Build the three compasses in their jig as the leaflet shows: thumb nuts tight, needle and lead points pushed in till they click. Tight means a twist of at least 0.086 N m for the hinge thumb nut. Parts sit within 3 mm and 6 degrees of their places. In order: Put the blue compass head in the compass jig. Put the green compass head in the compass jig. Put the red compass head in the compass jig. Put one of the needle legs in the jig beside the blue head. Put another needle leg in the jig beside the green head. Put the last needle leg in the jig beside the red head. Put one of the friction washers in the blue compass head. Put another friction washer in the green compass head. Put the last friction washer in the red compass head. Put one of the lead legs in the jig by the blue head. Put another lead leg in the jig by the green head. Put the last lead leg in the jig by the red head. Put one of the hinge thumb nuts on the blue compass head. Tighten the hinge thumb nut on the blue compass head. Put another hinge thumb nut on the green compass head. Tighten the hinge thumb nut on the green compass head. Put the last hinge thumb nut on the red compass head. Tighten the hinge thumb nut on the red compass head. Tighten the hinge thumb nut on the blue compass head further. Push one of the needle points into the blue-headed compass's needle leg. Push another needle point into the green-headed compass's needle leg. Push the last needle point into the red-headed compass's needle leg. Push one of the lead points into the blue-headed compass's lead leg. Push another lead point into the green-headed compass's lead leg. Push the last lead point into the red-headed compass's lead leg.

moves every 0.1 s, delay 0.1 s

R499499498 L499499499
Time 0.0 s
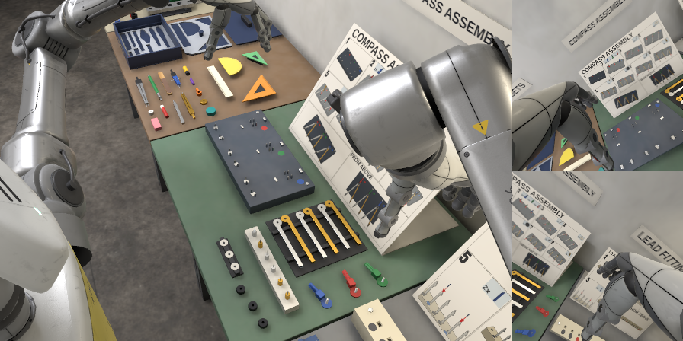C545 R552618344500600500592500539104t509490633i525612635m507613635r489613631e550590253 L490621452500600500408500461104t509510633i525388635m507387635r489387631e393619454

R499498498 L499498499
R500494499e500496501 L499494498e501495500
R500490499e501491501 L499489498e501490500
R499486498e501487501 L499485498e501486500
R499482498e501484501 L499482498e501483500
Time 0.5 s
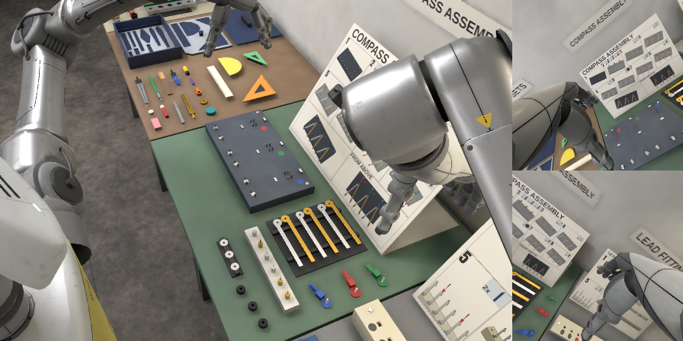C545 R552615344500600500592500539104t509490633i525612635m507613635r489613631e550586253 L490618452500600500408500461104t509510633i525388635m507387635r489387631e393615454

R499477499e500481501 L499478499e501479500
R499474499e499478502 L499473499e501475499
R499475498e500480501 L499475498e501476500
R500478498e501481501 L499478498e501479500
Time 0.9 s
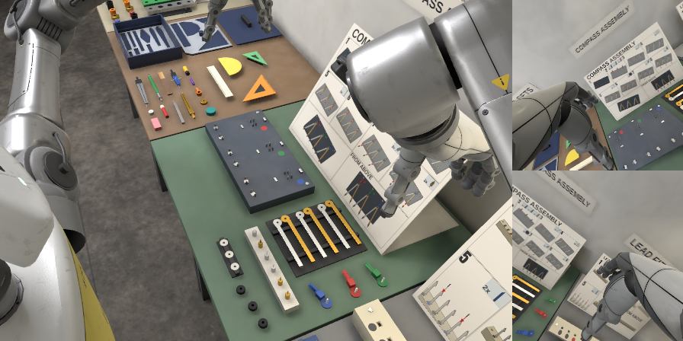C545 R552605344500600500592500539104t509490633i525612635m507613635r489613631e550577253 L490608452500600500408500461104t509510633i525388635m507387635r489387631e393605454

R500481499e501481501 L499480499e501481501
R500479499e500480501 L499478499e501479500
R499479498e500481501 L499479498e501480500
R499480498e501482501 L499480498e501481500
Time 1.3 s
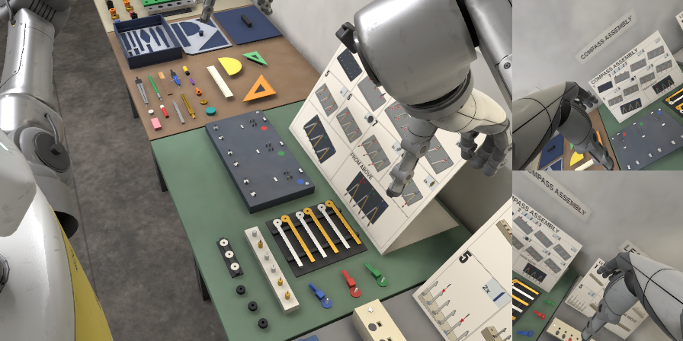C545 R552596345500600500592500539104t509490633i525612635m507613635r489613631e550568253 L490599452500600500408499461104t509510633i525388635m507387635r489387631e393596454

R499479498e501481501 L499479498e501480500
R500478498e500480501 L499478498e501479500
R500481498e501482501 L499481498e501482501
R499479498e501481501 L499478499e501480500
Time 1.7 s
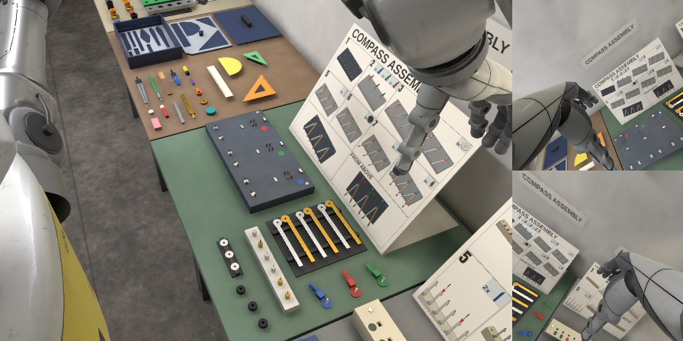C545 R552587344500600500592500539104t509490633i525612635m507613635r489613631e550559253 L490590452500600500408500461104t509510633i525388635m507387635r489387631e393587454

R499478499e500480501 L499478499e501479500
R499479499e500481501 L499480498e501481500
R499481498e501483501 L499481498e501482500
R499482498e501483501 L499481498e501482501
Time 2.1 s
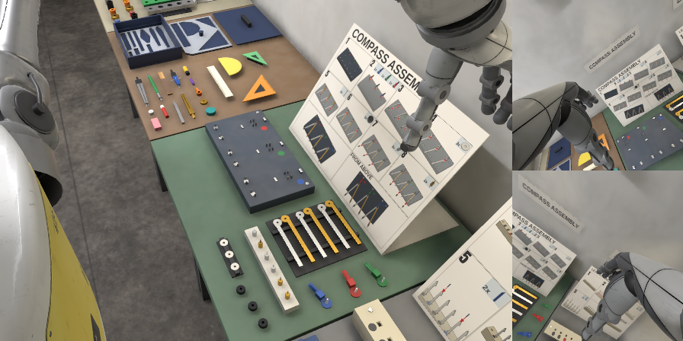C545 R552578344500600500592500539104t509490633i525612635m507613635r489613631e550550253 L490581452500600500408499461104t509510633i525388635m507387635r489387631e393578454

R500481498e501482501 L499480498e501481500
R500479498e501481501 L499479499e501480500
R499478498e500480501 L499478499e501479500
R499479499e500481501 L498479498e501480500
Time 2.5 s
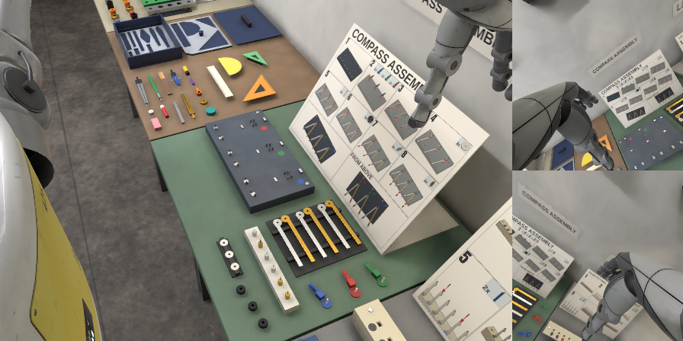C545 R552570344500600500592500539104t509490633i525612635m507613635r489613631e550541253 L490573452500600500408500461104t509510633i525388635m507387635r489387631e393569454

R499481499e501483502 L498481498e501482500
R499480498e501482501 L499480498e501481501
R500479498e501481501 L499479498e501480500
R500479498e501481501 L499479498e501480500
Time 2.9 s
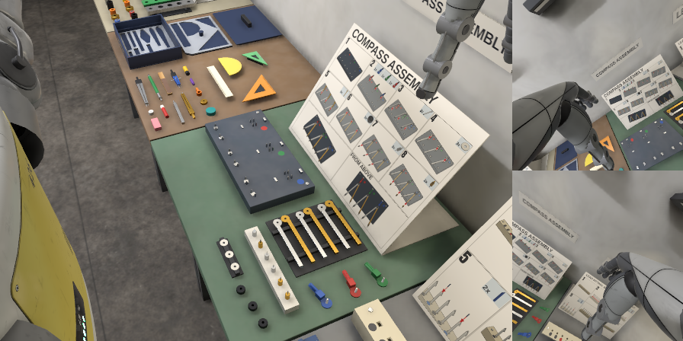C545 R552561344500600500592500539104t509490633i525612635m507613635r489613631e550533253 L490564452500600500408500461104t509510633i525388635m507387635r489387631e393561454

R499482498e501482501 L499481498e501482501
R499486498e502484501 L499485498e501486501
R499490498e501490501 L499490499e501491501
Re500496501 L499495499e501494501
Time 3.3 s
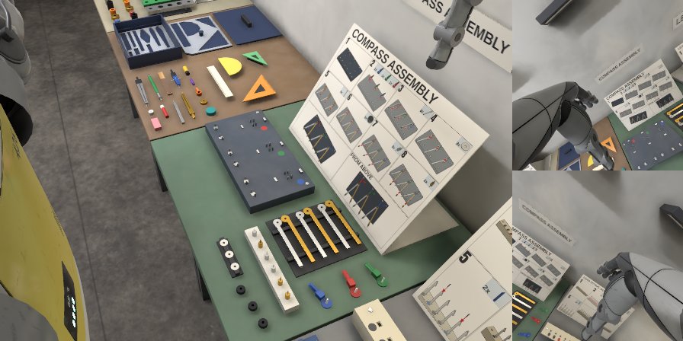C545 R552554344500600500592500539104t509490633i525612635m507613635r489613631e550526253 L490557452500600500408500461104t509510633i525388635m507387635r489387631e393555454

hold
hold
hold
hold
R500501499
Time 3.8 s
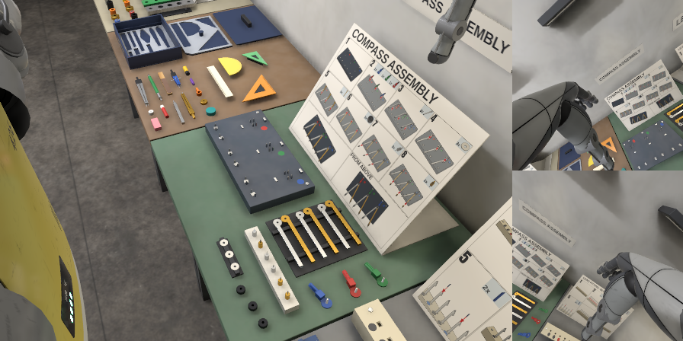C545 R552554344500600500592500539104t509490633i525612635m507613635r489613631e550525253 L490557452499600500408499461104t509510633i525388635m507387635r489387631e393554454

R501505500501499501500
R501509500502498502500e506514499
R502512500503497503500e508520499
R503516501503497504500e509524498
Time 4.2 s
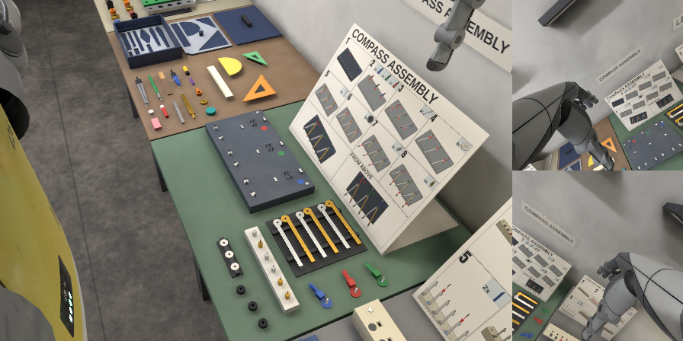C545 R553558345497600502591502541104t509490633i525612635m507613635r489613631e552530252 L490557452500600500408500461104t509510633i525388635m507387635r489387631e393554454

R503519501504497504500e509526497
R503522502505496504500e509530495
R504525501506496505500e509535493
R504528501507496506500e509541491
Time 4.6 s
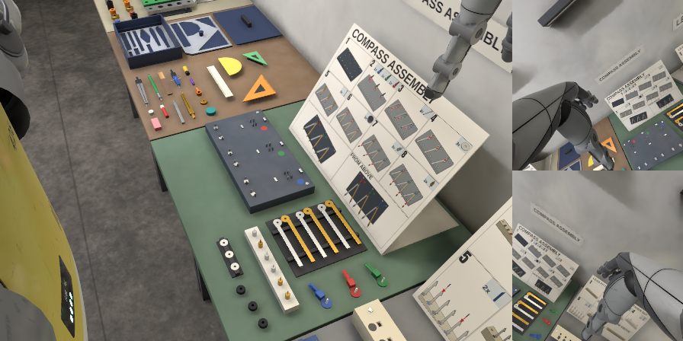C545 R554568347490599509588504547104t509490633i525612635m507613635r489613631e556543249 L490557452500600500408500461104t509510633i525388635m507387635r489387631e393554454

R504529499508496506500e507542490
R504531498508497506500e505546489
R504532497509498506500e503551486 Le501499500
R504533495510498506500e500554483
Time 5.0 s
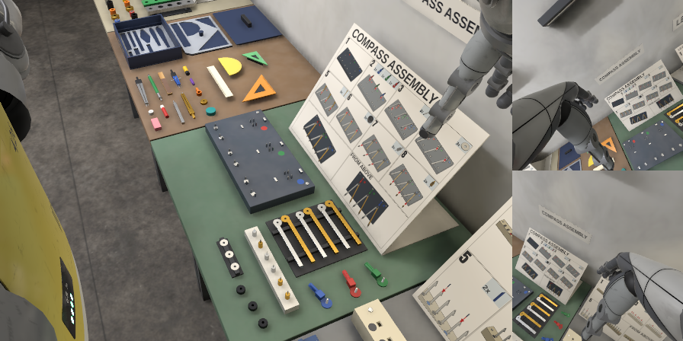C545 R556581347481596520585506552104t509490633i525612635m507613635r489613631e558563244 L490557452500600500408499461104t509510633i525388635m507387635r489387631e393554454

R504533493511498506500e496555480
R504534490512500506500e492556476
R501500497500500500500 L500497496
hold
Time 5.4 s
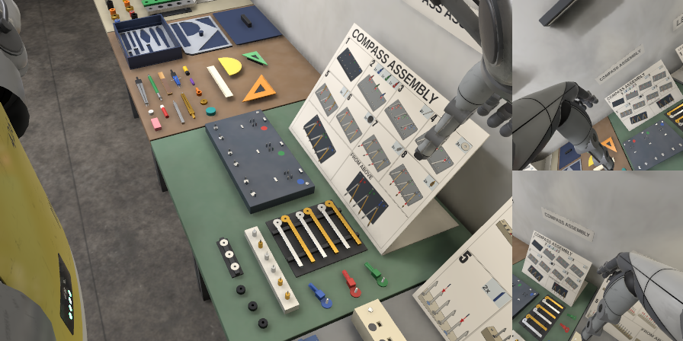C545 R556585347479595524585505553104t509490633i525612635m506613635r489613631e558569241 L490556452500600500408500461104t509510633i525388635m507387635r489387631e393553454

R500500498
hold
hold
B498502499
B492510495
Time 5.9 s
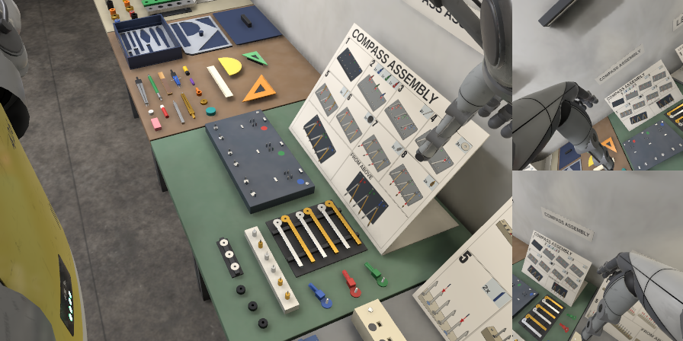C545 R556585347479595524585505553104t509490633i525612635m506613635r489613631e557569241 L490556453500600500408500461104t509510633i525388635m507387635r489387631e393554454

B483521488
B475531481
B469539477
B465545475
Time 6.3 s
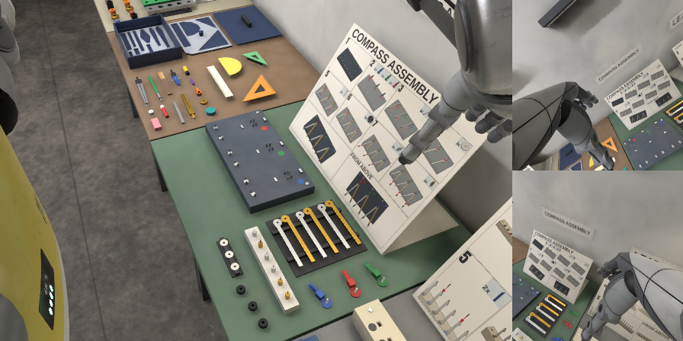C545 R547585346480594526587506549104t509490633i525612635m506613635r489613631e540569242 L486556455499600500406499465104t509510633i525388635m507387635r489387631e386554463

B464546474
B466543475
B470538478
B477530483
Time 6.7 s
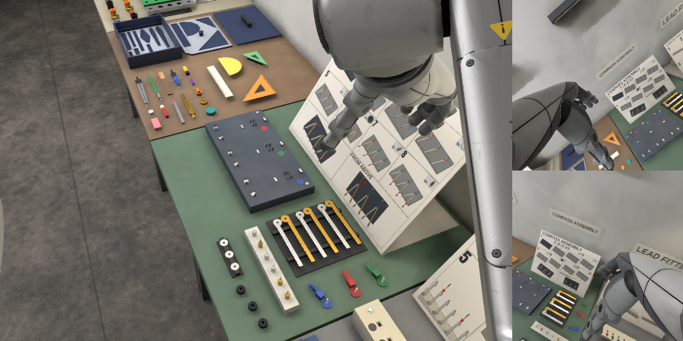C545 R528585351482595526590505542104t509490633i525612635m506613635r489613631e515570245 L475556463500600500404500473104t509510633i525388635m507387635r489387631e378554477

B485519489
B493508495
hold
hold
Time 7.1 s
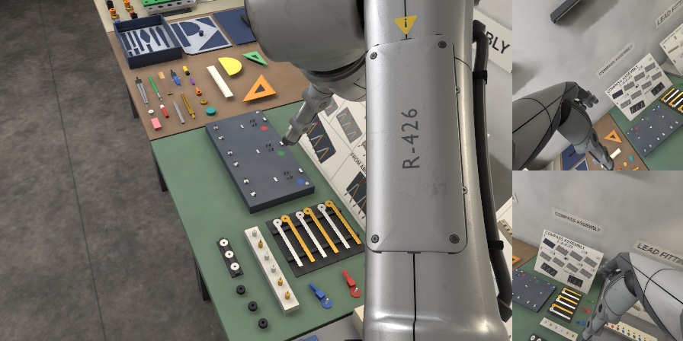C545 R522585351483595527592505540104t509490633i525612635m506613635r489613631e508570246 L472556465500600500403500475104t509510633i525388635m507387635r489387631e377553481

L499499498
hold
hold
hold
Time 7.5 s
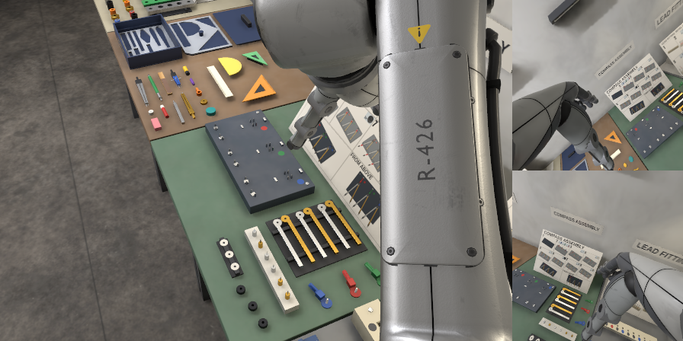C545 R522585351483595527592506540104t509490633i525612635m506613635r489613631e508569246 L472556465500600500403500475104t509510633i525388635m507387635r489387631e376554481

hold
hold
hold
hold
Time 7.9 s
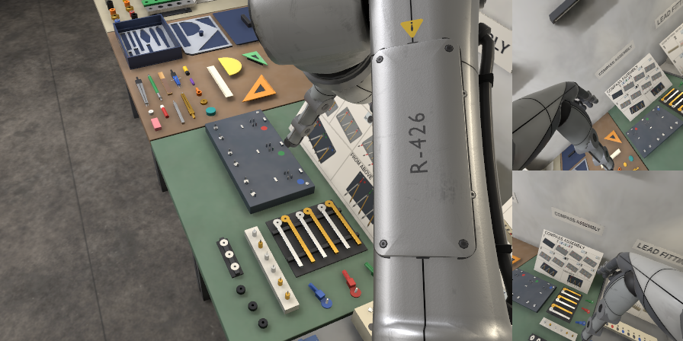C545 R522585351483595527592506540104t509490633i525612635m506613635r489613631e508569246 L472556465499600500403499475104t509510633i525388635m507387635r489387631e376554481

Li499500500m500507500r500502500
Li496500500m499528494r499521500
Li493500500m499554474r499555485
Li493500500m500555451r500563458
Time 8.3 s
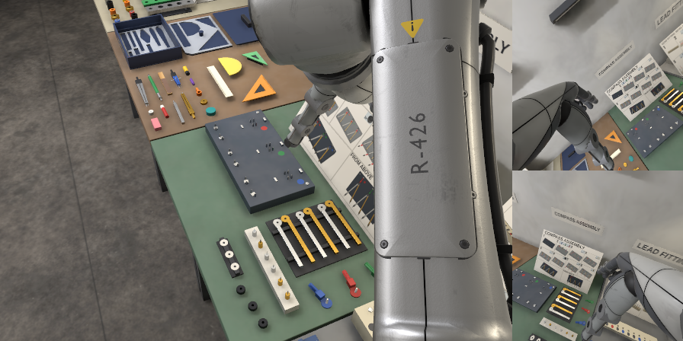C545 R522585351483595527592505540104t509490633i525612635m506613635r489613631e508569246 L472556465500600500403500475097t509510633i522387635m506407632r488400632e376554481

Lm501534457r501545444
Lm501511476r502516457
Lm501502492
Lm500501494r501500494
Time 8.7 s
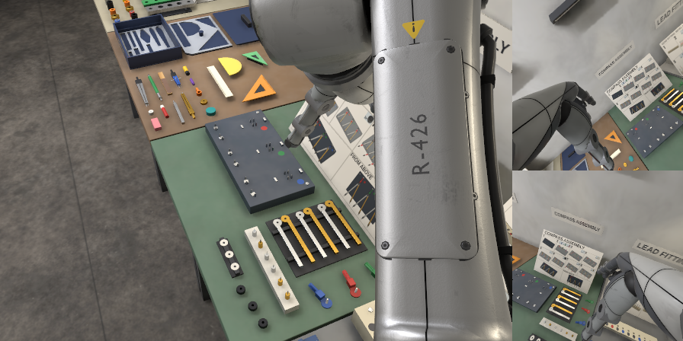C545 R522585351483595527592506540104t509490633i525612635m506613635r489613631e508569246 L472556465500600500403500475074t509510633i517388634m506452586r489457575e376554481

Lt500498501i499502501r500500498
L500502496t501494501i500509502
L502507492500499500500t502491500i500512501
L506515485t502490500i500513500
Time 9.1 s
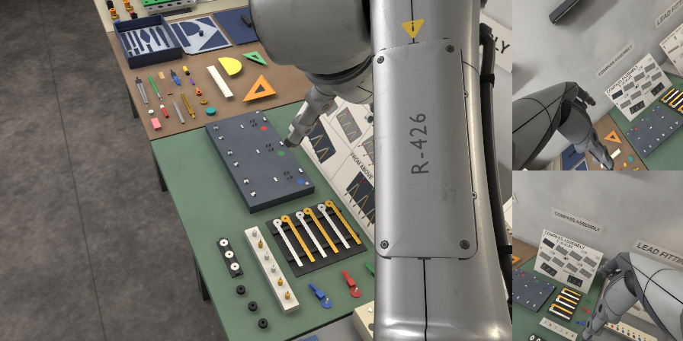C545 R522585351483595527592506540104t509490633i525612635m506613635r489613631e508569246 L473557464500600500403499475067t509507634i516394636m506453580r489457572e377554481

L510524477500498501500t501493500i500510498
L514531471499497501500i500509495
L517537466499496501500t501498498i500509492
L518540463499496501500t501495500i500510491e535527505
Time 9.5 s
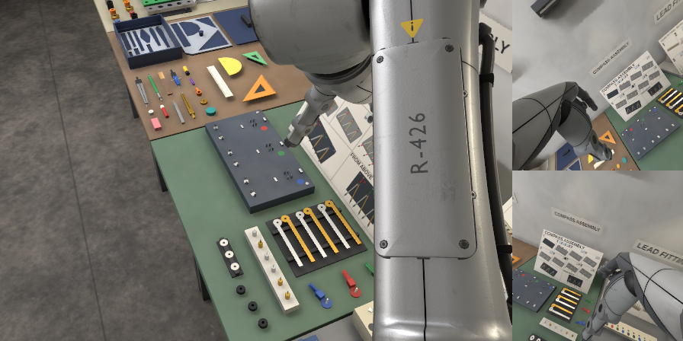C545 R522585351483595527592505540104t509490633i525612635m506613635r489613631e508569246 L478569454498600499404498471051t511498634i517409632m506453580r489457572e383557482

L518541463499497501500t502492497i500510493
L519541463499497501500t502490493i500510496
L518540462499496501500t503489490i501510498
L518540462500496501500t502490491i501510500
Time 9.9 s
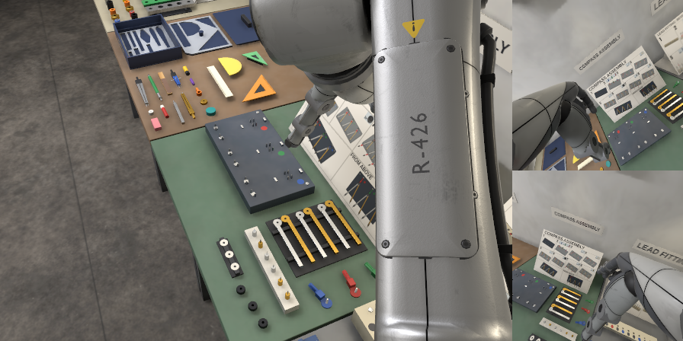C545 R522585351483595527592506540104t509490633i525612635m506613635r489613631e508569246 L486588438495600498406495466034t513487629i517422624m506453580r489457572e401570482

L518541463500497501500t502490495i501505500
L518541463499497500500t502491498i501505500
L518541463499496500500
L518540463499496501500t501495500
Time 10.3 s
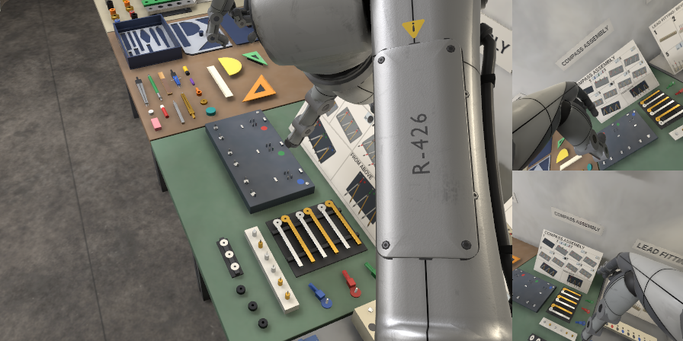C545 R522585351483595527592506540104t509490633i525612635m506613635r489613631e508569246 L494606422494600497408493460018t515476622i518429624m506453580r489457572e419586475

L519541463499496501500e537525479
L519541463500496501500t501496500e534518480
L518540464500497501500t501495500
L518540464499497501500t500495499i500505499m500500499r500500499
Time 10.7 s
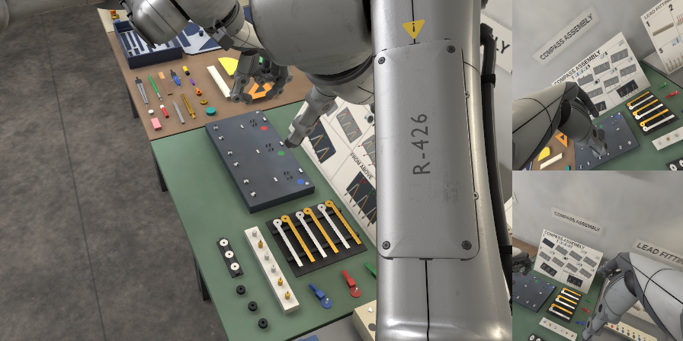C545 R522585351483595527592506540104t509490633i525612635m506613635r489613631e508569246 L502625405492600496411491455013t516471622i518431623m506453580r489457572e434596465

L518541464499496501500t500499500i499500500m500499500
L518542464499496501500t500499500
L518542464499496500500m500500501
L518541465499496500500e520524467
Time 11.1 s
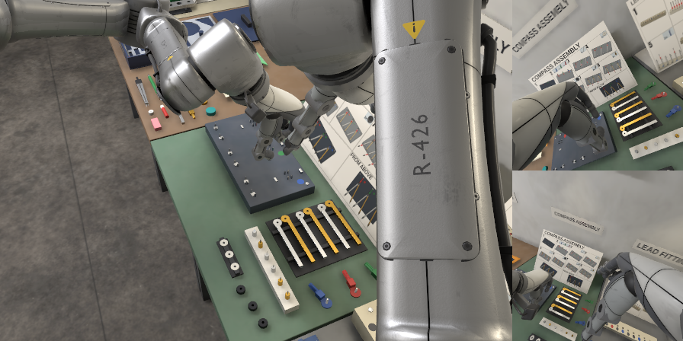C545 R522585351483595527592506540104t509490633i525612635m506613635r489613631e508569246 L510643389490599494414488450010t517468622i518431623m507453580r489457571e445610450

L518541465499496500500r500500501e519521466
L518539467499496500500
L517537469499497501500
L515535471499497501500
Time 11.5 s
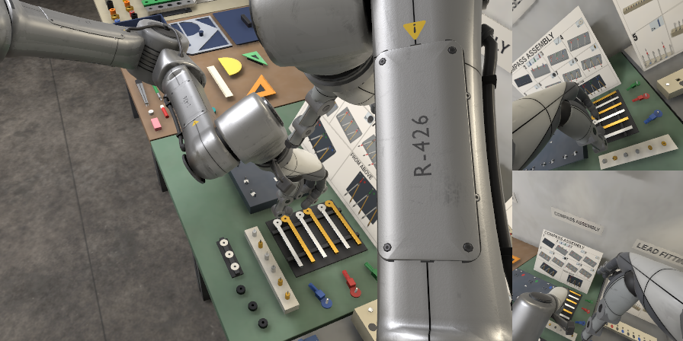C545 R522585351483595527592505540104t509490633i525612635m506613635r489613631e508569246 L518661374488599493417486445009t517468622i518431624m507453580r489457572e453619434

L514532473499497500500
L513528477499497499500e510510472
L511524481500497500500
L508517486
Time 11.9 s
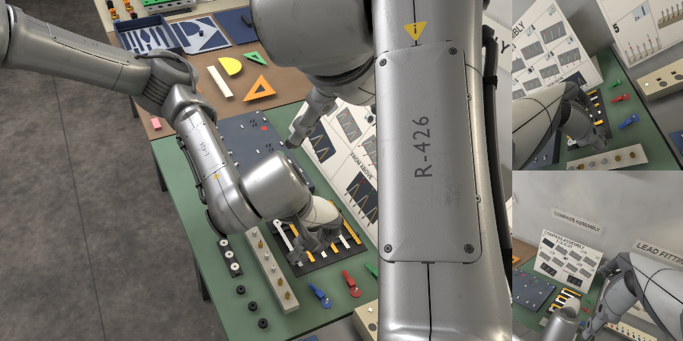C545 R522585351483595527592505540104t509490633i525612635m506613635r489613631e508569246 L524675361487599492420485442009t517468622i518431624m507453580r489457572e457624421

L504511492499499499500
L501505497499499499500
L500502499
hold
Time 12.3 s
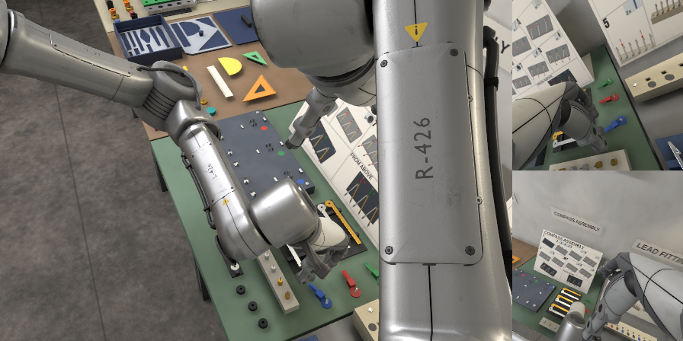C545 R522585351483595527592505540104t509490633i525612635m506613635r489613631e508569246 L526680358487599491421485441009t517468622i518431624m507453580r489457572e457625418

hold
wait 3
L498498501
hold
hold
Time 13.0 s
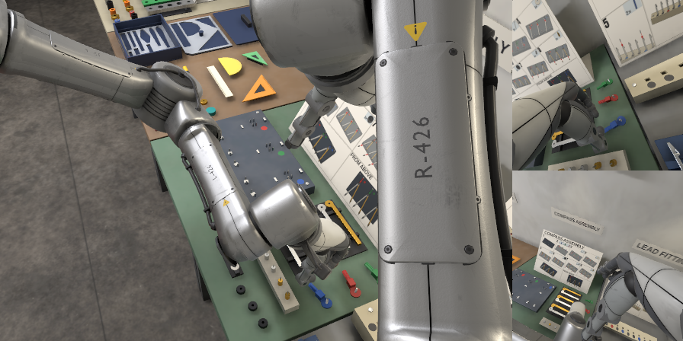C545 R522585351483595527592505540104t509490633i525612635m506613635r489613631e508569246 L526680358488599491421485441009t517468622i518431624m507453580r489457572e457625418

hold
L498502501
L498506501
L497510500500499500500
L497514500
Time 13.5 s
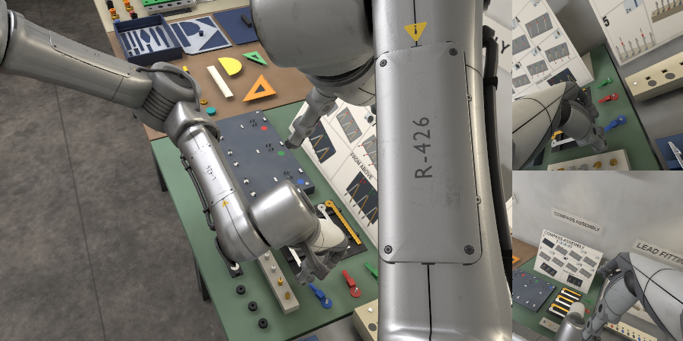C545 R522585351483595527592505540104t509490633i525612635m506613635r489613631e508569246 L526682358488599491421485440009t517468622i518431624m507453580r489457572e456626418

L497514500
L497512499
L497509499
L497506499
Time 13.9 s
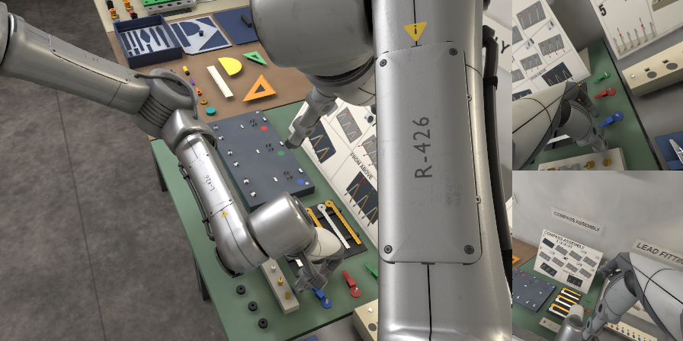C545 R522585351483595527592505540104t509490633i525612635m506613635r489613631e508569246 L525688358487599491422484440009t517468622i518431624m507453580r489457572e455629417

L498504500e501499499
hold
hold
hold
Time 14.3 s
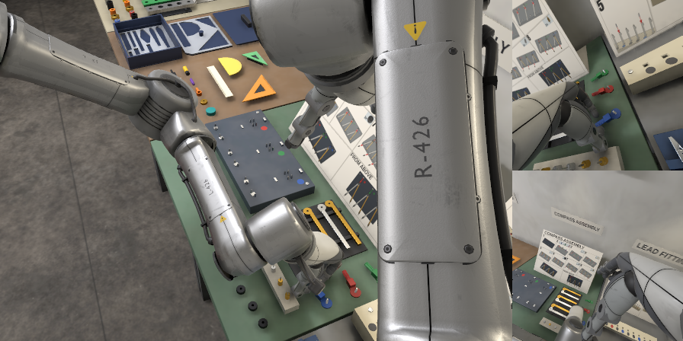C545 R522585351483595527592505540104t509490633i525612635m506613635r489613631e508569246 L524689358488599491422485440009t517468622i518431623m507453580r489457572e455629417

L499500500i500499501
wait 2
Lt501497500i500502501
Lt501495500i500504501
hold
Lt501495500i501505500
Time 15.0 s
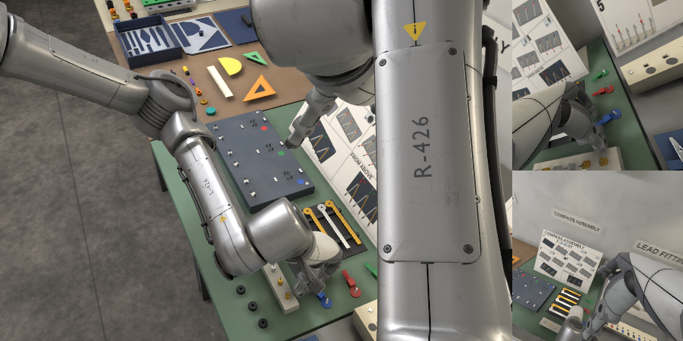C545 R522585351483595527592506540104t509490633i525612635m506613635r489613631e508569246 L525689358488599491422485440003t517464622i518435624m507453580r489457572e455629417

Lt501495500i501505500
Lt501495500i501505500
Lt501495500i500505500
Lt500499500i499500500
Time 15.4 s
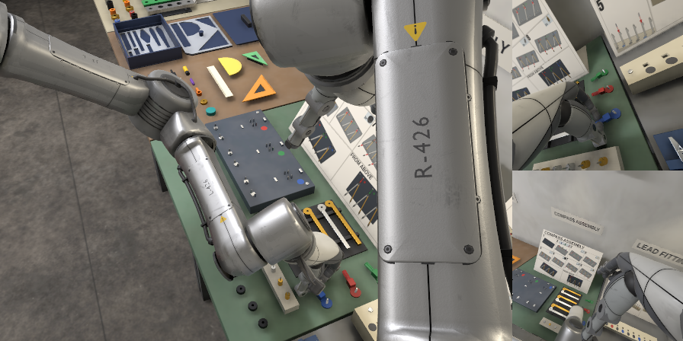C545 R522585351483595527592505540104t509490633i525612635m506613635r489613631e508569246 L524689358488599491422485440000t518459623i520439624m507453580r489457572e455629417

Lt500497499i500502499m500500499r500500499
Lt501496498i501504498m500500497r500500497
Lm500500496
Lt500495498i500505498r500500497
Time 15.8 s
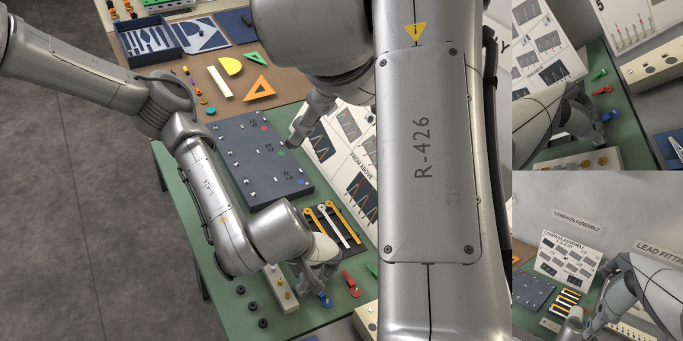C545 R522585351483595527592505540104t509490633i525612635m506613635r489613631e508569246 L524689357488599491422485440000t518458622i520440623m507453577r489457569e455629417

Lt500495498i500504498m500500497r500500497
Lt500495498m500500497r500500497
Lt500495498m500500497r500500497
Lt500495498m500500497r500500497
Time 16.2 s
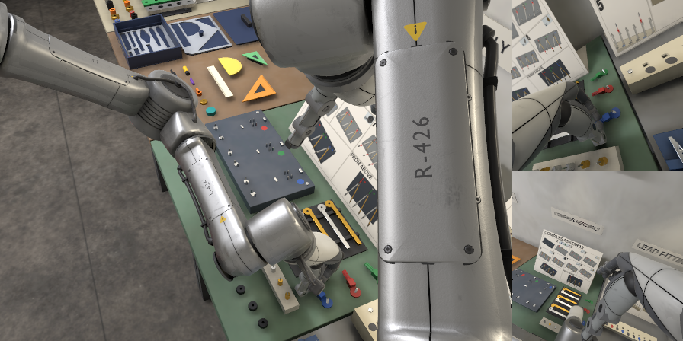C545 R522585351483595527592505540104t509490633i525612635m506613635r489613631e508569246 L524689357488599491422485440000t518458622i519440623m507453574r489457566e455629417

L499497501
L499494501t500495498m500499497r500499498
L500492501
L500489501
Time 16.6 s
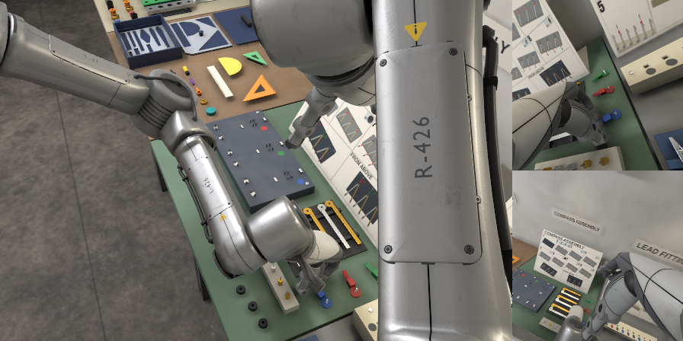C545 R522585351483595527592505540104t509490633i525612635m506613635r489613631e508569246 L525688358488599491422485440000t518458622i519440623m507452570r489456563e455628417

L501486502t500496498r500499499
L501486503
L500490503500501500500
L499492508500505500500
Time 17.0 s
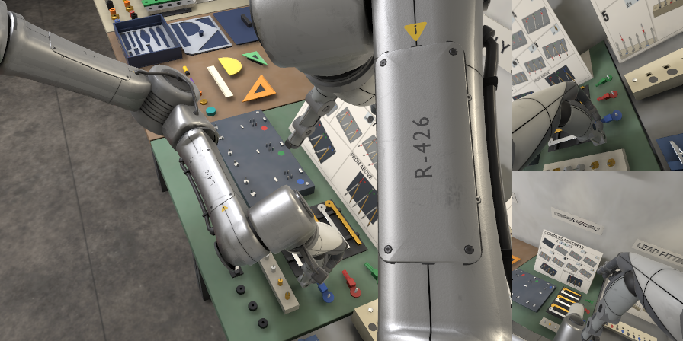C545 R522585351483595527592505540104t509490633i525612635m506613635r489613631e508569246 L525682358488599491421485441000t518458622i519441623m507452570r489455562e456626418

L498491515501511500500t500496499r500499500
L497491524501518500500e495484532
L496492533501524500500e490479542
L496493538501528500500t500496498e485477545
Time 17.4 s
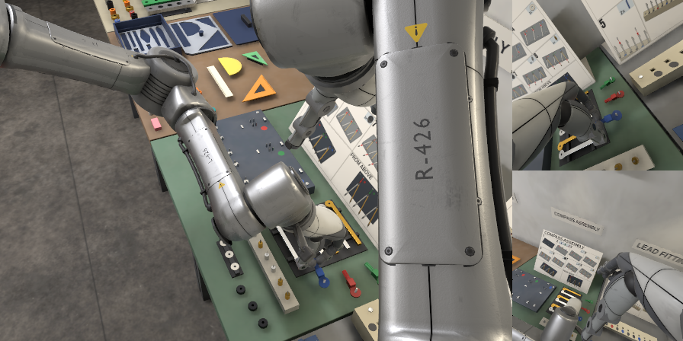C545 R522585350482595527592505540104t509490633i525612635m506613635r489613631e508569246 L525679369486599496408486462000t518458622i519441623m507452570r489454562e453620432

L496494540502530499500t500496498e482475544
L495494540502531499500t500496498e480473543
L494495540501531500500t500496499e480472539
L495495540501531500500t500496499e481470535
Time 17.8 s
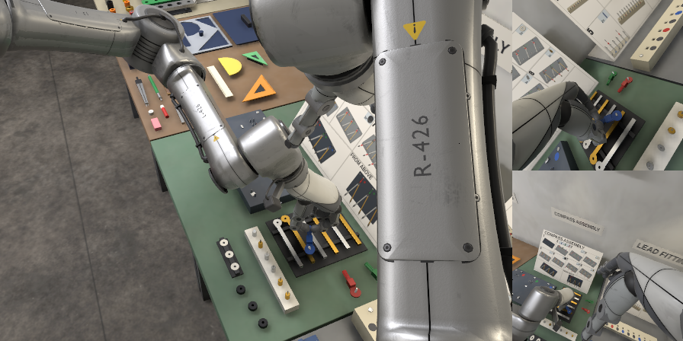C545 R522585351483595527592505540104t509490633i525612635m506613635r489613631e508569246 L524677386487599506401487507000t518458622i519441623m507452570r489454562e445609451

L495494541501531499500t500496499e483467531
L495494541501531499500t500495498e486463527
L495494541502531500500t500495498e490462521
L495494540502530500500t500496498e494460516
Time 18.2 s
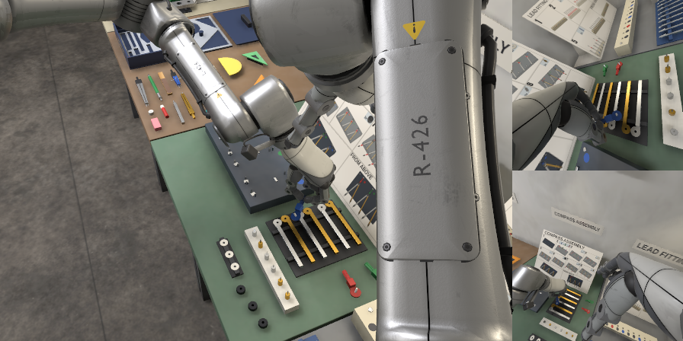C545 R522585351483595527592505540104t509490633i525612635m506613635r489613631e508569246 L522675404493599514415487551000t518458622i519441623m507452570r489454562e439593463

L494494540501530500500t499496498e499459511
L495494538501529500500t499496498
L496494534502525500500t499496498
L497495526501519500500t499495498
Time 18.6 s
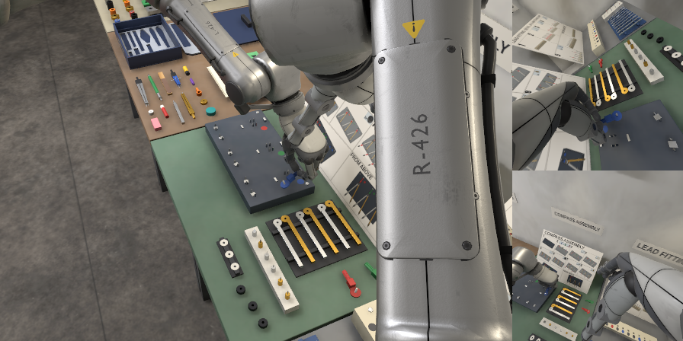C545 R522585351483595527592505540104t509490633i525612635m506613635r489613631e508569246 L521673421501598518444486581000t518458622i519441623m507452570r489454562e438578467

L498497516501512500500t499495498
L498498508501507500500t499496498
L499498503t499496498
L499498500500501501500t499495498
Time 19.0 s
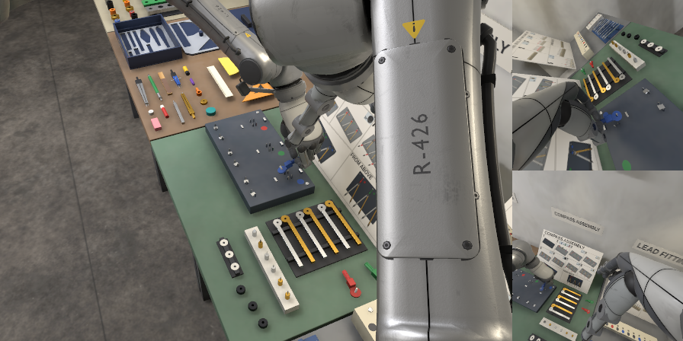C545 R522585351483595527592506540104t509490633i525612635m506613635r489613631e508569246 L521673426504598519455485588000t518458622i519441623m507452570r489454562e438577467

Lt499495499
Lt499495499
L499499500t499495498
Lt499496498
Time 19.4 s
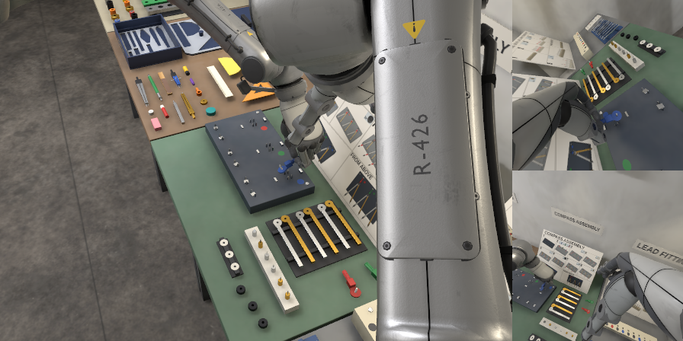C545 R522585351483595527592506540104t509490633i525612635m506613635r489613631e508569246 L521673426503598518455485588000t518457622i519441623m507452570r489454562e438577467

Lt499496498i501504498
Lt499496498
Lt499496498
Lt499496498
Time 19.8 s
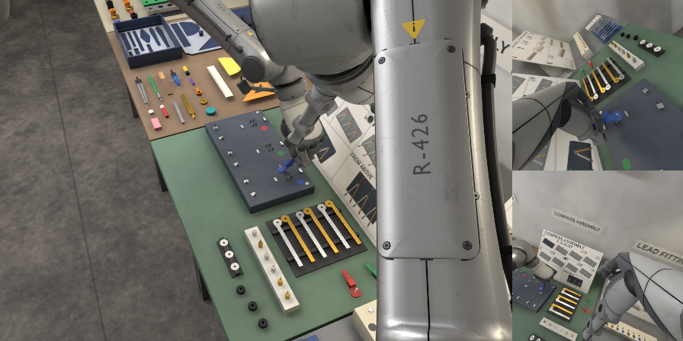C545 R522585351483595527592506540104t509490633i525612635m506613635r489613631e508569246 L521673426503598518455485588000t518458622i520441623m507452570r489454562e438577467

L499499498t499495498
L499499497t499495498
Lt499495498
Lt499495498
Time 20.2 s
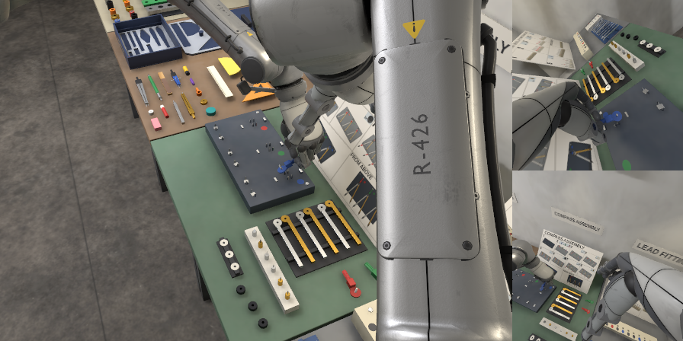C545 R522585351483595527592506540104t509490633i525612635m506613635r489613631e508569246 L521673426503598518455485588000t518458622i520441623m507452570r489454562e438577467

Lt499495498
L500500500500499502500t499495498
L502508502501496514500t499495498
L504515502502493524500t499495498
L504512498502494518500t499495498
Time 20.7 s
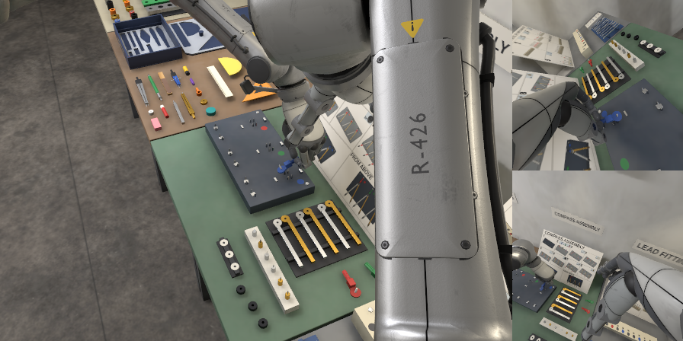C545 R522585351483595527592505540104t509490633i525612635m506613635r489613631e508569246 L521675427489598519454478586000t518458622i520441623m507452570r489454562e446580461

L502507496501498507500t499495498
L499504497t499495498
L498502498501500500500t498495498i500504499
L498502499t498495498
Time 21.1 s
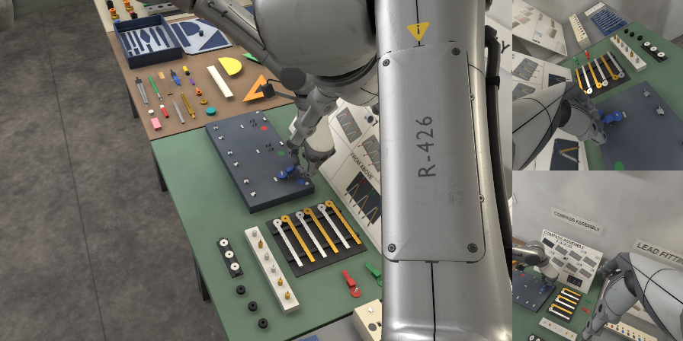C545 R522585351483595527592506540104t509490633i525612635m506613635r489613631e508569246 L522679426477595520454471584000t518458622i520441623m507452570r489454562e449582458

L500502499t499495498
L500502499t499495498
L499502499t499495498
L499502499t499495498e504502496
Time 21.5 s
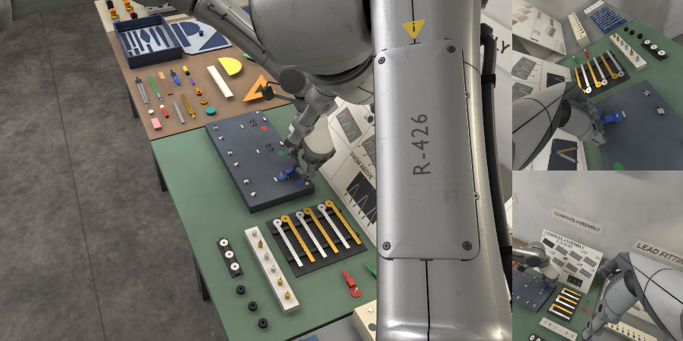C545 R522585351483595527592506540104t509490633i525612635m506613635r489613631e508569246 L522680426477595520454471584000t518458622i519441624m507452570r489454562e450583457

L499501499t499495498e504500496
L498500498t499495498
Lt499495498i501504498
L498499499t498495498
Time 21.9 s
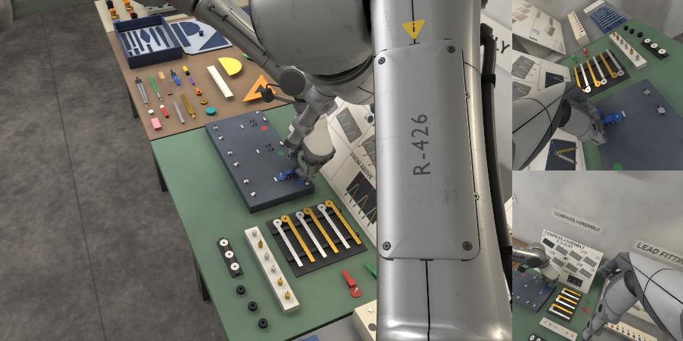C545 R522585351483595527592506540104t509490633i525612635m506613635r489613631e508569246 L522681426477595520454471584000t518458622i519441624m507452570r489454562e450582457

L498499499499500501500t498495498
L498500499498500503500t498495498
L499501500498500504500t498495498
L500502500498500505500t498495498
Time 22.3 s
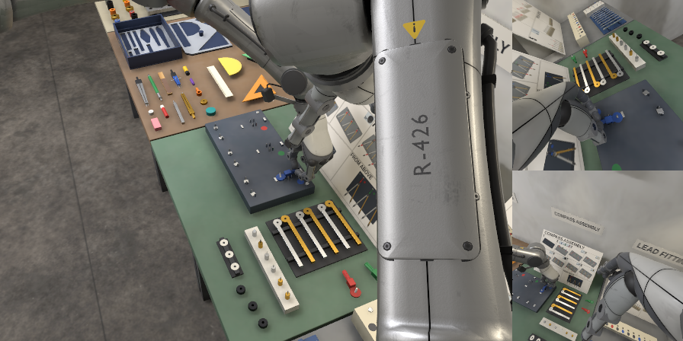C545 R522585351483595527592506540104t509490633i525612635m506613635r489613631e508569246 L521681426474595519455471584000t518458622i519441624m507452570r489454562e451584456

L500501500499500504500t498495498
L500500499499500502500t498495498
Lt498495498
Lt498495498
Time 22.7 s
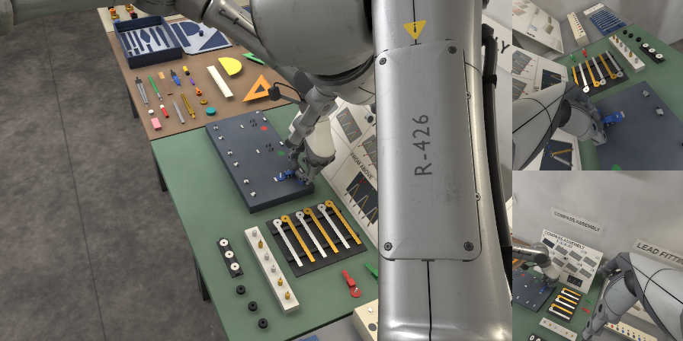C545 R522585351483595527592506540104t509490633i525612635m506613635r489613631e508569246 L522682426469594517456471585000t518458622i520441624m507452570r489454562e453585454

Lt498495498
Lt498497499i500503499
Lt499499500i500501500
Lt500501500i500499500
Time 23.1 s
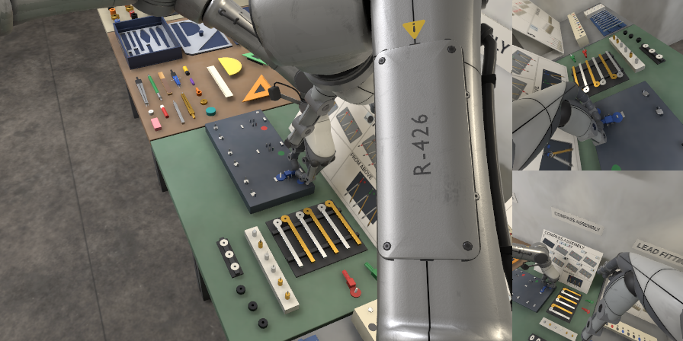C545 R522585351483595527592505540104t509490633i525612635m506613635r489613631e508569246 L522682426470594517456471585000t518458622i519441624m507452570r489454562e453585454

hold
Lt500501500i500499500
Lt500503500i500497500m500500502r500501502
Lt499506500i499494500m500501506r500502505
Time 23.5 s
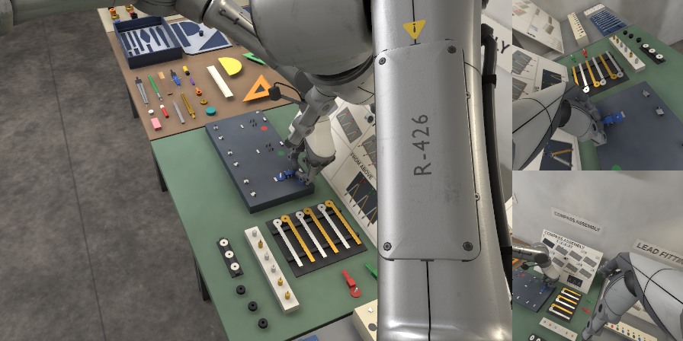C545 R522585351483595527592506540104t509490633i525612635m506613635r489613631e508569246 L522682426470594517456471585000t518459622i519439624m507452570r489454563e453585454

Lt499507500i499493500m500501507r500501506
Lm500500506r500501506
Lm500500502r500501504
Lm500500502
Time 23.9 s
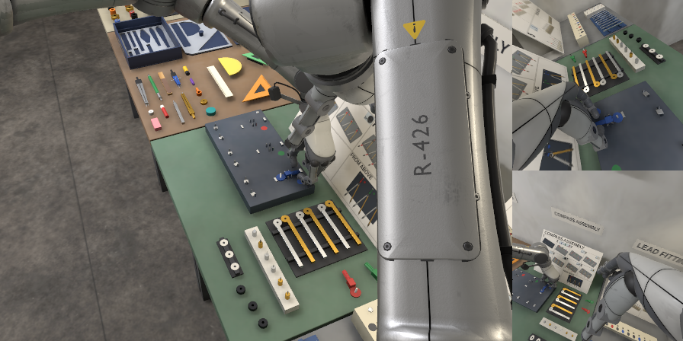C545 R522585351483595527592506540104t509490633i525612635m506613635r489613631e508569246 L522682426470594517456471585007t517466622i518432624m507453578r489456570e453585454

L499497500m500500502r500500501
L499494500r500500501
L499491499m500500502
L498488499
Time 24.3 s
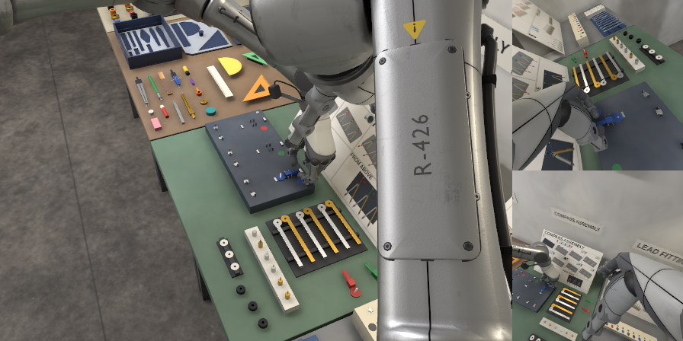C545 R522585351483595527592506540104t509490633i525612635m506613635r489613631e508569246 L522680426470594517456471585007t517466622i518432624m507453580r489457571e453584454

L498485499
L499484499
L500487498501499500500
L501492496501497500500
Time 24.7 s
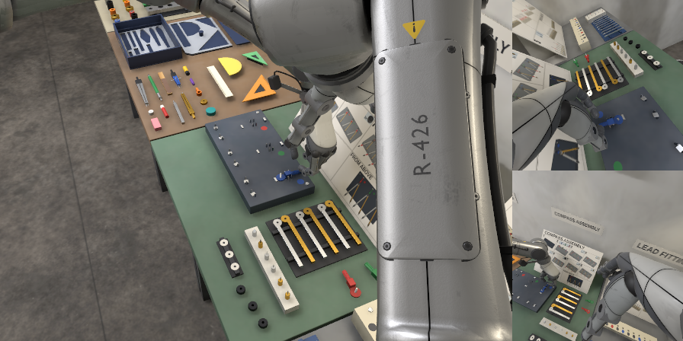C545 R522585351483595527592506540104t509490633i525612635m506613635r489613631e508569246 L522674426470594517456470585007t517466622i518432624m507453580r489457571e452580456

L505495489502493498500
L510496480503487496500e507490495
L515498470504481494500e511490492
L519500463506476493500
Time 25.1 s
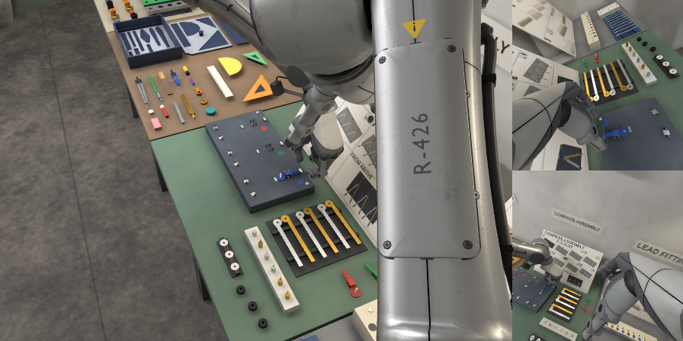C545 R522585351483595527592506540104t509490633i525612635m506613635r489613631e508569246 L526673418471595516439470573007t517466622i518432624m507453580r489457571e454576455

L520503459506473492500
L521504457506472491500
L521505455506472490500
L522504455507472490500
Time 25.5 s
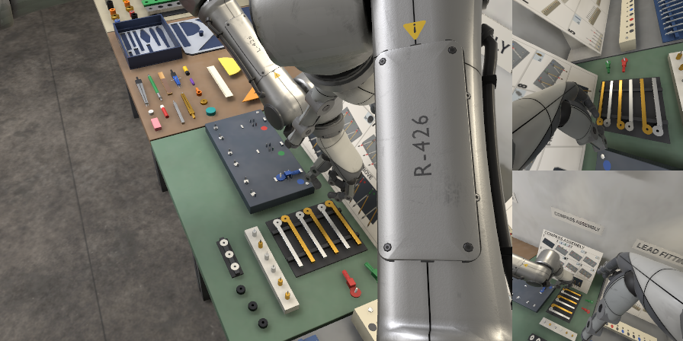C545 R522585351483595527592506540104t509490633i525612635m506613635r489613631e508569246 L536675399476596514412473538007t517466622i518432624m507453580r489457571e461577447

L522505456507471490500
L523506456507471490500
L522505457507472490500
L521505459507473491500e523524445
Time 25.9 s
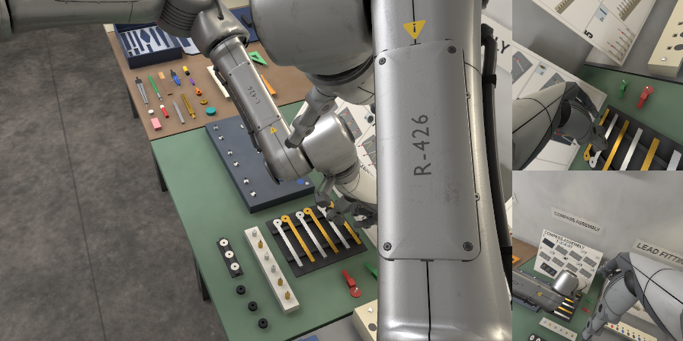C545 R522585351483595527592506540104t509490633i525612635m506613635r489613631e508569246 L546678380483598514401484495007t517466622i518432624m507453580r489457571e470589430

L518504464506476492500e520519445
L514503470505481493500e515516450
L509502480504487495500
L504501489503492497500
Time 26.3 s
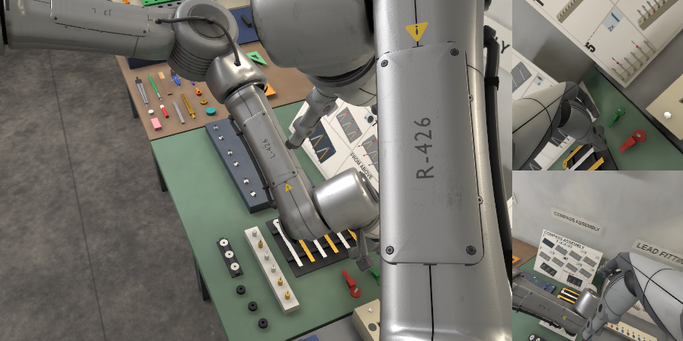C545 R522585350483595527592506540104t509490633i525612635m506613635r489613631e508569246 L553679367488598516406494466007t517466622i518432624m507453580r489457571e476595410

L501500496
L500500499
hold
hold
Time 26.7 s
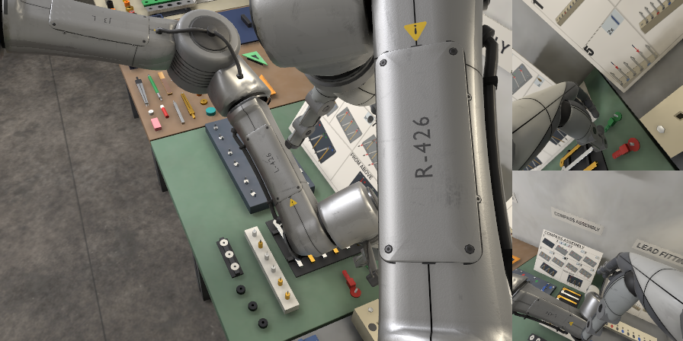C545 R522585351483595527592505540104t509490633i525612635m506613635r489613631e508569246 L553680366488598517407495463007t517466622i518432624m507453580r489457571e476596407

hold
hold
hold
L498499502
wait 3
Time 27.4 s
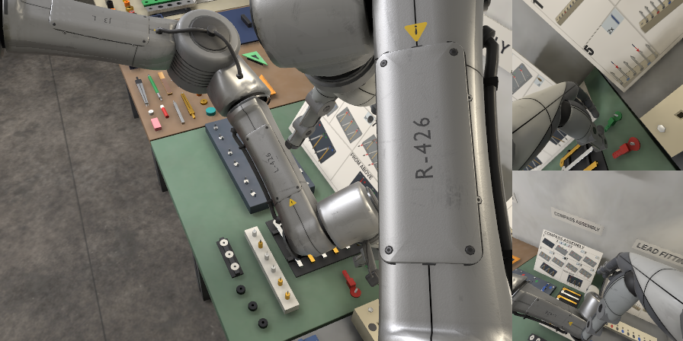C545 R522585351483595527592505540104t509490633i525612635m506613635r489613631e508569246 L553680366488598517407495463007t517466622i518432624m507453580r489457571e476596408

L498502502t500502500i500499500
L498505503
L498510504
L497513504
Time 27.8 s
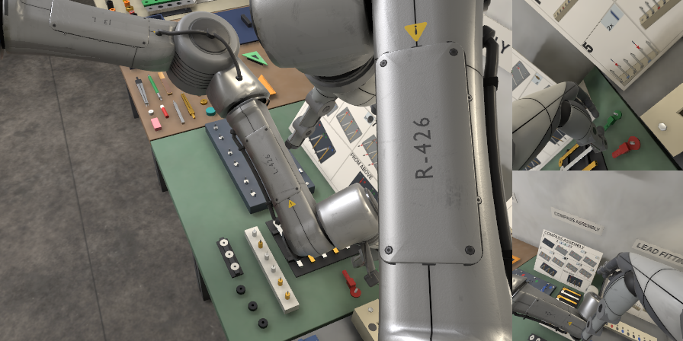C545 R522585350483595527592505540104t509490633i525612635m506613635r489613631e508569246 L553683367488598517407495463009t517468622i518431624m507453580r489457571e475598408

L497513504
L497512504500499499500
L497509503
L498506502
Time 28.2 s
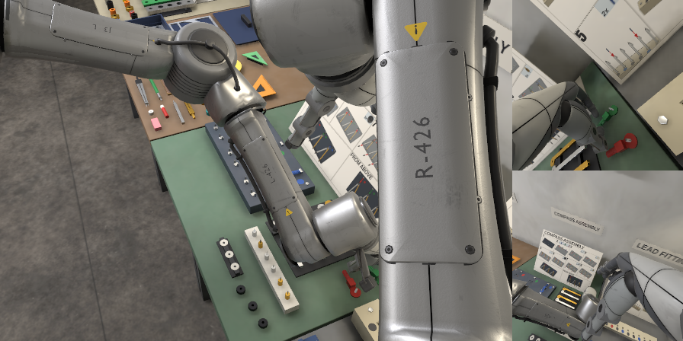C545 R522585350483595527592505540104t509490633i525612635m506613635r489613631e508569246 L552688368489598517407496462009t517468622i518431624m507453580r489457571e474602407

L498503501
L498501501
L498501500i499500500
hold
hold
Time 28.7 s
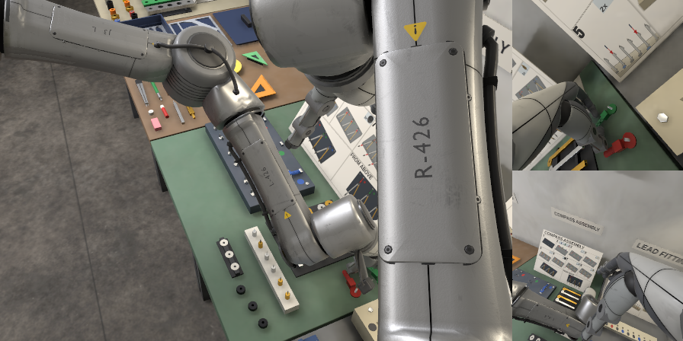C545 R522585350483595527592505540104t509490633i525612635m506613635r489613631e508569246 L552689368489598517407496462009t517468622i518431623m507453580r489457571e474602407

hold
Lt500496500i500503500
Lt501495500i501505500
Lt501495500
Lt501495500i501504500
Lt501495500i500504501
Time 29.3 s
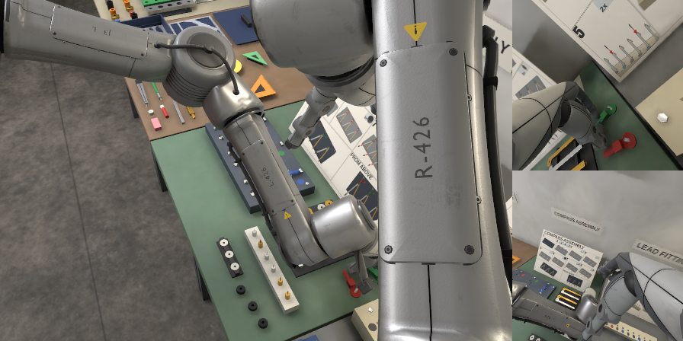C545 R522585351483595527592505540104t509490633i525612635m506613635r489613631e508569246 L552689369489598517407496462002t517463622i519435623m507453580r489457571e474602407

Lt501495500i500504501
Lt501495500i500504501
Lt501495500i501505500
Lt500498499i500502499
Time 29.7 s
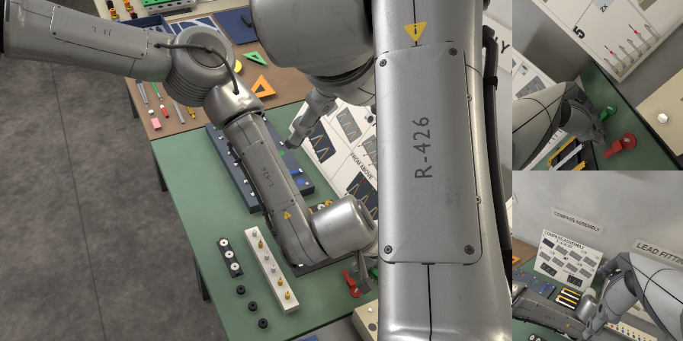C545 R522585350483595527592505540104t509490633i525612635m506613635r489613631e508569246 L553689368489598517407496462000t518458623i519438624m507453580r489457571e474602407

Lt500496498i501505497m500500497r500500497
hold
Lt501494498i501506498m500500496r500500497
Li501505499m500500497r500500497
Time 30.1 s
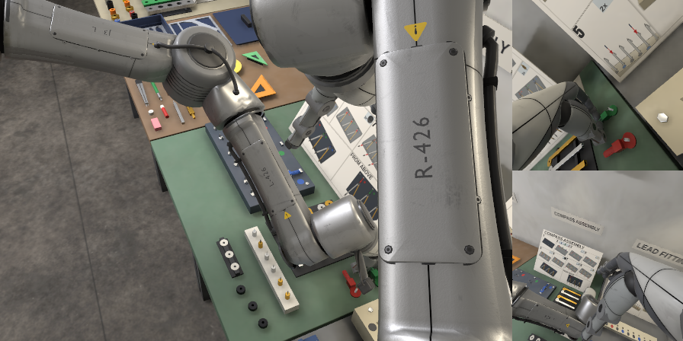C545 R522585351483595527592506540104t509490633i525612635m506613635r489613631e508569246 L552689369489598517407496462000t518458622i519439623m507453578r489457569e474602407

L498499500m500500497r500500497
L498498500m500500497r500500497
L499496500m500500497r500499497
L500492500
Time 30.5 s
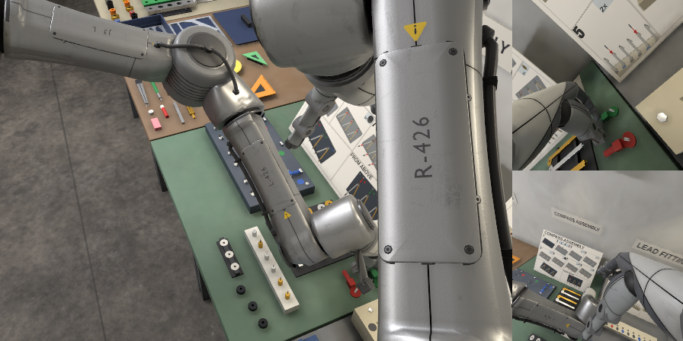C545 R522585351483595527592505540104t509490633i525612635m506613635r489613631e508569246 L552689368489598517407496462000t518457623i520440624m507453574r489456565e474602407

L500488499t500495498i500504498m500500497r500499498e504492498
L500485498t500497499i500503499m500499498r500499499
L500486499500501500500m500499500r500499501
L499490502m500500502
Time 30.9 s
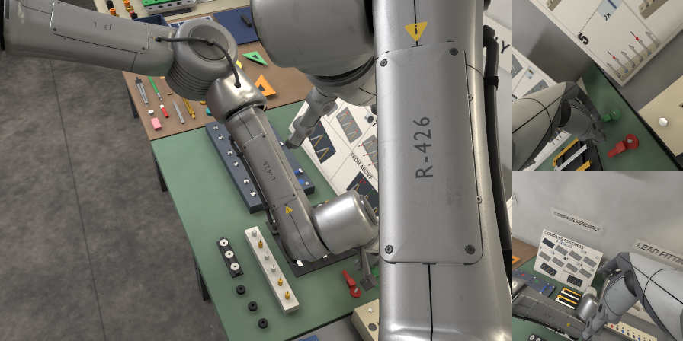C545 R522585350483595527592505540104t509490633i525612635m506613635r489613631e508569246 L553684367489598517407496463000t518457623i519440624m507453571r489455563e475598408

L494492508500505500500r500500502
L489491517501510500500
L483491530501516499500
L477492541501522499500e480483556
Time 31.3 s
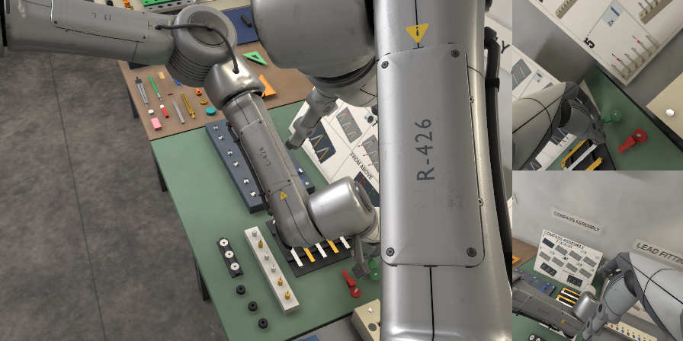C545 R522585350482595527592505540104t509490633i525612635m506613635r489613631e508569246 L550680373491598520404497473000t518457623i519440624m507453573r489455565e472594421

L472493548501525499500t500496498e473479561
L469494551501527499500t501495498i501504498e466480561
L469495552501527499500t501494498i501505498m500499499r500500499e459483558
L469495552501527499500m500499498r500500498e458482551
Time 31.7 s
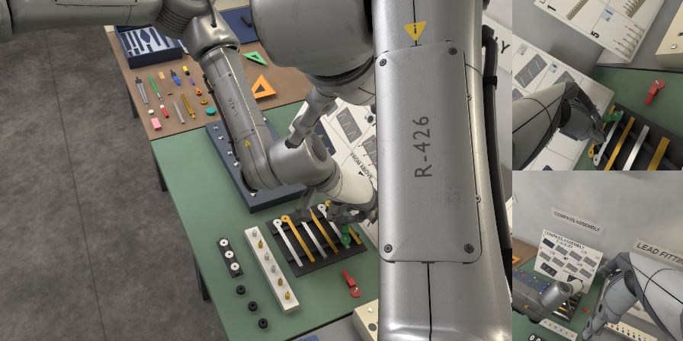C545 R522585351483595527592505540104t509490633i525612635m506613635r489613631e508569246 L540678394503597524401500511000t518457623i520440624m507453573r489455565e458586448

L469495553501528499500e457480545
L469495553501528499500m500500498r500499498e455480540
L470495553501528499500e459480532
L469496552501528499500
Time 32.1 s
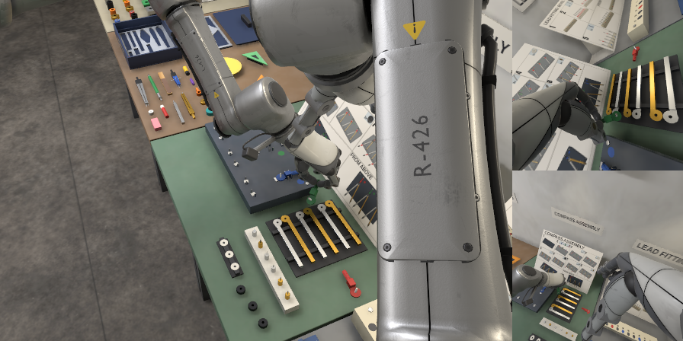C545 R522585351483595527592505540104t509490633i525612635m506613635r489613631e508569246 L528675417515596523414501551000t518457623i520440624m507452570r489454563e439577466

L470495551501527499500
L472495549501525500500
L476495544501522500500
L480496537501519500500
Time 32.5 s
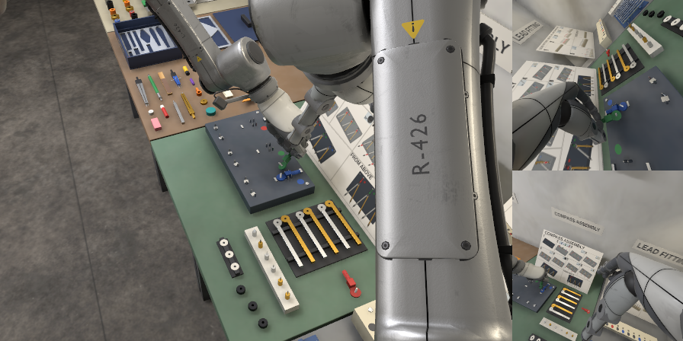C545 R522585351483595527592505540104t509490633i525612635m506613635r489613631e508569246 L517673439525595517440501580000t518457623i520440624m507452570r489454562e426570474

L484498527500514500500
L490498516500509500500
L495499508
L498499503500502500500t501496498i500503499
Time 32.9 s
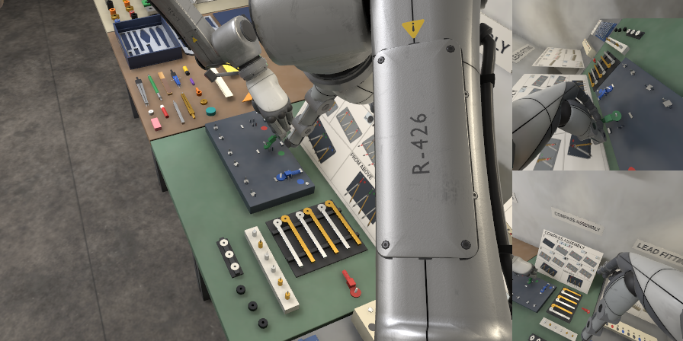C545 R522585351483595527592506540104t509490633i525612635m506613635r489613631e508569246 L511673449529595513456501590000t518457623i520440624m507452570r489454562e423569476

Lm500500502r500501501
Lr500501502
Lm500500503
Lr500501502
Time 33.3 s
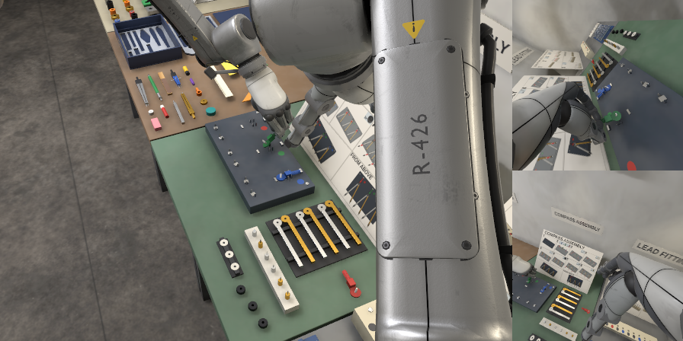C545 R522585351483595527592506540104t509490633i525612635m506613635r489613631e508569246 L511673450529595512457501590000t518457623i519440624m507452572r489455564e422569476

hold
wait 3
L500498497
hold
hold
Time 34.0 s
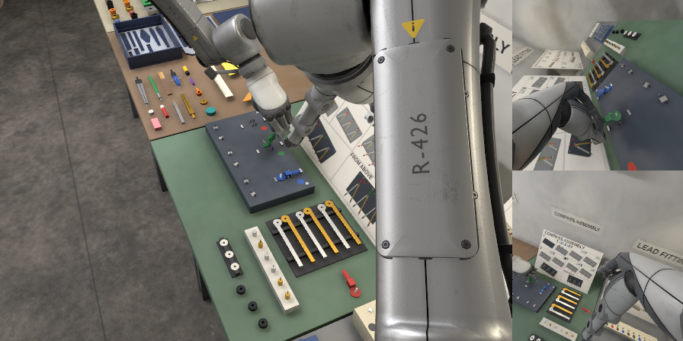C545 R522585351483595527592506540104t509490633i525612635m506613635r489613631e508569246 L511673449529595512457501590000t518457623i519440624m507452573r489456565e423569476

hold
L499499499501500502500
L500499498501500505500
L501499498500499508500
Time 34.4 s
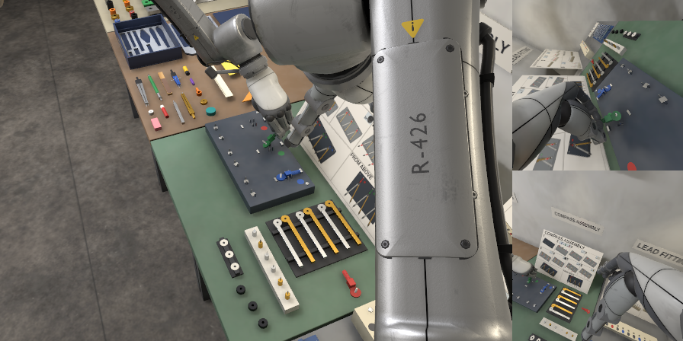C545 R522585351483595527592505540104t509490633i525612635m506613635r489613631e508569246 L511673449525596513457499590000t518457623i519440624m507452573r489456565e425567474

L502500498500499512500
L502500498500499515500
L503499498501499517500e538493479
L503499499501498518500
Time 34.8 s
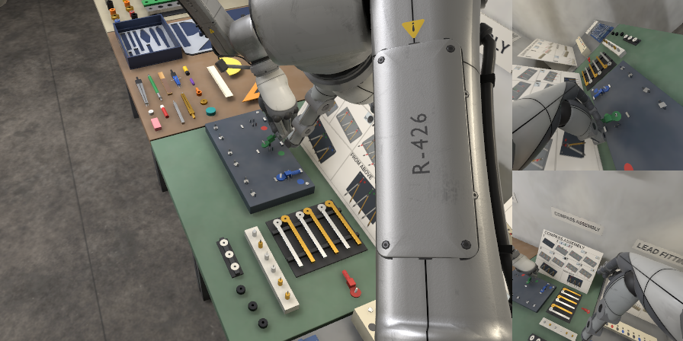C545 R522585351483595527592506540104t509490633i525612635m506613635r489613631e508569246 L512673449505599513457490590000t518457623i519440624m507452573r489456565e438562468

L502500499501498518500t501495498i501504498e533503478
L502500499501499516500m500500499r500499499
L501500499501499514500t501494497i501505497m500500498r500499498e522514484
L501499498501499510500
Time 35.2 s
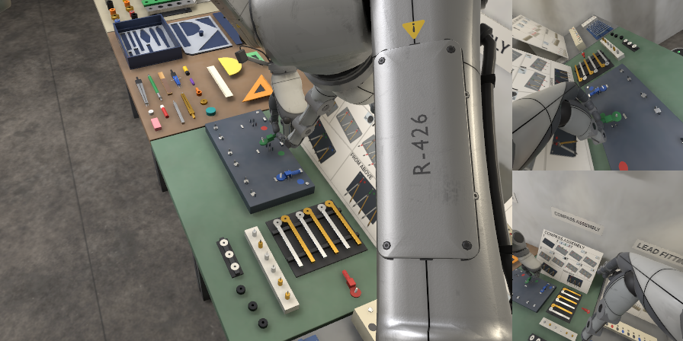C545 R522585351483595527592505540104t509490633i525612635m506613635r489613631e508569246 L512674449481597515459478588000t518457623i520440624m507452572r489455564e449563460

L500500499501499506500t501495498i500504498m500500498
Lt501496498i500503499m499500500e505509497
Lm500500501r500500501
L498499499500500500500m500500502
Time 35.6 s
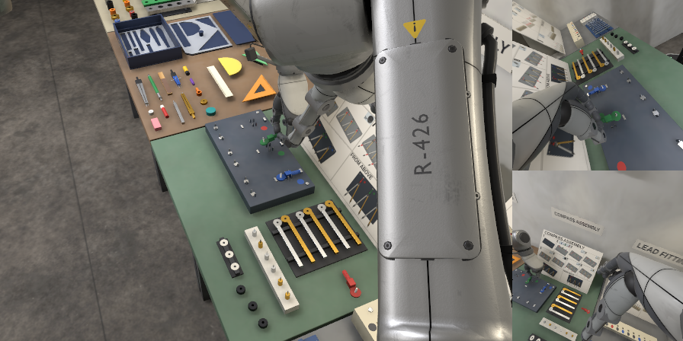C545 R522585351483595527592505540104t509490633i525612635m506613635r489613631e508569246 L512674449476596515459475588000t518457623i519440624m507452571r489455563e450565459

Lm500500502r500501502e501510499
hold
hold
hold
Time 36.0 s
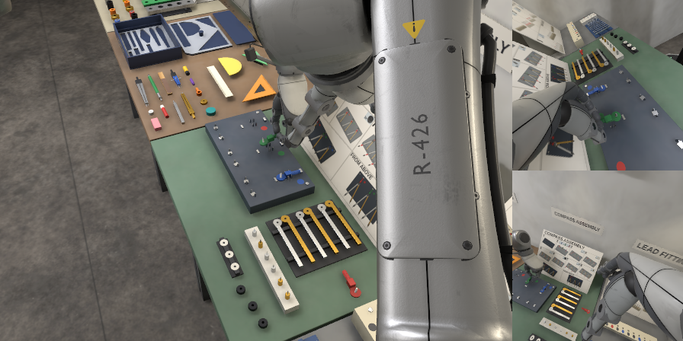C545 R522585351483595527592506540104t509490633i525612635m506613635r489613631e508569246 L512674449475596515459475588000t518457622i519440624m507452573r489456565e450566459

L498503501500500500500e500512500
L498508503499500500500e498518500
L498509502e501518499
L499507499e501514498
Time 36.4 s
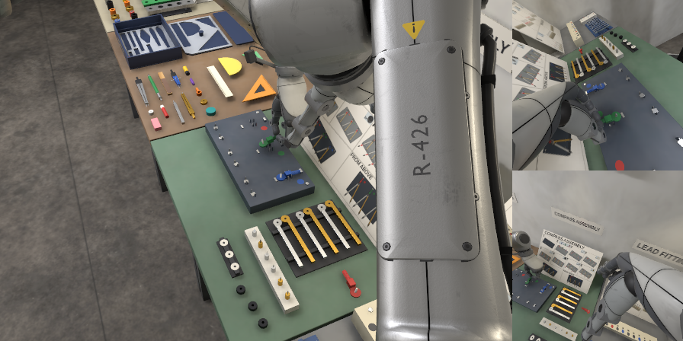C545 R522585351483595527592505540104t509490633i525612635m506613635r489613631e508569246 L512677450475596514459476588000t518457622i519440624m507452573r489456565e449571459

L499505498e502512498
L500502498e501510498
L499501498e500510499
L499501498e502508498
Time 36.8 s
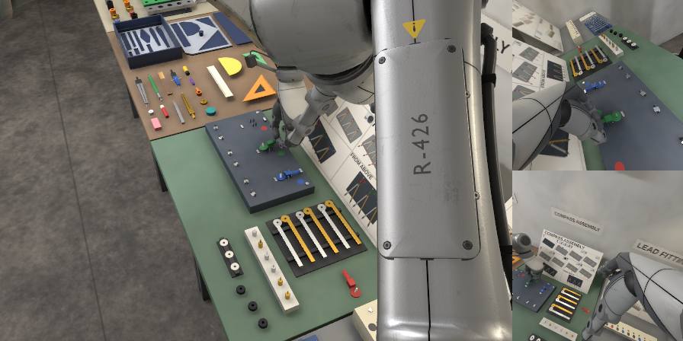C545 R522585351483595527592505540104t509490633i525612635m506613635r489613631e508569246 L512679449475596514459476588000t518456622i519440624m507452573r489456565e448574460

L499502499e503507497
L499502499e503507497
L499501499e501508498
L499501499e502506497
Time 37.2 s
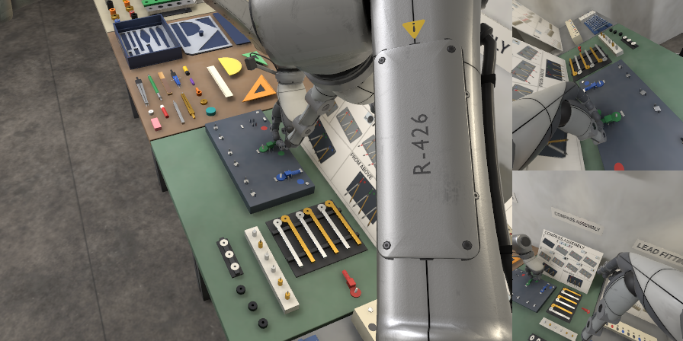C545 R522585351483595527592506540104t509490633i525612635m506613635r489613631e508569246 L512680449475596514459476588000t519456622i519440624m507452573r489456565e448575460

Le503505497
L498499498
hold
L498499499500500501500
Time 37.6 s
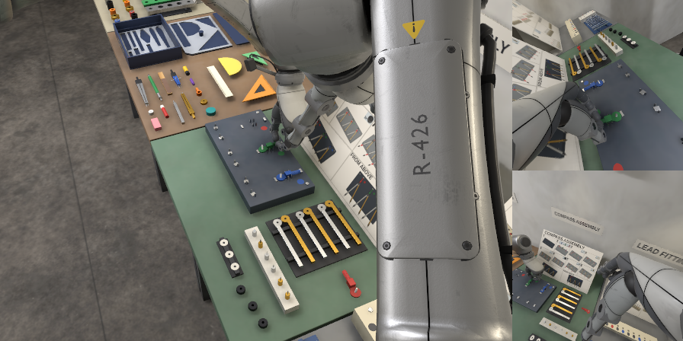C545 R522585351483595527592506540104t509490633i525612635m506613635r489613631e508569246 L512681449475596514459476588000t518456622i519440624m507452573r489456565e448575460

L499500499499500503500
L500501499498500505500
L500502499498500505500
L500501500499500504500
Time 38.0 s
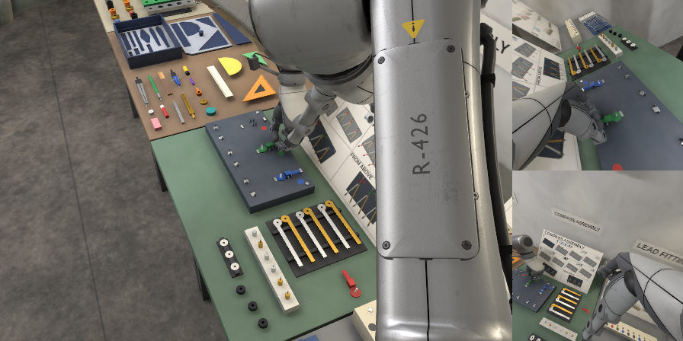C545 R522585351483595527592506540104t509490633i525612635m506613635r489613631e508569246 L512682449469594512461476589000t518457622i519440624m507452573r489456565e451579457

hold
hold
L499498499500500500500
hold
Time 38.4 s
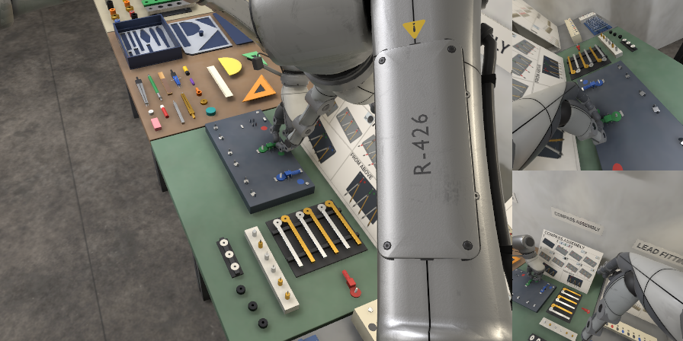C545 R522585351483595527592505540104t509490633i525612635m506613635r489613631e508569246 L512682449468594512461476589000t518457622i519440624m507452573r489456565e452580456

hold
Lt500497499
Lt500499500i500501500
Lt500501500i500499500
hold
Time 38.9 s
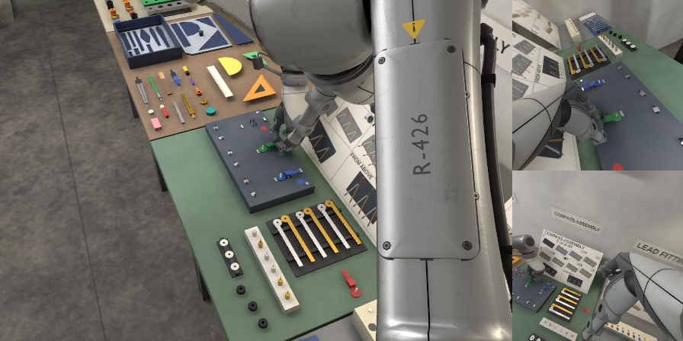C545 R522585351483595527592506540104t509490633i525612635m506613635r489613631e508569246 L512682449468594512461476589000t518457623i519440624m507452573r489456565e452580456

Li500499500
Lt500503500i500498500m500500501r500500501
Lt499506500i499495500m500501503r500501504
Lt499508500i499494500m500502504r500501505
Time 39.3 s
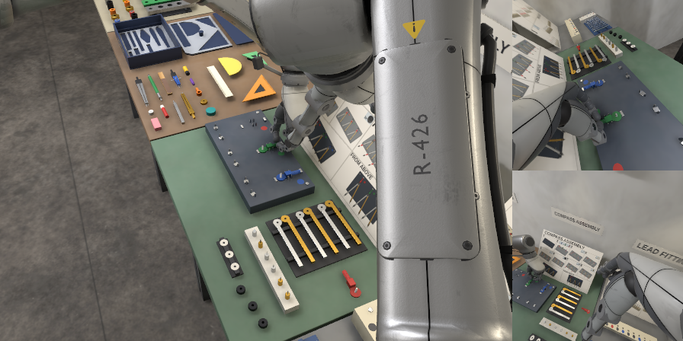C545 R522585351483595527592506540104t509490633i525612635m506613635r489613631e508569246 L512682449468594512461476589000t518459623i519438624m507452573r489456566e452580456

Lm500501504
L498499499r500500502
Lm500500502r500500501
Lm500499502r500500501
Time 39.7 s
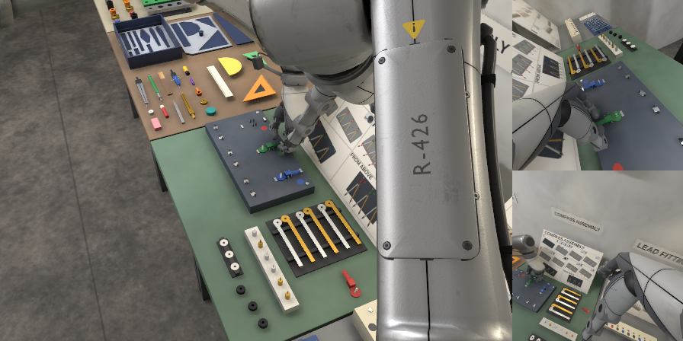C545 R522585351483595527592506540104t509490633i525612635m506613635r489613631e508569246 L512682449468594512461476589006t517466622i518432624m507454579r489457571e452580456

hold
L499497499m500499502
L499494499i500500499
L499491499e499502500
L499488499e497502502
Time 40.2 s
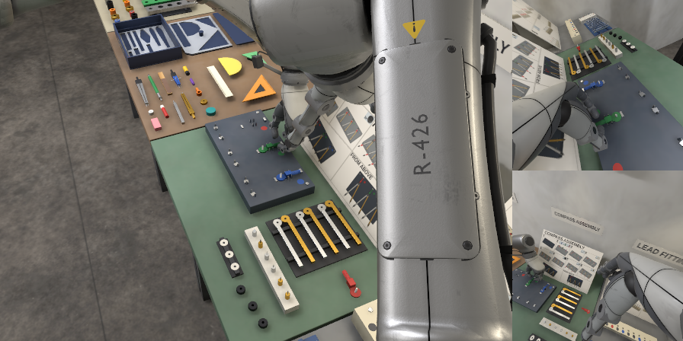C545 R522585351483595527592506540104t509490633i525612635m506613635r489613631e508569246 L512680449468594512461476589007t517466622i518432624m507453580r489457571e451579457

L499485499e500496501
L499484498e501492500
L499487497500499500500
L501491494500497500500
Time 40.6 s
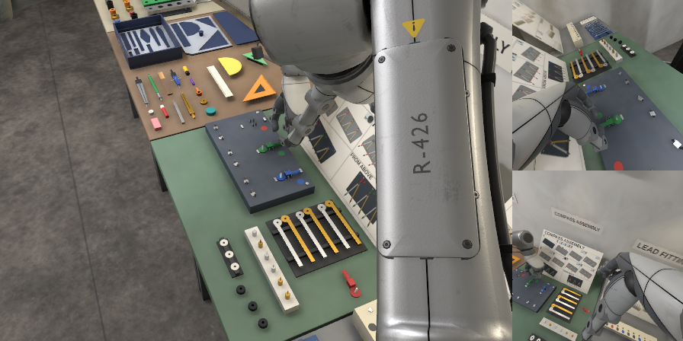C545 R522585351483595527592506540104t509490633i525612635m506613635r489613631e508569246 L512674449468594512461476589007t517466622i518432623m507453580r489457571e449575459

L504494485501493498500
L508495474501488497500
L512497462502482496500
L515500453503477494500
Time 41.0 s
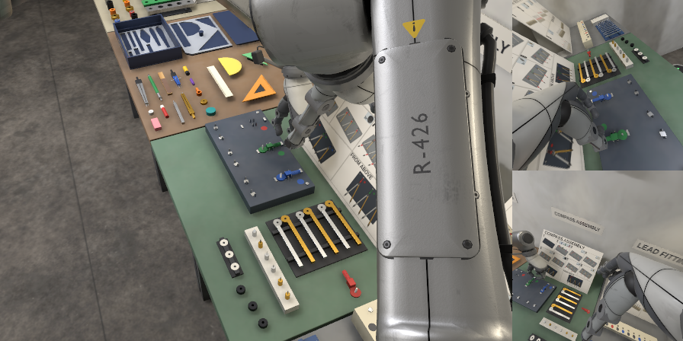C545 R522585351483595527592506540104t509490633i525612635m506613635r489613631e508569246 L515673438469595508445476580007t517466622i518432623m507453580r489457571e449570460

L517502448503474493500
L517503445502473493500
L517504445502474493500
L518504444503474492500
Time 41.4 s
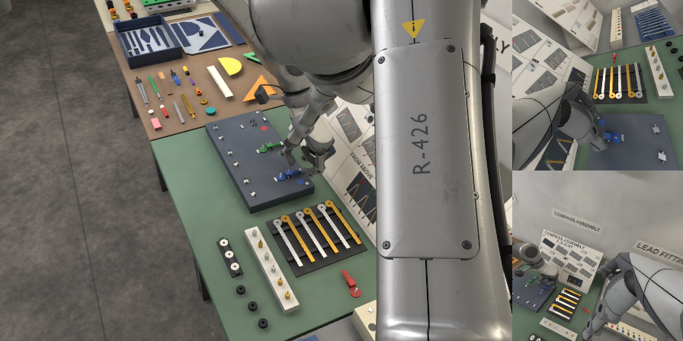C545 R522585351483595527592506540104t509490633i525612635m506613635r489613631e508569246 L523675415477597501416480550007t517466622i518432623m507453580r489457571e456562453

L518504443503473492500
L518503443503473493500e545477434
L517503446503474493500e538488435
L515504452505475493500e529499443
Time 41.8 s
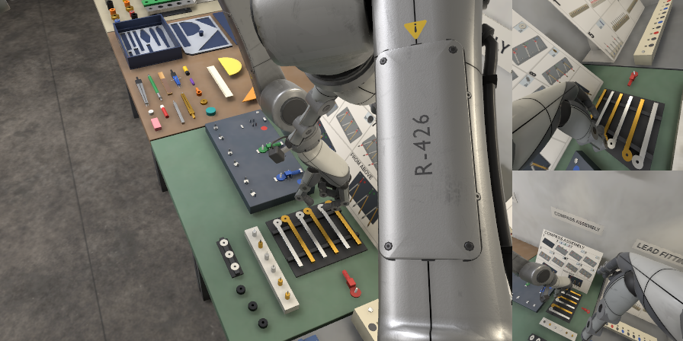C545 R522585351482595527592506540104t509490633i525612635m506613635r489613631e508569246 L531677390487599496402488512007t517466622i518432623m507453580r489457571e473552428

L515504453504476493500e524509447
L514505453504477494500e520517451
L512505457504479494500e514523463
L509504464503483495500e509525474
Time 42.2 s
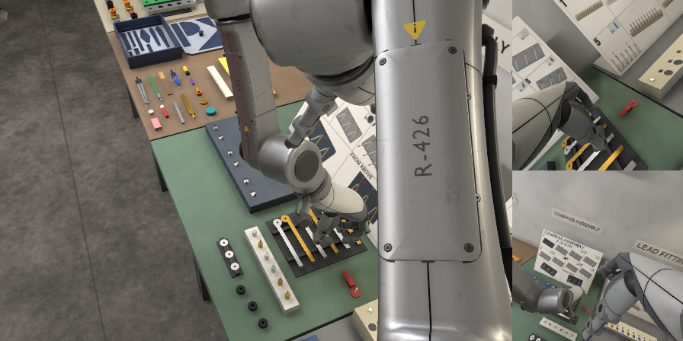C545 R522585351482595527592506540104t509490633i525612635m506613635r489613631e508569246 L538679371496600498403496477007t517466622i518432623m507453580r489457571e480557409

L506502475502488497500e506522481
L503501486502493498500e503516490
L501500493501497498500e501512498
L499500497500499499500e500509503
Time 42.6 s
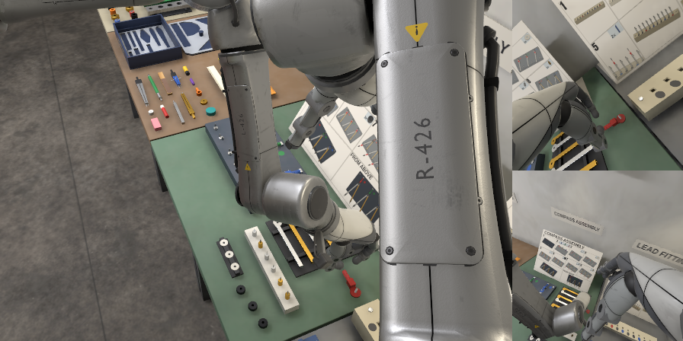C545 R522585350483595527592505540104t509490633i525612635m506613635r489613631e508569246 L540680363500600500406500465007t517466622i518432623m507453580r489457571e481563404

Le500510506
L500499500
Le500508503
hold
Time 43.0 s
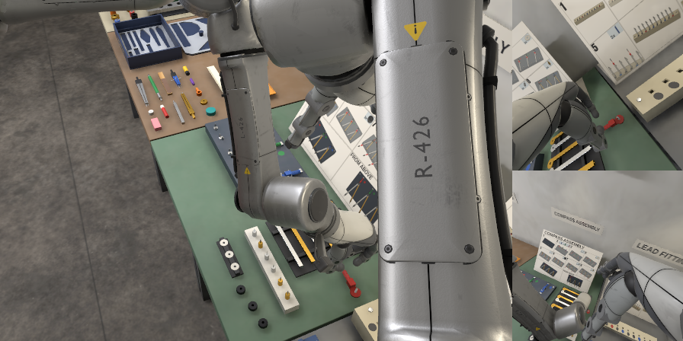C545 R522585351483595527592505540104t509490633i525612635m506613635r489613631e508569246 L540680362500600500406500465007t517466622i518432623m507453580r489457571e481566406

hold
hold
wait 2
L498499502
L498499503
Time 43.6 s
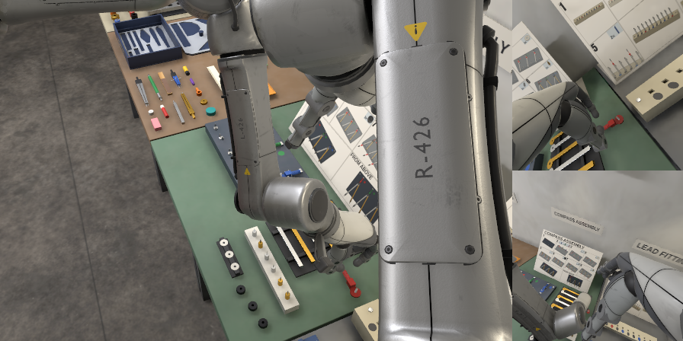C545 R522585350483595527592505540104t509490633i525612635m506613635r489613631e508569246 L540680363500600500406500465007t517466622i518432623m507453580r489457571e481566407

hold
hold
hold
L499502501t500502500i500499500
L500506501e498514505
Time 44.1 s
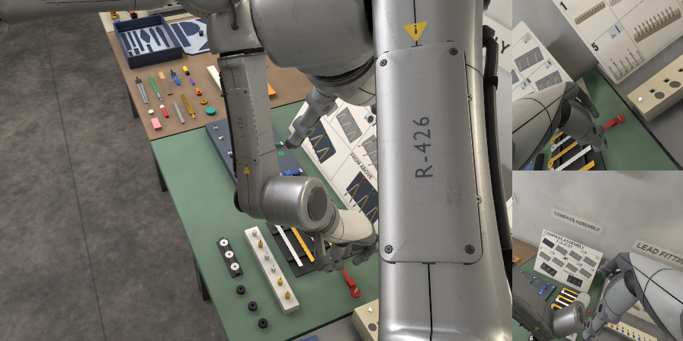C545 R522585350483595527592505540104t509490633i525612635m506613635r489613631e508569246 L540680363500600500406500465008t517466622i518432623m507453580r489457571e481566407

L500510502e497524509
L500514503500499500500e496526508
L499515503e496525506
L499513502e497522503
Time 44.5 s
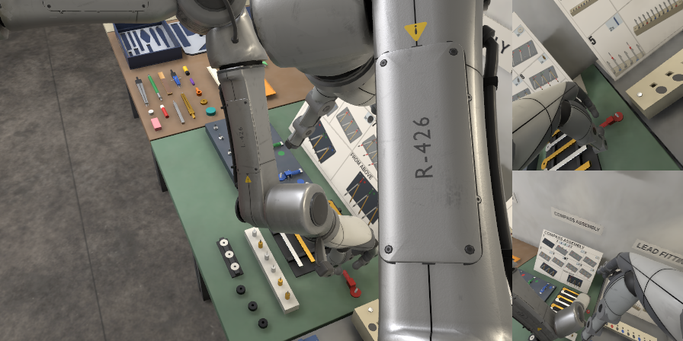C545 R522585351483595527592505540104t509490633i525612635m506613635r489613631e508569246 L541686364499600500406499465009t517468622i518431624m507453580r489457571e479576411

L499509500e497516502
L499506500e499511499
L498504500e499506499
L499502500e500504498
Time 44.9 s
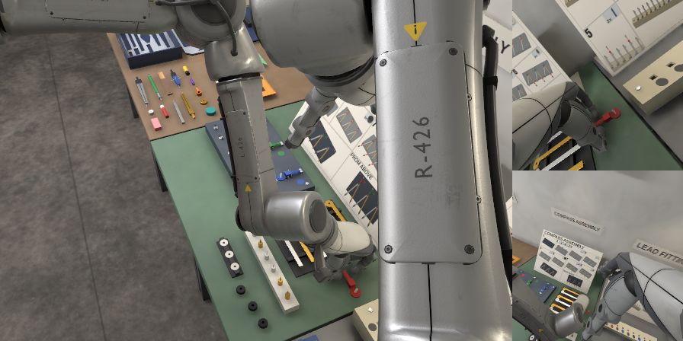C545 R522585350483595527592505540104t509490633i525612635m506613635r489613631e508569246 L541690364500600500406500465009t517468622i518431623m507453580r489457571e479580411

hold
hold
hold
Lt501496500i500502501
Lt501495500i500504501
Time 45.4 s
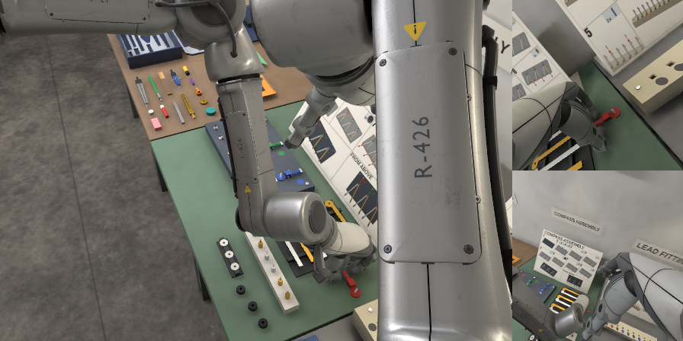C545 R522585351483595527592505540104t509490633i525612635m506613635r489613631e508569246 L541690364500600500406500465009t517467622i518432623m507453580r489457571e479580411

Lt501495500
Lt501495500i501505500
Lt501495500i501505500
Lt501495500i501505500
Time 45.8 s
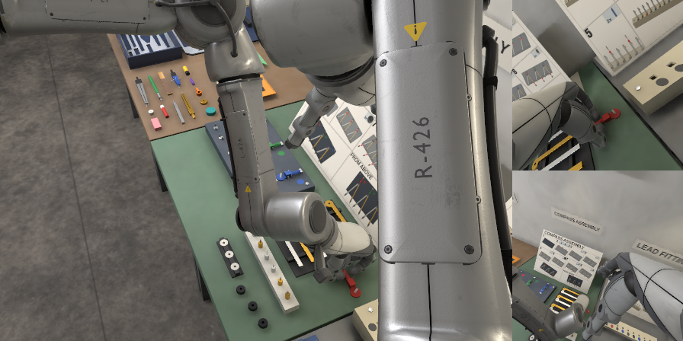C545 R522585351483595527592505540104t509490633i525612635m506613635r489613631e508569246 L541690364500600500406500465000t518461622i519437624m507453580r489457571e479580411

Lt501495500i500505500
Lt500499500i499500500
Lt500497499i500502499m500500499r500500499
Lt500495498i501504498m500500496r500500497
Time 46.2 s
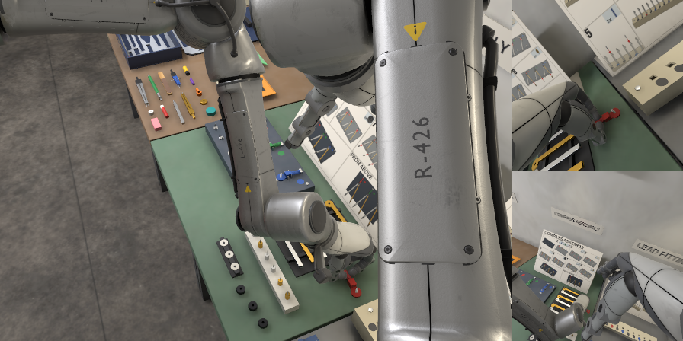C545 R522585350483595527592505540104t509490633i525612635m506613635r489613631e508569246 L541690364500600500406500465000t518459623i519438623m507453580r489457571e479580411

Lt500495498
Lt500495498i501505498m500500496r500500497
Lt500496498m500500497r500500497
Lt500496498m500500497r500500497
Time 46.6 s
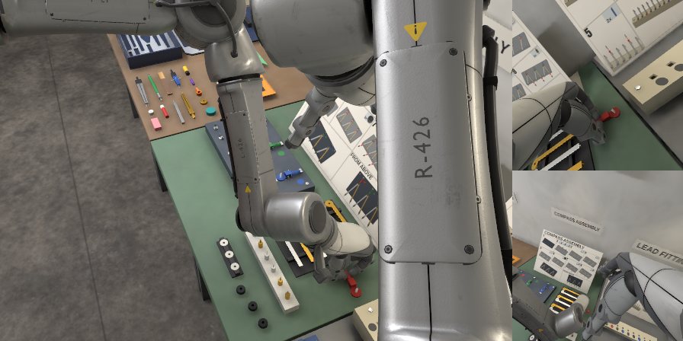C545 R522585351483595527592505540104t509490633i525612635m506613635r489613631e508569246 L541690364500600500406500465000t518458622i519439623m507453575r489457567e479580411

Lm500500497r500500497
L498498500t500496499m500500497r500499497
L498496501
L499493501t500496499m500499497r500499498
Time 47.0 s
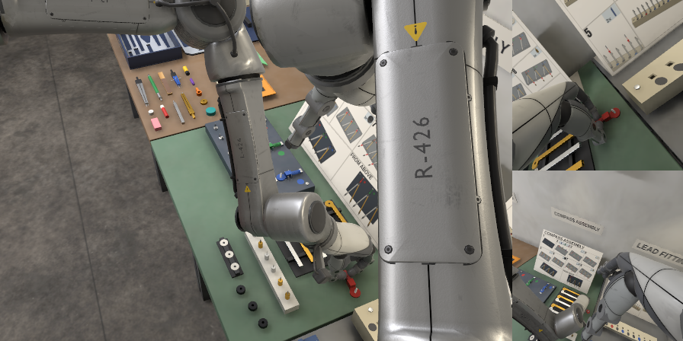C545 R522585351483595527592506540104t509490633i525612635m506613635r489613631e508569246 L541689364500600500406500465000t518458622i519439623m507453572r489456563e479580411

L499490500
L499487500t500495498r500499499
L499485501
L499487502
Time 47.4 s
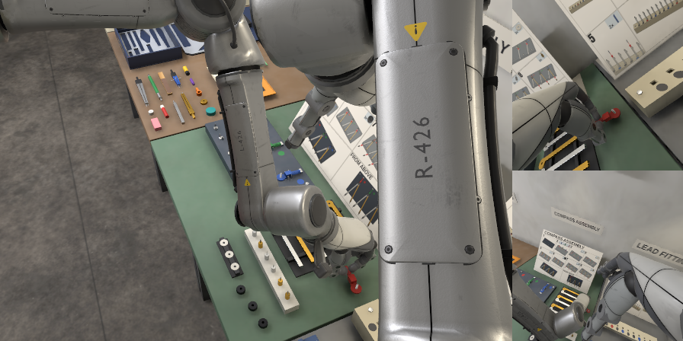C545 R522585351483595527592505540104t509490633i525612635m506613635r489613631e508569246 L541684364500600500406500465000t518458622i519439623m507452570r489455562e479576413

L497489505500502500500
L494485513500505500500e497486513
L490480522501509500500e493479523
L486478534501514500500e485476537
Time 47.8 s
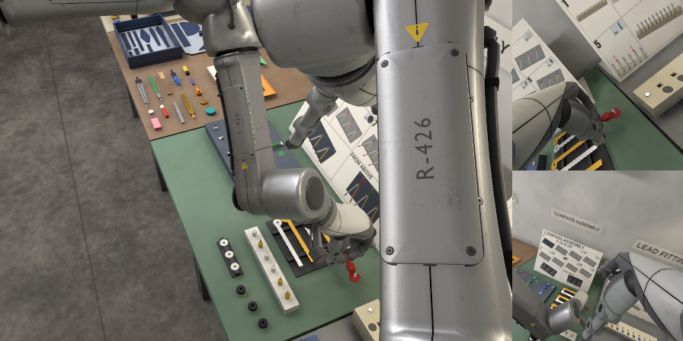C545 R522585350482595527592505540104t509490633i525612635m506613635r489613631e508569246 L539678369500600501404501472000t518458622i519439623m507452570r489455562e477569419

L481481544501517500500
L479486550501519499500e467492558
L478493553501521500500
L478497556501522500500
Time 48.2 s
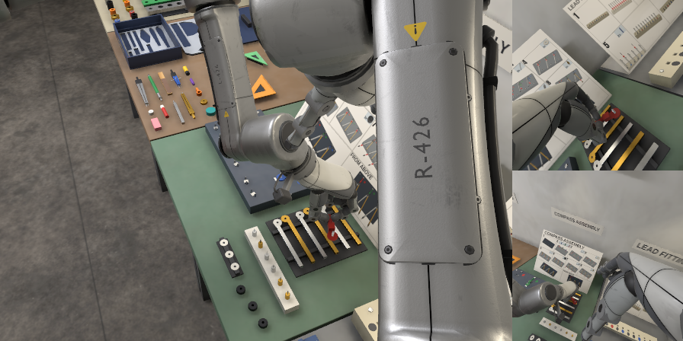C545 R522585351483595527592505540104t509490633i525612635m506613635r489613631e508569246 L531672390502600503400502500000t518458622i519439623m507452570r489455562e465563443

L478499556501522500500
L477501556501522500500
L477500556501522500500
L477500556500522500500
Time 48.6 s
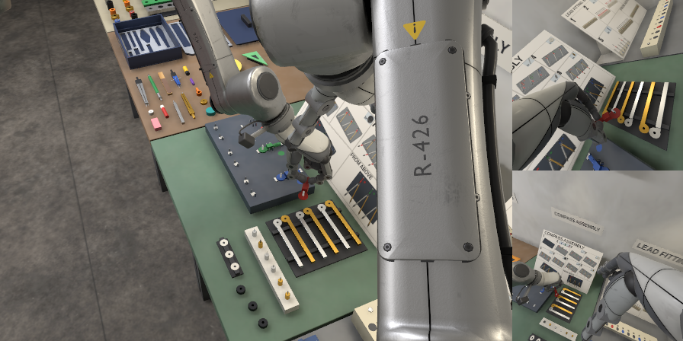C545 R522585351483595527592505540104t509490633i525612635m506613635r489613631e508569246 L523672415504600505406502533000t518458622i519439623m507452570r489455562e446563462

L477499556500522500500
L477500556501522500500
L477500555501522499500e464517518
L477500555501522499500e468520514
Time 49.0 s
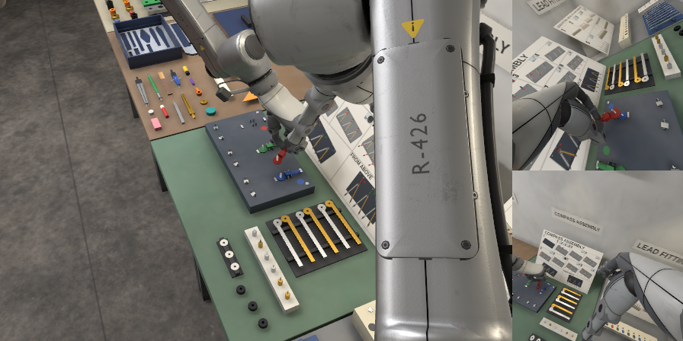C545 R522585351483595527592505540104t509490633i525612635m506613635r489613631e508569246 L514672439507600505422502562000t518458622i519439623m507452570r489455562e427568474

L477500555502521500500
L479500552501520500500
L481500547501519500500
L484501539501516500500
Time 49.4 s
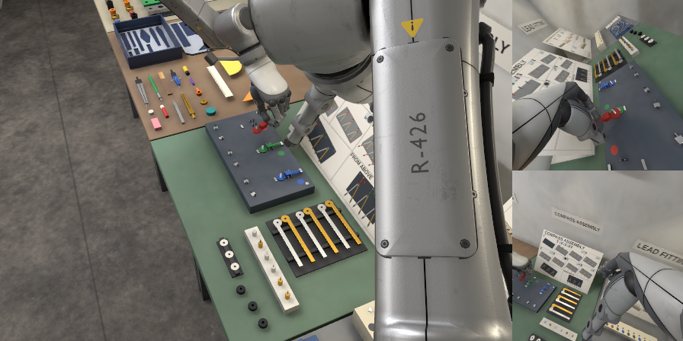C545 R522585351483595527592505540104t509490633i525612635m506613635r489613631e508569246 L505672462509599504445502583000t518458622i519439623m507452570r489455562e419573477

L488501530501512501500
L492501520501508501500
L494500511501505500500
L497499505
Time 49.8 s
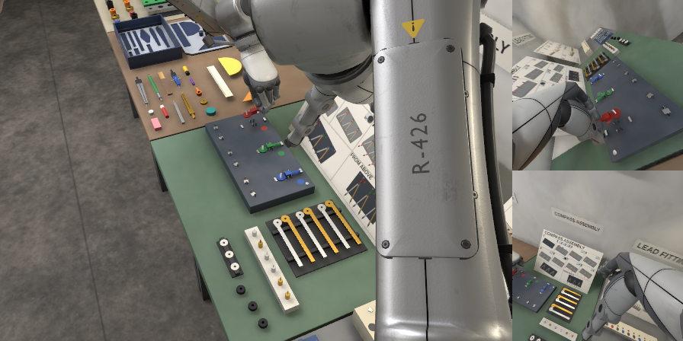C545 R522585351483595527592506540104t509490633i525612635m506613635r489613631e508569246 L502673472510599504457501590000t518458622i519439623m507452570r489455562e419576477

hold
L499499499
hold
Lt500495498
Lt500495498
Lt500495498
Lt500496498
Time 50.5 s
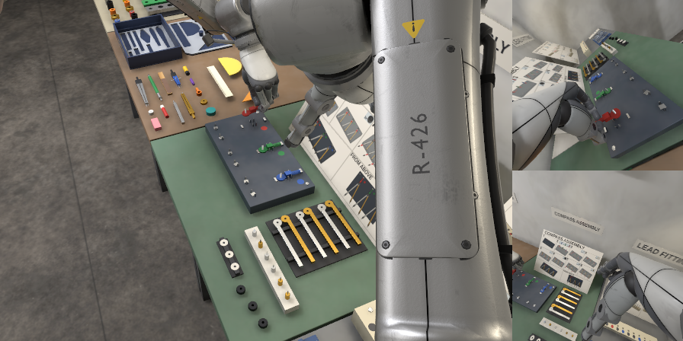C545 R522585351483595527592506540104t509490633i525612635m506613635r489613631e508569246 L502673472510599504457501590000t518458622i519439623m507452570r489455562e419576477

L499498499500501500500t499496498
Lt499496499
L499501500500499497500t499495499
L498505502500498493500t499495499
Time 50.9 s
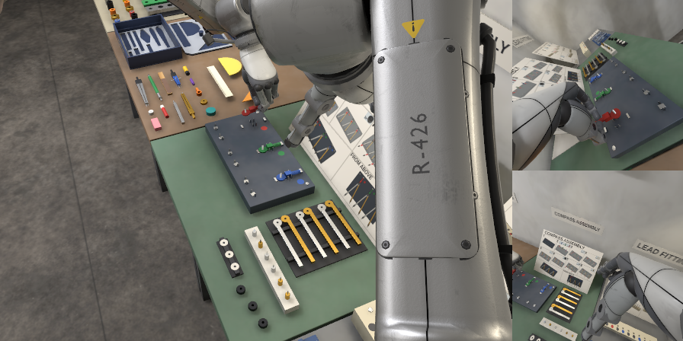C545 R522585351483595527592506540104t509490633i525612635m506613635r489613631e508569246 L502673473511599504457502590000t518458622i519439623m507452570r489455562e419576477

L497507503500498492500t500495498
L497509502t500495498
L499509500t499495498
L501507496t499495498
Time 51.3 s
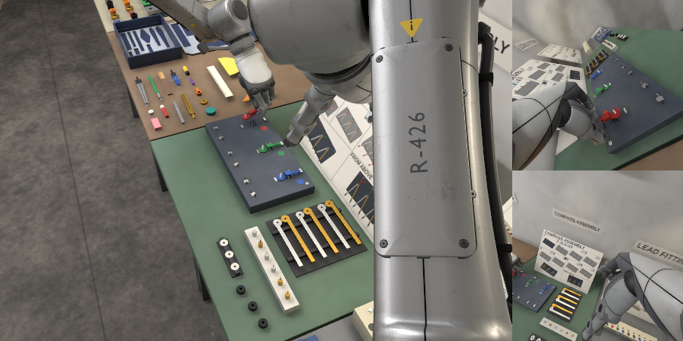C545 R522585351483595527592505540104t509490633i525612635m506613635r489613631e508569246 L501677474518598504456505589000t518457622i519439623m507452570r489455562e416580477

L501504495t499495498
L500503496t499495498
L499502497t499495498
L499501497t499495498
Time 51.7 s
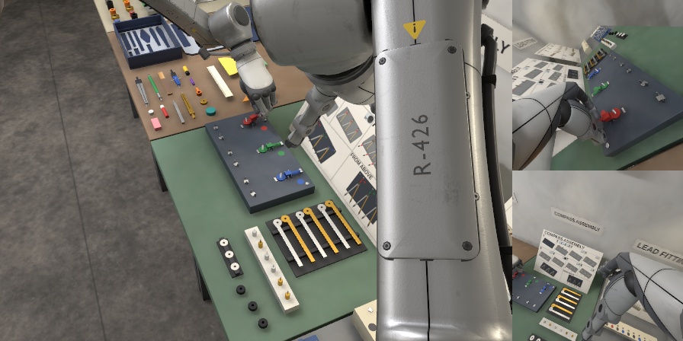C545 R522585351483595527592506540104t509490633i525612635m506613635r489613631e508569246 L502679473518598504456505590000t518457622i519439623m507452570r489455562e416582477

L500501498t499495498
L500502499t499495498
L499502499t499495498
L499501499t499495498
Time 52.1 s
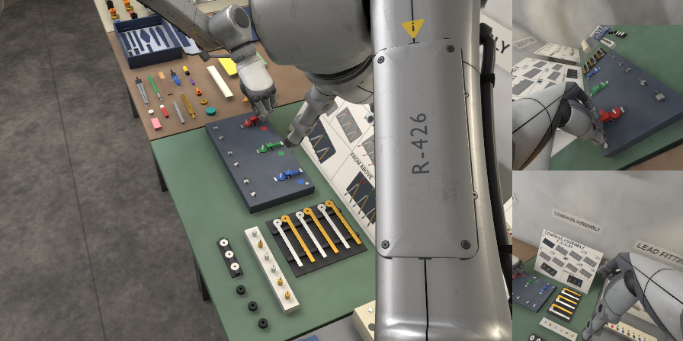C545 R522585351483595527592506540104t509490633i525612635m506613635r489613631e508569246 L502681473518598504456505589000t518457622i519439623m507452570r489455562e416583477

L499500499t499495498
L498500498t499495498
Lt499495498
Lt499495498
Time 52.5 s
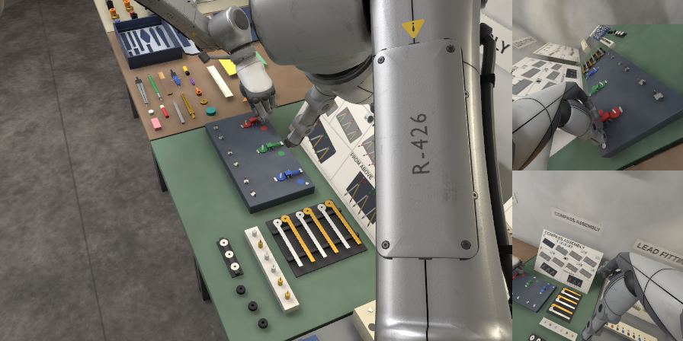C545 R522585351483595527592506540104t509490633i525612635m506613635r489613631e508569246 L502681473518598504456505589000t518457622i519439623m507452570r489455562e416583477

L499499499500500502500t499495498
L499500499499500504500t499495498
L500500499498500505500t499496498
L500500499498500505500t499496498
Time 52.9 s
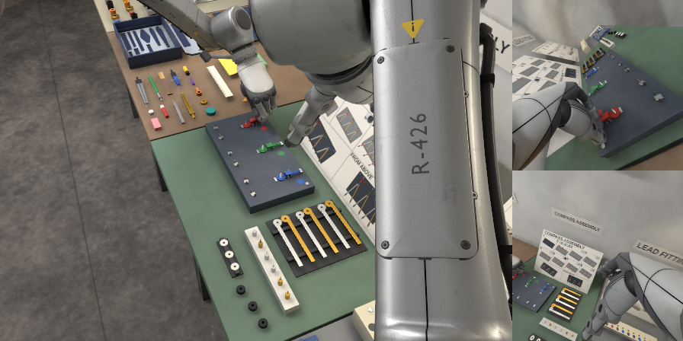C545 R522585351483595527592506540104t509490633i525612635m506613635r489613631e508569246 L502682473513599502455504589000t518457622i519439623m507452570r489455562e419584476

L500499499499500503500t499496498
L500499499t499495498
Lt499495499
Lt499495499
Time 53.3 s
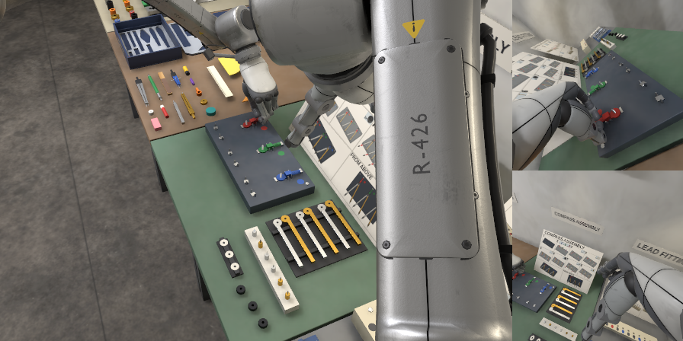C545 R522585351483595527592506540104t509490633i525612635m506613635r489613631e508569246 L502682473511599501455504589000t518457622i519439623m507452570r489455562e421584475

Lt499495498
Lt499495498
Lt499495498
L499499497t499496498
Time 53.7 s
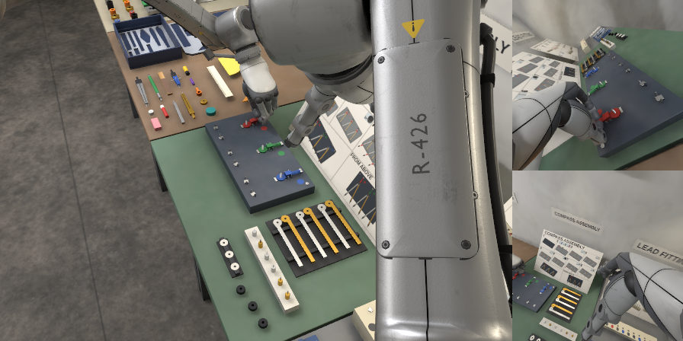C545 R522585351483595527592506540104t509490633i525612635m506613635r489613631e508569246 L502682473511599501455504589000t518457622i519439623m507452570r489455562e421584475

Lt499496498
Lt499496498
Lt499495498
Lt499495498
Lt499496499i500503499
Lt500499500i500501500
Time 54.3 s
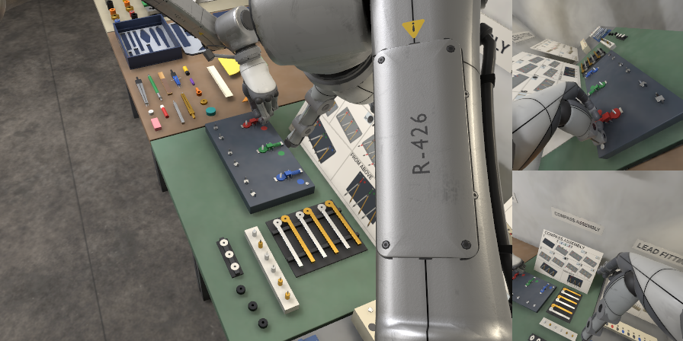C545 R522585351483595527592506540104t509490633i525612635m506613635r489613631e508569246 L502682472511599501455504589000t518458622i519439623m507452570r489455562e421584475

Lt500501500i500499500
hold
Lt500501499
Lt500501500i500499500
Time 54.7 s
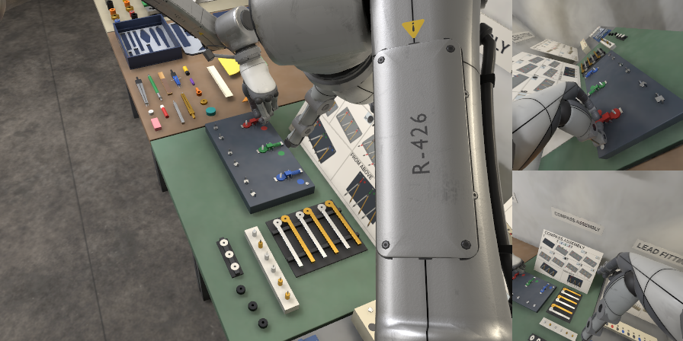C545 R522585351483595527592506540104t509490633i525612635m506613635r489613631e508569246 L502682472511599501455504589000t518459622i519438623m507452570r489455562e421584475

Lt500503500i500497500
Lt499506500i499494500m500501503r500501503
Lt499506500i499496500m500501506r500501505
Lm500501508r500501506
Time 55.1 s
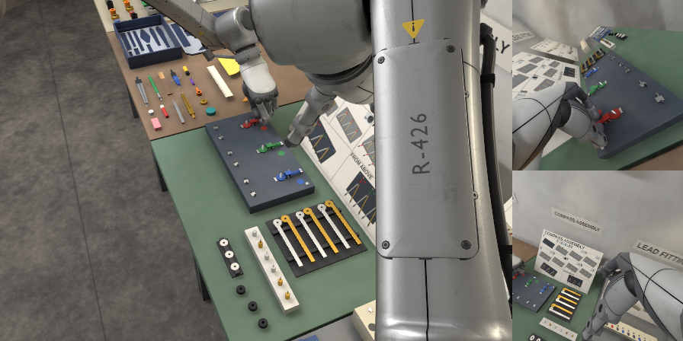C545 R522585351483595527592506540104t509490633i525612635m506613635r489613631e508569246 L502682472511599501455504589005t517464622i518433623m507453573r489456565e421584475

Lm499500506r500501506
L499496498m499501503
L499494498m500500502
L499491499m500500502r500500501
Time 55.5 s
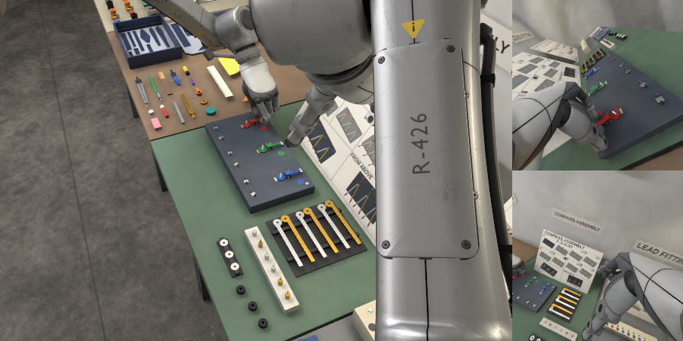C545 R522585351483595527592506540104t509490633i525612635m506613635r489613631e508569246 L502681472511599501455504589006t517466622i518433623m507454578r489457570e420583475

L499488499
L499485499
L500484498
L500486497499499500500
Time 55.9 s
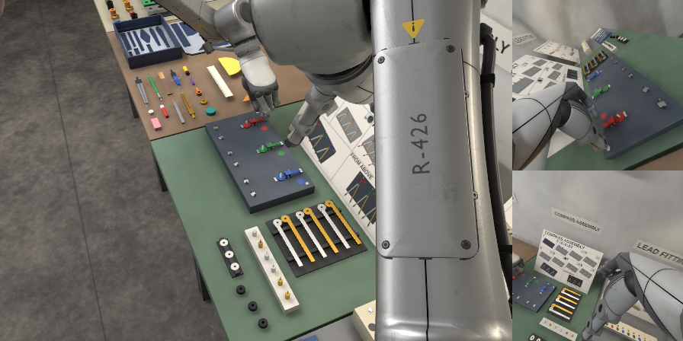C545 R522585351483595527592506540104t509490633i525612635m506613635r489613631e508569246 L502676472511599501455504589006t517466622i518433623m507453580r489456571e419579476

L501491494499497501500
L506491485500493501500
L510490475500488501500
L515490463499481500500
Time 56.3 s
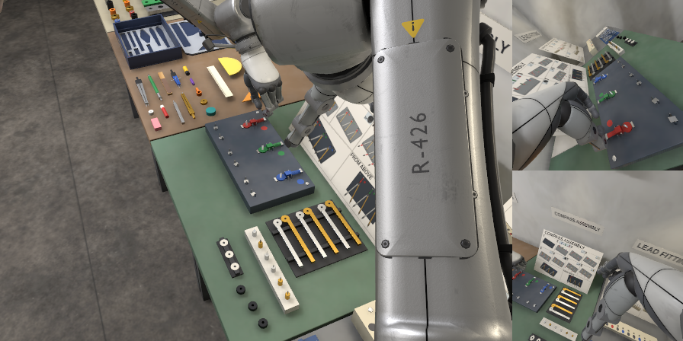C545 R522585351483595527592506540104t509490633i525612635m506613635r489613631e508569246 L504672466509600502446503584006t517466622i518433623m507453580r489456571e418575477

L519491453498476500500
L521492448498474501500
L522493447499474501500
L523493446499473500500
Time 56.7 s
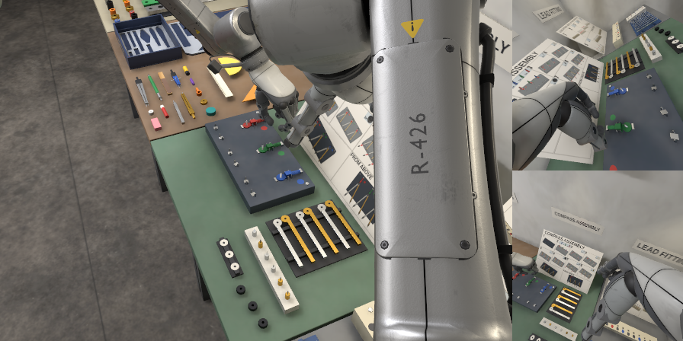C545 R522585351483595527592506540104t509490633i525612635m506613635r489613631e508569246 L513669445506600503418504557006t517466622i518433623m507453580r489456571e423568475

L524492445498473500500
L523492445498473501500e551477472
L522493446499472501500e552481467
L522494447500472501500e550493465
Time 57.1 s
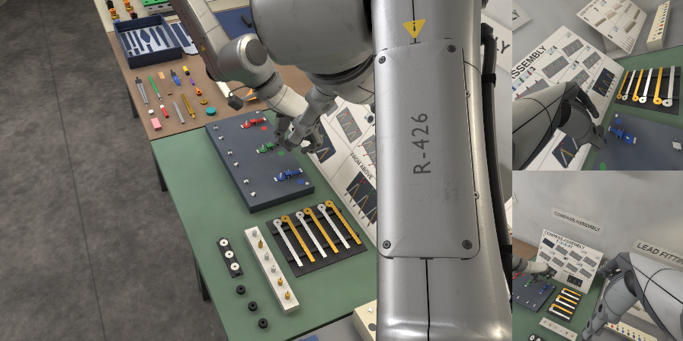C545 R522585351483595527592506540104t509490633i525612635m506613635r489613631e508569246 L523666421504600501402504519006t517466622i518433623m507453580r489456571e443558464

L522494447500473501500
L520494449500474502500
L519495452500476501500
L516495459500480501500e535501459
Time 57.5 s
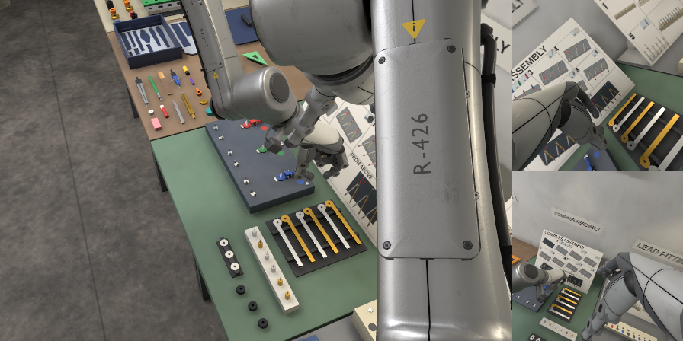C545 R522585351483595527592506540104t509490633i525612635m506613635r489613631e508569246 L532664399501600500402501479006t517466622i518433623m507453580r489456571e461558447

L513496467500484501500e529500462
L508497477500489500500e520501472
L505497486501493500500e513501481
L501499494
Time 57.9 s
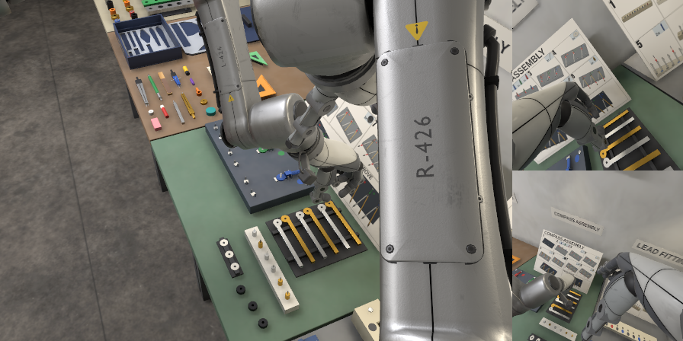C545 R522585351483595527592506540104t509490633i525612635m506613635r489613631e508569246 L536663389500600500408500462006t517466622i518433623m507453580r489456571e469557435

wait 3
L499499500
hold
hold
L499499501
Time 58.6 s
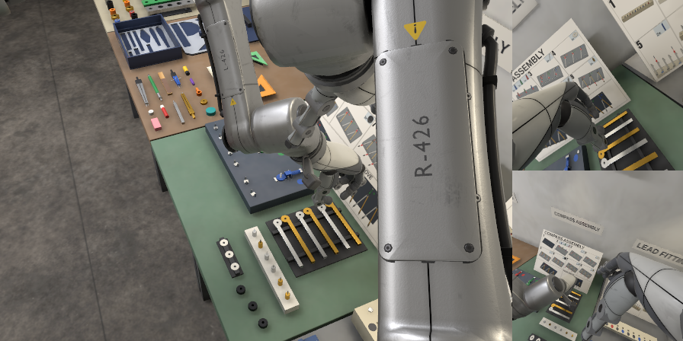C545 R522585351483595527592505540104t509490633i525612635m506613635r489613631e508569246 L536663388500600501408500461006t517466622i518433623m507453580r489456571e470557435

hold
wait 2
Lt500501501i500498502m500500501
Lt498508507i499488509m499499513
Lt495524512i502473513m498487535
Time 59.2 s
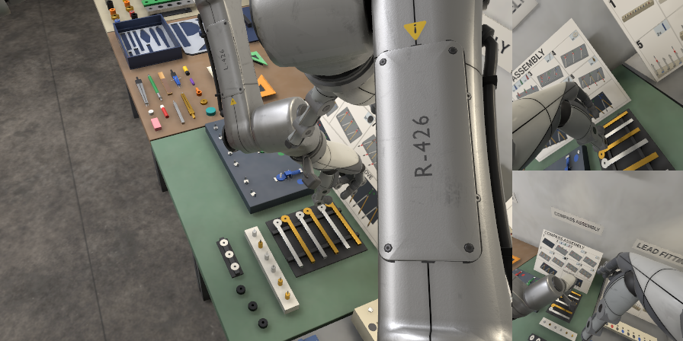C545 R522585351483595527592505540104t509490633i525612635m506613635r489613631e508569246 L536663389500600501408500462010t516468624i518429627m507454583r489456571e469557435

Lt493537510i503466509m498456550
Lt494534504i507470502m500443541
Li506485499m502449519
Lt499510498i504491498m502472503
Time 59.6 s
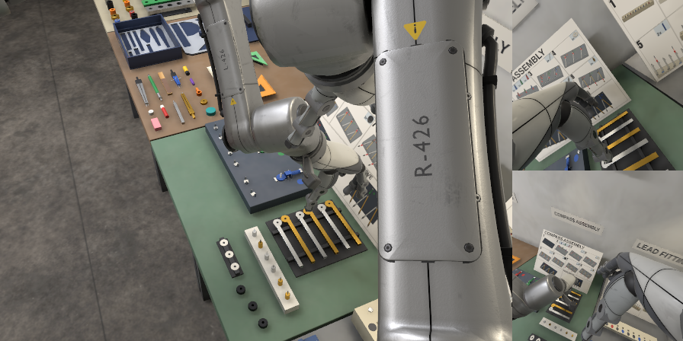C545 R522585351483595527592506540104t509490633i525612635m506613635r489613631e508569246 L536663389500600501408500462095t509506634i524391636m506399636r489456571e469557435

Lm501488500
hold
L499500500t501496501i500506501m500506500
L500501500t501492501i500510501m500511500
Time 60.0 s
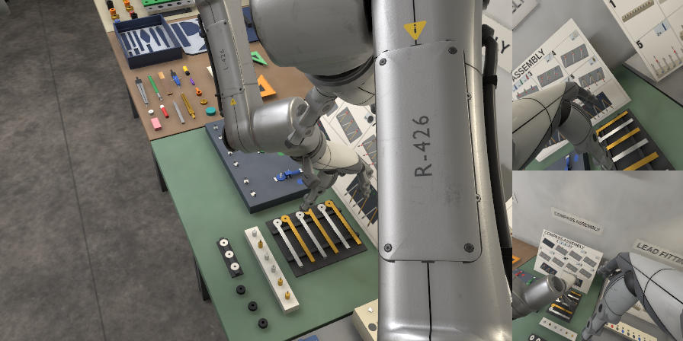C545 R522585351483595527592505540104t509490633i525612635m506613635r489613631e508569246 L536663389500600501408500461104t509509633i525389635m506389636r489456571e470557435

L500504500t502489501i500512501m500511500
L500507501t502490500i501511500m500510500
L500510501t501491500i501510500m500510500
L501512501t501491500i500511500m500511500
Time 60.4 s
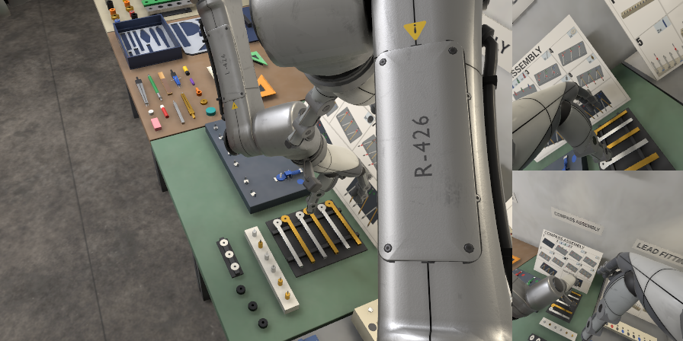C545 R522585351483595527592505540104t509490633i525612635m506613635r489613631e508569246 L537667389500600501408500462076t511496634i526404636m506404635r489456571e470560435

L501513501t502490500i500511500m500511500
L501513501t502491500i500511500m500511500
L501511501t501491500i500511500m500511500
L500510501t501491500i500511500m500511500e503510496
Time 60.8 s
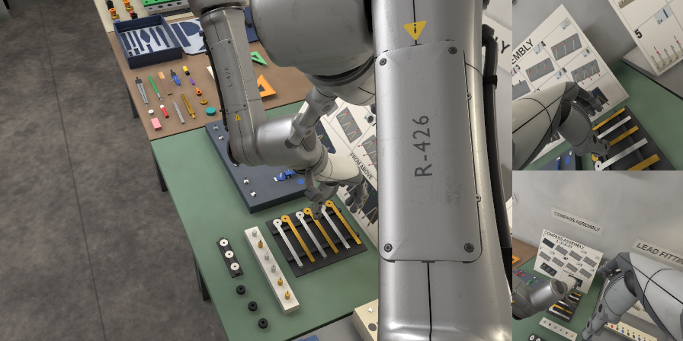C545 R522585351483595527592505540104t509490633i525612635m506613635r489613631e508569246 L538673389500600501408500461051t513485634i526418636m506418636r489456571e470566434

L500507500t502491500i500511500m500511500e503506495
L500503500t502490500i500511500m500511500
L499501500t502490500i500506500m500511500
Lt502489500i500506500m500506500
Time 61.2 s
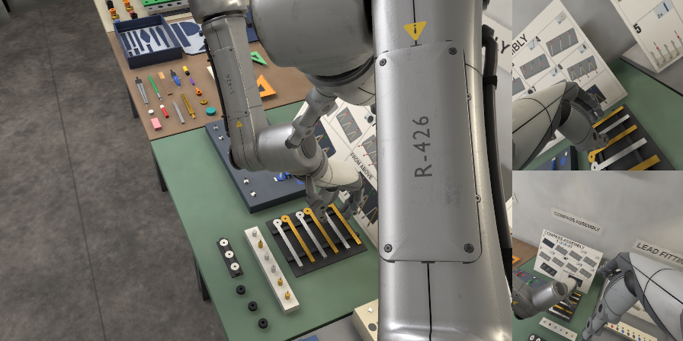C545 R522585351483595527592505540104t509490633i525612635m506613635r489613631e508569246 L538675389500600501408500462026t515473634i526431636m506431636r489456571e471567433

Li500503500m500502500
Lt501490497i499509498m500506497r500500499
Lt500500499i500503500m500502500r500500501
Lt500499500i500501500
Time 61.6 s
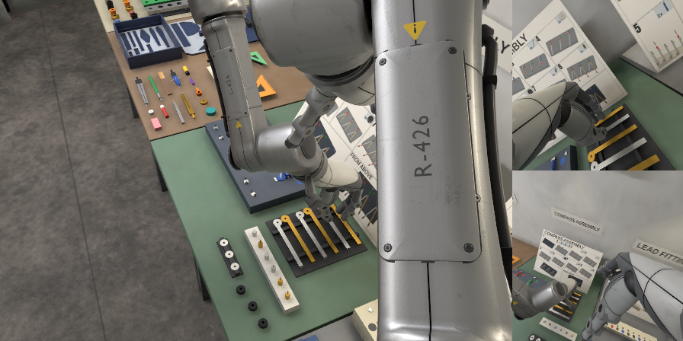C545 R522585351483595527592505540104t509490633i525612635m506613635r489613631e508569246 L538675389500600501408500462009t516463633i525438635m506438634r489456571e471567433

Lt500495499i499502499m500502499r499500500
Lt502479493i498510496m500510495r500500497
Lt500501501i500499500m500499500r500500499
L499501500t499505502i501497501m500498502r500500501
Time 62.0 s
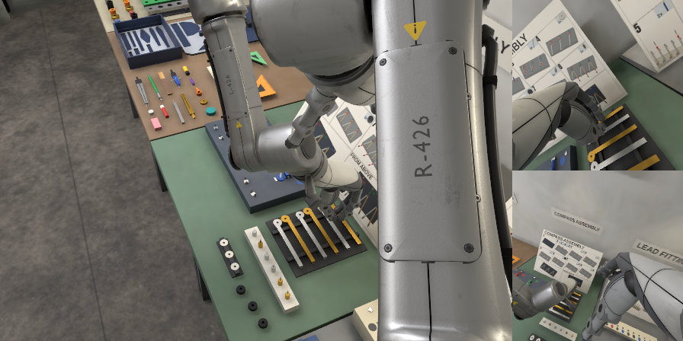C545 R522585351483595527592505540104t509490633i525612635m506613635r489613631e508569246 L538675389500600501408500462000t518454631i524442634m506442632r489456569e471567433

L499503501t499497499i500501499m500500501r500500499
L499507501499499500500t499503501i501497501m500497501r500500501
L499512501
L500514501
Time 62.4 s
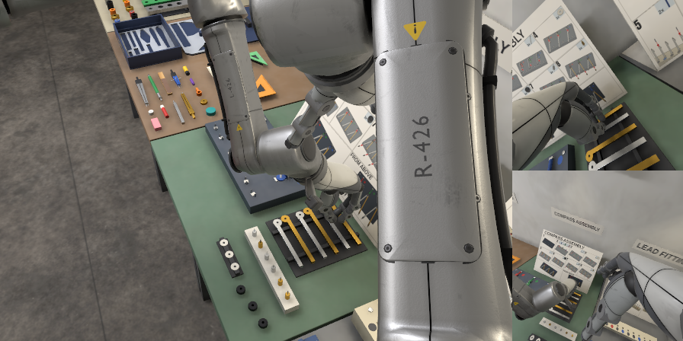C545 R522585351483595527592505540104t509490633i525612635m506613635r489613631e508569246 L538679390500600500408500461007t517460633i526437635m507437635r489457571e471570433

L500513501
L499511500
L498508500
L498505500
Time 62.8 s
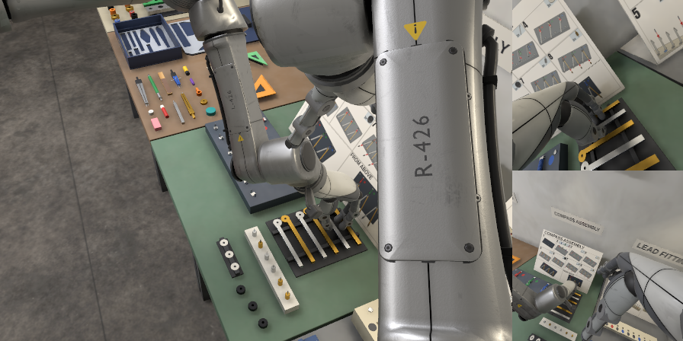C545 R522585351483595527592505540104t509490633i525612635m506613635r489613631e508569246 L538684390500600500408500461010t516463634i526436635m506437635r489457571e471575433

Le502502496
L499502501
Lm501497502
hold
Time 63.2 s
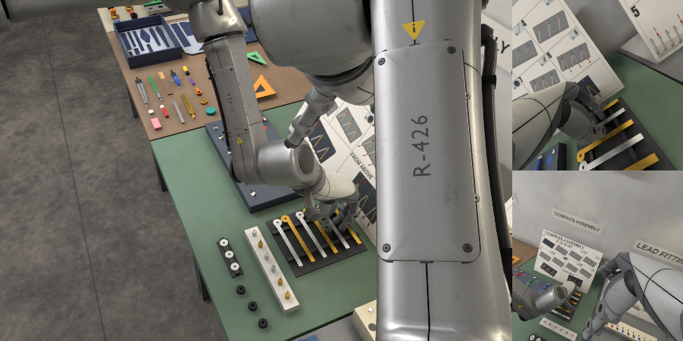C545 R522585351483595527592505540104t509490633i525612635m506613635r489613631e508569246 L538684390500600500408500461009t516463634i526436635m506439634r489457571e471575432

Lm501496502
Lm500495502
Lm500494503
hold
Lt500498501i500504500m500500502
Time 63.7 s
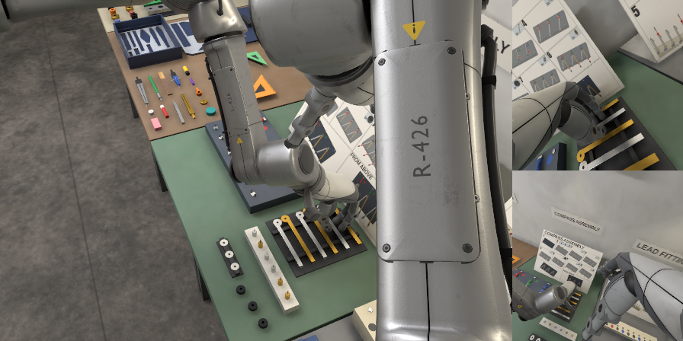C545 R522585351483595527592505540104t509490633i525612635m506613635r489613631e508569246 L538684390500600500408500461009t516463634i526436635m507438635r489457571e471575432

Lt501496501i500505500m500504501
L499501500t501495500i500506500
Lt500498500i500506500m500501500
Lt501494498i499502499m500502498
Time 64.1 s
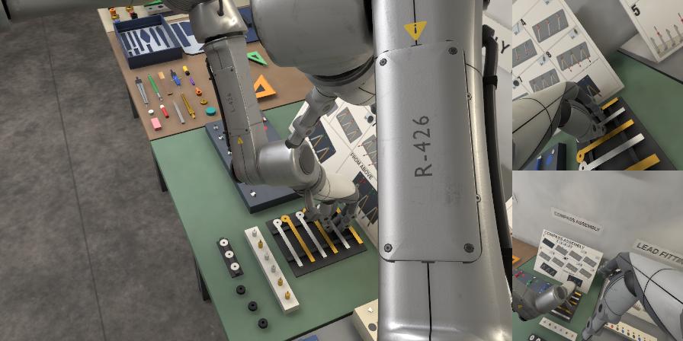C545 R522585351483595527592506540104t509490633i525612635m506613635r489613631e508569246 L538685390500600500408500461005t516461635i527440636m507440636r489457571e471575432

L498498500t501487496i498504498m500506497r500500498
L499495500t502481493i498507496m499509496r500500497
L499492500t502481493i498509496m499509496r500500497
L499488500t502481493r500500497
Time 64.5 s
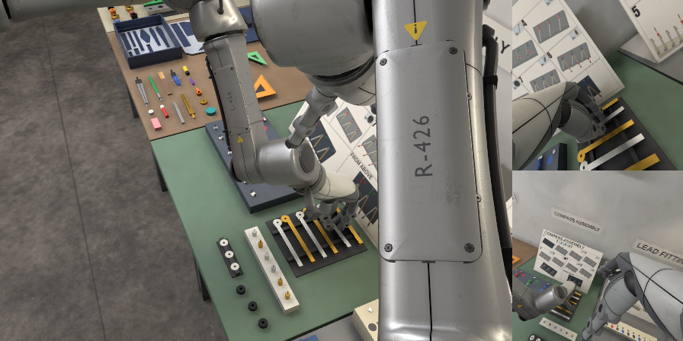C545 R522585351482595527592506540104t509490633i525612635m506613635r489613631e508569246 L538683390500600500408500461003t517459634i526440635m506440636r489457569e471574432

L499485500t502482494r500500497
L498486500t502482494r500500497
L498490501500502500500t502482494r500499497
L495492503500506500500t501482494r500499497
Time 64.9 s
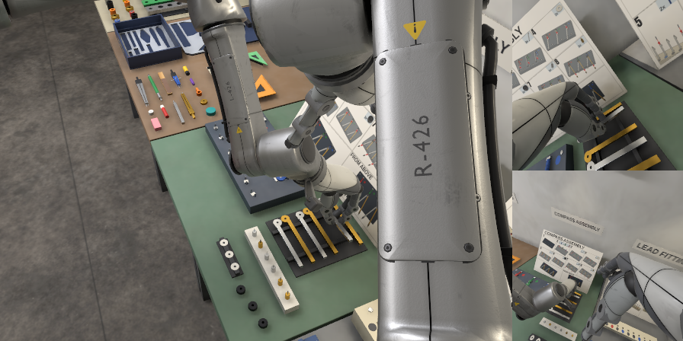C545 R522585351483595527592505540104t509490633i525612635m506613635r489613631e508569246 L538678390500600500408500462003t517459635i526440635m506440636r489456565e470570434

L490492507500511500500t501482494r500499497e492491513
L484492511499518499500t501482494r500499497e485491523
L479492514499525499500t501482494e478491531
L476494517499530499500t501482494r500499498e473494533
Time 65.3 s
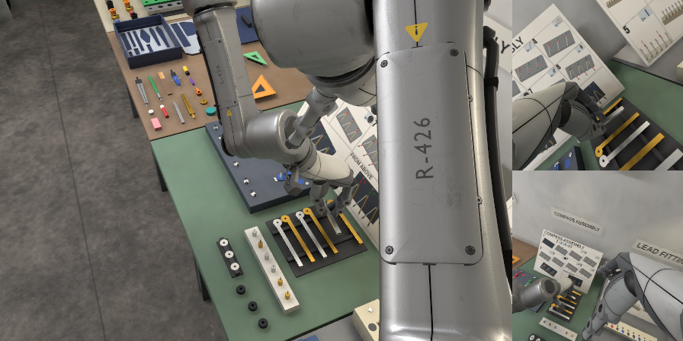C545 R522585351482595527592506540104t509490633i525612635m506613635r489613631e508569246 L532675395501600500401501487003t517459635i526440635m506440636r489455561e464566444

L475495518499532499500t501482494r500499499e470498533
L474496518499532500500t501482494e467501534
L474496518499532500500t501482493e467505530
L474497518499532500500t501482493e468506527
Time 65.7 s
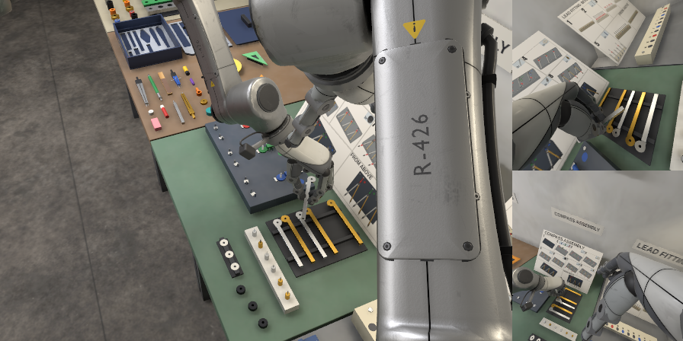C545 R522585351483595527592505540104t509490633i525612635m506613635r489613631e508569246 L522673402502600499406502535003t517459635i526440635m506440636r489454560e450565459

L474496519499532500500t501482493e470507523
L474496519499532500500t501482494e474509519
L475495518498532499500t501482494e479509515
L474498520499532500500t501482494
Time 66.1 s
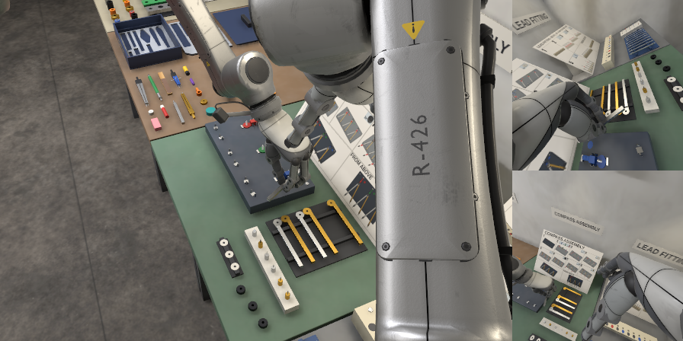C545 R522585351483595527592505540104t509490633i525612635m506613635r489613631e508569246 L511672411502600498433503575003t517459635i526440635m506440636r489454560e438567468

L475496517499532500500t501482494
L476496516499530500500t501482494
L480496515499527500500t500482493
L484497511500521501500t500482493
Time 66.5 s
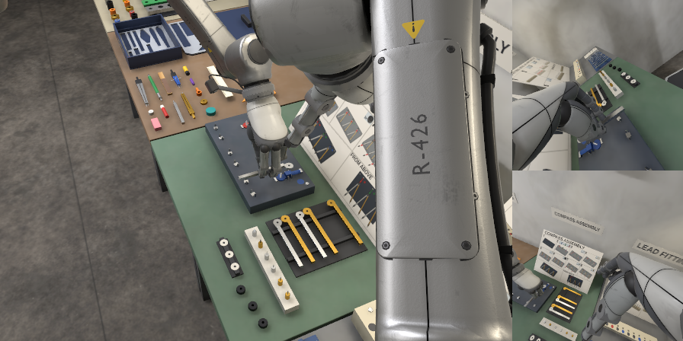C545 R522585351483595527592505540104t509490633i525612635m506613635r489613631e508569246 L501670418502600495473505596003t517459635i526440635m506440636r489454560e433568470

L489498506500514501500t500482493
L494498503500508501500t500482494
Lt500482494
L499498499500501500500t500482494
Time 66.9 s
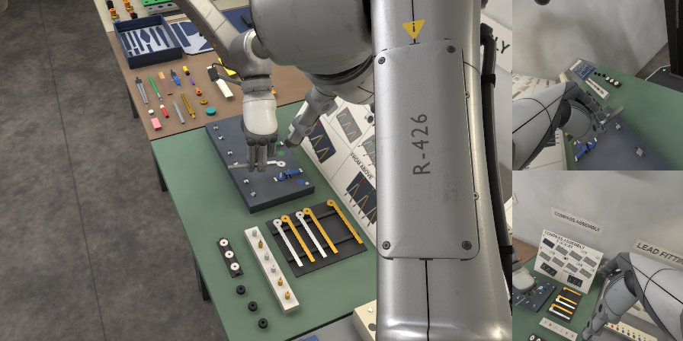C545 R522585351483595527592506540104t509490633i525612635m506613635r489613631e508569246 L498670421501600495486505599003t517459635i526440635m506440636r489454560e434568470

Lt500482494
L499499499t500482493
Lt500482493
Lt500482493
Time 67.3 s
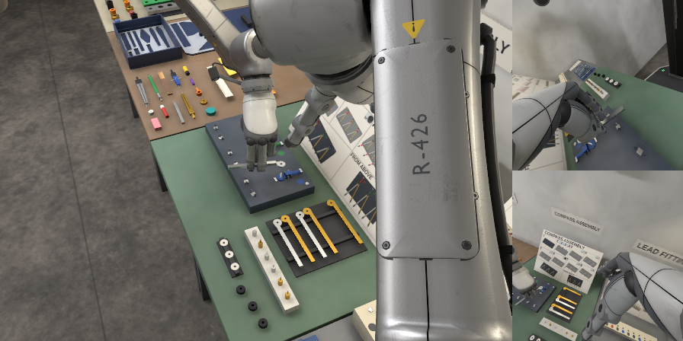C545 R522585351483595527592506540104t509490633i525612635m506613635r489613631e508569246 L498670421501600495487505599003t517459635i526440635m506440636r489454560e434568470

Lt500482494
Lt500482494
Lt500482494
Lt500482494
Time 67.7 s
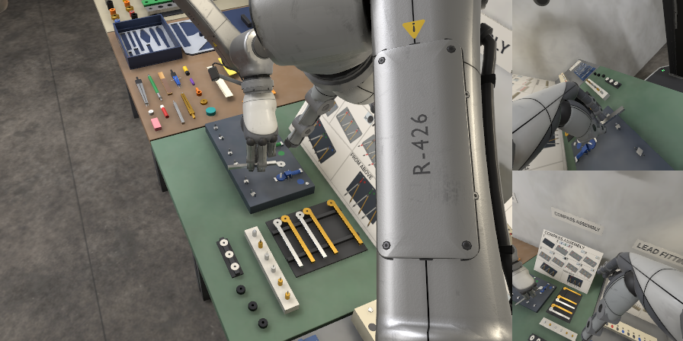C545 R522585351483595527592506540104t509490633i525612635m506613635r489613631e508569246 L498670421501600495487505599003t517459635i526440635m506440636r489454560e434568470

L499499498t500482493
Lt499482493
Lt499482493
Lt499482494
Lt499482494
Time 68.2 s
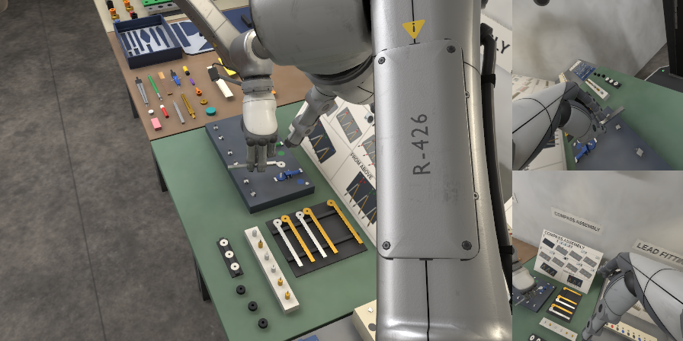C545 R522585351483595527592506540104t509490633i525612635m506613635r489613631e508569246 L498670420501600495487505599003t517459635i526440635m506440636r489454560e434568470

L499499500t499482494
L495504502501499500500t499482493
L491509505501497500500t499482493
L494510503t499482493
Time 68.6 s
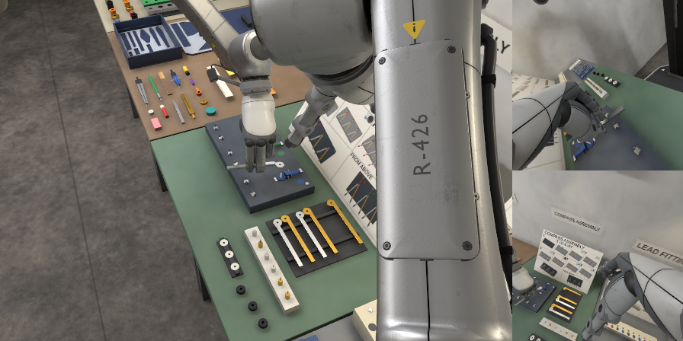C545 R522585351483595527592506540104t509490633i525612635m506613635r489613631e508569246 L496672422501600496485504599003t517459635i526440635m506440636r489454560e432569471

L499509500t499483494
L503508497t499483494
L504506496t499483494
L503504496t499482494
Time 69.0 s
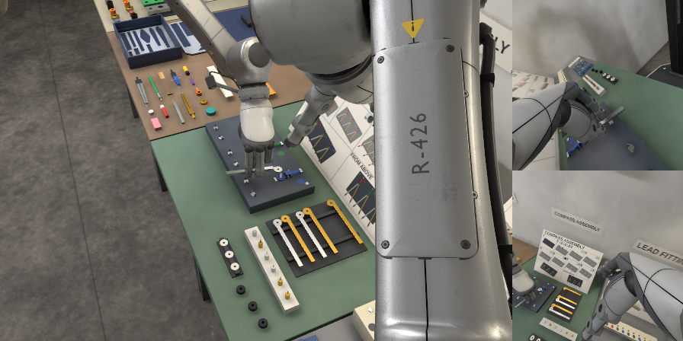C545 R522585351483595527592506540104t509490633i525612635m506613635r489613631e508569246 L497676421501600496484504599003t517459635i526440635m506440636r489454560e434572470

L502502497t499482494
L502502498t499482494
L501502498t499482493
L500501498t498482493
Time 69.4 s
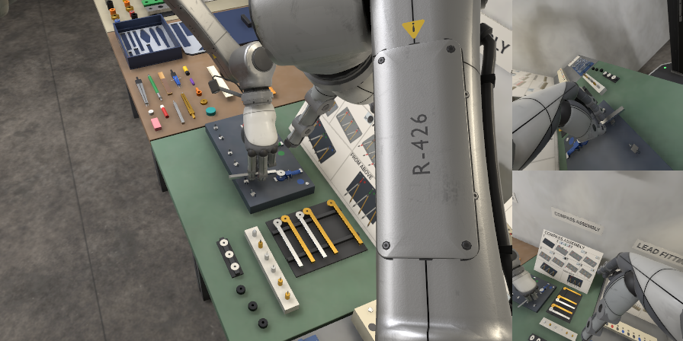C545 R522585351483595527592505540104t509490633i525612635m506613635r489613631e508569246 L498678421501600496484504599003t517459635i526440635m506441636r489454560e435573469

L499501499t498482493
L499501499t498483494
L499502499t498483494
L499502500t498483494
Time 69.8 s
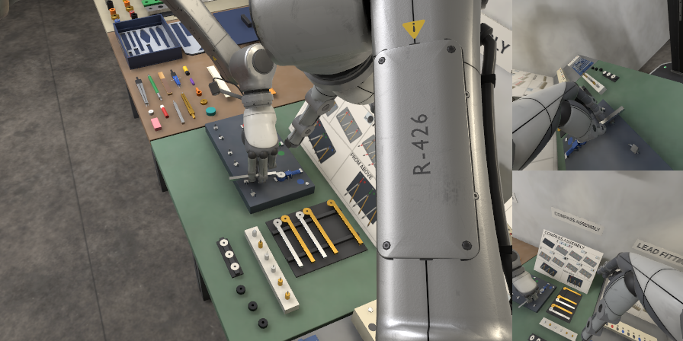C545 R522585351483595527592506540104t509490633i525612635m506613635r489613631e508569246 L499679420501600496484504599003t517459635i526440635m506441636r489454560e435574469

L499502500t498482494
L499502499t498483494
L499502499t498482494
L499501499t498482493
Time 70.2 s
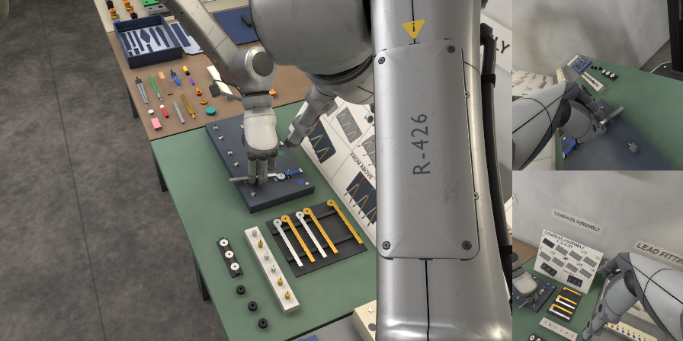C545 R522585351483595527592506540104t509490633i525612635m506613635r489613631e508569246 L499680421501600496484504599003t517459635i526440635m506441636r489454560e435575469

Lt498482493
Lt498482494
Lt498483494
Lt498487496i499507498m500507497
Lt499495498i500502499m500502499
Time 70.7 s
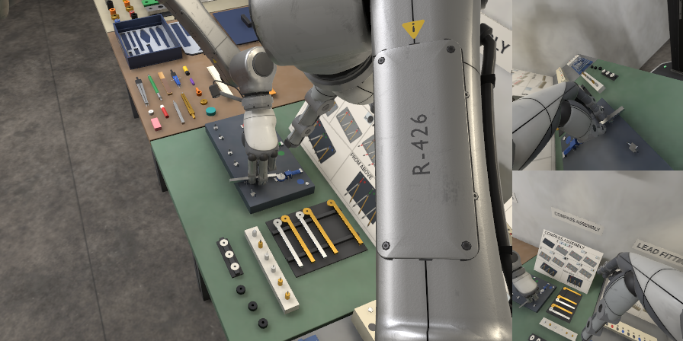C545 R522585351483595527592506540104t509490633i525612635m506613635r489613631e508569246 L499680421501600496484504599003t517460635i526440635m507441636r489454560e435575469

Lt500501500i500499500m500499500
hold
Lt500501500i499499500m500499500
Lt500502500
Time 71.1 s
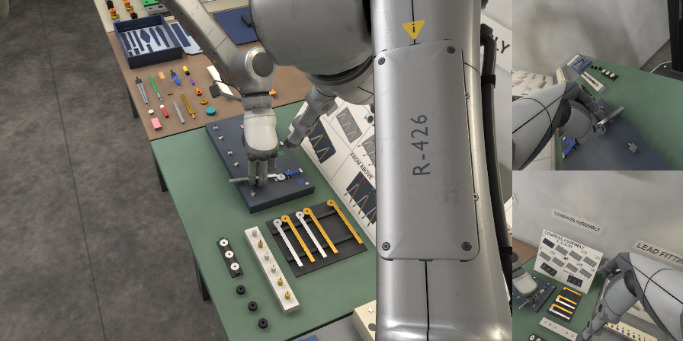C545 R522585351483595527592506540104t509490633i525612635m506613635r489613631e508569246 L499680421501600496484504599006t517460635i526438636m507438636r489454560e435575469

Lt499504500i500497500m500498500
Lm499497499
Lt499505500
Li500500499m500499500
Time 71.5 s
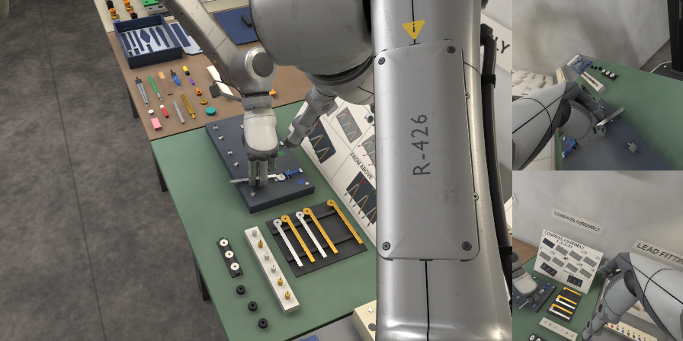C545 R522585351483595527592506540104t509490633i525612635m506613635r489613631e508569246 L499680421501600496484504599010t516462634i526435636m506436635r489454560e435575469

hold
L499497499i500501500
L499495499
L499492499t500500501r500501503
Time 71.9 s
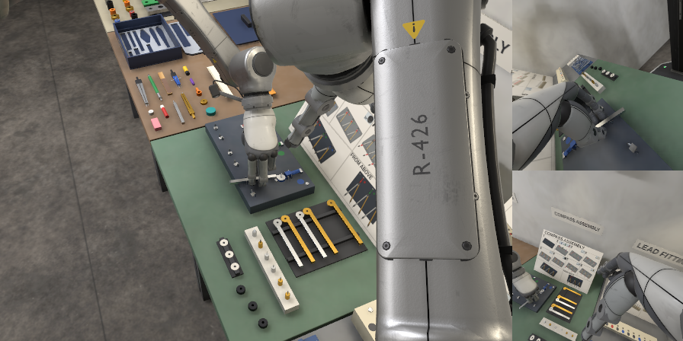C545 R522585351483595527592506540104t509490633i525612635m506613635r489613631e508569246 L498679421501600496484504599013t516465634i526436635m506436636r489454560e435575469

L499488499t500498500r500502506
L500485499r500502508
L500484499r500502507
L500487498500499500500t500499500r500501505
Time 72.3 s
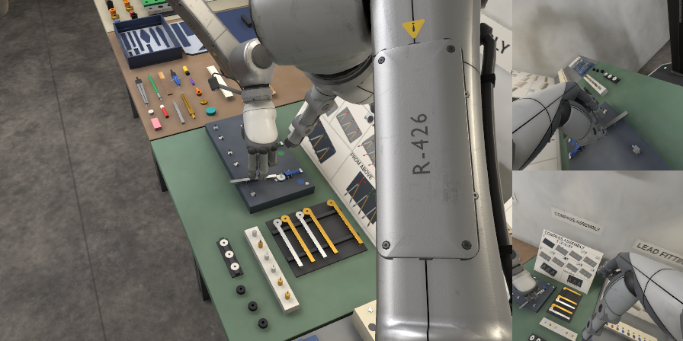C545 R522585351483595527592506540104t509490633i525612635m506613635r489613631e508569246 L498674421501600496484504599011t516464634i526436635m506436636r489456568e434571470

L501491497500497500500
L504494493500492500500
L507495489500485500500
L510496485500478500500r500500501
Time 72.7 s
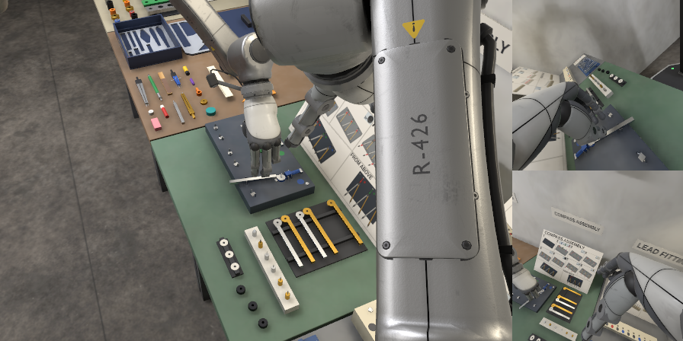C545 R522585351483595527592506540104t509490633i525612635m506613635r489613631e508569246 L501671418501600496471504596011t516463634i526436635m506436636r489457571e433568470

L513499481500473500500
L516501478500471500500
L516501477500469500500
L516501477500468500500
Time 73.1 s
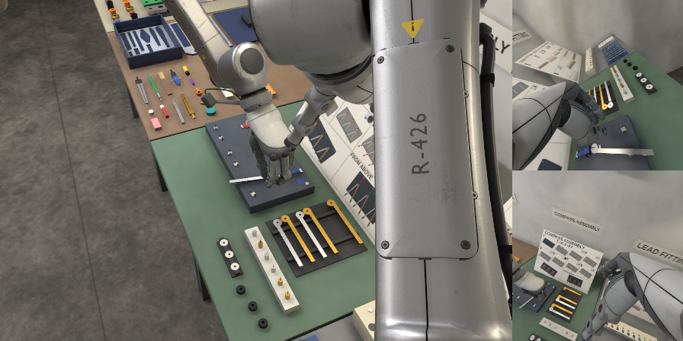C545 R522585351483595527592506540104t509490633i525612635m506613635r489613631e508569246 L507672409501600497434503575011t516463634i526436635m506436636r489457572e437567469

L516502477501469500500
L516502476501469500500
L516502477501468500500
Re500500501 L516502477501468500500e535500472
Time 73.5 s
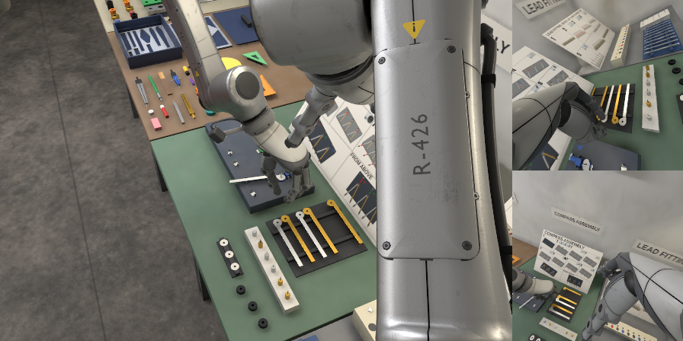C545 R522585351483595527592506540104t509490633i525612635m506613635r489613631e508569246 L514673400501600498406502535011t516463634i526436635m506436636r489457572e448565461

L516502477501469500500
L517502477502469500500
L516503478502469501500
L513502480502472501500e531508464
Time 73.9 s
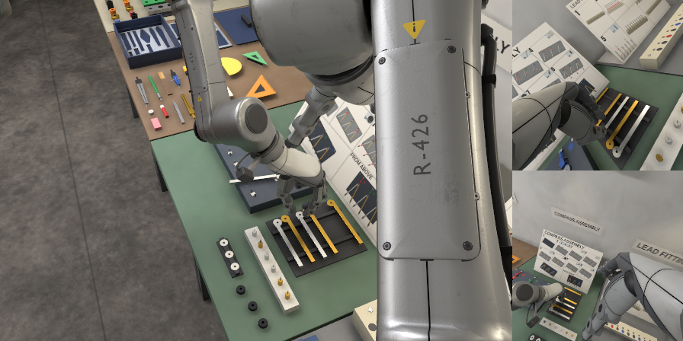C545 R522585351483595527592506540104t509490633i525612635m506613635r489613631e508569246 L522674390500600499401500489011t516463634i526436635m506436636r489457572e461567447

L511501483502476500500e526508467
L508500487501483500500e518505475
L504500492501490500500
L502499496501495499500
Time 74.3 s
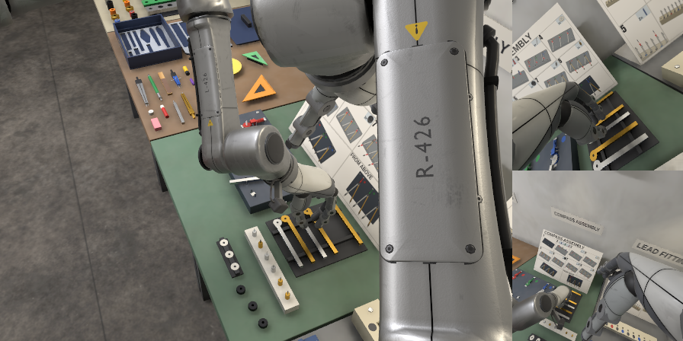C545 R522585351483595527592505540104t509490633i525612635m506613635r489613631e508569246 L526675385500600500407500463011t516463634i526436635m506436636r489457572e468569437

hold
hold
L499500500500500500500
hold
hold
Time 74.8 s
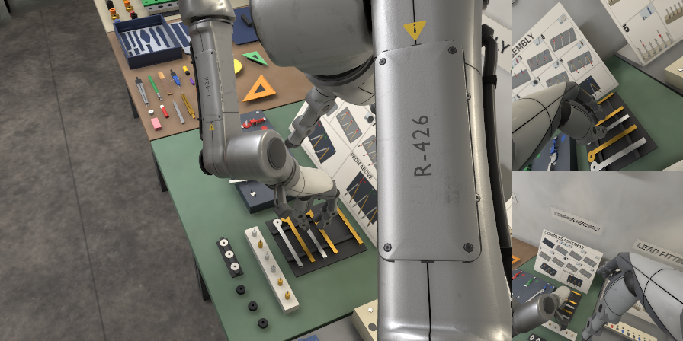C545 R522585351483595527592506540104t509490633i525612635m506613635r489613631e508569246 L526675384500600500408500461011t516463634i526436635m506436636r489457572e469569436

hold
hold
hold
L499499501
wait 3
L499502500
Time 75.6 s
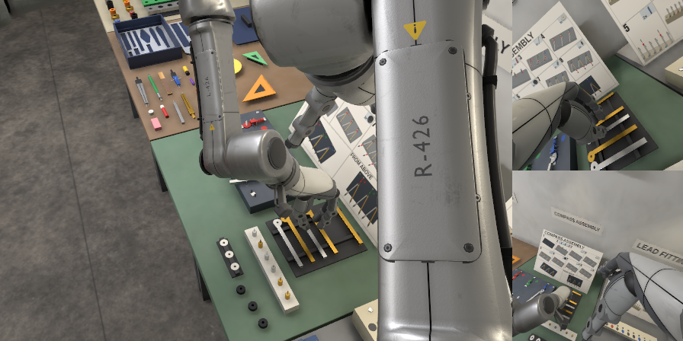C545 R522585351483595527592506540104t509490633i525612635m506613635r489613631e508569246 L526675385500600500408500461011t516463634i526436635m506436636r489457572e469569437

L499506501
L499510501
L500513502
L500513501
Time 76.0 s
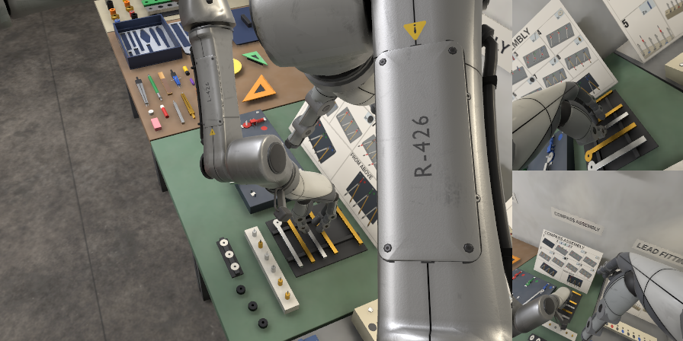C545 R522585351483595527592505540104t509490633i525612635m506613635r489613631e508569246 L526680385500600500408500461011t516463634i526436635m506436636r489457572e469573436

L499511500
L499508500
L499506500e502505496
L499504500500499500500
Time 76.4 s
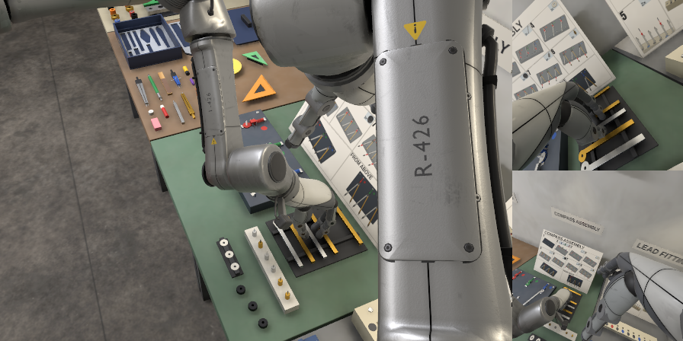C545 R522585351483595527592505540104t509490633i525612635m506613635r489613631e508569246 L526684385500600500408500462009t516463634i526437635m506438635r489457572e469577435

L499503501i500499500
Lm501496501
hold
Lm501495502
Lm501494502
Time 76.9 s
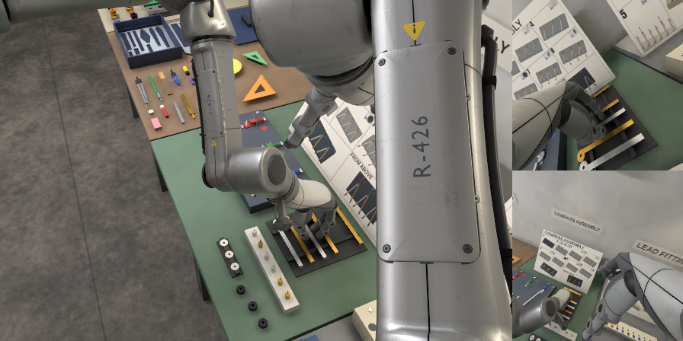C545 R522585351483595527592505540104t509490633i525612635m506613635r489613631e508569246 L526684385500600500408500461010t516463634i526436635m507439634r489457572e469577435

Lm500494503
Lm500494503
Lm500494503
Lt501496500i500503500m500500501
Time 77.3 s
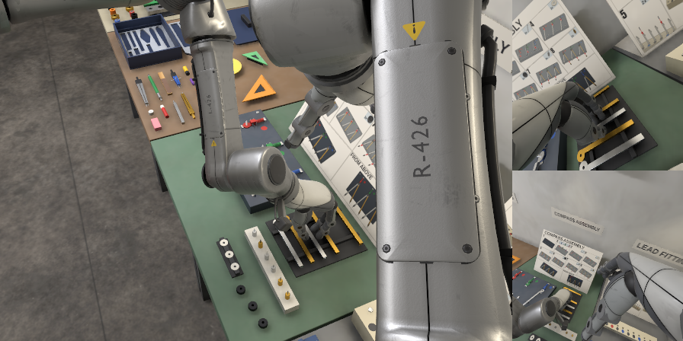C545 R522585351483595527592505540104t509490633i525612635m506613635r489613631e508569246 L526684385500600500408500461011t516463634i526436635m507436635r489457572e469577435

Lt501495500i500505500m500504500
Lt501495500m500505500
Lt500499500i500501500m500505500
Lt501493498i499503499m500501499r500500499
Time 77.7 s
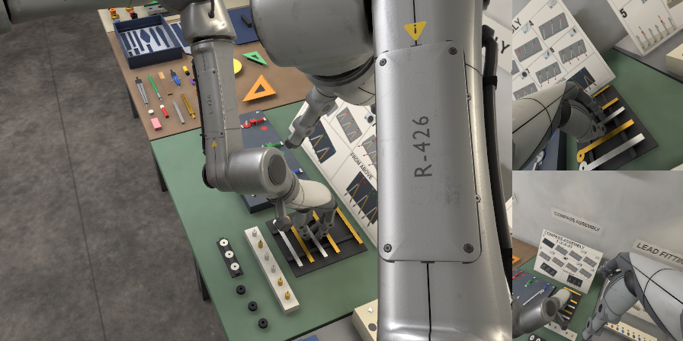C545 R522585351483595527592506540104t509490633i525612635m506613635r489613631e508569246 L526684385500600500408500461005t517461635i526439636m507440636r489457572e469577435

L498498500t501486495i498505498m500503497r500500497
L498495500t502481493i498508497m499506496
L499492500t502483494r500500497
L499488500t501484494i498509496m499508496r500500497
L499485500t501484494r500500497
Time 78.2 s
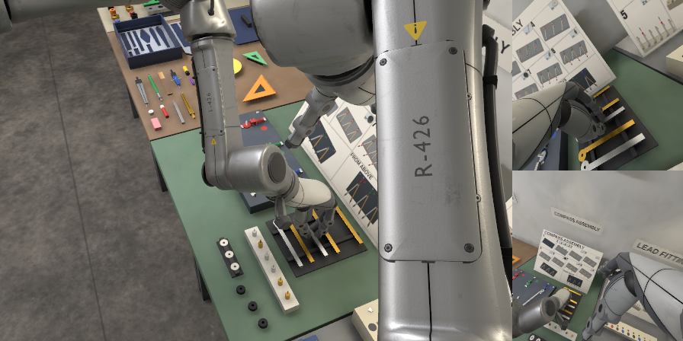C545 R522585351483595527592506540104t509490633i525612635m506613635r489613631e508569246 L526682385500600500408500461003t517458634i526439636m506439635r489457568e469575436

L499486500500501500500t501484494i498509497m500508497r500500497
L498490501500502500500t501484494m500507497r500499497
L495492506500506500500t501484494r500499497e496492507
L491492513500512500500t501484494r500499497e490488515
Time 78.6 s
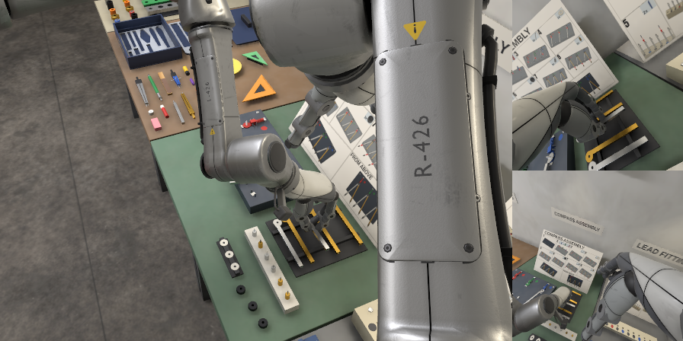C545 R522585351483595527592505540104t509490633i525612635m506613635r489613631e508569246 L525677386500600500407500463003t517458634i525439636m507439635r489456564e468571439

L486491520499518500500t501484494e481489527
L480493528499525499500t501484494r500499498e470489538
L476495533499529499500t501484494
L475495535499531499500t501484494r500498499
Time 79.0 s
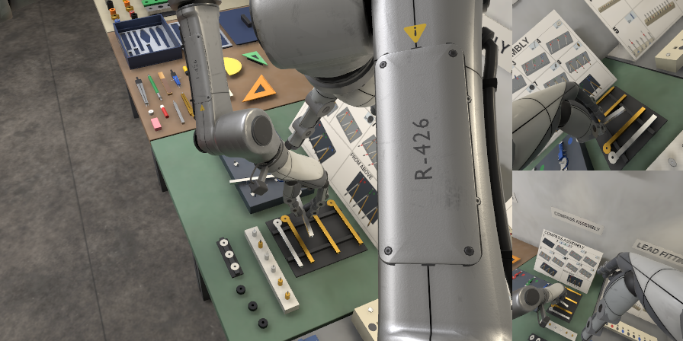C545 R522585351483595527592505540104t509490633i525612635m506613635r489613631e508569246 L519674396501600500400501493003t517458634i525439636m507439635r489455561e456565454

L475496536499532500500t501484494
L475496535499532500500t500484494
L475496535499532500500t500484494
L475497536499532500500t500484494
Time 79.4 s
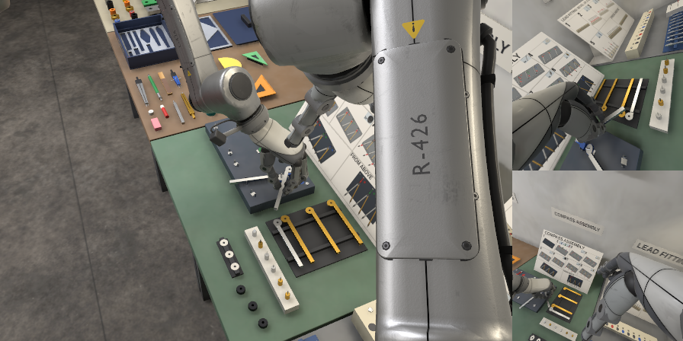C545 R522585351483595527592505540104t509490633i525612635m506613635r489613631e508569246 L509673411502600499409502540003t517458634i525439636m507439635r489453561e436564469

L474497536499533500500t500484494
L474496536499532500500t500484494
L475496536499532500500t500484494
L476496535499532500500t500484494
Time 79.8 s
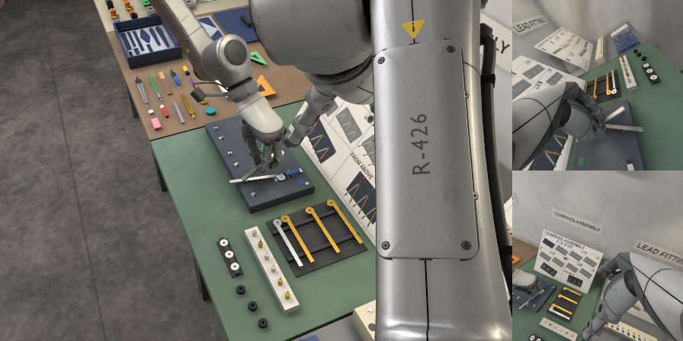C545 R522585351483595527592505540104t509490633i525612635m506613635r489613631e508569246 L499671427502600498438503579003t517458634i525439636m507439635r489453561e422568476

L478496532499530500500t500484494
L480496528499526500500t500484494
L484497522499521501500t500484494
L490498514500514501500t500484494
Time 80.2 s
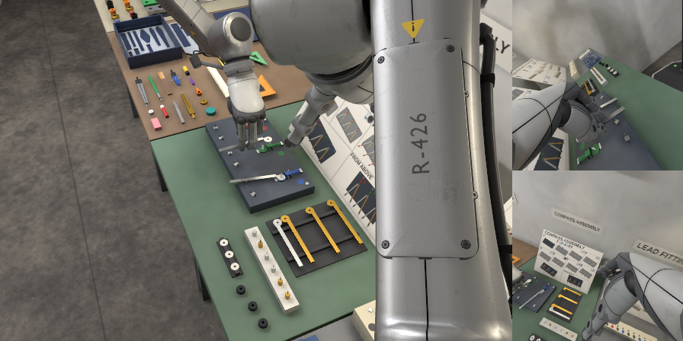C545 R522585351483595527592506540104t509490633i525612635m506613635r489613631e508569246 L490670441502600495476505597003t517458634i525439636m507439635r489453561e419569477

L495498506500507501500t500484495
L498498502500503501500t500484495
L499499500t500484494
L499499499501501500500t500484494
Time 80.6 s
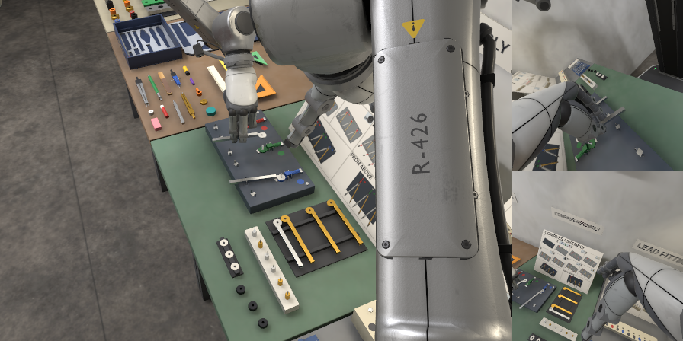C545 R522585351483595527592506540104t509490633i525612635m506613635r489613631e508569246 L488670444501600495486505599003t517459634i525439636m507439635r489453561e420569477

Lt499484494
Lt499484494
Lt499484494
Lt499484494
Lt499484494
Lt499484494
Lt499484494
L499498498t499484494
Lt499484494
L500499498t499485494
Lt499485494
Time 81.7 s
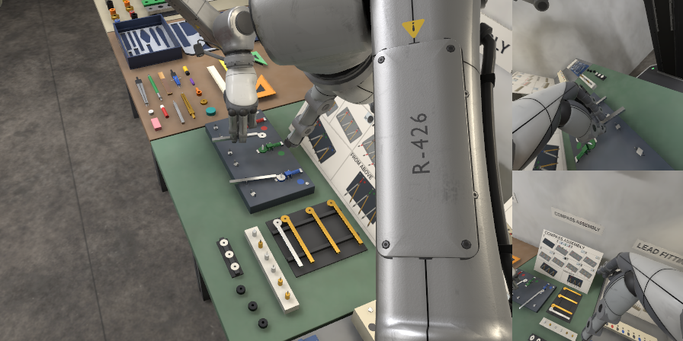C545 R522585351483595527592506540104t509490633i525612635m506613635r489613631e508569246 L488670444501600496487504599003t517458634i525439636m507439635r489453561e420569476

Lt499484494i499508497
L498499499500499500500t499484495
L494504502500496500500t498484495
L492509505499494500500t498484494
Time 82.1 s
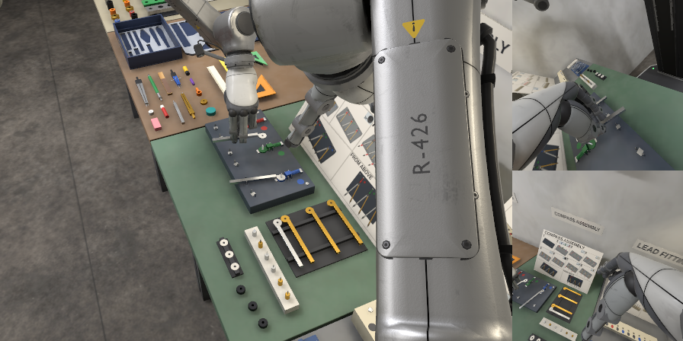C545 R522585351483595527592506540104t509490633i525612635m506613635r489613631e508569246 L488670444501600495486505599003t517459634i526439635m507440635r489453561e419570477

L495510503t498484494
L499510499t498484494
L503508496t498484494
L504506496t498484494
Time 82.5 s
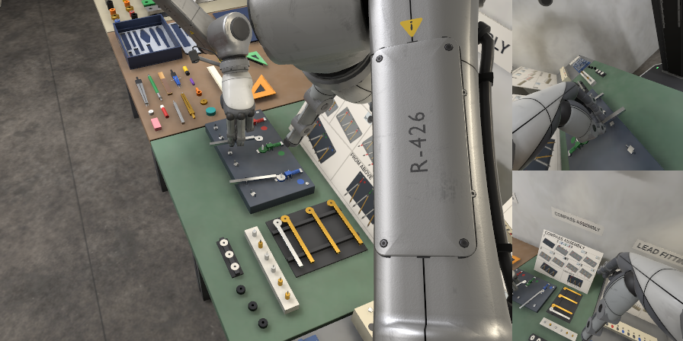C545 R522585351483595527592505540104t509490633i525612635m506613635r489613631e508569246 L487675445501600494481506598003t517459634i526439636m507439635r489453561e419573477

L503503496t498484494
L502502497t498484494
L502501498t498484494
L502501498t498484494
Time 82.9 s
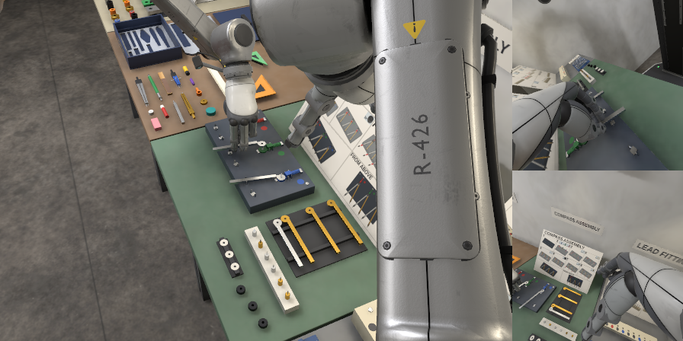C545 R522585351483595527592506540104t509490633i525612635m506613635r489613631e508569246 L489677444501600495481506598003t517459634i526439636m507439635r489453561e421575476

L501501498t498484494
L499501499t498484494
L499501499t498484494
L499502499t498484494
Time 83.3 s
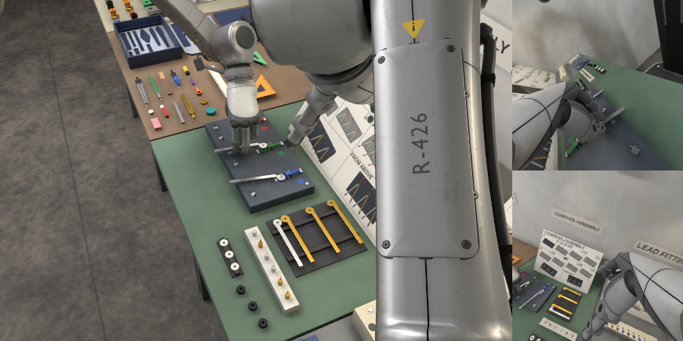C545 R522585351483595527592506540104t509490633i525612635m506613635r489613631e508569246 L489678444501600495481505598003t517459634i526439636m507439635r489453561e421575476

L499502499t498484494
L499502499t498485494
L499502499501499500500t498485494
L500502499t498484494
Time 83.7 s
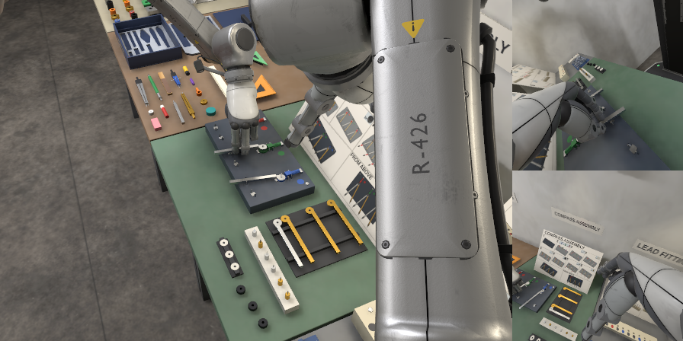C545 R522585351483595527592506540104t509490633i525612635m506613635r489613631e508569246 L489680444501600495481505598003t517459634i526440635m507440635r489453561e421576476

Lt498484494
L499499498t498484494
Lt498484494
Lt498484494
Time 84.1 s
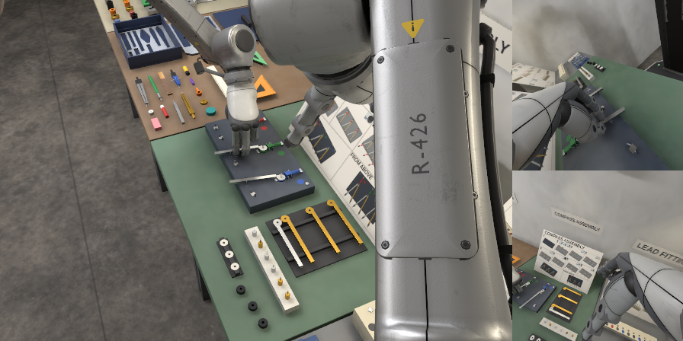C545 R522585351483595527592505540104t509490633i525612635m506613635r489613631e508569246 L489680444501600495480505598003t517459634i526440635m507439635r489453561e421576476

Lt498488496i499505498m499506498
Lt499496499i500502499m500502499
Lt500501500i500499500m500499500
hold
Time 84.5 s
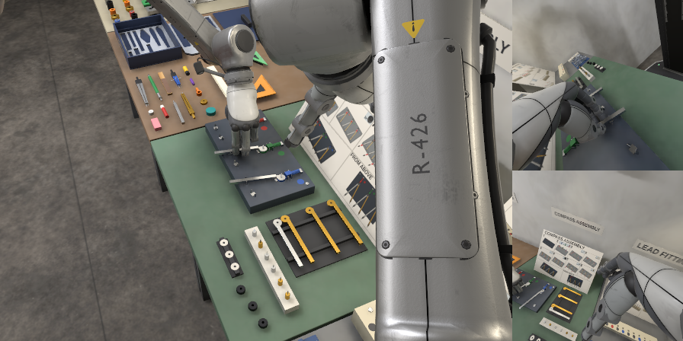C545 R522585351483595527592506540104t509490633i525612635m506613635r489613631e508569246 L489680444501600495480505598005t517460634i526439635m507438635r489453561e421576476

Lt500501500i500499500
Lt500501500i500499500m500499500
Lt500502500i500498500m500498500
Lm500498499
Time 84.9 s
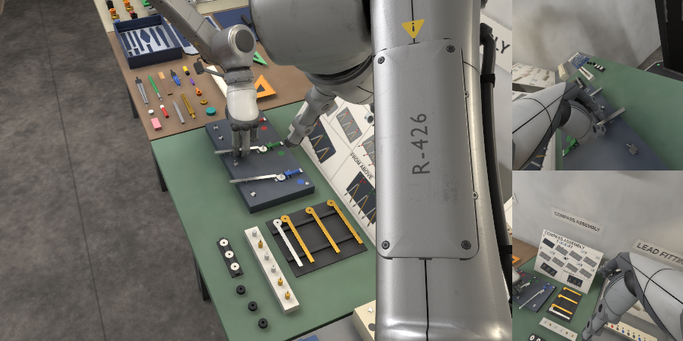C545 R522585351483595527592506540104t509490633i525612635m506613635r489613631e508569246 L489680444501600495480505598007t517461634i526437635m507437635r489453561e421576476

Lt500502500m500499500
L499498499t500502500m500501500
L499495499t500502500m500501500
L500491499r500501502
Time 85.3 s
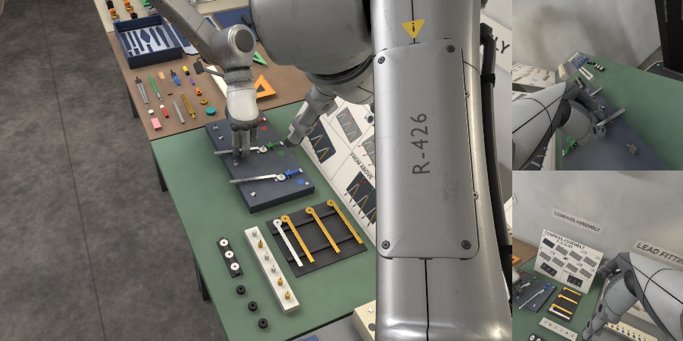C545 R522585351483595527592506540104t509490633i525612635m506613635r489613631e508569246 L489679444501600495480505598010t516463634i526436636m507437635r489453561e421576476

L500488499r500501505
L499485499m500499500r500503507
L499483499r500502507
L500487498500499500500r500501505
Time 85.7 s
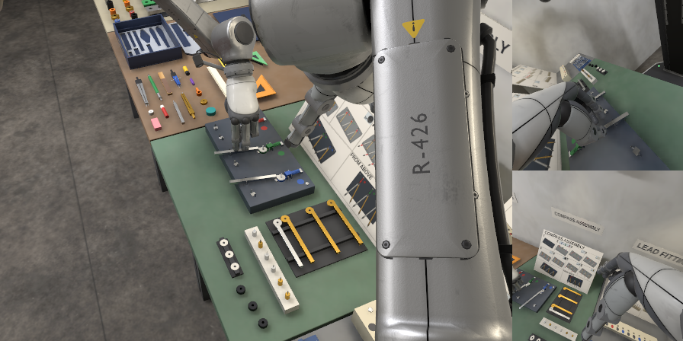C545 R522585351483595527592506540104t509490633i525612635m506613635r489613631e508569246 L489674444501600496480505598011t516463634i526436636m507436635r489456568e420572477

L501492495499497500500r500500503
L504494488499492500500r500500502
L506494481500486500500
L510496473501479500500
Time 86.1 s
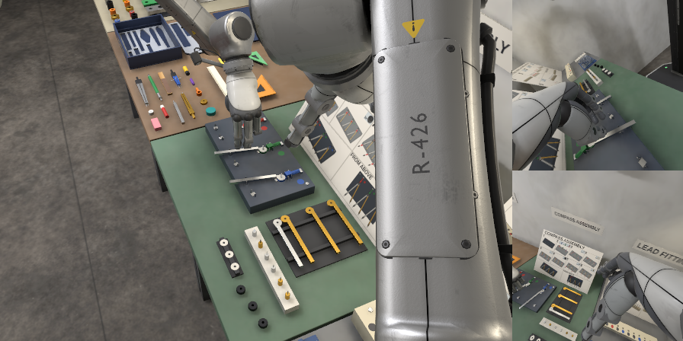C545 R522585351483595527592506540104t509490633i525612635m506613635r489613631e508569246 L491671439501600495468505595011t516463634i526436636m507436635r489456571e418570477

L513499466501474501500
L514500461500471501500
L515501459500469500500
L515502459501469500500
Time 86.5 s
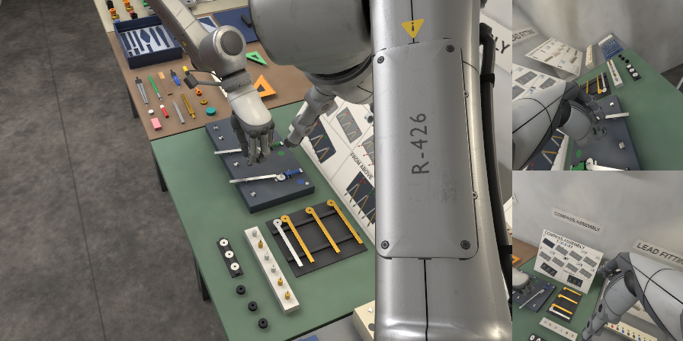C545 R522585351483595527592506540104t509490633i525612635m506613635r489613631e508569246 L497672423501600496432503573011t516463634i526436636m507436635r489456571e422568476

L515502459501469500500
L515502459501469500500
L515502460501469500500
L515502460501469500500
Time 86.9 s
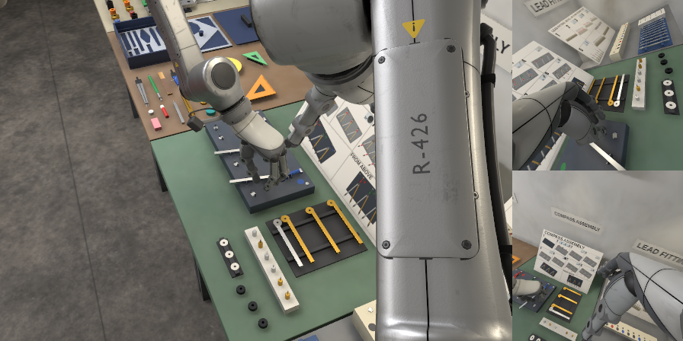C545 R522585351483595527592506540104t509490633i525612635m506613635r489613631e508569246 L504673406501600497406502534011t516463634i526436636m507436635r489456571e439564467

L515502460502469500500
L515502460502469500500e548512461
L514503461502470501500e547515456
L512502464502473501500e541514456
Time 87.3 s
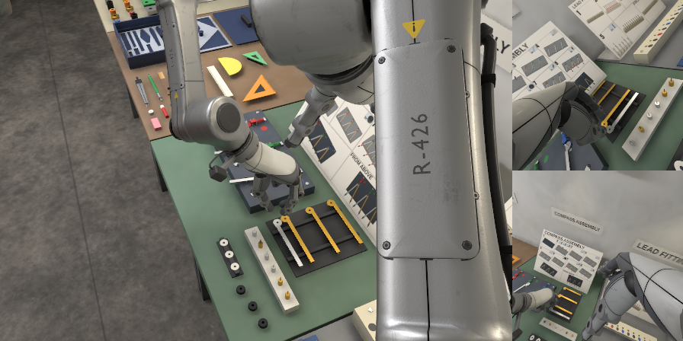C545 R522585351483595527592506540104t509490633i525612635m506613635r489613631e508569246 L510674390500600499401500488011t516463634i526436636m507436635r489456571e458569451

L510501469502477500500e532512462
L507501478501484500500e522511471
L504501487501490500500e513506482
L501499494
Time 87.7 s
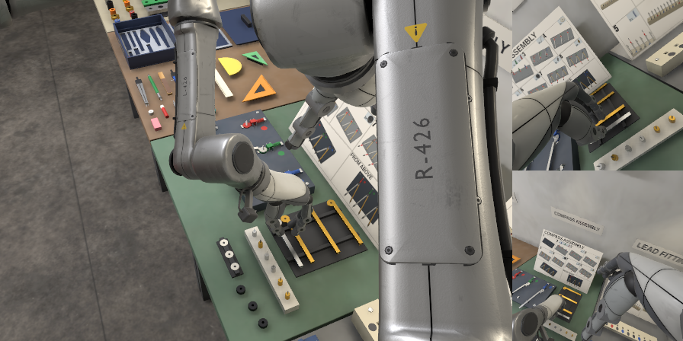C545 R522585351483595527592505540104t509490633i525612635m506613635r489613631e508569246 L514675380500600500407500462011t516463634i526436636m507436635r489456571e467572439

hold
L499499499
L499500499500499500500
hold
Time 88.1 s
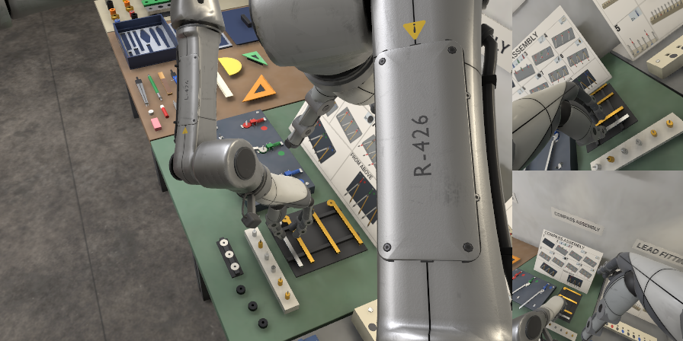C545 R522585351483595527592505540104t509490633i525612635m506613635r489613631e508569246 L514675379500600500408500461011t516463634i526436636m507436635r489456571e468573438

hold
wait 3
L499499501
hold
L499500501
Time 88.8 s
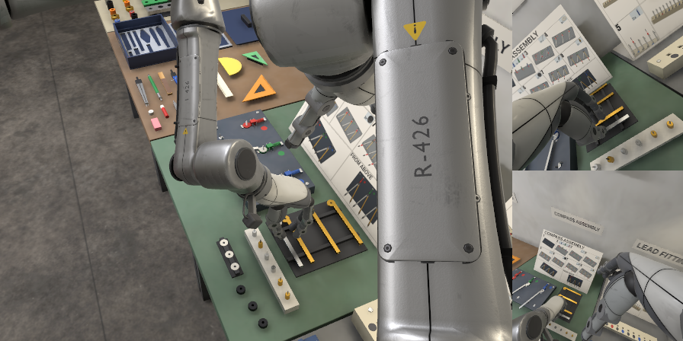C545 R522585351483595527592506540104t509490633i525612635m506613635r489613631e508569246 L514675379500600500408500461011t516463634i526436636m507436635r489456571e468573438

hold
hold
hold
L499502500
L499505501
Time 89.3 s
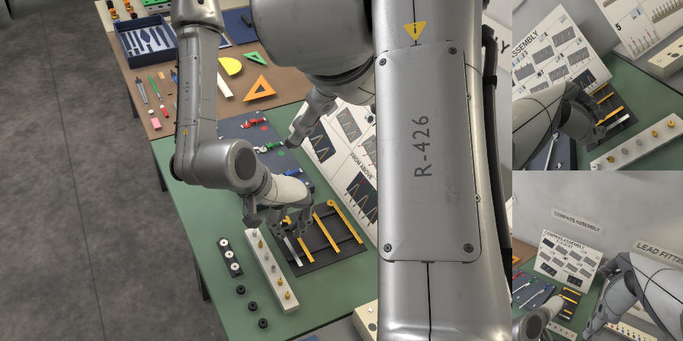C545 R522585351483595527592505540104t509490633i525612635m506613635r489613631e508569246 L514676380500600500408500461011t516463634i526436636m507436635r489456571e468573438

L499510501
L500513501500501499500
L499513501
L499512501
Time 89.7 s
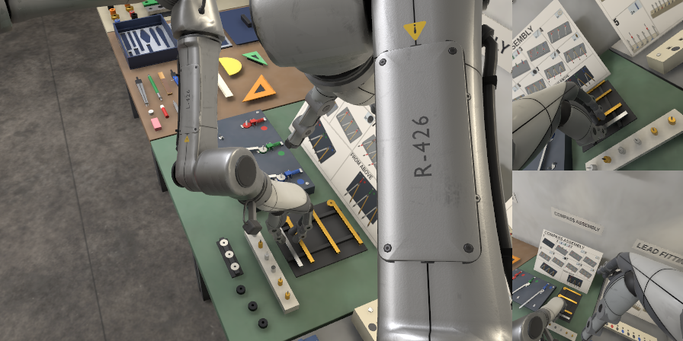C545 R522585351483595527592506540104t509490633i525612635m506613635r489613631e508569246 L514681380500600500408500462011t516463634i526436636m507436635r489456571e467578438

L499509500e502508495
L499506500e502504496
L499503500
L498503500m500498502
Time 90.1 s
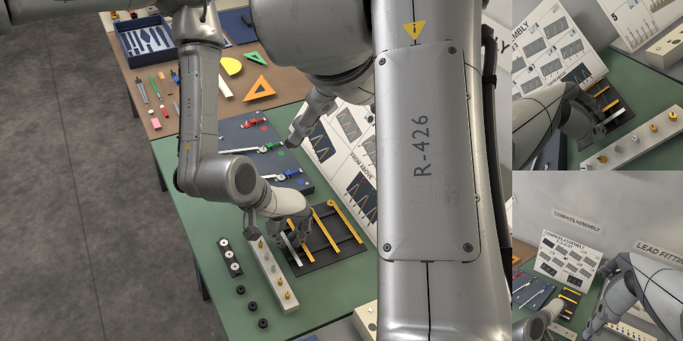C545 R522585351483595527592505540104t509490633i525612635m506613635r489613631e508569246 L514684380501600500408501462010t516463634i526436635m507438634r489456571e467580437

hold
hold
Lm500496502
Lm500496502
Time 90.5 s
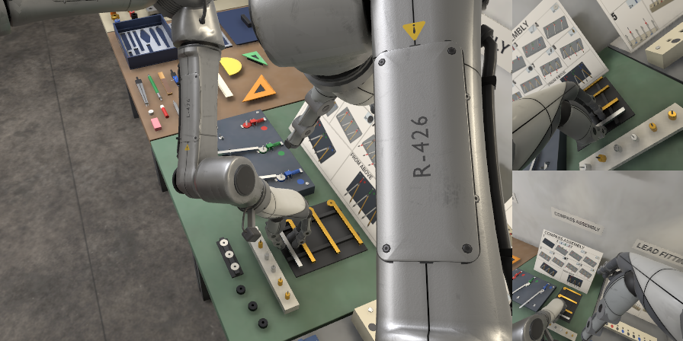C545 R522585351483595527592505540104t509490633i525612635m506613635r489613631e508569246 L514684380501600500408501462009t516463634i526436635m507438635r489456571e467580437

Lm500495502
hold
hold
Lt500499500i500503500m500503500
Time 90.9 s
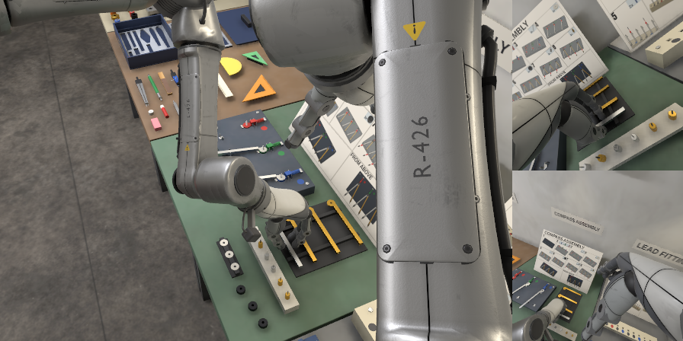C545 R522585351483595527592505540104t509490633i525612635m506613635r489613631e508569246 L514685380501600500408501462011t516463634i526436635m507436636r489456571e467580437

Lt501496501i500505500m500505500
Li500506500m500506500
Lt501496501i499506500m500506500
L499499500t500496499i499502499m500502499
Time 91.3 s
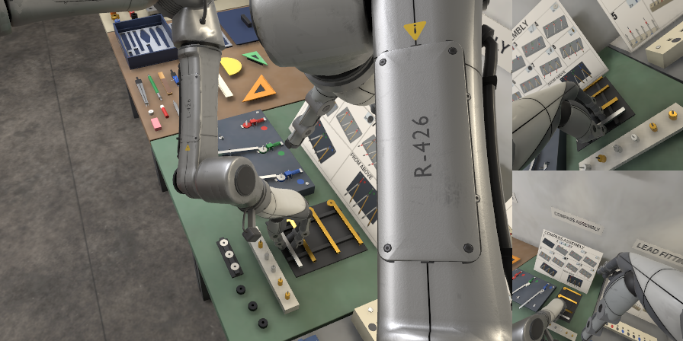C545 R522585351483595527592506540104t509490633i525612635m506613635r489613631e508569246 L514685380501600500408501462005t516462635i526440636m507441636r489456571e467580437

L499498500t501489496i498504498m500504497r500500498
L499496500t502482493i498506497m499506496r500500497
L499492500t502481493i498508497m499508496r500500497
L499489499t502482493i498510496m499509496r500500497
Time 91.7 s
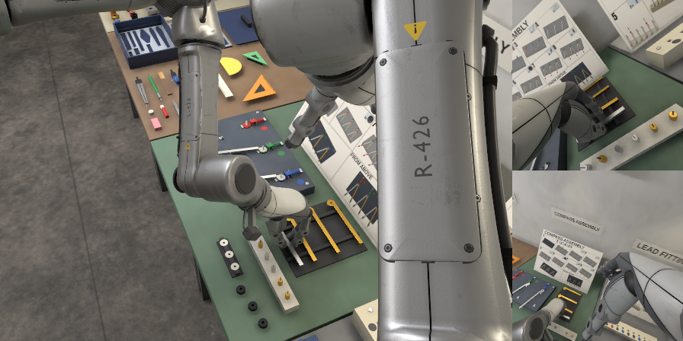C545 R522585351483595527592506540104t509490633i525612635m506613635r489613631e508569246 L514683380500600500408500462003t517459634i525440636m506441636r489456568e467579438

L499486499t501483494r500500497
L499486501t501483494r500500497
L498489502500501500500t501482494r500499497e500489502
L497492506500504500500t501482494r500499497
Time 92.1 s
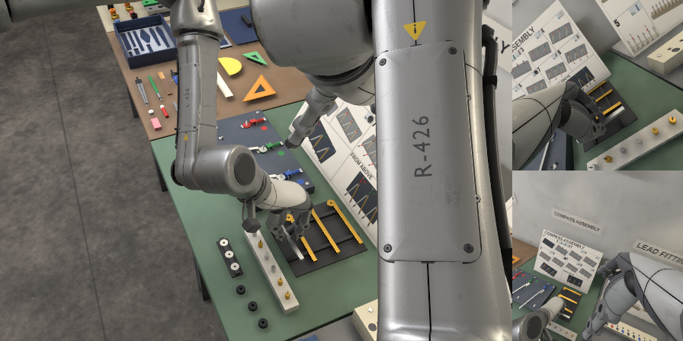C545 R522585351483595527592505540104t509490633i525612635m506613635r489613631e508569246 L514678380501600500407500462003t517460634i525441636m506441635r489456565e467575439

L493492515500509500500t501482494r500499497
L488492525500515499500t501482493r500499497
L483493536500521499500t501482493e468485538
L480495544499526500500t501482493r500499498e456486545
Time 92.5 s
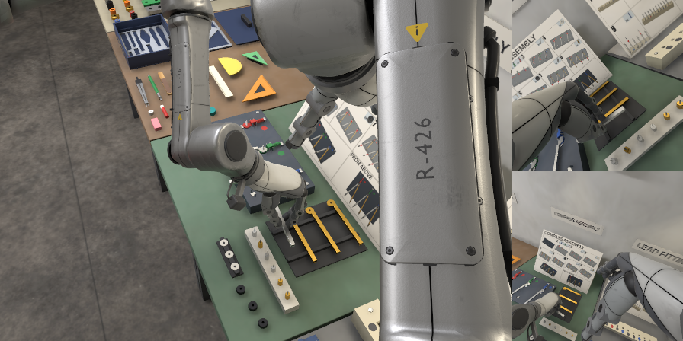C545 R522585351482595527592505540104t509490633i525612635m506613635r489613631e508570246 L510675391501600500401502483003t517460634i525441636m506441635r489455561e458569451

L479495547499529500500t501482494r500499499e444493549
L478495549499529499500t501482494e441493544
L477497549499529499500t501482494e443493536
L478496548499530500500t501482493e447495528
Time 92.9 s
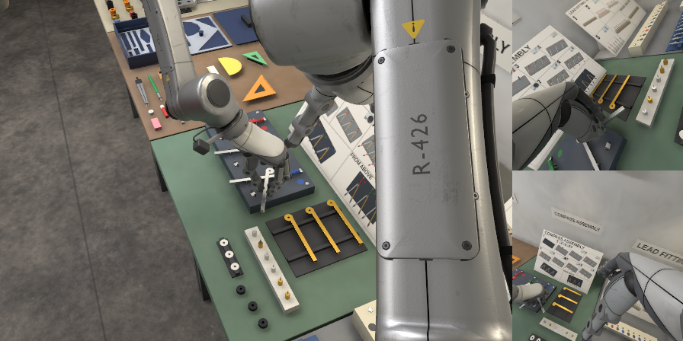C545 R522585351483595527592505540104t509490633i525612635m506613635r489613631e508569246 L502673411502600499404503526003t517460635i525441636m506441635r489454560e434565470

Re500501501 L478497548499530500500t500482493e448503523
L478496549499530500500t500482493e451511519
L477497550499530500500t500482494
L476497551499529500500t500482494
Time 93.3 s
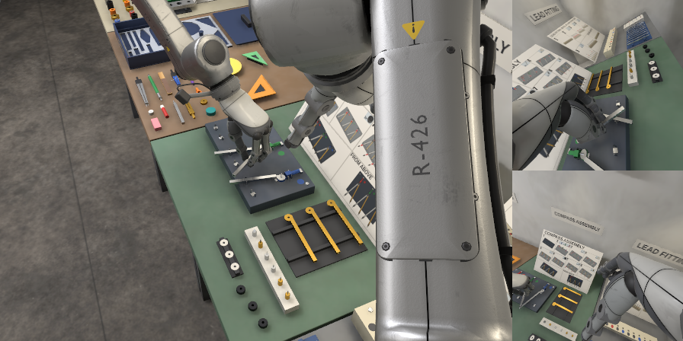C545 R522585351483595527592505540104t509490633i525612635m506613635r489613631e508569246 L493672433502600498425503566003t517460634i525441636m506441635r489454560e413568479

L477495549499529500500t500482494
L479496546500529500500t500482493e497506501
L481496544500527500500t500482493i499509497e505503499
L483496540500525500500t500482493
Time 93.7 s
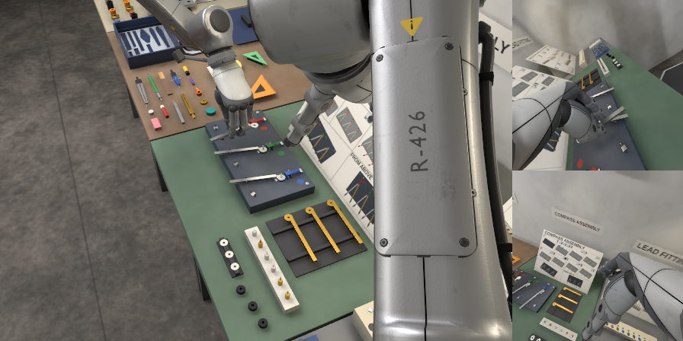C545 R522585351483595527592505540104t509490633i525612635m506613635r489613631e508569246 L484670454502600496460504592003t517460634i526441636m506441635r489454560e407571480

L485497534500521501500t500482493
L488497525500516501500t500482494
L492498516500510501500t500482494
L496498508500506501500t500482494
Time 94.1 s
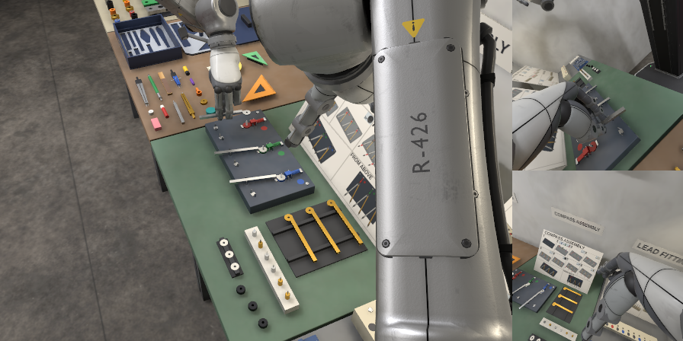C545 R522585351483595527592506540104t509490633i525612635m506613635r489613631e508569246 L479670466501600495484505599003t517460634i527441636m506441636r489454560e409572480

L498499503t500482493
L499499500501501500500t500482493
L499499499t500482493
Lt500482494
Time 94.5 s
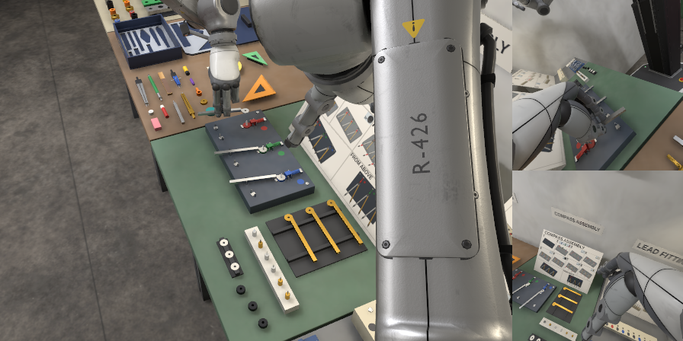C545 R522585351483595527592506540104t509490633i525612635m506613635r489613631e508569246 L479670467501600495487505599003t517460634i527441636m506441636r489454560e410573480

Lt500482494
Lt499482494
Lt500482493
Lt499482493
Lt499482493
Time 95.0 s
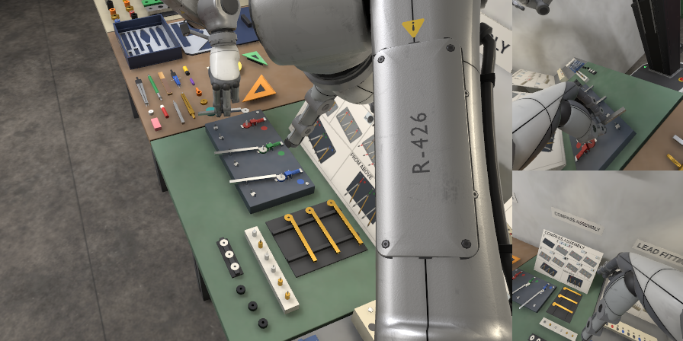C545 R522585351483595527592506540104t509490633i525612635m506613635r489613631e508569246 L479670467501600495486505599003t517460634i527441636m506441636r489454560e410573480

Lt499482493
L499498498t499482493
L499498497t499482493
Lt499482494
Lt499482494
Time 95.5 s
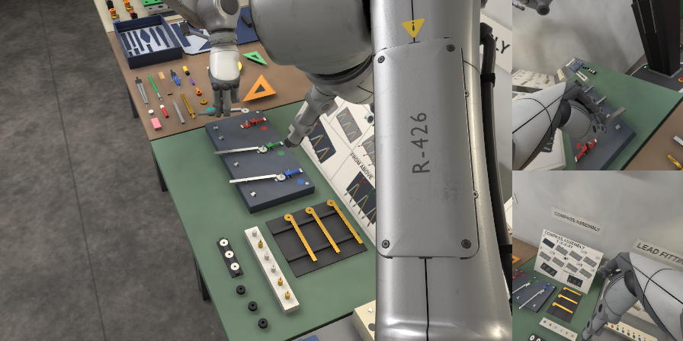C545 R522585351483595527592506540104t509490633i525612635m506613635r489613631e508569246 L479670466501600495487505599003t517460634i527441636m506441636r489454560e410573480

Lt499482494
Lt499482493m500508496
L497503501500498500500t499482493
L493509504500497500500t499482493
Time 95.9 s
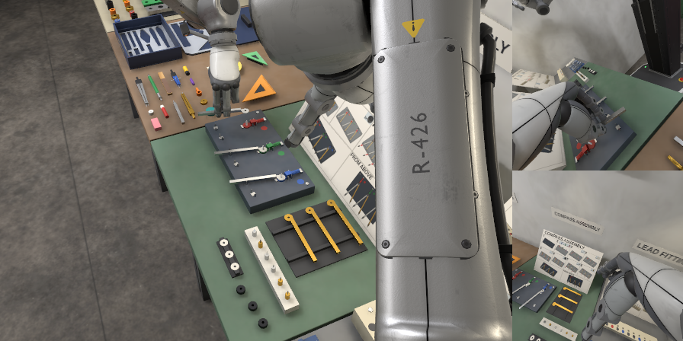C545 R522585351483595527592506540104t509490633i525612635m506613635r489613631e508569246 L479670467501600495486505599003t517460634i527441636m507441636r489454560e409573480

L494511503500497500500t499482494
L499510499t499482494
L503507496t499482494
L504505496t499482493
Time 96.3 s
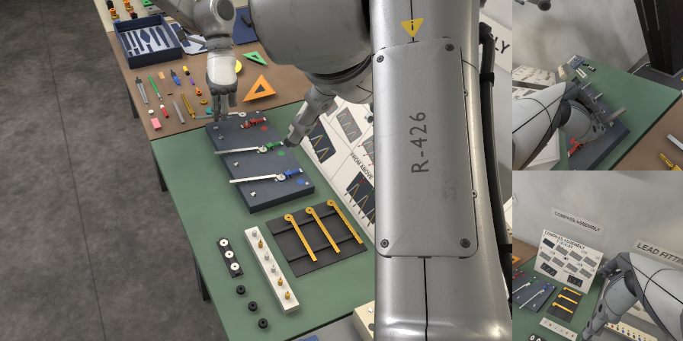C545 R522585351483595527592505540104t509490633i525612635m506613635r489613631e508569246 L477675468501600495483505598003t517460634i527441636m507441636r489454560e410576480

L504504497t499482493
L503503497t499482493
L502501497t499482494
L501501497t499482494
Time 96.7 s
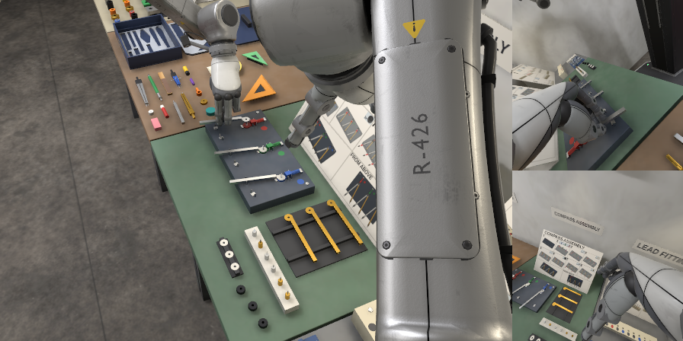C545 R522585351483595527592506540104t509490633i525612635m506613635r489613631e508569246 L479677467501600495483505598003t517460634i527441636m507441636r489454560e411578479

L500501498t499482494
L499501499t499482493
L499501500t499482493
L499502500t500482493
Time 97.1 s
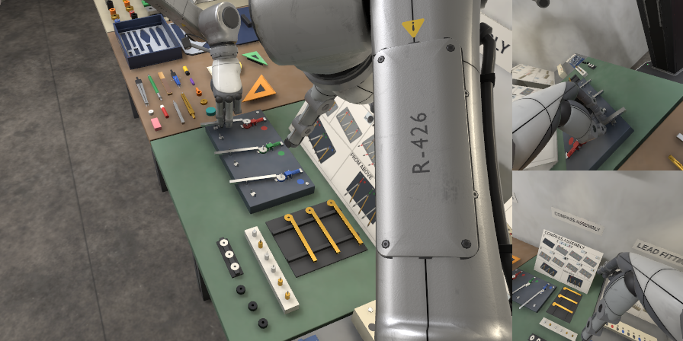C545 R522585351483595527592506540104t509490633i525612635m506613635r489613631e508569246 L480678466501600495483505598003t517460634i527441636m507441636r489454560e412579479

L499502499500499500500t499482494
L499502498t499482494
L500501498500499500500t500482494
L500501499t500482493
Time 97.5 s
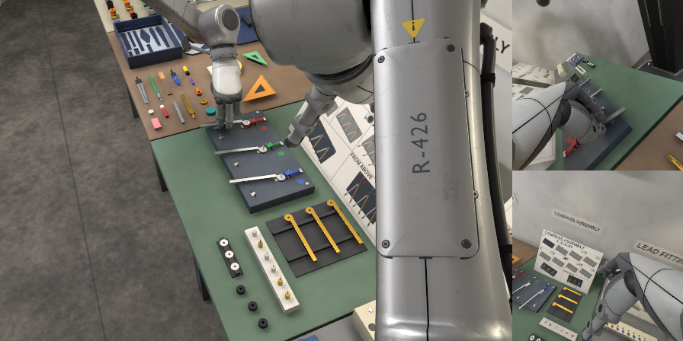C545 R522585351483595527592506540104t509490633i525612635m506613635r489613631e508569246 L479680466501600495482505598003t517460634i527441636m507441636r489454560e412580479

Lt500482493
L499500499t500482493
Lt500482494
Lt500482494
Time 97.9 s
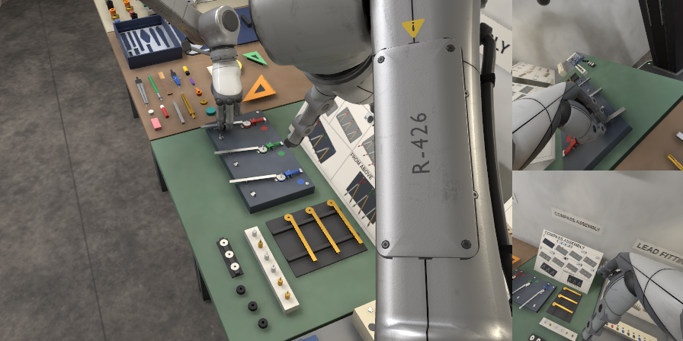C545 R522585351483595527592505540104t509490633i525612635m506613635r489613631e508569246 L480680467501600495481505598003t517460634i527441636m507441636r489454560e412580479

Lt500485495i498507497m499507497
Lt500494498i499503499m499503499
Lt500500499i500499500m500499500
Lt500501500
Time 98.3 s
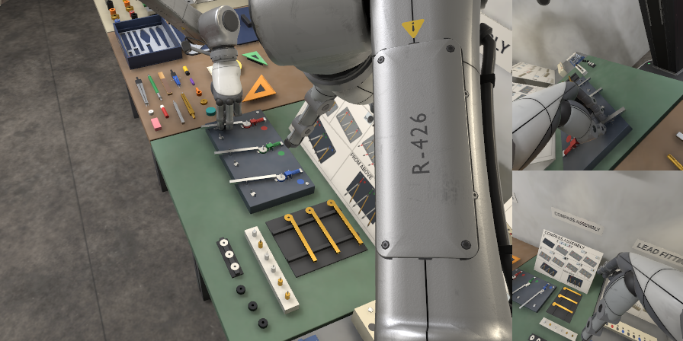C545 R522585351483595527592506540104t509490633i525612635m506613635r489613631e508569246 L480680467501600495481505598004t517460634i527440636m507440636r489454560e412580479

Lt500501500
Lt500502500i500500499m500500499
Lt499503500i500498499m500498499
Lt499504500i500497499m500497499
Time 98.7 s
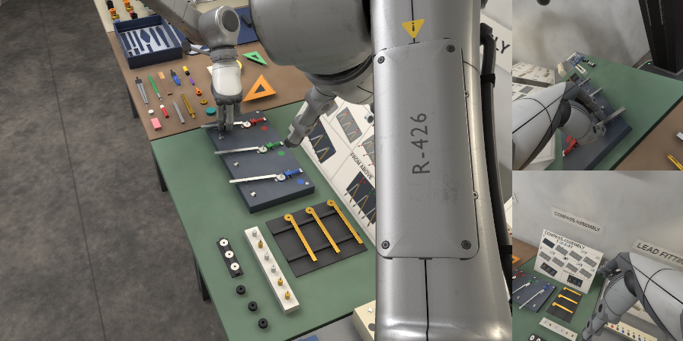C545 R522585351483595527592506540104t509490633i525612635m506613635r489613631e508569246 L480680467501600495481505598006t517461634i527439636m507438636r489454560e412580479

Lt499505501
L499498499t499505501i500499501
L499496499t499505501m500500501
L500492499
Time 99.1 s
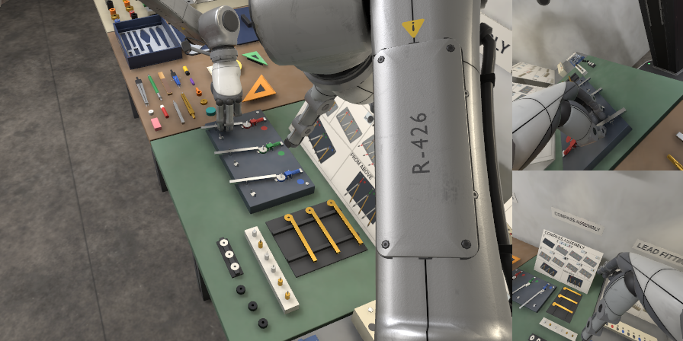C545 R522585351483595527592506540104t509490633i525612635m506613635r489613631e508569246 L479680467501600495481505598013t516465634i527436636m508436635r489454560e412580479

L500488498t500499500i499499500r500501504
L499485498t501497500r500501506
L499483499i499500500r500501507
L499486497500499500500r500501506
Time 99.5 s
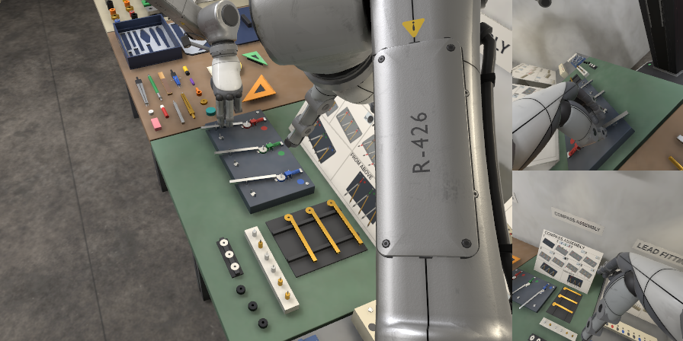C545 R522585351483595527592506540104t509490633i525612635m506613635r489613631e508569246 L480675467501600495481505598013t516465634i526435636m508436636r489455565e410576479

L500490494t500499500m499500499r500501505
L501492485500499501500r500501503
L502492473499498501500r500501502
L503492459499497502500
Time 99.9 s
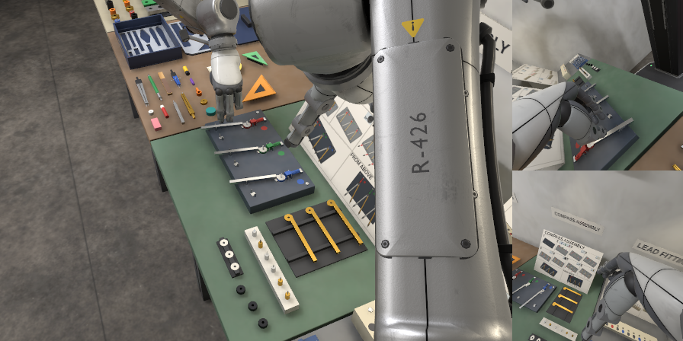C545 R522585351483595527592506540104t509490633i525612635m506613635r489613631e508569246 L480671462500600495479505598011t516463634i526436636m507436635r489456570e409573480

L505492448499497502500e507491498
L505494442499496502500
L505495439499496502500
L506496438499496503500
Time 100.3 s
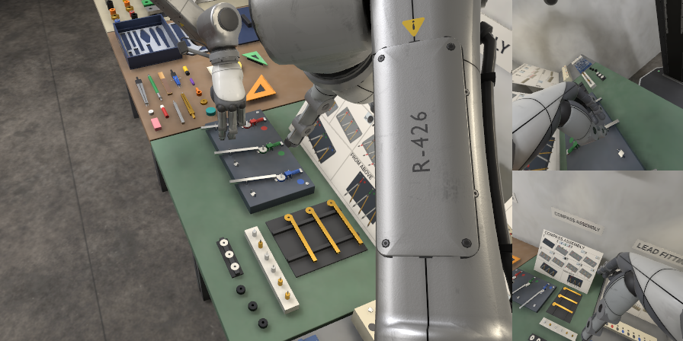C545 R522585351483595527592506540104t509490633i525612635m506613635r489613631e508569246 L481669439497600494474505596011t516463634i526436636m507436635r489457571e413569479

L506496439498496503500
L506496439498496502500
L505495439499496502500
L504495440499496502500
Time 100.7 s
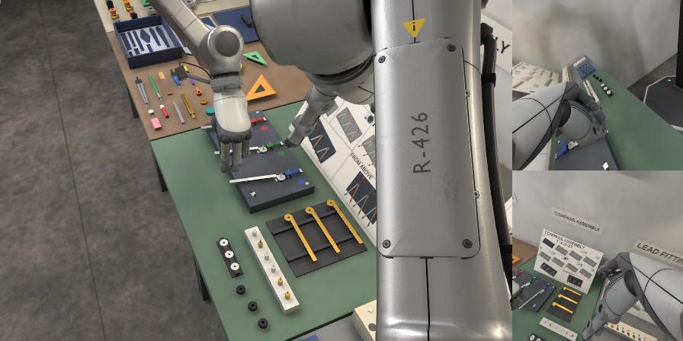C545 R522585351483595527592506540104t509490633i525612635m506613635r489613631e508569246 L484667412493599493468505595011t516463634i526436636m507436635r489457571e424569475

L505496443498496502500
L505497451498496502500
L503497460499497501500
L501497472
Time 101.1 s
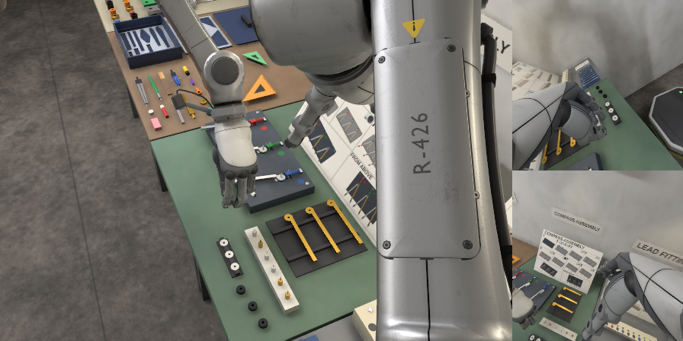C545 R522585351483595527592506540104t509490633i525612635m506613635r489613631e508569246 L485666389490599491462505592011t516463634i526436636m507436635r489457571e437568468

L501498483500499500500
L500498491
hold
hold
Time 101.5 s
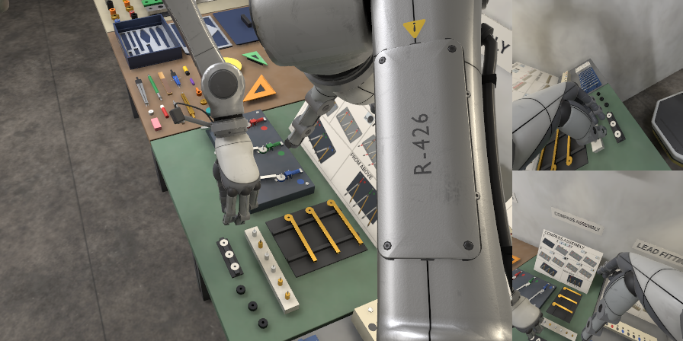C545 R522585351483595527592506540104t509490633i525612635m506613635r489613631e508569246 L486666383489599491461505592011t516463634i526436636m507436635r489457571e441567466

hold
hold
L499500500
hold
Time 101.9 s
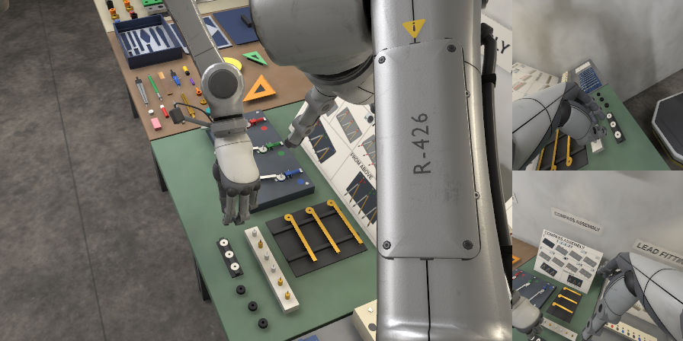C545 R522585351483595527592506540104t509490633i525612635m506613635r489613631e508569246 L486666383490599490461505592011t516463634i526436636m507436635r489457571e440567466

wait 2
Lt499503501i500495501m500502499
Lt497515503i499480503m499512488
Lt495532502i496465502m499519468
Lt494540498i493460498m500515457
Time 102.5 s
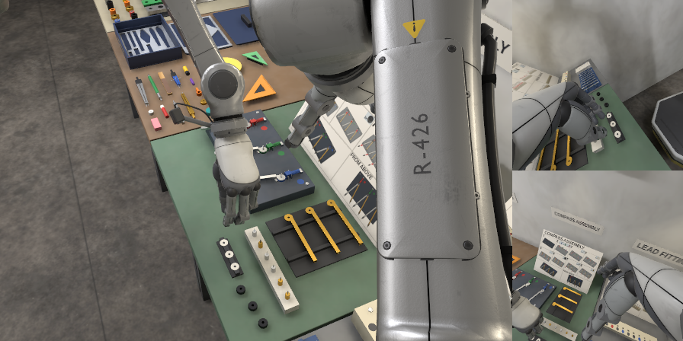C545 R522585351483595527592506540104t509490633i525612635m506613635r489613631e508569246 L486666383490599490461505592022t515472637i525424638m506444628r489457571e440567466

Lt495532495i493471495m501503461
Lt497518496i494486496m501498477
Li497495498
hold
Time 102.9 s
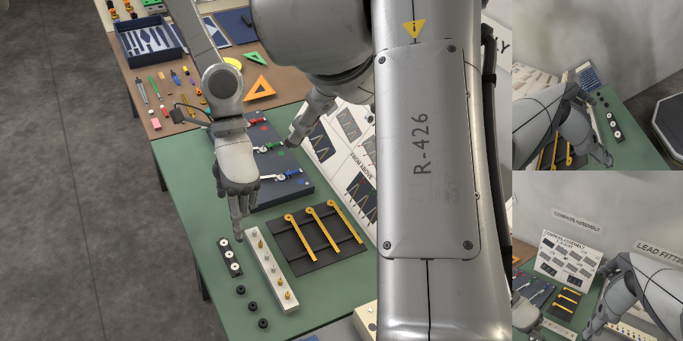C545 R522585351483595527592506540104t509490633i525612635m506613635r489613631e508569246 L486666383490599490461505592072t509509633i517388634m506453582r489457571e440567466

Lt501497500i500501500
L499501500t501493501i500502501
L499503499t502490500i500505500
L499506499t502490501i500507500
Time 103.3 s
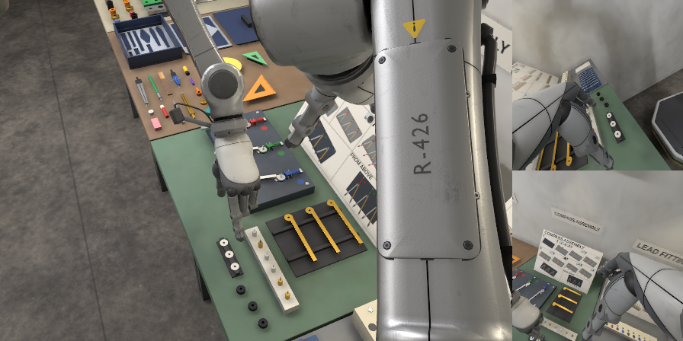C545 R522585351483595527592506540104t509490633i525612635m506613635r489613631e508569246 L486666383490599490461505592066t510505634i517392636m506453581r489457571e440568466

L499509499t502490500i500509499
L499512499t502490497i500509499
L499514499t502490494i499510496
L499515499t502490491i499510493
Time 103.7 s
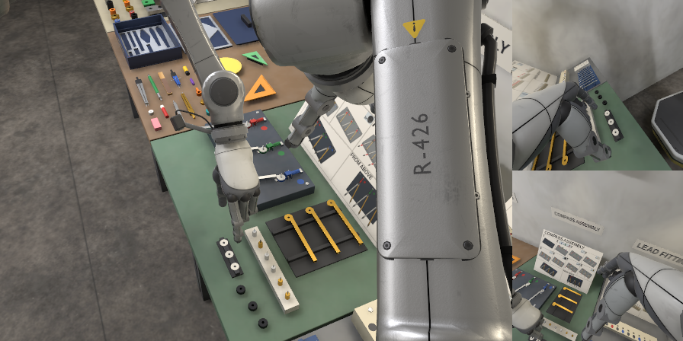C545 R522585351483595527592506540104t509490633i525612635m506613635r489613631e508569246 L486671383489599490461505592046t512491633i517404635m506453581r489457571e441572466

L498515499t503491491i500510490
L498513499500500500500t502490494i501510492
L498511499t502491497i501510495
L499507499i501510498
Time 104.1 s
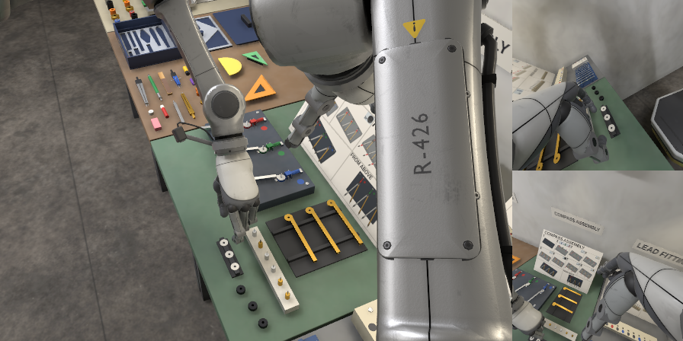C545 R522585351483595527592506540104t509490633i525612635m506613635r489613631e508569246 L485678383489599490461505592027t515479623i517418624m506453581r489457571e441578465

L499504499i501510500
Lt500498500i500505500
Lt501497500i501505500
L499499499
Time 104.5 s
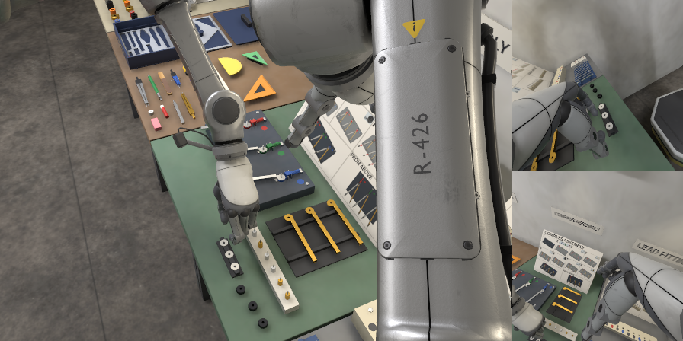C545 R522585351483595527592506540104t509490633i525612635m506613635r489613631e508569246 L485679383489599490461505592018t516474622i518428624m507453580r489457571e441579465

Lt501496500
Lt501495500i500501500
Lt500499500i500502500
Lt500494499i500507498m500500498r500500498
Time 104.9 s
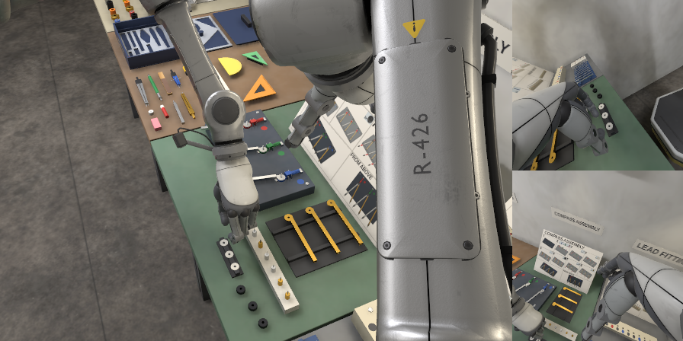C545 R522585351483595527592506540104t509490633i525612635m506613635r489613631e508569246 L485680383489599490461505592011t516469622i518431624m507453580r489457571e441579465

Lt500498500i499500500m500500499r500500501
Lm500500501r500500501
L497502499m500500501r500500501
L495505497i500499500
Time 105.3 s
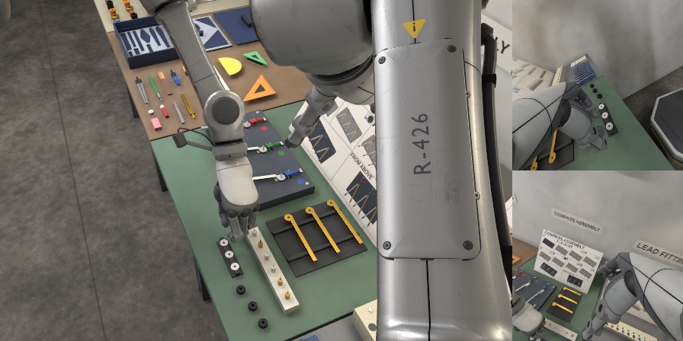C545 R522585351483595527592506540104t509490633i525612635m506613635r489613631e508569246 L485680383489599490461505592008t517467622i518431623m507453580r489457572e441579465

L493508496
L492512496
L494513497
L496511497
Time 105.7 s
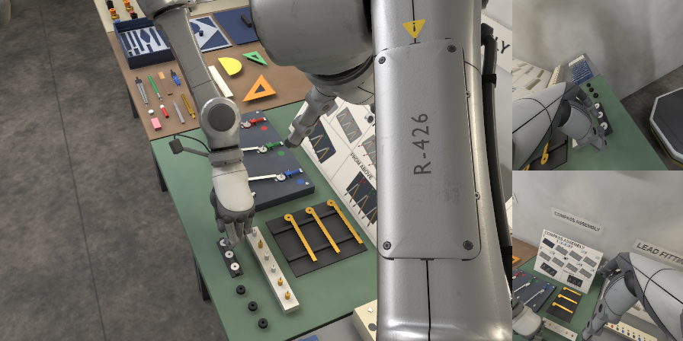C545 R522585351483595527592506540104t509490633i525612635m506613635r489613631e508569246 L482684381489599490461505592009t517467622i518431623m507453580r489457571e441583464

L498506498
L499503499
hold
hold
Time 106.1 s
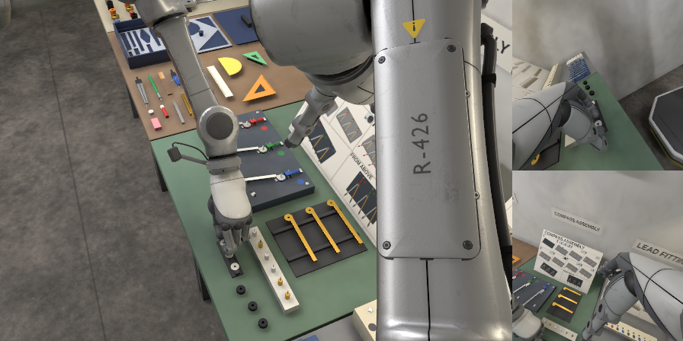C545 R522585351483595527592505540104t509490633i525612635m506613635r489613631e508569246 L482687381489599490461505592008t517467622i518431623m507453580r489457571e441585464

Lt500501501
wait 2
Lt500499501i500502501
L499501499499500500500t500496500i500504500
Li500505500
Lt501496501i501505500
Lt501496501i501505500
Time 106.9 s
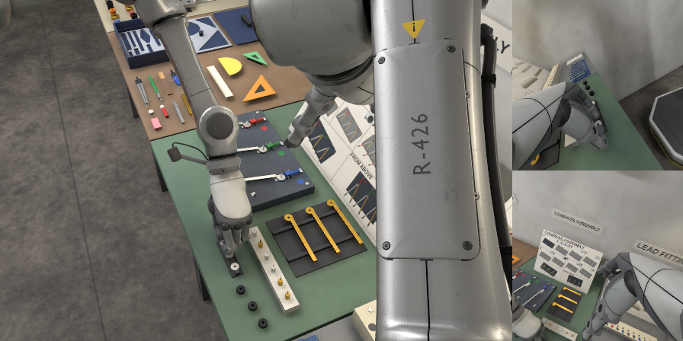C545 R522585351483595527592506540104t509490633i525612635m506613635r489613631e508569246 L482687381489599489461505592003t517464622i518435624m507453580r489457571e440586464

Li501505500
Lt501496500i500505500
L499501500t500498500i500502499r500500499
Lt500498499m500500498r500500498
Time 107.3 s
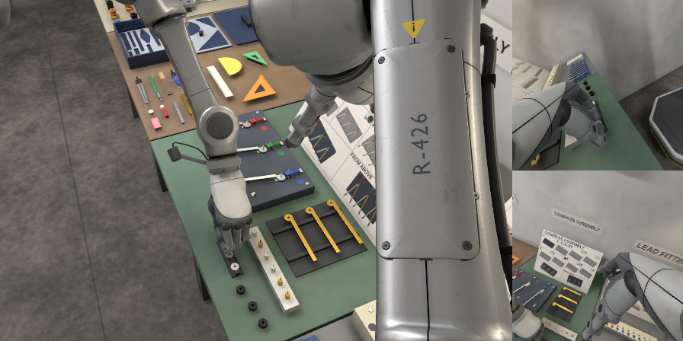C545 R522585351483595527592505540104t509490633i525612635m506613635r489613631e508569246 L482687381489599489461506592000t518462623i519438625m507453580r489457571e440585464

L499501500m500500497r500500497
L499499500
L499497500
L500493500m500500499r500499499
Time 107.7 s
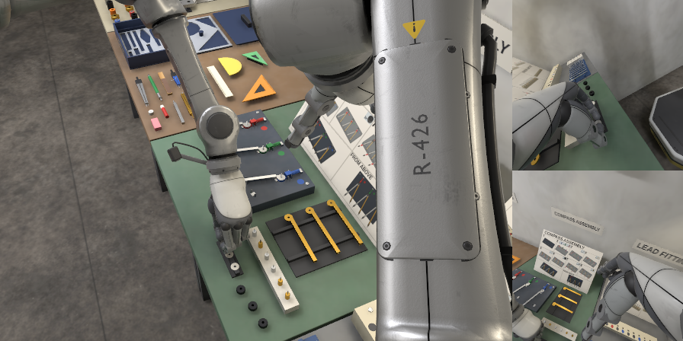C545 R522585351483595527592506540104t509490633i525612635m506613635r489613631e508569246 L482687381489599489461506592000t518462622i519437624m507453577r489457568e440585464

L500489500
L501486500
L501486501
L501489503
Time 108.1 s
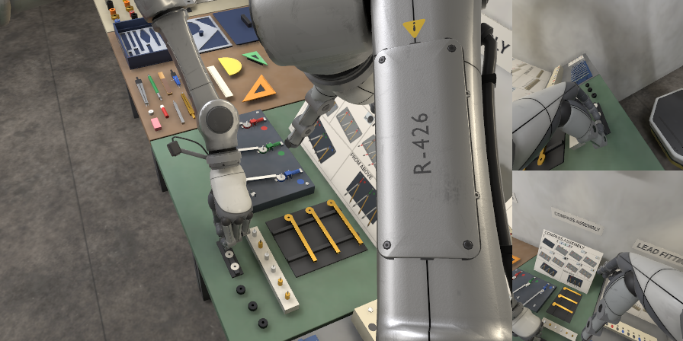C545 R522585351483595527592505540104t509490633i525612635m506613635r489613631e508569246 L483682381489599489461506592001t518462622i519437624m507453576r489456567e440581465

L504492506
L509492514
L516491523
L523491533
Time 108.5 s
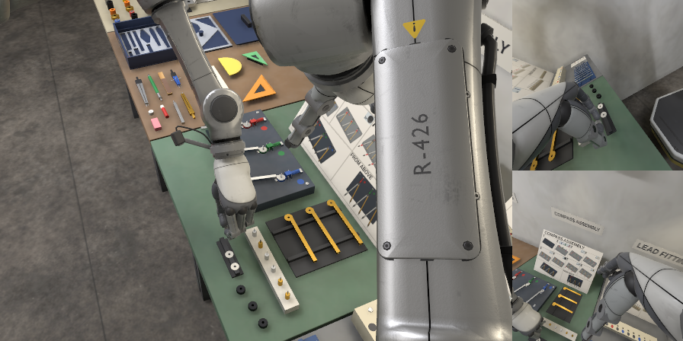C545 R522585351483595527592506540104t509490633i525612635m506613635r489613631e508569246 L486678386489599489461506592001t518462622i519437624m507453576r489456567e438579467

L528493539
L530494543
L530494543
L529494542
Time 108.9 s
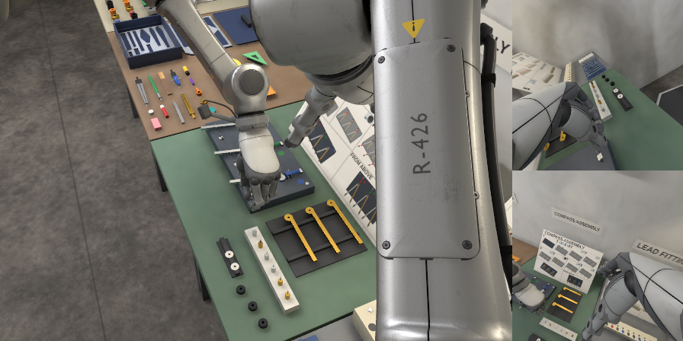C545 R522585351483595527592505540104t509490633i525612635m506613635r489613631e508569246 L499675403489599489461506592000t518462622i519437624m507453576r489456567e436579468

L527494539
L523495534
L518495525
L511497515
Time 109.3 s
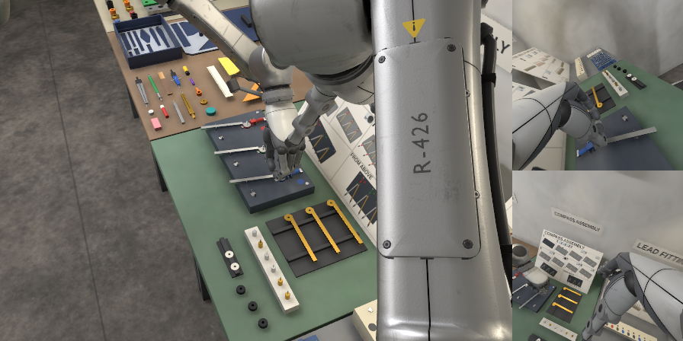C545 R522585351483595527592505540104t509490633i525612635m506613635r489613631e508569246 L511673420489599489461506592000t518462622i519437624m507453576r489456567e439581466

L506498508
hold
L500499500
L499499499501500500500
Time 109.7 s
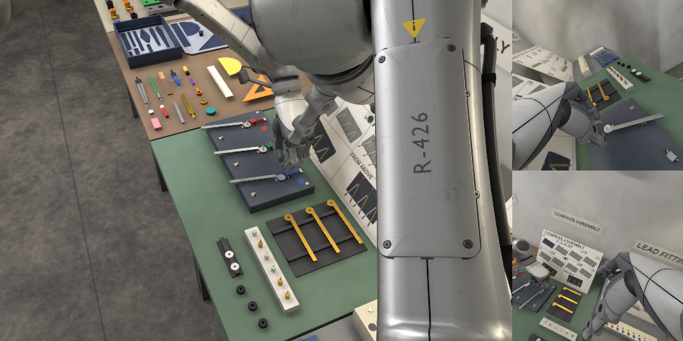C545 R522585351483595527592505540104t509490633i525612635m506613635r489613631e508569246 L514673423489599489461506592000t518462622i519437624m507453576r489456567e440582465

hold
L499499499
hold
hold
L493502499
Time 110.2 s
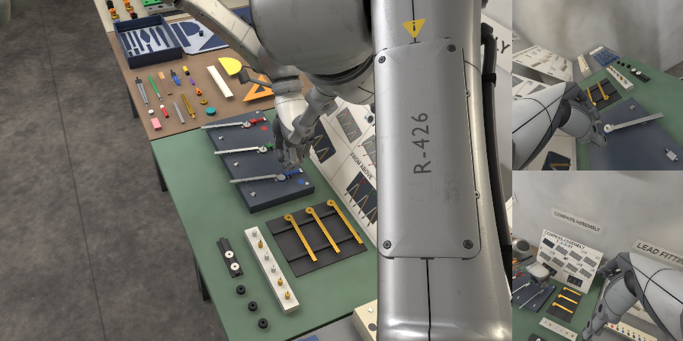C545 R522585351483595527592506540104t509490633i525612635m506613635r489613631e508569246 L514673423489599490461505592000t518462622i519437624m507453576r489456567e440581465

L487505499
L491508499
L498508498
L501508497
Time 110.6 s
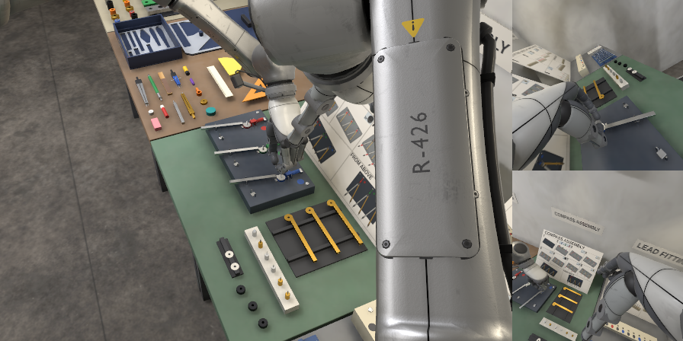C545 R522585351483595527592505540104t509490633i525612635m506613635r489613631e508569246 L511676423489599490461505592000t518462622i519437624m507453576r489456567e438583466

L502506496
L502504496
L501502497
L500501498
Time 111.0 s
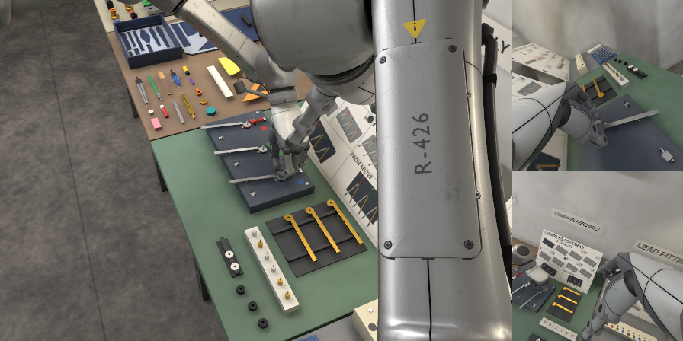C545 R522585351483595527592506540104t509490633i525612635m506613635r489613631e508569246 L512679422489599490461505592000t518462622i519437624m507453576r489456567e439585465

L500501498
L500502499
hold
L499501499500500499500
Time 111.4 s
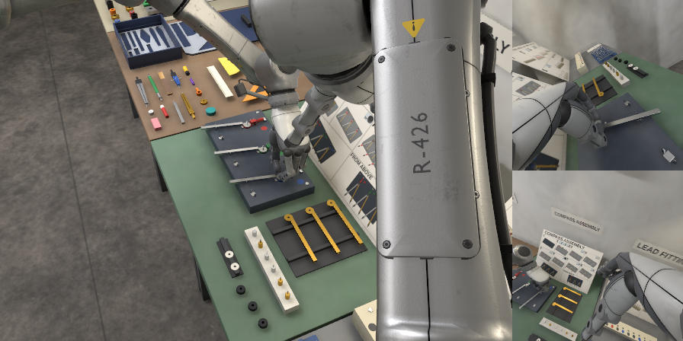C545 R522585351483595527592506540104t509490633i525612635m506613635r489613631e508569246 L512680422489599490461505592000t518462622i519437624m507453576r489456567e440586464

L499502499
L499503499
L499502499
L499501499
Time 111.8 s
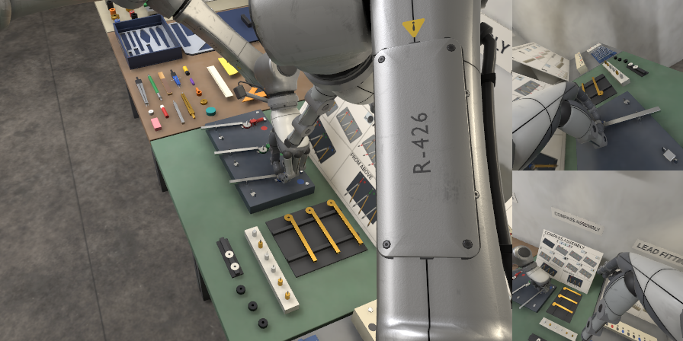C545 R522585351483595527592506540104t509490633i525612635m506613635r489613631e508569246 L512681422490599490461506592000t518462622i519437624m507453576r489456567e439587464

hold
hold
Lt500499500i500501499
Lt500500501i500501500
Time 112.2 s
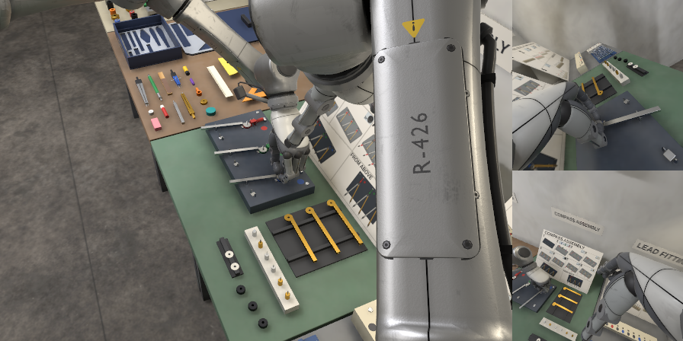C545 R522585351483595527592505540104t509490633i525612635m506613635r489613631e508569246 L512681422490599490461506592000t518462622i519437624m507453576r489456567e439587464

Lt500501500i500499500
hold
Lt500502500i500498500
Lt500503500i500498500
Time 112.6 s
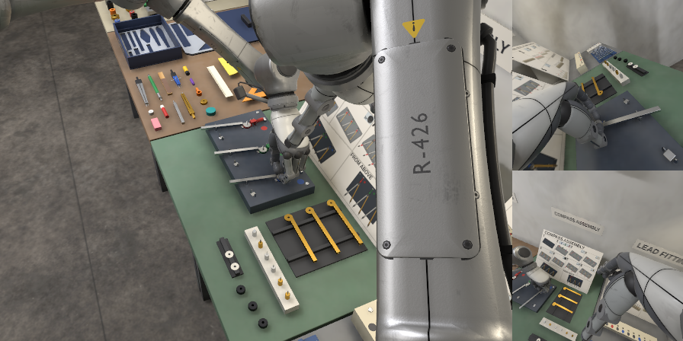C545 R522585351483595527592506540104t509490633i525612635m506613635r489613631e508569246 L512681422490599490461505592001t518462621i519436624m507453576r489456567e440587464

Lt499504501i499497500
hold
L499498500t500504501i500499500
L499497500
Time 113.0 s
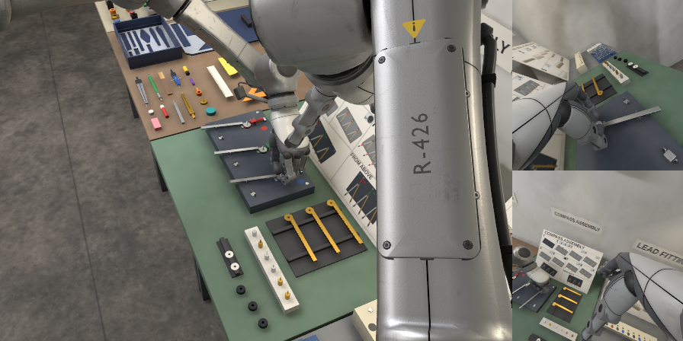C545 R522585351483595527592506540104t509490633i525612635m506613635r489613631e508569246 L512681422490599490461505592006t517465622i518433624m507453576r489456567e439587464

L499494499t500501500m500500501r500500501
L499489499t500499500m500500502r500501502
L499486499m500500503r500501503
L499483499
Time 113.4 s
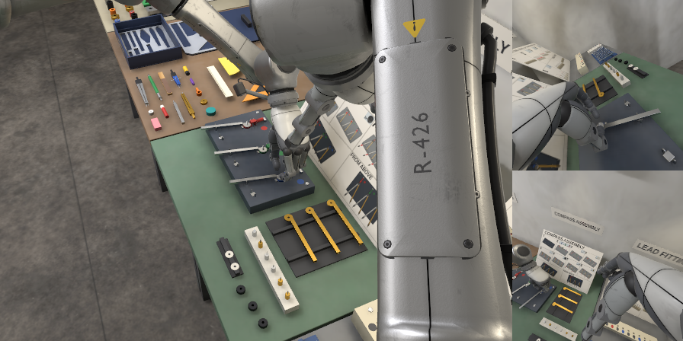C545 R522585351483595527592506540104t509490633i525612635m506613635r489613631e508569246 L512678422490599490461505592006t517466622i519433624m507454578r489457569e439584465

L499485498i499500500r500500502
L498490496m500499501
L495494491
L491496483
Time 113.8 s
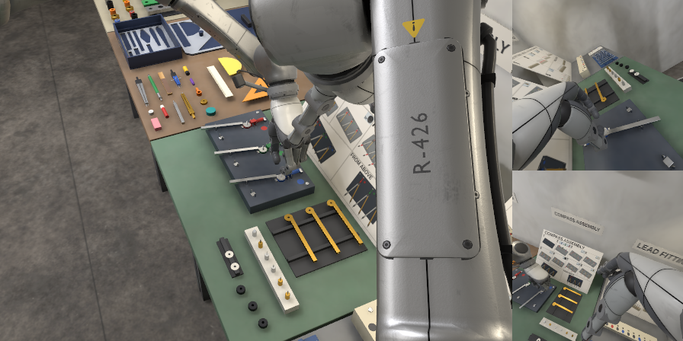C545 R522585351483595527592506540104t509490633i525612635m506613635r489613631e508569246 L511673420490599490461505592006t517466622i518433624m507453580r489457571e438581467

L486499472
L481502461
L477505453
L476507451
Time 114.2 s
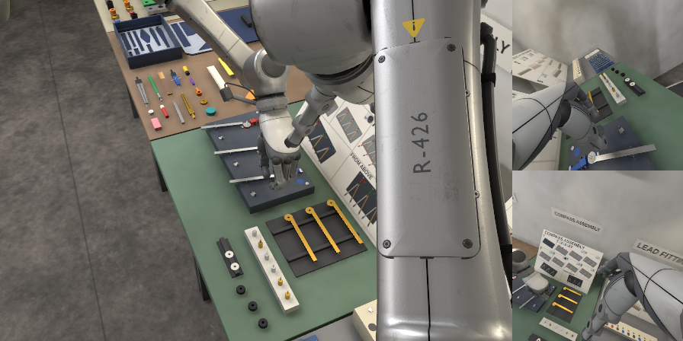C545 R522585351483595527592506540104t509490633i525612635m506613635r489613631e508569246 L503675405490599490461505592006t517466622i518433624m507453580r489457571e438579467

L476507451
L477507451
L478507456
L481505463
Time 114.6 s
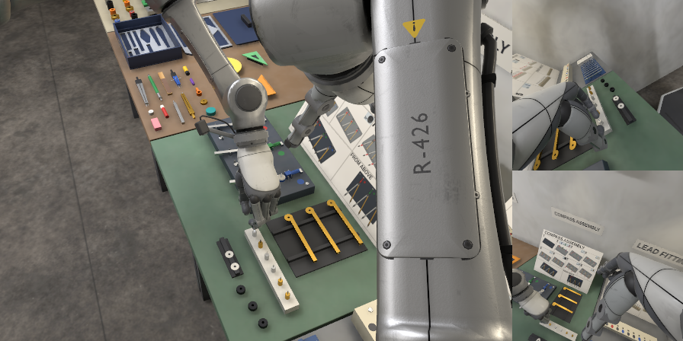C545 R522585351483595527592506540104t509490633i525612635m506613635r489613631e508569246 L493678384490599490461505592006t517466622i518433624m507453580r489457571e443580464

L486503473
L491502483
L495501491
L498500496
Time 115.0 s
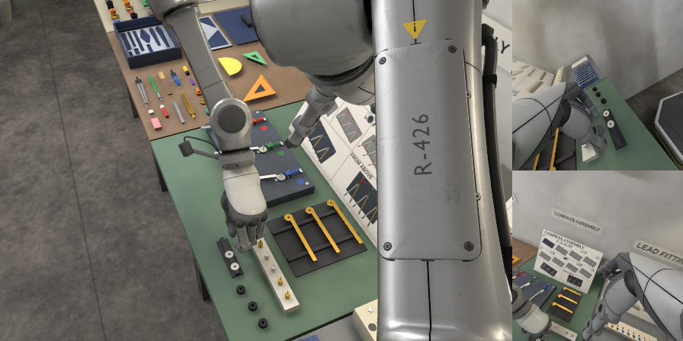C545 R522585351483595527592506540104t509490633i525612635m506613635r489613631e508569246 L489680376490599490461505592006t517466622i518433624m507453580r489457571e446580461

hold
L499499499
hold
hold
L499499500
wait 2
L497501499t500502500i500498500
L495504498500500501500
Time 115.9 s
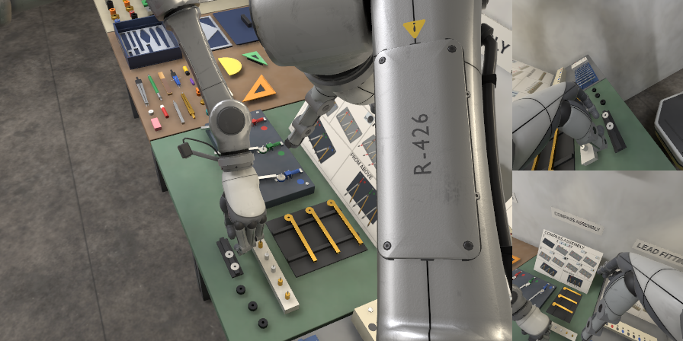C545 R522585351483595527592506540104t509490633i525612635m506613635r489613631e508569246 L488680376490599490461506592006t517466622i518433624m507453580r489457571e446580461

L493507496
L492509496
L493510496
L495509497
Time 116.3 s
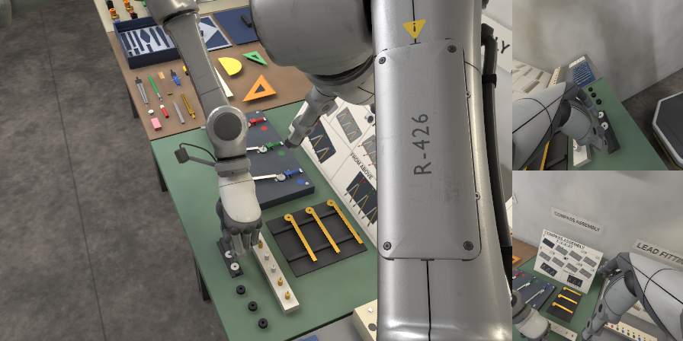C545 R522585351483595527592506540104t509490633i525612635m506613635r489613631e508569246 L486683375489599490461505592009t517467622i518431624m507453580r489457571e446583460

L497507498
L499506499
L499504499
hold
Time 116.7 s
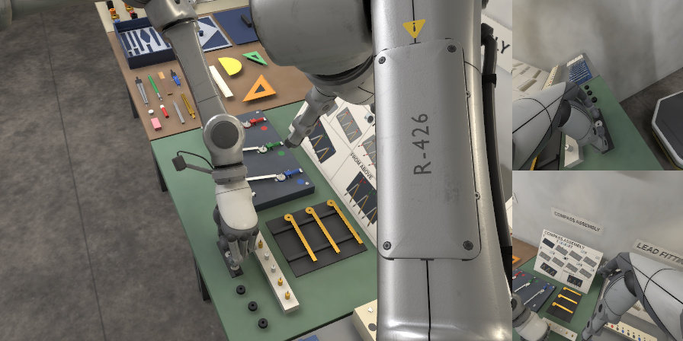C545 R522585351483595527592505540104t509490633i525612635m506613635r489613631e508569246 L485687374489599490461505592009t517467622i518431624m507453580r489457571e446586460

hold
hold
Li500499500
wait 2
Lt500498501i500504500
Lt500496501i500505500
Li500505500
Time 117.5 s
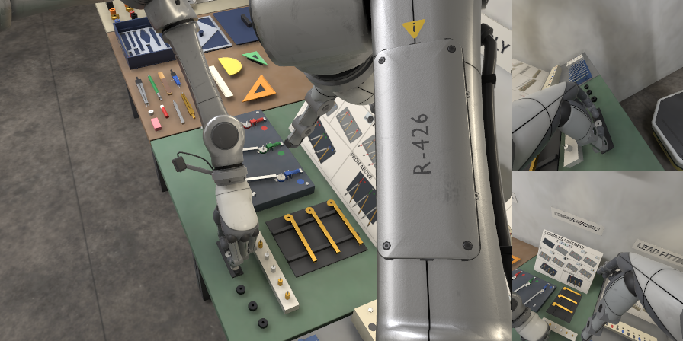C545 R522585351483595527592505540104t509490633i525612635m506613635r489613631e508569246 L485687374489599490461505592006t517466622i518434624m507453580r489457571e446586460

Lt501496500i501505500
Lt501495500i501505500
Li501505500
Lt501496500i500505500
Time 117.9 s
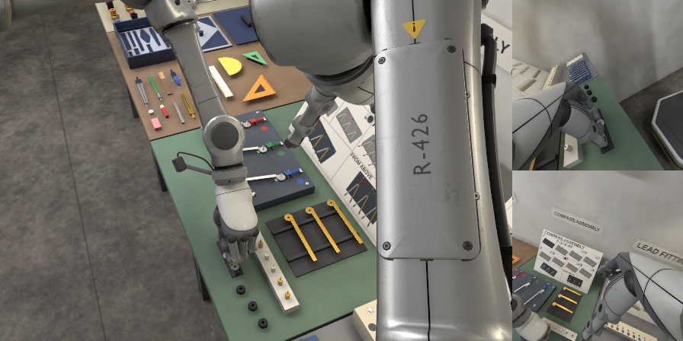C545 R522585351483595527592506540104t509490633i525612635m506613635r489613631e508569246 L485687374489599490461505592000t518462622i519438624m507453580r489457571e446586460

Lt500498499i500502499r500500499
L499499500m500500498r500500498
L499496500m500500497r500500497
L500492500
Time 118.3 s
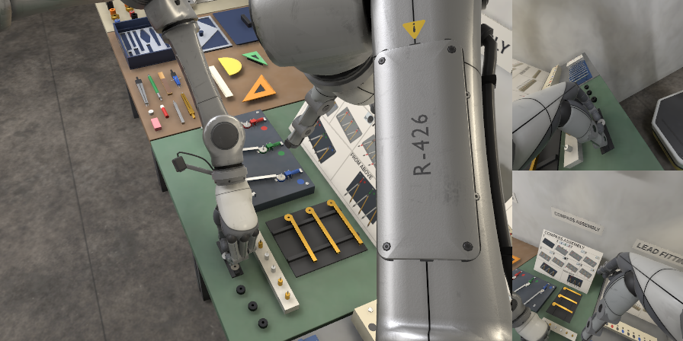C545 R522585351483595527592506540104t509490633i525612635m506613635r489613631e508569246 L485686374489599490461505592000t518462622i519438624m507453578r489456569e446585460

L500489501
L500486501
L501486501
L501490503
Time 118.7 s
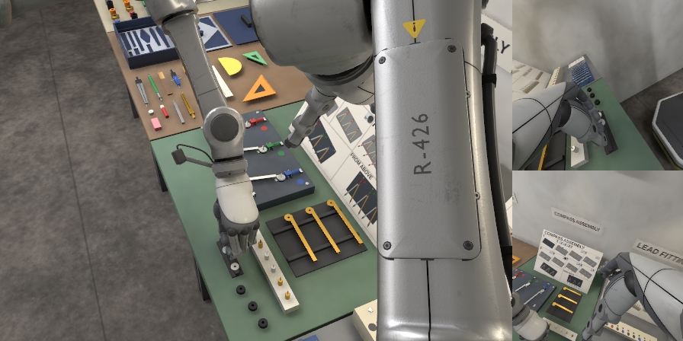C545 R522585351483595527592505540104t509490633i525612635m506613635r489613631e508569246 L485681375489599490461505592000t518462622i519438624m507453577r489457568e446580461

L502493509
L504492518
L506492530
L508493541
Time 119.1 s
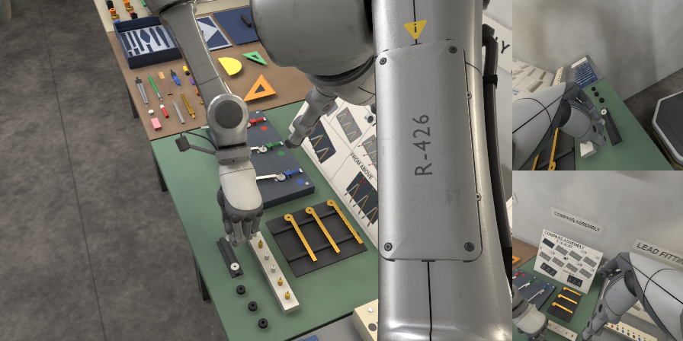C545 R522585351482595527592506540104t509490633i525612635m506613635r489613631e508569246 L488678383489599490461505592000t518462622i519438624m507453577r489457568e442578465

L510494548
L511495551
L511496551
L512496551
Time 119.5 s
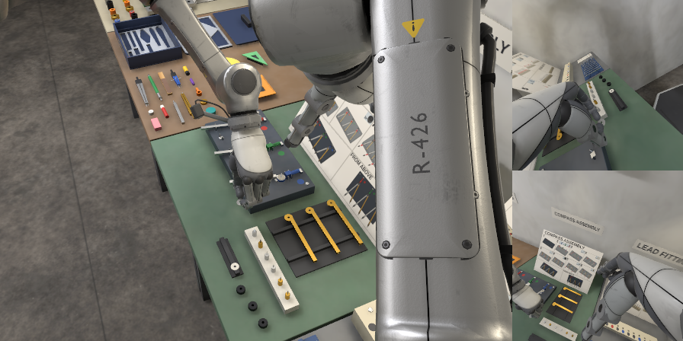C545 R522585351483595527592505540104t509490633i525612635m506613635r489613631e508569246 L493676405489599489461506592000t518462622i519438624m507453577r489457568e432579471

L512495551
L511496551
L511496550
L510496548
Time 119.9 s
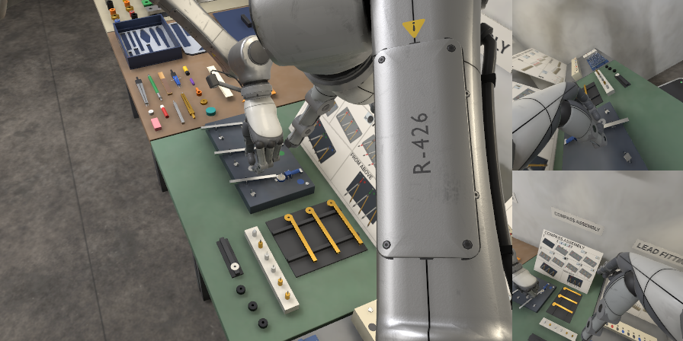C545 R522585351483595527592505540104t509490633i525612635m506613635r489613631e508569246 L499674428489599489461506592000t518461622i519438624m507453577r489457568e428579472

L509496543
L508496535
L506497525
L503498515
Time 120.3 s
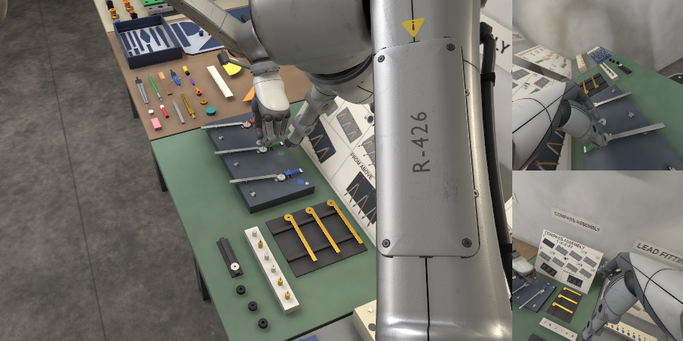C545 R522585351483595527592505540104t509490633i525612635m506613635r489613631e508569246 L503673444489599489461506592000t518461622i519438624m507453577r489457568e429581472

L501498507
L500499502
L500499500
hold
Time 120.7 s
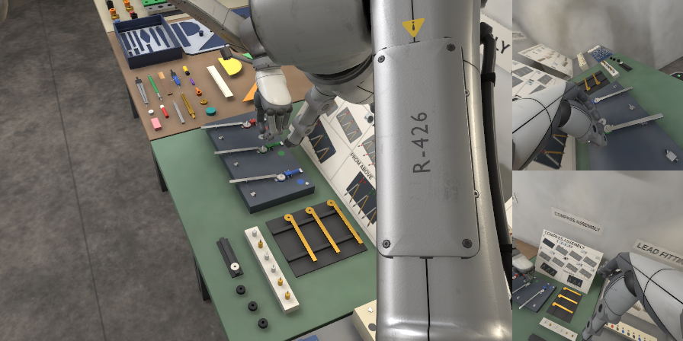C545 R522585351483595527592505540104t509490633i525612635m506613635r489613631e508569246 L504673446489599489461505592000t518461622i519438624m507453577r489457568e430582471

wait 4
L499498498
hold
hold
hold
L493501498501500499500
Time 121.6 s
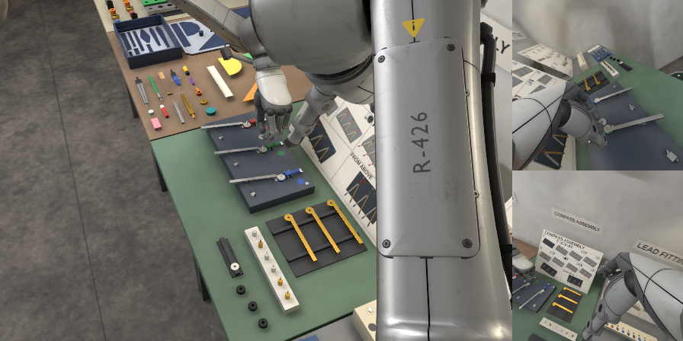C545 R522585351483595527592506540104t509490633i525612635m506613635r489613631e508569246 L504673446489599490461505592000t518461622i519438624m507453577r489457568e429581471

L487505497
L490507497
L498509497
L502508497
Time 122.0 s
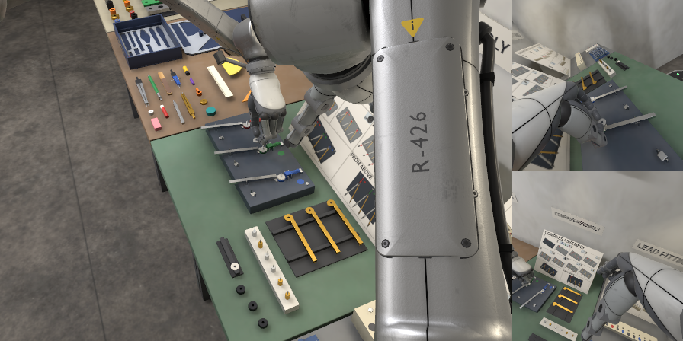C545 R522585351483595527592505540104t509490633i525612635m506613635r489613631e508569246 L501676445490599490461505592000t518461622i519438624m507453577r489457568e427582472

L503506496
L502503497
L500502497
L500502497
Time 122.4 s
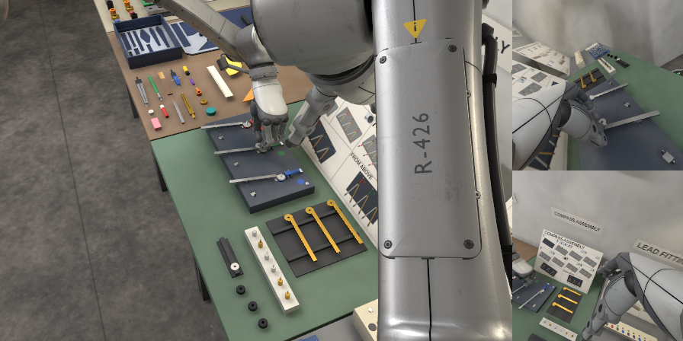C545 R522585351483595527592506540104t509490633i525612635m506613635r489613631e508569246 L502679445490599490461505592000t518461622i519438624m507453577r489457568e429584471

hold
L500501498
L500501499
L499502499
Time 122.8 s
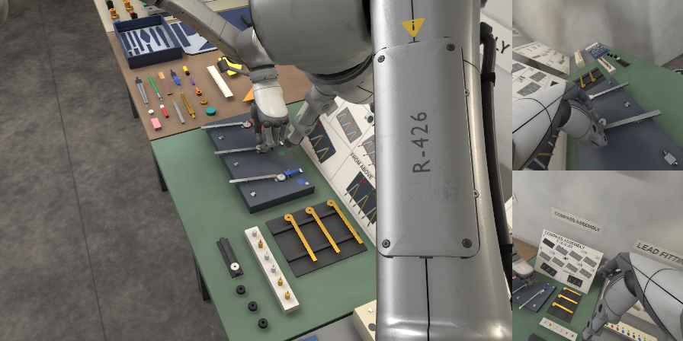C545 R522585351483595527592506540104t509490633i525612635m506613635r489613631e508569246 L503680444490599490461505592000t518461622i519438624m507453577r489457568e429585471

L498502499
L499502499
L499502499
hold
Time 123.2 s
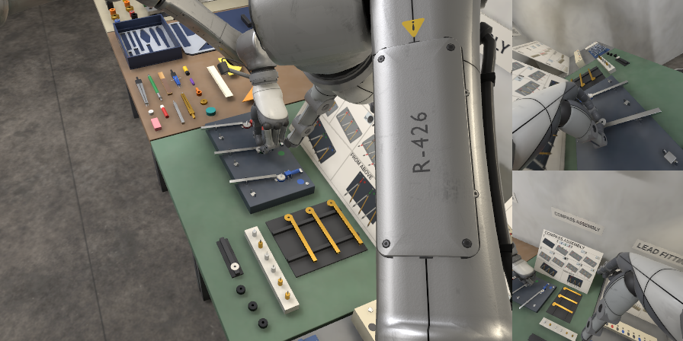C545 R522585351483595527592506540104t509490633i525612635m506613635r489613631e508569246 L502681444490599490461505592000t518461622i519438624m507453577r489457568e429586471

Lt499499500i500502499m500500499r500499499
hold
hold
L499498499
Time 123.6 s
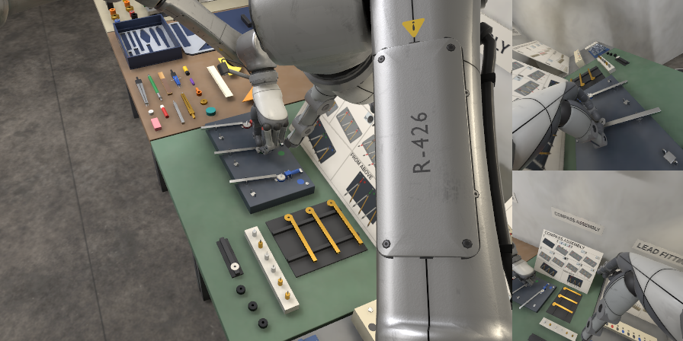C545 R522585351483595527592506540104t509490633i525612635m506613635r489613631e508569246 L502681444490599490461505592000t518462622i519439624m507453576r489456567e429586471

L499497499
L499495499
L500493499
L500492499t499498499
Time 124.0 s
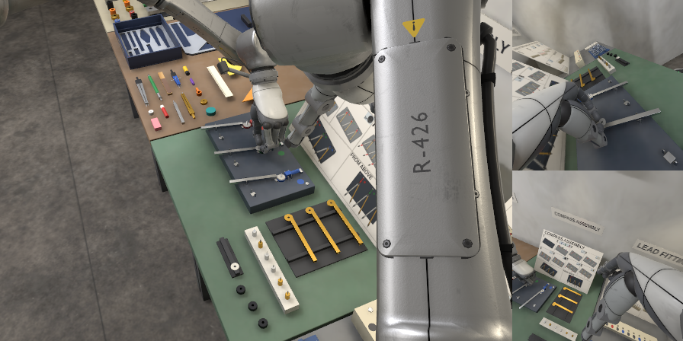C545 R522585351483595527592506540104t509490633i525612635m506613635r489613631e508569246 L502680444490599490461505592000t518462622i519439624m507453576r489456567e429585471

L500492499
L501492500
L503493500
L505493501499499500500
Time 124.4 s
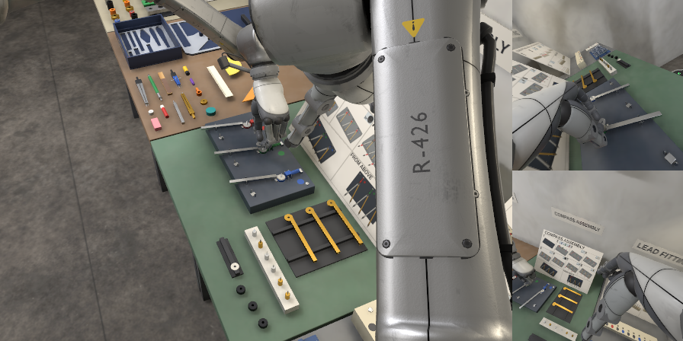C545 R522585351483595527592506540104t509490633i525612635m506613635r489613631e508569246 L503677445490599490461505592000t518462622i519439624m507453576r489456567e429584471

L506494502
L505495502e509500496
L504495501
hold
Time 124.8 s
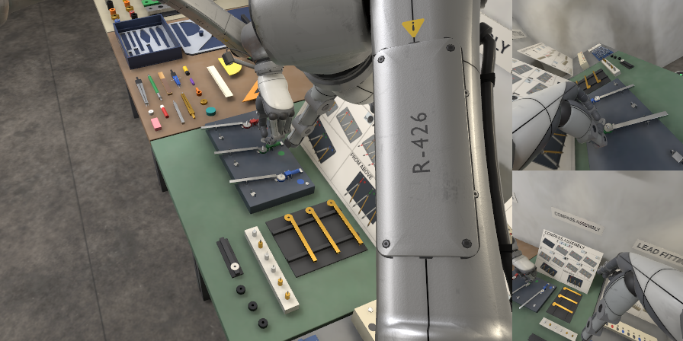C545 R522585351483595527592506540104t509490633i525612635m506613635r489613631e508569246 L506675446490599489460506592000t518462622i519439624m507453576r489456567e431583470

L501497500
hold
hold
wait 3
L495501499
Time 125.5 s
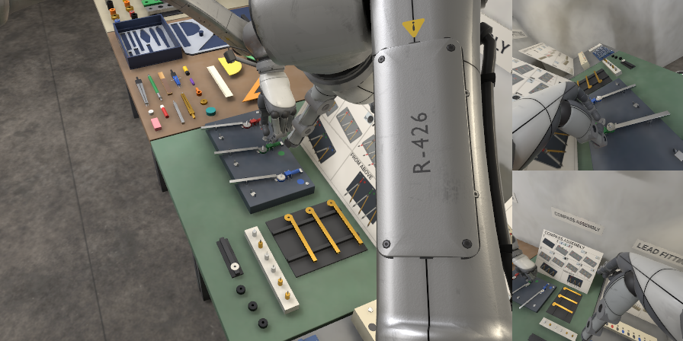C545 R522585351483595527592506540104t509490633i525612635m506613635r489613631e508569246 L506675446490599489460506592000t518462622i519439624m507453576r489456567e431583470

L491503499501501500500
L493504499
L497505499
L500505498
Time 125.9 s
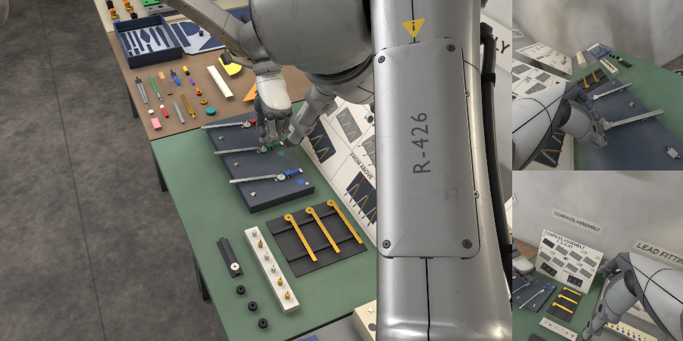C545 R522585351483595527592505540104t509490633i525612635m506613635r489613631e508569246 L504677446490599490461505592000t518462622i519439624m507453576r489456567e430584471

L501504498
L500503498
L500502497
L500501497500500500500
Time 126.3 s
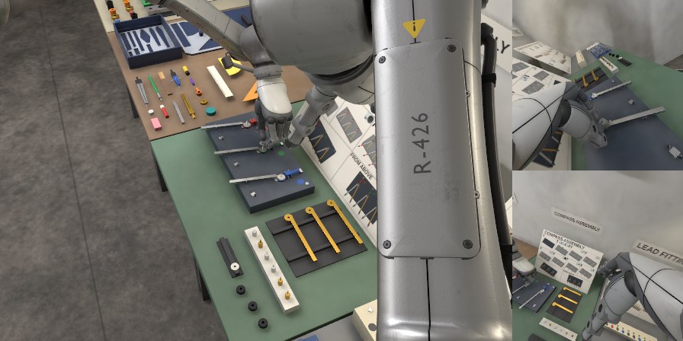C545 R522585351483595527592506540104t509490633i525612635m506613635r489613631e508569246 L505679446489599490461505592000t518462622i519439624m507453576r489456567e431585470

L500501497
hold
L500500498
L500501499
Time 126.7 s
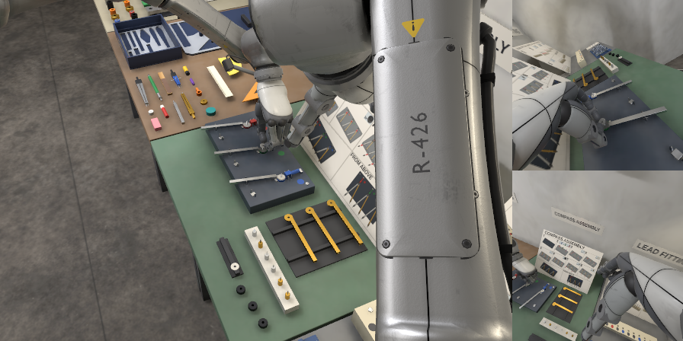C545 R522585351483595527592506540104t509490633i525612635m506613635r489613631e508569246 L505680445489599490461505592000t518462622i519439624m507453576r489456567e432586470

L499501499
L498500499
L499500499
L499500499
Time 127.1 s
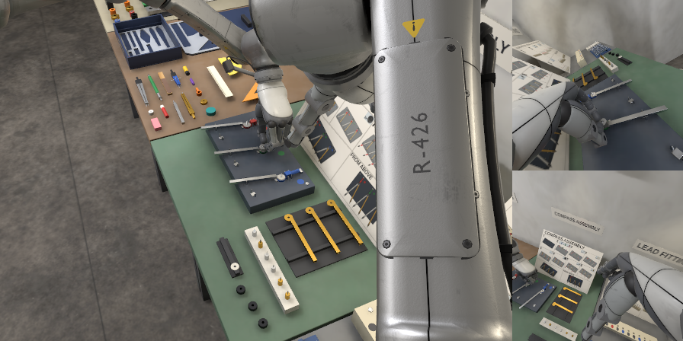C545 R522585351483595527592506540104t509490633i525612635m506613635r489613631e508569246 L505681445489599490461505592000t518460622i519440623m507453576r489456567e432587469

hold
hold
Lt500499501i500502501m500500504r500501504
Lt500497501i500504501
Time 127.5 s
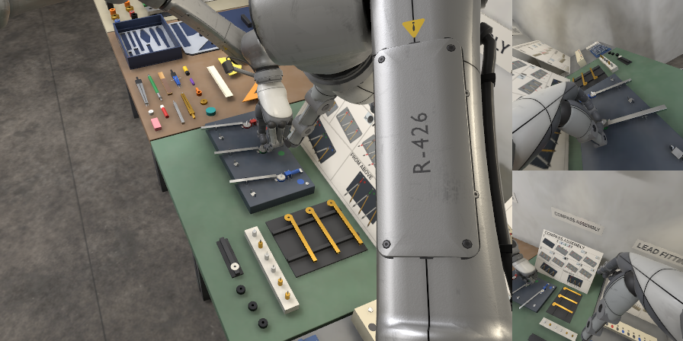C545 R522585351483595527592506540104t509490633i525612635m506613635r489613631e508569246 L505681445489599490461505592000t518460622i519440623m507453576r489456567e432587469

Lt500497501
Lt500499500i500501499
Lm500500499r500500499
Lt500501499i500498499
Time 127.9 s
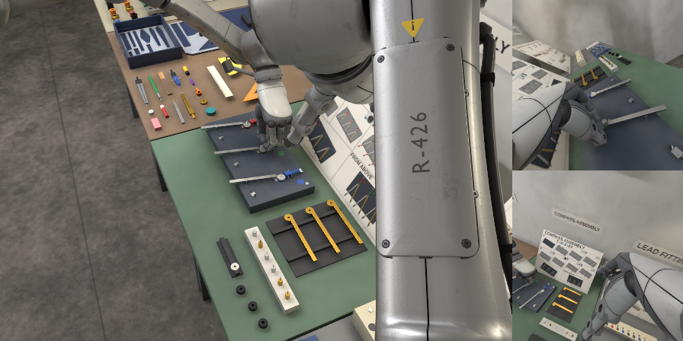C545 R522585351483595527592505540104t509490633i525612635m506613635r489613631e508569246 L505681446489599490461505592000t518459623i519443624m507453580r489457571e432587469

Lt499504500i499494500m499500500
Lt499506500i499491501r500500501
Lt499506500m500500501
Lt499505500m500500501
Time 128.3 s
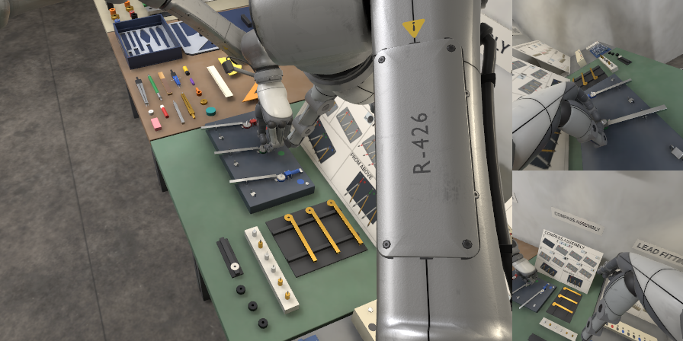C545 R522585351483595527592506540104t509490633i525612635m506613635r489613631e508569246 L505681445489599490461505592002t518463622i519436624m506453580r489457571e432587469

Lt499504501
L499497499t500501501
L499495499
L499492499t500499500
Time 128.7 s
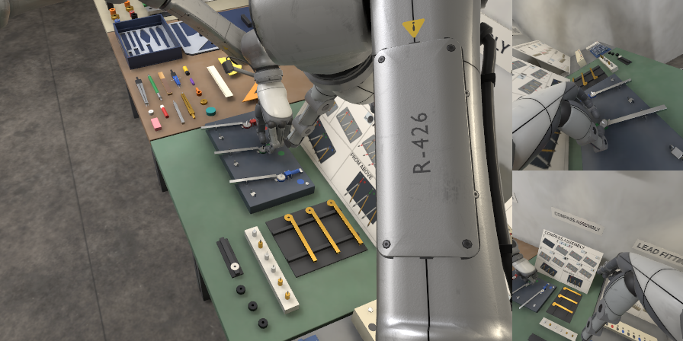C545 R522585351483595527592506540104t509490633i525612635m506613635r489613631e508569246 L505680446489599490461505592007t517467623i519434624m507453580r489457571e431586470

L499489499
L499485498
L499483498
L499486498
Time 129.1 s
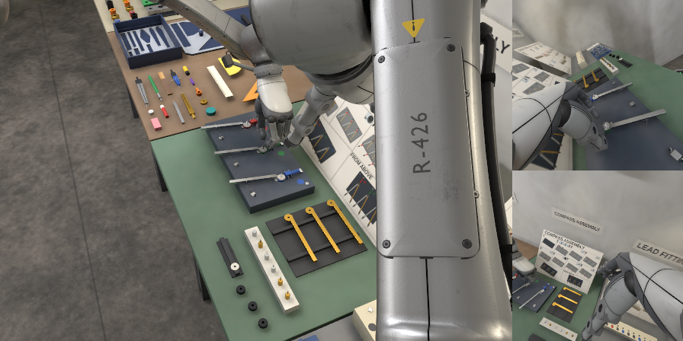C545 R522585351483595527592506540104t509490633i525612635m506613635r489613631e508569246 L505675445489599490461505592006t517466623i519434624m507453580r489457571e430582471

L499491495
L497495486
L496496475
L494498463
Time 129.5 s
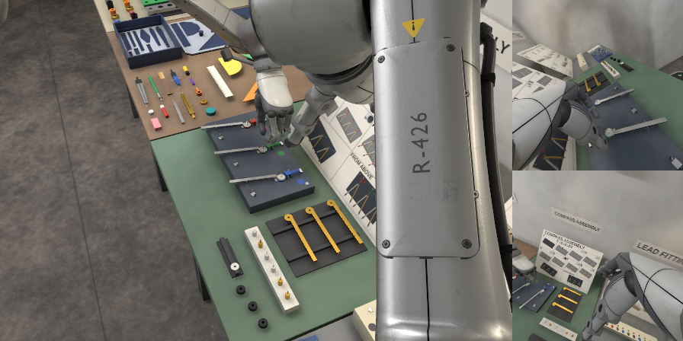C545 R522585351483595527592506540104t509490633i525612635m506613635r489613631e508569246 L504672441489599490461505592006t517466623i519434624m507453580r489457571e429579472

L492501452
L491503446
L491504443
L491505442
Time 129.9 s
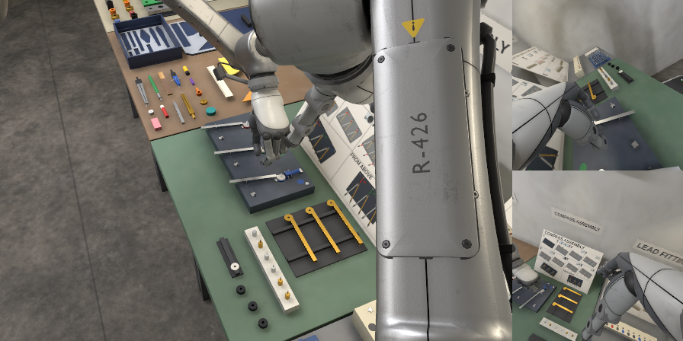C545 R522585351483595527592506540104t509490633i525612635m506613635r489613631e508569246 L500673421489599490461505592006t517466623i519434624m507453580r489457571e431578471

L491504443
L490503443
L490503443
L491504445
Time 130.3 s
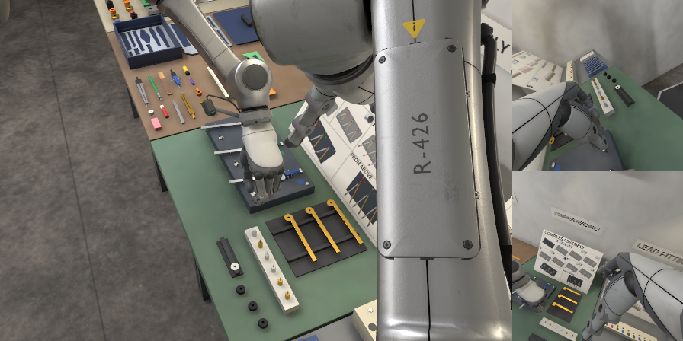C545 R522585351483595527592506540104t509490633i525612635m506613635r489613631e508569246 L496676396489599490461505592006t517466623i519434624m507453580r489457571e439579466

L492504448
L493504455
L493505464
L495504475
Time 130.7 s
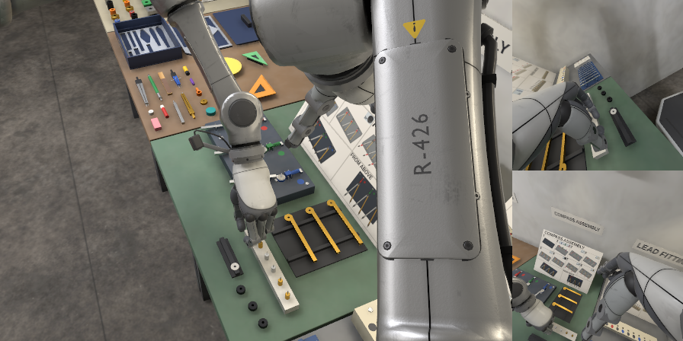C545 R522585351483595527592506540104t509490633i525612635m506613635r489613631e508569246 L492678375489599490461505592006t517466623i519434624m507453580r489457571e450579458

L497502485
L498500493
L498500498
L498499499
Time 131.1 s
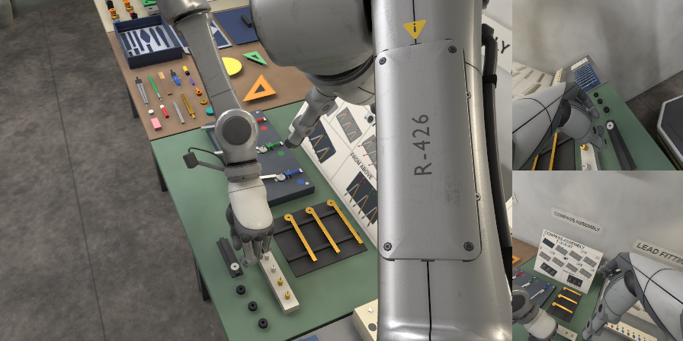C545 R522585351483595527592506540104t509490633i525612635m506613635r489613631e508569246 L491679369489599490461505592006t517466623i519434624m507453580r489457571e452580456

L499499499
hold
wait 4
L499500501
hold
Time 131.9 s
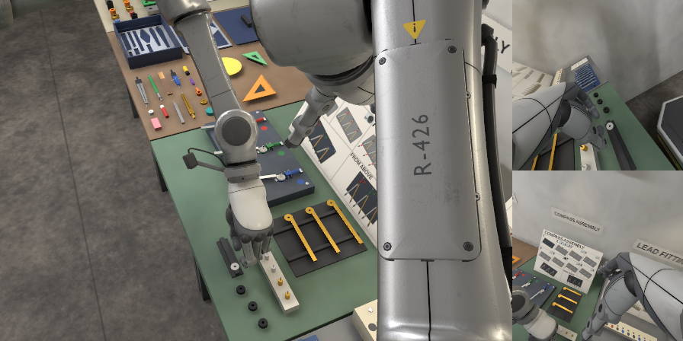C545 R522585351483595527592506540104t509490633i525612635m506613635r489613631e508569246 L491679369489599490461505592006t517466623i519434624m507453580r489457571e452580456

L499499500
hold
hold
L497501498t500501500i500498500
L495504497t500502500
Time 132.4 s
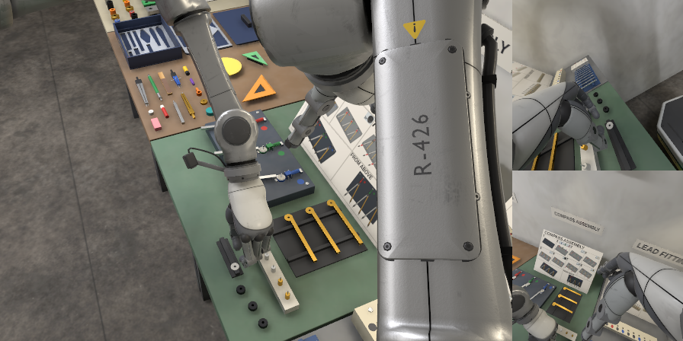C545 R522585351483595527592506540104t509490633i525612635m506613635r489613631e508569246 L491680369489599490461505592007t517466623i519433624m507453580r489457571e452580456

L493507496
L492509496i499499500
L493510496
L495510497
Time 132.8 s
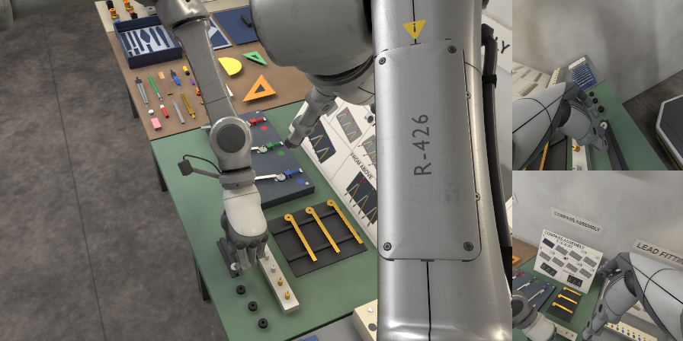C545 R522585351483595527592506540104t509490633i525612635m506613635r489613631e508569246 L488684367489599490461505592009t517468623i518431624m507453580r489457571e452583455

L497508498
L499505499
L499503499
hold
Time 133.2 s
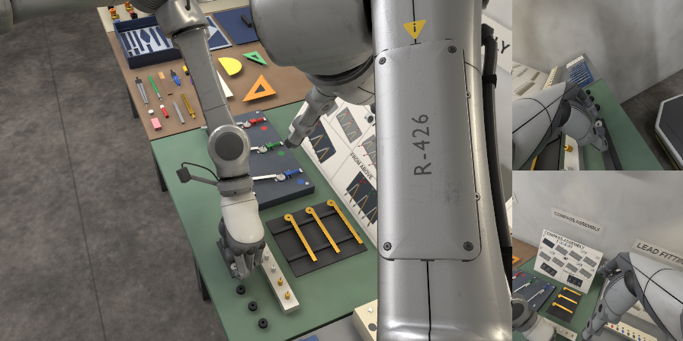C545 R522585351483595527592505540104t509490633i525612635m506613635r489613631e508569246 L488687367489599490461505592009t517468622i518431624m507453580r489457571e452585455

L499501500
hold
L499501500
hold
Li500499499
hold
Lt500499501i500502500
Lt501496500i501504500
hold
Lt501496500i501505500
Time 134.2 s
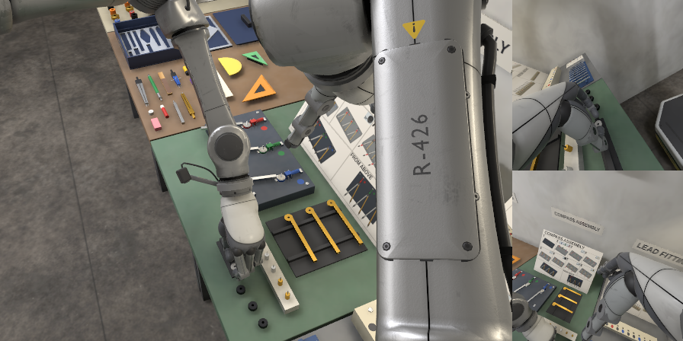C545 R522585351483595527592506540104t509490633i525612635m506613635r489613631e508569246 L488687367489599490461505592006t517466622i519433624m507453580r489457571e452585454

Lt501496500i500505500
hold
Lt501496500i500505500
Lt500499500i500501500
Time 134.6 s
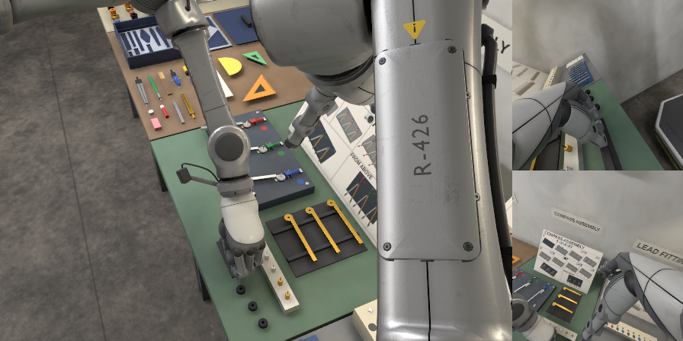C545 R522585351483595527592506540104t509490633i525612635m506613635r489613631e508569246 L488687367489599490461505592001t518462622i519437624m507453580r489457571e452586454

Li500501499m500500498r500500498
Lm500500497r500500497
Lm500500497
Lm500500498
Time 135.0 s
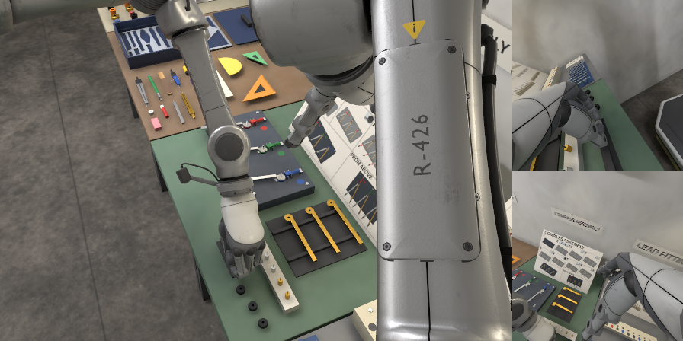C545 R522585351483595527592505540104t509490633i525612635m506613635r489613631e508569246 L488687367489599490461505592001t518462622i519437624m507453578r489456569e452586455

L499499500
L499497500
L499494500
L500491501i500502500m500500499r500499499
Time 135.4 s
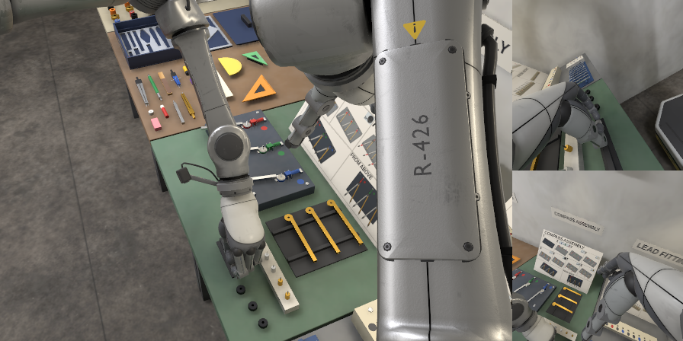C545 R522585351483595527592506540104t509490633i525612635m506613635r489613631e508569246 L488686367489599490461505592001t518462622i519437623m507453577r489457568e452585455

L501487501
L501485501
L500488502t500498499i500502499
L500491505
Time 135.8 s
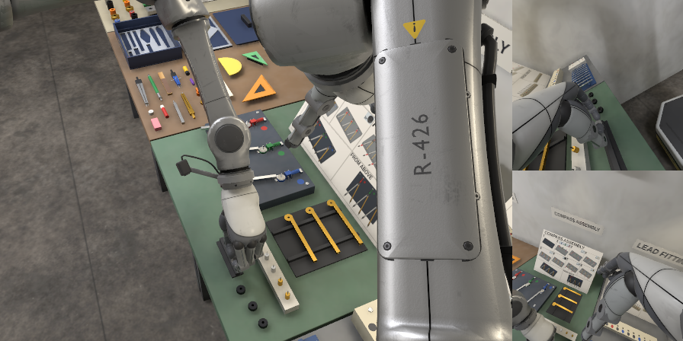C545 R522585351483595527592505540104t509490633i525612635m506613635r489613631e508569246 L488681368489599490461505592001t518462622i519437624m507453576r489456568e452580456

L500492515
L500492526
L500494539
L501495549
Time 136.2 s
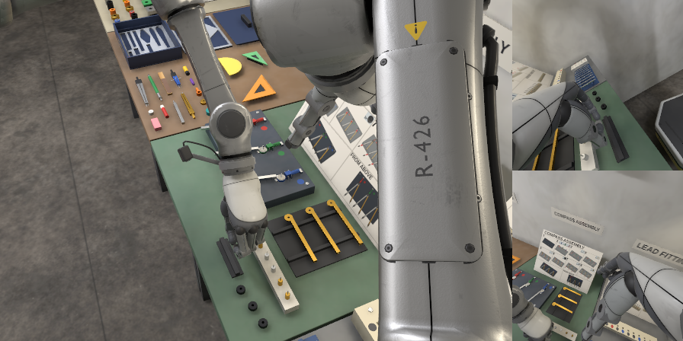C545 R522585351482595527592506540104t509490633i525612635m506613635r489613631e508569246 L489678376489599490461505592001t518462622i519437624m507453576r489456568e445578462

L501496554
L501496556
L501497556
L501497555
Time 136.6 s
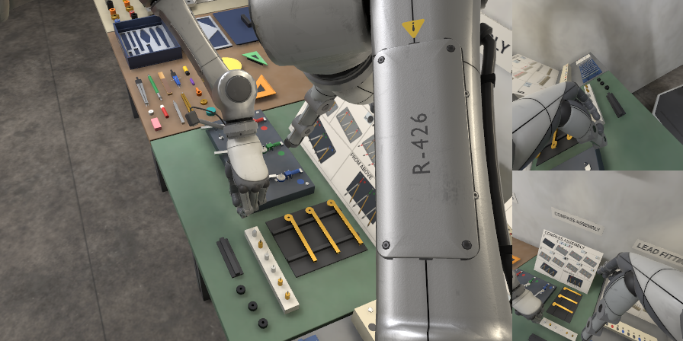C545 R522585351483595527592505540104t509490633i525612635m506613635r489613631e508569246 L490676401490599490461505592001t518462622i519437624m507453576r489456568e431578471

L501497555
L501497556
L502496555
L502496555
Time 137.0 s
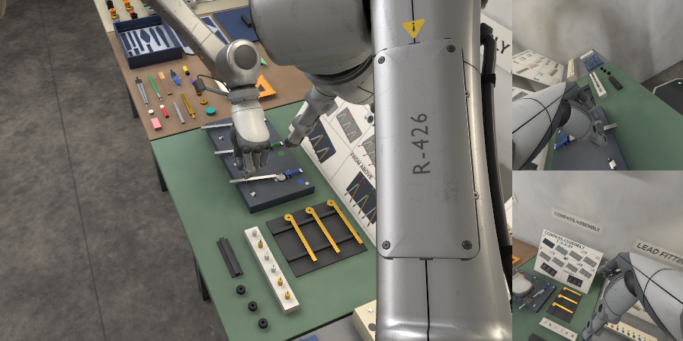C545 R522585351483595527592505540104t509490633i525612635m506613635r489613631e508569246 L492675426490599489461506592001t518462622i519437624m507453576r489456568e422578475

L501497555
L501497554
L501496551
L501497547
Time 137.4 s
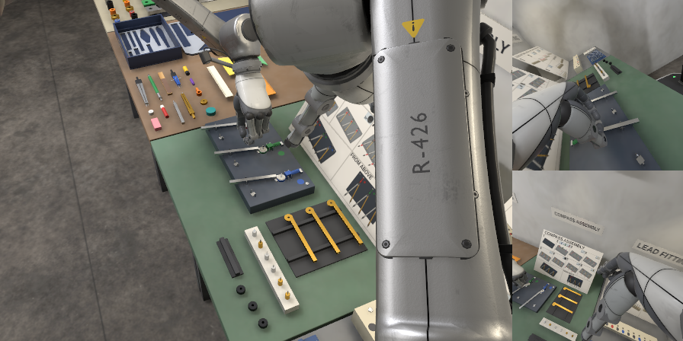C545 R522585351483595527592505540104t509490633i525612635m506613635r489613631e508569246 L493674450490599489461506592001t518462622i519437624m507453576r489456568e420580476

L501497539
L501497530
L501498519
L500499510
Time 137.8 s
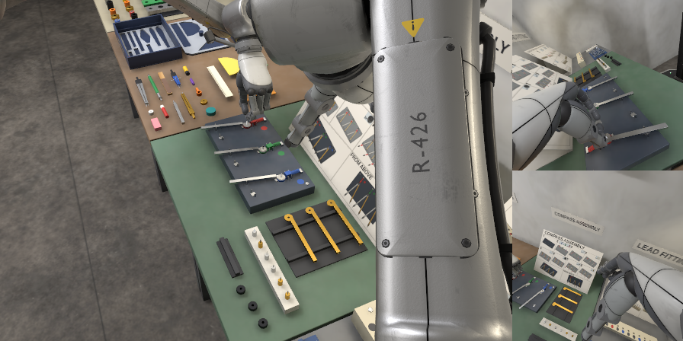C545 R522585351483595527592505540104t509490633i525612635m506613635r489613631e508569246 L494673467490599489461506592001t518462622i519437624m507453576r489456568e422583474

L500499504
L500499501
hold
hold
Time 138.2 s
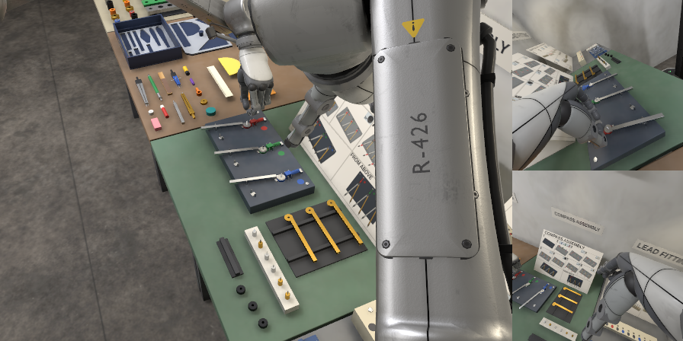C545 R522585351483595527592506540104t509490633i525612635m506613635r489613631e508569246 L495673469489599490461505592001t518462622i519437624m507453576r489456568e423584474

hold
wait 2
L499498498
L499498497
hold
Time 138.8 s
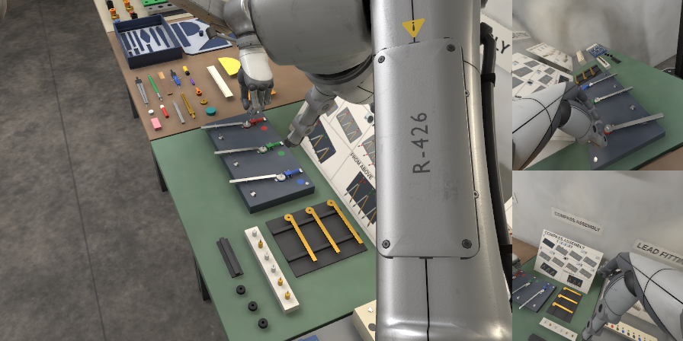C545 R522585351483595527592506540104t509490633i525612635m506613635r489613631e508569246 L495673469489599490461505592001t518462622i519437624m507453576r489456568e423583474

hold
hold
L493501499
L488505498500499500500t499498500i500503499
L491508498
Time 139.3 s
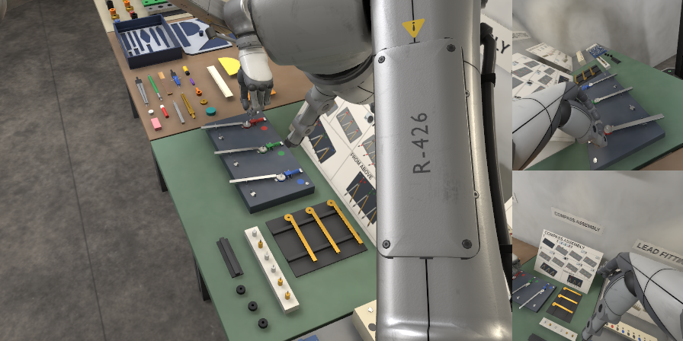C545 R522585351483595527592506540104t509490633i525612635m506613635r489613631e508569246 L493674469489599490461505592001t518462622i519437624m507453576r489456568e421583475

L497508498
L501507497e508505495
L502506496
L502504496
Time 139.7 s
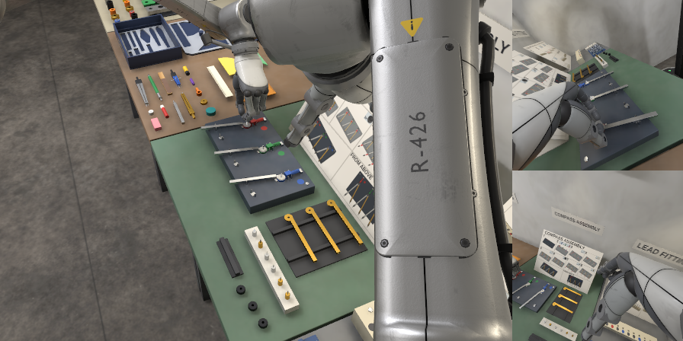C545 R522585351483595527592506540104t509490633i525612635m506613635r489613631e508569246 L492678468489599490460505592001t517462623i519438624m507453576r489456568e422585474

L501502497
L501501498
L501501497
L500501498
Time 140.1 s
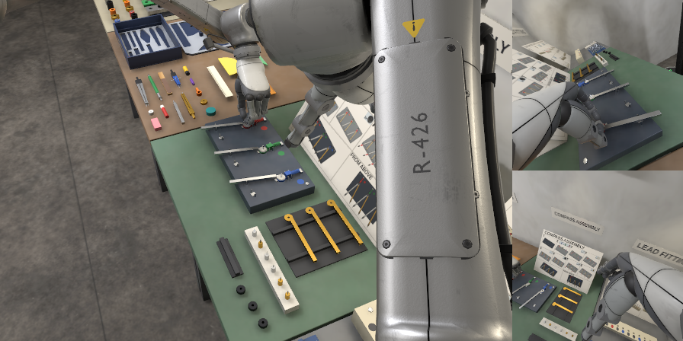C545 R522585351483595527592506540104t509490633i525612635m506613635r489613631e508569246 L493679467489599490460505592001t517463623i519438624m507453576r489456568e423586473

L499501499
L499502499t500498499
L499503498i500501500
L499503498
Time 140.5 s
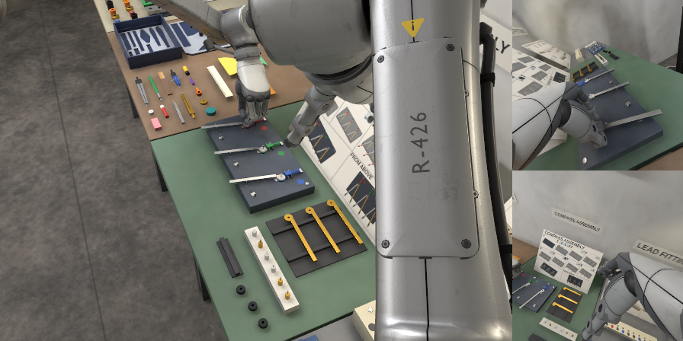C545 R522585351483595527592505540104t509490633i525612635m506613635r489613631e508569246 L493680468489599490460505592000t518461622i519440623m507453576r489456568e424587473

L499502498
hold
hold
hold
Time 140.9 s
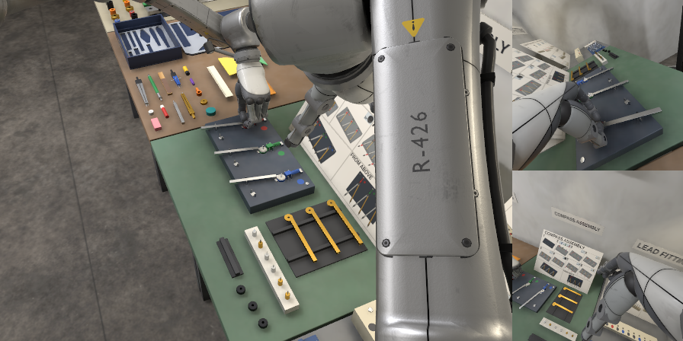C545 R522585351483595527592506540104t509490633i525612635m506613635r489613631e508569246 L493681468489599490460505592000t518461622i519440623m507453576r489456568e424588473

Lt500499500i500499500m500500501r500501501
Lt499502500i499496500m500500502r500501502
Lt499504500i499494500m500501504r500501503
Li499494500m500500502r500500503
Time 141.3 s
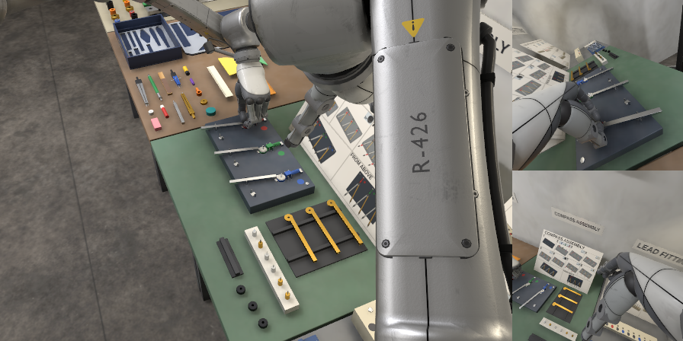C545 R522585351483595527592506540104t509490633i525612635m506613635r489613631e508569246 L493681467489599490460505592000t518462622i519438623m507453577r489457569e424588473

Lt499504501m500500502
hold
L499497499t499503501
L499495499m500500501
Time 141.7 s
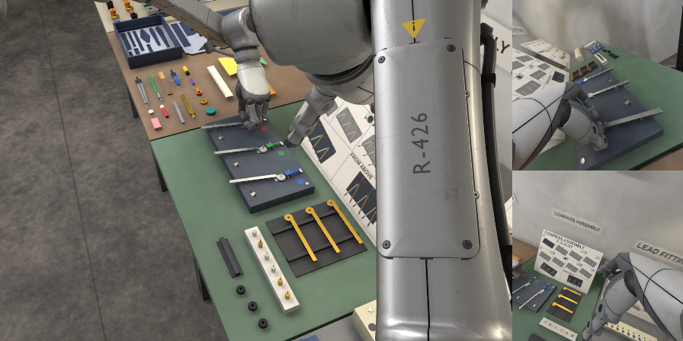C545 R522585351483595527592506540104t509490633i525612635m506613635r489613631e508569246 L493681467489599490460505592006t517465622i518433623m507453579r489456571e424587473

L499491499t500501500
L499488499t500499500
L499485499
L499483498
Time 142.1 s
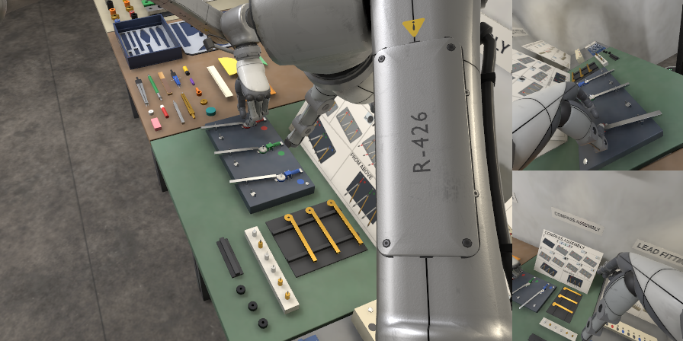C545 R522585351483595527592506540104t509490633i525612635m506613635r489613631e508569246 L493678468489599490460505592007t517467622i518433623m507453580r489456571e422584474

L500486497
L502490494500498500500
L507490486501492500500
L513489477501487500500
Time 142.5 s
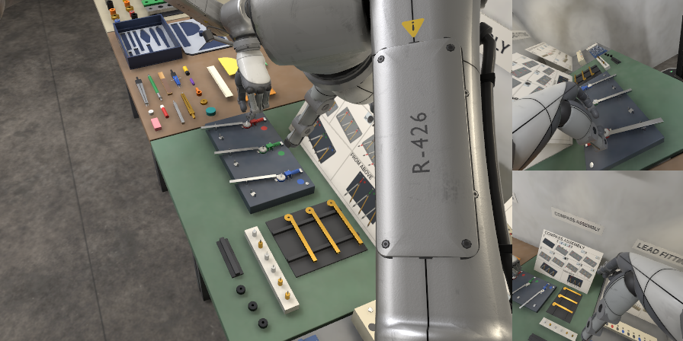C545 R522585351483595527592506540104t509490633i525612635m506613635r489613631e508569246 L494673466490599490457505590007t517466623i518432623m507453580r489456571e420580476

L519488466502481500500
L524489457503475500500
L528489452503472499500
L529490450503472499500
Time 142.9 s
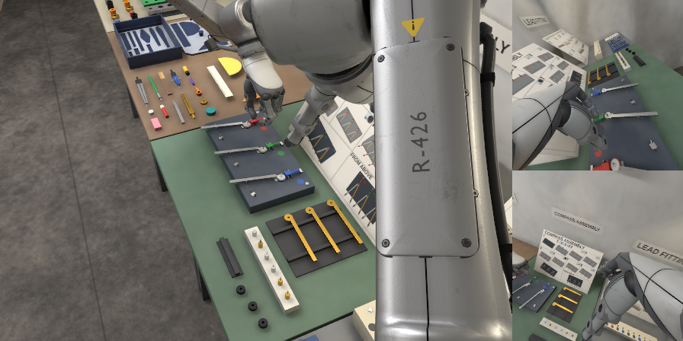C545 R522585351483595527592506540104t509490633i525612635m506613635r489613631e508569246 L503668450492599491431501573007t517466623i518432623m507453580r489456571e420573477

L529490449503472499500
L530490448503471499500
L530490447503471499500
L530489448503472499500e572446447
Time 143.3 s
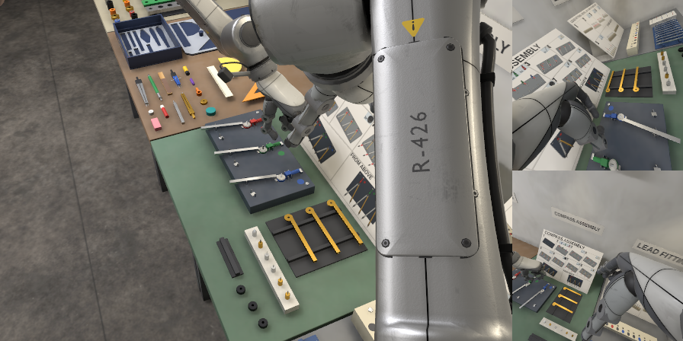C545 R522585351483595527592506540104t509490633i525612635m506613635r489613631e508569246 L516665428496600492407499537007t517466623i518432623m507453580r489456571e438556467

L530488450504472499500e568455438
L529490453505471499500e559469436
L526491455505472500500e550482438
L524492458505475500500e540493445
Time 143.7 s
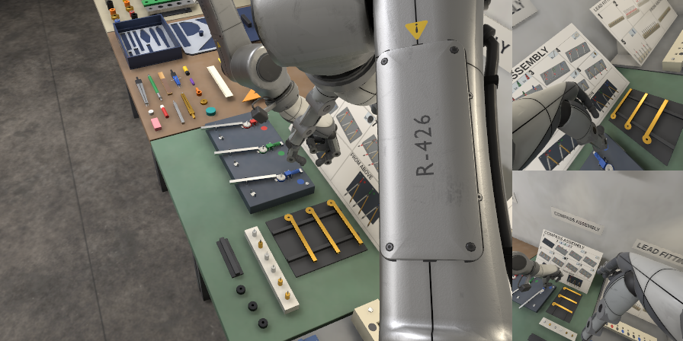C545 R522585351482595527592506540104t509490633i525612635m506613635r489613631e508569246 L529661406499600495400499494007t517466623i518432623m507453580r489456571e462542441

L520494463504479500500e530502456
L516495470504483500500e522509468
L511497479503488500500e515511479
L506498487502493499500e509508487
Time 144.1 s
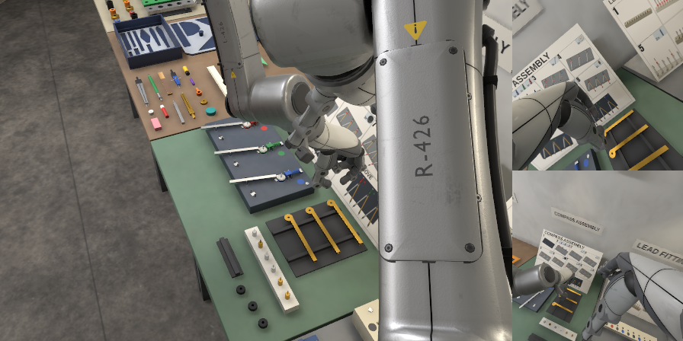C545 R522585351482595527592506540104t509490633i525612635m506613635r489613631e508569246 L537658392499600499406499465007t517466623i518432623m507453580r489456571e471543427

L502499494501497499500e505506493
L500498498
hold
hold
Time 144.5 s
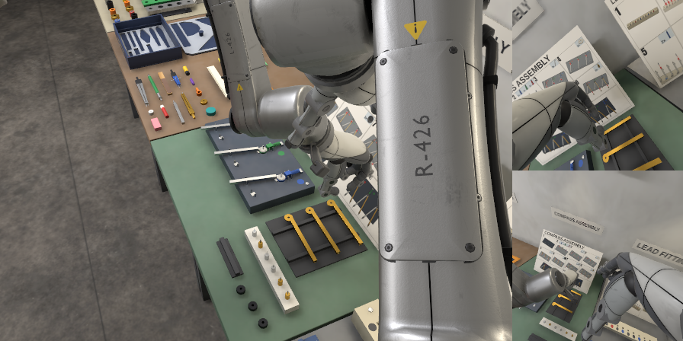C545 R522585351483595527592505540104t509490633i525612635m506613635r489613631e508569246 L539658389500600500408500461007t517466623i518432623m507453580r489456571e472544426

hold
hold
L499500501
L499500502
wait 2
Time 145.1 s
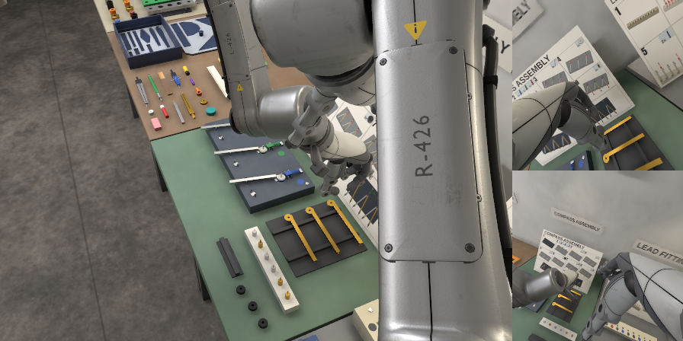C545 R522585351483595527592506540104t509490633i525612635m506613635r489613631e508569246 L539658390500600500408500461007t517466623i518432623m507453580r489456571e472544426

hold
Lt500500501i500499502m500500501
Lt498508507i499489509m499499512
Lt495523512i502473513m498486535
Lt493537510i506463509m498456550
Lt494534503i505471502m499444541
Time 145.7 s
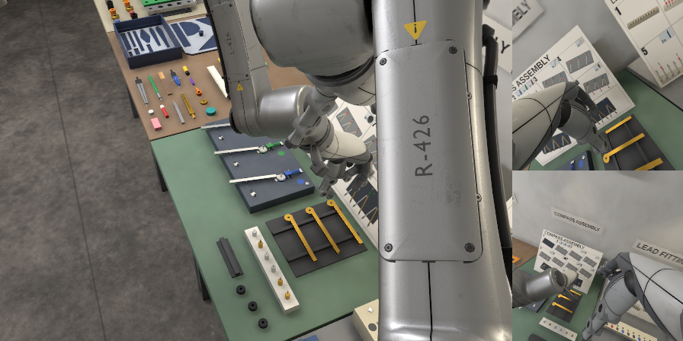C545 R522585351483595527592506540104t509490633i525612635m506613635r489613631e508569246 L539658390500600500408500461048t512487635i520405637m505440616r489456571e472544426

Li506486499m502450519
Lt499510497i503493498m502472503
Lt499505499m502487499
Lm500495500
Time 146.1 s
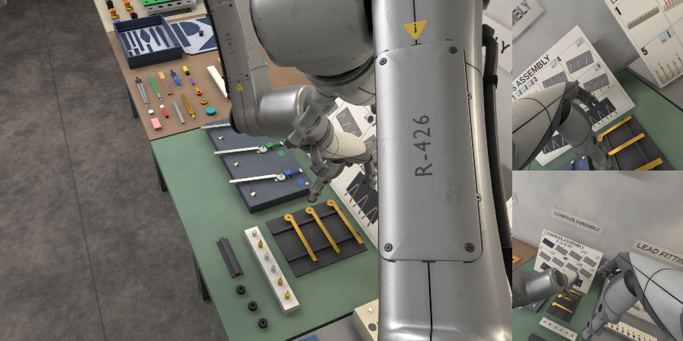C545 R522585351483595527592506540104t509490633i525612635m506613635r489613631e508569246 L539658390500600500408500461104t509509633i525389635m507389635r489456571e472544426

Lt501494501i500504501m500503500
L497500499t502489501i500508501m500508500e501506501
L495501498t502487501i500511501m500511500e499509506
L493504498t502490500i500511500m500511500e499512507
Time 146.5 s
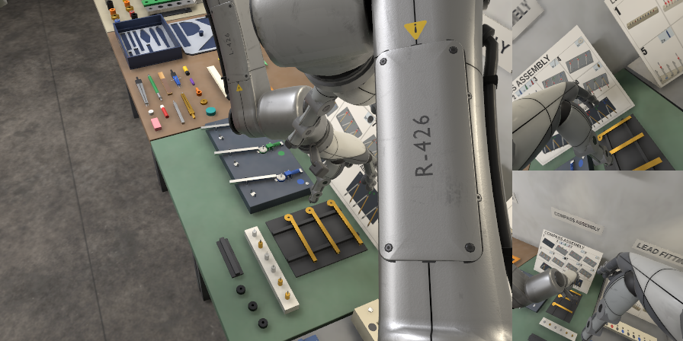C545 R522585351483595527592505540104t509490633i525612635m506613635r489613631e508569246 L538659389500600500408500461088t510500634i525397636m507395635r489456571e471545428

L492506498t502490500i500510500m500511500e499513507
L493508497t502490500i500510500m500511500e500516506
L494511497t502489500i500511500m500511500e501518504
L496514498t502490500i500511500m500511500e500522506
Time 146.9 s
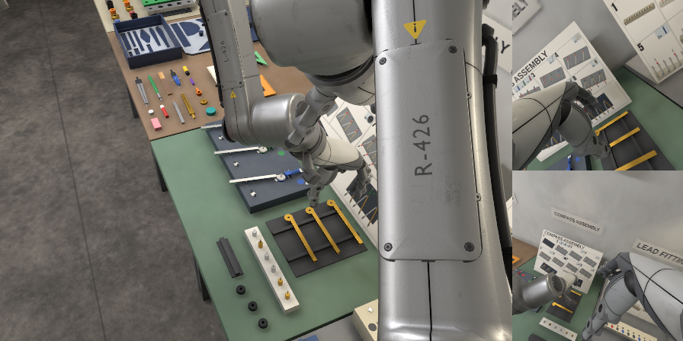C545 R522585351483595527592505540104t509490633i525612635m506613635r489613631e508569246 L535663389500600500408500461062t512488634i525410636m507409635r489456571e471551430

L498515499t502490500i500511500m500511500e498529510
L499515501t501491500i500510500m500511500e497529510
L499515502t501491500i500511500m500511500
L499514501t501491500i500511500m500511500
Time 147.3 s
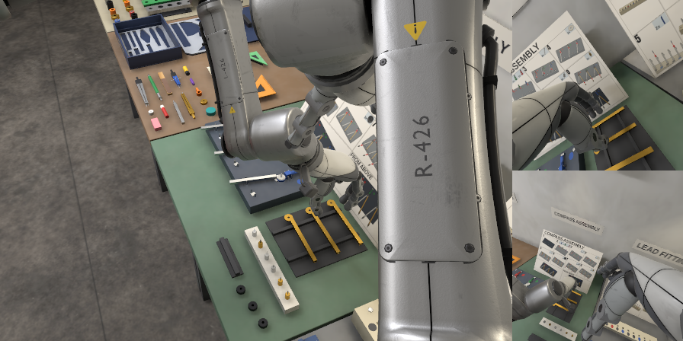C545 R522585351483595527592506540104t509490633i525612635m506613635r489613631e508569246 L535670389500600500408500461037t514476634i525423636m507423635r489456571e470562434

L502510501t502491500i500511500m500511500
L504507502t502490500i500506500m500505500
L506505503t501497500i500506500m500505500
L508503504t500497500m500504500
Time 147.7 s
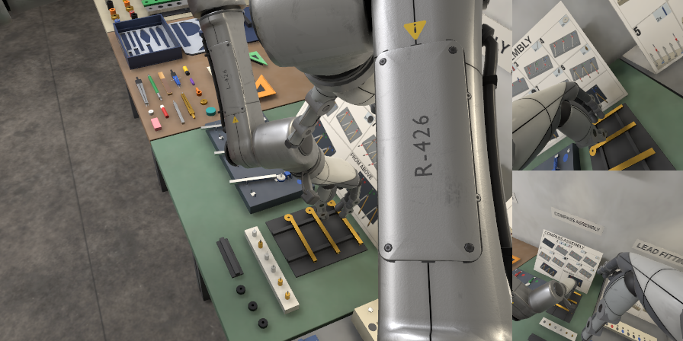C545 R522585351483595527592505540104t509490633i525612635m506613635r489613631e508569246 L537674390500600500408500461016t516466634i525434636m507433635r489456571e471565433

L509502504t500500499i500502500m500501500
L509501504t501491498i500505498m500504498r500500499
L508501504t500499500i500500499m500501500r500501500
L507500504i500500499r500501500e504501494
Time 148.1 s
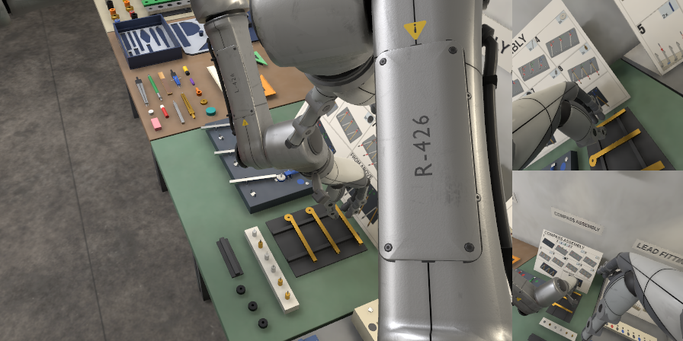C545 R522585351483595527592505540104t509490633i525612635m506613635r489613631e508569246 L542675391500600500408500461007t517461633i525438635m507437634r489457571e471567433

L506500504t500495498i499503499m500503499r500500498e504501494
L504500502t501486495i499508498m500508497r500500497e503504496
L502500501t501485495m500508497r500500497
Lt500491497m500504498r500500497
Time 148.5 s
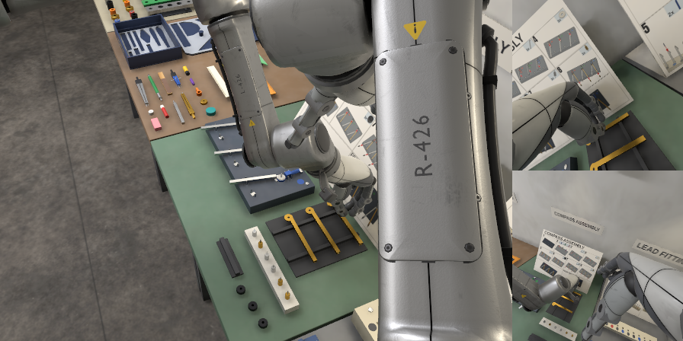C545 R522585351483595527592506540104t509490633i525612635m506613635r489613631e508569246 L544675392500600500408500461000t518454630i525442634m507443633r489457569e472567431

Lt498510504i501494502m500493503r500500503
Lt498510504
L499499501
hold
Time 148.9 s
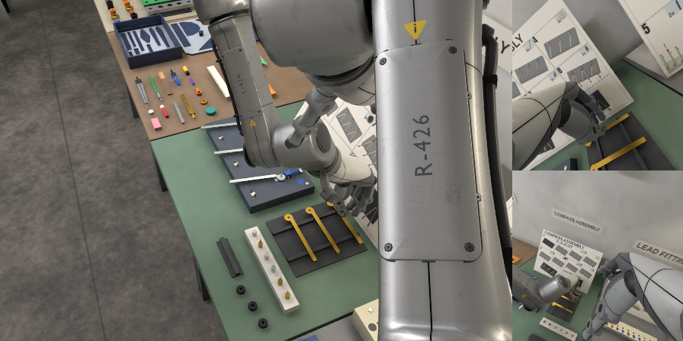C545 R522585351483595527592505540104t509490633i525612635m506613635r489613631e508569246 L544675392500600500408500461009t516462634i526437635m507437635r489457571e472567431

Li500499500
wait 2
L499502500
L500506500500499500500
L501510501
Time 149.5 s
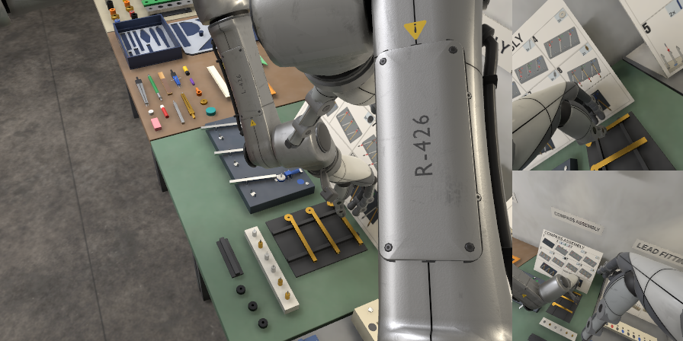C545 R522585351483595527592505540104t509490633i525612635m506613635r489613631e508569246 L544676392500600500408500461010t516463634i526436635m507436636r489457571e472568431

L502513502
L501514502
L500511501
L499509500
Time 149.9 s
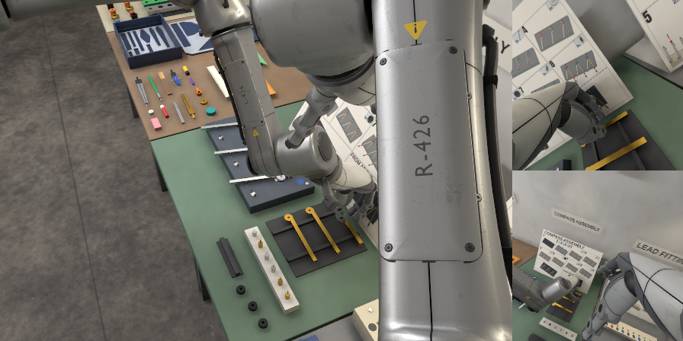C545 R522585351483595527592506540104t509490633i525612635m506613635r489613631e508569246 L545682393500600500408500461010t516463634i526436635m507436636r489457571e472574430

L499506500
L499503500
hold
L499501500
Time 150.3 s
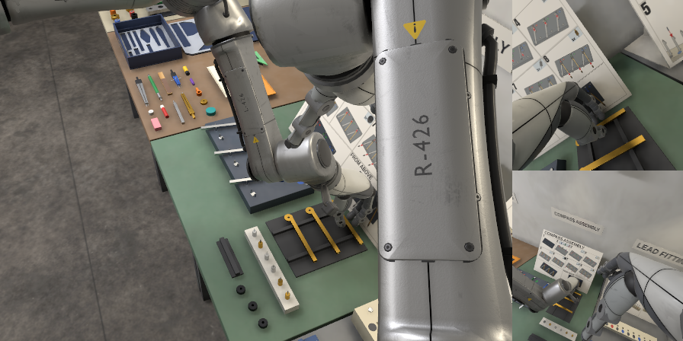C545 R522585351483595527592505540104t509490633i525612635m506613635r489613631e508569246 L545684393500600500408500461010t516463634i526436635m507436635r489457571e472576430

Lm500499500
hold
hold
Lt501496500i500504500m500504500
Lt501495500i500505500m500505500
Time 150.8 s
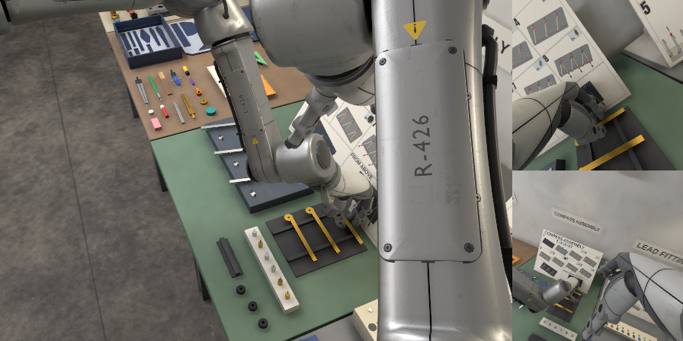C545 R522585351483595527592505540104t509490633i525612635m506613635r489613631e508569246 L545685393500600500408501461009t516462634i526436636m507437635r489457571e472576430

Lt501495500i500505500m500505500
Lt500499500i500502500m500501500
Lt501492497i499503498m500503498r500499499
Lt502486494i498506497m500506496r500500497
Lt502481493i498508497m499508496
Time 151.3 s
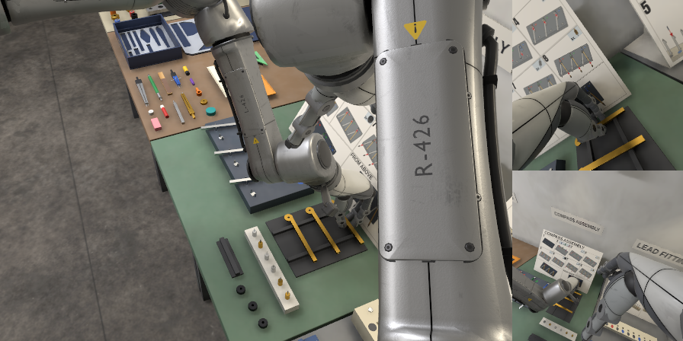C545 R522585351483595527592506540104t509490633i525612635m506613635r489613631e508569246 L545685393500600500408500461004t517460635i526440635m507439636r489457571e472576430

Lt502483494m499508496r500500497
L499498500t501484494r500500497
L499496500t501484494r500500497
L499494500t501484494i498509496r500500497e502495497
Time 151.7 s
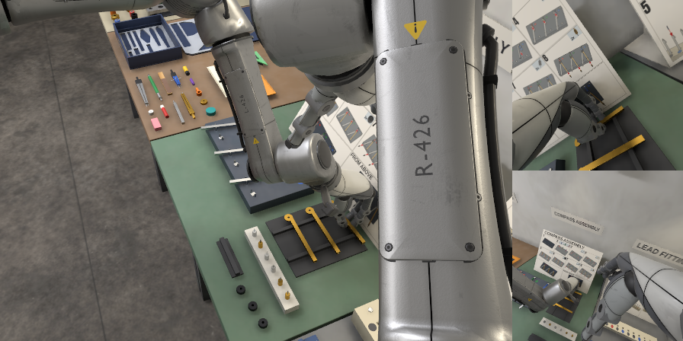C545 R522585351483595527592506540104t509490633i525612635m506613635r489613631e508569246 L546685393500600500408500461003t517459634i525439636m507440635r489457567e472576430

L498492500t501484494r500499497
L498489500t501484494r500499497
L499485501t501484494r500499497
L499486500t501484494i499509497
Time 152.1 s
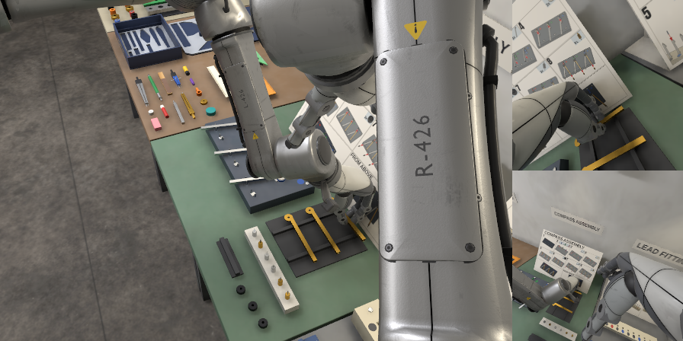C545 R522585351483595527592506540104t509490633i525612635m506613635r489613631e508569246 L545681393500600500408500460003t517459634i525439635m507440635r489456563e472572431

L498490500500501500500t501484494r500499498
L494492502500505500500t501484494
L488492505499510500500t501484495r500498499
L481492508499516499500t501484495e487491522
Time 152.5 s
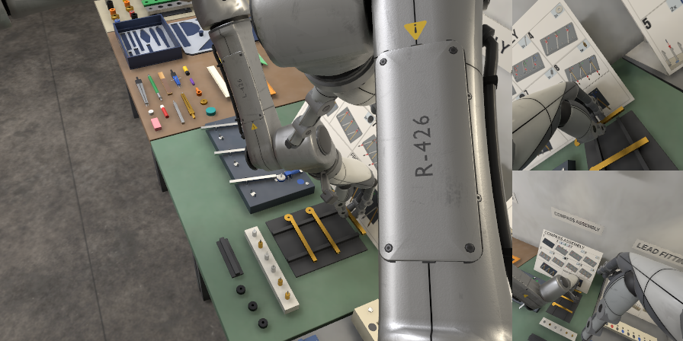C545 R522585351482595527592506540104t509490633i525612635m506613635r489613631e508569246 L544677394500600500406500466003t517459634i526439635m507440635r489455561e470568435

L474493511500522499500t501484495
L470494513500526500500t501484494
L468496513499529500500t501484494
L467497514499530499500t501484494
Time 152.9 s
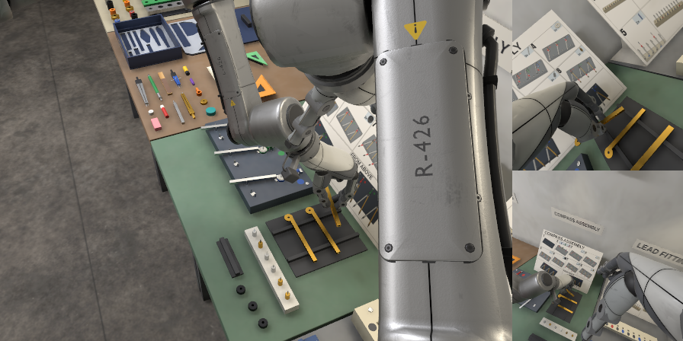C545 R522585351483595527592505540104t509490633i525612635m506613635r489613631e508569246 L533674399501600500400501499003t517459634i526440635m507440635r489453560e459565449

L467497514499529499500t500484494
L467497514499529500500t500484494
L467497514499530500500t500484494
L467496514499530500500t500484494
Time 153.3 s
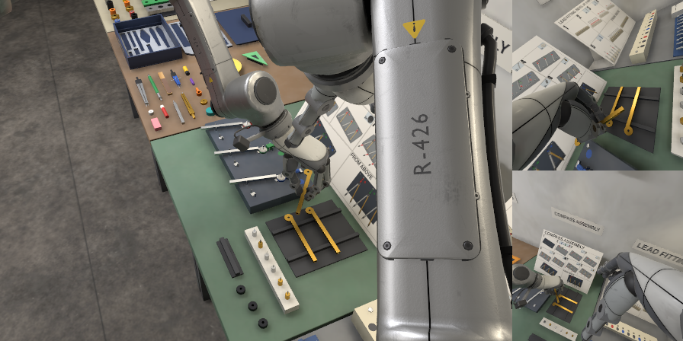C545 R522585351483595527592505540104t509490633i525612635m506613635r489613631e508569246 L520673405503600499409503542003t517459634i526440635m507440635r489453560e445566463

L468496514499529500500t500484494
L470497513499527500500t500484494
L473497511499525500500t500484494
L479497508499519500500t500484494
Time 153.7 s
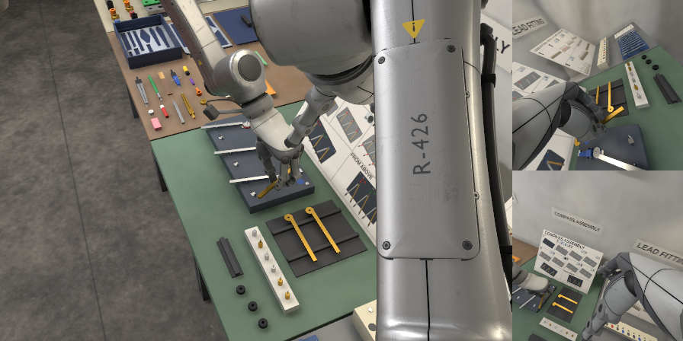C545 R522585351483595527592505540104t509490633i525612635m506613635r489613631e508569246 L507671411504600497435504576003t517459634i526440635m507440635r489453560e434567470

L486499505499512501500t500484494e493507503
L492499503500507501500t500484494
Lt500484494
L498499499500501500500t500484494
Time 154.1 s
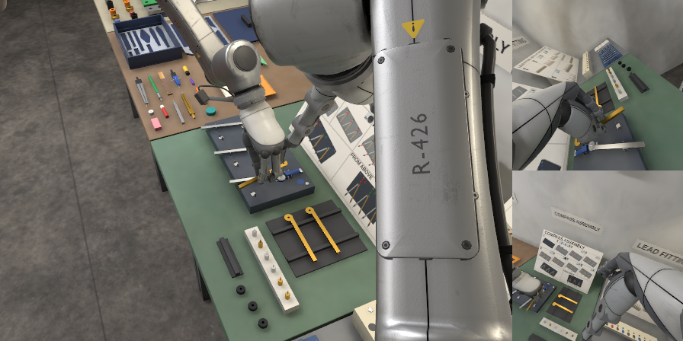C545 R522585351483595527592506540104t509490633i525612635m506613635r489613631e508569246 L501671413503600496448504586003t517459634i526440635m507440635r489453560e431568472

L499499499t500484494
Lt500484494
Lt500484494
Lt500484494
Lt500484494
Lt500484494
Lt500484494
Lt500484494
L499498498t500484494
Lt500484494
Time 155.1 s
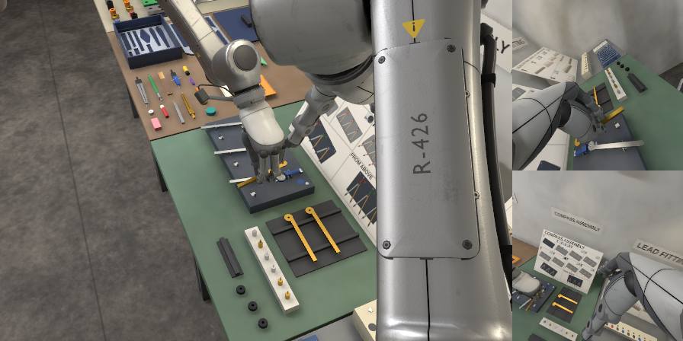C545 R522585351483595527592506540104t509490633i525612635m506613635r489613631e508569246 L501671413503600496449505586003t517459634i526440635m507440635r489453560e431568472

L499499498t500484494
Lt499484494
L499499499t499484494
L498500499t499484494
L492504500499499501500t499484494
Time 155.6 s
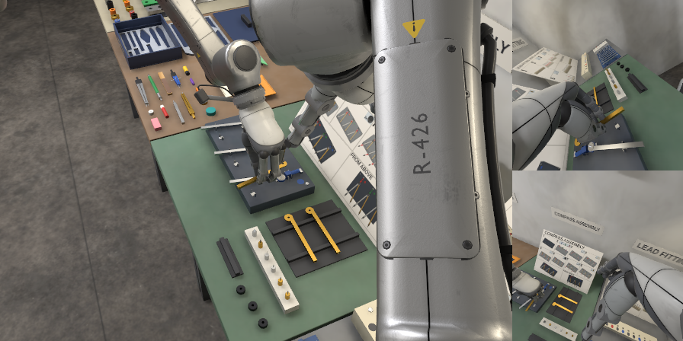C545 R522585351483595527592506540104t509490633i525612635m506613635r489613631e508569246 L501671413503600496449505586003t517459634i526440635m507440635r489453560e431568472

L488508500499498501500t499484494
L492510500t499484494
L499510500t499484494
L504508499t499484494m500507497
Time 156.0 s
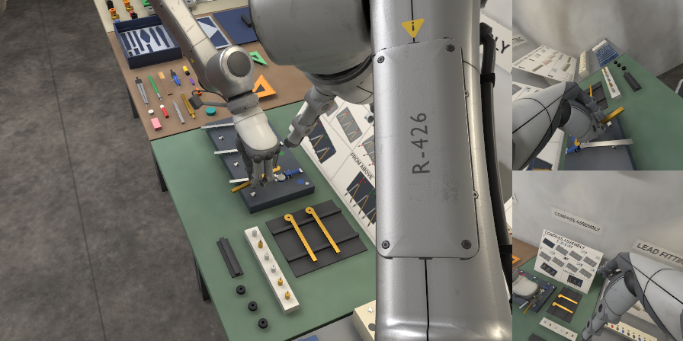C545 R522585351483595527592505540104t509490633i525612635m506613635r489613631e508569246 L498676413502600495447505585003t517459634i526440635m507440635r489453560e429572472

L505506498t499484494
L504504498t499484494
L503502499t499484494
L502501499t499484494
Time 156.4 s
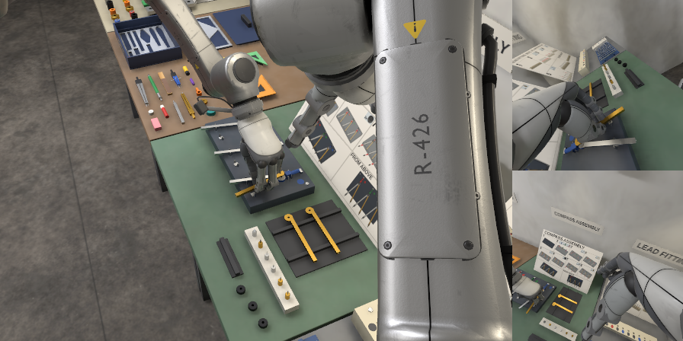C545 R522585351483595527592506540104t509490633i525612635m506613635r489613631e508569246 L501678413502600495447505585003t517459634i526440635m507440635r489453560e431574471

L501501499t499484494
L500501499t499484494
L499501499t499484494
L499502500500499500500t499484494
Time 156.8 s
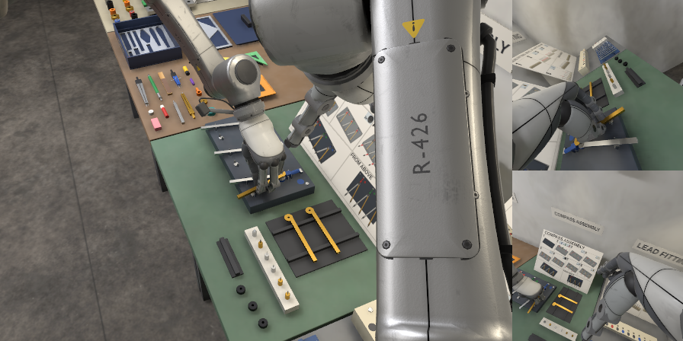C545 R522585351483595527592506540104t509490633i525612635m506613635r489613631e508569246 L501679413502600495447505585003t517459634i526440635m507440635r489453560e431575471

L499502500500498500500t499484494
L499502500500498500500t499484494
L500501500500498500500t499484494
Lt499485494m499508496
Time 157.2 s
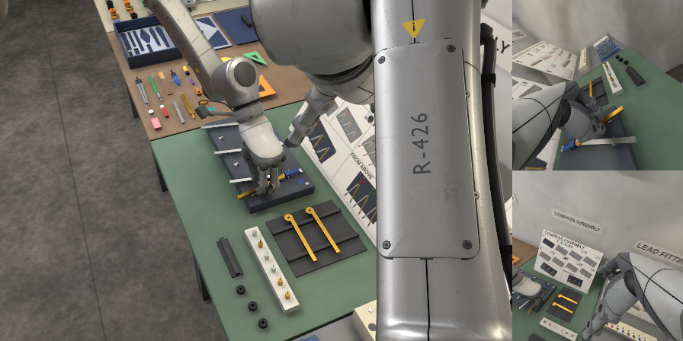C545 R522585351483595527592506540104t509490633i525612635m506613635r489613631e508569246 L501680413502600495445505583003t517459634i526440635m507439635r489453560e431576471

Lt499485494
L499500499t499485494
Lt499485495
Lt499488496i499506497m499506497
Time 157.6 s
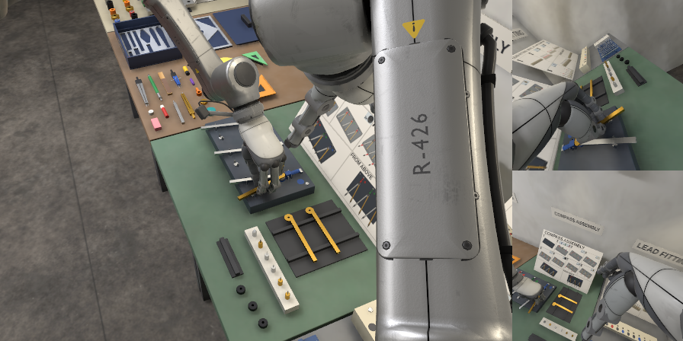C545 R522585351483595527592506540104t509490633i525612635m506613635r489613631e508569246 L501680413502600495445505583003t517459634i526440635m507440635r489453560e431576471

Lt500496499i499502499m500502499
Lt500501500i500499500m500499500
hold
Lt500501500i500499500m500499500
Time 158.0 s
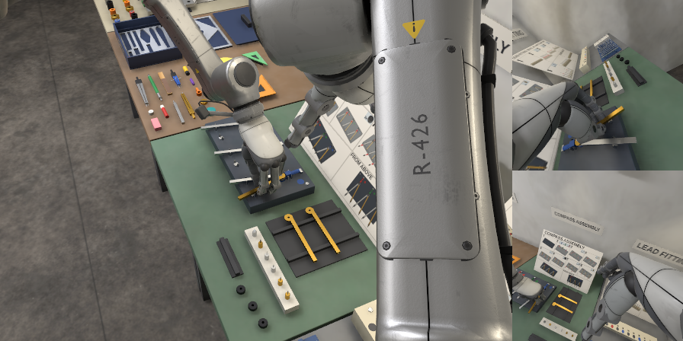C545 R522585351483595527592506540104t509490633i525612635m506613635r489613631e508569246 L501680413502600495445505583005t517460634i526438635m507438636r489453560e431576471

Lt500502500
Lt500503500i500499500m500499500
Li500499500m500499499
hold
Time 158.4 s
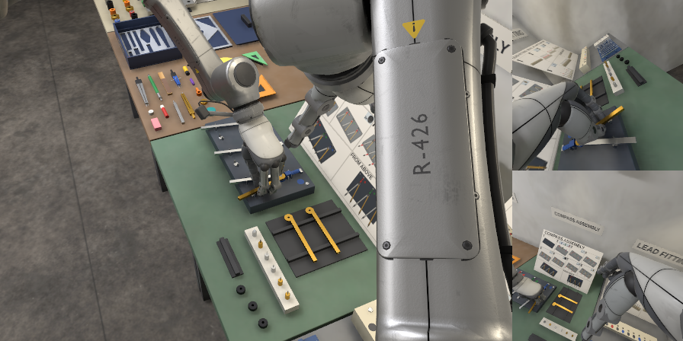C545 R522585351483595527592506540104t509490633i525612635m506613635r489613631e508569246 L501680413502600495445505583007t517460633i526437636m507437635r489453560e431576471

L499497499t499503501
L499495499
L500492499r500501503
L499489499r500502506
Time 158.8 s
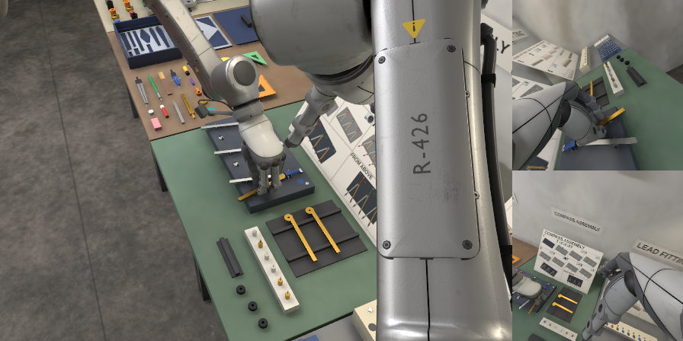C545 R522585351483595527592506540104t509490633i525612635m506613635r489613631e508569246 L501679413502600495445505583011t516463634i526436636m507436635r489454561e431575471

L499485499t500499500r500503507
L499483499r500502507
L500487499500499500500m500500501
L502492497500496500500r500500503
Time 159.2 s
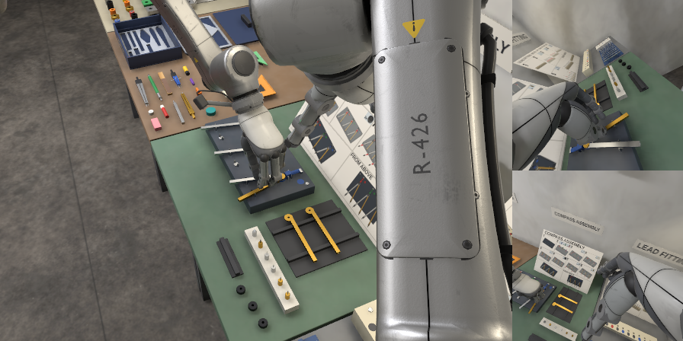C545 R522585351483595527592505540104t509490633i525612635m506613635r489613631e508569246 L501673413502600495444505583010t516463634i526436636m507436635r489457570e430570472

L506495493500491501500
L512495489500485501500r500500501
L518497484500478501500
L521500481501472501500
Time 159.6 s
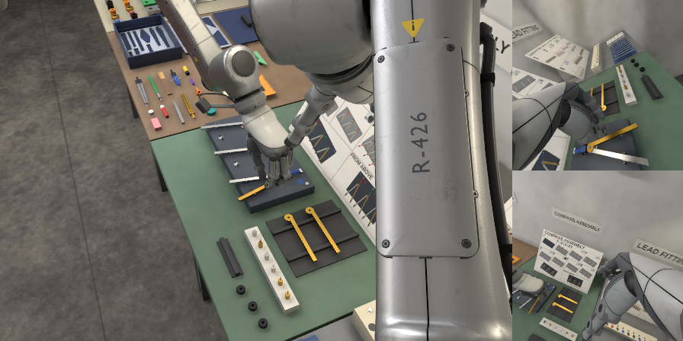C545 R522585351483595527592506540104t509490633i525612635m506613635r489613631e508569246 L507671409501600495427504568010t516462634i526436636m507436636r489457571e435567469

L523501478501469500500
L525502477501468500500
L525503477502467501500
L525503478502467501500
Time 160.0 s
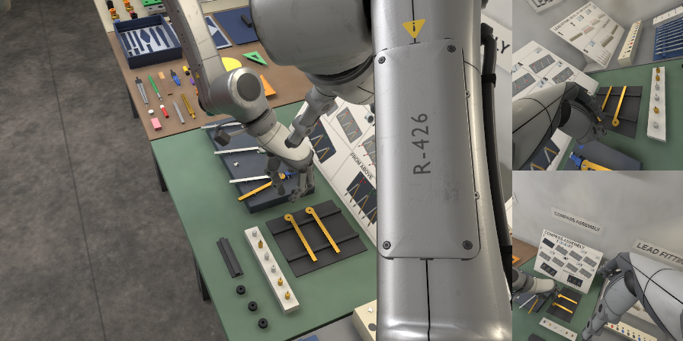C545 R522585351483595527592506540104t509490633i525612635m506613635r489613631e508569246 L517673400501600497403502526010t516462634i526436636m507436636r489457571e450565459

L525503478502468500500e540503463
L524503478502468500500e540505459
L522502480502471500500e535507460
L518502483502475501500e528509464
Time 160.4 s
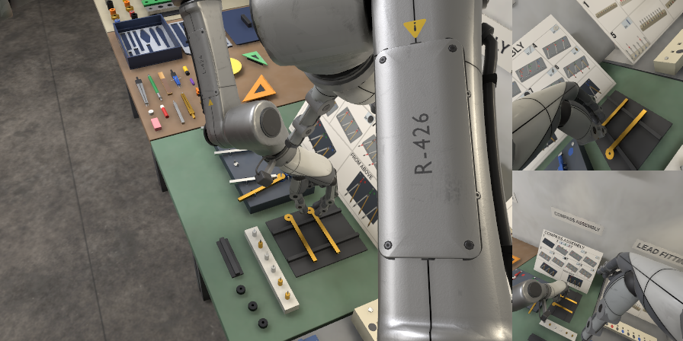C545 R522585351483595527592506540104t509490633i525612635m506613635r489613631e508569246 L528674391501600499402500480010t516462634i526436636m507436636r489457571e464566443

L512502488502482500500e519508473
L507500492501490500500e512504482
L503499496501495500500
L501499499
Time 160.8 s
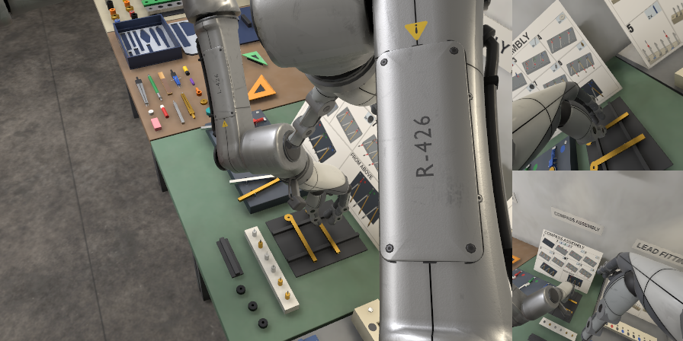C545 R522585351483595527592505540104t509490633i525612635m506613635r489613631e508569246 L532675387500600500408500462010t516462634i526436636m507436636r489457571e470568435

hold
hold
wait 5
L499502501
L500506502
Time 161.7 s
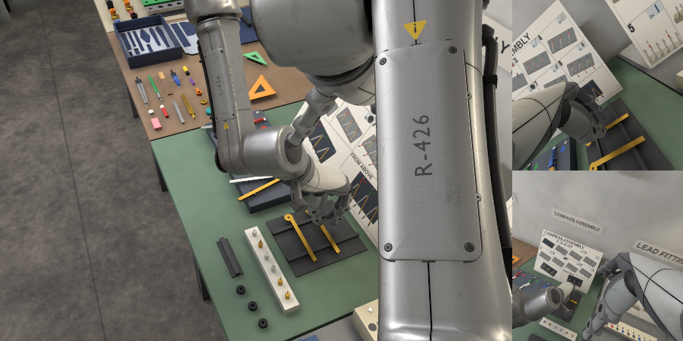C545 R522585351483595527592505540104t509490633i525612635m506613635r489613631e508569246 L532675387500600500408500462010t516462634i526436636m507436636r489457571e470568435

L500510502
L501513502499501499500
L501513501
L499512501
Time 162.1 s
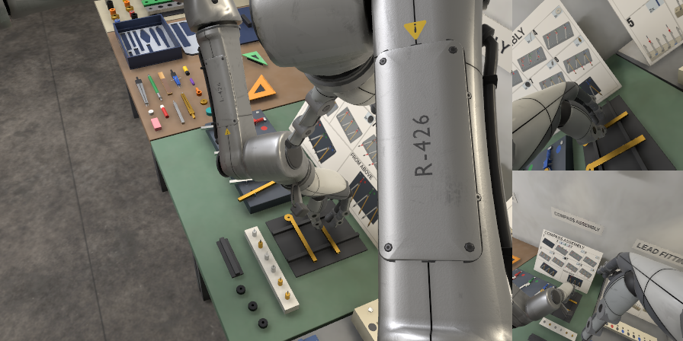C545 R522585351483595527592505540104t509490633i525612635m506613635r489613631e508569246 L533681388500600500407500462010t516462634i526436636m507436636r489457571e470574435

L499509501
L499506500e502505496
L499503499
L499501500
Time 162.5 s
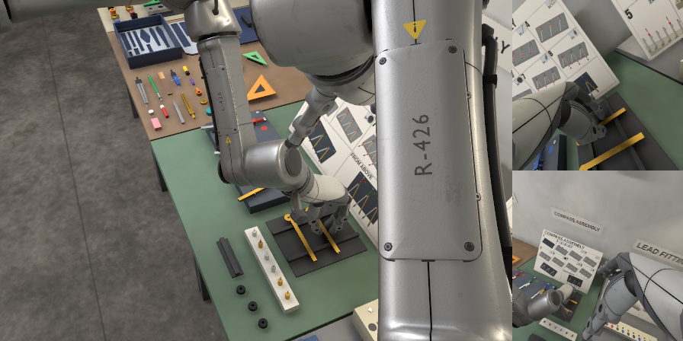C545 R522585351483595527592505540104t509490633i525612635m506613635r489613631e508569246 L533685388500600500407500462010t516462634i526436636m507436636r489457571e470576434

hold
hold
hold
Lt501497500i500504500m500504500
Lt501495500i500505500m500506500
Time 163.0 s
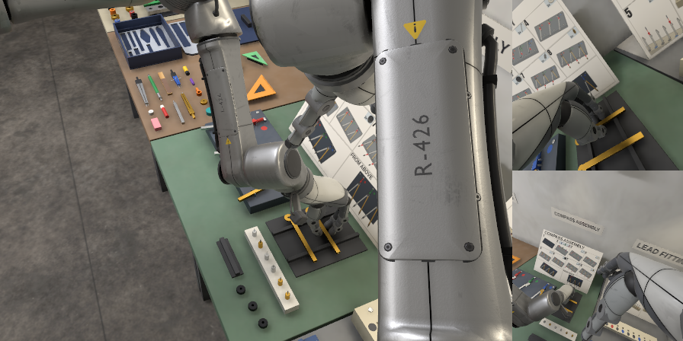C545 R522585351483595527592505540104t509490633i525612635m506613635r489613631e508569246 L533685388501600500407500462009t516462634i526437636m507437636r489457571e470576434

Li500506500m500506500
Lt500499500i499503500m500502499
Lt501493497i499504498m499504497r500500499
Lt502486495i498506497m499506496r500500497
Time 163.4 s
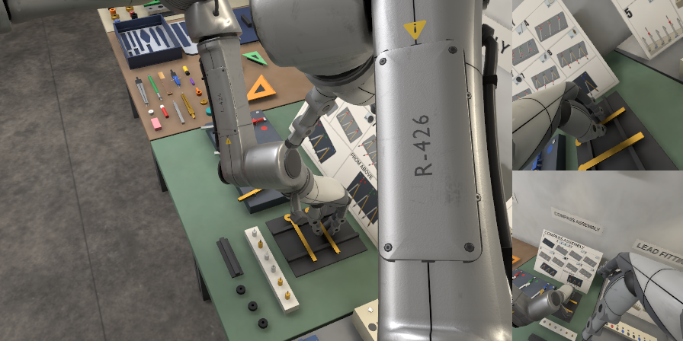C545 R522585351483595527592505540104t509490633i525612635m506613635r489613631e508569246 L533685388501600500407500462005t517461635i526440636m507440636r489457571e470576434

Lt502481493i498507497m499508496
Lt502482494i498508497r500500497
Lt502483494r500500497
L499497500t501483494r500500497
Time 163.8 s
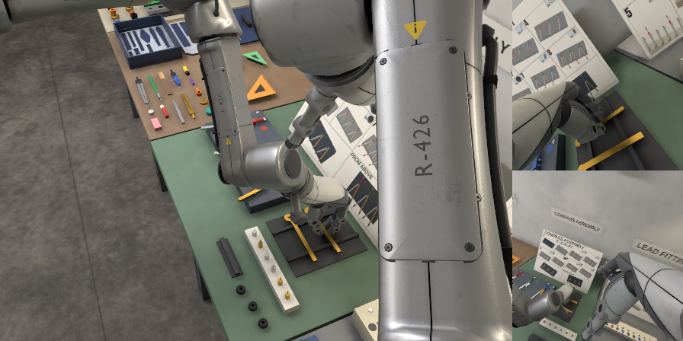C545 R522585351483595527592506540104t509490633i525612635m506613635r489613631e508569246 L533685388501600500407500462003t517459634i525440636m507440635r489456567e470576434

L499494500t501483494r500500497
L499491500t501483494r500499497
L499489500t501483494r500499497
L499486500t501483494r500499497
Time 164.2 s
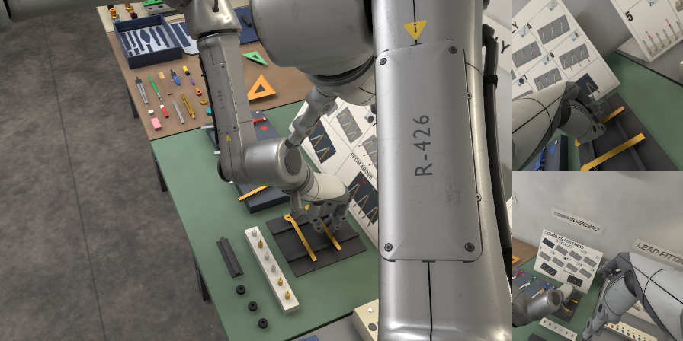C545 R522585351483595527592506540104t509490633i525612635m506613635r489613631e508569246 L533682388501600500407501462003t517459634i525440636m507440635r489456563e470574435

L498486500t501483494
L497490501500501500500t501483494r500499498
L494492505500505500500t501483494
L489492512500510500500t501483494r499498499e490489515
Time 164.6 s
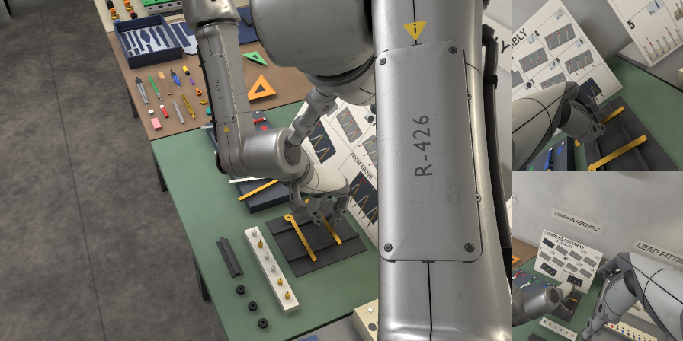C545 R522585351482595527592506540104t509490633i525612635m506613635r489613631e508569246 L532677389501600500406501465003t517459634i525440636m507440635r489455561e468570438

L482492520500517500500t501484494
L475493527500523499500t500484494
L470495531499526499500t500484494
L469496534499528499500t500484494e458495541
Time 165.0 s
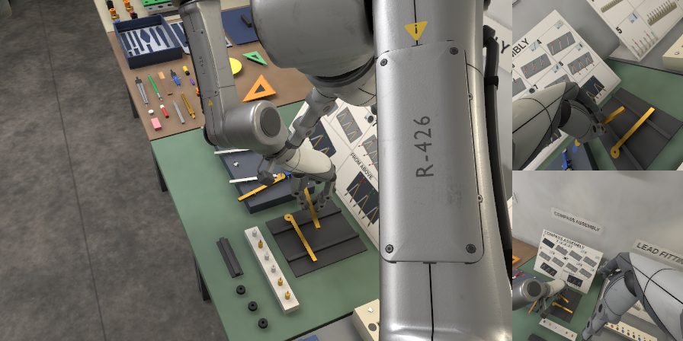C545 R522585351483595527592505540104t509490633i525612635m506613635r489613631e508569246 L523674400502600500400502496003t517459634i525440636m507440635r488453560e456566453

L468496535499530499500t500484494e455496538
L467497534499530500500t500484494
L468496534499530500500t500484494
L468496534499530500500t500484494
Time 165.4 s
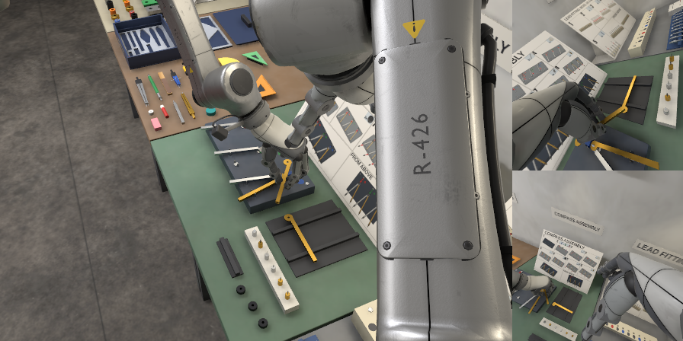C545 R522585351483595527592505540104t509490633i525612635m506613635r489613631e508569246 L510673414503600498409503540003t517459634i525440636m507440635r488453560e436565469

L468497535499529500500t500484494
L468497535499528500500t500484494
L471497532499526500500t500484494
L476497526500523500500t500484494
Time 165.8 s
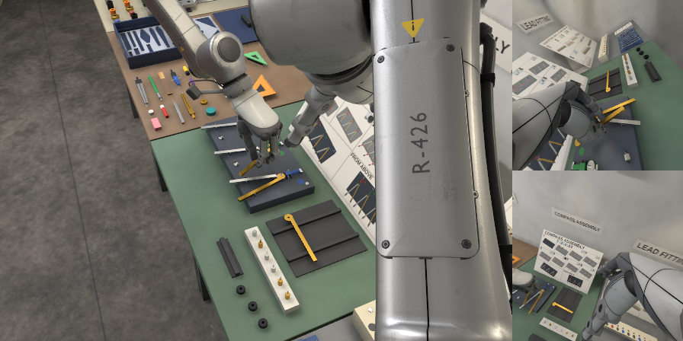C545 R522585351483595527592505540104t509490633i525612635m506613635r489613631e508569246 L497672430503600497433504574003t517459634i525440636m507440635r488453560e418569477

L482497519500518500500t500484494
L489497512499511500500t499484494
L493499506499506500500t499484494
Lt499484494
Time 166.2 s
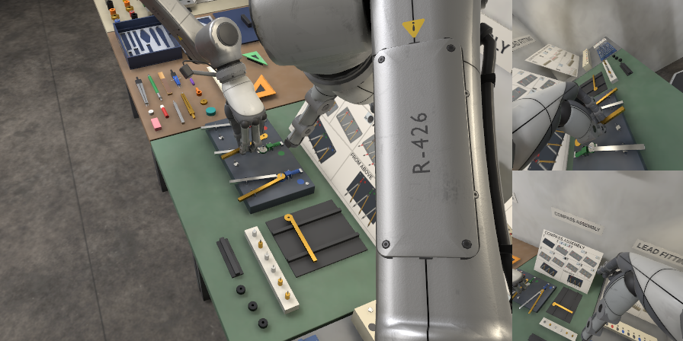C545 R522585351483595527592506540104t509490633i525612635m506613635r489613631e508569246 L492671436503600496449505586003t517459634i525440636m507440635r488453560e414570479

L498499500t499484494
Lt499484494
Lt499484494
Lt499484494
Lt499484494
Lt499484494
Lt499484494m499507497
Lt499484494
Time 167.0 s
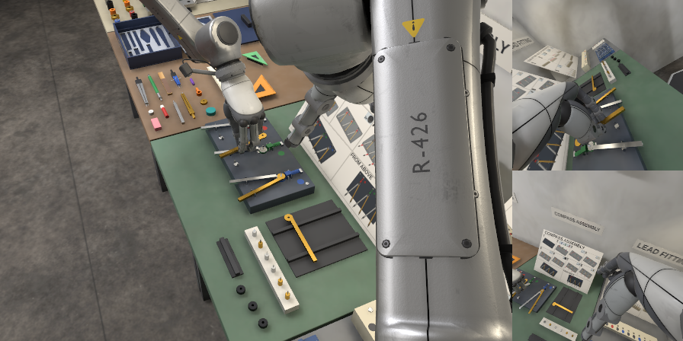C545 R522585351483595527592506540104t509490633i525612635m506613635r489613631e508569246 L491671436503600495449505586003t517459634i525440636m507440635r488453560e413570479

Lt499484494
L500498498t498484494
Lt498484494
Lt498484494
Lt498484494m500507497
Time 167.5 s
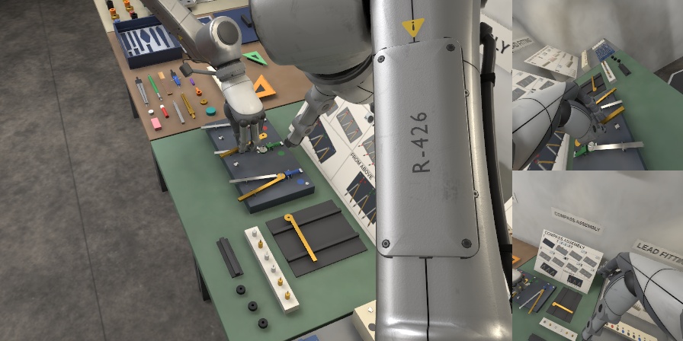C545 R522585351483595527592506540104t509490633i525612635m506613635r489613631e508569246 L492671436503600495449505586003t517459634i525440636m506440635r488453560e414570479

Lt498484494
L498500499t498484494
L493504500501500501500t498484494
L490509500501499501500t498484494
L494510500t498484494
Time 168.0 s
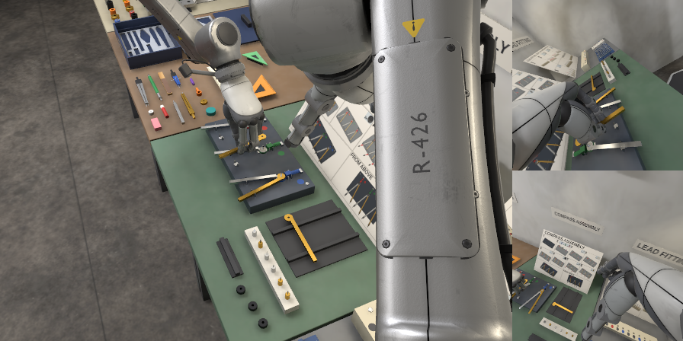C545 R522585351483595527592506540104t509490633i525612635m506613635r489613631e508569246 L490672436502600496449504586003t517459634i525440636m507440636r488453560e413571479

L499510499t497484494
L503508498t497484494
L505506498t497484494
L505503498500500500500t497484494
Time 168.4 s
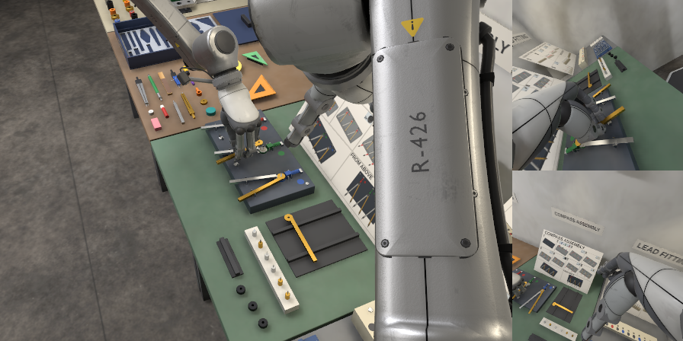C545 R522585351483595527592506540104t509490633i525612635m506613635r489613631e508569246 L490677436502600496448504585003t517459634i525440636m507440636r488453560e414574478

L503502499t497484494
L502501498t497484494
L502501498t497484494
L501501499t497484494
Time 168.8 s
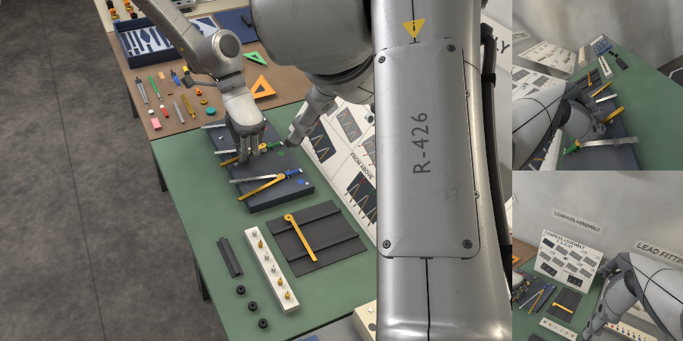C545 R522585351483595527592506540104t509490633i525612635m506613635r489613631e508569246 L492678436502600496448504585003t517459634i525440636m507440636r488453560e416575478

L499501500t497484494
L499501500500499500500t497484494
L499501500500498500500t497484494
L499501499500497500500t496484494
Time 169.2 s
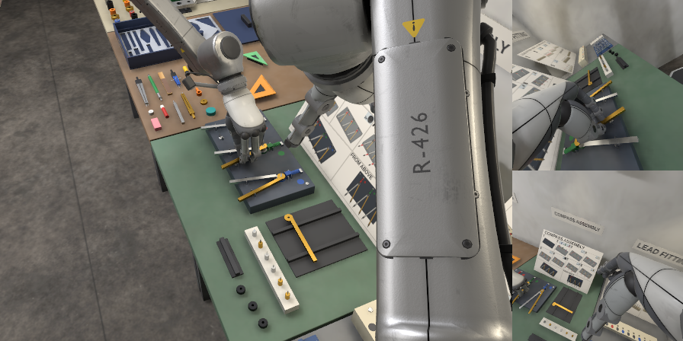C545 R522585351483595527592506540104t509490633i525612635m506613635r489613631e508569246 L492680436502600496447504585003t517459634i525440636m507440636r488453560e416576478

L499501499t496484494
L499501500500499500500t496484494
Lt496484494
L500500499t496485494
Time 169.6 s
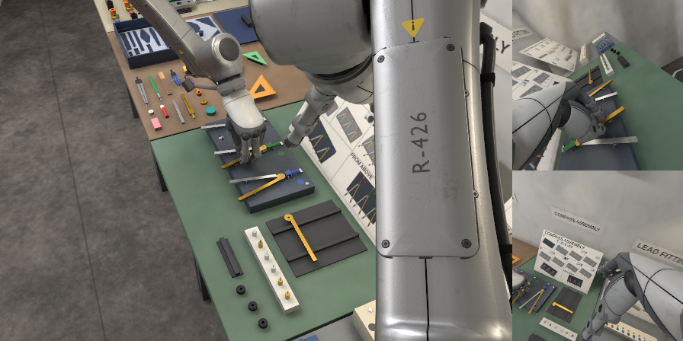C545 R522585351483595527592505540104t509490633i525612635m506613635r489613631e508569246 L492680436502600496445504584003t517459634i526440636m507440636r488453560e415577478

Lt496485494
Lt497488496i499506498m500506498
Lt499496499i500502499m500502499
Lt500501500i500499500m500499500
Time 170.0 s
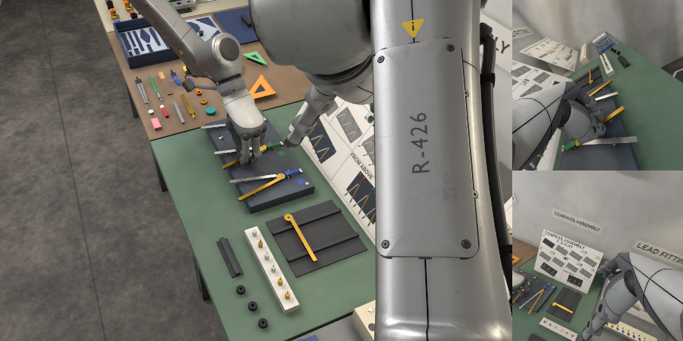C545 R522585351483595527592506540104t509490633i525612635m506613635r489613631e508569246 L492680436501600496445504584003t517459634i526440636m507440636r488453560e416577478

hold
Lt500501500i500499500m500499500
Lt500501500m500499500
Lt500503500i500498500m500498500
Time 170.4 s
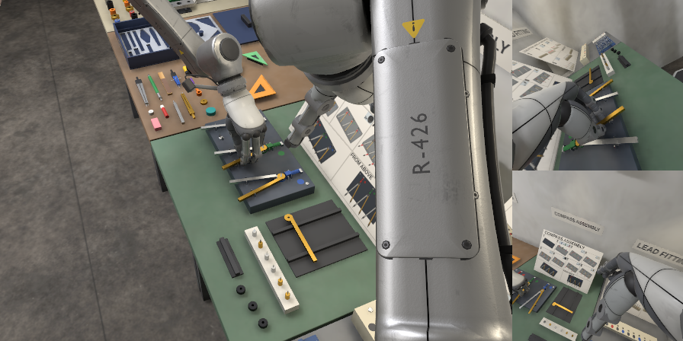C545 R522585351483595527592506540104t509490633i525612635m506613635r489613631e508569246 L492680436502600496445504584006t517460634i526438636m507438636r488453560e416577478

Lm500498499
Lt499504501m500498500
L499497499
L499495499
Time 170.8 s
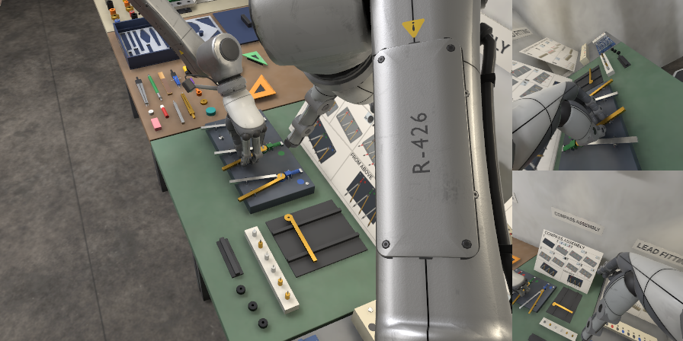C545 R522585351483595527592506540104t509490633i525612635m506613635r489613631e508569246 L492680436502600496445504584009t517462634i526436636m507436636r488453560e415576478

L499492499t500501500m500499500r500501502
L499488499t500499500r501502506
L499485499r501503507
L500483498m500501500r501502507
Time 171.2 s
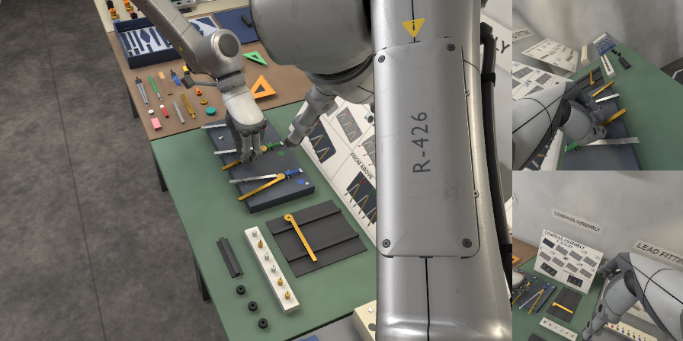C545 R522585351483595527592506540104t509490633i525612635m506613635r489613631e508569246 L492676437502600496445504583012t516464634i526436636m507435636r489455564e414573478

L500487498500499500500r500501505
L501492495500497500500r500500504
L504494489500493500500
L509495482501488500500r500500501
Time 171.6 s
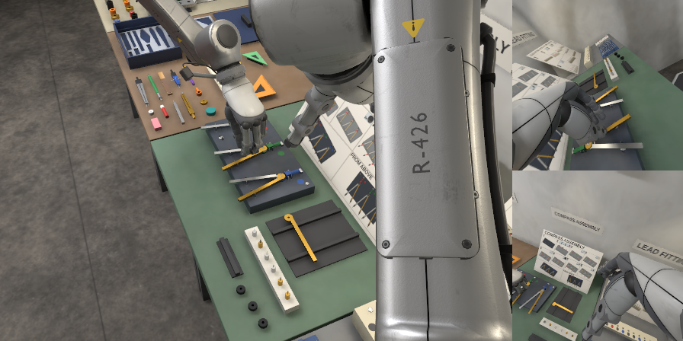C545 R522585351483595527592506540104t509490633i525612635m506613635r489613631e508569246 L492672435502600496442504581011t516463634i526436636m507436636r489456571e414570479

L514497472501481501500
L517499465500476501500
L519500462500473500500
L520501460501472500500
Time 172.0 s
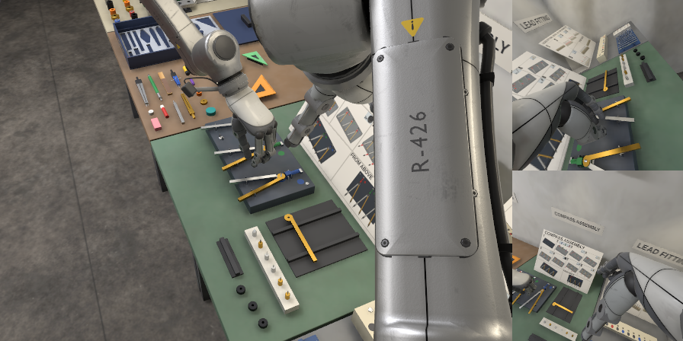C545 R522585351483595527592506540104t509490633i525612635m506613635r489613631e508569246 L499672423501600497420503560011t516463634i526436636m507436636r489456571e425565475

L521502460501472500500
L520502460501471500500
L520502460501471500500
L520503460502472501500e546514468
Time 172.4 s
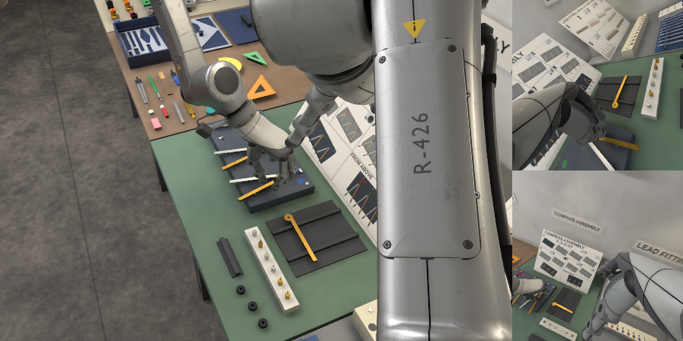C545 R522585351483595527592506540104t509490633i525612635m506613635r489613631e508569246 L508673406502600497402502520011t516463634i526436636m507436636r489456571e446563462

L519503461502472501500e544517463
L518503462501473501500e544515458
L517502465501476500500
L513502471502480500500
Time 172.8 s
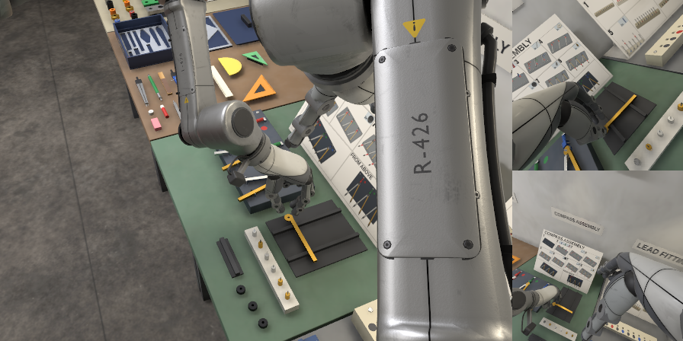C545 R522585351483595527592506540104t509490633i525612635m506613635r489613631e508569246 L516674389500600498402500479011t516463634i526436636m507436636r489456571e462570446

L508501480502486500500
L504500489501492500500
L502500495500496500500
hold
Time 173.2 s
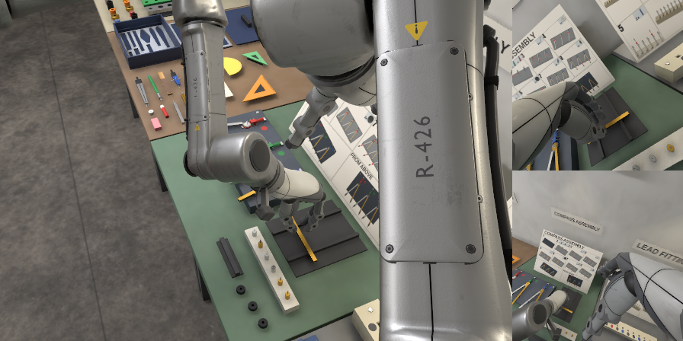C545 R522585351483595527592506540104t509490633i525612635m506613635r489613631e508569246 L520675382500600500408500462011t516463634i526436636m507436636r489456571e467572439

hold
L499499499
hold
hold
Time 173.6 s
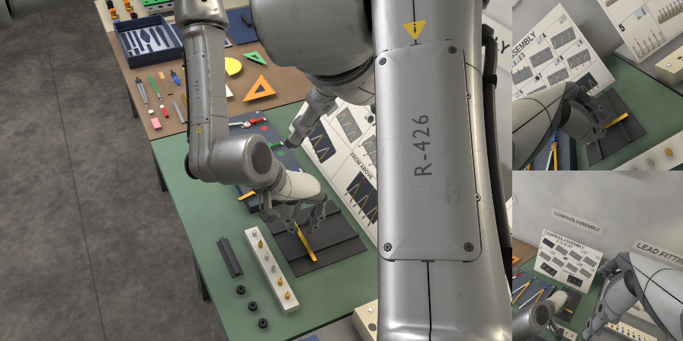C545 R522585351483595527592506540104t509490633i525612635m506613635r489613631e508569246 L520675382500600500408500461011t516463634i526436636m507436636r489456571e468572438

hold
hold
hold
L499500501
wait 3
L500502501
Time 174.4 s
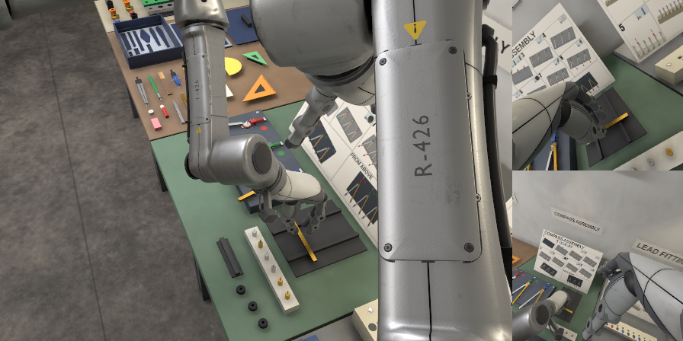C545 R522585351483595527592506540104t509490633i525612635m506613635r489613631e508569246 L520675382500600500408500461011t516463634i526436636m507436636r489456571e467573439

L501505502
L502509503500501499500e502506496
L503513503e501509497
L503513502500501500500
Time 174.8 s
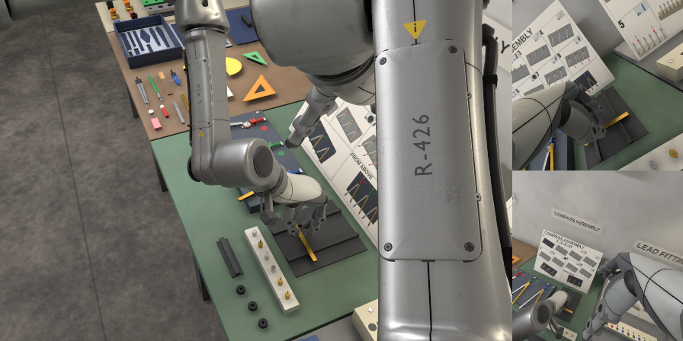C545 R522585351483595527592505540104t509490633i525612635m506613635r489613631e508569246 L521680383500600500407500462011t516463634i526436636m507436636r489456571e468575438

L501512502
L500509501
L499506500
L499503500
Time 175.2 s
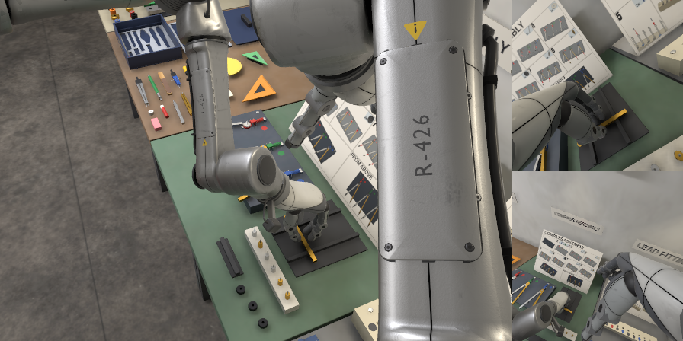C545 R522585351483595527592506540104t509490633i525612635m506613635r489613631e508569246 L522684384500600500407500463011t516463634i526436636m507436636r489456571e467579437

L499502500
hold
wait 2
Lt501496500i500505500m500504500
Lt501495500i500506500m500506500
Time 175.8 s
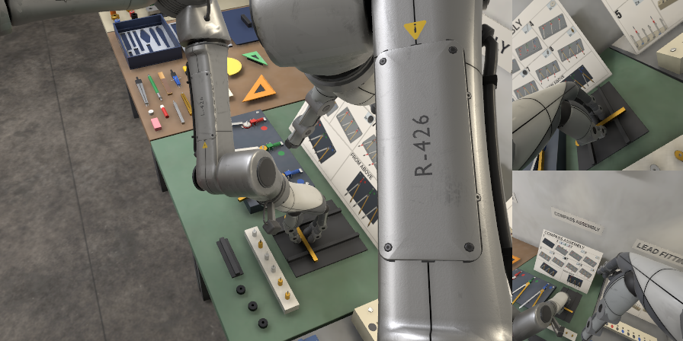C545 R522585351483595527592506540104t509490633i525612635m506613635r489613631e508569246 L522685384500600500407500463011t516463634i526436636m507436636r489456571e467580437

Lt501495500i500507500m500506500
Lt500498499i499503499m500502499
Lt501491497i499505498m499503498r500500499
Lt502484494i498507497m499506496r500500497
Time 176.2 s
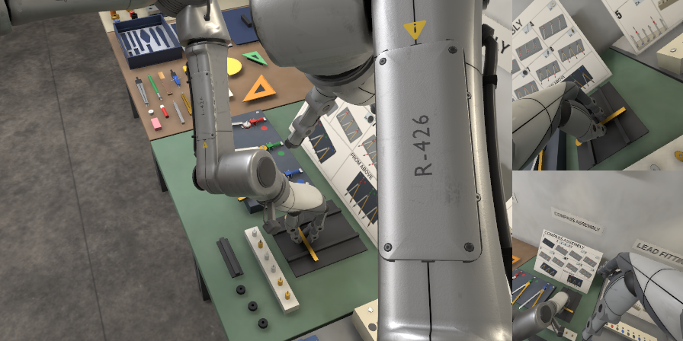C545 R522585351483595527592505540104t509490633i525612635m506613635r489613631e508569246 L522685384500600500407500463005t516462635i526441636m507440636r489456571e467580437

Lt502481493i498508497m499508496
Lt502482494r500500497
L499498500t502482494i498509496m500508496r500500497
L499497500t502482494r500500497
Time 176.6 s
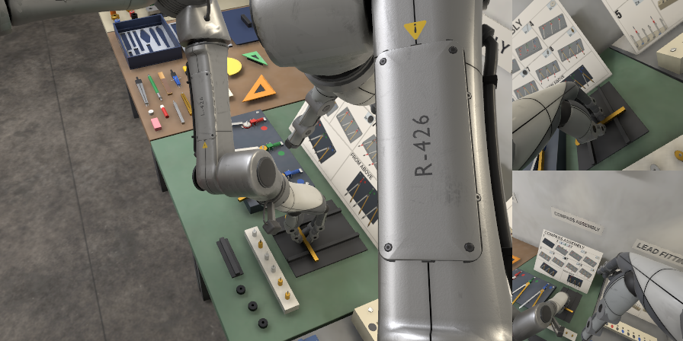C545 R522585351483595527592506540104t509490633i525612635m506613635r489613631e508569246 L522685384500600500407500463003t517460634i526441636m507440635r489456568e467579437

L499494500t501483494r500500497
L498492500t501483494r500499497
L498489500t501483494r500499497
L499485500t501482494r500499497e501487501
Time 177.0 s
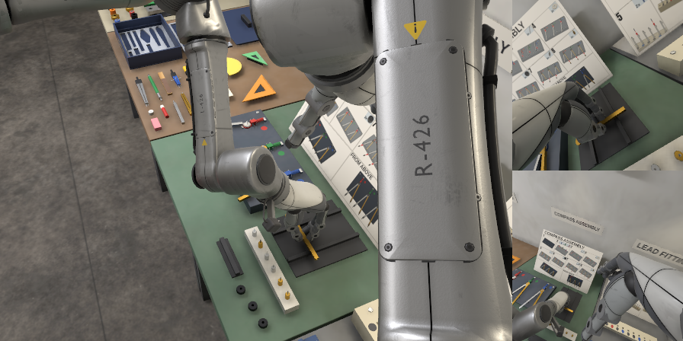C545 R522585351483595527592506540104t509490633i525612635m506613635r489613631e508569246 L522683384500600500407500463003t517460634i526441636m508440635r489456564e467577438

L499485501t501482494e502488499
L498490502500501500500t501482494r500499498
L495492507500505500500t501482494
L490492516500509500500t501483494r499498499
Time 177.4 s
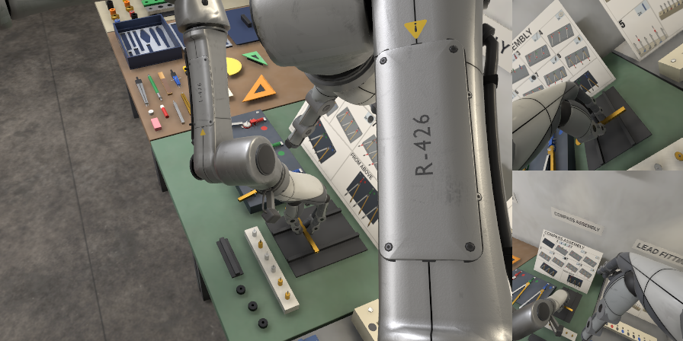C545 R522585351483595527592505540104t509490633i525612635m506613635r489613631e508569246 L521678384500600500407500464003t517460634i526441636m508440635r489455561e466573440

L484492528500514499500t501482493e478488529
L478494538499520499500t501482493e466486539
L474495544499524499500t501482493i498509497e456488545
L472496547499525499500t501483494e449491544
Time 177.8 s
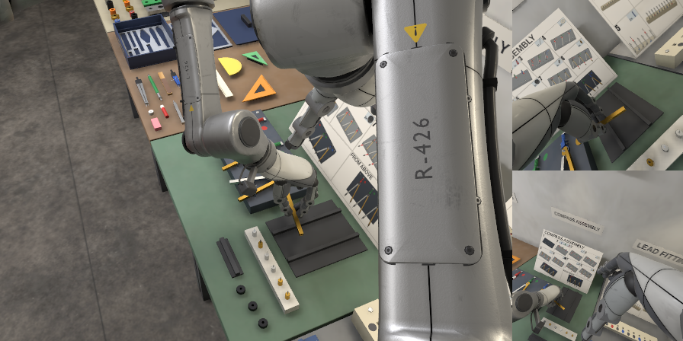C545 R522585351483595527592505540104t509490633i525612635m506613635r489613631e508569246 L515674398502600500401502488003t517459634i526440636m508440636r488453560e452567457

L472497548499526500500t501483494e446492540
L471497548499527500500t501483494e444495535
L471497548499526500500t501483494e443501530
L472496548499526499500t501483494e444508525
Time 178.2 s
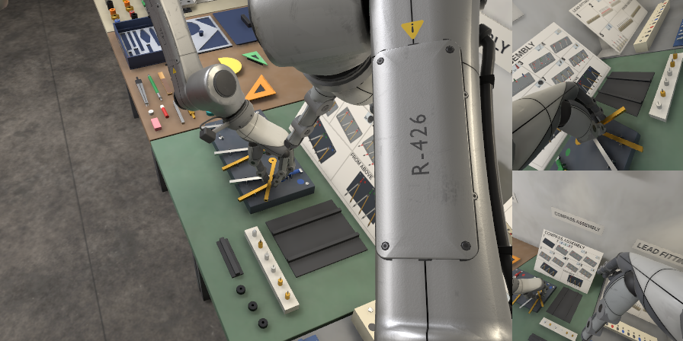C545 R522585351483595527592505540104t509490633i525612635m506613635r489613631e508569246 L503673418503600499404503528003t517459634i526440636m508440636r488453560e428564473

L471497548499526499500t501483494e444515521
L470498550500526500500t501483494e450518515
L472497548500525500500t501483494e462516509
L474497545500524500500t501483494e475512505
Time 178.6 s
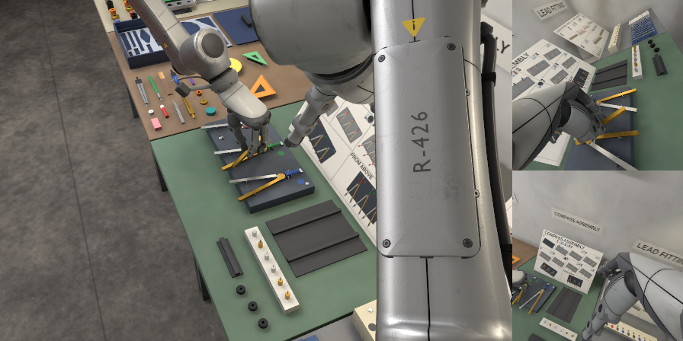C545 R522585351483595527592505540104t509490633i525612635m506613635r489613631e508569246 L492672440503600498422504563003t517459634i526440636m508440636r488453560e406570481

L478496539499522500500t501483494e486507502
L482497532499518500500t501483494
L486498523500513500500t501483494
L491498514500508500500t501483494
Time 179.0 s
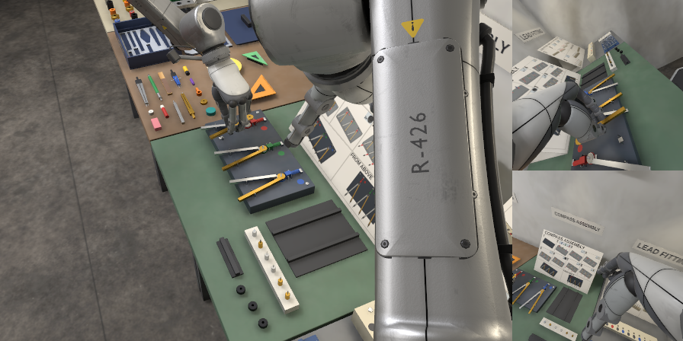C545 R522585351483595527592506540104t509490633i525612635m506613635r489613631e508569246 L483671456503600496445505583003t517459634i526440636m508440636r488453560e401571482

L495498507500504501500t501483494
L498499503t501483494
L499499500t501483494
Lt501483494
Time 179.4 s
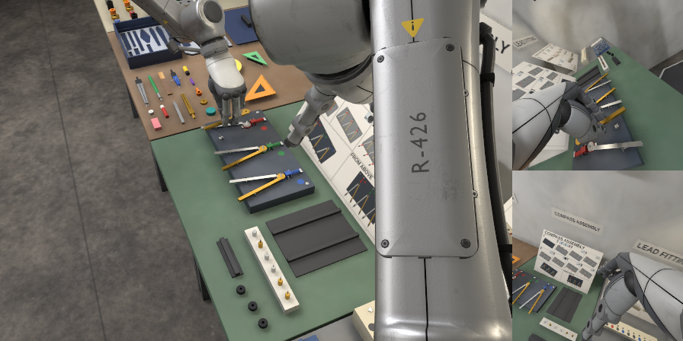C545 R522585351483595527592506540104t509490633i525612635m506613635r489613631e508569246 L482671459503600496449505586003t517459634i526440636m508440636r488453560e401572482

Lt501483494
Lt501483494
Lt501483494
Lt501483494
Lt501483494
Lt501483494
Lt501483494
L500498498t501483494
Lt501483494
L499499498t501483494
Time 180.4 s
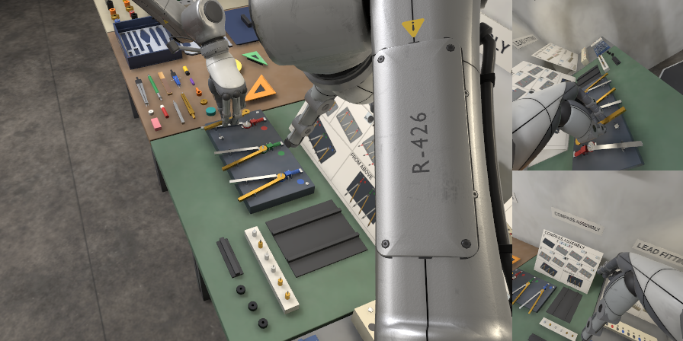C545 R522585351483595527592506540104t509490633i525612635m506613635r489613631e508569246 L482671459502600496449505586003t517459634i526440636m508440636r488453560e401571482

Lt501483494
Lt501483494
L499499499t501483494
L495504500500497500500t501483494
L491509501500495500500t501483494
L494510500500496500500t501483494
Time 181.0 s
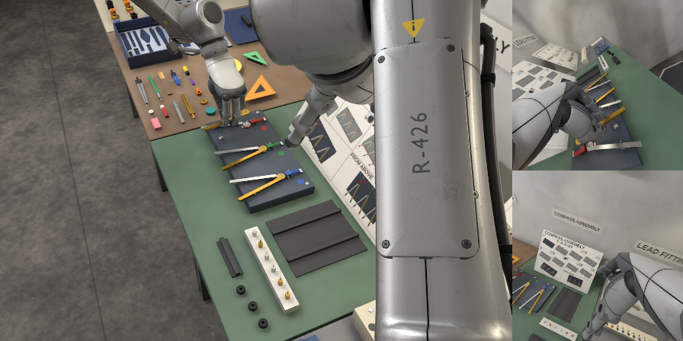C545 R522585351483595527592506540104t509490633i525612635m506613635r489613631e508569246 L480673459502600496447505584003t517459634i526440636m508440636r488453560e399572482

L500509499t501483494
L504507498t501483494
L505506498t501483494
L504504498t501483494
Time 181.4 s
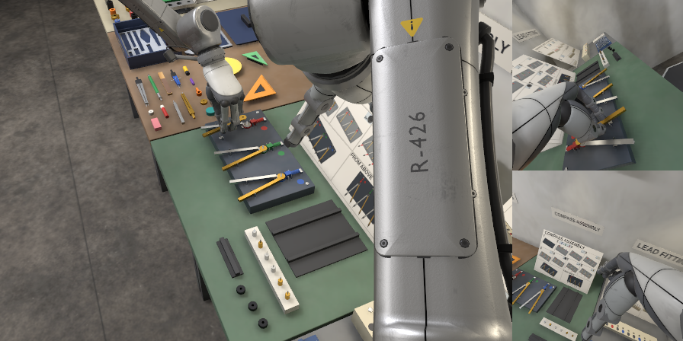C545 R522585351483595527592506540104t509490633i525612635m506613635r489613631e508569246 L481677459502600496445505583003t517459634i526440636m508440636r488453560e401575481

L503502498t501483494
L502501499t501483494
L502501499t501483494
L500501499t501483494
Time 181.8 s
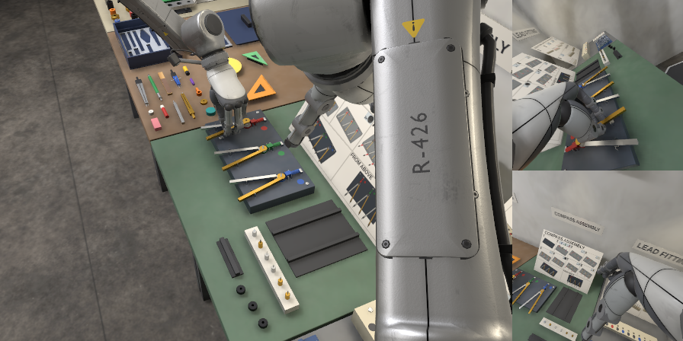C545 R522585351483595527592506540104t509490633i525612635m506613635r489613631e508569246 L482678459502600496445505583003t517459634i526440636m508440636r488453560e403577481

L499501499t501483494
L499501499t501483494
L499501499500498500500t501483494
L499501499500497500500t501483494
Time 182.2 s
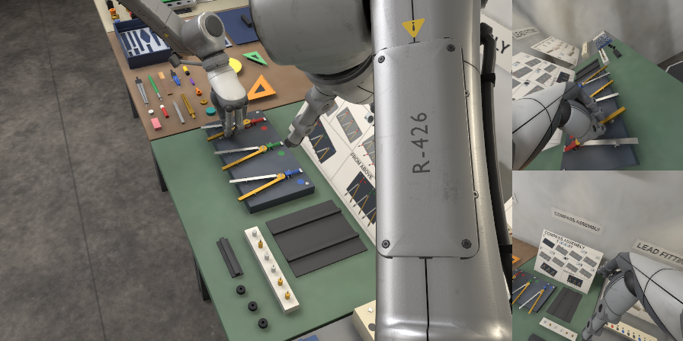C545 R522585351483595527592506540104t509490633i525612635m506613635r489613631e508569246 L482680459502600496444505583003t517459634i526440636m508440636r488453560e402578481

L500501499t501483494
L500500500500499499500t501483494
Lt501483494
Lt501483494
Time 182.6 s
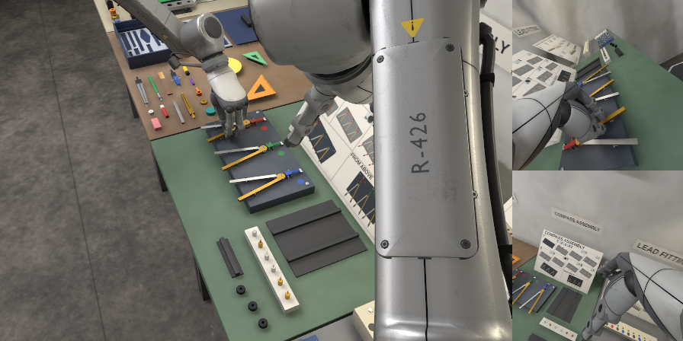C545 R522585351483595527592505540104t509490633i525612635m506613635r489613631e508569246 L482680460503600495442505581003t517459634i526440636m508440636r488453560e402578481

Lt501483494
Lt501487495i498507497m499507497
Lt500496499i499502499m500502499
Lt500501500i500499500m500499500
hold
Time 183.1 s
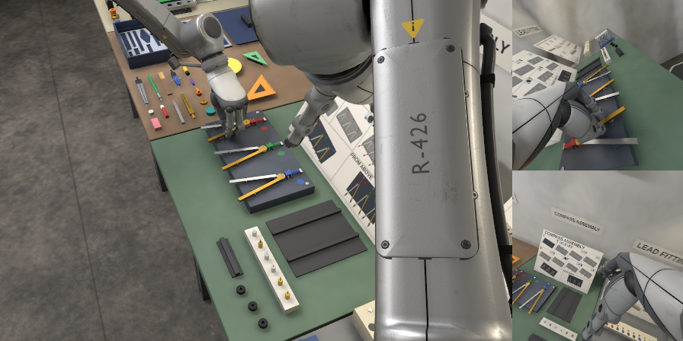C545 R522585351483595527592506540104t509490633i525612635m506613635r489613631e508569246 L483680460503600495442505581004t517460634i526439636m508439636r488453560e402578481

L499500499t500501500
Lt500502500i500499500m500500499
Lt499504500i500497500m500497500
Lt499505500m500497499
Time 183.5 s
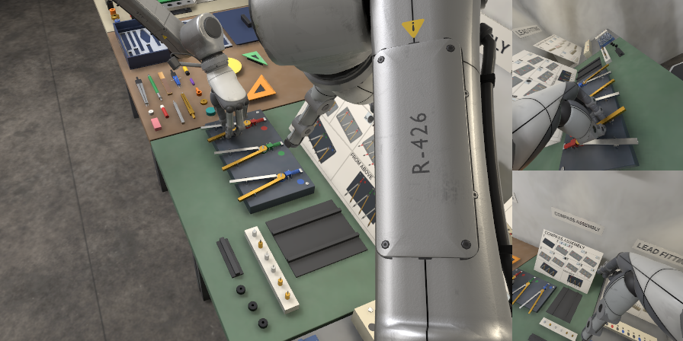C545 R522585351483595527592506540104t509490633i525612635m506613635r489613631e508569246 L483680460503600495442505581006t517460634i526438636m508438636r488453560e402578481

hold
Lt499505501m500499500
hold
L499498499
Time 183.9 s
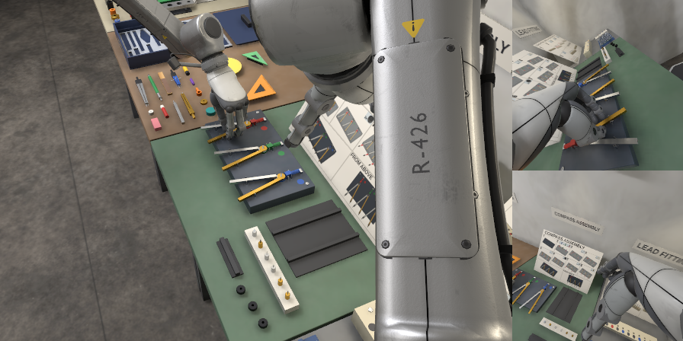C545 R522585351483595527592506540104t509490633i525612635m506613635r489613631e508569246 L483680460503600495442505581012t516463634i526436636m508435635r488453560e402578481

L499495499t499504501m500501500
L499492499
L499488499t500498500r500502504
L500484498t501497500m499500500r500501505
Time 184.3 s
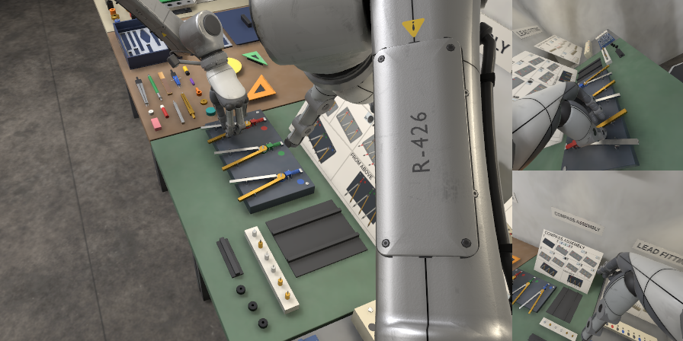C545 R522585351483595527592506540104t509490633i525612635m506613635r489613631e508569246 L482677460503600496442505581015t516466635i526436636m508436635r488453561e401576481

L500483498r500501506
L499487497500499501500r501501506
L500492494500498500500t500499500i499500499r501501505
L501494485500496500500r501502504
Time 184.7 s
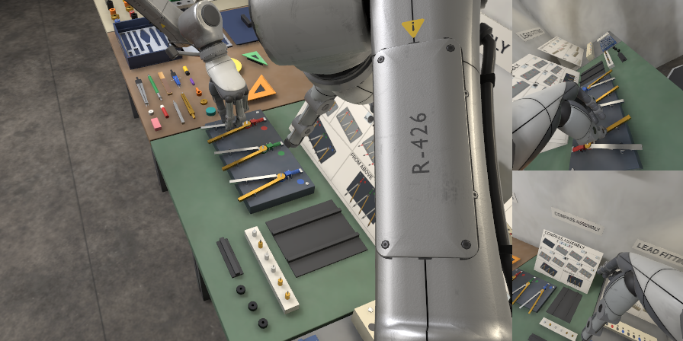C545 R522585351483595527592506540104t509490633i525612635m506613635r489613631e508569246 L483672458503600496441505580012t516464635i526436636m507436636r489455569e400572482

L502495473500493501500
L503497460501489500500
L504499450501486500500r500500501
L505500444500485500500
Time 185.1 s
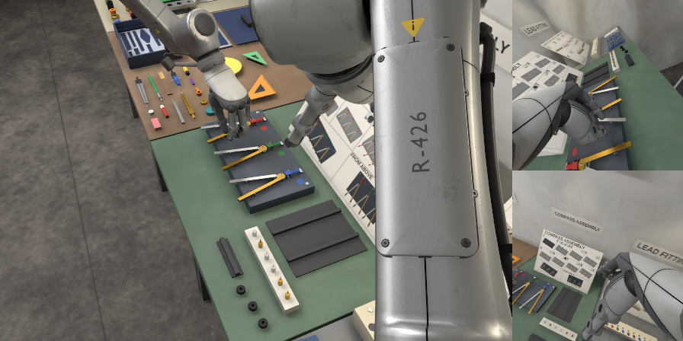C545 R522585351483595527592506540104t509490633i525612635m506613635r489613631e508569246 L484672443502600497429504570011t516463635i525436635m507436636r490457571e401569482

L506501442500485500500
L506502442500484501500
L506502442500484501500e551490486
Re500500501 L505502442500484500500e552498482
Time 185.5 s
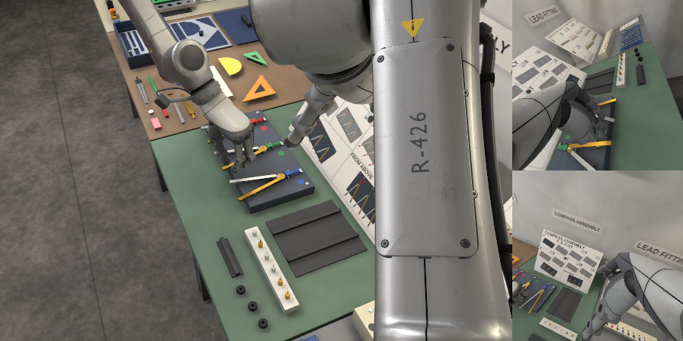C545 R522585351483595527592506540104t509490633i525612635m506613635r489613631e508569246 L486673417502600497414503551011t516463635i525436635m507435636r490456571e419564477

L504503443501484500500
L505503443501484500500e549518477
L505503443501485501500e547527473
L505503442501485501500e549529467
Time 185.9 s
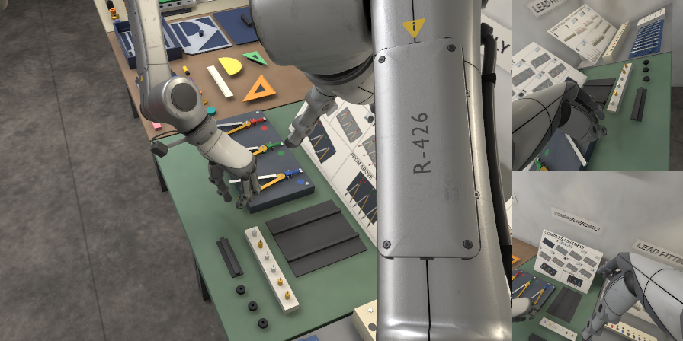C545 R522585351483595527592506540104t509490633i525612635m506613635r489613631e508569246 L488674393501600498404501528011t516463635i525436635m507435636r490456571e439570467

L505503442501484500500e550529461
L504503445501485500500e546529457
L504503449501486500500e541527455
L504502457501488500500e532524459
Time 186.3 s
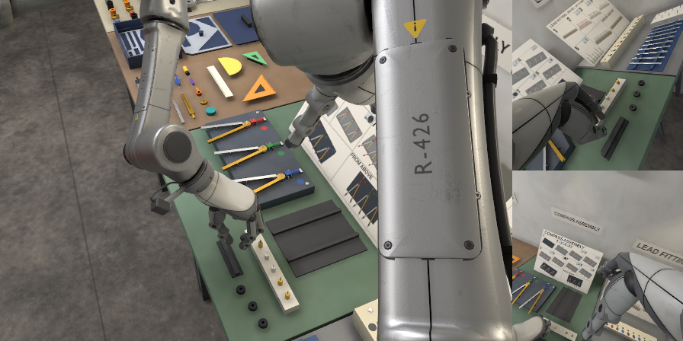C545 R522585351483595527592506540104t509490633i525612635m506613635r489613631e508569246 L489676370500600499400500506011t516463635i525436635m507435636r490456571e459582449

L503501465501491500500e524518465
L502500477500494500500
L500500486500497500500
L500500493
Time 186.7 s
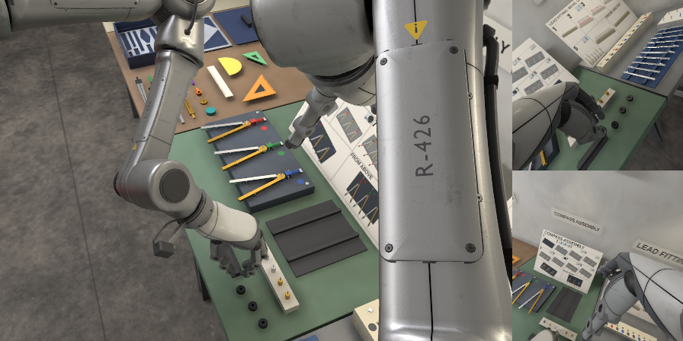C545 R522585351483595527592506540104t509490633i525612635m506613635r489613631e508569246 L490676359500600500400500496011t516463635i525436635m507435636r490456571e466588438

L500500498500499499500
hold
L499500500500500500500
hold
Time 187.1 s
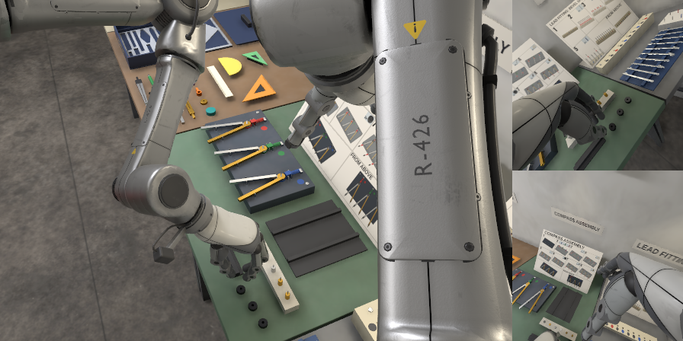C545 R522585351483595527592506540104t509490633i525612635m506613635r489613631e508569246 L490677358500600500400500495011t516463635i525436635m507435636r490456571e466588437

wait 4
L498499501
hold
hold
hold
L500503499t500503500i500497500m500497500
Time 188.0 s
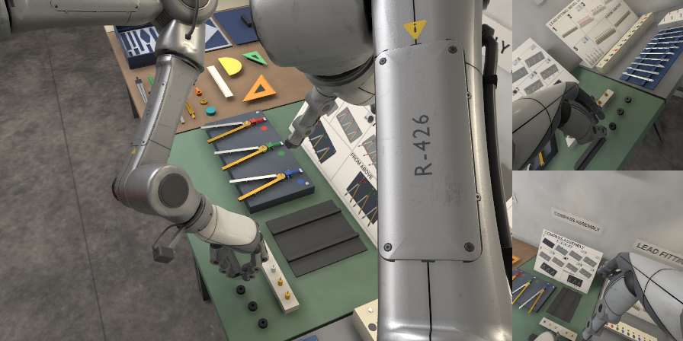C545 R522585351483595527592506540104t509490633i525612635m506613635r489613631e508569246 L490677358500600500400500495011t516463635i525436635m507435636r490456571e466588437

L500506498t499505500i500495501m500495500
L500510496i500496501
L500514494i500498500e502510493
L500515495e501510495
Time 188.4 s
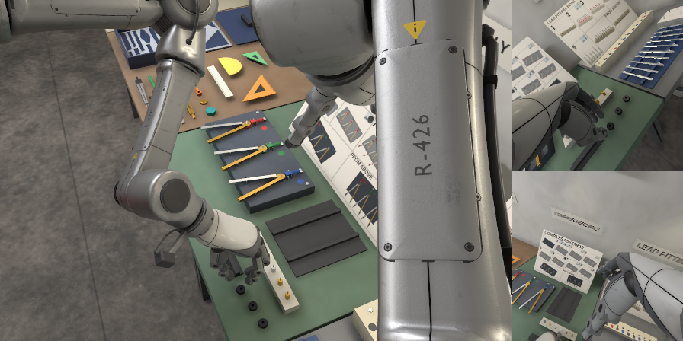C545 R522585351483595527592505540104t509490633i525612635m506613635r489613631e508569246 L491680357500600500400500495020t516468635i525431636m507431636r490456571e466592435

L500512497e500509495
L499509499e499506499
L499507500e499504500
L499504501
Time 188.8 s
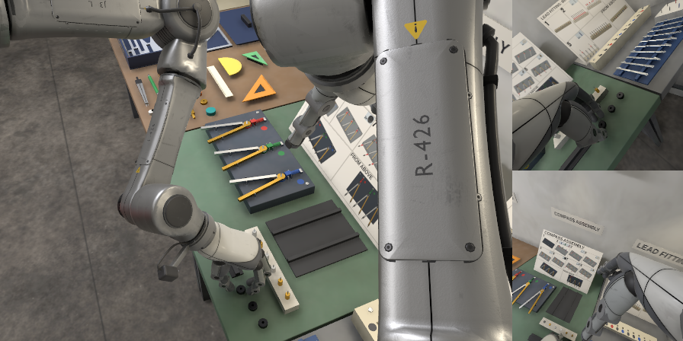C545 R522585351483595527592505540104t509490633i525612635m506613635r489613631e508569246 L491686356500600500400500495021t515468635i525431635m507431636r490456571e466595433

L499502500
L499501500
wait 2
Lt501495500i500503500m500504500
Lt501494500i500505500m500506500
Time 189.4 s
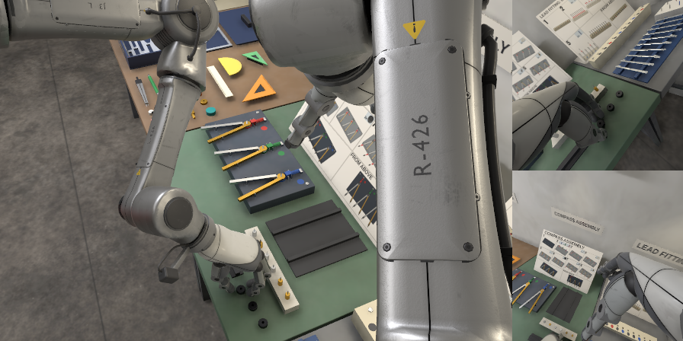C545 R522585351483595527592505540104t509490633i525612635m506613635r489613631e508569246 L491686356500600500400500495021t515468635i525431635m507431636r490456571e466595433

Lt501493500
Lt501493499i500505500m500505500
Lt501493498i500502499m500502499
Lt501492498i500502499m500503499r500500497
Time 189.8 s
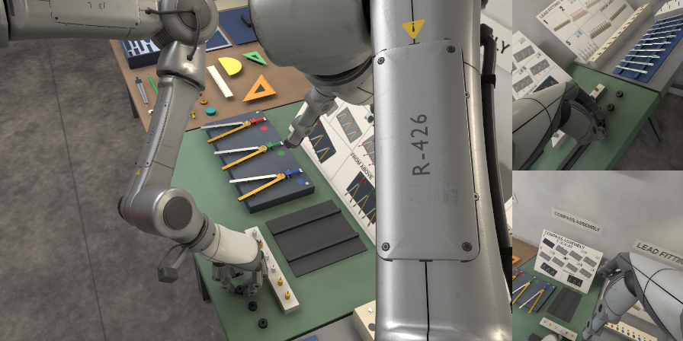C545 R522585351483595527592505540104t509490633i525612635m506613635r489613631e508569246 L491686356500600500400500495012t516465635i525437636m507437636r490456571e466595433

Li500502499
Lr500500497
Lr500500497
hold
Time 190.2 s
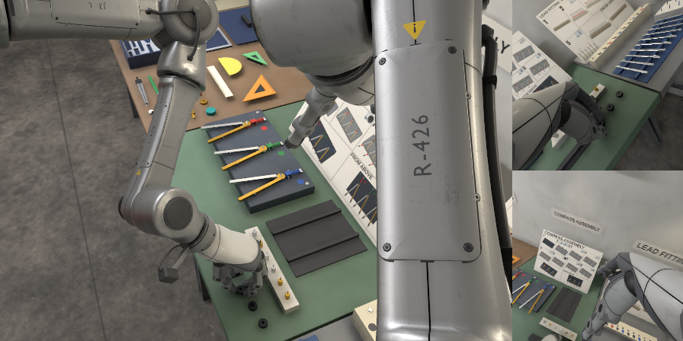C545 R522585351483595527592505540104t509490633i525612635m506613635r489613631e508569246 L491686356500600500400500495010t516463635i526437635m507438635r490456568e466595433

hold
L499500500
L499498500r500499499
L499494500
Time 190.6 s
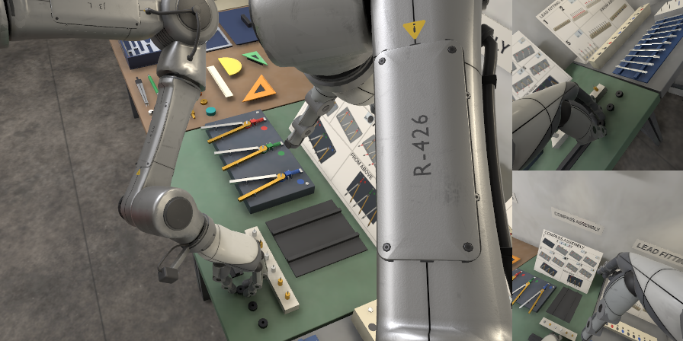C545 R522585351483595527592506540104t509490633i525612635m506613635r489613631e508569246 L491686356500600500400500495009t516463635i526437635m507438635r490456566e466595433

L499490500
L499487500
L499485501
L500487502500499500500e502489503
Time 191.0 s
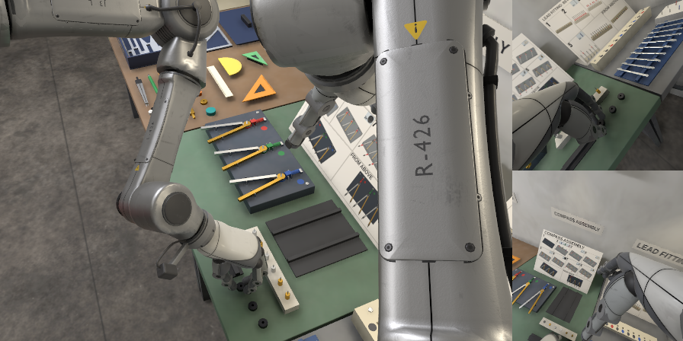C545 R522585351483595527592505540104t509490633i525612635m506613635r489613631e508569246 L491682356500600500400500495009t516462635i526436635m507438635r490455565e466593435

L500490504500497500500e501491503
L502488512500492500500e498492507
L505484522500485500500e495491511
L507485533500478500500e492492515
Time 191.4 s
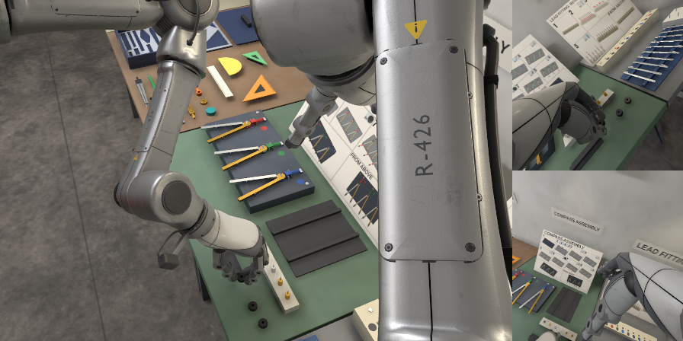C545 R522585351482595527592506540104t509490633i525612635m506613635r489613631e508569246 L492677360500600500401500486009t516462635i526436635m507438635r490455565e465589438

L509488541500473500500e490494515
L510493545500470500500e488498516
L510496546501468500500e488502514
L510499547501467500500e489502512
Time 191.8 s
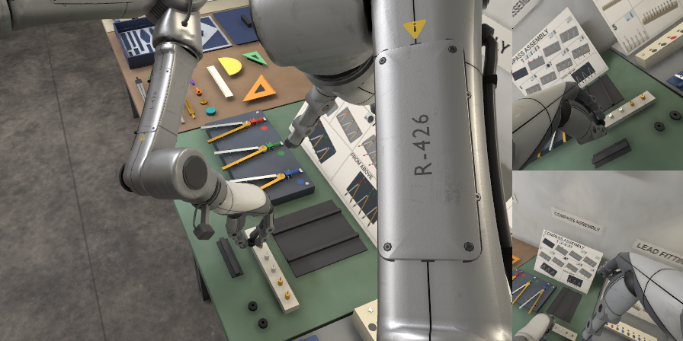C545 R522585351483595527592505540104t509490633i525612635m506613635r489613631e508569246 L497673378500600499415500447009t516462635i526436635m507438635r490455565e460588446

L511500547501467500500e490501511
L511499547501468500500e491500510
L511499547501468500500e492500509
L511499546501468500500e493500507
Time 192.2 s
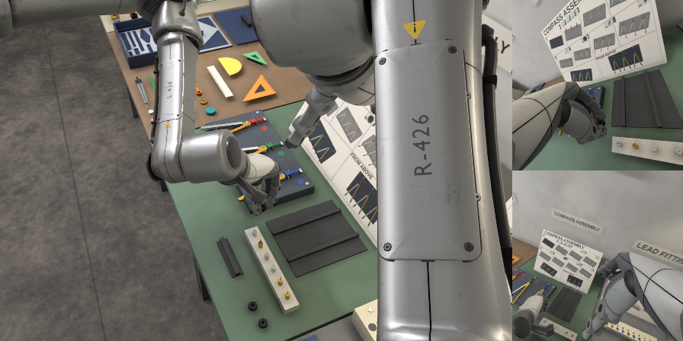C545 R522585351483595527592505540104t509490633i525612635m506613635r489613631e508569246 L503672399500600499451499413009t516462635i526436635m507438635r490455565e455587451

L510498545501469500500e494502505
L509498540501473500500e496500504
L507498533501478500500
L505497521501485500500t500495499i499504499
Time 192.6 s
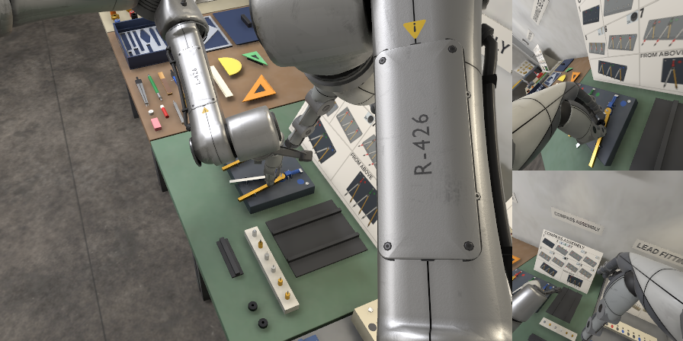C545 R522585351483595527592506540104t509490633i525612635m506613635r489613631e508569246 L508672417500600500492500400009t516462635i526436635m507438635r490455565e453587454

L502498512501491500500
L501498505500495500500
L500499502
L499499500501500499500
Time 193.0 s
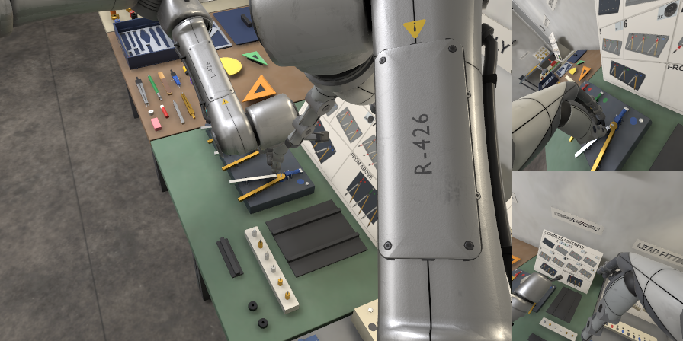C545 R522585351483595527592505540104t509490633i525612635m506613635r489613631e508569246 L509672422500600500505500400009t516463635i526437635m507438635r490455565e452587454

L499499500
hold
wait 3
L499499499
L499499498
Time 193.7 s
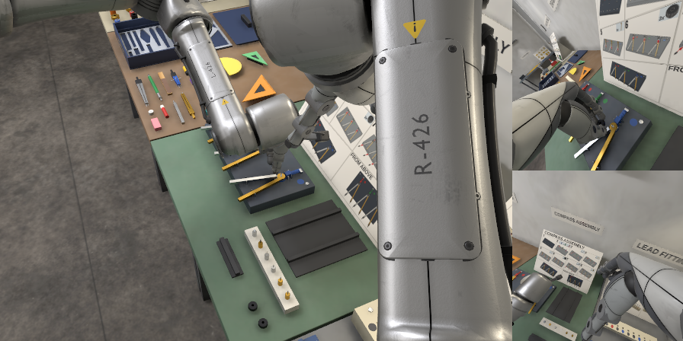C545 R522585351483595527592506540104t509490633i525612635m506613635r489613631e508569246 L509672422500600501505500400009t516463635i526437635m507438635r490455565e452587454

hold
hold
hold
L507502497499500500500
L514506494
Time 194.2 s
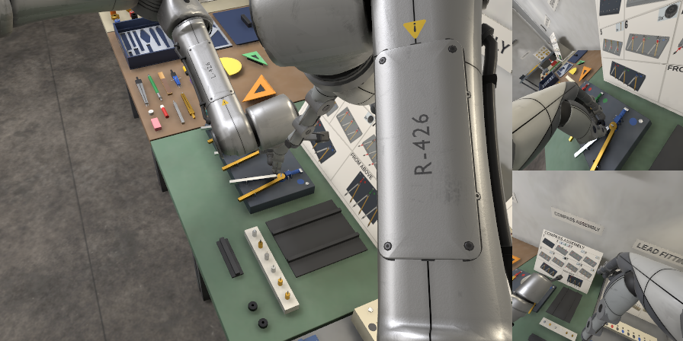C545 R522585351483595527592506540104t509490633i525612635m506613635r489613631e508569246 L509672422500600500505500400009t516463635i526437635m507438635r490455565e453588453

L509507496
L501505501
L497504503500500500500t500495498
L497503502t500495498
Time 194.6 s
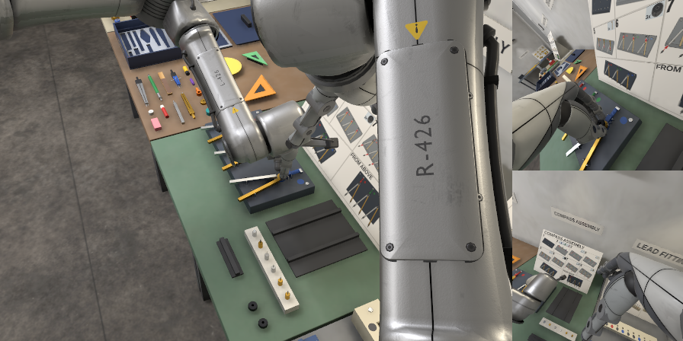C545 R522585351482595527592506540104t509490633i525612635m506613635r489613631e508569246 L513675421500600500505500400009t516463635i526437635m507438635r490455565e454590451

L497502501t500495498
L498502501t500495499
Lt500495499
L499502500t500495499
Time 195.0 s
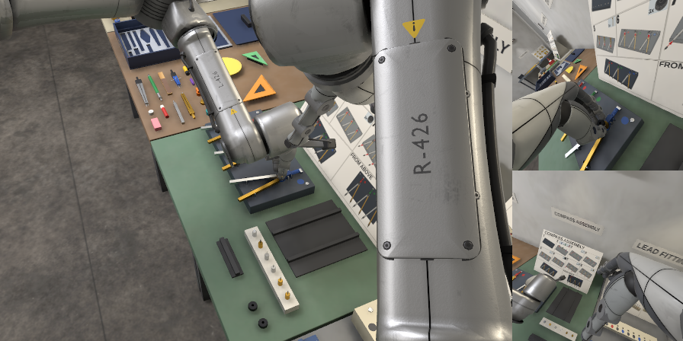C545 R522585351483595527592505540104t509490633i525612635m506613635r489613631e508569246 L512676422500600500505500400009t516463635i526437635m507438635r490455565e454591451

Lt500495498
L499503499t500495498
Lt500495499
Lt499495499i499502499
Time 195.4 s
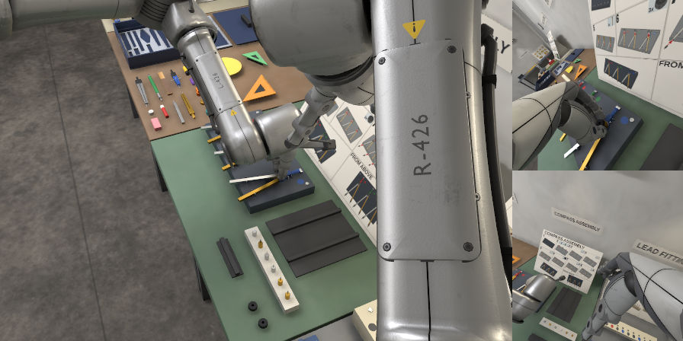C545 R522585351483595527592505540104t509490633i525612635m506613635r489613631e508569246 L512677421500600500505500400009t516463634i526437635m507438635r490455565e454591451

Lt499495499
Lt499495499
Lt499495499
L499499500t499495499
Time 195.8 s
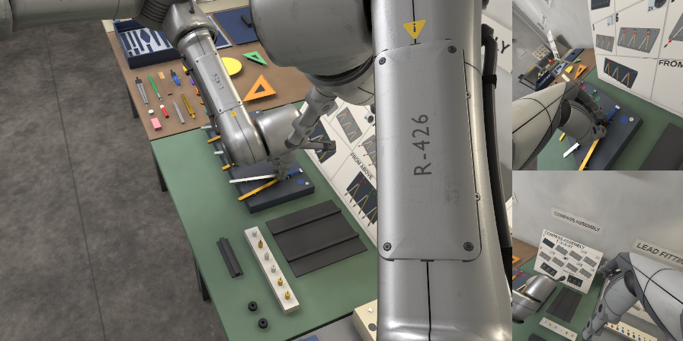C545 R522585351483595527592506540104t509490633i525612635m506613635r489613631e508569246 L512677421500600500505500400009t516463635i525437635m507438635r490455565e454591451

L499497500t499495499
L499495500t499495499
L499491500t499495498e503494499
L499488500t499495498e503491500
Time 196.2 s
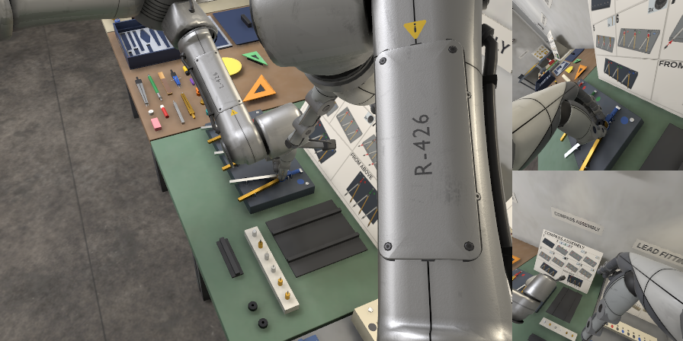C545 R522585351482595527592506540104t509490633i525612635m506613635r489613631e508569246 L512676421500600500505500400009t516463635i525437635m507438635r490455565e454590451

L499488499t499495498
L499489499t499495499i500503499
L499490500t499495499
L499493500t499495499
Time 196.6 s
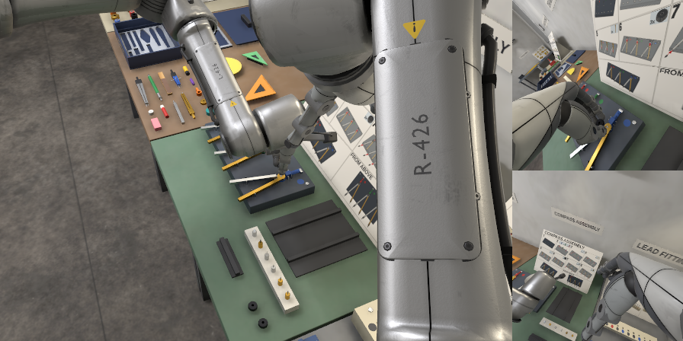C545 R522585351483595527592505540104t509490633i525612635m506613635r489613631e508569246 L512671421500600499505499400009t516463634i526437635m507438635r490455565e454587452

L499495500t499495499
Lt499495499
Lt499495499
L499499499t499495498
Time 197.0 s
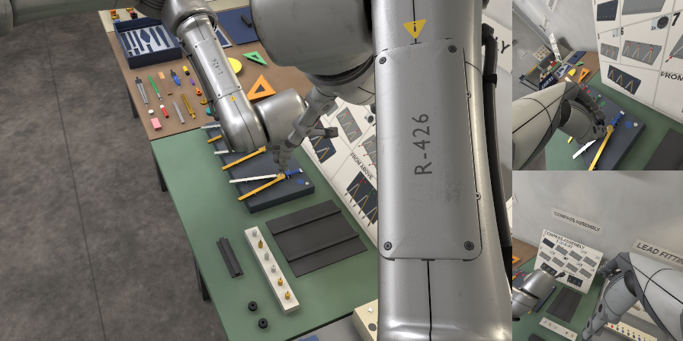C545 R522585351483595527592506540104t509490633i525612635m506613635r489613631e508569246 L512670422500600499505500400009t516463635i526437635m507438635r490455565e454586452

Lt499495498
Lt499495498
Lt499495499
Lt499495499
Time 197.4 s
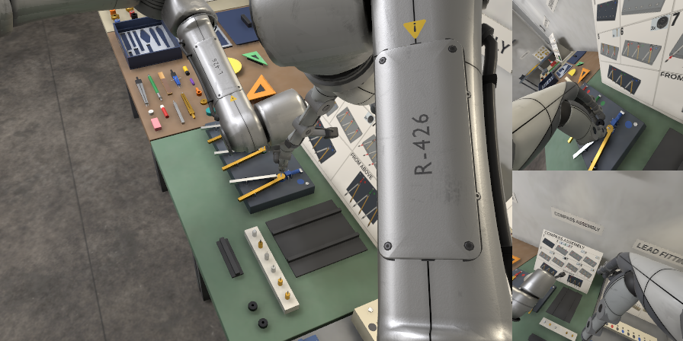C545 R522585351483595527592506540104t509490633i525612635m506613635r489613631e508569246 L512670421500600500505500400009t516463634i526437635m507438635r490455565e454586452

Lt499495499
L499500499t499495499
L502503496t499495499
L505506494501501500500t499495499
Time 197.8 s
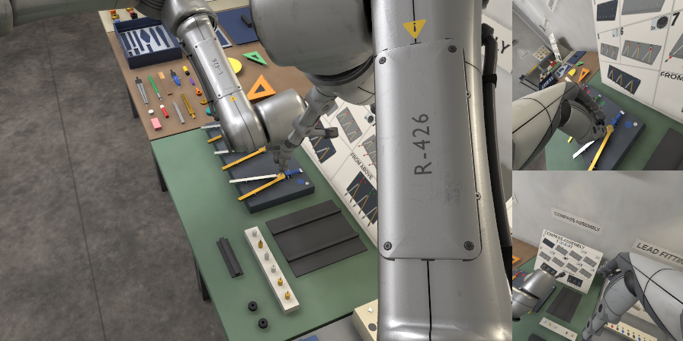C545 R522585351483595527592506540104t509490633i525612635m506613635r489613631e508569246 L512670421500600499505499400009t516463635i526437635m507438635r490455565e455587452

L503509496t499495499
L499509499t499495498
L497508503t499495498
L497506503t499495498
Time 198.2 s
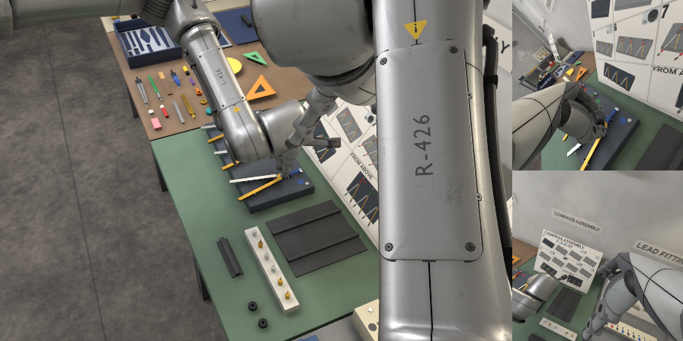C545 R522585351483595527592506540104t509490633i525612635m506613635r489613631e508569246 L514674420499600500504500400009t516463635i526437635m507438635r490455565e455589450

L497504502t499495499
L497502502t499495499
L497502502t499495499
L497502501t499495499
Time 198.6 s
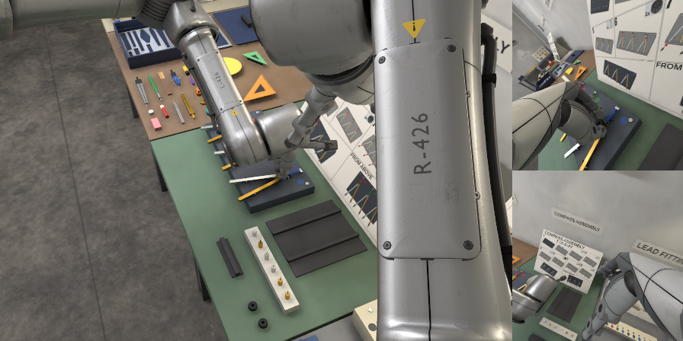C545 R522585351483595527592505540104t509490633i525612635m506613635r489613631e508569246 L513676421500600500504500400009t516463635i526437635m507438635r490455565e454590451

L498501500t499495499
L499501499t499495499
L500502499t499495499
Lt499495499
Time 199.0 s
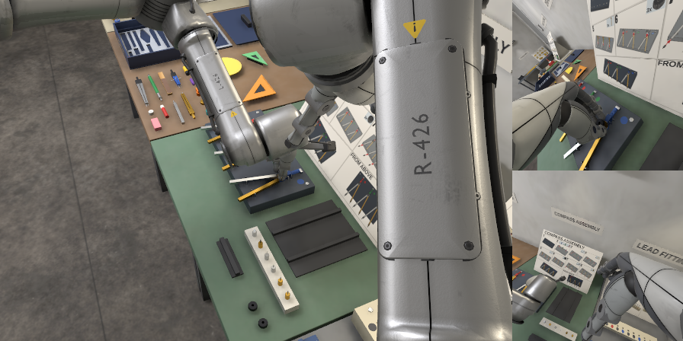C545 R522585351483595527592506540104t509490633i525612635m506613635r489613631e508569246 L512677421500600500504500400009t516462635i526437635m507438635r490455565e454591450

L499501499t499495498
Lt499495498
Lt499495498
Lt499496499m500502499
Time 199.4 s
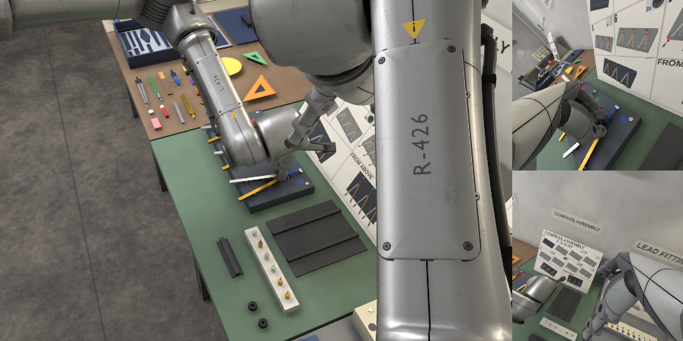C545 R522585351483595527592506540104t509490633i525612635m506613635r489613631e508569246 L512678421500600500504500400008t516462634i526437635m507438635r490455565e454591450

Lt499495499i499502500
L499498500t499495499
L499496500t499495499
L500494499t499496499i499503499
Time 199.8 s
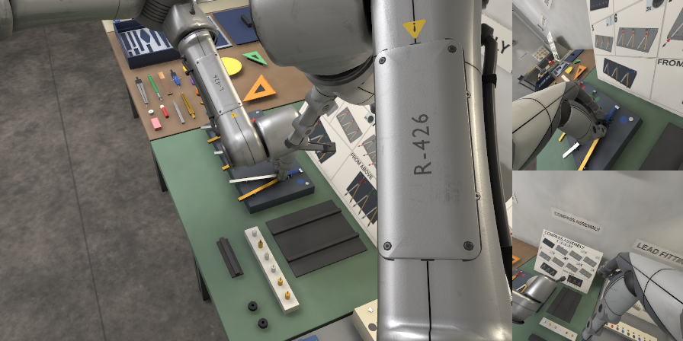C545 R522585351483595527592506540104t509490633i525612635m506613635r489613631e508569246 L512677421500600500504500400009t516462635i525436636m507438635r490455565e454591451

L499491499t499496499
L499489500t499496499e502493500
L499488500t499495499e503490500
L499488500t499495499e502493500
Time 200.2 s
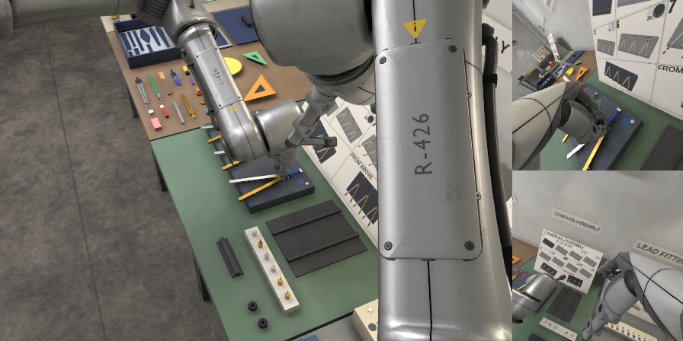C545 R522585351483595527592505540104t509490633i525612635m506613635r489613631e508569246 L513673421500600500504500400009t516463635i525437635m507438635r490455565e455588451

L499490500t499495498
L499493500t499495498
L499495499t499495498
Lt499495499
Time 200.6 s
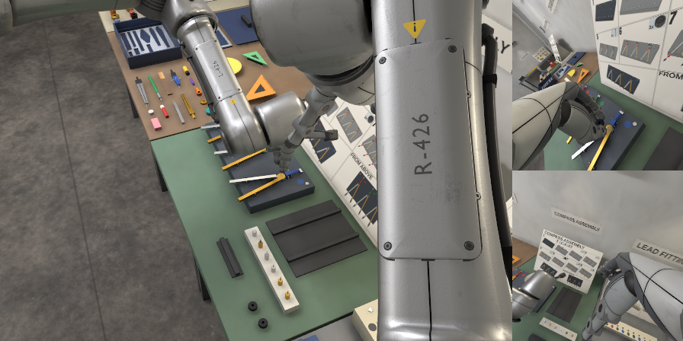C545 R522585351483595527592506540104t509490633i525612635m506613635r489613631e508569246 L513670421500600500504500400009t516462634i525437635m507438635r490455565e454586452

Lt499495499
L499499500t499495499
Lt499495499
Lt499495499
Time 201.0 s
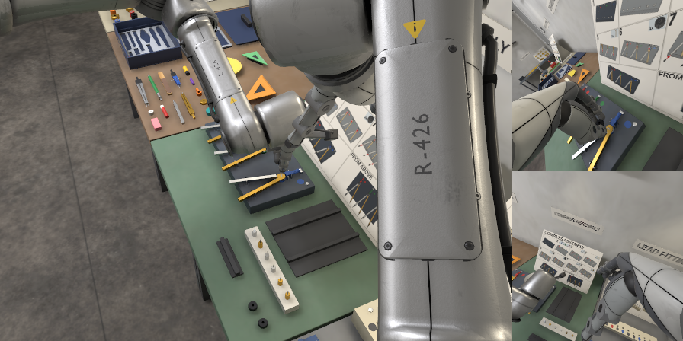C545 R522585351483595527592506540104t509490633i525612635m506613635r489613631e508569246 L513670421500600500504500400009t516462635i525437635m507438635r490455565e454586452

Lt499495499
Lt499495499
Lt499495498i500503499
L500500499t499495498
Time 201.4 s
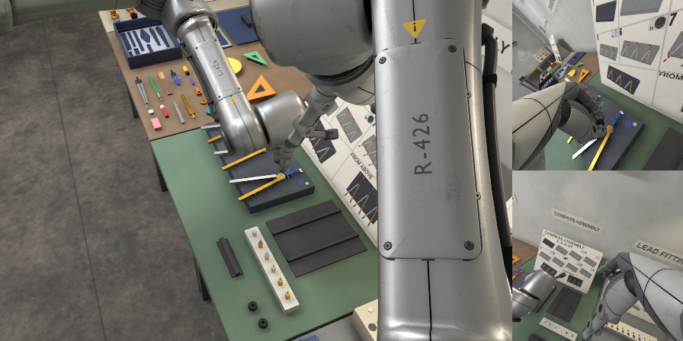C545 R522585351483595527592506540104t509490633i525612635m506613635r489613631e508569246 L513670421500600500504500400009t516462635i525437635m507438635r490455565e454586452

L502503496500499500500t499495498
L503506494t499495499
L502508496t499495499
L499509500500500499500t499495499
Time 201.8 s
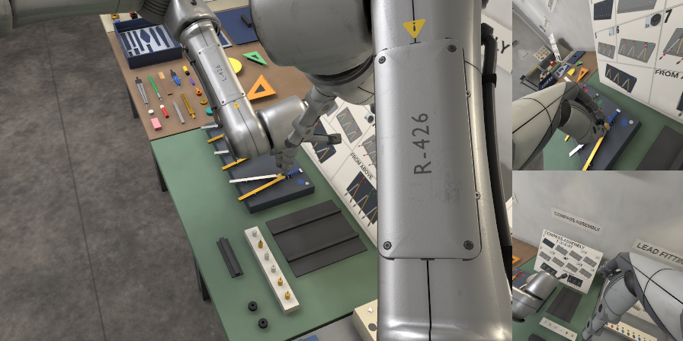C545 R522585351483595527592506540104t509490633i525612635m506613635r489613631e508569246 L514673420499600500505500400009t516462635i526437635m507438635r490455565e456588450

L497508502t499495499
L496506503t499495499
L497504502t499495499
L498502502t499495498
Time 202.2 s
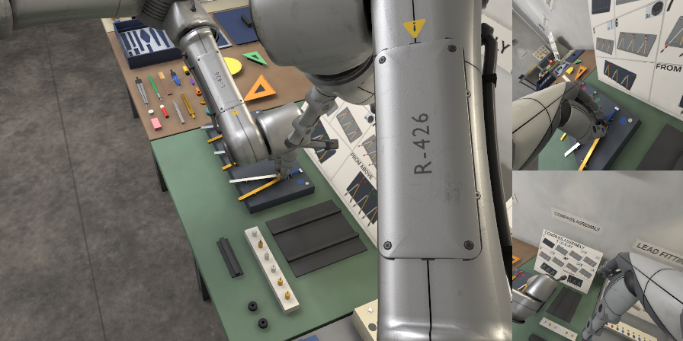C545 R522585351483595527592505540104t509490633i525612635m506613635r489613631e508569246 L513676421500600500505500400009t516462635i526437635m507438635r490455565e455590450

L498502501t499495498
L497502501t499495498
L498502500t499495499
L499501500t499495499
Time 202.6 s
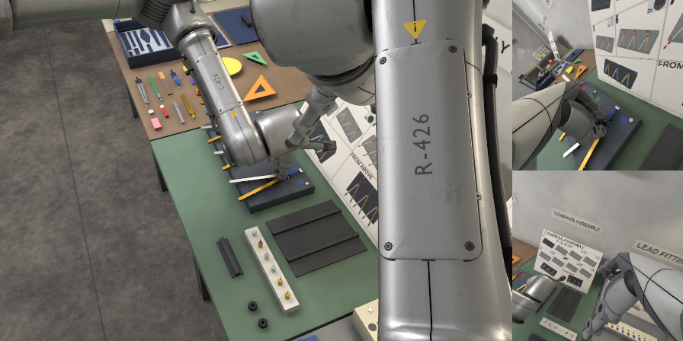C545 R522585351483595527592506540104t509490633i525612635m506613635r489613631e508569246 L513677421500600500505500400009t516462634i526437635m507438635r490455565e454591450

L500501499t499495499
L500501499t499495499
Lt499496499
Lt499496499
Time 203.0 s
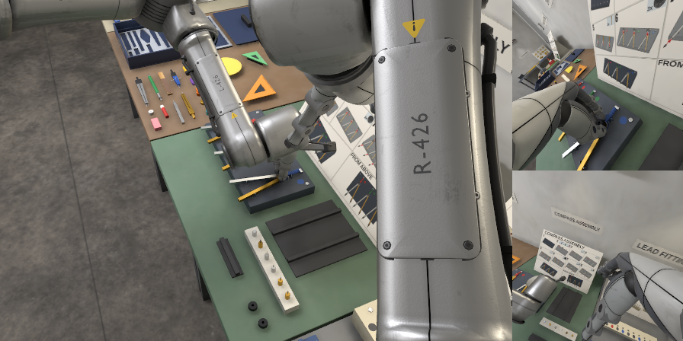C545 R522585351483595527592505540104t509490633i525612635m506613635r489613631e508569246 L513678421500600500505500400008t516462635i526437635m507438635r490455565e454591450

Lt499496498
Lt499495498
Lt499495499
L499499499t499495499
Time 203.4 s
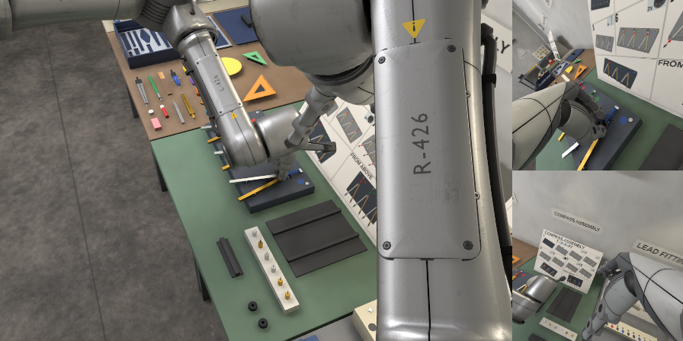C545 R522585351483595527592506540104t509490633i525612635m506613635r489613631e508569246 L513678421500600500505500400008t516462634i526437635m507438635r490455565e454591450

L499497499t499496499
L499494499t499496499
L499491500t499496499
L499488500t499495499
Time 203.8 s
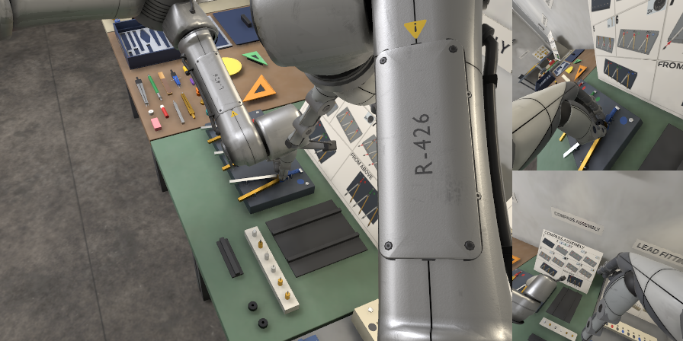C545 R522585351482595527592506540104t509490633i525612635m506613635r489613631e508569246 L513676421500600500505500400009t516462635i526437635m507438635r490455565e454590451

L499488500t499495499e503491500
L499489500t499495499
L499490499t499495498
L499493499t499495498
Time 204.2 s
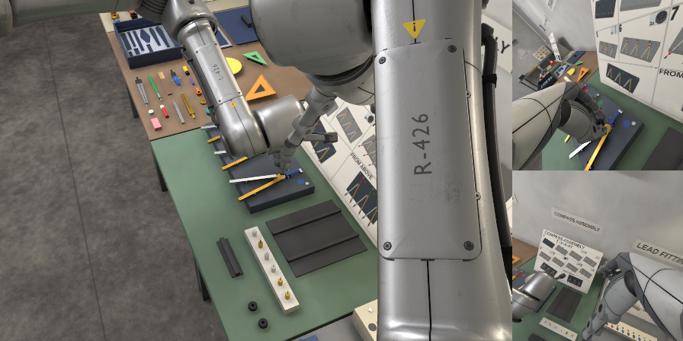C545 R522585351483595527592506540104t509490633i525612635m506613635r489613631e508569246 L513671421501600500505500400009t516462635i526437635m507438635r490455565e454587452

L499495500t499495498
Lt499496499
Lt499496499
Lt499496499
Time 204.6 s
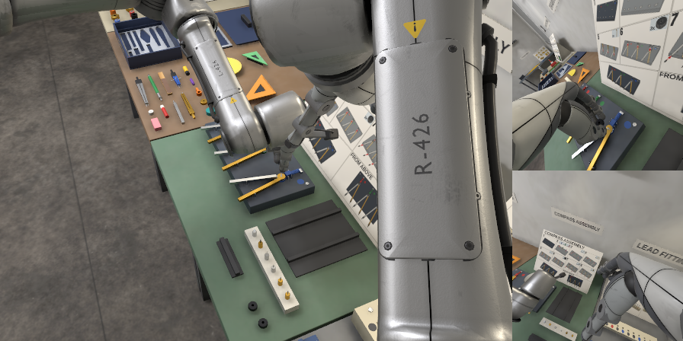C545 R522585351483595527592506540104t509490633i525612635m506613635r489613631e508569246 L513670421500600500505500400009t516462634i526437635m507438635r490455565e454586452

Lt499495499
Lt499495499
Lt499495499
Lt499495499
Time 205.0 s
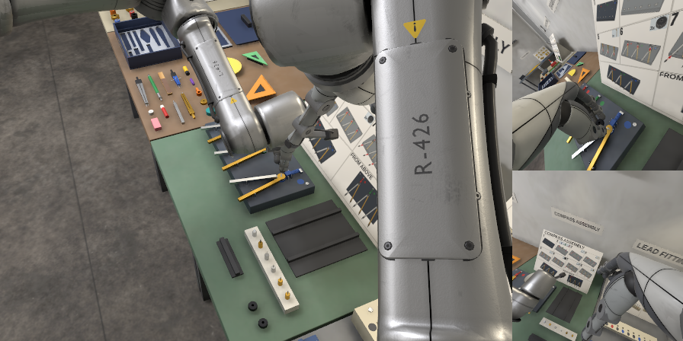C545 R522585351483595527592506540104t509490633i525612635m506613635r489613631e508569246 L513670421500600500505500400009t516462635i526437635m507438635r490455565e454586452

Lt499495499
L500499499t499495499
L502502497t499495498
L503506495t499495498
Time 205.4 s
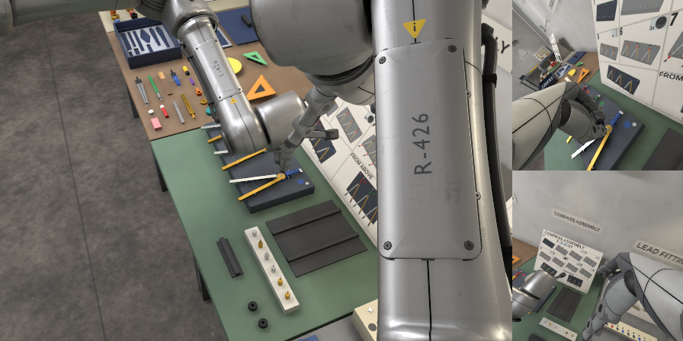C545 R522585351483595527592505540104t509490633i525612635m506613635r489613631e508569246 L513671421500600500505500400009t516462635i526437635m507438635r490455565e455587451

L501508496t499495498
L499509499t499496499
L497508502500500500500t499496499
L497506503t499495499
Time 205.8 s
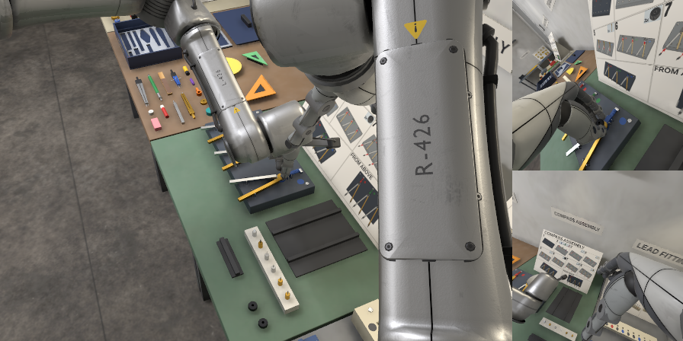C545 R522585351483595527592506540104t509490633i525612635m506613635r489613631e508569246 L513675420500600500505500400009t516463634i526437635m507438635r490455565e455590450

L497503503t499495499
L497502502t499495499
L497502501t499495499
L498502501t499495499
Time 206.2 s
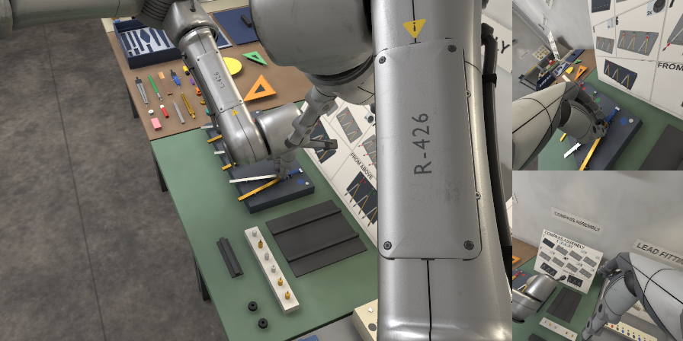C545 R522585351483595527592505540104t509490633i525612635m506613635r489613631e508569246 L513676421500600500505500400009t516462635i526437635m507438635r490455565e454590451

L499502500t499495498
L499502500t499495498
L499501499t499495498
L499501499t499496499
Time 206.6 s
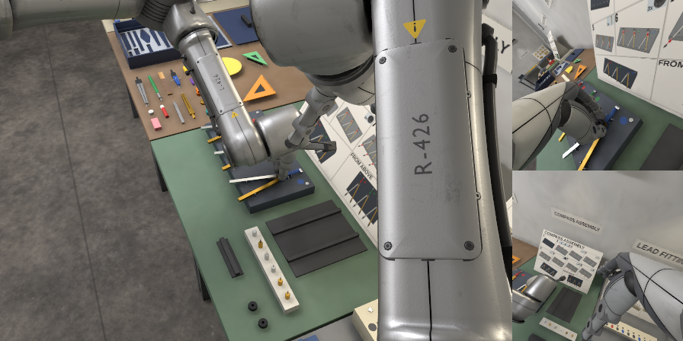C545 R522585351483595527592506540104t509490633i525612635m506613635r489613631e508569246 L513677422500600500505500400008t516462634i526437635m507438635r490455565e454591450

Lt499496499
Lt499496499
Lt499495499
Lt499495499
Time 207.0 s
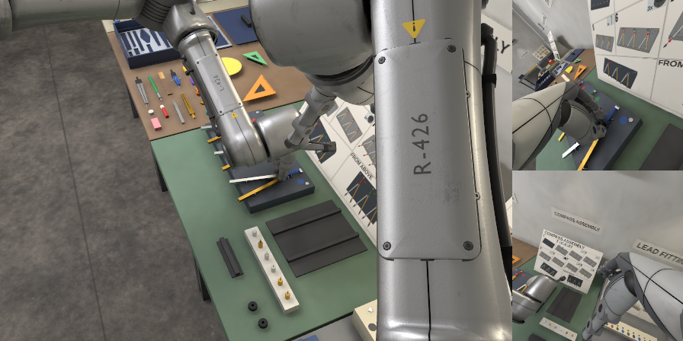C545 R522585351483595527592505540104t509490633i525612635m506613635r489613631e508569246 L513678422500600500505500400009t516463634i526437635m507438635r490455565e454591450

Lt499495499
L499499501t499495499
L498498502500504500500t499495499
L499498502500523500500t499495498e492490511
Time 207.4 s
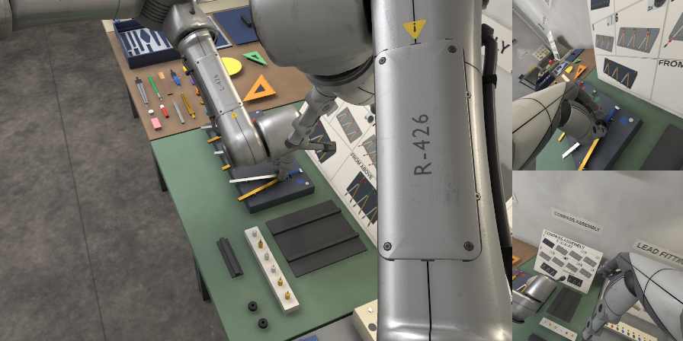C545 R522585351482595527592506540104t509490633i525612635m506613635r489613631e508569246 L513677422500600500503500400009t516462635i526437635m507438635r490455565e454591451

L499498501500544500500t499495498
L498498500499554500500t499495498e476481526
L498499500499555500500t499495499
L499499500499555499500t499495499e471480525
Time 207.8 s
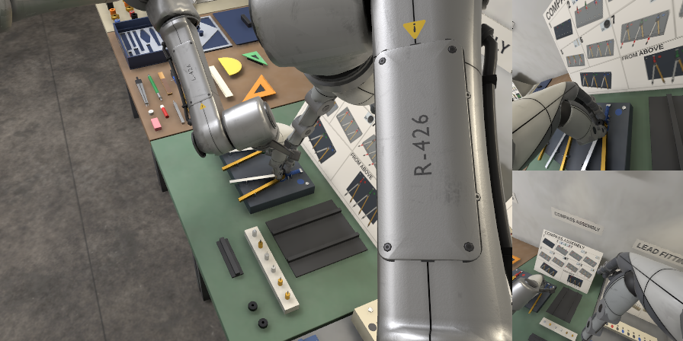C545 R522585351483595527592505540104t509490633i525612635m506613635r489613631e508569246 L512677422499600500435500424009t516463634i526437635m507438635r490455565e445583461

L499499500499556499500t499495499
L499498500499556499500t499495498e473482519
L499498500499556499500t499495498
L499498500499555499500t499495498
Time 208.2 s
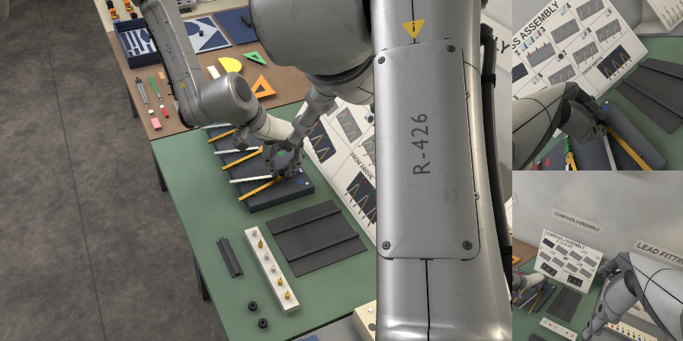C545 R522585351483595527592505540104t509490633i525612635m506613635r489613631e508569246 L513677422499600501400499498009t516463634i526438635m507438635r490455565e434575470

L499498500498555500500t499495499
L499498500498555500500t499495499
L500498500499555500500t499495499e526490485
L500498500499556500500t499495499
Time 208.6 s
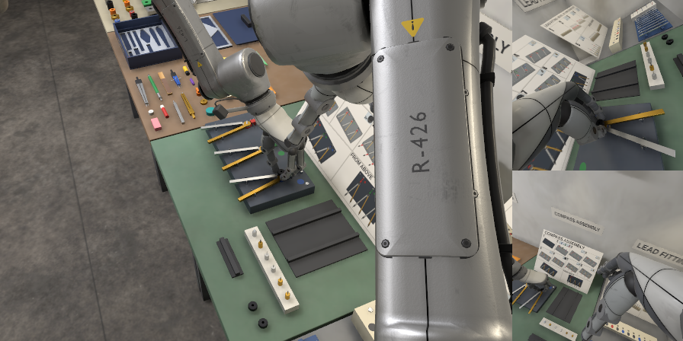C545 R522585351483595527592505540104t509490633i525612635m506613635r489613631e508569246 L513677422501600501431500573008t516463634i526437635m507438635r490455565e438568468

L499498500499556501500t499495499
L499498499500555501500t499495499
L500498499500551501500t499495499e536518469
L500498499500532502500t499495498
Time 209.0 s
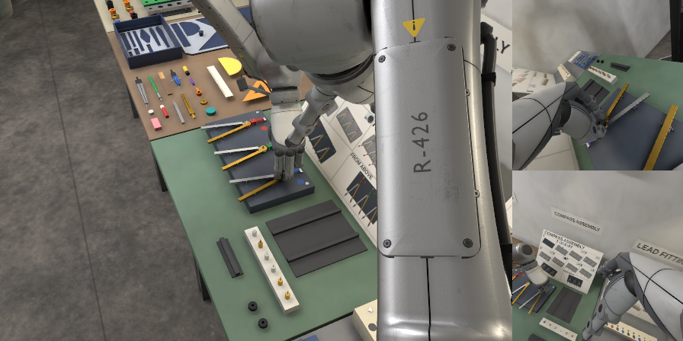C545 R522585351483595527592506540104t509490633i525612635m506613635r489613631e508569246 L512677422501600500506500600008t516463635i526437635m507438635r490455565e452572457

Lt499495498
Lt499495498
L498498500t499495499
Lt499496499
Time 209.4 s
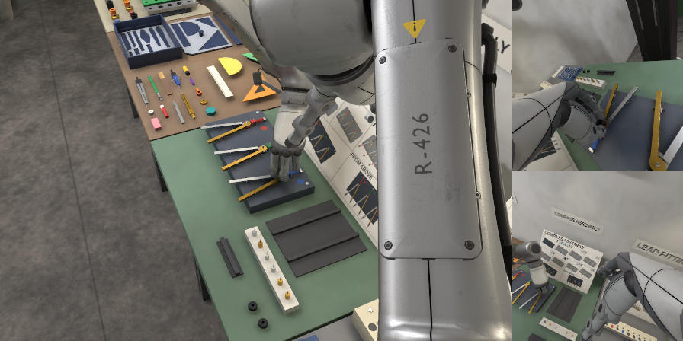C545 R522585351483595527592505540104t509490633i525612635m506613635r489613631e508569246 L512677422500600500516500599008t516462634i526437635m507438635r490455565e454573455

Lt500499500i500501500m500501500
Lt500500499i500499500m500499500
Lt500501500
L499499499t500501500i500499500m500499500
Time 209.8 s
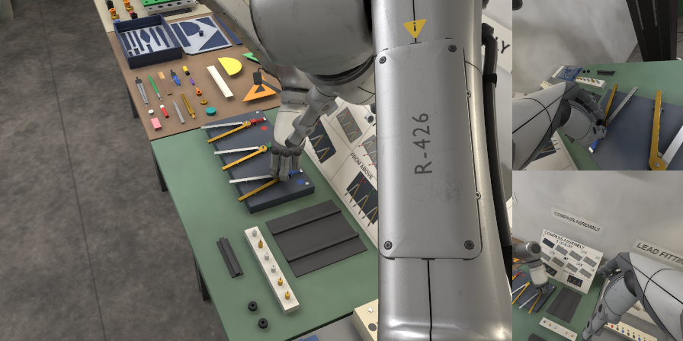C545 R522585351483595527592506540104t509490633i525612635m506613635r489613631e508569246 L512677422500600500516500599010t516464634i526436635m507437635r490455565e454573455

Lt500501500i500499500m500498500
Lt500503500i500496500m500496500
hold
Lm500497500r500500501
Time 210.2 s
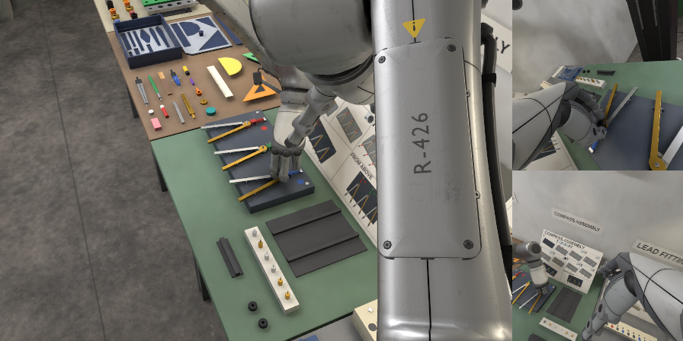C545 R522585351483595527592506540104t509490633i525612635m506613635r489613631e508569246 L512677422500600500516500599016t516466634i526433635m507434635r490455565e454573455

Lm500498500r500501503
Lr500501504
L499498499r500501504
L499497499500497500500
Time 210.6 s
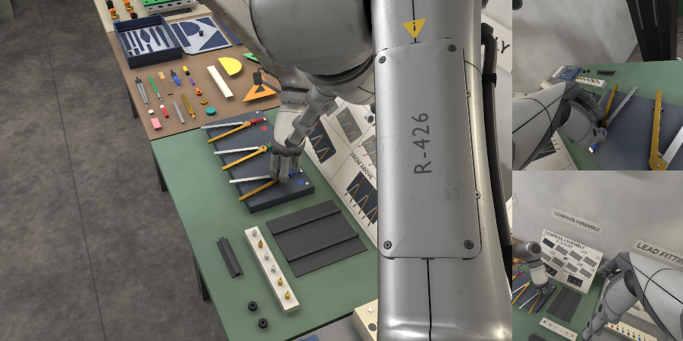C545 R522585351483595527592506540104t509490633i525612635m506613635r489613631e508569246 L512677422500600500516500599018t516467634i526432635m507432635r490456569e454573455

L499498499500478500500r500500502
L499499500500456500500
L498498500500446499500
L498497500500445499500
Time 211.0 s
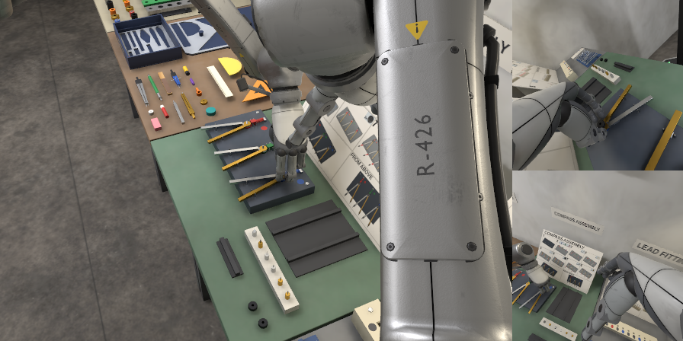C545 R522585351482595527592506540104t509490633i525612635m506613635r489613631e508569246 L513677422499600500462499593019t516467634i526432635m507432635r490456571e444569464

L498498499500445499500
L499499498500444499500
L500499499500444499500
L499499499501445499500
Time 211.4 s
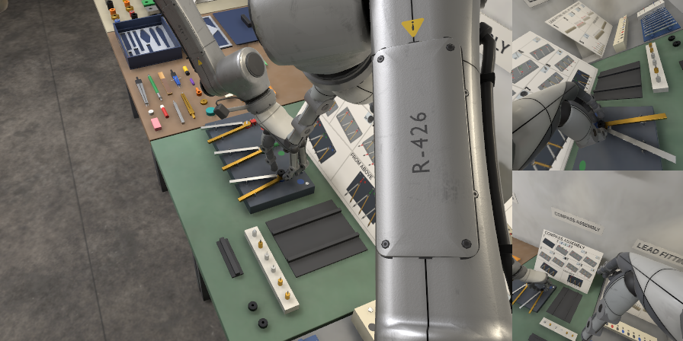C545 R522585351483595527592506540104t509490633i525612635m506613635r489613631e508569246 L513677422499600499406499533019t516467634i526432635m507432635r490456571e435569470

L499499499501445499500e508515495
L498499499501445499500
L499500498501445500500e527518482
L499500498501445501500
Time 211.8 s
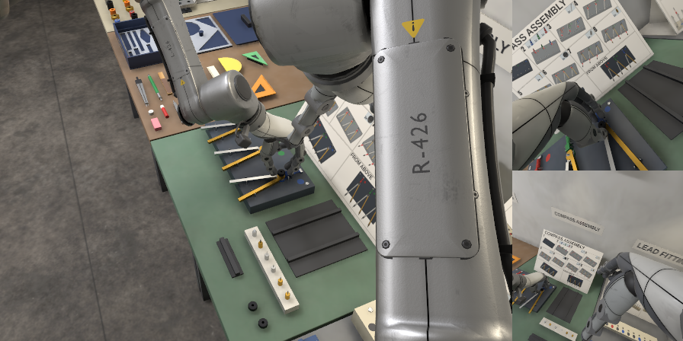C545 R522585351483595527592506540104t509490633i525612635m506613635r489613631e508569246 L513677423500600498412499453019t516467634i526432635m507432635r490456571e440576466

L499499498502444501500e535520472
L498500498502444501500e535517470
L499500498502445501500
L499499498502449501500
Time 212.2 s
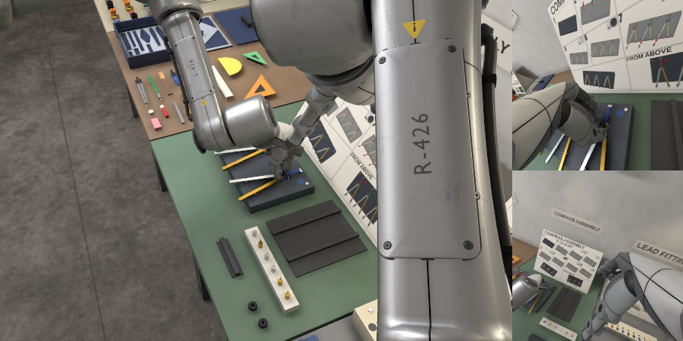C545 R522585351483595527592506540104t509490633i525612635m506613635r489613631e508569246 L513677422501600498477499403019t516467634i526432635m507432635r490456571e452584455

L498499498502468501500
L498499498501489501500
L499499499
hold
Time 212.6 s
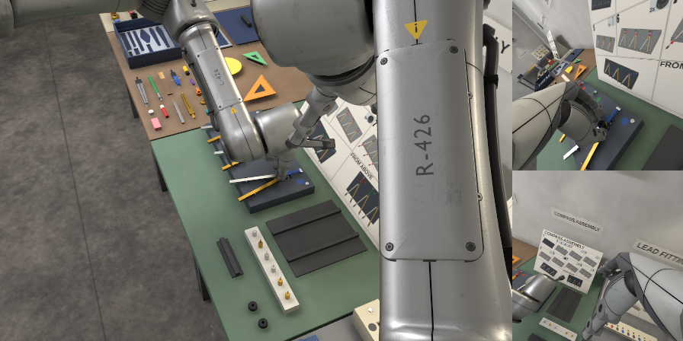C545 R522585351483595527592505540104t509490633i525612635m506613635r489613631e508569246 L512677422500600499505499400019t516467634i526432635m507432635r490456571e455587451

hold
hold
L500499500
L500499501
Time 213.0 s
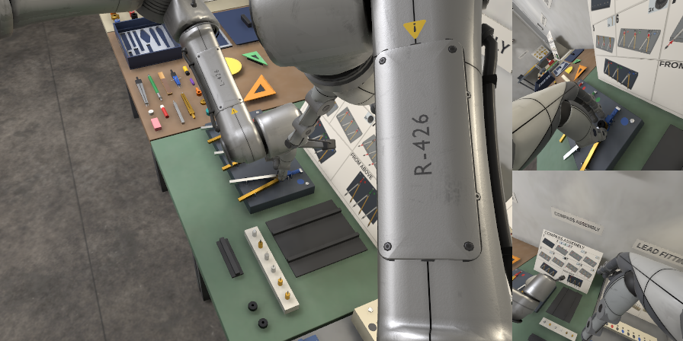C545 R522585351483595527592506540104t509490633i525612635m506613635r489613631e508569246 L513677422500600500505500400019t516467634i526432635m507432635r490456571e456587451

hold
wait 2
Lt501497500i500503500m500503500
Lt501495500i500504500m500505500
Li500505500
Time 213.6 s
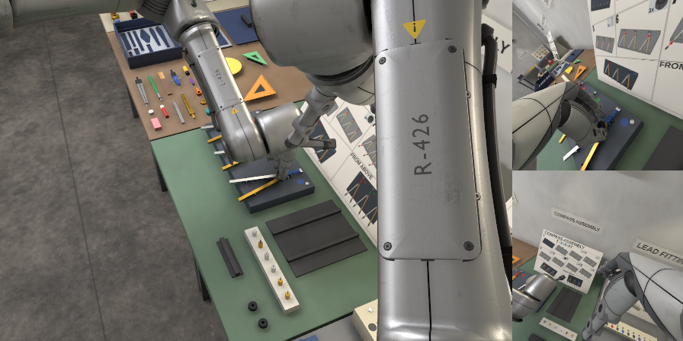C545 R522585351483595527592506540104t509490633i525612635m506613635r489613631e508569246 L513677422500600500505500400016t516466634i526433635m507433635r490456571e456587451

Lt500498500i500505500m500505500
Lt500501500i500505500m500505500
Li500503500m500501500
Lt501493498i499501499m500501499r500500499
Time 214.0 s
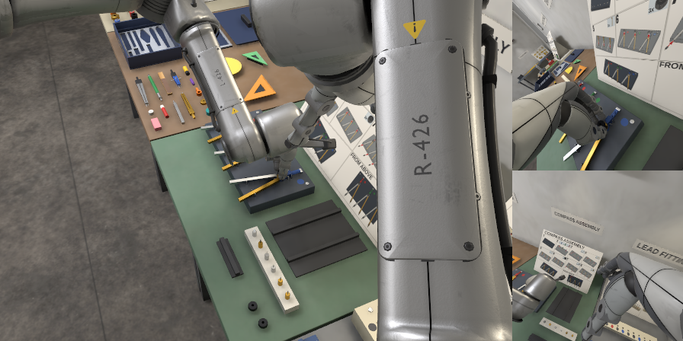C545 R522585351483595527592506540104t509490633i525612635m506613635r489613631e508569246 L513677422500600500505500400011t516465635i526439636m507438636r490456571e456587451

L499500499t501492498r500500497
L499500500500512500500t501492498m500502499e499495502
L499500500500534500500t501494499i499502500r500500497
L499499500500550500500r500499497e480485522
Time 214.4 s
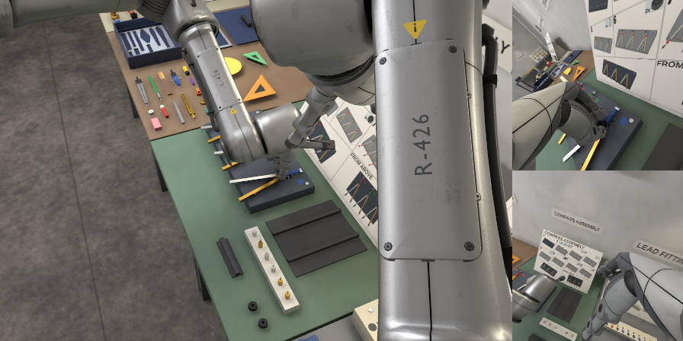C545 R522585351482595527592506540104t509490633i525612635m506613635r489613631e508569246 L513677422500600500490500400009t516463634i526438635m507437635r490456569e454584453

L498499501500555499500t500495499e476481525
L499500501499556499500
L499499500499555500500e470484524
L499499500499555499500
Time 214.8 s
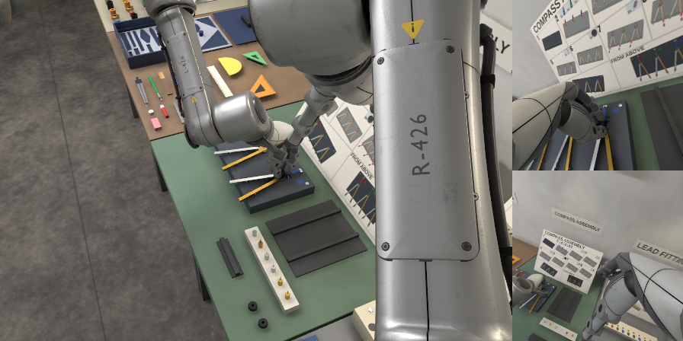C545 R522585351483595527592505540104t509490633i525612635m506613635r489613631e508569246 L513677422499600500421500439009t516463635i525439636m507438635r490455566e442576464

L499499500499556499500e475484517
L498499501499556499500
L499499501499556500500
L499499500499556500500
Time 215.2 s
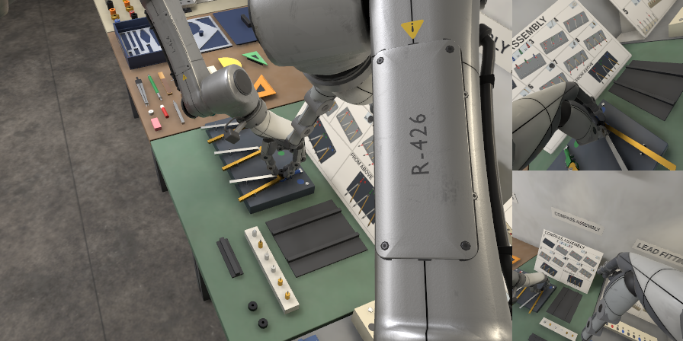C545 R522585351483595527592505540104t509490633i525612635m506613635r489613631e508569246 L513677422500600501402499519009t516463634i525438636m507438635r490455566e435570470

L499499500498555500500
L499499500499555500500
Re500501500 L500499500499556500500e530508480
L500499500499556501500
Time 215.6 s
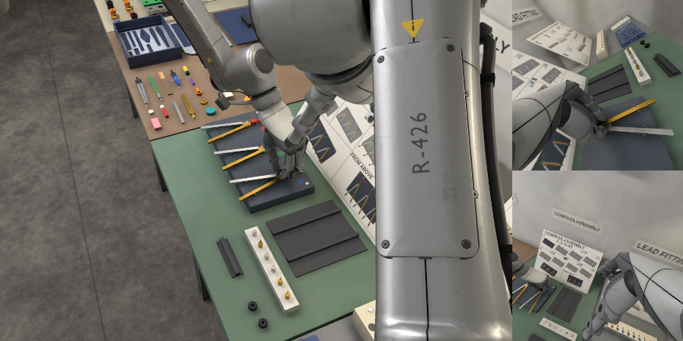C545 R522585351483595527592505540104t509490633i525612635m506613635r489613631e508569246 L513677422501600501448500586009t516463634i525438636m507438635r490455566e443569465

L499499500500555501500t500495499i500502499
L499499499500542501500t499495499
L499499499501520501500t499495499
L499498499501506501500t499495498
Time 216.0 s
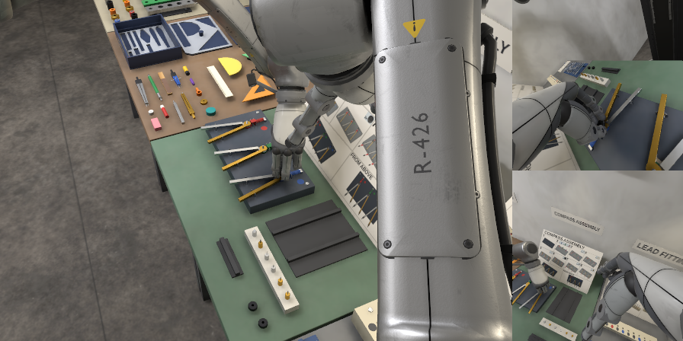C545 R522585351482595527592506540104t509490633i525612635m506613635r489613631e508569246 L513677423501600499514501599009t516463635i526438636m507438635r490455566e453573456

Lt499495498
Lt499495498
Lt499497499m500501499
Lt500499500i500501500m500501500
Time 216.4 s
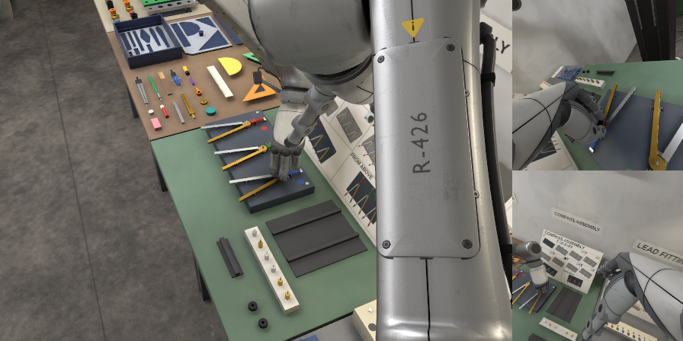C545 R522585351483595527592505540104t509490633i525612635m506613635r489613631e508569246 L512677423500600500517500599009t516463634i526438636m507438635r490455566e454573455

Lt500501500i500499500m500499500
L499499499
Lt500501500i500499500m500499500
Lt500501500i500498500m500499500
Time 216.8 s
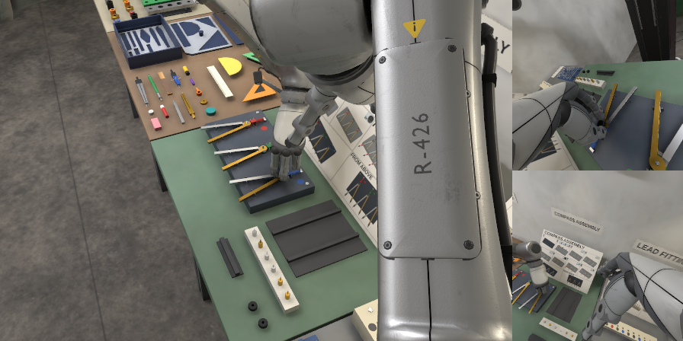C545 R522585351483595527592506540104t509490633i525612635m506613635r489613631e508569246 L513677422500600500516500599011t516464634i526437636m507437635r490455566e454573455

Lt500503500i500497500m500497500
Lt499504500i500496500m500496500
Lt500503500i500496500m500496500r500500501
Lt500501500r500501503
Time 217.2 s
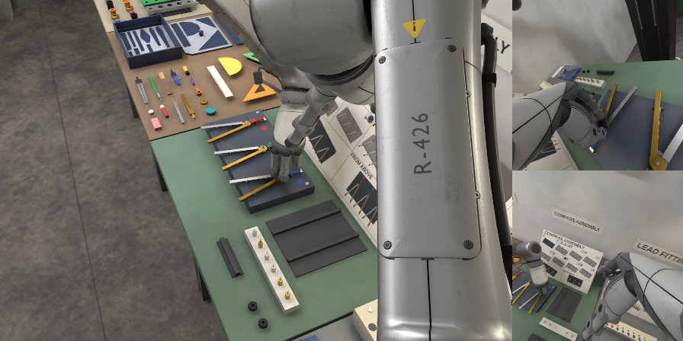C545 R522585351483595527592506540104t509490633i525612635m506613635r489613631e508569246 L513677422500600500516500599018t516468634i526433636m507433635r490455566e454573455

L499499499500496500500t500499500r500501504
L499499499500477500500r500501504
L499499500500456500500
L498498500500447499500
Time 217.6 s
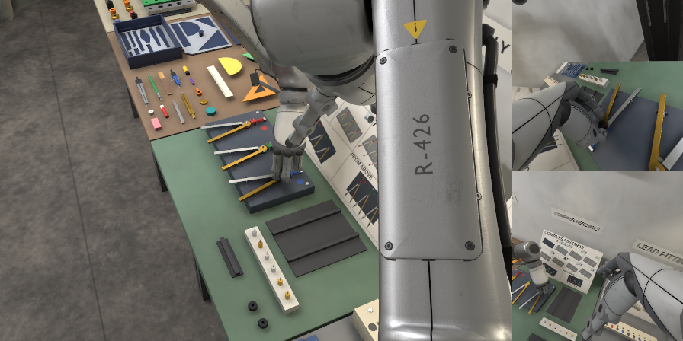C545 R522585351482595527592506540104t509490633i525612635m506613635r489613631e508569246 L513677422499600500492500600019t516467634i526431636m507432635r490457570e448571461

L497498500500445499500
L498499499500444499500
L499499499500444499500
L500499499500445499500
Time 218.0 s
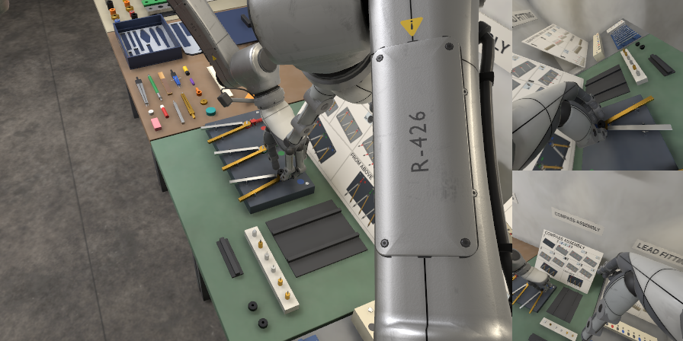C545 R522585351483595527592505540104t509490633i525612635m506613635r489613631e508569246 L513677422499600500421499561019t516467634i526431636m507432635r490457571e436568469

L499499499500445499500
L498499499501445499500
L498499499501444499500
L499500498501445500500e527518482
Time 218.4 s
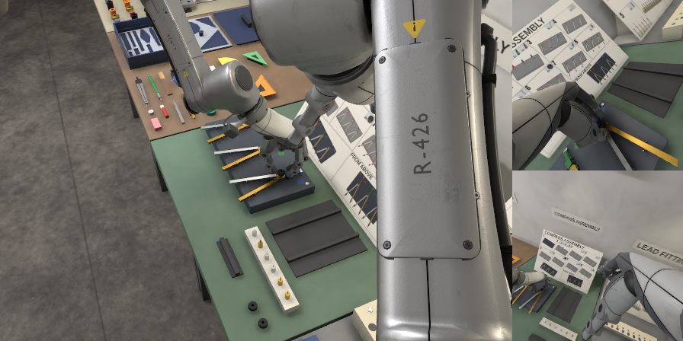C545 R522585351483595527592506540104t509490633i525612635m506613635r489613631e508569246 L513677423500600499402499482019t516467634i526431636m507432635r490457571e437575468

L499500498502445501500
L500499498502445501500e536517472
L499499498502445501500
L499499498502445501500e531521469
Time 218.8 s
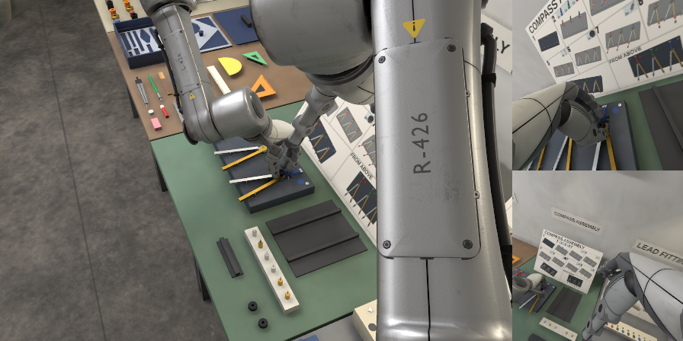C545 R522585351483595527592506540104t509490633i525612635m506613635r489613631e508569246 L513677423500600498448498415019t516467634i526431636m507432635r490457571e449582458

L498500498502448501500
L498499498502468501500
L499499498501489501500
hold
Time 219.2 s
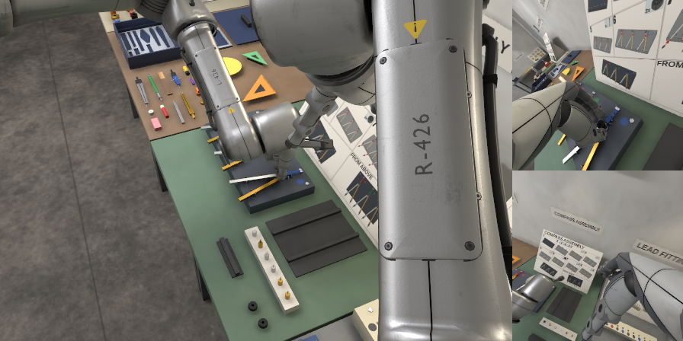C545 R522585351482595527592506540104t509490633i525612635m506613635r489613631e508569246 L513677422500600499505499400019t516467634i526431636m507432635r490457571e455587451

hold
Lt500498500i500502500m500502500
Lt501495500i500506500m500505500
Lt501495500m500505500
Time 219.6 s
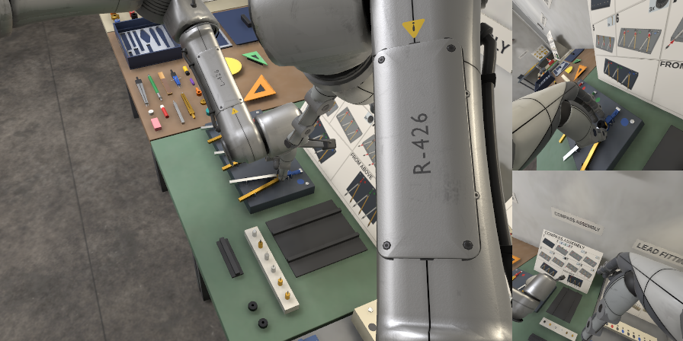C545 R522585351483595527592505540104t509490633i525612635m506613635r489613631e508569246 L513677422500600500505500400018t516466634i526432636m507433636r490457571e456587450

Lt501495500i500506500m500506500
Lt500500499i500506500m500506500
Lt500498499i500502499m500501499
Lt501494498i499502498m500501498r500500499
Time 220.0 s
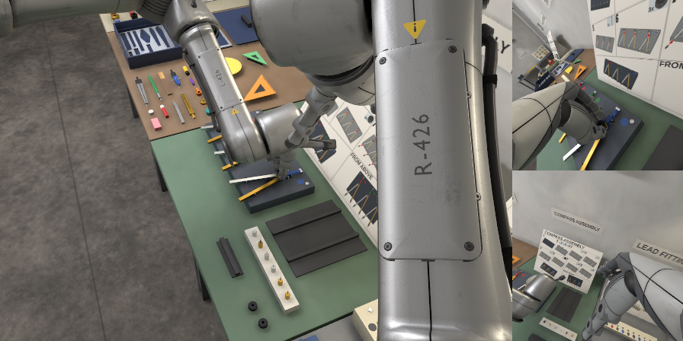C545 R522585351483595527592506540104t509490633i525612635m506613635r489613631e508569246 L513677422500600500505500400010t516465635i526439636m507438636r490457571e456587450

Li499500499r500500497
Lm500502499
Li500502500r500500497
L499499500500504500500e502497499
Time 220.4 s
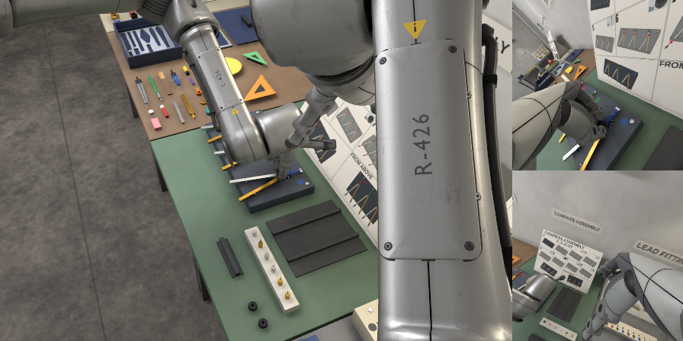C545 R522585351483595527592506540104t509490633i525612635m506613635r489613631e508569246 L513677422500600500505500400009t516463634i526437636m507437635r490457568e456587450

L499499500500523500500r500499498e495490508
L499499500500543500500
L499499500500553499500e477485524
L499499500499555499500
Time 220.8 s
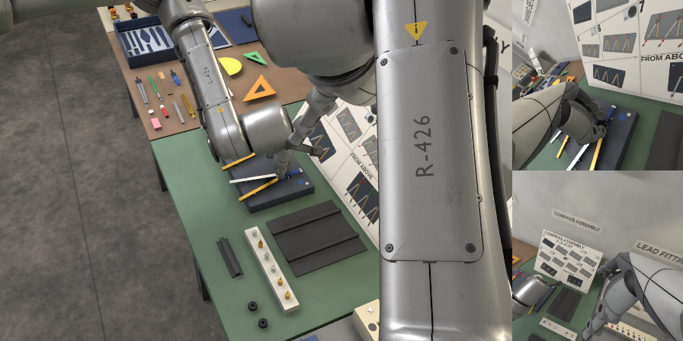C545 R522585351482595527592506540104t509490633i525612635m506613635r489613631e508569246 L513677422499600500462500407009t516463634i526438636m507437635r490456566e450582457

L499499500499556499500e469483526
L499499500499556499500
L499499500499556499500e473483519
L499499500499556499500
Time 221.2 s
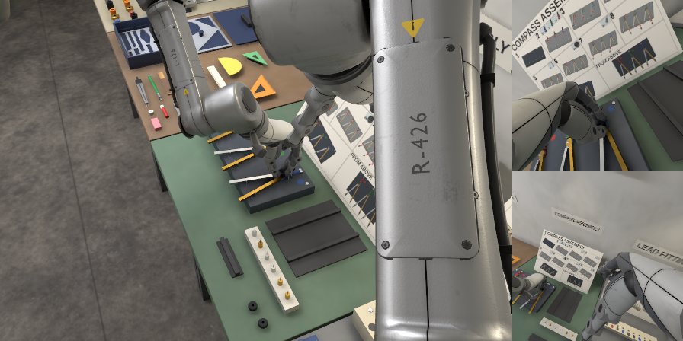C545 R522585351483595527592505540104t509490633i525612635m506613635r489613631e508569246 L513677422499600501406500467008t516463634i526439636m507438635r490456566e438574467

L499499500499555500500
L499499500499555500500
L499498500498556500500
L499498500498556500500
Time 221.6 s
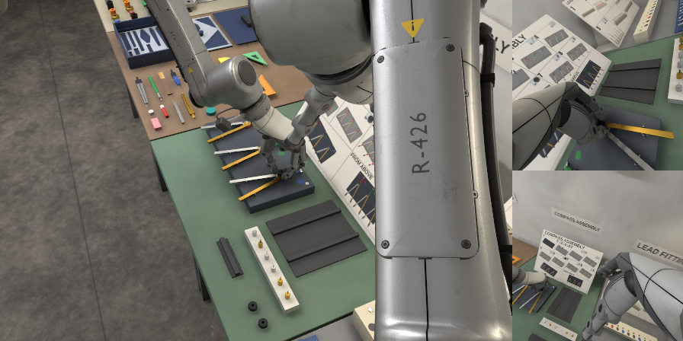C545 R522585351483595527592505540104t509490633i525612635m506613635r489613631e508569246 L512677422500600501412499548008t516463634i526439636m507438635r490456566e436569469

Re501501501 L500498500499555500500e527505483
L500499500500555500500
L499499500500555501500
L500498499500551502500
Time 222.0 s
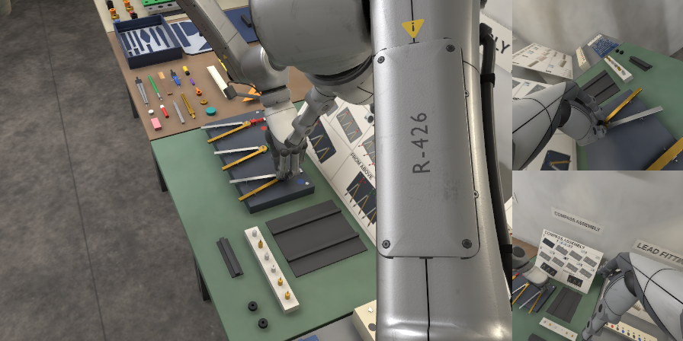C545 R522585351483595527592505540104t509490633i525612635m506613635r489613631e508569246 L512677423501600500478500597008t516463634i526438636m507438635r490456566e448571461

L500498498500532502500
L500498498500511501500
hold
hold
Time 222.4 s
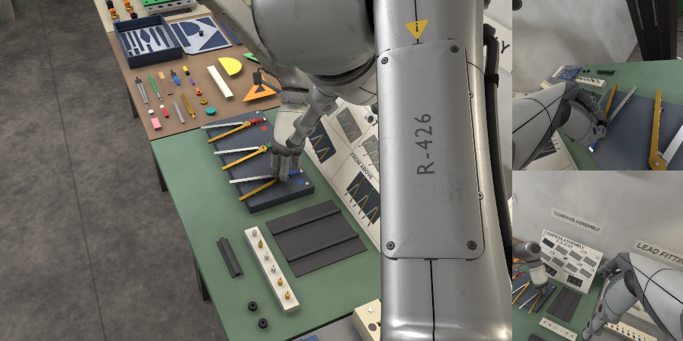C545 R522585351482595527592506540104t509490633i525612635m506613635r489613631e508569246 L513677422500600500516500599008t516463634i526438636m507437635r490456566e454573455

hold
hold
hold
L499499498
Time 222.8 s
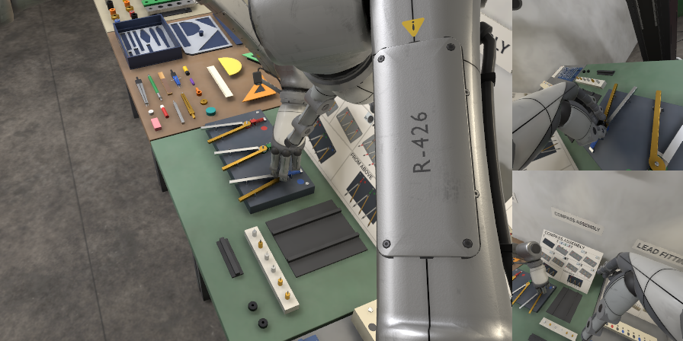C545 R522585351483595527592506540104t509490633i525612635m506613635r489613631e508569246 L513677422500600500516500599008t516463634i526438636m507437635r490456566e454574455

hold
hold
L499498499500501500500
hold
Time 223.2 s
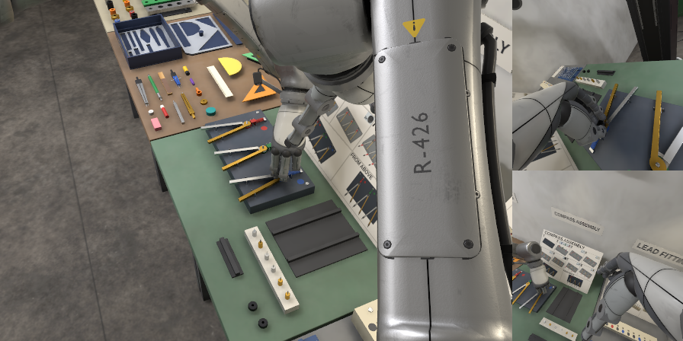C545 R522585351483595527592506540104t509490633i525612635m506613635r489613631e508569246 L513677422500600500516500599008t516463634i526438636m507437635r490456566e454573455

Lt500498500m500501500
L499499499t500501500i500501500m500501500
Li500499500m500499500
hold
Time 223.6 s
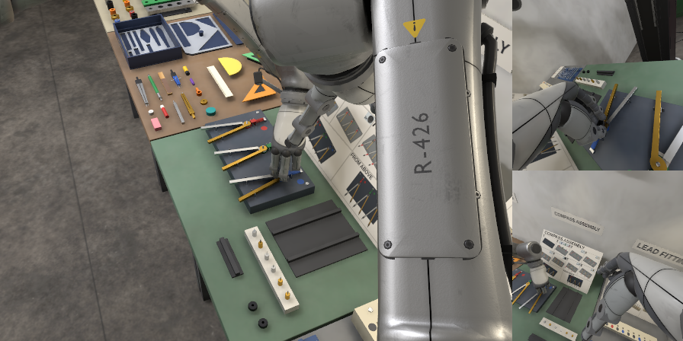C545 R522585351483595527592506540104t509490633i525612635m506613635r489613631e508569246 L513677422500600500517500599010t516464634i526438636m507437635r490456566e454573455

Lt500501500i500498500m500498500
Li500498500m500498500
Lt499504500i500496500m500496500
Lt500503500
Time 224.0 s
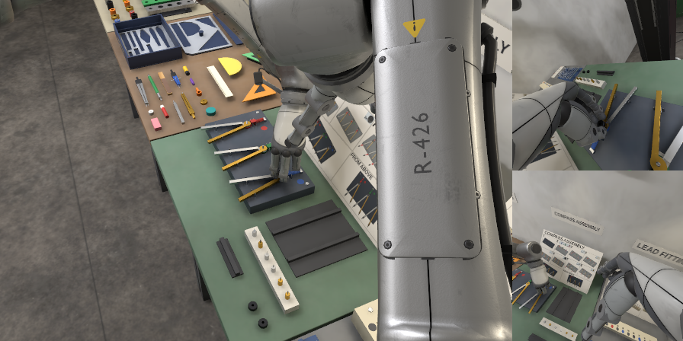C545 R522585351483595527592506540104t509490633i525612635m506613635r489613631e508569246 L513677422500600500517500599013t516465634i526436636m507435635r490456566e454574455

Li500497500r500500501
Lt500499500i500497500m500499500r500501503
L499499499500487500500t500499500i499498500r500501504
L499499499500465500500
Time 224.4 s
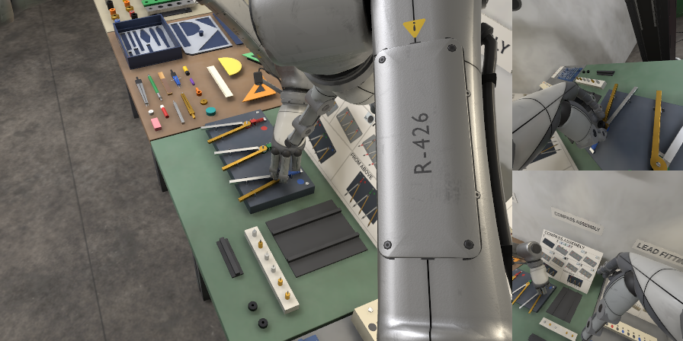C545 R522585351483595527592506540104t509490633i525612635m506613635r489613631e508569246 L513677422500600500514500599019t516467634i526432636m507432635r490456568e453573456

L498499500500450499500r500500502
L498498500500445499500
L498498499500445499500r500500501
L499499499500445499500
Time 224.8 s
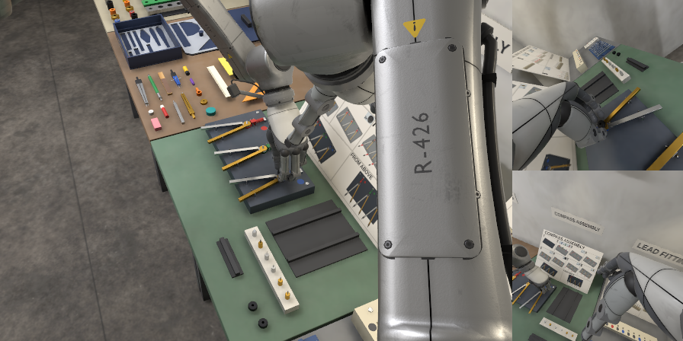C545 R522585351483595527592505540104t509490633i525612635m506613635r489613631e508569246 L513677422499600500444499583019t516467634i525431636m507432635r490457571e439569467

L499499499500444499500
L499499499500444499500
L499499499501445499500
L499499499501445499500
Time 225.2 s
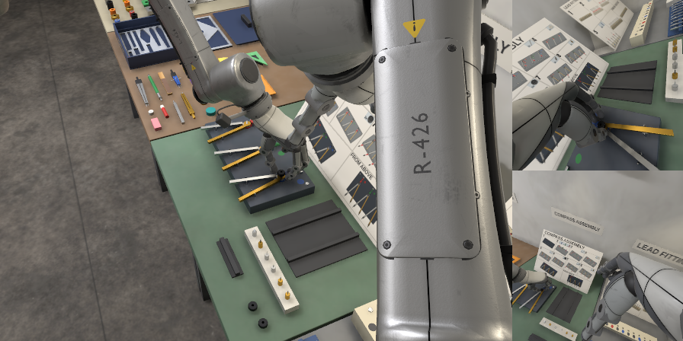C545 R522585351482595527592506540104t509490633i525612635m506613635r489613631e508569246 L513677422499600499401499513019t516467634i525431636m507432635r490457571e435571469

L498499499501444500500e524518484
L498499498501445500500
L499499498502445500500e534519474
L499500498502445501500
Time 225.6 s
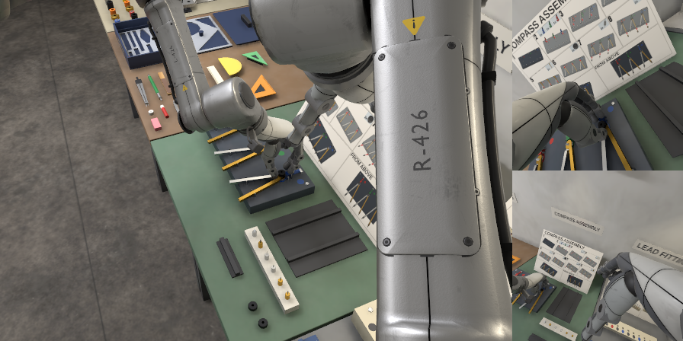C545 R522585351483595527592506540104t509490633i525612635m506613635r489613631e508568246 L513677422500600498424499435019t516467634i525431636m507432635r490457571e445579462

L499499498502445501500e533520469
L499500498501444501500
L499499498501457501500e522516475
Re501505503 L498499498502480502500
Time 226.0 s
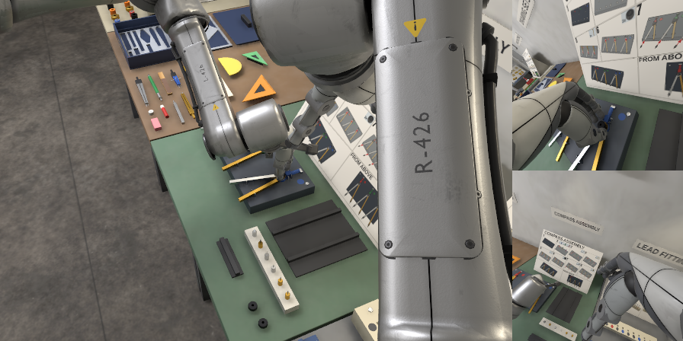C545 R522585351483595527592506540104t509490633i525612635m506613635r489613631e508568246 L513677422501600498495498400019t516467634i525431636m507432635r490457571e455587452

Le506503493
Re500502503
hold
L498501499500500500500
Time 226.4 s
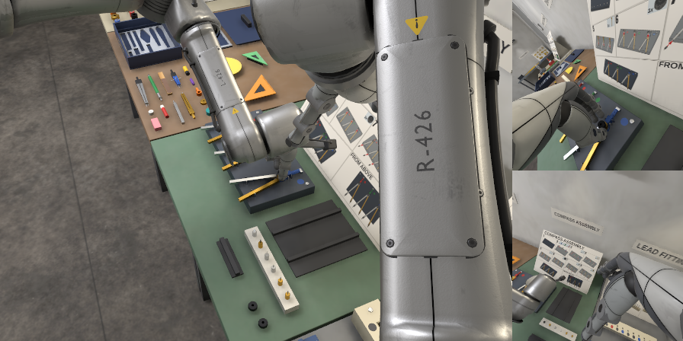C545 R522585351483595527592506540104t509490633i525612635m506613635r489613631e508569246 L512677422499600500505500400019t516467634i525431636m507432635r490457571e456587450

hold
Lt501497500i500504500m500504500
Lt501495500i500506500m500505500
L499499500i500506500m500505500
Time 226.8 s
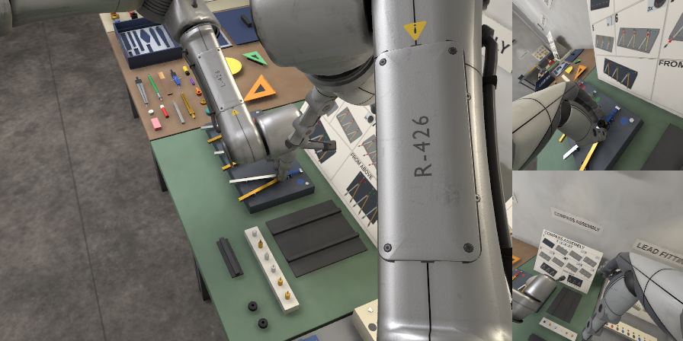C545 R522585351483595527592506540104t509490633i525612635m506613635r489613631e508569246 L512677422499600500505500400016t516465634i525433636m507434635r490457571e456587450

Lt501496500i500506500m500505500
Lt500501500i500501499m500505500
Lt500499500i500503499m500501500
Lt501494498i499504498m499501498r500500499
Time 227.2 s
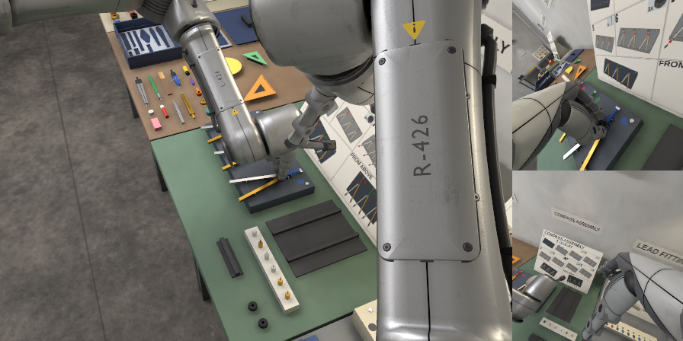C545 R522585351483595527592505540104t509490633i525612635m506613635r489613631e508569246 L512677422500600500505500400010t516465635i526437636m507439636r490457571e456587450

Lt501493498r500500497
hold
L499499500m500502500r500500497
L499499501500512500500t500495499r500499498
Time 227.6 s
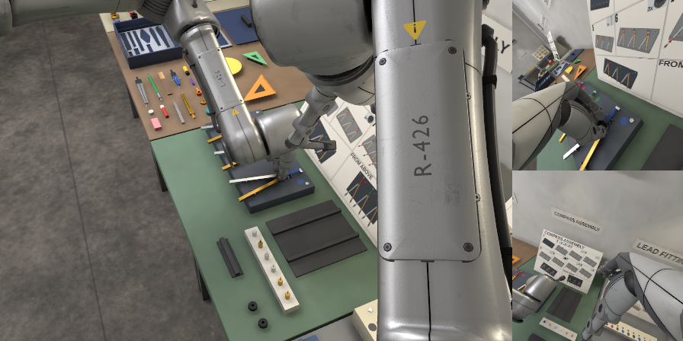C545 R522585351483595527592506540104t509490633i525612635m506613635r489613631e508569246 L513677422500600500505500400009t516463634i526438635m506438635r490457568e456587450

L500499501500534499500t500495499r499499498e489488515
L499499500500550499500
L499499500500555500500
L499499500499555500500e471482526
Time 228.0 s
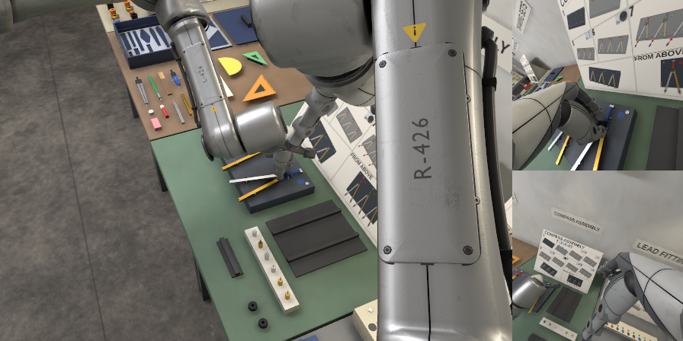C545 R522585351483595527592505540104t509490633i525612635m506613635r489613631e508570246 L513677422499600501452500412008t516463634i525438635m506439635r489456566e448581459

L499499500499555499500
L499499499499556499500e470482522
L499499500499556499500
L499499500499556500500
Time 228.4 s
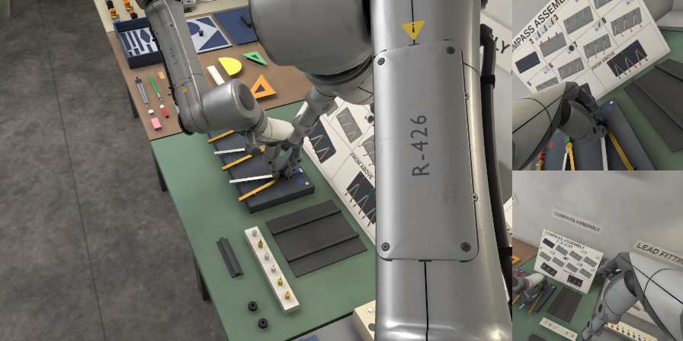C545 R522585351483595527592505540104t509490633i525612635m506613635r489613631e508570246 L513677422499600501403500477008t516463635i525438635m506439635r489456566e437573468

L499499500499556500500
L499499499498556500500
L499498500498556500500t500494498i500502500r500500499
L499498499498555500500t500494498e524501486
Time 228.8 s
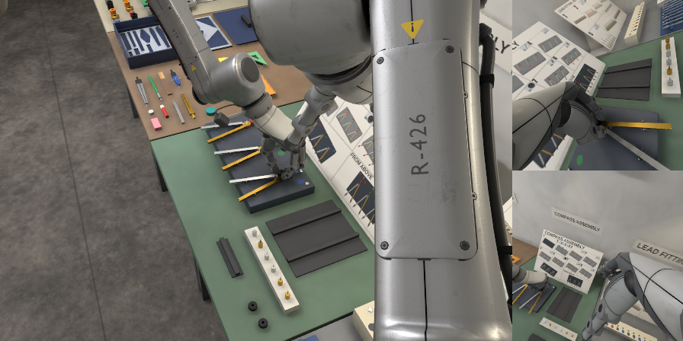C545 R522585351483595527592505540104t509490633i525612635m506613635r489613631e508570246 L513677422500600501418499557008t516463635i525438635m506439635r489456566e437568468

L500499499499555500500t500495499
L499499500500555501500t499495499
L499499499500555501500t499495499
L499499499500543501500t499495498
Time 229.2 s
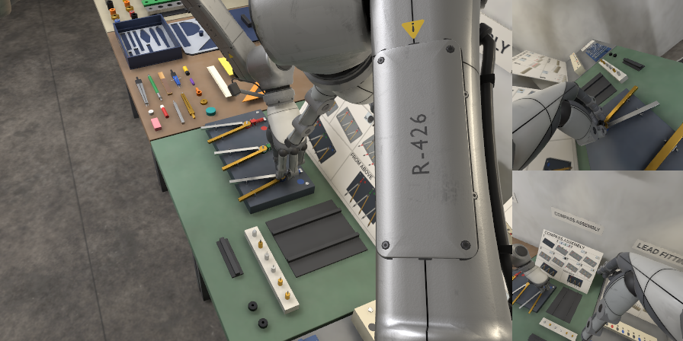C545 R522585351483595527592505540104t509490633i525612635m506613635r489613631e508570246 L512677422501600500487500599008t516463634i526438636m506439635r489456565e450572459

L500498498500521501500t499495498
Lt499495498
Lt499495499
Lt499495499
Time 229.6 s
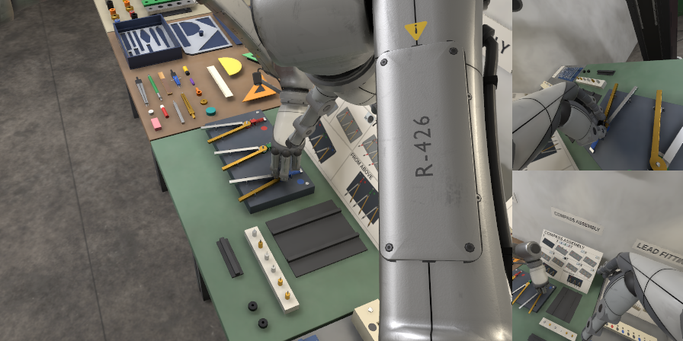C545 R522585351483595527592505540104t509490633i525612635m506613635r489613631e508569246 L513677422500600500516500599008t516463634i526438636m506439635r489456565e454573455

Lt499496499
Lt500499500i500501500m500501500
Lt500501500i500499500m500499500
hold
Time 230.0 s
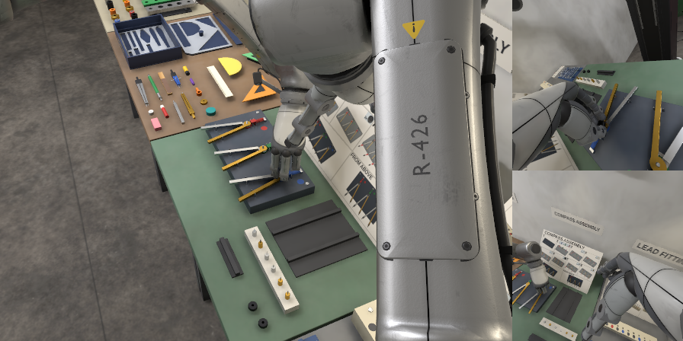C545 R522585351483595527592506540104t509490633i525612635m506613635r489613631e508570246 L513677422500600500516500599009t516464634i526438636m506439636r489456565e454573455

Li500499500m500498500
Lt500501500i500498500
Lt500503500i500497500m500497500
Lt499505499i500496500m500496500
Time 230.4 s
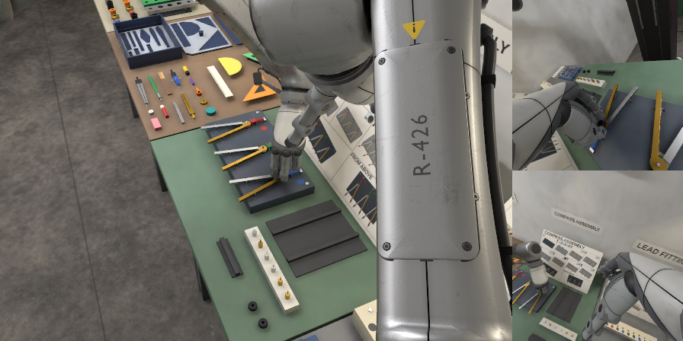C545 R522585351483595527592506540104t509490633i525612635m506613635r489613631e508570246 L513677422500600500516500599012t516465634i526436636m506437636r489456565e454573455

Lt500503500
Lt500501500i500497500m500497500r500501503
L499499500500497500500t500499501r500501504
L499499500500477500500t500498500r500501505
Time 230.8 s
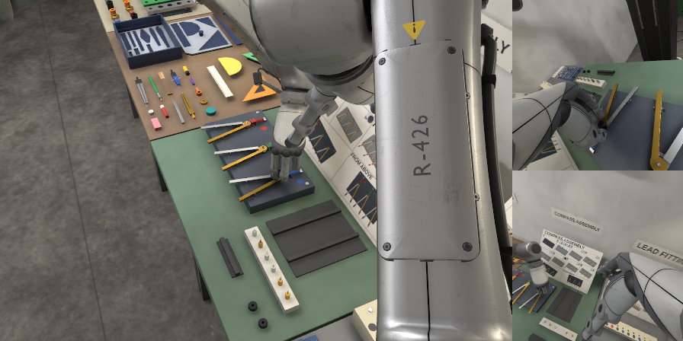C545 R522585351483595527592506540104t509490633i525612635m506613635r489613631e508570246 L513677422500600500515500599020t515468634i526432636m506432636r489456567e454573455

L499499499500456500500t500499500
L498498499500447500500
L498498500500445499500
L499499499500444499500r500500501
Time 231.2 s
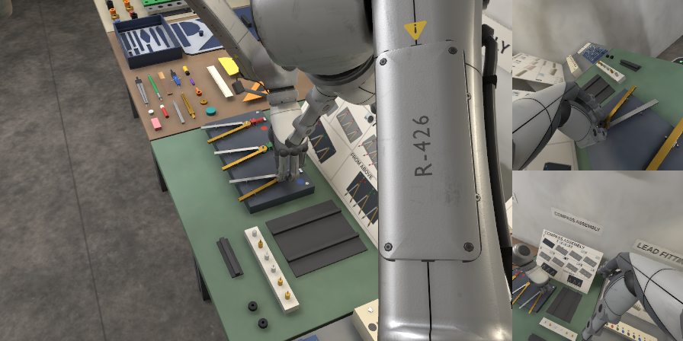C545 R522585351483595527592506540104t509490633i525612635m506613635r489613631e508570246 L513677422499600500453499588019t516467634i526431636m506432636r489457570e441569466

L499499499500444499500
L499499499500445499500
L499499499500445499500
L499499499501444499500
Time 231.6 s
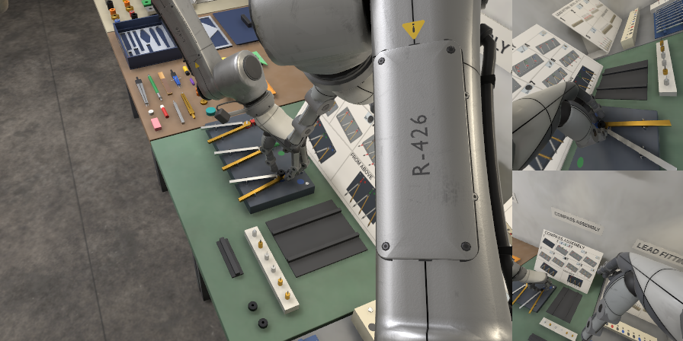C545 R522585351483595527592506540104t509490633i525612635m506613635r489613631e508570246 L513677422499600499403499524019t516467634i526431636m506432636r489457571e435571470

L498499499501444500500e520518487
L498499498501445500500
L500499498502445500500e533519476
L499500498502445501500
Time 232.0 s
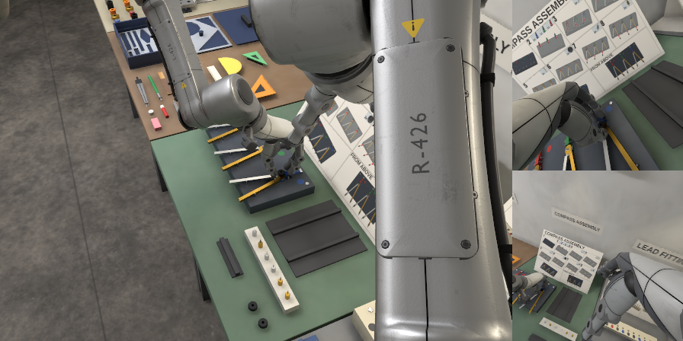C545 R522585351483595527592506540104t509490633i525612635m506613635r489613631e508569246 L513677422500600498418499443019t516467634i526431636m506432636r489457571e443578464

L499499498502445501500e534519470
L498499498502445501500
L499499498502448501500e527517471
L499500498502468501500
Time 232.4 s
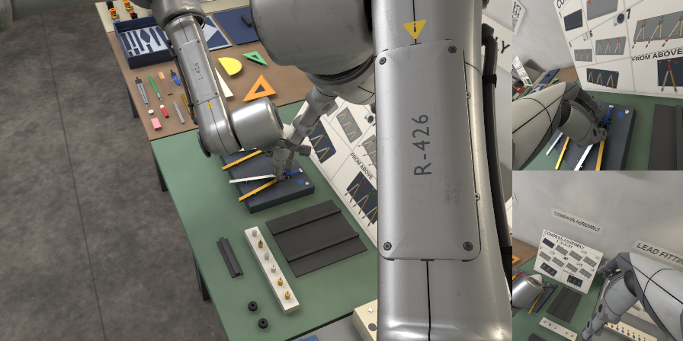C545 R522585351483595527592506540104t509490633i525612635m506613635r489613631e508569246 L513677422501600499486499401019t516467634i526431636m506432636r489457571e454586452

L499499498501489501500
hold
hold
hold
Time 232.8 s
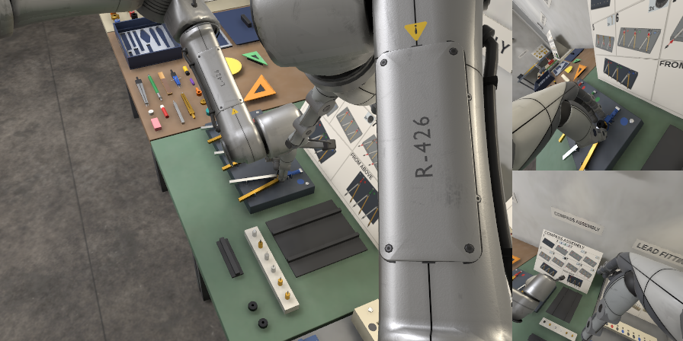C545 R522585351483595527592505540104t509490633i525612635m506613635r489613631e508569246 L512677422500600499505499400019t516467634i526431636m506432636r489457571e456587450

hold
L500499500
L499499501
hold
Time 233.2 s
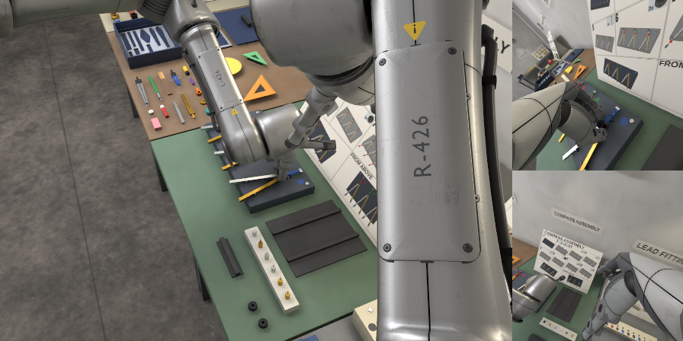C545 R522585351483595527592506540104t509490633i525612635m506613635r489613631e508569246 L513677422500600500505500400019t516467634i526431636m506432636r489457571e456587450

L499499500
hold
hold
Lt501496500i500505500m500504500
Lt501495500i500507500m500506500
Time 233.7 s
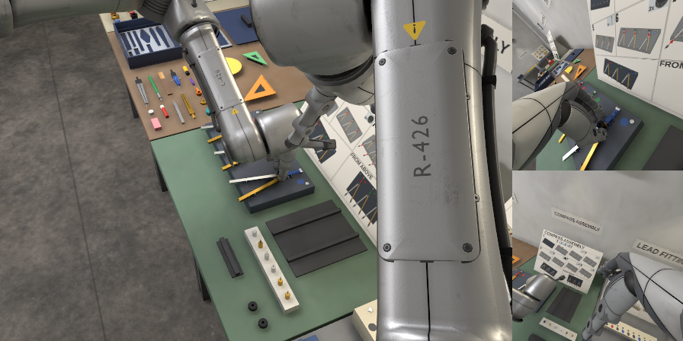C545 R522585351483595527592506540104t509490633i525612635m506613635r489613631e508570246 L513677422500600500505500400018t516467634i526432636m506432636r489457571e456587450

Lt501495500i500507500
Lt500498500i499507500m500506500
Lt500501500i499507500m500501500
Lt500498499i499503499m500502499
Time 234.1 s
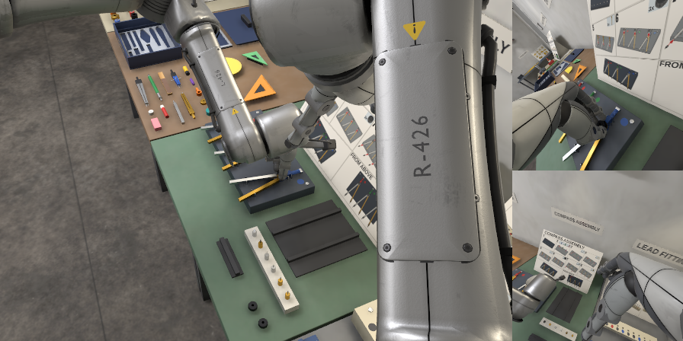C545 R522585351483595527592505540104t509490633i525612635m506613635r489613631e508569246 L513677422500600500505500400010t516465635i526440637m507438636r489457571e456587450

Lt501493498i499502498m500502498r500499498
Lt501492498i500501498r501500497
L499499500500512500500
L499499500500534500500t500495499r500500497
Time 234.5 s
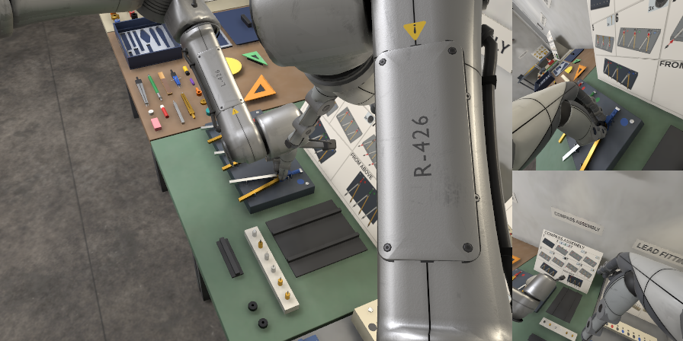C545 R522585351482595527592506540104t509490633i525612635m506613635r489613631e508569246 L513677422500600500498500400008t516463634i526439636m507438635r490457569e455586451

L499499500500550500500t500495499i499503499e480484522
L498499500500555499500
L499499500500555499500r500499498e471482526
L499499500499556499500
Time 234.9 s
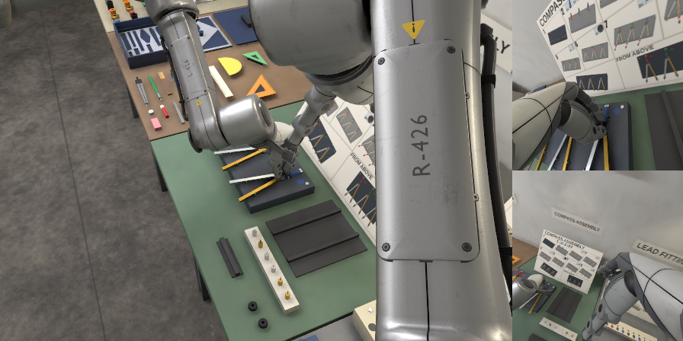C545 R522585351483595527592505540104t509490633i525612635m506613635r489613631e508569246 L513677422499600501428500431008t516464635i526440635m507438635r489456566e445579462

L499499500499556499500e470483522
L498499500499556499500
L499498500499556500500
L499498500499555500500
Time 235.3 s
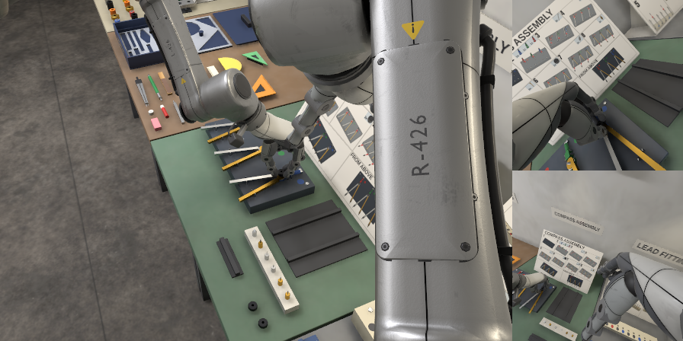C545 R522585351483595527592505540104t509490633i525612635m506613635r489613631e508570246 L513677422499600501400499509008t516464635i526440635m506438635r489455565e435572469

L499499500498555500500
L500499500498555500500
Re500501501 L500498500499555500500e524501486
L500498500499556500500
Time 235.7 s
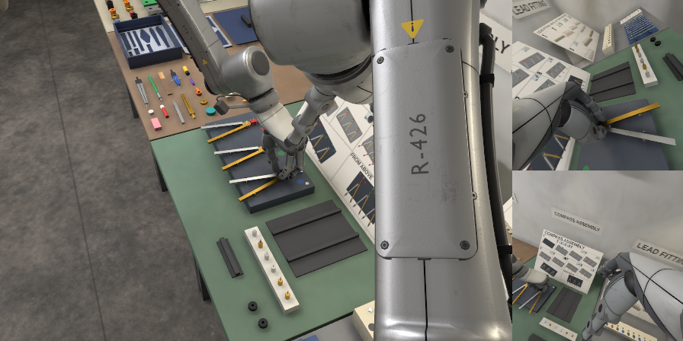C545 R522585351483595527592505540104t509490633i525612635m506613635r489613631e508569246 L513677422501600501440500580008t516464635i526440635m507438635r489455565e439569467

L499499501500556501500
L500498500500555501500
L500498499500542501500
L500498499500520501500
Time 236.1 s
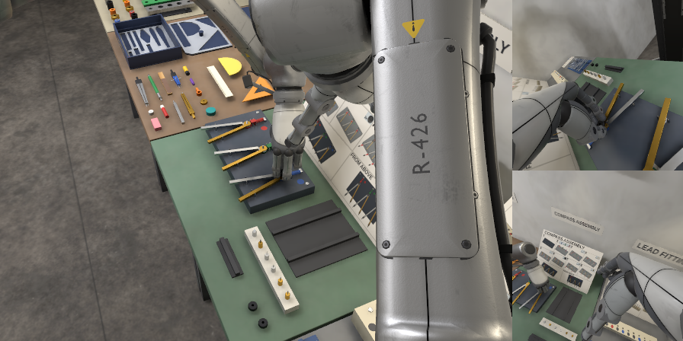C545 R522585351483595527592506540104t509490633i525612635m506613635r489613631e508569246 L512677423501600500511500599008t516464635i526440635m507438635r489455565e452573457

hold
hold
hold
Lt500497499i500501500m500501500
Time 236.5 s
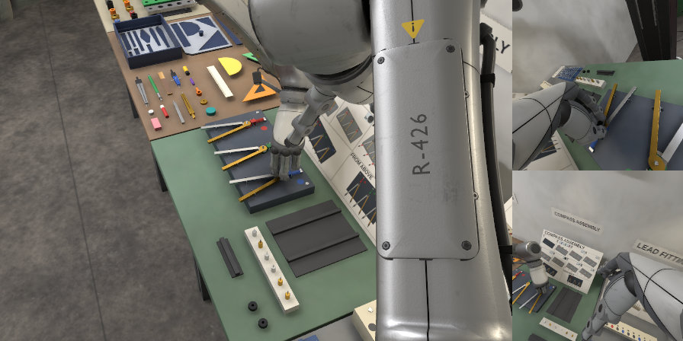C545 R522585351483595527592505540104t509490633i525612635m506613635r489613631e508569246 L512677423500600500516500599008t516463635i526440635m507438635r489455565e453574455

Lt500500499i500500501m500501500
Lt500501500i500499500m500499500
L499499499t500501500
Lt500501500i500499499m500498499
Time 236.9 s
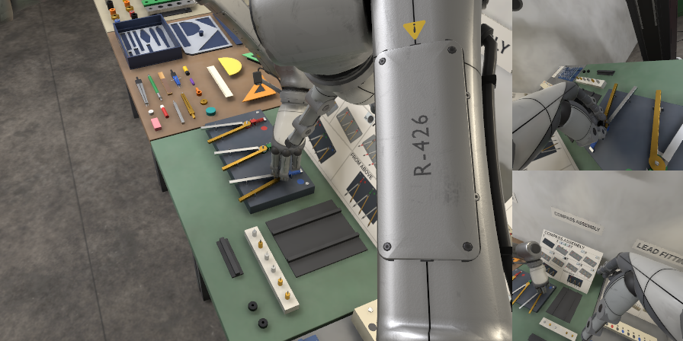C545 R522585351483595527592506540104t509490633i525612635m506613635r489613631e508569246 L513677423500600500516500599011t516465634i526438636m507437635r489455565e454574455

Lt500501500i500499500m500498500
Lt499504500i500495500m500495500
Li499493500r500501503
Lt500502500i500495500r500501504
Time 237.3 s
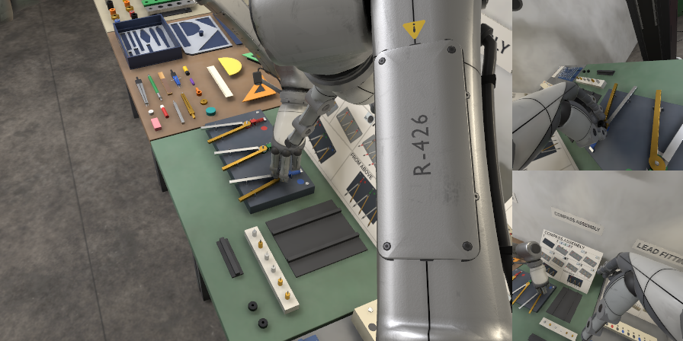C545 R522585351483595527592506540104t509490633i525612635m506613635r489613631e508569246 L513677423500600500516500599018t515468634i526434636m507433635r489456566e454574455

Lt500499500i500498500r500501505
hold
Lr500500502
L499499499500488500500
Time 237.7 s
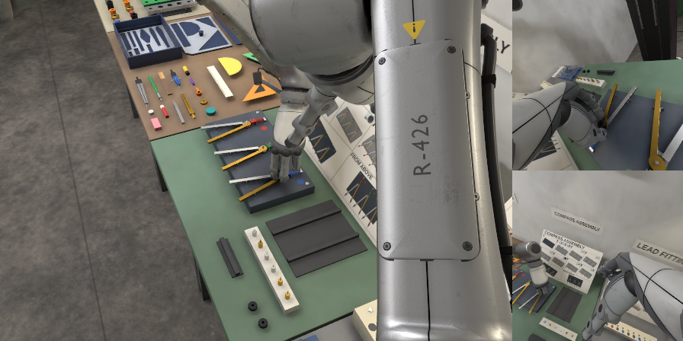C545 R522585351483595527592506540104t509490633i525612635m506613635r489613631e508569246 L513677423500600500516500599019t516467634i526432636m507432635r489457571e454574455

L499499499500466500500e481492517
L498499499500450500500
L498498500500445500500
L498498500500444499500
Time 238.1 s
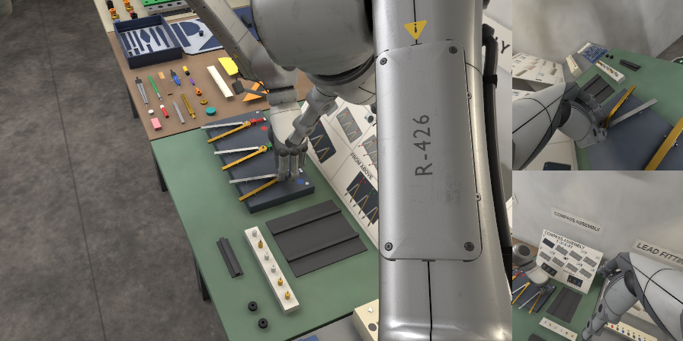C545 R522585351483595527592506540104t509490633i525612635m506613635r489613631e508569246 L513677422499600500453499588019t516467634i526432636m507432635r489457571e443569465

L499498499500445499500
L499498499500445499500
L499499499500444499500
L499499499501444499500e501517499
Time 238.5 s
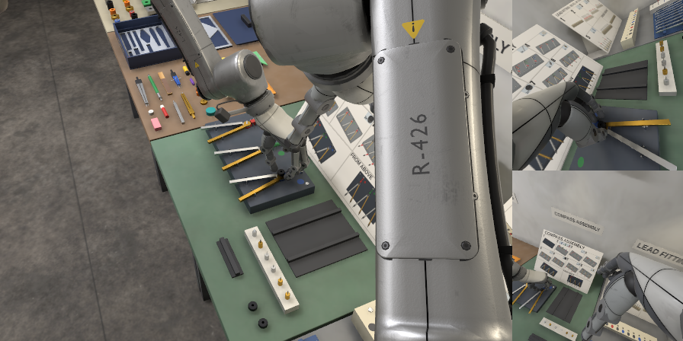C545 R522585351483595527592506540104t509490633i525612635m506613635r489613631e508569246 L513677422499600499403499523019t516467634i526432636m507432635r489457571e434570470

L498499499501445499500
L498500498501445500500e523517485
L499500498502445500500
L500499498502444500500e536518473
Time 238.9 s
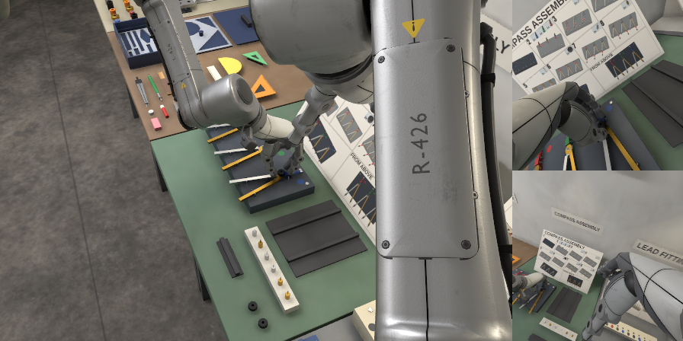C545 R522585351483595527592505540104t509490633i525612635m506613635r489613631e508569246 L513677423500600498417499444019t516467634i526432636m507432635r489457571e441578465

L499500498502444501500
L499499498502445501500e532520470
L498499498501445501500
L499498498501457501500e523513475
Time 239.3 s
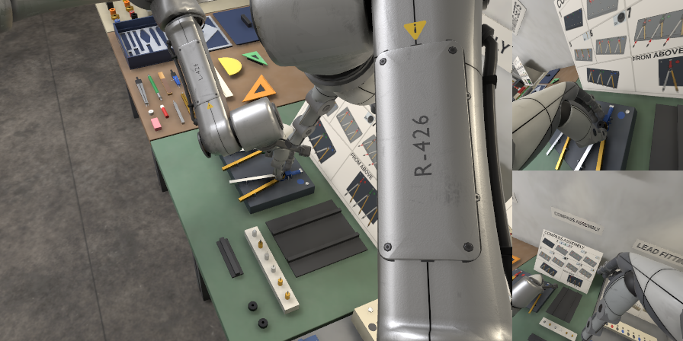C545 R522585351483595527592506540104t509490633i525612635m506613635r489613631e508569246 L513677423501600498487499401019t516467634i526432636m507432635r489457571e453586454

L498499498502480502500
L499499498501495501500
L499499499
hold
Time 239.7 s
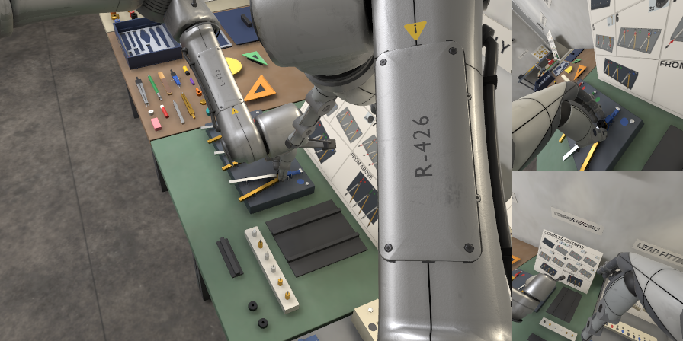C545 R522585351483595527592505540104t509490633i525612635m506613635r489613631e508569246 L512677422500600499505499400019t516467634i526432636m507432635r489457571e456587451

Lt501496500i500505500m500503500
Lt501495500i500506500m500505500
Lt501495500i500506500
Lt501495500i500507500m500505500
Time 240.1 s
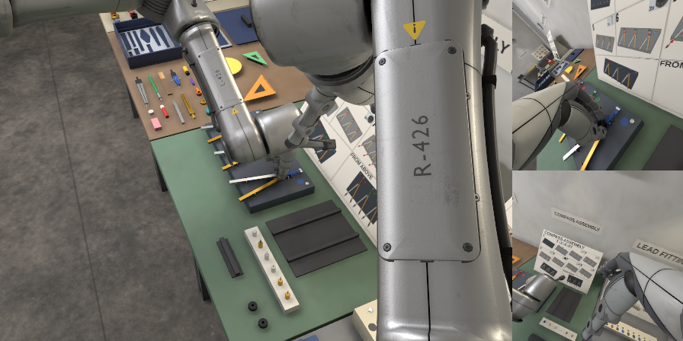C545 R522585351483595527592506540104t509490633i525612635m506613635r489613631e508569246 L513677422500600500505500400011t516463635i526436636m507436635r489457571e456587450

Lt500500499i500502500m500505500
Lt500498499i499503499m500501500
Lt501494498i499503498m500501499r500500498
Lm500500499r500500497
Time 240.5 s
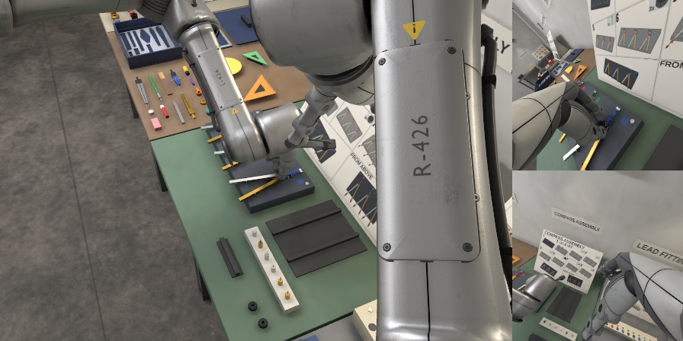C545 R522585351483595527592506540104t509490633i525612635m506613635r489613631e508569246 L512677422500600500505500400009t516464634i526439636m507438636r489457571e456587450

Lr500500497
Lr500500497
L499500500500512500500m500502499r500499498
L500500500500534500500r500499498
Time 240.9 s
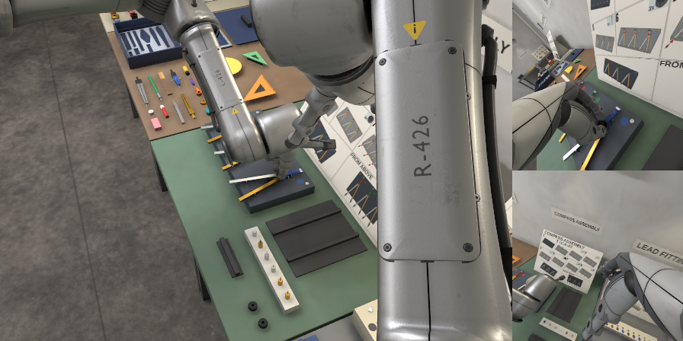C545 R522585351482595527592506540104t509490633i525612635m506613635r489613631e508569246 L513677422500600500498500400008t516462634i526438636m507437635r489456567e455586451

L499499500500550499500e480485522
L499499500500555499500
L499499500500556499500e471483526
L499499501499556499500
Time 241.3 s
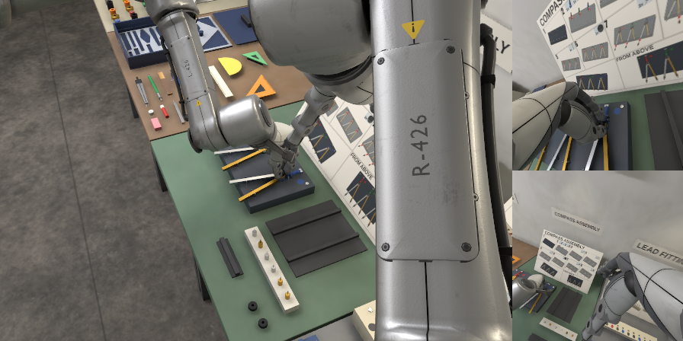C545 R522585351483595527592505540104t509490633i525612635m506613635r489613631e508569246 L513677422499600501428500431008t516463634i526439635m507438635r489455566e445579462

L499499500499556500500e470483522
L499499500499556499500
L499499500499556499500e483486511
L499499501499556499500
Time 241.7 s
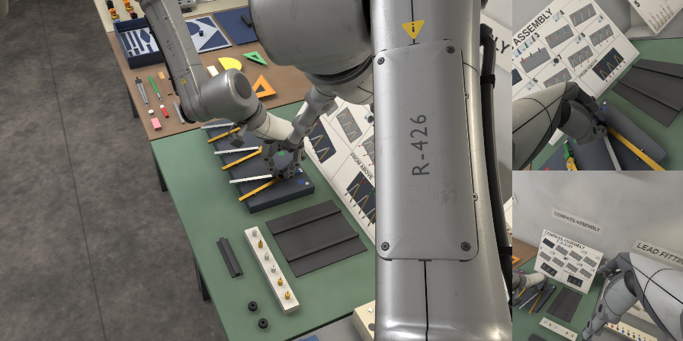C545 R522585351483595527592505540104t509490633i525612635m506613635r489613631e508570246 L513677422500600501400500508008t516463634i526439635m507438635r489455566e435572469

L499498500498556500500
L500498500499555500500
L500499500499555500500
L499499500499555501500
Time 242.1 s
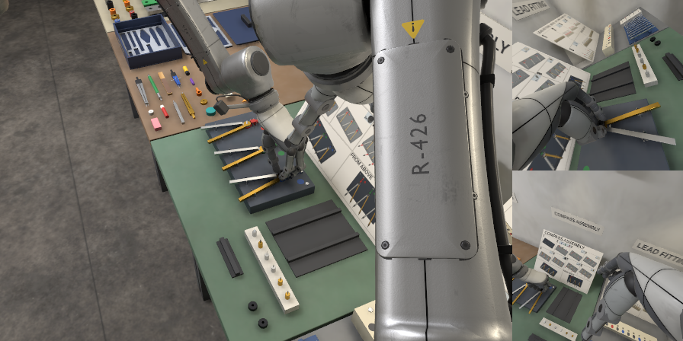C545 R522585351483595527592505540104t509490633i525612635m506613635r489613631e508569246 L513678422501600501440500580008t516463634i526439635m507438635r489455566e440569467

L499498500500556501500
L500499499500556501500
L500498499500542501500
L500498499500520501500
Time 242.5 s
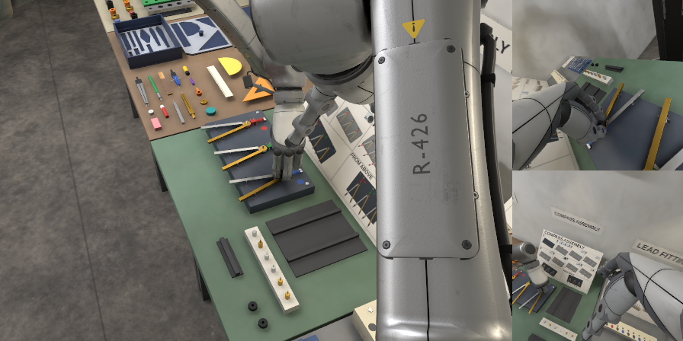C545 R522585351483595527592506540104t509490633i525612635m506613635r489613631e508569246 L513677423501600500511500599008t516463634i526439635m507438635r489455566e453572456

L499499499
hold
hold
hold
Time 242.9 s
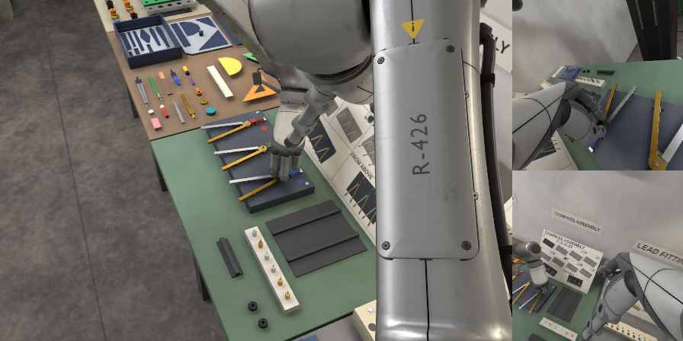C545 R522585351483595527592505540104t509490633i525612635m506613635r489613631e508569246 L512677423500600500516500599008t516463634i526439635m507437635r489455566e454573455

hold
L499498498500501500500
hold
hold
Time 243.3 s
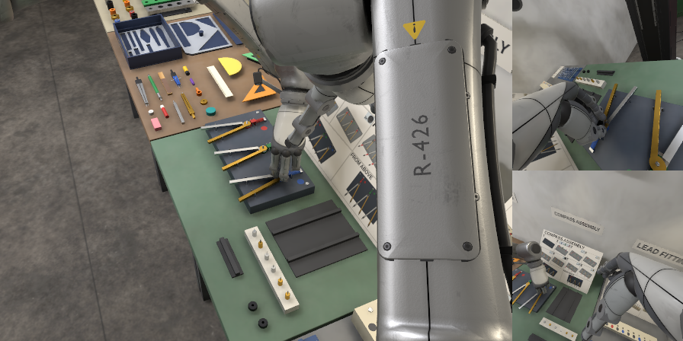C545 R522585351483595527592506540104t509490633i525612635m506613635r489613631e508569246 L513677422500600500517500599008t516463634i526439635m507437635r489455566e454573455

hold
Lt500497500i500501500m500501500
L499499499t500501500i500501500m500501500
Li500499500m500499500
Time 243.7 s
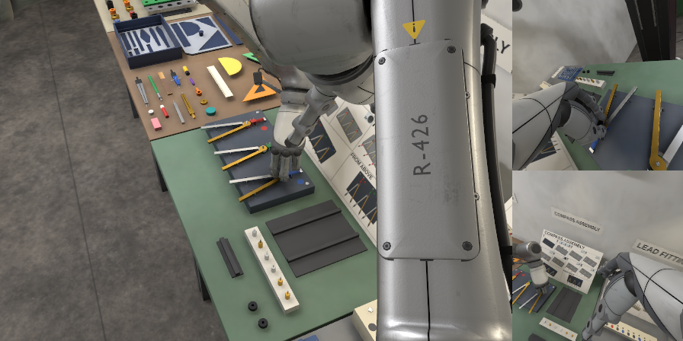C545 R522585351483595527592506540104t509490633i525612635m506613635r489613631e508569246 L513677422500600500517500599009t516463635i527438636m507437635r489455566e454573455

hold
Lt500501500i500498500m500498500
Li500498500m500498500
Lt499504500i500496500m500496500
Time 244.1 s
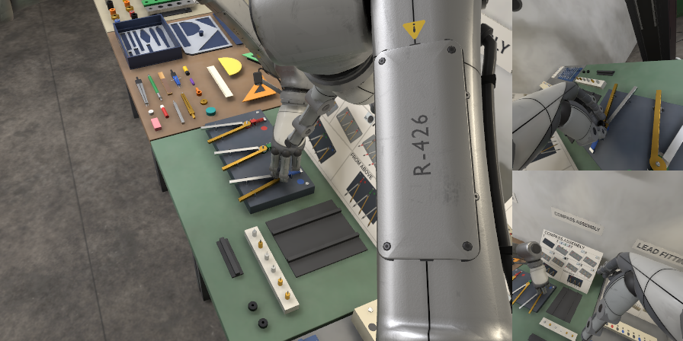C545 R522585351483595527592506540104t509490633i525612635m506613635r489613631e508569246 L513677422500600500517500599012t516465635i526437636m507436635r489455566e454573455

hold
Lt500502500i500497500r500500501
Li500497500m500499500r500501503
Li499498500r500501504
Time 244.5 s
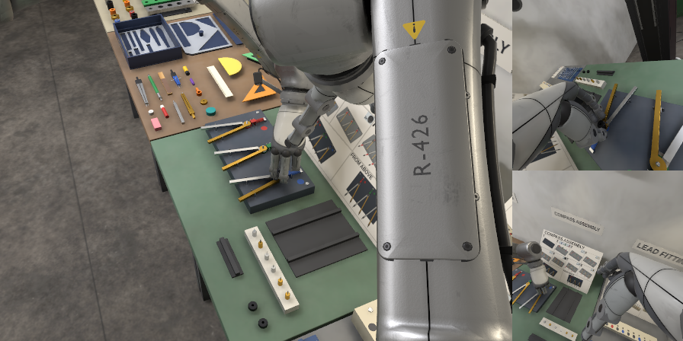C545 R522585351483595527592506540104t509490633i525612635m506613635r489613631e508569246 L513677422500600500517500599019t516468635i526433636m507432635r489456567e454573455

Lr500501504
L499498499500487500500
L499499499500465500500
L498499500500450500500r500500501
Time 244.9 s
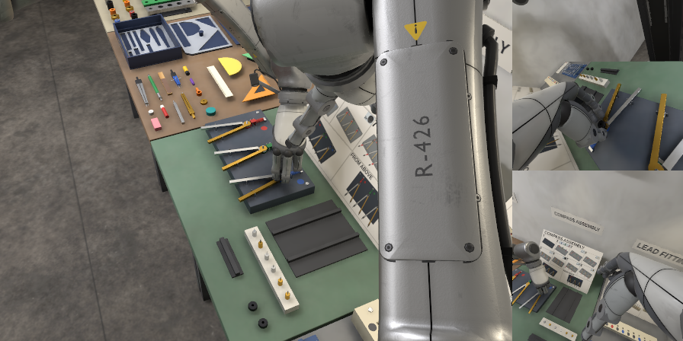C545 R522585351482595527592506540104t509490633i525612635m506613635r489613631e508569246 L513677422499600500492500600019t516468635i525432636m507432635r489457571e450571459

L498498500500445499500
L498498500500445499500
L499498499500445499500
L500498499500444499500
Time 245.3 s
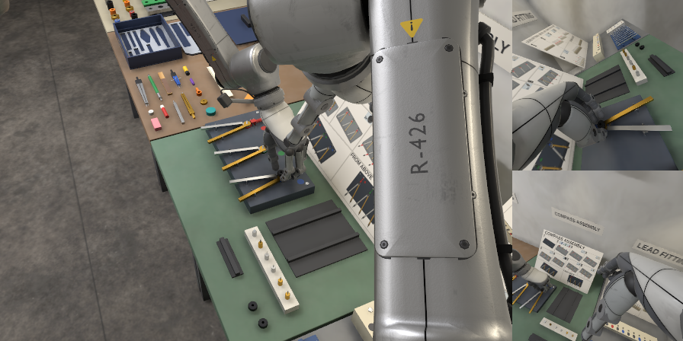C545 R522585351483595527592505540104t509490633i525612635m506613635r489613631e508569246 L513677422499600500421499561019t516468635i525432636m507432635r489457571e437568468

L499499499500445499500
L498499499501445499500
L498499499501444500500e514517491
L498500499501444500500e525516484
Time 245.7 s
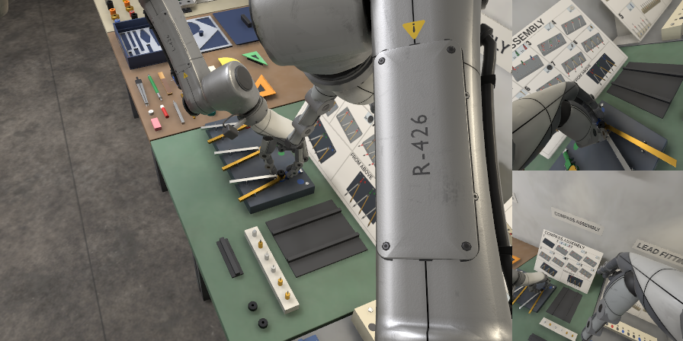C545 R522585351483595527592506540104t509490633i525612635m506613635r489613631e508569246 L513677422499600498402499482019t516468635i525432636m507432635r489457571e436574469

L499499498502445500500
L499500498502445500500e534520474
L499500498502445501500
L499499498502445501500e533520469
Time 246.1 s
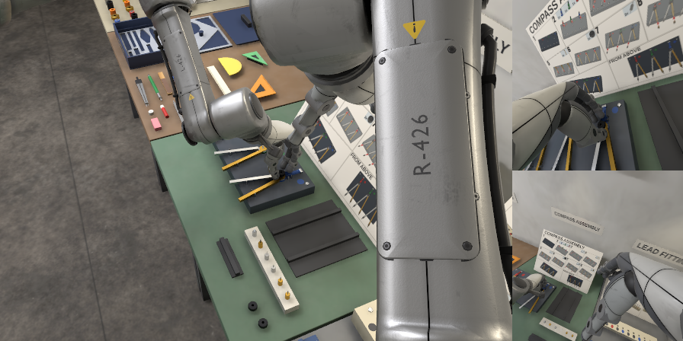C545 R522585351483595527592506540104t509490633i525612635m506613635r489613631e508569246 L513677422500600498448499415019t516468635i525432636m507432635r489457571e448582459

L499499499502444501500
L499498498501457501500e523514475
L498499498501480501500
hold
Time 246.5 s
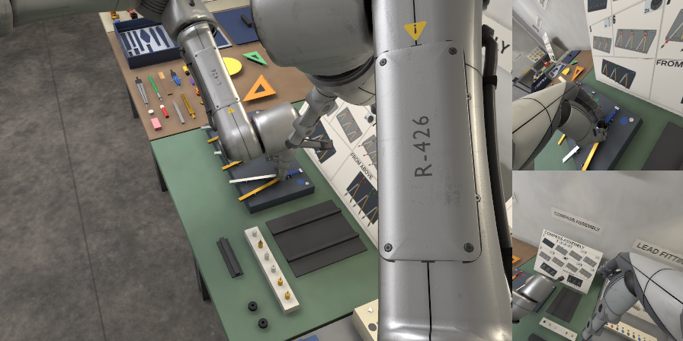C545 R522585351482595527592506540104t509490633i525612635m506613635r489613631e508569246 L512677422500600499504499400019t516468635i525432636m507432635r489457571e455587451

hold
hold
hold
hold
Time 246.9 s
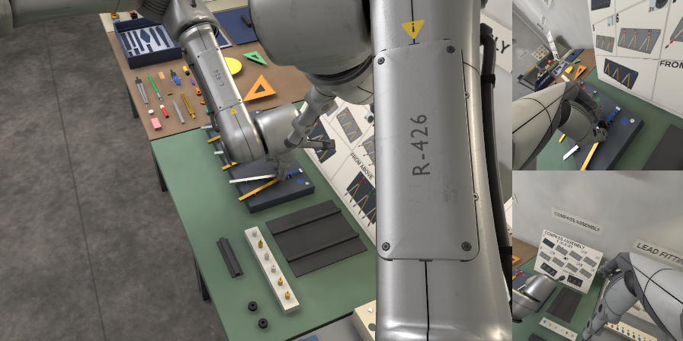C545 R522585351483595527592505540104t509490633i525612635m506613635r489613631e508569246 L512677422500600500505500400019t516468635i525432636m507432635r489457571e456587450

hold
L499499501500499500500
hold
hold
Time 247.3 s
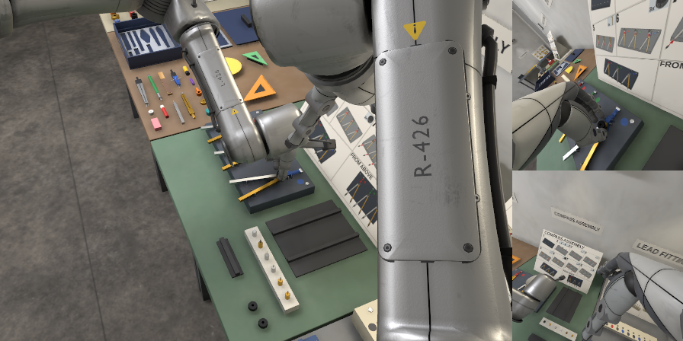C545 R522585351483595527592506540104t509490633i525612635m506613635r489613631e508569246 L512677422500600500505500400019t516468635i525432636m507432635r489457571e456587450

hold
Lt501496500i500504500m500503500
Lt501494500i500506500m500505500
Li500506500m500505500
Lt500499500i500506500m500505500
Li500502500m500505500
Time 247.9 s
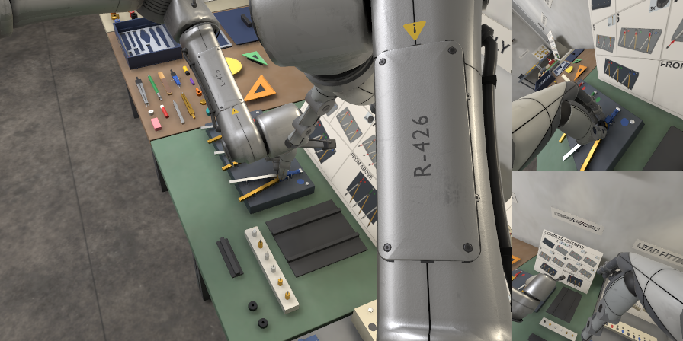C545 R522585351483595527592506540104t509490633i525612635m506613635r489613631e508569246 L512677422500600500505500400011t516464635i526437636m507437635r489457571e456587450

Lm500503499
L499500499t501492498i499503499m500501499r500500499
Lr500500497
L499500499500513500500t501492498
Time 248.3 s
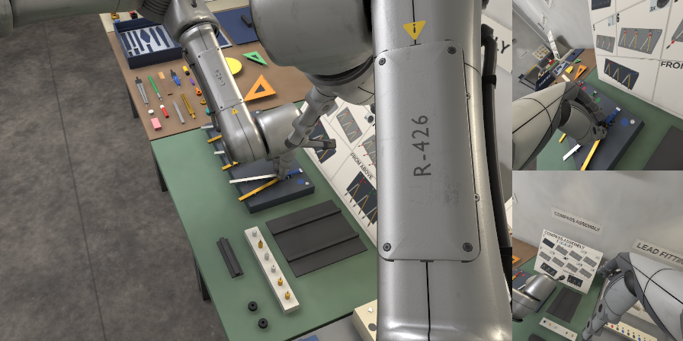C545 R522585351483595527592506540104t509490633i525612635m506613635r489613631e508569246 L512677422500600500505500400009t516464635i526438636m507438635r489457571e456587450

L500500500500535500500t501494499m500502499r500500497
L499499501500550500500i500504499r500499497e480485522
L498499500500555499500
L499500500499555499500e471482526
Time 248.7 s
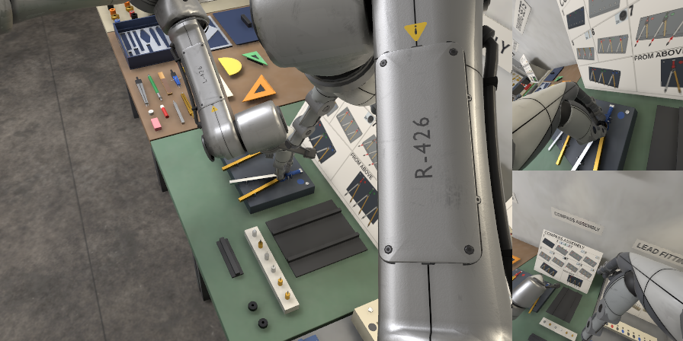C545 R522585351483595527592505540104t509490633i525612635m506613635r489613631e508569246 L513677422499600500452500412008t516463635i526439636m507438635r489456567e448582459

L499500500499555500500
L499499500499556500500e470483522
L499499500499556499500e475483517
L499499500499556499500
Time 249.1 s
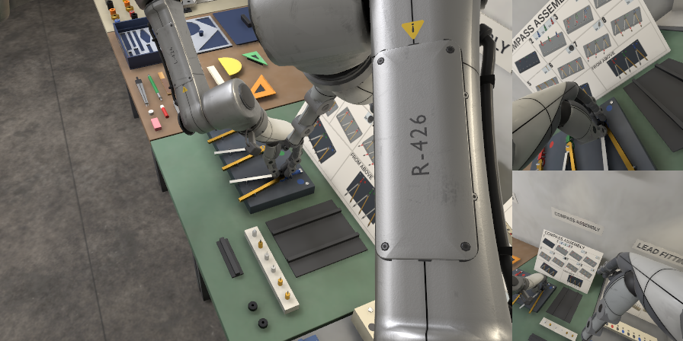C545 R522585351483595527592505540104t509490633i525612635m506613635r489613631e508570246 L513677422499600501403499477008t516463635i526439636m507438635r489456566e437573468

L499499500498556500500
L499499500498556500500
L499499500499555499500
L499499500499555500500e524502486
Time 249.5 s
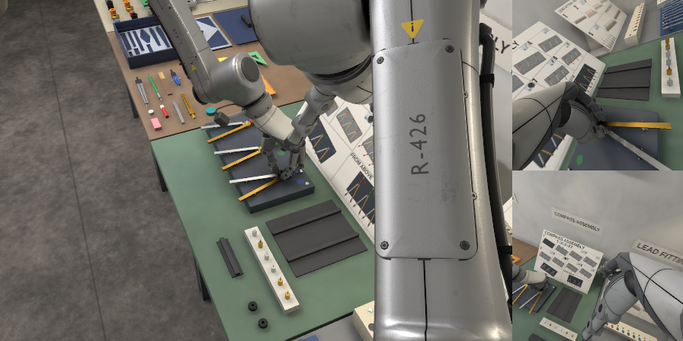C545 R522585351483595527592505540104t509490633i525612635m506613635r489613631e508569246 L513677422500600501418499557008t516463635i526439636m507438635r489456566e437569468

L500499499499556501500
L499499500500555501500
L499499499500555501500
L500499499500543501500
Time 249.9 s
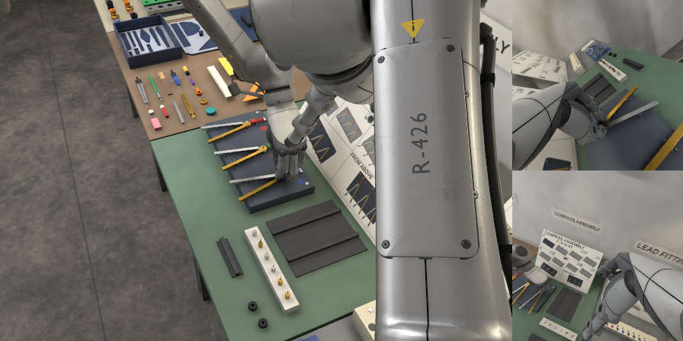C545 R522585351483595527592506540104t509490633i525612635m506613635r489613631e508569246 L512677423501600500487500599008t516463635i526439636m507438635r489456566e450572459

L500498499500521501500
hold
L498499499
hold
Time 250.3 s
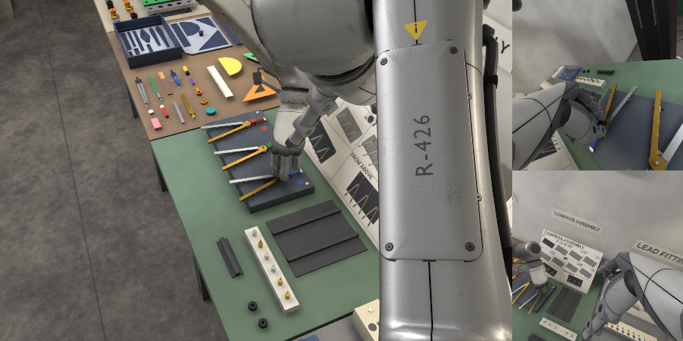C545 R522585351483595527592505540104t509490633i525612635m506613635r489613631e508569246 L513677423500600500516500599008t516463635i526439636m507438635r489456566e454574455

Lt500496499i499502499m500501500
Lt500499500i500501500
Lt500501500i500499500m500499500
hold
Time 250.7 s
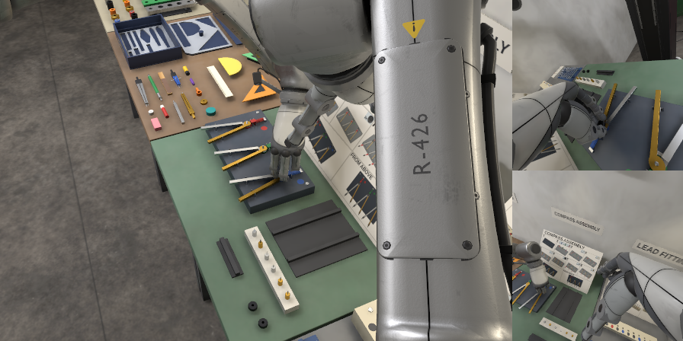C545 R522585351483595527592506540104t509490633i525612635m506613635r489613631e508569246 L512677422500600500516500599009t516464635i526439636m507438635r489456566e454574455

Lt500501500i500499500m500499500
Lt500501500i500499500m500498500
Lt500503500i500497500m500496500
Lt499505500i500493500m500494500r500500502
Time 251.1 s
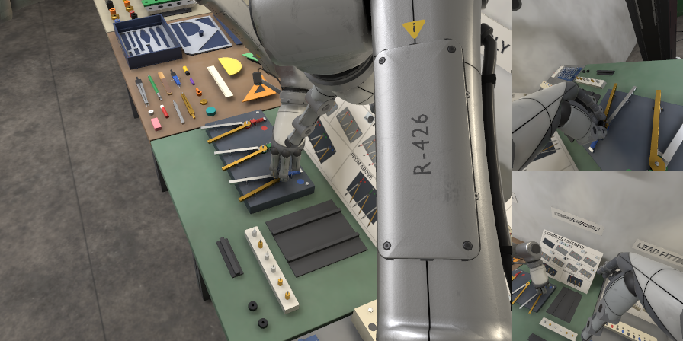C545 R522585351483595527592506540104t509490633i525612635m506613635r489613631e508569246 L512677422500600500516500599013t516466635i526437636m507436635r489456566e454574455

Lt500503499m500496500r500501503
Lt500500499i499496499r500501504
Li499500499
Lr500500502
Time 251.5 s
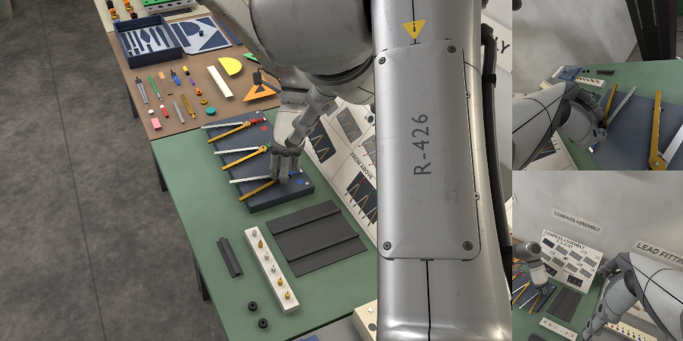C545 R522585351483595527592506540104t509490633i525612635m506613635r489613631e508569246 L512677422500600500516500599019t516467634i525432635m507432635r489457570e454574455

hold
Lr500500501
L499498499500496500500
L499498499500477500500
L499499499500456500500e475490522
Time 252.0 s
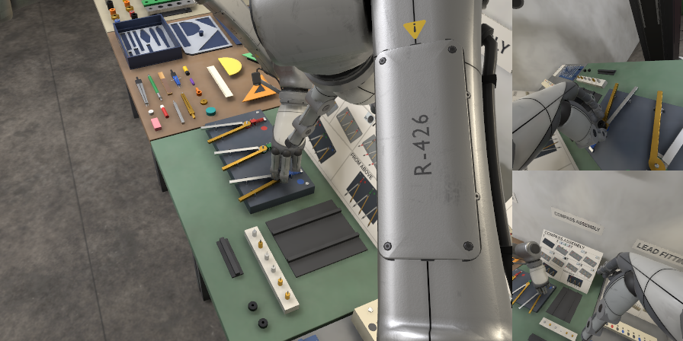C545 R522585351482595527592506540104t509490633i525612635m506613635r489613631e508569246 L513677422500600500501500600019t516467634i525432635m507432635r489457571e451572458

L498499500500447500500
L498498500500445499500
L499498499500444499500
L499499499500444499500
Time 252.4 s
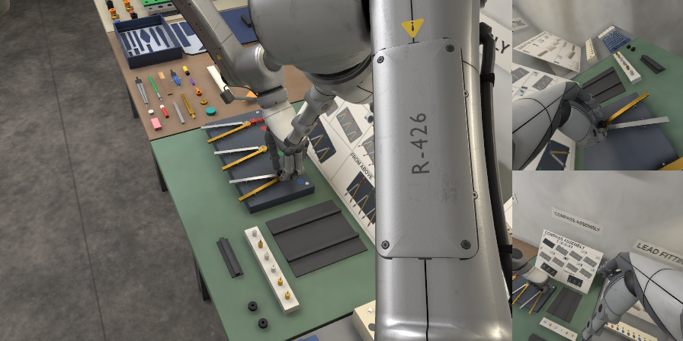C545 R522585351483595527592505540104t509490633i525612635m506613635r489613631e508569246 L513677422499600500428499569019t516467634i525432635m507432635r489457571e438568468

L499499499500445499500
L499499499500445499500
L499499499501445499500e508515495
L499499498502445499500
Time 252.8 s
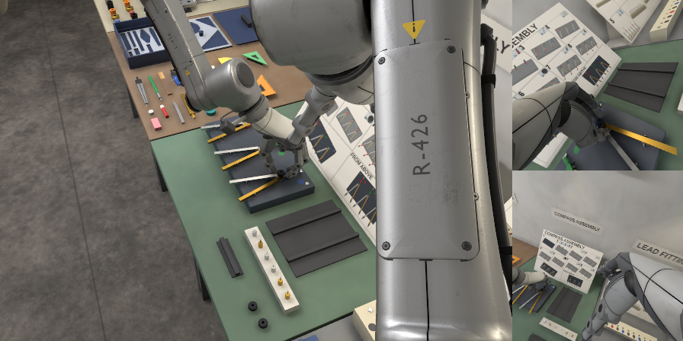C545 R522585351483595527592506540104t509490633i525612635m506613635r489613631e508570246 L513677423499600499400499492019t516467634i525432635m507432635r489457571e435573469

L499499498502445500500e528519481
L499499498501444500500e533518476
L499499498501445500500
L499499498502445501500e534519470
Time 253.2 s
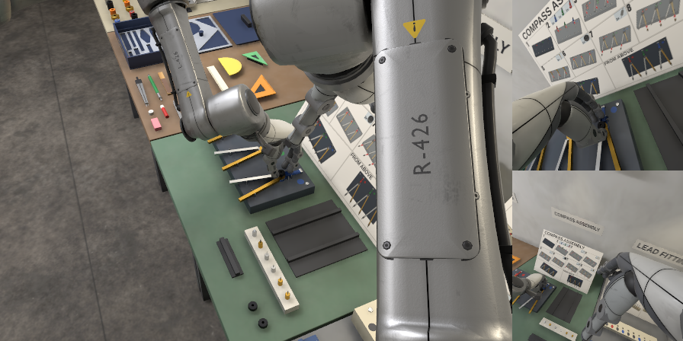C545 R522585351483595527592506540104t509490633i525612635m506613635r489613631e508569246 L513677423501600498439499421019t516467634i525432635m507432635r489457571e446581461

L499499498502445502500
L499499498502449501500
L498500498502468501500
L499499498501488501500e509503490
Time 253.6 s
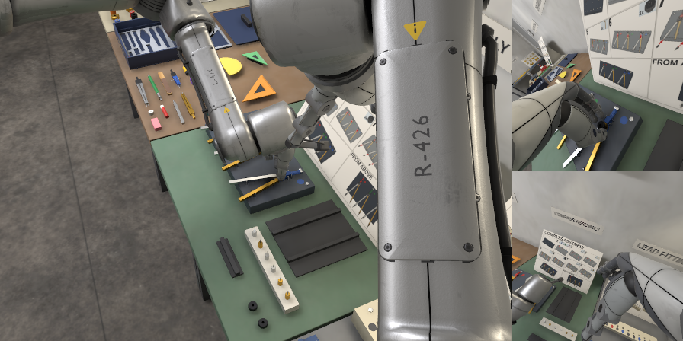C545 R522585351482595527592506540104t509490633i525612635m506613635r489613631e508569246 L512677422500600500503500400019t516467634i525432635m507432635r489457571e455588451

hold
hold
Lt500499500i500501500m500502500
Lt501496500i500504500m500505500
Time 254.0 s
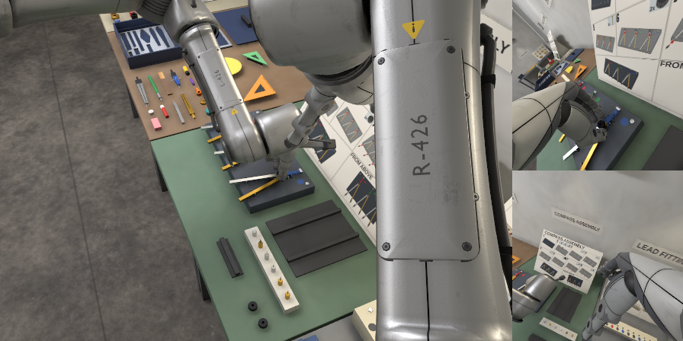C545 R522585351483595527592505540104t509490633i525612635m506613635r489613631e508569246 L512677422500600500505500400019t516467634i525432635m507432635r489457571e456587450

Lm500505500
Lt501496500i500504500m500505500
Lt501496500i500504500m500505500
Lt500501500i500504500m500501500
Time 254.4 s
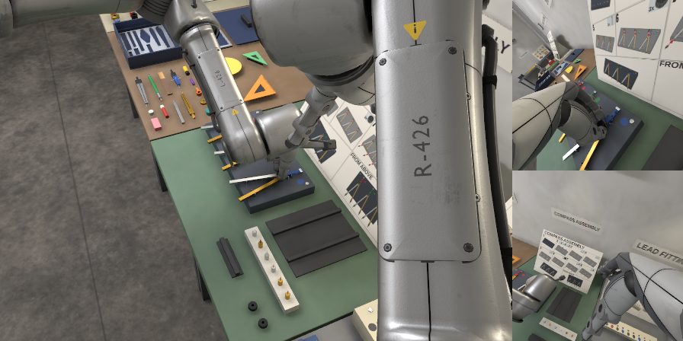C545 R522585351483595527592506540104t509490633i525612635m506613635r489613631e508569246 L513677422500600500505500400010t516464634i525437635m507437636r489457571e456587450

Li500505500
Lt500496499i500501500m500503499
L499500500500504500500t501493499m500504499r500500498
L499500500500523500500i499500499r500500497
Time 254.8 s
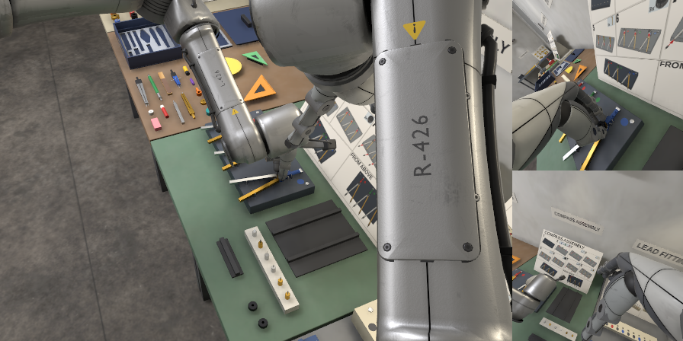C545 R522585351483595527592506540104t509490633i525612635m506613635r489613631e508569246 L513677422500600500503500400009t516464634i526438636m507438636r489457571e455587451

L499500500500544500500t500495499i499502499r500500497e484486519
L498500500500553500500t500496499r500500497
L498499500500555499500t500496499r500499498e472484526
L499500500499556499500
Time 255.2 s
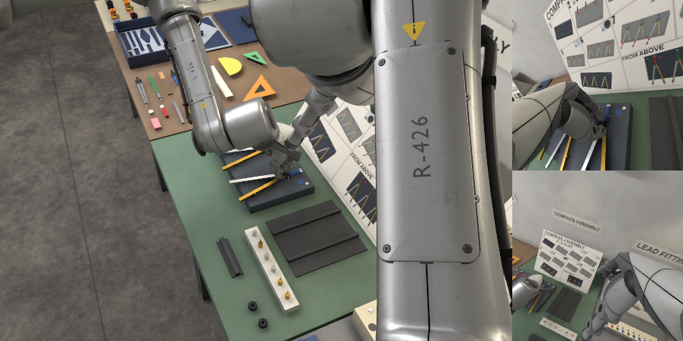C545 R522585351483595527592505540104t509490633i525612635m506613635r489613631e508569246 L513677422499600501435500424009t516463635i525438635m507438636r489456567e447581460

L499500499499556500500e469482524
L499499500499556500500
L499499500498556499500e479483514
L499499500498555499500
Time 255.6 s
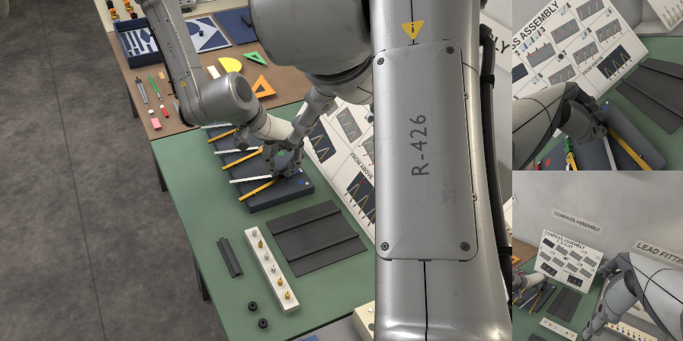C545 R522585351483595527592505540104t509490633i525612635m506613635r489613631e508570246 L513677422500600501400500498009t516464635i525439635m507439636r489456567e436572469

L498499500499555500500
L499499500499556500500t500495499i500501500r500500499
L499499500499556500500t500495499
L499499500499555500500t500495499
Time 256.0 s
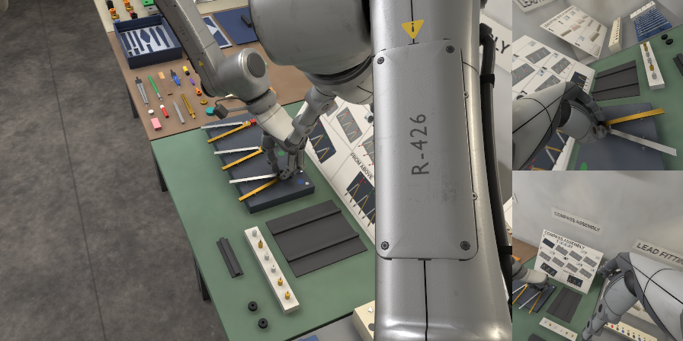C545 R522585351483595527592505540104t509490633i525612635m506613635r489613631e508569246 L512677422501600501432500573009t516464635i525438635m507439636r489456566e438568468

L499499499499555501500t500495498i500501499
L500499499500555501500t500495498
L500499499500552501500t500495498
L500498499500532502500t499495499
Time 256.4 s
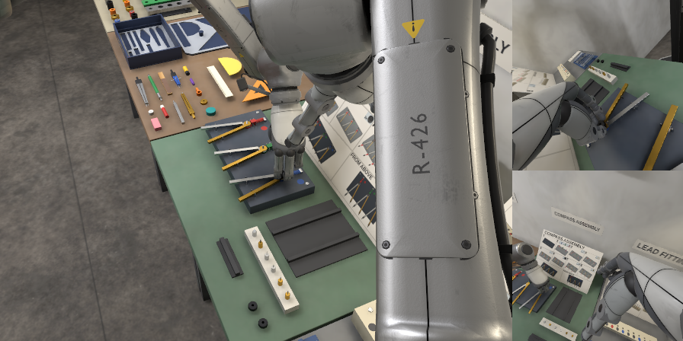C545 R522585351483595527592506540104t509490633i525612635m506613635r489613631e508569246 L512677422501600500507500600008t516463634i526438635m507439636r489456566e452572457

L499499499500511502500t499496499
L499499499t499496499
Lt499495499
Lt499495499
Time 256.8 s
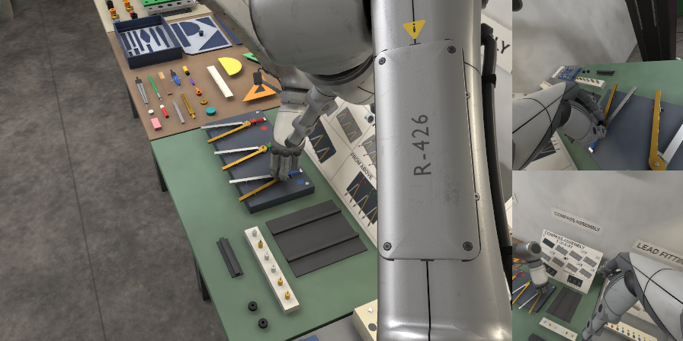C545 R522585351483595527592505540104t509490633i525612635m506613635r489613631e508569246 L512677422500600500516501599009t516463634i526438635m507439636r489456566e454573455

Lt499495499
L499499498t499495499
Lt499495499
Lt499495499
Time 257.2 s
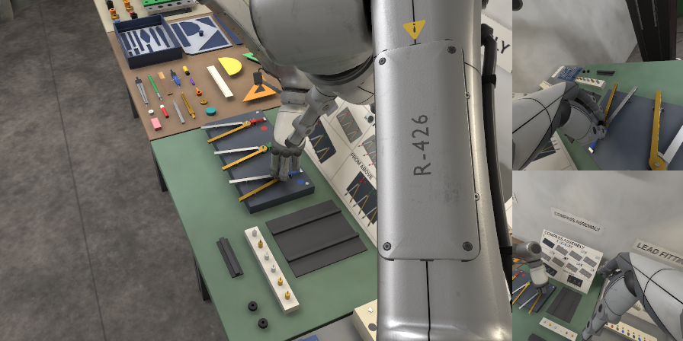C545 R522585351483595527592506540104t509490633i525612635m506613635r489613631e508569246 L512677422499600500516500599009t516463635i526438635m507439636r489456566e454573454

Lt499495499
Lt499495499
Lt499495498
Lt500497499i500501500m500501499
Lt500501500i500501500m500501500
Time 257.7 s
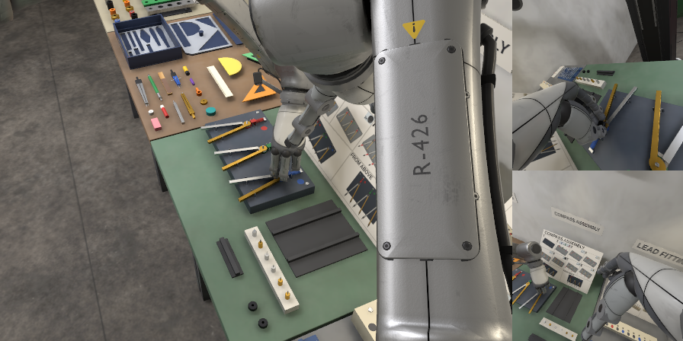C545 R522585351483595527592506540104t509490633i525612635m506613635r489613631e508569246 L512677422499600500516500599009t516463634i526438635m507439636r489456566e454573454

Li500499500m500499500
Lt500501500
Lt500501500i500498500m500498500
L499499499t500501500i500498500m500498500
Lt499504500i500495500m500495500
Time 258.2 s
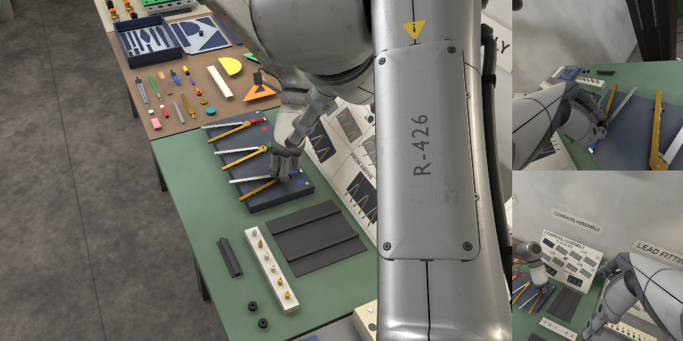C545 R522585351483595527592506540104t509490633i525612635m506613635r489613631e508569246 L512677422499600500516500599013t516466635i526436635m507437636r489456566e454573454

Lm500494499r500501503
Lt500501499r500501504
Lm500498500r500500504
Lr500500503
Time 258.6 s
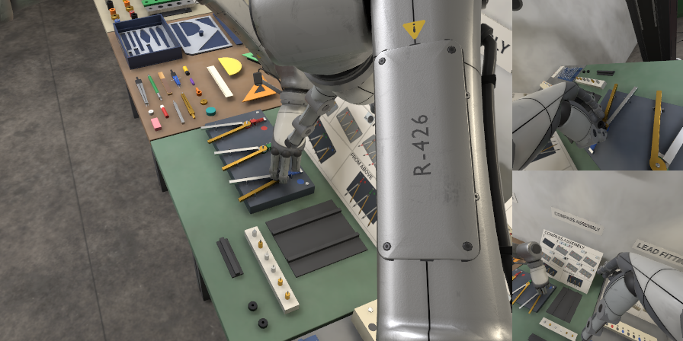C545 R522585351483595527592506540104t509490633i525612635m506613635r489613631e508569246 L512677422499600500516500599020t516468634i526432635m507431635r489457569e454573454

L499498499
L499498499500488499500
L499499499501466499500
L498499500500450500500
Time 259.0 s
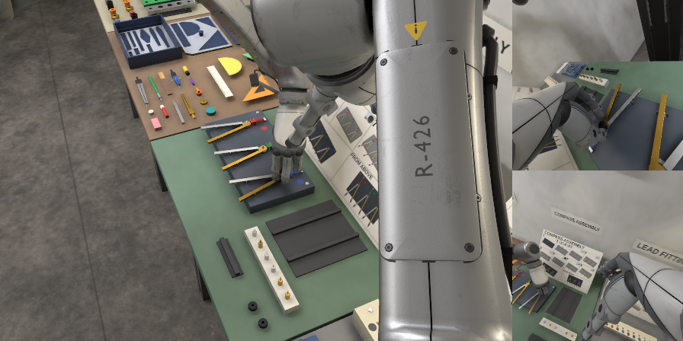C545 R522585351482595527592506540104t509490633i525612635m506613635r489613631e508569246 L513678422500600501493499600019t516467634i526432635m507431635r489457571e450571459

L498498500499445499500
L499498500500444499500
L499498499500444499500
L499499499500445499500
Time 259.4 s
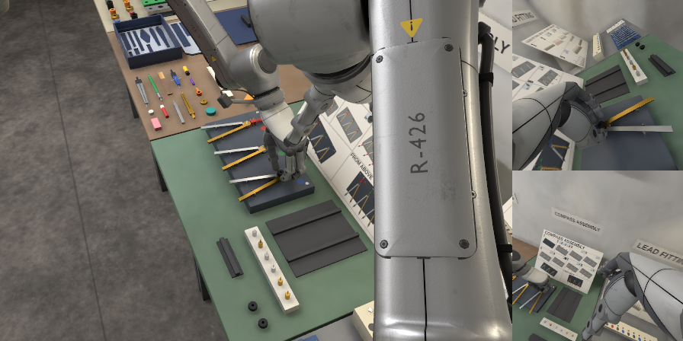C545 R522585351483595527592505540104t509490633i525612635m506613635r489613631e508569246 L513677422499600500421499561020t516468634i526432635m507431635r489457571e437568468

L499499500500445499500
L499499499501445499500
L498499499501444500500e514517491
L498500499501444500500e525516484
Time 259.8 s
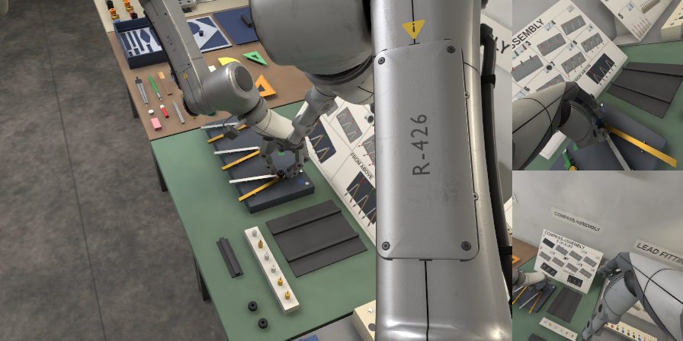C545 R522585351483595527592506540104t509490633i525612635m506613635r489613631e508569246 L513677422499600499402499482020t516468634i526432635m507431635r489457571e436574469

L499499498502445500500
L499499498502445500500e533519475
L499500499502445500500
L499500499502445501500e532519470
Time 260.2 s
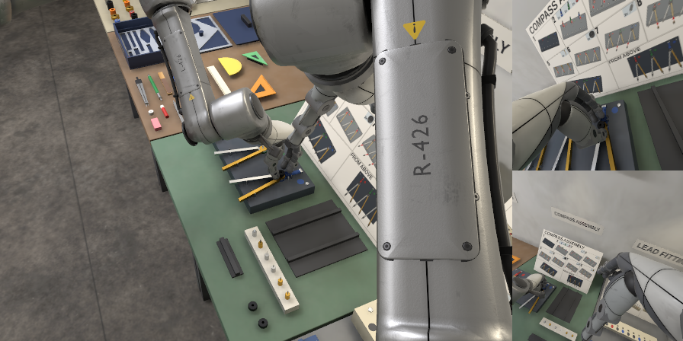C545 R522585351483595527592506540104t509490633i525612635m506613635r489613631e508569246 L513677422501600498447499415020t516468634i526432635m507431635r489457571e448582459

L498499498501444501500
L499498497501457501500
L498499498501480502500
hold
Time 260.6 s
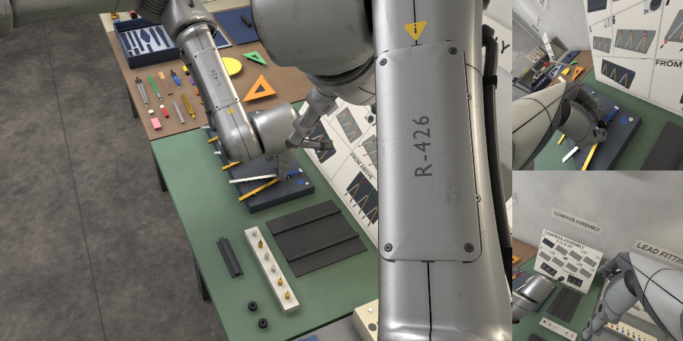C545 R522585351482595527592506540104t509490633i525612635m506613635r489613631e508569246 L512677422500600499504499400020t516468634i526432635m507431635r489457571e455588451

L499499500501499500500
hold
hold
Lt500498501i500502501m500504500
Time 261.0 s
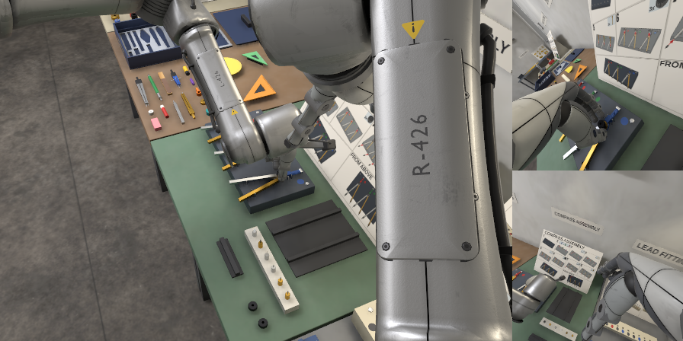C545 R522585351483595527592505540104t509490633i525612635m506613635r489613631e508569246 L512677422500600500505500400020t516468634i526432635m507431635r489457571e455588450

Lt501496501i500504501m500505500
Li500505500m500505500
Lt501494500i500507500m500506500
Lt501494500i500507500m500506500
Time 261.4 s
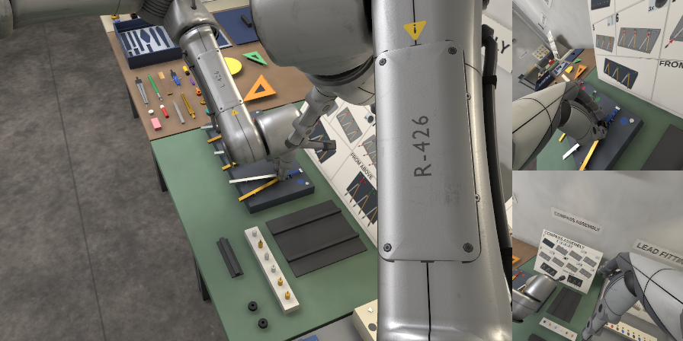C545 R522585351483595527592506540104t509490633i525612635m506613635r489613631e508569246 L512677422500600500505500400011t516464635i526437636m507437636r489457571e455588450

Lt500498499i500502499m500501499
Lt501494498i499502498m500502498r500500499
Lr500500497
Lt501493498i499503499m500504499
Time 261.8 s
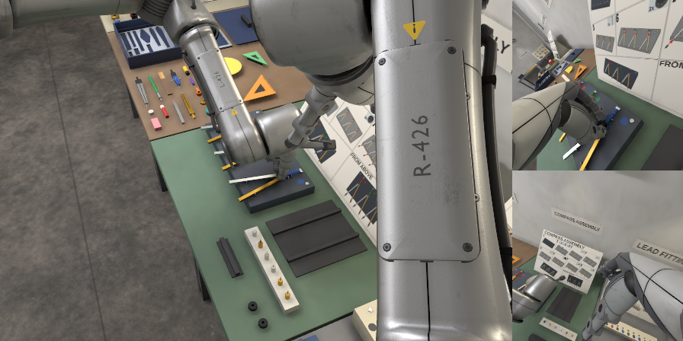C545 R522585351483595527592506540104t509490633i525612635m506613635r489613631e508569246 L512677422500600500505500400009t516463635i526438635m507438635r489457570e455588450

L499500500i499504499r500500497
L499500500500513500500e499494503
L500500500500535500500r500499498
L499499500500549500500e480485522
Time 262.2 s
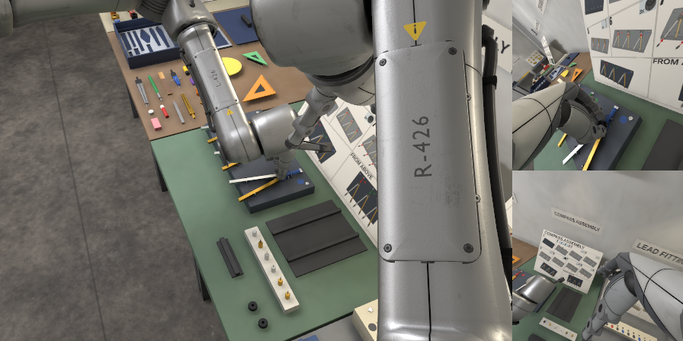C545 R522585351482595527592506540104t509490633i525612635m506613635r489613631e508569246 L513677422499600500481500402008t516463635i526439635m507438636r489456567e453586453

L499499500500554499500e475483525
L499500500499556499500
L499499500499556500500e469483525
L499499500499556499500e473482520
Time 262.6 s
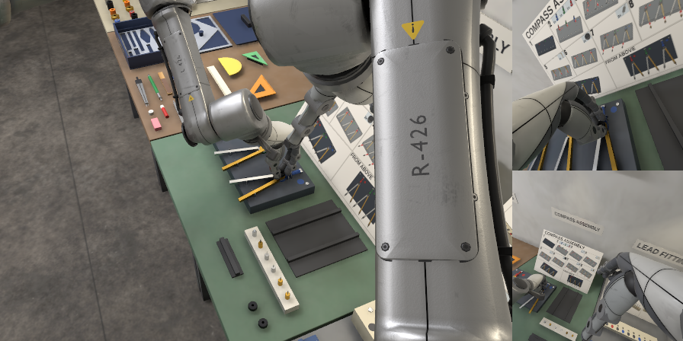C545 R522585351483595527592505540104t509490633i525612635m506613635r489613631e508569246 L513677422499600501415499448008t516463635i526439635m507439636r489456566e442578465

L499499500499555499500
L499499499499555499500
L499499499498556500500
L499499500498556500500
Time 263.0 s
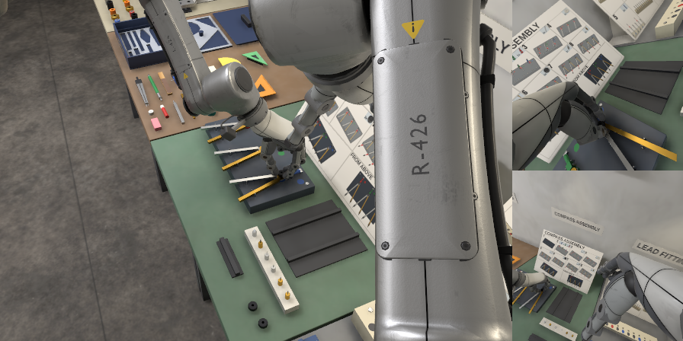C545 R522585351483595527592505540104t509490633i525612635m506613635r489613631e508569246 L513677422500600501404499529008t516463635i526439635m507439635r489456566e434571470

L499499500498555500500
L500499499499555500500e525501485
L500499499499555500500
L499499500500555501500
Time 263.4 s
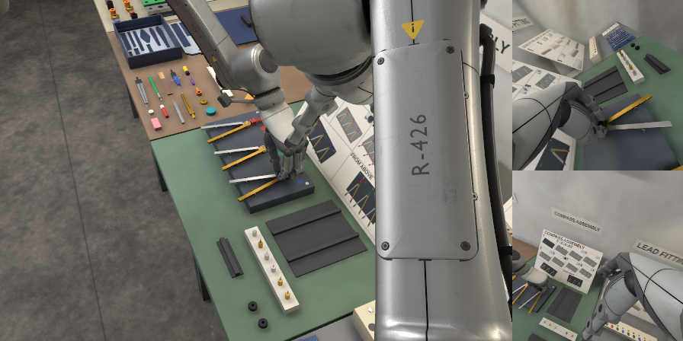C545 R522585351483595527592506540104t509490633i525612635m506613635r489613631e508570246 L512677422501600500458500591008t516463635i526439635m507439635r489456566e442570465

L500499499500555501500
L500499499500543501500
L500499499500520501500
hold
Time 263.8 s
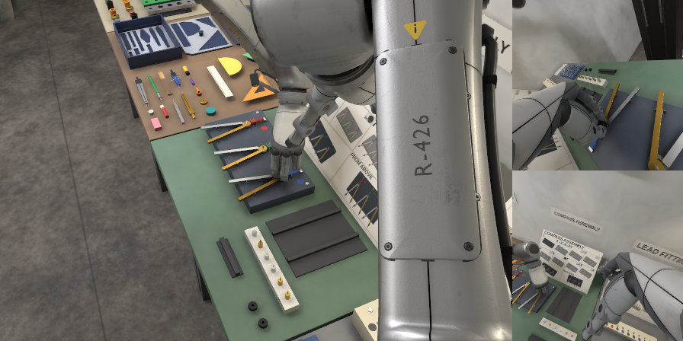C545 R522585351482595527592506540104t509490633i525612635m506613635r489613631e508569246 L513677422501600500516500599008t516463635i526439635m507439636r489456566e453574456

hold
L499499499
Lt500497500i500501500m500501500
Lt500501500i500500501m500501500
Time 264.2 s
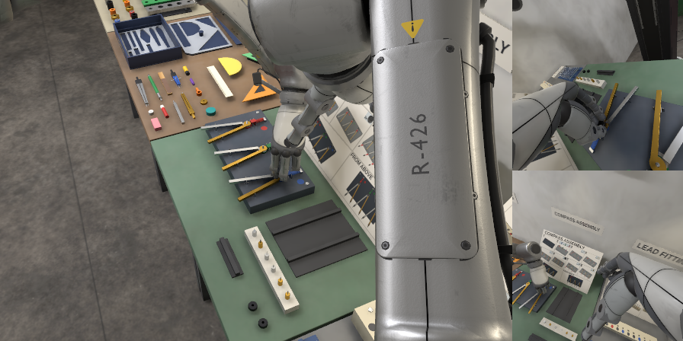C545 R522585351483595527592506540104t509490633i525612635m506613635r489613631e508569246 L513677422500600500516500599009t516463635i526438636m507439636r489456566e454574455

Li500499500m500499500
hold
Lt500501500i500499499m500498500
Li500498500m500498500
Lt499505500i500494500m500494500
Lt499504500m500494500r500501503
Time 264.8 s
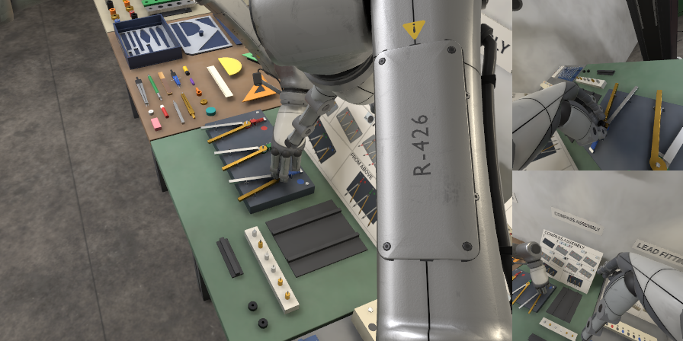C545 R522585351483595527592506540104t509490633i525612635m506613635r489613631e508570246 L513677422500600500516500599014t516466635i526435636m507436636r489456566e454574455

Lt500502500r500501504
Lt500499500
Lr500500502
Lr500500502
L499500499500488500500
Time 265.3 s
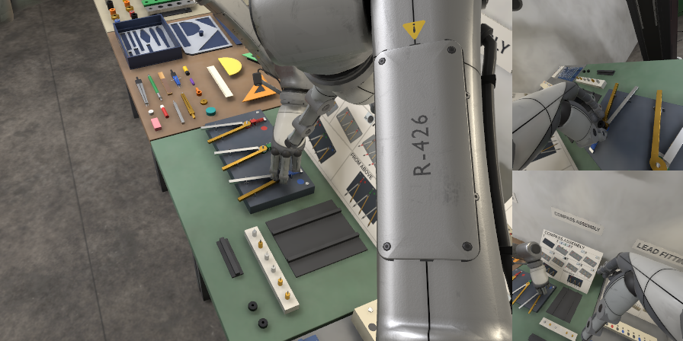C545 R522585351483595527592506540104t509490633i525612635m506613635r489613631e508570246 L513677422500600500516500599020t515468635i526431636m507431636r489457570e454574455

L499500499500466500500
L498499500500451500500e471489524
L498499500500445500500
L498499500500456499500
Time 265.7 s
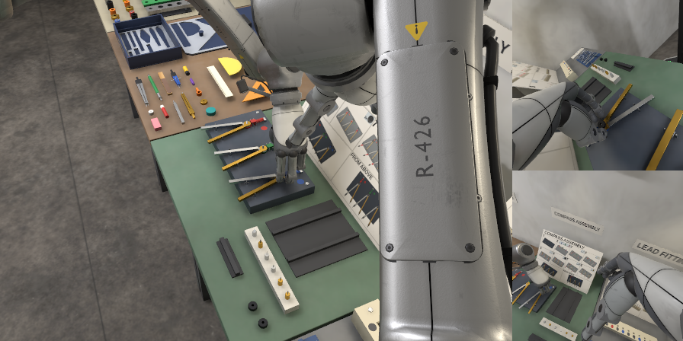C545 R522585351483595527592506540104t509490633i525612635m506613635r489613631e508569246 L513678422499600500463500593020t516467635i526431636m507431636r489457571e443569464

L498499500500479499500
hold
hold
hold
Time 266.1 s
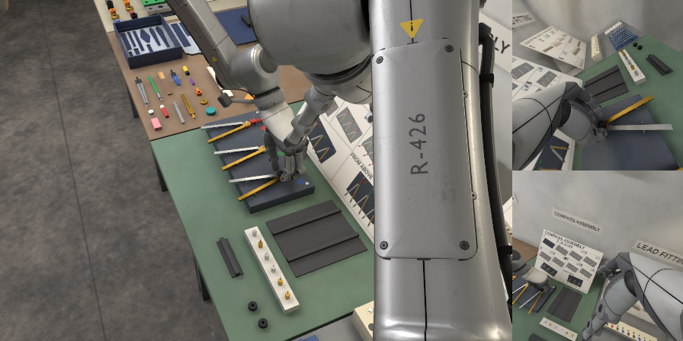C545 R522585351483595527592506540104t509490633i525612635m506613635r489613631e508569246 L513678422499600500438500578020t516467635i526431636m507431636r489457571e439569467

Lt501495500i500504500m500505500
Lt501493500i500506500m500506500
Lm500506500
L499499499t500498499i500506499m500502499
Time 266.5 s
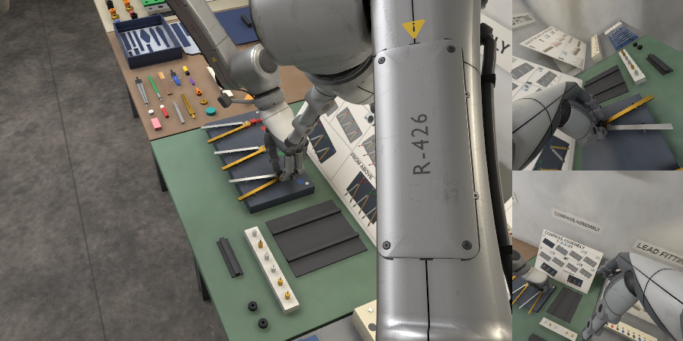C545 R522585351483595527592505540104t509490633i525612635m506613635r489613631e508569246 L513678422500600500438500578012t516464635i526436636m507435636r489457571e439569467

Li500506500
Lt501496499i500502500m500503499
Lt501490498i499502499m500504499r500500499
Lt502485496i498503498m499506498r500500497
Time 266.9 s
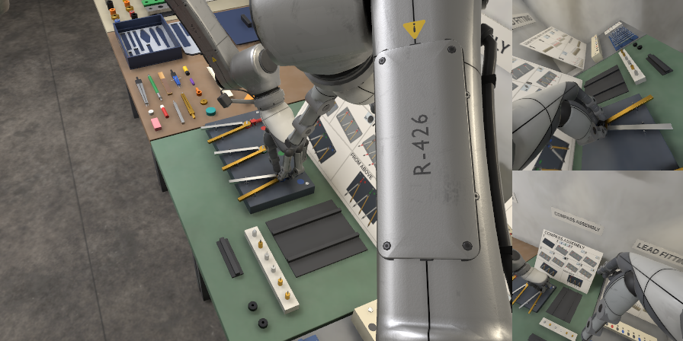C545 R522585351483595527592506540104t509490633i525612635m506613635r489613631e508569246 L512678422500600500438500578010t516464635i526439636m507436636r489457571e439569467

Lt502486496i498504498
Lt501487496i499506498m499507497r500500497
Lt501487496m500508497r500500497
Lt501485495i499507497m500509496r500500497
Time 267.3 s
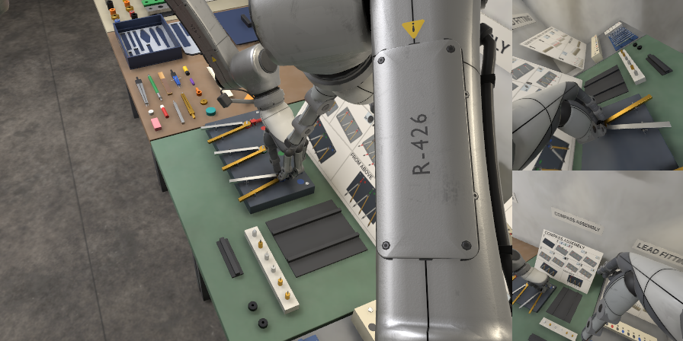C545 R522585351483595527592506540104t509490633i525612635m506613635r489613631e508569246 L512678422500600500438500578008t517461635i526438635m506436636r489457568e439569467

Lt501484495m500510496r500500497
Lt501484495r500499497
Lt501484495i498507498r500499497
Lt501484495r500499497
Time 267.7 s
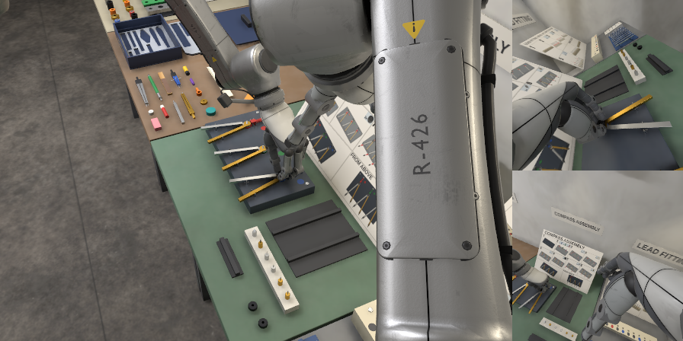C545 R522585351483595527592506540104t509490633i525612635m506613635r489613631e508569246 L513678422500600500438500578007t517461635i526439635m507437636r489456564e439569467

Lt501484495
L499500499500512500500t501484495r500499498
L499500499500534500500t501484495m499510495
L500500499500550500500t501484494m499508495r500498499
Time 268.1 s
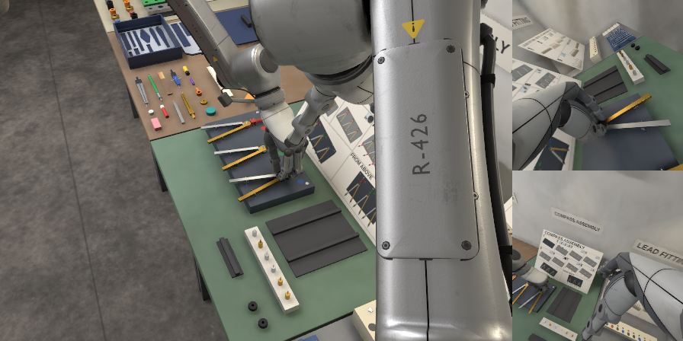C545 R522585351483595527592505540104t509490633i525612635m506613635r489613631e508569246 L512678422500600500450500586007t517461635i526438635m507438636r489455561e443570464

L500499498500555500500t501484494m499507496
L500499498501543501500t501484494
L499498498501521501500t501484495
Lt501484495
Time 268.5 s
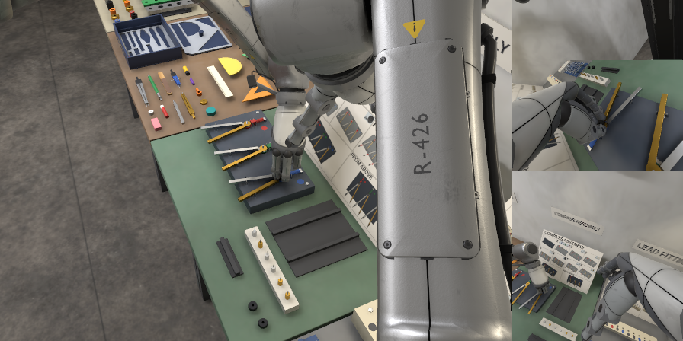C545 R522585351482595527592506540104t509490633i525612635m506613635r489613631e508569246 L513678422500600500514500599007t517461634i526438635m506439635r489453560e454574455

Lt501484495
L499499499t501484494
Lt500492498i499504499m500503499
Lt500501500i500501500m500501500
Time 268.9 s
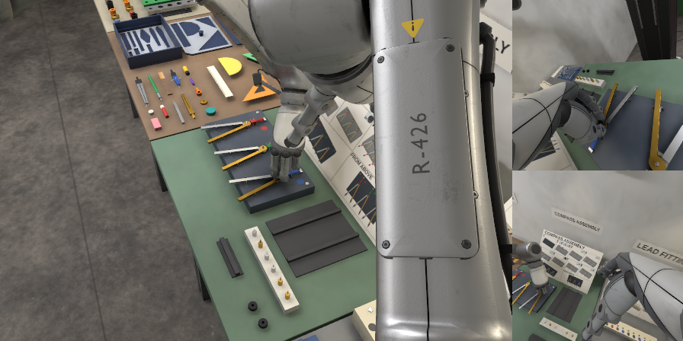C545 R522585351483595527592505540104t509490633i525612635m506613635r489613631e508569246 L513678422500600500516500599007t517461634i526438635m506439635r489453560e454574455

Li500499500m500499500
hold
Lt500500499i500498500m500498500
hold
Lt499504500i500495500m500494500
Lt499505500m500494500r500502505
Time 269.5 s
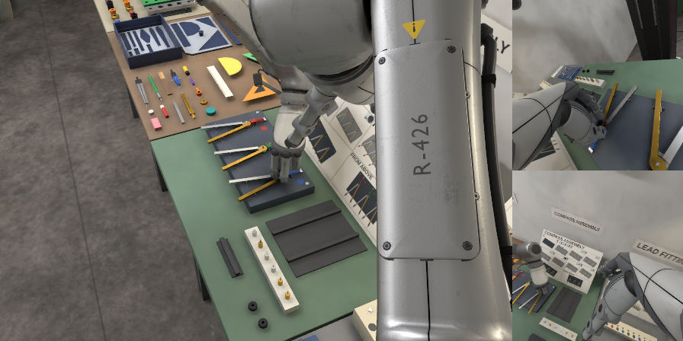C545 R522585351483595527592506540104t509490633i525612635m506613635r489613631e508569246 L513678422500600500516500599012t516464634i526436636m506436635r489453560e454574455

Lt499504500r500503507
Lt500501500m500499501r500503507
Lt500499500r500501506
hold
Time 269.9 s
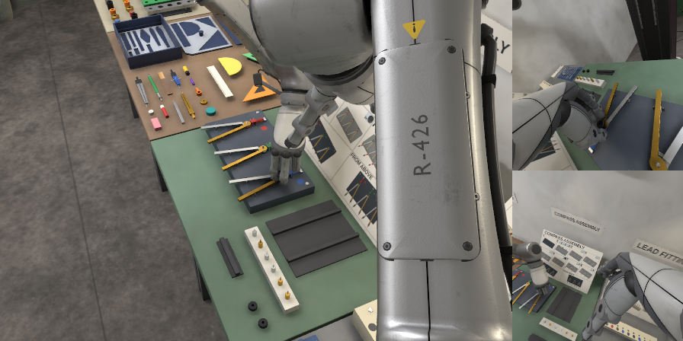C545 R522585351483595527592506540104t509490633i525612635m506613635r489613631e508569246 L513678422500600500516500599021t515469634i526432636m506431635r489457568e454574455

L499498499500488500500
L499498499500466500500r500500501
L498499500500450500500r500500501
L498499500500445499500
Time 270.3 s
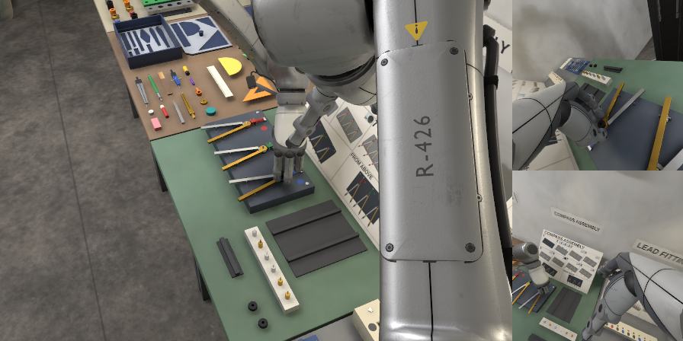C545 R522585351482595527592506540104t509490633i525612635m506613635r489613631e508569246 L513678422499600500483499598019t516468634i526432636m506431636r489456571e446571462

L498498500500457499500
L498497500500479499500
L499499499
hold
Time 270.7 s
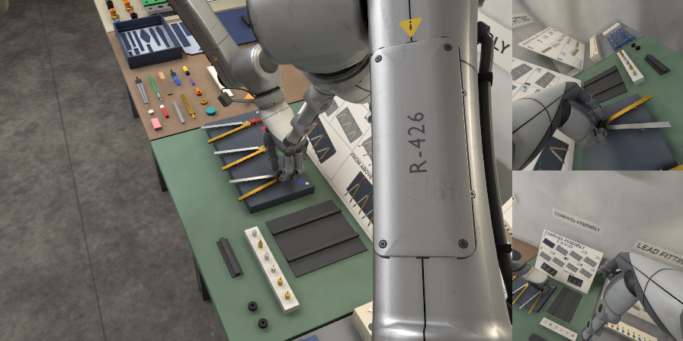C545 R522585351483595527592505540104t509490633i525612635m506613635r489613631e508569246 L512677422499600500437499578019t516468634i526432636m506431636r489456571e439569467

hold
Lt501496500i500504500m501504500
Lt501495500i500506500m501506500
Lt501495500i500506500m500506500
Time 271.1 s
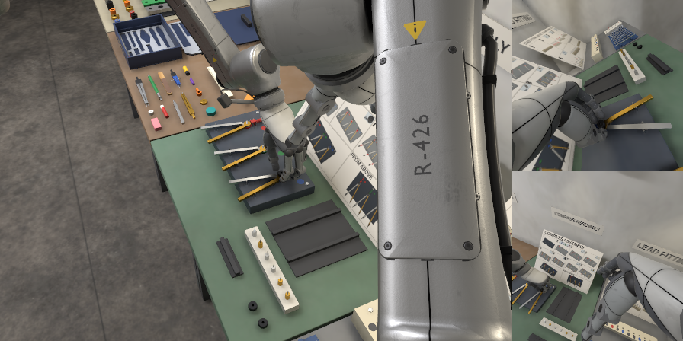C545 R522585351483595527592506540104t509490633i525612635m506613635r489613631e508569246 L512678422500600500438500578016t516466634i526434636m507433636r489456571e439569467

Lt501495500i500506500m500501499
Lt500500499i500507500
Lt500497499i499503499m500504498
Lt501491497i498504497m500506498r500500498
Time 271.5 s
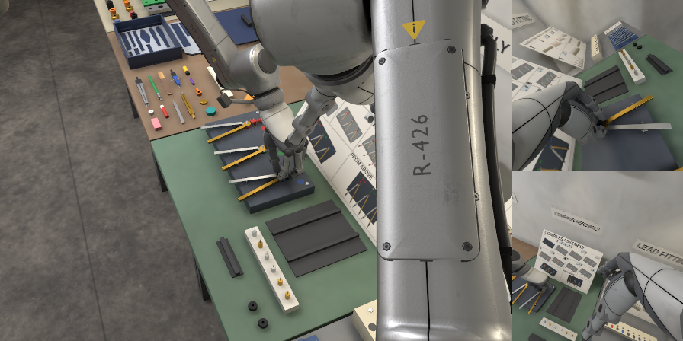C545 R522585351483595527592505540104t509490633i525612635m506613635r489613631e508569246 L512678422500600500438500578010t516464634i527439637m507435635r489456571e439569467

Lt501487497i498505497m499507498r500500497
Lt501490497i499505498m499505498r500500497
Lt501489497m499506498r500500497
Lt501490497r500500497
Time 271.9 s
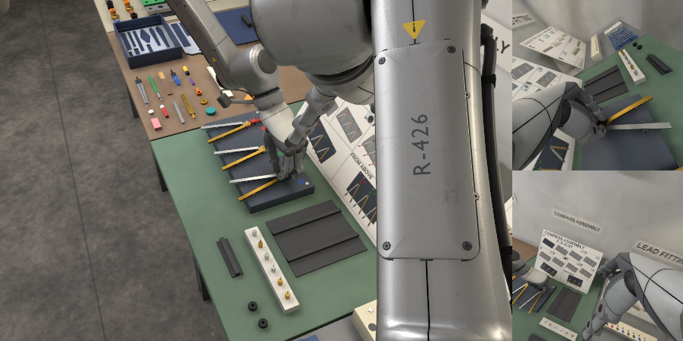C545 R522585351483595527592506540104t509490633i525612635m506613635r489613631e508569246 L512678422500600500438500578008t516462634i526439636m506436635r489456568e439569467

Lt501488496i499506498m500507497r500500497
Lt501487496i498507498m500508497r500500497
Lt501486495i498508497m500509496r500499497
Lt501486495r500499497
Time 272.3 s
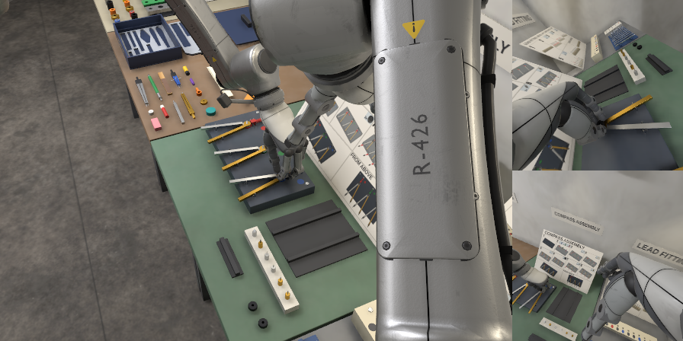C545 R522585351483595527592506540104t509490633i525612635m506613635r489613631e508569246 L512678422500600500438500578008t517462634i526439636m507437636r489456565e439569467

Lt501486495r500499497
L500499499t501486495r500499498
L500500499500512500500t501486495r500499498
L500500499500535500500t501486495r500498499
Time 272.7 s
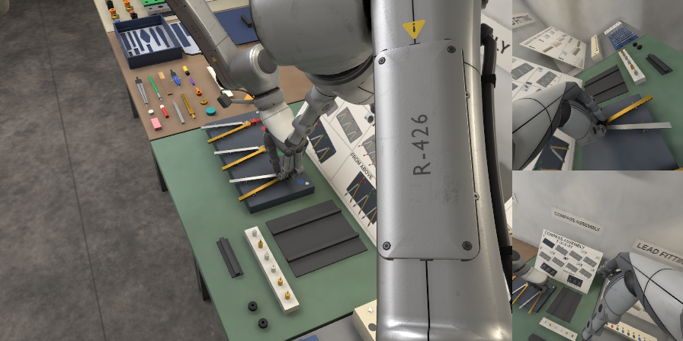C545 R522585351483595527592505540104t509490633i525612635m506613635r489613631e508569246 L512678422500600500440500580007t517462634i526439635m507437635r489455561e440570466

L499499499500550500500t501486496e535508475
L500499499500554500500t501485495m499506497
L500499499500543501500t501486495
L499498499501521501500t501485495
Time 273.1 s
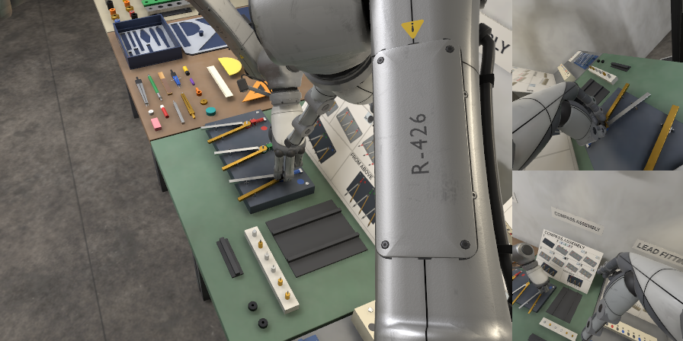C545 R522585351483595527592506540104t509490633i525612635m506613635r489613631e508569246 L513678422501600499506501600007t516462634i526439635m506439635r489453560e453574456

Lt500486496
L499499499500501501500t500486496
Lt500486496
Lt500485495
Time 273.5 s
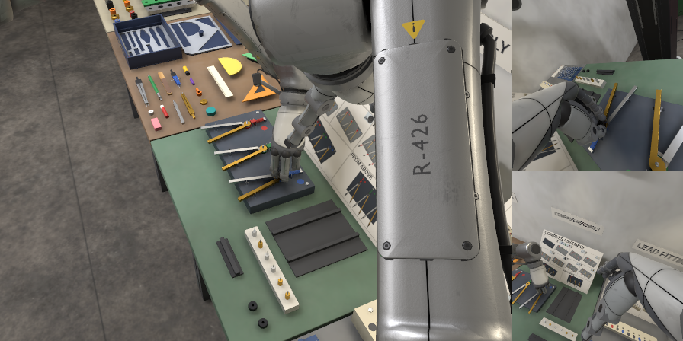C545 R522585351483595527592505540104t509490633i525612635m506613635r489613631e508569246 L512678422500600499516501599007t516462634i526439635m506439634r489453560e454574455

Lt500493498i499504499m500503499
Lt500501500i500501500m500500501
Li500499500m500499500
L499499499
Lt500500499i500499500m500499500
Lt500501500i500499500m500498500
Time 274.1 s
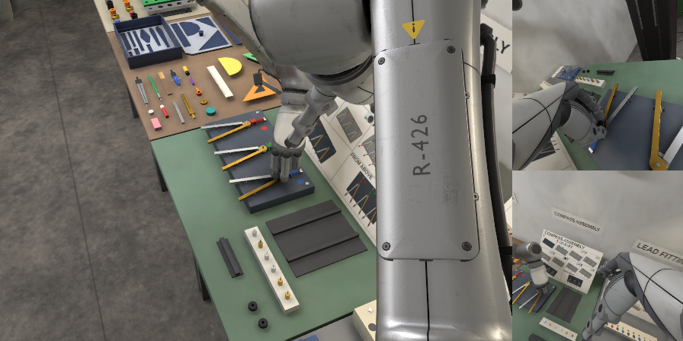C545 R522585351483595527592506540104t509490633i525612635m506613635r489613631e508569246 L513678422500600500516500599011t516465634i526438636m506437635r489453560e454574455

Lt499504500i500495500m500495500
hold
Li500497500m500498500
Lt500499500i500497500m500499500r500502505
Lt500499500i500498500m501499500
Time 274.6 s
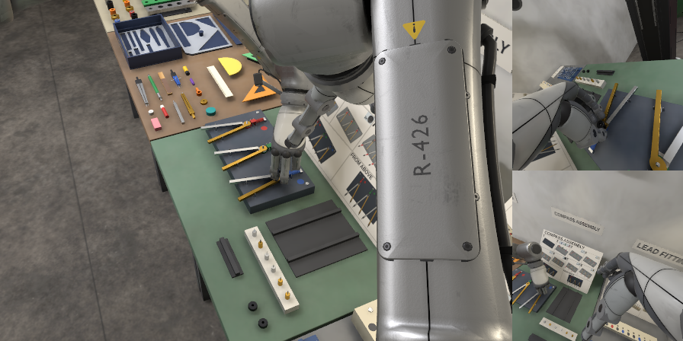C545 R522585351483595527592506540104t509490633i525612635m506613635r489613631e508569246 L513678422500600500516500599019t515468634i526433636m506433635r489453560e454574455

Lr500501506
L499498499500488500500r500501506
L499498499501465500500r500501505
L498499500500450499500r500501504
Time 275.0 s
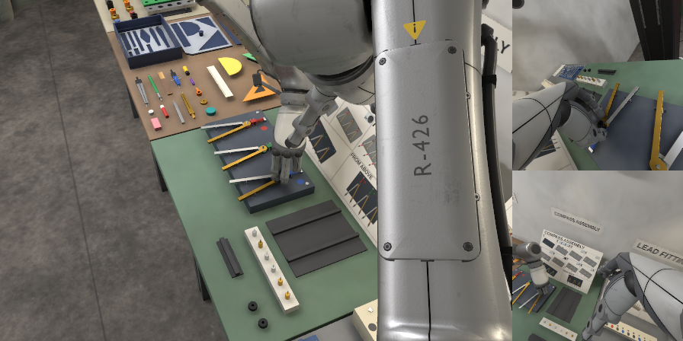C545 R522585351482595527592506540104t509490633i525612635m506613635r489613631e508569246 L513678422499600500502500600019t516467634i526431636m507432635r489456568e450572459

L498498500500446499500r500501502
L498498500500457499500
L499498499500479499500
hold
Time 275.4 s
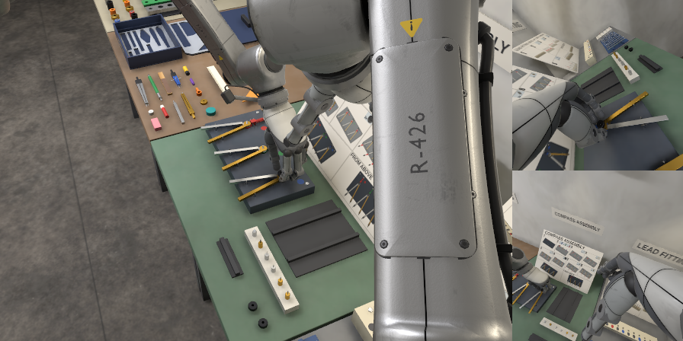C545 R522585351483595527592505540104t509490633i525612635m506613635r489613631e508569246 L512678422499600500439499579019t516467634i526431636m507432635r489457571e440569467

hold
hold
Lt501496500i500505500m500502501
Lt501495500i500506500m500504501
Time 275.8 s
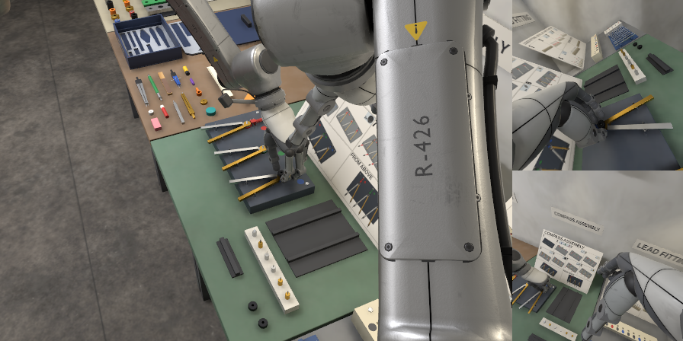C545 R522585351482595527592506540104t509490633i525612635m506613635r489613631e508569246 L513678422500600500438500578019t516467634i526431636m507432635r489457571e439569467

Lt501495500i500506500m500504500
L499499499t501495500i500507500m500506500
Lt500501500i500506500m500506500
Lt500498499i499502499m500501499
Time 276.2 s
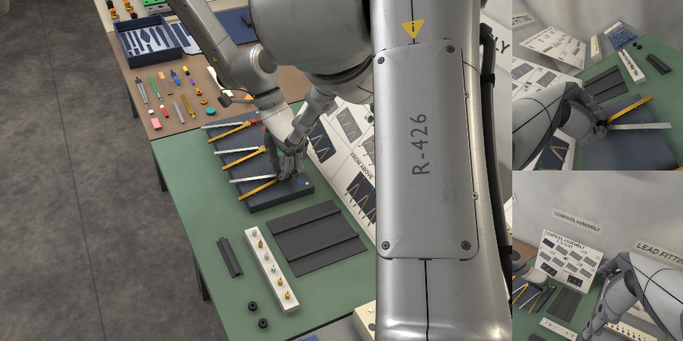C545 R522585351483595527592506540104t509490633i525612635m506613635r489613631e508569246 L513678422500600500438500578010t516463635i526438636m507436636r489457571e439569467

Lt501491497i498503498m500502498r500500499
Lt502484495i498505497m500504497r500500497
Lt502483495i498508497m499506497
Lt501485495m499507497r500500497
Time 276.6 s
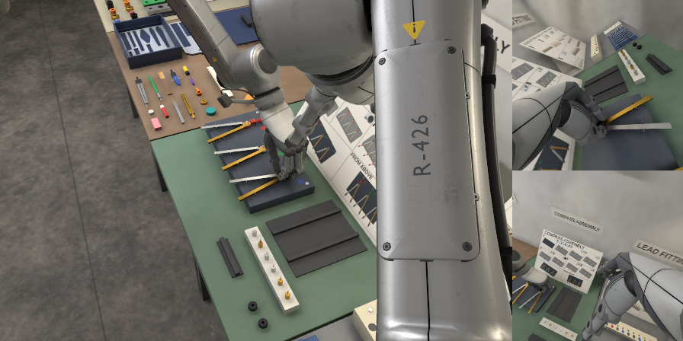C545 R522585351483595527592506540104t509490633i525612635m506613635r489613631e508569246 L512678422500600500438500578008t516462634i526439636m507436635r489457569e439569467

Lt501486495r500500497
Lt501486495r500500497
Lt500491497i499506498m500506497r500500497
Lt500491498r500499497
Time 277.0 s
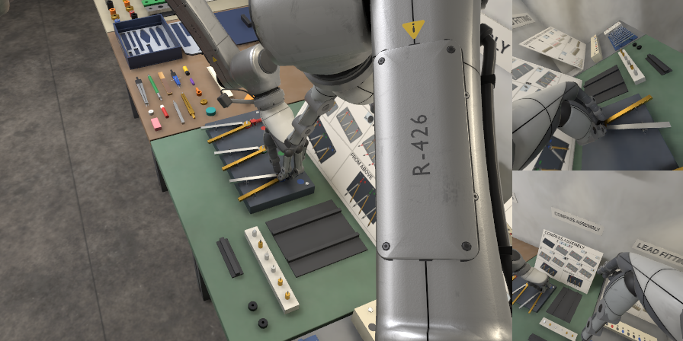C545 R522585351483595527592505540104t509490633i525612635m506613635r489613631e508569246 L512678422500600500438500578008t517461634i525438636m506436636r489457566e439569467

Lt500491497r500499497
Lt500490497r500499497
Lt500490497m500505498
Lt500490497r500499498
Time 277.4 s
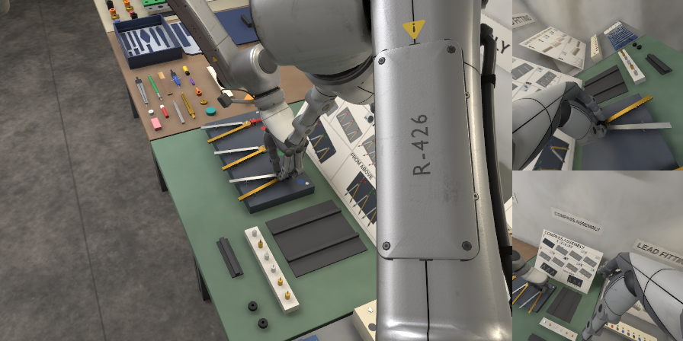C545 R522585351483595527592506540104t509490633i525612635m506613635r489613631e508569246 L512678422500600500438500578008t516462634i526439636m507437635r489455562e439569467

Lt500490497
L499499499500512500500t500490497r500498499
L499500499500534500500t500490497
L500500499500550500500t500489497e534511475
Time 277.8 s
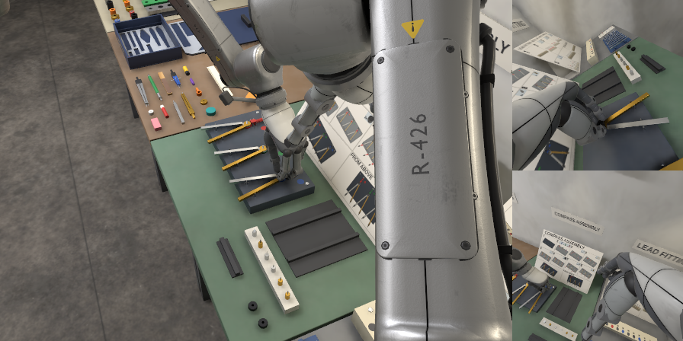C545 R522585351483595527592505540104t509490633i525612635m506613635r489613631e508569246 L512678422500600500458500591008t516462634i526439636m507437635r489454560e442571465

L500499499500555500500t500487496i499506498m500506497
L500499499500543501500t500486495i499506497
L499498498500520501500t500486495i498508497
L498498498501506501500t500486495
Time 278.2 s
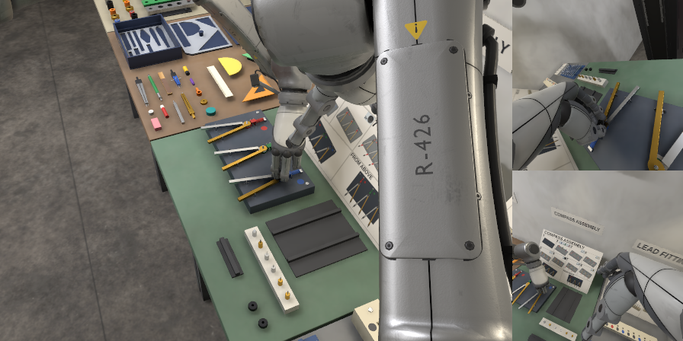C545 R523586351482595527592506540104t509490633i525612635m506613635r489613631e508569246 L513678422500600499515501599007t517462634i526438635m507439634r489453560e453574456

L498498499t500486495
Lt500486495
Lt500486495
Lt500493498i499504499m500502499
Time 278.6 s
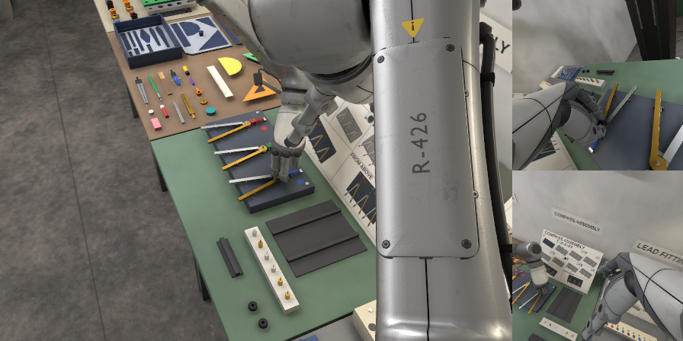C545 R522585351483595527592505540104t509490633i525612635m506613635r489613631e508569246 L513678422500600500516500599007t517462634i526438636m507439634r489453560e454574455

Lt500500501i500501500m500500501
Lt500501500i500499500m500499500
Lm500499500
Lt500500499i500499499m500498499
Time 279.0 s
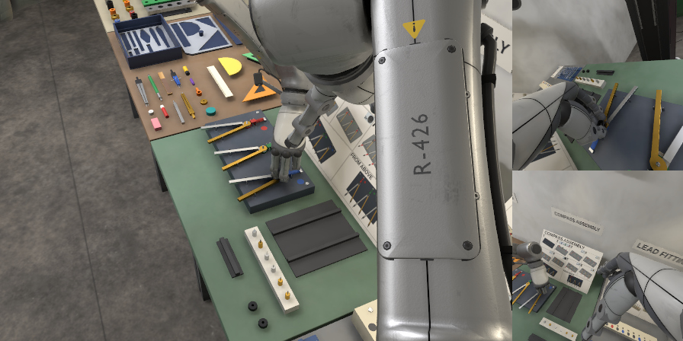C545 R522585351483595527592506540104t509490633i525612635m506613635r489613631e508569246 L513678422500600500517500599011t516464634i526437636m507438634r489453560e454574455

Li500498500m500498500
Lt499503500i500495500m500495500
Lt499504499i500496500m500495500
Lm500497500
Lt500501500i500498500r500502504
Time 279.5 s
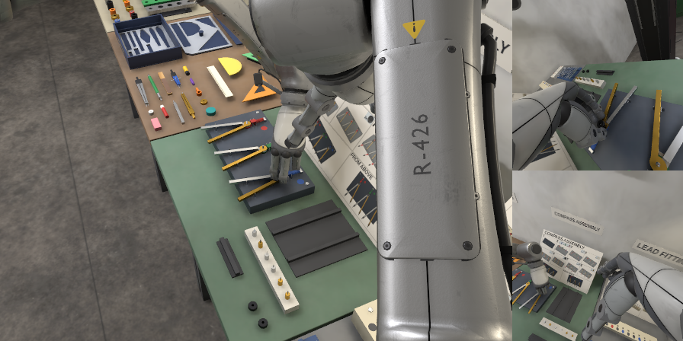C545 R522585351483595527592506540104t509490633i525612635m506613635r489613631e508569246 L513678422500600500517500599019t516468633i526433635m507432634r489453560e454574455

Lm500499501r500503507
L499497500r500503507
L499493499r500501506
L499489499r500500504
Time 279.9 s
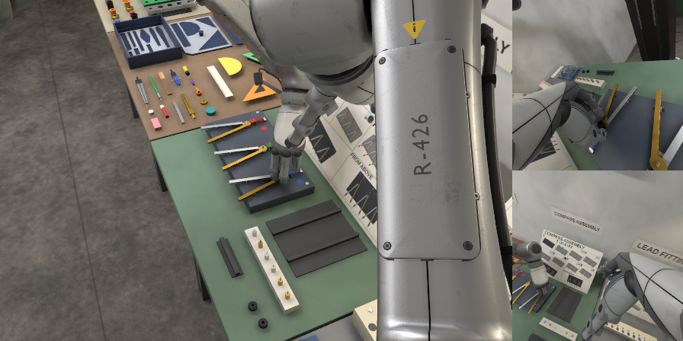C545 R522585351483595527592506540104t509490633i525612635m506613635r489613631e508569246 L513677422500600500517500599020t516468634i526431635m507432635r489457568e454573455

L499486499r500500503
L499484499
L499485499500499500500
L498490497500498500500
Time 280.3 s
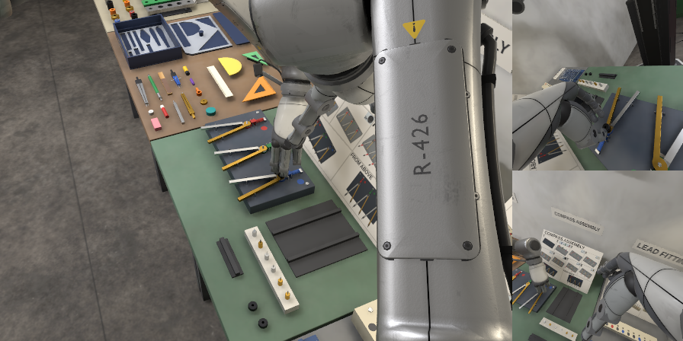C545 R522585351483595527592506540104t509490633i525612635m506613635r489613631e508569246 L513671422500600500516500599020t516468634i526431635m507432635r489457571e453569456

L497494491500494500500e500494501
L496495483500489500500e497493503
Re500500501 L494496473500482500500e493492506
Re500500502 L492499464499475499500e491492507
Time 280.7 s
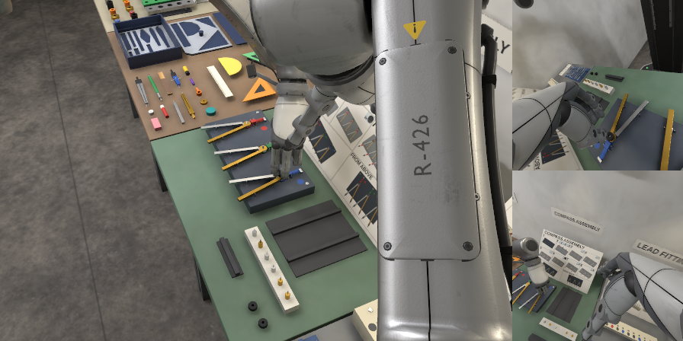C545 R522585351482595527592506540104t509490633i525612635m506613635r489613631e508569246 L511669415499600501499499600020t516468634i526431635m507432635r489457571e450564458

L490502458499471499500e492496506
L489503456500469500500
L490504454500468499500
L490504453500468499500
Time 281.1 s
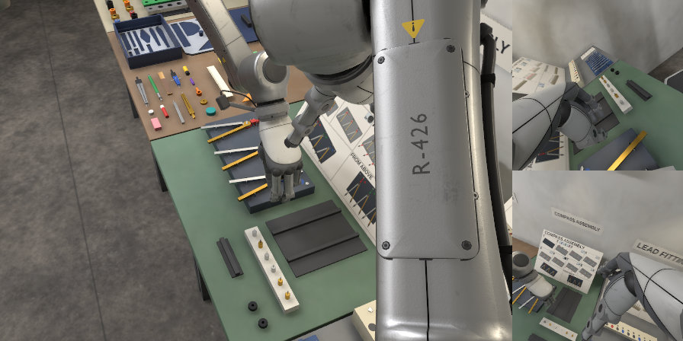C545 R522585351483595527592506540104t509490633i525612635m506613635r489613631e508569246 L507671397499600501454499589020t516468634i526431635m507432635r489457571e448562460

L490503453499468499500
L490501453499468499500
L490501454500468499500
L489500454500468499500e528520473
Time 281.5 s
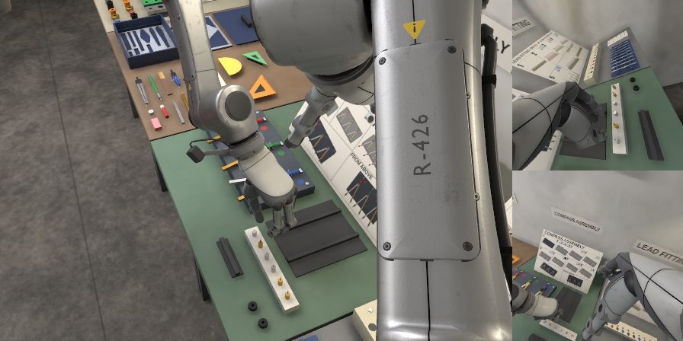C545 R522585351483595527592506540104t509490633i525612635m506613635r489613631e508569246 L503672377499600500418500557020t516468634i526431635m507432635r489457571e455566454

L489502454500468499500e532523465
L490504456501470499500e532530459
L490506459501473500500e528532459
L491509465501477500500e523531460
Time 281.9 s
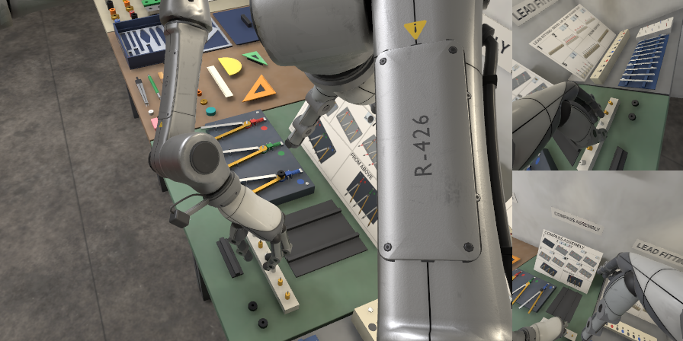C545 R522585351482595527592506540104t509490633i525612635m506613635r489613631e508569246 L498673358499600499401500515020t516468634i526431635m507432635r489457571e467577438

L493510474501482499500e516527468
L495507484501489499500e510517477
L497504491500494500500
hold
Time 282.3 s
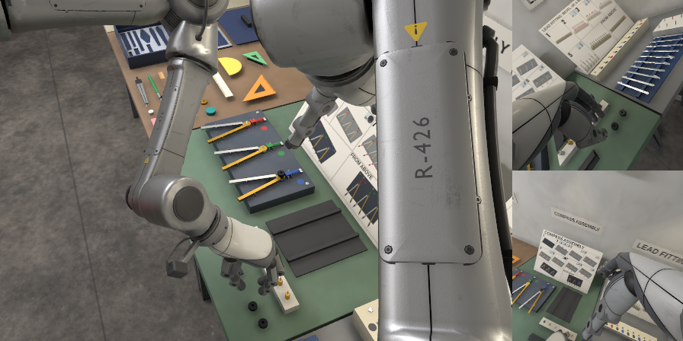C545 R522585351483595527592505540104t509490633i525612635m506613635r489613631e508569246 L496676351500600500400500496020t516468634i526431635m507432635r489457571e472585428

L499501499
L499500499
hold
hold
hold
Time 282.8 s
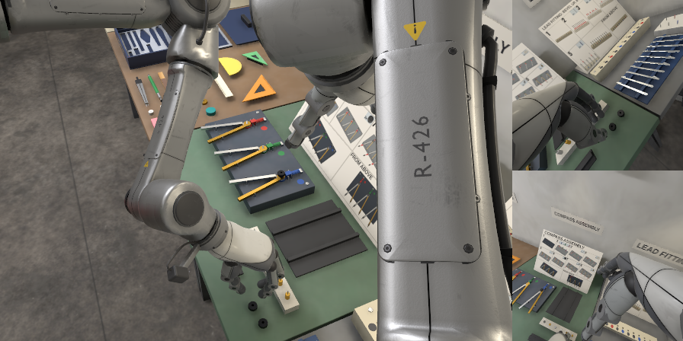C545 R522585351483595527592505540104t509490633i525612635m506613635r489613631e508569246 L496677350500600500400500496020t516468634i526431635m507432635r489457571e472585428

hold
hold
L498499502
hold
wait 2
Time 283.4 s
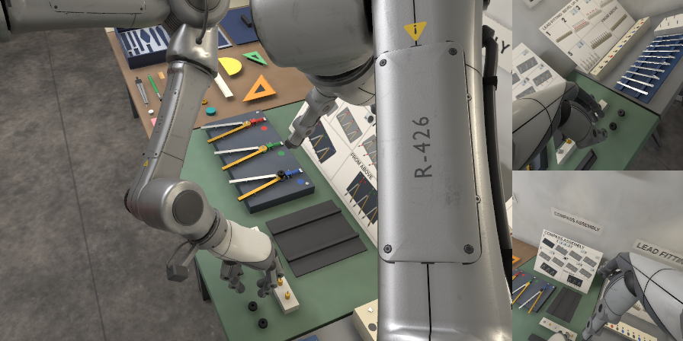C545 R522585351483595527592505540104t509490633i525612635m506613635r489613631e508569246 L496677351500600500400500496020t516468634i526431635m507432635r489457571e471585428

L499502499
L499506497500499499500
L499511495
L500514495
L500514496
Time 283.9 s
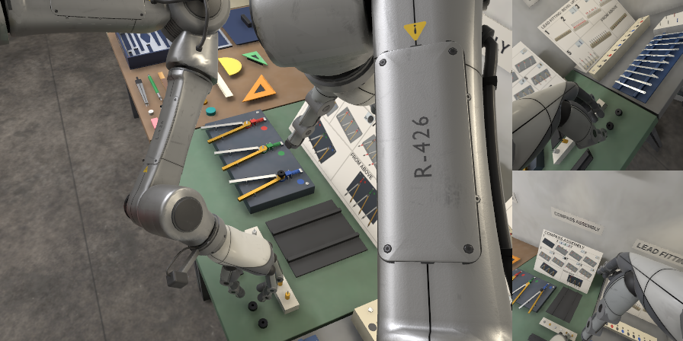C545 R522585351483595527592505540104t509490633i525612635m506613635r489613631e508569246 L496681349500600500400500495020t516468634i526431635m507432635r489457571e471590426

L499512497e501507494
L499509499e501505495
L499507500
L499504501
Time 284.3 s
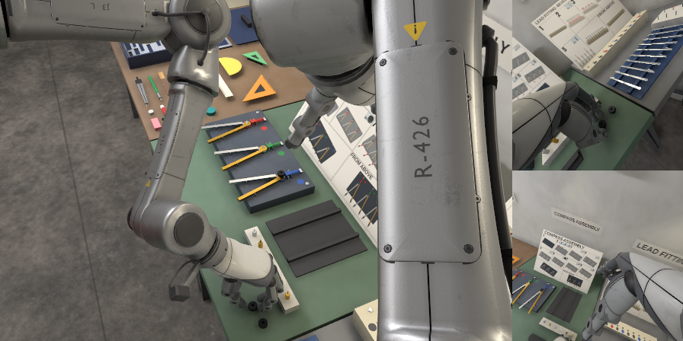C545 R522585351483595527592505540104t509490633i525612635m506613635r489613631e508569246 L496686348500600500400500495020t516468634i526431635m507432635r489457571e471593424

L499502501
hold
hold
L499501500501500500500t500500501
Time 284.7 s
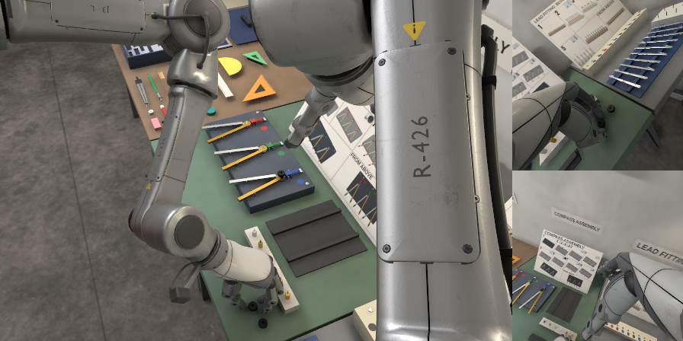C545 R522585351483595527592505540104t509490633i525612635m506613635r489613631e508569246 L496687348500600500400500495020t516468634i526431635m507432635r489457571e471593424

hold
hold
hold
Lt500498500i500502500m500501500
Lt501494500i500505500m500505500
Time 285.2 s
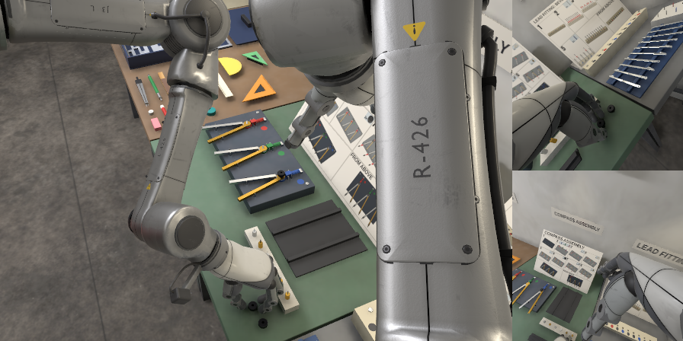C545 R522585351483595527592505540104t509490633i525612635m506613635r489613631e508569246 L496686348500600500400500495019t516467635i526431635m507432635r489457571e471593424

Li500505500
L499501501t501493500i500505500m500505500
Lt501495499i500501500m500501500
Lt501492498i499503499m500502499r500500498
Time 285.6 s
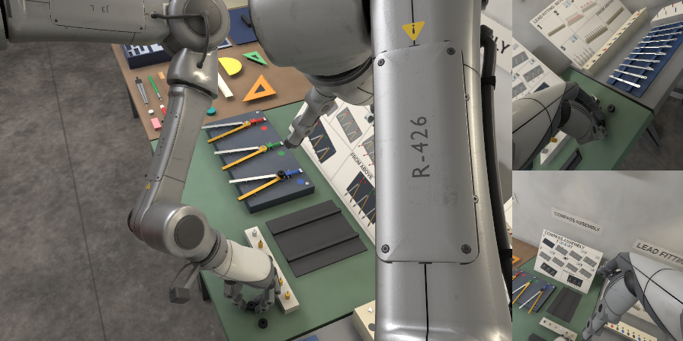C545 R522585351483595527592505540104t509490633i525612635m506613635r489613631e508569246 L496686348500600500400500495011t516464635i526437636m507437635r489457571e471593424

Lr500500497
Lt501493498i500503499m500502499r500500497
Lt501493498r500500497
Lr500499498
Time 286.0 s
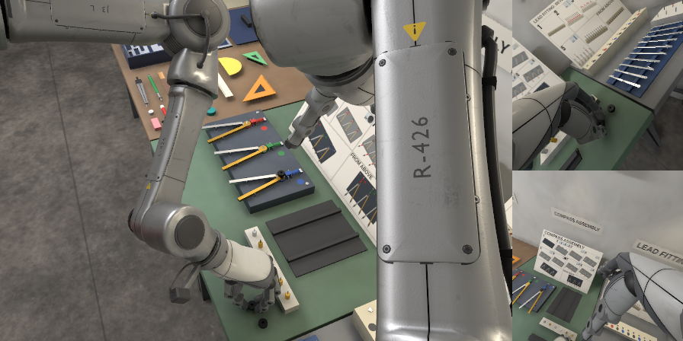C545 R522585351483595527592505540104t509490633i525612635m506613635r489613631e508569246 L496686348500600500400500495009t516463635i526437635m507437635r489457568e471593424

Lt500494499r500499498
Lt500494499
L499500500
L499498500
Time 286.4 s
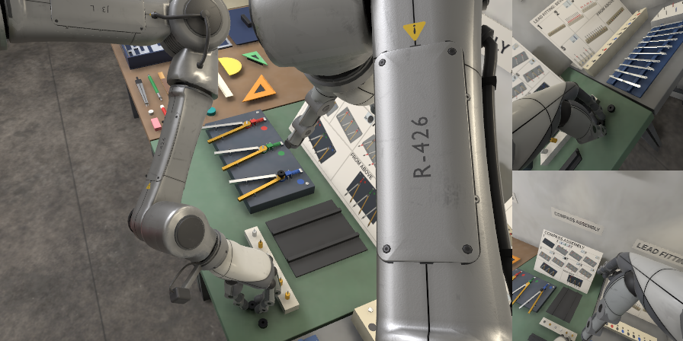C545 R522585351483595527592505540104t509490633i525612635m506613635r489613631e508569246 L496686348500600501400500495009t516462635i526437635m507437635r489456566e471593424

L499495500
L499491500
L499487500
L499484500
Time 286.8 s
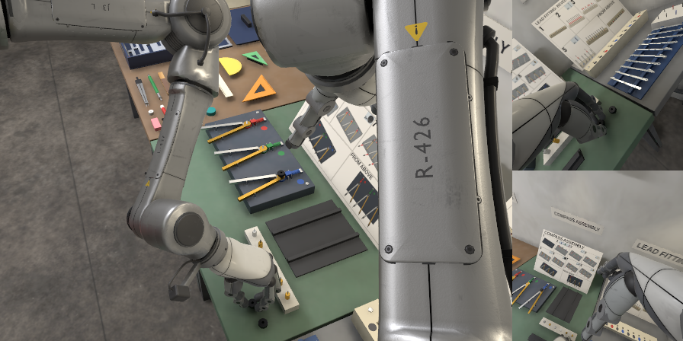C545 R522585351483595527592506540104t509490633i525612635m506613635r489613631e508569246 L496683348500600501400500495009t516462635i526437635m507437635r489456566e472591425

L499487502500499500500e502489501
L499490505500498500500
L499488513500494500500
L499486523500489500500
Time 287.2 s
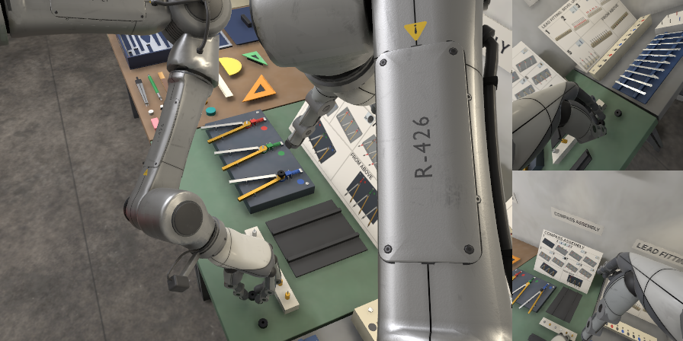C545 R522585350482595527592505540104t509490633i525612635m506613635r489613631e508569246 L496678351500600500400500490009t516462635i526437635m507437635r489456566e472587427

L499486536500484500500e489492523
L499487546500479500500e486490527
L499492552500476500500e483493528
L499496554500475500500e481496528
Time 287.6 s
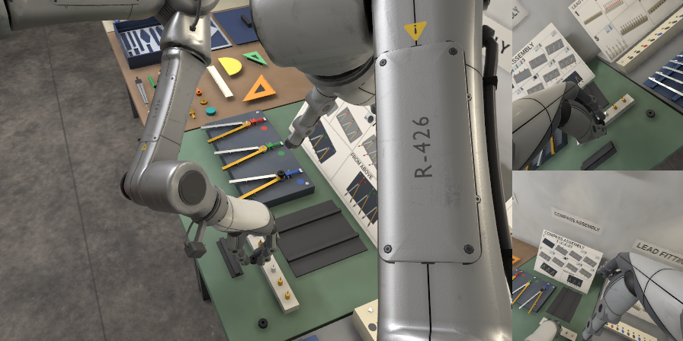C545 R522585351483595527592505540104t509490633i525612635m506613635r489613631e508569246 L497673369500600500408500461009t516462635i526437635m507437635r489456566e466584439

L499499555501475500500e480499526
L499500555501474500500e480497525
L500499555501474500500e480496523
L499500556501474500500t500495498i499503499e480494522
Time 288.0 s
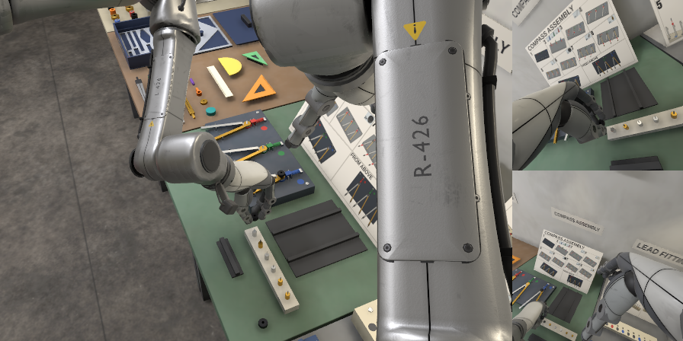C545 R522585351483595527592505540104t509490633i525612635m506613635r489613631e508569246 L498672394500600500429500429009t516462635i526437635m507437635r489456566e456582451

L499500556500474500500
L499499555500474500500
L499499554501475500500t500495499e482494516
L500499553501475500500t500495499e485492513
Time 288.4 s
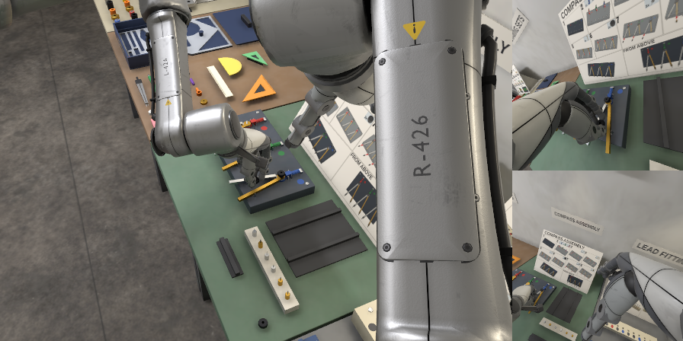C545 R522585351483595527592505540104t509490633i525612635m506613635r489613631e508569246 L498673418500600499462500408009t516462634i526437635m507437635r489456566e447580460

L500498551501476500500t500495499e486495511
L499498547501478501500t500495498e488496509
L499498540501481500500t500495498e492496506
L500497531501485500500t499495498m500502499
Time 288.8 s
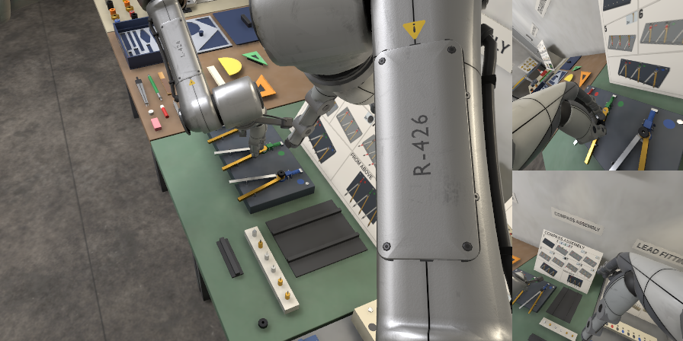C545 R522585351483595527592505540104t509490633i525612635m506613635r489613631e508569246 L499672439500600500495500400009t516462634i526437635m507437635r489456566e441577465

L499497520500491500500t499495499
L499498511500495500500t499495499
L500498504501497500500t499495499m500502500
L500498501t499495499
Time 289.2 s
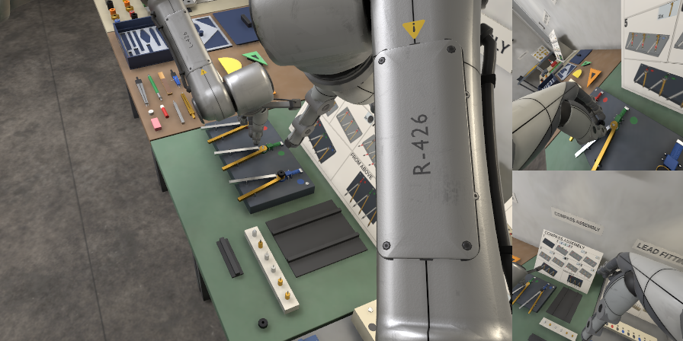C545 R522585351483595527592505540104t509490633i525612635m506613635r489613631e508569246 L499672445500600500505500400009t516462635i526437635m507437635r489456566e440576466

L499499500t499495499
Lt499495499
Lt499495499
Lt499495499
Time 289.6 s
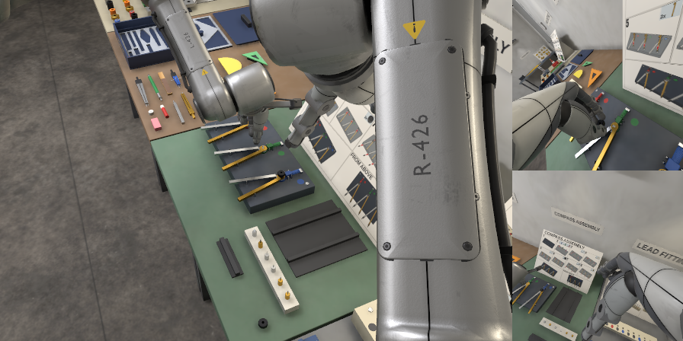C545 R522585351483595527592506540104t509490633i525612635m506613635r489613631e508569246 L499672446500600500505500400009t516462635i526437635m507437635r489456566e439576466

Lt499495499
Lt499495498
Lt499495498
Lt499495498
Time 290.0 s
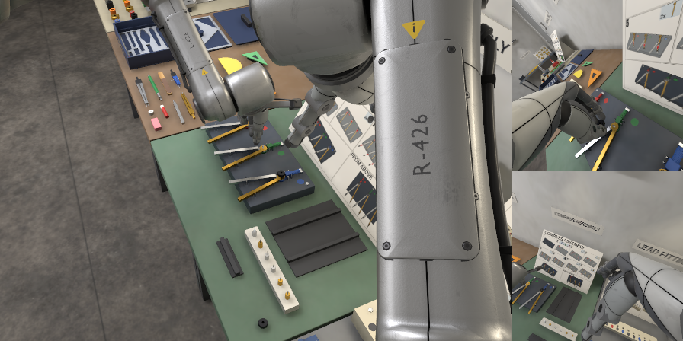C545 R522585351483595527592506540104t509490633i525612635m506613635r489613631e508569246 L499672446500600500505500400009t516462635i526437635m507437635r489456566e440577466

Lt499495499
L500498498t499495499m500503499
Lt499495499
Lt499495499
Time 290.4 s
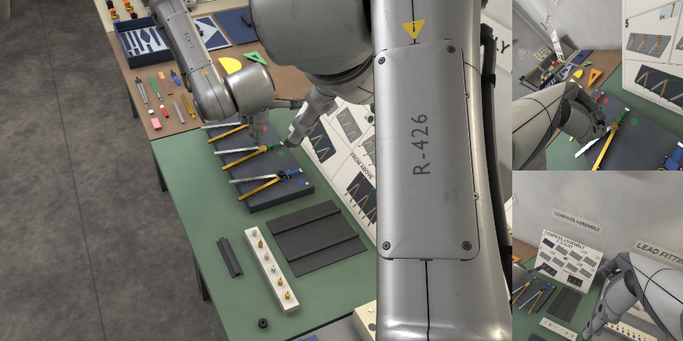C545 R522585351483595527592506540104t509490633i525612635m506613635r489613631e508569246 L499672445500600500505500400009t516462635i526437635m507438635r489456566e440576466

Lt499495499
Lt499495499
L504501497t499494499
L513505494t499494498
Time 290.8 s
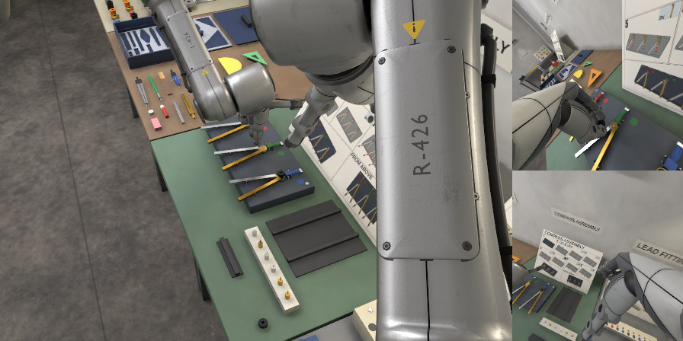C545 R522585351483595527592505540104t509490633i525612635m506613635r489613631e508569246 L500672445500600500505500400009t516463635i526437635m507438635r489456566e440577466

L514507494t499494498
L506506498500500499500t499495498
L499504502t499495498
L496503502t499495499
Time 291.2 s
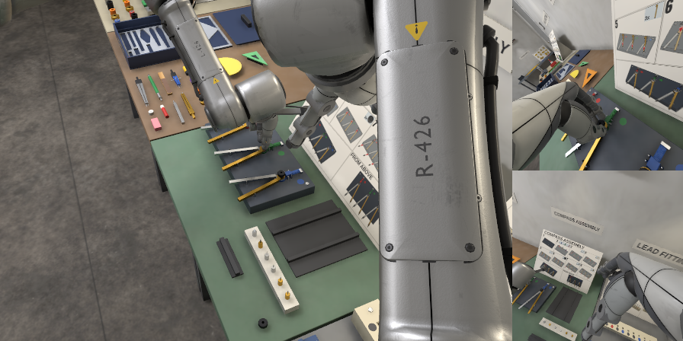C545 R522585351482595527592506540104t509490633i525612635m506613635r489613631e508569246 L504675444500600500505500400009t516463635i526437635m507438635r489456566e443580463

L496502501t499495499
L498502501t499495499
L499502501t499494499
L499502499t499494499
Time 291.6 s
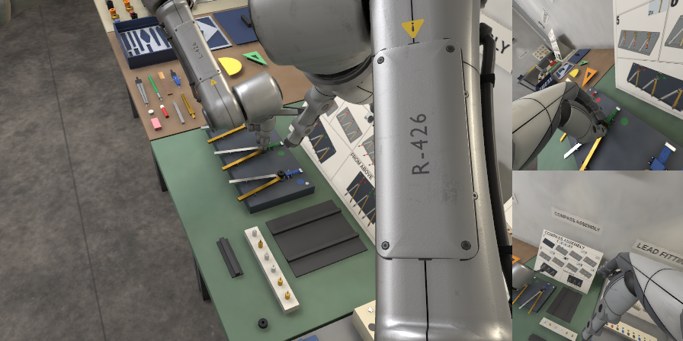C545 R522585351483595527592505540104t509490633i525612635m506613635r489613631e508569246 L503676445500600500505500400009t516463635i526437635m507438635r489456566e442580464

L499501499t499494499
L499501499t499495498
Lt499495498
L500500499t499495498
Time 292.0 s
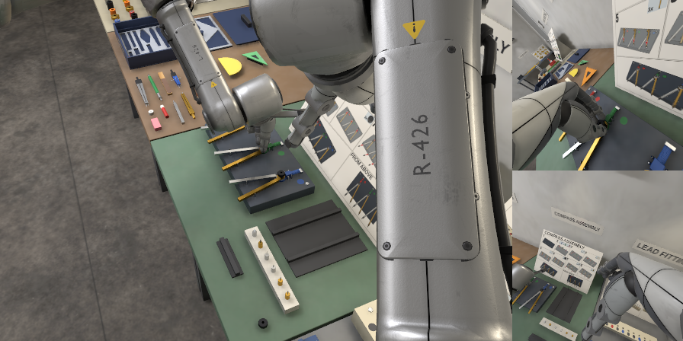C545 R522585351483595527592506540104t509490633i525612635m506613635r489613631e508569246 L503677445501600500505500400008t516462635i526437635m507438635r489456566e442581464

Lt499495499
Lt499495499
Lt499495499
L499499500t499495499
L499499501t499495499
L499499501500513500500t499494499e495496504
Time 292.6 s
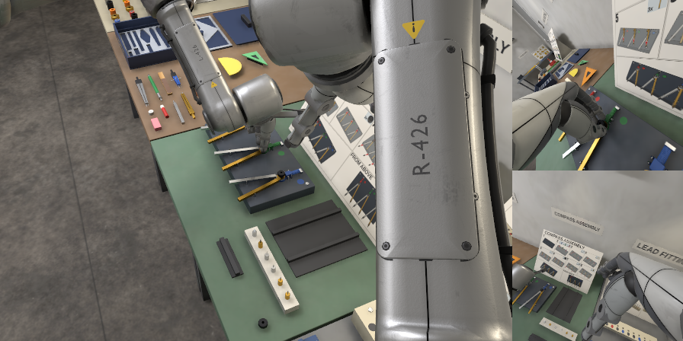C545 R522585351483595527592506540104t509490633i525612635m506613635r489613631e508569246 L503677445501600500505500400009t516463635i526437635m507438635r489456566e442581464

L499499501500535500500t499494498
L499499501500550500500t499494498i500502500e475485517
L498499501500555499500t499494498i500501500
L498499500500555499500t499494498
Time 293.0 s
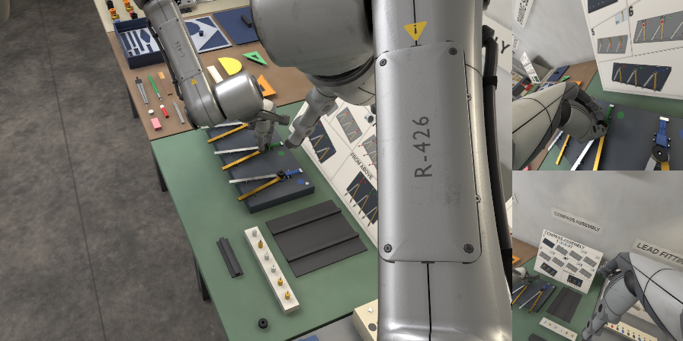C545 R522585351483595527592505540104t509490633i525612635m506613635r489613631e508569246 L503677445500600500452500412009t516463635i526438635m507439635r489456566e432575471

L499499500500555499500t499494498e466487516
L499499499499556499500t499494498
L499499499499556499500t499494498m500501499
L499499500499556499500t499494498
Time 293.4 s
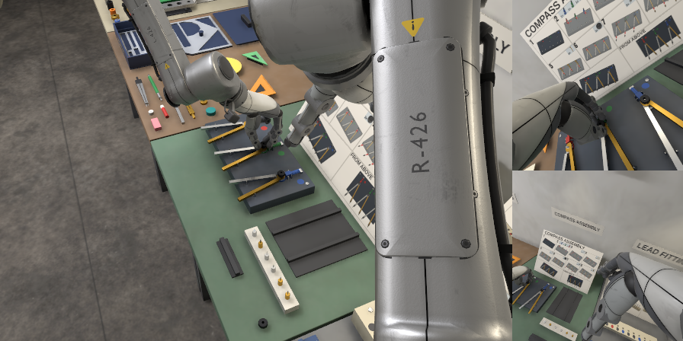C545 R522585351483595527592506540104t509490633i525612635m506613635r489613631e508569246 L503677445500600501403500477008t516463635i526438635m507439635r489456566e420570477

L499499500499555500500t499494498
L499499500499555500500t499494499
L499498499499556500500t499494499i499502499e516510494
L499498499499555500500t499494499
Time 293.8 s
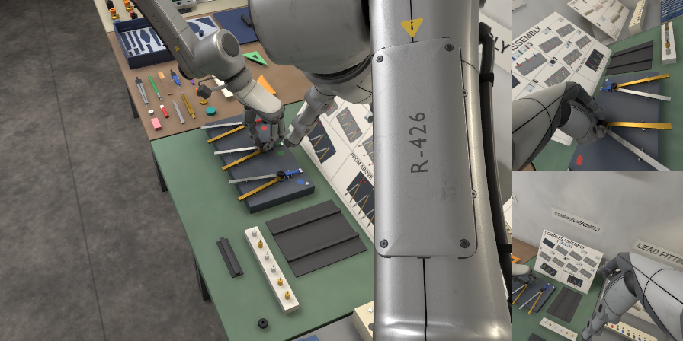C545 R522585351483595527592505540104t509490633i525612635m506613635r489613631e508569246 L503677445501600501418500557009t516463635i526437635m507438635r489456566e421570476

L499499499500555501500t499494498
L499499499500555501500t499495498
L499498499500555501500t499495498
L500498499500543501500t499495499
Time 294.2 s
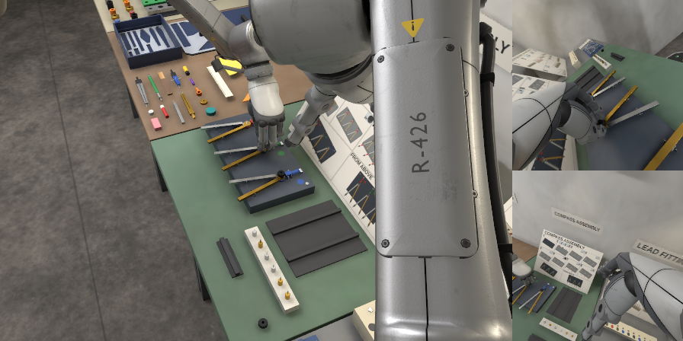C545 R522585351483595527592505540104t509490633i525612635m506613635r489613631e508569246 L503677445502600500488500599008t516462634i526437635m507438635r489456566e436576468

L500498498500520501500t499495499
L499498498t499495499
L498498499501501501500t499495499
Lt499495499
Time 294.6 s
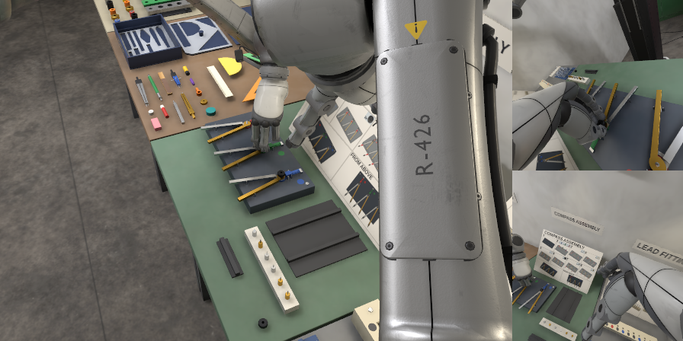C545 R522585351483595527592506540104t509490633i525612635m506613635r489613631e508569246 L503677445501600500516500599009t516463635i526437635m507438635r489456566e441578465

Lt499495498
Lt499495498
Lt499495498
L499499498t499495499
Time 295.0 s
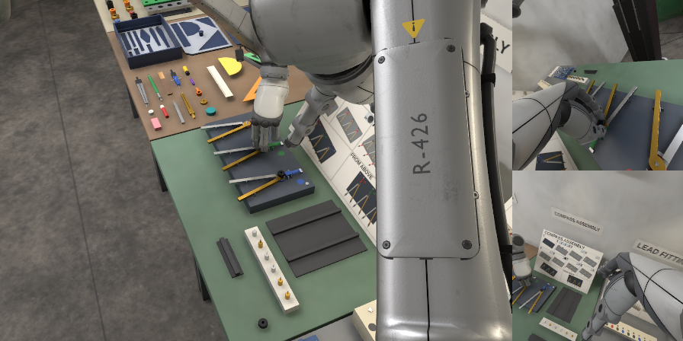C545 R522585351483595527592506540104t509490633i525612635m506613635r489613631e508569246 L503677445500600500516500599009t516462634i526437635m507438635r489456566e441578465

Lt499495499
Lt499495499
Lt499495499
Lt499495499
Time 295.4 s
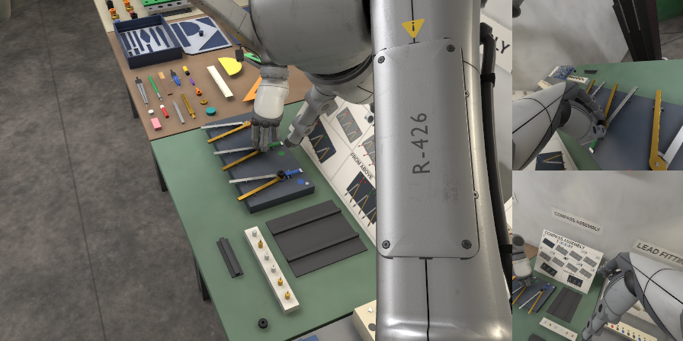C545 R522585351483595527592506540104t509490633i525612635m506613635r489613631e508569246 L503677445500600500516500599009t516463635i526437635m507438635r489456566e441578465

Lt500496499i500502500
Lt500499500i500501500m500501500
Lt500501500i500499500m500499500
hold
Lt500501500i500498500m500498500
hold
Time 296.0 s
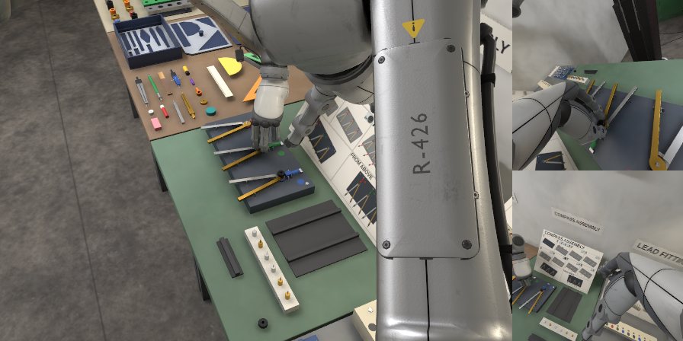C545 R522585351483595527592506540104t509490633i525612635m506613635r489613631e508569246 L503677445500600500516500599011t516464635i526436635m507437635r489456566e441578465

Lt500503500i500497500m500496500
Lt499504499i500497500
hold
Lt500501500r500500502
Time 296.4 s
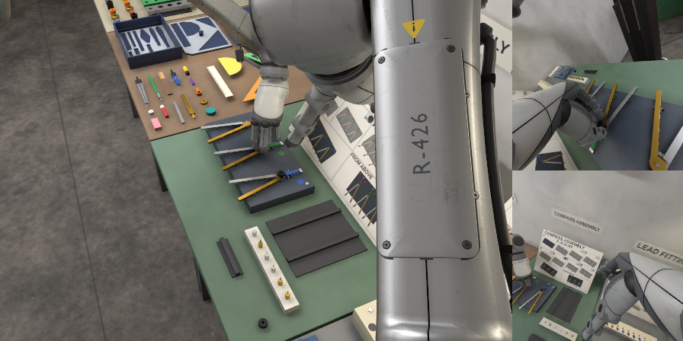C545 R522585351483595527592506540104t509490633i525612635m506613635r489613631e508569246 L503677445500600500516500599018t516467635i526433635m507433635r489456566e441578465

Lm500499500r500501504
L499498499t500499500r500501504
L499497499500496500500r500501503
L499497499500477500500r500500502
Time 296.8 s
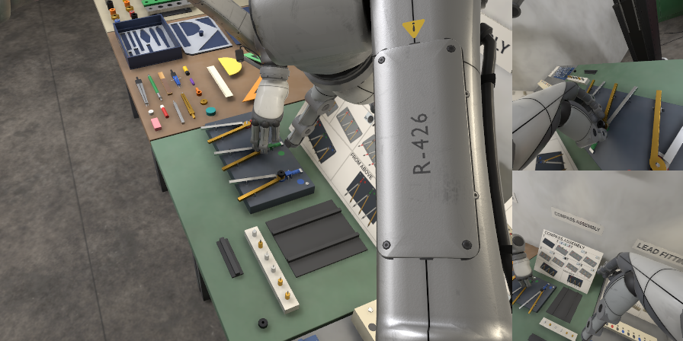C545 R522585351483595527592506540104t509490633i525612635m506613635r489613631e508569246 L503677445500600500516500599019t516467635i526432635m507432635r489457570e440577466

L499498499500456500500i500499500e469490519
L498498500500447499500m500499501
L499498500499445498500
L500498499499444498500
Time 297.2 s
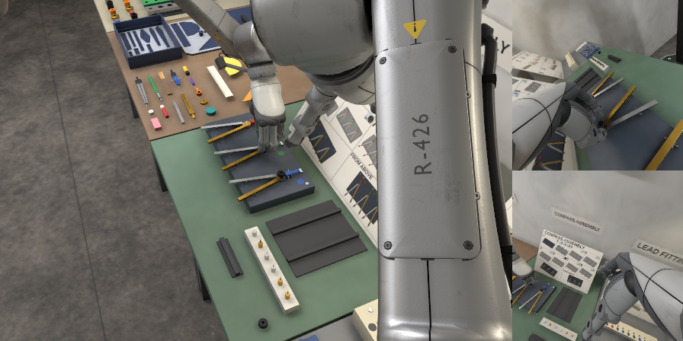C545 R522585351483595527592506540104t509490633i525612635m506613635r489613631e508569246 L503677445499600501453499588019t516467634i526432635m507432635r489457571e425572474

L499498499500444499500
L499498499500445499500
L500498498500445499500
L499499499500444499500
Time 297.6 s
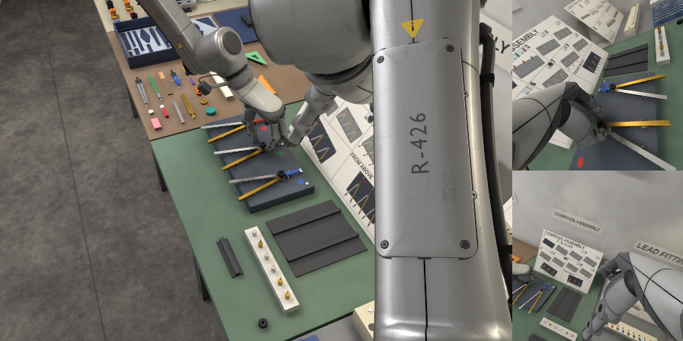C545 R522585351483595527592506540104t509490633i525612635m506613635r489613631e508569246 L503677445500600499403500524020t516467634i526431635m507431636r489456571e419568477

L499499499501444499500
L499499499501445500500e526512490
L498499499501445501500
L499499498502445501500e540514481
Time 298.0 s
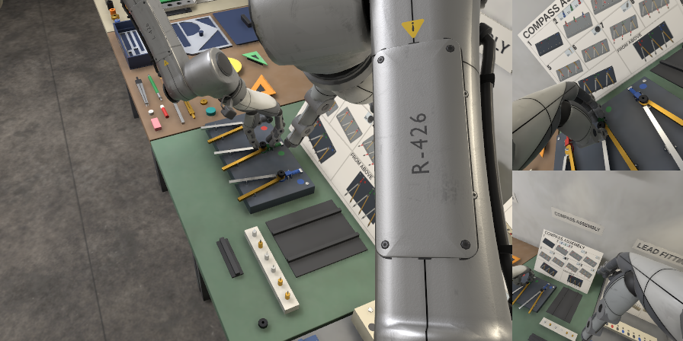C545 R522585351483595527592506540104t509490633i525612635m506613635r489613631e508569246 L503677445501600498417500443020t516467634i526431635m507431636r489456571e427572474

L499499498502445501500
L500499498501444501500e540516476
L499499498501448502500
L499498497502468502500
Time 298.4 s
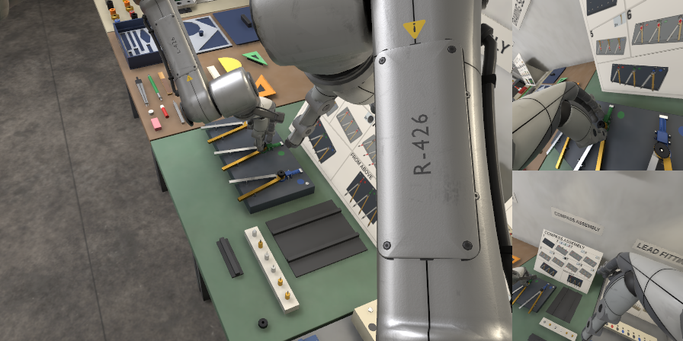C545 R522585351483595527592506540104t509490633i525612635m506613635r489613631e508569246 L503677445502600498487498401020t516467634i526431635m507431636r489456571e441578465

hold
hold
hold
L499499500500500500500
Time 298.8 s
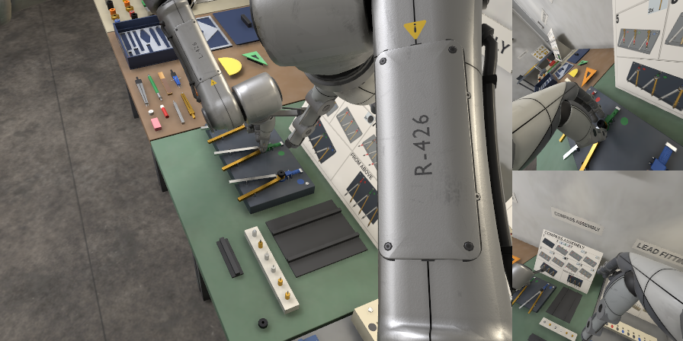C545 R522585351483595527592505540104t509490633i525612635m506613635r489613631e508569246 L503677445500600500505500400020t516467634i526431635m507431636r489456571e443579463

hold
Lt501496500i500504500m500504500
Lt501495500i500505500m500506500
Lt501495500i500505500m500506500
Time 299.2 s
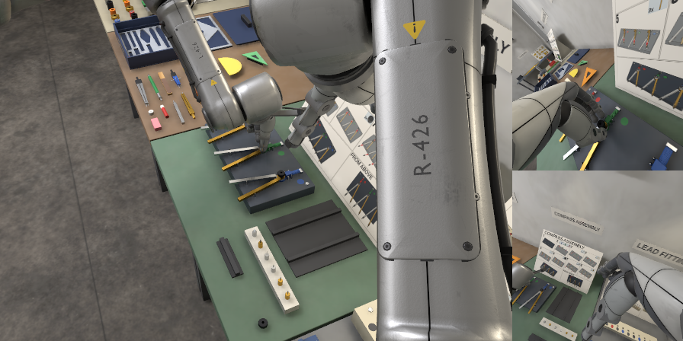C545 R522585351483595527592506540104t509490633i525612635m506613635r489613631e508569246 L503677445500600500505500400014t516464634i526434636m507434636r489456571e443579464

Lt501496500i500506500m500506500
Lt500501500i500506500m500502499
Lt500499500i499501500m500502499
Lt501494498i499501499m499503498r500500499
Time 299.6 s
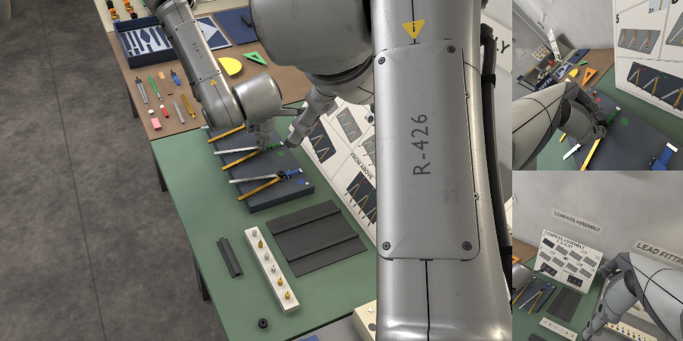C545 R522585351483595527592506540104t509490633i525612635m506613635r489613631e508569246 L503677445500600500505500400010t516464635i526439636m507438636r489456571e443579464

Lt501493498r500500497
Lt501493498i500502499
Lt500495499m500504499r500500497
L499500500500512500500t500495499i499503499r500499497
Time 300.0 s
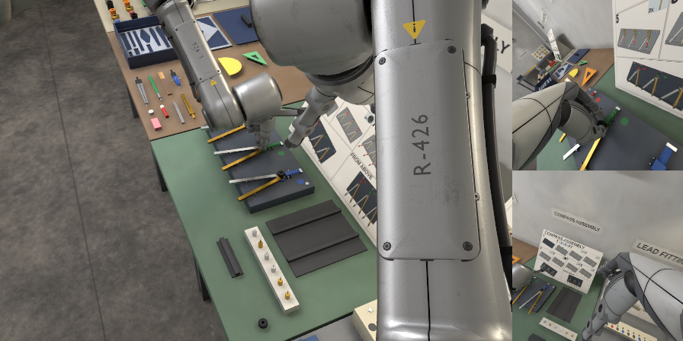C545 R522585351483595527592506540104t509490633i525612635m506613635r489613631e508569246 L503677445500600500505500400008t516462634i526438636m506438636r489456568e443579464

L500500500500534500500t500495499i499503499e485491511
L499499500500550499500
L498499500500555499500e469485519
L498499500500556499500
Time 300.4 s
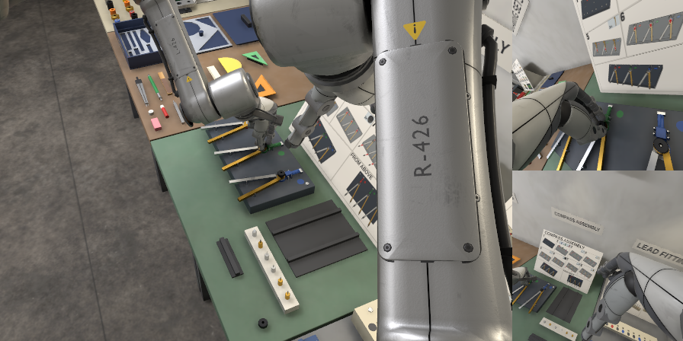C545 R522585351483595527592505540104t509490633i525612635m506613635r489613631e508569246 L503677445500600500444500417008t516463635i525438635m506439636r489455566e433574470

L499499499500556499500
L499499499500556499500e470490513
L499499499499556500500
L499499499499556500500
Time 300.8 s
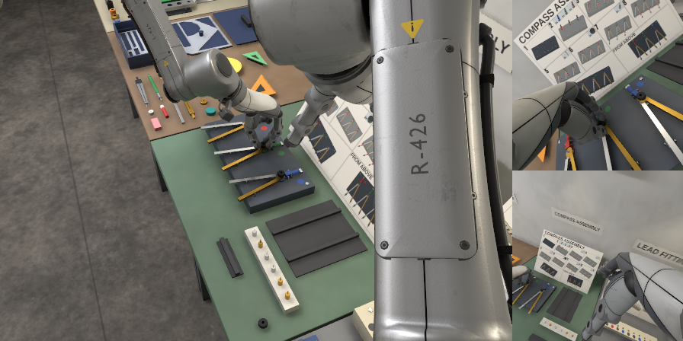C545 R522585351483595527592505540104t509490633i525612635m506613635r489613631e508569246 L503677445500600501401500487008t516463635i525438635m506439636r489455566e421569476

L499499500499555499500t500494498m500501499
L498499500499556500500t500494498
L499499500499556500500t500494499
L499499499499555500500t500495499i500502500
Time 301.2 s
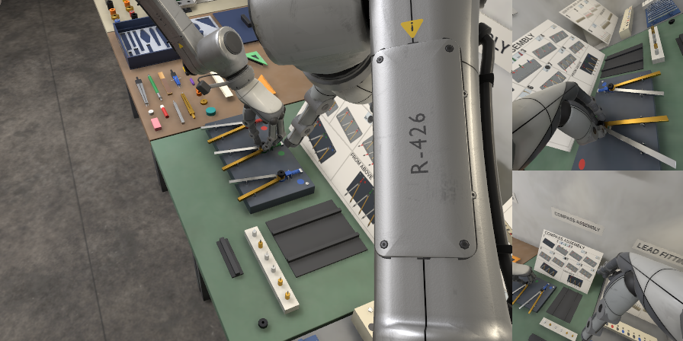C545 R522585351483595527592505540104t509490633i525612635m506613635r489613631e508569246 L503677445501600501425500566008t516463634i526438635m506438635r489455566e421570476

L499499499499555501500t499495499
L500499499500555501500t499494498
L500499499500555501500t499495498
L499498498500543501500t499495499i499502499
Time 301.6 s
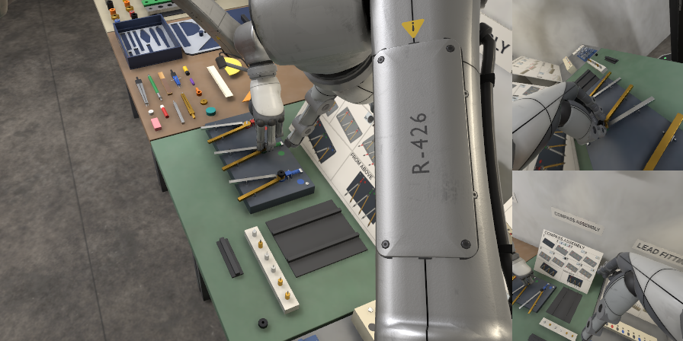C545 R522585351483595527592505540104t509490633i525612635m506613635r489613631e508569246 L503677445502600500498500600008t516462634i526438636m506438635r489455566e436576468

L499498498500521501500t499495499
Lt499495499
Lt499494498
Lt499495498
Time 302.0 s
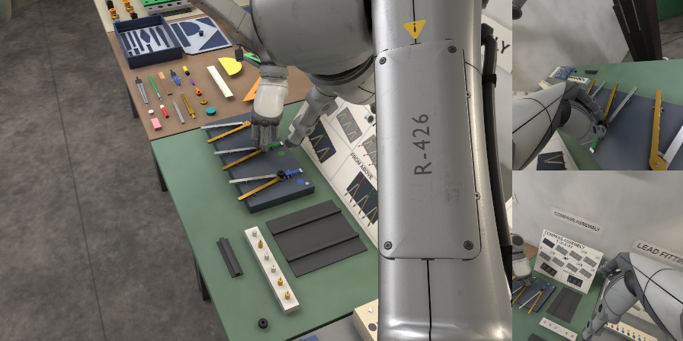C545 R522585351483595527592505540104t509490633i525612635m506613635r489613631e508569246 L503677445501600499516500599008t516463635i526438636m506438635r489455566e441577465

Lt499495498
Lt499495499m500502500
Lt499498500i500501500m500501500
Lt500500501i500499500m500500499
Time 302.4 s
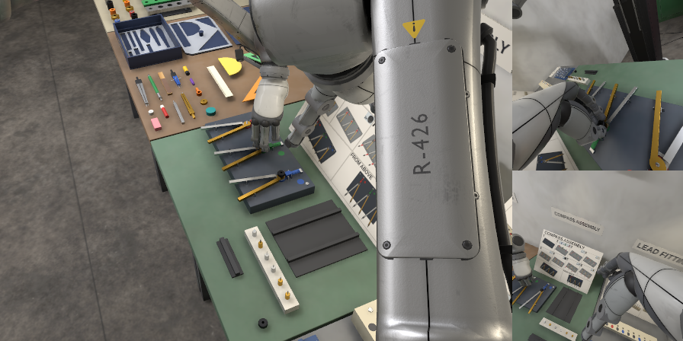C545 R522585351483595527592506540104t509490633i525612635m506613635r489613631e508569246 L503677445501600499516500599009t516463635i526438636m506438636r489455566e441577465

Lt500501500m500499500
Li500499500
Lt500501499i500499500m500498500
Lt500502500i500498500m500497500
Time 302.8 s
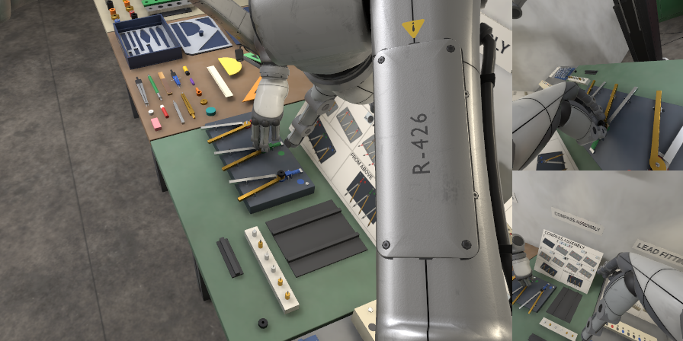C545 R522585351483595527592506540104t509490633i525612635m506613635r489613631e508569246 L503677445501600499516500599011t516464635i526436636m506437636r489455566e441577465

Lt499505500i500495500m500494500r500500501
Lt499503500m500496500r500501503
Lt500501500r500501504
L499499499501499500500r500501504
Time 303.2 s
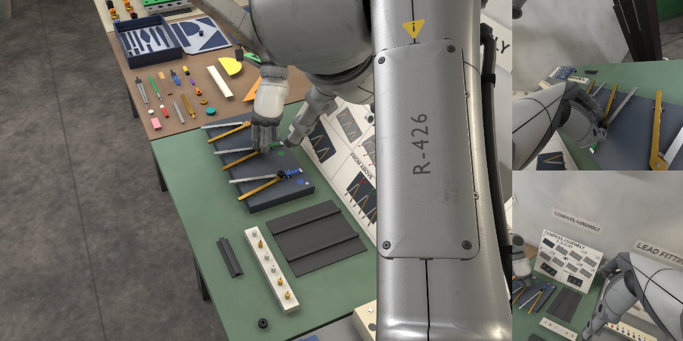C545 R522585351483595527592506540104t509490633i525612635m506613635r489613631e508569246 L503677445501600499516500599020t515468635i526432636m506432636r489456568e441577465

L499499499501484500500
L499499499500461500500
L498499500499448500500r500500501
L498498500499445499500
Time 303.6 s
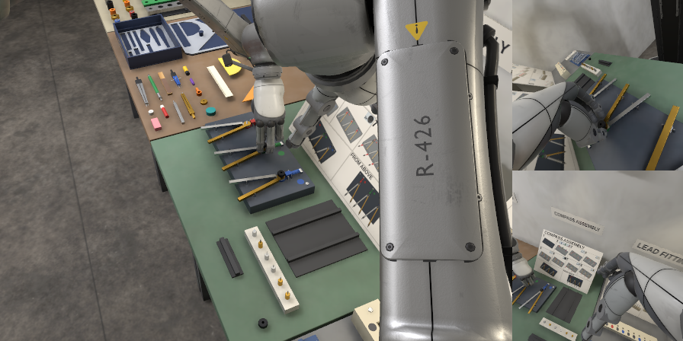C545 R522585351482595527592506540104t509490633i525612635m506613635r489613631e508569246 L503677445499600500468500595019t516467635i526431636m506432635r489457571e430574472

L499498499500445499500
L499498499500444499500
L500498499500444499500
L500498499500445499500
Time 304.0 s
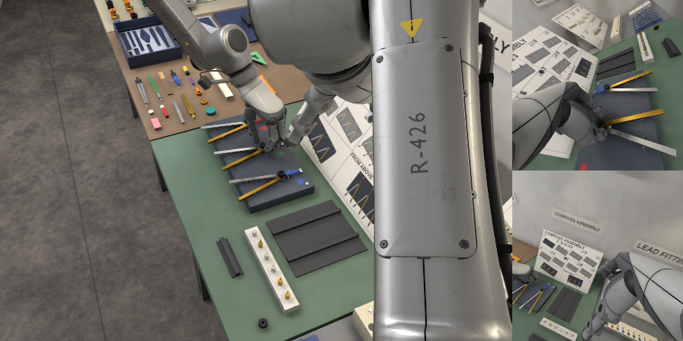C545 R522585351483595527592506540104t509490633i525612635m506613635r489613631e508569246 L503677445499600500408499540019t516467635i526431636m506432635r489457571e419569477

L499499499500445499500
L498499499501444499500
L497499499501444500500
L498500499501445500500
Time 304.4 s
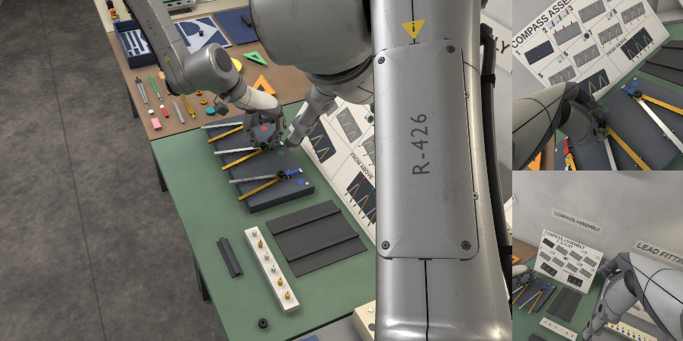C545 R522585351483595527592506540104t509490633i525612635m506613635r489613631e508569246 L503677445501600498409500458019t516467635i526431636m506432635r489457571e424569475

L499500499502445501500e537513483
L499499498502445501500
L499498497502445501500e540513477
L498499498501445502500
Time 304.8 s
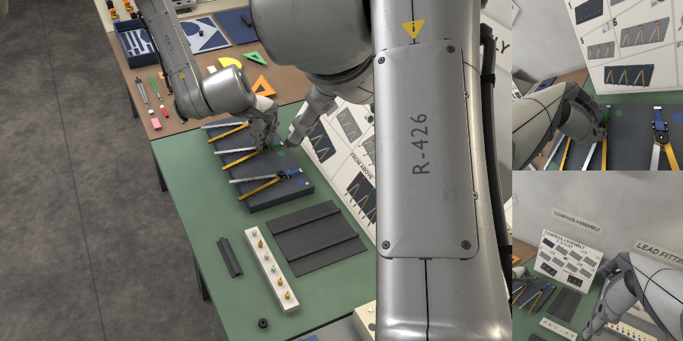C545 R522585351483595527592506540104t509490633i525612635m506613635r489613631e508569246 L503677445502600498470499405019t516467635i526431636m506432635r489457571e438575468

L499499498501461502500
L498499498501484502500
L498499499501496501500
hold
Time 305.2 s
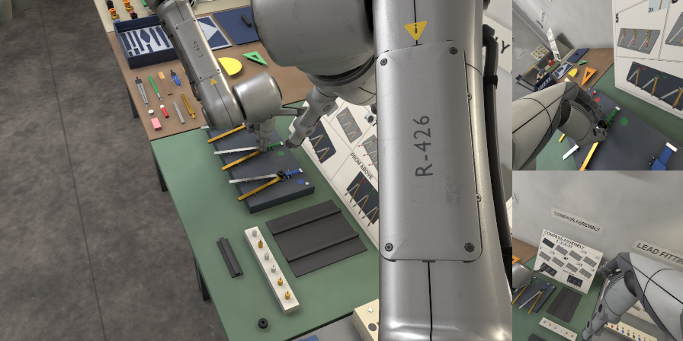C545 R522585351483595527592506540104t509490633i525612635m506613635r489613631e508569246 L503677445500600499505499400019t516467635i526431636m506432635r489457571e443578463

Lt500498500i500502500m500501500
Lt501495500i500506500m500505500
Lt501494500i500507500
Lt501494500i500507500m500505500
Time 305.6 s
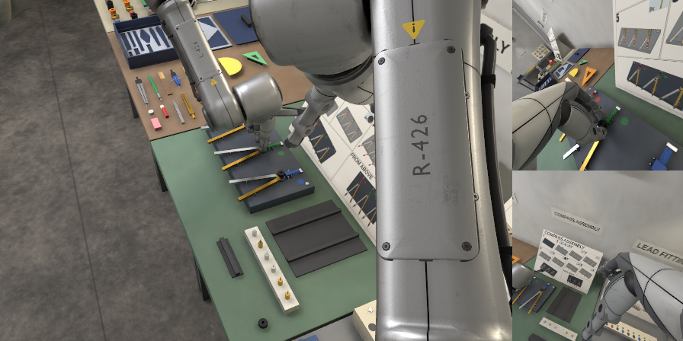C545 R522585351483595527592506540104t509490633i525612635m506613635r489613631e508569246 L503677445500600500505500400012t516464635i526436636m506436636r489457571e444578463

Lt500499500i500502500m500505500
L499499500i499501499m500505500
L500500500500501500500t501497499i499503499m500501500
L500500500500517500500t501491498i499506499m500501499r500500499e495495504
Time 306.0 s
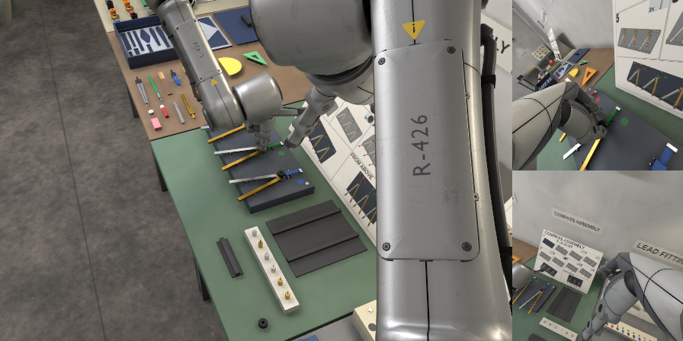C545 R522585351483595527592505540104t509490633i525612635m506613635r489613631e508569246 L503677445500600500505500400009t516464635i526437636m506439636r489457571e444578463

L499500500501539499500t501491498r500500497
L499499500500551499500t501492498m500501499e472489518
L499499500500555499500t501493498m500502499r500500497
L499499500500556499500e466488518
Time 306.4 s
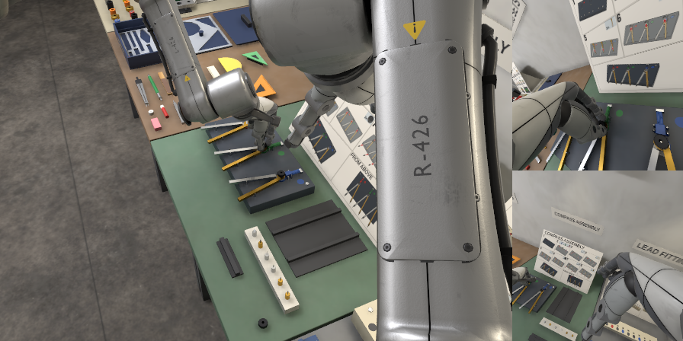C545 R522585351483595527592505540104t509490633i525612635m506613635r489613631e508569246 L503677445500600501440500420008t516463635i526439637m506439635r489457568e433573471

L499499500499556499500t501493498r500499498
L500499499499556499500e472488512
L499499499499555499500
L499498499499555500500
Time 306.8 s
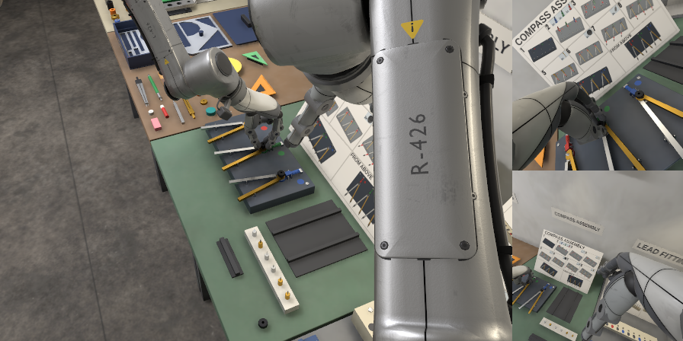C545 R522585351483595527592505540104t509490633i525612635m506613635r489613631e508569246 L503677445500600501400500491008t516463635i526439636m506439635r489456566e421568476

L499499500499556500500
L499499500499556500500
L499499500499555500500
L499499500499555500500
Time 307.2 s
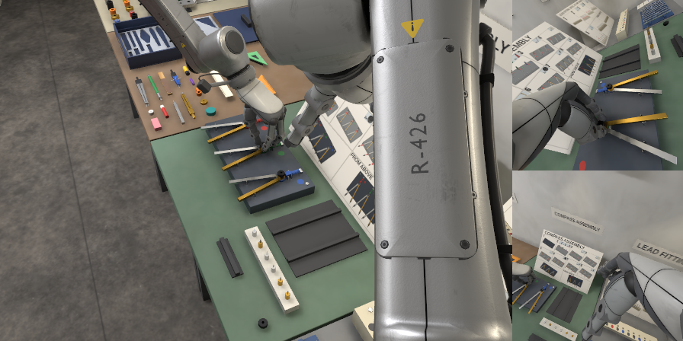C545 R522585351483595527592505540104t509490633i525612635m506613635r489613631e508569246 L503677445500600501427500569008t516463635i526439637m506439635r489456566e421571476

L499499499499556500500
L499499499500556501500
L500498499500555501500
L500498498500538501500
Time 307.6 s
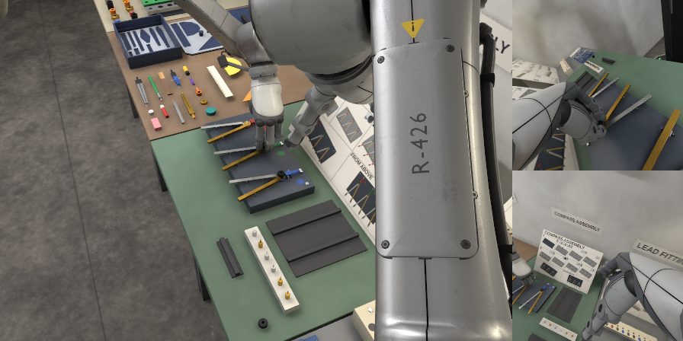C545 R522585351483595527592505540104t509490633i525612635m506613635r489613631e508569246 L503677446502600500503500600008t516463635i526439637m506439635r489456566e437577468

L500498498501516501500
hold
L499498499500500501500
hold
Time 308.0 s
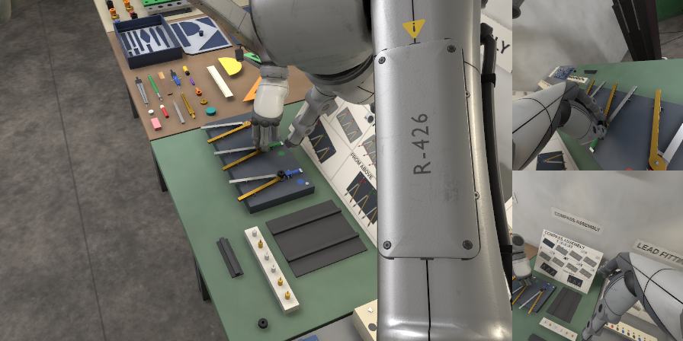C545 R522585351483595527592505540104t509490633i525612635m506613635r489613631e508569246 L503677446501600500516500599008t516463635i526439637m506439636r489456566e440578465

hold
Lt500496499i500502499m500501499r500500499
L499499498t500499500i500501500m500501500r500500499
Lt500501500i500499500m500499500r500500501
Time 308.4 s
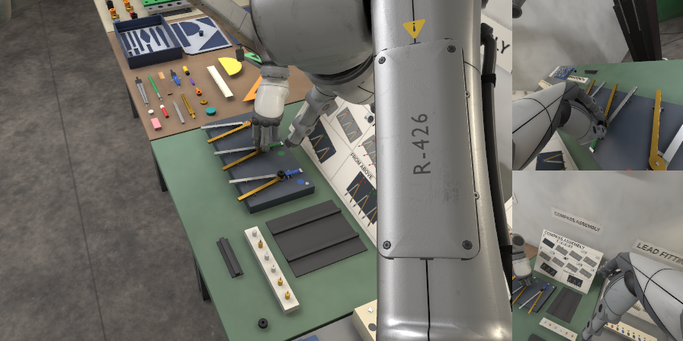C545 R522585351483595527592506540104t509490633i525612635m506613635r489613631e508569246 L503677445500600500516500599008t516463635i526439637m506439635r489456566e441579465

Lr500500501
Lt500501500i499499500m500498500
Li500499500
Lt499504500i500496500m500496500
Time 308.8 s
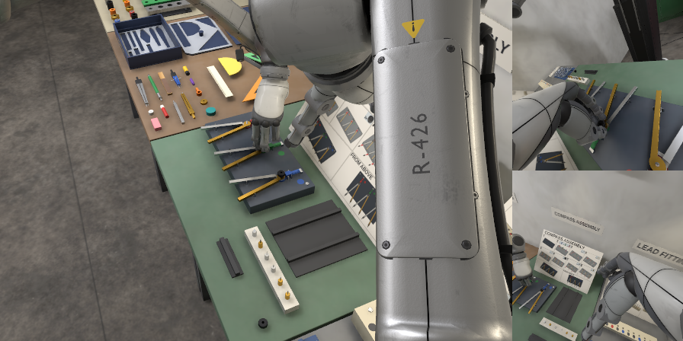C545 R522585351483595527592506540104t509490633i525612635m506613635r489613631e508569246 L503677445500600500516500599012t516465635i526437637m506437636r489456567e441579465

Lt499506499i500492499m500494500r500500502
Lt499504499i500494499m500495500r500501503
Lt500500499r500501503
L499499499500493500500r500501503
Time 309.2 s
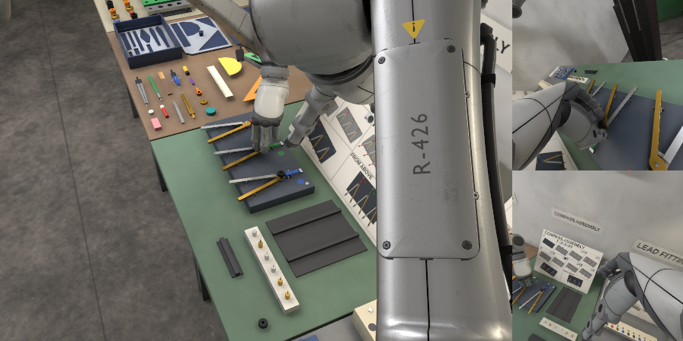C545 R522585351483595527592506540104t509490633i525612635m506613635r489613631e508569246 L503677445500600500516500599022t515469634i526431636m506431636r489457569e441579465

L499499499500473500500t500498500i500501500r500500502
L498499499500454500500
L498498500500446499500
L498497500500444499500
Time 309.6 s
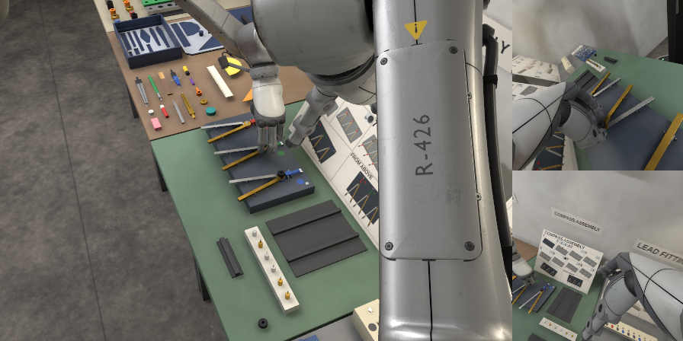C545 R522585351482595527592506540104t509490633i525612635m506613635r489613631e508569246 L503677445499600500459499591020t516468634i526432636m506431636r489457571e428575473

L499498499500444499500
L499499498500445498500
L500498498500445498500
L500498499500444499500e504492499
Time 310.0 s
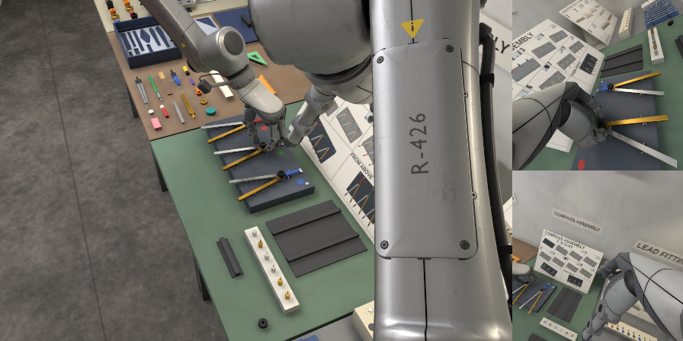C545 R522585351483595527592506540104t509490633i525612635m506613635r489613631e508569246 L503677445500600500405500530020t516468634i526432636m506431636r489457571e419568477

L499498499500444499500e513498496
L497500499501445500500
L498500499501445500500
L498499498501445501500e536511484
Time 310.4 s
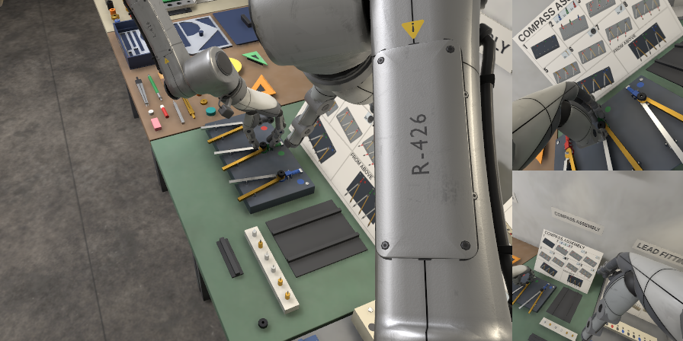C545 R522585351483595527592506540104t509490633i525612635m506613635r489613631e508569246 L503677446501600498414500448020t516468634i526432636m506431636r489457571e426570474

L498499498501445501500
L499499498502445501500e540513478
L499500498502445502500
L500498498501452502500
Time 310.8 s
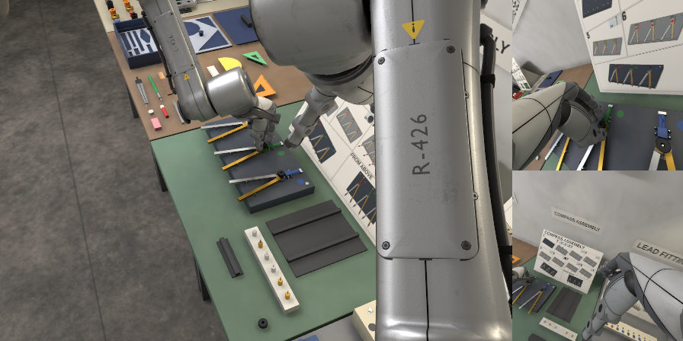C545 R522585351483595527592506540104t509490633i525612635m506613635r489613631e508570246 L503677446501600499481499402020t516468634i526432636m506431636r489457571e440575466

L499499497501473501500
L498499498501491501500
hold
hold
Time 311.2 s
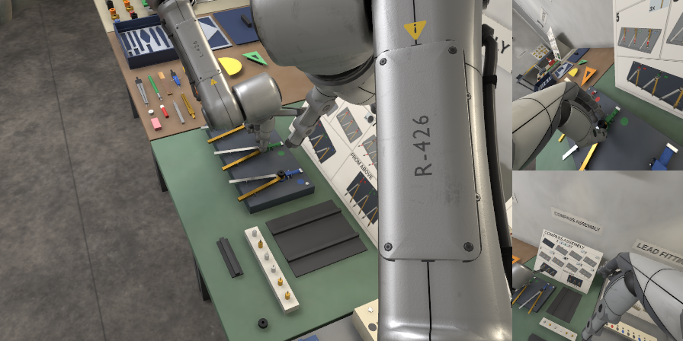C545 R522585351483595527592505540104t509490633i525612635m506613635r489613631e508569246 L503677445501600499505499400020t516468634i526432636m506431636r489457571e444577463

L500499499
hold
L501499500
hold
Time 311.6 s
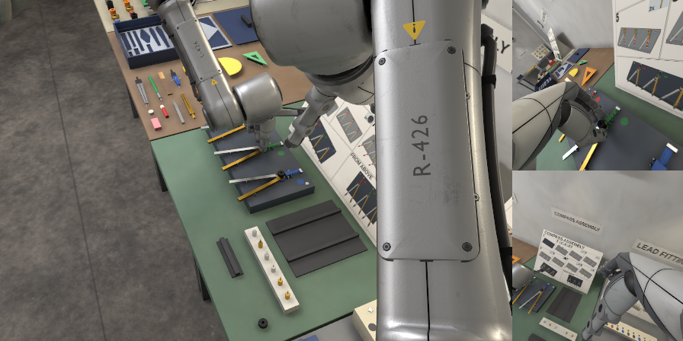C545 R522585351483595527592506540104t509490633i525612635m506613635r489613631e508570246 L503677445500600500505500400020t516468634i526432636m506431636r489457571e444577463

hold
Li500502500m500501500
Lt501496500i500505500m500505500
Li500506500
Lt501495500i500506500m500506500
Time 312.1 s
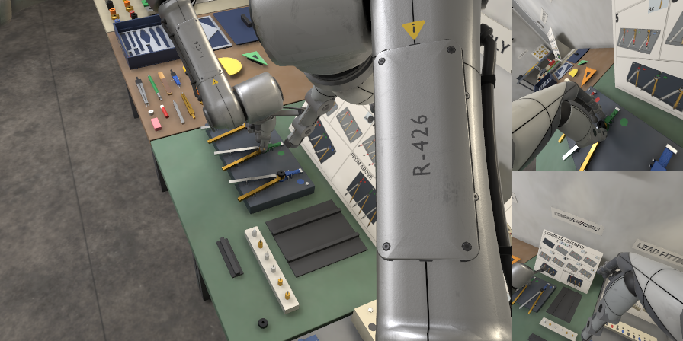C545 R522585351483595527592506540104t509490633i525612635m506613635r489613631e508570246 L503677445500600500505499400013t516465634i526436636m506435636r489457571e444577463

L499499500t501496500i500506500m500506500
Lt500501500i500506500m500506500
Lt500499499i499502499m500501499
L499499499501517500500t501494498i499502498m500502498r500500498e496495503
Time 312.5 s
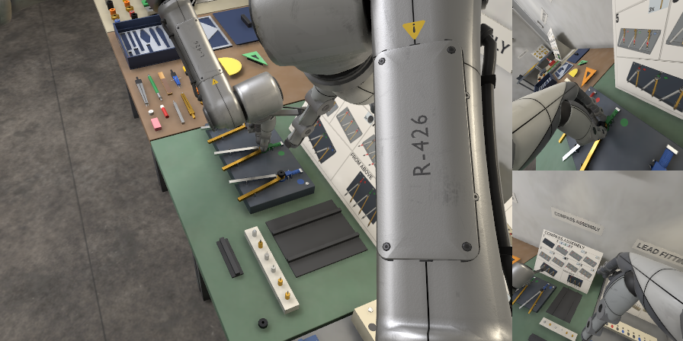C545 R522585351483595527592505540104t509490633i525612635m506613635r489613631e508570246 L503677446500600500505500400009t516466635i526441636m506439636r489457571e444577463

L500499499501539500500r500500497
L499499500500552499500r500500497e473487518
L498499500499555499500i500501500r500500497
L498499500500555499500e465489519
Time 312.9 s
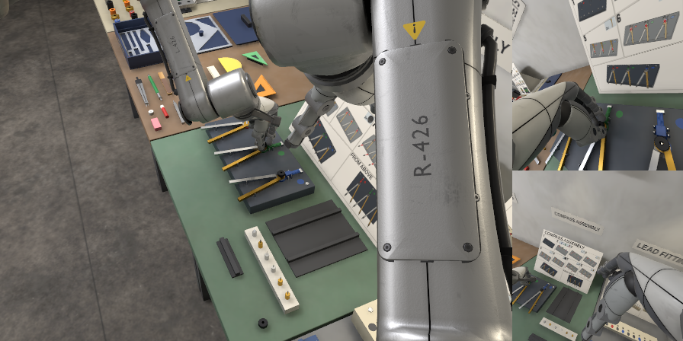C545 R522585351483595527592505540104t509490633i525612635m506613635r489613631e508569246 L503677445500600500440500420008t516464634i526440635m506439635r489457568e434572470

L499499500500556499500r500499498
L500499499499556500500e471491513
L499499500499556500500
L499499500499556499500
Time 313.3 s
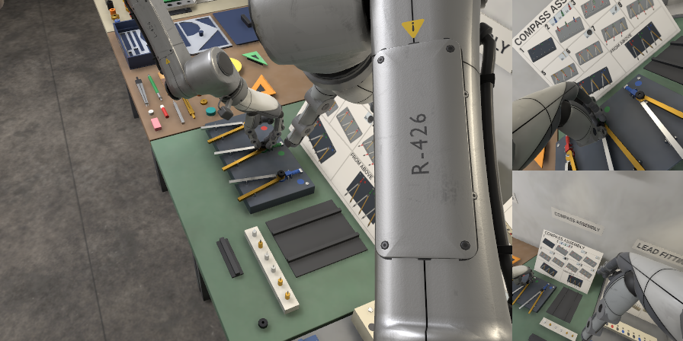C545 R522585351483595527592505540104t509490633i525612635m506613635r489613631e508569246 L503677445499600501400500492008t516464634i526440635m506439635r489456566e422567476

L499499500499555499500
L498499501499555500500
L499499501499556500500
L499499500499556500500
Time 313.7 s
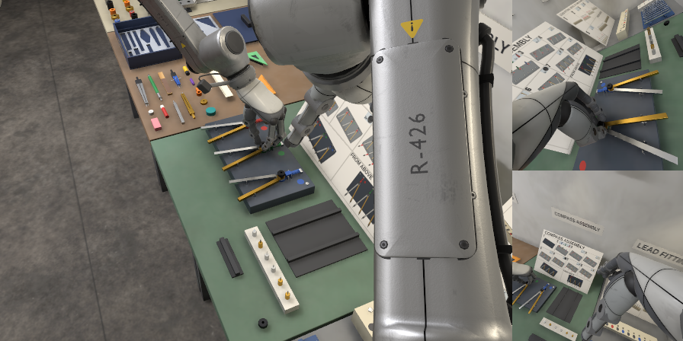C545 R522585351483595527592505540104t509490633i525612635m506613635r489613631e508569246 L503677445501600501428500569008t516464634i526440636m506439635r489456566e421571476

L500499500500555501500
L500498499500555501500
L500498499500554501500
L500498499500538501500
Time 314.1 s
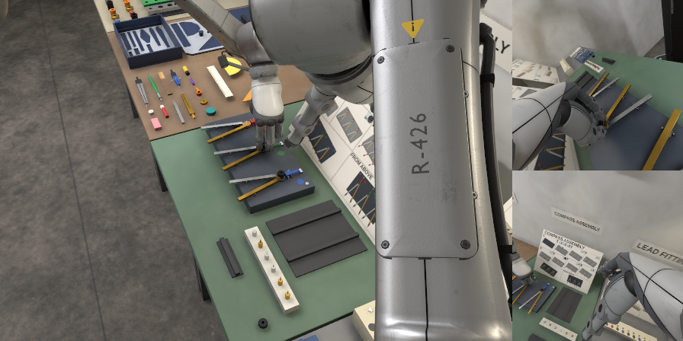C545 R522585351483595527592505540104t509490633i525612635m506613635r489613631e508569246 L503677446501600500502500600008t516463634i526439636m506439635r489456566e437578468

L500498499500516501500i499503499r500500499
hold
hold
hold
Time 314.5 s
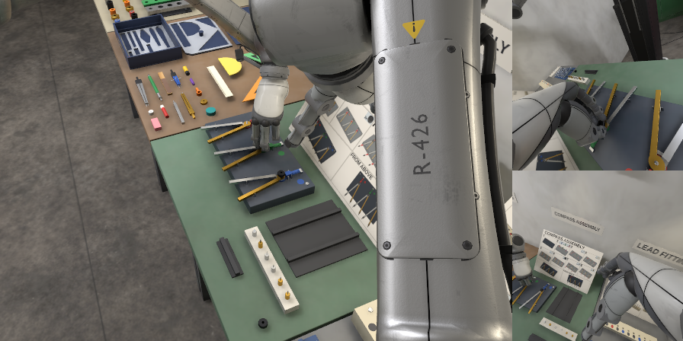C545 R522585351483595527592505540104t509490633i525612635m506613635r489613631e508569246 L503677446501600499516500599008t516463634i526439636m506438635r489456565e440579466

hold
L500499498
hold
hold
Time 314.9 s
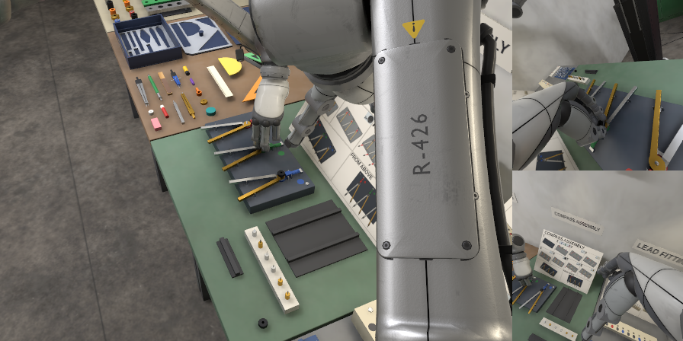C545 R522585351483595527592506540104t509490633i525612635m506613635r489613631e508569246 L503677446500600500516500599008t516463634i526439636m506438635r489456565e440579465

Lt500496499m500501499
Lt500498500i500501500m500501500
Lt500501500i500499500m500500501
Lm500499500
Lt500501500i500499500
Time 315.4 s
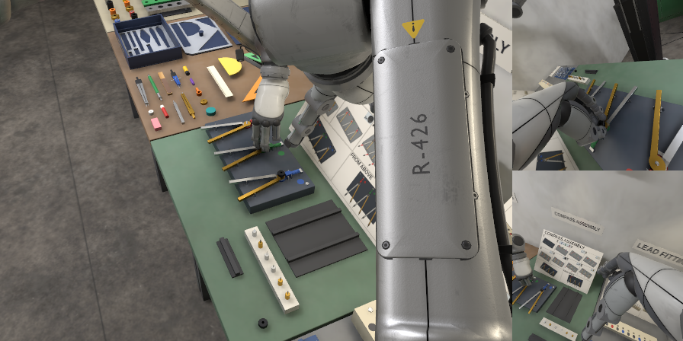C545 R522585351483595527592506540104t509490633i525612635m506613635r489613631e508569246 L503677446500600500516500599010t516464634i526438636m506438636r489456565e440579465

Lt500501500i500499500m500498500
Lt500502500i500498500m500498500
Lt499504500i500496500m500496500
Lt500503500
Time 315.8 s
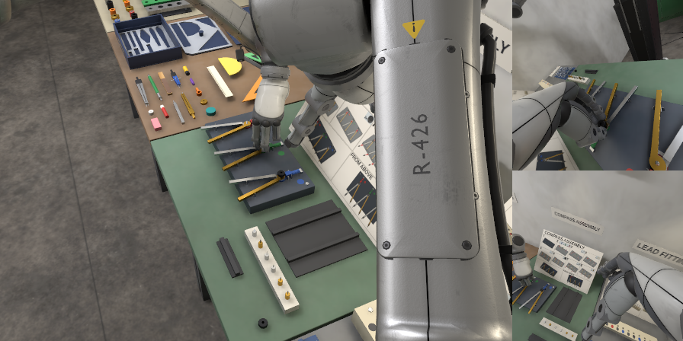C545 R522585351483595527592506540104t509490633i525612635m506613635r489613631e508569246 L503677446500600500516500599015t516467634i526436636m506435636r489456565e440579465

Lt500501500i500496500m500496500r500500502
Lt500499500i499497500r500501504
L498499499500484500500r500501505
L499499499500461500500
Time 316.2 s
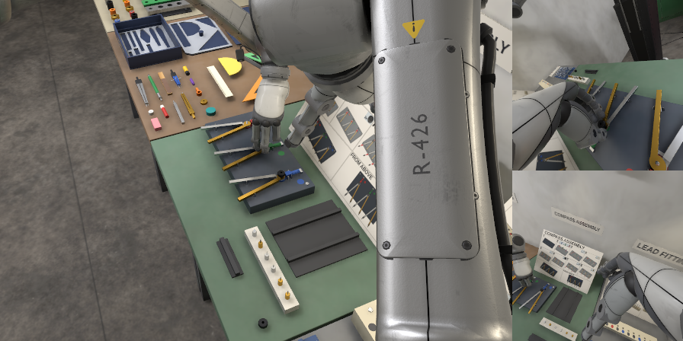C545 R522585351482595527592506540104t509490633i525612635m506613635r489613631e508569246 L503677445500600500506500600020t516467634i526431636m507431636r490457569e438578467

L498498499500448500500r500500502
L497498499500445499500
L498498499500445499500r500500501
L499498499499445499500
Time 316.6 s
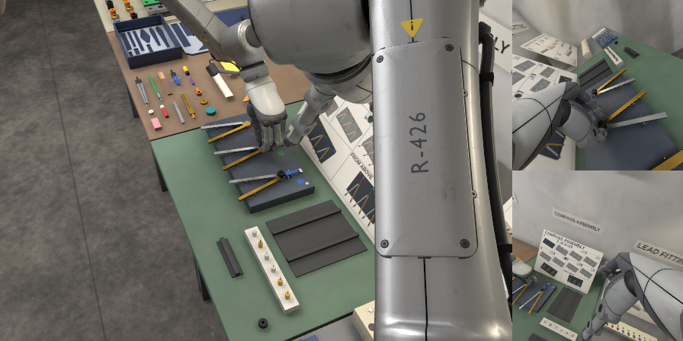C545 R522585351483595527592505540104t509490633i525612635m506613635r489613631e508569246 L503677446499600500433499574019t516467634i526431636m507431636r489457571e422573476

L500498498500444498500
L500498498500444499500
L500498499500444499500
L499499499501445499500
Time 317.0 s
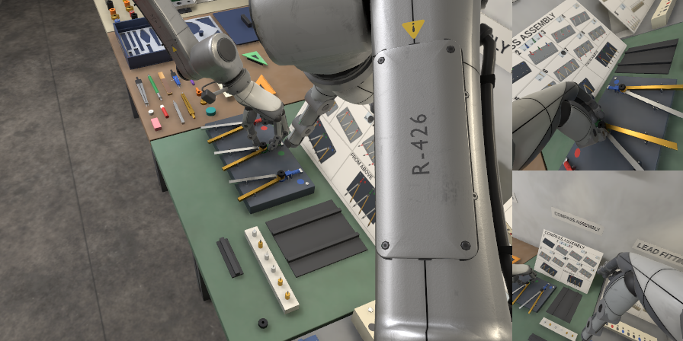C545 R522585351483595527592506540104t509490633i525612635m506613635r489613631e508569246 L504677445500600499400500498020t516467634i526431636m507431636r489457571e421566476

L497499499501445500500
L498499498501445500500
L498500498501444501500e538514482
L498500498501444501500e542511478
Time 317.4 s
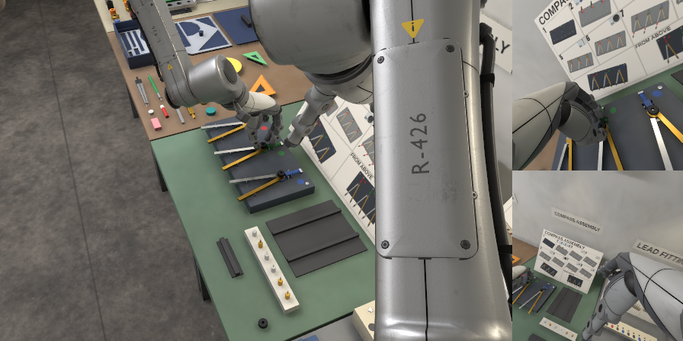C545 R522585351483595527592506540104t509490633i525612635m506613635r489613631e508570246 L503677446501600498434499424020t516467634i526431636m506431636r489457571e432570471

L499499498502445501500
L499498498501446502500e536515476
L498499497501461502500
hold
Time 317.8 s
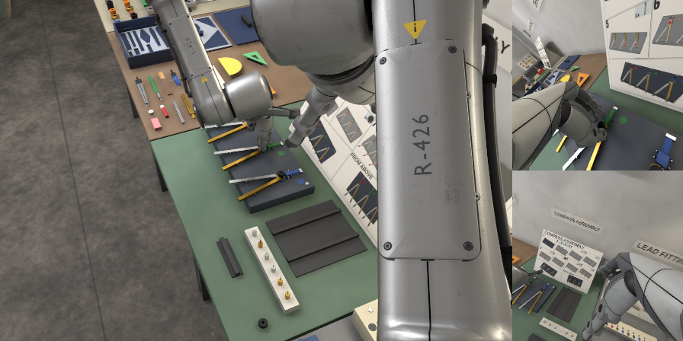C545 R522585351483595527592506540104t509490633i525612635m506613635r489613631e508569246 L503677445501600499502499400020t516467634i526431636m506431636r489457571e444575463

L499499499501497501500
hold
hold
Lt500501500
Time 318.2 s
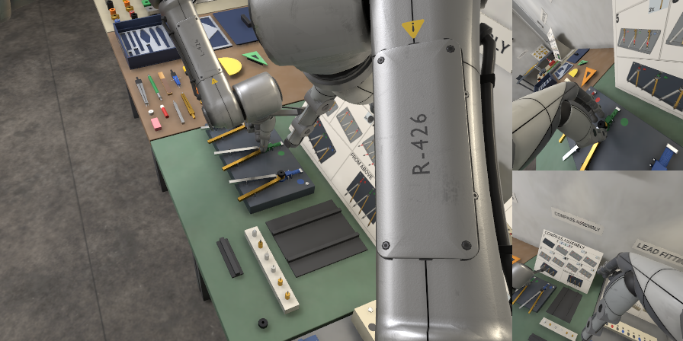C545 R522585351483595527592505540104t509490633i525612635m506613635r489613631e508569246 L503677445500600500505500400020t516467634i526431636m507431636r489457571e445575462

L499497499
L499494499
L499492500
L498491500
L498489499
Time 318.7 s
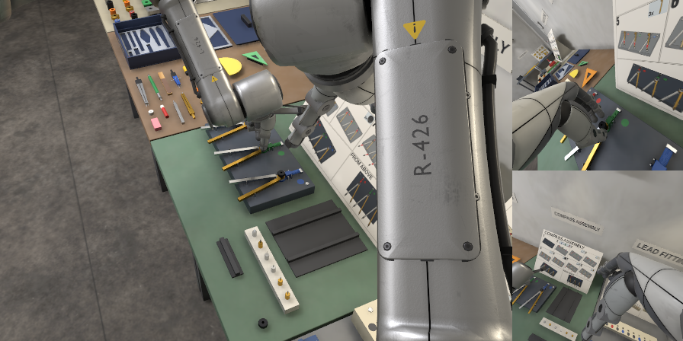C545 R522585351483595527592506540104t509490633i525612635m506613635r489613631e508569246 L503675445500600500505500400021t515468634i526431636m507431636r489457571e444574463

L499489499
L499490499
L499493499
L499495500
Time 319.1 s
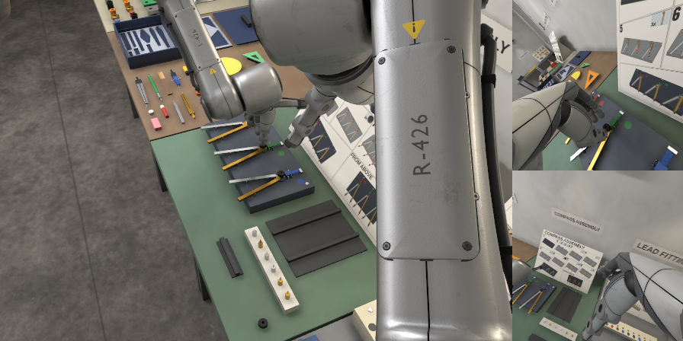C545 R522585351483595527592506540104t509490633i525612635m506613635r489613631e508569246 L503671445500600500505500400021t515468634i526431636m506431636r489457571e444572464

L499497500
hold
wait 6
L498499500
hold
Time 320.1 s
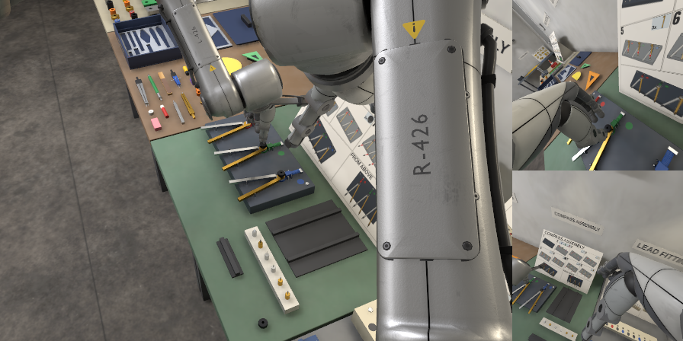C545 R522585351483595527592506540104t509490633i525612635m506613635r489613631e508569246 L502670445500600500505500400021t515468634i526431636m506431636r489457571e443571464

hold
L497498499t500499500
L494498499e502498499
L492498499
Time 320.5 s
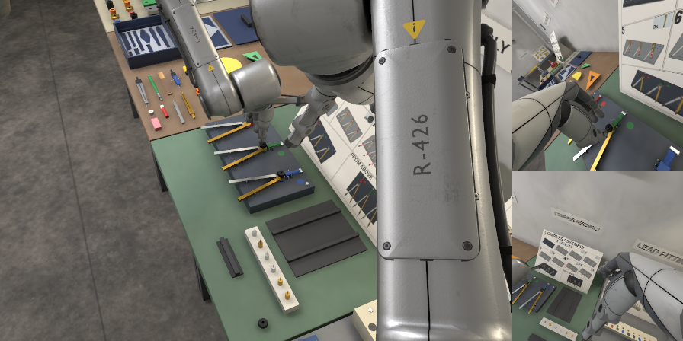C545 R522585351483595527592506540104t509490633i525612635m506613635r489613631e508569246 L501670446500600500505500400020t516468634i526431636m506431636r489457571e443571464

L493497498500499500500
L495498499
hold
hold
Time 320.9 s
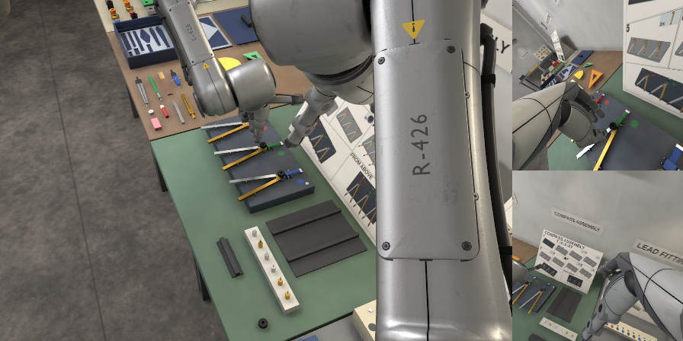C545 R522585351483595527592505540104t509490633i525612635m506613635r489613631e508569246 L499669445500600500506500400020t516467634i526431636m506431636r489457571e442570465

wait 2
L500500499
L502502499
L504506499501501500500
L505508499
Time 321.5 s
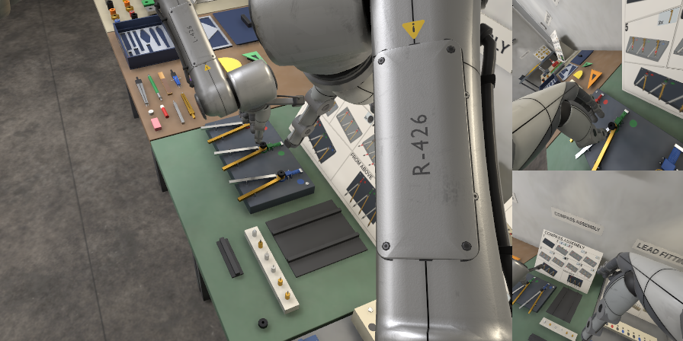C545 R522585351483595527592505540104t509490633i525612635m506613635r489613631e508569246 L501671445500600500505500400020t516467634i526431636m507431636r489457571e443571464

L505509499
L504510499
L501509499
L500506500
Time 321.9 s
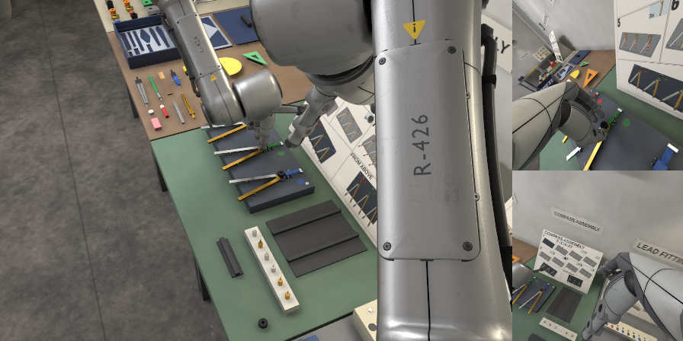C545 R522585351483595527592506540104t509490633i525612635m506613635r489613631e508569246 L503676445500600501505501400020t516467634i526431636m506431636r489457571e445575462

L499503500
L499502499
hold
hold
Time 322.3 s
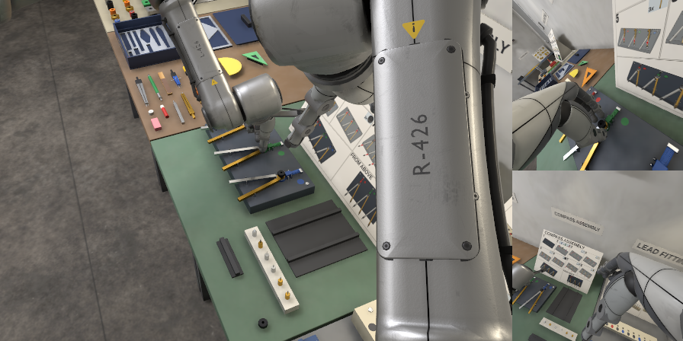C545 R522585351483595527592506540104t509490633i525612635m506613635r489613631e508569246 L503677445500600501505501400020t516467634i526431636m506431636r489457571e445576462

hold
Lt501497500i500505500m500504500
Lt501495500i500507500m500505500
Li500507499m500506500
Lt501496500i500507499m500506500
Lt500501500i500502499m500506500
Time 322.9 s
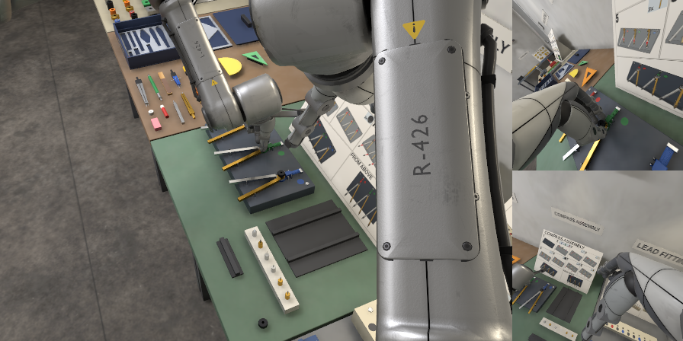C545 R522585351483595527592506540104t509490633i525612635m506613635r489613631e508569246 L503677445500600501505501400011t516464635i526437636m506437636r489457571e445576462

Lm500506500
Lt501495499i499503499m500501499
Lt501492498r500500497
L499500500500513500500
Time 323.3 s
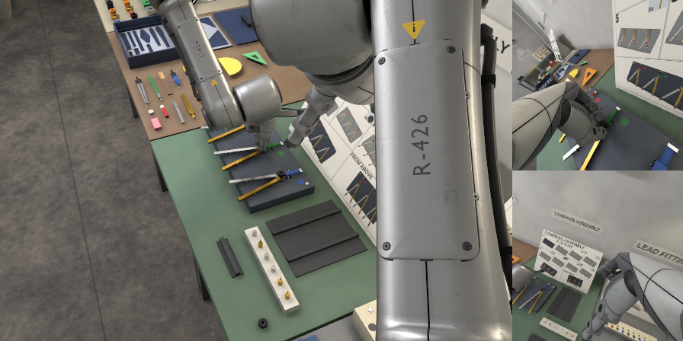C545 R522585351483595527592506540104t509490633i525612635m506613635r489613631e508569246 L503677445500600501505501400009t516465635i526438635m507440636r489457571e445576462

L500500500500535500500r500500497e485492511
L499499500500550500500t500495499m500502499r500499497
L499499500500555500500e470488519
L499499500499555500500
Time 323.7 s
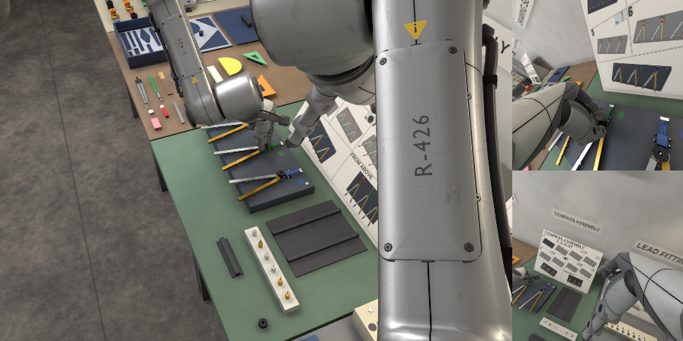C545 R522585351483595527592505540104t509490633i525612635m506613635r489613631e508569246 L503677445499600501452501412008t516463634i526438636m507439636r489456567e436571469

L499499499499555499500
L499499499499556499500e469491513
L499499500499556500500
L499499499499556500500
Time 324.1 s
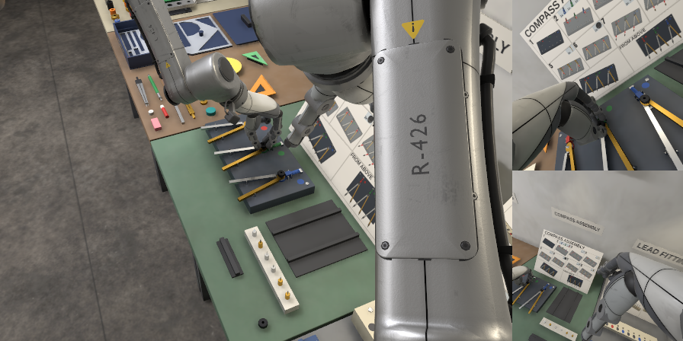C545 R522585351483595527592505540104t509490633i525612635m506613635r489613631e508569246 L503677445500600502403500477008t516464635i526439636m507439635r489456566e423567475

L498499500498556500500
L498499500498556500500
L498499501499555500500
L498499500499555500500
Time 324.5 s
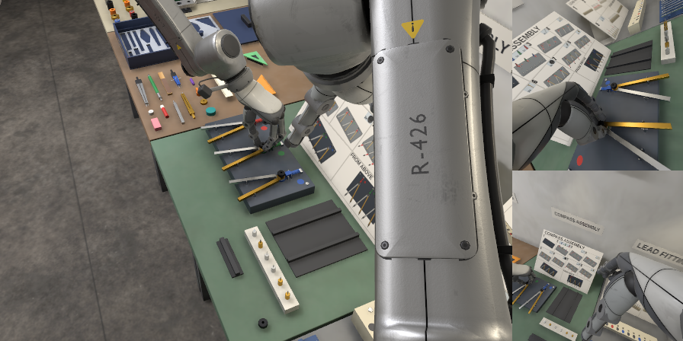C545 R522585351483595527592505540104t509490633i525612635m506613635r489613631e508569246 L503677445500600501418499558008t516464635i526439636m507439635r489456566e421571476

L499499499499555501500
L499499499500555501500
L499499499500555501500
L499498499500543502500
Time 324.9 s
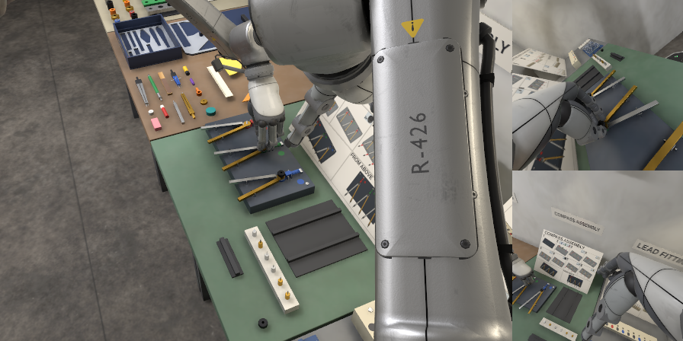C545 R522585351483595527592505540104t509490633i525612635m506613635r489613631e508569246 L503677446502600501488500599008t516463635i526439636m507439635r489456566e435578469

L500498498500520502500
L499499498500505501500
hold
hold
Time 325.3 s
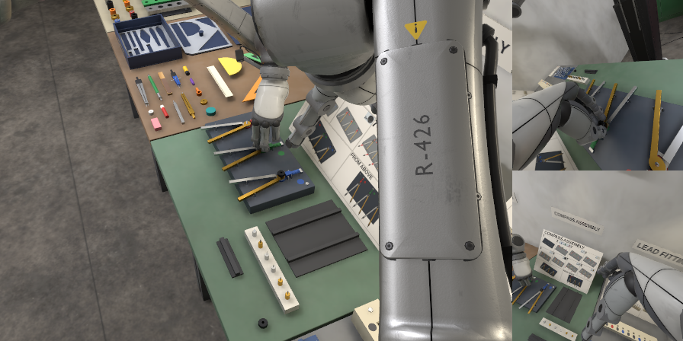C545 R522585351483595527592506540104t509490633i525612635m506613635r489613631e508569246 L503677445500600500516500599008t516464635i526439636m507439635r489456566e440579466

hold
Lt500495499m500501500r500500499
Lt500498500i500501500
L499498499t500501500i500499500m500499500r500500501
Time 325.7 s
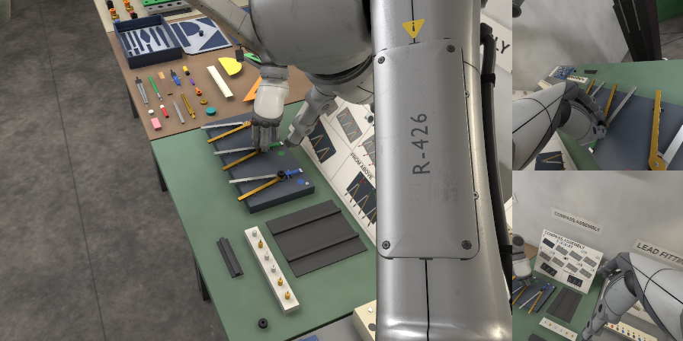C545 R522585351483595527592506540104t509490633i525612635m506613635r489613631e508569246 L503677445500600500516500599008t516464635i526439636m507439636r489456566e440579465

Lr500500501
L499499499i500499500m500499500
Lt500501500i500499500m500499500
Lt500502500i500497500m500497500
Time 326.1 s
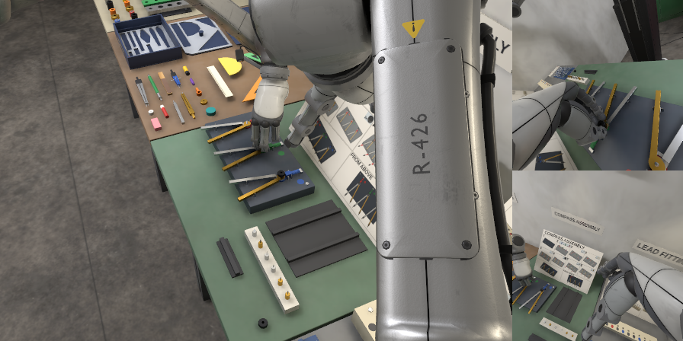C545 R522585351483595527592506540104t509490633i525612635m506613635r489613631e508569246 L503677445500600500516500599011t516465635i526437636m506438636r489456566e440579465

Lt499505500i500494500m500492500r500500501
Lt499503500m500493500r500501503
Lt500501500m500496500r500501504
hold
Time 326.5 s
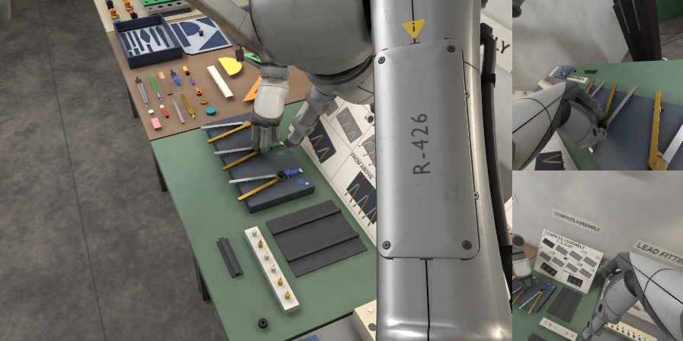C545 R522585351483595527592506540104t509490633i525612635m506613635r489613631e508569246 L503677445500600500516500599021t515469635i526432636m507431636r490456568e440579465

Lm500501500r500500502
L499498499500499500500t500499500
L499498499500482500500
L499499499501459500500
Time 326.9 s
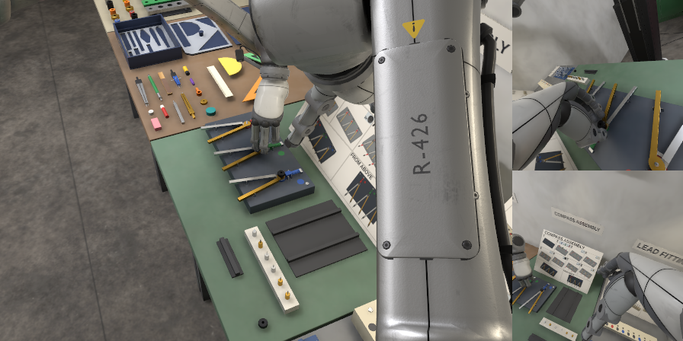C545 R522585351483595527592506540104t509490633i525612635m506613635r489613631e508569246 L503677445500600500512500599020t515468635i526431636m507432636r490456571e438579467

L498499499500447499500
L498498499500445498500
L498498499500444499500
L499498499499445499500
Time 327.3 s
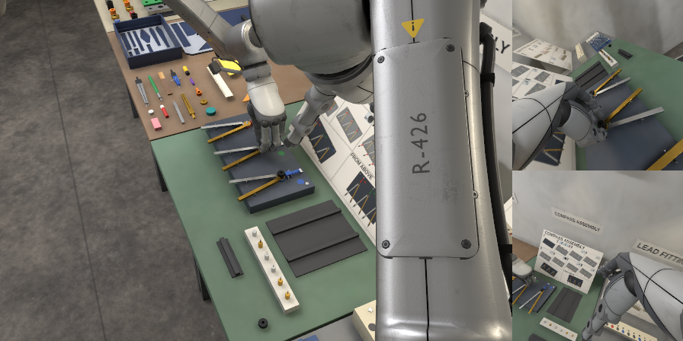C545 R522585351483595527592505540104t509490633i525612635m506613635r489613631e508569246 L503677445499600501439499579020t516467635i526431636m507432636r490456571e422573476

L500498498500444498500
L500498498500444498500
L499498500500444499500
L498499502501444500500m499505498
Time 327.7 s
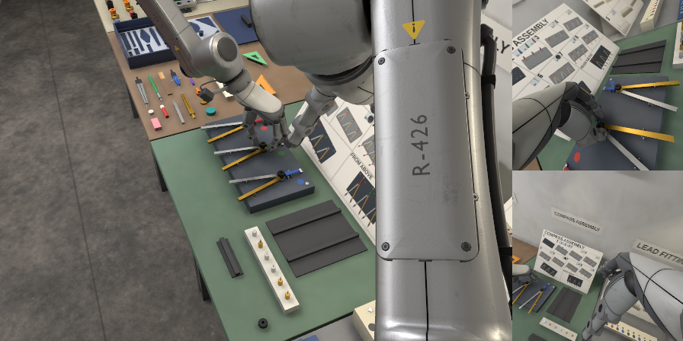C545 R522585351482595527592506540104t509490633i525612635m506613635r489613631e508569246 L504677444500600499400500508022t516468635i526431636m508427637r490456571e423566475

L497500505502444500500m498507497
L495501508502444501500m497510496
L494502508502443501500m497508497e536512482
L497501500502444501500m500500501e542513477
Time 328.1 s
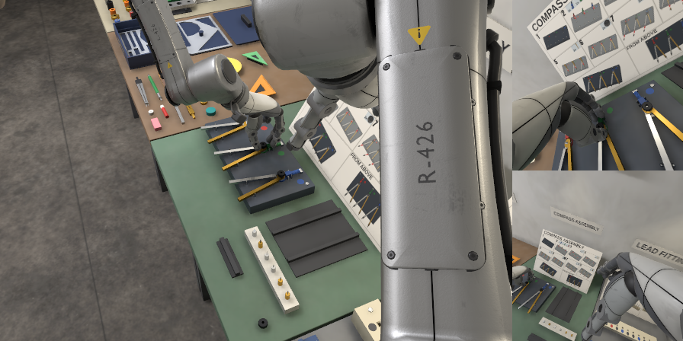C545 R522585351482595527592506540104t509490633i525612635m506613635r489613631e508569246 L503677445501600498428499431019t516467635i526431636m507434634r490456571e434569470

L499499497502444501500
L500498496501446501500m500498501e535514476
L499499497501464501500t500500499m500499500e526508481
L499499498501486502500
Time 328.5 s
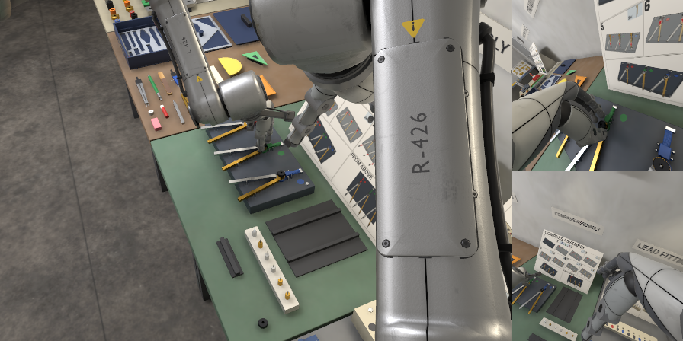C545 R522585351483595527592506540104t509490633i525612635m506613635r489613631e508569246 L503677445501600499499499400019t516467635i526431636m507432635r490456571e446573462

L498499499501497501500
hold
hold
L500498500m500499500
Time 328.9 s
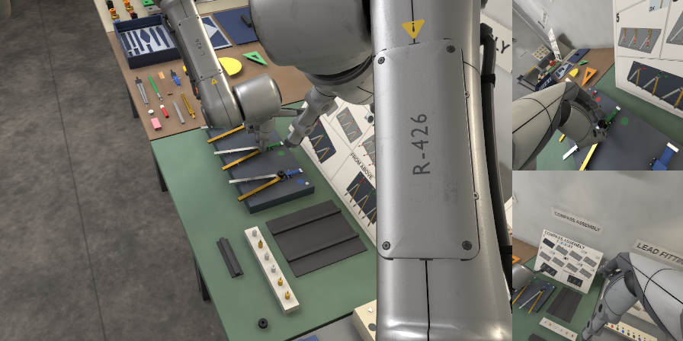C545 R522585351483595527592505540104t509490633i525612635m506613635r489613631e508569246 L503677445500600500505500400020t516468634i526431636m507432635r490456571e447573461

L500496500
L499494500
L498492499
L498490499
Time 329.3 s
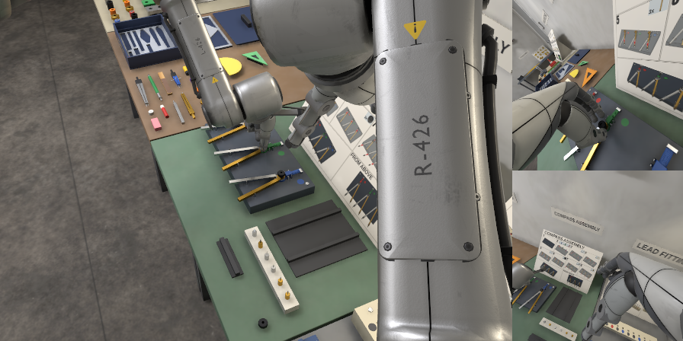C545 R522585351483595527592506540104t509490633i525612635m506613635r489613631e508569246 L503676445500600500505500400020t516468634i526431636m507431635r490456571e446572462

L498489499
L498489500
L498491500
L499494499
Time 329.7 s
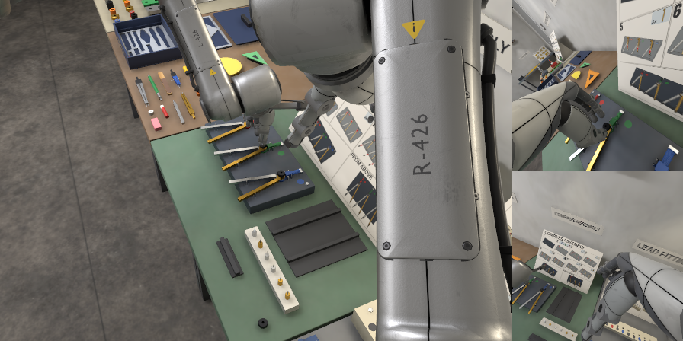C545 R522585351483595527592506540104t509490633i525612635m506613635r489613631e508569246 L502671445500600500505500400020t516468634i526431636m507431635r490456571e445569463

L499496499
hold
hold
hold
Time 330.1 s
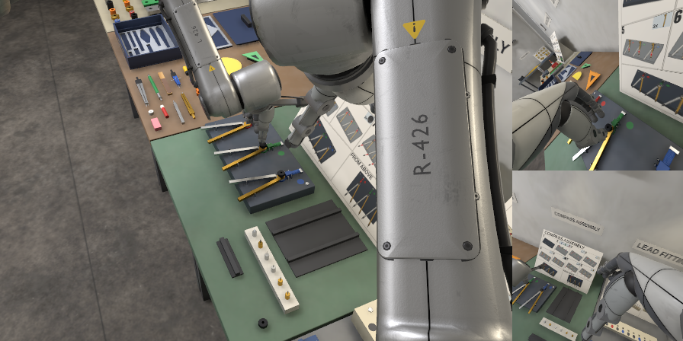C545 R522585351483595527592506540104t509490633i525612635m506613635r489613631e508569246 L502670445500600500505500400020t516468634i526431636m507431635r490456571e445569463

L499498499
hold
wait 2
L497499500
L494498500
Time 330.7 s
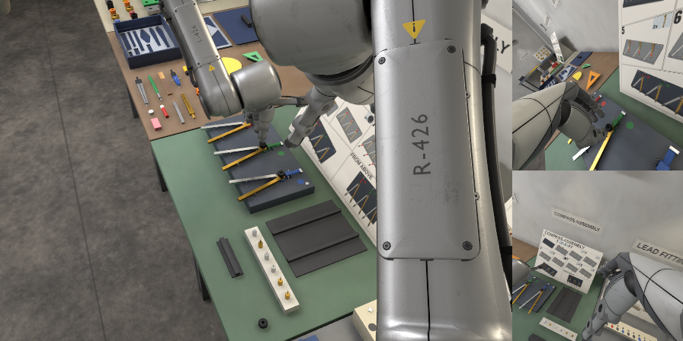C545 R522585351483595527592506540104t509490633i525612635m506613635r489613631e508569246 L502670445500600500505500400020t516468634i526431636m507431635r490456571e445569463

L493498499
L494498499
L496498500
hold
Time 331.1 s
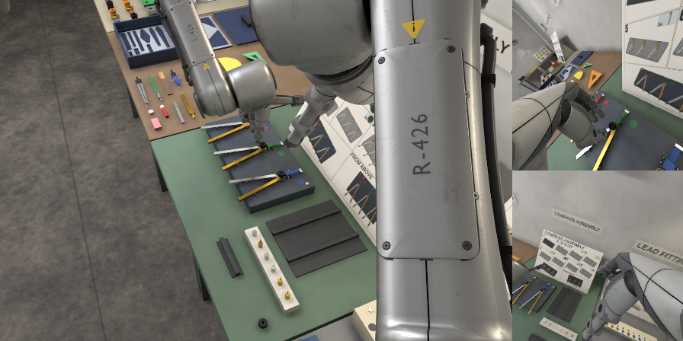C545 R522585351483595527592505540104t509490633i525612635m506613635r489613631e508569246 L500669445500600500505500400020t516468634i526431636m507431635r490456571e443568464

L498499499
hold
L499499499
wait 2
L501500499
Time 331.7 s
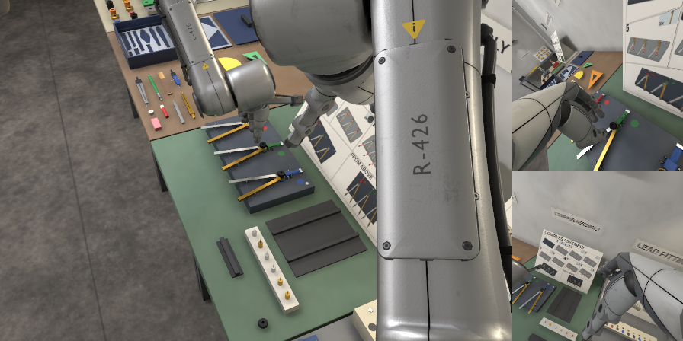C545 R522585351483595527592506540104t509490633i525612635m506613635r489613631e508569246 L499670445500600500505500400020t516468634i526431636m507431635r490456571e443568464

L502502499
L504506499
L505508500
L505509499
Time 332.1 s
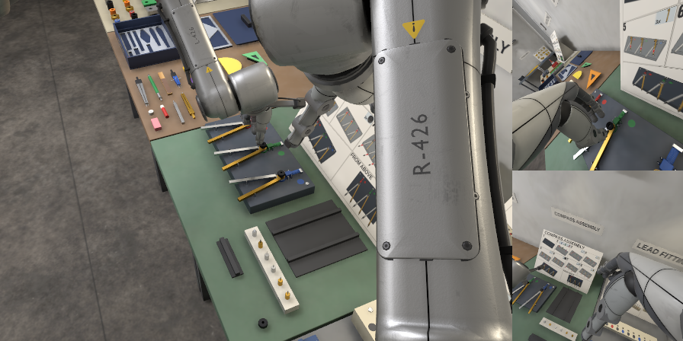C545 R522585351483595527592505540104t509490633i525612635m506613635r489613631e508569246 L501672445500600500505500400020t516468634i526431636m507431635r490456571e445571463

L504510499
L502508499e505505496
L500506499e505503496
L499504499
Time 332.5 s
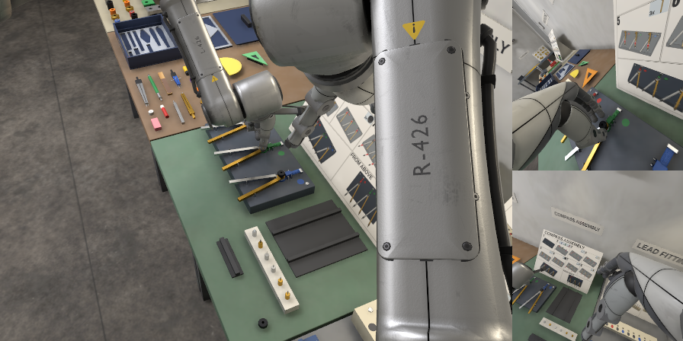C545 R522585351483595527592506540104t509490633i525612635m506613635r489613631e508569246 L503676445500600500505500400020t516468634i526431636m507431635r490456571e447573461

hold
L499500500
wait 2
L499499499i500503500m500502500
Lt501496501i500507500m500505500
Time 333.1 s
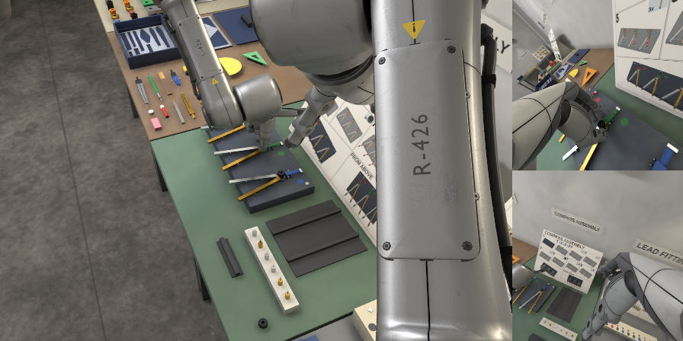C545 R522585351483595527592506540104t509490633i525612635m506613635r489613631e508569246 L503677445500600500505500400020t516468634i526431636m507431635r490456571e447573461

Lm500505500
Lt501496500i500507499m500505500
Lt501494500i500507500m500505500
Lt500499500i499502500m500505500
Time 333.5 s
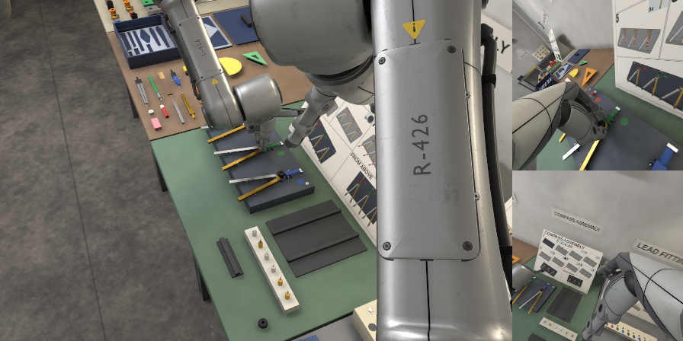C545 R522585351483595527592506540104t509490633i525612635m506613635r489613631e508569246 L503677445500600500505500400010t516464635i526438636m507437635r490456571e447573461

Li499501499m500503500
Lt501494498i498504498m500502499r500500499
L499500499500503500500r500500497
L500500500500523500500t501493498
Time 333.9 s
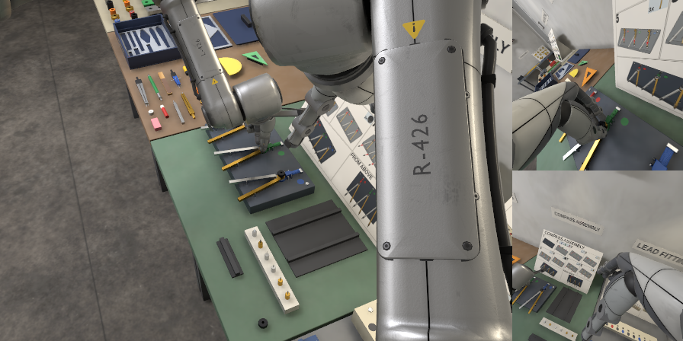C545 R522585351483595527592506540104t509490633i525612635m506613635r489613631e508569246 L503677445500600500504500400008t516464635i526439636m507439636r490456571e446573461

L500500500500544500500r500500497e478492516
L498499500500553500500t500494499r500499497
L498499500499555499500e467488520
L499500499499556499500
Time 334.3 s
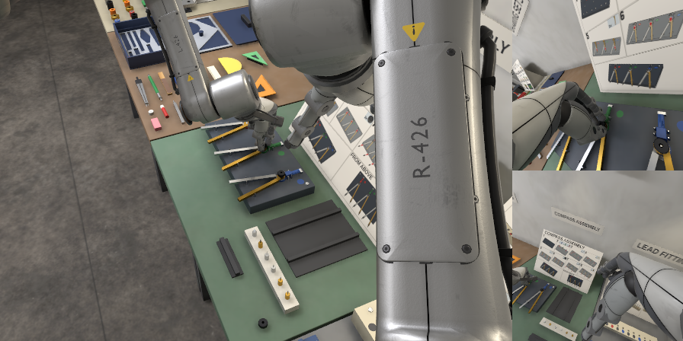C545 R522585351483595527592505540104t509490633i525612635m506613635r489613631e508569246 L503677445499600501444500417008t516464635i526439636m507439636r489456566e435569470

L499499499499556499500
L499499499499556499500e469495514
L499499499499556499500
L499499499499556500500
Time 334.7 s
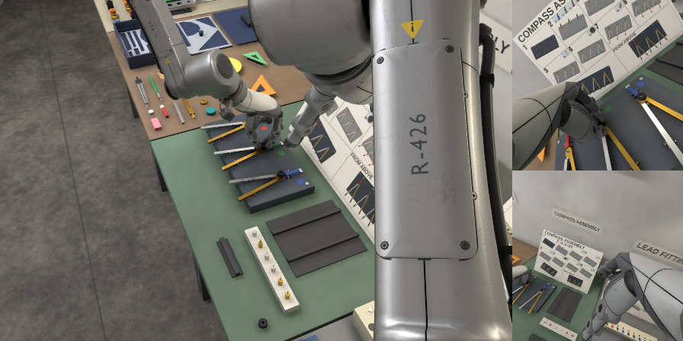C545 R522585351483595527592505540104t509490633i525612635m506613635r489613631e508569246 L503677445500600501401500487008t516464635i525440636m507439635r489455566e423566476

L498500500499556500500t500494498i500503499
L497500501499556500500
L498499501499556500500
L499499500499555500500t500494498m500501499
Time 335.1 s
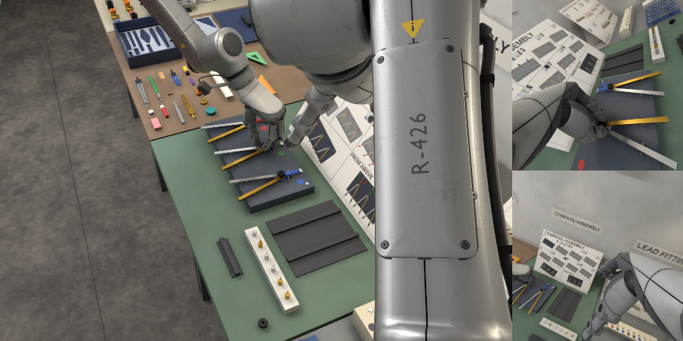C545 R522585351483595527592505540104t509490633i525612635m506613635r489613631e508569246 L503677445500600501425499566008t516464635i526440636m507439636r489455566e421573476

L499499499499555500500t500494498
L499499498500555501500t500494498
L500499498500551501500t500494498
L500498499500532501500t500494498
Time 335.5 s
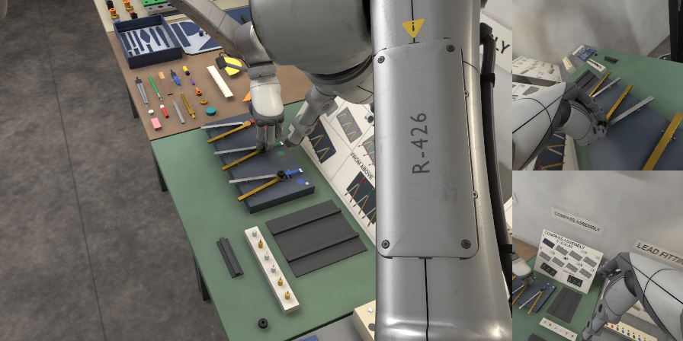C545 R522585351483595527592505540104t509490633i525612635m506613635r489613631e508569246 L503677445501600500497500600008t516464634i526440636m507439635r489455566e436580468

Lt500494499
L499499499501502501500t499495499
Lt499495499
Lt500495499
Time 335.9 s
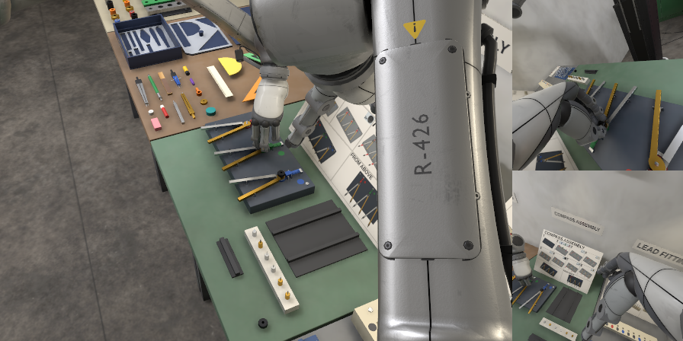C545 R522585351483595527592505540104t509490633i525612635m506613635r489613631e508569246 L503677446500600500516500599008t516464635i526440636m507439635r489455566e439581466

L499499498t500497500i500502500m500501500
Lt500500499i500499500m500499500
Lt500500499
Lt500501500
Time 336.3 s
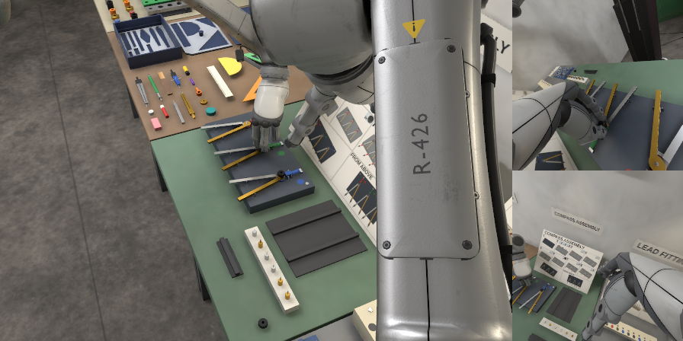C545 R522585351483595527592506540104t509490633i525612635m506613635r489613631e508569246 L503677445500600500516500599010t516465635i527439636m507438635r489455566e439581466

Lt500501500i500499500m500499500
Lt500502500i500498500m500498500
Lt499505500i500494500m500494500r500500501
Lt499504500i500493500r500501503
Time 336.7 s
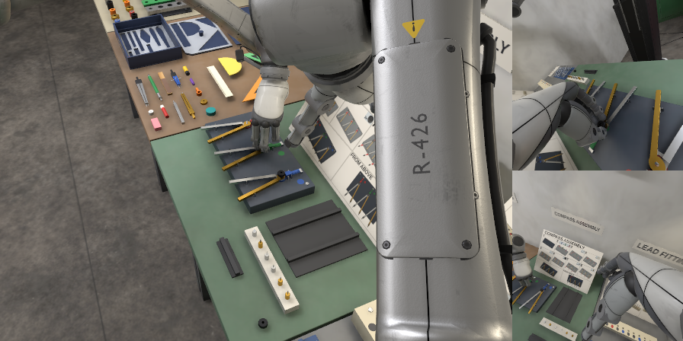C545 R522585351483595527592506540104t509490633i525612635m506613635r489613631e508569246 L503677445500600500516500599013t516466634i526437636m507436635r489455566e439581466

Lt500501500r500501504
Li499498499r500501504
L499498499t500498500
hold
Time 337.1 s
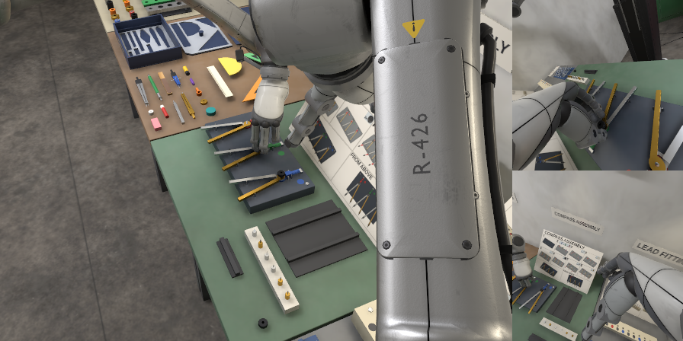C545 R522585351483595527592506540104t509490633i525612635m506613635r489613631e508569246 L503677445500600500516500599020t515468634i526432635m507432635r490457570e439581466

L499498499500486500500t500499500r500500501
L499499499500463500500
L498499499500449500500
L498498499500445499500
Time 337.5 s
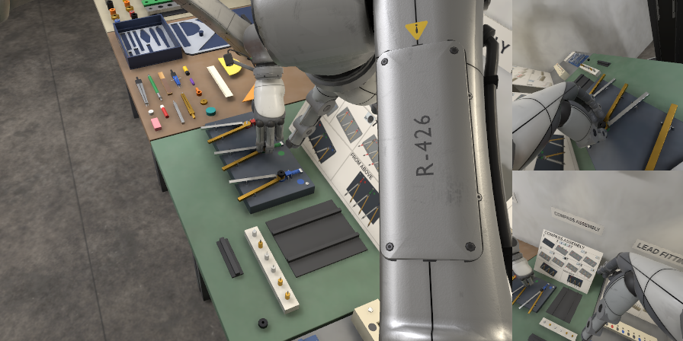C545 R522585351482595527592506540104t509490633i525612635m506613635r489613631e508569246 L503678445499600501470499596020t516468635i525432635m507431635r490457571e429578472

L499497499500444498500
L499498499500444499500
L500498498499445499500
L500498498500445498500
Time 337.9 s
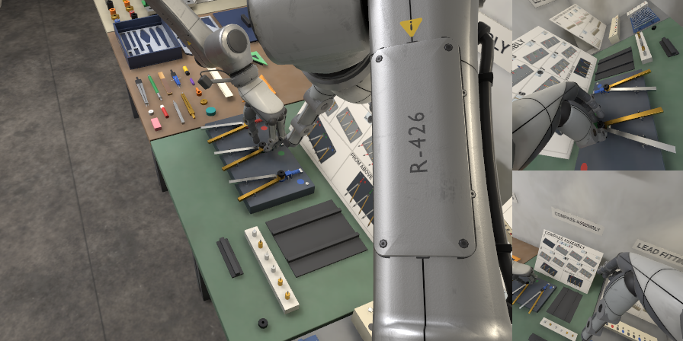C545 R522585351483595527592506540104t509490633i525612635m506613635r489613631e508569246 L503677445499600499409499542020t516468635i525432635m507431635r490457571e419570477

Re500500501 L500499499501445499500e518482493
L499499499501445499500
L497500500501444500500
L497499500501444501500
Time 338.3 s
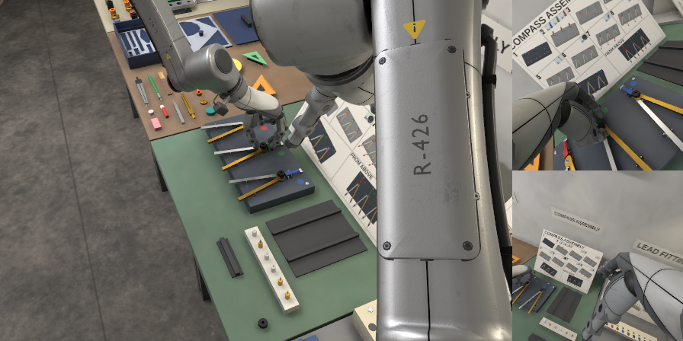C545 R522585351483595527592506540104t509490633i525612635m506613635r489613631e508569246 L503677445501600498408500460020t516468635i525432635m507431635r490457571e427566474

L497500499502445501500
L498500498502445501500
L499500498502444501500e540515476
L498499498501444502500
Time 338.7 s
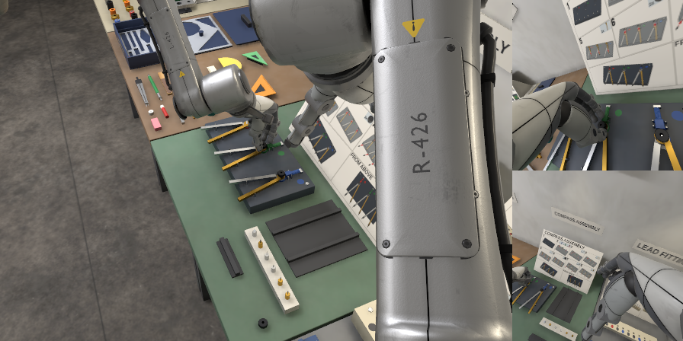C545 R522585351483595527592506540104t509490633i525612635m506613635r489613631e508569246 L503677446501600498469499405020t516468635i525432635m507431635r490457571e440572466

L498498497501459502500
L498499497502482502500
hold
hold
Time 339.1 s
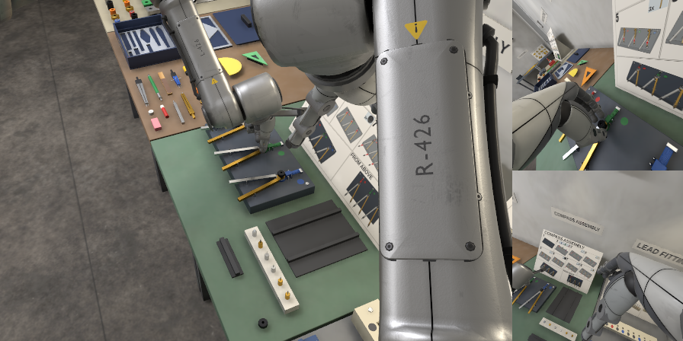C545 R522585351483595527592506540104t509490633i525612635m506613635r489613631e508569246 L503677445500600500505500400020t516468635i525432635m507431635r490457571e446575462

L499499499500500500500t500499500i500499500
Lt501495500i500502500m500504500
Lt501494500i500504500m500505500
Lt501495500m500505500
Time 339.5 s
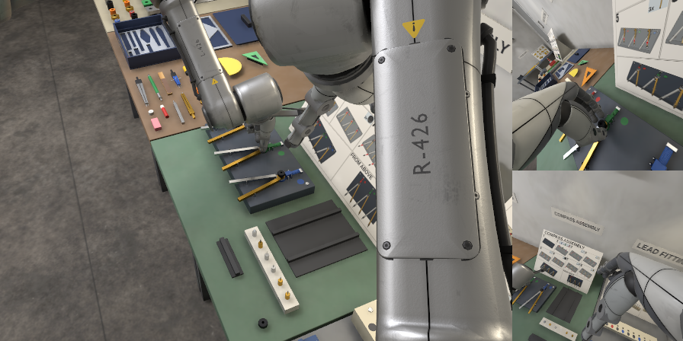C545 R522585351483595527592506540104t509490633i525612635m506613635r489613631e508569246 L503677445500600500505500400014t516464635i525433635m507434635r490457571e446575462

Lt501495500i500504500m500505500
L499499500t500500499i500504500m500505500
Lt500498499i500499500m500501499
Lt501494498i500501499m500501498r500500498
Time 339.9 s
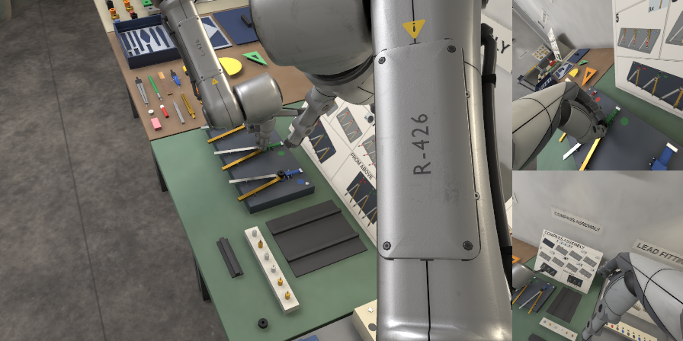C545 R522585351483595527592505540104t509490633i525612635m506613635r489613631e508569246 L503677445500600500505500400010t516464634i526436635m507438636r490457571e446575462

Lm500500499r500500497
Lr500500497
L499500500m500502500r500500497
L499500500500514500500t500496499r500499498e496497503
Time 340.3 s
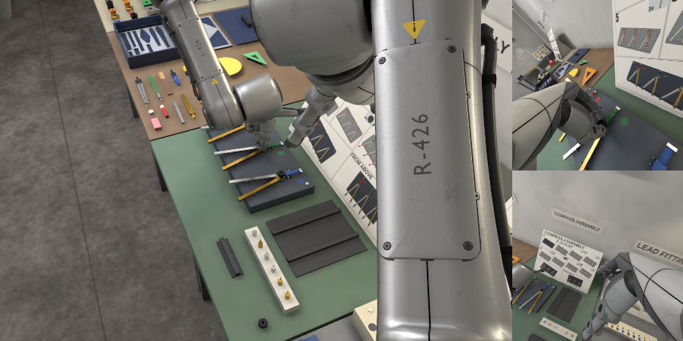C545 R522585351483595527592506540104t509490633i525612635m506613635r489613631e508569246 L503677445500600500505500400009t517462634i526435635m507437635r490457568e446575462

L500499501500537500500m500502499r500499498e484490512
L499499501500551499500
L499499500500555499500e468490520
L499499500500556499500e468487518
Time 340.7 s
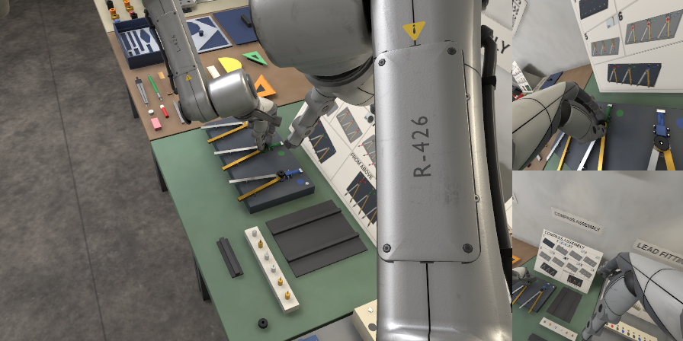C545 R522585351483595527592505540104t509490633i525612635m506613635r489613631e508569246 L503677445499600500442500419009t516462634i526436635m507438635r490456566e436570469

L500499500499556499500
L500499500499556499500
L499499500499555499500e473498511
L499499500499555499500
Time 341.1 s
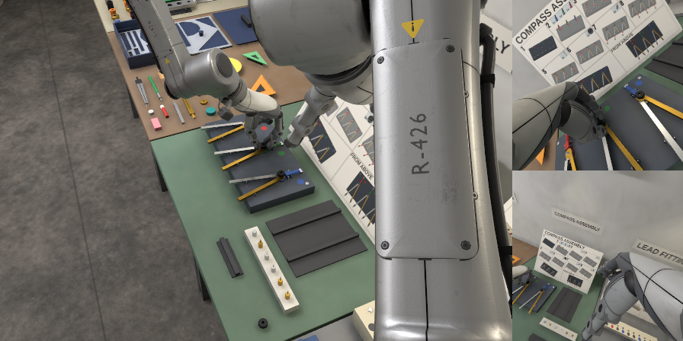C545 R522585351483595527592505540104t509490633i525612635m506613635r489613631e508569246 L503677445500600501401500489009t516463635i526436635m507438635r490456566e423566475

L499499500499556500500
L499499500499556500500
L498499500499555500500
L498499500499555500500
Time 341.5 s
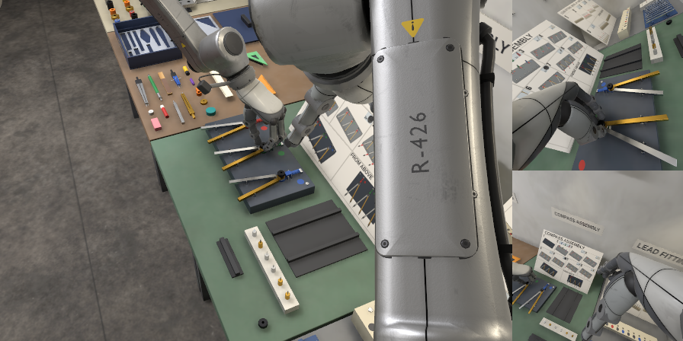C545 R522585351483595527592505540104t509490633i525612635m506613635r489613631e508569246 L503677445500600501426499567009t516462634i526436635m507438635r490456566e420572476

L499499499499555500500
L500499499499556501500
L500499499500556501500
L500499498500540501500
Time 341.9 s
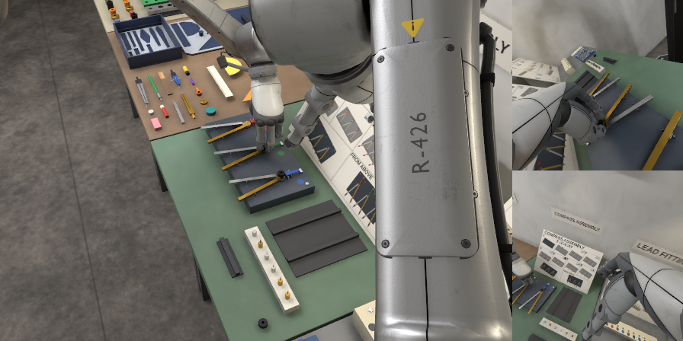C545 R522585351483595527592505540104t509490633i525612635m506613635r489613631e508569246 L503677446501600500501500600009t516462634i526436635m507437635r490456566e435579469

L499498498500518501500
hold
hold
L499499499501500501500
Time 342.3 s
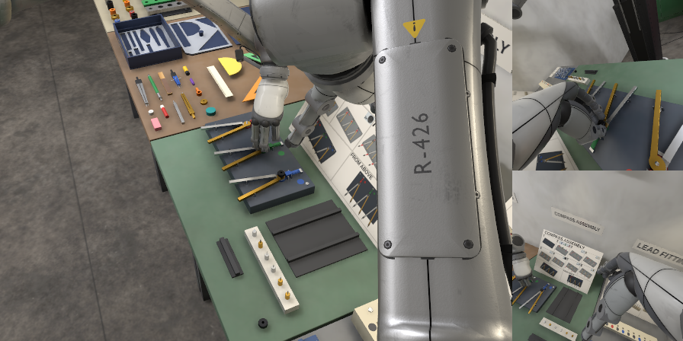C545 R522585351483595527592505540104t509490633i525612635m506613635r489613631e508569246 L503677446501600499516501599009t516462634i526436635m507437635r490456566e439581466

hold
Lt500496499m500501500
Lt500499500
Lt500501500i500499500m500499500
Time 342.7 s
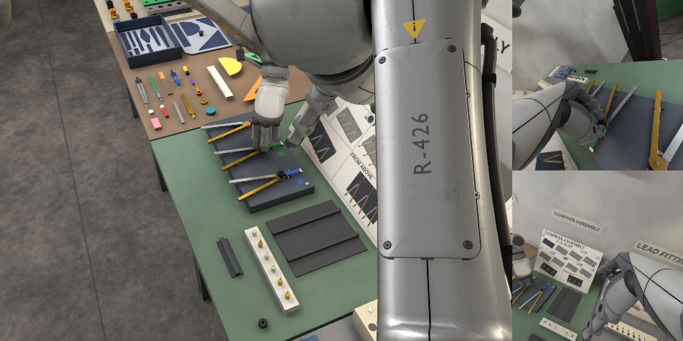C545 R522585351483595527592506540104t509490633i525612635m506613635r489613631e508569246 L503677445500600500516500599009t516462634i526436635m507437635r490456566e440580466

hold
Lt500501500i500498500
Lt500501500m500498500
Lt500503500i500497500m500497500
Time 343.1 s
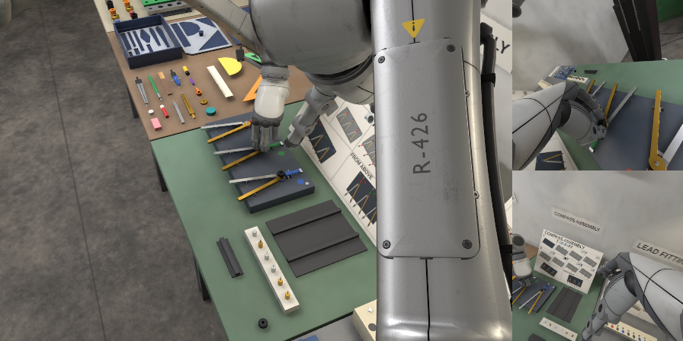C545 R522585351483595527592506540104t509490633i525612635m506613635r489613631e508569246 L503677445500600500516500599012t516464635i526434635m507436635r490456566e440581466

Li500498500m500496500
Lt500503500i500499500r500500501
Lr500501503
Li500500501r500501504
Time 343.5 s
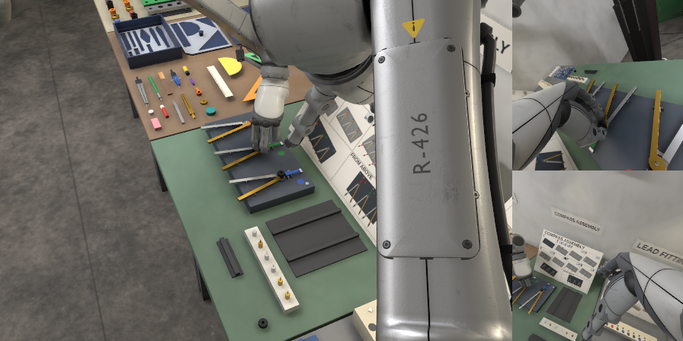C545 R522585351483595527592506540104t509490633i525612635m506613635r489613631e508569246 L503677445500600500516500599018t516467635i526432635m507432635r490456567e440581466

hold
L499498499500498500500r500500502
L498499499500479500500
L498499499500457500500i500499500r500500501
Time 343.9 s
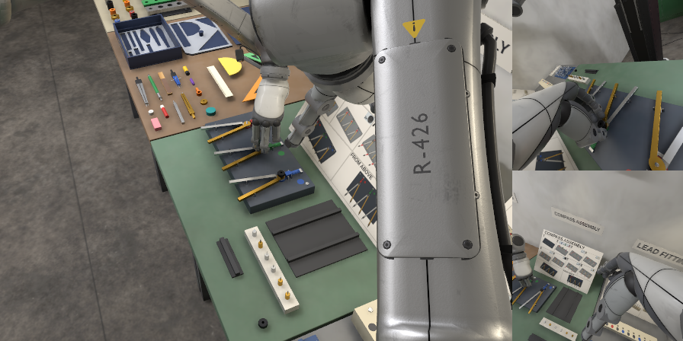C545 R522585351482595527592506540104t509490633i525612635m506613635r489613631e508569246 L503677445499600500503500600019t516467634i526432636m507432635r490457570e436580468

L498498499500447499500
L498497499500445499500
L499498499500444499500
L500499499500444498500
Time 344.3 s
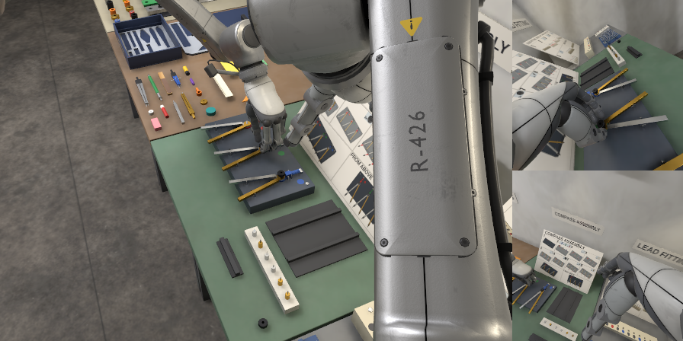C545 R522585351483595527592505540104t509490633i525612635m506613635r489613631e508569246 L503677445499600500429499571019t516467635i526431636m507432635r490457571e421574476

L500498498500445498500
L500497497500445499500
L500498498500445499500e519486493
L499499500501445499500
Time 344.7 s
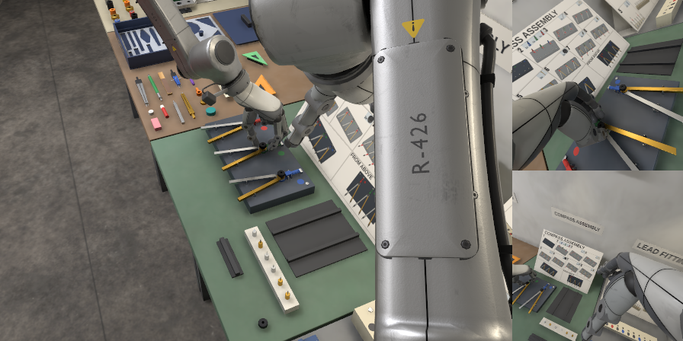C545 R522585351482595527592506540104t509490633i525612635m506613635r489613631e508569246 L504677445500600498400500495019t516467635i526431636m507432635r490457571e423565475

Re500500501 L496500500501444501500e529504488
Re500499501 L497499500501444501500e537506483
L499500498502445501500
L499500498502445501500e541514477
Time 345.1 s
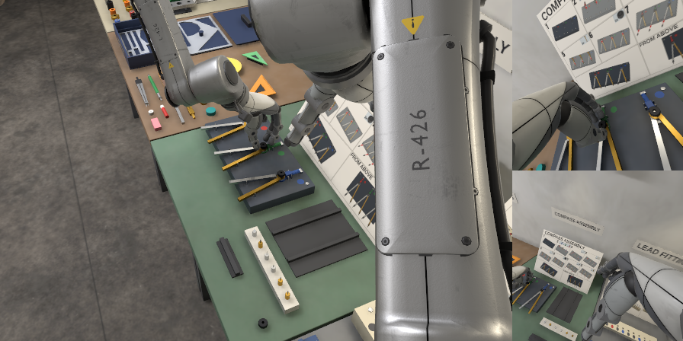C545 R522585351483595527592506540104t509490633i525612635m506613635r489613631e508569246 L503677446501600498438499422019t516467635i526431636m507432635r490457571e435568470

L499499498502445501500
L499498498502447502500e536512475
L498498497501466502500
L499498497501487501500
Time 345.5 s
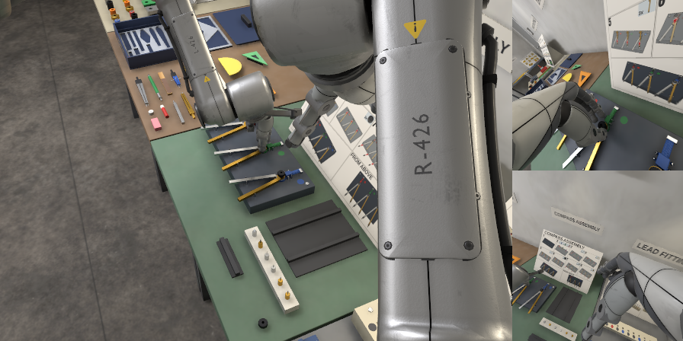C545 R522585351483595527592506540104t509490633i525612635m506613635r489613631e508569246 L503677445501600499503499400019t516467635i526431636m507432635r490457571e446572462

L499499499
hold
Lt500498500i500502500
Lt501494500i500506500m500504501
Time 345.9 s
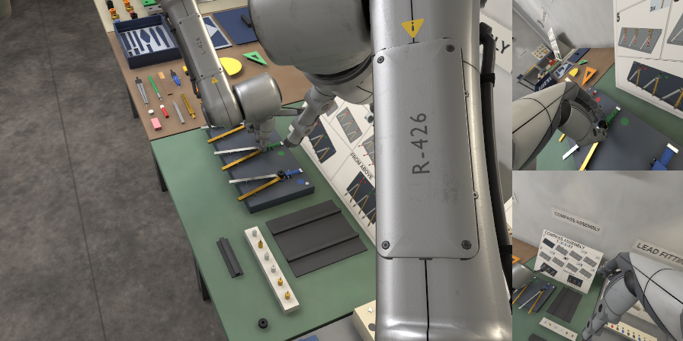C545 R522585351483595527592505540104t509490633i525612635m506613635r489613631e508569246 L503677445500600500505500400019t516467635i526432636m507432635r490457571e447572461

hold
Lt501494500i500506500m500505500
Lt500499500i500506500m500506500
Li500501499m500506499
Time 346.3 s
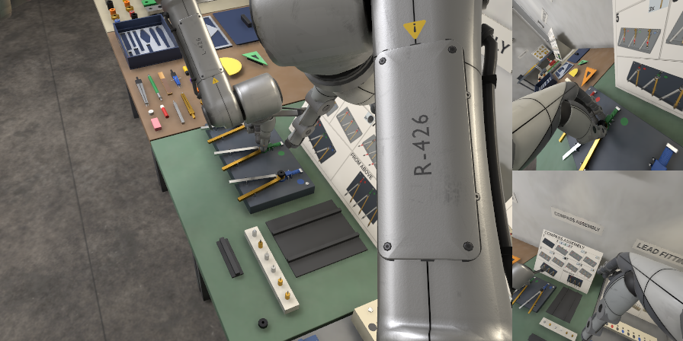C545 R522585351483595527592506540104t509490633i525612635m506613635r489613631e508569246 L503677445500600500505500400009t516463635i526437636m507437636r490457571e447572461

Lt501496499i499503499m500501499
Lt501491498i499503499m500500499r500500498
L499500500500503500500r500500497
L499500500500521500500t501493498m500502499r500500497
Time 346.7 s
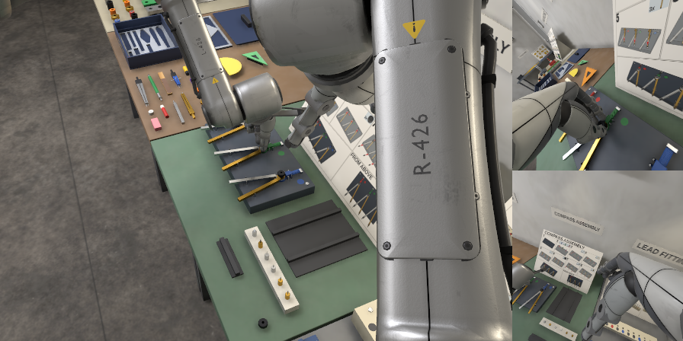C545 R522585351483595527592506540104t509490633i525612635m506613635r489613631e508569246 L503677445500600500503500400008t516462635i526438636m507438636r490457569e447572461

L499500501500542500500r500500497e481491514
L499500501500553500500
L499499500500555499500e468491521
L499499500500556499500r500499499
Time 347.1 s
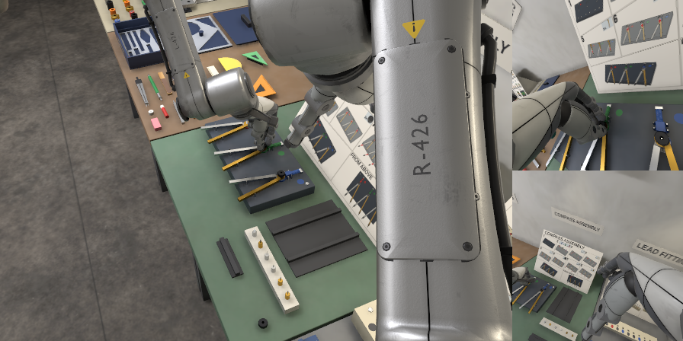C545 R522585351483595527592505540104t509490633i525612635m506613635r489613631e508569246 L503677445499600500437500422008t516463635i526439636m507438635r490457566e436567469

L500499499499556499500e465492518
L500499499499555499500
L499499500499556499500
L499499500499556499500
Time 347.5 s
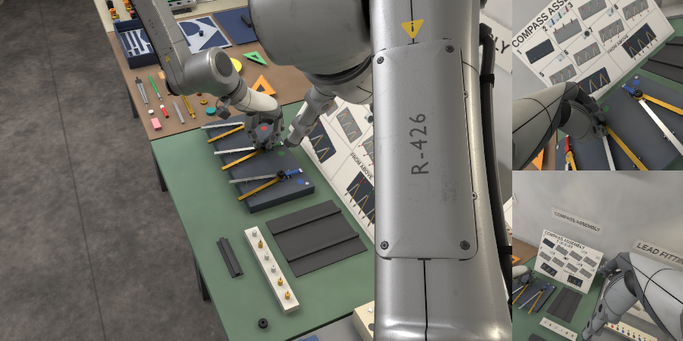C545 R522585351483595527592505540104t509490633i525612635m506613635r489613631e508569246 L503677445500600501400500496008t516463635i526439636m507439635r490456566e423565475

L498499500499556500500
L498499501499555500500
L499500501499555500500
L499500500499555500500
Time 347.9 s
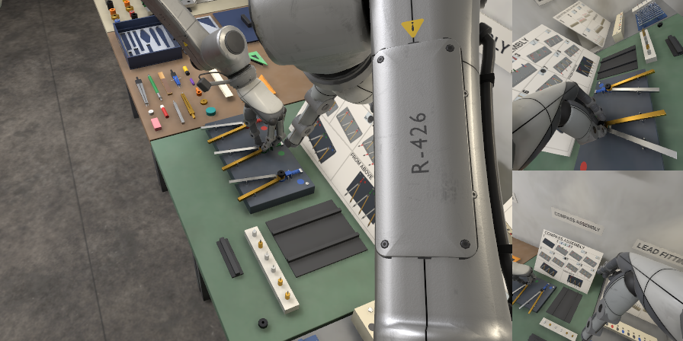C545 R522585351483595527592505540104t509490633i525612635m506613635r489613631e508569246 L503677446501600501430500571008t516462635i526438636m507438635r490456566e420574476

L499499499499556501500
L499499499500555501500
L500499499500552501500
L500499498500534501500
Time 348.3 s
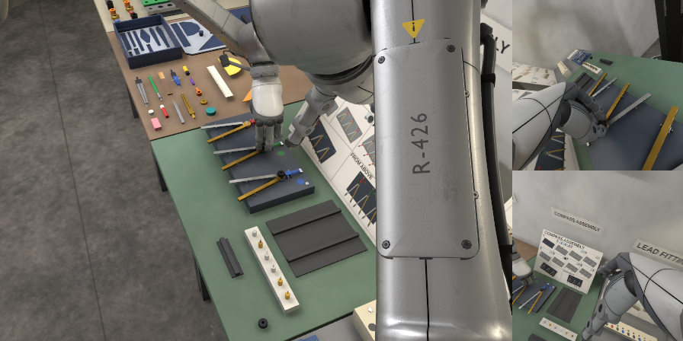C545 R522585351483595527592506540104t509490633i525612635m506613635r489613631e508569246 L503677446501600500505500600008t516462635i526438636m507438635r490456566e436580468

L499499498500513501500
L498499499
hold
Lt500495499i499503499m500501500
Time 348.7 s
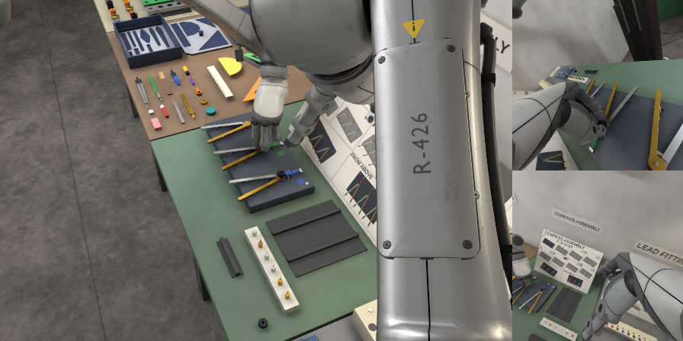C545 R522585351483595527592505540104t509490633i525612635m506613635r489613631e508569246 L503677446501600499516500599008t516462635i526438636m507438635r490456566e439581466

Lt500498500i500501500
Lt500501500i500499500m500499500
hold
Lt500501500i500499500m500499500
Lt500501500i500499500m500498500
Lt500503500i500497500m500497500
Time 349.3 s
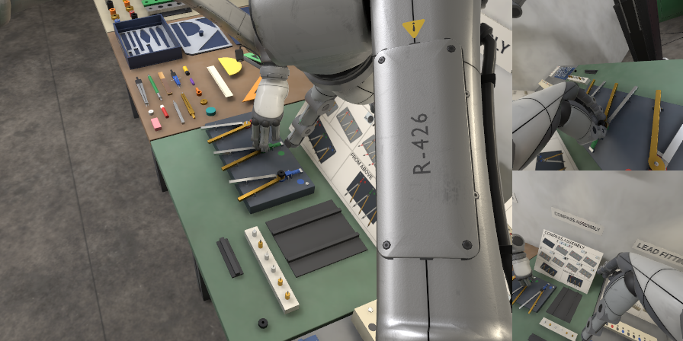C545 R522585351483595527592506540104t509490633i525612635m506613635r489613631e508569246 L503677446500600500516500599011t516464635i526437636m507437635r490456566e439581466

Lt499505500i500493500m500493500r500500501
Lt500503499i499495499r500501503
Lm500497500r500501504
Lm500501500r500501504
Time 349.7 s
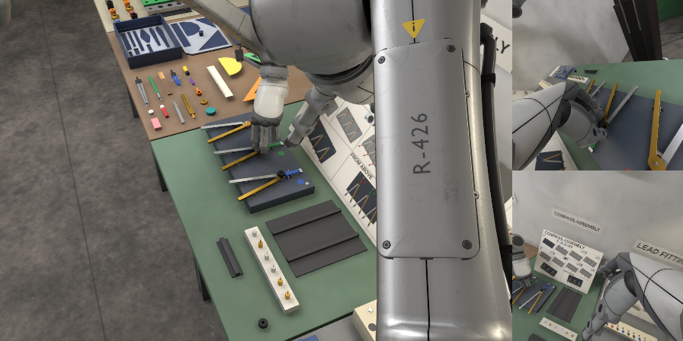C545 R522585351483595527592506540104t509490633i525612635m506613635r489613631e508569246 L503677446500600500516500599020t516467634i525431635m507430635r490457568e439581466

hold
Lm500501500
Li500501500
L499498498500498500500
L499498498500480500500r500500501
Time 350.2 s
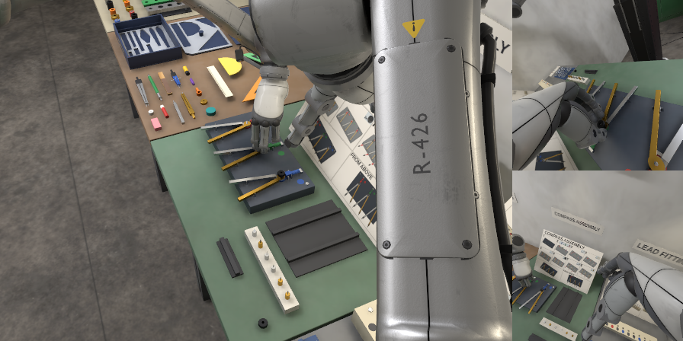C545 R522585351483595527592506540104t509490633i525612635m506613635r489613631e508569246 L503677446500600500515500599019t516467634i525431635m507432635r490457571e438581466

L499499499500458500500
L498499500500447500500
L498497500500445499500
L499497499500444499500
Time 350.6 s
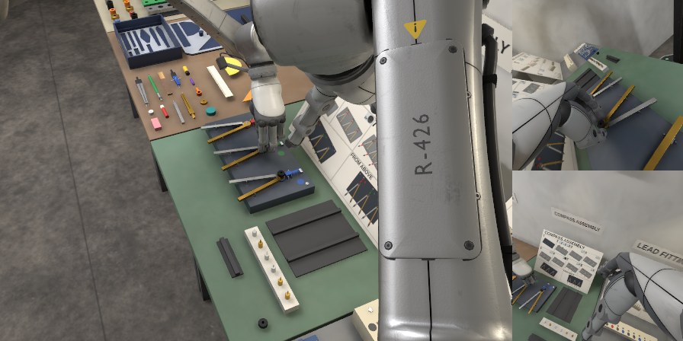C545 R522585351483595527592506540104t509490633i525612635m506613635r489613631e508569246 L503678446499600501455499589019t516467634i525432635m507432635r490457572e423576475

L500498498500444499500
L501499497500445498500
L501498497500445498500
L500497499500444499500e523481491
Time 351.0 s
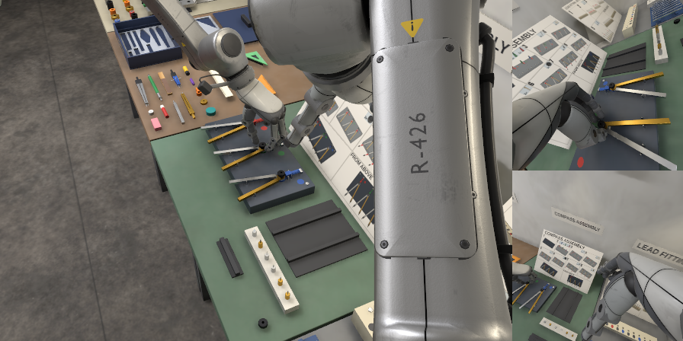C545 R522585351483595527592506540104t509490633i525612635m506613635r489613631e508569246 L503677445500600500403500526019t516467634i525432635m507432635r490457572e422566476

L499498500501444499500e521498492
L496500500501445501500
L497500499501445501500
L498500498502444501500e540512480
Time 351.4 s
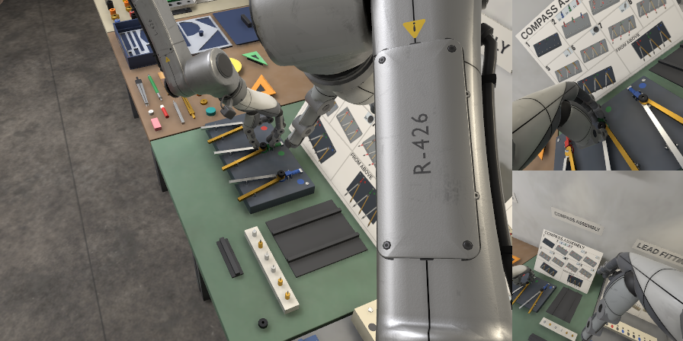C545 R522585351483595527592506540104t509490633i525612635m506613635r489613631e508569246 L503677446500600498416499445019t516468634i525432635m507432635r490457572e431567472

L499500498502444501500
L500498498502445501500e538512476
L499499497501448502500
L498499497501466502500e526508481
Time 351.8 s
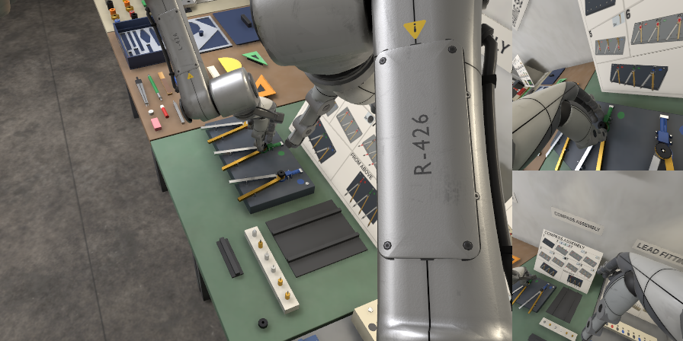C545 R522585351483595527592506540104t509490633i525612635m506613635r489613631e508569246 L503677446501600499484499401019t516468634i525432635m507432635r490457572e445572463

L498499497501487501500
hold
L499499499501500501500
hold
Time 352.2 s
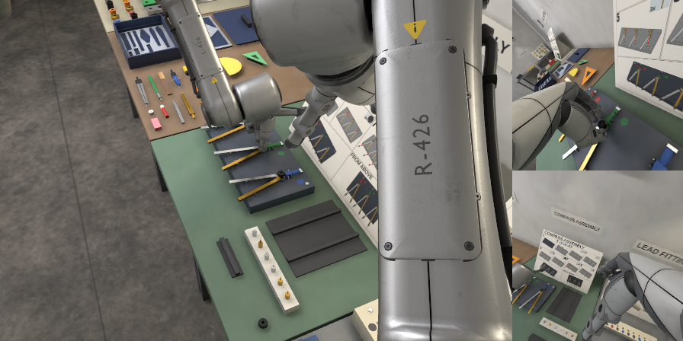C545 R522585351483595527592506540104t509490633i525612635m506613635r489613631e508569246 L503677445501600499505499400019t516468634i525432635m507432635r490457572e447572461

Li500501500m500501500
Lt501496500i500504500m500505500
L499499500i500505500
Li500505500m500505500
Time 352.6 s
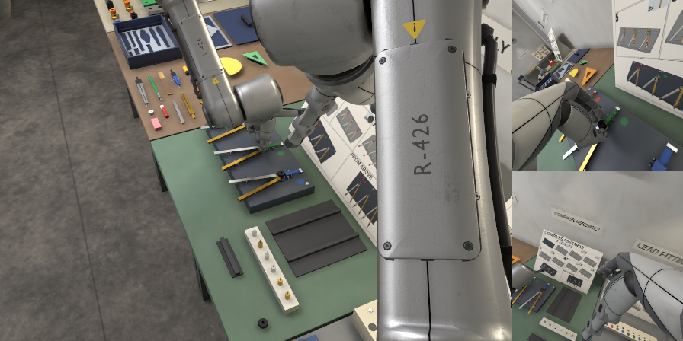C545 R522585351483595527592506540104t509490633i525612635m506613635r489613631e508569246 L503677445500600500505500400015t516466634i525434635m507434635r490457572e448572461

Lt500497500i500505500m500505500
Lt500497500i500501500m500505500
Lt500501500m500505500
Lt500497499i500503499m500501499r500500499
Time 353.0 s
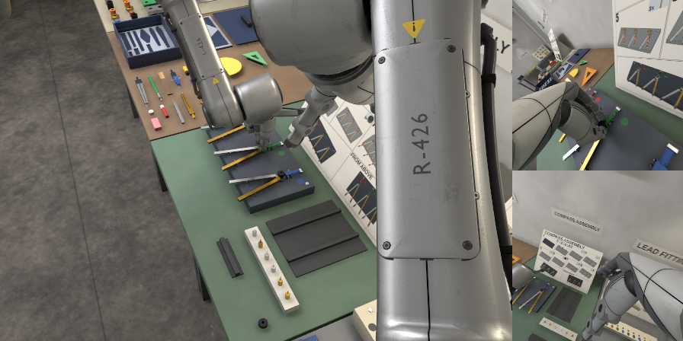C545 R522585351483595527592505540104t509490633i525612635m506613635r489613631e508569246 L503677445500600500505500400009t516464634i526437636m507439636r490457572e448572461

L500500499500502500500t500496499r500500497
L500500500500521500500
L499499500500543499500m500502499r500500497
L499499500500553499500r500499497e471491520
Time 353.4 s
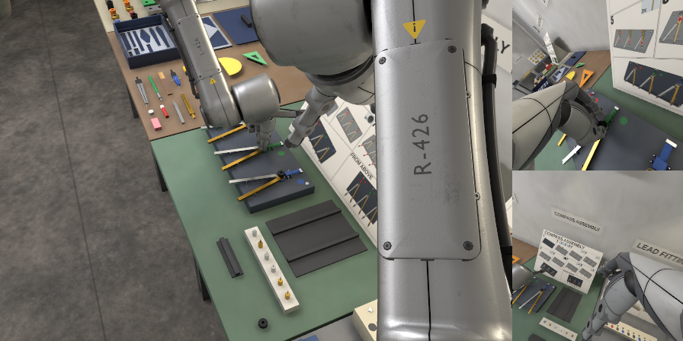C545 R522585351482595527592506540104t509490633i525612635m506613635r489613631e508569246 L503677445499600500483500401008t516464634i526439635m507439635r490457569e443571465

L499500500500555499500
L499499499499556499500e465489520
L499499499499556499500
L499500499499556499500e471495513
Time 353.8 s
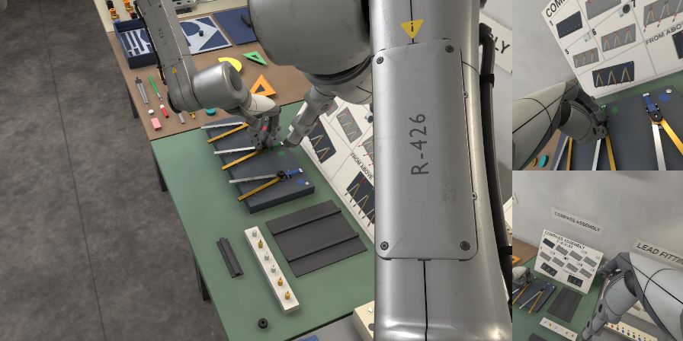C545 R522585351483595527592505540104t509490633i525612635m506613635r489613631e508569246 L503677445500600500416500446008t516464634i526439635m507440635r490456566e429566473

L499500499499556500500
L499499499499556500500
L498500500499555500500
L498500501499555500500
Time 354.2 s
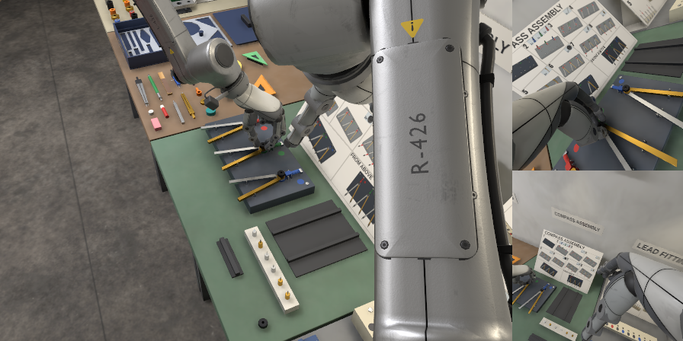C545 R522585351483595527592505540104t509490633i525612635m506613635r489613631e508569246 L503677445500600501404499527008t516465634i526440635m507440635r490456566e420568477

L498499501499556500500m500500501r500500499
L498499500499556500500
L498500498499555501500i499504499m500498501
L498500498499555501500i498506498m500499500
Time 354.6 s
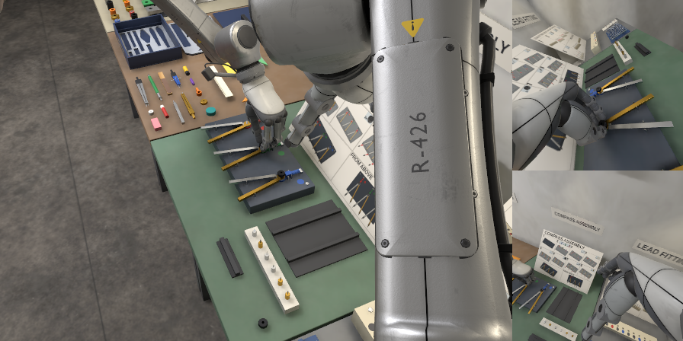C545 R522585351483595527592505540104t509490633i525612635m506613635r489613631e508569246 L503677446501600501456500590008t516463634i526437636m507440636r490456565e427578473

L499499499500553501500
L499499499500534501500i499504498m500501499
L499499499500512501500
hold
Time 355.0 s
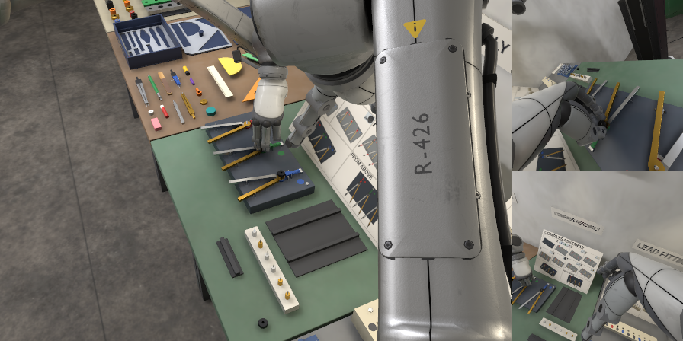C545 R523586351482595527592506540104t509490633i525612635m506613635r489613631e508569246 L503677445501600499515500599009t516464634i526437636m507439635r490456565e438582466

hold
L499499499t500497499i499503499
Lt500499500i500501500
Lt500501500i500499500m500500499
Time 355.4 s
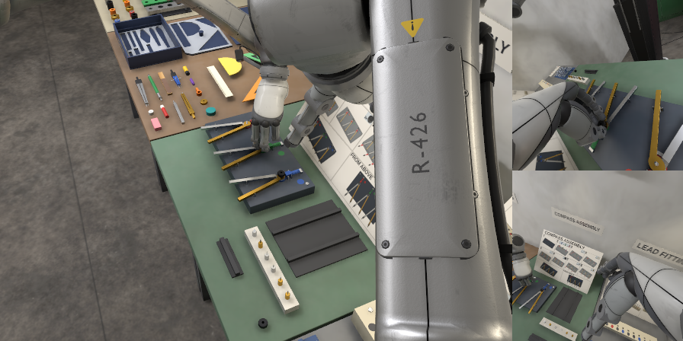C545 R522585351483595527592505540104t509490633i525612635m506613635r489613631e508569246 L503677446500600500516500599009t516464634i526437635m507439635r490456565e439582466

Lm500499500
Lt500501500i500499500
Lt500501500i500499500m500498500
Lt500503500i500497500m500497500
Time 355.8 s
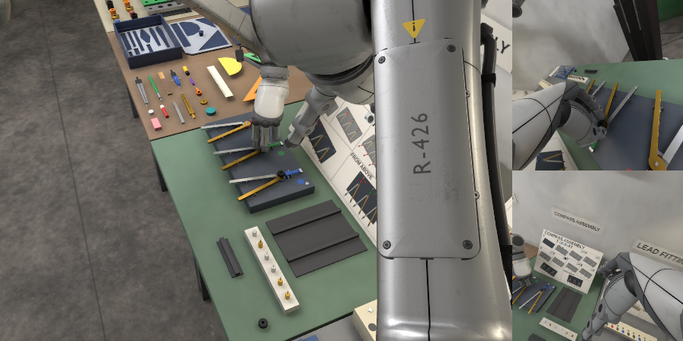C545 R522585351483595527592506540104t509490633i525612635m506613635r489613631e508569246 L503677446500600500516500599012t516465634i526436636m506437635r490456565e439582466

Li500497500m500496500
Lt500501500
Li500498500m500497500r500500502
Lr500501504
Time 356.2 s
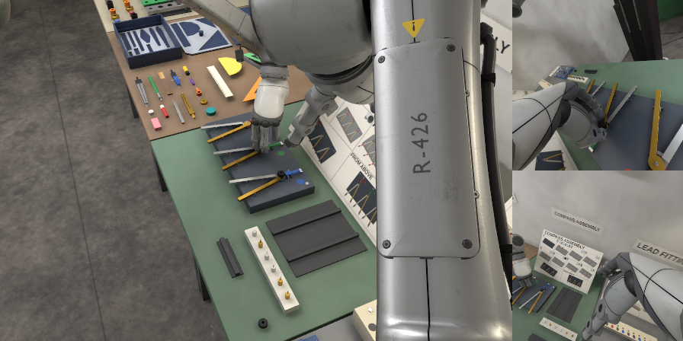C545 R522585351483595527592506540104t509490633i525612635m506613635r489613631e508569246 L503677446500600500516500599018t516467634i526433636m507433635r490456566e439582466

L499499499500501500500r500501505
L499500499500498500500
L499500498500479500500
L499499499500458500500r500500501
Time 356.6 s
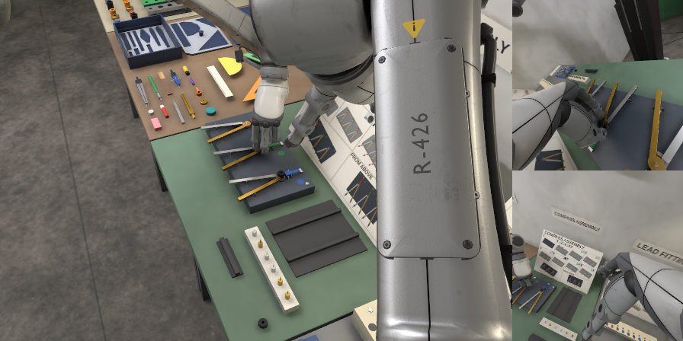C545 R522585351482595527592506540104t509490633i525612635m506613635r489613631e508569246 L503678445500600500503500600019t516467634i526432635m507432635r490457571e436582468

L498498500500447500500e462487521
L498498500500447499500
L498497499500466499500
L499498499500487499500
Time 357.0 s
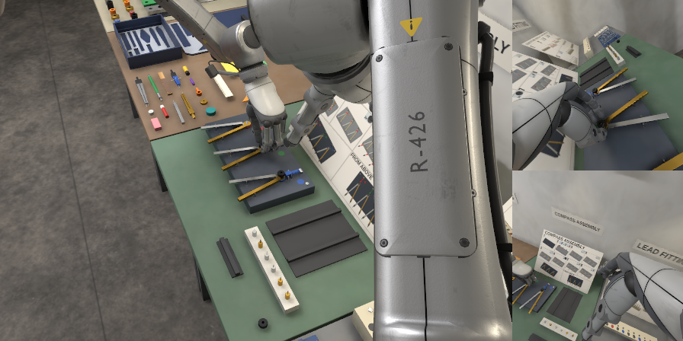C545 R522585351483595527592505540104t509490633i525612635m506613635r489613631e508569246 L503678446499600500440499580019t516467634i526432635m507432635r490457571e422576476

hold
hold
Lt500498500i499502500m500501500
Lt501495500i500505500m500504500
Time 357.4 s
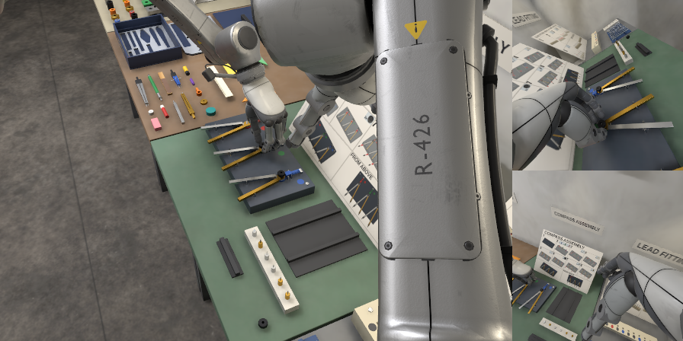C545 R522585351482595527592506540104t509490633i525612635m506613635r489613631e508569246 L503678446500600500438500578018t516467634i526432635m507432635r490457571e421576476

Li500505500
Lt501495500i500505500m500504500
Lt500499500i500502500m501500500
Lt501494498i499503499m500502499r500500499
Lt501488496i499505498m500504498r500500497
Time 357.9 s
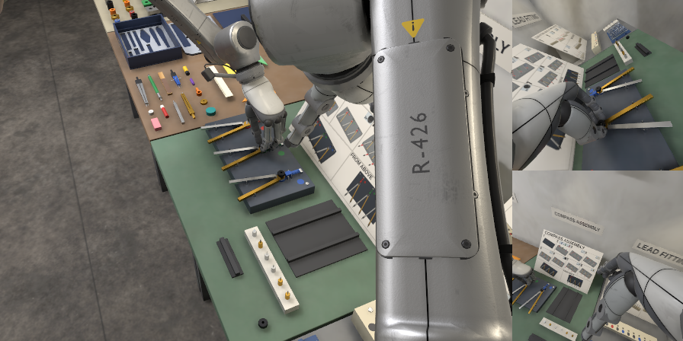C545 R522585351483595527592506540104t509490633i525612635m506613635r489613631e508569246 L503678446500600500438500578012t516464635i526436636m507435635r490457571e421576476

Lt502484494i498507497m499506497
Lt501485495r500500497
Lt501486496i498508498m499508497r500500497
Lt501487496i499509497r500500497
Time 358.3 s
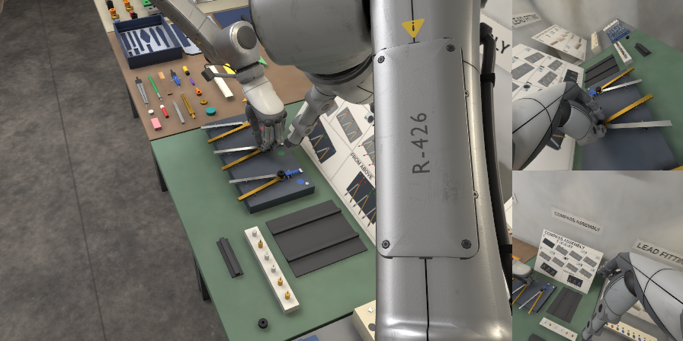C545 R522585351483595527592506540104t509490633i525612635m506613635r489613631e508569246 L503678446500600500438500578009t517461634i525436635m507435635r490457568e421576476

Lt501487496r500500497
L499499499500500500500t501486495i499508497r500499497
Lt501486495r500499497
Lt501486495r500499497
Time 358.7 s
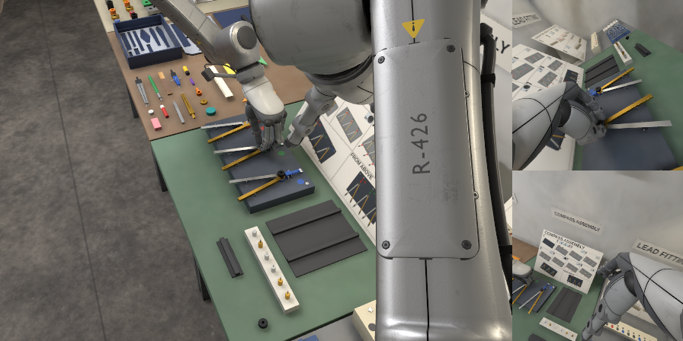C545 R522585351483595527592506540104t509490633i525612635m506613635r489613631e508569246 L503678446500600500438500578009t517462634i526437635m506435635r490456564e421576476

Lt501486495
Lt500486496r499499498
L499499499500502500500t500486496r499498499
L499500499500520500500t500486495m500508496
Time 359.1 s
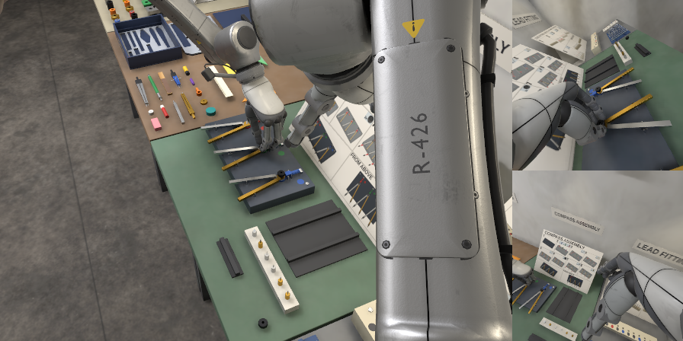C545 R522585351483595527592506540104t509490633i525612635m506613635r489613631e508569246 L503678446500600500438500579009t517462634i526437635m506435635r489455561e421576476

L500500498501542500500t500486495
L500499498501553500500t500487496
L500498498500553501500t500488496m500505498
L500498498500534501500t500488496
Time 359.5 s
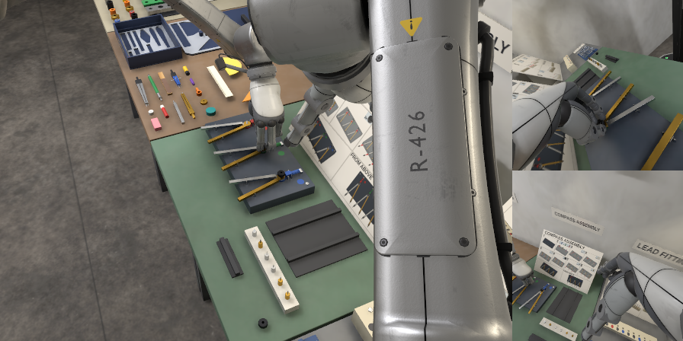C545 R522585351483595527592506540104t509490633i525612635m506613635r489613631e508569246 L503678446501600500496500600006t517461634i526438635m506438634r489454560e436582468

L499498498501513501500t500487496m500503499
Lt500487496
Lt499487496
Lt499487496
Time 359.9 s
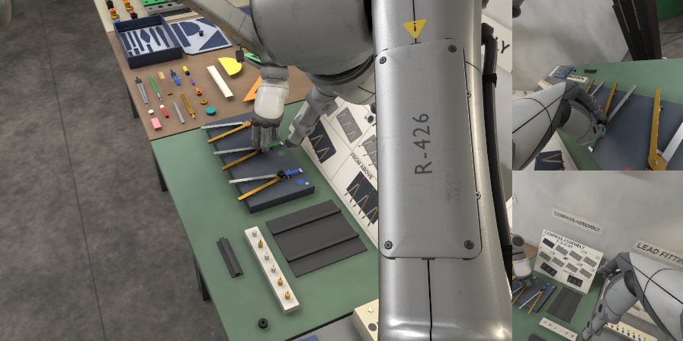C545 R522585351483595527592505540104t509490633i525612635m506613635r489613631e508569246 L503678446500600500516500599006t517461634i526437635m506438634r489454561e439582466

Lt500493498i499504499m500502499
Lt500499500i500501500m500501500
Lt500501500i500499500m500499500
hold
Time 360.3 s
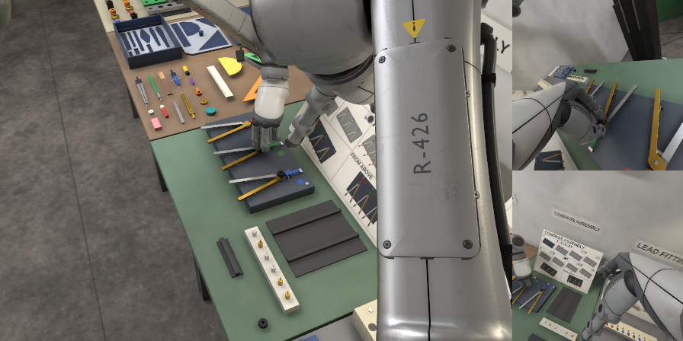C545 R522585351483595527592506540104t509490633i525612635m506613635r489613631e508569246 L503678446500600500516500599008t516462634i526437636m506438634r489454561e439582466

Lt500500499i500499500m500498500
Lt500500499i500499500m500498500
Lt500503500i500496500m500496500
Lm500496500
hold
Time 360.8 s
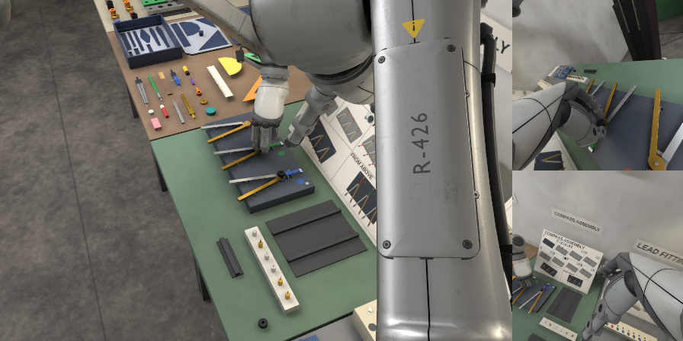C545 R522585351483595527592506540104t509490633i525612635m506613635r489613631e508569246 L503678446500600500516500599015t516465634i526433635m506434634r489454561e439582466

Lt500502500r500502504
Lm501499501r501503507
Li499500500r501503507
L499498499500490500500r500501506
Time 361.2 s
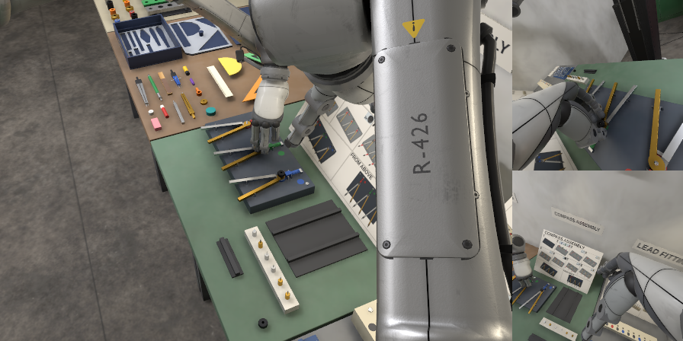C545 R522585351483595527592506540104t509490633i525612635m506613635r489613631e508569246 L503678446500600500517500599018t516467634i526432635m507432635r489457567e439582466

L499498499500468500500r500500504
L498499499500451500500e462490521
L498498499500445499500
L498497500499455499500r500500501
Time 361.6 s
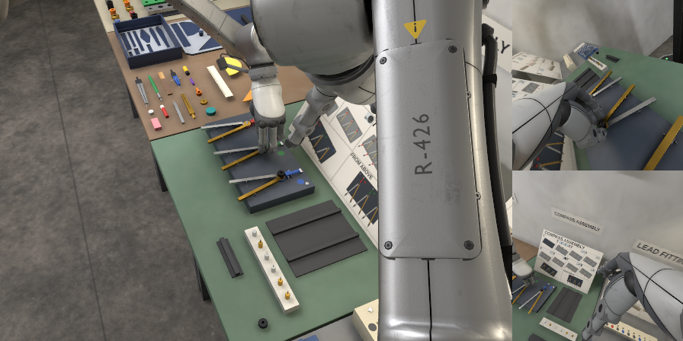C545 R522585351483595527592506540104t509490633i525612635m506613635r489613631e508569246 L503678445499600501455499589018t516467634i525432635m507432635r489457571e425578474

L499497499499476498500
hold
hold
hold
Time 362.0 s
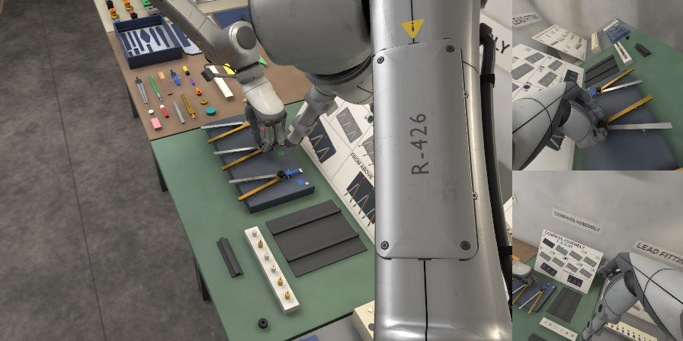C545 R522585351482595527592506540104t509490633i525612635m506613635r489613631e508569246 L503678445500600500438500578018t516467634i525432635m507432635r489457571e421576476

Lt500498500i500503500m500503500
Lt501496500i500505500m500505500
Li500505500m500505500
Lt501497500i500505500m500505500
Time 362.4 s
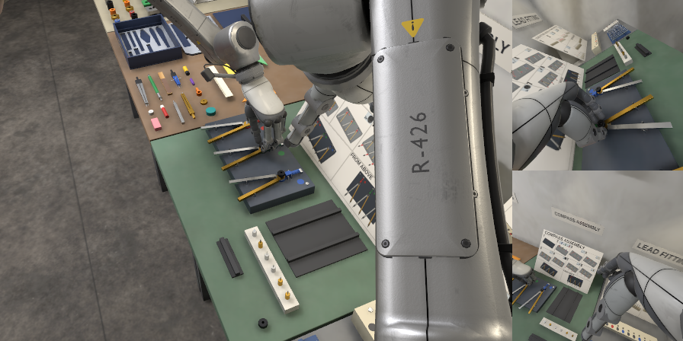C545 R522585351483595527592505540104t509490633i525612635m506613635r489613631e508569246 L503678445501600500438501578012t516464634i525436636m507436635r489457571e420576476

Lt500501500i500505500m500501500
hold
Lt500495499i500502499m500503499r500500499
Lt501488497i499504498m499505498r500500497
Lt501490497i499502498m499504498
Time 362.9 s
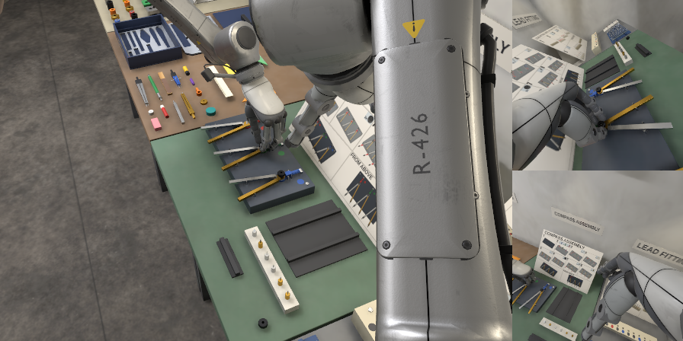C545 R522585351483595527592506540104t509490633i525612635m506613635r489613631e508569246 L503678445500600500438501578010t516464634i526439636m507437636r489457571e420576476

Lt501491497i499504498m499505497r500500497
Lt501490497m500506497r500500497
Lt501489497i499505499m500508497r500500497
Lt501487496i499506498r500500497
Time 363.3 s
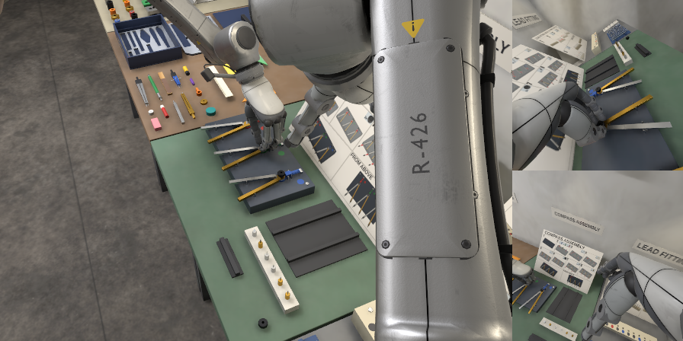C545 R522585351483595527592506540104t509490633i525612635m506613635r489613631e508569246 L503678445500600500438501578009t516463634i526439635m507437635r489457567e420576476

Lt501487496m499509496r500499497
Lt501487496r500499497
Lt501487496r500499497
Lt501487496
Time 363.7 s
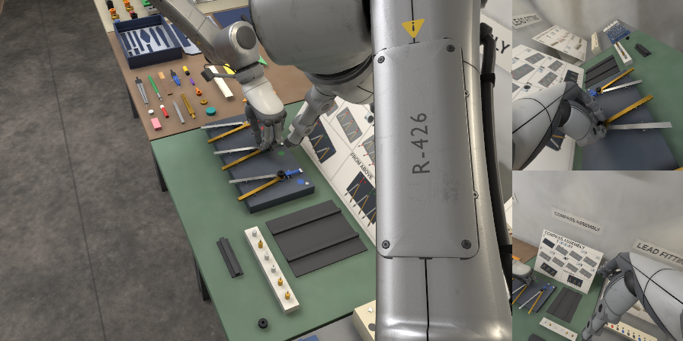C545 R522585351483595527592506540104t509490633i525612635m506613635r489613631e508569246 L503678445501600500438501578008t516463634i526439635m507437636r489456563e420576476

Lt501487496r500499498
Lt501487496
L499500500500510500500t501487496r500498499
L499500500501532500500t501487496
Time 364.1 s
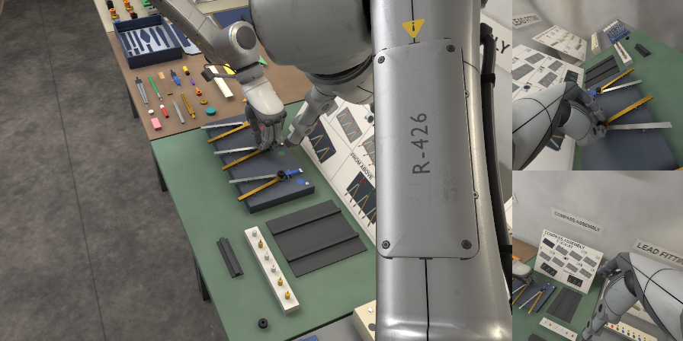C545 R522585351483595527592505540104t509490633i525612635m506613635r489613631e508569246 L503678445501600500443501582008t516462634i526439635m506437635r489454560e421577476

L500500499501549501500t501487496
L500500498501555501500t500487496i498507498m500507497
L500499498500545501500t500487496e543509474
L499498499500522501500t500488496m500505498
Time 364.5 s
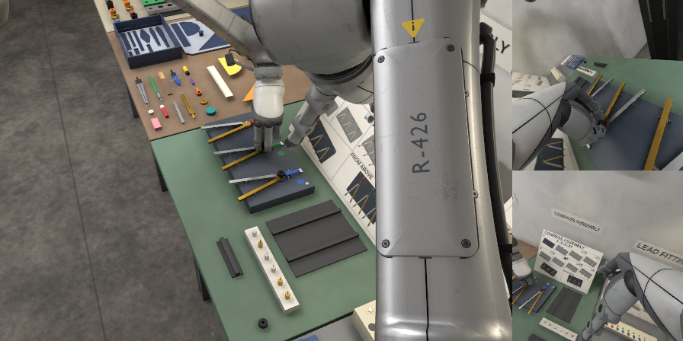C545 R523585351483595527592506540104t509490633i525612635m506613635r489613631e508569246 L503678446501600499511501599006t517462634i526438636m506440634r489453560e437582467

L498498499501506501500t500488496i498508497m500503499
Lt500490497m501502499
Lt500489497
Lt500488496m500503498
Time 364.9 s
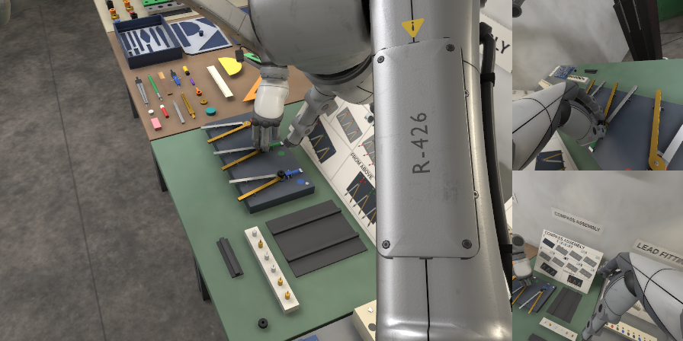C545 R522585351483595527592505540104t509490633i525612635m506613635r489613631e508569246 L503678446500600500516500599007t517462634i525438636m507440634r489453560e439582466

Lt500493498i499505498m500502499
L499499499500501500500t500499500i500501500m499500500
Lt500501500i500499500
Lm500499500
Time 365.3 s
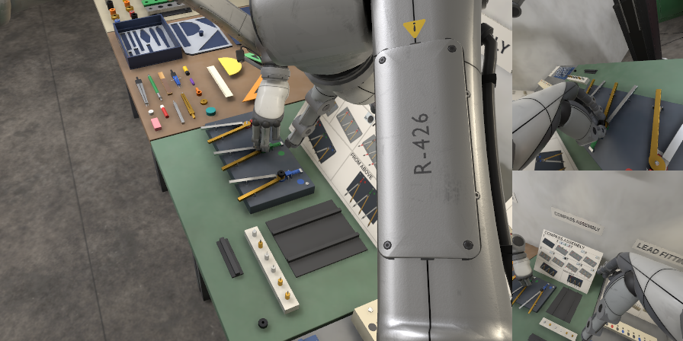C545 R522585351483595527592506540104t509490633i525612635m506613635r489613631e508569246 L503678446500600500517500599009t516463634i526437636m506440634r489453560e439582466

Lt500501500i500499500m500499500
Li500499500m500498500
Lt500503500i500496500m500496500
Lt499504499m500495500
Lt500502499i500498500
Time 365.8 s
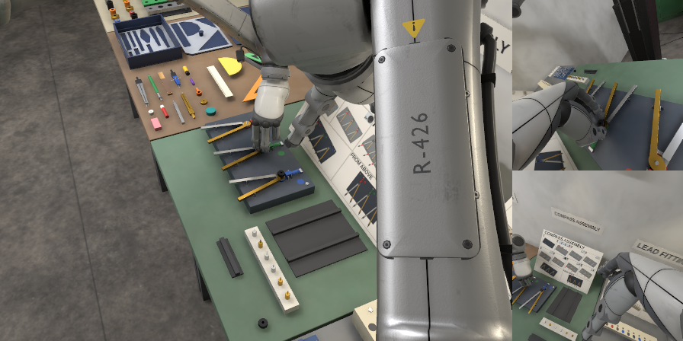C545 R522585351483595527592506540104t509490633i525612635m506613635r489613631e508569246 L503678446500600500517500599015t516466634i526433636m506436634r489453560e439582466

Lt500501500i500498500m501497501r500502504
Li500499500r500503507
Lm501498501r500502508
L499499498500489500500m500499500r500501506
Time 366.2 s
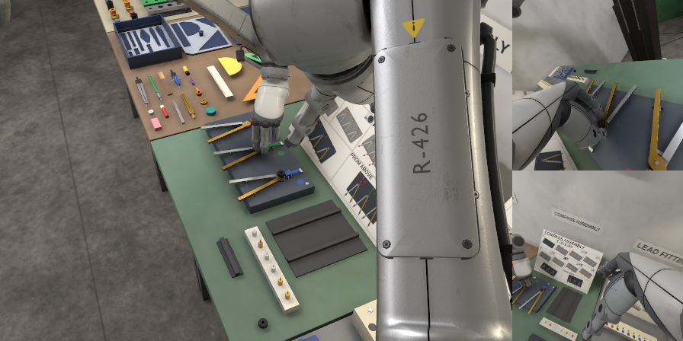C545 R522585351483595527592506540104t509490633i525612635m506613635r489613631e508569246 L503678446500600500517500599019t516467634i526432636m507433635r489456567e439582466

L499499498500468500500r500500504
L498498499500451500500
L498498500500445499500
L498497500500455499500r500500501
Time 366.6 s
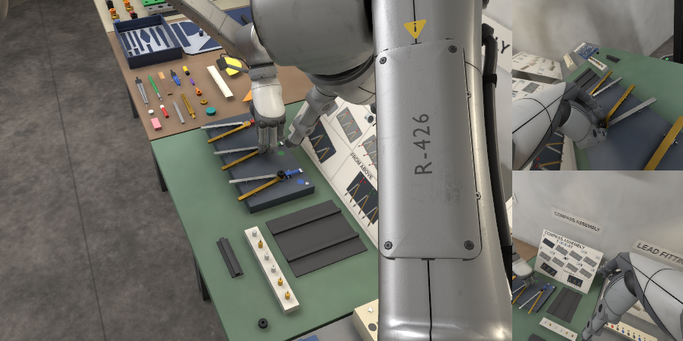C545 R522585351483595527592506540104t509490633i525612635m506613635r489613631e508569246 L503678445499600501455499589019t516467634i526432636m507432635r489456571e425578474

L499497499499477499500
hold
L500499499500499499500
hold
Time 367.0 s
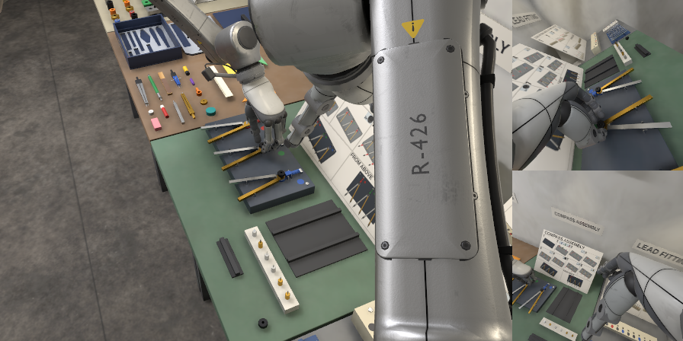C545 R522585351482595527592506540104t509490633i525612635m506613635r489613631e508569246 L503678445499600500438500578019t516467634i526432636m507432635r489456571e421576476

L499498499
Lt500498500i500504499m500503500
Lt501496500i500506499m500505500
Li500506500
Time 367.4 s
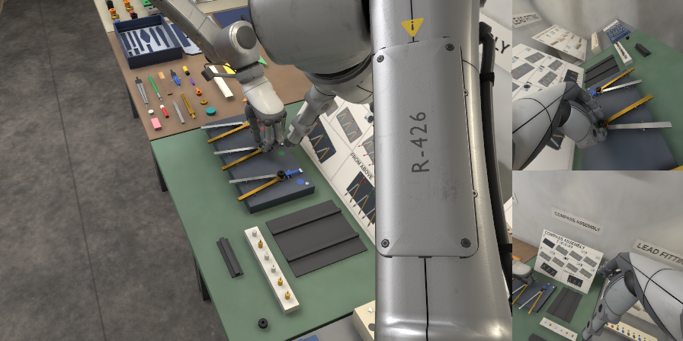C545 R522585351483595527592505540104t509490633i525612635m506613635r489613631e508569246 L503678446500600500438500578014t516465634i526435635m507434635r489456571e421576476

Lt500497500m500505500
Lt500501500i500504500m501500500
Li500501500m500501500
Lt500494498i499503499m500503498r500500499
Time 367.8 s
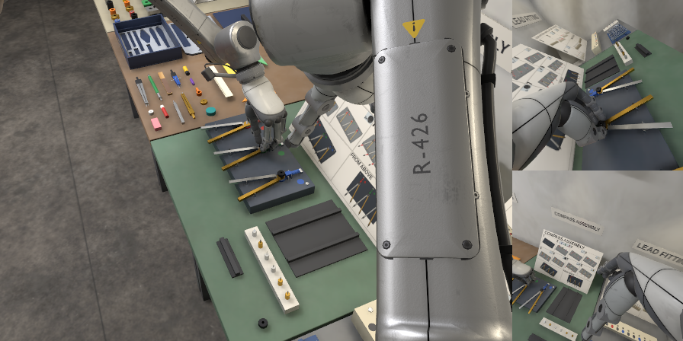C545 R522585351483595527592506540104t509490633i525612635m506613635r489613631e508569246 L503677445500600500438500578011t516465634i526438636m507436636r489456571e421576476

Lt501489497i498505498m499505498r500500497
Lt501490498i499505498
L499499499t500491498m500506498r500500497
Lt500491497i499505498m500506497r500500497
Lt500490497m500507497r500500497
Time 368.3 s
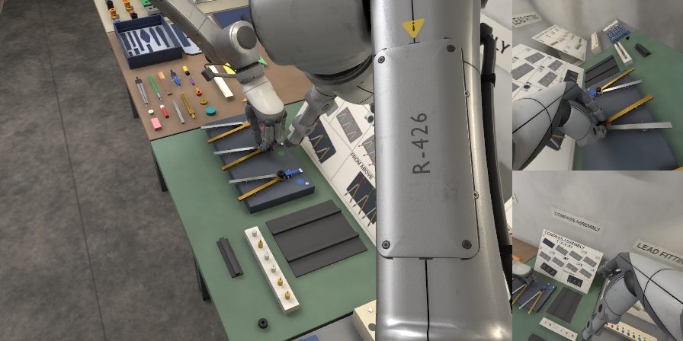C545 R522585351483595527592506540104t509490633i525612635m506613635r489613631e508569246 L503677445500600500438500578009t516463634i526439635m507437636r489456568e421576476

Lt500490497r500500497
Lt500489497i499506498r500499497
Lt500487496i499507498m499508496r500499497
L499499499500510500500t500487496r500499497
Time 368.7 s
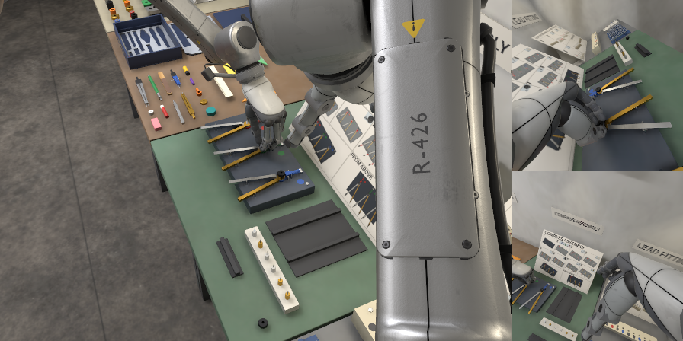C545 R522585351483595527592506540104t509490633i525612635m506613635r489613631e508569246 L503678445500600500438500578008t516463634i525439635m507437636r489456564e421576476

L499499499500532500500t500488496
L500500499501549500500t500487496i498508497m499508497r500499498
L500500499501555500500t500488496m500506498
L500499499500545501500t500487496r499499499
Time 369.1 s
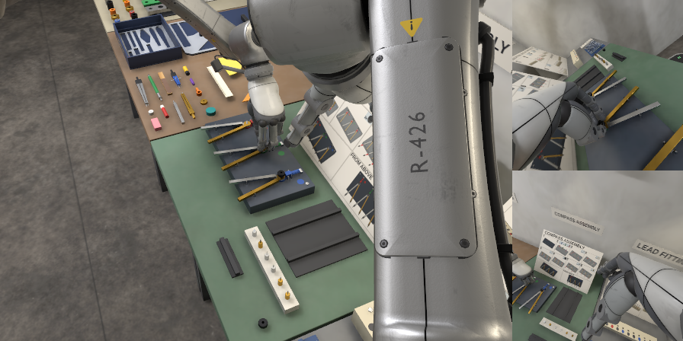C545 R522585351483595527592505540104t509490633i525612635m506613635r489613631e508569246 L503678446501600500486500599007t517462634i526437636m506439634r489455561e433581469

L499499498500523501500t500488496i498511496
Lt500488496m500503499
Lt500488496m500502499
Lt500488496
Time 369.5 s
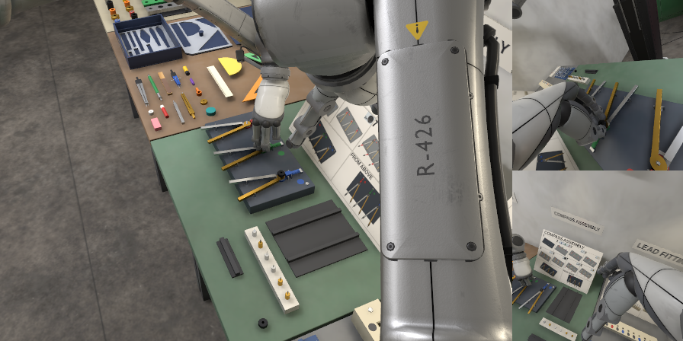C545 R522585351483595527592506540104t509490633i525612635m506613635r489613631e508569246 L503677445501600499516500599006t517461633i526437636m506441634r488454560e438583466

Lt500493498i499506498m500501499
Lt500499500i499500500m500501500
Lt500501500i500499500m500501500
Li500498500m500499500
Lt500501500
Li500498500m500499500
Lt499504500i500496500m500496500
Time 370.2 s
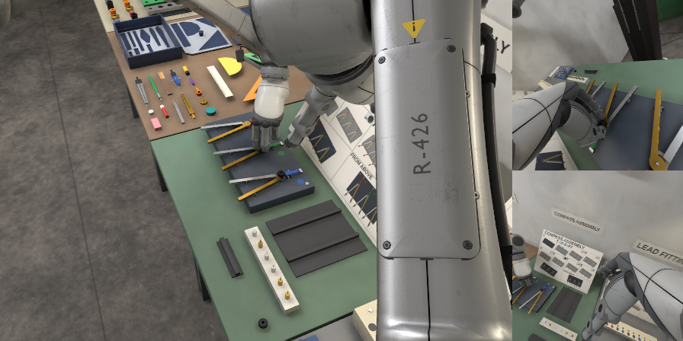C545 R522585351483595527592506540104t509490633i525612635m506613635r489613631e508569246 L503678445500600500516500599011t516464634i526435636m506439635r488454560e438583466

Li500496500m500495500
hold
Lt500501500i500498500m500496500r500501504
L499498499r501501506
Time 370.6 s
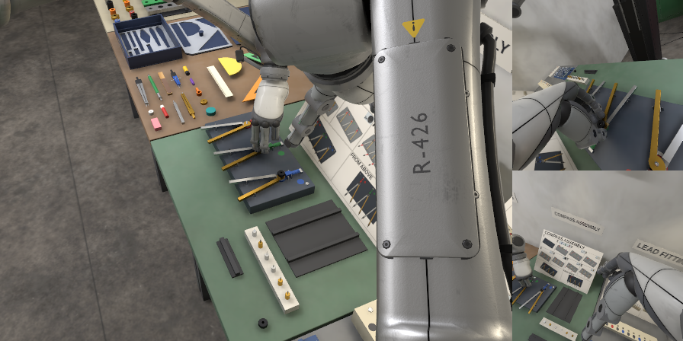C545 R522585351483595527592506540104t509490633i525612635m506613635r489613631e508569246 L503678445500600500516500599019t516468634i526431636m506434635r488454561e438583466

L499496499m501498501
L499493499r500501506
L499490499m501499501r500501505
L499487499r500501504
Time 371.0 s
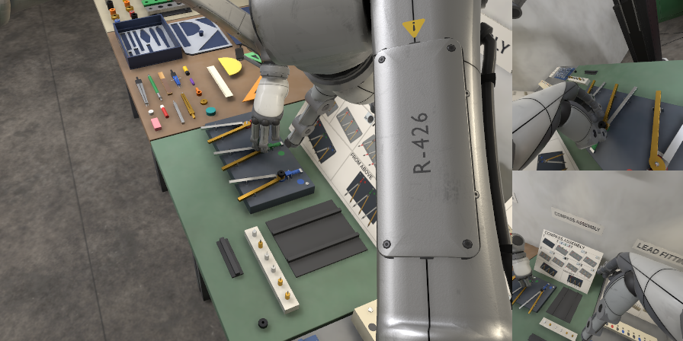C545 R522585351483595527592506540104t509490633i525612635m506613635r489613631e508569246 L503675445500600500516500599020t516468634i526431636m507432636r489456569e438581467

L499484499e503489500
L499484498e503490500
L499488496500499500500
L499493490500495500500
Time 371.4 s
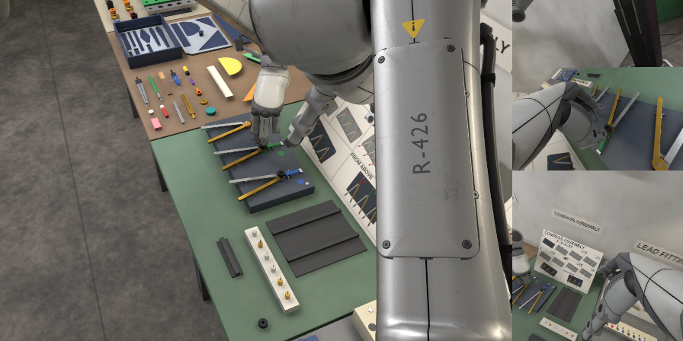C545 R522585351483595527592506540104t509490633i525612635m506613635r489613631e508569246 L503670445500600500516500599020t516468634i526431636m507431636r489456571e437576468

L500495479500490500500r500500501
L499496466500484500500
L499499455500478500500
L498502446500474500500
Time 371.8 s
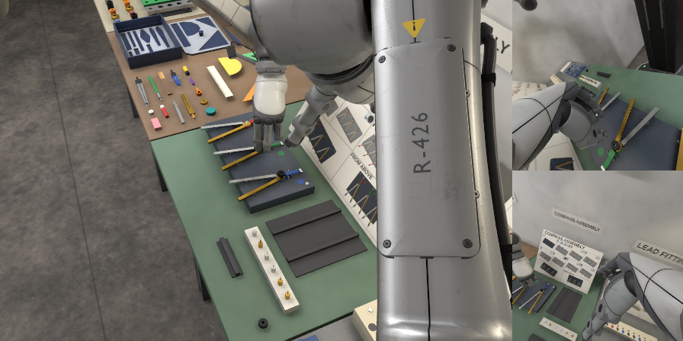C545 R522585351482595527592506540104t509490633i525612635m506613635r489613631e508569246 L503669432500600500492500600020t516468634i526431636m507431636r489456572e433573470

L498503442500472500500
L499503440499471499500
L499503439499471499500
L499503439499471499500
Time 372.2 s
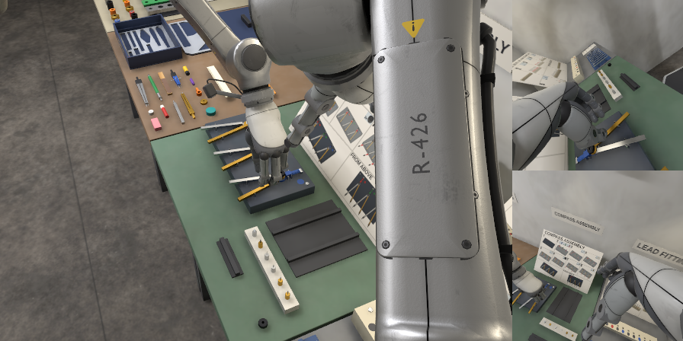C545 R522585351483595527592506540104t509490633i525612635m506613635r489613631e508569246 L502671406499600501451499587020t516468634i526431636m507431636r489456572e437568469

L499502438499471499500
L498501438499471499500e561468449
L499499440500471499500e557478444
L499499442501470499500e546498450
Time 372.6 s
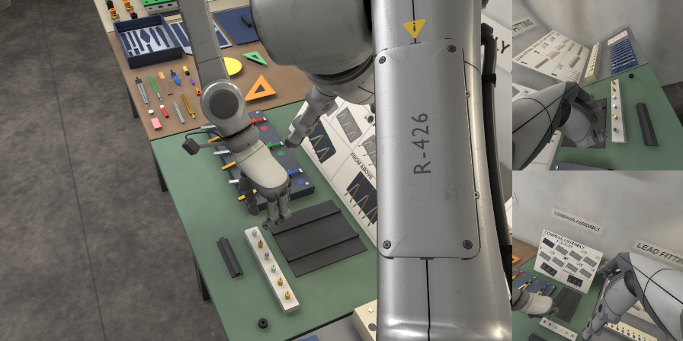C545 R522585351482595527592506540104t509490633i525612635m506613635r489613631e508569246 L501671380500600498418501558020t516468634i526431636m507431636r489456572e459556449

L498501443501471499500e535522459
L496503445501472500500e528537464
L496506449502474500500e527538458
L497508454502477499500e525532454
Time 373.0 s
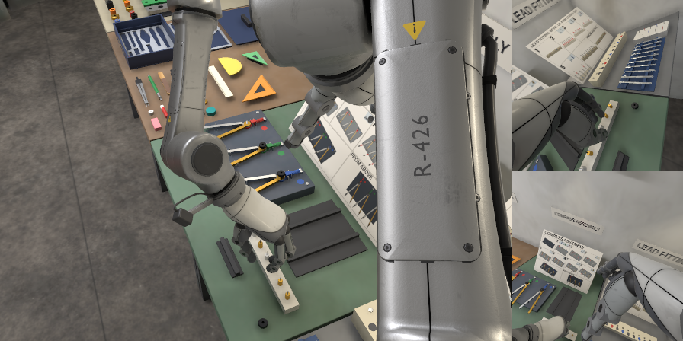C545 R522585351483595527592506540104t509490633i525612635m506613635r489613631e508569246 L500673356499600499402499519020t516468634i526431636m507431636r489456572e472567431

L498509461501481499500e520526456
L498508471500486499500
L498506482500492499500
L499503491501496499500
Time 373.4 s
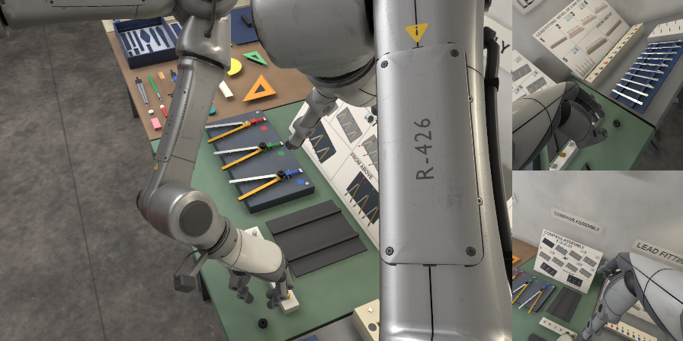C545 R522585350482595527592506540104t509490633i525612635m506613635r489613631e508569246 L500676343500600500400500497020t516468634i526431636m507431636r489456572e478577417

L499501496
L499500498500499500500
hold
hold
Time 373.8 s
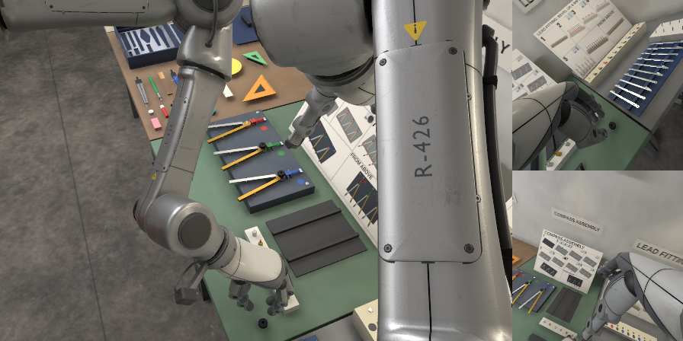C545 R522585351483595527592505540104t509490633i525612635m506613635r489613631e508569246 L500677342500600500400500495020t516468634i526431636m507431636r489456572e478578415

hold
hold
hold
L498500502
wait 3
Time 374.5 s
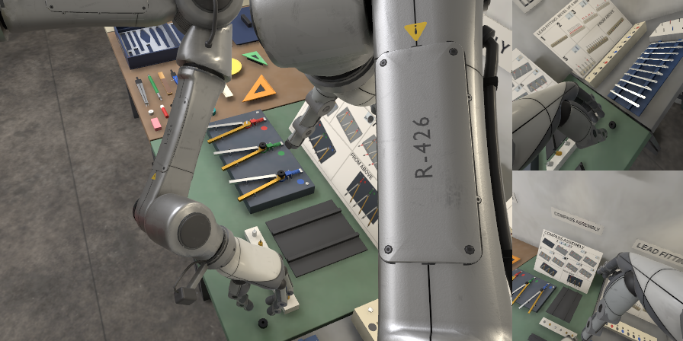C545 R522585351483595527592505540104t509490633i525612635m506613635r489613631e508569246 L500677342500600500400500495020t516468634i526431636m507431636r489456572e478578415

L499502499
L500505497
L501510495
L501513495e501510492
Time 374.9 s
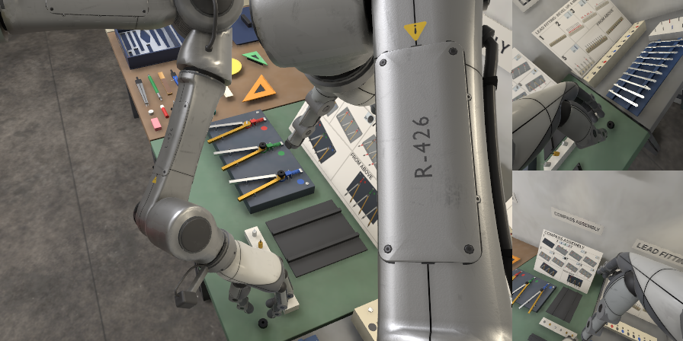C545 R522585351483595527592505540104t509490633i525612635m506613635r489613631e508569246 L500680341500600500400500495020t516468634i526431636m507431636r489456572e478580414

L500514496
L500512497
L499509499
L499506501
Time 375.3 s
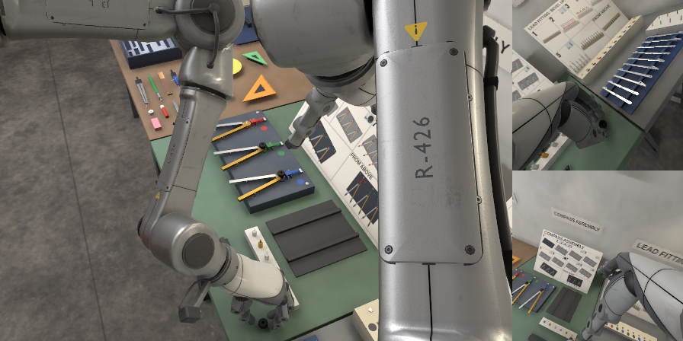C545 R522585350483595527592505540104t509490633i525612635m506613635r489613631e508569246 L500685340500600500400500495020t516468634i526431636m507431636r489456572e478585411

L499504501
L499502500
hold
hold
Li499501500
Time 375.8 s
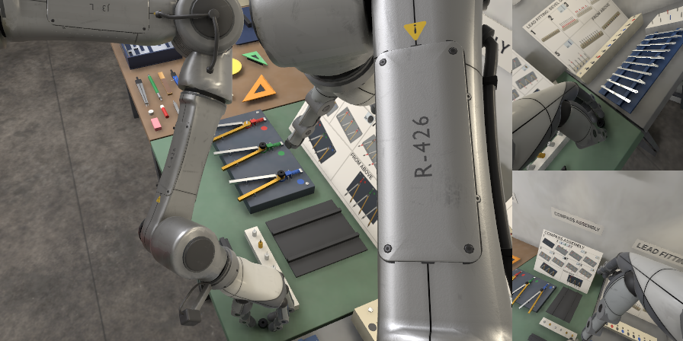C545 R522585350483595527592505540104t509490633i525612635m506613635r489613631e508569246 L501686340500600500400500495020t516468634i525431636m507431635r489456572e478586411

L499500501
Lm499499499
hold
Li500503500m500502500
Lt501496501i500506500m500504501
hold
Lt501496500i500507499m500505500
Lt501494500m500505500
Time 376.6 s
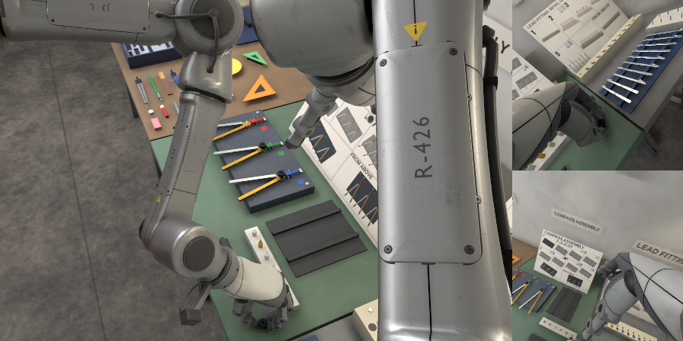C545 R522585351483595527592505540104t509490633i525612635m506613635r489613631e508569246 L500686340500600500400500495013t516465635i525436636m507434636r489456572e478586412

Lt501495499m500503499r500500499
Lr500500497
Lt501493498i499504499m500502499
Lt501493498r500500497
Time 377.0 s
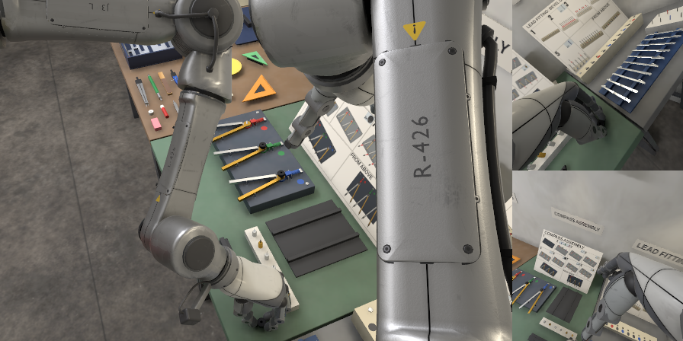C545 R522585351483595527592505540104t509490633i525612635m506613635r489613631e508569246 L500686340500600500400500495010t516464635i526438636m507438635r489456570e478586412

Lt501493498r500500497
hold
hold
L499499500
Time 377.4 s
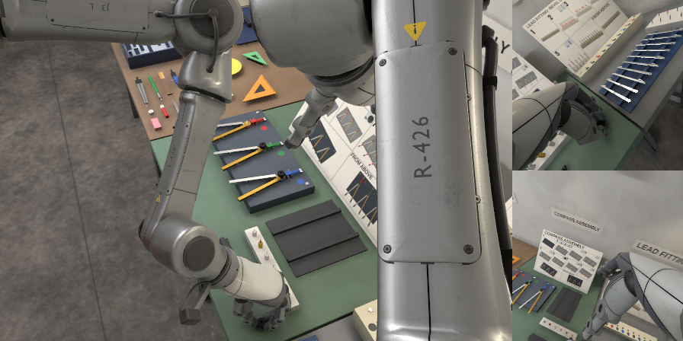C545 R522585351483595527592505540104t509490633i525612635m506613635r489613631e508569246 L500686340500600500400500495009t516463635i526438636m507438635r489456566e478586412

L499497500
L500494500
L499490500
L498487500e502488501
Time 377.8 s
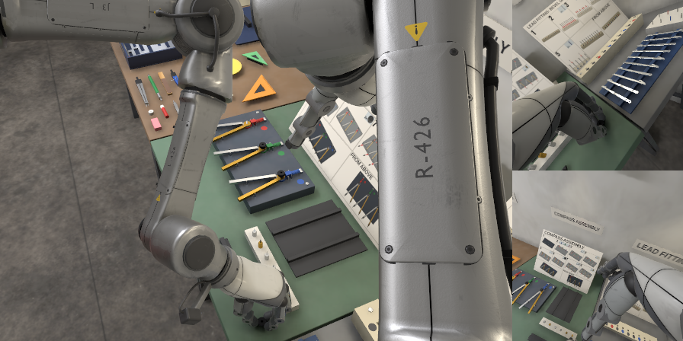C545 R522585351482595527592506540104t509490633i525612635m506613635r489613631e508569246 L501685340500600500400500495009t516463634i526438636m507438635r489456566e478584412

L499485500
L499487502
L498490506500498500500
L498489516500494500500
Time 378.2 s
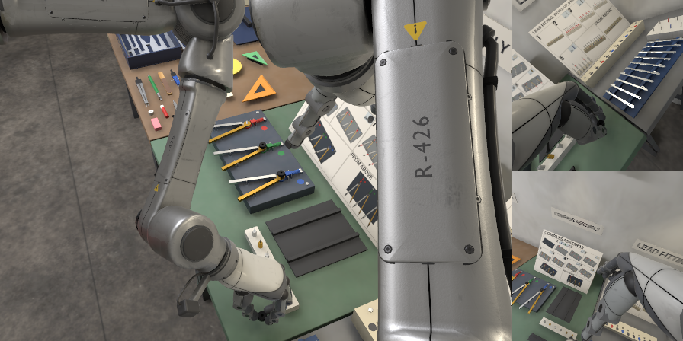C545 R522585350483595527592505540104t509490633i525612635m506613635r489613631e508569246 L500680340500600500400500495008t516463634i526438636m507438635r489456566e478580413

L496486526500491500500e495488519
L494486539500487500500e491488527
L493488550500483500500e486490535
L493492556500480500500e483492537
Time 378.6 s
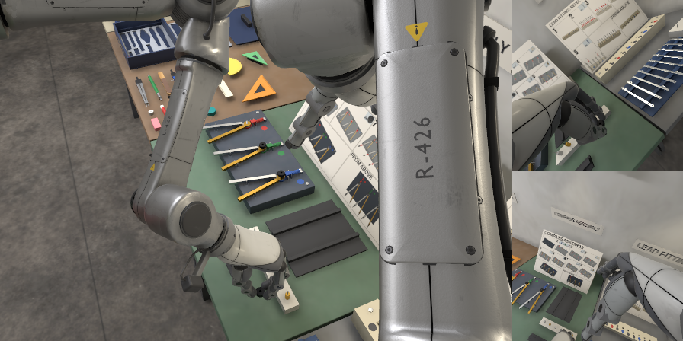C545 R522585350482595527592505540104t509490633i525612635m506613635r489613631e508569246 L499674354500600500402500478008t516463634i526438636m507438635r489456566e474575425

L493495558501479500500e481495536
L492498559501479500500e478496537
L492500559500480500500e470508541
L493500559501479500500e467508542
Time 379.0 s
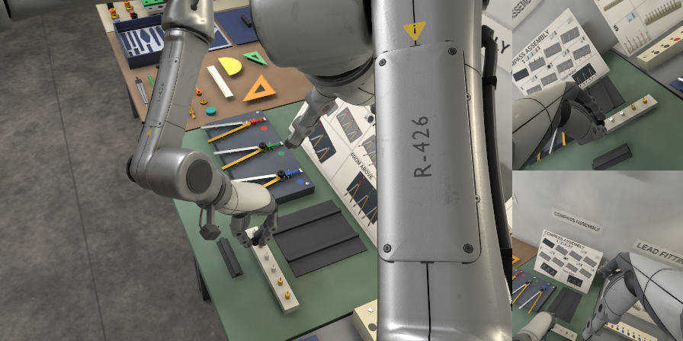C545 R522585351483595527592505540104t509490633i525612635m506613635r489613631e508569246 L497672379501600499414500449008t516463634i526438636m507438635r489456566e464575443

L492500559501479501500t500494499i499505499r500499499e470502534
L492500558501479500500e472494530
L492500558501479500500e473493526
L493499558501480500500e474491523
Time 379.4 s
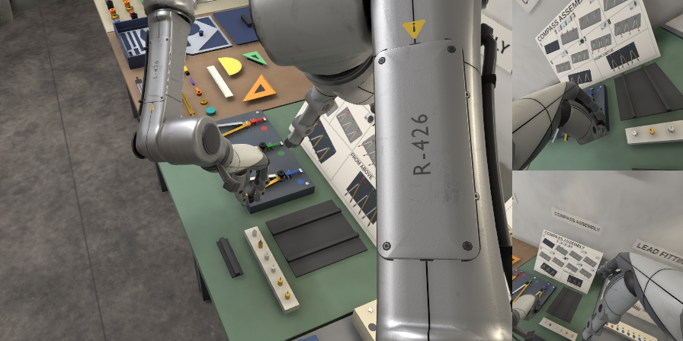C545 R522585351483595527592505540104t509490633i525612635m506613635r489613631e508569246 L495672406500600500434500425008t516463635i526438636m507438635r489455565e451574458

L493499557500480500500e474491521
L492499558500479500500e474492519
L492499558501479500500e476492516
L493498557501480500500e480492513
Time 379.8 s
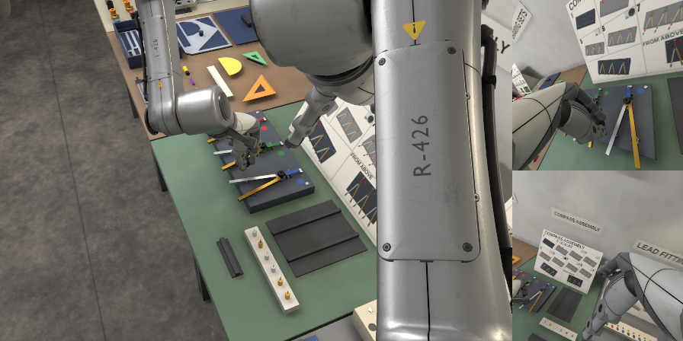C545 R522585351483595527592505540104t509490633i525612635m506613635r489613631e508569246 L492672431500600499461499408008t516463635i526438636m507438635r489455565e439570467

L494498555501481500500t500495498m500501499e483493511
L494498551501482500500t500495498e485494510
L494497547501483500500t500495498r500500501e487495508
L494498539500485500500t500494499m500501500e490498505
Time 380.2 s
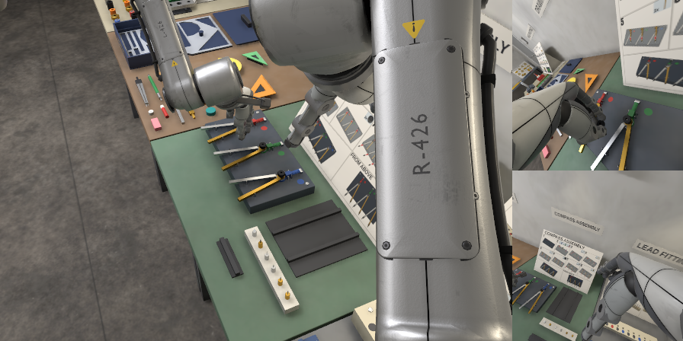C545 R522585351483595527592505540104t509490633i525612635m506613635r489613631e508569246 L491672456500600500489500401009t516463634i526438636m507438635r489455565e431566472

L495497531501489500500t500494499e494498503
L497497521501493500500t500494499r500500499e498498501
L498498511501496500500t500494498
L499498505501497500500t500494498
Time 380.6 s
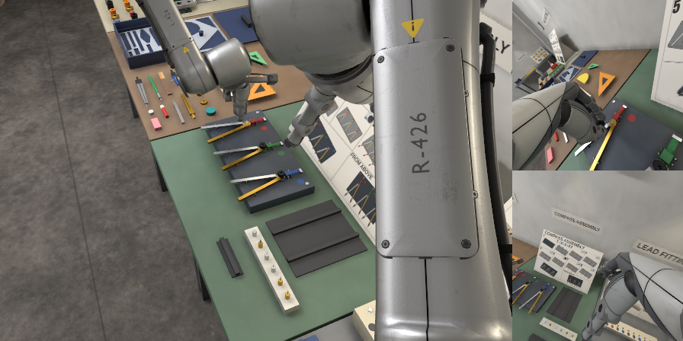C545 R522585351483595527592506540104t509490633i525612635m506613635r489613631e508569246 L489672468500600500504500400009t516463635i526438636m507438635r489455566e428565473

Lt500494498
L499499499t500494498
Lt500495499
Lt500495499
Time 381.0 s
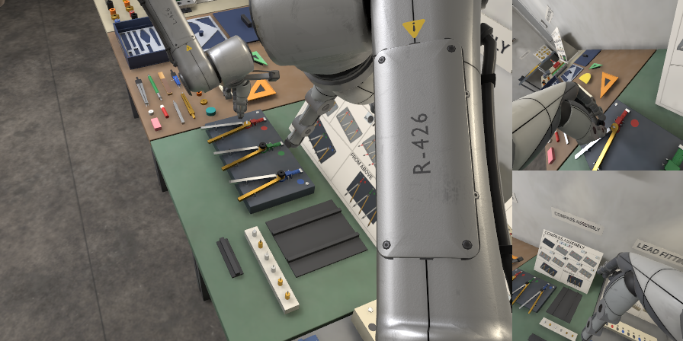C545 R522585351483595527592506540104t509490633i525612635m506613635r489613631e508569246 L489672469500600500506500400008t516463634i526438636m507438635r489455565e428565473

Lt500495499
Lt500494498
Lt500494498
Lt500494498
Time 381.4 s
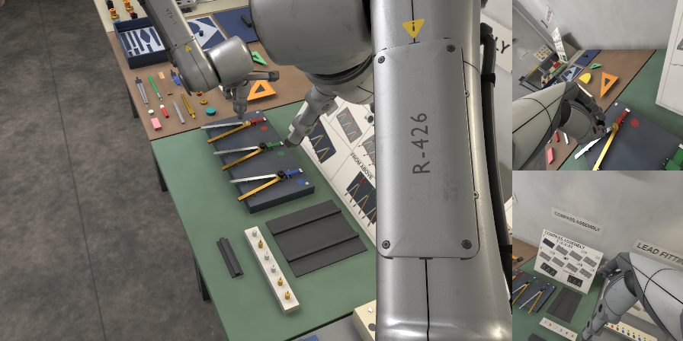C545 R522585351483595527592506540104t509490633i525612635m506613635r489613631e508569246 L489672469500600500506500400008t516463634i526438636m507438635r489455565e428565473

Lt500495499
Lt500495499
L500498498t500495499
Lt500494498
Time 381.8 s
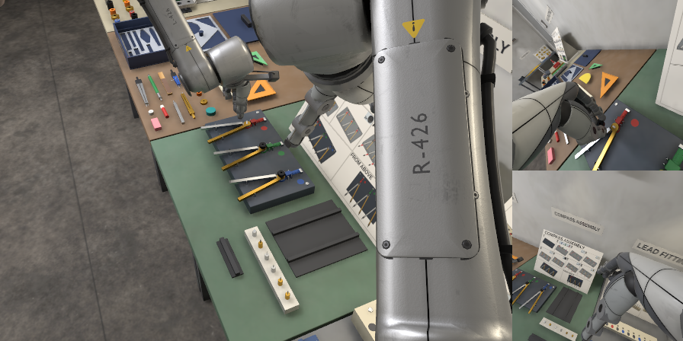C545 R522585351483595527592506540104t509490633i525612635m506613635r489613631e508569246 L489672469500600500506500400009t516463635i526438636m507438635r489455565e428565473

Lt500494498
Lt500494498
Lt499495499
L504501496t499495499
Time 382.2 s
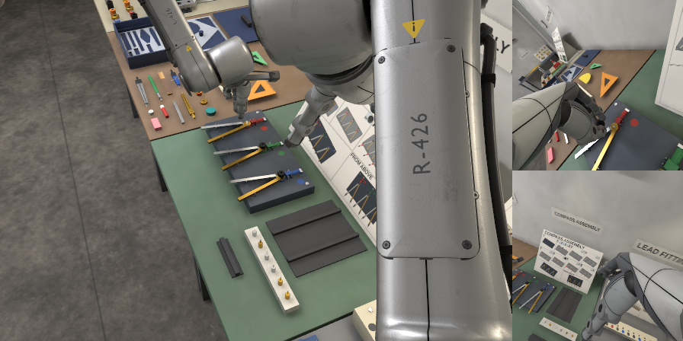C545 R522585351483595527592506540104t509490633i525612635m506613635r489613631e508569246 L489672469500600500506500400008t516463634i526438636m507438635r489455565e428565473

L514504493500501500500t499495499
L515506493t500494499
L506506497t499494498
L499505501500500499500t499494498
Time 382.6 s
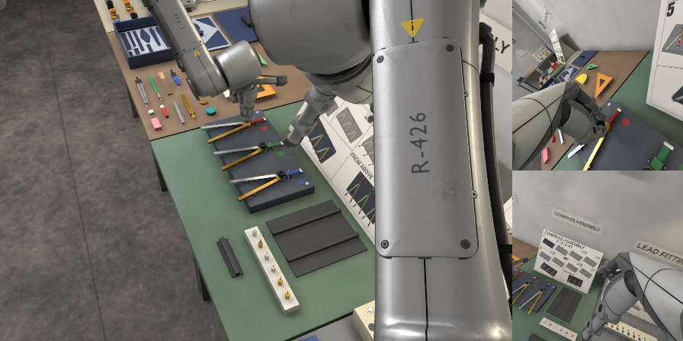C545 R522585351483595527592506540104t509490633i525612635m506613635r489613631e508569246 L494674467500600500505500400009t516463635i526439636m507438635r489455565e433568471

L497503502t499494498
L497501501t499495499
L498501500t499495499
L498502500t499495499
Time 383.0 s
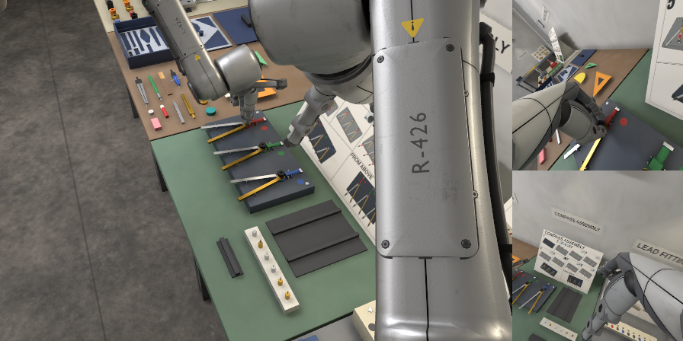C545 R522585351483595527592505540104t509490633i525612635m506613635r489613631e508569246 L493676468500600500505500400009t516463635i526439636m507438635r489455565e432569471

L499501499t499494498
L499501499t499494499
L499503499t499494499
Lt499494499
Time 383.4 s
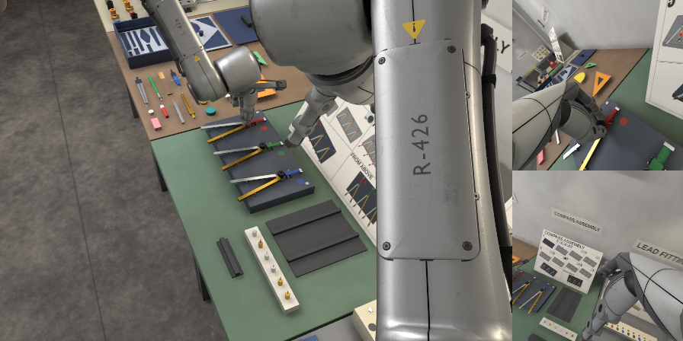C545 R522585351483595527592505540104t509490633i525612635m506613635r489613631e508569246 L494676468501600500505500400008t516463635i525439636m507438635r489455565e432570471

Lt499494499
Lt499494498
Lt499495498i500503499
Lt499495498r500500501
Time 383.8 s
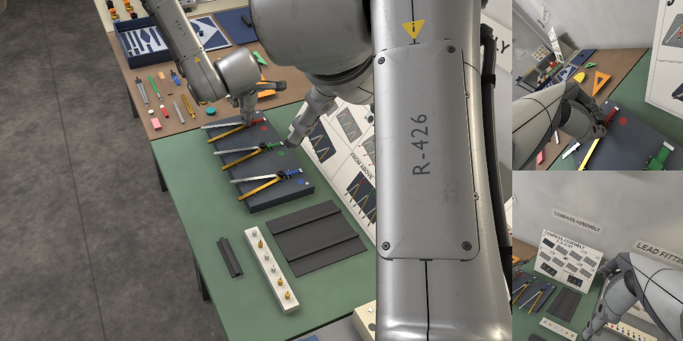C545 R522585351483595527592505540104t509490633i525612635m506613635r489613631e508569246 L494677468501600500505500400008t516463635i525439636m507438635r489455565e432570471

L498501500t499495499
L497500501t499494499
L497500502500512500500t500494499
L499499501500534500500t500494498e481493509
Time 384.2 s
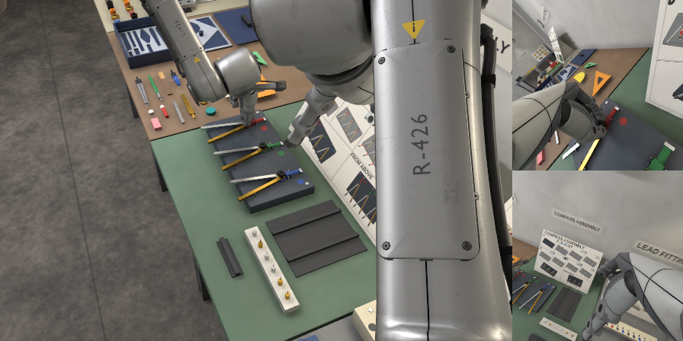C545 R522585351483595527592506540104t509490633i525612635m506613635r489613631e508569246 L493677468501600500502500400008t516463635i526439636m507438636r489455566e430570472

L499498499500550500500t500494498r500500499
L498498499500555499500t500494498e465490513
L498499499500556499500t499494498
L500498499499556499500t499495498i499504498
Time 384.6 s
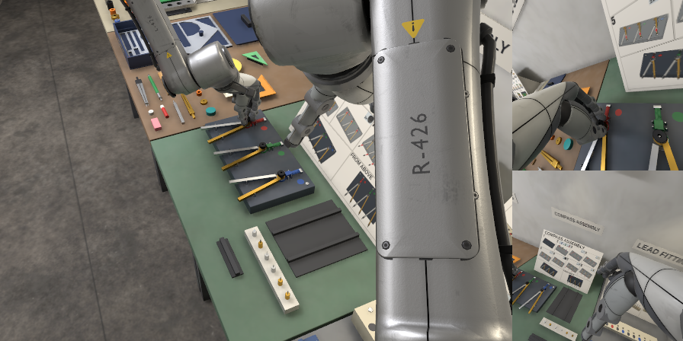C545 R522585351483595527592505540104t509490633i525612635m506613635r489613631e508570246 L493677468500600501435500424008t516463634i526439636m507438636r489455565e416565478

L500498499499556499500t499495499
L499498499499556499500t500494499i499503499
L498499499499556499500t500494499
L497499500500555500500t500493498
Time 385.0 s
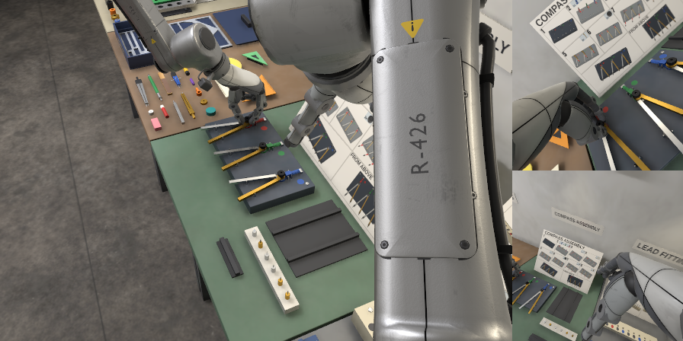C545 R522585351483595527592505540104t509490633i525612635m506613635r489613631e508570246 L494677468500600501400500499008t516464635i526440635m507438635r489455565e405568481

L497499501500555500500t500494498
L499498500499555500500t500494498
L499498499498555500500t500495499
L500498499499555500500t500495499
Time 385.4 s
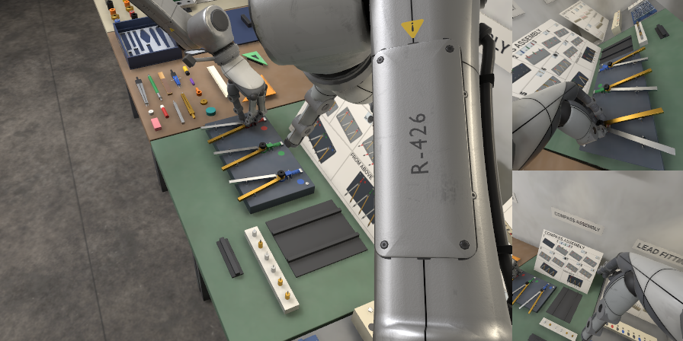C545 R522585351483595527592505540104t509490633i525612635m506613635r489613631e508570246 L493677468501600501432500573008t516463634i526439636m507437636r489455565e410579479

L500498499500555500500t500495499
L500498499500555501500t500495498
L500498498500543502500t500495498
L500498498501521502500t500495498
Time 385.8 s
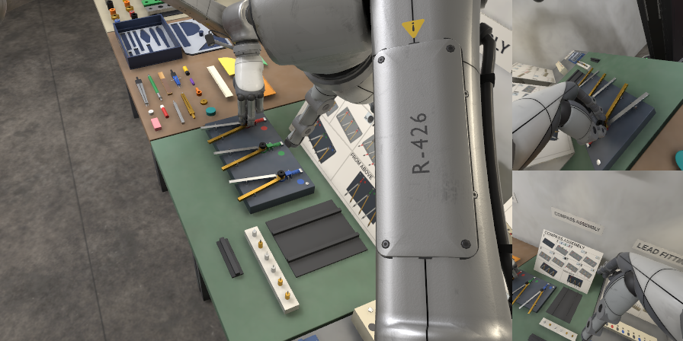C545 R522585351483595527592505540104t509490633i525612635m506613635r489613631e508569246 L493677469502600499506501600008t516463634i526439636m507437636r489455565e428586471

Lt500495499m500502499
Lt500495499
Lt500495499
Lt500496499i499503499
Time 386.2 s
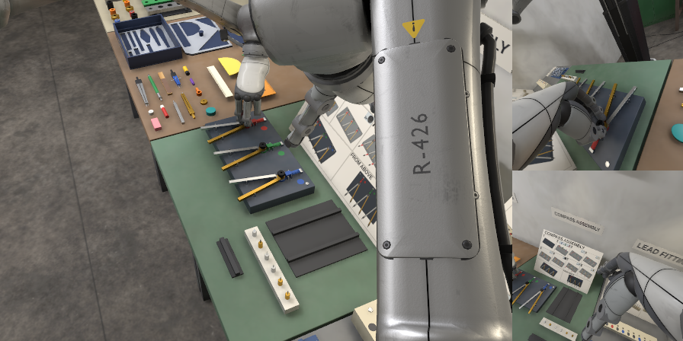C545 R522585351483595527592505540104t509490633i525612635m506613635r489613631e508569246 L493677468500600500517500599008t516463634i526439636m507438635r489455565e430586470

L500498498t500499500i500501500m500501500
Lt500501500i500499500m500499500
hold
Lt500501500i500499500m500499500
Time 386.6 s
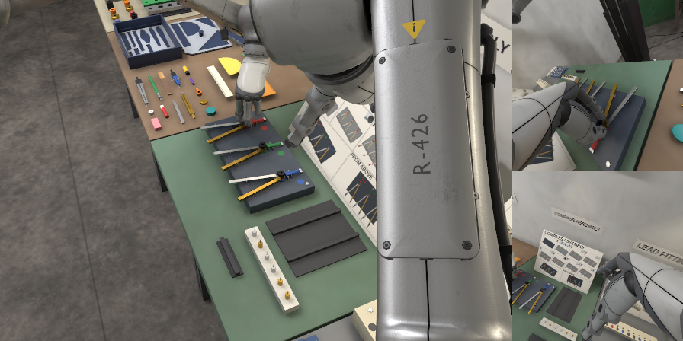C545 R522585351483595527592506540104t509490633i525612635m506613635r489613631e508569246 L493677468500600500517500599010t516464635i526438636m507437636r489455565e430586470

Lt500501500i500499500m500498500
Lt500503500i500497500m500496500
Lt499504500i500495500m500495500
Lt500503500i500494500r500501502
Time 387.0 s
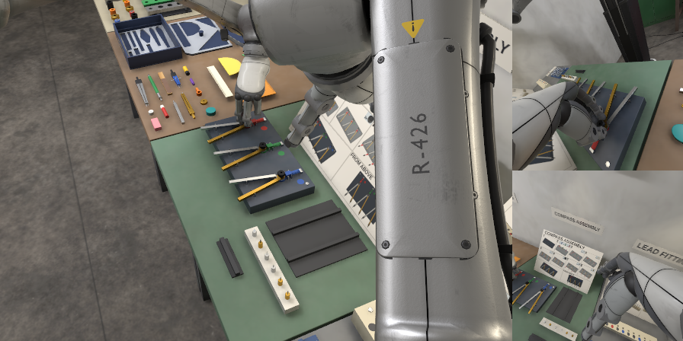C545 R522585351483595527592506540104t509490633i525612635m506613635r489613631e508569246 L493677468500600500516500599015t516466635i526436636m507434636r489455565e430586470

Lt500501500r500501504
Lt500499500r500501505
hold
Li500501500r500500502
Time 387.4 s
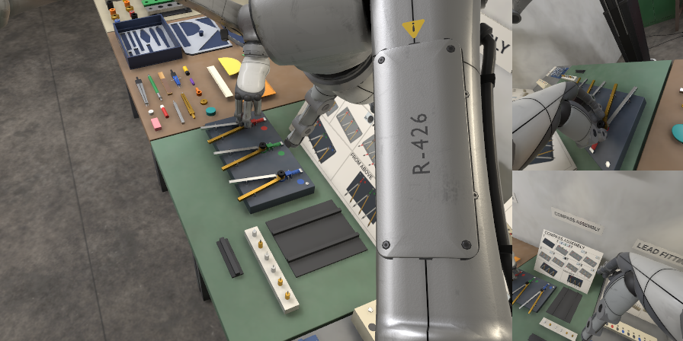C545 R522585351483595527592506540104t509490633i525612635m506613635r489613631e508569246 L493677468500600500516500599020t516468635i526431636m507431636r489456569e430586470

L499498499r500500501
L499497499500496500500r500500501
L499497499500477500500
L498499498500457500500
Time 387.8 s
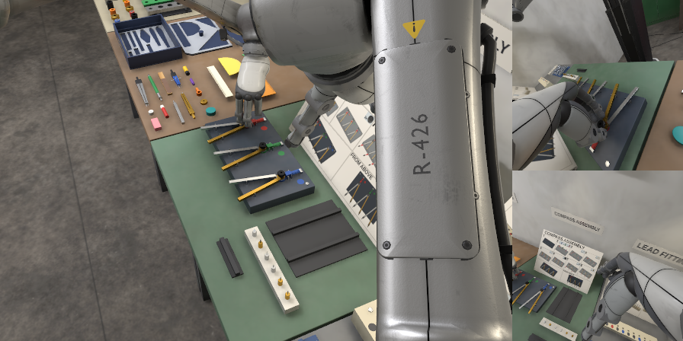C545 R522585351482595527592506540104t509490633i525612635m506613635r489613631e508569246 L493677468500600500502500600019t516467635i526432636m507431636r489456571e427585472

L498498499500447499500
L499497499500444498500
L499497498499444498500
L499498498499445499500
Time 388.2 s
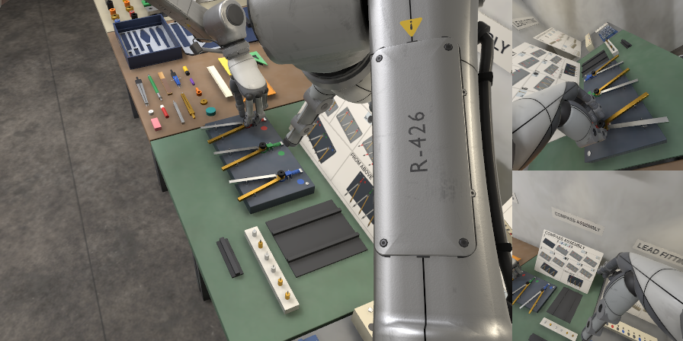C545 R522585351483595527592505540104t509490633i525612635m506613635r489613631e508569246 L493677468499600500428499569019t516467635i526432636m507431636r489456571e407578480

L500499498500445499500
L501499497500444498500
L501497497500444498500
L500497499500445499500e531474493
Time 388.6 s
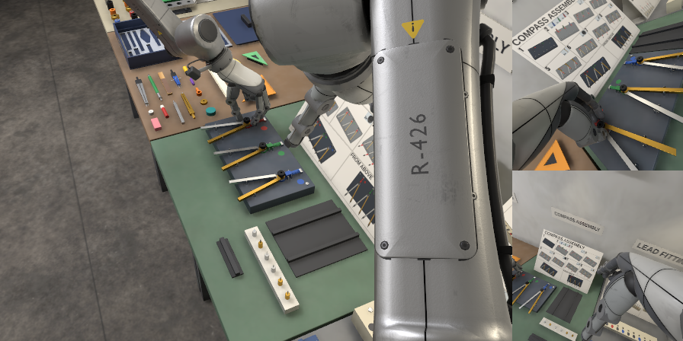C545 R522585351483595527592506540104t509490633i525612635m506613635r489613631e508570246 L494677468500600498400500493019t516467635i526432636m507431636r489456571e408565480

L499498501501445500500e525494494
L496500500501444501500
L496501498501444502500
L498500498501445502500
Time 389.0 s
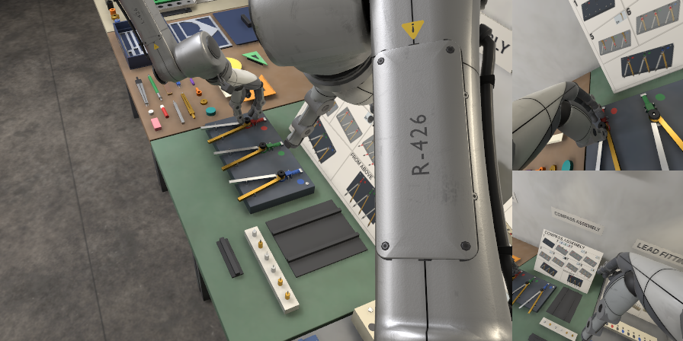C545 R522585351483595527592505540104t509490633i525612635m506613635r489613631e508569246 L493676469502600498439499420020t516467635i526432636m507431636r489456571e418564477

L499500497502447502500e544510484
L499499497502452502500
L499498497502469502500
L498499497501486502500
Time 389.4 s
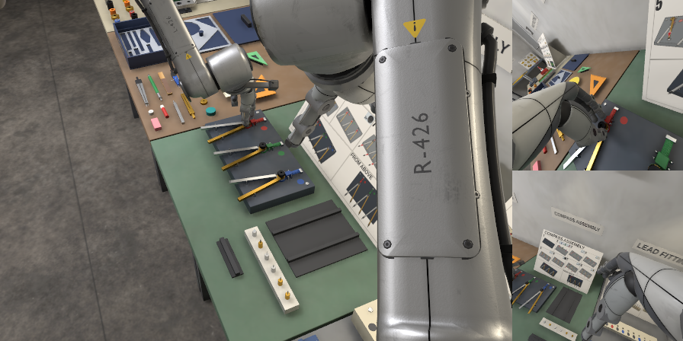C545 R522585351482595527592506540104t509490633i525612635m506613635r489613631e508569246 L493677468501600499501499400019t516467635i526432636m507431636r489456571e431568472

hold
hold
hold
L500499499
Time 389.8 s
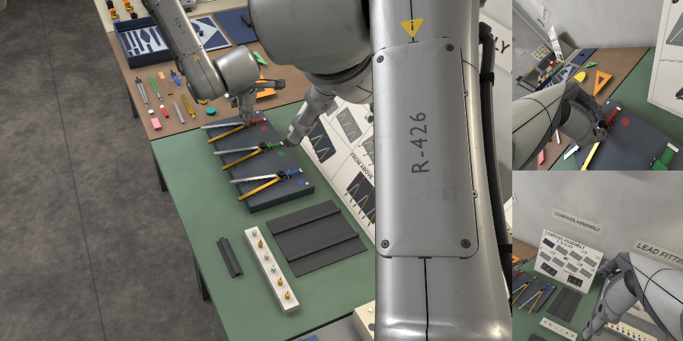C545 R522585351483595527592505540104t509490633i525612635m506613635r489613631e508569246 L493677468500600500505500400019t516467635i526432636m507431636r489456571e432568471

hold
hold
Lt501495500i499505500m500504500
Lt501494500i499507500m500506500
Lt501494500i500507500
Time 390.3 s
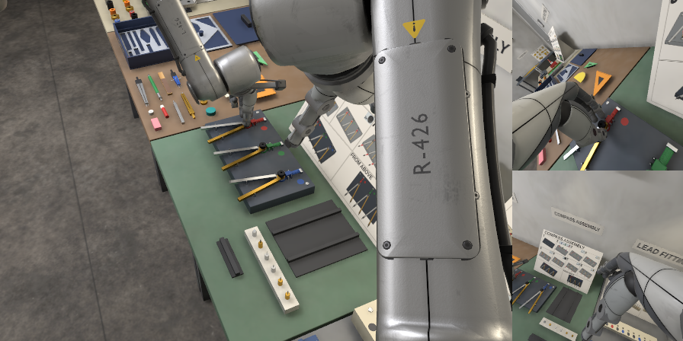C545 R522585351483595527592506540104t509490633i525612635m506613635r489613631e508569246 L493677468500600500505500400015t516465635i526434636m507433636r489456571e433568471

Lt500499499i500505499m500506499
Li500502499m500506500
hold
Lt500496499i499503499m500500499
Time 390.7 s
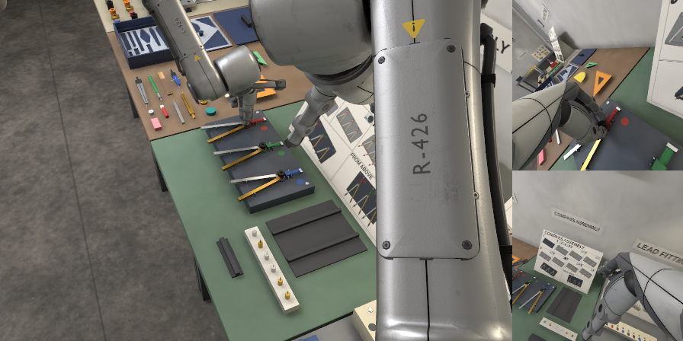C545 R522585351483595527592506540104t509490633i525612635m506613635r489613631e508569246 L493677468500600500505500400010t516465634i526438636m507440636r489456571e433568471

L500499499t501493499i499505499m500500499r500500498
L500499499500512499500r500500497
L500499500500534499500m500501499r500500497e481494510
L499499500500550500500i500503499m500502499r500500497
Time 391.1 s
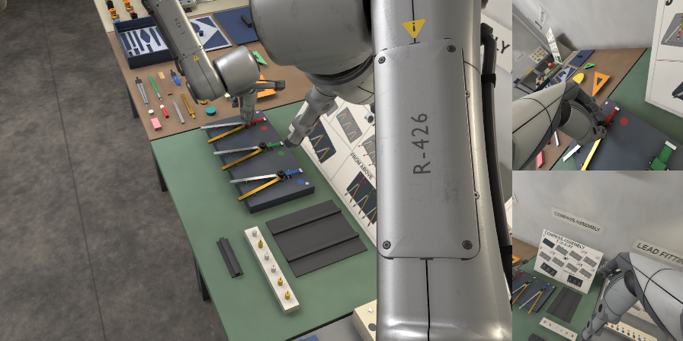C545 R522585351482595527592506540104t509490633i525612635m506613635r489613631e508569246 L493677468500600500490500400008t516464635i526439636m507439635r489456569e428567473

L498499499500555499500r500499497e466490513
L499499499500555499500
L500499499500556499500
L500499499499556499500
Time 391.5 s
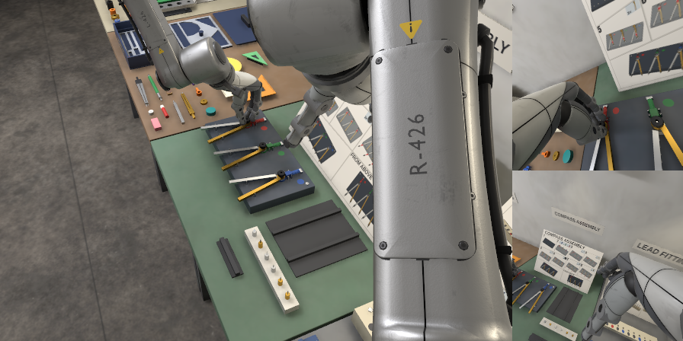C545 R522585351483595527592505540104t509490633i525612635m506613635r489613631e508569246 L494677468500600501421500439008t516464635i526440636m507439635r489455566e414564479

L499499498499556499500
L498499499499556499500
L497499501499555500500
L497499501499555500500
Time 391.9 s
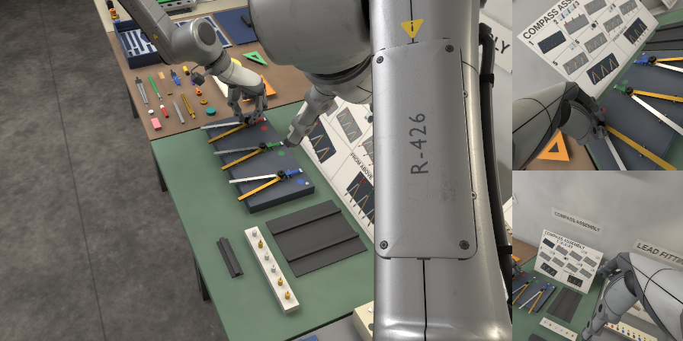C545 R522585351483595527592505540104t509490633i525612635m506613635r489613631e508569246 L493677468500600501402500519008t516464635i526440636m507440635r489455566e404571481

L498499500499556500500
L499499499499556500500
L500499498499555500500
L500499498500555500500
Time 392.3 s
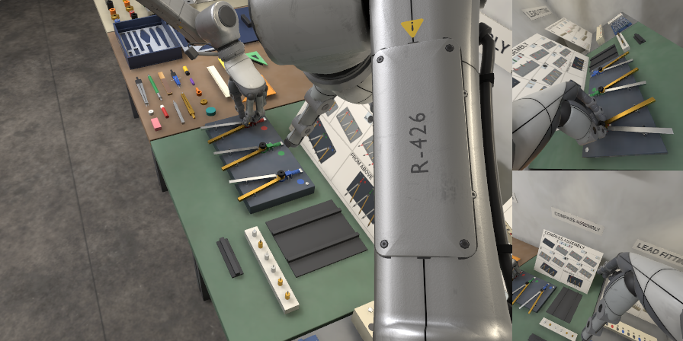C545 R522585351483595527592505540104t509490633i525612635m506613635r489613631e508569246 L493677469501600500449500586008t516464635i526440636m507439635r489455566e414582478

L500499498500555501500
L500498498500543501500
L500498498501521501500
hold
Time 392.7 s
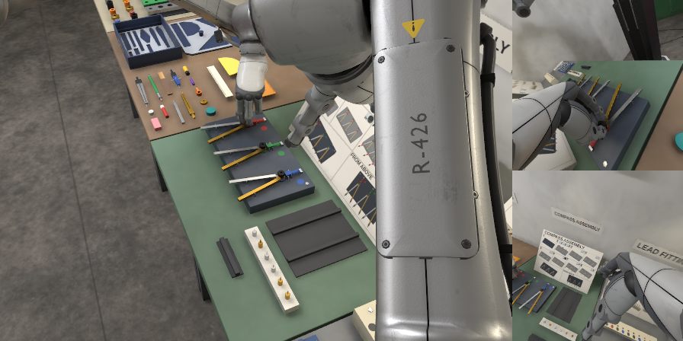C545 R523585351483595527592506540104t509490633i525612635m506613635r489613631e508569246 L493677469502600499515500599008t516464635i526439636m507439635r489455566e429586471

hold
L499498499500500501500
hold
L500499498
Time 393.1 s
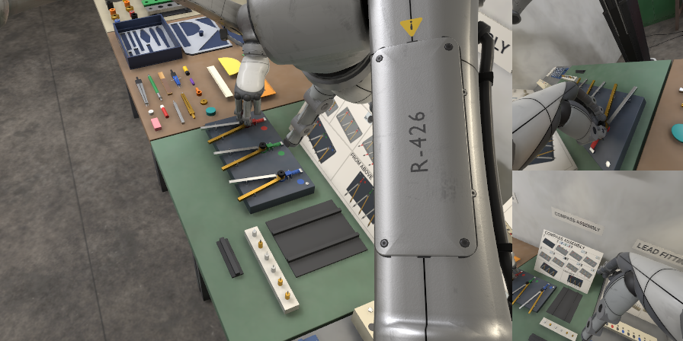C545 R522585351483595527592505540104t509490633i525612635m506613635r489613631e508569246 L493677469501600500517500599008t516464635i526439636m507439635r489455566e430586470

Lt500496499i499502500
Lt500499500i500501500m500501500
Lt500501500i500500499m500499500
Li500499500
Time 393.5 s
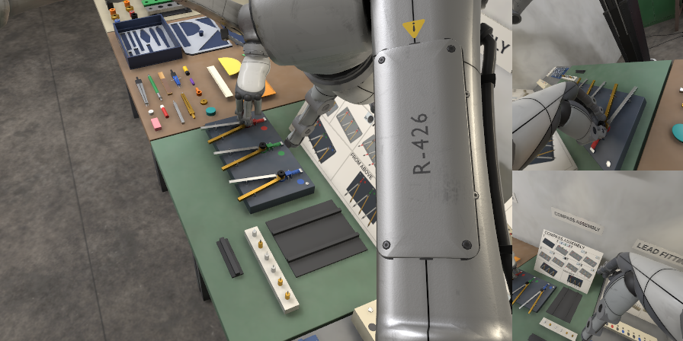C545 R522585351483595527592506540104t509490633i525612635m506613635r489613631e508569246 L493677468500600500517500599009t516464635i526439636m507439635r489455566e430586470

Lt500501500m500498500
Li500498500
Lt500503500i500497500m500497500
Lt499505500i500493500m500494500r500500502
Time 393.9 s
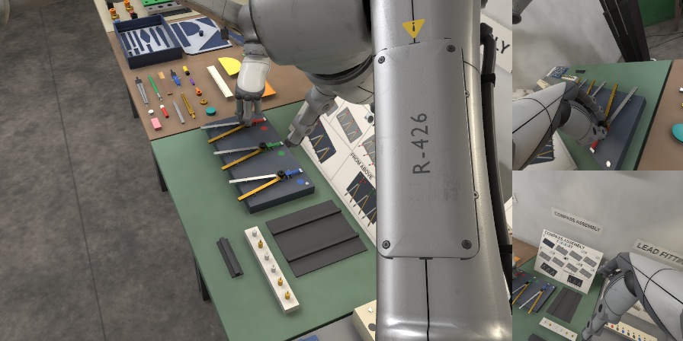C545 R522585351483595527592506540104t509490633i525612635m506613635r489613631e508569246 L493677468500600500517500599012t516466635i526438636m507437635r489455566e430586470

Lt500503499r500501504
Lt500500499i499496499r500501504
Li499499499r500501503
Lt500498500r500500502
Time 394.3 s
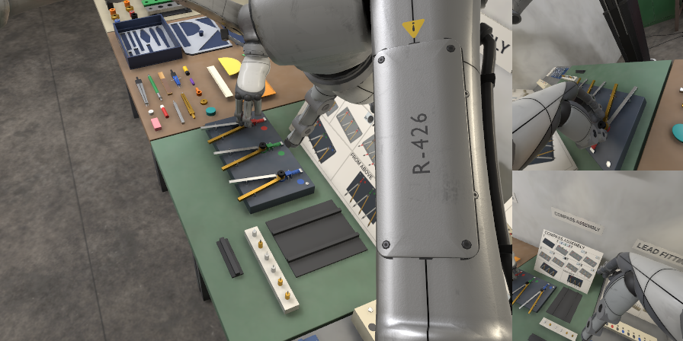C545 R522585351483595527592506540104t509490633i525612635m506613635r489613631e508569246 L493677468500600500517500599021t515469634i526431635m507432635r489456570e430586470

L499499499500496500500
L499499499500477500500
L498499499500456500500
L498498499500447499500e454485519
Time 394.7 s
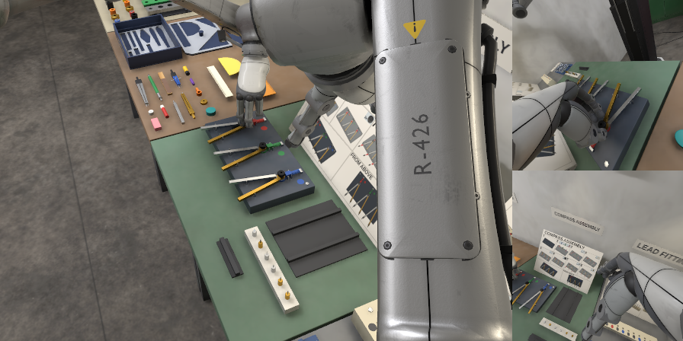C545 R523585351482595527592506540104t509490633i525612635m506613635r489613631e508569246 L493677468500600500493500600019t516467634i525431635m507432635r489456571e421585475

L498497499500445499500
L499497498499444499500
L500498498500444498500
L500498499500444498500
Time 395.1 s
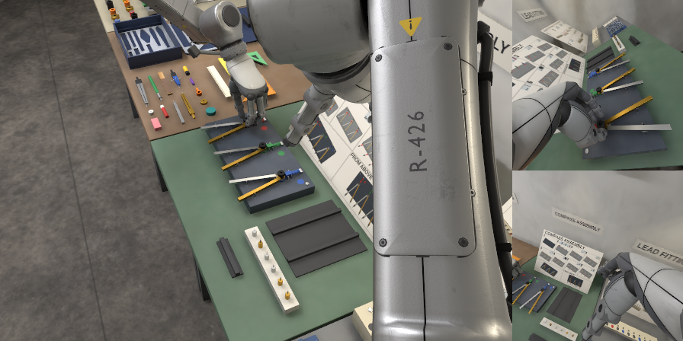C545 R522585351483595527592506540104t509490633i525612635m506613635r489613631e508569246 L493677468499600500421499561019t516467634i525431635m507432635r489456571e404576481

L500498498500445498500
L501497497500445498500
L501496498500444499500e531474493
L499497500501444500500e528492493
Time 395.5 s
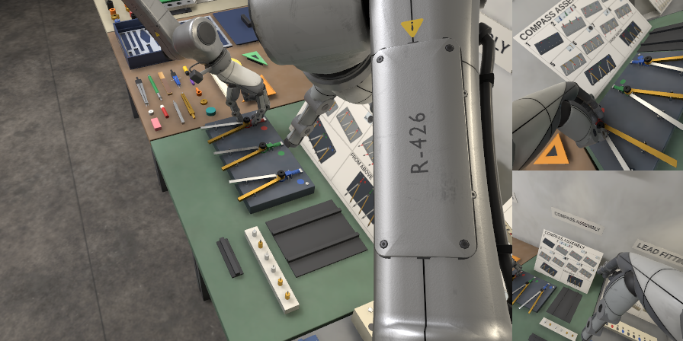C545 R522585351483595527592506540104t509490633i525612635m506613635r489613631e508569246 L494677468501600499402501482020t516468634i525431635m507432635r489456571e410563479

L496500500501445501500
L497500499501445501500e539505488
L498500499501445502500
L499499498501447502500
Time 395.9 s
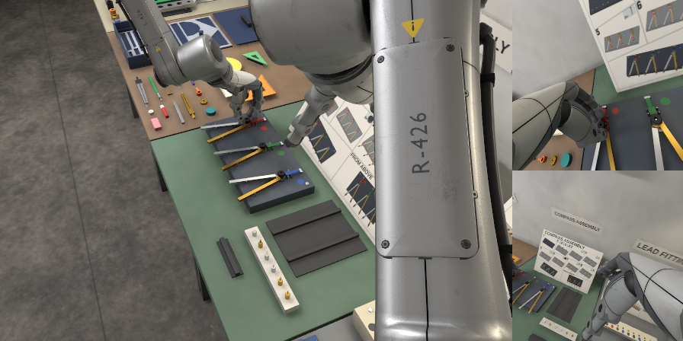C545 R522585351483595527592506540104t509490633i525612635m506613635r489613631e508569246 L493677469502600498448499415020t516467634i525431635m507432635r489456571e423565475

L499499497501452502500e538509483
L499499497502468502500
L500498497502486502500
L500498498501496501500
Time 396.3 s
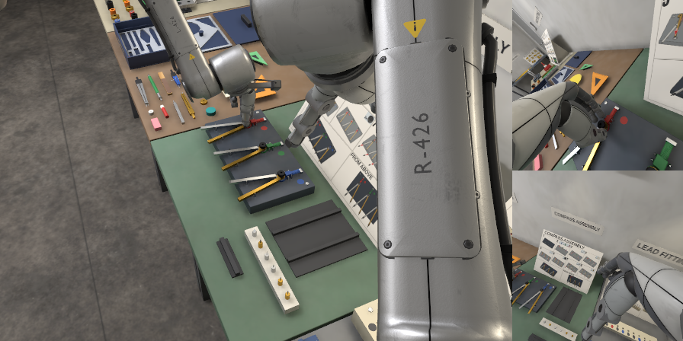C545 R522585351482595527592506540104t509490633i525612635m506613635r489613631e508569246 L493677468501600499503499400019t516467634i525431635m507432635r489456571e433567471

hold
hold
hold
Lt500498500m500502500
Lt501495500i500504500m500505500
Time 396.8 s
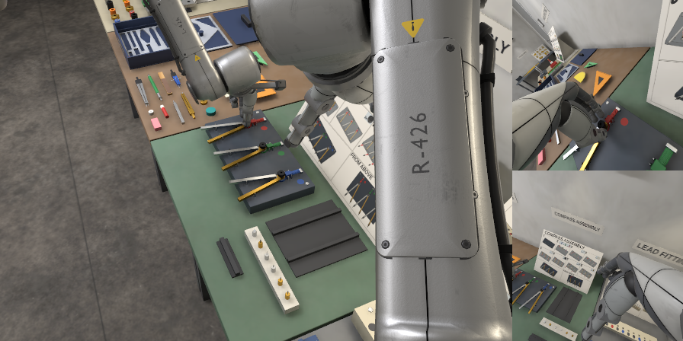C545 R522585351483595527592506540104t509490633i525612635m506613635r489613631e508569246 L493677468500600500505500400019t516467634i525431635m507432635r489456571e434567470

Lm500505500
Lt501495500i500504500m500505500
Lt501495500i500504500m500505500
Lt500501500i500504501m500501500
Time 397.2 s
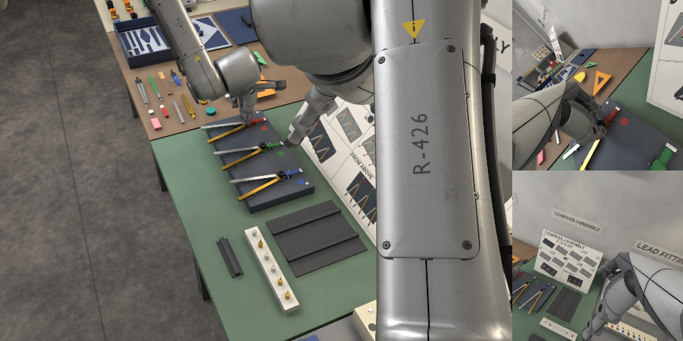C545 R522585351483595527592506540104t509490633i525612635m506613635r489613631e508569246 L493677468500600500505500400011t516463635i525435635m507437636r489456571e434567470

L499499500i500504500
Lt501495498i500501499m500503498
L499500499500503500500t501491498m500504499r500500498
L499500499500523500500r500500497
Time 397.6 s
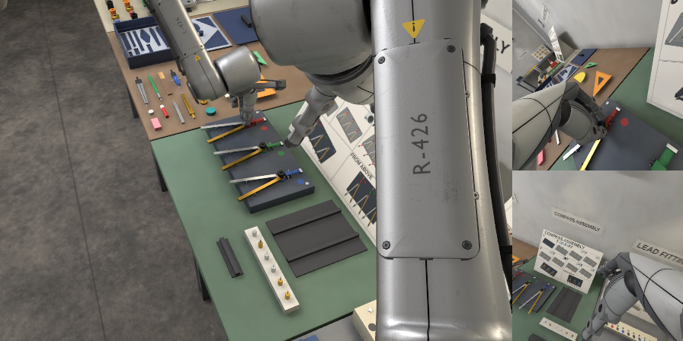C545 R522585351483595527592506540104t509490633i525612635m506613635r489613631e508569246 L493677468500600500504500400009t516463634i526438635m507438635r489456571e433567471

L499499500500544500500t501494499r500500497e473493513
L499499500500553499500r500500497
L500499499500555499500r500499497e466491513
L500499499500556499500
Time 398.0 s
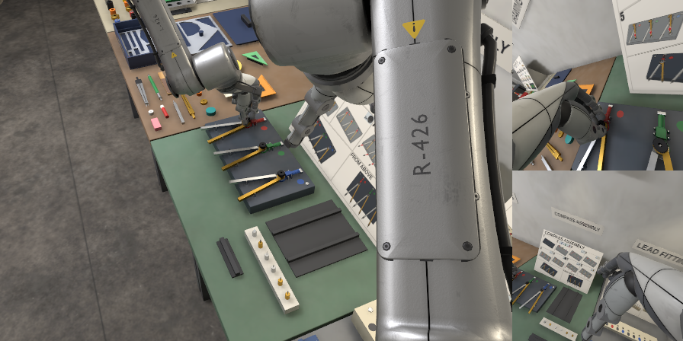C545 R522585351483595527592505540104t509490633i525612635m506613635r489613631e508569246 L493677468500600500444500417009t516463635i526437635m507438636r489456567e420564476

L500499499499556499500
L500499499499556499500
L499499499499556499500
L498499500499556500500
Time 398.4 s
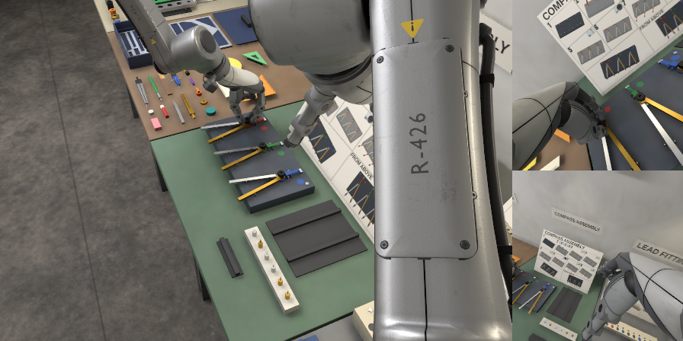C545 R522585351483595527592505540104t509490633i525612635m506613635r489613631e508569246 L494677468500600501401500487009t516464635i526437635m507439636r489455565e407566480

L497500501499555500500
L498500501499555500500
L499499500499555499500
L500499498499556500500
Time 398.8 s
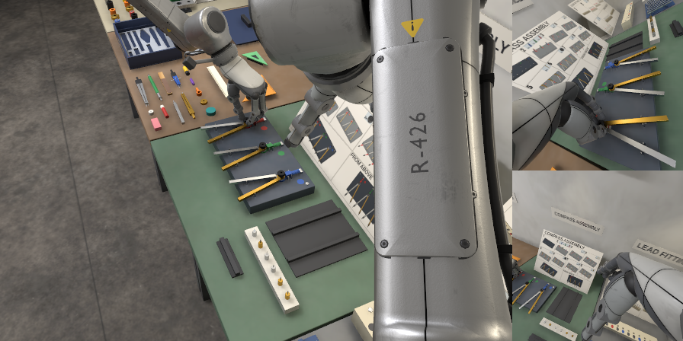C545 R522585351483595527592505540104t509490633i525612635m506613635r489613631e508569246 L493677469500600501424499566008t516462635i526437635m507439636r489455565e407579480

L500499498499556501500
L499499498500555501500
L499498498500551501500
L500498498500532501500
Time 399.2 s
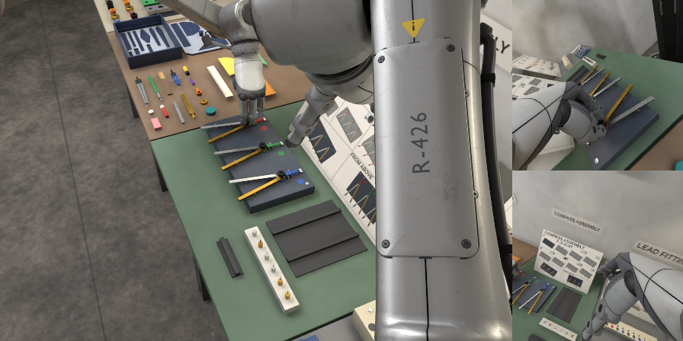C545 R522585351483595527592506540104t509490633i525612635m506613635r489613631e508569246 L493677469502600500498500600008t516462635i526437635m507439636r489455565e427586472

hold
L498498498501502501500
hold
hold
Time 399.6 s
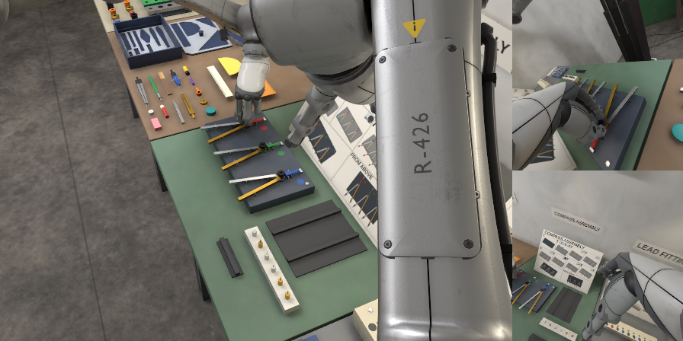C545 R522585351483595527592505540104t509490633i525612635m506613635r489613631e508569246 L493677468501600500516500599008t516462635i526436635m507438636r489455565e430586470

L500499499
hold
Lt501496499i499502500m500502499
Lt500499500i500501500m500501500
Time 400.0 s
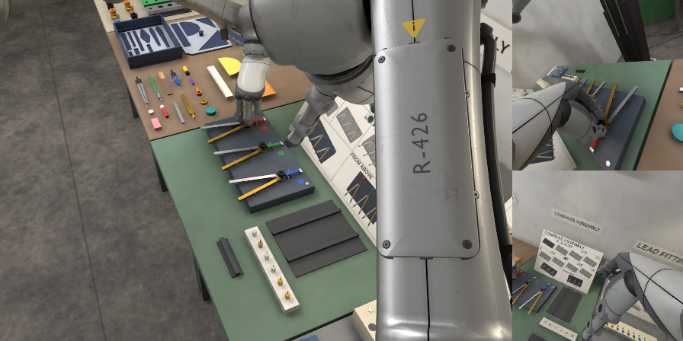C545 R522585351483595527592506540104t509490633i525612635m506613635r489613631e508569246 L493677469500600500516500599008t516462635i526436635m507438636r489455565e430587470

Lt500501500i500499500m500499500
hold
Lt500501500i500498500m500499500
Lt500501500m500498500
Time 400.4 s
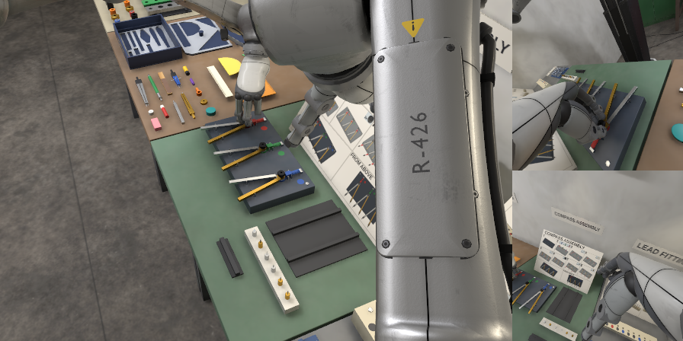C545 R522585351483595527592506540104t509490633i525612635m506613635r489613631e508569246 L493677469500600500516500599011t516464635i526436635m507437636r489455565e430587470

Lt500503500i500497500m500496500
Lt499504500i500496500m500493500r500501502
Lt500503499m500495499r500501504
Li500499500m500498499r500501504
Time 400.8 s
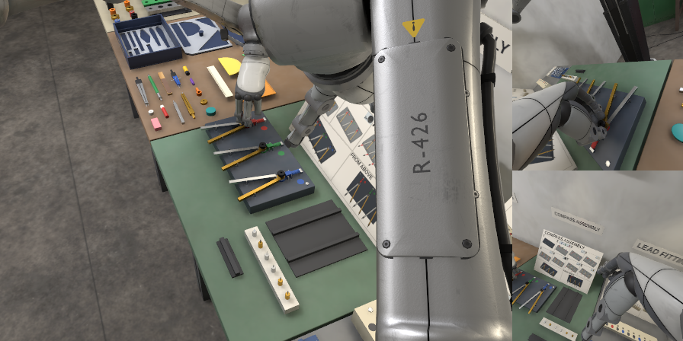C545 R522585351483595527592506540104t509490633i525612635m506613635r489613631e508569246 L493677469500600500516500599019t516467635i526432635m507432636r489456566e430587470

L499499498500496500500r500500503
L499499498500477500500r500500502
L499499499500457500500
L498498500500447499500
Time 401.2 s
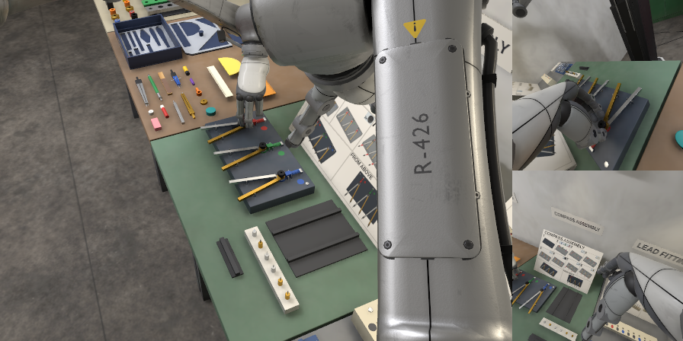C545 R523585351482595527592506540104t509490633i525612635m506613635r489613631e508569246 L494677468500600500493499600020t516468634i526432635m507431635r489456570e421585474

L498497499499444499500
L498497499499444499500e458482512
L499498499500445498500t500499500
L500498498500445498500
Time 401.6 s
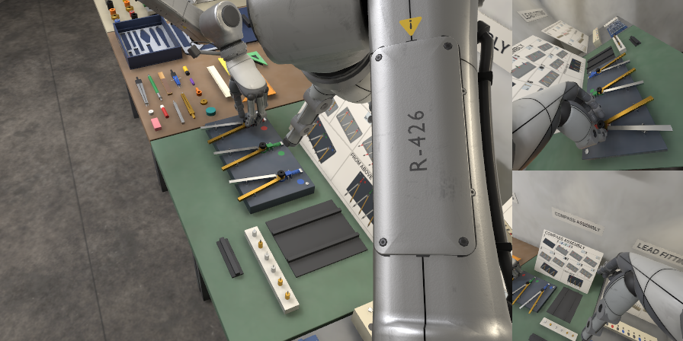C545 R522585351483595527592505540104t509490633i525612635m506613635r489613631e508569246 L493677469499600500421499562020t516468634i526432635m507431635r489456571e404577481

L500499497500446499500
L501497497500446498500
L501497499500445498500e528474494
L499498501501444500500e524495494
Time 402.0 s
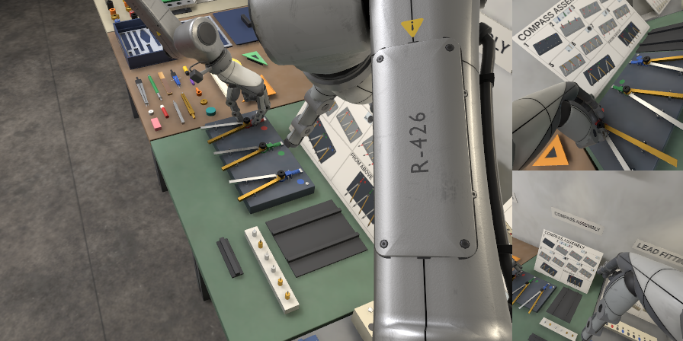C545 R522585351483595527592506540104t509490633i525612635m506613635r489613631e508569246 L494677468502600498401501484020t516468634i526432635m507431635r489456571e410563480

L495500501501445502500
L496500499501445502500
L498500498501445502500e540510487
L499499498501446502500
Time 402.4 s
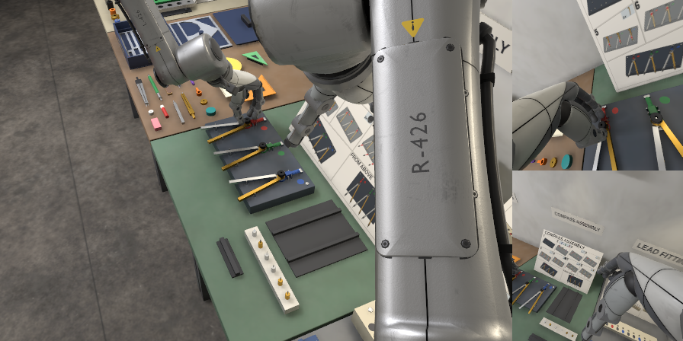C545 R522585351483595527592505540104t509490633i525612635m506613635r489613631e508569246 L493677469501600498446499416019t516467634i526432635m507431635r489456571e422566476

L500498497502450502500e540511483
L499498497502467502500
L499499498502485501500
L499499499
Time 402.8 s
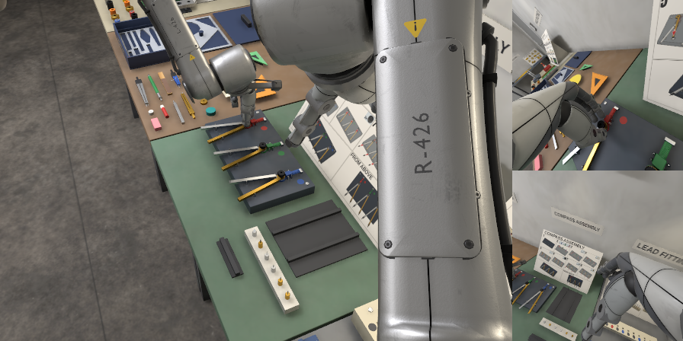C545 R522585351482595527592506540104t509490633i525612635m506613635r489613631e508569246 L493677468501600499503499400019t516467634i526432635m507431635r489456571e432569471

hold
hold
hold
Lt500498500i500503500m500503500
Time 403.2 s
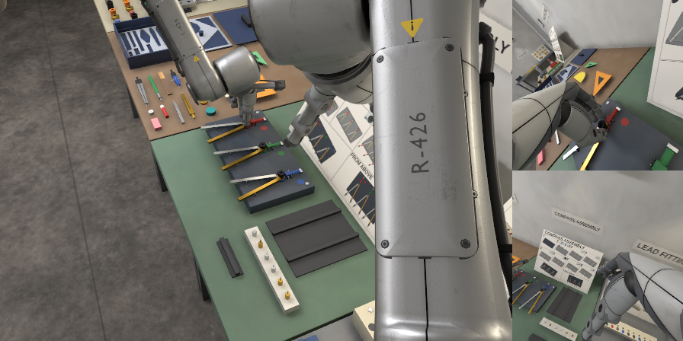C545 R522585351483595527592505540104t509490633i525612635m506613635r489613631e508569246 L493677468501600500505500400019t516467634i526432635m507431635r489456571e432569471

Lt501496500i500504500m500505500
Li500505500
Lt501496500i500505500m500505500
Lt500502500i500505500m500505500
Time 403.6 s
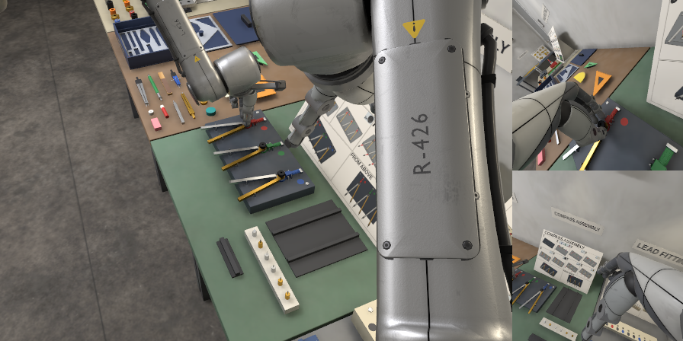C545 R522585351483595527592506540104t509490633i525612635m506613635r489613631e508569246 L493677468500600500505500400012t516464634i526436635m507436635r489456571e432569471

Li500505500m500505500
Lt500499500i499501500m500501500
Lt501493499i499501499m500500499r500500499
L500499499500510500500m500500499r500500497
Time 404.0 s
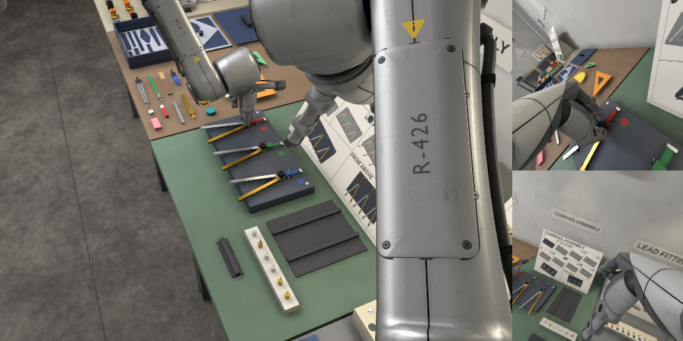C545 R522585351483595527592506540104t509490633i525612635m506613635r489613631e508569246 L493677468500600500505500400010t516466634i526439636m507440636r489456571e432569471

L500499499500532500500i500502499m500501499e484494508
L499499500500549500500r500500497
L499499500500554499500r500499498e465491514
L499499499500555499500r500499498
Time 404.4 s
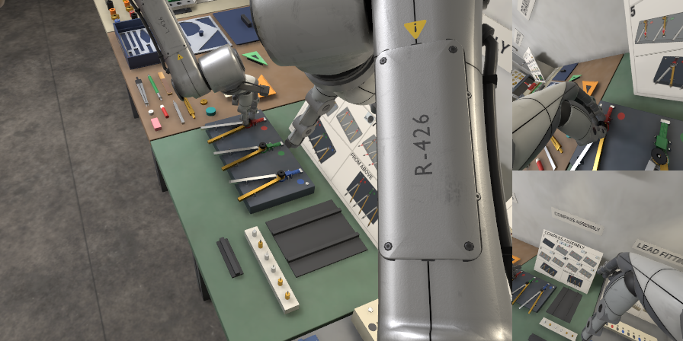C545 R522585351483595527592505540104t509490633i525612635m506613635r489613631e508569246 L493677468500600500454500411009t516464634i526439635m507439635r489456567e421565476

L500499499499556499500
L500499499499556499500e470500508
L499499499499556499500
L498499499499556499500
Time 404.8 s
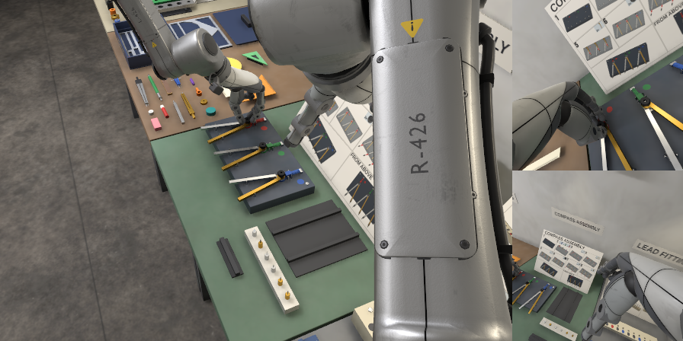C545 R522585351483595527592505540104t509490633i525612635m506613635r489613631e508569246 L494677468500600501403500475009t516465635i526439635m507439635r489455566e408565480

L497499501499556500500
L497500502499555500500
L498499500499555500500
L499499499499555500500
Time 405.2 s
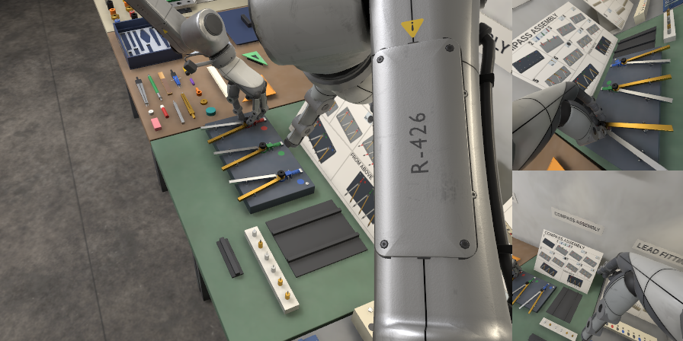C545 R522585351483595527592505540104t509490633i525612635m506613635r489613631e508569246 L493677469500600501417500556009t516464634i526439635m507439635r489455566e406577480

L500499498499555500500
L500499498500555500500
L500499498500555501500
L500498498500545501500
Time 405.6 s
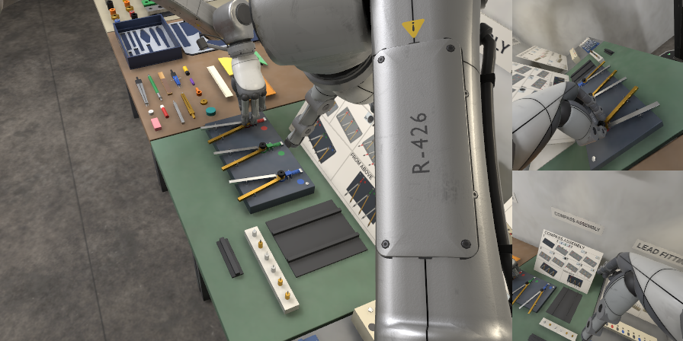C545 R522585351483595527592505540104t509490633i525612635m506613635r489613631e508569246 L493677469502600500486500599009t516464634i526439635m507439635r489455566e424585473

L500498498500523501500
hold
L499499499501501501500
L499499498
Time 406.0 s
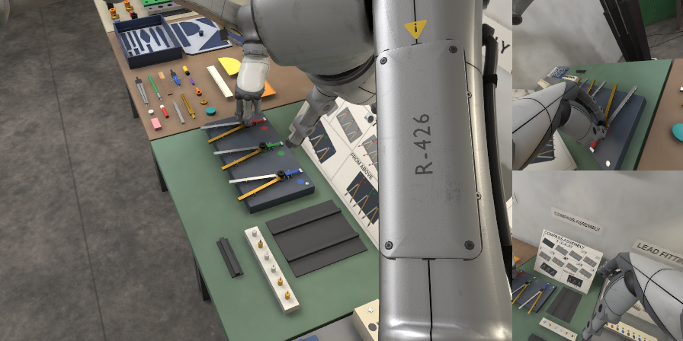C545 R522585351483595527592506540104t509490633i525612635m506613635r489613631e508569246 L493677469501600499516501599009t516464634i526439635m507439635r489455566e430587470

hold
hold
hold
hold
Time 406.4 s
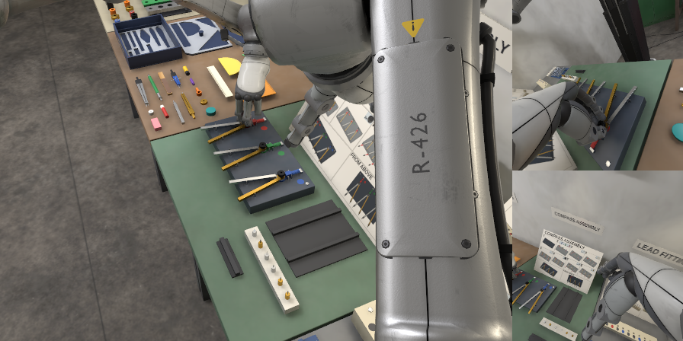C545 R522585351483595527592506540104t509490633i525612635m506613635r489613631e508569246 L493677468501600500517500599009t516464634i526439635m507439635r489455566e430587470

Lt500497499i500501500m500501500
Lt500499500i500501500m500501500
Lt500501500i500499500m500499500
hold
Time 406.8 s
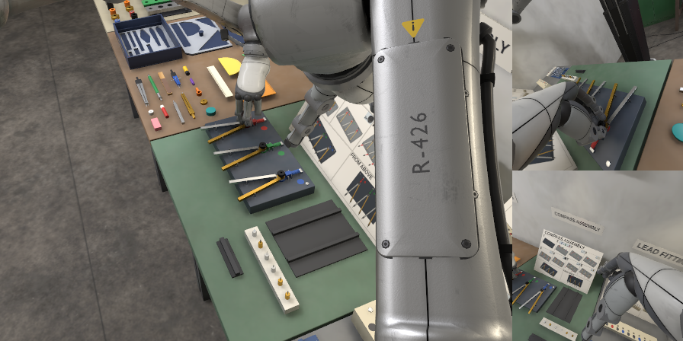C545 R522585351483595527592506540104t509490633i525612635m506613635r489613631e508569246 L493677468501600500517500599009t516465635i526439636m507439635r489455566e430587470

Lt500501500i500498500m500498500
Lt500501500i500498500m500498500
Lt499504500i500496500m500496500
Lm500496500
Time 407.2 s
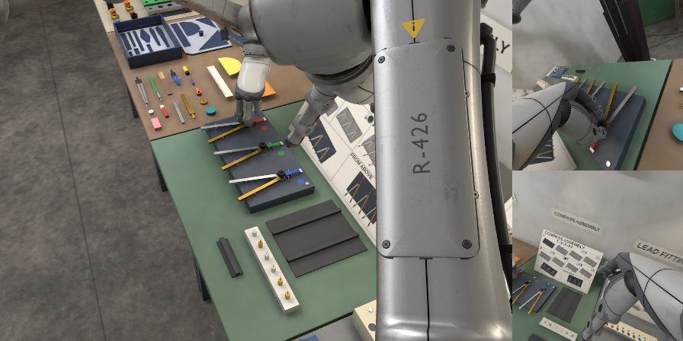C545 R522585351483595527592506540104t509490633i525612635m506613635r489613631e508569246 L493677468501600500517500599013t516466635i526436635m507437635r489455566e430587470

Li500497500r500500501
Lt500499500i500497500m500497500r500501503
L499499499500490500500r500501504
L499499499500468500500r500501504e474493512
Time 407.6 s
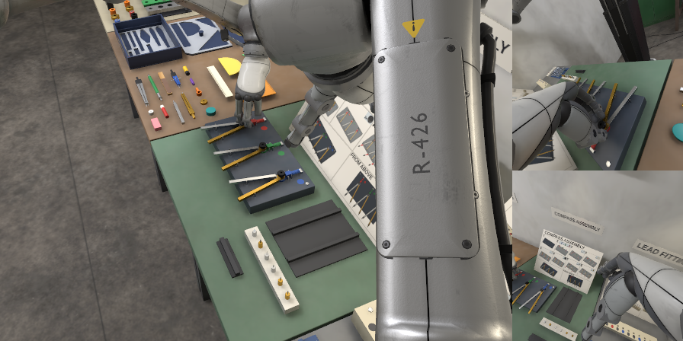C545 R522585351483595527592506540104t509490633i525612635m506613635r489613631e508569246 L494677468501600500515500599020t515469635i526432635m507432635r489456568e429587471

L498498500500451500500i499500500
L497498500500445499500
L498497499500444499500
L499497499499444499500
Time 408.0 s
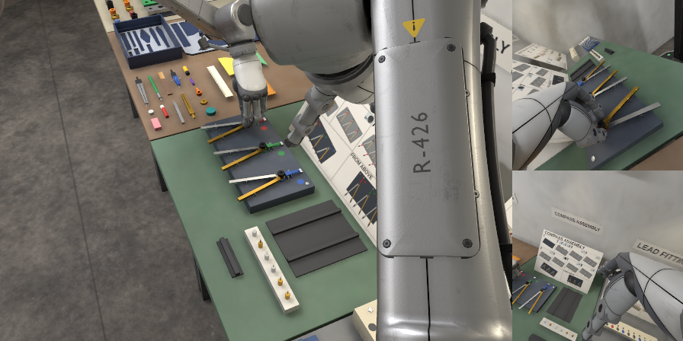C545 R522585351483595527592506540104t509490633i525612635m506613635r489613631e508569246 L493678469499600501446499584020t516468635i525432635m507431635r489457571e410580479

L500498499500445498500
L500499498500445498500
L501498497500444498500
L500497498500444499500
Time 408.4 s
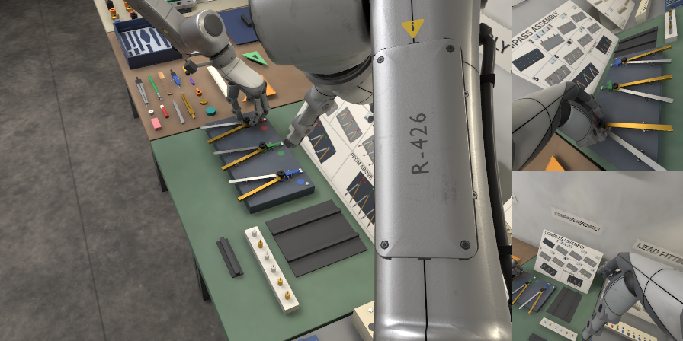C545 R522585351483595527592506540104t509490633i525612635m506613635r489613631e508569246 L494678468500600499401500516020t516468635i525432635m507432635r489457571e406568481

L500497500500444499500e529483493
L498498502501445500500
L495501500501445502500t500498499
L497500499501444502500
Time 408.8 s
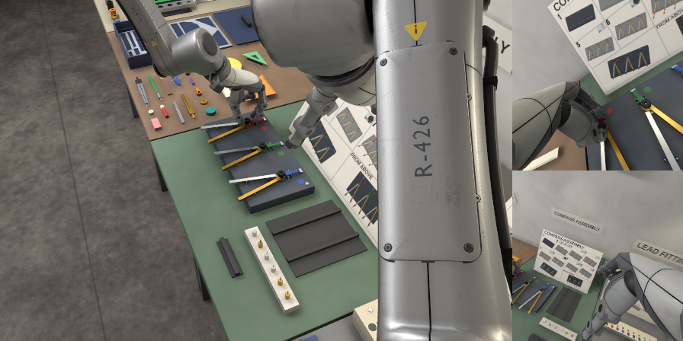C545 R522585351483595527592506540104t509490633i525612635m506613635r489613631e508569246 L494677469502600498422500437020t515468635i525432635m507431635r489457571e417564478

L498499498502446502500e542509485
L499499498502448502500
L499498497501457502500
L498499497501476502500
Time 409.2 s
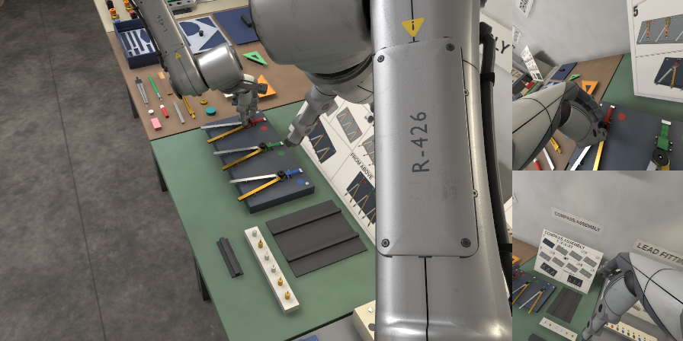C545 R522585351483595527592506540104t509490633i525612635m506613635r489613631e508569246 L493677468501600499491499400020t516468634i525432635m507431635r489457571e431568472

L499499499502491501500e514502493
hold
hold
hold
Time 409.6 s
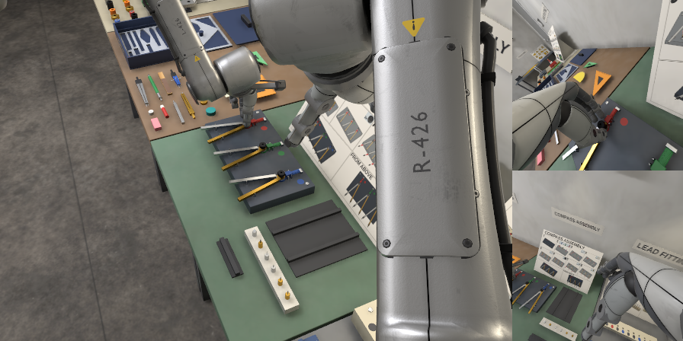C545 R522585351483595527592505540104t509490633i525612635m506613635r489613631e508569246 L493677468501600500505500400019t516467634i525432635m507431635r489457571e433568470

L500498499500500500500
Lt500498500i500503500m500503500
Lt501496500i500505500m500504500
Lm500505500
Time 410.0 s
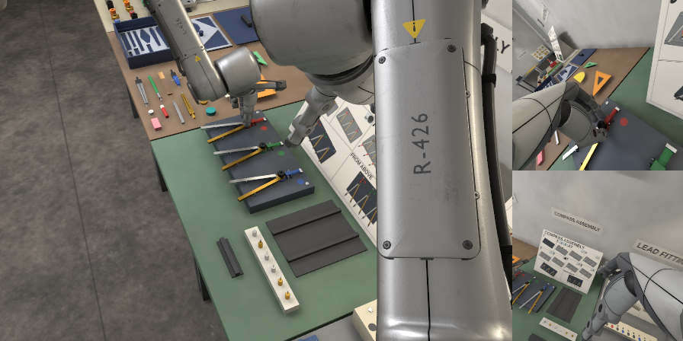C545 R522585351483595527592506540104t509490633i525612635m506613635r489613631e508569246 L493677468500600500505500400017t516467634i525433635m507433635r489457571e433568470

Lt501496500i500505500m500505500
Lt500501500i500505500m500505500
Li500505500m500505500
L499499500500510500500t500497499i500501499m500501499
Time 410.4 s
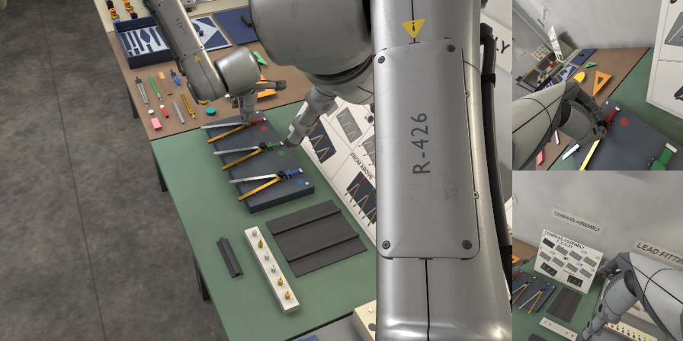C545 R522585351483595527592506540104t509490633i525612635m506613635r489613631e508569246 L493677468500600500505500400010t516465634i526439636m507438636r489457571e433568470

L499499500500532500500t501493499i500500499m500500499r500500498
L499499499500549500500r500500497e471492513
L498499499500554499500r500500497
L499499499500555499500t500496499r500499497
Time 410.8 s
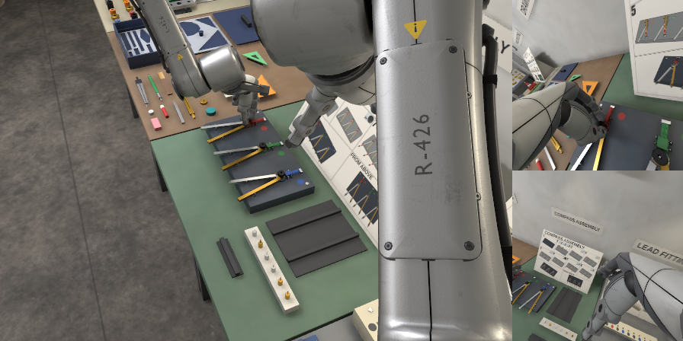C545 R522585351483595527592505540104t509490633i525612635m506613635r489613631e508569246 L494677468500600500454500411009t516464634i526439635m507438635r489457569e422565476

L500499499499556499500i499502500e467496510
L500499499499556499500r500499498
L499498499499556499500
L498499499499556499500
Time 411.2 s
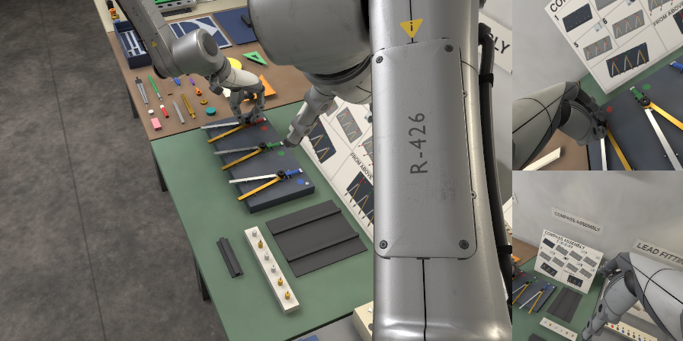C545 R522585351483595527592505540104t509490633i525612635m506613635r489613631e508569246 L494677468500600501403500475010t516465635i525439635m507438635r489455566e409565480

L497499501499555500500
L497499502499555500500
L499499501499555499500
L500499500499555499500
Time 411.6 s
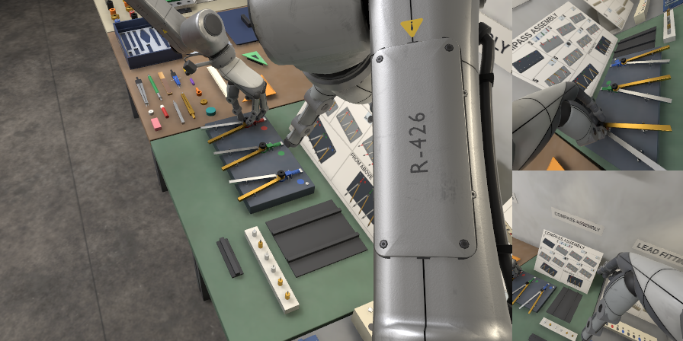C545 R522585351483595527592505540104t509490633i525612635m506613635r489613631e508569246 L493677468500600501417499556010t516464634i525440635m507437635r489455566e405577480

L501499499499555500500i500501499
L501499499500555501500
L500498498501555501500
L500497498500545501500
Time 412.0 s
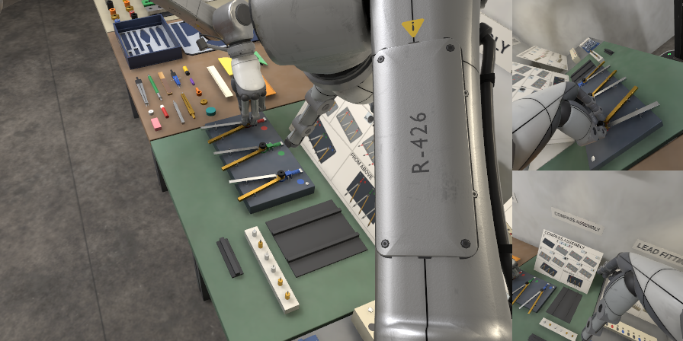C545 R522585351483595527592505540104t509490633i525612635m506613635r489613631e508569246 L493677469502600500486500599009t516464634i525439635m507438635r489455566e424585473

L500498498500523502500
L500498498
hold
L499498498500500500500
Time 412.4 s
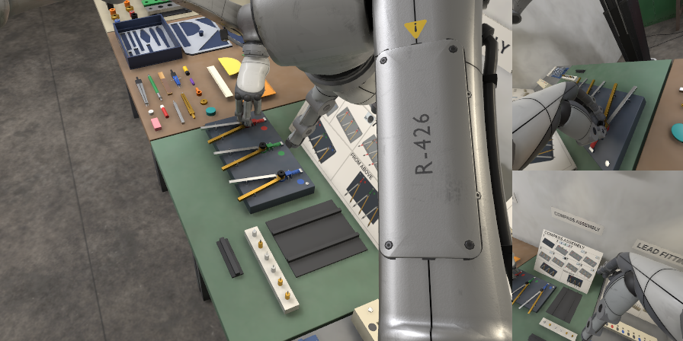C545 R522585351483595527592506540104t509490633i525612635m506613635r489613631e508569246 L493677469500600500516500599009t516464634i525438635m507438635r489455566e430587470

hold
Lt500498500
Lt500499500i500501500m500501500
Lt500501500i500499500m500499500
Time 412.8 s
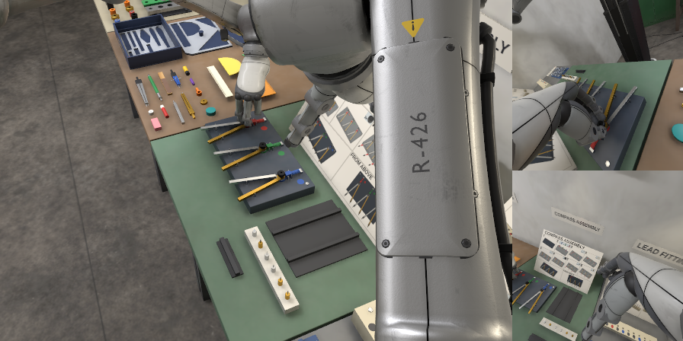C545 R522585351483595527592506540104t509490633i525612635m506613635r489613631e508569246 L493677468500600500516500599010t516464635i525438635m507438635r489455566e430587470

hold
Lt500501500i500498500m500498500
Lt500501500i500498500m500498500
Lt499503500i500496500m500496500
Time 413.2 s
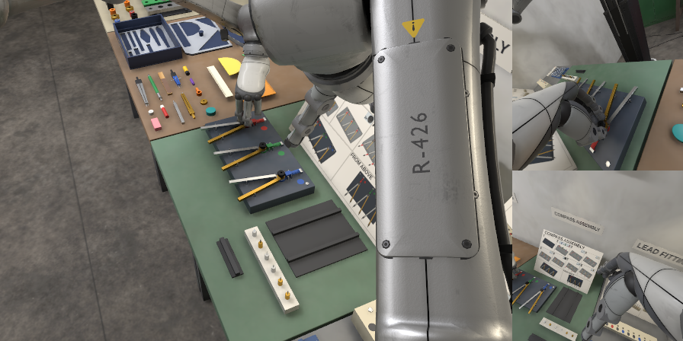C545 R522585351483595527592506540104t509490633i525612635m506613635r489613631e508569246 L493677468500600500516500599013t516465635i526437635m507436635r489455566e430587470

Li500497500
Li500497500m500497500r500500501
Lt500500499i500498500r500501503
L499499499500490500500t500499500r500501504
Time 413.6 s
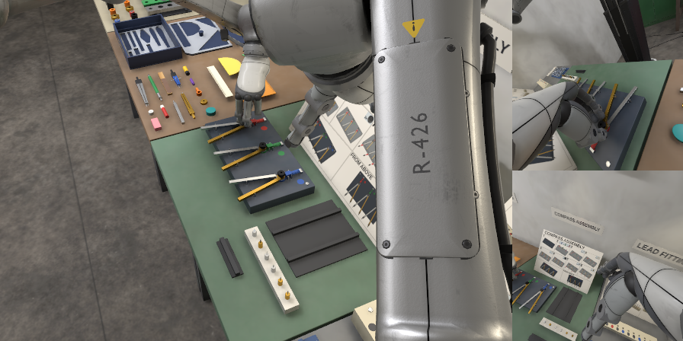C545 R522585351483595527592506540104t509490633i525612635m506613635r489613631e508569246 L493677468500600500516500599019t515468635i526433635m507432635r489455566e430587470

L499499499500468500500t500499500r500501504
L498499499500451500500e457487519
L497498499500445499500r500500502
L498498499500444499500
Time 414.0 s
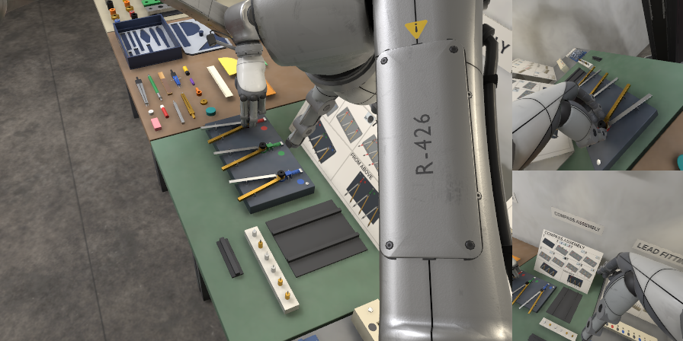C545 R522585351482595527592506540104t509490633i525612635m506613635r489613631e508569246 L493677468499600500465499594019t516467634i526432635m507432635r489457570e414582478

L499497499500444499500
L500497499500445498500
L500498499500445498500
L500499497499444498500
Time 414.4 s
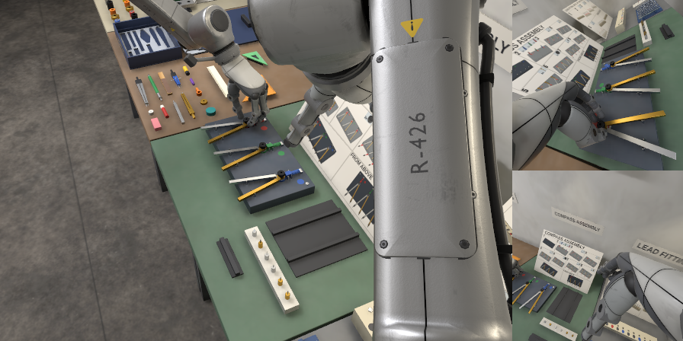C545 R522585351483595527592506540104t509490633i525612635m506613635r489613631e508569246 L493677468499600500407499536019t516467634i526432635m507432635r489456571e403572481

Re501501502 L501497497499444498500e530466494
L500497500500444499500e530480493
L498499502501444501500e525500494
L496500500502445502500
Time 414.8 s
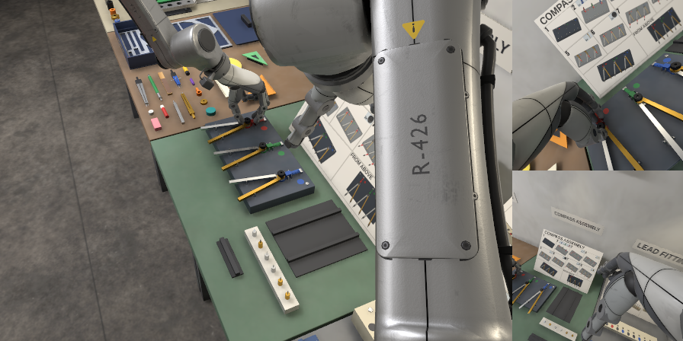C545 R522585351482595527592506540104t509490633i525612635m506613635r489613631e508569246 L494677468502600498411500454020t515468635i526432635m507432635r489456571e413564479

L496500499502445502500
L498499498501445502500e541511486
L499499497501447502500
L500499497502458502500e536509484
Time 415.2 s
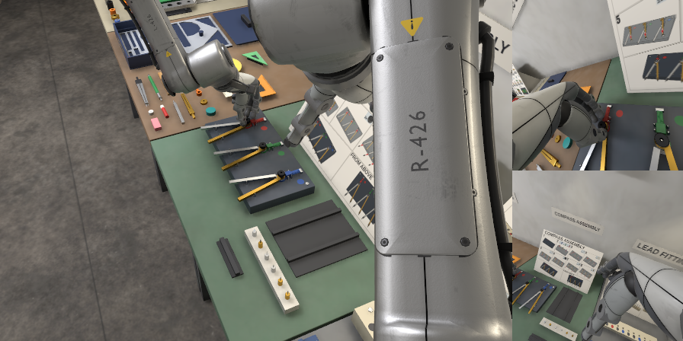C545 R522585351483595527592506540104t509490633i525612635m506613635r489613631e508569246 L493677469501600498474498403019t516468635i526432635m507432635r489456571e427568474

L499499497502476501500
L499498499501491501500
hold
hold
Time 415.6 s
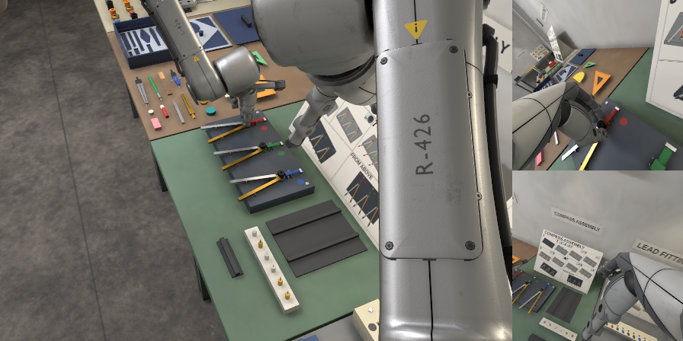C545 R522585351483595527592506540104t509490633i525612635m506613635r489613631e508569246 L493677468501600499505499400019t516467635i526432635m507432635r489456571e432569471

hold
hold
hold
Lt500498500i500501500m500501500
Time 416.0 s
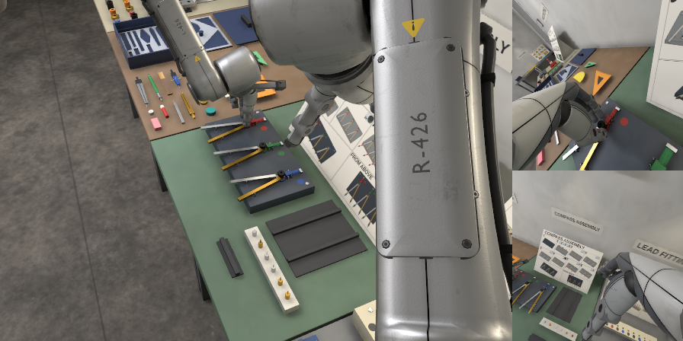C545 R522585351483595527592506540104t509490633i525612635m506613635r489613631e508569246 L493677468500600500505500400019t516467635i526432635m507432635r489456571e432569471

Lt501494500i500504500m500505500
hold
Lt501495500i500505500m500505500
Lt500500499i500505500m500505500
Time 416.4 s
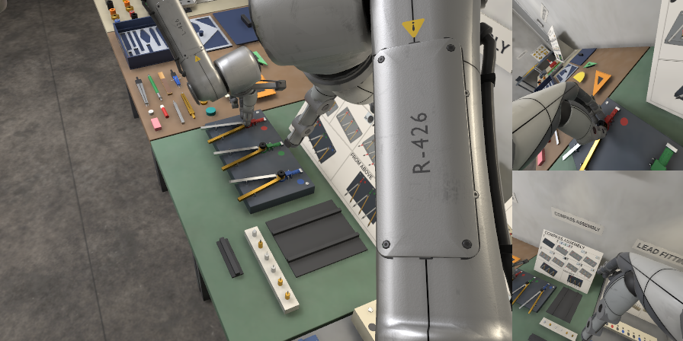C545 R522585351483595527592506540104t509490633i525612635m506613635r489613631e508569246 L493677468500600500505500400011t516463635i526436635m507436635r489456571e432569471

Li500505500m500501500
L499499499500502500500t501496499i500501500m500501499
L499499499500520500500t501491499m500501499r500500498
L499499500501542499500r500500497e475494512
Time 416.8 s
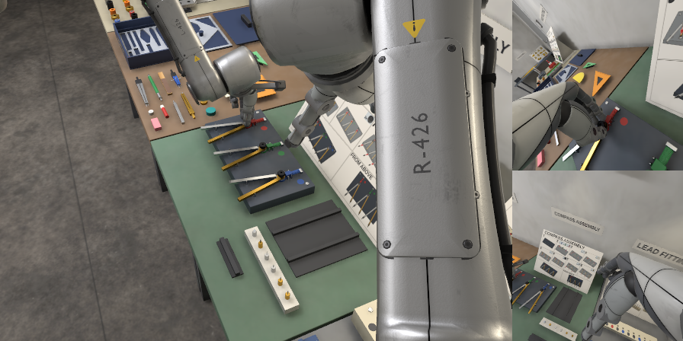C545 R522585351482595527592506540104t509490633i525612635m506613635r489613631e508569246 L493677468500600500492500400009t516463635i526438636m507437635r489456571e430569472

L499498499500553499500t501493498i499501499r500500497
L499499499500556499500t501494498r500500497
L499500500500556499500r500499497e465494511
L500499499499556499500
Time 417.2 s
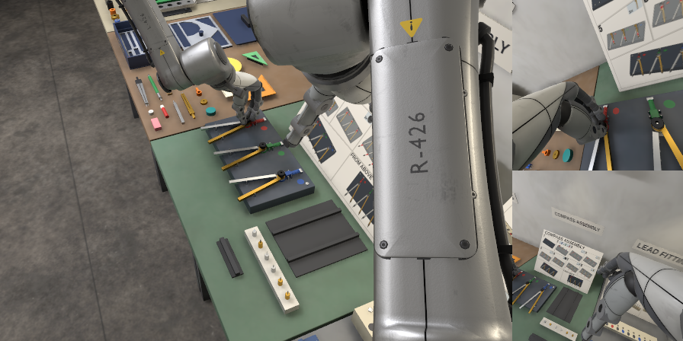C545 R522585351483595527592505540104t509490633i525612635m506613635r489613631e508569246 L493677468500600501422500437009t516463635i525438635m507437635r489456567e415565478

L500499498499556499500
L499499499499556499500
L498499500499556500500
L498499501500555500500
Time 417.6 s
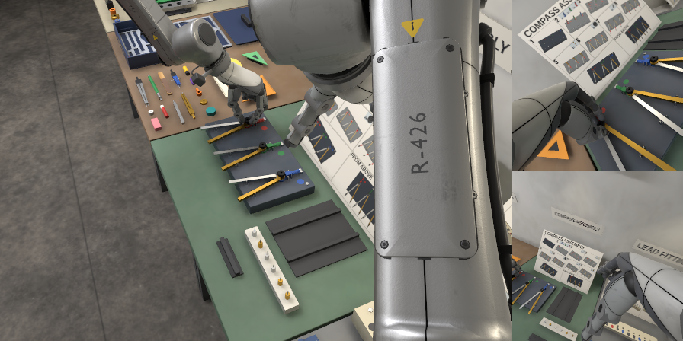C545 R522585351483595527592505540104t509490633i525612635m506613635r489613631e508569246 L494677468500600501401500517009t516463635i525438635m507438635r489455566e405569481

L498499500499555500500
L499499499499555500500
L500499499499555500500
L500499498499556500500
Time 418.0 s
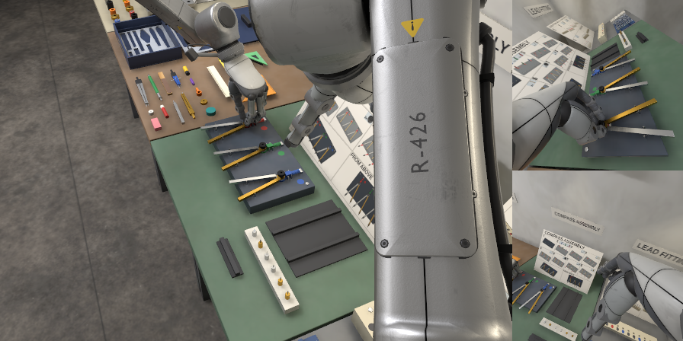C545 R522585351483595527592505540104t509490633i525612635m506613635r489613631e508569246 L493677469501600501447500585009t516463634i525437635m507437635r489455566e412580479

L500499498500556501500
L500498498500552501500
L500498498500534501500
L500498498500513501500
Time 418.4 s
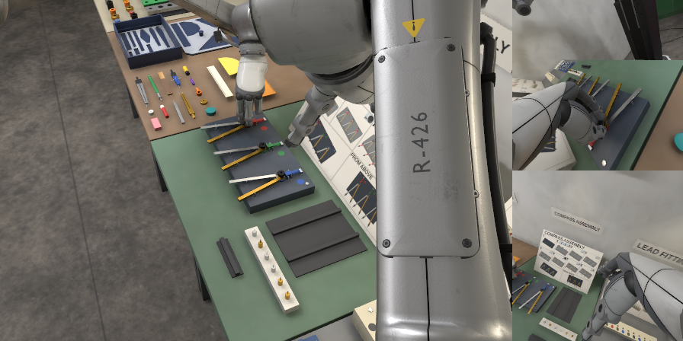C545 R523585351483595527592506540104t509490633i525612635m506613635r489613631e508569246 L493677469502600499514501599009t516462634i525437635m507437636r489455566e429586471

Lt500495499m499503499
L498498498501500501500
L499499498
hold
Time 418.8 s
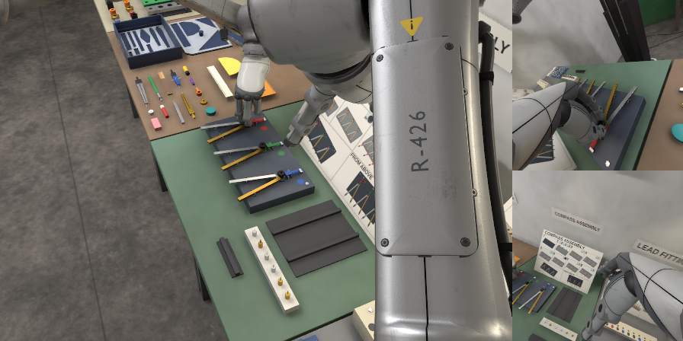C545 R522585351483595527592505540104t509490633i525612635m506613635r489613631e508569246 L493677469501600500516500599009t516462635i525437635m506437636r489455566e430586470

Lt500497499i500501499m500501499
Lt500499500i500501500m501500500
Lt500501500i500499500m500499500
Lm500499500
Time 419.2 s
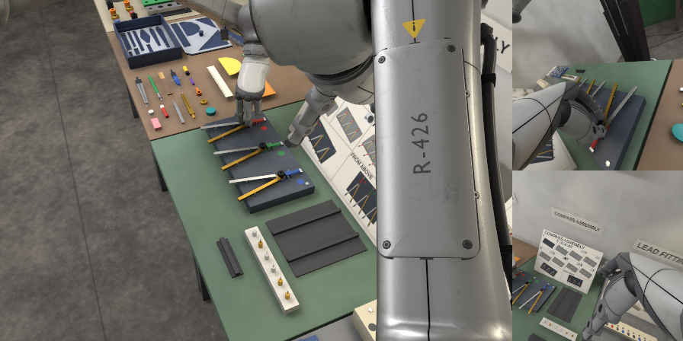C545 R522585351483595527592506540104t509490633i525612635m506613635r489613631e508569246 L493677469500600500516500599010t516463635i526437635m507437636r489455566e430586470

Lt500501500i500498500m500498500
Lt500501500i500498500m500498500
Lt499504500i500496500m500496500
Lt499505499
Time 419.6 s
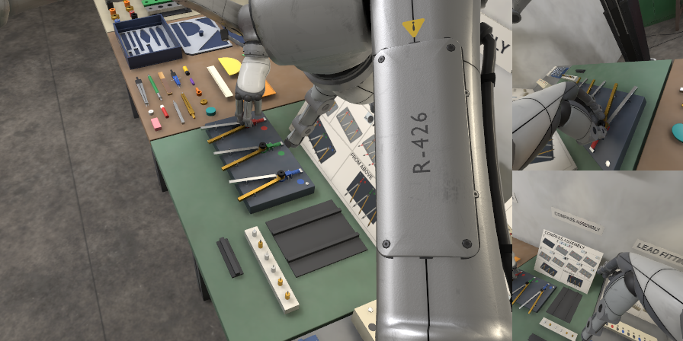C545 R522585351483595527592506540104t509490633i525612635m506613635r489613631e508569246 L493677468500600500516500599015t516465635i525434635m506434635r489455566e430586470

Lt500503499m500497500r500500501
Lr500501503
L499498499500490500500t500499500r500501504
L499499499500468500500r500501504
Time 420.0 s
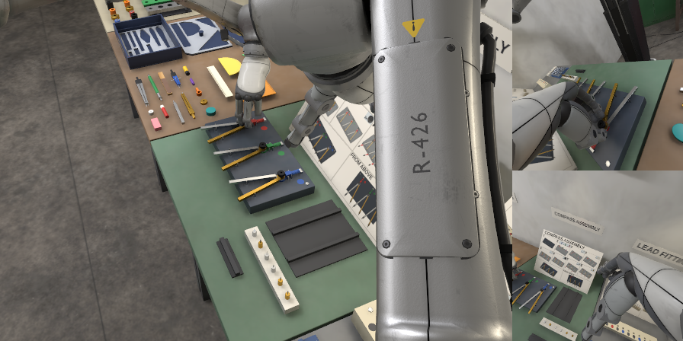C545 R522585351483595527592506540104t509490633i525612635m506613635r489613631e508569246 L494677468500600500510500599020t516468634i525432635m507431636r489456568e429586471

L498499499500451500500
L497498499500446499500
L498497499500444498500e455482515
L499497499499444498500
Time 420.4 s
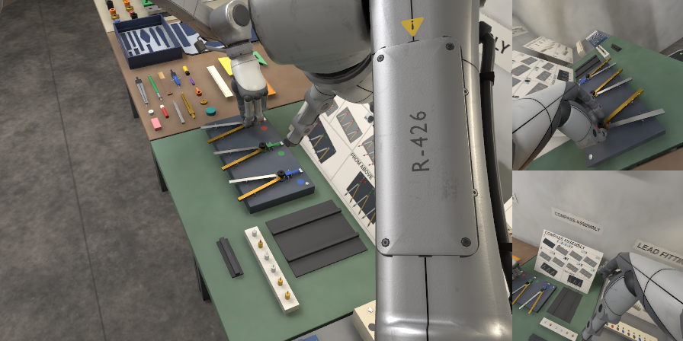C545 R522585351483595527592506540104t509490633i525612635m506613635r489613631e508569246 L493677468499600501437499578019t516467634i525432635m507431636r489457571e410579479

L499498499499444499500
L499499498500445499500
L501498497500445499500
Re501501502 L501498498500444498500e527470495
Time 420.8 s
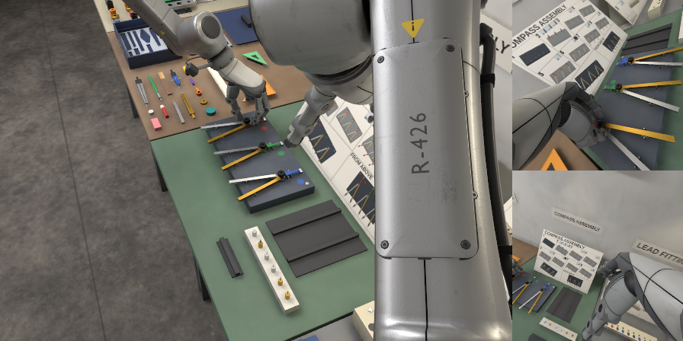C545 R522585351483595527592506540104t509490633i525612635m506613635r489613631e508569246 L494677468500600499400500506019t516467634i525432635m506431635r489457571e406568481

L500498500501444499500
L497499501501445501500e528497493
L497499500501445501500
L496500499501444502500t500498500
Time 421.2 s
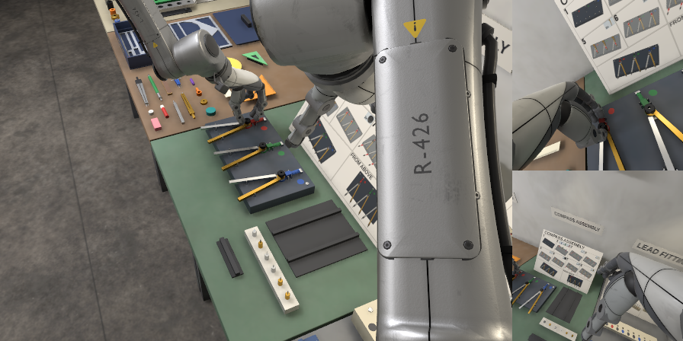C545 R522585351483595527592506540104t509490633i525612635m506613635r489613631e508569246 L494677469502600498430500429020t516468634i525432635m506431635r489457571e416564478

L498500498501445502500t500499500e542510485
L499500497502448502500
L499499497502458502500
L499498498501476502500e521506490
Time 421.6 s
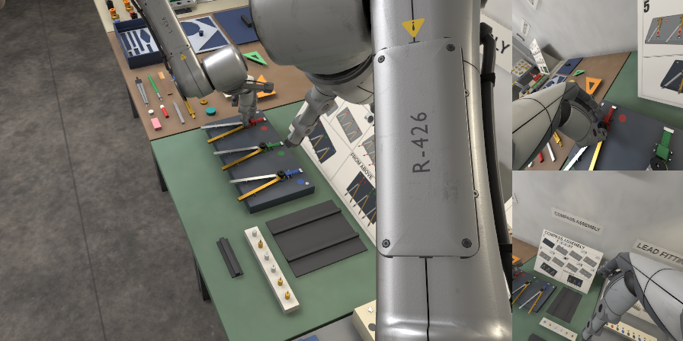C545 R522585351483595527592506540104t509490633i525612635m506613635r489613631e508569246 L493677468501600499497499400019t516467634i525432635m506431635r489457571e430569472

L499498499501491501500
L499498499
hold
hold
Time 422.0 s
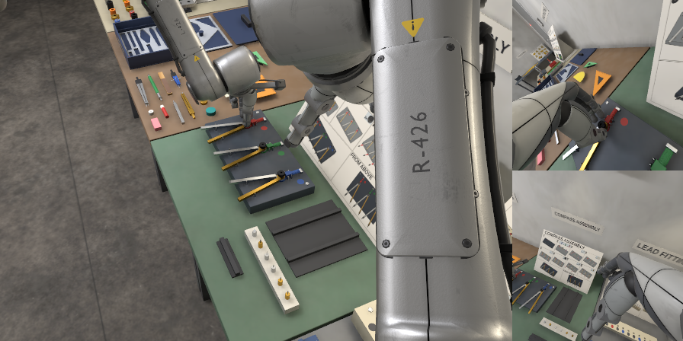C545 R522585351483595527592505540104t509490633i525612635m506613635r489613631e508569246 L493677468501600500505499400019t516467634i525432635m506431635r489457571e432569471

hold
Lt501497500i500503500m500503500
Lt501495500i500505500m500505500
Lm500505500
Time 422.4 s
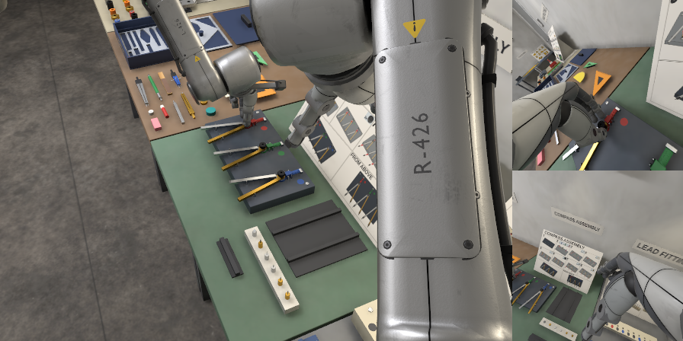C545 R522585351483595527592506540104t509490633i525612635m506613635r489613631e508569246 L493677468501600500505500400015t516465634i525434635m506434636r489457571e432569471

Lt500501500i500505500m500505500
Lt500501500i500505500m500505500
Li500505500m500505500
Li500504500m500506500
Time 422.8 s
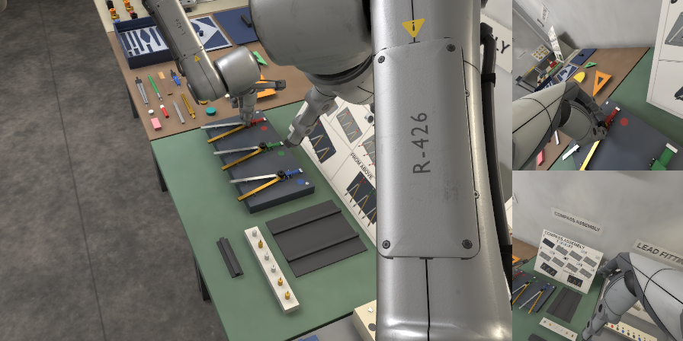C545 R522585351483595527592506540104t509490633i525612635m506613635r489613631e508569246 L493677468501600500505500400010t516466635i526439636m507439636r489457571e432569471

Lt501494499i500501499m500501499
L499500499500510500500t501493498i499501499r500499498
L499500499500532500500m500500498r500500497e483495509
L499499499500549500500t500495499m500502499r500500497
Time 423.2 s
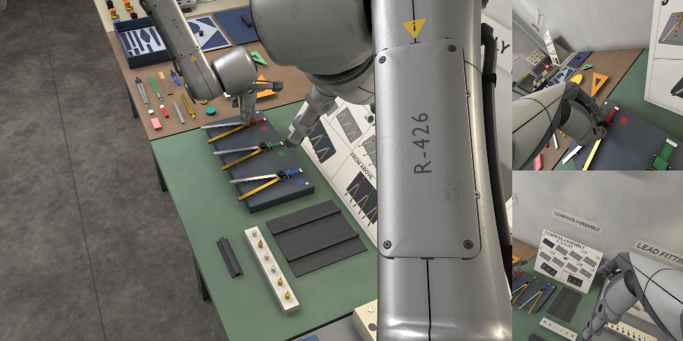C545 R522585351482595527592506540104t509490633i525612635m506613635r489613631e508569246 L493677468500600500483500401008t516464634i525439636m507439635r489456569e429567473

L499499499500554499500t500496499r500500497e467491513
L499499499500555499500t500496499
L499499499500556499500
L499499499499556499500
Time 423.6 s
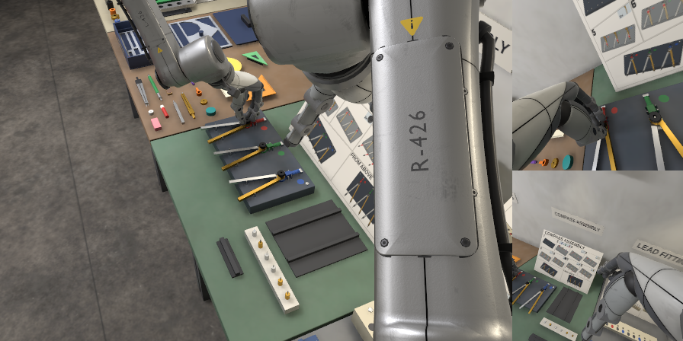C545 R522585351483595527592505540104t509490633i525612635m506613635r489613631e508569246 L494677468500600501416500446009t516465634i525439636m507440635r489456566e414564479

L499499499499556499500
L498499499499556499500
L497500500499555500500
L497500501499555500500
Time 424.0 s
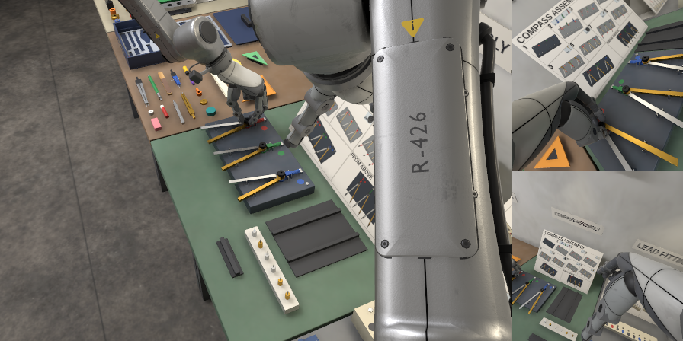C545 R522585351483595527592505540104t509490633i525612635m506613635r489613631e508569246 L494677468500600501404500527009t516465634i525439635m507440635r489456566e404571481

L498499500499556500500
L498499499499555500500
L499499498499555500500
L499499498500555500500
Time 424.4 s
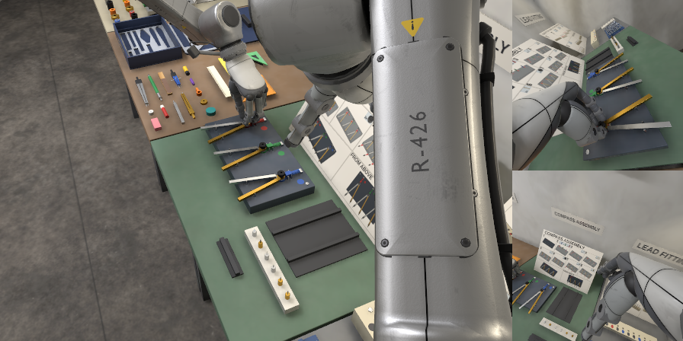C545 R522585351483595527592505540104t509490633i525612635m506613635r489613631e508569246 L493677468501600500456500590009t516465634i525439636m507440635r489456566e414581478

L500499499500556501500
L500498499500545502500
L500498498500522502500
L499499498501506501500
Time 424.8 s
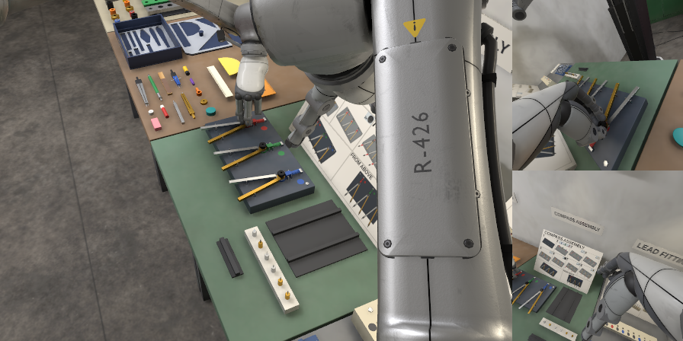C545 R523586351482595527592506540104t509490633i525612635m506613635r489613631e508569246 L493677469501600499516501599009t516465634i525439636m507440635r489456566e430586470

hold
hold
Lt500498500i500501500m500501500
Lt500499500i500501500m500501500
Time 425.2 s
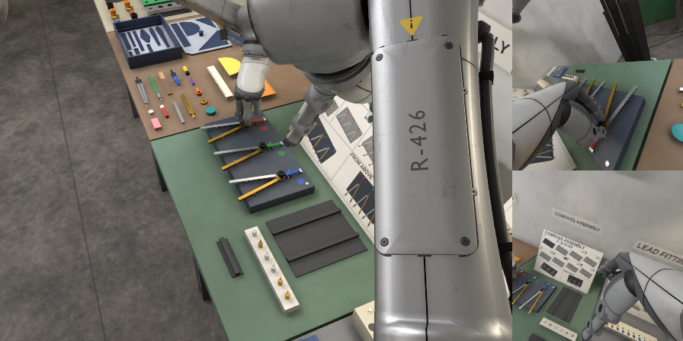C545 R522585351483595527592505540104t509490633i525612635m506613635r489613631e508569246 L493677469501600500516500599009t516465634i525439636m507440636r489456566e430586470

Lt500501500i500499500m500499500
hold
Lt500501500i500498500m500498500
Lt500501500i500498500m500498500
Lt499504500i500496500m500495500
hold
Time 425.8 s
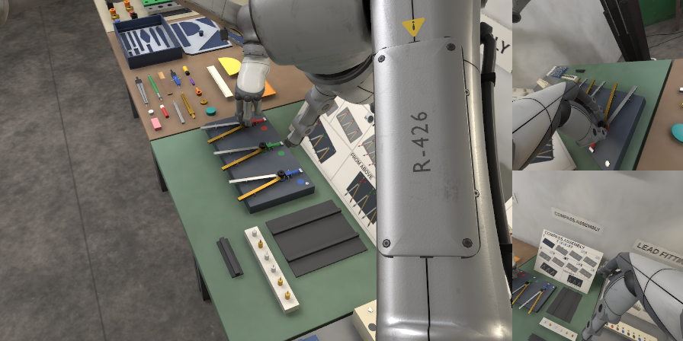C545 R522585351483595527592506540104t509490633i525612635m506613635r489613631e508569246 L493677469500600500516500599014t516467635i525436636m507437636r489456566e430586470

Lt500502500i500495500m500495500r500500502
Lt500499500i500497500r500500503
Lt500498500m500498500r500500504
L499498498
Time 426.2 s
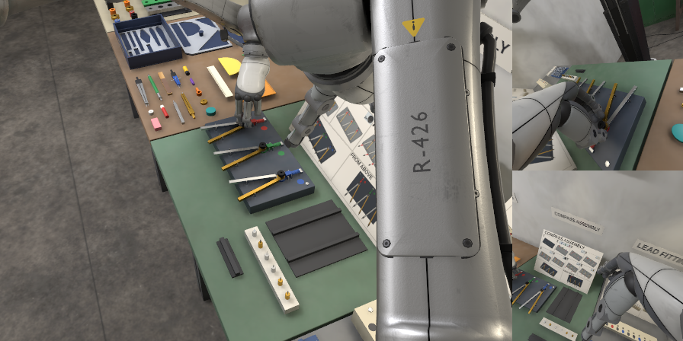C545 R522585351483595527592506540104t509490633i525612635m506613635r489613631e508569246 L493677468500600500516500599020t515469635i525432636m507432636r489456569e430586470

L499498498500490500500t500499500r500500502
L499498499500468500500
L499498500500451500500
L498498499499445499500
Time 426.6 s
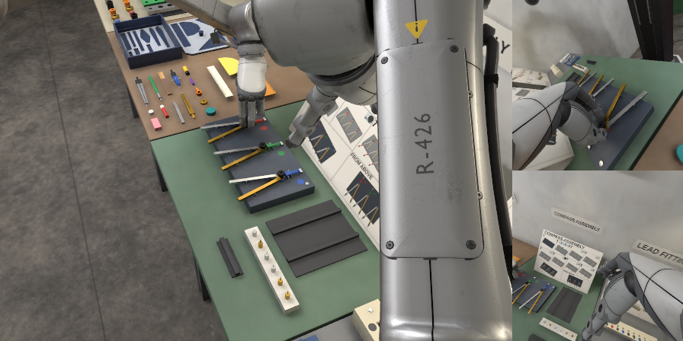C545 R522585351482595527592506540104t509490633i525612635m506613635r489613631e508569246 L493677468499600501475499597020t516468635i525432636m507432636r489456571e419584475

L498497499499444498500
L499497499500445498500
L500498499500444499500
L500498498500444499500
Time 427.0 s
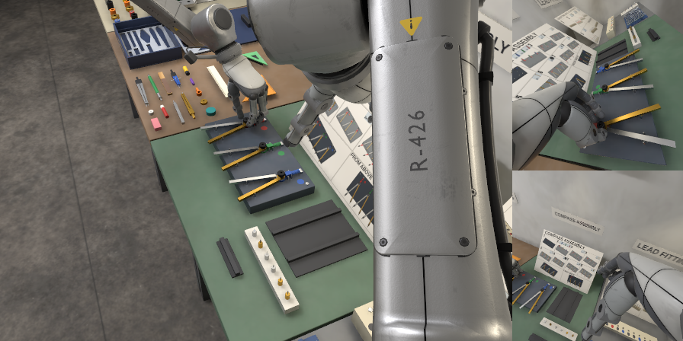C545 R522585351483595527592506540104t509490633i525612635m506613635r489613631e508569246 L493677468499600500411499546020t516468635i525432636m507432635r489456571e403575481

L501498497500445498500
L501497498500445498500
L500497500500444499500e529483493
L498498502501444500500
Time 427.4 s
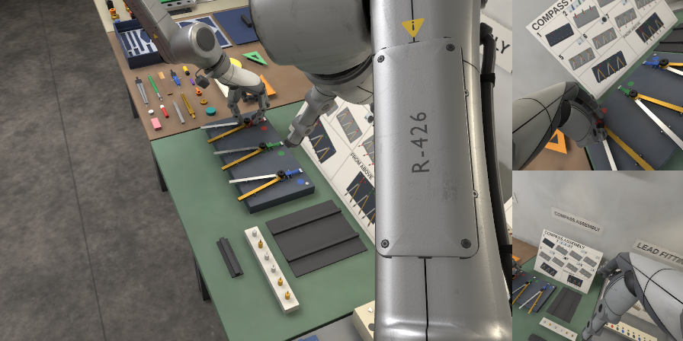C545 R522585351482595527592506540104t509490633i525612635m506613635r489613631e508569246 L495676468502600498407501464021t515469635i525432636m507432635r489456571e412562479

L495501500501444502500
L497499499501445502500e540506487
L498500498501446502500
L499499498502447502500e542510484
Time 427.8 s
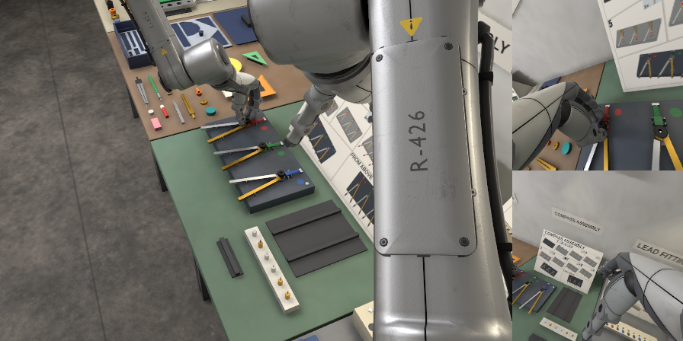C545 R522585351483595527592506540104t509490633i525612635m506613635r489613631e508569246 L493677469502600498464499407020t515468635i525432636m507432635r489456571e425565475

L499498497502457502500
L499498497501476502500
L499499499501491501500
hold
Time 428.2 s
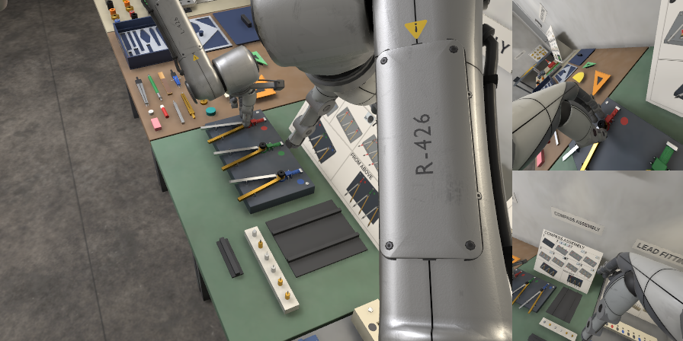C545 R522585351483595527592506540104t509490633i525612635m506613635r489613631e508569246 L493677468501600499505499400020t515468635i525432636m507432635r489456571e433568471

hold
hold
Lt500497500i500503500m500502500
Lt501494500i500506500m500505500
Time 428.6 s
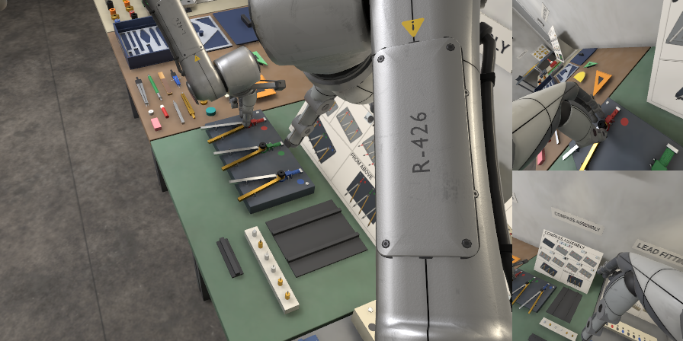C545 R522585351483595527592506540104t509490633i525612635m506613635r489613631e508569246 L493677468501600500505500400019t516467635i525432636m507432635r489456571e433568471

Lt501494500i500506500m500505500
Lt501494500i500507500m500505500
Lt500499500i500507500m500505500
Li500501499m500503499
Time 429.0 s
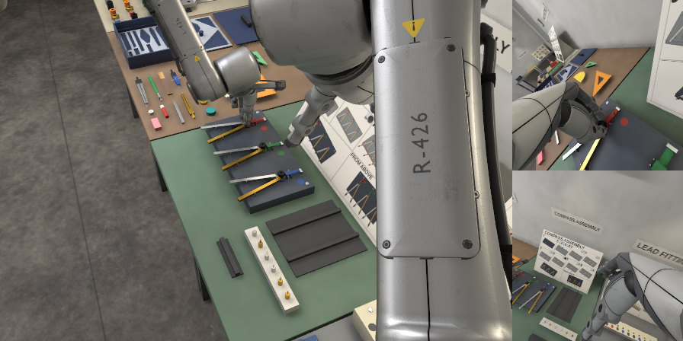C545 R522585351483595527592506540104t509490633i525612635m506613635r489613631e508569246 L493677468501600500505500400009t516463635i526438637m507438636r489456571e433568471

Lt501493498i499503498r500500499
Lr500500497
Lt501491498i499503499
Lt501493498i499504499r500500497
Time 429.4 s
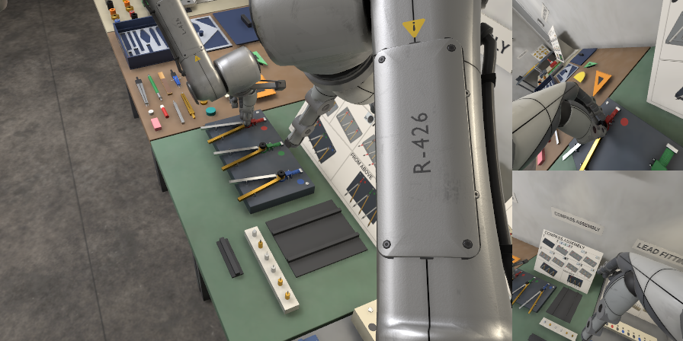C545 R522585351483595527592506540104t509490633i525612635m506613635r489613631e508569246 L493677468500600500505500400008t516462635i526438636m507438636r489456569e433568471

L499499499500502500500m500503499r500499497
L500499499500521500500e491496505
L500499500500542500500
L499499499500553499500e467492514
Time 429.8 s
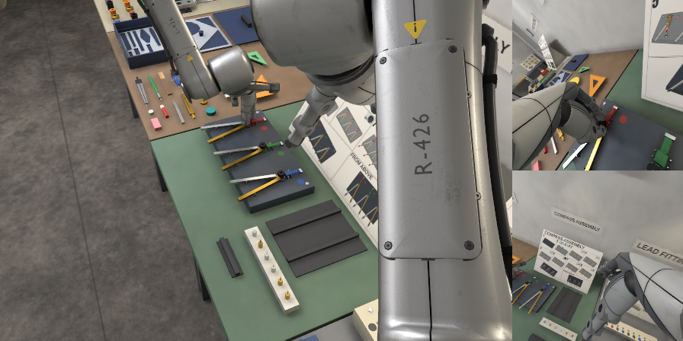C545 R522585351482595527592506540104t509490633i525612635m506613635r489613631e508569246 L493677468500600500474500403008t516463635i526439636m507438635r489455566e428566473

L499499499500556499500
L499499499500556499500e464495512
L499499499500556499500
L500499499499556499500
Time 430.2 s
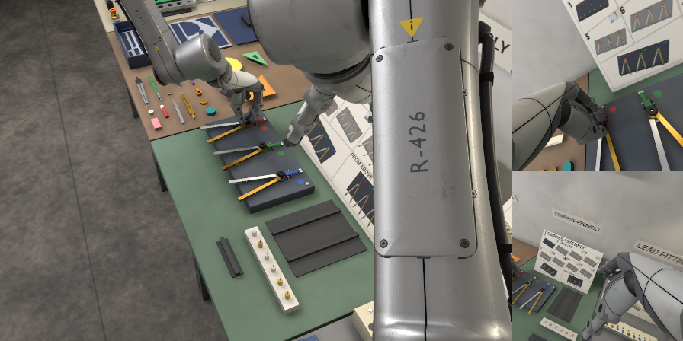C545 R522585351483595527592505540104t509490633i525612635m506613635r489613631e508569246 L494677468500600501411500455008t516464635i525439636m507439635r489455566e413563479

L499499499499556499500
L498499500499556500500
L497499501499555500500
L498499501499555500500
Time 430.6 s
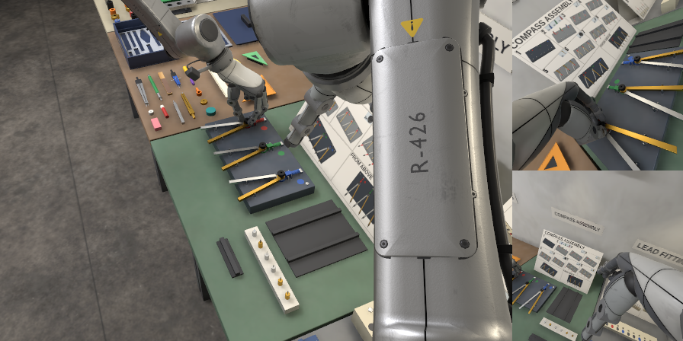C545 R522585351483595527592505540104t509490633i525612635m506613635r489613631e508569246 L493677468500600501407499537008t516463635i526439636m507439635r489455566e403573481

L498499500499555500500
L499499498499556500500
L500499498499556500500
L500499498500555500500
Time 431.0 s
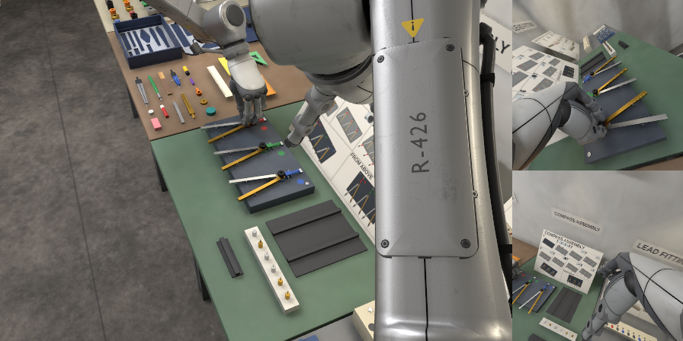C545 R522585351483595527592505540104t509490633i525612635m506613635r489613631e508569246 L493677469501600500466500594008t516463635i526439636m507439635r489455566e416583477

L500498498500553501500
L500498498500534502500
L500498498501513501500
hold
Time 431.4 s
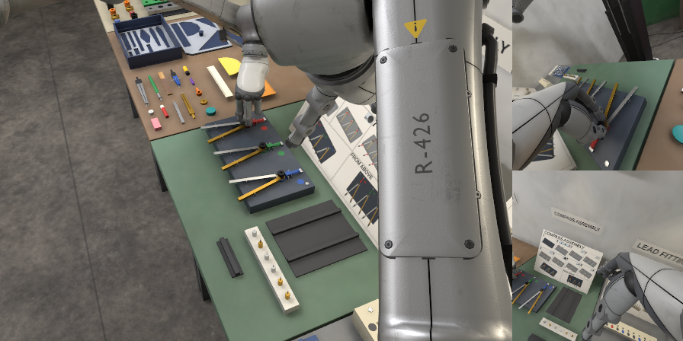C545 R523586351482595527592506540104t509490633i525612635m506613635r489613631e508569246 L493677469501600500516500599008t516463635i526439636m507439635r489455566e429587470

L499498498500500501500
L499499498
hold
hold
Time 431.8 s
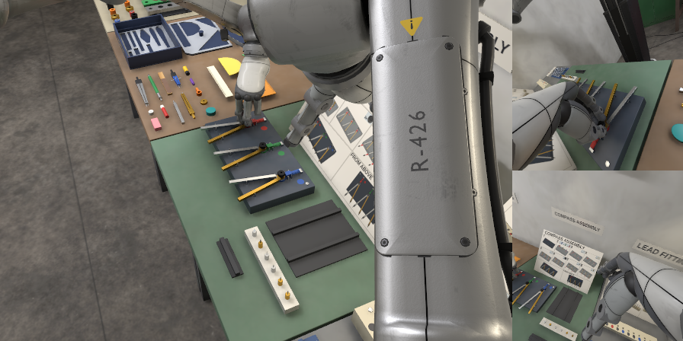C545 R522585351483595527592506540104t509490633i525612635m506613635r489613631e508569246 L493677468500600500516500599008t516463635i526439636m507439635r489455566e430587470

hold
Lt501494498i500502499m500501499
Lt500498500i500501500m500501500
Lt500501500i500499500m500499500
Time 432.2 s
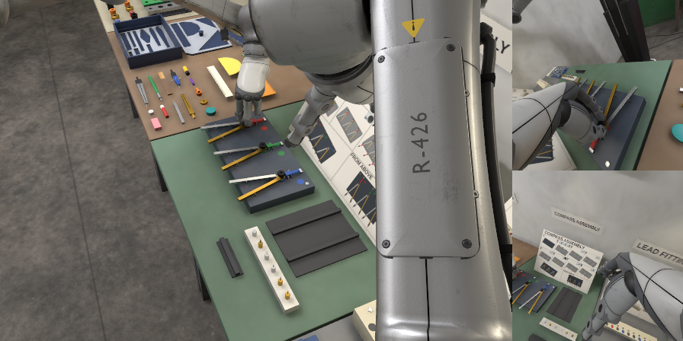C545 R522585351483595527592506540104t509490633i525612635m506613635r489613631e508569246 L493677468500600500516500599008t516463635i526438636m507438635r489455566e430587470

hold
Lt500501500i500499500m500499500
Li500499500m500498500
Lt500502500i500497500m500497500
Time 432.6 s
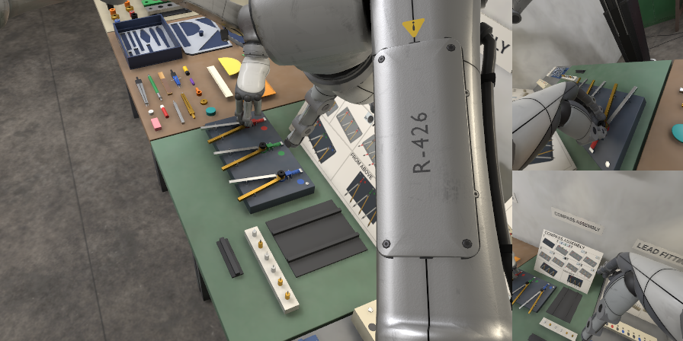C545 R522585351483595527592506540104t509490633i525612635m506613635r489613631e508569246 L493677468500600500516500599012t516465635i526437636m507437636r489455566e430587470

Lt499505499i500494500m500494500r500500501
Lt499504499r500501503
Lt500501500m500497500r500501504
Lt500499500r500501504
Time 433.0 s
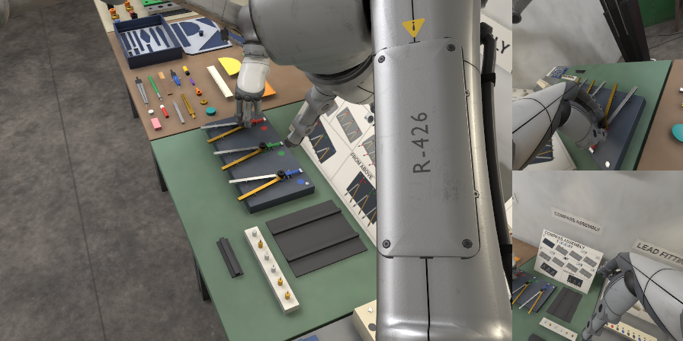C545 R522585351483595527592506540104t509490633i525612635m506613635r489613631e508569246 L493677468500600500517500599021t515469634i526432636m507432636r489456568e430587470

L499498499
L499498499500498500500
L499498499500479499500r500500501
L499499498500458499500
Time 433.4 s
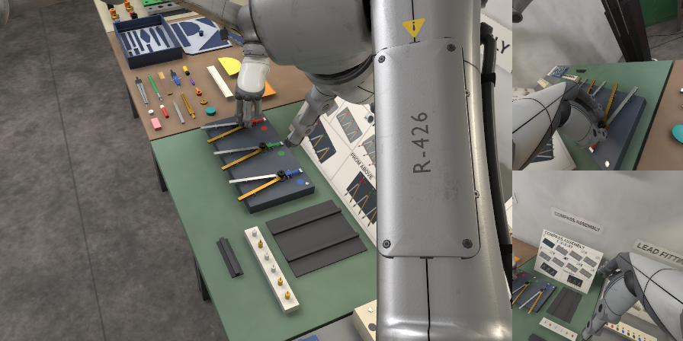C545 R522585351482595527592506540104t509490633i525612635m506613635r489613631e508569246 L493677468500600500504500600020t516468634i526431636m507432635r489456571e426587472

L498498499500447500500e455486519
L498497499500444499500
L498498499500444499500
L499498499499444499500
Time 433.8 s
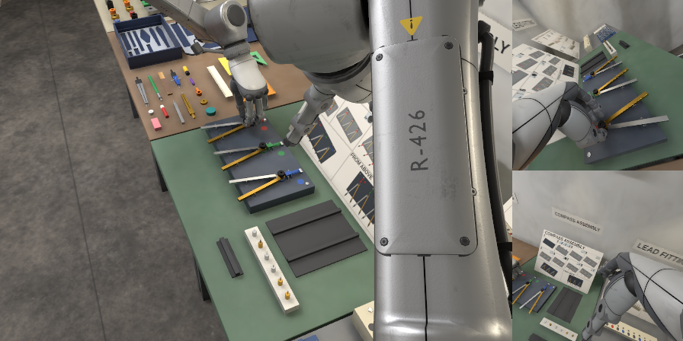C545 R522585351483595527592505540104t509490633i525612635m506613635r489613631e508569246 L493677468499600501429499571020t516468634i526431636m507432635r489456571e407579480

L500498499500446498500
L500498498500447498500
Re501501502 L501498497499446498500e521466497
L501497498500445499500e531472493
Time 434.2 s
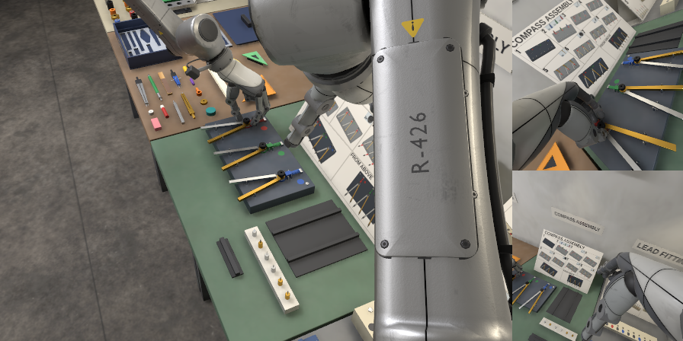C545 R522585351483595527592506540104t509490633i525612635m506613635r489613631e508569246 L494677468501600498400501497020t516468634i526431636m507432635r489456571e407567481

L498498501501444500500
L496499501501444501500t500499500e528501493
L496501499501445502500e534509490
L497500498501445502500e539512487
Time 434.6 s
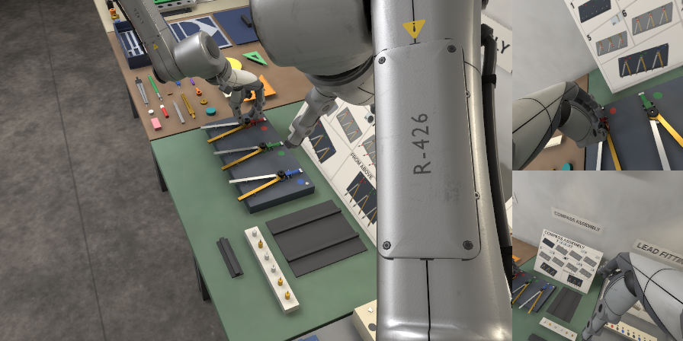C545 R522585351483595527592506540104t509490633i525612635m506613635r489613631e508569246 L493677469502600498436499423020t516468634i526431636m507432635r489456571e418565477

L499499498502446502500
L499499498502449502500e541511483
L499500497501465502500
L499498497501483502500
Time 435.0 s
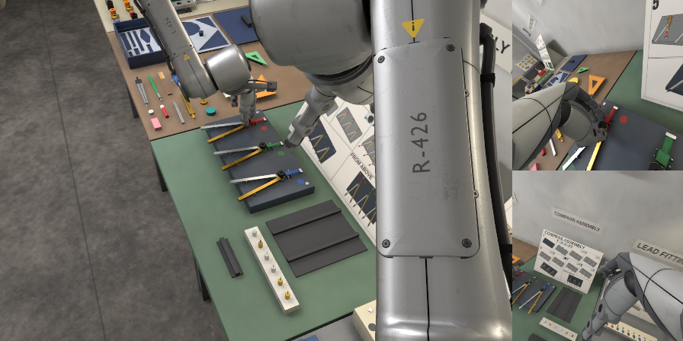C545 R522586351482595527592506540104t509490633i525612635m506613635r489613631e508569246 L493677468501600499500499400020t516467634i526431636m507432635r489456571e431569472

hold
hold
L499499499501500500500
hold
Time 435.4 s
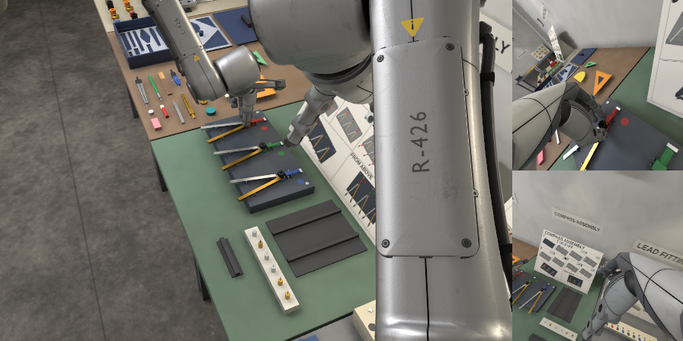C545 R522585351483595527592505540104t509490633i525612635m506613635r489613631e508569246 L493677468501600500505500400020t516467634i526431636m507432635r489456571e432569471

hold
Lt500498500i500503500m500501500
Lt501495500i500506500m500505500
Lt501495500i500507500
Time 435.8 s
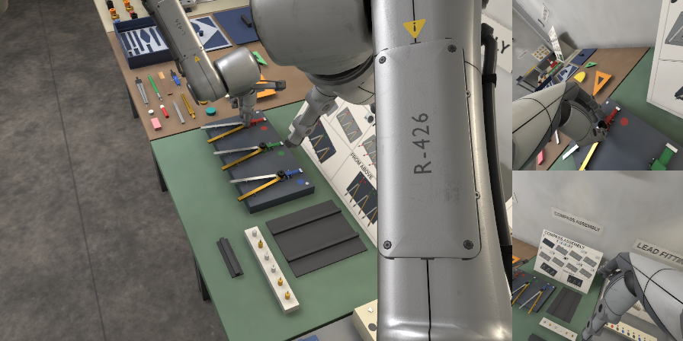C545 R522585351483595527592506540104t509490633i525612635m506613635r489613631e508569246 L493677468500600500505500400016t516466634i526434636m507433635r489456571e432569471

Lt501495500i500507499m500505500
Lt500499500i499507499m500505500
Li499502500m500505500
Lt500500499i499501499m500506499
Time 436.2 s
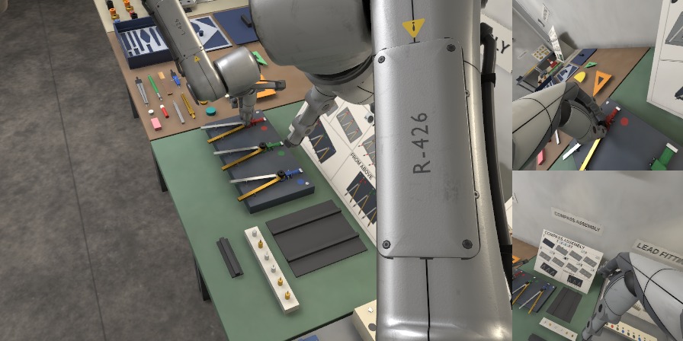C545 R522585351483595527592506540104t509490633i525612635m506613635r489613631e508569246 L493677468500600500505500400009t516464635i526439636m507439636r489456571e432569471

Lt501494499i499503499m500501499
L500500499500501500500t501492498i499504499r500500497
L500500500500518500500e494498504
L499500500500541500500m500501499r500500497
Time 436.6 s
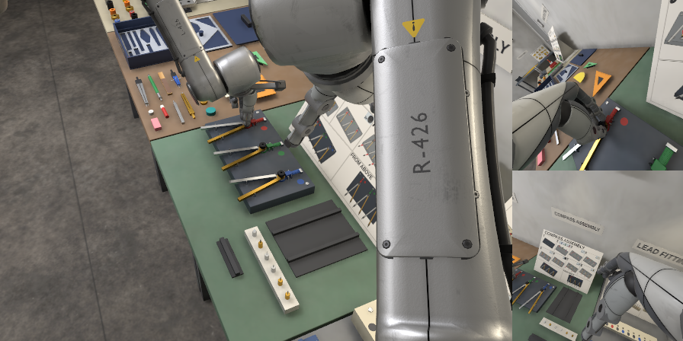C545 R522585351482595527592506540104t509490633i525612635m506613635r489613631e508569246 L493677468500600500494500400008t516463635i525439636m507439635r489456569e431568472

L499499500500553499500t501494498r500499497e466493514
L499499500500555499500
L499500499500556499500e466494511
L499500499500556499500
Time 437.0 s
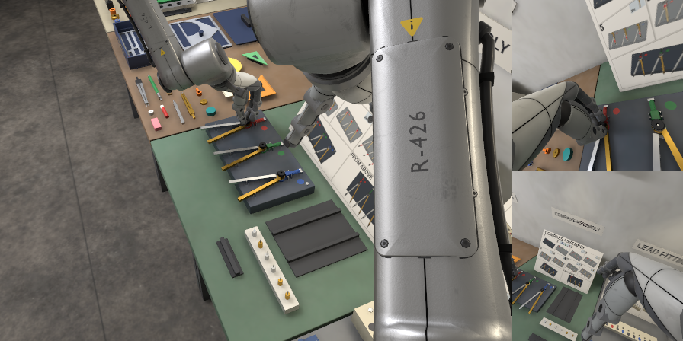C545 R522585351483595527592505540104t509490633i525612635m506613635r489613631e508569246 L493677468500600501423500436008t516464634i525440636m507439635r489455566e416564478

L500499499499556499500
L499499499499556499500
L498499499499556500500
L497499501500555500500
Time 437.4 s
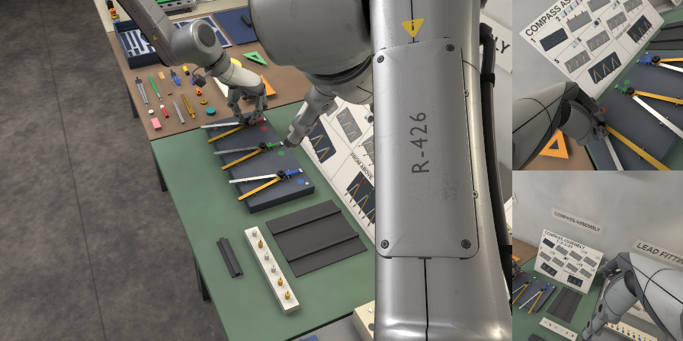C545 R522585351483595527592505540104t509490633i525612635m506613635r489613631e508569246 L494677468500600501401500515008t516464634i525440636m507440635r489455566e405569481

L498499501499555500500
L498499500499555500500
L499499499499556500500t500494499m500501500r500500499
L500500499499556500500
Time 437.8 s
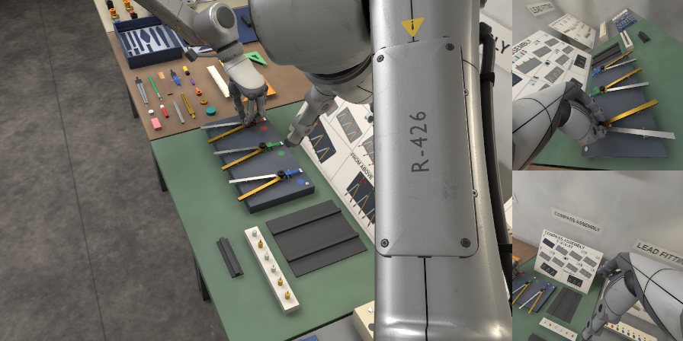C545 R522585351483595527592505540104t509490633i525612635m506613635r489613631e508569246 L493677468501600501445500584008t516464634i525439636m507439635r489455566e411580479

L500499499500555501500
L500499498500553501500t500494499
L500499498500536501500t500494499
L500499498501515501500t500494499
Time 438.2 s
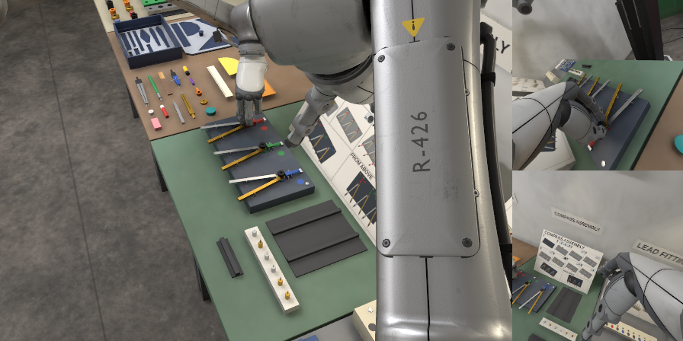C545 R522585351483595527592506540104t509490633i525612635m506613635r489613631e508569246 L493677468501600499514501599008t516463635i525439636m507439635r489455565e429586471

L499499499501503501500t500494498
L499499499t500494498
Lt500495499i500503499
Lt500498500i500501500m500501500
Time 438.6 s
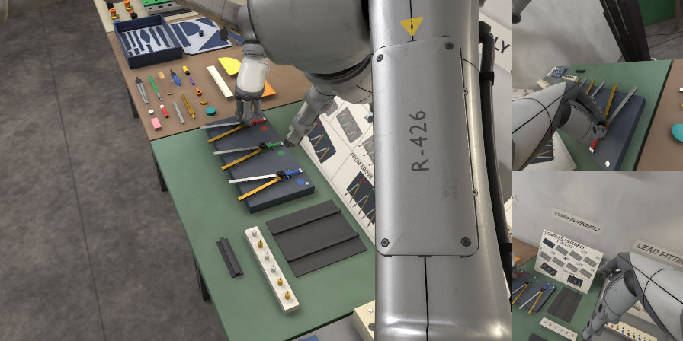C545 R522585351483595527592505540104t509490633i525612635m506613635r489613631e508568246 L493677469501600500516500599008t516463635i526439636m507439635r489455565e430587470

Lt500500501i499500500m500499500
Lt500501500i499499500
Lm500499500
Lt500501500i500499500m500498500
Lt500502500i500498500m500497500
Lt499506499i500493499m500493500r500500501
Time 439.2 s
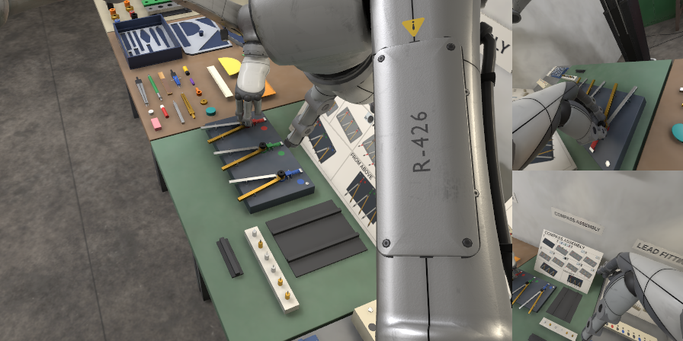C545 R522585351483595527592506540104t509490633i525612635m506613635r489613631e508569246 L493677468500600500516500599012t516466635i525437637m507437635r489455565e430587470

Lt499504499i500492499r500501503
Lt500501499i500495499m500497500r500501505
Li500499500
Lt500498500r500500503
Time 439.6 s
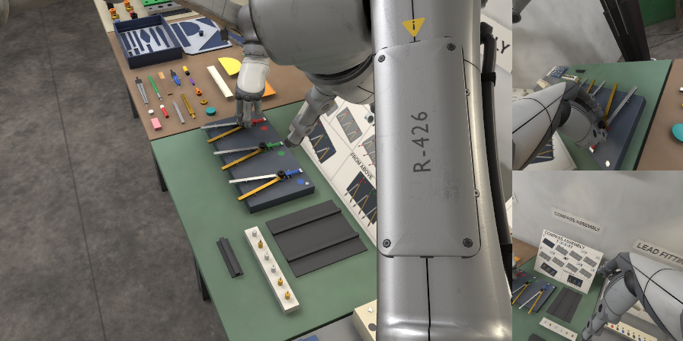C545 R522585351483595527592506540104t509490633i525612635m506613635r489613631e508569246 L493677468500600500516500599021t515469634i525430635m507432635r489456570e430587470

L499500499500499500500
L499500499500482500500
L499499498500460500500
L498498499500449499500i500501500
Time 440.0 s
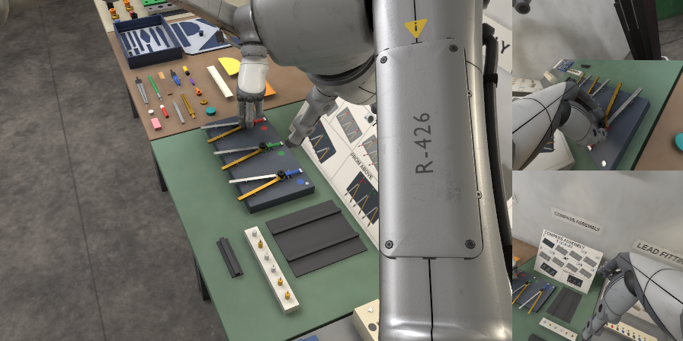C545 R523585351482595527592506540104t509490633i525612635m506613635r489613631e508569246 L493678468500600500487500599020t516467634i525431636m507432635r489456571e423585474

L498497499500449499500e456484516
L499497499499464499500
L499498499499483499500
L500499499500494499500
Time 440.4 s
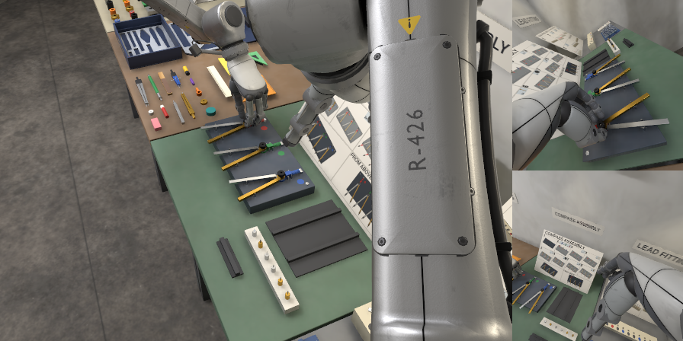C545 R522585351483595527592505540104t509490633i525612635m506613635r489613631e508569246 L493677468500600500439500579019t516467634i525432636m507432635r489456571e410580479

hold
hold
hold
hold
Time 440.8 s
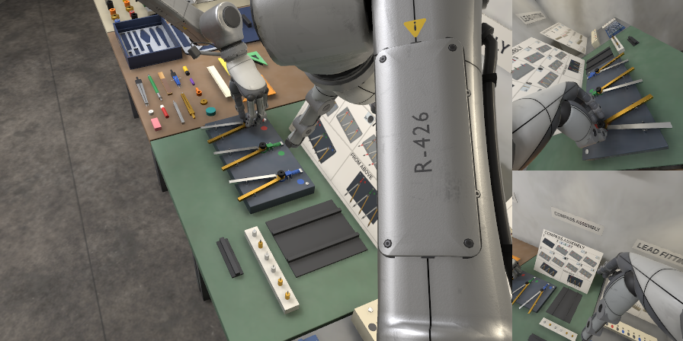C545 R522585351483595527592506540104t509490633i525612635m506613635r489613631e508569246 L493678469500600500438500578019t516467634i525432636m507432635r489456571e409580479

L499498498
Lt501497500i500503500m500503500
Lt501495500i500506500m500505500
Lt501495500
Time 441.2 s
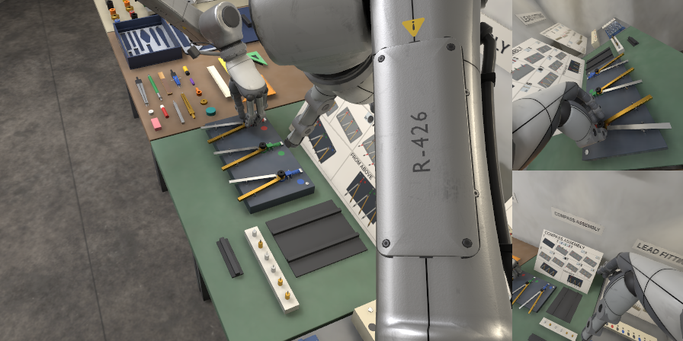C545 R522585351483595527592506540104t509490633i525612635m506613635r489613631e508569246 L493678468500600500438500578014t516465634i525434636m507434635r489456571e409580479

Lt501495500i500506500m500505500
Lt500500499i500506500m500501500
Li500506500
Lt501493498i500503498m500503498
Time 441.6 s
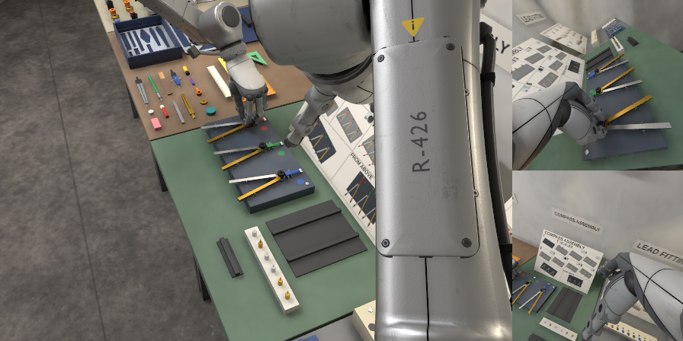C545 R522585351483595527592506540104t509490633i525612635m506613635r489613631e508569246 L493677468500600500438500578010t516465634i526440637m507437636r489456571e409580479

Lt502486497i499503498m500505498r500500497
Lt501487497
Lt501488497i499504498r500500497
Lt501489497i499506498m499507497r500500497
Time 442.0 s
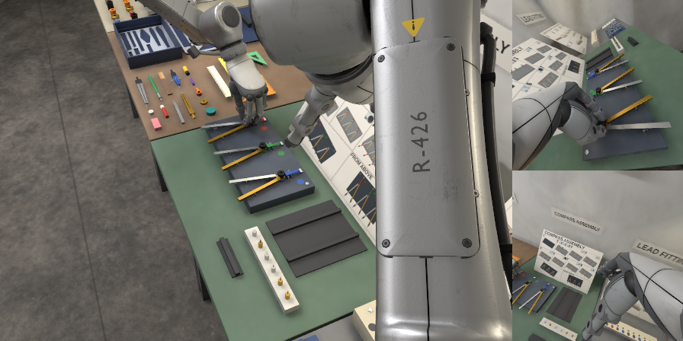C545 R522585351483595527592506540104t509490633i525612635m506613635r489613631e508569246 L493677468500600500438500578008t516462634i526439636m507436636r489456568e409580479

Lt501489497r500500497
Lt501488497r500500497
L500499499500509500500t501486496i498507498m500508497r500499497
L500499499500530500500t502485495i498507497m500509496r500499497
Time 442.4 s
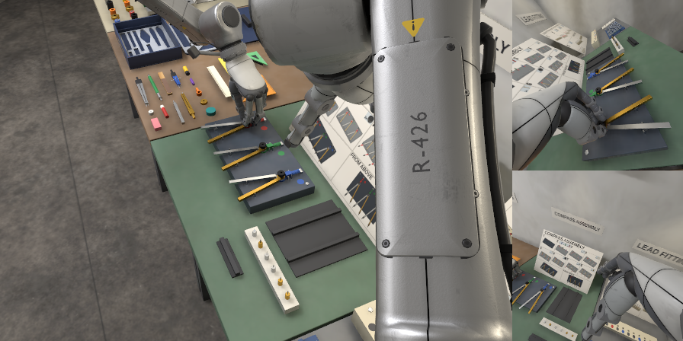C545 R522585351483595527592505540104t509490633i525612635m506613635r489613631e508569246 L493677468500600500442500582007t516462635i526439636m506437635r489456564e410581479

L500500499500548500500t501485495i498508497r500499497
L500499498501554500500t501485495m500507497
L500498498501546501500t501485495r500499498
L500498498501525501500t501485495
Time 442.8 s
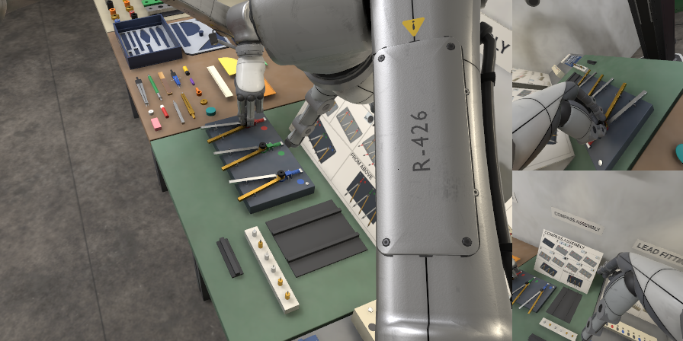C545 R522585351483595527592506540104t509490633i525612635m506613635r489613631e508569246 L493678469501600500510500600007t517462634i526439636m507438635r489455561e428587471

L499498498500508501500t501485495r500498499
Lt501485495
L499499498t501489497i499506498m499505498
Lt501491497i499505498m500504498
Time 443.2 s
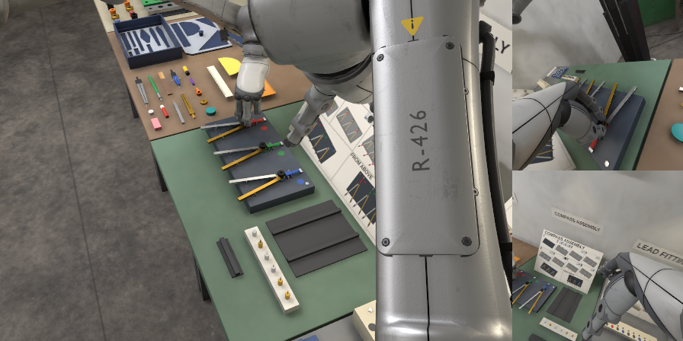C545 R522585351483595527592505540104t509490633i525612635m506613635r489613631e508568246 L493678469501600499517501599007t517462634i526439636m507438635r489453560e430587470

Lt500496499i499502499m500502499
Lt500500499i499500500m501500500
Lt500500499i500499500m500499500
Lt500500499i500499500m500499500
Lt500501500i500499500m500499500
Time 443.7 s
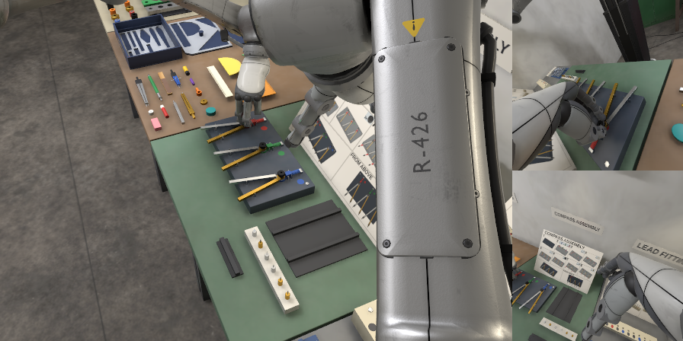C545 R522585351483595527592506540104t509490633i525612635m506613635r489613631e508569246 L493678468500600499517501599011t516464634i526438636m507436635r489453560e430587470

Lt500502500i500498500m500497500
Lt499505501i500493500m500494500r500501502
Lt499504500r500502505
Lt500502500i500496500m500498500r500501506
L499498499501499500500r500501506
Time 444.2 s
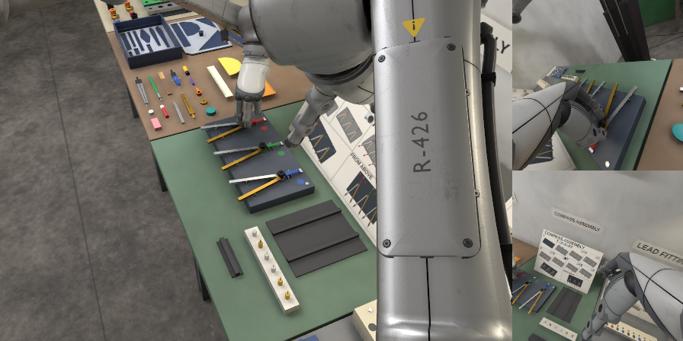C545 R522585351483595527592506540104t509490633i525612635m506613635r489613631e508569246 L493678468500600499517501599021t515468634i526431636m507431635r489455564e430587470

L499499499501481500500t500499500r500501505
L499499499500459500500r500502504e465491516
L498499499499449499500r500501503
L498498499499450499500
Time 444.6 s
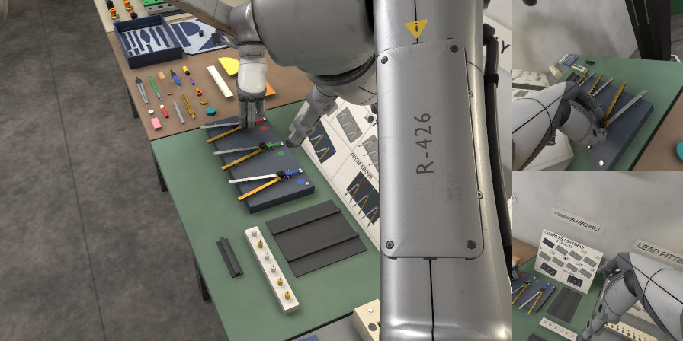C545 R522585351482595527592506540104t509490633i525612635m506613635r489613631e508569246 L493678468499600500477499597020t516468634i526431636m507432635r489456570e418583476

L498497499500464499500r500500501
L499497499500483499500
L500499499500494499500
hold
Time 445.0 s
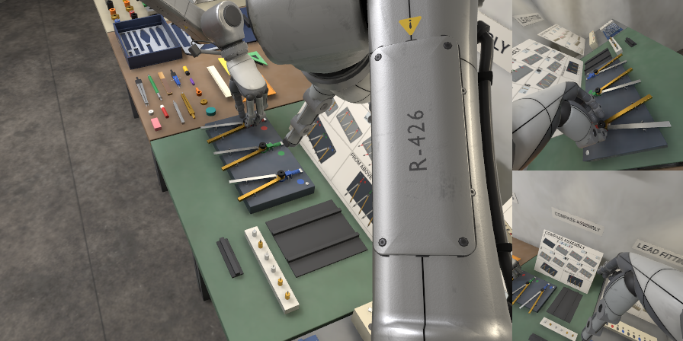C545 R522585351483595527592505540104t509490633i525612635m506613635r489613631e508569246 L493677468500600500438500579020t516467634i526431636m507432635r489456571e409580479

L499499499500500499500
hold
Lt500499500i500502500m500501500
Lt501495500i500506500m500505500
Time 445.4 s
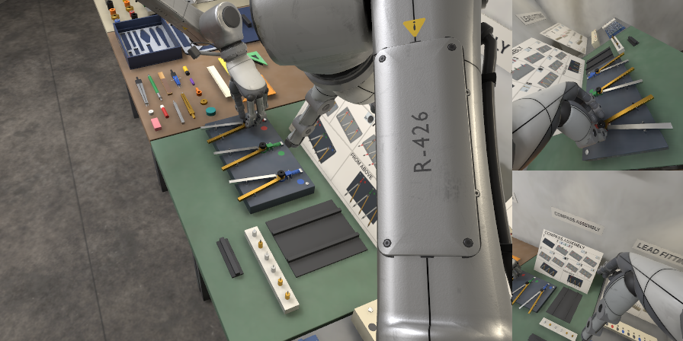C545 R522585351483595527592506540104t509490633i525612635m506613635r489613631e508569246 L493678468500600500438500578020t516467634i526431636m507432635r489456571e409580479

Li500506500
Lt501495500i500507500m500505500
Lt500501500i500507500m500505500
Lt500501500i500505500m500501500
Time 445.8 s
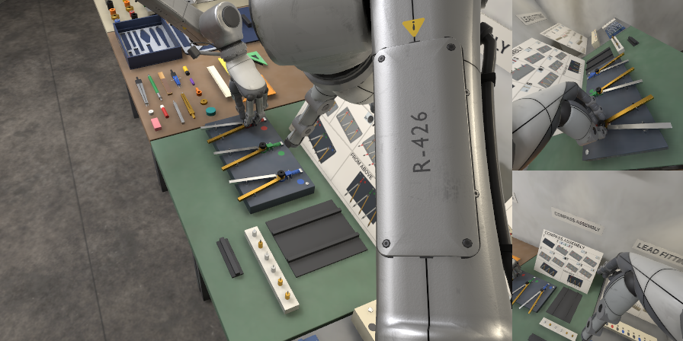C545 R522585351483595527592506540104t509490633i525612635m506613635r489613631e508569246 L493678468500600500438500578011t516464635i526438636m507436636r489456571e409580479

Lt501493498i499503498m500502498
Lt502486496i498503497m499504497r500500497
Lt502482494i498505497m499506497
Lt502484495i498507498m499507497r500500497
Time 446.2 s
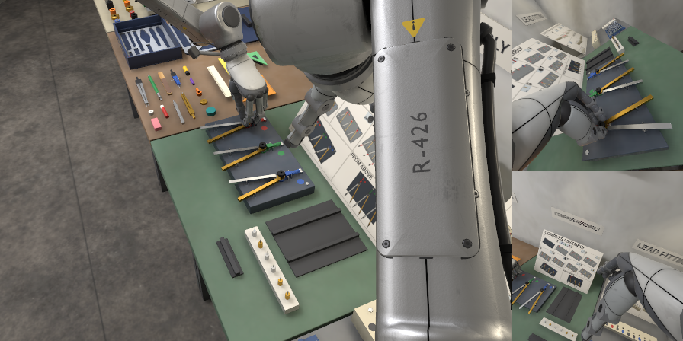C545 R522585351483595527592506540104t509490633i525612635m506613635r489613631e508569246 L493678468500600500438500578009t516463634i526439635m507437635r489456570e409580479

Lt501486495r500500497
Lt500491498i499507498m500504499r500500497
Lt500491498r500500497
Lt500491498r500499497
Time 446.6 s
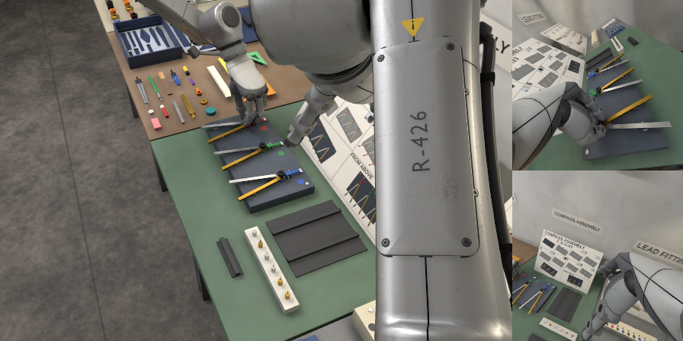C545 R522585351483595527592506540104t509490633i525612635m506613635r489613631e508569246 L493678468500600500438500578007t516462634i526439636m506438635r489456566e409580479

Lt500490497i498505498r500499497
L499499499500502500500t500490497r500499497
L499499499500519500500t500490497r500499497
L499499499500541500500t500490497m500503499
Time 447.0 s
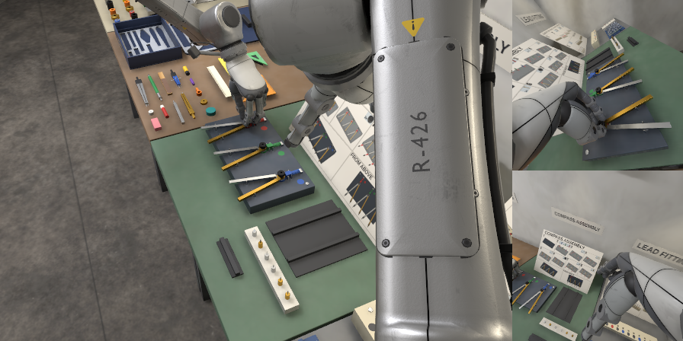C545 R522585351483595527592505540104t509490633i525612635m506613635r489613631e508569246 L493678469500600500442500581007t516462634i526439636m506439635r489455562e411582478

L500499498501552500500t500488496i499507497m500503498r500499499
L500499498501553501500t500487496i499508497m500504498
L500498498500537501500t500486495m500505497
L499498498500515501500t500486495i498508497m500505498
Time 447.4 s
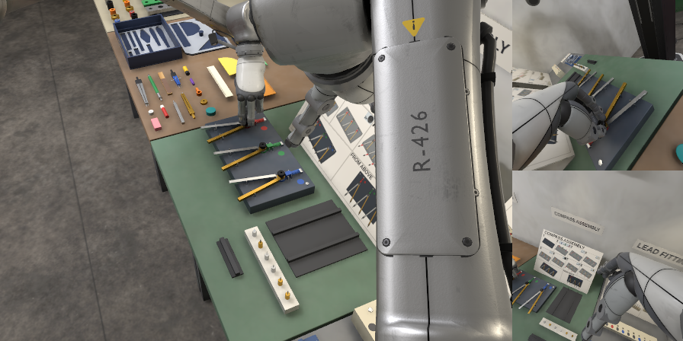C545 R522585351483595527592506540104t509490633i525612635m506613635r489613631e508569246 L493678468501600499510501599007t516462634i526439635m506439635r489454561e429587471

L498499498501503501500t500486495
Lt500488496m500504498
Lt500486495m500505498
Lt500486495
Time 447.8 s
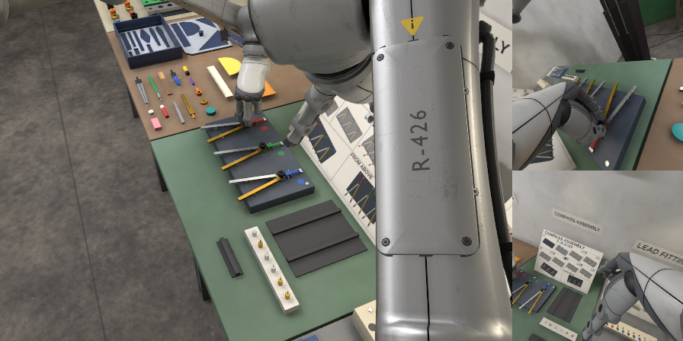C545 R522585351483595527592505540104t509490633i525612635m506613635r489613631e508568246 L493678469501600500516500599007t517462634i526439635m506439635r489454561e430587470

Lt500486495
Lt500486495m500504498
L499499498t499486495
Lt499486496
Lt499486495
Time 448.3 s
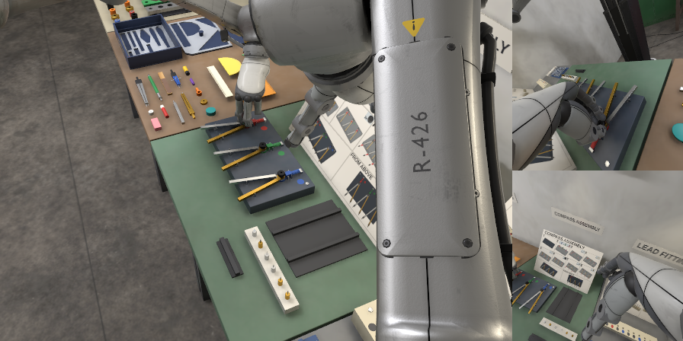C545 R522585351483595527592506540104t509490633i525612635m506613635r489613631e508569246 L493678468501600500516500599007t517462634i526439635m506439634r489454561e430588470

Lt499486495
Lt499491497i499505498m500502499
Lt500499500i500501500m500501500
Lt500501500i500499500m500499500
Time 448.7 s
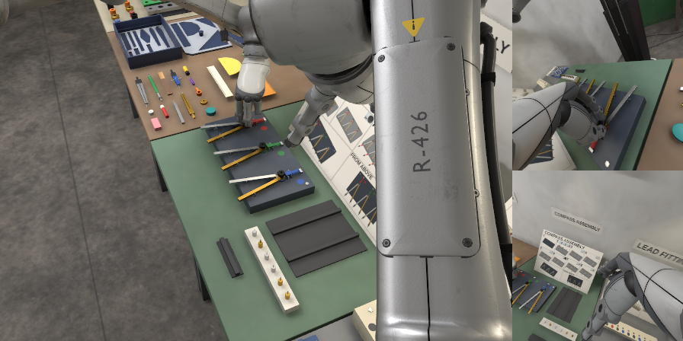C545 R522585351483595527592506540104t509490633i525612635m506613635r489613631e508569246 L493678468500600500516500599008t516463634i526439635m506439635r489454561e430588470

hold
Lt500500499i500499500m500498500
Lt500500499i500499500
Lt500503500i500496500m500495500
Lt499504500m500496500
hold
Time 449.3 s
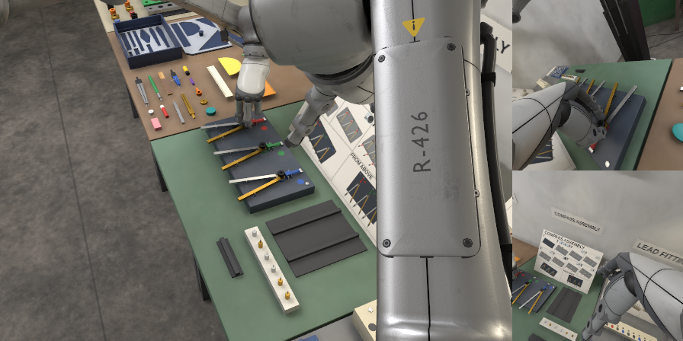C545 R522585351483595527592506540104t509490633i525612635m506613635r489613631e508569246 L493678468500600500516500599015t516466634i526435636m506435635r489454561e430588470

Lt500501500i500497500r500501503
L499498499500492500500m500499501r500502506
L499499499500470500500r500503507e478494512
L498499498500453500500r500501506
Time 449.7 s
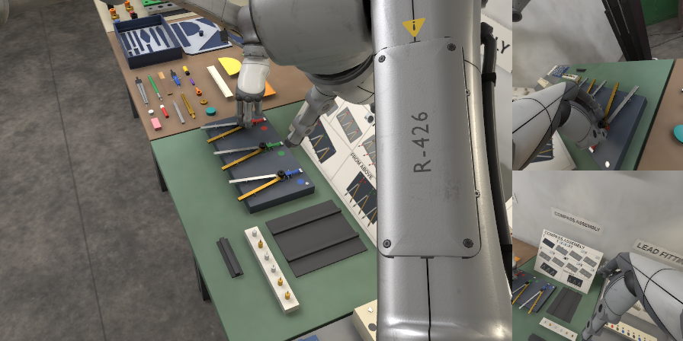C545 R522585351482595527592506540104t509490633i525612635m506613635r489613631e508569246 L494678468500600500506500600019t516468634i526432636m507432635r489456565e425586473

L497498499500448499500r500500505
L498496499499456499500
L499497499499474499500
L500498499500489499500
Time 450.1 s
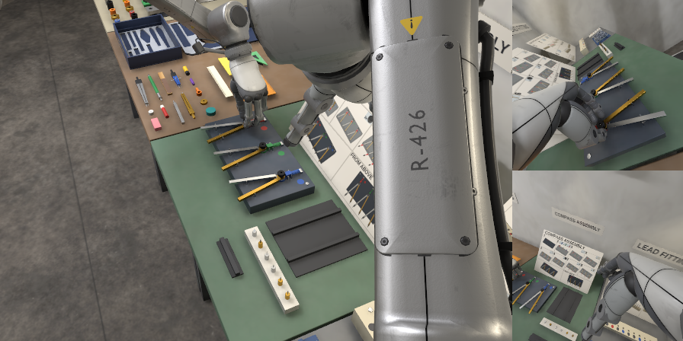C545 R522585351483595527592505540104t509490633i525612635m506613635r489613631e508569246 L493677468499600500442500582020t516468634i526431636m507432636r489456571e410581479

L500500499
L499499499500499499500
hold
hold
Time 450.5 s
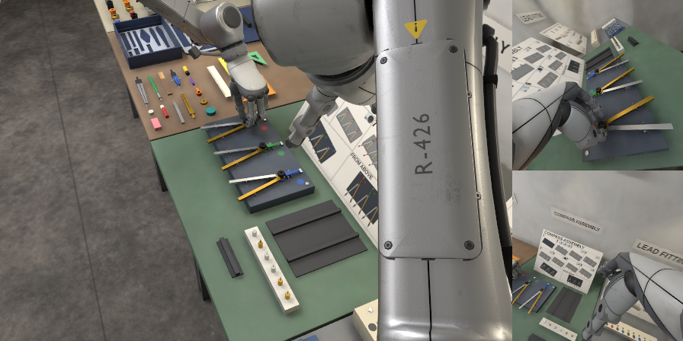C545 R522585351482595527592506540104t509490633i525612635m506613635r489613631e508569246 L493678468500600500437500578020t516468634i526431636m507432636r489456571e409580479

hold
hold
L500499499
hold
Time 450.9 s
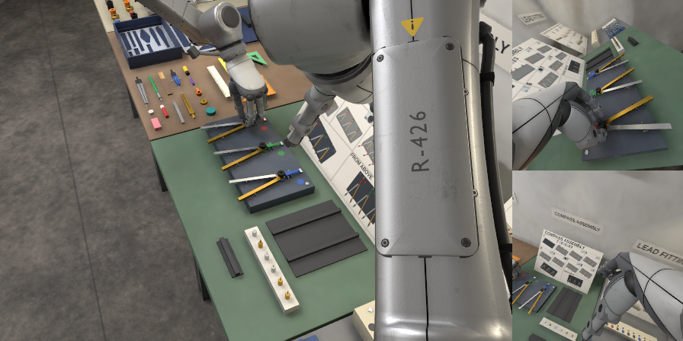C545 R522585351483595527592506540104t509490633i525612635m506613635r489613631e508569246 L493678468500600500438500578020t516468634i526431636m507432636r489456571e409580479

hold
L499498499i500502500m500502500
Lt500497501i500505500m500505500
Li500506500m500505500
Lt501496501i500506500m500506500
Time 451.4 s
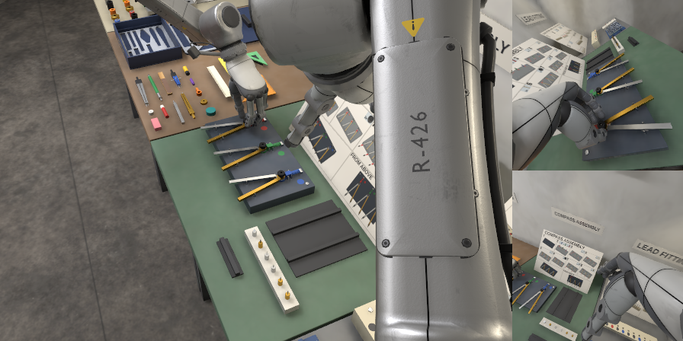C545 R522585351483595527592506540104t509490633i525612635m506613635r489613631e508569246 L493678468500600500438500578015t516467634i526435636m507435636r489456571e409580479

Lt501494500i500506500m500506500
Lt500498500i500506500m500501500
Lt500499499i499506500m500500499
Lt501492498i499503499m500505498
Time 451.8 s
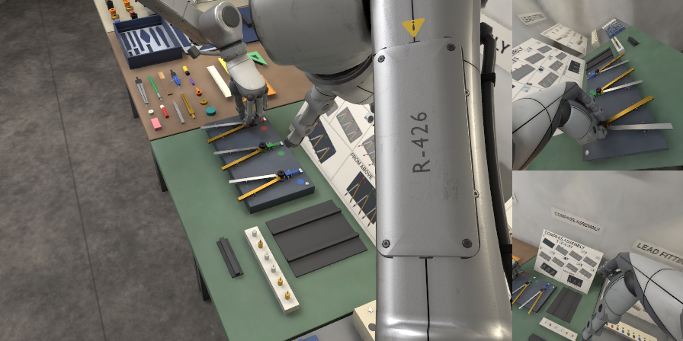C545 R522585351483595527592506540104t509490633i525612635m506613635r489613631e508569246 L493677468500600500438500578010t516465635i527440636m507438637r489456571e409580479

Lt502485496i498504497m500508497r500500498
Lt502484496i498505497r500500497
Lt502486496r500500497
Lt501487496m499508496r500500497
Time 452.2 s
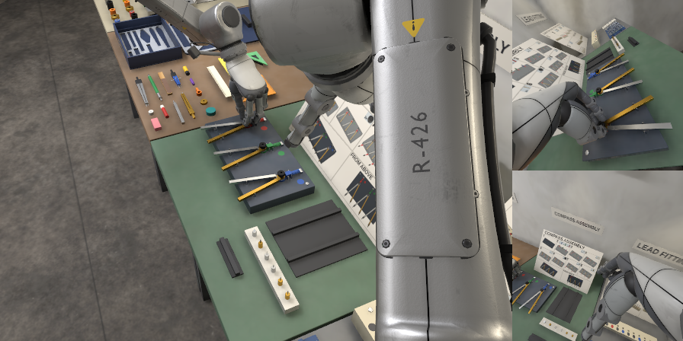C545 R522585351483595527592506540104t509490633i525612635m506613635r489613631e508569246 L493677468500600500438500578008t516463635i526440636m507438637r489456569e409580479

Lt501487496m499509496r500500497
Lt501485495i499507497r500500497
Lt502484495i499508497m499510495r500500497
L500499499500502500500t502483495m499511495r500499497
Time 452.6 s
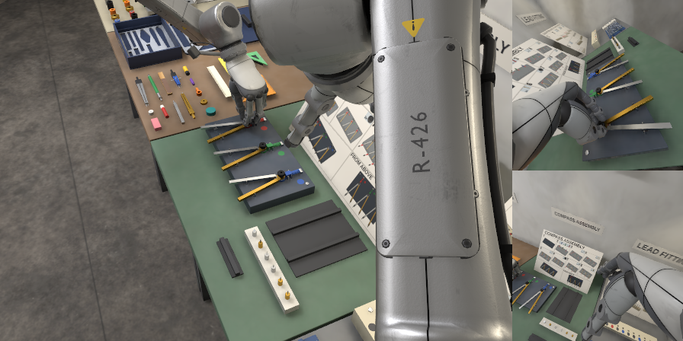C545 R522585351483595527592506540104t509490633i525612635m506613635r489613631e508569246 L493677468500600500438500578007t516463635i526440635m507438637r489456565e409580479

L500500499500519500500t501483495r500499497
L500500499501540500500t501483495
L500500499501552500500t501484494r500499498
L500499499501554501500t501483494m500508496
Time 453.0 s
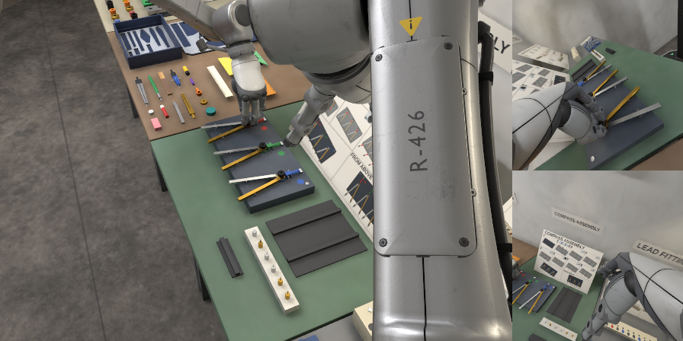C545 R522585351483595527592505540104t509490633i525612635m506613635r489613631e508569246 L493678468502600500483501599006t516462635i527440636m506440636r489455562e421585475

L500498498501537501500t501484495i497509497r499499499
L499498498500515501500t501484495r499499499
Lt501484495
Lt501484495
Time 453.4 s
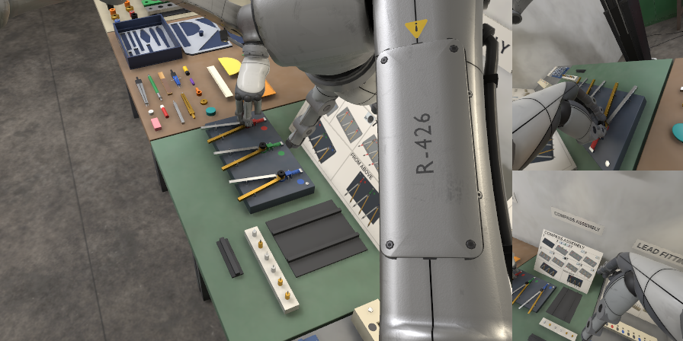C545 R522585351483595527592506540104t509490633i525612635m506613635r489613631e508569246 L493678468501600499516501599007t516463635i526440636m507440636r488454560e430588470

Lt501484495
Lt501484495
Lt501490497i499505498m500505498
Lt500498500i500501500m500501500
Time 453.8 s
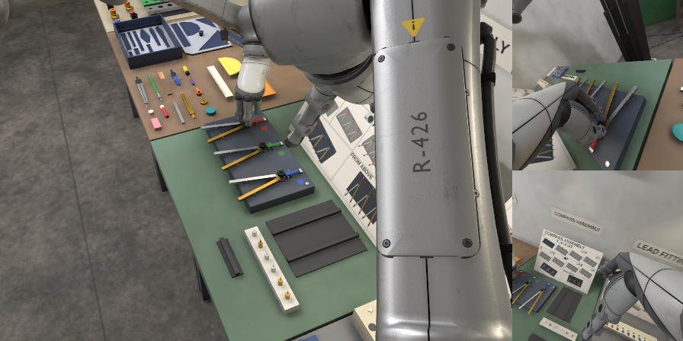C545 R522585351483595527592506540104t509490633i525612635m506613635r489613631e508569246 L493678468501600499516501599008t516463635i526439636m507439636r488454560e430588470

Lt500501500i500499500m500499500
hold
Li500499500m500499500
Lt500501500i500499500m500499500
Lt499504500i499496500m500496500
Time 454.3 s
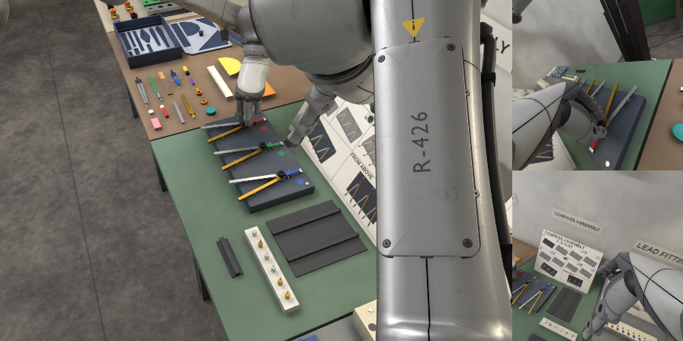C545 R522585351483595527592506540104t509490633i525612635m506613635r489613631e508569246 L493678468501600499516501599011t516465635i526438636m507438636r488454560e430588470

Lt499506499i500491499m500491499r500502504
Li499493499r501503507
Lt500501499i500496499m500496499r501502508
Lt500498500r500501506
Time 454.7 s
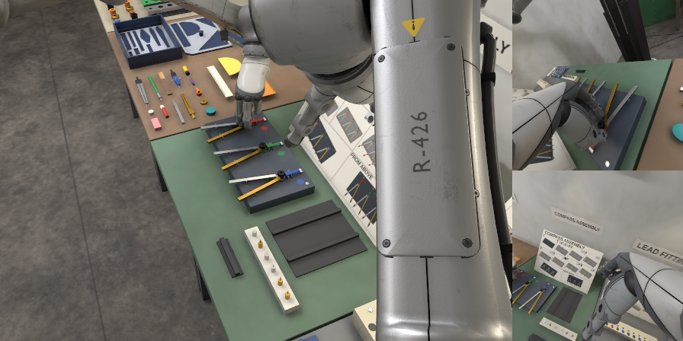C545 R522585351483595527592506540104t509490633i525612635m506613635r489613631e508569246 L493678468501600499516501599024t515470634i525430635m507430635r489456566e430588470

Li500501500m500501500r500500504
Lr500500503
L499496499
L499493499
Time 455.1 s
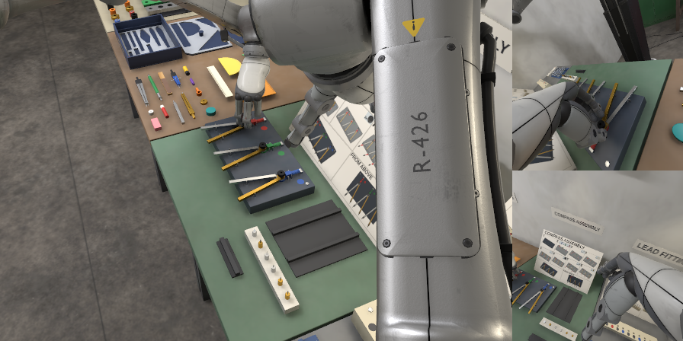C545 R522585351483595527592506540104t509490633i525612635m506613635r489613631e508569246 L493677468500600499516501599021t516468634i525431635m507431635r489456571e430587470

L499490498
L499487498
L499484499
L499485498
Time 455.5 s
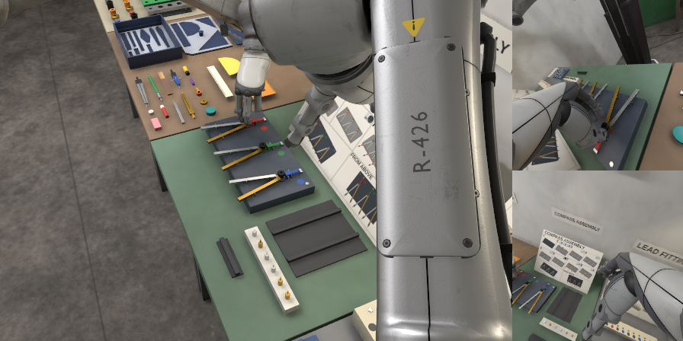C545 R522585351483595527592506540104t509490633i525612635m506613635r489613631e508569246 L493672468501600499516500599021t516468634i525431635m507431635r489456571e429584471

L500489497
L502492493501497500500
L506493484500492500500
L511494475500487500500e499493501
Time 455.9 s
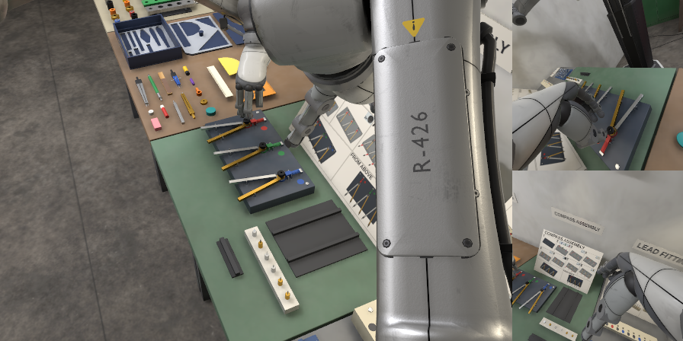C545 R522585351483595527592506540104t509490633i525612635m506613635r489613631e508569246 L495669465501600500511500599021t516468634i525431635m507431635r489456571e427581473

L516497466500481500500
L520498458500477500500
L522500453500475500500
L523501452499475499500
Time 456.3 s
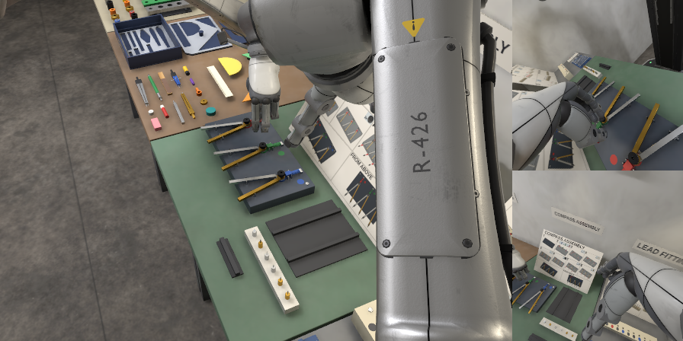C545 R522585351483595527592506540104t509490633i525612635m506613635r489613631e508569246 L503669448499600501478499598021t516468634i525431635m507431635r489456571e426578473

L522501453499475498500
L521501456500476499500
L518500462500479499500
L514500470499484499500
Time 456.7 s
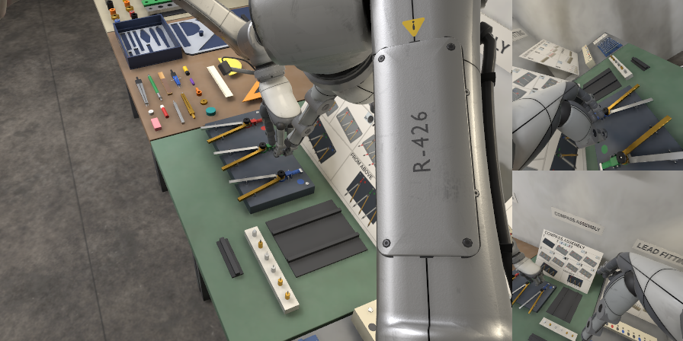C545 R522585351483595527592506540104t509490633i525612635m506613635r489613631e508569246 L512669430499600501446499584021t516468634i525431635m507431635r489456571e430576472

L508500481499490499500
L503499489500495499500
L501499495
hold
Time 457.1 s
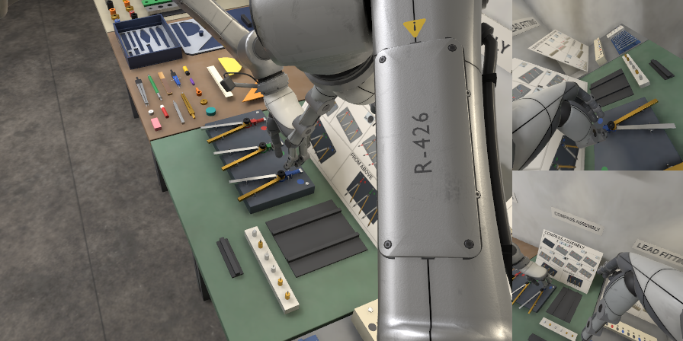C545 R522585351483595527592506540104t509490633i525612635m506613635r489613631e508569246 L514670424500600500438500578021t516468634i525431635m507431635r489456571e432575471

hold
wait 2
L498500498
L497503497500499500500
L496506496
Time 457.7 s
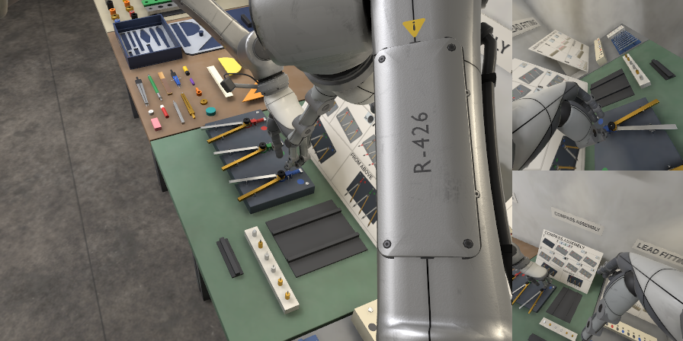C545 R522585351483595527592506540104t509490633i525612635m506613635r489613631e508569246 L514670424500600500438500578021t516468634i525431635m507431635r489456571e432575471

L496508495
L496510495501499499500
L496510496
L498508498
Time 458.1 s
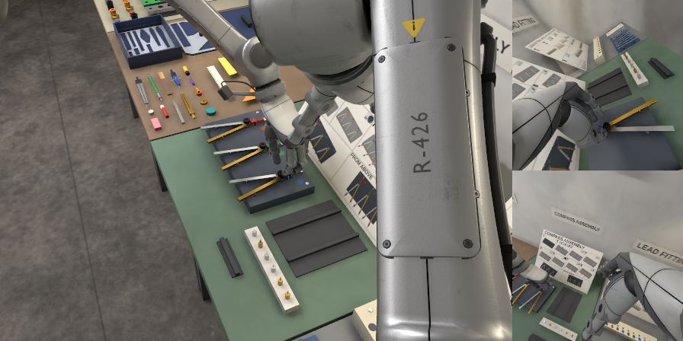C545 R522585351483595527592506540104t509490633i525612635m506613635r489613631e508569246 L513675422500600500437500578021t516468634i525431635m507431635r489456571e432578471

L499506499
L499504499
L499502498
hold
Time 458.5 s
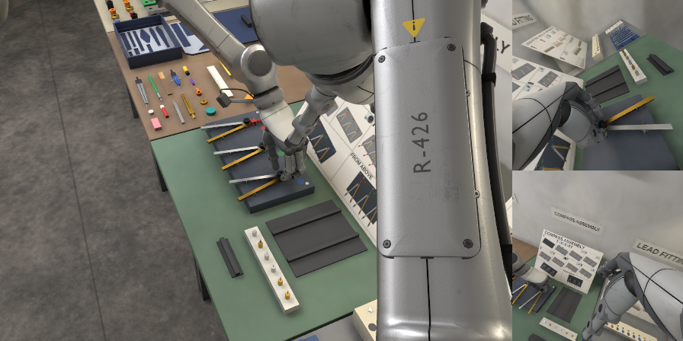C545 R522585351483595527592506540104t509490633i525612635m506613635r489613631e508569246 L513677422501600501437500577021t516468634i525431635m507431635r489456571e432580470

L499500499
hold
hold
hold
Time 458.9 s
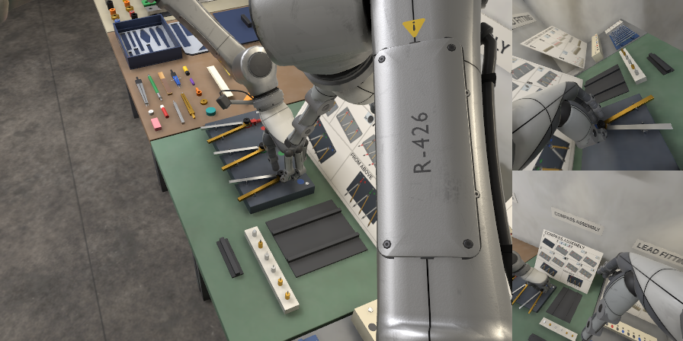C545 R522585351483595527592506540104t509490633i525612635m506613635r489613631e508569246 L513678422501600501437500577021t516468634i525431635m507431635r489456571e432580470

Lt500497500i500503500m500503500
Lt501495500i500504500m500504500
Li500504500m500505500
Lt501496500i500504500m500505500
Lt500501500i500504500m500505500
Lt500501500i500504500m500505500
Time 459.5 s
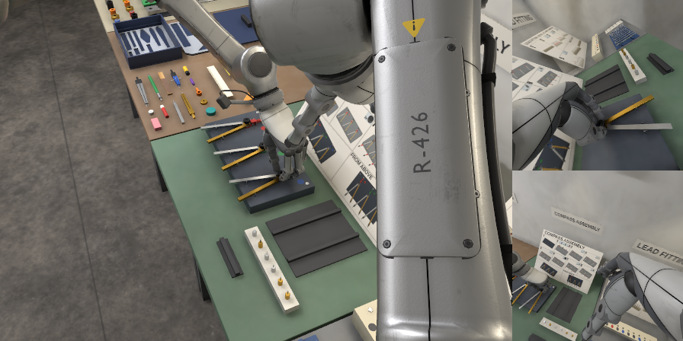C545 R522585351483595527592506540104t509490633i525612635m506613635r489613631e508569246 L512678422501600501437500577011t516464634i526436635m507436635r489456571e432580470

Li500505500m500499500
Li500505500
Lt501495499i500501500m500503499
Lt501489497i499503498m500507498r500500498
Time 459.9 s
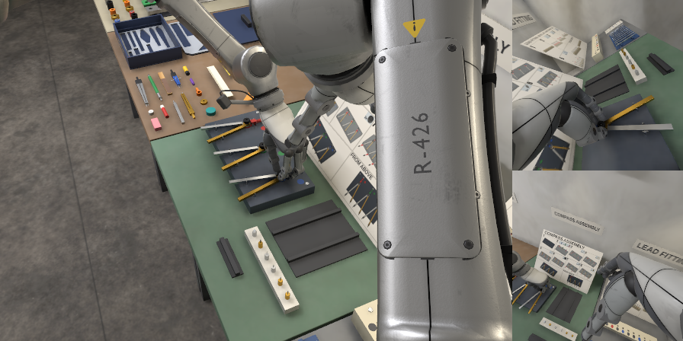C545 R522585351483595527592506540104t509490633i525612635m506613635r489613631e508569246 L513678422501600501437500578011t516465635i526440636m507436636r489456571e432580470

Lt501490497m500506498r500500497
Lt501493498r500500497
Lt501492498m499506498r500500497
Lt501490497i499505498m499507497r500500497
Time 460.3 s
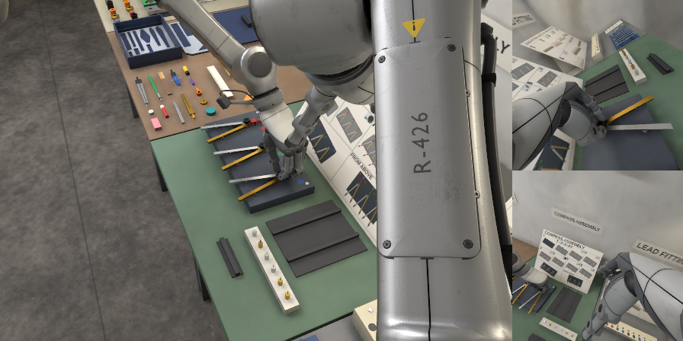C545 R522585351483595527592506540104t509490633i525612635m506613635r489613631e508569246 L513678422501600501437500578009t516463634i526439635m507437636r489456568e432580470

Lt501490497r500500497
Lt501488496m500508496r500500497
Lt501487496i499505498m500509496r500499497
L499499500t501486496i498506498r500499497
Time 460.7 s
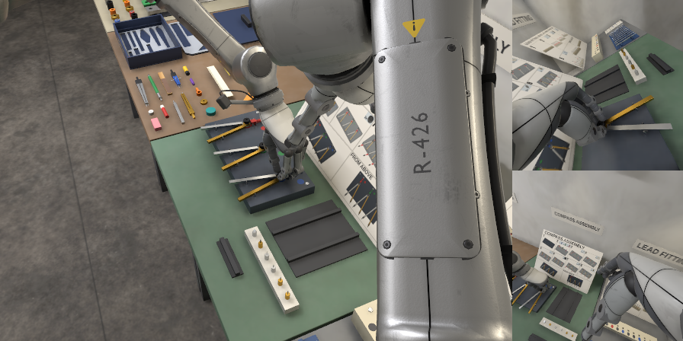C545 R522585351483595527592506540104t509490633i525612635m506613635r489613631e508569246 L513678422501600501437500578008t516463634i526439635m507438636r489456564e432580470

Lt501486496r500499497
Lt501487496r500499498
Lt501487496
Lt501487496m499510495r500498499
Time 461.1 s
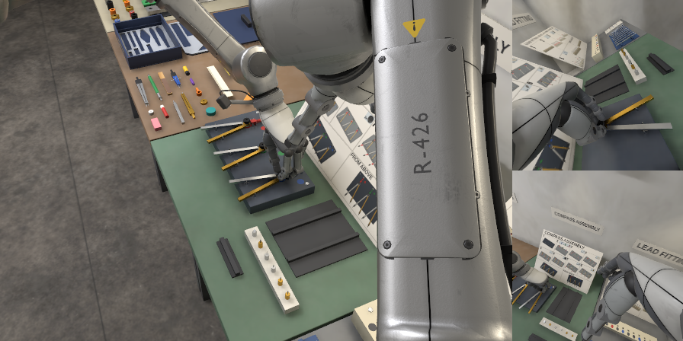C545 R522585351483595527592506540104t509490633i525612635m506613635r489613631e508569246 L513678422501600500437500578008t516462634i525439635m508437636r489455561e432580470

L499499500500503500500t501487496
L499499500500516500500t501487496
L499499500500529500500t501487496
L499499500501535501500t501487496
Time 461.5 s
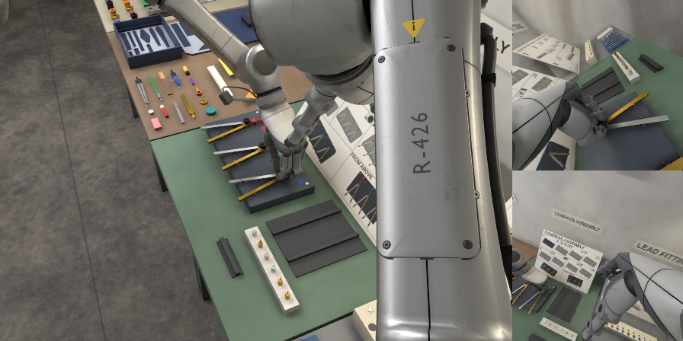C545 R522585351483595527592505540104t509490633i525612635m506613635r489613631e508569246 L512678422501600500456500590007t516462634i525438635m507439635r489453560e434584469

L499499499501537501500t501487495m499508496
L499499499501538500500t501487495i499508497
L499499499500535500500t501487496
L499498499500521501500t500487496m500507497
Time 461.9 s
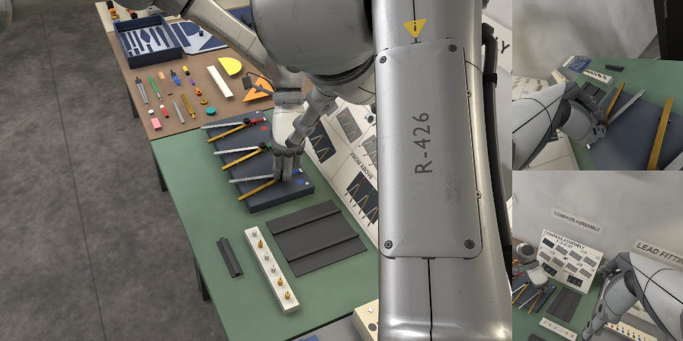C545 R522585351483595527592506540104t509490633i525612635m506613635r489613631e508569246 L512678422501600500510500599007t516462634i526438635m506439635r489453560e444588461

L499498499501507501500t500487496
Lt500487496
Lt500487496
Lt500490497i499506498m500505498
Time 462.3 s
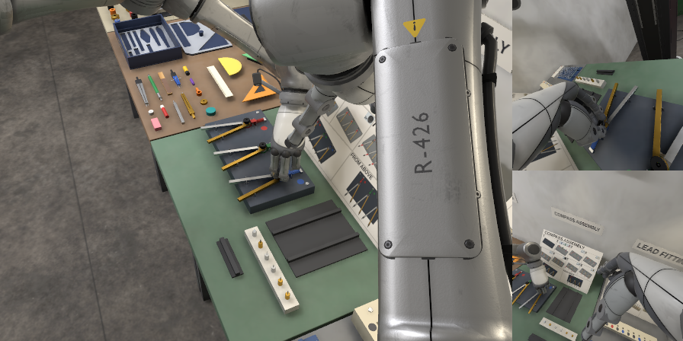C545 R522585351483595527592505540104t509490633i525612635m506613635r489613631e508569246 L513678422501600500516500599008t516463634i526438635m507439635r489453560e446588459

Lt500497499i500502499m500502499
Lt500501500i500499500m500499500
L499499499500501500500
Li499499500m500499500
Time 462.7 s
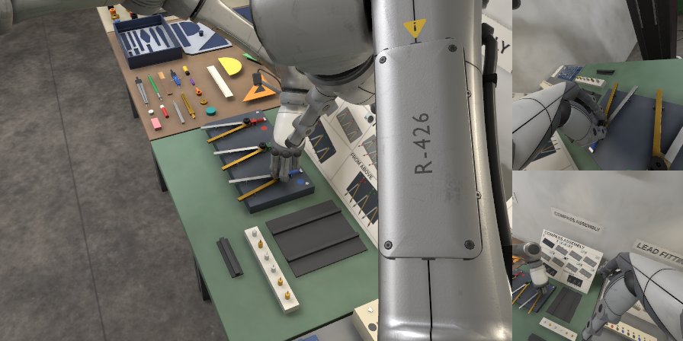C545 R522585351483595527592506540104t509490633i525612635m506613635r489613631e508569246 L513678422500600500516500599011t516465634i526437635m507438635r489453560e446588459

Lt500501500i500499500m500499500
Lt500503500i500497500m500497500
Lt499504500i500497500m500496500
Lt500502500
Li500497500m500497500r500502503
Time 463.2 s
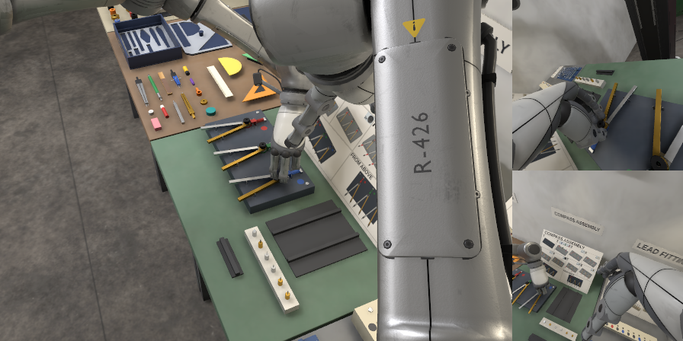C545 R522585351483595527592506540104t509490633i525612635m506613635r489613631e508569246 L513678422500600500517500599018t515468634i526434635m507434635r489453560e446588459

L499499499500496500500t500499500r500501505
L499499499500477500500r500501506e487496511
L499499500500456499500m500499500r500501506
L498499500500449499500r500501505
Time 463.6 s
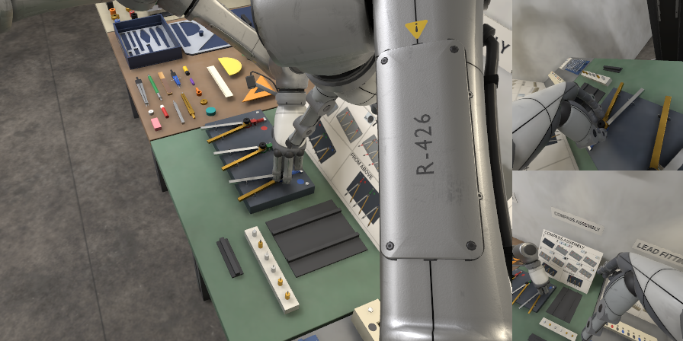C545 R522585351482595527592506540104t509490633i525612635m506613635r489613631e508569246 L513678422500600501483499599019t516467634i526431635m507432635r489455567e439585465

L498498500499452499500r500502504
L499497499499468499500r500501503
L500498498500486499500
L500499498500496499500
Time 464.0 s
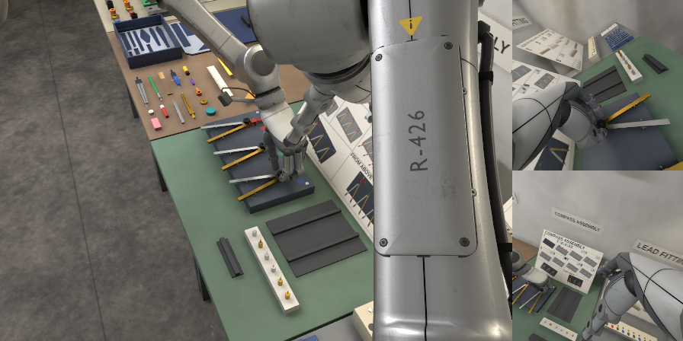C545 R522585351483595527592505540104t509490633i525612635m506613635r489613631e508569246 L512678422500600501439499579019t516467634i526431635m507432635r489456571e433580470

L499499499
hold
hold
hold
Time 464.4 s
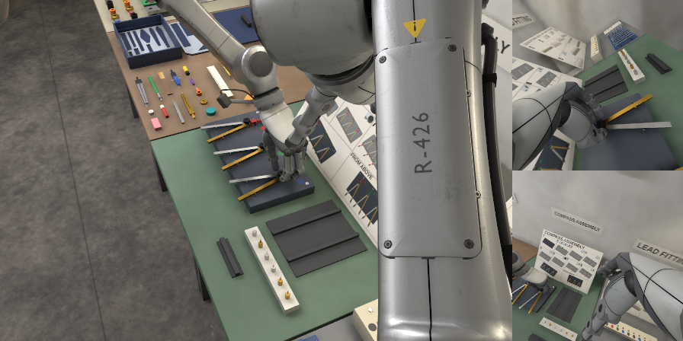C545 R522585351483595527592506540104t509490633i525612635m506613635r489613631e508569246 L512678422500600500438500578019t516467634i526431635m507432635r489456571e432580470

hold
L500499498
hold
hold
hold
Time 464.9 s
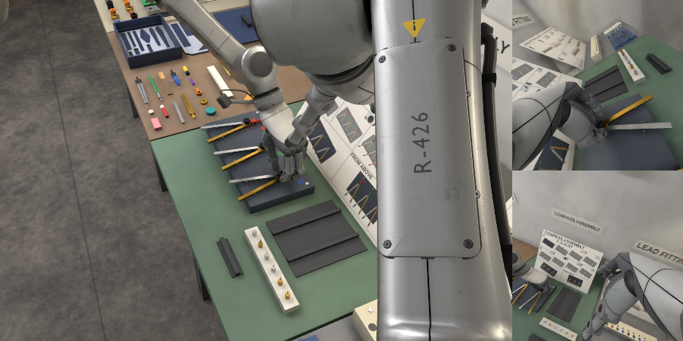C545 R522585351483595527592506540104t509490633i525612635m506613635r489613631e508569246 L512678422500600500438500579019t516467634i526431635m507432635r489456571e432580470

Lt500497500i499504500m500503500
Lt501496500i499505500m500505500
Lt501496500i500505500m500505500
Lt501496500i500506500m500505500
Lt500501500i500505500m500505500
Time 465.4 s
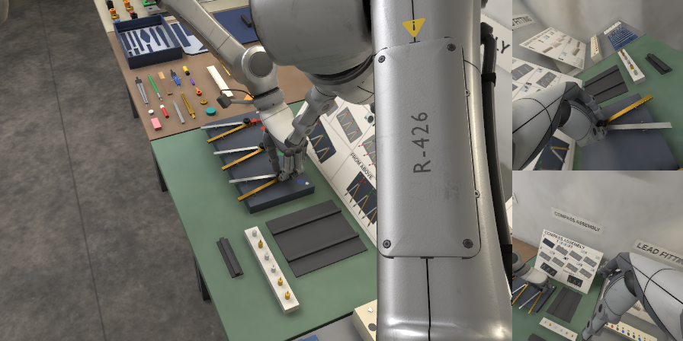C545 R522585351483595527592506540104t509490633i525612635m506613635r489613631e508569246 L512678422500600500438500579011t516464634i526437636m507436636r489456571e432580470

Lt500499500i500502500m500501500
Lt501493498i499502498m500502498r500500499
Lt501486496i499504498m500504497r500500497
Lt502483495i499506498m499507497
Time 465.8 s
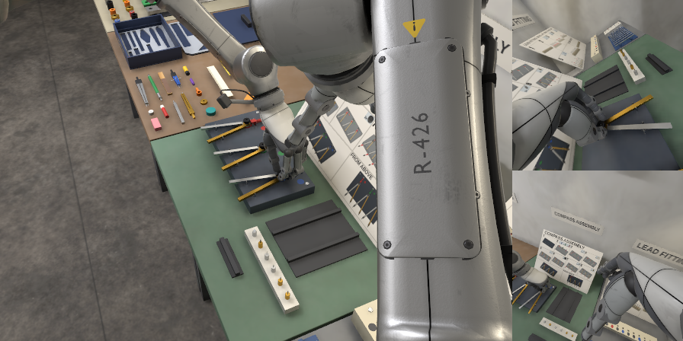C545 R522585351483595527592506540104t509490633i525612635m506613635r489613631e508569246 L512678422500600500438500579010t516464634i526438635m507437635r489456570e432580470

Lt501485495i499507498r500500497
Lt501491497i499505498m499506497r500500497
Lt500492497r500500497
Lt500492498m500507497r500500497
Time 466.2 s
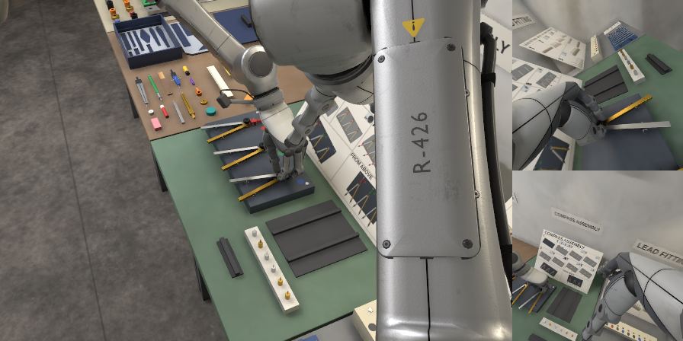C545 R522585351483595527592506540104t509490633i525612635m506613635r489613631e508569246 L512678422501600500438500579009t516463634i526439635m506437635r489456566e432580470

Lt500491498r500499497
Lt500490498m500506498r500499497
Lt500490497r500499497
Lt500490497r500499497
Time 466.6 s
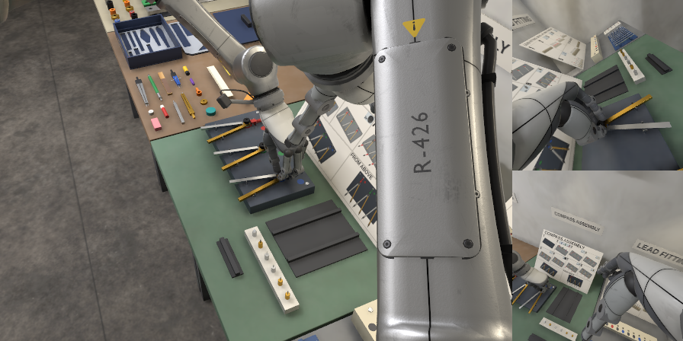C545 R522585351483595527592506540104t509490633i525612635m506613635r489613631e508569246 L512678422501600500438500579009t516463634i526439635m506437636r489455563e432580470

L500499499500512500500t500490497i499504499m500506497
L500499499501534500500t500490497r500499499
L499499499501550500500t500490497r500499499
L499499499500555501500t500488496i499506498
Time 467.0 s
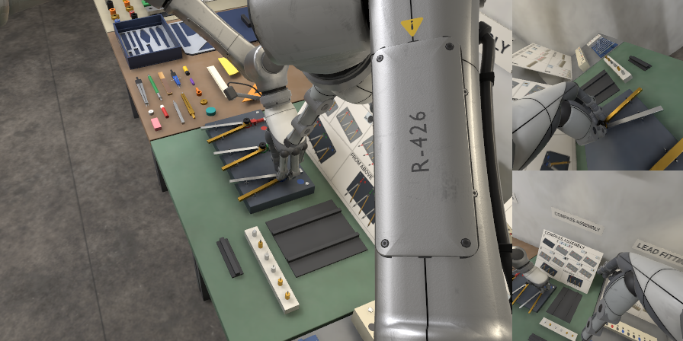C545 R522585351483595527592505540104t509490633i525612635m506613635r489613631e508569246 L512678422502600501478500598007t516462634i526438635m506439635r489454560e438585466

L500499498500543501500t500487496i498507498m500505498
L499498498501521501500t500487495i498508497
L498498498t500487496
Lt500487496i498509497
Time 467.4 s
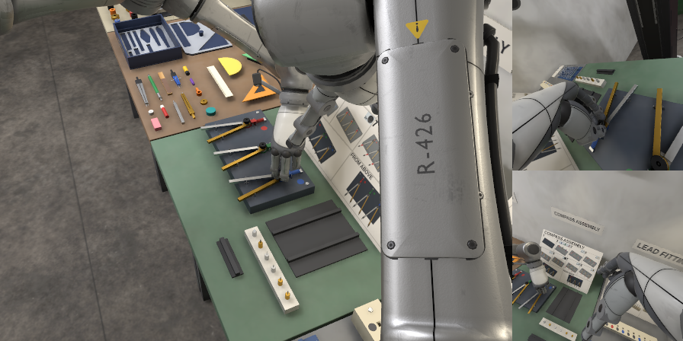C545 R522585351483595527592506540104t509490633i525612635m506613635r489613631e508569246 L513678422501600500516499599007t517462634i526438636m506440634r489454560e446588460

Lt500487496
Lt500493498i499504499m500502499
Lt500499500i501500500m500499500
Lt500501500i500499500
hold
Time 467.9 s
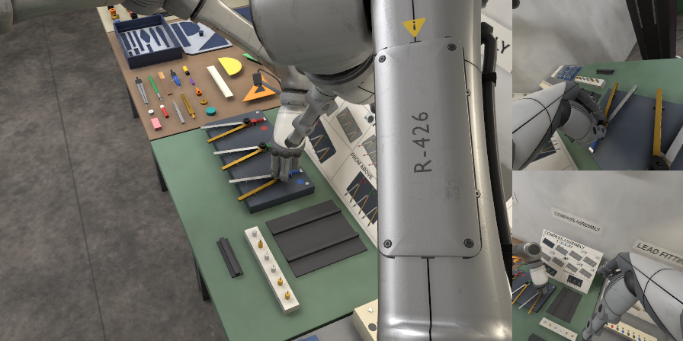C545 R522585351483595527592506540104t509490633i525612635m506613635r489613631e508569246 L513678422501600501516499599009t516463634i526437636m506440634r489454560e446587459

Lt500500499i500499499m500499500
Lt500500499i500498500m500498500
Lt500503499i500495500m500494500
Li500496500m500494500
Lt500503500
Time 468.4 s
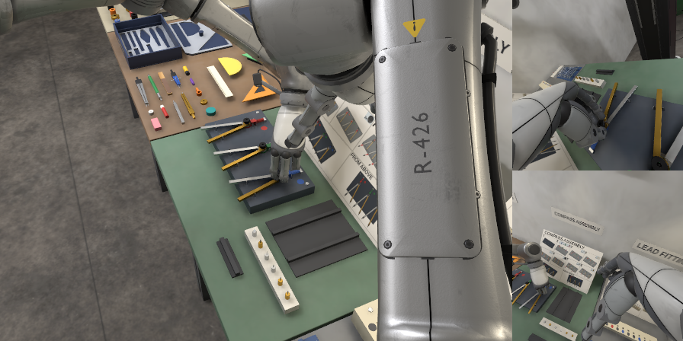C545 R522585351483595527592506540104t509490633i525612635m506613635r489613631e508569246 L513678422501600501517499599015t516466633i526434636m506435634r489454560e446588459

Lt500501501i500498500r500502504
L499498500m500499501r500501506
L499496499i500499500r500501506
L499493499m501499501r500501506
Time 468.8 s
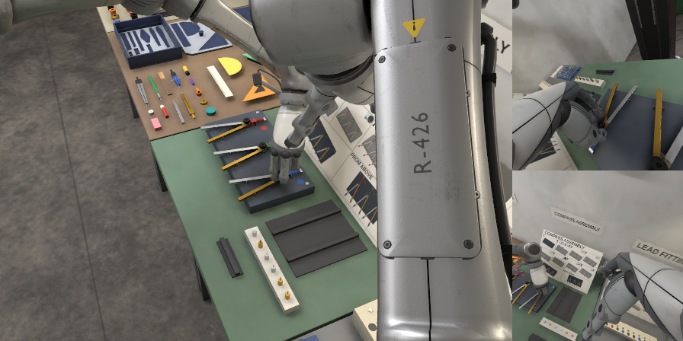C545 R522585351483595527592506540104t509490633i525612635m506613635r489613631e508569246 L512677422501600501517499599020t515468634i526431635m506432635r489455564e446587459

L499490499r500501505
L499486499r500501504
L499483499
L498485498
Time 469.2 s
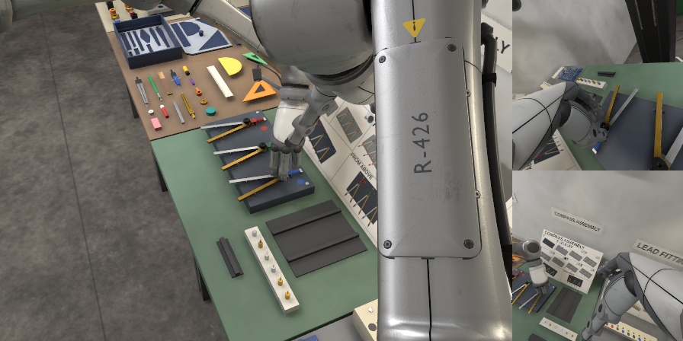C545 R522585351483595527592506540104t509490633i525612635m506613635r489613631e508569246 L513673422501600501517499599020t516468634i526431635m507432635r489456570e445584461

L497490497500499499500r500500501
L494493492500497495500
L488493483501495490500
L481493474502492484500
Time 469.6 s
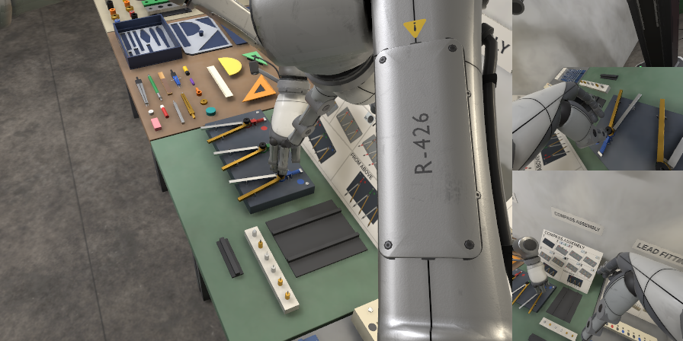C545 R522585351482595527592506540104t509490633i525612635m506613635r489613631e508569246 L511669420506600501513498599020t516468634i526431635m507432635r489456571e440580466

L474495465503488477500e467483521
L475496465503489478500e474485515
L482496474501492484500e486494507
L489498483500495490500e496496502
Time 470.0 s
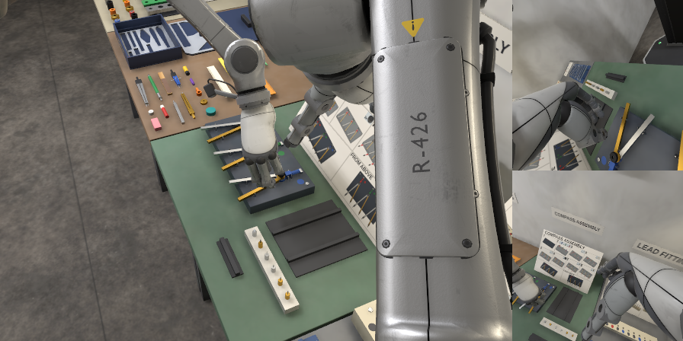C545 R522585351483595527592505540104t509490633i525612635m506613635r489613631e508568246 L502667407534594509497492600020t516468634i526431635m507432635r489456571e429573472

L492500487500496492500e501494500
L492500487501496492500
L490499483500497492500
L489500479500497493500
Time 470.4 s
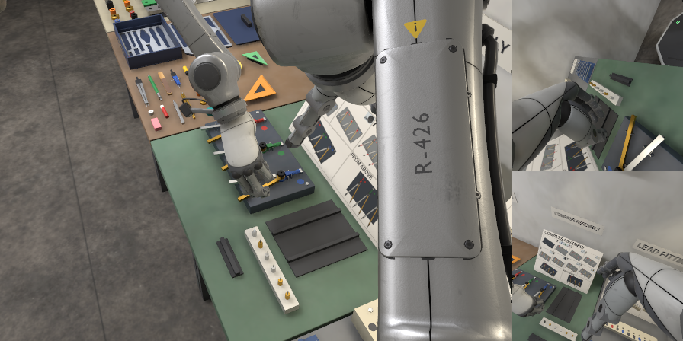C545 R522585351482595527592506540104t509490633i525612635m506613635r489613631e508569246 L500667402546588512489492599020t516468634i526431635m507432635r489456571e433565471

L487499479500496491500e554453462
L486497478501493487500e546473463
L482500477503490483500e533506474
L480501476504490481500e519533489
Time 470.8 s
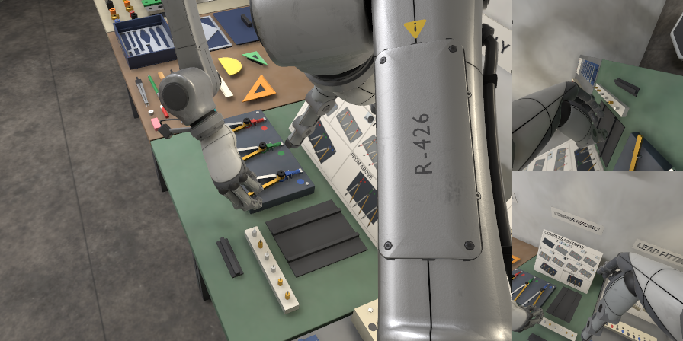C545 R523585350482595527592506540104t509490633i525612635m506613635r489613631e508569246 L495666392559579516479496598020t516468634i526431635m507431635r489456571e452554456

L477502472504490481500e509559496
L479502472504490482500e503569497
L485502480503493486500e498557498
L491501487501496491500e496537499
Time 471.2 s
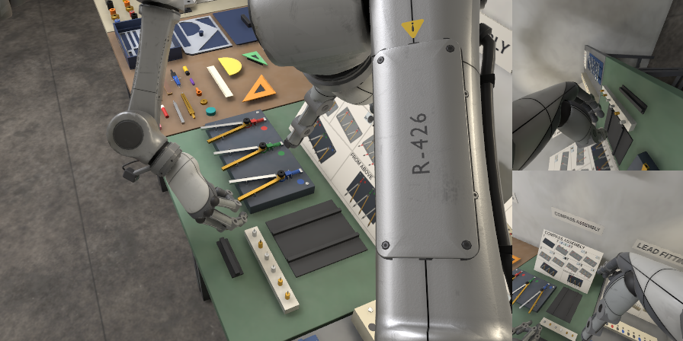C545 R522585351483595527592505540104t509490633i525612635m506613635r489613631e508569246 L487666382574561529464499593020t516468634i526431635m507431635r489456571e454577454

Le497518499
L497500498
hold
hold
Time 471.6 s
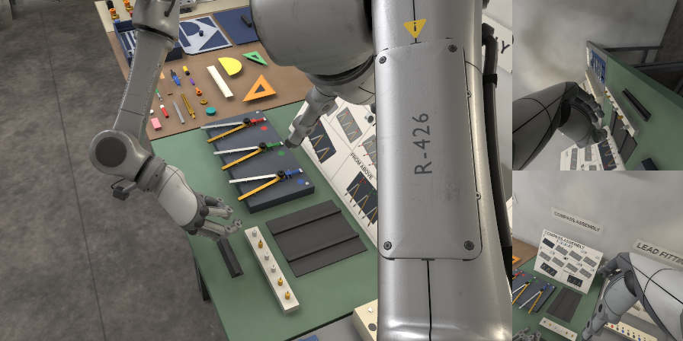C545 R522585351483595527592506540104t509490633i525612635m506613635r489613631e508569246 L485666380576557531462500593020t516468634i526431635m507431635r489456571e454582454

L499500499
hold
L499500500
hold
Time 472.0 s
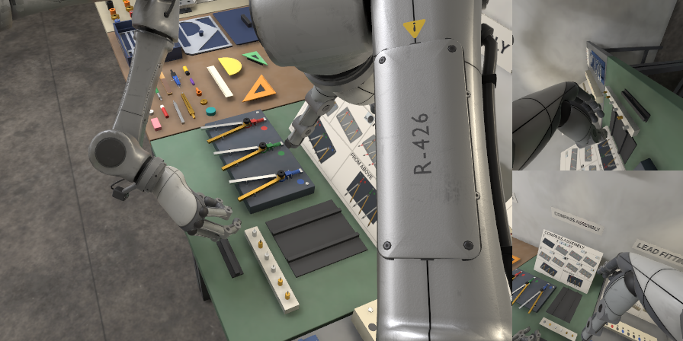C545 R522585351483595527592506540104t509490633i525612635m506613635r489613631e508569246 L485666380576557531462500593020t516468634i526431635m507431635r489456571e454582454

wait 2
Lt500502500i500497501m499501499
Lt498513502i499484503m498512490
Lt495528502i497469502m499522470
Lt494535499i494465499m500520454
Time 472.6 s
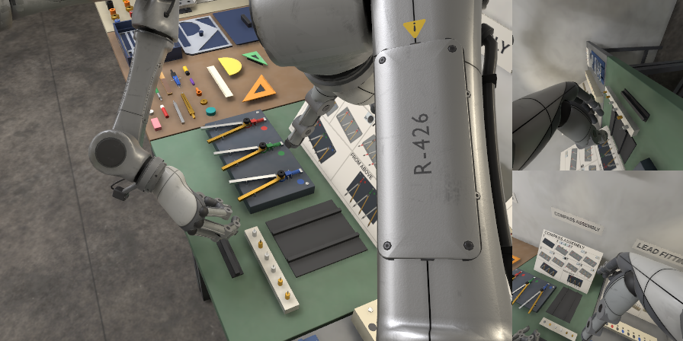C545 R522585351483595527592506540104t509490633i525612635m506613635r489613631e508569246 L485666380576557531462500593034t513480636i525415638m505445623r489456571e453582454

Lt495530496i494473496m501508459
Li494486496m501501479
Lt499508498m501500494
Lm500500496
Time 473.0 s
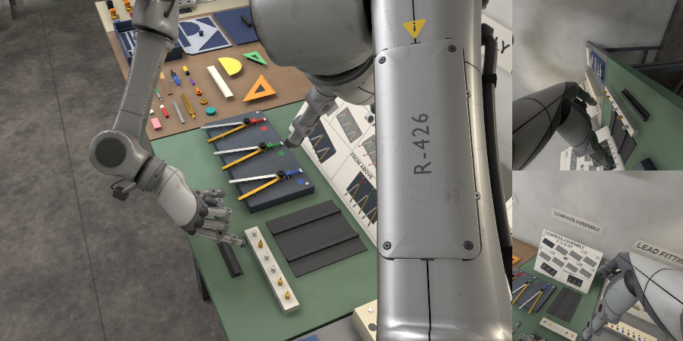C545 R522585351483595527592506540104t509490633i525612635m506613635r489613631e508569246 L485666380576557531462500593071t509510633i517391635m507454584r489456571e453582454

Lt500498501i499499500
L499501499t501492501i499503500e498503501
L500502500t502489501i500506500e495506502
L501505501t502488500i500509500e493508504
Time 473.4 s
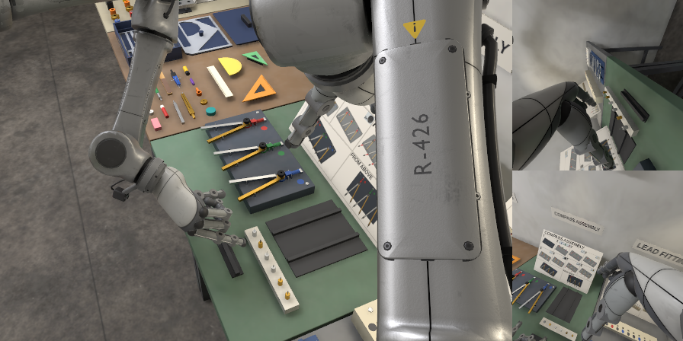C545 R522585351483595527592506540104t509490633i525612635m506613635r489613631e508569246 L485667380576557531462500593063t510503634i516394636m506453580r489456571e452584455

L502508501t502490500i500510500e493509504
L502511501t502490500i500510500e491513504
L503512501t502490500i500511500e487516506
L503513502t502490500i500511500e485518506
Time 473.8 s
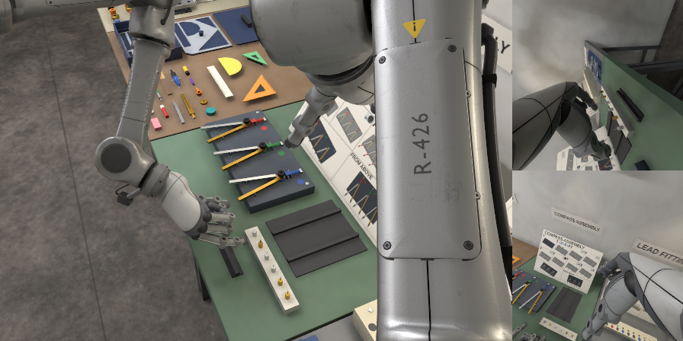C545 R522585351483595527592506540104t509490633i525612635m506613635r489613631e508569246 L487672381576557531462500593043t512490634i517407635m506453580r489456571e448589457

L503513502500500500500t502490500i500511500e485518506
L503511501t502490500i500511500e487516504
L503509501t502492500i500511500e491511502
L501507501t501493500i500511500e492509502
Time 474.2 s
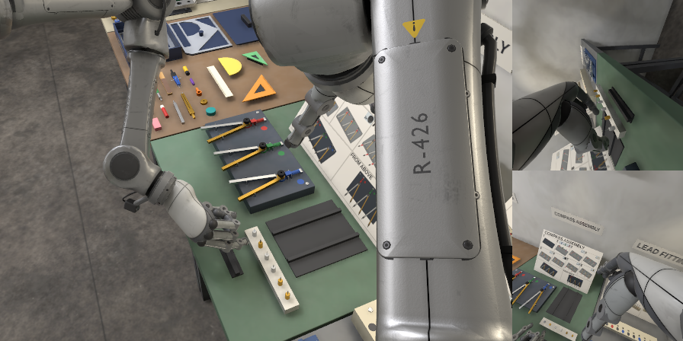C545 R522585351483595527592505540104t509490633i525612635m506613635r489613631e508569246 L489677381576557531462500592025t514478634i517421636m506454580r489456571e443596459

L500504500t501493500i500511500e492508503
L499501500t501492500i500511500e494505502
Lt502491500i500506500e499500500
Lt500498500i500503499
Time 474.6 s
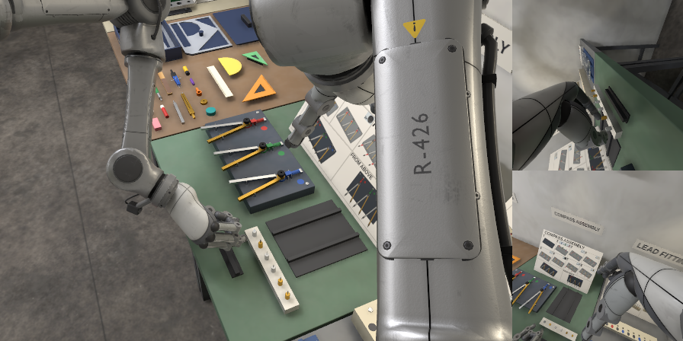C545 R522585351483595527592505540104t509490633i525612635m506613635r489613631e508569246 L489678382576557531462500592010t515469634i517433636m506454580r489456571e440598460

Lt501488497i502515495m500499499r500500498
Lt500501500i500501500m500499500r500501500
Lt500498501r500500501
Lt500501501m500500501r500500501
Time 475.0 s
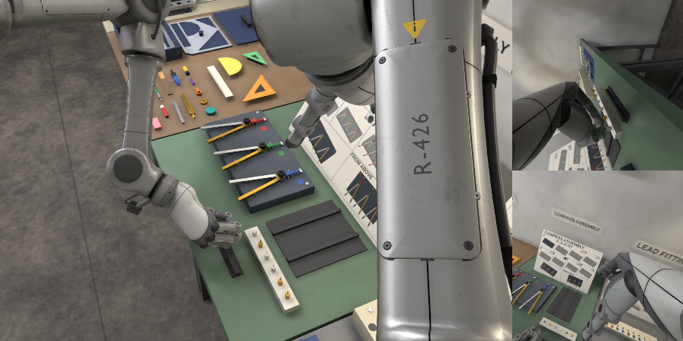C545 R522585351483595527592506540104t509490633i525612635m506613635r489613631e508569246 L489678382576557531462500593004t516466634i517438635m506453580r489457571e440598460

Lt500496499i500503499
Lt502482494i503518493m500500497r500500497
Lt500500501i500499500m500501500r500500499
Li499493502m500500501r500500501
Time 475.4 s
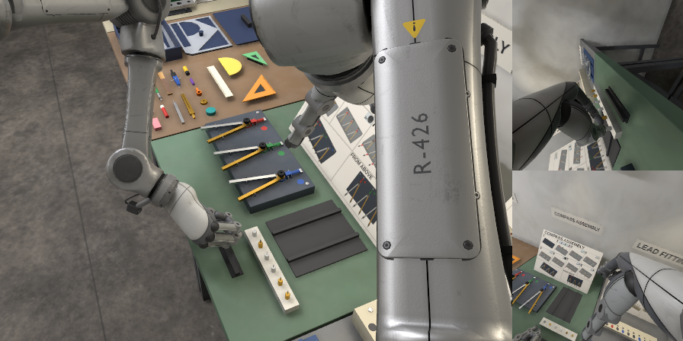C545 R522585351483595527592506540104t509490633i525612635m506613635r489613631e508569246 L489678382576557531462500593000t517458632i518444633m507453579r489457570e440598460

Lt499506502r500500502
Lr500500501
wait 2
L500499500
hold
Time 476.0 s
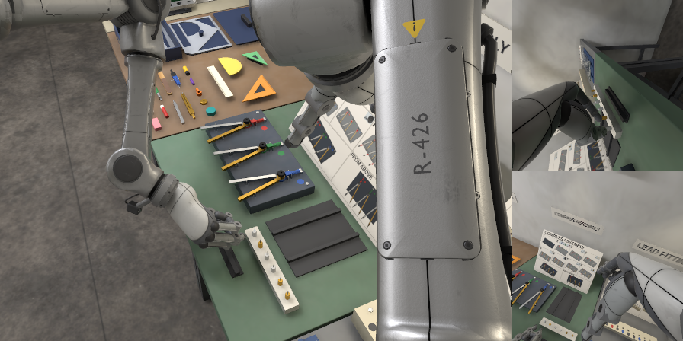C545 R522585351483595527592506540104t509490633i525612635m506613635r489613631e508569246 L489678382576557531462500593003t516463634i517436635m507453581r489457572e440598460

hold
L501500500
L504502501
L508504503500499500500
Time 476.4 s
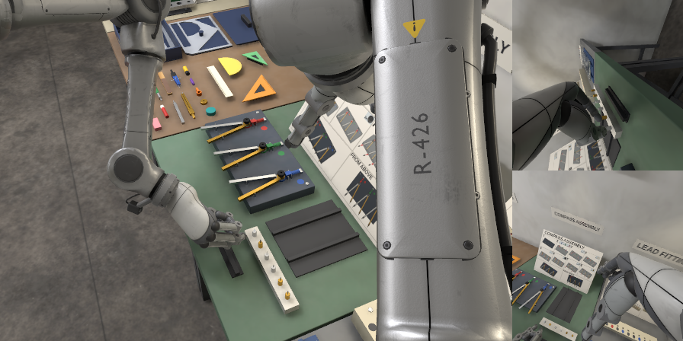C545 R522585351483595527592506540104t509490633i525612635m506613635r489613631e508569246 L490679382576557531462500593003t516463634i517436635m507453581r489457572e440598460

L511506504
L510506503
L508505503
L506504502
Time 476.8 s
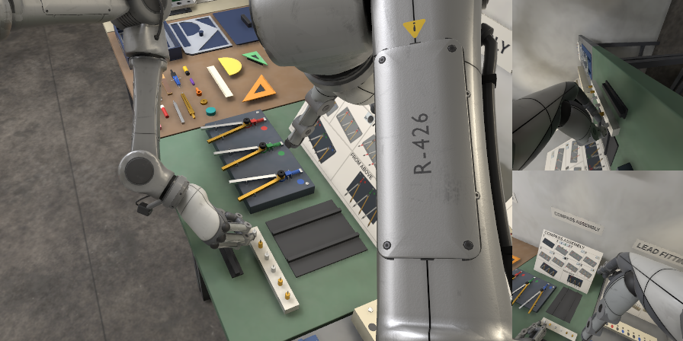C545 R522585351483595527592506540104t509490633i525612635m506613635r489613631e508569246 L494681384576557532461500592003t516463634i517436635m507453581r489457572e441599459

L504503502
L502502501
hold
L500499500
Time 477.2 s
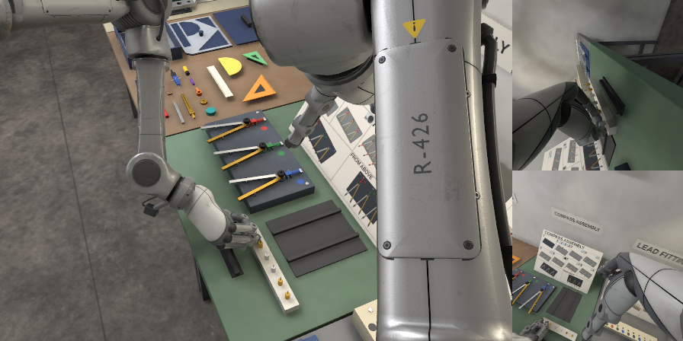C545 R522585351483595527592506540104t509490633i525612635m506613635r489613631e508569246 L496683384576557532461500592003t516463634i517436635m507453581r489457572e441599459

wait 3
Lt500497500i500502500
Lt501496500i500504500
Lt501496500
Lt501496500i501504500
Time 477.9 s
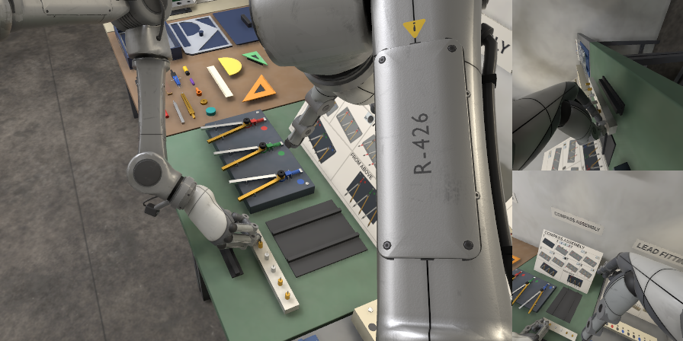C545 R522585351483595527592506540104t509490633i525612635m506613635r489613631e508569246 L497683385576557532461500592000t517461634i517438635m507453581r489457572e441599459

Lt500498499i500502499m500500499
Lt500497499i500504499m500500497r500500497
Lt501495498i501506498m500500496
L499497499i501505499r500500497
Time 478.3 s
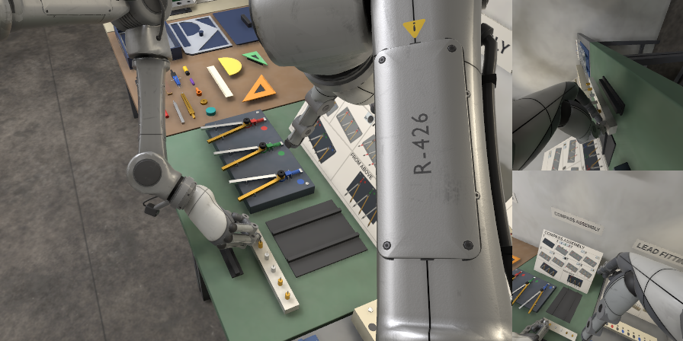C545 R522585351483595527592506540104t509490633i525612635m506613635r489613631e508569246 L497683385576557532461500592000t517460634i517439636m507452579r489457570e441599459

L499494499m500500497r500500497
L499492500e504494499
L499489500t500496499m500500497r500499498
L499486499
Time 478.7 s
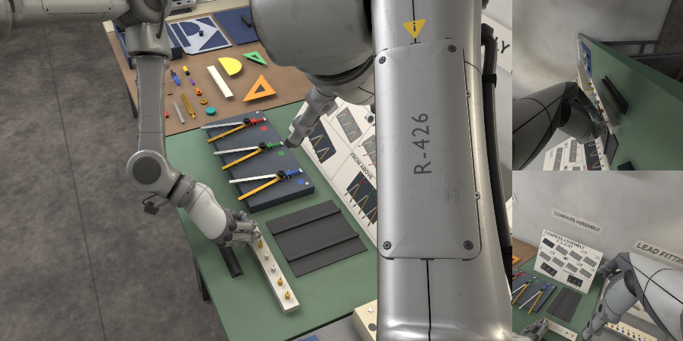C545 R522585351483595527592506540104t509490633i525612635m506613635r489613631e508569246 L496680385576557532461500592000t517460634i517439636m507452575r489456567e442596460

L499487500501500500500
L499490500502501500500
L497493501504503500500
L495494504507507500500
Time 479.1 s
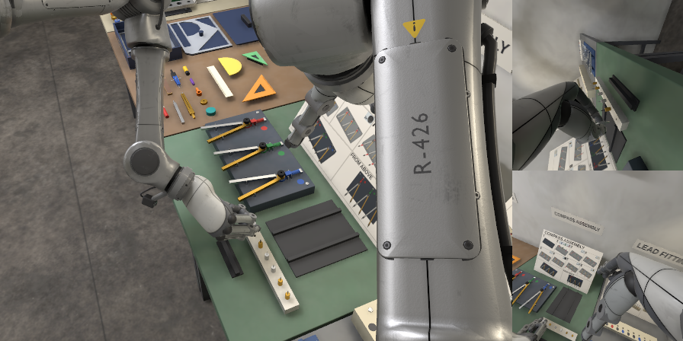C545 R522585351483595527592506540104t509490633i525612635m506613635r489613631e508569246 L496676385576556532463498593000t517460634i518439636m507452574r489456566e442593461

L493496507512512500500e498484506
L491498509517516500500e494485508
L489500511520519500500e490486510
L488502512521521501500e489486510
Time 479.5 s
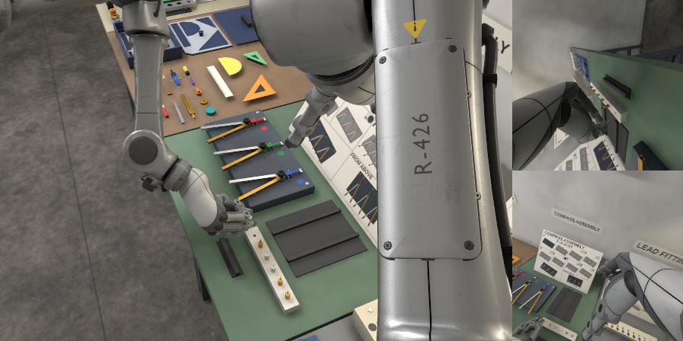C545 R522585351483595527592506540104t509490633i525612635m506613635r489613631e508569246 L493674388582550527482478596000t517460634i518439636m507452574r489456566e439586465

L488502512521521501500e488487510
L488502512522521501500e491485509
L489502512522522501500e494485506
L489502512521521501500e495484506
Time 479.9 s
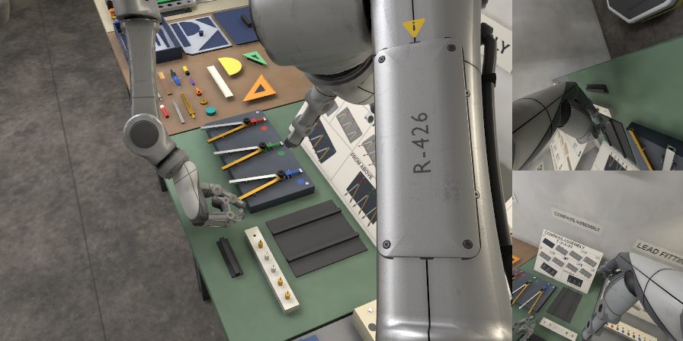C545 R522585351483595527592506540104t509490633i525612635m506613635r489613631e508569246 L489675393589543514512448584000t517460634i518439636m507452574r489456566e435580469

L489501512521521501500e497486503
L489501512522521501500e501485501
L489501513522521501500e504484499
L489501512522521500500e505484499
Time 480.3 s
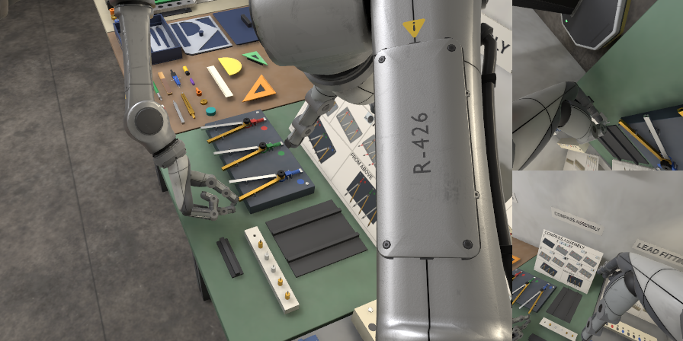C545 R522585351483595527592506540104t509490633i525612635m506613635r489613631e508569246 L484676398591541497536425555000t517460634i518439636m507452574r489456566e434574470

L490501512522521500500e508484497
L490501512522520501500e510487495
L490501512522520501500e510489495
L490500511522521500500e509490496
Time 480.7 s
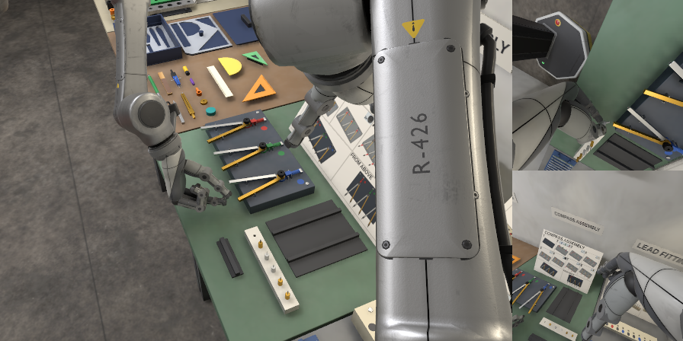C545 R522585351483595527592506540104t509490633i525612635m506613635r489613631e508569246 L480677404588544482547413515000t517460634i518439636m507452574r489456566e436568469

L490500511523521500500e507494496
L490501512523520500500e505498498
L491501512522520501500e501501499
L491500511522521500500e500503500
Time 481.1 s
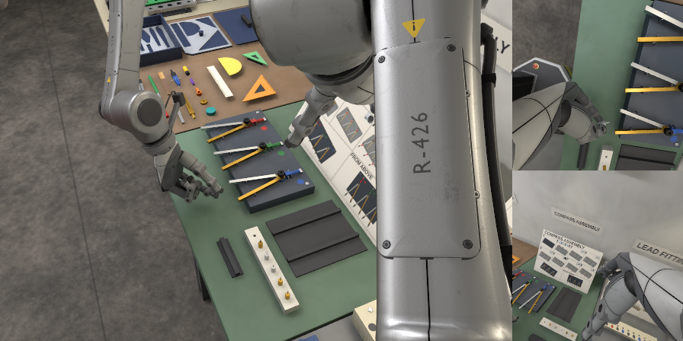C545 R522585351483595527592506540104t509490633i525612635m506613635r489613631e508569246 L475678409580552470544415470000t517460634i518439636m507452574r489456566e436567469

L490500511523521500500e498508501
L491500511523520500500e496511502
L493501509520518500500e493512504
Re500503502 L497502508517516500500e493512504
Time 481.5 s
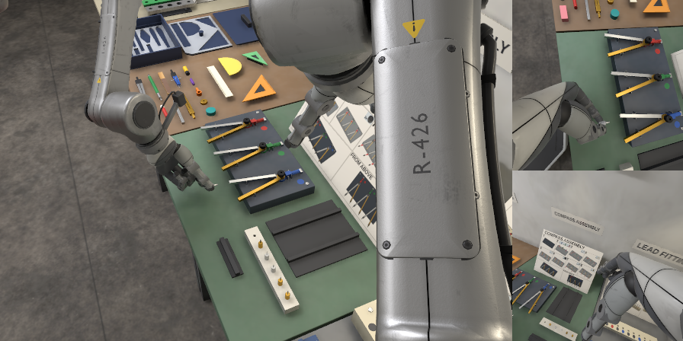C545 R522585351483595527592506540104t509490633i525612635m506613635r489613631e508568246 L471679414569563464528431433000t517460634i518439636m507452574r489456566e434570470

L501503507513512500500e494511503
L505504505508507499500e497510501
L507503503e498508500
L505502501e498504501
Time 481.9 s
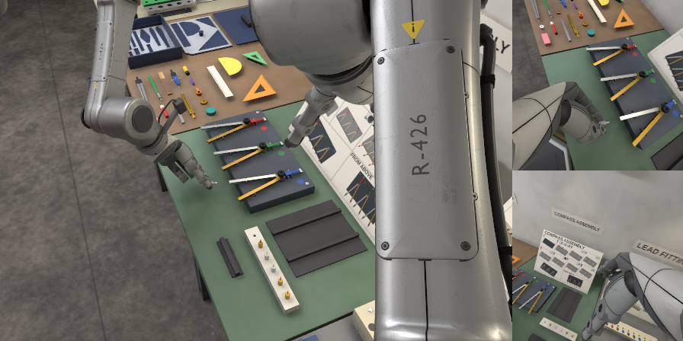C545 R522585351483595527592505540104t509490633i525612635m506613635r489613631e508569246 L472681417564568464516443419000t517460634i518439636m507452574r489456566e432574471

L503500500e497504501
L500500500501500500500e496504502
Le495505502
Le494504503
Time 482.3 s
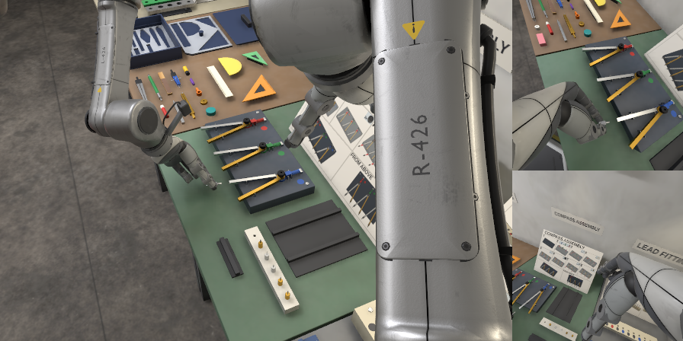C545 R522585351483595527592505540104t509490633i525612635m506613635r489613631e508569246 L474682417564569465516444419000t517460634i518439636m507452574r489456566e429576472

L500499499
hold
hold
hold
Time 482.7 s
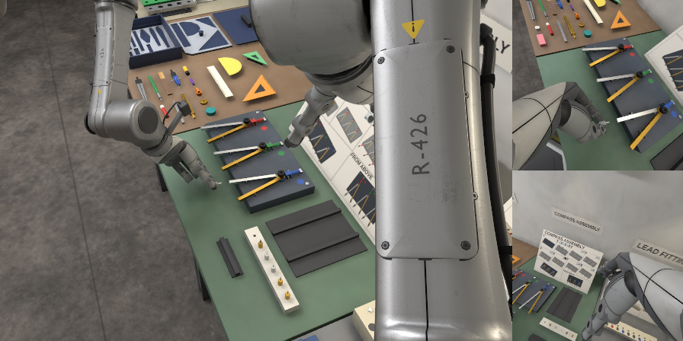C545 R522585351483595527592506540104t509490633i525612635m506613635r489613631e508569246 L474682417564569465516444419000t517460634i518439636m507452574r489456566e428577473

hold
L504499499499499500500e497503501
L508500499498498500500e497504501
L507500500499498500500e499502501
L504499500e498503501
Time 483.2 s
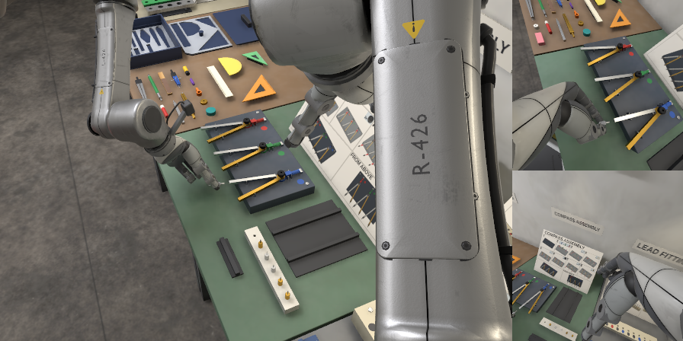C545 R522585351483595527592505540104t509490633i525612635m506613635r489613631e508569246 L476682417564568465517442420000t517460634i518439636m507452574r489456566e427578473

L502499500e498502501
L501499500
hold
hold
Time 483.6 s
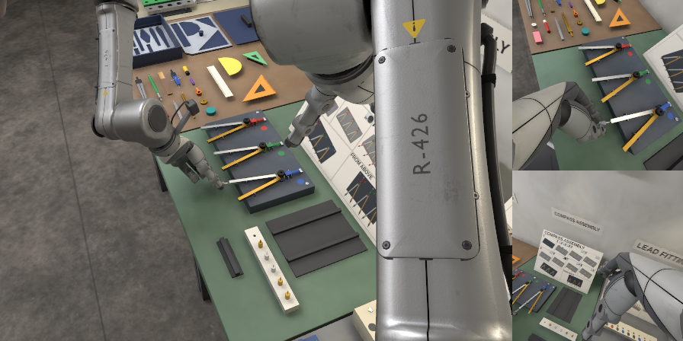C545 R522585351483595527592505540104t509490633i525612635m506613635r489613631e508569246 L478682417564568465518443420000t517460634i518439636m507452574r489456566e427579473

hold
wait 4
L500499499500500501500
L500499500500499501500
L501499500
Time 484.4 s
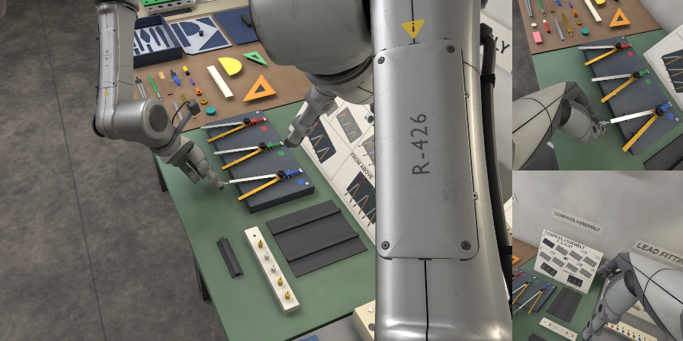C545 R522585351483595527592506540104t509490633i525612635m506613635r489613631e508569246 L478682417564569466519443420000t517460634i518439636m507452574r489456566e427578473

L501499499
L501499499
L501499500
L501499500
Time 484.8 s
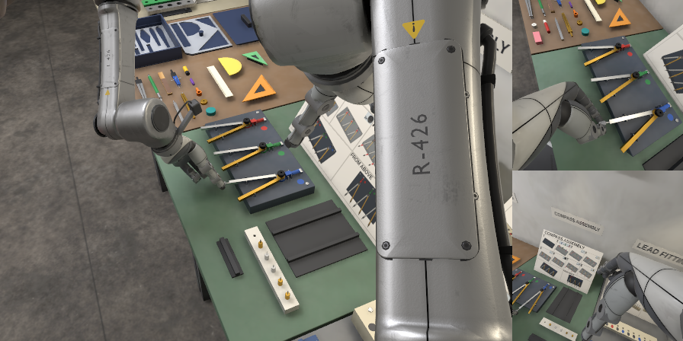C545 R522585351483595527592506540104t509490633i525612635m506613635r489613631e508569246 L478682418564569466519443420000t517460634i518439636m507452574r489456566e427578473

hold
L500499499
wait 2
L500499499t502494499i501507498
Lt502492498i501509497m500500498r500499498
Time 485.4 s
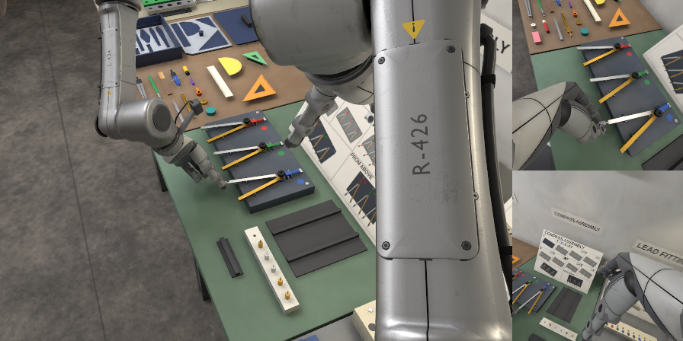C545 R522585351483595527592506540104t509490633i525612635m506613635r489613631e508569246 L479682418564569466519443420000t517460634i518439636m507452574r489456566e428578473

L501498500t502491498m500500497r500499497
L502498500i501509497m500500497
L503499500m500500497r500499497
L503499500m500500497
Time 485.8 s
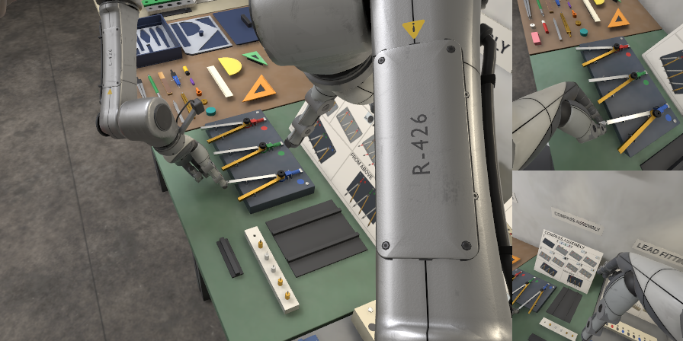C545 R522585351483595527592506540104t509490633i525612635m506613635r489613631e508569246 L480682418564569466519443420000t517460634i517440636m507452571r489455563e428578473

L502499500
L502499500
L502499499
hold
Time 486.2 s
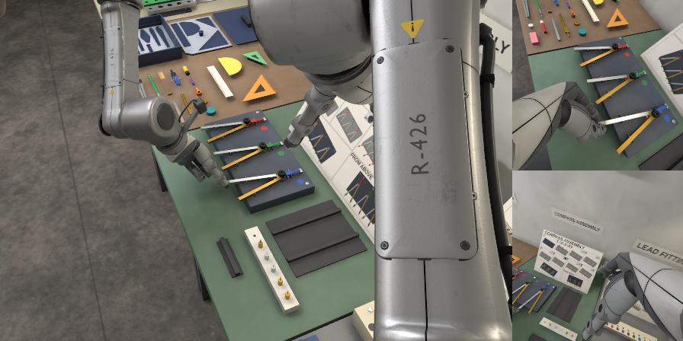C545 R522585351483595527592505540104t509490633i525612635m506613635r489613631e508569246 L481682418564569466519443420000t517460634i517440636m507452568r489454561e428577472

L500499499
hold
L499500499
hold
L499499499
L499499499
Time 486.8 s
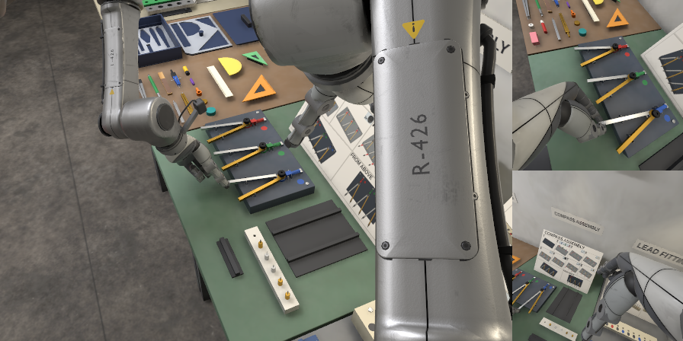C545 R522585351483595527592506540104t509490633i525612635m506613635r489613631e508569246 L480682418564569466519443420000t517460634i517440636m507452568r489454561e428578472

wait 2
Lt501496499i501505499
Lt500501500i500501500
Li500499500
hold
Lt500501500i500499500
Li500499500
Lt499504500i499496500
Lt499503500
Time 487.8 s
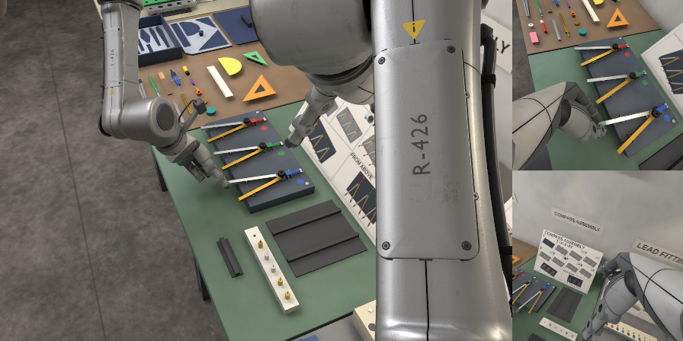C545 R522585351483595527592506540104t509490633i525612635m506613635r489613631e508569246 L480682418564569466519443420001t516462635i517438636m507452568r489454561e428578472

Lt500502500m500500502r500501502
Li500499500m500503504r500501505
Lm500501507r500503507
L498498500t500499500m500500505r500502507
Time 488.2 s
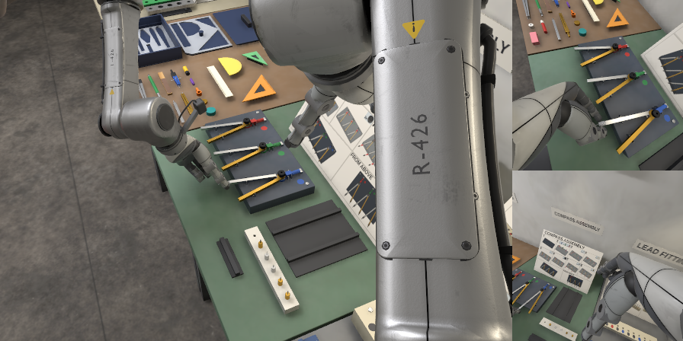C545 R522585351483595527592506540104t509490633i525612635m506613635r489613631e508569246 L480682418564569466519443420004t516465635i517434636m507454571r489455564e428578472

L496496501m500500503r500501505
L494494501m500500502
L493492502m500500502
L492491503m500500502r500500501
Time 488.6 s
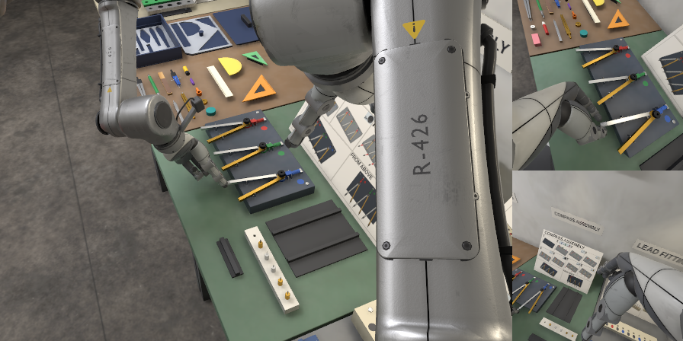C545 R522585351483595527592506540104t509490633i525612635m506613635r489613631e508569246 L479680419564569466519443420003t516464635i517434636m507454576r489456571e426576474

L492492502m500500502
L493494501499499500500m500500502
L492495496496496500500m500500502
L487496489492492500500m500499502
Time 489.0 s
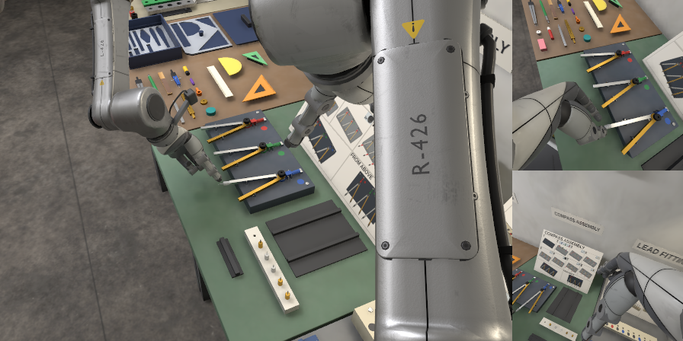C545 R522585351483595527592506540104t509490633i525612635m506613635r489613631e508569246 L476677420565568466520442421003t516464635i517434636m507454578r489457571e423574475

L485498482487487499500
L486499476482482499500
L490500474479479500500
L496501475478478499500
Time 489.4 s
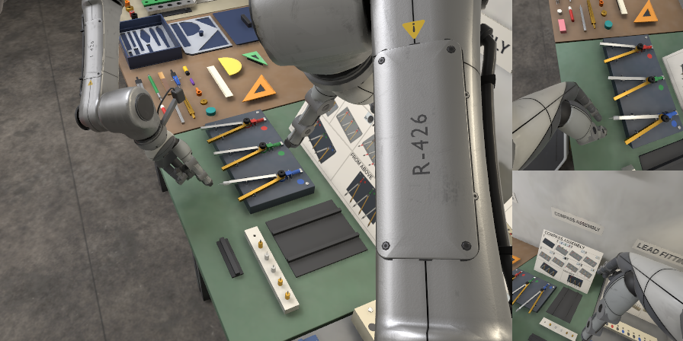C545 R522585351483595527592506540104t509490633i525612635m506613635r489613631e508569246 L470676411572561467536426443004t516464635i517434636m507453580r489457571e419580476

L501502476477478499500
L505501478477479499500
L507501478477478499500
L507501478477478499500
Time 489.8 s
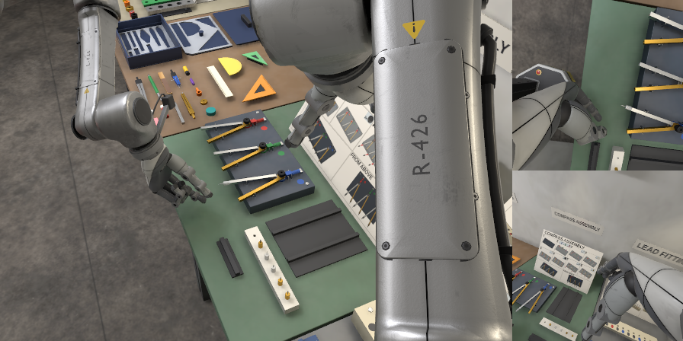C545 R522585351483595527592506540104t509490633i525612635m506613635r489613631e508569246 L472677402583550475548414486004t516464635i517434636m507453580r489457571e415588476

L507501478477478499500
L508501477477478499500
L508501477478478499500
L508501478478478498500
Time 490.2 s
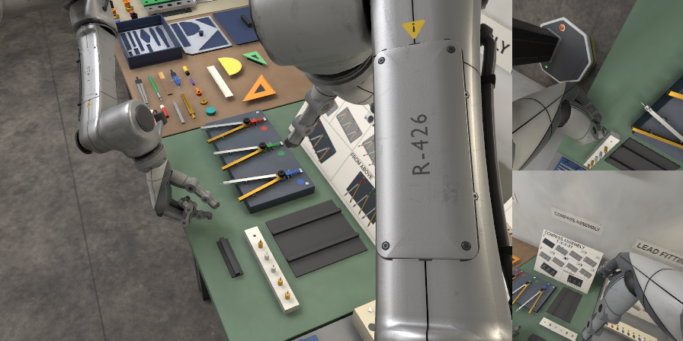C545 R522585351483595527592506540104t509490633i525612635m506613635r489613631e508569246 L475677392589544489545417532004t516464635i517434636m507453580r489457571e409601474

L508500478477478498500
L507500477477478498500
L508500477478478498500
L508500477477478498500
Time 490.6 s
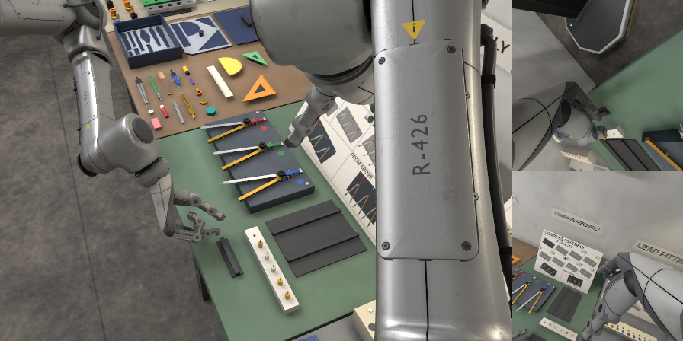C545 R522585351483595527592506540104t509490633i525612635m506613635r489613631e508569246 L479678383590543505527435571004t516464635i517434636m507453580r489457571e401619468

L509500477477477498500
L510500478478477498500
L512500479478478498500
L516500481478478498500
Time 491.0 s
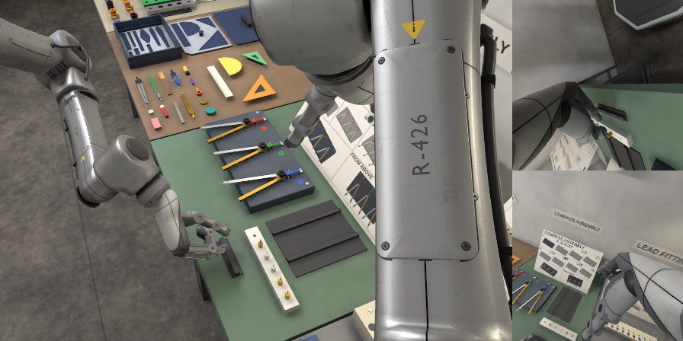C545 R522585351483595527592506540104t509490633i525612635m506613635r489613631e508569246 L483678374585548521497464593004t516464635i517434636m507453580r489457571e390639453

L521499485479479498500
L523499488482481498500
L520499492486485499500
L513499495491490499500
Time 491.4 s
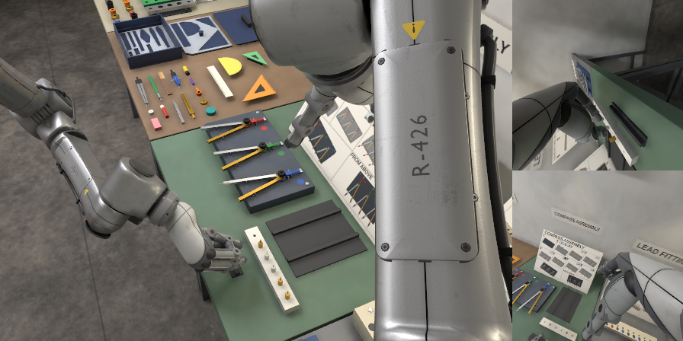C545 R522585351483595527592506540104t509490633i525612635m506613635r489613631e508569246 L492679369578555530468493595004t516464635i517434636m507453580r489457571e384653435

L507499497495495499500
L503500498498498499500
hold
hold
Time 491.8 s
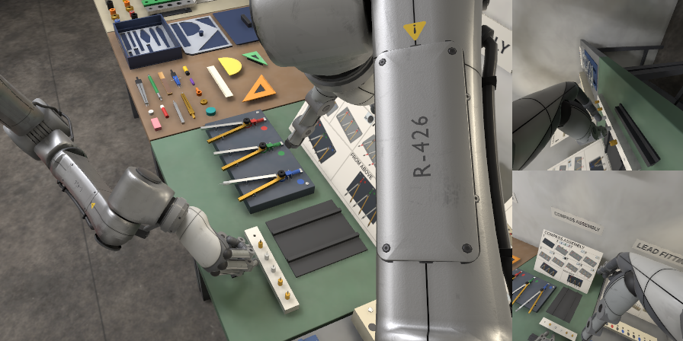C545 R522585351483595527592506540104t509490633i525612635m506613635r489613631e508569246 L495679368576557532462500592004t516464635i517434636m507453580r489457571e384656431

hold
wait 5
L502500501
L505501502500499500500
L508503503
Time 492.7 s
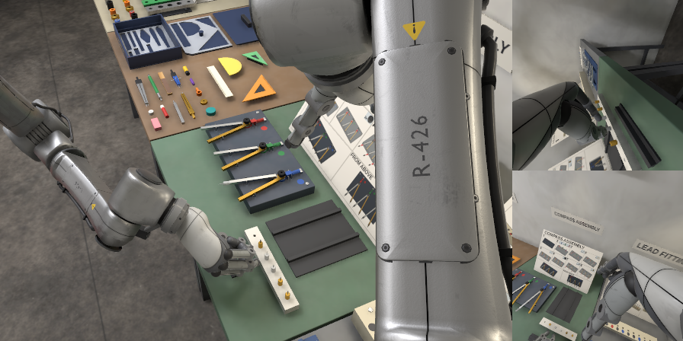C545 R522585351483595527592505540104t509490633i525612635m506613635r489613631e508569246 L496679368576557532462500592004t516464635i517434636m507453580r489457571e385656431

L510506504
L510506504
L508505504
L506504503
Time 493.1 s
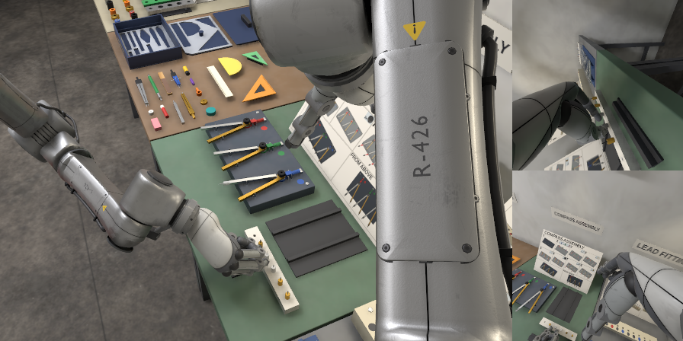C545 R522585351483595527592506540104t509490633i525612635m506613635r489613631e508569246 L501681369576557532461500592004t516464635i517434636m507453580r489457571e387656431

L504503502
L502501501
L501500501
hold
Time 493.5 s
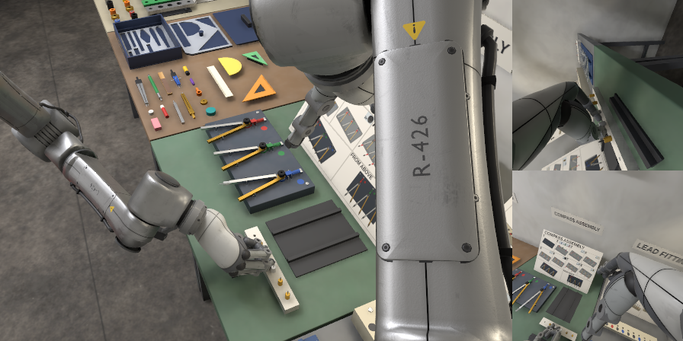C545 R522585351483595527592505540104t509490633i525612635m506613635r489613631e508569246 L502683370576557532461500592004t516464635i517434636m507453580r489457571e388656431

hold
hold
Lt501495500i501505500
Lt501494500i501507500
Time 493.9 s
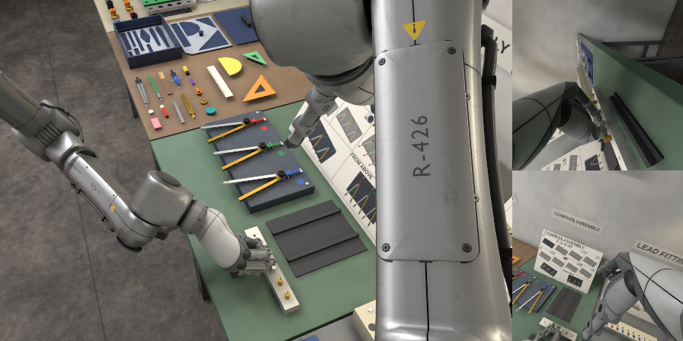C545 R522585351483595527592505540104t509490633i525612635m506613635r489613631e508569246 L503683370576557532461500592004t516464635i517434636m507453580r489457571e388656431

Lt501494500i501507500
Li501506500
Lt501495498i501506498m500500499r500500499
L499497500m500500497r500500497
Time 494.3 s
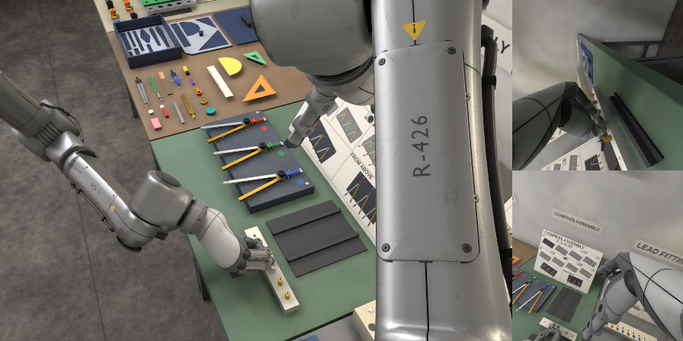C545 R522585351483595527592505540104t509490633i525612635m506613635r489613631e508569246 L503683370576557532461500592000t517460635i518439637m507453580r489457571e388656431

L499495500t500494498m500500496
L499492500r500500497
L499489500m500500497r500499497
L499486500
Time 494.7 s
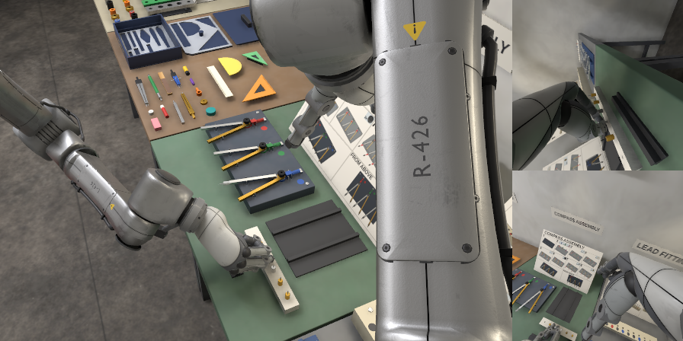C545 R522585351483595527592506540104t509490633i525612635m506613635r489613631e508569246 L503680371576557532461500592000t517459635i518439636m507453576r489456568e389655432

L498486499
L497490500501501500500
L492493502503504500500
L485495505507507500500
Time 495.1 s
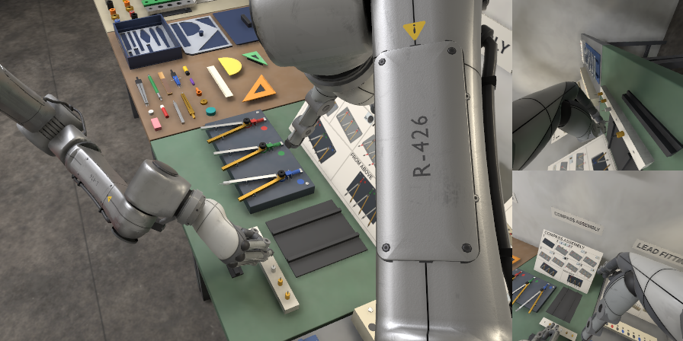C545 R522585351483595527592506540104t509490633i525612635m506613635r489613631e508569246 L502676371576557532462499593000t517459635i518439636m507453574r489455566e391653436

L478496509512512500500
L472498514517516500500
L472501519520519501500
L476503522521521501500
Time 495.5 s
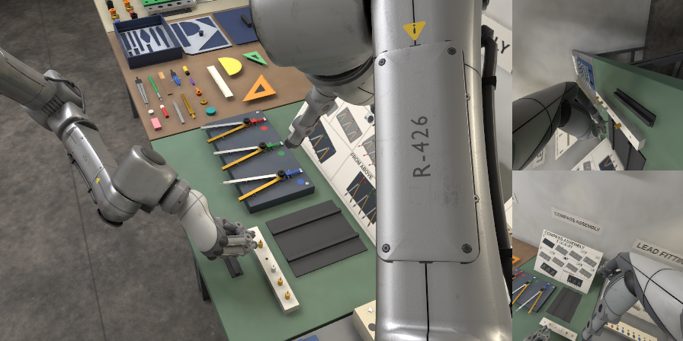C545 R522585351483595527592505540104t509490633i525612635m506613635r489613631e508569246 L492674375582550527481479596000t517459635i518439636m507453574r489455566e390640452

L481503525521522501500
L485503527522522501500
L487502528522521502500
L488502529522521502500
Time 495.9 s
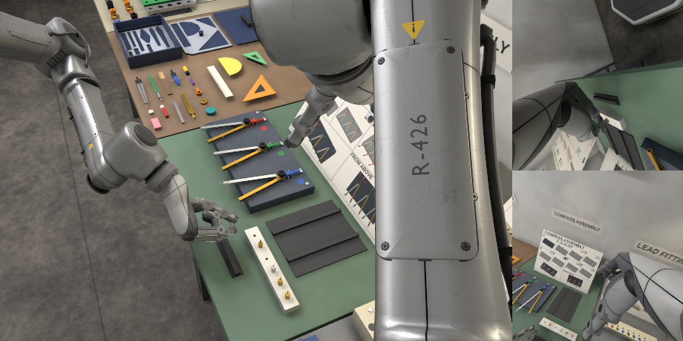C545 R522585351483595527592505540104t509490633i525612635m506613635r489613631e508569246 L485676386589543514511448585000t517459635i518439636m507453574r489455566e396619469

L488502528522522501500
L488502528522522501500
L488501529522521502500
L488500528522521502500
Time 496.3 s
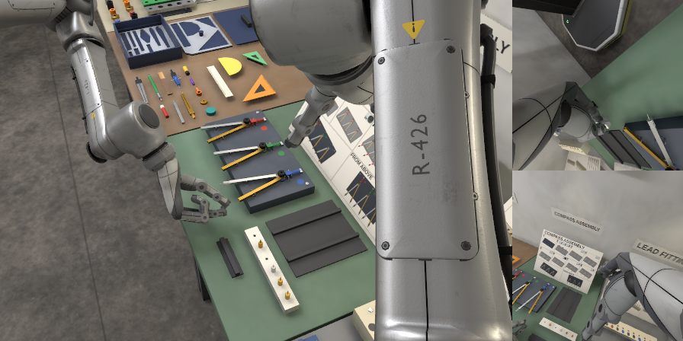C545 R522585351483595527592505540104t509490633i525612635m506613635r489613631e508569246 L480677398591541498535425556000t517459635i518439636m507453574r489455566e401598477

L487500527522522501500
L487500527522522501500
L488500528522521501500
L488500527522521501500
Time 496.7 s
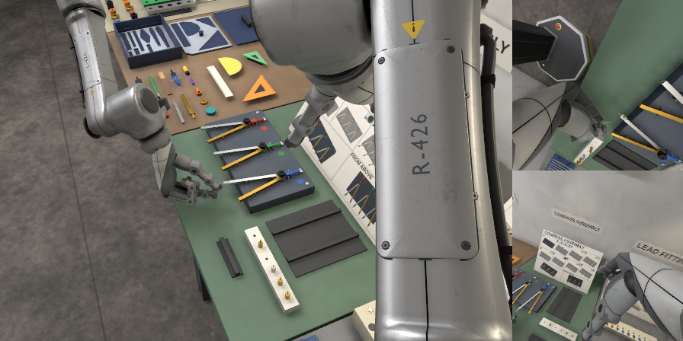C545 R522585351483595527592505540104t509490633i525612635m506613635r489613631e508569246 L474677410588544482546413515000t517459635i518439636m507453574r489455566e403583480

L487499526522521501500
L487498526522521501500
L488499526522521501500
L488500526523521501500
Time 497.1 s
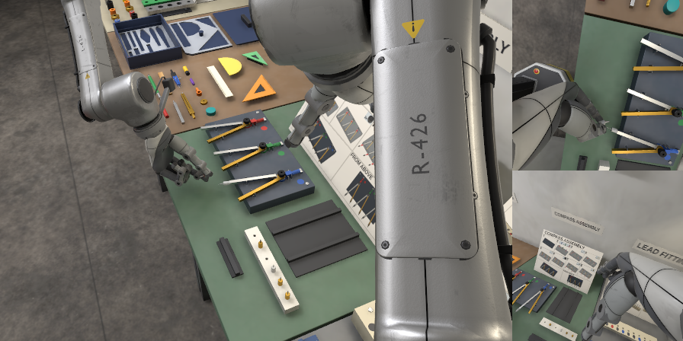C545 R522585351483595527592506540104t509490633i525612635m506613635r489613631e508569246 L469677422580552470544415471000t517459635i518439636m507453574r489455566e403574481

L488500525523521501500
L487501524522521501500
L489504522519519500500
Re500502501 L493505519516515500500e493504501
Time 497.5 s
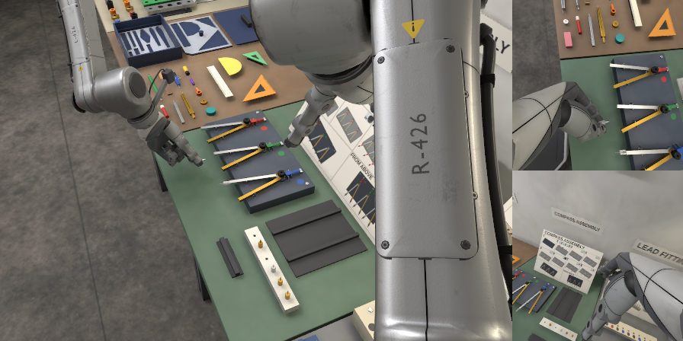C545 R522585351483595527592506540104t509490633i525612635m506613635r489613631e508569246 L463679433569563465528432433000t517459635i518439636m507453574r489455566e401570482

L498506514512511500500
L503505509508507500500
L505504505504503500500
L505502501
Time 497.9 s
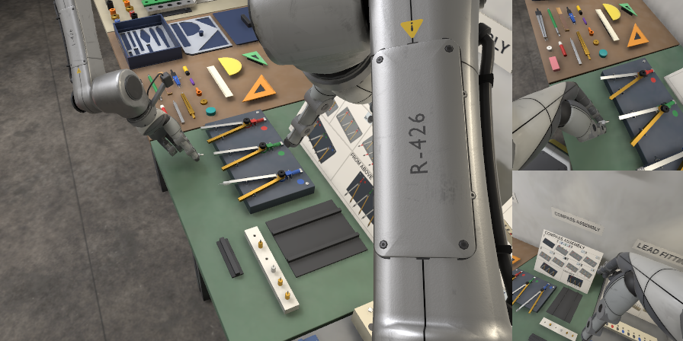C545 R522585351483595527592505540104t509490633i525612635m506613635r489613631e508570246 L463682439564568465517443419000t517459635i518439636m507453574r489455566e401571482

L503501500
L501500499
hold
hold
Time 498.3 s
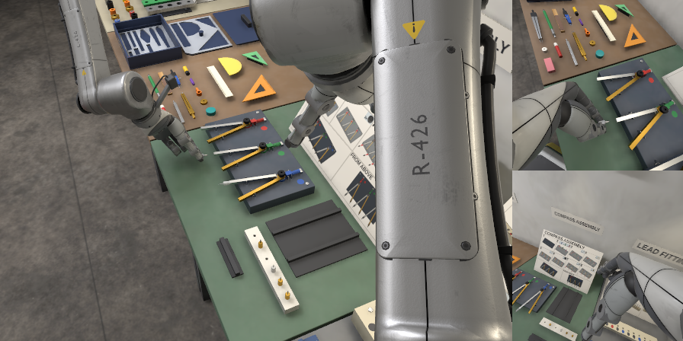C545 R522585351483595527592506540104t509490633i525612635m506613635r489613631e508569246 L465682440564568465517443419000t517459635i518439636m507453574r489455566e401572481

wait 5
L500498498
hold
L499499499
hold
L500499499
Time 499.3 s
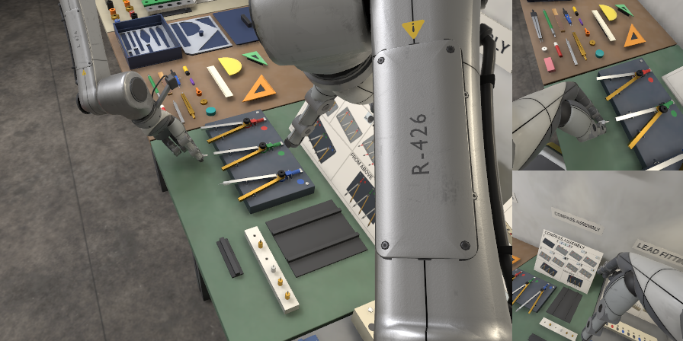C545 R522585351483595527592506540104t509490633i525612635m506613635r489613631e508569246 L465682439564568465517443419000t517459635i518439636m507453574r489455566e401572481

L503498499500499499500
L507498499500498499500
L506499499
L503499500
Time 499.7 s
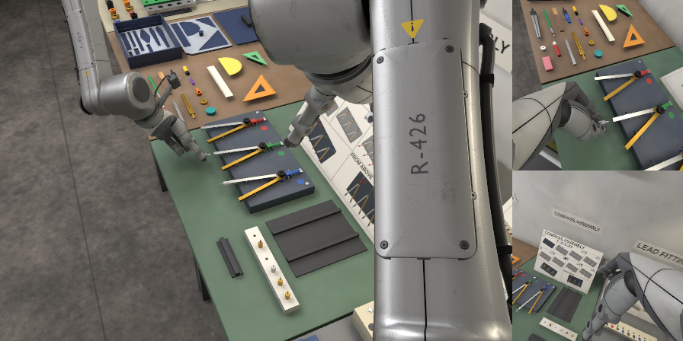C545 R522585351483595527592506540104t509490633i525612635m506613635r489613631e508569246 L467682439565568466518443420000t517459635i518439636m507453574r489455566e403572481

L502498500
hold
L500499499
hold
hold
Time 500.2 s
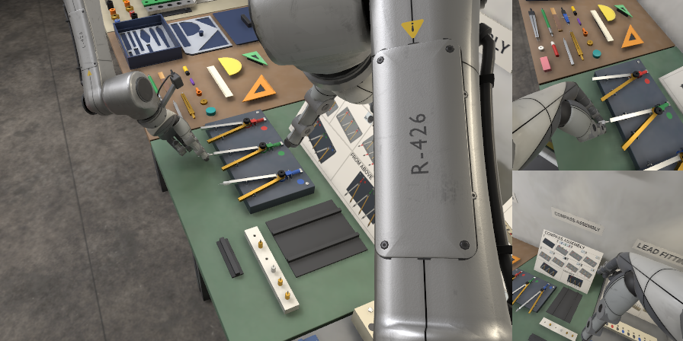C545 R522585351483595527592506540104t509490633i525612635m506613635r489613631e508569246 L468682440565568466518443420000t517459635i518439636m507453574r489455566e403572481

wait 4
L500499500500499500500
hold
L500499500
L501499500
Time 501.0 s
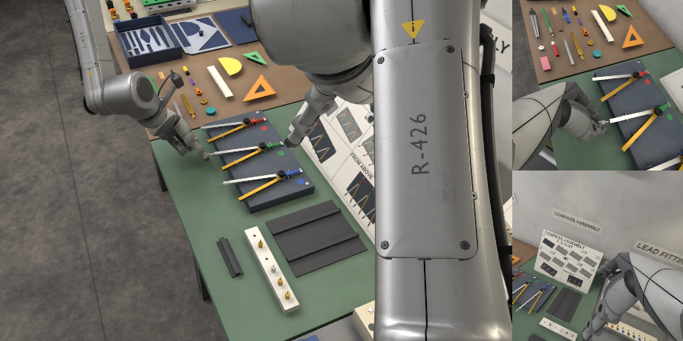C545 R522585351483595527592506540104t509490633i525612635m506613635r489613631e508569246 L468682440565568467518443420000t517459635i518439636m507453574r489455566e403572481

hold
L501499499
L501499499
L501498499
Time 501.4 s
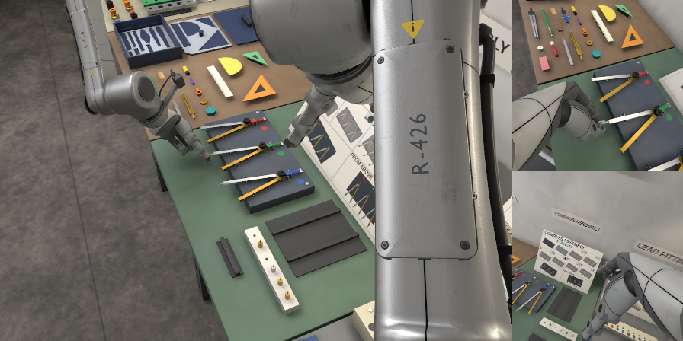C545 R522585351483595527592506540104t509490633i525612635m506613635r489613631e508569246 L469682440565568467518443420000t517459635i518439636m507453574r489455566e404572481

hold
hold
hold
L500499499t502492498i501509497m500500498r500500498
Lt502491497i501510496m500500497r500499497
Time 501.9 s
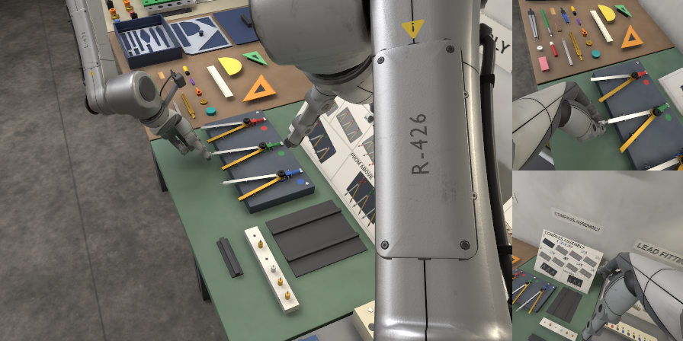C545 R522585351483595527592506540104t509490633i525612635m506613635r489613631e508569246 L469682440565568467518443420000t517459635i518439636m507453574r489455566e404572481

L502499499t502490497i502511496m500500497
L503498500i502510497m500500497r500499497
L503498500m500500497
L502499500
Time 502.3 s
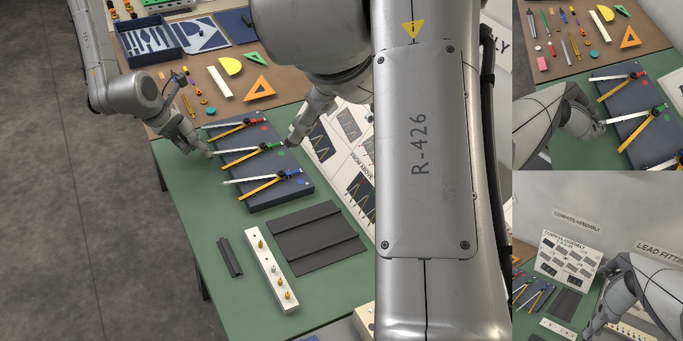C545 R522585351483595527592506540104t509490633i525612635m506613635r489613631e508569246 L471682441565568467518443420000t517459635i518440636m507453570r489454562e405572481

L502499499m500499498r500499499
L502499499
hold
L501499499
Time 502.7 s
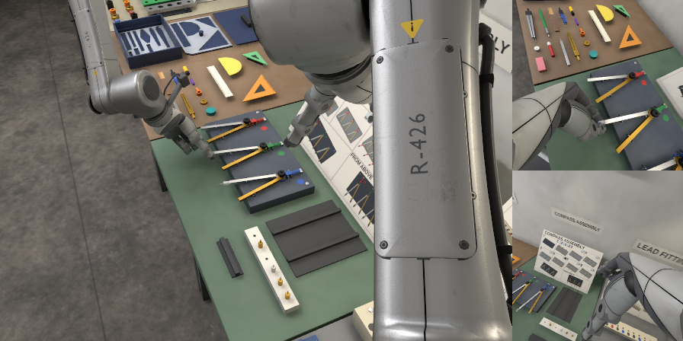C545 R522585351483595527592505540104t509490633i525612635m506613635r489613631e508569246 L471682441565568467518443420000t517459635i518440636m507452568r489453561e405572481

L500499499
hold
L499499499
hold
L499499498
hold
L499499499
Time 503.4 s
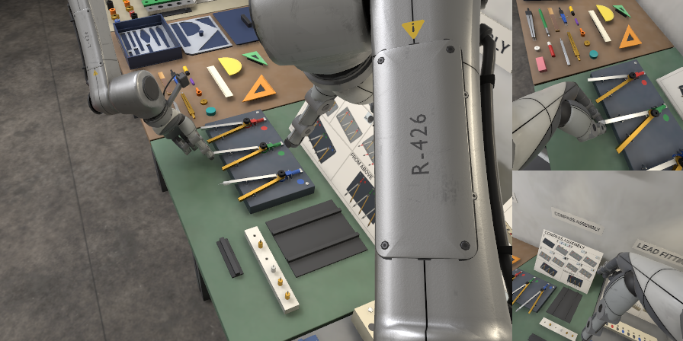C545 R522585351483595527592506540104t509490633i525612635m506613635r489613631e508570246 L471682440565568467518443420000t517459635i518440636m507452568r489453561e405572481

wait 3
Lt501495498i500505498
Lt500499500i500501500
Lt500501500i500499500
hold
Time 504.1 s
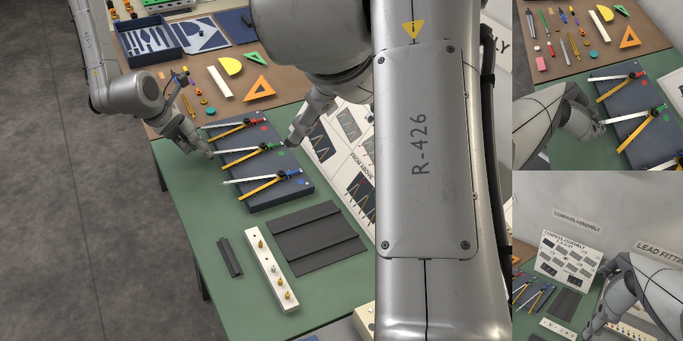C545 R522585351483595527592506540104t509490633i525612635m506613635r489613631e508569246 L471682441565568467518443420000t517460635i518438637m507452568r489453561e405572481

Lt500501500i500499500
Lt500501500
Lt499505499i499495499m500500501r500500501
Lt499504500i499496499m500501505r500502505
Li499497499m500501504r500501506
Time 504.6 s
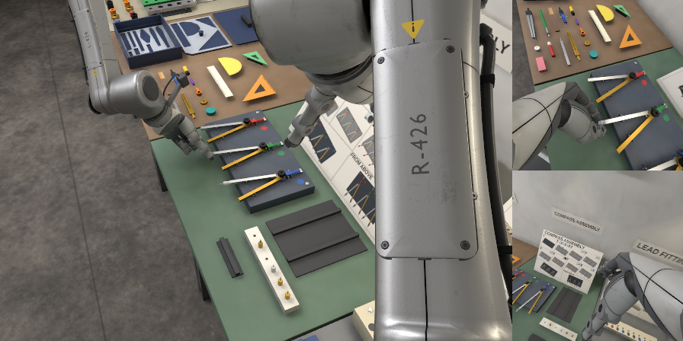C545 R522585351483595527592506540104t509490633i525612635m506613635r489613631e508569246 L471682441565568467518443420004t516464634i517435636m507452570r489454562e405572481

Lm500501508r500501506
L499498499t500499500i500501500r500501505
L498497499m499500505r500502504
L496496500
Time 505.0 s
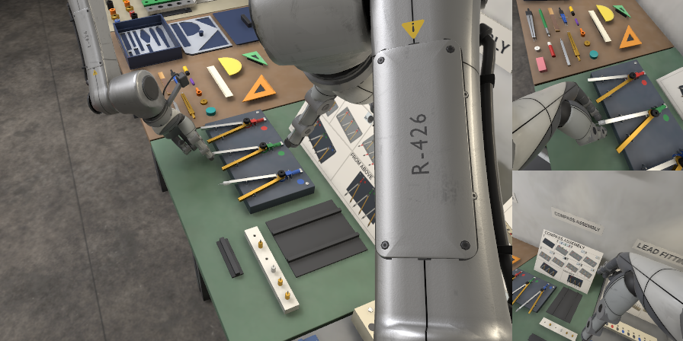C545 R522585351483595527592506540104t509490633i525612635m506613635r489613631e508569246 L471681441565568467518443420004t516464635i517434636m507453577r489456570e404572481

L494494502m500500502
L493493503m500500502r500500501
L492491502
L492492501
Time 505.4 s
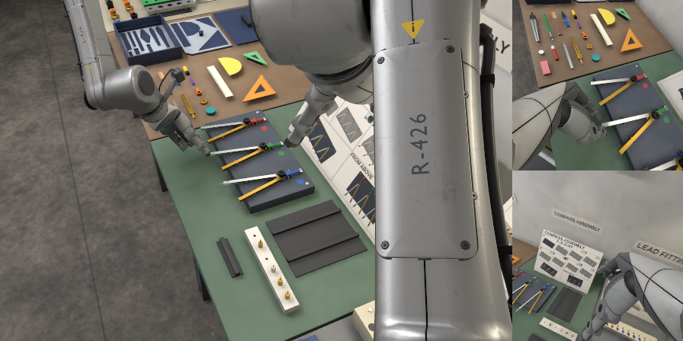C545 R522585351483595527592506540104t509490633i525612635m506613635r489613631e508569246 L468679442565568467518443420004t516464635i517435636m507453580r489457571e401569482

L493494499499499500500
L492496492496496500500
L489496484491492499500
L489497476486487499500
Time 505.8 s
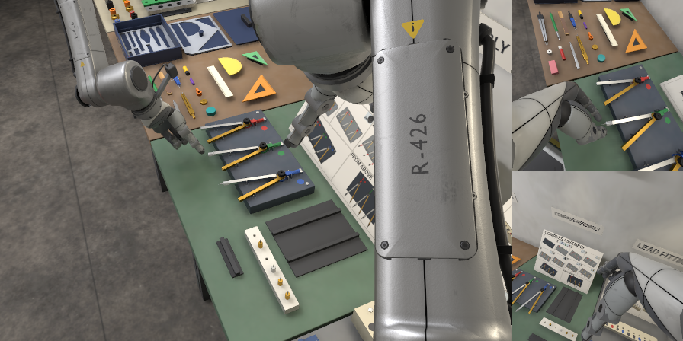C545 R522585351483595527592506540104t509490633i525612635m506613635r489613631e508570246 L464677439568565466523437426004t516464635i517435636m507453580r489457571e398568482

L490498467482482499500
L495500462479479499500
L502501463477478499500
L507502464477478500500
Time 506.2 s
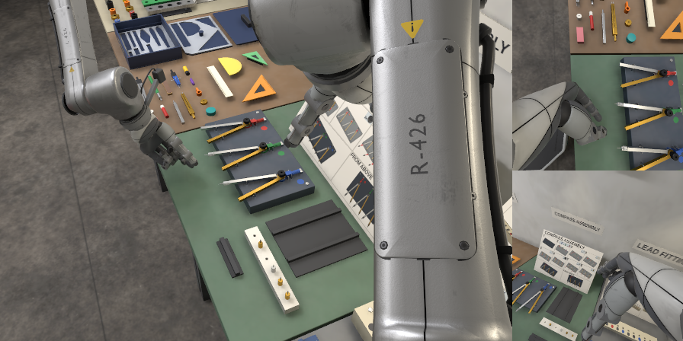C545 R522585351483595527592506540104t509490633i525612635m506613635r489613631e508570246 L463677424578555471541419458004t516464635i517435636m507453580r489457571e398575482

L510502465477478500500
L512501465477478499500
L513500466477478499500
L513501466477478499500
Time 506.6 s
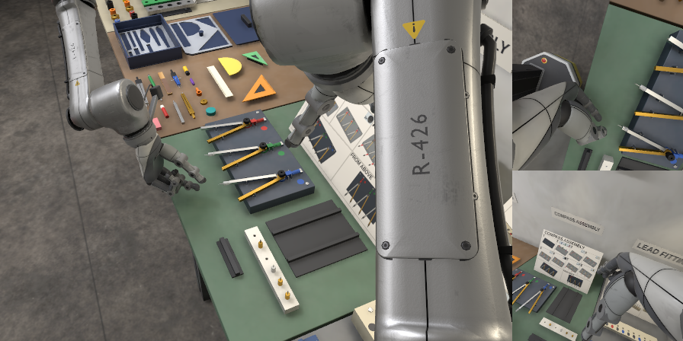C545 R522585351483595527592506540104t509490633i525612635m506613635r489613631e508569246 L468677410587547482548412504004t516464635i517435636m507453580r489457571e401586480

L513501465477478498500
L512501465476478498500
L512500466477478499500
L513500466477478499500
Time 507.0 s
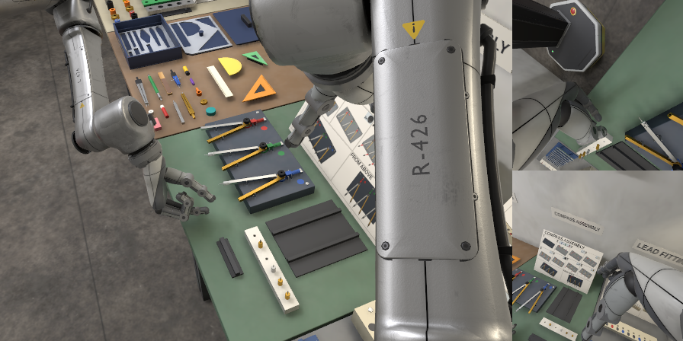C545 R522585351483595527592506540104t509490633i525612635m506613635r489613631e508569246 L474678395590543497538422550004t516464635i517435636m507453580r489457571e400603476

L514500465477478498500
L514500465477478498500
L513500466477478498500
L514500466477477498500
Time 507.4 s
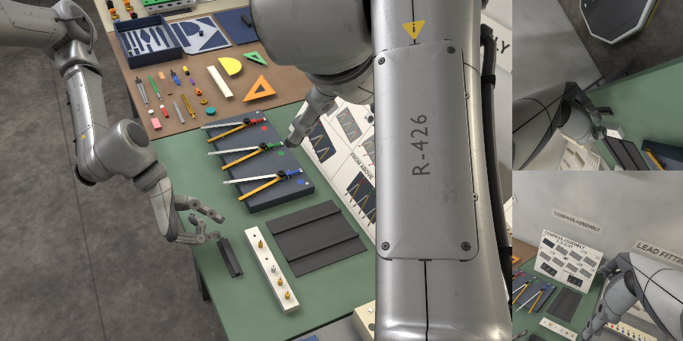C545 R522585351482595527592506540104t509490633i525612635m506613635r489613631e508569246 L480678381589544513515446583004t516464635i517435636m507453580r489457571e396625465

L515500466478477498500
L518500468478478498500
L522500471478478498500
L525499475480480498500
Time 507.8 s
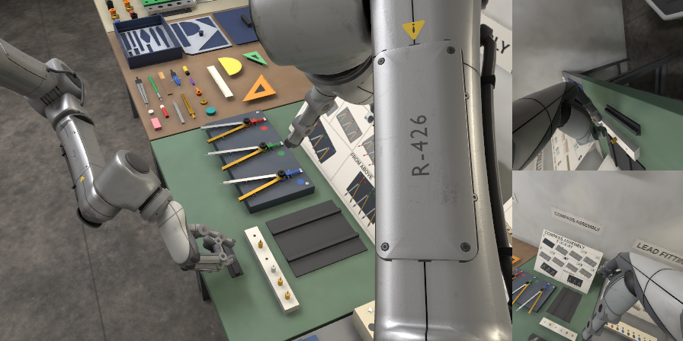C545 R522585351483595527592506540104t509490633i525612635m506613635r489613631e508569246 L488679367582551526483478596004t516464635i517435636m507453580r489457571e389648444

L526499480483483498500
L522499486487487498500
L514499492492491499500
L507500496496495499500
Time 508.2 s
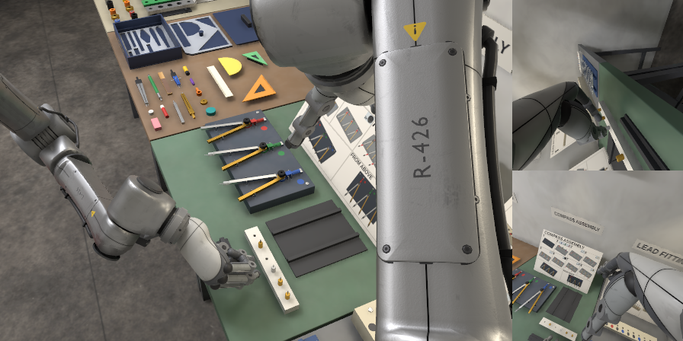C545 R522585351482595527592506540104t509490633i525612635m506613635r489613631e508570246 L497679361576557531463498593004t516464635i517435636m507453580r489457571e388658426

L503500498
L501499499500500499500
hold
hold
hold
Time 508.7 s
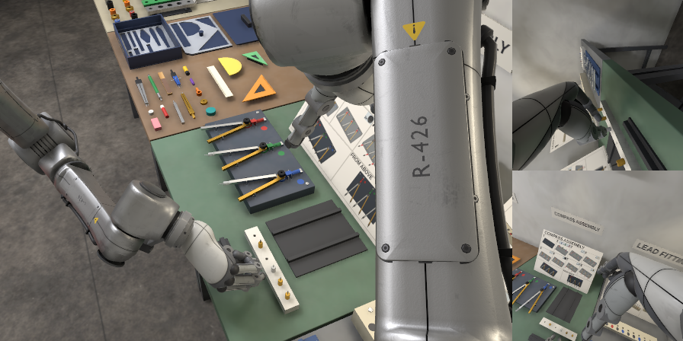C545 R522585351483595527592506540104t509490633i525612635m506613635r489613631e508570246 L498679360576557532461500592004t516464635i517435636m507453580r489457571e388659424

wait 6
L499499501
hold
hold
hold
L501501501
L504502503
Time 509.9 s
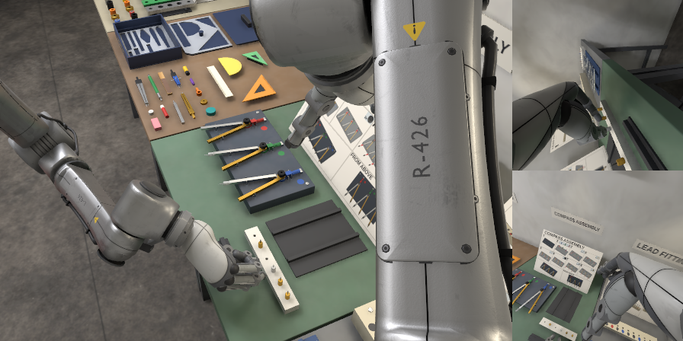C545 R522585351483595527592506540104t509490633i525612635m506613635r489613631e508570246 L498679361576557532461500592004t516464635i517435636m507453580r489457571e388659425

L508503504
L510505505
L510505505499499500500
L508505504
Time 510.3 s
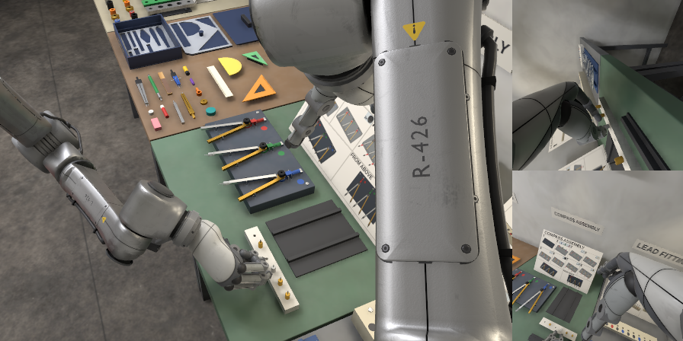C545 R522585351483595527592506540104t509490633i525612635m506613635r489613631e508570246 L502681363576557532461500592004t516464635i517435636m507453580r489457571e390658425

L506504503500500500500
L504503502
L502501501
L500500501
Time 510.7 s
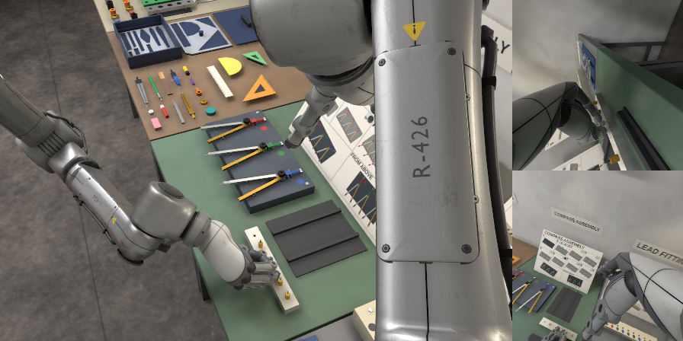C545 R522585351483595527592505540104t509490633i525612635m506613635r489613631e508570246 L505683364575557532461500592004t516464635i517435636m507453580r489457571e392658425

hold
hold
hold
Lt501496500i500504500
Lt501494500i500505500
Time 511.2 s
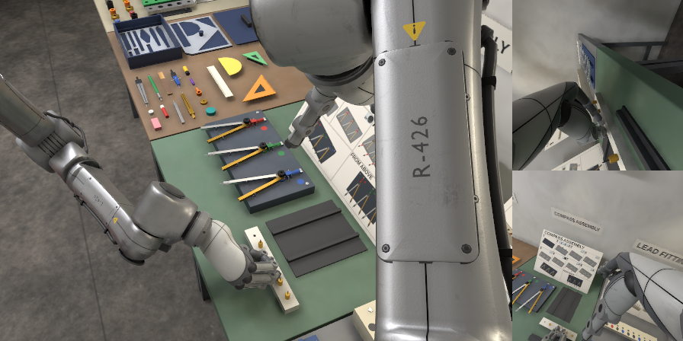C545 R522585351483595527592505540104t509490633i525612635m506613635r489613631e508570246 L505683364575557532461500592003t516463635i517435636m507453580r489457571e392658425

Lt501494500i500505500
Lt501494500i500501500
Lt500496498i501505498r500500499
Lt500496498i501506498m500500497r500500497
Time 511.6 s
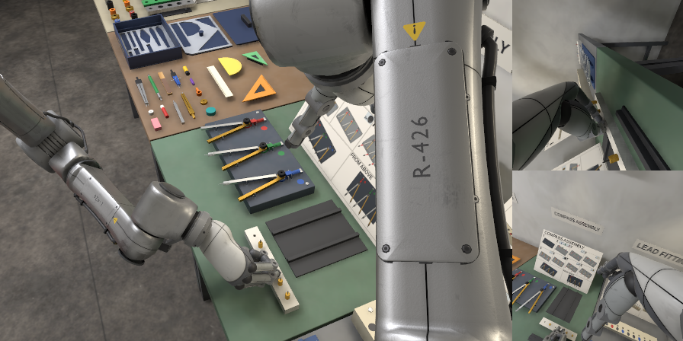C545 R522585351483595527592505540104t509490633i525612635m506613635r489613631e508570246 L505683364575557532461500592000t517459635i517437636m507453580r489457571e392658425

L500499500t500495498i501509498
L500497500t501494499i501507499m500500496r500500497
L499495500i501507498m500500497r500499497
L499492500
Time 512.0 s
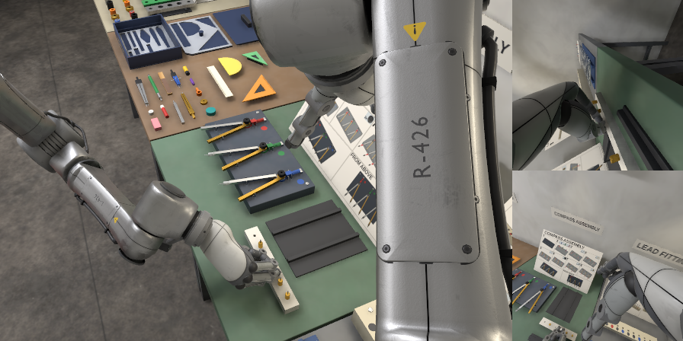C545 R522585351483595527592506540104t509490633i525612635m506613635r489613631e508570246 L505682364575557532461500592000t517460635i517439636m507453576r489456567e392658425

L499489500
L499486500
L498486500
L498490502501501500500
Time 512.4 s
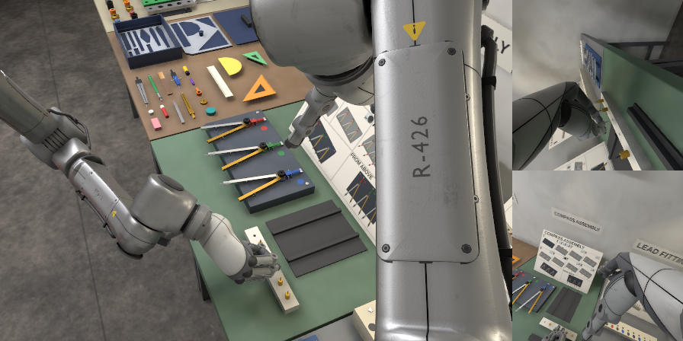C545 R522585351483595527592505540104t509490633i525612635m506613635r489613631e508570246 L505677364575557532461500592000t517460635i517440636m507453575r489455566e394657427

L496493506504504500500
L491494513508508500500
L486496522512512500500
L482499529516517500500
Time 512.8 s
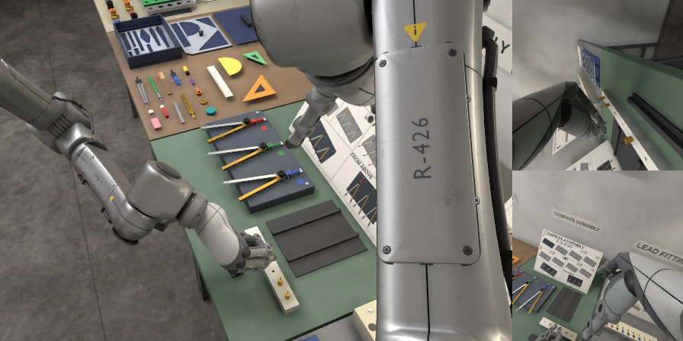C545 R522585351483595527592505540104t509490633i525612635m506613635r489613631e508570246 L502675369579553530472489595000t517460635i517440636m507453575r489455566e396650439

L479501534520520500500
L478502537521521501500
L478503537522522501500
L478503537522522501500
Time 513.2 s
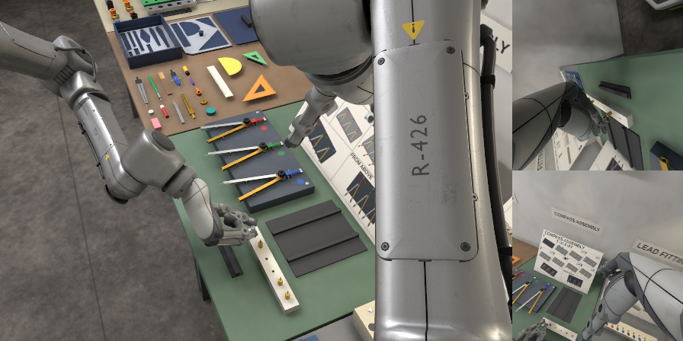C545 R522585351483595527592505540104t509490633i525612635m506613635r489613631e508570246 L493675385588544519501459591000t517460635i517440636m507453575r489455566e397628463

L478503537522521501500
L478502538522522501500
L478502538522522501500
L478502538522522501500
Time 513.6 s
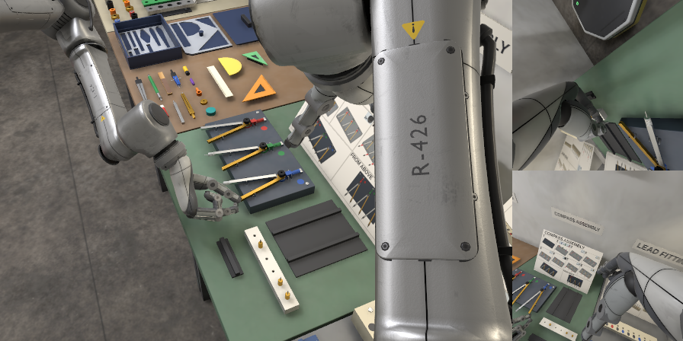C545 R522585351483595527592505540104t509490633i525612635m506613635r489613631e508569246 L484676401591540503528432568000t517460635i517440636m507453575r489455566e397603476

L479501537522522501500
L479501538522521501500
L479502538522521501500
L479502537522522501500
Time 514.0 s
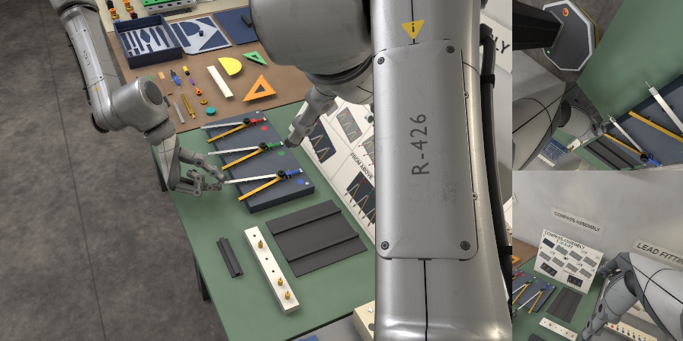C545 R522585351483595527592505540104t509490633i525612635m506613635r489613631e508569246 L476677417590541487544415530000t517460635i517440636m507453575r489455566e396583481

L479501537523522501500
L479501537523521501500
L479501536522521501500
L480501536522522501500
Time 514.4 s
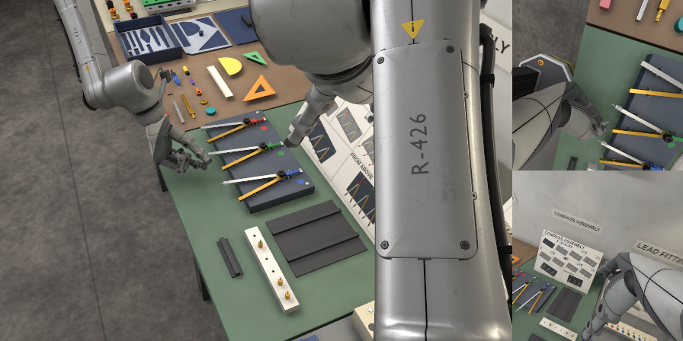C545 R522585351483595527592506540104t509490633i525612635m506613635r489613631e508569246 L467678433583548473546412486000t517460635i517440636m507453575r489455566e393570482

L480501536523522501500
L480501535522521500500t501492498i501505499m500500499r500500499
L480500535522521500500
L480500534521520500500
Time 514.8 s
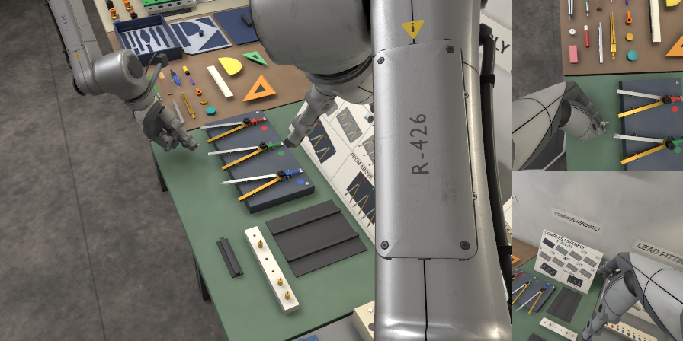C545 R522585351483595527592506540104t509490633i525612635m506613635r489613631e508570246 L458679449573559464534424444000t517459635i517439636m507453574r489455565e388563483

L484501531519518500500e487497499
L489502526516515500500
L495503519512511500500
L502504512508507500500
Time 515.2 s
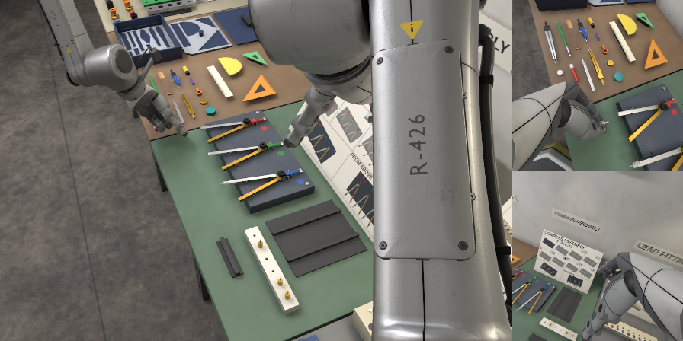C545 R522585351483595527592505540104t509490633i525612635m506613635r489613631e508570246 L453681462564567463517441421000t517459635i517439636m507453574r489455565e383562482

L505503505504503500500
L505501501
L502501500
hold
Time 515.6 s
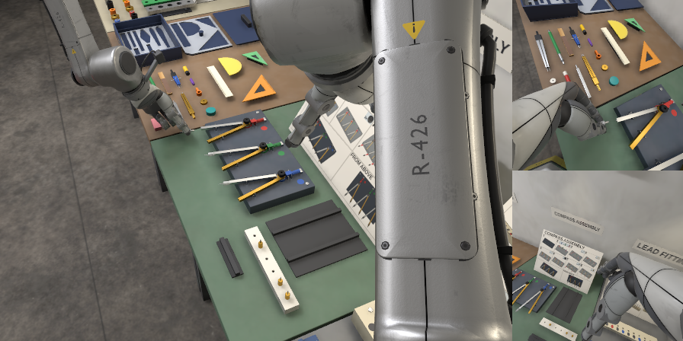C545 R522585351483595527592506540104t509490633i525612635m506613635r489613631e508570246 L455683463563569464515443419000t517459635i517439636m507453574r489455565e385563483

L500499499
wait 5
L499499498
hold
hold
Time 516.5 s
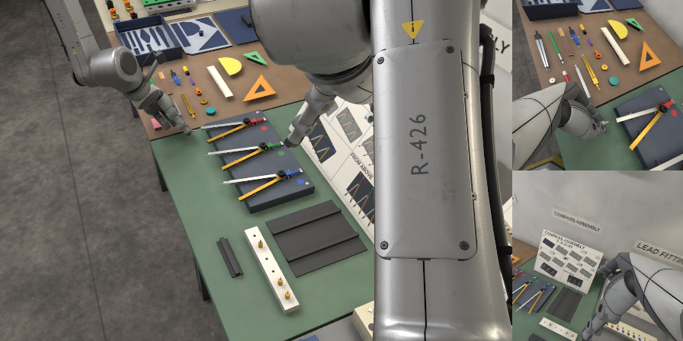C545 R522585351483595527592506540104t509490633i525612635m506613635r489613631e508570246 L455683463563568464515443419000t517459635i517439636m507453574r489455565e385563483

hold
L503497499
L506495499499499500500
L506496499
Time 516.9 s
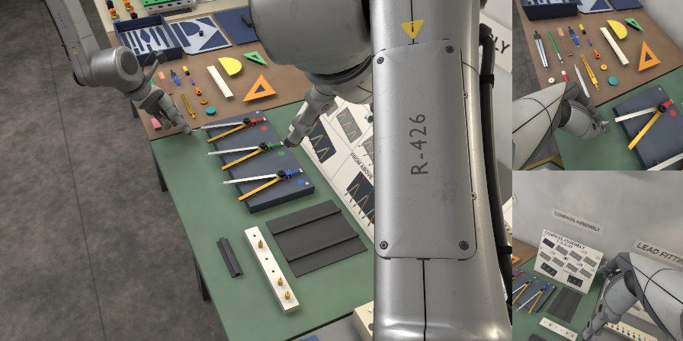C545 R522585351483595527592506540104t509490633i525612635m506613635r489613631e508570246 L457682463563568464516443419000t517459635i517439636m507453574r489455565e386563483

L504498500
L502499500
L501499499
hold
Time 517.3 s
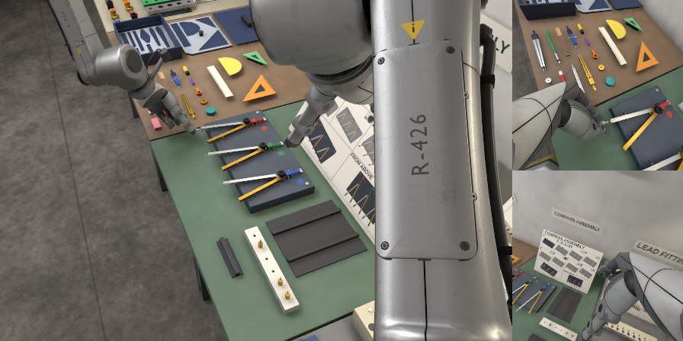C545 R522585351483595527592506540104t509490633i525612635m506613635r489613631e508570246 L458682463564568464516443420000t517459635i517439636m507453574r489455565e387563483

L500499499
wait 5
L500498500501500499500
hold
L501499500
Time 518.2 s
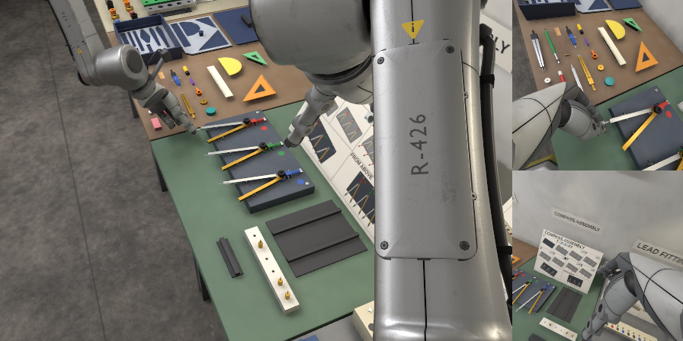C545 R522585351483595527592506540104t509490633i525612635m506613635r489613631e508570246 L459682463564568464515443419000t517459635i517439636m507453574r489455565e387563483

hold
L501499499
L501499499
L501499499
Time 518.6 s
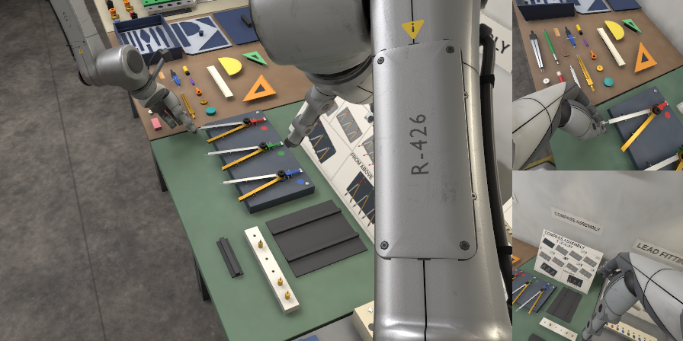C545 R522585351483595527592506540104t509490633i525612635m506613635r489613631e508570246 L459682464564568464515443419000t517459635i517439636m507453574r489455565e387563483

hold
L500499500
hold
hold
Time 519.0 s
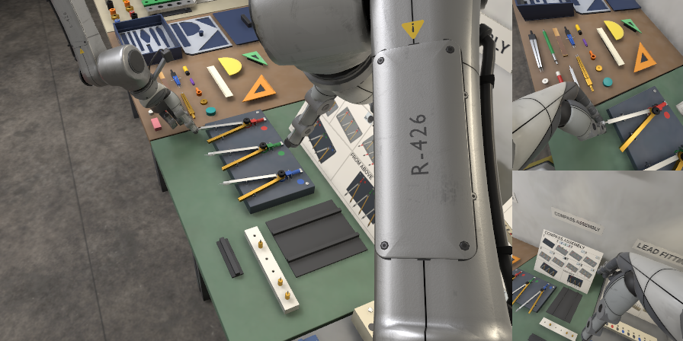C545 R522585351483595527592506540104t509490633i525612635m506613635r489613631e508570246 L460682464564568464515443419000t517459635i517439636m507453574r489455565e388563483

hold
L500498499t502490497i501510497m500500499
Lt502489496i501511496m500500497r500499498
L501499499r500499497
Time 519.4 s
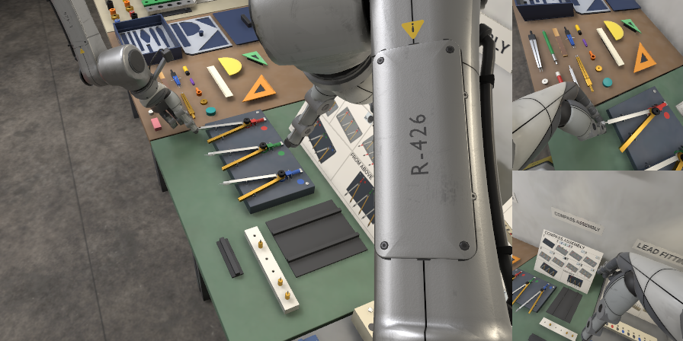C545 R522585351483595527592506540104t509490633i525612635m506613635r489613631e508570246 L460681464564568464515443419000t517459635i517439636m507453574r489455565e388563483

L502499499m500500497
L503499499m500500497r500499497
L503499499
L503498500
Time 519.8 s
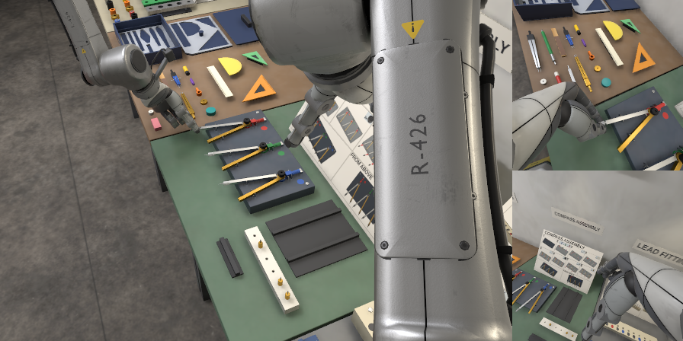C545 R522585351483595527592506540104t509490633i525612635m506613635r489613631e508570246 L461682464564568464515443419000t517459635i517440636m507452570r489454561e389563483

Lm500499498
L502499499
hold
L500499499
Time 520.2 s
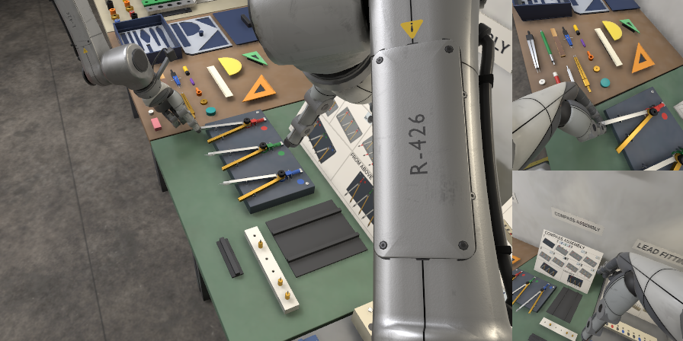C545 R522585351483595527592505540104t509490633i525612635m506613635r489613631e508570246 L462682464564568464515443419000t517459635i517440636m507451568r489454560e389563483

hold
L499499498
hold
hold
hold
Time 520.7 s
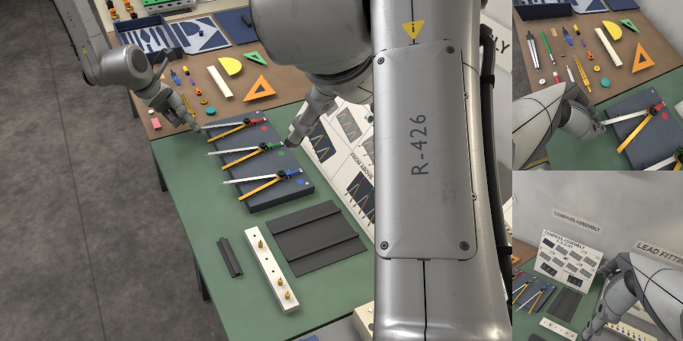C545 R522585351483595527592506540104t509490633i525612635m506613635r489613631e508570246 L461682464564568464515443419000t517460635i517439636m507451568r489454560e389563483

hold
Lt501494499i501505499
Lt500501500i500501500
Li500499500
L499499499
Lt500501500i500499500
Li500499500
Lt499505499i499495499m500500501r500500501
Lt499503499m500500502r500502505
Li500497500m500501508r500501506
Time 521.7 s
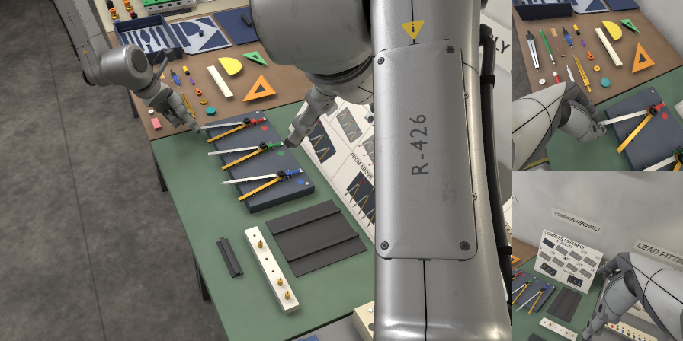C545 R522585351483595527592506540104t509490633i525612635m506613635r489613631e508570246 L461682464564568464515443419003t516463635i517436636m507451568r489454561e388563483

Lm500501505r500501506
L499498499i500501500m500501508r500501506
L498497500m500500506
L497496501r500501503
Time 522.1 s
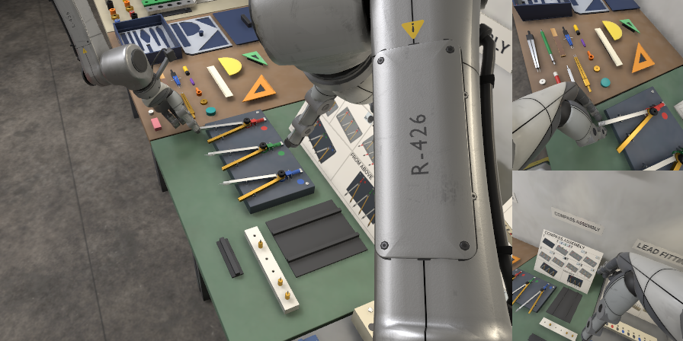C545 R522585351483595527592506540104t509490633i525612635m506613635r489613631e508570246 L461681464564568464515443419005t516464634i517434636m507453576r489456569e388563483

L495494501
L493492502m500500501
L492491503
L492492502500499500500
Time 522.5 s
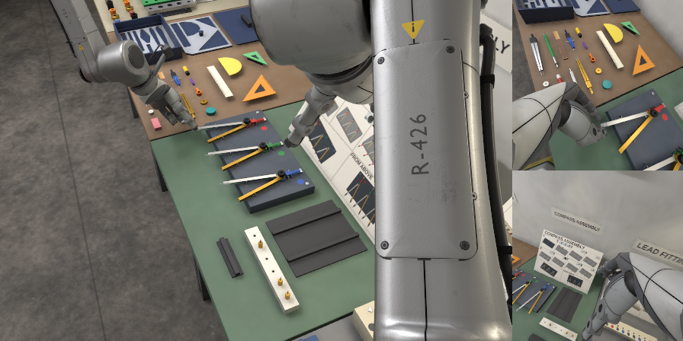C545 R522585351483595527592506540104t509490633i525612635m506613635r489613631e508570246 L459679465564568464515443419005t516465634i517435635m507453580r489457571e385560482

L495493500499498500500
L498492495496496500500
L500489489492493500500
L503487482488488499500
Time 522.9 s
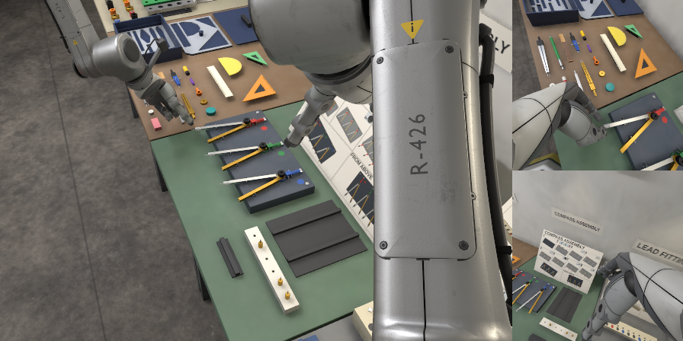C545 R522585351483595527592506540104t509490633i525612635m506613635r489613631e508570246 L458676465566567465519440423004t516465634i517435635m507453580r489457571e382557482

L507487474484484499500
L510489468480481500500
L512493466479480500500
L513496465479479500500
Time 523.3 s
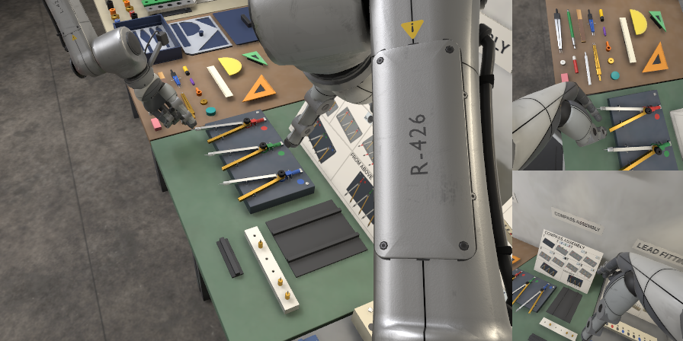C545 R522585351483595527592506540104t509490633i525612635m506613635r489613631e508570246 L461671453575557466536422448004t516465634i517435635m507453580r489457571e384557482

L512499464478479500500
L512500464478479499500
L512500464479479499500
L512500464479480500500
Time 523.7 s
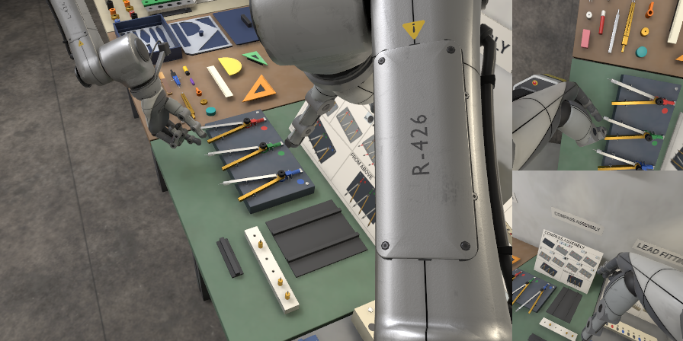C545 R522585351483595527592506540104t509490633i525612635m506613635r489613631e508570246 L467670438585548476547412490004t516465634i517435635m507453580r489457571e388564483

L512500464478480500500
L512500464478479499500
L512500464478479499500
L513500464478479499500
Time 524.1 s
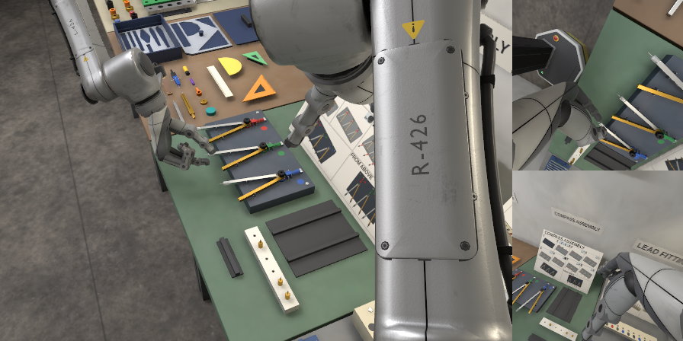C545 R522585351483595527592506540104t509490633i525612635m506613635r489613631e508570246 L473670423590542489543417534004t516465634i517435635m507453580r489457571e390577482

L513499464479479499500
L513499464479479499500
L513499464478479499500
L513499464479479499500
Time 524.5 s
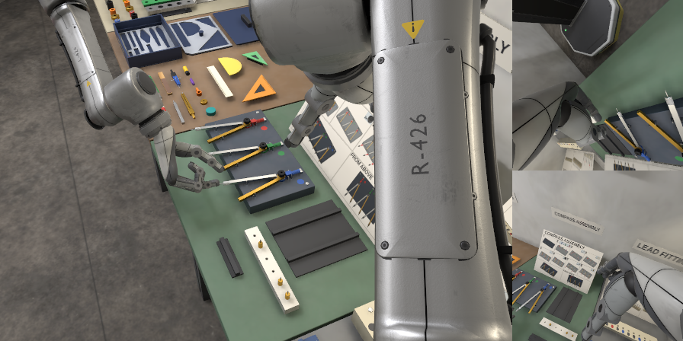C545 R522585351483595527592506540104t509490633i525612635m506613635r489613631e508570246 L479670408591542505526434571004t516465634i517435635m507453580r489457571e390597479

L514499464479479499500
L514500464479479498500
L514501464479479498500
L513504465480479499500
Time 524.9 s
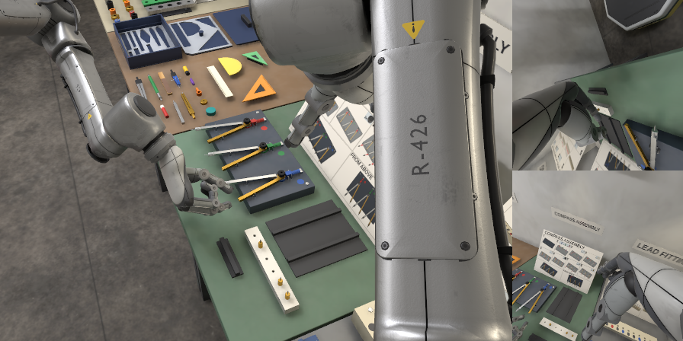C545 R522585351482595527592506540104t509490633i525612635m506613635r489613631e508570246 L485671393586547520500462592004t516465634i517435635m507453580r489457571e387623467

L513509466480480499500
L512513469482482498500
L510515474485484498500
L507513480489488499500
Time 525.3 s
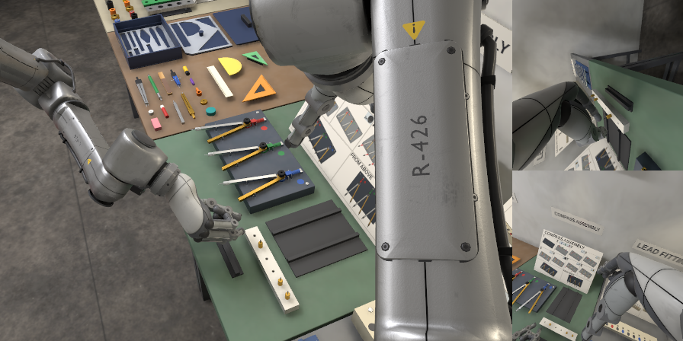C545 R522585351482595527592506540104t509490633i525612635m506613635r489613631e508570246 L490675379579554529472490595004t516465634i517435635m507453580r489457571e382647445

L504509487493492499500
L502505493496496499500
L500502496
L500500498500499500500
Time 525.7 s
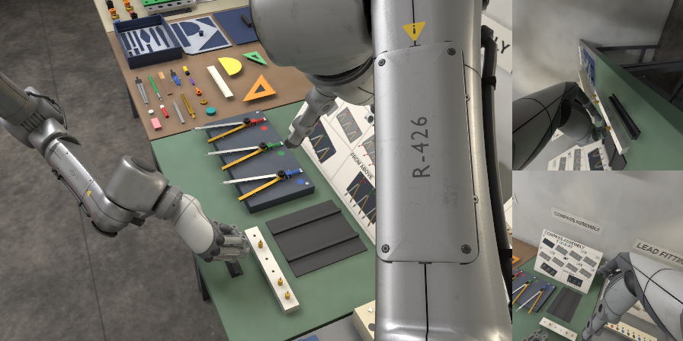C545 R522585351483595527592506540104t509490633i525612635m506613635r489613631e508570246 L492679374576557531462500592004t516465634i517435635m507453580r489457571e379653437

hold
hold
hold
hold
hold
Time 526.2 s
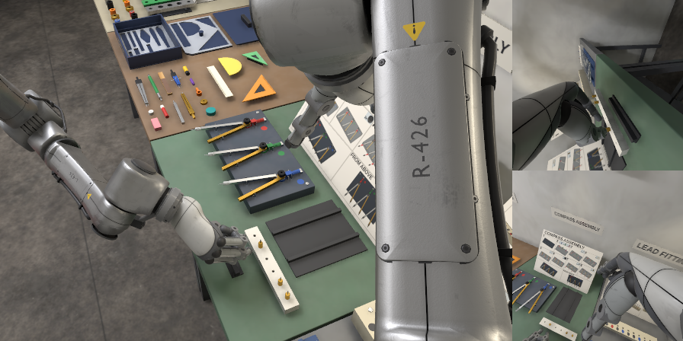C545 R522585351483595527592506540104t509490633i525612635m506613635r489613631e508570246 L492679374575557532461500592004t516465634i517435635m507453580r489457571e379653436

hold
hold
hold
L499500500
L499500501
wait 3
L501500501
L505501502
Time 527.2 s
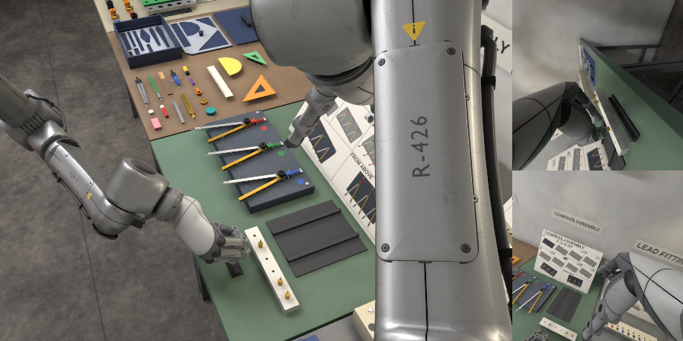C545 R522585351483595527592506540104t509490633i525612635m506613635r489613631e508570246 L492679375575557532461500592004t516465634i517435635m507453580r489457571e379653436

L509503503
L511504505500500499500
L510505505
L508505504
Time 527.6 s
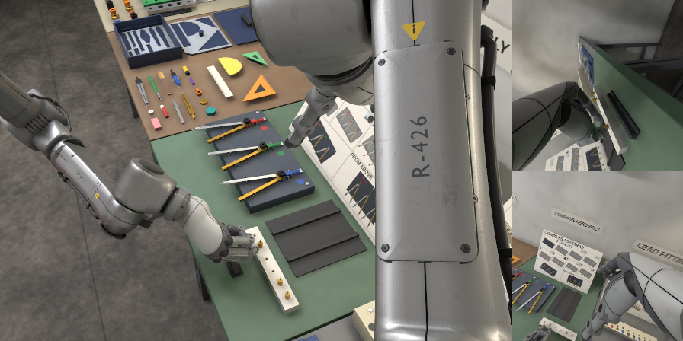C545 R522585351483595527592506540104t509490633i525612635m506613635r489613631e508570246 L496681376576557532461500592004t516465634i517435635m507453580r489457571e382653436

L506503503
L504502502
L502502501
L501501500
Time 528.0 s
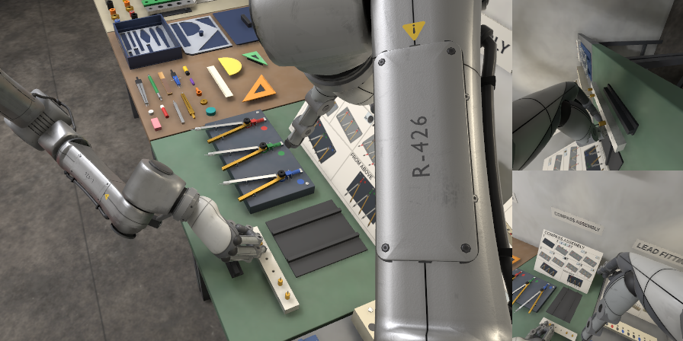C545 R522585351483595527592505540104t509490633i525612635m506613635r489613631e508570246 L499683378576557532461500592004t516465634i517435635m507453580r489457571e384653436

hold
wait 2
Lt500497500i500503500
Lt501496500i501505500
hold
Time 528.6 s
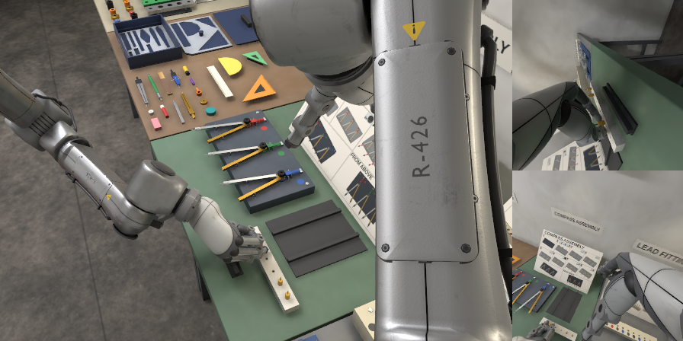C545 R522585351483595527592505540104t509490633i525612635m506613635r489613631e508570246 L499683378576557532461500592003t516463634i517436636m507453580r489457571e384653436

Lt501496500i501505500
Li500501500
Lt500498500i500504499
Lt500497499i500505498m500500497r500500498
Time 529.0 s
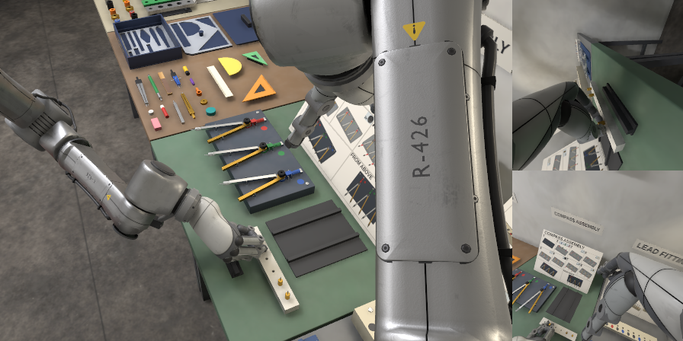C545 R522585351483595527592505540104t509490633i525612635m506613635r489613631e508570246 L499683378576557532461500592000t517461634i517438636m507453580r489457571e384653436

Lt500496499i501507498r500500497
L499499500m500500496r500500497
L499497500t500495499m500500497r500500497
L499495500m500500497r500499498
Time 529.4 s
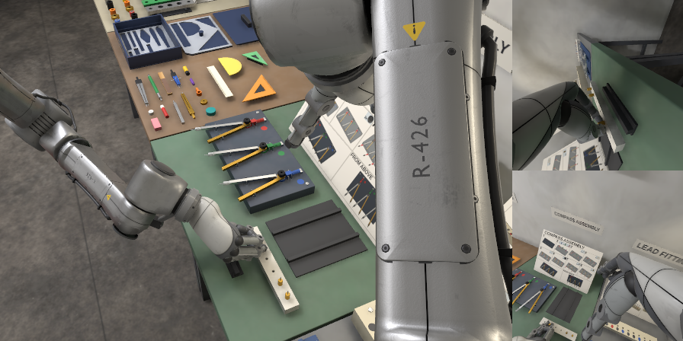C545 R522585351483595527592506540104t509490633i525612635m506613635r489613631e508570246 L499683378576557532461500592000t517461635i517440636m507453576r489456568e384653436

L499492500t500495498r500499498
L499489500
L499485500
L499486499500501500500
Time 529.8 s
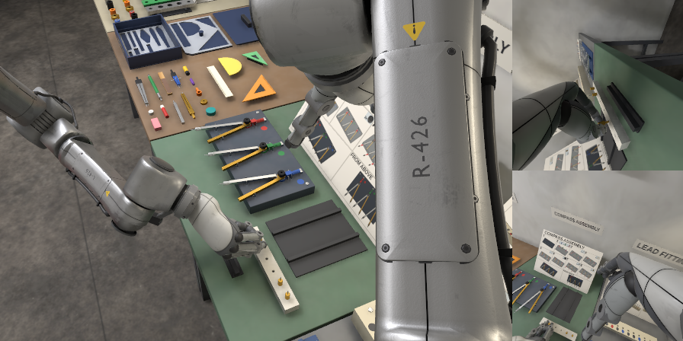C545 R522585351483595527592506540104t509490633i525612635m506613635r489613631e508570246 L499679378576557532461500592000t517461634i517440636m507453574r489455566e385652438

L499491500501502501500
L498493501504504501500
L496494503508507502500
L493496505513512503500
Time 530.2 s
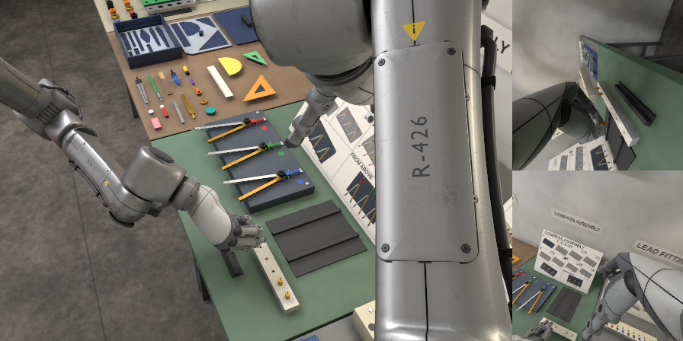C545 R522585351483595527592505540104t509490633i525612635m506613635r489613631e508570246 L499675378577556531465496594000t517461634i518440636m507453574r489455566e390647445

L491499507518517504500
L490500508521521505500
L489502509523522506500
L489503510523522506500
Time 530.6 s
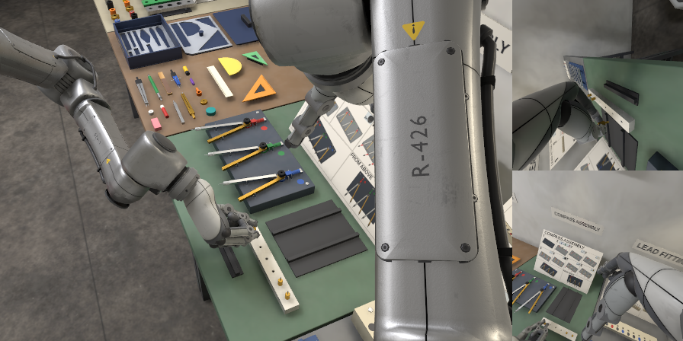C545 R522585351483595527592505540104t509490633i525612635m506613635r489613631e508570246 L495675381582552525492467594000t517461634i518440636m507453574r489455566e402630460

L489502510523522506500
L489502509523522507500
L490502509524522507500
L490502509524522507500
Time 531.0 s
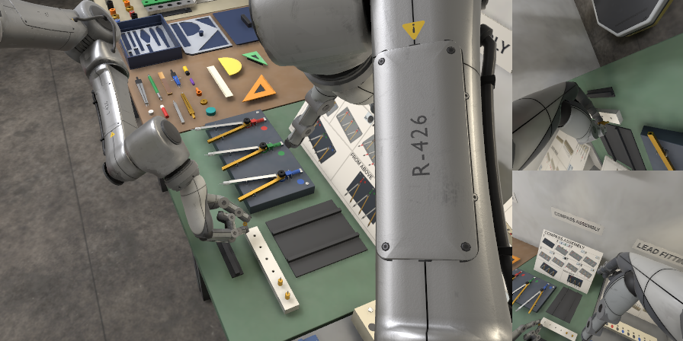C545 R522585351483595527592505540104t509490633i525612635m506613635r489613631e508570246 L491676385585550516524437574000t517461634i518440636m507453574r489455566e416613467

L490502508523522507500
L490502508523522507500
L490502509524522506500
L490502509524521506500
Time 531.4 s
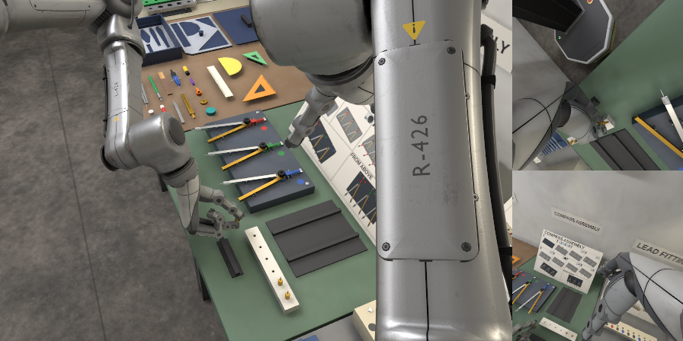C545 R522585351483595527592506540104t509490633i525612635m506613635r489613631e508570246 L487678389585553505548420535000t517461634i518440636m507453574r489455566e429600467

L489501508524521506500
L490501507524522506500
L490502508524522506500
L490502508524521506500
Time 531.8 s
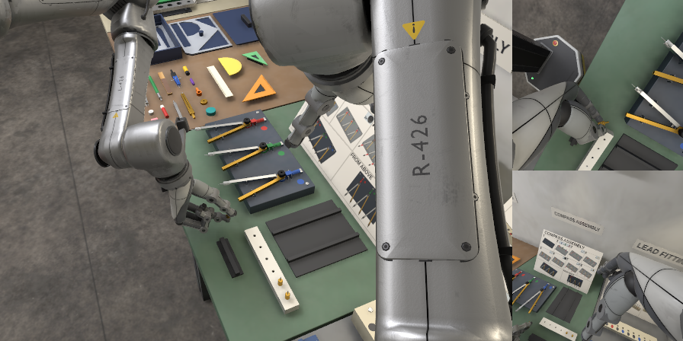C545 R522585351483595527592506540104t509490633i525612635m506613635r489613631e508570246 L482679393581558497558419488000t517461634i518440636m507453574r489455566e440593462

L491502507524521506500
L493502507522520506500
L496503508519517505500
L499504508514512503500
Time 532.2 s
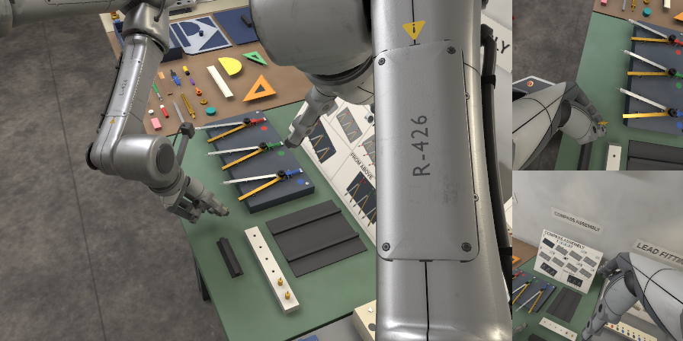C545 R522585351483595527592506540104t509490633i525612635m506613635r489613631e508570246 L479680397575566493552435445000t517461634i518440636m507453574r489455566e449590456

L503504507509507502500
L505503505505504501500
L504503504
hold
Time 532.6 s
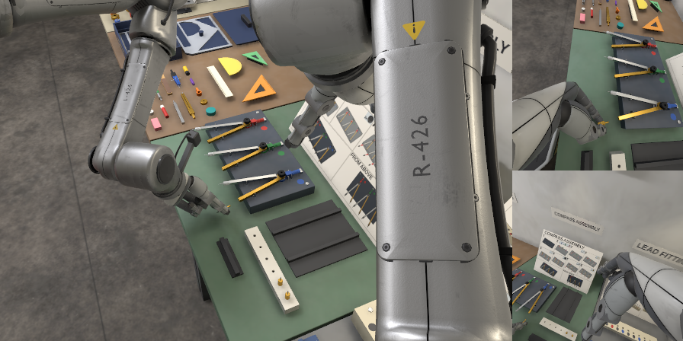C545 R522585351483595527592505540104t509490633i525612635m506613635r489613631e508570246 L481682399573568494547443433000t517461634i518440636m507453574r489455566e452589454

L500500501
hold
hold
hold
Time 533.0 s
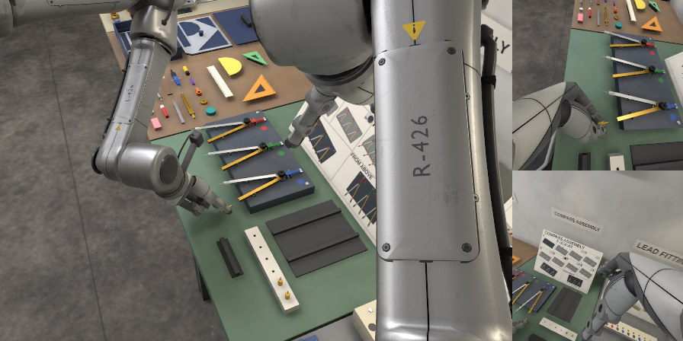C545 R522585351483595527592505540104t509490633i525612635m506613635r489613631e508570246 L481683400573568494547443433000t517461634i518440636m507453574r489455566e451589454

hold
L503498503
L507496506
L506496506
L503498503
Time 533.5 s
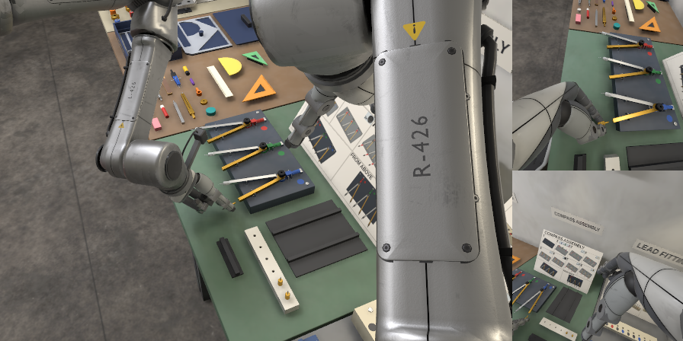C545 R522585351483595527592506540104t509490633i525612635m506613635r489613631e508570246 L483682402573568494547443433000t517461634i518440636m507453574r489455566e451587455

L501499501
L501499500
L500499500
hold
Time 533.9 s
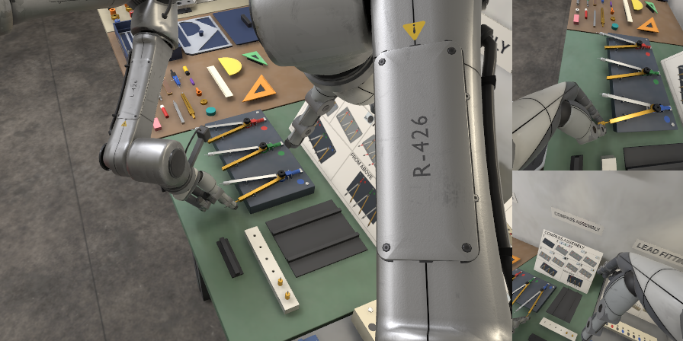C545 R522585351483595527592506540104t509490633i525612635m506613635r489613631e508570246 L484682402573568494547443433000t517461634i518440636m507453574r489455566e451587455

L499499500
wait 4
L499499500499501499500
hold
L500499501
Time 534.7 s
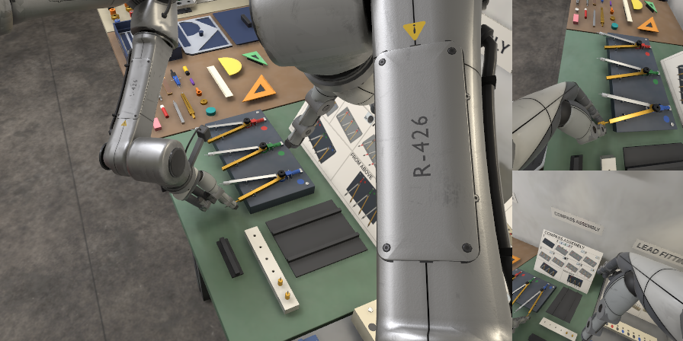C545 R522585351483595527592506540104t509490633i525612635m506613635r489613631e508570246 L484682402573568493546442433000t517461634i518440636m507453574r489455566e450587456

L501499501
hold
L500499500
L501499501
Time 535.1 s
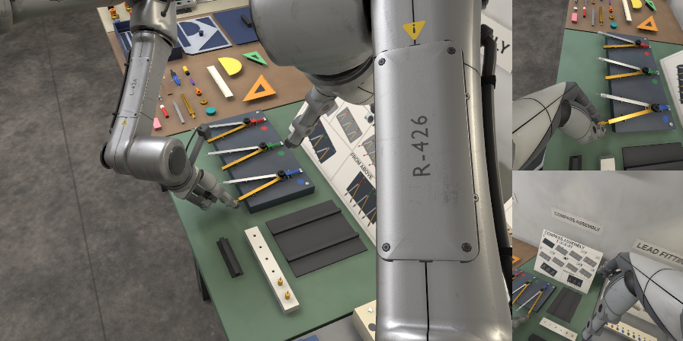C545 R522585351483595527592506540104t509490633i525612635m506613635r489613631e508570246 L485682403573568492546442433000t517461634i518440636m507453574r489455566e450586456

hold
hold
hold
hold
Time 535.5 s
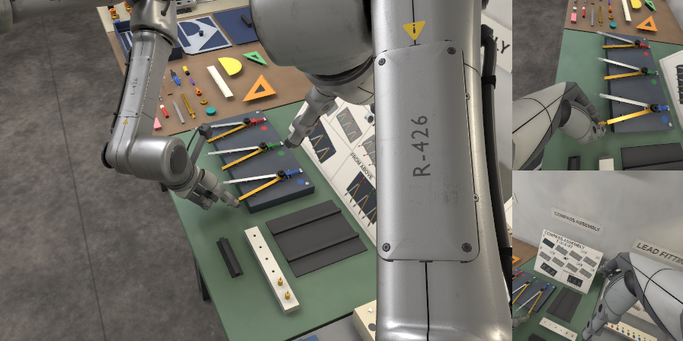C545 R522585351483595527592506540104t509490633i525612635m506613635r489613631e508570246 L485682403573568492546442433000t517461634i518440636m507453574r489455566e450586456

Lt500491498i501508498m500500499r500500499
L500499500t500491497i501509497m500500497r500499497
L501499501t500491497
L501499501t500491497m500500497r500499497
L502499501t500491497m500500497r500499498
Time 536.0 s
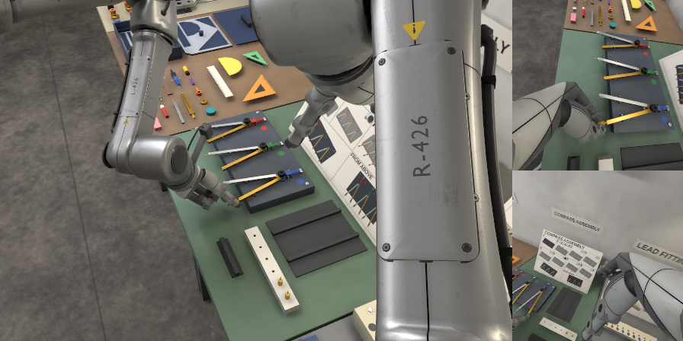C545 R522585351483595527592506540104t509490633i525612635m506613635r489613631e508570246 L486682404573568492546442433000t517460634i517440636m507453571r489455563e450586456

L502499502t500491497m500499497r500499498
L502499502t500491497
L502499502t500491498
Lt500491498
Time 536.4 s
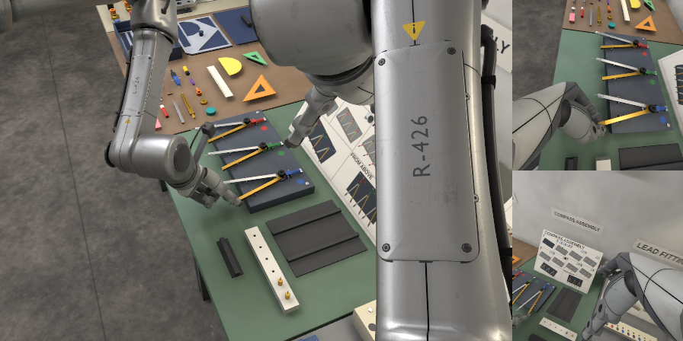C545 R522585351483595527592505540104t509490633i525612635m506613635r489613631e508570246 L487682404573568492546442433000t517460634i517440636m507452568r489453561e450585457

Lt500491498
L501499500t500491497
L500499500t500491497
L499499500t500491497
Lt500491497
Lt500491497
L499499499t500491497m500500499
Lt500491497
Lt500491498
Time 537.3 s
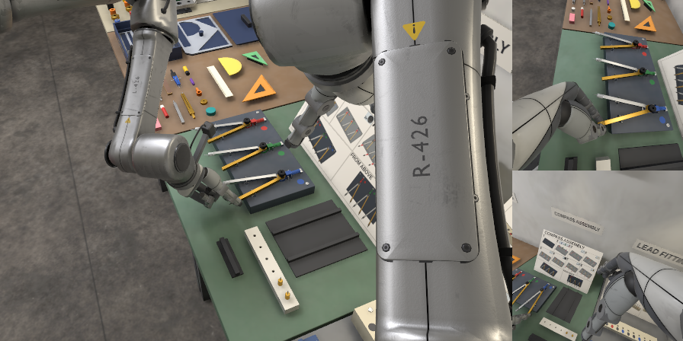C545 R522585351483595527592506540104t509490633i525612635m506613635r489613631e508570246 L486681404573568492546442433000t517460634i517440636m507451568r489453561e450585457

Lt500491498
Lt500491497
Lt500493498i501507498
Lt500498499i501502499
Lt500501500i500499500
hold
Lt500501500
Lt500501500i500499500
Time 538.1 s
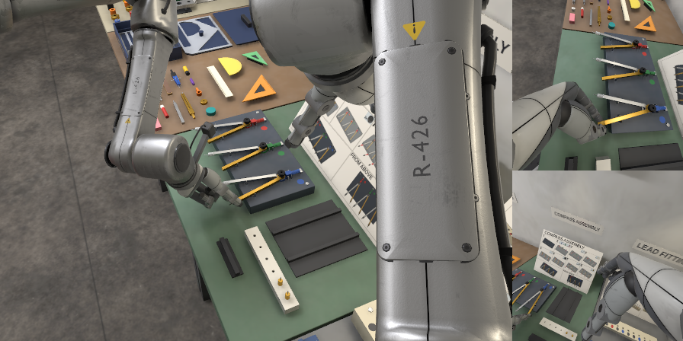C545 R522585351483595527592506540104t509490633i525612635m506613635r489613631e508570246 L487681404573568492546442433001t517462635i517438636m507451567r489453561e450585457

Lt499503500i499497500
Li499496500
hold
L499500500m500501505r500502505
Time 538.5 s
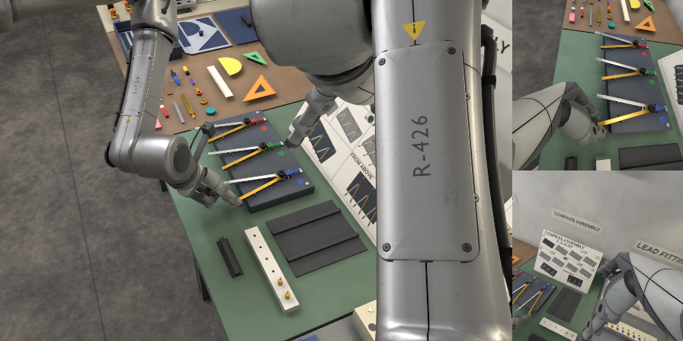C545 R522585351483595527592506540104t509490633i525612635m506613635r489613631e508570246 L487681404573568492546442433005t516464635i517435636m507451567r489453561e450585457

Lr500503507
L498498500m500501508r500503507
L497497500r500501506
L495495500
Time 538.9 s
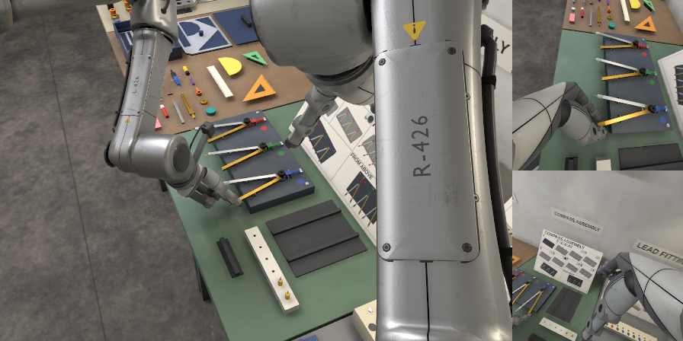C545 R522585351483595527592506540104t509490633i525612635m506613635r489613631e508570246 L486681404573568492546442433005t516465635i517434636m507453575r489457569e450585457

L493493500m499500502
L491492500m499500502r500500501
L491492500m500500502
L492493499499499500500m500500502
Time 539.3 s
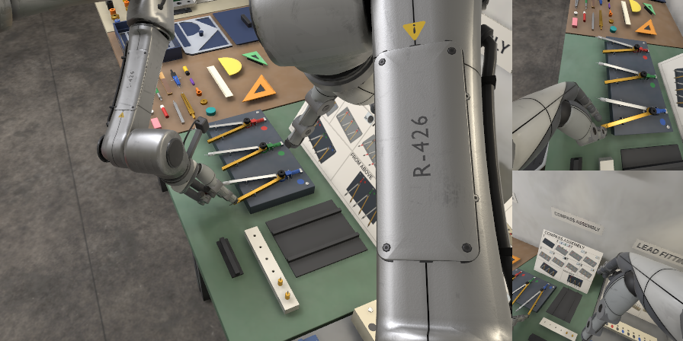C545 R522585351483595527592506540104t509490633i525612635m506613635r489613631e508570246 L483678404573568492546442433005t516465635i517434636m507453578r489457571e449584458

L495494498498498499500m500500502
L497494494494494498500m500500502
L499492490489490498500
L502492485484485497500
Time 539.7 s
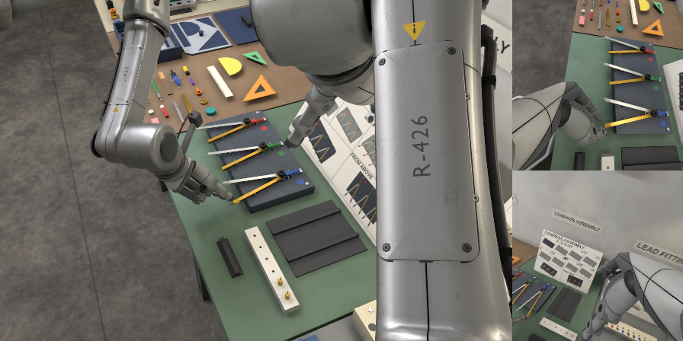C545 R522585351483595527592506540104t509490633i525612635m506613635r489613631e508570246 L482675402575566493551435443005t516465635i517434636m507453580r489457571e446583460

L505494480481482496500
L507496478479480495500
L508498478477479495500
L508500478476479494500t500499500
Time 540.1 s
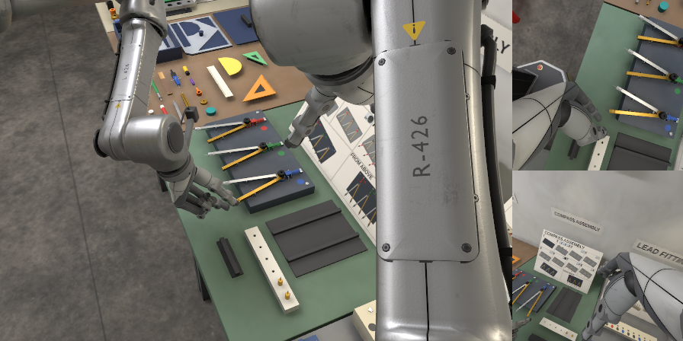C545 R522585351483595527592506540104t509490633i525612635m506613635r489613631e508570246 L485674393580559497558420483005t516465635i517434636m507453580r489457571e442588462

L508500478477479494500
L508500477477479494500
L508500477477479494500
L508500477477479494500
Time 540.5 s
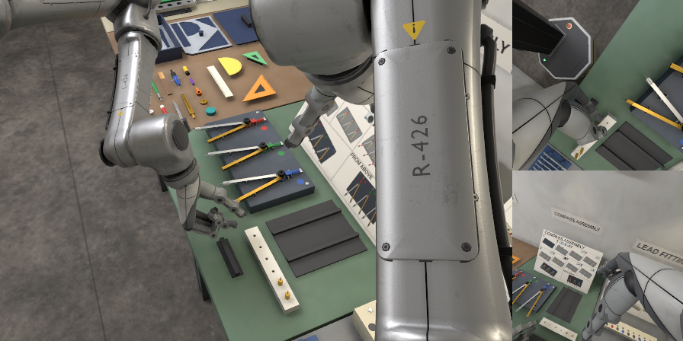C545 R522585351483595527592506540104t509490633i525612635m506613635r489613631e508570246 L489674384584554505550419530004t516464635i517434636m507453580r489457571e435600463

L508500477477479494500
L508500477477479494500
L509499477476479494500
L509500477477479494500
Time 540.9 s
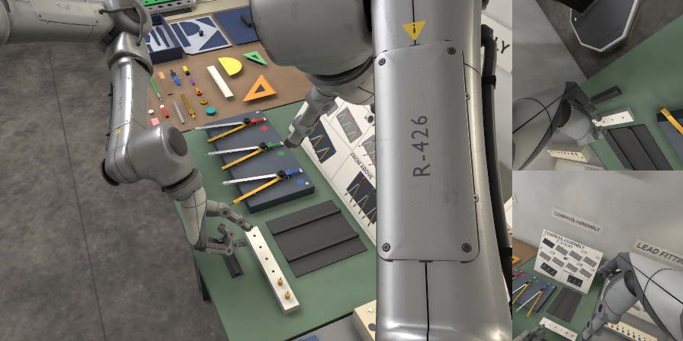C545 R522585351483595527592506540104t509490633i525612635m506613635r489613631e508570246 L493674374584552515528434570004t516464635i517434636m507453580r489457571e427616460

L508500476477479494500
L508500476477479493500
L508500477477479493500
L509502477477479493500
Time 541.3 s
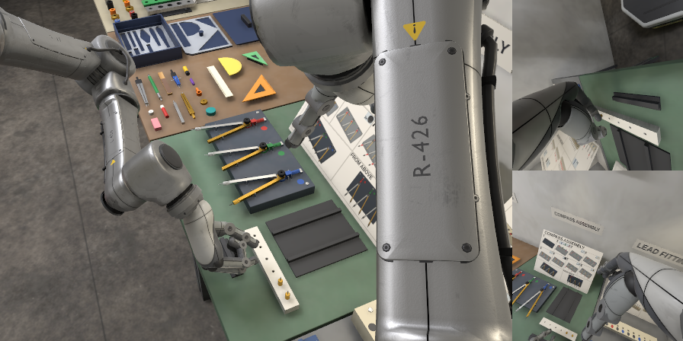C545 R522585351482595527592506540104t509490633i525612635m506613635r489613631e508570246 L497674364581553524497463593004t516464635i517434636m507453580r489457571e415636449

L509505477478479494500
L507508479480480494500
L506509482483483495500
L504508488489489496500
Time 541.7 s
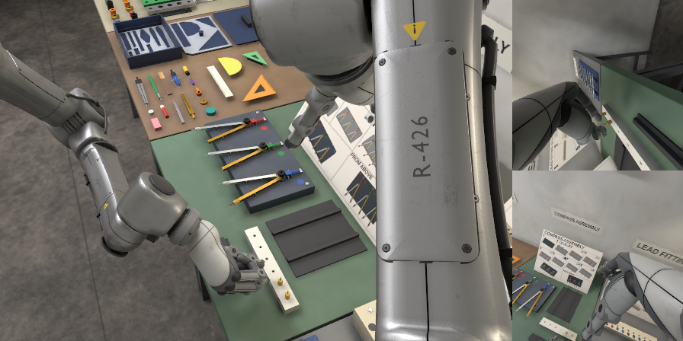C545 R522585351483595527592506540104t509490633i525612635m506613635r489613631e508570246 L500677356576557530468493594004t516464635i517434636m507453580r489457571e401655430

L501505493494493497500
L500502496497497498500
L500501498498499499500
hold
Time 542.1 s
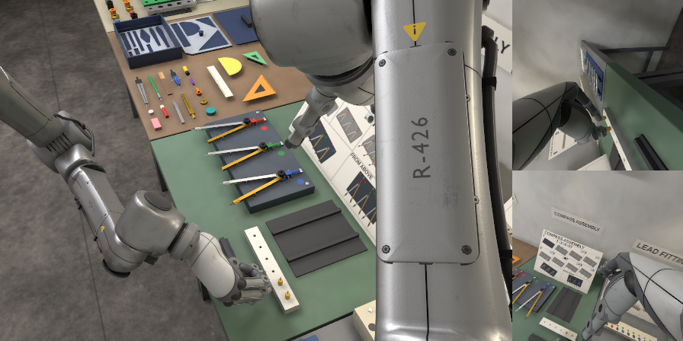C545 R522585351483595527592506540104t509490633i525612635m506613635r489613631e508570246 L501679354575558532461500592004t516464635i517434636m507453580r489457571e397658424

L499499500500500499500
hold
hold
hold
hold
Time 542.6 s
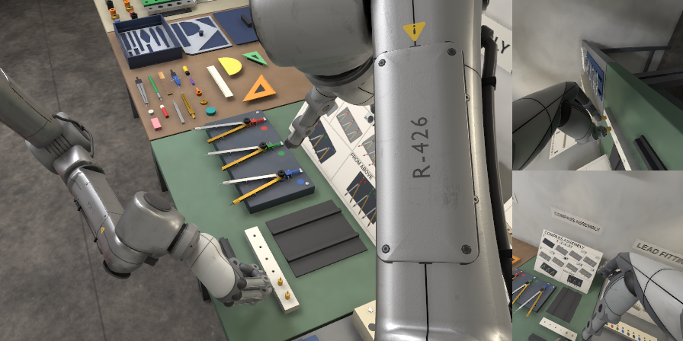C545 R522585351483595527592506540104t509490633i525612635m506613635r489613631e508570246 L501679354576557532461500592004t516464635i517434636m507453580r489457571e397658424

hold
L502501501
L506503502
L511505504
L513507506
L511506505
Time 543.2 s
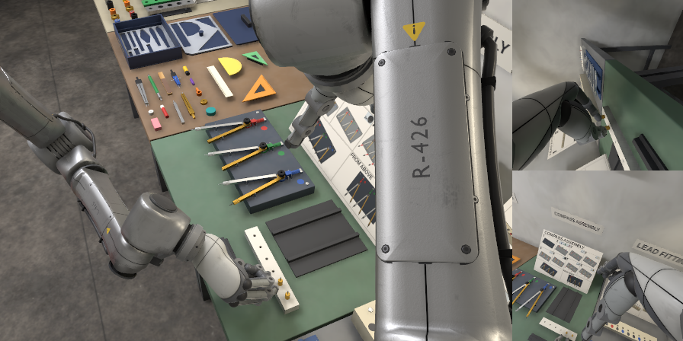C545 R522585351483595527592505540104t509490633i525612635m506613635r489613631e508570246 L505681355576557532461500592004t516464635i517434636m507453580r489457571e399658424

L507505504
L504503502
L502501501
hold
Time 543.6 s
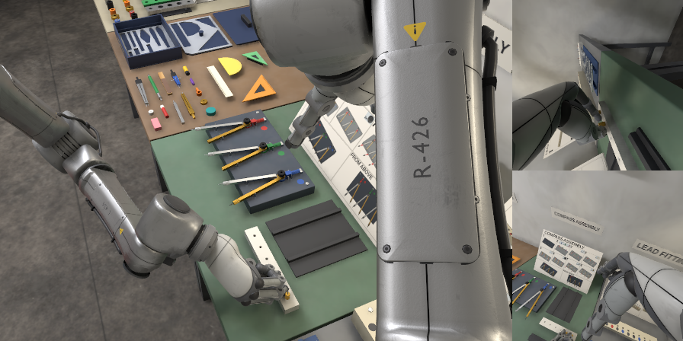C545 R522585351483595527592505540104t509490633i525612635m506613635r489613631e508570246 L508683356576557532461500592004t516464635i517434636m507453580r489457571e400658424

hold
hold
Lt501496500i501506500
Lt501495500i501507500
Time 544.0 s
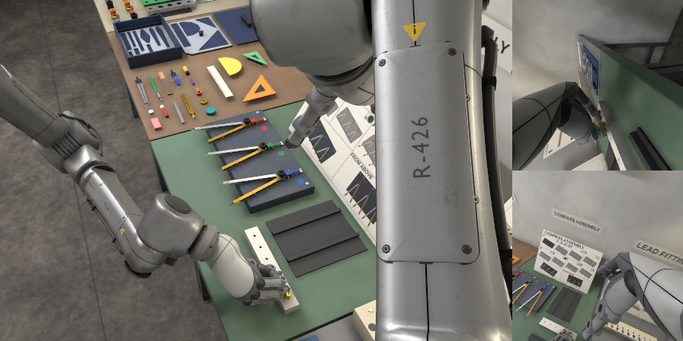C545 R522585351483595527592505540104t509490633i525612635m506613635r489613631e508570246 L508683356576557532461500592004t516464635i517434636m507453580r489457571e401658424

Lt501495500i501508500
Lt500499499i501506499
Lt500495498i501506497m500500498r500500499
L499498501m500500497r500500497
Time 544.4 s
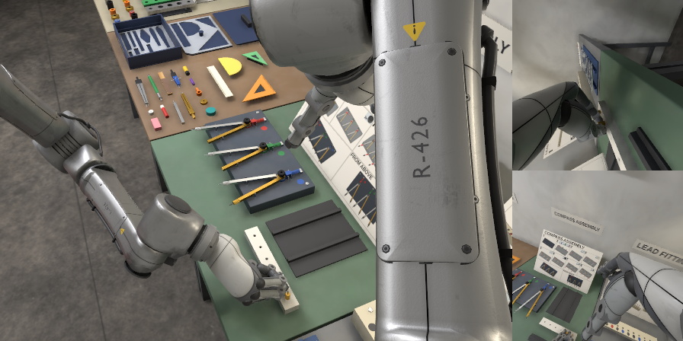C545 R522585351483595527592505540104t509490633i525612635m506613635r489613631e508570246 L508683356576557532461500592000t516462635i517440637m507453580r489457571e401658424

L499495501t501494498i501504498m500500496
L499492500m500500497r500500497
L499489500m500500497r500499498
L499485500
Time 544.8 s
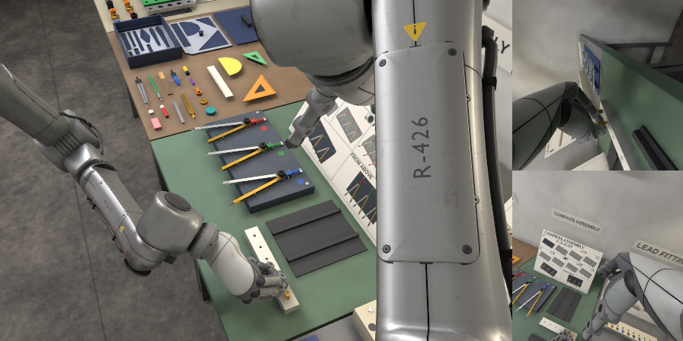C545 R522585351483595527592506540104t509490633i525612635m506613635r489613631e508570246 L508681356576557532461500592000t517460634i518440636m507453576r489457568e402657425

L498486500501500500500
L498491501502501500500
L496493505504504501500t500496499m500500499r500500499
L492494510508508502500
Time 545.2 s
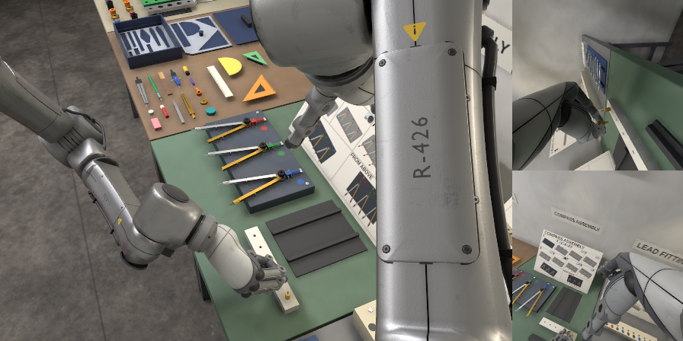C545 R522585351483595527592505540104t509490633i525612635m506613635r489613631e508570246 L508676357576557532463498593000t517460634i518440636m507453574r489456567e404655429

L488496517513512503500
L485498523518517504500
L482499526521520505500
L481500528523521506500
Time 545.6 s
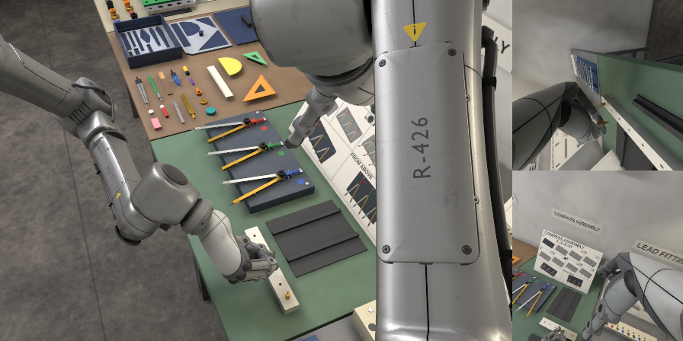C545 R522585351483595527592505540104t509490633i525612635m506613635r489613631e508570246 L503675365580553527483476596000t517460634i518440636m507453574r489456566e411640447

L481501529524522507500
L481501529523522507500
L481500529523522507500
L481500529523522507500
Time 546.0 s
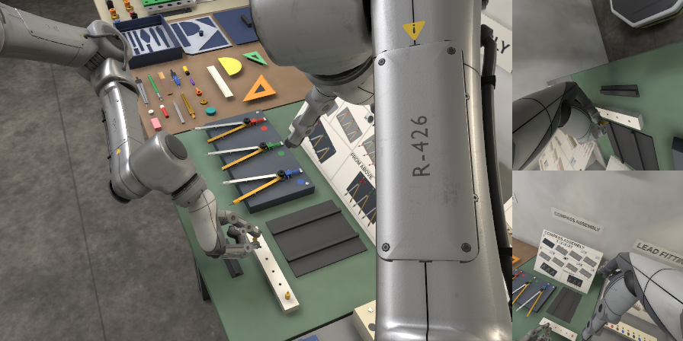C545 R522585351483595527592505540104t509490633i525612635m506613635r489613631e508570246 L495675377584550518516444581000t517460634i518440636m507453574r489456566e419617463

L481500529524522507500
L481500529524521507500
L482499529523521507500
L482499528523522506500
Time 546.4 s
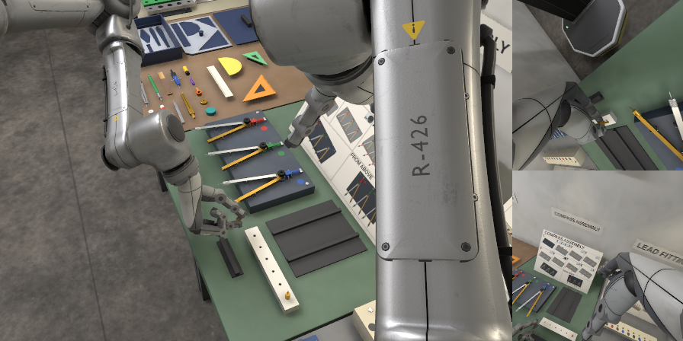C545 R522585351483595527592505540104t509490633i525612635m506613635r489613631e508570246 L487675390585552508543423546000t517460634i518440636m507453574r489456566e425598469

L481499528524522506500
L481499528524521507500
L482499528524521507500
L482500528524522506500
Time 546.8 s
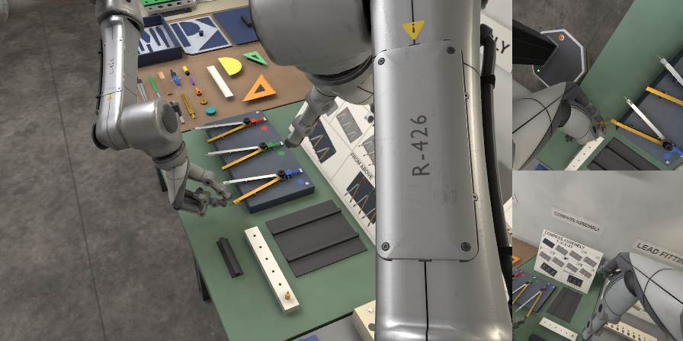C545 R522585351483595527592505540104t509490633i525612635m506613635r489613631e508570246 L480675402582557499557418501000t517460634i518440636m507453574r489456566e428586471

L482501528524522506500
L482504527524521506500
L485508525522520505500
L489511523519517504500
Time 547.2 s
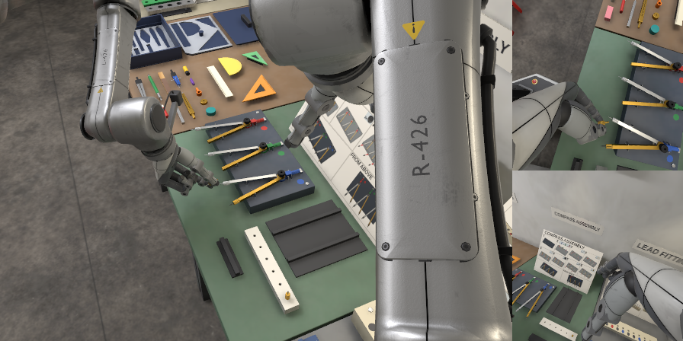C545 R522585351483595527592505540104t509490633i525612635m506613635r489613631e508570246 L472677415576564494555430454000t517460634i518440636m507453574r489456566e429582472

L495511520515512503500
L501509515509507502500
L503506509504504501500
L503503504
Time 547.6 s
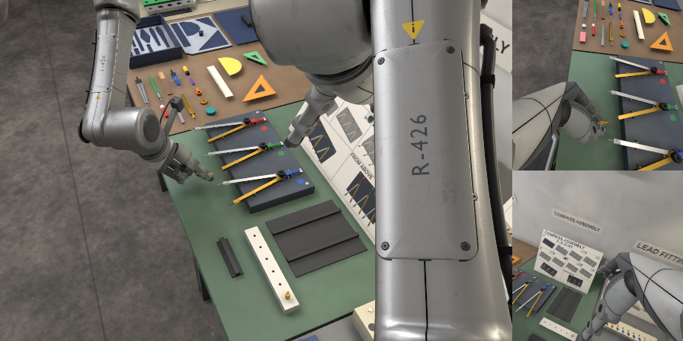C545 R522585351483595527592506540104t509490633i525612635m506613635r489613631e508570246 L471682423573568494548443434000t517460634i518440636m507453574r489456566e430582471

L502501502501500500500
hold
hold
hold
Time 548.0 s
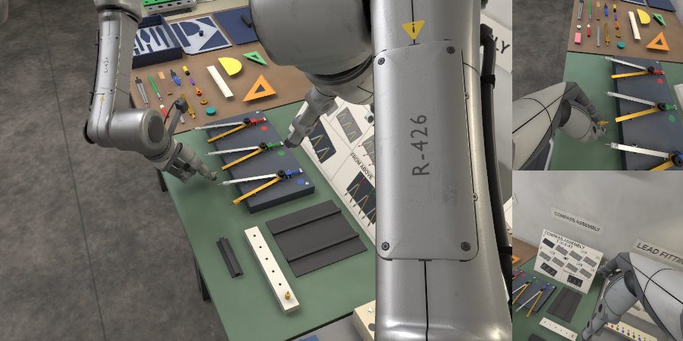C545 R522585351483595527592506540104t509490633i525612635m506613635r489613631e508570246 L472683424573568494548443433000t517460634i518440636m507453574r489456566e430582471

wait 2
L502498501500498500500
L504496502500497499500
L504497502
L503498502
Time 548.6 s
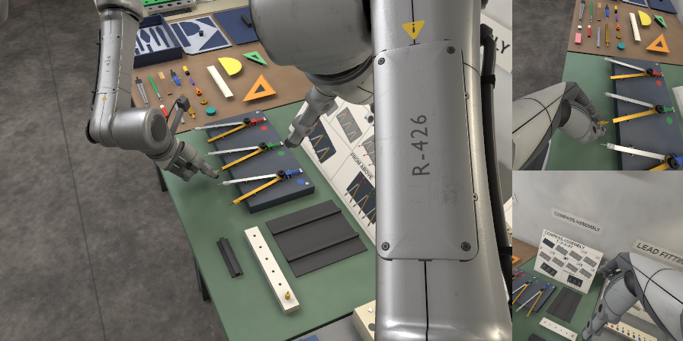C545 R522585351483595527592506540104t509490633i525612635m506613635r489613631e508570246 L474682425573568496549443434000t517460634i518440636m507453574r489456566e430582471

hold
L500499500
L500499500
hold
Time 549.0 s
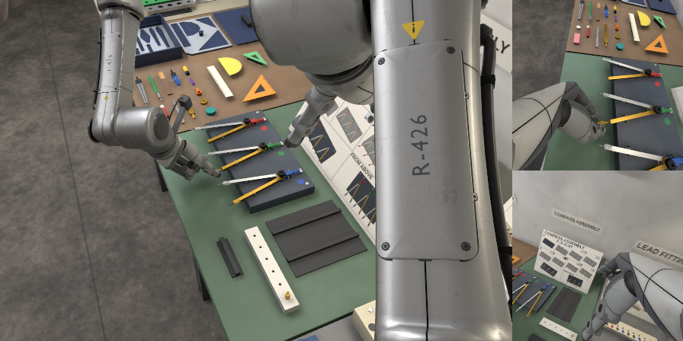C545 R522585351483595527592506540104t509490633i525612635m506613635r489613631e508570246 L474682425574568496549443434000t517460634i518440636m507453574r489456566e430581471

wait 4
Lt502496499
Lt502496499
Lt502496499i500505499
Lt502496499
Lt502496499
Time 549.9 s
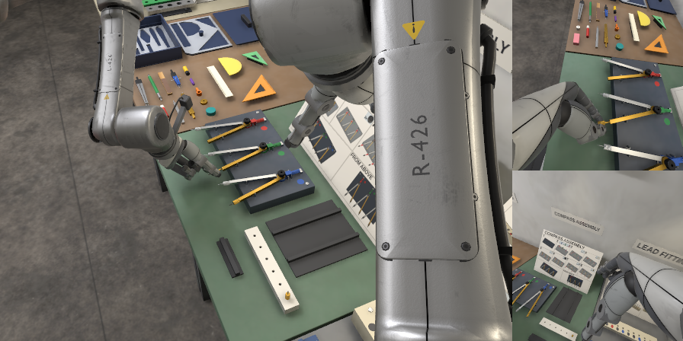C545 R522585351483595527592506540104t509490633i525612635m506613635r489613631e508570246 L474682425574568496549443434000t517460634i517440636m507453574r489456566e430581471

L500499499499500500500t502496499
L501499500t502496499
L501499501t502496499
Lt502496499
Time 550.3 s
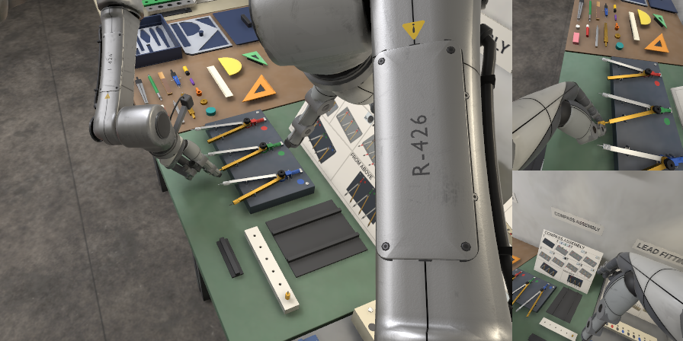C545 R522585351483595527592506540104t509490633i525612635m506613635r489613631e508570246 L475682426573568495549442435000t517460634i517440636m507453574r489456566e430581471

L501499500t502496499
L501499500t502496499
L501499501t502496499
Lt502496499
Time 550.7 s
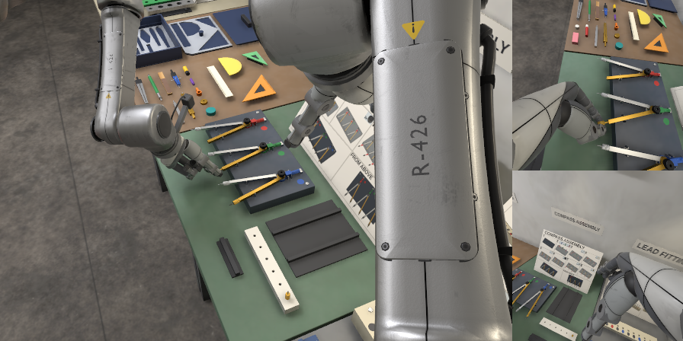C545 R522585351483595527592505540104t509490633i525612635m506613635r489613631e508570246 L475682426573568495549442435000t517460634i517440636m507453574r489456566e430580471

Lt502496499
Lt502496499
Lt502496499
Lt502496499
Lt502496499
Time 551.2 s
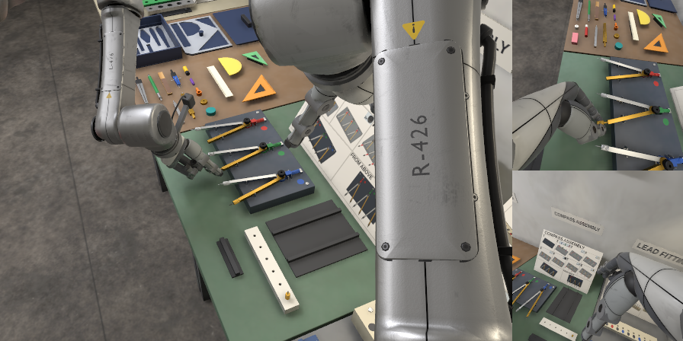C545 R522585351483595527592506540104t509490633i525612635m506613635r489613631e508570246 L475682426573568495549442435000t517460634i517441636m507453574r489456566e430580471

Lt502496499
Lt502496499
L499500499t502496499
L497501498501500501500
L496501497
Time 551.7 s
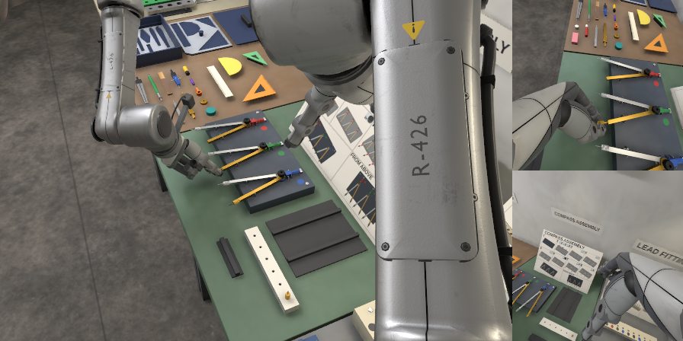C545 R522585351483595527592506540104t509490633i525612635m506613635r489613631e508570246 L475682426573568496549443434000t517460634i517441636m507453574r489456566e430581471

L496500496
L496499497
L497499498
L499499499
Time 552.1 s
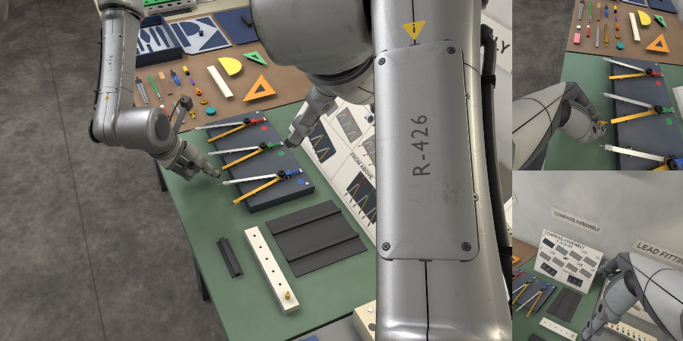C545 R522585351483595527592506540104t509490633i525612635m506613635r489613631e508570246 L474682425573568496550443434000t517460634i517441636m507453574r489456566e430581471

L501499500
hold
L500499500
L500499500
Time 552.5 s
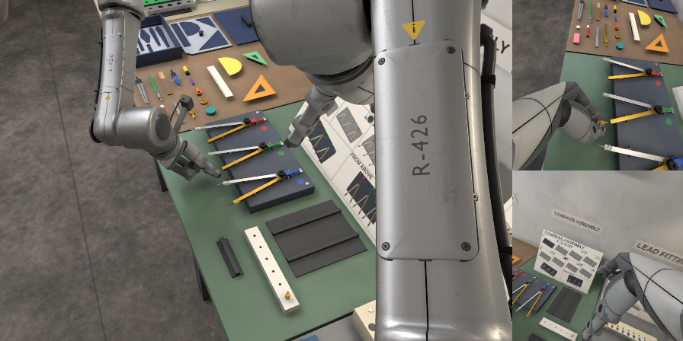C545 R522585351483595527592506540104t509490633i525612635m506613635r489613631e508570246 L474682425573568496550443434000t517460634i517441636m507453574r489456566e430581471

hold
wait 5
L500499500500500499500
L501500500500500498500
L501500500
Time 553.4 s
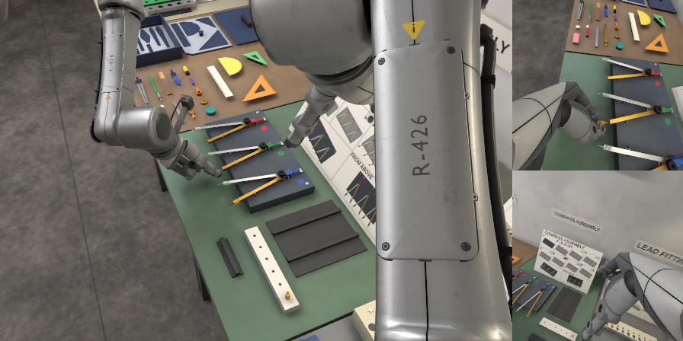C545 R522585351483595527592506540104t509490633i525612635m506613635r489613631e508570246 L475682426573568496549443434000t517460634i517441636m507453574r489456566e430581471

L501499500
L501499501
hold
L500499500
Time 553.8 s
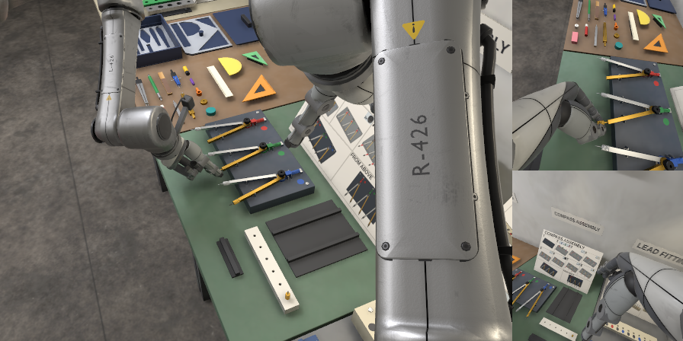C545 R522585351483595527592506540104t509490633i525612635m506613635r489613631e508570246 L476682426574567496549442434000t517460634i517441636m507453574r489456566e430581471

L501499500
hold
hold
hold
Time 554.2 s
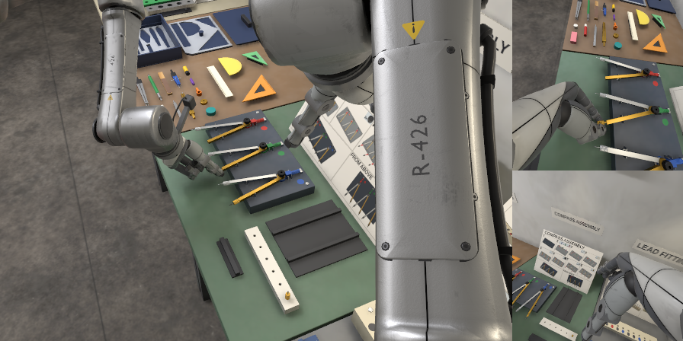C545 R522585351483595527592506540104t509490633i525612635m506613635r489613631e508570246 L476682426574567496549442434000t517460634i517441636m507453574r489456566e430581471

hold
L500499500
L501499501
hold
L500499500
hold
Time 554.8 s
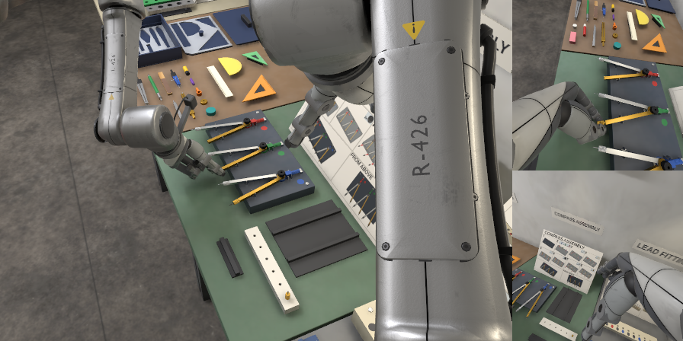C545 R522585351483595527592506540104t509490633i525612635m506613635r489613631e508570246 L477682427574567496549442434000t517460634i517441636m507453574r489456566e430581471

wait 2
Lt501497500i501504499
Lt500499500i500501500
Lt500500499i500499500
Lt500501500
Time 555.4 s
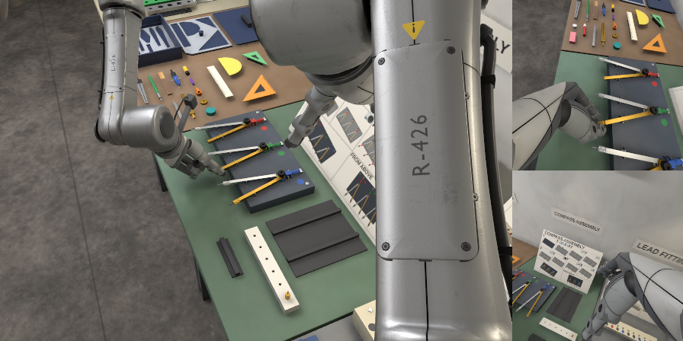C545 R522585351483595527592506540104t509490633i525612635m506613635r489613631e508570246 L477682427574567496549442434000t517461634i517440636m507453574r489456566e430581471

Lt500501500i500499500
Lt500501500i500499500
Lt500503500i500497500
Lt499504500i499496500
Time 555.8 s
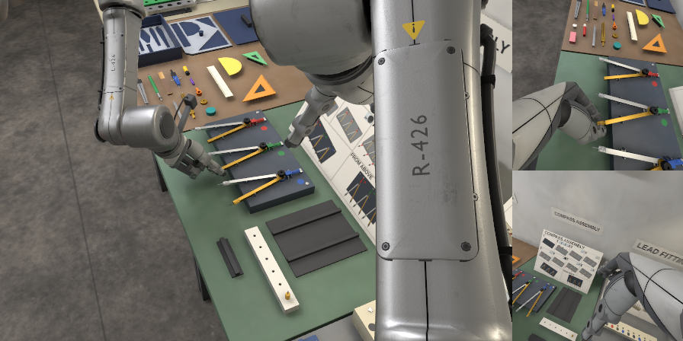C545 R522585351483595527592506540104t509490633i525612635m506613635r489613631e508570246 L477682427574567496549442434000t516462634i517439636m507453574r489456566e430581471

Li499495500m500500502r500500502
Lt500501500r500501504
Lt500499500m500500502r500501504
Lm500500502r500500503
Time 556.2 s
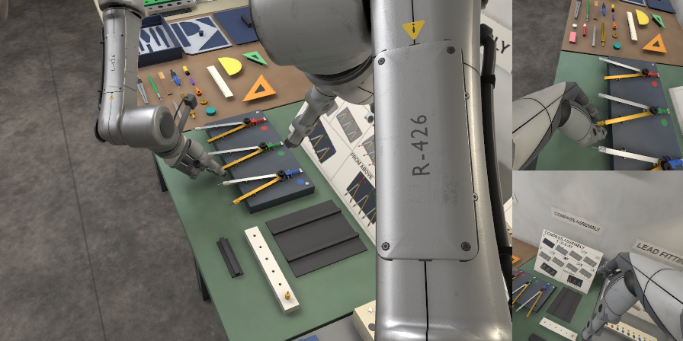C545 R522585351483595527592506540104t509490633i525612635m506613635r489613631e508570246 L477682427574567496549442434005t516466634i517435636m507453575r489456569e430581471

Lm500500502r500500502
Li500500499m500500502
L498498499m500500502
L497498498501501500500m499500502
L497498498501502500500
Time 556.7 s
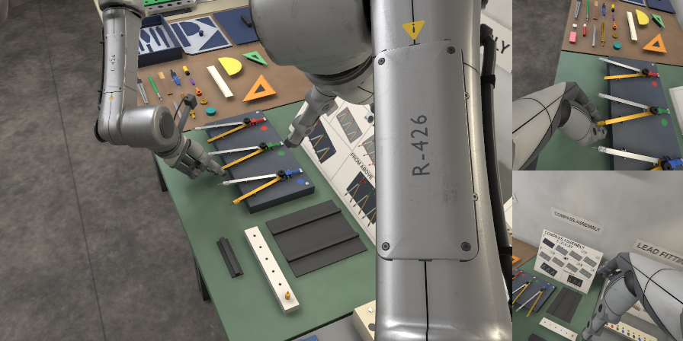C545 R522585351483595527592506540104t509490633i525612635m506613635r489613631e508570246 L476682427574567496548442434004t516465634i517435635m507453579r489457571e430581471

L497498498500502499500m500500501
L497498498500502499500m500500501
L497498498
hold
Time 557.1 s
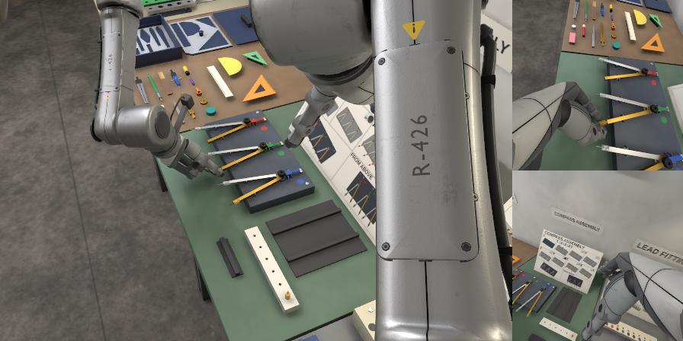C545 R522585351483595527592506540104t509490633i525612635m506613635r489613631e508570246 L475682426574567494546442432005t516465634i517434635m507453580r489457571e429581472

hold
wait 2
L499500500
hold
L500500500
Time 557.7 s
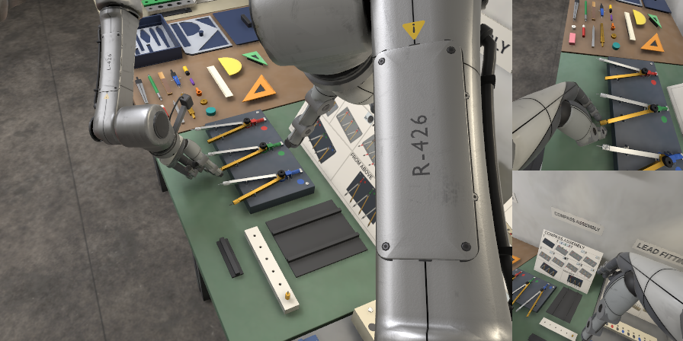C545 R522585351483595527592506540104t509490633i525612635m506613635r489613631e508570246 L475682426574567494546442432005t516465634i517434635m507453580r489457571e429581472

hold
L500499500
hold
hold
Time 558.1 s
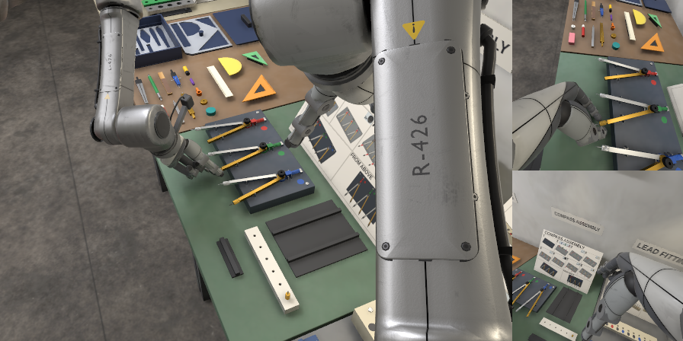C545 R522585351483595527592506540104t509490633i525612635m506613635r489613631e508570246 L475682426574567494546442432005t516464634i517434635m507453580r489457571e429581472

hold
Lt500497500i500502500
Lt501495500i501503500
Li501504500
Lt501496500i500504500
Lt501496500i500503500
Lt500499500i499500500
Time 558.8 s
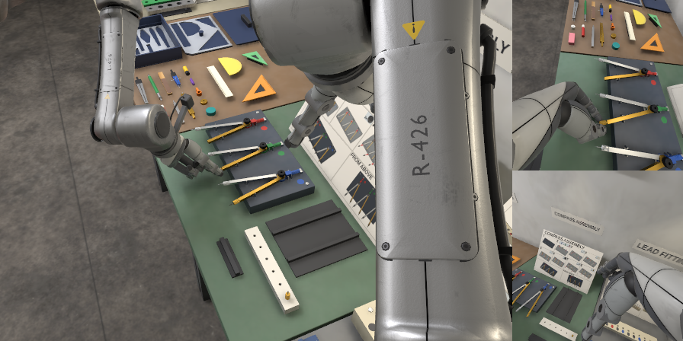C545 R522585351483595527592506540104t509490633i525612635m506613635r489613631e508570246 L476682426574567494546442432000t517460635i517438635m507453580r489457571e429581472

Lt501495498i501504498m500500499r500500499
Lt500492497i501508497m500500496r500500497
Lt500492497
Lt500492497r500500497
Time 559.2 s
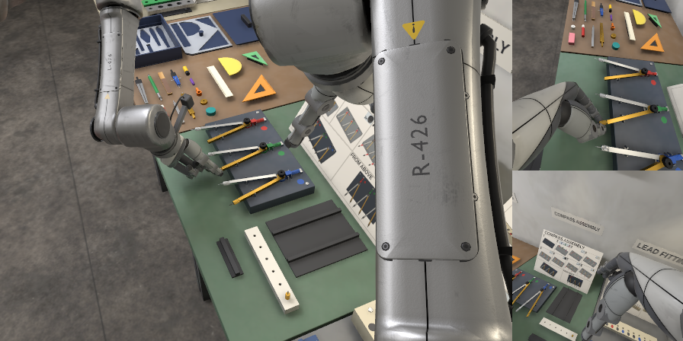C545 R522585351483595527592506540104t509490633i525612635m506613635r489613631e508570246 L476682426574567494546442432000t517459634i517439635m507453578r489457569e429581472

Lt500492497m500500497r500500497
Lt500492498m500500497r500500497
Lt500492498m500500497r500500497
Lt500492498m500500497r500499497
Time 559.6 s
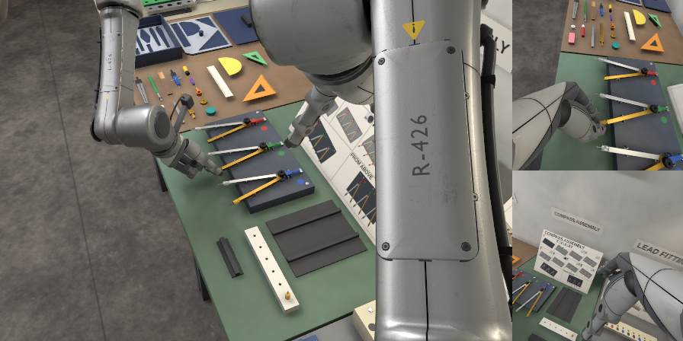C545 R522585351483595527592506540104t509490633i525612635m506613635r489613631e508570246 L476682426574567494546442432000t517459634i517439635m507452574r489457566e429581472

Lt500492497m500500497r500499497
L500498500t500492497m500500497r500499497
L501498501t500492498m500500497r500499498
L502499501t500492498m500500497r500499498
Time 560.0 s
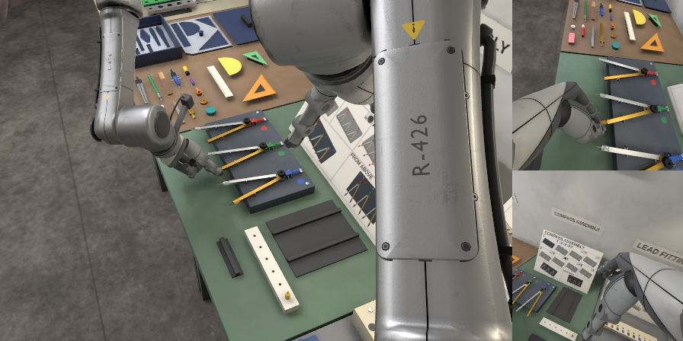C545 R522585351483595527592506540104t509490633i525612635m506613635r489613631e508570246 L476682427574567494546442432000t517459634i517439635m507452571r489455562e429580472

L502499501t500492498m500499497r500499499
L502499501501500500500t500492497r500498499
L502499502t500492497
L502499502t500492497
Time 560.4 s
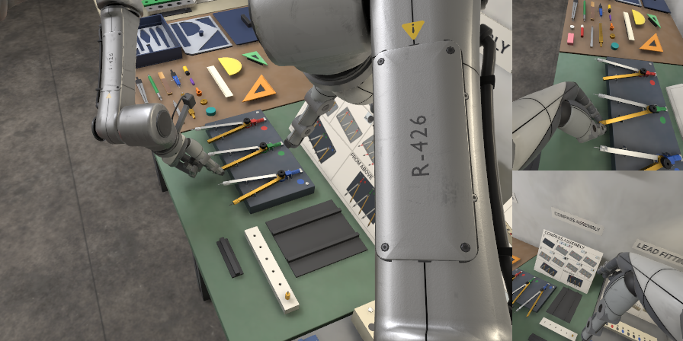C545 R522585351483595527592505540104t509490633i525612635m506613635r489613631e508570246 L476682427574567494546443432000t517459634i517439635m507451568r489454560e430580472

L502499501500500500500t500492498
Lt500492498
L500499500t500492498
L499499500t500492497
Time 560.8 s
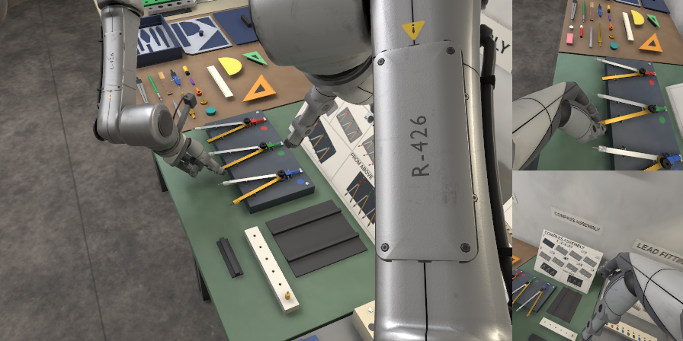C545 R522585351483595527592506540104t509490633i525612635m506613635r489613631e508570246 L477682427574567494546443432000t517459634i517439635m507451568r489453560e430580472

L499499499t500492497i501507498
Lt500492497
Lt499492498
Lt499492498
Lt499492498
Lt499492497
Lt499492497
Lt499492497
Lt500496499i501504499
Lt500500501i500500501
Lt500501500i500499500
hold
Lt500501499i500499499
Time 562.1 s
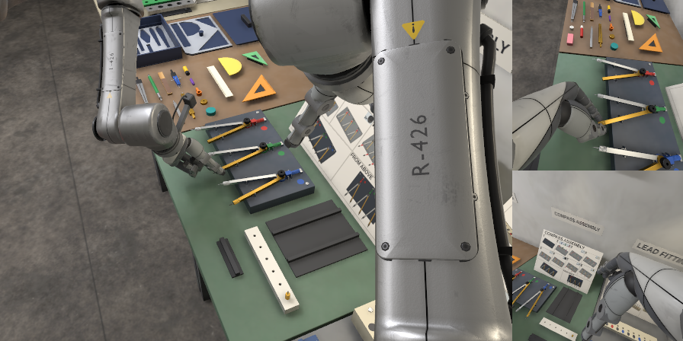C545 R522585351483595527592506540104t509490633i525612635m506613635r489613631e508570246 L477682427574567494546443432000t517461634i517438636m507451568r489453560e430580472

Lt500501500
Lt500502500i500498500
hold
L498499499t500502500m500501503r500502503
L497498499m500501505r500503507
L496496500m500501508r500503507
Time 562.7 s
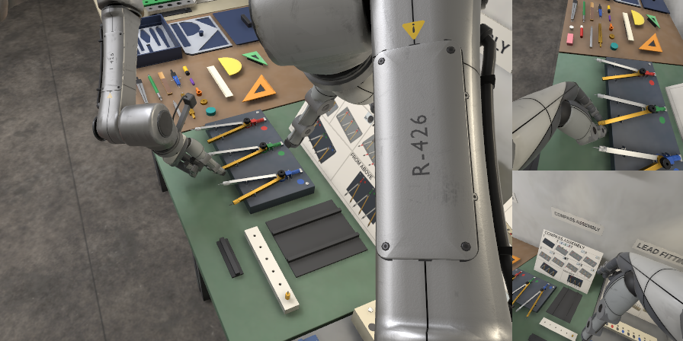C545 R522585351483595527592506540104t509490633i525612635m506613635r489613631e508570246 L476682427574567494546443432003t516463634i517435635m507452569r489454562e429580472

L494494500i499500500m500501507r500502507
L492493500m500499504e491498505
L491491499m500500502r500500503e488501505
L491492499m500500502e490501504
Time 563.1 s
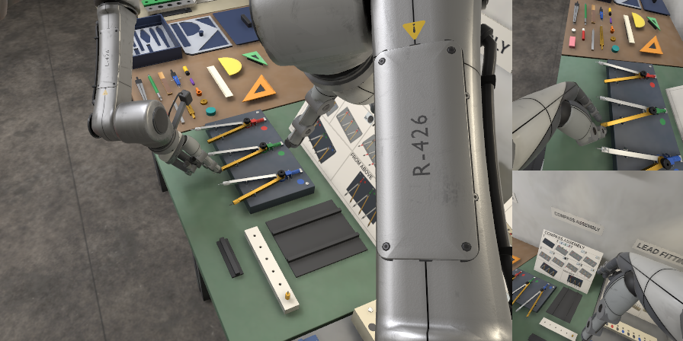C545 R522585351483595527592506540104t509490633i525612635m506613635r489613631e508569246 L474679427574567494546443432003t516463634i517435635m507452577r489457570e426579474

L492495498499499500500m500500502r500500501
L492496492496497499500m500500502
L490496483493493498500m500500502
L489497474488488497500
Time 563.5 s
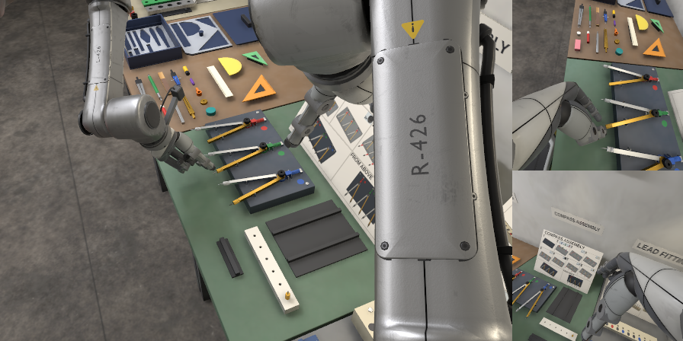C545 R522585351483595527592506540104t509490633i525612635m506613635r489613631e508570246 L470677425575566494548440436003t516463634i517435635m507453579r489457571e423581474

L491498467483484496500
L496500463480482495500
L503501463479481495500
L508501464478480495500
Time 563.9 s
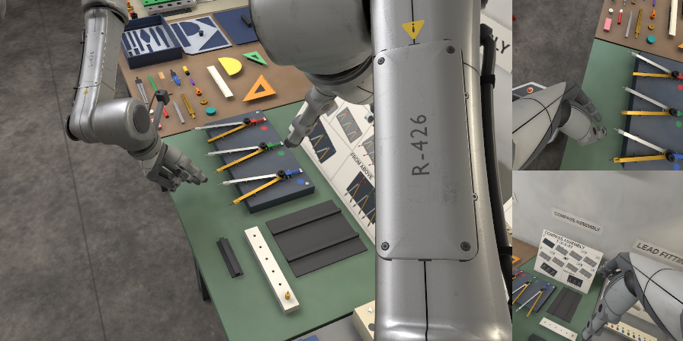C545 R522585351483595527592506540104t509490633i525612635m506613635r489613631e508570246 L468677411579561497557424468003t516463634i517435635m507453580r489457571e423589473

L511501465478480495500
L513501467478481495500
L513501467478481495500
L513501466478480494500
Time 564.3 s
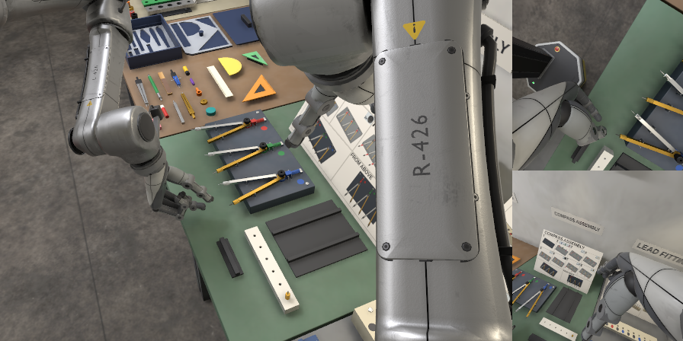C545 R522585351483595527592506540104t509490633i525612635m506613635r489613631e508570246 L473677396583555503555417512003t516463634i517435635m507453580r489457571e423599470

L514501466478480494500
L514501466478481494500
L513501466478481494500
L513500466478480494500
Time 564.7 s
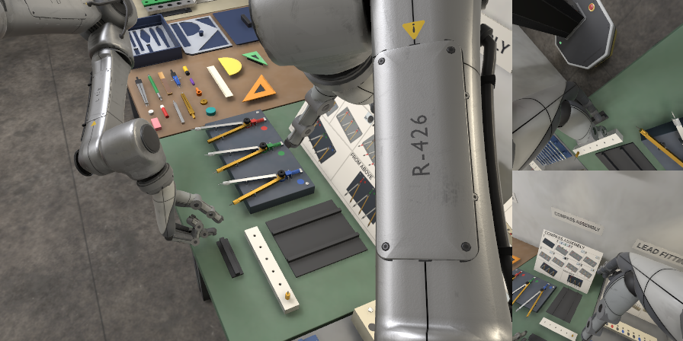C545 R522585351483595527592506540104t509490633i525612635m506613635r489613631e508570246 L479678381585552511539425554003t516463634i517435635m507453580r489457571e419615464

L513500467478480494500
L514501467478480494500
L514501466478481494500
L514501466479481494500
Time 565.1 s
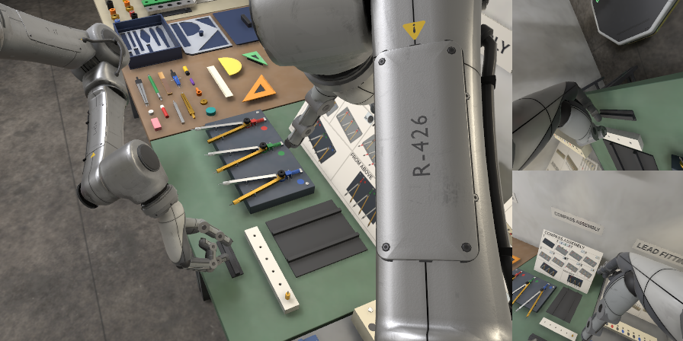C545 R522585351483595527592506540104t509490633i525612635m506613635r489613631e508570246 L485678367583552521512447584003t516463634i517435635m507453580r489457571e412634452

L515500468479480493500
L518500470479481493500
L523500474480482494500
L526501479483483495500
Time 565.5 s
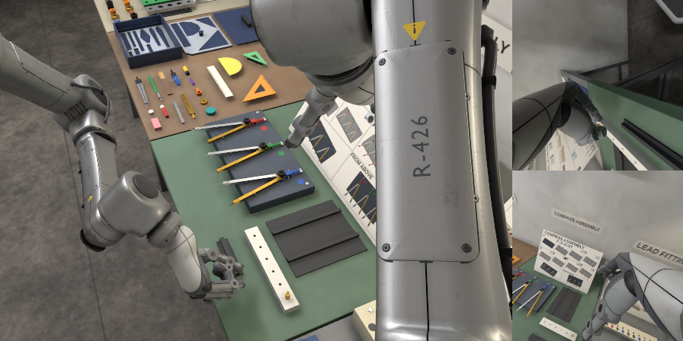C545 R522585351483595527592506540104t509490633i525612635m506613635r489613631e508570246 L492679354579555528482477596003t516463634i517435635m507453580r489457571e403652433

L526500484485486495500
L521500488489490496500
L514500493493494497500
L507499497496497498500
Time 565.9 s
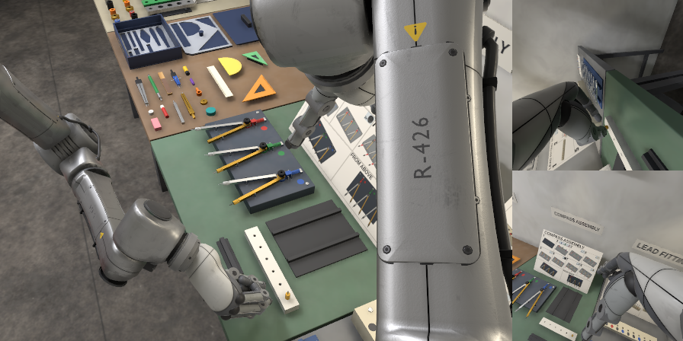C545 R522585351482595527592506540104t509490633i525612635m506613635r489613631e508570246 L502679347575558531463497593003t516463634i517435635m507453580r489457571e401659419

L502499498
L500500500500499499500
hold
L500499500
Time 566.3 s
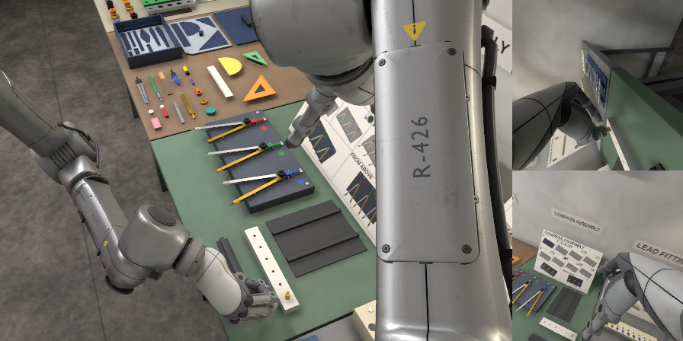C545 R522585351483595527592505540104t509490633i525612635m506613635r489613631e508570246 L504679347575557532461500592003t516463634i517435635m507453580r489457571e400660417

hold
L499499500
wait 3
L502500501
L505501502
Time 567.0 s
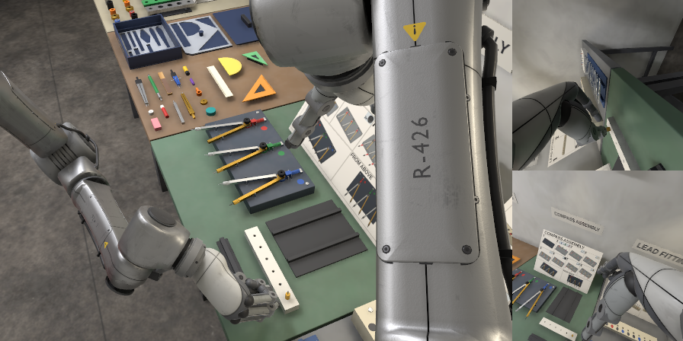C545 R522585351483595527592505540104t509490633i525612635m506613635r489613631e508570246 L504679347575557532461500592003t516463634i517435635m507453580r489457571e401660417

L508503504
L510504505
L510505505
L508504504
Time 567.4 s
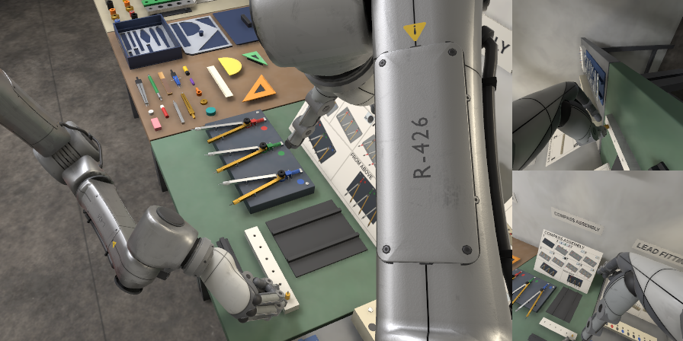C545 R522585351483595527592505540104t509490633i525612635m506613635r489613631e508570246 L508681348576557532461500592003t516463634i517435635m507453580r489457571e403659418

L506504503
L504503502
L502501502
L501500501
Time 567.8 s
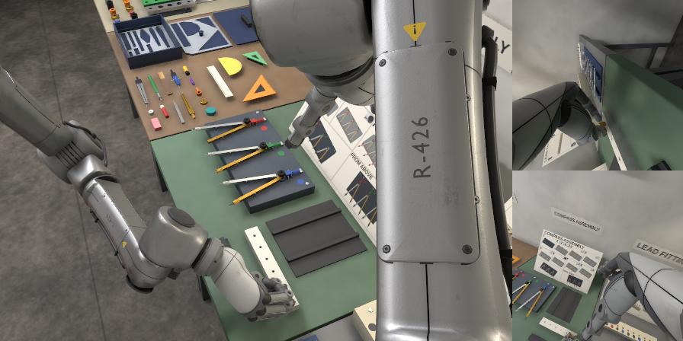C545 R522585351483595527592505540104t509490633i525612635m506613635r489613631e508570246 L511683350575557532461500592003t516463634i517435635m507453580r489457571e404659418

hold
hold
hold
Lt500497500i500503500
Lt501496500i501505500
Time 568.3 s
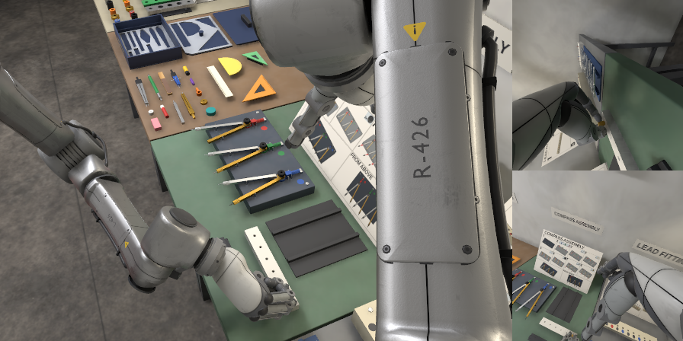C545 R522585351483595527592505540104t509490633i525612635m506613635r489613631e508570246 L511683350575557532461500592003t516463634i517436635m507453580r489457571e405659418

Lt501496500
Lt501496500i501505500
Lt500498499i500503499
Lt500496498i500504498m500500497r500499498
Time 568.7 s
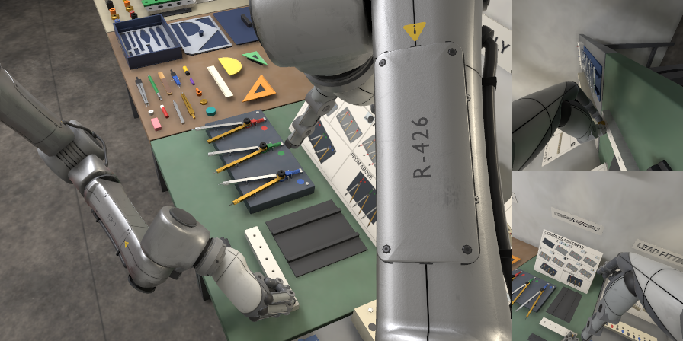C545 R522585351483595527592505540104t509490633i525612635m506613635r489613631e508570246 L511683350576557532461500592000t517461635i517439636m507453580r489457571e405659418

Lt501494498i501506498r500500497
L499497500m500500496r500500497
L499494500m500500497r500500497
L499492501
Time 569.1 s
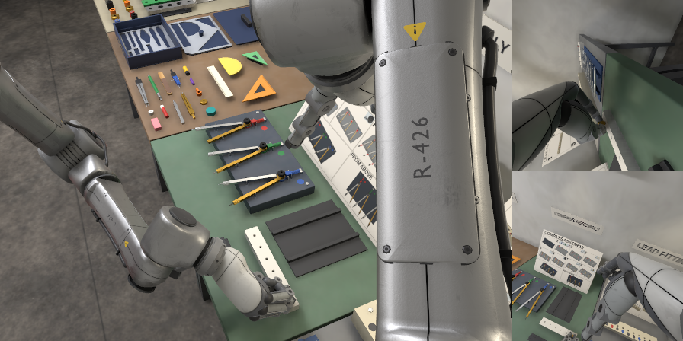C545 R522585351483595527592506540104t509490633i525612635m506613635r489613631e508570246 L511682350576557532461500592000t517460634i518439636m507453576r489457568e405659418

L499489501
L499486500e509495507
L499487501501501500500
L498490502
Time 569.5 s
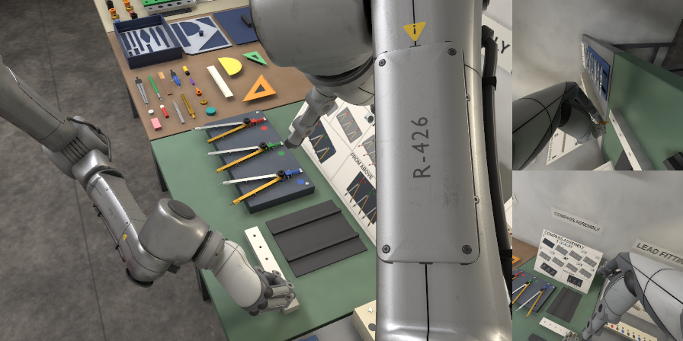C545 R522585351483595527592505540104t509490633i525612635m506613635r489613631e508570246 L511677350576557532462499592000t517460634i518439636m507453575r489456566e408657421

L495491507503504501500m500500499r500499499
L490491514508508502500
L485491523513512503500
L481492532517516504500
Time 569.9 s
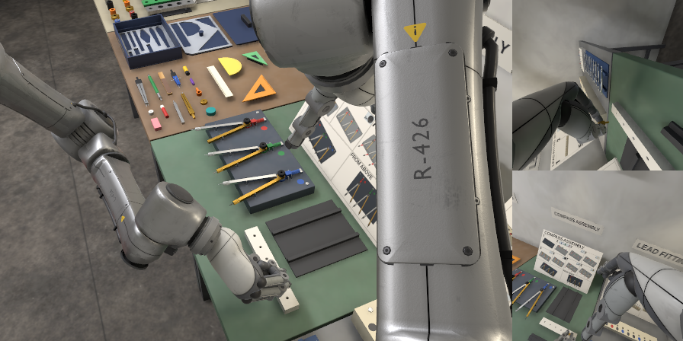C545 R522585351483595527592505540104t509490633i525612635m506613635r489613631e508570246 L508673356578555530472488595000t517460634i518439636m507453574r489455566e411650433

L478495537520519504500
L476497540522521505500
L476498540522521506500
L476499540522521506500
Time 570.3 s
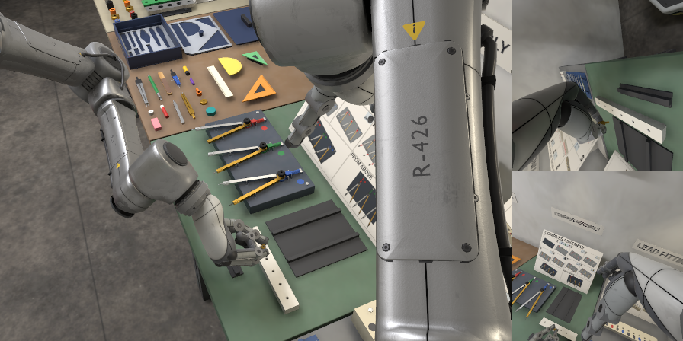C545 R522585351483595527592505540104t509490633i525612635m506613635r489613631e508570246 L498672372583551522503457590000t517460634i518440636m507453574r489455565e416628457

L476500540523521506500
L476500541523521506500
L476499541523521506500
L477499540522521506500
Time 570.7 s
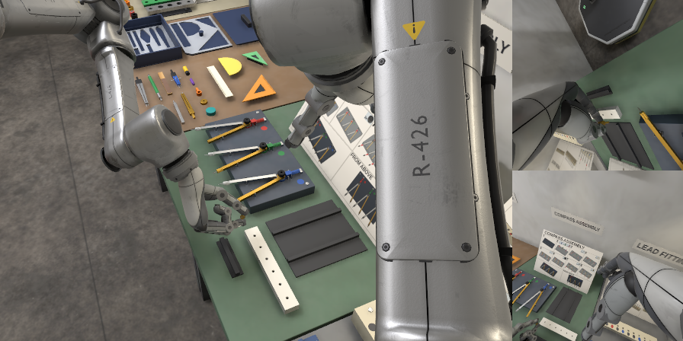C545 R522585351483595527592505540104t509490633i525612635m506613635r489613631e508570246 L488672390586550512532430564000t517460634i518439636m507453574r489455565e417604471

L477499540522521506500
L476499540523520506500
L476499540524520506500
L477499539523521506500
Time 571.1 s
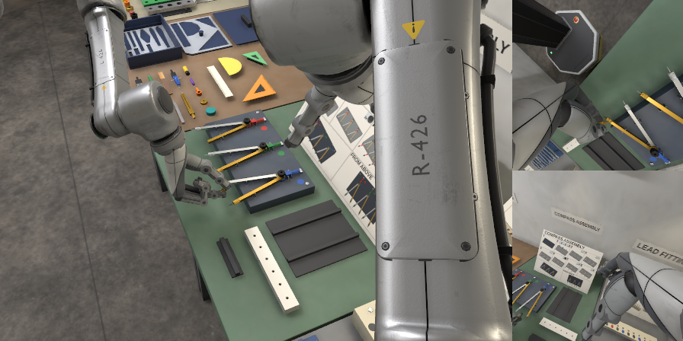C545 R522585351483595527592506540104t509490633i525612635m506613635r489613631e508570246 L479672407584554502551418524000t517460634i518439636m507453574r489455565e414585477

L477499539523521506500
L477499539523521506500
L477500539523520505500
L478503538522520505500
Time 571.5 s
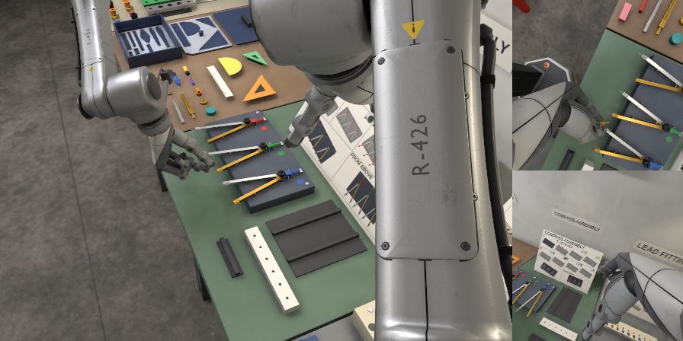C545 R522585351483595527592506540104t509490633i525612635m506613635r489613631e508570246 L469672425580560495558421479000t517460634i518439636m507453574r489455565e408574480

L479507535521519505500
L480511533520517504500
L484514529517515503500
L490516524514512503500
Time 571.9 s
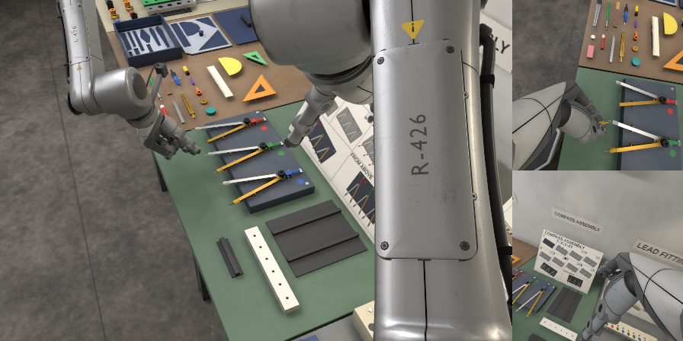C545 R522585351483595527592506540104t509490633i525612635m506613635r489613631e508570246 L461677440575566492551436443000t517460634i518439636m507453574r489455565e403573481

L495514519510509502500
L501510514506505501500
L503507509503502501500
L503503504
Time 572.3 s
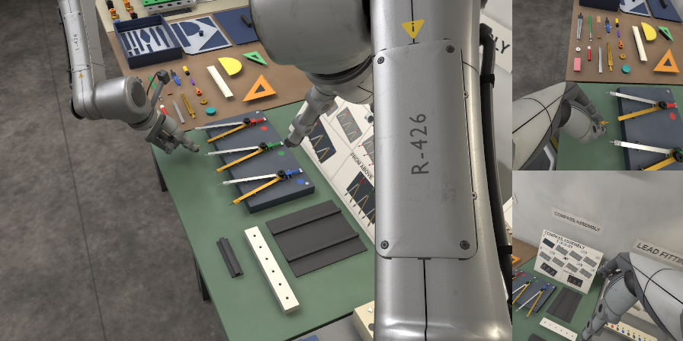C545 R522585351483595527592506540104t509490633i525612635m506613635r489613631e508570246 L461683447572568492546443432000t517460634i518439636m507453574r489455565e403574481

L502500501
L501500500
hold
hold
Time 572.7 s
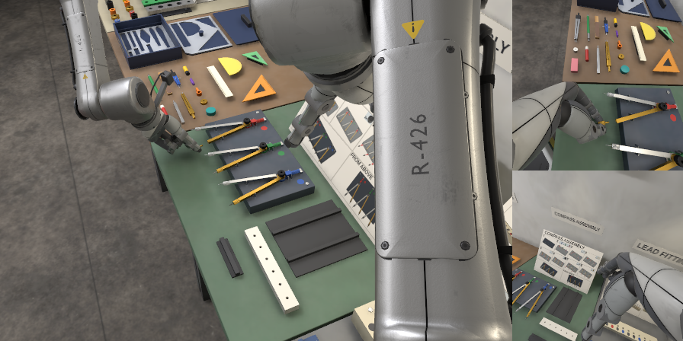C545 R522585351483595527592506540104t509490633i525612635m506613635r489613631e508570246 L462683447572569492546443432000t517460634i518439636m507453574r489455565e404574481

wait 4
L500498498
hold
hold
hold
L503497500500499499500
L505495501500498499500
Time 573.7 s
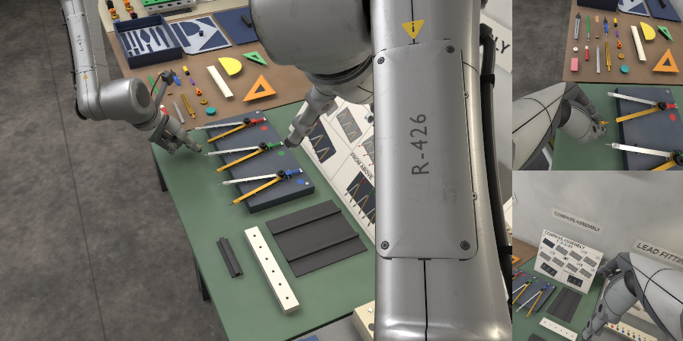C545 R522585351483595527592506540104t509490633i525612635m506613635r489613631e508570246 L462683447572568492546443432000t517460634i518439636m507453574r489455565e404574481

L505496501500498500500
L503498501
L501499501
L500499500
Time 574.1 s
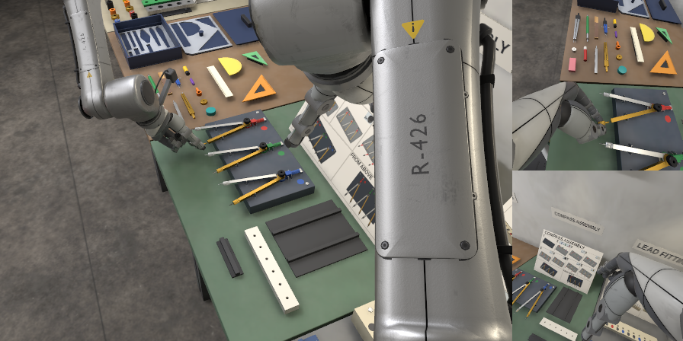C545 R522585351483595527592506540104t509490633i525612635m506613635r489613631e508570246 L464682448573568494548443433000t517460634i518439636m507453574r489455565e405574481

L500499499
hold
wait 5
L499499500
L499500502
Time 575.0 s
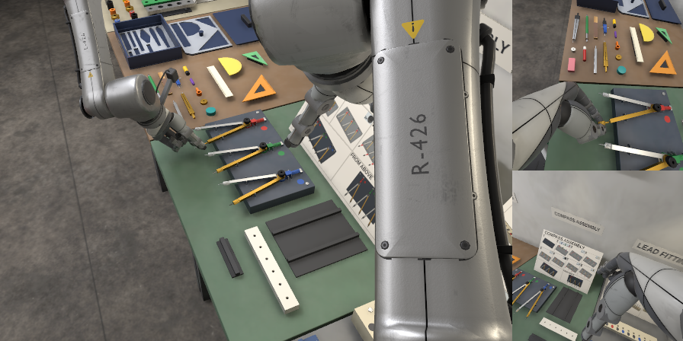C545 R522585351483595527592506540104t509490633i525612635m506613635r489613631e508570246 L465682448573568494548443433000t517460634i518439636m507453574r489455565e405574481

L500500502
L501499500
hold
L501499500
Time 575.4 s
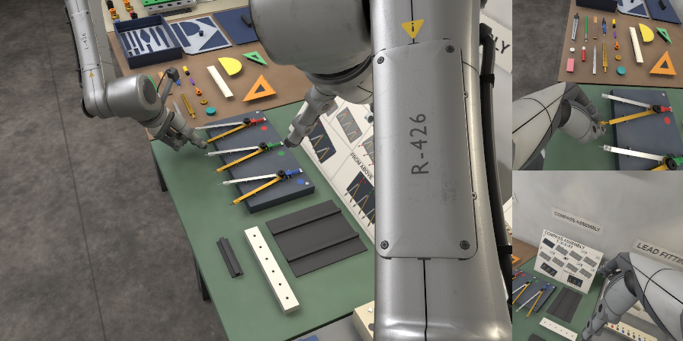C545 R522585351483595527592506540104t509490633i525612635m506613635r489613631e508570246 L465682449573568494548443433000t517460634i518439636m507453574r489455565e405574481

hold
hold
L500499500
hold
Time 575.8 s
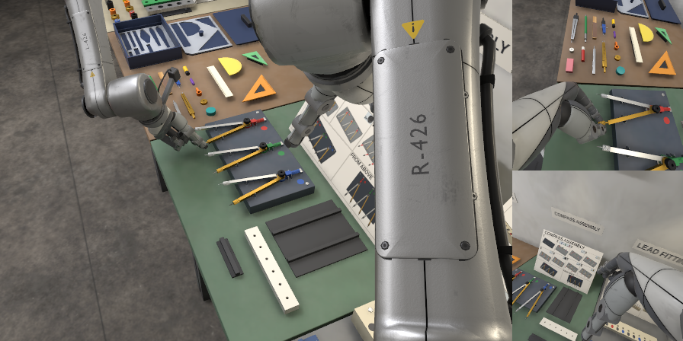C545 R522585351483595527592506540104t509490633i525612635m506613635r489613631e508570246 L465682449573568494548443433000t517460634i518440636m507453574r489455565e405573481

hold
hold
L500498499t502492498i501509497m500500498r500500499
Lt502491498i501510497m500500497r500499497
L501499500t502491498m500500497
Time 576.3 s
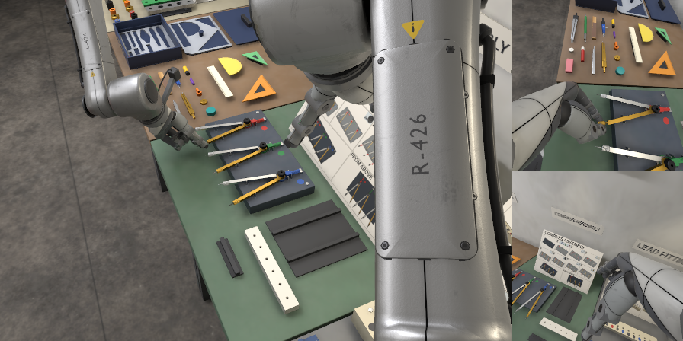C545 R522585351483595527592506540104t509490633i525612635m506613635r489613631e508570246 L466682450573568494548443433000t517460634i517440636m507452573r489455565e405573481

L502499501t502490497m500500497r500499497
L502498501m500500497
L502498501
L502499501m500499498r500499499
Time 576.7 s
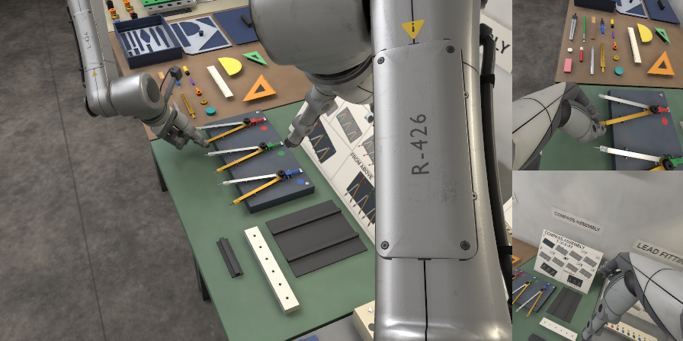C545 R522585351483595527592506540104t509490633i525612635m506613635r489613631e508570246 L467682450573568494548443433000t517460634i517440636m507452569r489454562e405573481

L502499501
L502499501
hold
L501499500
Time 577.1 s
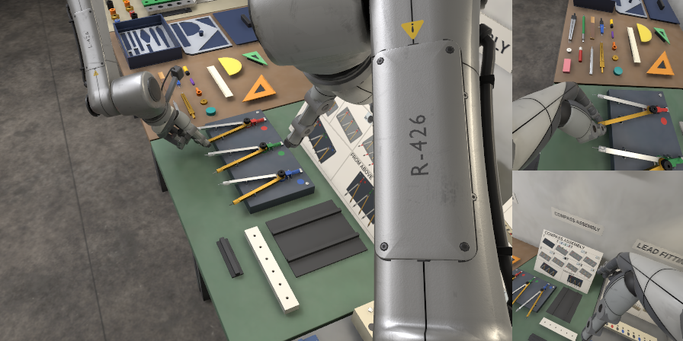C545 R522585351483595527592505540104t509490633i525612635m506613635r489613631e508570246 L467682450573568494548443433000t517460634i517440636m507451568r489453561e405573481

L500499500
L499499499
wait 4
Lt501495499i501504499
Lt500499500i500501500
Lt500501500i500499500
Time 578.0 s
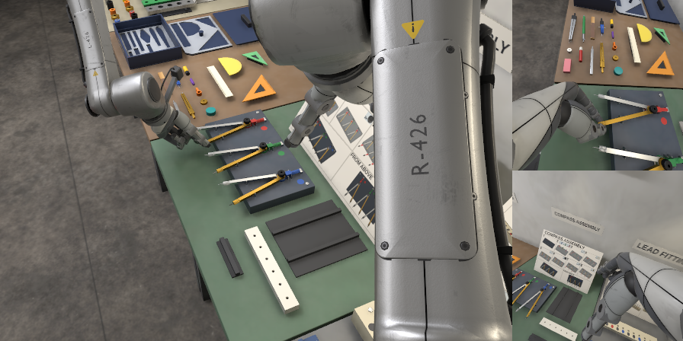C545 R522585351483595527592506540104t509490633i525612635m506613635r489613631e508570246 L467682450573568494548443433000t517461635i517440636m507451568r489453561e405573481

hold
Lt500501500i500499500
Li500499500
Lt499504500i499496500
hold
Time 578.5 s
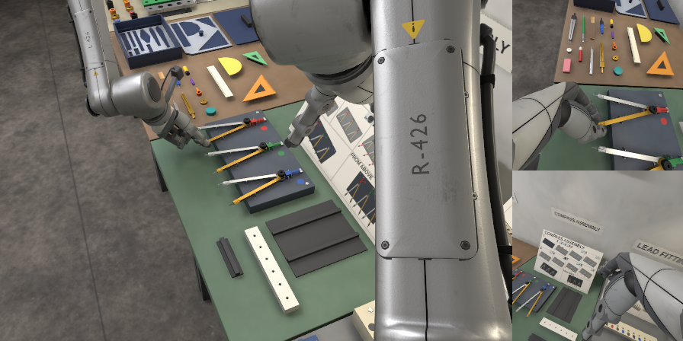C545 R522585351483595527592506540104t509490633i525612635m506613635r489613631e508570246 L467682450573568494548443433002t516463635i517438636m507451568r489453561e405573481

Lt500502500i500496500m500500502r500501502
Lt500499500i500498500m500499504r500502505
Lm500500505r500503507
Lm499502508r500502507
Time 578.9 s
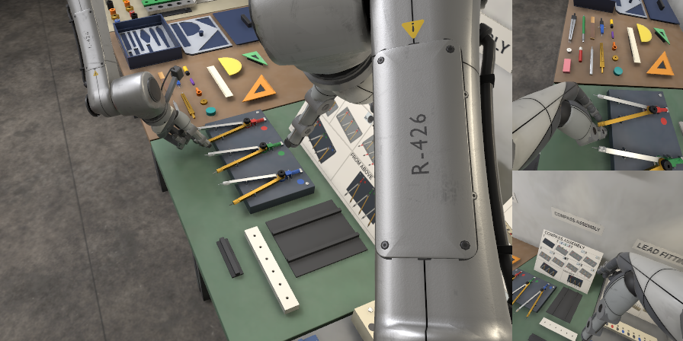C545 R522585351483595527592506540104t509490633i525612635m506613635r489613631e508570246 L467682450573568494548443433006t516465635i517434636m507451572r489455565e405573481

L499498499r500501505
L498497499m500500503r500500503
L496496499m500500502r500500502
L494494499m500500502
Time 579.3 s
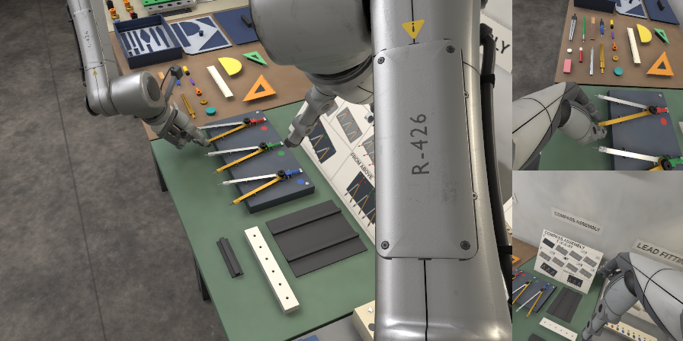C545 R522585351483595527592506540104t509490633i525612635m506613635r489613631e508570246 L466681450573568494548443433004t516464635i517434636m507452577r489456571e404572481

L492493499m500500502
L491491500m500500502
L491491500
L494491499
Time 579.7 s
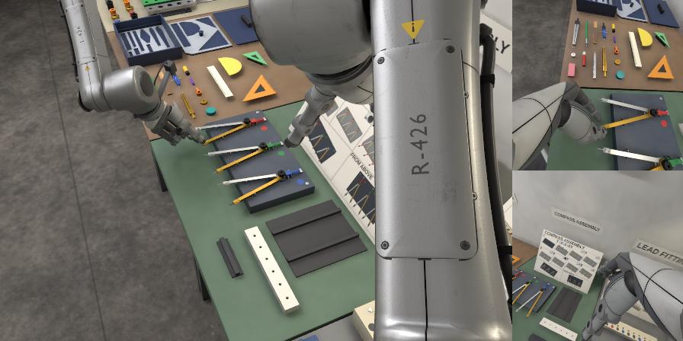C545 R522585351483595527592506540104t509490633i525612635m506613635r489613631e508570246 L463678451573568494548443433004t516464635i517434636m507453580r489456571e401570482

L498486500e497488501
L502476502e494480501
L505468503e490475501
L507464503
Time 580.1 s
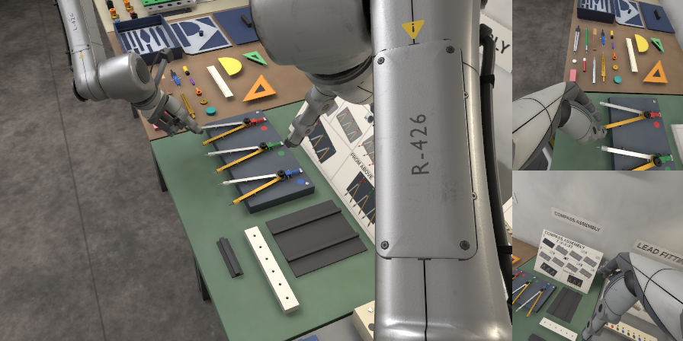C545 R522585351482595527592506540104t509490633i525612635m506613635r489613631e508570246 L464669452573568494548443433004t516464635i517434636m507453580r489456571e397562482

L507468503
L505479502
L503489500
L502495500
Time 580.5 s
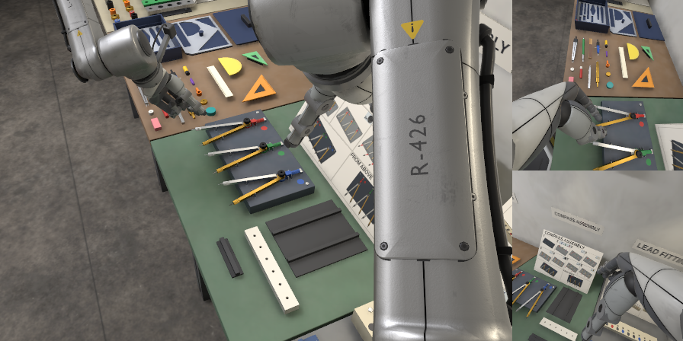C545 R522585351483595527592505540104t509490633i525612635m506613635r489613631e508570246 L466659453573568494548443433004t516464635i517434636m507453580r489456571e393556482

L501497500
hold
hold
hold
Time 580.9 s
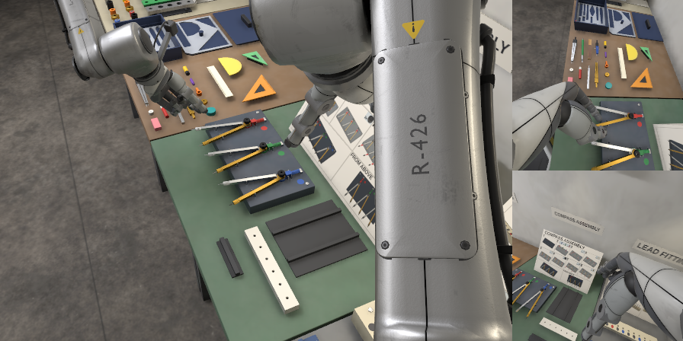C545 R522585351483595527592506540104t509490633i525612635m506613635r489613631e508570246 L466658453573568494548443433004t516464635i517434636m507453580r489456571e393556482

hold
hold
hold
hold
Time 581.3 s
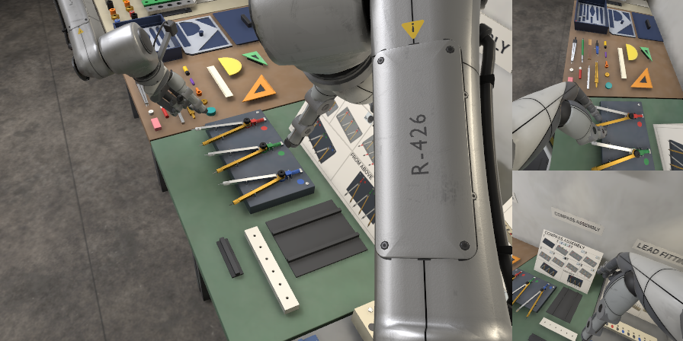C545 R522585351483595527592506540104t509490633i525612635m506613635r489613631e508570246 L466659453573568494548443433004t516464635i517434636m507453580r489456571e393556482

hold
hold
hold
hold
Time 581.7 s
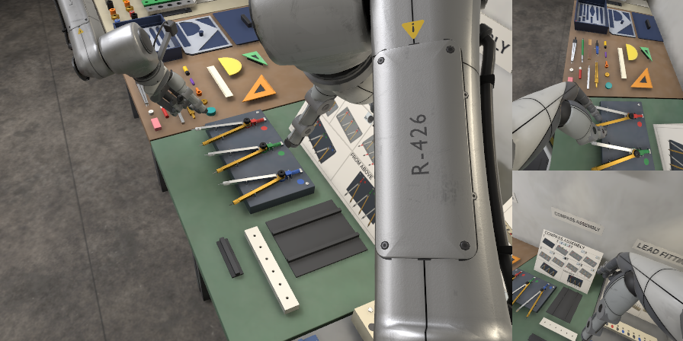C545 R522585351483595527592506540104t509490633i525612635m506613635r489613631e508570246 L466659453573568494548443433004t516464635i517434636m507453580r489456571e393556482

done
